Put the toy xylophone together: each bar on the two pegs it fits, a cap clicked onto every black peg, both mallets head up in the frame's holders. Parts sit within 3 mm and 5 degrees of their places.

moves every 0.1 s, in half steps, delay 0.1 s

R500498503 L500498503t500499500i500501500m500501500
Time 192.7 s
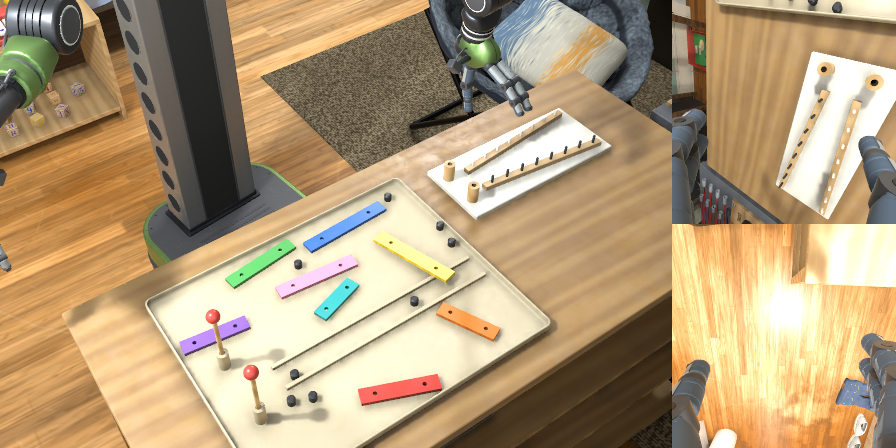C546 R334746479500600500565500424126t500425646i512574647m488574647e364682550 L566742557531588464443548567126t500575645i512426647m488426647e503679632

R520502502498496499500 L493494493498508499500t500491500i500509500m500509500
R549510501494490498500 L482490477494522498500t500488500i500512500m500512500
R579516500491482496500 L471484462491536496500t500489500i500511500m500511500
R598520502489478495500 L464482454489544495500t500489500i500511500m500511500
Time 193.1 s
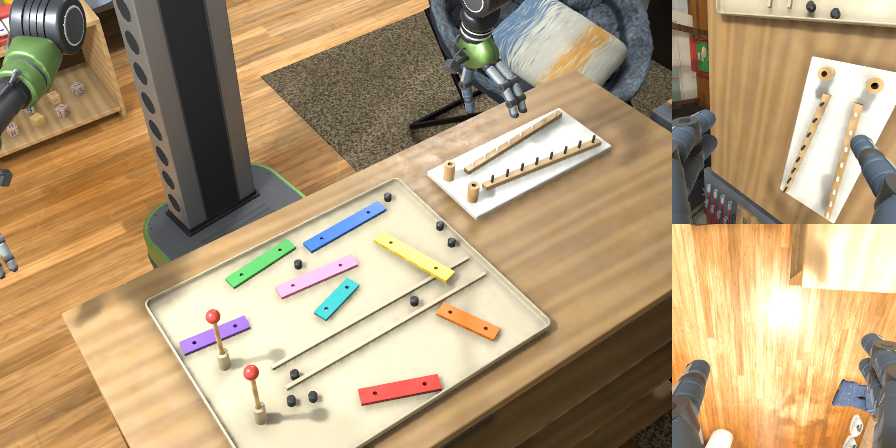C546 R339747478501600499567498426126t500425646i512574647m488574647e365683551 L565741555529587460448549570113t500566646i512436647m488436647e503679632

R607522506487476493500 L458480452489548495500t500489500i500511500m500511500
R611522511487476493500 L454478452490550493500t500489500i500511500m500511500
R612522516486474492500 L451478452490552493500t500489500i500511500m500511500
R612520519487474491500 L448478455490552493500t500489500i500511500m500511500
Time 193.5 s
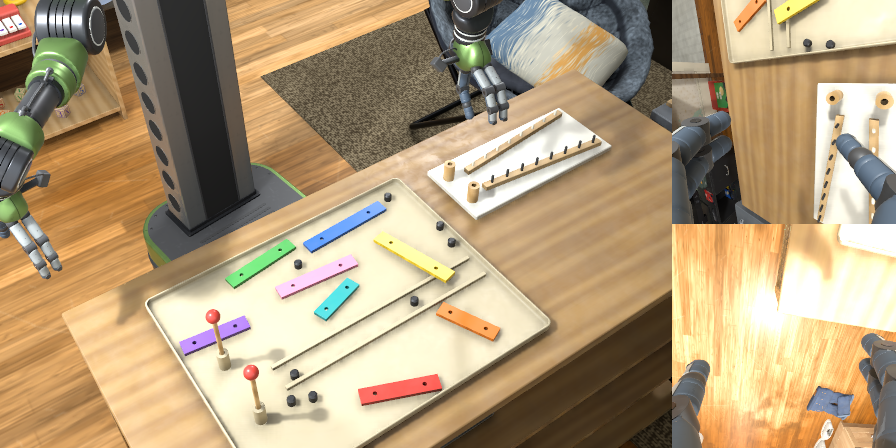C546 R355750479504600493576492435126t500425646i512574647m488574647e372688557 L558738546520584449469555578088t500553646i512448647m488448647e500680630

R612520526489474492500 L446478459490552493500t500489500i500511500m500511500
R613518532490474490500 L447478461491550491500t500489500i500511500m500511500
R610518540490474490500 L447478464491550491500t500489500i500512500m500512500
R608518546490474490500 L446478466491552491500t500488500i500512500m500512500
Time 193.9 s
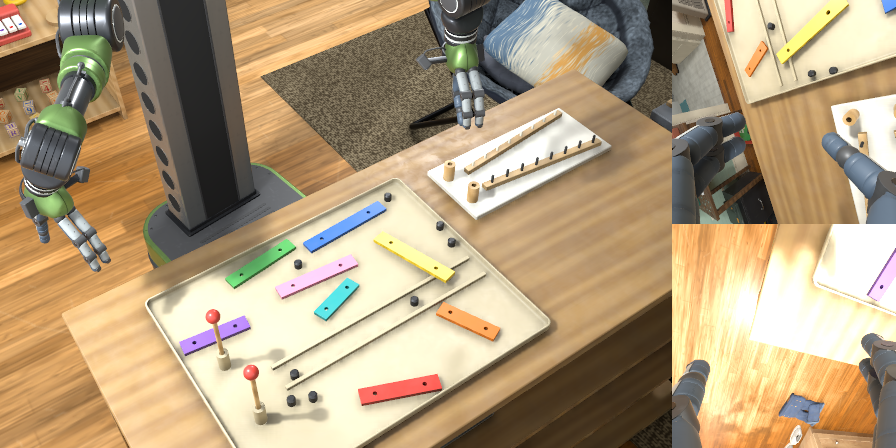C546 R373754482510599487584485448126t500425646i512574647m488574647e378694566 L549735539508581441494559580063t500541646i512460647m488460647e497681629

R603518552490474490500 L445478470494552491500t500498500i500501500m500501500
R602516557491474489500 L444478472494552491500t500491498i500506499m500506499
R598516563491474489500 L444480475495552489500t500495500i500505500m500505500
R594516568492474487500 L445480477495550489500t500491498i500508499m500508499
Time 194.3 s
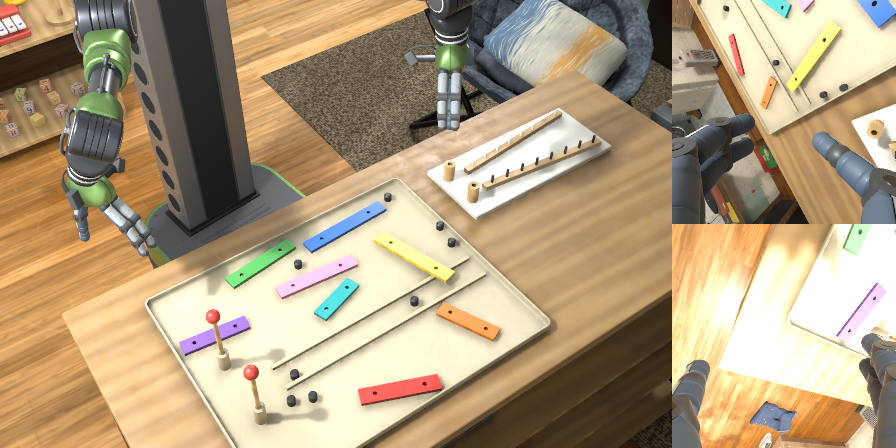C546 R390757490518597484589477461126t500425646i512574647m488574647e382698576 L540731533494578438520562576046t500532645i512468647m488468647e494681628

R589518574494474488500 L444482479495550489500t500485496i500513497m500513497
R585518581495474486500 L443480483495550489500t500497499i500503499m500503499
R578518586497476488500 L443482486497552488500t500504502i500498501m500498501
R572518592497476488500 L445484487497552488500t500508503
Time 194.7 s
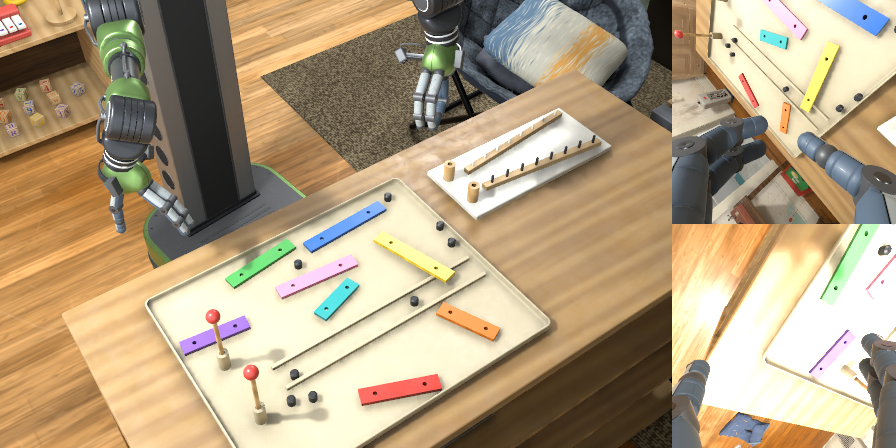C546 R405760501526595484592471475126t500425646i512574647m488574647e383702588 L531729530482578440544561566027t500521643i512477645m488477645e492682627

R564520596498476489500 L447484491498552486500
R555522601501476488500 L446484493498550486500
R547522603501478488500 L449484495498550486500t500501500
R540522608504478488500 L451484496499550484500
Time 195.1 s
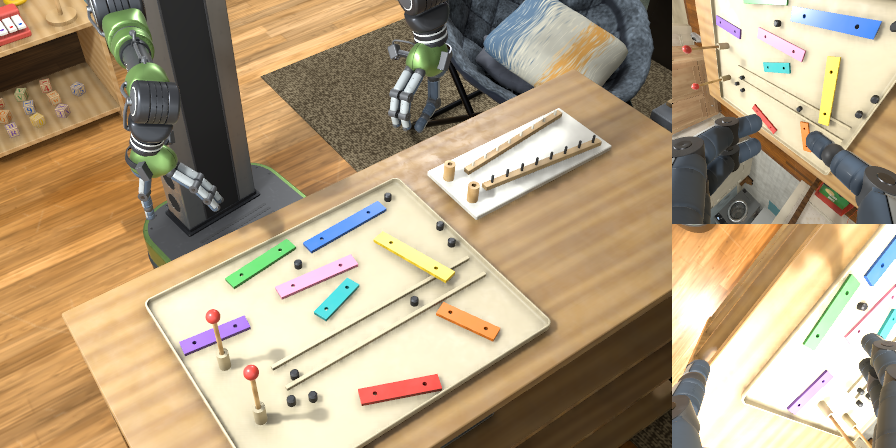C546 R415763516533593487593465487126t500425646i512574647m488574647e381704600 L522726528471579445565558550038t500528646i512473647m488473647e489682627

R532524609505480489500 L452486498499550484500
R525526612507480490500 L454486499499550484500
R517526613507482490500 L453486500500550483500
R511526614509482491500 L454486502500550483500
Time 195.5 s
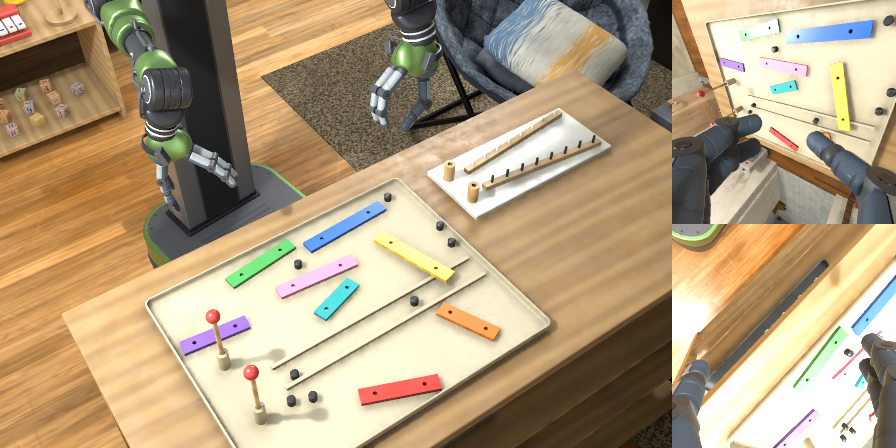C546 R420767534540592494592460497126t500425646i512574647m488574647e376704612 L514724527464581454581552529038t500529646i512473647m488473647e486683626

R501528614510484493500 L458486504501550481500
R494528614510486493500 L459488505501548481500
R487528614512486494500 L463488507501548481500
R482528613514488495500 L465488507501548481500
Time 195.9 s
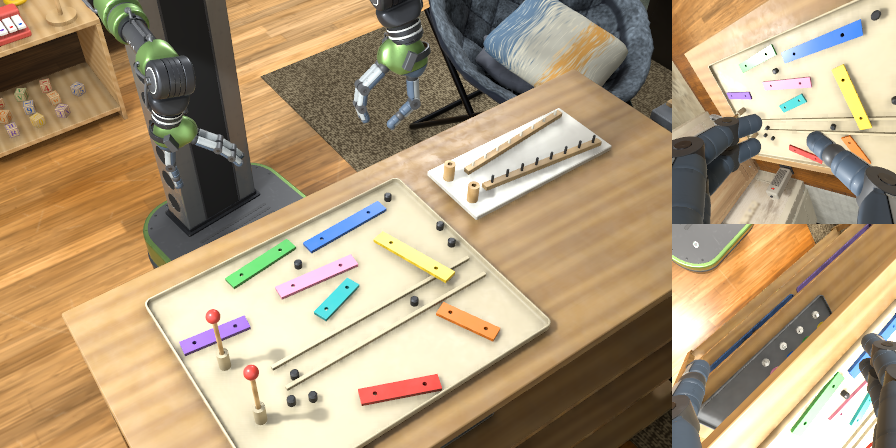C546 R421772552543590502590456502126t500425646i512574647m488574647e369703623 L508723528462586465590543506038t500529646i512473647m488473647e483684626

R476528611512490497500 L467488508502548480500
R472526611514490498500 L470488508502548480500
R467526610514492498500 L470488508504548478500
R463524609514492498500 L473488507502548477500
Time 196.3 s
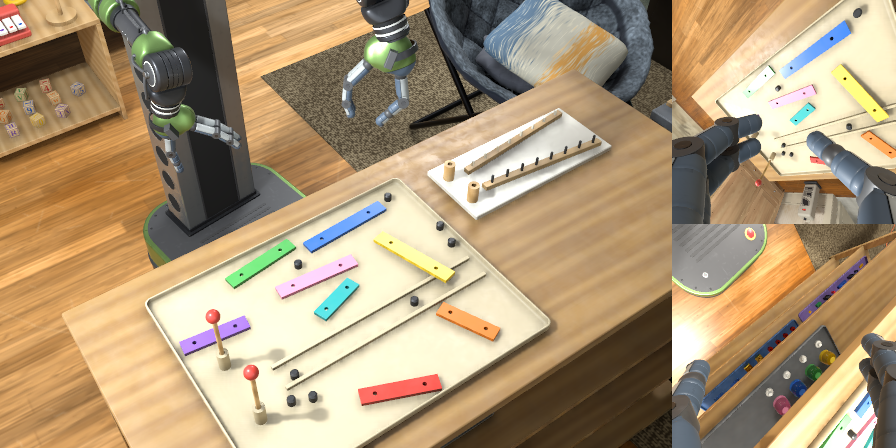C546 R417777569545589511589455505126t500425646i512574647m488574647e361700633 L502721529464590476593533482038t500529646i512473647m488473647e480684626

R460524610516492499500 L475486507502546477500
R456522609516494499500 L477486508502546477500
R454520608517494500500 L480484508503546475500
R450518607517496500500 L483484507504546474500
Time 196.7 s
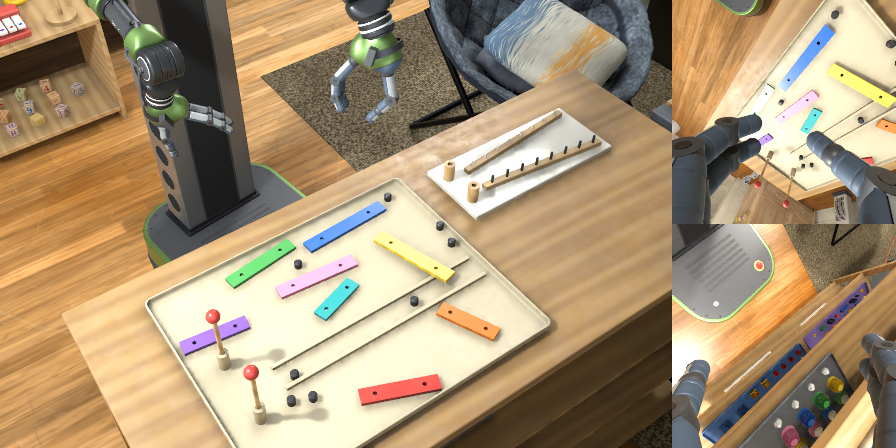C546 R411780587545587520589454504126t500425646i512574647m488574647e354695641 L499719530471595486588521459038t500529646i512473647m488473647e477685625

R449514604517496500500 L484484505504546474500
R445512603516498502500 L484484505504544474500
R445510601516498502500 L485482504504544474500
R446508599516498502500 L486480505506544472500
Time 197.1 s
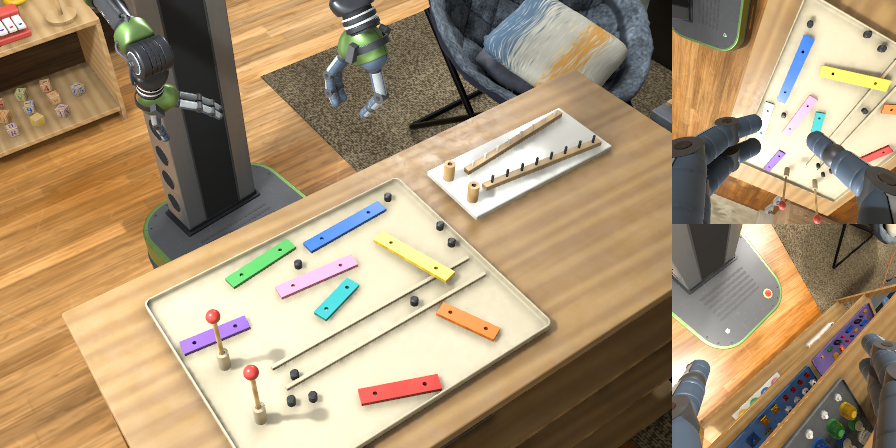C546 R403783603544585529589454501126t500425646i512574647m488574647e347690648 L496717531483598495578510438038t500529646i512473647m488473647e474685625

R448506593514498501500 L490480503504542474500
R452504584513498502500 L492480501503538475500
R463502562510500503500 L494486501501528481500
R477500538506500502500 L496490502
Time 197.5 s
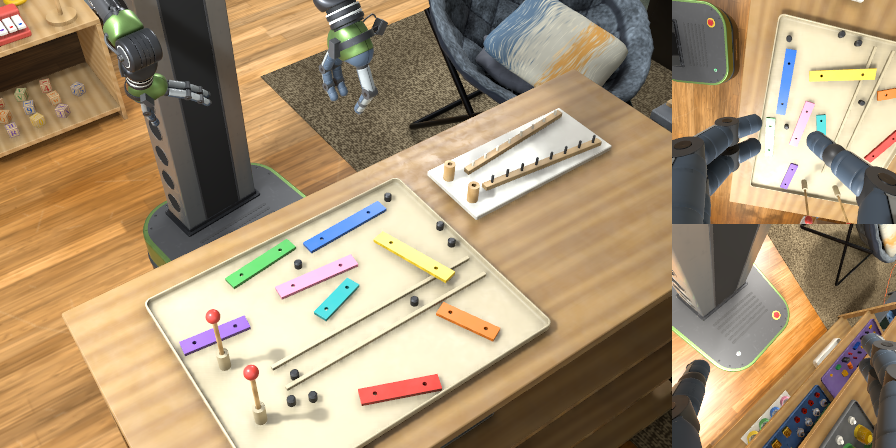C546 R395784618543583536589455499126t500425646i512574647m488574647e341684654 L495714531497600500563502422038t500529646i512473647m488473647e472686625

hold
hold
hold
hold
hold
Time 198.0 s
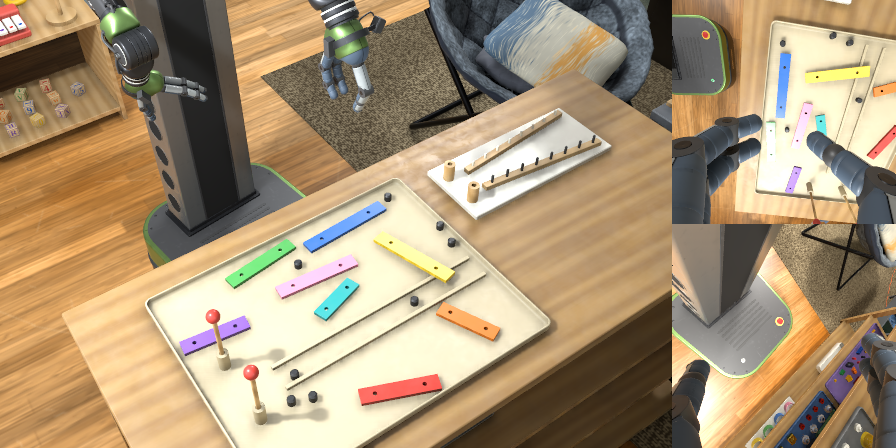C546 R393784621542583537589455498126t500425646i512574647m488574647e339682655 L495713531500600500559500419038t500529646i512473647m488473647e471686626

L499498504
R499500504 L500498507
hold
hold
hold
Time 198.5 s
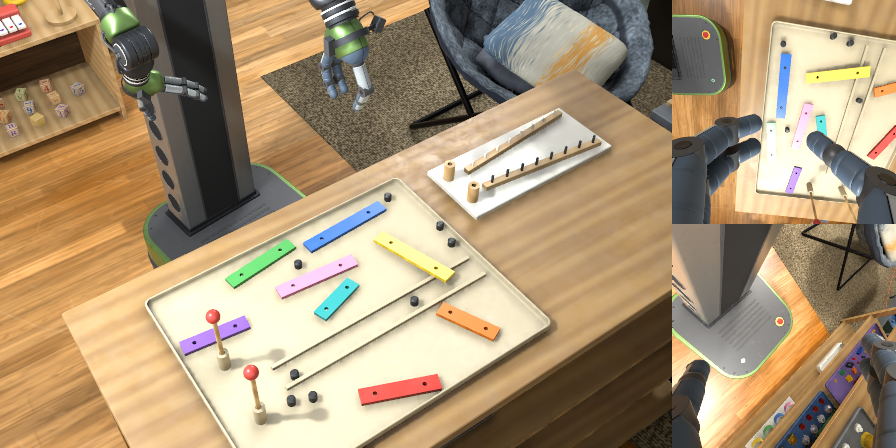C546 R393784621542583537589455498126t500425646i512574647m488574647e339682655 L495713531500600500559500419038t500529646i512473647m488473647e471686626

hold
R500502503 L500500503
R500508503e500510500 L499508502e500510497
R500520503e500522500 L499520502e500522497
R499534502e500536503 L499534502e500536497
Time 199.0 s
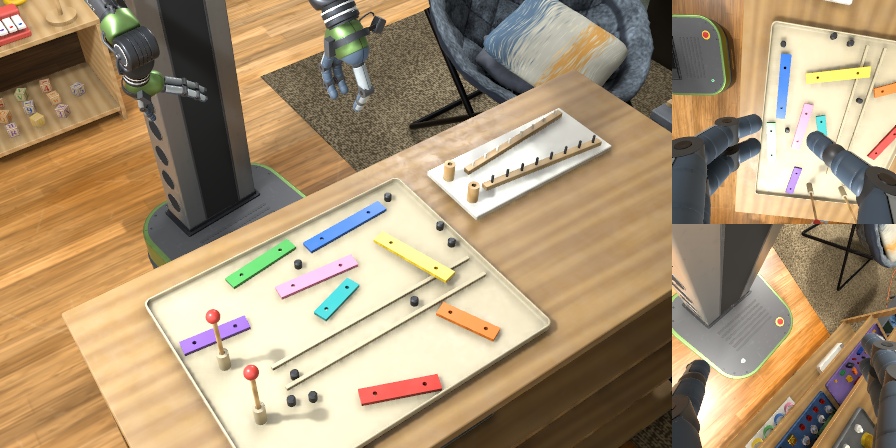C546 R393785621543582537589455498126t500425646i512574647m488574647e338683655 L495714531500600500559500419038t500529646i512473647m488473647e471687626

R499548502e502548501 L500546503e500548500
R499560502e501556498 L500558503e499556502
R500568503e504562495 L499566504e500560503
R500566503e502560497 L499564504e499560502
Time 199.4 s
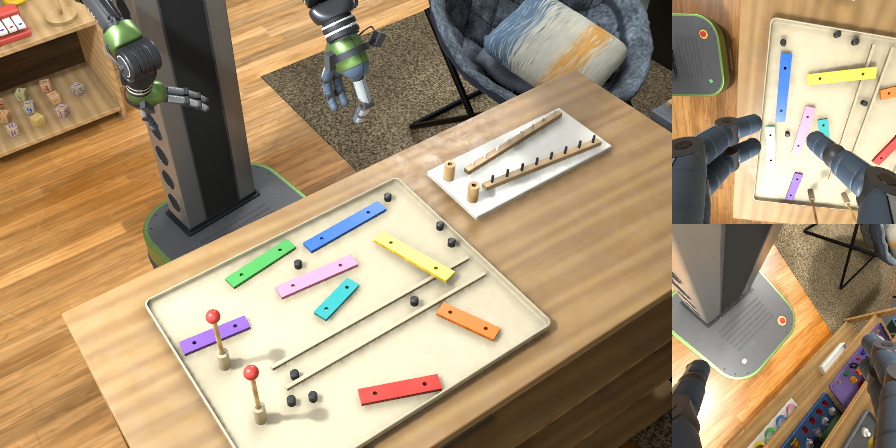C546 R393793621542583537589455498126t500425646i512574647m488574647e339689655 L495722531500600500559500419038t500529646i512473647m488473647e471693626

R500560503e501558498 L499560504e500558500
R499556502e500556500 L500556503e500556500
R499556502e500556500 L500556503e500556500
R499554502e500556500 L500554503e500556500
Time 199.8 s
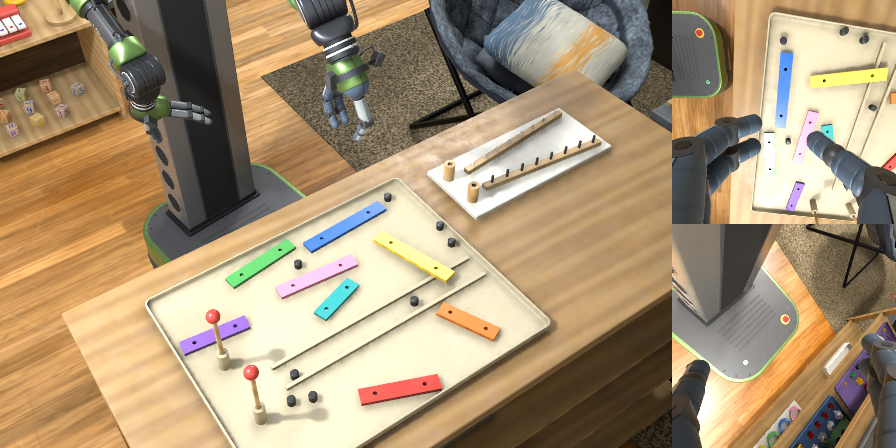C546 R393803621543582537589455498126t500425646i512574647m488574647e339699654 L495732531500600500559500419038t500529646i512473647m488473647e471703627

R500556503e500556500 L500554503e500556500
R500554503e500556500 L499552502e498556499
R500556503e500556500 L499554502e498556499
R499554502e500556500 L499552502e500556497
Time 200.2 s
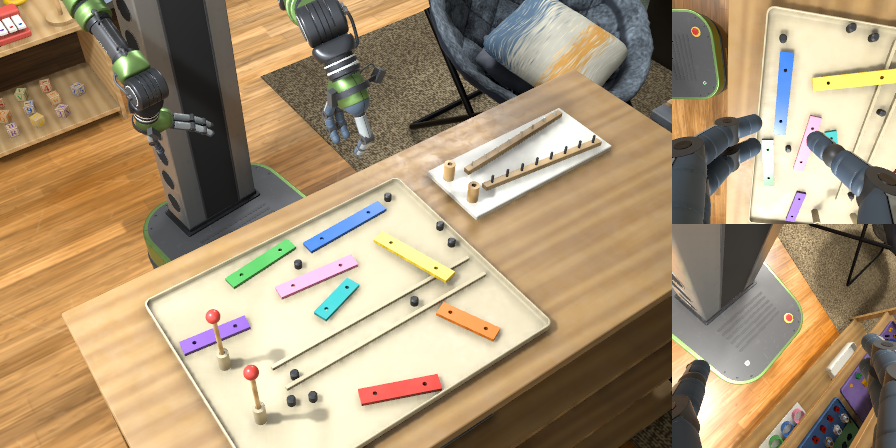C546 R393812621543582537589455498126t500425646i512574647m488574647e339708654 L495741531500600500559500419038t500529646i512473647m488473647e471711627

R499554502e500556500 L500554503e500556500
R499554502e500556500 L500554503e500556500
R499554502e500556500 L499554504e500556500
R500556503e500556500 L499554504e500556500
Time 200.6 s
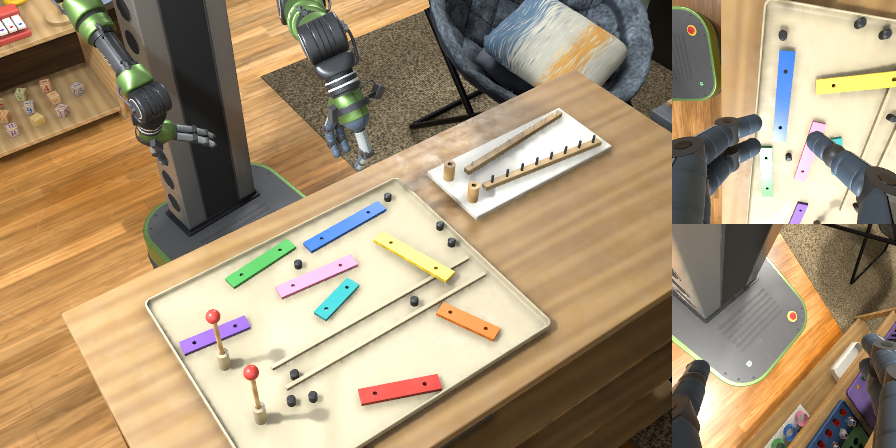C546 R393820621542583537589455498126t500425646i512574647m488574647e339717654 L495750531500600500559500419038t500529646i512473647m488473647e471720626

R500554503e500556500 L499552504e500556500
R500556503e500556500 L499554502e500556500
R500554500e500556500 L499554502e500556497
R500554500e500556500 L499554502e500556497
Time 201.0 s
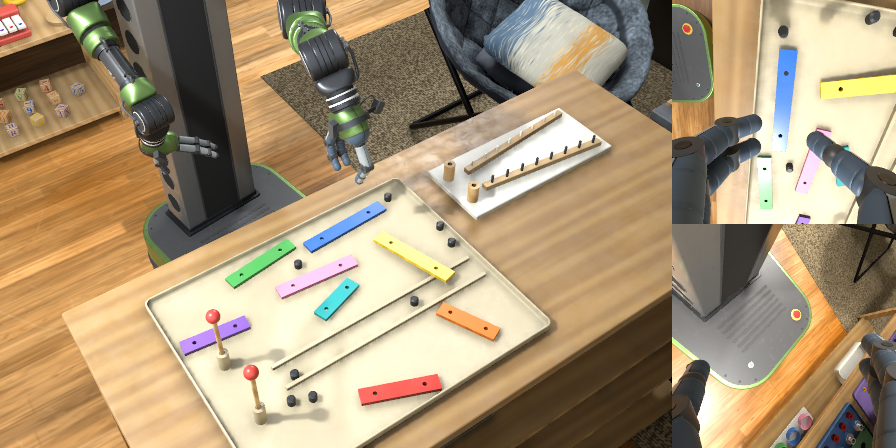C546 R393829621543582537589455498126t500425646i512574647m488574647e339725654 L495759531500600500559500419038t500529646i512473647m488473647e471729627

R500550500e499554502 L500548503e500554497
R499540502e496550505 L500538503e501550496
R500528503e496536505 L500526503e501536496
hold
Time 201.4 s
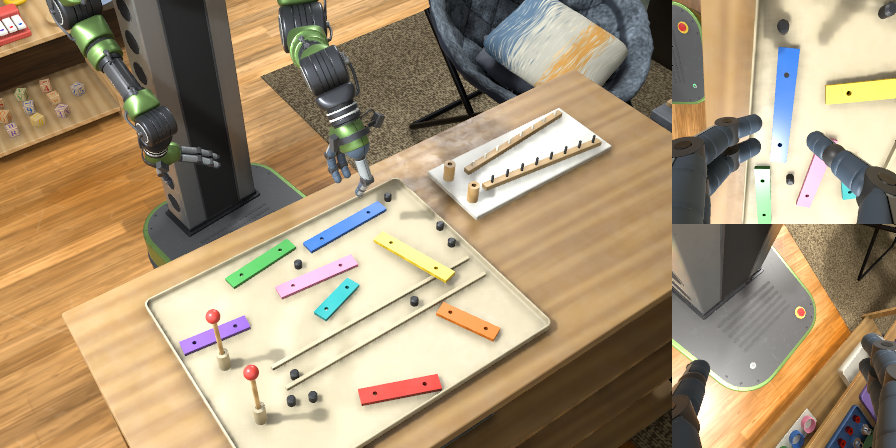C546 R393837621542583537589455498126t500425646i512574647m488574647e339734655 L495766531500600500559500419038t500529646i512473647m488473647e471738626

hold
R499502502
hold
hold
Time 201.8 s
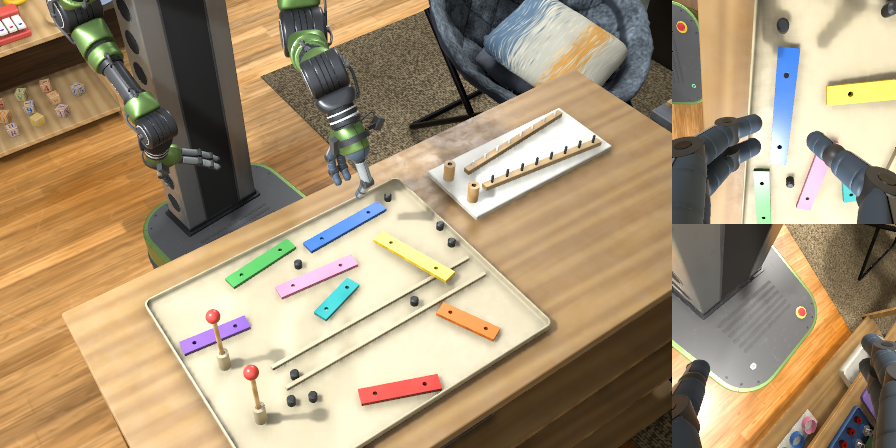C546 R393838621543582537589455498126t500425646i512574647m488574647e338737655 L495767531500600500559500419038t500529646i512473647m488473647e471741626

hold
B501498498
B507490490
B515476478
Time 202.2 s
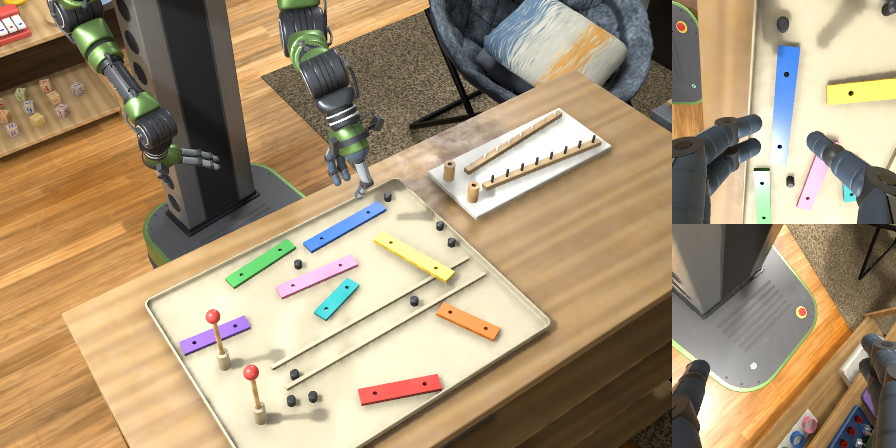C546 R392838621543583537589455497126t500425646i512574647m488574647e338737655 L494767531500600500558500419038t500529646i512473647m488473647e471741626

B523464467
B525460463
B523464466
B516474477
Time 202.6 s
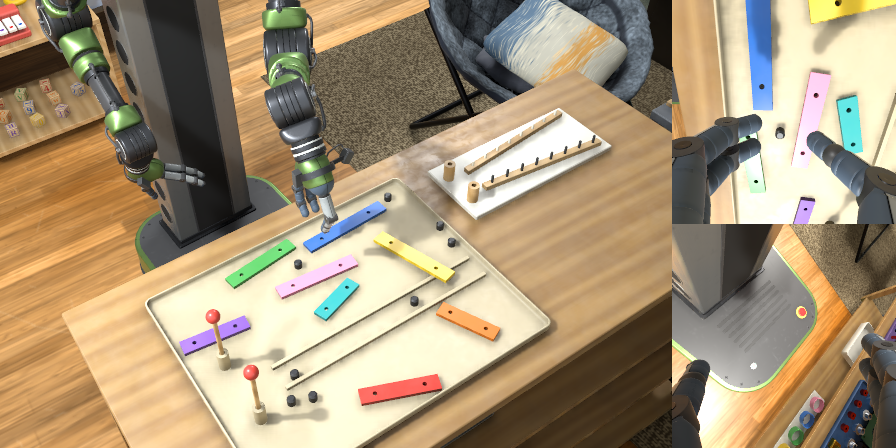C546 R383838605546582533589455489126t500425646i512574647m488574647e334737647 L476768506500600500550500414038t500529646i512473647m488473647e463741606

B507489490
hold
hold
hold
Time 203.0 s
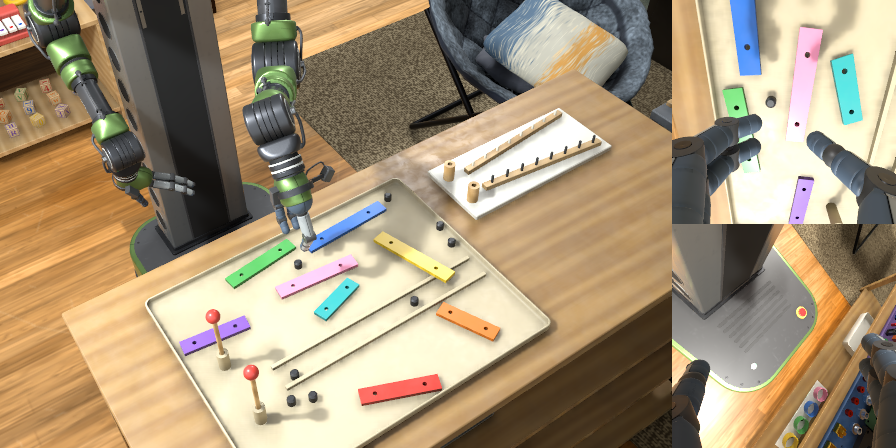C546 R380838601547583531588455486126t500425646i512574647m488574647e330736641 L470767500500600500548500412038t500529646i512473647m488473647e458741596

hold
hold
hold
hold
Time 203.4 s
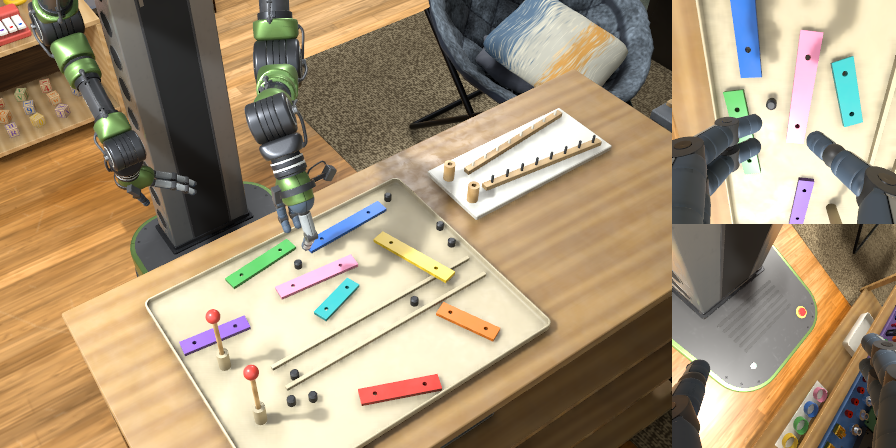C546 R380838601547582532588455486126t500425646i512574647m488574647e331737642 L470768499500600500548500412038t500529646i512473647m488473647e458741597

hold
hold
hold
hold
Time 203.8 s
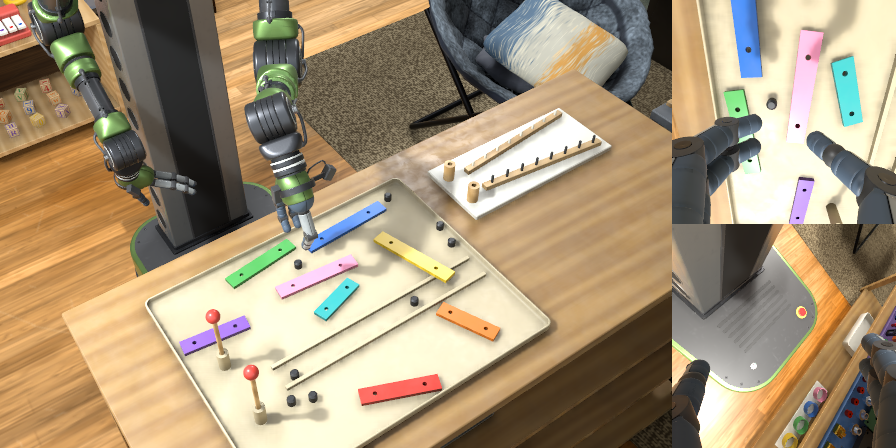C546 R380838602547583531588455486126t500425646i512574647m488574647e331737642 L470768500500600500548500412038t500529646i512473647m488473647e458741596

hold
L502498505
L514498524500498500500
L531498544500496500500
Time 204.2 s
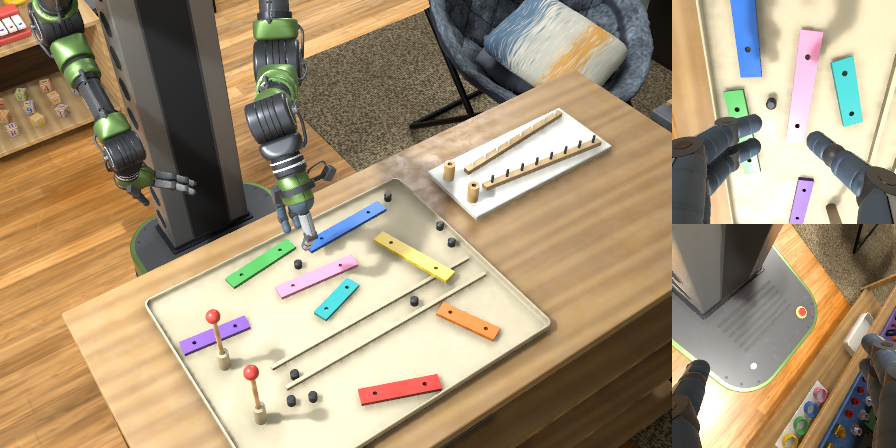C546 R380838601547583532588455486126t500425646i512574647m488574647e331737642 L470768500500600500548500412038t500529646i512473647m488473647e458741596

L549500570500492500500
L563504589500490500500
L571512600500488500500
L572522603500488500500
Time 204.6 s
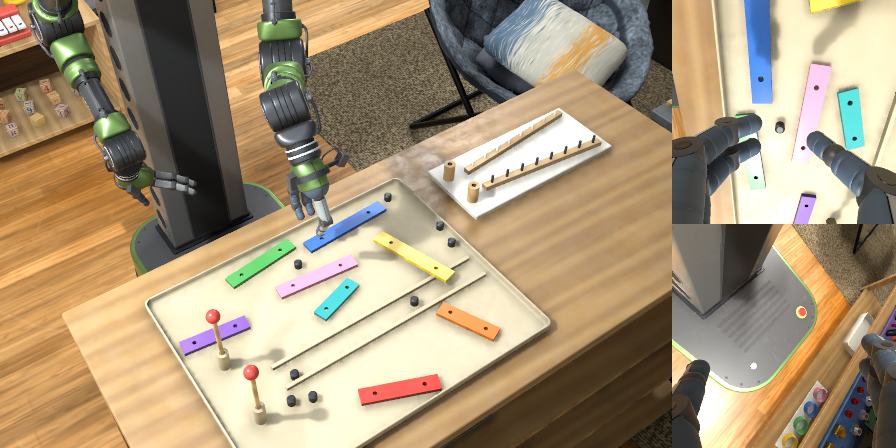C546 R380838601547583532588455486126t500425646i512574647m488574647e331737642 L478768510500600499552500414038t500529646i512473647m488473647e460745603

L565536594500490500500
L557546583500490500500
L546550566503492499500
L534546550503494499500
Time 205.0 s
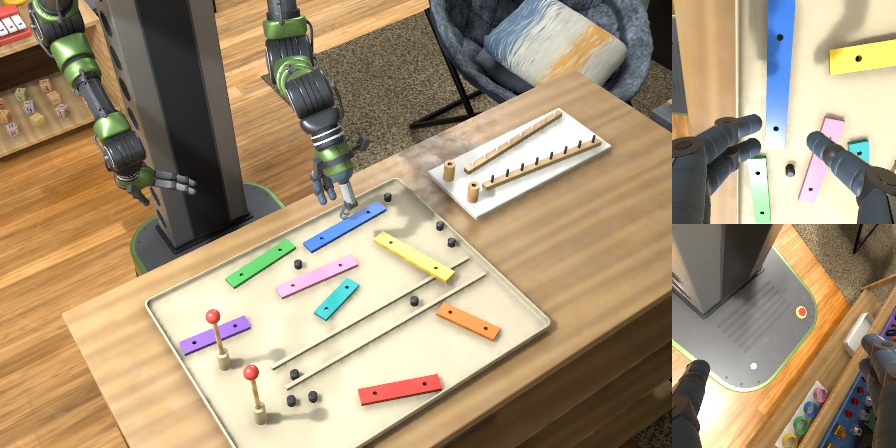C546 R380838601547583531588455486126t500425646i512574647m488574647e331737642 L488774524500600499557500418038t500529646i512473647m488473647e463751616

L520532531
L509518516500498500500
hold
hold
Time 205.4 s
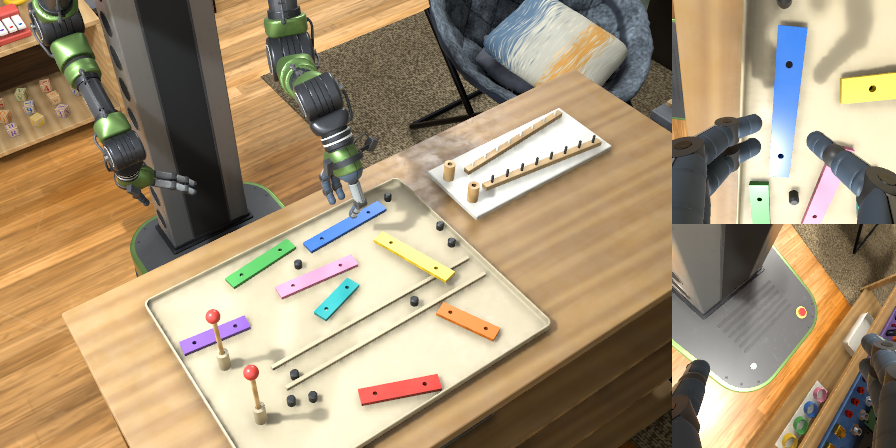C546 R380838601547583531588455486126t500425646i512574647m488574647e331737642 L492779529500600500558500419038t500529646i512473647m488473647e463753622

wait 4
L500500500
hold
hold
hold
L500518500
L500538500
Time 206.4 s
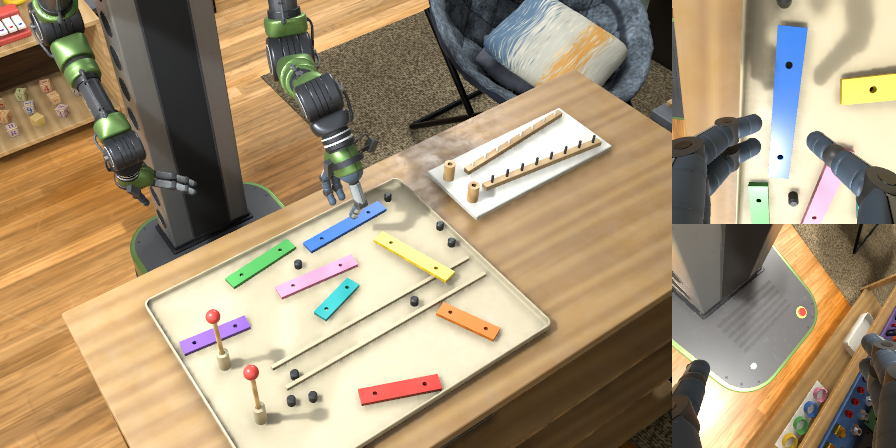C546 R380838601547583531588455486126t500425646i512574647m488574647e331737642 L492779529500600500558500419038t500529646i512473647m488473647e463754622

L501556503
L501562503
L501556503
L500544500
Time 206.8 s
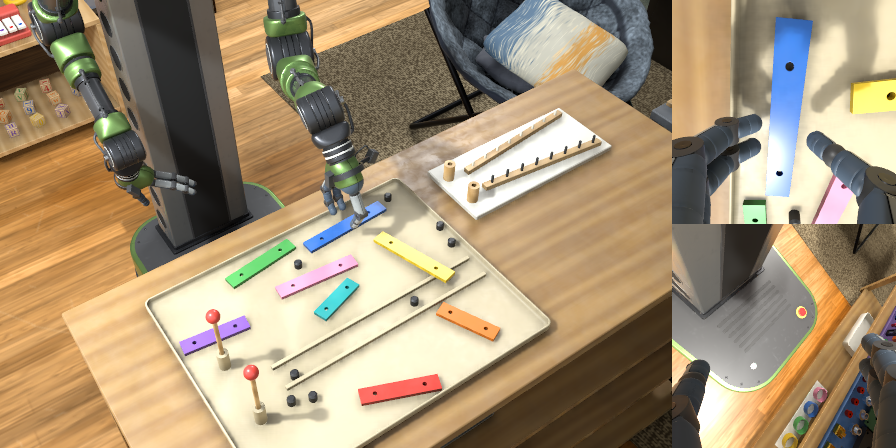C546 R380838601547583531588455486126t500425646i512574647m488574647e331737642 L492788529500600500558500419038t500529646i512473647m488473647e462754624

L499528502499500497500
L499514502
hold
L499502502500500500500
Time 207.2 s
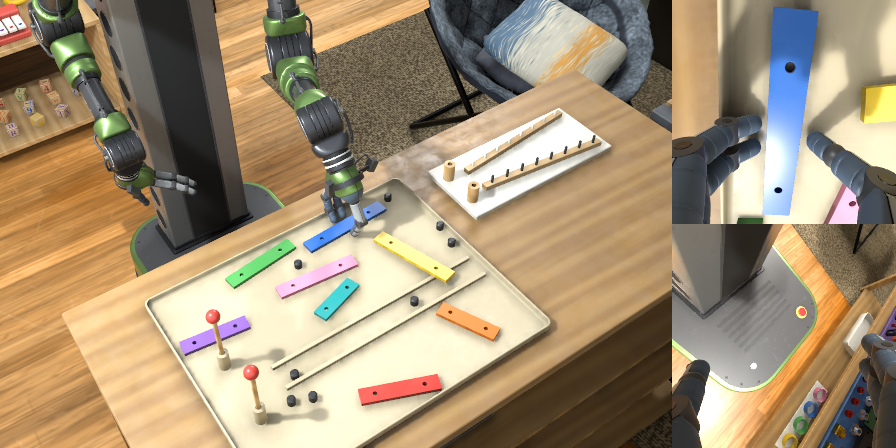C546 R380838601547583531588455486126t500425646i512574647m488574647e331737642 L492792529501600500558500419038t500529646i512473647m488473647e462755626

hold
hold
hold
hold
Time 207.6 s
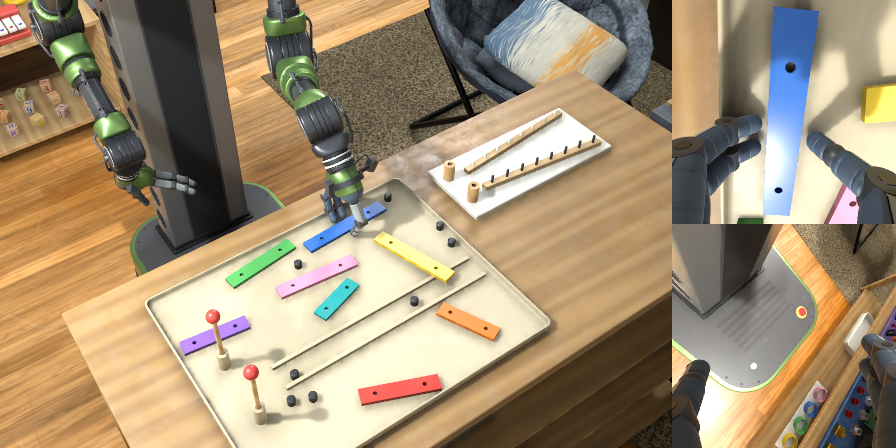C546 R380838602547583531588455486126t500425646i512574647m488574647e331737642 L492792529500600500558500419038t500529646i512473647m488473647e462755625

Lt500495500i500505500m500505500
hold
Lt500495500i500505500m500505500
Lt500495500i500505500m500505500
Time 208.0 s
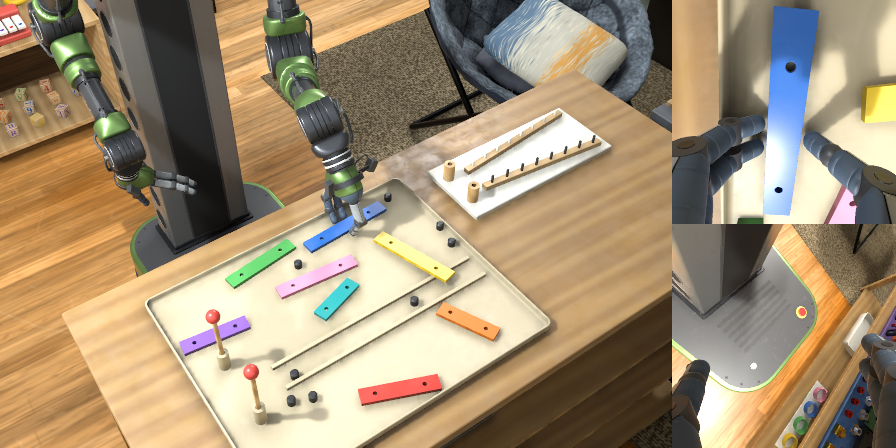C546 R380838602547583531588455486126t500425646i512574647m488574647e331737642 L492792529500600500558500419031t500525646i512476647m488476647e462755625

Lt500495500i500505500m500505500
Lt500495500i500505500m500505500
L501502503t500497499i500502499m500502499
Lt500490496i500507497m500507497
Lt500483493i500512495m500512495
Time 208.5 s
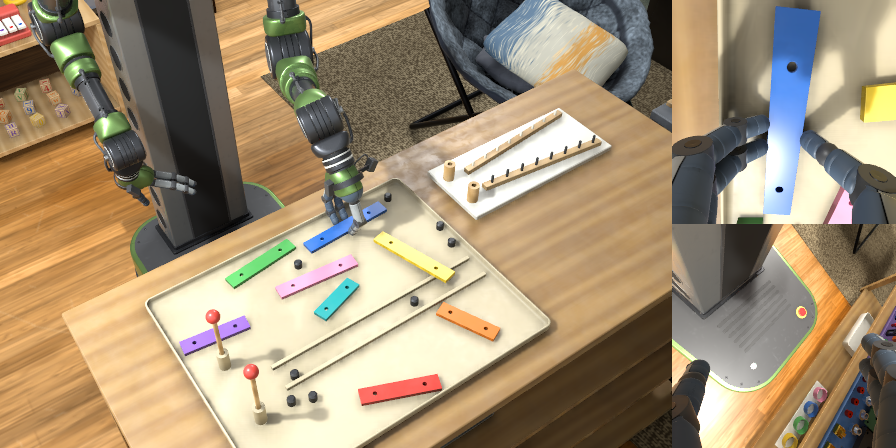C546 R380838602547583531588455486126t500425646i512574647m488574647e331737642 L492792529500600500558500419026t500523646i512479647m488479647e462755626

Lt500481492i500514495m500514495
L501490503
L501468503t500483494
L508442507500496500500t500489496
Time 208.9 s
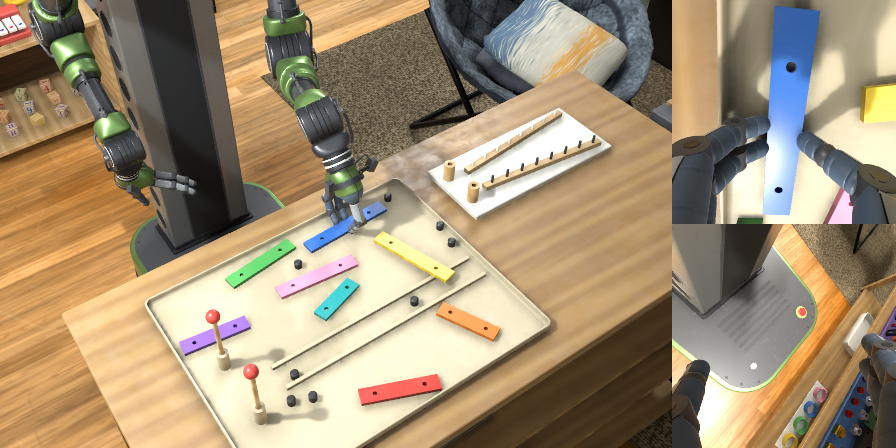C546 R380838601547583531588455486126t500425646i512574647m488574647e331737642 L492792529501600500558499419017t500516643i512481646m488481646e462755626

L524410511498492499500t500487495i500510497m500510497
L544394524498484499500t500485494i500510497
L569394537498476499500
L589412551497466496500
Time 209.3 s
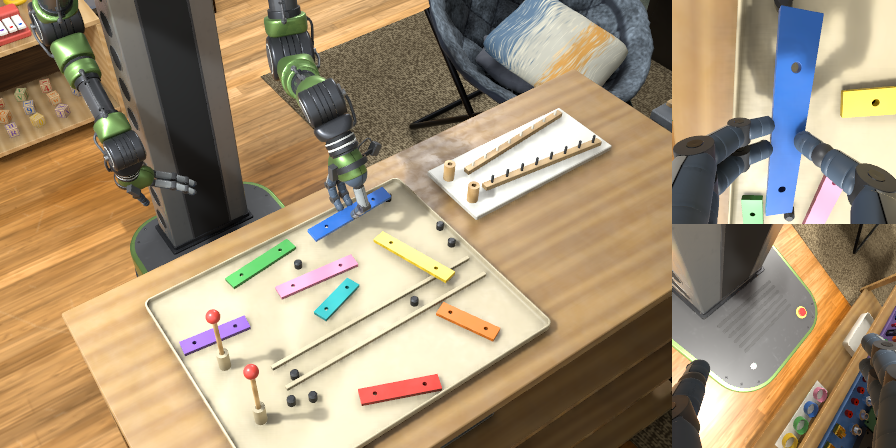C546 R380838601547583532588455486126t500425646i512574647m488574647e331737642 L495781531501600499561499421016t500517644i512483645m488483645e463754624

L606438560497460496500
L617462566497456496500
L622478569497454496500
L624488570497454494500
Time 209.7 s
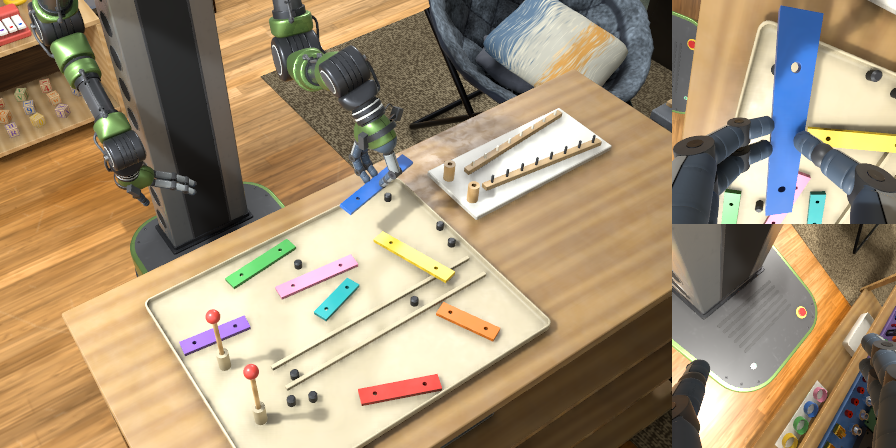C546 R380838601547583531588455486126t500425646i512574647m488574647e331737642 L510769539502600498576497435016t500517644i512483645m488483645e467753623

L626496571497454494500
L626498571497454494500
L626498571498454495500
L626498569499454493500
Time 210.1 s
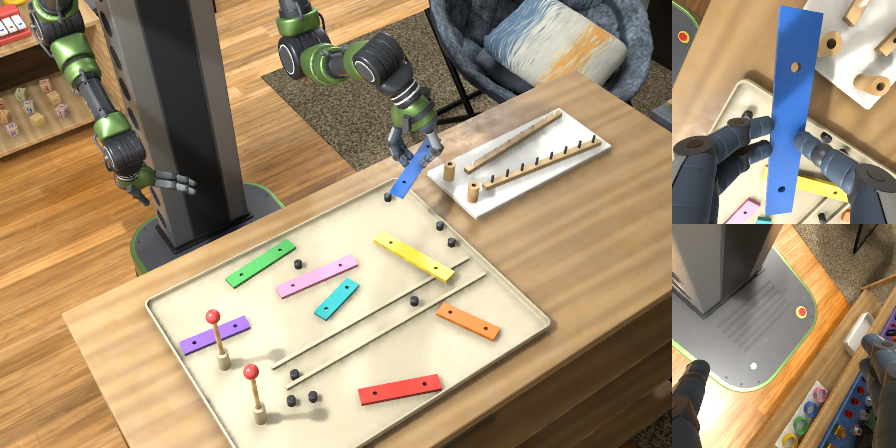C546 R380838601547583531588455486126t500425646i512574647m488574647e331737642 L530768550505600497590494456016t500517644i512483645m488483645e472753625

L626498569499454493500
L626500571499454493500
L626498571499454493500
L626498571499456493500
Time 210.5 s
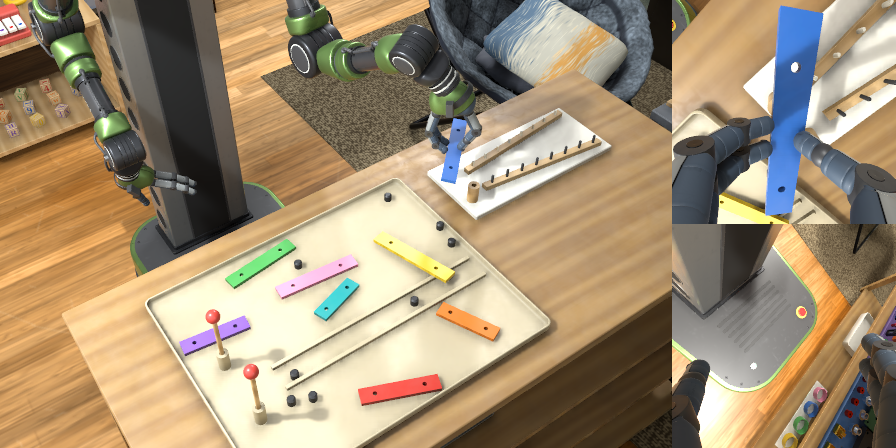C546 R380838601547583531588455486126t500425646i512574647m488574647e331737642 L551768560509600498598491480016t500517644i512483645m488483645e479752624

L626498571499456493500
L624498570500456491500
L625496568502456492500
L625496568502458492500t500484493
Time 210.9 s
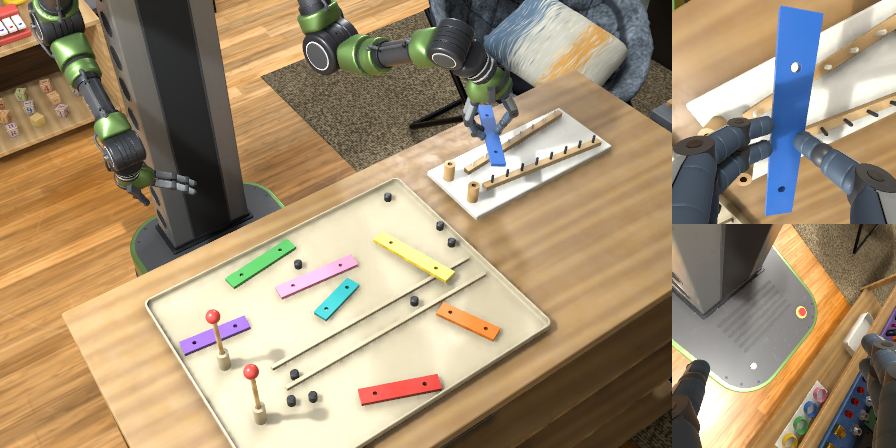C546 R380838602547583531588455486126t500425646i512574647m488574647e331737642 L571768572512599500599488505016t500517644i512483645m488483645e487749623

L625498568501458494500
L624502570501458494500
L624510570502458492500
L618522567502462492500
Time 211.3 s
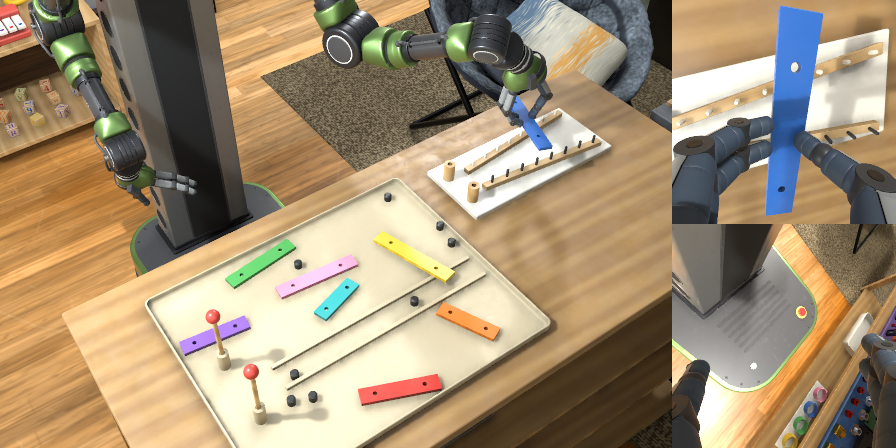C546 R380838602547583531588455486126t500425646i512574647m488574647e331737642 L591768582515599504595485528016t500517644i512483645m488483645e499743622

L610538562503464495500
L596548554503470495500
L575550543503476495500
L550540529500484496500
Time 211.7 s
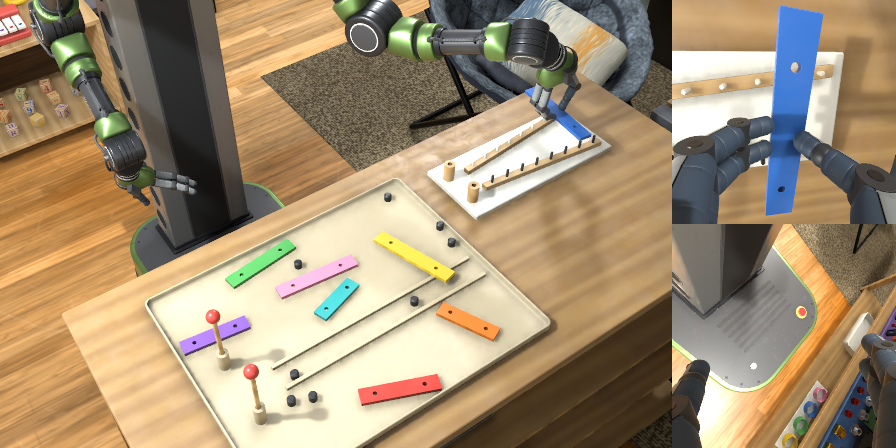C546 R380838602547583531588455486126t500425646i512574647m488574647e331737642 L610773592516598509587482546016t500517644i512483645m488483645e511734621

L527524517
hold
Li500509498m500509498
hold
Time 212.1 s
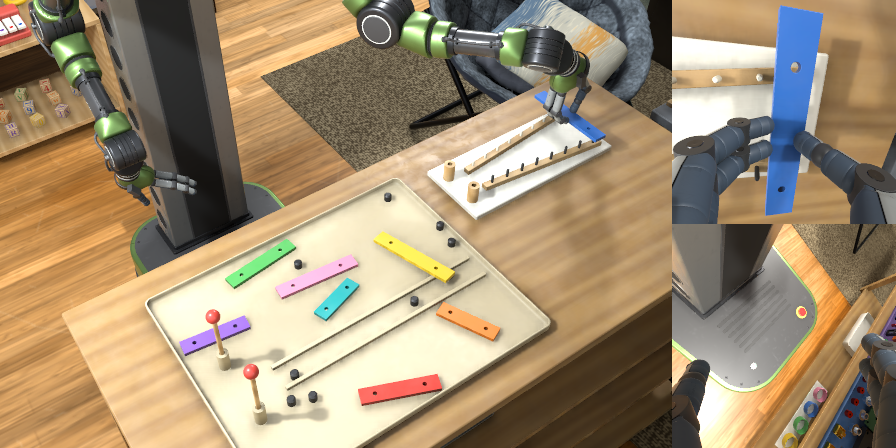C546 R380838602547583531588455486126t500425646i512574647m488574647e331737642 L617779596517598510583480552016t500517644i512483645m488483645e516730621

hold
hold
hold
hold
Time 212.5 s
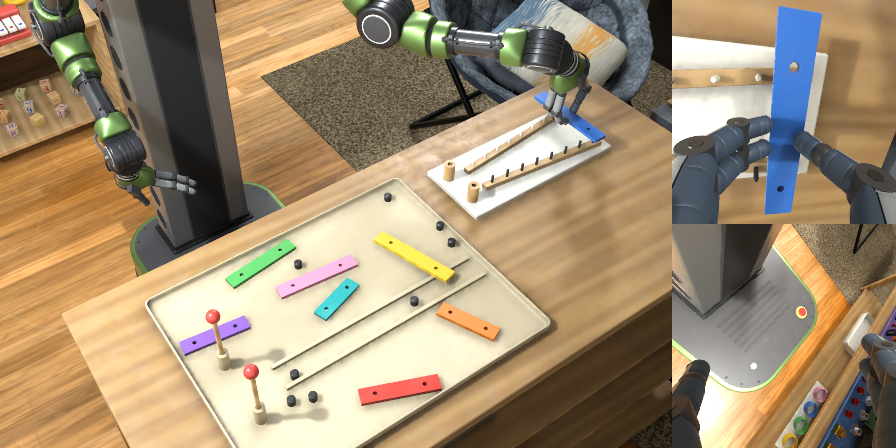C546 R380838602547583531588455486126t500425646i512574647m488574647e331737642 L617779596517598510583480552017t500516644i512482646m488482646e516730621

L496496498
hold
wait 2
L504498500498498504500
L511500501496498507500
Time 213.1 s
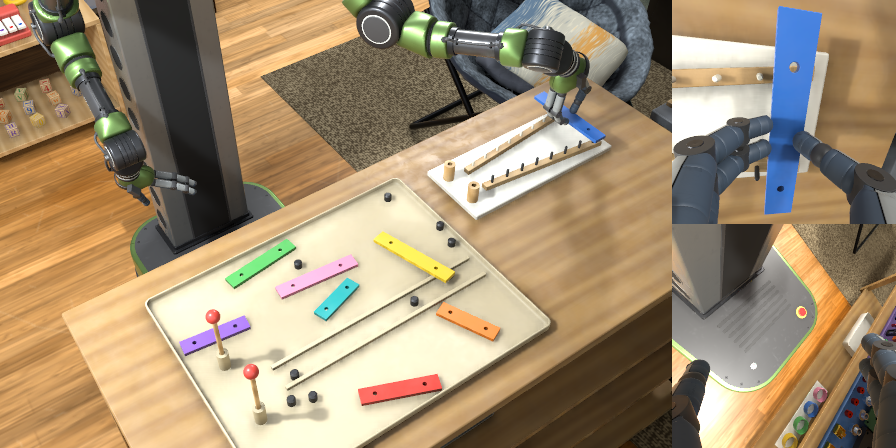C546 R380838602547583531588455486126t500425646i512574647m488574647e331737642 L617779596517598510583480552017t500516644i512482646m488482646e516730621

L514500503495498509500
L514500503495500509500
L514504503496500507500
L515506501
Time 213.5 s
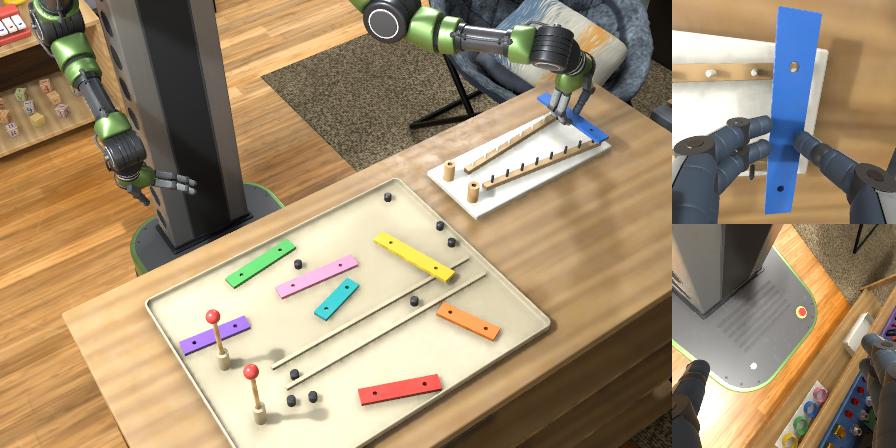C546 R380838602547583531588455486126t500425646i512574647m488574647e331737642 L619779596512599508583485553017t500516644i512482646m488482646e519727620

L509512500
L504516500
L500520500
L499522502
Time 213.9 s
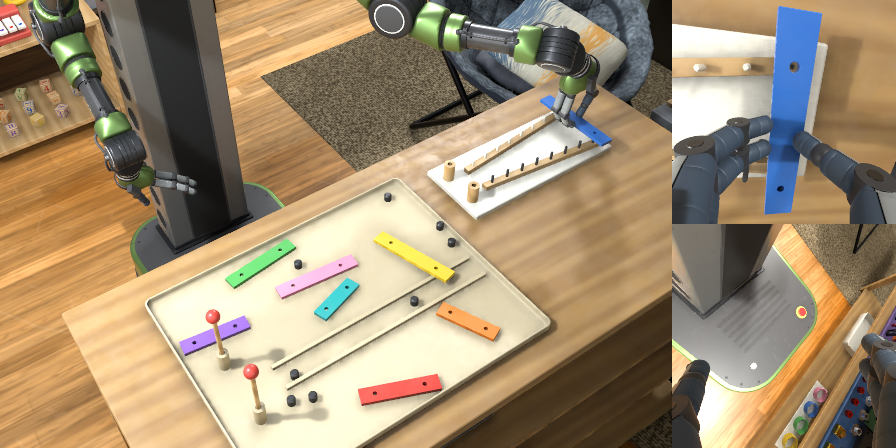C546 R380838602547583531588455486126t500425646i512574647m488574647e331737642 L621782596511599507584487553017t500516644i512482646m488482646e522724620

L497522501
L497520501
L497514501
hold
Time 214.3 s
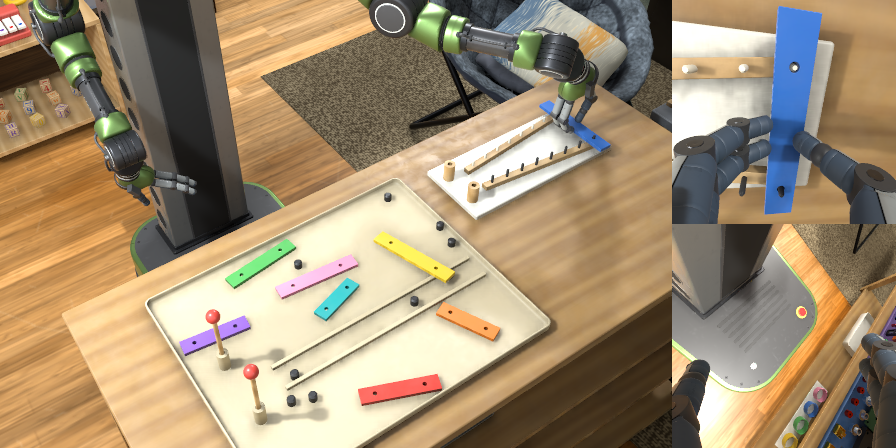C546 R380838602547583531588455486126t500425646i512574647m488574647e331737642 L621786596511599507584487553017t500516644i512482646m488482646e522723620

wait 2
Lt500488495i500508497m500508497
L497496501t500496498i500503499m500503499
Lt500501500i500499500m500499500
L498494499t500502500i500498500m500498500
L498492499t500503500i500496500m500496500
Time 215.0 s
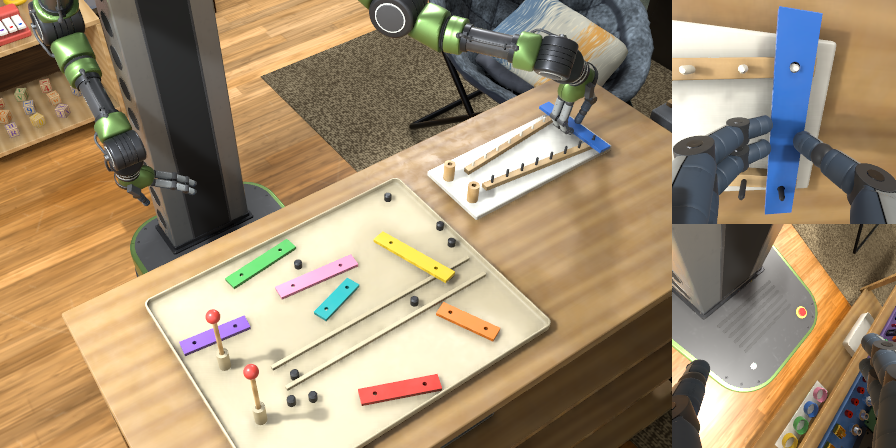C546 R380838602547583531588455486126t500425646i512574647m488574647e331737642 L621786596511599507584487553018t500517644i512482646m488482646e522723620

L498488499t500505500i500495500m500495500
L496468500t500508501i500493500m500493500
L489444494t500508501
L467430473500496500500t500506501i500496500m500496500
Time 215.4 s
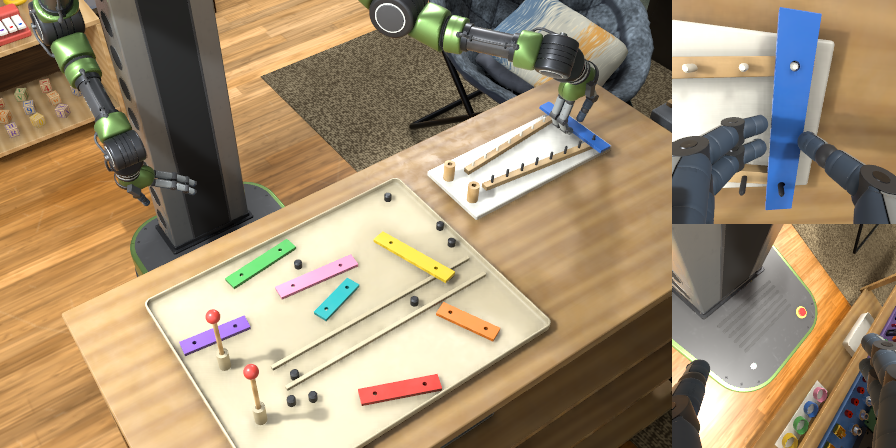C546 R380838602547583531588455486126t500425646i512574647m488574647e331737642 L621785596511599507584487553028t500522644i512477646m488477646e522723620

L439432449499494502500t500504501
L414450424498492504500
L400470412496490503500
L392484405496490503500
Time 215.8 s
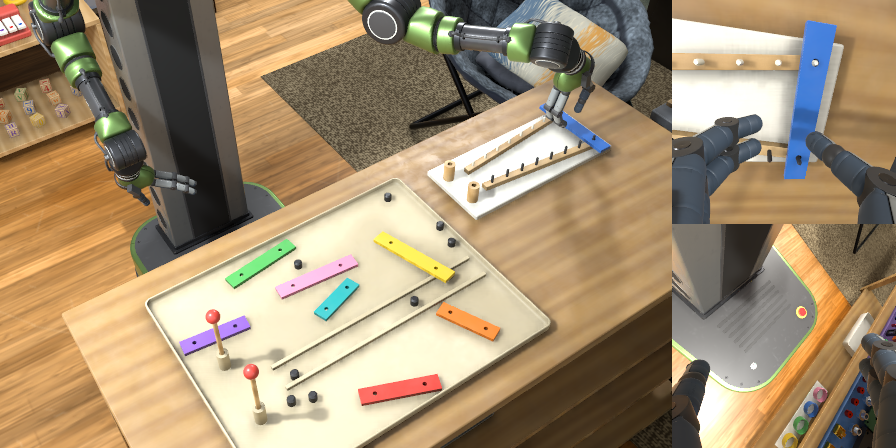C546 R380838602547583531588455486126t500425646i512574647m488574647e331737642 L614775590510599507582487555037t500528645i512473646m488473646e518727617

L389492403496490503500
L390494401496490503500
L390498401495492504500
L390498401495492504500
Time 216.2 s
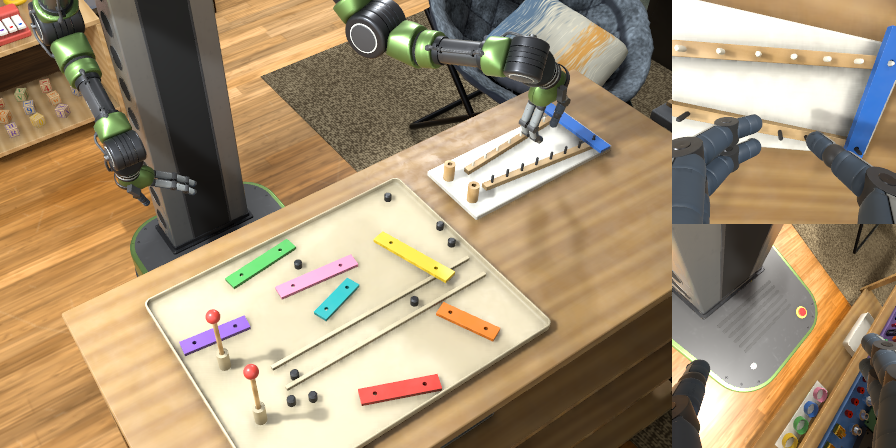C546 R380838602547583531588455486126t500425646i512574647m488574647e331737642 L597773574509599505579489560038t500528645i512473646m488473646e509731612

L390498401495492504500
L389498403496492503500
L389498403496492503500
L389500403496492503500
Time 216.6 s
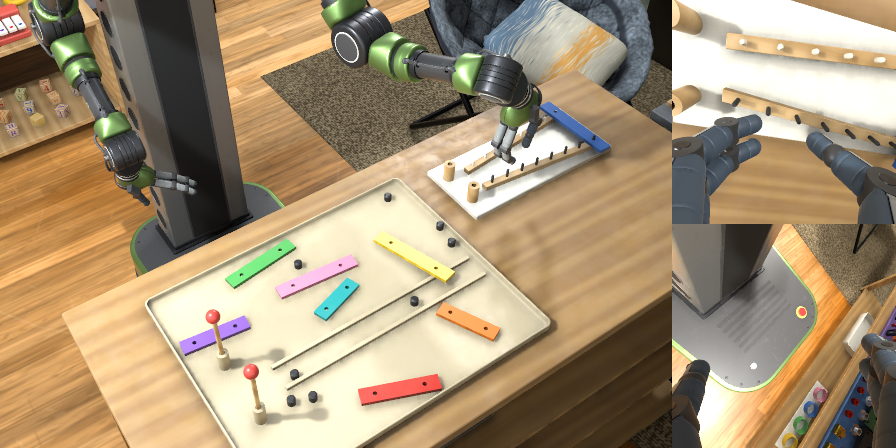C546 R380838601547583531588455486126t500425646i512574647m488574647e331737642 L580773558507600503577492564038t500528645i512473646m488473646e502733605

L390498401494492503500
L390500401494492503500
L390500401494492503500
L389502403496492503500
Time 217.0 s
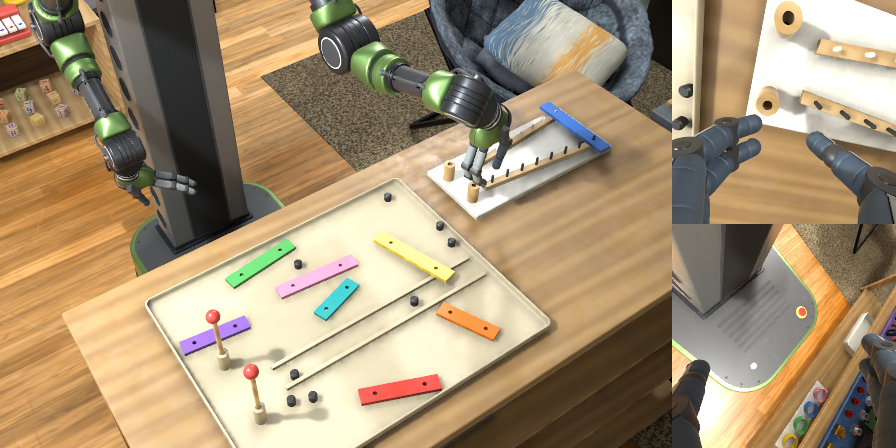C546 R380838601547583531588455486126t500425646i512574647m488574647e331737642 L562773542506600501574495567038t500528645i512473646m488473646e495732598

L389504403496492503500
L391512404495492502500
L392516405495492502500
L396522407495492502500
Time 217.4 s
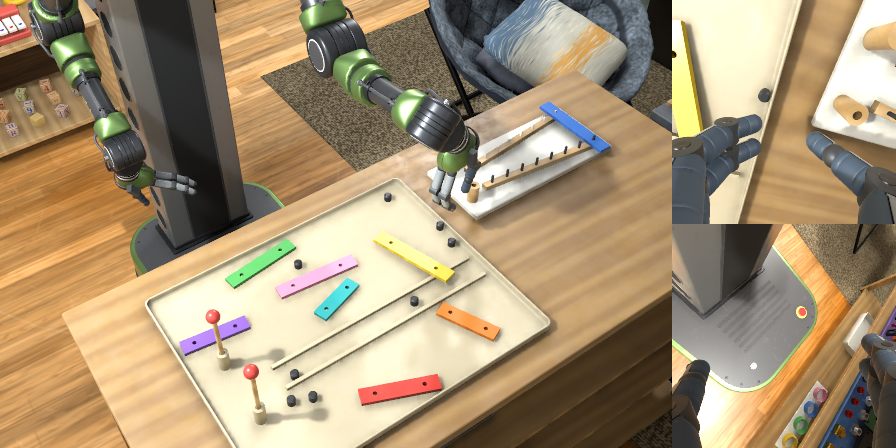C546 R380838601547583531588455486126t500425646i512574647m488574647e331737642 L545774526505600499571497570038t500528645i512473646m488473646e489728590

L402522412496494503500
L415522426496494503500
L431516442
L456510464497496501500
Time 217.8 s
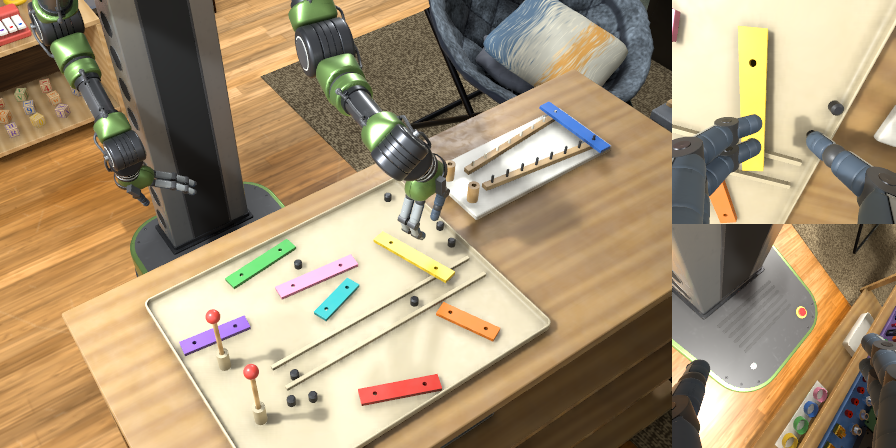C546 R380838601547583531588455486126t500425646i512574647m488574647e331737642 L529778512505600497568499573038t500528645i512473646m488473646e483721581

L476504482497498501500
hold
hold
hold
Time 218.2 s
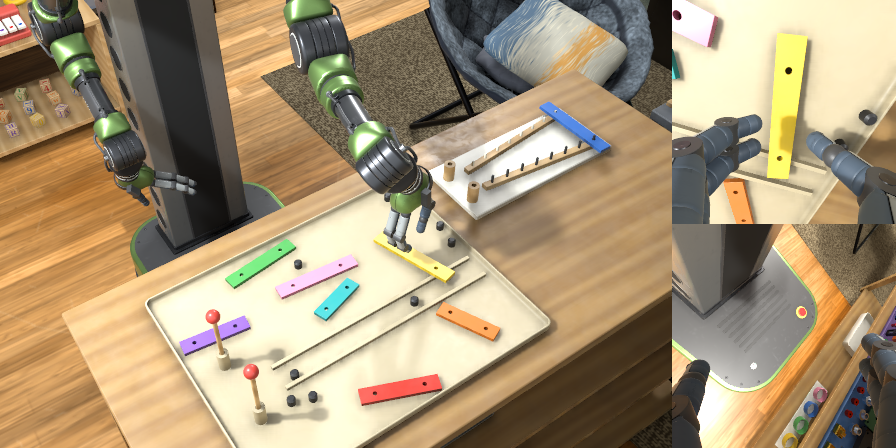C546 R380838601547583532588455486126t500425646i512574647m488574647e331736642 L523779507504600496567500574038t500528645i512473646m488473646e481717578

hold
hold
L501498503
L503498504
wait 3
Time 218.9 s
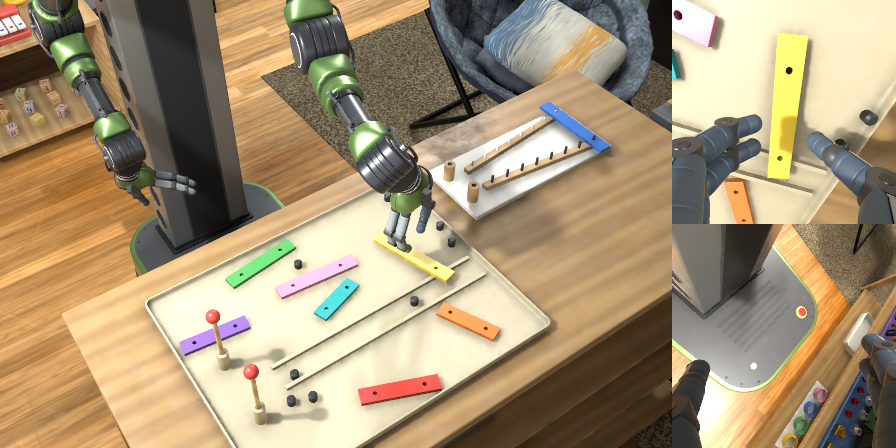C546 R380838601547583531588455486126t500425646i512574647m488574647e331736642 L524779507504600496567500574038t500528645i512473646m488473646e481717578

hold
L498516504
L497534505499502502500
L496550507498502504500
L496556507497502505500
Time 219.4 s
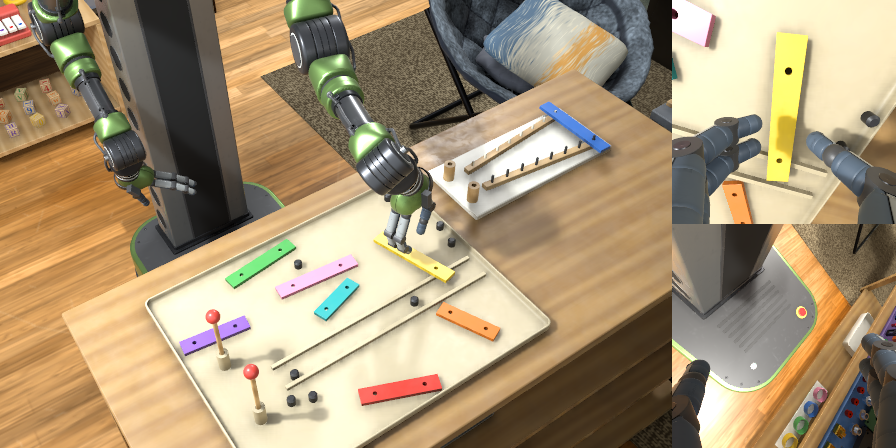C546 R380838601547583531588455486126t500425646i512574647m488574647e331737642 L523781507504600496567500574038t500528645i512473646m488473646e481717578

L497550505
L498540504
L499524502
hold
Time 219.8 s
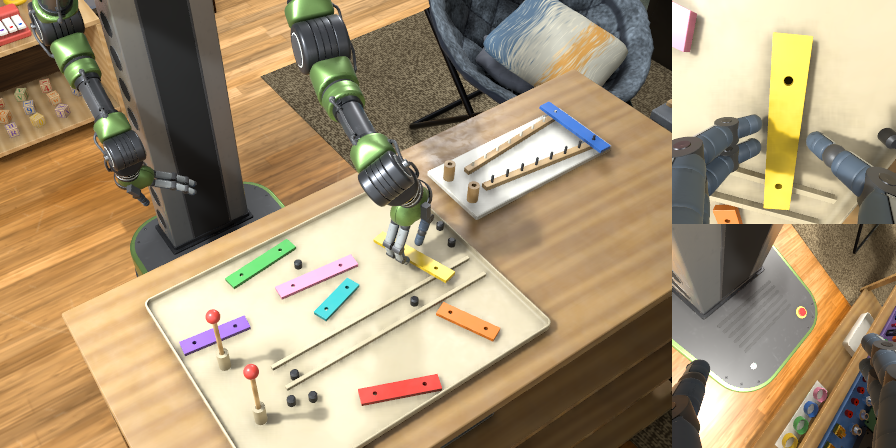C546 R380838601547583531588455486126t500425646i512574647m488574647e331737642 L523790508502600495568503574038t500528645i512473646m488473646e482717578

hold
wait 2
Lt500496500i500504500m500504500
hold
Lt500496500i500504500m500504500
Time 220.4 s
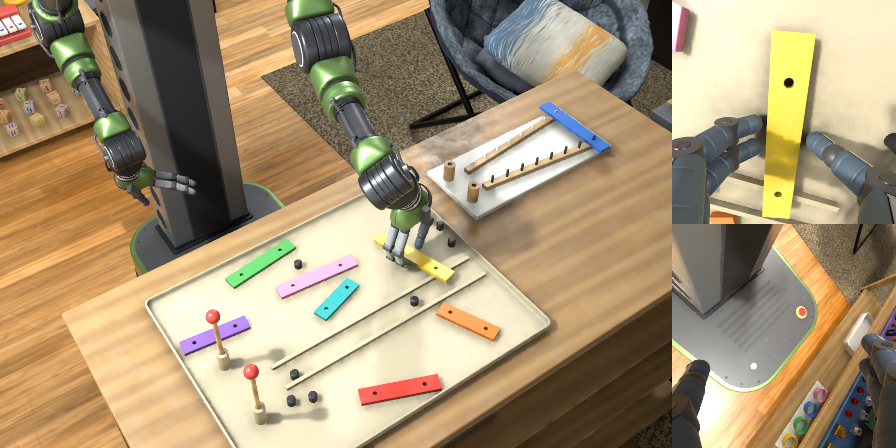C546 R380838601547583531588455486126t500425646i512574647m488574647e331736642 L523791508501600495568503574037t500528645i512473646m488473646e482716577

Lt500496500i500504500m500504500
Lt500496500i500504500m500504500
Lt500496500i500504500m500504500
Lt500499500i500500501m500499500
Lt500493498i500505499m500504499
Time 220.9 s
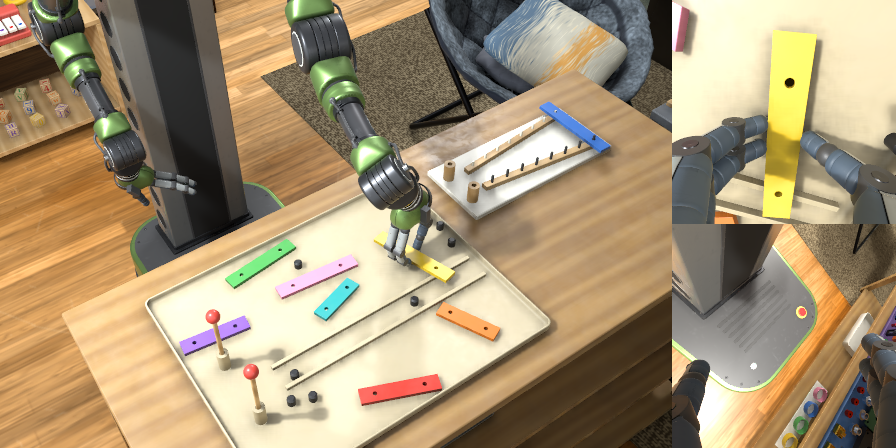C546 R380838601547583531588455486126t500425646i512574647m488574647e331736642 L523791508501600495568503574027t500523646i512478647m488478647e482716577

Lt500487495i500510497m500510497
Lt500482493i500514495m500514495
L499486502i500514495
L501464503i500515495m500515495
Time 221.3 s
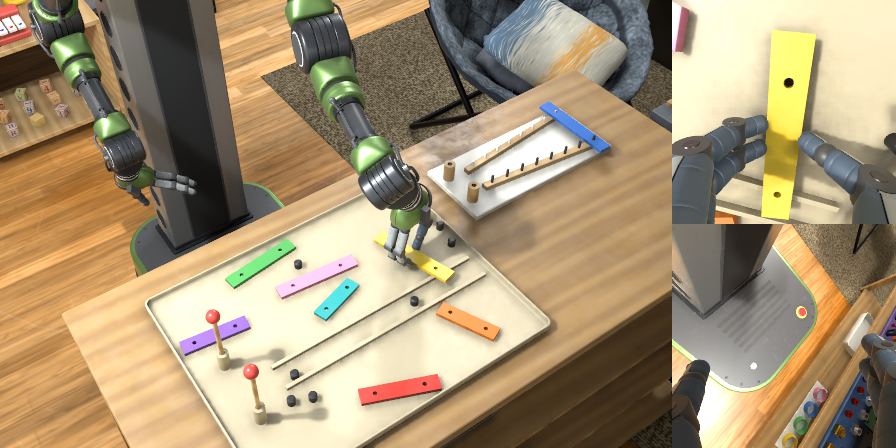C546 R380838601547583532588455486126t500425646i512574647m488574647e331737642 L523791508501600495568503574024t500520644i512479647m488479646e482716577

L512432507
L530404516501502498500
L556392526501504498500
L583400540504506497500
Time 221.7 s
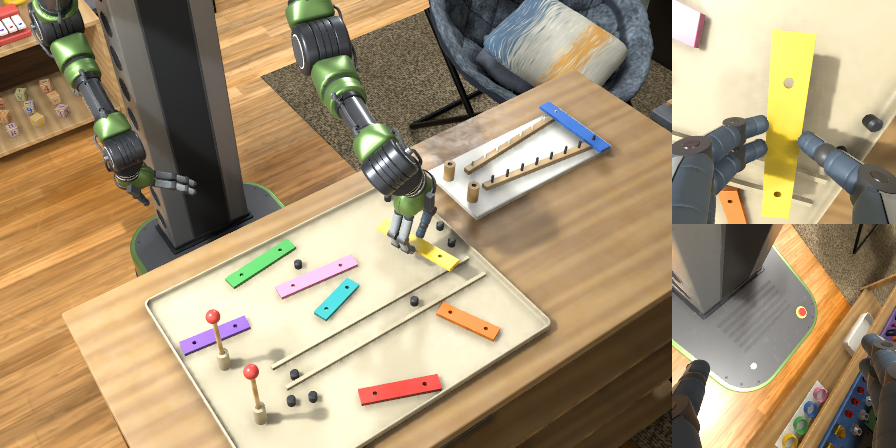C546 R380838601547583532588455486126t500425646i512574647m488574647e331737642 L526781509502600495568502573024t500520644i512479646m488479646e482719579

L603422554506508497500
L618448564506508497500
L623470571507508495500
L625484580507508495500
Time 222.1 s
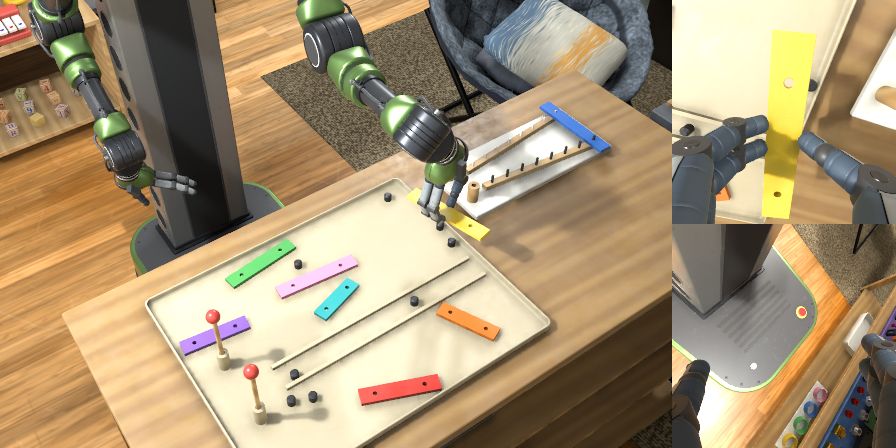C546 R380838601547583532588455486126t500425646i512574647m488574647e331736642 L542769517503600498571500570024t500520644i512479646m488479646e488720583

L623492583507510495500
L622496589507510495500
L618498594506510494500
L615498599506510494500
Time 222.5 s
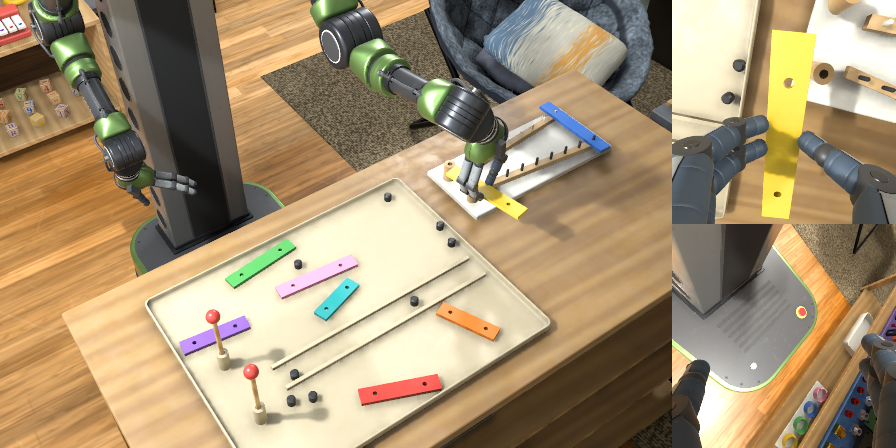C546 R380838601547583531588455486126t500425646i512574647m488574647e331736642 L562768530505600501574495567024t500520644i512479646m488479646e497721588

L610500603506508494500
L606498606506508494500
L602498610507508492500
L598498613507510492500
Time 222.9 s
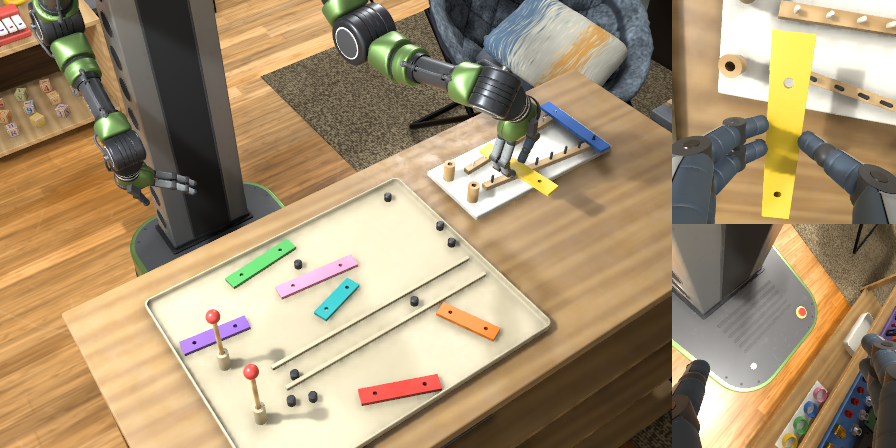C546 R380838602547583531588455486126t500425646i512574647m488574647e331736642 L580768546508600504577491563024t500520644i512479646m488479646e504724596

L593498617508510493500
L590498619507510495500
L583504623506508494500
L578510624506508494500
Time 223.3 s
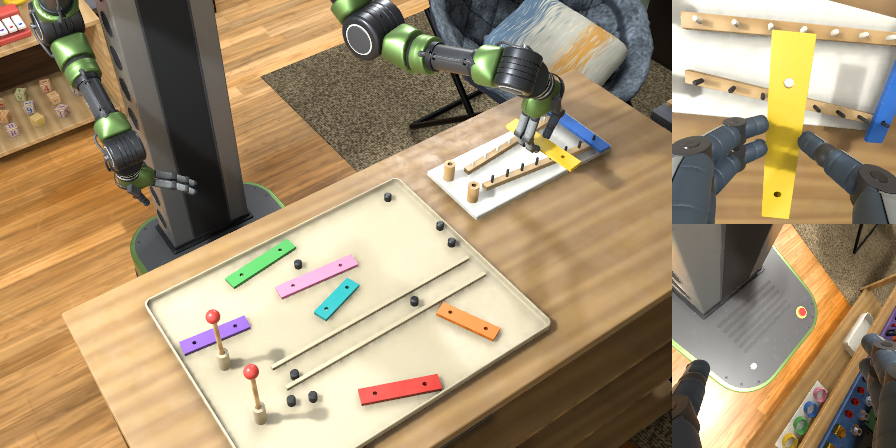C546 R380838602547583531588455486126t500425646i512574647m488574647e331736642 L595768564511599507580486558024t500520644i512479646m488479646e509727605

L572524623506508494500
L563540619506508494500
L551550603506506494500
L536554584503506495500
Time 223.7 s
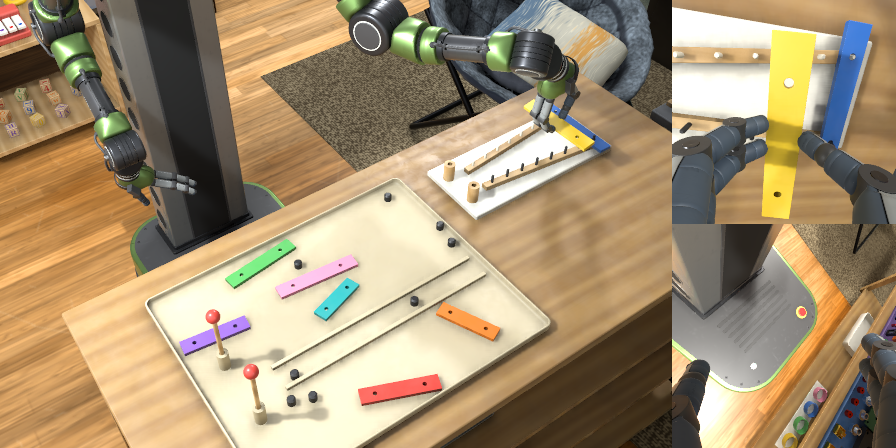C546 R380838602547583531588455486126t500425646i512574647m488574647e331737642 L607772584515598509582483554024t500520644i512479646m488479646e512730614

L524542556
L512526532
hold
L500500504501500498500
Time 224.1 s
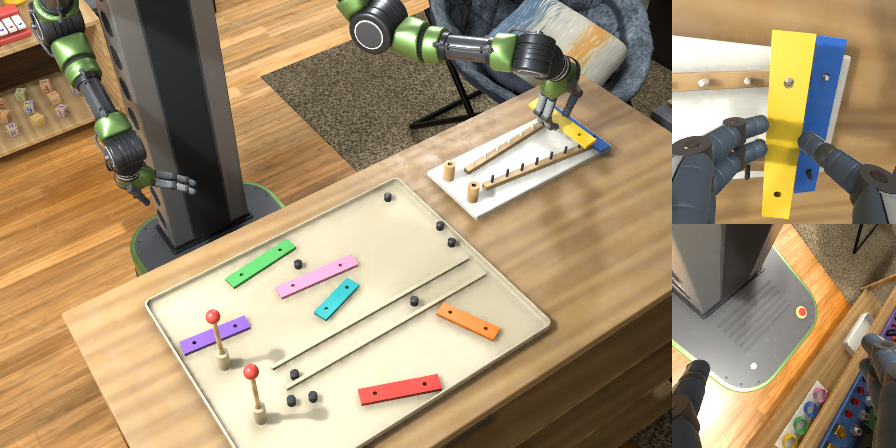C546 R380838602547583531588455486126t500425646i512574647m488574647e331737642 L611779593516598510583481552024t500520644i512479646m488479646e512733620

hold
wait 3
Li500516494
L496496500
hold
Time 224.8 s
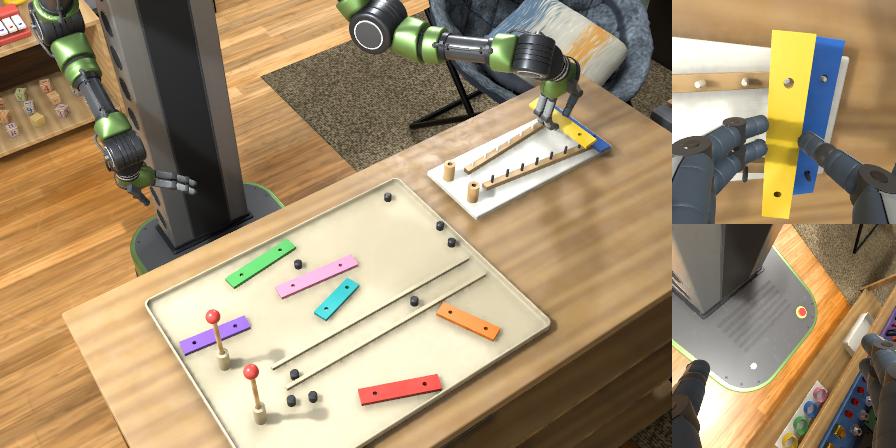C546 R380838602547583531588455486126t500425646i512574647m488574647e331737642 L611779593517598510583480552024t500520644i512479646m488479646e512733620

hold
hold
hold
L499498502497500505500
L500498500493500510500
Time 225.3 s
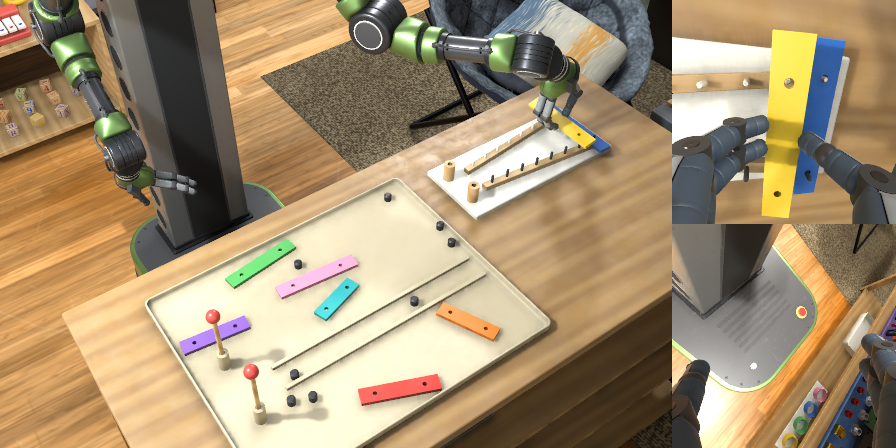C546 R380838602547583531588455486126t500425646i512574647m488574647e331737642 L611779593517598511583480552024t500521644i512479646m488479646e512733620

L502500501490500515500
L504502502488500518500
L503502504487500520500
L503500504487500520500
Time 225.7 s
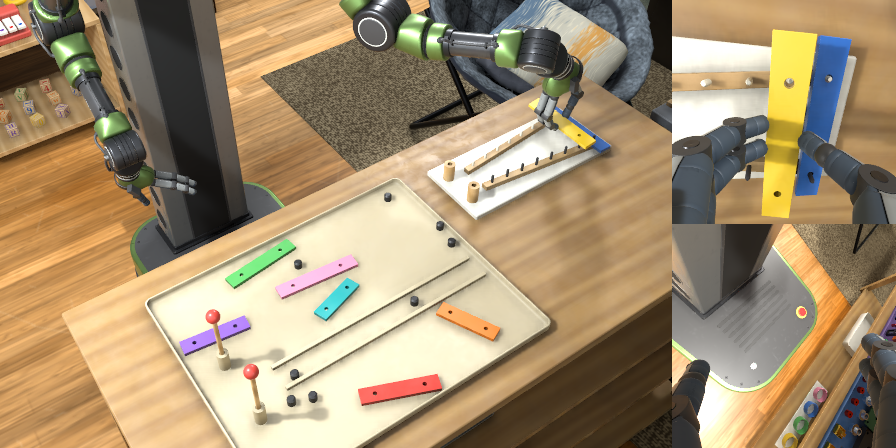C546 R380838602547583531588455486126t500425646i512574647m488574647e331737642 L611780593510599506584488553024t500521644i512479646m488479646e514731620

L503500504488500518500
L503500504490498515500
L504502502493500510500
L504506502
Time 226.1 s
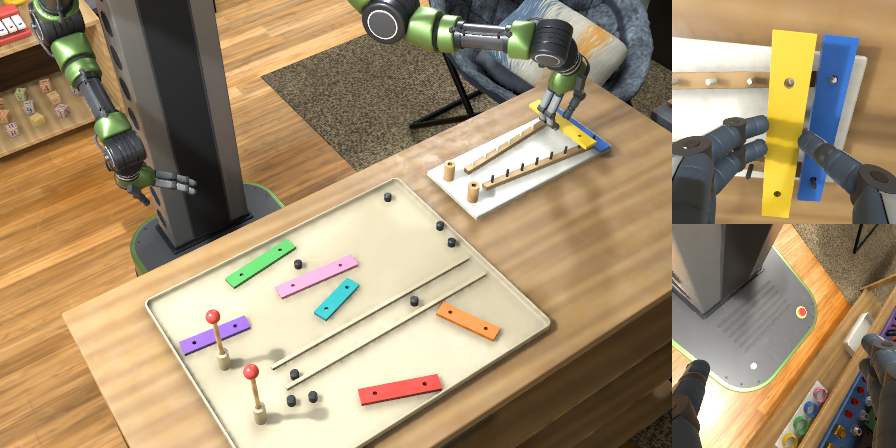C546 R380838602547583531588455486126t500425646i512574647m488574647e331737642 L612780593500600500585500553024t500521645i512479646m488479646e519727621

L504512502
L502516501
L499520502
L497522501
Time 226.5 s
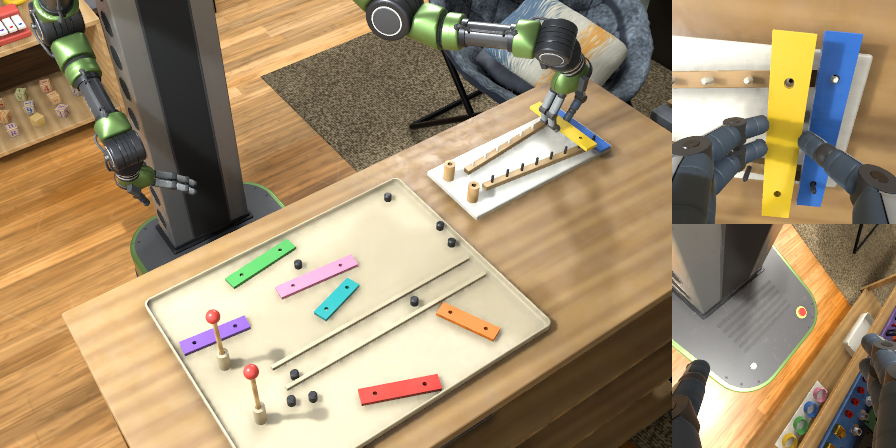C546 R380838602547583531588455486126t500425646i512574647m488574647e331737642 L613782593497600498585503553024t500521645i512479646m488479646e521726621

L497522501
L497522501
Lt500485495
L497512501
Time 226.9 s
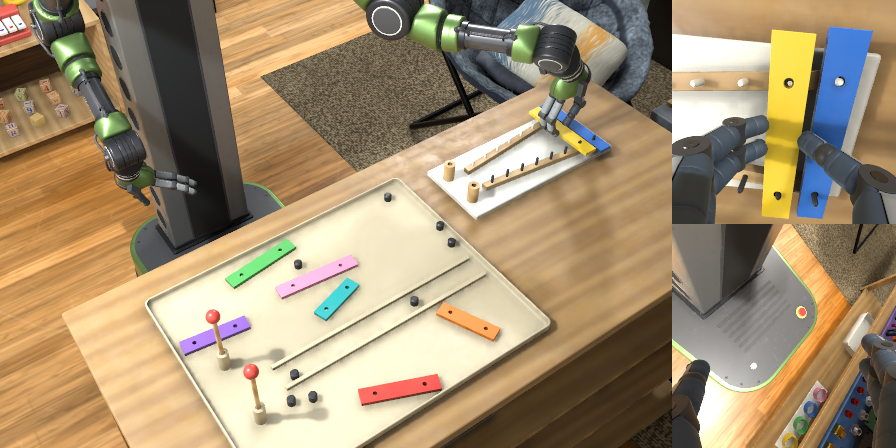C546 R380838602547583531588455486126t500425646i512574647m488574647e331736642 L613785593498600498585503553024t500520644i512479646m488479646e521726621

hold
L497512501
hold
hold
Lt500493498i500508497m500508498
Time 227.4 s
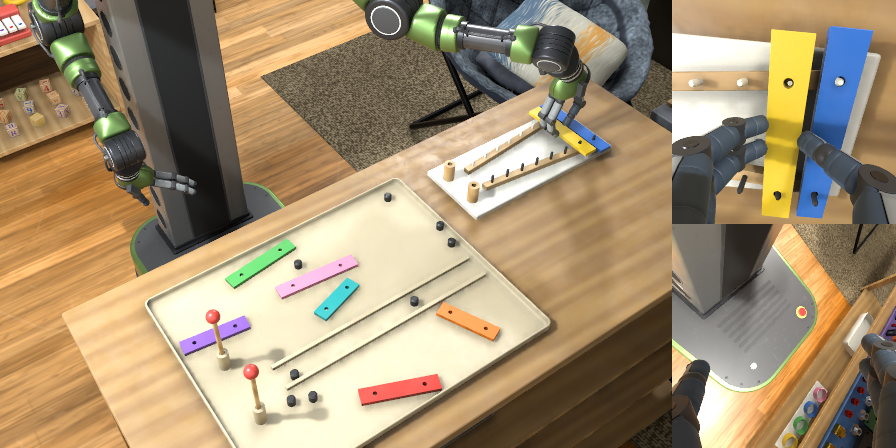C546 R380838602547583531588455486126t500425646i512574647m488574647e331737642 L613786593499600498585502553024t500520644i512479646m488479646e521726621

L497510501t500499500i500501500m500501500
L497508501t500502500i500499500m500499500
Lt500503501i500498500m500498500
L497506501t500505501i500497500m500497500
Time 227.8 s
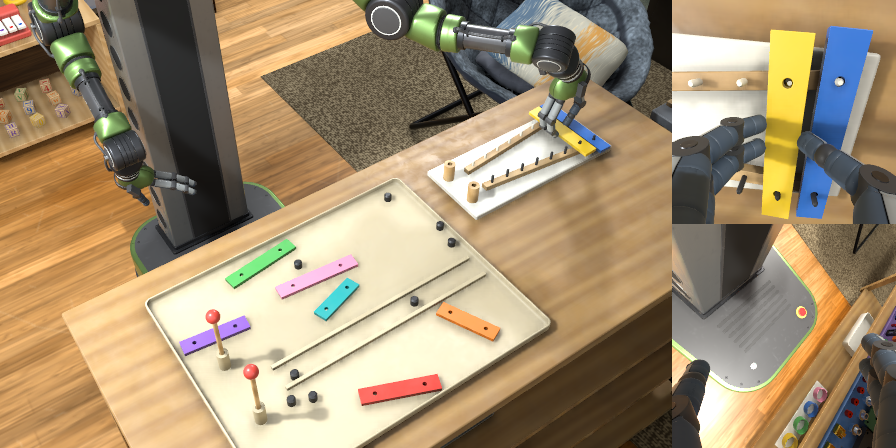C546 R380838602547583531588455486126t500425646i512574647m488574647e331737642 L613786593499600498585502553026t500520643i512477647m488477647e521726621

L497500501t500506501i500497500m500497500
L496476500t500507501
L489450494499502502500t500507501
L462432475499512502500t500506501
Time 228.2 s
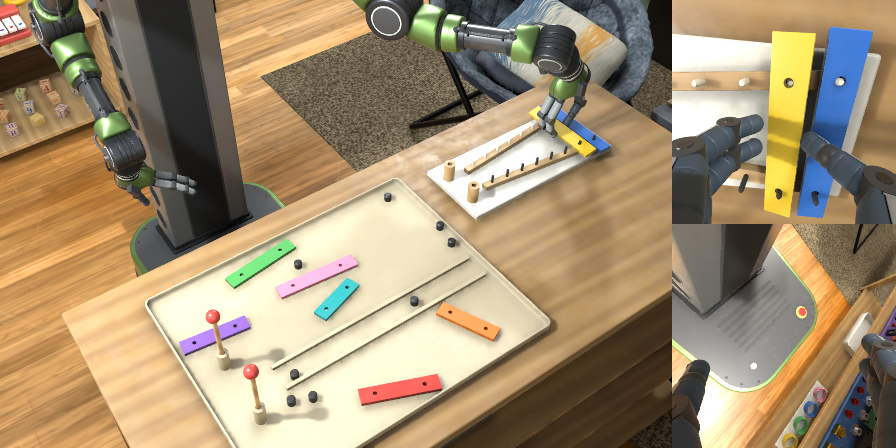C546 R380838602547583531588455486126t500425646i512574647m488574647e331737642 L613784593498600498585503553033t500524644i512474647m488474647e521726621

L427430451500524500500t500502501i500499500
L397448430500534500500t500501501m500499500
L381466417500540500500
L375482412500542500500
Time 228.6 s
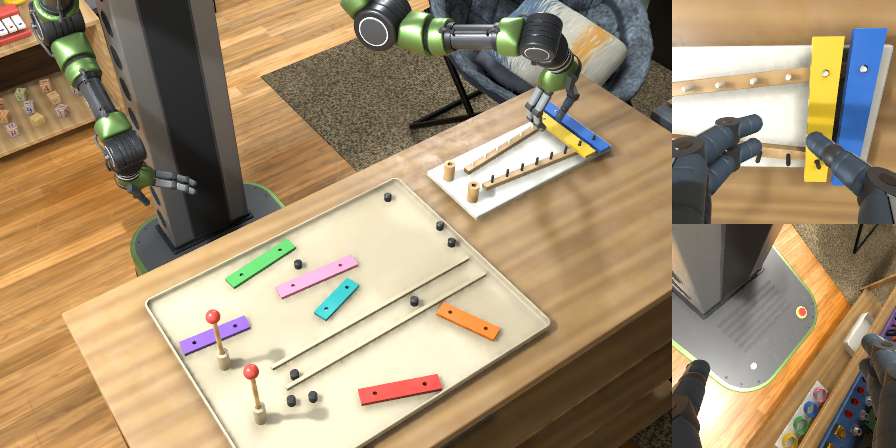C546 R380838602547583531588455486126t500425646i512574647m488574647e331737642 L602775585498600498591503542037t500528645i512473647m488473647e514732620

L373490411500542500500
L372494412500544500500t500501500
L372496412500544500500
L372498412500546500500
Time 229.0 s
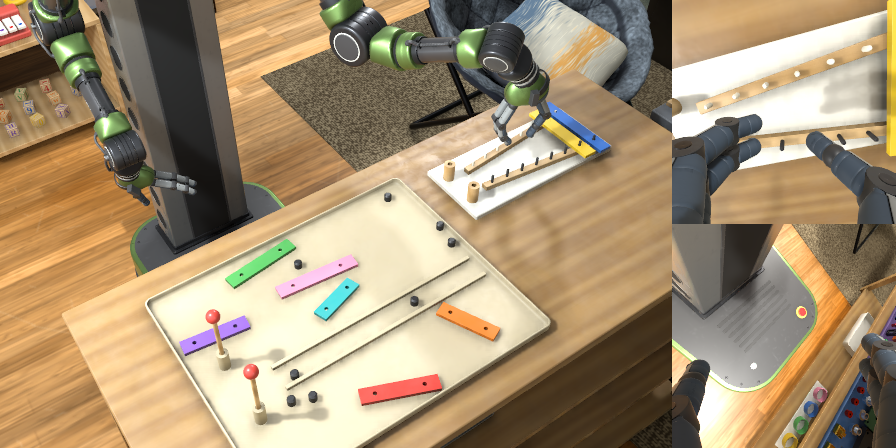C546 R380838602547583531588455486126t500425646i512574647m488574647e331737642 L582773571498600499598502520038t500528645i512473647m488473647e501740618

L372498412500546500500
L373498411500546500500
L373498411500546500500
L372498412500546500500
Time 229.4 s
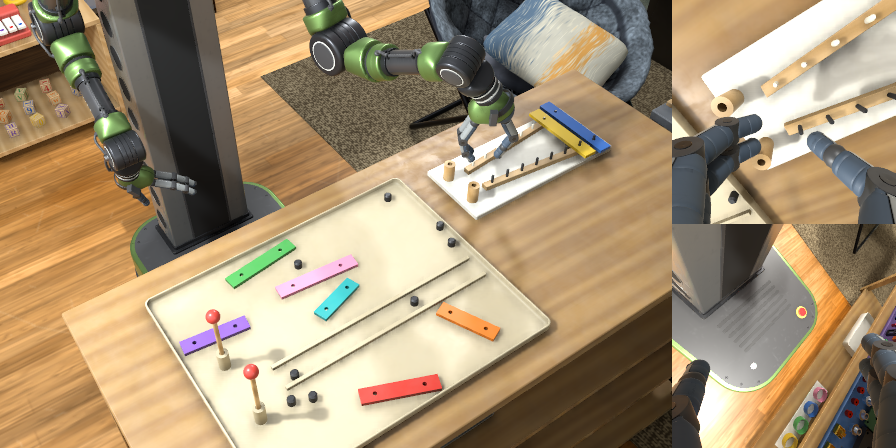C546 R380838601547583531588455486126t500425646i512574647m488574647e331737642 L562773557498600500600502495039t500529645i512473647m488473647e490745617

L372498412500546500500
L372498412500546500500
L372500412500546500500
L375498412498546499500
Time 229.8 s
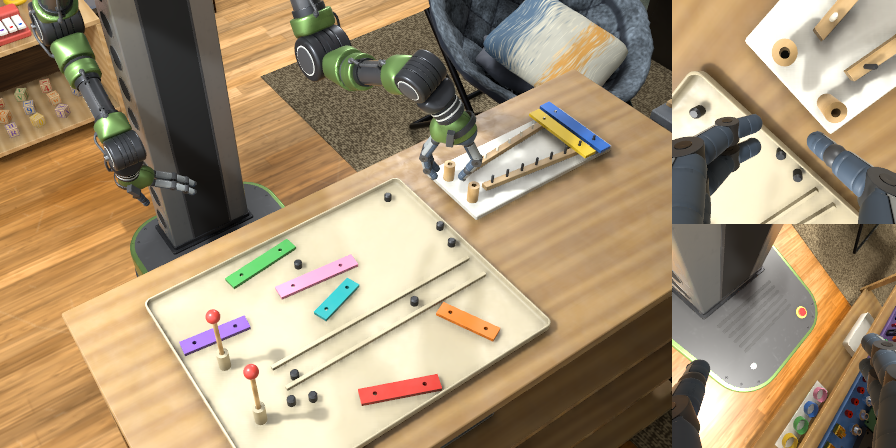C546 R380838601547583531588455486126t500425646i512574647m488574647e331737642 L542773542499600501595501470039t500529645i512473647m488473647e482747615

L373500411497546501500
L374498413497546501500
L372500412500546500500
L372502412500546500500
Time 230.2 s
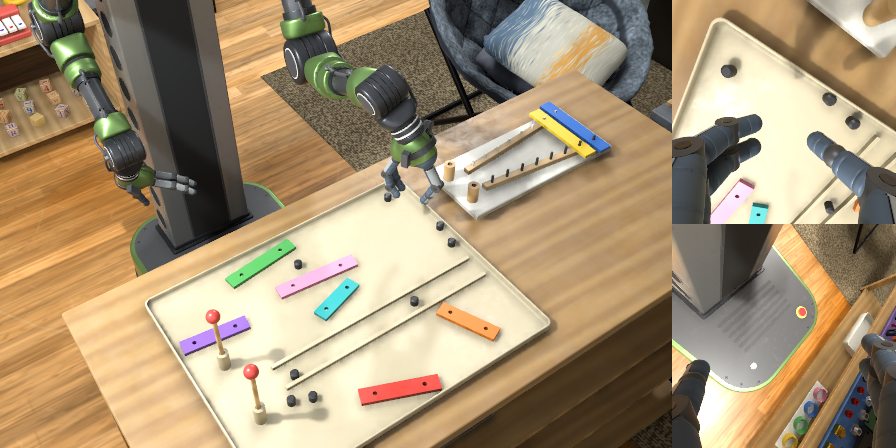C546 R380838601547583531588455486126t500425646i512574647m488574647e331737642 L522773528499600501584501446039t500529645i512473647m488473647e475747611

L374504413500546500500
L374510413497546501500
L376516414497544501500
L379522416497544501500
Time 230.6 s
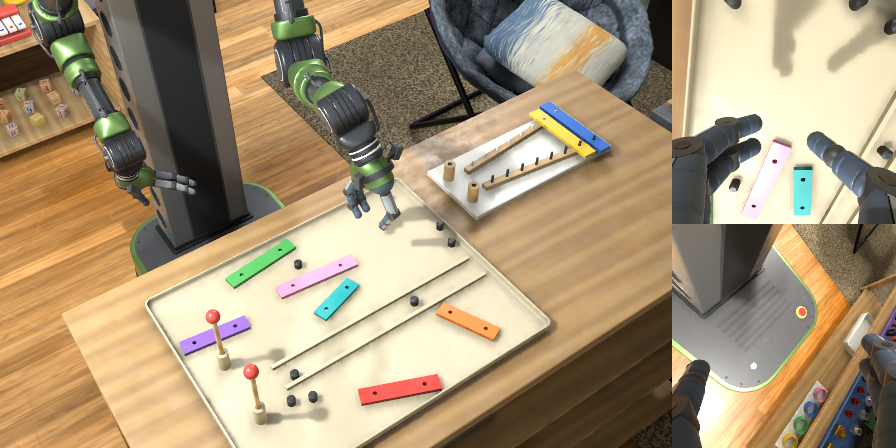C546 R380838601547583532588455486126t500425646i512574647m488574647e331737642 L502774514500600501568501427039t500529645i512473647m488473647e469746606

L384524421497540501500
L400522432498534499500
L420518445498528499500
L450510466
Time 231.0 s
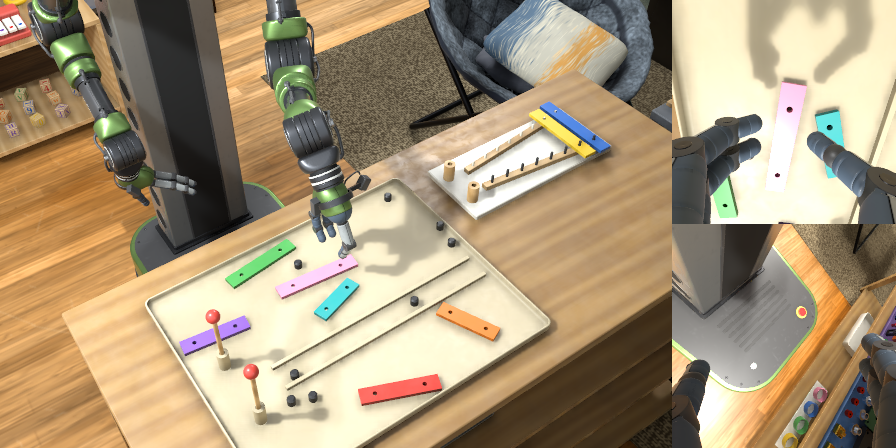C546 R380838601547583532588455486126t500425646i512574647m488574647e331737642 L485778501500600501551500414039t500529645i512473647m488473647e464743600

L475504484499510502500
hold
hold
hold
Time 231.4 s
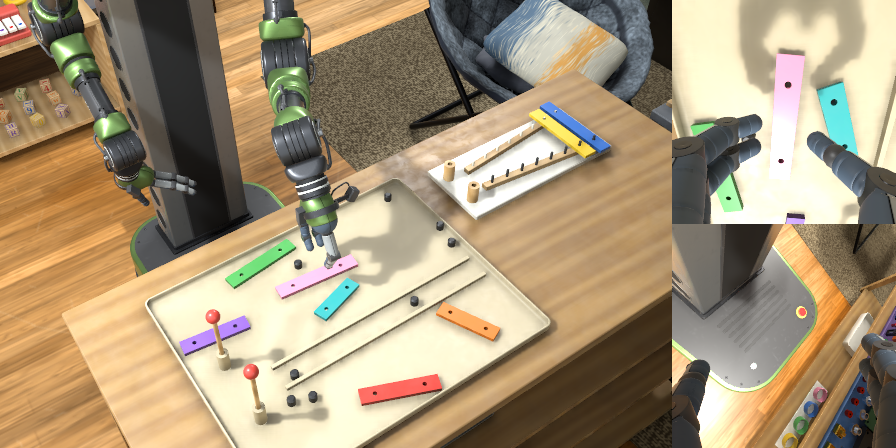C546 R380838601547583532588455486126t500425646i512574647m488574647e331737642 L480779498500600501546500411039t500529645i512473647m488473647e462741597

hold
hold
hold
L503500504
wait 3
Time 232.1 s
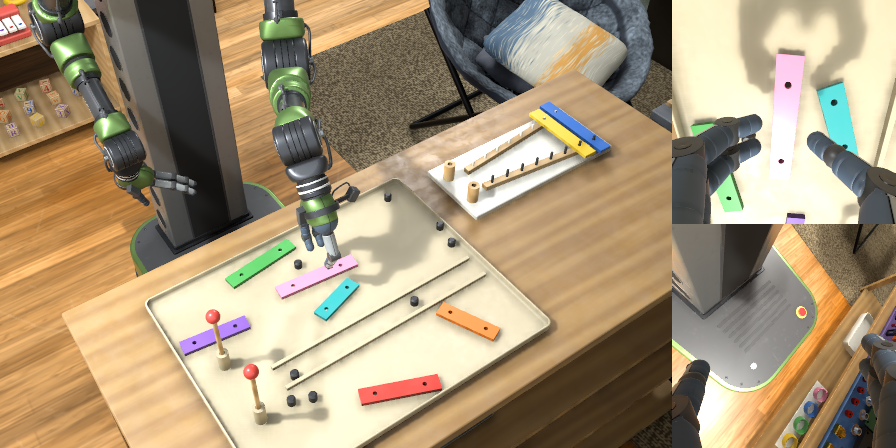C546 R380838601547583532588455486126t500425646i512574647m488574647e331737642 L480780498500600500546501411039t500529645i512473647m488473647e462741597

hold
L497516501
L494536499
L492554498498500499500
L493560496
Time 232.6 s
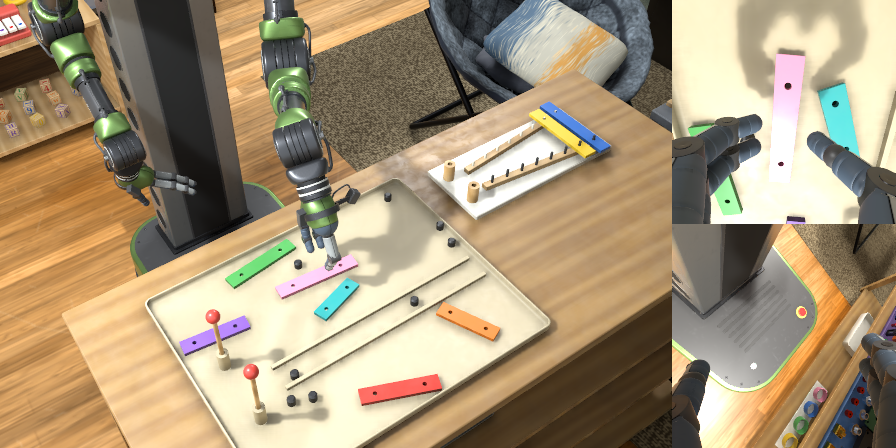C546 R380838601547583532588455486126t500425646i512574647m488574647e331737642 L480782498500600500546501411039t500529645i512473647m488473647e462741598

L495556497
L497544501
L499528502
hold
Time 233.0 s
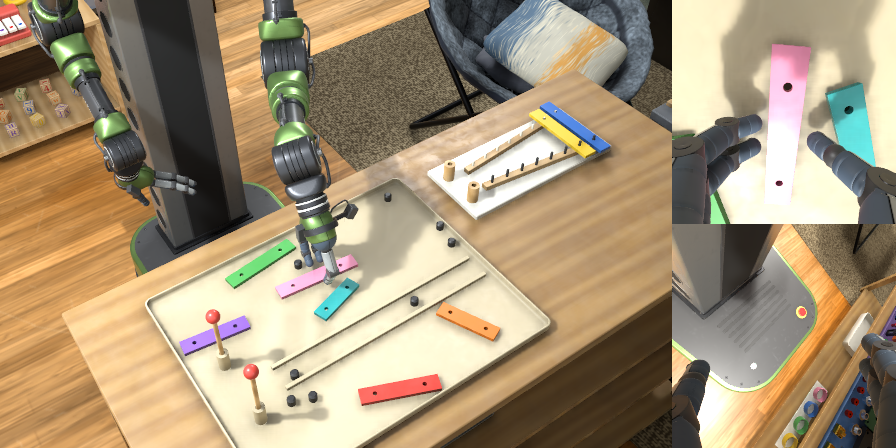C546 R380838601547583532588455486126t500425646i512574647m488574647e331737642 L479791497500600500546500411039t500529645i512473647m488473647e462742598

hold
hold
hold
Lt500496500i500505500m500505500
hold
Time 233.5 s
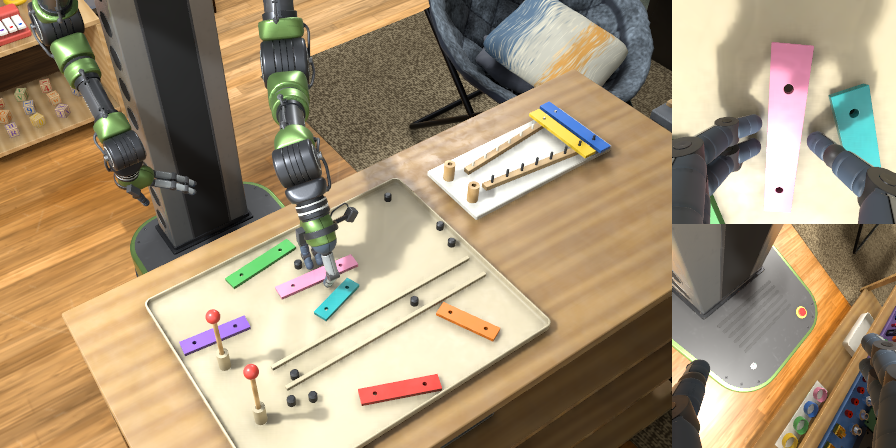C546 R380838601547583531588455486126t500425646i512574647m488574647e331737642 L479792497500600500546500411039t500529645i512473647m488473647e462742598

Lt500496500
Lt500496500i500505500m500505500
Lt500496500i500505500m500505500
Lt500496500i500505500m500505500
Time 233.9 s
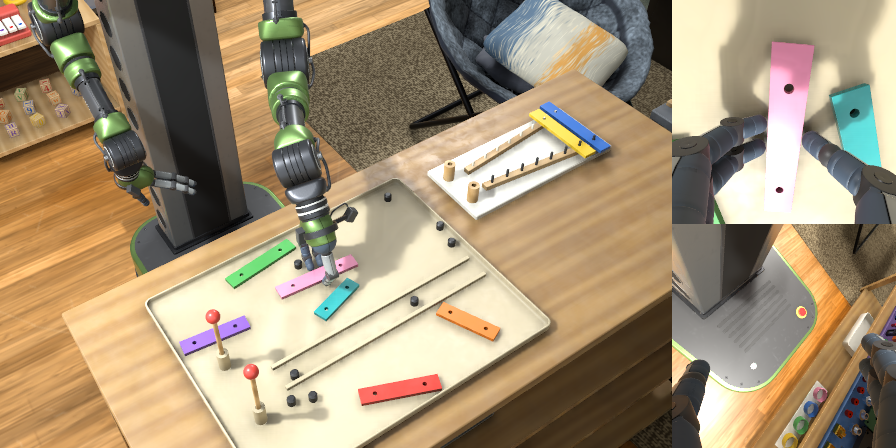C546 R380838601547583531588455486126t500425646i512574647m488574647e331737642 L479792497500600500546500411029t500524645i512478647m488478647e462742598

Lt500501500i500502500m500505500
Lt500496499i500503499m500503499
Lt500489496i500508497m500508497
Lt500482494i500513496m500512496
L501488503t500482493i500513496m500513496
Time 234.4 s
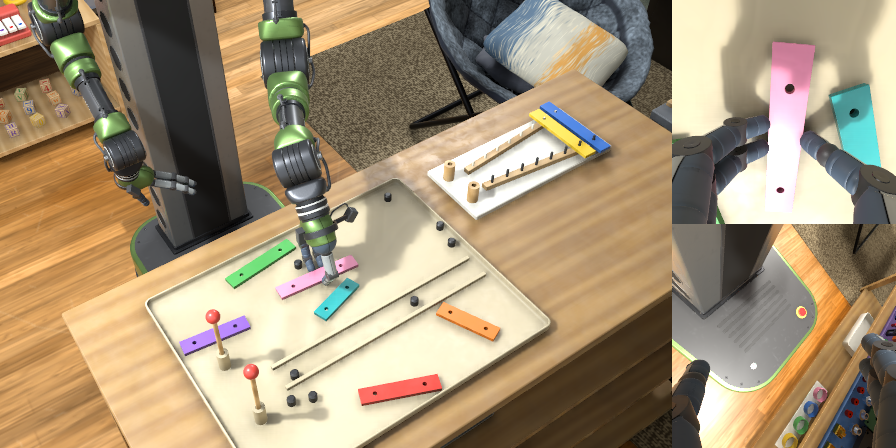C546 R380838601547583531588455486126t500425646i512574647m488574647e331737642 L479792497500600500546500411025t500522645i512480646m488480646e462742598

L501464503i500513496m500513496
L507432508500496500500
L520400518498492499500t500486495i500511496m500512496
L546394537498482499500
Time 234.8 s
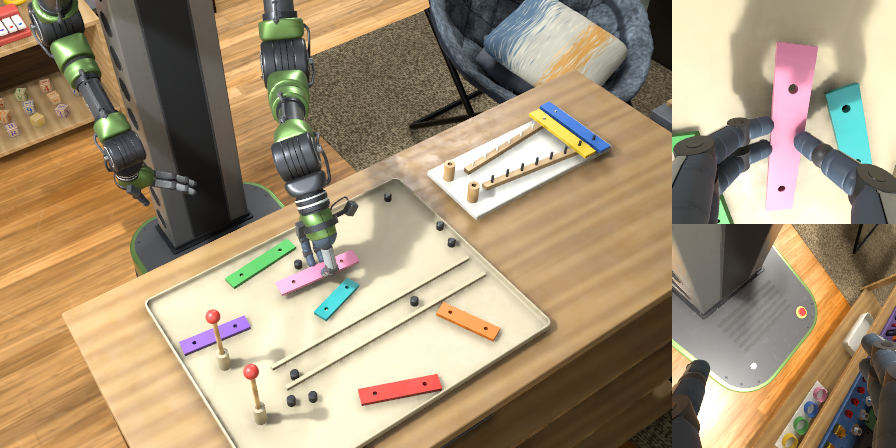C546 R380838601547583532588455486126t500425646i512574647m488574647e331737642 L480786497500600500547500412017t500517643i512483645m488483646e462742598

L575416559496472498500
L601448578497462496500
L616474588497456496500
L621488591497454496500
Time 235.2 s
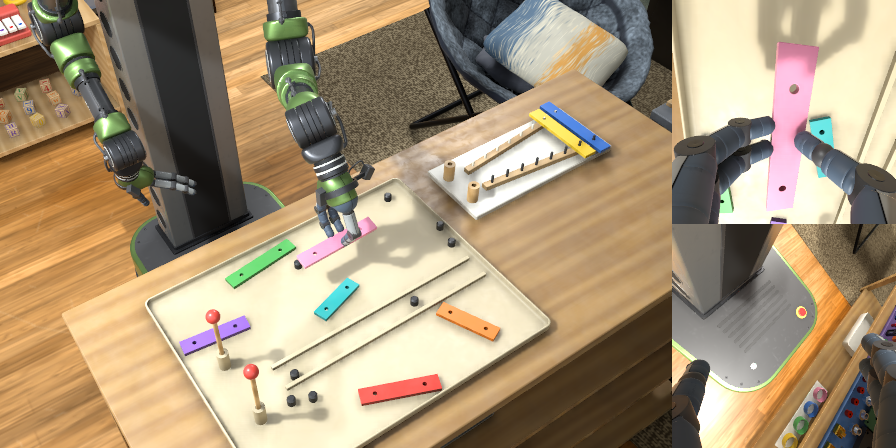C546 R380838601547582532588455486126t500425646i512574647m488574647e331737642 L491774506501600498560497420016t500518644i512484645m488484645e465744602

L623494592496452495500
L623498592496452495500
L622498594498452495500
L622498594498452495500
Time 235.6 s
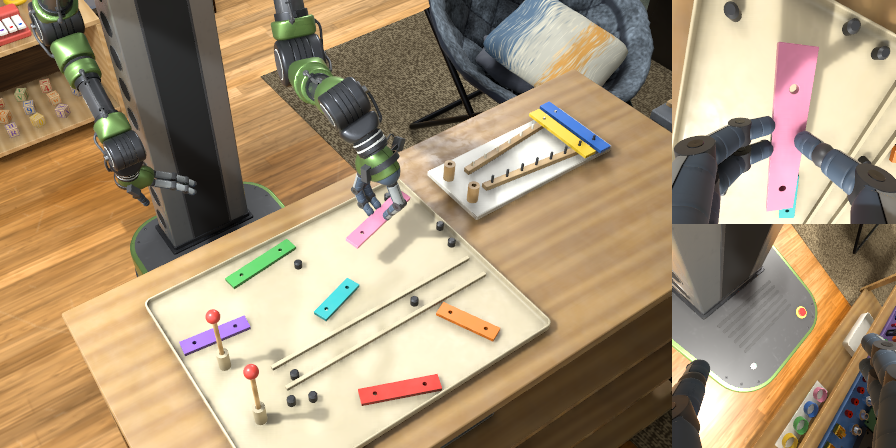C546 R380838601547583532588455486126t500425646i512574647m488574647e331737642 L511773520504600496578494438016t500518644i512484645m488484645e469748609

L620498593498452495500
L621498591497452494500t500484494i500510498m500510497
L621500591498452495500
L623498592498452495500
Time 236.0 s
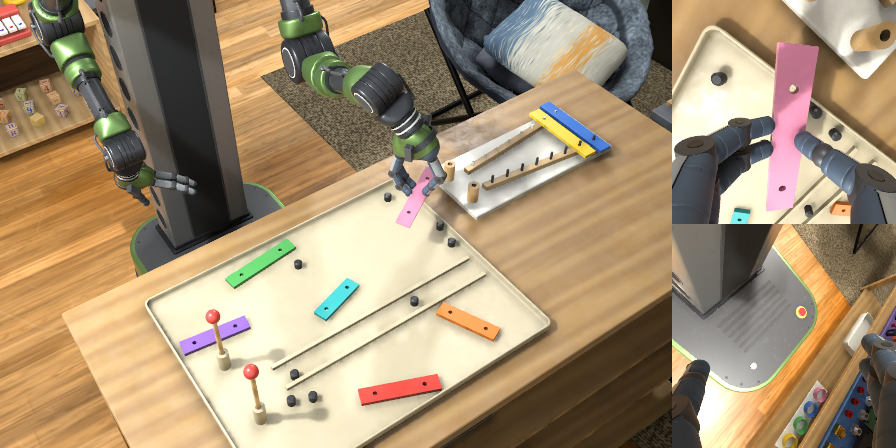C546 R380838601547583531588455486126t500425646i512574647m488574647e331737642 L531773535508600496592492461016t500517644i512484645m488484646e473749615

L623498592499452493500
L621498591499452493500
L621498591499452493500
L621498591499452493500
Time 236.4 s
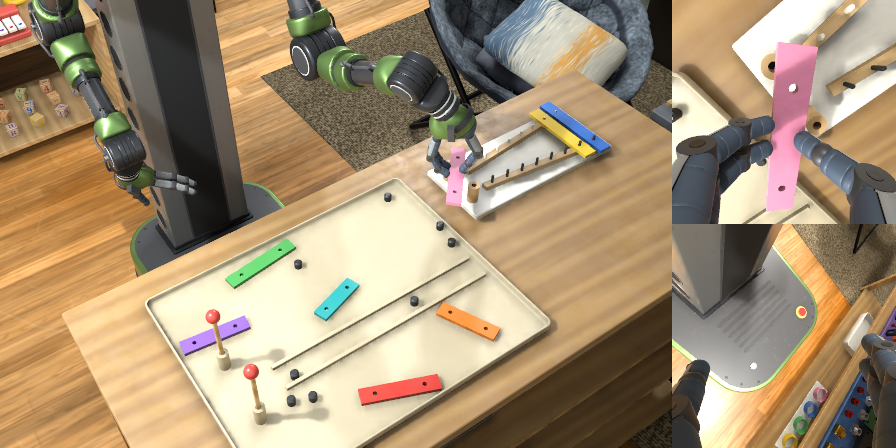C546 R380838601547583531588455486126t500425646i512574647m488574647e331737642 L551773549511599498598489486016t500517644i512483646m488483646e479749618

L621498591501452494500
L621498591501452494500
L621498591501452494500
L621500591501452494500
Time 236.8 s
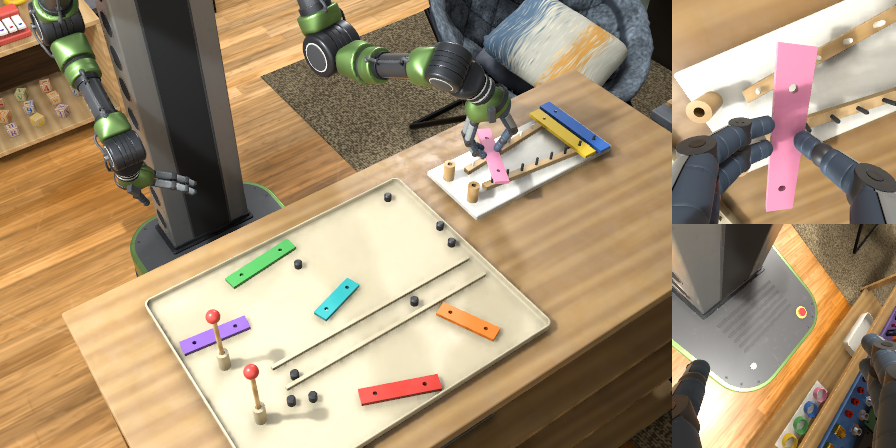C546 R380838601547583531588455486126t500425646i512574647m488574647e331737642 L570773563514599501598486512016t500517644i512483646m488483646e486747619

L621498591502452492500
L619504590502454492500
L614512587504456493500
L599524577503462495500
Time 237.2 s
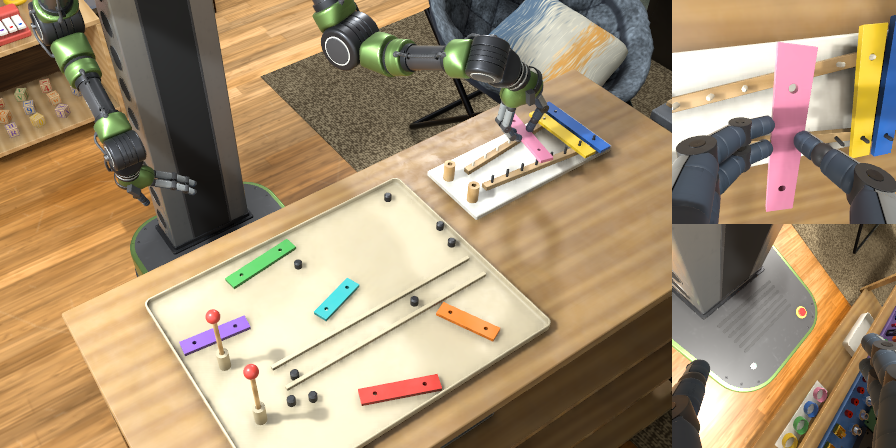C546 R380838602547583531588455486126t500425646i512574647m488574647e331737642 L590774578516598506591483537016t500517644i512483646m488483646e497743619

L580532562503470495500
L554530543502480496500
L528518524
hold
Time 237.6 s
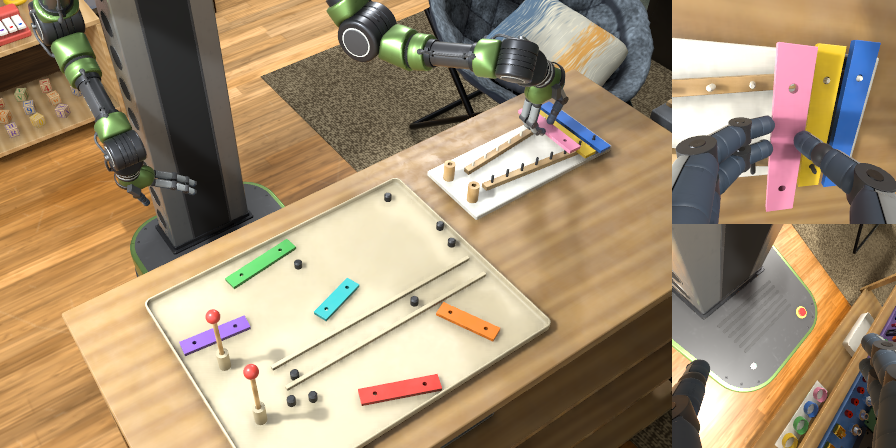C546 R380838602547583531588455486126t500425646i512574647m488574647e331737642 L603779587517598510584480551016t500517644i512483646m488483646e506737619

L503500504
hold
hold
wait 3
L494498499
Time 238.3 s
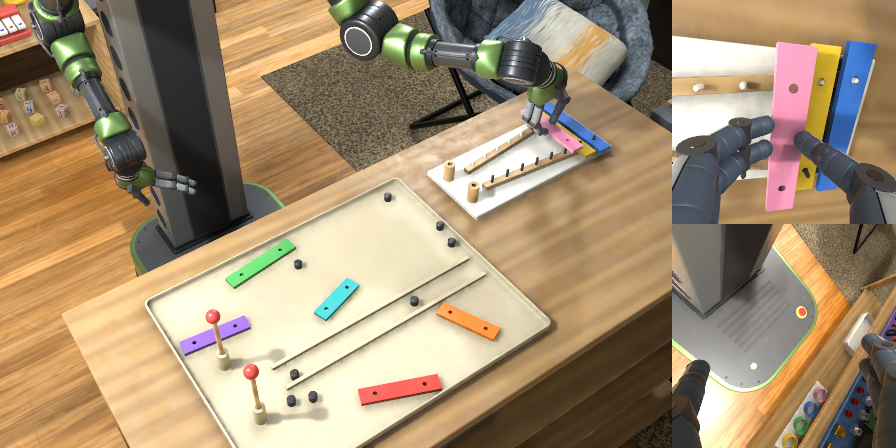C546 R380838602547583531588455486126t500425646i512574647m488574647e331737642 L604779588517598511583480552016t500517644i512483646m488483646e507737619

hold
Lt500484493i500511496
L498496499
hold
hold
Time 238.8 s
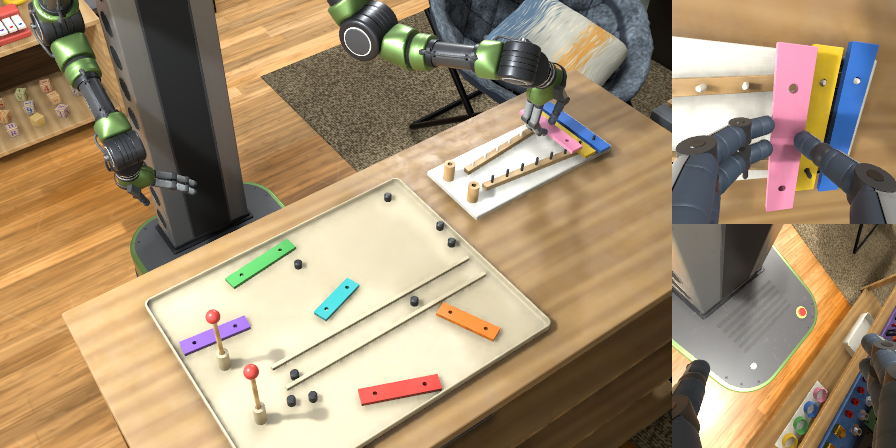C546 R380838602547583531588455486126t500425646i512574647m488574647e331737642 L603779588517598511583480552016t500517644i512484646m488483646e507737619

hold
L497502501
L498508499498498499500
L498516499
L497520501
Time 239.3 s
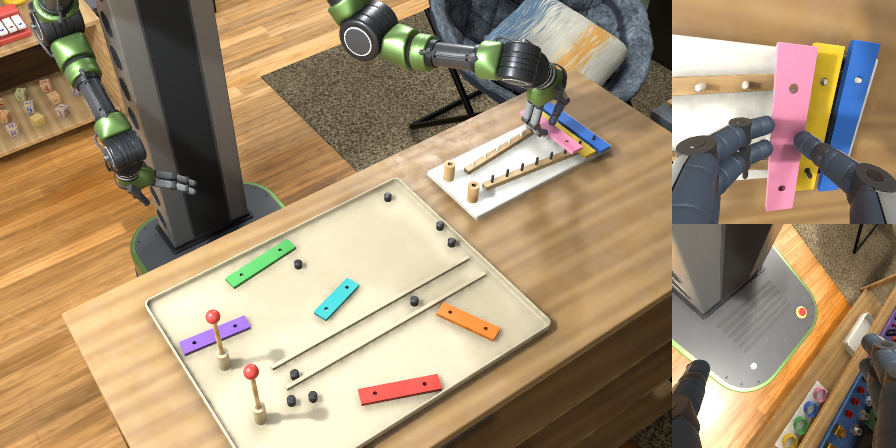C546 R380838602547583531588455486126t500425646i512574647m488574647e331737642 L603780587517598510583480552016t500517644i512484646m488483646e507737619

L497522501500500500500
L497522501
L499522502
L499520502
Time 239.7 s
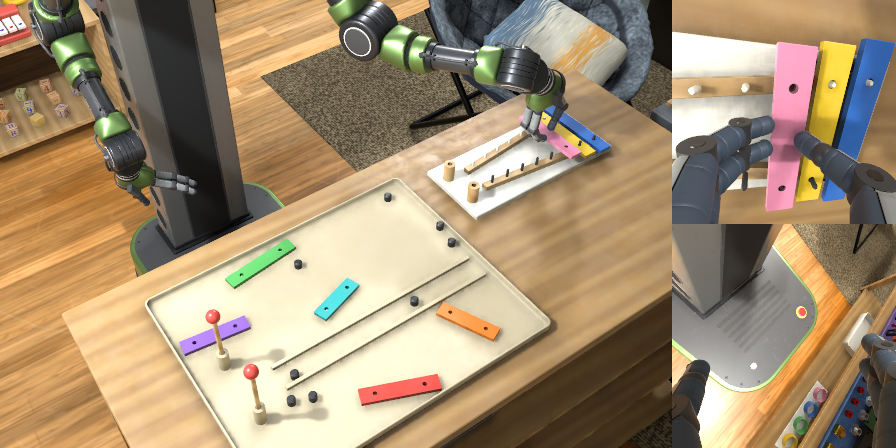C546 R380838602547583531588455486126t500425646i512574647m488574647e331737642 L603784587517598510583480553016t500517644i512484646m488483646e507737619

L499514502
hold
hold
hold
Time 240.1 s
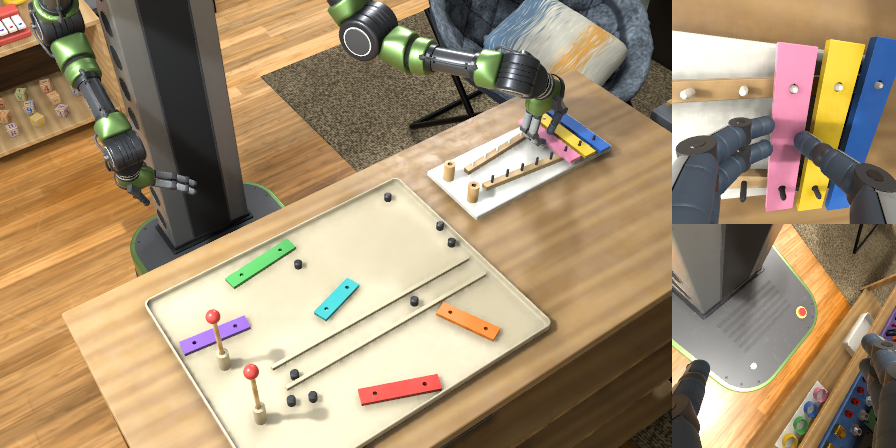C546 R380838602547583531588455486126t500425646i512574647m488574647e331737642 L603786587517598510583480553016t500517644i512484646m488483646e506737619

L498498499t500487494i500508497m500507498
L498496499t500496498i500503499m500502499
Lt500501500i500499500m500499500
L497494501t500502500i500498500m500498500
L497492501t500503500i500496500m500497500
L497488501t500505500i500495500m500495500
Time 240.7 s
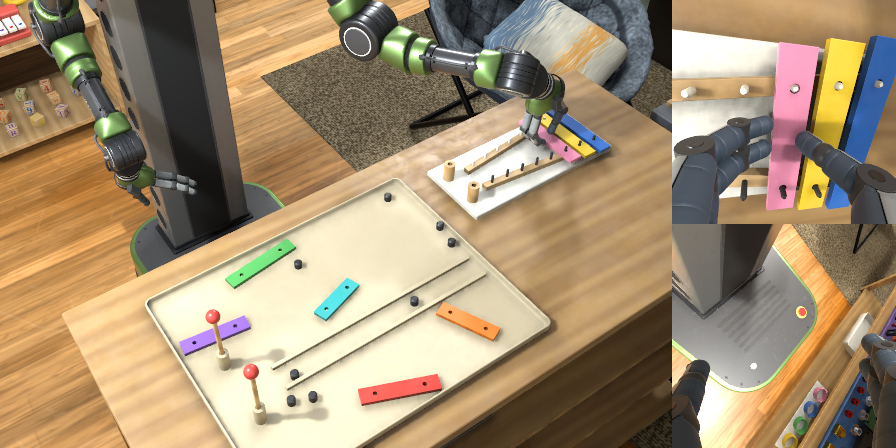C546 R380838601547583531588455486126t500425646i512574647m488574647e331737642 L603786587517598510583480553019t500519644i512482646m488482646e507737619

L497468501t500508501i500492501m500492501
L490446497500502500500t500507501i500493500
L462432482499508502500t500505501m500495500
L429434464498516504500t500503501i500497500m500497500
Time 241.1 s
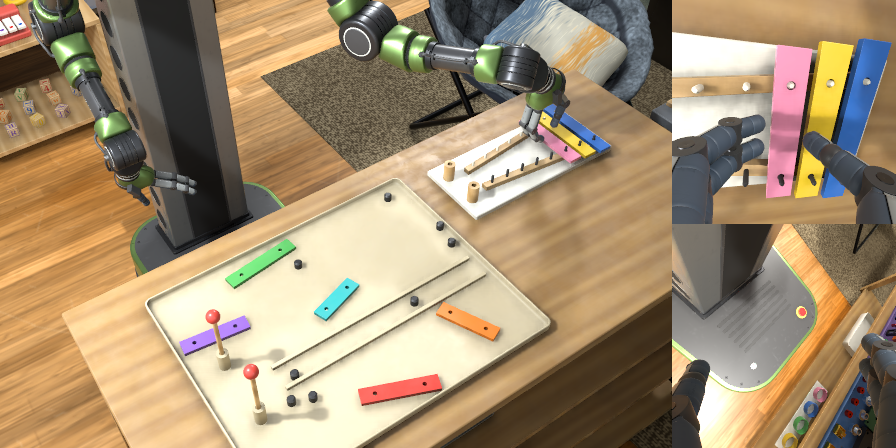C546 R380838602547583531588455486126t500425646i512574647m488574647e331737642 L603781587517598510583480552034t500526645i512475646m488475647e506737619

L398450449498524504500
L382470440498528504500
L373486436498530504500
L370492434500532504500
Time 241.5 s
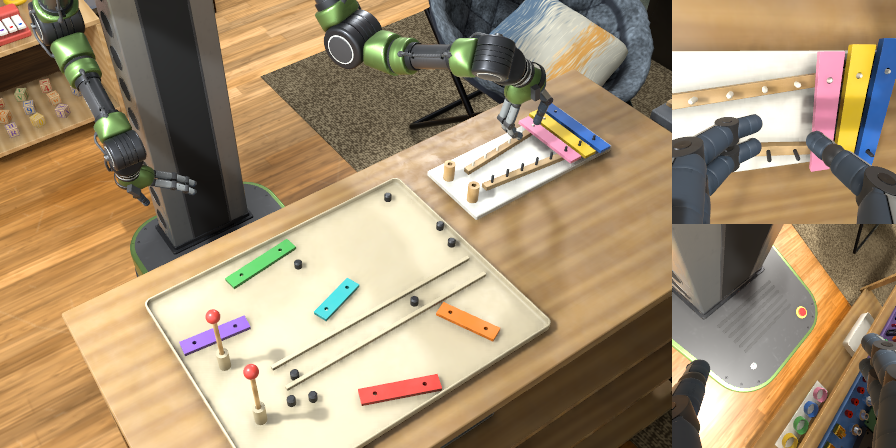C546 R380838602547583531588455486126t500425646i512574647m488574647e331737642 L588774579517598507589482542038t500528646i512473646m488473646e498742619

L370496434499532506500
L371496432499532506500
L370498434499532506500
L371498432499534506500
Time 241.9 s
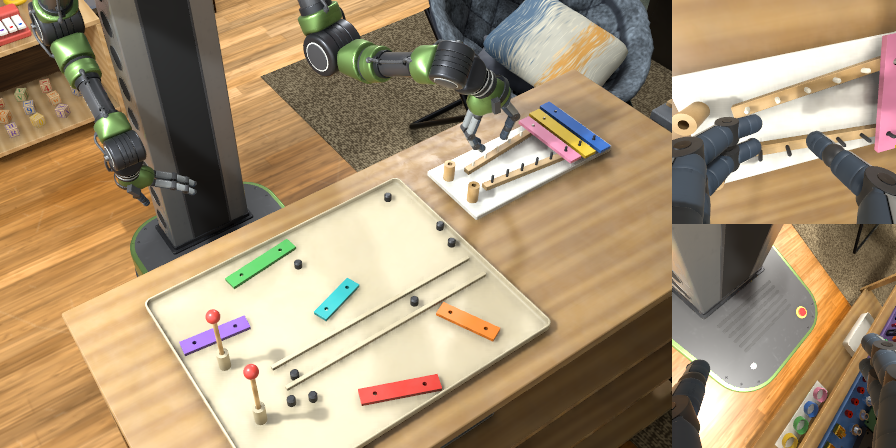C546 R380838601547583531588455486126t500425646i512574647m488574647e331737642 L567773568515599504595484526038t500528646i512473646m488473647e487748620

L370500434499534506500
L370500434499534506500
L370498434500534504500
L371498432500536504500
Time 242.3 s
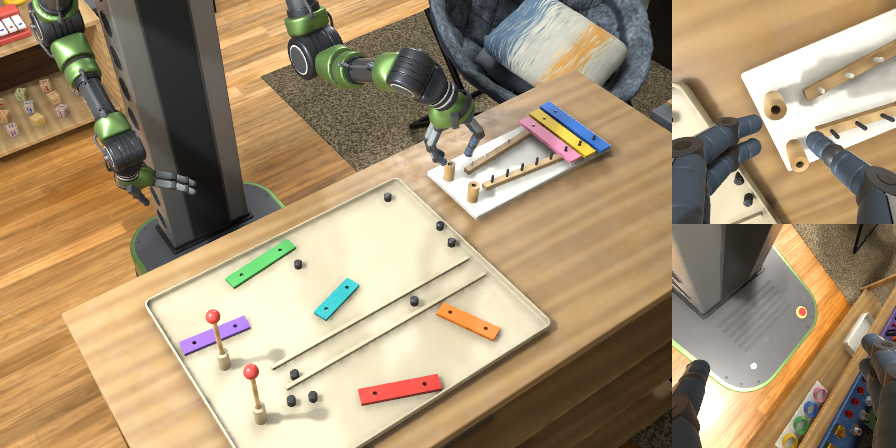C546 R380838601547583531588455486126t500425646i512574647m488574647e331737642 L547773557513599501599487507038t500528646i512473646m488473647e478751621

L371498432500536504500
L371500432499536506500
L373498433499536506500
L373500433501536507500
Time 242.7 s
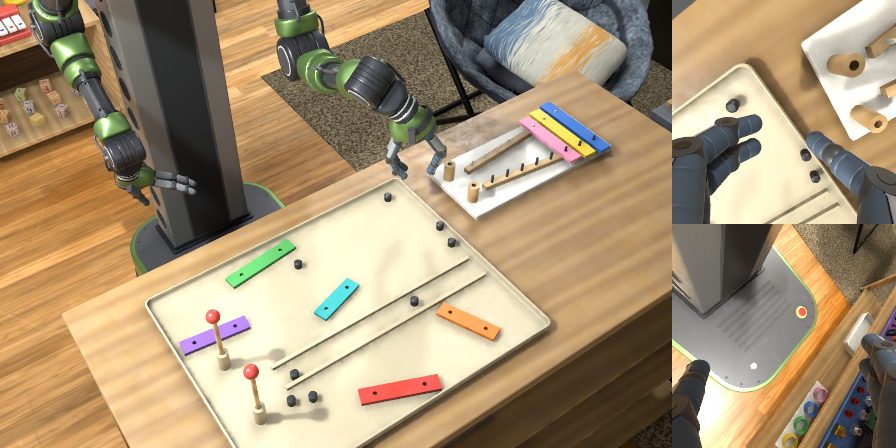C546 R380838601547583531588455486126t500425646i512574647m488574647e331737642 L526773546511599499599489488038t500528646i512473646m488473647e470752621

L373500433502536505500
L371498432502536505500
L371498432502536505500
L371498432502536505500
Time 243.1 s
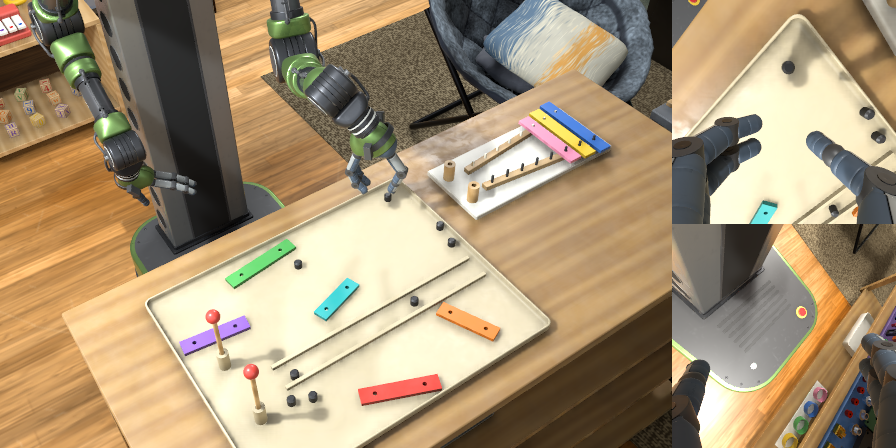C546 R380838601547583531588455486126t500425646i512574647m488574647e331737642 L506773535508600498594492468038t500528646i512473646m488473647e465752619

L371500432502536505500
L370500434502536505500
L373504433502534505500
L373506433502534505500
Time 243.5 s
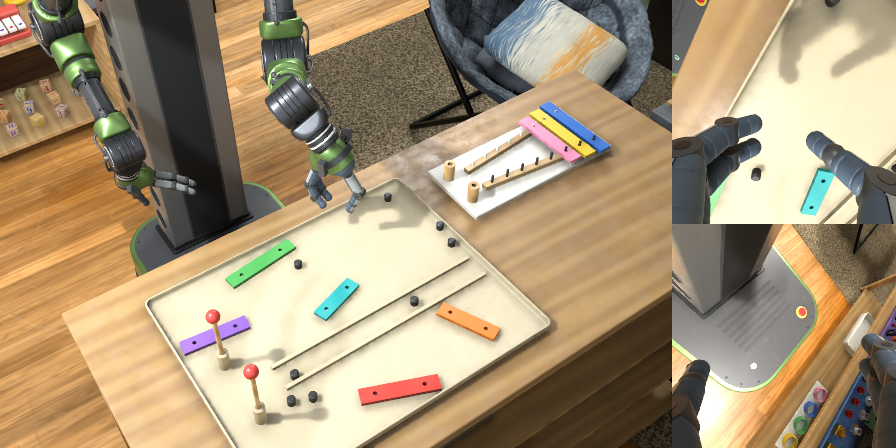C546 R380838601547583531588455486126t500425646i512574647m488574647e331737642 L485773524505600498587495450038t500528646i512473646m488473647e460751614

L373512433502534505500
L374516434502534505500
L378522436502532505500
L385524440503530504500
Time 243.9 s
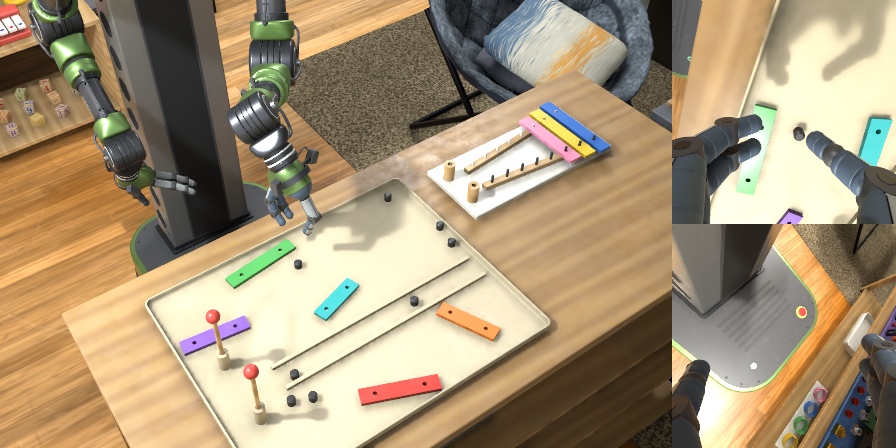C546 R380838601547583531588455486126t500425646i512574647m488574647e331737642 L465775512502600499576498435038t500528646i512473646m488473647e455747607

L401520448501524503500
L419516460501520503500
L449510477
L474504488
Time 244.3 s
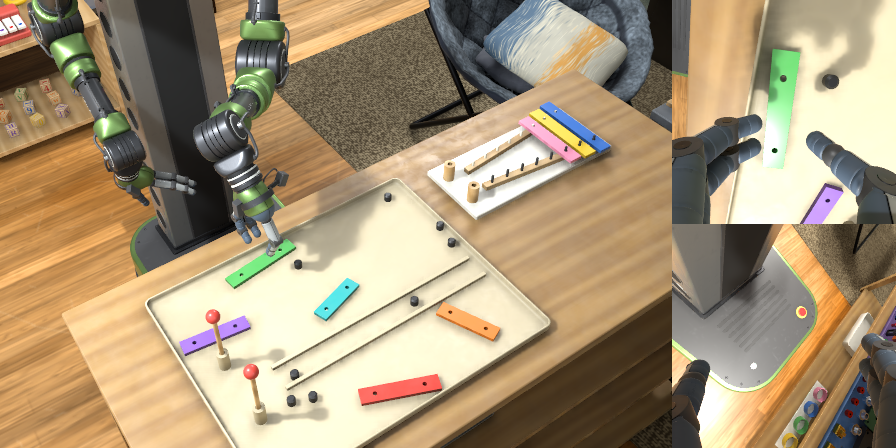C546 R380838601547583532588455486126t500425646i512574647m488574647e331737642 L450779504501600500567500425038t500528646i512473646m488473647e449744601

hold
hold
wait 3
L503498504
L504500505
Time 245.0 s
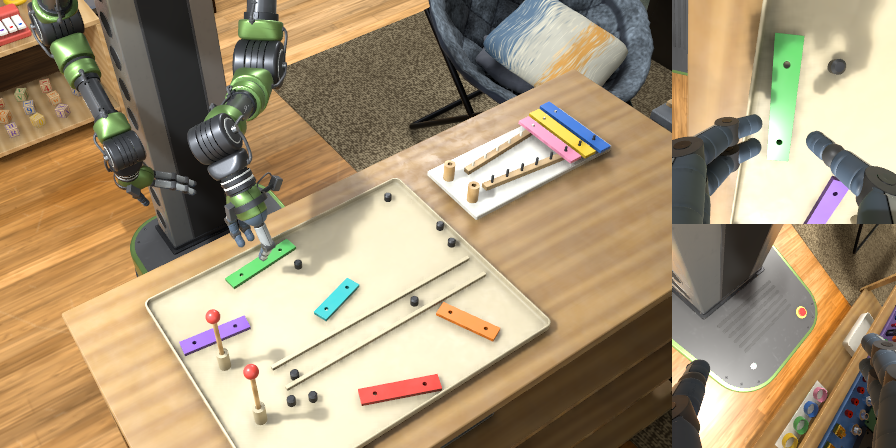C546 R380838601547583532588455486126t500425646i512574647m488574647e331737642 L447779503500600500565500424038t500528646i512473646m488473647e448743600

hold
hold
hold
hold
L498516499
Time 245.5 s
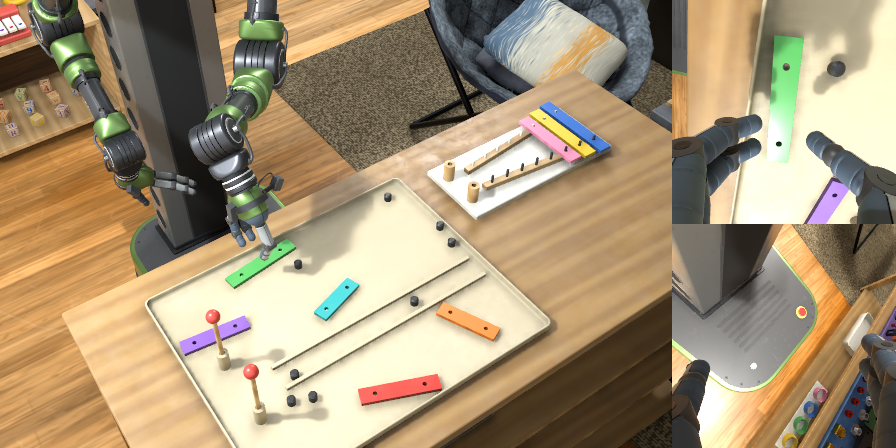C546 R380838601547583532588455486126t500425646i512574647m488574647e331737642 L448779503500600500565500424038t500528646i512473646m488473647e448743600

L497534496500502500500
L496552495
L496556495
L496552498
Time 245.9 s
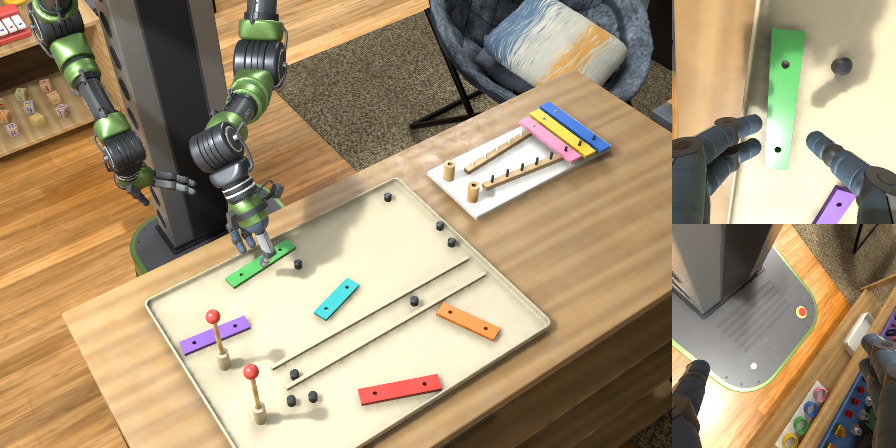C546 R380838601547583532588455486126t500425646i512574647m488574647e331737642 L447785503500600500565500424038t500528646i512473646m488473647e448743600

L498542499
L499526502
hold
hold
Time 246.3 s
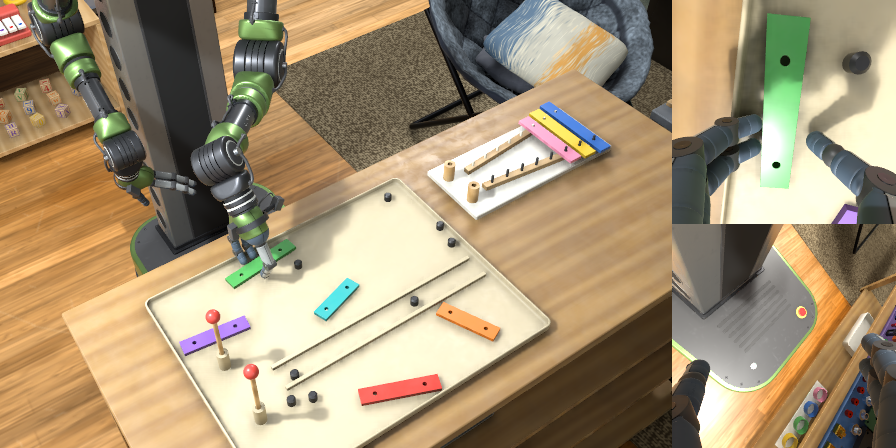C546 R380838601547583532588455486126t500425646i512574647m488574647e331737642 L447791502500600500565500424038t500528646i512473646m488473647e448743600

hold
hold
Lt500494500i500505500m500505500
hold
Lt500494500
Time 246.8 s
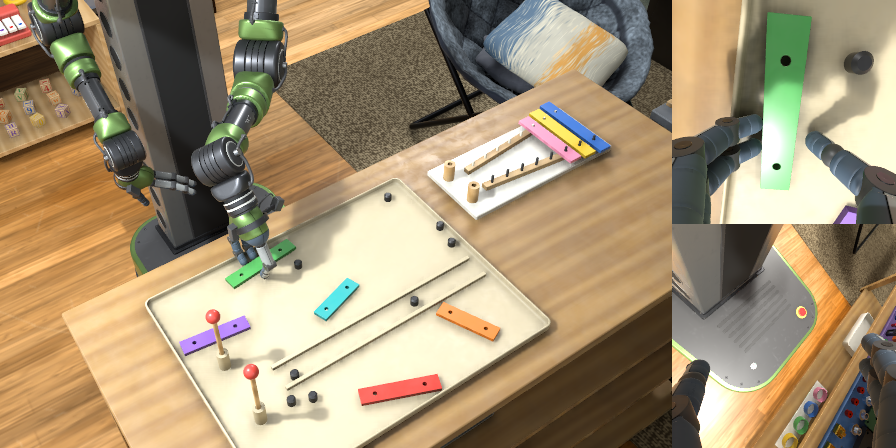C546 R380838601547583532588455486126t500425646i512574647m488574647e331737642 L447792502500600500565500424034t500526646i512475647m488475647e448743601

Lt500494500i500505500m500505500
Lt500494500i500505500m500505500
Lt500499500i500501500m500505500
Lt500493497i500505498m500504498
Lt500494497i500504498m500504498
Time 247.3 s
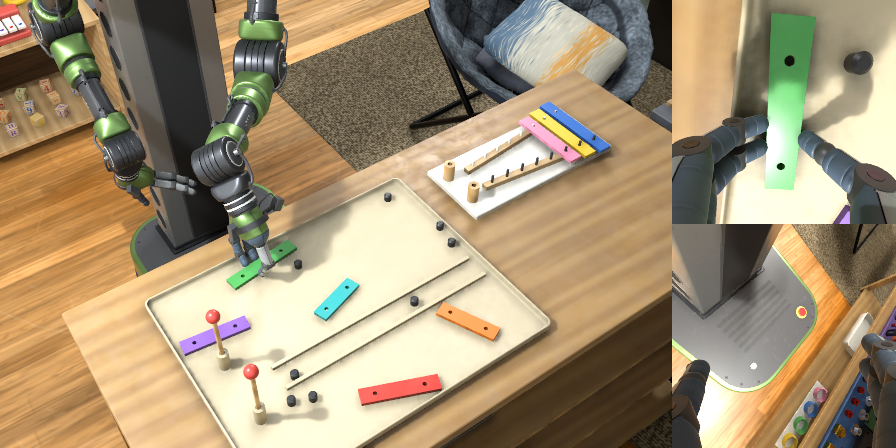C546 R380838601547583532588455486126t500425646i512574647m488574647e331737642 L447792502500600500565500424025t500521646i512478647m488479647e448743601

L501488503t500492498i500505499m500504499
L501466503m500504499
L513440509499498502500
L535412519498492499500t500497499i500503499m500503499
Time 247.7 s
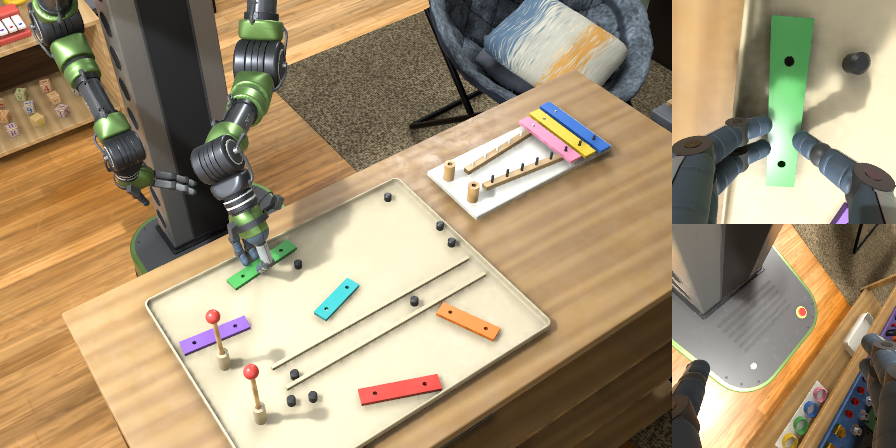C546 R380838601547583532588455486126t500425646i512574647m488574647e331737642 L447790502500600500565500424015t500515644i512482646m488482646e448743601

L565408535498484499500t500496499i500504500m500504500
L581426544496480498500t500498501i500503501m500502501
L563456534498484499500m500502501
L536480522t500499502i500503501m500502501
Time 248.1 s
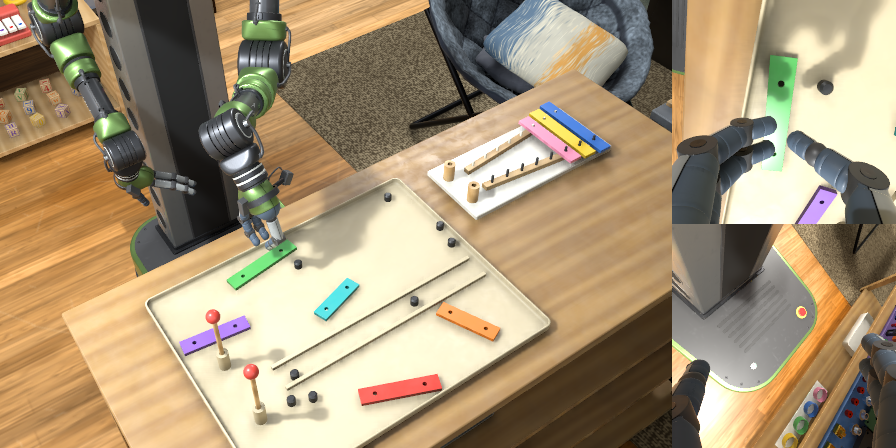C546 R380838601547582532588455486126t500425646i512574647m488574647e331737642 L455777506501600499570499428008t500511644i512486646m488486646e451744602

L513492509t500497501i500504500m500504500
Lt500496500i500505500m500504500
Lt500495500i500505500m500504500
Lt500496500i500505500m500504500
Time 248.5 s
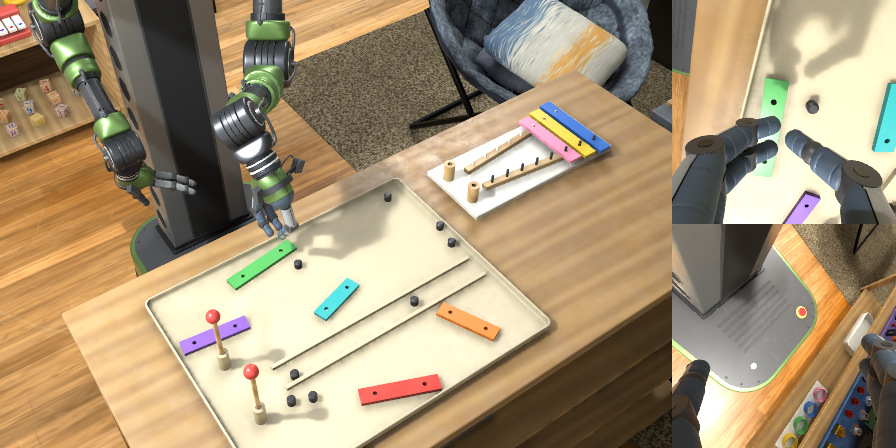C546 R380838601547583532588455486126t500425646i512574647m488574647e331737642 L459775509501600499572498431003t500509645i512489647m488489646e452745604

L496492500t500512500i500491500m500492500
L489478496500502500500t500521500i500482500m500483500
L473480487500506500500t500521500i500481500m500482500
L453500474502512501500
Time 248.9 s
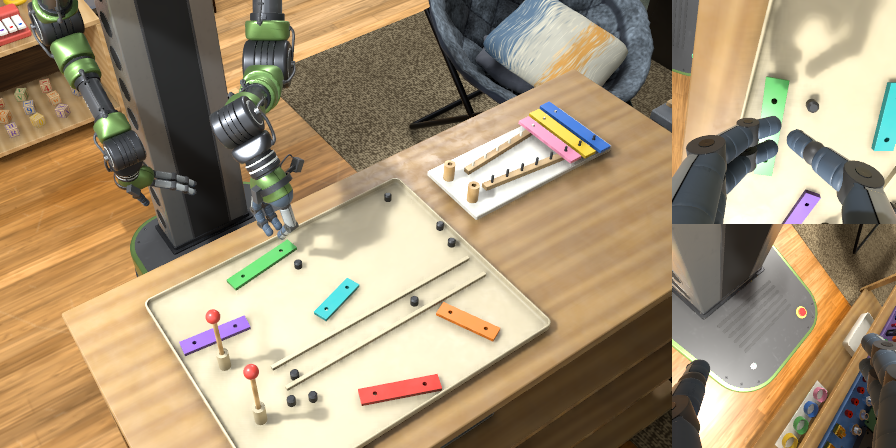C546 R380838601547583532588455486126t500425646i512574647m488574647e331737642 L459774508501600499572498431013t500516646i512485647m488485646e452745603

L446526470502514501500
L451544473502512501500
L467544485502508501500
L483528493
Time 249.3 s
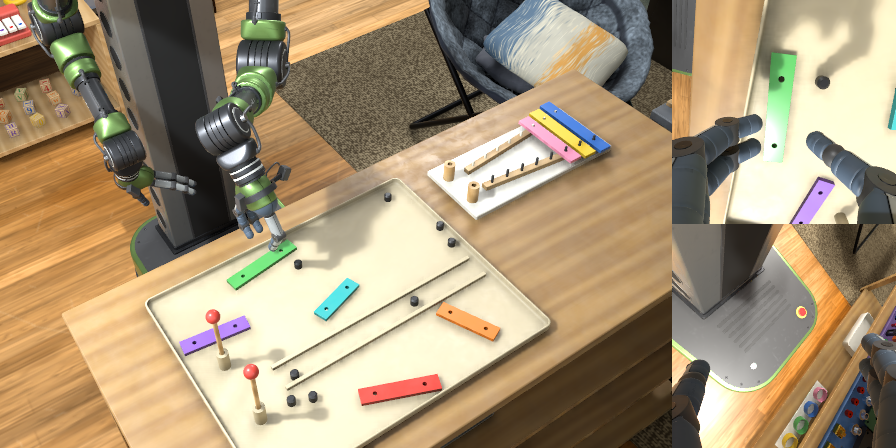C546 R380838601547583532588455486126t500425646i512574647m488574647e331737642 L451776504501600500568499426038t500528646i512473647m488473646e449743600

L494512499499502502500
hold
hold
hold
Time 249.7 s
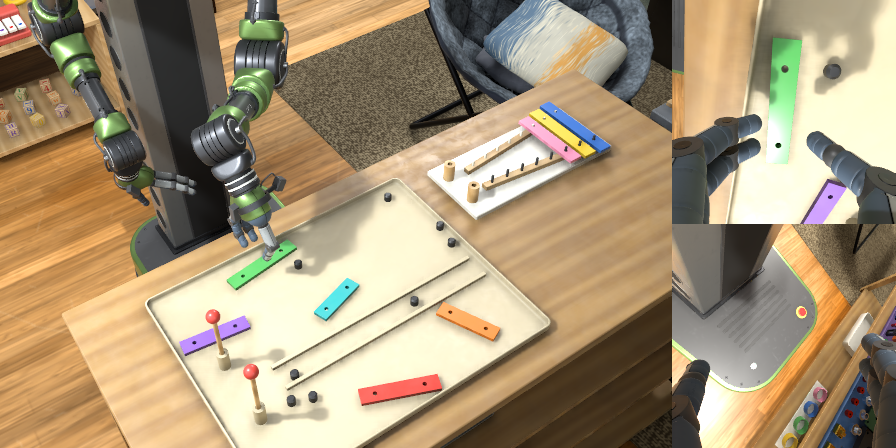C546 R380838601547583532588455486126t500425646i512574647m488574647e331737642 L449780503500600500566500425039t500529646i512473647m488472646e449743600

L501518503
L500536500
L502554501
L502560501
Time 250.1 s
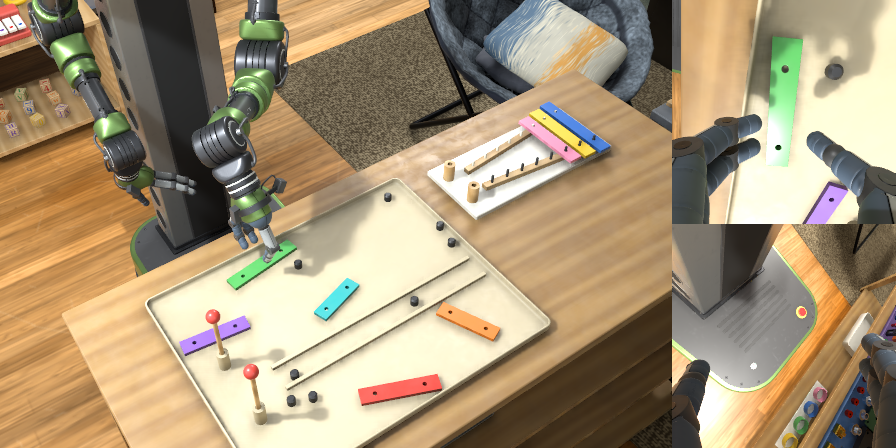C546 R380838601547583532588455486126t500425646i512574647m488574647e331737642 L449782503500600500566500425039t500529646i512473647m488472646e449743600

L501554503
L501544503
L501528503
hold
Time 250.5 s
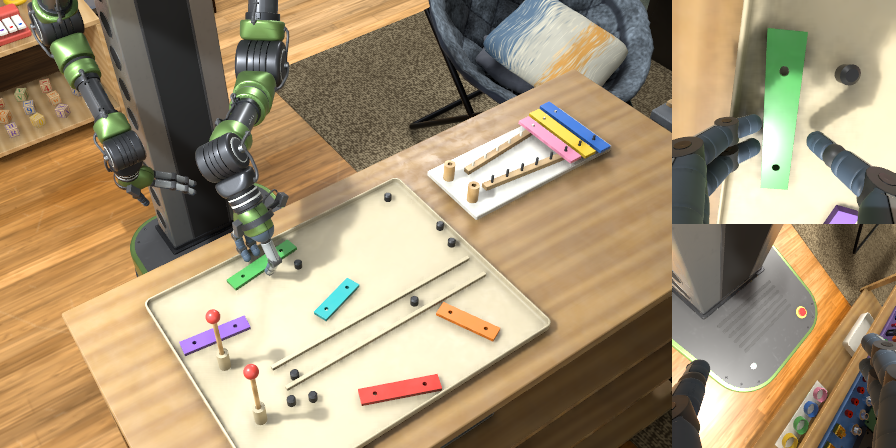C546 R380838601547583532588455486126t500425646i512574647m488574647e331737642 L449791503500600500566500425039t500529646i512473647m488472646e449744601

hold
hold
Lt500496500i500504500m500504500
Lt500495500i500505500
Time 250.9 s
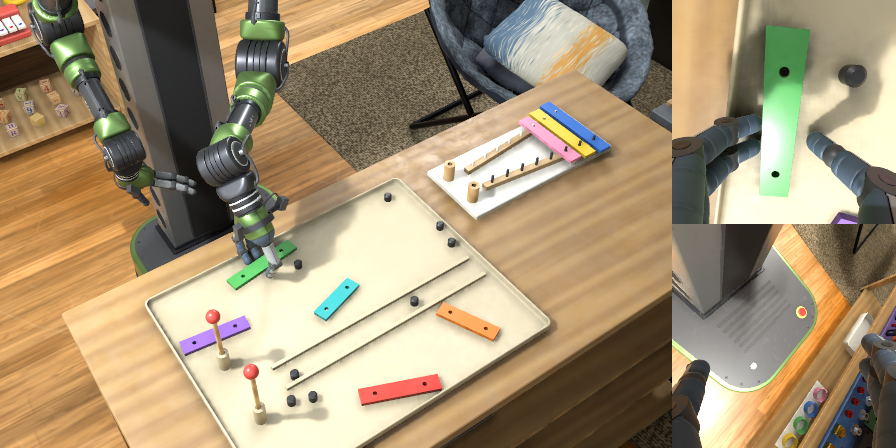C546 R380838601547583531588455486126t500425646i512574647m488574647e331737642 L449792503500600500566500425039t500528645i512472646m488472646e449744601

Lm500504500
Lt500495500i500505500m500504500
Lt500495500i500505500m500504500
Lt500495500i500505500m500504500
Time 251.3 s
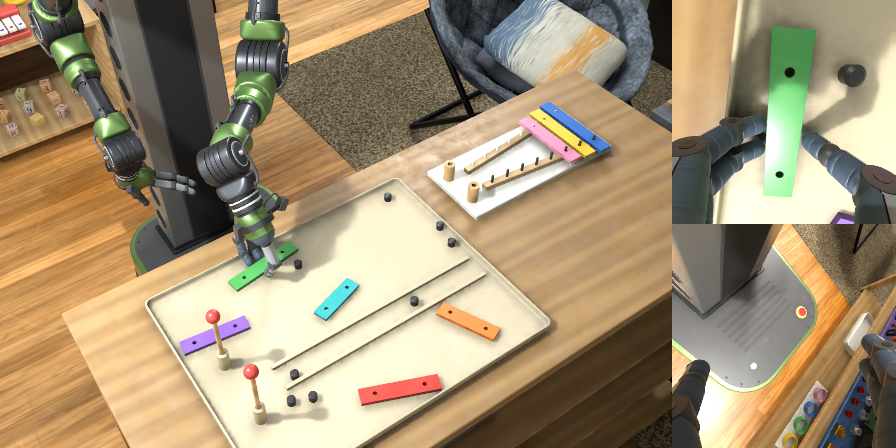C546 R380838601547583531588455486126t500425646i512574647m488574647e331737642 L449792503500600500566500425029t500524645i512477646m488477646e449744601

Lt500500501i500501500m500504500
Lt500496498i500503499m500502499
Lt500489496i500508498m500507498
Lt500482493i500513496m500512496
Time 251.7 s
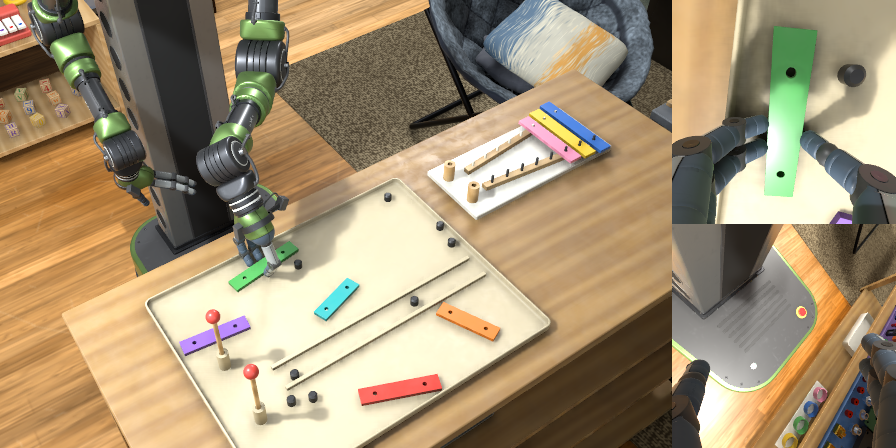C546 R380838601547583531588455486126t500425646i512574647m488574647e331737642 L449792503500600500566500425026t500522645i512479647m488479646e449744601

L499498502t500482493i500514495m500513495
L501476503m500514495
L503450504i500514495
L517416511500496500500t500488496i500511497m500510497
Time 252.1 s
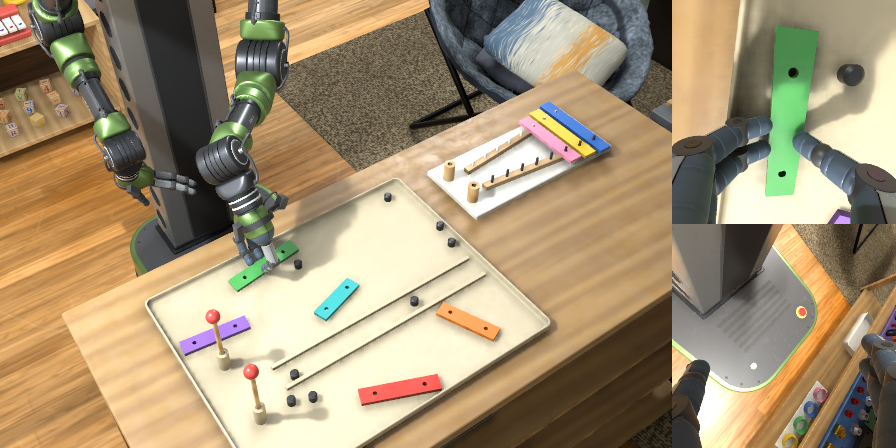C546 R380838601547583531588455486126t500425646i512574647m488574647e331737642 L449791503500600500566500425017t500516643i512482645m488482645e449744601

L534392521498492499500t500486495
L568402539496482498500t500485494
L597430555497474496500m500509498
L620462568497468496500
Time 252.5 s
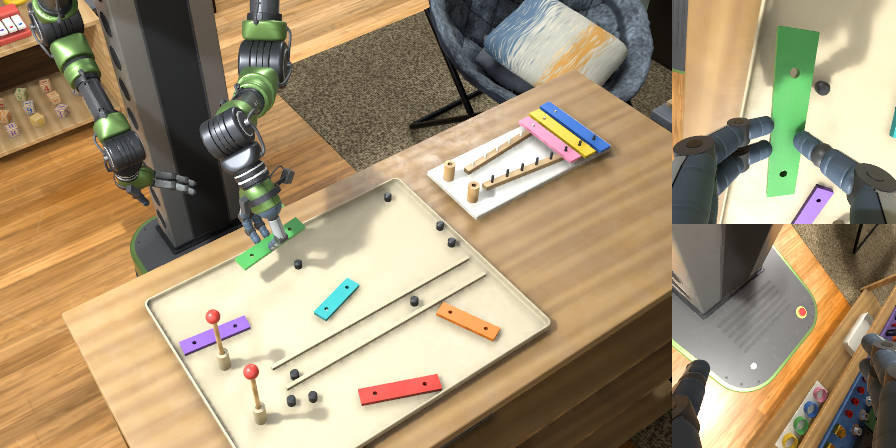C546 R380838601547582532588455486126t500425646i512574647m488574647e331737642 L456776506501600499570499429016t500517644i512483645m488483645e450744601

L631482573497466496500
L634494575497464496500
L634498575498462495500
L634500575498462495500
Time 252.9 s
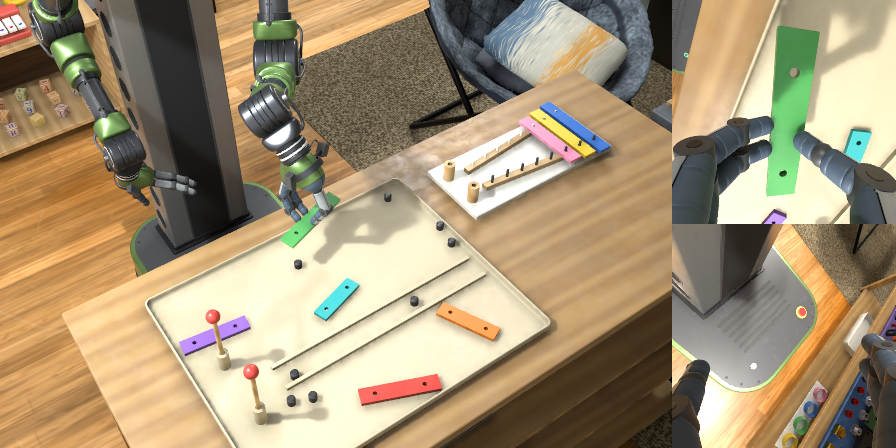C546 R380838601547583532588455486126t500425646i512574647m488574647e331737642 L476773517503600497582496443017t500517644i512483645m488483645e457748608

L634498575498462495500
L634500575498462495500
L635498574498462495500
L635500574499460493500
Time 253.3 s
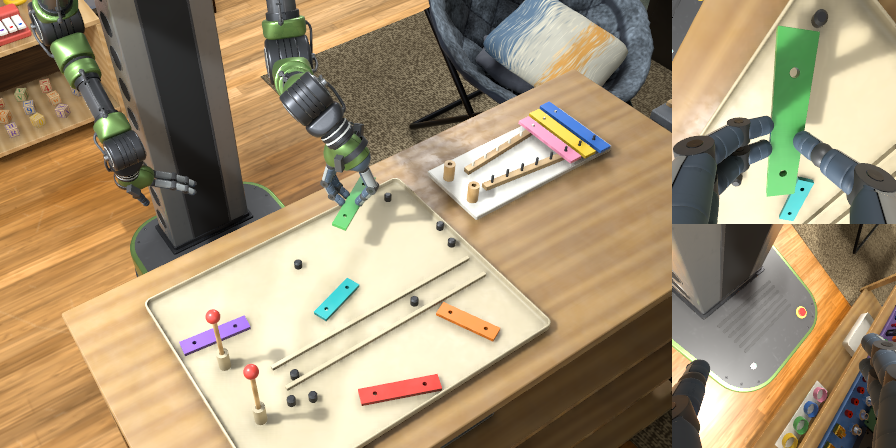C546 R380838601547583531588455486126t500425646i512574647m488574647e331737642 L498773529505600497592494462017t500517644i512483645m488483645e462751615

L635498574499460493500
L633500574499460493500
L633498574499460493500t500484493m500510497
L633498574501462494500
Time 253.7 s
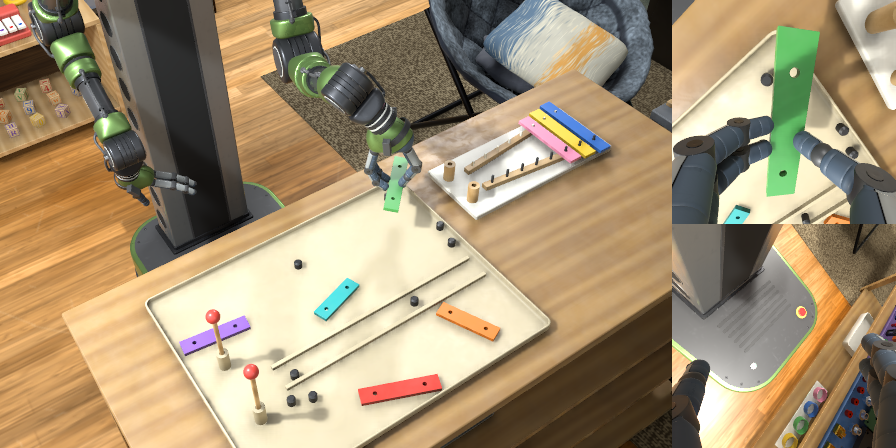C546 R380838601547583531588455486126t500425646i512574647m488574647e331737642 L519773540509600498598491483016t500517644i512483645m488483645e468752619

L634498575501462494500
L635498574501462494500
L634500573501462494500
L634498573501462494500
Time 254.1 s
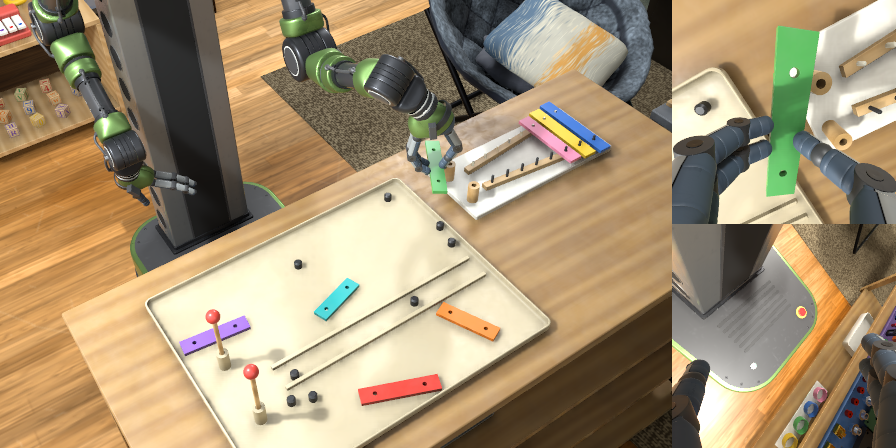C546 R380838601547583531588455486126t500425646i512574647m488574647e331737642 L541773552512599500599488504016t500517644i512483645m488483645e474751620

L634498573501462494500
L634498575501462494500
L633498574501462494500
L633500574501464494500
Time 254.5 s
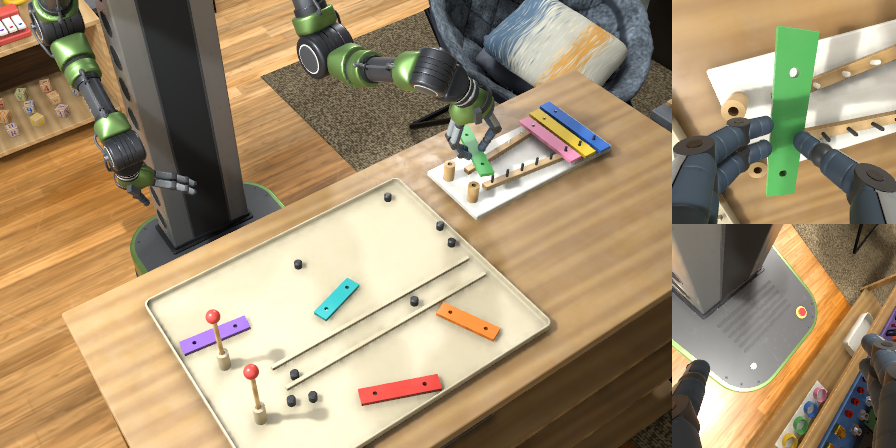C546 R380838601547583531588455486126t500425646i512574647m488574647e331737642 L562773563514599504596485524016t500517644i512483645m488483645e483748619

L634502573501464494500
L630508571501466494500
L621518566503468495500
L599528556503474495500
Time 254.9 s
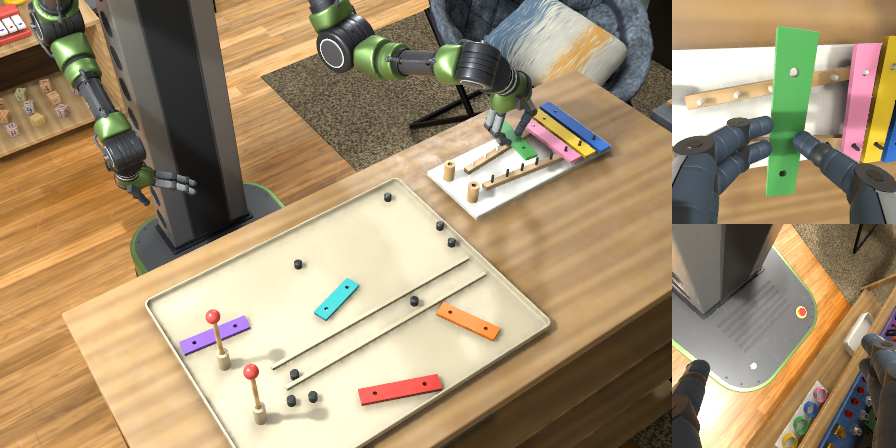C546 R380838601547583531588455486126t500425646i512574647m488574647e331737642 L584774574516599507589483543016t500517644i512483645m488483645e494743617

L575532543503482495500
L545524527500488496500
hold
L506504506
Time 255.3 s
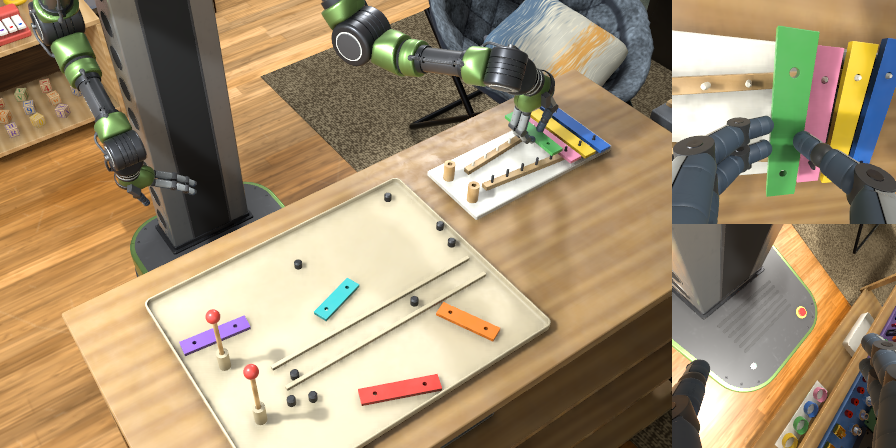C546 R380838602547583531588455486126t500425646i512574647m488574647e331737642 L596779581517598510583481552016t500517644i512483645m488483645e502739617

hold
hold
L497498501
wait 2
L496496500
hold
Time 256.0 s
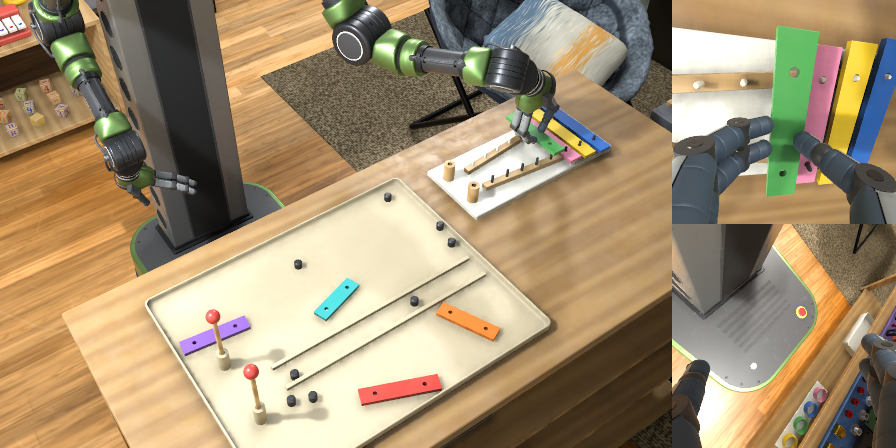C546 R380838602547583531588455486126t500425646i512574647m488574647e331737642 L596779581517598510583480552016t500517644i512483645m488483645e503738617

L496496498
L496498498
hold
L497498501
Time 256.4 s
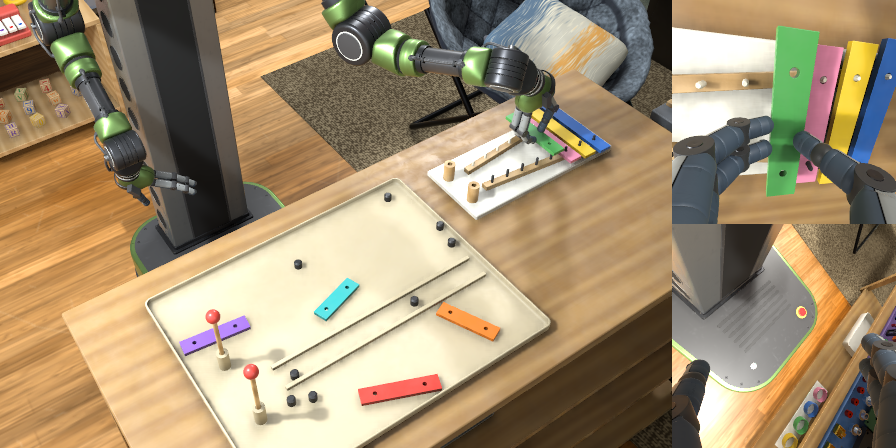C546 R380838602547583531588455486126t500425646i512574647m488574647e331737642 L596779581517598510583480552016t500517644i512483645m488483645e503738617

Lt500483492
hold
L500498500
L503502495
L505504491501500503500
L508504489
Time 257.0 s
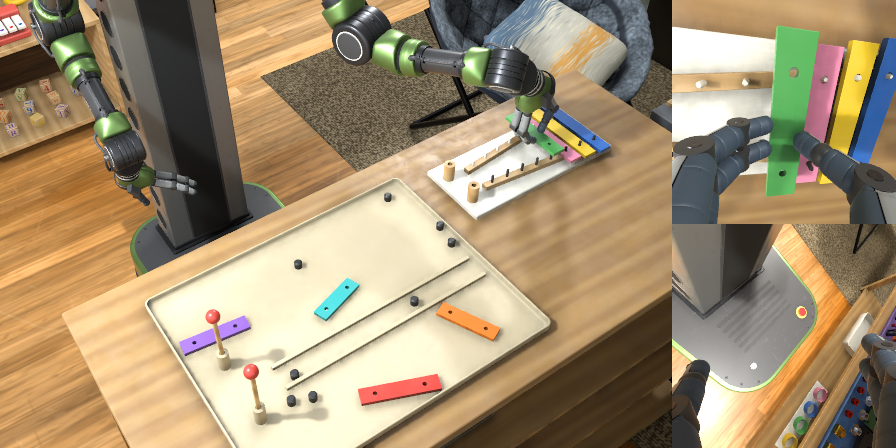C546 R380838602547583531588455486126t500425646i512574647m488574647e331737642 L596779581517598510583480552016t500516644i512483646m488483646e503738617

L507506490
L504512493
L501518498
L498522499
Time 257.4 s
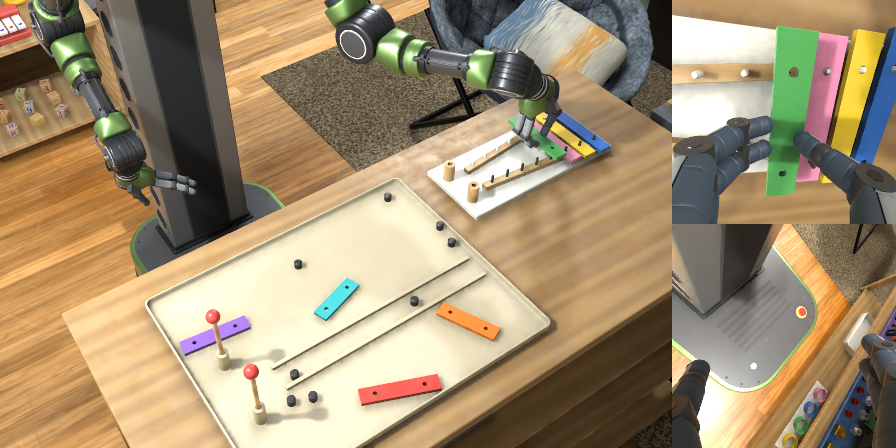C546 R380838602547583531588455486126t500425646i512574647m488574647e331737642 L598781579516598511583481552016t500516644i512483646m488483646e505736615

L499522502
L497522501
L497518501
L497512501
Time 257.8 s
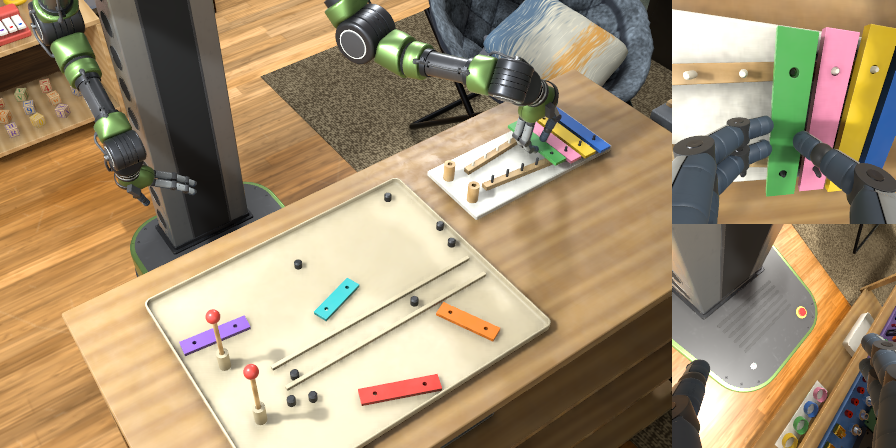C546 R380838602547583531588455486126t500425646i512574647m488574647e331737642 L598785579516598510583481552016t500516644i512483646m488483646e505736615

hold
hold
hold
Lt500486494i500508498m500508498
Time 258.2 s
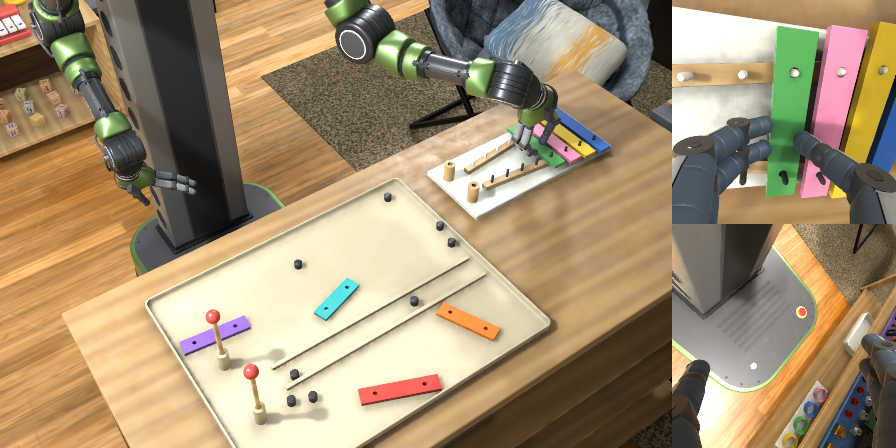C546 R380838602547583531588455486126t500425646i512574647m488574647e331737642 L598786579516598510583481552017t500516644i512482646m488483646e505736615

L499496502t500495498i500503499m500503499
L499494502t500501500i500499500m500499500
Lt500502500i500498500m500498500
L497494501t500503500i500497500m500497500
L497488501t500504500i500496500m500496500
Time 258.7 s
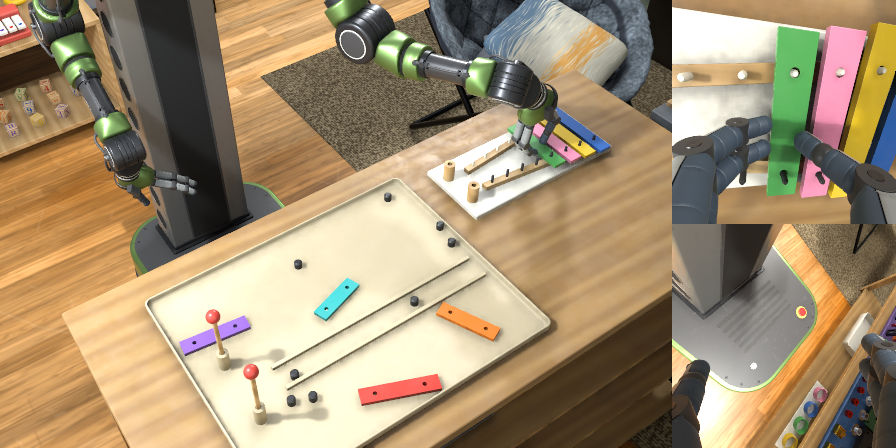C546 R380838602547583531588455486126t500425646i512574647m488574647e331737642 L598786579516598510583481552019t500518644i512481646m488481646e505736615

L497466501t500508501i500493500m500493500
L498438499t500508501
L500416500i500495501m500495501
L498410499t500504501
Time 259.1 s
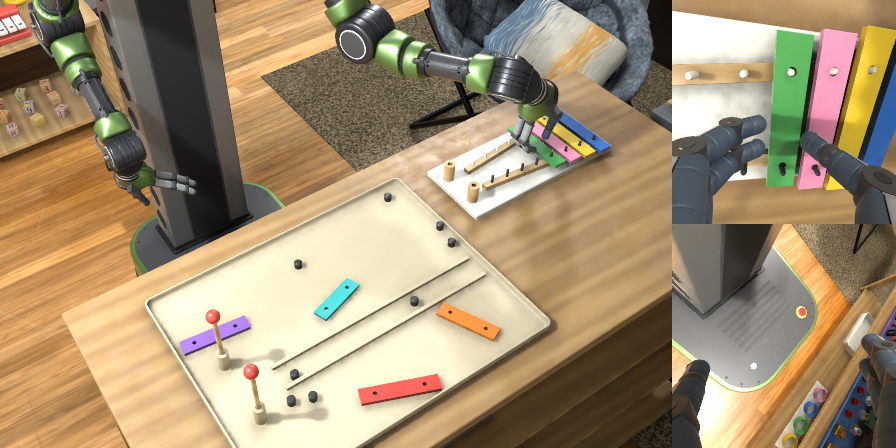C546 R380838602547583531588455486126t500425646i512574647m488574647e331737642 L598782579516598510583481552031t500524644i512476646m488476646e505736615

L497432501
Li500499500m500499500
hold
hold
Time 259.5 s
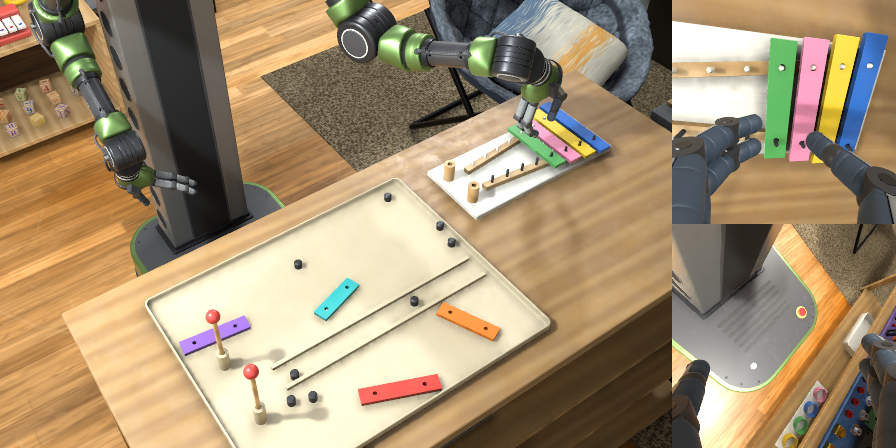C546 R380838602547583531588455486126t500425646i512574647m488574647e331737642 L598771579516598510583481552038t500528645i512473647m488473647e506735615

hold
hold
B503498496
B510491486
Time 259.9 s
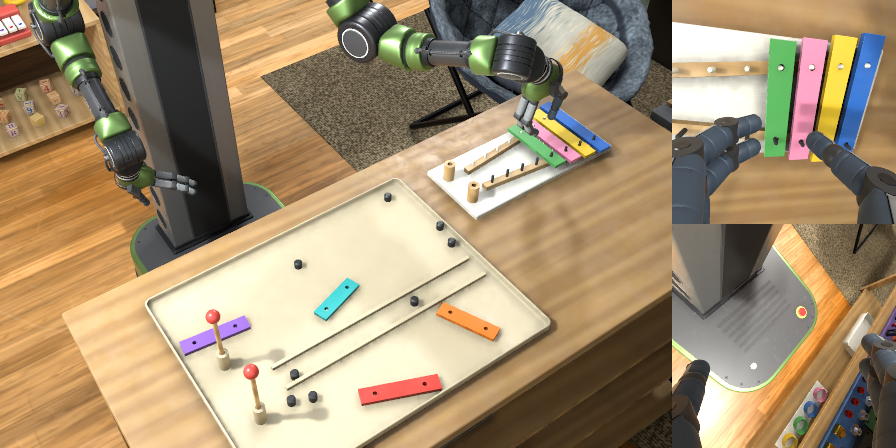C546 R380838601547583531588455486126t500425646i512574647m488574647e331737642 L598770579516598510583481552038t500528645i512473647m488473647e506735614

L498498499 B520480471
B529469456
B537462445
B541457439
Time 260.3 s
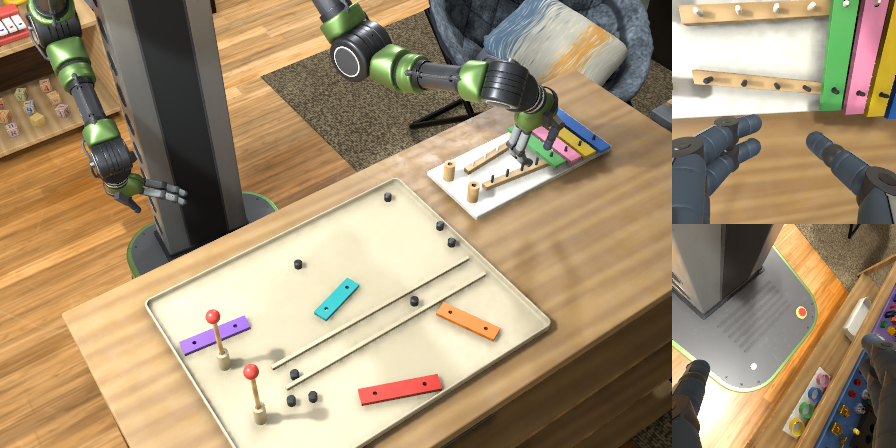C546 R374838591550583526587455478126t500425646i512574647m488574647e330737637 L588770548516598508588482544038t500528645i512473647m488473647e501735596

B542456437
B539458439
B535463445
B528470456
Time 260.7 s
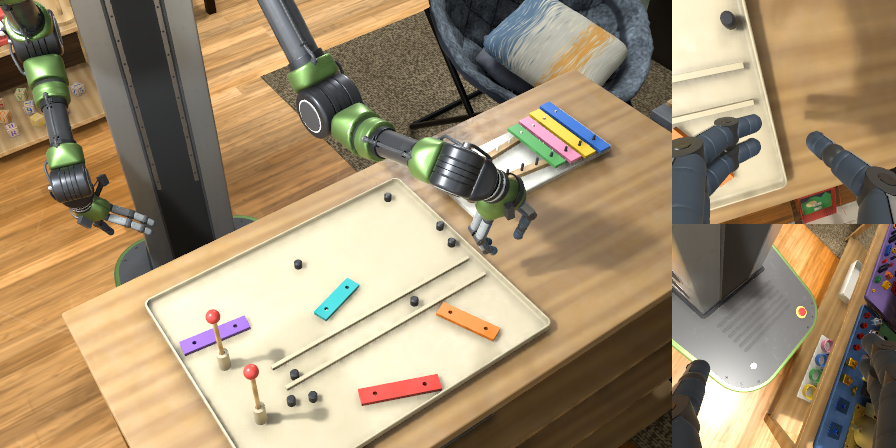C546 R359838571554583517581455462126t500425646i512574647m488574647e324737625 L561770489518598506594481527038t500528645i512473647m488473647e485735554

B520480470
B509491486
hold
hold
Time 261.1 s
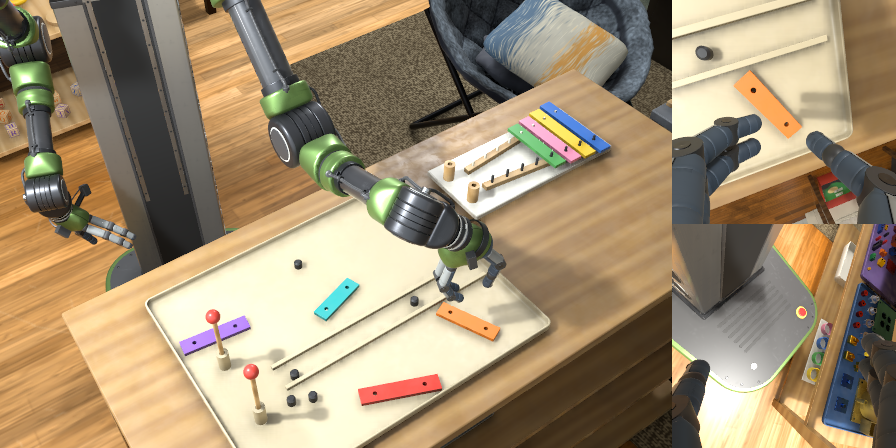C546 R351838564555582513578455456126t500425646i512574647m488574647e320736620 L547770467519598505596481520038t500528645i512472647m488473647e474735533

hold
hold
hold
hold
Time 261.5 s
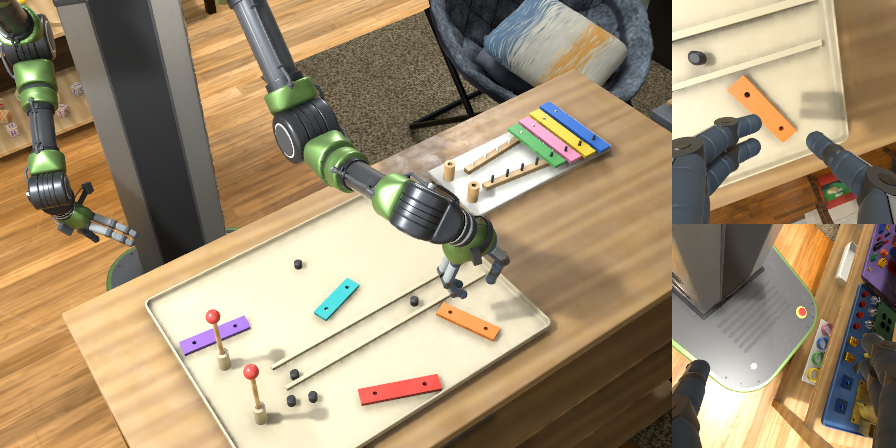C546 R352838565555583513578455457126t500425646i512574647m488574647e320737621 L548770469518598504596481520038t500528645i512472647m488473647e474735534

hold
hold
hold
hold
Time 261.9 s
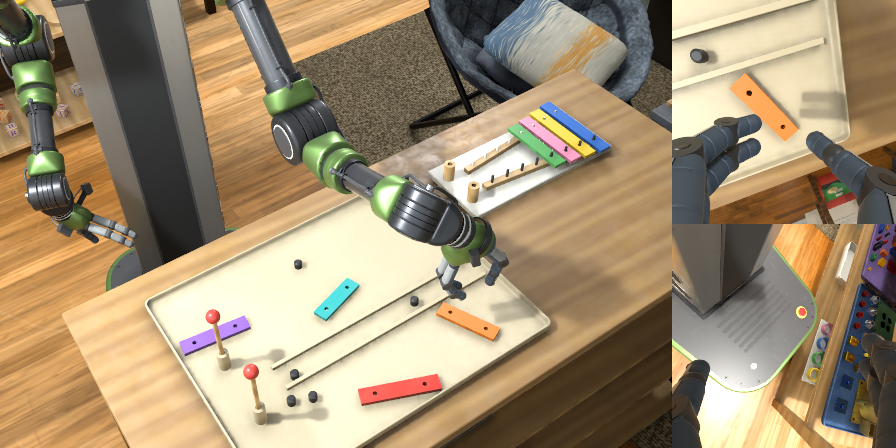C546 R352838565555583513578455457126t500425646i512574647m488574647e320737620 L548770469518598504596481520038t500528645i512472647m488473647e474735534

hold
hold
E505499
E525493
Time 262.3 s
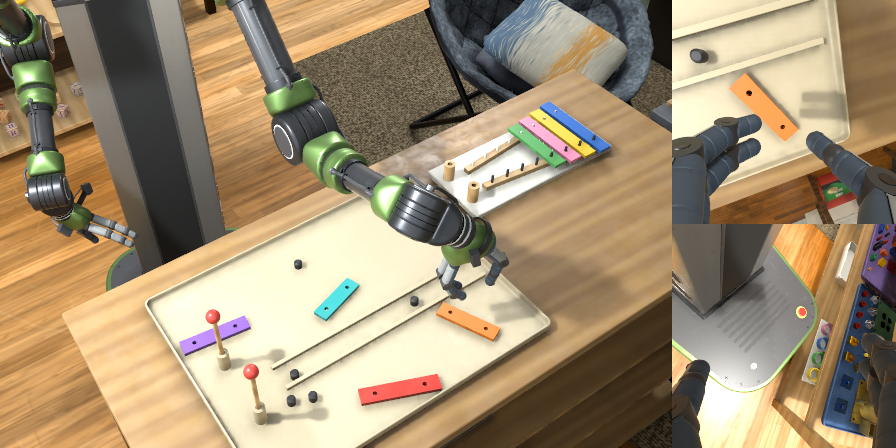C546 R352838565555583513578455457126t500425646i512574647m488574647e320737620 L548770469518598504596481520038t500528645i512472647m488473647e474735534

E557484
E591475
E616469
E625466
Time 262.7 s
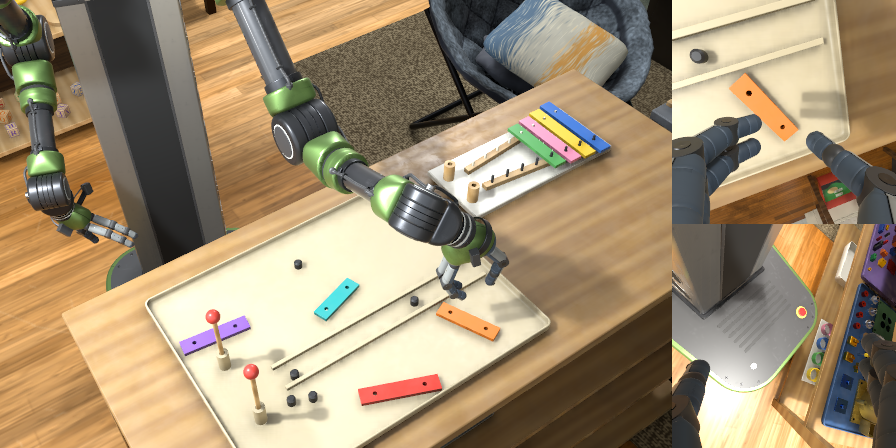C546 R352838565555583513578455457126t500425646i512574647m488574647e320737620 L548770469518598504596481520038t500528645i512472647m488473647e474735534

E617468
E591475
E556485
hold
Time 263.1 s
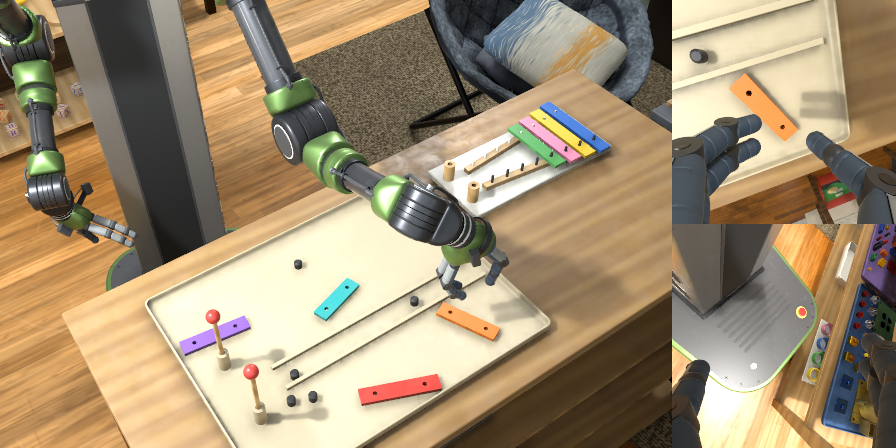C546 R352838565555583513578455457126t500425646i512574647m488574647e320737620 L548770469518598504596481520038t500528645i512472647m488473647e474735534

hold
hold
hold
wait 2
L497498490490494500500
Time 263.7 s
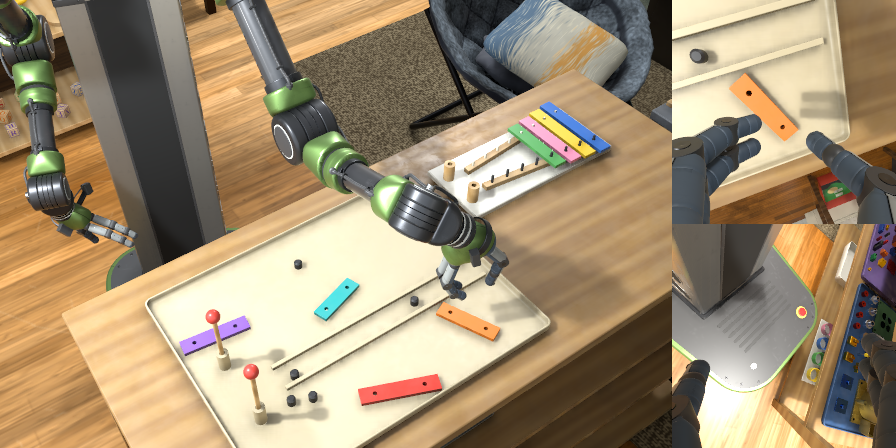C546 R352838565555583513578455457126t500425646i512574647m488574647e320737620 L548770469518598504596481520038t500528645i512472647m488473647e474735534

L496498475480488500500
L494498459467482500500
L494498449462478499500
L495498446457476500500
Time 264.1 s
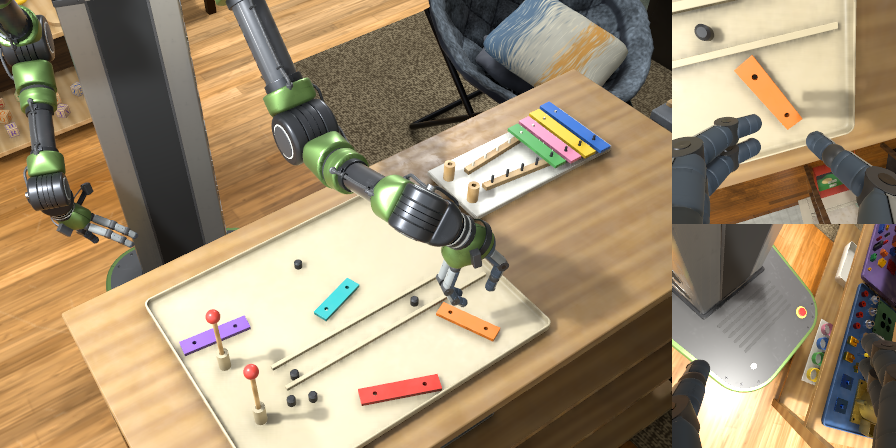C546 R352838565555583513578455457126t500425646i512574647m488574647e320737620 L548770464518598495595484528038t500528645i512472647m488473647e474735533

L495496444456474501500
L496492445454472502500
L496490445454472502500
L497486447455472504500
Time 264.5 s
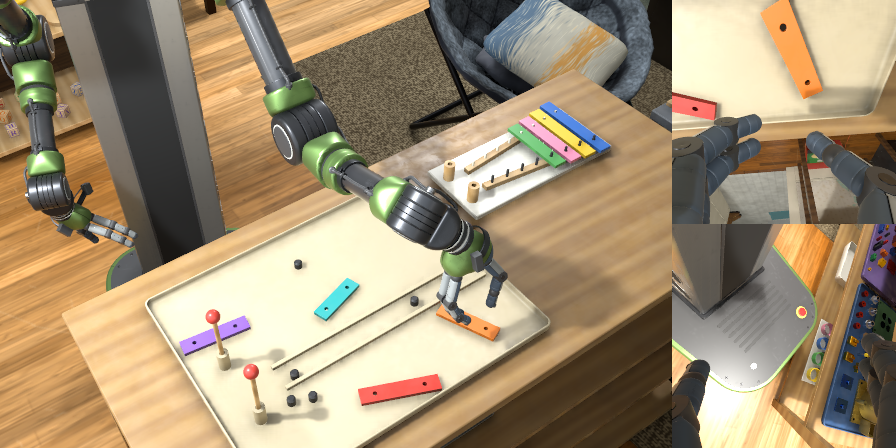C546 R352838565555583513578455457126t500425646i512574647m488574647e320737620 L547770455520594474589493544038t500528645i512472647m488473647e474734533

L499484448455472504500
L501482452455470504500
L502482453456470505500
L502480456456470505500
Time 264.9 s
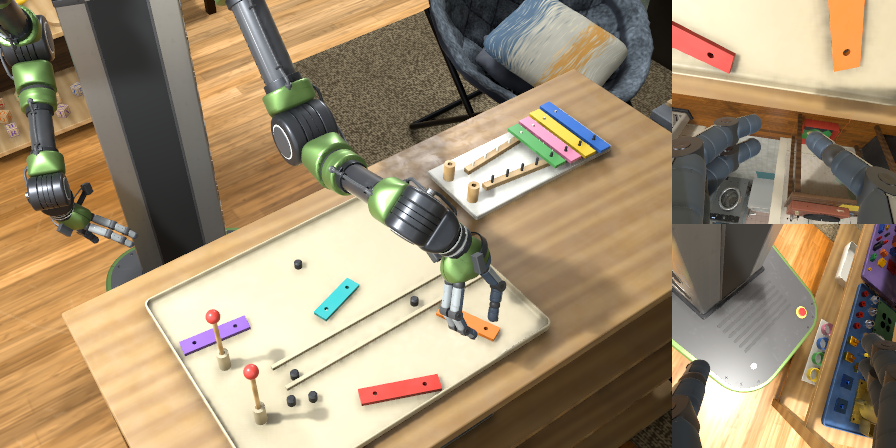C546 R352838565555583513578455457126t500425646i512574647m488574647e320737620 L547768446524586455581508558038t500528645i512472647m488473647e474734532

L503478458458470507500
L503476460456470508500
L504474462456468508500
L505474464457468510500
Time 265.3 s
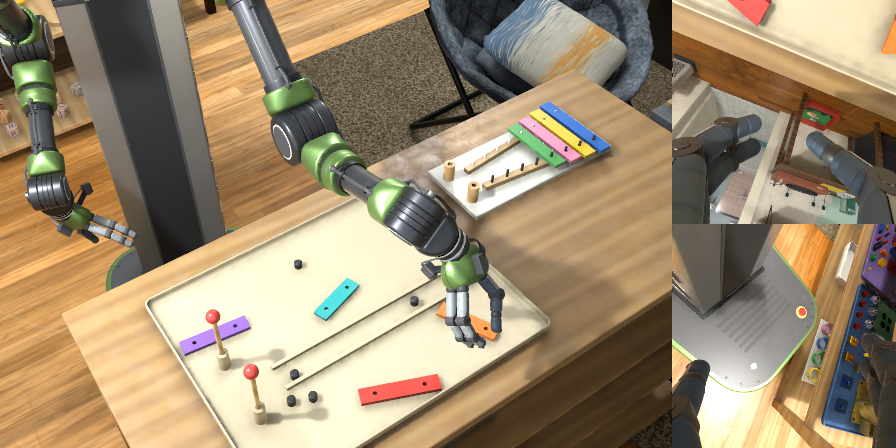C546 R352838565555583513578455457126t500425646i512574647m488574647e320737620 L548764438530575440570526567038t500528645i512472647m488473647e474734532

L505474466459468509500
L507474470460468510500
L508474474460468510500
L507472477461468512500
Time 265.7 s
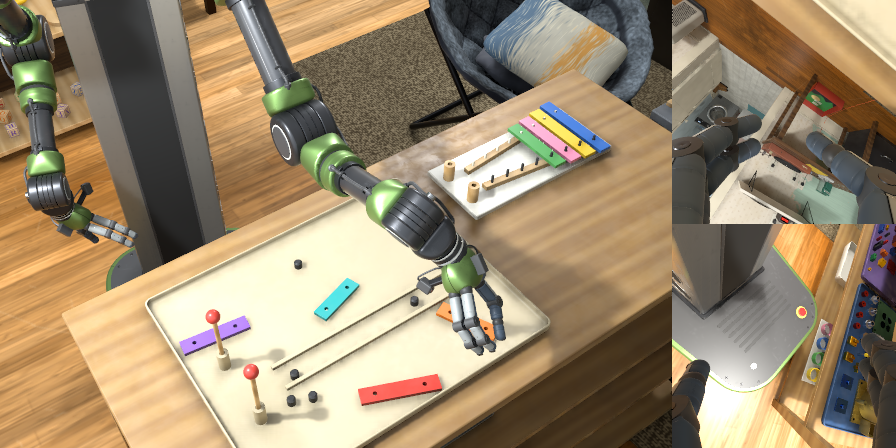C546 R352838565555583513578455457126t500425646i512574647m488574647e320737620 L549760432538562431556545570038t500528645i512472647m488473647e474733531

L509474478460468513500
L508474481460466513500
L508476484461466515500
L509476486462466513500
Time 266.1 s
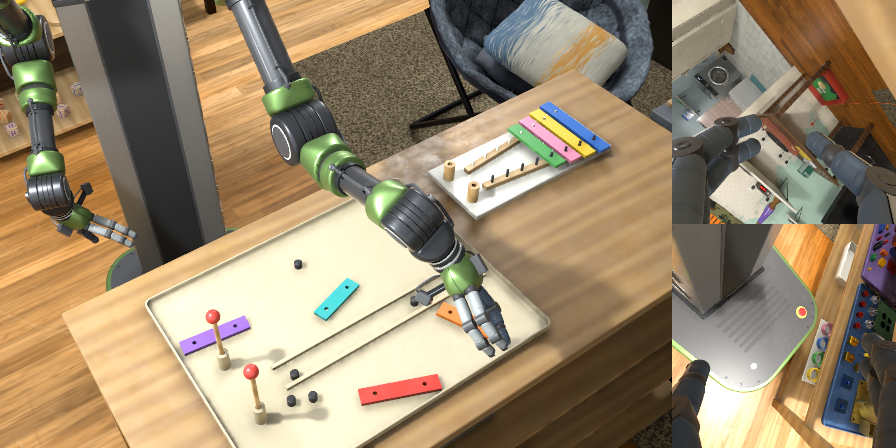C546 R352838565555583513578455457126t500425646i512574647m488574647e320737620 L551756429547549427539563567038t500528645i512472647m488473647e474733531

L510476490462466513500
L510478493464466515500
L509480496464466515500
L509482496463466518500
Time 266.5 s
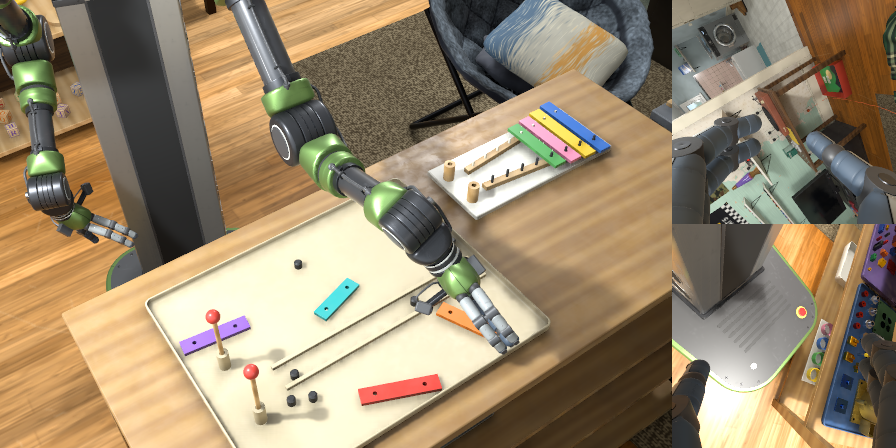C546 R352838565555583513578455457126t500425646i512574647m488574647e320737620 L553753427558538428521578558038t500528645i512472647m488473647e474732530

L509484498463466518500
L508484501464464519500
L508486504466464518500
L509488506466464518500
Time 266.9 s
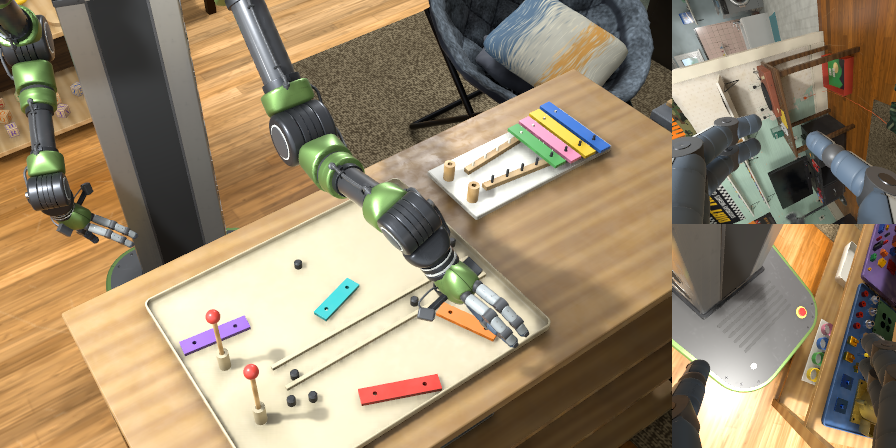C546 R352838565555583513578455457126t500425646i512574647m488574647e320737620 L555750426568530433503590544038t500528645i512472647m488473647e474732529

L508492507467464520500
L506494508467464520500
L504496509468464521500
L503496510468464521500
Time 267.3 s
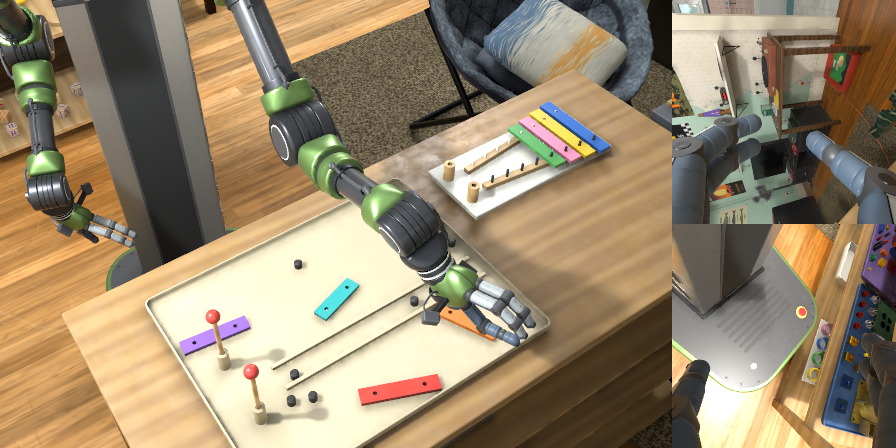C546 R352838565555583513578455457126t500425646i512574647m488574647e320737620 L557749427577527443486596526038t500528645i512472647m488473647e473732529

L501498512468464521500
L501500512468464521500
L500504513470464523500
L498506514470464523500
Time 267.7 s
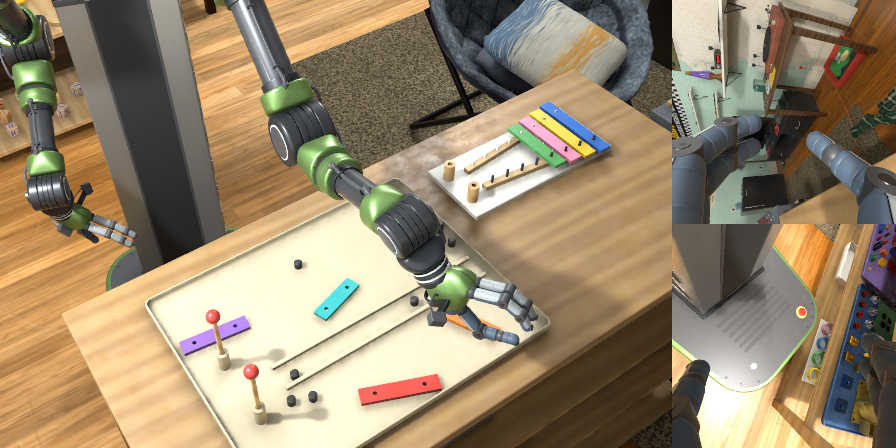C546 R352838565555583513578455457126t500425646i512574647m488574647e320737620 L558749429585528454471596505038t500528645i512472647m488473647e473731528

L496508515471464525500
L494510515471464525500
L491510514472464526500
L489512516472462526500
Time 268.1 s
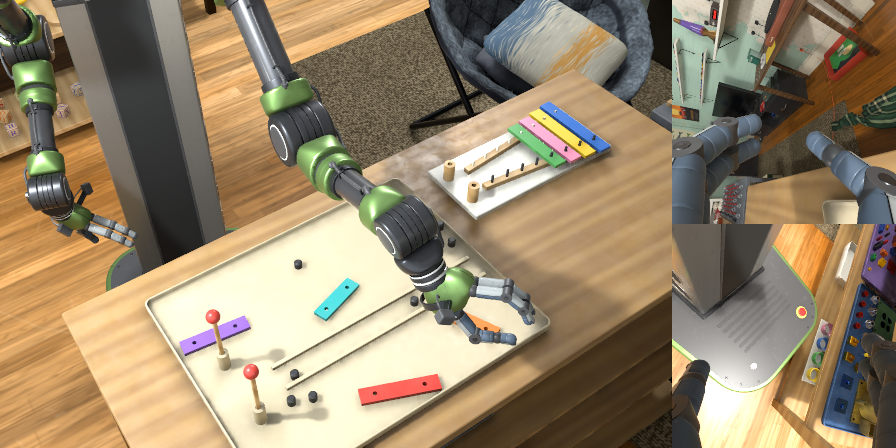C546 R352838565555583513578455457126t500425646i512574647m488574647e320737620 L557751432588533467460590482038t500528645i512472647m488473647e473731528

L486514515472462526500
L485516514473462528500
L482518513475464527500
L480518513476464528500
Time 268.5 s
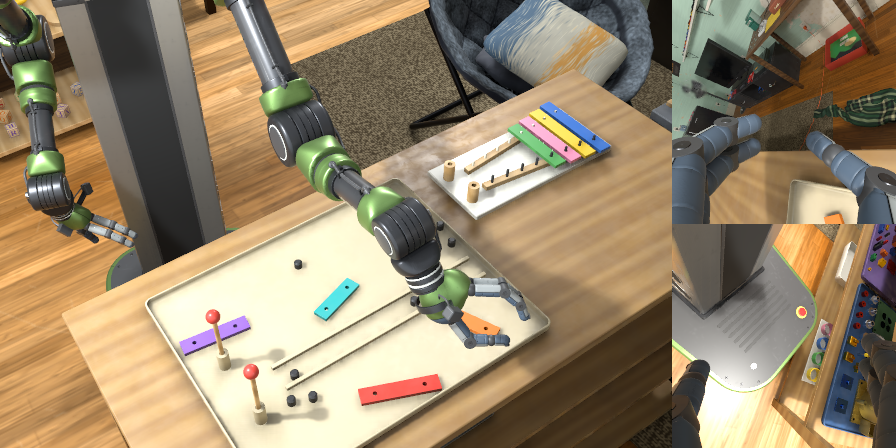C546 R352838565555583513578455457126t500425646i512574647m488574647e320737620 L556754434588542480453579460038t500528645i512472647m488473647e473730527

L478520511476464528500
L476520511475464529500
L474520509475462529500
L472520509477462530500
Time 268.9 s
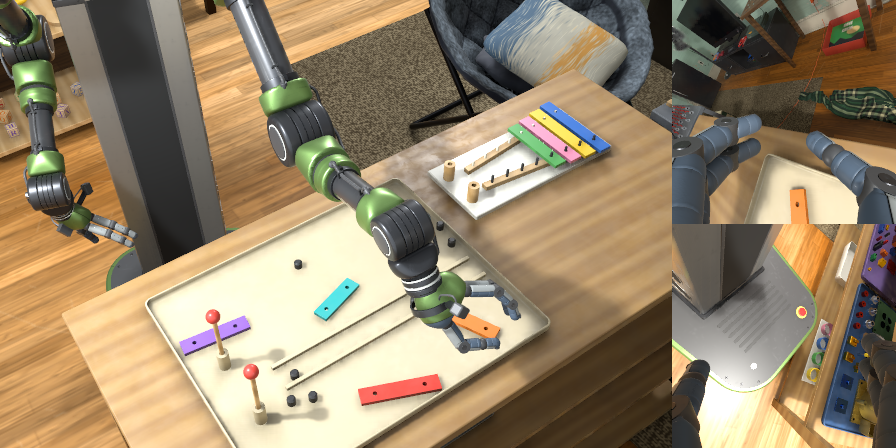C546 R352838565555583513578455457126t500425646i512574647m488574647e320737620 L552757436584554491452565441038t500528645i512472647m488473647e473730526

L469520509477462530500
L466520505479464531500
L464520505479464531500
L462520503479464531500
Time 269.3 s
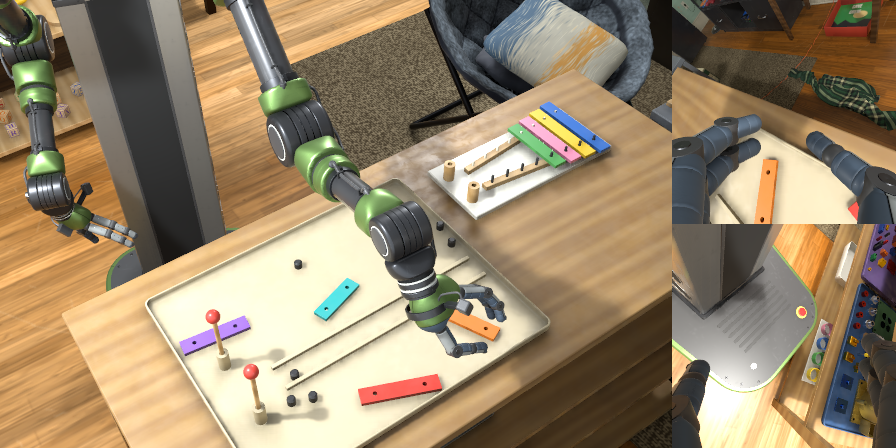C546 R352838565555583513578455457126t500425646i512574647m488574647e320737620 L547761437575566500456549424038t500528645i512472647m488473647e473729526

L461520502480464533500
L459518499480464533500
L456518498480464533500
L455516497481464534500
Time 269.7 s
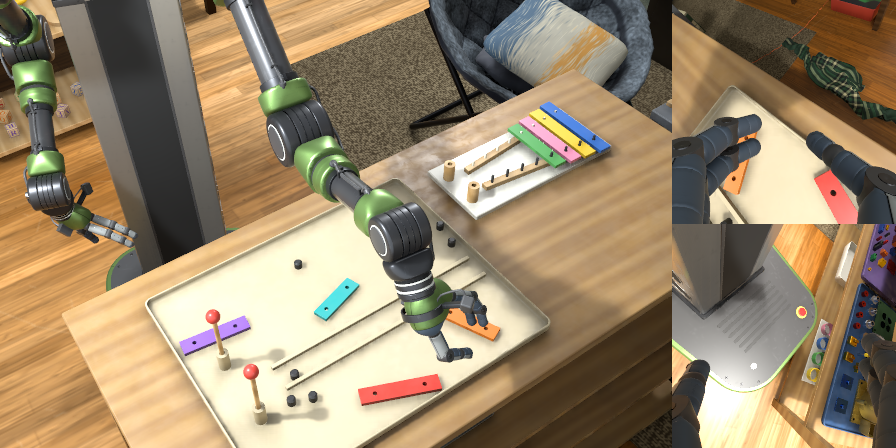C546 R352838565555583513578455457126t500425646i512574647m488574647e320737620 L541765437561579505466532412038t500528645i512472647m488473647e473729525

L452516496483464533500
L451514492484464535500
L450514490484464535500
L449516489484464535500
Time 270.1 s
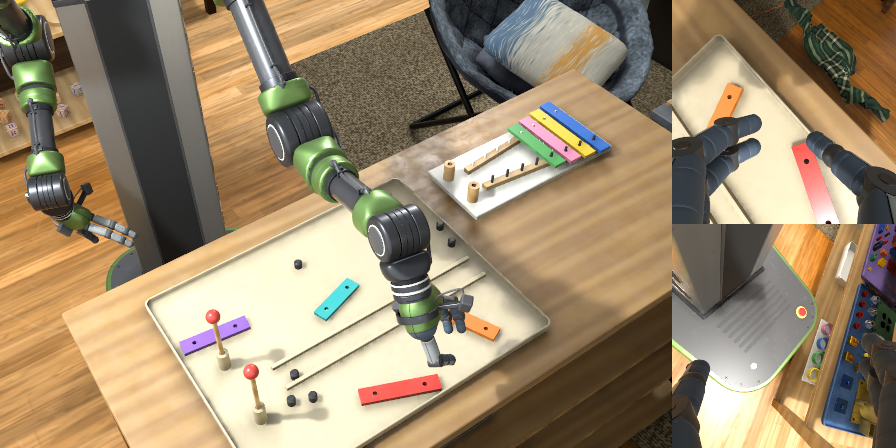C546 R352838565555583513578455457126t500425646i512574647m488574647e320737620 L533768436544590508480518404038t500528645i512472647m488473647e472728525

L448518487484464535500
L446524485484464535500
L446530485485464536500
L446536485485466536500
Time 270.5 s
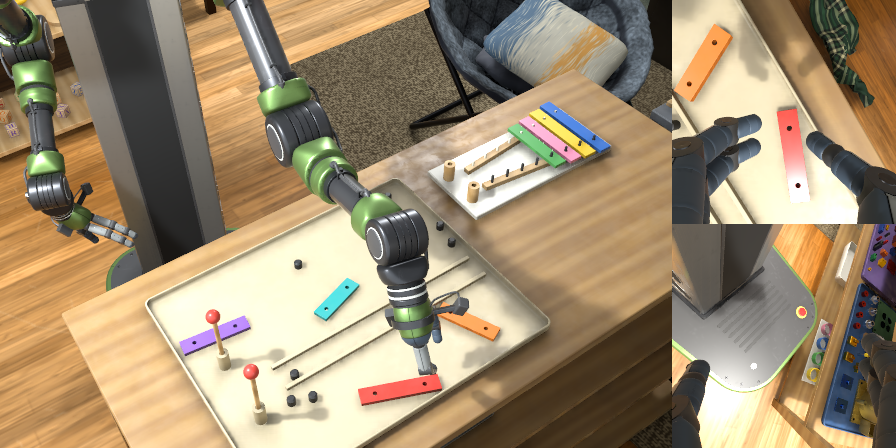C546 R352838565555583513578455457126t500425646i512574647m488574647e320737620 L524772434524597506497507400038t500528645i512472647m488473647e472728524

L450538483487468535500
L456534485487472530500
L465528487491478524500
L477516493494486515500
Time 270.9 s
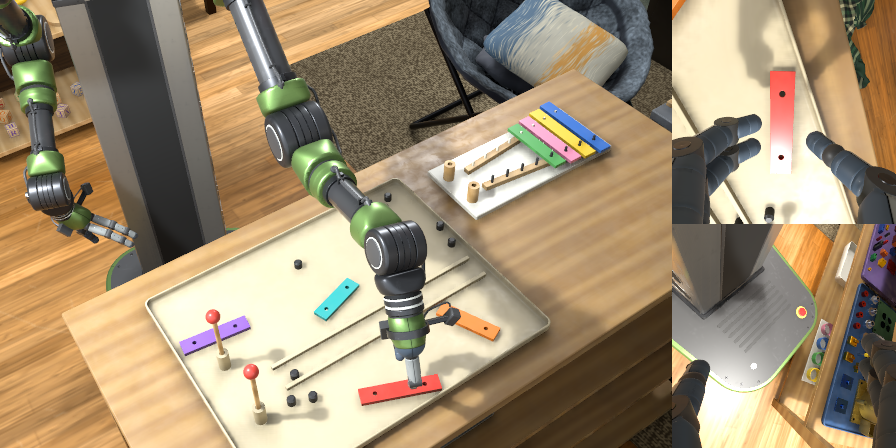C546 R352838565555583513578455457126t500425646i512574647m488574647e320737620 L516778431505600502514501401038t500528645i512472647m488473647e472728524

hold
hold
hold
hold
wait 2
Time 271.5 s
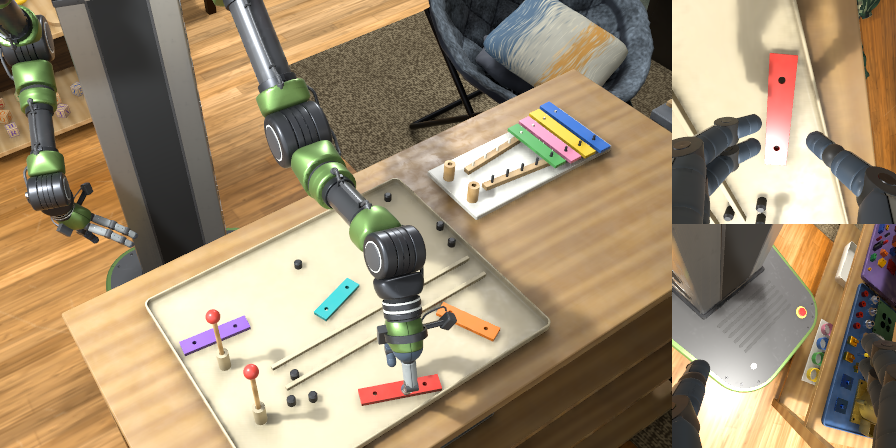C546 R352838565555583513578455457126t500425646i512574647m488574647e320737620 L514780430500600500518500402038t500528645i512472647m488473647e472728524

hold
L500498503
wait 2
L499518506
L498538507
L497554510
L497558510
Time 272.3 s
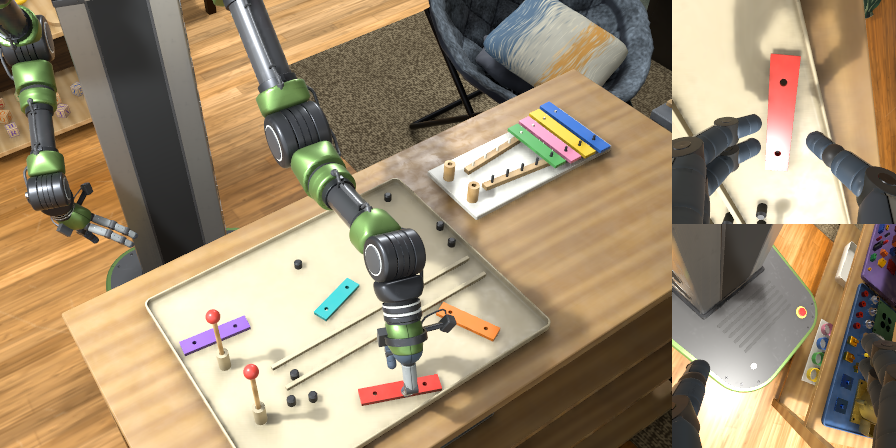C546 R352838565555583513578455457126t500425646i512574647m488574647e320737620 L514783431500600500518500402038t500528645i512472647m488473647e471729525

L498554507
L498544504498498501500
L497526502
hold
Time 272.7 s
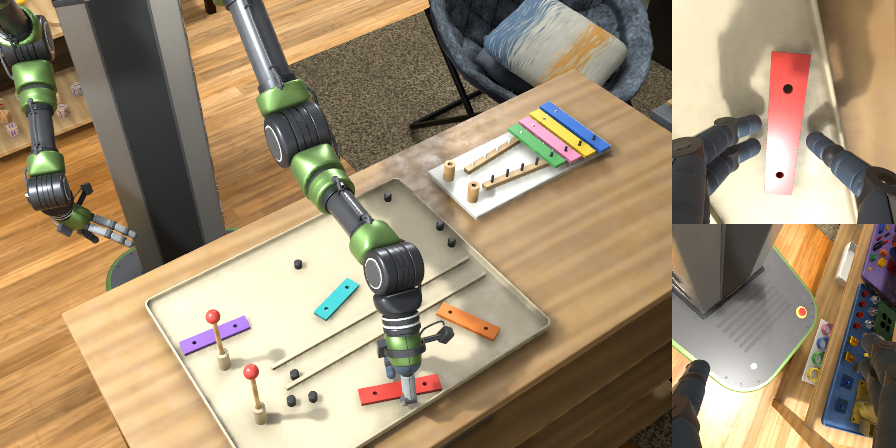C546 R352838565555583513578455457126t500425646i512574647m488574647e320737620 L514792431500600500518500402038t500528645i512472647m488473647e471730525

L498504501500500500500
hold
hold
hold
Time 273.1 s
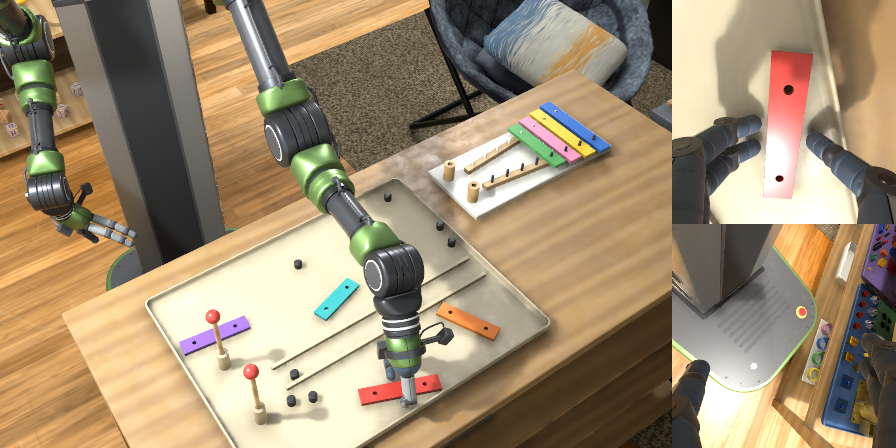C546 R352838565555583513578455457126t500425646i512574647m488574647e320737620 L514792431500600500519500402038t500528645i512472646m488473646e471730525

Lt500496500i500504500m500504500
Lt500495500i500505500
Lm500505500
Lt500495500i500505500m500504500
Lt500495500i500504500m500504500
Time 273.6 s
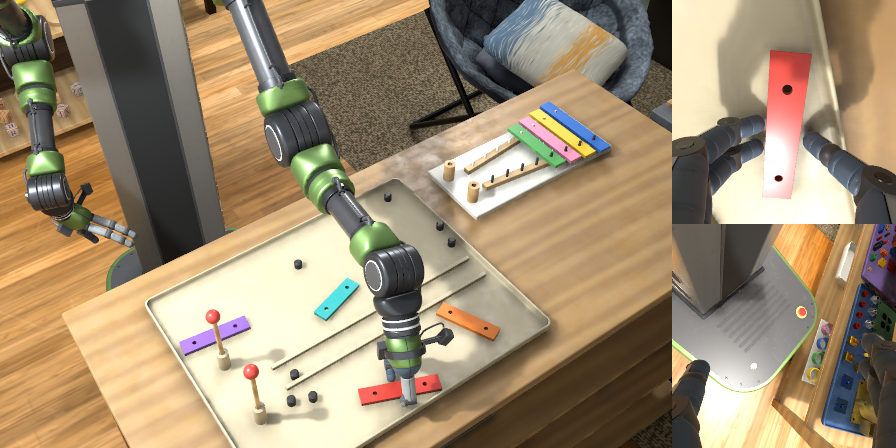C546 R352838565555583513578455457126t500425646i512574647m488574647e320737620 L514792431500600500518500402032t500525645i512476646m488476646e471729525

Li500504500m500504500
Lt500501500i500501500m500504500
Lt500496498i500503499m500502499
Lt500489496i500508498m500507498
Lt500482493i500512496m500512496
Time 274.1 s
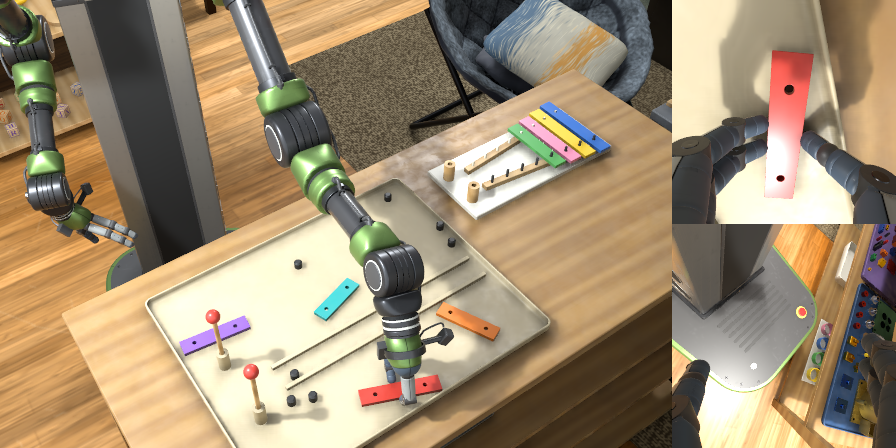C546 R352838565555583513578455457126t500425646i512574647m488574647e320737620 L514792431500600500518500402026t500522645i512479646m488479646e471729525

L500498503t500482493i500513496m500513496
L500476503t500484494
L505450506500502497500t500486495
L525424513503508490500t500489496
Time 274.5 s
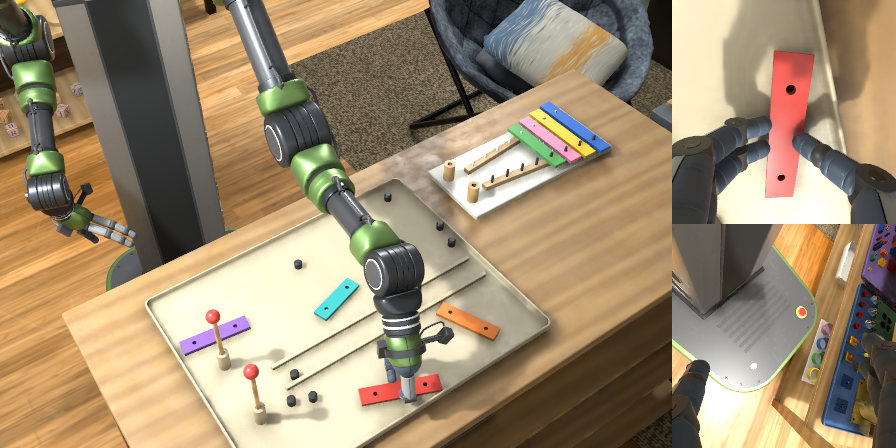C546 R352838565555583513578455457126t500425646i512574647m488574647e320737620 L514791431500600500518500402017t500516643i512482645m488482645e471730525

L548402524506516481500t500486495
L569404535508524471500
L584414542511528464500
L592430546513530460500t500485494
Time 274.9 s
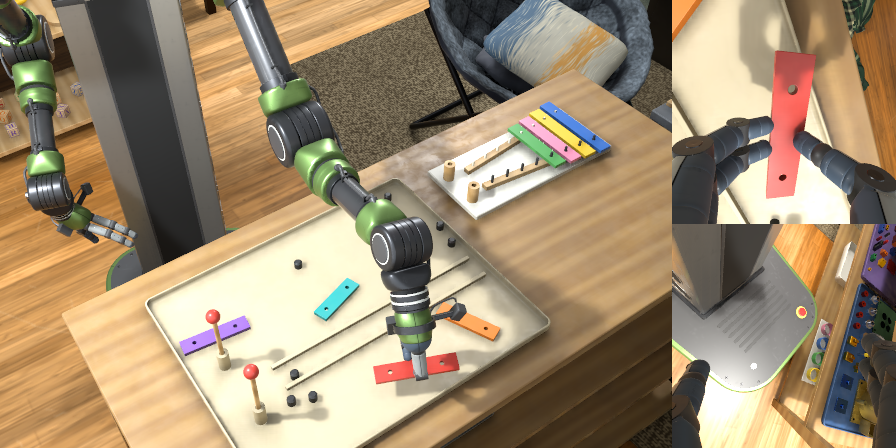C546 R352838565555583513578455457126t500425646i512574647m488574647e320736620 L522777435511599502510501400017t500517644i512483645m488483645e472730526

L594442544514532459500
L594454544515532461500
L591464544517532460500
L588472544517532460500
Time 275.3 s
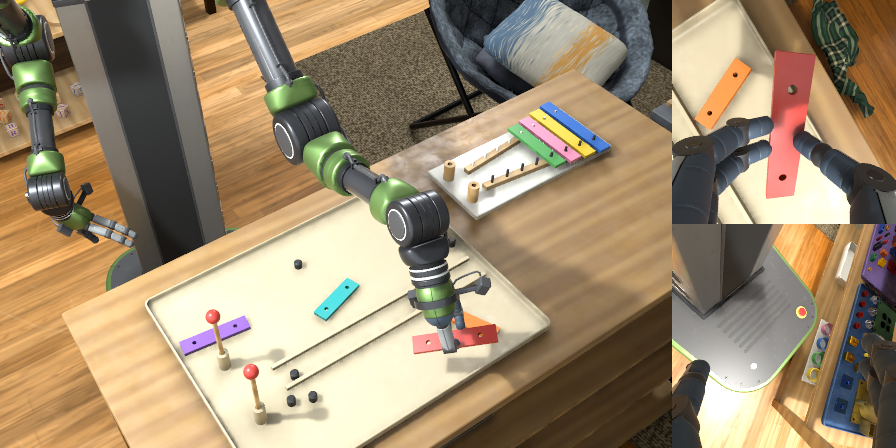C546 R352838565555583513578455457126t500425646i512574647m488574647e320737620 L538768442533594506493508401016t500516644i512483645m488483645e475730528

L587478545518532461500
L585478543518532461500
L583476543519532463500
L581474541519532463500
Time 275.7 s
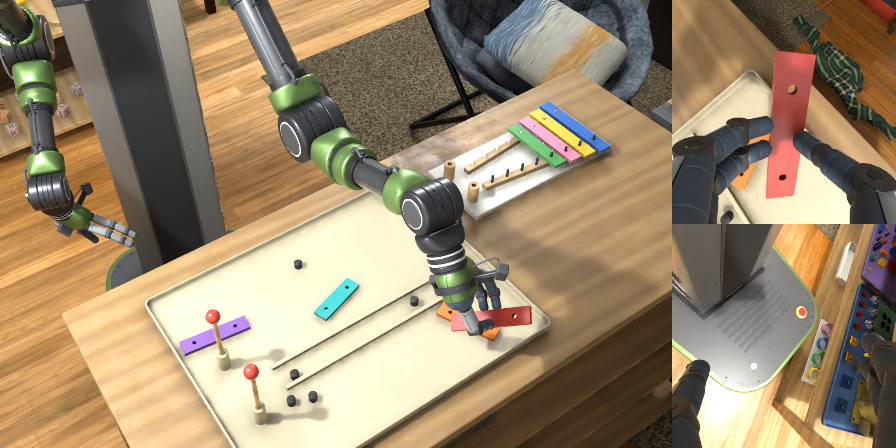C546 R352838565555583513578455457126t500425646i512574647m488574647e320737620 L552764449553584507479521405016t500516644i512483645m488483645e478731531

L576474540521532464500t500484493i500509498
L575474539522532463500
L572472538522532463500
L569470538523532465500
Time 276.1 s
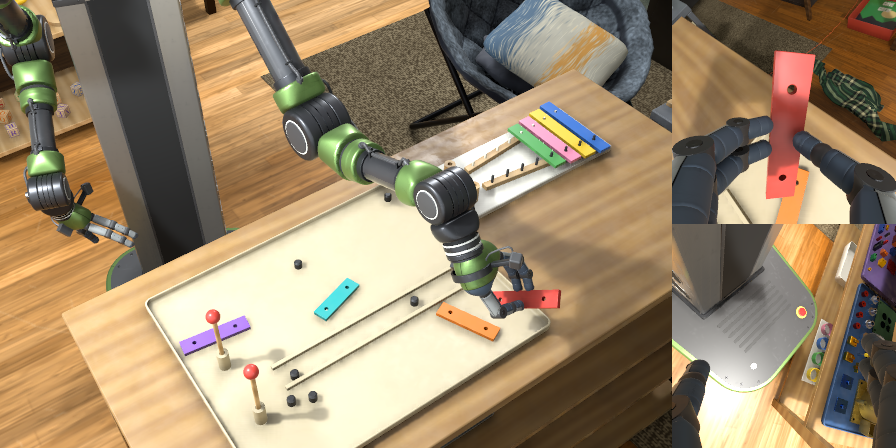C546 R352838565555583513578455457126t500425646i512574647m488574647e320737620 L565760455570571505468537413017t500516644i512482646m488482645e480732534

L565470539523532465500
L561470537526530465500
L558470537527530467500
L557470535527532467500
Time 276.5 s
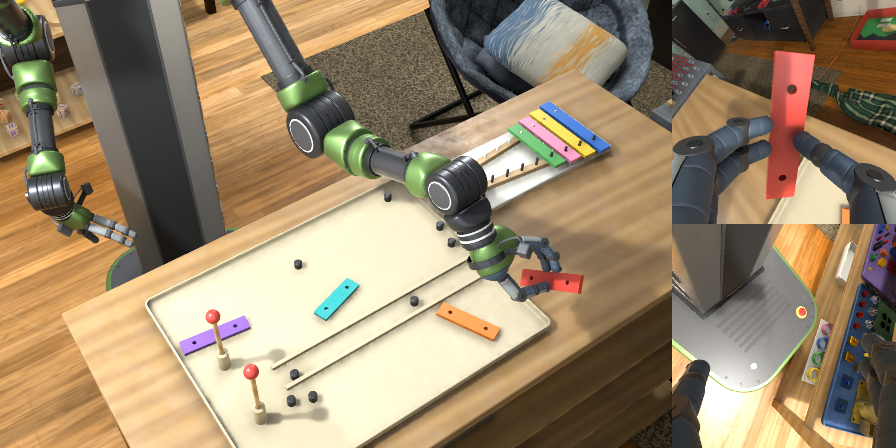C546 R352838565555583513578455457126t500425646i512574647m488574647e320737620 L576756460583556500463554425017t500516644i512482646m488482645e482734537

L554470535529532468500
L549472535530532470500
L547472535530530470500
L544472535530530470500
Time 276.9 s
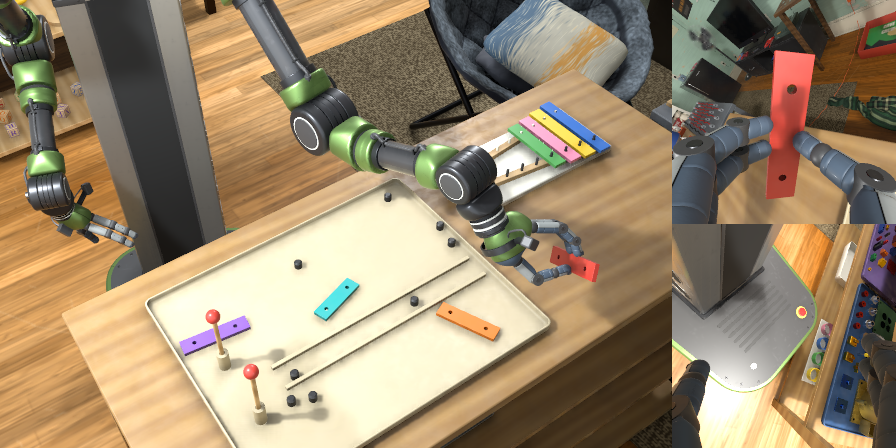C546 R352838565555583513578455457126t500425646i512574647m488574647e320737620 L585751466590542492462572442017t500516644i512482646m488482645e483735540

L541474531531532471500
L537476532534532472500
L534478532534532472500
L531480531535530473500i500510497m500509498
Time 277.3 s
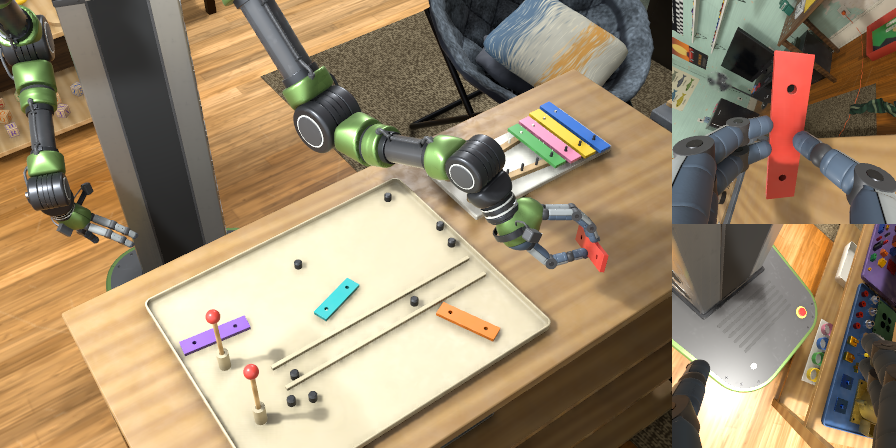C546 R352838565555583513578455457126t500425646i512574647m488574647e320737620 L592747470594529482466586462017t500516644i512482646m488482645e485736544

L529480531533530475500
L527482532535530476500
L523484533536530478500
L520488533537530477500
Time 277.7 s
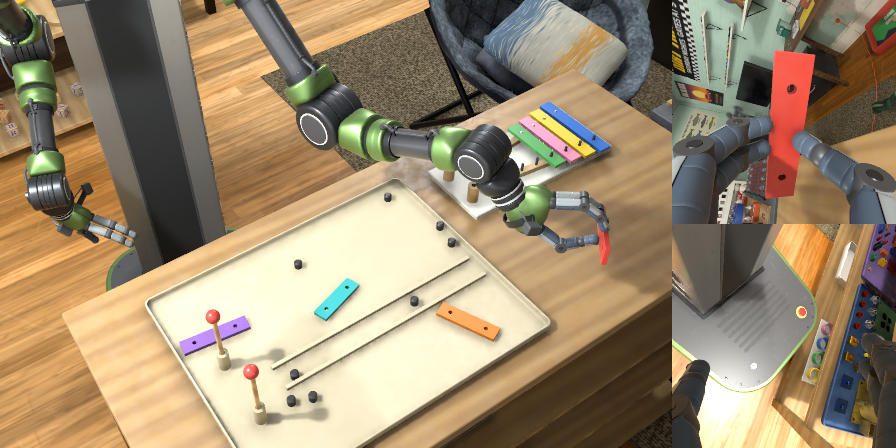C546 R352838565555583513578455457126t500425646i512574647m488574647e320737620 L597744475593521471474595485017t500516644i512482646m488482646e486737547

L518490534539530478500
L517494535537530479500
L515496536538530481500
L512500536538530481500
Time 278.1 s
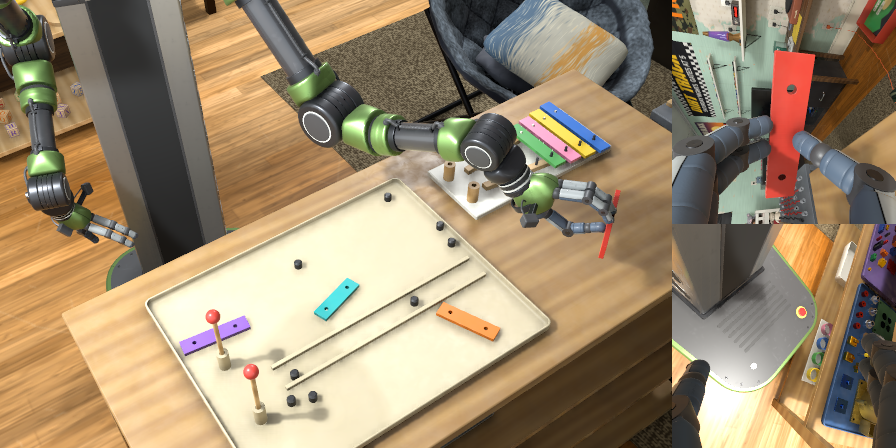C546 R352838565555583513578455457126t500425646i512574647m488574647e320737620 L601743480590517460485598509017t500516644i512482646m488482646e486738550

L511500537540530483500t500483492
L507504540541530484500
L506506541541530484500
L505510544542528486500
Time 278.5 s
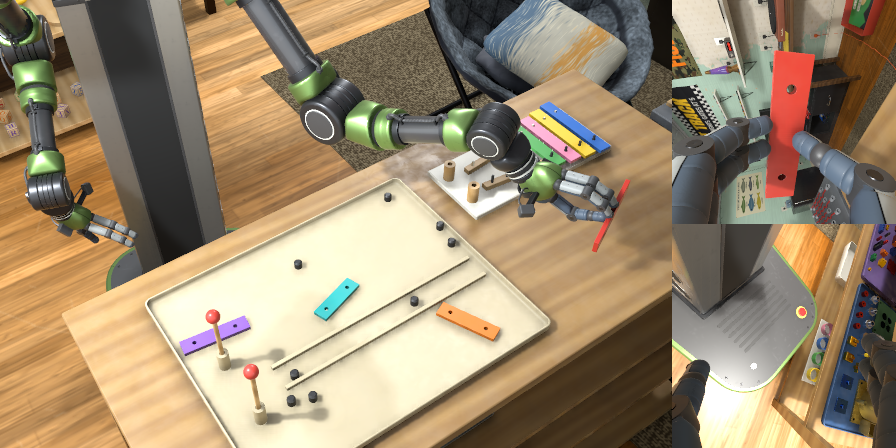C546 R352838565555583513578455457126t500425646i512574647m488574647e320737620 L603744485584519449497595531017t500516644i512482646m488482646e487740554

L504510545542528486500
L502512546543528487500
L499516548544528489500
L499518551543528490500
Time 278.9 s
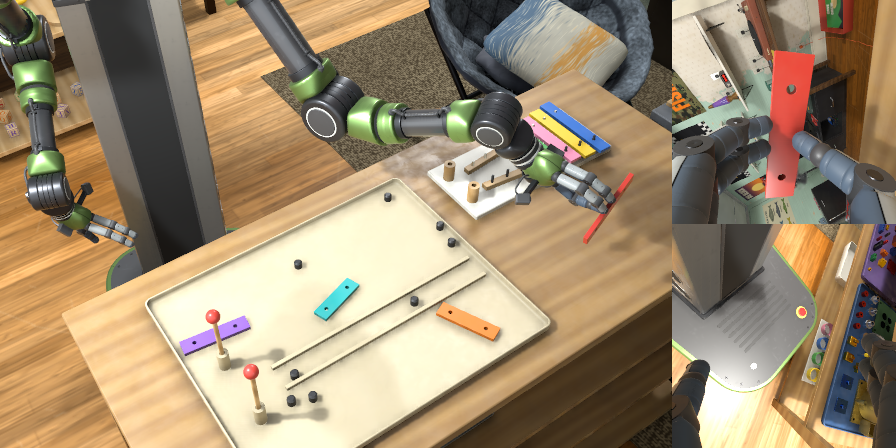C546 R352838565555583513578455457126t500425646i512574647m488574647e320737620 L603746492577526441511585552017t500516644i512482646m488482646e487741557

L497518552544528492500
L495520556544528492500
L495522559545528493500
L494524562544526495500
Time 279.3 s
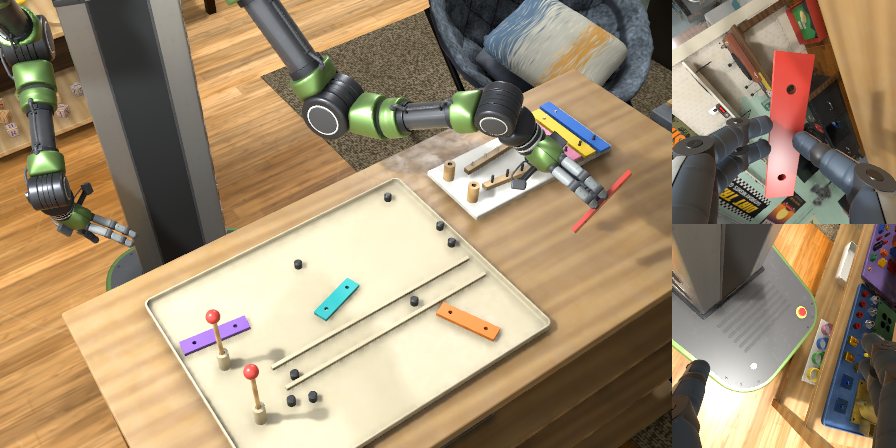C546 R352838565555583513578455457126t500425646i512574647m488574647e320737620 L603750500568538437524569568017t500516644i512482646m488482646e487742561

L494524565545526496500
L491526567546526498500
L490526570546526498500
L488526574547526499500
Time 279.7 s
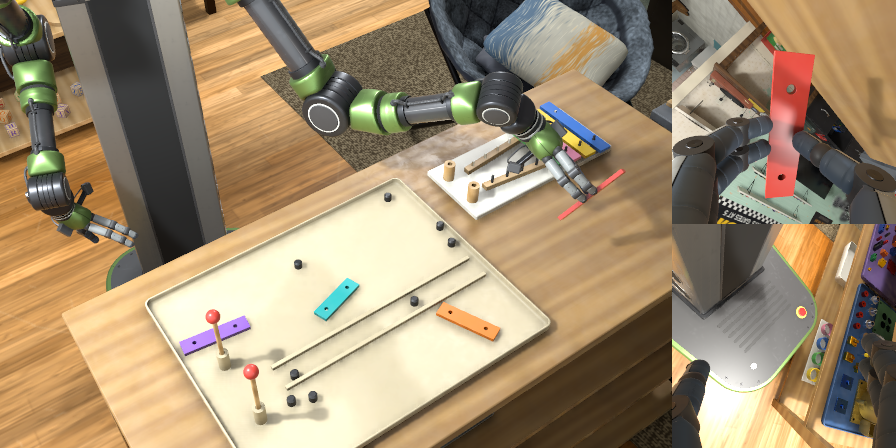C546 R352838565555583513578455457126t500425646i512574647m488574647e320737620 L602755510560552439536550579017t500516643i512482646m488482646e487743564

L487526575546526501500
L488526580547526502500
L486524581545526503500
L484522585546524505500
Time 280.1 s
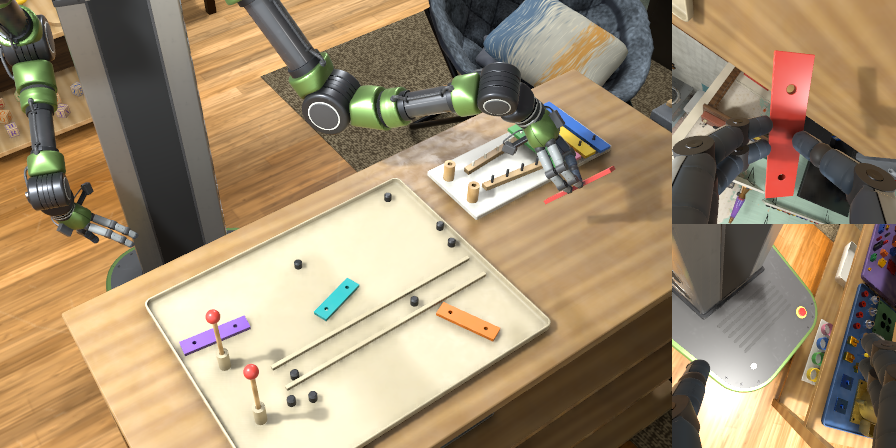C546 R352838565555583513578455457126t500425646i512574647m488574647e320737620 L600760522551567446548530583017t500516643i512482646m488482646e487744567

L482522586546524505500
L480522590548524507500
L480522590546524508500
L478518594547524509500
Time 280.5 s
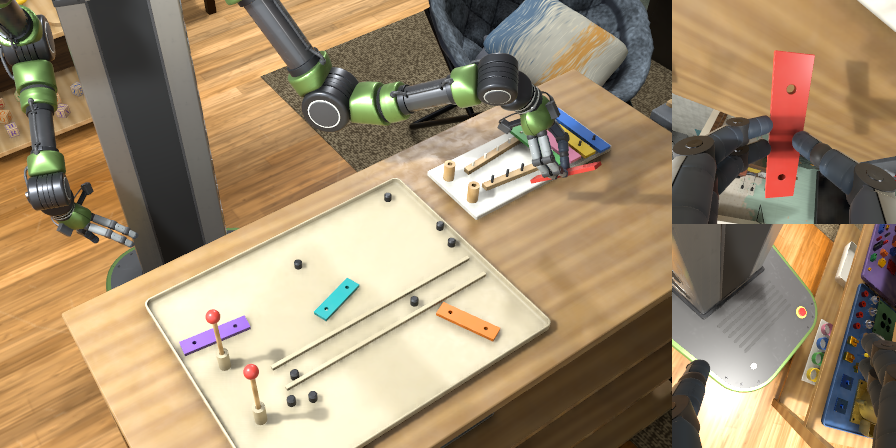C546 R352838565555583513578455457126t500425646i512574647m488574647e320737620 L597764537543581459559510580017t500516643i512482646m488482646e486745570

L478518594546522511500
L476518598547522512500
L475522599545522513500
L473528601546522515500
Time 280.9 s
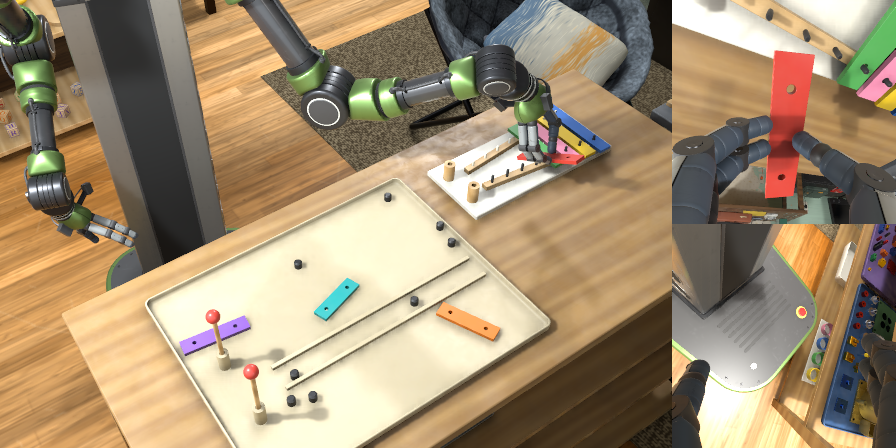C546 R352838565555583513578455457126t500425646i512574647m488574647e320737620 L594768552533591476568494573017t500516643i512482646m488482646e485746573

L472538602546522515500
L471544597545520516500
L472546592542518516500
L480534566530514513500
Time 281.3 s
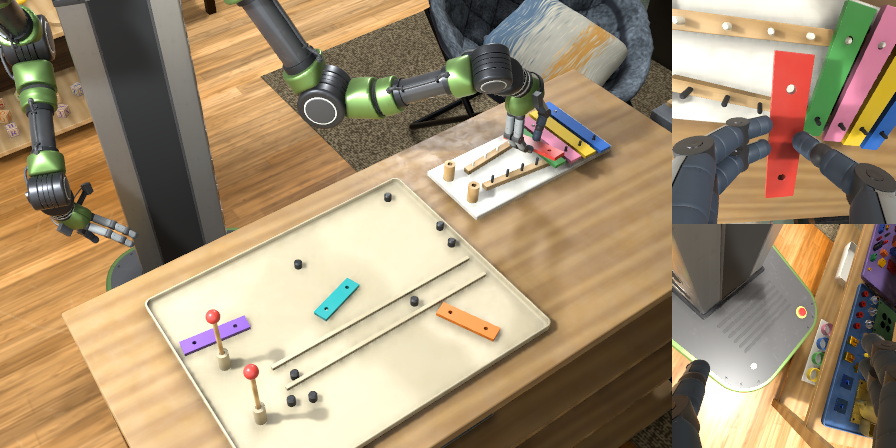C546 R352838565555583513578455457126t500425646i512574647m488574647e320737620 L590774569523597496577484561017t500516643i512482646m488482646e483748576

L488518537
hold
hold
hold
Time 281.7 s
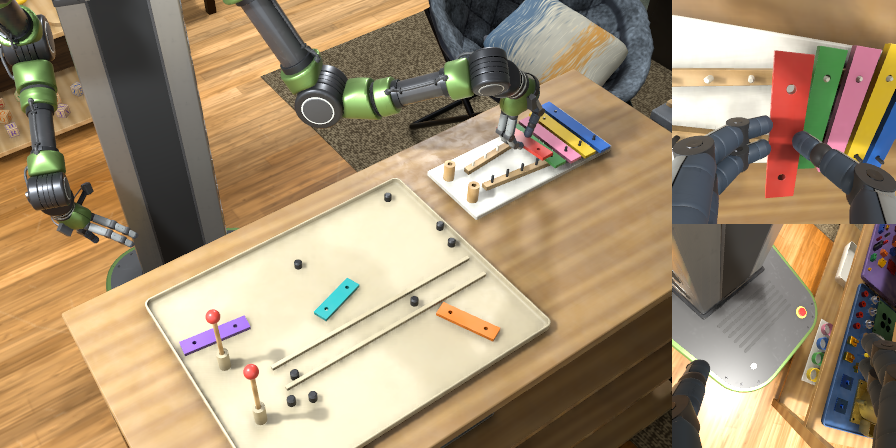C546 R352838565555583513578455457126t500425646i512574647m488574647e320737620 L588777575519598505581482556017t500516643i512482646m488482646e481749578

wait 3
L499498498
hold
hold
L492508516507504502500
L487514530512506506500
L487516530512506506500
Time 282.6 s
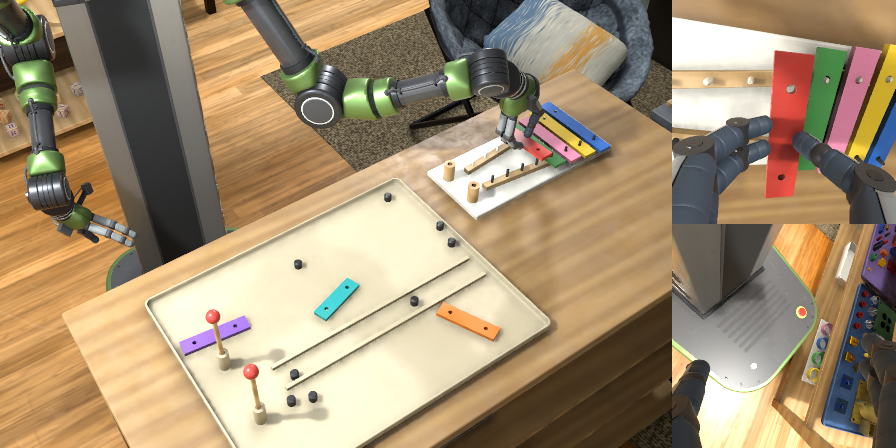C546 R352838565555583513578455457126t500425646i512574647m488574647e320737620 L587778576518598506582481555017t500516643i512482646m488482646e481749578

hold
Lt500482491i500509497
hold
hold
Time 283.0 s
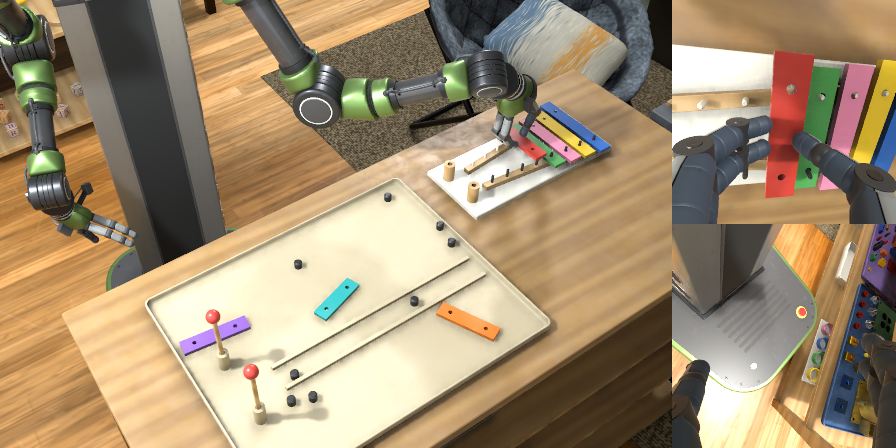C546 R352838565555583513578455457126t500425646i512574647m488574647e320737620 L586780579516598510583481552017t500516643i512481646m488481646e480749579

L504498495
L509500488498498504500
L512500483498498507500
L512502483498498507500
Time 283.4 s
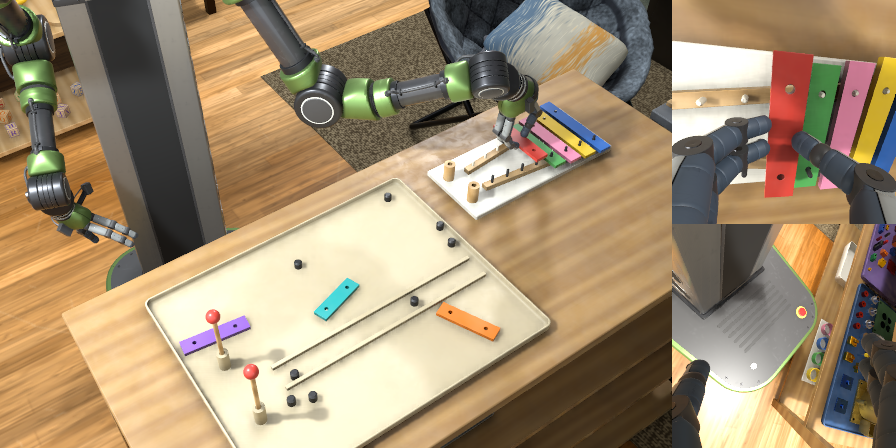C546 R352838565555583513578455457126t500425646i512574647m488574647e320737620 L587780578515598510583482553017t500515643i512481646m488481646e481749578

L510508487498500504500
L504514492
L500520497498500501500
L499520498
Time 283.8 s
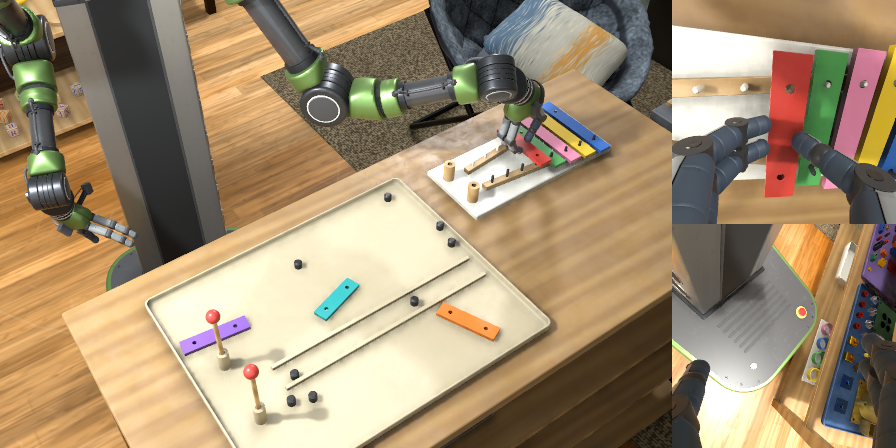C546 R352838565555583513578455457126t500425646i512574647m488574647e320737620 L589782576513599509583485553017t500515643i512481646m488481646e484747577

L498522501
L498522501
hold
hold
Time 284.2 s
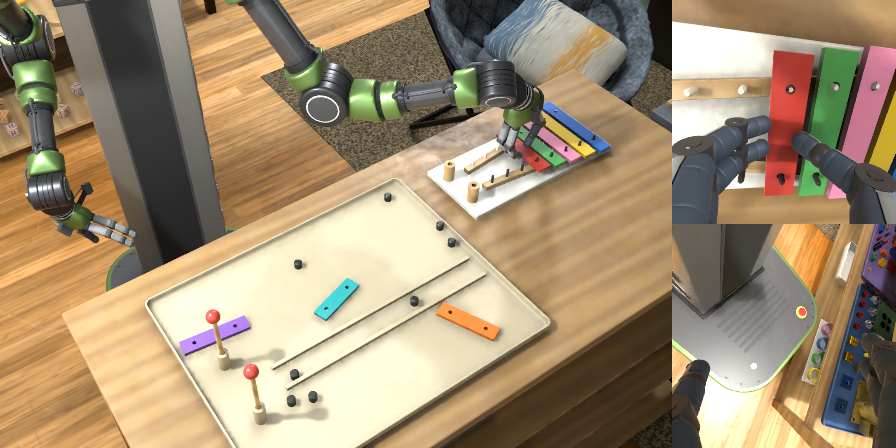C546 R352838565555583513578455457126t500425646i512574647m488574647e320737620 L589786576512599509583485553017t500515643i512481646m488481646e484747578

hold
L497500500
hold
hold
hold
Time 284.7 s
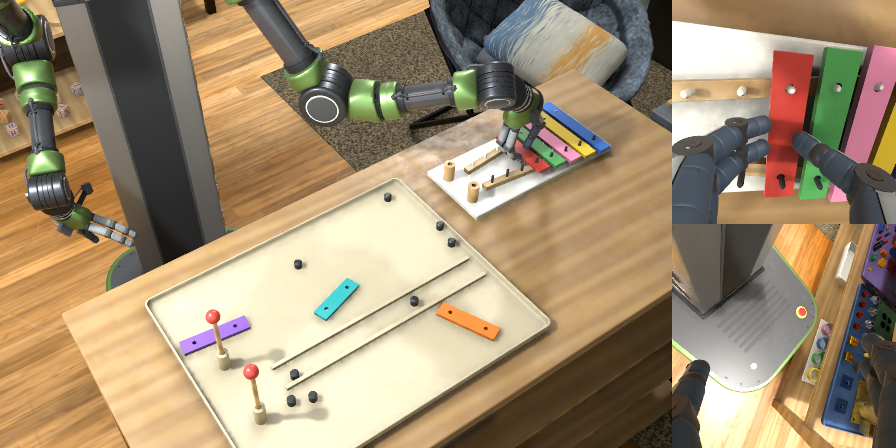C546 R352838565555583513578455457126t500425646i512574647m488574647e320737620 L589786576512599508583485553017t500515643i512481646m488481646e483748578

Lt500487494i500508498m500508498
L497496500t500496498i500503499m500503499
Lt500501500i500499500m500499500
L498494501t500502500i500498500m500498500
L500494500t500503500i500496500m500496500
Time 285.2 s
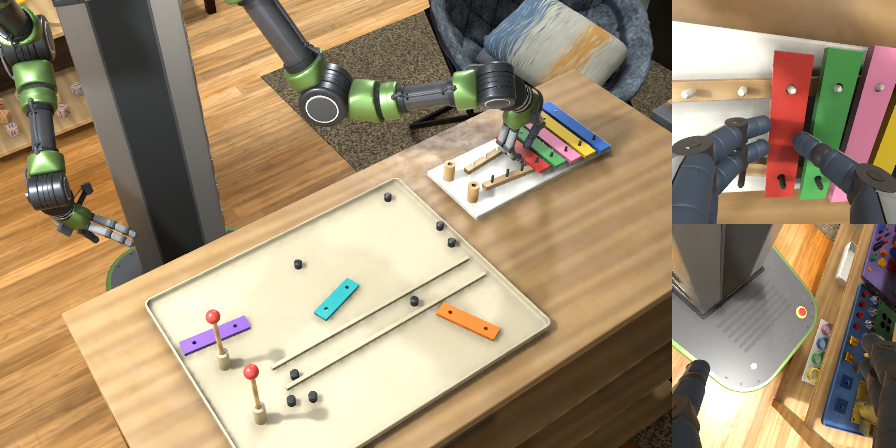C546 R352838565555583513578455457126t500425646i512574647m488574647e320737620 L589786576512599508583485553018t500516643i512480646m488480646e483748578

L500488500t500504500i500495500m500495500
L497468500t500508501i500494500m500494500
L491444494500502500500t500508502m500495500
L465432477500508500500t500507502
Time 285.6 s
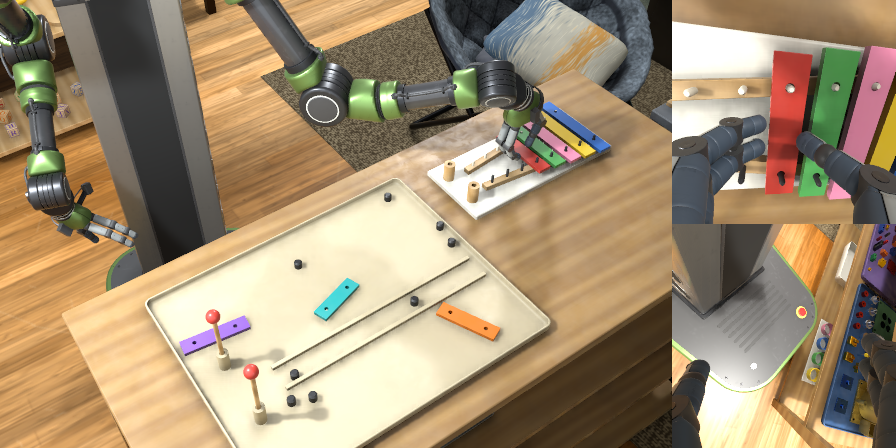C546 R352838565555583513578455457126t500425646i512574647m488574647e320737620 L589785576512599509583485553027t500520643i512476646m488476647e484748578

L435434454498516501500t500505501
L405454434500524503500t500503501
L388472422500528503500
L380488418498530504500i500499500
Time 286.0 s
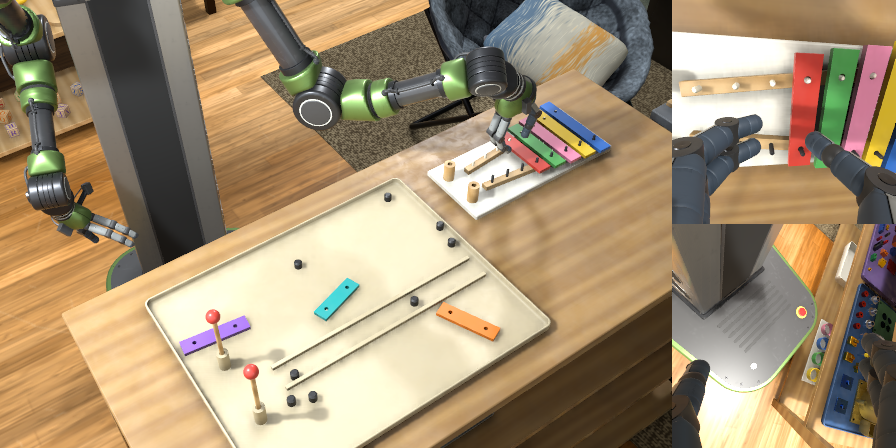C546 R352838565555583513578455457126t500425646i512574647m488574647e320737620 L581775570513599507587485547037t500528645i512473646m488473647e479750577

L378494415498532504500
L379498413498532504500
L378498415499534506500
L380500415499534506500
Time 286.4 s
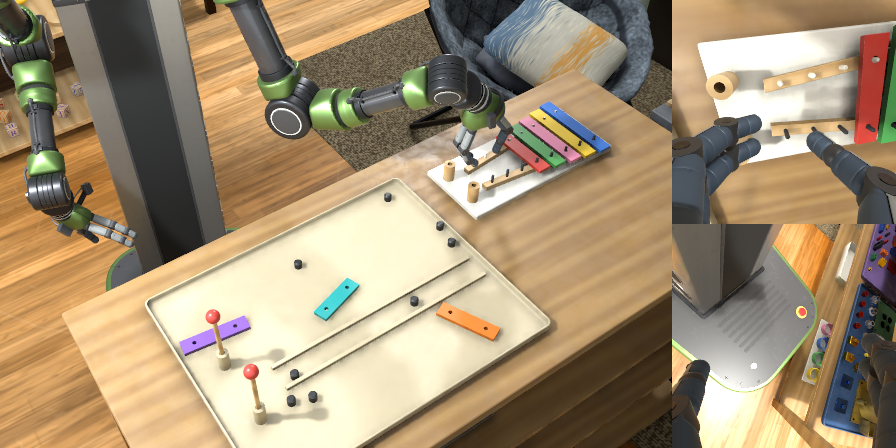C546 R352838565555583513578455457126t500425646i512574647m488574647e320737620 L562773557512599505594487532039t500529646i512473646m488473647e465755576

L379500416499534506500
L379500416498536504500
L378500415498536504500
L378500415498538504500
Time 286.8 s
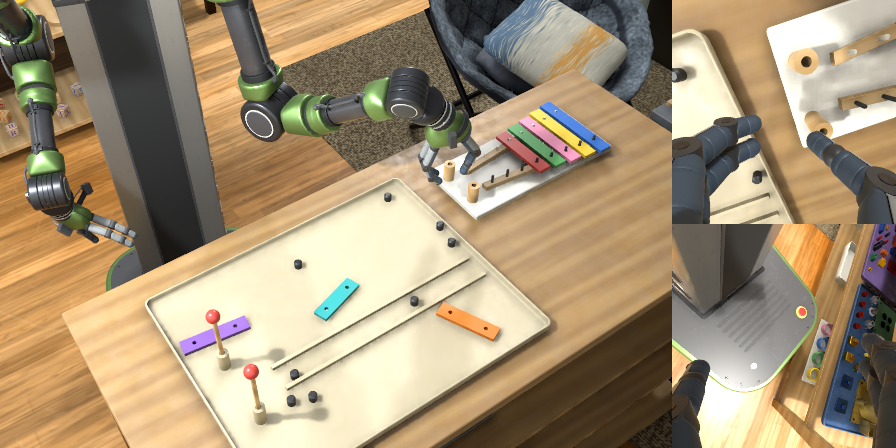C546 R352838565555583513578455457126t500425646i512574647m488574647e320737620 L543773543511599503598489514039t500529646i512472646m488473647e453757578

L379500413499538506500
L380500415499540506500
L380500415501540504500
L380500415501542504500
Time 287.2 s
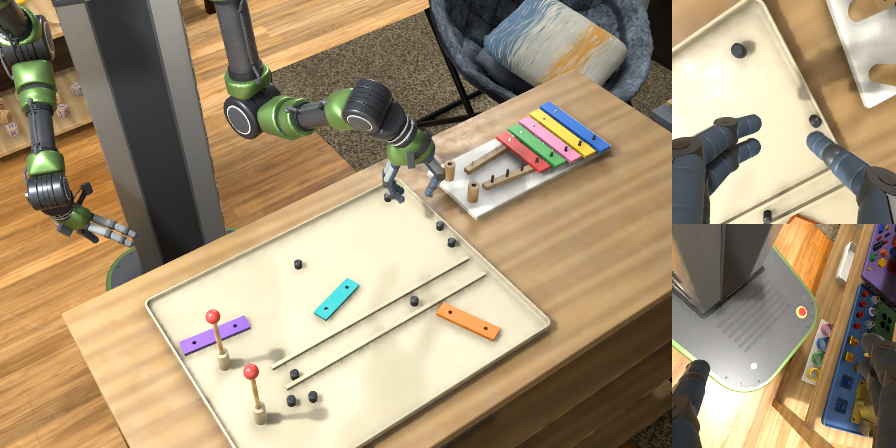C546 R352838565555583513578455457126t500425646i512574647m488574647e320737620 L524774529509600500599491493039t500529646i512472646m488473647e444758582

L379500413501542504500
L379500413499542506500
L379500413499542506500
L379500413499542506500
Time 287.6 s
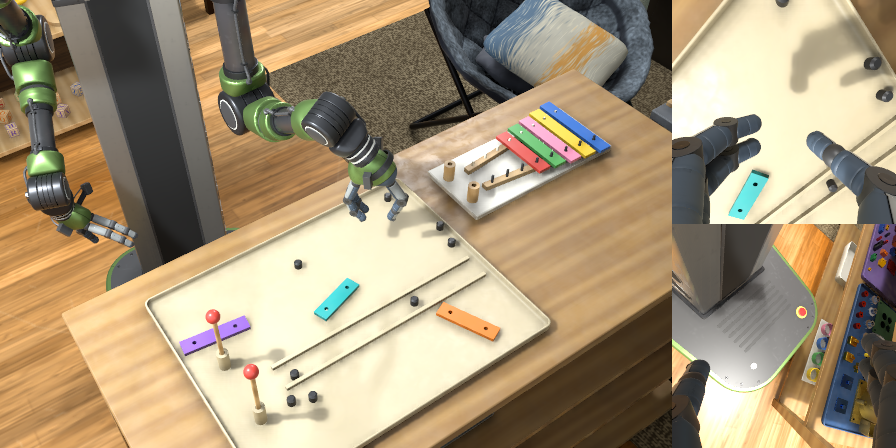C546 R352838565555583513578455457126t500425646i512574647m488574647e320737620 L505774516508600499595493470039t500529646i512472646m488473647e441758585

L379502413501542504500
L381502412501542504500
L381500412501542504500
L381500412501542504500
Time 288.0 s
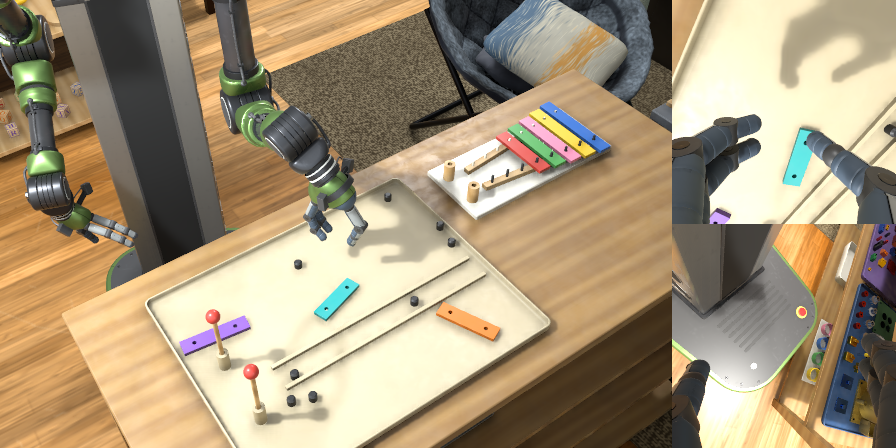C546 R352838565555583513578455457126t500425646i512574647m488574647e320737620 L486774502505600499586495449039t500529646i512472646m488473647e441758584

L379502413501542504500
L379504413501540504500
L379508413501540504500
L382512414501538504500
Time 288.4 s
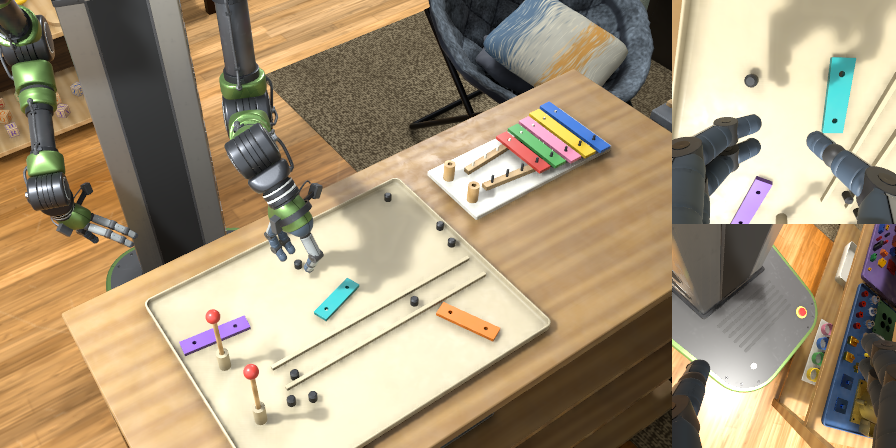C546 R352838565555583513578455457126t500425646i512574647m488574647e320737620 L467774488503600499572497431039t500529646i512472646m488473647e441758577

L382518414502538503500
L386522419502534503500
L392524424502532503500
L406522436501528504500
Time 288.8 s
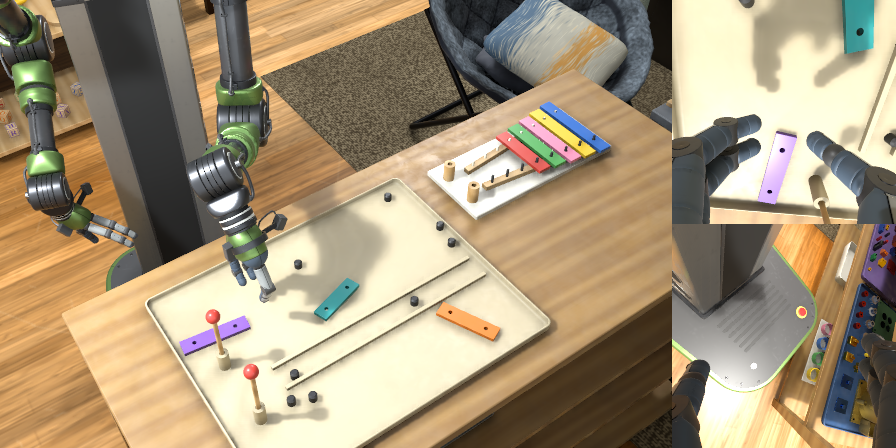C546 R352838565555583513578455457126t500425646i512574647m488574647e320737620 L448777474502600500557499418039t500529646i512472646m488473647e440757567

L426518448500522503500
L452512466500514503500
hold
hold
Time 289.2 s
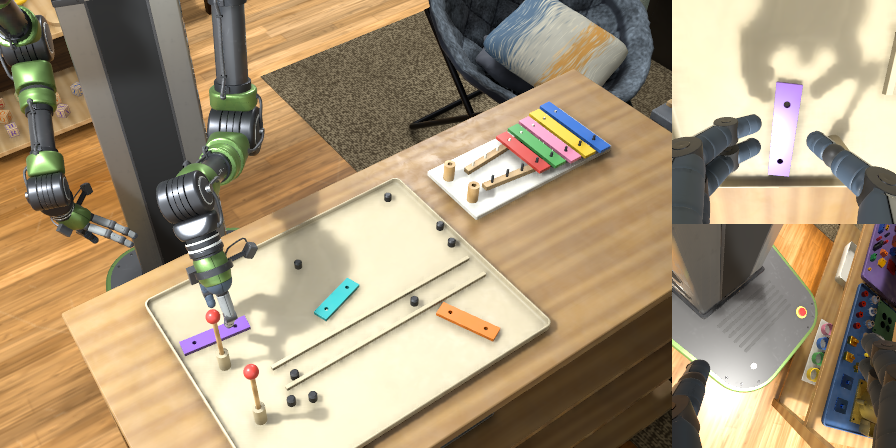C546 R352838565555583513578455457126t500425646i512574647m488574647e320737620 L435780465501600501545500411039t500529646i512472646m488473647e437755560

hold
hold
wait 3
L502500503
hold
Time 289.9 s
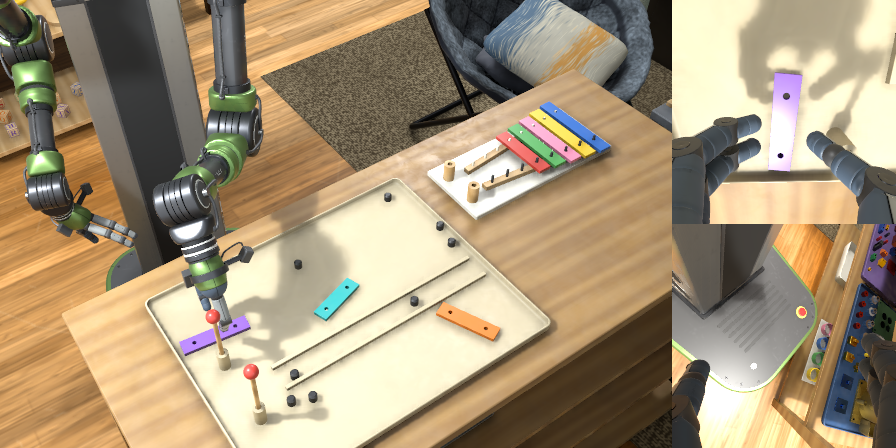C546 R352838565555583513578455457126t500425646i512574647m488574647e320737620 L434780464500600501544500410039t500529646i512472646m488473647e437755560

hold
L501498502
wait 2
L497516500
L494534499
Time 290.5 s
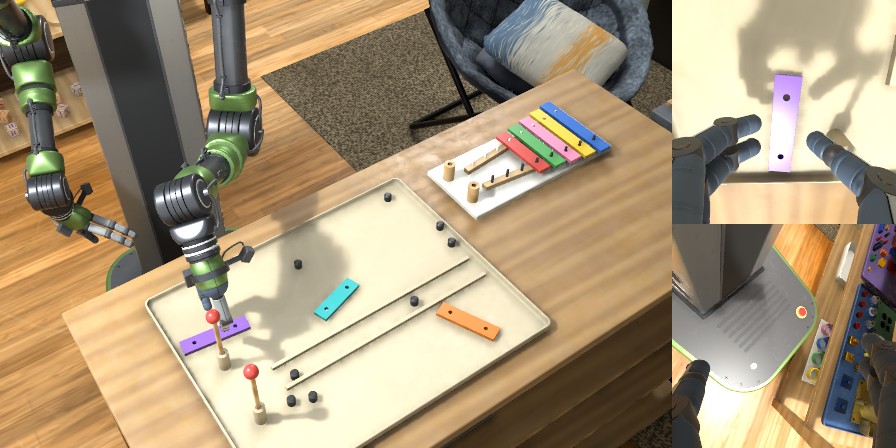C546 R352838565555583513578455457126t500425646i512574647m488574647e320737620 L434781464500600500544500410039t500529646i512472646m488473647e437755560

L490552500
L490556500
L493552500
L497542502
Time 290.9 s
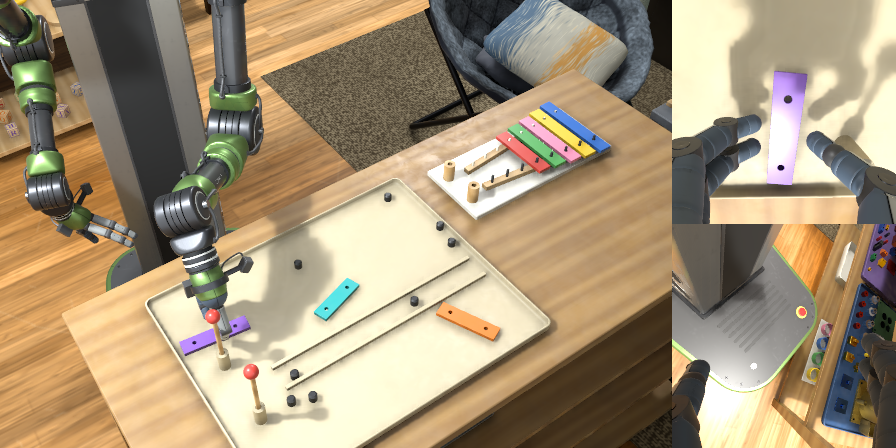C546 R352838565555583513578455457126t500425646i512574647m488574647e320737620 L433788464500600501544501410039t500529646i512472646m488473647e437755561

L500526503
hold
L500504500
hold
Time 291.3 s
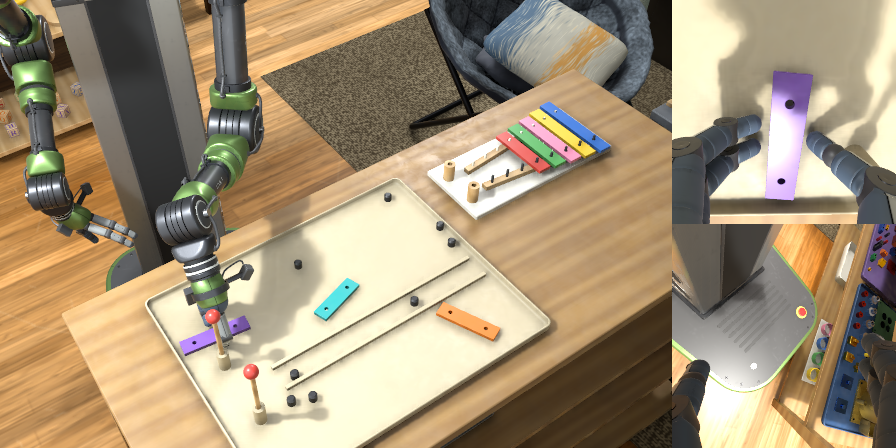C546 R352838565555583513578455457126t500425646i512574647m488574647e320737620 L432792464500600500544500410038t500528646i512472646m488473647e437756563

hold
L500502500500502500500
Lt500501500
hold
L501502502500500500500t500496500i500504500m500504500
Lm500505500
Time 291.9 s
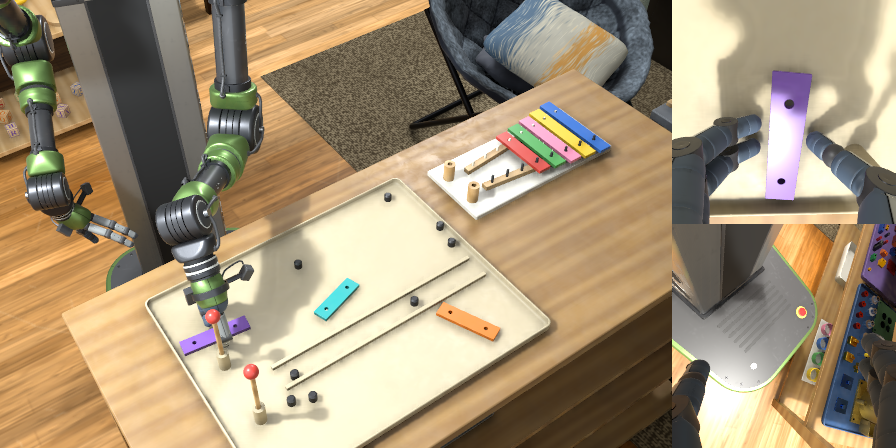C546 R352838565555583513578455457126t500425646i512574647m488574647e320737620 L432792464500600500544500410038t500528645i512472646m488472646e437756563

Lt500495500i500504500
Lt500495500i500504500m500505500
Lt500495500i500504500m500505500
Lt500495500i500504500
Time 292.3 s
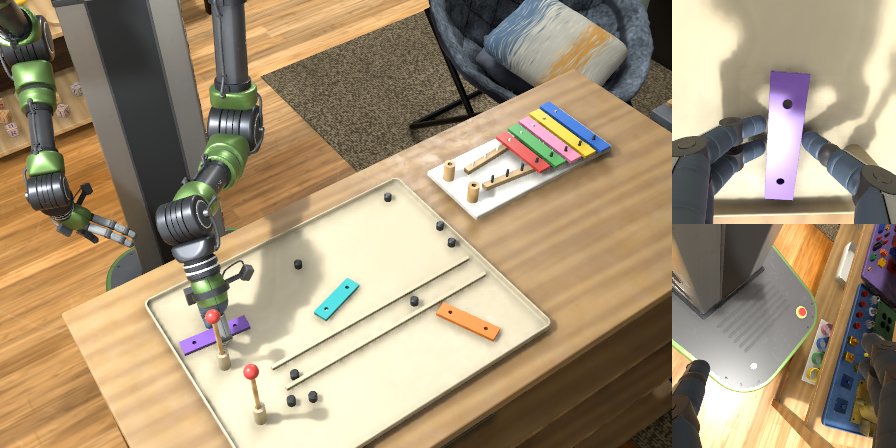C546 R352838565555583513578455457126t500425646i512574647m488574647e320737620 L433792464500600500544500410029t500524645i512477646m488478646e437756563

Lt500499500i500504500m500501500
Lt500496498i500502499m500503499
Lt500489496i500507498m500508498
Lt500482493i500512496m500513496
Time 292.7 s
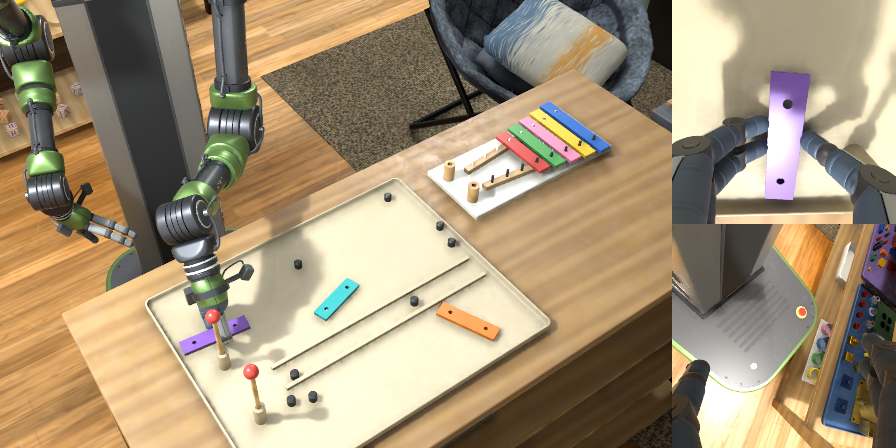C546 R352838565555583513578455457126t500425646i512574647m488574647e320737620 L433792464500600500544500410026t500523645i512479646m488479646e437756563

L501500502i500513496m500513496
L509486506500496500500t500483494m500514496
L525472513502492499500m500514495
L559468531504482499500t500489497m500511497
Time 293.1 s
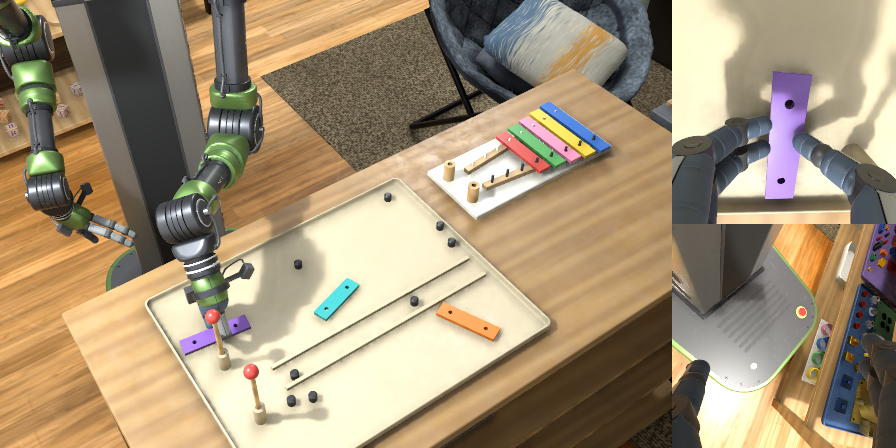C546 R352838565555583513578455457126t500425646i512574647m488574647e320737620 L433791464500600500545500410017t500516643i512482645m488482646e437756563

L593466547504472499500t500486495m500510497
L619470561504462499500t500484494m500510497
L629470568504458499500
L633470570505454496500
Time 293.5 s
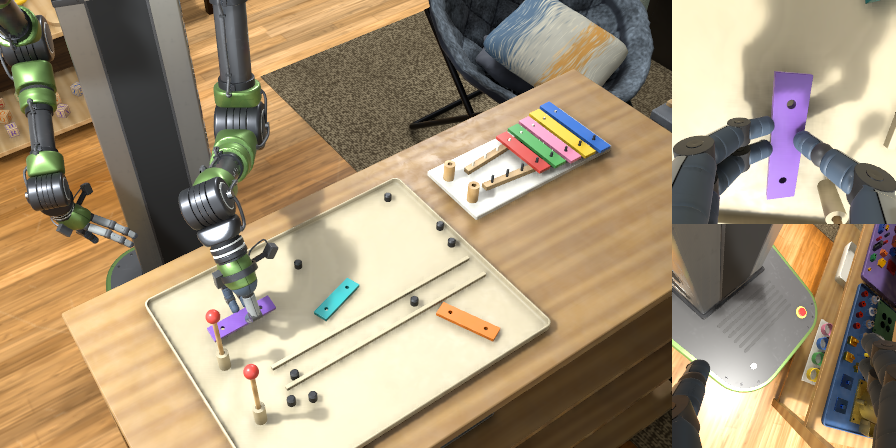C546 R352838565555583513578455457126t500425646i512574647m488574647e320737620 L447786471500600502558501418016t500517644i512483645m488483645e439756566

L633468570505454496500
L632468571504452495500
L632466571504450495500
L631468574504448495500
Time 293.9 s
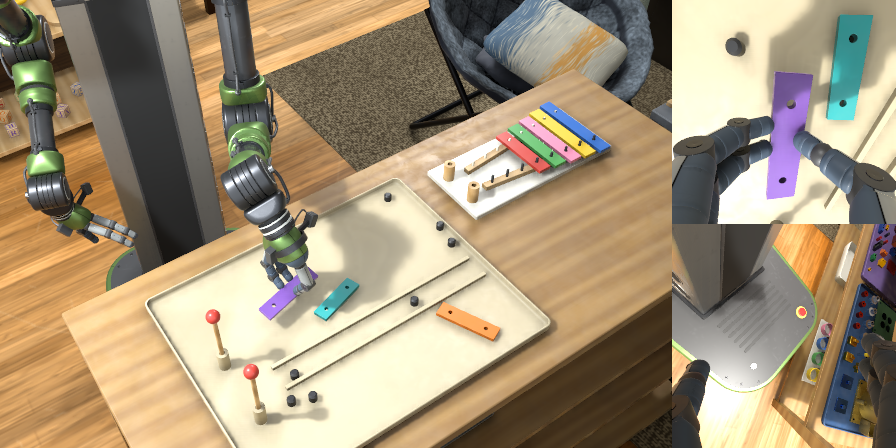C546 R352838565555583513578455457126t500425646i512574647m488574647e320737620 L468781482501600504576502436016t500517644i512483645m488483645e442757570

L631468574504448495500
L630468575501448494500t500483493
L628468576501448494500
L626468580501448492500
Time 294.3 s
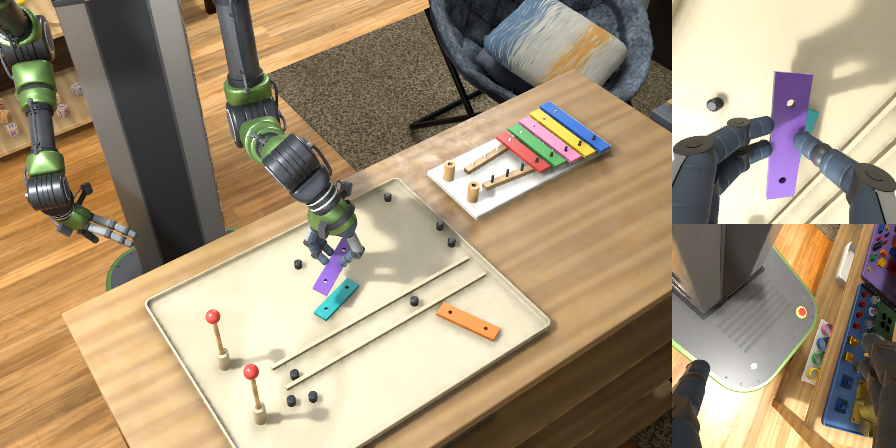C546 R352838565555583513578455457126t500425646i512574647m488574647e320737620 L489777494501600505592501460016t500517644i512483645m488483645e445757571

L626470583501448492500
L624472584501448492500
L624472587501448492500
L622474588500450490500
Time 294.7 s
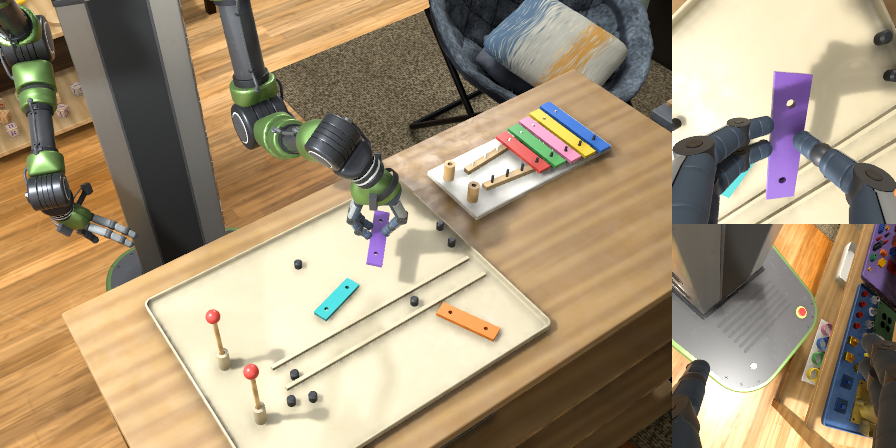C546 R352838565555583513578455457126t500425646i512574647m488574647e320737620 L509772507503600506599498487016t500516644i512483645m488483646e449757571

L620476592500452490500
L618478593502454489500
L615478596502454489500
L613482600503456490500
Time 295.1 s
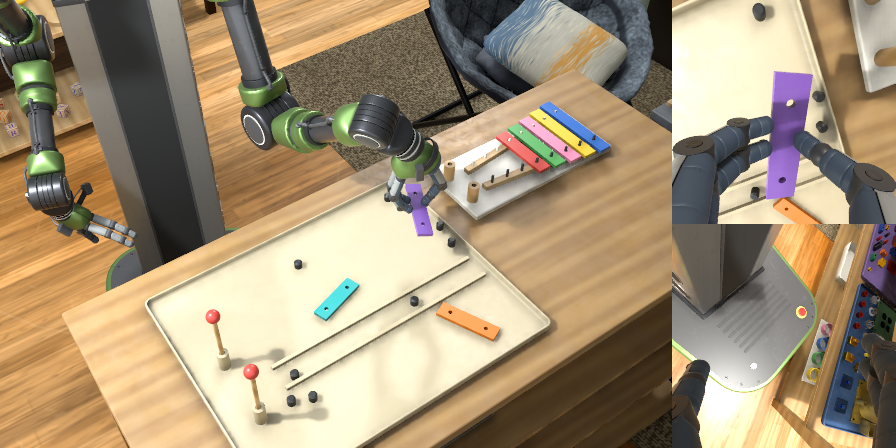C546 R352838565555583513578455457126t500425646i512574647m488574647e320737620 L529768521506600507599493514016t500516644i512483645m488483646e455756569

L611484604502458489500
L608488606503462490500
L606492608502464489500t500483492i500509498m500510497
L603498610503468490500
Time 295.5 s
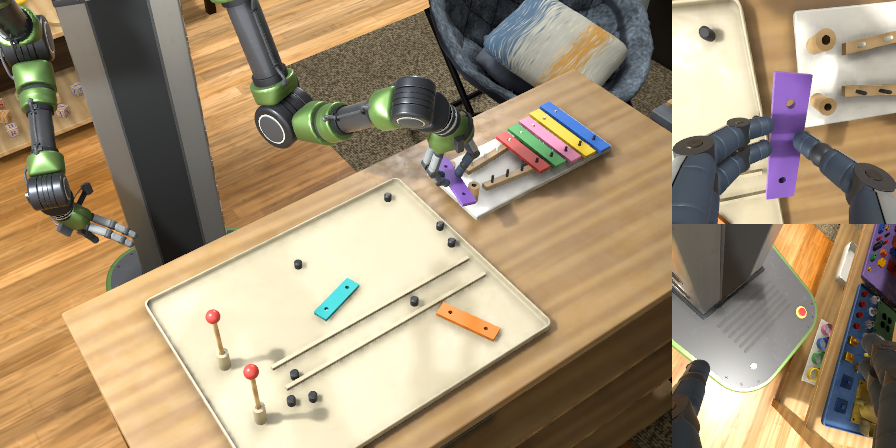C546 R352838565555583513578455457126t500425646i512574647m488574647e320737620 L547766537509599510592488536016t500516644i512483645m488483646e463754569

L602504611502472489500
L599512614503476490500
L596522613502480489500
L591536607
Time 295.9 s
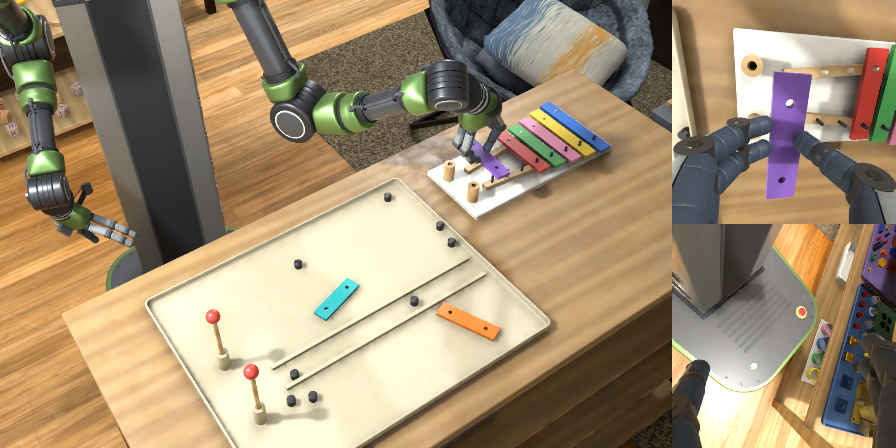C546 R352838565555583513578455457126t500425646i512574647m488574647e320737620 L563767555512599512585483550016t500516644i512482646m488482646e470752571

L584550597498494491500
L568556576497500492500
L551556554495504494500
L530540530
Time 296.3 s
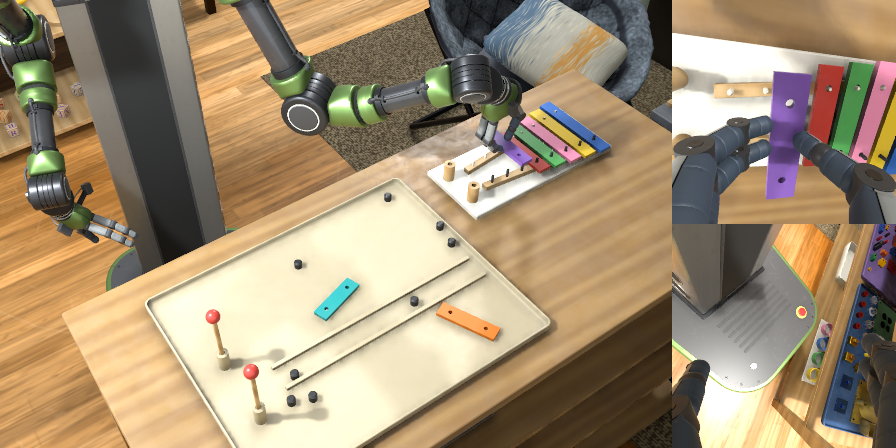C546 R352838565555583513578455457126t500425646i512574647m488574647e320737620 L577775570515598512582481553016t500516644i512482646m488482646e475751575

hold
hold
hold
hold
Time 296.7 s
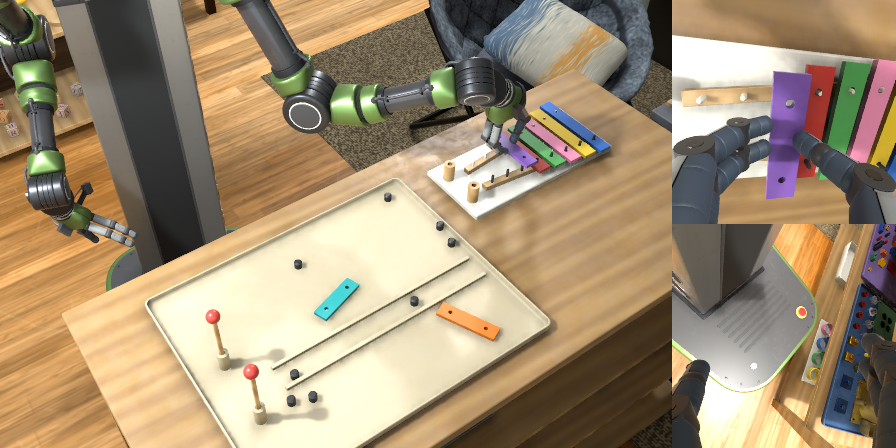C546 R352838565555583513578455457126t500425646i512574647m488574647e320737620 L580779573517598510583480552016t500516644i512482646m488482646e475751577

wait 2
L496498498
hold
L494496499
hold
Lt500483491
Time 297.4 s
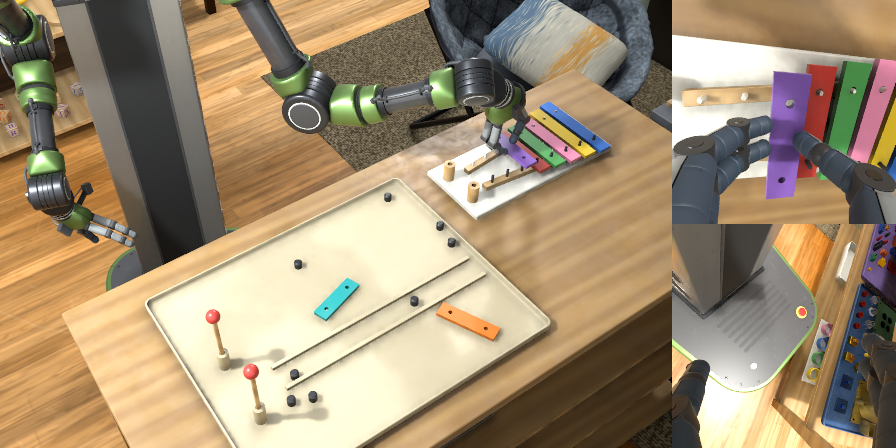C546 R352838565555583513578455457126t500425646i512574647m488574647e320737620 L579779572517598510583480552016t500516644i512482646m488482646e475751577

L497498500
hold
hold
L500504500498500501500
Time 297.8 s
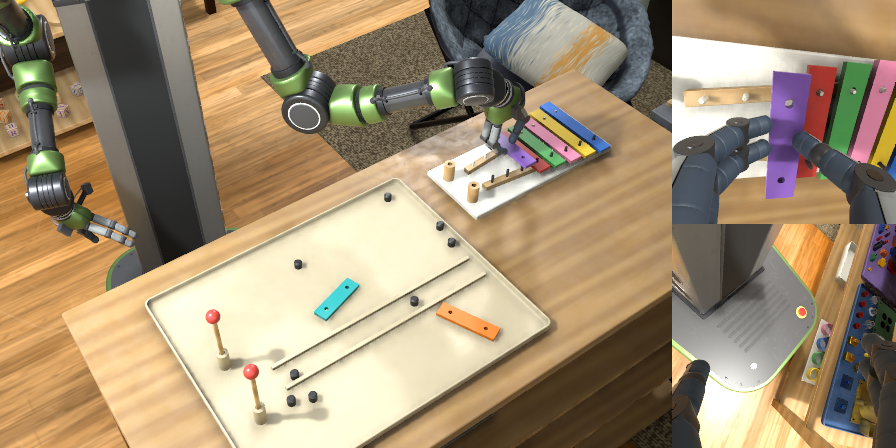C546 R352838565555583513578455457126t500425646i512574647m488574647e320737620 L579779572517598510583480552017t500516643i512482646m488482646e475752577

L501510502498500504500
L501516502
L501520502
L500522500
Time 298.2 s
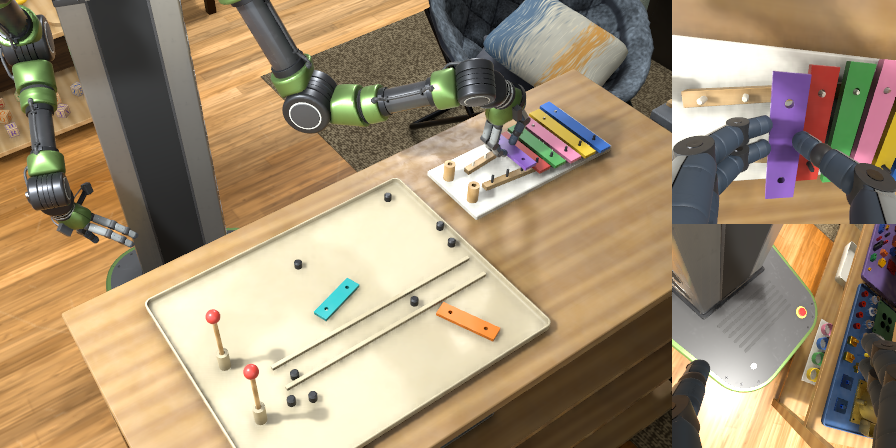C546 R352838565555583513578455457126t500425646i512574647m488574647e320737620 L579780572515598510583482552017t500516643i512482646m488482646e475751577

L498524501
L498522501
L498522501
L497516500
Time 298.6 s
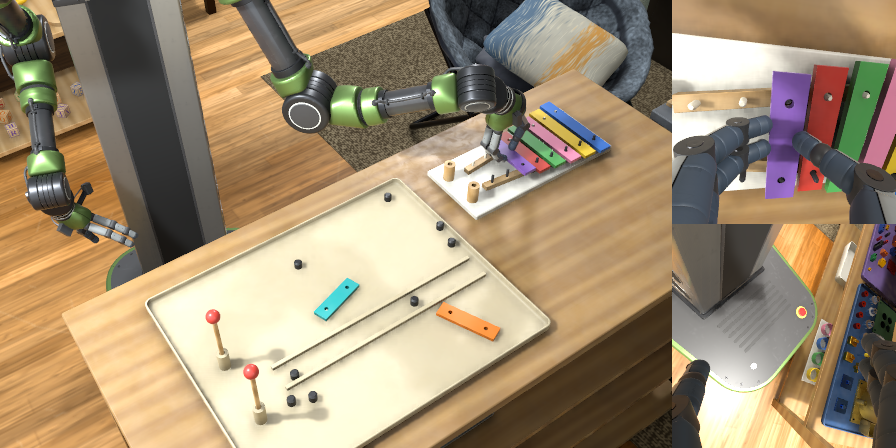C546 R352838565555583513578455457126t500425646i512574647m488574647e320737620 L580784573515598510583482552017t500516643i512482646m488482646e475752577

hold
hold
hold
L498498501t500491497i500505499m500506499
Lt500499500i500501500m500501500
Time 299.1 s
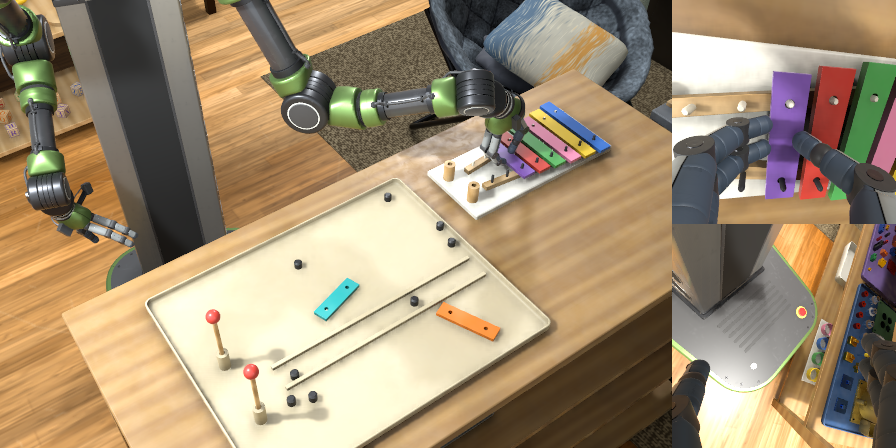C546 R352838565555583513578455457126t500425646i512574647m488574647e320737620 L580786573515598510583482552017t500516643i512482646m488482646e474752578

L498496501t500502500i500498500m500498500
Lt500503500i500497500m500497500
L500494500t500504500i500496500m500496500
L499488498t500507501i500493500m500493500
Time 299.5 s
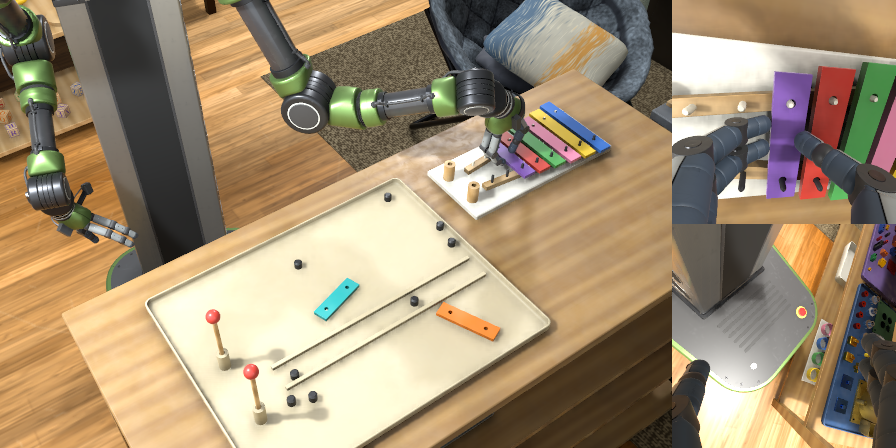C546 R352838565555583513578455457126t500425646i512574647m488574647e320737620 L580786573515598510583482552021t500518644i512480646m488480646e474752578

L498466497t500508501i500494500m500494500
L494442489t500507501i500495500m500495500
L484432459498496501500t500505501
L474434422498492504500
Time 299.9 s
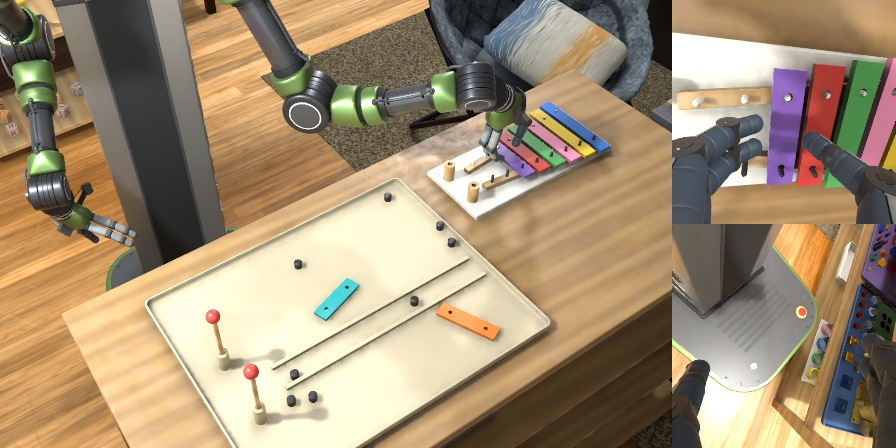C546 R352838565555583513578455457126t500425646i512574647m488574647e320737620 L579781572515598510583482552035t500526645i512474647m488474646e475751577

L463454388496488505500
L457472370496484505500
L452488361496484505500t500501500
L451494359496484505500
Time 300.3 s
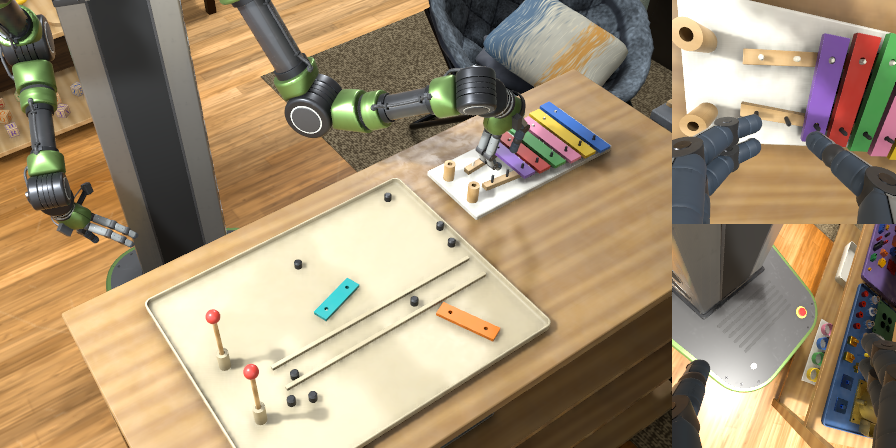C546 R352838565555583513578455457126t500425646i512574647m488574647e320737620 L574774555512599509580485558038t500528645i512473647m488473647e477750572

L453496358495484506500
L451498359495484506500
L453498358495484506500
L453498358494484505500
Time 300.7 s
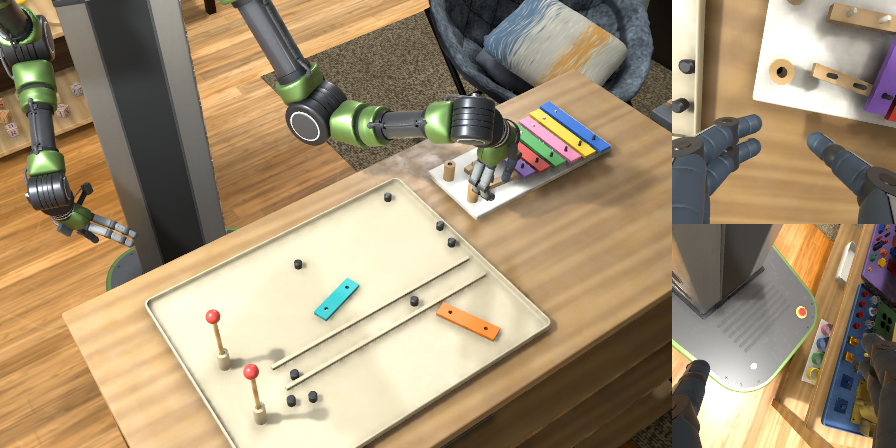C546 R352838565555583513578455457126t500425646i512574647m488574647e320737620 L567774532508599507575489565039t500529645i512473647m488473647e479747562

L453498358494484505500
L451498359494484505500
L451500359495484504500
L451504359495482504500
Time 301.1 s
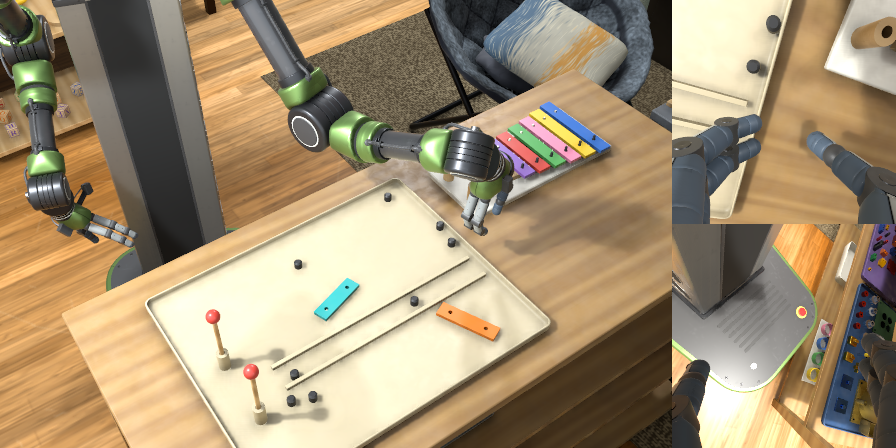C546 R352838565555583513578455457126t500425646i512574647m488574647e320737620 L559774509505600505569493572039t500529645i512473647m488473647e481742551

L452510361494482505500
L452516361494482505500
L454520367494484505500
L455522374494484505500
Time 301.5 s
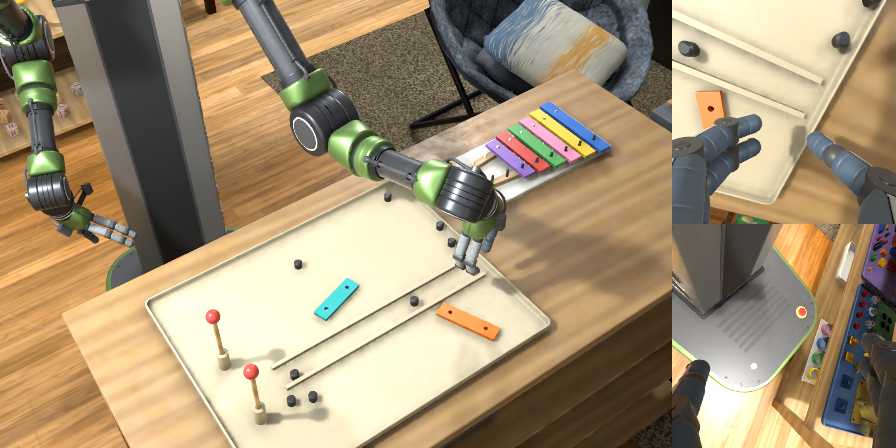C546 R352838565555583513578455457126t500425646i512574647m488574647e320737620 L552776487502600503562496579039t500529645i512473647m488473647e483733538

L461520392495486504500
L468516414497488502500
L479510446496492501500
hold
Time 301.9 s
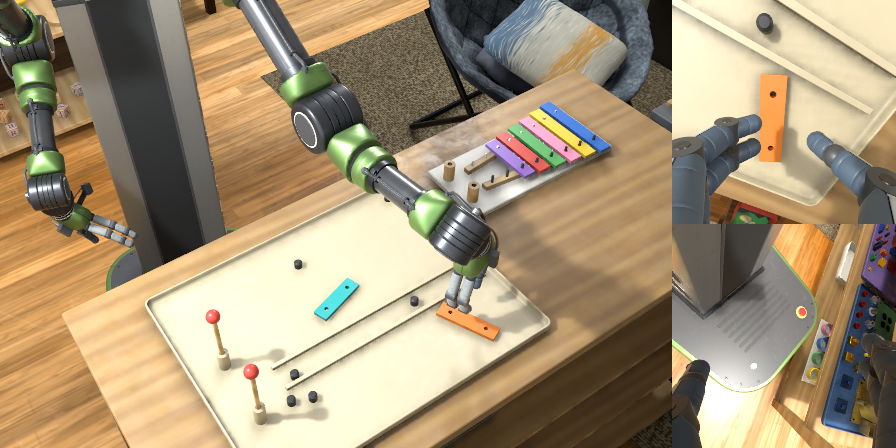C546 R352838565555583513578455457126t500425646i512574647m488574647e320737620 L546780469500600501556499583039t500529645i512473647m488473647e485721525

hold
hold
L498496501500500500500
hold
hold
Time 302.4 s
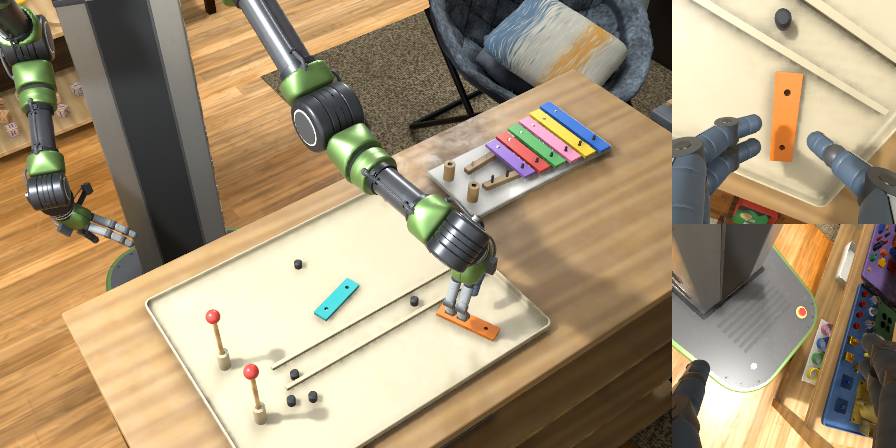C546 R352838565555583513578455457126t500425646i512574647m488574647e320736620 L545780467500600500555500584039t500529645i512473647m488473647e485718523

L497516502
L496534505
L496552505
L496556505
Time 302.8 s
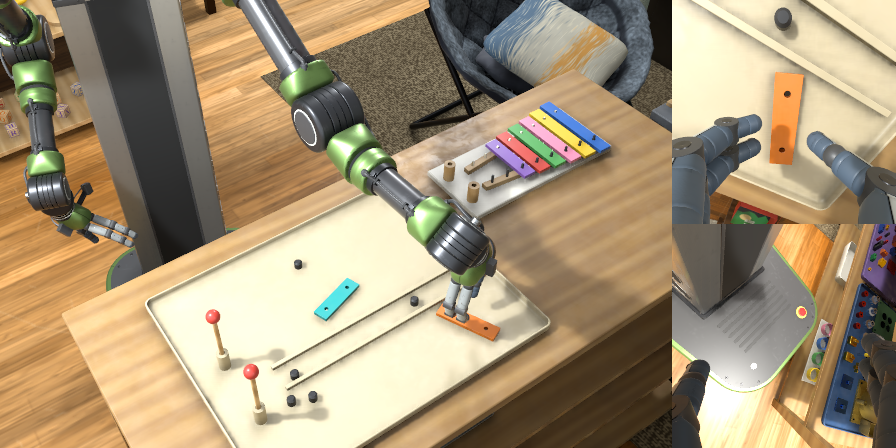C546 R352838565555583513578455457126t500425646i512574647m488574647e320737620 L545782467500600500555500584039t500529645i512473647m488473647e485717522

L498552504
L498540504
L497526502
hold
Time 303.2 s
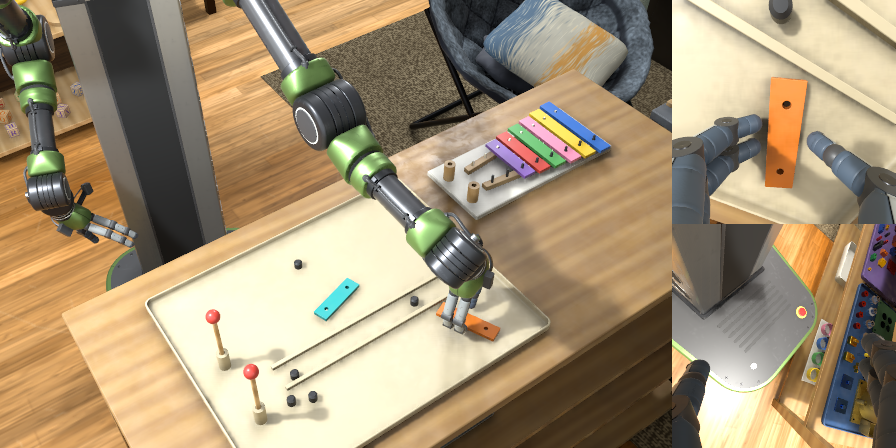C546 R352838565555583513578455457126t500425646i512574647m488574647e320737620 L545791468500600501555499584039t500529645i512473647m488473647e486715521

hold
hold
hold
Lt500496500i500503500m500503500
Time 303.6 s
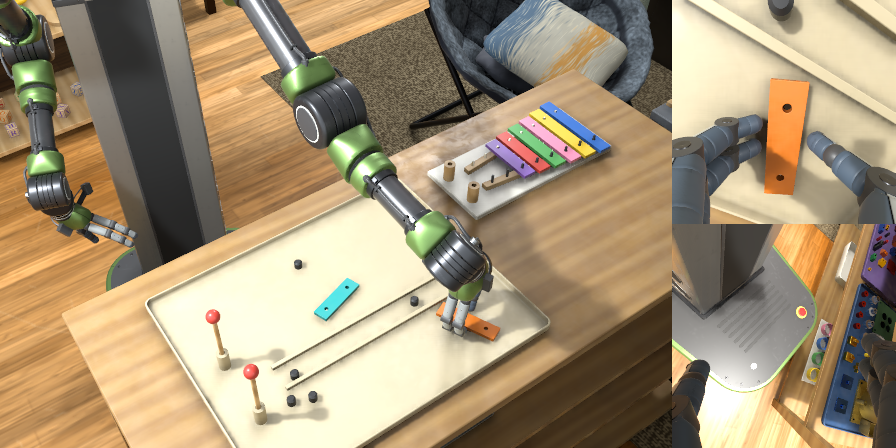C546 R352838565555583513578455457126t500425646i512574647m488574647e320737620 L545792468500600500555500584038t500529645i512473646m488473646e487714521

Li500504500m500504500
Lt500495500
Lt500495500i500504500m500504500
Li500504500m500504500
Lt500495500i500504500m500504500
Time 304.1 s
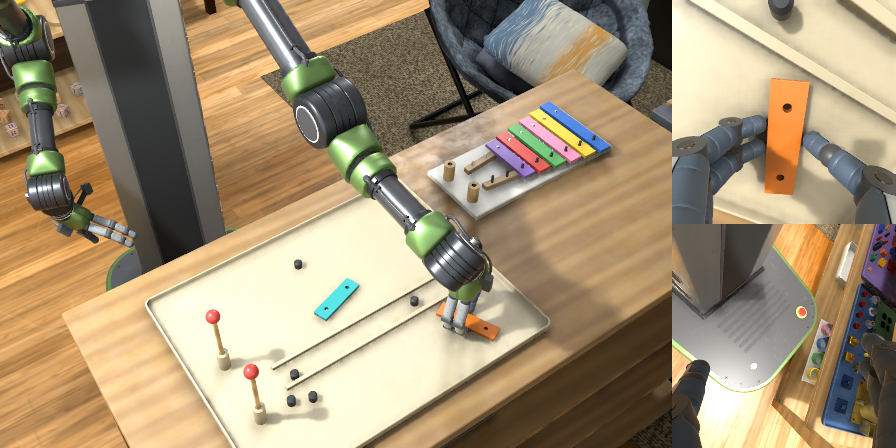C546 R352838565555583513578455457126t500425646i512574647m488574647e320737620 L545792468500600500555500584031t500525645i512477646m488477646e487714521

Lt500495500i500504500m500504500
Lt500499500i500499500m500500501
Lt500493498i500505499m500505499
Lt500486495i500510497m500510497
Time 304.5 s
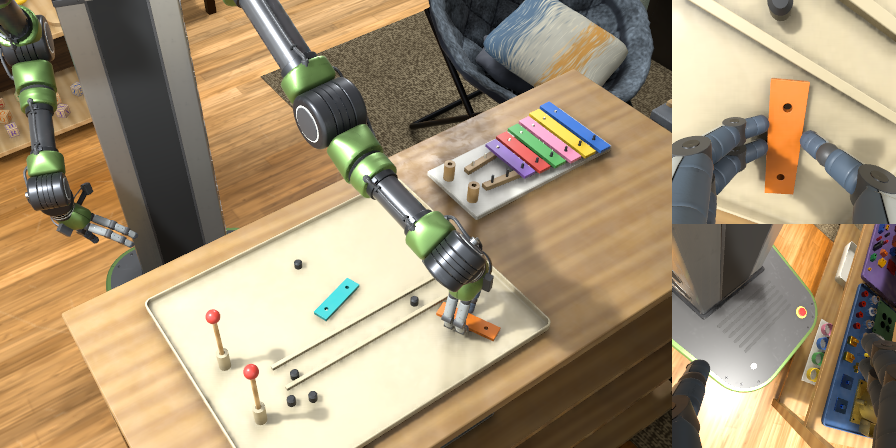C546 R352838565555583513578455457126t500425646i512574647m488574647e320737620 L545792468501600500555499584027t500523646i512478647m488479647e487714521

L497498502t500482492i500514495m500513495
L498478504t500483493
L499450506i500514495m500514495
L503418518500502500500t500488496i500510497m500511497
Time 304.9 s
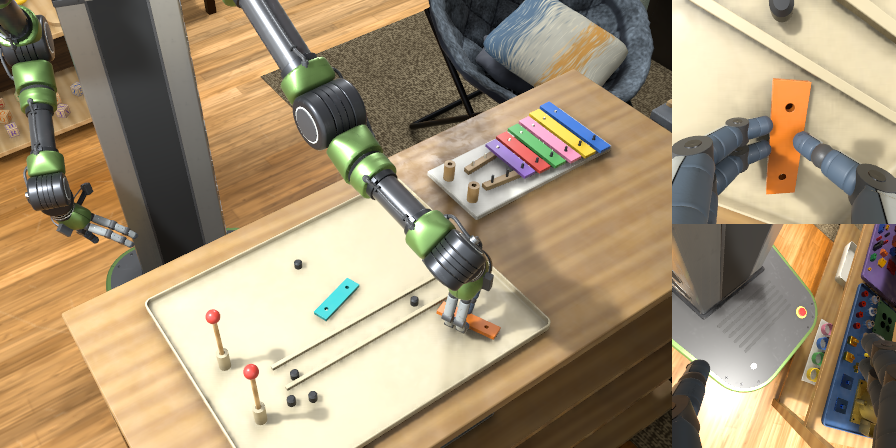C546 R352838565555583513578455457126t500425646i512574647m488574647e320737620 L545791468500600500555499584017t500517643i512482645m488482645e486715521

L508392537500506500500t500486495
L516402574503510498500
L524430607506514498500
L529460631508518497500
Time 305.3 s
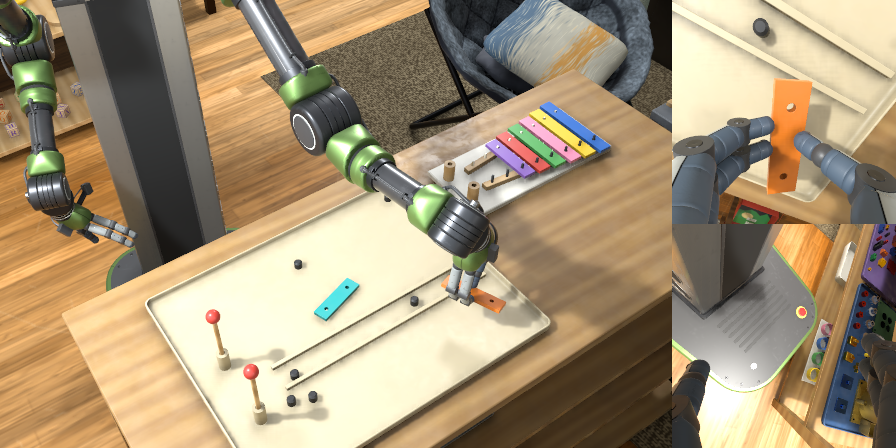C546 R352838565555583513578455457126t500425646i512574647m488574647e320736620 L547776474501600501557499582016t500517644i512483645m488483645e484723527

L533480643508520497500
L534492647506520495500
L534496647508520494500t500485494i500510498m500510497
L534498647507518492500
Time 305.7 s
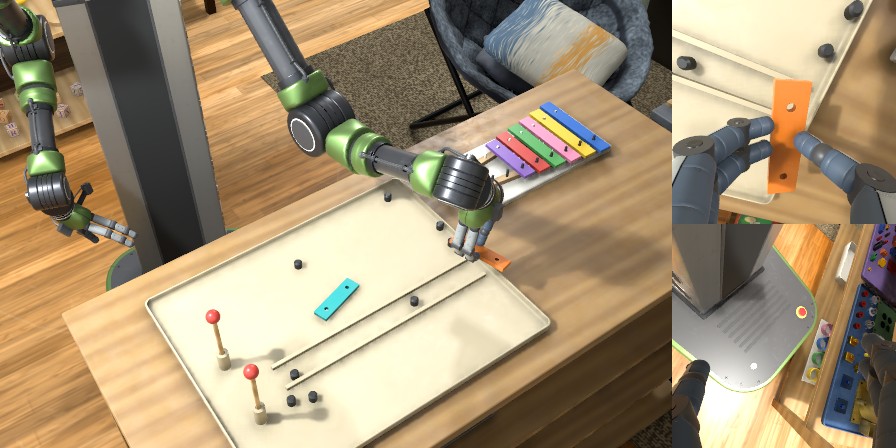C546 R352838565555583513578455457126t500425646i512574647m488574647e320737620 L553773496503600504566495575016t500517644i512483645m488483645e482736540

L534498647507518492500
L534498647507518492500
L534498647508518494500
L535498646508518494500
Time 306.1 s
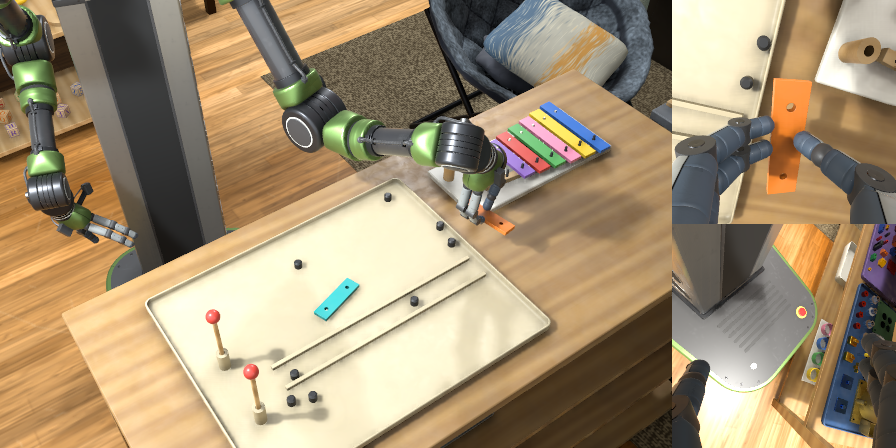C546 R352838565555583513578455457126t500425646i512574647m488574647e320737620 L559773519507600506573490568016t500517644i512483646m488483645e478745554

L535498646507516492500
L535500646507516492500
L534502645507516492500
L533510640505516494500
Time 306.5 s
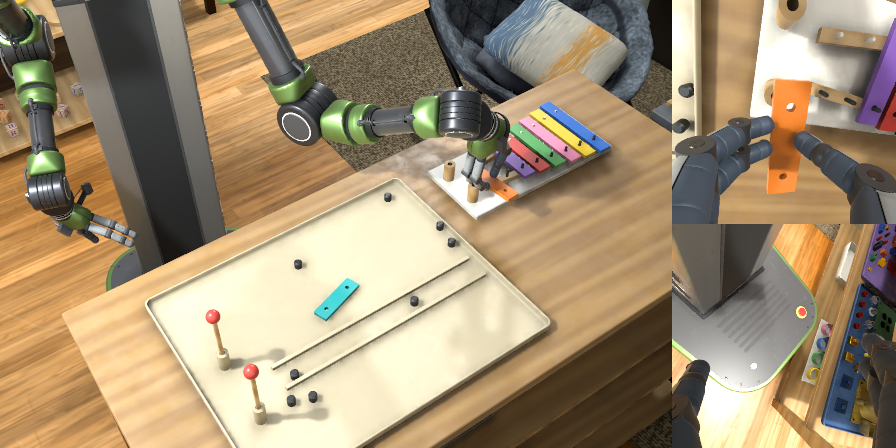C546 R352838565555583513578455457126t500425646i512574647m488574647e320737620 L565773543511599509578486560016t500517644i512483646m488483645e474750565

L530520633505514494500
L525528609502512493500
L518532584504510495500
L510526550502506496500
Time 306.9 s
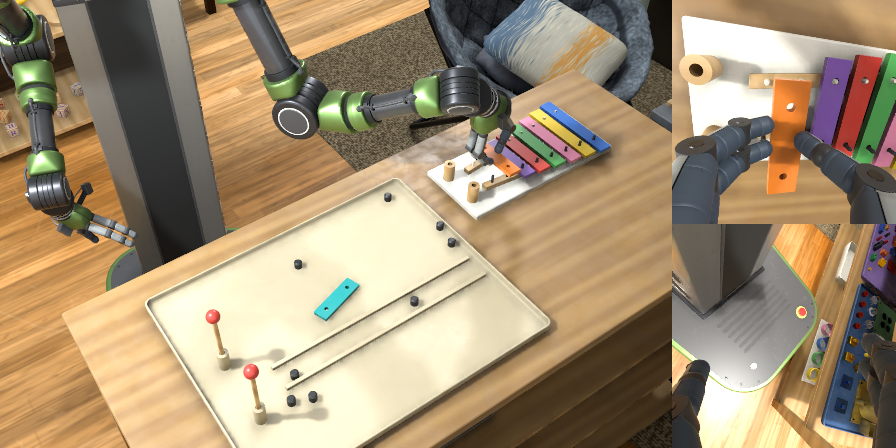C546 R352838565555583513578455457126t500425646i512574647m488574647e320737620 L570776563515598510582482554016t500517644i512483646m488483645e471753574

hold
hold
hold
Lt500484493i500510496
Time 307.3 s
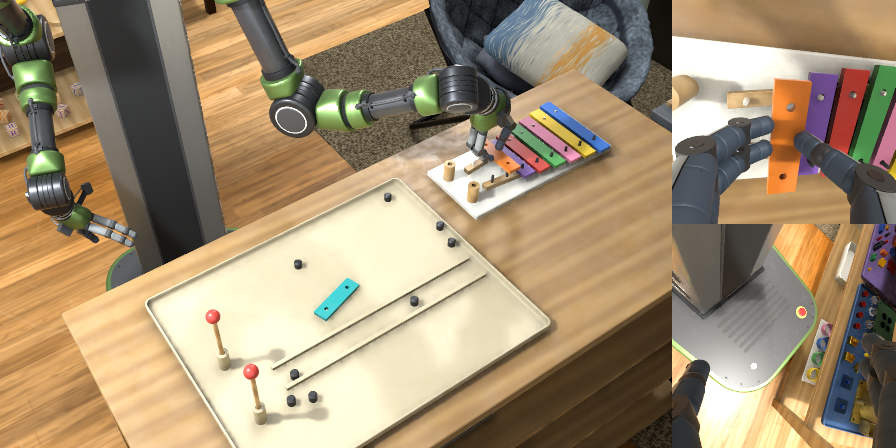C546 R352838565555583513578455457126t500425646i512574647m488574647e320737620 L571779567516598510583481552016t500517644i512483646m488483645e469754577

hold
hold
L500504500
L500508500501500502500
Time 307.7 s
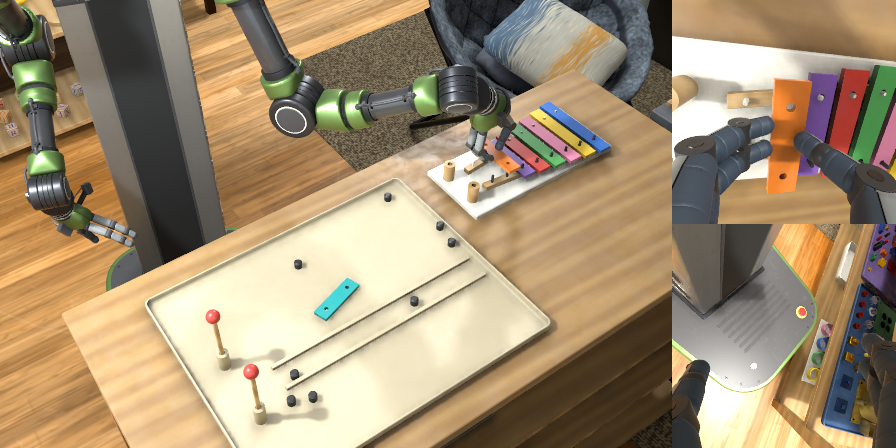C546 R352838565555583513578455457126t500425646i512574647m488574647e320737620 L571779567517598510583480552016t500517644i512483645m488483645e468754577

L500514500
L500518500
L499522498
L497524500
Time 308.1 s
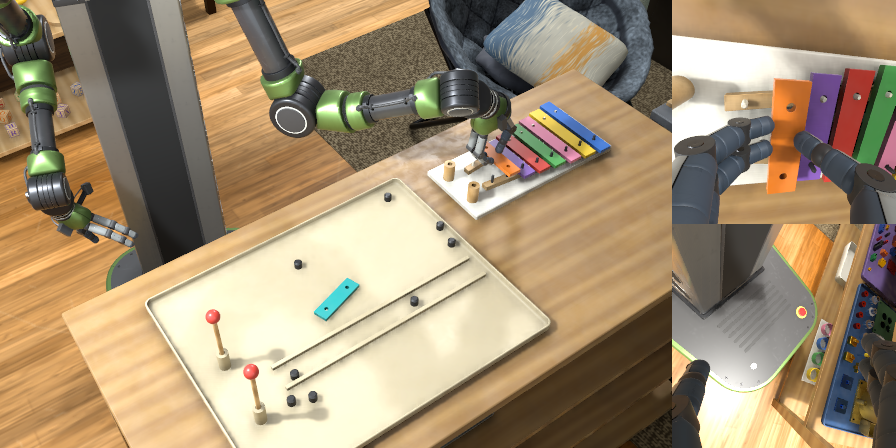C546 R352838565555583513578455457126t500425646i512574647m488574647e320737620 L571782567516598511583481552016t500517644i512483645m488483645e469754577

L497524500
L497522500
hold
L498506501
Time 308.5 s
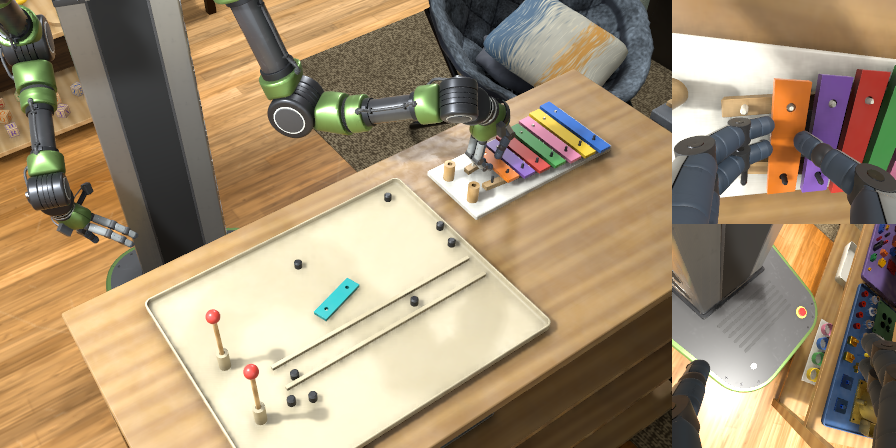C546 R352838565555583513578455457126t500425646i512574647m488574647e320737620 L571786567516598511583481552016t500517644i512483645m488483645e468754577

hold
L498500501
hold
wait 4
L500500500
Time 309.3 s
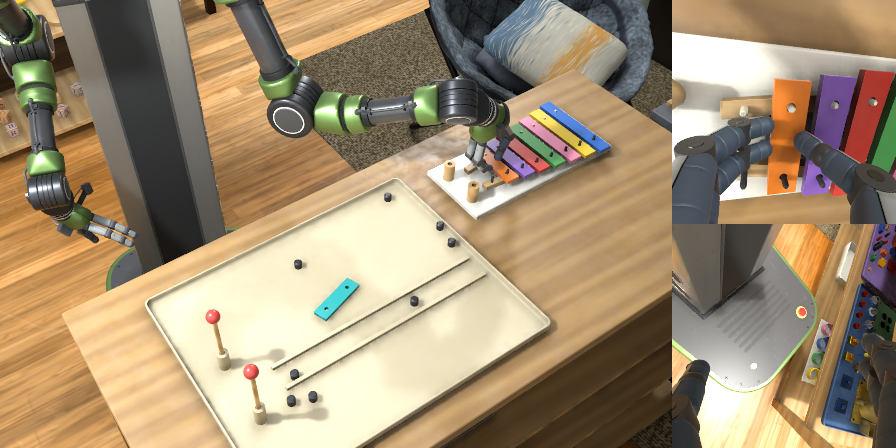C546 R352838565555583513578455457126t500425646i512574647m488574647e320737620 L571786567516598511583481552016t500517644i512483645m488483645e467754577

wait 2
Lt500487495i500507498m500507498
L498498501t500496498i500502499m500502499
Lt500501500i500499500m500499500
L498496501t500502500i500498500m500498500
L498494501t500504500i500497500m500497500
L497490500t500505500i500495500m500495500
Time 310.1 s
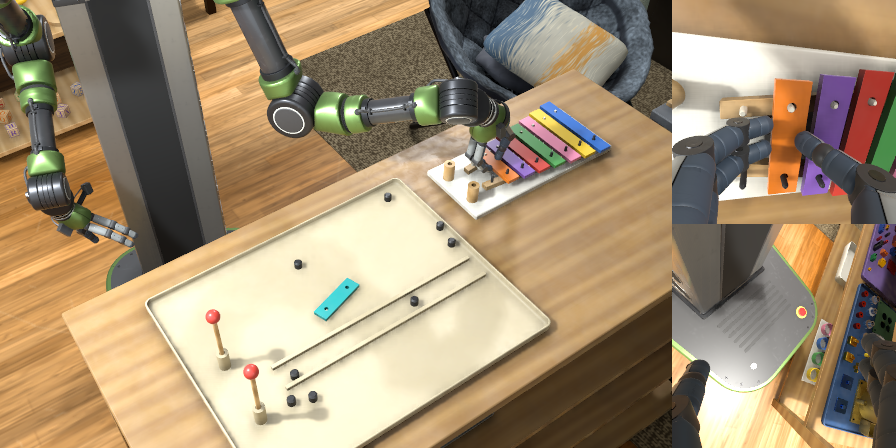C546 R352838565555583513578455457126t500425646i512574647m488574647e320737620 L571786567516598511583481552019t500518644i512482646m488482646e467754577

L496468498t500508501i500492501m500493501
L491444492500502500500t500507501m500493501
L470432470498512501500i500495501
L443434445497522502500t500503501
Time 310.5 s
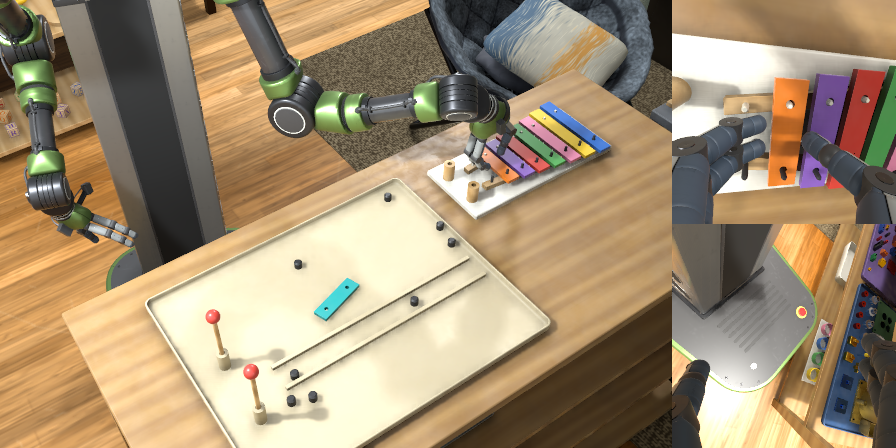C546 R352838565555583513578455457126t500425646i512574647m488574647e320737620 L571783567516598511583481552032t500525644i512476646m488476646e468754577

L418454422496530505500
L404472407498536507500i500499500m500499500
L397488400498540507500
L394494397498542507500
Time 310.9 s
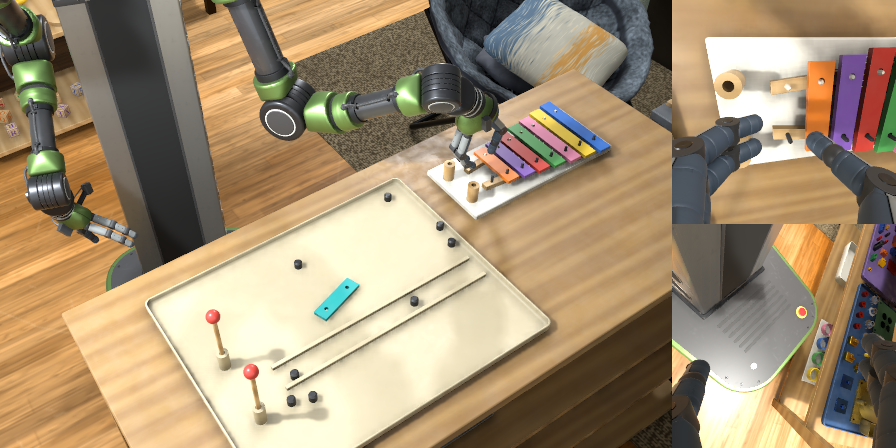C546 R352838565555583513578455457126t500425646i512574647m488574647e320737620 L561774557515599507590483540037t500528645i512473647m488473647e463755576

L394496397498542507500
L394498397498542507500
L394500397499544508500
L394500397499544508500
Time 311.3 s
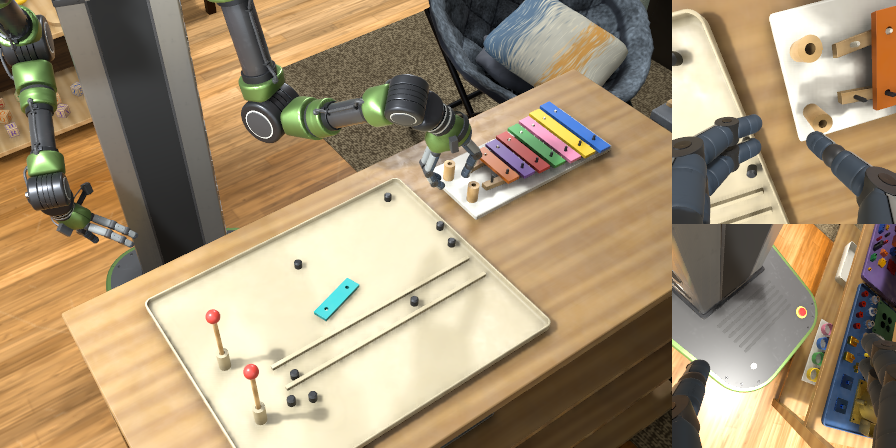C546 R352838565555583513578455457126t500425646i512574647m488574647e320737620 L544774540513599503597486518038t500528645i512473647m488473647e454757577

L396500396499544508500
L396498396499544508500
L396500396499546508500
L394500397499546508500
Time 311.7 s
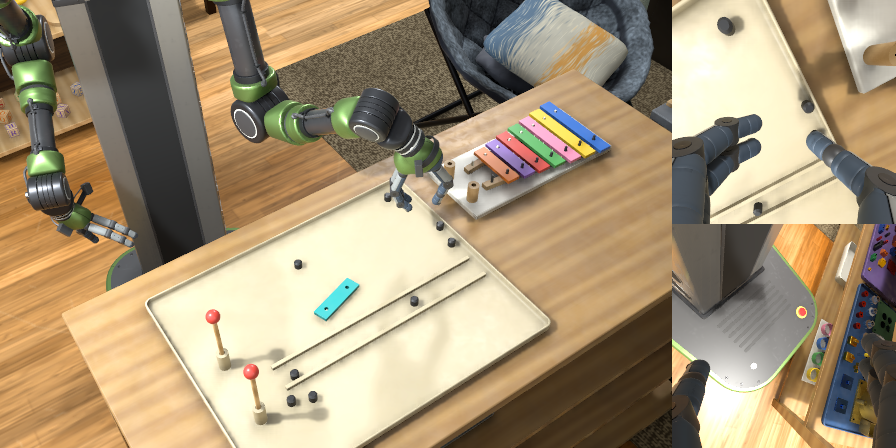C546 R352838565555583513578455457126t500425646i512574647m488574647e320737620 L527774523510600501599490494038t500528645i512473647m488473647e449758577

L397504397500546507500
L397508397500546507500
L397514397500546507500
L397518397500544507500
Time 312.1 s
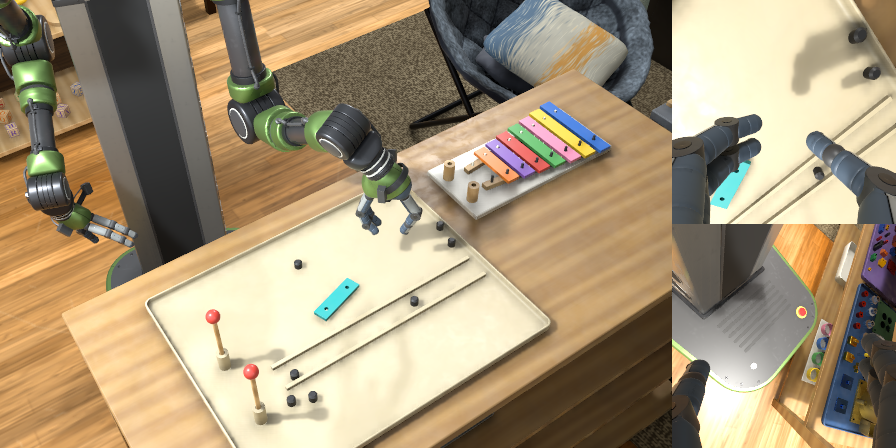C546 R352838565555583513578455457126t500425646i512574647m488574647e320737620 L511774507506600499595494470038t500528645i512473647m488473647e447758576

L400522400502542509500
L406524406502540506500
L418522419502534506500
L435518437501528504500
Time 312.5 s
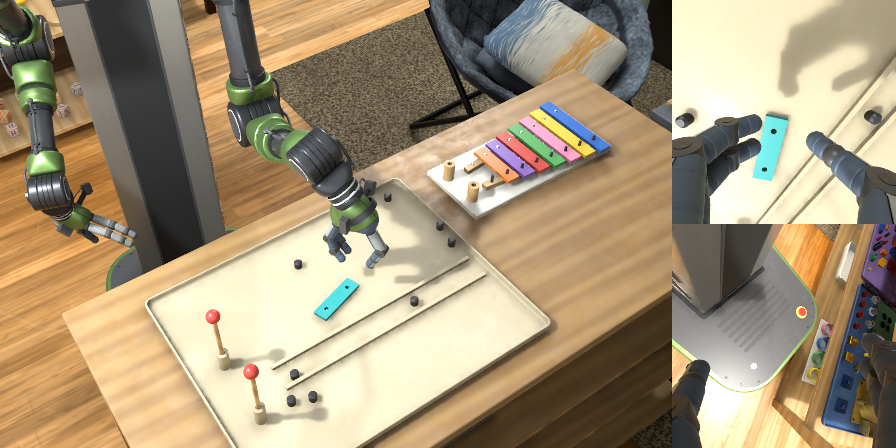C546 R352838565555583513578455457126t500425646i512574647m488574647e320737620 L495778490502600500585498448038t500528645i512473647m488473647e446757572

L457512460
hold
hold
hold
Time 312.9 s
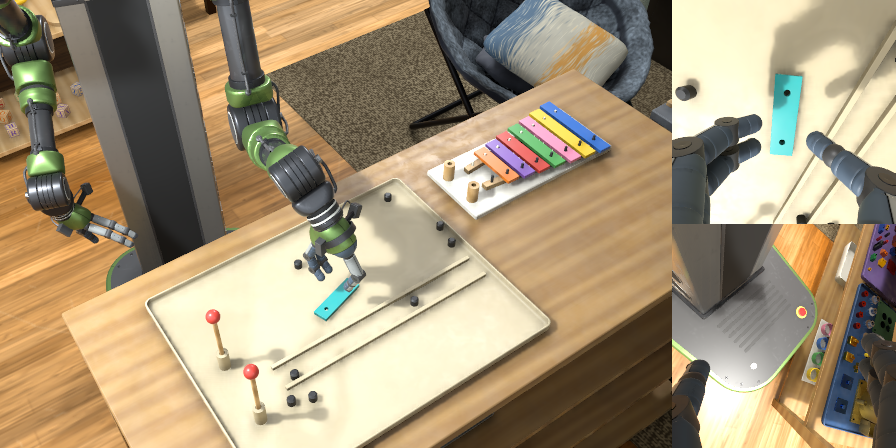C546 R352838565555583513578455457126t500425646i512574647m488574647e320737620 L487780482501600500578500438038t500528645i512473647m488473647e446757568

hold
hold
hold
L501498502
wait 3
L501518502
L503536500500502500500
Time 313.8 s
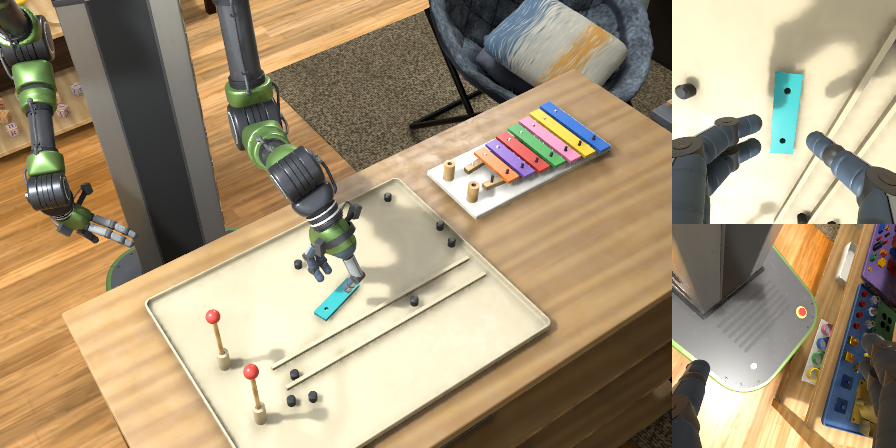C546 R352838565555583513578455457126t500425646i512574647m488574647e320737620 L487780482500600500578500438038t500528645i512473647m488473647e446757568

L503554500
L503558500
L501552502
L501542502
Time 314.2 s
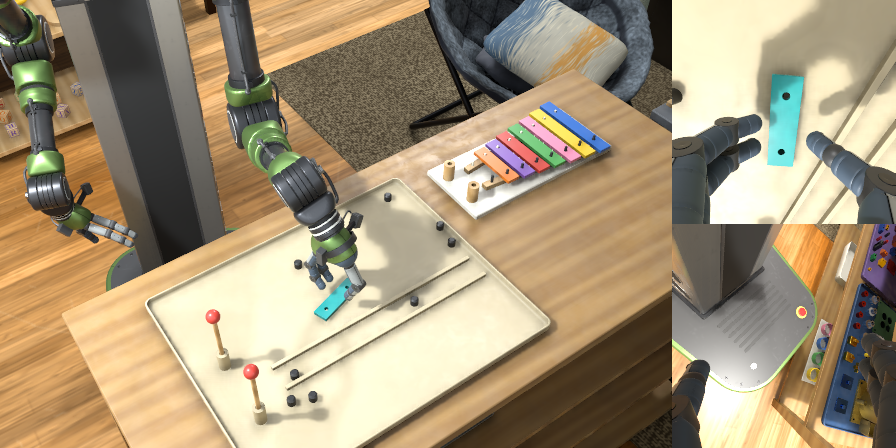C546 R352838565555583513578455457126t500425646i512574647m488574647e320737620 L487787482500600500578500437038t500528645i512473647m488473647e446757570

L500526503
hold
hold
hold
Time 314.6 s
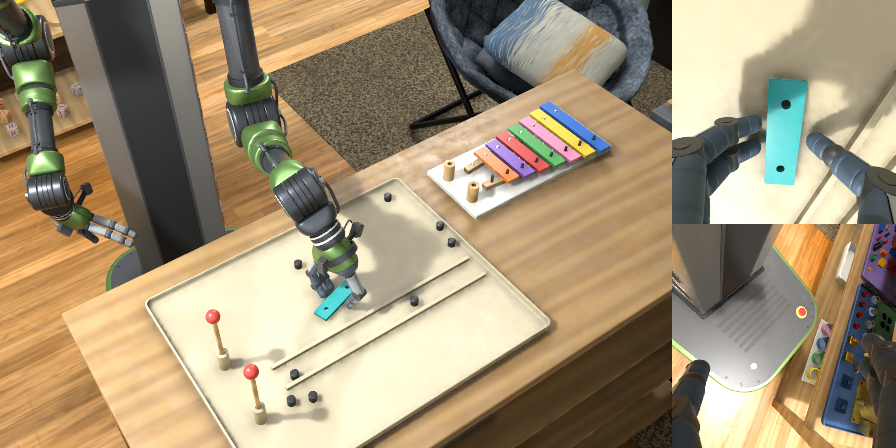C546 R352838565555583513578455457126t500425646i512574647m488574647e320737620 L487792482500600500578500437038t500528645i512473647m488473646e445757572

Lt500496500i500504500m500504500
Lt500495500i500505500
Lm500505500
Lt500495500i500505500m500504500
Lt500495500i500505500m500504500
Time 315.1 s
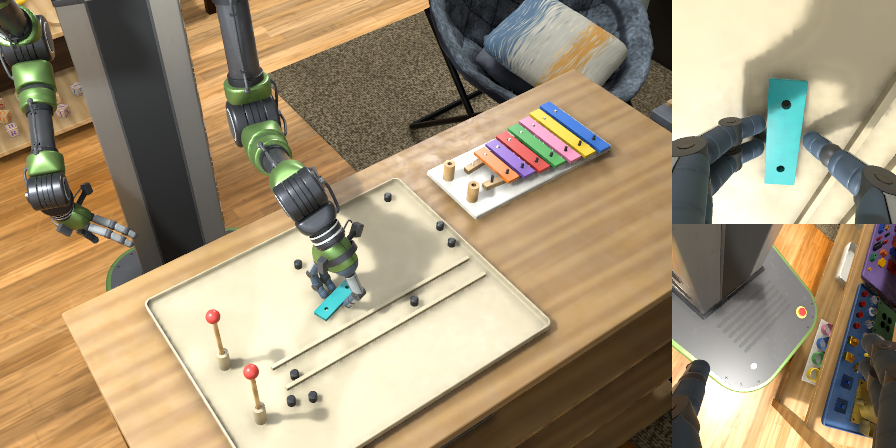C546 R352838565555583513578455457126t500425646i512574647m488574647e320737620 L487792482500600500578500437031t500525645i512477646m488476646e445757572

Lt500495500m500504500
Lt500501500i500499500m500505500
Lt500494498i500504499m500504499
Lt500487495i500510497m500509497
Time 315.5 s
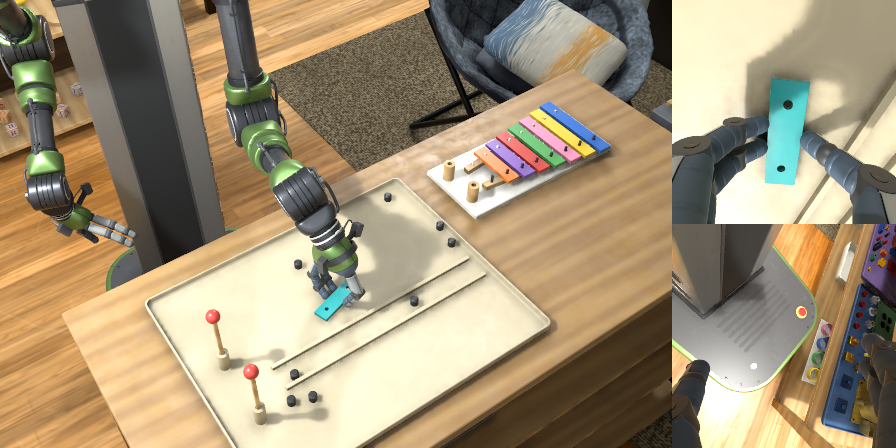C546 R352838565555583513578455457126t500425646i512574647m488574647e320737620 L487792482501600500578499437027t500523646i512479647m488479647e445757572

Lt500480492i500514495m500512495
L500498500t500482493
L500478500i500514496m500513496
L500454500t500488496i500513496m500512496
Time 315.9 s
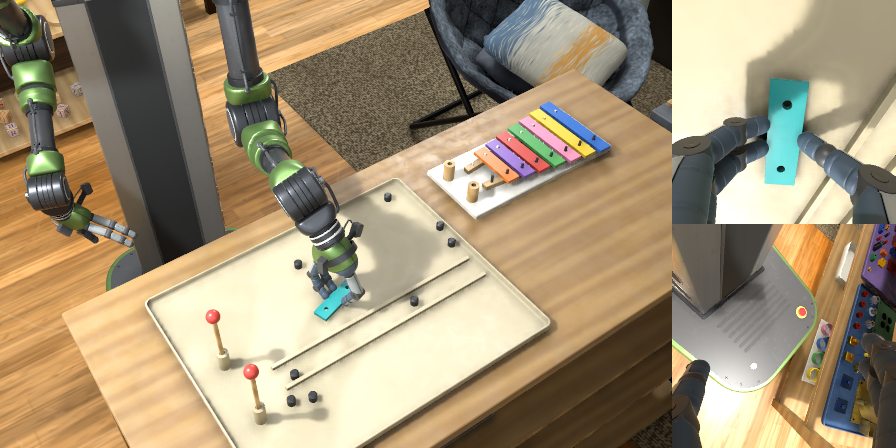C546 R352838565555583513578455457126t500425646i512574647m488574647e320737620 L487792482500600500578500437021t500519643i512480646m488480646e445757572

L506418505500498500500t500488496
L515392516500492500500t500485494
L540402543499480498500
L566430570498468497500
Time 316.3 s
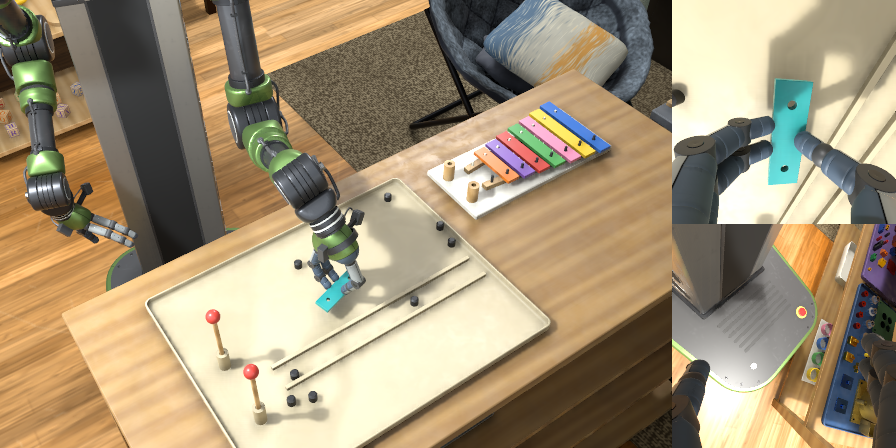C546 R352838565555583513578455457126t500425646i512574647m488574647e320737620 L488782483500600500579500438017t500517644i512484645m488483645e446757569

L587464592498460494500
L598484604498454494500
L602494606497452492500
L604496607497452492500
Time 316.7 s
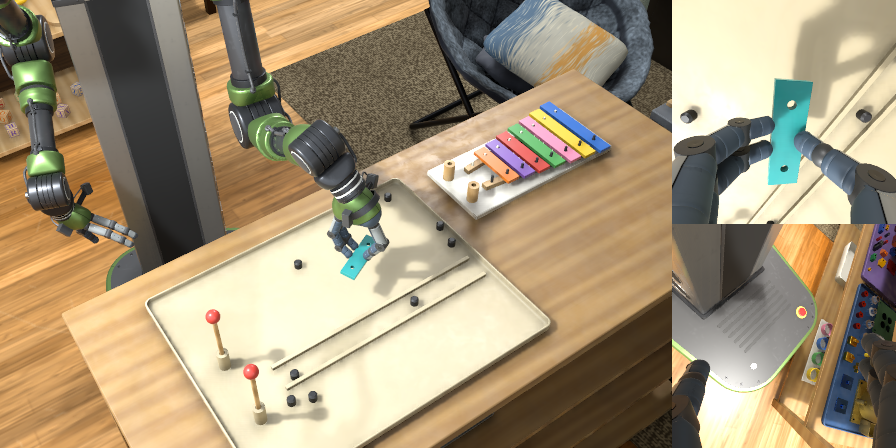C546 R352838565555583513578455457126t500425646i512574647m488574647e320737620 L500773495503600499589497454016t500517644i512484645m488483645e447757572

L602498606498452491500
L602498606500450490500
L601500607501450492500
L604500607501450492500
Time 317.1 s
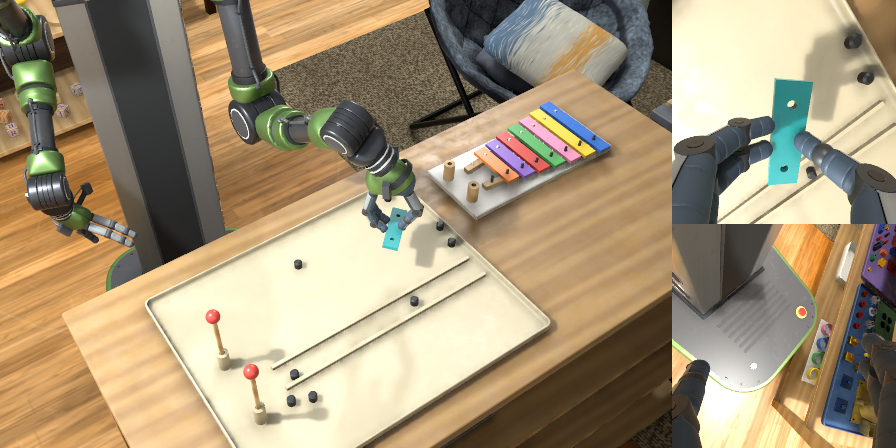C546 R352838565555583513578455457126t500425646i512574647m488574647e320737620 L517773511507600498598493480016t500517644i512484645m488483645e448758576

L604500607501450492500
L604500607501452492500
L602498606503452490500
L602498606503452490500
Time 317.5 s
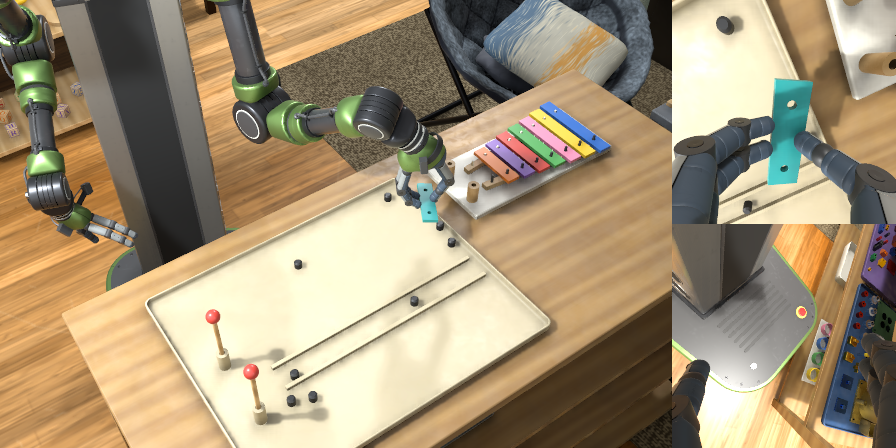C546 R352838565555583513578455457126t500425646i512574647m488574647e320737620 L533773528511599501599489507016t500517644i512484645m488483645e451757577

L602498606503452490500
L602502606503454490500
L600506602504456492500t500484493m500508498
L592514596504460492500
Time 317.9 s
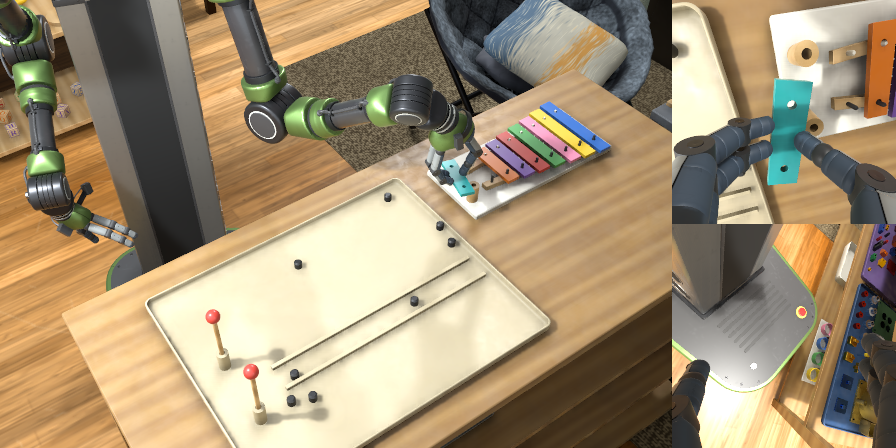C546 R352838565555583513578455457126t500425646i512574647m488574647e320737620 L550773545515599505593485532016t500517644i512484645m488483645e457756576

L574528574505468494500
L551536554504478495500
L527530529502488496500
hold
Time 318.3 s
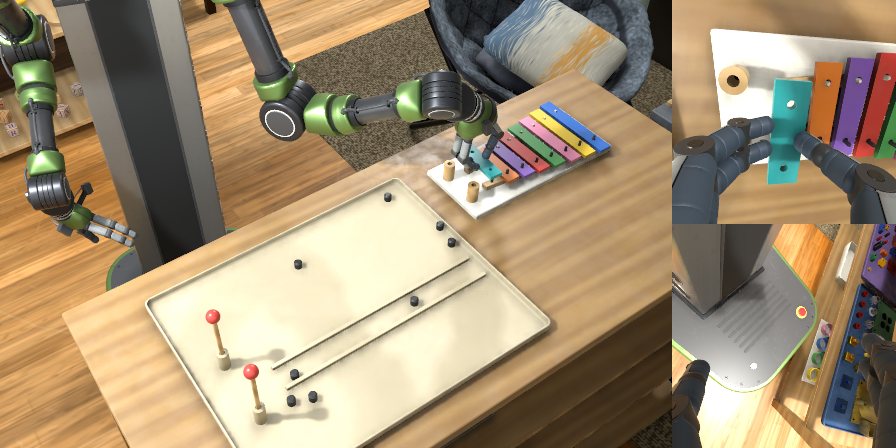C546 R352838565555583513578455457126t500425646i512574647m488574647e320737620 L563777558516598510585481549017t500517644i512483645m488483645e464755576

L504506505
hold
hold
hold
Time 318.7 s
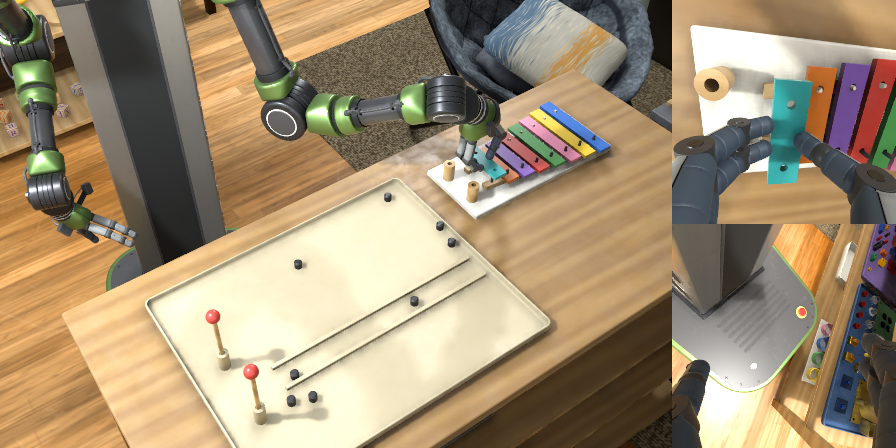C546 R352838565555583513578455457126t500425646i512574647m488574647e320737620 L565779560517598510584480551017t500517644i512483645m488483645e464755576

hold
hold
L497496500
L496496498
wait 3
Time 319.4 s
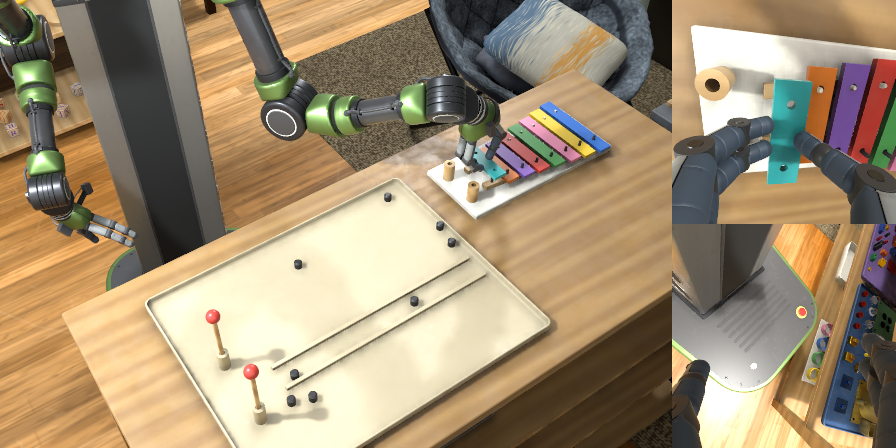C546 R352838565555583513578455457126t500425646i512574647m488574647e320737620 L565779560517598511584480551017t500517644i512483645m488483645e464755576

L495504504498498504500
L495508506496496505500
L495514506496496505500
L496518505
L497522502
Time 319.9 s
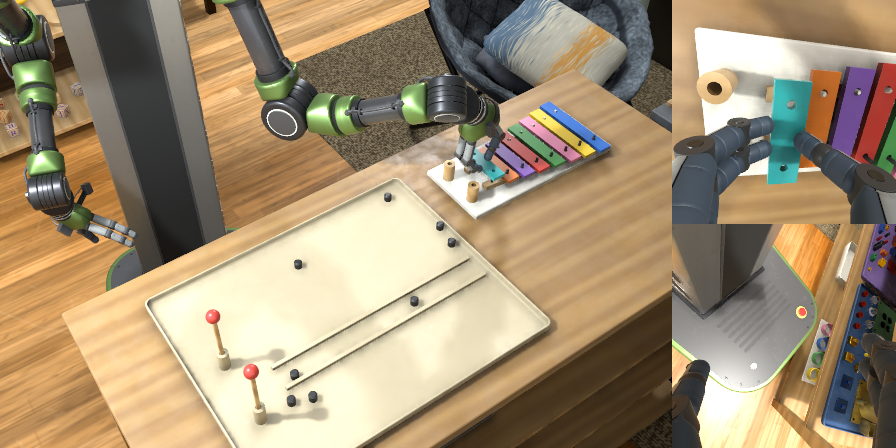C546 R352838565555583513578455457126t500425646i512574647m488574647e320737620 L564780561515598509583482553017t500517644i512483645m488483645e465755576

L498524501
L499524498
L497522500
L497516500
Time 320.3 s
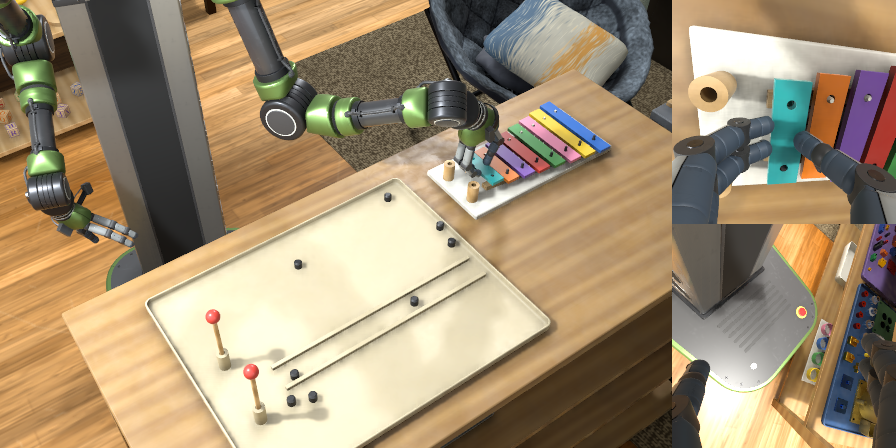C546 R352838565555583513578455457126t500425646i512574647m488574647e320737620 L564784561514599509583483553017t500517644i512483645m488483645e464755577

Lt500483493i500509498
hold
hold
L498498501t500487495i500507498m500507498
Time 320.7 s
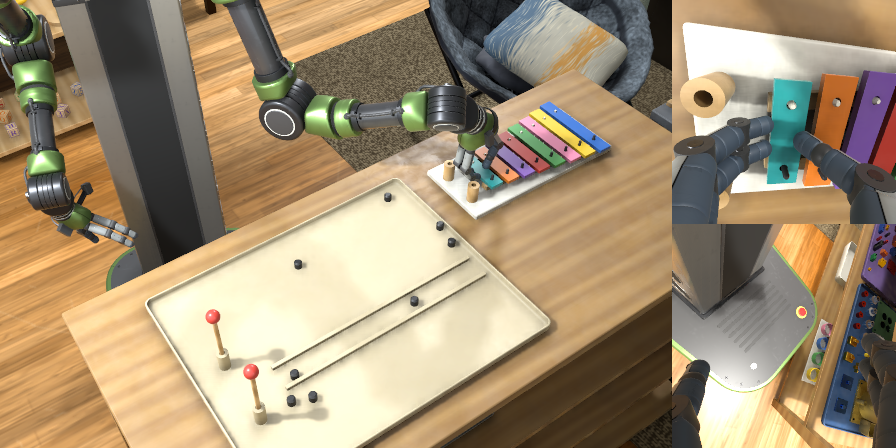C546 R352838565555583513578455457126t500425646i512574647m488574647e320737620 L564786561514599509583483553017t500517644i512483646m488483646e463755577

L498496501t500496498i500503499m500503499
Lt500501500i500499500m500499500
L500494500t500502500i500498500m500498500
L499494498t500504500i500497500m500496500
L499488498t500505500i500495500m500495500
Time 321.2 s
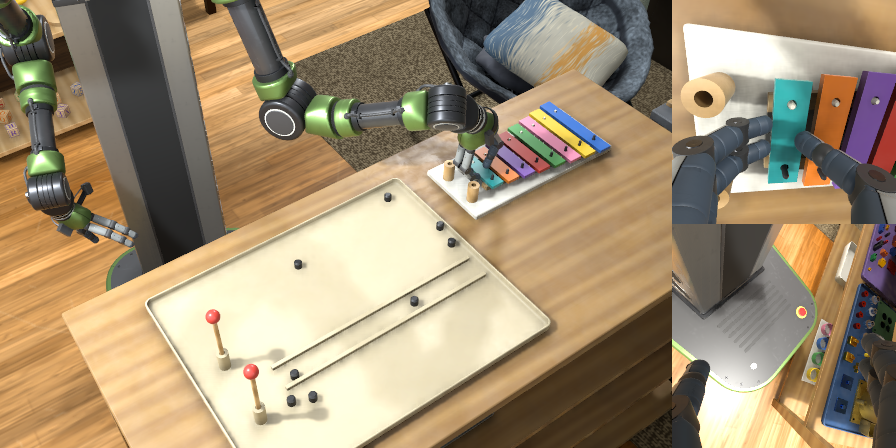C546 R352838565555583513578455457126t500425646i512574647m488574647e320737620 L564786561514599509583483553019t500518644i512481646m488481646e463755577

L496466498t500508501i500493500m500493500
L494442492500502500500t500507501i500493500
L476426465498510501500m500496500
L455424434500520503500t500503501m500497501
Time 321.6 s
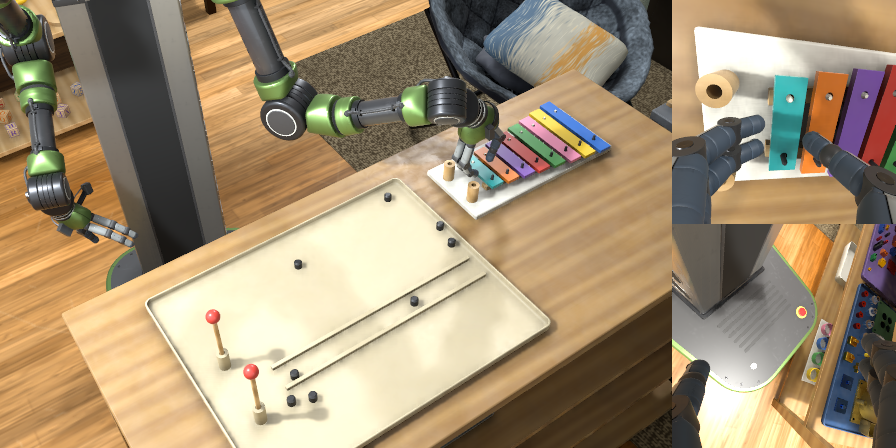C546 R352838565555583513578455457126t500425646i512574647m488574647e320737620 L564781560514599509583483553034t500526645i512474646m488475646e464755576

L435438404498530504500t500502501
L423456385498536504500
L418472379498540504500
L416480376498542504500
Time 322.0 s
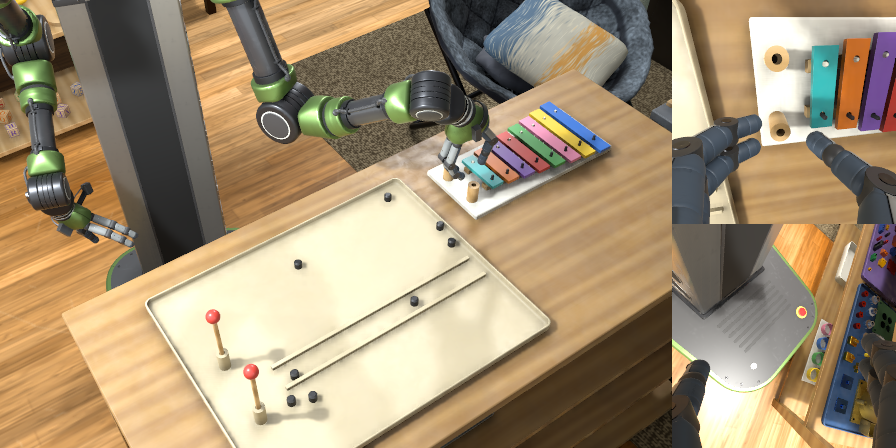C546 R352838565555583513578455457126t500425646i512574647m488574647e320737620 L554771545514599506591485539038t500528646i512473646m488472647e463755574

L416488376498542507500
L415492374498542507500
L415496374498542507500
L415498374499542506500
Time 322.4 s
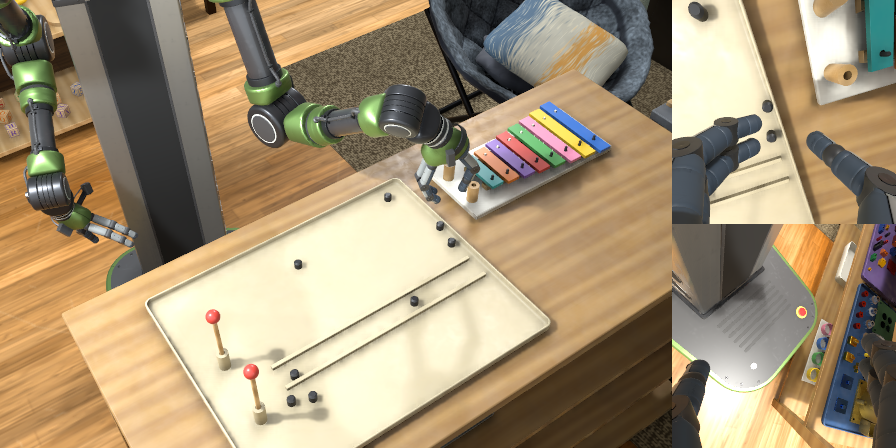C546 R352838565555583513578455457126t500425646i512574647m488574647e320737620 L541769525512599503598488517039t500528646i512473646m488472647e459755571

L415498374499542506500
L416498373499542506500
L416498373499542506500
L416498373498542504500
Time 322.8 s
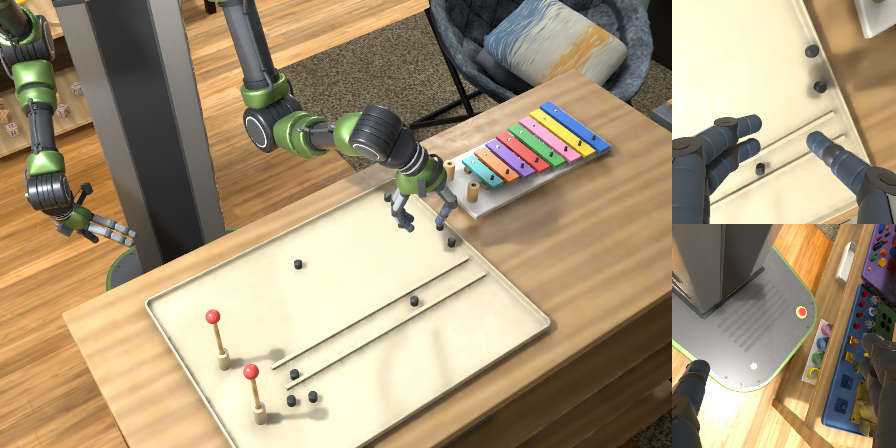C546 R352838565555583513578455457126t500425646i512574647m488574647e320737620 L528769505510600500599490494039t500528646i512473646m488472647e457755566

L415498374499542506500
L416498376499540506500
L416498373499540506500
L416498373499540506500
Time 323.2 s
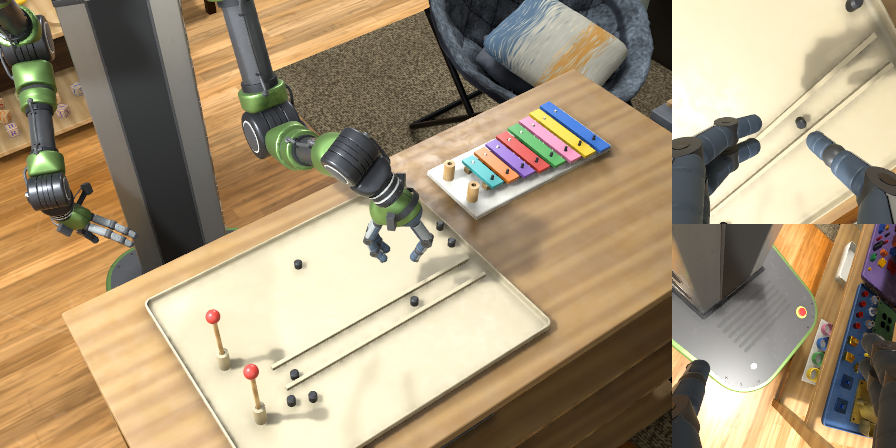C546 R352838565555583513578455457126t500425646i512574647m488574647e320737620 L514769485507600499596493472039t500528646i512473646m488472647e456753559

L416500373501540504500
L415500374501538504500
L416504376501538504500
L416510376501536504500
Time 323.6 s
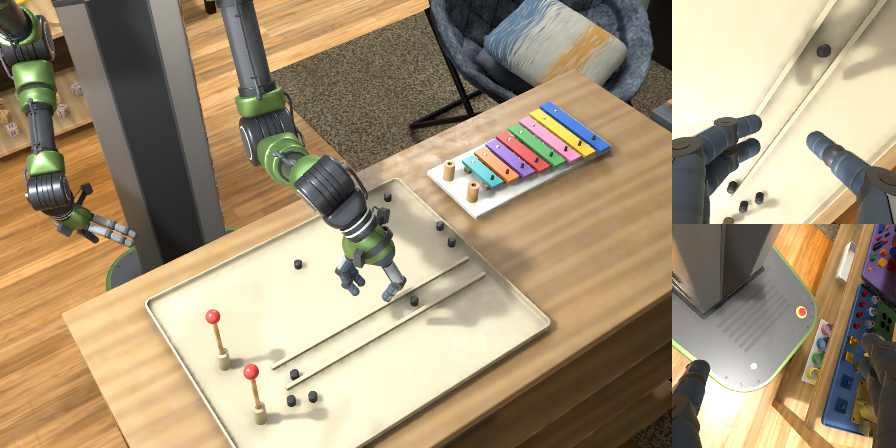C546 R352838565555583513578455457126t500425646i512574647m488574647e320737620 L501770464504600499587496452039t500528646i512473646m488472647e455750549

L417522377501536504500
L418532379501534504500
L422540384501532504500
L427542390501530504500
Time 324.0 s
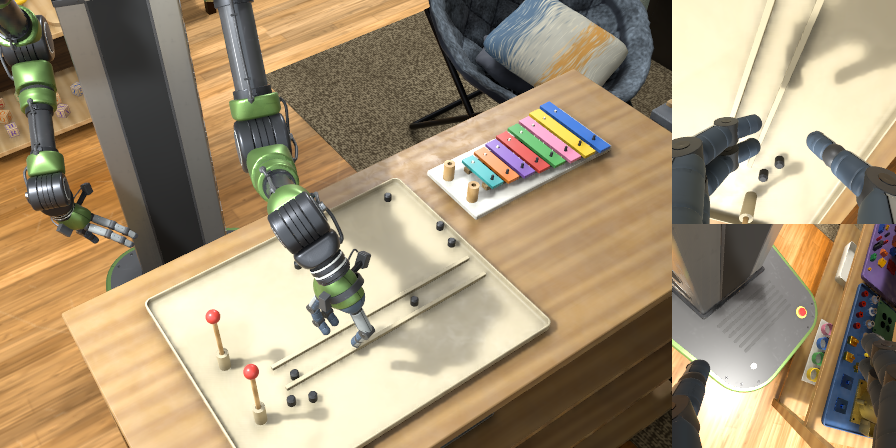C546 R352838565555583513578455457126t500425646i512574647m488574647e320737620 L488773444502600500576498436039t500528646i512473646m488472647e453744537

L437538407500526503500
L449532426500520503500
L468520454498514501500
hold
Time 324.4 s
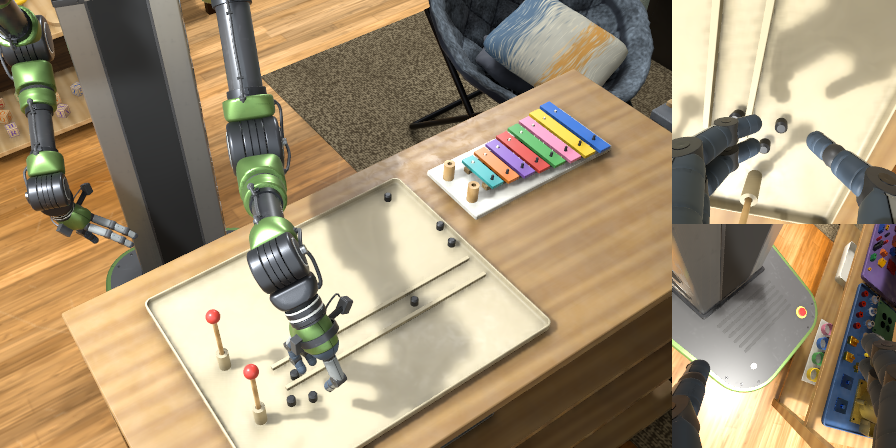C546 R352838565555583513578455457126t500425646i512574647m488574647e320737620 L478780429500600501567501426039t500528646i512473646m488472647e451737527

L495502494
hold
hold
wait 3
L502500503
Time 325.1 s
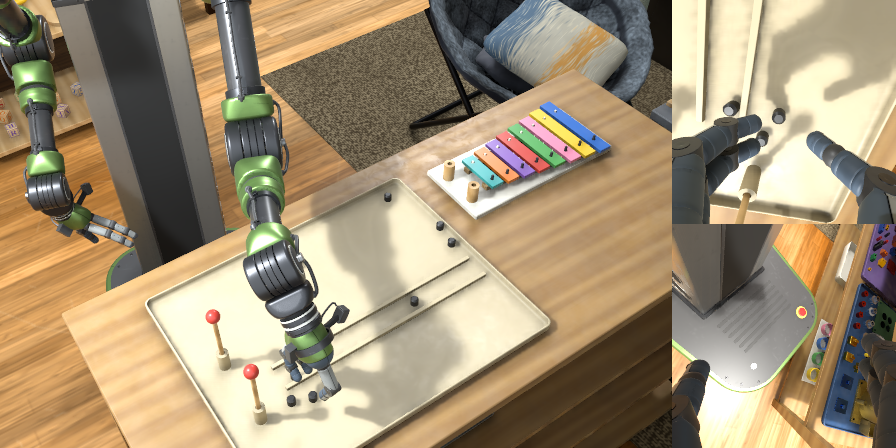C546 R352838565555583513578455457126t500425646i512574647m488574647e320737620 L477780427500600500565500424039t500528646i512473646m488472647e451736525

hold
hold
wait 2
L498524504t500495500i500504501m500505500
L496546505
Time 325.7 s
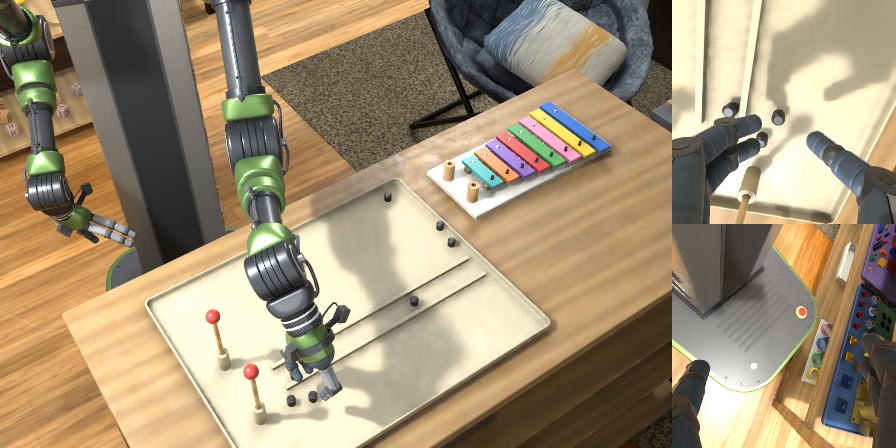C546 R352838565555583513578455457126t500425646i512574647m488574647e320737620 L477781427500600500565500424039t500528646i512473646m488472647e451736525

L496562505t500495500i500504500m500505500
L498558504t500498500m500502500
L498538504t500495499i500504499m500504499
Lt500498500i500503500m500503500
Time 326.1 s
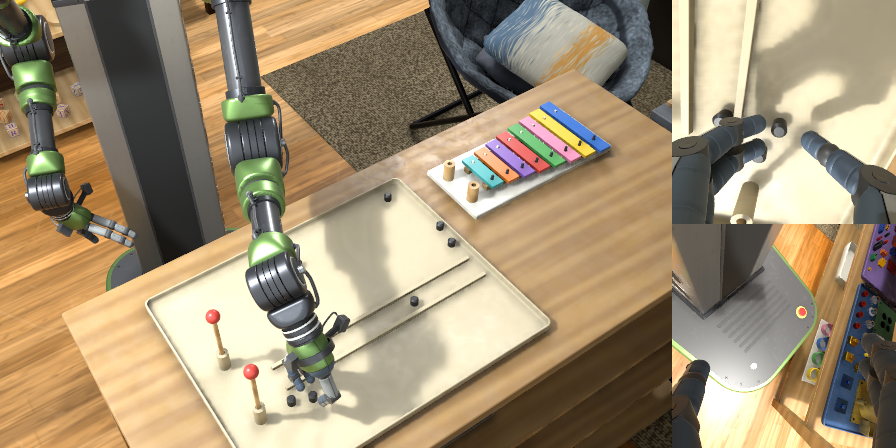C546 R352838565555583513578455457126t500425646i512574647m488574647e320737620 L477789428500600500565500424029t500523646i512477647m488477647e451736526

L500506503t500495498i500503499m500504499
Lt500500501i500502500m500501500
Lt500501500
Li500500501
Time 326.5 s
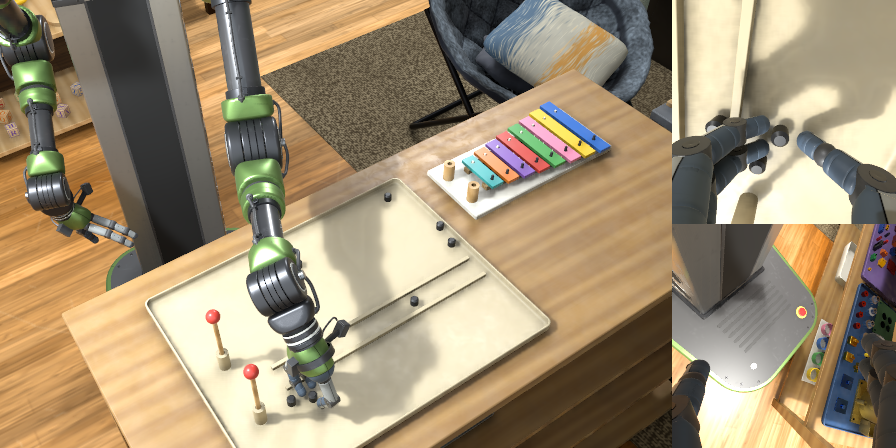C546 R352838565555583513578455457126t500425646i512574647m488574647e320737620 L477791428500600500565500424022t500520645i512480646m488480646e451737527

Lt500496500i500503500m500503500
L498500501i500504500m500504500
Li500505500
L498502501t500495500i500504500m500504500
Lt500495500i500504500m500504500
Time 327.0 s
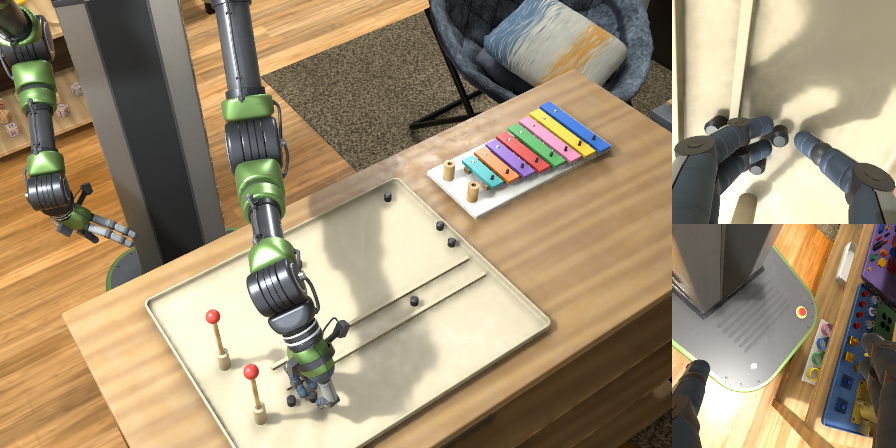C546 R352838565555583513578455457126t500425646i512574647m488574647e320737620 L477791428500600500565500424016t500517645i512483646m488483646e451737526

Li500505500
L501502502t500495500m500504500
L500500503t500498500i500505500m500504500
L500496503t500499500i500501500m500499500
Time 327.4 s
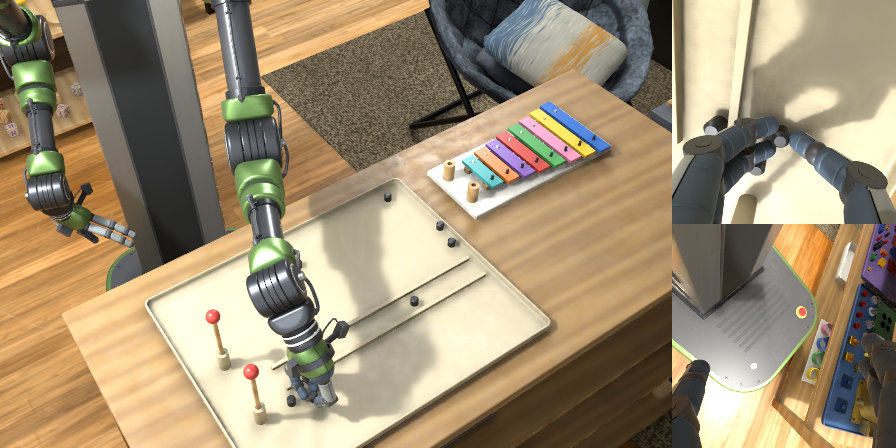C546 R352838565555583513578455457126t500425646i512574647m488574647e320737620 L477792428500600500565500424008t500513646i512487647m488487646e451737526

L500476503t500496498i500503499m500502499
L498452501t500492496i500506497m500505497
L500428500t500489495i500508496m500508497
L498420501
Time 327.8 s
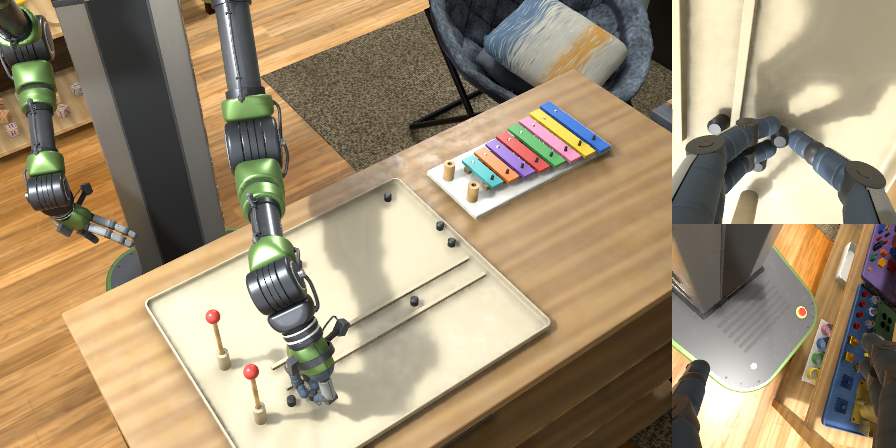C546 R352838565555583513578455457126t500425646i512574647m488574647e320737620 L477789428500600500565500424006t500511645i512488647m488487646e451737527

L500438503
L500464503
Lt500492497
hold
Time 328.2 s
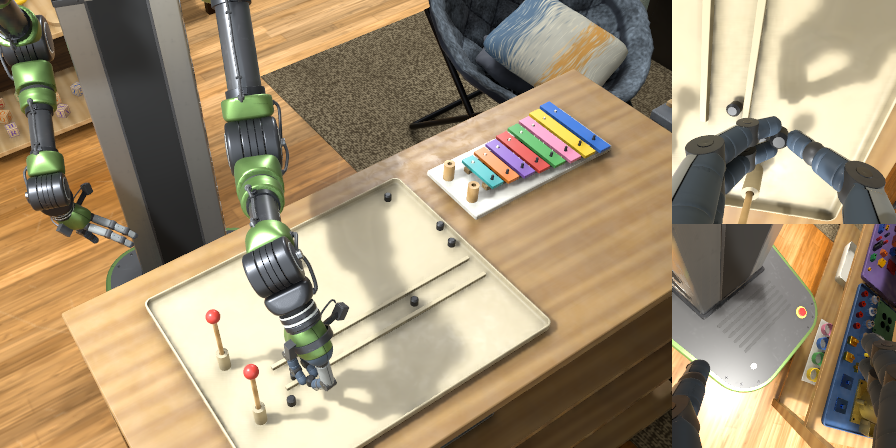C546 R352838565555583513578455457126t500425646i512574647m488574647e320737620 L477779428500600500565500424004t500510644i512489646m488488646e451736526

hold
hold
B499502501
B495508506
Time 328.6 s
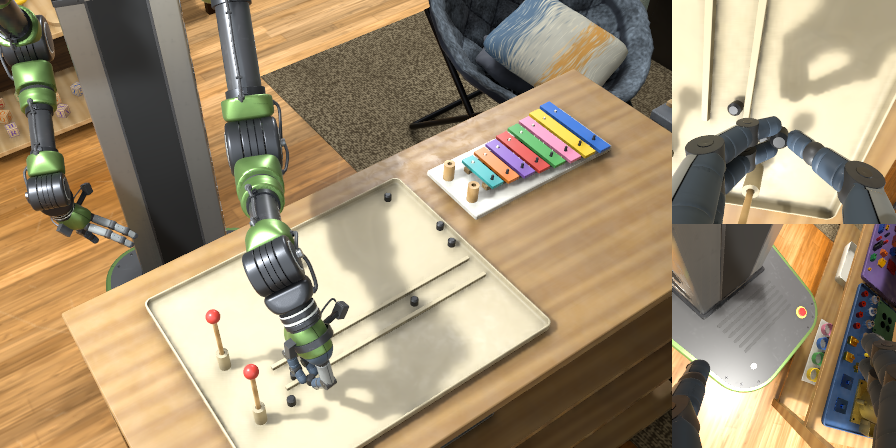C546 R352838565555583513578455457126t500425646i512574647m488574647e320737620 L477779428500600500565500424005t500510645i512489646m488488646e451736526

B489518513
B483528519
B478537524
B473544530
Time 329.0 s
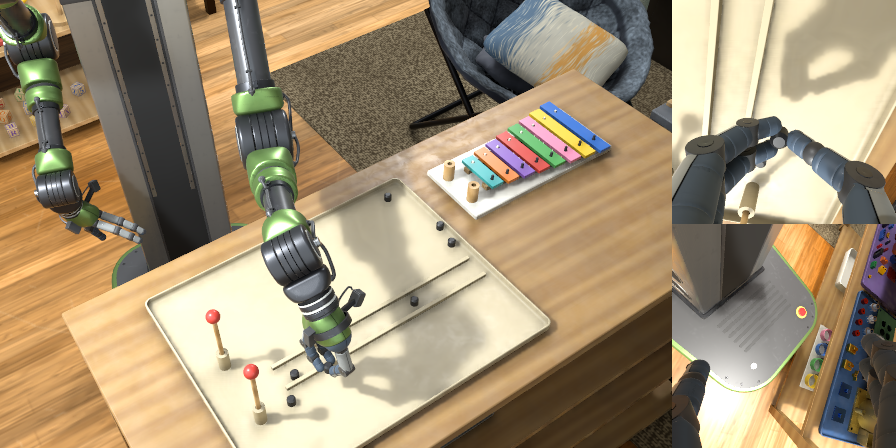C546 R358838569555582515579455459126t500425646i512574647m488574647e324736624 L487779436500600500568500426005t500510645i512489646m488488646e458736533

L502498503 B469549534
B466553537
B464555539
B463557540
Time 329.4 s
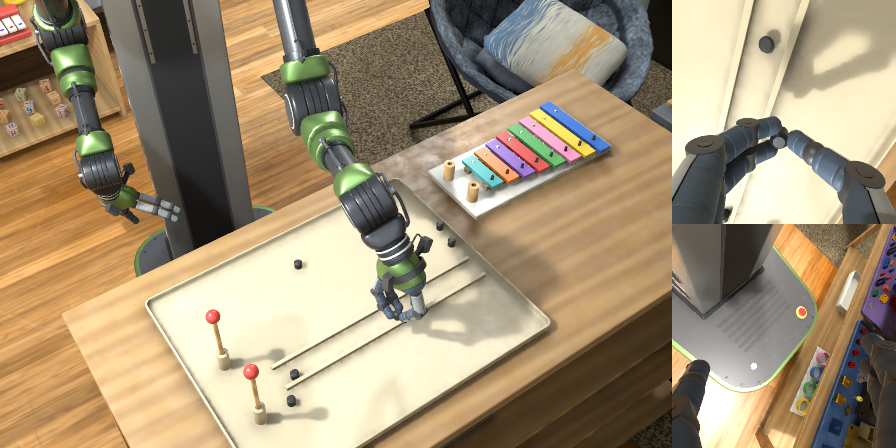C546 R377838585553583520583455467126t500425646i512574647m488574647e338736635 L519779465500600500574500433005t500510645i512489646m488488646e481736558

B464557540
B465555539
B467551536
B471546532
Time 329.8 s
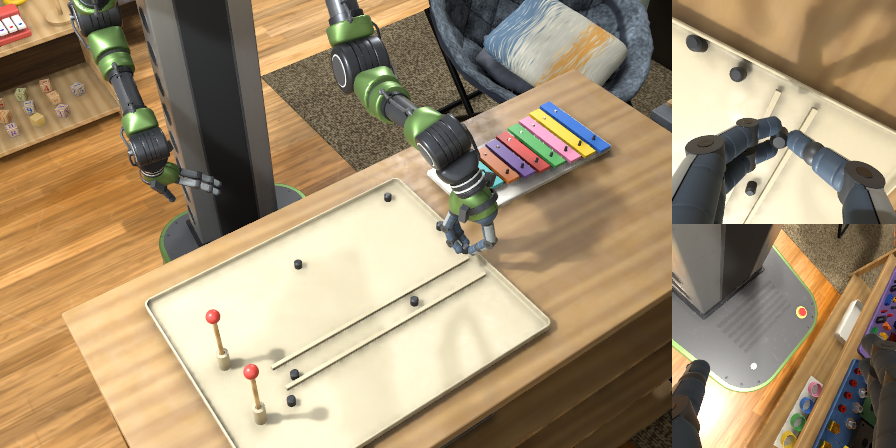C546 R398838605550583526586455477126t500425646i512574647m488574647e353736651 L553779503500600500582500442005t500510645i512489646m488488646e504736591

B476539527
B480531522
B485523516
B492514510
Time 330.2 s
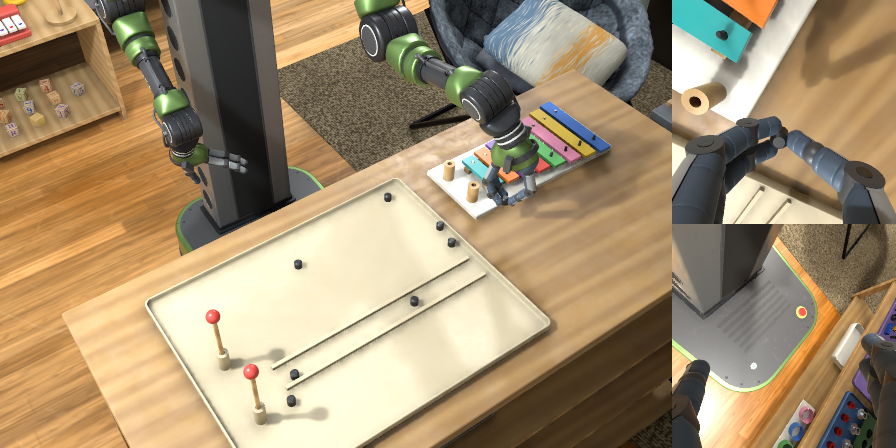C546 R411838621547583530588455485126t500425646i512574647m488574647e363737663 L574779532500600500586500449005t500510645i512489646m488488646e518736616

hold
hold
L497500497502500499500
Lm500508497
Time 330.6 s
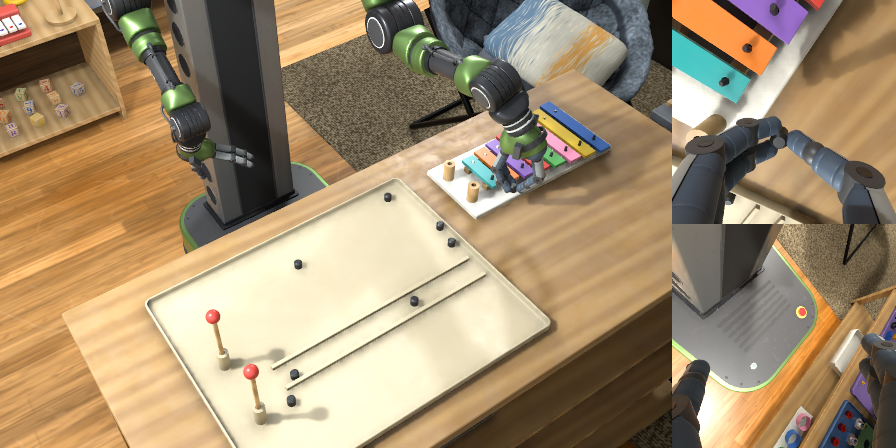C546 R414838624547583531588455486126t500425646i512574647m488574647e365737665 L578779538500600500587500451005t500510645i512489646m488488646e520736621

hold
Lt500491496m500507497
hold
hold
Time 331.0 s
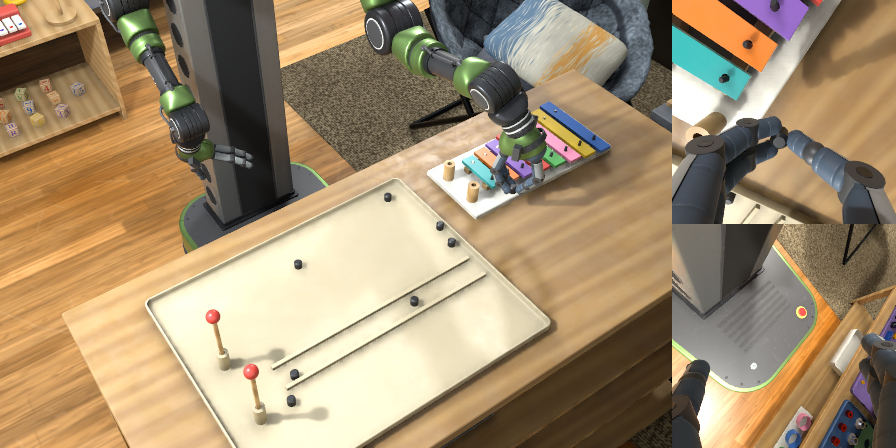C546 R414838624547583531588455486126t500425646i512574647m488574647e365736665 L578779538500600500587500451004t500510645i512489646m488488646e520736620

hold
L519486513500496500500
L542472527500492500500
L570454545500488500500
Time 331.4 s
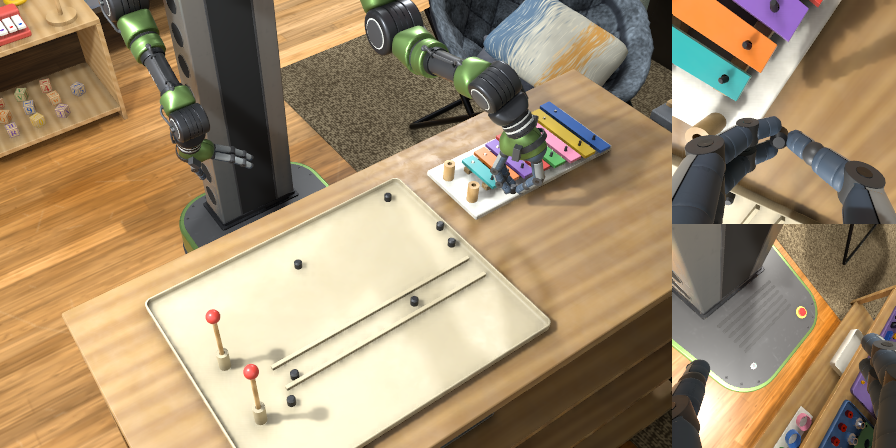C546 R414838624547583531588455486126t500425646i512574647m488574647e365737665 L578778538500600500587500451004t500510644i512489646m488488646e520736621

L587446557500486500500
L598448566500484500500
L602458573500482500500
L604470581500482500500
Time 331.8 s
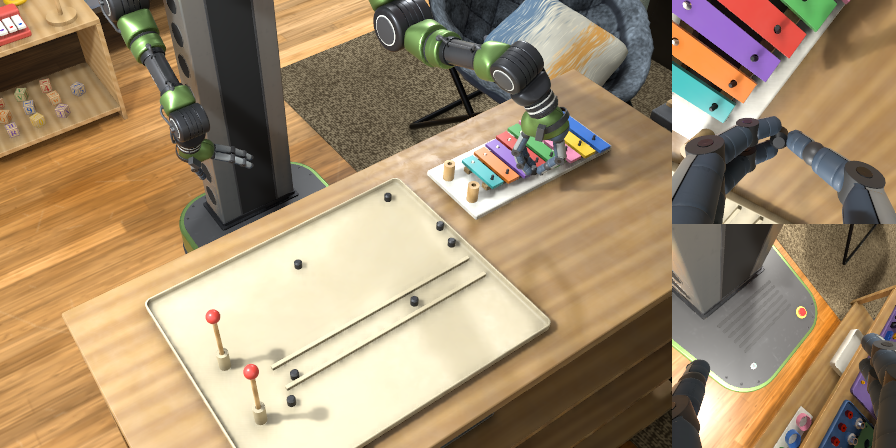C546 R414838624547583531588455486126t500425646i512574647m488574647e365737665 L591771546500600500591500458004t500510644i512489646m488488646e526734622

L604482585500480500500
L601494590499480498500
L597504591499480498500
L592518595499482498500
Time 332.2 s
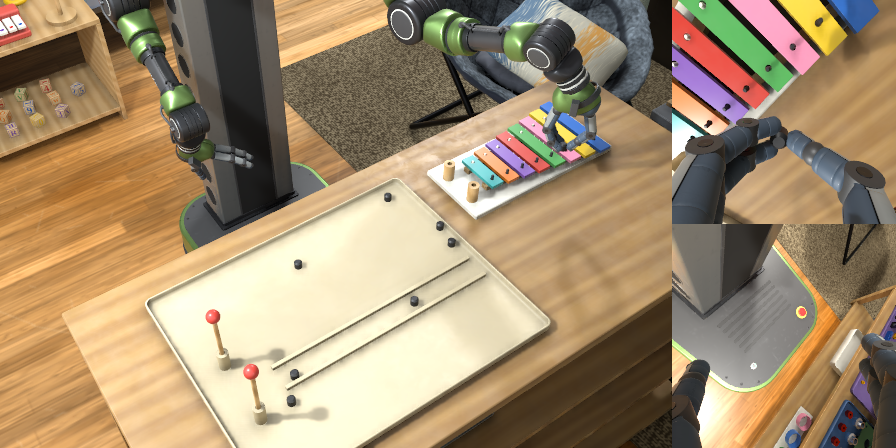C546 R414838624547583531588455486126t500425646i512574647m488574647e365737665 L608768559500600500595500467004t500510644i512489646m488488646e534732626

L588530594500482500500
L580542590500484500500
L570546585500484500500
L558542572499488498500
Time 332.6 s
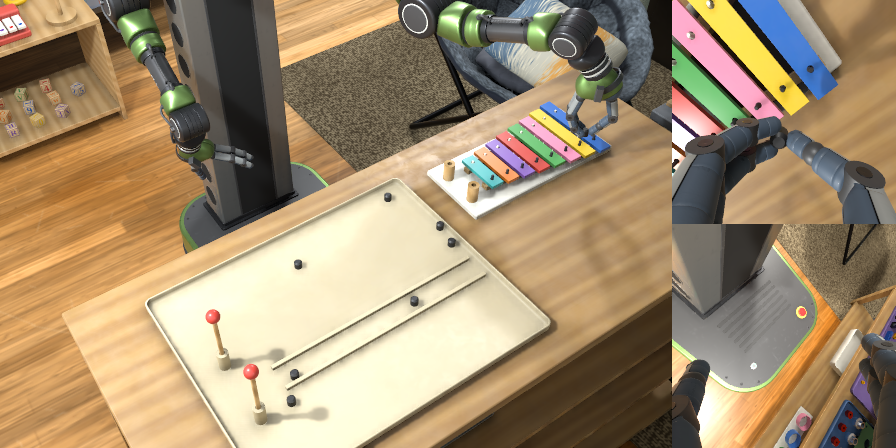C546 R414838624547583531588455486126t500425646i512574647m488574647e365737665 L622772573500600500597500477004t500510644i512489646m488488646e540732632

L543534558499490498500
L526522538
hold
L502502508502498499500
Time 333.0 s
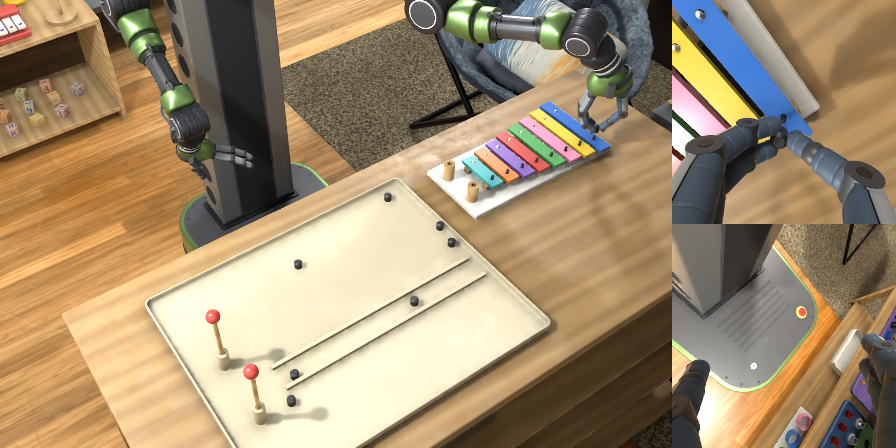C546 R414838624547583531588455486126t500425646i512574647m488574647e365737665 L631778583500600500599500483004t500510644i512489646m488488646e543732636

hold
L498498501
L498498501
hold
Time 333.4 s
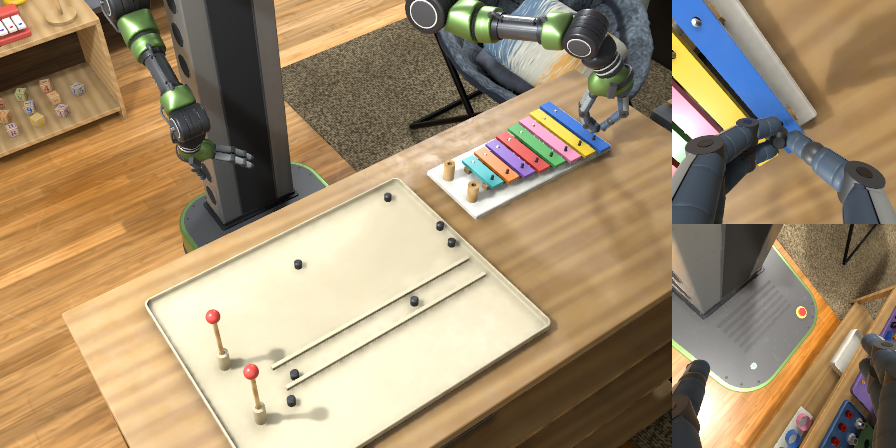C546 R414838624547583531588455486126t500425646i512574647m488574647e365737665 L631779584500600500599500484004t500510644i512489646m488488646e543732636

L499502498
L501506496
L502508493
L501508491
L500510494
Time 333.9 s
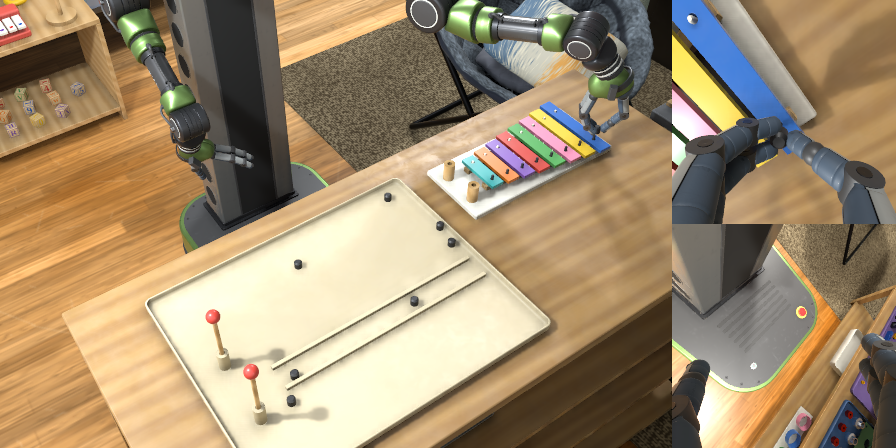C546 R414838624547583531588455486126t500425646i512574647m488574647e365737665 L631780584500600500599500484004t500510644i512489646m488488646e544732636

L499512496
L497514499
L498514501
hold
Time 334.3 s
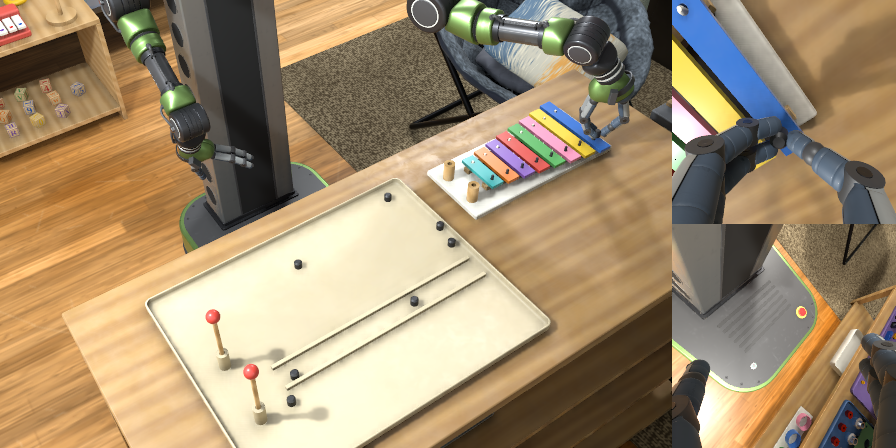C546 R414838624547583531588455486126t500425646i512574647m488574647e365737665 L632782583500600500599500484004t500510644i512489646m488488646e544731635

hold
hold
L496498501
L497488503
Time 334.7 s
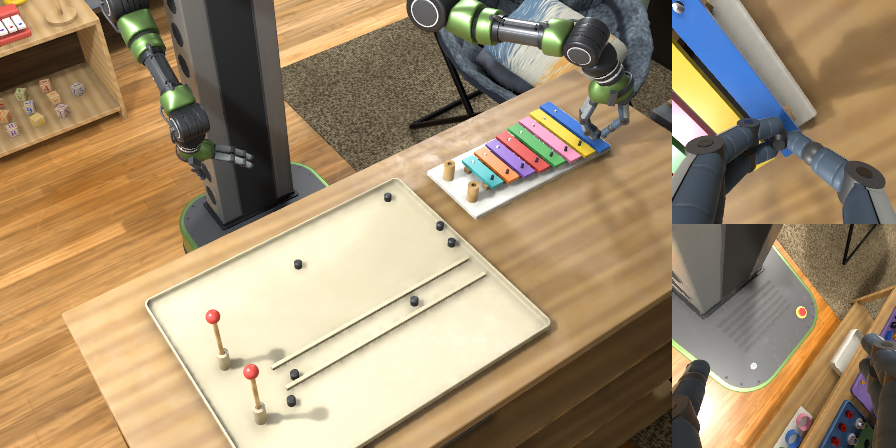C546 R414838624547583531588455486126t500425646i512574647m488574647e365737665 L632782583500600500599500484003t500510644i512490645m488488645e544731635

L497480503
L499472503
L498476501
L498484501
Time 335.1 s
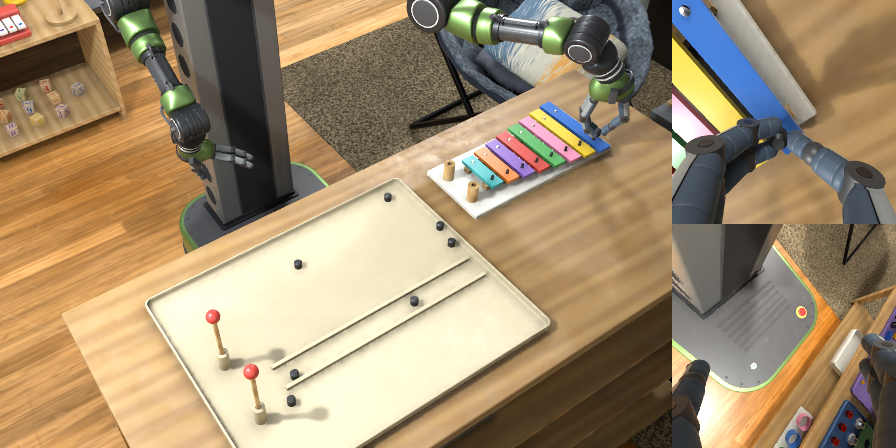C546 R414838624547583531588455486126t500425646i512574647m488574647e365737665 L632780583500600500599500484003t500510644i512490645m488488645e544731635

hold
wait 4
L496496501
hold
hold
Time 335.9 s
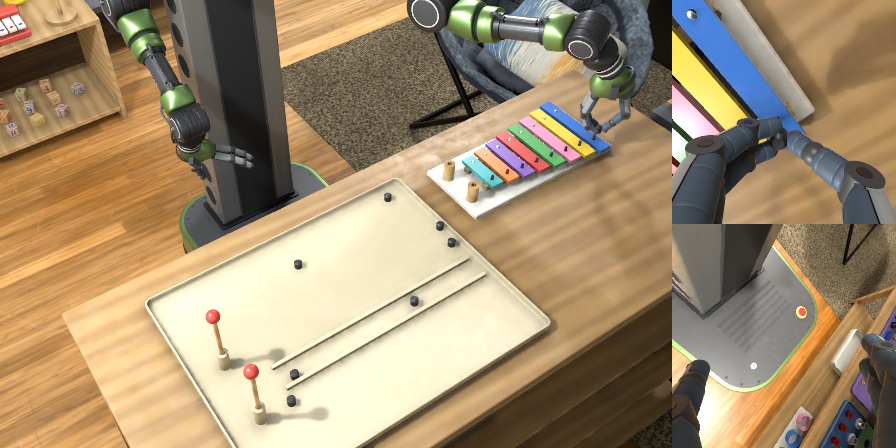C546 R414838624547583531588455486126t500425646i512574647m488574647e365737665 L632779583500600500599500484003t500510644i512490645m488488645e544731635

hold
L499502498
L501506496
L503510495
L503512495
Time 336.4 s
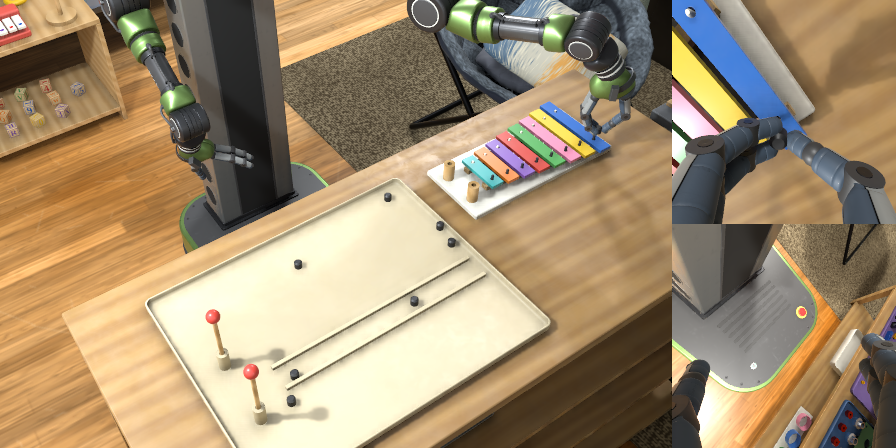C546 R414838624547583531588455486126t500425646i512574647m488574647e365737665 L632779583500600500599500484003t500510644i512490645m488488645e544731635

L503514497
L501514497
L498514501
L498514501
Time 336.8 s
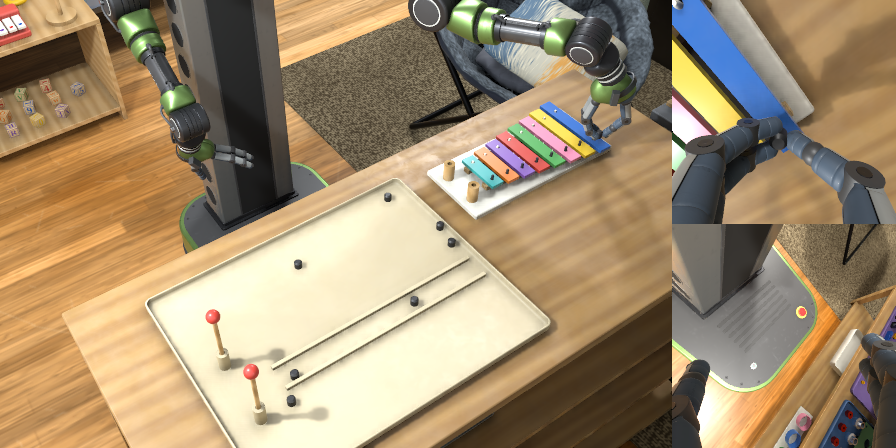C546 R414838624547583531588455486126t500425646i512574647m488574647e365737665 L633782582500600500599500484003t500510644i512490645m488488645e545730635

hold
hold
Li500504500m500507498
hold
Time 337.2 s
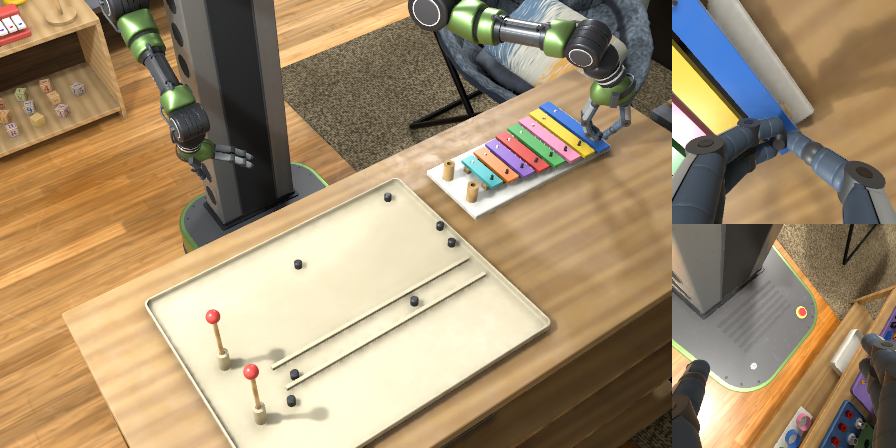C546 R414838624547583531588455486126t500425646i512574647m488574647e365737665 L633783582500600500599500484003t500510644i512491645m488488645e545730634

hold
hold
hold
Lt500495498i500503498m500505498
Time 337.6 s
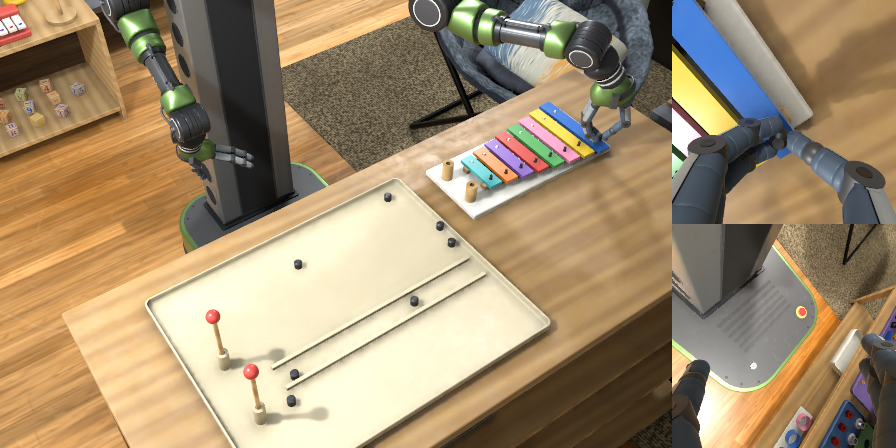C546 R414838624547583531588455486126t500425646i512574647m488574647e365737665 L633783582500600500599500484003t500510644i512490646m488488646e545730635

L496496501t500499500i500501500m500501500
Lt500501500i500499500m500499500
L498494501t500502500i500497500m500497500
L498494501t500503500i500496500m500496500
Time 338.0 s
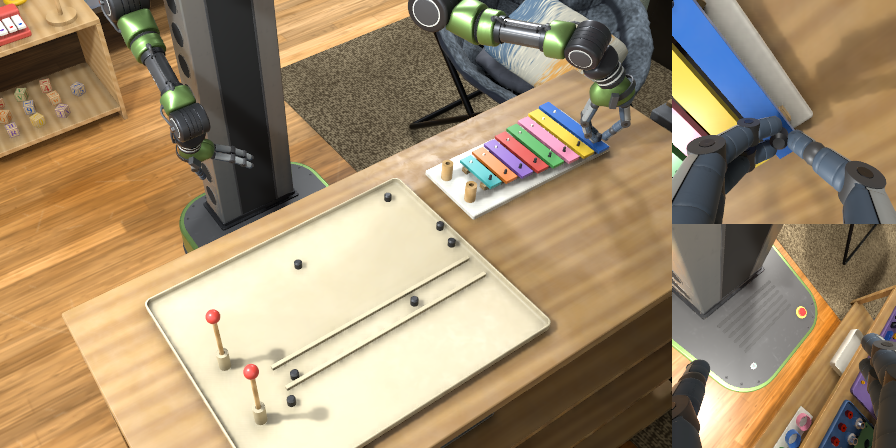C546 R414838624547583531588455486126t500425646i512574647m488574647e365737665 L632783582500600500599500484006t500511645i512489646m488487646e545730635

L498490501t500507500i500492500m500493500
L498480501t500508500i500491500m500492500
L494470502m500496500
L482472503t500504500i500497500
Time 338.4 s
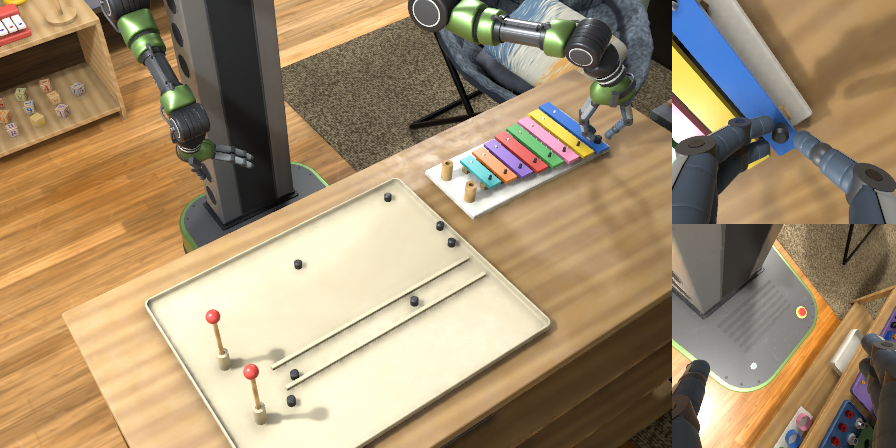C546 R414838624547583531588455486126t500425646i512574647m488574647e365737665 L632782582500600500599500484020t500518645i512482646m488480646e545730635

L468480506t500502501
L463492507
L464500507
L475510506
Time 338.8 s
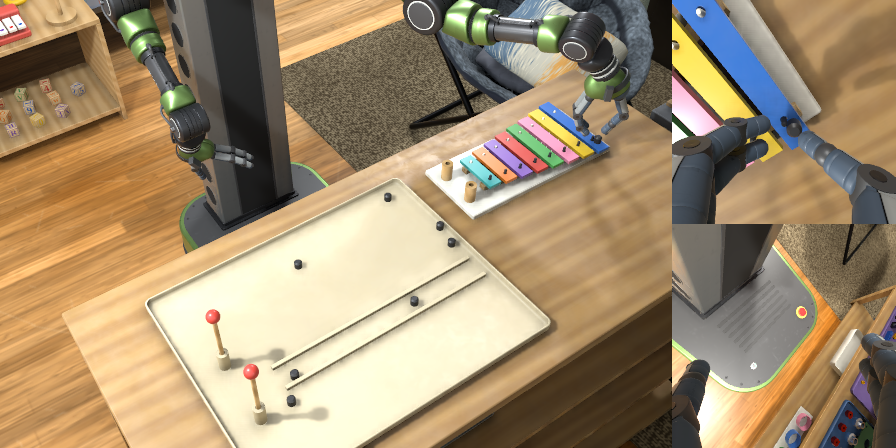C546 R414838624547583531588455486126t500425646i512574647m488574647e365737665 L628779582500600500599500484024t500521645i512480646m488479646e542733636

L486520502
L492530500
L496536501
L496544501
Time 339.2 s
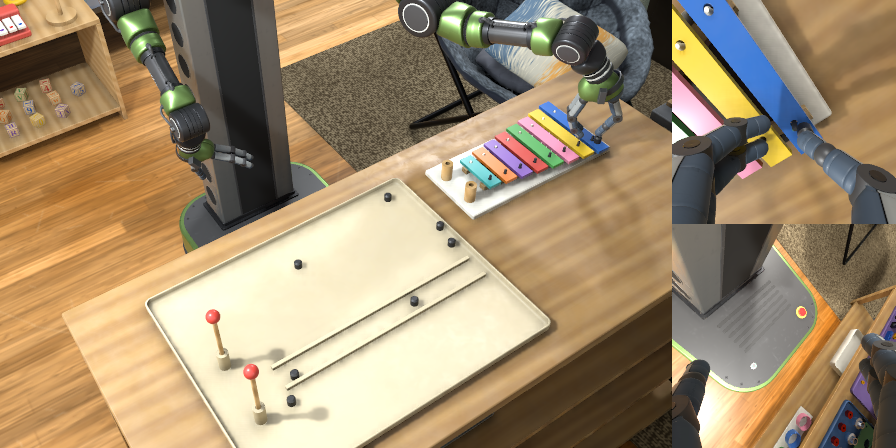C546 R414838624547583531588455486126t500425646i512574647m488574647e365737665 L626781583501600500599499484023t500520645i512480646m488479646e540735637

L494552502t500502501
L492554502t500503502
L492558502t500505503
L490556503t500506504
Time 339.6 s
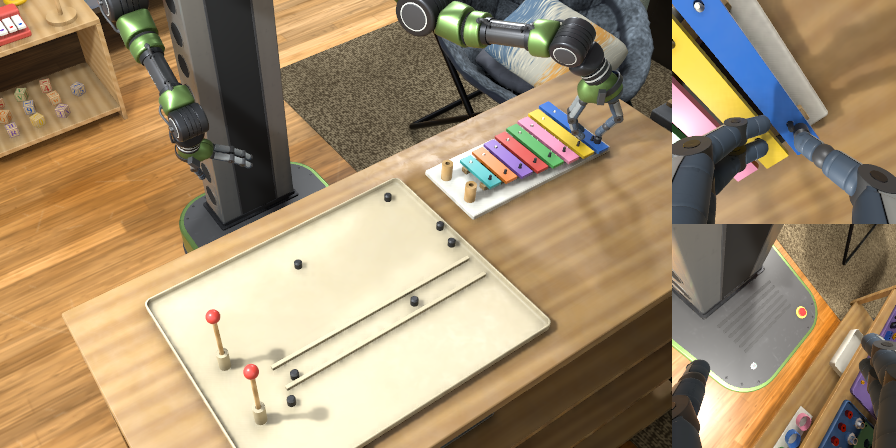C546 R413838624547582531588455486126t500425646i512574647m488574647e365737665 L627782583504600499599496484020t500517642i512480646m488479646e539735637

Lt500507505
Lt500508506
Lt500509506
Lt500510506
Lt500512506
Lt500512506
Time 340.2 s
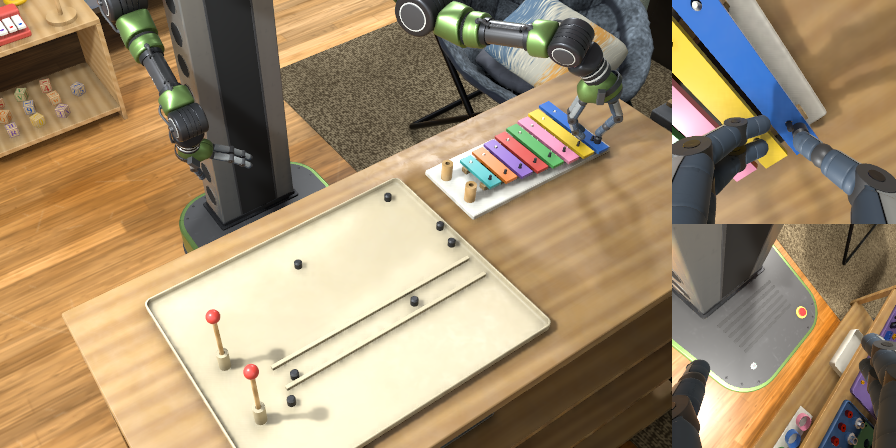C546 R413838624547582531588455486126t500425646i512574647m488574647e365737665 L627782583505600499599495484020t500517643i512480646m488479646e539735637

L490560503t500513506
L490564503t500513506
L490566503t500514506
L491568505t500514506
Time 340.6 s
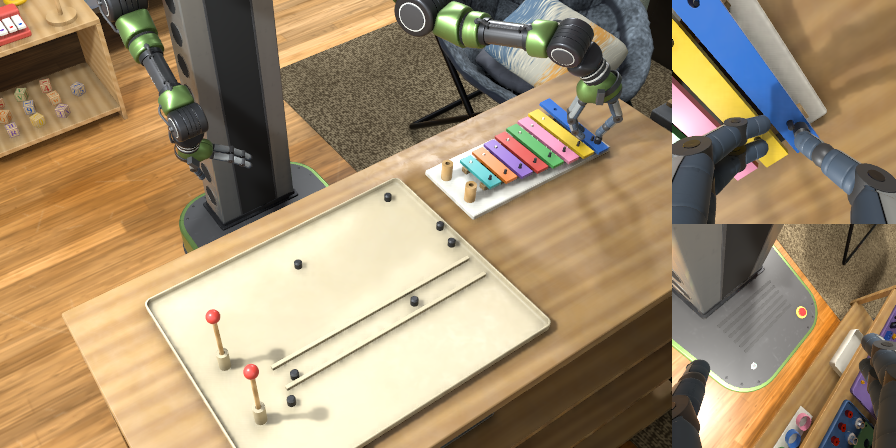C546 R413838624547582531588455486126t500425646i512574647m488574647e365737665 L627781582506600499599494484021t500518644i512480646m488479646e539735637

Lt500514506
hold
L492570509t500515505
Lt500515505
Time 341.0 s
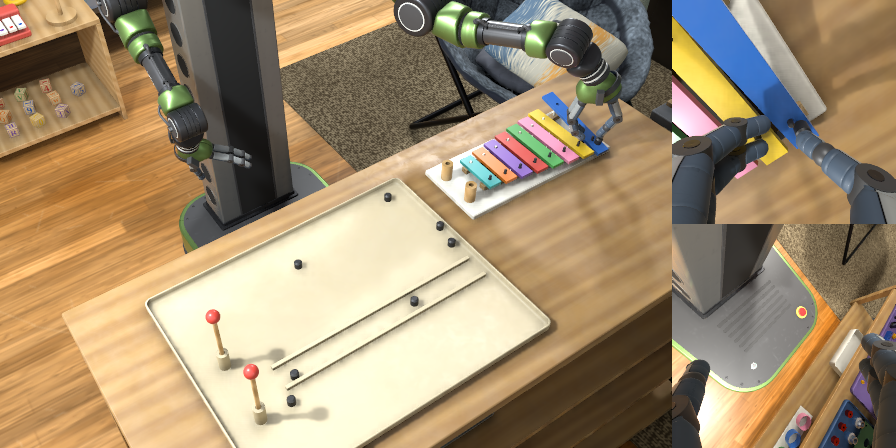C546 R413838624547582531588455486126t500425646i512574647m488574647e365737665 L627781582507600499598493484022t500519645i512480646m488479646e539735637

hold
Lt500516505
L492564509
L492536509t500517505
L488502508
L473468502502498514500
L456440493501494510500
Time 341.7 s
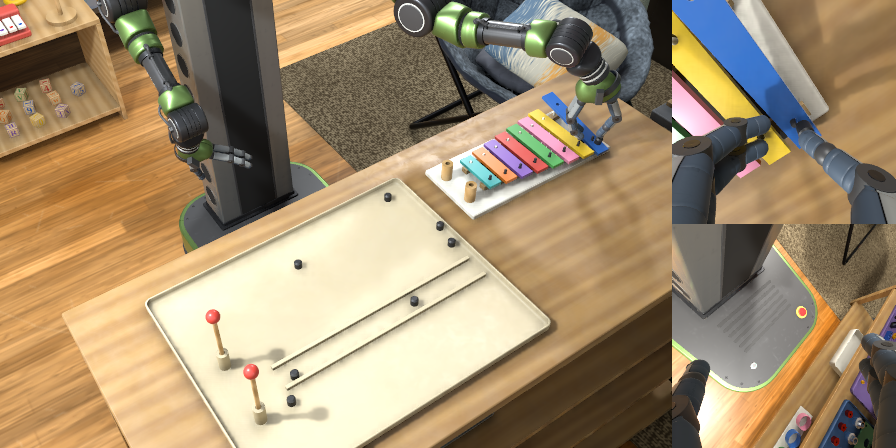C546 R413838624547582531588455486126t500425646i512574647m488574647e364737665 L626781582505600499599495484026t500523647i512480646m488479646e539736637

L422438478500490506500t500506501
L389448467501488504500t500491497
L365474462501486502500t500487496
L357490458501486502500t500488496
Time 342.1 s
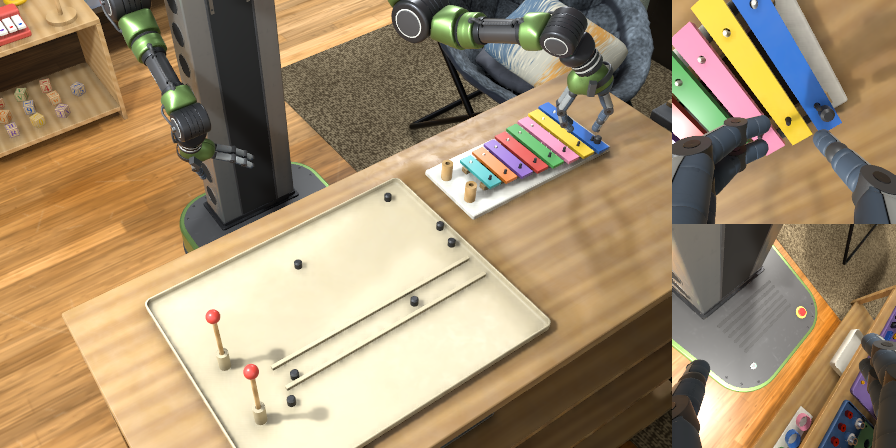C546 R414838624547583531588455486126t500425646i512574647m488574647e365737665 L617773580501600500599499488037t500534650i512480646m488479646e534738636

L359498458501484502500t500493497
L359500458501486502500
L359500458500486500500
L357500458500486500500
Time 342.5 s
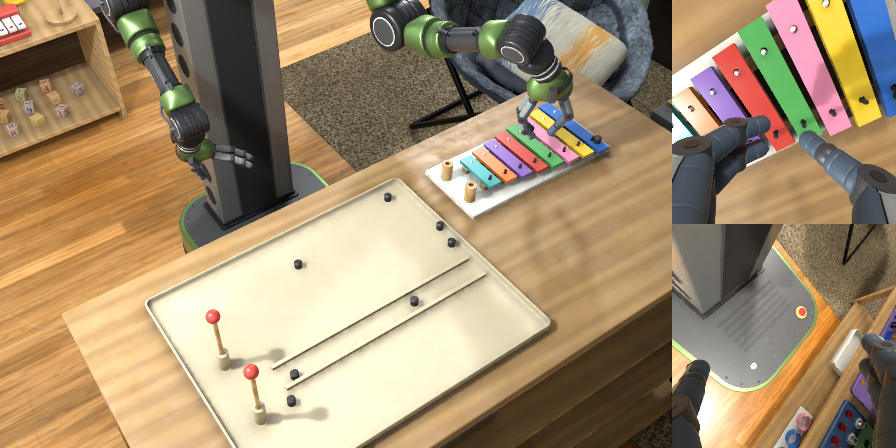C546 R414838624547583531588455486126t500425646i512574647m488574647e365737665 L594772573500600500600500496024t500522645i512480646m488479646e523744635

L357500458500486500500
L357500456501488502500
L359502458501488502500
L359502458501488502500
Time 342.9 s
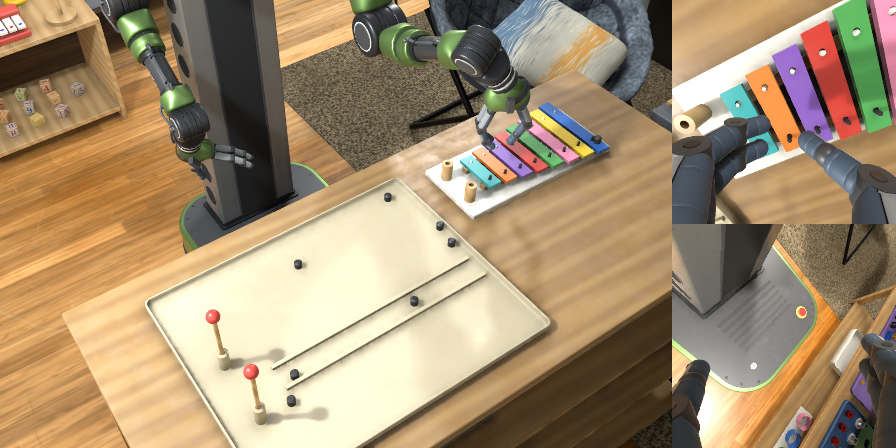C546 R414838624547583531588455486126t500425646i512574647m488574647e365737665 L571772566501600500600499503024t500521645i512480646m488479646e513747635

L359506458498488501500
L359510458498488501500
L361518457500490500500
L362526459501490502500
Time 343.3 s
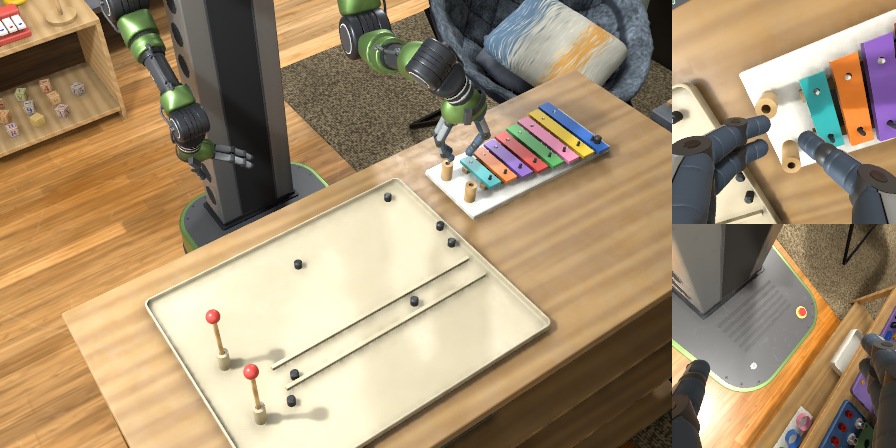C546 R414838624547583531588455486126t500425646i512574647m488574647e365737665 L549773558501600499599499510024t500521645i512480646m488479646e504748633

L368532459501490502500
L376534463501490502500
L394530468500492500500
L415524476500494500500
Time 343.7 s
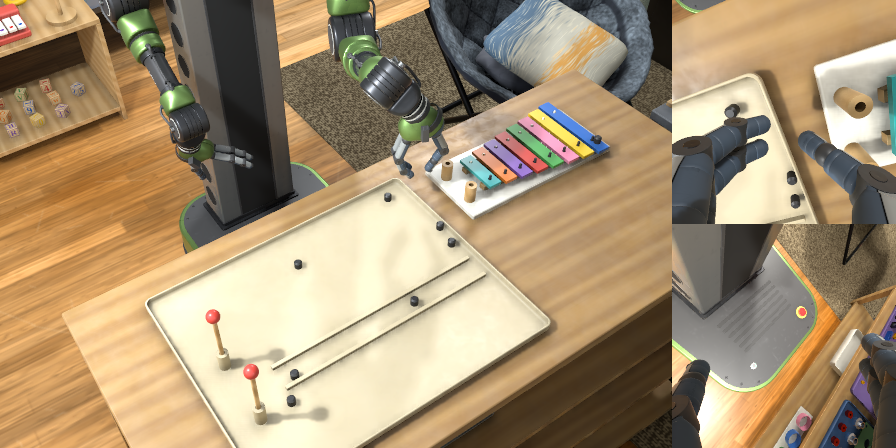C546 R414838624547583531588455486126t500425646i512574647m488574647e365737665 L528777552501600500599499516024t500521645i512480646m488479646e497747630

L445514485
hold
L489502499
hold
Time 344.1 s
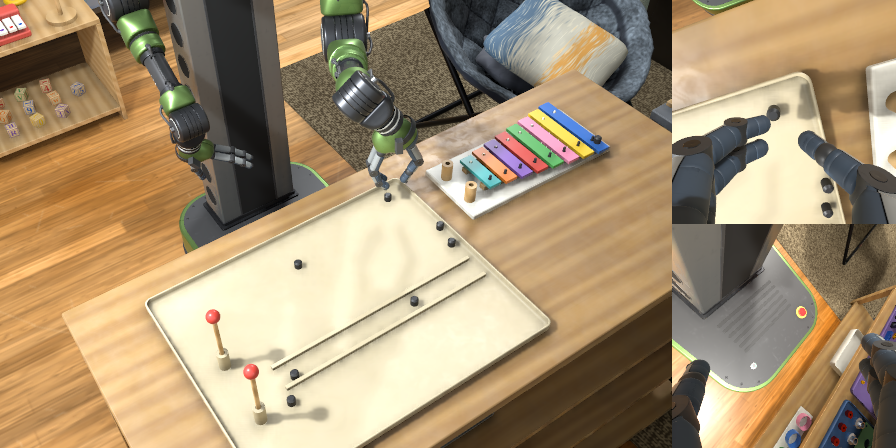C546 R414838624547583531588455486126t500425646i512574647m488574647e365737665 L517780548501600500598499518024t500521645i512480646m488479646e493747628

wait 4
L503500501
hold
hold
hold
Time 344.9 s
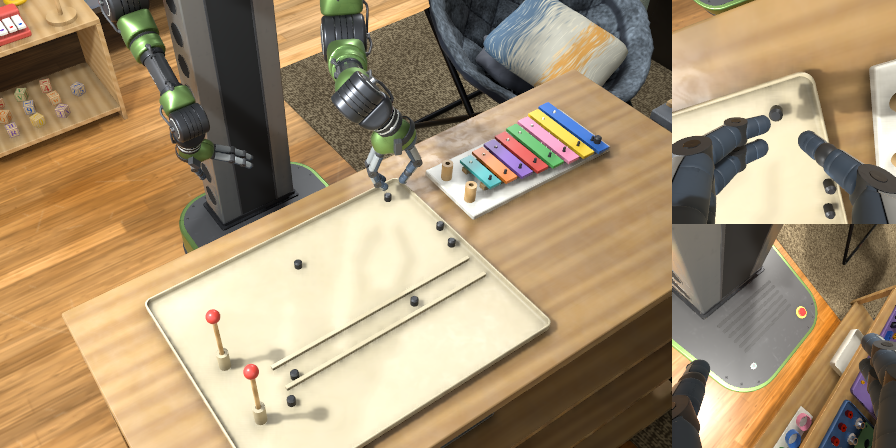C546 R414838624547583531588455486126t500425646i512574647m488574647e365737665 L517781548501600500598499518024t500521645i512480646m488479646e493747628

hold
L492524507
L486546510499498503500
L486562510
L492556507
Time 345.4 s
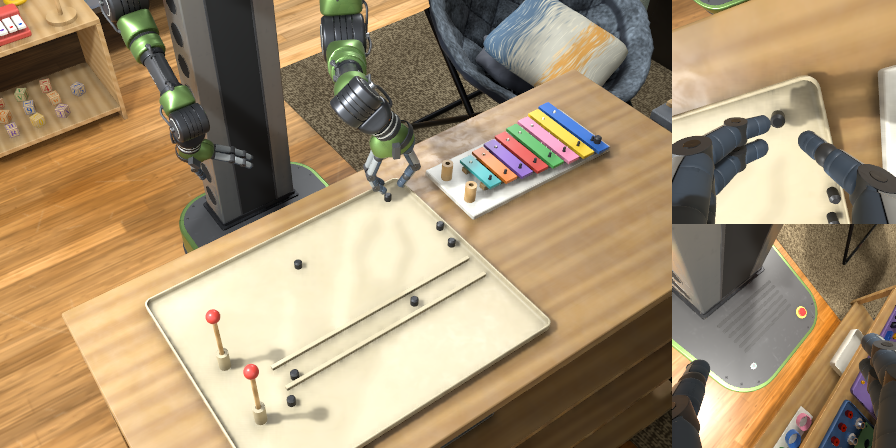C546 R414838624547583531588455486126t500425646i512574647m488574647e365737665 L516785549500600500598500519024t500521645i512480646m488479646e493747629

L497540503500500500500
hold
hold
hold
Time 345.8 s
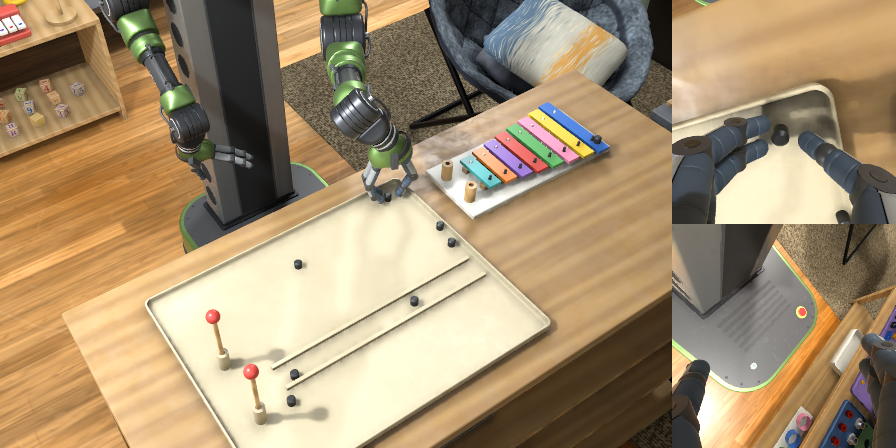C546 R414838624547583531588455486126t500425646i512574647m488574647e365737665 L515791549500600500598500519024t500521645i512480646m488479646e492748631

hold
L501500502t500497500i500503500m500503500
Lt500496500i500504500m500504500
L501502502t500496500
L501502502t500496500i500504500m500504500
L499504503t500496500i500504500m500504500
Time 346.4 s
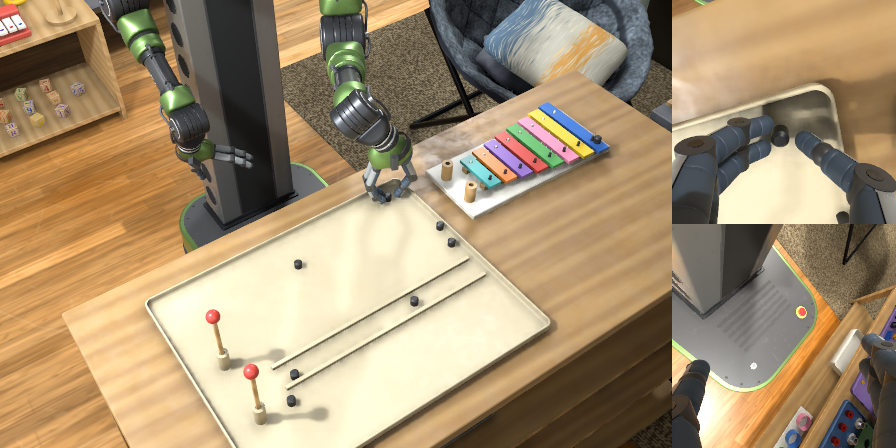C546 R414838624547583531588455486126t500425646i512574647m488574647e365737665 L515792549500600500598500519018t500518645i512483646m488483646e492748631

Lt500496500i500504500
L499500503t500496500i500504500m500504500
L501494502t500496500i500504500m500504500
L503474501t500496500i500504500
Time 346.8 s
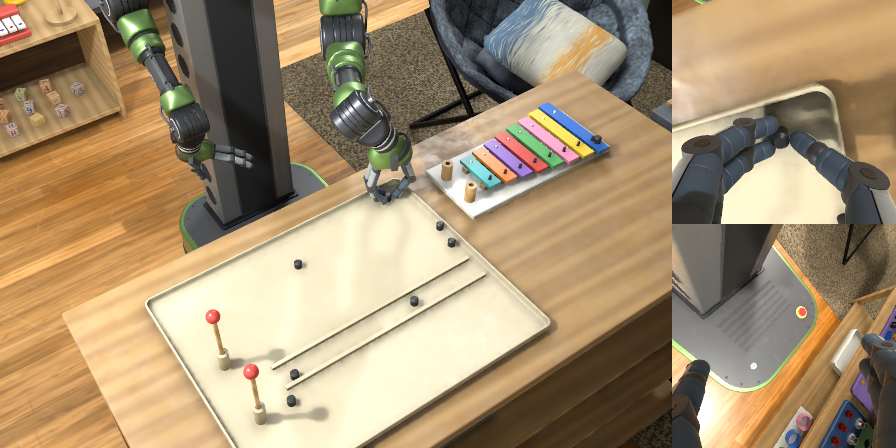C546 R414838624547583531588455486126t500425646i512574647m488574647e365737665 L515792549500600500598500519010t500514645i512487646m488486646e492748631

L509448503500502500500t500501500i500505500m500499500
L532416503500506500500t500497498i500502499m500502499
L559398507500510500500t500493497i500504498m500506498
L588396508500514500500t500491497
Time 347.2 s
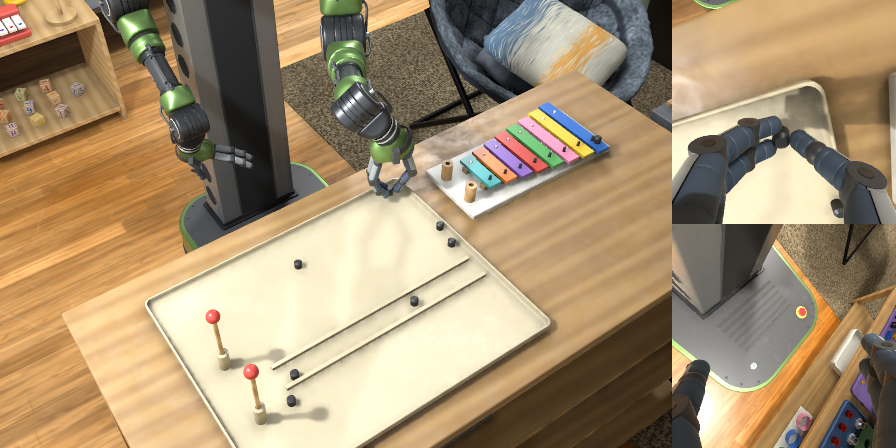C546 R414838624547583531588455486126t500425646i512574647m488574647e365737665 L516786549500600500598500518008t500513646i512490647m488487646e493748630

L610406510500518500500t500494498m500504499
L629428511500522500500t500494498i500504498m500505498
L642454513500524500500i500505498
L648484513499526498500t500494498m500507498
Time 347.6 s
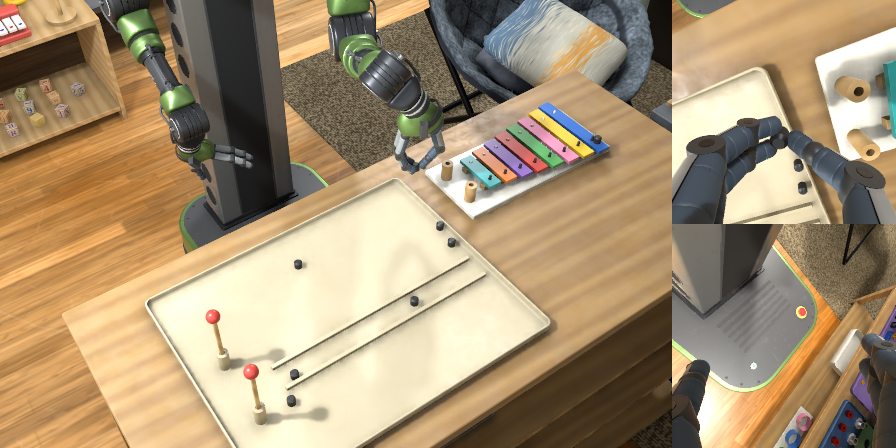C546 R414838624547583531588455486126t500425646i512574647m488574647e365737665 L532771550499600500600501509005t500511645i512489646m488487647e499746628

L648508513499526498500
L640532513499526498500t500492497i500506498m500507497
L629550512499524498500t500491496i500507497m500508496
L608554511497520499500
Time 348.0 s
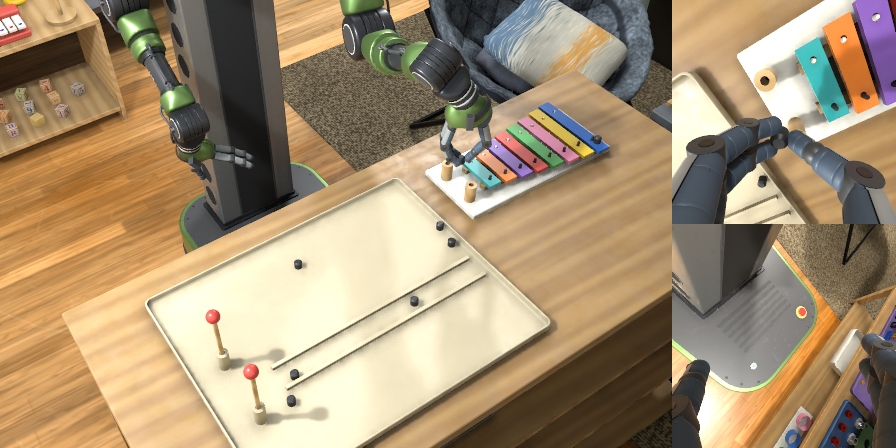C546 R414838624547583531588455486126t500425646i512574647m488574647e365737665 L555770552499600500600501495005t500511645i512490646m488488647e508744628

L584548508497516499500m500508497
L552532505
hold
hold
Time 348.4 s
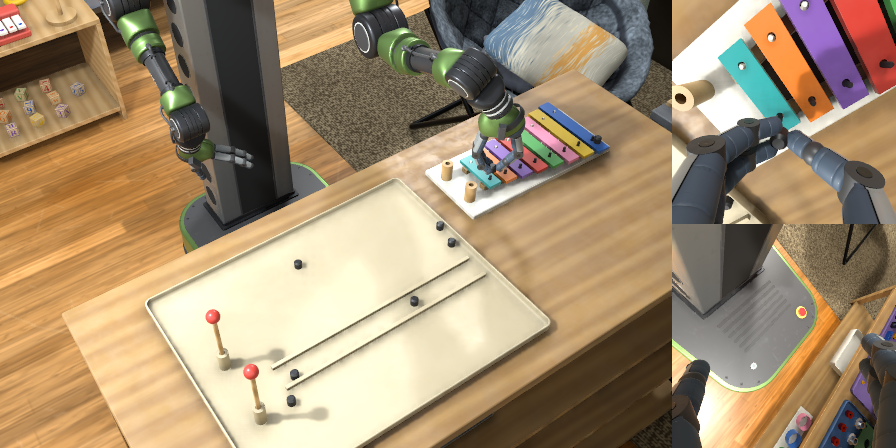C546 R414838624547583531588455486126t500425646i512574647m488574647e365737665 L571778553499600500599501485004t500510644i512490646m488488646e514744629

hold
hold
hold
L495504504
L490508507
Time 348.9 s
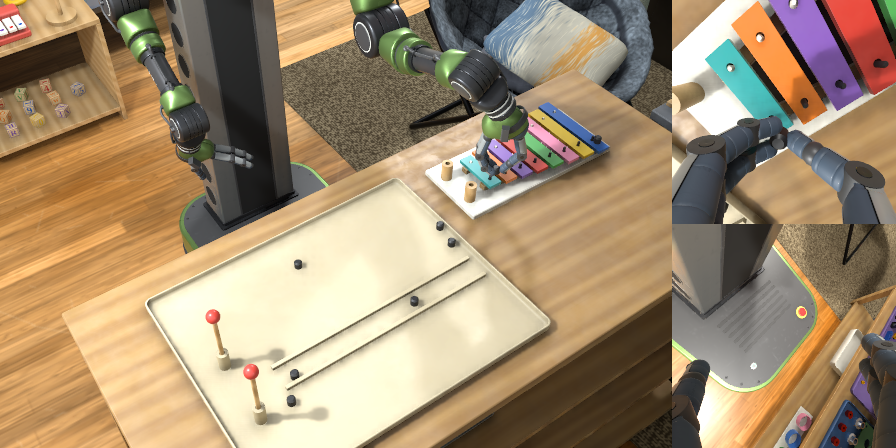C546 R414838624547583531588455486126t500425646i512574647m488574647e365737665 L572779553500600499599500484004t500510644i512490646m488488646e514744630

L486510509
L484510509
L488512508
L494514506
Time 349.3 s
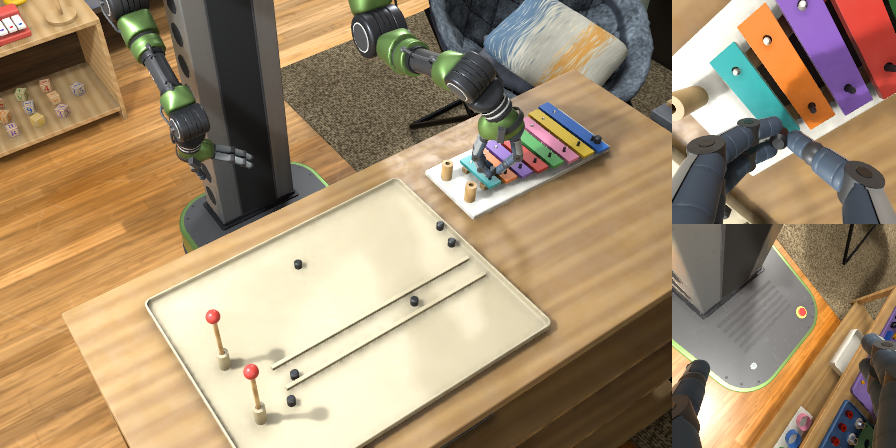C546 R414838624547583531588455486126t500425646i512574647m488574647e365737665 L570781554500600499599500484004t500510644i512490646m488488646e513745631

L497516503
L498516501
hold
hold
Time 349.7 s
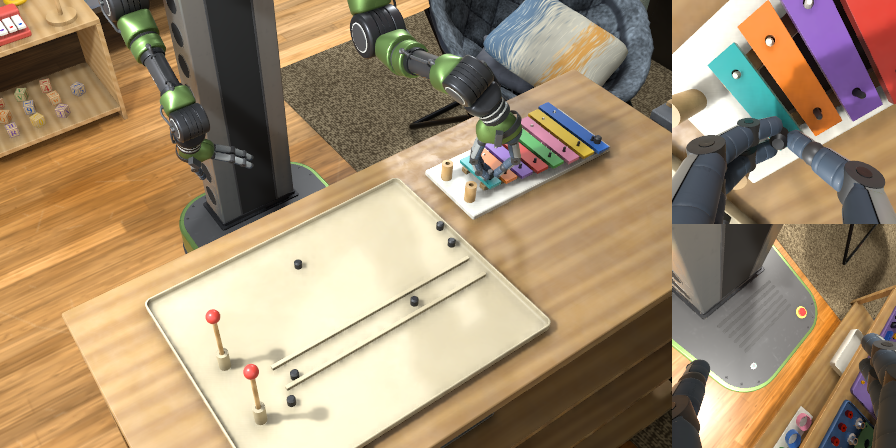C546 R414838624547583531588455486126t500425646i512574647m488574647e365737665 L569783554500600499599500484004t500510644i512490646m488488646e512746632

hold
hold
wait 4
Lt500496499i500504499m500505499
L499496503t500499500i500501500m500501500
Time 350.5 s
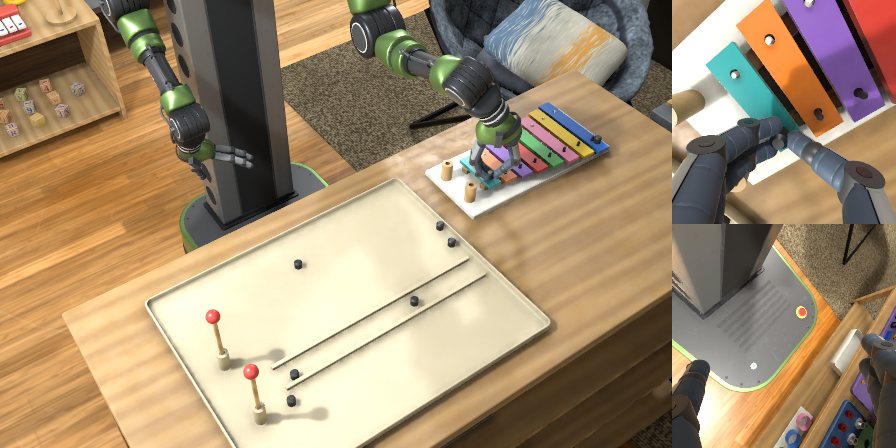C546 R414838624547583531588455486126t500425646i512574647m488574647e365737665 L569784554500600499599500484004t500510644i512490646m488488646e512746632

Lt500501500i500498500m500498500
L499494503t500502500i500497500m500497500
L498494501t500503499i500496499m500496499
L498492501t500508500i500492500m500493500
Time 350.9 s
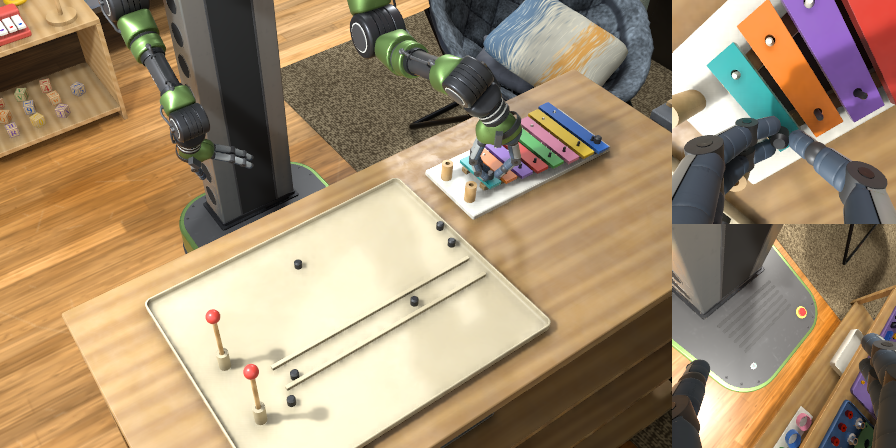C546 R414838624547583531588455486126t500425646i512574647m488574647e365737665 L569783554500600499599500484009t500513645i512488646m488486647e512746632

L498482501t500508500
L496472501m500496501
L485472505m500499500
L473480506
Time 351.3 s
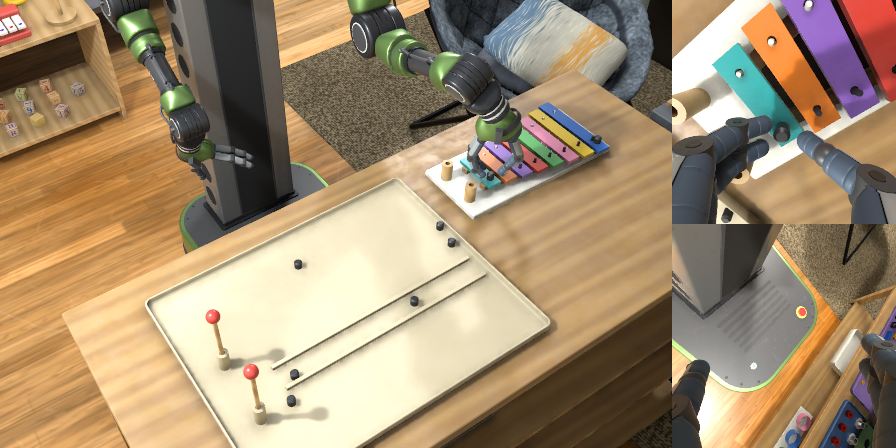C546 R414838624547583531588455486126t500425646i512574647m488574647e365737665 L569781554500600499599500484023t500521645i512481646m488480647e512745632

L467492508
L467500508
L477512507
L487520504
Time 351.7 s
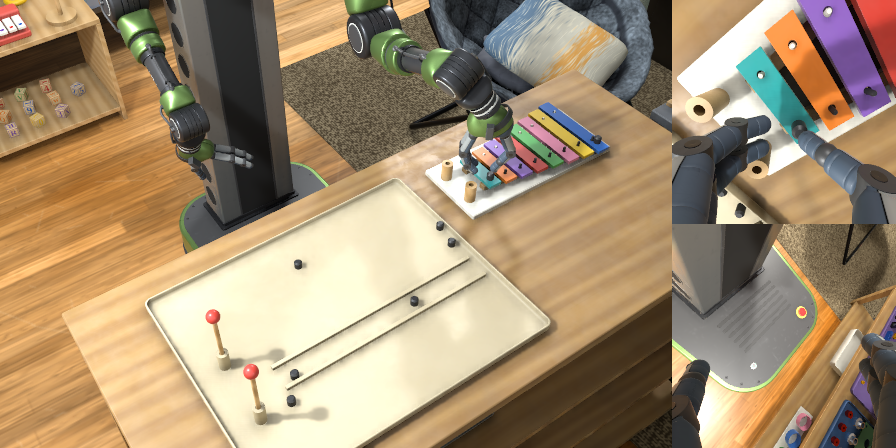C546 R414838624547583531588455486126t500425646i512574647m488574647e365737665 L564780555500600499599500484023t500521645i512480646m488480646e510747633

L494530502
L496538501t500500501
L496548501
L494554502t500501502
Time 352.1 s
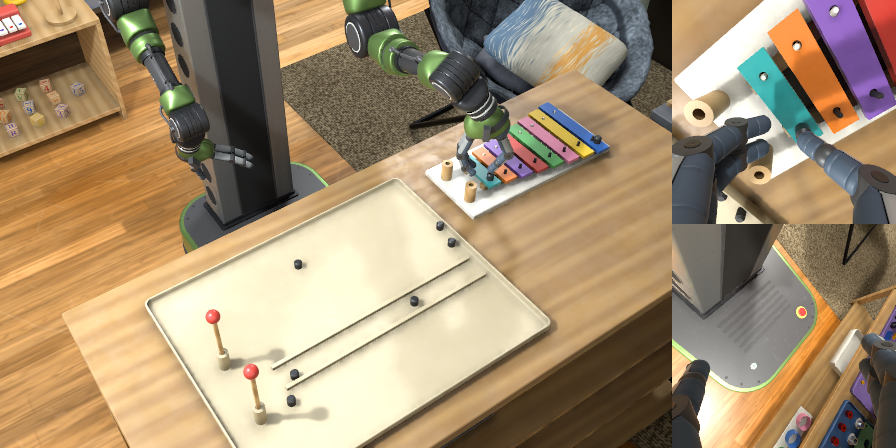C546 R414838624547583531588455486126t500425646i512574647m488574647e365736665 L564781556502600498599498485022t500520644i512480646m488480646e509747634

L494558502
L492560502t500503503
Lt500505504
L490558503505502511500t500506505
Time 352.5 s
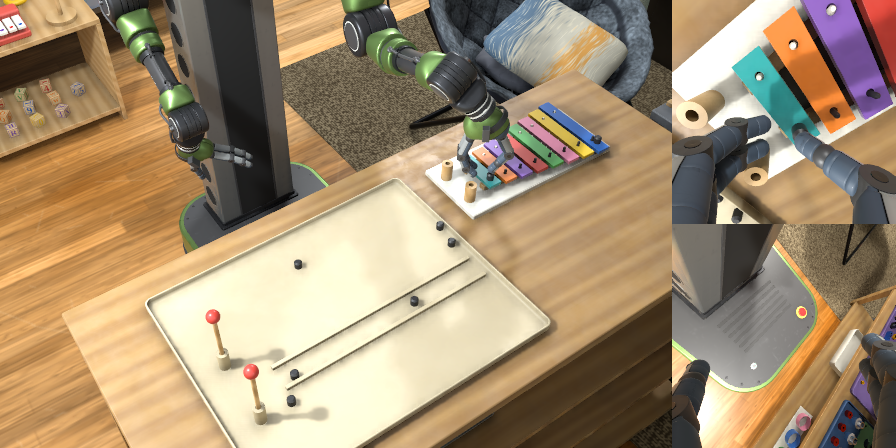C546 R413838625547583531588455486126t500425646i512574647m488574647e365737665 L565781555505600497599495485020t500518642i512480646m488480646e509747634

Lt500507506
hold
R503500497 L505506494500500500500t500510506i500498500m500498500
Lt500511506
L505508494501500502500t500512506
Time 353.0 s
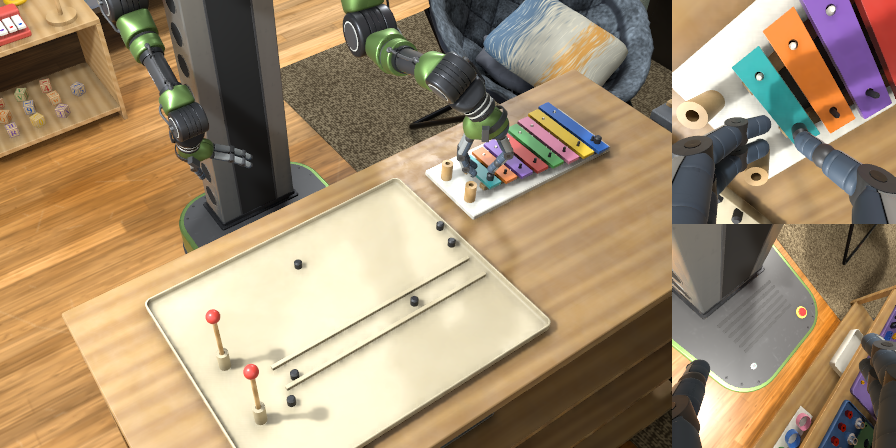C546 R413838625547583531588455486126t500425646i512574647m488574647e365737665 L564781555505600497599494485021t500518644i512480646m488480646e509748634

L505510496t500513505
Lt500513504
Lt500503500
L499496503t500496498i500501500m500502500
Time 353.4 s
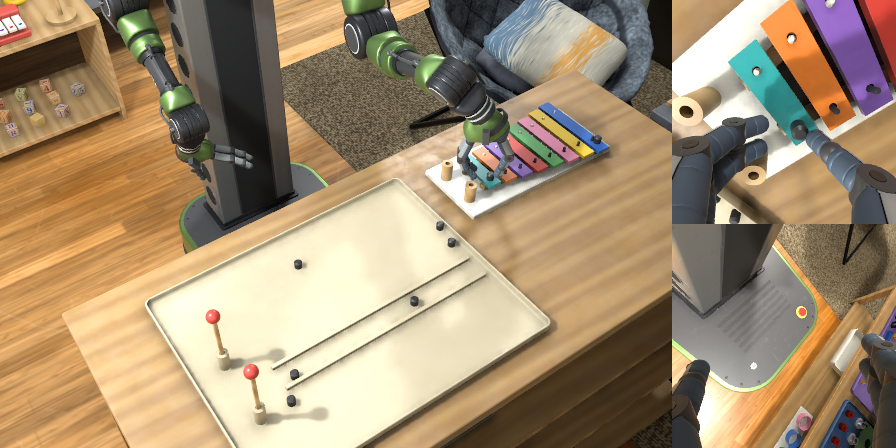C546 R414838624547583531588455486126t500425646i512574647m488574647e365737665 L565782554505600498599494485034t500530649i512479646m488478646e509748634

L491474499498502501500t500492497
L481448491500506500500t500492497
L452440475500516500500t500494497
L420450458501526502500
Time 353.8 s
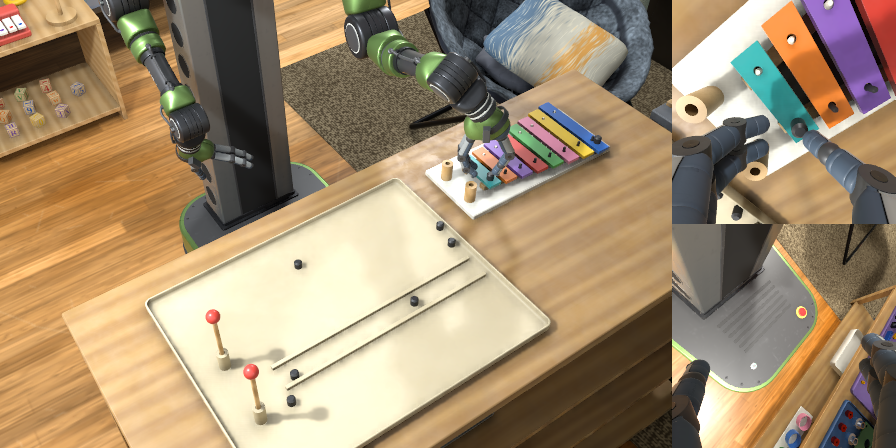C546 R414838624547583531588455486126t500425646i512574647m488574647e365737665 L564779554505600497599495484027t500524647i512479646m488480646e509747634

L393470445501536502500t500499499
L378484437501540502500
L373492434501542502500
L373496434501542504500
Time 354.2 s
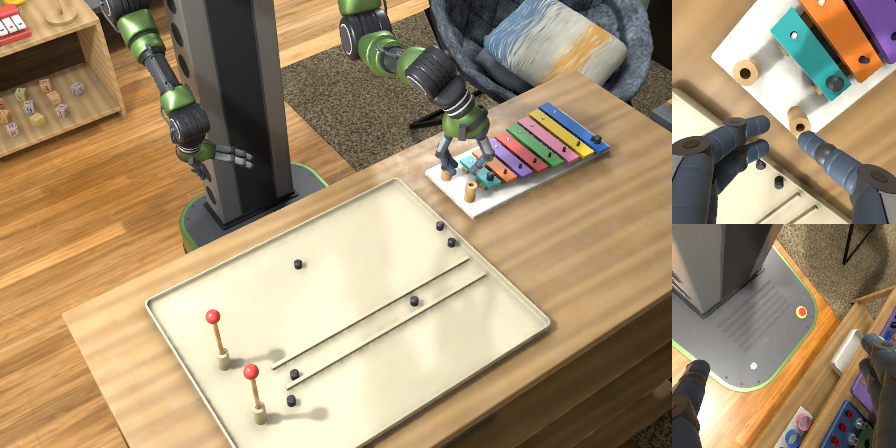C546 R414838624547583531588455486126t500425646i512574647m488574647e365737665 L550773546504600497595496468024t500521645i512479646m488480646e505747630

L373498434501542504500
L373498434501542504500
L373498434501540502500
L373496434499540503500
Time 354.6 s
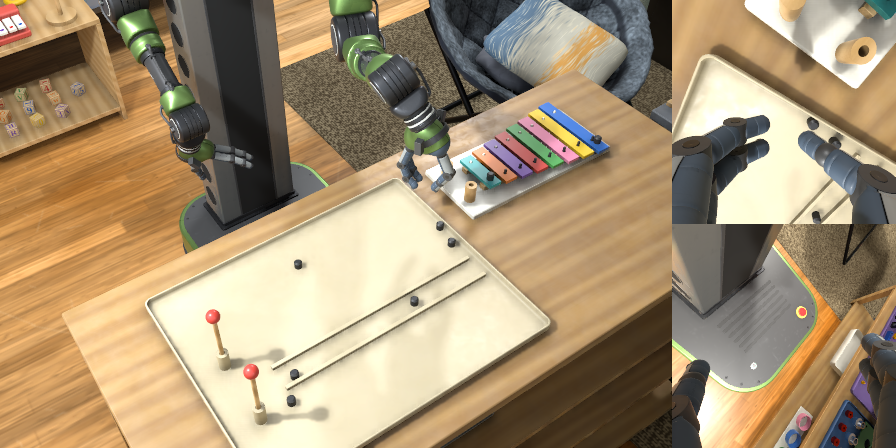C546 R414838624547583531588455486126t500425646i512574647m488574647e365737665 L530773535502600498585497447024t500521645i512479646m488480646e499745626

L371498435501540502500
L373498434501540502500
L373502434501540504500
L373506434501540504500
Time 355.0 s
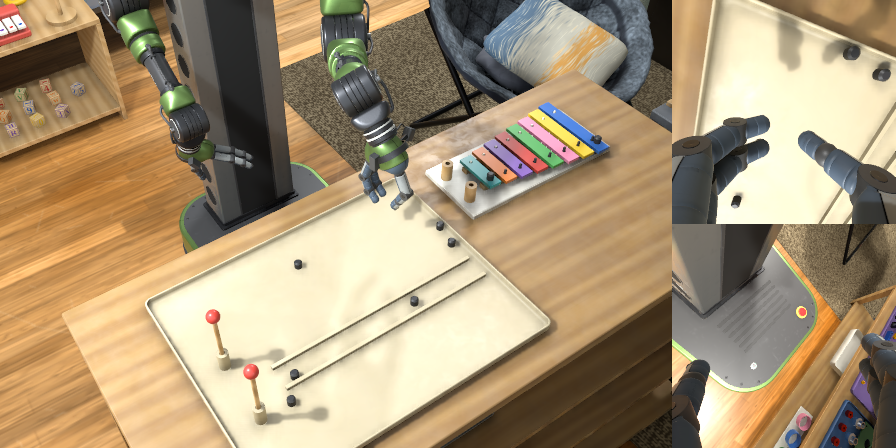C546 R414838624547583531588455486126t500425646i512574647m488574647e365737665 L510773525501600498571498430024t500521645i512479646m488480646e492742621

L375514434501538502500
L376522436501538502500
L379526439501536502500
L384528442501534502500
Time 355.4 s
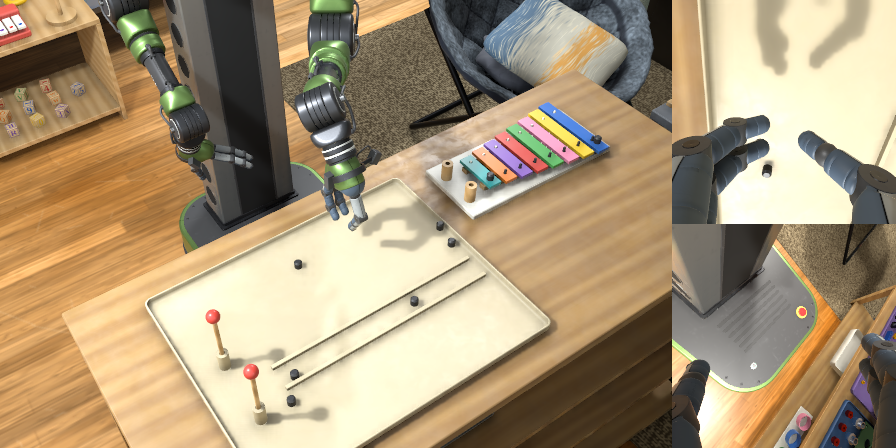C546 R414838624547583531588455486126t500425646i512574647m488574647e365737665 L490775514499600500554500416024t500521645i512479646m488480646e486736613

L401526451499530503500
L419522460499524503500
L446514475498516501500
hold
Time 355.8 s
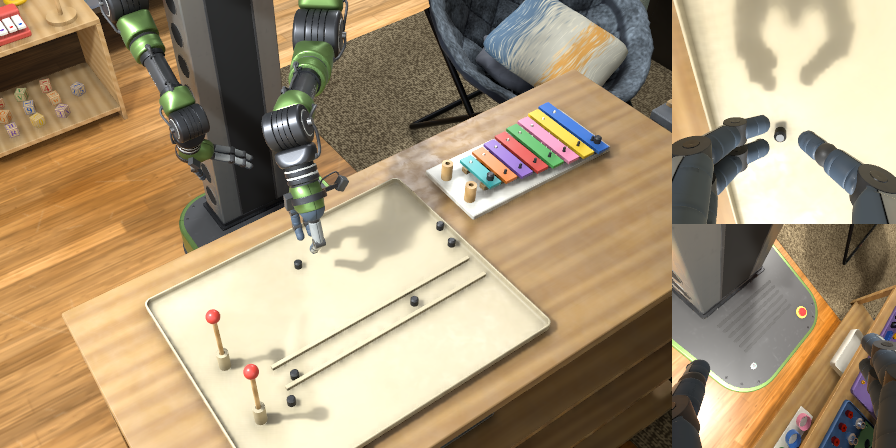C546 R414838624547583531588455486126t500425646i512574647m488574647e365737665 L473779505499600501539501408024t500521645i512479646m488480646e480729606

hold
hold
hold
hold
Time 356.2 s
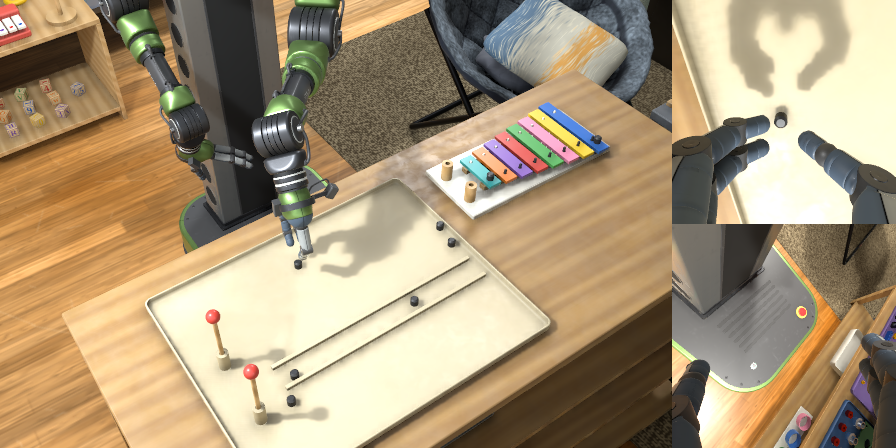C546 R414838624547583531588455486126t500425646i512574647m488574647e365737665 L469780503499600500535501406024t500521645i512479646m488480646e478727605

hold
hold
L503498503
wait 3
L496524501
L494548500
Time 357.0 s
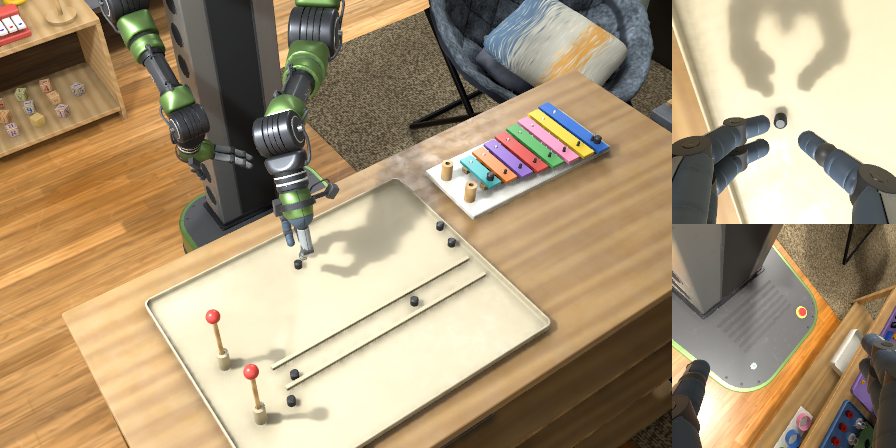C546 R414838624547583531588455486126t500425646i512574647m488574647e365737665 L469780503499600500536501407024t500521645i512479646m488480646e478727605

L492562500499502498500
L494558500
L496540501
hold
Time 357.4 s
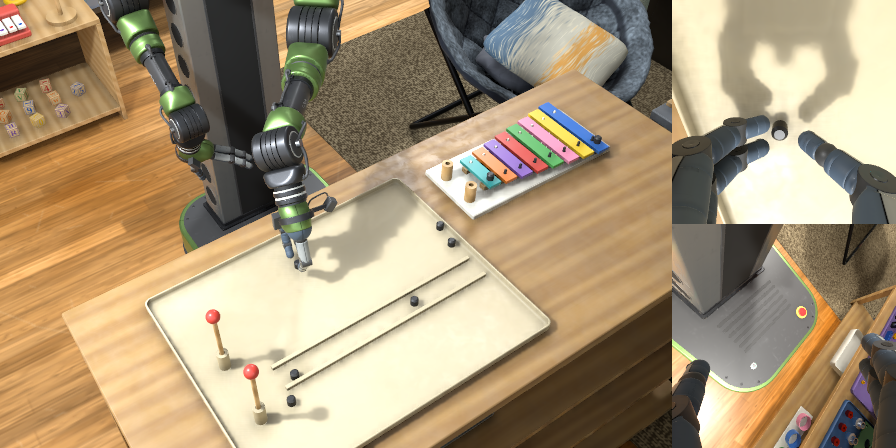C546 R414838624547583531588455486126t500425646i512574647m488574647e365737665 L468789503499600500535500406024t500521645i512479646m488480646e477727604

hold
hold
hold
Lt500496500i500504500m500505500
L501500502
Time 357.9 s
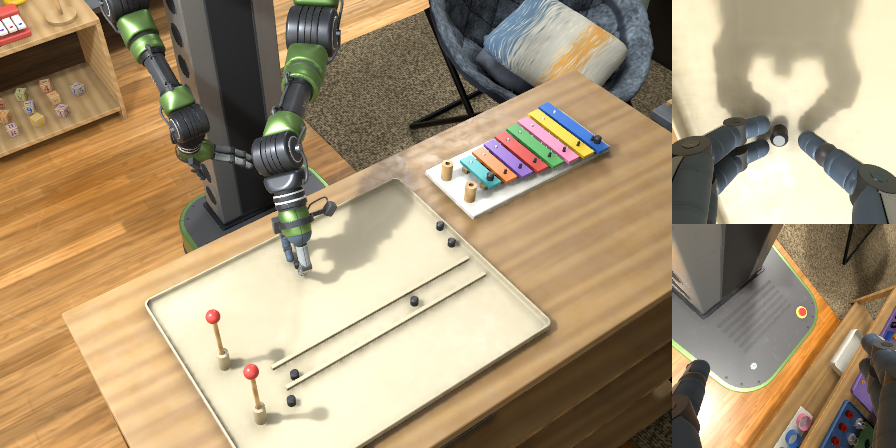C546 R414838624547583531588455486126t500425646i512574647m488574647e365737665 L468791503500600500535500406024t500521645i512479646m488480646e477726604

Li500504500
L501502502t500496500i500504500m500505500
Lt500496500i500504500m500505500
L501502504i500504500m500505500
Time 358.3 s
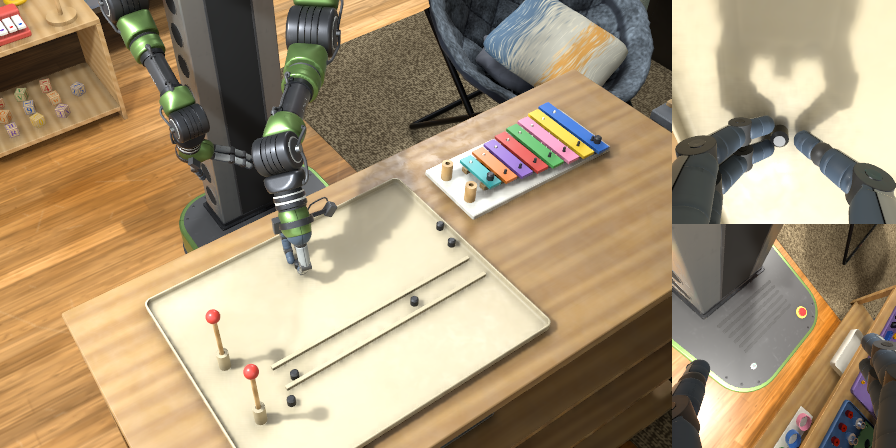C546 R414838624547582531588455486126t500425646i512574647m488574647e365737665 L468792503500600500535500406015t500517645i512484646m488485646e477726604

Lt500496500i500504500m500505500
L501494504t500496500i500504500m500505500
L501474504t500501500i500504500m500500499
L504450505t500499499i500501499m500502499
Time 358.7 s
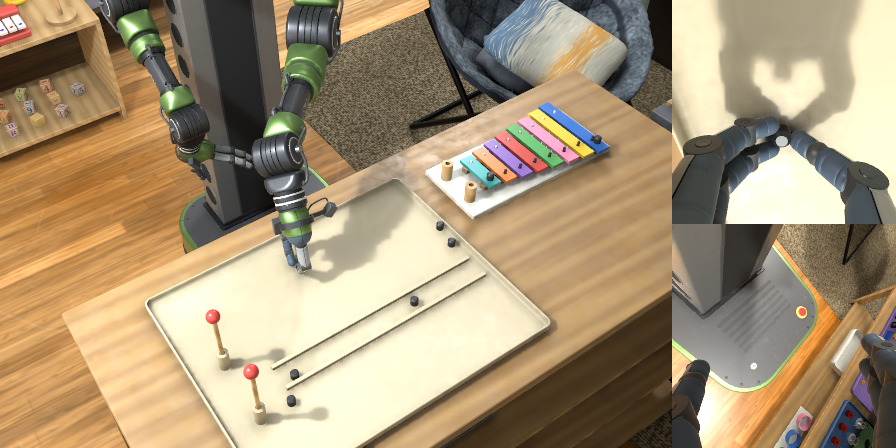C546 R414838624547582531588455486126t500425646i512574647m488574647e365737665 L468792503500600500535500406008t500513645i512487647m488490647e477726604

L516416510500498500500t500494497i500504498m500505497
L533396517500496500500t500490496i500505498m500507498
L563404533500492500500t500492497i500504498m500506498
L593430549500488500500i500505498m500506498
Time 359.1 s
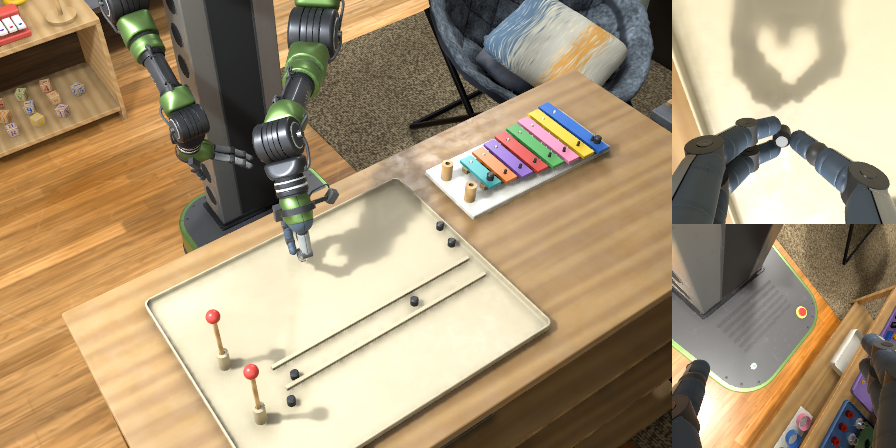C546 R414838624547582531588455486126t500425646i512574647m488574647e365737665 L470781503500600500536500407005t500512644i512489646m488491646e478728605

L617460560502486499500t500493497i500507497
L627480566502486499500t500492497i500508497m500507497
L630492569502484499500
L630496569502484499500
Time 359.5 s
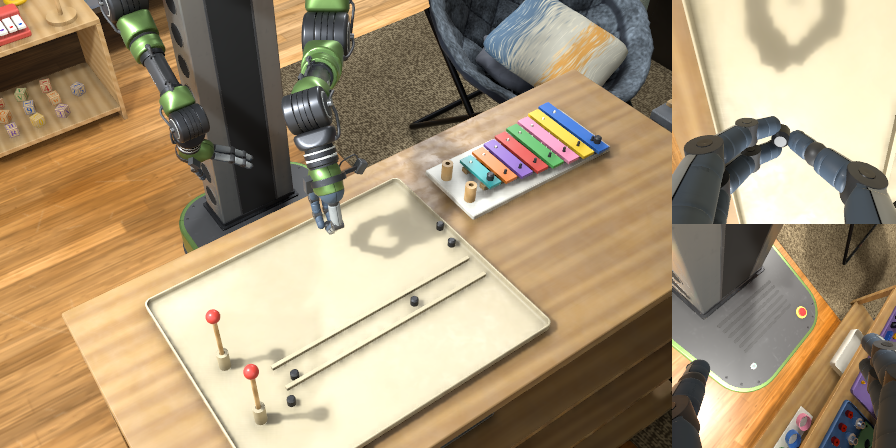C546 R414838624547582531588455486126t500425646i512574647m488574647e365737665 L486773511500600500542500409004t500512644i512489646m488491646e485735612

L630498569500482500500t500494498i500506498m500505498
L630500569500482500500t500495498i500505498
L630500569500482500500m500504498
L630500569502482499500
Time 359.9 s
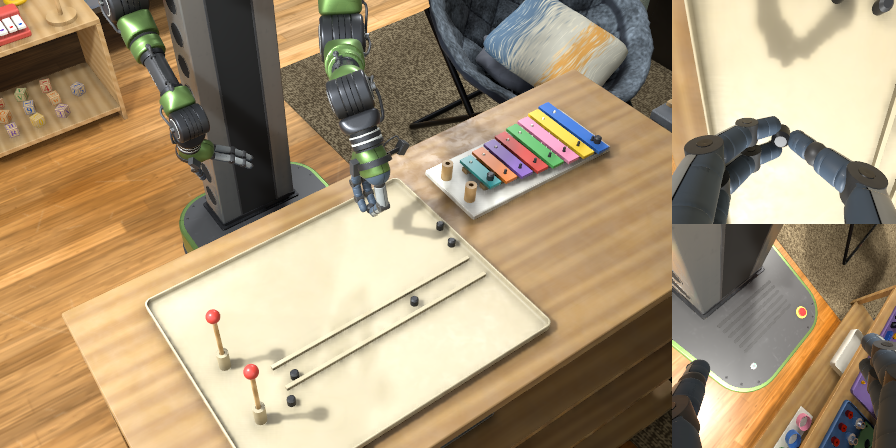C546 R414838624547582531588455486126t500425646i512574647m488574647e365737665 L507772522499600500550500413004t500512644i512489646m488492646e493741620

L629498567502482499500
L630498569500482500500
L630498569500482500500
L630500569500482500500
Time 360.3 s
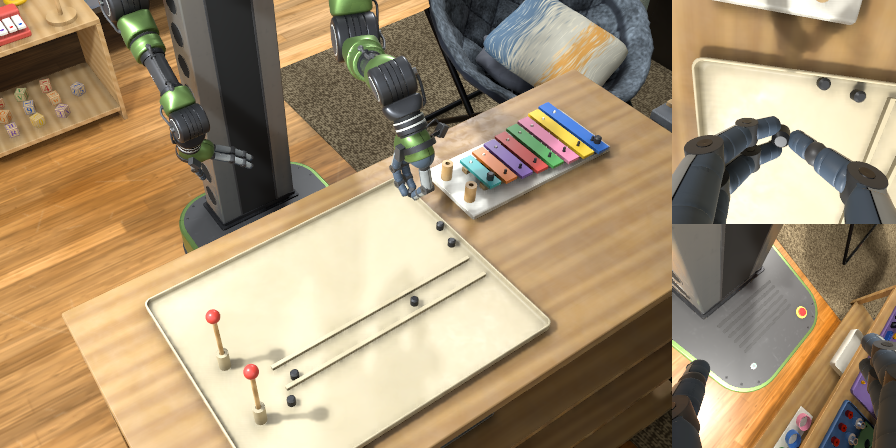C546 R414838624547583531588455486126t500425646i512574647m488574647e365737665 L528772532499600500558501419004t500512644i512489646m488491646e500745626

L629500567499480498500
L629500567501480497500
L629500567501480497500
L629504567502482499500
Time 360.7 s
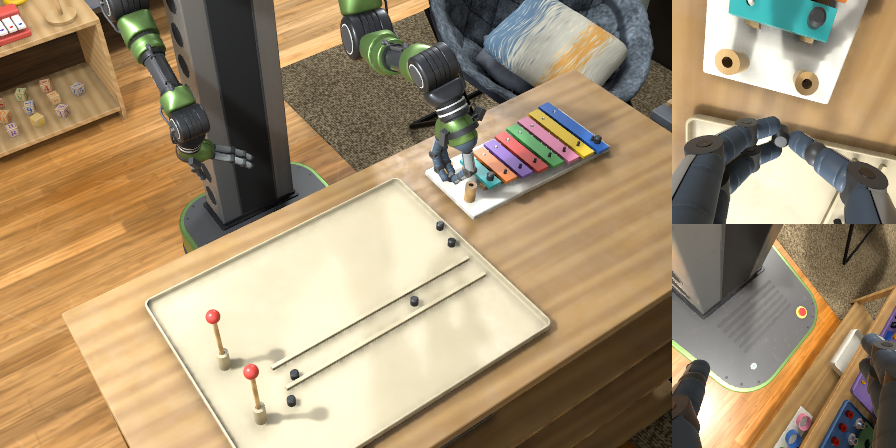C546 R414838624547583531588455486126t500425646i512574647m488574647e365737665 L549773543499600500567500426004t500512644i512489646m488491646e507747631

L624510564500482500500
L615520561500484500500
L593530551499486498500
L571534541499488498500
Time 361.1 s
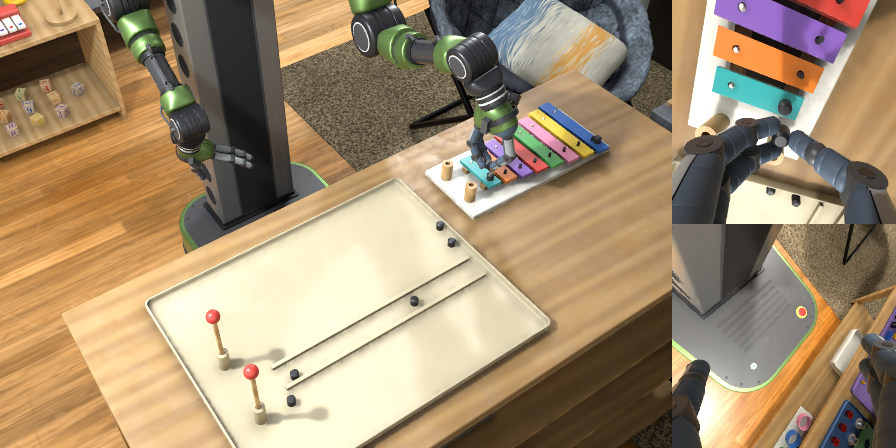C546 R414838624547583531588455486126t500425646i512574647m488574647e365737665 L569774553499600500574501433004t500512644i512489646m488491646e514746634

L544526526
hold
hold
L501500502
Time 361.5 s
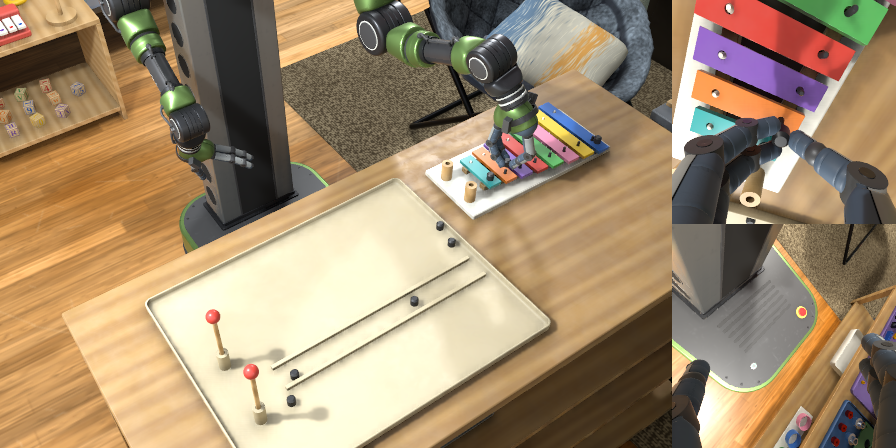C546 R414838624547583531588455486126t500425646i512574647m488574647e365737665 L578779558499600500577501436004t500512644i512489646m488491646e516747636

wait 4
L496498501
Li500506498m500503499
hold
hold
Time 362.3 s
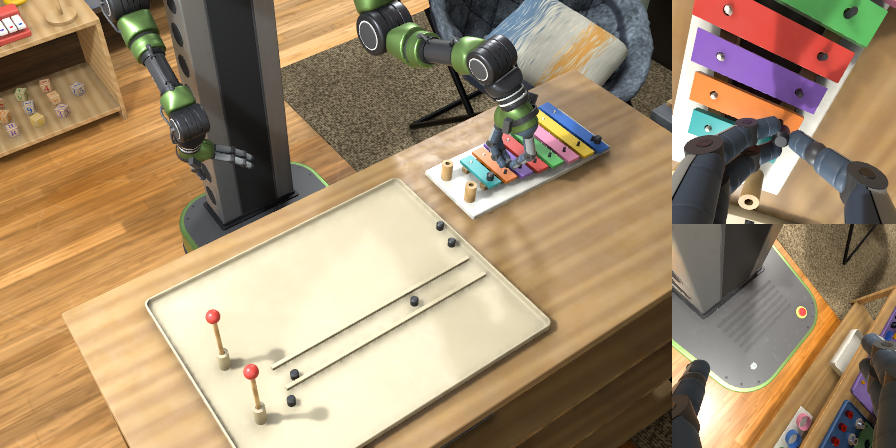C546 R414838624547583531588455486126t500425646i512574647m488574647e365737665 L578779558500600500577500436004t500512644i512489646m488491646e516747637

L496504501
L496510501
L496516501
L497516503
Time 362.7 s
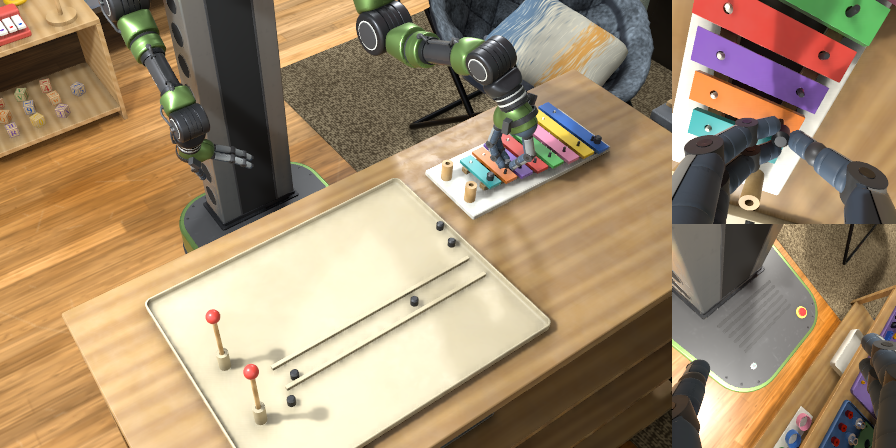C546 R414838624547583531588455486126t500425646i512574647m488574647e365737665 L578780558500600500577500436005t500512644i512488646m488491646e516747637

L497516503
L499514503
L498510501
hold
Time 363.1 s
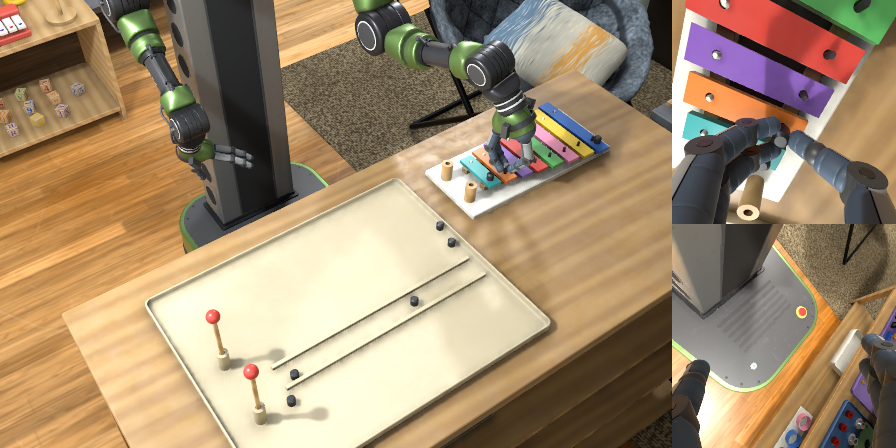C546 R414838624547583531588455486126t500425646i512574647m488574647e365737665 L577783558500600500577500436005t500512644i512489646m488491646e515747637

hold
hold
hold
Lt500498500i500503499m500502500
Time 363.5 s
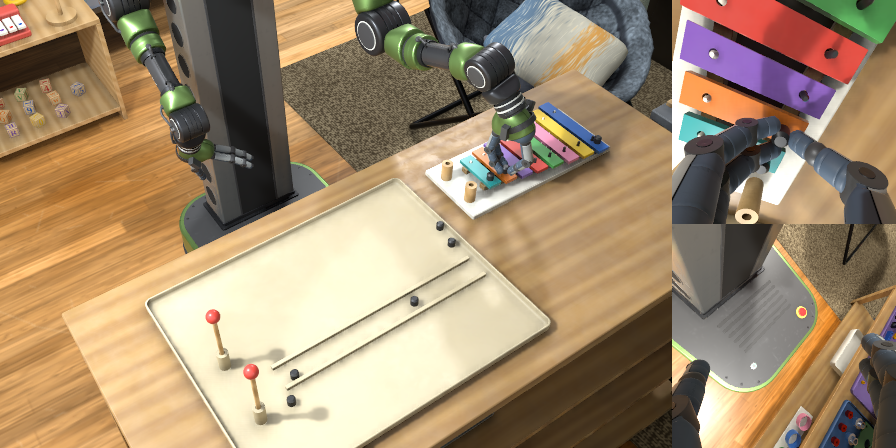C546 R414838624547583531588455486126t500425646i512574647m488574647e365737665 L577783558500600500577500436005t500512644i512489646m488491646e515747637

L499496503t500499500i500501500m500501500
Lt500502500i500498500m500499500
L499494503t500502500i500497500m500497500
L499494503t500504500i500496500m500496500
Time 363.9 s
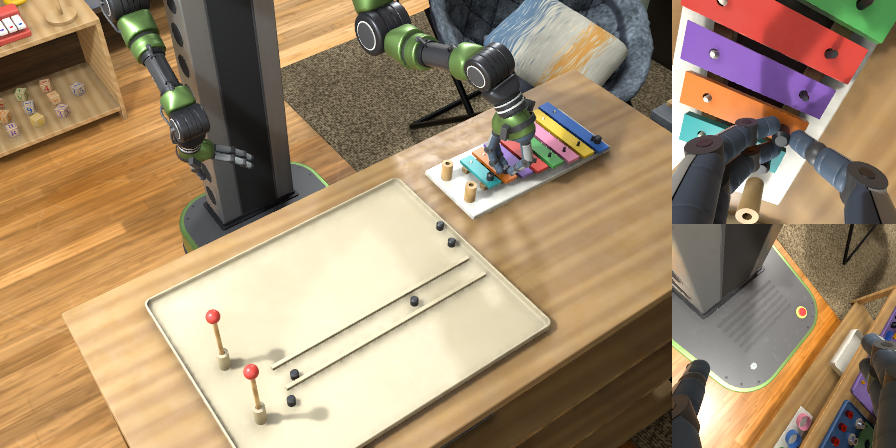C546 R414838624547583531588455486126t500425646i512574647m488574647e365737665 L577783558500600500577500436007t500513645i512488646m488491647e515747638

L499492503t500507500i500493500m500490500
L499482503
L497472503i500496500
L491472511
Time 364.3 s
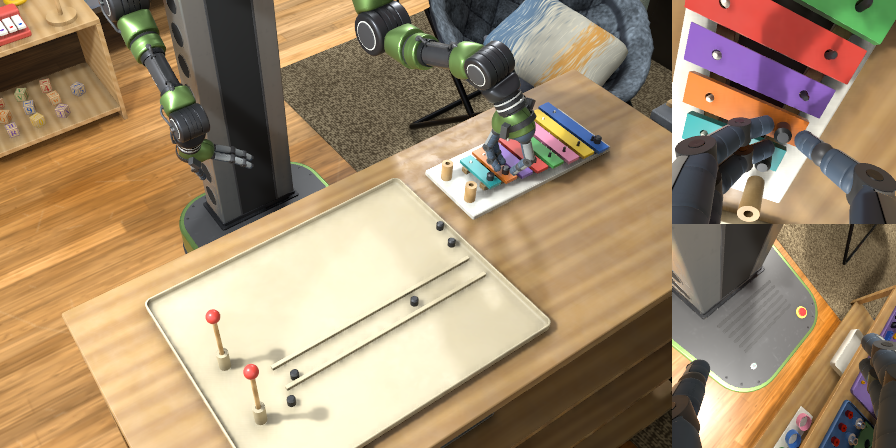C546 R414838624547583531588455486126t500425646i512574647m488574647e365737665 L577782558500600500577500436019t500519645i512482646m488483646e515747637

L481480519
L476492524
L476500524
L484510517
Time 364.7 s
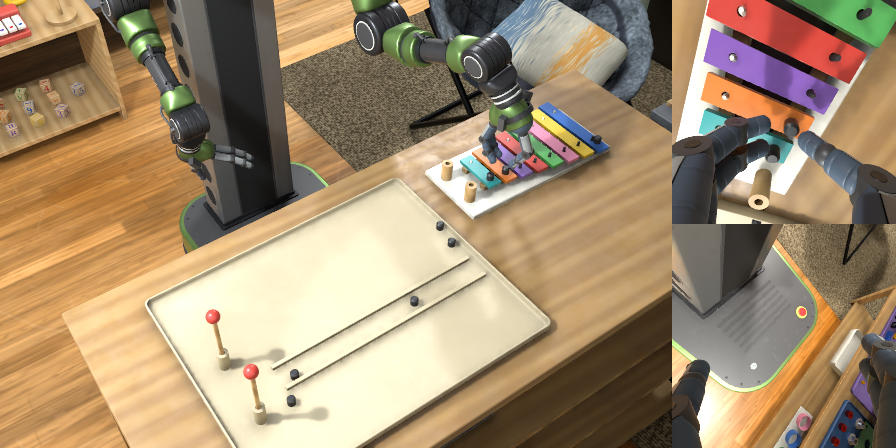C546 R414838624547583531588455486126t500425646i512574647m488574647e365737665 L575779560500600500577500436023t500521645i512480646m488480646e514748639

L491520511
L495528506
L497534503t500501501
L497542503
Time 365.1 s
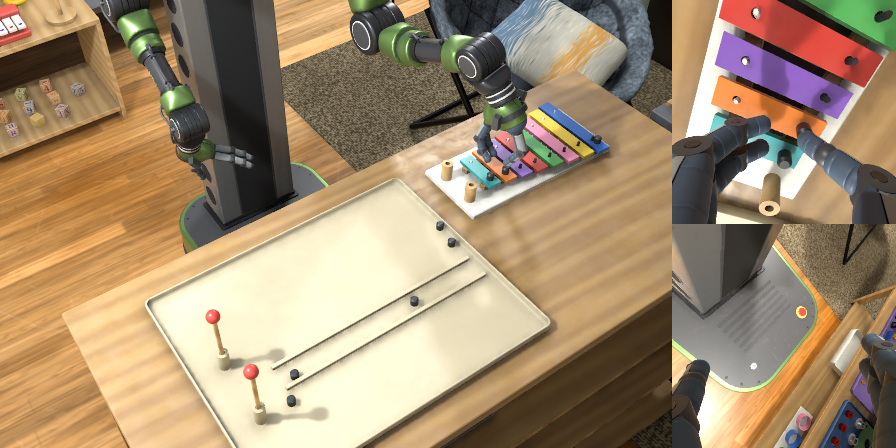C546 R414838624547583531588455486126t500425646i512574647m488574647e365737665 L574780562500600499577499436023t500520644i512480646m488480646e513750641

L497550503
L495552504t500503503
L495554506
L494554506t500506504
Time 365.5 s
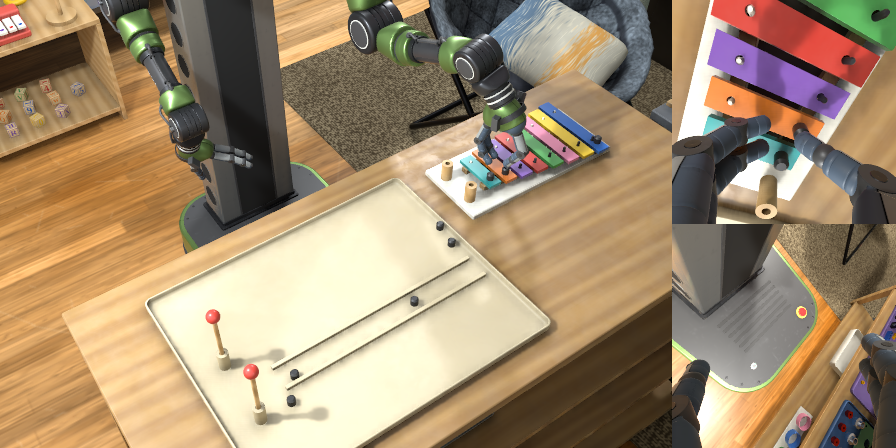C546 R413838624547583531588455486126t500425646i512574647m488574647e365737665 L574781561503600497577496437020t500517643i512480646m488480646e512750642

Lt500507505
Lt500509505
Lt500510506
Lt500511506
Lt500512507
Lt500513507
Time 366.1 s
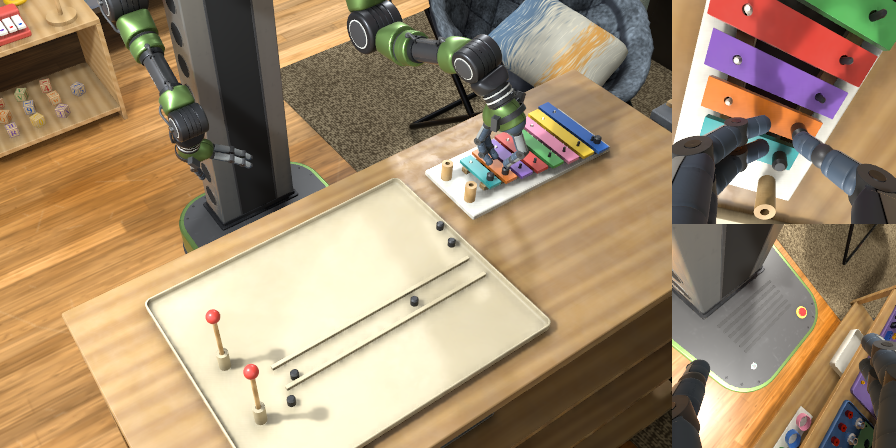C546 R413839625547582531588455486126t500425646i512574647m488574647e365737665 L574781561504600496577495437019t500516643i512480646m488480646e512750642

L492558507t500514507
L494562506t500515507
Lt500516506
L494564506t500517506
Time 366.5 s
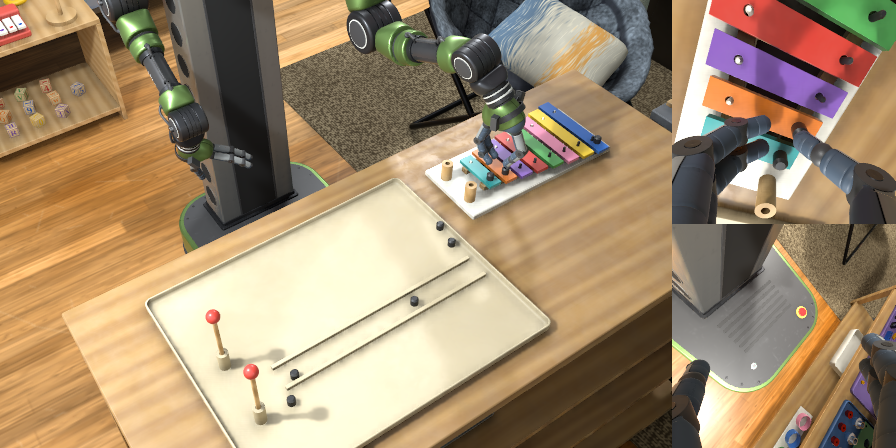C546 R413839625547582531588455486126t500425646i512574647m488574647e365737665 L574781561504600496577494437019t500517644i512480646m488480646e512750642

hold
Lt500518506
Lt500519506
hold
L494558506t500520506
L494530506t500521506
L490496503510502512500
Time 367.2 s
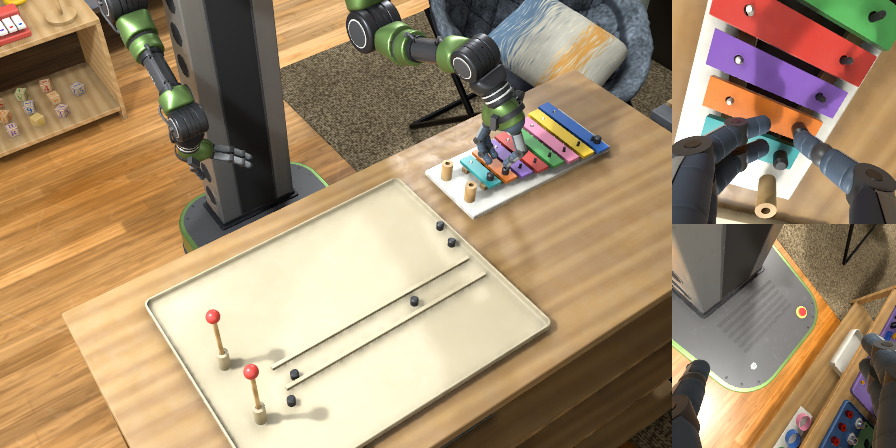C546 R413839625547582531588455486126t500425646i512574647m488574647e365737665 L574781561505600496577494437020t500517645i512480646m488480646e512750642

L474472483509504510500t500520505
L454452458507508508500
L427452433503512503500t500502499
L404464419501514502500t500488496
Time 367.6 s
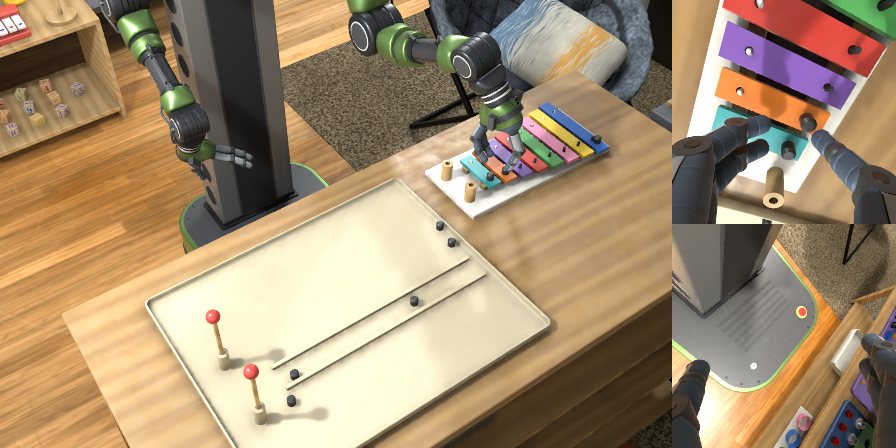C546 R414838624547583531588455486126t500425646i512574647m488574647e365737665 L571778560501600500576499435038t500536650i512480646m488480646e512750640

L389484413500514500500t500485496
L388498407500516500500
L390508408500516500500
L398512412500514500500
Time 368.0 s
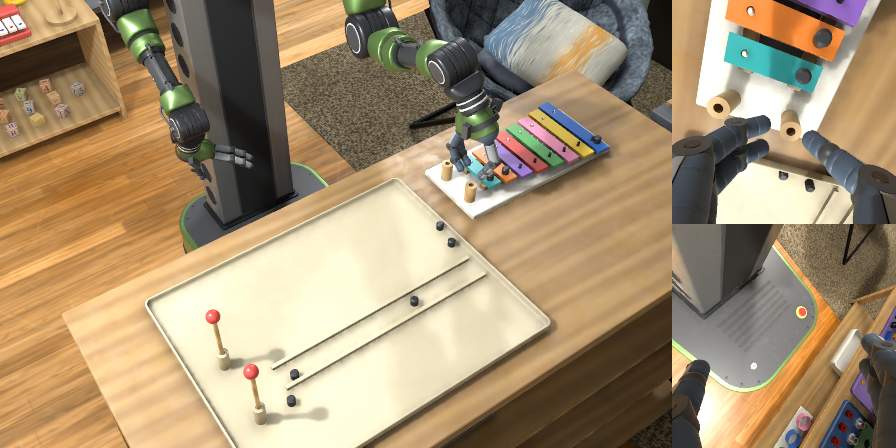C546 R414838624547583531588455486126t500425646i512574647m488574647e365737665 L555774546500600500571500430026t500523646i512480646m488480646e509747632

L410514425498512501500
L429512440498508501500
L453510464
hold
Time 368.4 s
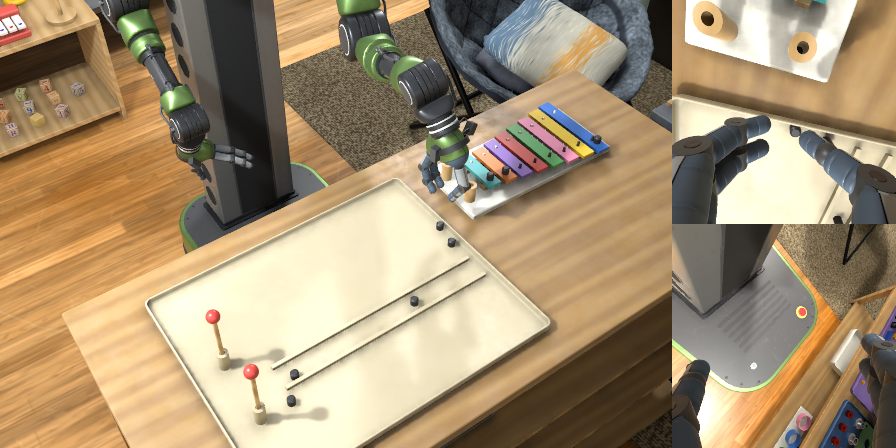C546 R414838624547583531588455486126t500425646i512574647m488574647e365737665 L540776533500600500566500425024t500522646i512480646m488480646e504744626

L492502494500502500500
hold
hold
hold
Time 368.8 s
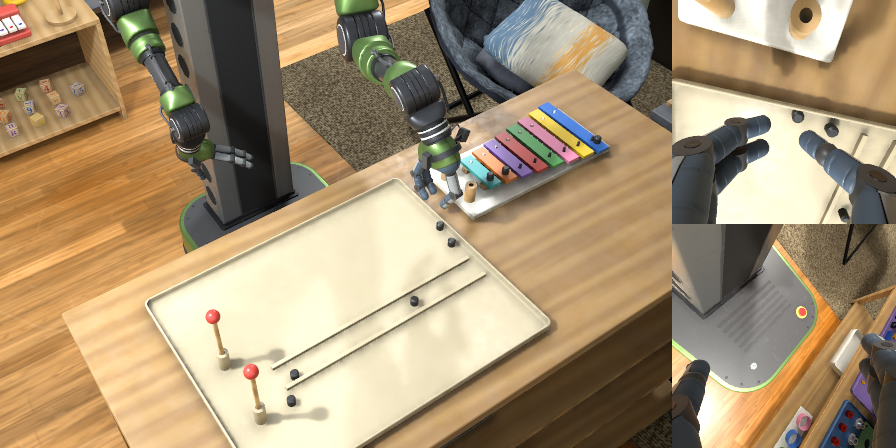C546 R414838624547583531588455486126t500425646i512574647m488574647e365737665 L537777531500600500565500424024t500522646i512480646m488480646e503743624

hold
hold
hold
L501500504
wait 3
L497518503
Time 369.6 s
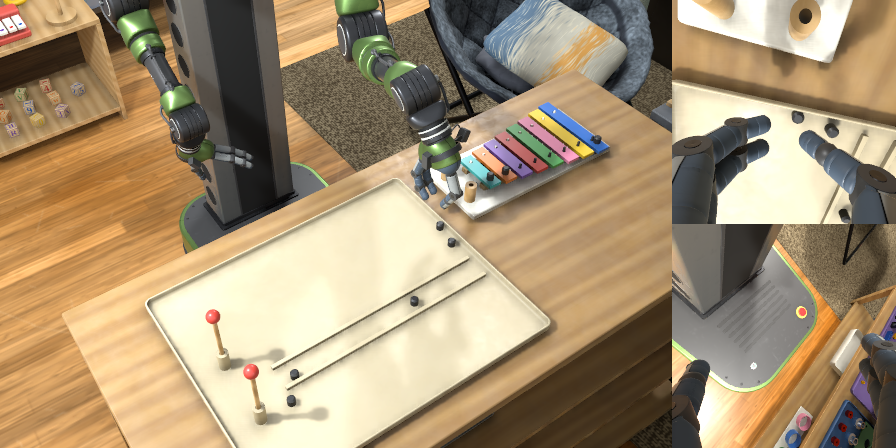C546 R414838624547583531588455486126t500425646i512574647m488574647e365737665 L537777531500600500565500424024t500522646i512480646m488480646e503743624

L495536504
L493552504
L493554504498500501500
L495548504
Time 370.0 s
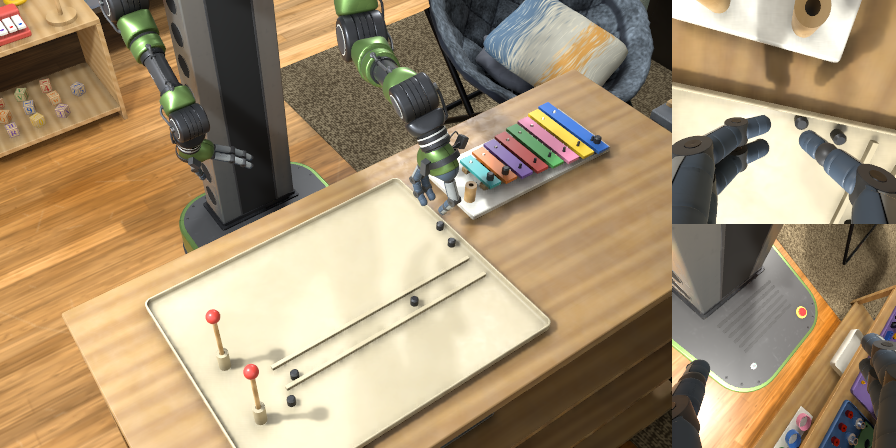C546 R414838624547583531588455486126t500425646i512574647m488574647e365737665 L537782531500600501565500424024t500522646i512480646m488480646e503744625

L497538503
L499524503
hold
L493504504
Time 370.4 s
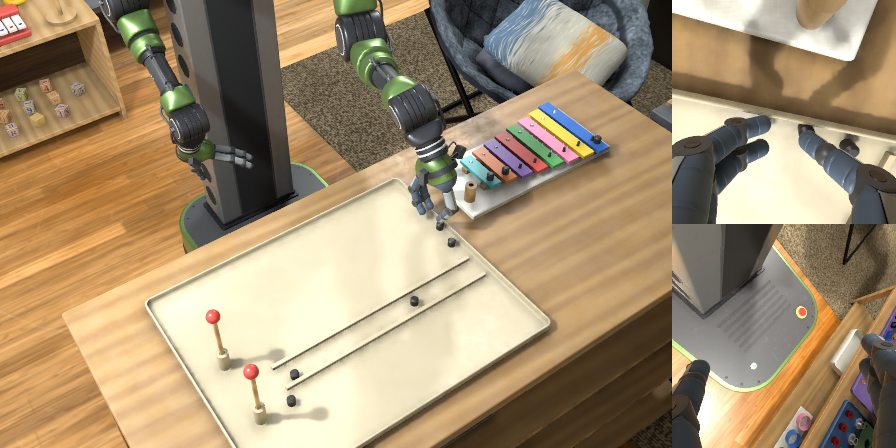C546 R414838624547583531588455486126t500425646i512574647m488574647e365737665 L536788531500600500565500424024t500521646i512480646m488480646e502745627

L485504505
L479504506
L477504507
L475504508
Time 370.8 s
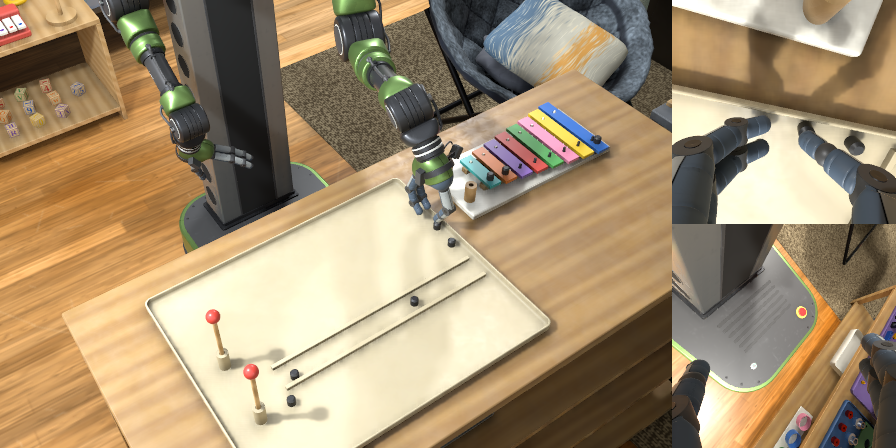C546 R414838624547583531588455486126t500425646i512574647m488574647e365737665 L535788531500600499565499424024t500521646i512480646m488480646e502746628

L475504508t500499500
L473504508
L473504508
L473504508
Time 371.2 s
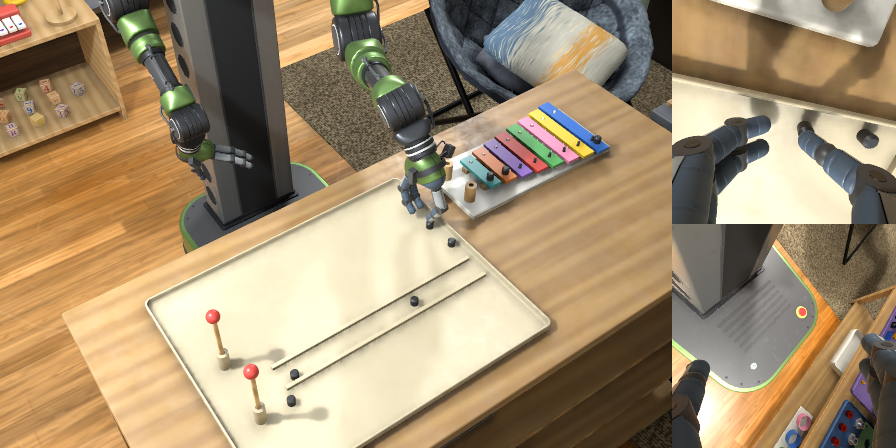C546 R414838624547583531588455486126t500425646i512574647m488574647e365737665 L531788532500600499565499424023t500521645i512480646m488480646e500746629

L475504508
L476504510
L477504507
Lt500501500
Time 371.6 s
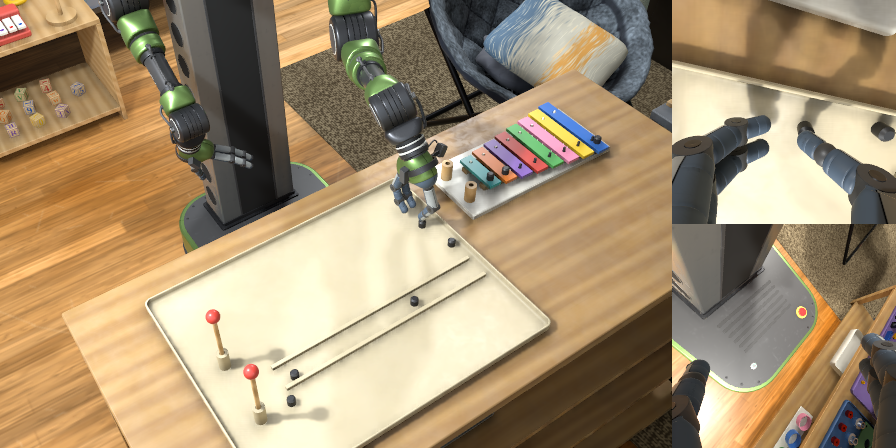C546 R414838624547583531588455486126t500425646i512574647m488574647e365737665 L527788533500600499565499424023t500520645i512480646m488480646e499747630

L491504505
hold
Lt500502501
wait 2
L505492496
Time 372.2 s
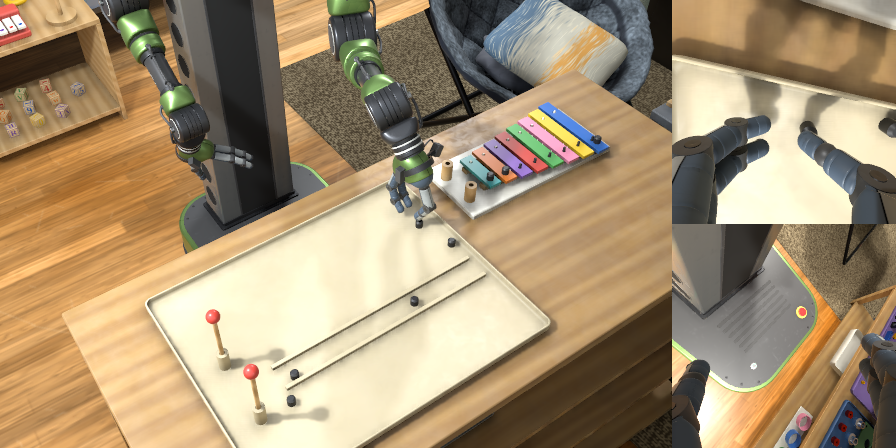C546 R414838624547583531588455486126t500425646i512574647m488574647e365737665 L525788533500600499565499424023t500521645i512480646m488480646e498748631

L514482490
L526480477
L535484470
L528492475t500499500
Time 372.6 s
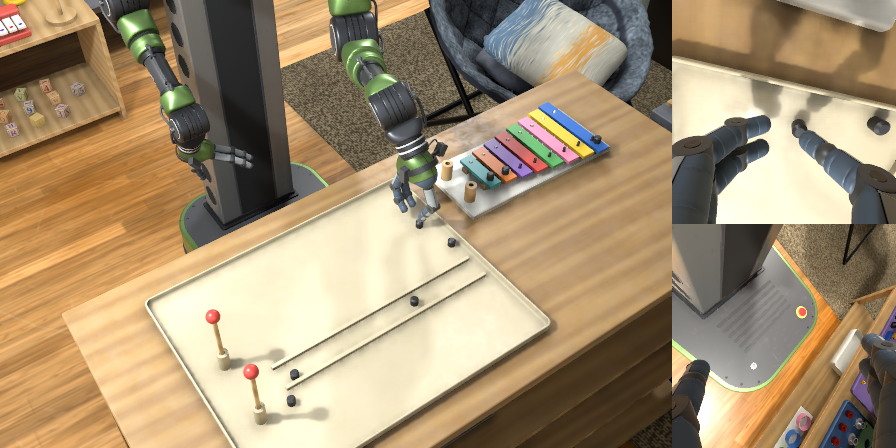C546 R414838624547583531588455486126t500425646i512574647m488574647e365737665 L528786531500600500565500424024t500522646i512480646m488480646e499747629

hold
L507498496
hold
hold
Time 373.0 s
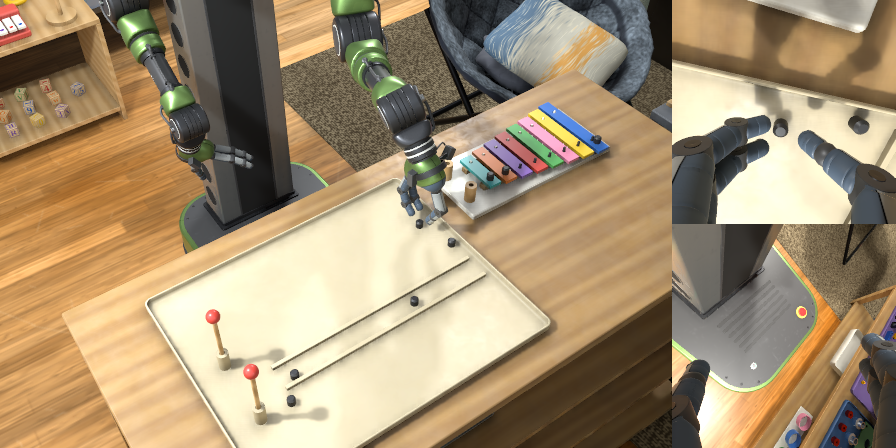C546 R414838624547583531588455486126t500425646i512574647m488574647e365737665 L531786529500600500565500424023t500521646i512480646m488480646e501744625

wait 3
L497510499500498500500
L495522497
L495530497
L496528501
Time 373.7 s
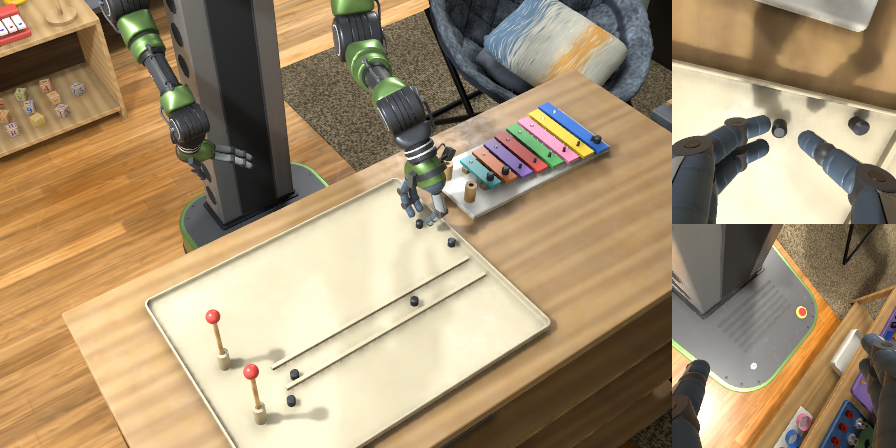C546 R414838624547583531588455486126t500425646i512574647m488574647e365737665 L531787528500600500565500424023t500521646i512480646m488480646e501744625

L498520501
L499510503
hold
hold
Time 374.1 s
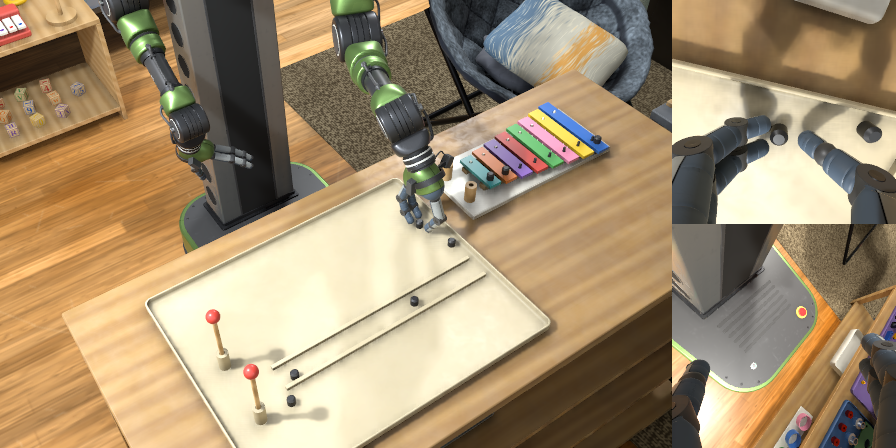C546 R414838624547583531588455486126t500425646i512574647m488574647e365737665 L530791528500600500565500424023t500521646i512480646m488480646e500744625

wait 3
L501500502t500494500i500504500m500505500
hold
L501502502t500494500i500504500
L499502503t500494500i500505500m500505500
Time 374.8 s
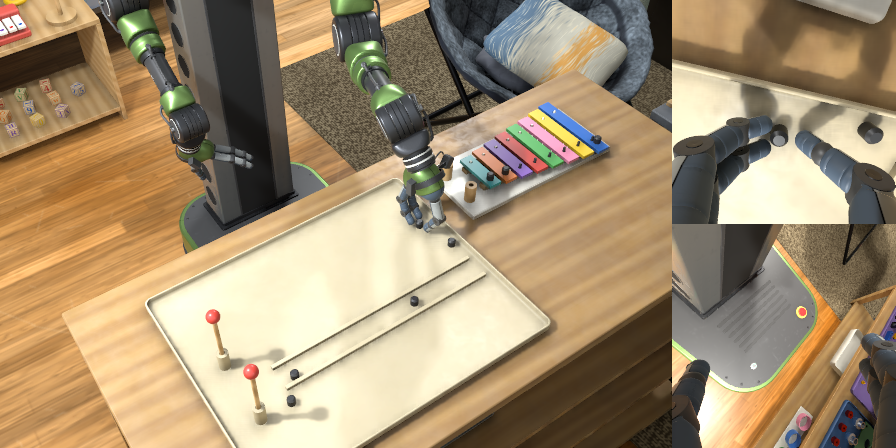C546 R414838624547583531588455486126t500425646i512574647m488574647e365737665 L530791528500600500565500424017t500517646i512482646m488483646e500744625

L499502503t500494500m500505500
L499502503t500494500i500505500
Lt500499500i500505500m500505500
L501494502t500496498i500502499m500502499
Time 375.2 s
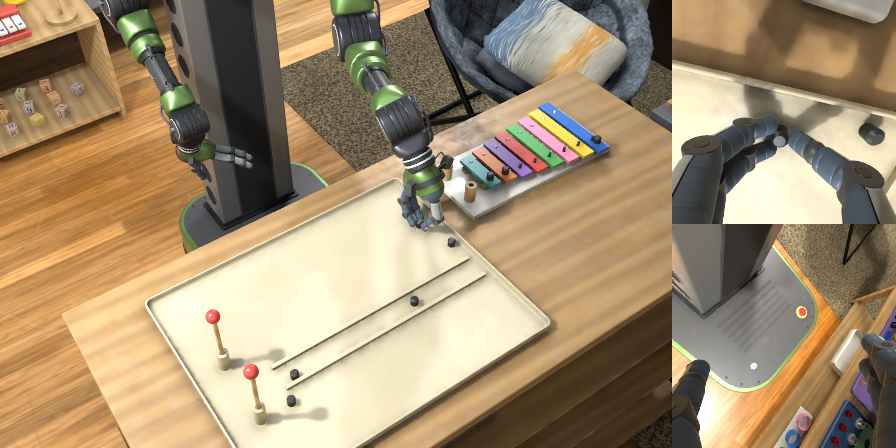C546 R414838624547583531588455486126t500425646i512574647m488574647e365737665 L530792528500600500565500424007t500512646i512486647m488487647e500744625

L501474502t500492496i500505498m500505498
L503448503t500488494i500507496m500507496
L516414510500498500500
L534396523500494500500t500490496i500509497m500508497
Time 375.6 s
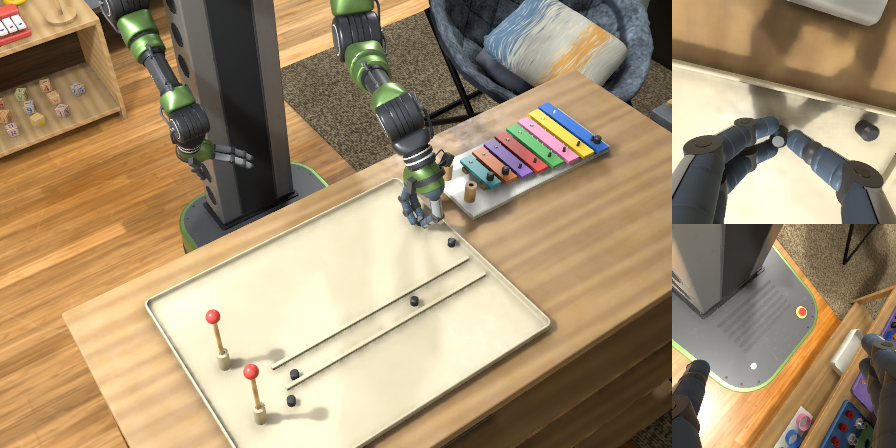C546 R414838624547583531588455486126t500425646i512574647m488574647e365737665 L530789528500600500565500424005t500510645i512487647m488488646e500744625

L567404540500488500500
L595430557500484500500
L617462568500480500500
L627482574500478500500
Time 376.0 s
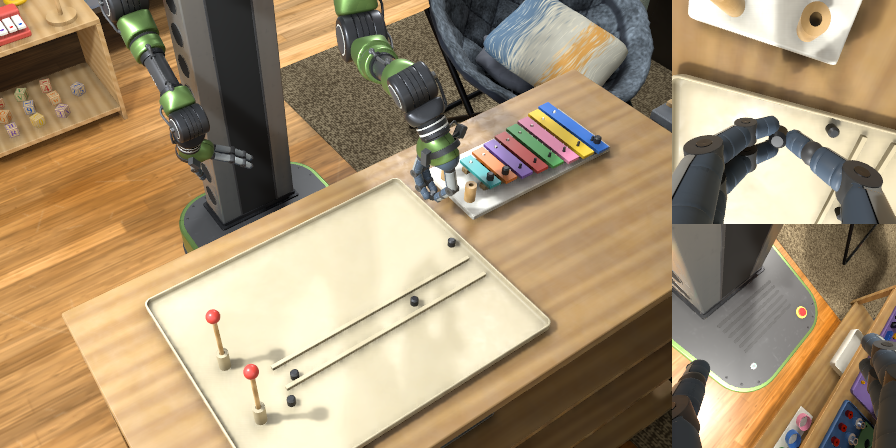C546 R414838624547583531588455486126t500425646i512574647m488574647e365737665 L539774533500600499569500428004t500509645i512487647m488488646e504744625

L630494575500478500500
L630496577502478499500
L630498577502478499500
L630498577502478499500
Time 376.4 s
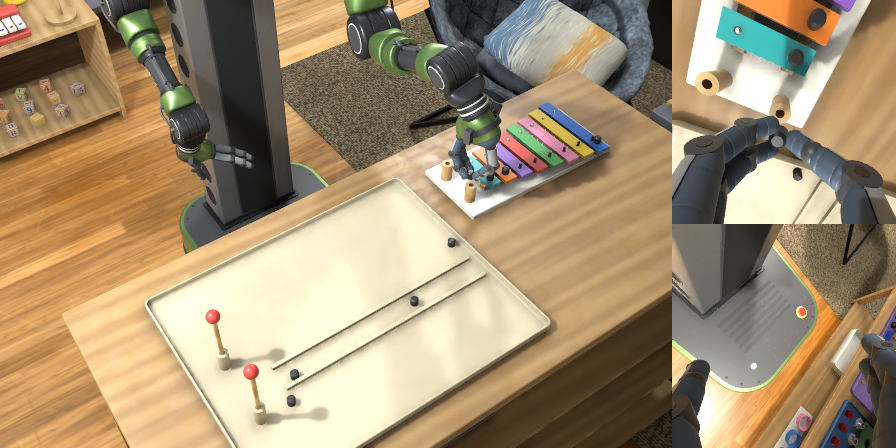C546 R414838624547583531588455486126t500425646i512574647m488574647e365737665 L559772544500600499577500437004t500509645i512487647m488488646e511745629

L630500577500478500500
L630500577499478498500
L630498577499478498500
L630498575499478498500
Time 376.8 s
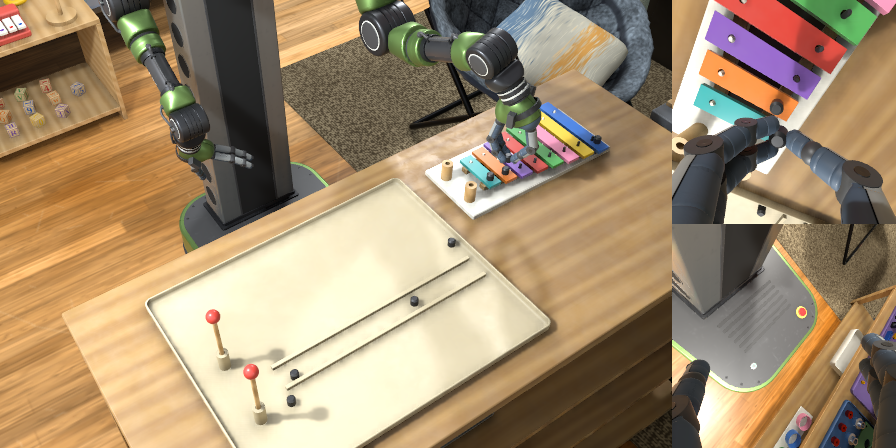C546 R414838624547583531588455486126t500425646i512574647m488574647e365737665 L580773556499600500584501446004t500509645i512487647m488488646e519744633

L630500575500478500500
L630502575500478500500
L625508574499478498500
L617518568501480497500
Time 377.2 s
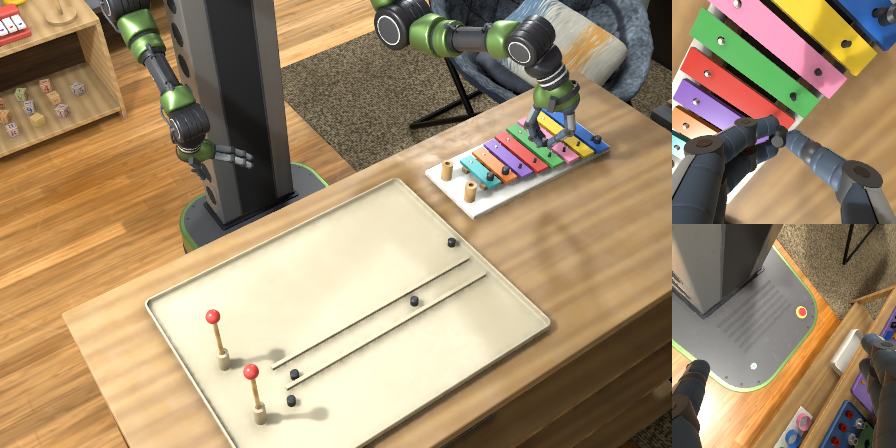C546 R414838624547583531588455486126t500425646i512574647m488574647e365737665 L601773568499600500590501457004t500509645i512487647m488488646e528741635

L595528558501484497500
L572534545500488500500
L544526528
Lt500492497i500509496
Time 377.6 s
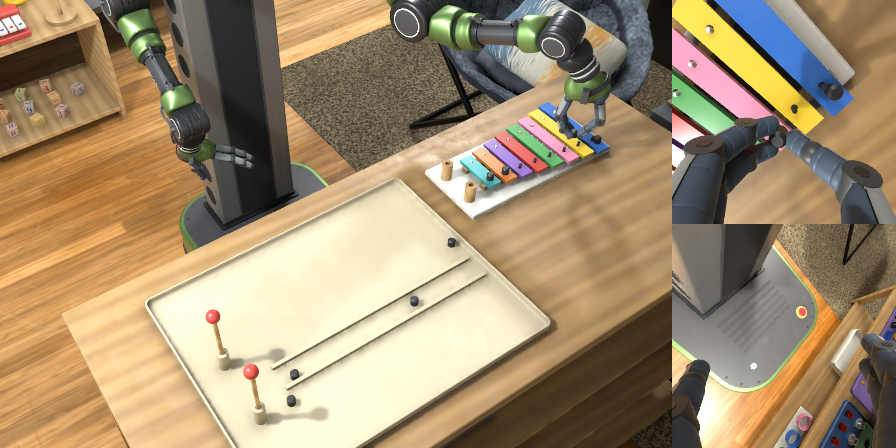C546 R414838624547583531588455486126t500425646i512574647m488574647e365737665 L618777577499600500594500466004t500509645i512487647m488488646e536738637

hold
hold
hold
hold
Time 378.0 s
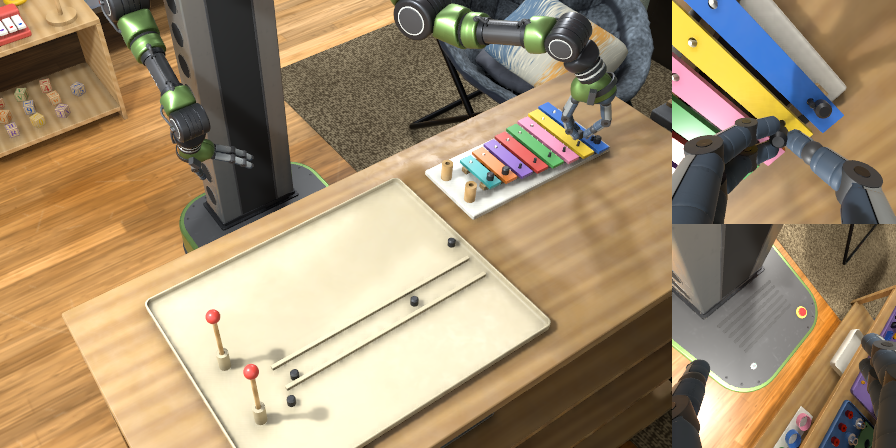C546 R414838624547583531588455486126t500425646i512574647m488574647e365737665 L621779579499600500595501467004t500510645i512488646m488489646e537737637

hold
L497498499
L497496499
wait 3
L498502501
L498506501
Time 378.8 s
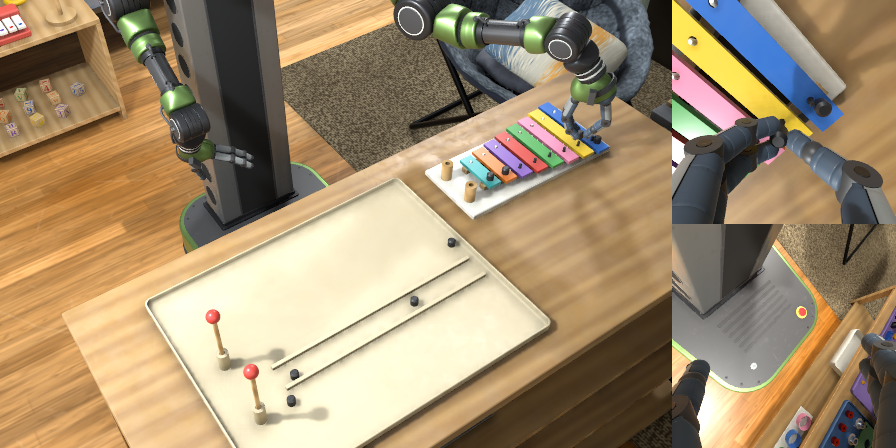C546 R414838624547583531588455486126t500425646i512574647m488574647e365737665 L621779579499600500595500467004t500510645i512488646m488489646e537737637

L498510501
L498510501
L500512500
L500514500
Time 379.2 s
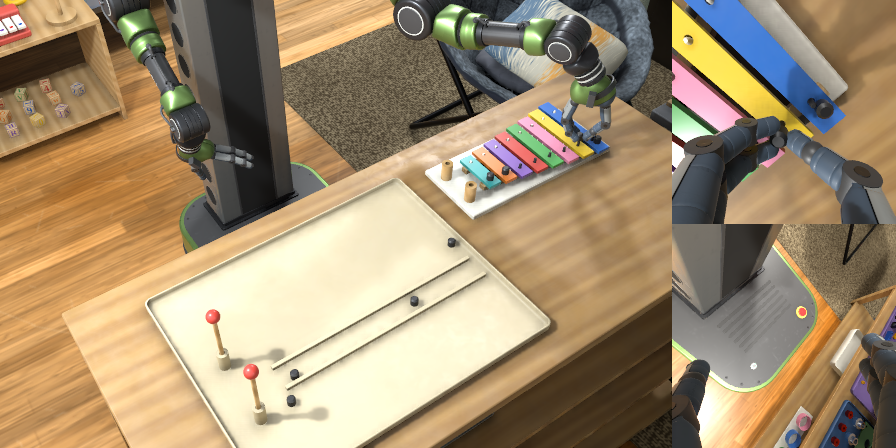C546 R414838624547583531588455486126t500425646i512574647m488574647e365737665 L621780579499600500595500467004t500510645i512488646m488489646e537737637

L498514501
L499514503
hold
hold
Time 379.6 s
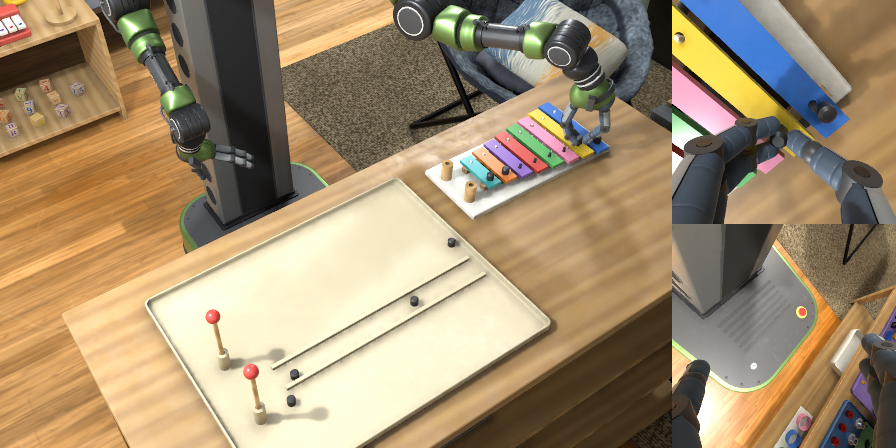C546 R414838624547583531588455486126t500425646i512574647m488574647e365737665 L621783579499600500595500467004t500510645i512488646m488489646e537737637

hold
L498500501
hold
hold
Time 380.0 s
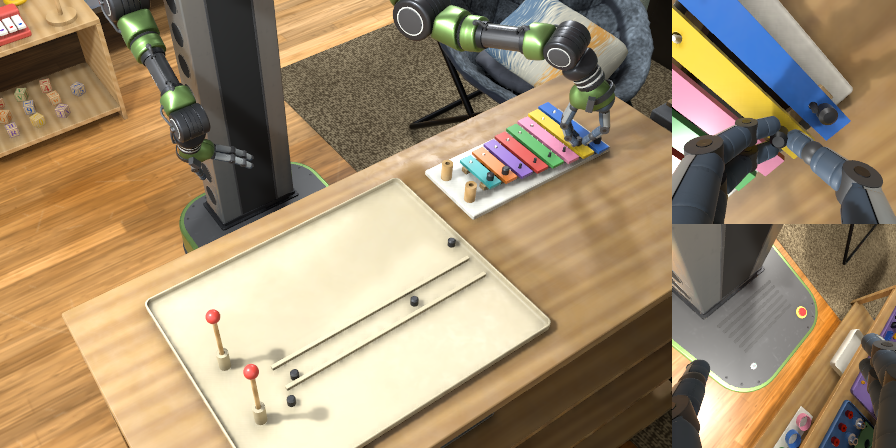C546 R414838624547583531588455486126t500425646i512574647m488574647e365737665 L621783579499600500595500467004t500510645i512488646m488489646e537737637

L498496501t500493498i500506498m500506498
Lt500498499i500502499m500502499
L498494501t500501500i500499500m500499500
L498494501t500502500i500498500m500498500
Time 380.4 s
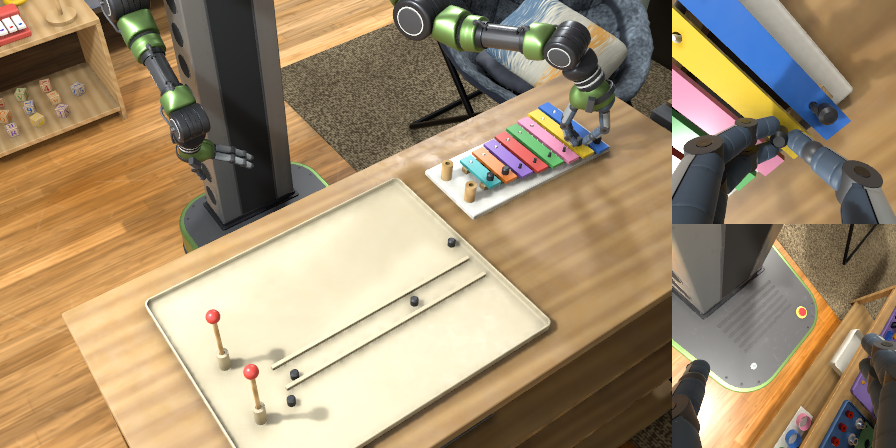C546 R414838624547583531588455486126t500425646i512574647m488574647e365737665 L621783579499600500595500467005t500511646i512488646m488489646e537737637

Lt500503500i500497500m500496500
L498492501t500504500i500496500m500495500
L497482503t500509500i500491500m500491500
L495472504i500494500m500494500
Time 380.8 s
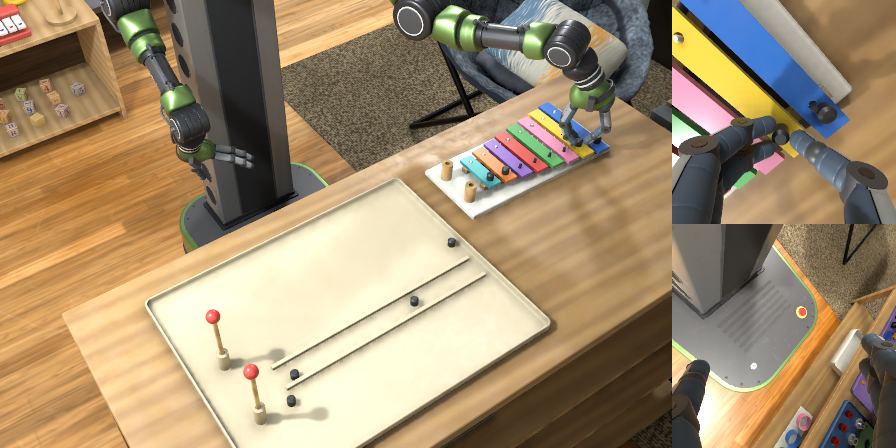C546 R414838624547583531588455486126t500425646i512574647m488574647e365737665 L621783579499600500595500467013t500514646i512484646m488485646e537737637

L483472507i500497500
L474480510m500499500
L466492513
L468502512
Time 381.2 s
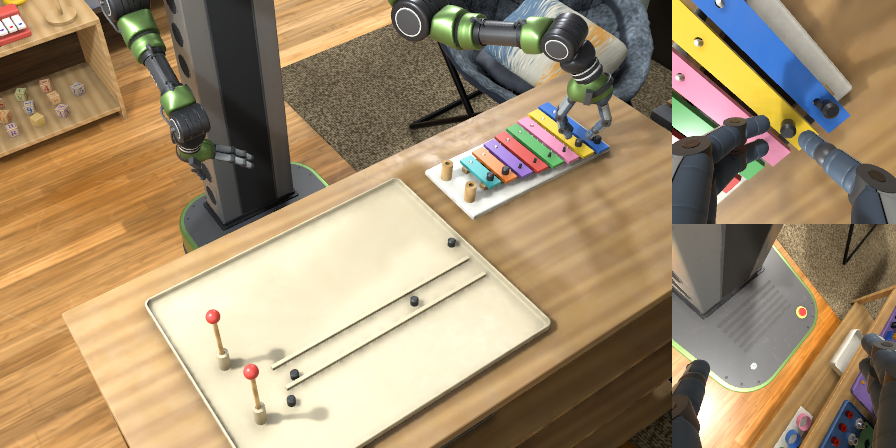C546 R414838624547583531588455486126t500425646i512574647m488574647e365737665 L619779580500600500595500467024t500521646i512480646m488480646e536738638

L478512509
L487524506
L494532502
L494544502
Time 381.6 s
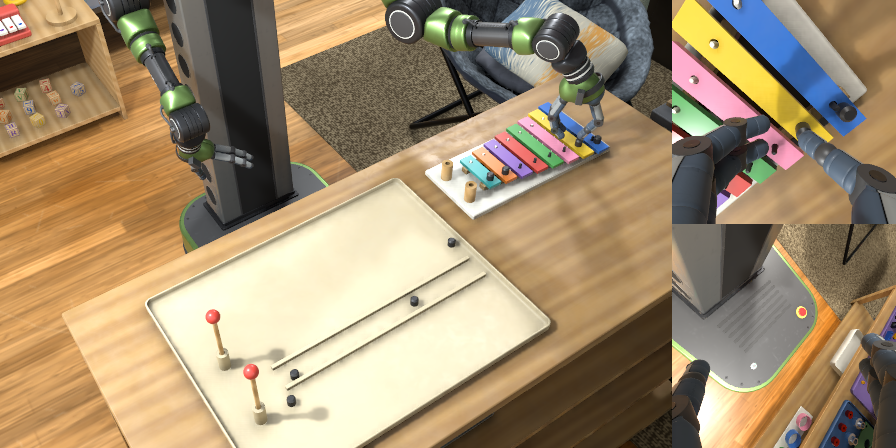C546 R414838624547583531588455486126t500425646i512574647m488574647e365737665 L616780581500600499595499467024t500521645i512480646m488480646e533741640

L494554502
L492560502t500501501
L491564505
L491568505t500503503
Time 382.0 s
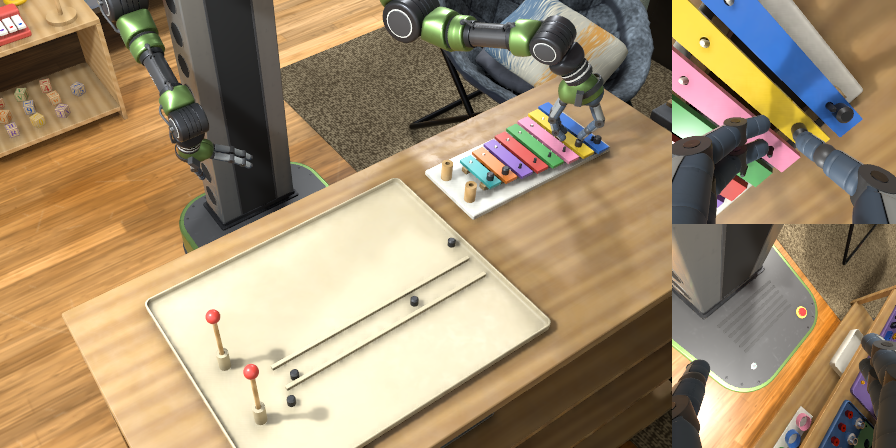C546 R413838624547582531588455486126t500425646i512574647m488574647e365737665 L617781581504600498595496468021t500518643i512480646m488480646e532741640

Lt500504504
Lt500506505
Lt500507506
Lt500508506
Lt500509507
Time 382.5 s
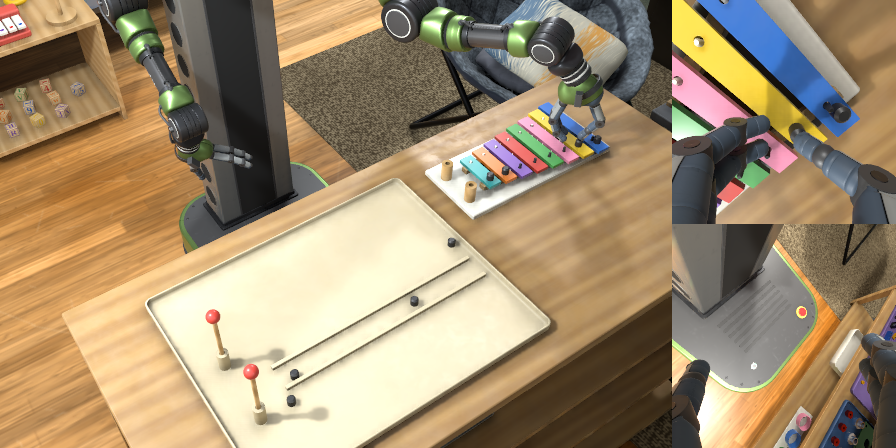C546 R413839625547582531588455486126t500425646i512574647m488574647e365737665 L617781581506600497594494468020t500517642i512480646m488480646e532742640

Lt500510507
L487562504t500511507
L487544504t500512507
L487520504t500513506
L489492504t500513506
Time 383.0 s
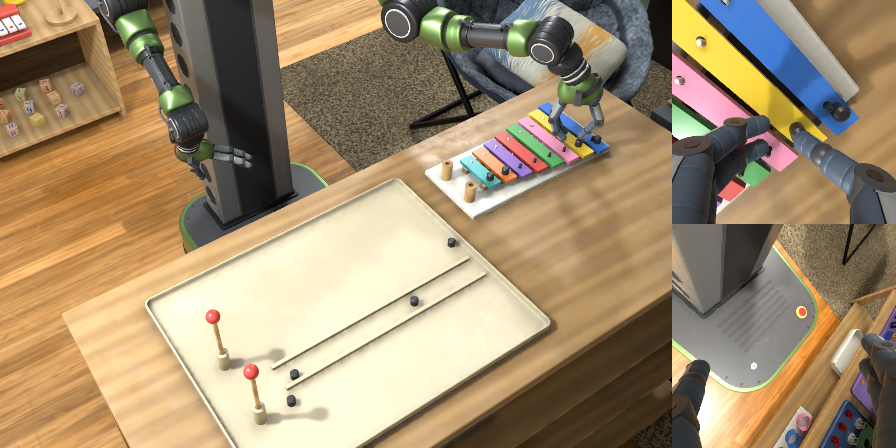C546 R413839624547582531588455486126t500425646i512574647m488574647e365737665 L617781581506600497594494468021t500518645i512480646m488480646e532742640

L492466502t500512504
L496446501
L500434500t500503500
L496444501t500494497
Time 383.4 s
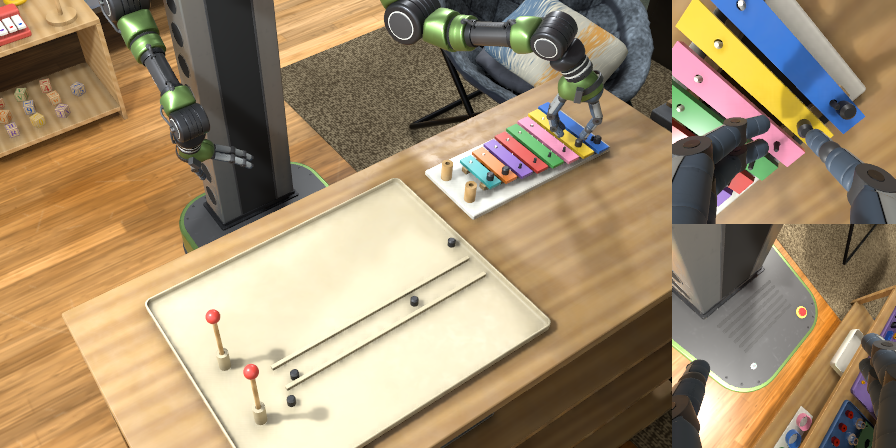C546 R414838624547583531588455486126t500425646i512574647m488574647e365737665 L615778581500600499595499467032t500530650i512480646m488480646e532741640

Lt500491496
hold
Lt500496498
hold
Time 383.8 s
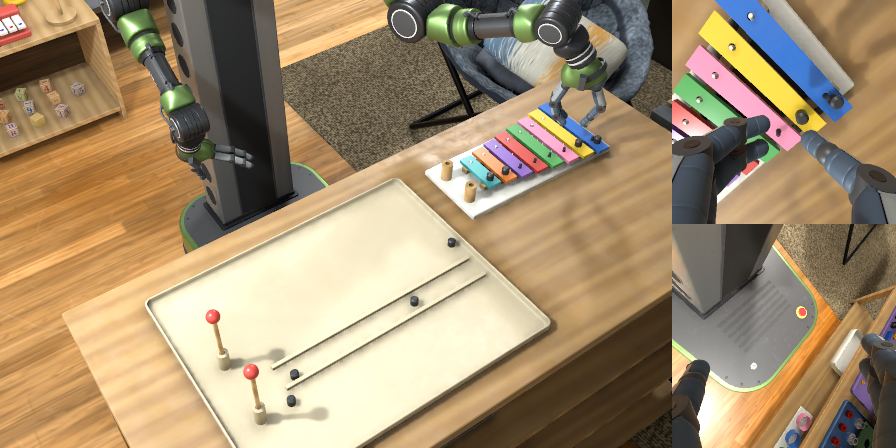C546 R414838624547583531588455486126t500425646i512574647m488574647e365737665 L615771581500600500595500467026t500523646i512480646m488480646e534740638

hold
B501500499
B507496491
B518489475
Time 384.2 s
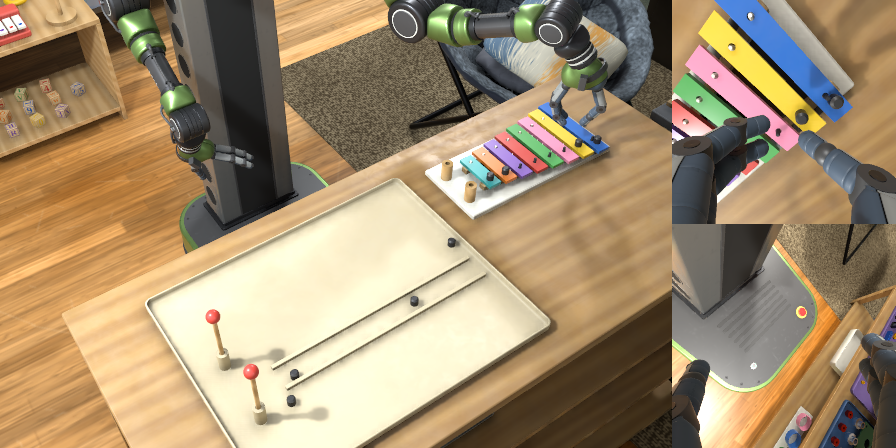C546 R414838624547583531588455486126t500425646i512574647m488574647e365737665 L615771581499600500594500467024t500521646i512480646m488480646e534740638

B531480457
B541473444
L498504488 B547468436
B549467433
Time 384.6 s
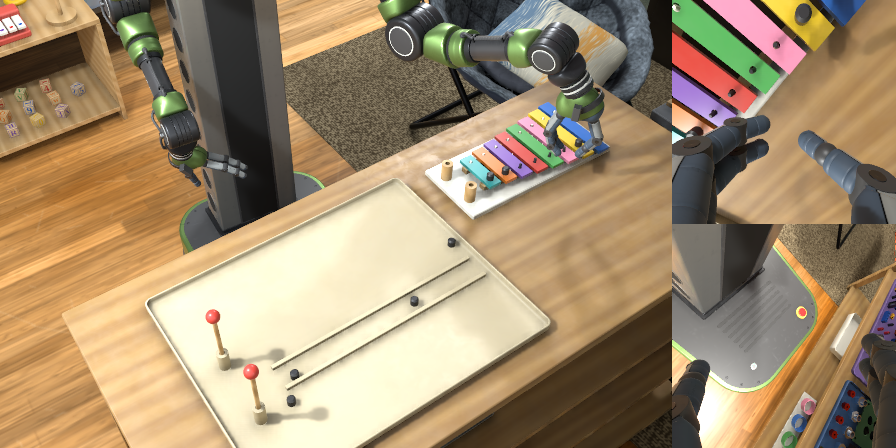C546 R410838614550583525586455476126t500425646i512574647m488574647e366737659 L605771548499600499590500457024t500521646i512480646m488480646e531740614

B546469436
L499496507499500498500 B539474445
B528481459
B516489476
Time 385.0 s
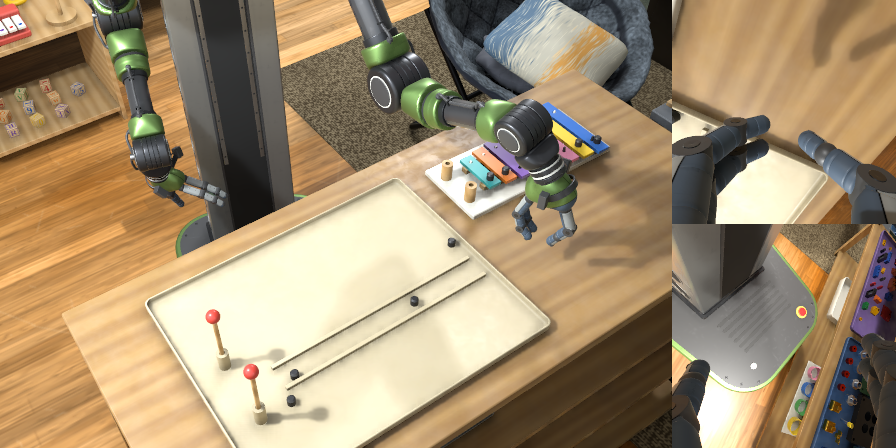C546 R400839594554582516580455460126t500425646i512574647m488574647e365736648 L580771493500600500581501441024t500521646i512480646m488480646e519740573

hold
hold
hold
hold
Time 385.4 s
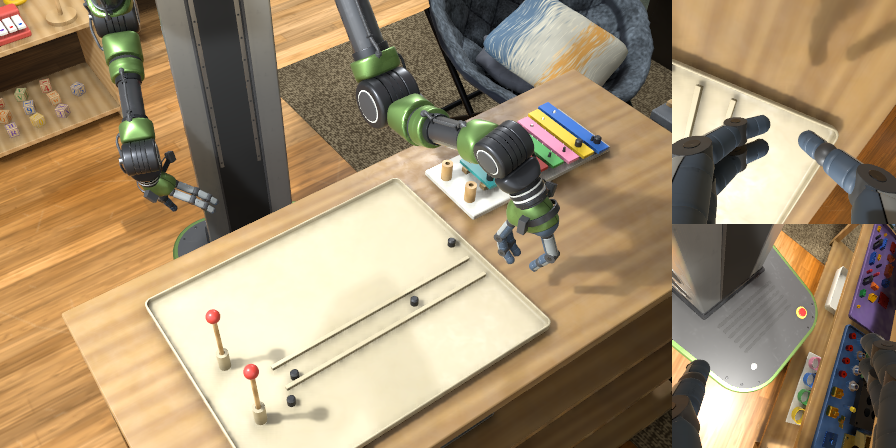C546 R397838591555582514578455457126t500425646i512574647m488574647e364736646 L572771483500600500578500438024t500521646i512480646m488480646e515740565

hold
hold
hold
hold
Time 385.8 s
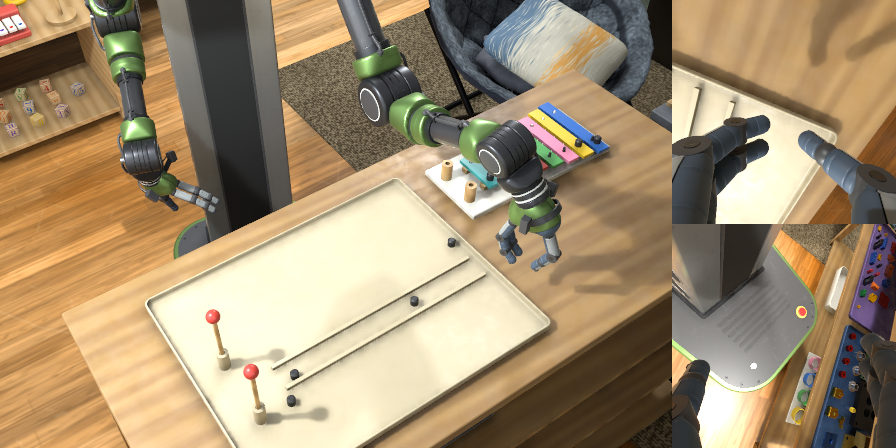C546 R397838591555583514579455457126t500425646i512574647m488574647e364737646 L573771483500600500578500438024t500521646i512480646m488480646e515740565

hold
hold
hold
hold
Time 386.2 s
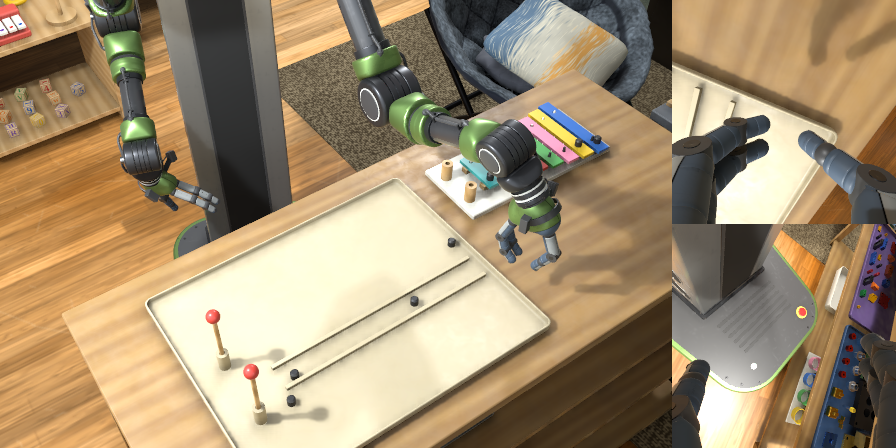C546 R397838591555583514579455457126t500425646i512574647m488574647e364737646 L573771483500600500578500438024t500521646i512480646m488480646e515740565

hold
L509498518500490500500
L521498539500478500500
L533498561500466500500
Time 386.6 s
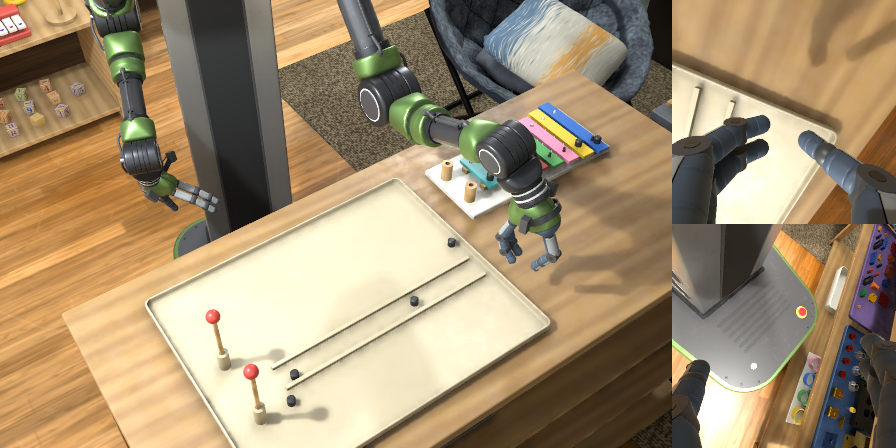C546 R397838591555583514579455457126t500425646i512574647m488574647e364737646 L573771483500600500579500438024t500521646i512480646m488480646e515740565

L542498573500458500500
L545498581500454500500
L548498584500450500500
L548498584500450500500
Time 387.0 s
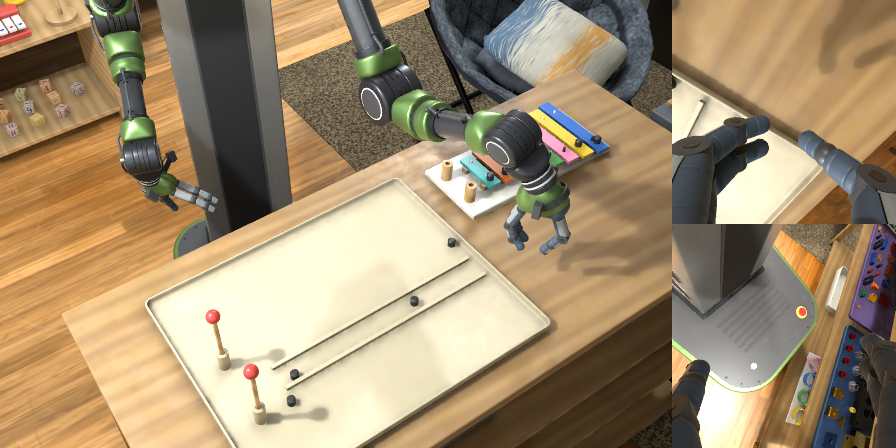C546 R397838591555583514579455457126t500425646i512574647m488574647e364737646 L579771494500600499590500456024t500521646i512480646m488480646e516742569

L548498584502450499500
L548498584502450499500
L548498584502450499500
L548498584500450500500
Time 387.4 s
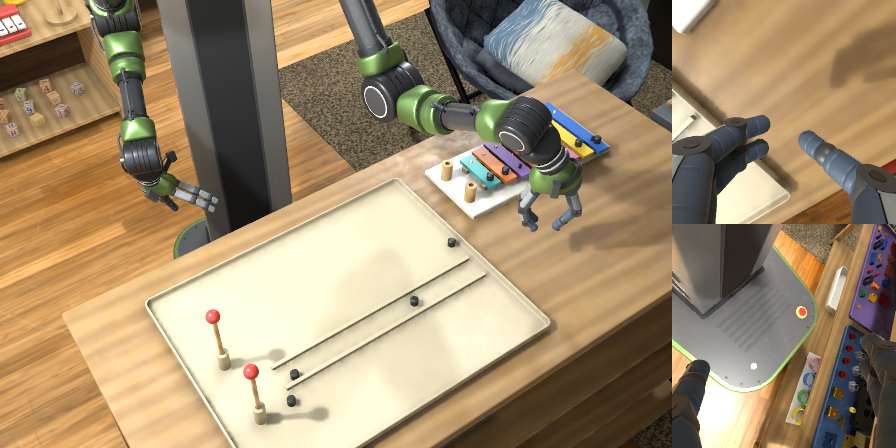C546 R397838591555583514579455457126t500425646i512574647m488574647e364737646 L587771507500600500598500482024t500521646i512480646m488480646e518744573

L546498583500450500500
L546498583500450500500
L546498583502450499500
L546498583502450499500
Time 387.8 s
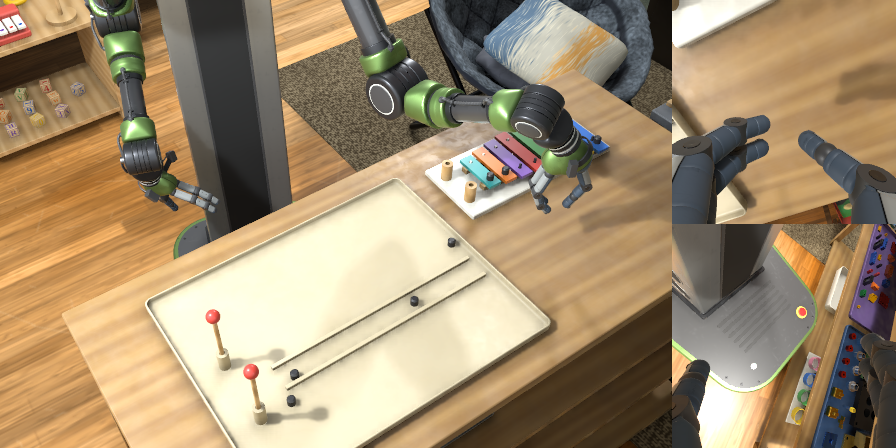C546 R397838591555583514579455457126t500425646i512574647m488574647e364737646 L595771520500600499600500509024t500521646i512480646m488480646e520744577

L548498584502450499500
L546498583500450500500
L546498583500450500500
L546498583500450500500
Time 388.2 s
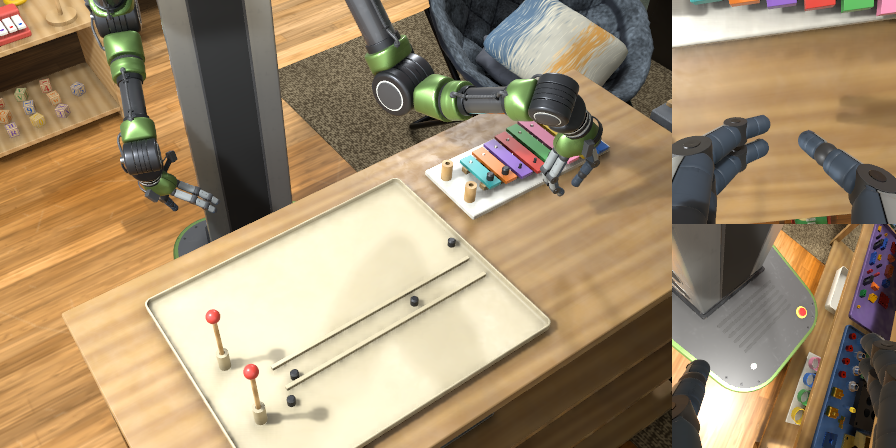C546 R397838591555583514579455457126t500425646i512574647m488574647e364737646 L603771533500600499593500536024t500521646i512480646m488480646e524744580

L546498583502450499500
L546498583503450500500
L546498583501450502500
L546496583500450500500
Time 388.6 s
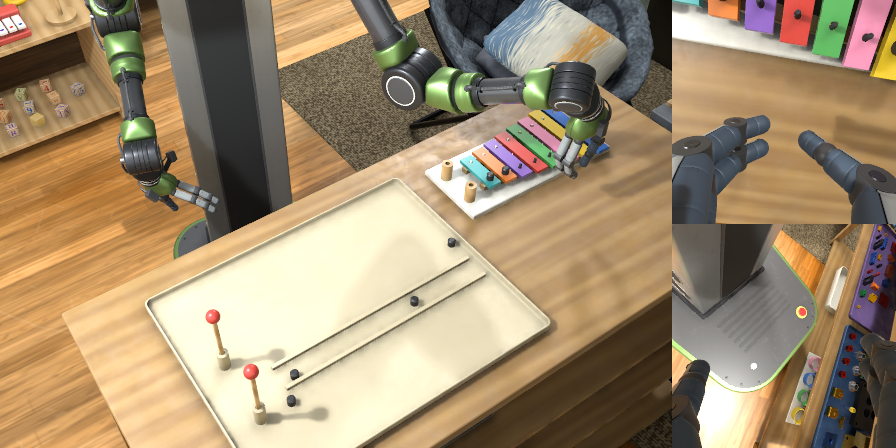C546 R397838591555583514579455457126t500425646i512574647m488574647e364737646 L610771546500600500580500560024t500521646i512480646m488480646e529742582

L546498583500450500500
L546498583502450499500
L546500583502452499500
L545502584502452499500
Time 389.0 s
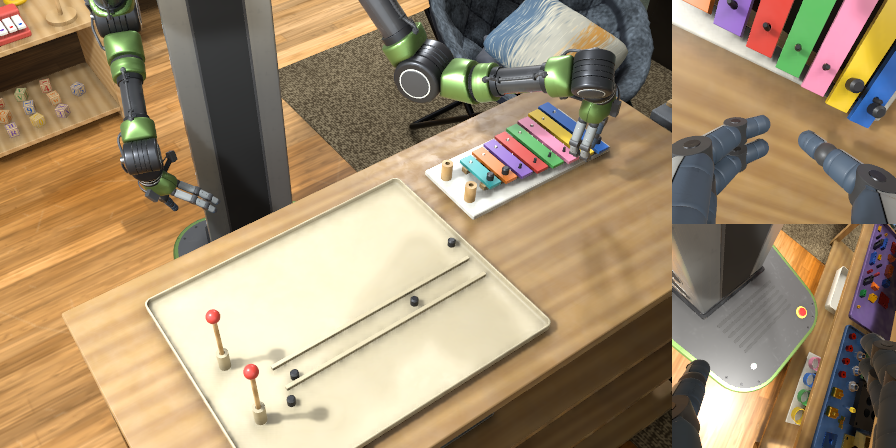C546 R397838591555583514579455457126t500425646i512574647m488574647e364737646 L618771559500600499560501580024t500521646i512480646m488480646e535739585

L546504583500452500500
L545506581500452500500
L543504578500454500500
L534504567500460500500
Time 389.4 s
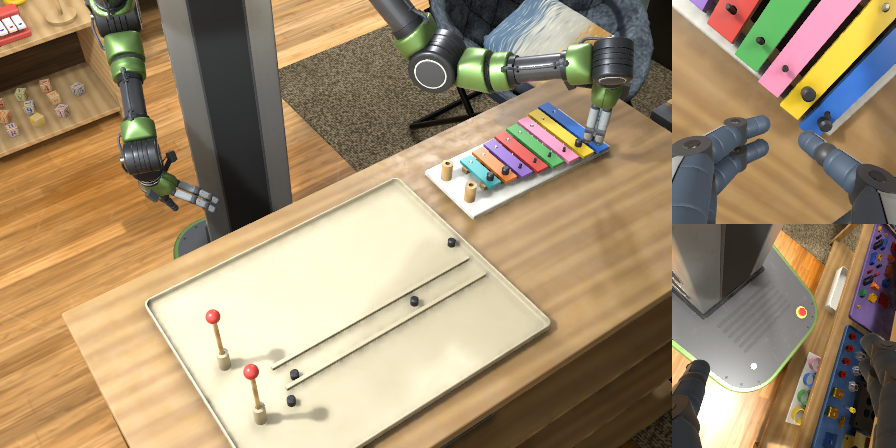C546 R397838591555583514579455457126t500425646i512574647m488574647e364737646 L626772572500600500537500593024t500521646i512480646m488480646e542736588

L529502553500468500500
L517502532
L509500518502490499500
hold
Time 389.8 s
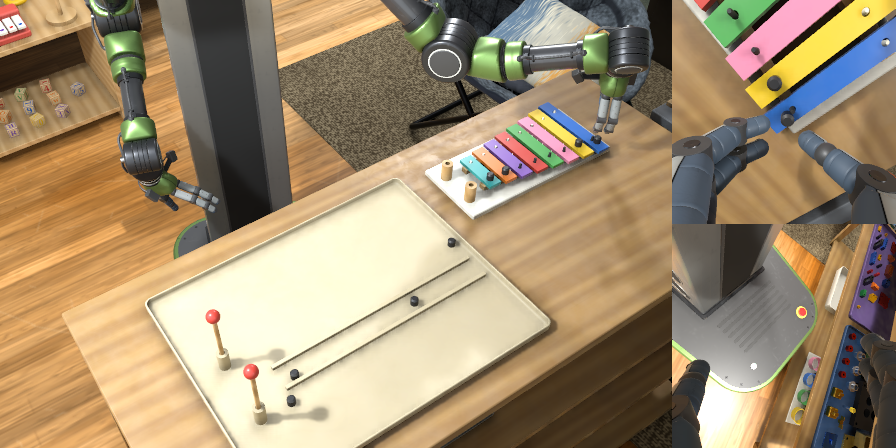C546 R397838591555583514579455457126t500425646i512574647m488574647e365737646 L631773581500600500518501598024t500521646i512480646m488480646e547732591

hold
hold
hold
L496524501
L495548504
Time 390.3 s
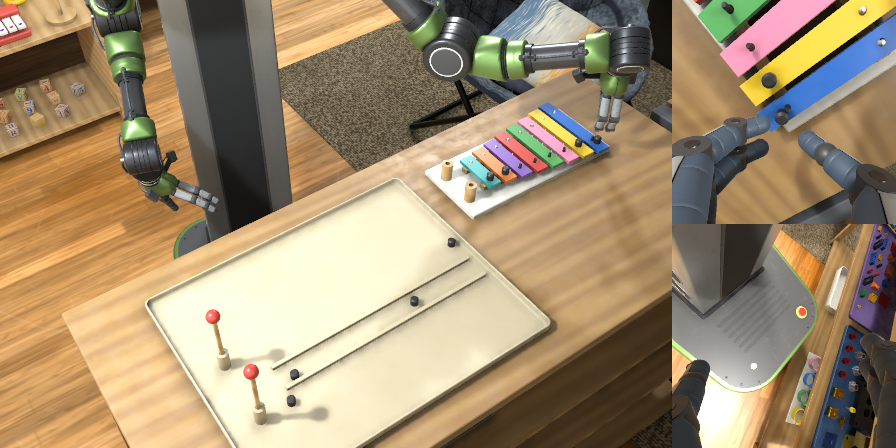C546 R397838591555583514579455457126t500425646i512574647m488574647e365737646 L632773582500600500517500599024t500521646i512480646m488480646e548732591

L494562502
L497556502
L498538501
hold
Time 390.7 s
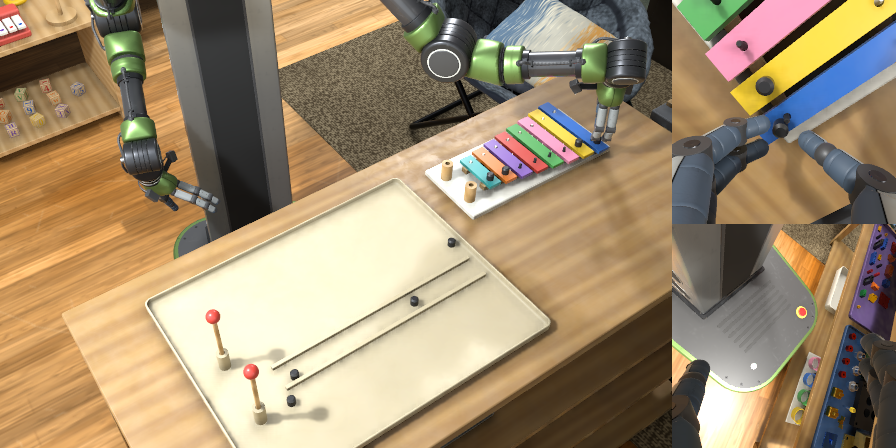C546 R397838591555583514579455457126t500425646i512574647m488574647e365737646 L631781582500600500517500599024t500521646i512480646m488480646e547733592

hold
hold
hold
L497498500t500495500i500504500m500504500
L497500500
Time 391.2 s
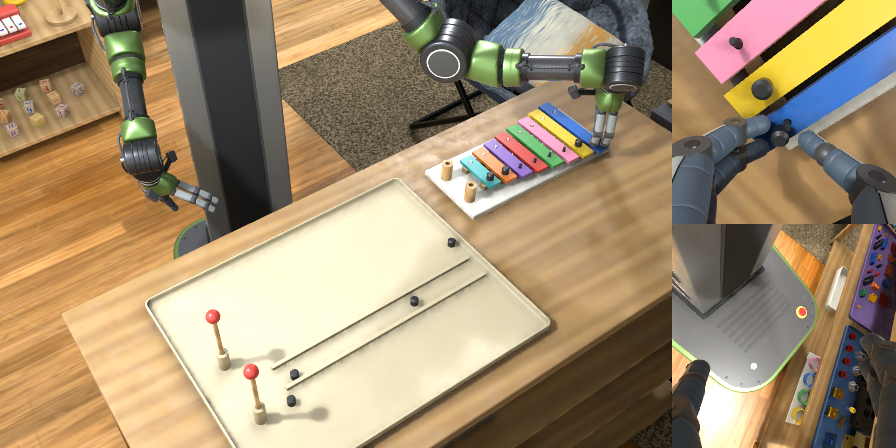C546 R397838591555583514579455457126t500425646i512574647m488574647e365737646 L631784582500600500517500599024t500521646i512480646m488480646e546733592

Lt500495500i500504500m500504500
L498502501t500495500i500505500m500504500
Lt500495500m500504500
L498502501t500495500i500504500m500504500
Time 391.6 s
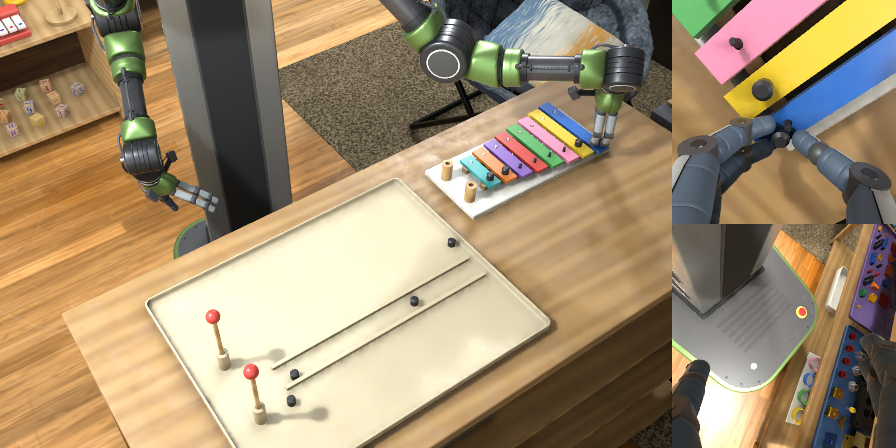C546 R397838591555583514579455457126t500425646i512574647m488574647e365737646 L631784582500600500517500599013t500515646i512485646m488484646e546733592

L498498501t500495500i500505500m500504500
L497494500t500497500m500505500
L497478500t500500499i500502500m500499500
L496462501499496498500t500495498i500502499m500503499
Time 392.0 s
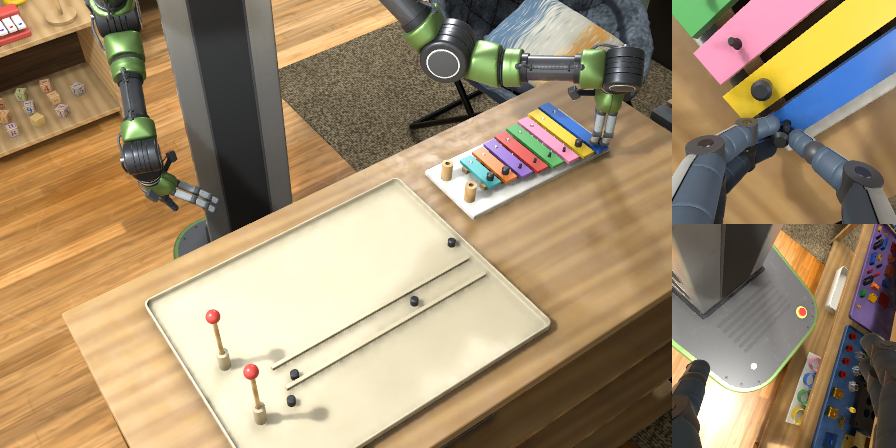C546 R397838591555583514579455457126t500425646i512574647m488574647e365737646 L631784582500600500517500599007t500512646i512488647m488487647e546733592

L492460506499486498500t500491495i500505497m500506497
L487472510500476500500t500488495i500507497m500509497
L486486511498472501500i500508497
L487492510500474500500i500508497m500508497
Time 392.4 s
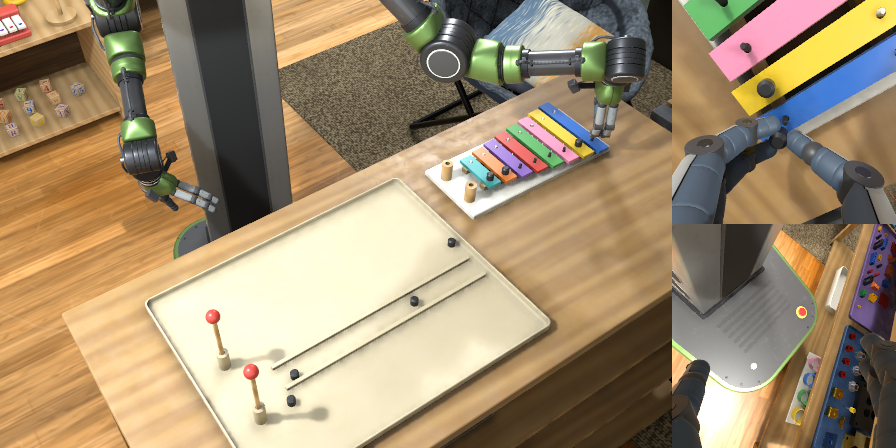C546 R397838591555583514579455457126t500425646i512574647m488574647e365737646 L630779583500600500509500600004t500509644i512488646m488488646e546733592

L490496507500482500500t500492497
hold
L494498502
hold
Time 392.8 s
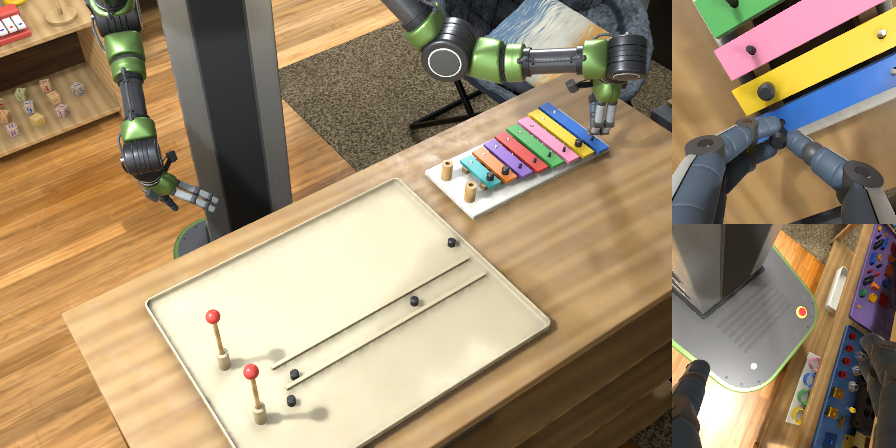C546 R397838591555583514579455457126t500425646i512574647m488574647e365737646 L629779584500600500499500600004t500509645i512489646m488488646e547733593

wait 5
L497498500
hold
hold
L498502501
L498506501
L498510501
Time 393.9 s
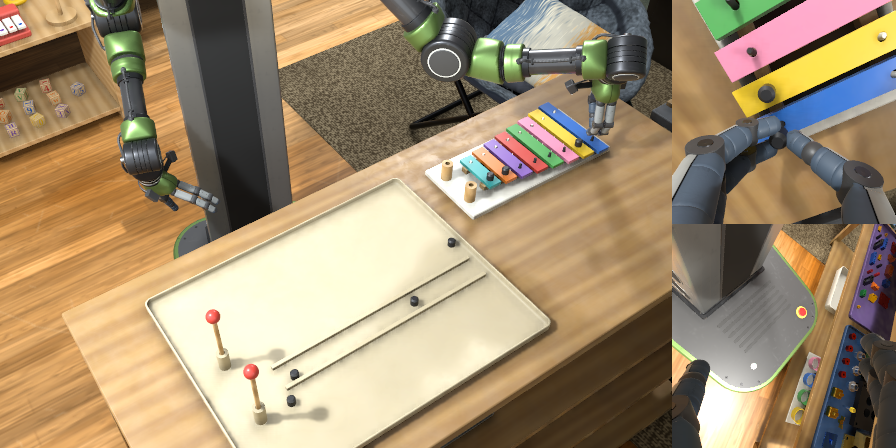C546 R397838591555583514579455457126t500425646i512574647m488574647e365737646 L629779584500600500499500600004t500509645i512489646m488488646e547733592

L498510501
L498512501
L498514501
L498514501
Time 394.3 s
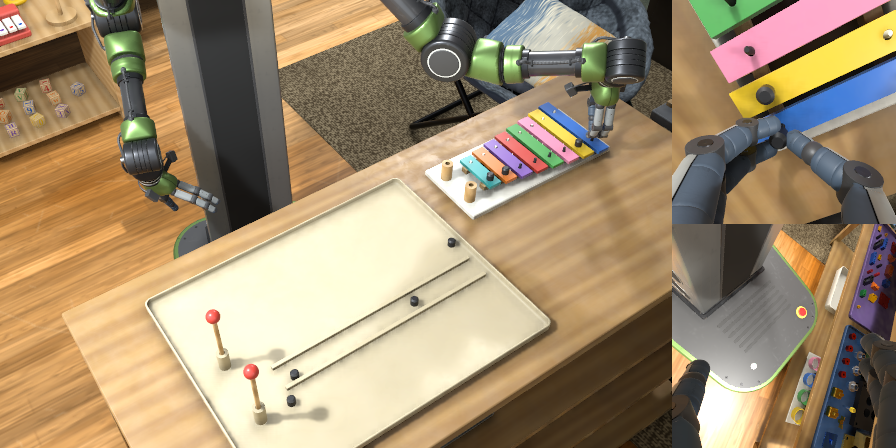C546 R397838591555583514579455457126t500425646i512574647m488574647e365737646 L629781584500600500499500600004t500509645i512489646m488488646e547733593

L498514501
Lt500492497m500509496
L497504500
hold
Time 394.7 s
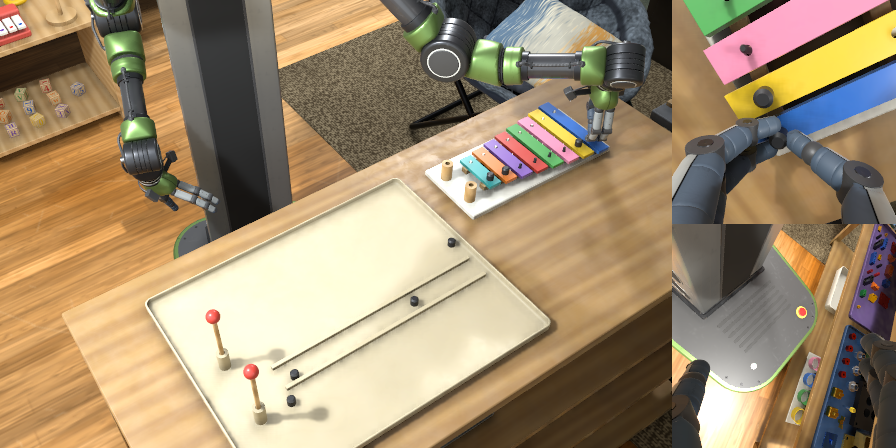C546 R397838591555583514579455457126t500425646i512574647m488574647e365737646 L629784584500600500499500600004t500510645i512489646m488488646e547733593

hold
hold
Lt500496499i500504499m500504499
L498496501t500499500i500500501m500500501
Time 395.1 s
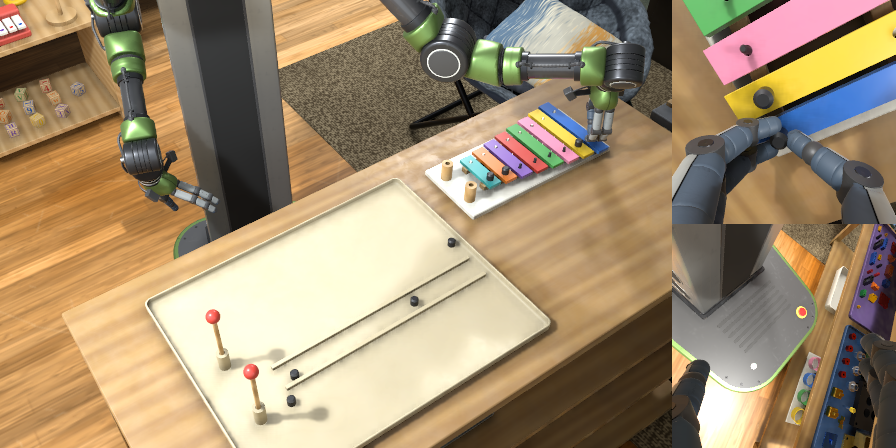C546 R397838591555583514579455457126t500425646i512574647m488574647e365737646 L629784584500600500499500600004t500510645i512489646m488488646e546733593

Lt500501500i500498500m500498500
L498494501t500502500i500497500m500497500
L497494500t500504499i500496499m500496499
L497490500t500509500i500492500m500492500
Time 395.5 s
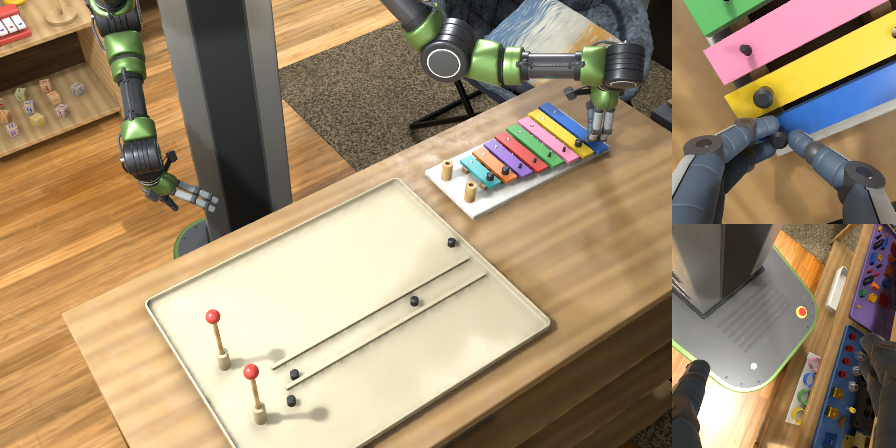C546 R397838591555583514579455457126t500425646i512574647m488574647e365737646 L629783584500600500499500600009t500512646i512487647m488486646e547733593

L497482500
L498472497i500496500m500496500
L499472486
L499480476
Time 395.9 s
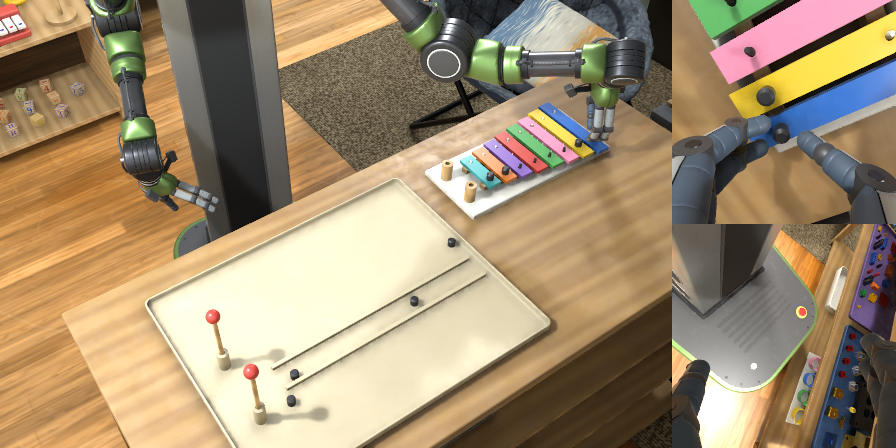C546 R397838591555583514579455457126t500425646i512574647m488574647e365737646 L629781583500600500499500600023t500520646i512480647m488480646e547733592

L499492468
L499502468
L498512477
L499522488
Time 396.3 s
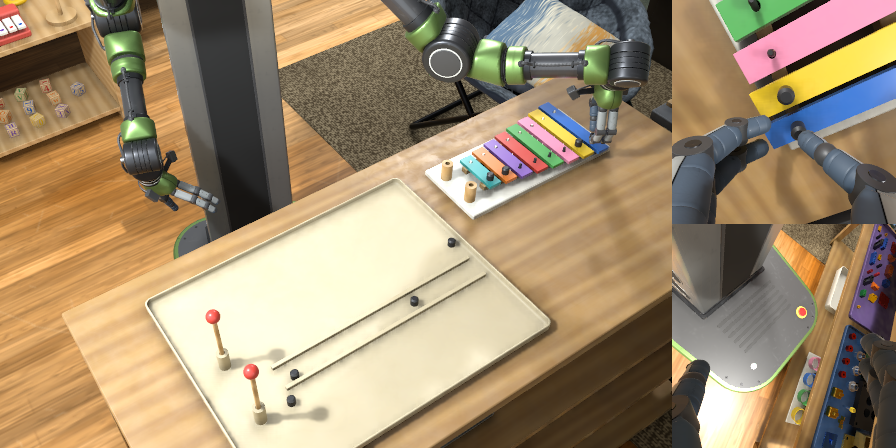C546 R397838591555583514579455457126t500425646i512574647m488574647e365737646 L629780579500600500499500600023t500521646i512480646m488480646e547731590

L498532497
L497546500
L498558497t500501501
L498564497
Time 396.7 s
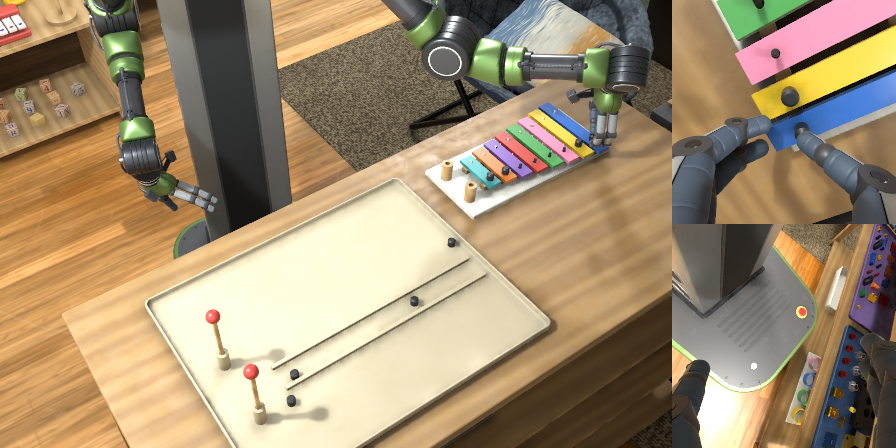C546 R397839591555582514578455457126t500425646i512574647m488574647e364737646 L629781579501600501499499600022t500519644i512480646m488480646e548730589

L499568496t500503503
L499572496
Lt500505505
R508498497 L510512497501500502500t500509506i500497500m500498500
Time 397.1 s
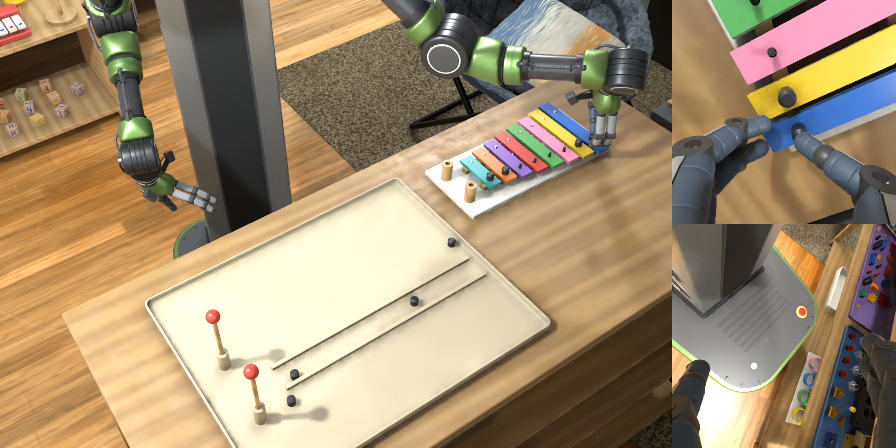C546 R396839592555582514578454457126t500425646i512574647m488574647e364737646 L629781579503600503498497600020t500517641i512480646m488480646e549730589

Lt500510507
Lt500511507
Lt500511505
L501518502
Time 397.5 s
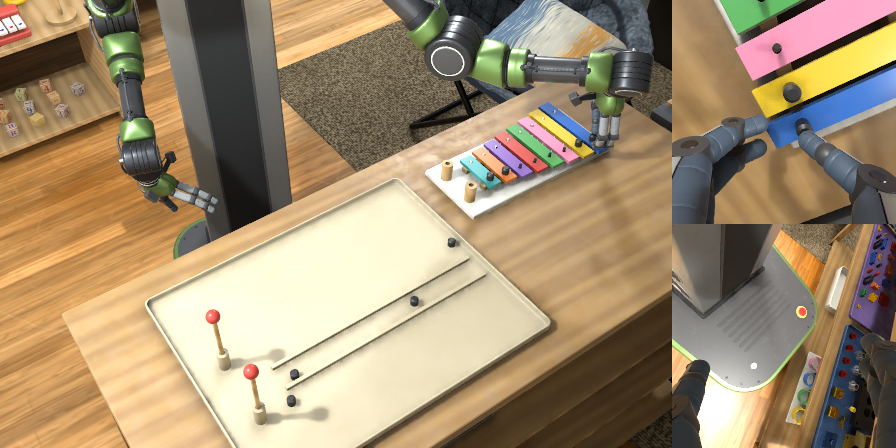C546 R397839591555583514578455457126t500425646i512574647m488574647e364737646 L630781578502600506498494600027t500522646i512478646m488478646e549729588

L500518503
R501500502 L498516504t500508502
L498514504
L498512504
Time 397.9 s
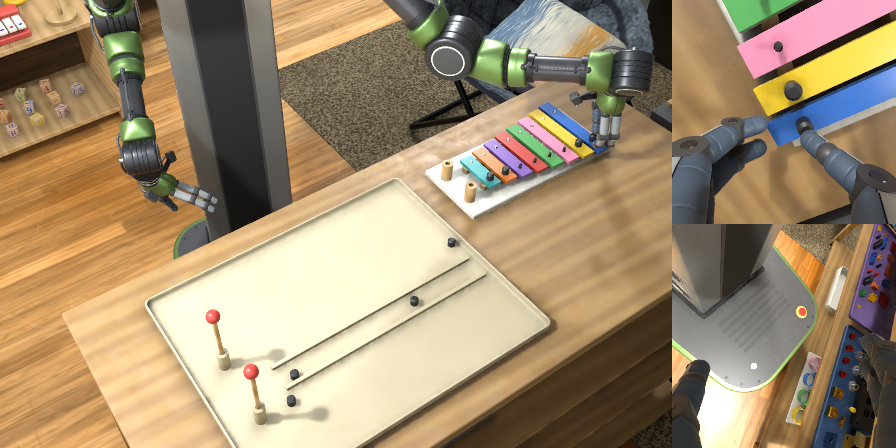C546 R397839591555583514578455457126t500425646i512574647m488574647e365737646 L630780578502600505498495600028t500523647i512478646m488478646e549729588

L498510504
Lt500508501
L497506502
hold
L497502502t500503500
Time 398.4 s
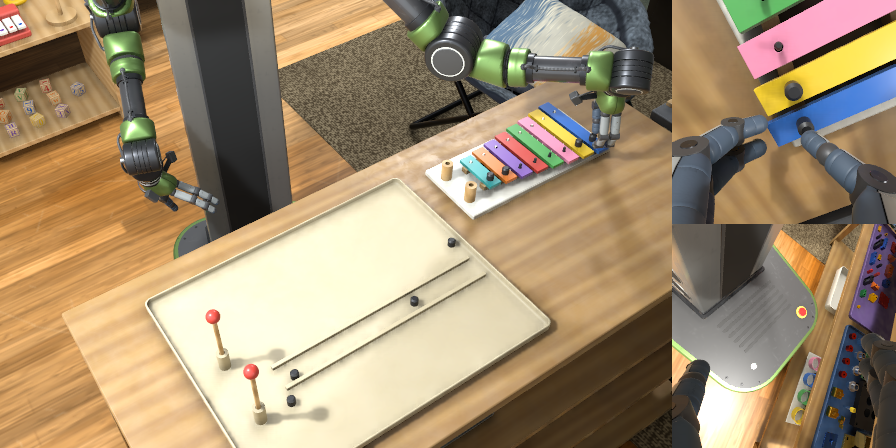C546 R397839591555583514578455457126t500425646i512574647m488574647e364737646 L630781578502600504498496600030t500525647i512478646m488478646e549730588

L493494488497504500500t500494498i500501500
L485486464499510498500t500489497i500503500m500503500
L473482433499518498500t500489497i500504499m500503499
L461486400498526501500
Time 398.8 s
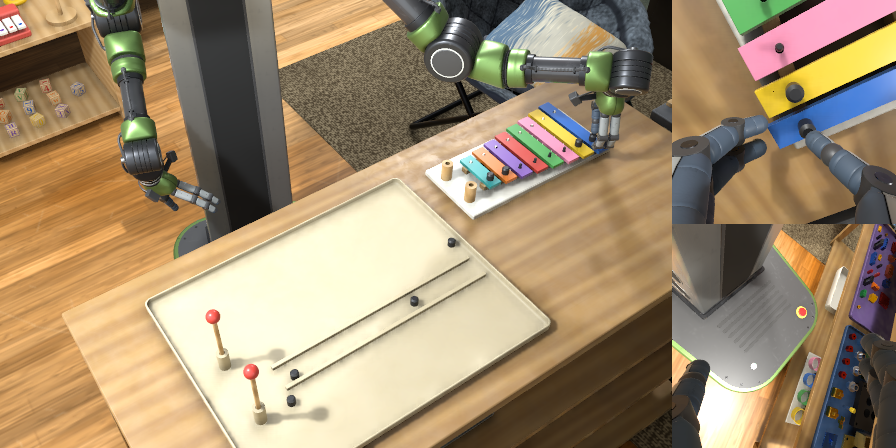C546 R397838591555583514579455457126t500425646i512574647m488574647e364737646 L630781577502600503500497600032t500528646i512478646m488478646e548730588

L449492381498532501500t500493498i500504499m500503499
L442494371498536501500t500502501i500499501m500500501
L433496370498538501500
L429496371497540500500i500498501
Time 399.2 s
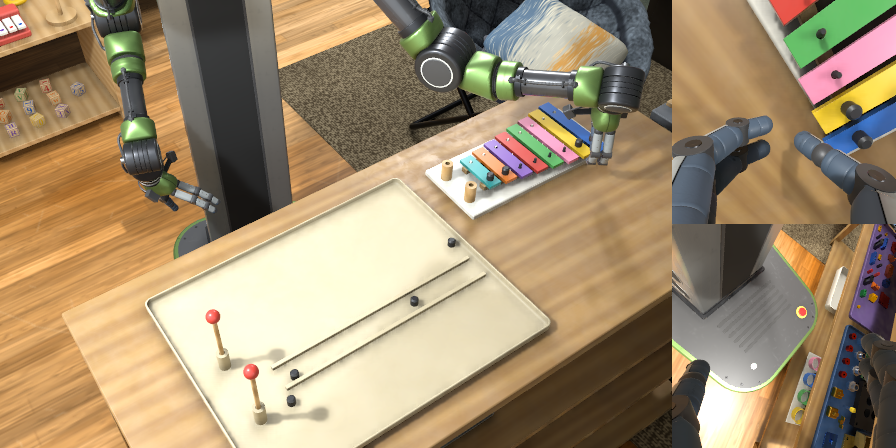C546 R397839591555583514579455457126t500425646i512574647m488574647e364737646 L623779559502600502516497599018t500517644i512482646m488481645e543732581

L423498376497540500500
L419498378497538500500
L415496382498538501500
L409496384498538501500
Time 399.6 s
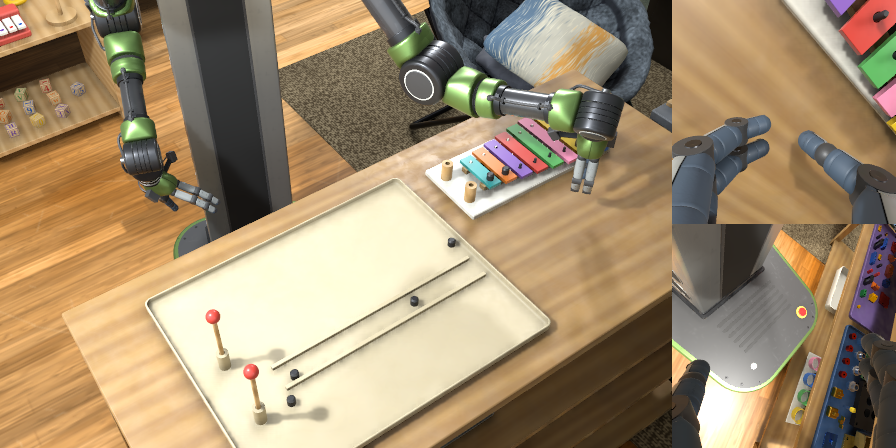C546 R397839591555583514579455457126t500425646i512574647m488574647e364737646 L611779539502600501537498593024t500521645i512480647m488480646e535734574

L402498388500540500500
L399498394500540500500
L395496396498540501500
L392496401498538501500
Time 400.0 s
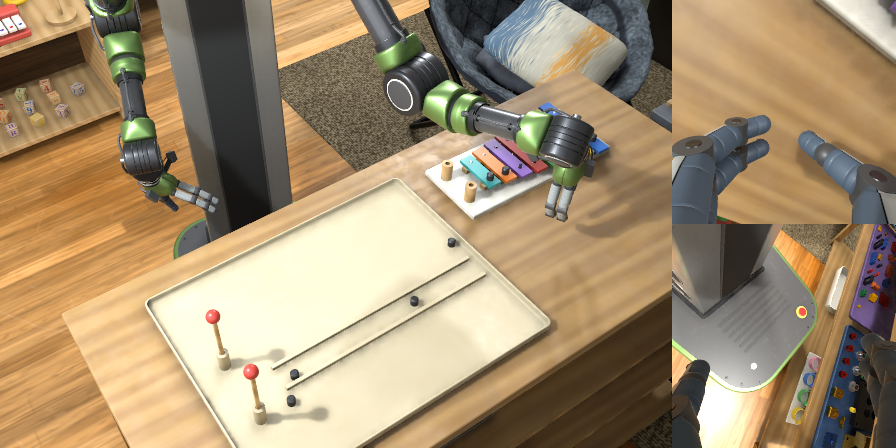C546 R397839591555583514579455457126t500425646i512574647m488574647e364737646 L597779520503600501556498583024t500521645i512480647m488480647e527736568

L387496405498538501500
L383498410498538501500
L380498415498540501500
L376498420498540501500
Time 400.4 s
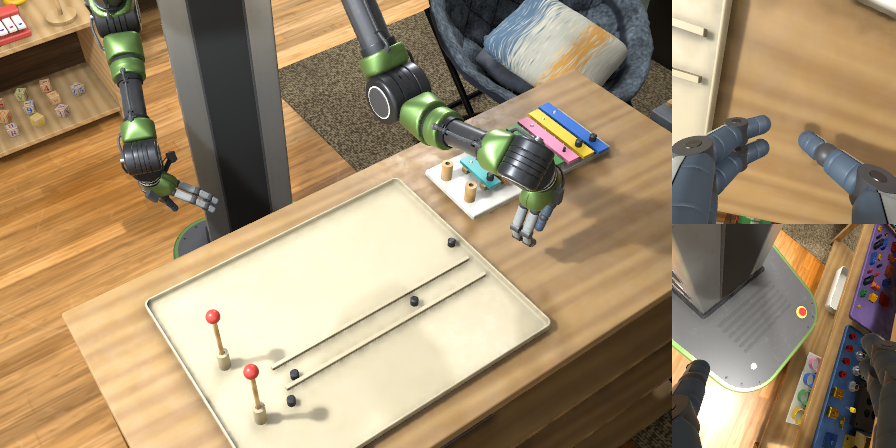C546 R397839591555583514579455457126t500425646i512574647m488574647e364737646 L579778505502600500572498569024t500521645i512480647m488480647e518738563

L372498425498540501500
L370498429498540501500
L368500436500540503500
L366502440500540503500
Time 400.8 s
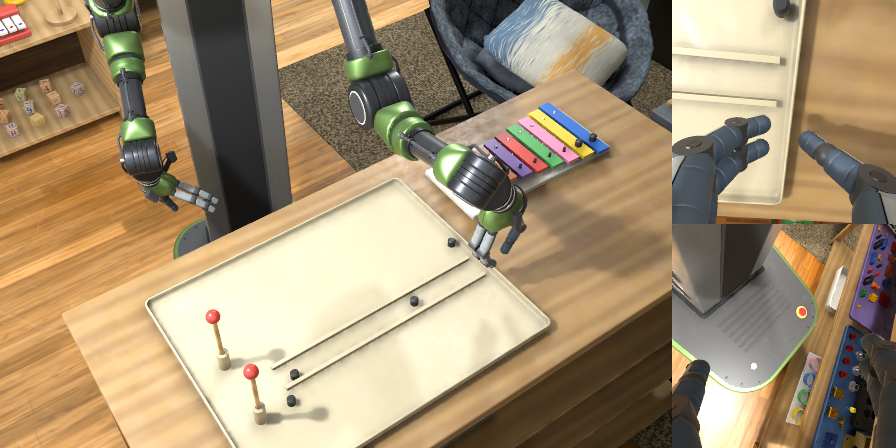C546 R397839591555583514579455457126t500425646i512574647m488574647e364737646 L560778492502600499585499552024t500521645i512480647m488480647e509739561

L365506449500540503500
L367506455498538501500
L378506463500534500500
L396504470500528500500
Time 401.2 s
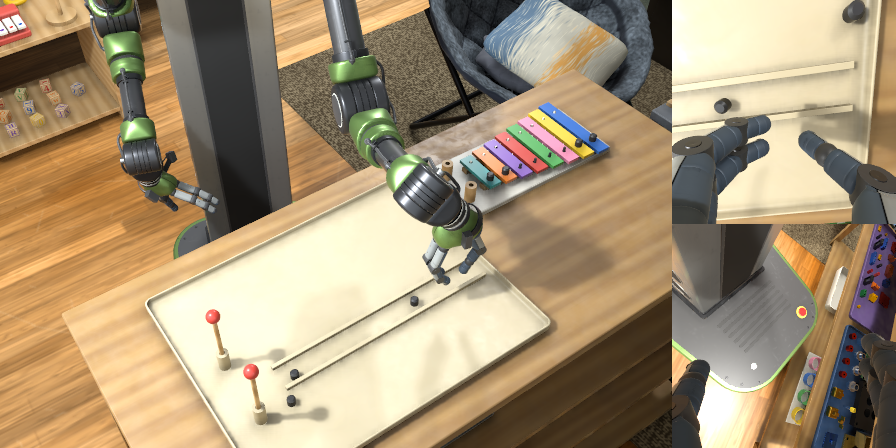C546 R397839591555583514579455457126t500425646i512574647m488574647e364737646 L538779483500600499595500532024t500521645i512480647m488480647e499741560

L423504480500522500500
L454502489
hold
hold
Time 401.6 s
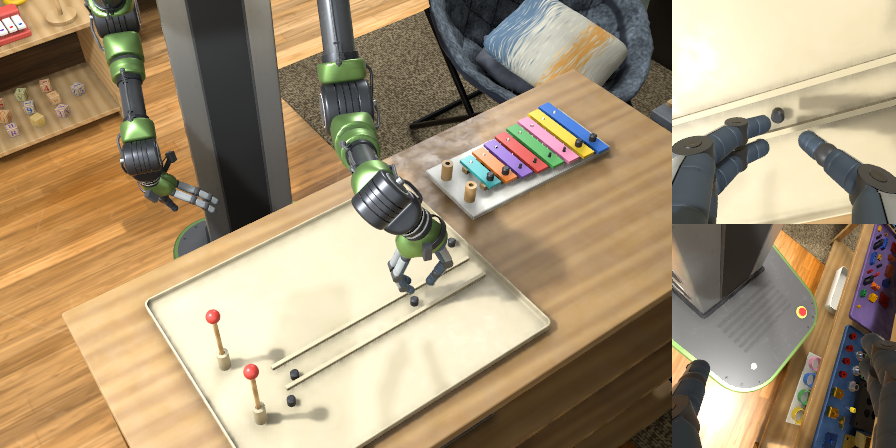C546 R397839591555583514578455457126t500425646i512574647m488574647e364737646 L524780479501600499598499519024t500521645i512480647m488480647e494742559

hold
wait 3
L501500504
hold
hold
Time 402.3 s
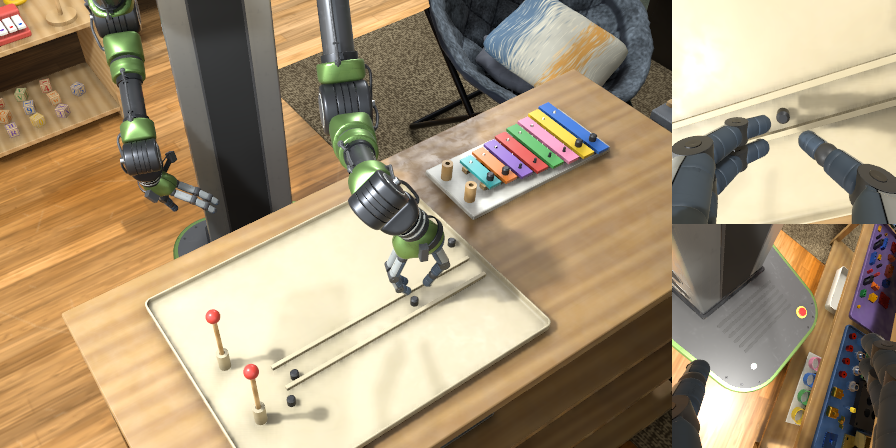C546 R397839591555583514578455457126t500425646i512574647m488574647e364737646 L524780479500600499598500518024t500521645i512480647m488480647e493742560

L501498502
L501498502
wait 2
L500516503501492502500
L501532504501484502500
L502544503501476502500
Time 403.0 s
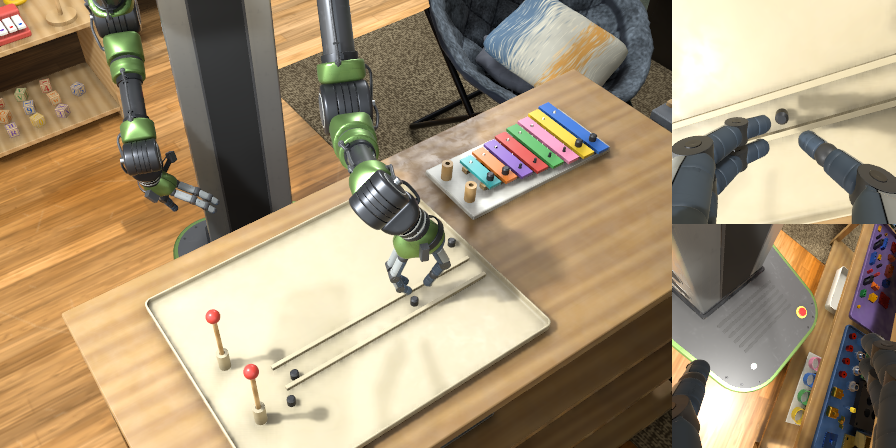C546 R397839591555583514578455457126t500425646i512574647m488574647e364737646 L524781479500600499598500519024t500521645i512480647m488480647e493742560

L502548503501472502500
L501544502500478500500
L500538503500484500500
L500524503
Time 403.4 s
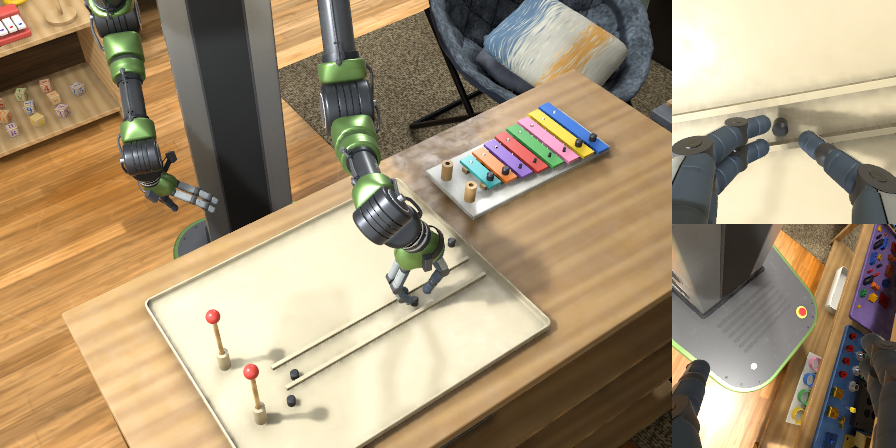C546 R397839591555583514578455457126t500425646i512574647m488574647e364737646 L524788479499600500595501532024t500521645i512480647m488480647e494741558

hold
hold
hold
hold
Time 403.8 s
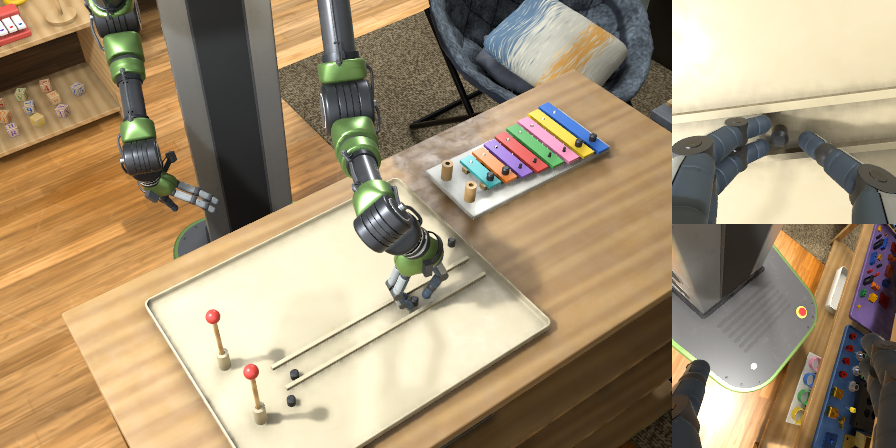C546 R397839591555583514578455457126t500425646i512574647m488574647e364737646 L524791479500600500594500535024t500521645i512480647m488480647e494741558

L498500501t500495500i500505500m500505500
L498502501
Lt500495500i500505500m500505500
L500502500t500495500i500505500m500505500
L501502502t500495500i500505500m500505500
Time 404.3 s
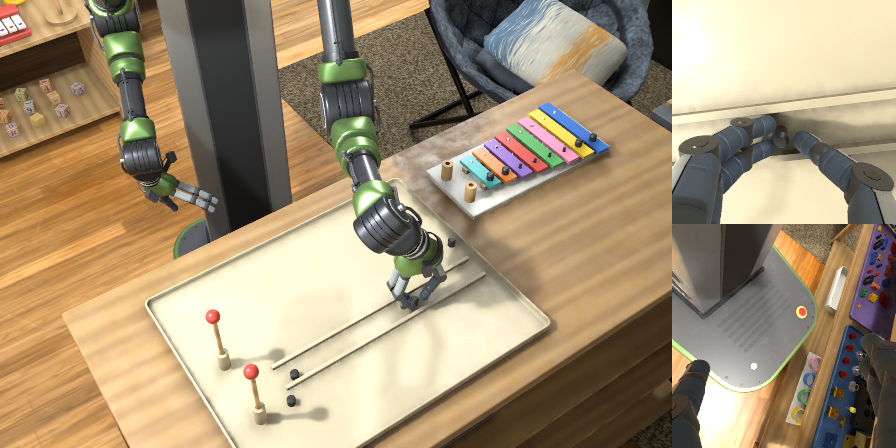C546 R397839591555583514578455457126t500425646i512574647m488574647e364737646 L524792479500600500594500535014t500516645i512485647m488485647e494741558

L501502502t500495500i500505500m500505500
Lt500495500i500505500m500505500
L500494503t500498499i500502499m500501499
L500474503t500495497i500504498m500504498
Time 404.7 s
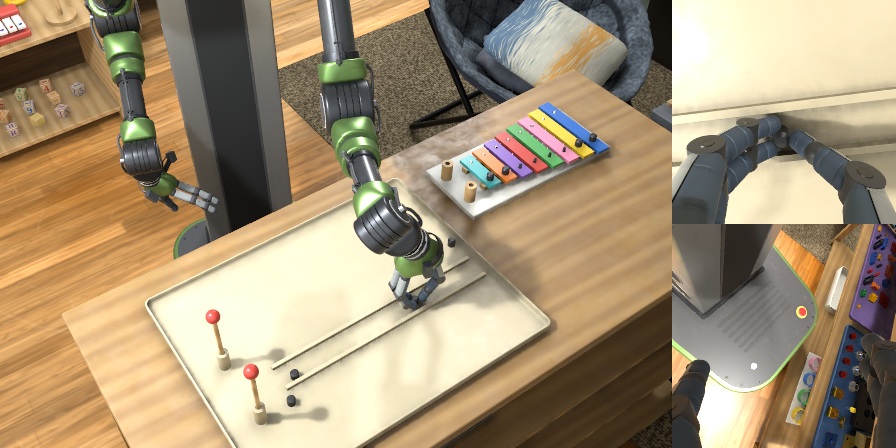C546 R397839591555583514578455457126t500425646i512574647m488574647e364737646 L524792479500600500594500535007t500513646i512489647m488489647e494741558

L502448503t500491495i500507496m500507496
L518418514500496500500t500490496i500508497m500508497
L540406527500492500500i500508497
L571424552500486500500
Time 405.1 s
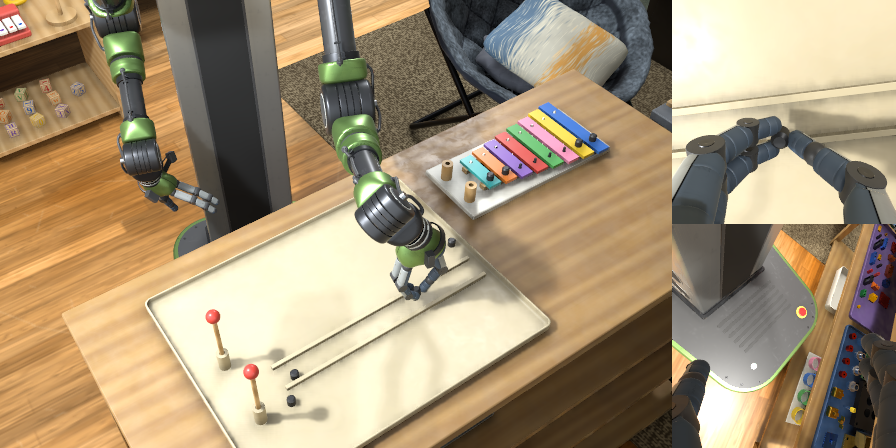C546 R397839591555583514578455457126t500425646i512574647m488574647e364737646 L525784480500600500593500536004t500511644i512489646m488489646e494741558

L595454571500482500500
L613480585501480502500
L619492593503478500500
L618496599502478499500
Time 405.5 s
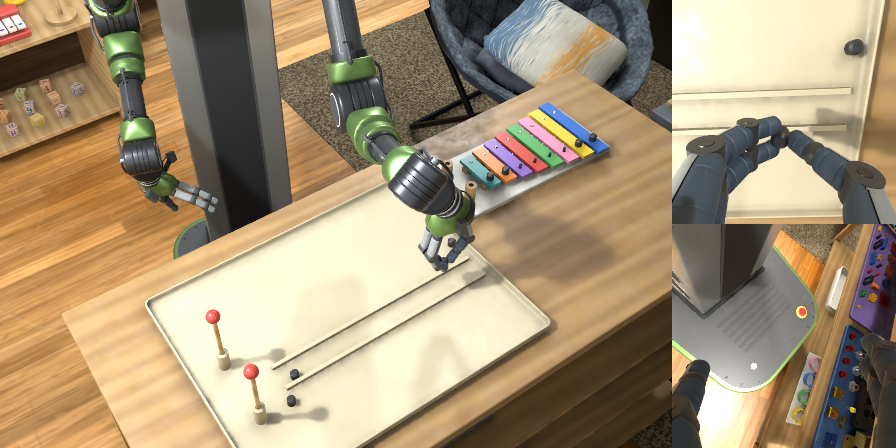C546 R397839591555583514578455457126t500425646i512574647m488574647e364737646 L540776491499600500590501544004t500511645i512489646m488489646e500742562

L615498601502478499500
L612500604500478500500
L610500605500476500500
L608500609500476500500
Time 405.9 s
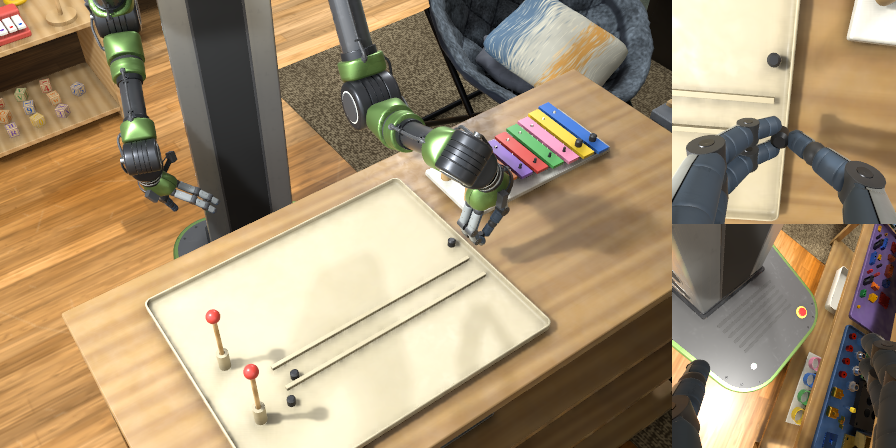C546 R397839591555583514578455457126t500425646i512574647m488574647e364737646 L559776506499600500584501555004t500511645i512489646m488489646e506745569

L606498613502476499500
L603498615502476499500
L600500618502476499500
L598500619502476499500
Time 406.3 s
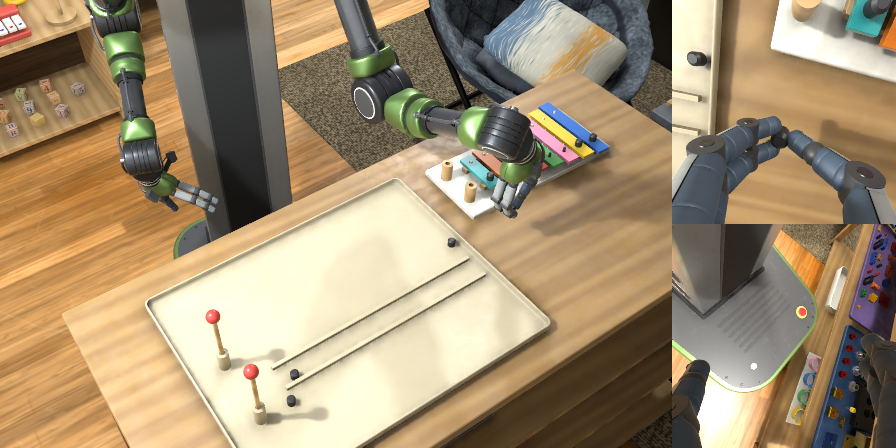C546 R397839591555583514579455457126t500425646i512574647m488574647e364737646 L576776524499600500575501566004t500511645i512489646m488489646e512747576

L594498620500476497500
L591498622500476497500
L587498624500476497500
L585498628500476500500
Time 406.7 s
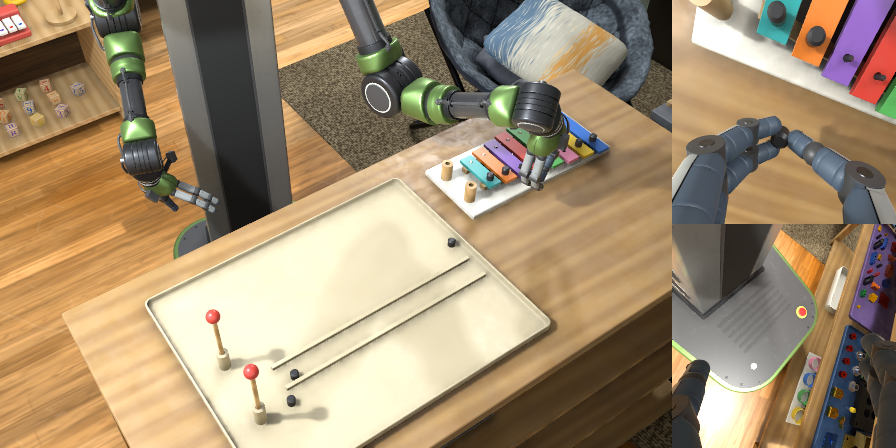C546 R397839591555583514579455457126t500425646i512574647m488574647e364737646 L591776543499600500566501575004t500511645i512489646m488489646e518748583

L583498628500476500500
L578500629502478499500
L571504622502478499500
L558512604502482499500
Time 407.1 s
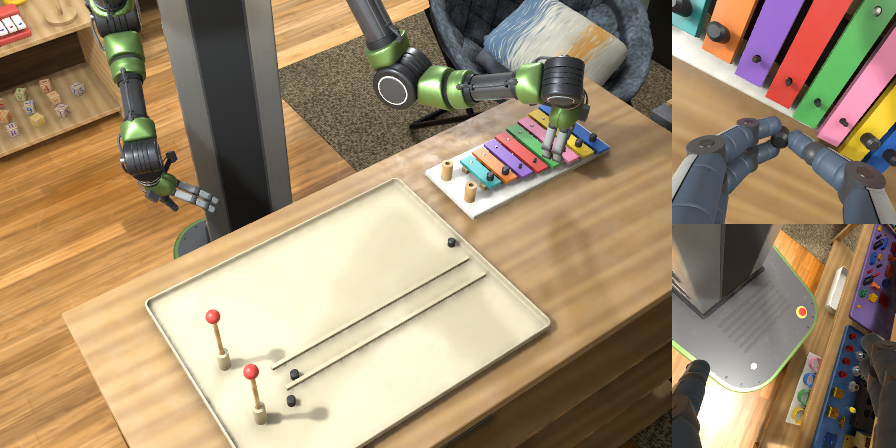C546 R397839591555583514579455457126t500425646i512574647m488574647e364737646 L605776563499600500556501583004t500511645i512489646m488490646e524747589

L542518581502486499500
L524516549
hold
L502502509
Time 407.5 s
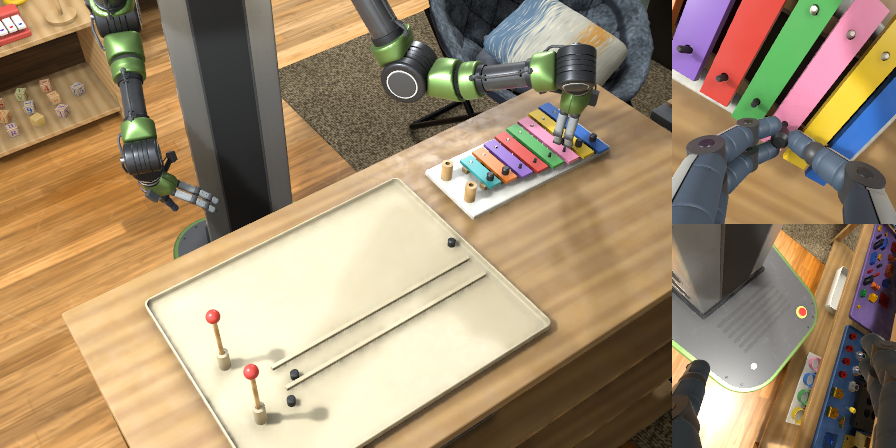C546 R397839591555583514579455457126t500425646i512574647m488574647e364737646 L612779575499600500550500587004t500511645i512489646m488490646e527746593

hold
hold
L498498501
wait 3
L497496500
hold
hold
L496502498
L496508495
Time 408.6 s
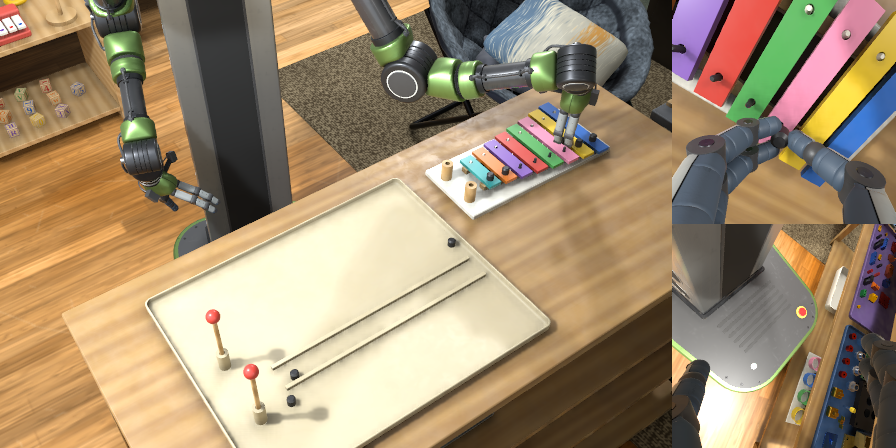C546 R397839591555583514579455457126t500425646i512574647m488574647e364737646 L612779576500600500549500587004t500511645i512489646m488490646e527746594

L496514495
L498516497
L497516500t500493497i500509496
L498514501
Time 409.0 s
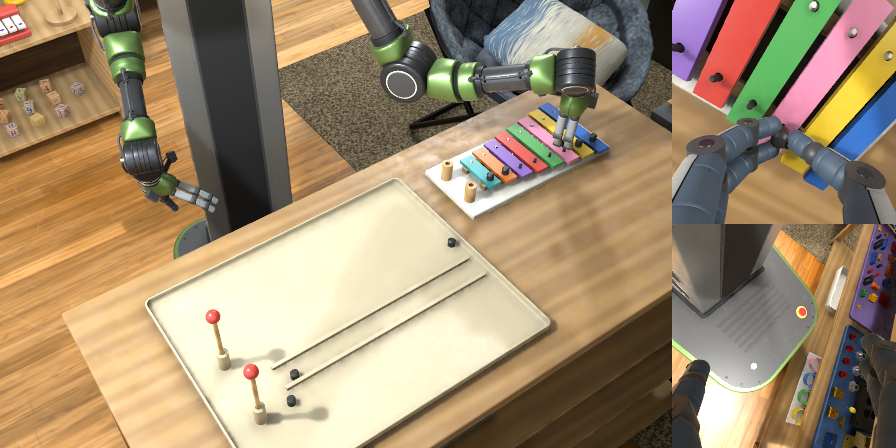C546 R397839591555583514579455457126t500425646i512574647m488574647e364737646 L612781575500600500549500587004t500511645i512489646m488489646e527747594

L498510501
hold
hold
hold
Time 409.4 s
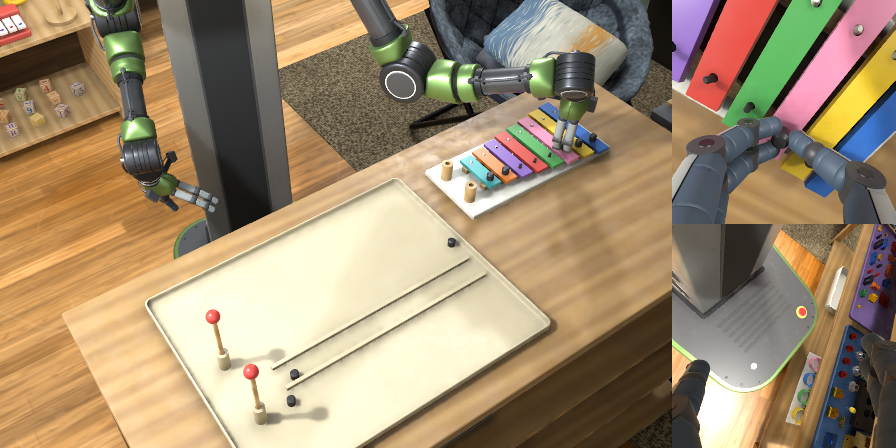C546 R397839591555583514579455457126t500425646i512574647m488574647e364737646 L612783575500600500549500587004t500511645i512490646m488490646e527747594

hold
L497496500t500496499i500504499m500504499
Lt500499500i500501500m500501500
L497494500t500502500i500498500m500498500
L497494500t500503500i500497500m500497500
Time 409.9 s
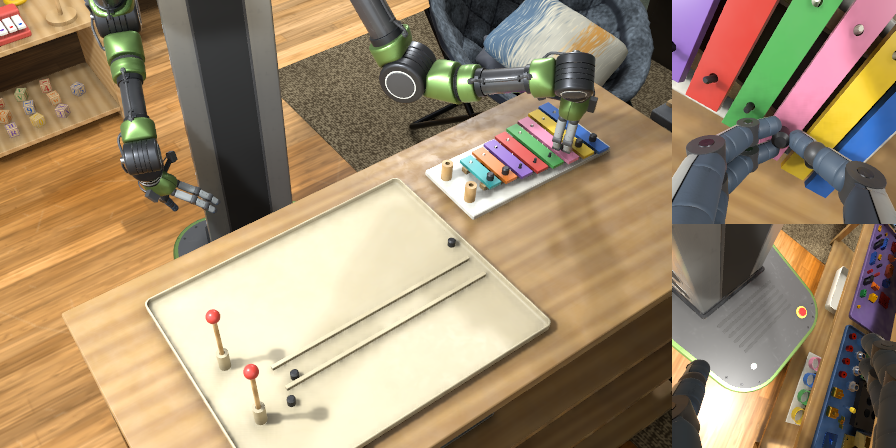C546 R397839591555583514579455457126t500425646i512574647m488574647e364737646 L612783575500600500549500587006t500512645i512489647m488489647e527747594

L498492501t500504499i500496499m500496499
L498492501t500507500i500493500m500492500
L497482500
L496474498
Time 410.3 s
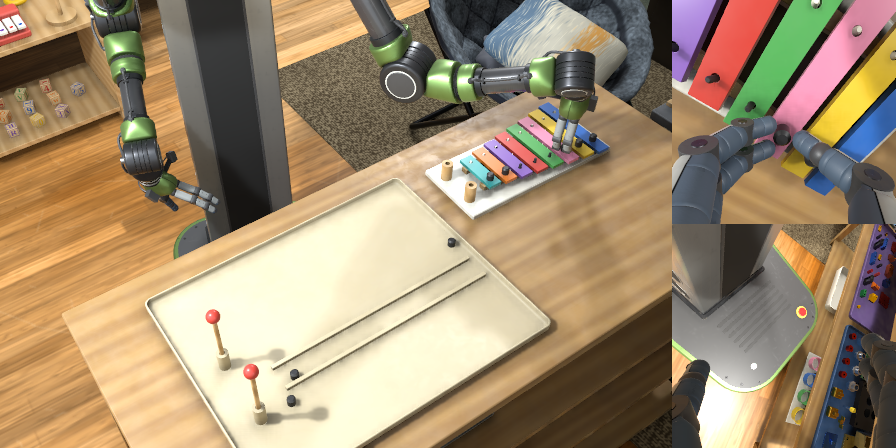C546 R397839591555583514579455457126t500425646i512574647m488574647e364737646 L612782575500600500549500587016t500518645i512484646m488484646e527747594

L490472490
L484480479i500499500
L481490474i500499500
L483500473
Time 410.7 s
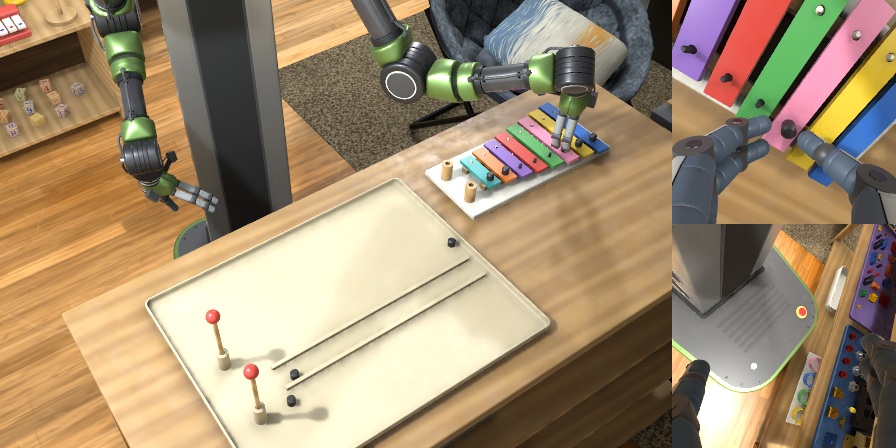C546 R397839591555583514579455457126t500425646i512574647m488574647e364737646 L611779573500600500549500587023t500520645i512481646m488480646e527747593

L487512482
L493522490
L496530498
L497538500
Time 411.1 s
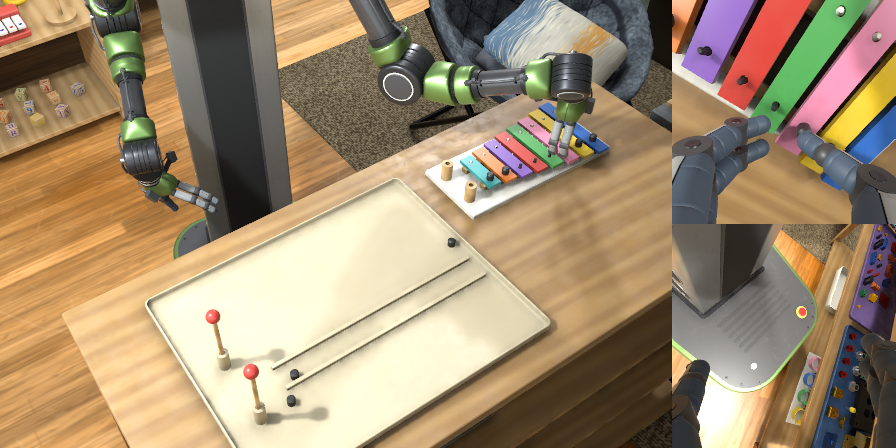C546 R397839591555583514579455457126t500425646i512574647m488574647e364737646 L609780571500600501549499587022t500520645i512480646m488480646e526747592

L497548500498500501500t500502501
L496554498t500503502
L498556497t500504503
L496560495t500505504
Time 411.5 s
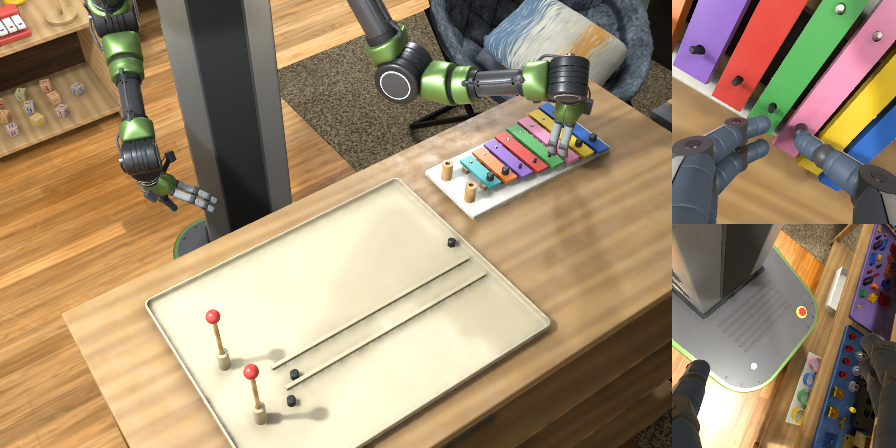C546 R396839591555582514578455457126t500425646i512574647m488574647e364737646 L609781571503600501549498587020t500518642i512480646m488480646e525747592

Lt500506505
L496558495t500508506
Lt500509507
Lt500510507
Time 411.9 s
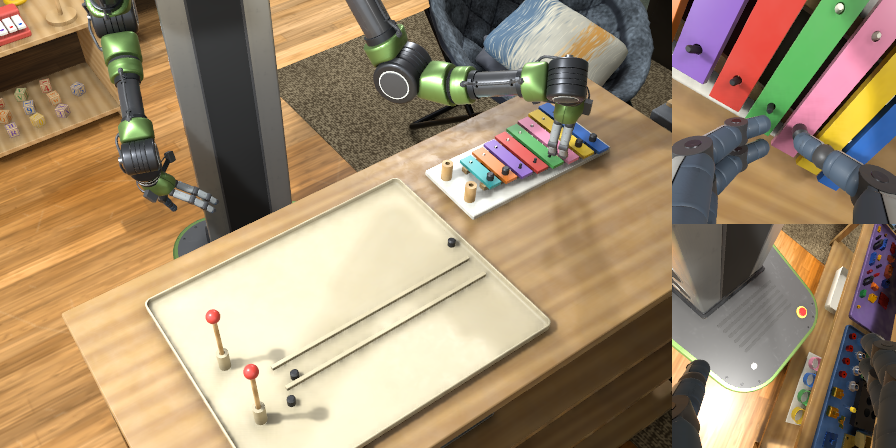C546 R396839592555582514578455457126t500425646i512574647m488574647e364737645 L609781571504600502549496587019t500517642i512480646m488480646e525747592

R506500498 L508508497501500502500t500513508i500498500m500498500
Lt500514508
Lt500515507
Lt500514505
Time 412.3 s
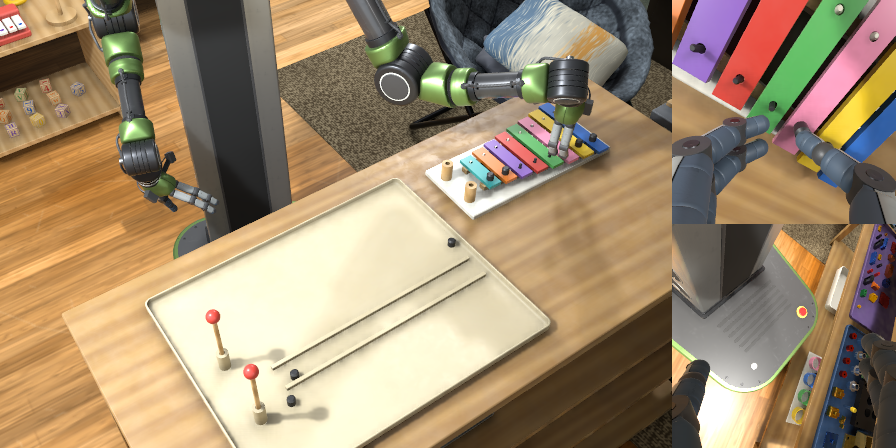C546 R397839591555582514578455457126t500425646i512574647m488574647e364737646 L609780570504600505548494587023t500520646i512479646m488479646e525747591

Lt500513503
Lt500512502
L502512503t500507500
L500502500t500501499
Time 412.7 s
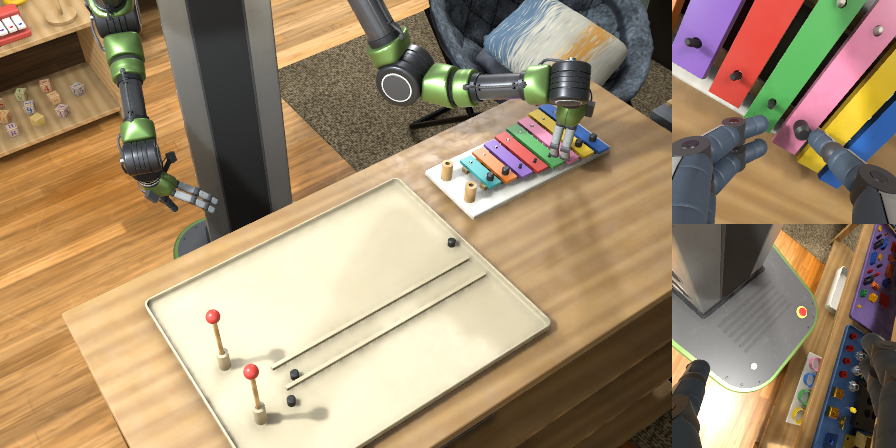C546 R397839591555583514579455457126t500425646i512574647m488574647e365737646 L610782571503600504548495587036t500532650i512478647m488479646e525747591

L497494500t500494498i500502500m500501500
L487484492499508498500t500490497
L475476483499516498500t500489497
L459478468497528500500t500489496m500501500
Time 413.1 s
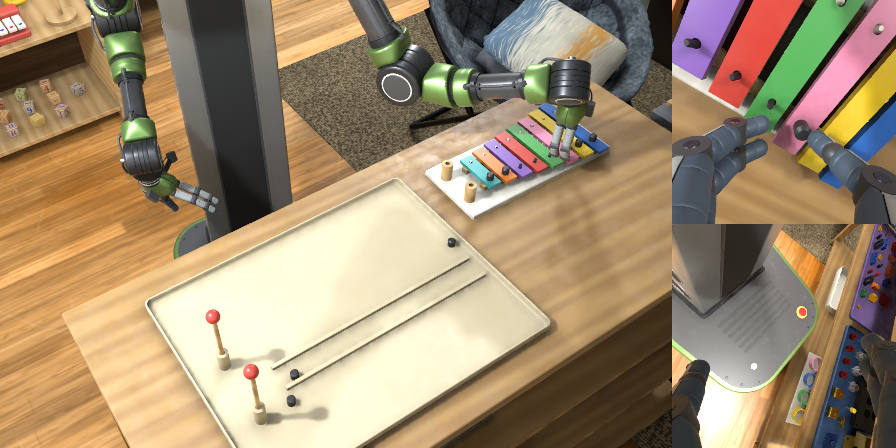C546 R397839591555583514579455457126t500425646i512574647m488574647e365737646 L610781570503600503550496586032t500529648i512480646m488479646e525747592

L444486455498540501500t500491497
L434492444498548501500t500497499
L429496441498552501500t500501500
L429496441498552501500t500502501
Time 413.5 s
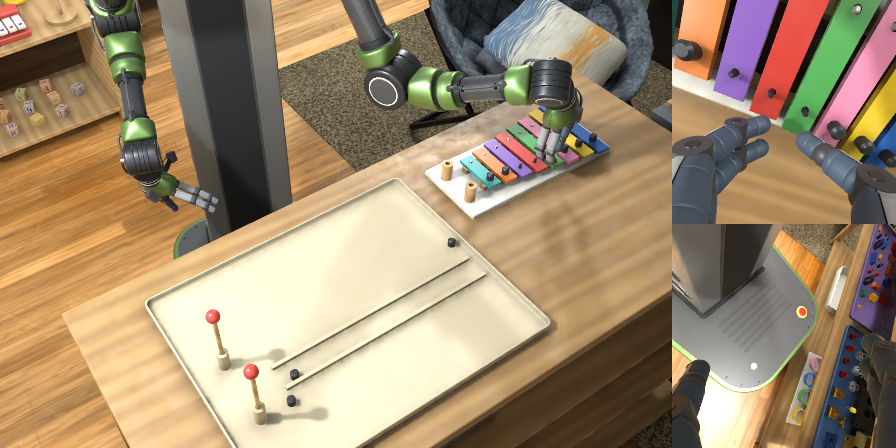C546 R397839591555583514579455457126t500425646i512574647m488574647e365737646 L601779563503600501567497574022t500519645i512480646m488480646e519750592

L428498444498552501500
L430498442498554501500
L430498442498554501500
L430498442498554501500
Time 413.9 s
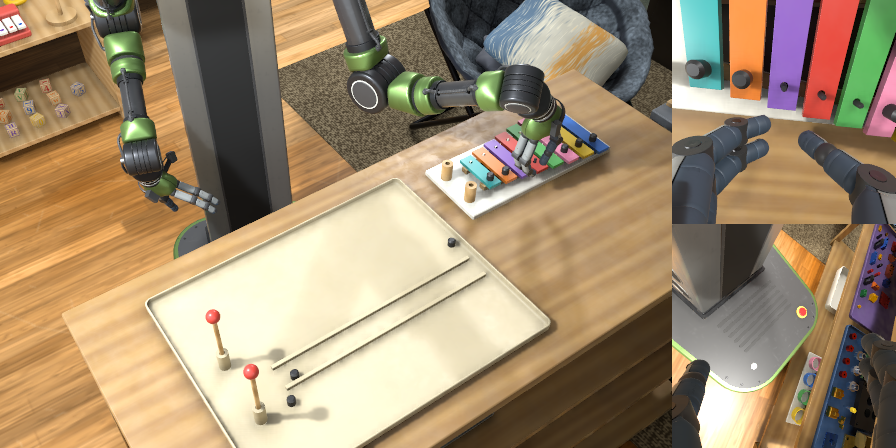C546 R397839591555583514579455457126t500425646i512574647m488574647e364737646 L590779554503600500586497551024t500521645i512480646m488480646e510753594

L430498442498552501500
L431498444498552501500
L431498444498552501500
L431498444498554501500
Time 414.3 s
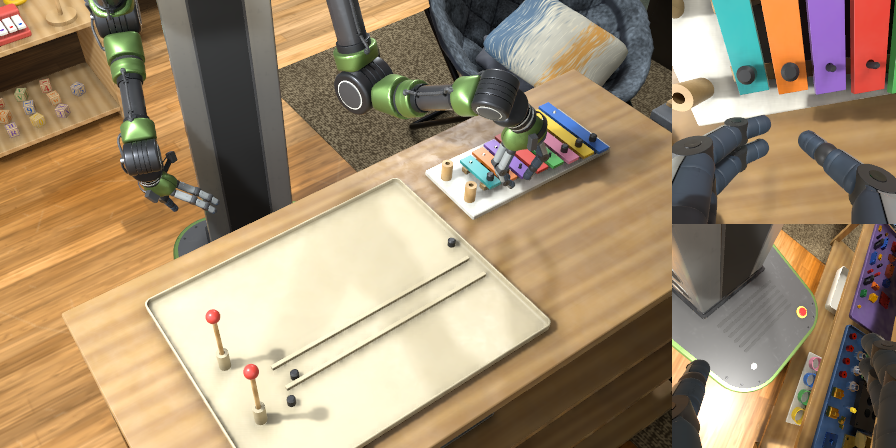C546 R397839591555583514579455457126t500425646i512574647m488574647e364737646 L579779544502600499597498524024t500521646i512480646m488480646e504755595

L431498444500554500500
L431498444500554500500
L431498444501552502500
L433498443500552503500
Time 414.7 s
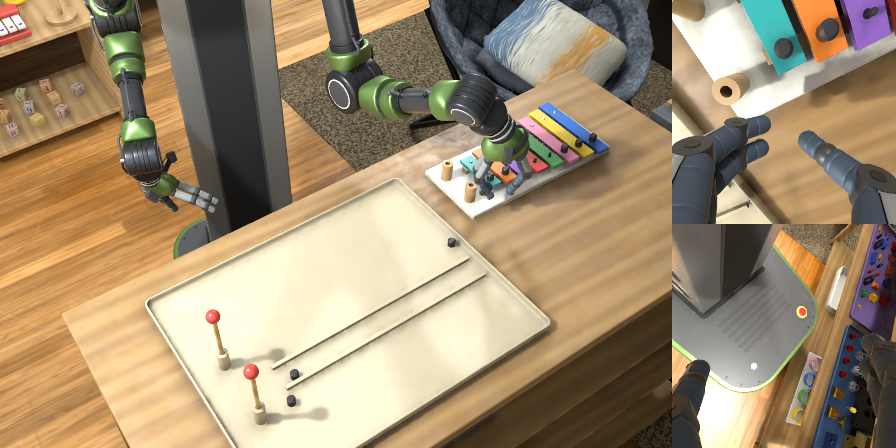C546 R397839591555583514579455457126t500425646i512574647m488574647e365737646 L569779535502600499600498495024t500521646i512480646m488480646e499756597

L433500443500552503500
L431502444498554501500
L431504444498554501500
L432506446498552501500
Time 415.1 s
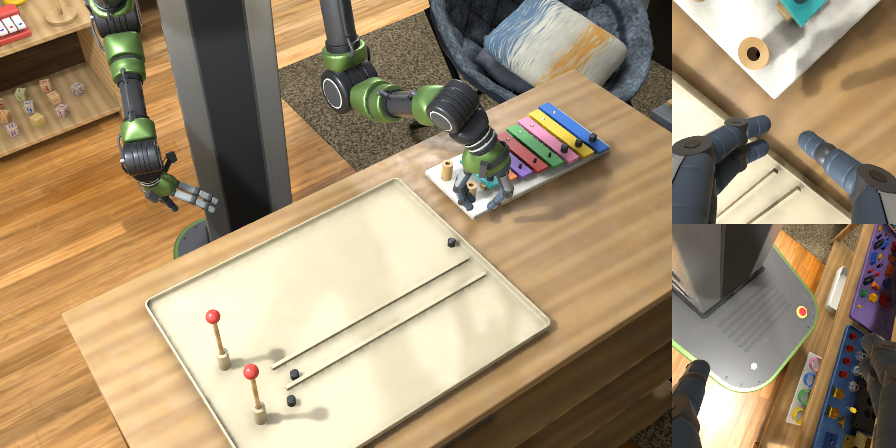C546 R397839591555583514579455457126t500425646i512574647m488574647e365737646 L558779526500600498594499466024t500521646i512480646m488480646e496757598

L435508446500550500500
L444508452500544500500
L453506460500536500500
L469502475498524501500
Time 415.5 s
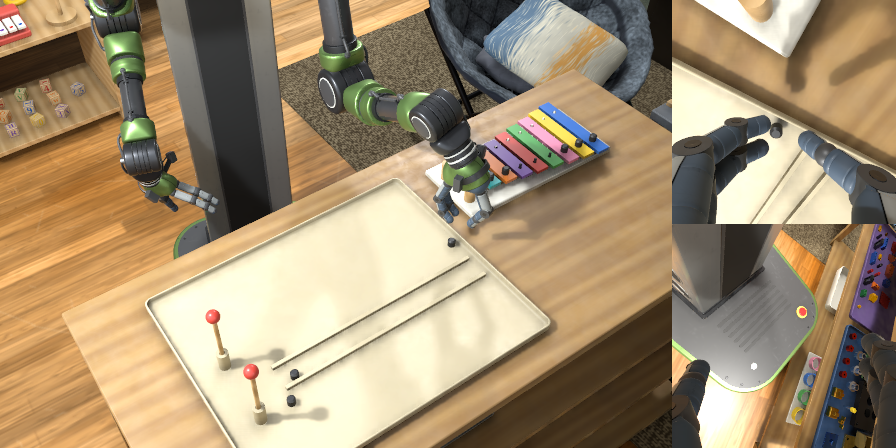C546 R397839591555583514579455457126t500425646i512574647m488574647e365737646 L548780518500600499582499443024t500521646i512480646m488480646e494757598

L482500486
hold
L497500500
hold
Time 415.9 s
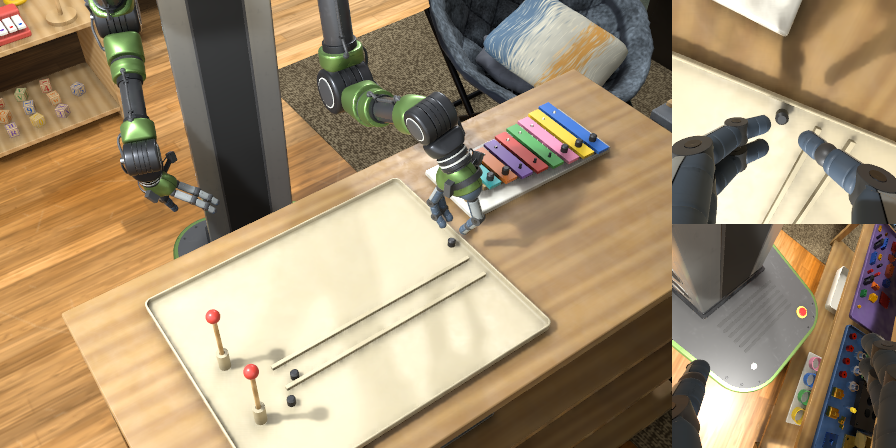C546 R397839591555583514579455457126t500425646i512574647m488574647e365737646 L545780515500600498577499436024t500521646i512480646m488480646e493757597

hold
hold
hold
L501500502
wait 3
L500524500503500500500
L500550497504500499500
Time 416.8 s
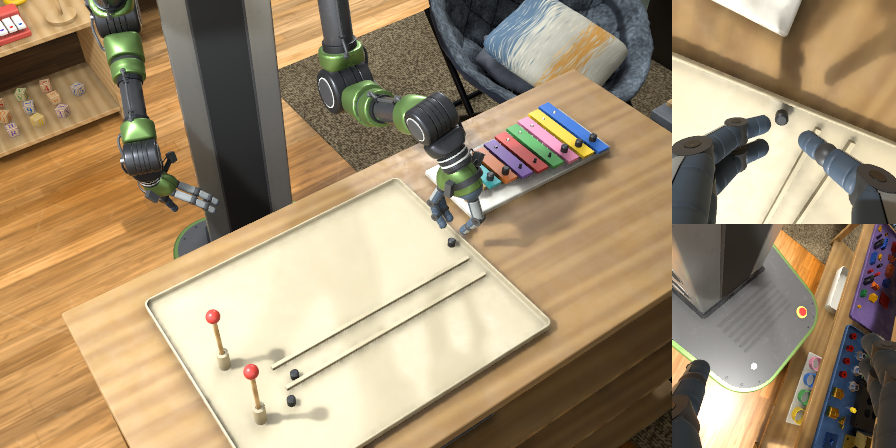C546 R397839591555583514579455457126t500425646i512574647m488574647e365737646 L545781515499600498577499436024t500521646i512480646m488480646e493757598

L500564497
L500560500
L498540501
L498522501
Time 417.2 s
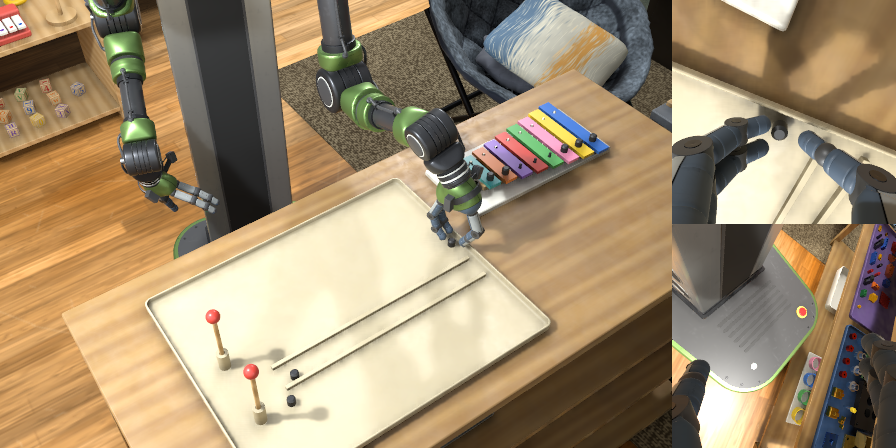C546 R397839591555583514579455457126t500425646i512574647m488574647e365737646 L546790515500600500577500436024t500521646i512480646m488480646e493757599

hold
hold
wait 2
Lt500495500i500505500m500505500
L498500501
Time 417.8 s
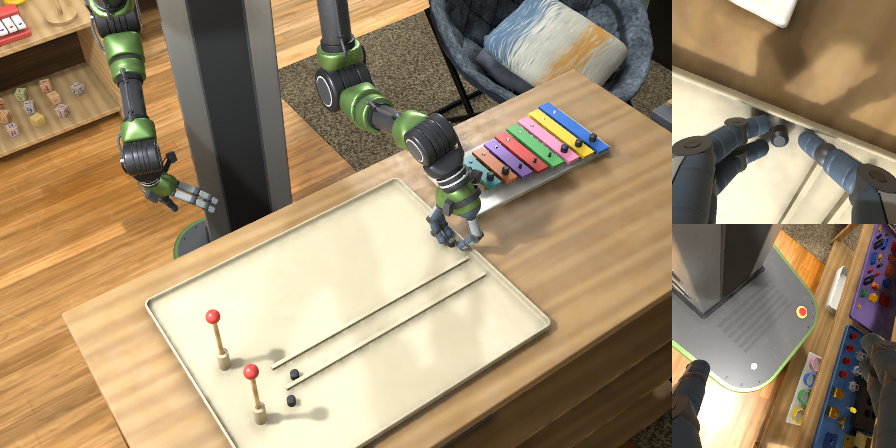C546 R397839591555583514579455457126t500425646i512574647m488574647e365737646 L545792515500600500577500436024t500521646i512480646m488480646e492757599

L498502501t500495500
Lt500495500i500505500m500505500
L500502500t500495500i500505500m500505500
L500502500t500495500i500505500
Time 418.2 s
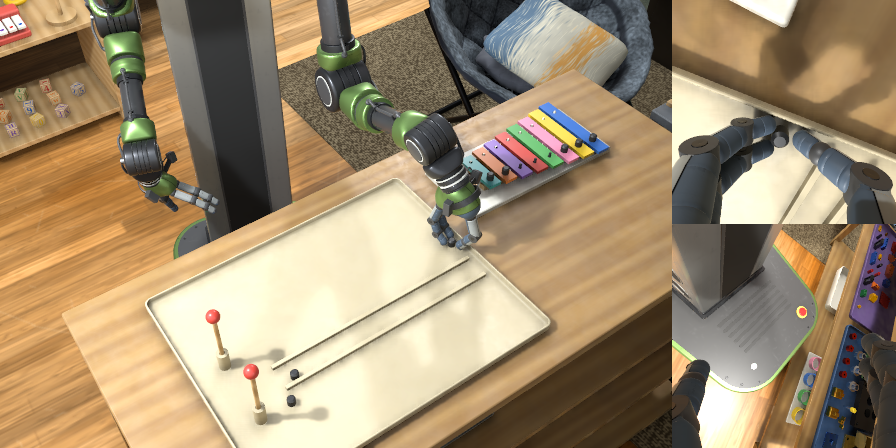C546 R397839591555583514579455457126t500425646i512574647m488574647e365737646 L545792515500600500577500436013t500516646i512485646m488485646e492757599

Lt500495500i500505500m500505500
L501496502t500500499i500502500m500499500
L500476503t500496498i500503499m500503499
L502450503t500492496i500506497m500506497
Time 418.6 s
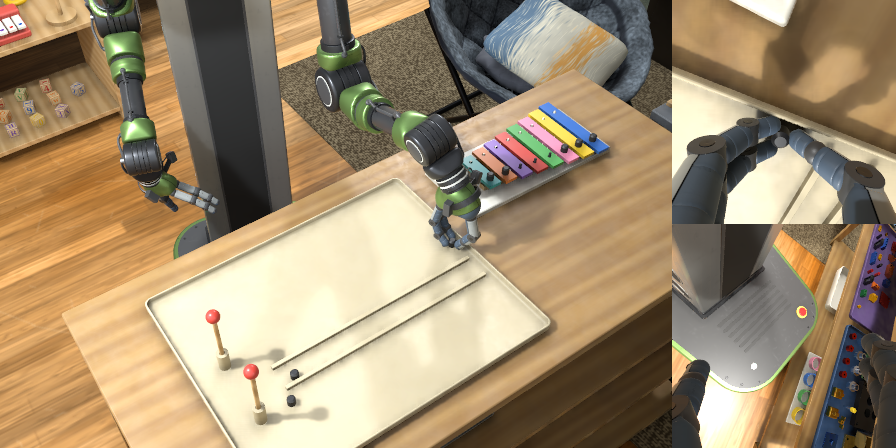C546 R397839591555583514578455457126t500425646i512574647m488574647e365737646 L545792515500600500577500436007t500513646i512489647m488488647e492757599

L515420514500496500500t500488495i500508496m500509496
L530404530500492500500t500491496i500506497m500508497
L557420557500484500500t500492497
L581448579500478500500
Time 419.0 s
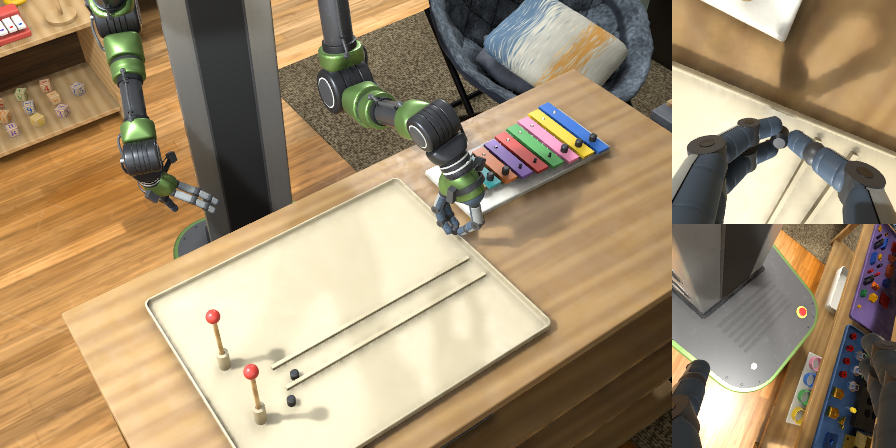C546 R397839591555583514579455457126t500425646i512574647m488574647e365737646 L547782516500600500578500438004t500511644i512490646m488488646e494757597

L599476596502474499500i500507497
L606492603502472499500m500508497
L606498606502472499500t500491497
L606500606502472499500
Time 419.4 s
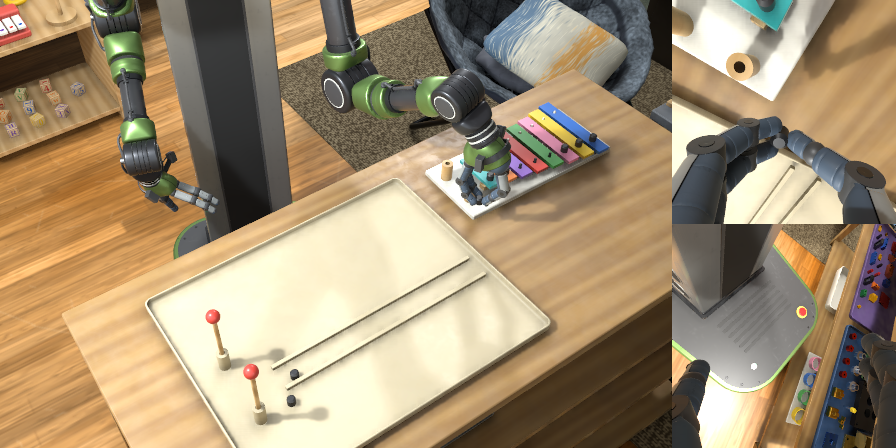C546 R397839591555583514578455457126t500425646i512574647m488574647e365737646 L561776530500600500585500448004t500511645i512490646m488488646e497757599

L606498606502472499500
L609498606502472499500
L609498606500472500500
L608498605502472499500
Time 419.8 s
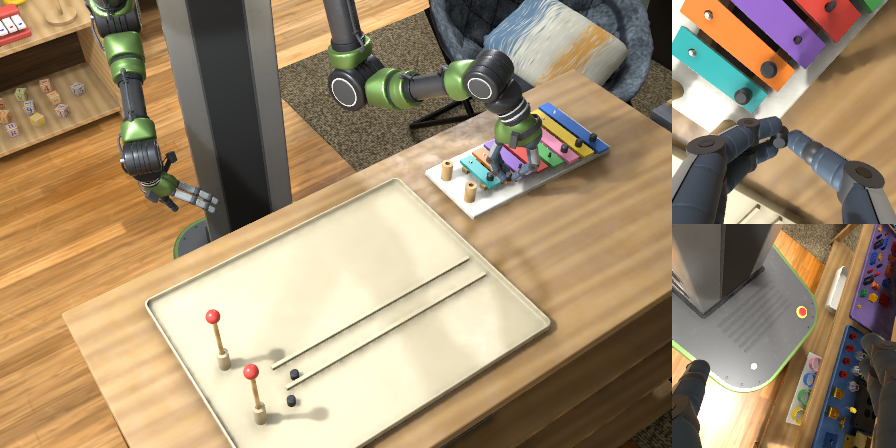C546 R397839591555583514578455457126t500425646i512574647m488574647e365737646 L579776546500600500592500462004t500510645i512490646m488488646e501756601

L604500602502472499500
L597504597502474499500
L581512582502480499500
L562518563502484499500
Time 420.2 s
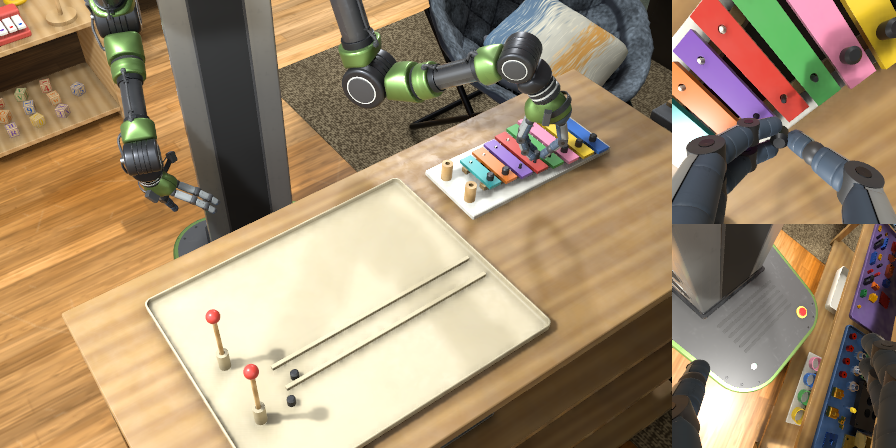C546 R397839591555583514579455457126t500425646i512574647m488574647e365737646 L596776562499600500597501476004t500510645i512490646m488488646e508755601

L539516539
hold
L506502508499498498500
hold
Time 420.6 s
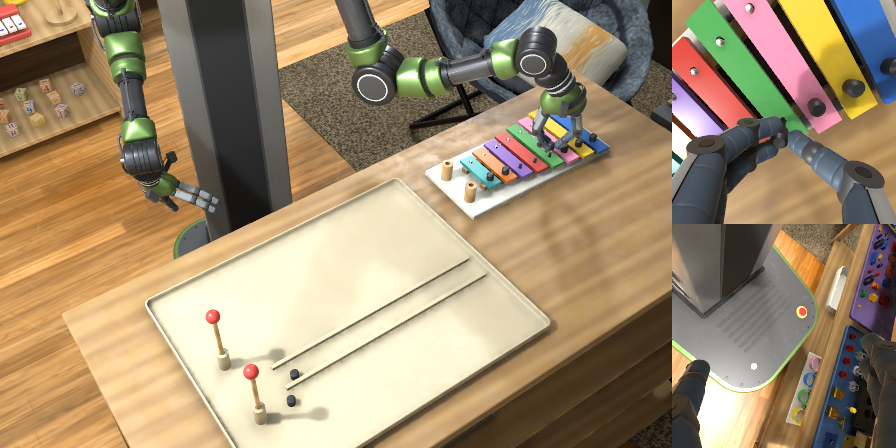C546 R397839591555583514579455457126t500425646i512574647m488574647e365737646 L604779571499600501599501483004t500510645i512490646m488488646e512754602

hold
hold
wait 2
L498498497
hold
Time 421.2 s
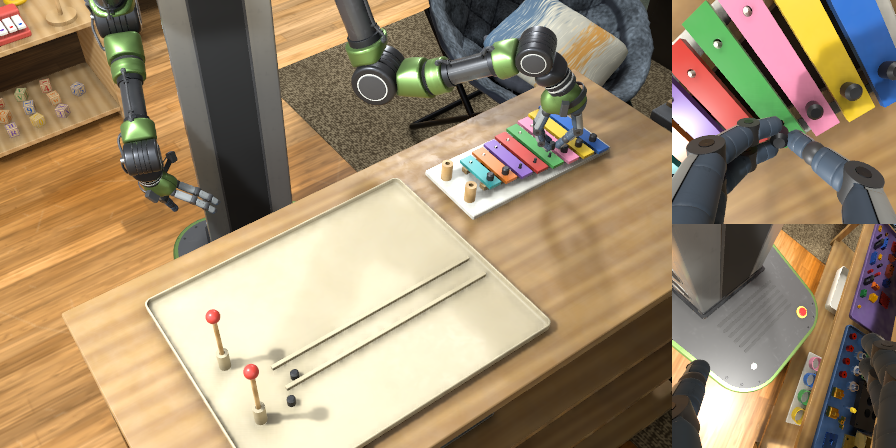C546 R397839591555583514579455457126t500425646i512574647m488574647e365737646 L604779571500600500599500483004t500510645i512490646m488488646e512754602

hold
L497498500
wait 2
L498502501
L498506501
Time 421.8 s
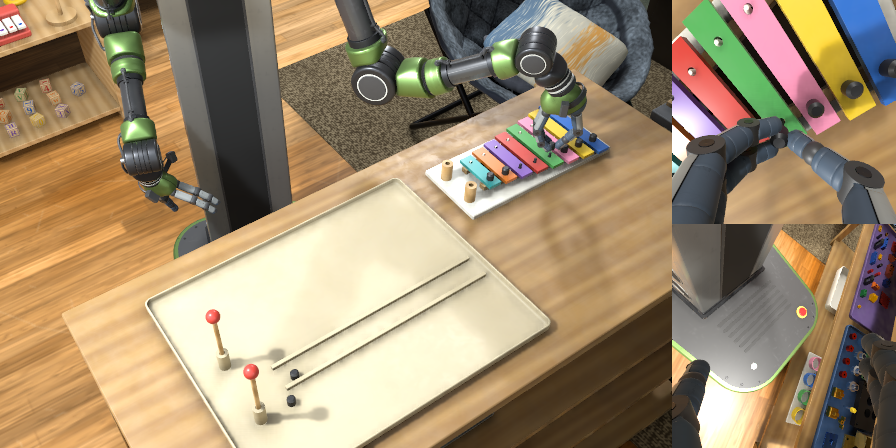C546 R397839591555583514579455457126t500425646i512574647m488574647e365737646 L604779571500600500599500483004t500510645i512490646m488488646e512754602

L497510500
L499510498
L499512498
L500514500
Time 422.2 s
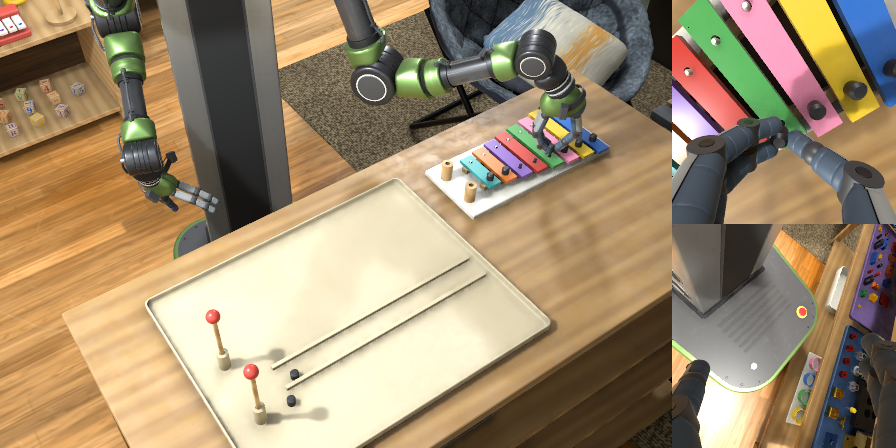C546 R397839591555583514579455457126t500425646i512574647m488574647e365737646 L604780570500600500599500483004t500510645i512490646m488488646e511754602

L498514501
L498514501
hold
L497506500
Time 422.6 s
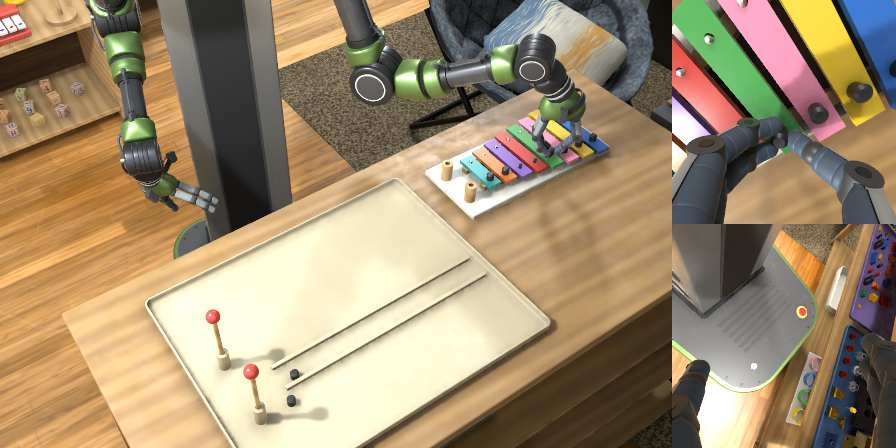C546 R397839591555583514579455457126t500425646i512574647m488574647e365737646 L604783570500600500599500483004t500510645i512490646m488488646e511754603

hold
hold
hold
L498498501t500494497i500505498m500507497
L498496501t500498499i500502499m500502499
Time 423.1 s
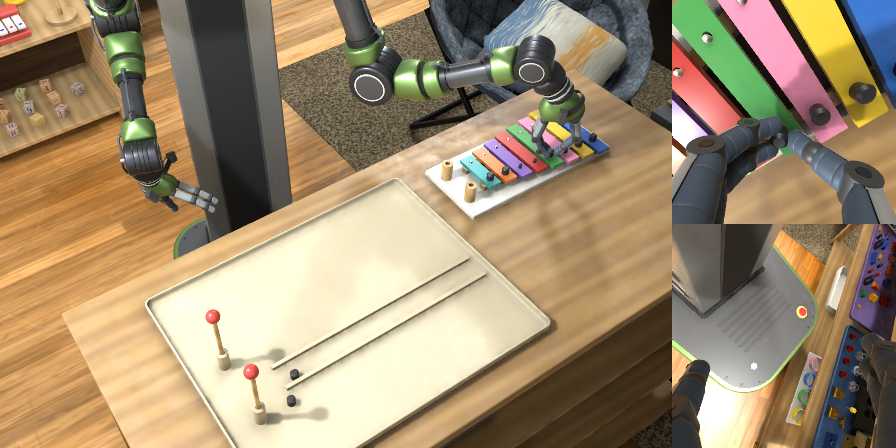C546 R397839591555583514579455457126t500425646i512574647m488574647e365737646 L604783570500600500599500483004t500510645i512490646m488488646e510755603

L498494501t500501500i500499500m500499500
Lt500502500i500498500m500498500
L498494501t500503500i500497500m500497500
L498492501t500504500i500496500m500496500
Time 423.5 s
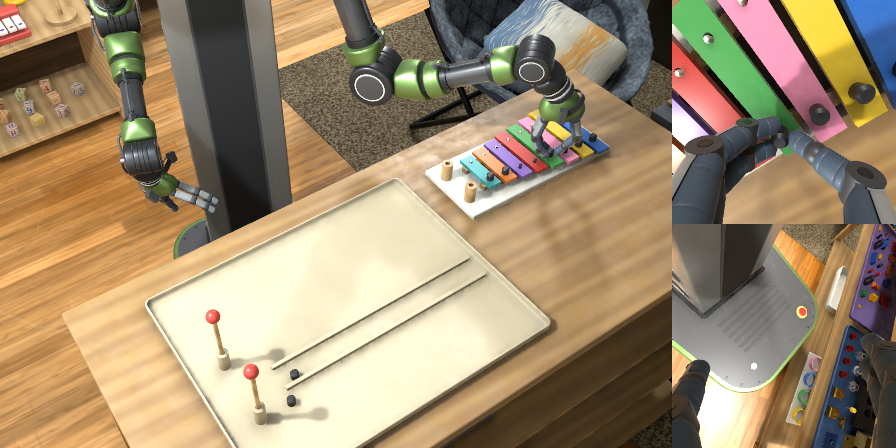C546 R397839591555583514579455457126t500425646i512574647m488574647e365737646 L604783570500600500599500483007t500512645i512488646m488487646e510755603

L497482500t500508500i500491500m500492500
L496474501i500493500m500494500
L484474502m500497500
L472480506
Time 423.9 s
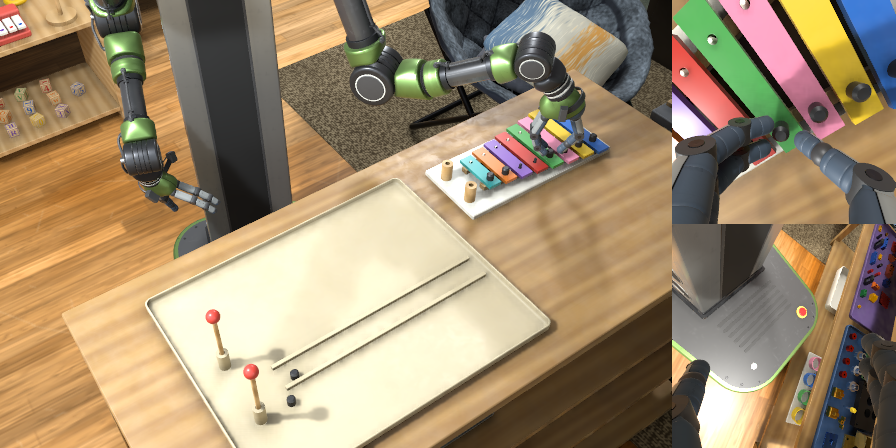C546 R397839591555583514579455457126t500425646i512574647m488574647e365737646 L604781570500600500599500483021t500519645i512482646m488481646e511754603

L466492508
L466500508
L476510505
L487520502
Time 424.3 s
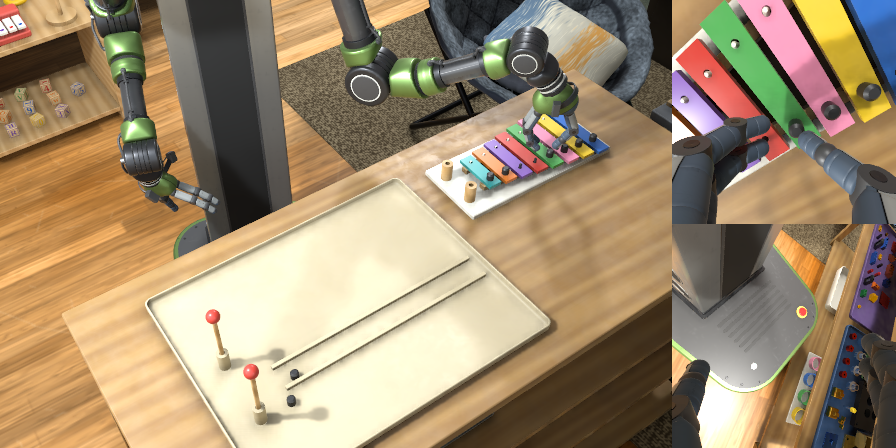C546 R397839591555583514579455457126t500425646i512574647m488574647e365737646 L600779571500600500599500483024t500521645i512480646m488480646e508755604

L496528501
L498534501
L496542501t500501501
L494550502t500502502
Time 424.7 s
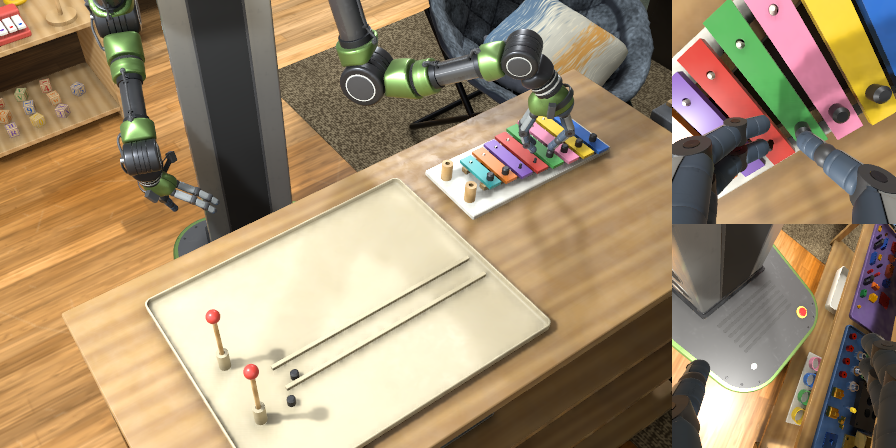C546 R397839591555583514578455457126t500425646i512574647m488574647e365737646 L599781572501600500599499483022t500519644i512480646m488480646e506756604

L494552502t500503503
L494554502t500504503
Lt500505504
Lt500507505
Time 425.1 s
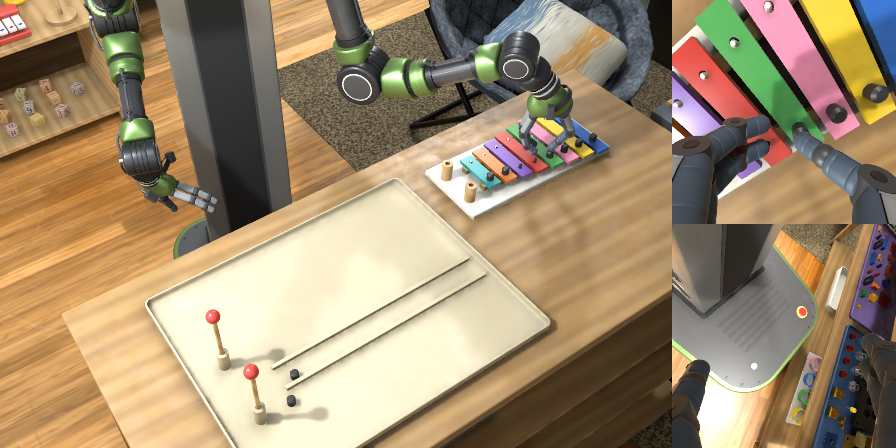C546 R396839591555582514578455457126t500425646i512574647m488574647e365737645 L599781571505600499599495484020t500517643i512480646m488480646e505756605

Lt500508506
Lt500509506
hold
Lt500511506
Lt500512506
L491558502t500512507
L492560503t500513507
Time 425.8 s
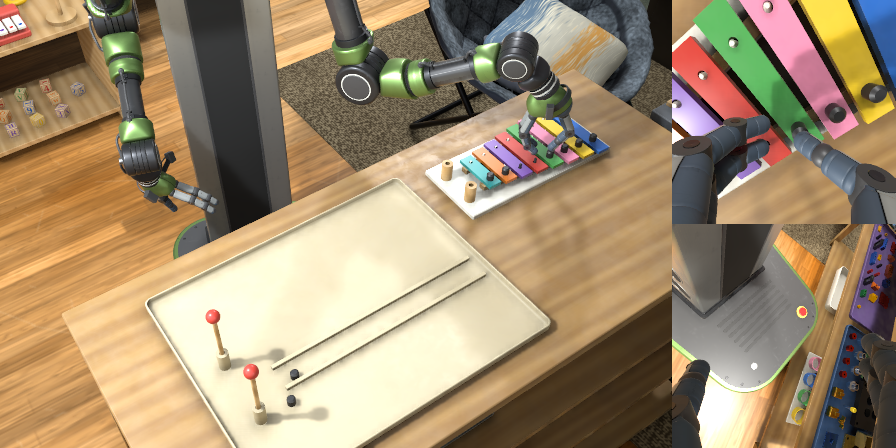C546 R396839591555582514578455457126t500425646i512574647m488574647e364737646 L599781571506600499598494484020t500517644i512480646m488480646e504756605

Lt500514507
Lt500515506
hold
Lt500516505
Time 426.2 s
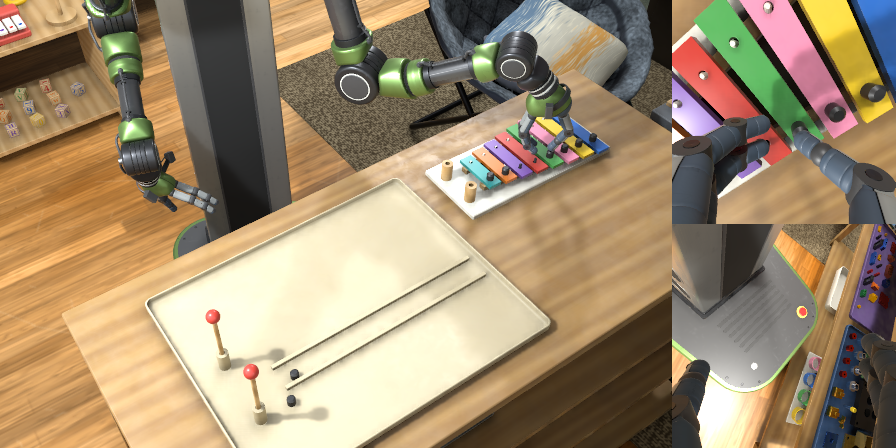C546 R396839591555582514578455457126t500425646i512574647m488574647e364737645 L599781572506600498598493483020t500517645i512480646m488480646e504756605

Lt500517505
L508506497501500502500t500517506i500501500
L508506497
hold
Lt500513503
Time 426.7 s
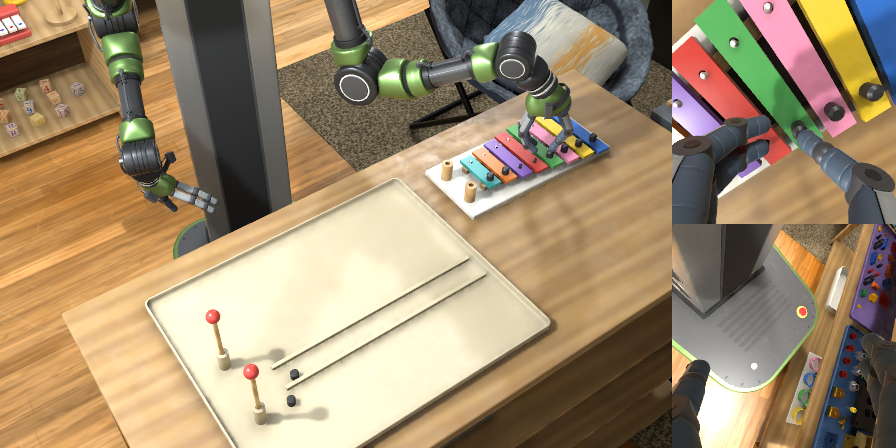C546 R397839591555583514578455457126t500425646i512574647m488574647e364737646 L599781571507600499598493484029t500527649i512480646m488480646e503757605

R500500500 Lt500498498
Lt500489496i500501500m500501500
L496480501t500494495i500494500m500495500
L498458501
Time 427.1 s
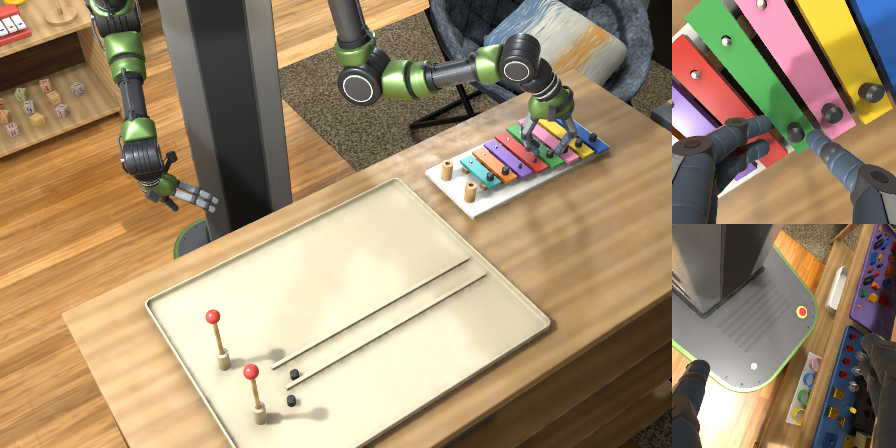C546 R397839591555583514579455457126t500425646i512574647m488574647e364737646 L600782571506600499598494483029t500527648i512481646m488480646e504756605

L500442500
L500434500t500501500
L498448501
L498466501
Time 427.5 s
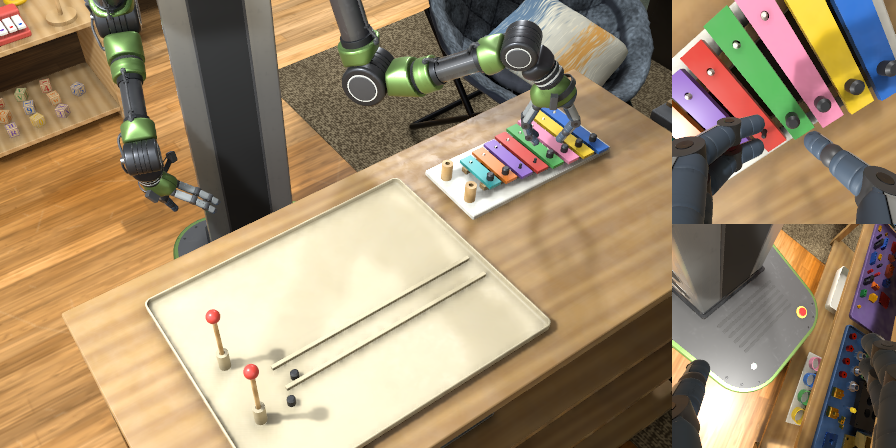C546 R397839591555583514579455457126t500425646i512574647m488574647e364737646 L600773571506600499598494483034t500526645i512475646m488475646e507756604

hold
hold
hold
hold
B500499501
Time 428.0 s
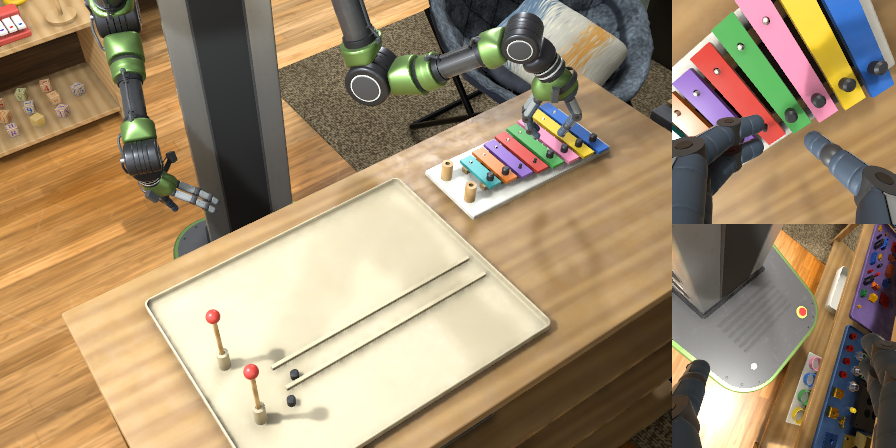C546 R397839591555583514579455457126t500425646i512574647m488574647e364737646 L600770571506600499598494483034t500526646i512475646m488475646e508755603

B502492507
B506480516
B511467526
B515456535
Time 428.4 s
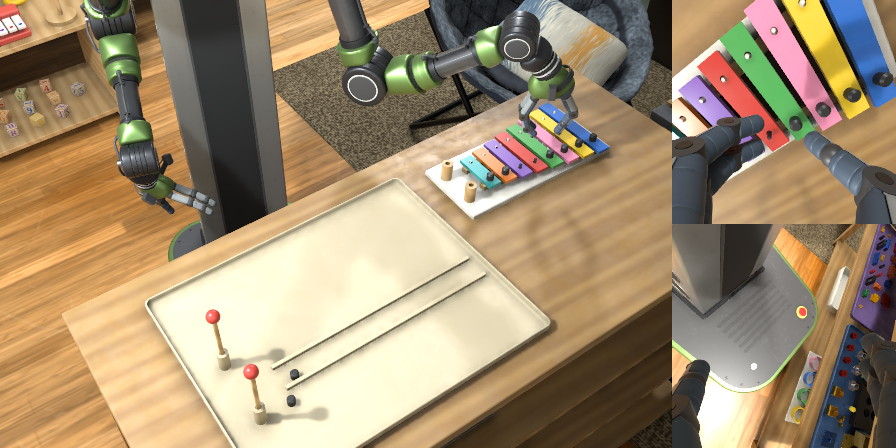C546 R394839588554583515580455460126t500425646i512574647m488574647e361737642 L598771575505600499599495487034t500526646i512475646m488475646e505755603

B518447542
B519442546
B520440548
B521440549
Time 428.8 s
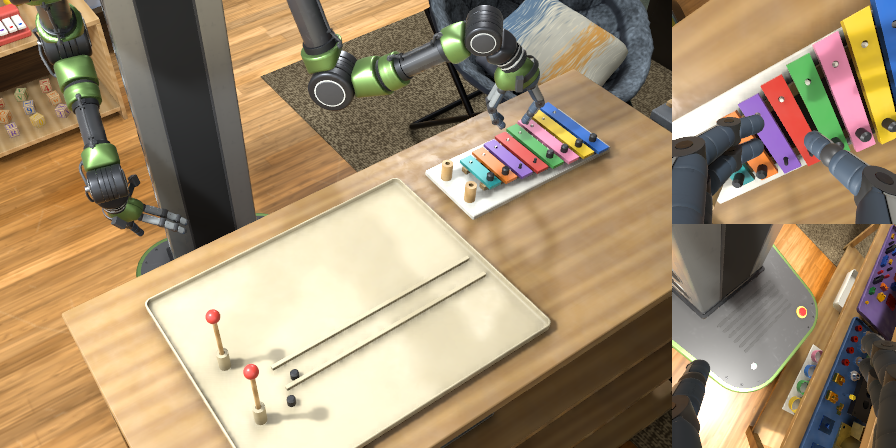C546 R377839570552583522584455470126t500425646i512574647m488574647e340737622 L581770582506600500600494499034t500526646i512475646m488475646e488755600

B520443547
B517448542
B514457535
R501500502 B511467527
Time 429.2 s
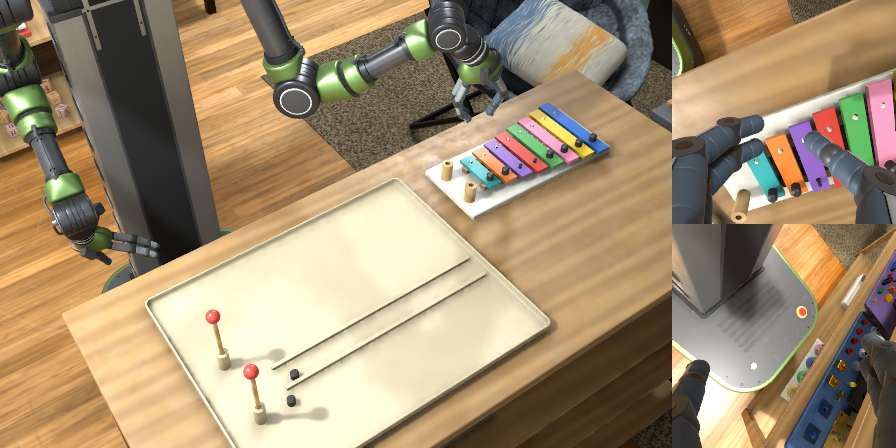C546 R363839550549582529587455481126t500425646i512574647m488574647e318737596 L563770589506600501599494512034t500526646i512475646m488475646e468755595

B507479517
B503491508
hold
hold
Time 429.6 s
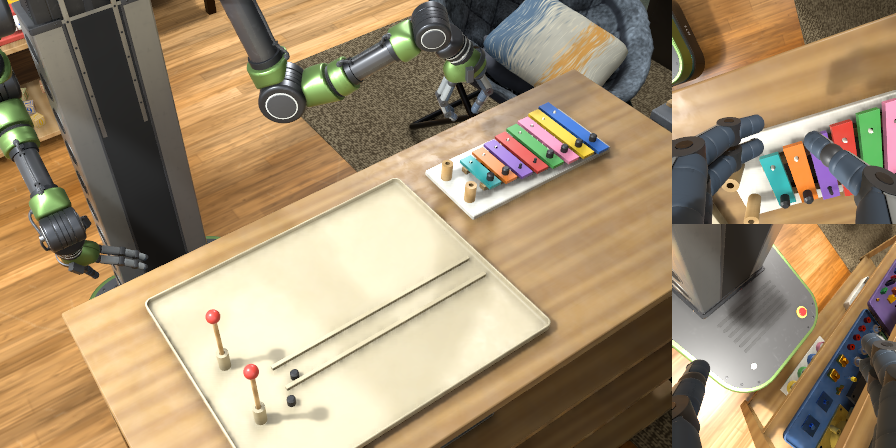C546 R359839543547582531588455485126t500425646i512574647m488574647e311737584 L558770591506600501598494517034t500526646i512475646m488475646e461755591

hold
hold
hold
hold
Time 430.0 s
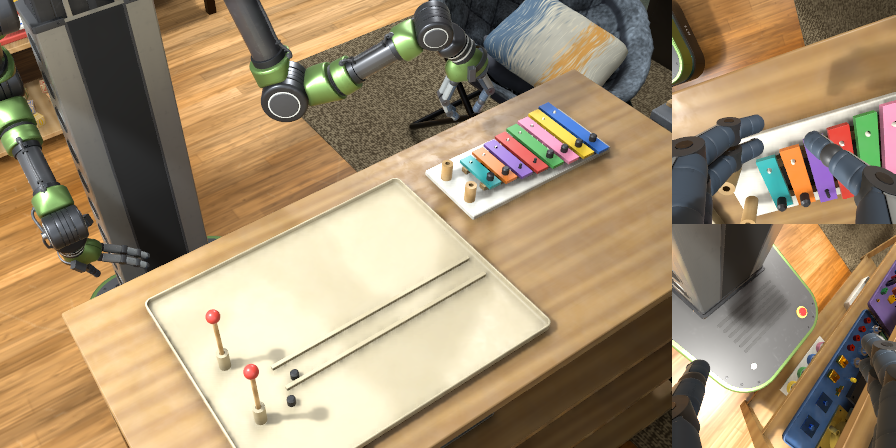C546 R360839544547583531588455485126t500425646i512574647m488574647e311737585 L558771592506600501598494517034t500526646i512475646m488475646e461755592

hold
hold
L487478479500502500500
L471456455500504500500
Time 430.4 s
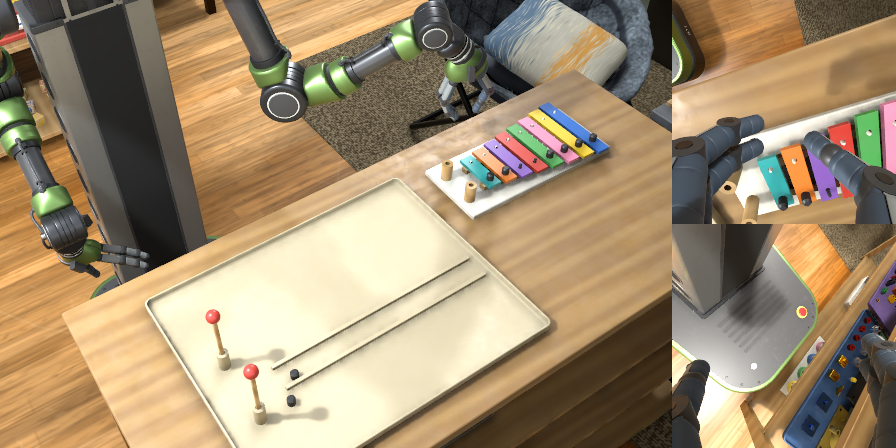C546 R360839544547583531588455485126t500425646i512574647m488574647e311737584 L558771591506600501598494517034t500526646i512475646m488475646e461755592

L456430426500506500500
L445416411500506500500
L440408402501508502500
L436408396499508503500
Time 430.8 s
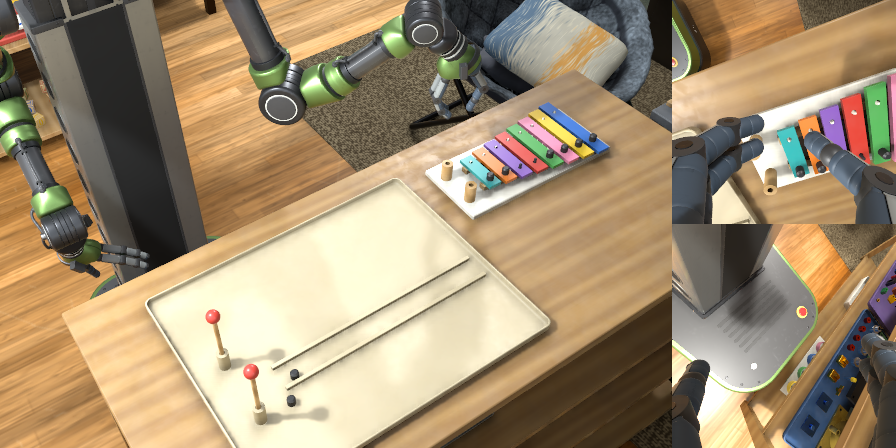C546 R360839544547583531588455485126t500425646i512574647m488574647e311737584 L552760580506600501599494514034t500526646i512475646m488475646e461755589

L432420389499510503500
L425438383499512503500
L419460377499514503500
L416476373499514503500
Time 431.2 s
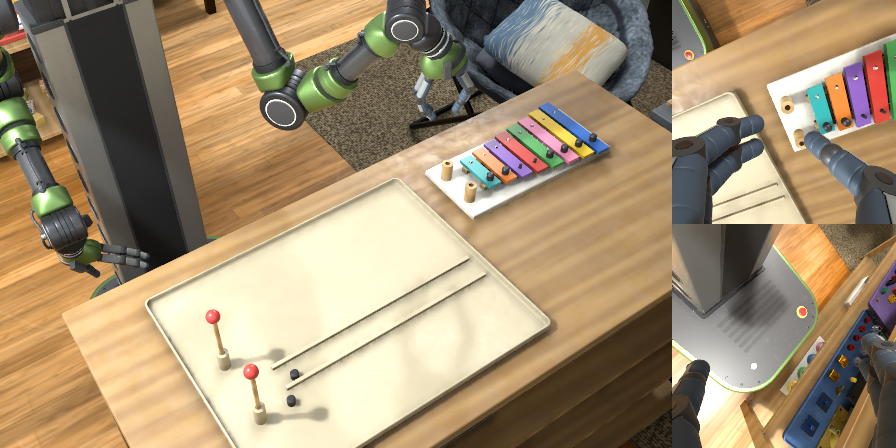C546 R360839544547583531588455485126t500425646i512574647m488574647e311737584 L541748563505600500600495508034t500526646i512475646m488475646e463754583

L414488372499514503500
L412494373501514502500
L410498375501514502500
L408498376499514503500
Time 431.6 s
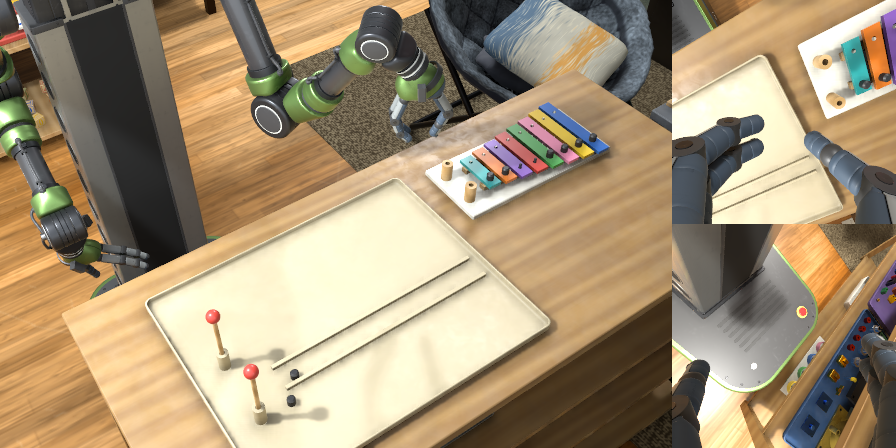C546 R360839544547583531588455485126t500425646i512574647m488574647e311737584 L528746542505600500600495500034t500526646i512475646m488475646e460754577

L407500378499516503500
L405500379499516503500
L403500379499516503500
L402498382499514503500
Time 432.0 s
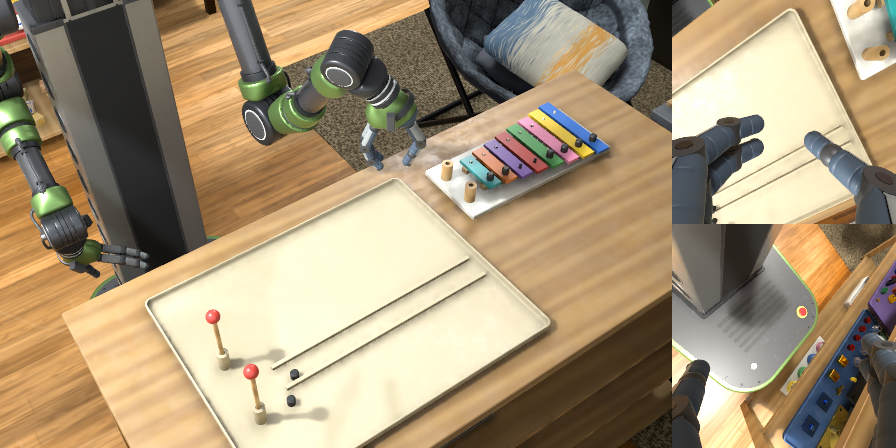C546 R360839544547583531588455485126t500425646i512574647m488574647e311737584 L513746523504600500600496492034t500526646i512475646m488475646e456754570

L400498383499514503500
L397498386499514503500
L395500386499514503500
L394500389499512503500
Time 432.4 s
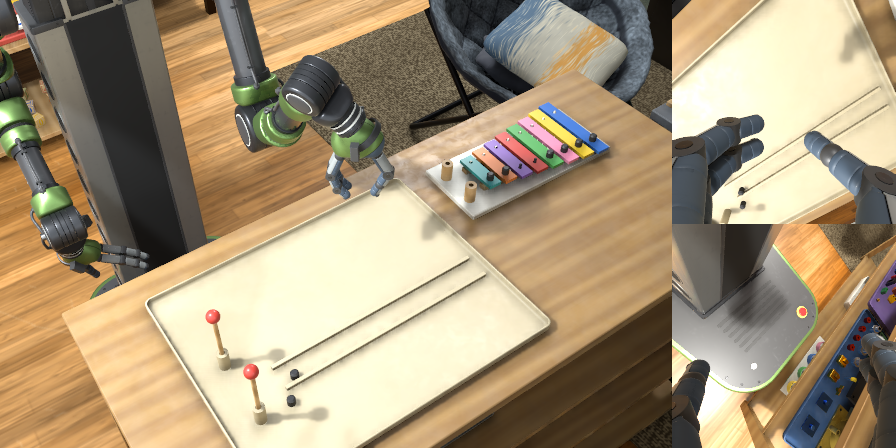C546 R360839544547583531588455485126t500425646i512574647m488574647e311737584 L497746504503600500599497484034t500526646i512475646m488475646e452752562

L392500391501512502500
L390498392501512502500
L389498394501512502500
L387498395499512503500
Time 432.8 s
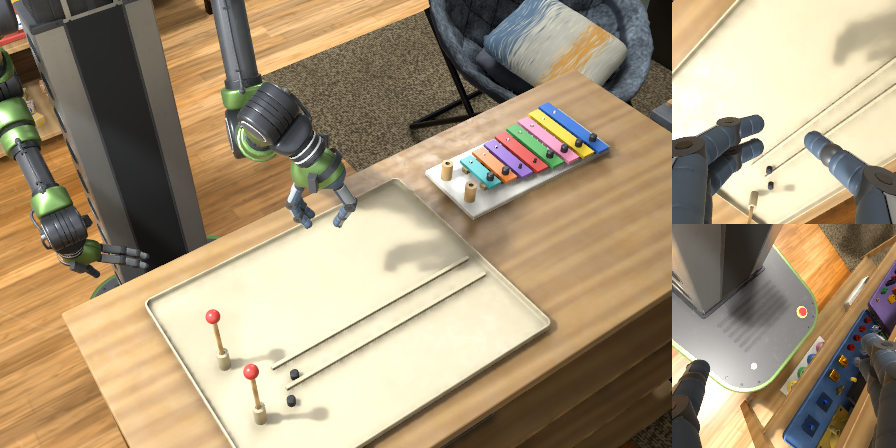C546 R360839544547583531588455485126t500425646i512574647m488574647e311737584 L480746486502600500597498478034t500526646i512475646m488475646e447749553

L386498398499510503500
L386498398499510503500
L385498400499508503500
L385500400499508503500
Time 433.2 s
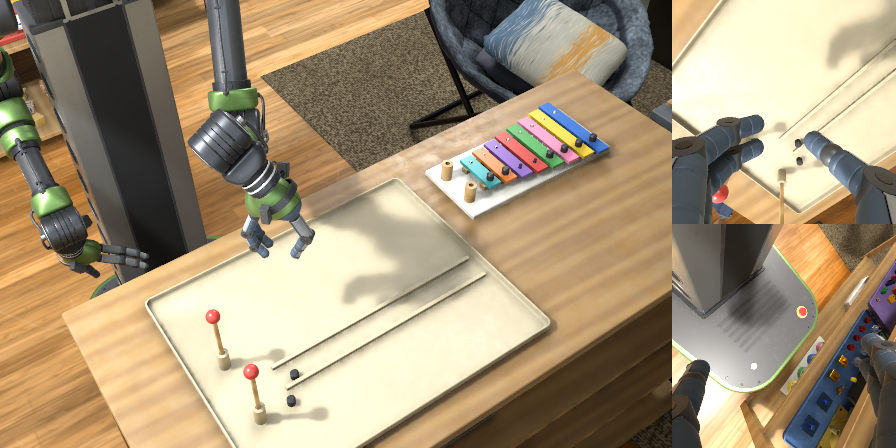C546 R360839544547583531588455485126t500425646i512574647m488574647e311737584 L462746469501600500596499472034t500526646i512475646m488475646e441744543

L386500404499508503500
L392498410
L406498423498506501500
L424498440
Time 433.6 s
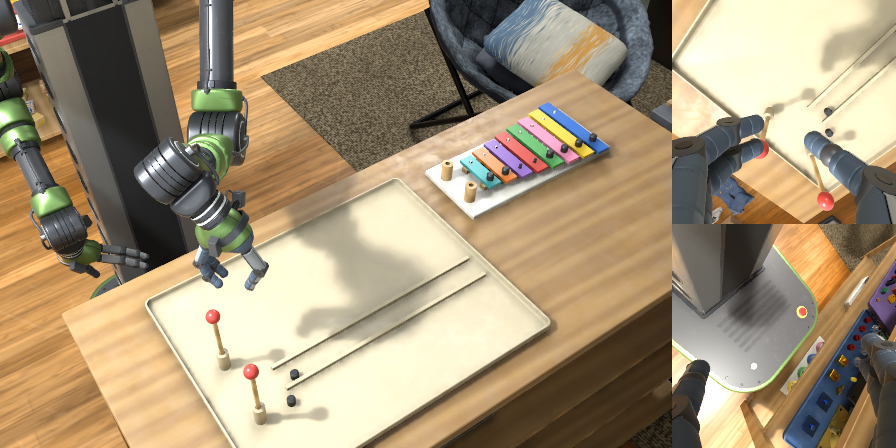C546 R360839544547583531588455485126t500425646i512574647m488574647e311737584 L444746453500600501595500468034t500526646i512475646m488475646e433737533

L453498463
L476498483
hold
hold
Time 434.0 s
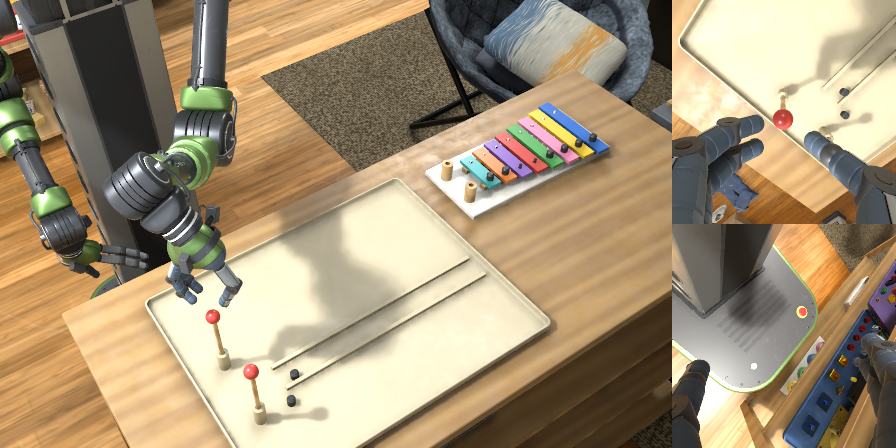C546 R360839544547582531588455485126t500425646i512574647m488574647e311737584 L437746447501600500594499467034t500526646i512475646m488475646e429732528

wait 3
L501498504
L502498506
hold
hold
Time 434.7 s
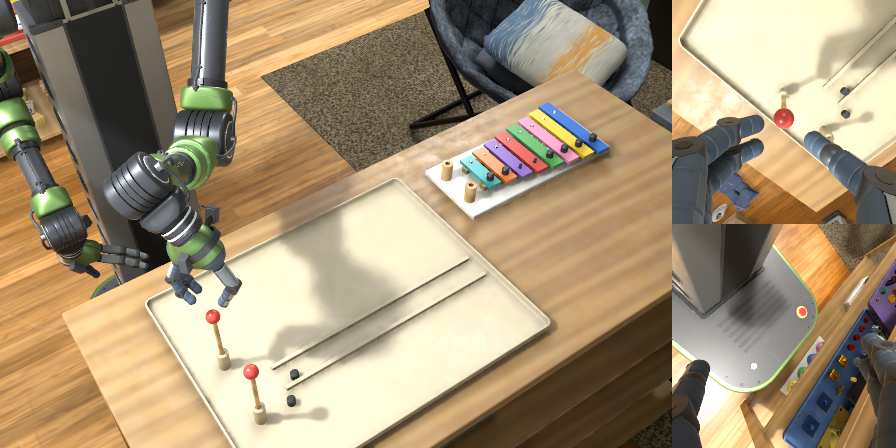C546 R360839544547583531588455485126t500425646i512574647m488574647e311737584 L436746447500600500594500467034t500526646i512475646m488475646e429732528

hold
hold
L503526501501500502500
L504554499
L504570499
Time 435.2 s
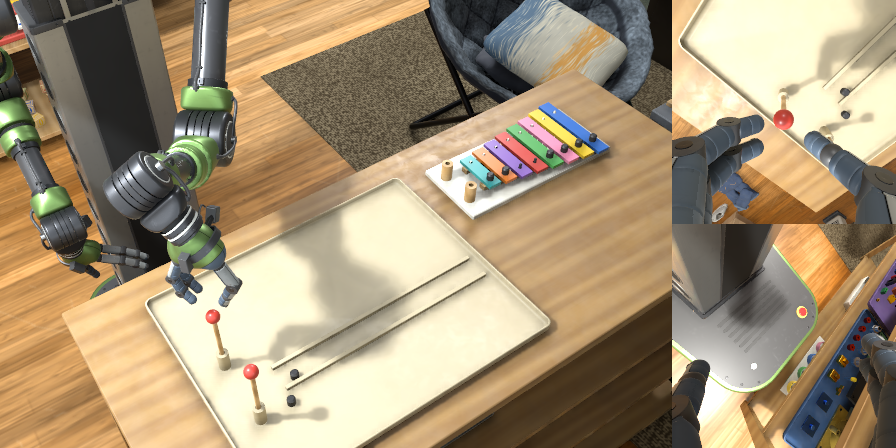C546 R360839544547583531588455485126t500425646i512574647m488574647e311737584 L437747447500600500594500467034t500526646i512475646m488475646e429732528

L502566499
L501546502
L501526502
hold
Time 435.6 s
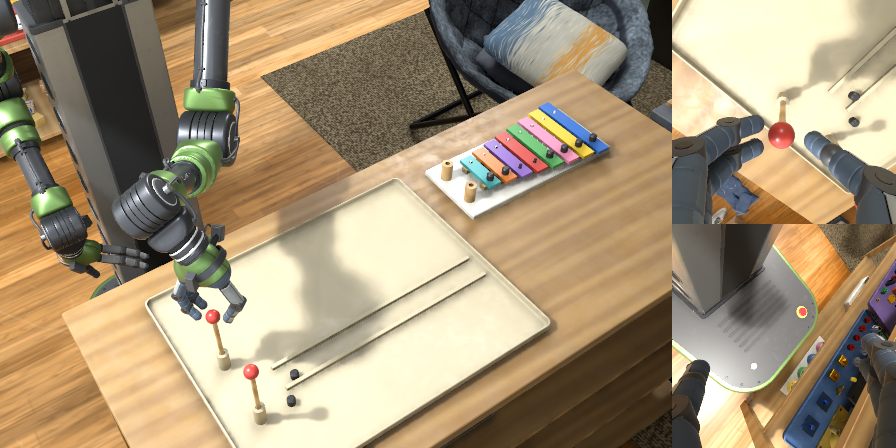C546 R360839544547583531588455485126t500425646i512574647m488574647e311737584 L437757447500600501594501467034t500526646i512475646m488475646e429735531

hold
hold
hold
Lt500491500i500508500m500508500
Lt500498499i500501500m500501500
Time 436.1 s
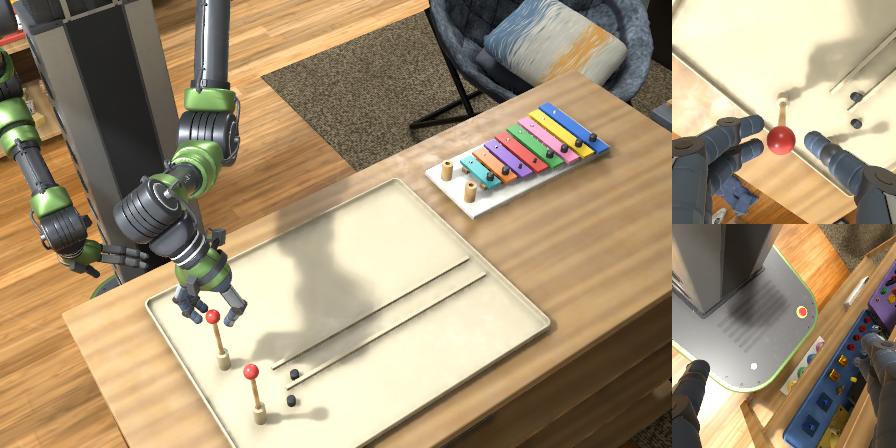C546 R360839544547583531588455485126t500425646i512574647m488574647e311737584 L437759446500600500594500467034t500526646i512475646m488475646e429736532

Lt500495498i500503499m500504499
Lt500495500i500504500m500505500
Lt500496500i500504500m500504500
Lt500497501i500503501m500504501
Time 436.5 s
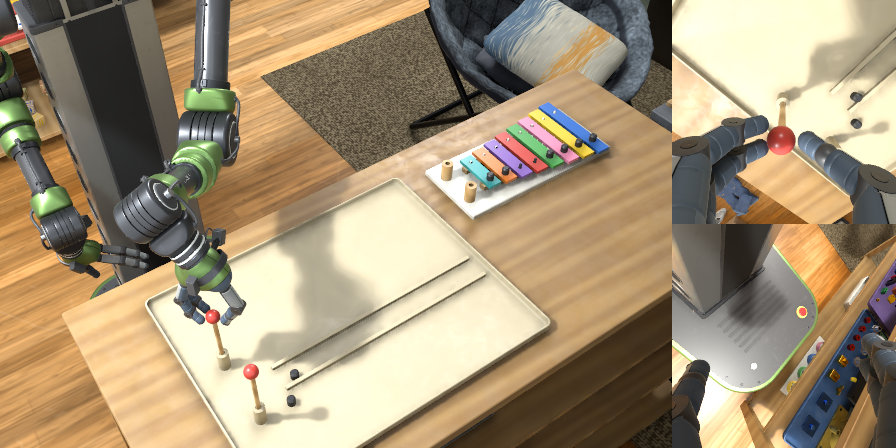C546 R360839544547583531588455485126t500425646i512574647m488574647e311737584 L437759446500600500594500467022t500519645i512480646m488481646e429736532

Lt500496500i500504500m500504500
Li500504500
Lt500499500i500501500m500501500
Lt500497499i500502499m500503499
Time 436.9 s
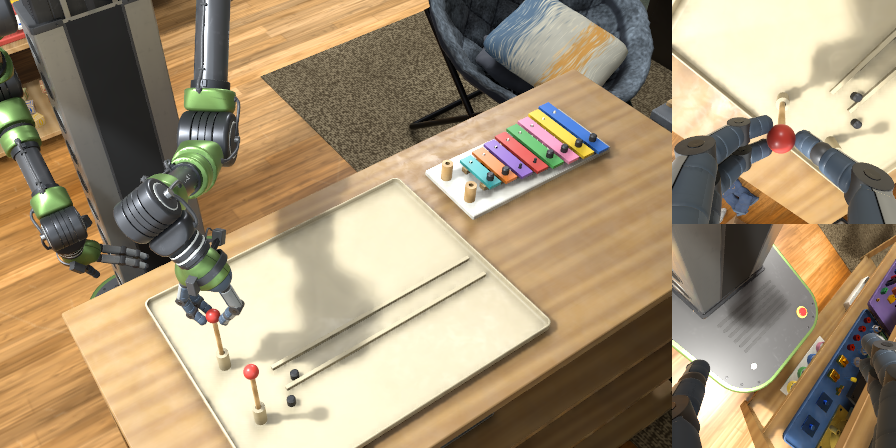C546 R360839544547583531588455485126t500425646i512574647m488574647e311737584 L437759446500600500594500467018t500518646i512482647m488483647e429736532

Lt500495498i500503499m500504499
Lt500494497i500505498m500506498
L501486502t500494498
L501462502i500505499
L504430507
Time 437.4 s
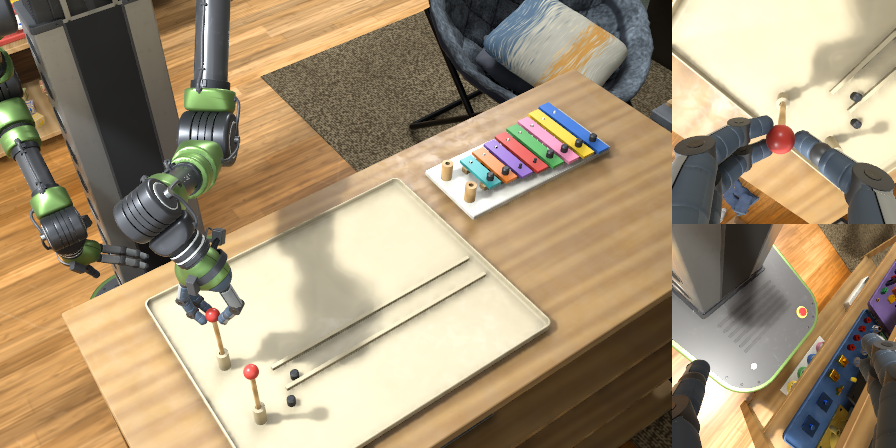C546 R360839544547583531588455485126t500425646i512574647m488574647e311737584 L437758446500600500594500467016t500516645i512482646m488484647e429736531

L511400513498500501500t500495499
L530398535496498499500
L555420562492496500500
L580452588489494499500
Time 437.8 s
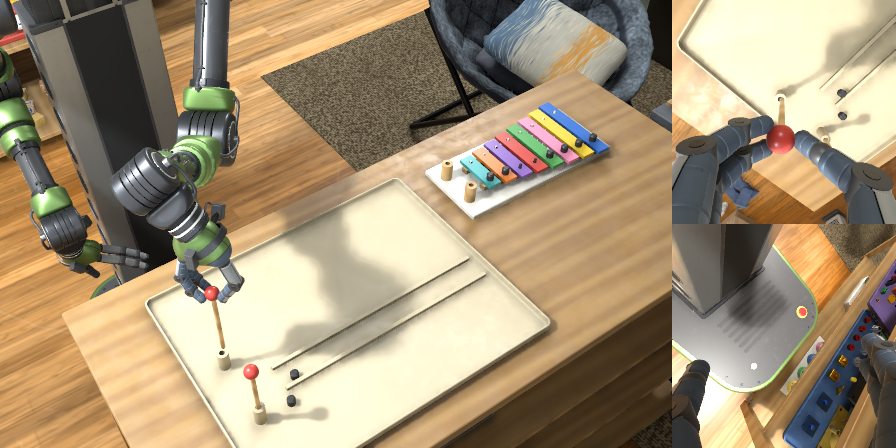C546 R360839544547582531588455485126t500425646i512574647m488574647e311737584 L439744449500600499595500467016t500516645i512483647m488484647e430733529

L594476605489492499500
L602490611489490497500
L602496612491490497500
L601500613492490496500
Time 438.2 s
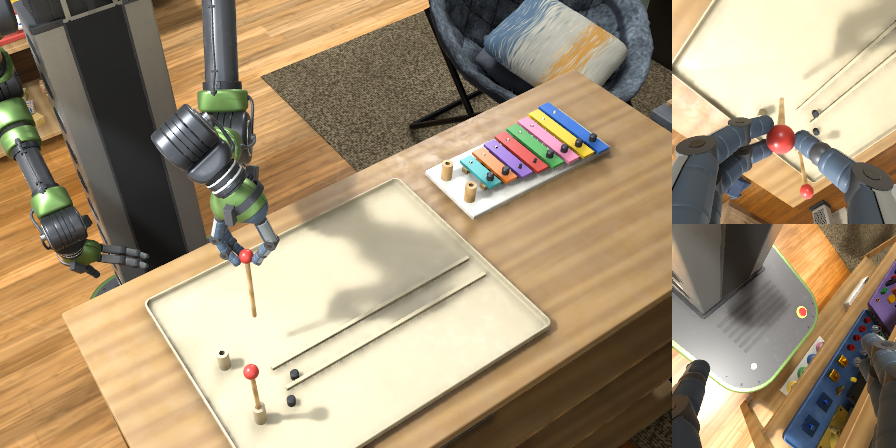C546 R360839544547583531588455485126t500425646i512574647m488574647e311737584 L454740464500600492596497472016t500516645i512483647m488484647e436740537

L601500613494490495500
L601500613494488495500
L600500611496486495500
L600500611496486495500
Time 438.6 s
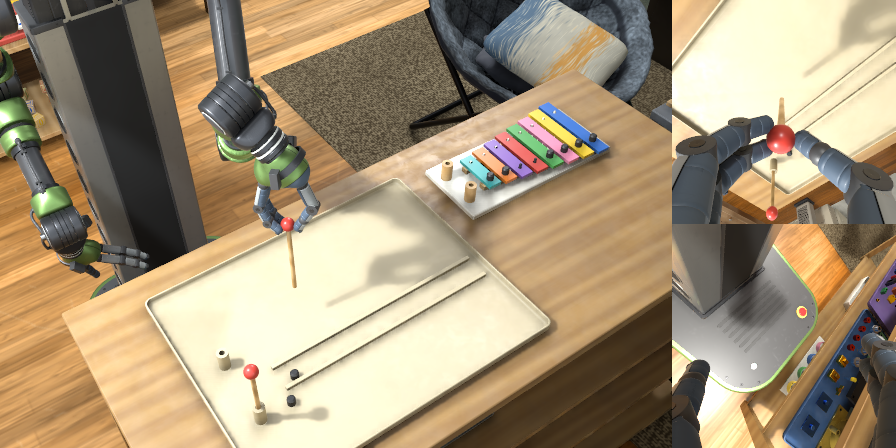C546 R360839544547583531588455485126t500425646i512574647m488574647e311737585 L470740482503599488597494478016t500516645i512483647m488484647e442748549

L600500611498486494500
L602498610501486496500
L601498609501484496500
L601498609503482495500
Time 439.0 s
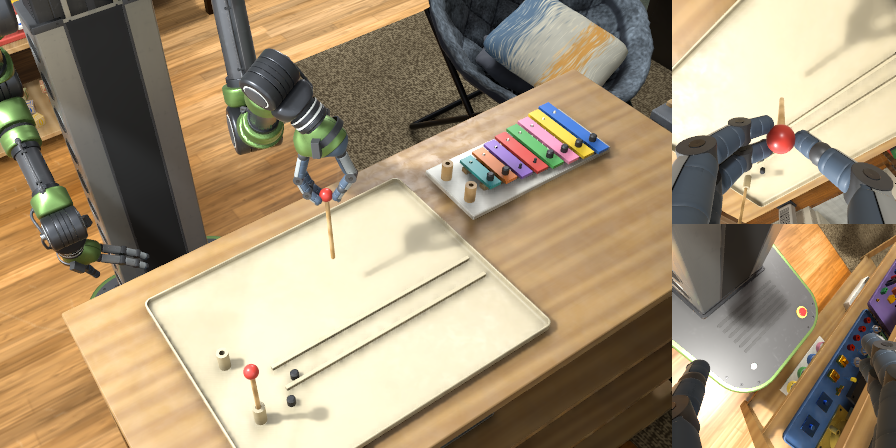C546 R360839544547583531588455485126t500425646i512574647m488574647e311737584 L487740499506599487599492485016t500516645i512483647m488484647e447752560

L599500609503482497500
L599500609504482499500
L601500609506482498500
L601500609506482498500
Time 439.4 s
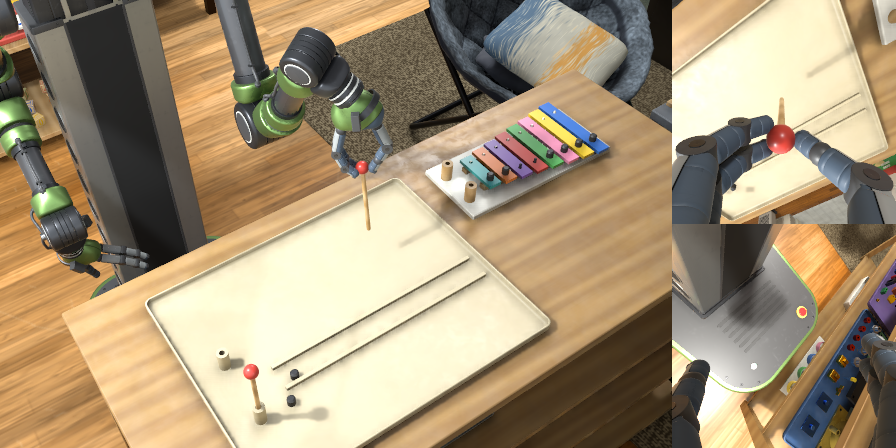C546 R360839544547583531588455485126t500425646i512574647m488574647e311737584 L503740516508599489599491495016t500516645i512483647m488484647e451754567

L601500609506482500500
L601500609507482502500
L601500609508482504500
L601504609508484504500
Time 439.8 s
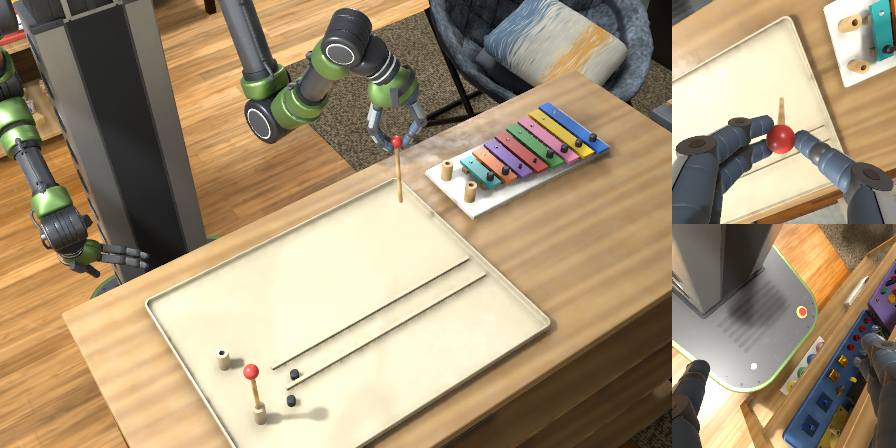C546 R360839544547583531588455485126t500425646i512574647m488574647e311737584 L519740533508599493600492504016t500516645i512483647m488484647e457754572

L599506609508484506500
L599510607506484506500
L596510604507486508500
L586510593505486509500
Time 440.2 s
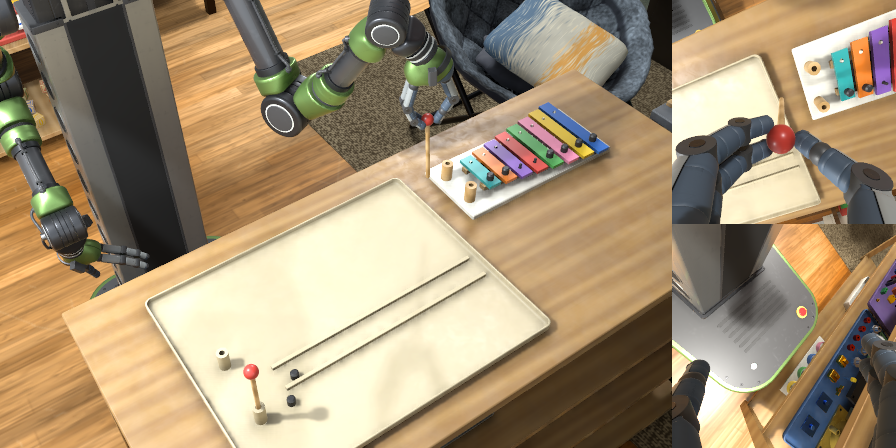C546 R360839544547583531588455485126t500425646i512574647m488574647e311737585 L535741550505600497599496513016t500516645i512483647m488484647e465752576

L573508578505490509500
L551506555504492507500
L529502533
hold
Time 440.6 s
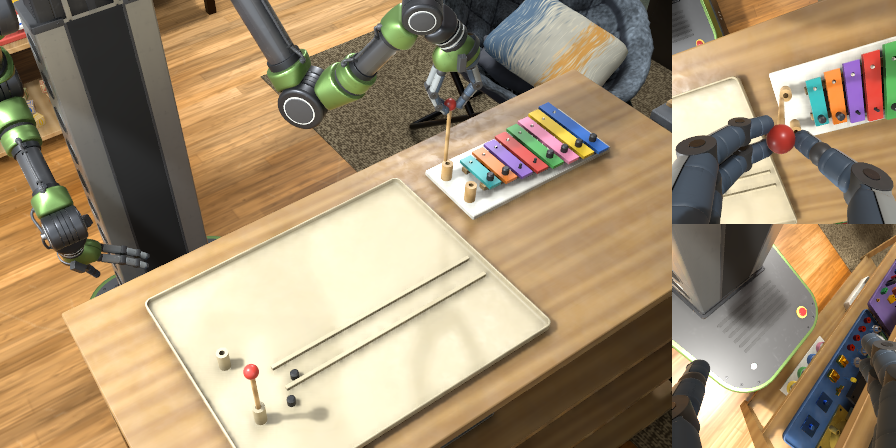C546 R360839544547583531588455485126t500425646i512574647m488574647e311737584 L547743562499600500598501518016t500516645i512483647m488484647e473750579

hold
hold
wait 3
L495498497
hold
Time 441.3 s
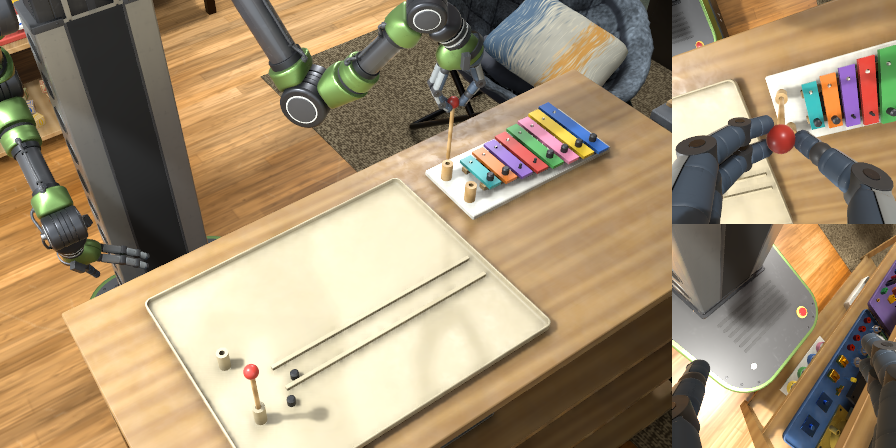C546 R360839544547583531588455485126t500425646i512574647m488574647e311737584 L548743563499600500598501519016t500516645i512483647m488484647e475749579

hold
hold
hold
L497504499
L499508498
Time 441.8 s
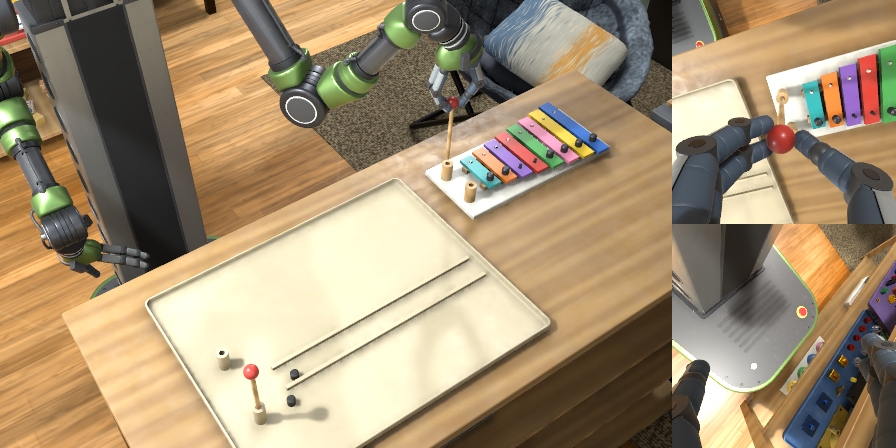C546 R360839544547583531588455485126t500425646i512574647m488574647e311737584 L547743563499600500598501519016t500516645i512483647m488484647e474749579

L499512498
L499514498
L499514498
L498514501
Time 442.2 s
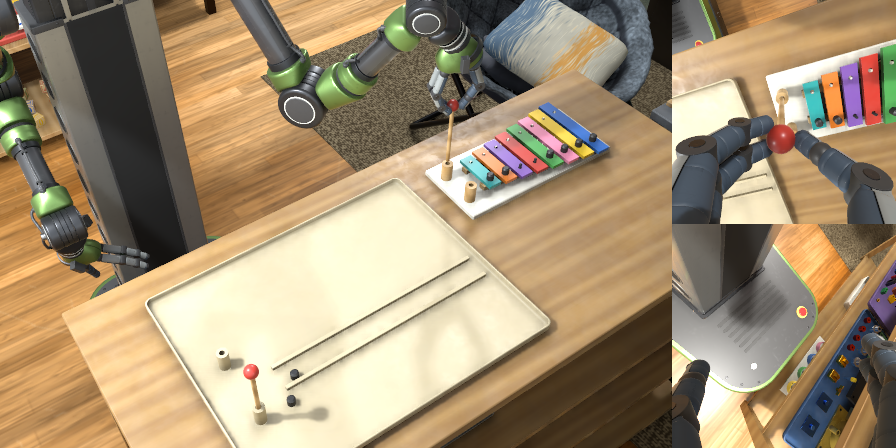C546 R360839544547583531588455485126t500425646i512574647m488574647e311737584 L548745563499600500598501519016t500516645i512483647m488484647e473750580

L498514501
L498514501
hold
hold
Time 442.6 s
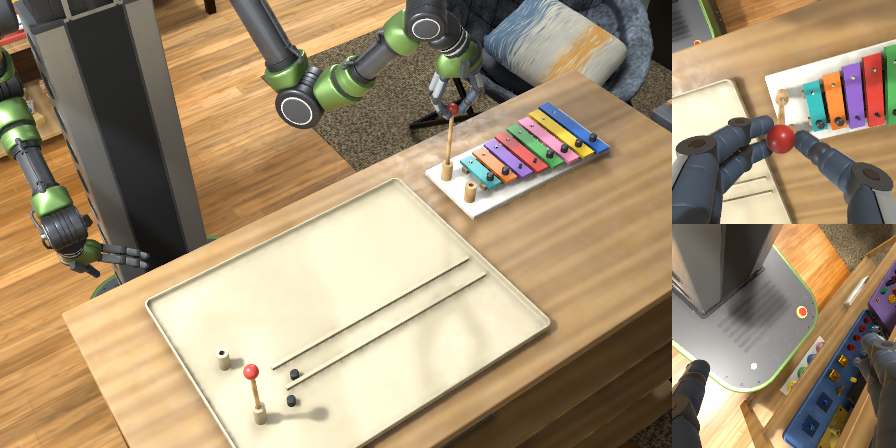C546 R360839544547583531588455485126t500425646i512574647m488574647e311737584 L548747563499600500598501519016t500516645i512483647m488484647e472751580

hold
hold
L497510499501500497500i500505498m500504499
L495522497
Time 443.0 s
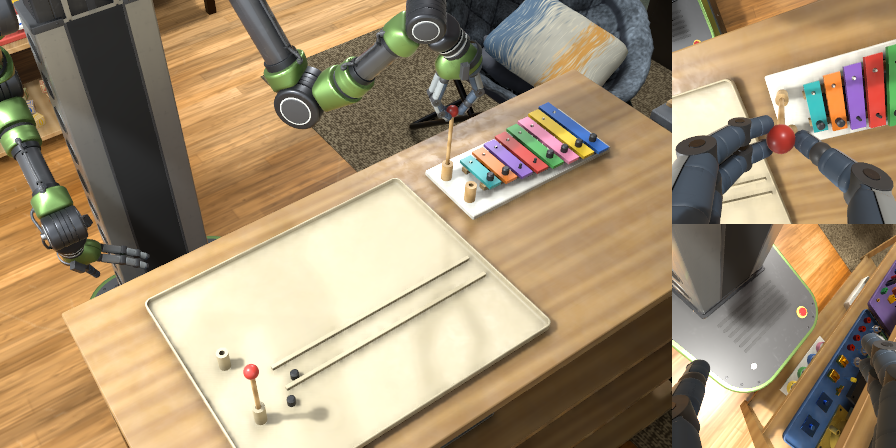C546 R360839544547583531588455485126t500425646i512574647m488574647e311737584 L548748563499600500598501519016t500516645i512483647m488484647e471751580

L494532495503500497500
L494536495
L497536497
L497532499502500499500
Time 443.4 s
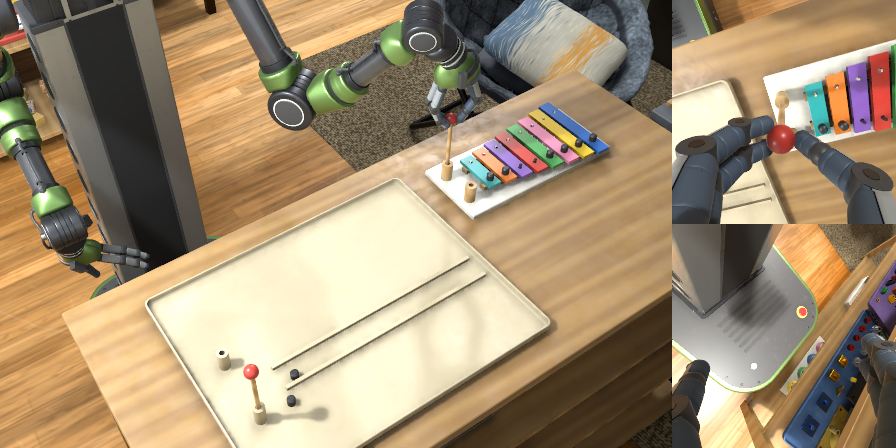C546 R360839544547583531588455485126t500425646i512574647m488574647e311737584 L547753562501600502598499519016t500516645i512483646m488484647e468752581

L497522499
hold
hold
Lm500504499
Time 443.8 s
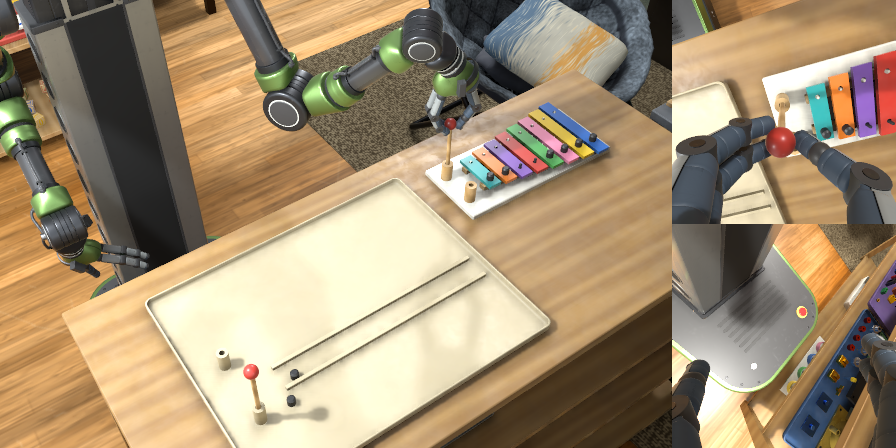C546 R360839544547583531588455485126t500425646i512574647m488574647e311737584 L547757562501600502598499519012t500514645i512485646m488486646e465753582

Lt500497499i500502500m500503499
Lm500503499
L498500501t500499500m500502500
L501504502
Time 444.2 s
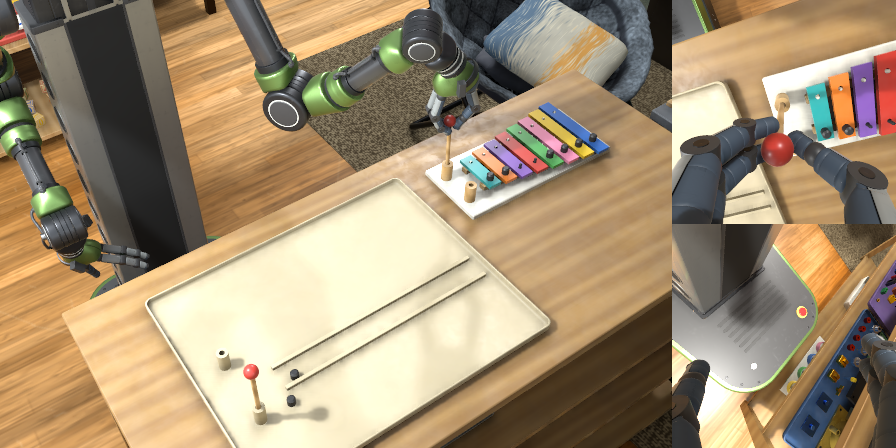C546 R360839544547583531588455485126t500425646i512574647m488574647e311737584 L547757562501600502598499519005t500511644i512487645m488489645e465753582

L501508504t500501501i500500501m500499501
L501512504t500502501i500499501
L501514504m500498501
Lt500502500m500498500
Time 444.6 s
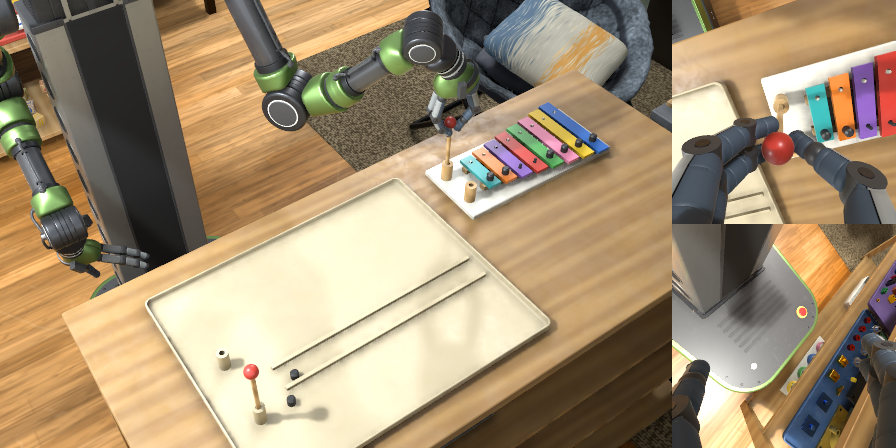C546 R360839544547583531588455485126t500425646i512574647m488574647e311737584 L547758562501600502598499519007t500512645i512487646m488489646e465753582

L499506503t500502500
hold
Lm500499500
hold
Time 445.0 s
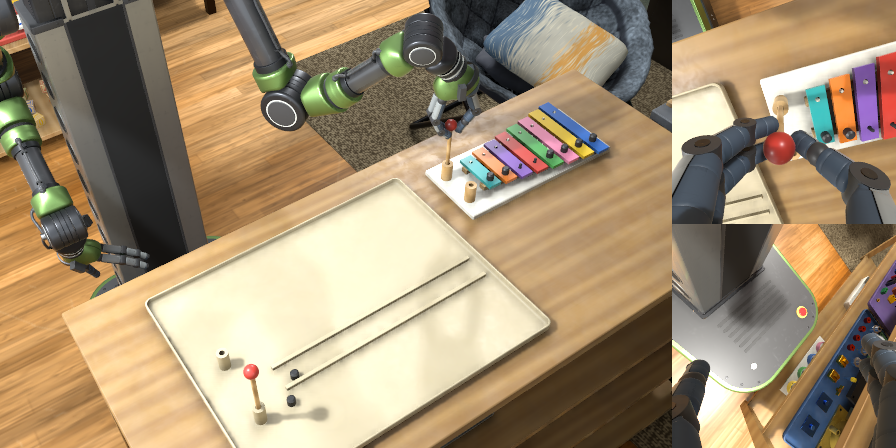C546 R360839544547583531588455485126t500425646i512574647m488574647e311737584 L548759562501600502598499519009t500514645i512487646m488487646e464754582

Lt500501501m500499501
Lt500506501i500495501m500494501
Lt500512500i500488500m500488500
Lt500511500m500489500
Li500492500
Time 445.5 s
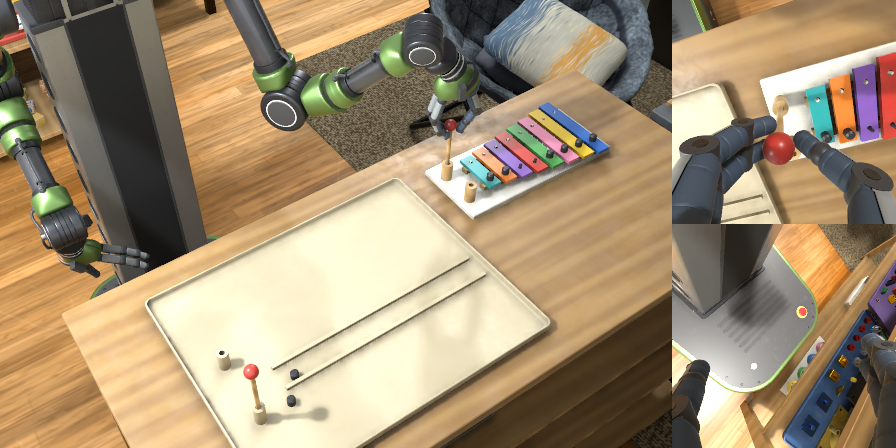C546 R360839544547583531588455485126t500425646i512574647m488574647e311737584 L548759562501600502598499519019t500519646i512483647m488483647e464754582

hold
hold
L500494500
L500470500
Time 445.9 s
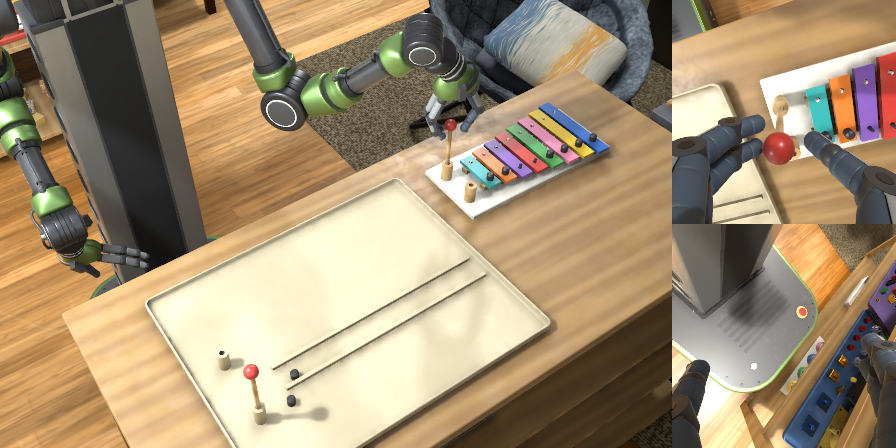C546 R360839544547583531588455485126t500425646i512574647m488574647e311737584 L548759562501600502598499519033t500526645i512476647m488475647e464754582

L496442495
L478424471500504500500
L458424440500508500500
L438446409500514500500
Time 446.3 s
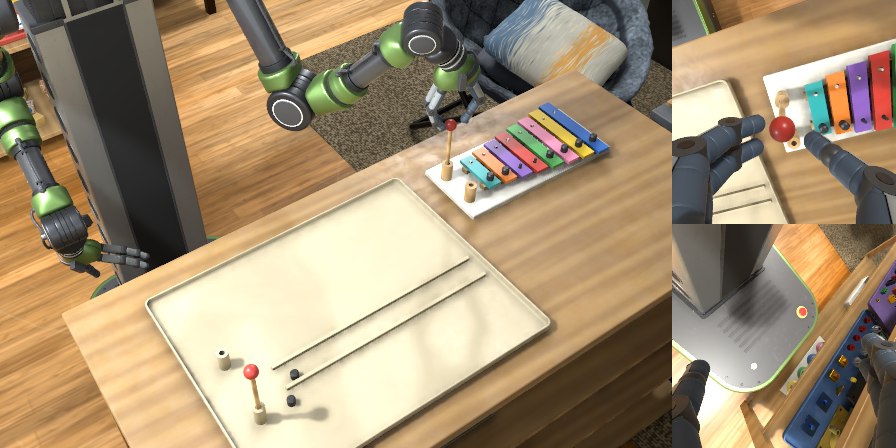C546 R360839544547583531588455485126t500425646i512574647m488574647e311737584 L546751560501600502598499518034t500526645i512475647m488475647e467752581

L425468387500516500500
L417488377498516501500
L414496374498516501500
L414498374498518501500
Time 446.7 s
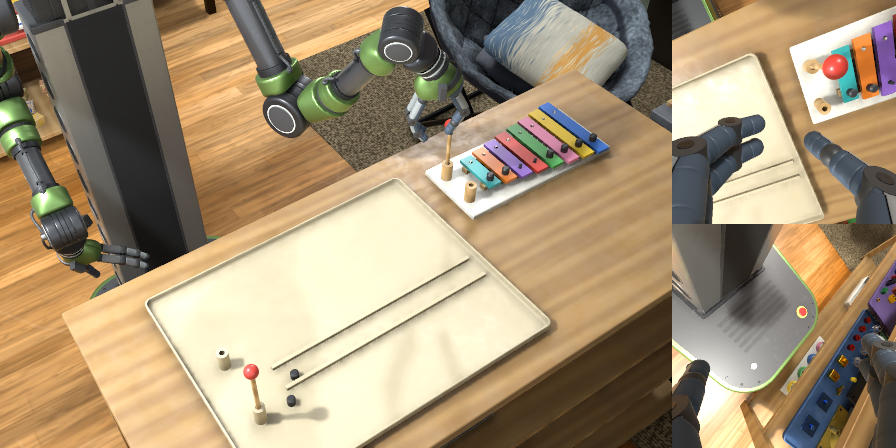C546 R360839544547583531588455485126t500425646i512574647m488574647e311737584 L535746543501600502600498510034t500526645i512475647m488475647e467751574

L414500374499518503500
L414500374499518503500
L414500372499518503500
L414498372498518501500
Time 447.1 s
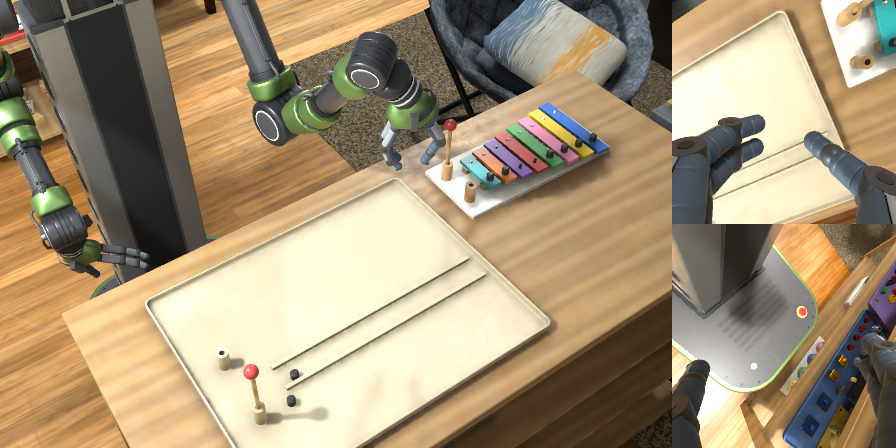C546 R360839544547583531588455485126t500425646i512574647m488574647e311737584 L522746523501600502600499500034t500526645i512475647m488475647e462751567

L414498374498518501500
L414498374498516501500
L414498374498516501500
L416498373498516501500
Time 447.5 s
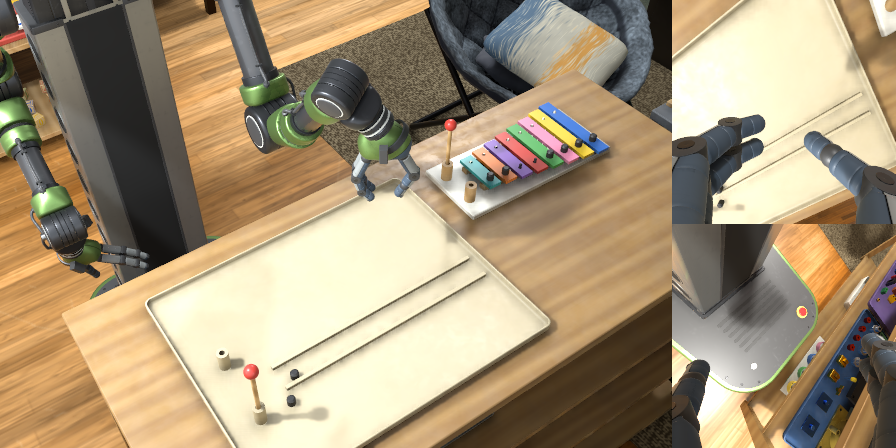C546 R360839544547583531588455485126t500425646i512574647m488574647e311737584 L508746502501600502600499491034t500526645i512475647m488475647e458749558

L416498373498514501500
L414498374498514501500
L414498374498514501500
L414498374498512501500
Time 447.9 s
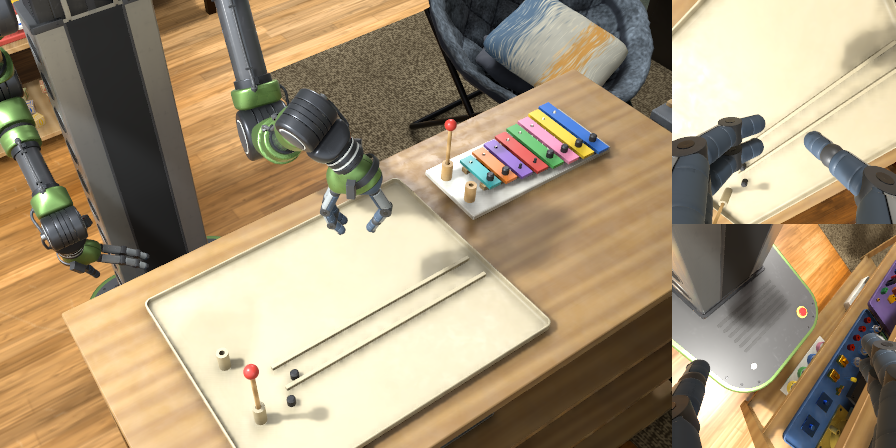C546 R360839544547583531588455485126t500425646i512574647m488574647e311737584 L495746482501600501598499483034t500526645i512475647m488475647e454745548

L414498374498512501500
L417498375498512501500
L415498376498510501500
L417498375498510501500
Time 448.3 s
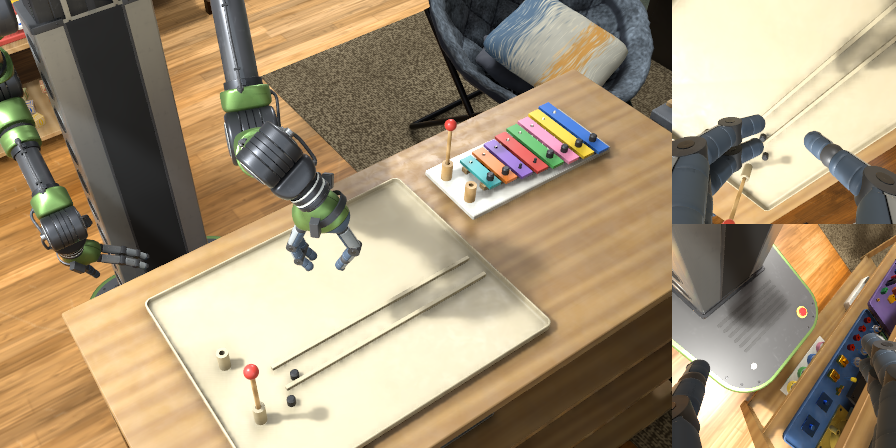C546 R360839544547583531588455485126t500425646i512574647m488574647e311737584 L482746461501600501597499476034t500526645i512475647m488475647e449739537

L415498376498510501500
L415498376498510501500
L415498376496508501500
L418498379496508501500
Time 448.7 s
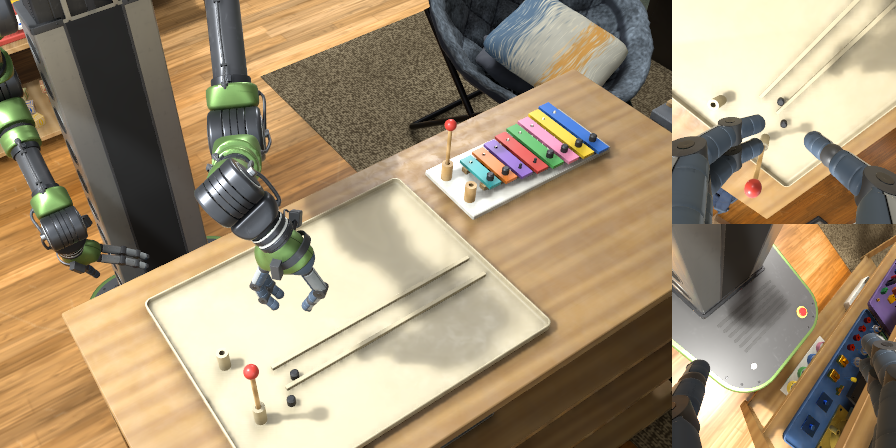C546 R360839544547583531588455485126t500425646i512574647m488574647e311737584 L468746441501600501596500471034t500526645i512475647m488475647e444729525

L424498384
L433498400498506501500
L448496420
L466496452
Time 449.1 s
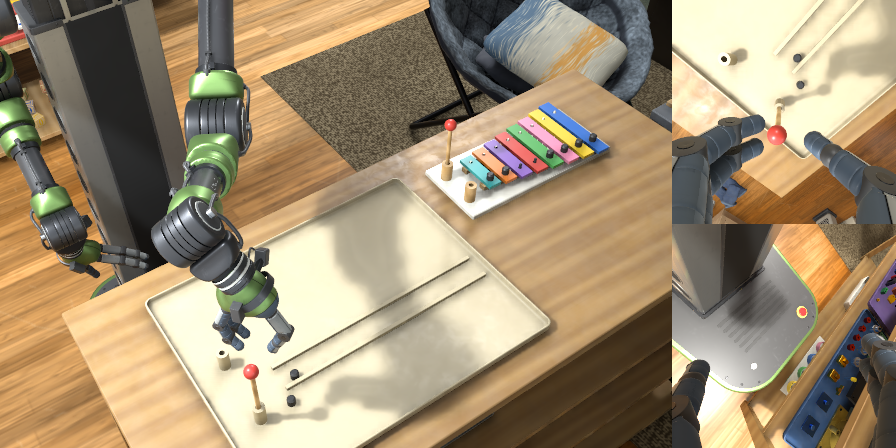C546 R360839544547583531588455485126t500425646i512574647m488574647e311737584 L456746422501600501595500468034t500526645i512475647m488475647e438714513

L485498478
hold
L500498500
hold
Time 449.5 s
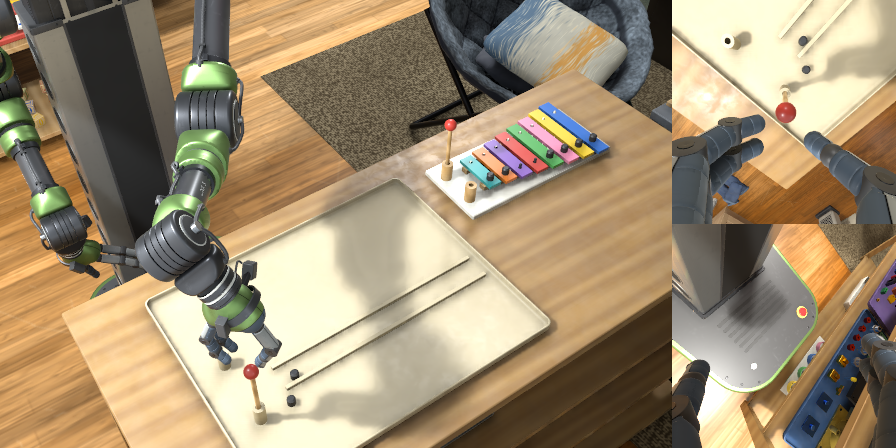C546 R360839544547583531588455485126t500425646i512574647m488574647e311737585 L453746418501600500594500467034t500526645i512475647m488475647e436706508

L501498502
L501502504
L507514508498500501500
L512530513
L512546511
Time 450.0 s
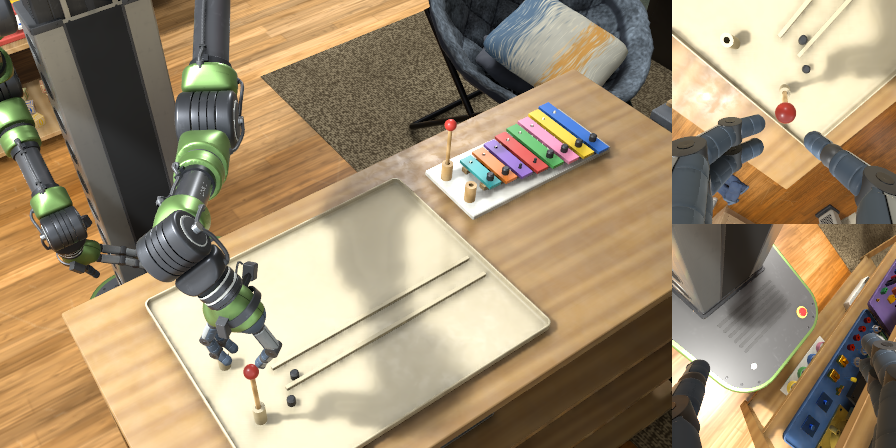C546 R360839544547582531588455485126t500425646i512574647m488574647e311737585 L453747418500600500594500467034t500526645i512475647m488475647e436707509

L507554508
L504554505
L501544504
L501528504
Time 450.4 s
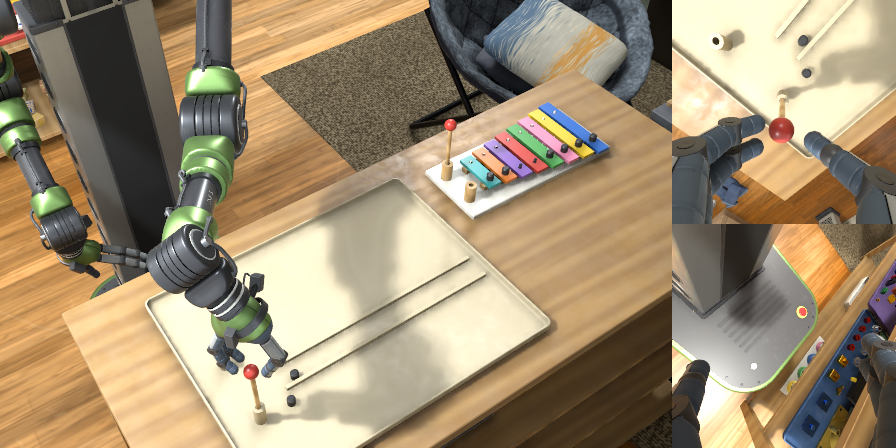C546 R360839544547583531588455485126t500425646i512574647m488574647e311737585 L455756419500600500594500467034t500526645i512475647m488475647e437711511

hold
hold
hold
hold
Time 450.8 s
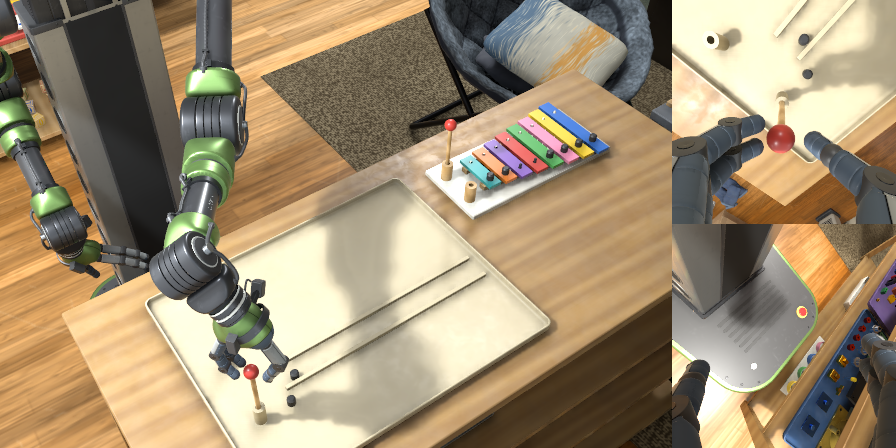C546 R360839544547583531588455485126t500425646i512574647m488574647e311737585 L455758419500600500594500467034t500526645i512475647m488475647e437712511

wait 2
L501498504
hold
L502498506
hold
L501498504
hold
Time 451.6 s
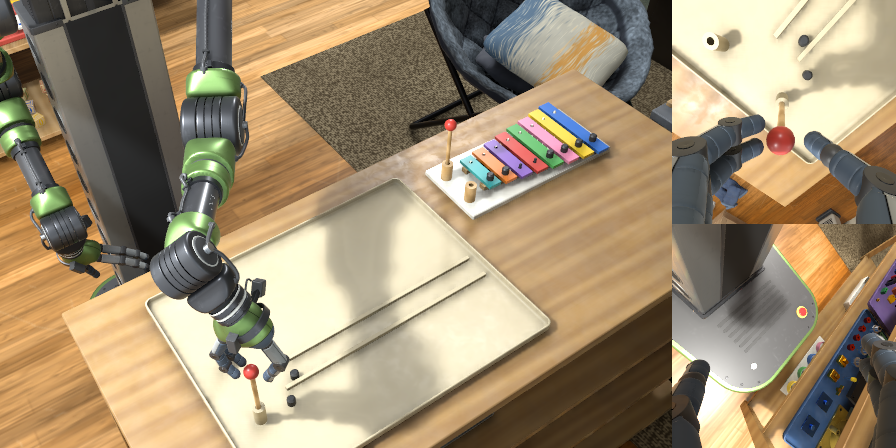C546 R360839544547583531588455485126t500425646i512574647m488574647e311737585 L455758419500600500594500467034t500526645i512475647m488475647e437712512

hold
Lt500492500i500508500m500509500
Lt500499500i500501500m500502500
Lt500495499i500504499m500504499
Lt500495500i500505500m500506500
Lt500495500i500505500m500505500
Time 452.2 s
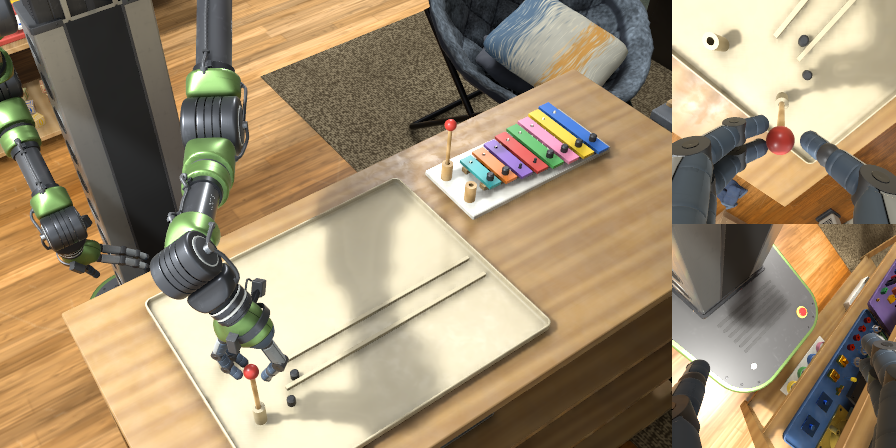C546 R360839544547583531588455485126t500425646i512574647m488574647e311737585 L455758419500600500594500467026t500522645i512479646m488479646e437712511

hold
Lt500500501i500501500m500501500
Lt500497499i500502499m500503499
Lt500495498i500503499m500505498
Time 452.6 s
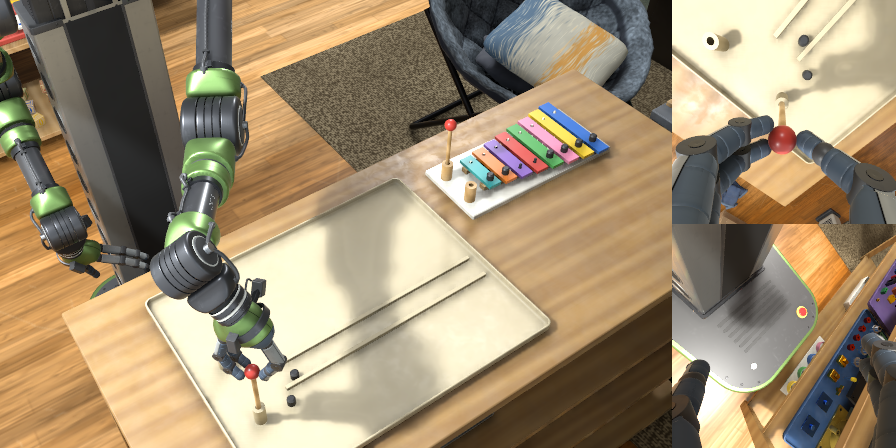C546 R360839544547583531588455485126t500425646i512574647m488574647e311737585 L455758419500600500594500467019t500519646i512483647m488483647e437712511

hold
L501486502t500494498i500504499
L501462504t500495499m500505499
L504430507
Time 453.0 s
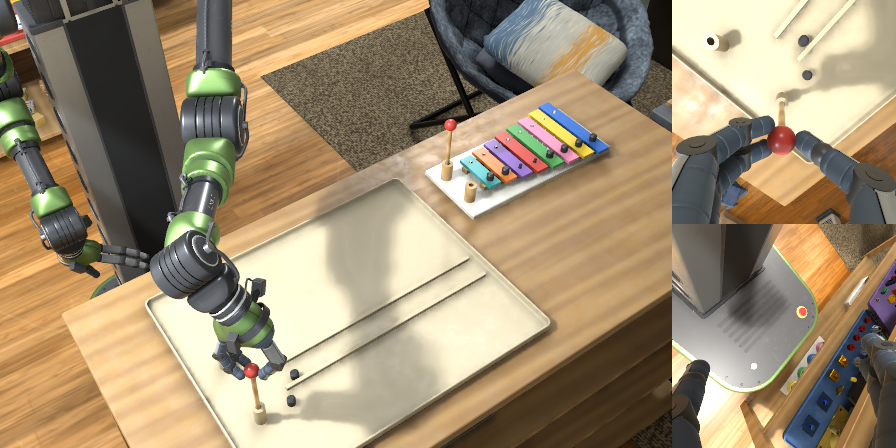C546 R360839544547583531588455485126t500425646i512574647m488574647e311737585 L455758419500600500594500467017t500518645i512484646m488484646e437712511

L511400515
L528398537501498502500
L553420569501494502500
L576454596501492502500
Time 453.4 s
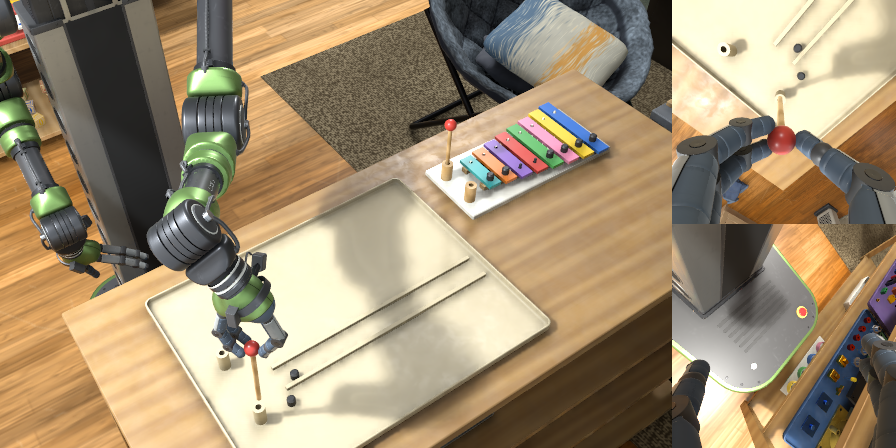C546 R360839544547582531588455485126t500425646i512574647m488574647e311737585 L457744422500600499595500467016t500517645i512484646m488484647e438711511

L590478612500492500500
L594492617500490500500
L595498621502490499500
L595500621502490499500
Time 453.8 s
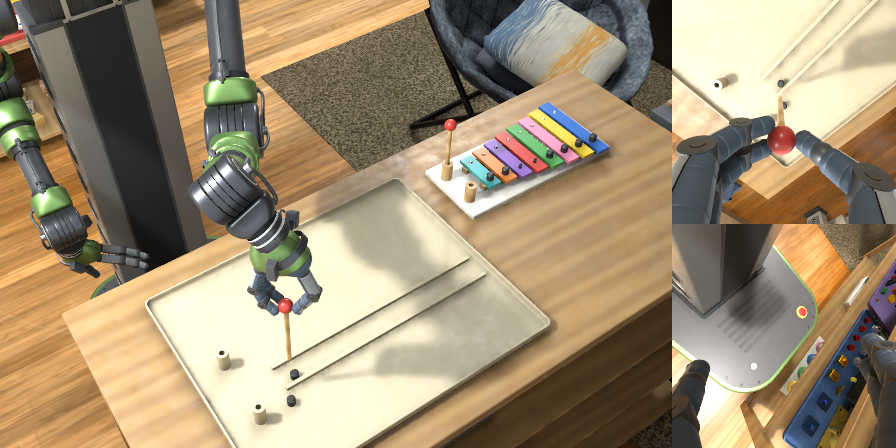C546 R360839544547583531588455485126t500425646i512574647m488574647e311737585 L471740439499600499596500472016t500517645i512484646m488484647e444722519

L597500621502488499500
L596500619502488499500
L596500619502488499500
L594500619502488499500
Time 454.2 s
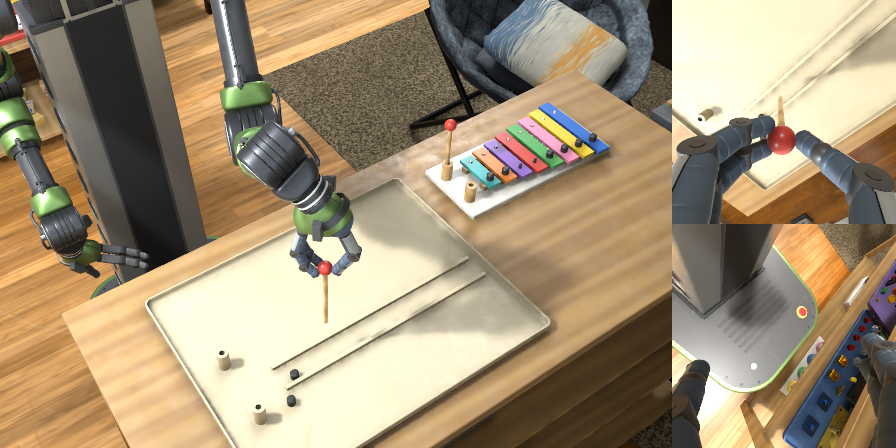C546 R360839544547583531588455485126t500425646i512574647m488574647e311737585 L486740457500600499598500478016t500517645i512484646m488484647e451732529

L594500619502486499500
L594500619500486500500
L594500619500486500500
L594500619500486500500
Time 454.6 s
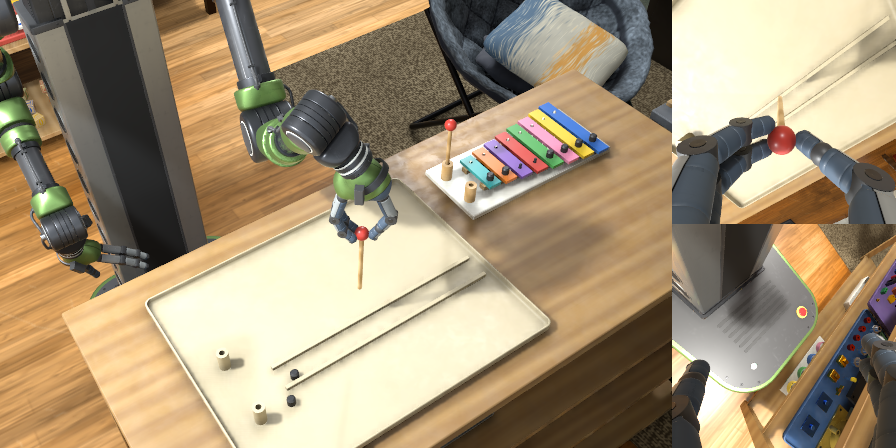C546 R360839544547583531588455485126t500425646i512574647m488574647e311737585 L501740476500600499599500485016t500517645i512484646m488484647e458739539

L594500619502484499500
L594500617502484499500
L594500619502484499500
L594498617502484499500
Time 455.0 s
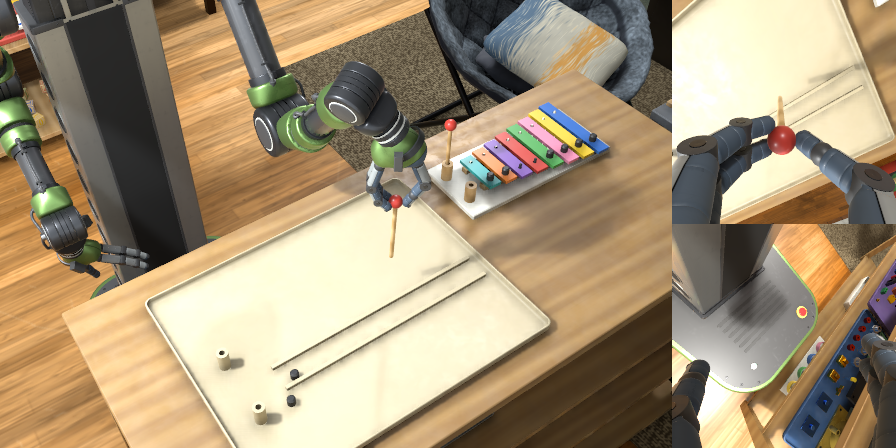C546 R360839544547583531588455485126t500425646i512574647m488574647e311737585 L517740495499600499600500494016t500517645i512484646m488484647e464742548

L592498620500482500500
L592500620500482500500
L592500620500482500500
L594500617501484497500
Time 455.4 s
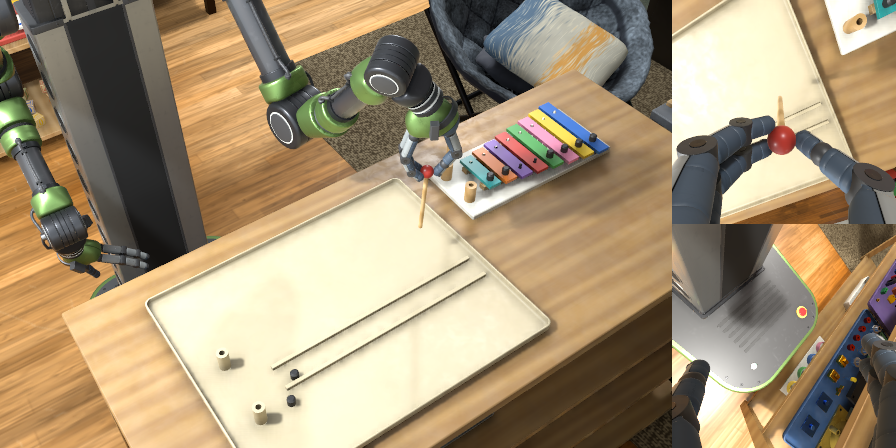C546 R360839544547583531588455485126t500425646i512574647m488574647e311737584 L532740513499600499600501503016t500517645i512484646m488484647e470744556

L594500617501484497500
L591504616501484497500
L588508613500484500500
L578512601500486500500
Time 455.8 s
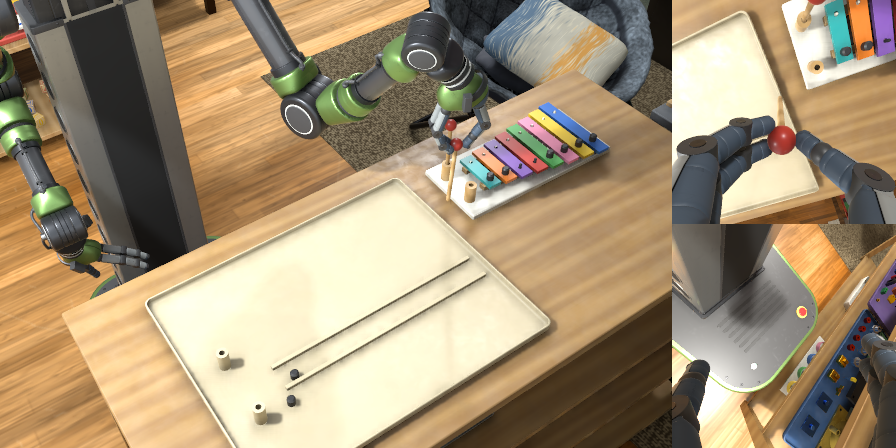C546 R360839544547583531588455485126t500425646i512574647m488574647e311737584 L547741532500600499599501512016t500517645i512484646m488484647e477744564

L564514585500488500500
L546512561
hold
L509502516
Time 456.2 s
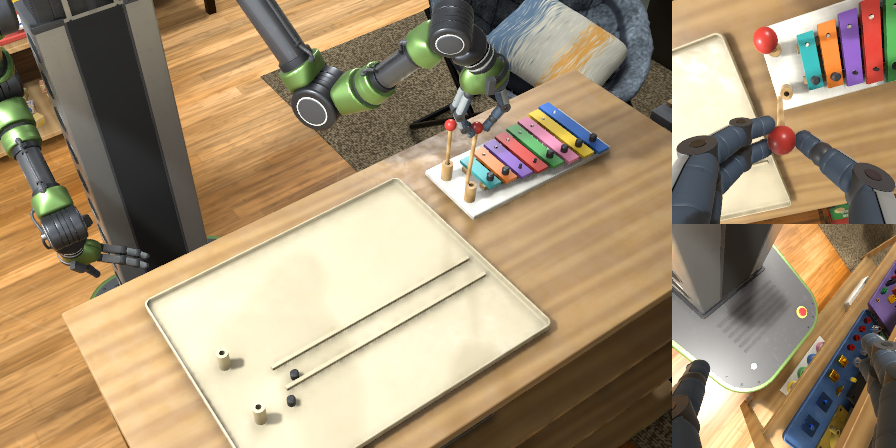C546 R360839544547583531588455485126t500425646i512574647m488574647e311737584 L557743545499600499598501518016t500517645i512484646m488484647e482744570

hold
L499498503
hold
hold
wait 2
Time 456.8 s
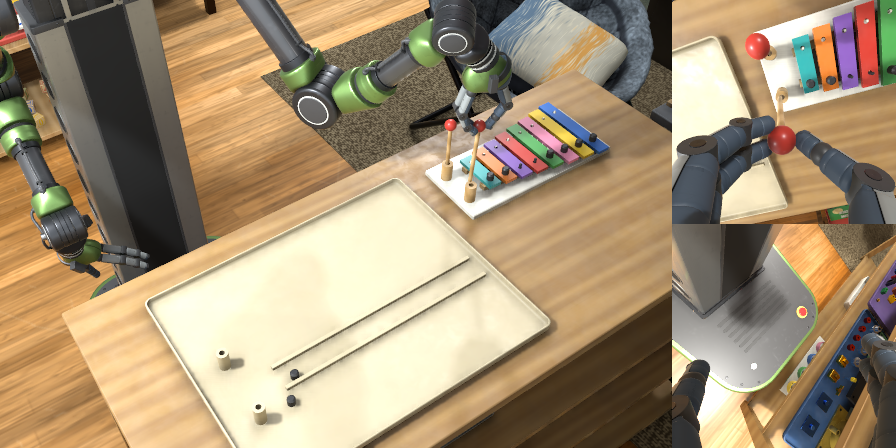C546 R360839544547583531588455485126t500425646i512574647m488574647e311737584 L558744546499600499598501518016t500517645i512484646m488484647e482744571

L495498497
hold
hold
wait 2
L503504501
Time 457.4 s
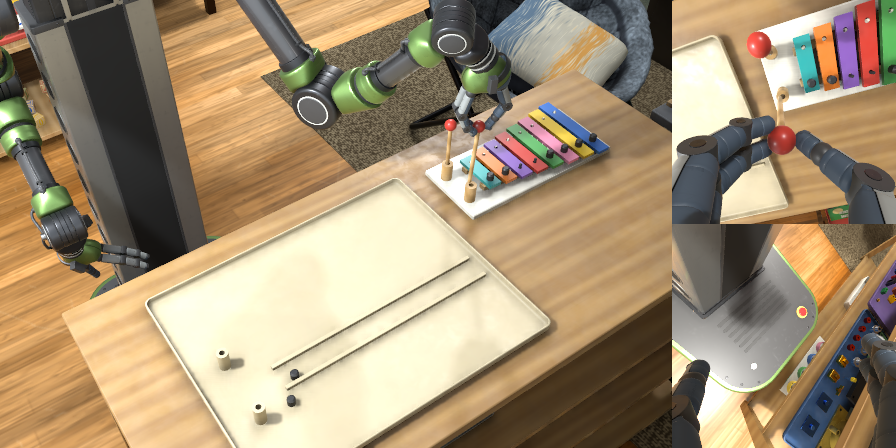C546 R360839544547583531588455485126t500425646i512574647m488574647e311737584 L558744545499600499598501518016t500517645i512484646m488484647e482744571

L505510503
L505514503
L503514503
L501514502
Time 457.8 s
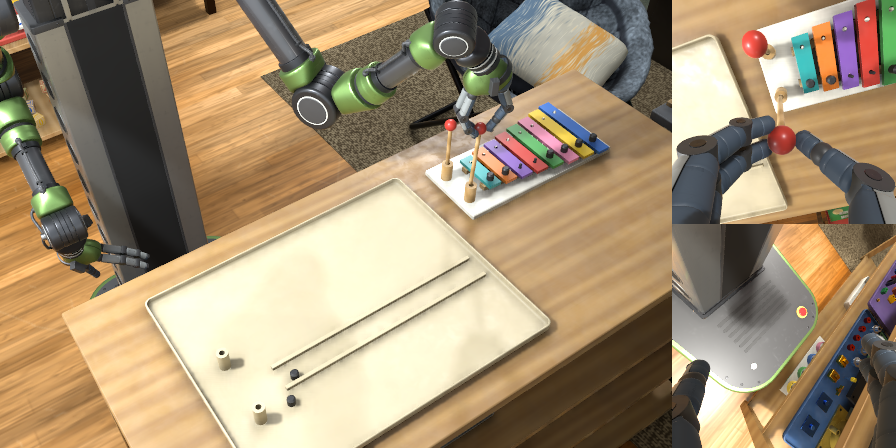C546 R360839544547583531588455485126t500425646i512574647m488574647e311737584 L559745545499600499598501518016t500517645i512484646m488484647e482744571

L498512501
L498510501
hold
hold
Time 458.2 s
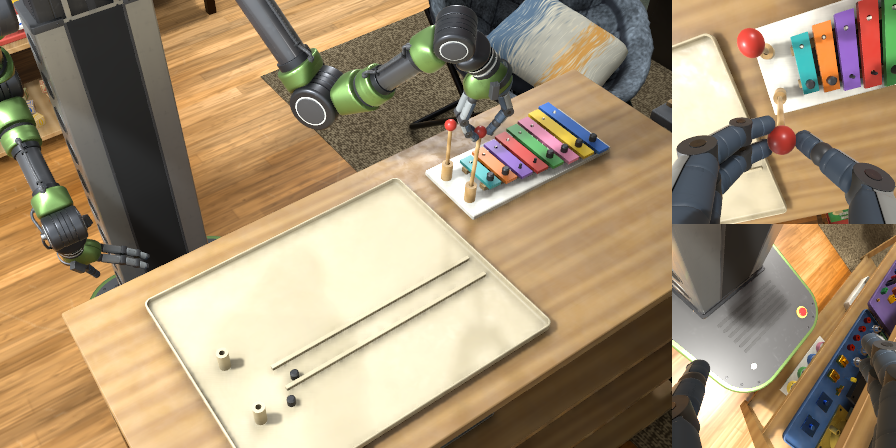C546 R360839544547583531588455485126t500425646i512574647m488574647e311737584 L559747546499600499598501518016t500517645i512484646m488484647e481745572

hold
hold
L494508500501500496500
L489518499502500493500
L487530498501500491500
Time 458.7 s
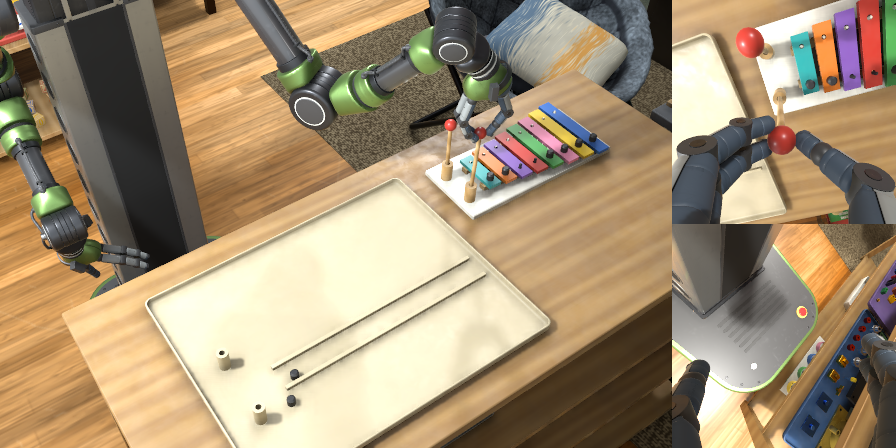C546 R360839544547583531588455485126t500425646i512574647m488574647e311737584 L559748546500600500598500518016t500517645i512484646m488484647e480745572

L487534498
L489536499501500496500
L494532500
L496522501
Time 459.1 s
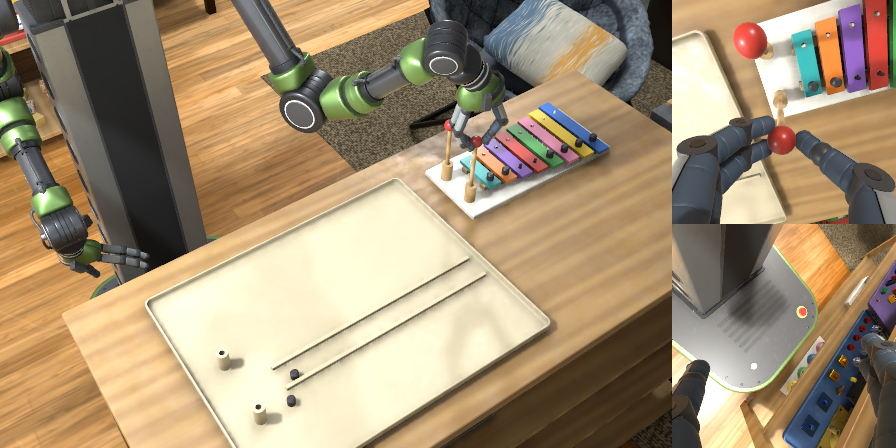C546 R360839544547583531588455485126t500425646i512574647m488574647e311737584 L557754545504600500598496518016t500517645i512484646m488484647e475748573

L498512501t500495498i500502500
hold
hold
hold
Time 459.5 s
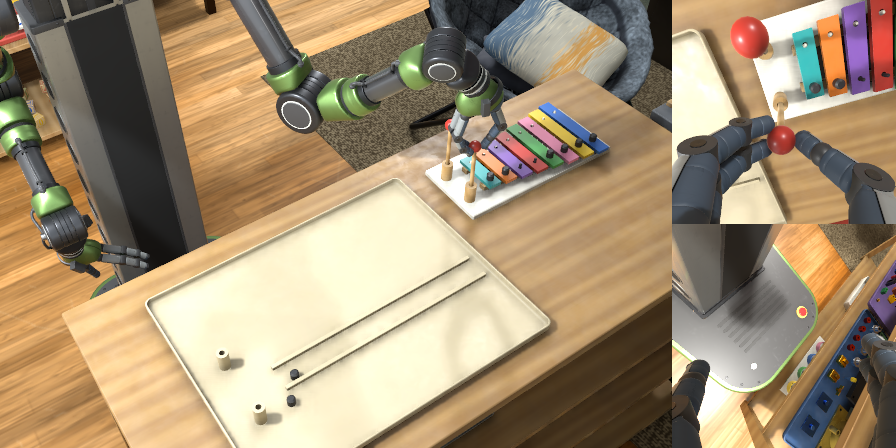C546 R360839544547583531588455485126t500425646i512574647m488574647e311737584 L557756545504600500598496518016t500517645i512483647m488484647e473749574

hold
Lt500498499i500502499m500503499
Lt500501500i500501500m500501500
Lt500502500i500498500m500498500
Lt500503500i500497500m500497500
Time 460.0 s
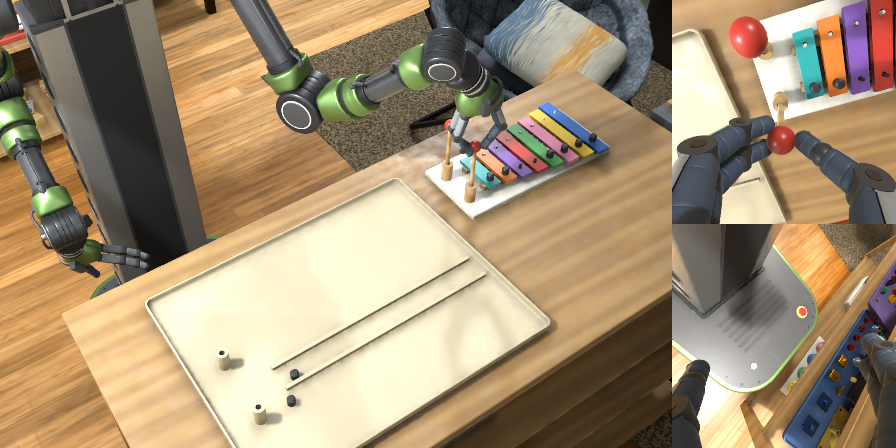C546 R360839544547583531588455485126t500425646i512574647m488574647e311737584 L557756545504600500598496518017t500518645i512483647m488484647e473749574

Lt500503500i500495500m500495500
Lt500507500i500493500m500492500
Lt500505500
Lm500496500
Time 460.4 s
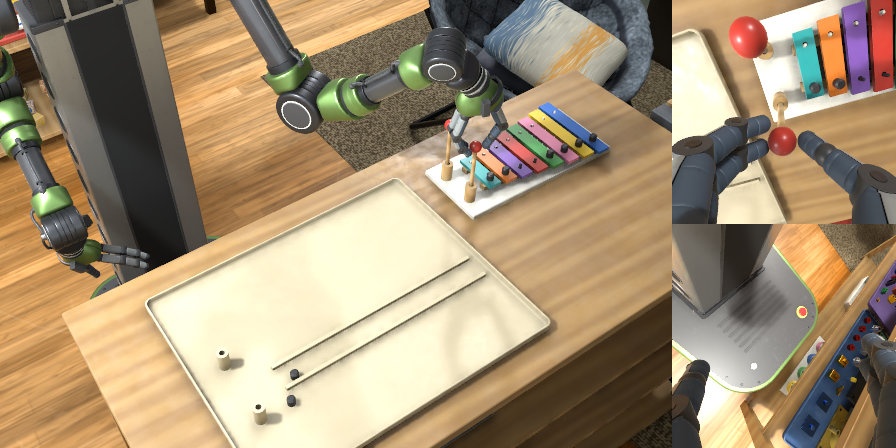C546 R360839544547583531588455485126t500425646i512574647m488574647e311737584 L557756545504600500598496518025t500522645i512479647m488479647e473749574

Lt500502501
hold
L497484499
L496460495
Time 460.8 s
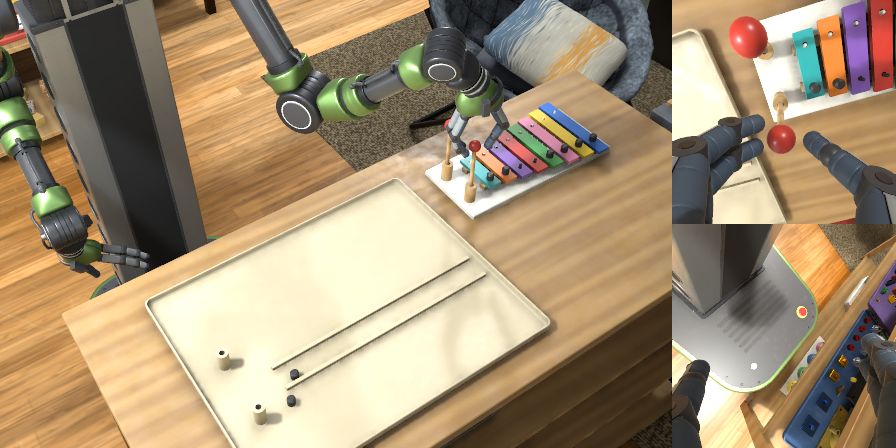C546 R360839544547583531588455485126t500425646i512574647m488574647e311737584 L557756545504600500598496518033t500526646i512475647m488475647e473749574

L483450472500502500500
L463460434500506500500
L441480399500508500500
L428492378500510500500
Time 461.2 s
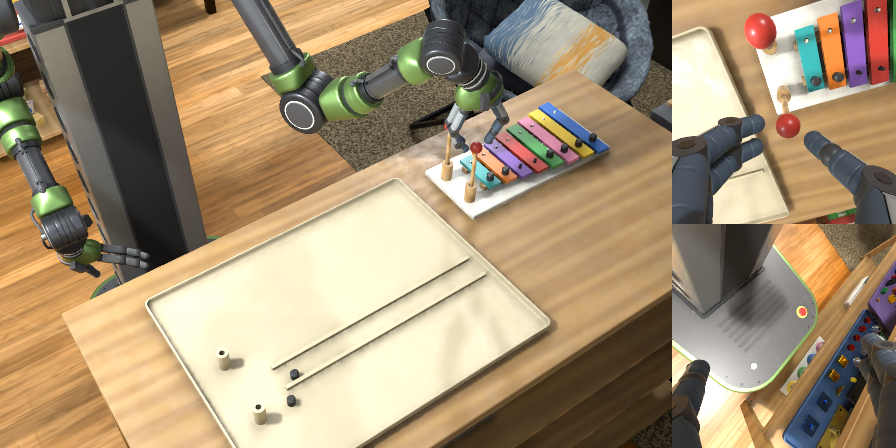C546 R360839544547583531588455485126t500425646i512574647m488574647e311737584 L555751542504600500598496517034t500526646i512475647m488475647e475747571

L420496372501512502500
L415498371501512502500
L414498372499512503500
L410500375499512503500
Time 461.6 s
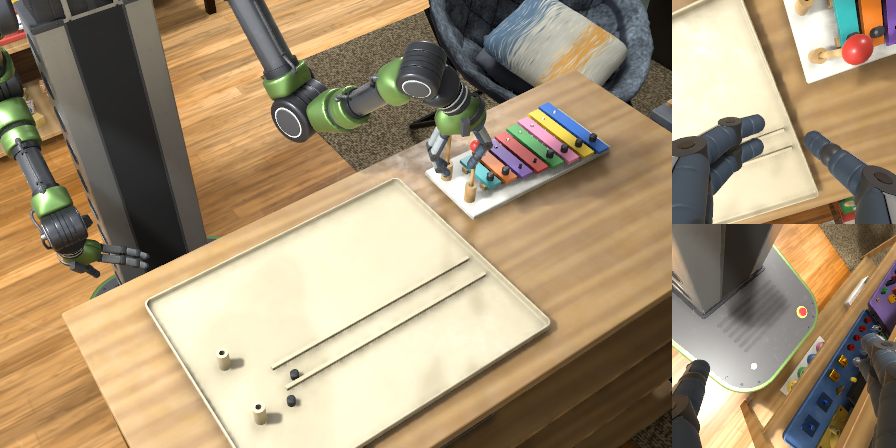C546 R360839544547583531588455485126t500425646i512574647m488574647e311737584 L544750522504600501599496511034t500526646i512475647m488475647e471747563

L409500378499512503500
L406500381499512503500
L402498382498512501500
L401498384500512500500
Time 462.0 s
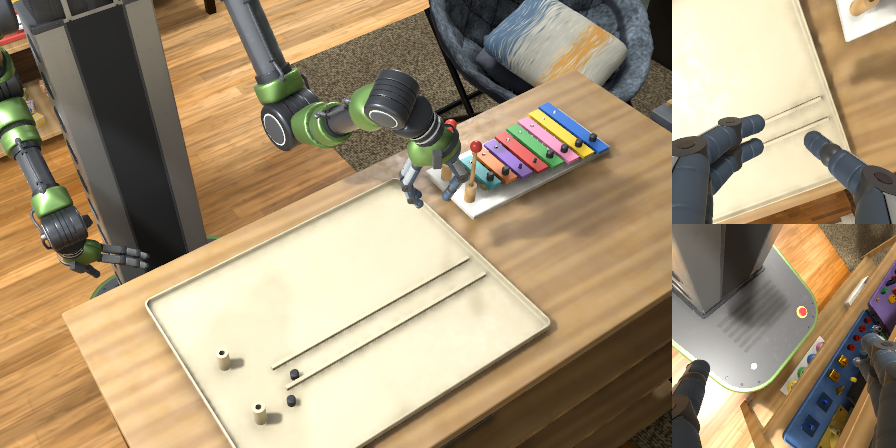C546 R360839544547583531588455485126t500425646i512574647m488574647e311737584 L530750502503600500600497505034t500526646i512475647m488475647e467745555

L397498386500512500500
L396498388501510502500
L392500391499510503500
L389500394499510503500
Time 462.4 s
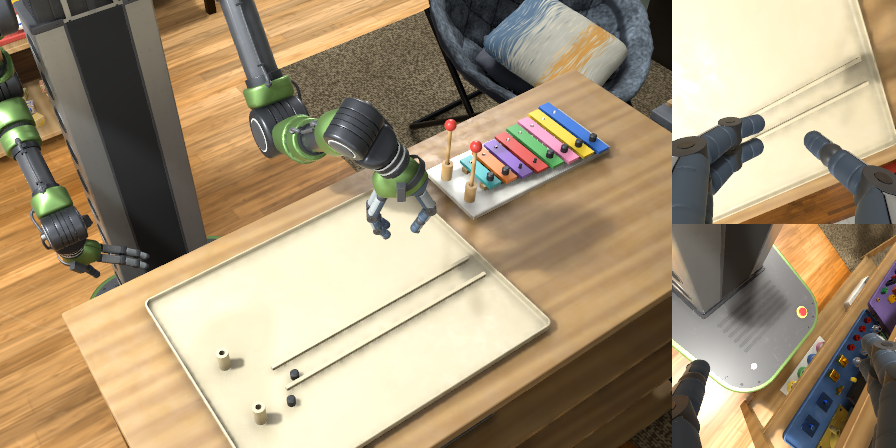C546 R360839544547583531588455485126t500425646i512574647m488574647e311737584 L514750483503600501600497498034t500526646i512475647m488475647e461742546

L388504397499510503500
L387508399499510503500
L386524406499510503500
L390542411498510501500
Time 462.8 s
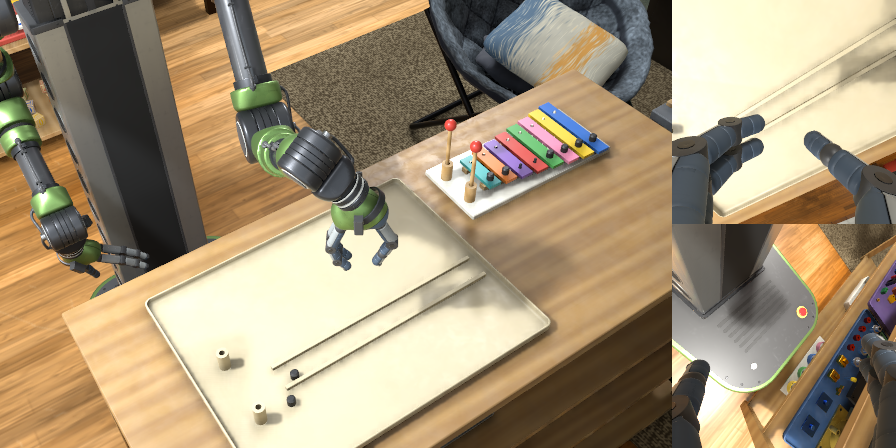C546 R360839544547583531588455485126t500425646i512574647m488574647e311737584 L496751466501600500600499493034t500526646i512475647m488475647e454739538

L394564418498508501500
L399580425498508501500
L406590433
L409594438501506502500
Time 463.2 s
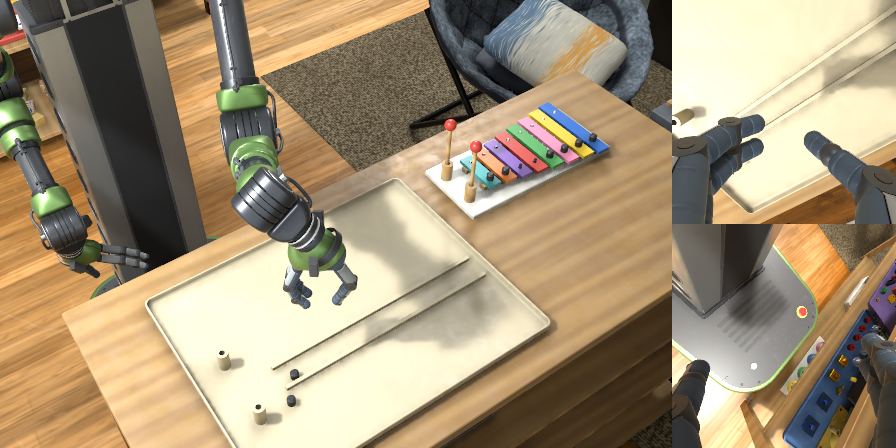C546 R360839544547583531588455485126t500425646i512574647m488574647e311737584 L479759452501600500599499488034t500526646i512475647m488475647e447736533

L418586446501506502500
L430572457
L449552470498504501500
L470530484
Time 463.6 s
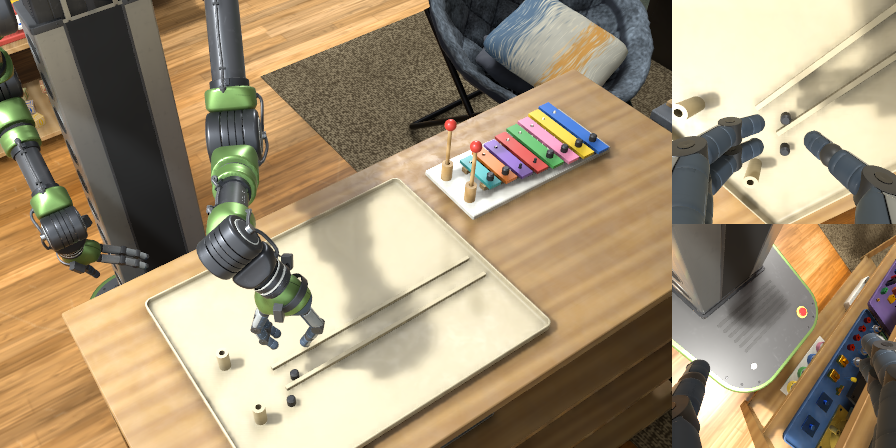C546 R360839544547583531588455485126t500425646i512574647m488574647e311737584 L466773443501600501599500485034t500526646i512475647m488475647e441734529

hold
hold
hold
hold
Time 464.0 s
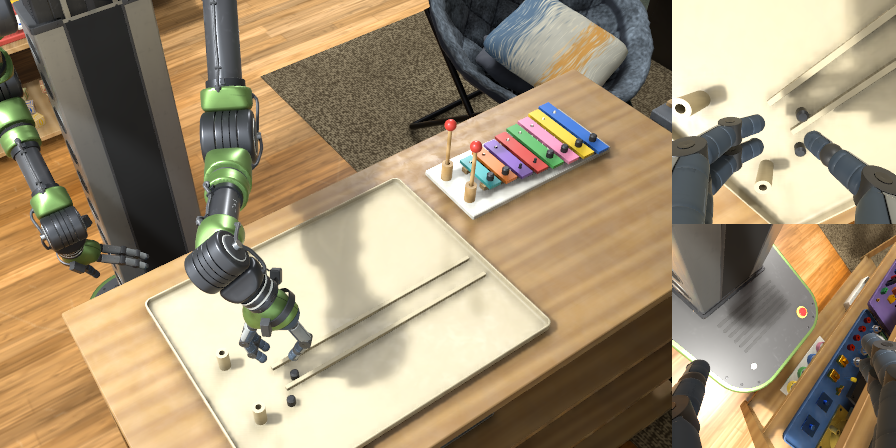C546 R360839544547583531588455485126t500425646i512574647m488574647e311737585 L462777440501600500599499484034t500526646i512475647m488475647e440733528

hold
hold
L503498503
hold
L503498503
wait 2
L501526504t500495500i500505500m500505500
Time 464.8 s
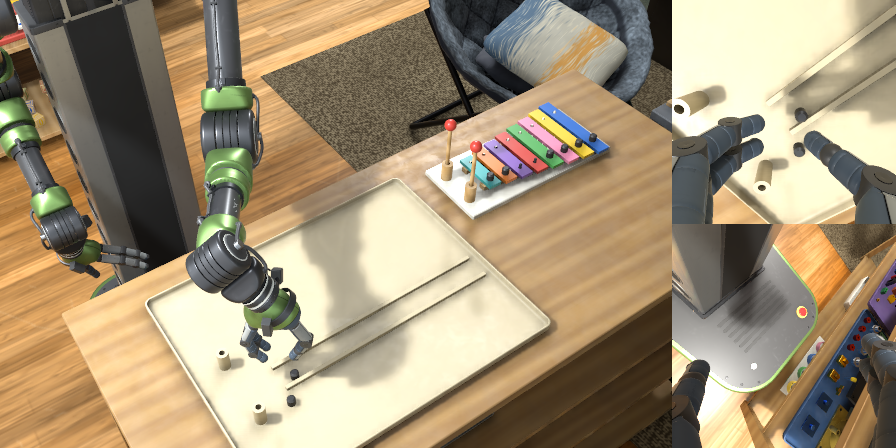C546 R360839544547583531588455485126t500425646i512574647m488574647e311737584 L462777440501600500599499484034t500526646i512475647m488475647e440733529

L501550504t500496499i500503499m500503499
L501566504499500503500t500496500i500504500m500504500
L501560504t500496499i500503499m500503499
L499540504t500494498i500504499m500505499
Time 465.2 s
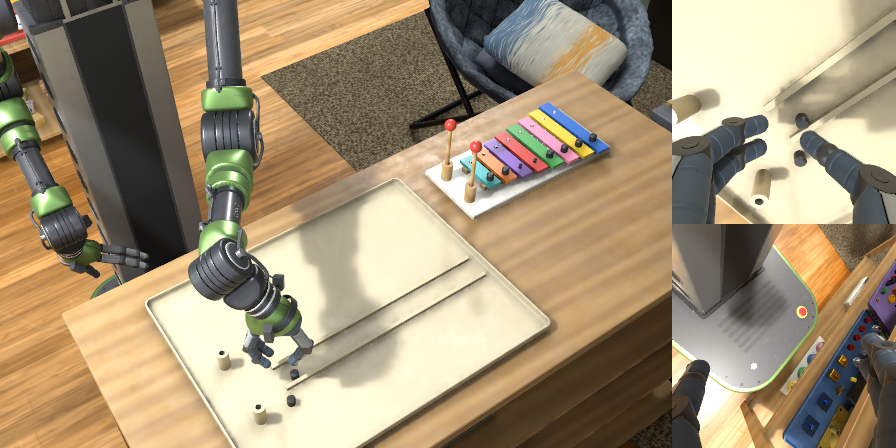C546 R360839544547583531588455485126t500425646i512574647m488574647e311737584 L463783441500600500599500484027t500522646i512478646m488478647e440734529

L499520503t500499500i500501500m500501500
L493508498
L488502495t500503501
L483502493
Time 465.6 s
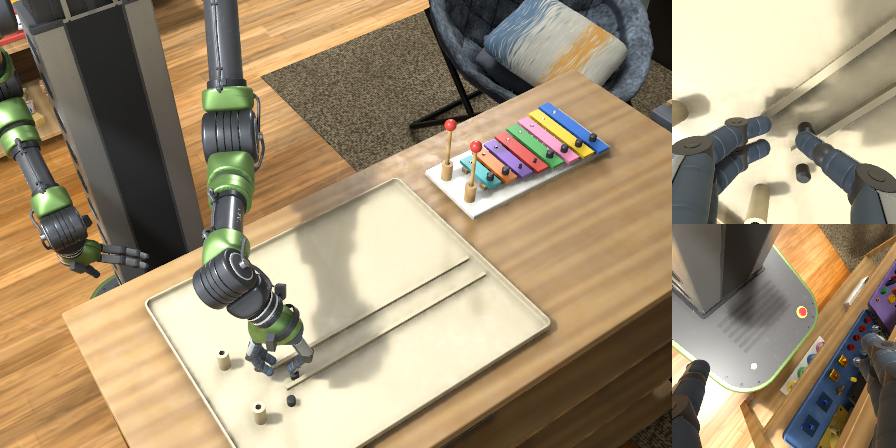C546 R360839544547583531588455485126t500425646i512574647m488574647e311737584 L462788441500600500599500484021t500519645i512480646m488481646e440734530

L480502490t500503501
L480502490
L477502488
L477502488
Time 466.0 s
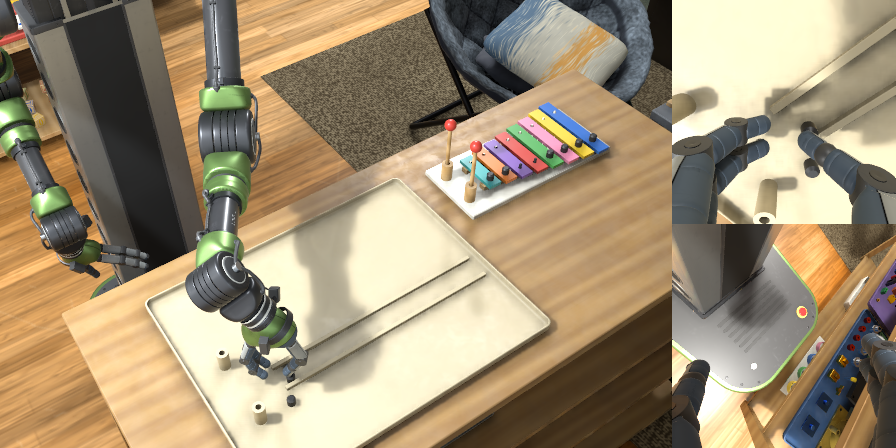C546 R360839544547583531588455485126t500425646i512574647m488574647e311737584 L460788439500600500599500484023t500521645i512480646m488480647e439733528

L480502490
L486502494
hold
hold
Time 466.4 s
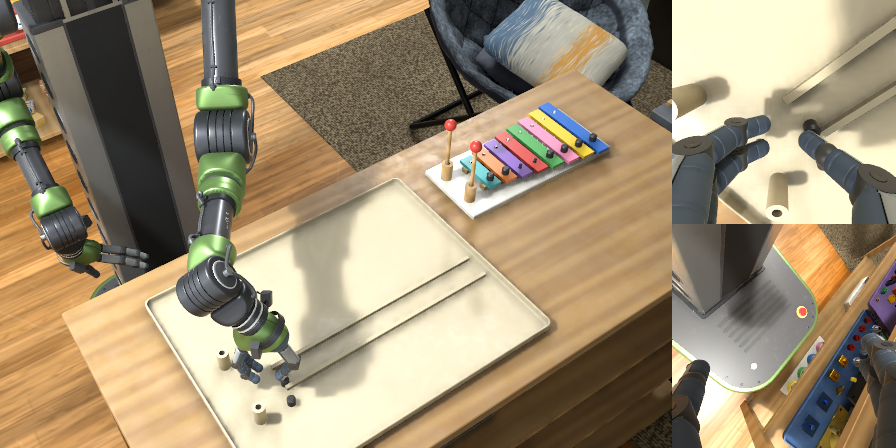C546 R360839544547583531588455485126t500425646i512574647m488574647e311737584 L457788437500600500599500484024t500521645i512480646m488480647e438731526

hold
hold
L501488502500496500500
L505476503500490500500
L511474503500476500500
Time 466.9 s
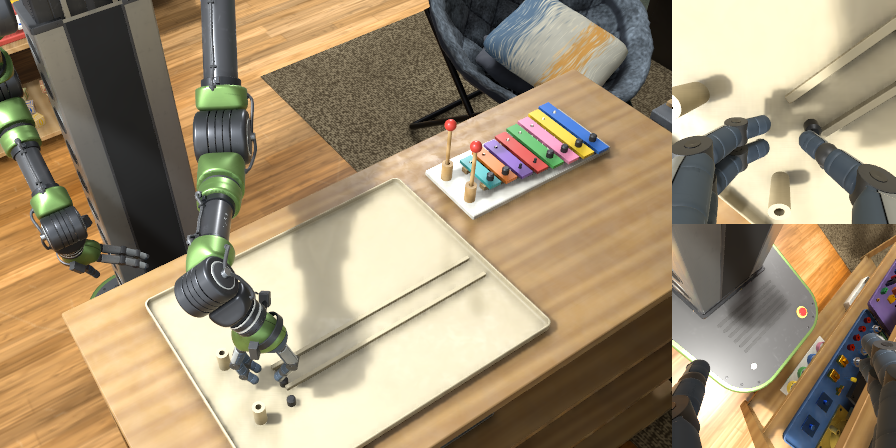C546 R360839544547583531588455485126t500425646i512574647m488574647e311737584 L456788437500600500599500485024t500522646i512480646m488480647e437731526

L518480503500464500500t500499500
L520490504500454500500
L522496504500450500500
L523498505500450500500
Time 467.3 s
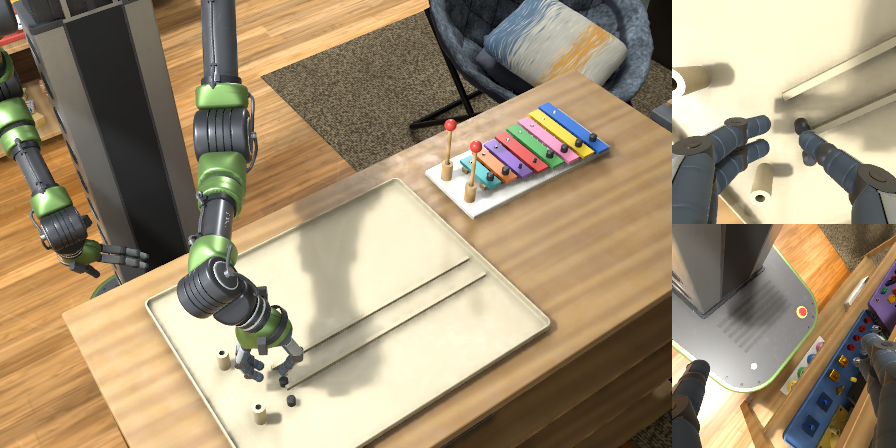C546 R360839544547583531588455485126t500425646i512574647m488574647e311737585 L459785437500600500600500504024t500521646i512480646m488480647e438728523

L523498505500454500500
L518498505500460500500
L514496504500468500500
L509498503500480500500
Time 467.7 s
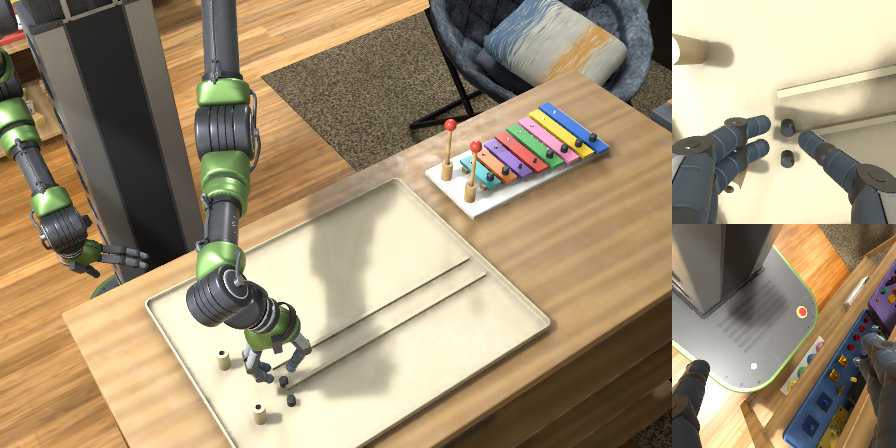C546 R360839544547583531588455485126t500425646i512574647m488574647e311737585 L462785437500600499596500529024t500521646i512480646m488480647e440723519

hold
L503500503500496500500
L501498502
hold
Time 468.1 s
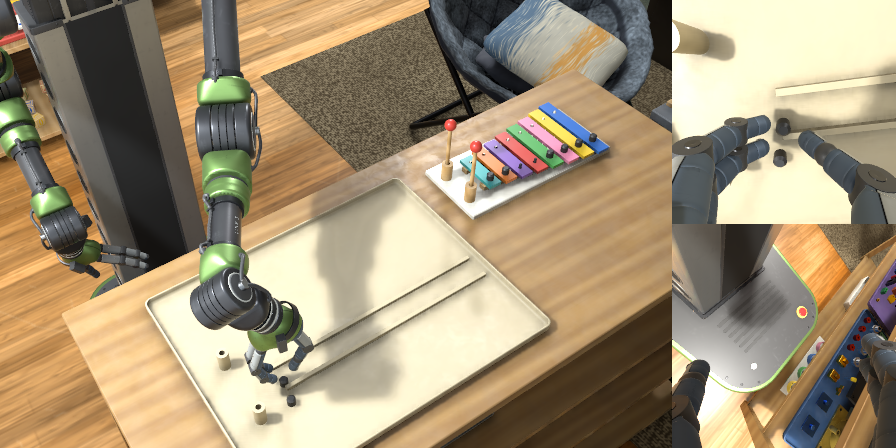C546 R360839544547583531588455485126t500425646i512574647m488574647e311737585 L463785437500600500594500535024t500521646i512480646m488480647e441721517

hold
L503512503t500498499i500501500m500501500
L505524503501500502500t500494498i500503499m500504499
L506532505t500498500i500501500m500501500
L503528503t500496499i500503499m500503499
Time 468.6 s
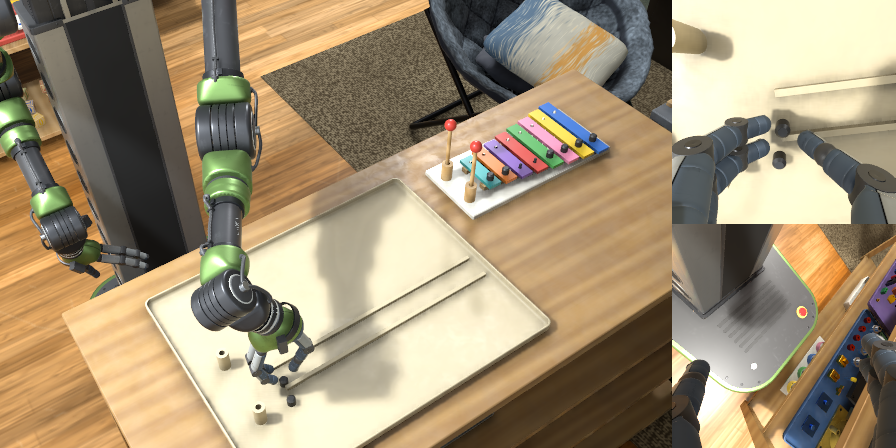C546 R360839544547583531588455485126t500425646i512574647m488574647e311737585 L463787437500600500594500535021t500519645i512481646m488481646e441720517

Lt500501501i500501501m500500501
L501510502t500498500i500501500m500502500
Lt500502501i500500501m500500501
hold
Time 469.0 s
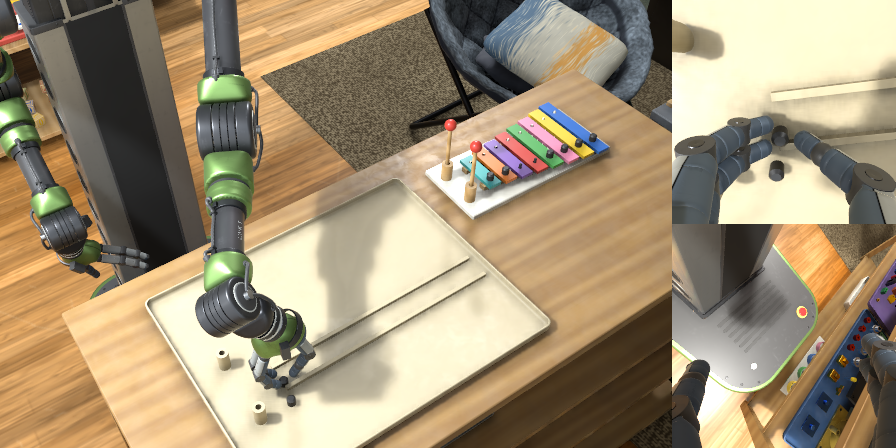C546 R360839544547583531588455485126t500425646i512574647m488574647e311737585 L464790438499600500594501535018t500518645i512483646m488483647e442719516

Lm500499500
hold
Lt500495500i500505500m500505500
Li500506500
L499500503t500494500m500505500
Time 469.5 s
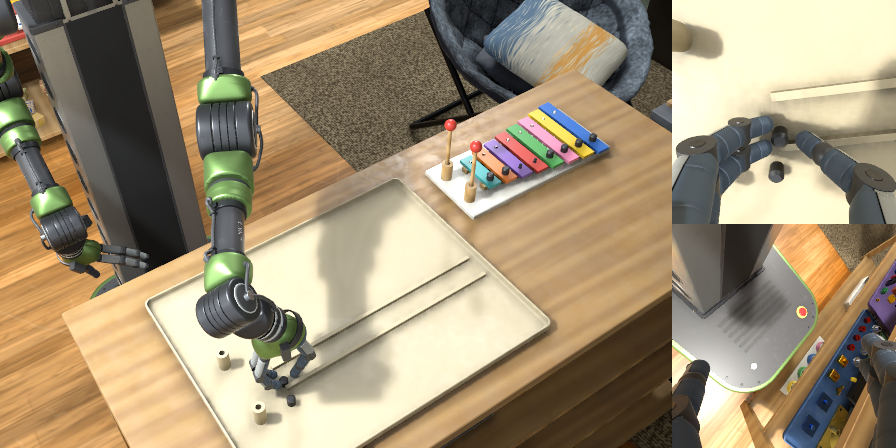C546 R360839544547583531588455485126t500425646i512574647m488574647e311737585 L464791437499600500594501535018t500518646i512483647m488483647e442719516

L499502503t500494500i500506500m500506500
Lt500497500i500506500m500503500
L501502502t500500499i500506500m500501500
Lt500501499i500506499
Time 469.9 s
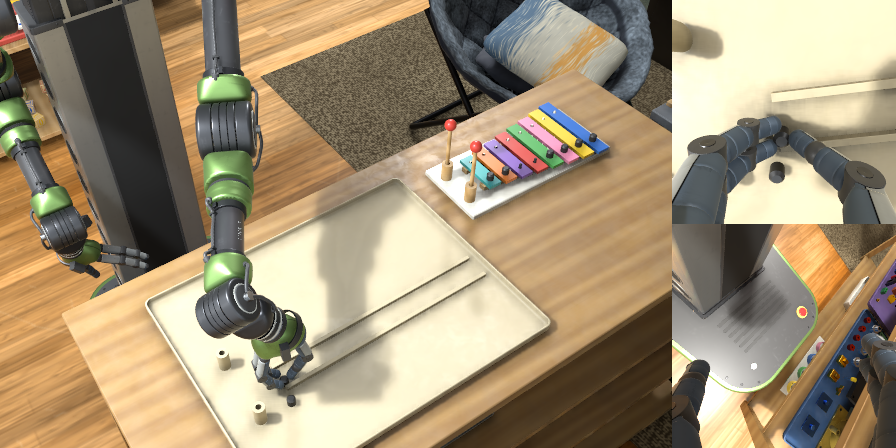C546 R360839544547583531588455485126t500425646i512574647m488574647e311737585 L464791437499600500594501535007t500513646i512490647m488487648e442719516

Lt500494498i500503498m500506498
L501496504t500489497i500504498m500509497
L501474504i500502498
L506448506
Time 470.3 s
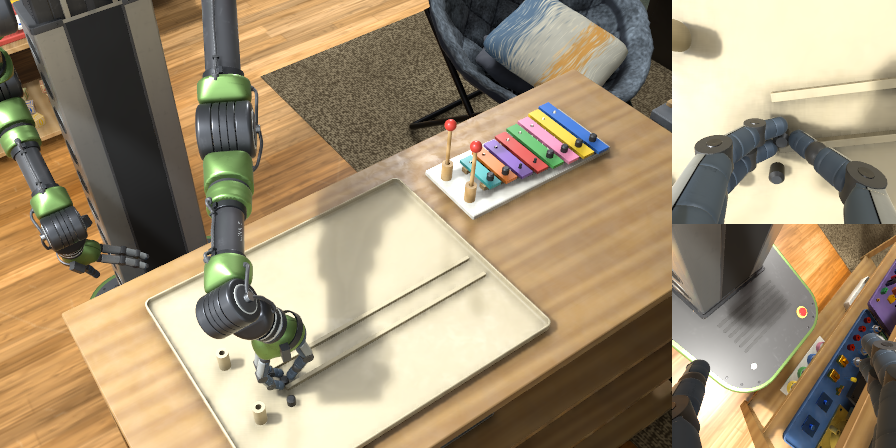C546 R360839544547583531588455485126t500425646i512574647m488574647e311737584 L464791437499600500594501535004t500512645i512494646m488487647e442719516

L523414514500496500500t500493497m500510496
L543394524500494500500m500511495
L571394540500492500500
L595410554502490499500i500502499m500505498
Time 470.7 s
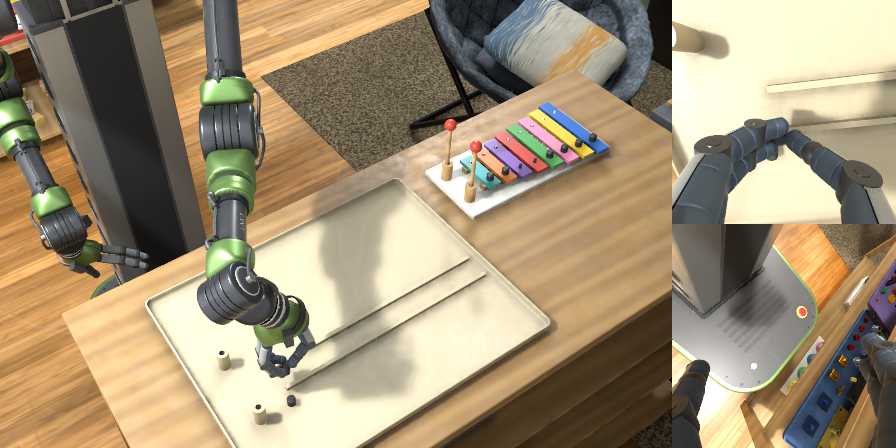C546 R360839544547582531588455485126t500425646i512574647m488574647e311737585 L466780439499600500593501537000t500507644i512495645m488491646e443722519

L611436566502488499500t500497499i500503499m500502500
L622460575502484499500t500502503i500500502m500498503
L626480580500484500500t500500502i500500502m500500502
L627492584500484500500t500503501i500498501m500498501
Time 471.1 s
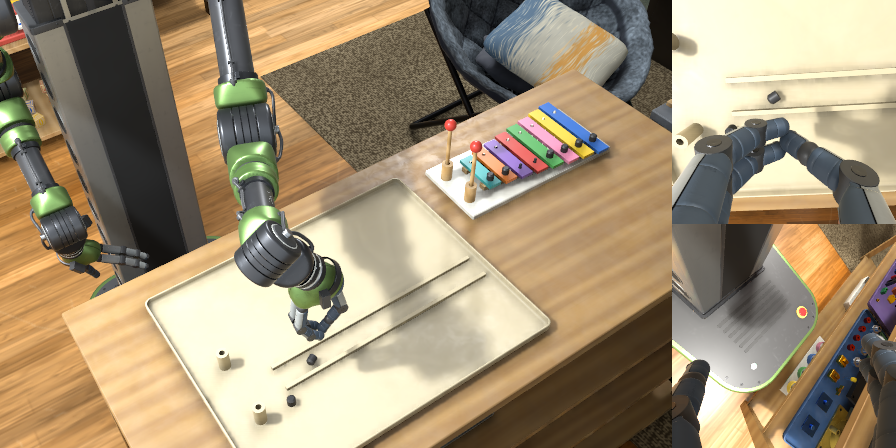C546 R360839544547583531588455485126t500425646i512574647m488574647e311737585 L483768448499600500591500542000t500506644i512496645m488495645e450727524

L626496586500484500500t500496498i500504499m500503499
L624498589500484500500t500491496i500507497m500507497
L593498569t500490496i500508497m500508497
L553498542501492497500t500494498i500505498m500504498
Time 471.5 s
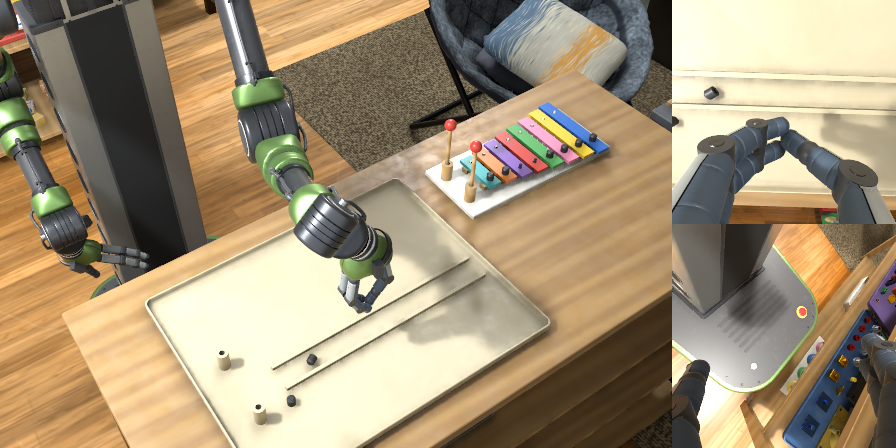C546 R360839544547583531588455485126t500425646i512574647m488574647e311737585 L503768461499600500586501550000t500505644i512496646m488495646e459732531

Lt500500501i500501499m500501500
Lt500500501
L501500502500500500500t500499500i500501500m500501500
Lt500498499
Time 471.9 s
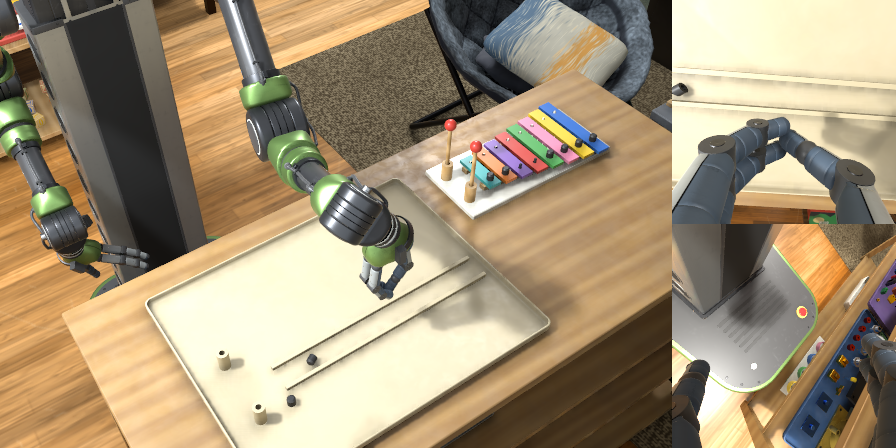C546 R360839544547583531588455485126t500425646i512574647m488574647e311737585 L510767466500600500585500553000t500505645i512496646m488496646e462733533

Li500502500
hold
hold
hold
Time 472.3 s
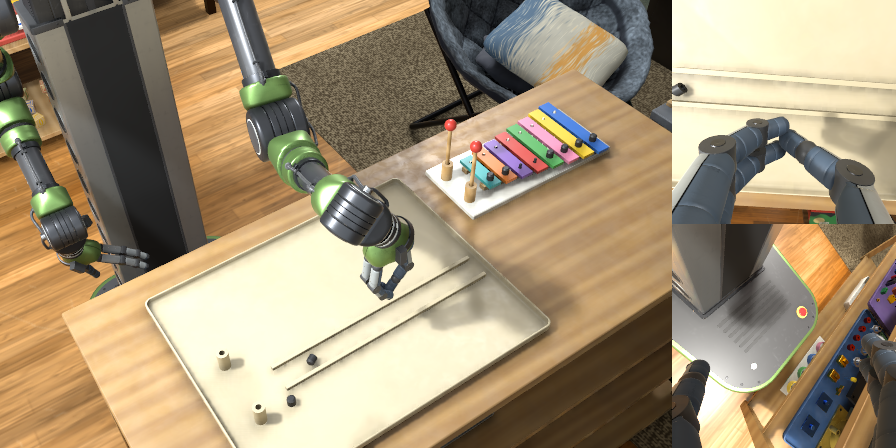C546 R360839544547583531588455485126t500425646i512574647m488574647e311737585 L510768466499600500585500553000t500505645i512496647m488495646e462733533

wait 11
L498496501
L492484494500504500500t500501500i500500499m500499500
L480472483500510500500t500508501i500493500m500493501
L454472460500522500500t500514501i500487500m500487501
L430482438500534500500t500515500i500485500m500486500
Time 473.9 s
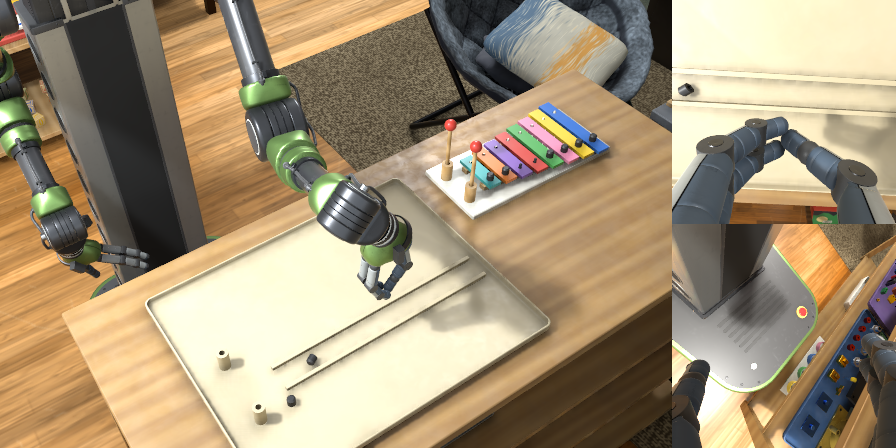C546 R360839544547583531588455485126t500425646i512574647m488574647e311737585 L508765464499600500586500551000t500508645i512493646m488492647e461732533

L410492419500544500500
L401496412500548500500t500505500
L398502408497550499500
L398508408497550499500
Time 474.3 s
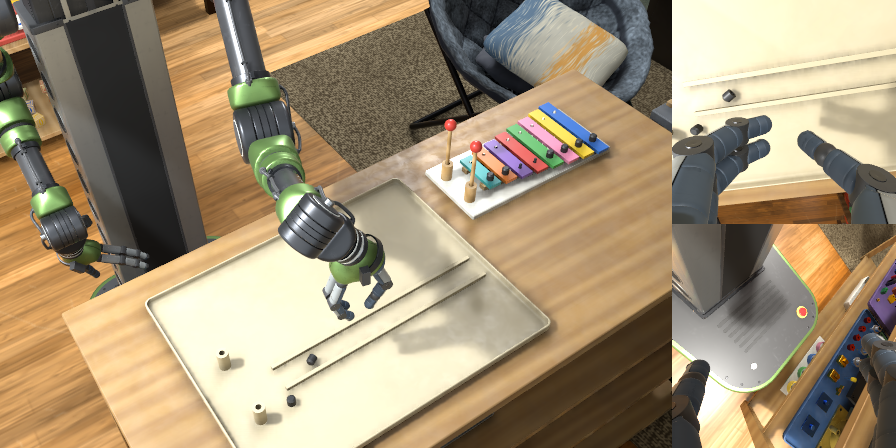C546 R360839544547583531588455485126t500425646i512574647m488574647e311737584 L495764452500600501596500529023t500521645i512481646m488481646e456729528

L400524410498550501500
L403540413498548501500
L412558421498542501500
L421572430498538501500
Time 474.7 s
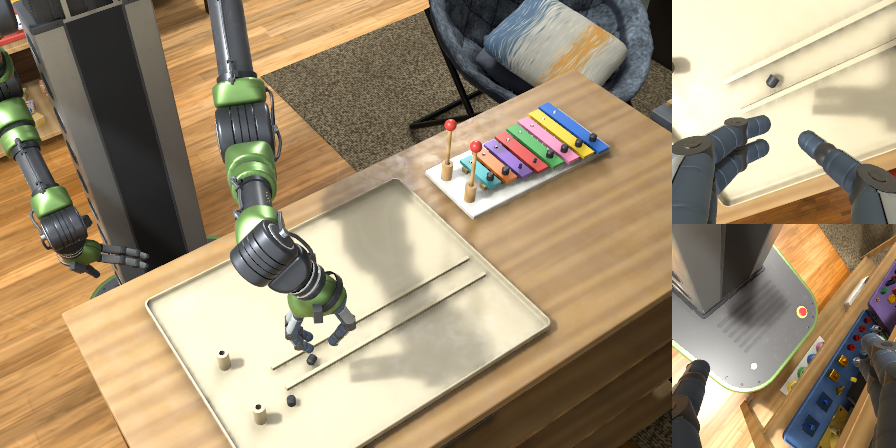C546 R360839544547583531588455485126t500425646i512574647m488574647e311737584 L479768437500600501600500503024t500521646i512480646m488480646e449725522

L436570445498530501500
L449560457498524501500
L469538476
L484520488
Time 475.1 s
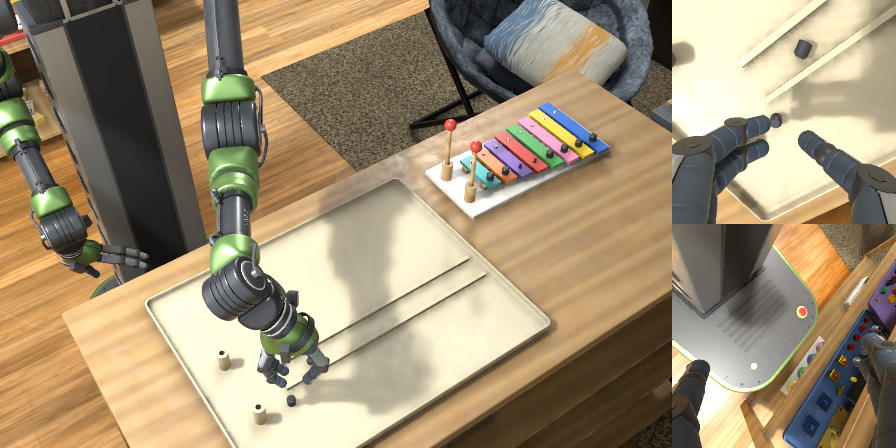C546 R360839544547583531588455485126t500425646i512574647m488574647e311737585 L469779428500600501599500486024t500521646i512480646m488480646e444719517

hold
hold
hold
hold
L503522501
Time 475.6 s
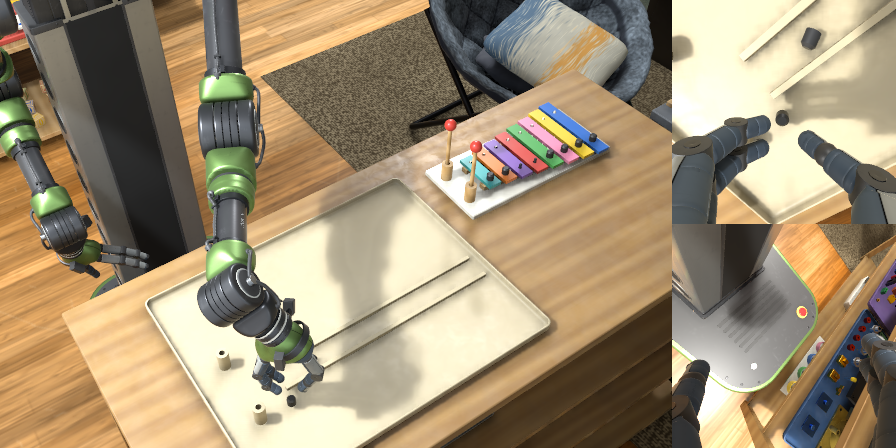C546 R360839544547583531588455485126t500425646i512574647m488574647e311737585 L467781427500600500599500484024t500521646i512480646m488480646e443718515

L504546501
L504560501498502501500
L503556501
L501538504
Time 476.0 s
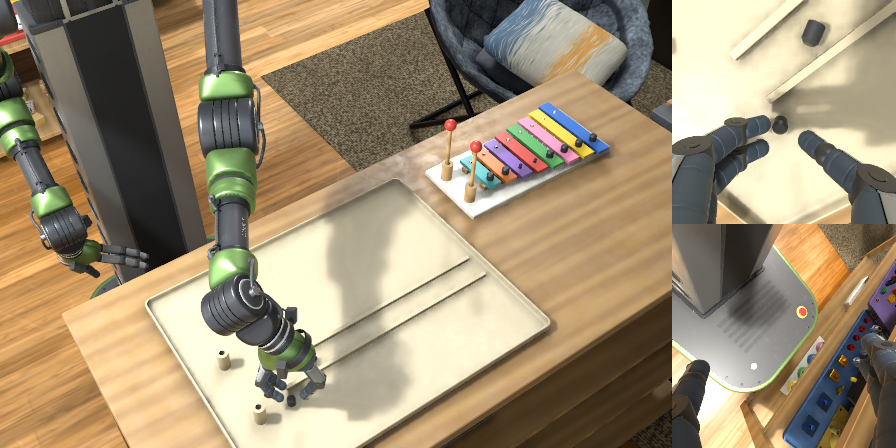C546 R360839544547583531588455485126t500425646i512574647m488574647e311737585 L468787426500600500599500484024t500521646i512480646m488480646e443716514

hold
hold
hold
L499500503
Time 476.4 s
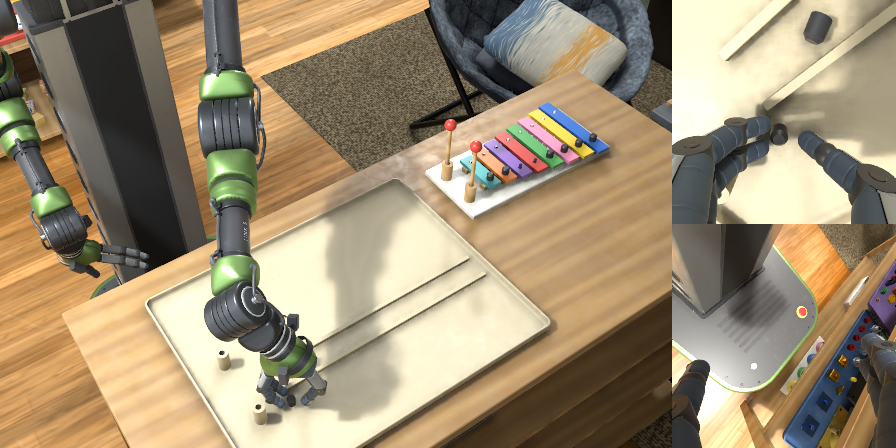C546 R360839544547583531588455485126t500425646i512574647m488574647e311737585 L468791427500600499599500483024t500521646i512480646m488480646e443715514

hold
hold
L501498502t500495500i500504500m500504500
L501500502
Lt500495500i500504500m500504500
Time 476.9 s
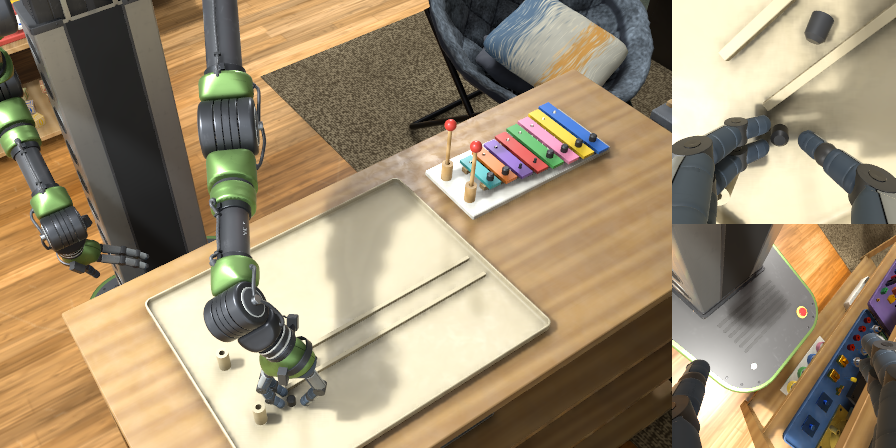C546 R360839544547583531588455485126t500425646i512574647m488574647e311737585 L468791427500600499599500483022t500520646i512481646m488481646e443715514

L501502502t500494500i500505500m500504500
L501502502t500495500m500504500
Lt500494500i500504500m500504500
Lt500494500i500505500m500505500
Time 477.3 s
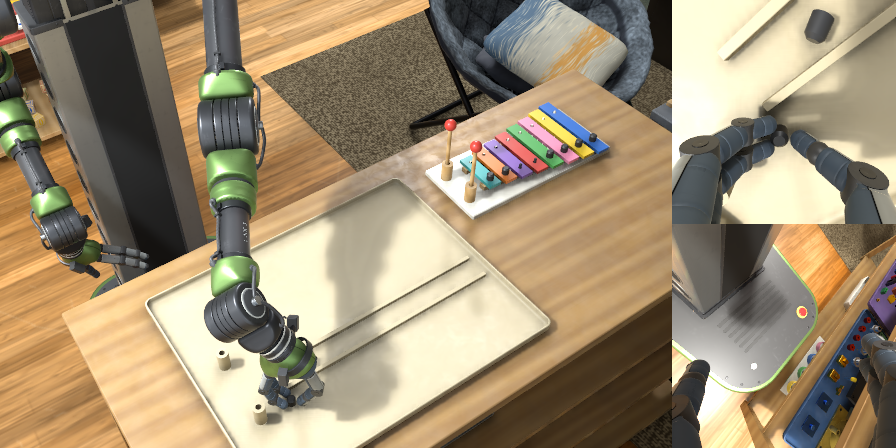C546 R360839544547583531588455485126t500425646i512574647m488574647e311737585 L468792427500600499599500483010t500513646i512486646m488486646e443715513

L501494502t500499500i500502500m500502500
L504474505t500496498i500503499m500503499
L509450508500498500500t500492495i500506497m500506497
L534424523500492500500t500488494i500508496m500508496
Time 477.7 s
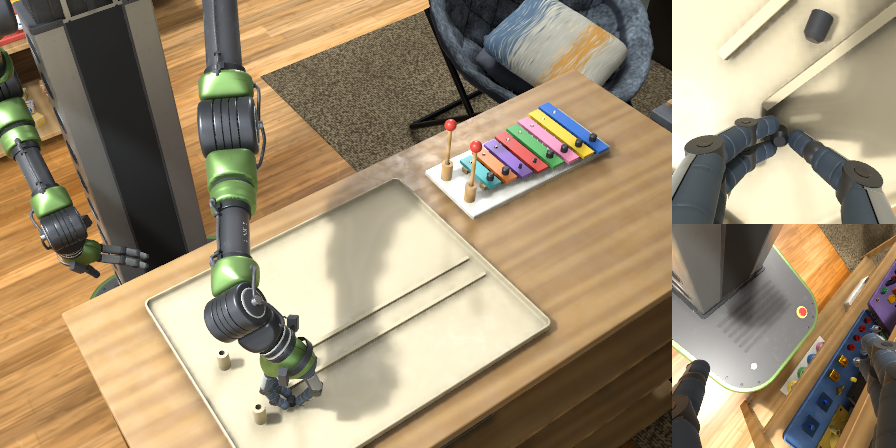C546 R360839544547583531588455485126t500425646i512574647m488574647e311737585 L468791426500600499599500483007t500512646i512487647m488487647e443715514

L561410540500486500500t500490495
L588412558500482500500i500508497m500508497
L603420568500480500500
L613434578502478499500
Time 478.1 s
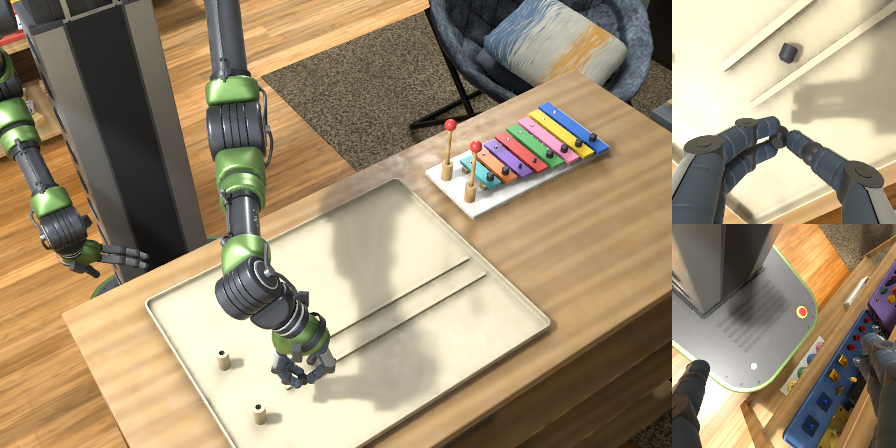C546 R360839544547582531588455485126t500425646i512574647m488574647e311737585 L476779431500600499599500489004t500509644i512488646m488488646e446722519

L616444583502476499500
L619460586502474499500
L621472590500472500500
L620484594500472500500
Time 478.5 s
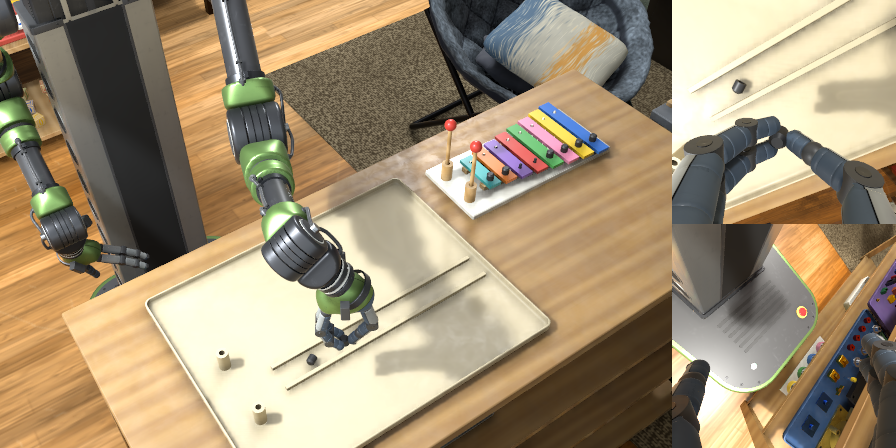C546 R360839544547583531588455485126t500425646i512574647m488574647e311737585 L494769443500600499600500502004t500509644i512488646m488488646e454728526

L619492597500472500500
L617498599502472499500
L615500600502472499500
L612500603502472499500
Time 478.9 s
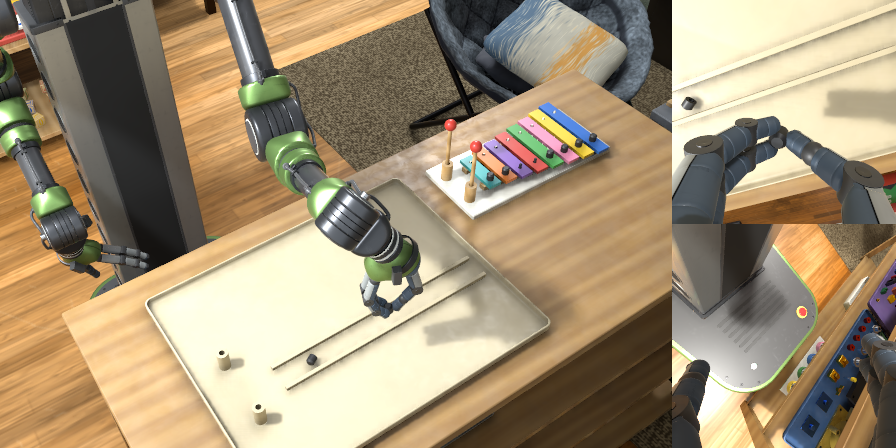C546 R360839544547583531588455485126t500425646i512574647m488574647e311737585 L513767458500600499598500517004t500509644i512488646m488488646e462732532

L611500606500472500500
L610498608500472500500
L606498609500472500500
L604500612500472500500
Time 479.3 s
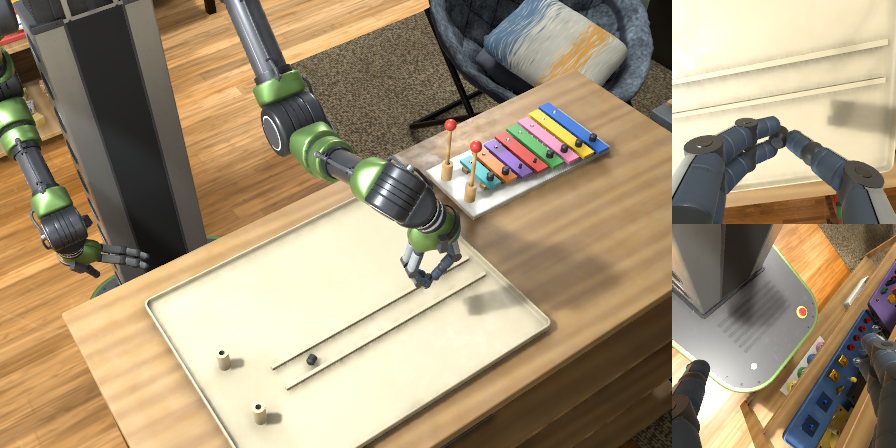C546 R360839544547583531588455485126t500425646i512574647m488574647e311737585 L531768474500600499595501532004t500509644i512488646m488488646e470734539

L601500615500472500500
L599498616501472497500
L598498618501472497500t500492498m500509497
L594498619502472499500
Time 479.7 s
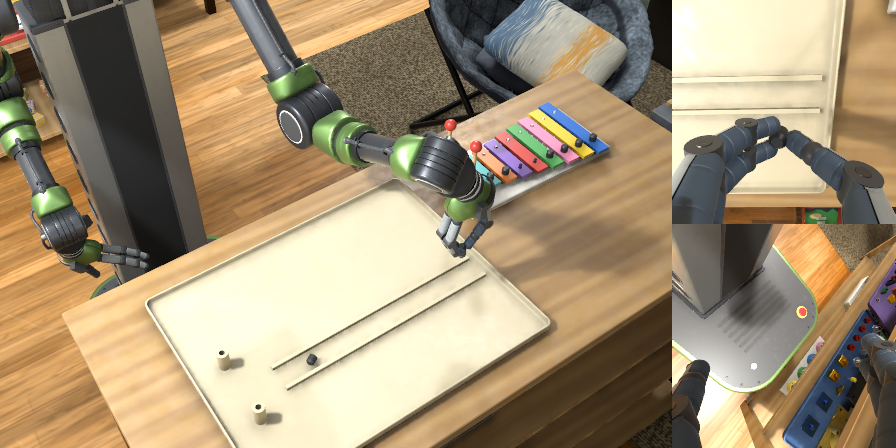C546 R360839544547583531588455485126t500425646i512574647m488574647e311737585 L548768492499600499589501547004t500509644i512488646m488488646e477735546

L593498622500472500500
L589498623500472500500
L588498625500472500500
L586500626502472499500
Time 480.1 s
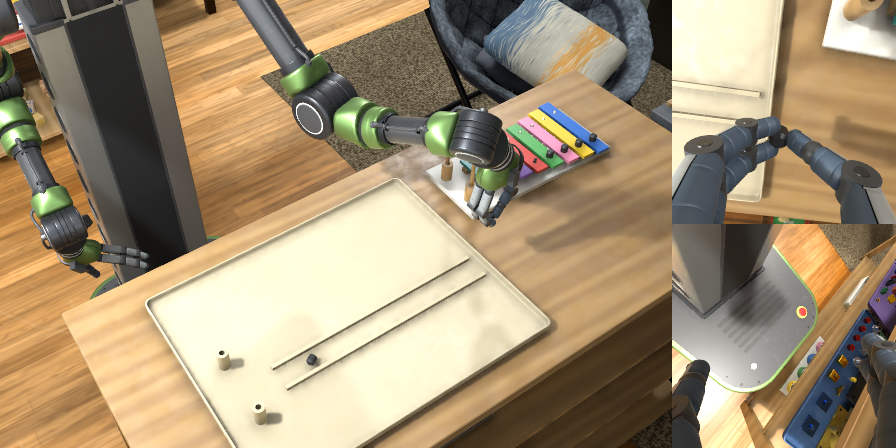C546 R360839544547583531588455485126t500425646i512574647m488574647e311737585 L563768511500600499580501560004t500510645i512488646m488488646e484735553

L582500627502472499500
L579506630501472497500
L577510631499472498500
L574520630499472498500
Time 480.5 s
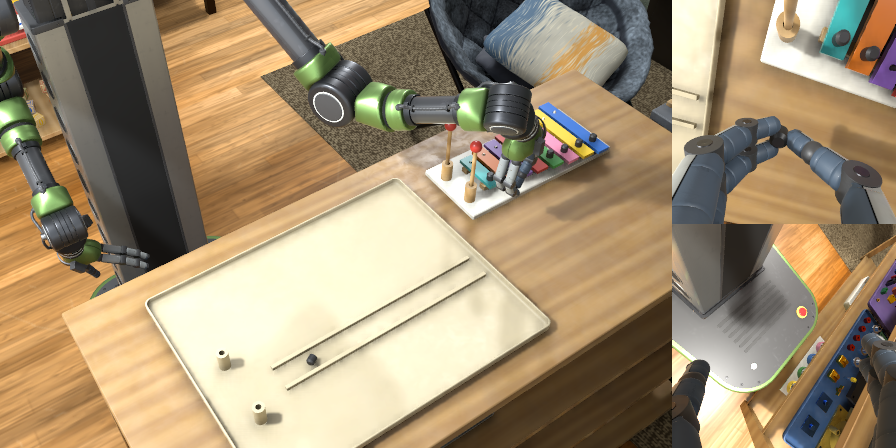C546 R360839544547583531588455485126t500425646i512574647m488574647e311737585 L577768531499600500570501571004t500510645i512488646m488488646e492733561

L570530629500472500500
L564540624500474500500
L559544620500476500500
L547540603502480499500
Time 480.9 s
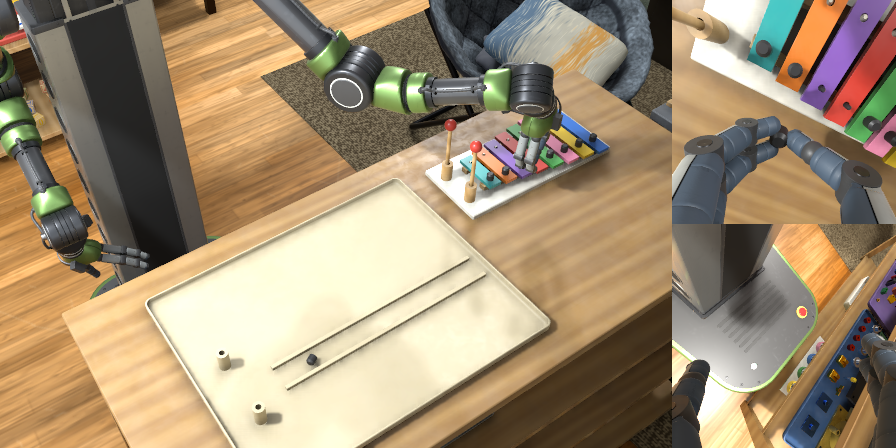C546 R360839544547583531588455485126t500425646i512574647m488574647e311737585 L589773551499600499558501581004t500510645i512488646m488488646e499730568

L535532583501484497500
L521520552501490497500
L509510529
hold
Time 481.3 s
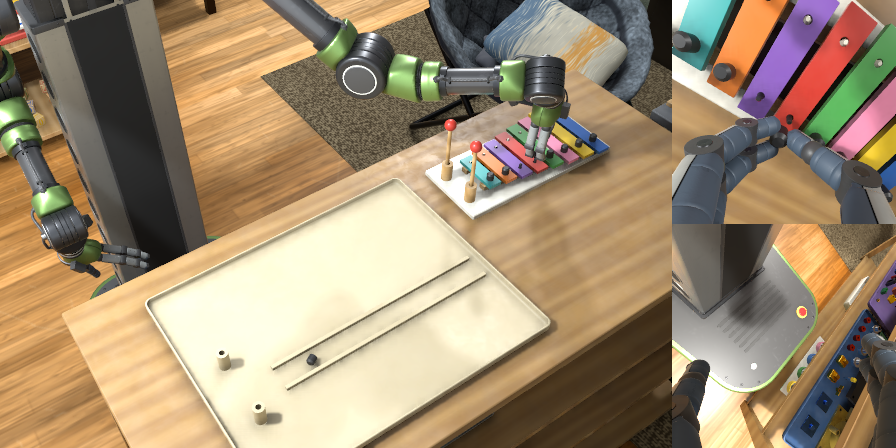C546 R360839544547583531588455485126t500425646i512574647m488574647e311737585 L595779566500600499550501587004t500510646i512488646m488489646e504727574

hold
hold
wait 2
L496496499
hold
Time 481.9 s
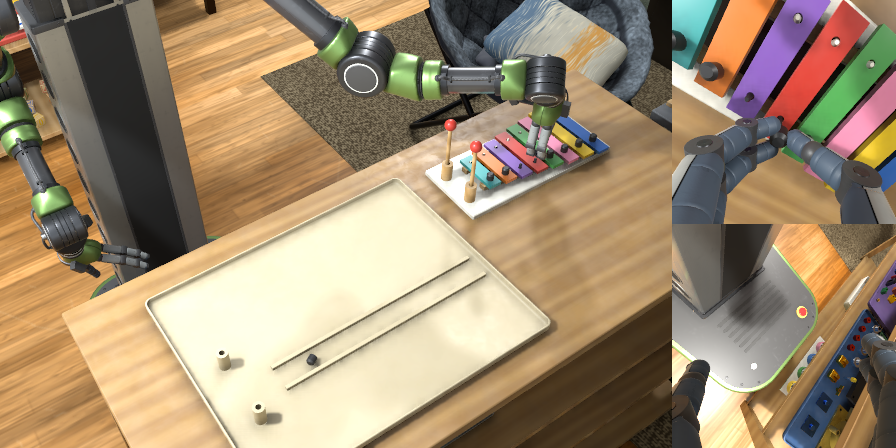C546 R360839544547583531588455485126t500425646i512574647m488574647e311737585 L596780567500600500550500587004t500510646i512488646m488489646e504727574

hold
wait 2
L492502502
L490506503
L490512503
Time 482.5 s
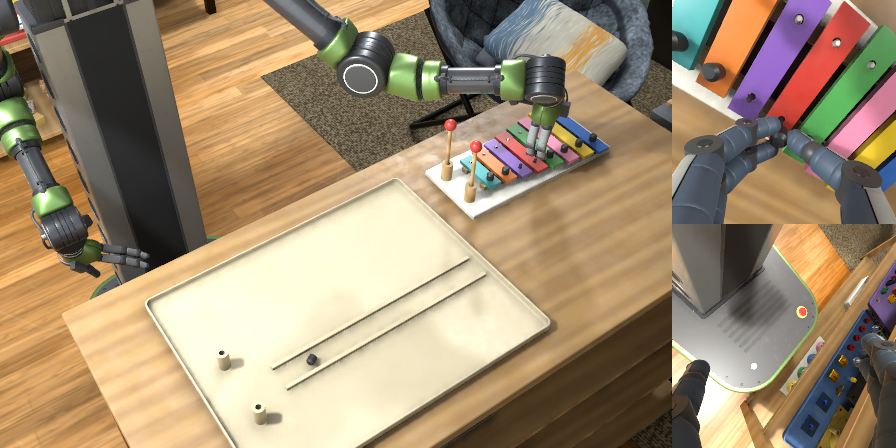C546 R360839544547583531588455485126t500425646i512574647m488574647e311737585 L596779567500600500550500587004t500510646i512488646m488489646e504728574

L492514502
L494514502
L496514501
hold
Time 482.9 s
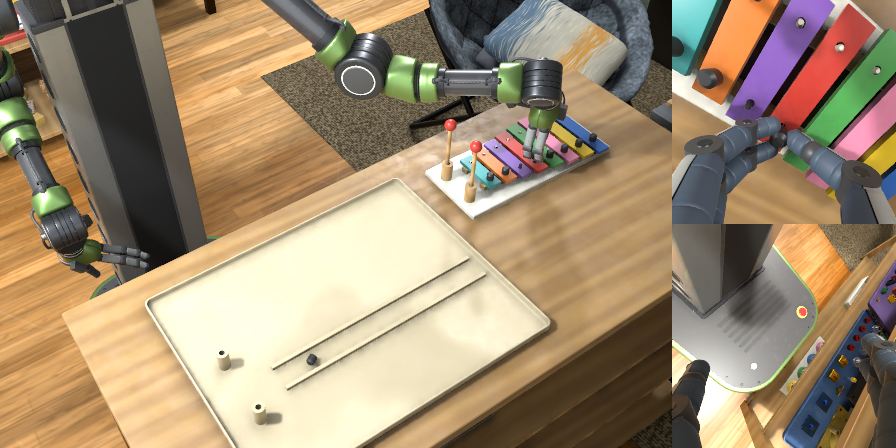C546 R360839544547583531588455485126t500425646i512574647m488574647e311737585 L595782567500600500550500587004t500510646i512488646m488489646e503729575

hold
L498500501
hold
hold
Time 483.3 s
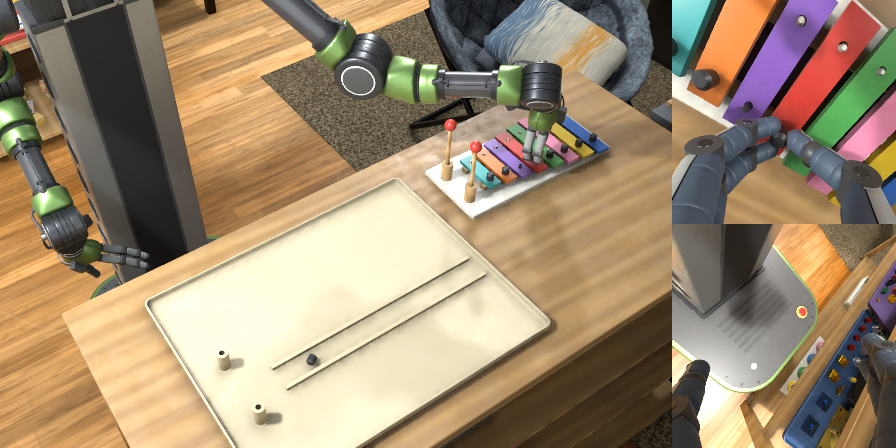C546 R360839544547583531588455485126t500425646i512574647m488574647e311737585 L595783567500600500549500587004t500510646i512489646m488489646e503729575

hold
Lt500495498i500504499m500504499
L498494501t500501500i500501500m500501500
Lt500502500i500499500m500499500
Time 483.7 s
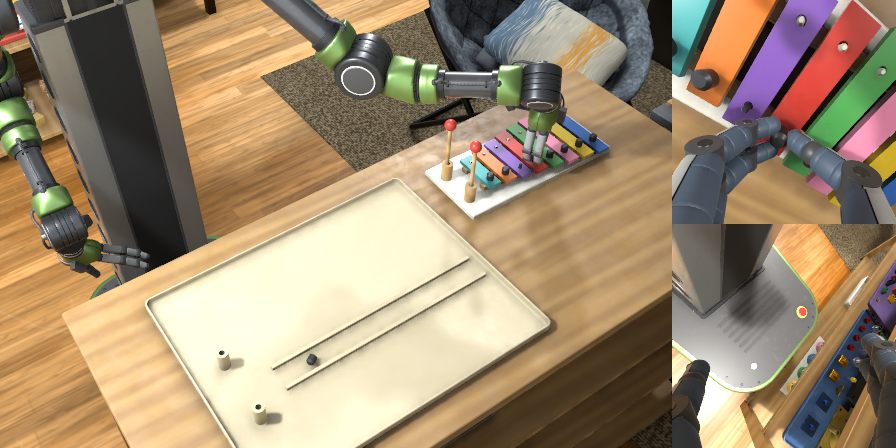C546 R360839544547583531588455485126t500425646i512574647m488574647e311737585 L595783567500600500550500587004t500510646i512488646m488488646e503729575

L498492501t500503500i500497500m500497500
Lt500503500i500496500m500496500
L498492501t500509500i500491500m500491500
L496482499
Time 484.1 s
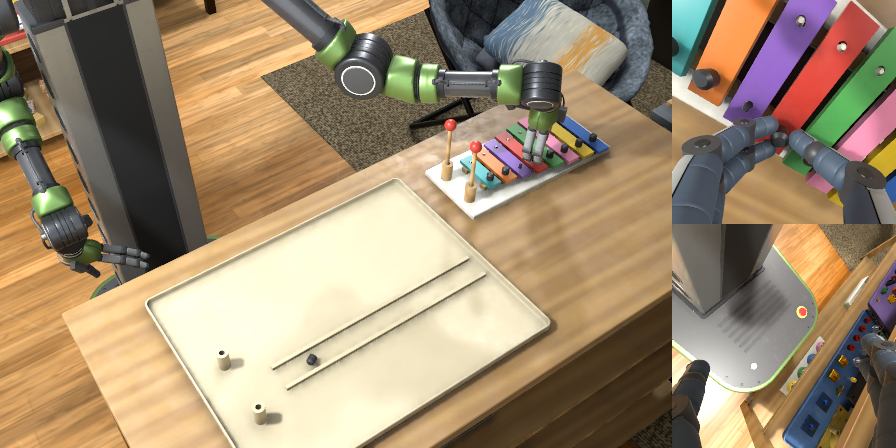C546 R360839544547583531588455485126t500425646i512574647m488574647e311737585 L595783567500600500550500587010t500513646i512486646m488486647e503729575

L495472497i500496500m500496500
L489472487
L483480478
L481492472
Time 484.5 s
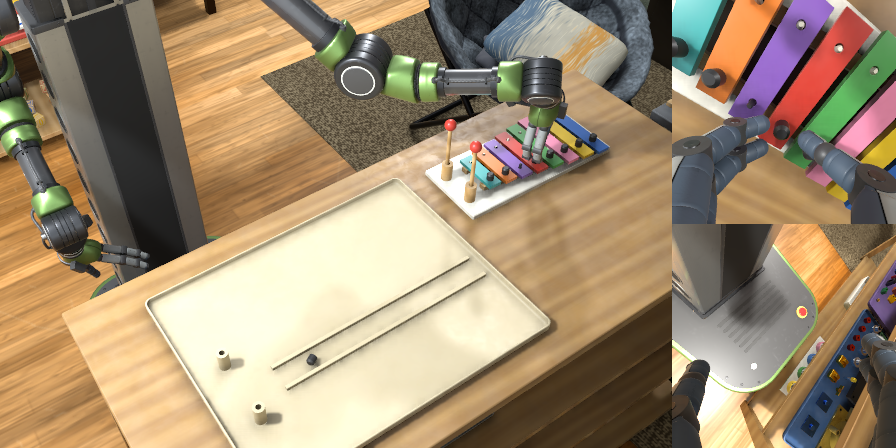C546 R360839544547583531588455485126t500425646i512574647m488574647e311737585 L595780567500600500549500587024t500521646i512480646m488480647e502729574

L479500473
L486510481
L491522490
L495532497
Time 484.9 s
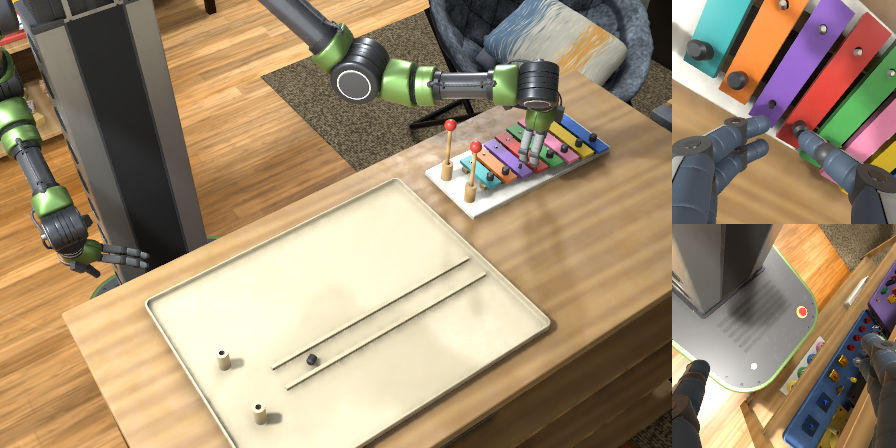C546 R360839544547583531588455485126t500425646i512574647m488574647e311737584 L592779563500600500550500587024t500521646i512480646m488480647e501730573

L495540497
L495548497
L494556495
L494560495
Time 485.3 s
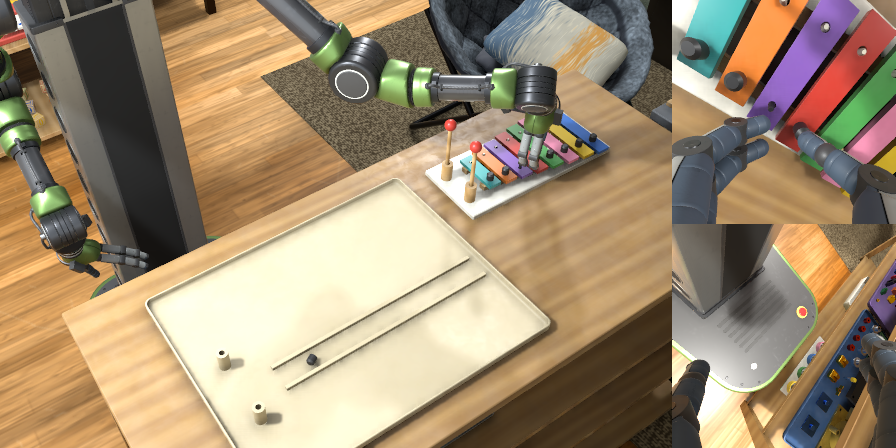C546 R359839544547582531588455485126t500425646i512574647m488574647e311737584 L592781563502600501549498587023t500520644i512480646m488480647e501730573

L494562495
L494562494t500502503
L494562494494500508500t500503504
Lt500504505
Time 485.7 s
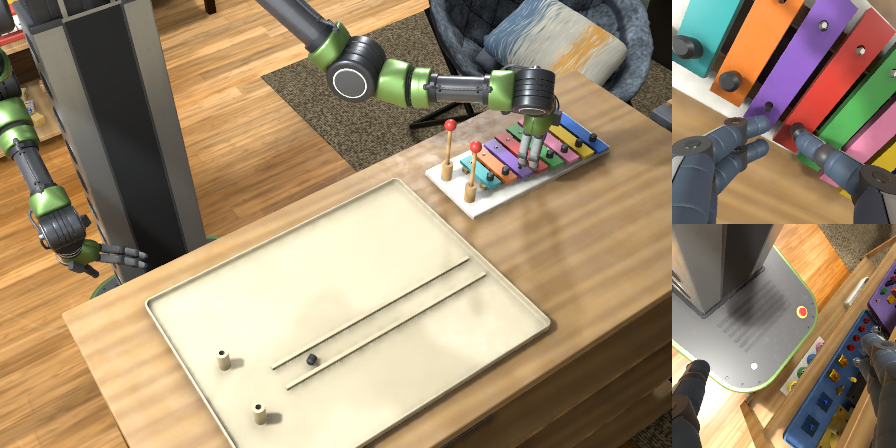C546 R359839544548582531588455486126t500425646i512574647m488574647e311737584 L592781563504600502549496587022t500519643i512480646m488480647e501730572

R506500498 L508510498501500502500t500507505i500498500m500498500
Lt500508506
Lt500508505
Lt500508504
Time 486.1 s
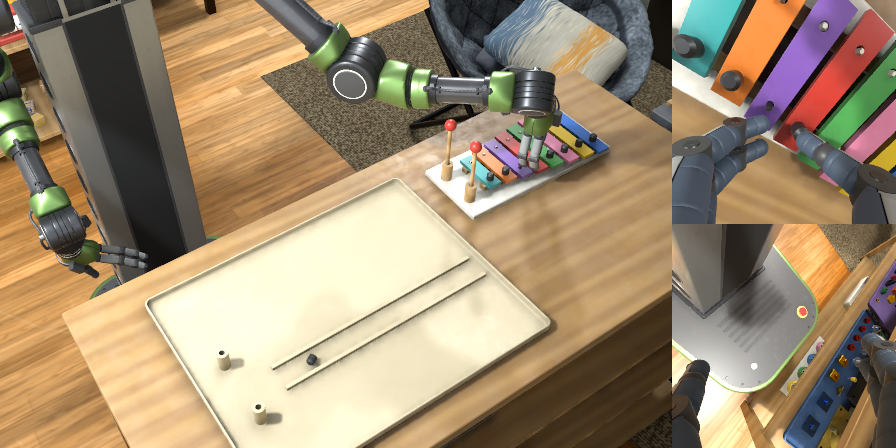C546 R359840544547582531588455485126t500425646i512574647m488574647e311737584 L593781563505600504549494587024t500520645i512479646m488479647e501730572

R501498502 Lt500506502
L499508503
L497506503
L499502503t500502500
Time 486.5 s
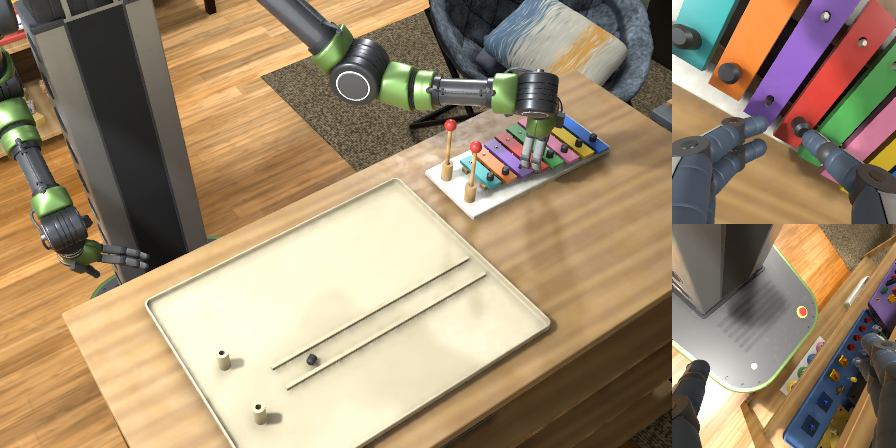C546 R360839544547583531588455485126t500425646i512574647m488574647e311737584 L594782562504600504549495587031t500527648i512478647m488478647e501730572

Lt500499499
Lt500497498i500501500m500501500
L494476494t500496498
L493448483499502498500t500495498
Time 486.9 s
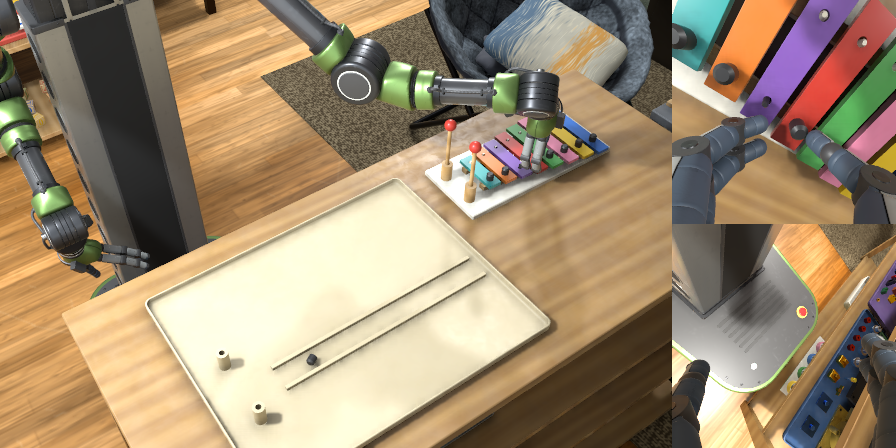C546 R360839544547583531588455485126t500425646i512574647m488574647e311737584 L594783563503600503549496587032t500528648i512478647m488478647e501730572

L484436455499504498500
L472444419500508500500
L461464389498512501500
L453480370499514503500
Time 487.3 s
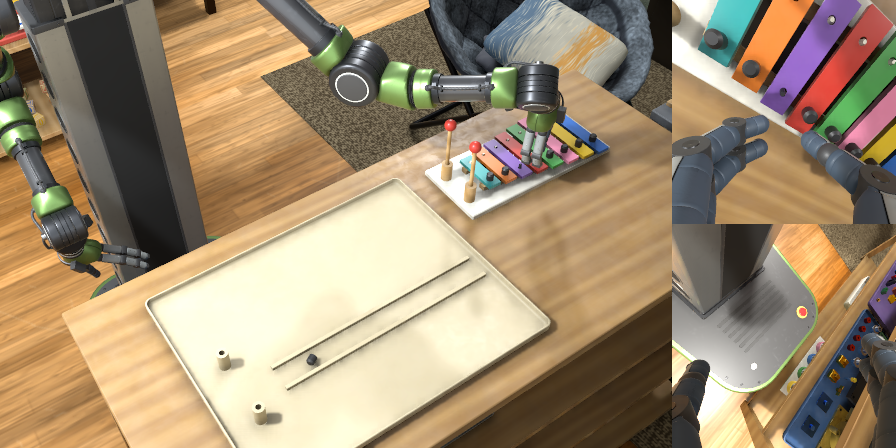C546 R360839544547583531588455485126t500425646i512574647m488574647e311737584 L592775557504600503550496586027t500523646i512479646m488479647e500730570

L445490364499514503500
L438494364498514501500
L433496366498514501500
L428496370498514501500
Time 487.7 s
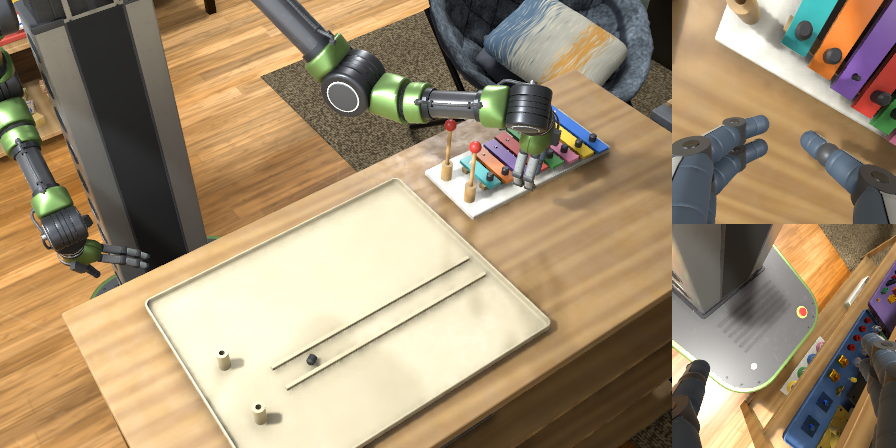C546 R360839544547583531588455485126t500425646i512574647m488574647e311737584 L584773536503600502557497582027t500523646i512479646m488479647e497729561

L422496372498514501500
L419496375498514501500
L413496378499514503500
L408496382499514503500
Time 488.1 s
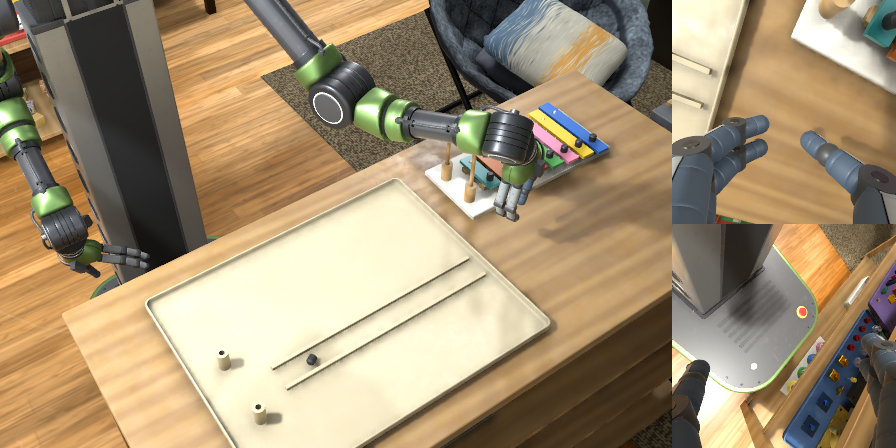C546 R360839544547583531588455485126t500425646i512574647m488574647e311737584 L573772515503600501563497578027t500523646i512479646m488479647e491729552

L405496385499516503500
L400496389498516501500
L397496392498514501500
L392496396498514501500
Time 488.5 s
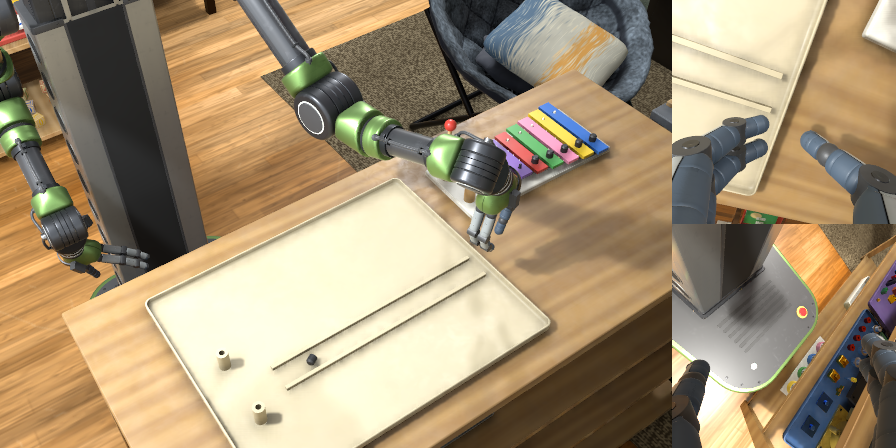C546 R360839544547583531588455485126t500425646i512574647m488574647e311737584 L558772497502600500569498572027t500523646i512479646m488479647e484729544

L389496401501514502500
L384496404501516502500
L381498409499514503500
L379498414499514503500
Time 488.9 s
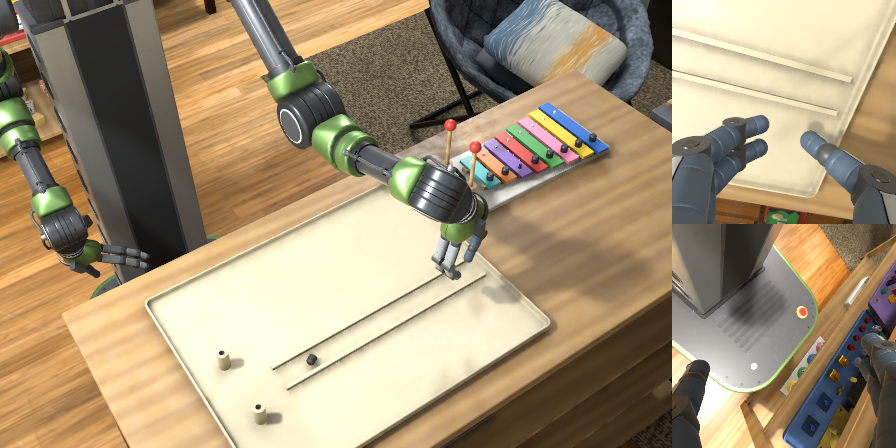C546 R360839544547583531588455485126t500425646i512574647m488574647e311737584 L541771480502600500575498566027t500523646i512479646m488479647e476729537

L374498420499514503500
L372498425499516503500
L368500428499516503500
L366504433499514503500
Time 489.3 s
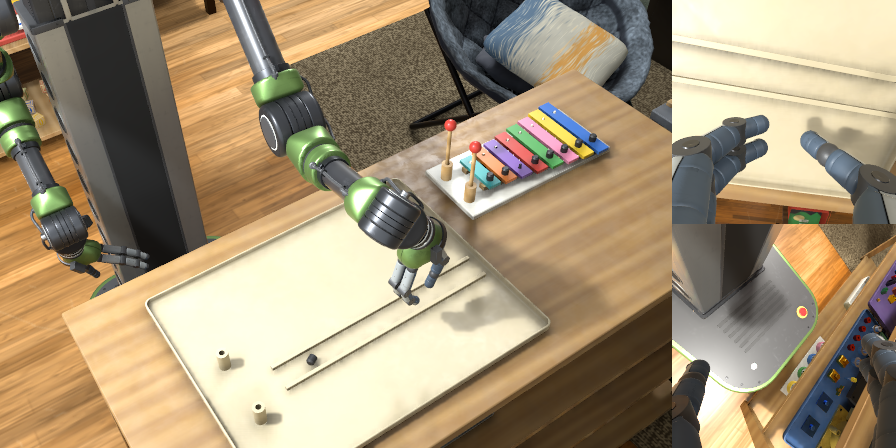C546 R360839544547583531588455485126t500425646i512574647m488574647e311737584 L521771467501600500580499560027t500523646i512479646m488479647e467729532

L366510440498514501500
L364520446498514501500
L365528452499514503500
L370532459501514502500
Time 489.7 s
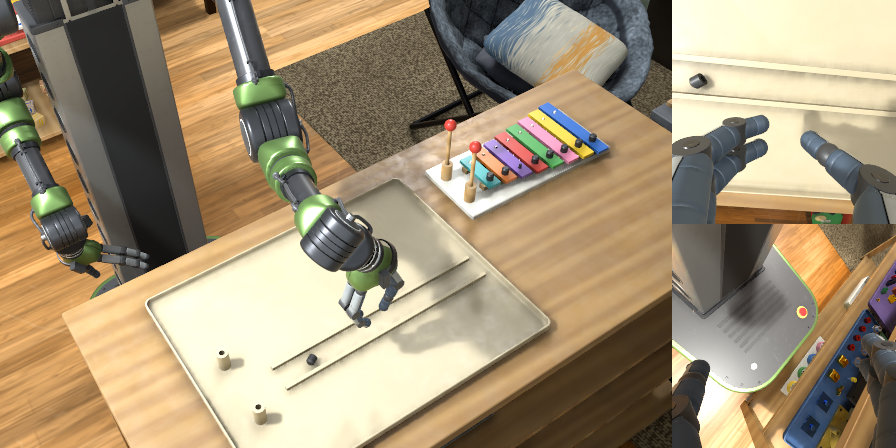C546 R360839544547583531588455485126t500425646i512574647m488574647e311737584 L500773456501600499584500554027t500523646i512479646m488479647e458730528

L383530468501512502500
L402526474501510502500
L430520484499508503500
hold
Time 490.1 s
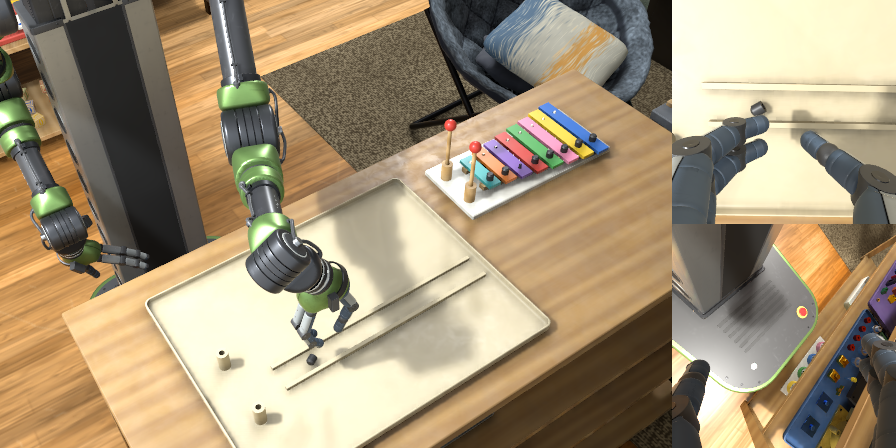C546 R360839544547583531588455485126t500425646i512574647m488574647e311737584 L481778450500600499588500548027t500523646i512479646m488479647e449730526

hold
hold
hold
hold
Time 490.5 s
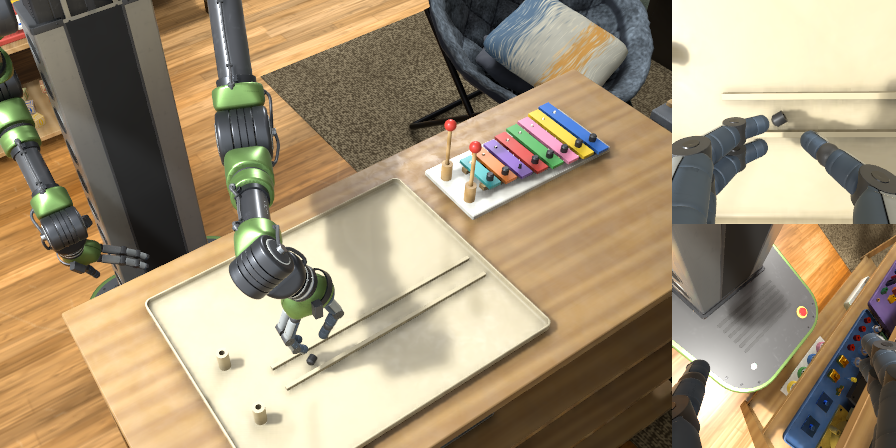C546 R360839544547583531588455485126t500425646i512574647m488574647e311737584 L476779449499600499589501546027t500523646i512479646m488479647e447730526

hold
hold
L501500504
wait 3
L500514500499498498500
L497532499501496497500
L497548497501494497500
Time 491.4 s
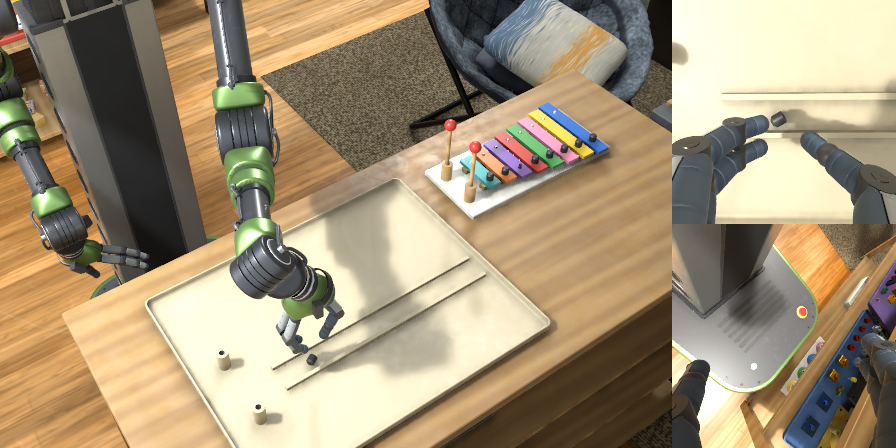C546 R360839544547583531588455485126t500425646i512574647m488574647e311737584 L476780449499600499589501546027t500523646i512479646m488479647e447730527

L495554497502492499500
L497548499
L498538501500496500500
L501524502
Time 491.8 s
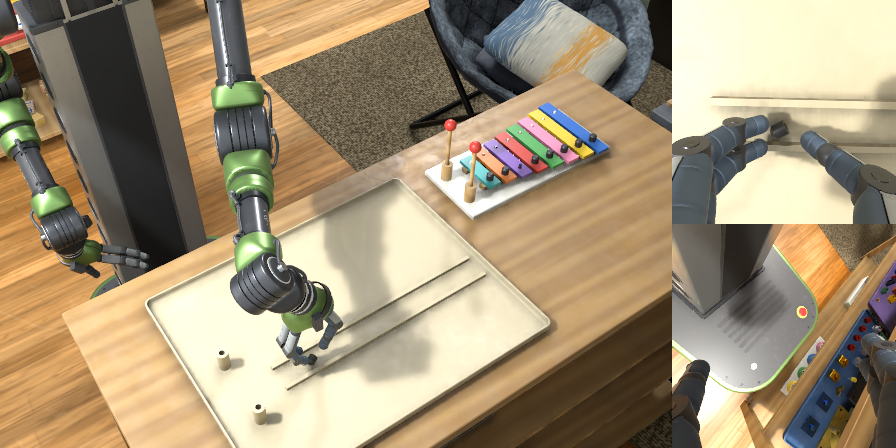C546 R360839544547583531588455485126t500425646i512574647m488574647e311737584 L476788448500600500587500549027t500523646i512479646m488479647e447729525

hold
hold
hold
hold
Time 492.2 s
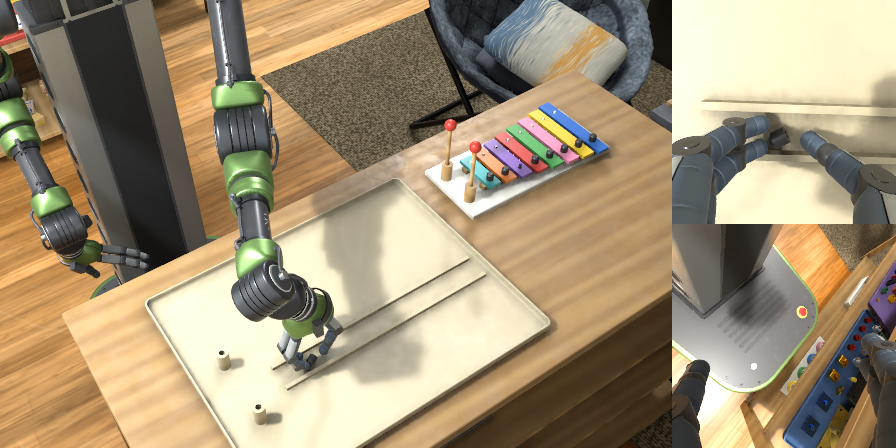C546 R360839544547583531588455485126t500425646i512574647m488574647e311737584 L476791448500600500587500550027t500523646i512479646m488479647e447729525

Lt500496500i500504500m500504500
L501500502t500495500i500505500m500505500
L501502502t500495500m500505500
Lt500495500i500505500m500505500
Lt500495500i500505500m500505500
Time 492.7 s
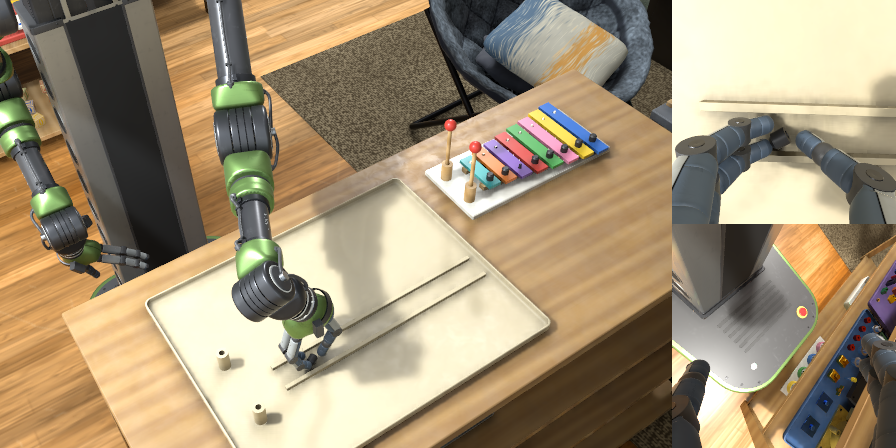C546 R360839544547583531588455485126t500425646i512574647m488574647e311737584 L476792448500600500587500550018t500518646i512483646m488483647e447729525

Lt500495500i500505500m500505500
Lt500495500i500505500m500505500
Lt500500499i500505500m500500499
L499500503t500501499i500505500m500500499
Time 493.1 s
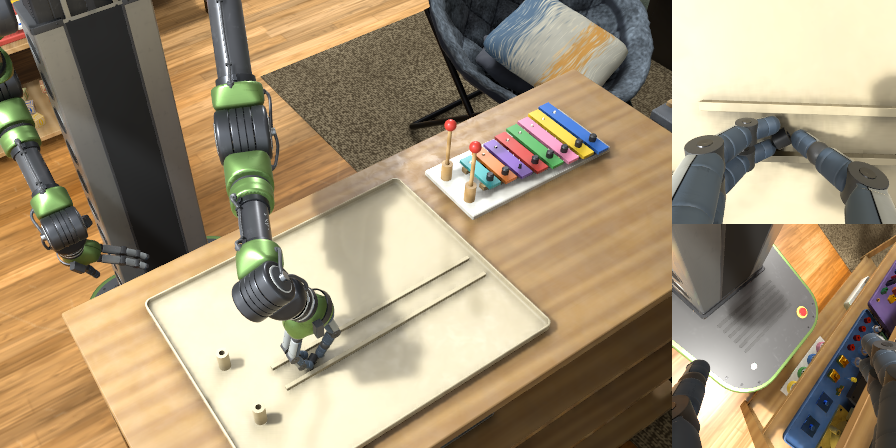C546 R360839544547583531588455485126t500425646i512574647m488574647e311737584 L476792448500600500587500550010t500515646i512489647m488486647e447729525

L499498503i500505500
L499490503i500505500
L499478503t500497499i500501499m500502499
L501470502t500493498i500503498m500505498
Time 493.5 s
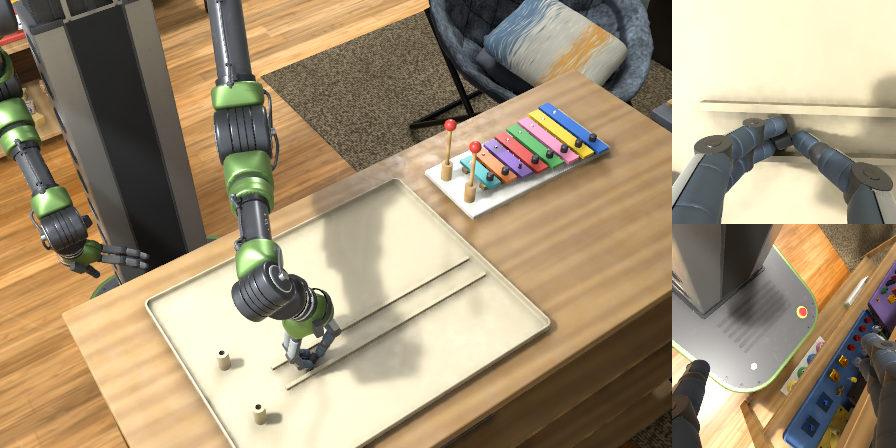C546 R360839544547583531588455485126t500425646i512574647m488574647e311737584 L476791448500600500587500550009t500516645i512494647m488486647e447729525

L501466502t500495499i500501499m500504499
L501474502i500501499m500504499
Lm500505498
Lt500497499i500502499m500506498
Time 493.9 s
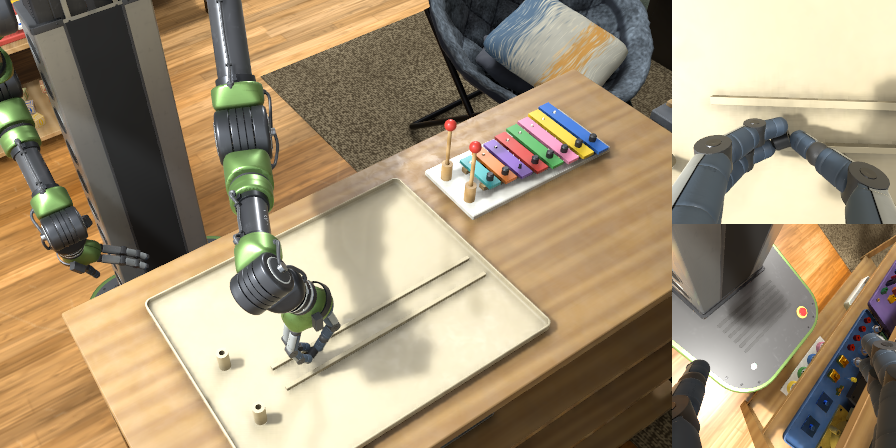C546 R360839544547583531588455485126t500425646i512574647m488574647e311737584 L476787448500600500587500550006t500513645i512494646m488486646e447729525

Lt500496499
hold
hold
L511496503500510500500t500495498m500506498
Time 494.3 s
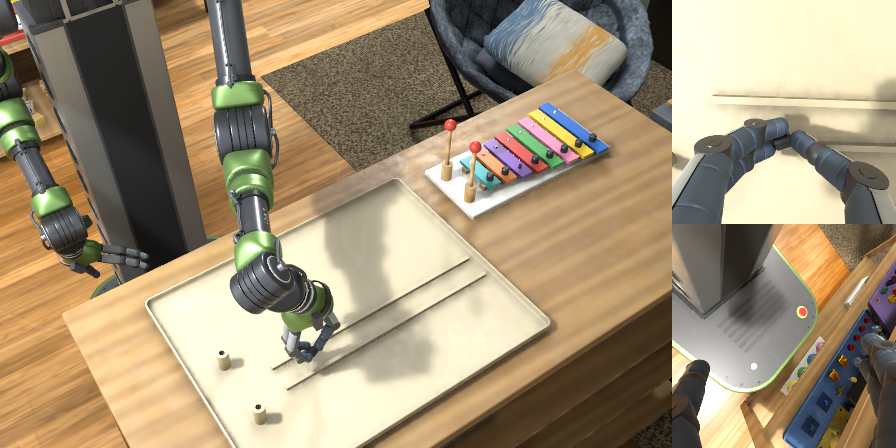C546 R360839544547583531588455485126t500425646i512574647m488574647e311737584 L476786448500600500587500550005t500513645i512495645m488486646e447729525

L523492505500520500500
L539488511500532500500m500507498
L550486513500542500500t500495498i500502500
L557486516499548498500m500508498
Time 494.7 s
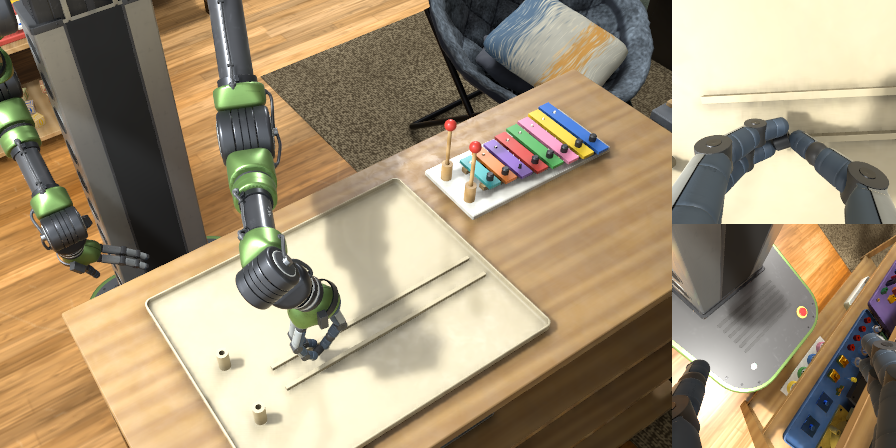C546 R360839544547583531588455485126t500425646i512574647m488574647e311737584 L479785449500600500592500540005t500513645i512495645m488486646e448730526

L561486514499550498500t500494498i500502499m500508497
L561490514499552498500i500503499m500509497
L561492514500552500500
L561496514500552500500t500493498
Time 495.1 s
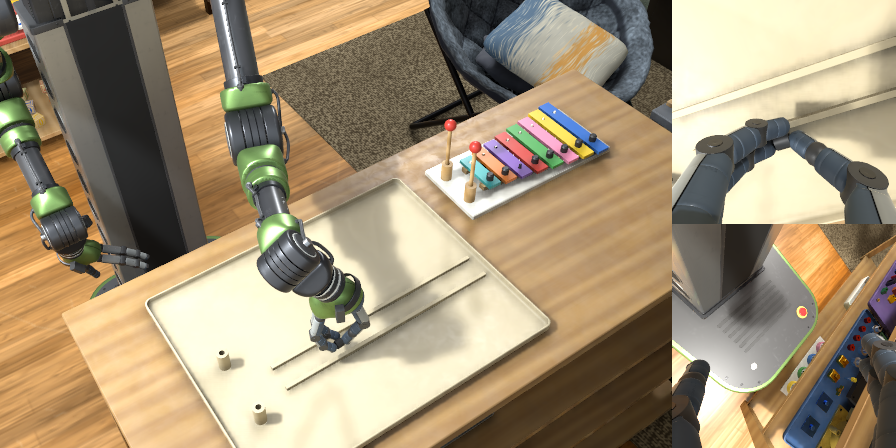C546 R360839544547583531588455485126t500425646i512574647m488574647e311737584 L489783451500600500599500513004t500513645i512496645m488486647e451735532

L561496514500552500500
L561498514499552498500t500493497m500510496
L561498514499552498500t500493497
L561498514499552498500
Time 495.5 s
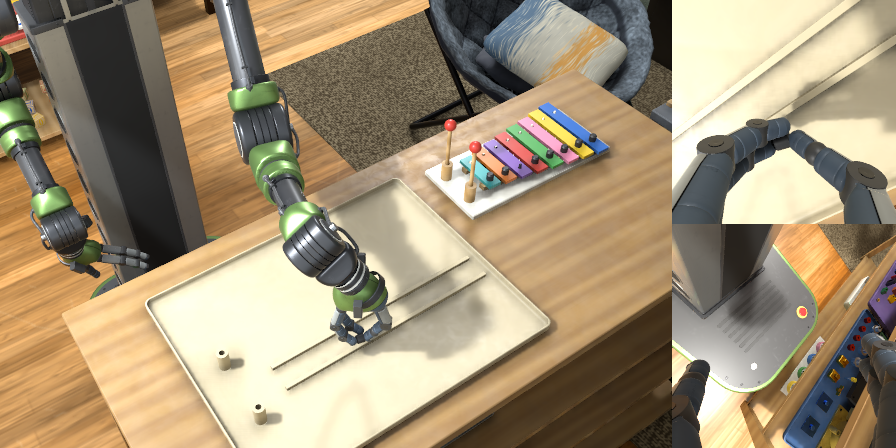C546 R360839544547583531588455485126t500425646i512574647m488574647e311737584 L499783453500600500599500484003t500512645i512496645m488486647e454738536

L561500514499552498500t500493497i500503499m500511496
L561502514500552500500
L561506514500552500500t500492497
L561510512498550501500
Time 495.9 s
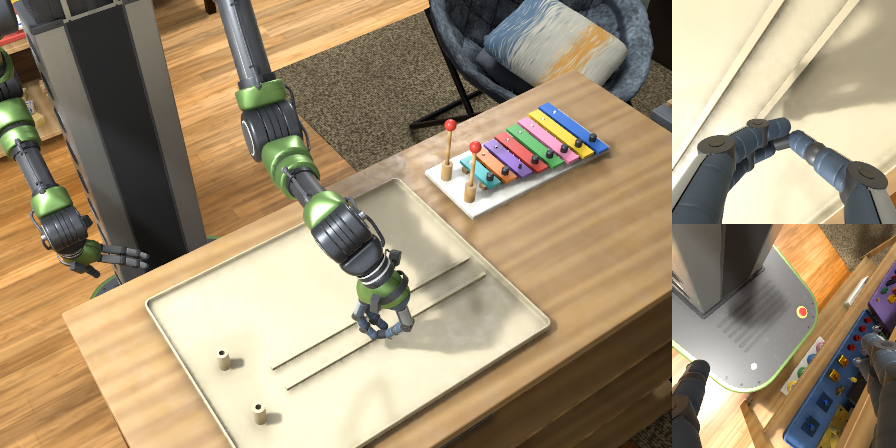C546 R360839544547583531588455485126t500425646i512574647m488574647e311737584 L509783455500600500590500457003t500512645i512497645m488486647e458740540

L559514515498550501500m500512496
L557518514497548499500
L550522512499542498500
L536530508499532498500
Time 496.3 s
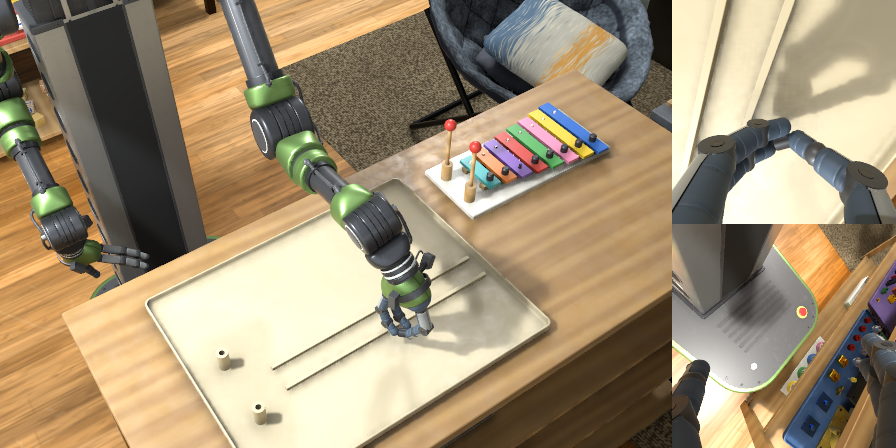C546 R360839544547583531588455485126t500425646i512574647m488574647e311737584 L518786457500600500575500434003t500512645i512497645m488486647e463740543

L523534505500520500500
L510528505
L503516503
hold
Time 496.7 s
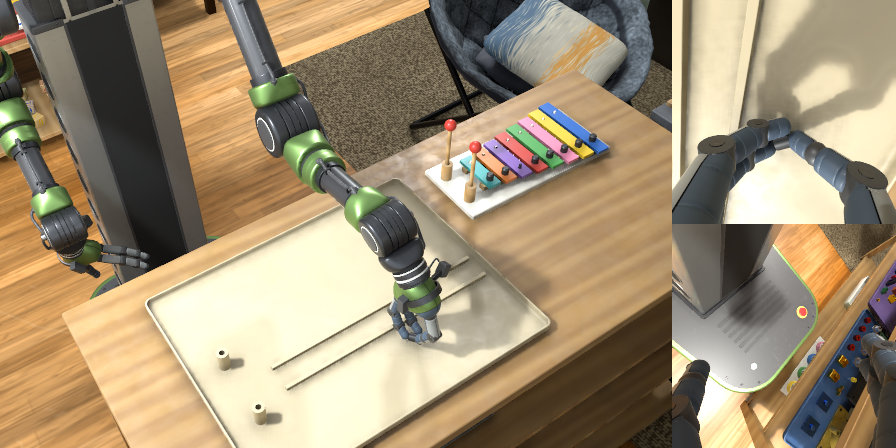C546 R360839544547583531588455485126t500425646i512574647m488574647e311737584 L522791457500600500567500426003t500512645i512497645m488486647e465740544

hold
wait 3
Lt500496499i500501500m500506498
Lt500499500i500501500m500501500
Lt500501500i500498500m500498500
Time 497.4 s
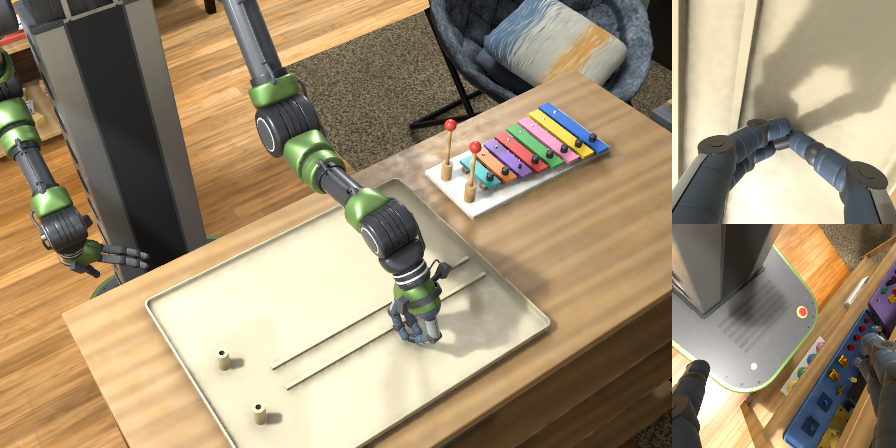C546 R360839544547583531588455485126t500425646i512574647m488574647e311737584 L522792457500600500567500426003t500512645i512497645m488486647e465740544

Lt500503500i500497500m500497500
Lt500504500i500495500m500496500
Lt500509500i500486500m500493499
Lt500506500i500486501m500496499
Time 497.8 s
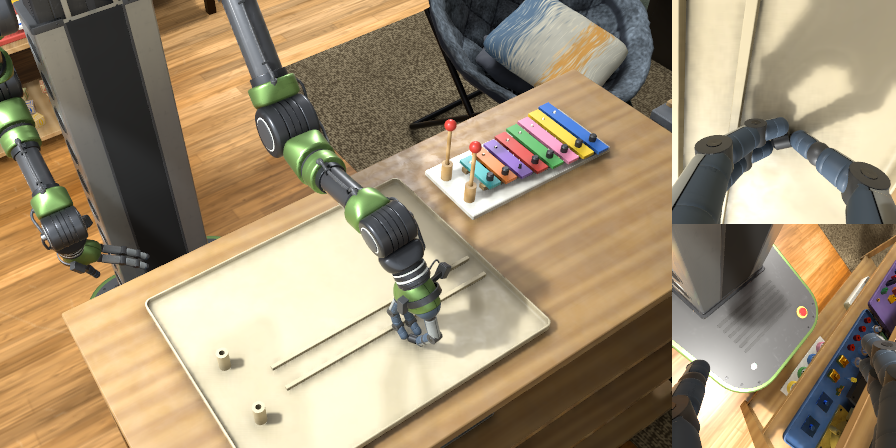C546 R360839544547583531588455485126t500425646i512574647m488574647e311737584 L522792457500600500567500426009t500515645i512494645m488483647e465740544

hold
Li500494501
Lt500501500
Li500498500
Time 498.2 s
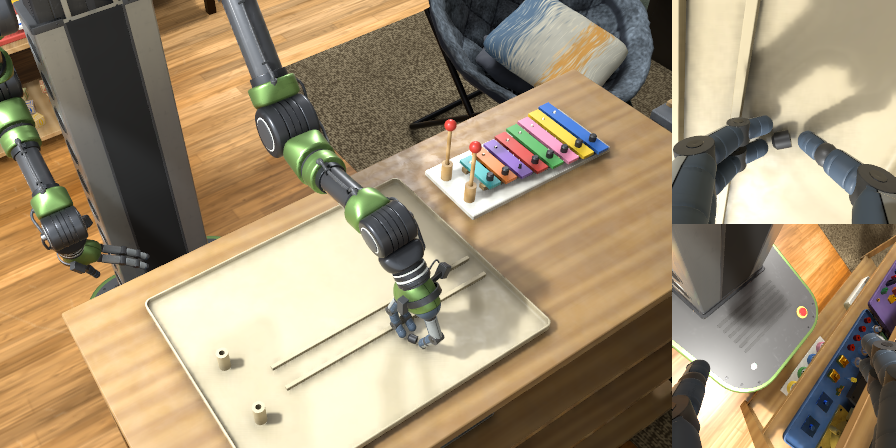C546 R360839544547583531588455485126t500425646i512574647m488574647e311737584 L522792457500600500567500426023t500521645i512481646m488479646e465740544

hold
Li500499500
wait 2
L501472502
L499448503500496500500
L499444503498482501500
L498460501498468501500
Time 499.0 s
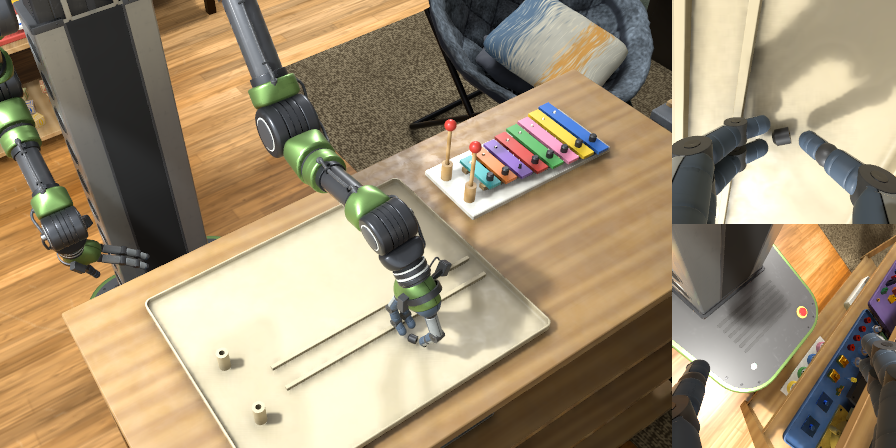C546 R360839544547583531588455485126t500425646i512574647m488574647e311737584 L522789457500600500567500426025t500522645i512480646m488479646e465740544

L498478501497456503500
L498490501497452503500
L501496502496450501500
L501498502496448501500
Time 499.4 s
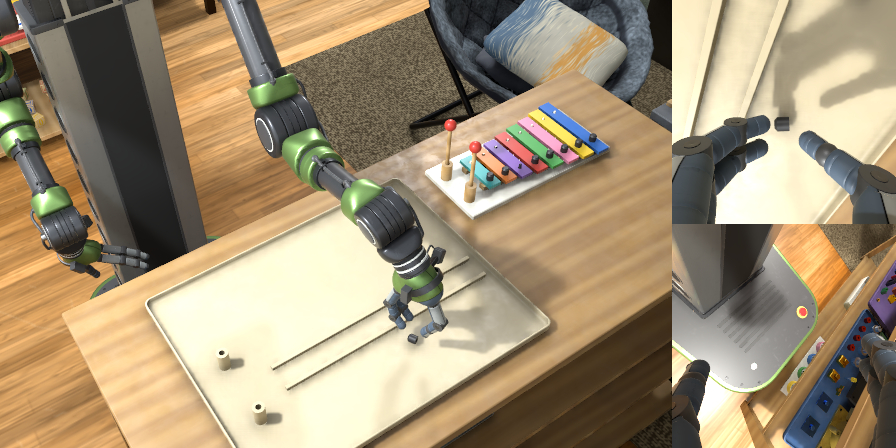C546 R360839544547583531588455485126t500425646i512574647m488574647e311737584 L522784457499600499581500441025t500522645i512480646m488479646e465739543

L499498503496448501500
L499498503496448501500
L497498503496450501500
L499498503496450501500
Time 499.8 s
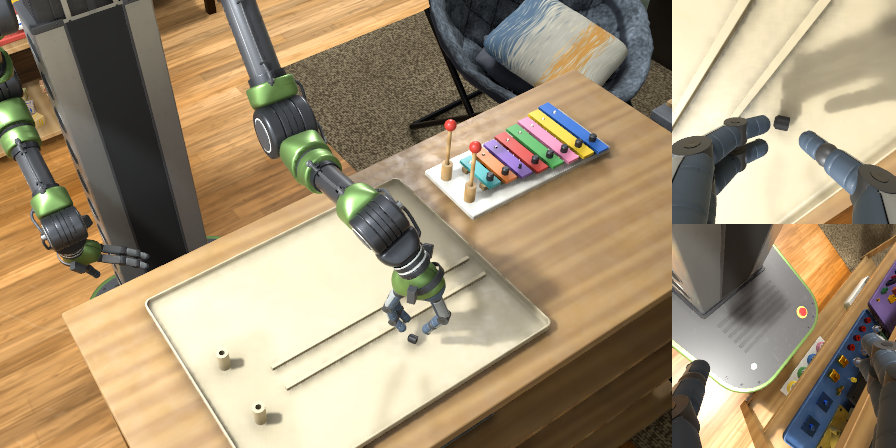C546 R360839544547583531588455485126t500425646i512574647m488574647e311737584 L522784458499600496594500466025t500522645i512480646m488479646e464738541

L499498503496450501500
L499498503496450499500
L499498503496450499500
L497498503496450499500
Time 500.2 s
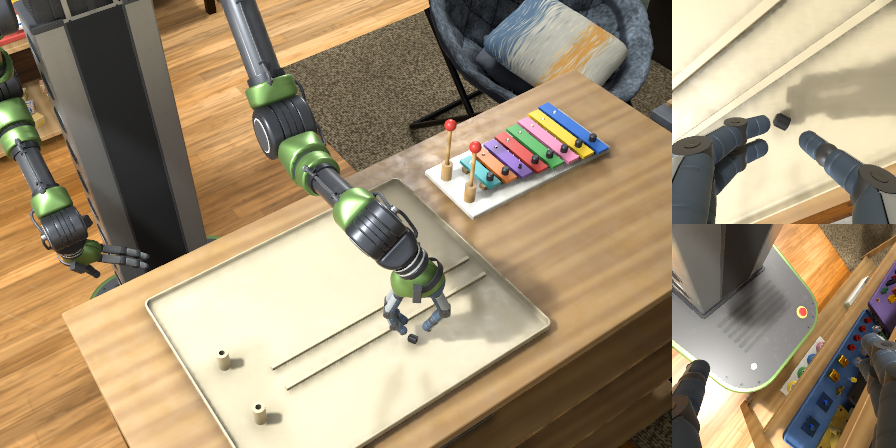C546 R360839544547583531588455485126t500425646i512574647m488574647e311737584 L522784458500600494600500493025t500522645i512480646m488479646e464736539

L499498503496450499500
L499498503497450499500
L499498503497448499500
L499498503497448499500
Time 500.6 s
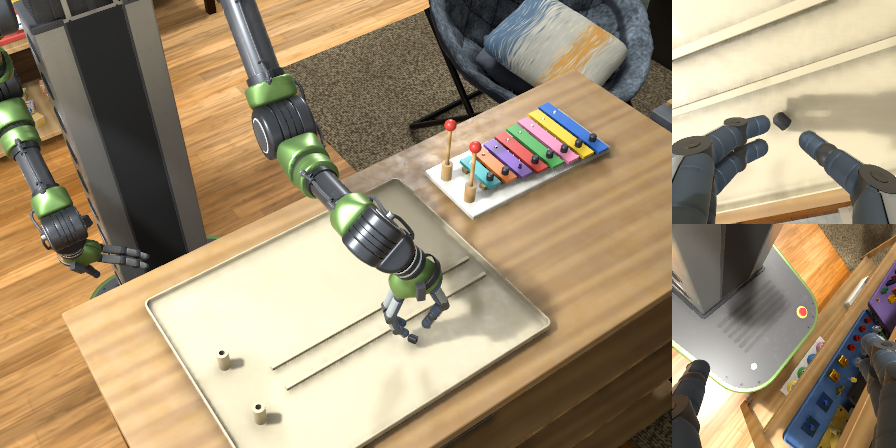C546 R360839544547583531588455485126t500425646i512574647m488574647e311737584 L521784458502600491598500521025t500522645i512480646m488479646e464734536

L498498501496448499500
L498498501495450497500
L497498503497450497500
L497498503497450497500
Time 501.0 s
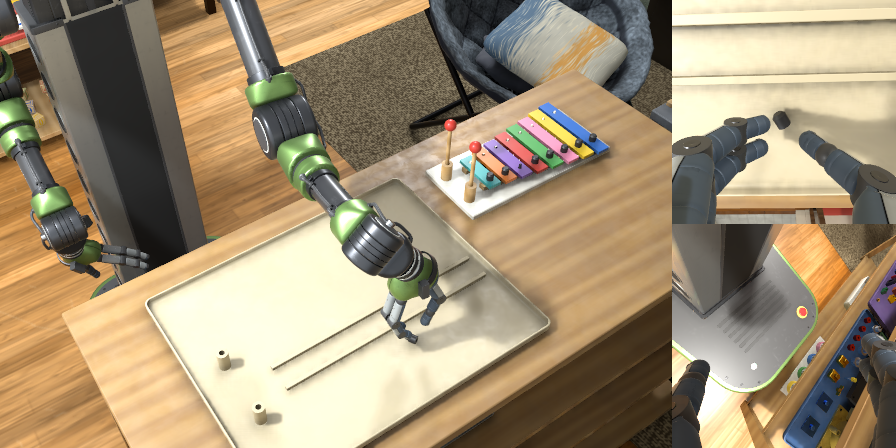C546 R360839544547583531588455485126t500425646i512574647m488574647e311737584 L521784458505599490588500547025t500522645i512480646m488479646e465731533

L497498503497450499500
L498498501497450499500
L499498503497452499500
L499498503497454497500
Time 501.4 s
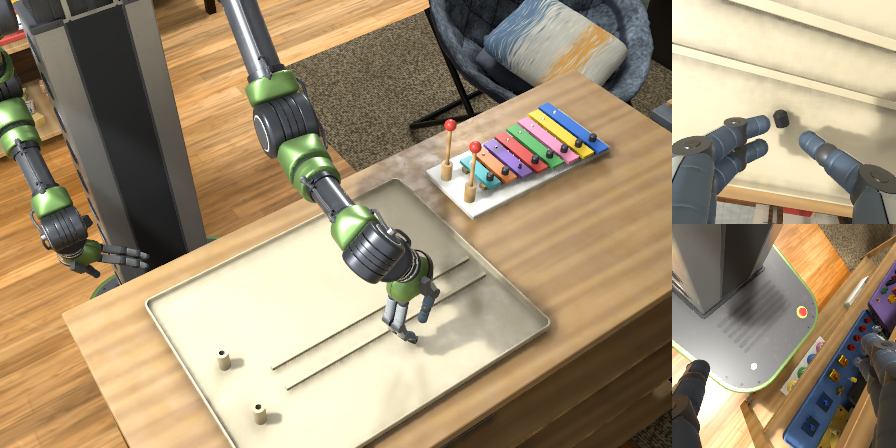C546 R360839544547583531588455485126t500425646i512574647m488574647e311737584 L521784458509599491572500570025t500522645i512480646m488479646e466727529

L499498503499460496500
L499498503499468498500
L499498503499480498500
hold
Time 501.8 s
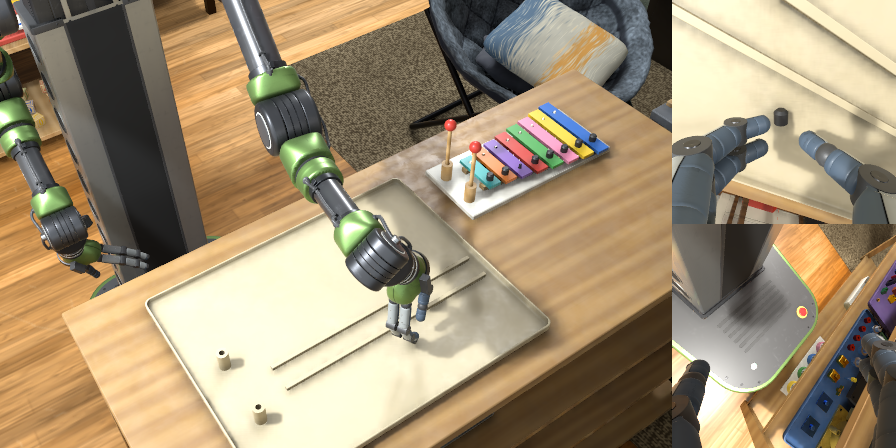C546 R360839544547583531588455485126t500425646i512574647m488574647e311737584 L521784458513599492554500584025t500522645i512480646m488479646e468722526

L499498503500496500500
hold
hold
hold
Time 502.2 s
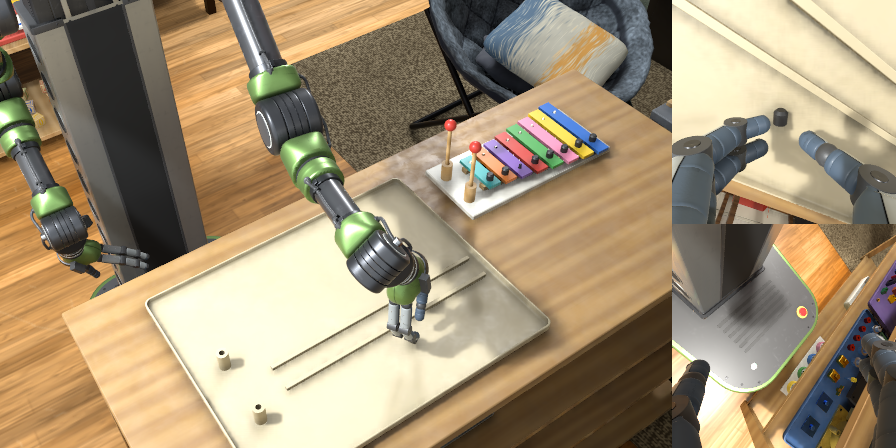C546 R360839544547583531588455485126t500425646i512574647m488574647e311737584 L521784458514599493550500587025t500522645i512480646m488479646e468721525

L499518503
L497534503499500503500
L497544503
L496540501
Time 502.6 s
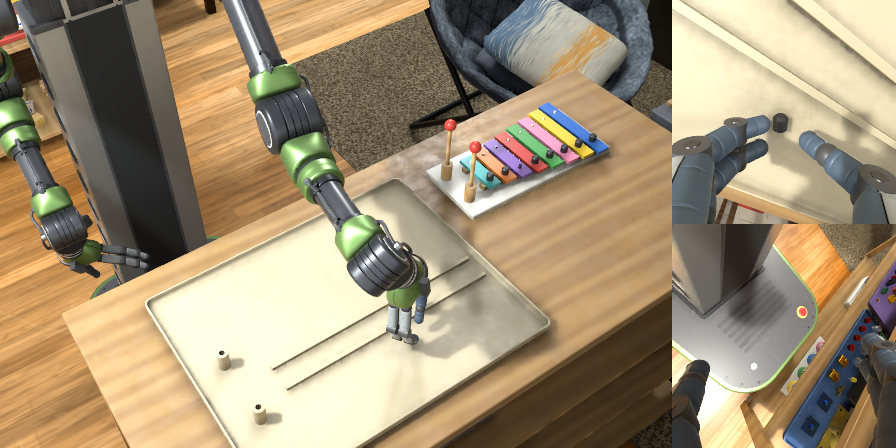C546 R360839544547583531588455485126t500425646i512574647m488574647e311737584 L521787458513599493550500587025t500522645i512480646m488479646e468721525

L498526501
hold
hold
hold
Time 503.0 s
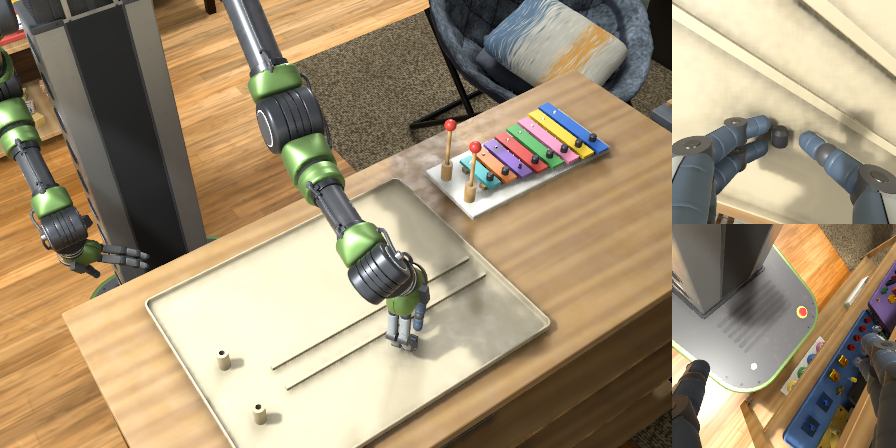C546 R360839544547583531588455485126t500425646i512574647m488574647e311737584 L521791458512599492550500587025t500522645i512480646m488479646e469720524

L499498503
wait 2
L499500503t500497500i500504500m500504500
Lt500496500
L500502500i500504500m500505500
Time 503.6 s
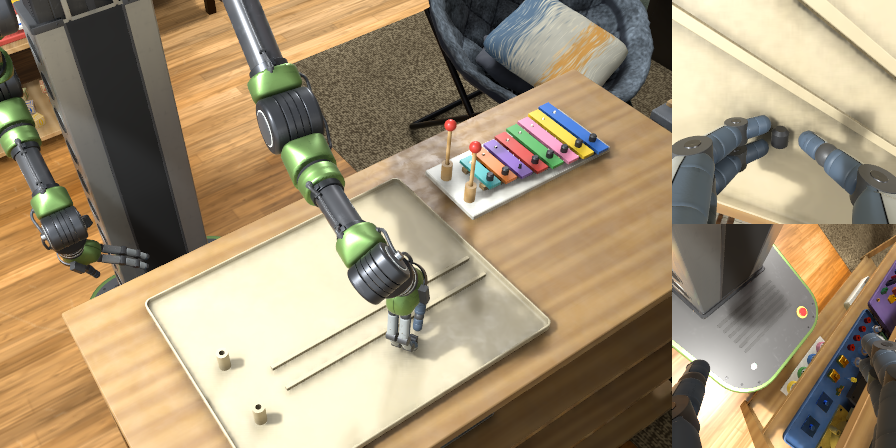C546 R360839544547583531588455485126t500425646i512574647m488574647e311737584 L521791458512599492550500587022t500521645i512481646m488481646e469720524

L500502500t500496500i500505500m500505500
L500502500t500496500m500505500
L499502503t500496500i500504500m500505500
Lt500496500i500504500m500505500
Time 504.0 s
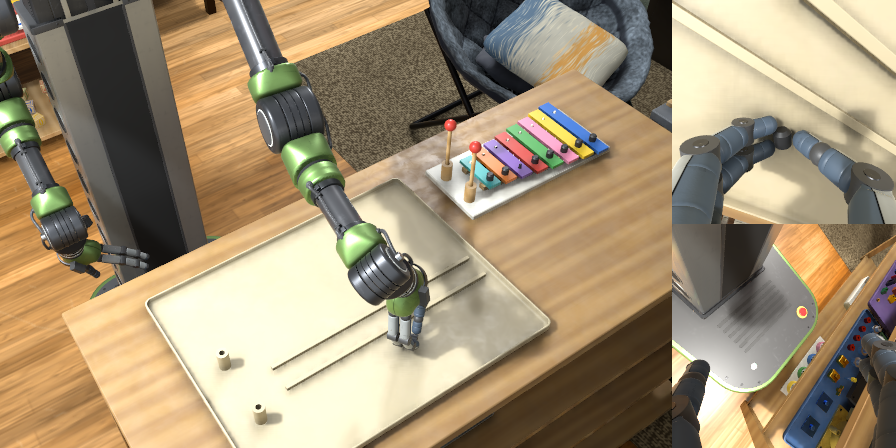C546 R360839544547583531588455485126t500425646i512574647m488574647e311737584 L521792458512599492550501587012t500516645i512486646m488486646e469720524

L499496504t500496500i500504500m500505500
L499476503t500501500i500504500m500499500
L498454501496498501500i500504500m500499499
L488444489485494505500i500505500m500499499
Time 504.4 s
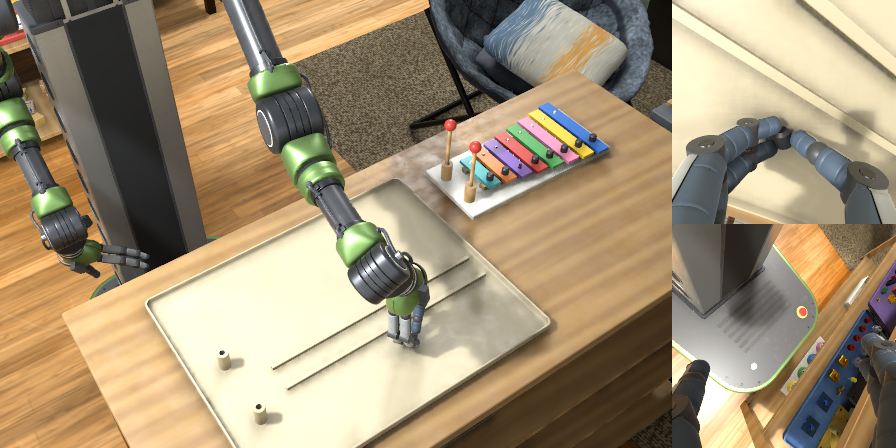C546 R360839544547583531588455485126t500425646i512574647m488574647e311737584 L521790458512599492550501587009t500515646i512489646m488488647e469720524

L479448479472488511500i500505500
L470466472463484516500i500504500
L468480466460480519500t500496499i500501499m500503499
L466492465458478520500t500497500i500502500m500503500
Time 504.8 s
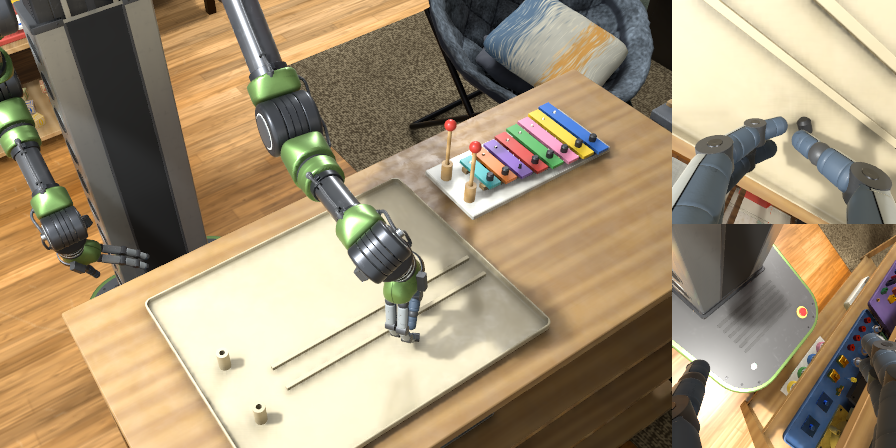C546 R360839544547583531588455485126t500425646i512574647m488574647e311737584 L517783454508597479544516589007t500515645i512495646m488487646e468725528

L466498465459476521500t500496500m500504500
L466500467459476521500t500496501m500503501
L469500468459474521500t500496500m500504500
L471498469460474521500t500495500m500504500
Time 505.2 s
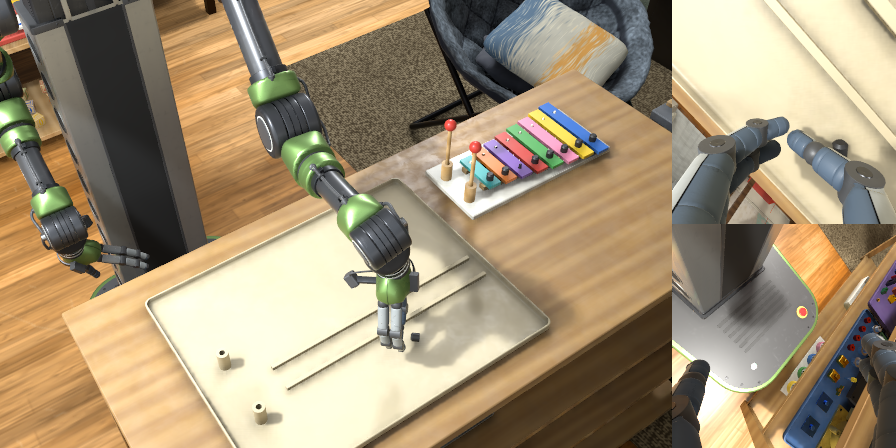C546 R360839544547583531588455485126t500425646i512574647m488574647e311737584 L512783448501591458529540587000t500511646i512496647m488491647e467730532

L472500471461472523500t500497500m500502500
L473500473464472524500t500496498i500503499m500503499
L475500474464470524500t500493496i500506497m500506497
L478500476465470523500t500490495i500508496m500508496
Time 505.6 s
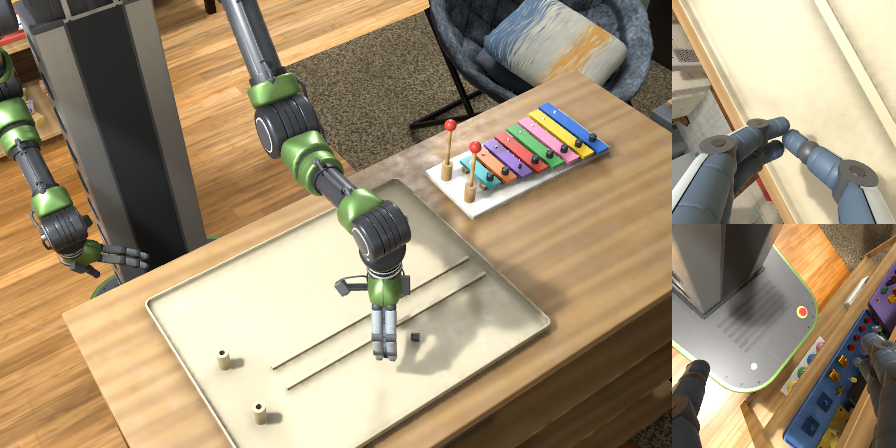C546 R360839544547583531588455485126t500425646i512574647m488574647e311737584 L508783442499580440510560579000t500507645i512496646m488494646e466734537

L481500479466470525500t500494497i500506497m500504498
L483500480466470525500t500500501i500501500m500499501
L484500484467468527500
L485502486469468527500
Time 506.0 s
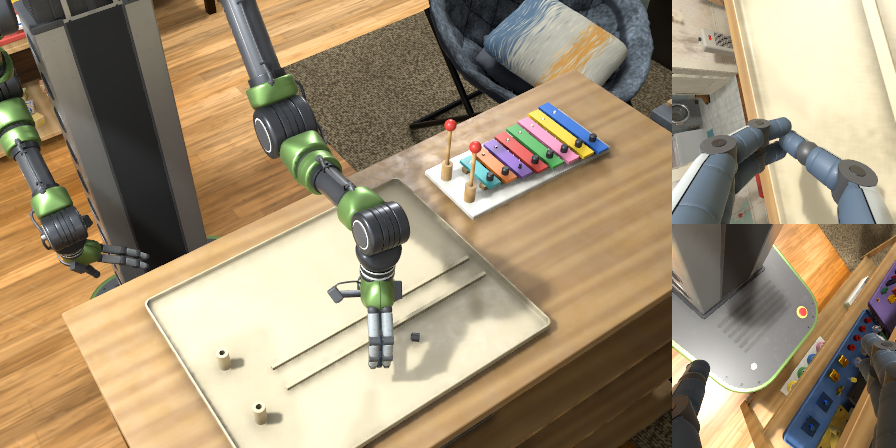C546 R360839544547583531588455485126t500425646i512574647m488574647e311737584 L505783438500567426488574567000t500505644i512497646m488496645e464739542

L488502489469468529500
L491500490471468528500t500499499
L494500494472466530500
L497500497474466529500
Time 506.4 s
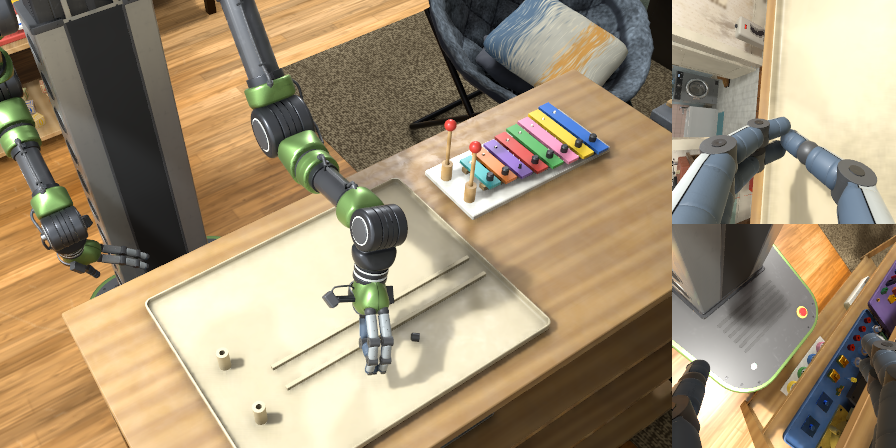C546 R360839544547583531588455485126t500425646i512574647m488574647e311737584 L503783436505555416466580550000t500506645i512497646m488495646e463743548

L498500501474466529500
L501500502474468531500m500501500
L501502504474468531500
L504500505475468533500
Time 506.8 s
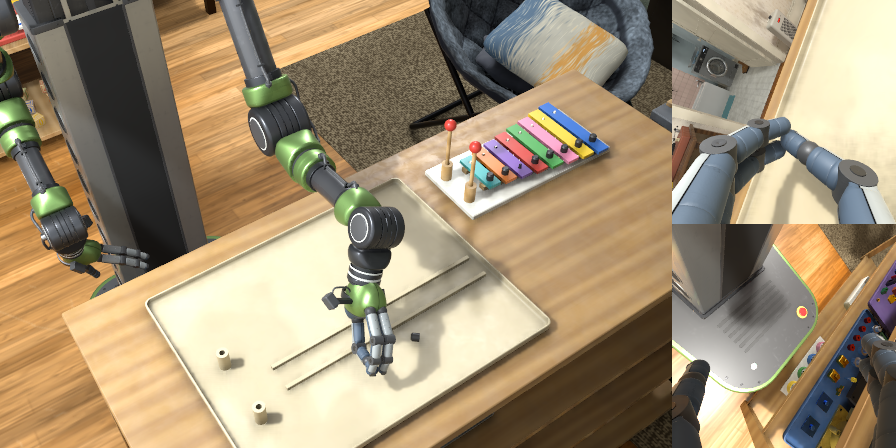C546 R360839544547583531588455485126t500425646i512574647m488574647e311737584 L503783435513544411445578530000t500506644i512497646m488495646e460746553

L505500509477466533500
L506498513477466534500
L507500515477468534500
L507500517477468534500
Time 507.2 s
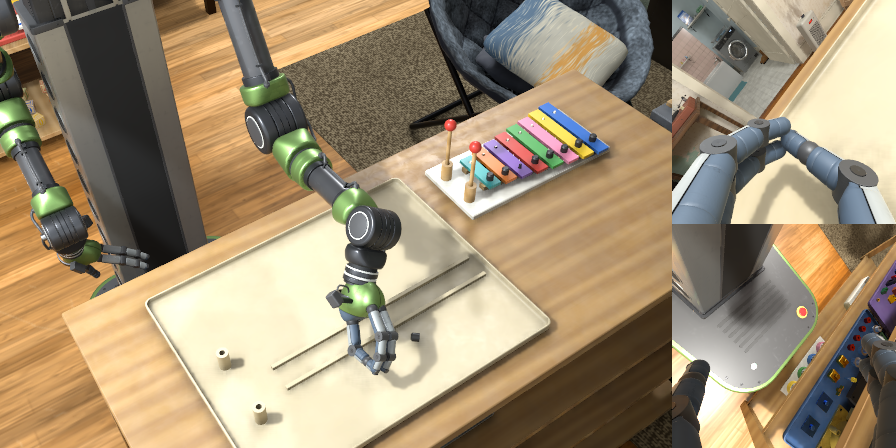C546 R360839544547583531588455485126t500425646i512574647m488574647e311737584 L504783436523536409428569509000t500506644i512497646m488495646e458749558

L508500518479470534500
L509498522480470536500
L512500524480470536500
L512500526480470538500
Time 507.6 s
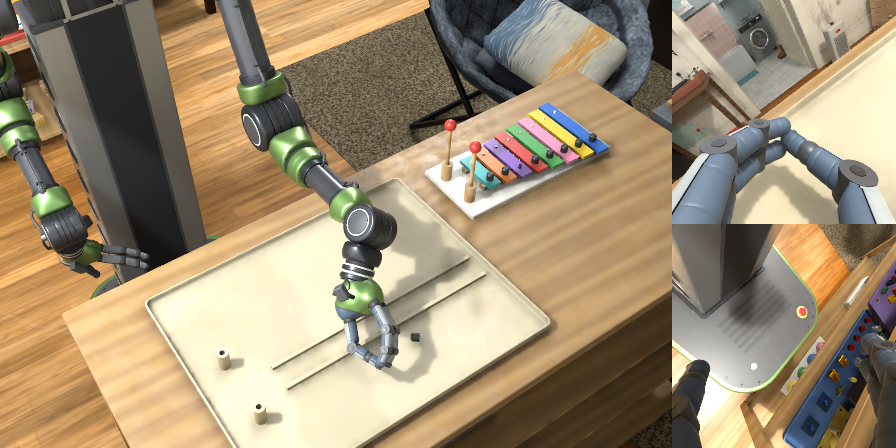C546 R360839544547583531588455485126t500425646i512574647m488574647e311737584 L506783439532531410416553489000t500506644i512497646m488495646e456751563

L512502526480470538500
L513502527481470540500
L512506530481470540500
L512508532481472540500
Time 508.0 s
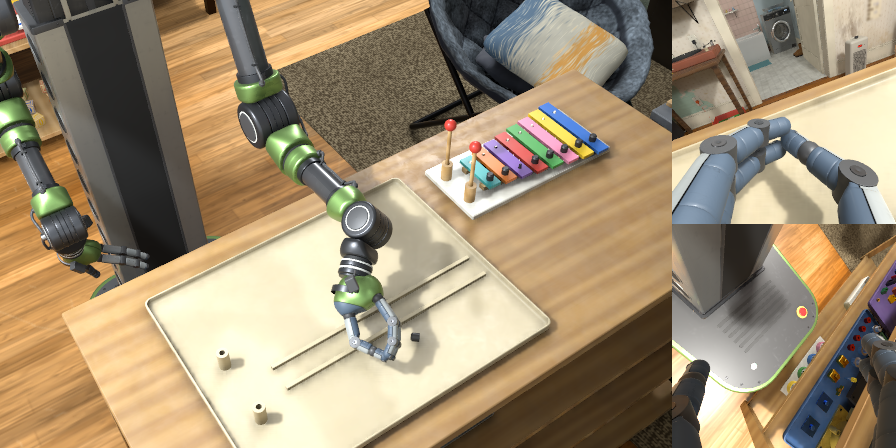C546 R360839544547583531588455485126t500425646i512574647m488574647e311737584 L508783443540529413410532470000t500506644i512497646m488495646e453753567

L510512532481472540500
L510514532482474537500
L509520529486478534500
L507528521489484524500
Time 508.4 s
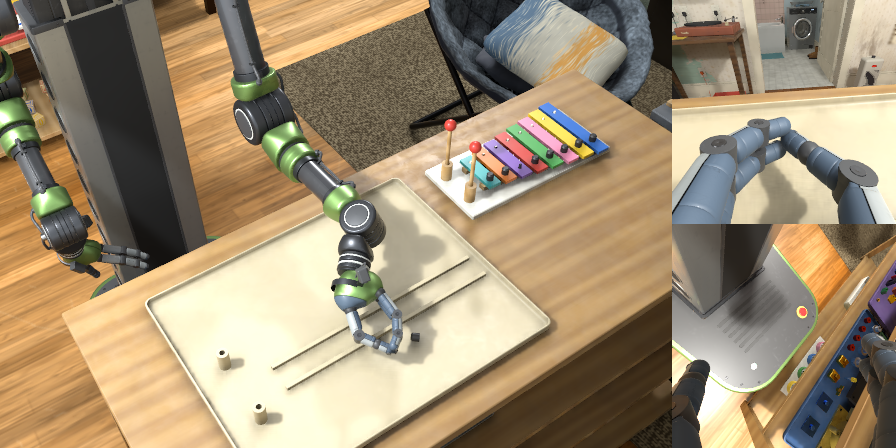C546 R360839544547583531588455485126t500425646i512574647m488574647e311737584 L510785448546530417412509454000t500506644i512497646m488495646e451755572

L504536513494490514500
L500530508
hold
L499506503
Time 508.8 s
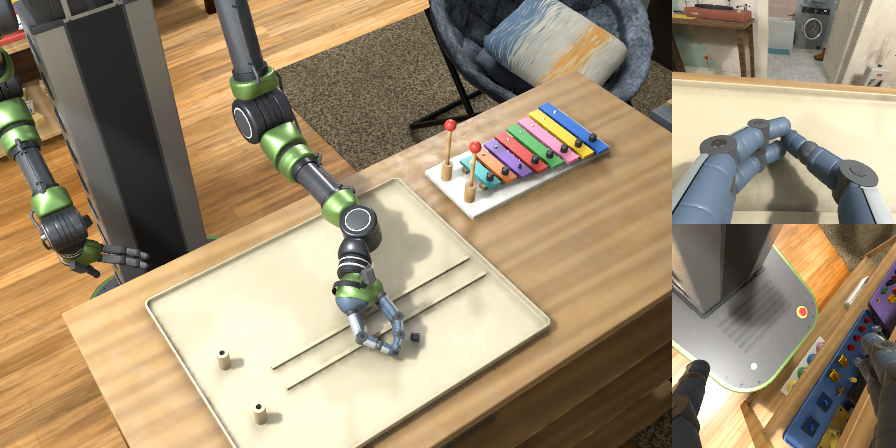C546 R360839544547583531588455485126t500425646i512574647m488574647e311737584 L511790450548532418414500449000t500506644i512497646m488495646e450755574

hold
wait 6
Lt500499500m500496500
hold
hold
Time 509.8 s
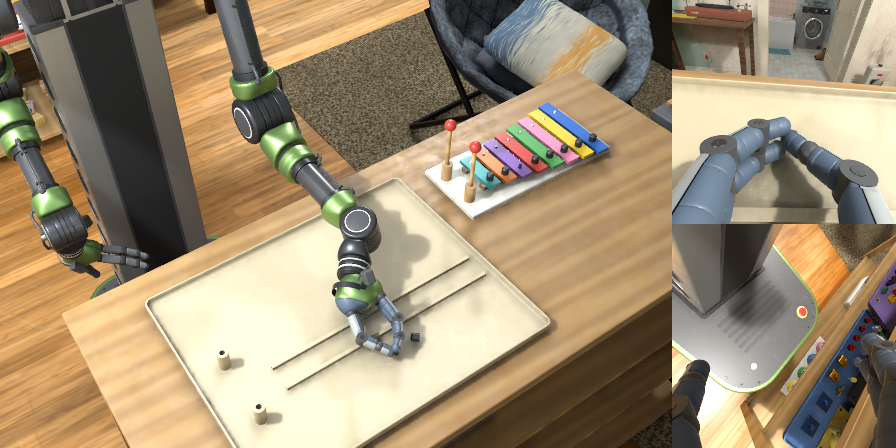C546 R360839544547583531588455485126t500425646i512574647m488574647e311737584 L511791450549532418414500449000t500506644i512497646m488494646e450755574

Lm500496500
hold
Lm500496499
Lm500496499
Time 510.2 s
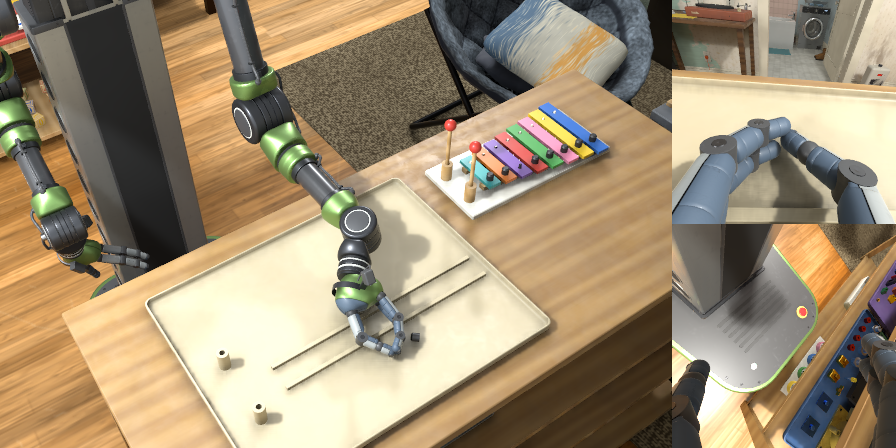C546 R360839544547583531588455485126t500425646i512574647m488574647e311737584 L511791450549532418414500449000t500506645i512497646m488490646e450755574

hold
Lm500495500
Lm500494501
Lm500494501
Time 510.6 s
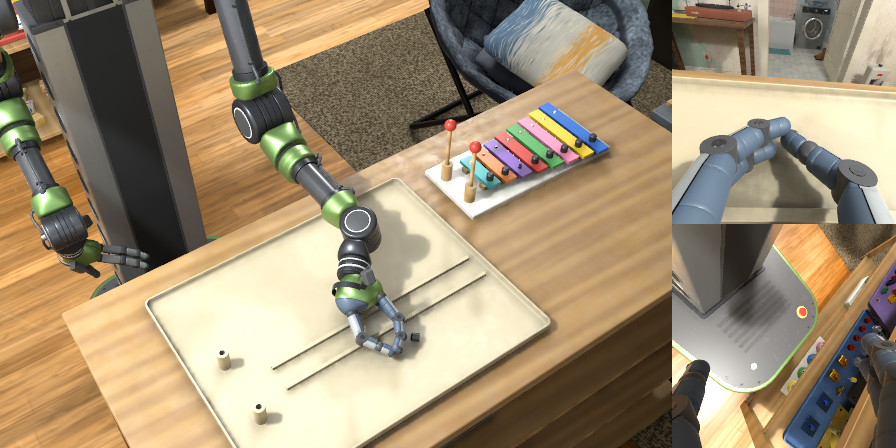C546 R360839544547583531588455485126t500425646i512574647m488574647e311737584 L511791450549532418414500449000t500506645i512497646m488486645e450755574

Lm500494501
Lm500494501
Lm500494500
Lt500509501i500489500m500506500
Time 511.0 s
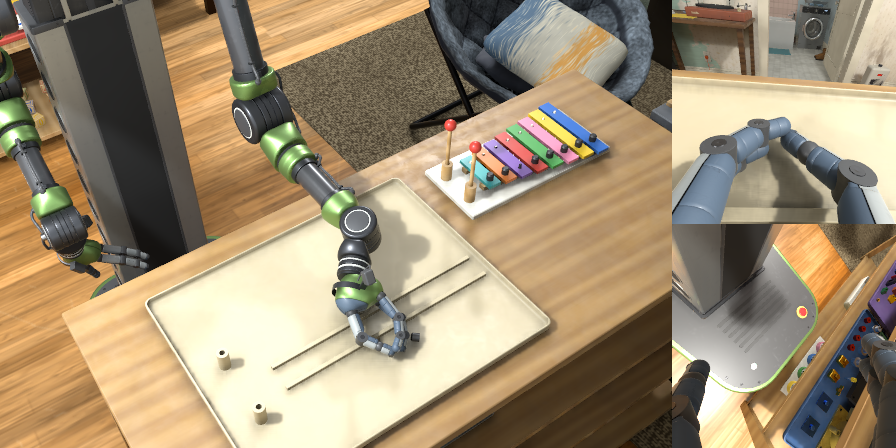C546 R360839544547583531588455485126t500425646i512574647m488574647e311737584 L511791450549532418414500449001t500506645i512497646m488479646e450755574

Lt500516501i500484500m500500501
Lt500516501i500486500m500498501
Lt500513500i500486500m500495500
hold
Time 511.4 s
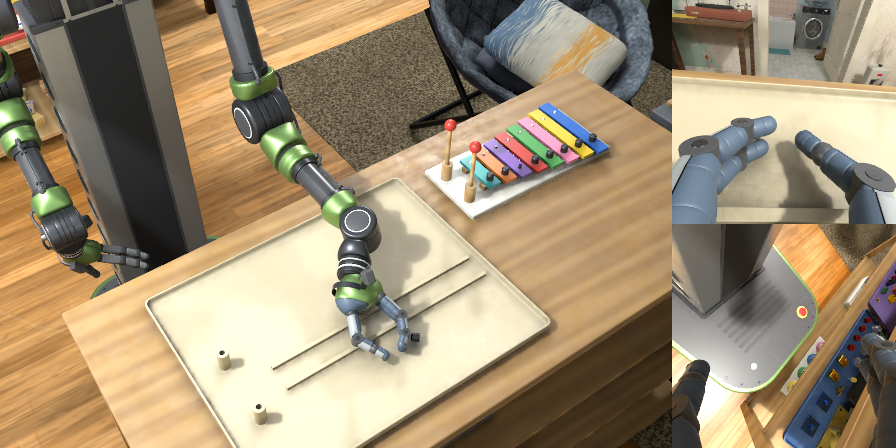C546 R360839544547583531588455485126t500425646i512574647m488574647e311737584 L511791450549532418414500449022t500520646i512484646m488478647e450755574

hold
hold
hold
hold
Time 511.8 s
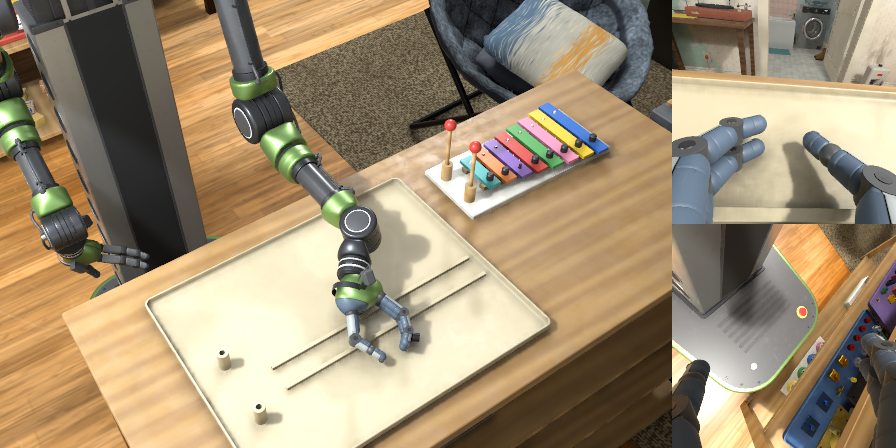C546 R360839544547583531588455485126t500425646i512574647m488574647e311737584 L511791450549532418414500449032t500525645i512477646m488476647e450755574

hold
L498472501t500499500m500501500
L497444499t500495499i500503500m500504499
L496416493501506491500t500499500i500500501m500501500
L492406488505512482500t500495499i500503500m500504499
L490422480507518470500t500499500i500502500m500501500
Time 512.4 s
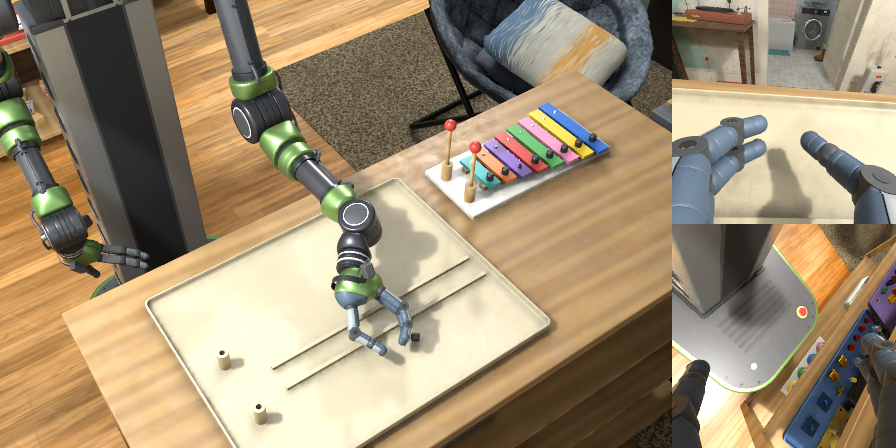C546 R360839544547583531588455485126t500425646i512574647m488574647e311737584 L511784450548531418414501449027t500523645i512478646m488478646e449756574

L486448477509522463500t500497499i500503499m500502499
L485472473513524460500t500500501i500501500m500500501
L483484474512526458500t500498500i500502500m500501500
L481490474512526458500t500495499i500504499m500504499
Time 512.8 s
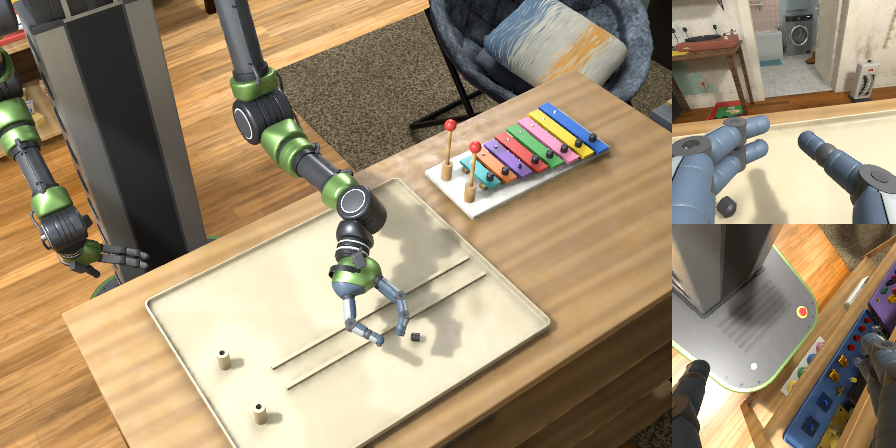C546 R360839544547583531588455485126t500425646i512574647m488574647e311737584 L509774446544527415411519459024t500521645i512480646m488480646e451755572

L481494474512528458500t500501500i500500501m500500501
L482498476515528460500m500499501
L483498478515528460500i500498501m500498501
L483498480515528460500
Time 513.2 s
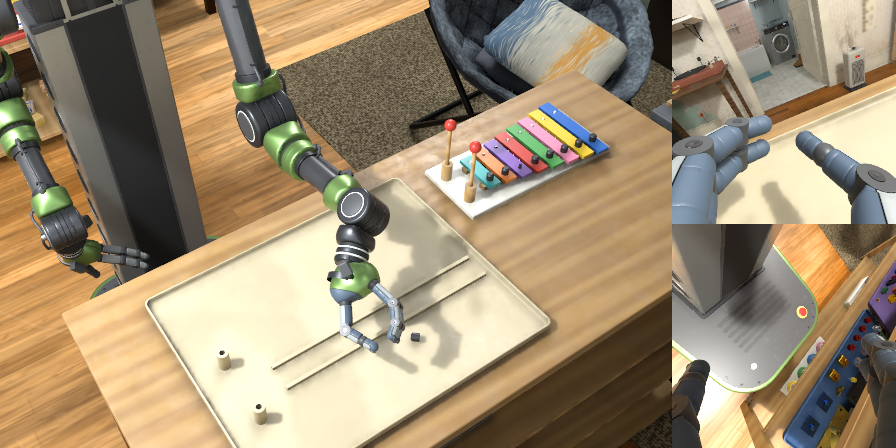C546 R360839544547583531588455485126t500425646i512574647m488574647e311737584 L506773442537524410413542475022t500520645i512481647m488480647e453754568

L484498482515528462500
L484498482517528461500
L484498484517528461500
L487498485517528461500
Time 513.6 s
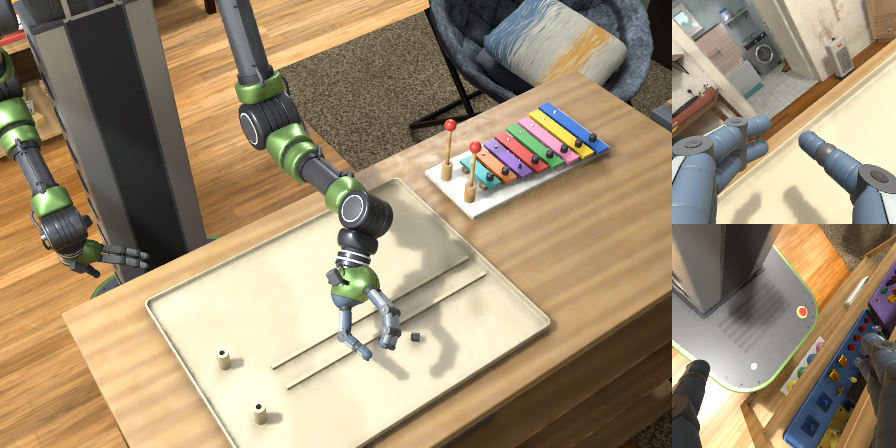C546 R360839544547583531588455485126t500425646i512574647m488574647e311737584 L503773439528524407421561492024t500521645i512480647m488479647e455752564

L488496487517530461500
L490496488518530463500
L491496490520530462500
L494498494520528462500
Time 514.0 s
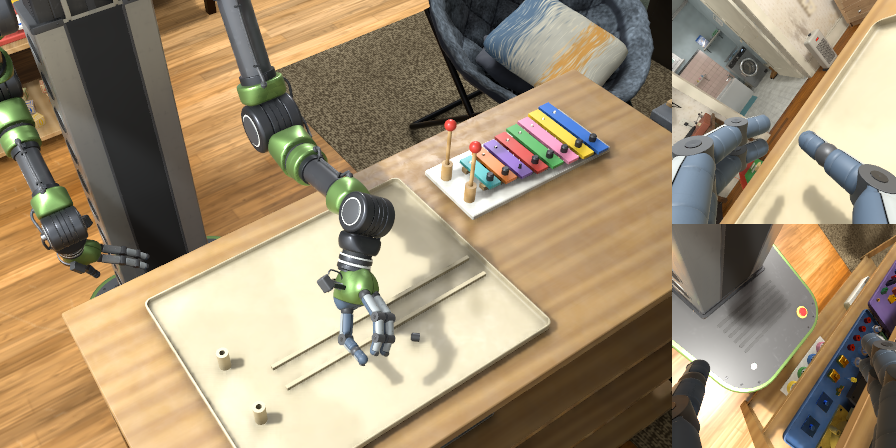C546 R360839544547583531588455485126t500425646i512574647m488574647e311737584 L501773436519528406437577510024t500521645i512480647m488479647e456750560

L494498495520528464500
L495496497522528464500
L498496501522530464500
L501494502523530466500
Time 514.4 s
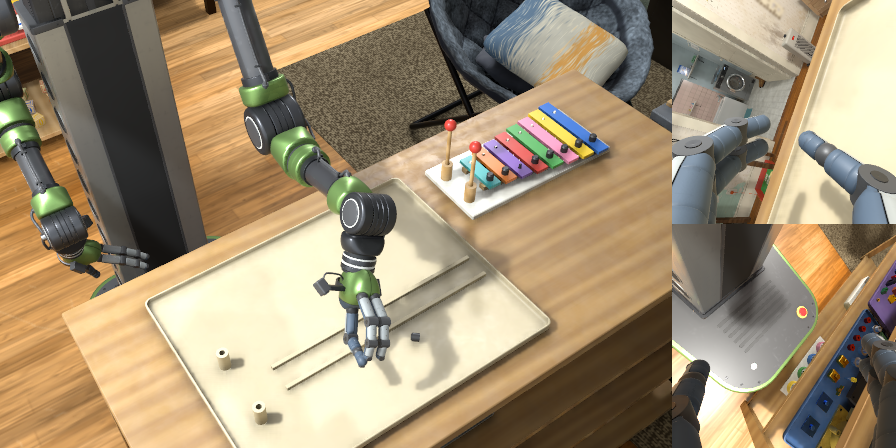C546 R360839544547583531588455485126t500425646i512574647m488574647e311737584 L500773435510535407456585528024t500521645i512480647m488479647e458748556

L504496505525528465500
L506496506525528465500
L507496508527528466500
L509496510527528466500
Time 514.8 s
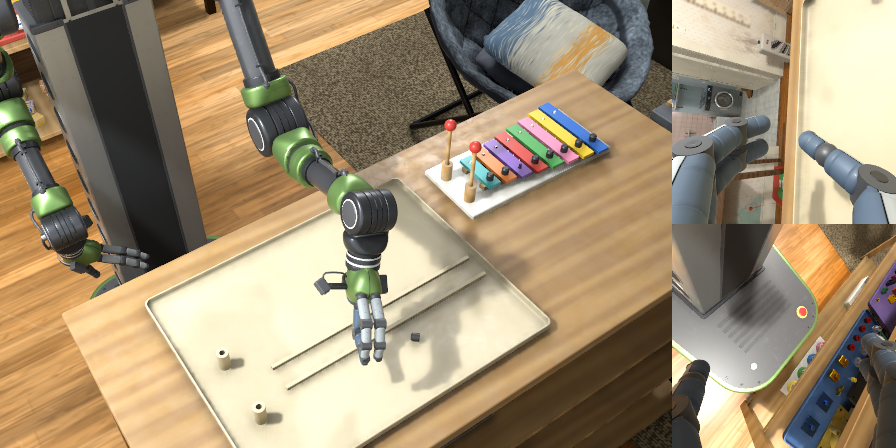C546 R360839544547583531588455485126t500425646i512574647m488574647e311737584 L500773435503546411479587544024t500521645i512480647m488479647e460746551

L512496513530526468500
L515496514530526468500
L518494517530526468500
L521494519532524469500
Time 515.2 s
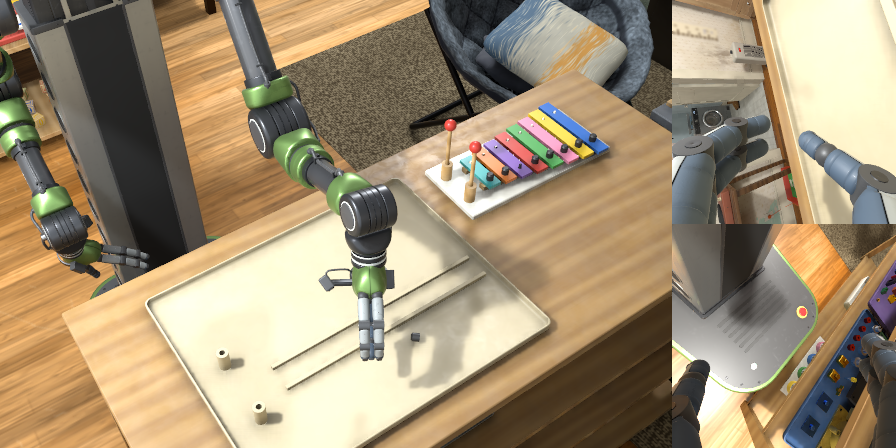C546 R360839544547583531588455485126t500425646i512574647m488574647e311737584 L502773437500559419502581559024t500521645i512480647m488479647e461742547

L524496522532524469500
L526496523535522470500
L527496527535522470500
L530496528537520472500
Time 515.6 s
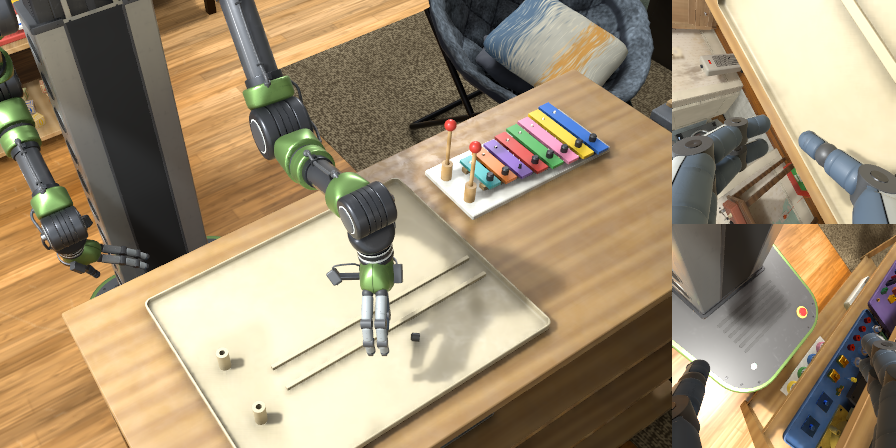C546 R360839544547583531588455485126t500425646i512574647m488574647e311737584 L506773440501572430524567570024t500521645i512480647m488479647e462739542

L530496530537520472500
L533496532539518471500
L532496536542516472500
L533496538542514472500
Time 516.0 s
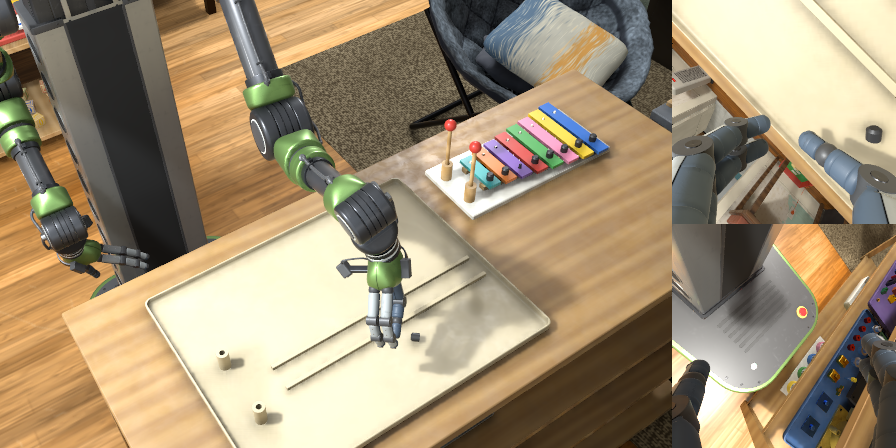C546 R360839544547583531588455485126t500425646i512574647m488574647e311737584 L511773445506584446542547578024t500521645i512480647m488479647e463736538

L533496538542512474500
L531496538543510476500
L529496539541506477500
L523496535536504480500
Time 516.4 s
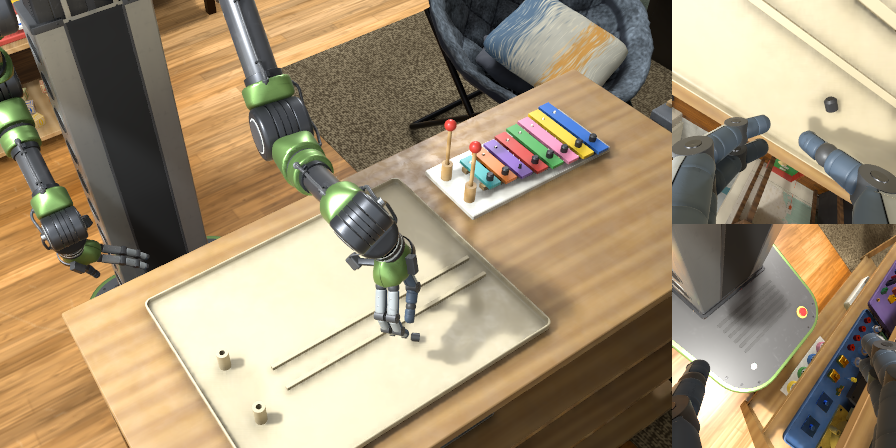C546 R360839544547583531588455485126t500425646i512574647m488574647e311737584 L516773452515593466553522582024t500521645i512480647m488479647e463732533

L517498528529502485500
L510498518518502490500
hold
hold
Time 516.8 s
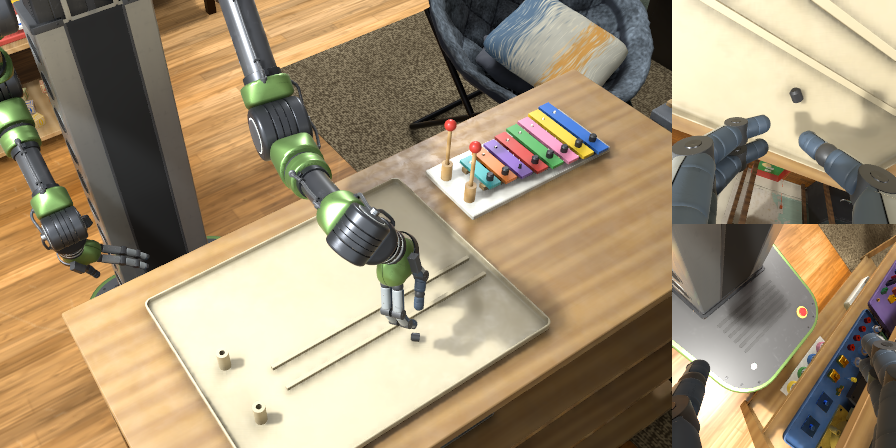C546 R360839544547583531588455485126t500425646i512574647m488574647e311737584 L520773456524595482555502583024t500521645i512480647m488479647e463730531

L501498504
hold
hold
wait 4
L501498504503508501500
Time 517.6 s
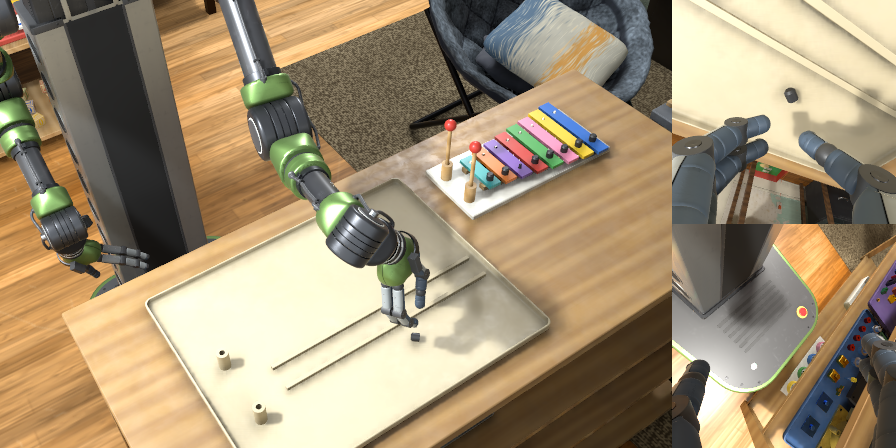C546 R360839544547583531588455485126t500425646i512574647m488574647e311737584 L520773457524596483556501583024t500521645i512480647m488479647e463730531

L501498504503520503500
L503498503506532506500
L503498503507542508500
L503498503509548510500
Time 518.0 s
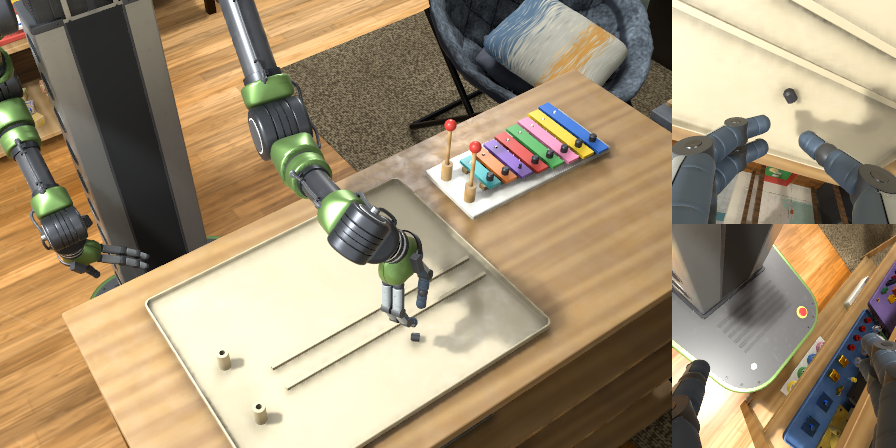C546 R360839544547583531588455485126t500425646i512574647m488574647e311737584 L521773457520596483564500577024t500521645i512480647m488479647e463731531

L505498503509550508500
L505498503509550508500
L505498503511550507500
L505498503511550507500
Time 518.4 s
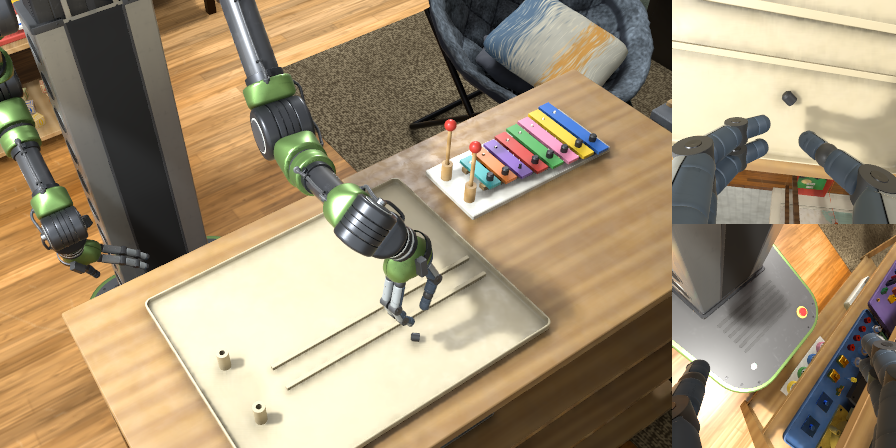C546 R360839544547583531588455485126t500425646i512574647m488574647e311737584 L521773457511598484583500556024t500521645i512480647m488479647e464732533

L503500503512552505500
L503504501512552505500
L503510501511550503500
L504520501511550503500
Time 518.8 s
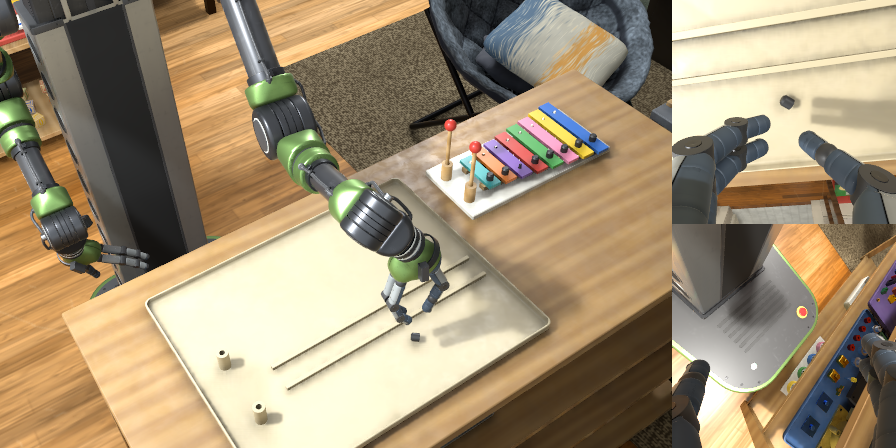C546 R360839544547583531588455485126t500425646i512574647m488574647e311737584 L522773458504599488595500531024t500521645i512480647m488479647e465733535

L504532501513550502500
L504540501513550500500
L503546501513546500500
L501544502510540499500
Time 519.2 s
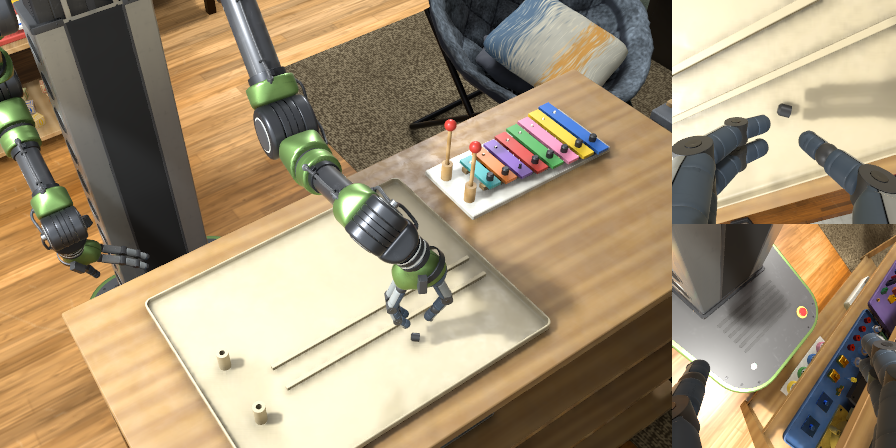C546 R360839544547583531588455485126t500425646i512574647m488574647e311737584 L522778458500600495600500504024t500521645i512480647m488479647e465733536

L501536502508532500500
L501524502
L501512502502510499500
hold
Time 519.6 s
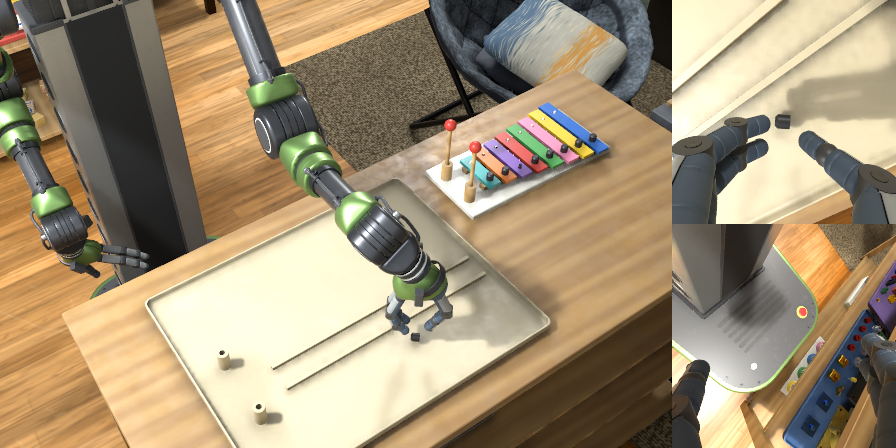C546 R360839544547583531588455485126t500425646i512574647m488574647e311737584 L523784458500600500599500487024t500521645i512480647m488479647e465734537

hold
hold
hold
L501514502
L501530502500498500500
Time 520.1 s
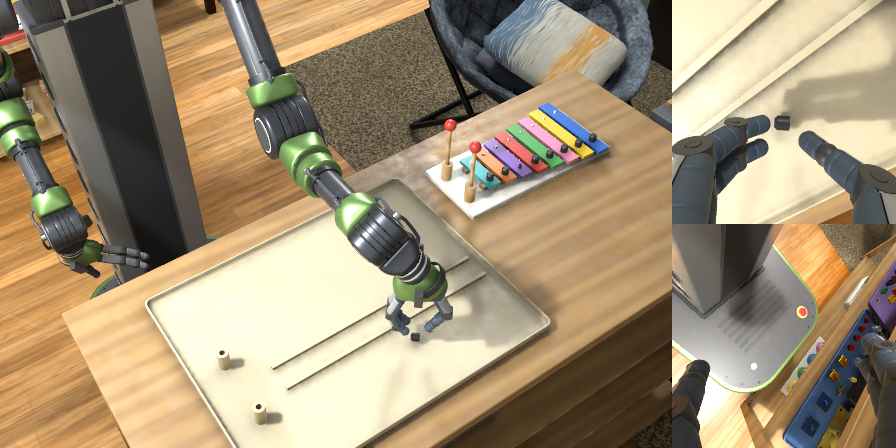C546 R360839544547583531588455485126t500425646i512574647m488574647e311737584 L523785458500600500599500486024t500521645i512480647m488479647e465734537

L501540502
L501536502
L501524502
hold
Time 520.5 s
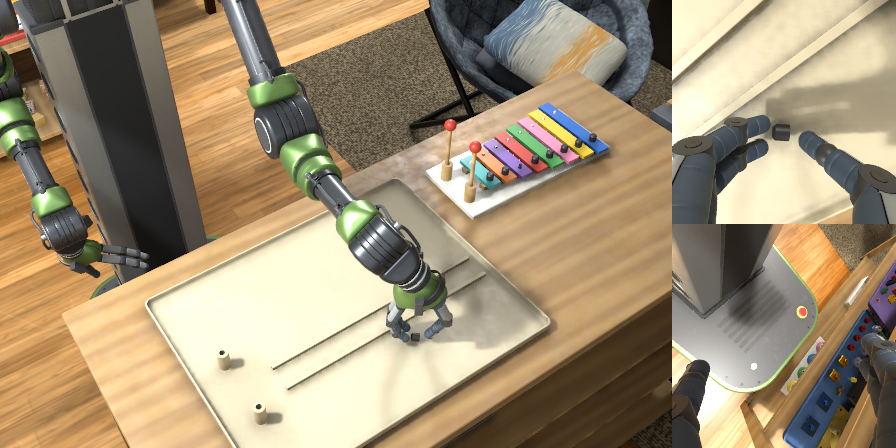C546 R360839544547583531588455485126t500425646i512574647m488574647e311737584 L523790458500600500599500487024t500521645i512480647m488479647e465734537

hold
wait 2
L498500501t500496501i500506500m500505500
hold
L498500501t500496500i500506500m500505500
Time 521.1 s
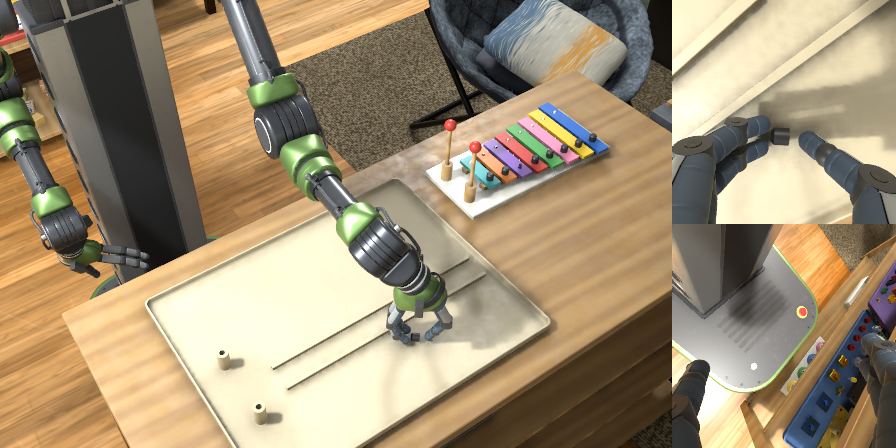C546 R360839544547583531588455485126t500425646i512574647m488574647e311737584 L523791458500600500599500487023t500521645i512480647m488480647e465734537

Lt500494500i500506500m500505500
Lt500494500i500506500m500505500
Li500506500m500505500
Lt500499500i500503500m500506500
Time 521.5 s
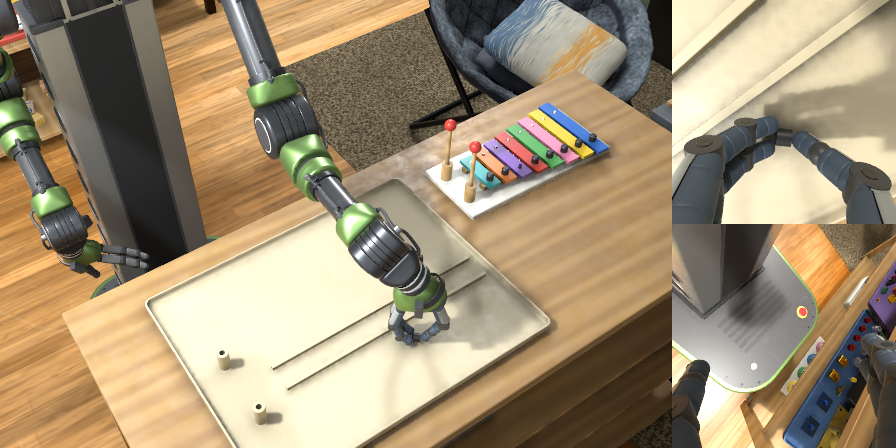C546 R360839544547583531588455485126t500425646i512574647m488574647e311737584 L523792458500600500599500487011t500515646i512488647m488486647e465734537

Lt500496498i500503498m500503499
L501492502t500492496i500506497m500505497
L501482502t500487494i500509496m500507496
L501474502m500508496
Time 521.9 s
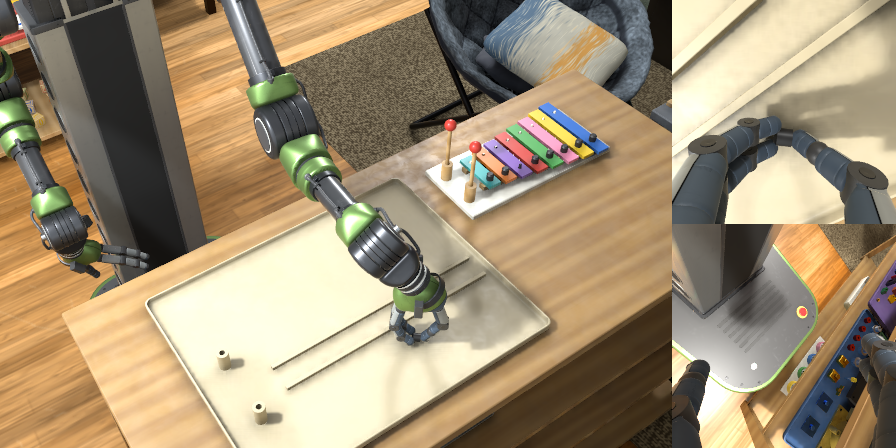C546 R360839544547583531588455485126t500425646i512574647m488574647e311737584 L523792458500600500599500487008t500514646i512489647m488488647e465734537

L499472503t500492497
L499478503
hold
hold
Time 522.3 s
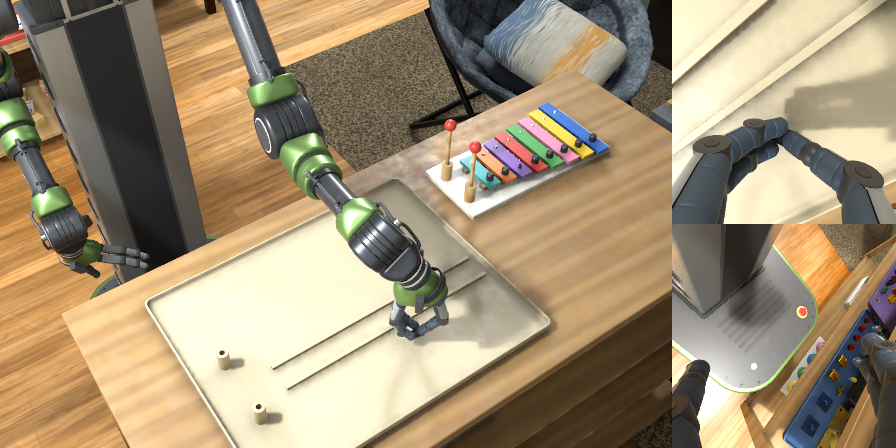C546 R360839544547583531588455485126t500425646i512574647m488574647e311737584 L523788458500600500599500487000t500507643i512495645m488489646e465734537

hold
hold
L500498500500504500500
L500498500500510500500
L500498500500514500500
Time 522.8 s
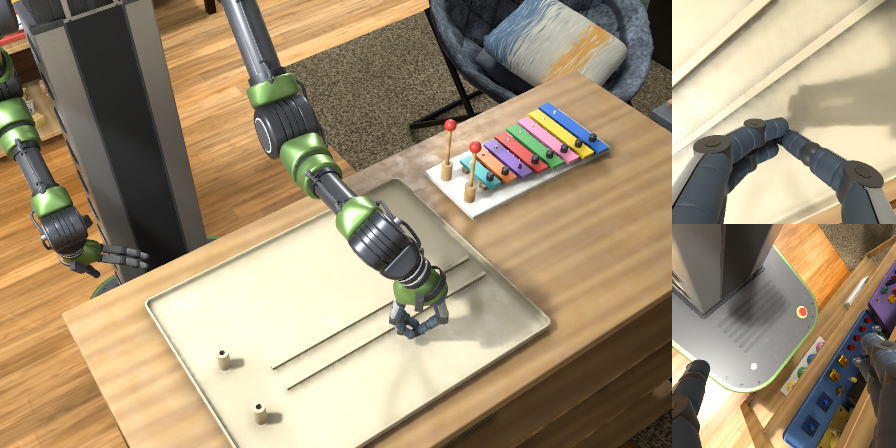C546 R360839544547583531588455485126t500425646i512574647m488574647e311737584 L523787458500600500599500486000t500507643i512495645m488489646e465734537

L499500503500516500500
L499500503498516501500
L499498503498516501500
L499498503498516501500
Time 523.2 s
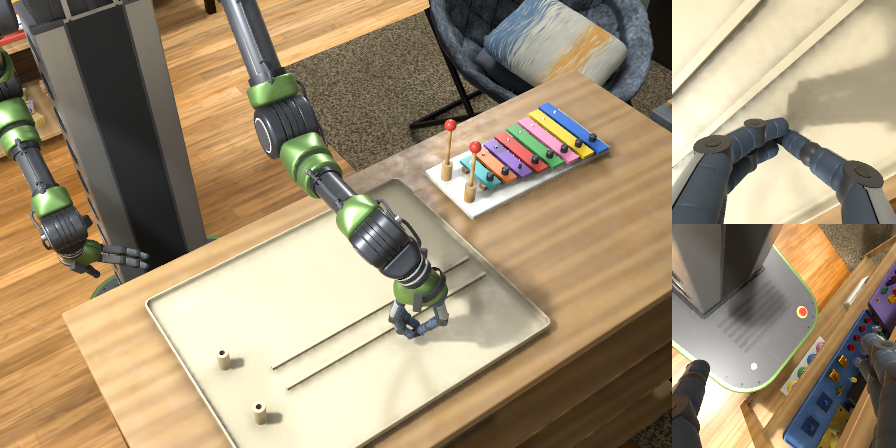C546 R360839544547583531588455485126t500425646i512574647m488574647e311737584 L523787458500600500598500478000t500507643i512495645m488489646e465735538

L499498503500518500500
L499500503499520498500
L499500503499520498500
L499502503500520500500
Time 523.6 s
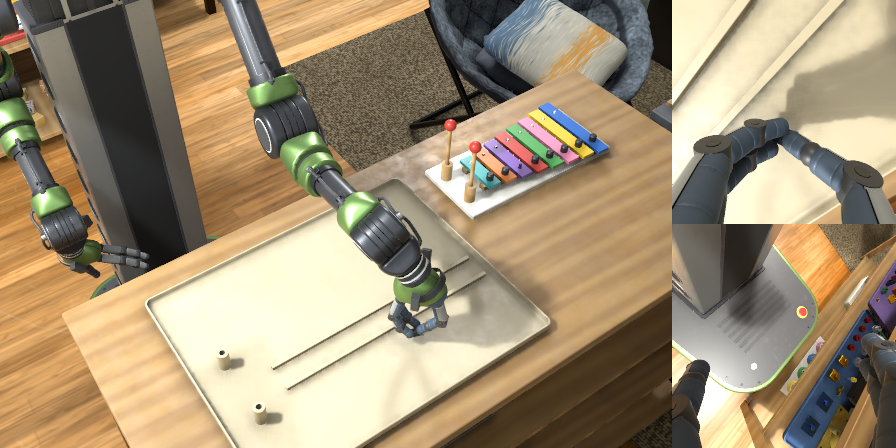C546 R360839544547583531588455485126t500425646i512574647m488574647e311737584 L523787458500600500595500468000t500507643i512495645m488489646e465736539

L499502503500520500500
L499500503500520500500
L499500503500522500500
L499500503500522500500
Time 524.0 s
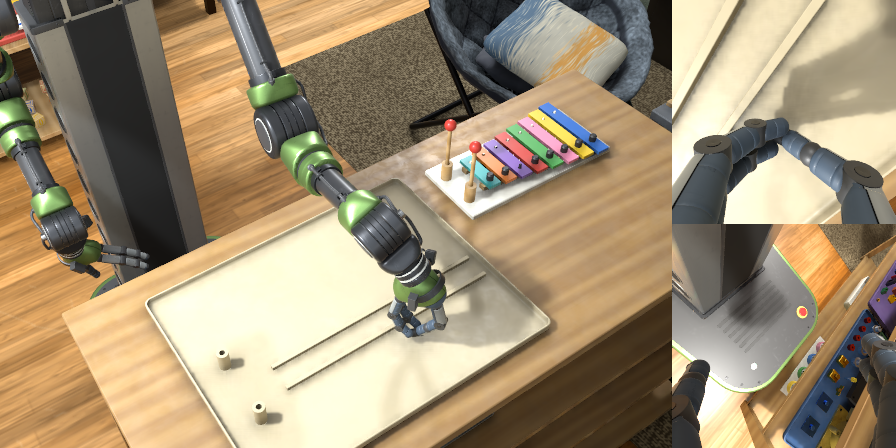C546 R360839544547583531588455485126t500425646i512574647m488574647e311737584 L523788458500600500591500458000t500507643i512495645m488489646e465738541

L499502503500522500500
L499502503498520501500
L499502503498520501500
L499502503500520500500
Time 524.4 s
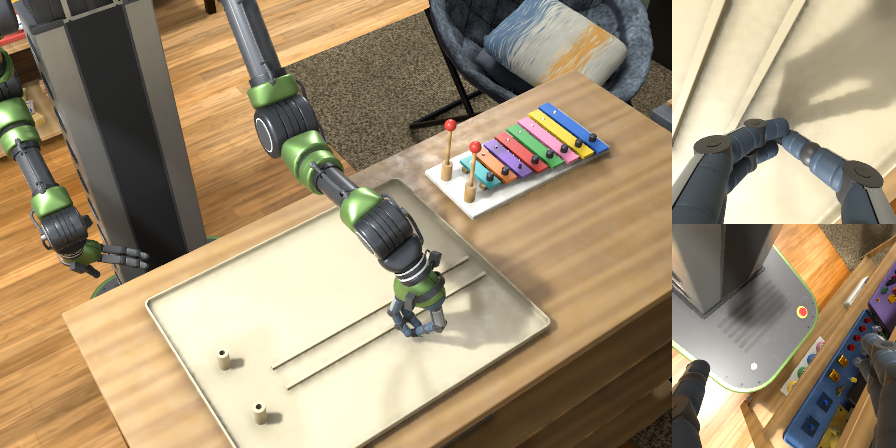C546 R360839544547583531588455485126t500425646i512574647m488574647e311737584 L523788458500600500585500448000t500507643i512495645m488488646e465739542

L501500502500520500500
L500500500500520500500
L501500502500520500500
L499502503500522500500
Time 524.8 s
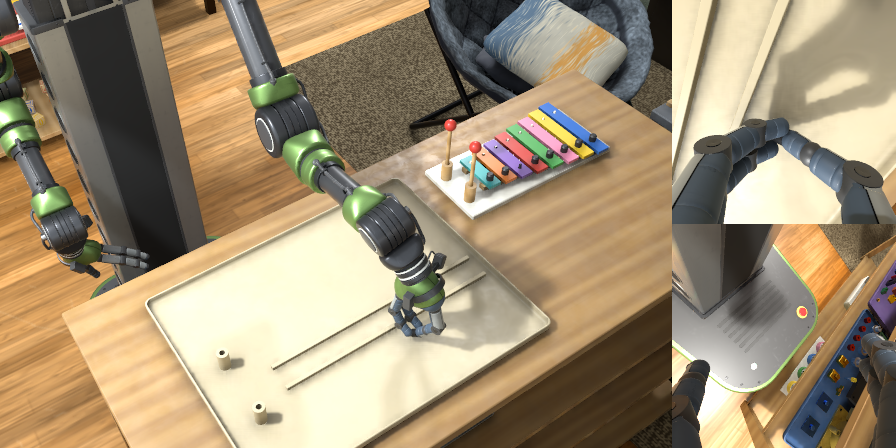C546 R360839544547583531588455485126t500425646i512574647m488574647e311737584 L523789458500600500579500438000t500507643i512495645m488488646e465739543

L499502503498522501500
L499504503498520501500
L498504501500520500500
L498510501500516500500
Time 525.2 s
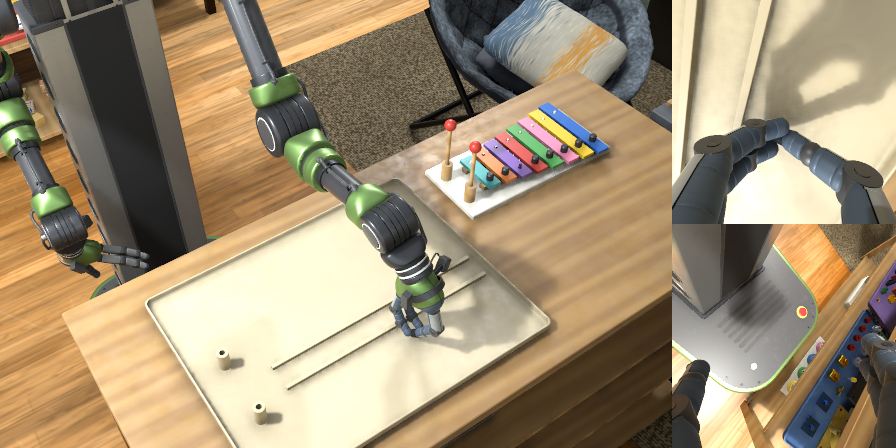C546 R360839544547583531588455485126t500425646i512574647m488574647e311737584 L523789458500600499571500430000t500507643i512496645m488488646e465740545

L499514503500512500500
L499512503
L499508503
hold
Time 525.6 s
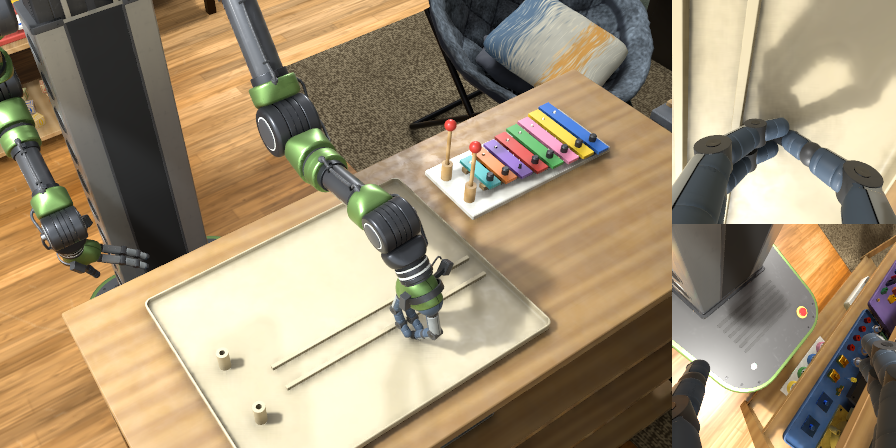C546 R360839544547583531588455485126t500425646i512574647m488574647e311737584 L523790458500600499566500425000t500507643i512496645m488488646e466740545

hold
hold
Lt500498499i500501499m500504498
Lt500501500i500500501m500501500
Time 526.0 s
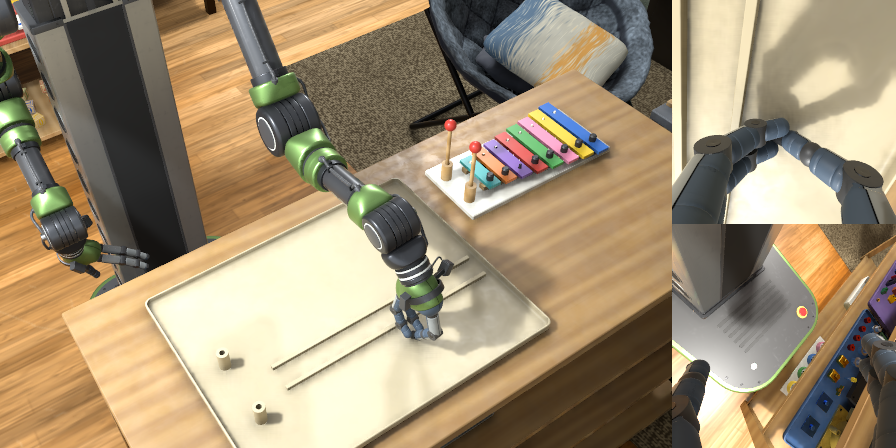C546 R360839544547583531588455485126t500425646i512574647m488574647e311737584 L523791458500600499566500425000t500507643i512496644m488488646e466740545

Lt500502500i500498500m500498500
Lt500503500i500497500m500497500
Lt500504500i500495500m500495500
Lt500510501i500487501m500491500
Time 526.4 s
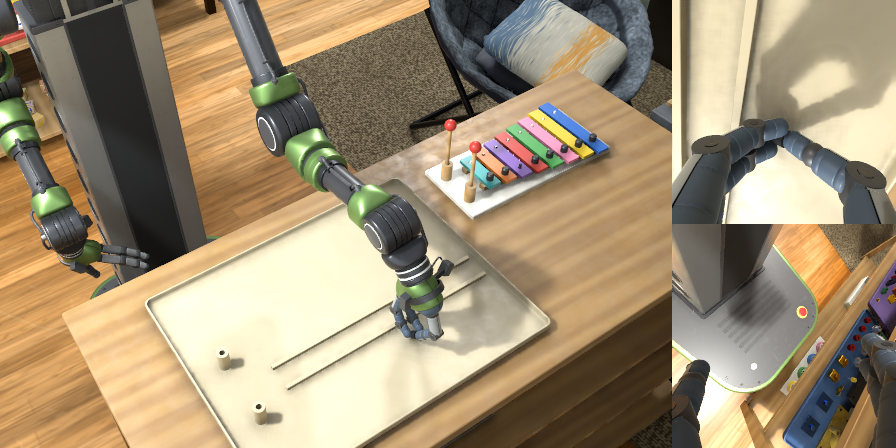C546 R360839544547583531588455485126t500425646i512574647m488574647e311737584 L523791458500600499566500425001t500509642i512495644m488487646e466740545

Lt500513503i500484503m500490501
Lt500514503i500483503m500491501
Lt500506502i500487502m500495500
Lt500501501i500497501m500501500
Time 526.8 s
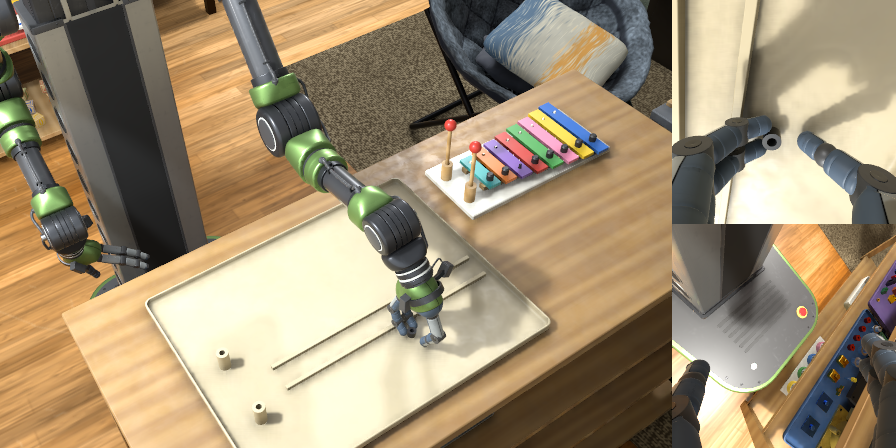C546 R360839544547583531588455485126t500425646i512574647m488574647e311737584 L523792458499600500566500425027t500522645i512479646m488477647e466740545

Li500502500m500503500
Li500504500
Li500503500m500502500
hold
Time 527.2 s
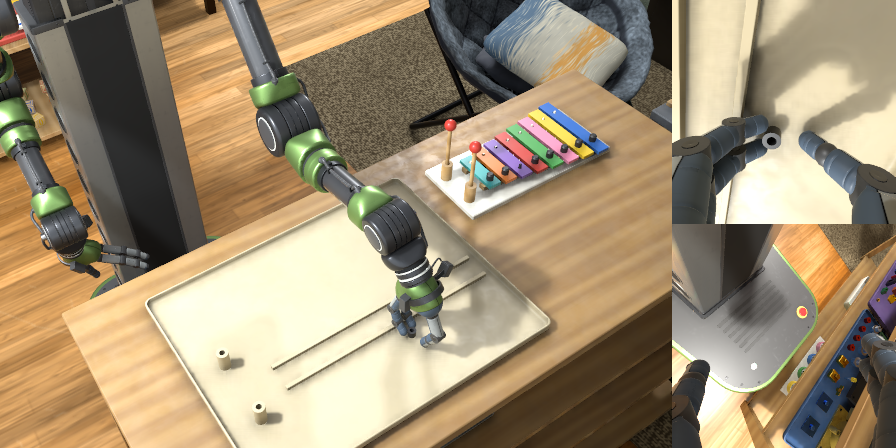C546 R360839544547583531588455485126t500425646i512574647m488574647e311737584 L523792458499600500566500425025t500521646i512479647m488479647e466740545

hold
hold
L497498503
L495500506
L494500508
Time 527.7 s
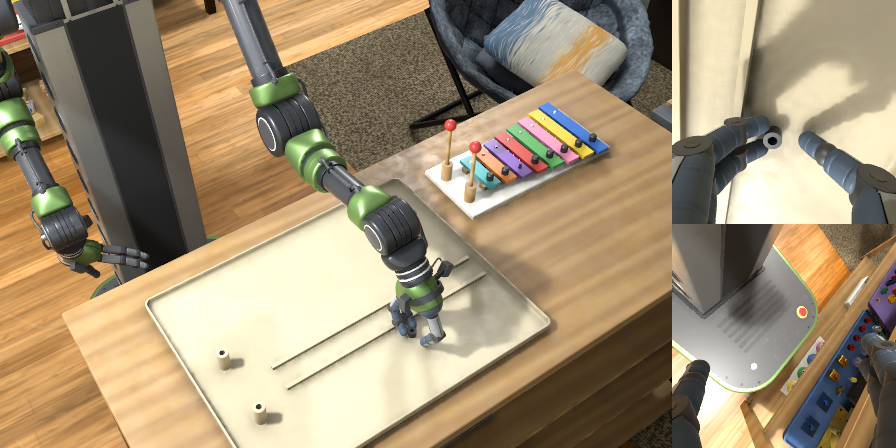C546 R360839544547583531588455485126t500425646i512574647m488574647e311737584 L522792459499600500566500425024t500521646i512480647m488479647e466740545

L494500508
hold
hold
hold
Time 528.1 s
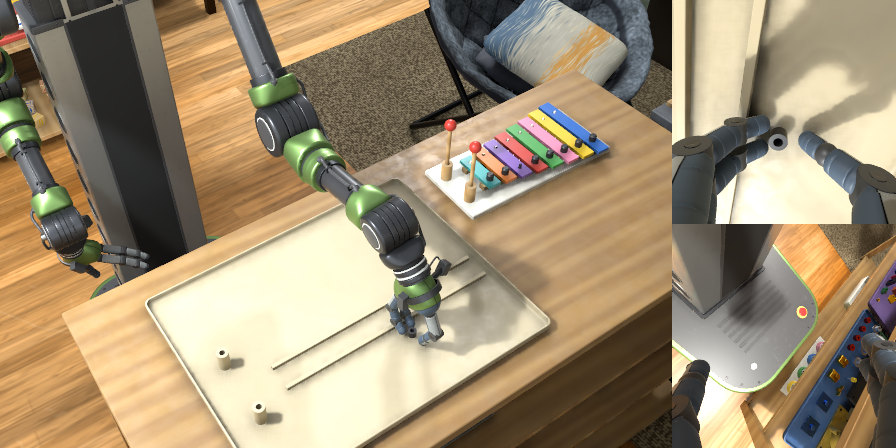C546 R360839544547583531588455485126t500425646i512574647m488574647e311737584 L522792459499600500566500425024t500521646i512480647m488479647e465741546

hold
Lt500495500i500505500m500505500
hold
Lt500495500i500505500m500505500
Lt500495500i500506500m500505500
Lt500495500i500505500m500505500
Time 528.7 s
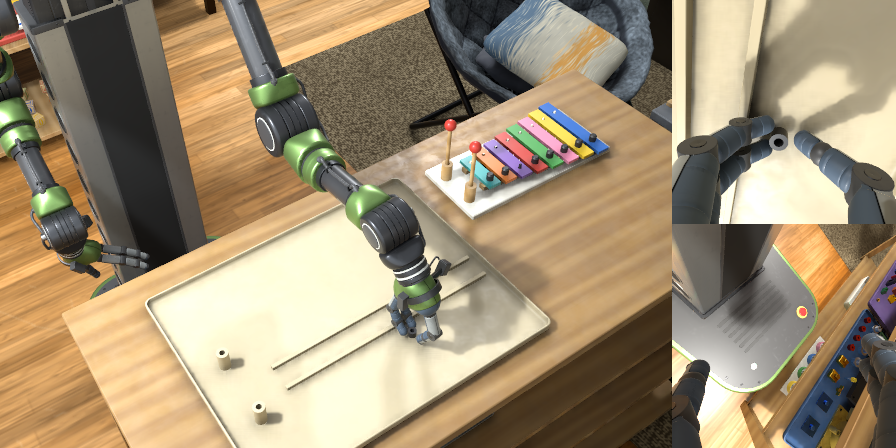C546 R360839544547583531588455485126t500425646i512574647m488574647e311737584 L522792460499600500566500425016t500517646i512484647m488484647e465741546

Lt500495500i500506500m500505500
Lt500495500i500506500m500505500
Lt500499500i500506500m500505500
Lt500497499i500503499m500502499
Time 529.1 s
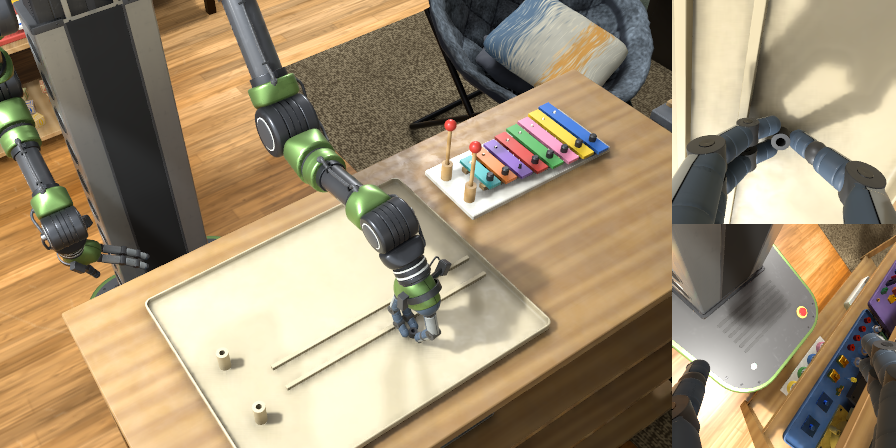C546 R360839544547583531588455485126t500425646i512574647m488574647e311737584 L522792460499600500566500425007t500512646i512489647m488488647e465741546

Lt500492496i500505497m500505497
Lt500488494i500507496m500507496
hold
Li500508496m500508497
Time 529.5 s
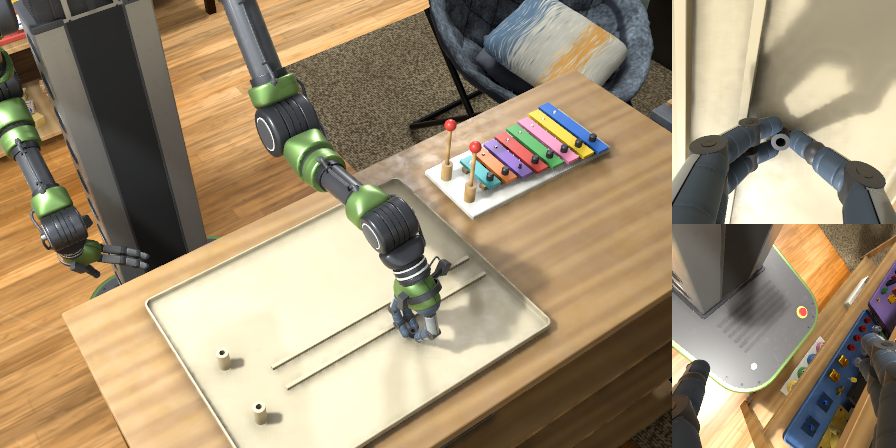C546 R360839544547583531588455485126t500425646i512574647m488574647e311737584 L522792460499600500566500425004t500511645i512490647m488489646e465741546

Li500509496
Lt500491497
hold
hold
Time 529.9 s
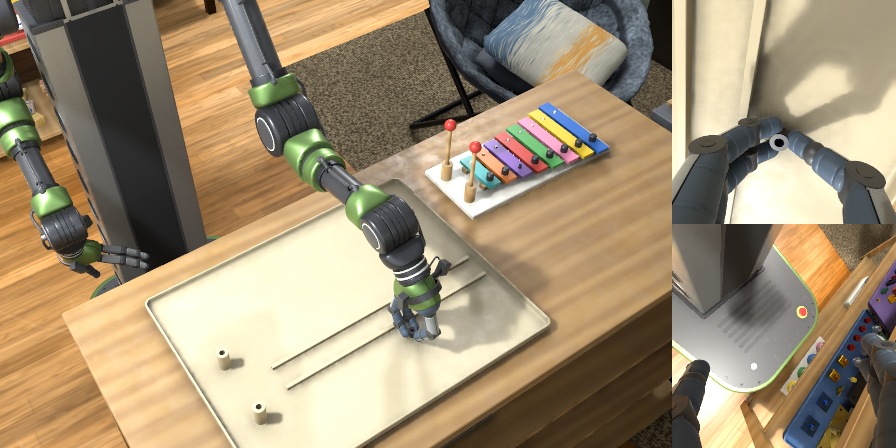C546 R360839544547583531588455485126t500425646i512574647m488574647e311737584 L522792460499600500566500425003t500510644i512490646m488489646e465741546

hold
L498484501
L496462501
L486446496494496506500
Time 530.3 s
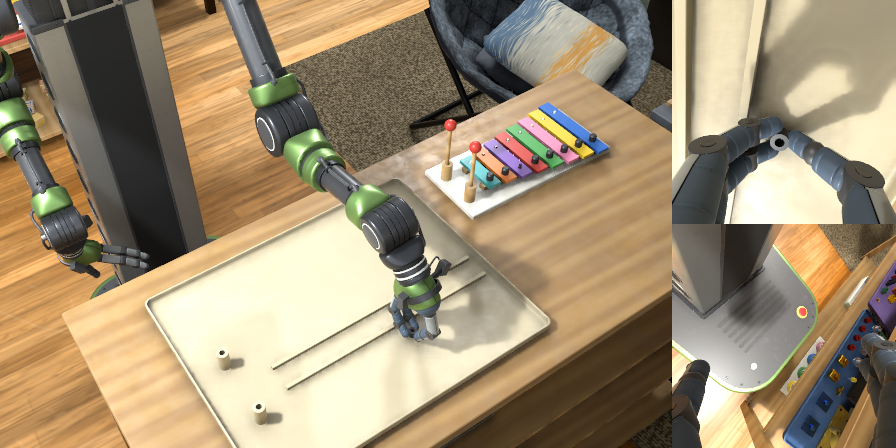C546 R360839544547583531588455485126t500425646i512574647m488574647e311737584 L522792460499600500566500425004t500511645i512490646m488489646e465741546

L467444487486488515500
L448458481478480524500
L436474476474474531500
L433488473473472534500
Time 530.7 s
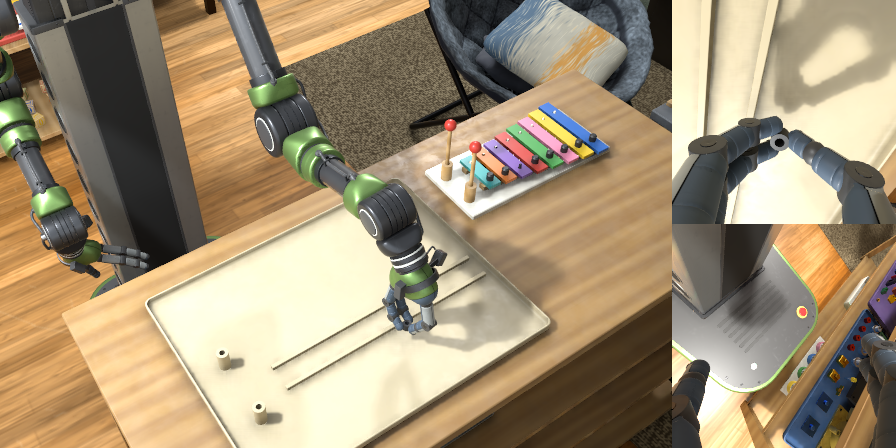C546 R360839544547583531588455485126t500425646i512574647m488574647e311737584 L518784458494600494570500429004t500511645i512490646m488489646e464742547

L433496473473472536500
L435500472473472536500
L435502474474472538500
L438500476474472538500
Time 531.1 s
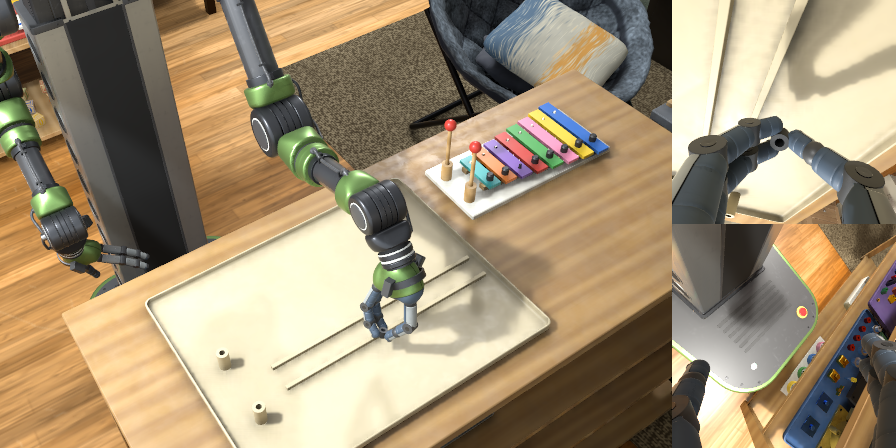C546 R360839544547583531588455485126t500425646i512574647m488574647e311737584 L507783453478595477580504440004t500511645i512490646m488489646e462744549

L440500477474474538500
L443500478476474537500
L445500479477474539500
L448502481479472540500
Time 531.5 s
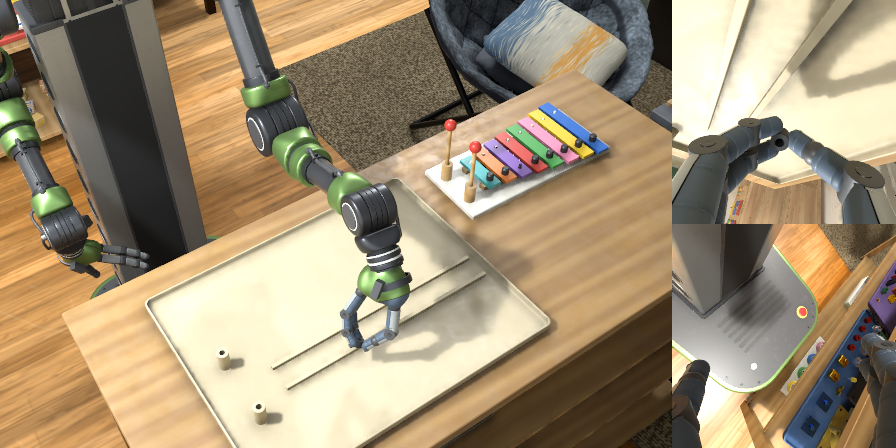C546 R360839544547583531588455485126t500425646i512574647m488574647e311737584 L497783448464584460586514451004t500511645i512490646m488489646e459747553

L450502482479472540500
L453500483479472540500
L455494485479474540500
L458488486479474540500
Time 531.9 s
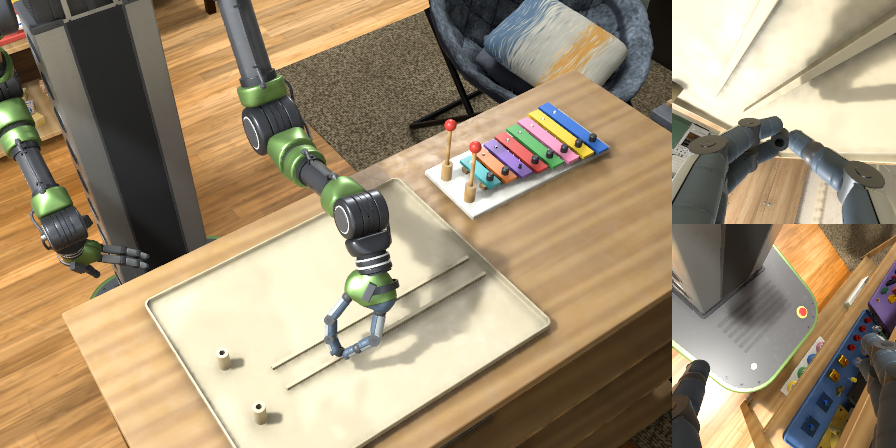C546 R360839544547583531588455485126t500425646i512574647m488574647e311737584 L489783445454570445588528462004t500511645i512490646m488489646e456749557

L460484487482474541500
L463480489482474541500
L466478492482474543500
L470476493482474543500
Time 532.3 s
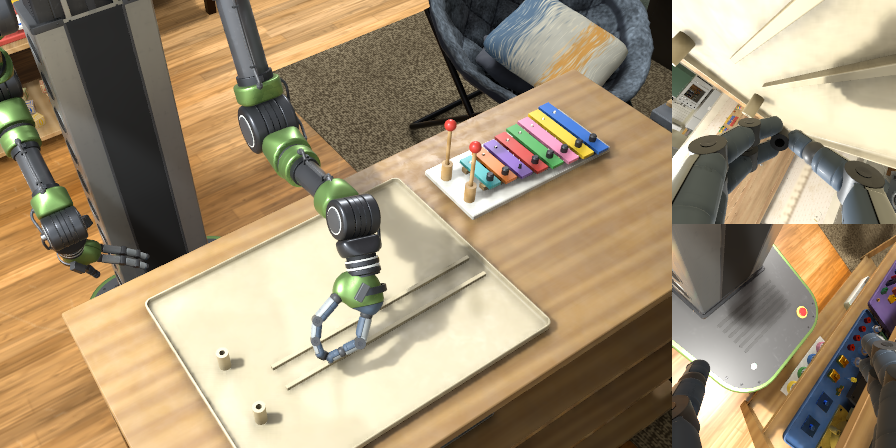C546 R360839544547583531588455485126t500425646i512574647m488574647e311737584 L482780442450552431585544471004t500511645i512490646m488489646e454751561

L473474494484474543500
L475474495484474543500
L479474498486474542500
L481474500485474545500
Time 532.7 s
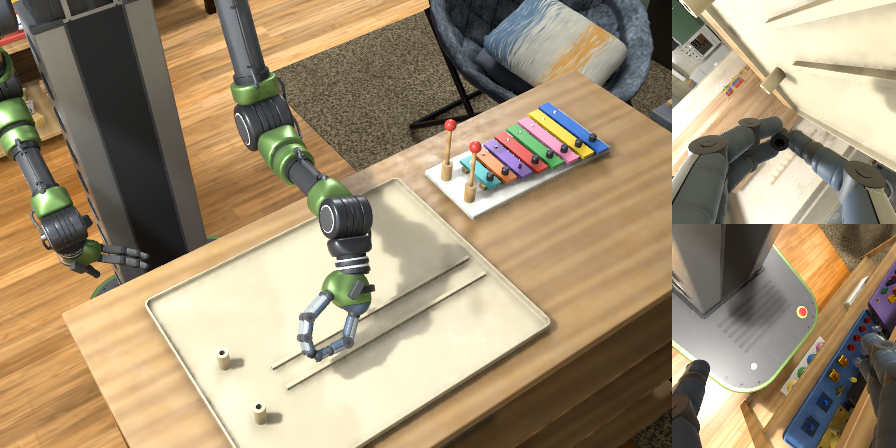C546 R360839544547583531588455485126t500425646i512574647m488574647e311737584 L478776440450533420576561478004t500511645i512490646m488489646e451753565

L484474501487476544500
L486476502487476544500
L489476504487476544500
L492478507487476544500
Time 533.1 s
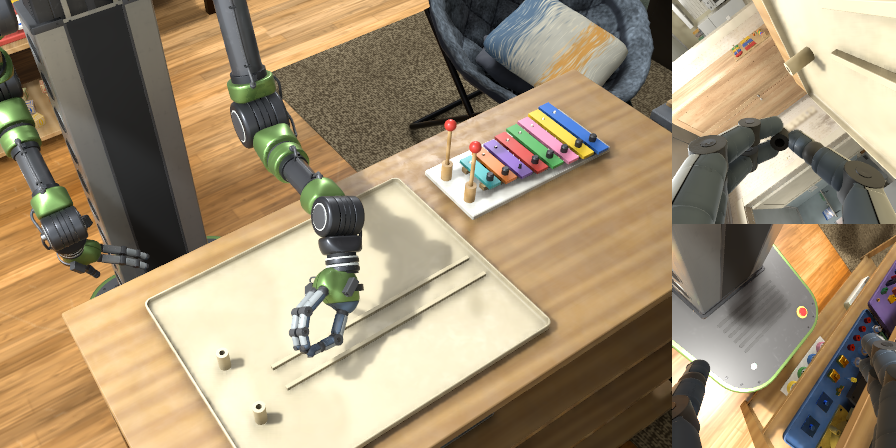C546 R360839544547583531588455485126t500425646i512574647m488574647e311737584 L475772440456516411562576483004t500511645i512490646m488489646e449755569

L494478508487476546500
L497480509489478545500
L499480511489478545500
L502482512489478545500
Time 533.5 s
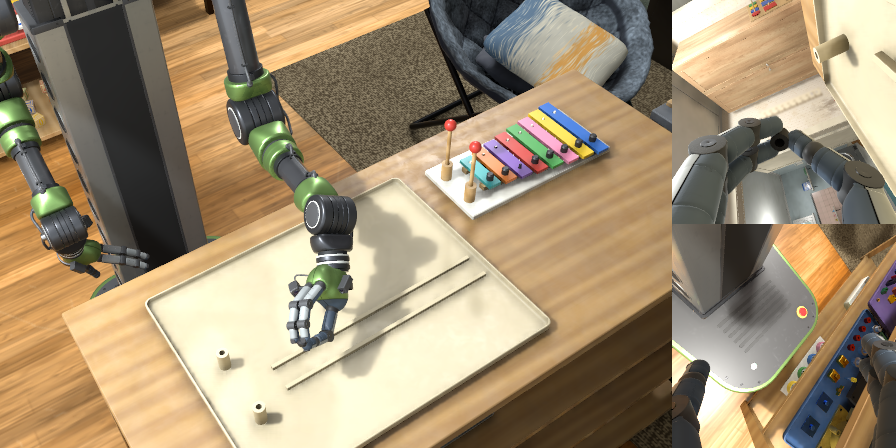C546 R360839544547583531588455485126t500425646i512574647m488574647e311737584 L474768441467500406544588484004t500511645i512490646m488489646e446756573

L502484514490478547500
L503486516492478547500
L505488517492478547500
L508490518492478547500
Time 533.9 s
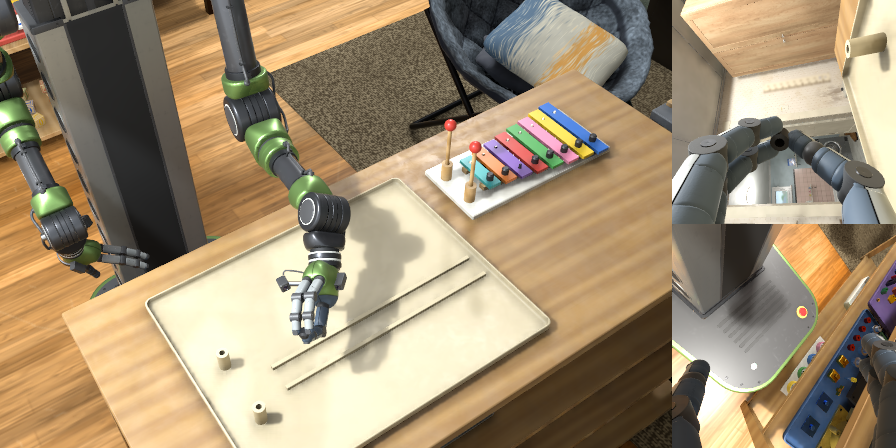C546 R360839544547583531588455485126t500425646i512574647m488574647e311737584 L475765442480488403522596483004t500511645i512490646m488489646e444757577

L509492520492478547500
L509494522492480547500
L509494522492480547500
L510498524494480548500
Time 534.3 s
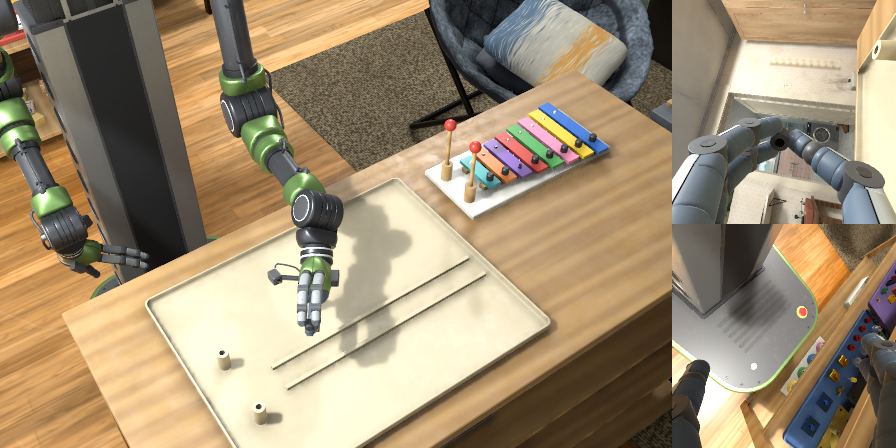C546 R360839544547583531588455485126t500425646i512574647m488574647e311737584 L477764445496480402499598480004t500511645i512490646m488489646e442758581

L510502524494480548500
L510504526494480548500
L510506526494480548500
L510506526494480548500
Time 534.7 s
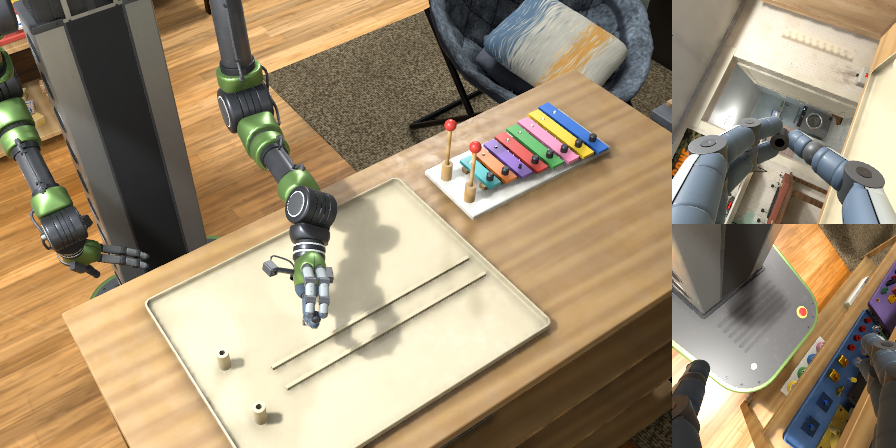C546 R360839544547583531588455485126t500425646i512574647m488574647e311737584 L479764449513478403476594476004t500511645i512490646m488489646e440758585

L511510528494480548500
L509512529494482548500
L509514529494482548500
L508516531497482549500
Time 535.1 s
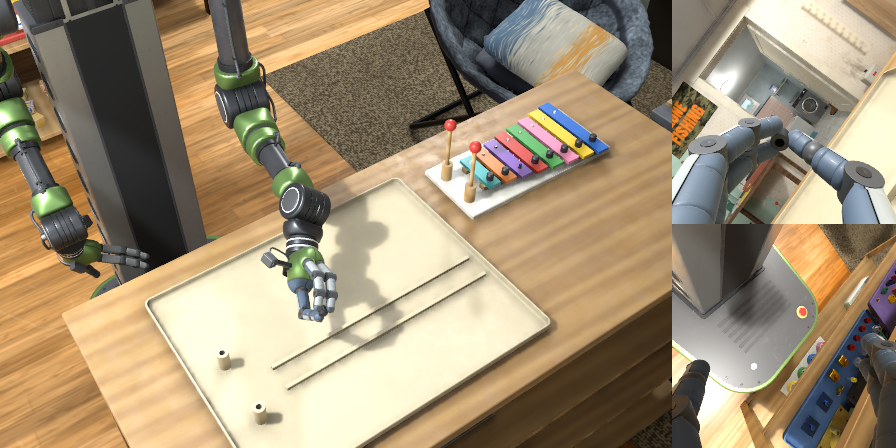C546 R360839544547583531588455485126t500425646i512574647m488574647e311737584 L481765453529481406455584469004t500511645i512490646m488489646e438758590

L506518532497482549500
L504520532497482549500
L503520530497484549500
L501522531497484549500
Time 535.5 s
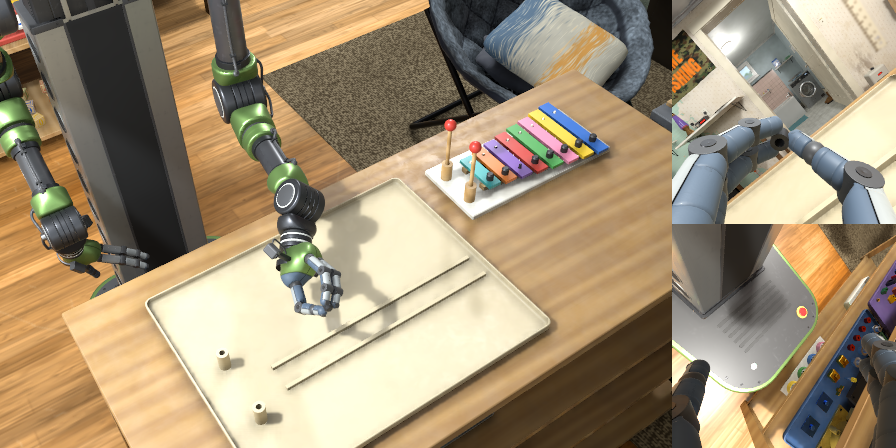C546 R360839544547583531588455485126t500425646i512574647m488574647e311737584 L482768458542489410437568462004t500511645i512490646m488489646e436758594

L502524533497484549500
L500526534497484549500
L498528532497484549500
L494530533497484549500
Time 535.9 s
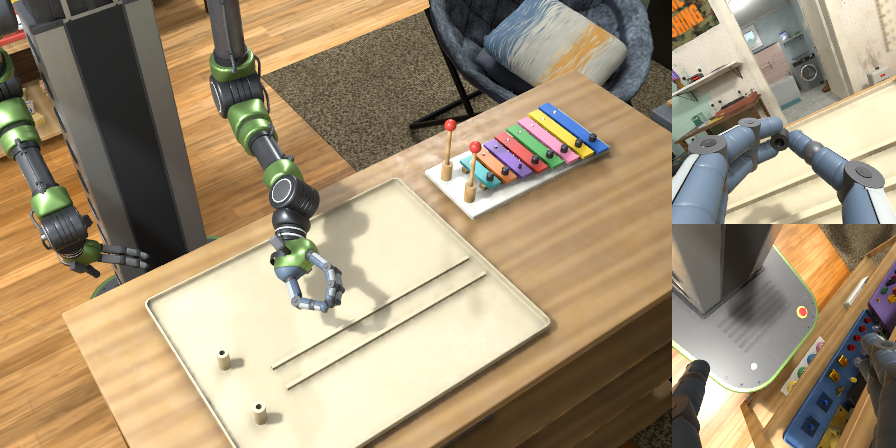C546 R360839544547583531588455485126t500425646i512574647m488574647e311737584 L483772463551500414425549455004t500511645i512490646m488489646e434758598

L493532532497484549500
L490536535499484549500
L489538533499484549500
L487542531499486549500
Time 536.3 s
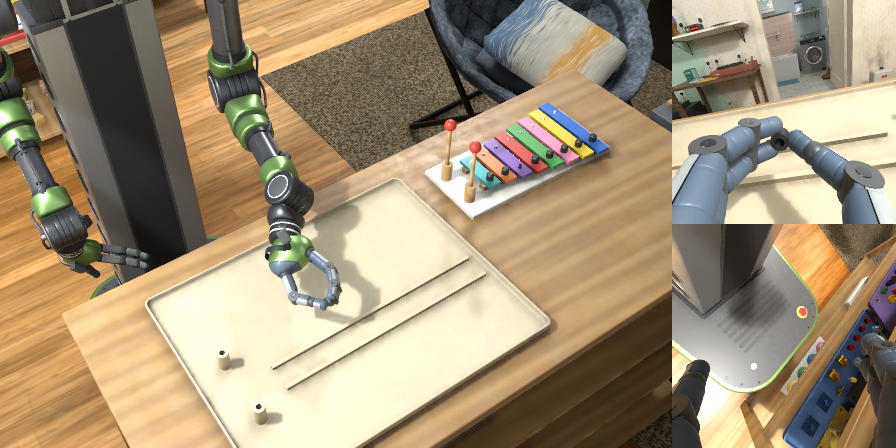C546 R360839544547583531588455485126t500425646i512574647m488574647e311737584 L482778468557514419419526448004t500511645i512490646m488489646e432758602

L486546530497488545500
L488540523499490536500
L492528515
hold
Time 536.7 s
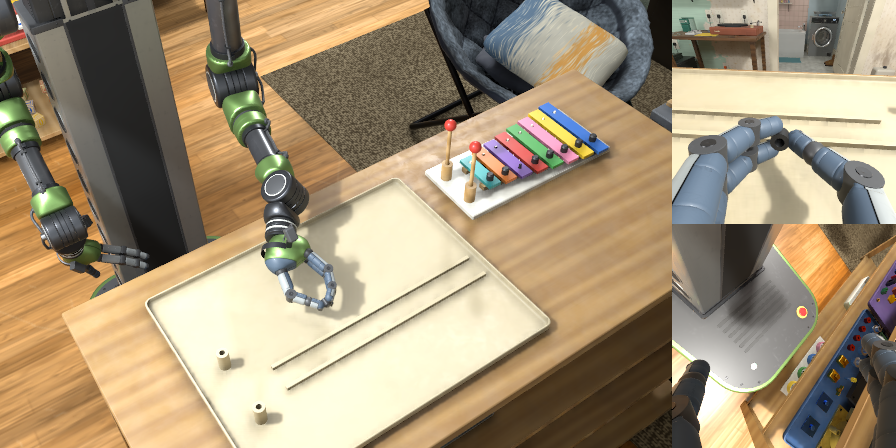C546 R360839544547583531588455485126t500425646i512574647m488574647e311737584 L480785473557528423419505442004t500511645i512490646m488489646e431757606

hold
hold
hold
Lm500509496
hold
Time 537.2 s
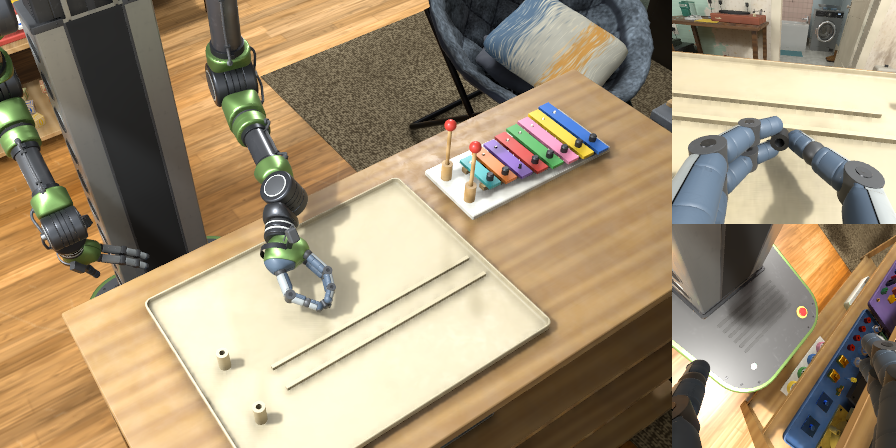C546 R360839544547583531588455485126t500425646i512574647m488574647e311737584 L480787474557530424420502441004t500511645i512490646m488489646e431757607

L501500497
hold
hold
hold
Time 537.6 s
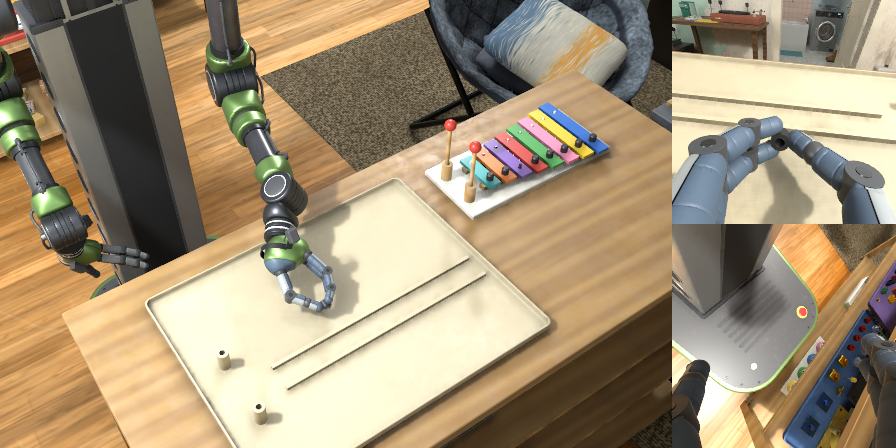C546 R360839544547583531588455485126t500425646i512574647m488574647e311737584 L480787474557530424420502441004t500511645i512490646m488489646e431757606

hold
L499514503499500503500
L499528503499498504500
L499528503
hold
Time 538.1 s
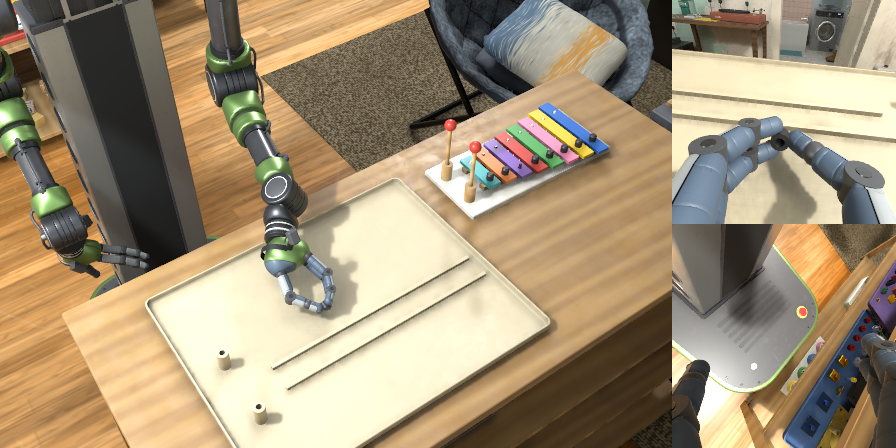C546 R360839544547583531588455485126t500425646i512574647m488574647e311737584 L480789474557531424420501440004t500511645i512490646m488489646e431757606

hold
hold
hold
Lt500491497m500497500
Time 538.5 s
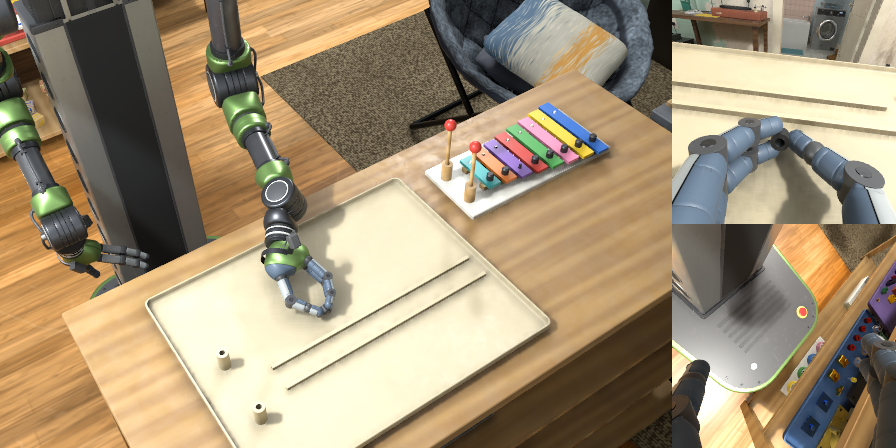C546 R360839544547583531588455485126t500425646i512574647m488574647e311737584 L480791474557531424420500440004t500511645i512490646m488489646e431757606

hold
Lm500497500
Lt500493497m500497499
Lm500497499
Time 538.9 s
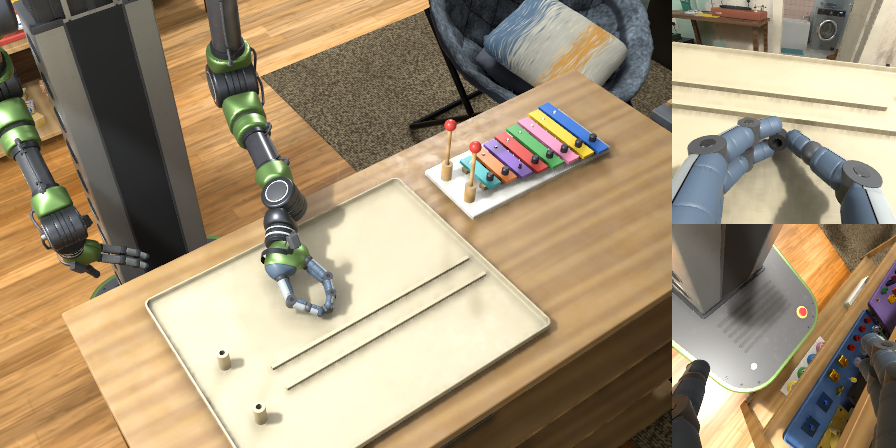C546 R360839544547583531588455485126t500425646i512574647m488574647e311737584 L480791474557531424420500440004t500509645i512490647m488485646e431757606

Lm500497499
Lm500497499
hold
hold
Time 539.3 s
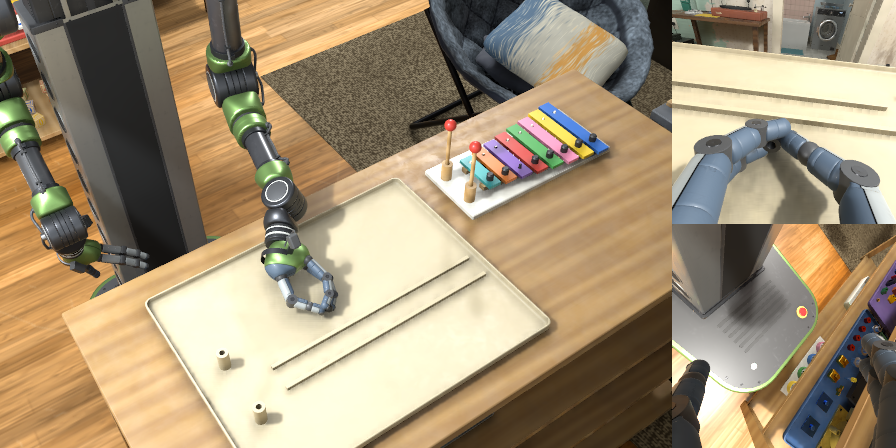C546 R360839544547583531588455485126t500425646i512574647m488574647e311737584 L480791474557531424420500440000t500505643i512497644m488479646e431757606

Lt500499500i500501500m500498501
Lt500501500i500499500m500501500
Lt500502500i500498500m500499500
Lt500504500i500496500m500499500
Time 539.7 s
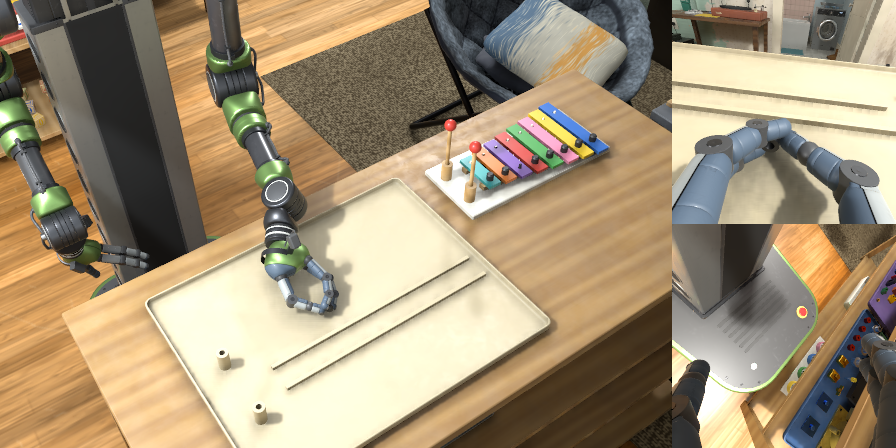C546 R360839544547583531588455485126t500425646i512574647m488574647e311737584 L480791474557531424420500440001t500505643i512497644m488478646e431757606

Lt500505500i500495500m500497500
Lt500512501i500486502m500492500
Lt500514502i500482503m500490500
Lt500512502i500480503m500490500
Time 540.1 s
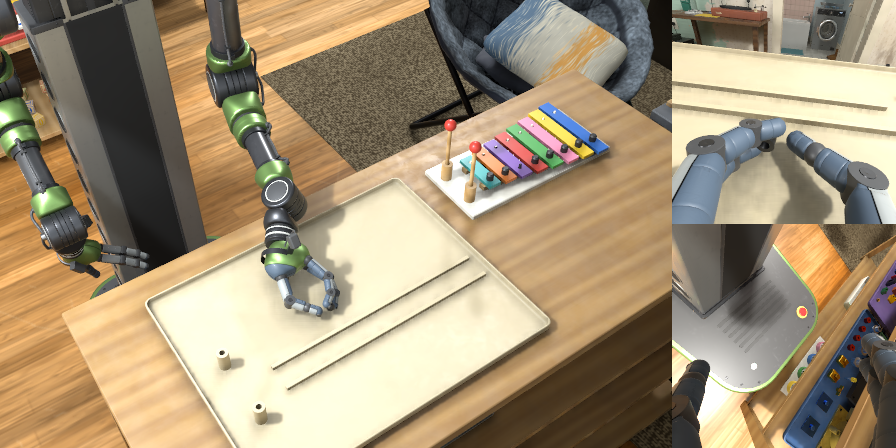C546 R360839544547583531588455485126t500425646i512574647m488574647e311737584 L480791474557531424420500440015t500513644i512490644m488472646e431757606

Li500483502m500493500
Lt500504501i500487502
Li500492501
hold
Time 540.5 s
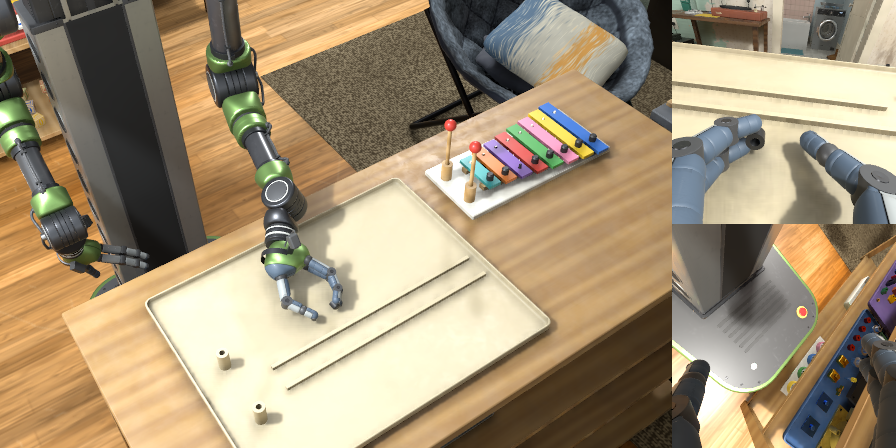C546 R360839544547583531588455485126t500425646i512574647m488574647e311737584 L480791474557531424420500440038t500523645i512471647m488464646e431757606

Li500499500m500502500
Li500501500m500503500
Li500503500m500504500
Li500504500m500504500
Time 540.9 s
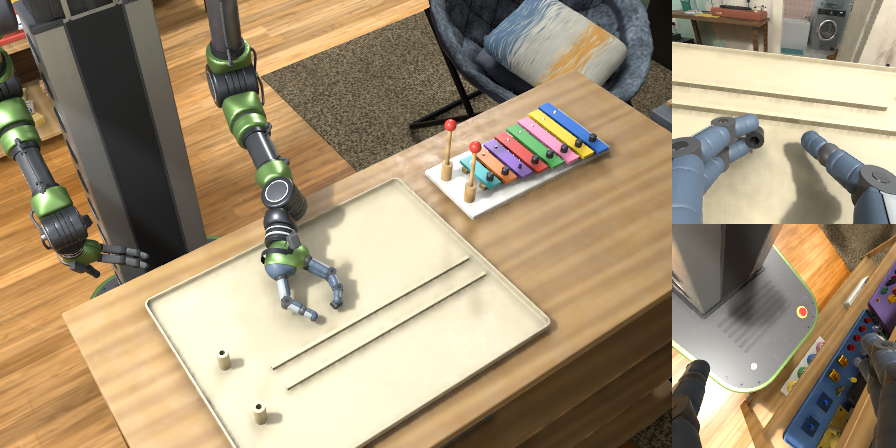C546 R360839544547583531588455485126t500425646i512574647m488574647e311737584 L480791474557531424420500440039t500524646i512470647m488464646e431757606

Li500504500m500504500
Li500504500
Li500504500m500503500
hold
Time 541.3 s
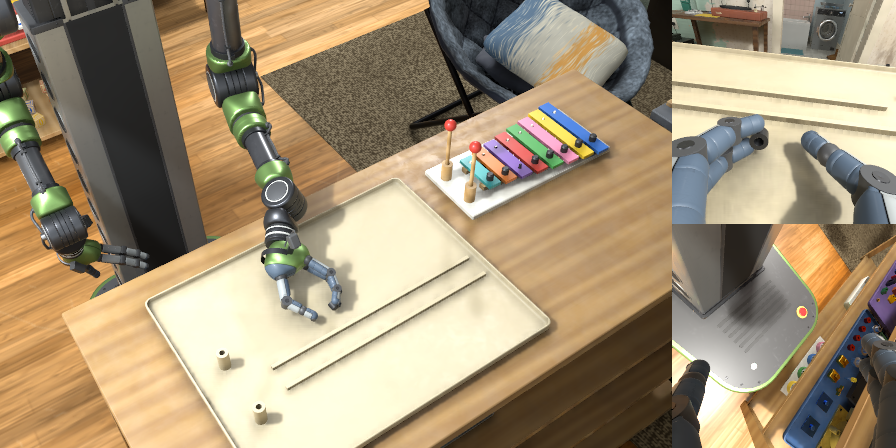C546 R360839544547583531588455485126t500425646i512574647m488574647e311737584 L480791474557531424420500440035t500524646i512475647m488467647e431757606

Li500502500
hold
hold
hold
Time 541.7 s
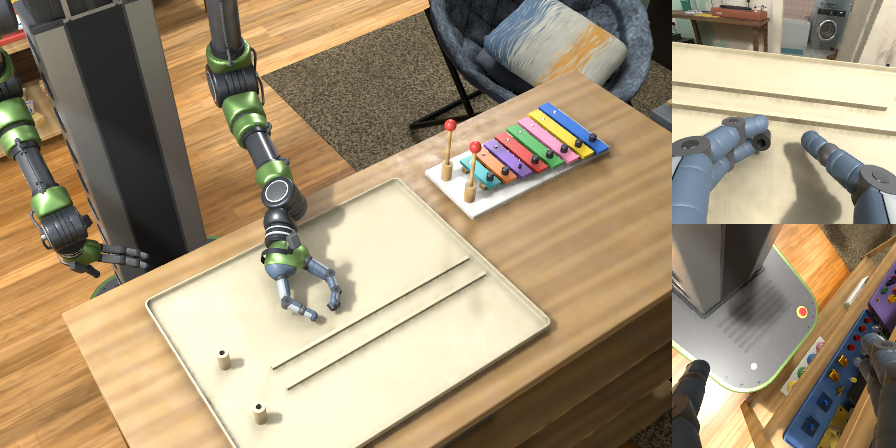C546 R360839544547583531588455485126t500425646i512574647m488574647e311737584 L480791474557531424420500440033t500524646i512478647m488469647e431757606

hold
Lt500509500i500489500m500490500
Lt500514500i500481500m500482500
Lt500513500i500480499m500480499
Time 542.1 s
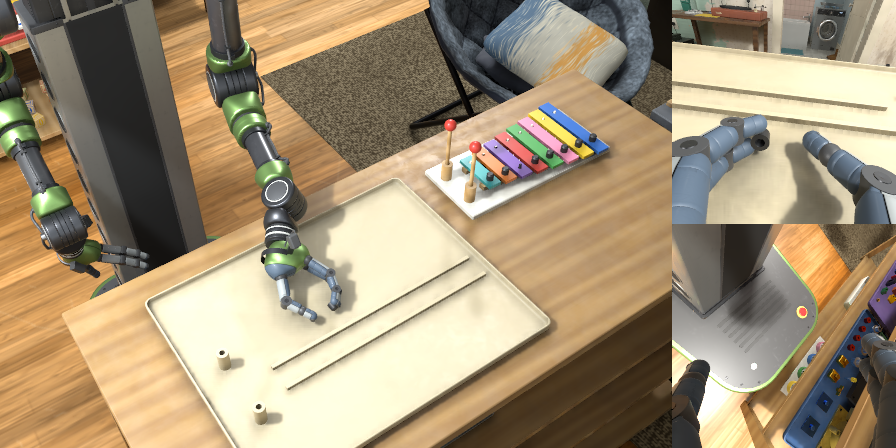C546 R360839544547583531588455485126t500425646i512574647m488574647e311737584 L480791474557531424420500440040t500527646i512474647m488465647e431757606

Li500484499m500484499
Li500490499
hold
Li500499500m500501500
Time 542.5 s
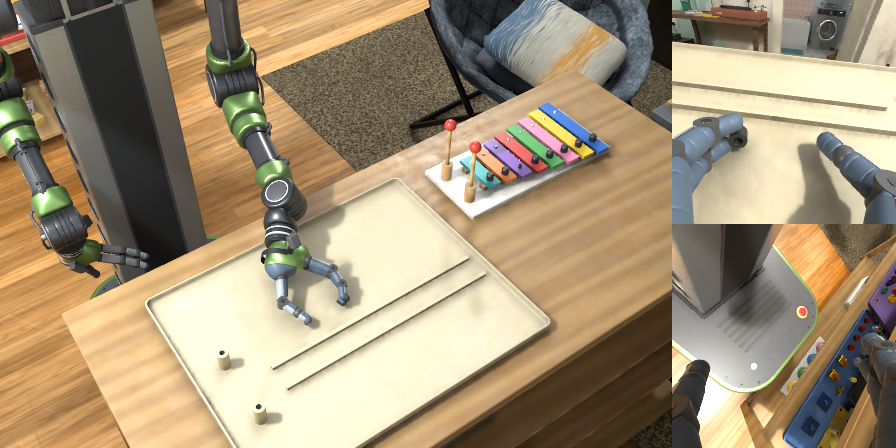C546 R360839544547583531588455485126t500425646i512574647m488574647e311737584 L480791474557531424420500440069t500538646i512456646m488447646e431757606

Li500506501m500508501
Li500507501m500512501
Li500507501m500512501
Li500504500m500510500
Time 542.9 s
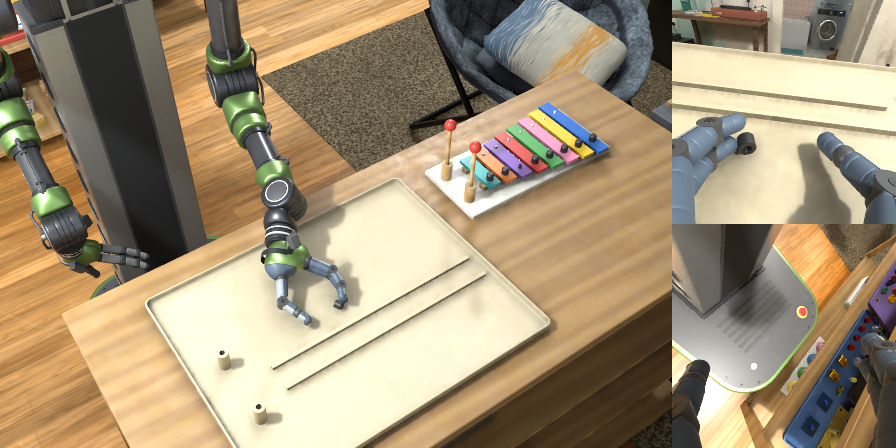C546 R360839544547583531588455485126t500425646i512574647m488574647e311737584 L480791474557531424420500440063t500538646i512460647m488454647e431757606

Lm500507500
hold
hold
hold
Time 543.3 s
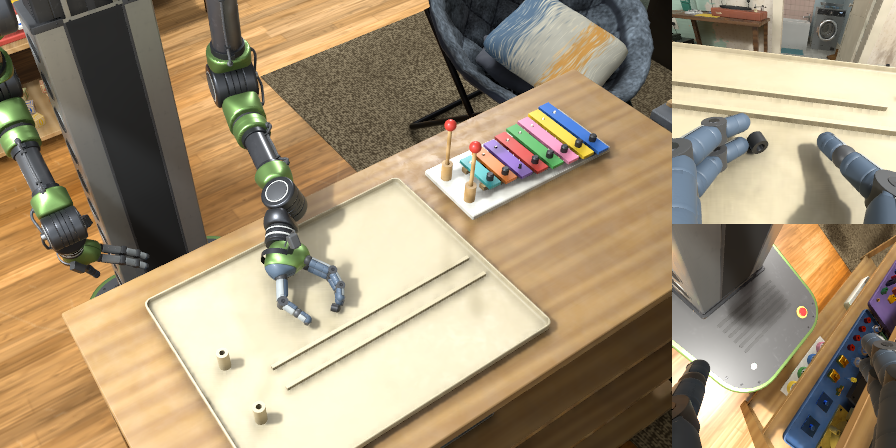C546 R360839544547583531588455485126t500425646i512574647m488574647e311737584 L480791474557531424420500440058t500538646i512463647m488462647e431757606

hold
hold
L499478498501502502500
L498458492502502506500
L495456478505506517500
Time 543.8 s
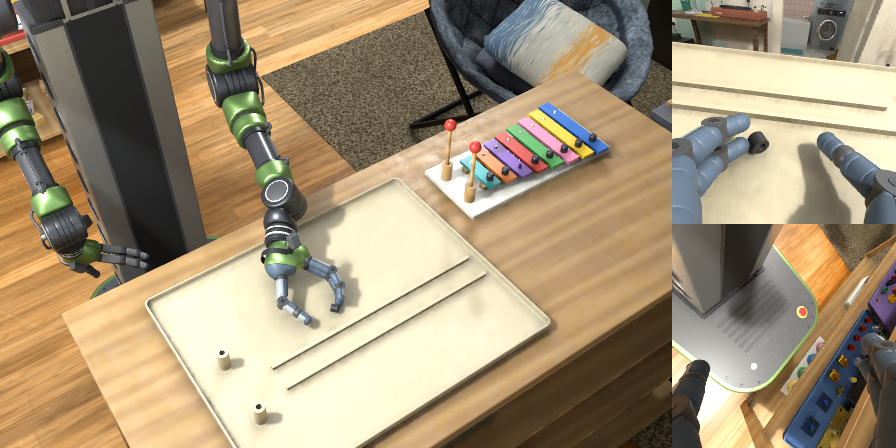C546 R360839544547583531588455485126t500425646i512574647m488574647e311737584 L480790474557531424420500440058t500538646i512463647m488462647e431757606

L492470463512508530500
L492484454516508539500
L492492454522506543500
L494494462526504544500
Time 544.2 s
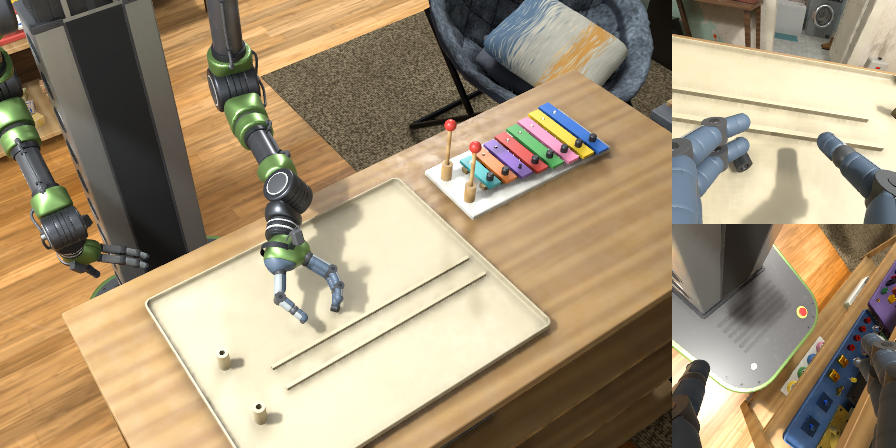C546 R360839544547583531588455485126t500425646i512574647m488574647e311737584 L478785469550542424418493443058t500538646i512463647m488462647e433758602

L497494470528502543500
L500494479532500540500
L502496485533496538500
L506496492535492537500
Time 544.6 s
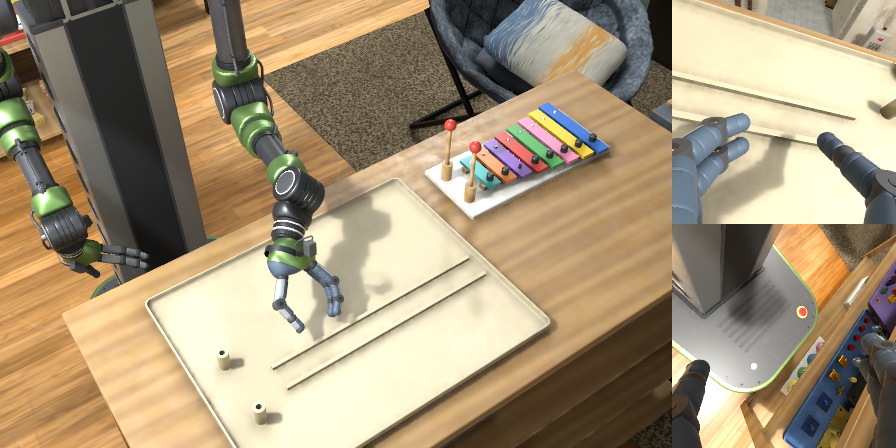C546 R360839544547583531588455485126t500425646i512574647m488574647e311737584 L477785464536563431420482442058t500538646i512463647m488462647e437758591

L510496499536488535500
L512494505536486535500
L514496510537482532500
L515496514537480530500
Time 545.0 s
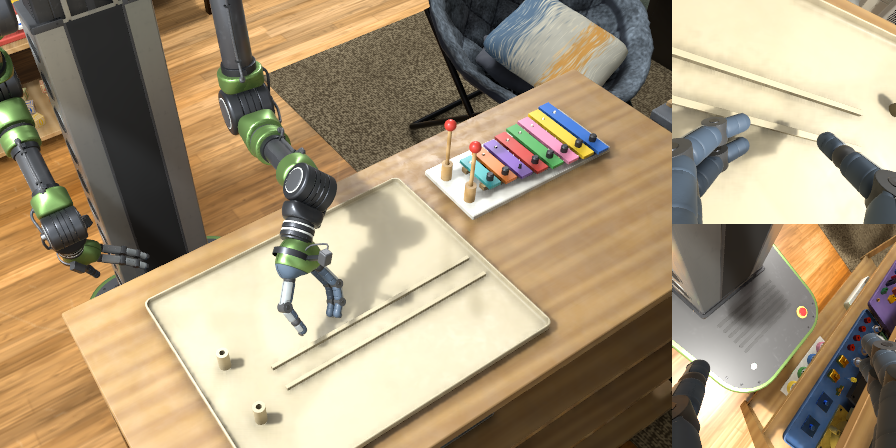C546 R360839544547583531588455485126t500425646i512574647m488574647e311737584 L478785463525581446427479435058t500538646i512463647m488462647e441758582

L518496517536478528500
L519496521536476527500
L520496523535474525500
L520496525534470523500
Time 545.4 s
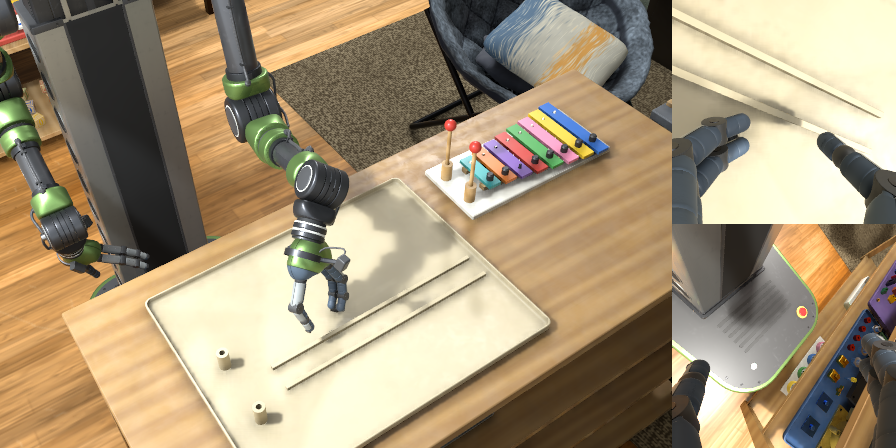C546 R360839544547583531588455485126t500425646i512574647m488574647e311737584 L481785466515593466439482423058t500538646i512463647m488462647e446756574

L519498528534470523500
L519498528534468521500
L517496526531470518500
L514498523526472515500
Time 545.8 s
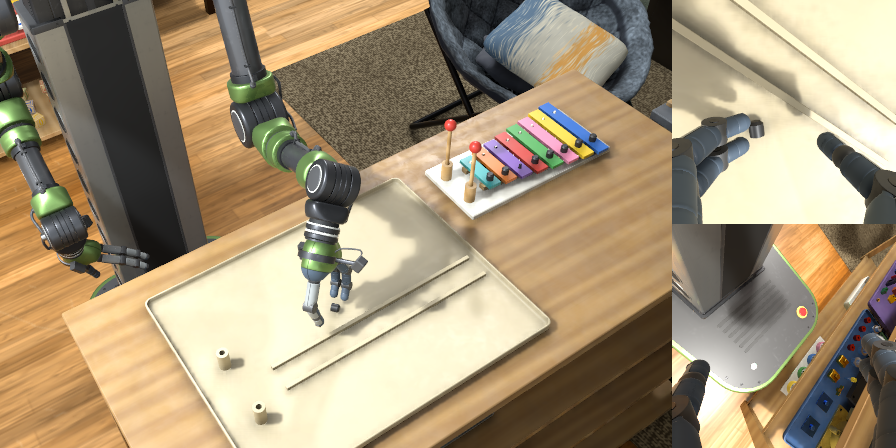C546 R360839544547583531588455485126t500425646i512574647m488574647e311737584 L484785471507599486454491412058t500538646i512463647m488462647e449754568

L512498517520478510500
L508498512513484507500
hold
hold
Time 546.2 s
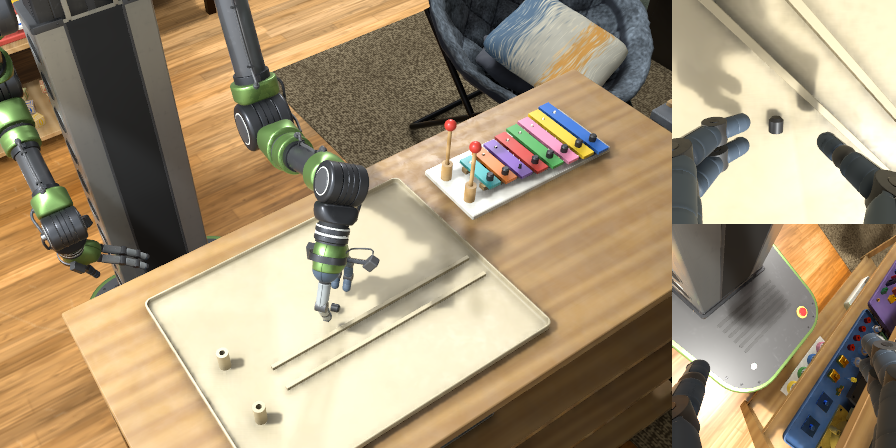C546 R360839544547583531588455485126t500425646i512574647m488574647e311737584 L486785474501600499467499406058t500538646i512463647m488462647e452753564

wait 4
L499500503
hold
hold
L497514505t500491500i500508500m500509500
L499530509t500488500i500512500m500512500
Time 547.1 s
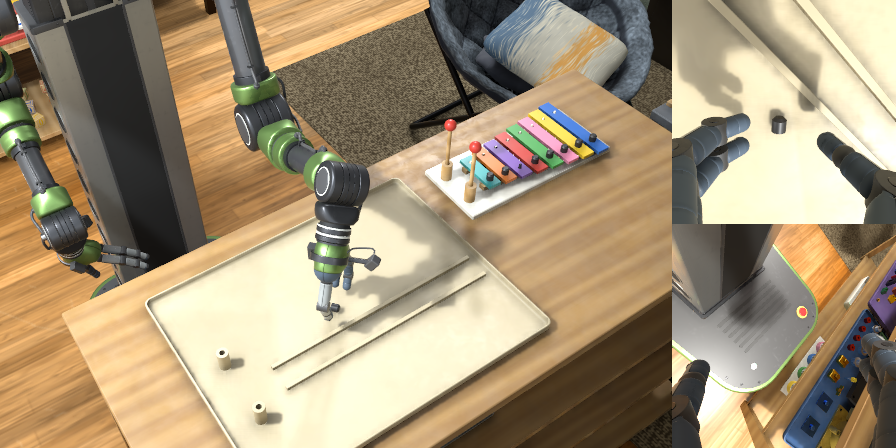C546 R360839544547583531588455485126t500425646i512574647m488574647e311737584 L486785474501600500469500405058t500538646i512463647m488462647e452753564

L499542509501500502500t500488500i500512500m500512500
L500542506t500499500i500504500m500504500
L499530503t500495499i500503499m500504499
Lt500496500i500503500m500504500
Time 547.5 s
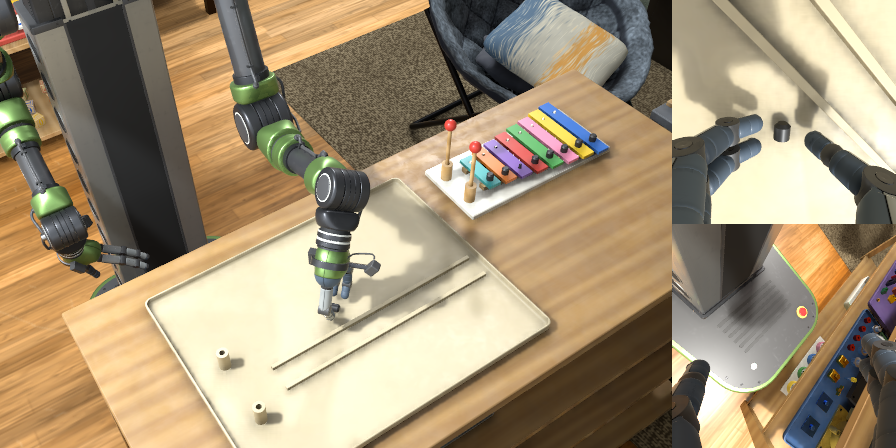C546 R360839544547583531588455485126t500425646i512574647m488574647e311737584 L486790475500600500469500405036t500527646i512474647m488474647e451753566

Lt500496499i500502499m500503499
Lt500494498i500505499m500506499
Lt500490497i500509498m500509498
L501500502t500490497
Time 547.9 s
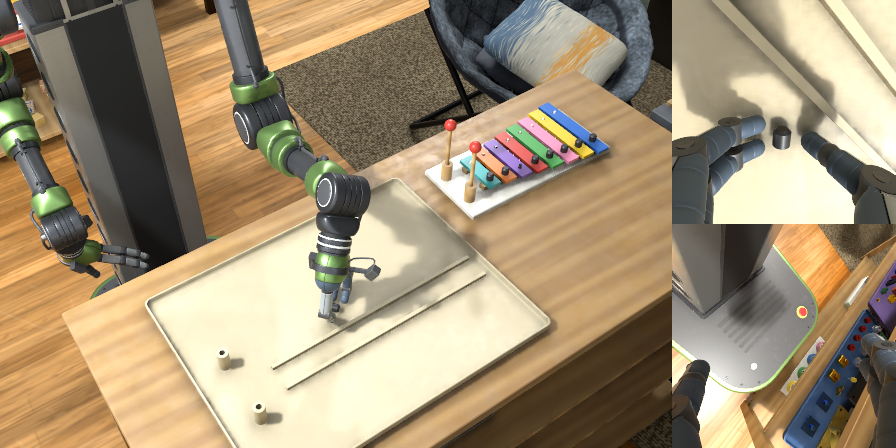C546 R360839544547583531588455485126t500425646i512574647m488574647e311737584 L486792475500600500469500405029t500523645i512476646m488477646e451753566

Lt500495499i500505499m500504499
Lt500503503i500499502m500500502
Lt500502503i500501502m500501502
Lt500500502m500502501
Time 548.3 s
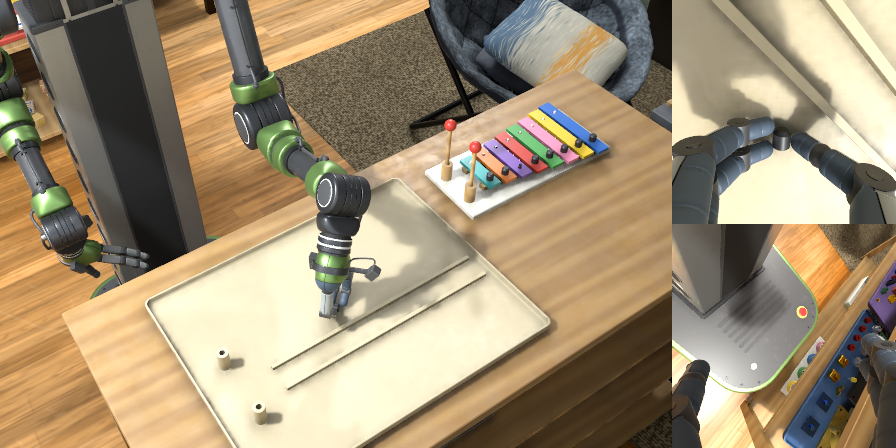C546 R360839544547583531588455485126t500425646i512574647m488574647e311737584 L486792475500600500469500405015t500515643i512483645m488483645e451753566

Lt500497501i500504501m500504501
Lt500496500i500505500m500505500
Lt500495500i500505500m500505500
Lt500499500i500506500m500501500
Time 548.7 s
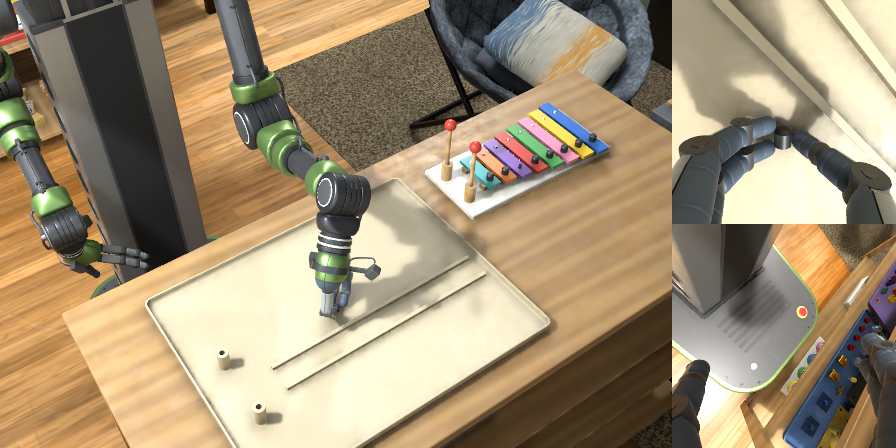C546 R360839544547583531588455485126t500425646i512574647m488574647e311737584 L486792475500600500469500405012t500515646i512485647m488486647e451753566

Li500503500
Lt500496499i500502499m500504499
Lt500492497i500504498m500506498
Lt500490496i500506497m500508497
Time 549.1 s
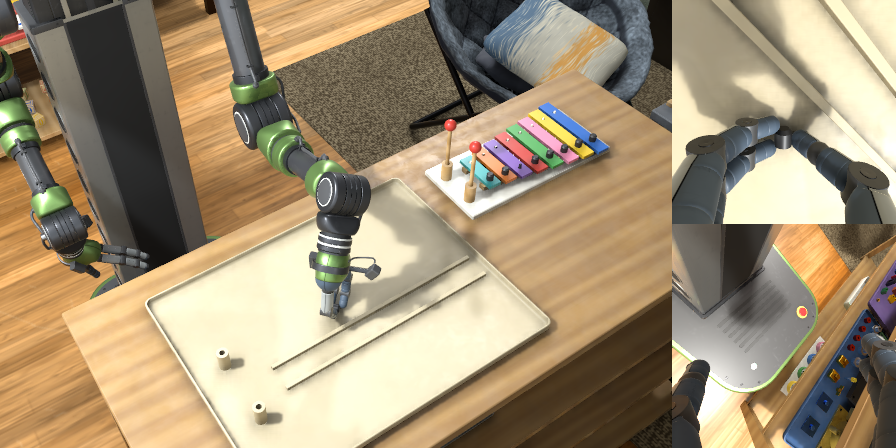C546 R360839544547583531588455485126t500425646i512574647m488574647e311737584 L486792475500600500469500405010t500515646i512488647m488486647e451753566

hold
Li500507497m500509497
hold
hold
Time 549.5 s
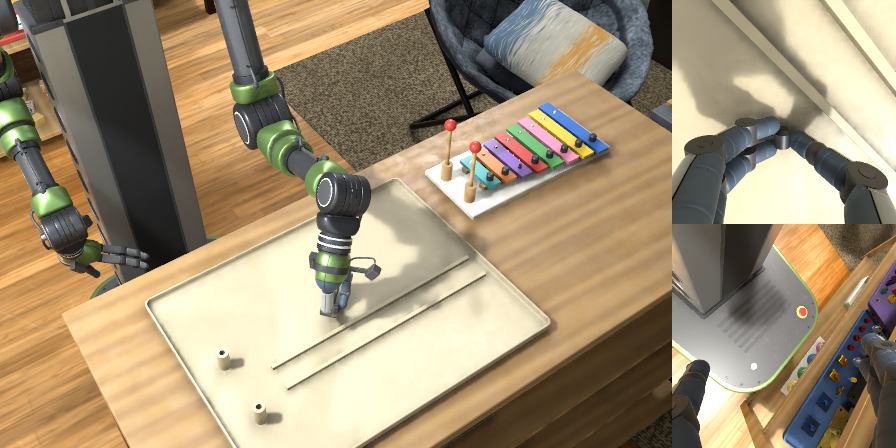C546 R360839544547583531588455485126t500425646i512574647m488574647e311737584 L486792475500600500469500405008t500513645i512488647m488487647e451753566

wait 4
L498500501
L498494501
L498488501
L500480500
L500478500
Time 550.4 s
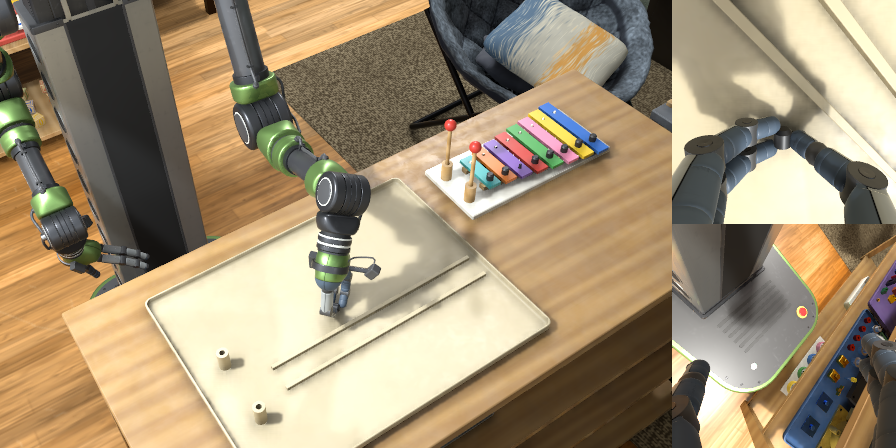C546 R360839544547583531588455485126t500425646i512574647m488574647e311737584 L486791475500600500469500405008t500513645i512488646m488487647e451753566

L501482502
hold
hold
hold
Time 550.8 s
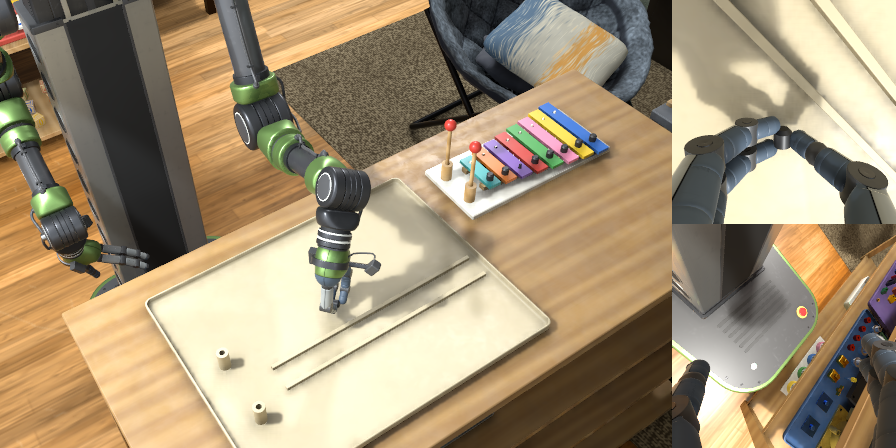C546 R360839544547583531588455485126t500425646i512574647m488574647e311737584 L486789475500600500469500405008t500513645i512488646m488487647e451753566

hold
L497496497494506495500
L493492492487514492500
L491488486479522488500
L488484483474526483500
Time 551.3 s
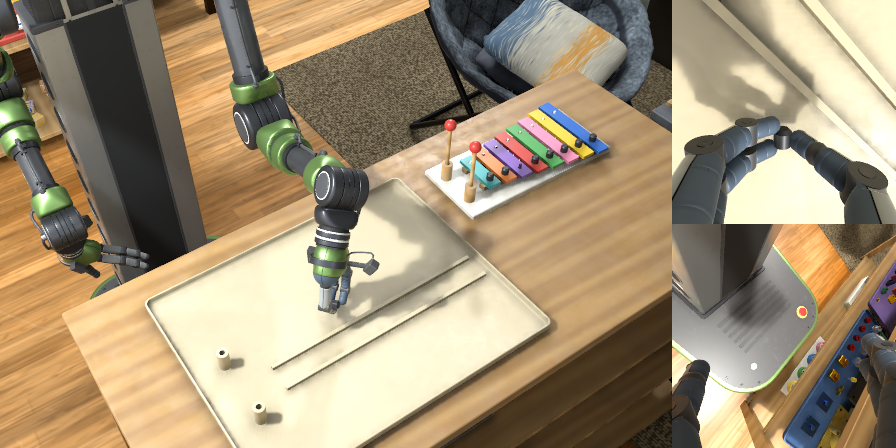C546 R360839544547583531588455485126t500425646i512574647m488574647e311737584 L486788474502600496465497406008t500513645i512488646m488487647e451753566

L488482481469528481500
L487482479466528479500
L488486481466526477500
L490488482465526475500
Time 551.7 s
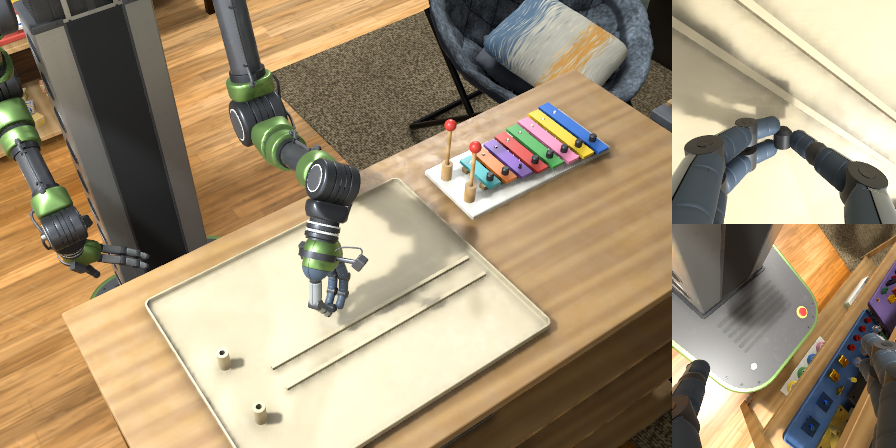C546 R360839544547583531588455485126t500425646i512574647m488574647e311737584 L484786471511597479450487414008t500513645i512488646m488487647e448755571

L491494484464524473500
L491496486464522472500
L493500490465518469500
L494502494464516467500
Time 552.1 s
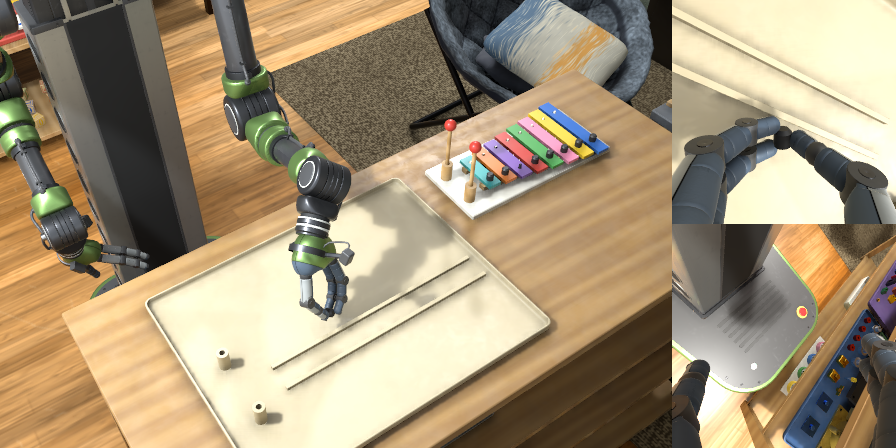C546 R360839544547583531588455485126t500425646i512574647m488574647e311737584 L483785467520589459437480425008t500513645i512488646m488487647e444757577

L496502499464512465500
L499502504466510465500
L502502512467506462500
L505502517469504462500
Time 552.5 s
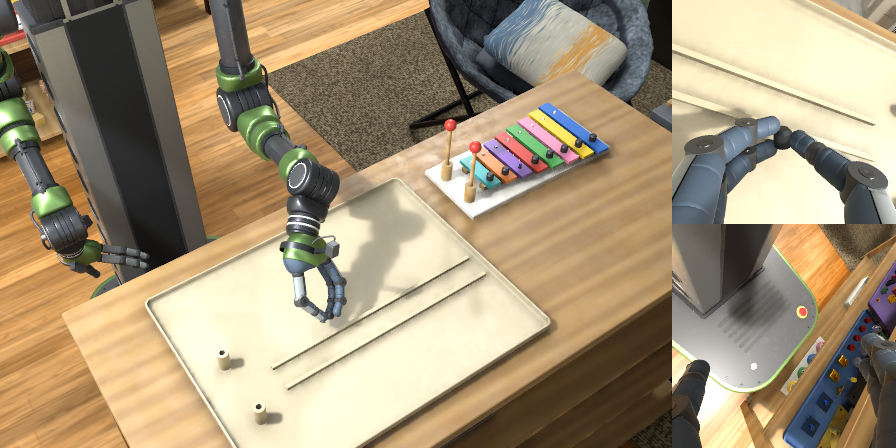C546 R360839544547583531588455485126t500425646i512574647m488574647e311737584 L483785467532574441428479434008t500513645i512488646m488487647e439758586

L507504523470500459500
L512508530472498458500
L512512538476496457500
L514516546480492456500
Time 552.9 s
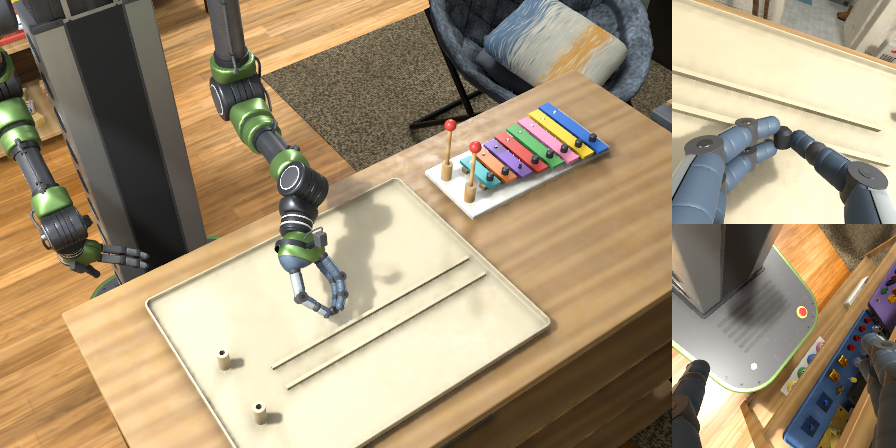C546 R360839544547583531588455485126t500425646i512574647m488574647e311737584 L484785470546555431424485437008t500513645i512488646m488487647e435758596

L516518550482490457500
L515520548486490462500
L512524538491492471500
L508528527496494480500
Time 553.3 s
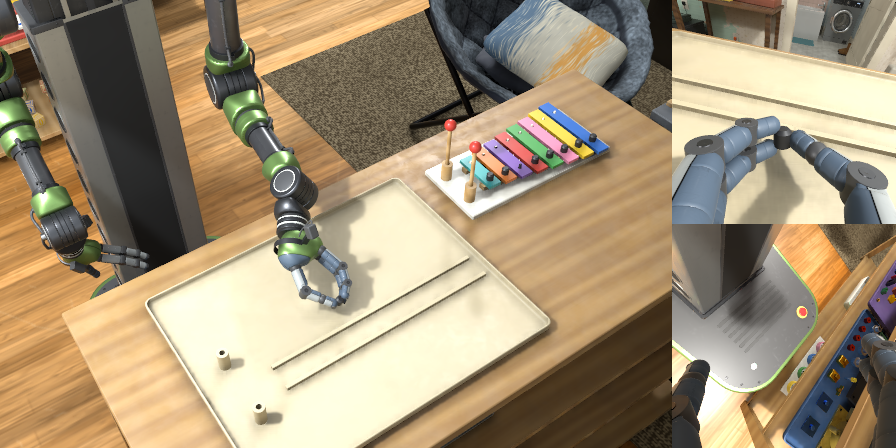C546 R360839544547583531588455485126t500425646i512574647m488574647e311737584 L487787477560537429425496434008t500513645i512488646m488487647e430757605

L505524515498496488500
hold
hold
hold
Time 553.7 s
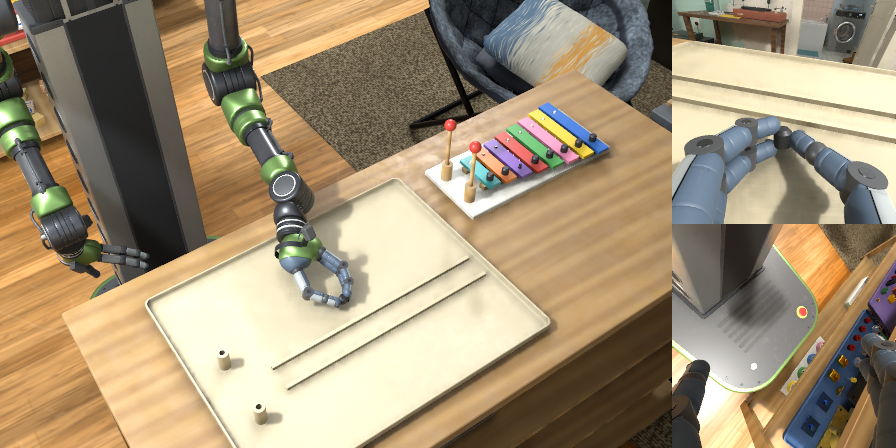C546 R360839544547583531588455485126t500425646i512574647m488574647e311737584 L488791480564531430426500433008t500513645i512488646m488487647e429757607

hold
hold
Lt500493498m500497500
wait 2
Lm500497500
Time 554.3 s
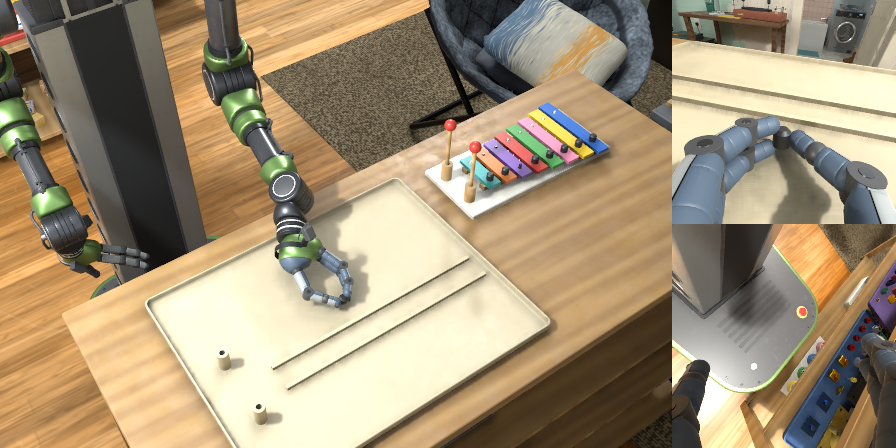C546 R360839544547583531588455485126t500425646i512574647m488574647e311737584 L488791480564531430426500433009t500512645i512488647m488485647e429757607

Li500508497m500497499
hold
Lt500495498m500497499
hold
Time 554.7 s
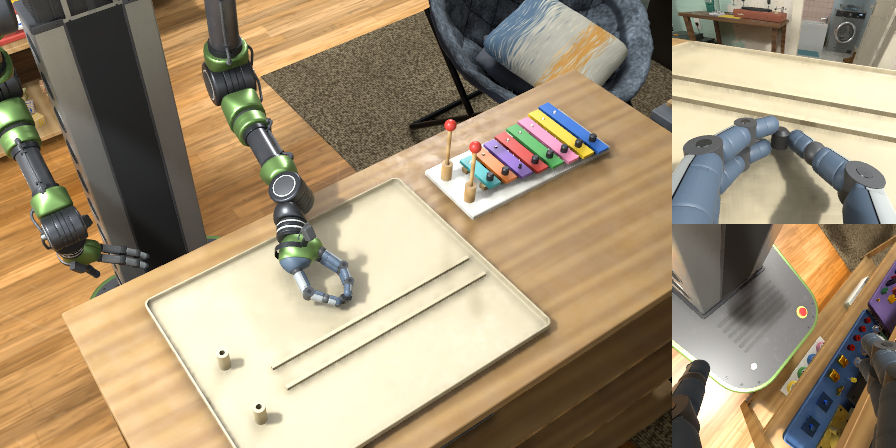C546 R360839544547583531588455485126t500425646i512574647m488574647e311737584 L488791480564531430426500433009t500511645i512487647m488482646e429757607

hold
hold
Lt500498499i500504498m500498500
Lt500501500i500501500m500501500
Lt500502500i500499500m500499500
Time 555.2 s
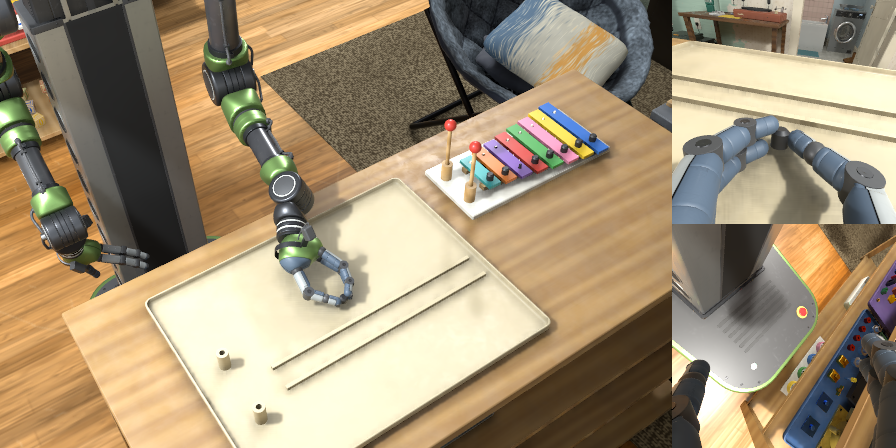C546 R360839544547583531588455485126t500425646i512574647m488574647e311737584 L488791480564531430426500433011t500511645i512486647m488479646e429757607

Lt500503500i500497500m500498500
Lt500503500i500496500m500496500
Lt500510500i500491500m500492500
Lt500511500i500491500
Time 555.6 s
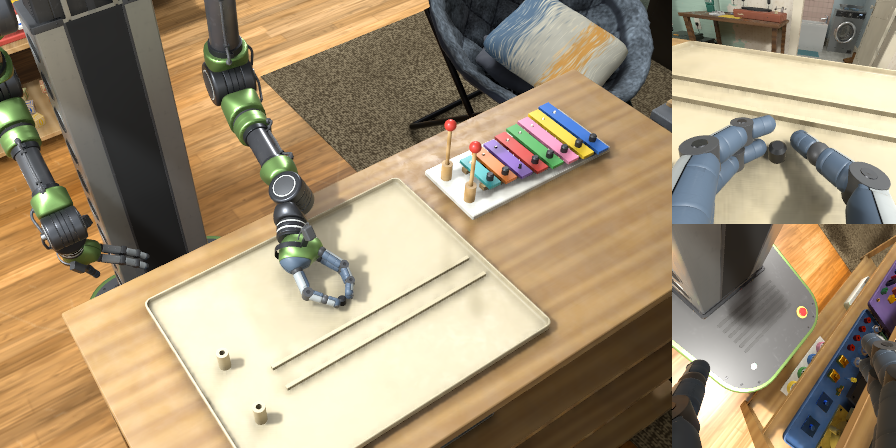C546 R360839544547583531588455485126t500425646i512574647m488574647e311737584 L488791480564531430426500433017t500515645i512483647m488477646e429757607

Lt500510500m500497500
Lm500501500
Lm500503500
hold
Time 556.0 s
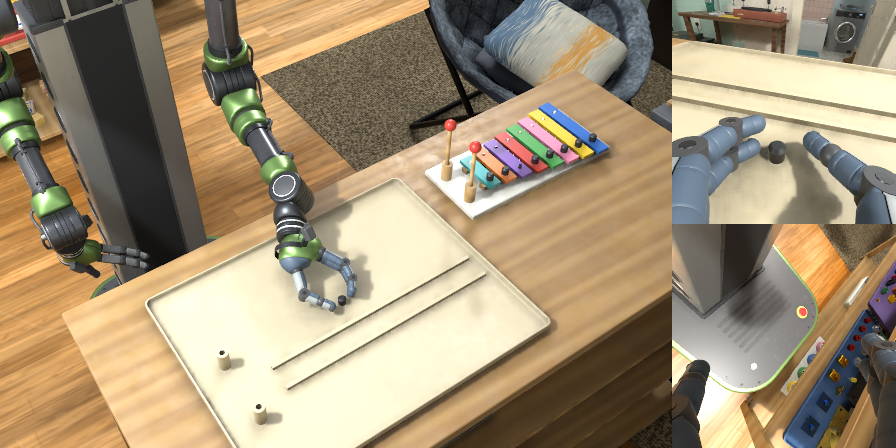C546 R360839544547583531588455485126t500425646i512574647m488574647e311737584 L488791480564531430426500433034t500526645i512475647m488474646e429757607

hold
L499470498
L496444493501502504500
L489436472505510515500
L482448451508518527500
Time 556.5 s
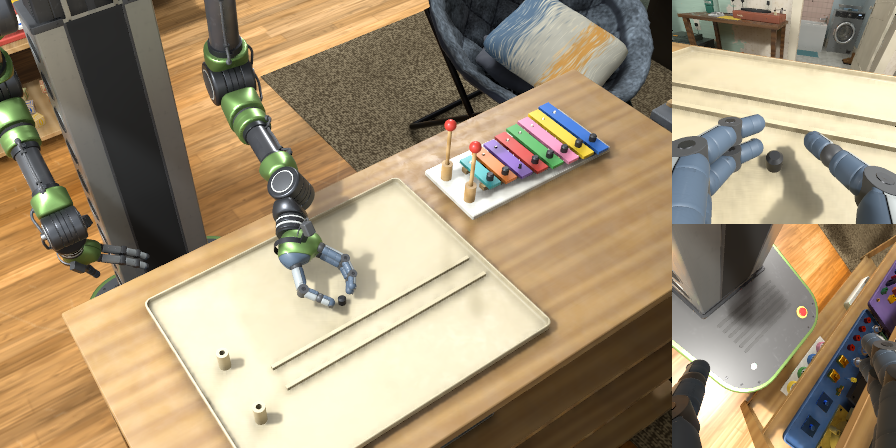C546 R360839544547583531588455485126t500425646i512574647m488574647e311737584 L487786479563532429426500433034t500526645i512475647m488475646e429757608

L478468438515524535500
L475482434518526538500
L476490443525524538500
L479494452529522539500
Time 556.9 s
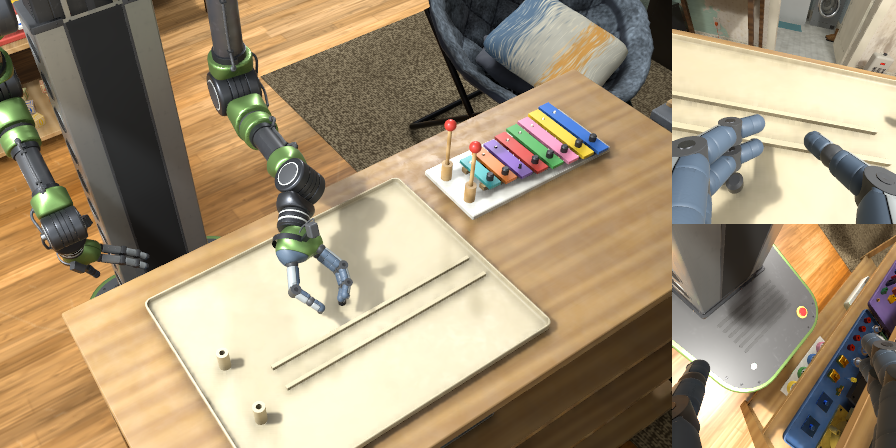C546 R360839544547583531588455485126t500425646i512574647m488574647e311737584 L484781470547548426419490442034t500526645i512475647m488475646e433758600

L485494465533520538500
L490494476536518535500
L494494487539514532500
L499496496543510530500
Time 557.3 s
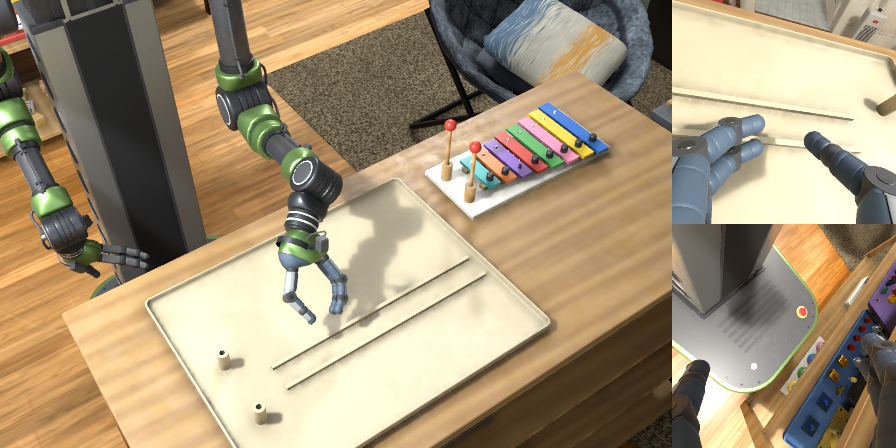C546 R360839544547583531588455485126t500425646i512574647m488574647e311737584 L481781464527568432416483449034t500526645i512475647m488475646e439758588

L504496507544506528500
L509494516546504525500
L514494525547500523500
L518496530550498520500
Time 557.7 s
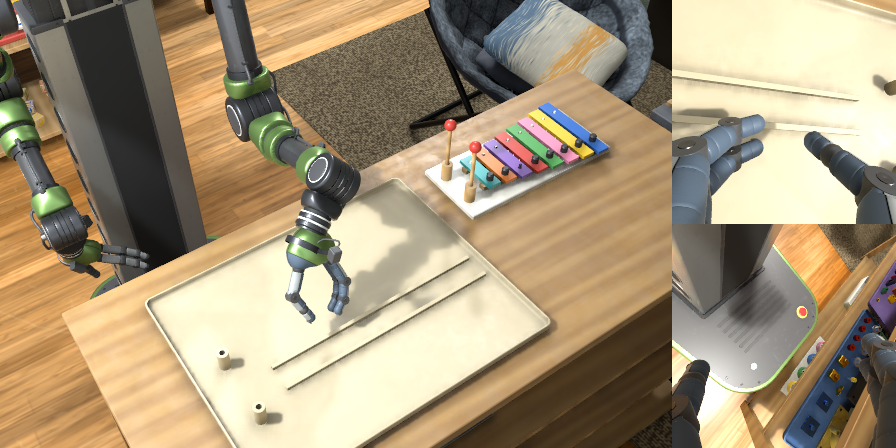C546 R360839544547583531588455485126t500425646i512574647m488574647e311737584 L481781465513586450416482448034t500526645i512475647m488475646e446757576

L522496537550494518500
L526496542552492517500
L527496546548490514500
L527496546548490512500
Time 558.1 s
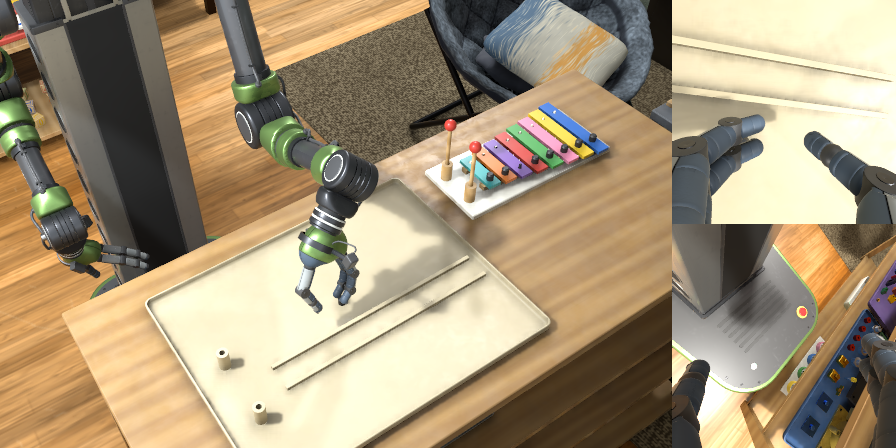C546 R360839544547583531588455485126t500425646i512574647m488574647e311737584 L484781471505597475420489442034t500526645i512475647m488475646e452754567

L523498541540490508500
L519498534533490506500
L512498524
hold
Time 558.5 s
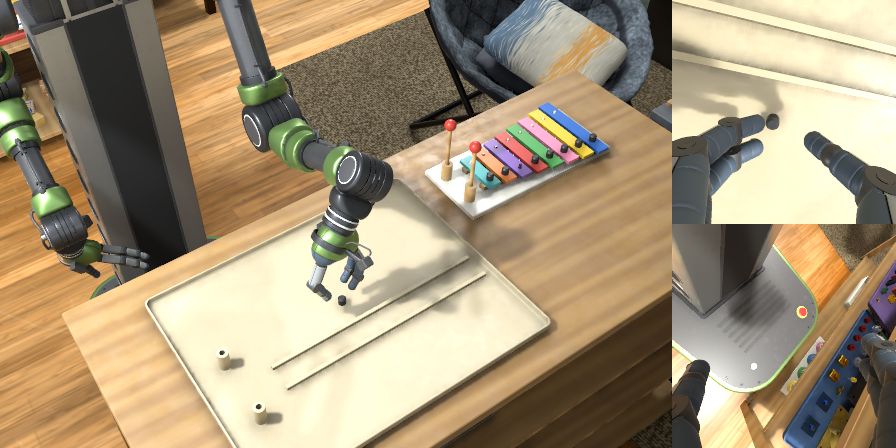C546 R360839544547583531588455485126t500425646i512574647m488574647e311737584 L488781478501600497423498436034t500526645i512475647m488475646e456751561

L500498506504498501500
hold
hold
hold
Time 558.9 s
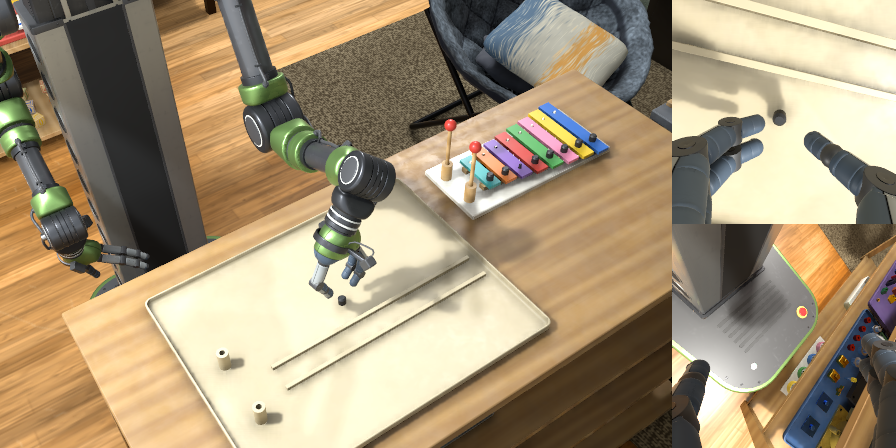C546 R360839544547583531588455485126t500425646i512574647m488574647e311737584 L488781479500600500424500435034t500526645i512475647m488475646e457750560

L501524502t500497500i500505499m500503500
L501548504t500496500m500504500
L501562504t500496500i500504500m500504500
L501558504t500499500i500501500m500501500
L501538502t500495499i500504499m500503499
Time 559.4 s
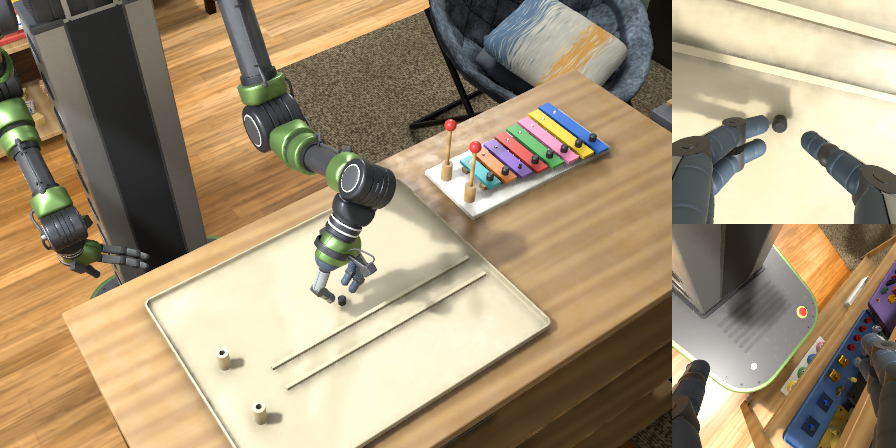C546 R360839544547583531588455485126t500425646i512574647m488574647e311737584 L489786479500600500424500435027t500523645i512479646m488478646e456751561

Lt500499500i500501500m500501500
L498506501t500496499i500503499m500503499
Lt500501501i500499501m500500501
Lt500498500i500501500m500501500
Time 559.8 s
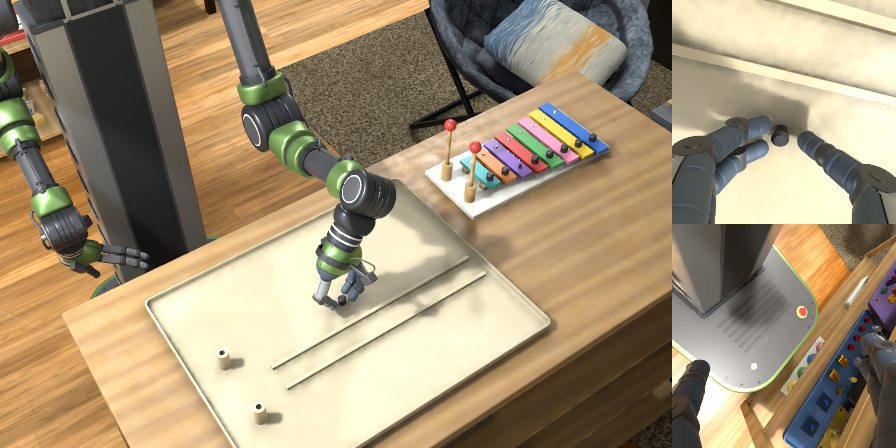C546 R360839544547583531588455485126t500425646i512574647m488574647e311737584 L489791480500600500424500435022t500520645i512481646m488480646e456751562

Lt500501501i500499501m500500501
Lt500497500i500503500m500503500
L501500502t500496500i500504500m500504500
Li500505500m500505500
L501502502t500496500i500505500m500504500
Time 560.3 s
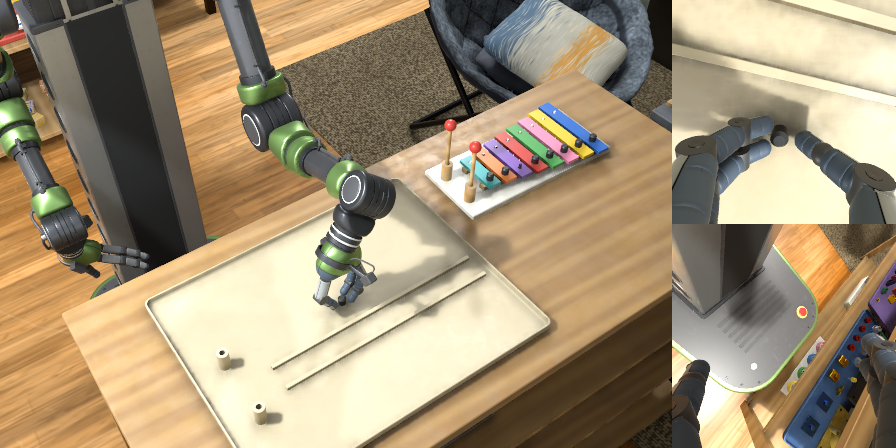C546 R360839544547583531588455485126t500425646i512574647m488574647e311737584 L489792480500600500424500435017t500517645i512484646m488483646e456751562

L498502501t500496500i500505500m500504500
L498502501t500496500i500505500m500504500
L498502501t500496500i500505500m500504500
Lt500501500i500505500m500505500
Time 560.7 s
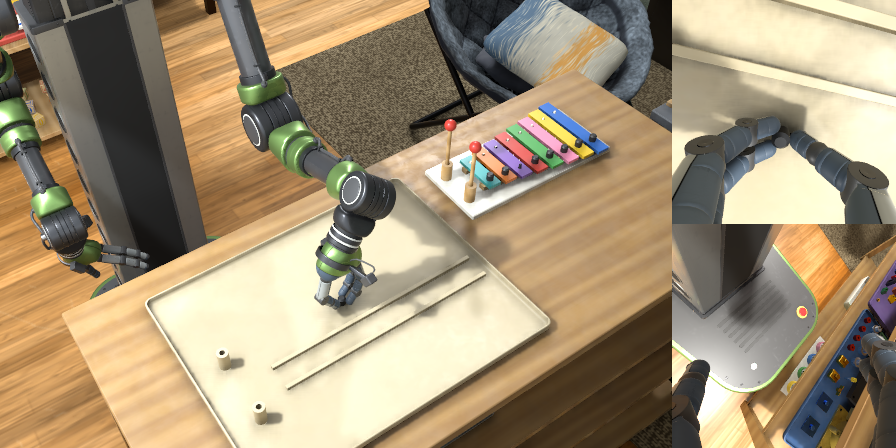C546 R360839544547583531588455485126t500425646i512574647m488574647e311737584 L489792479500600500424500435008t500513645i512488647m488487646e456751562

L501496502t500498499i500502499m500501499
L501476502t500494497i500504498m500504498
L507450502t500489495i500505497m500505497
L527420500500496500500t500489495i500506497m500507497
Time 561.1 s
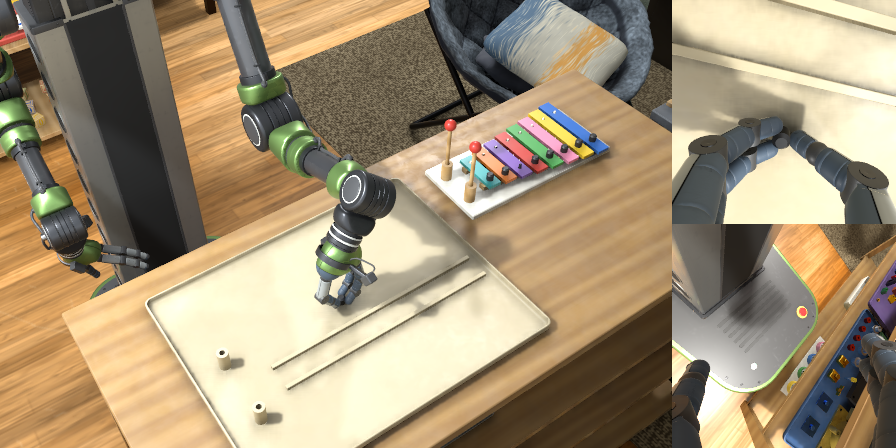C546 R360839544547583531588455485126t500425646i512574647m488574647e311737584 L489791480500600500424500435006t500513645i512490646m488488646e456751562

L552402500500490500500t500491496
L585410505500482500500t500492497i500507497m500508497
L612428511500478500500
L630454520500474500500
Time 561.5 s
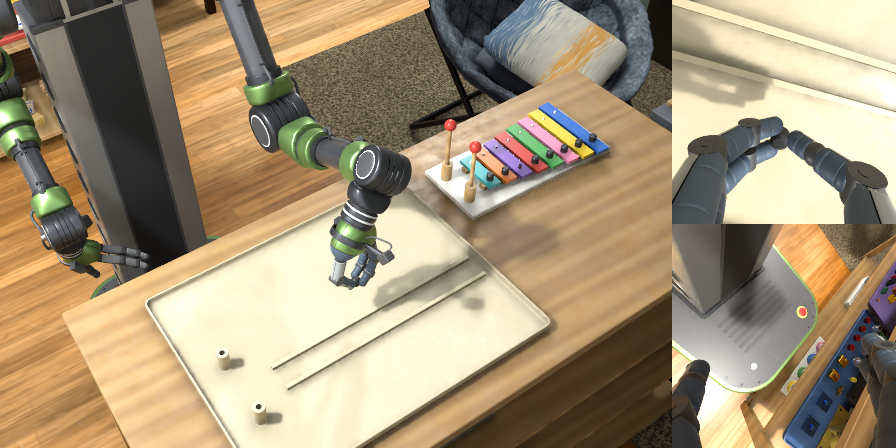C546 R360839544547583531588455485126t500425646i512574647m488574647e311737584 L498777480500600500428500430004t500511644i512491646m488488646e461749559

L639474528500474500500
L640488538500472500500
L638494547499472498500
L635496556499472498500
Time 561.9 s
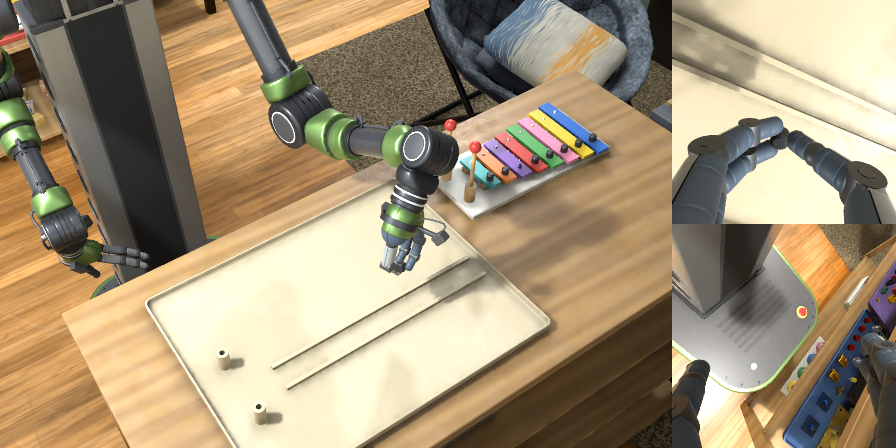C546 R360839544547583531588455485126t500425646i512574647m488574647e311737584 L520773484499600500439500421004t500511644i512491646m488488646e471744556

L631496564499472498500
L625498572499472498500
L622498581499474498500
L616498589501474497500
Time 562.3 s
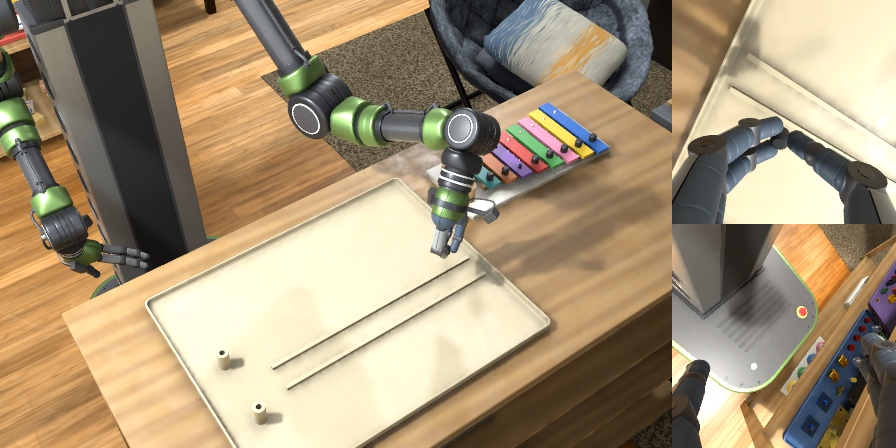C546 R360839544547583531588455485126t500425646i512574647m488574647e311737584 L541772494500600500452499412004t500511644i512491646m488488646e481740558

L612496595502474499500
L605498601502472499500
L599498607500474500500
L590498614499474498500
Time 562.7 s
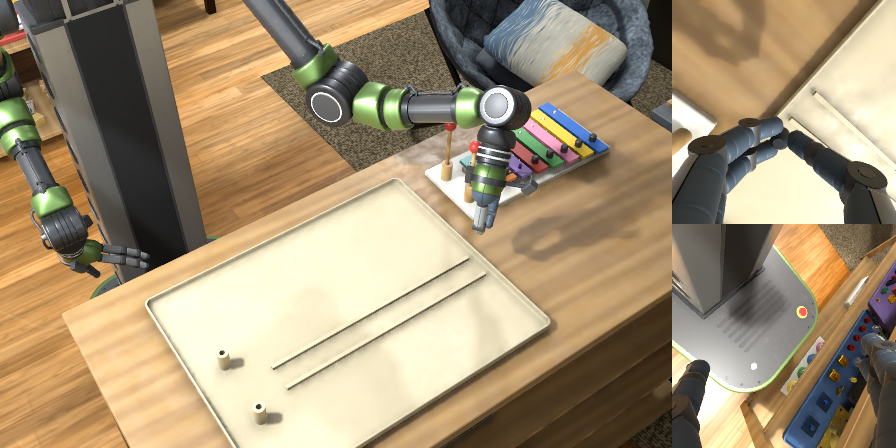C546 R360839544547583531588455485126t500425646i512574647m488574647e311737584 L559772509500600500465500406004t500511644i512491646m488488646e489736563

L586498620499474498500t500493498
L579498624499474498500
L572500628500474500500
L564504631502474499500
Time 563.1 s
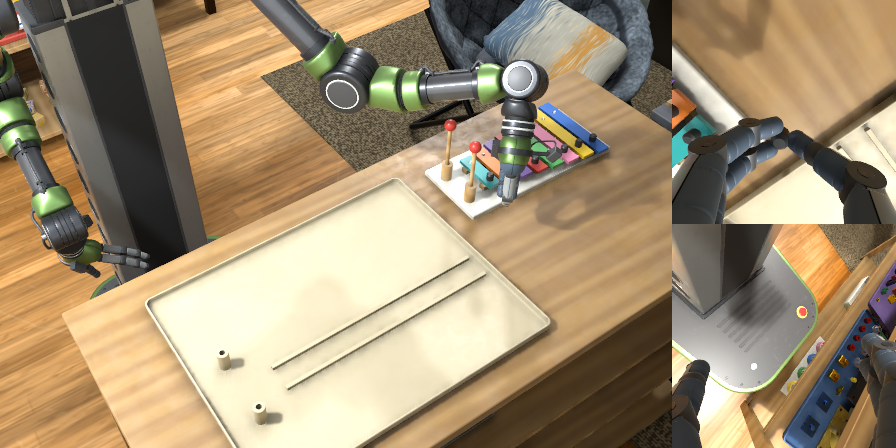C546 R360839544547583531588455485126t500425646i512574647m488574647e311737584 L573773527500600499479499402004t500511644i512491646m488488646e496734571

L557508633502474499500
L550514631501476497500
L542522625499478498500
L530526608500482500500
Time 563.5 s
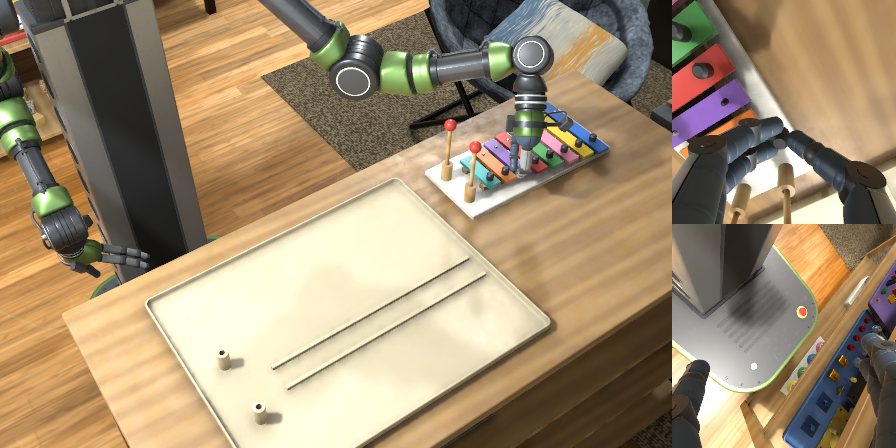C546 R360839544547583531588455485126t500425646i512574647m488574647e311737584 L582775548500600500493500400004t500511645i512491646m488488646e499733580

L521526586500486500500
L510518553
hold
L499502511502498499500
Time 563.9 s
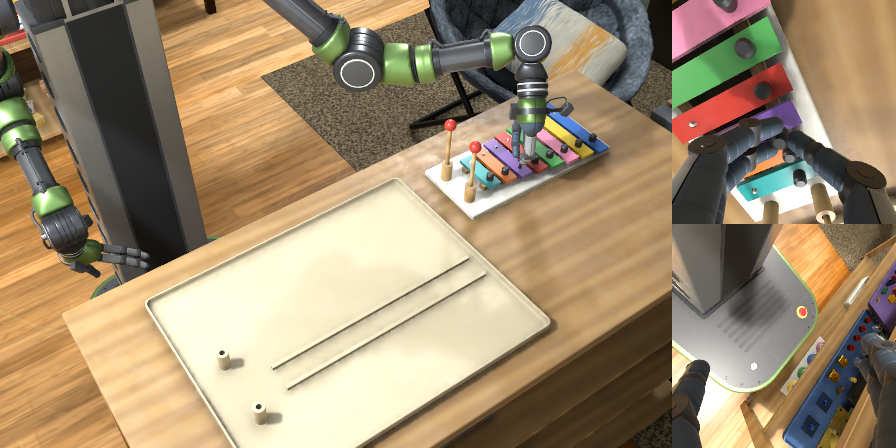C546 R360839544547583531588455485126t500425646i512574647m488574647e311737584 L586779561500600499500499400004t500511645i512491646m488488646e500733587

L499498503
hold
hold
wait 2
L496496499
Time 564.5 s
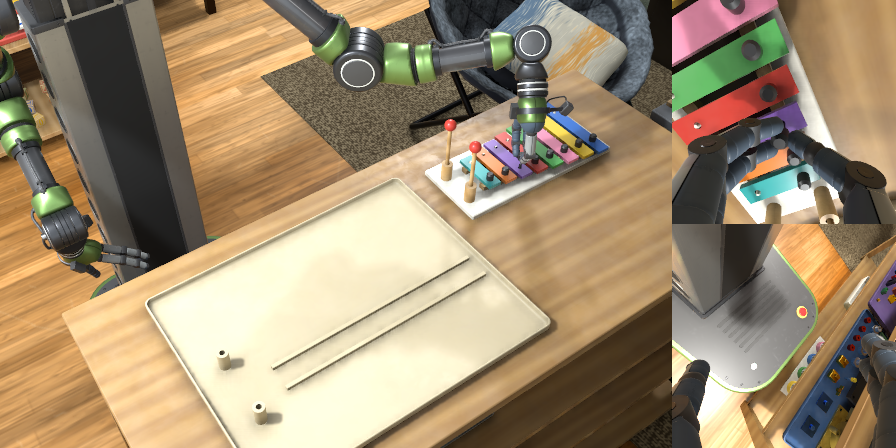C546 R360839544547583531588455485126t500425646i512574647m488574647e311737584 L586779562500600500501500400004t500511645i512491646m488488646e500733587

hold
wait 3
L497502499
L497506499
L497510499
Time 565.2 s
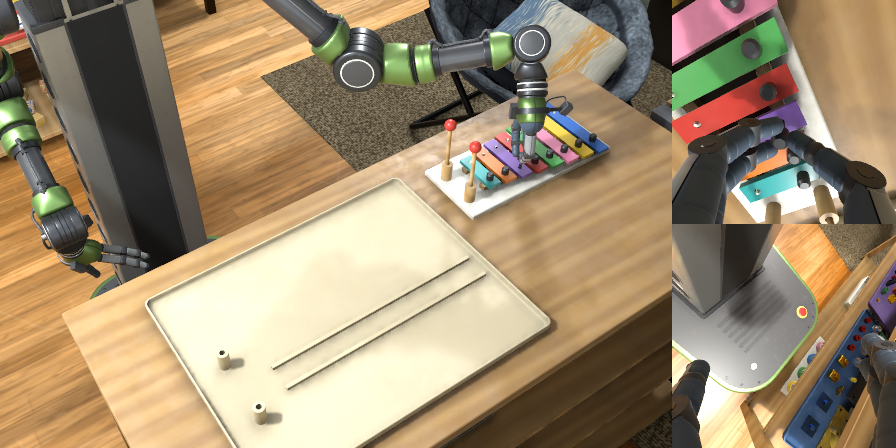C546 R360839544547583531588455485126t500425646i512574647m488574647e311737584 L586779562500600500501500400004t500511645i512491646m488488646e500733587

L497510499
L498512501
L500514500
L498514501
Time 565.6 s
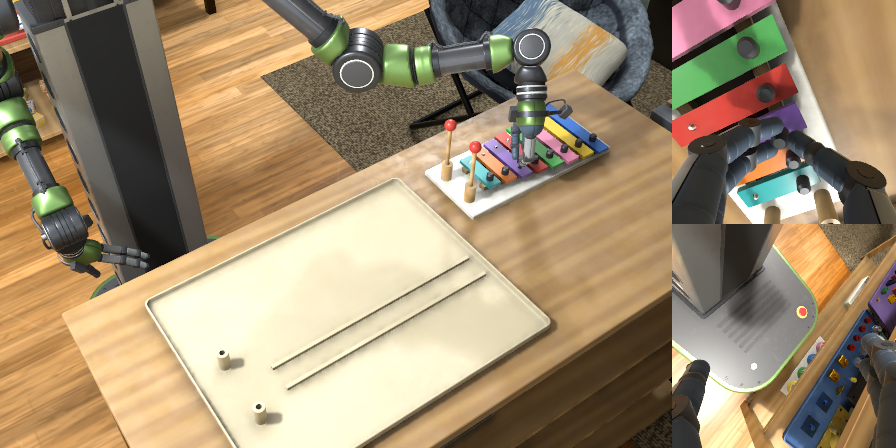C546 R360839544547583531588455485126t500425646i512574647m488574647e311737584 L586781562500600500501500400004t500511645i512491646m488488646e500733587

L498514501
hold
hold
hold
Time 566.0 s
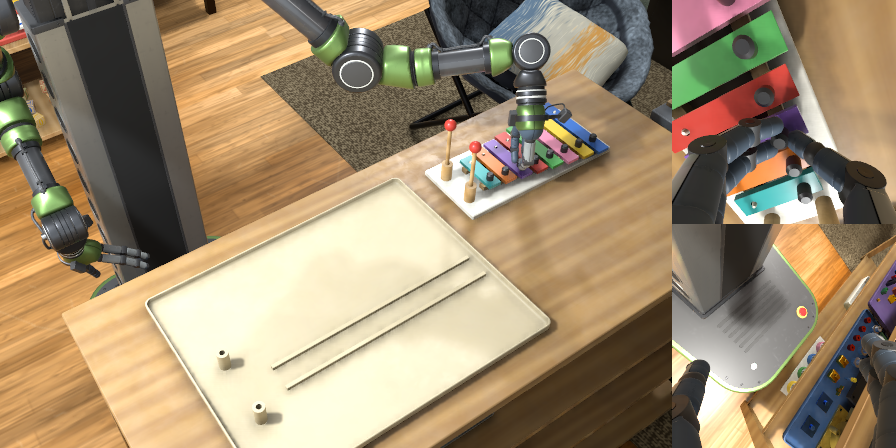C546 R360839544547583531588455485126t500425646i512574647m488574647e311737584 L586783562500600500501500400004t500511645i512491646m488488646e500733587

Li500506498m500509496
hold
hold
Lt500496499i500503499m500504499
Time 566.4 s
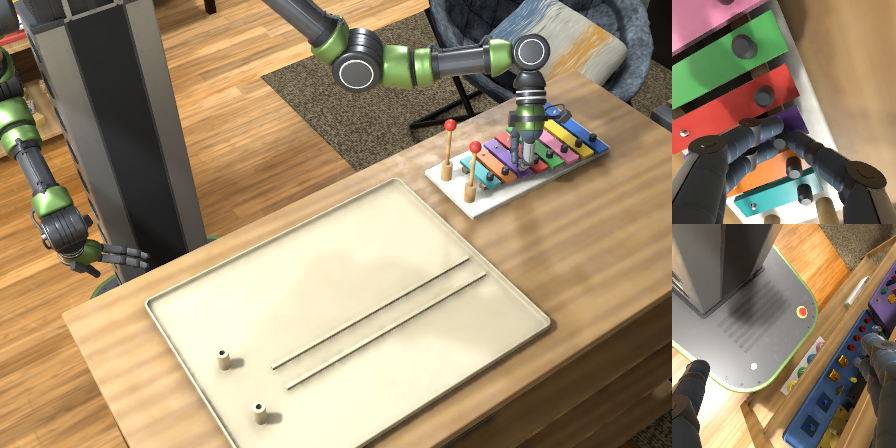C546 R360839544547583531588455485126t500425646i512574647m488574647e311737584 L586783562500600500501500400004t500511645i512491646m488489646e500733587

L497496499t500499500i500500499m500500501
L498494501t500501500i500498500m500498500
Lt500503500i500497500m500497500
L498494501t500504499i500496500m500496499
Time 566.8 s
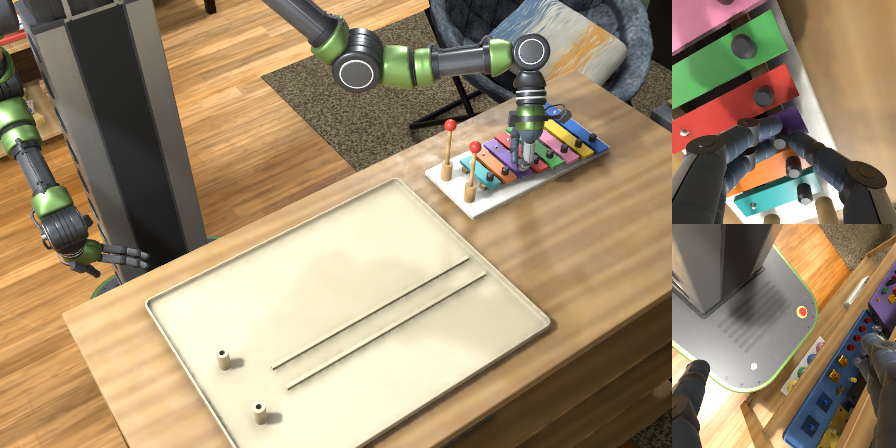C546 R360839544547583531588455485126t500425646i512574647m488574647e311737584 L586783562500600500501500400007t500512645i512489646m488487647e500733587

L498492501t500507500i500492500m500493500
L498482501t500506500i500492500
L499472503t500505501m500497501
L498472513m500499500
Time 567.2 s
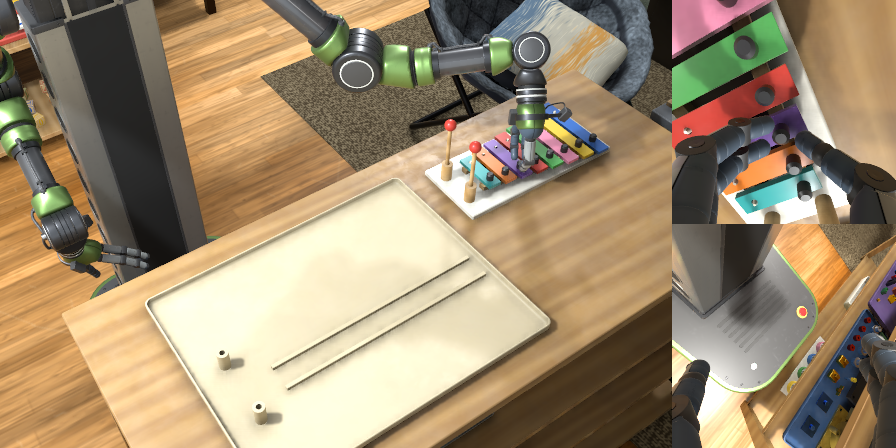C546 R360839544547583531588455485126t500425646i512574647m488574647e311737584 L586782562500600500501500400020t500519645i512482646m488481646e500733587

L498480526
L498490532
L498500532
L497512524
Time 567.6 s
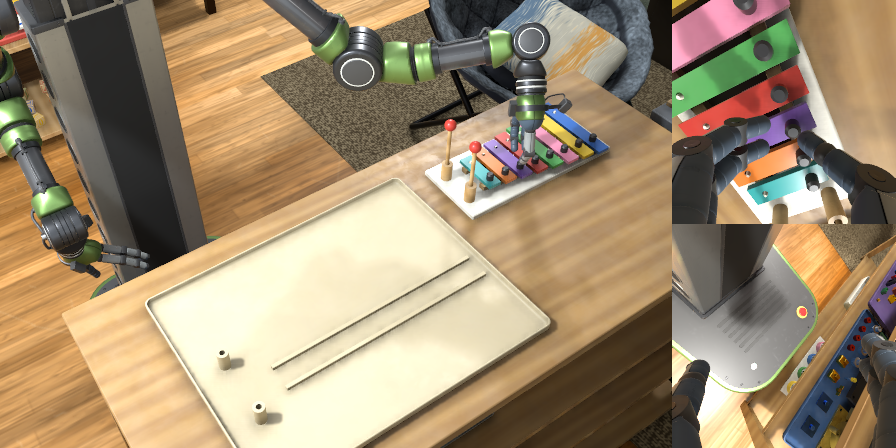C546 R360839544547583531588455485126t500425646i512574647m488574647e311737584 L586779565500600500501500400023t500521646i512480646m488480646e500733588

L498520513
L497530505
L497540503
L497548503
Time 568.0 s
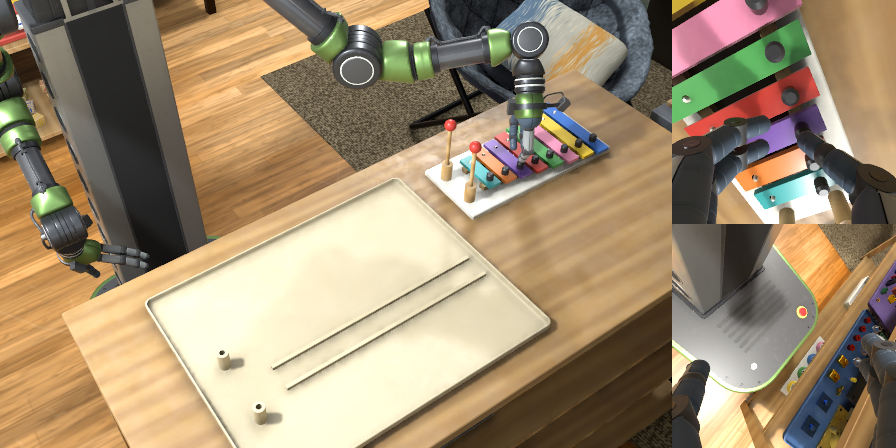C546 R360839544547583531588455485126t500425646i512574647m488574647e311737584 L586780567500600499501499400022t500520645i512480646m488480646e500733589

L497556505t500502501
L497558505t500503502
L498560507t500504503
L498560507t500505504
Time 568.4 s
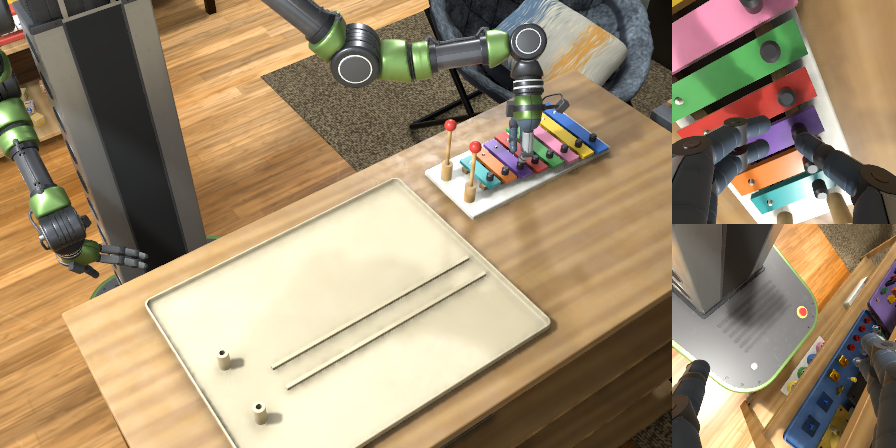C546 R359840544548582531588455485126t500425646i512574647m488574647e311737584 L586781566502600497500497400020t500518642i512480646m488480646e500733590

Lt500507505
Lt500508506
Lt500509507
hold
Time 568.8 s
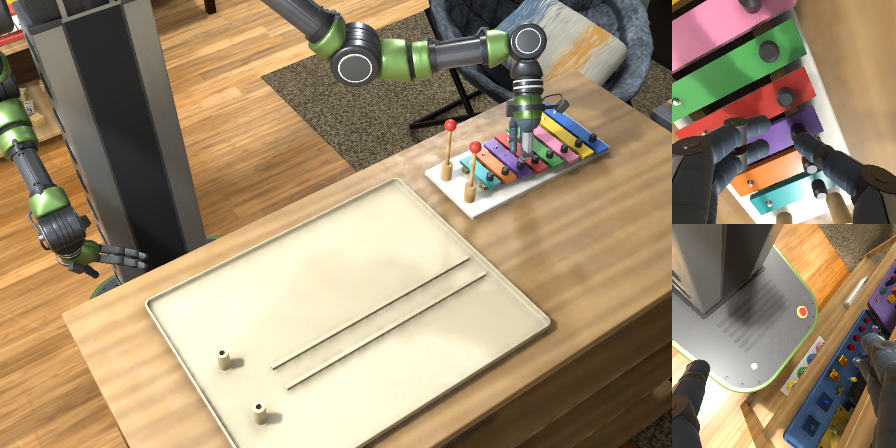C546 R359840544548582531588455485126t500425646i512574647m488574647e311737584 L586781566502600496500496400020t500517642i512480646m488480646e501733590

Lt500510507
L498554507t500517507i500494500m500494500
L496526508t500529505i500486500m500485500
L496490508509498501500t500540503i500478500m500478500
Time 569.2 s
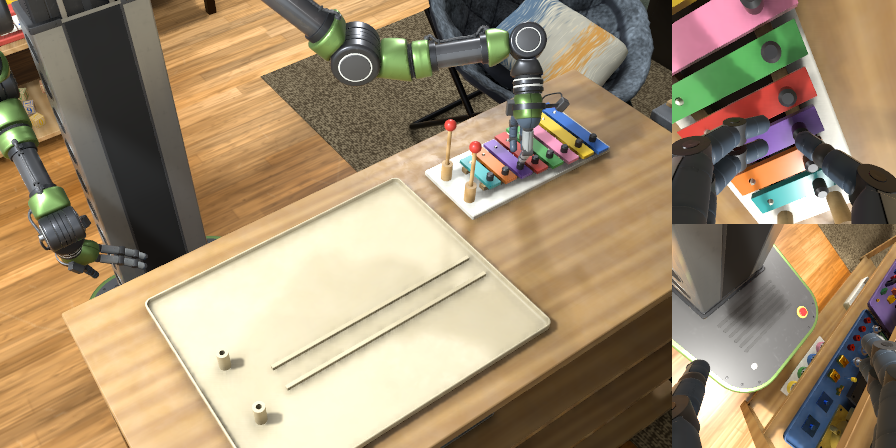C546 R359840544548582531588455485126t500425646i512574647m488574647e311737584 L586781567502600496500496400024t500519644i512478646m488478646e501733590

L493446504507498496500t500547500i500474500m500473500
L488402495505500490500t500548495i500478500m500478500
L479356500501500483500t500510497
L466346504498500482500t500493500
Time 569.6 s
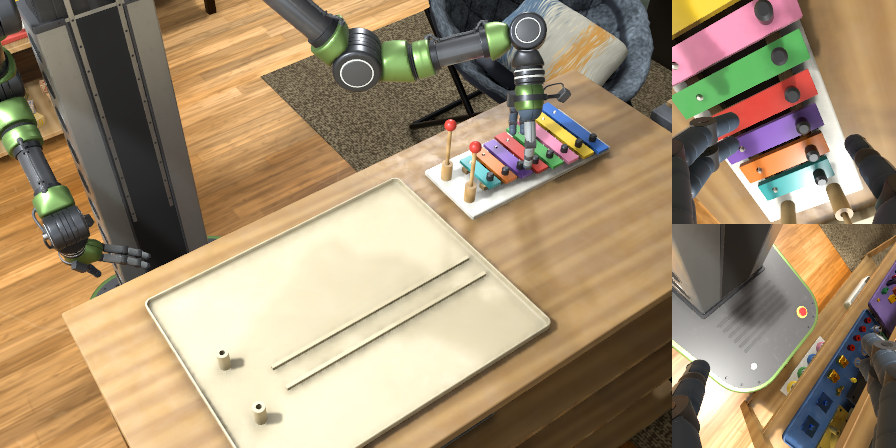C546 R361839544547583531588455485126t500425646i512574647m488574647e311737584 L586773568504600499501499400099t500567644i512451647m488451647e499735590

L461348508498500480500t500486502
L465360509498500480500
L468382506497500484500t500496500
L474404504498500488500
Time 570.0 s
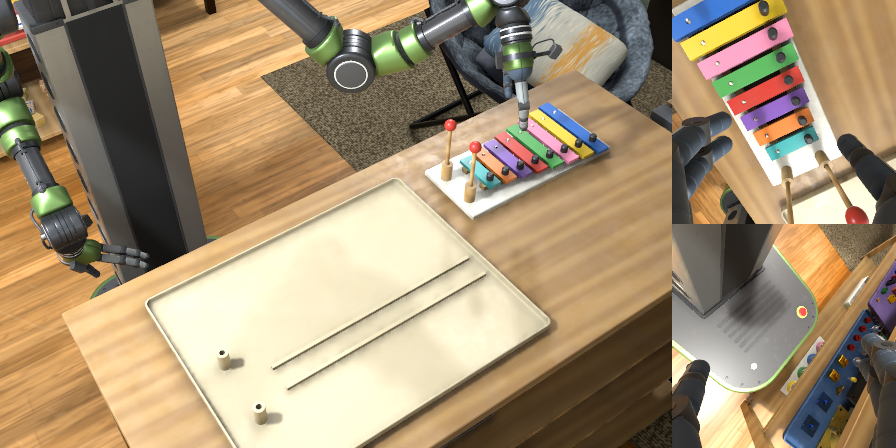C546 R360839544547583531588455485126t500425646i512574647m488574647e311737584 L581749569515599497501497400091t500555646i512447646m488447647e497736590

L482436502500500492500
hold
L494486500
hold
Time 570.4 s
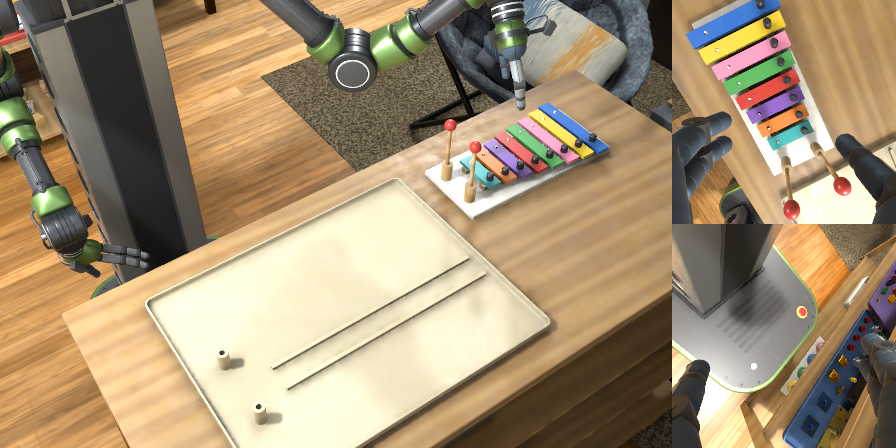C546 R360839544547583531588455485126t500425646i512574647m488574647e311737584 L578739569520598497501497400090t500554645i512447646m488447647e497736591

hold
hold
hold
hold
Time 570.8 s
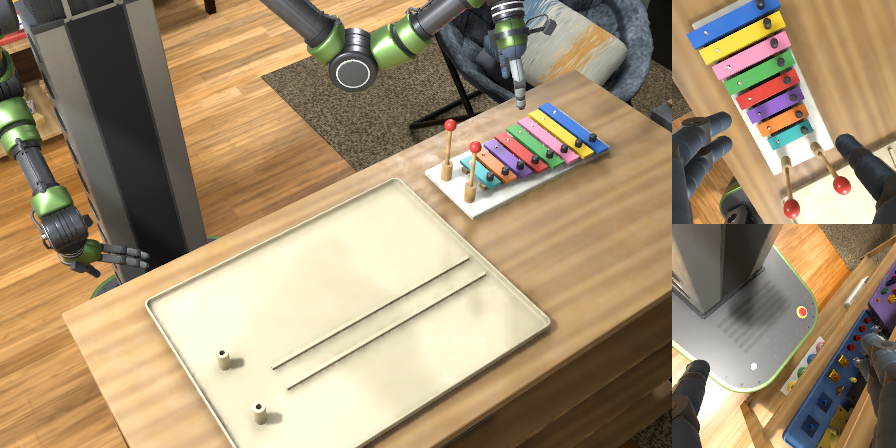C546 R360839544547583531588455485126t500425646i512574647m488574647e311737584 L578739569520598497501497400090t500554645i512447646m488447647e498736591

hold
hold
hold
hold
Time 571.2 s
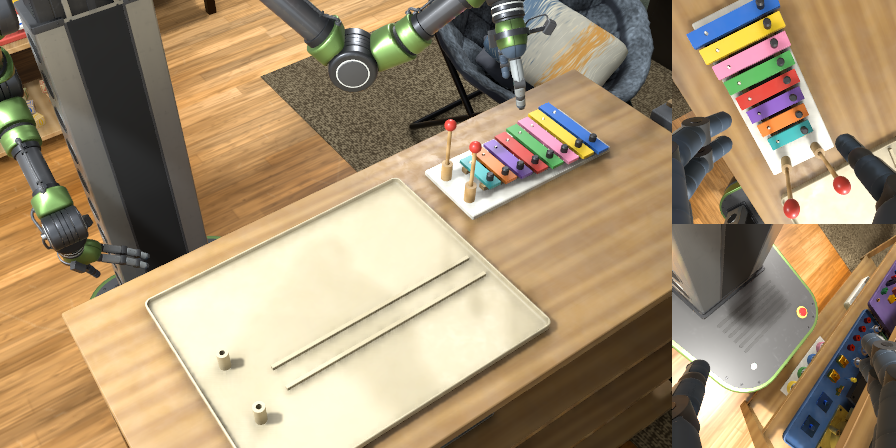C546 R360839544547583531588455485126t500425646i512574647m488574647e311737584 L578739569520598497501497400090t500554645i512447646m488447647e498736591

done
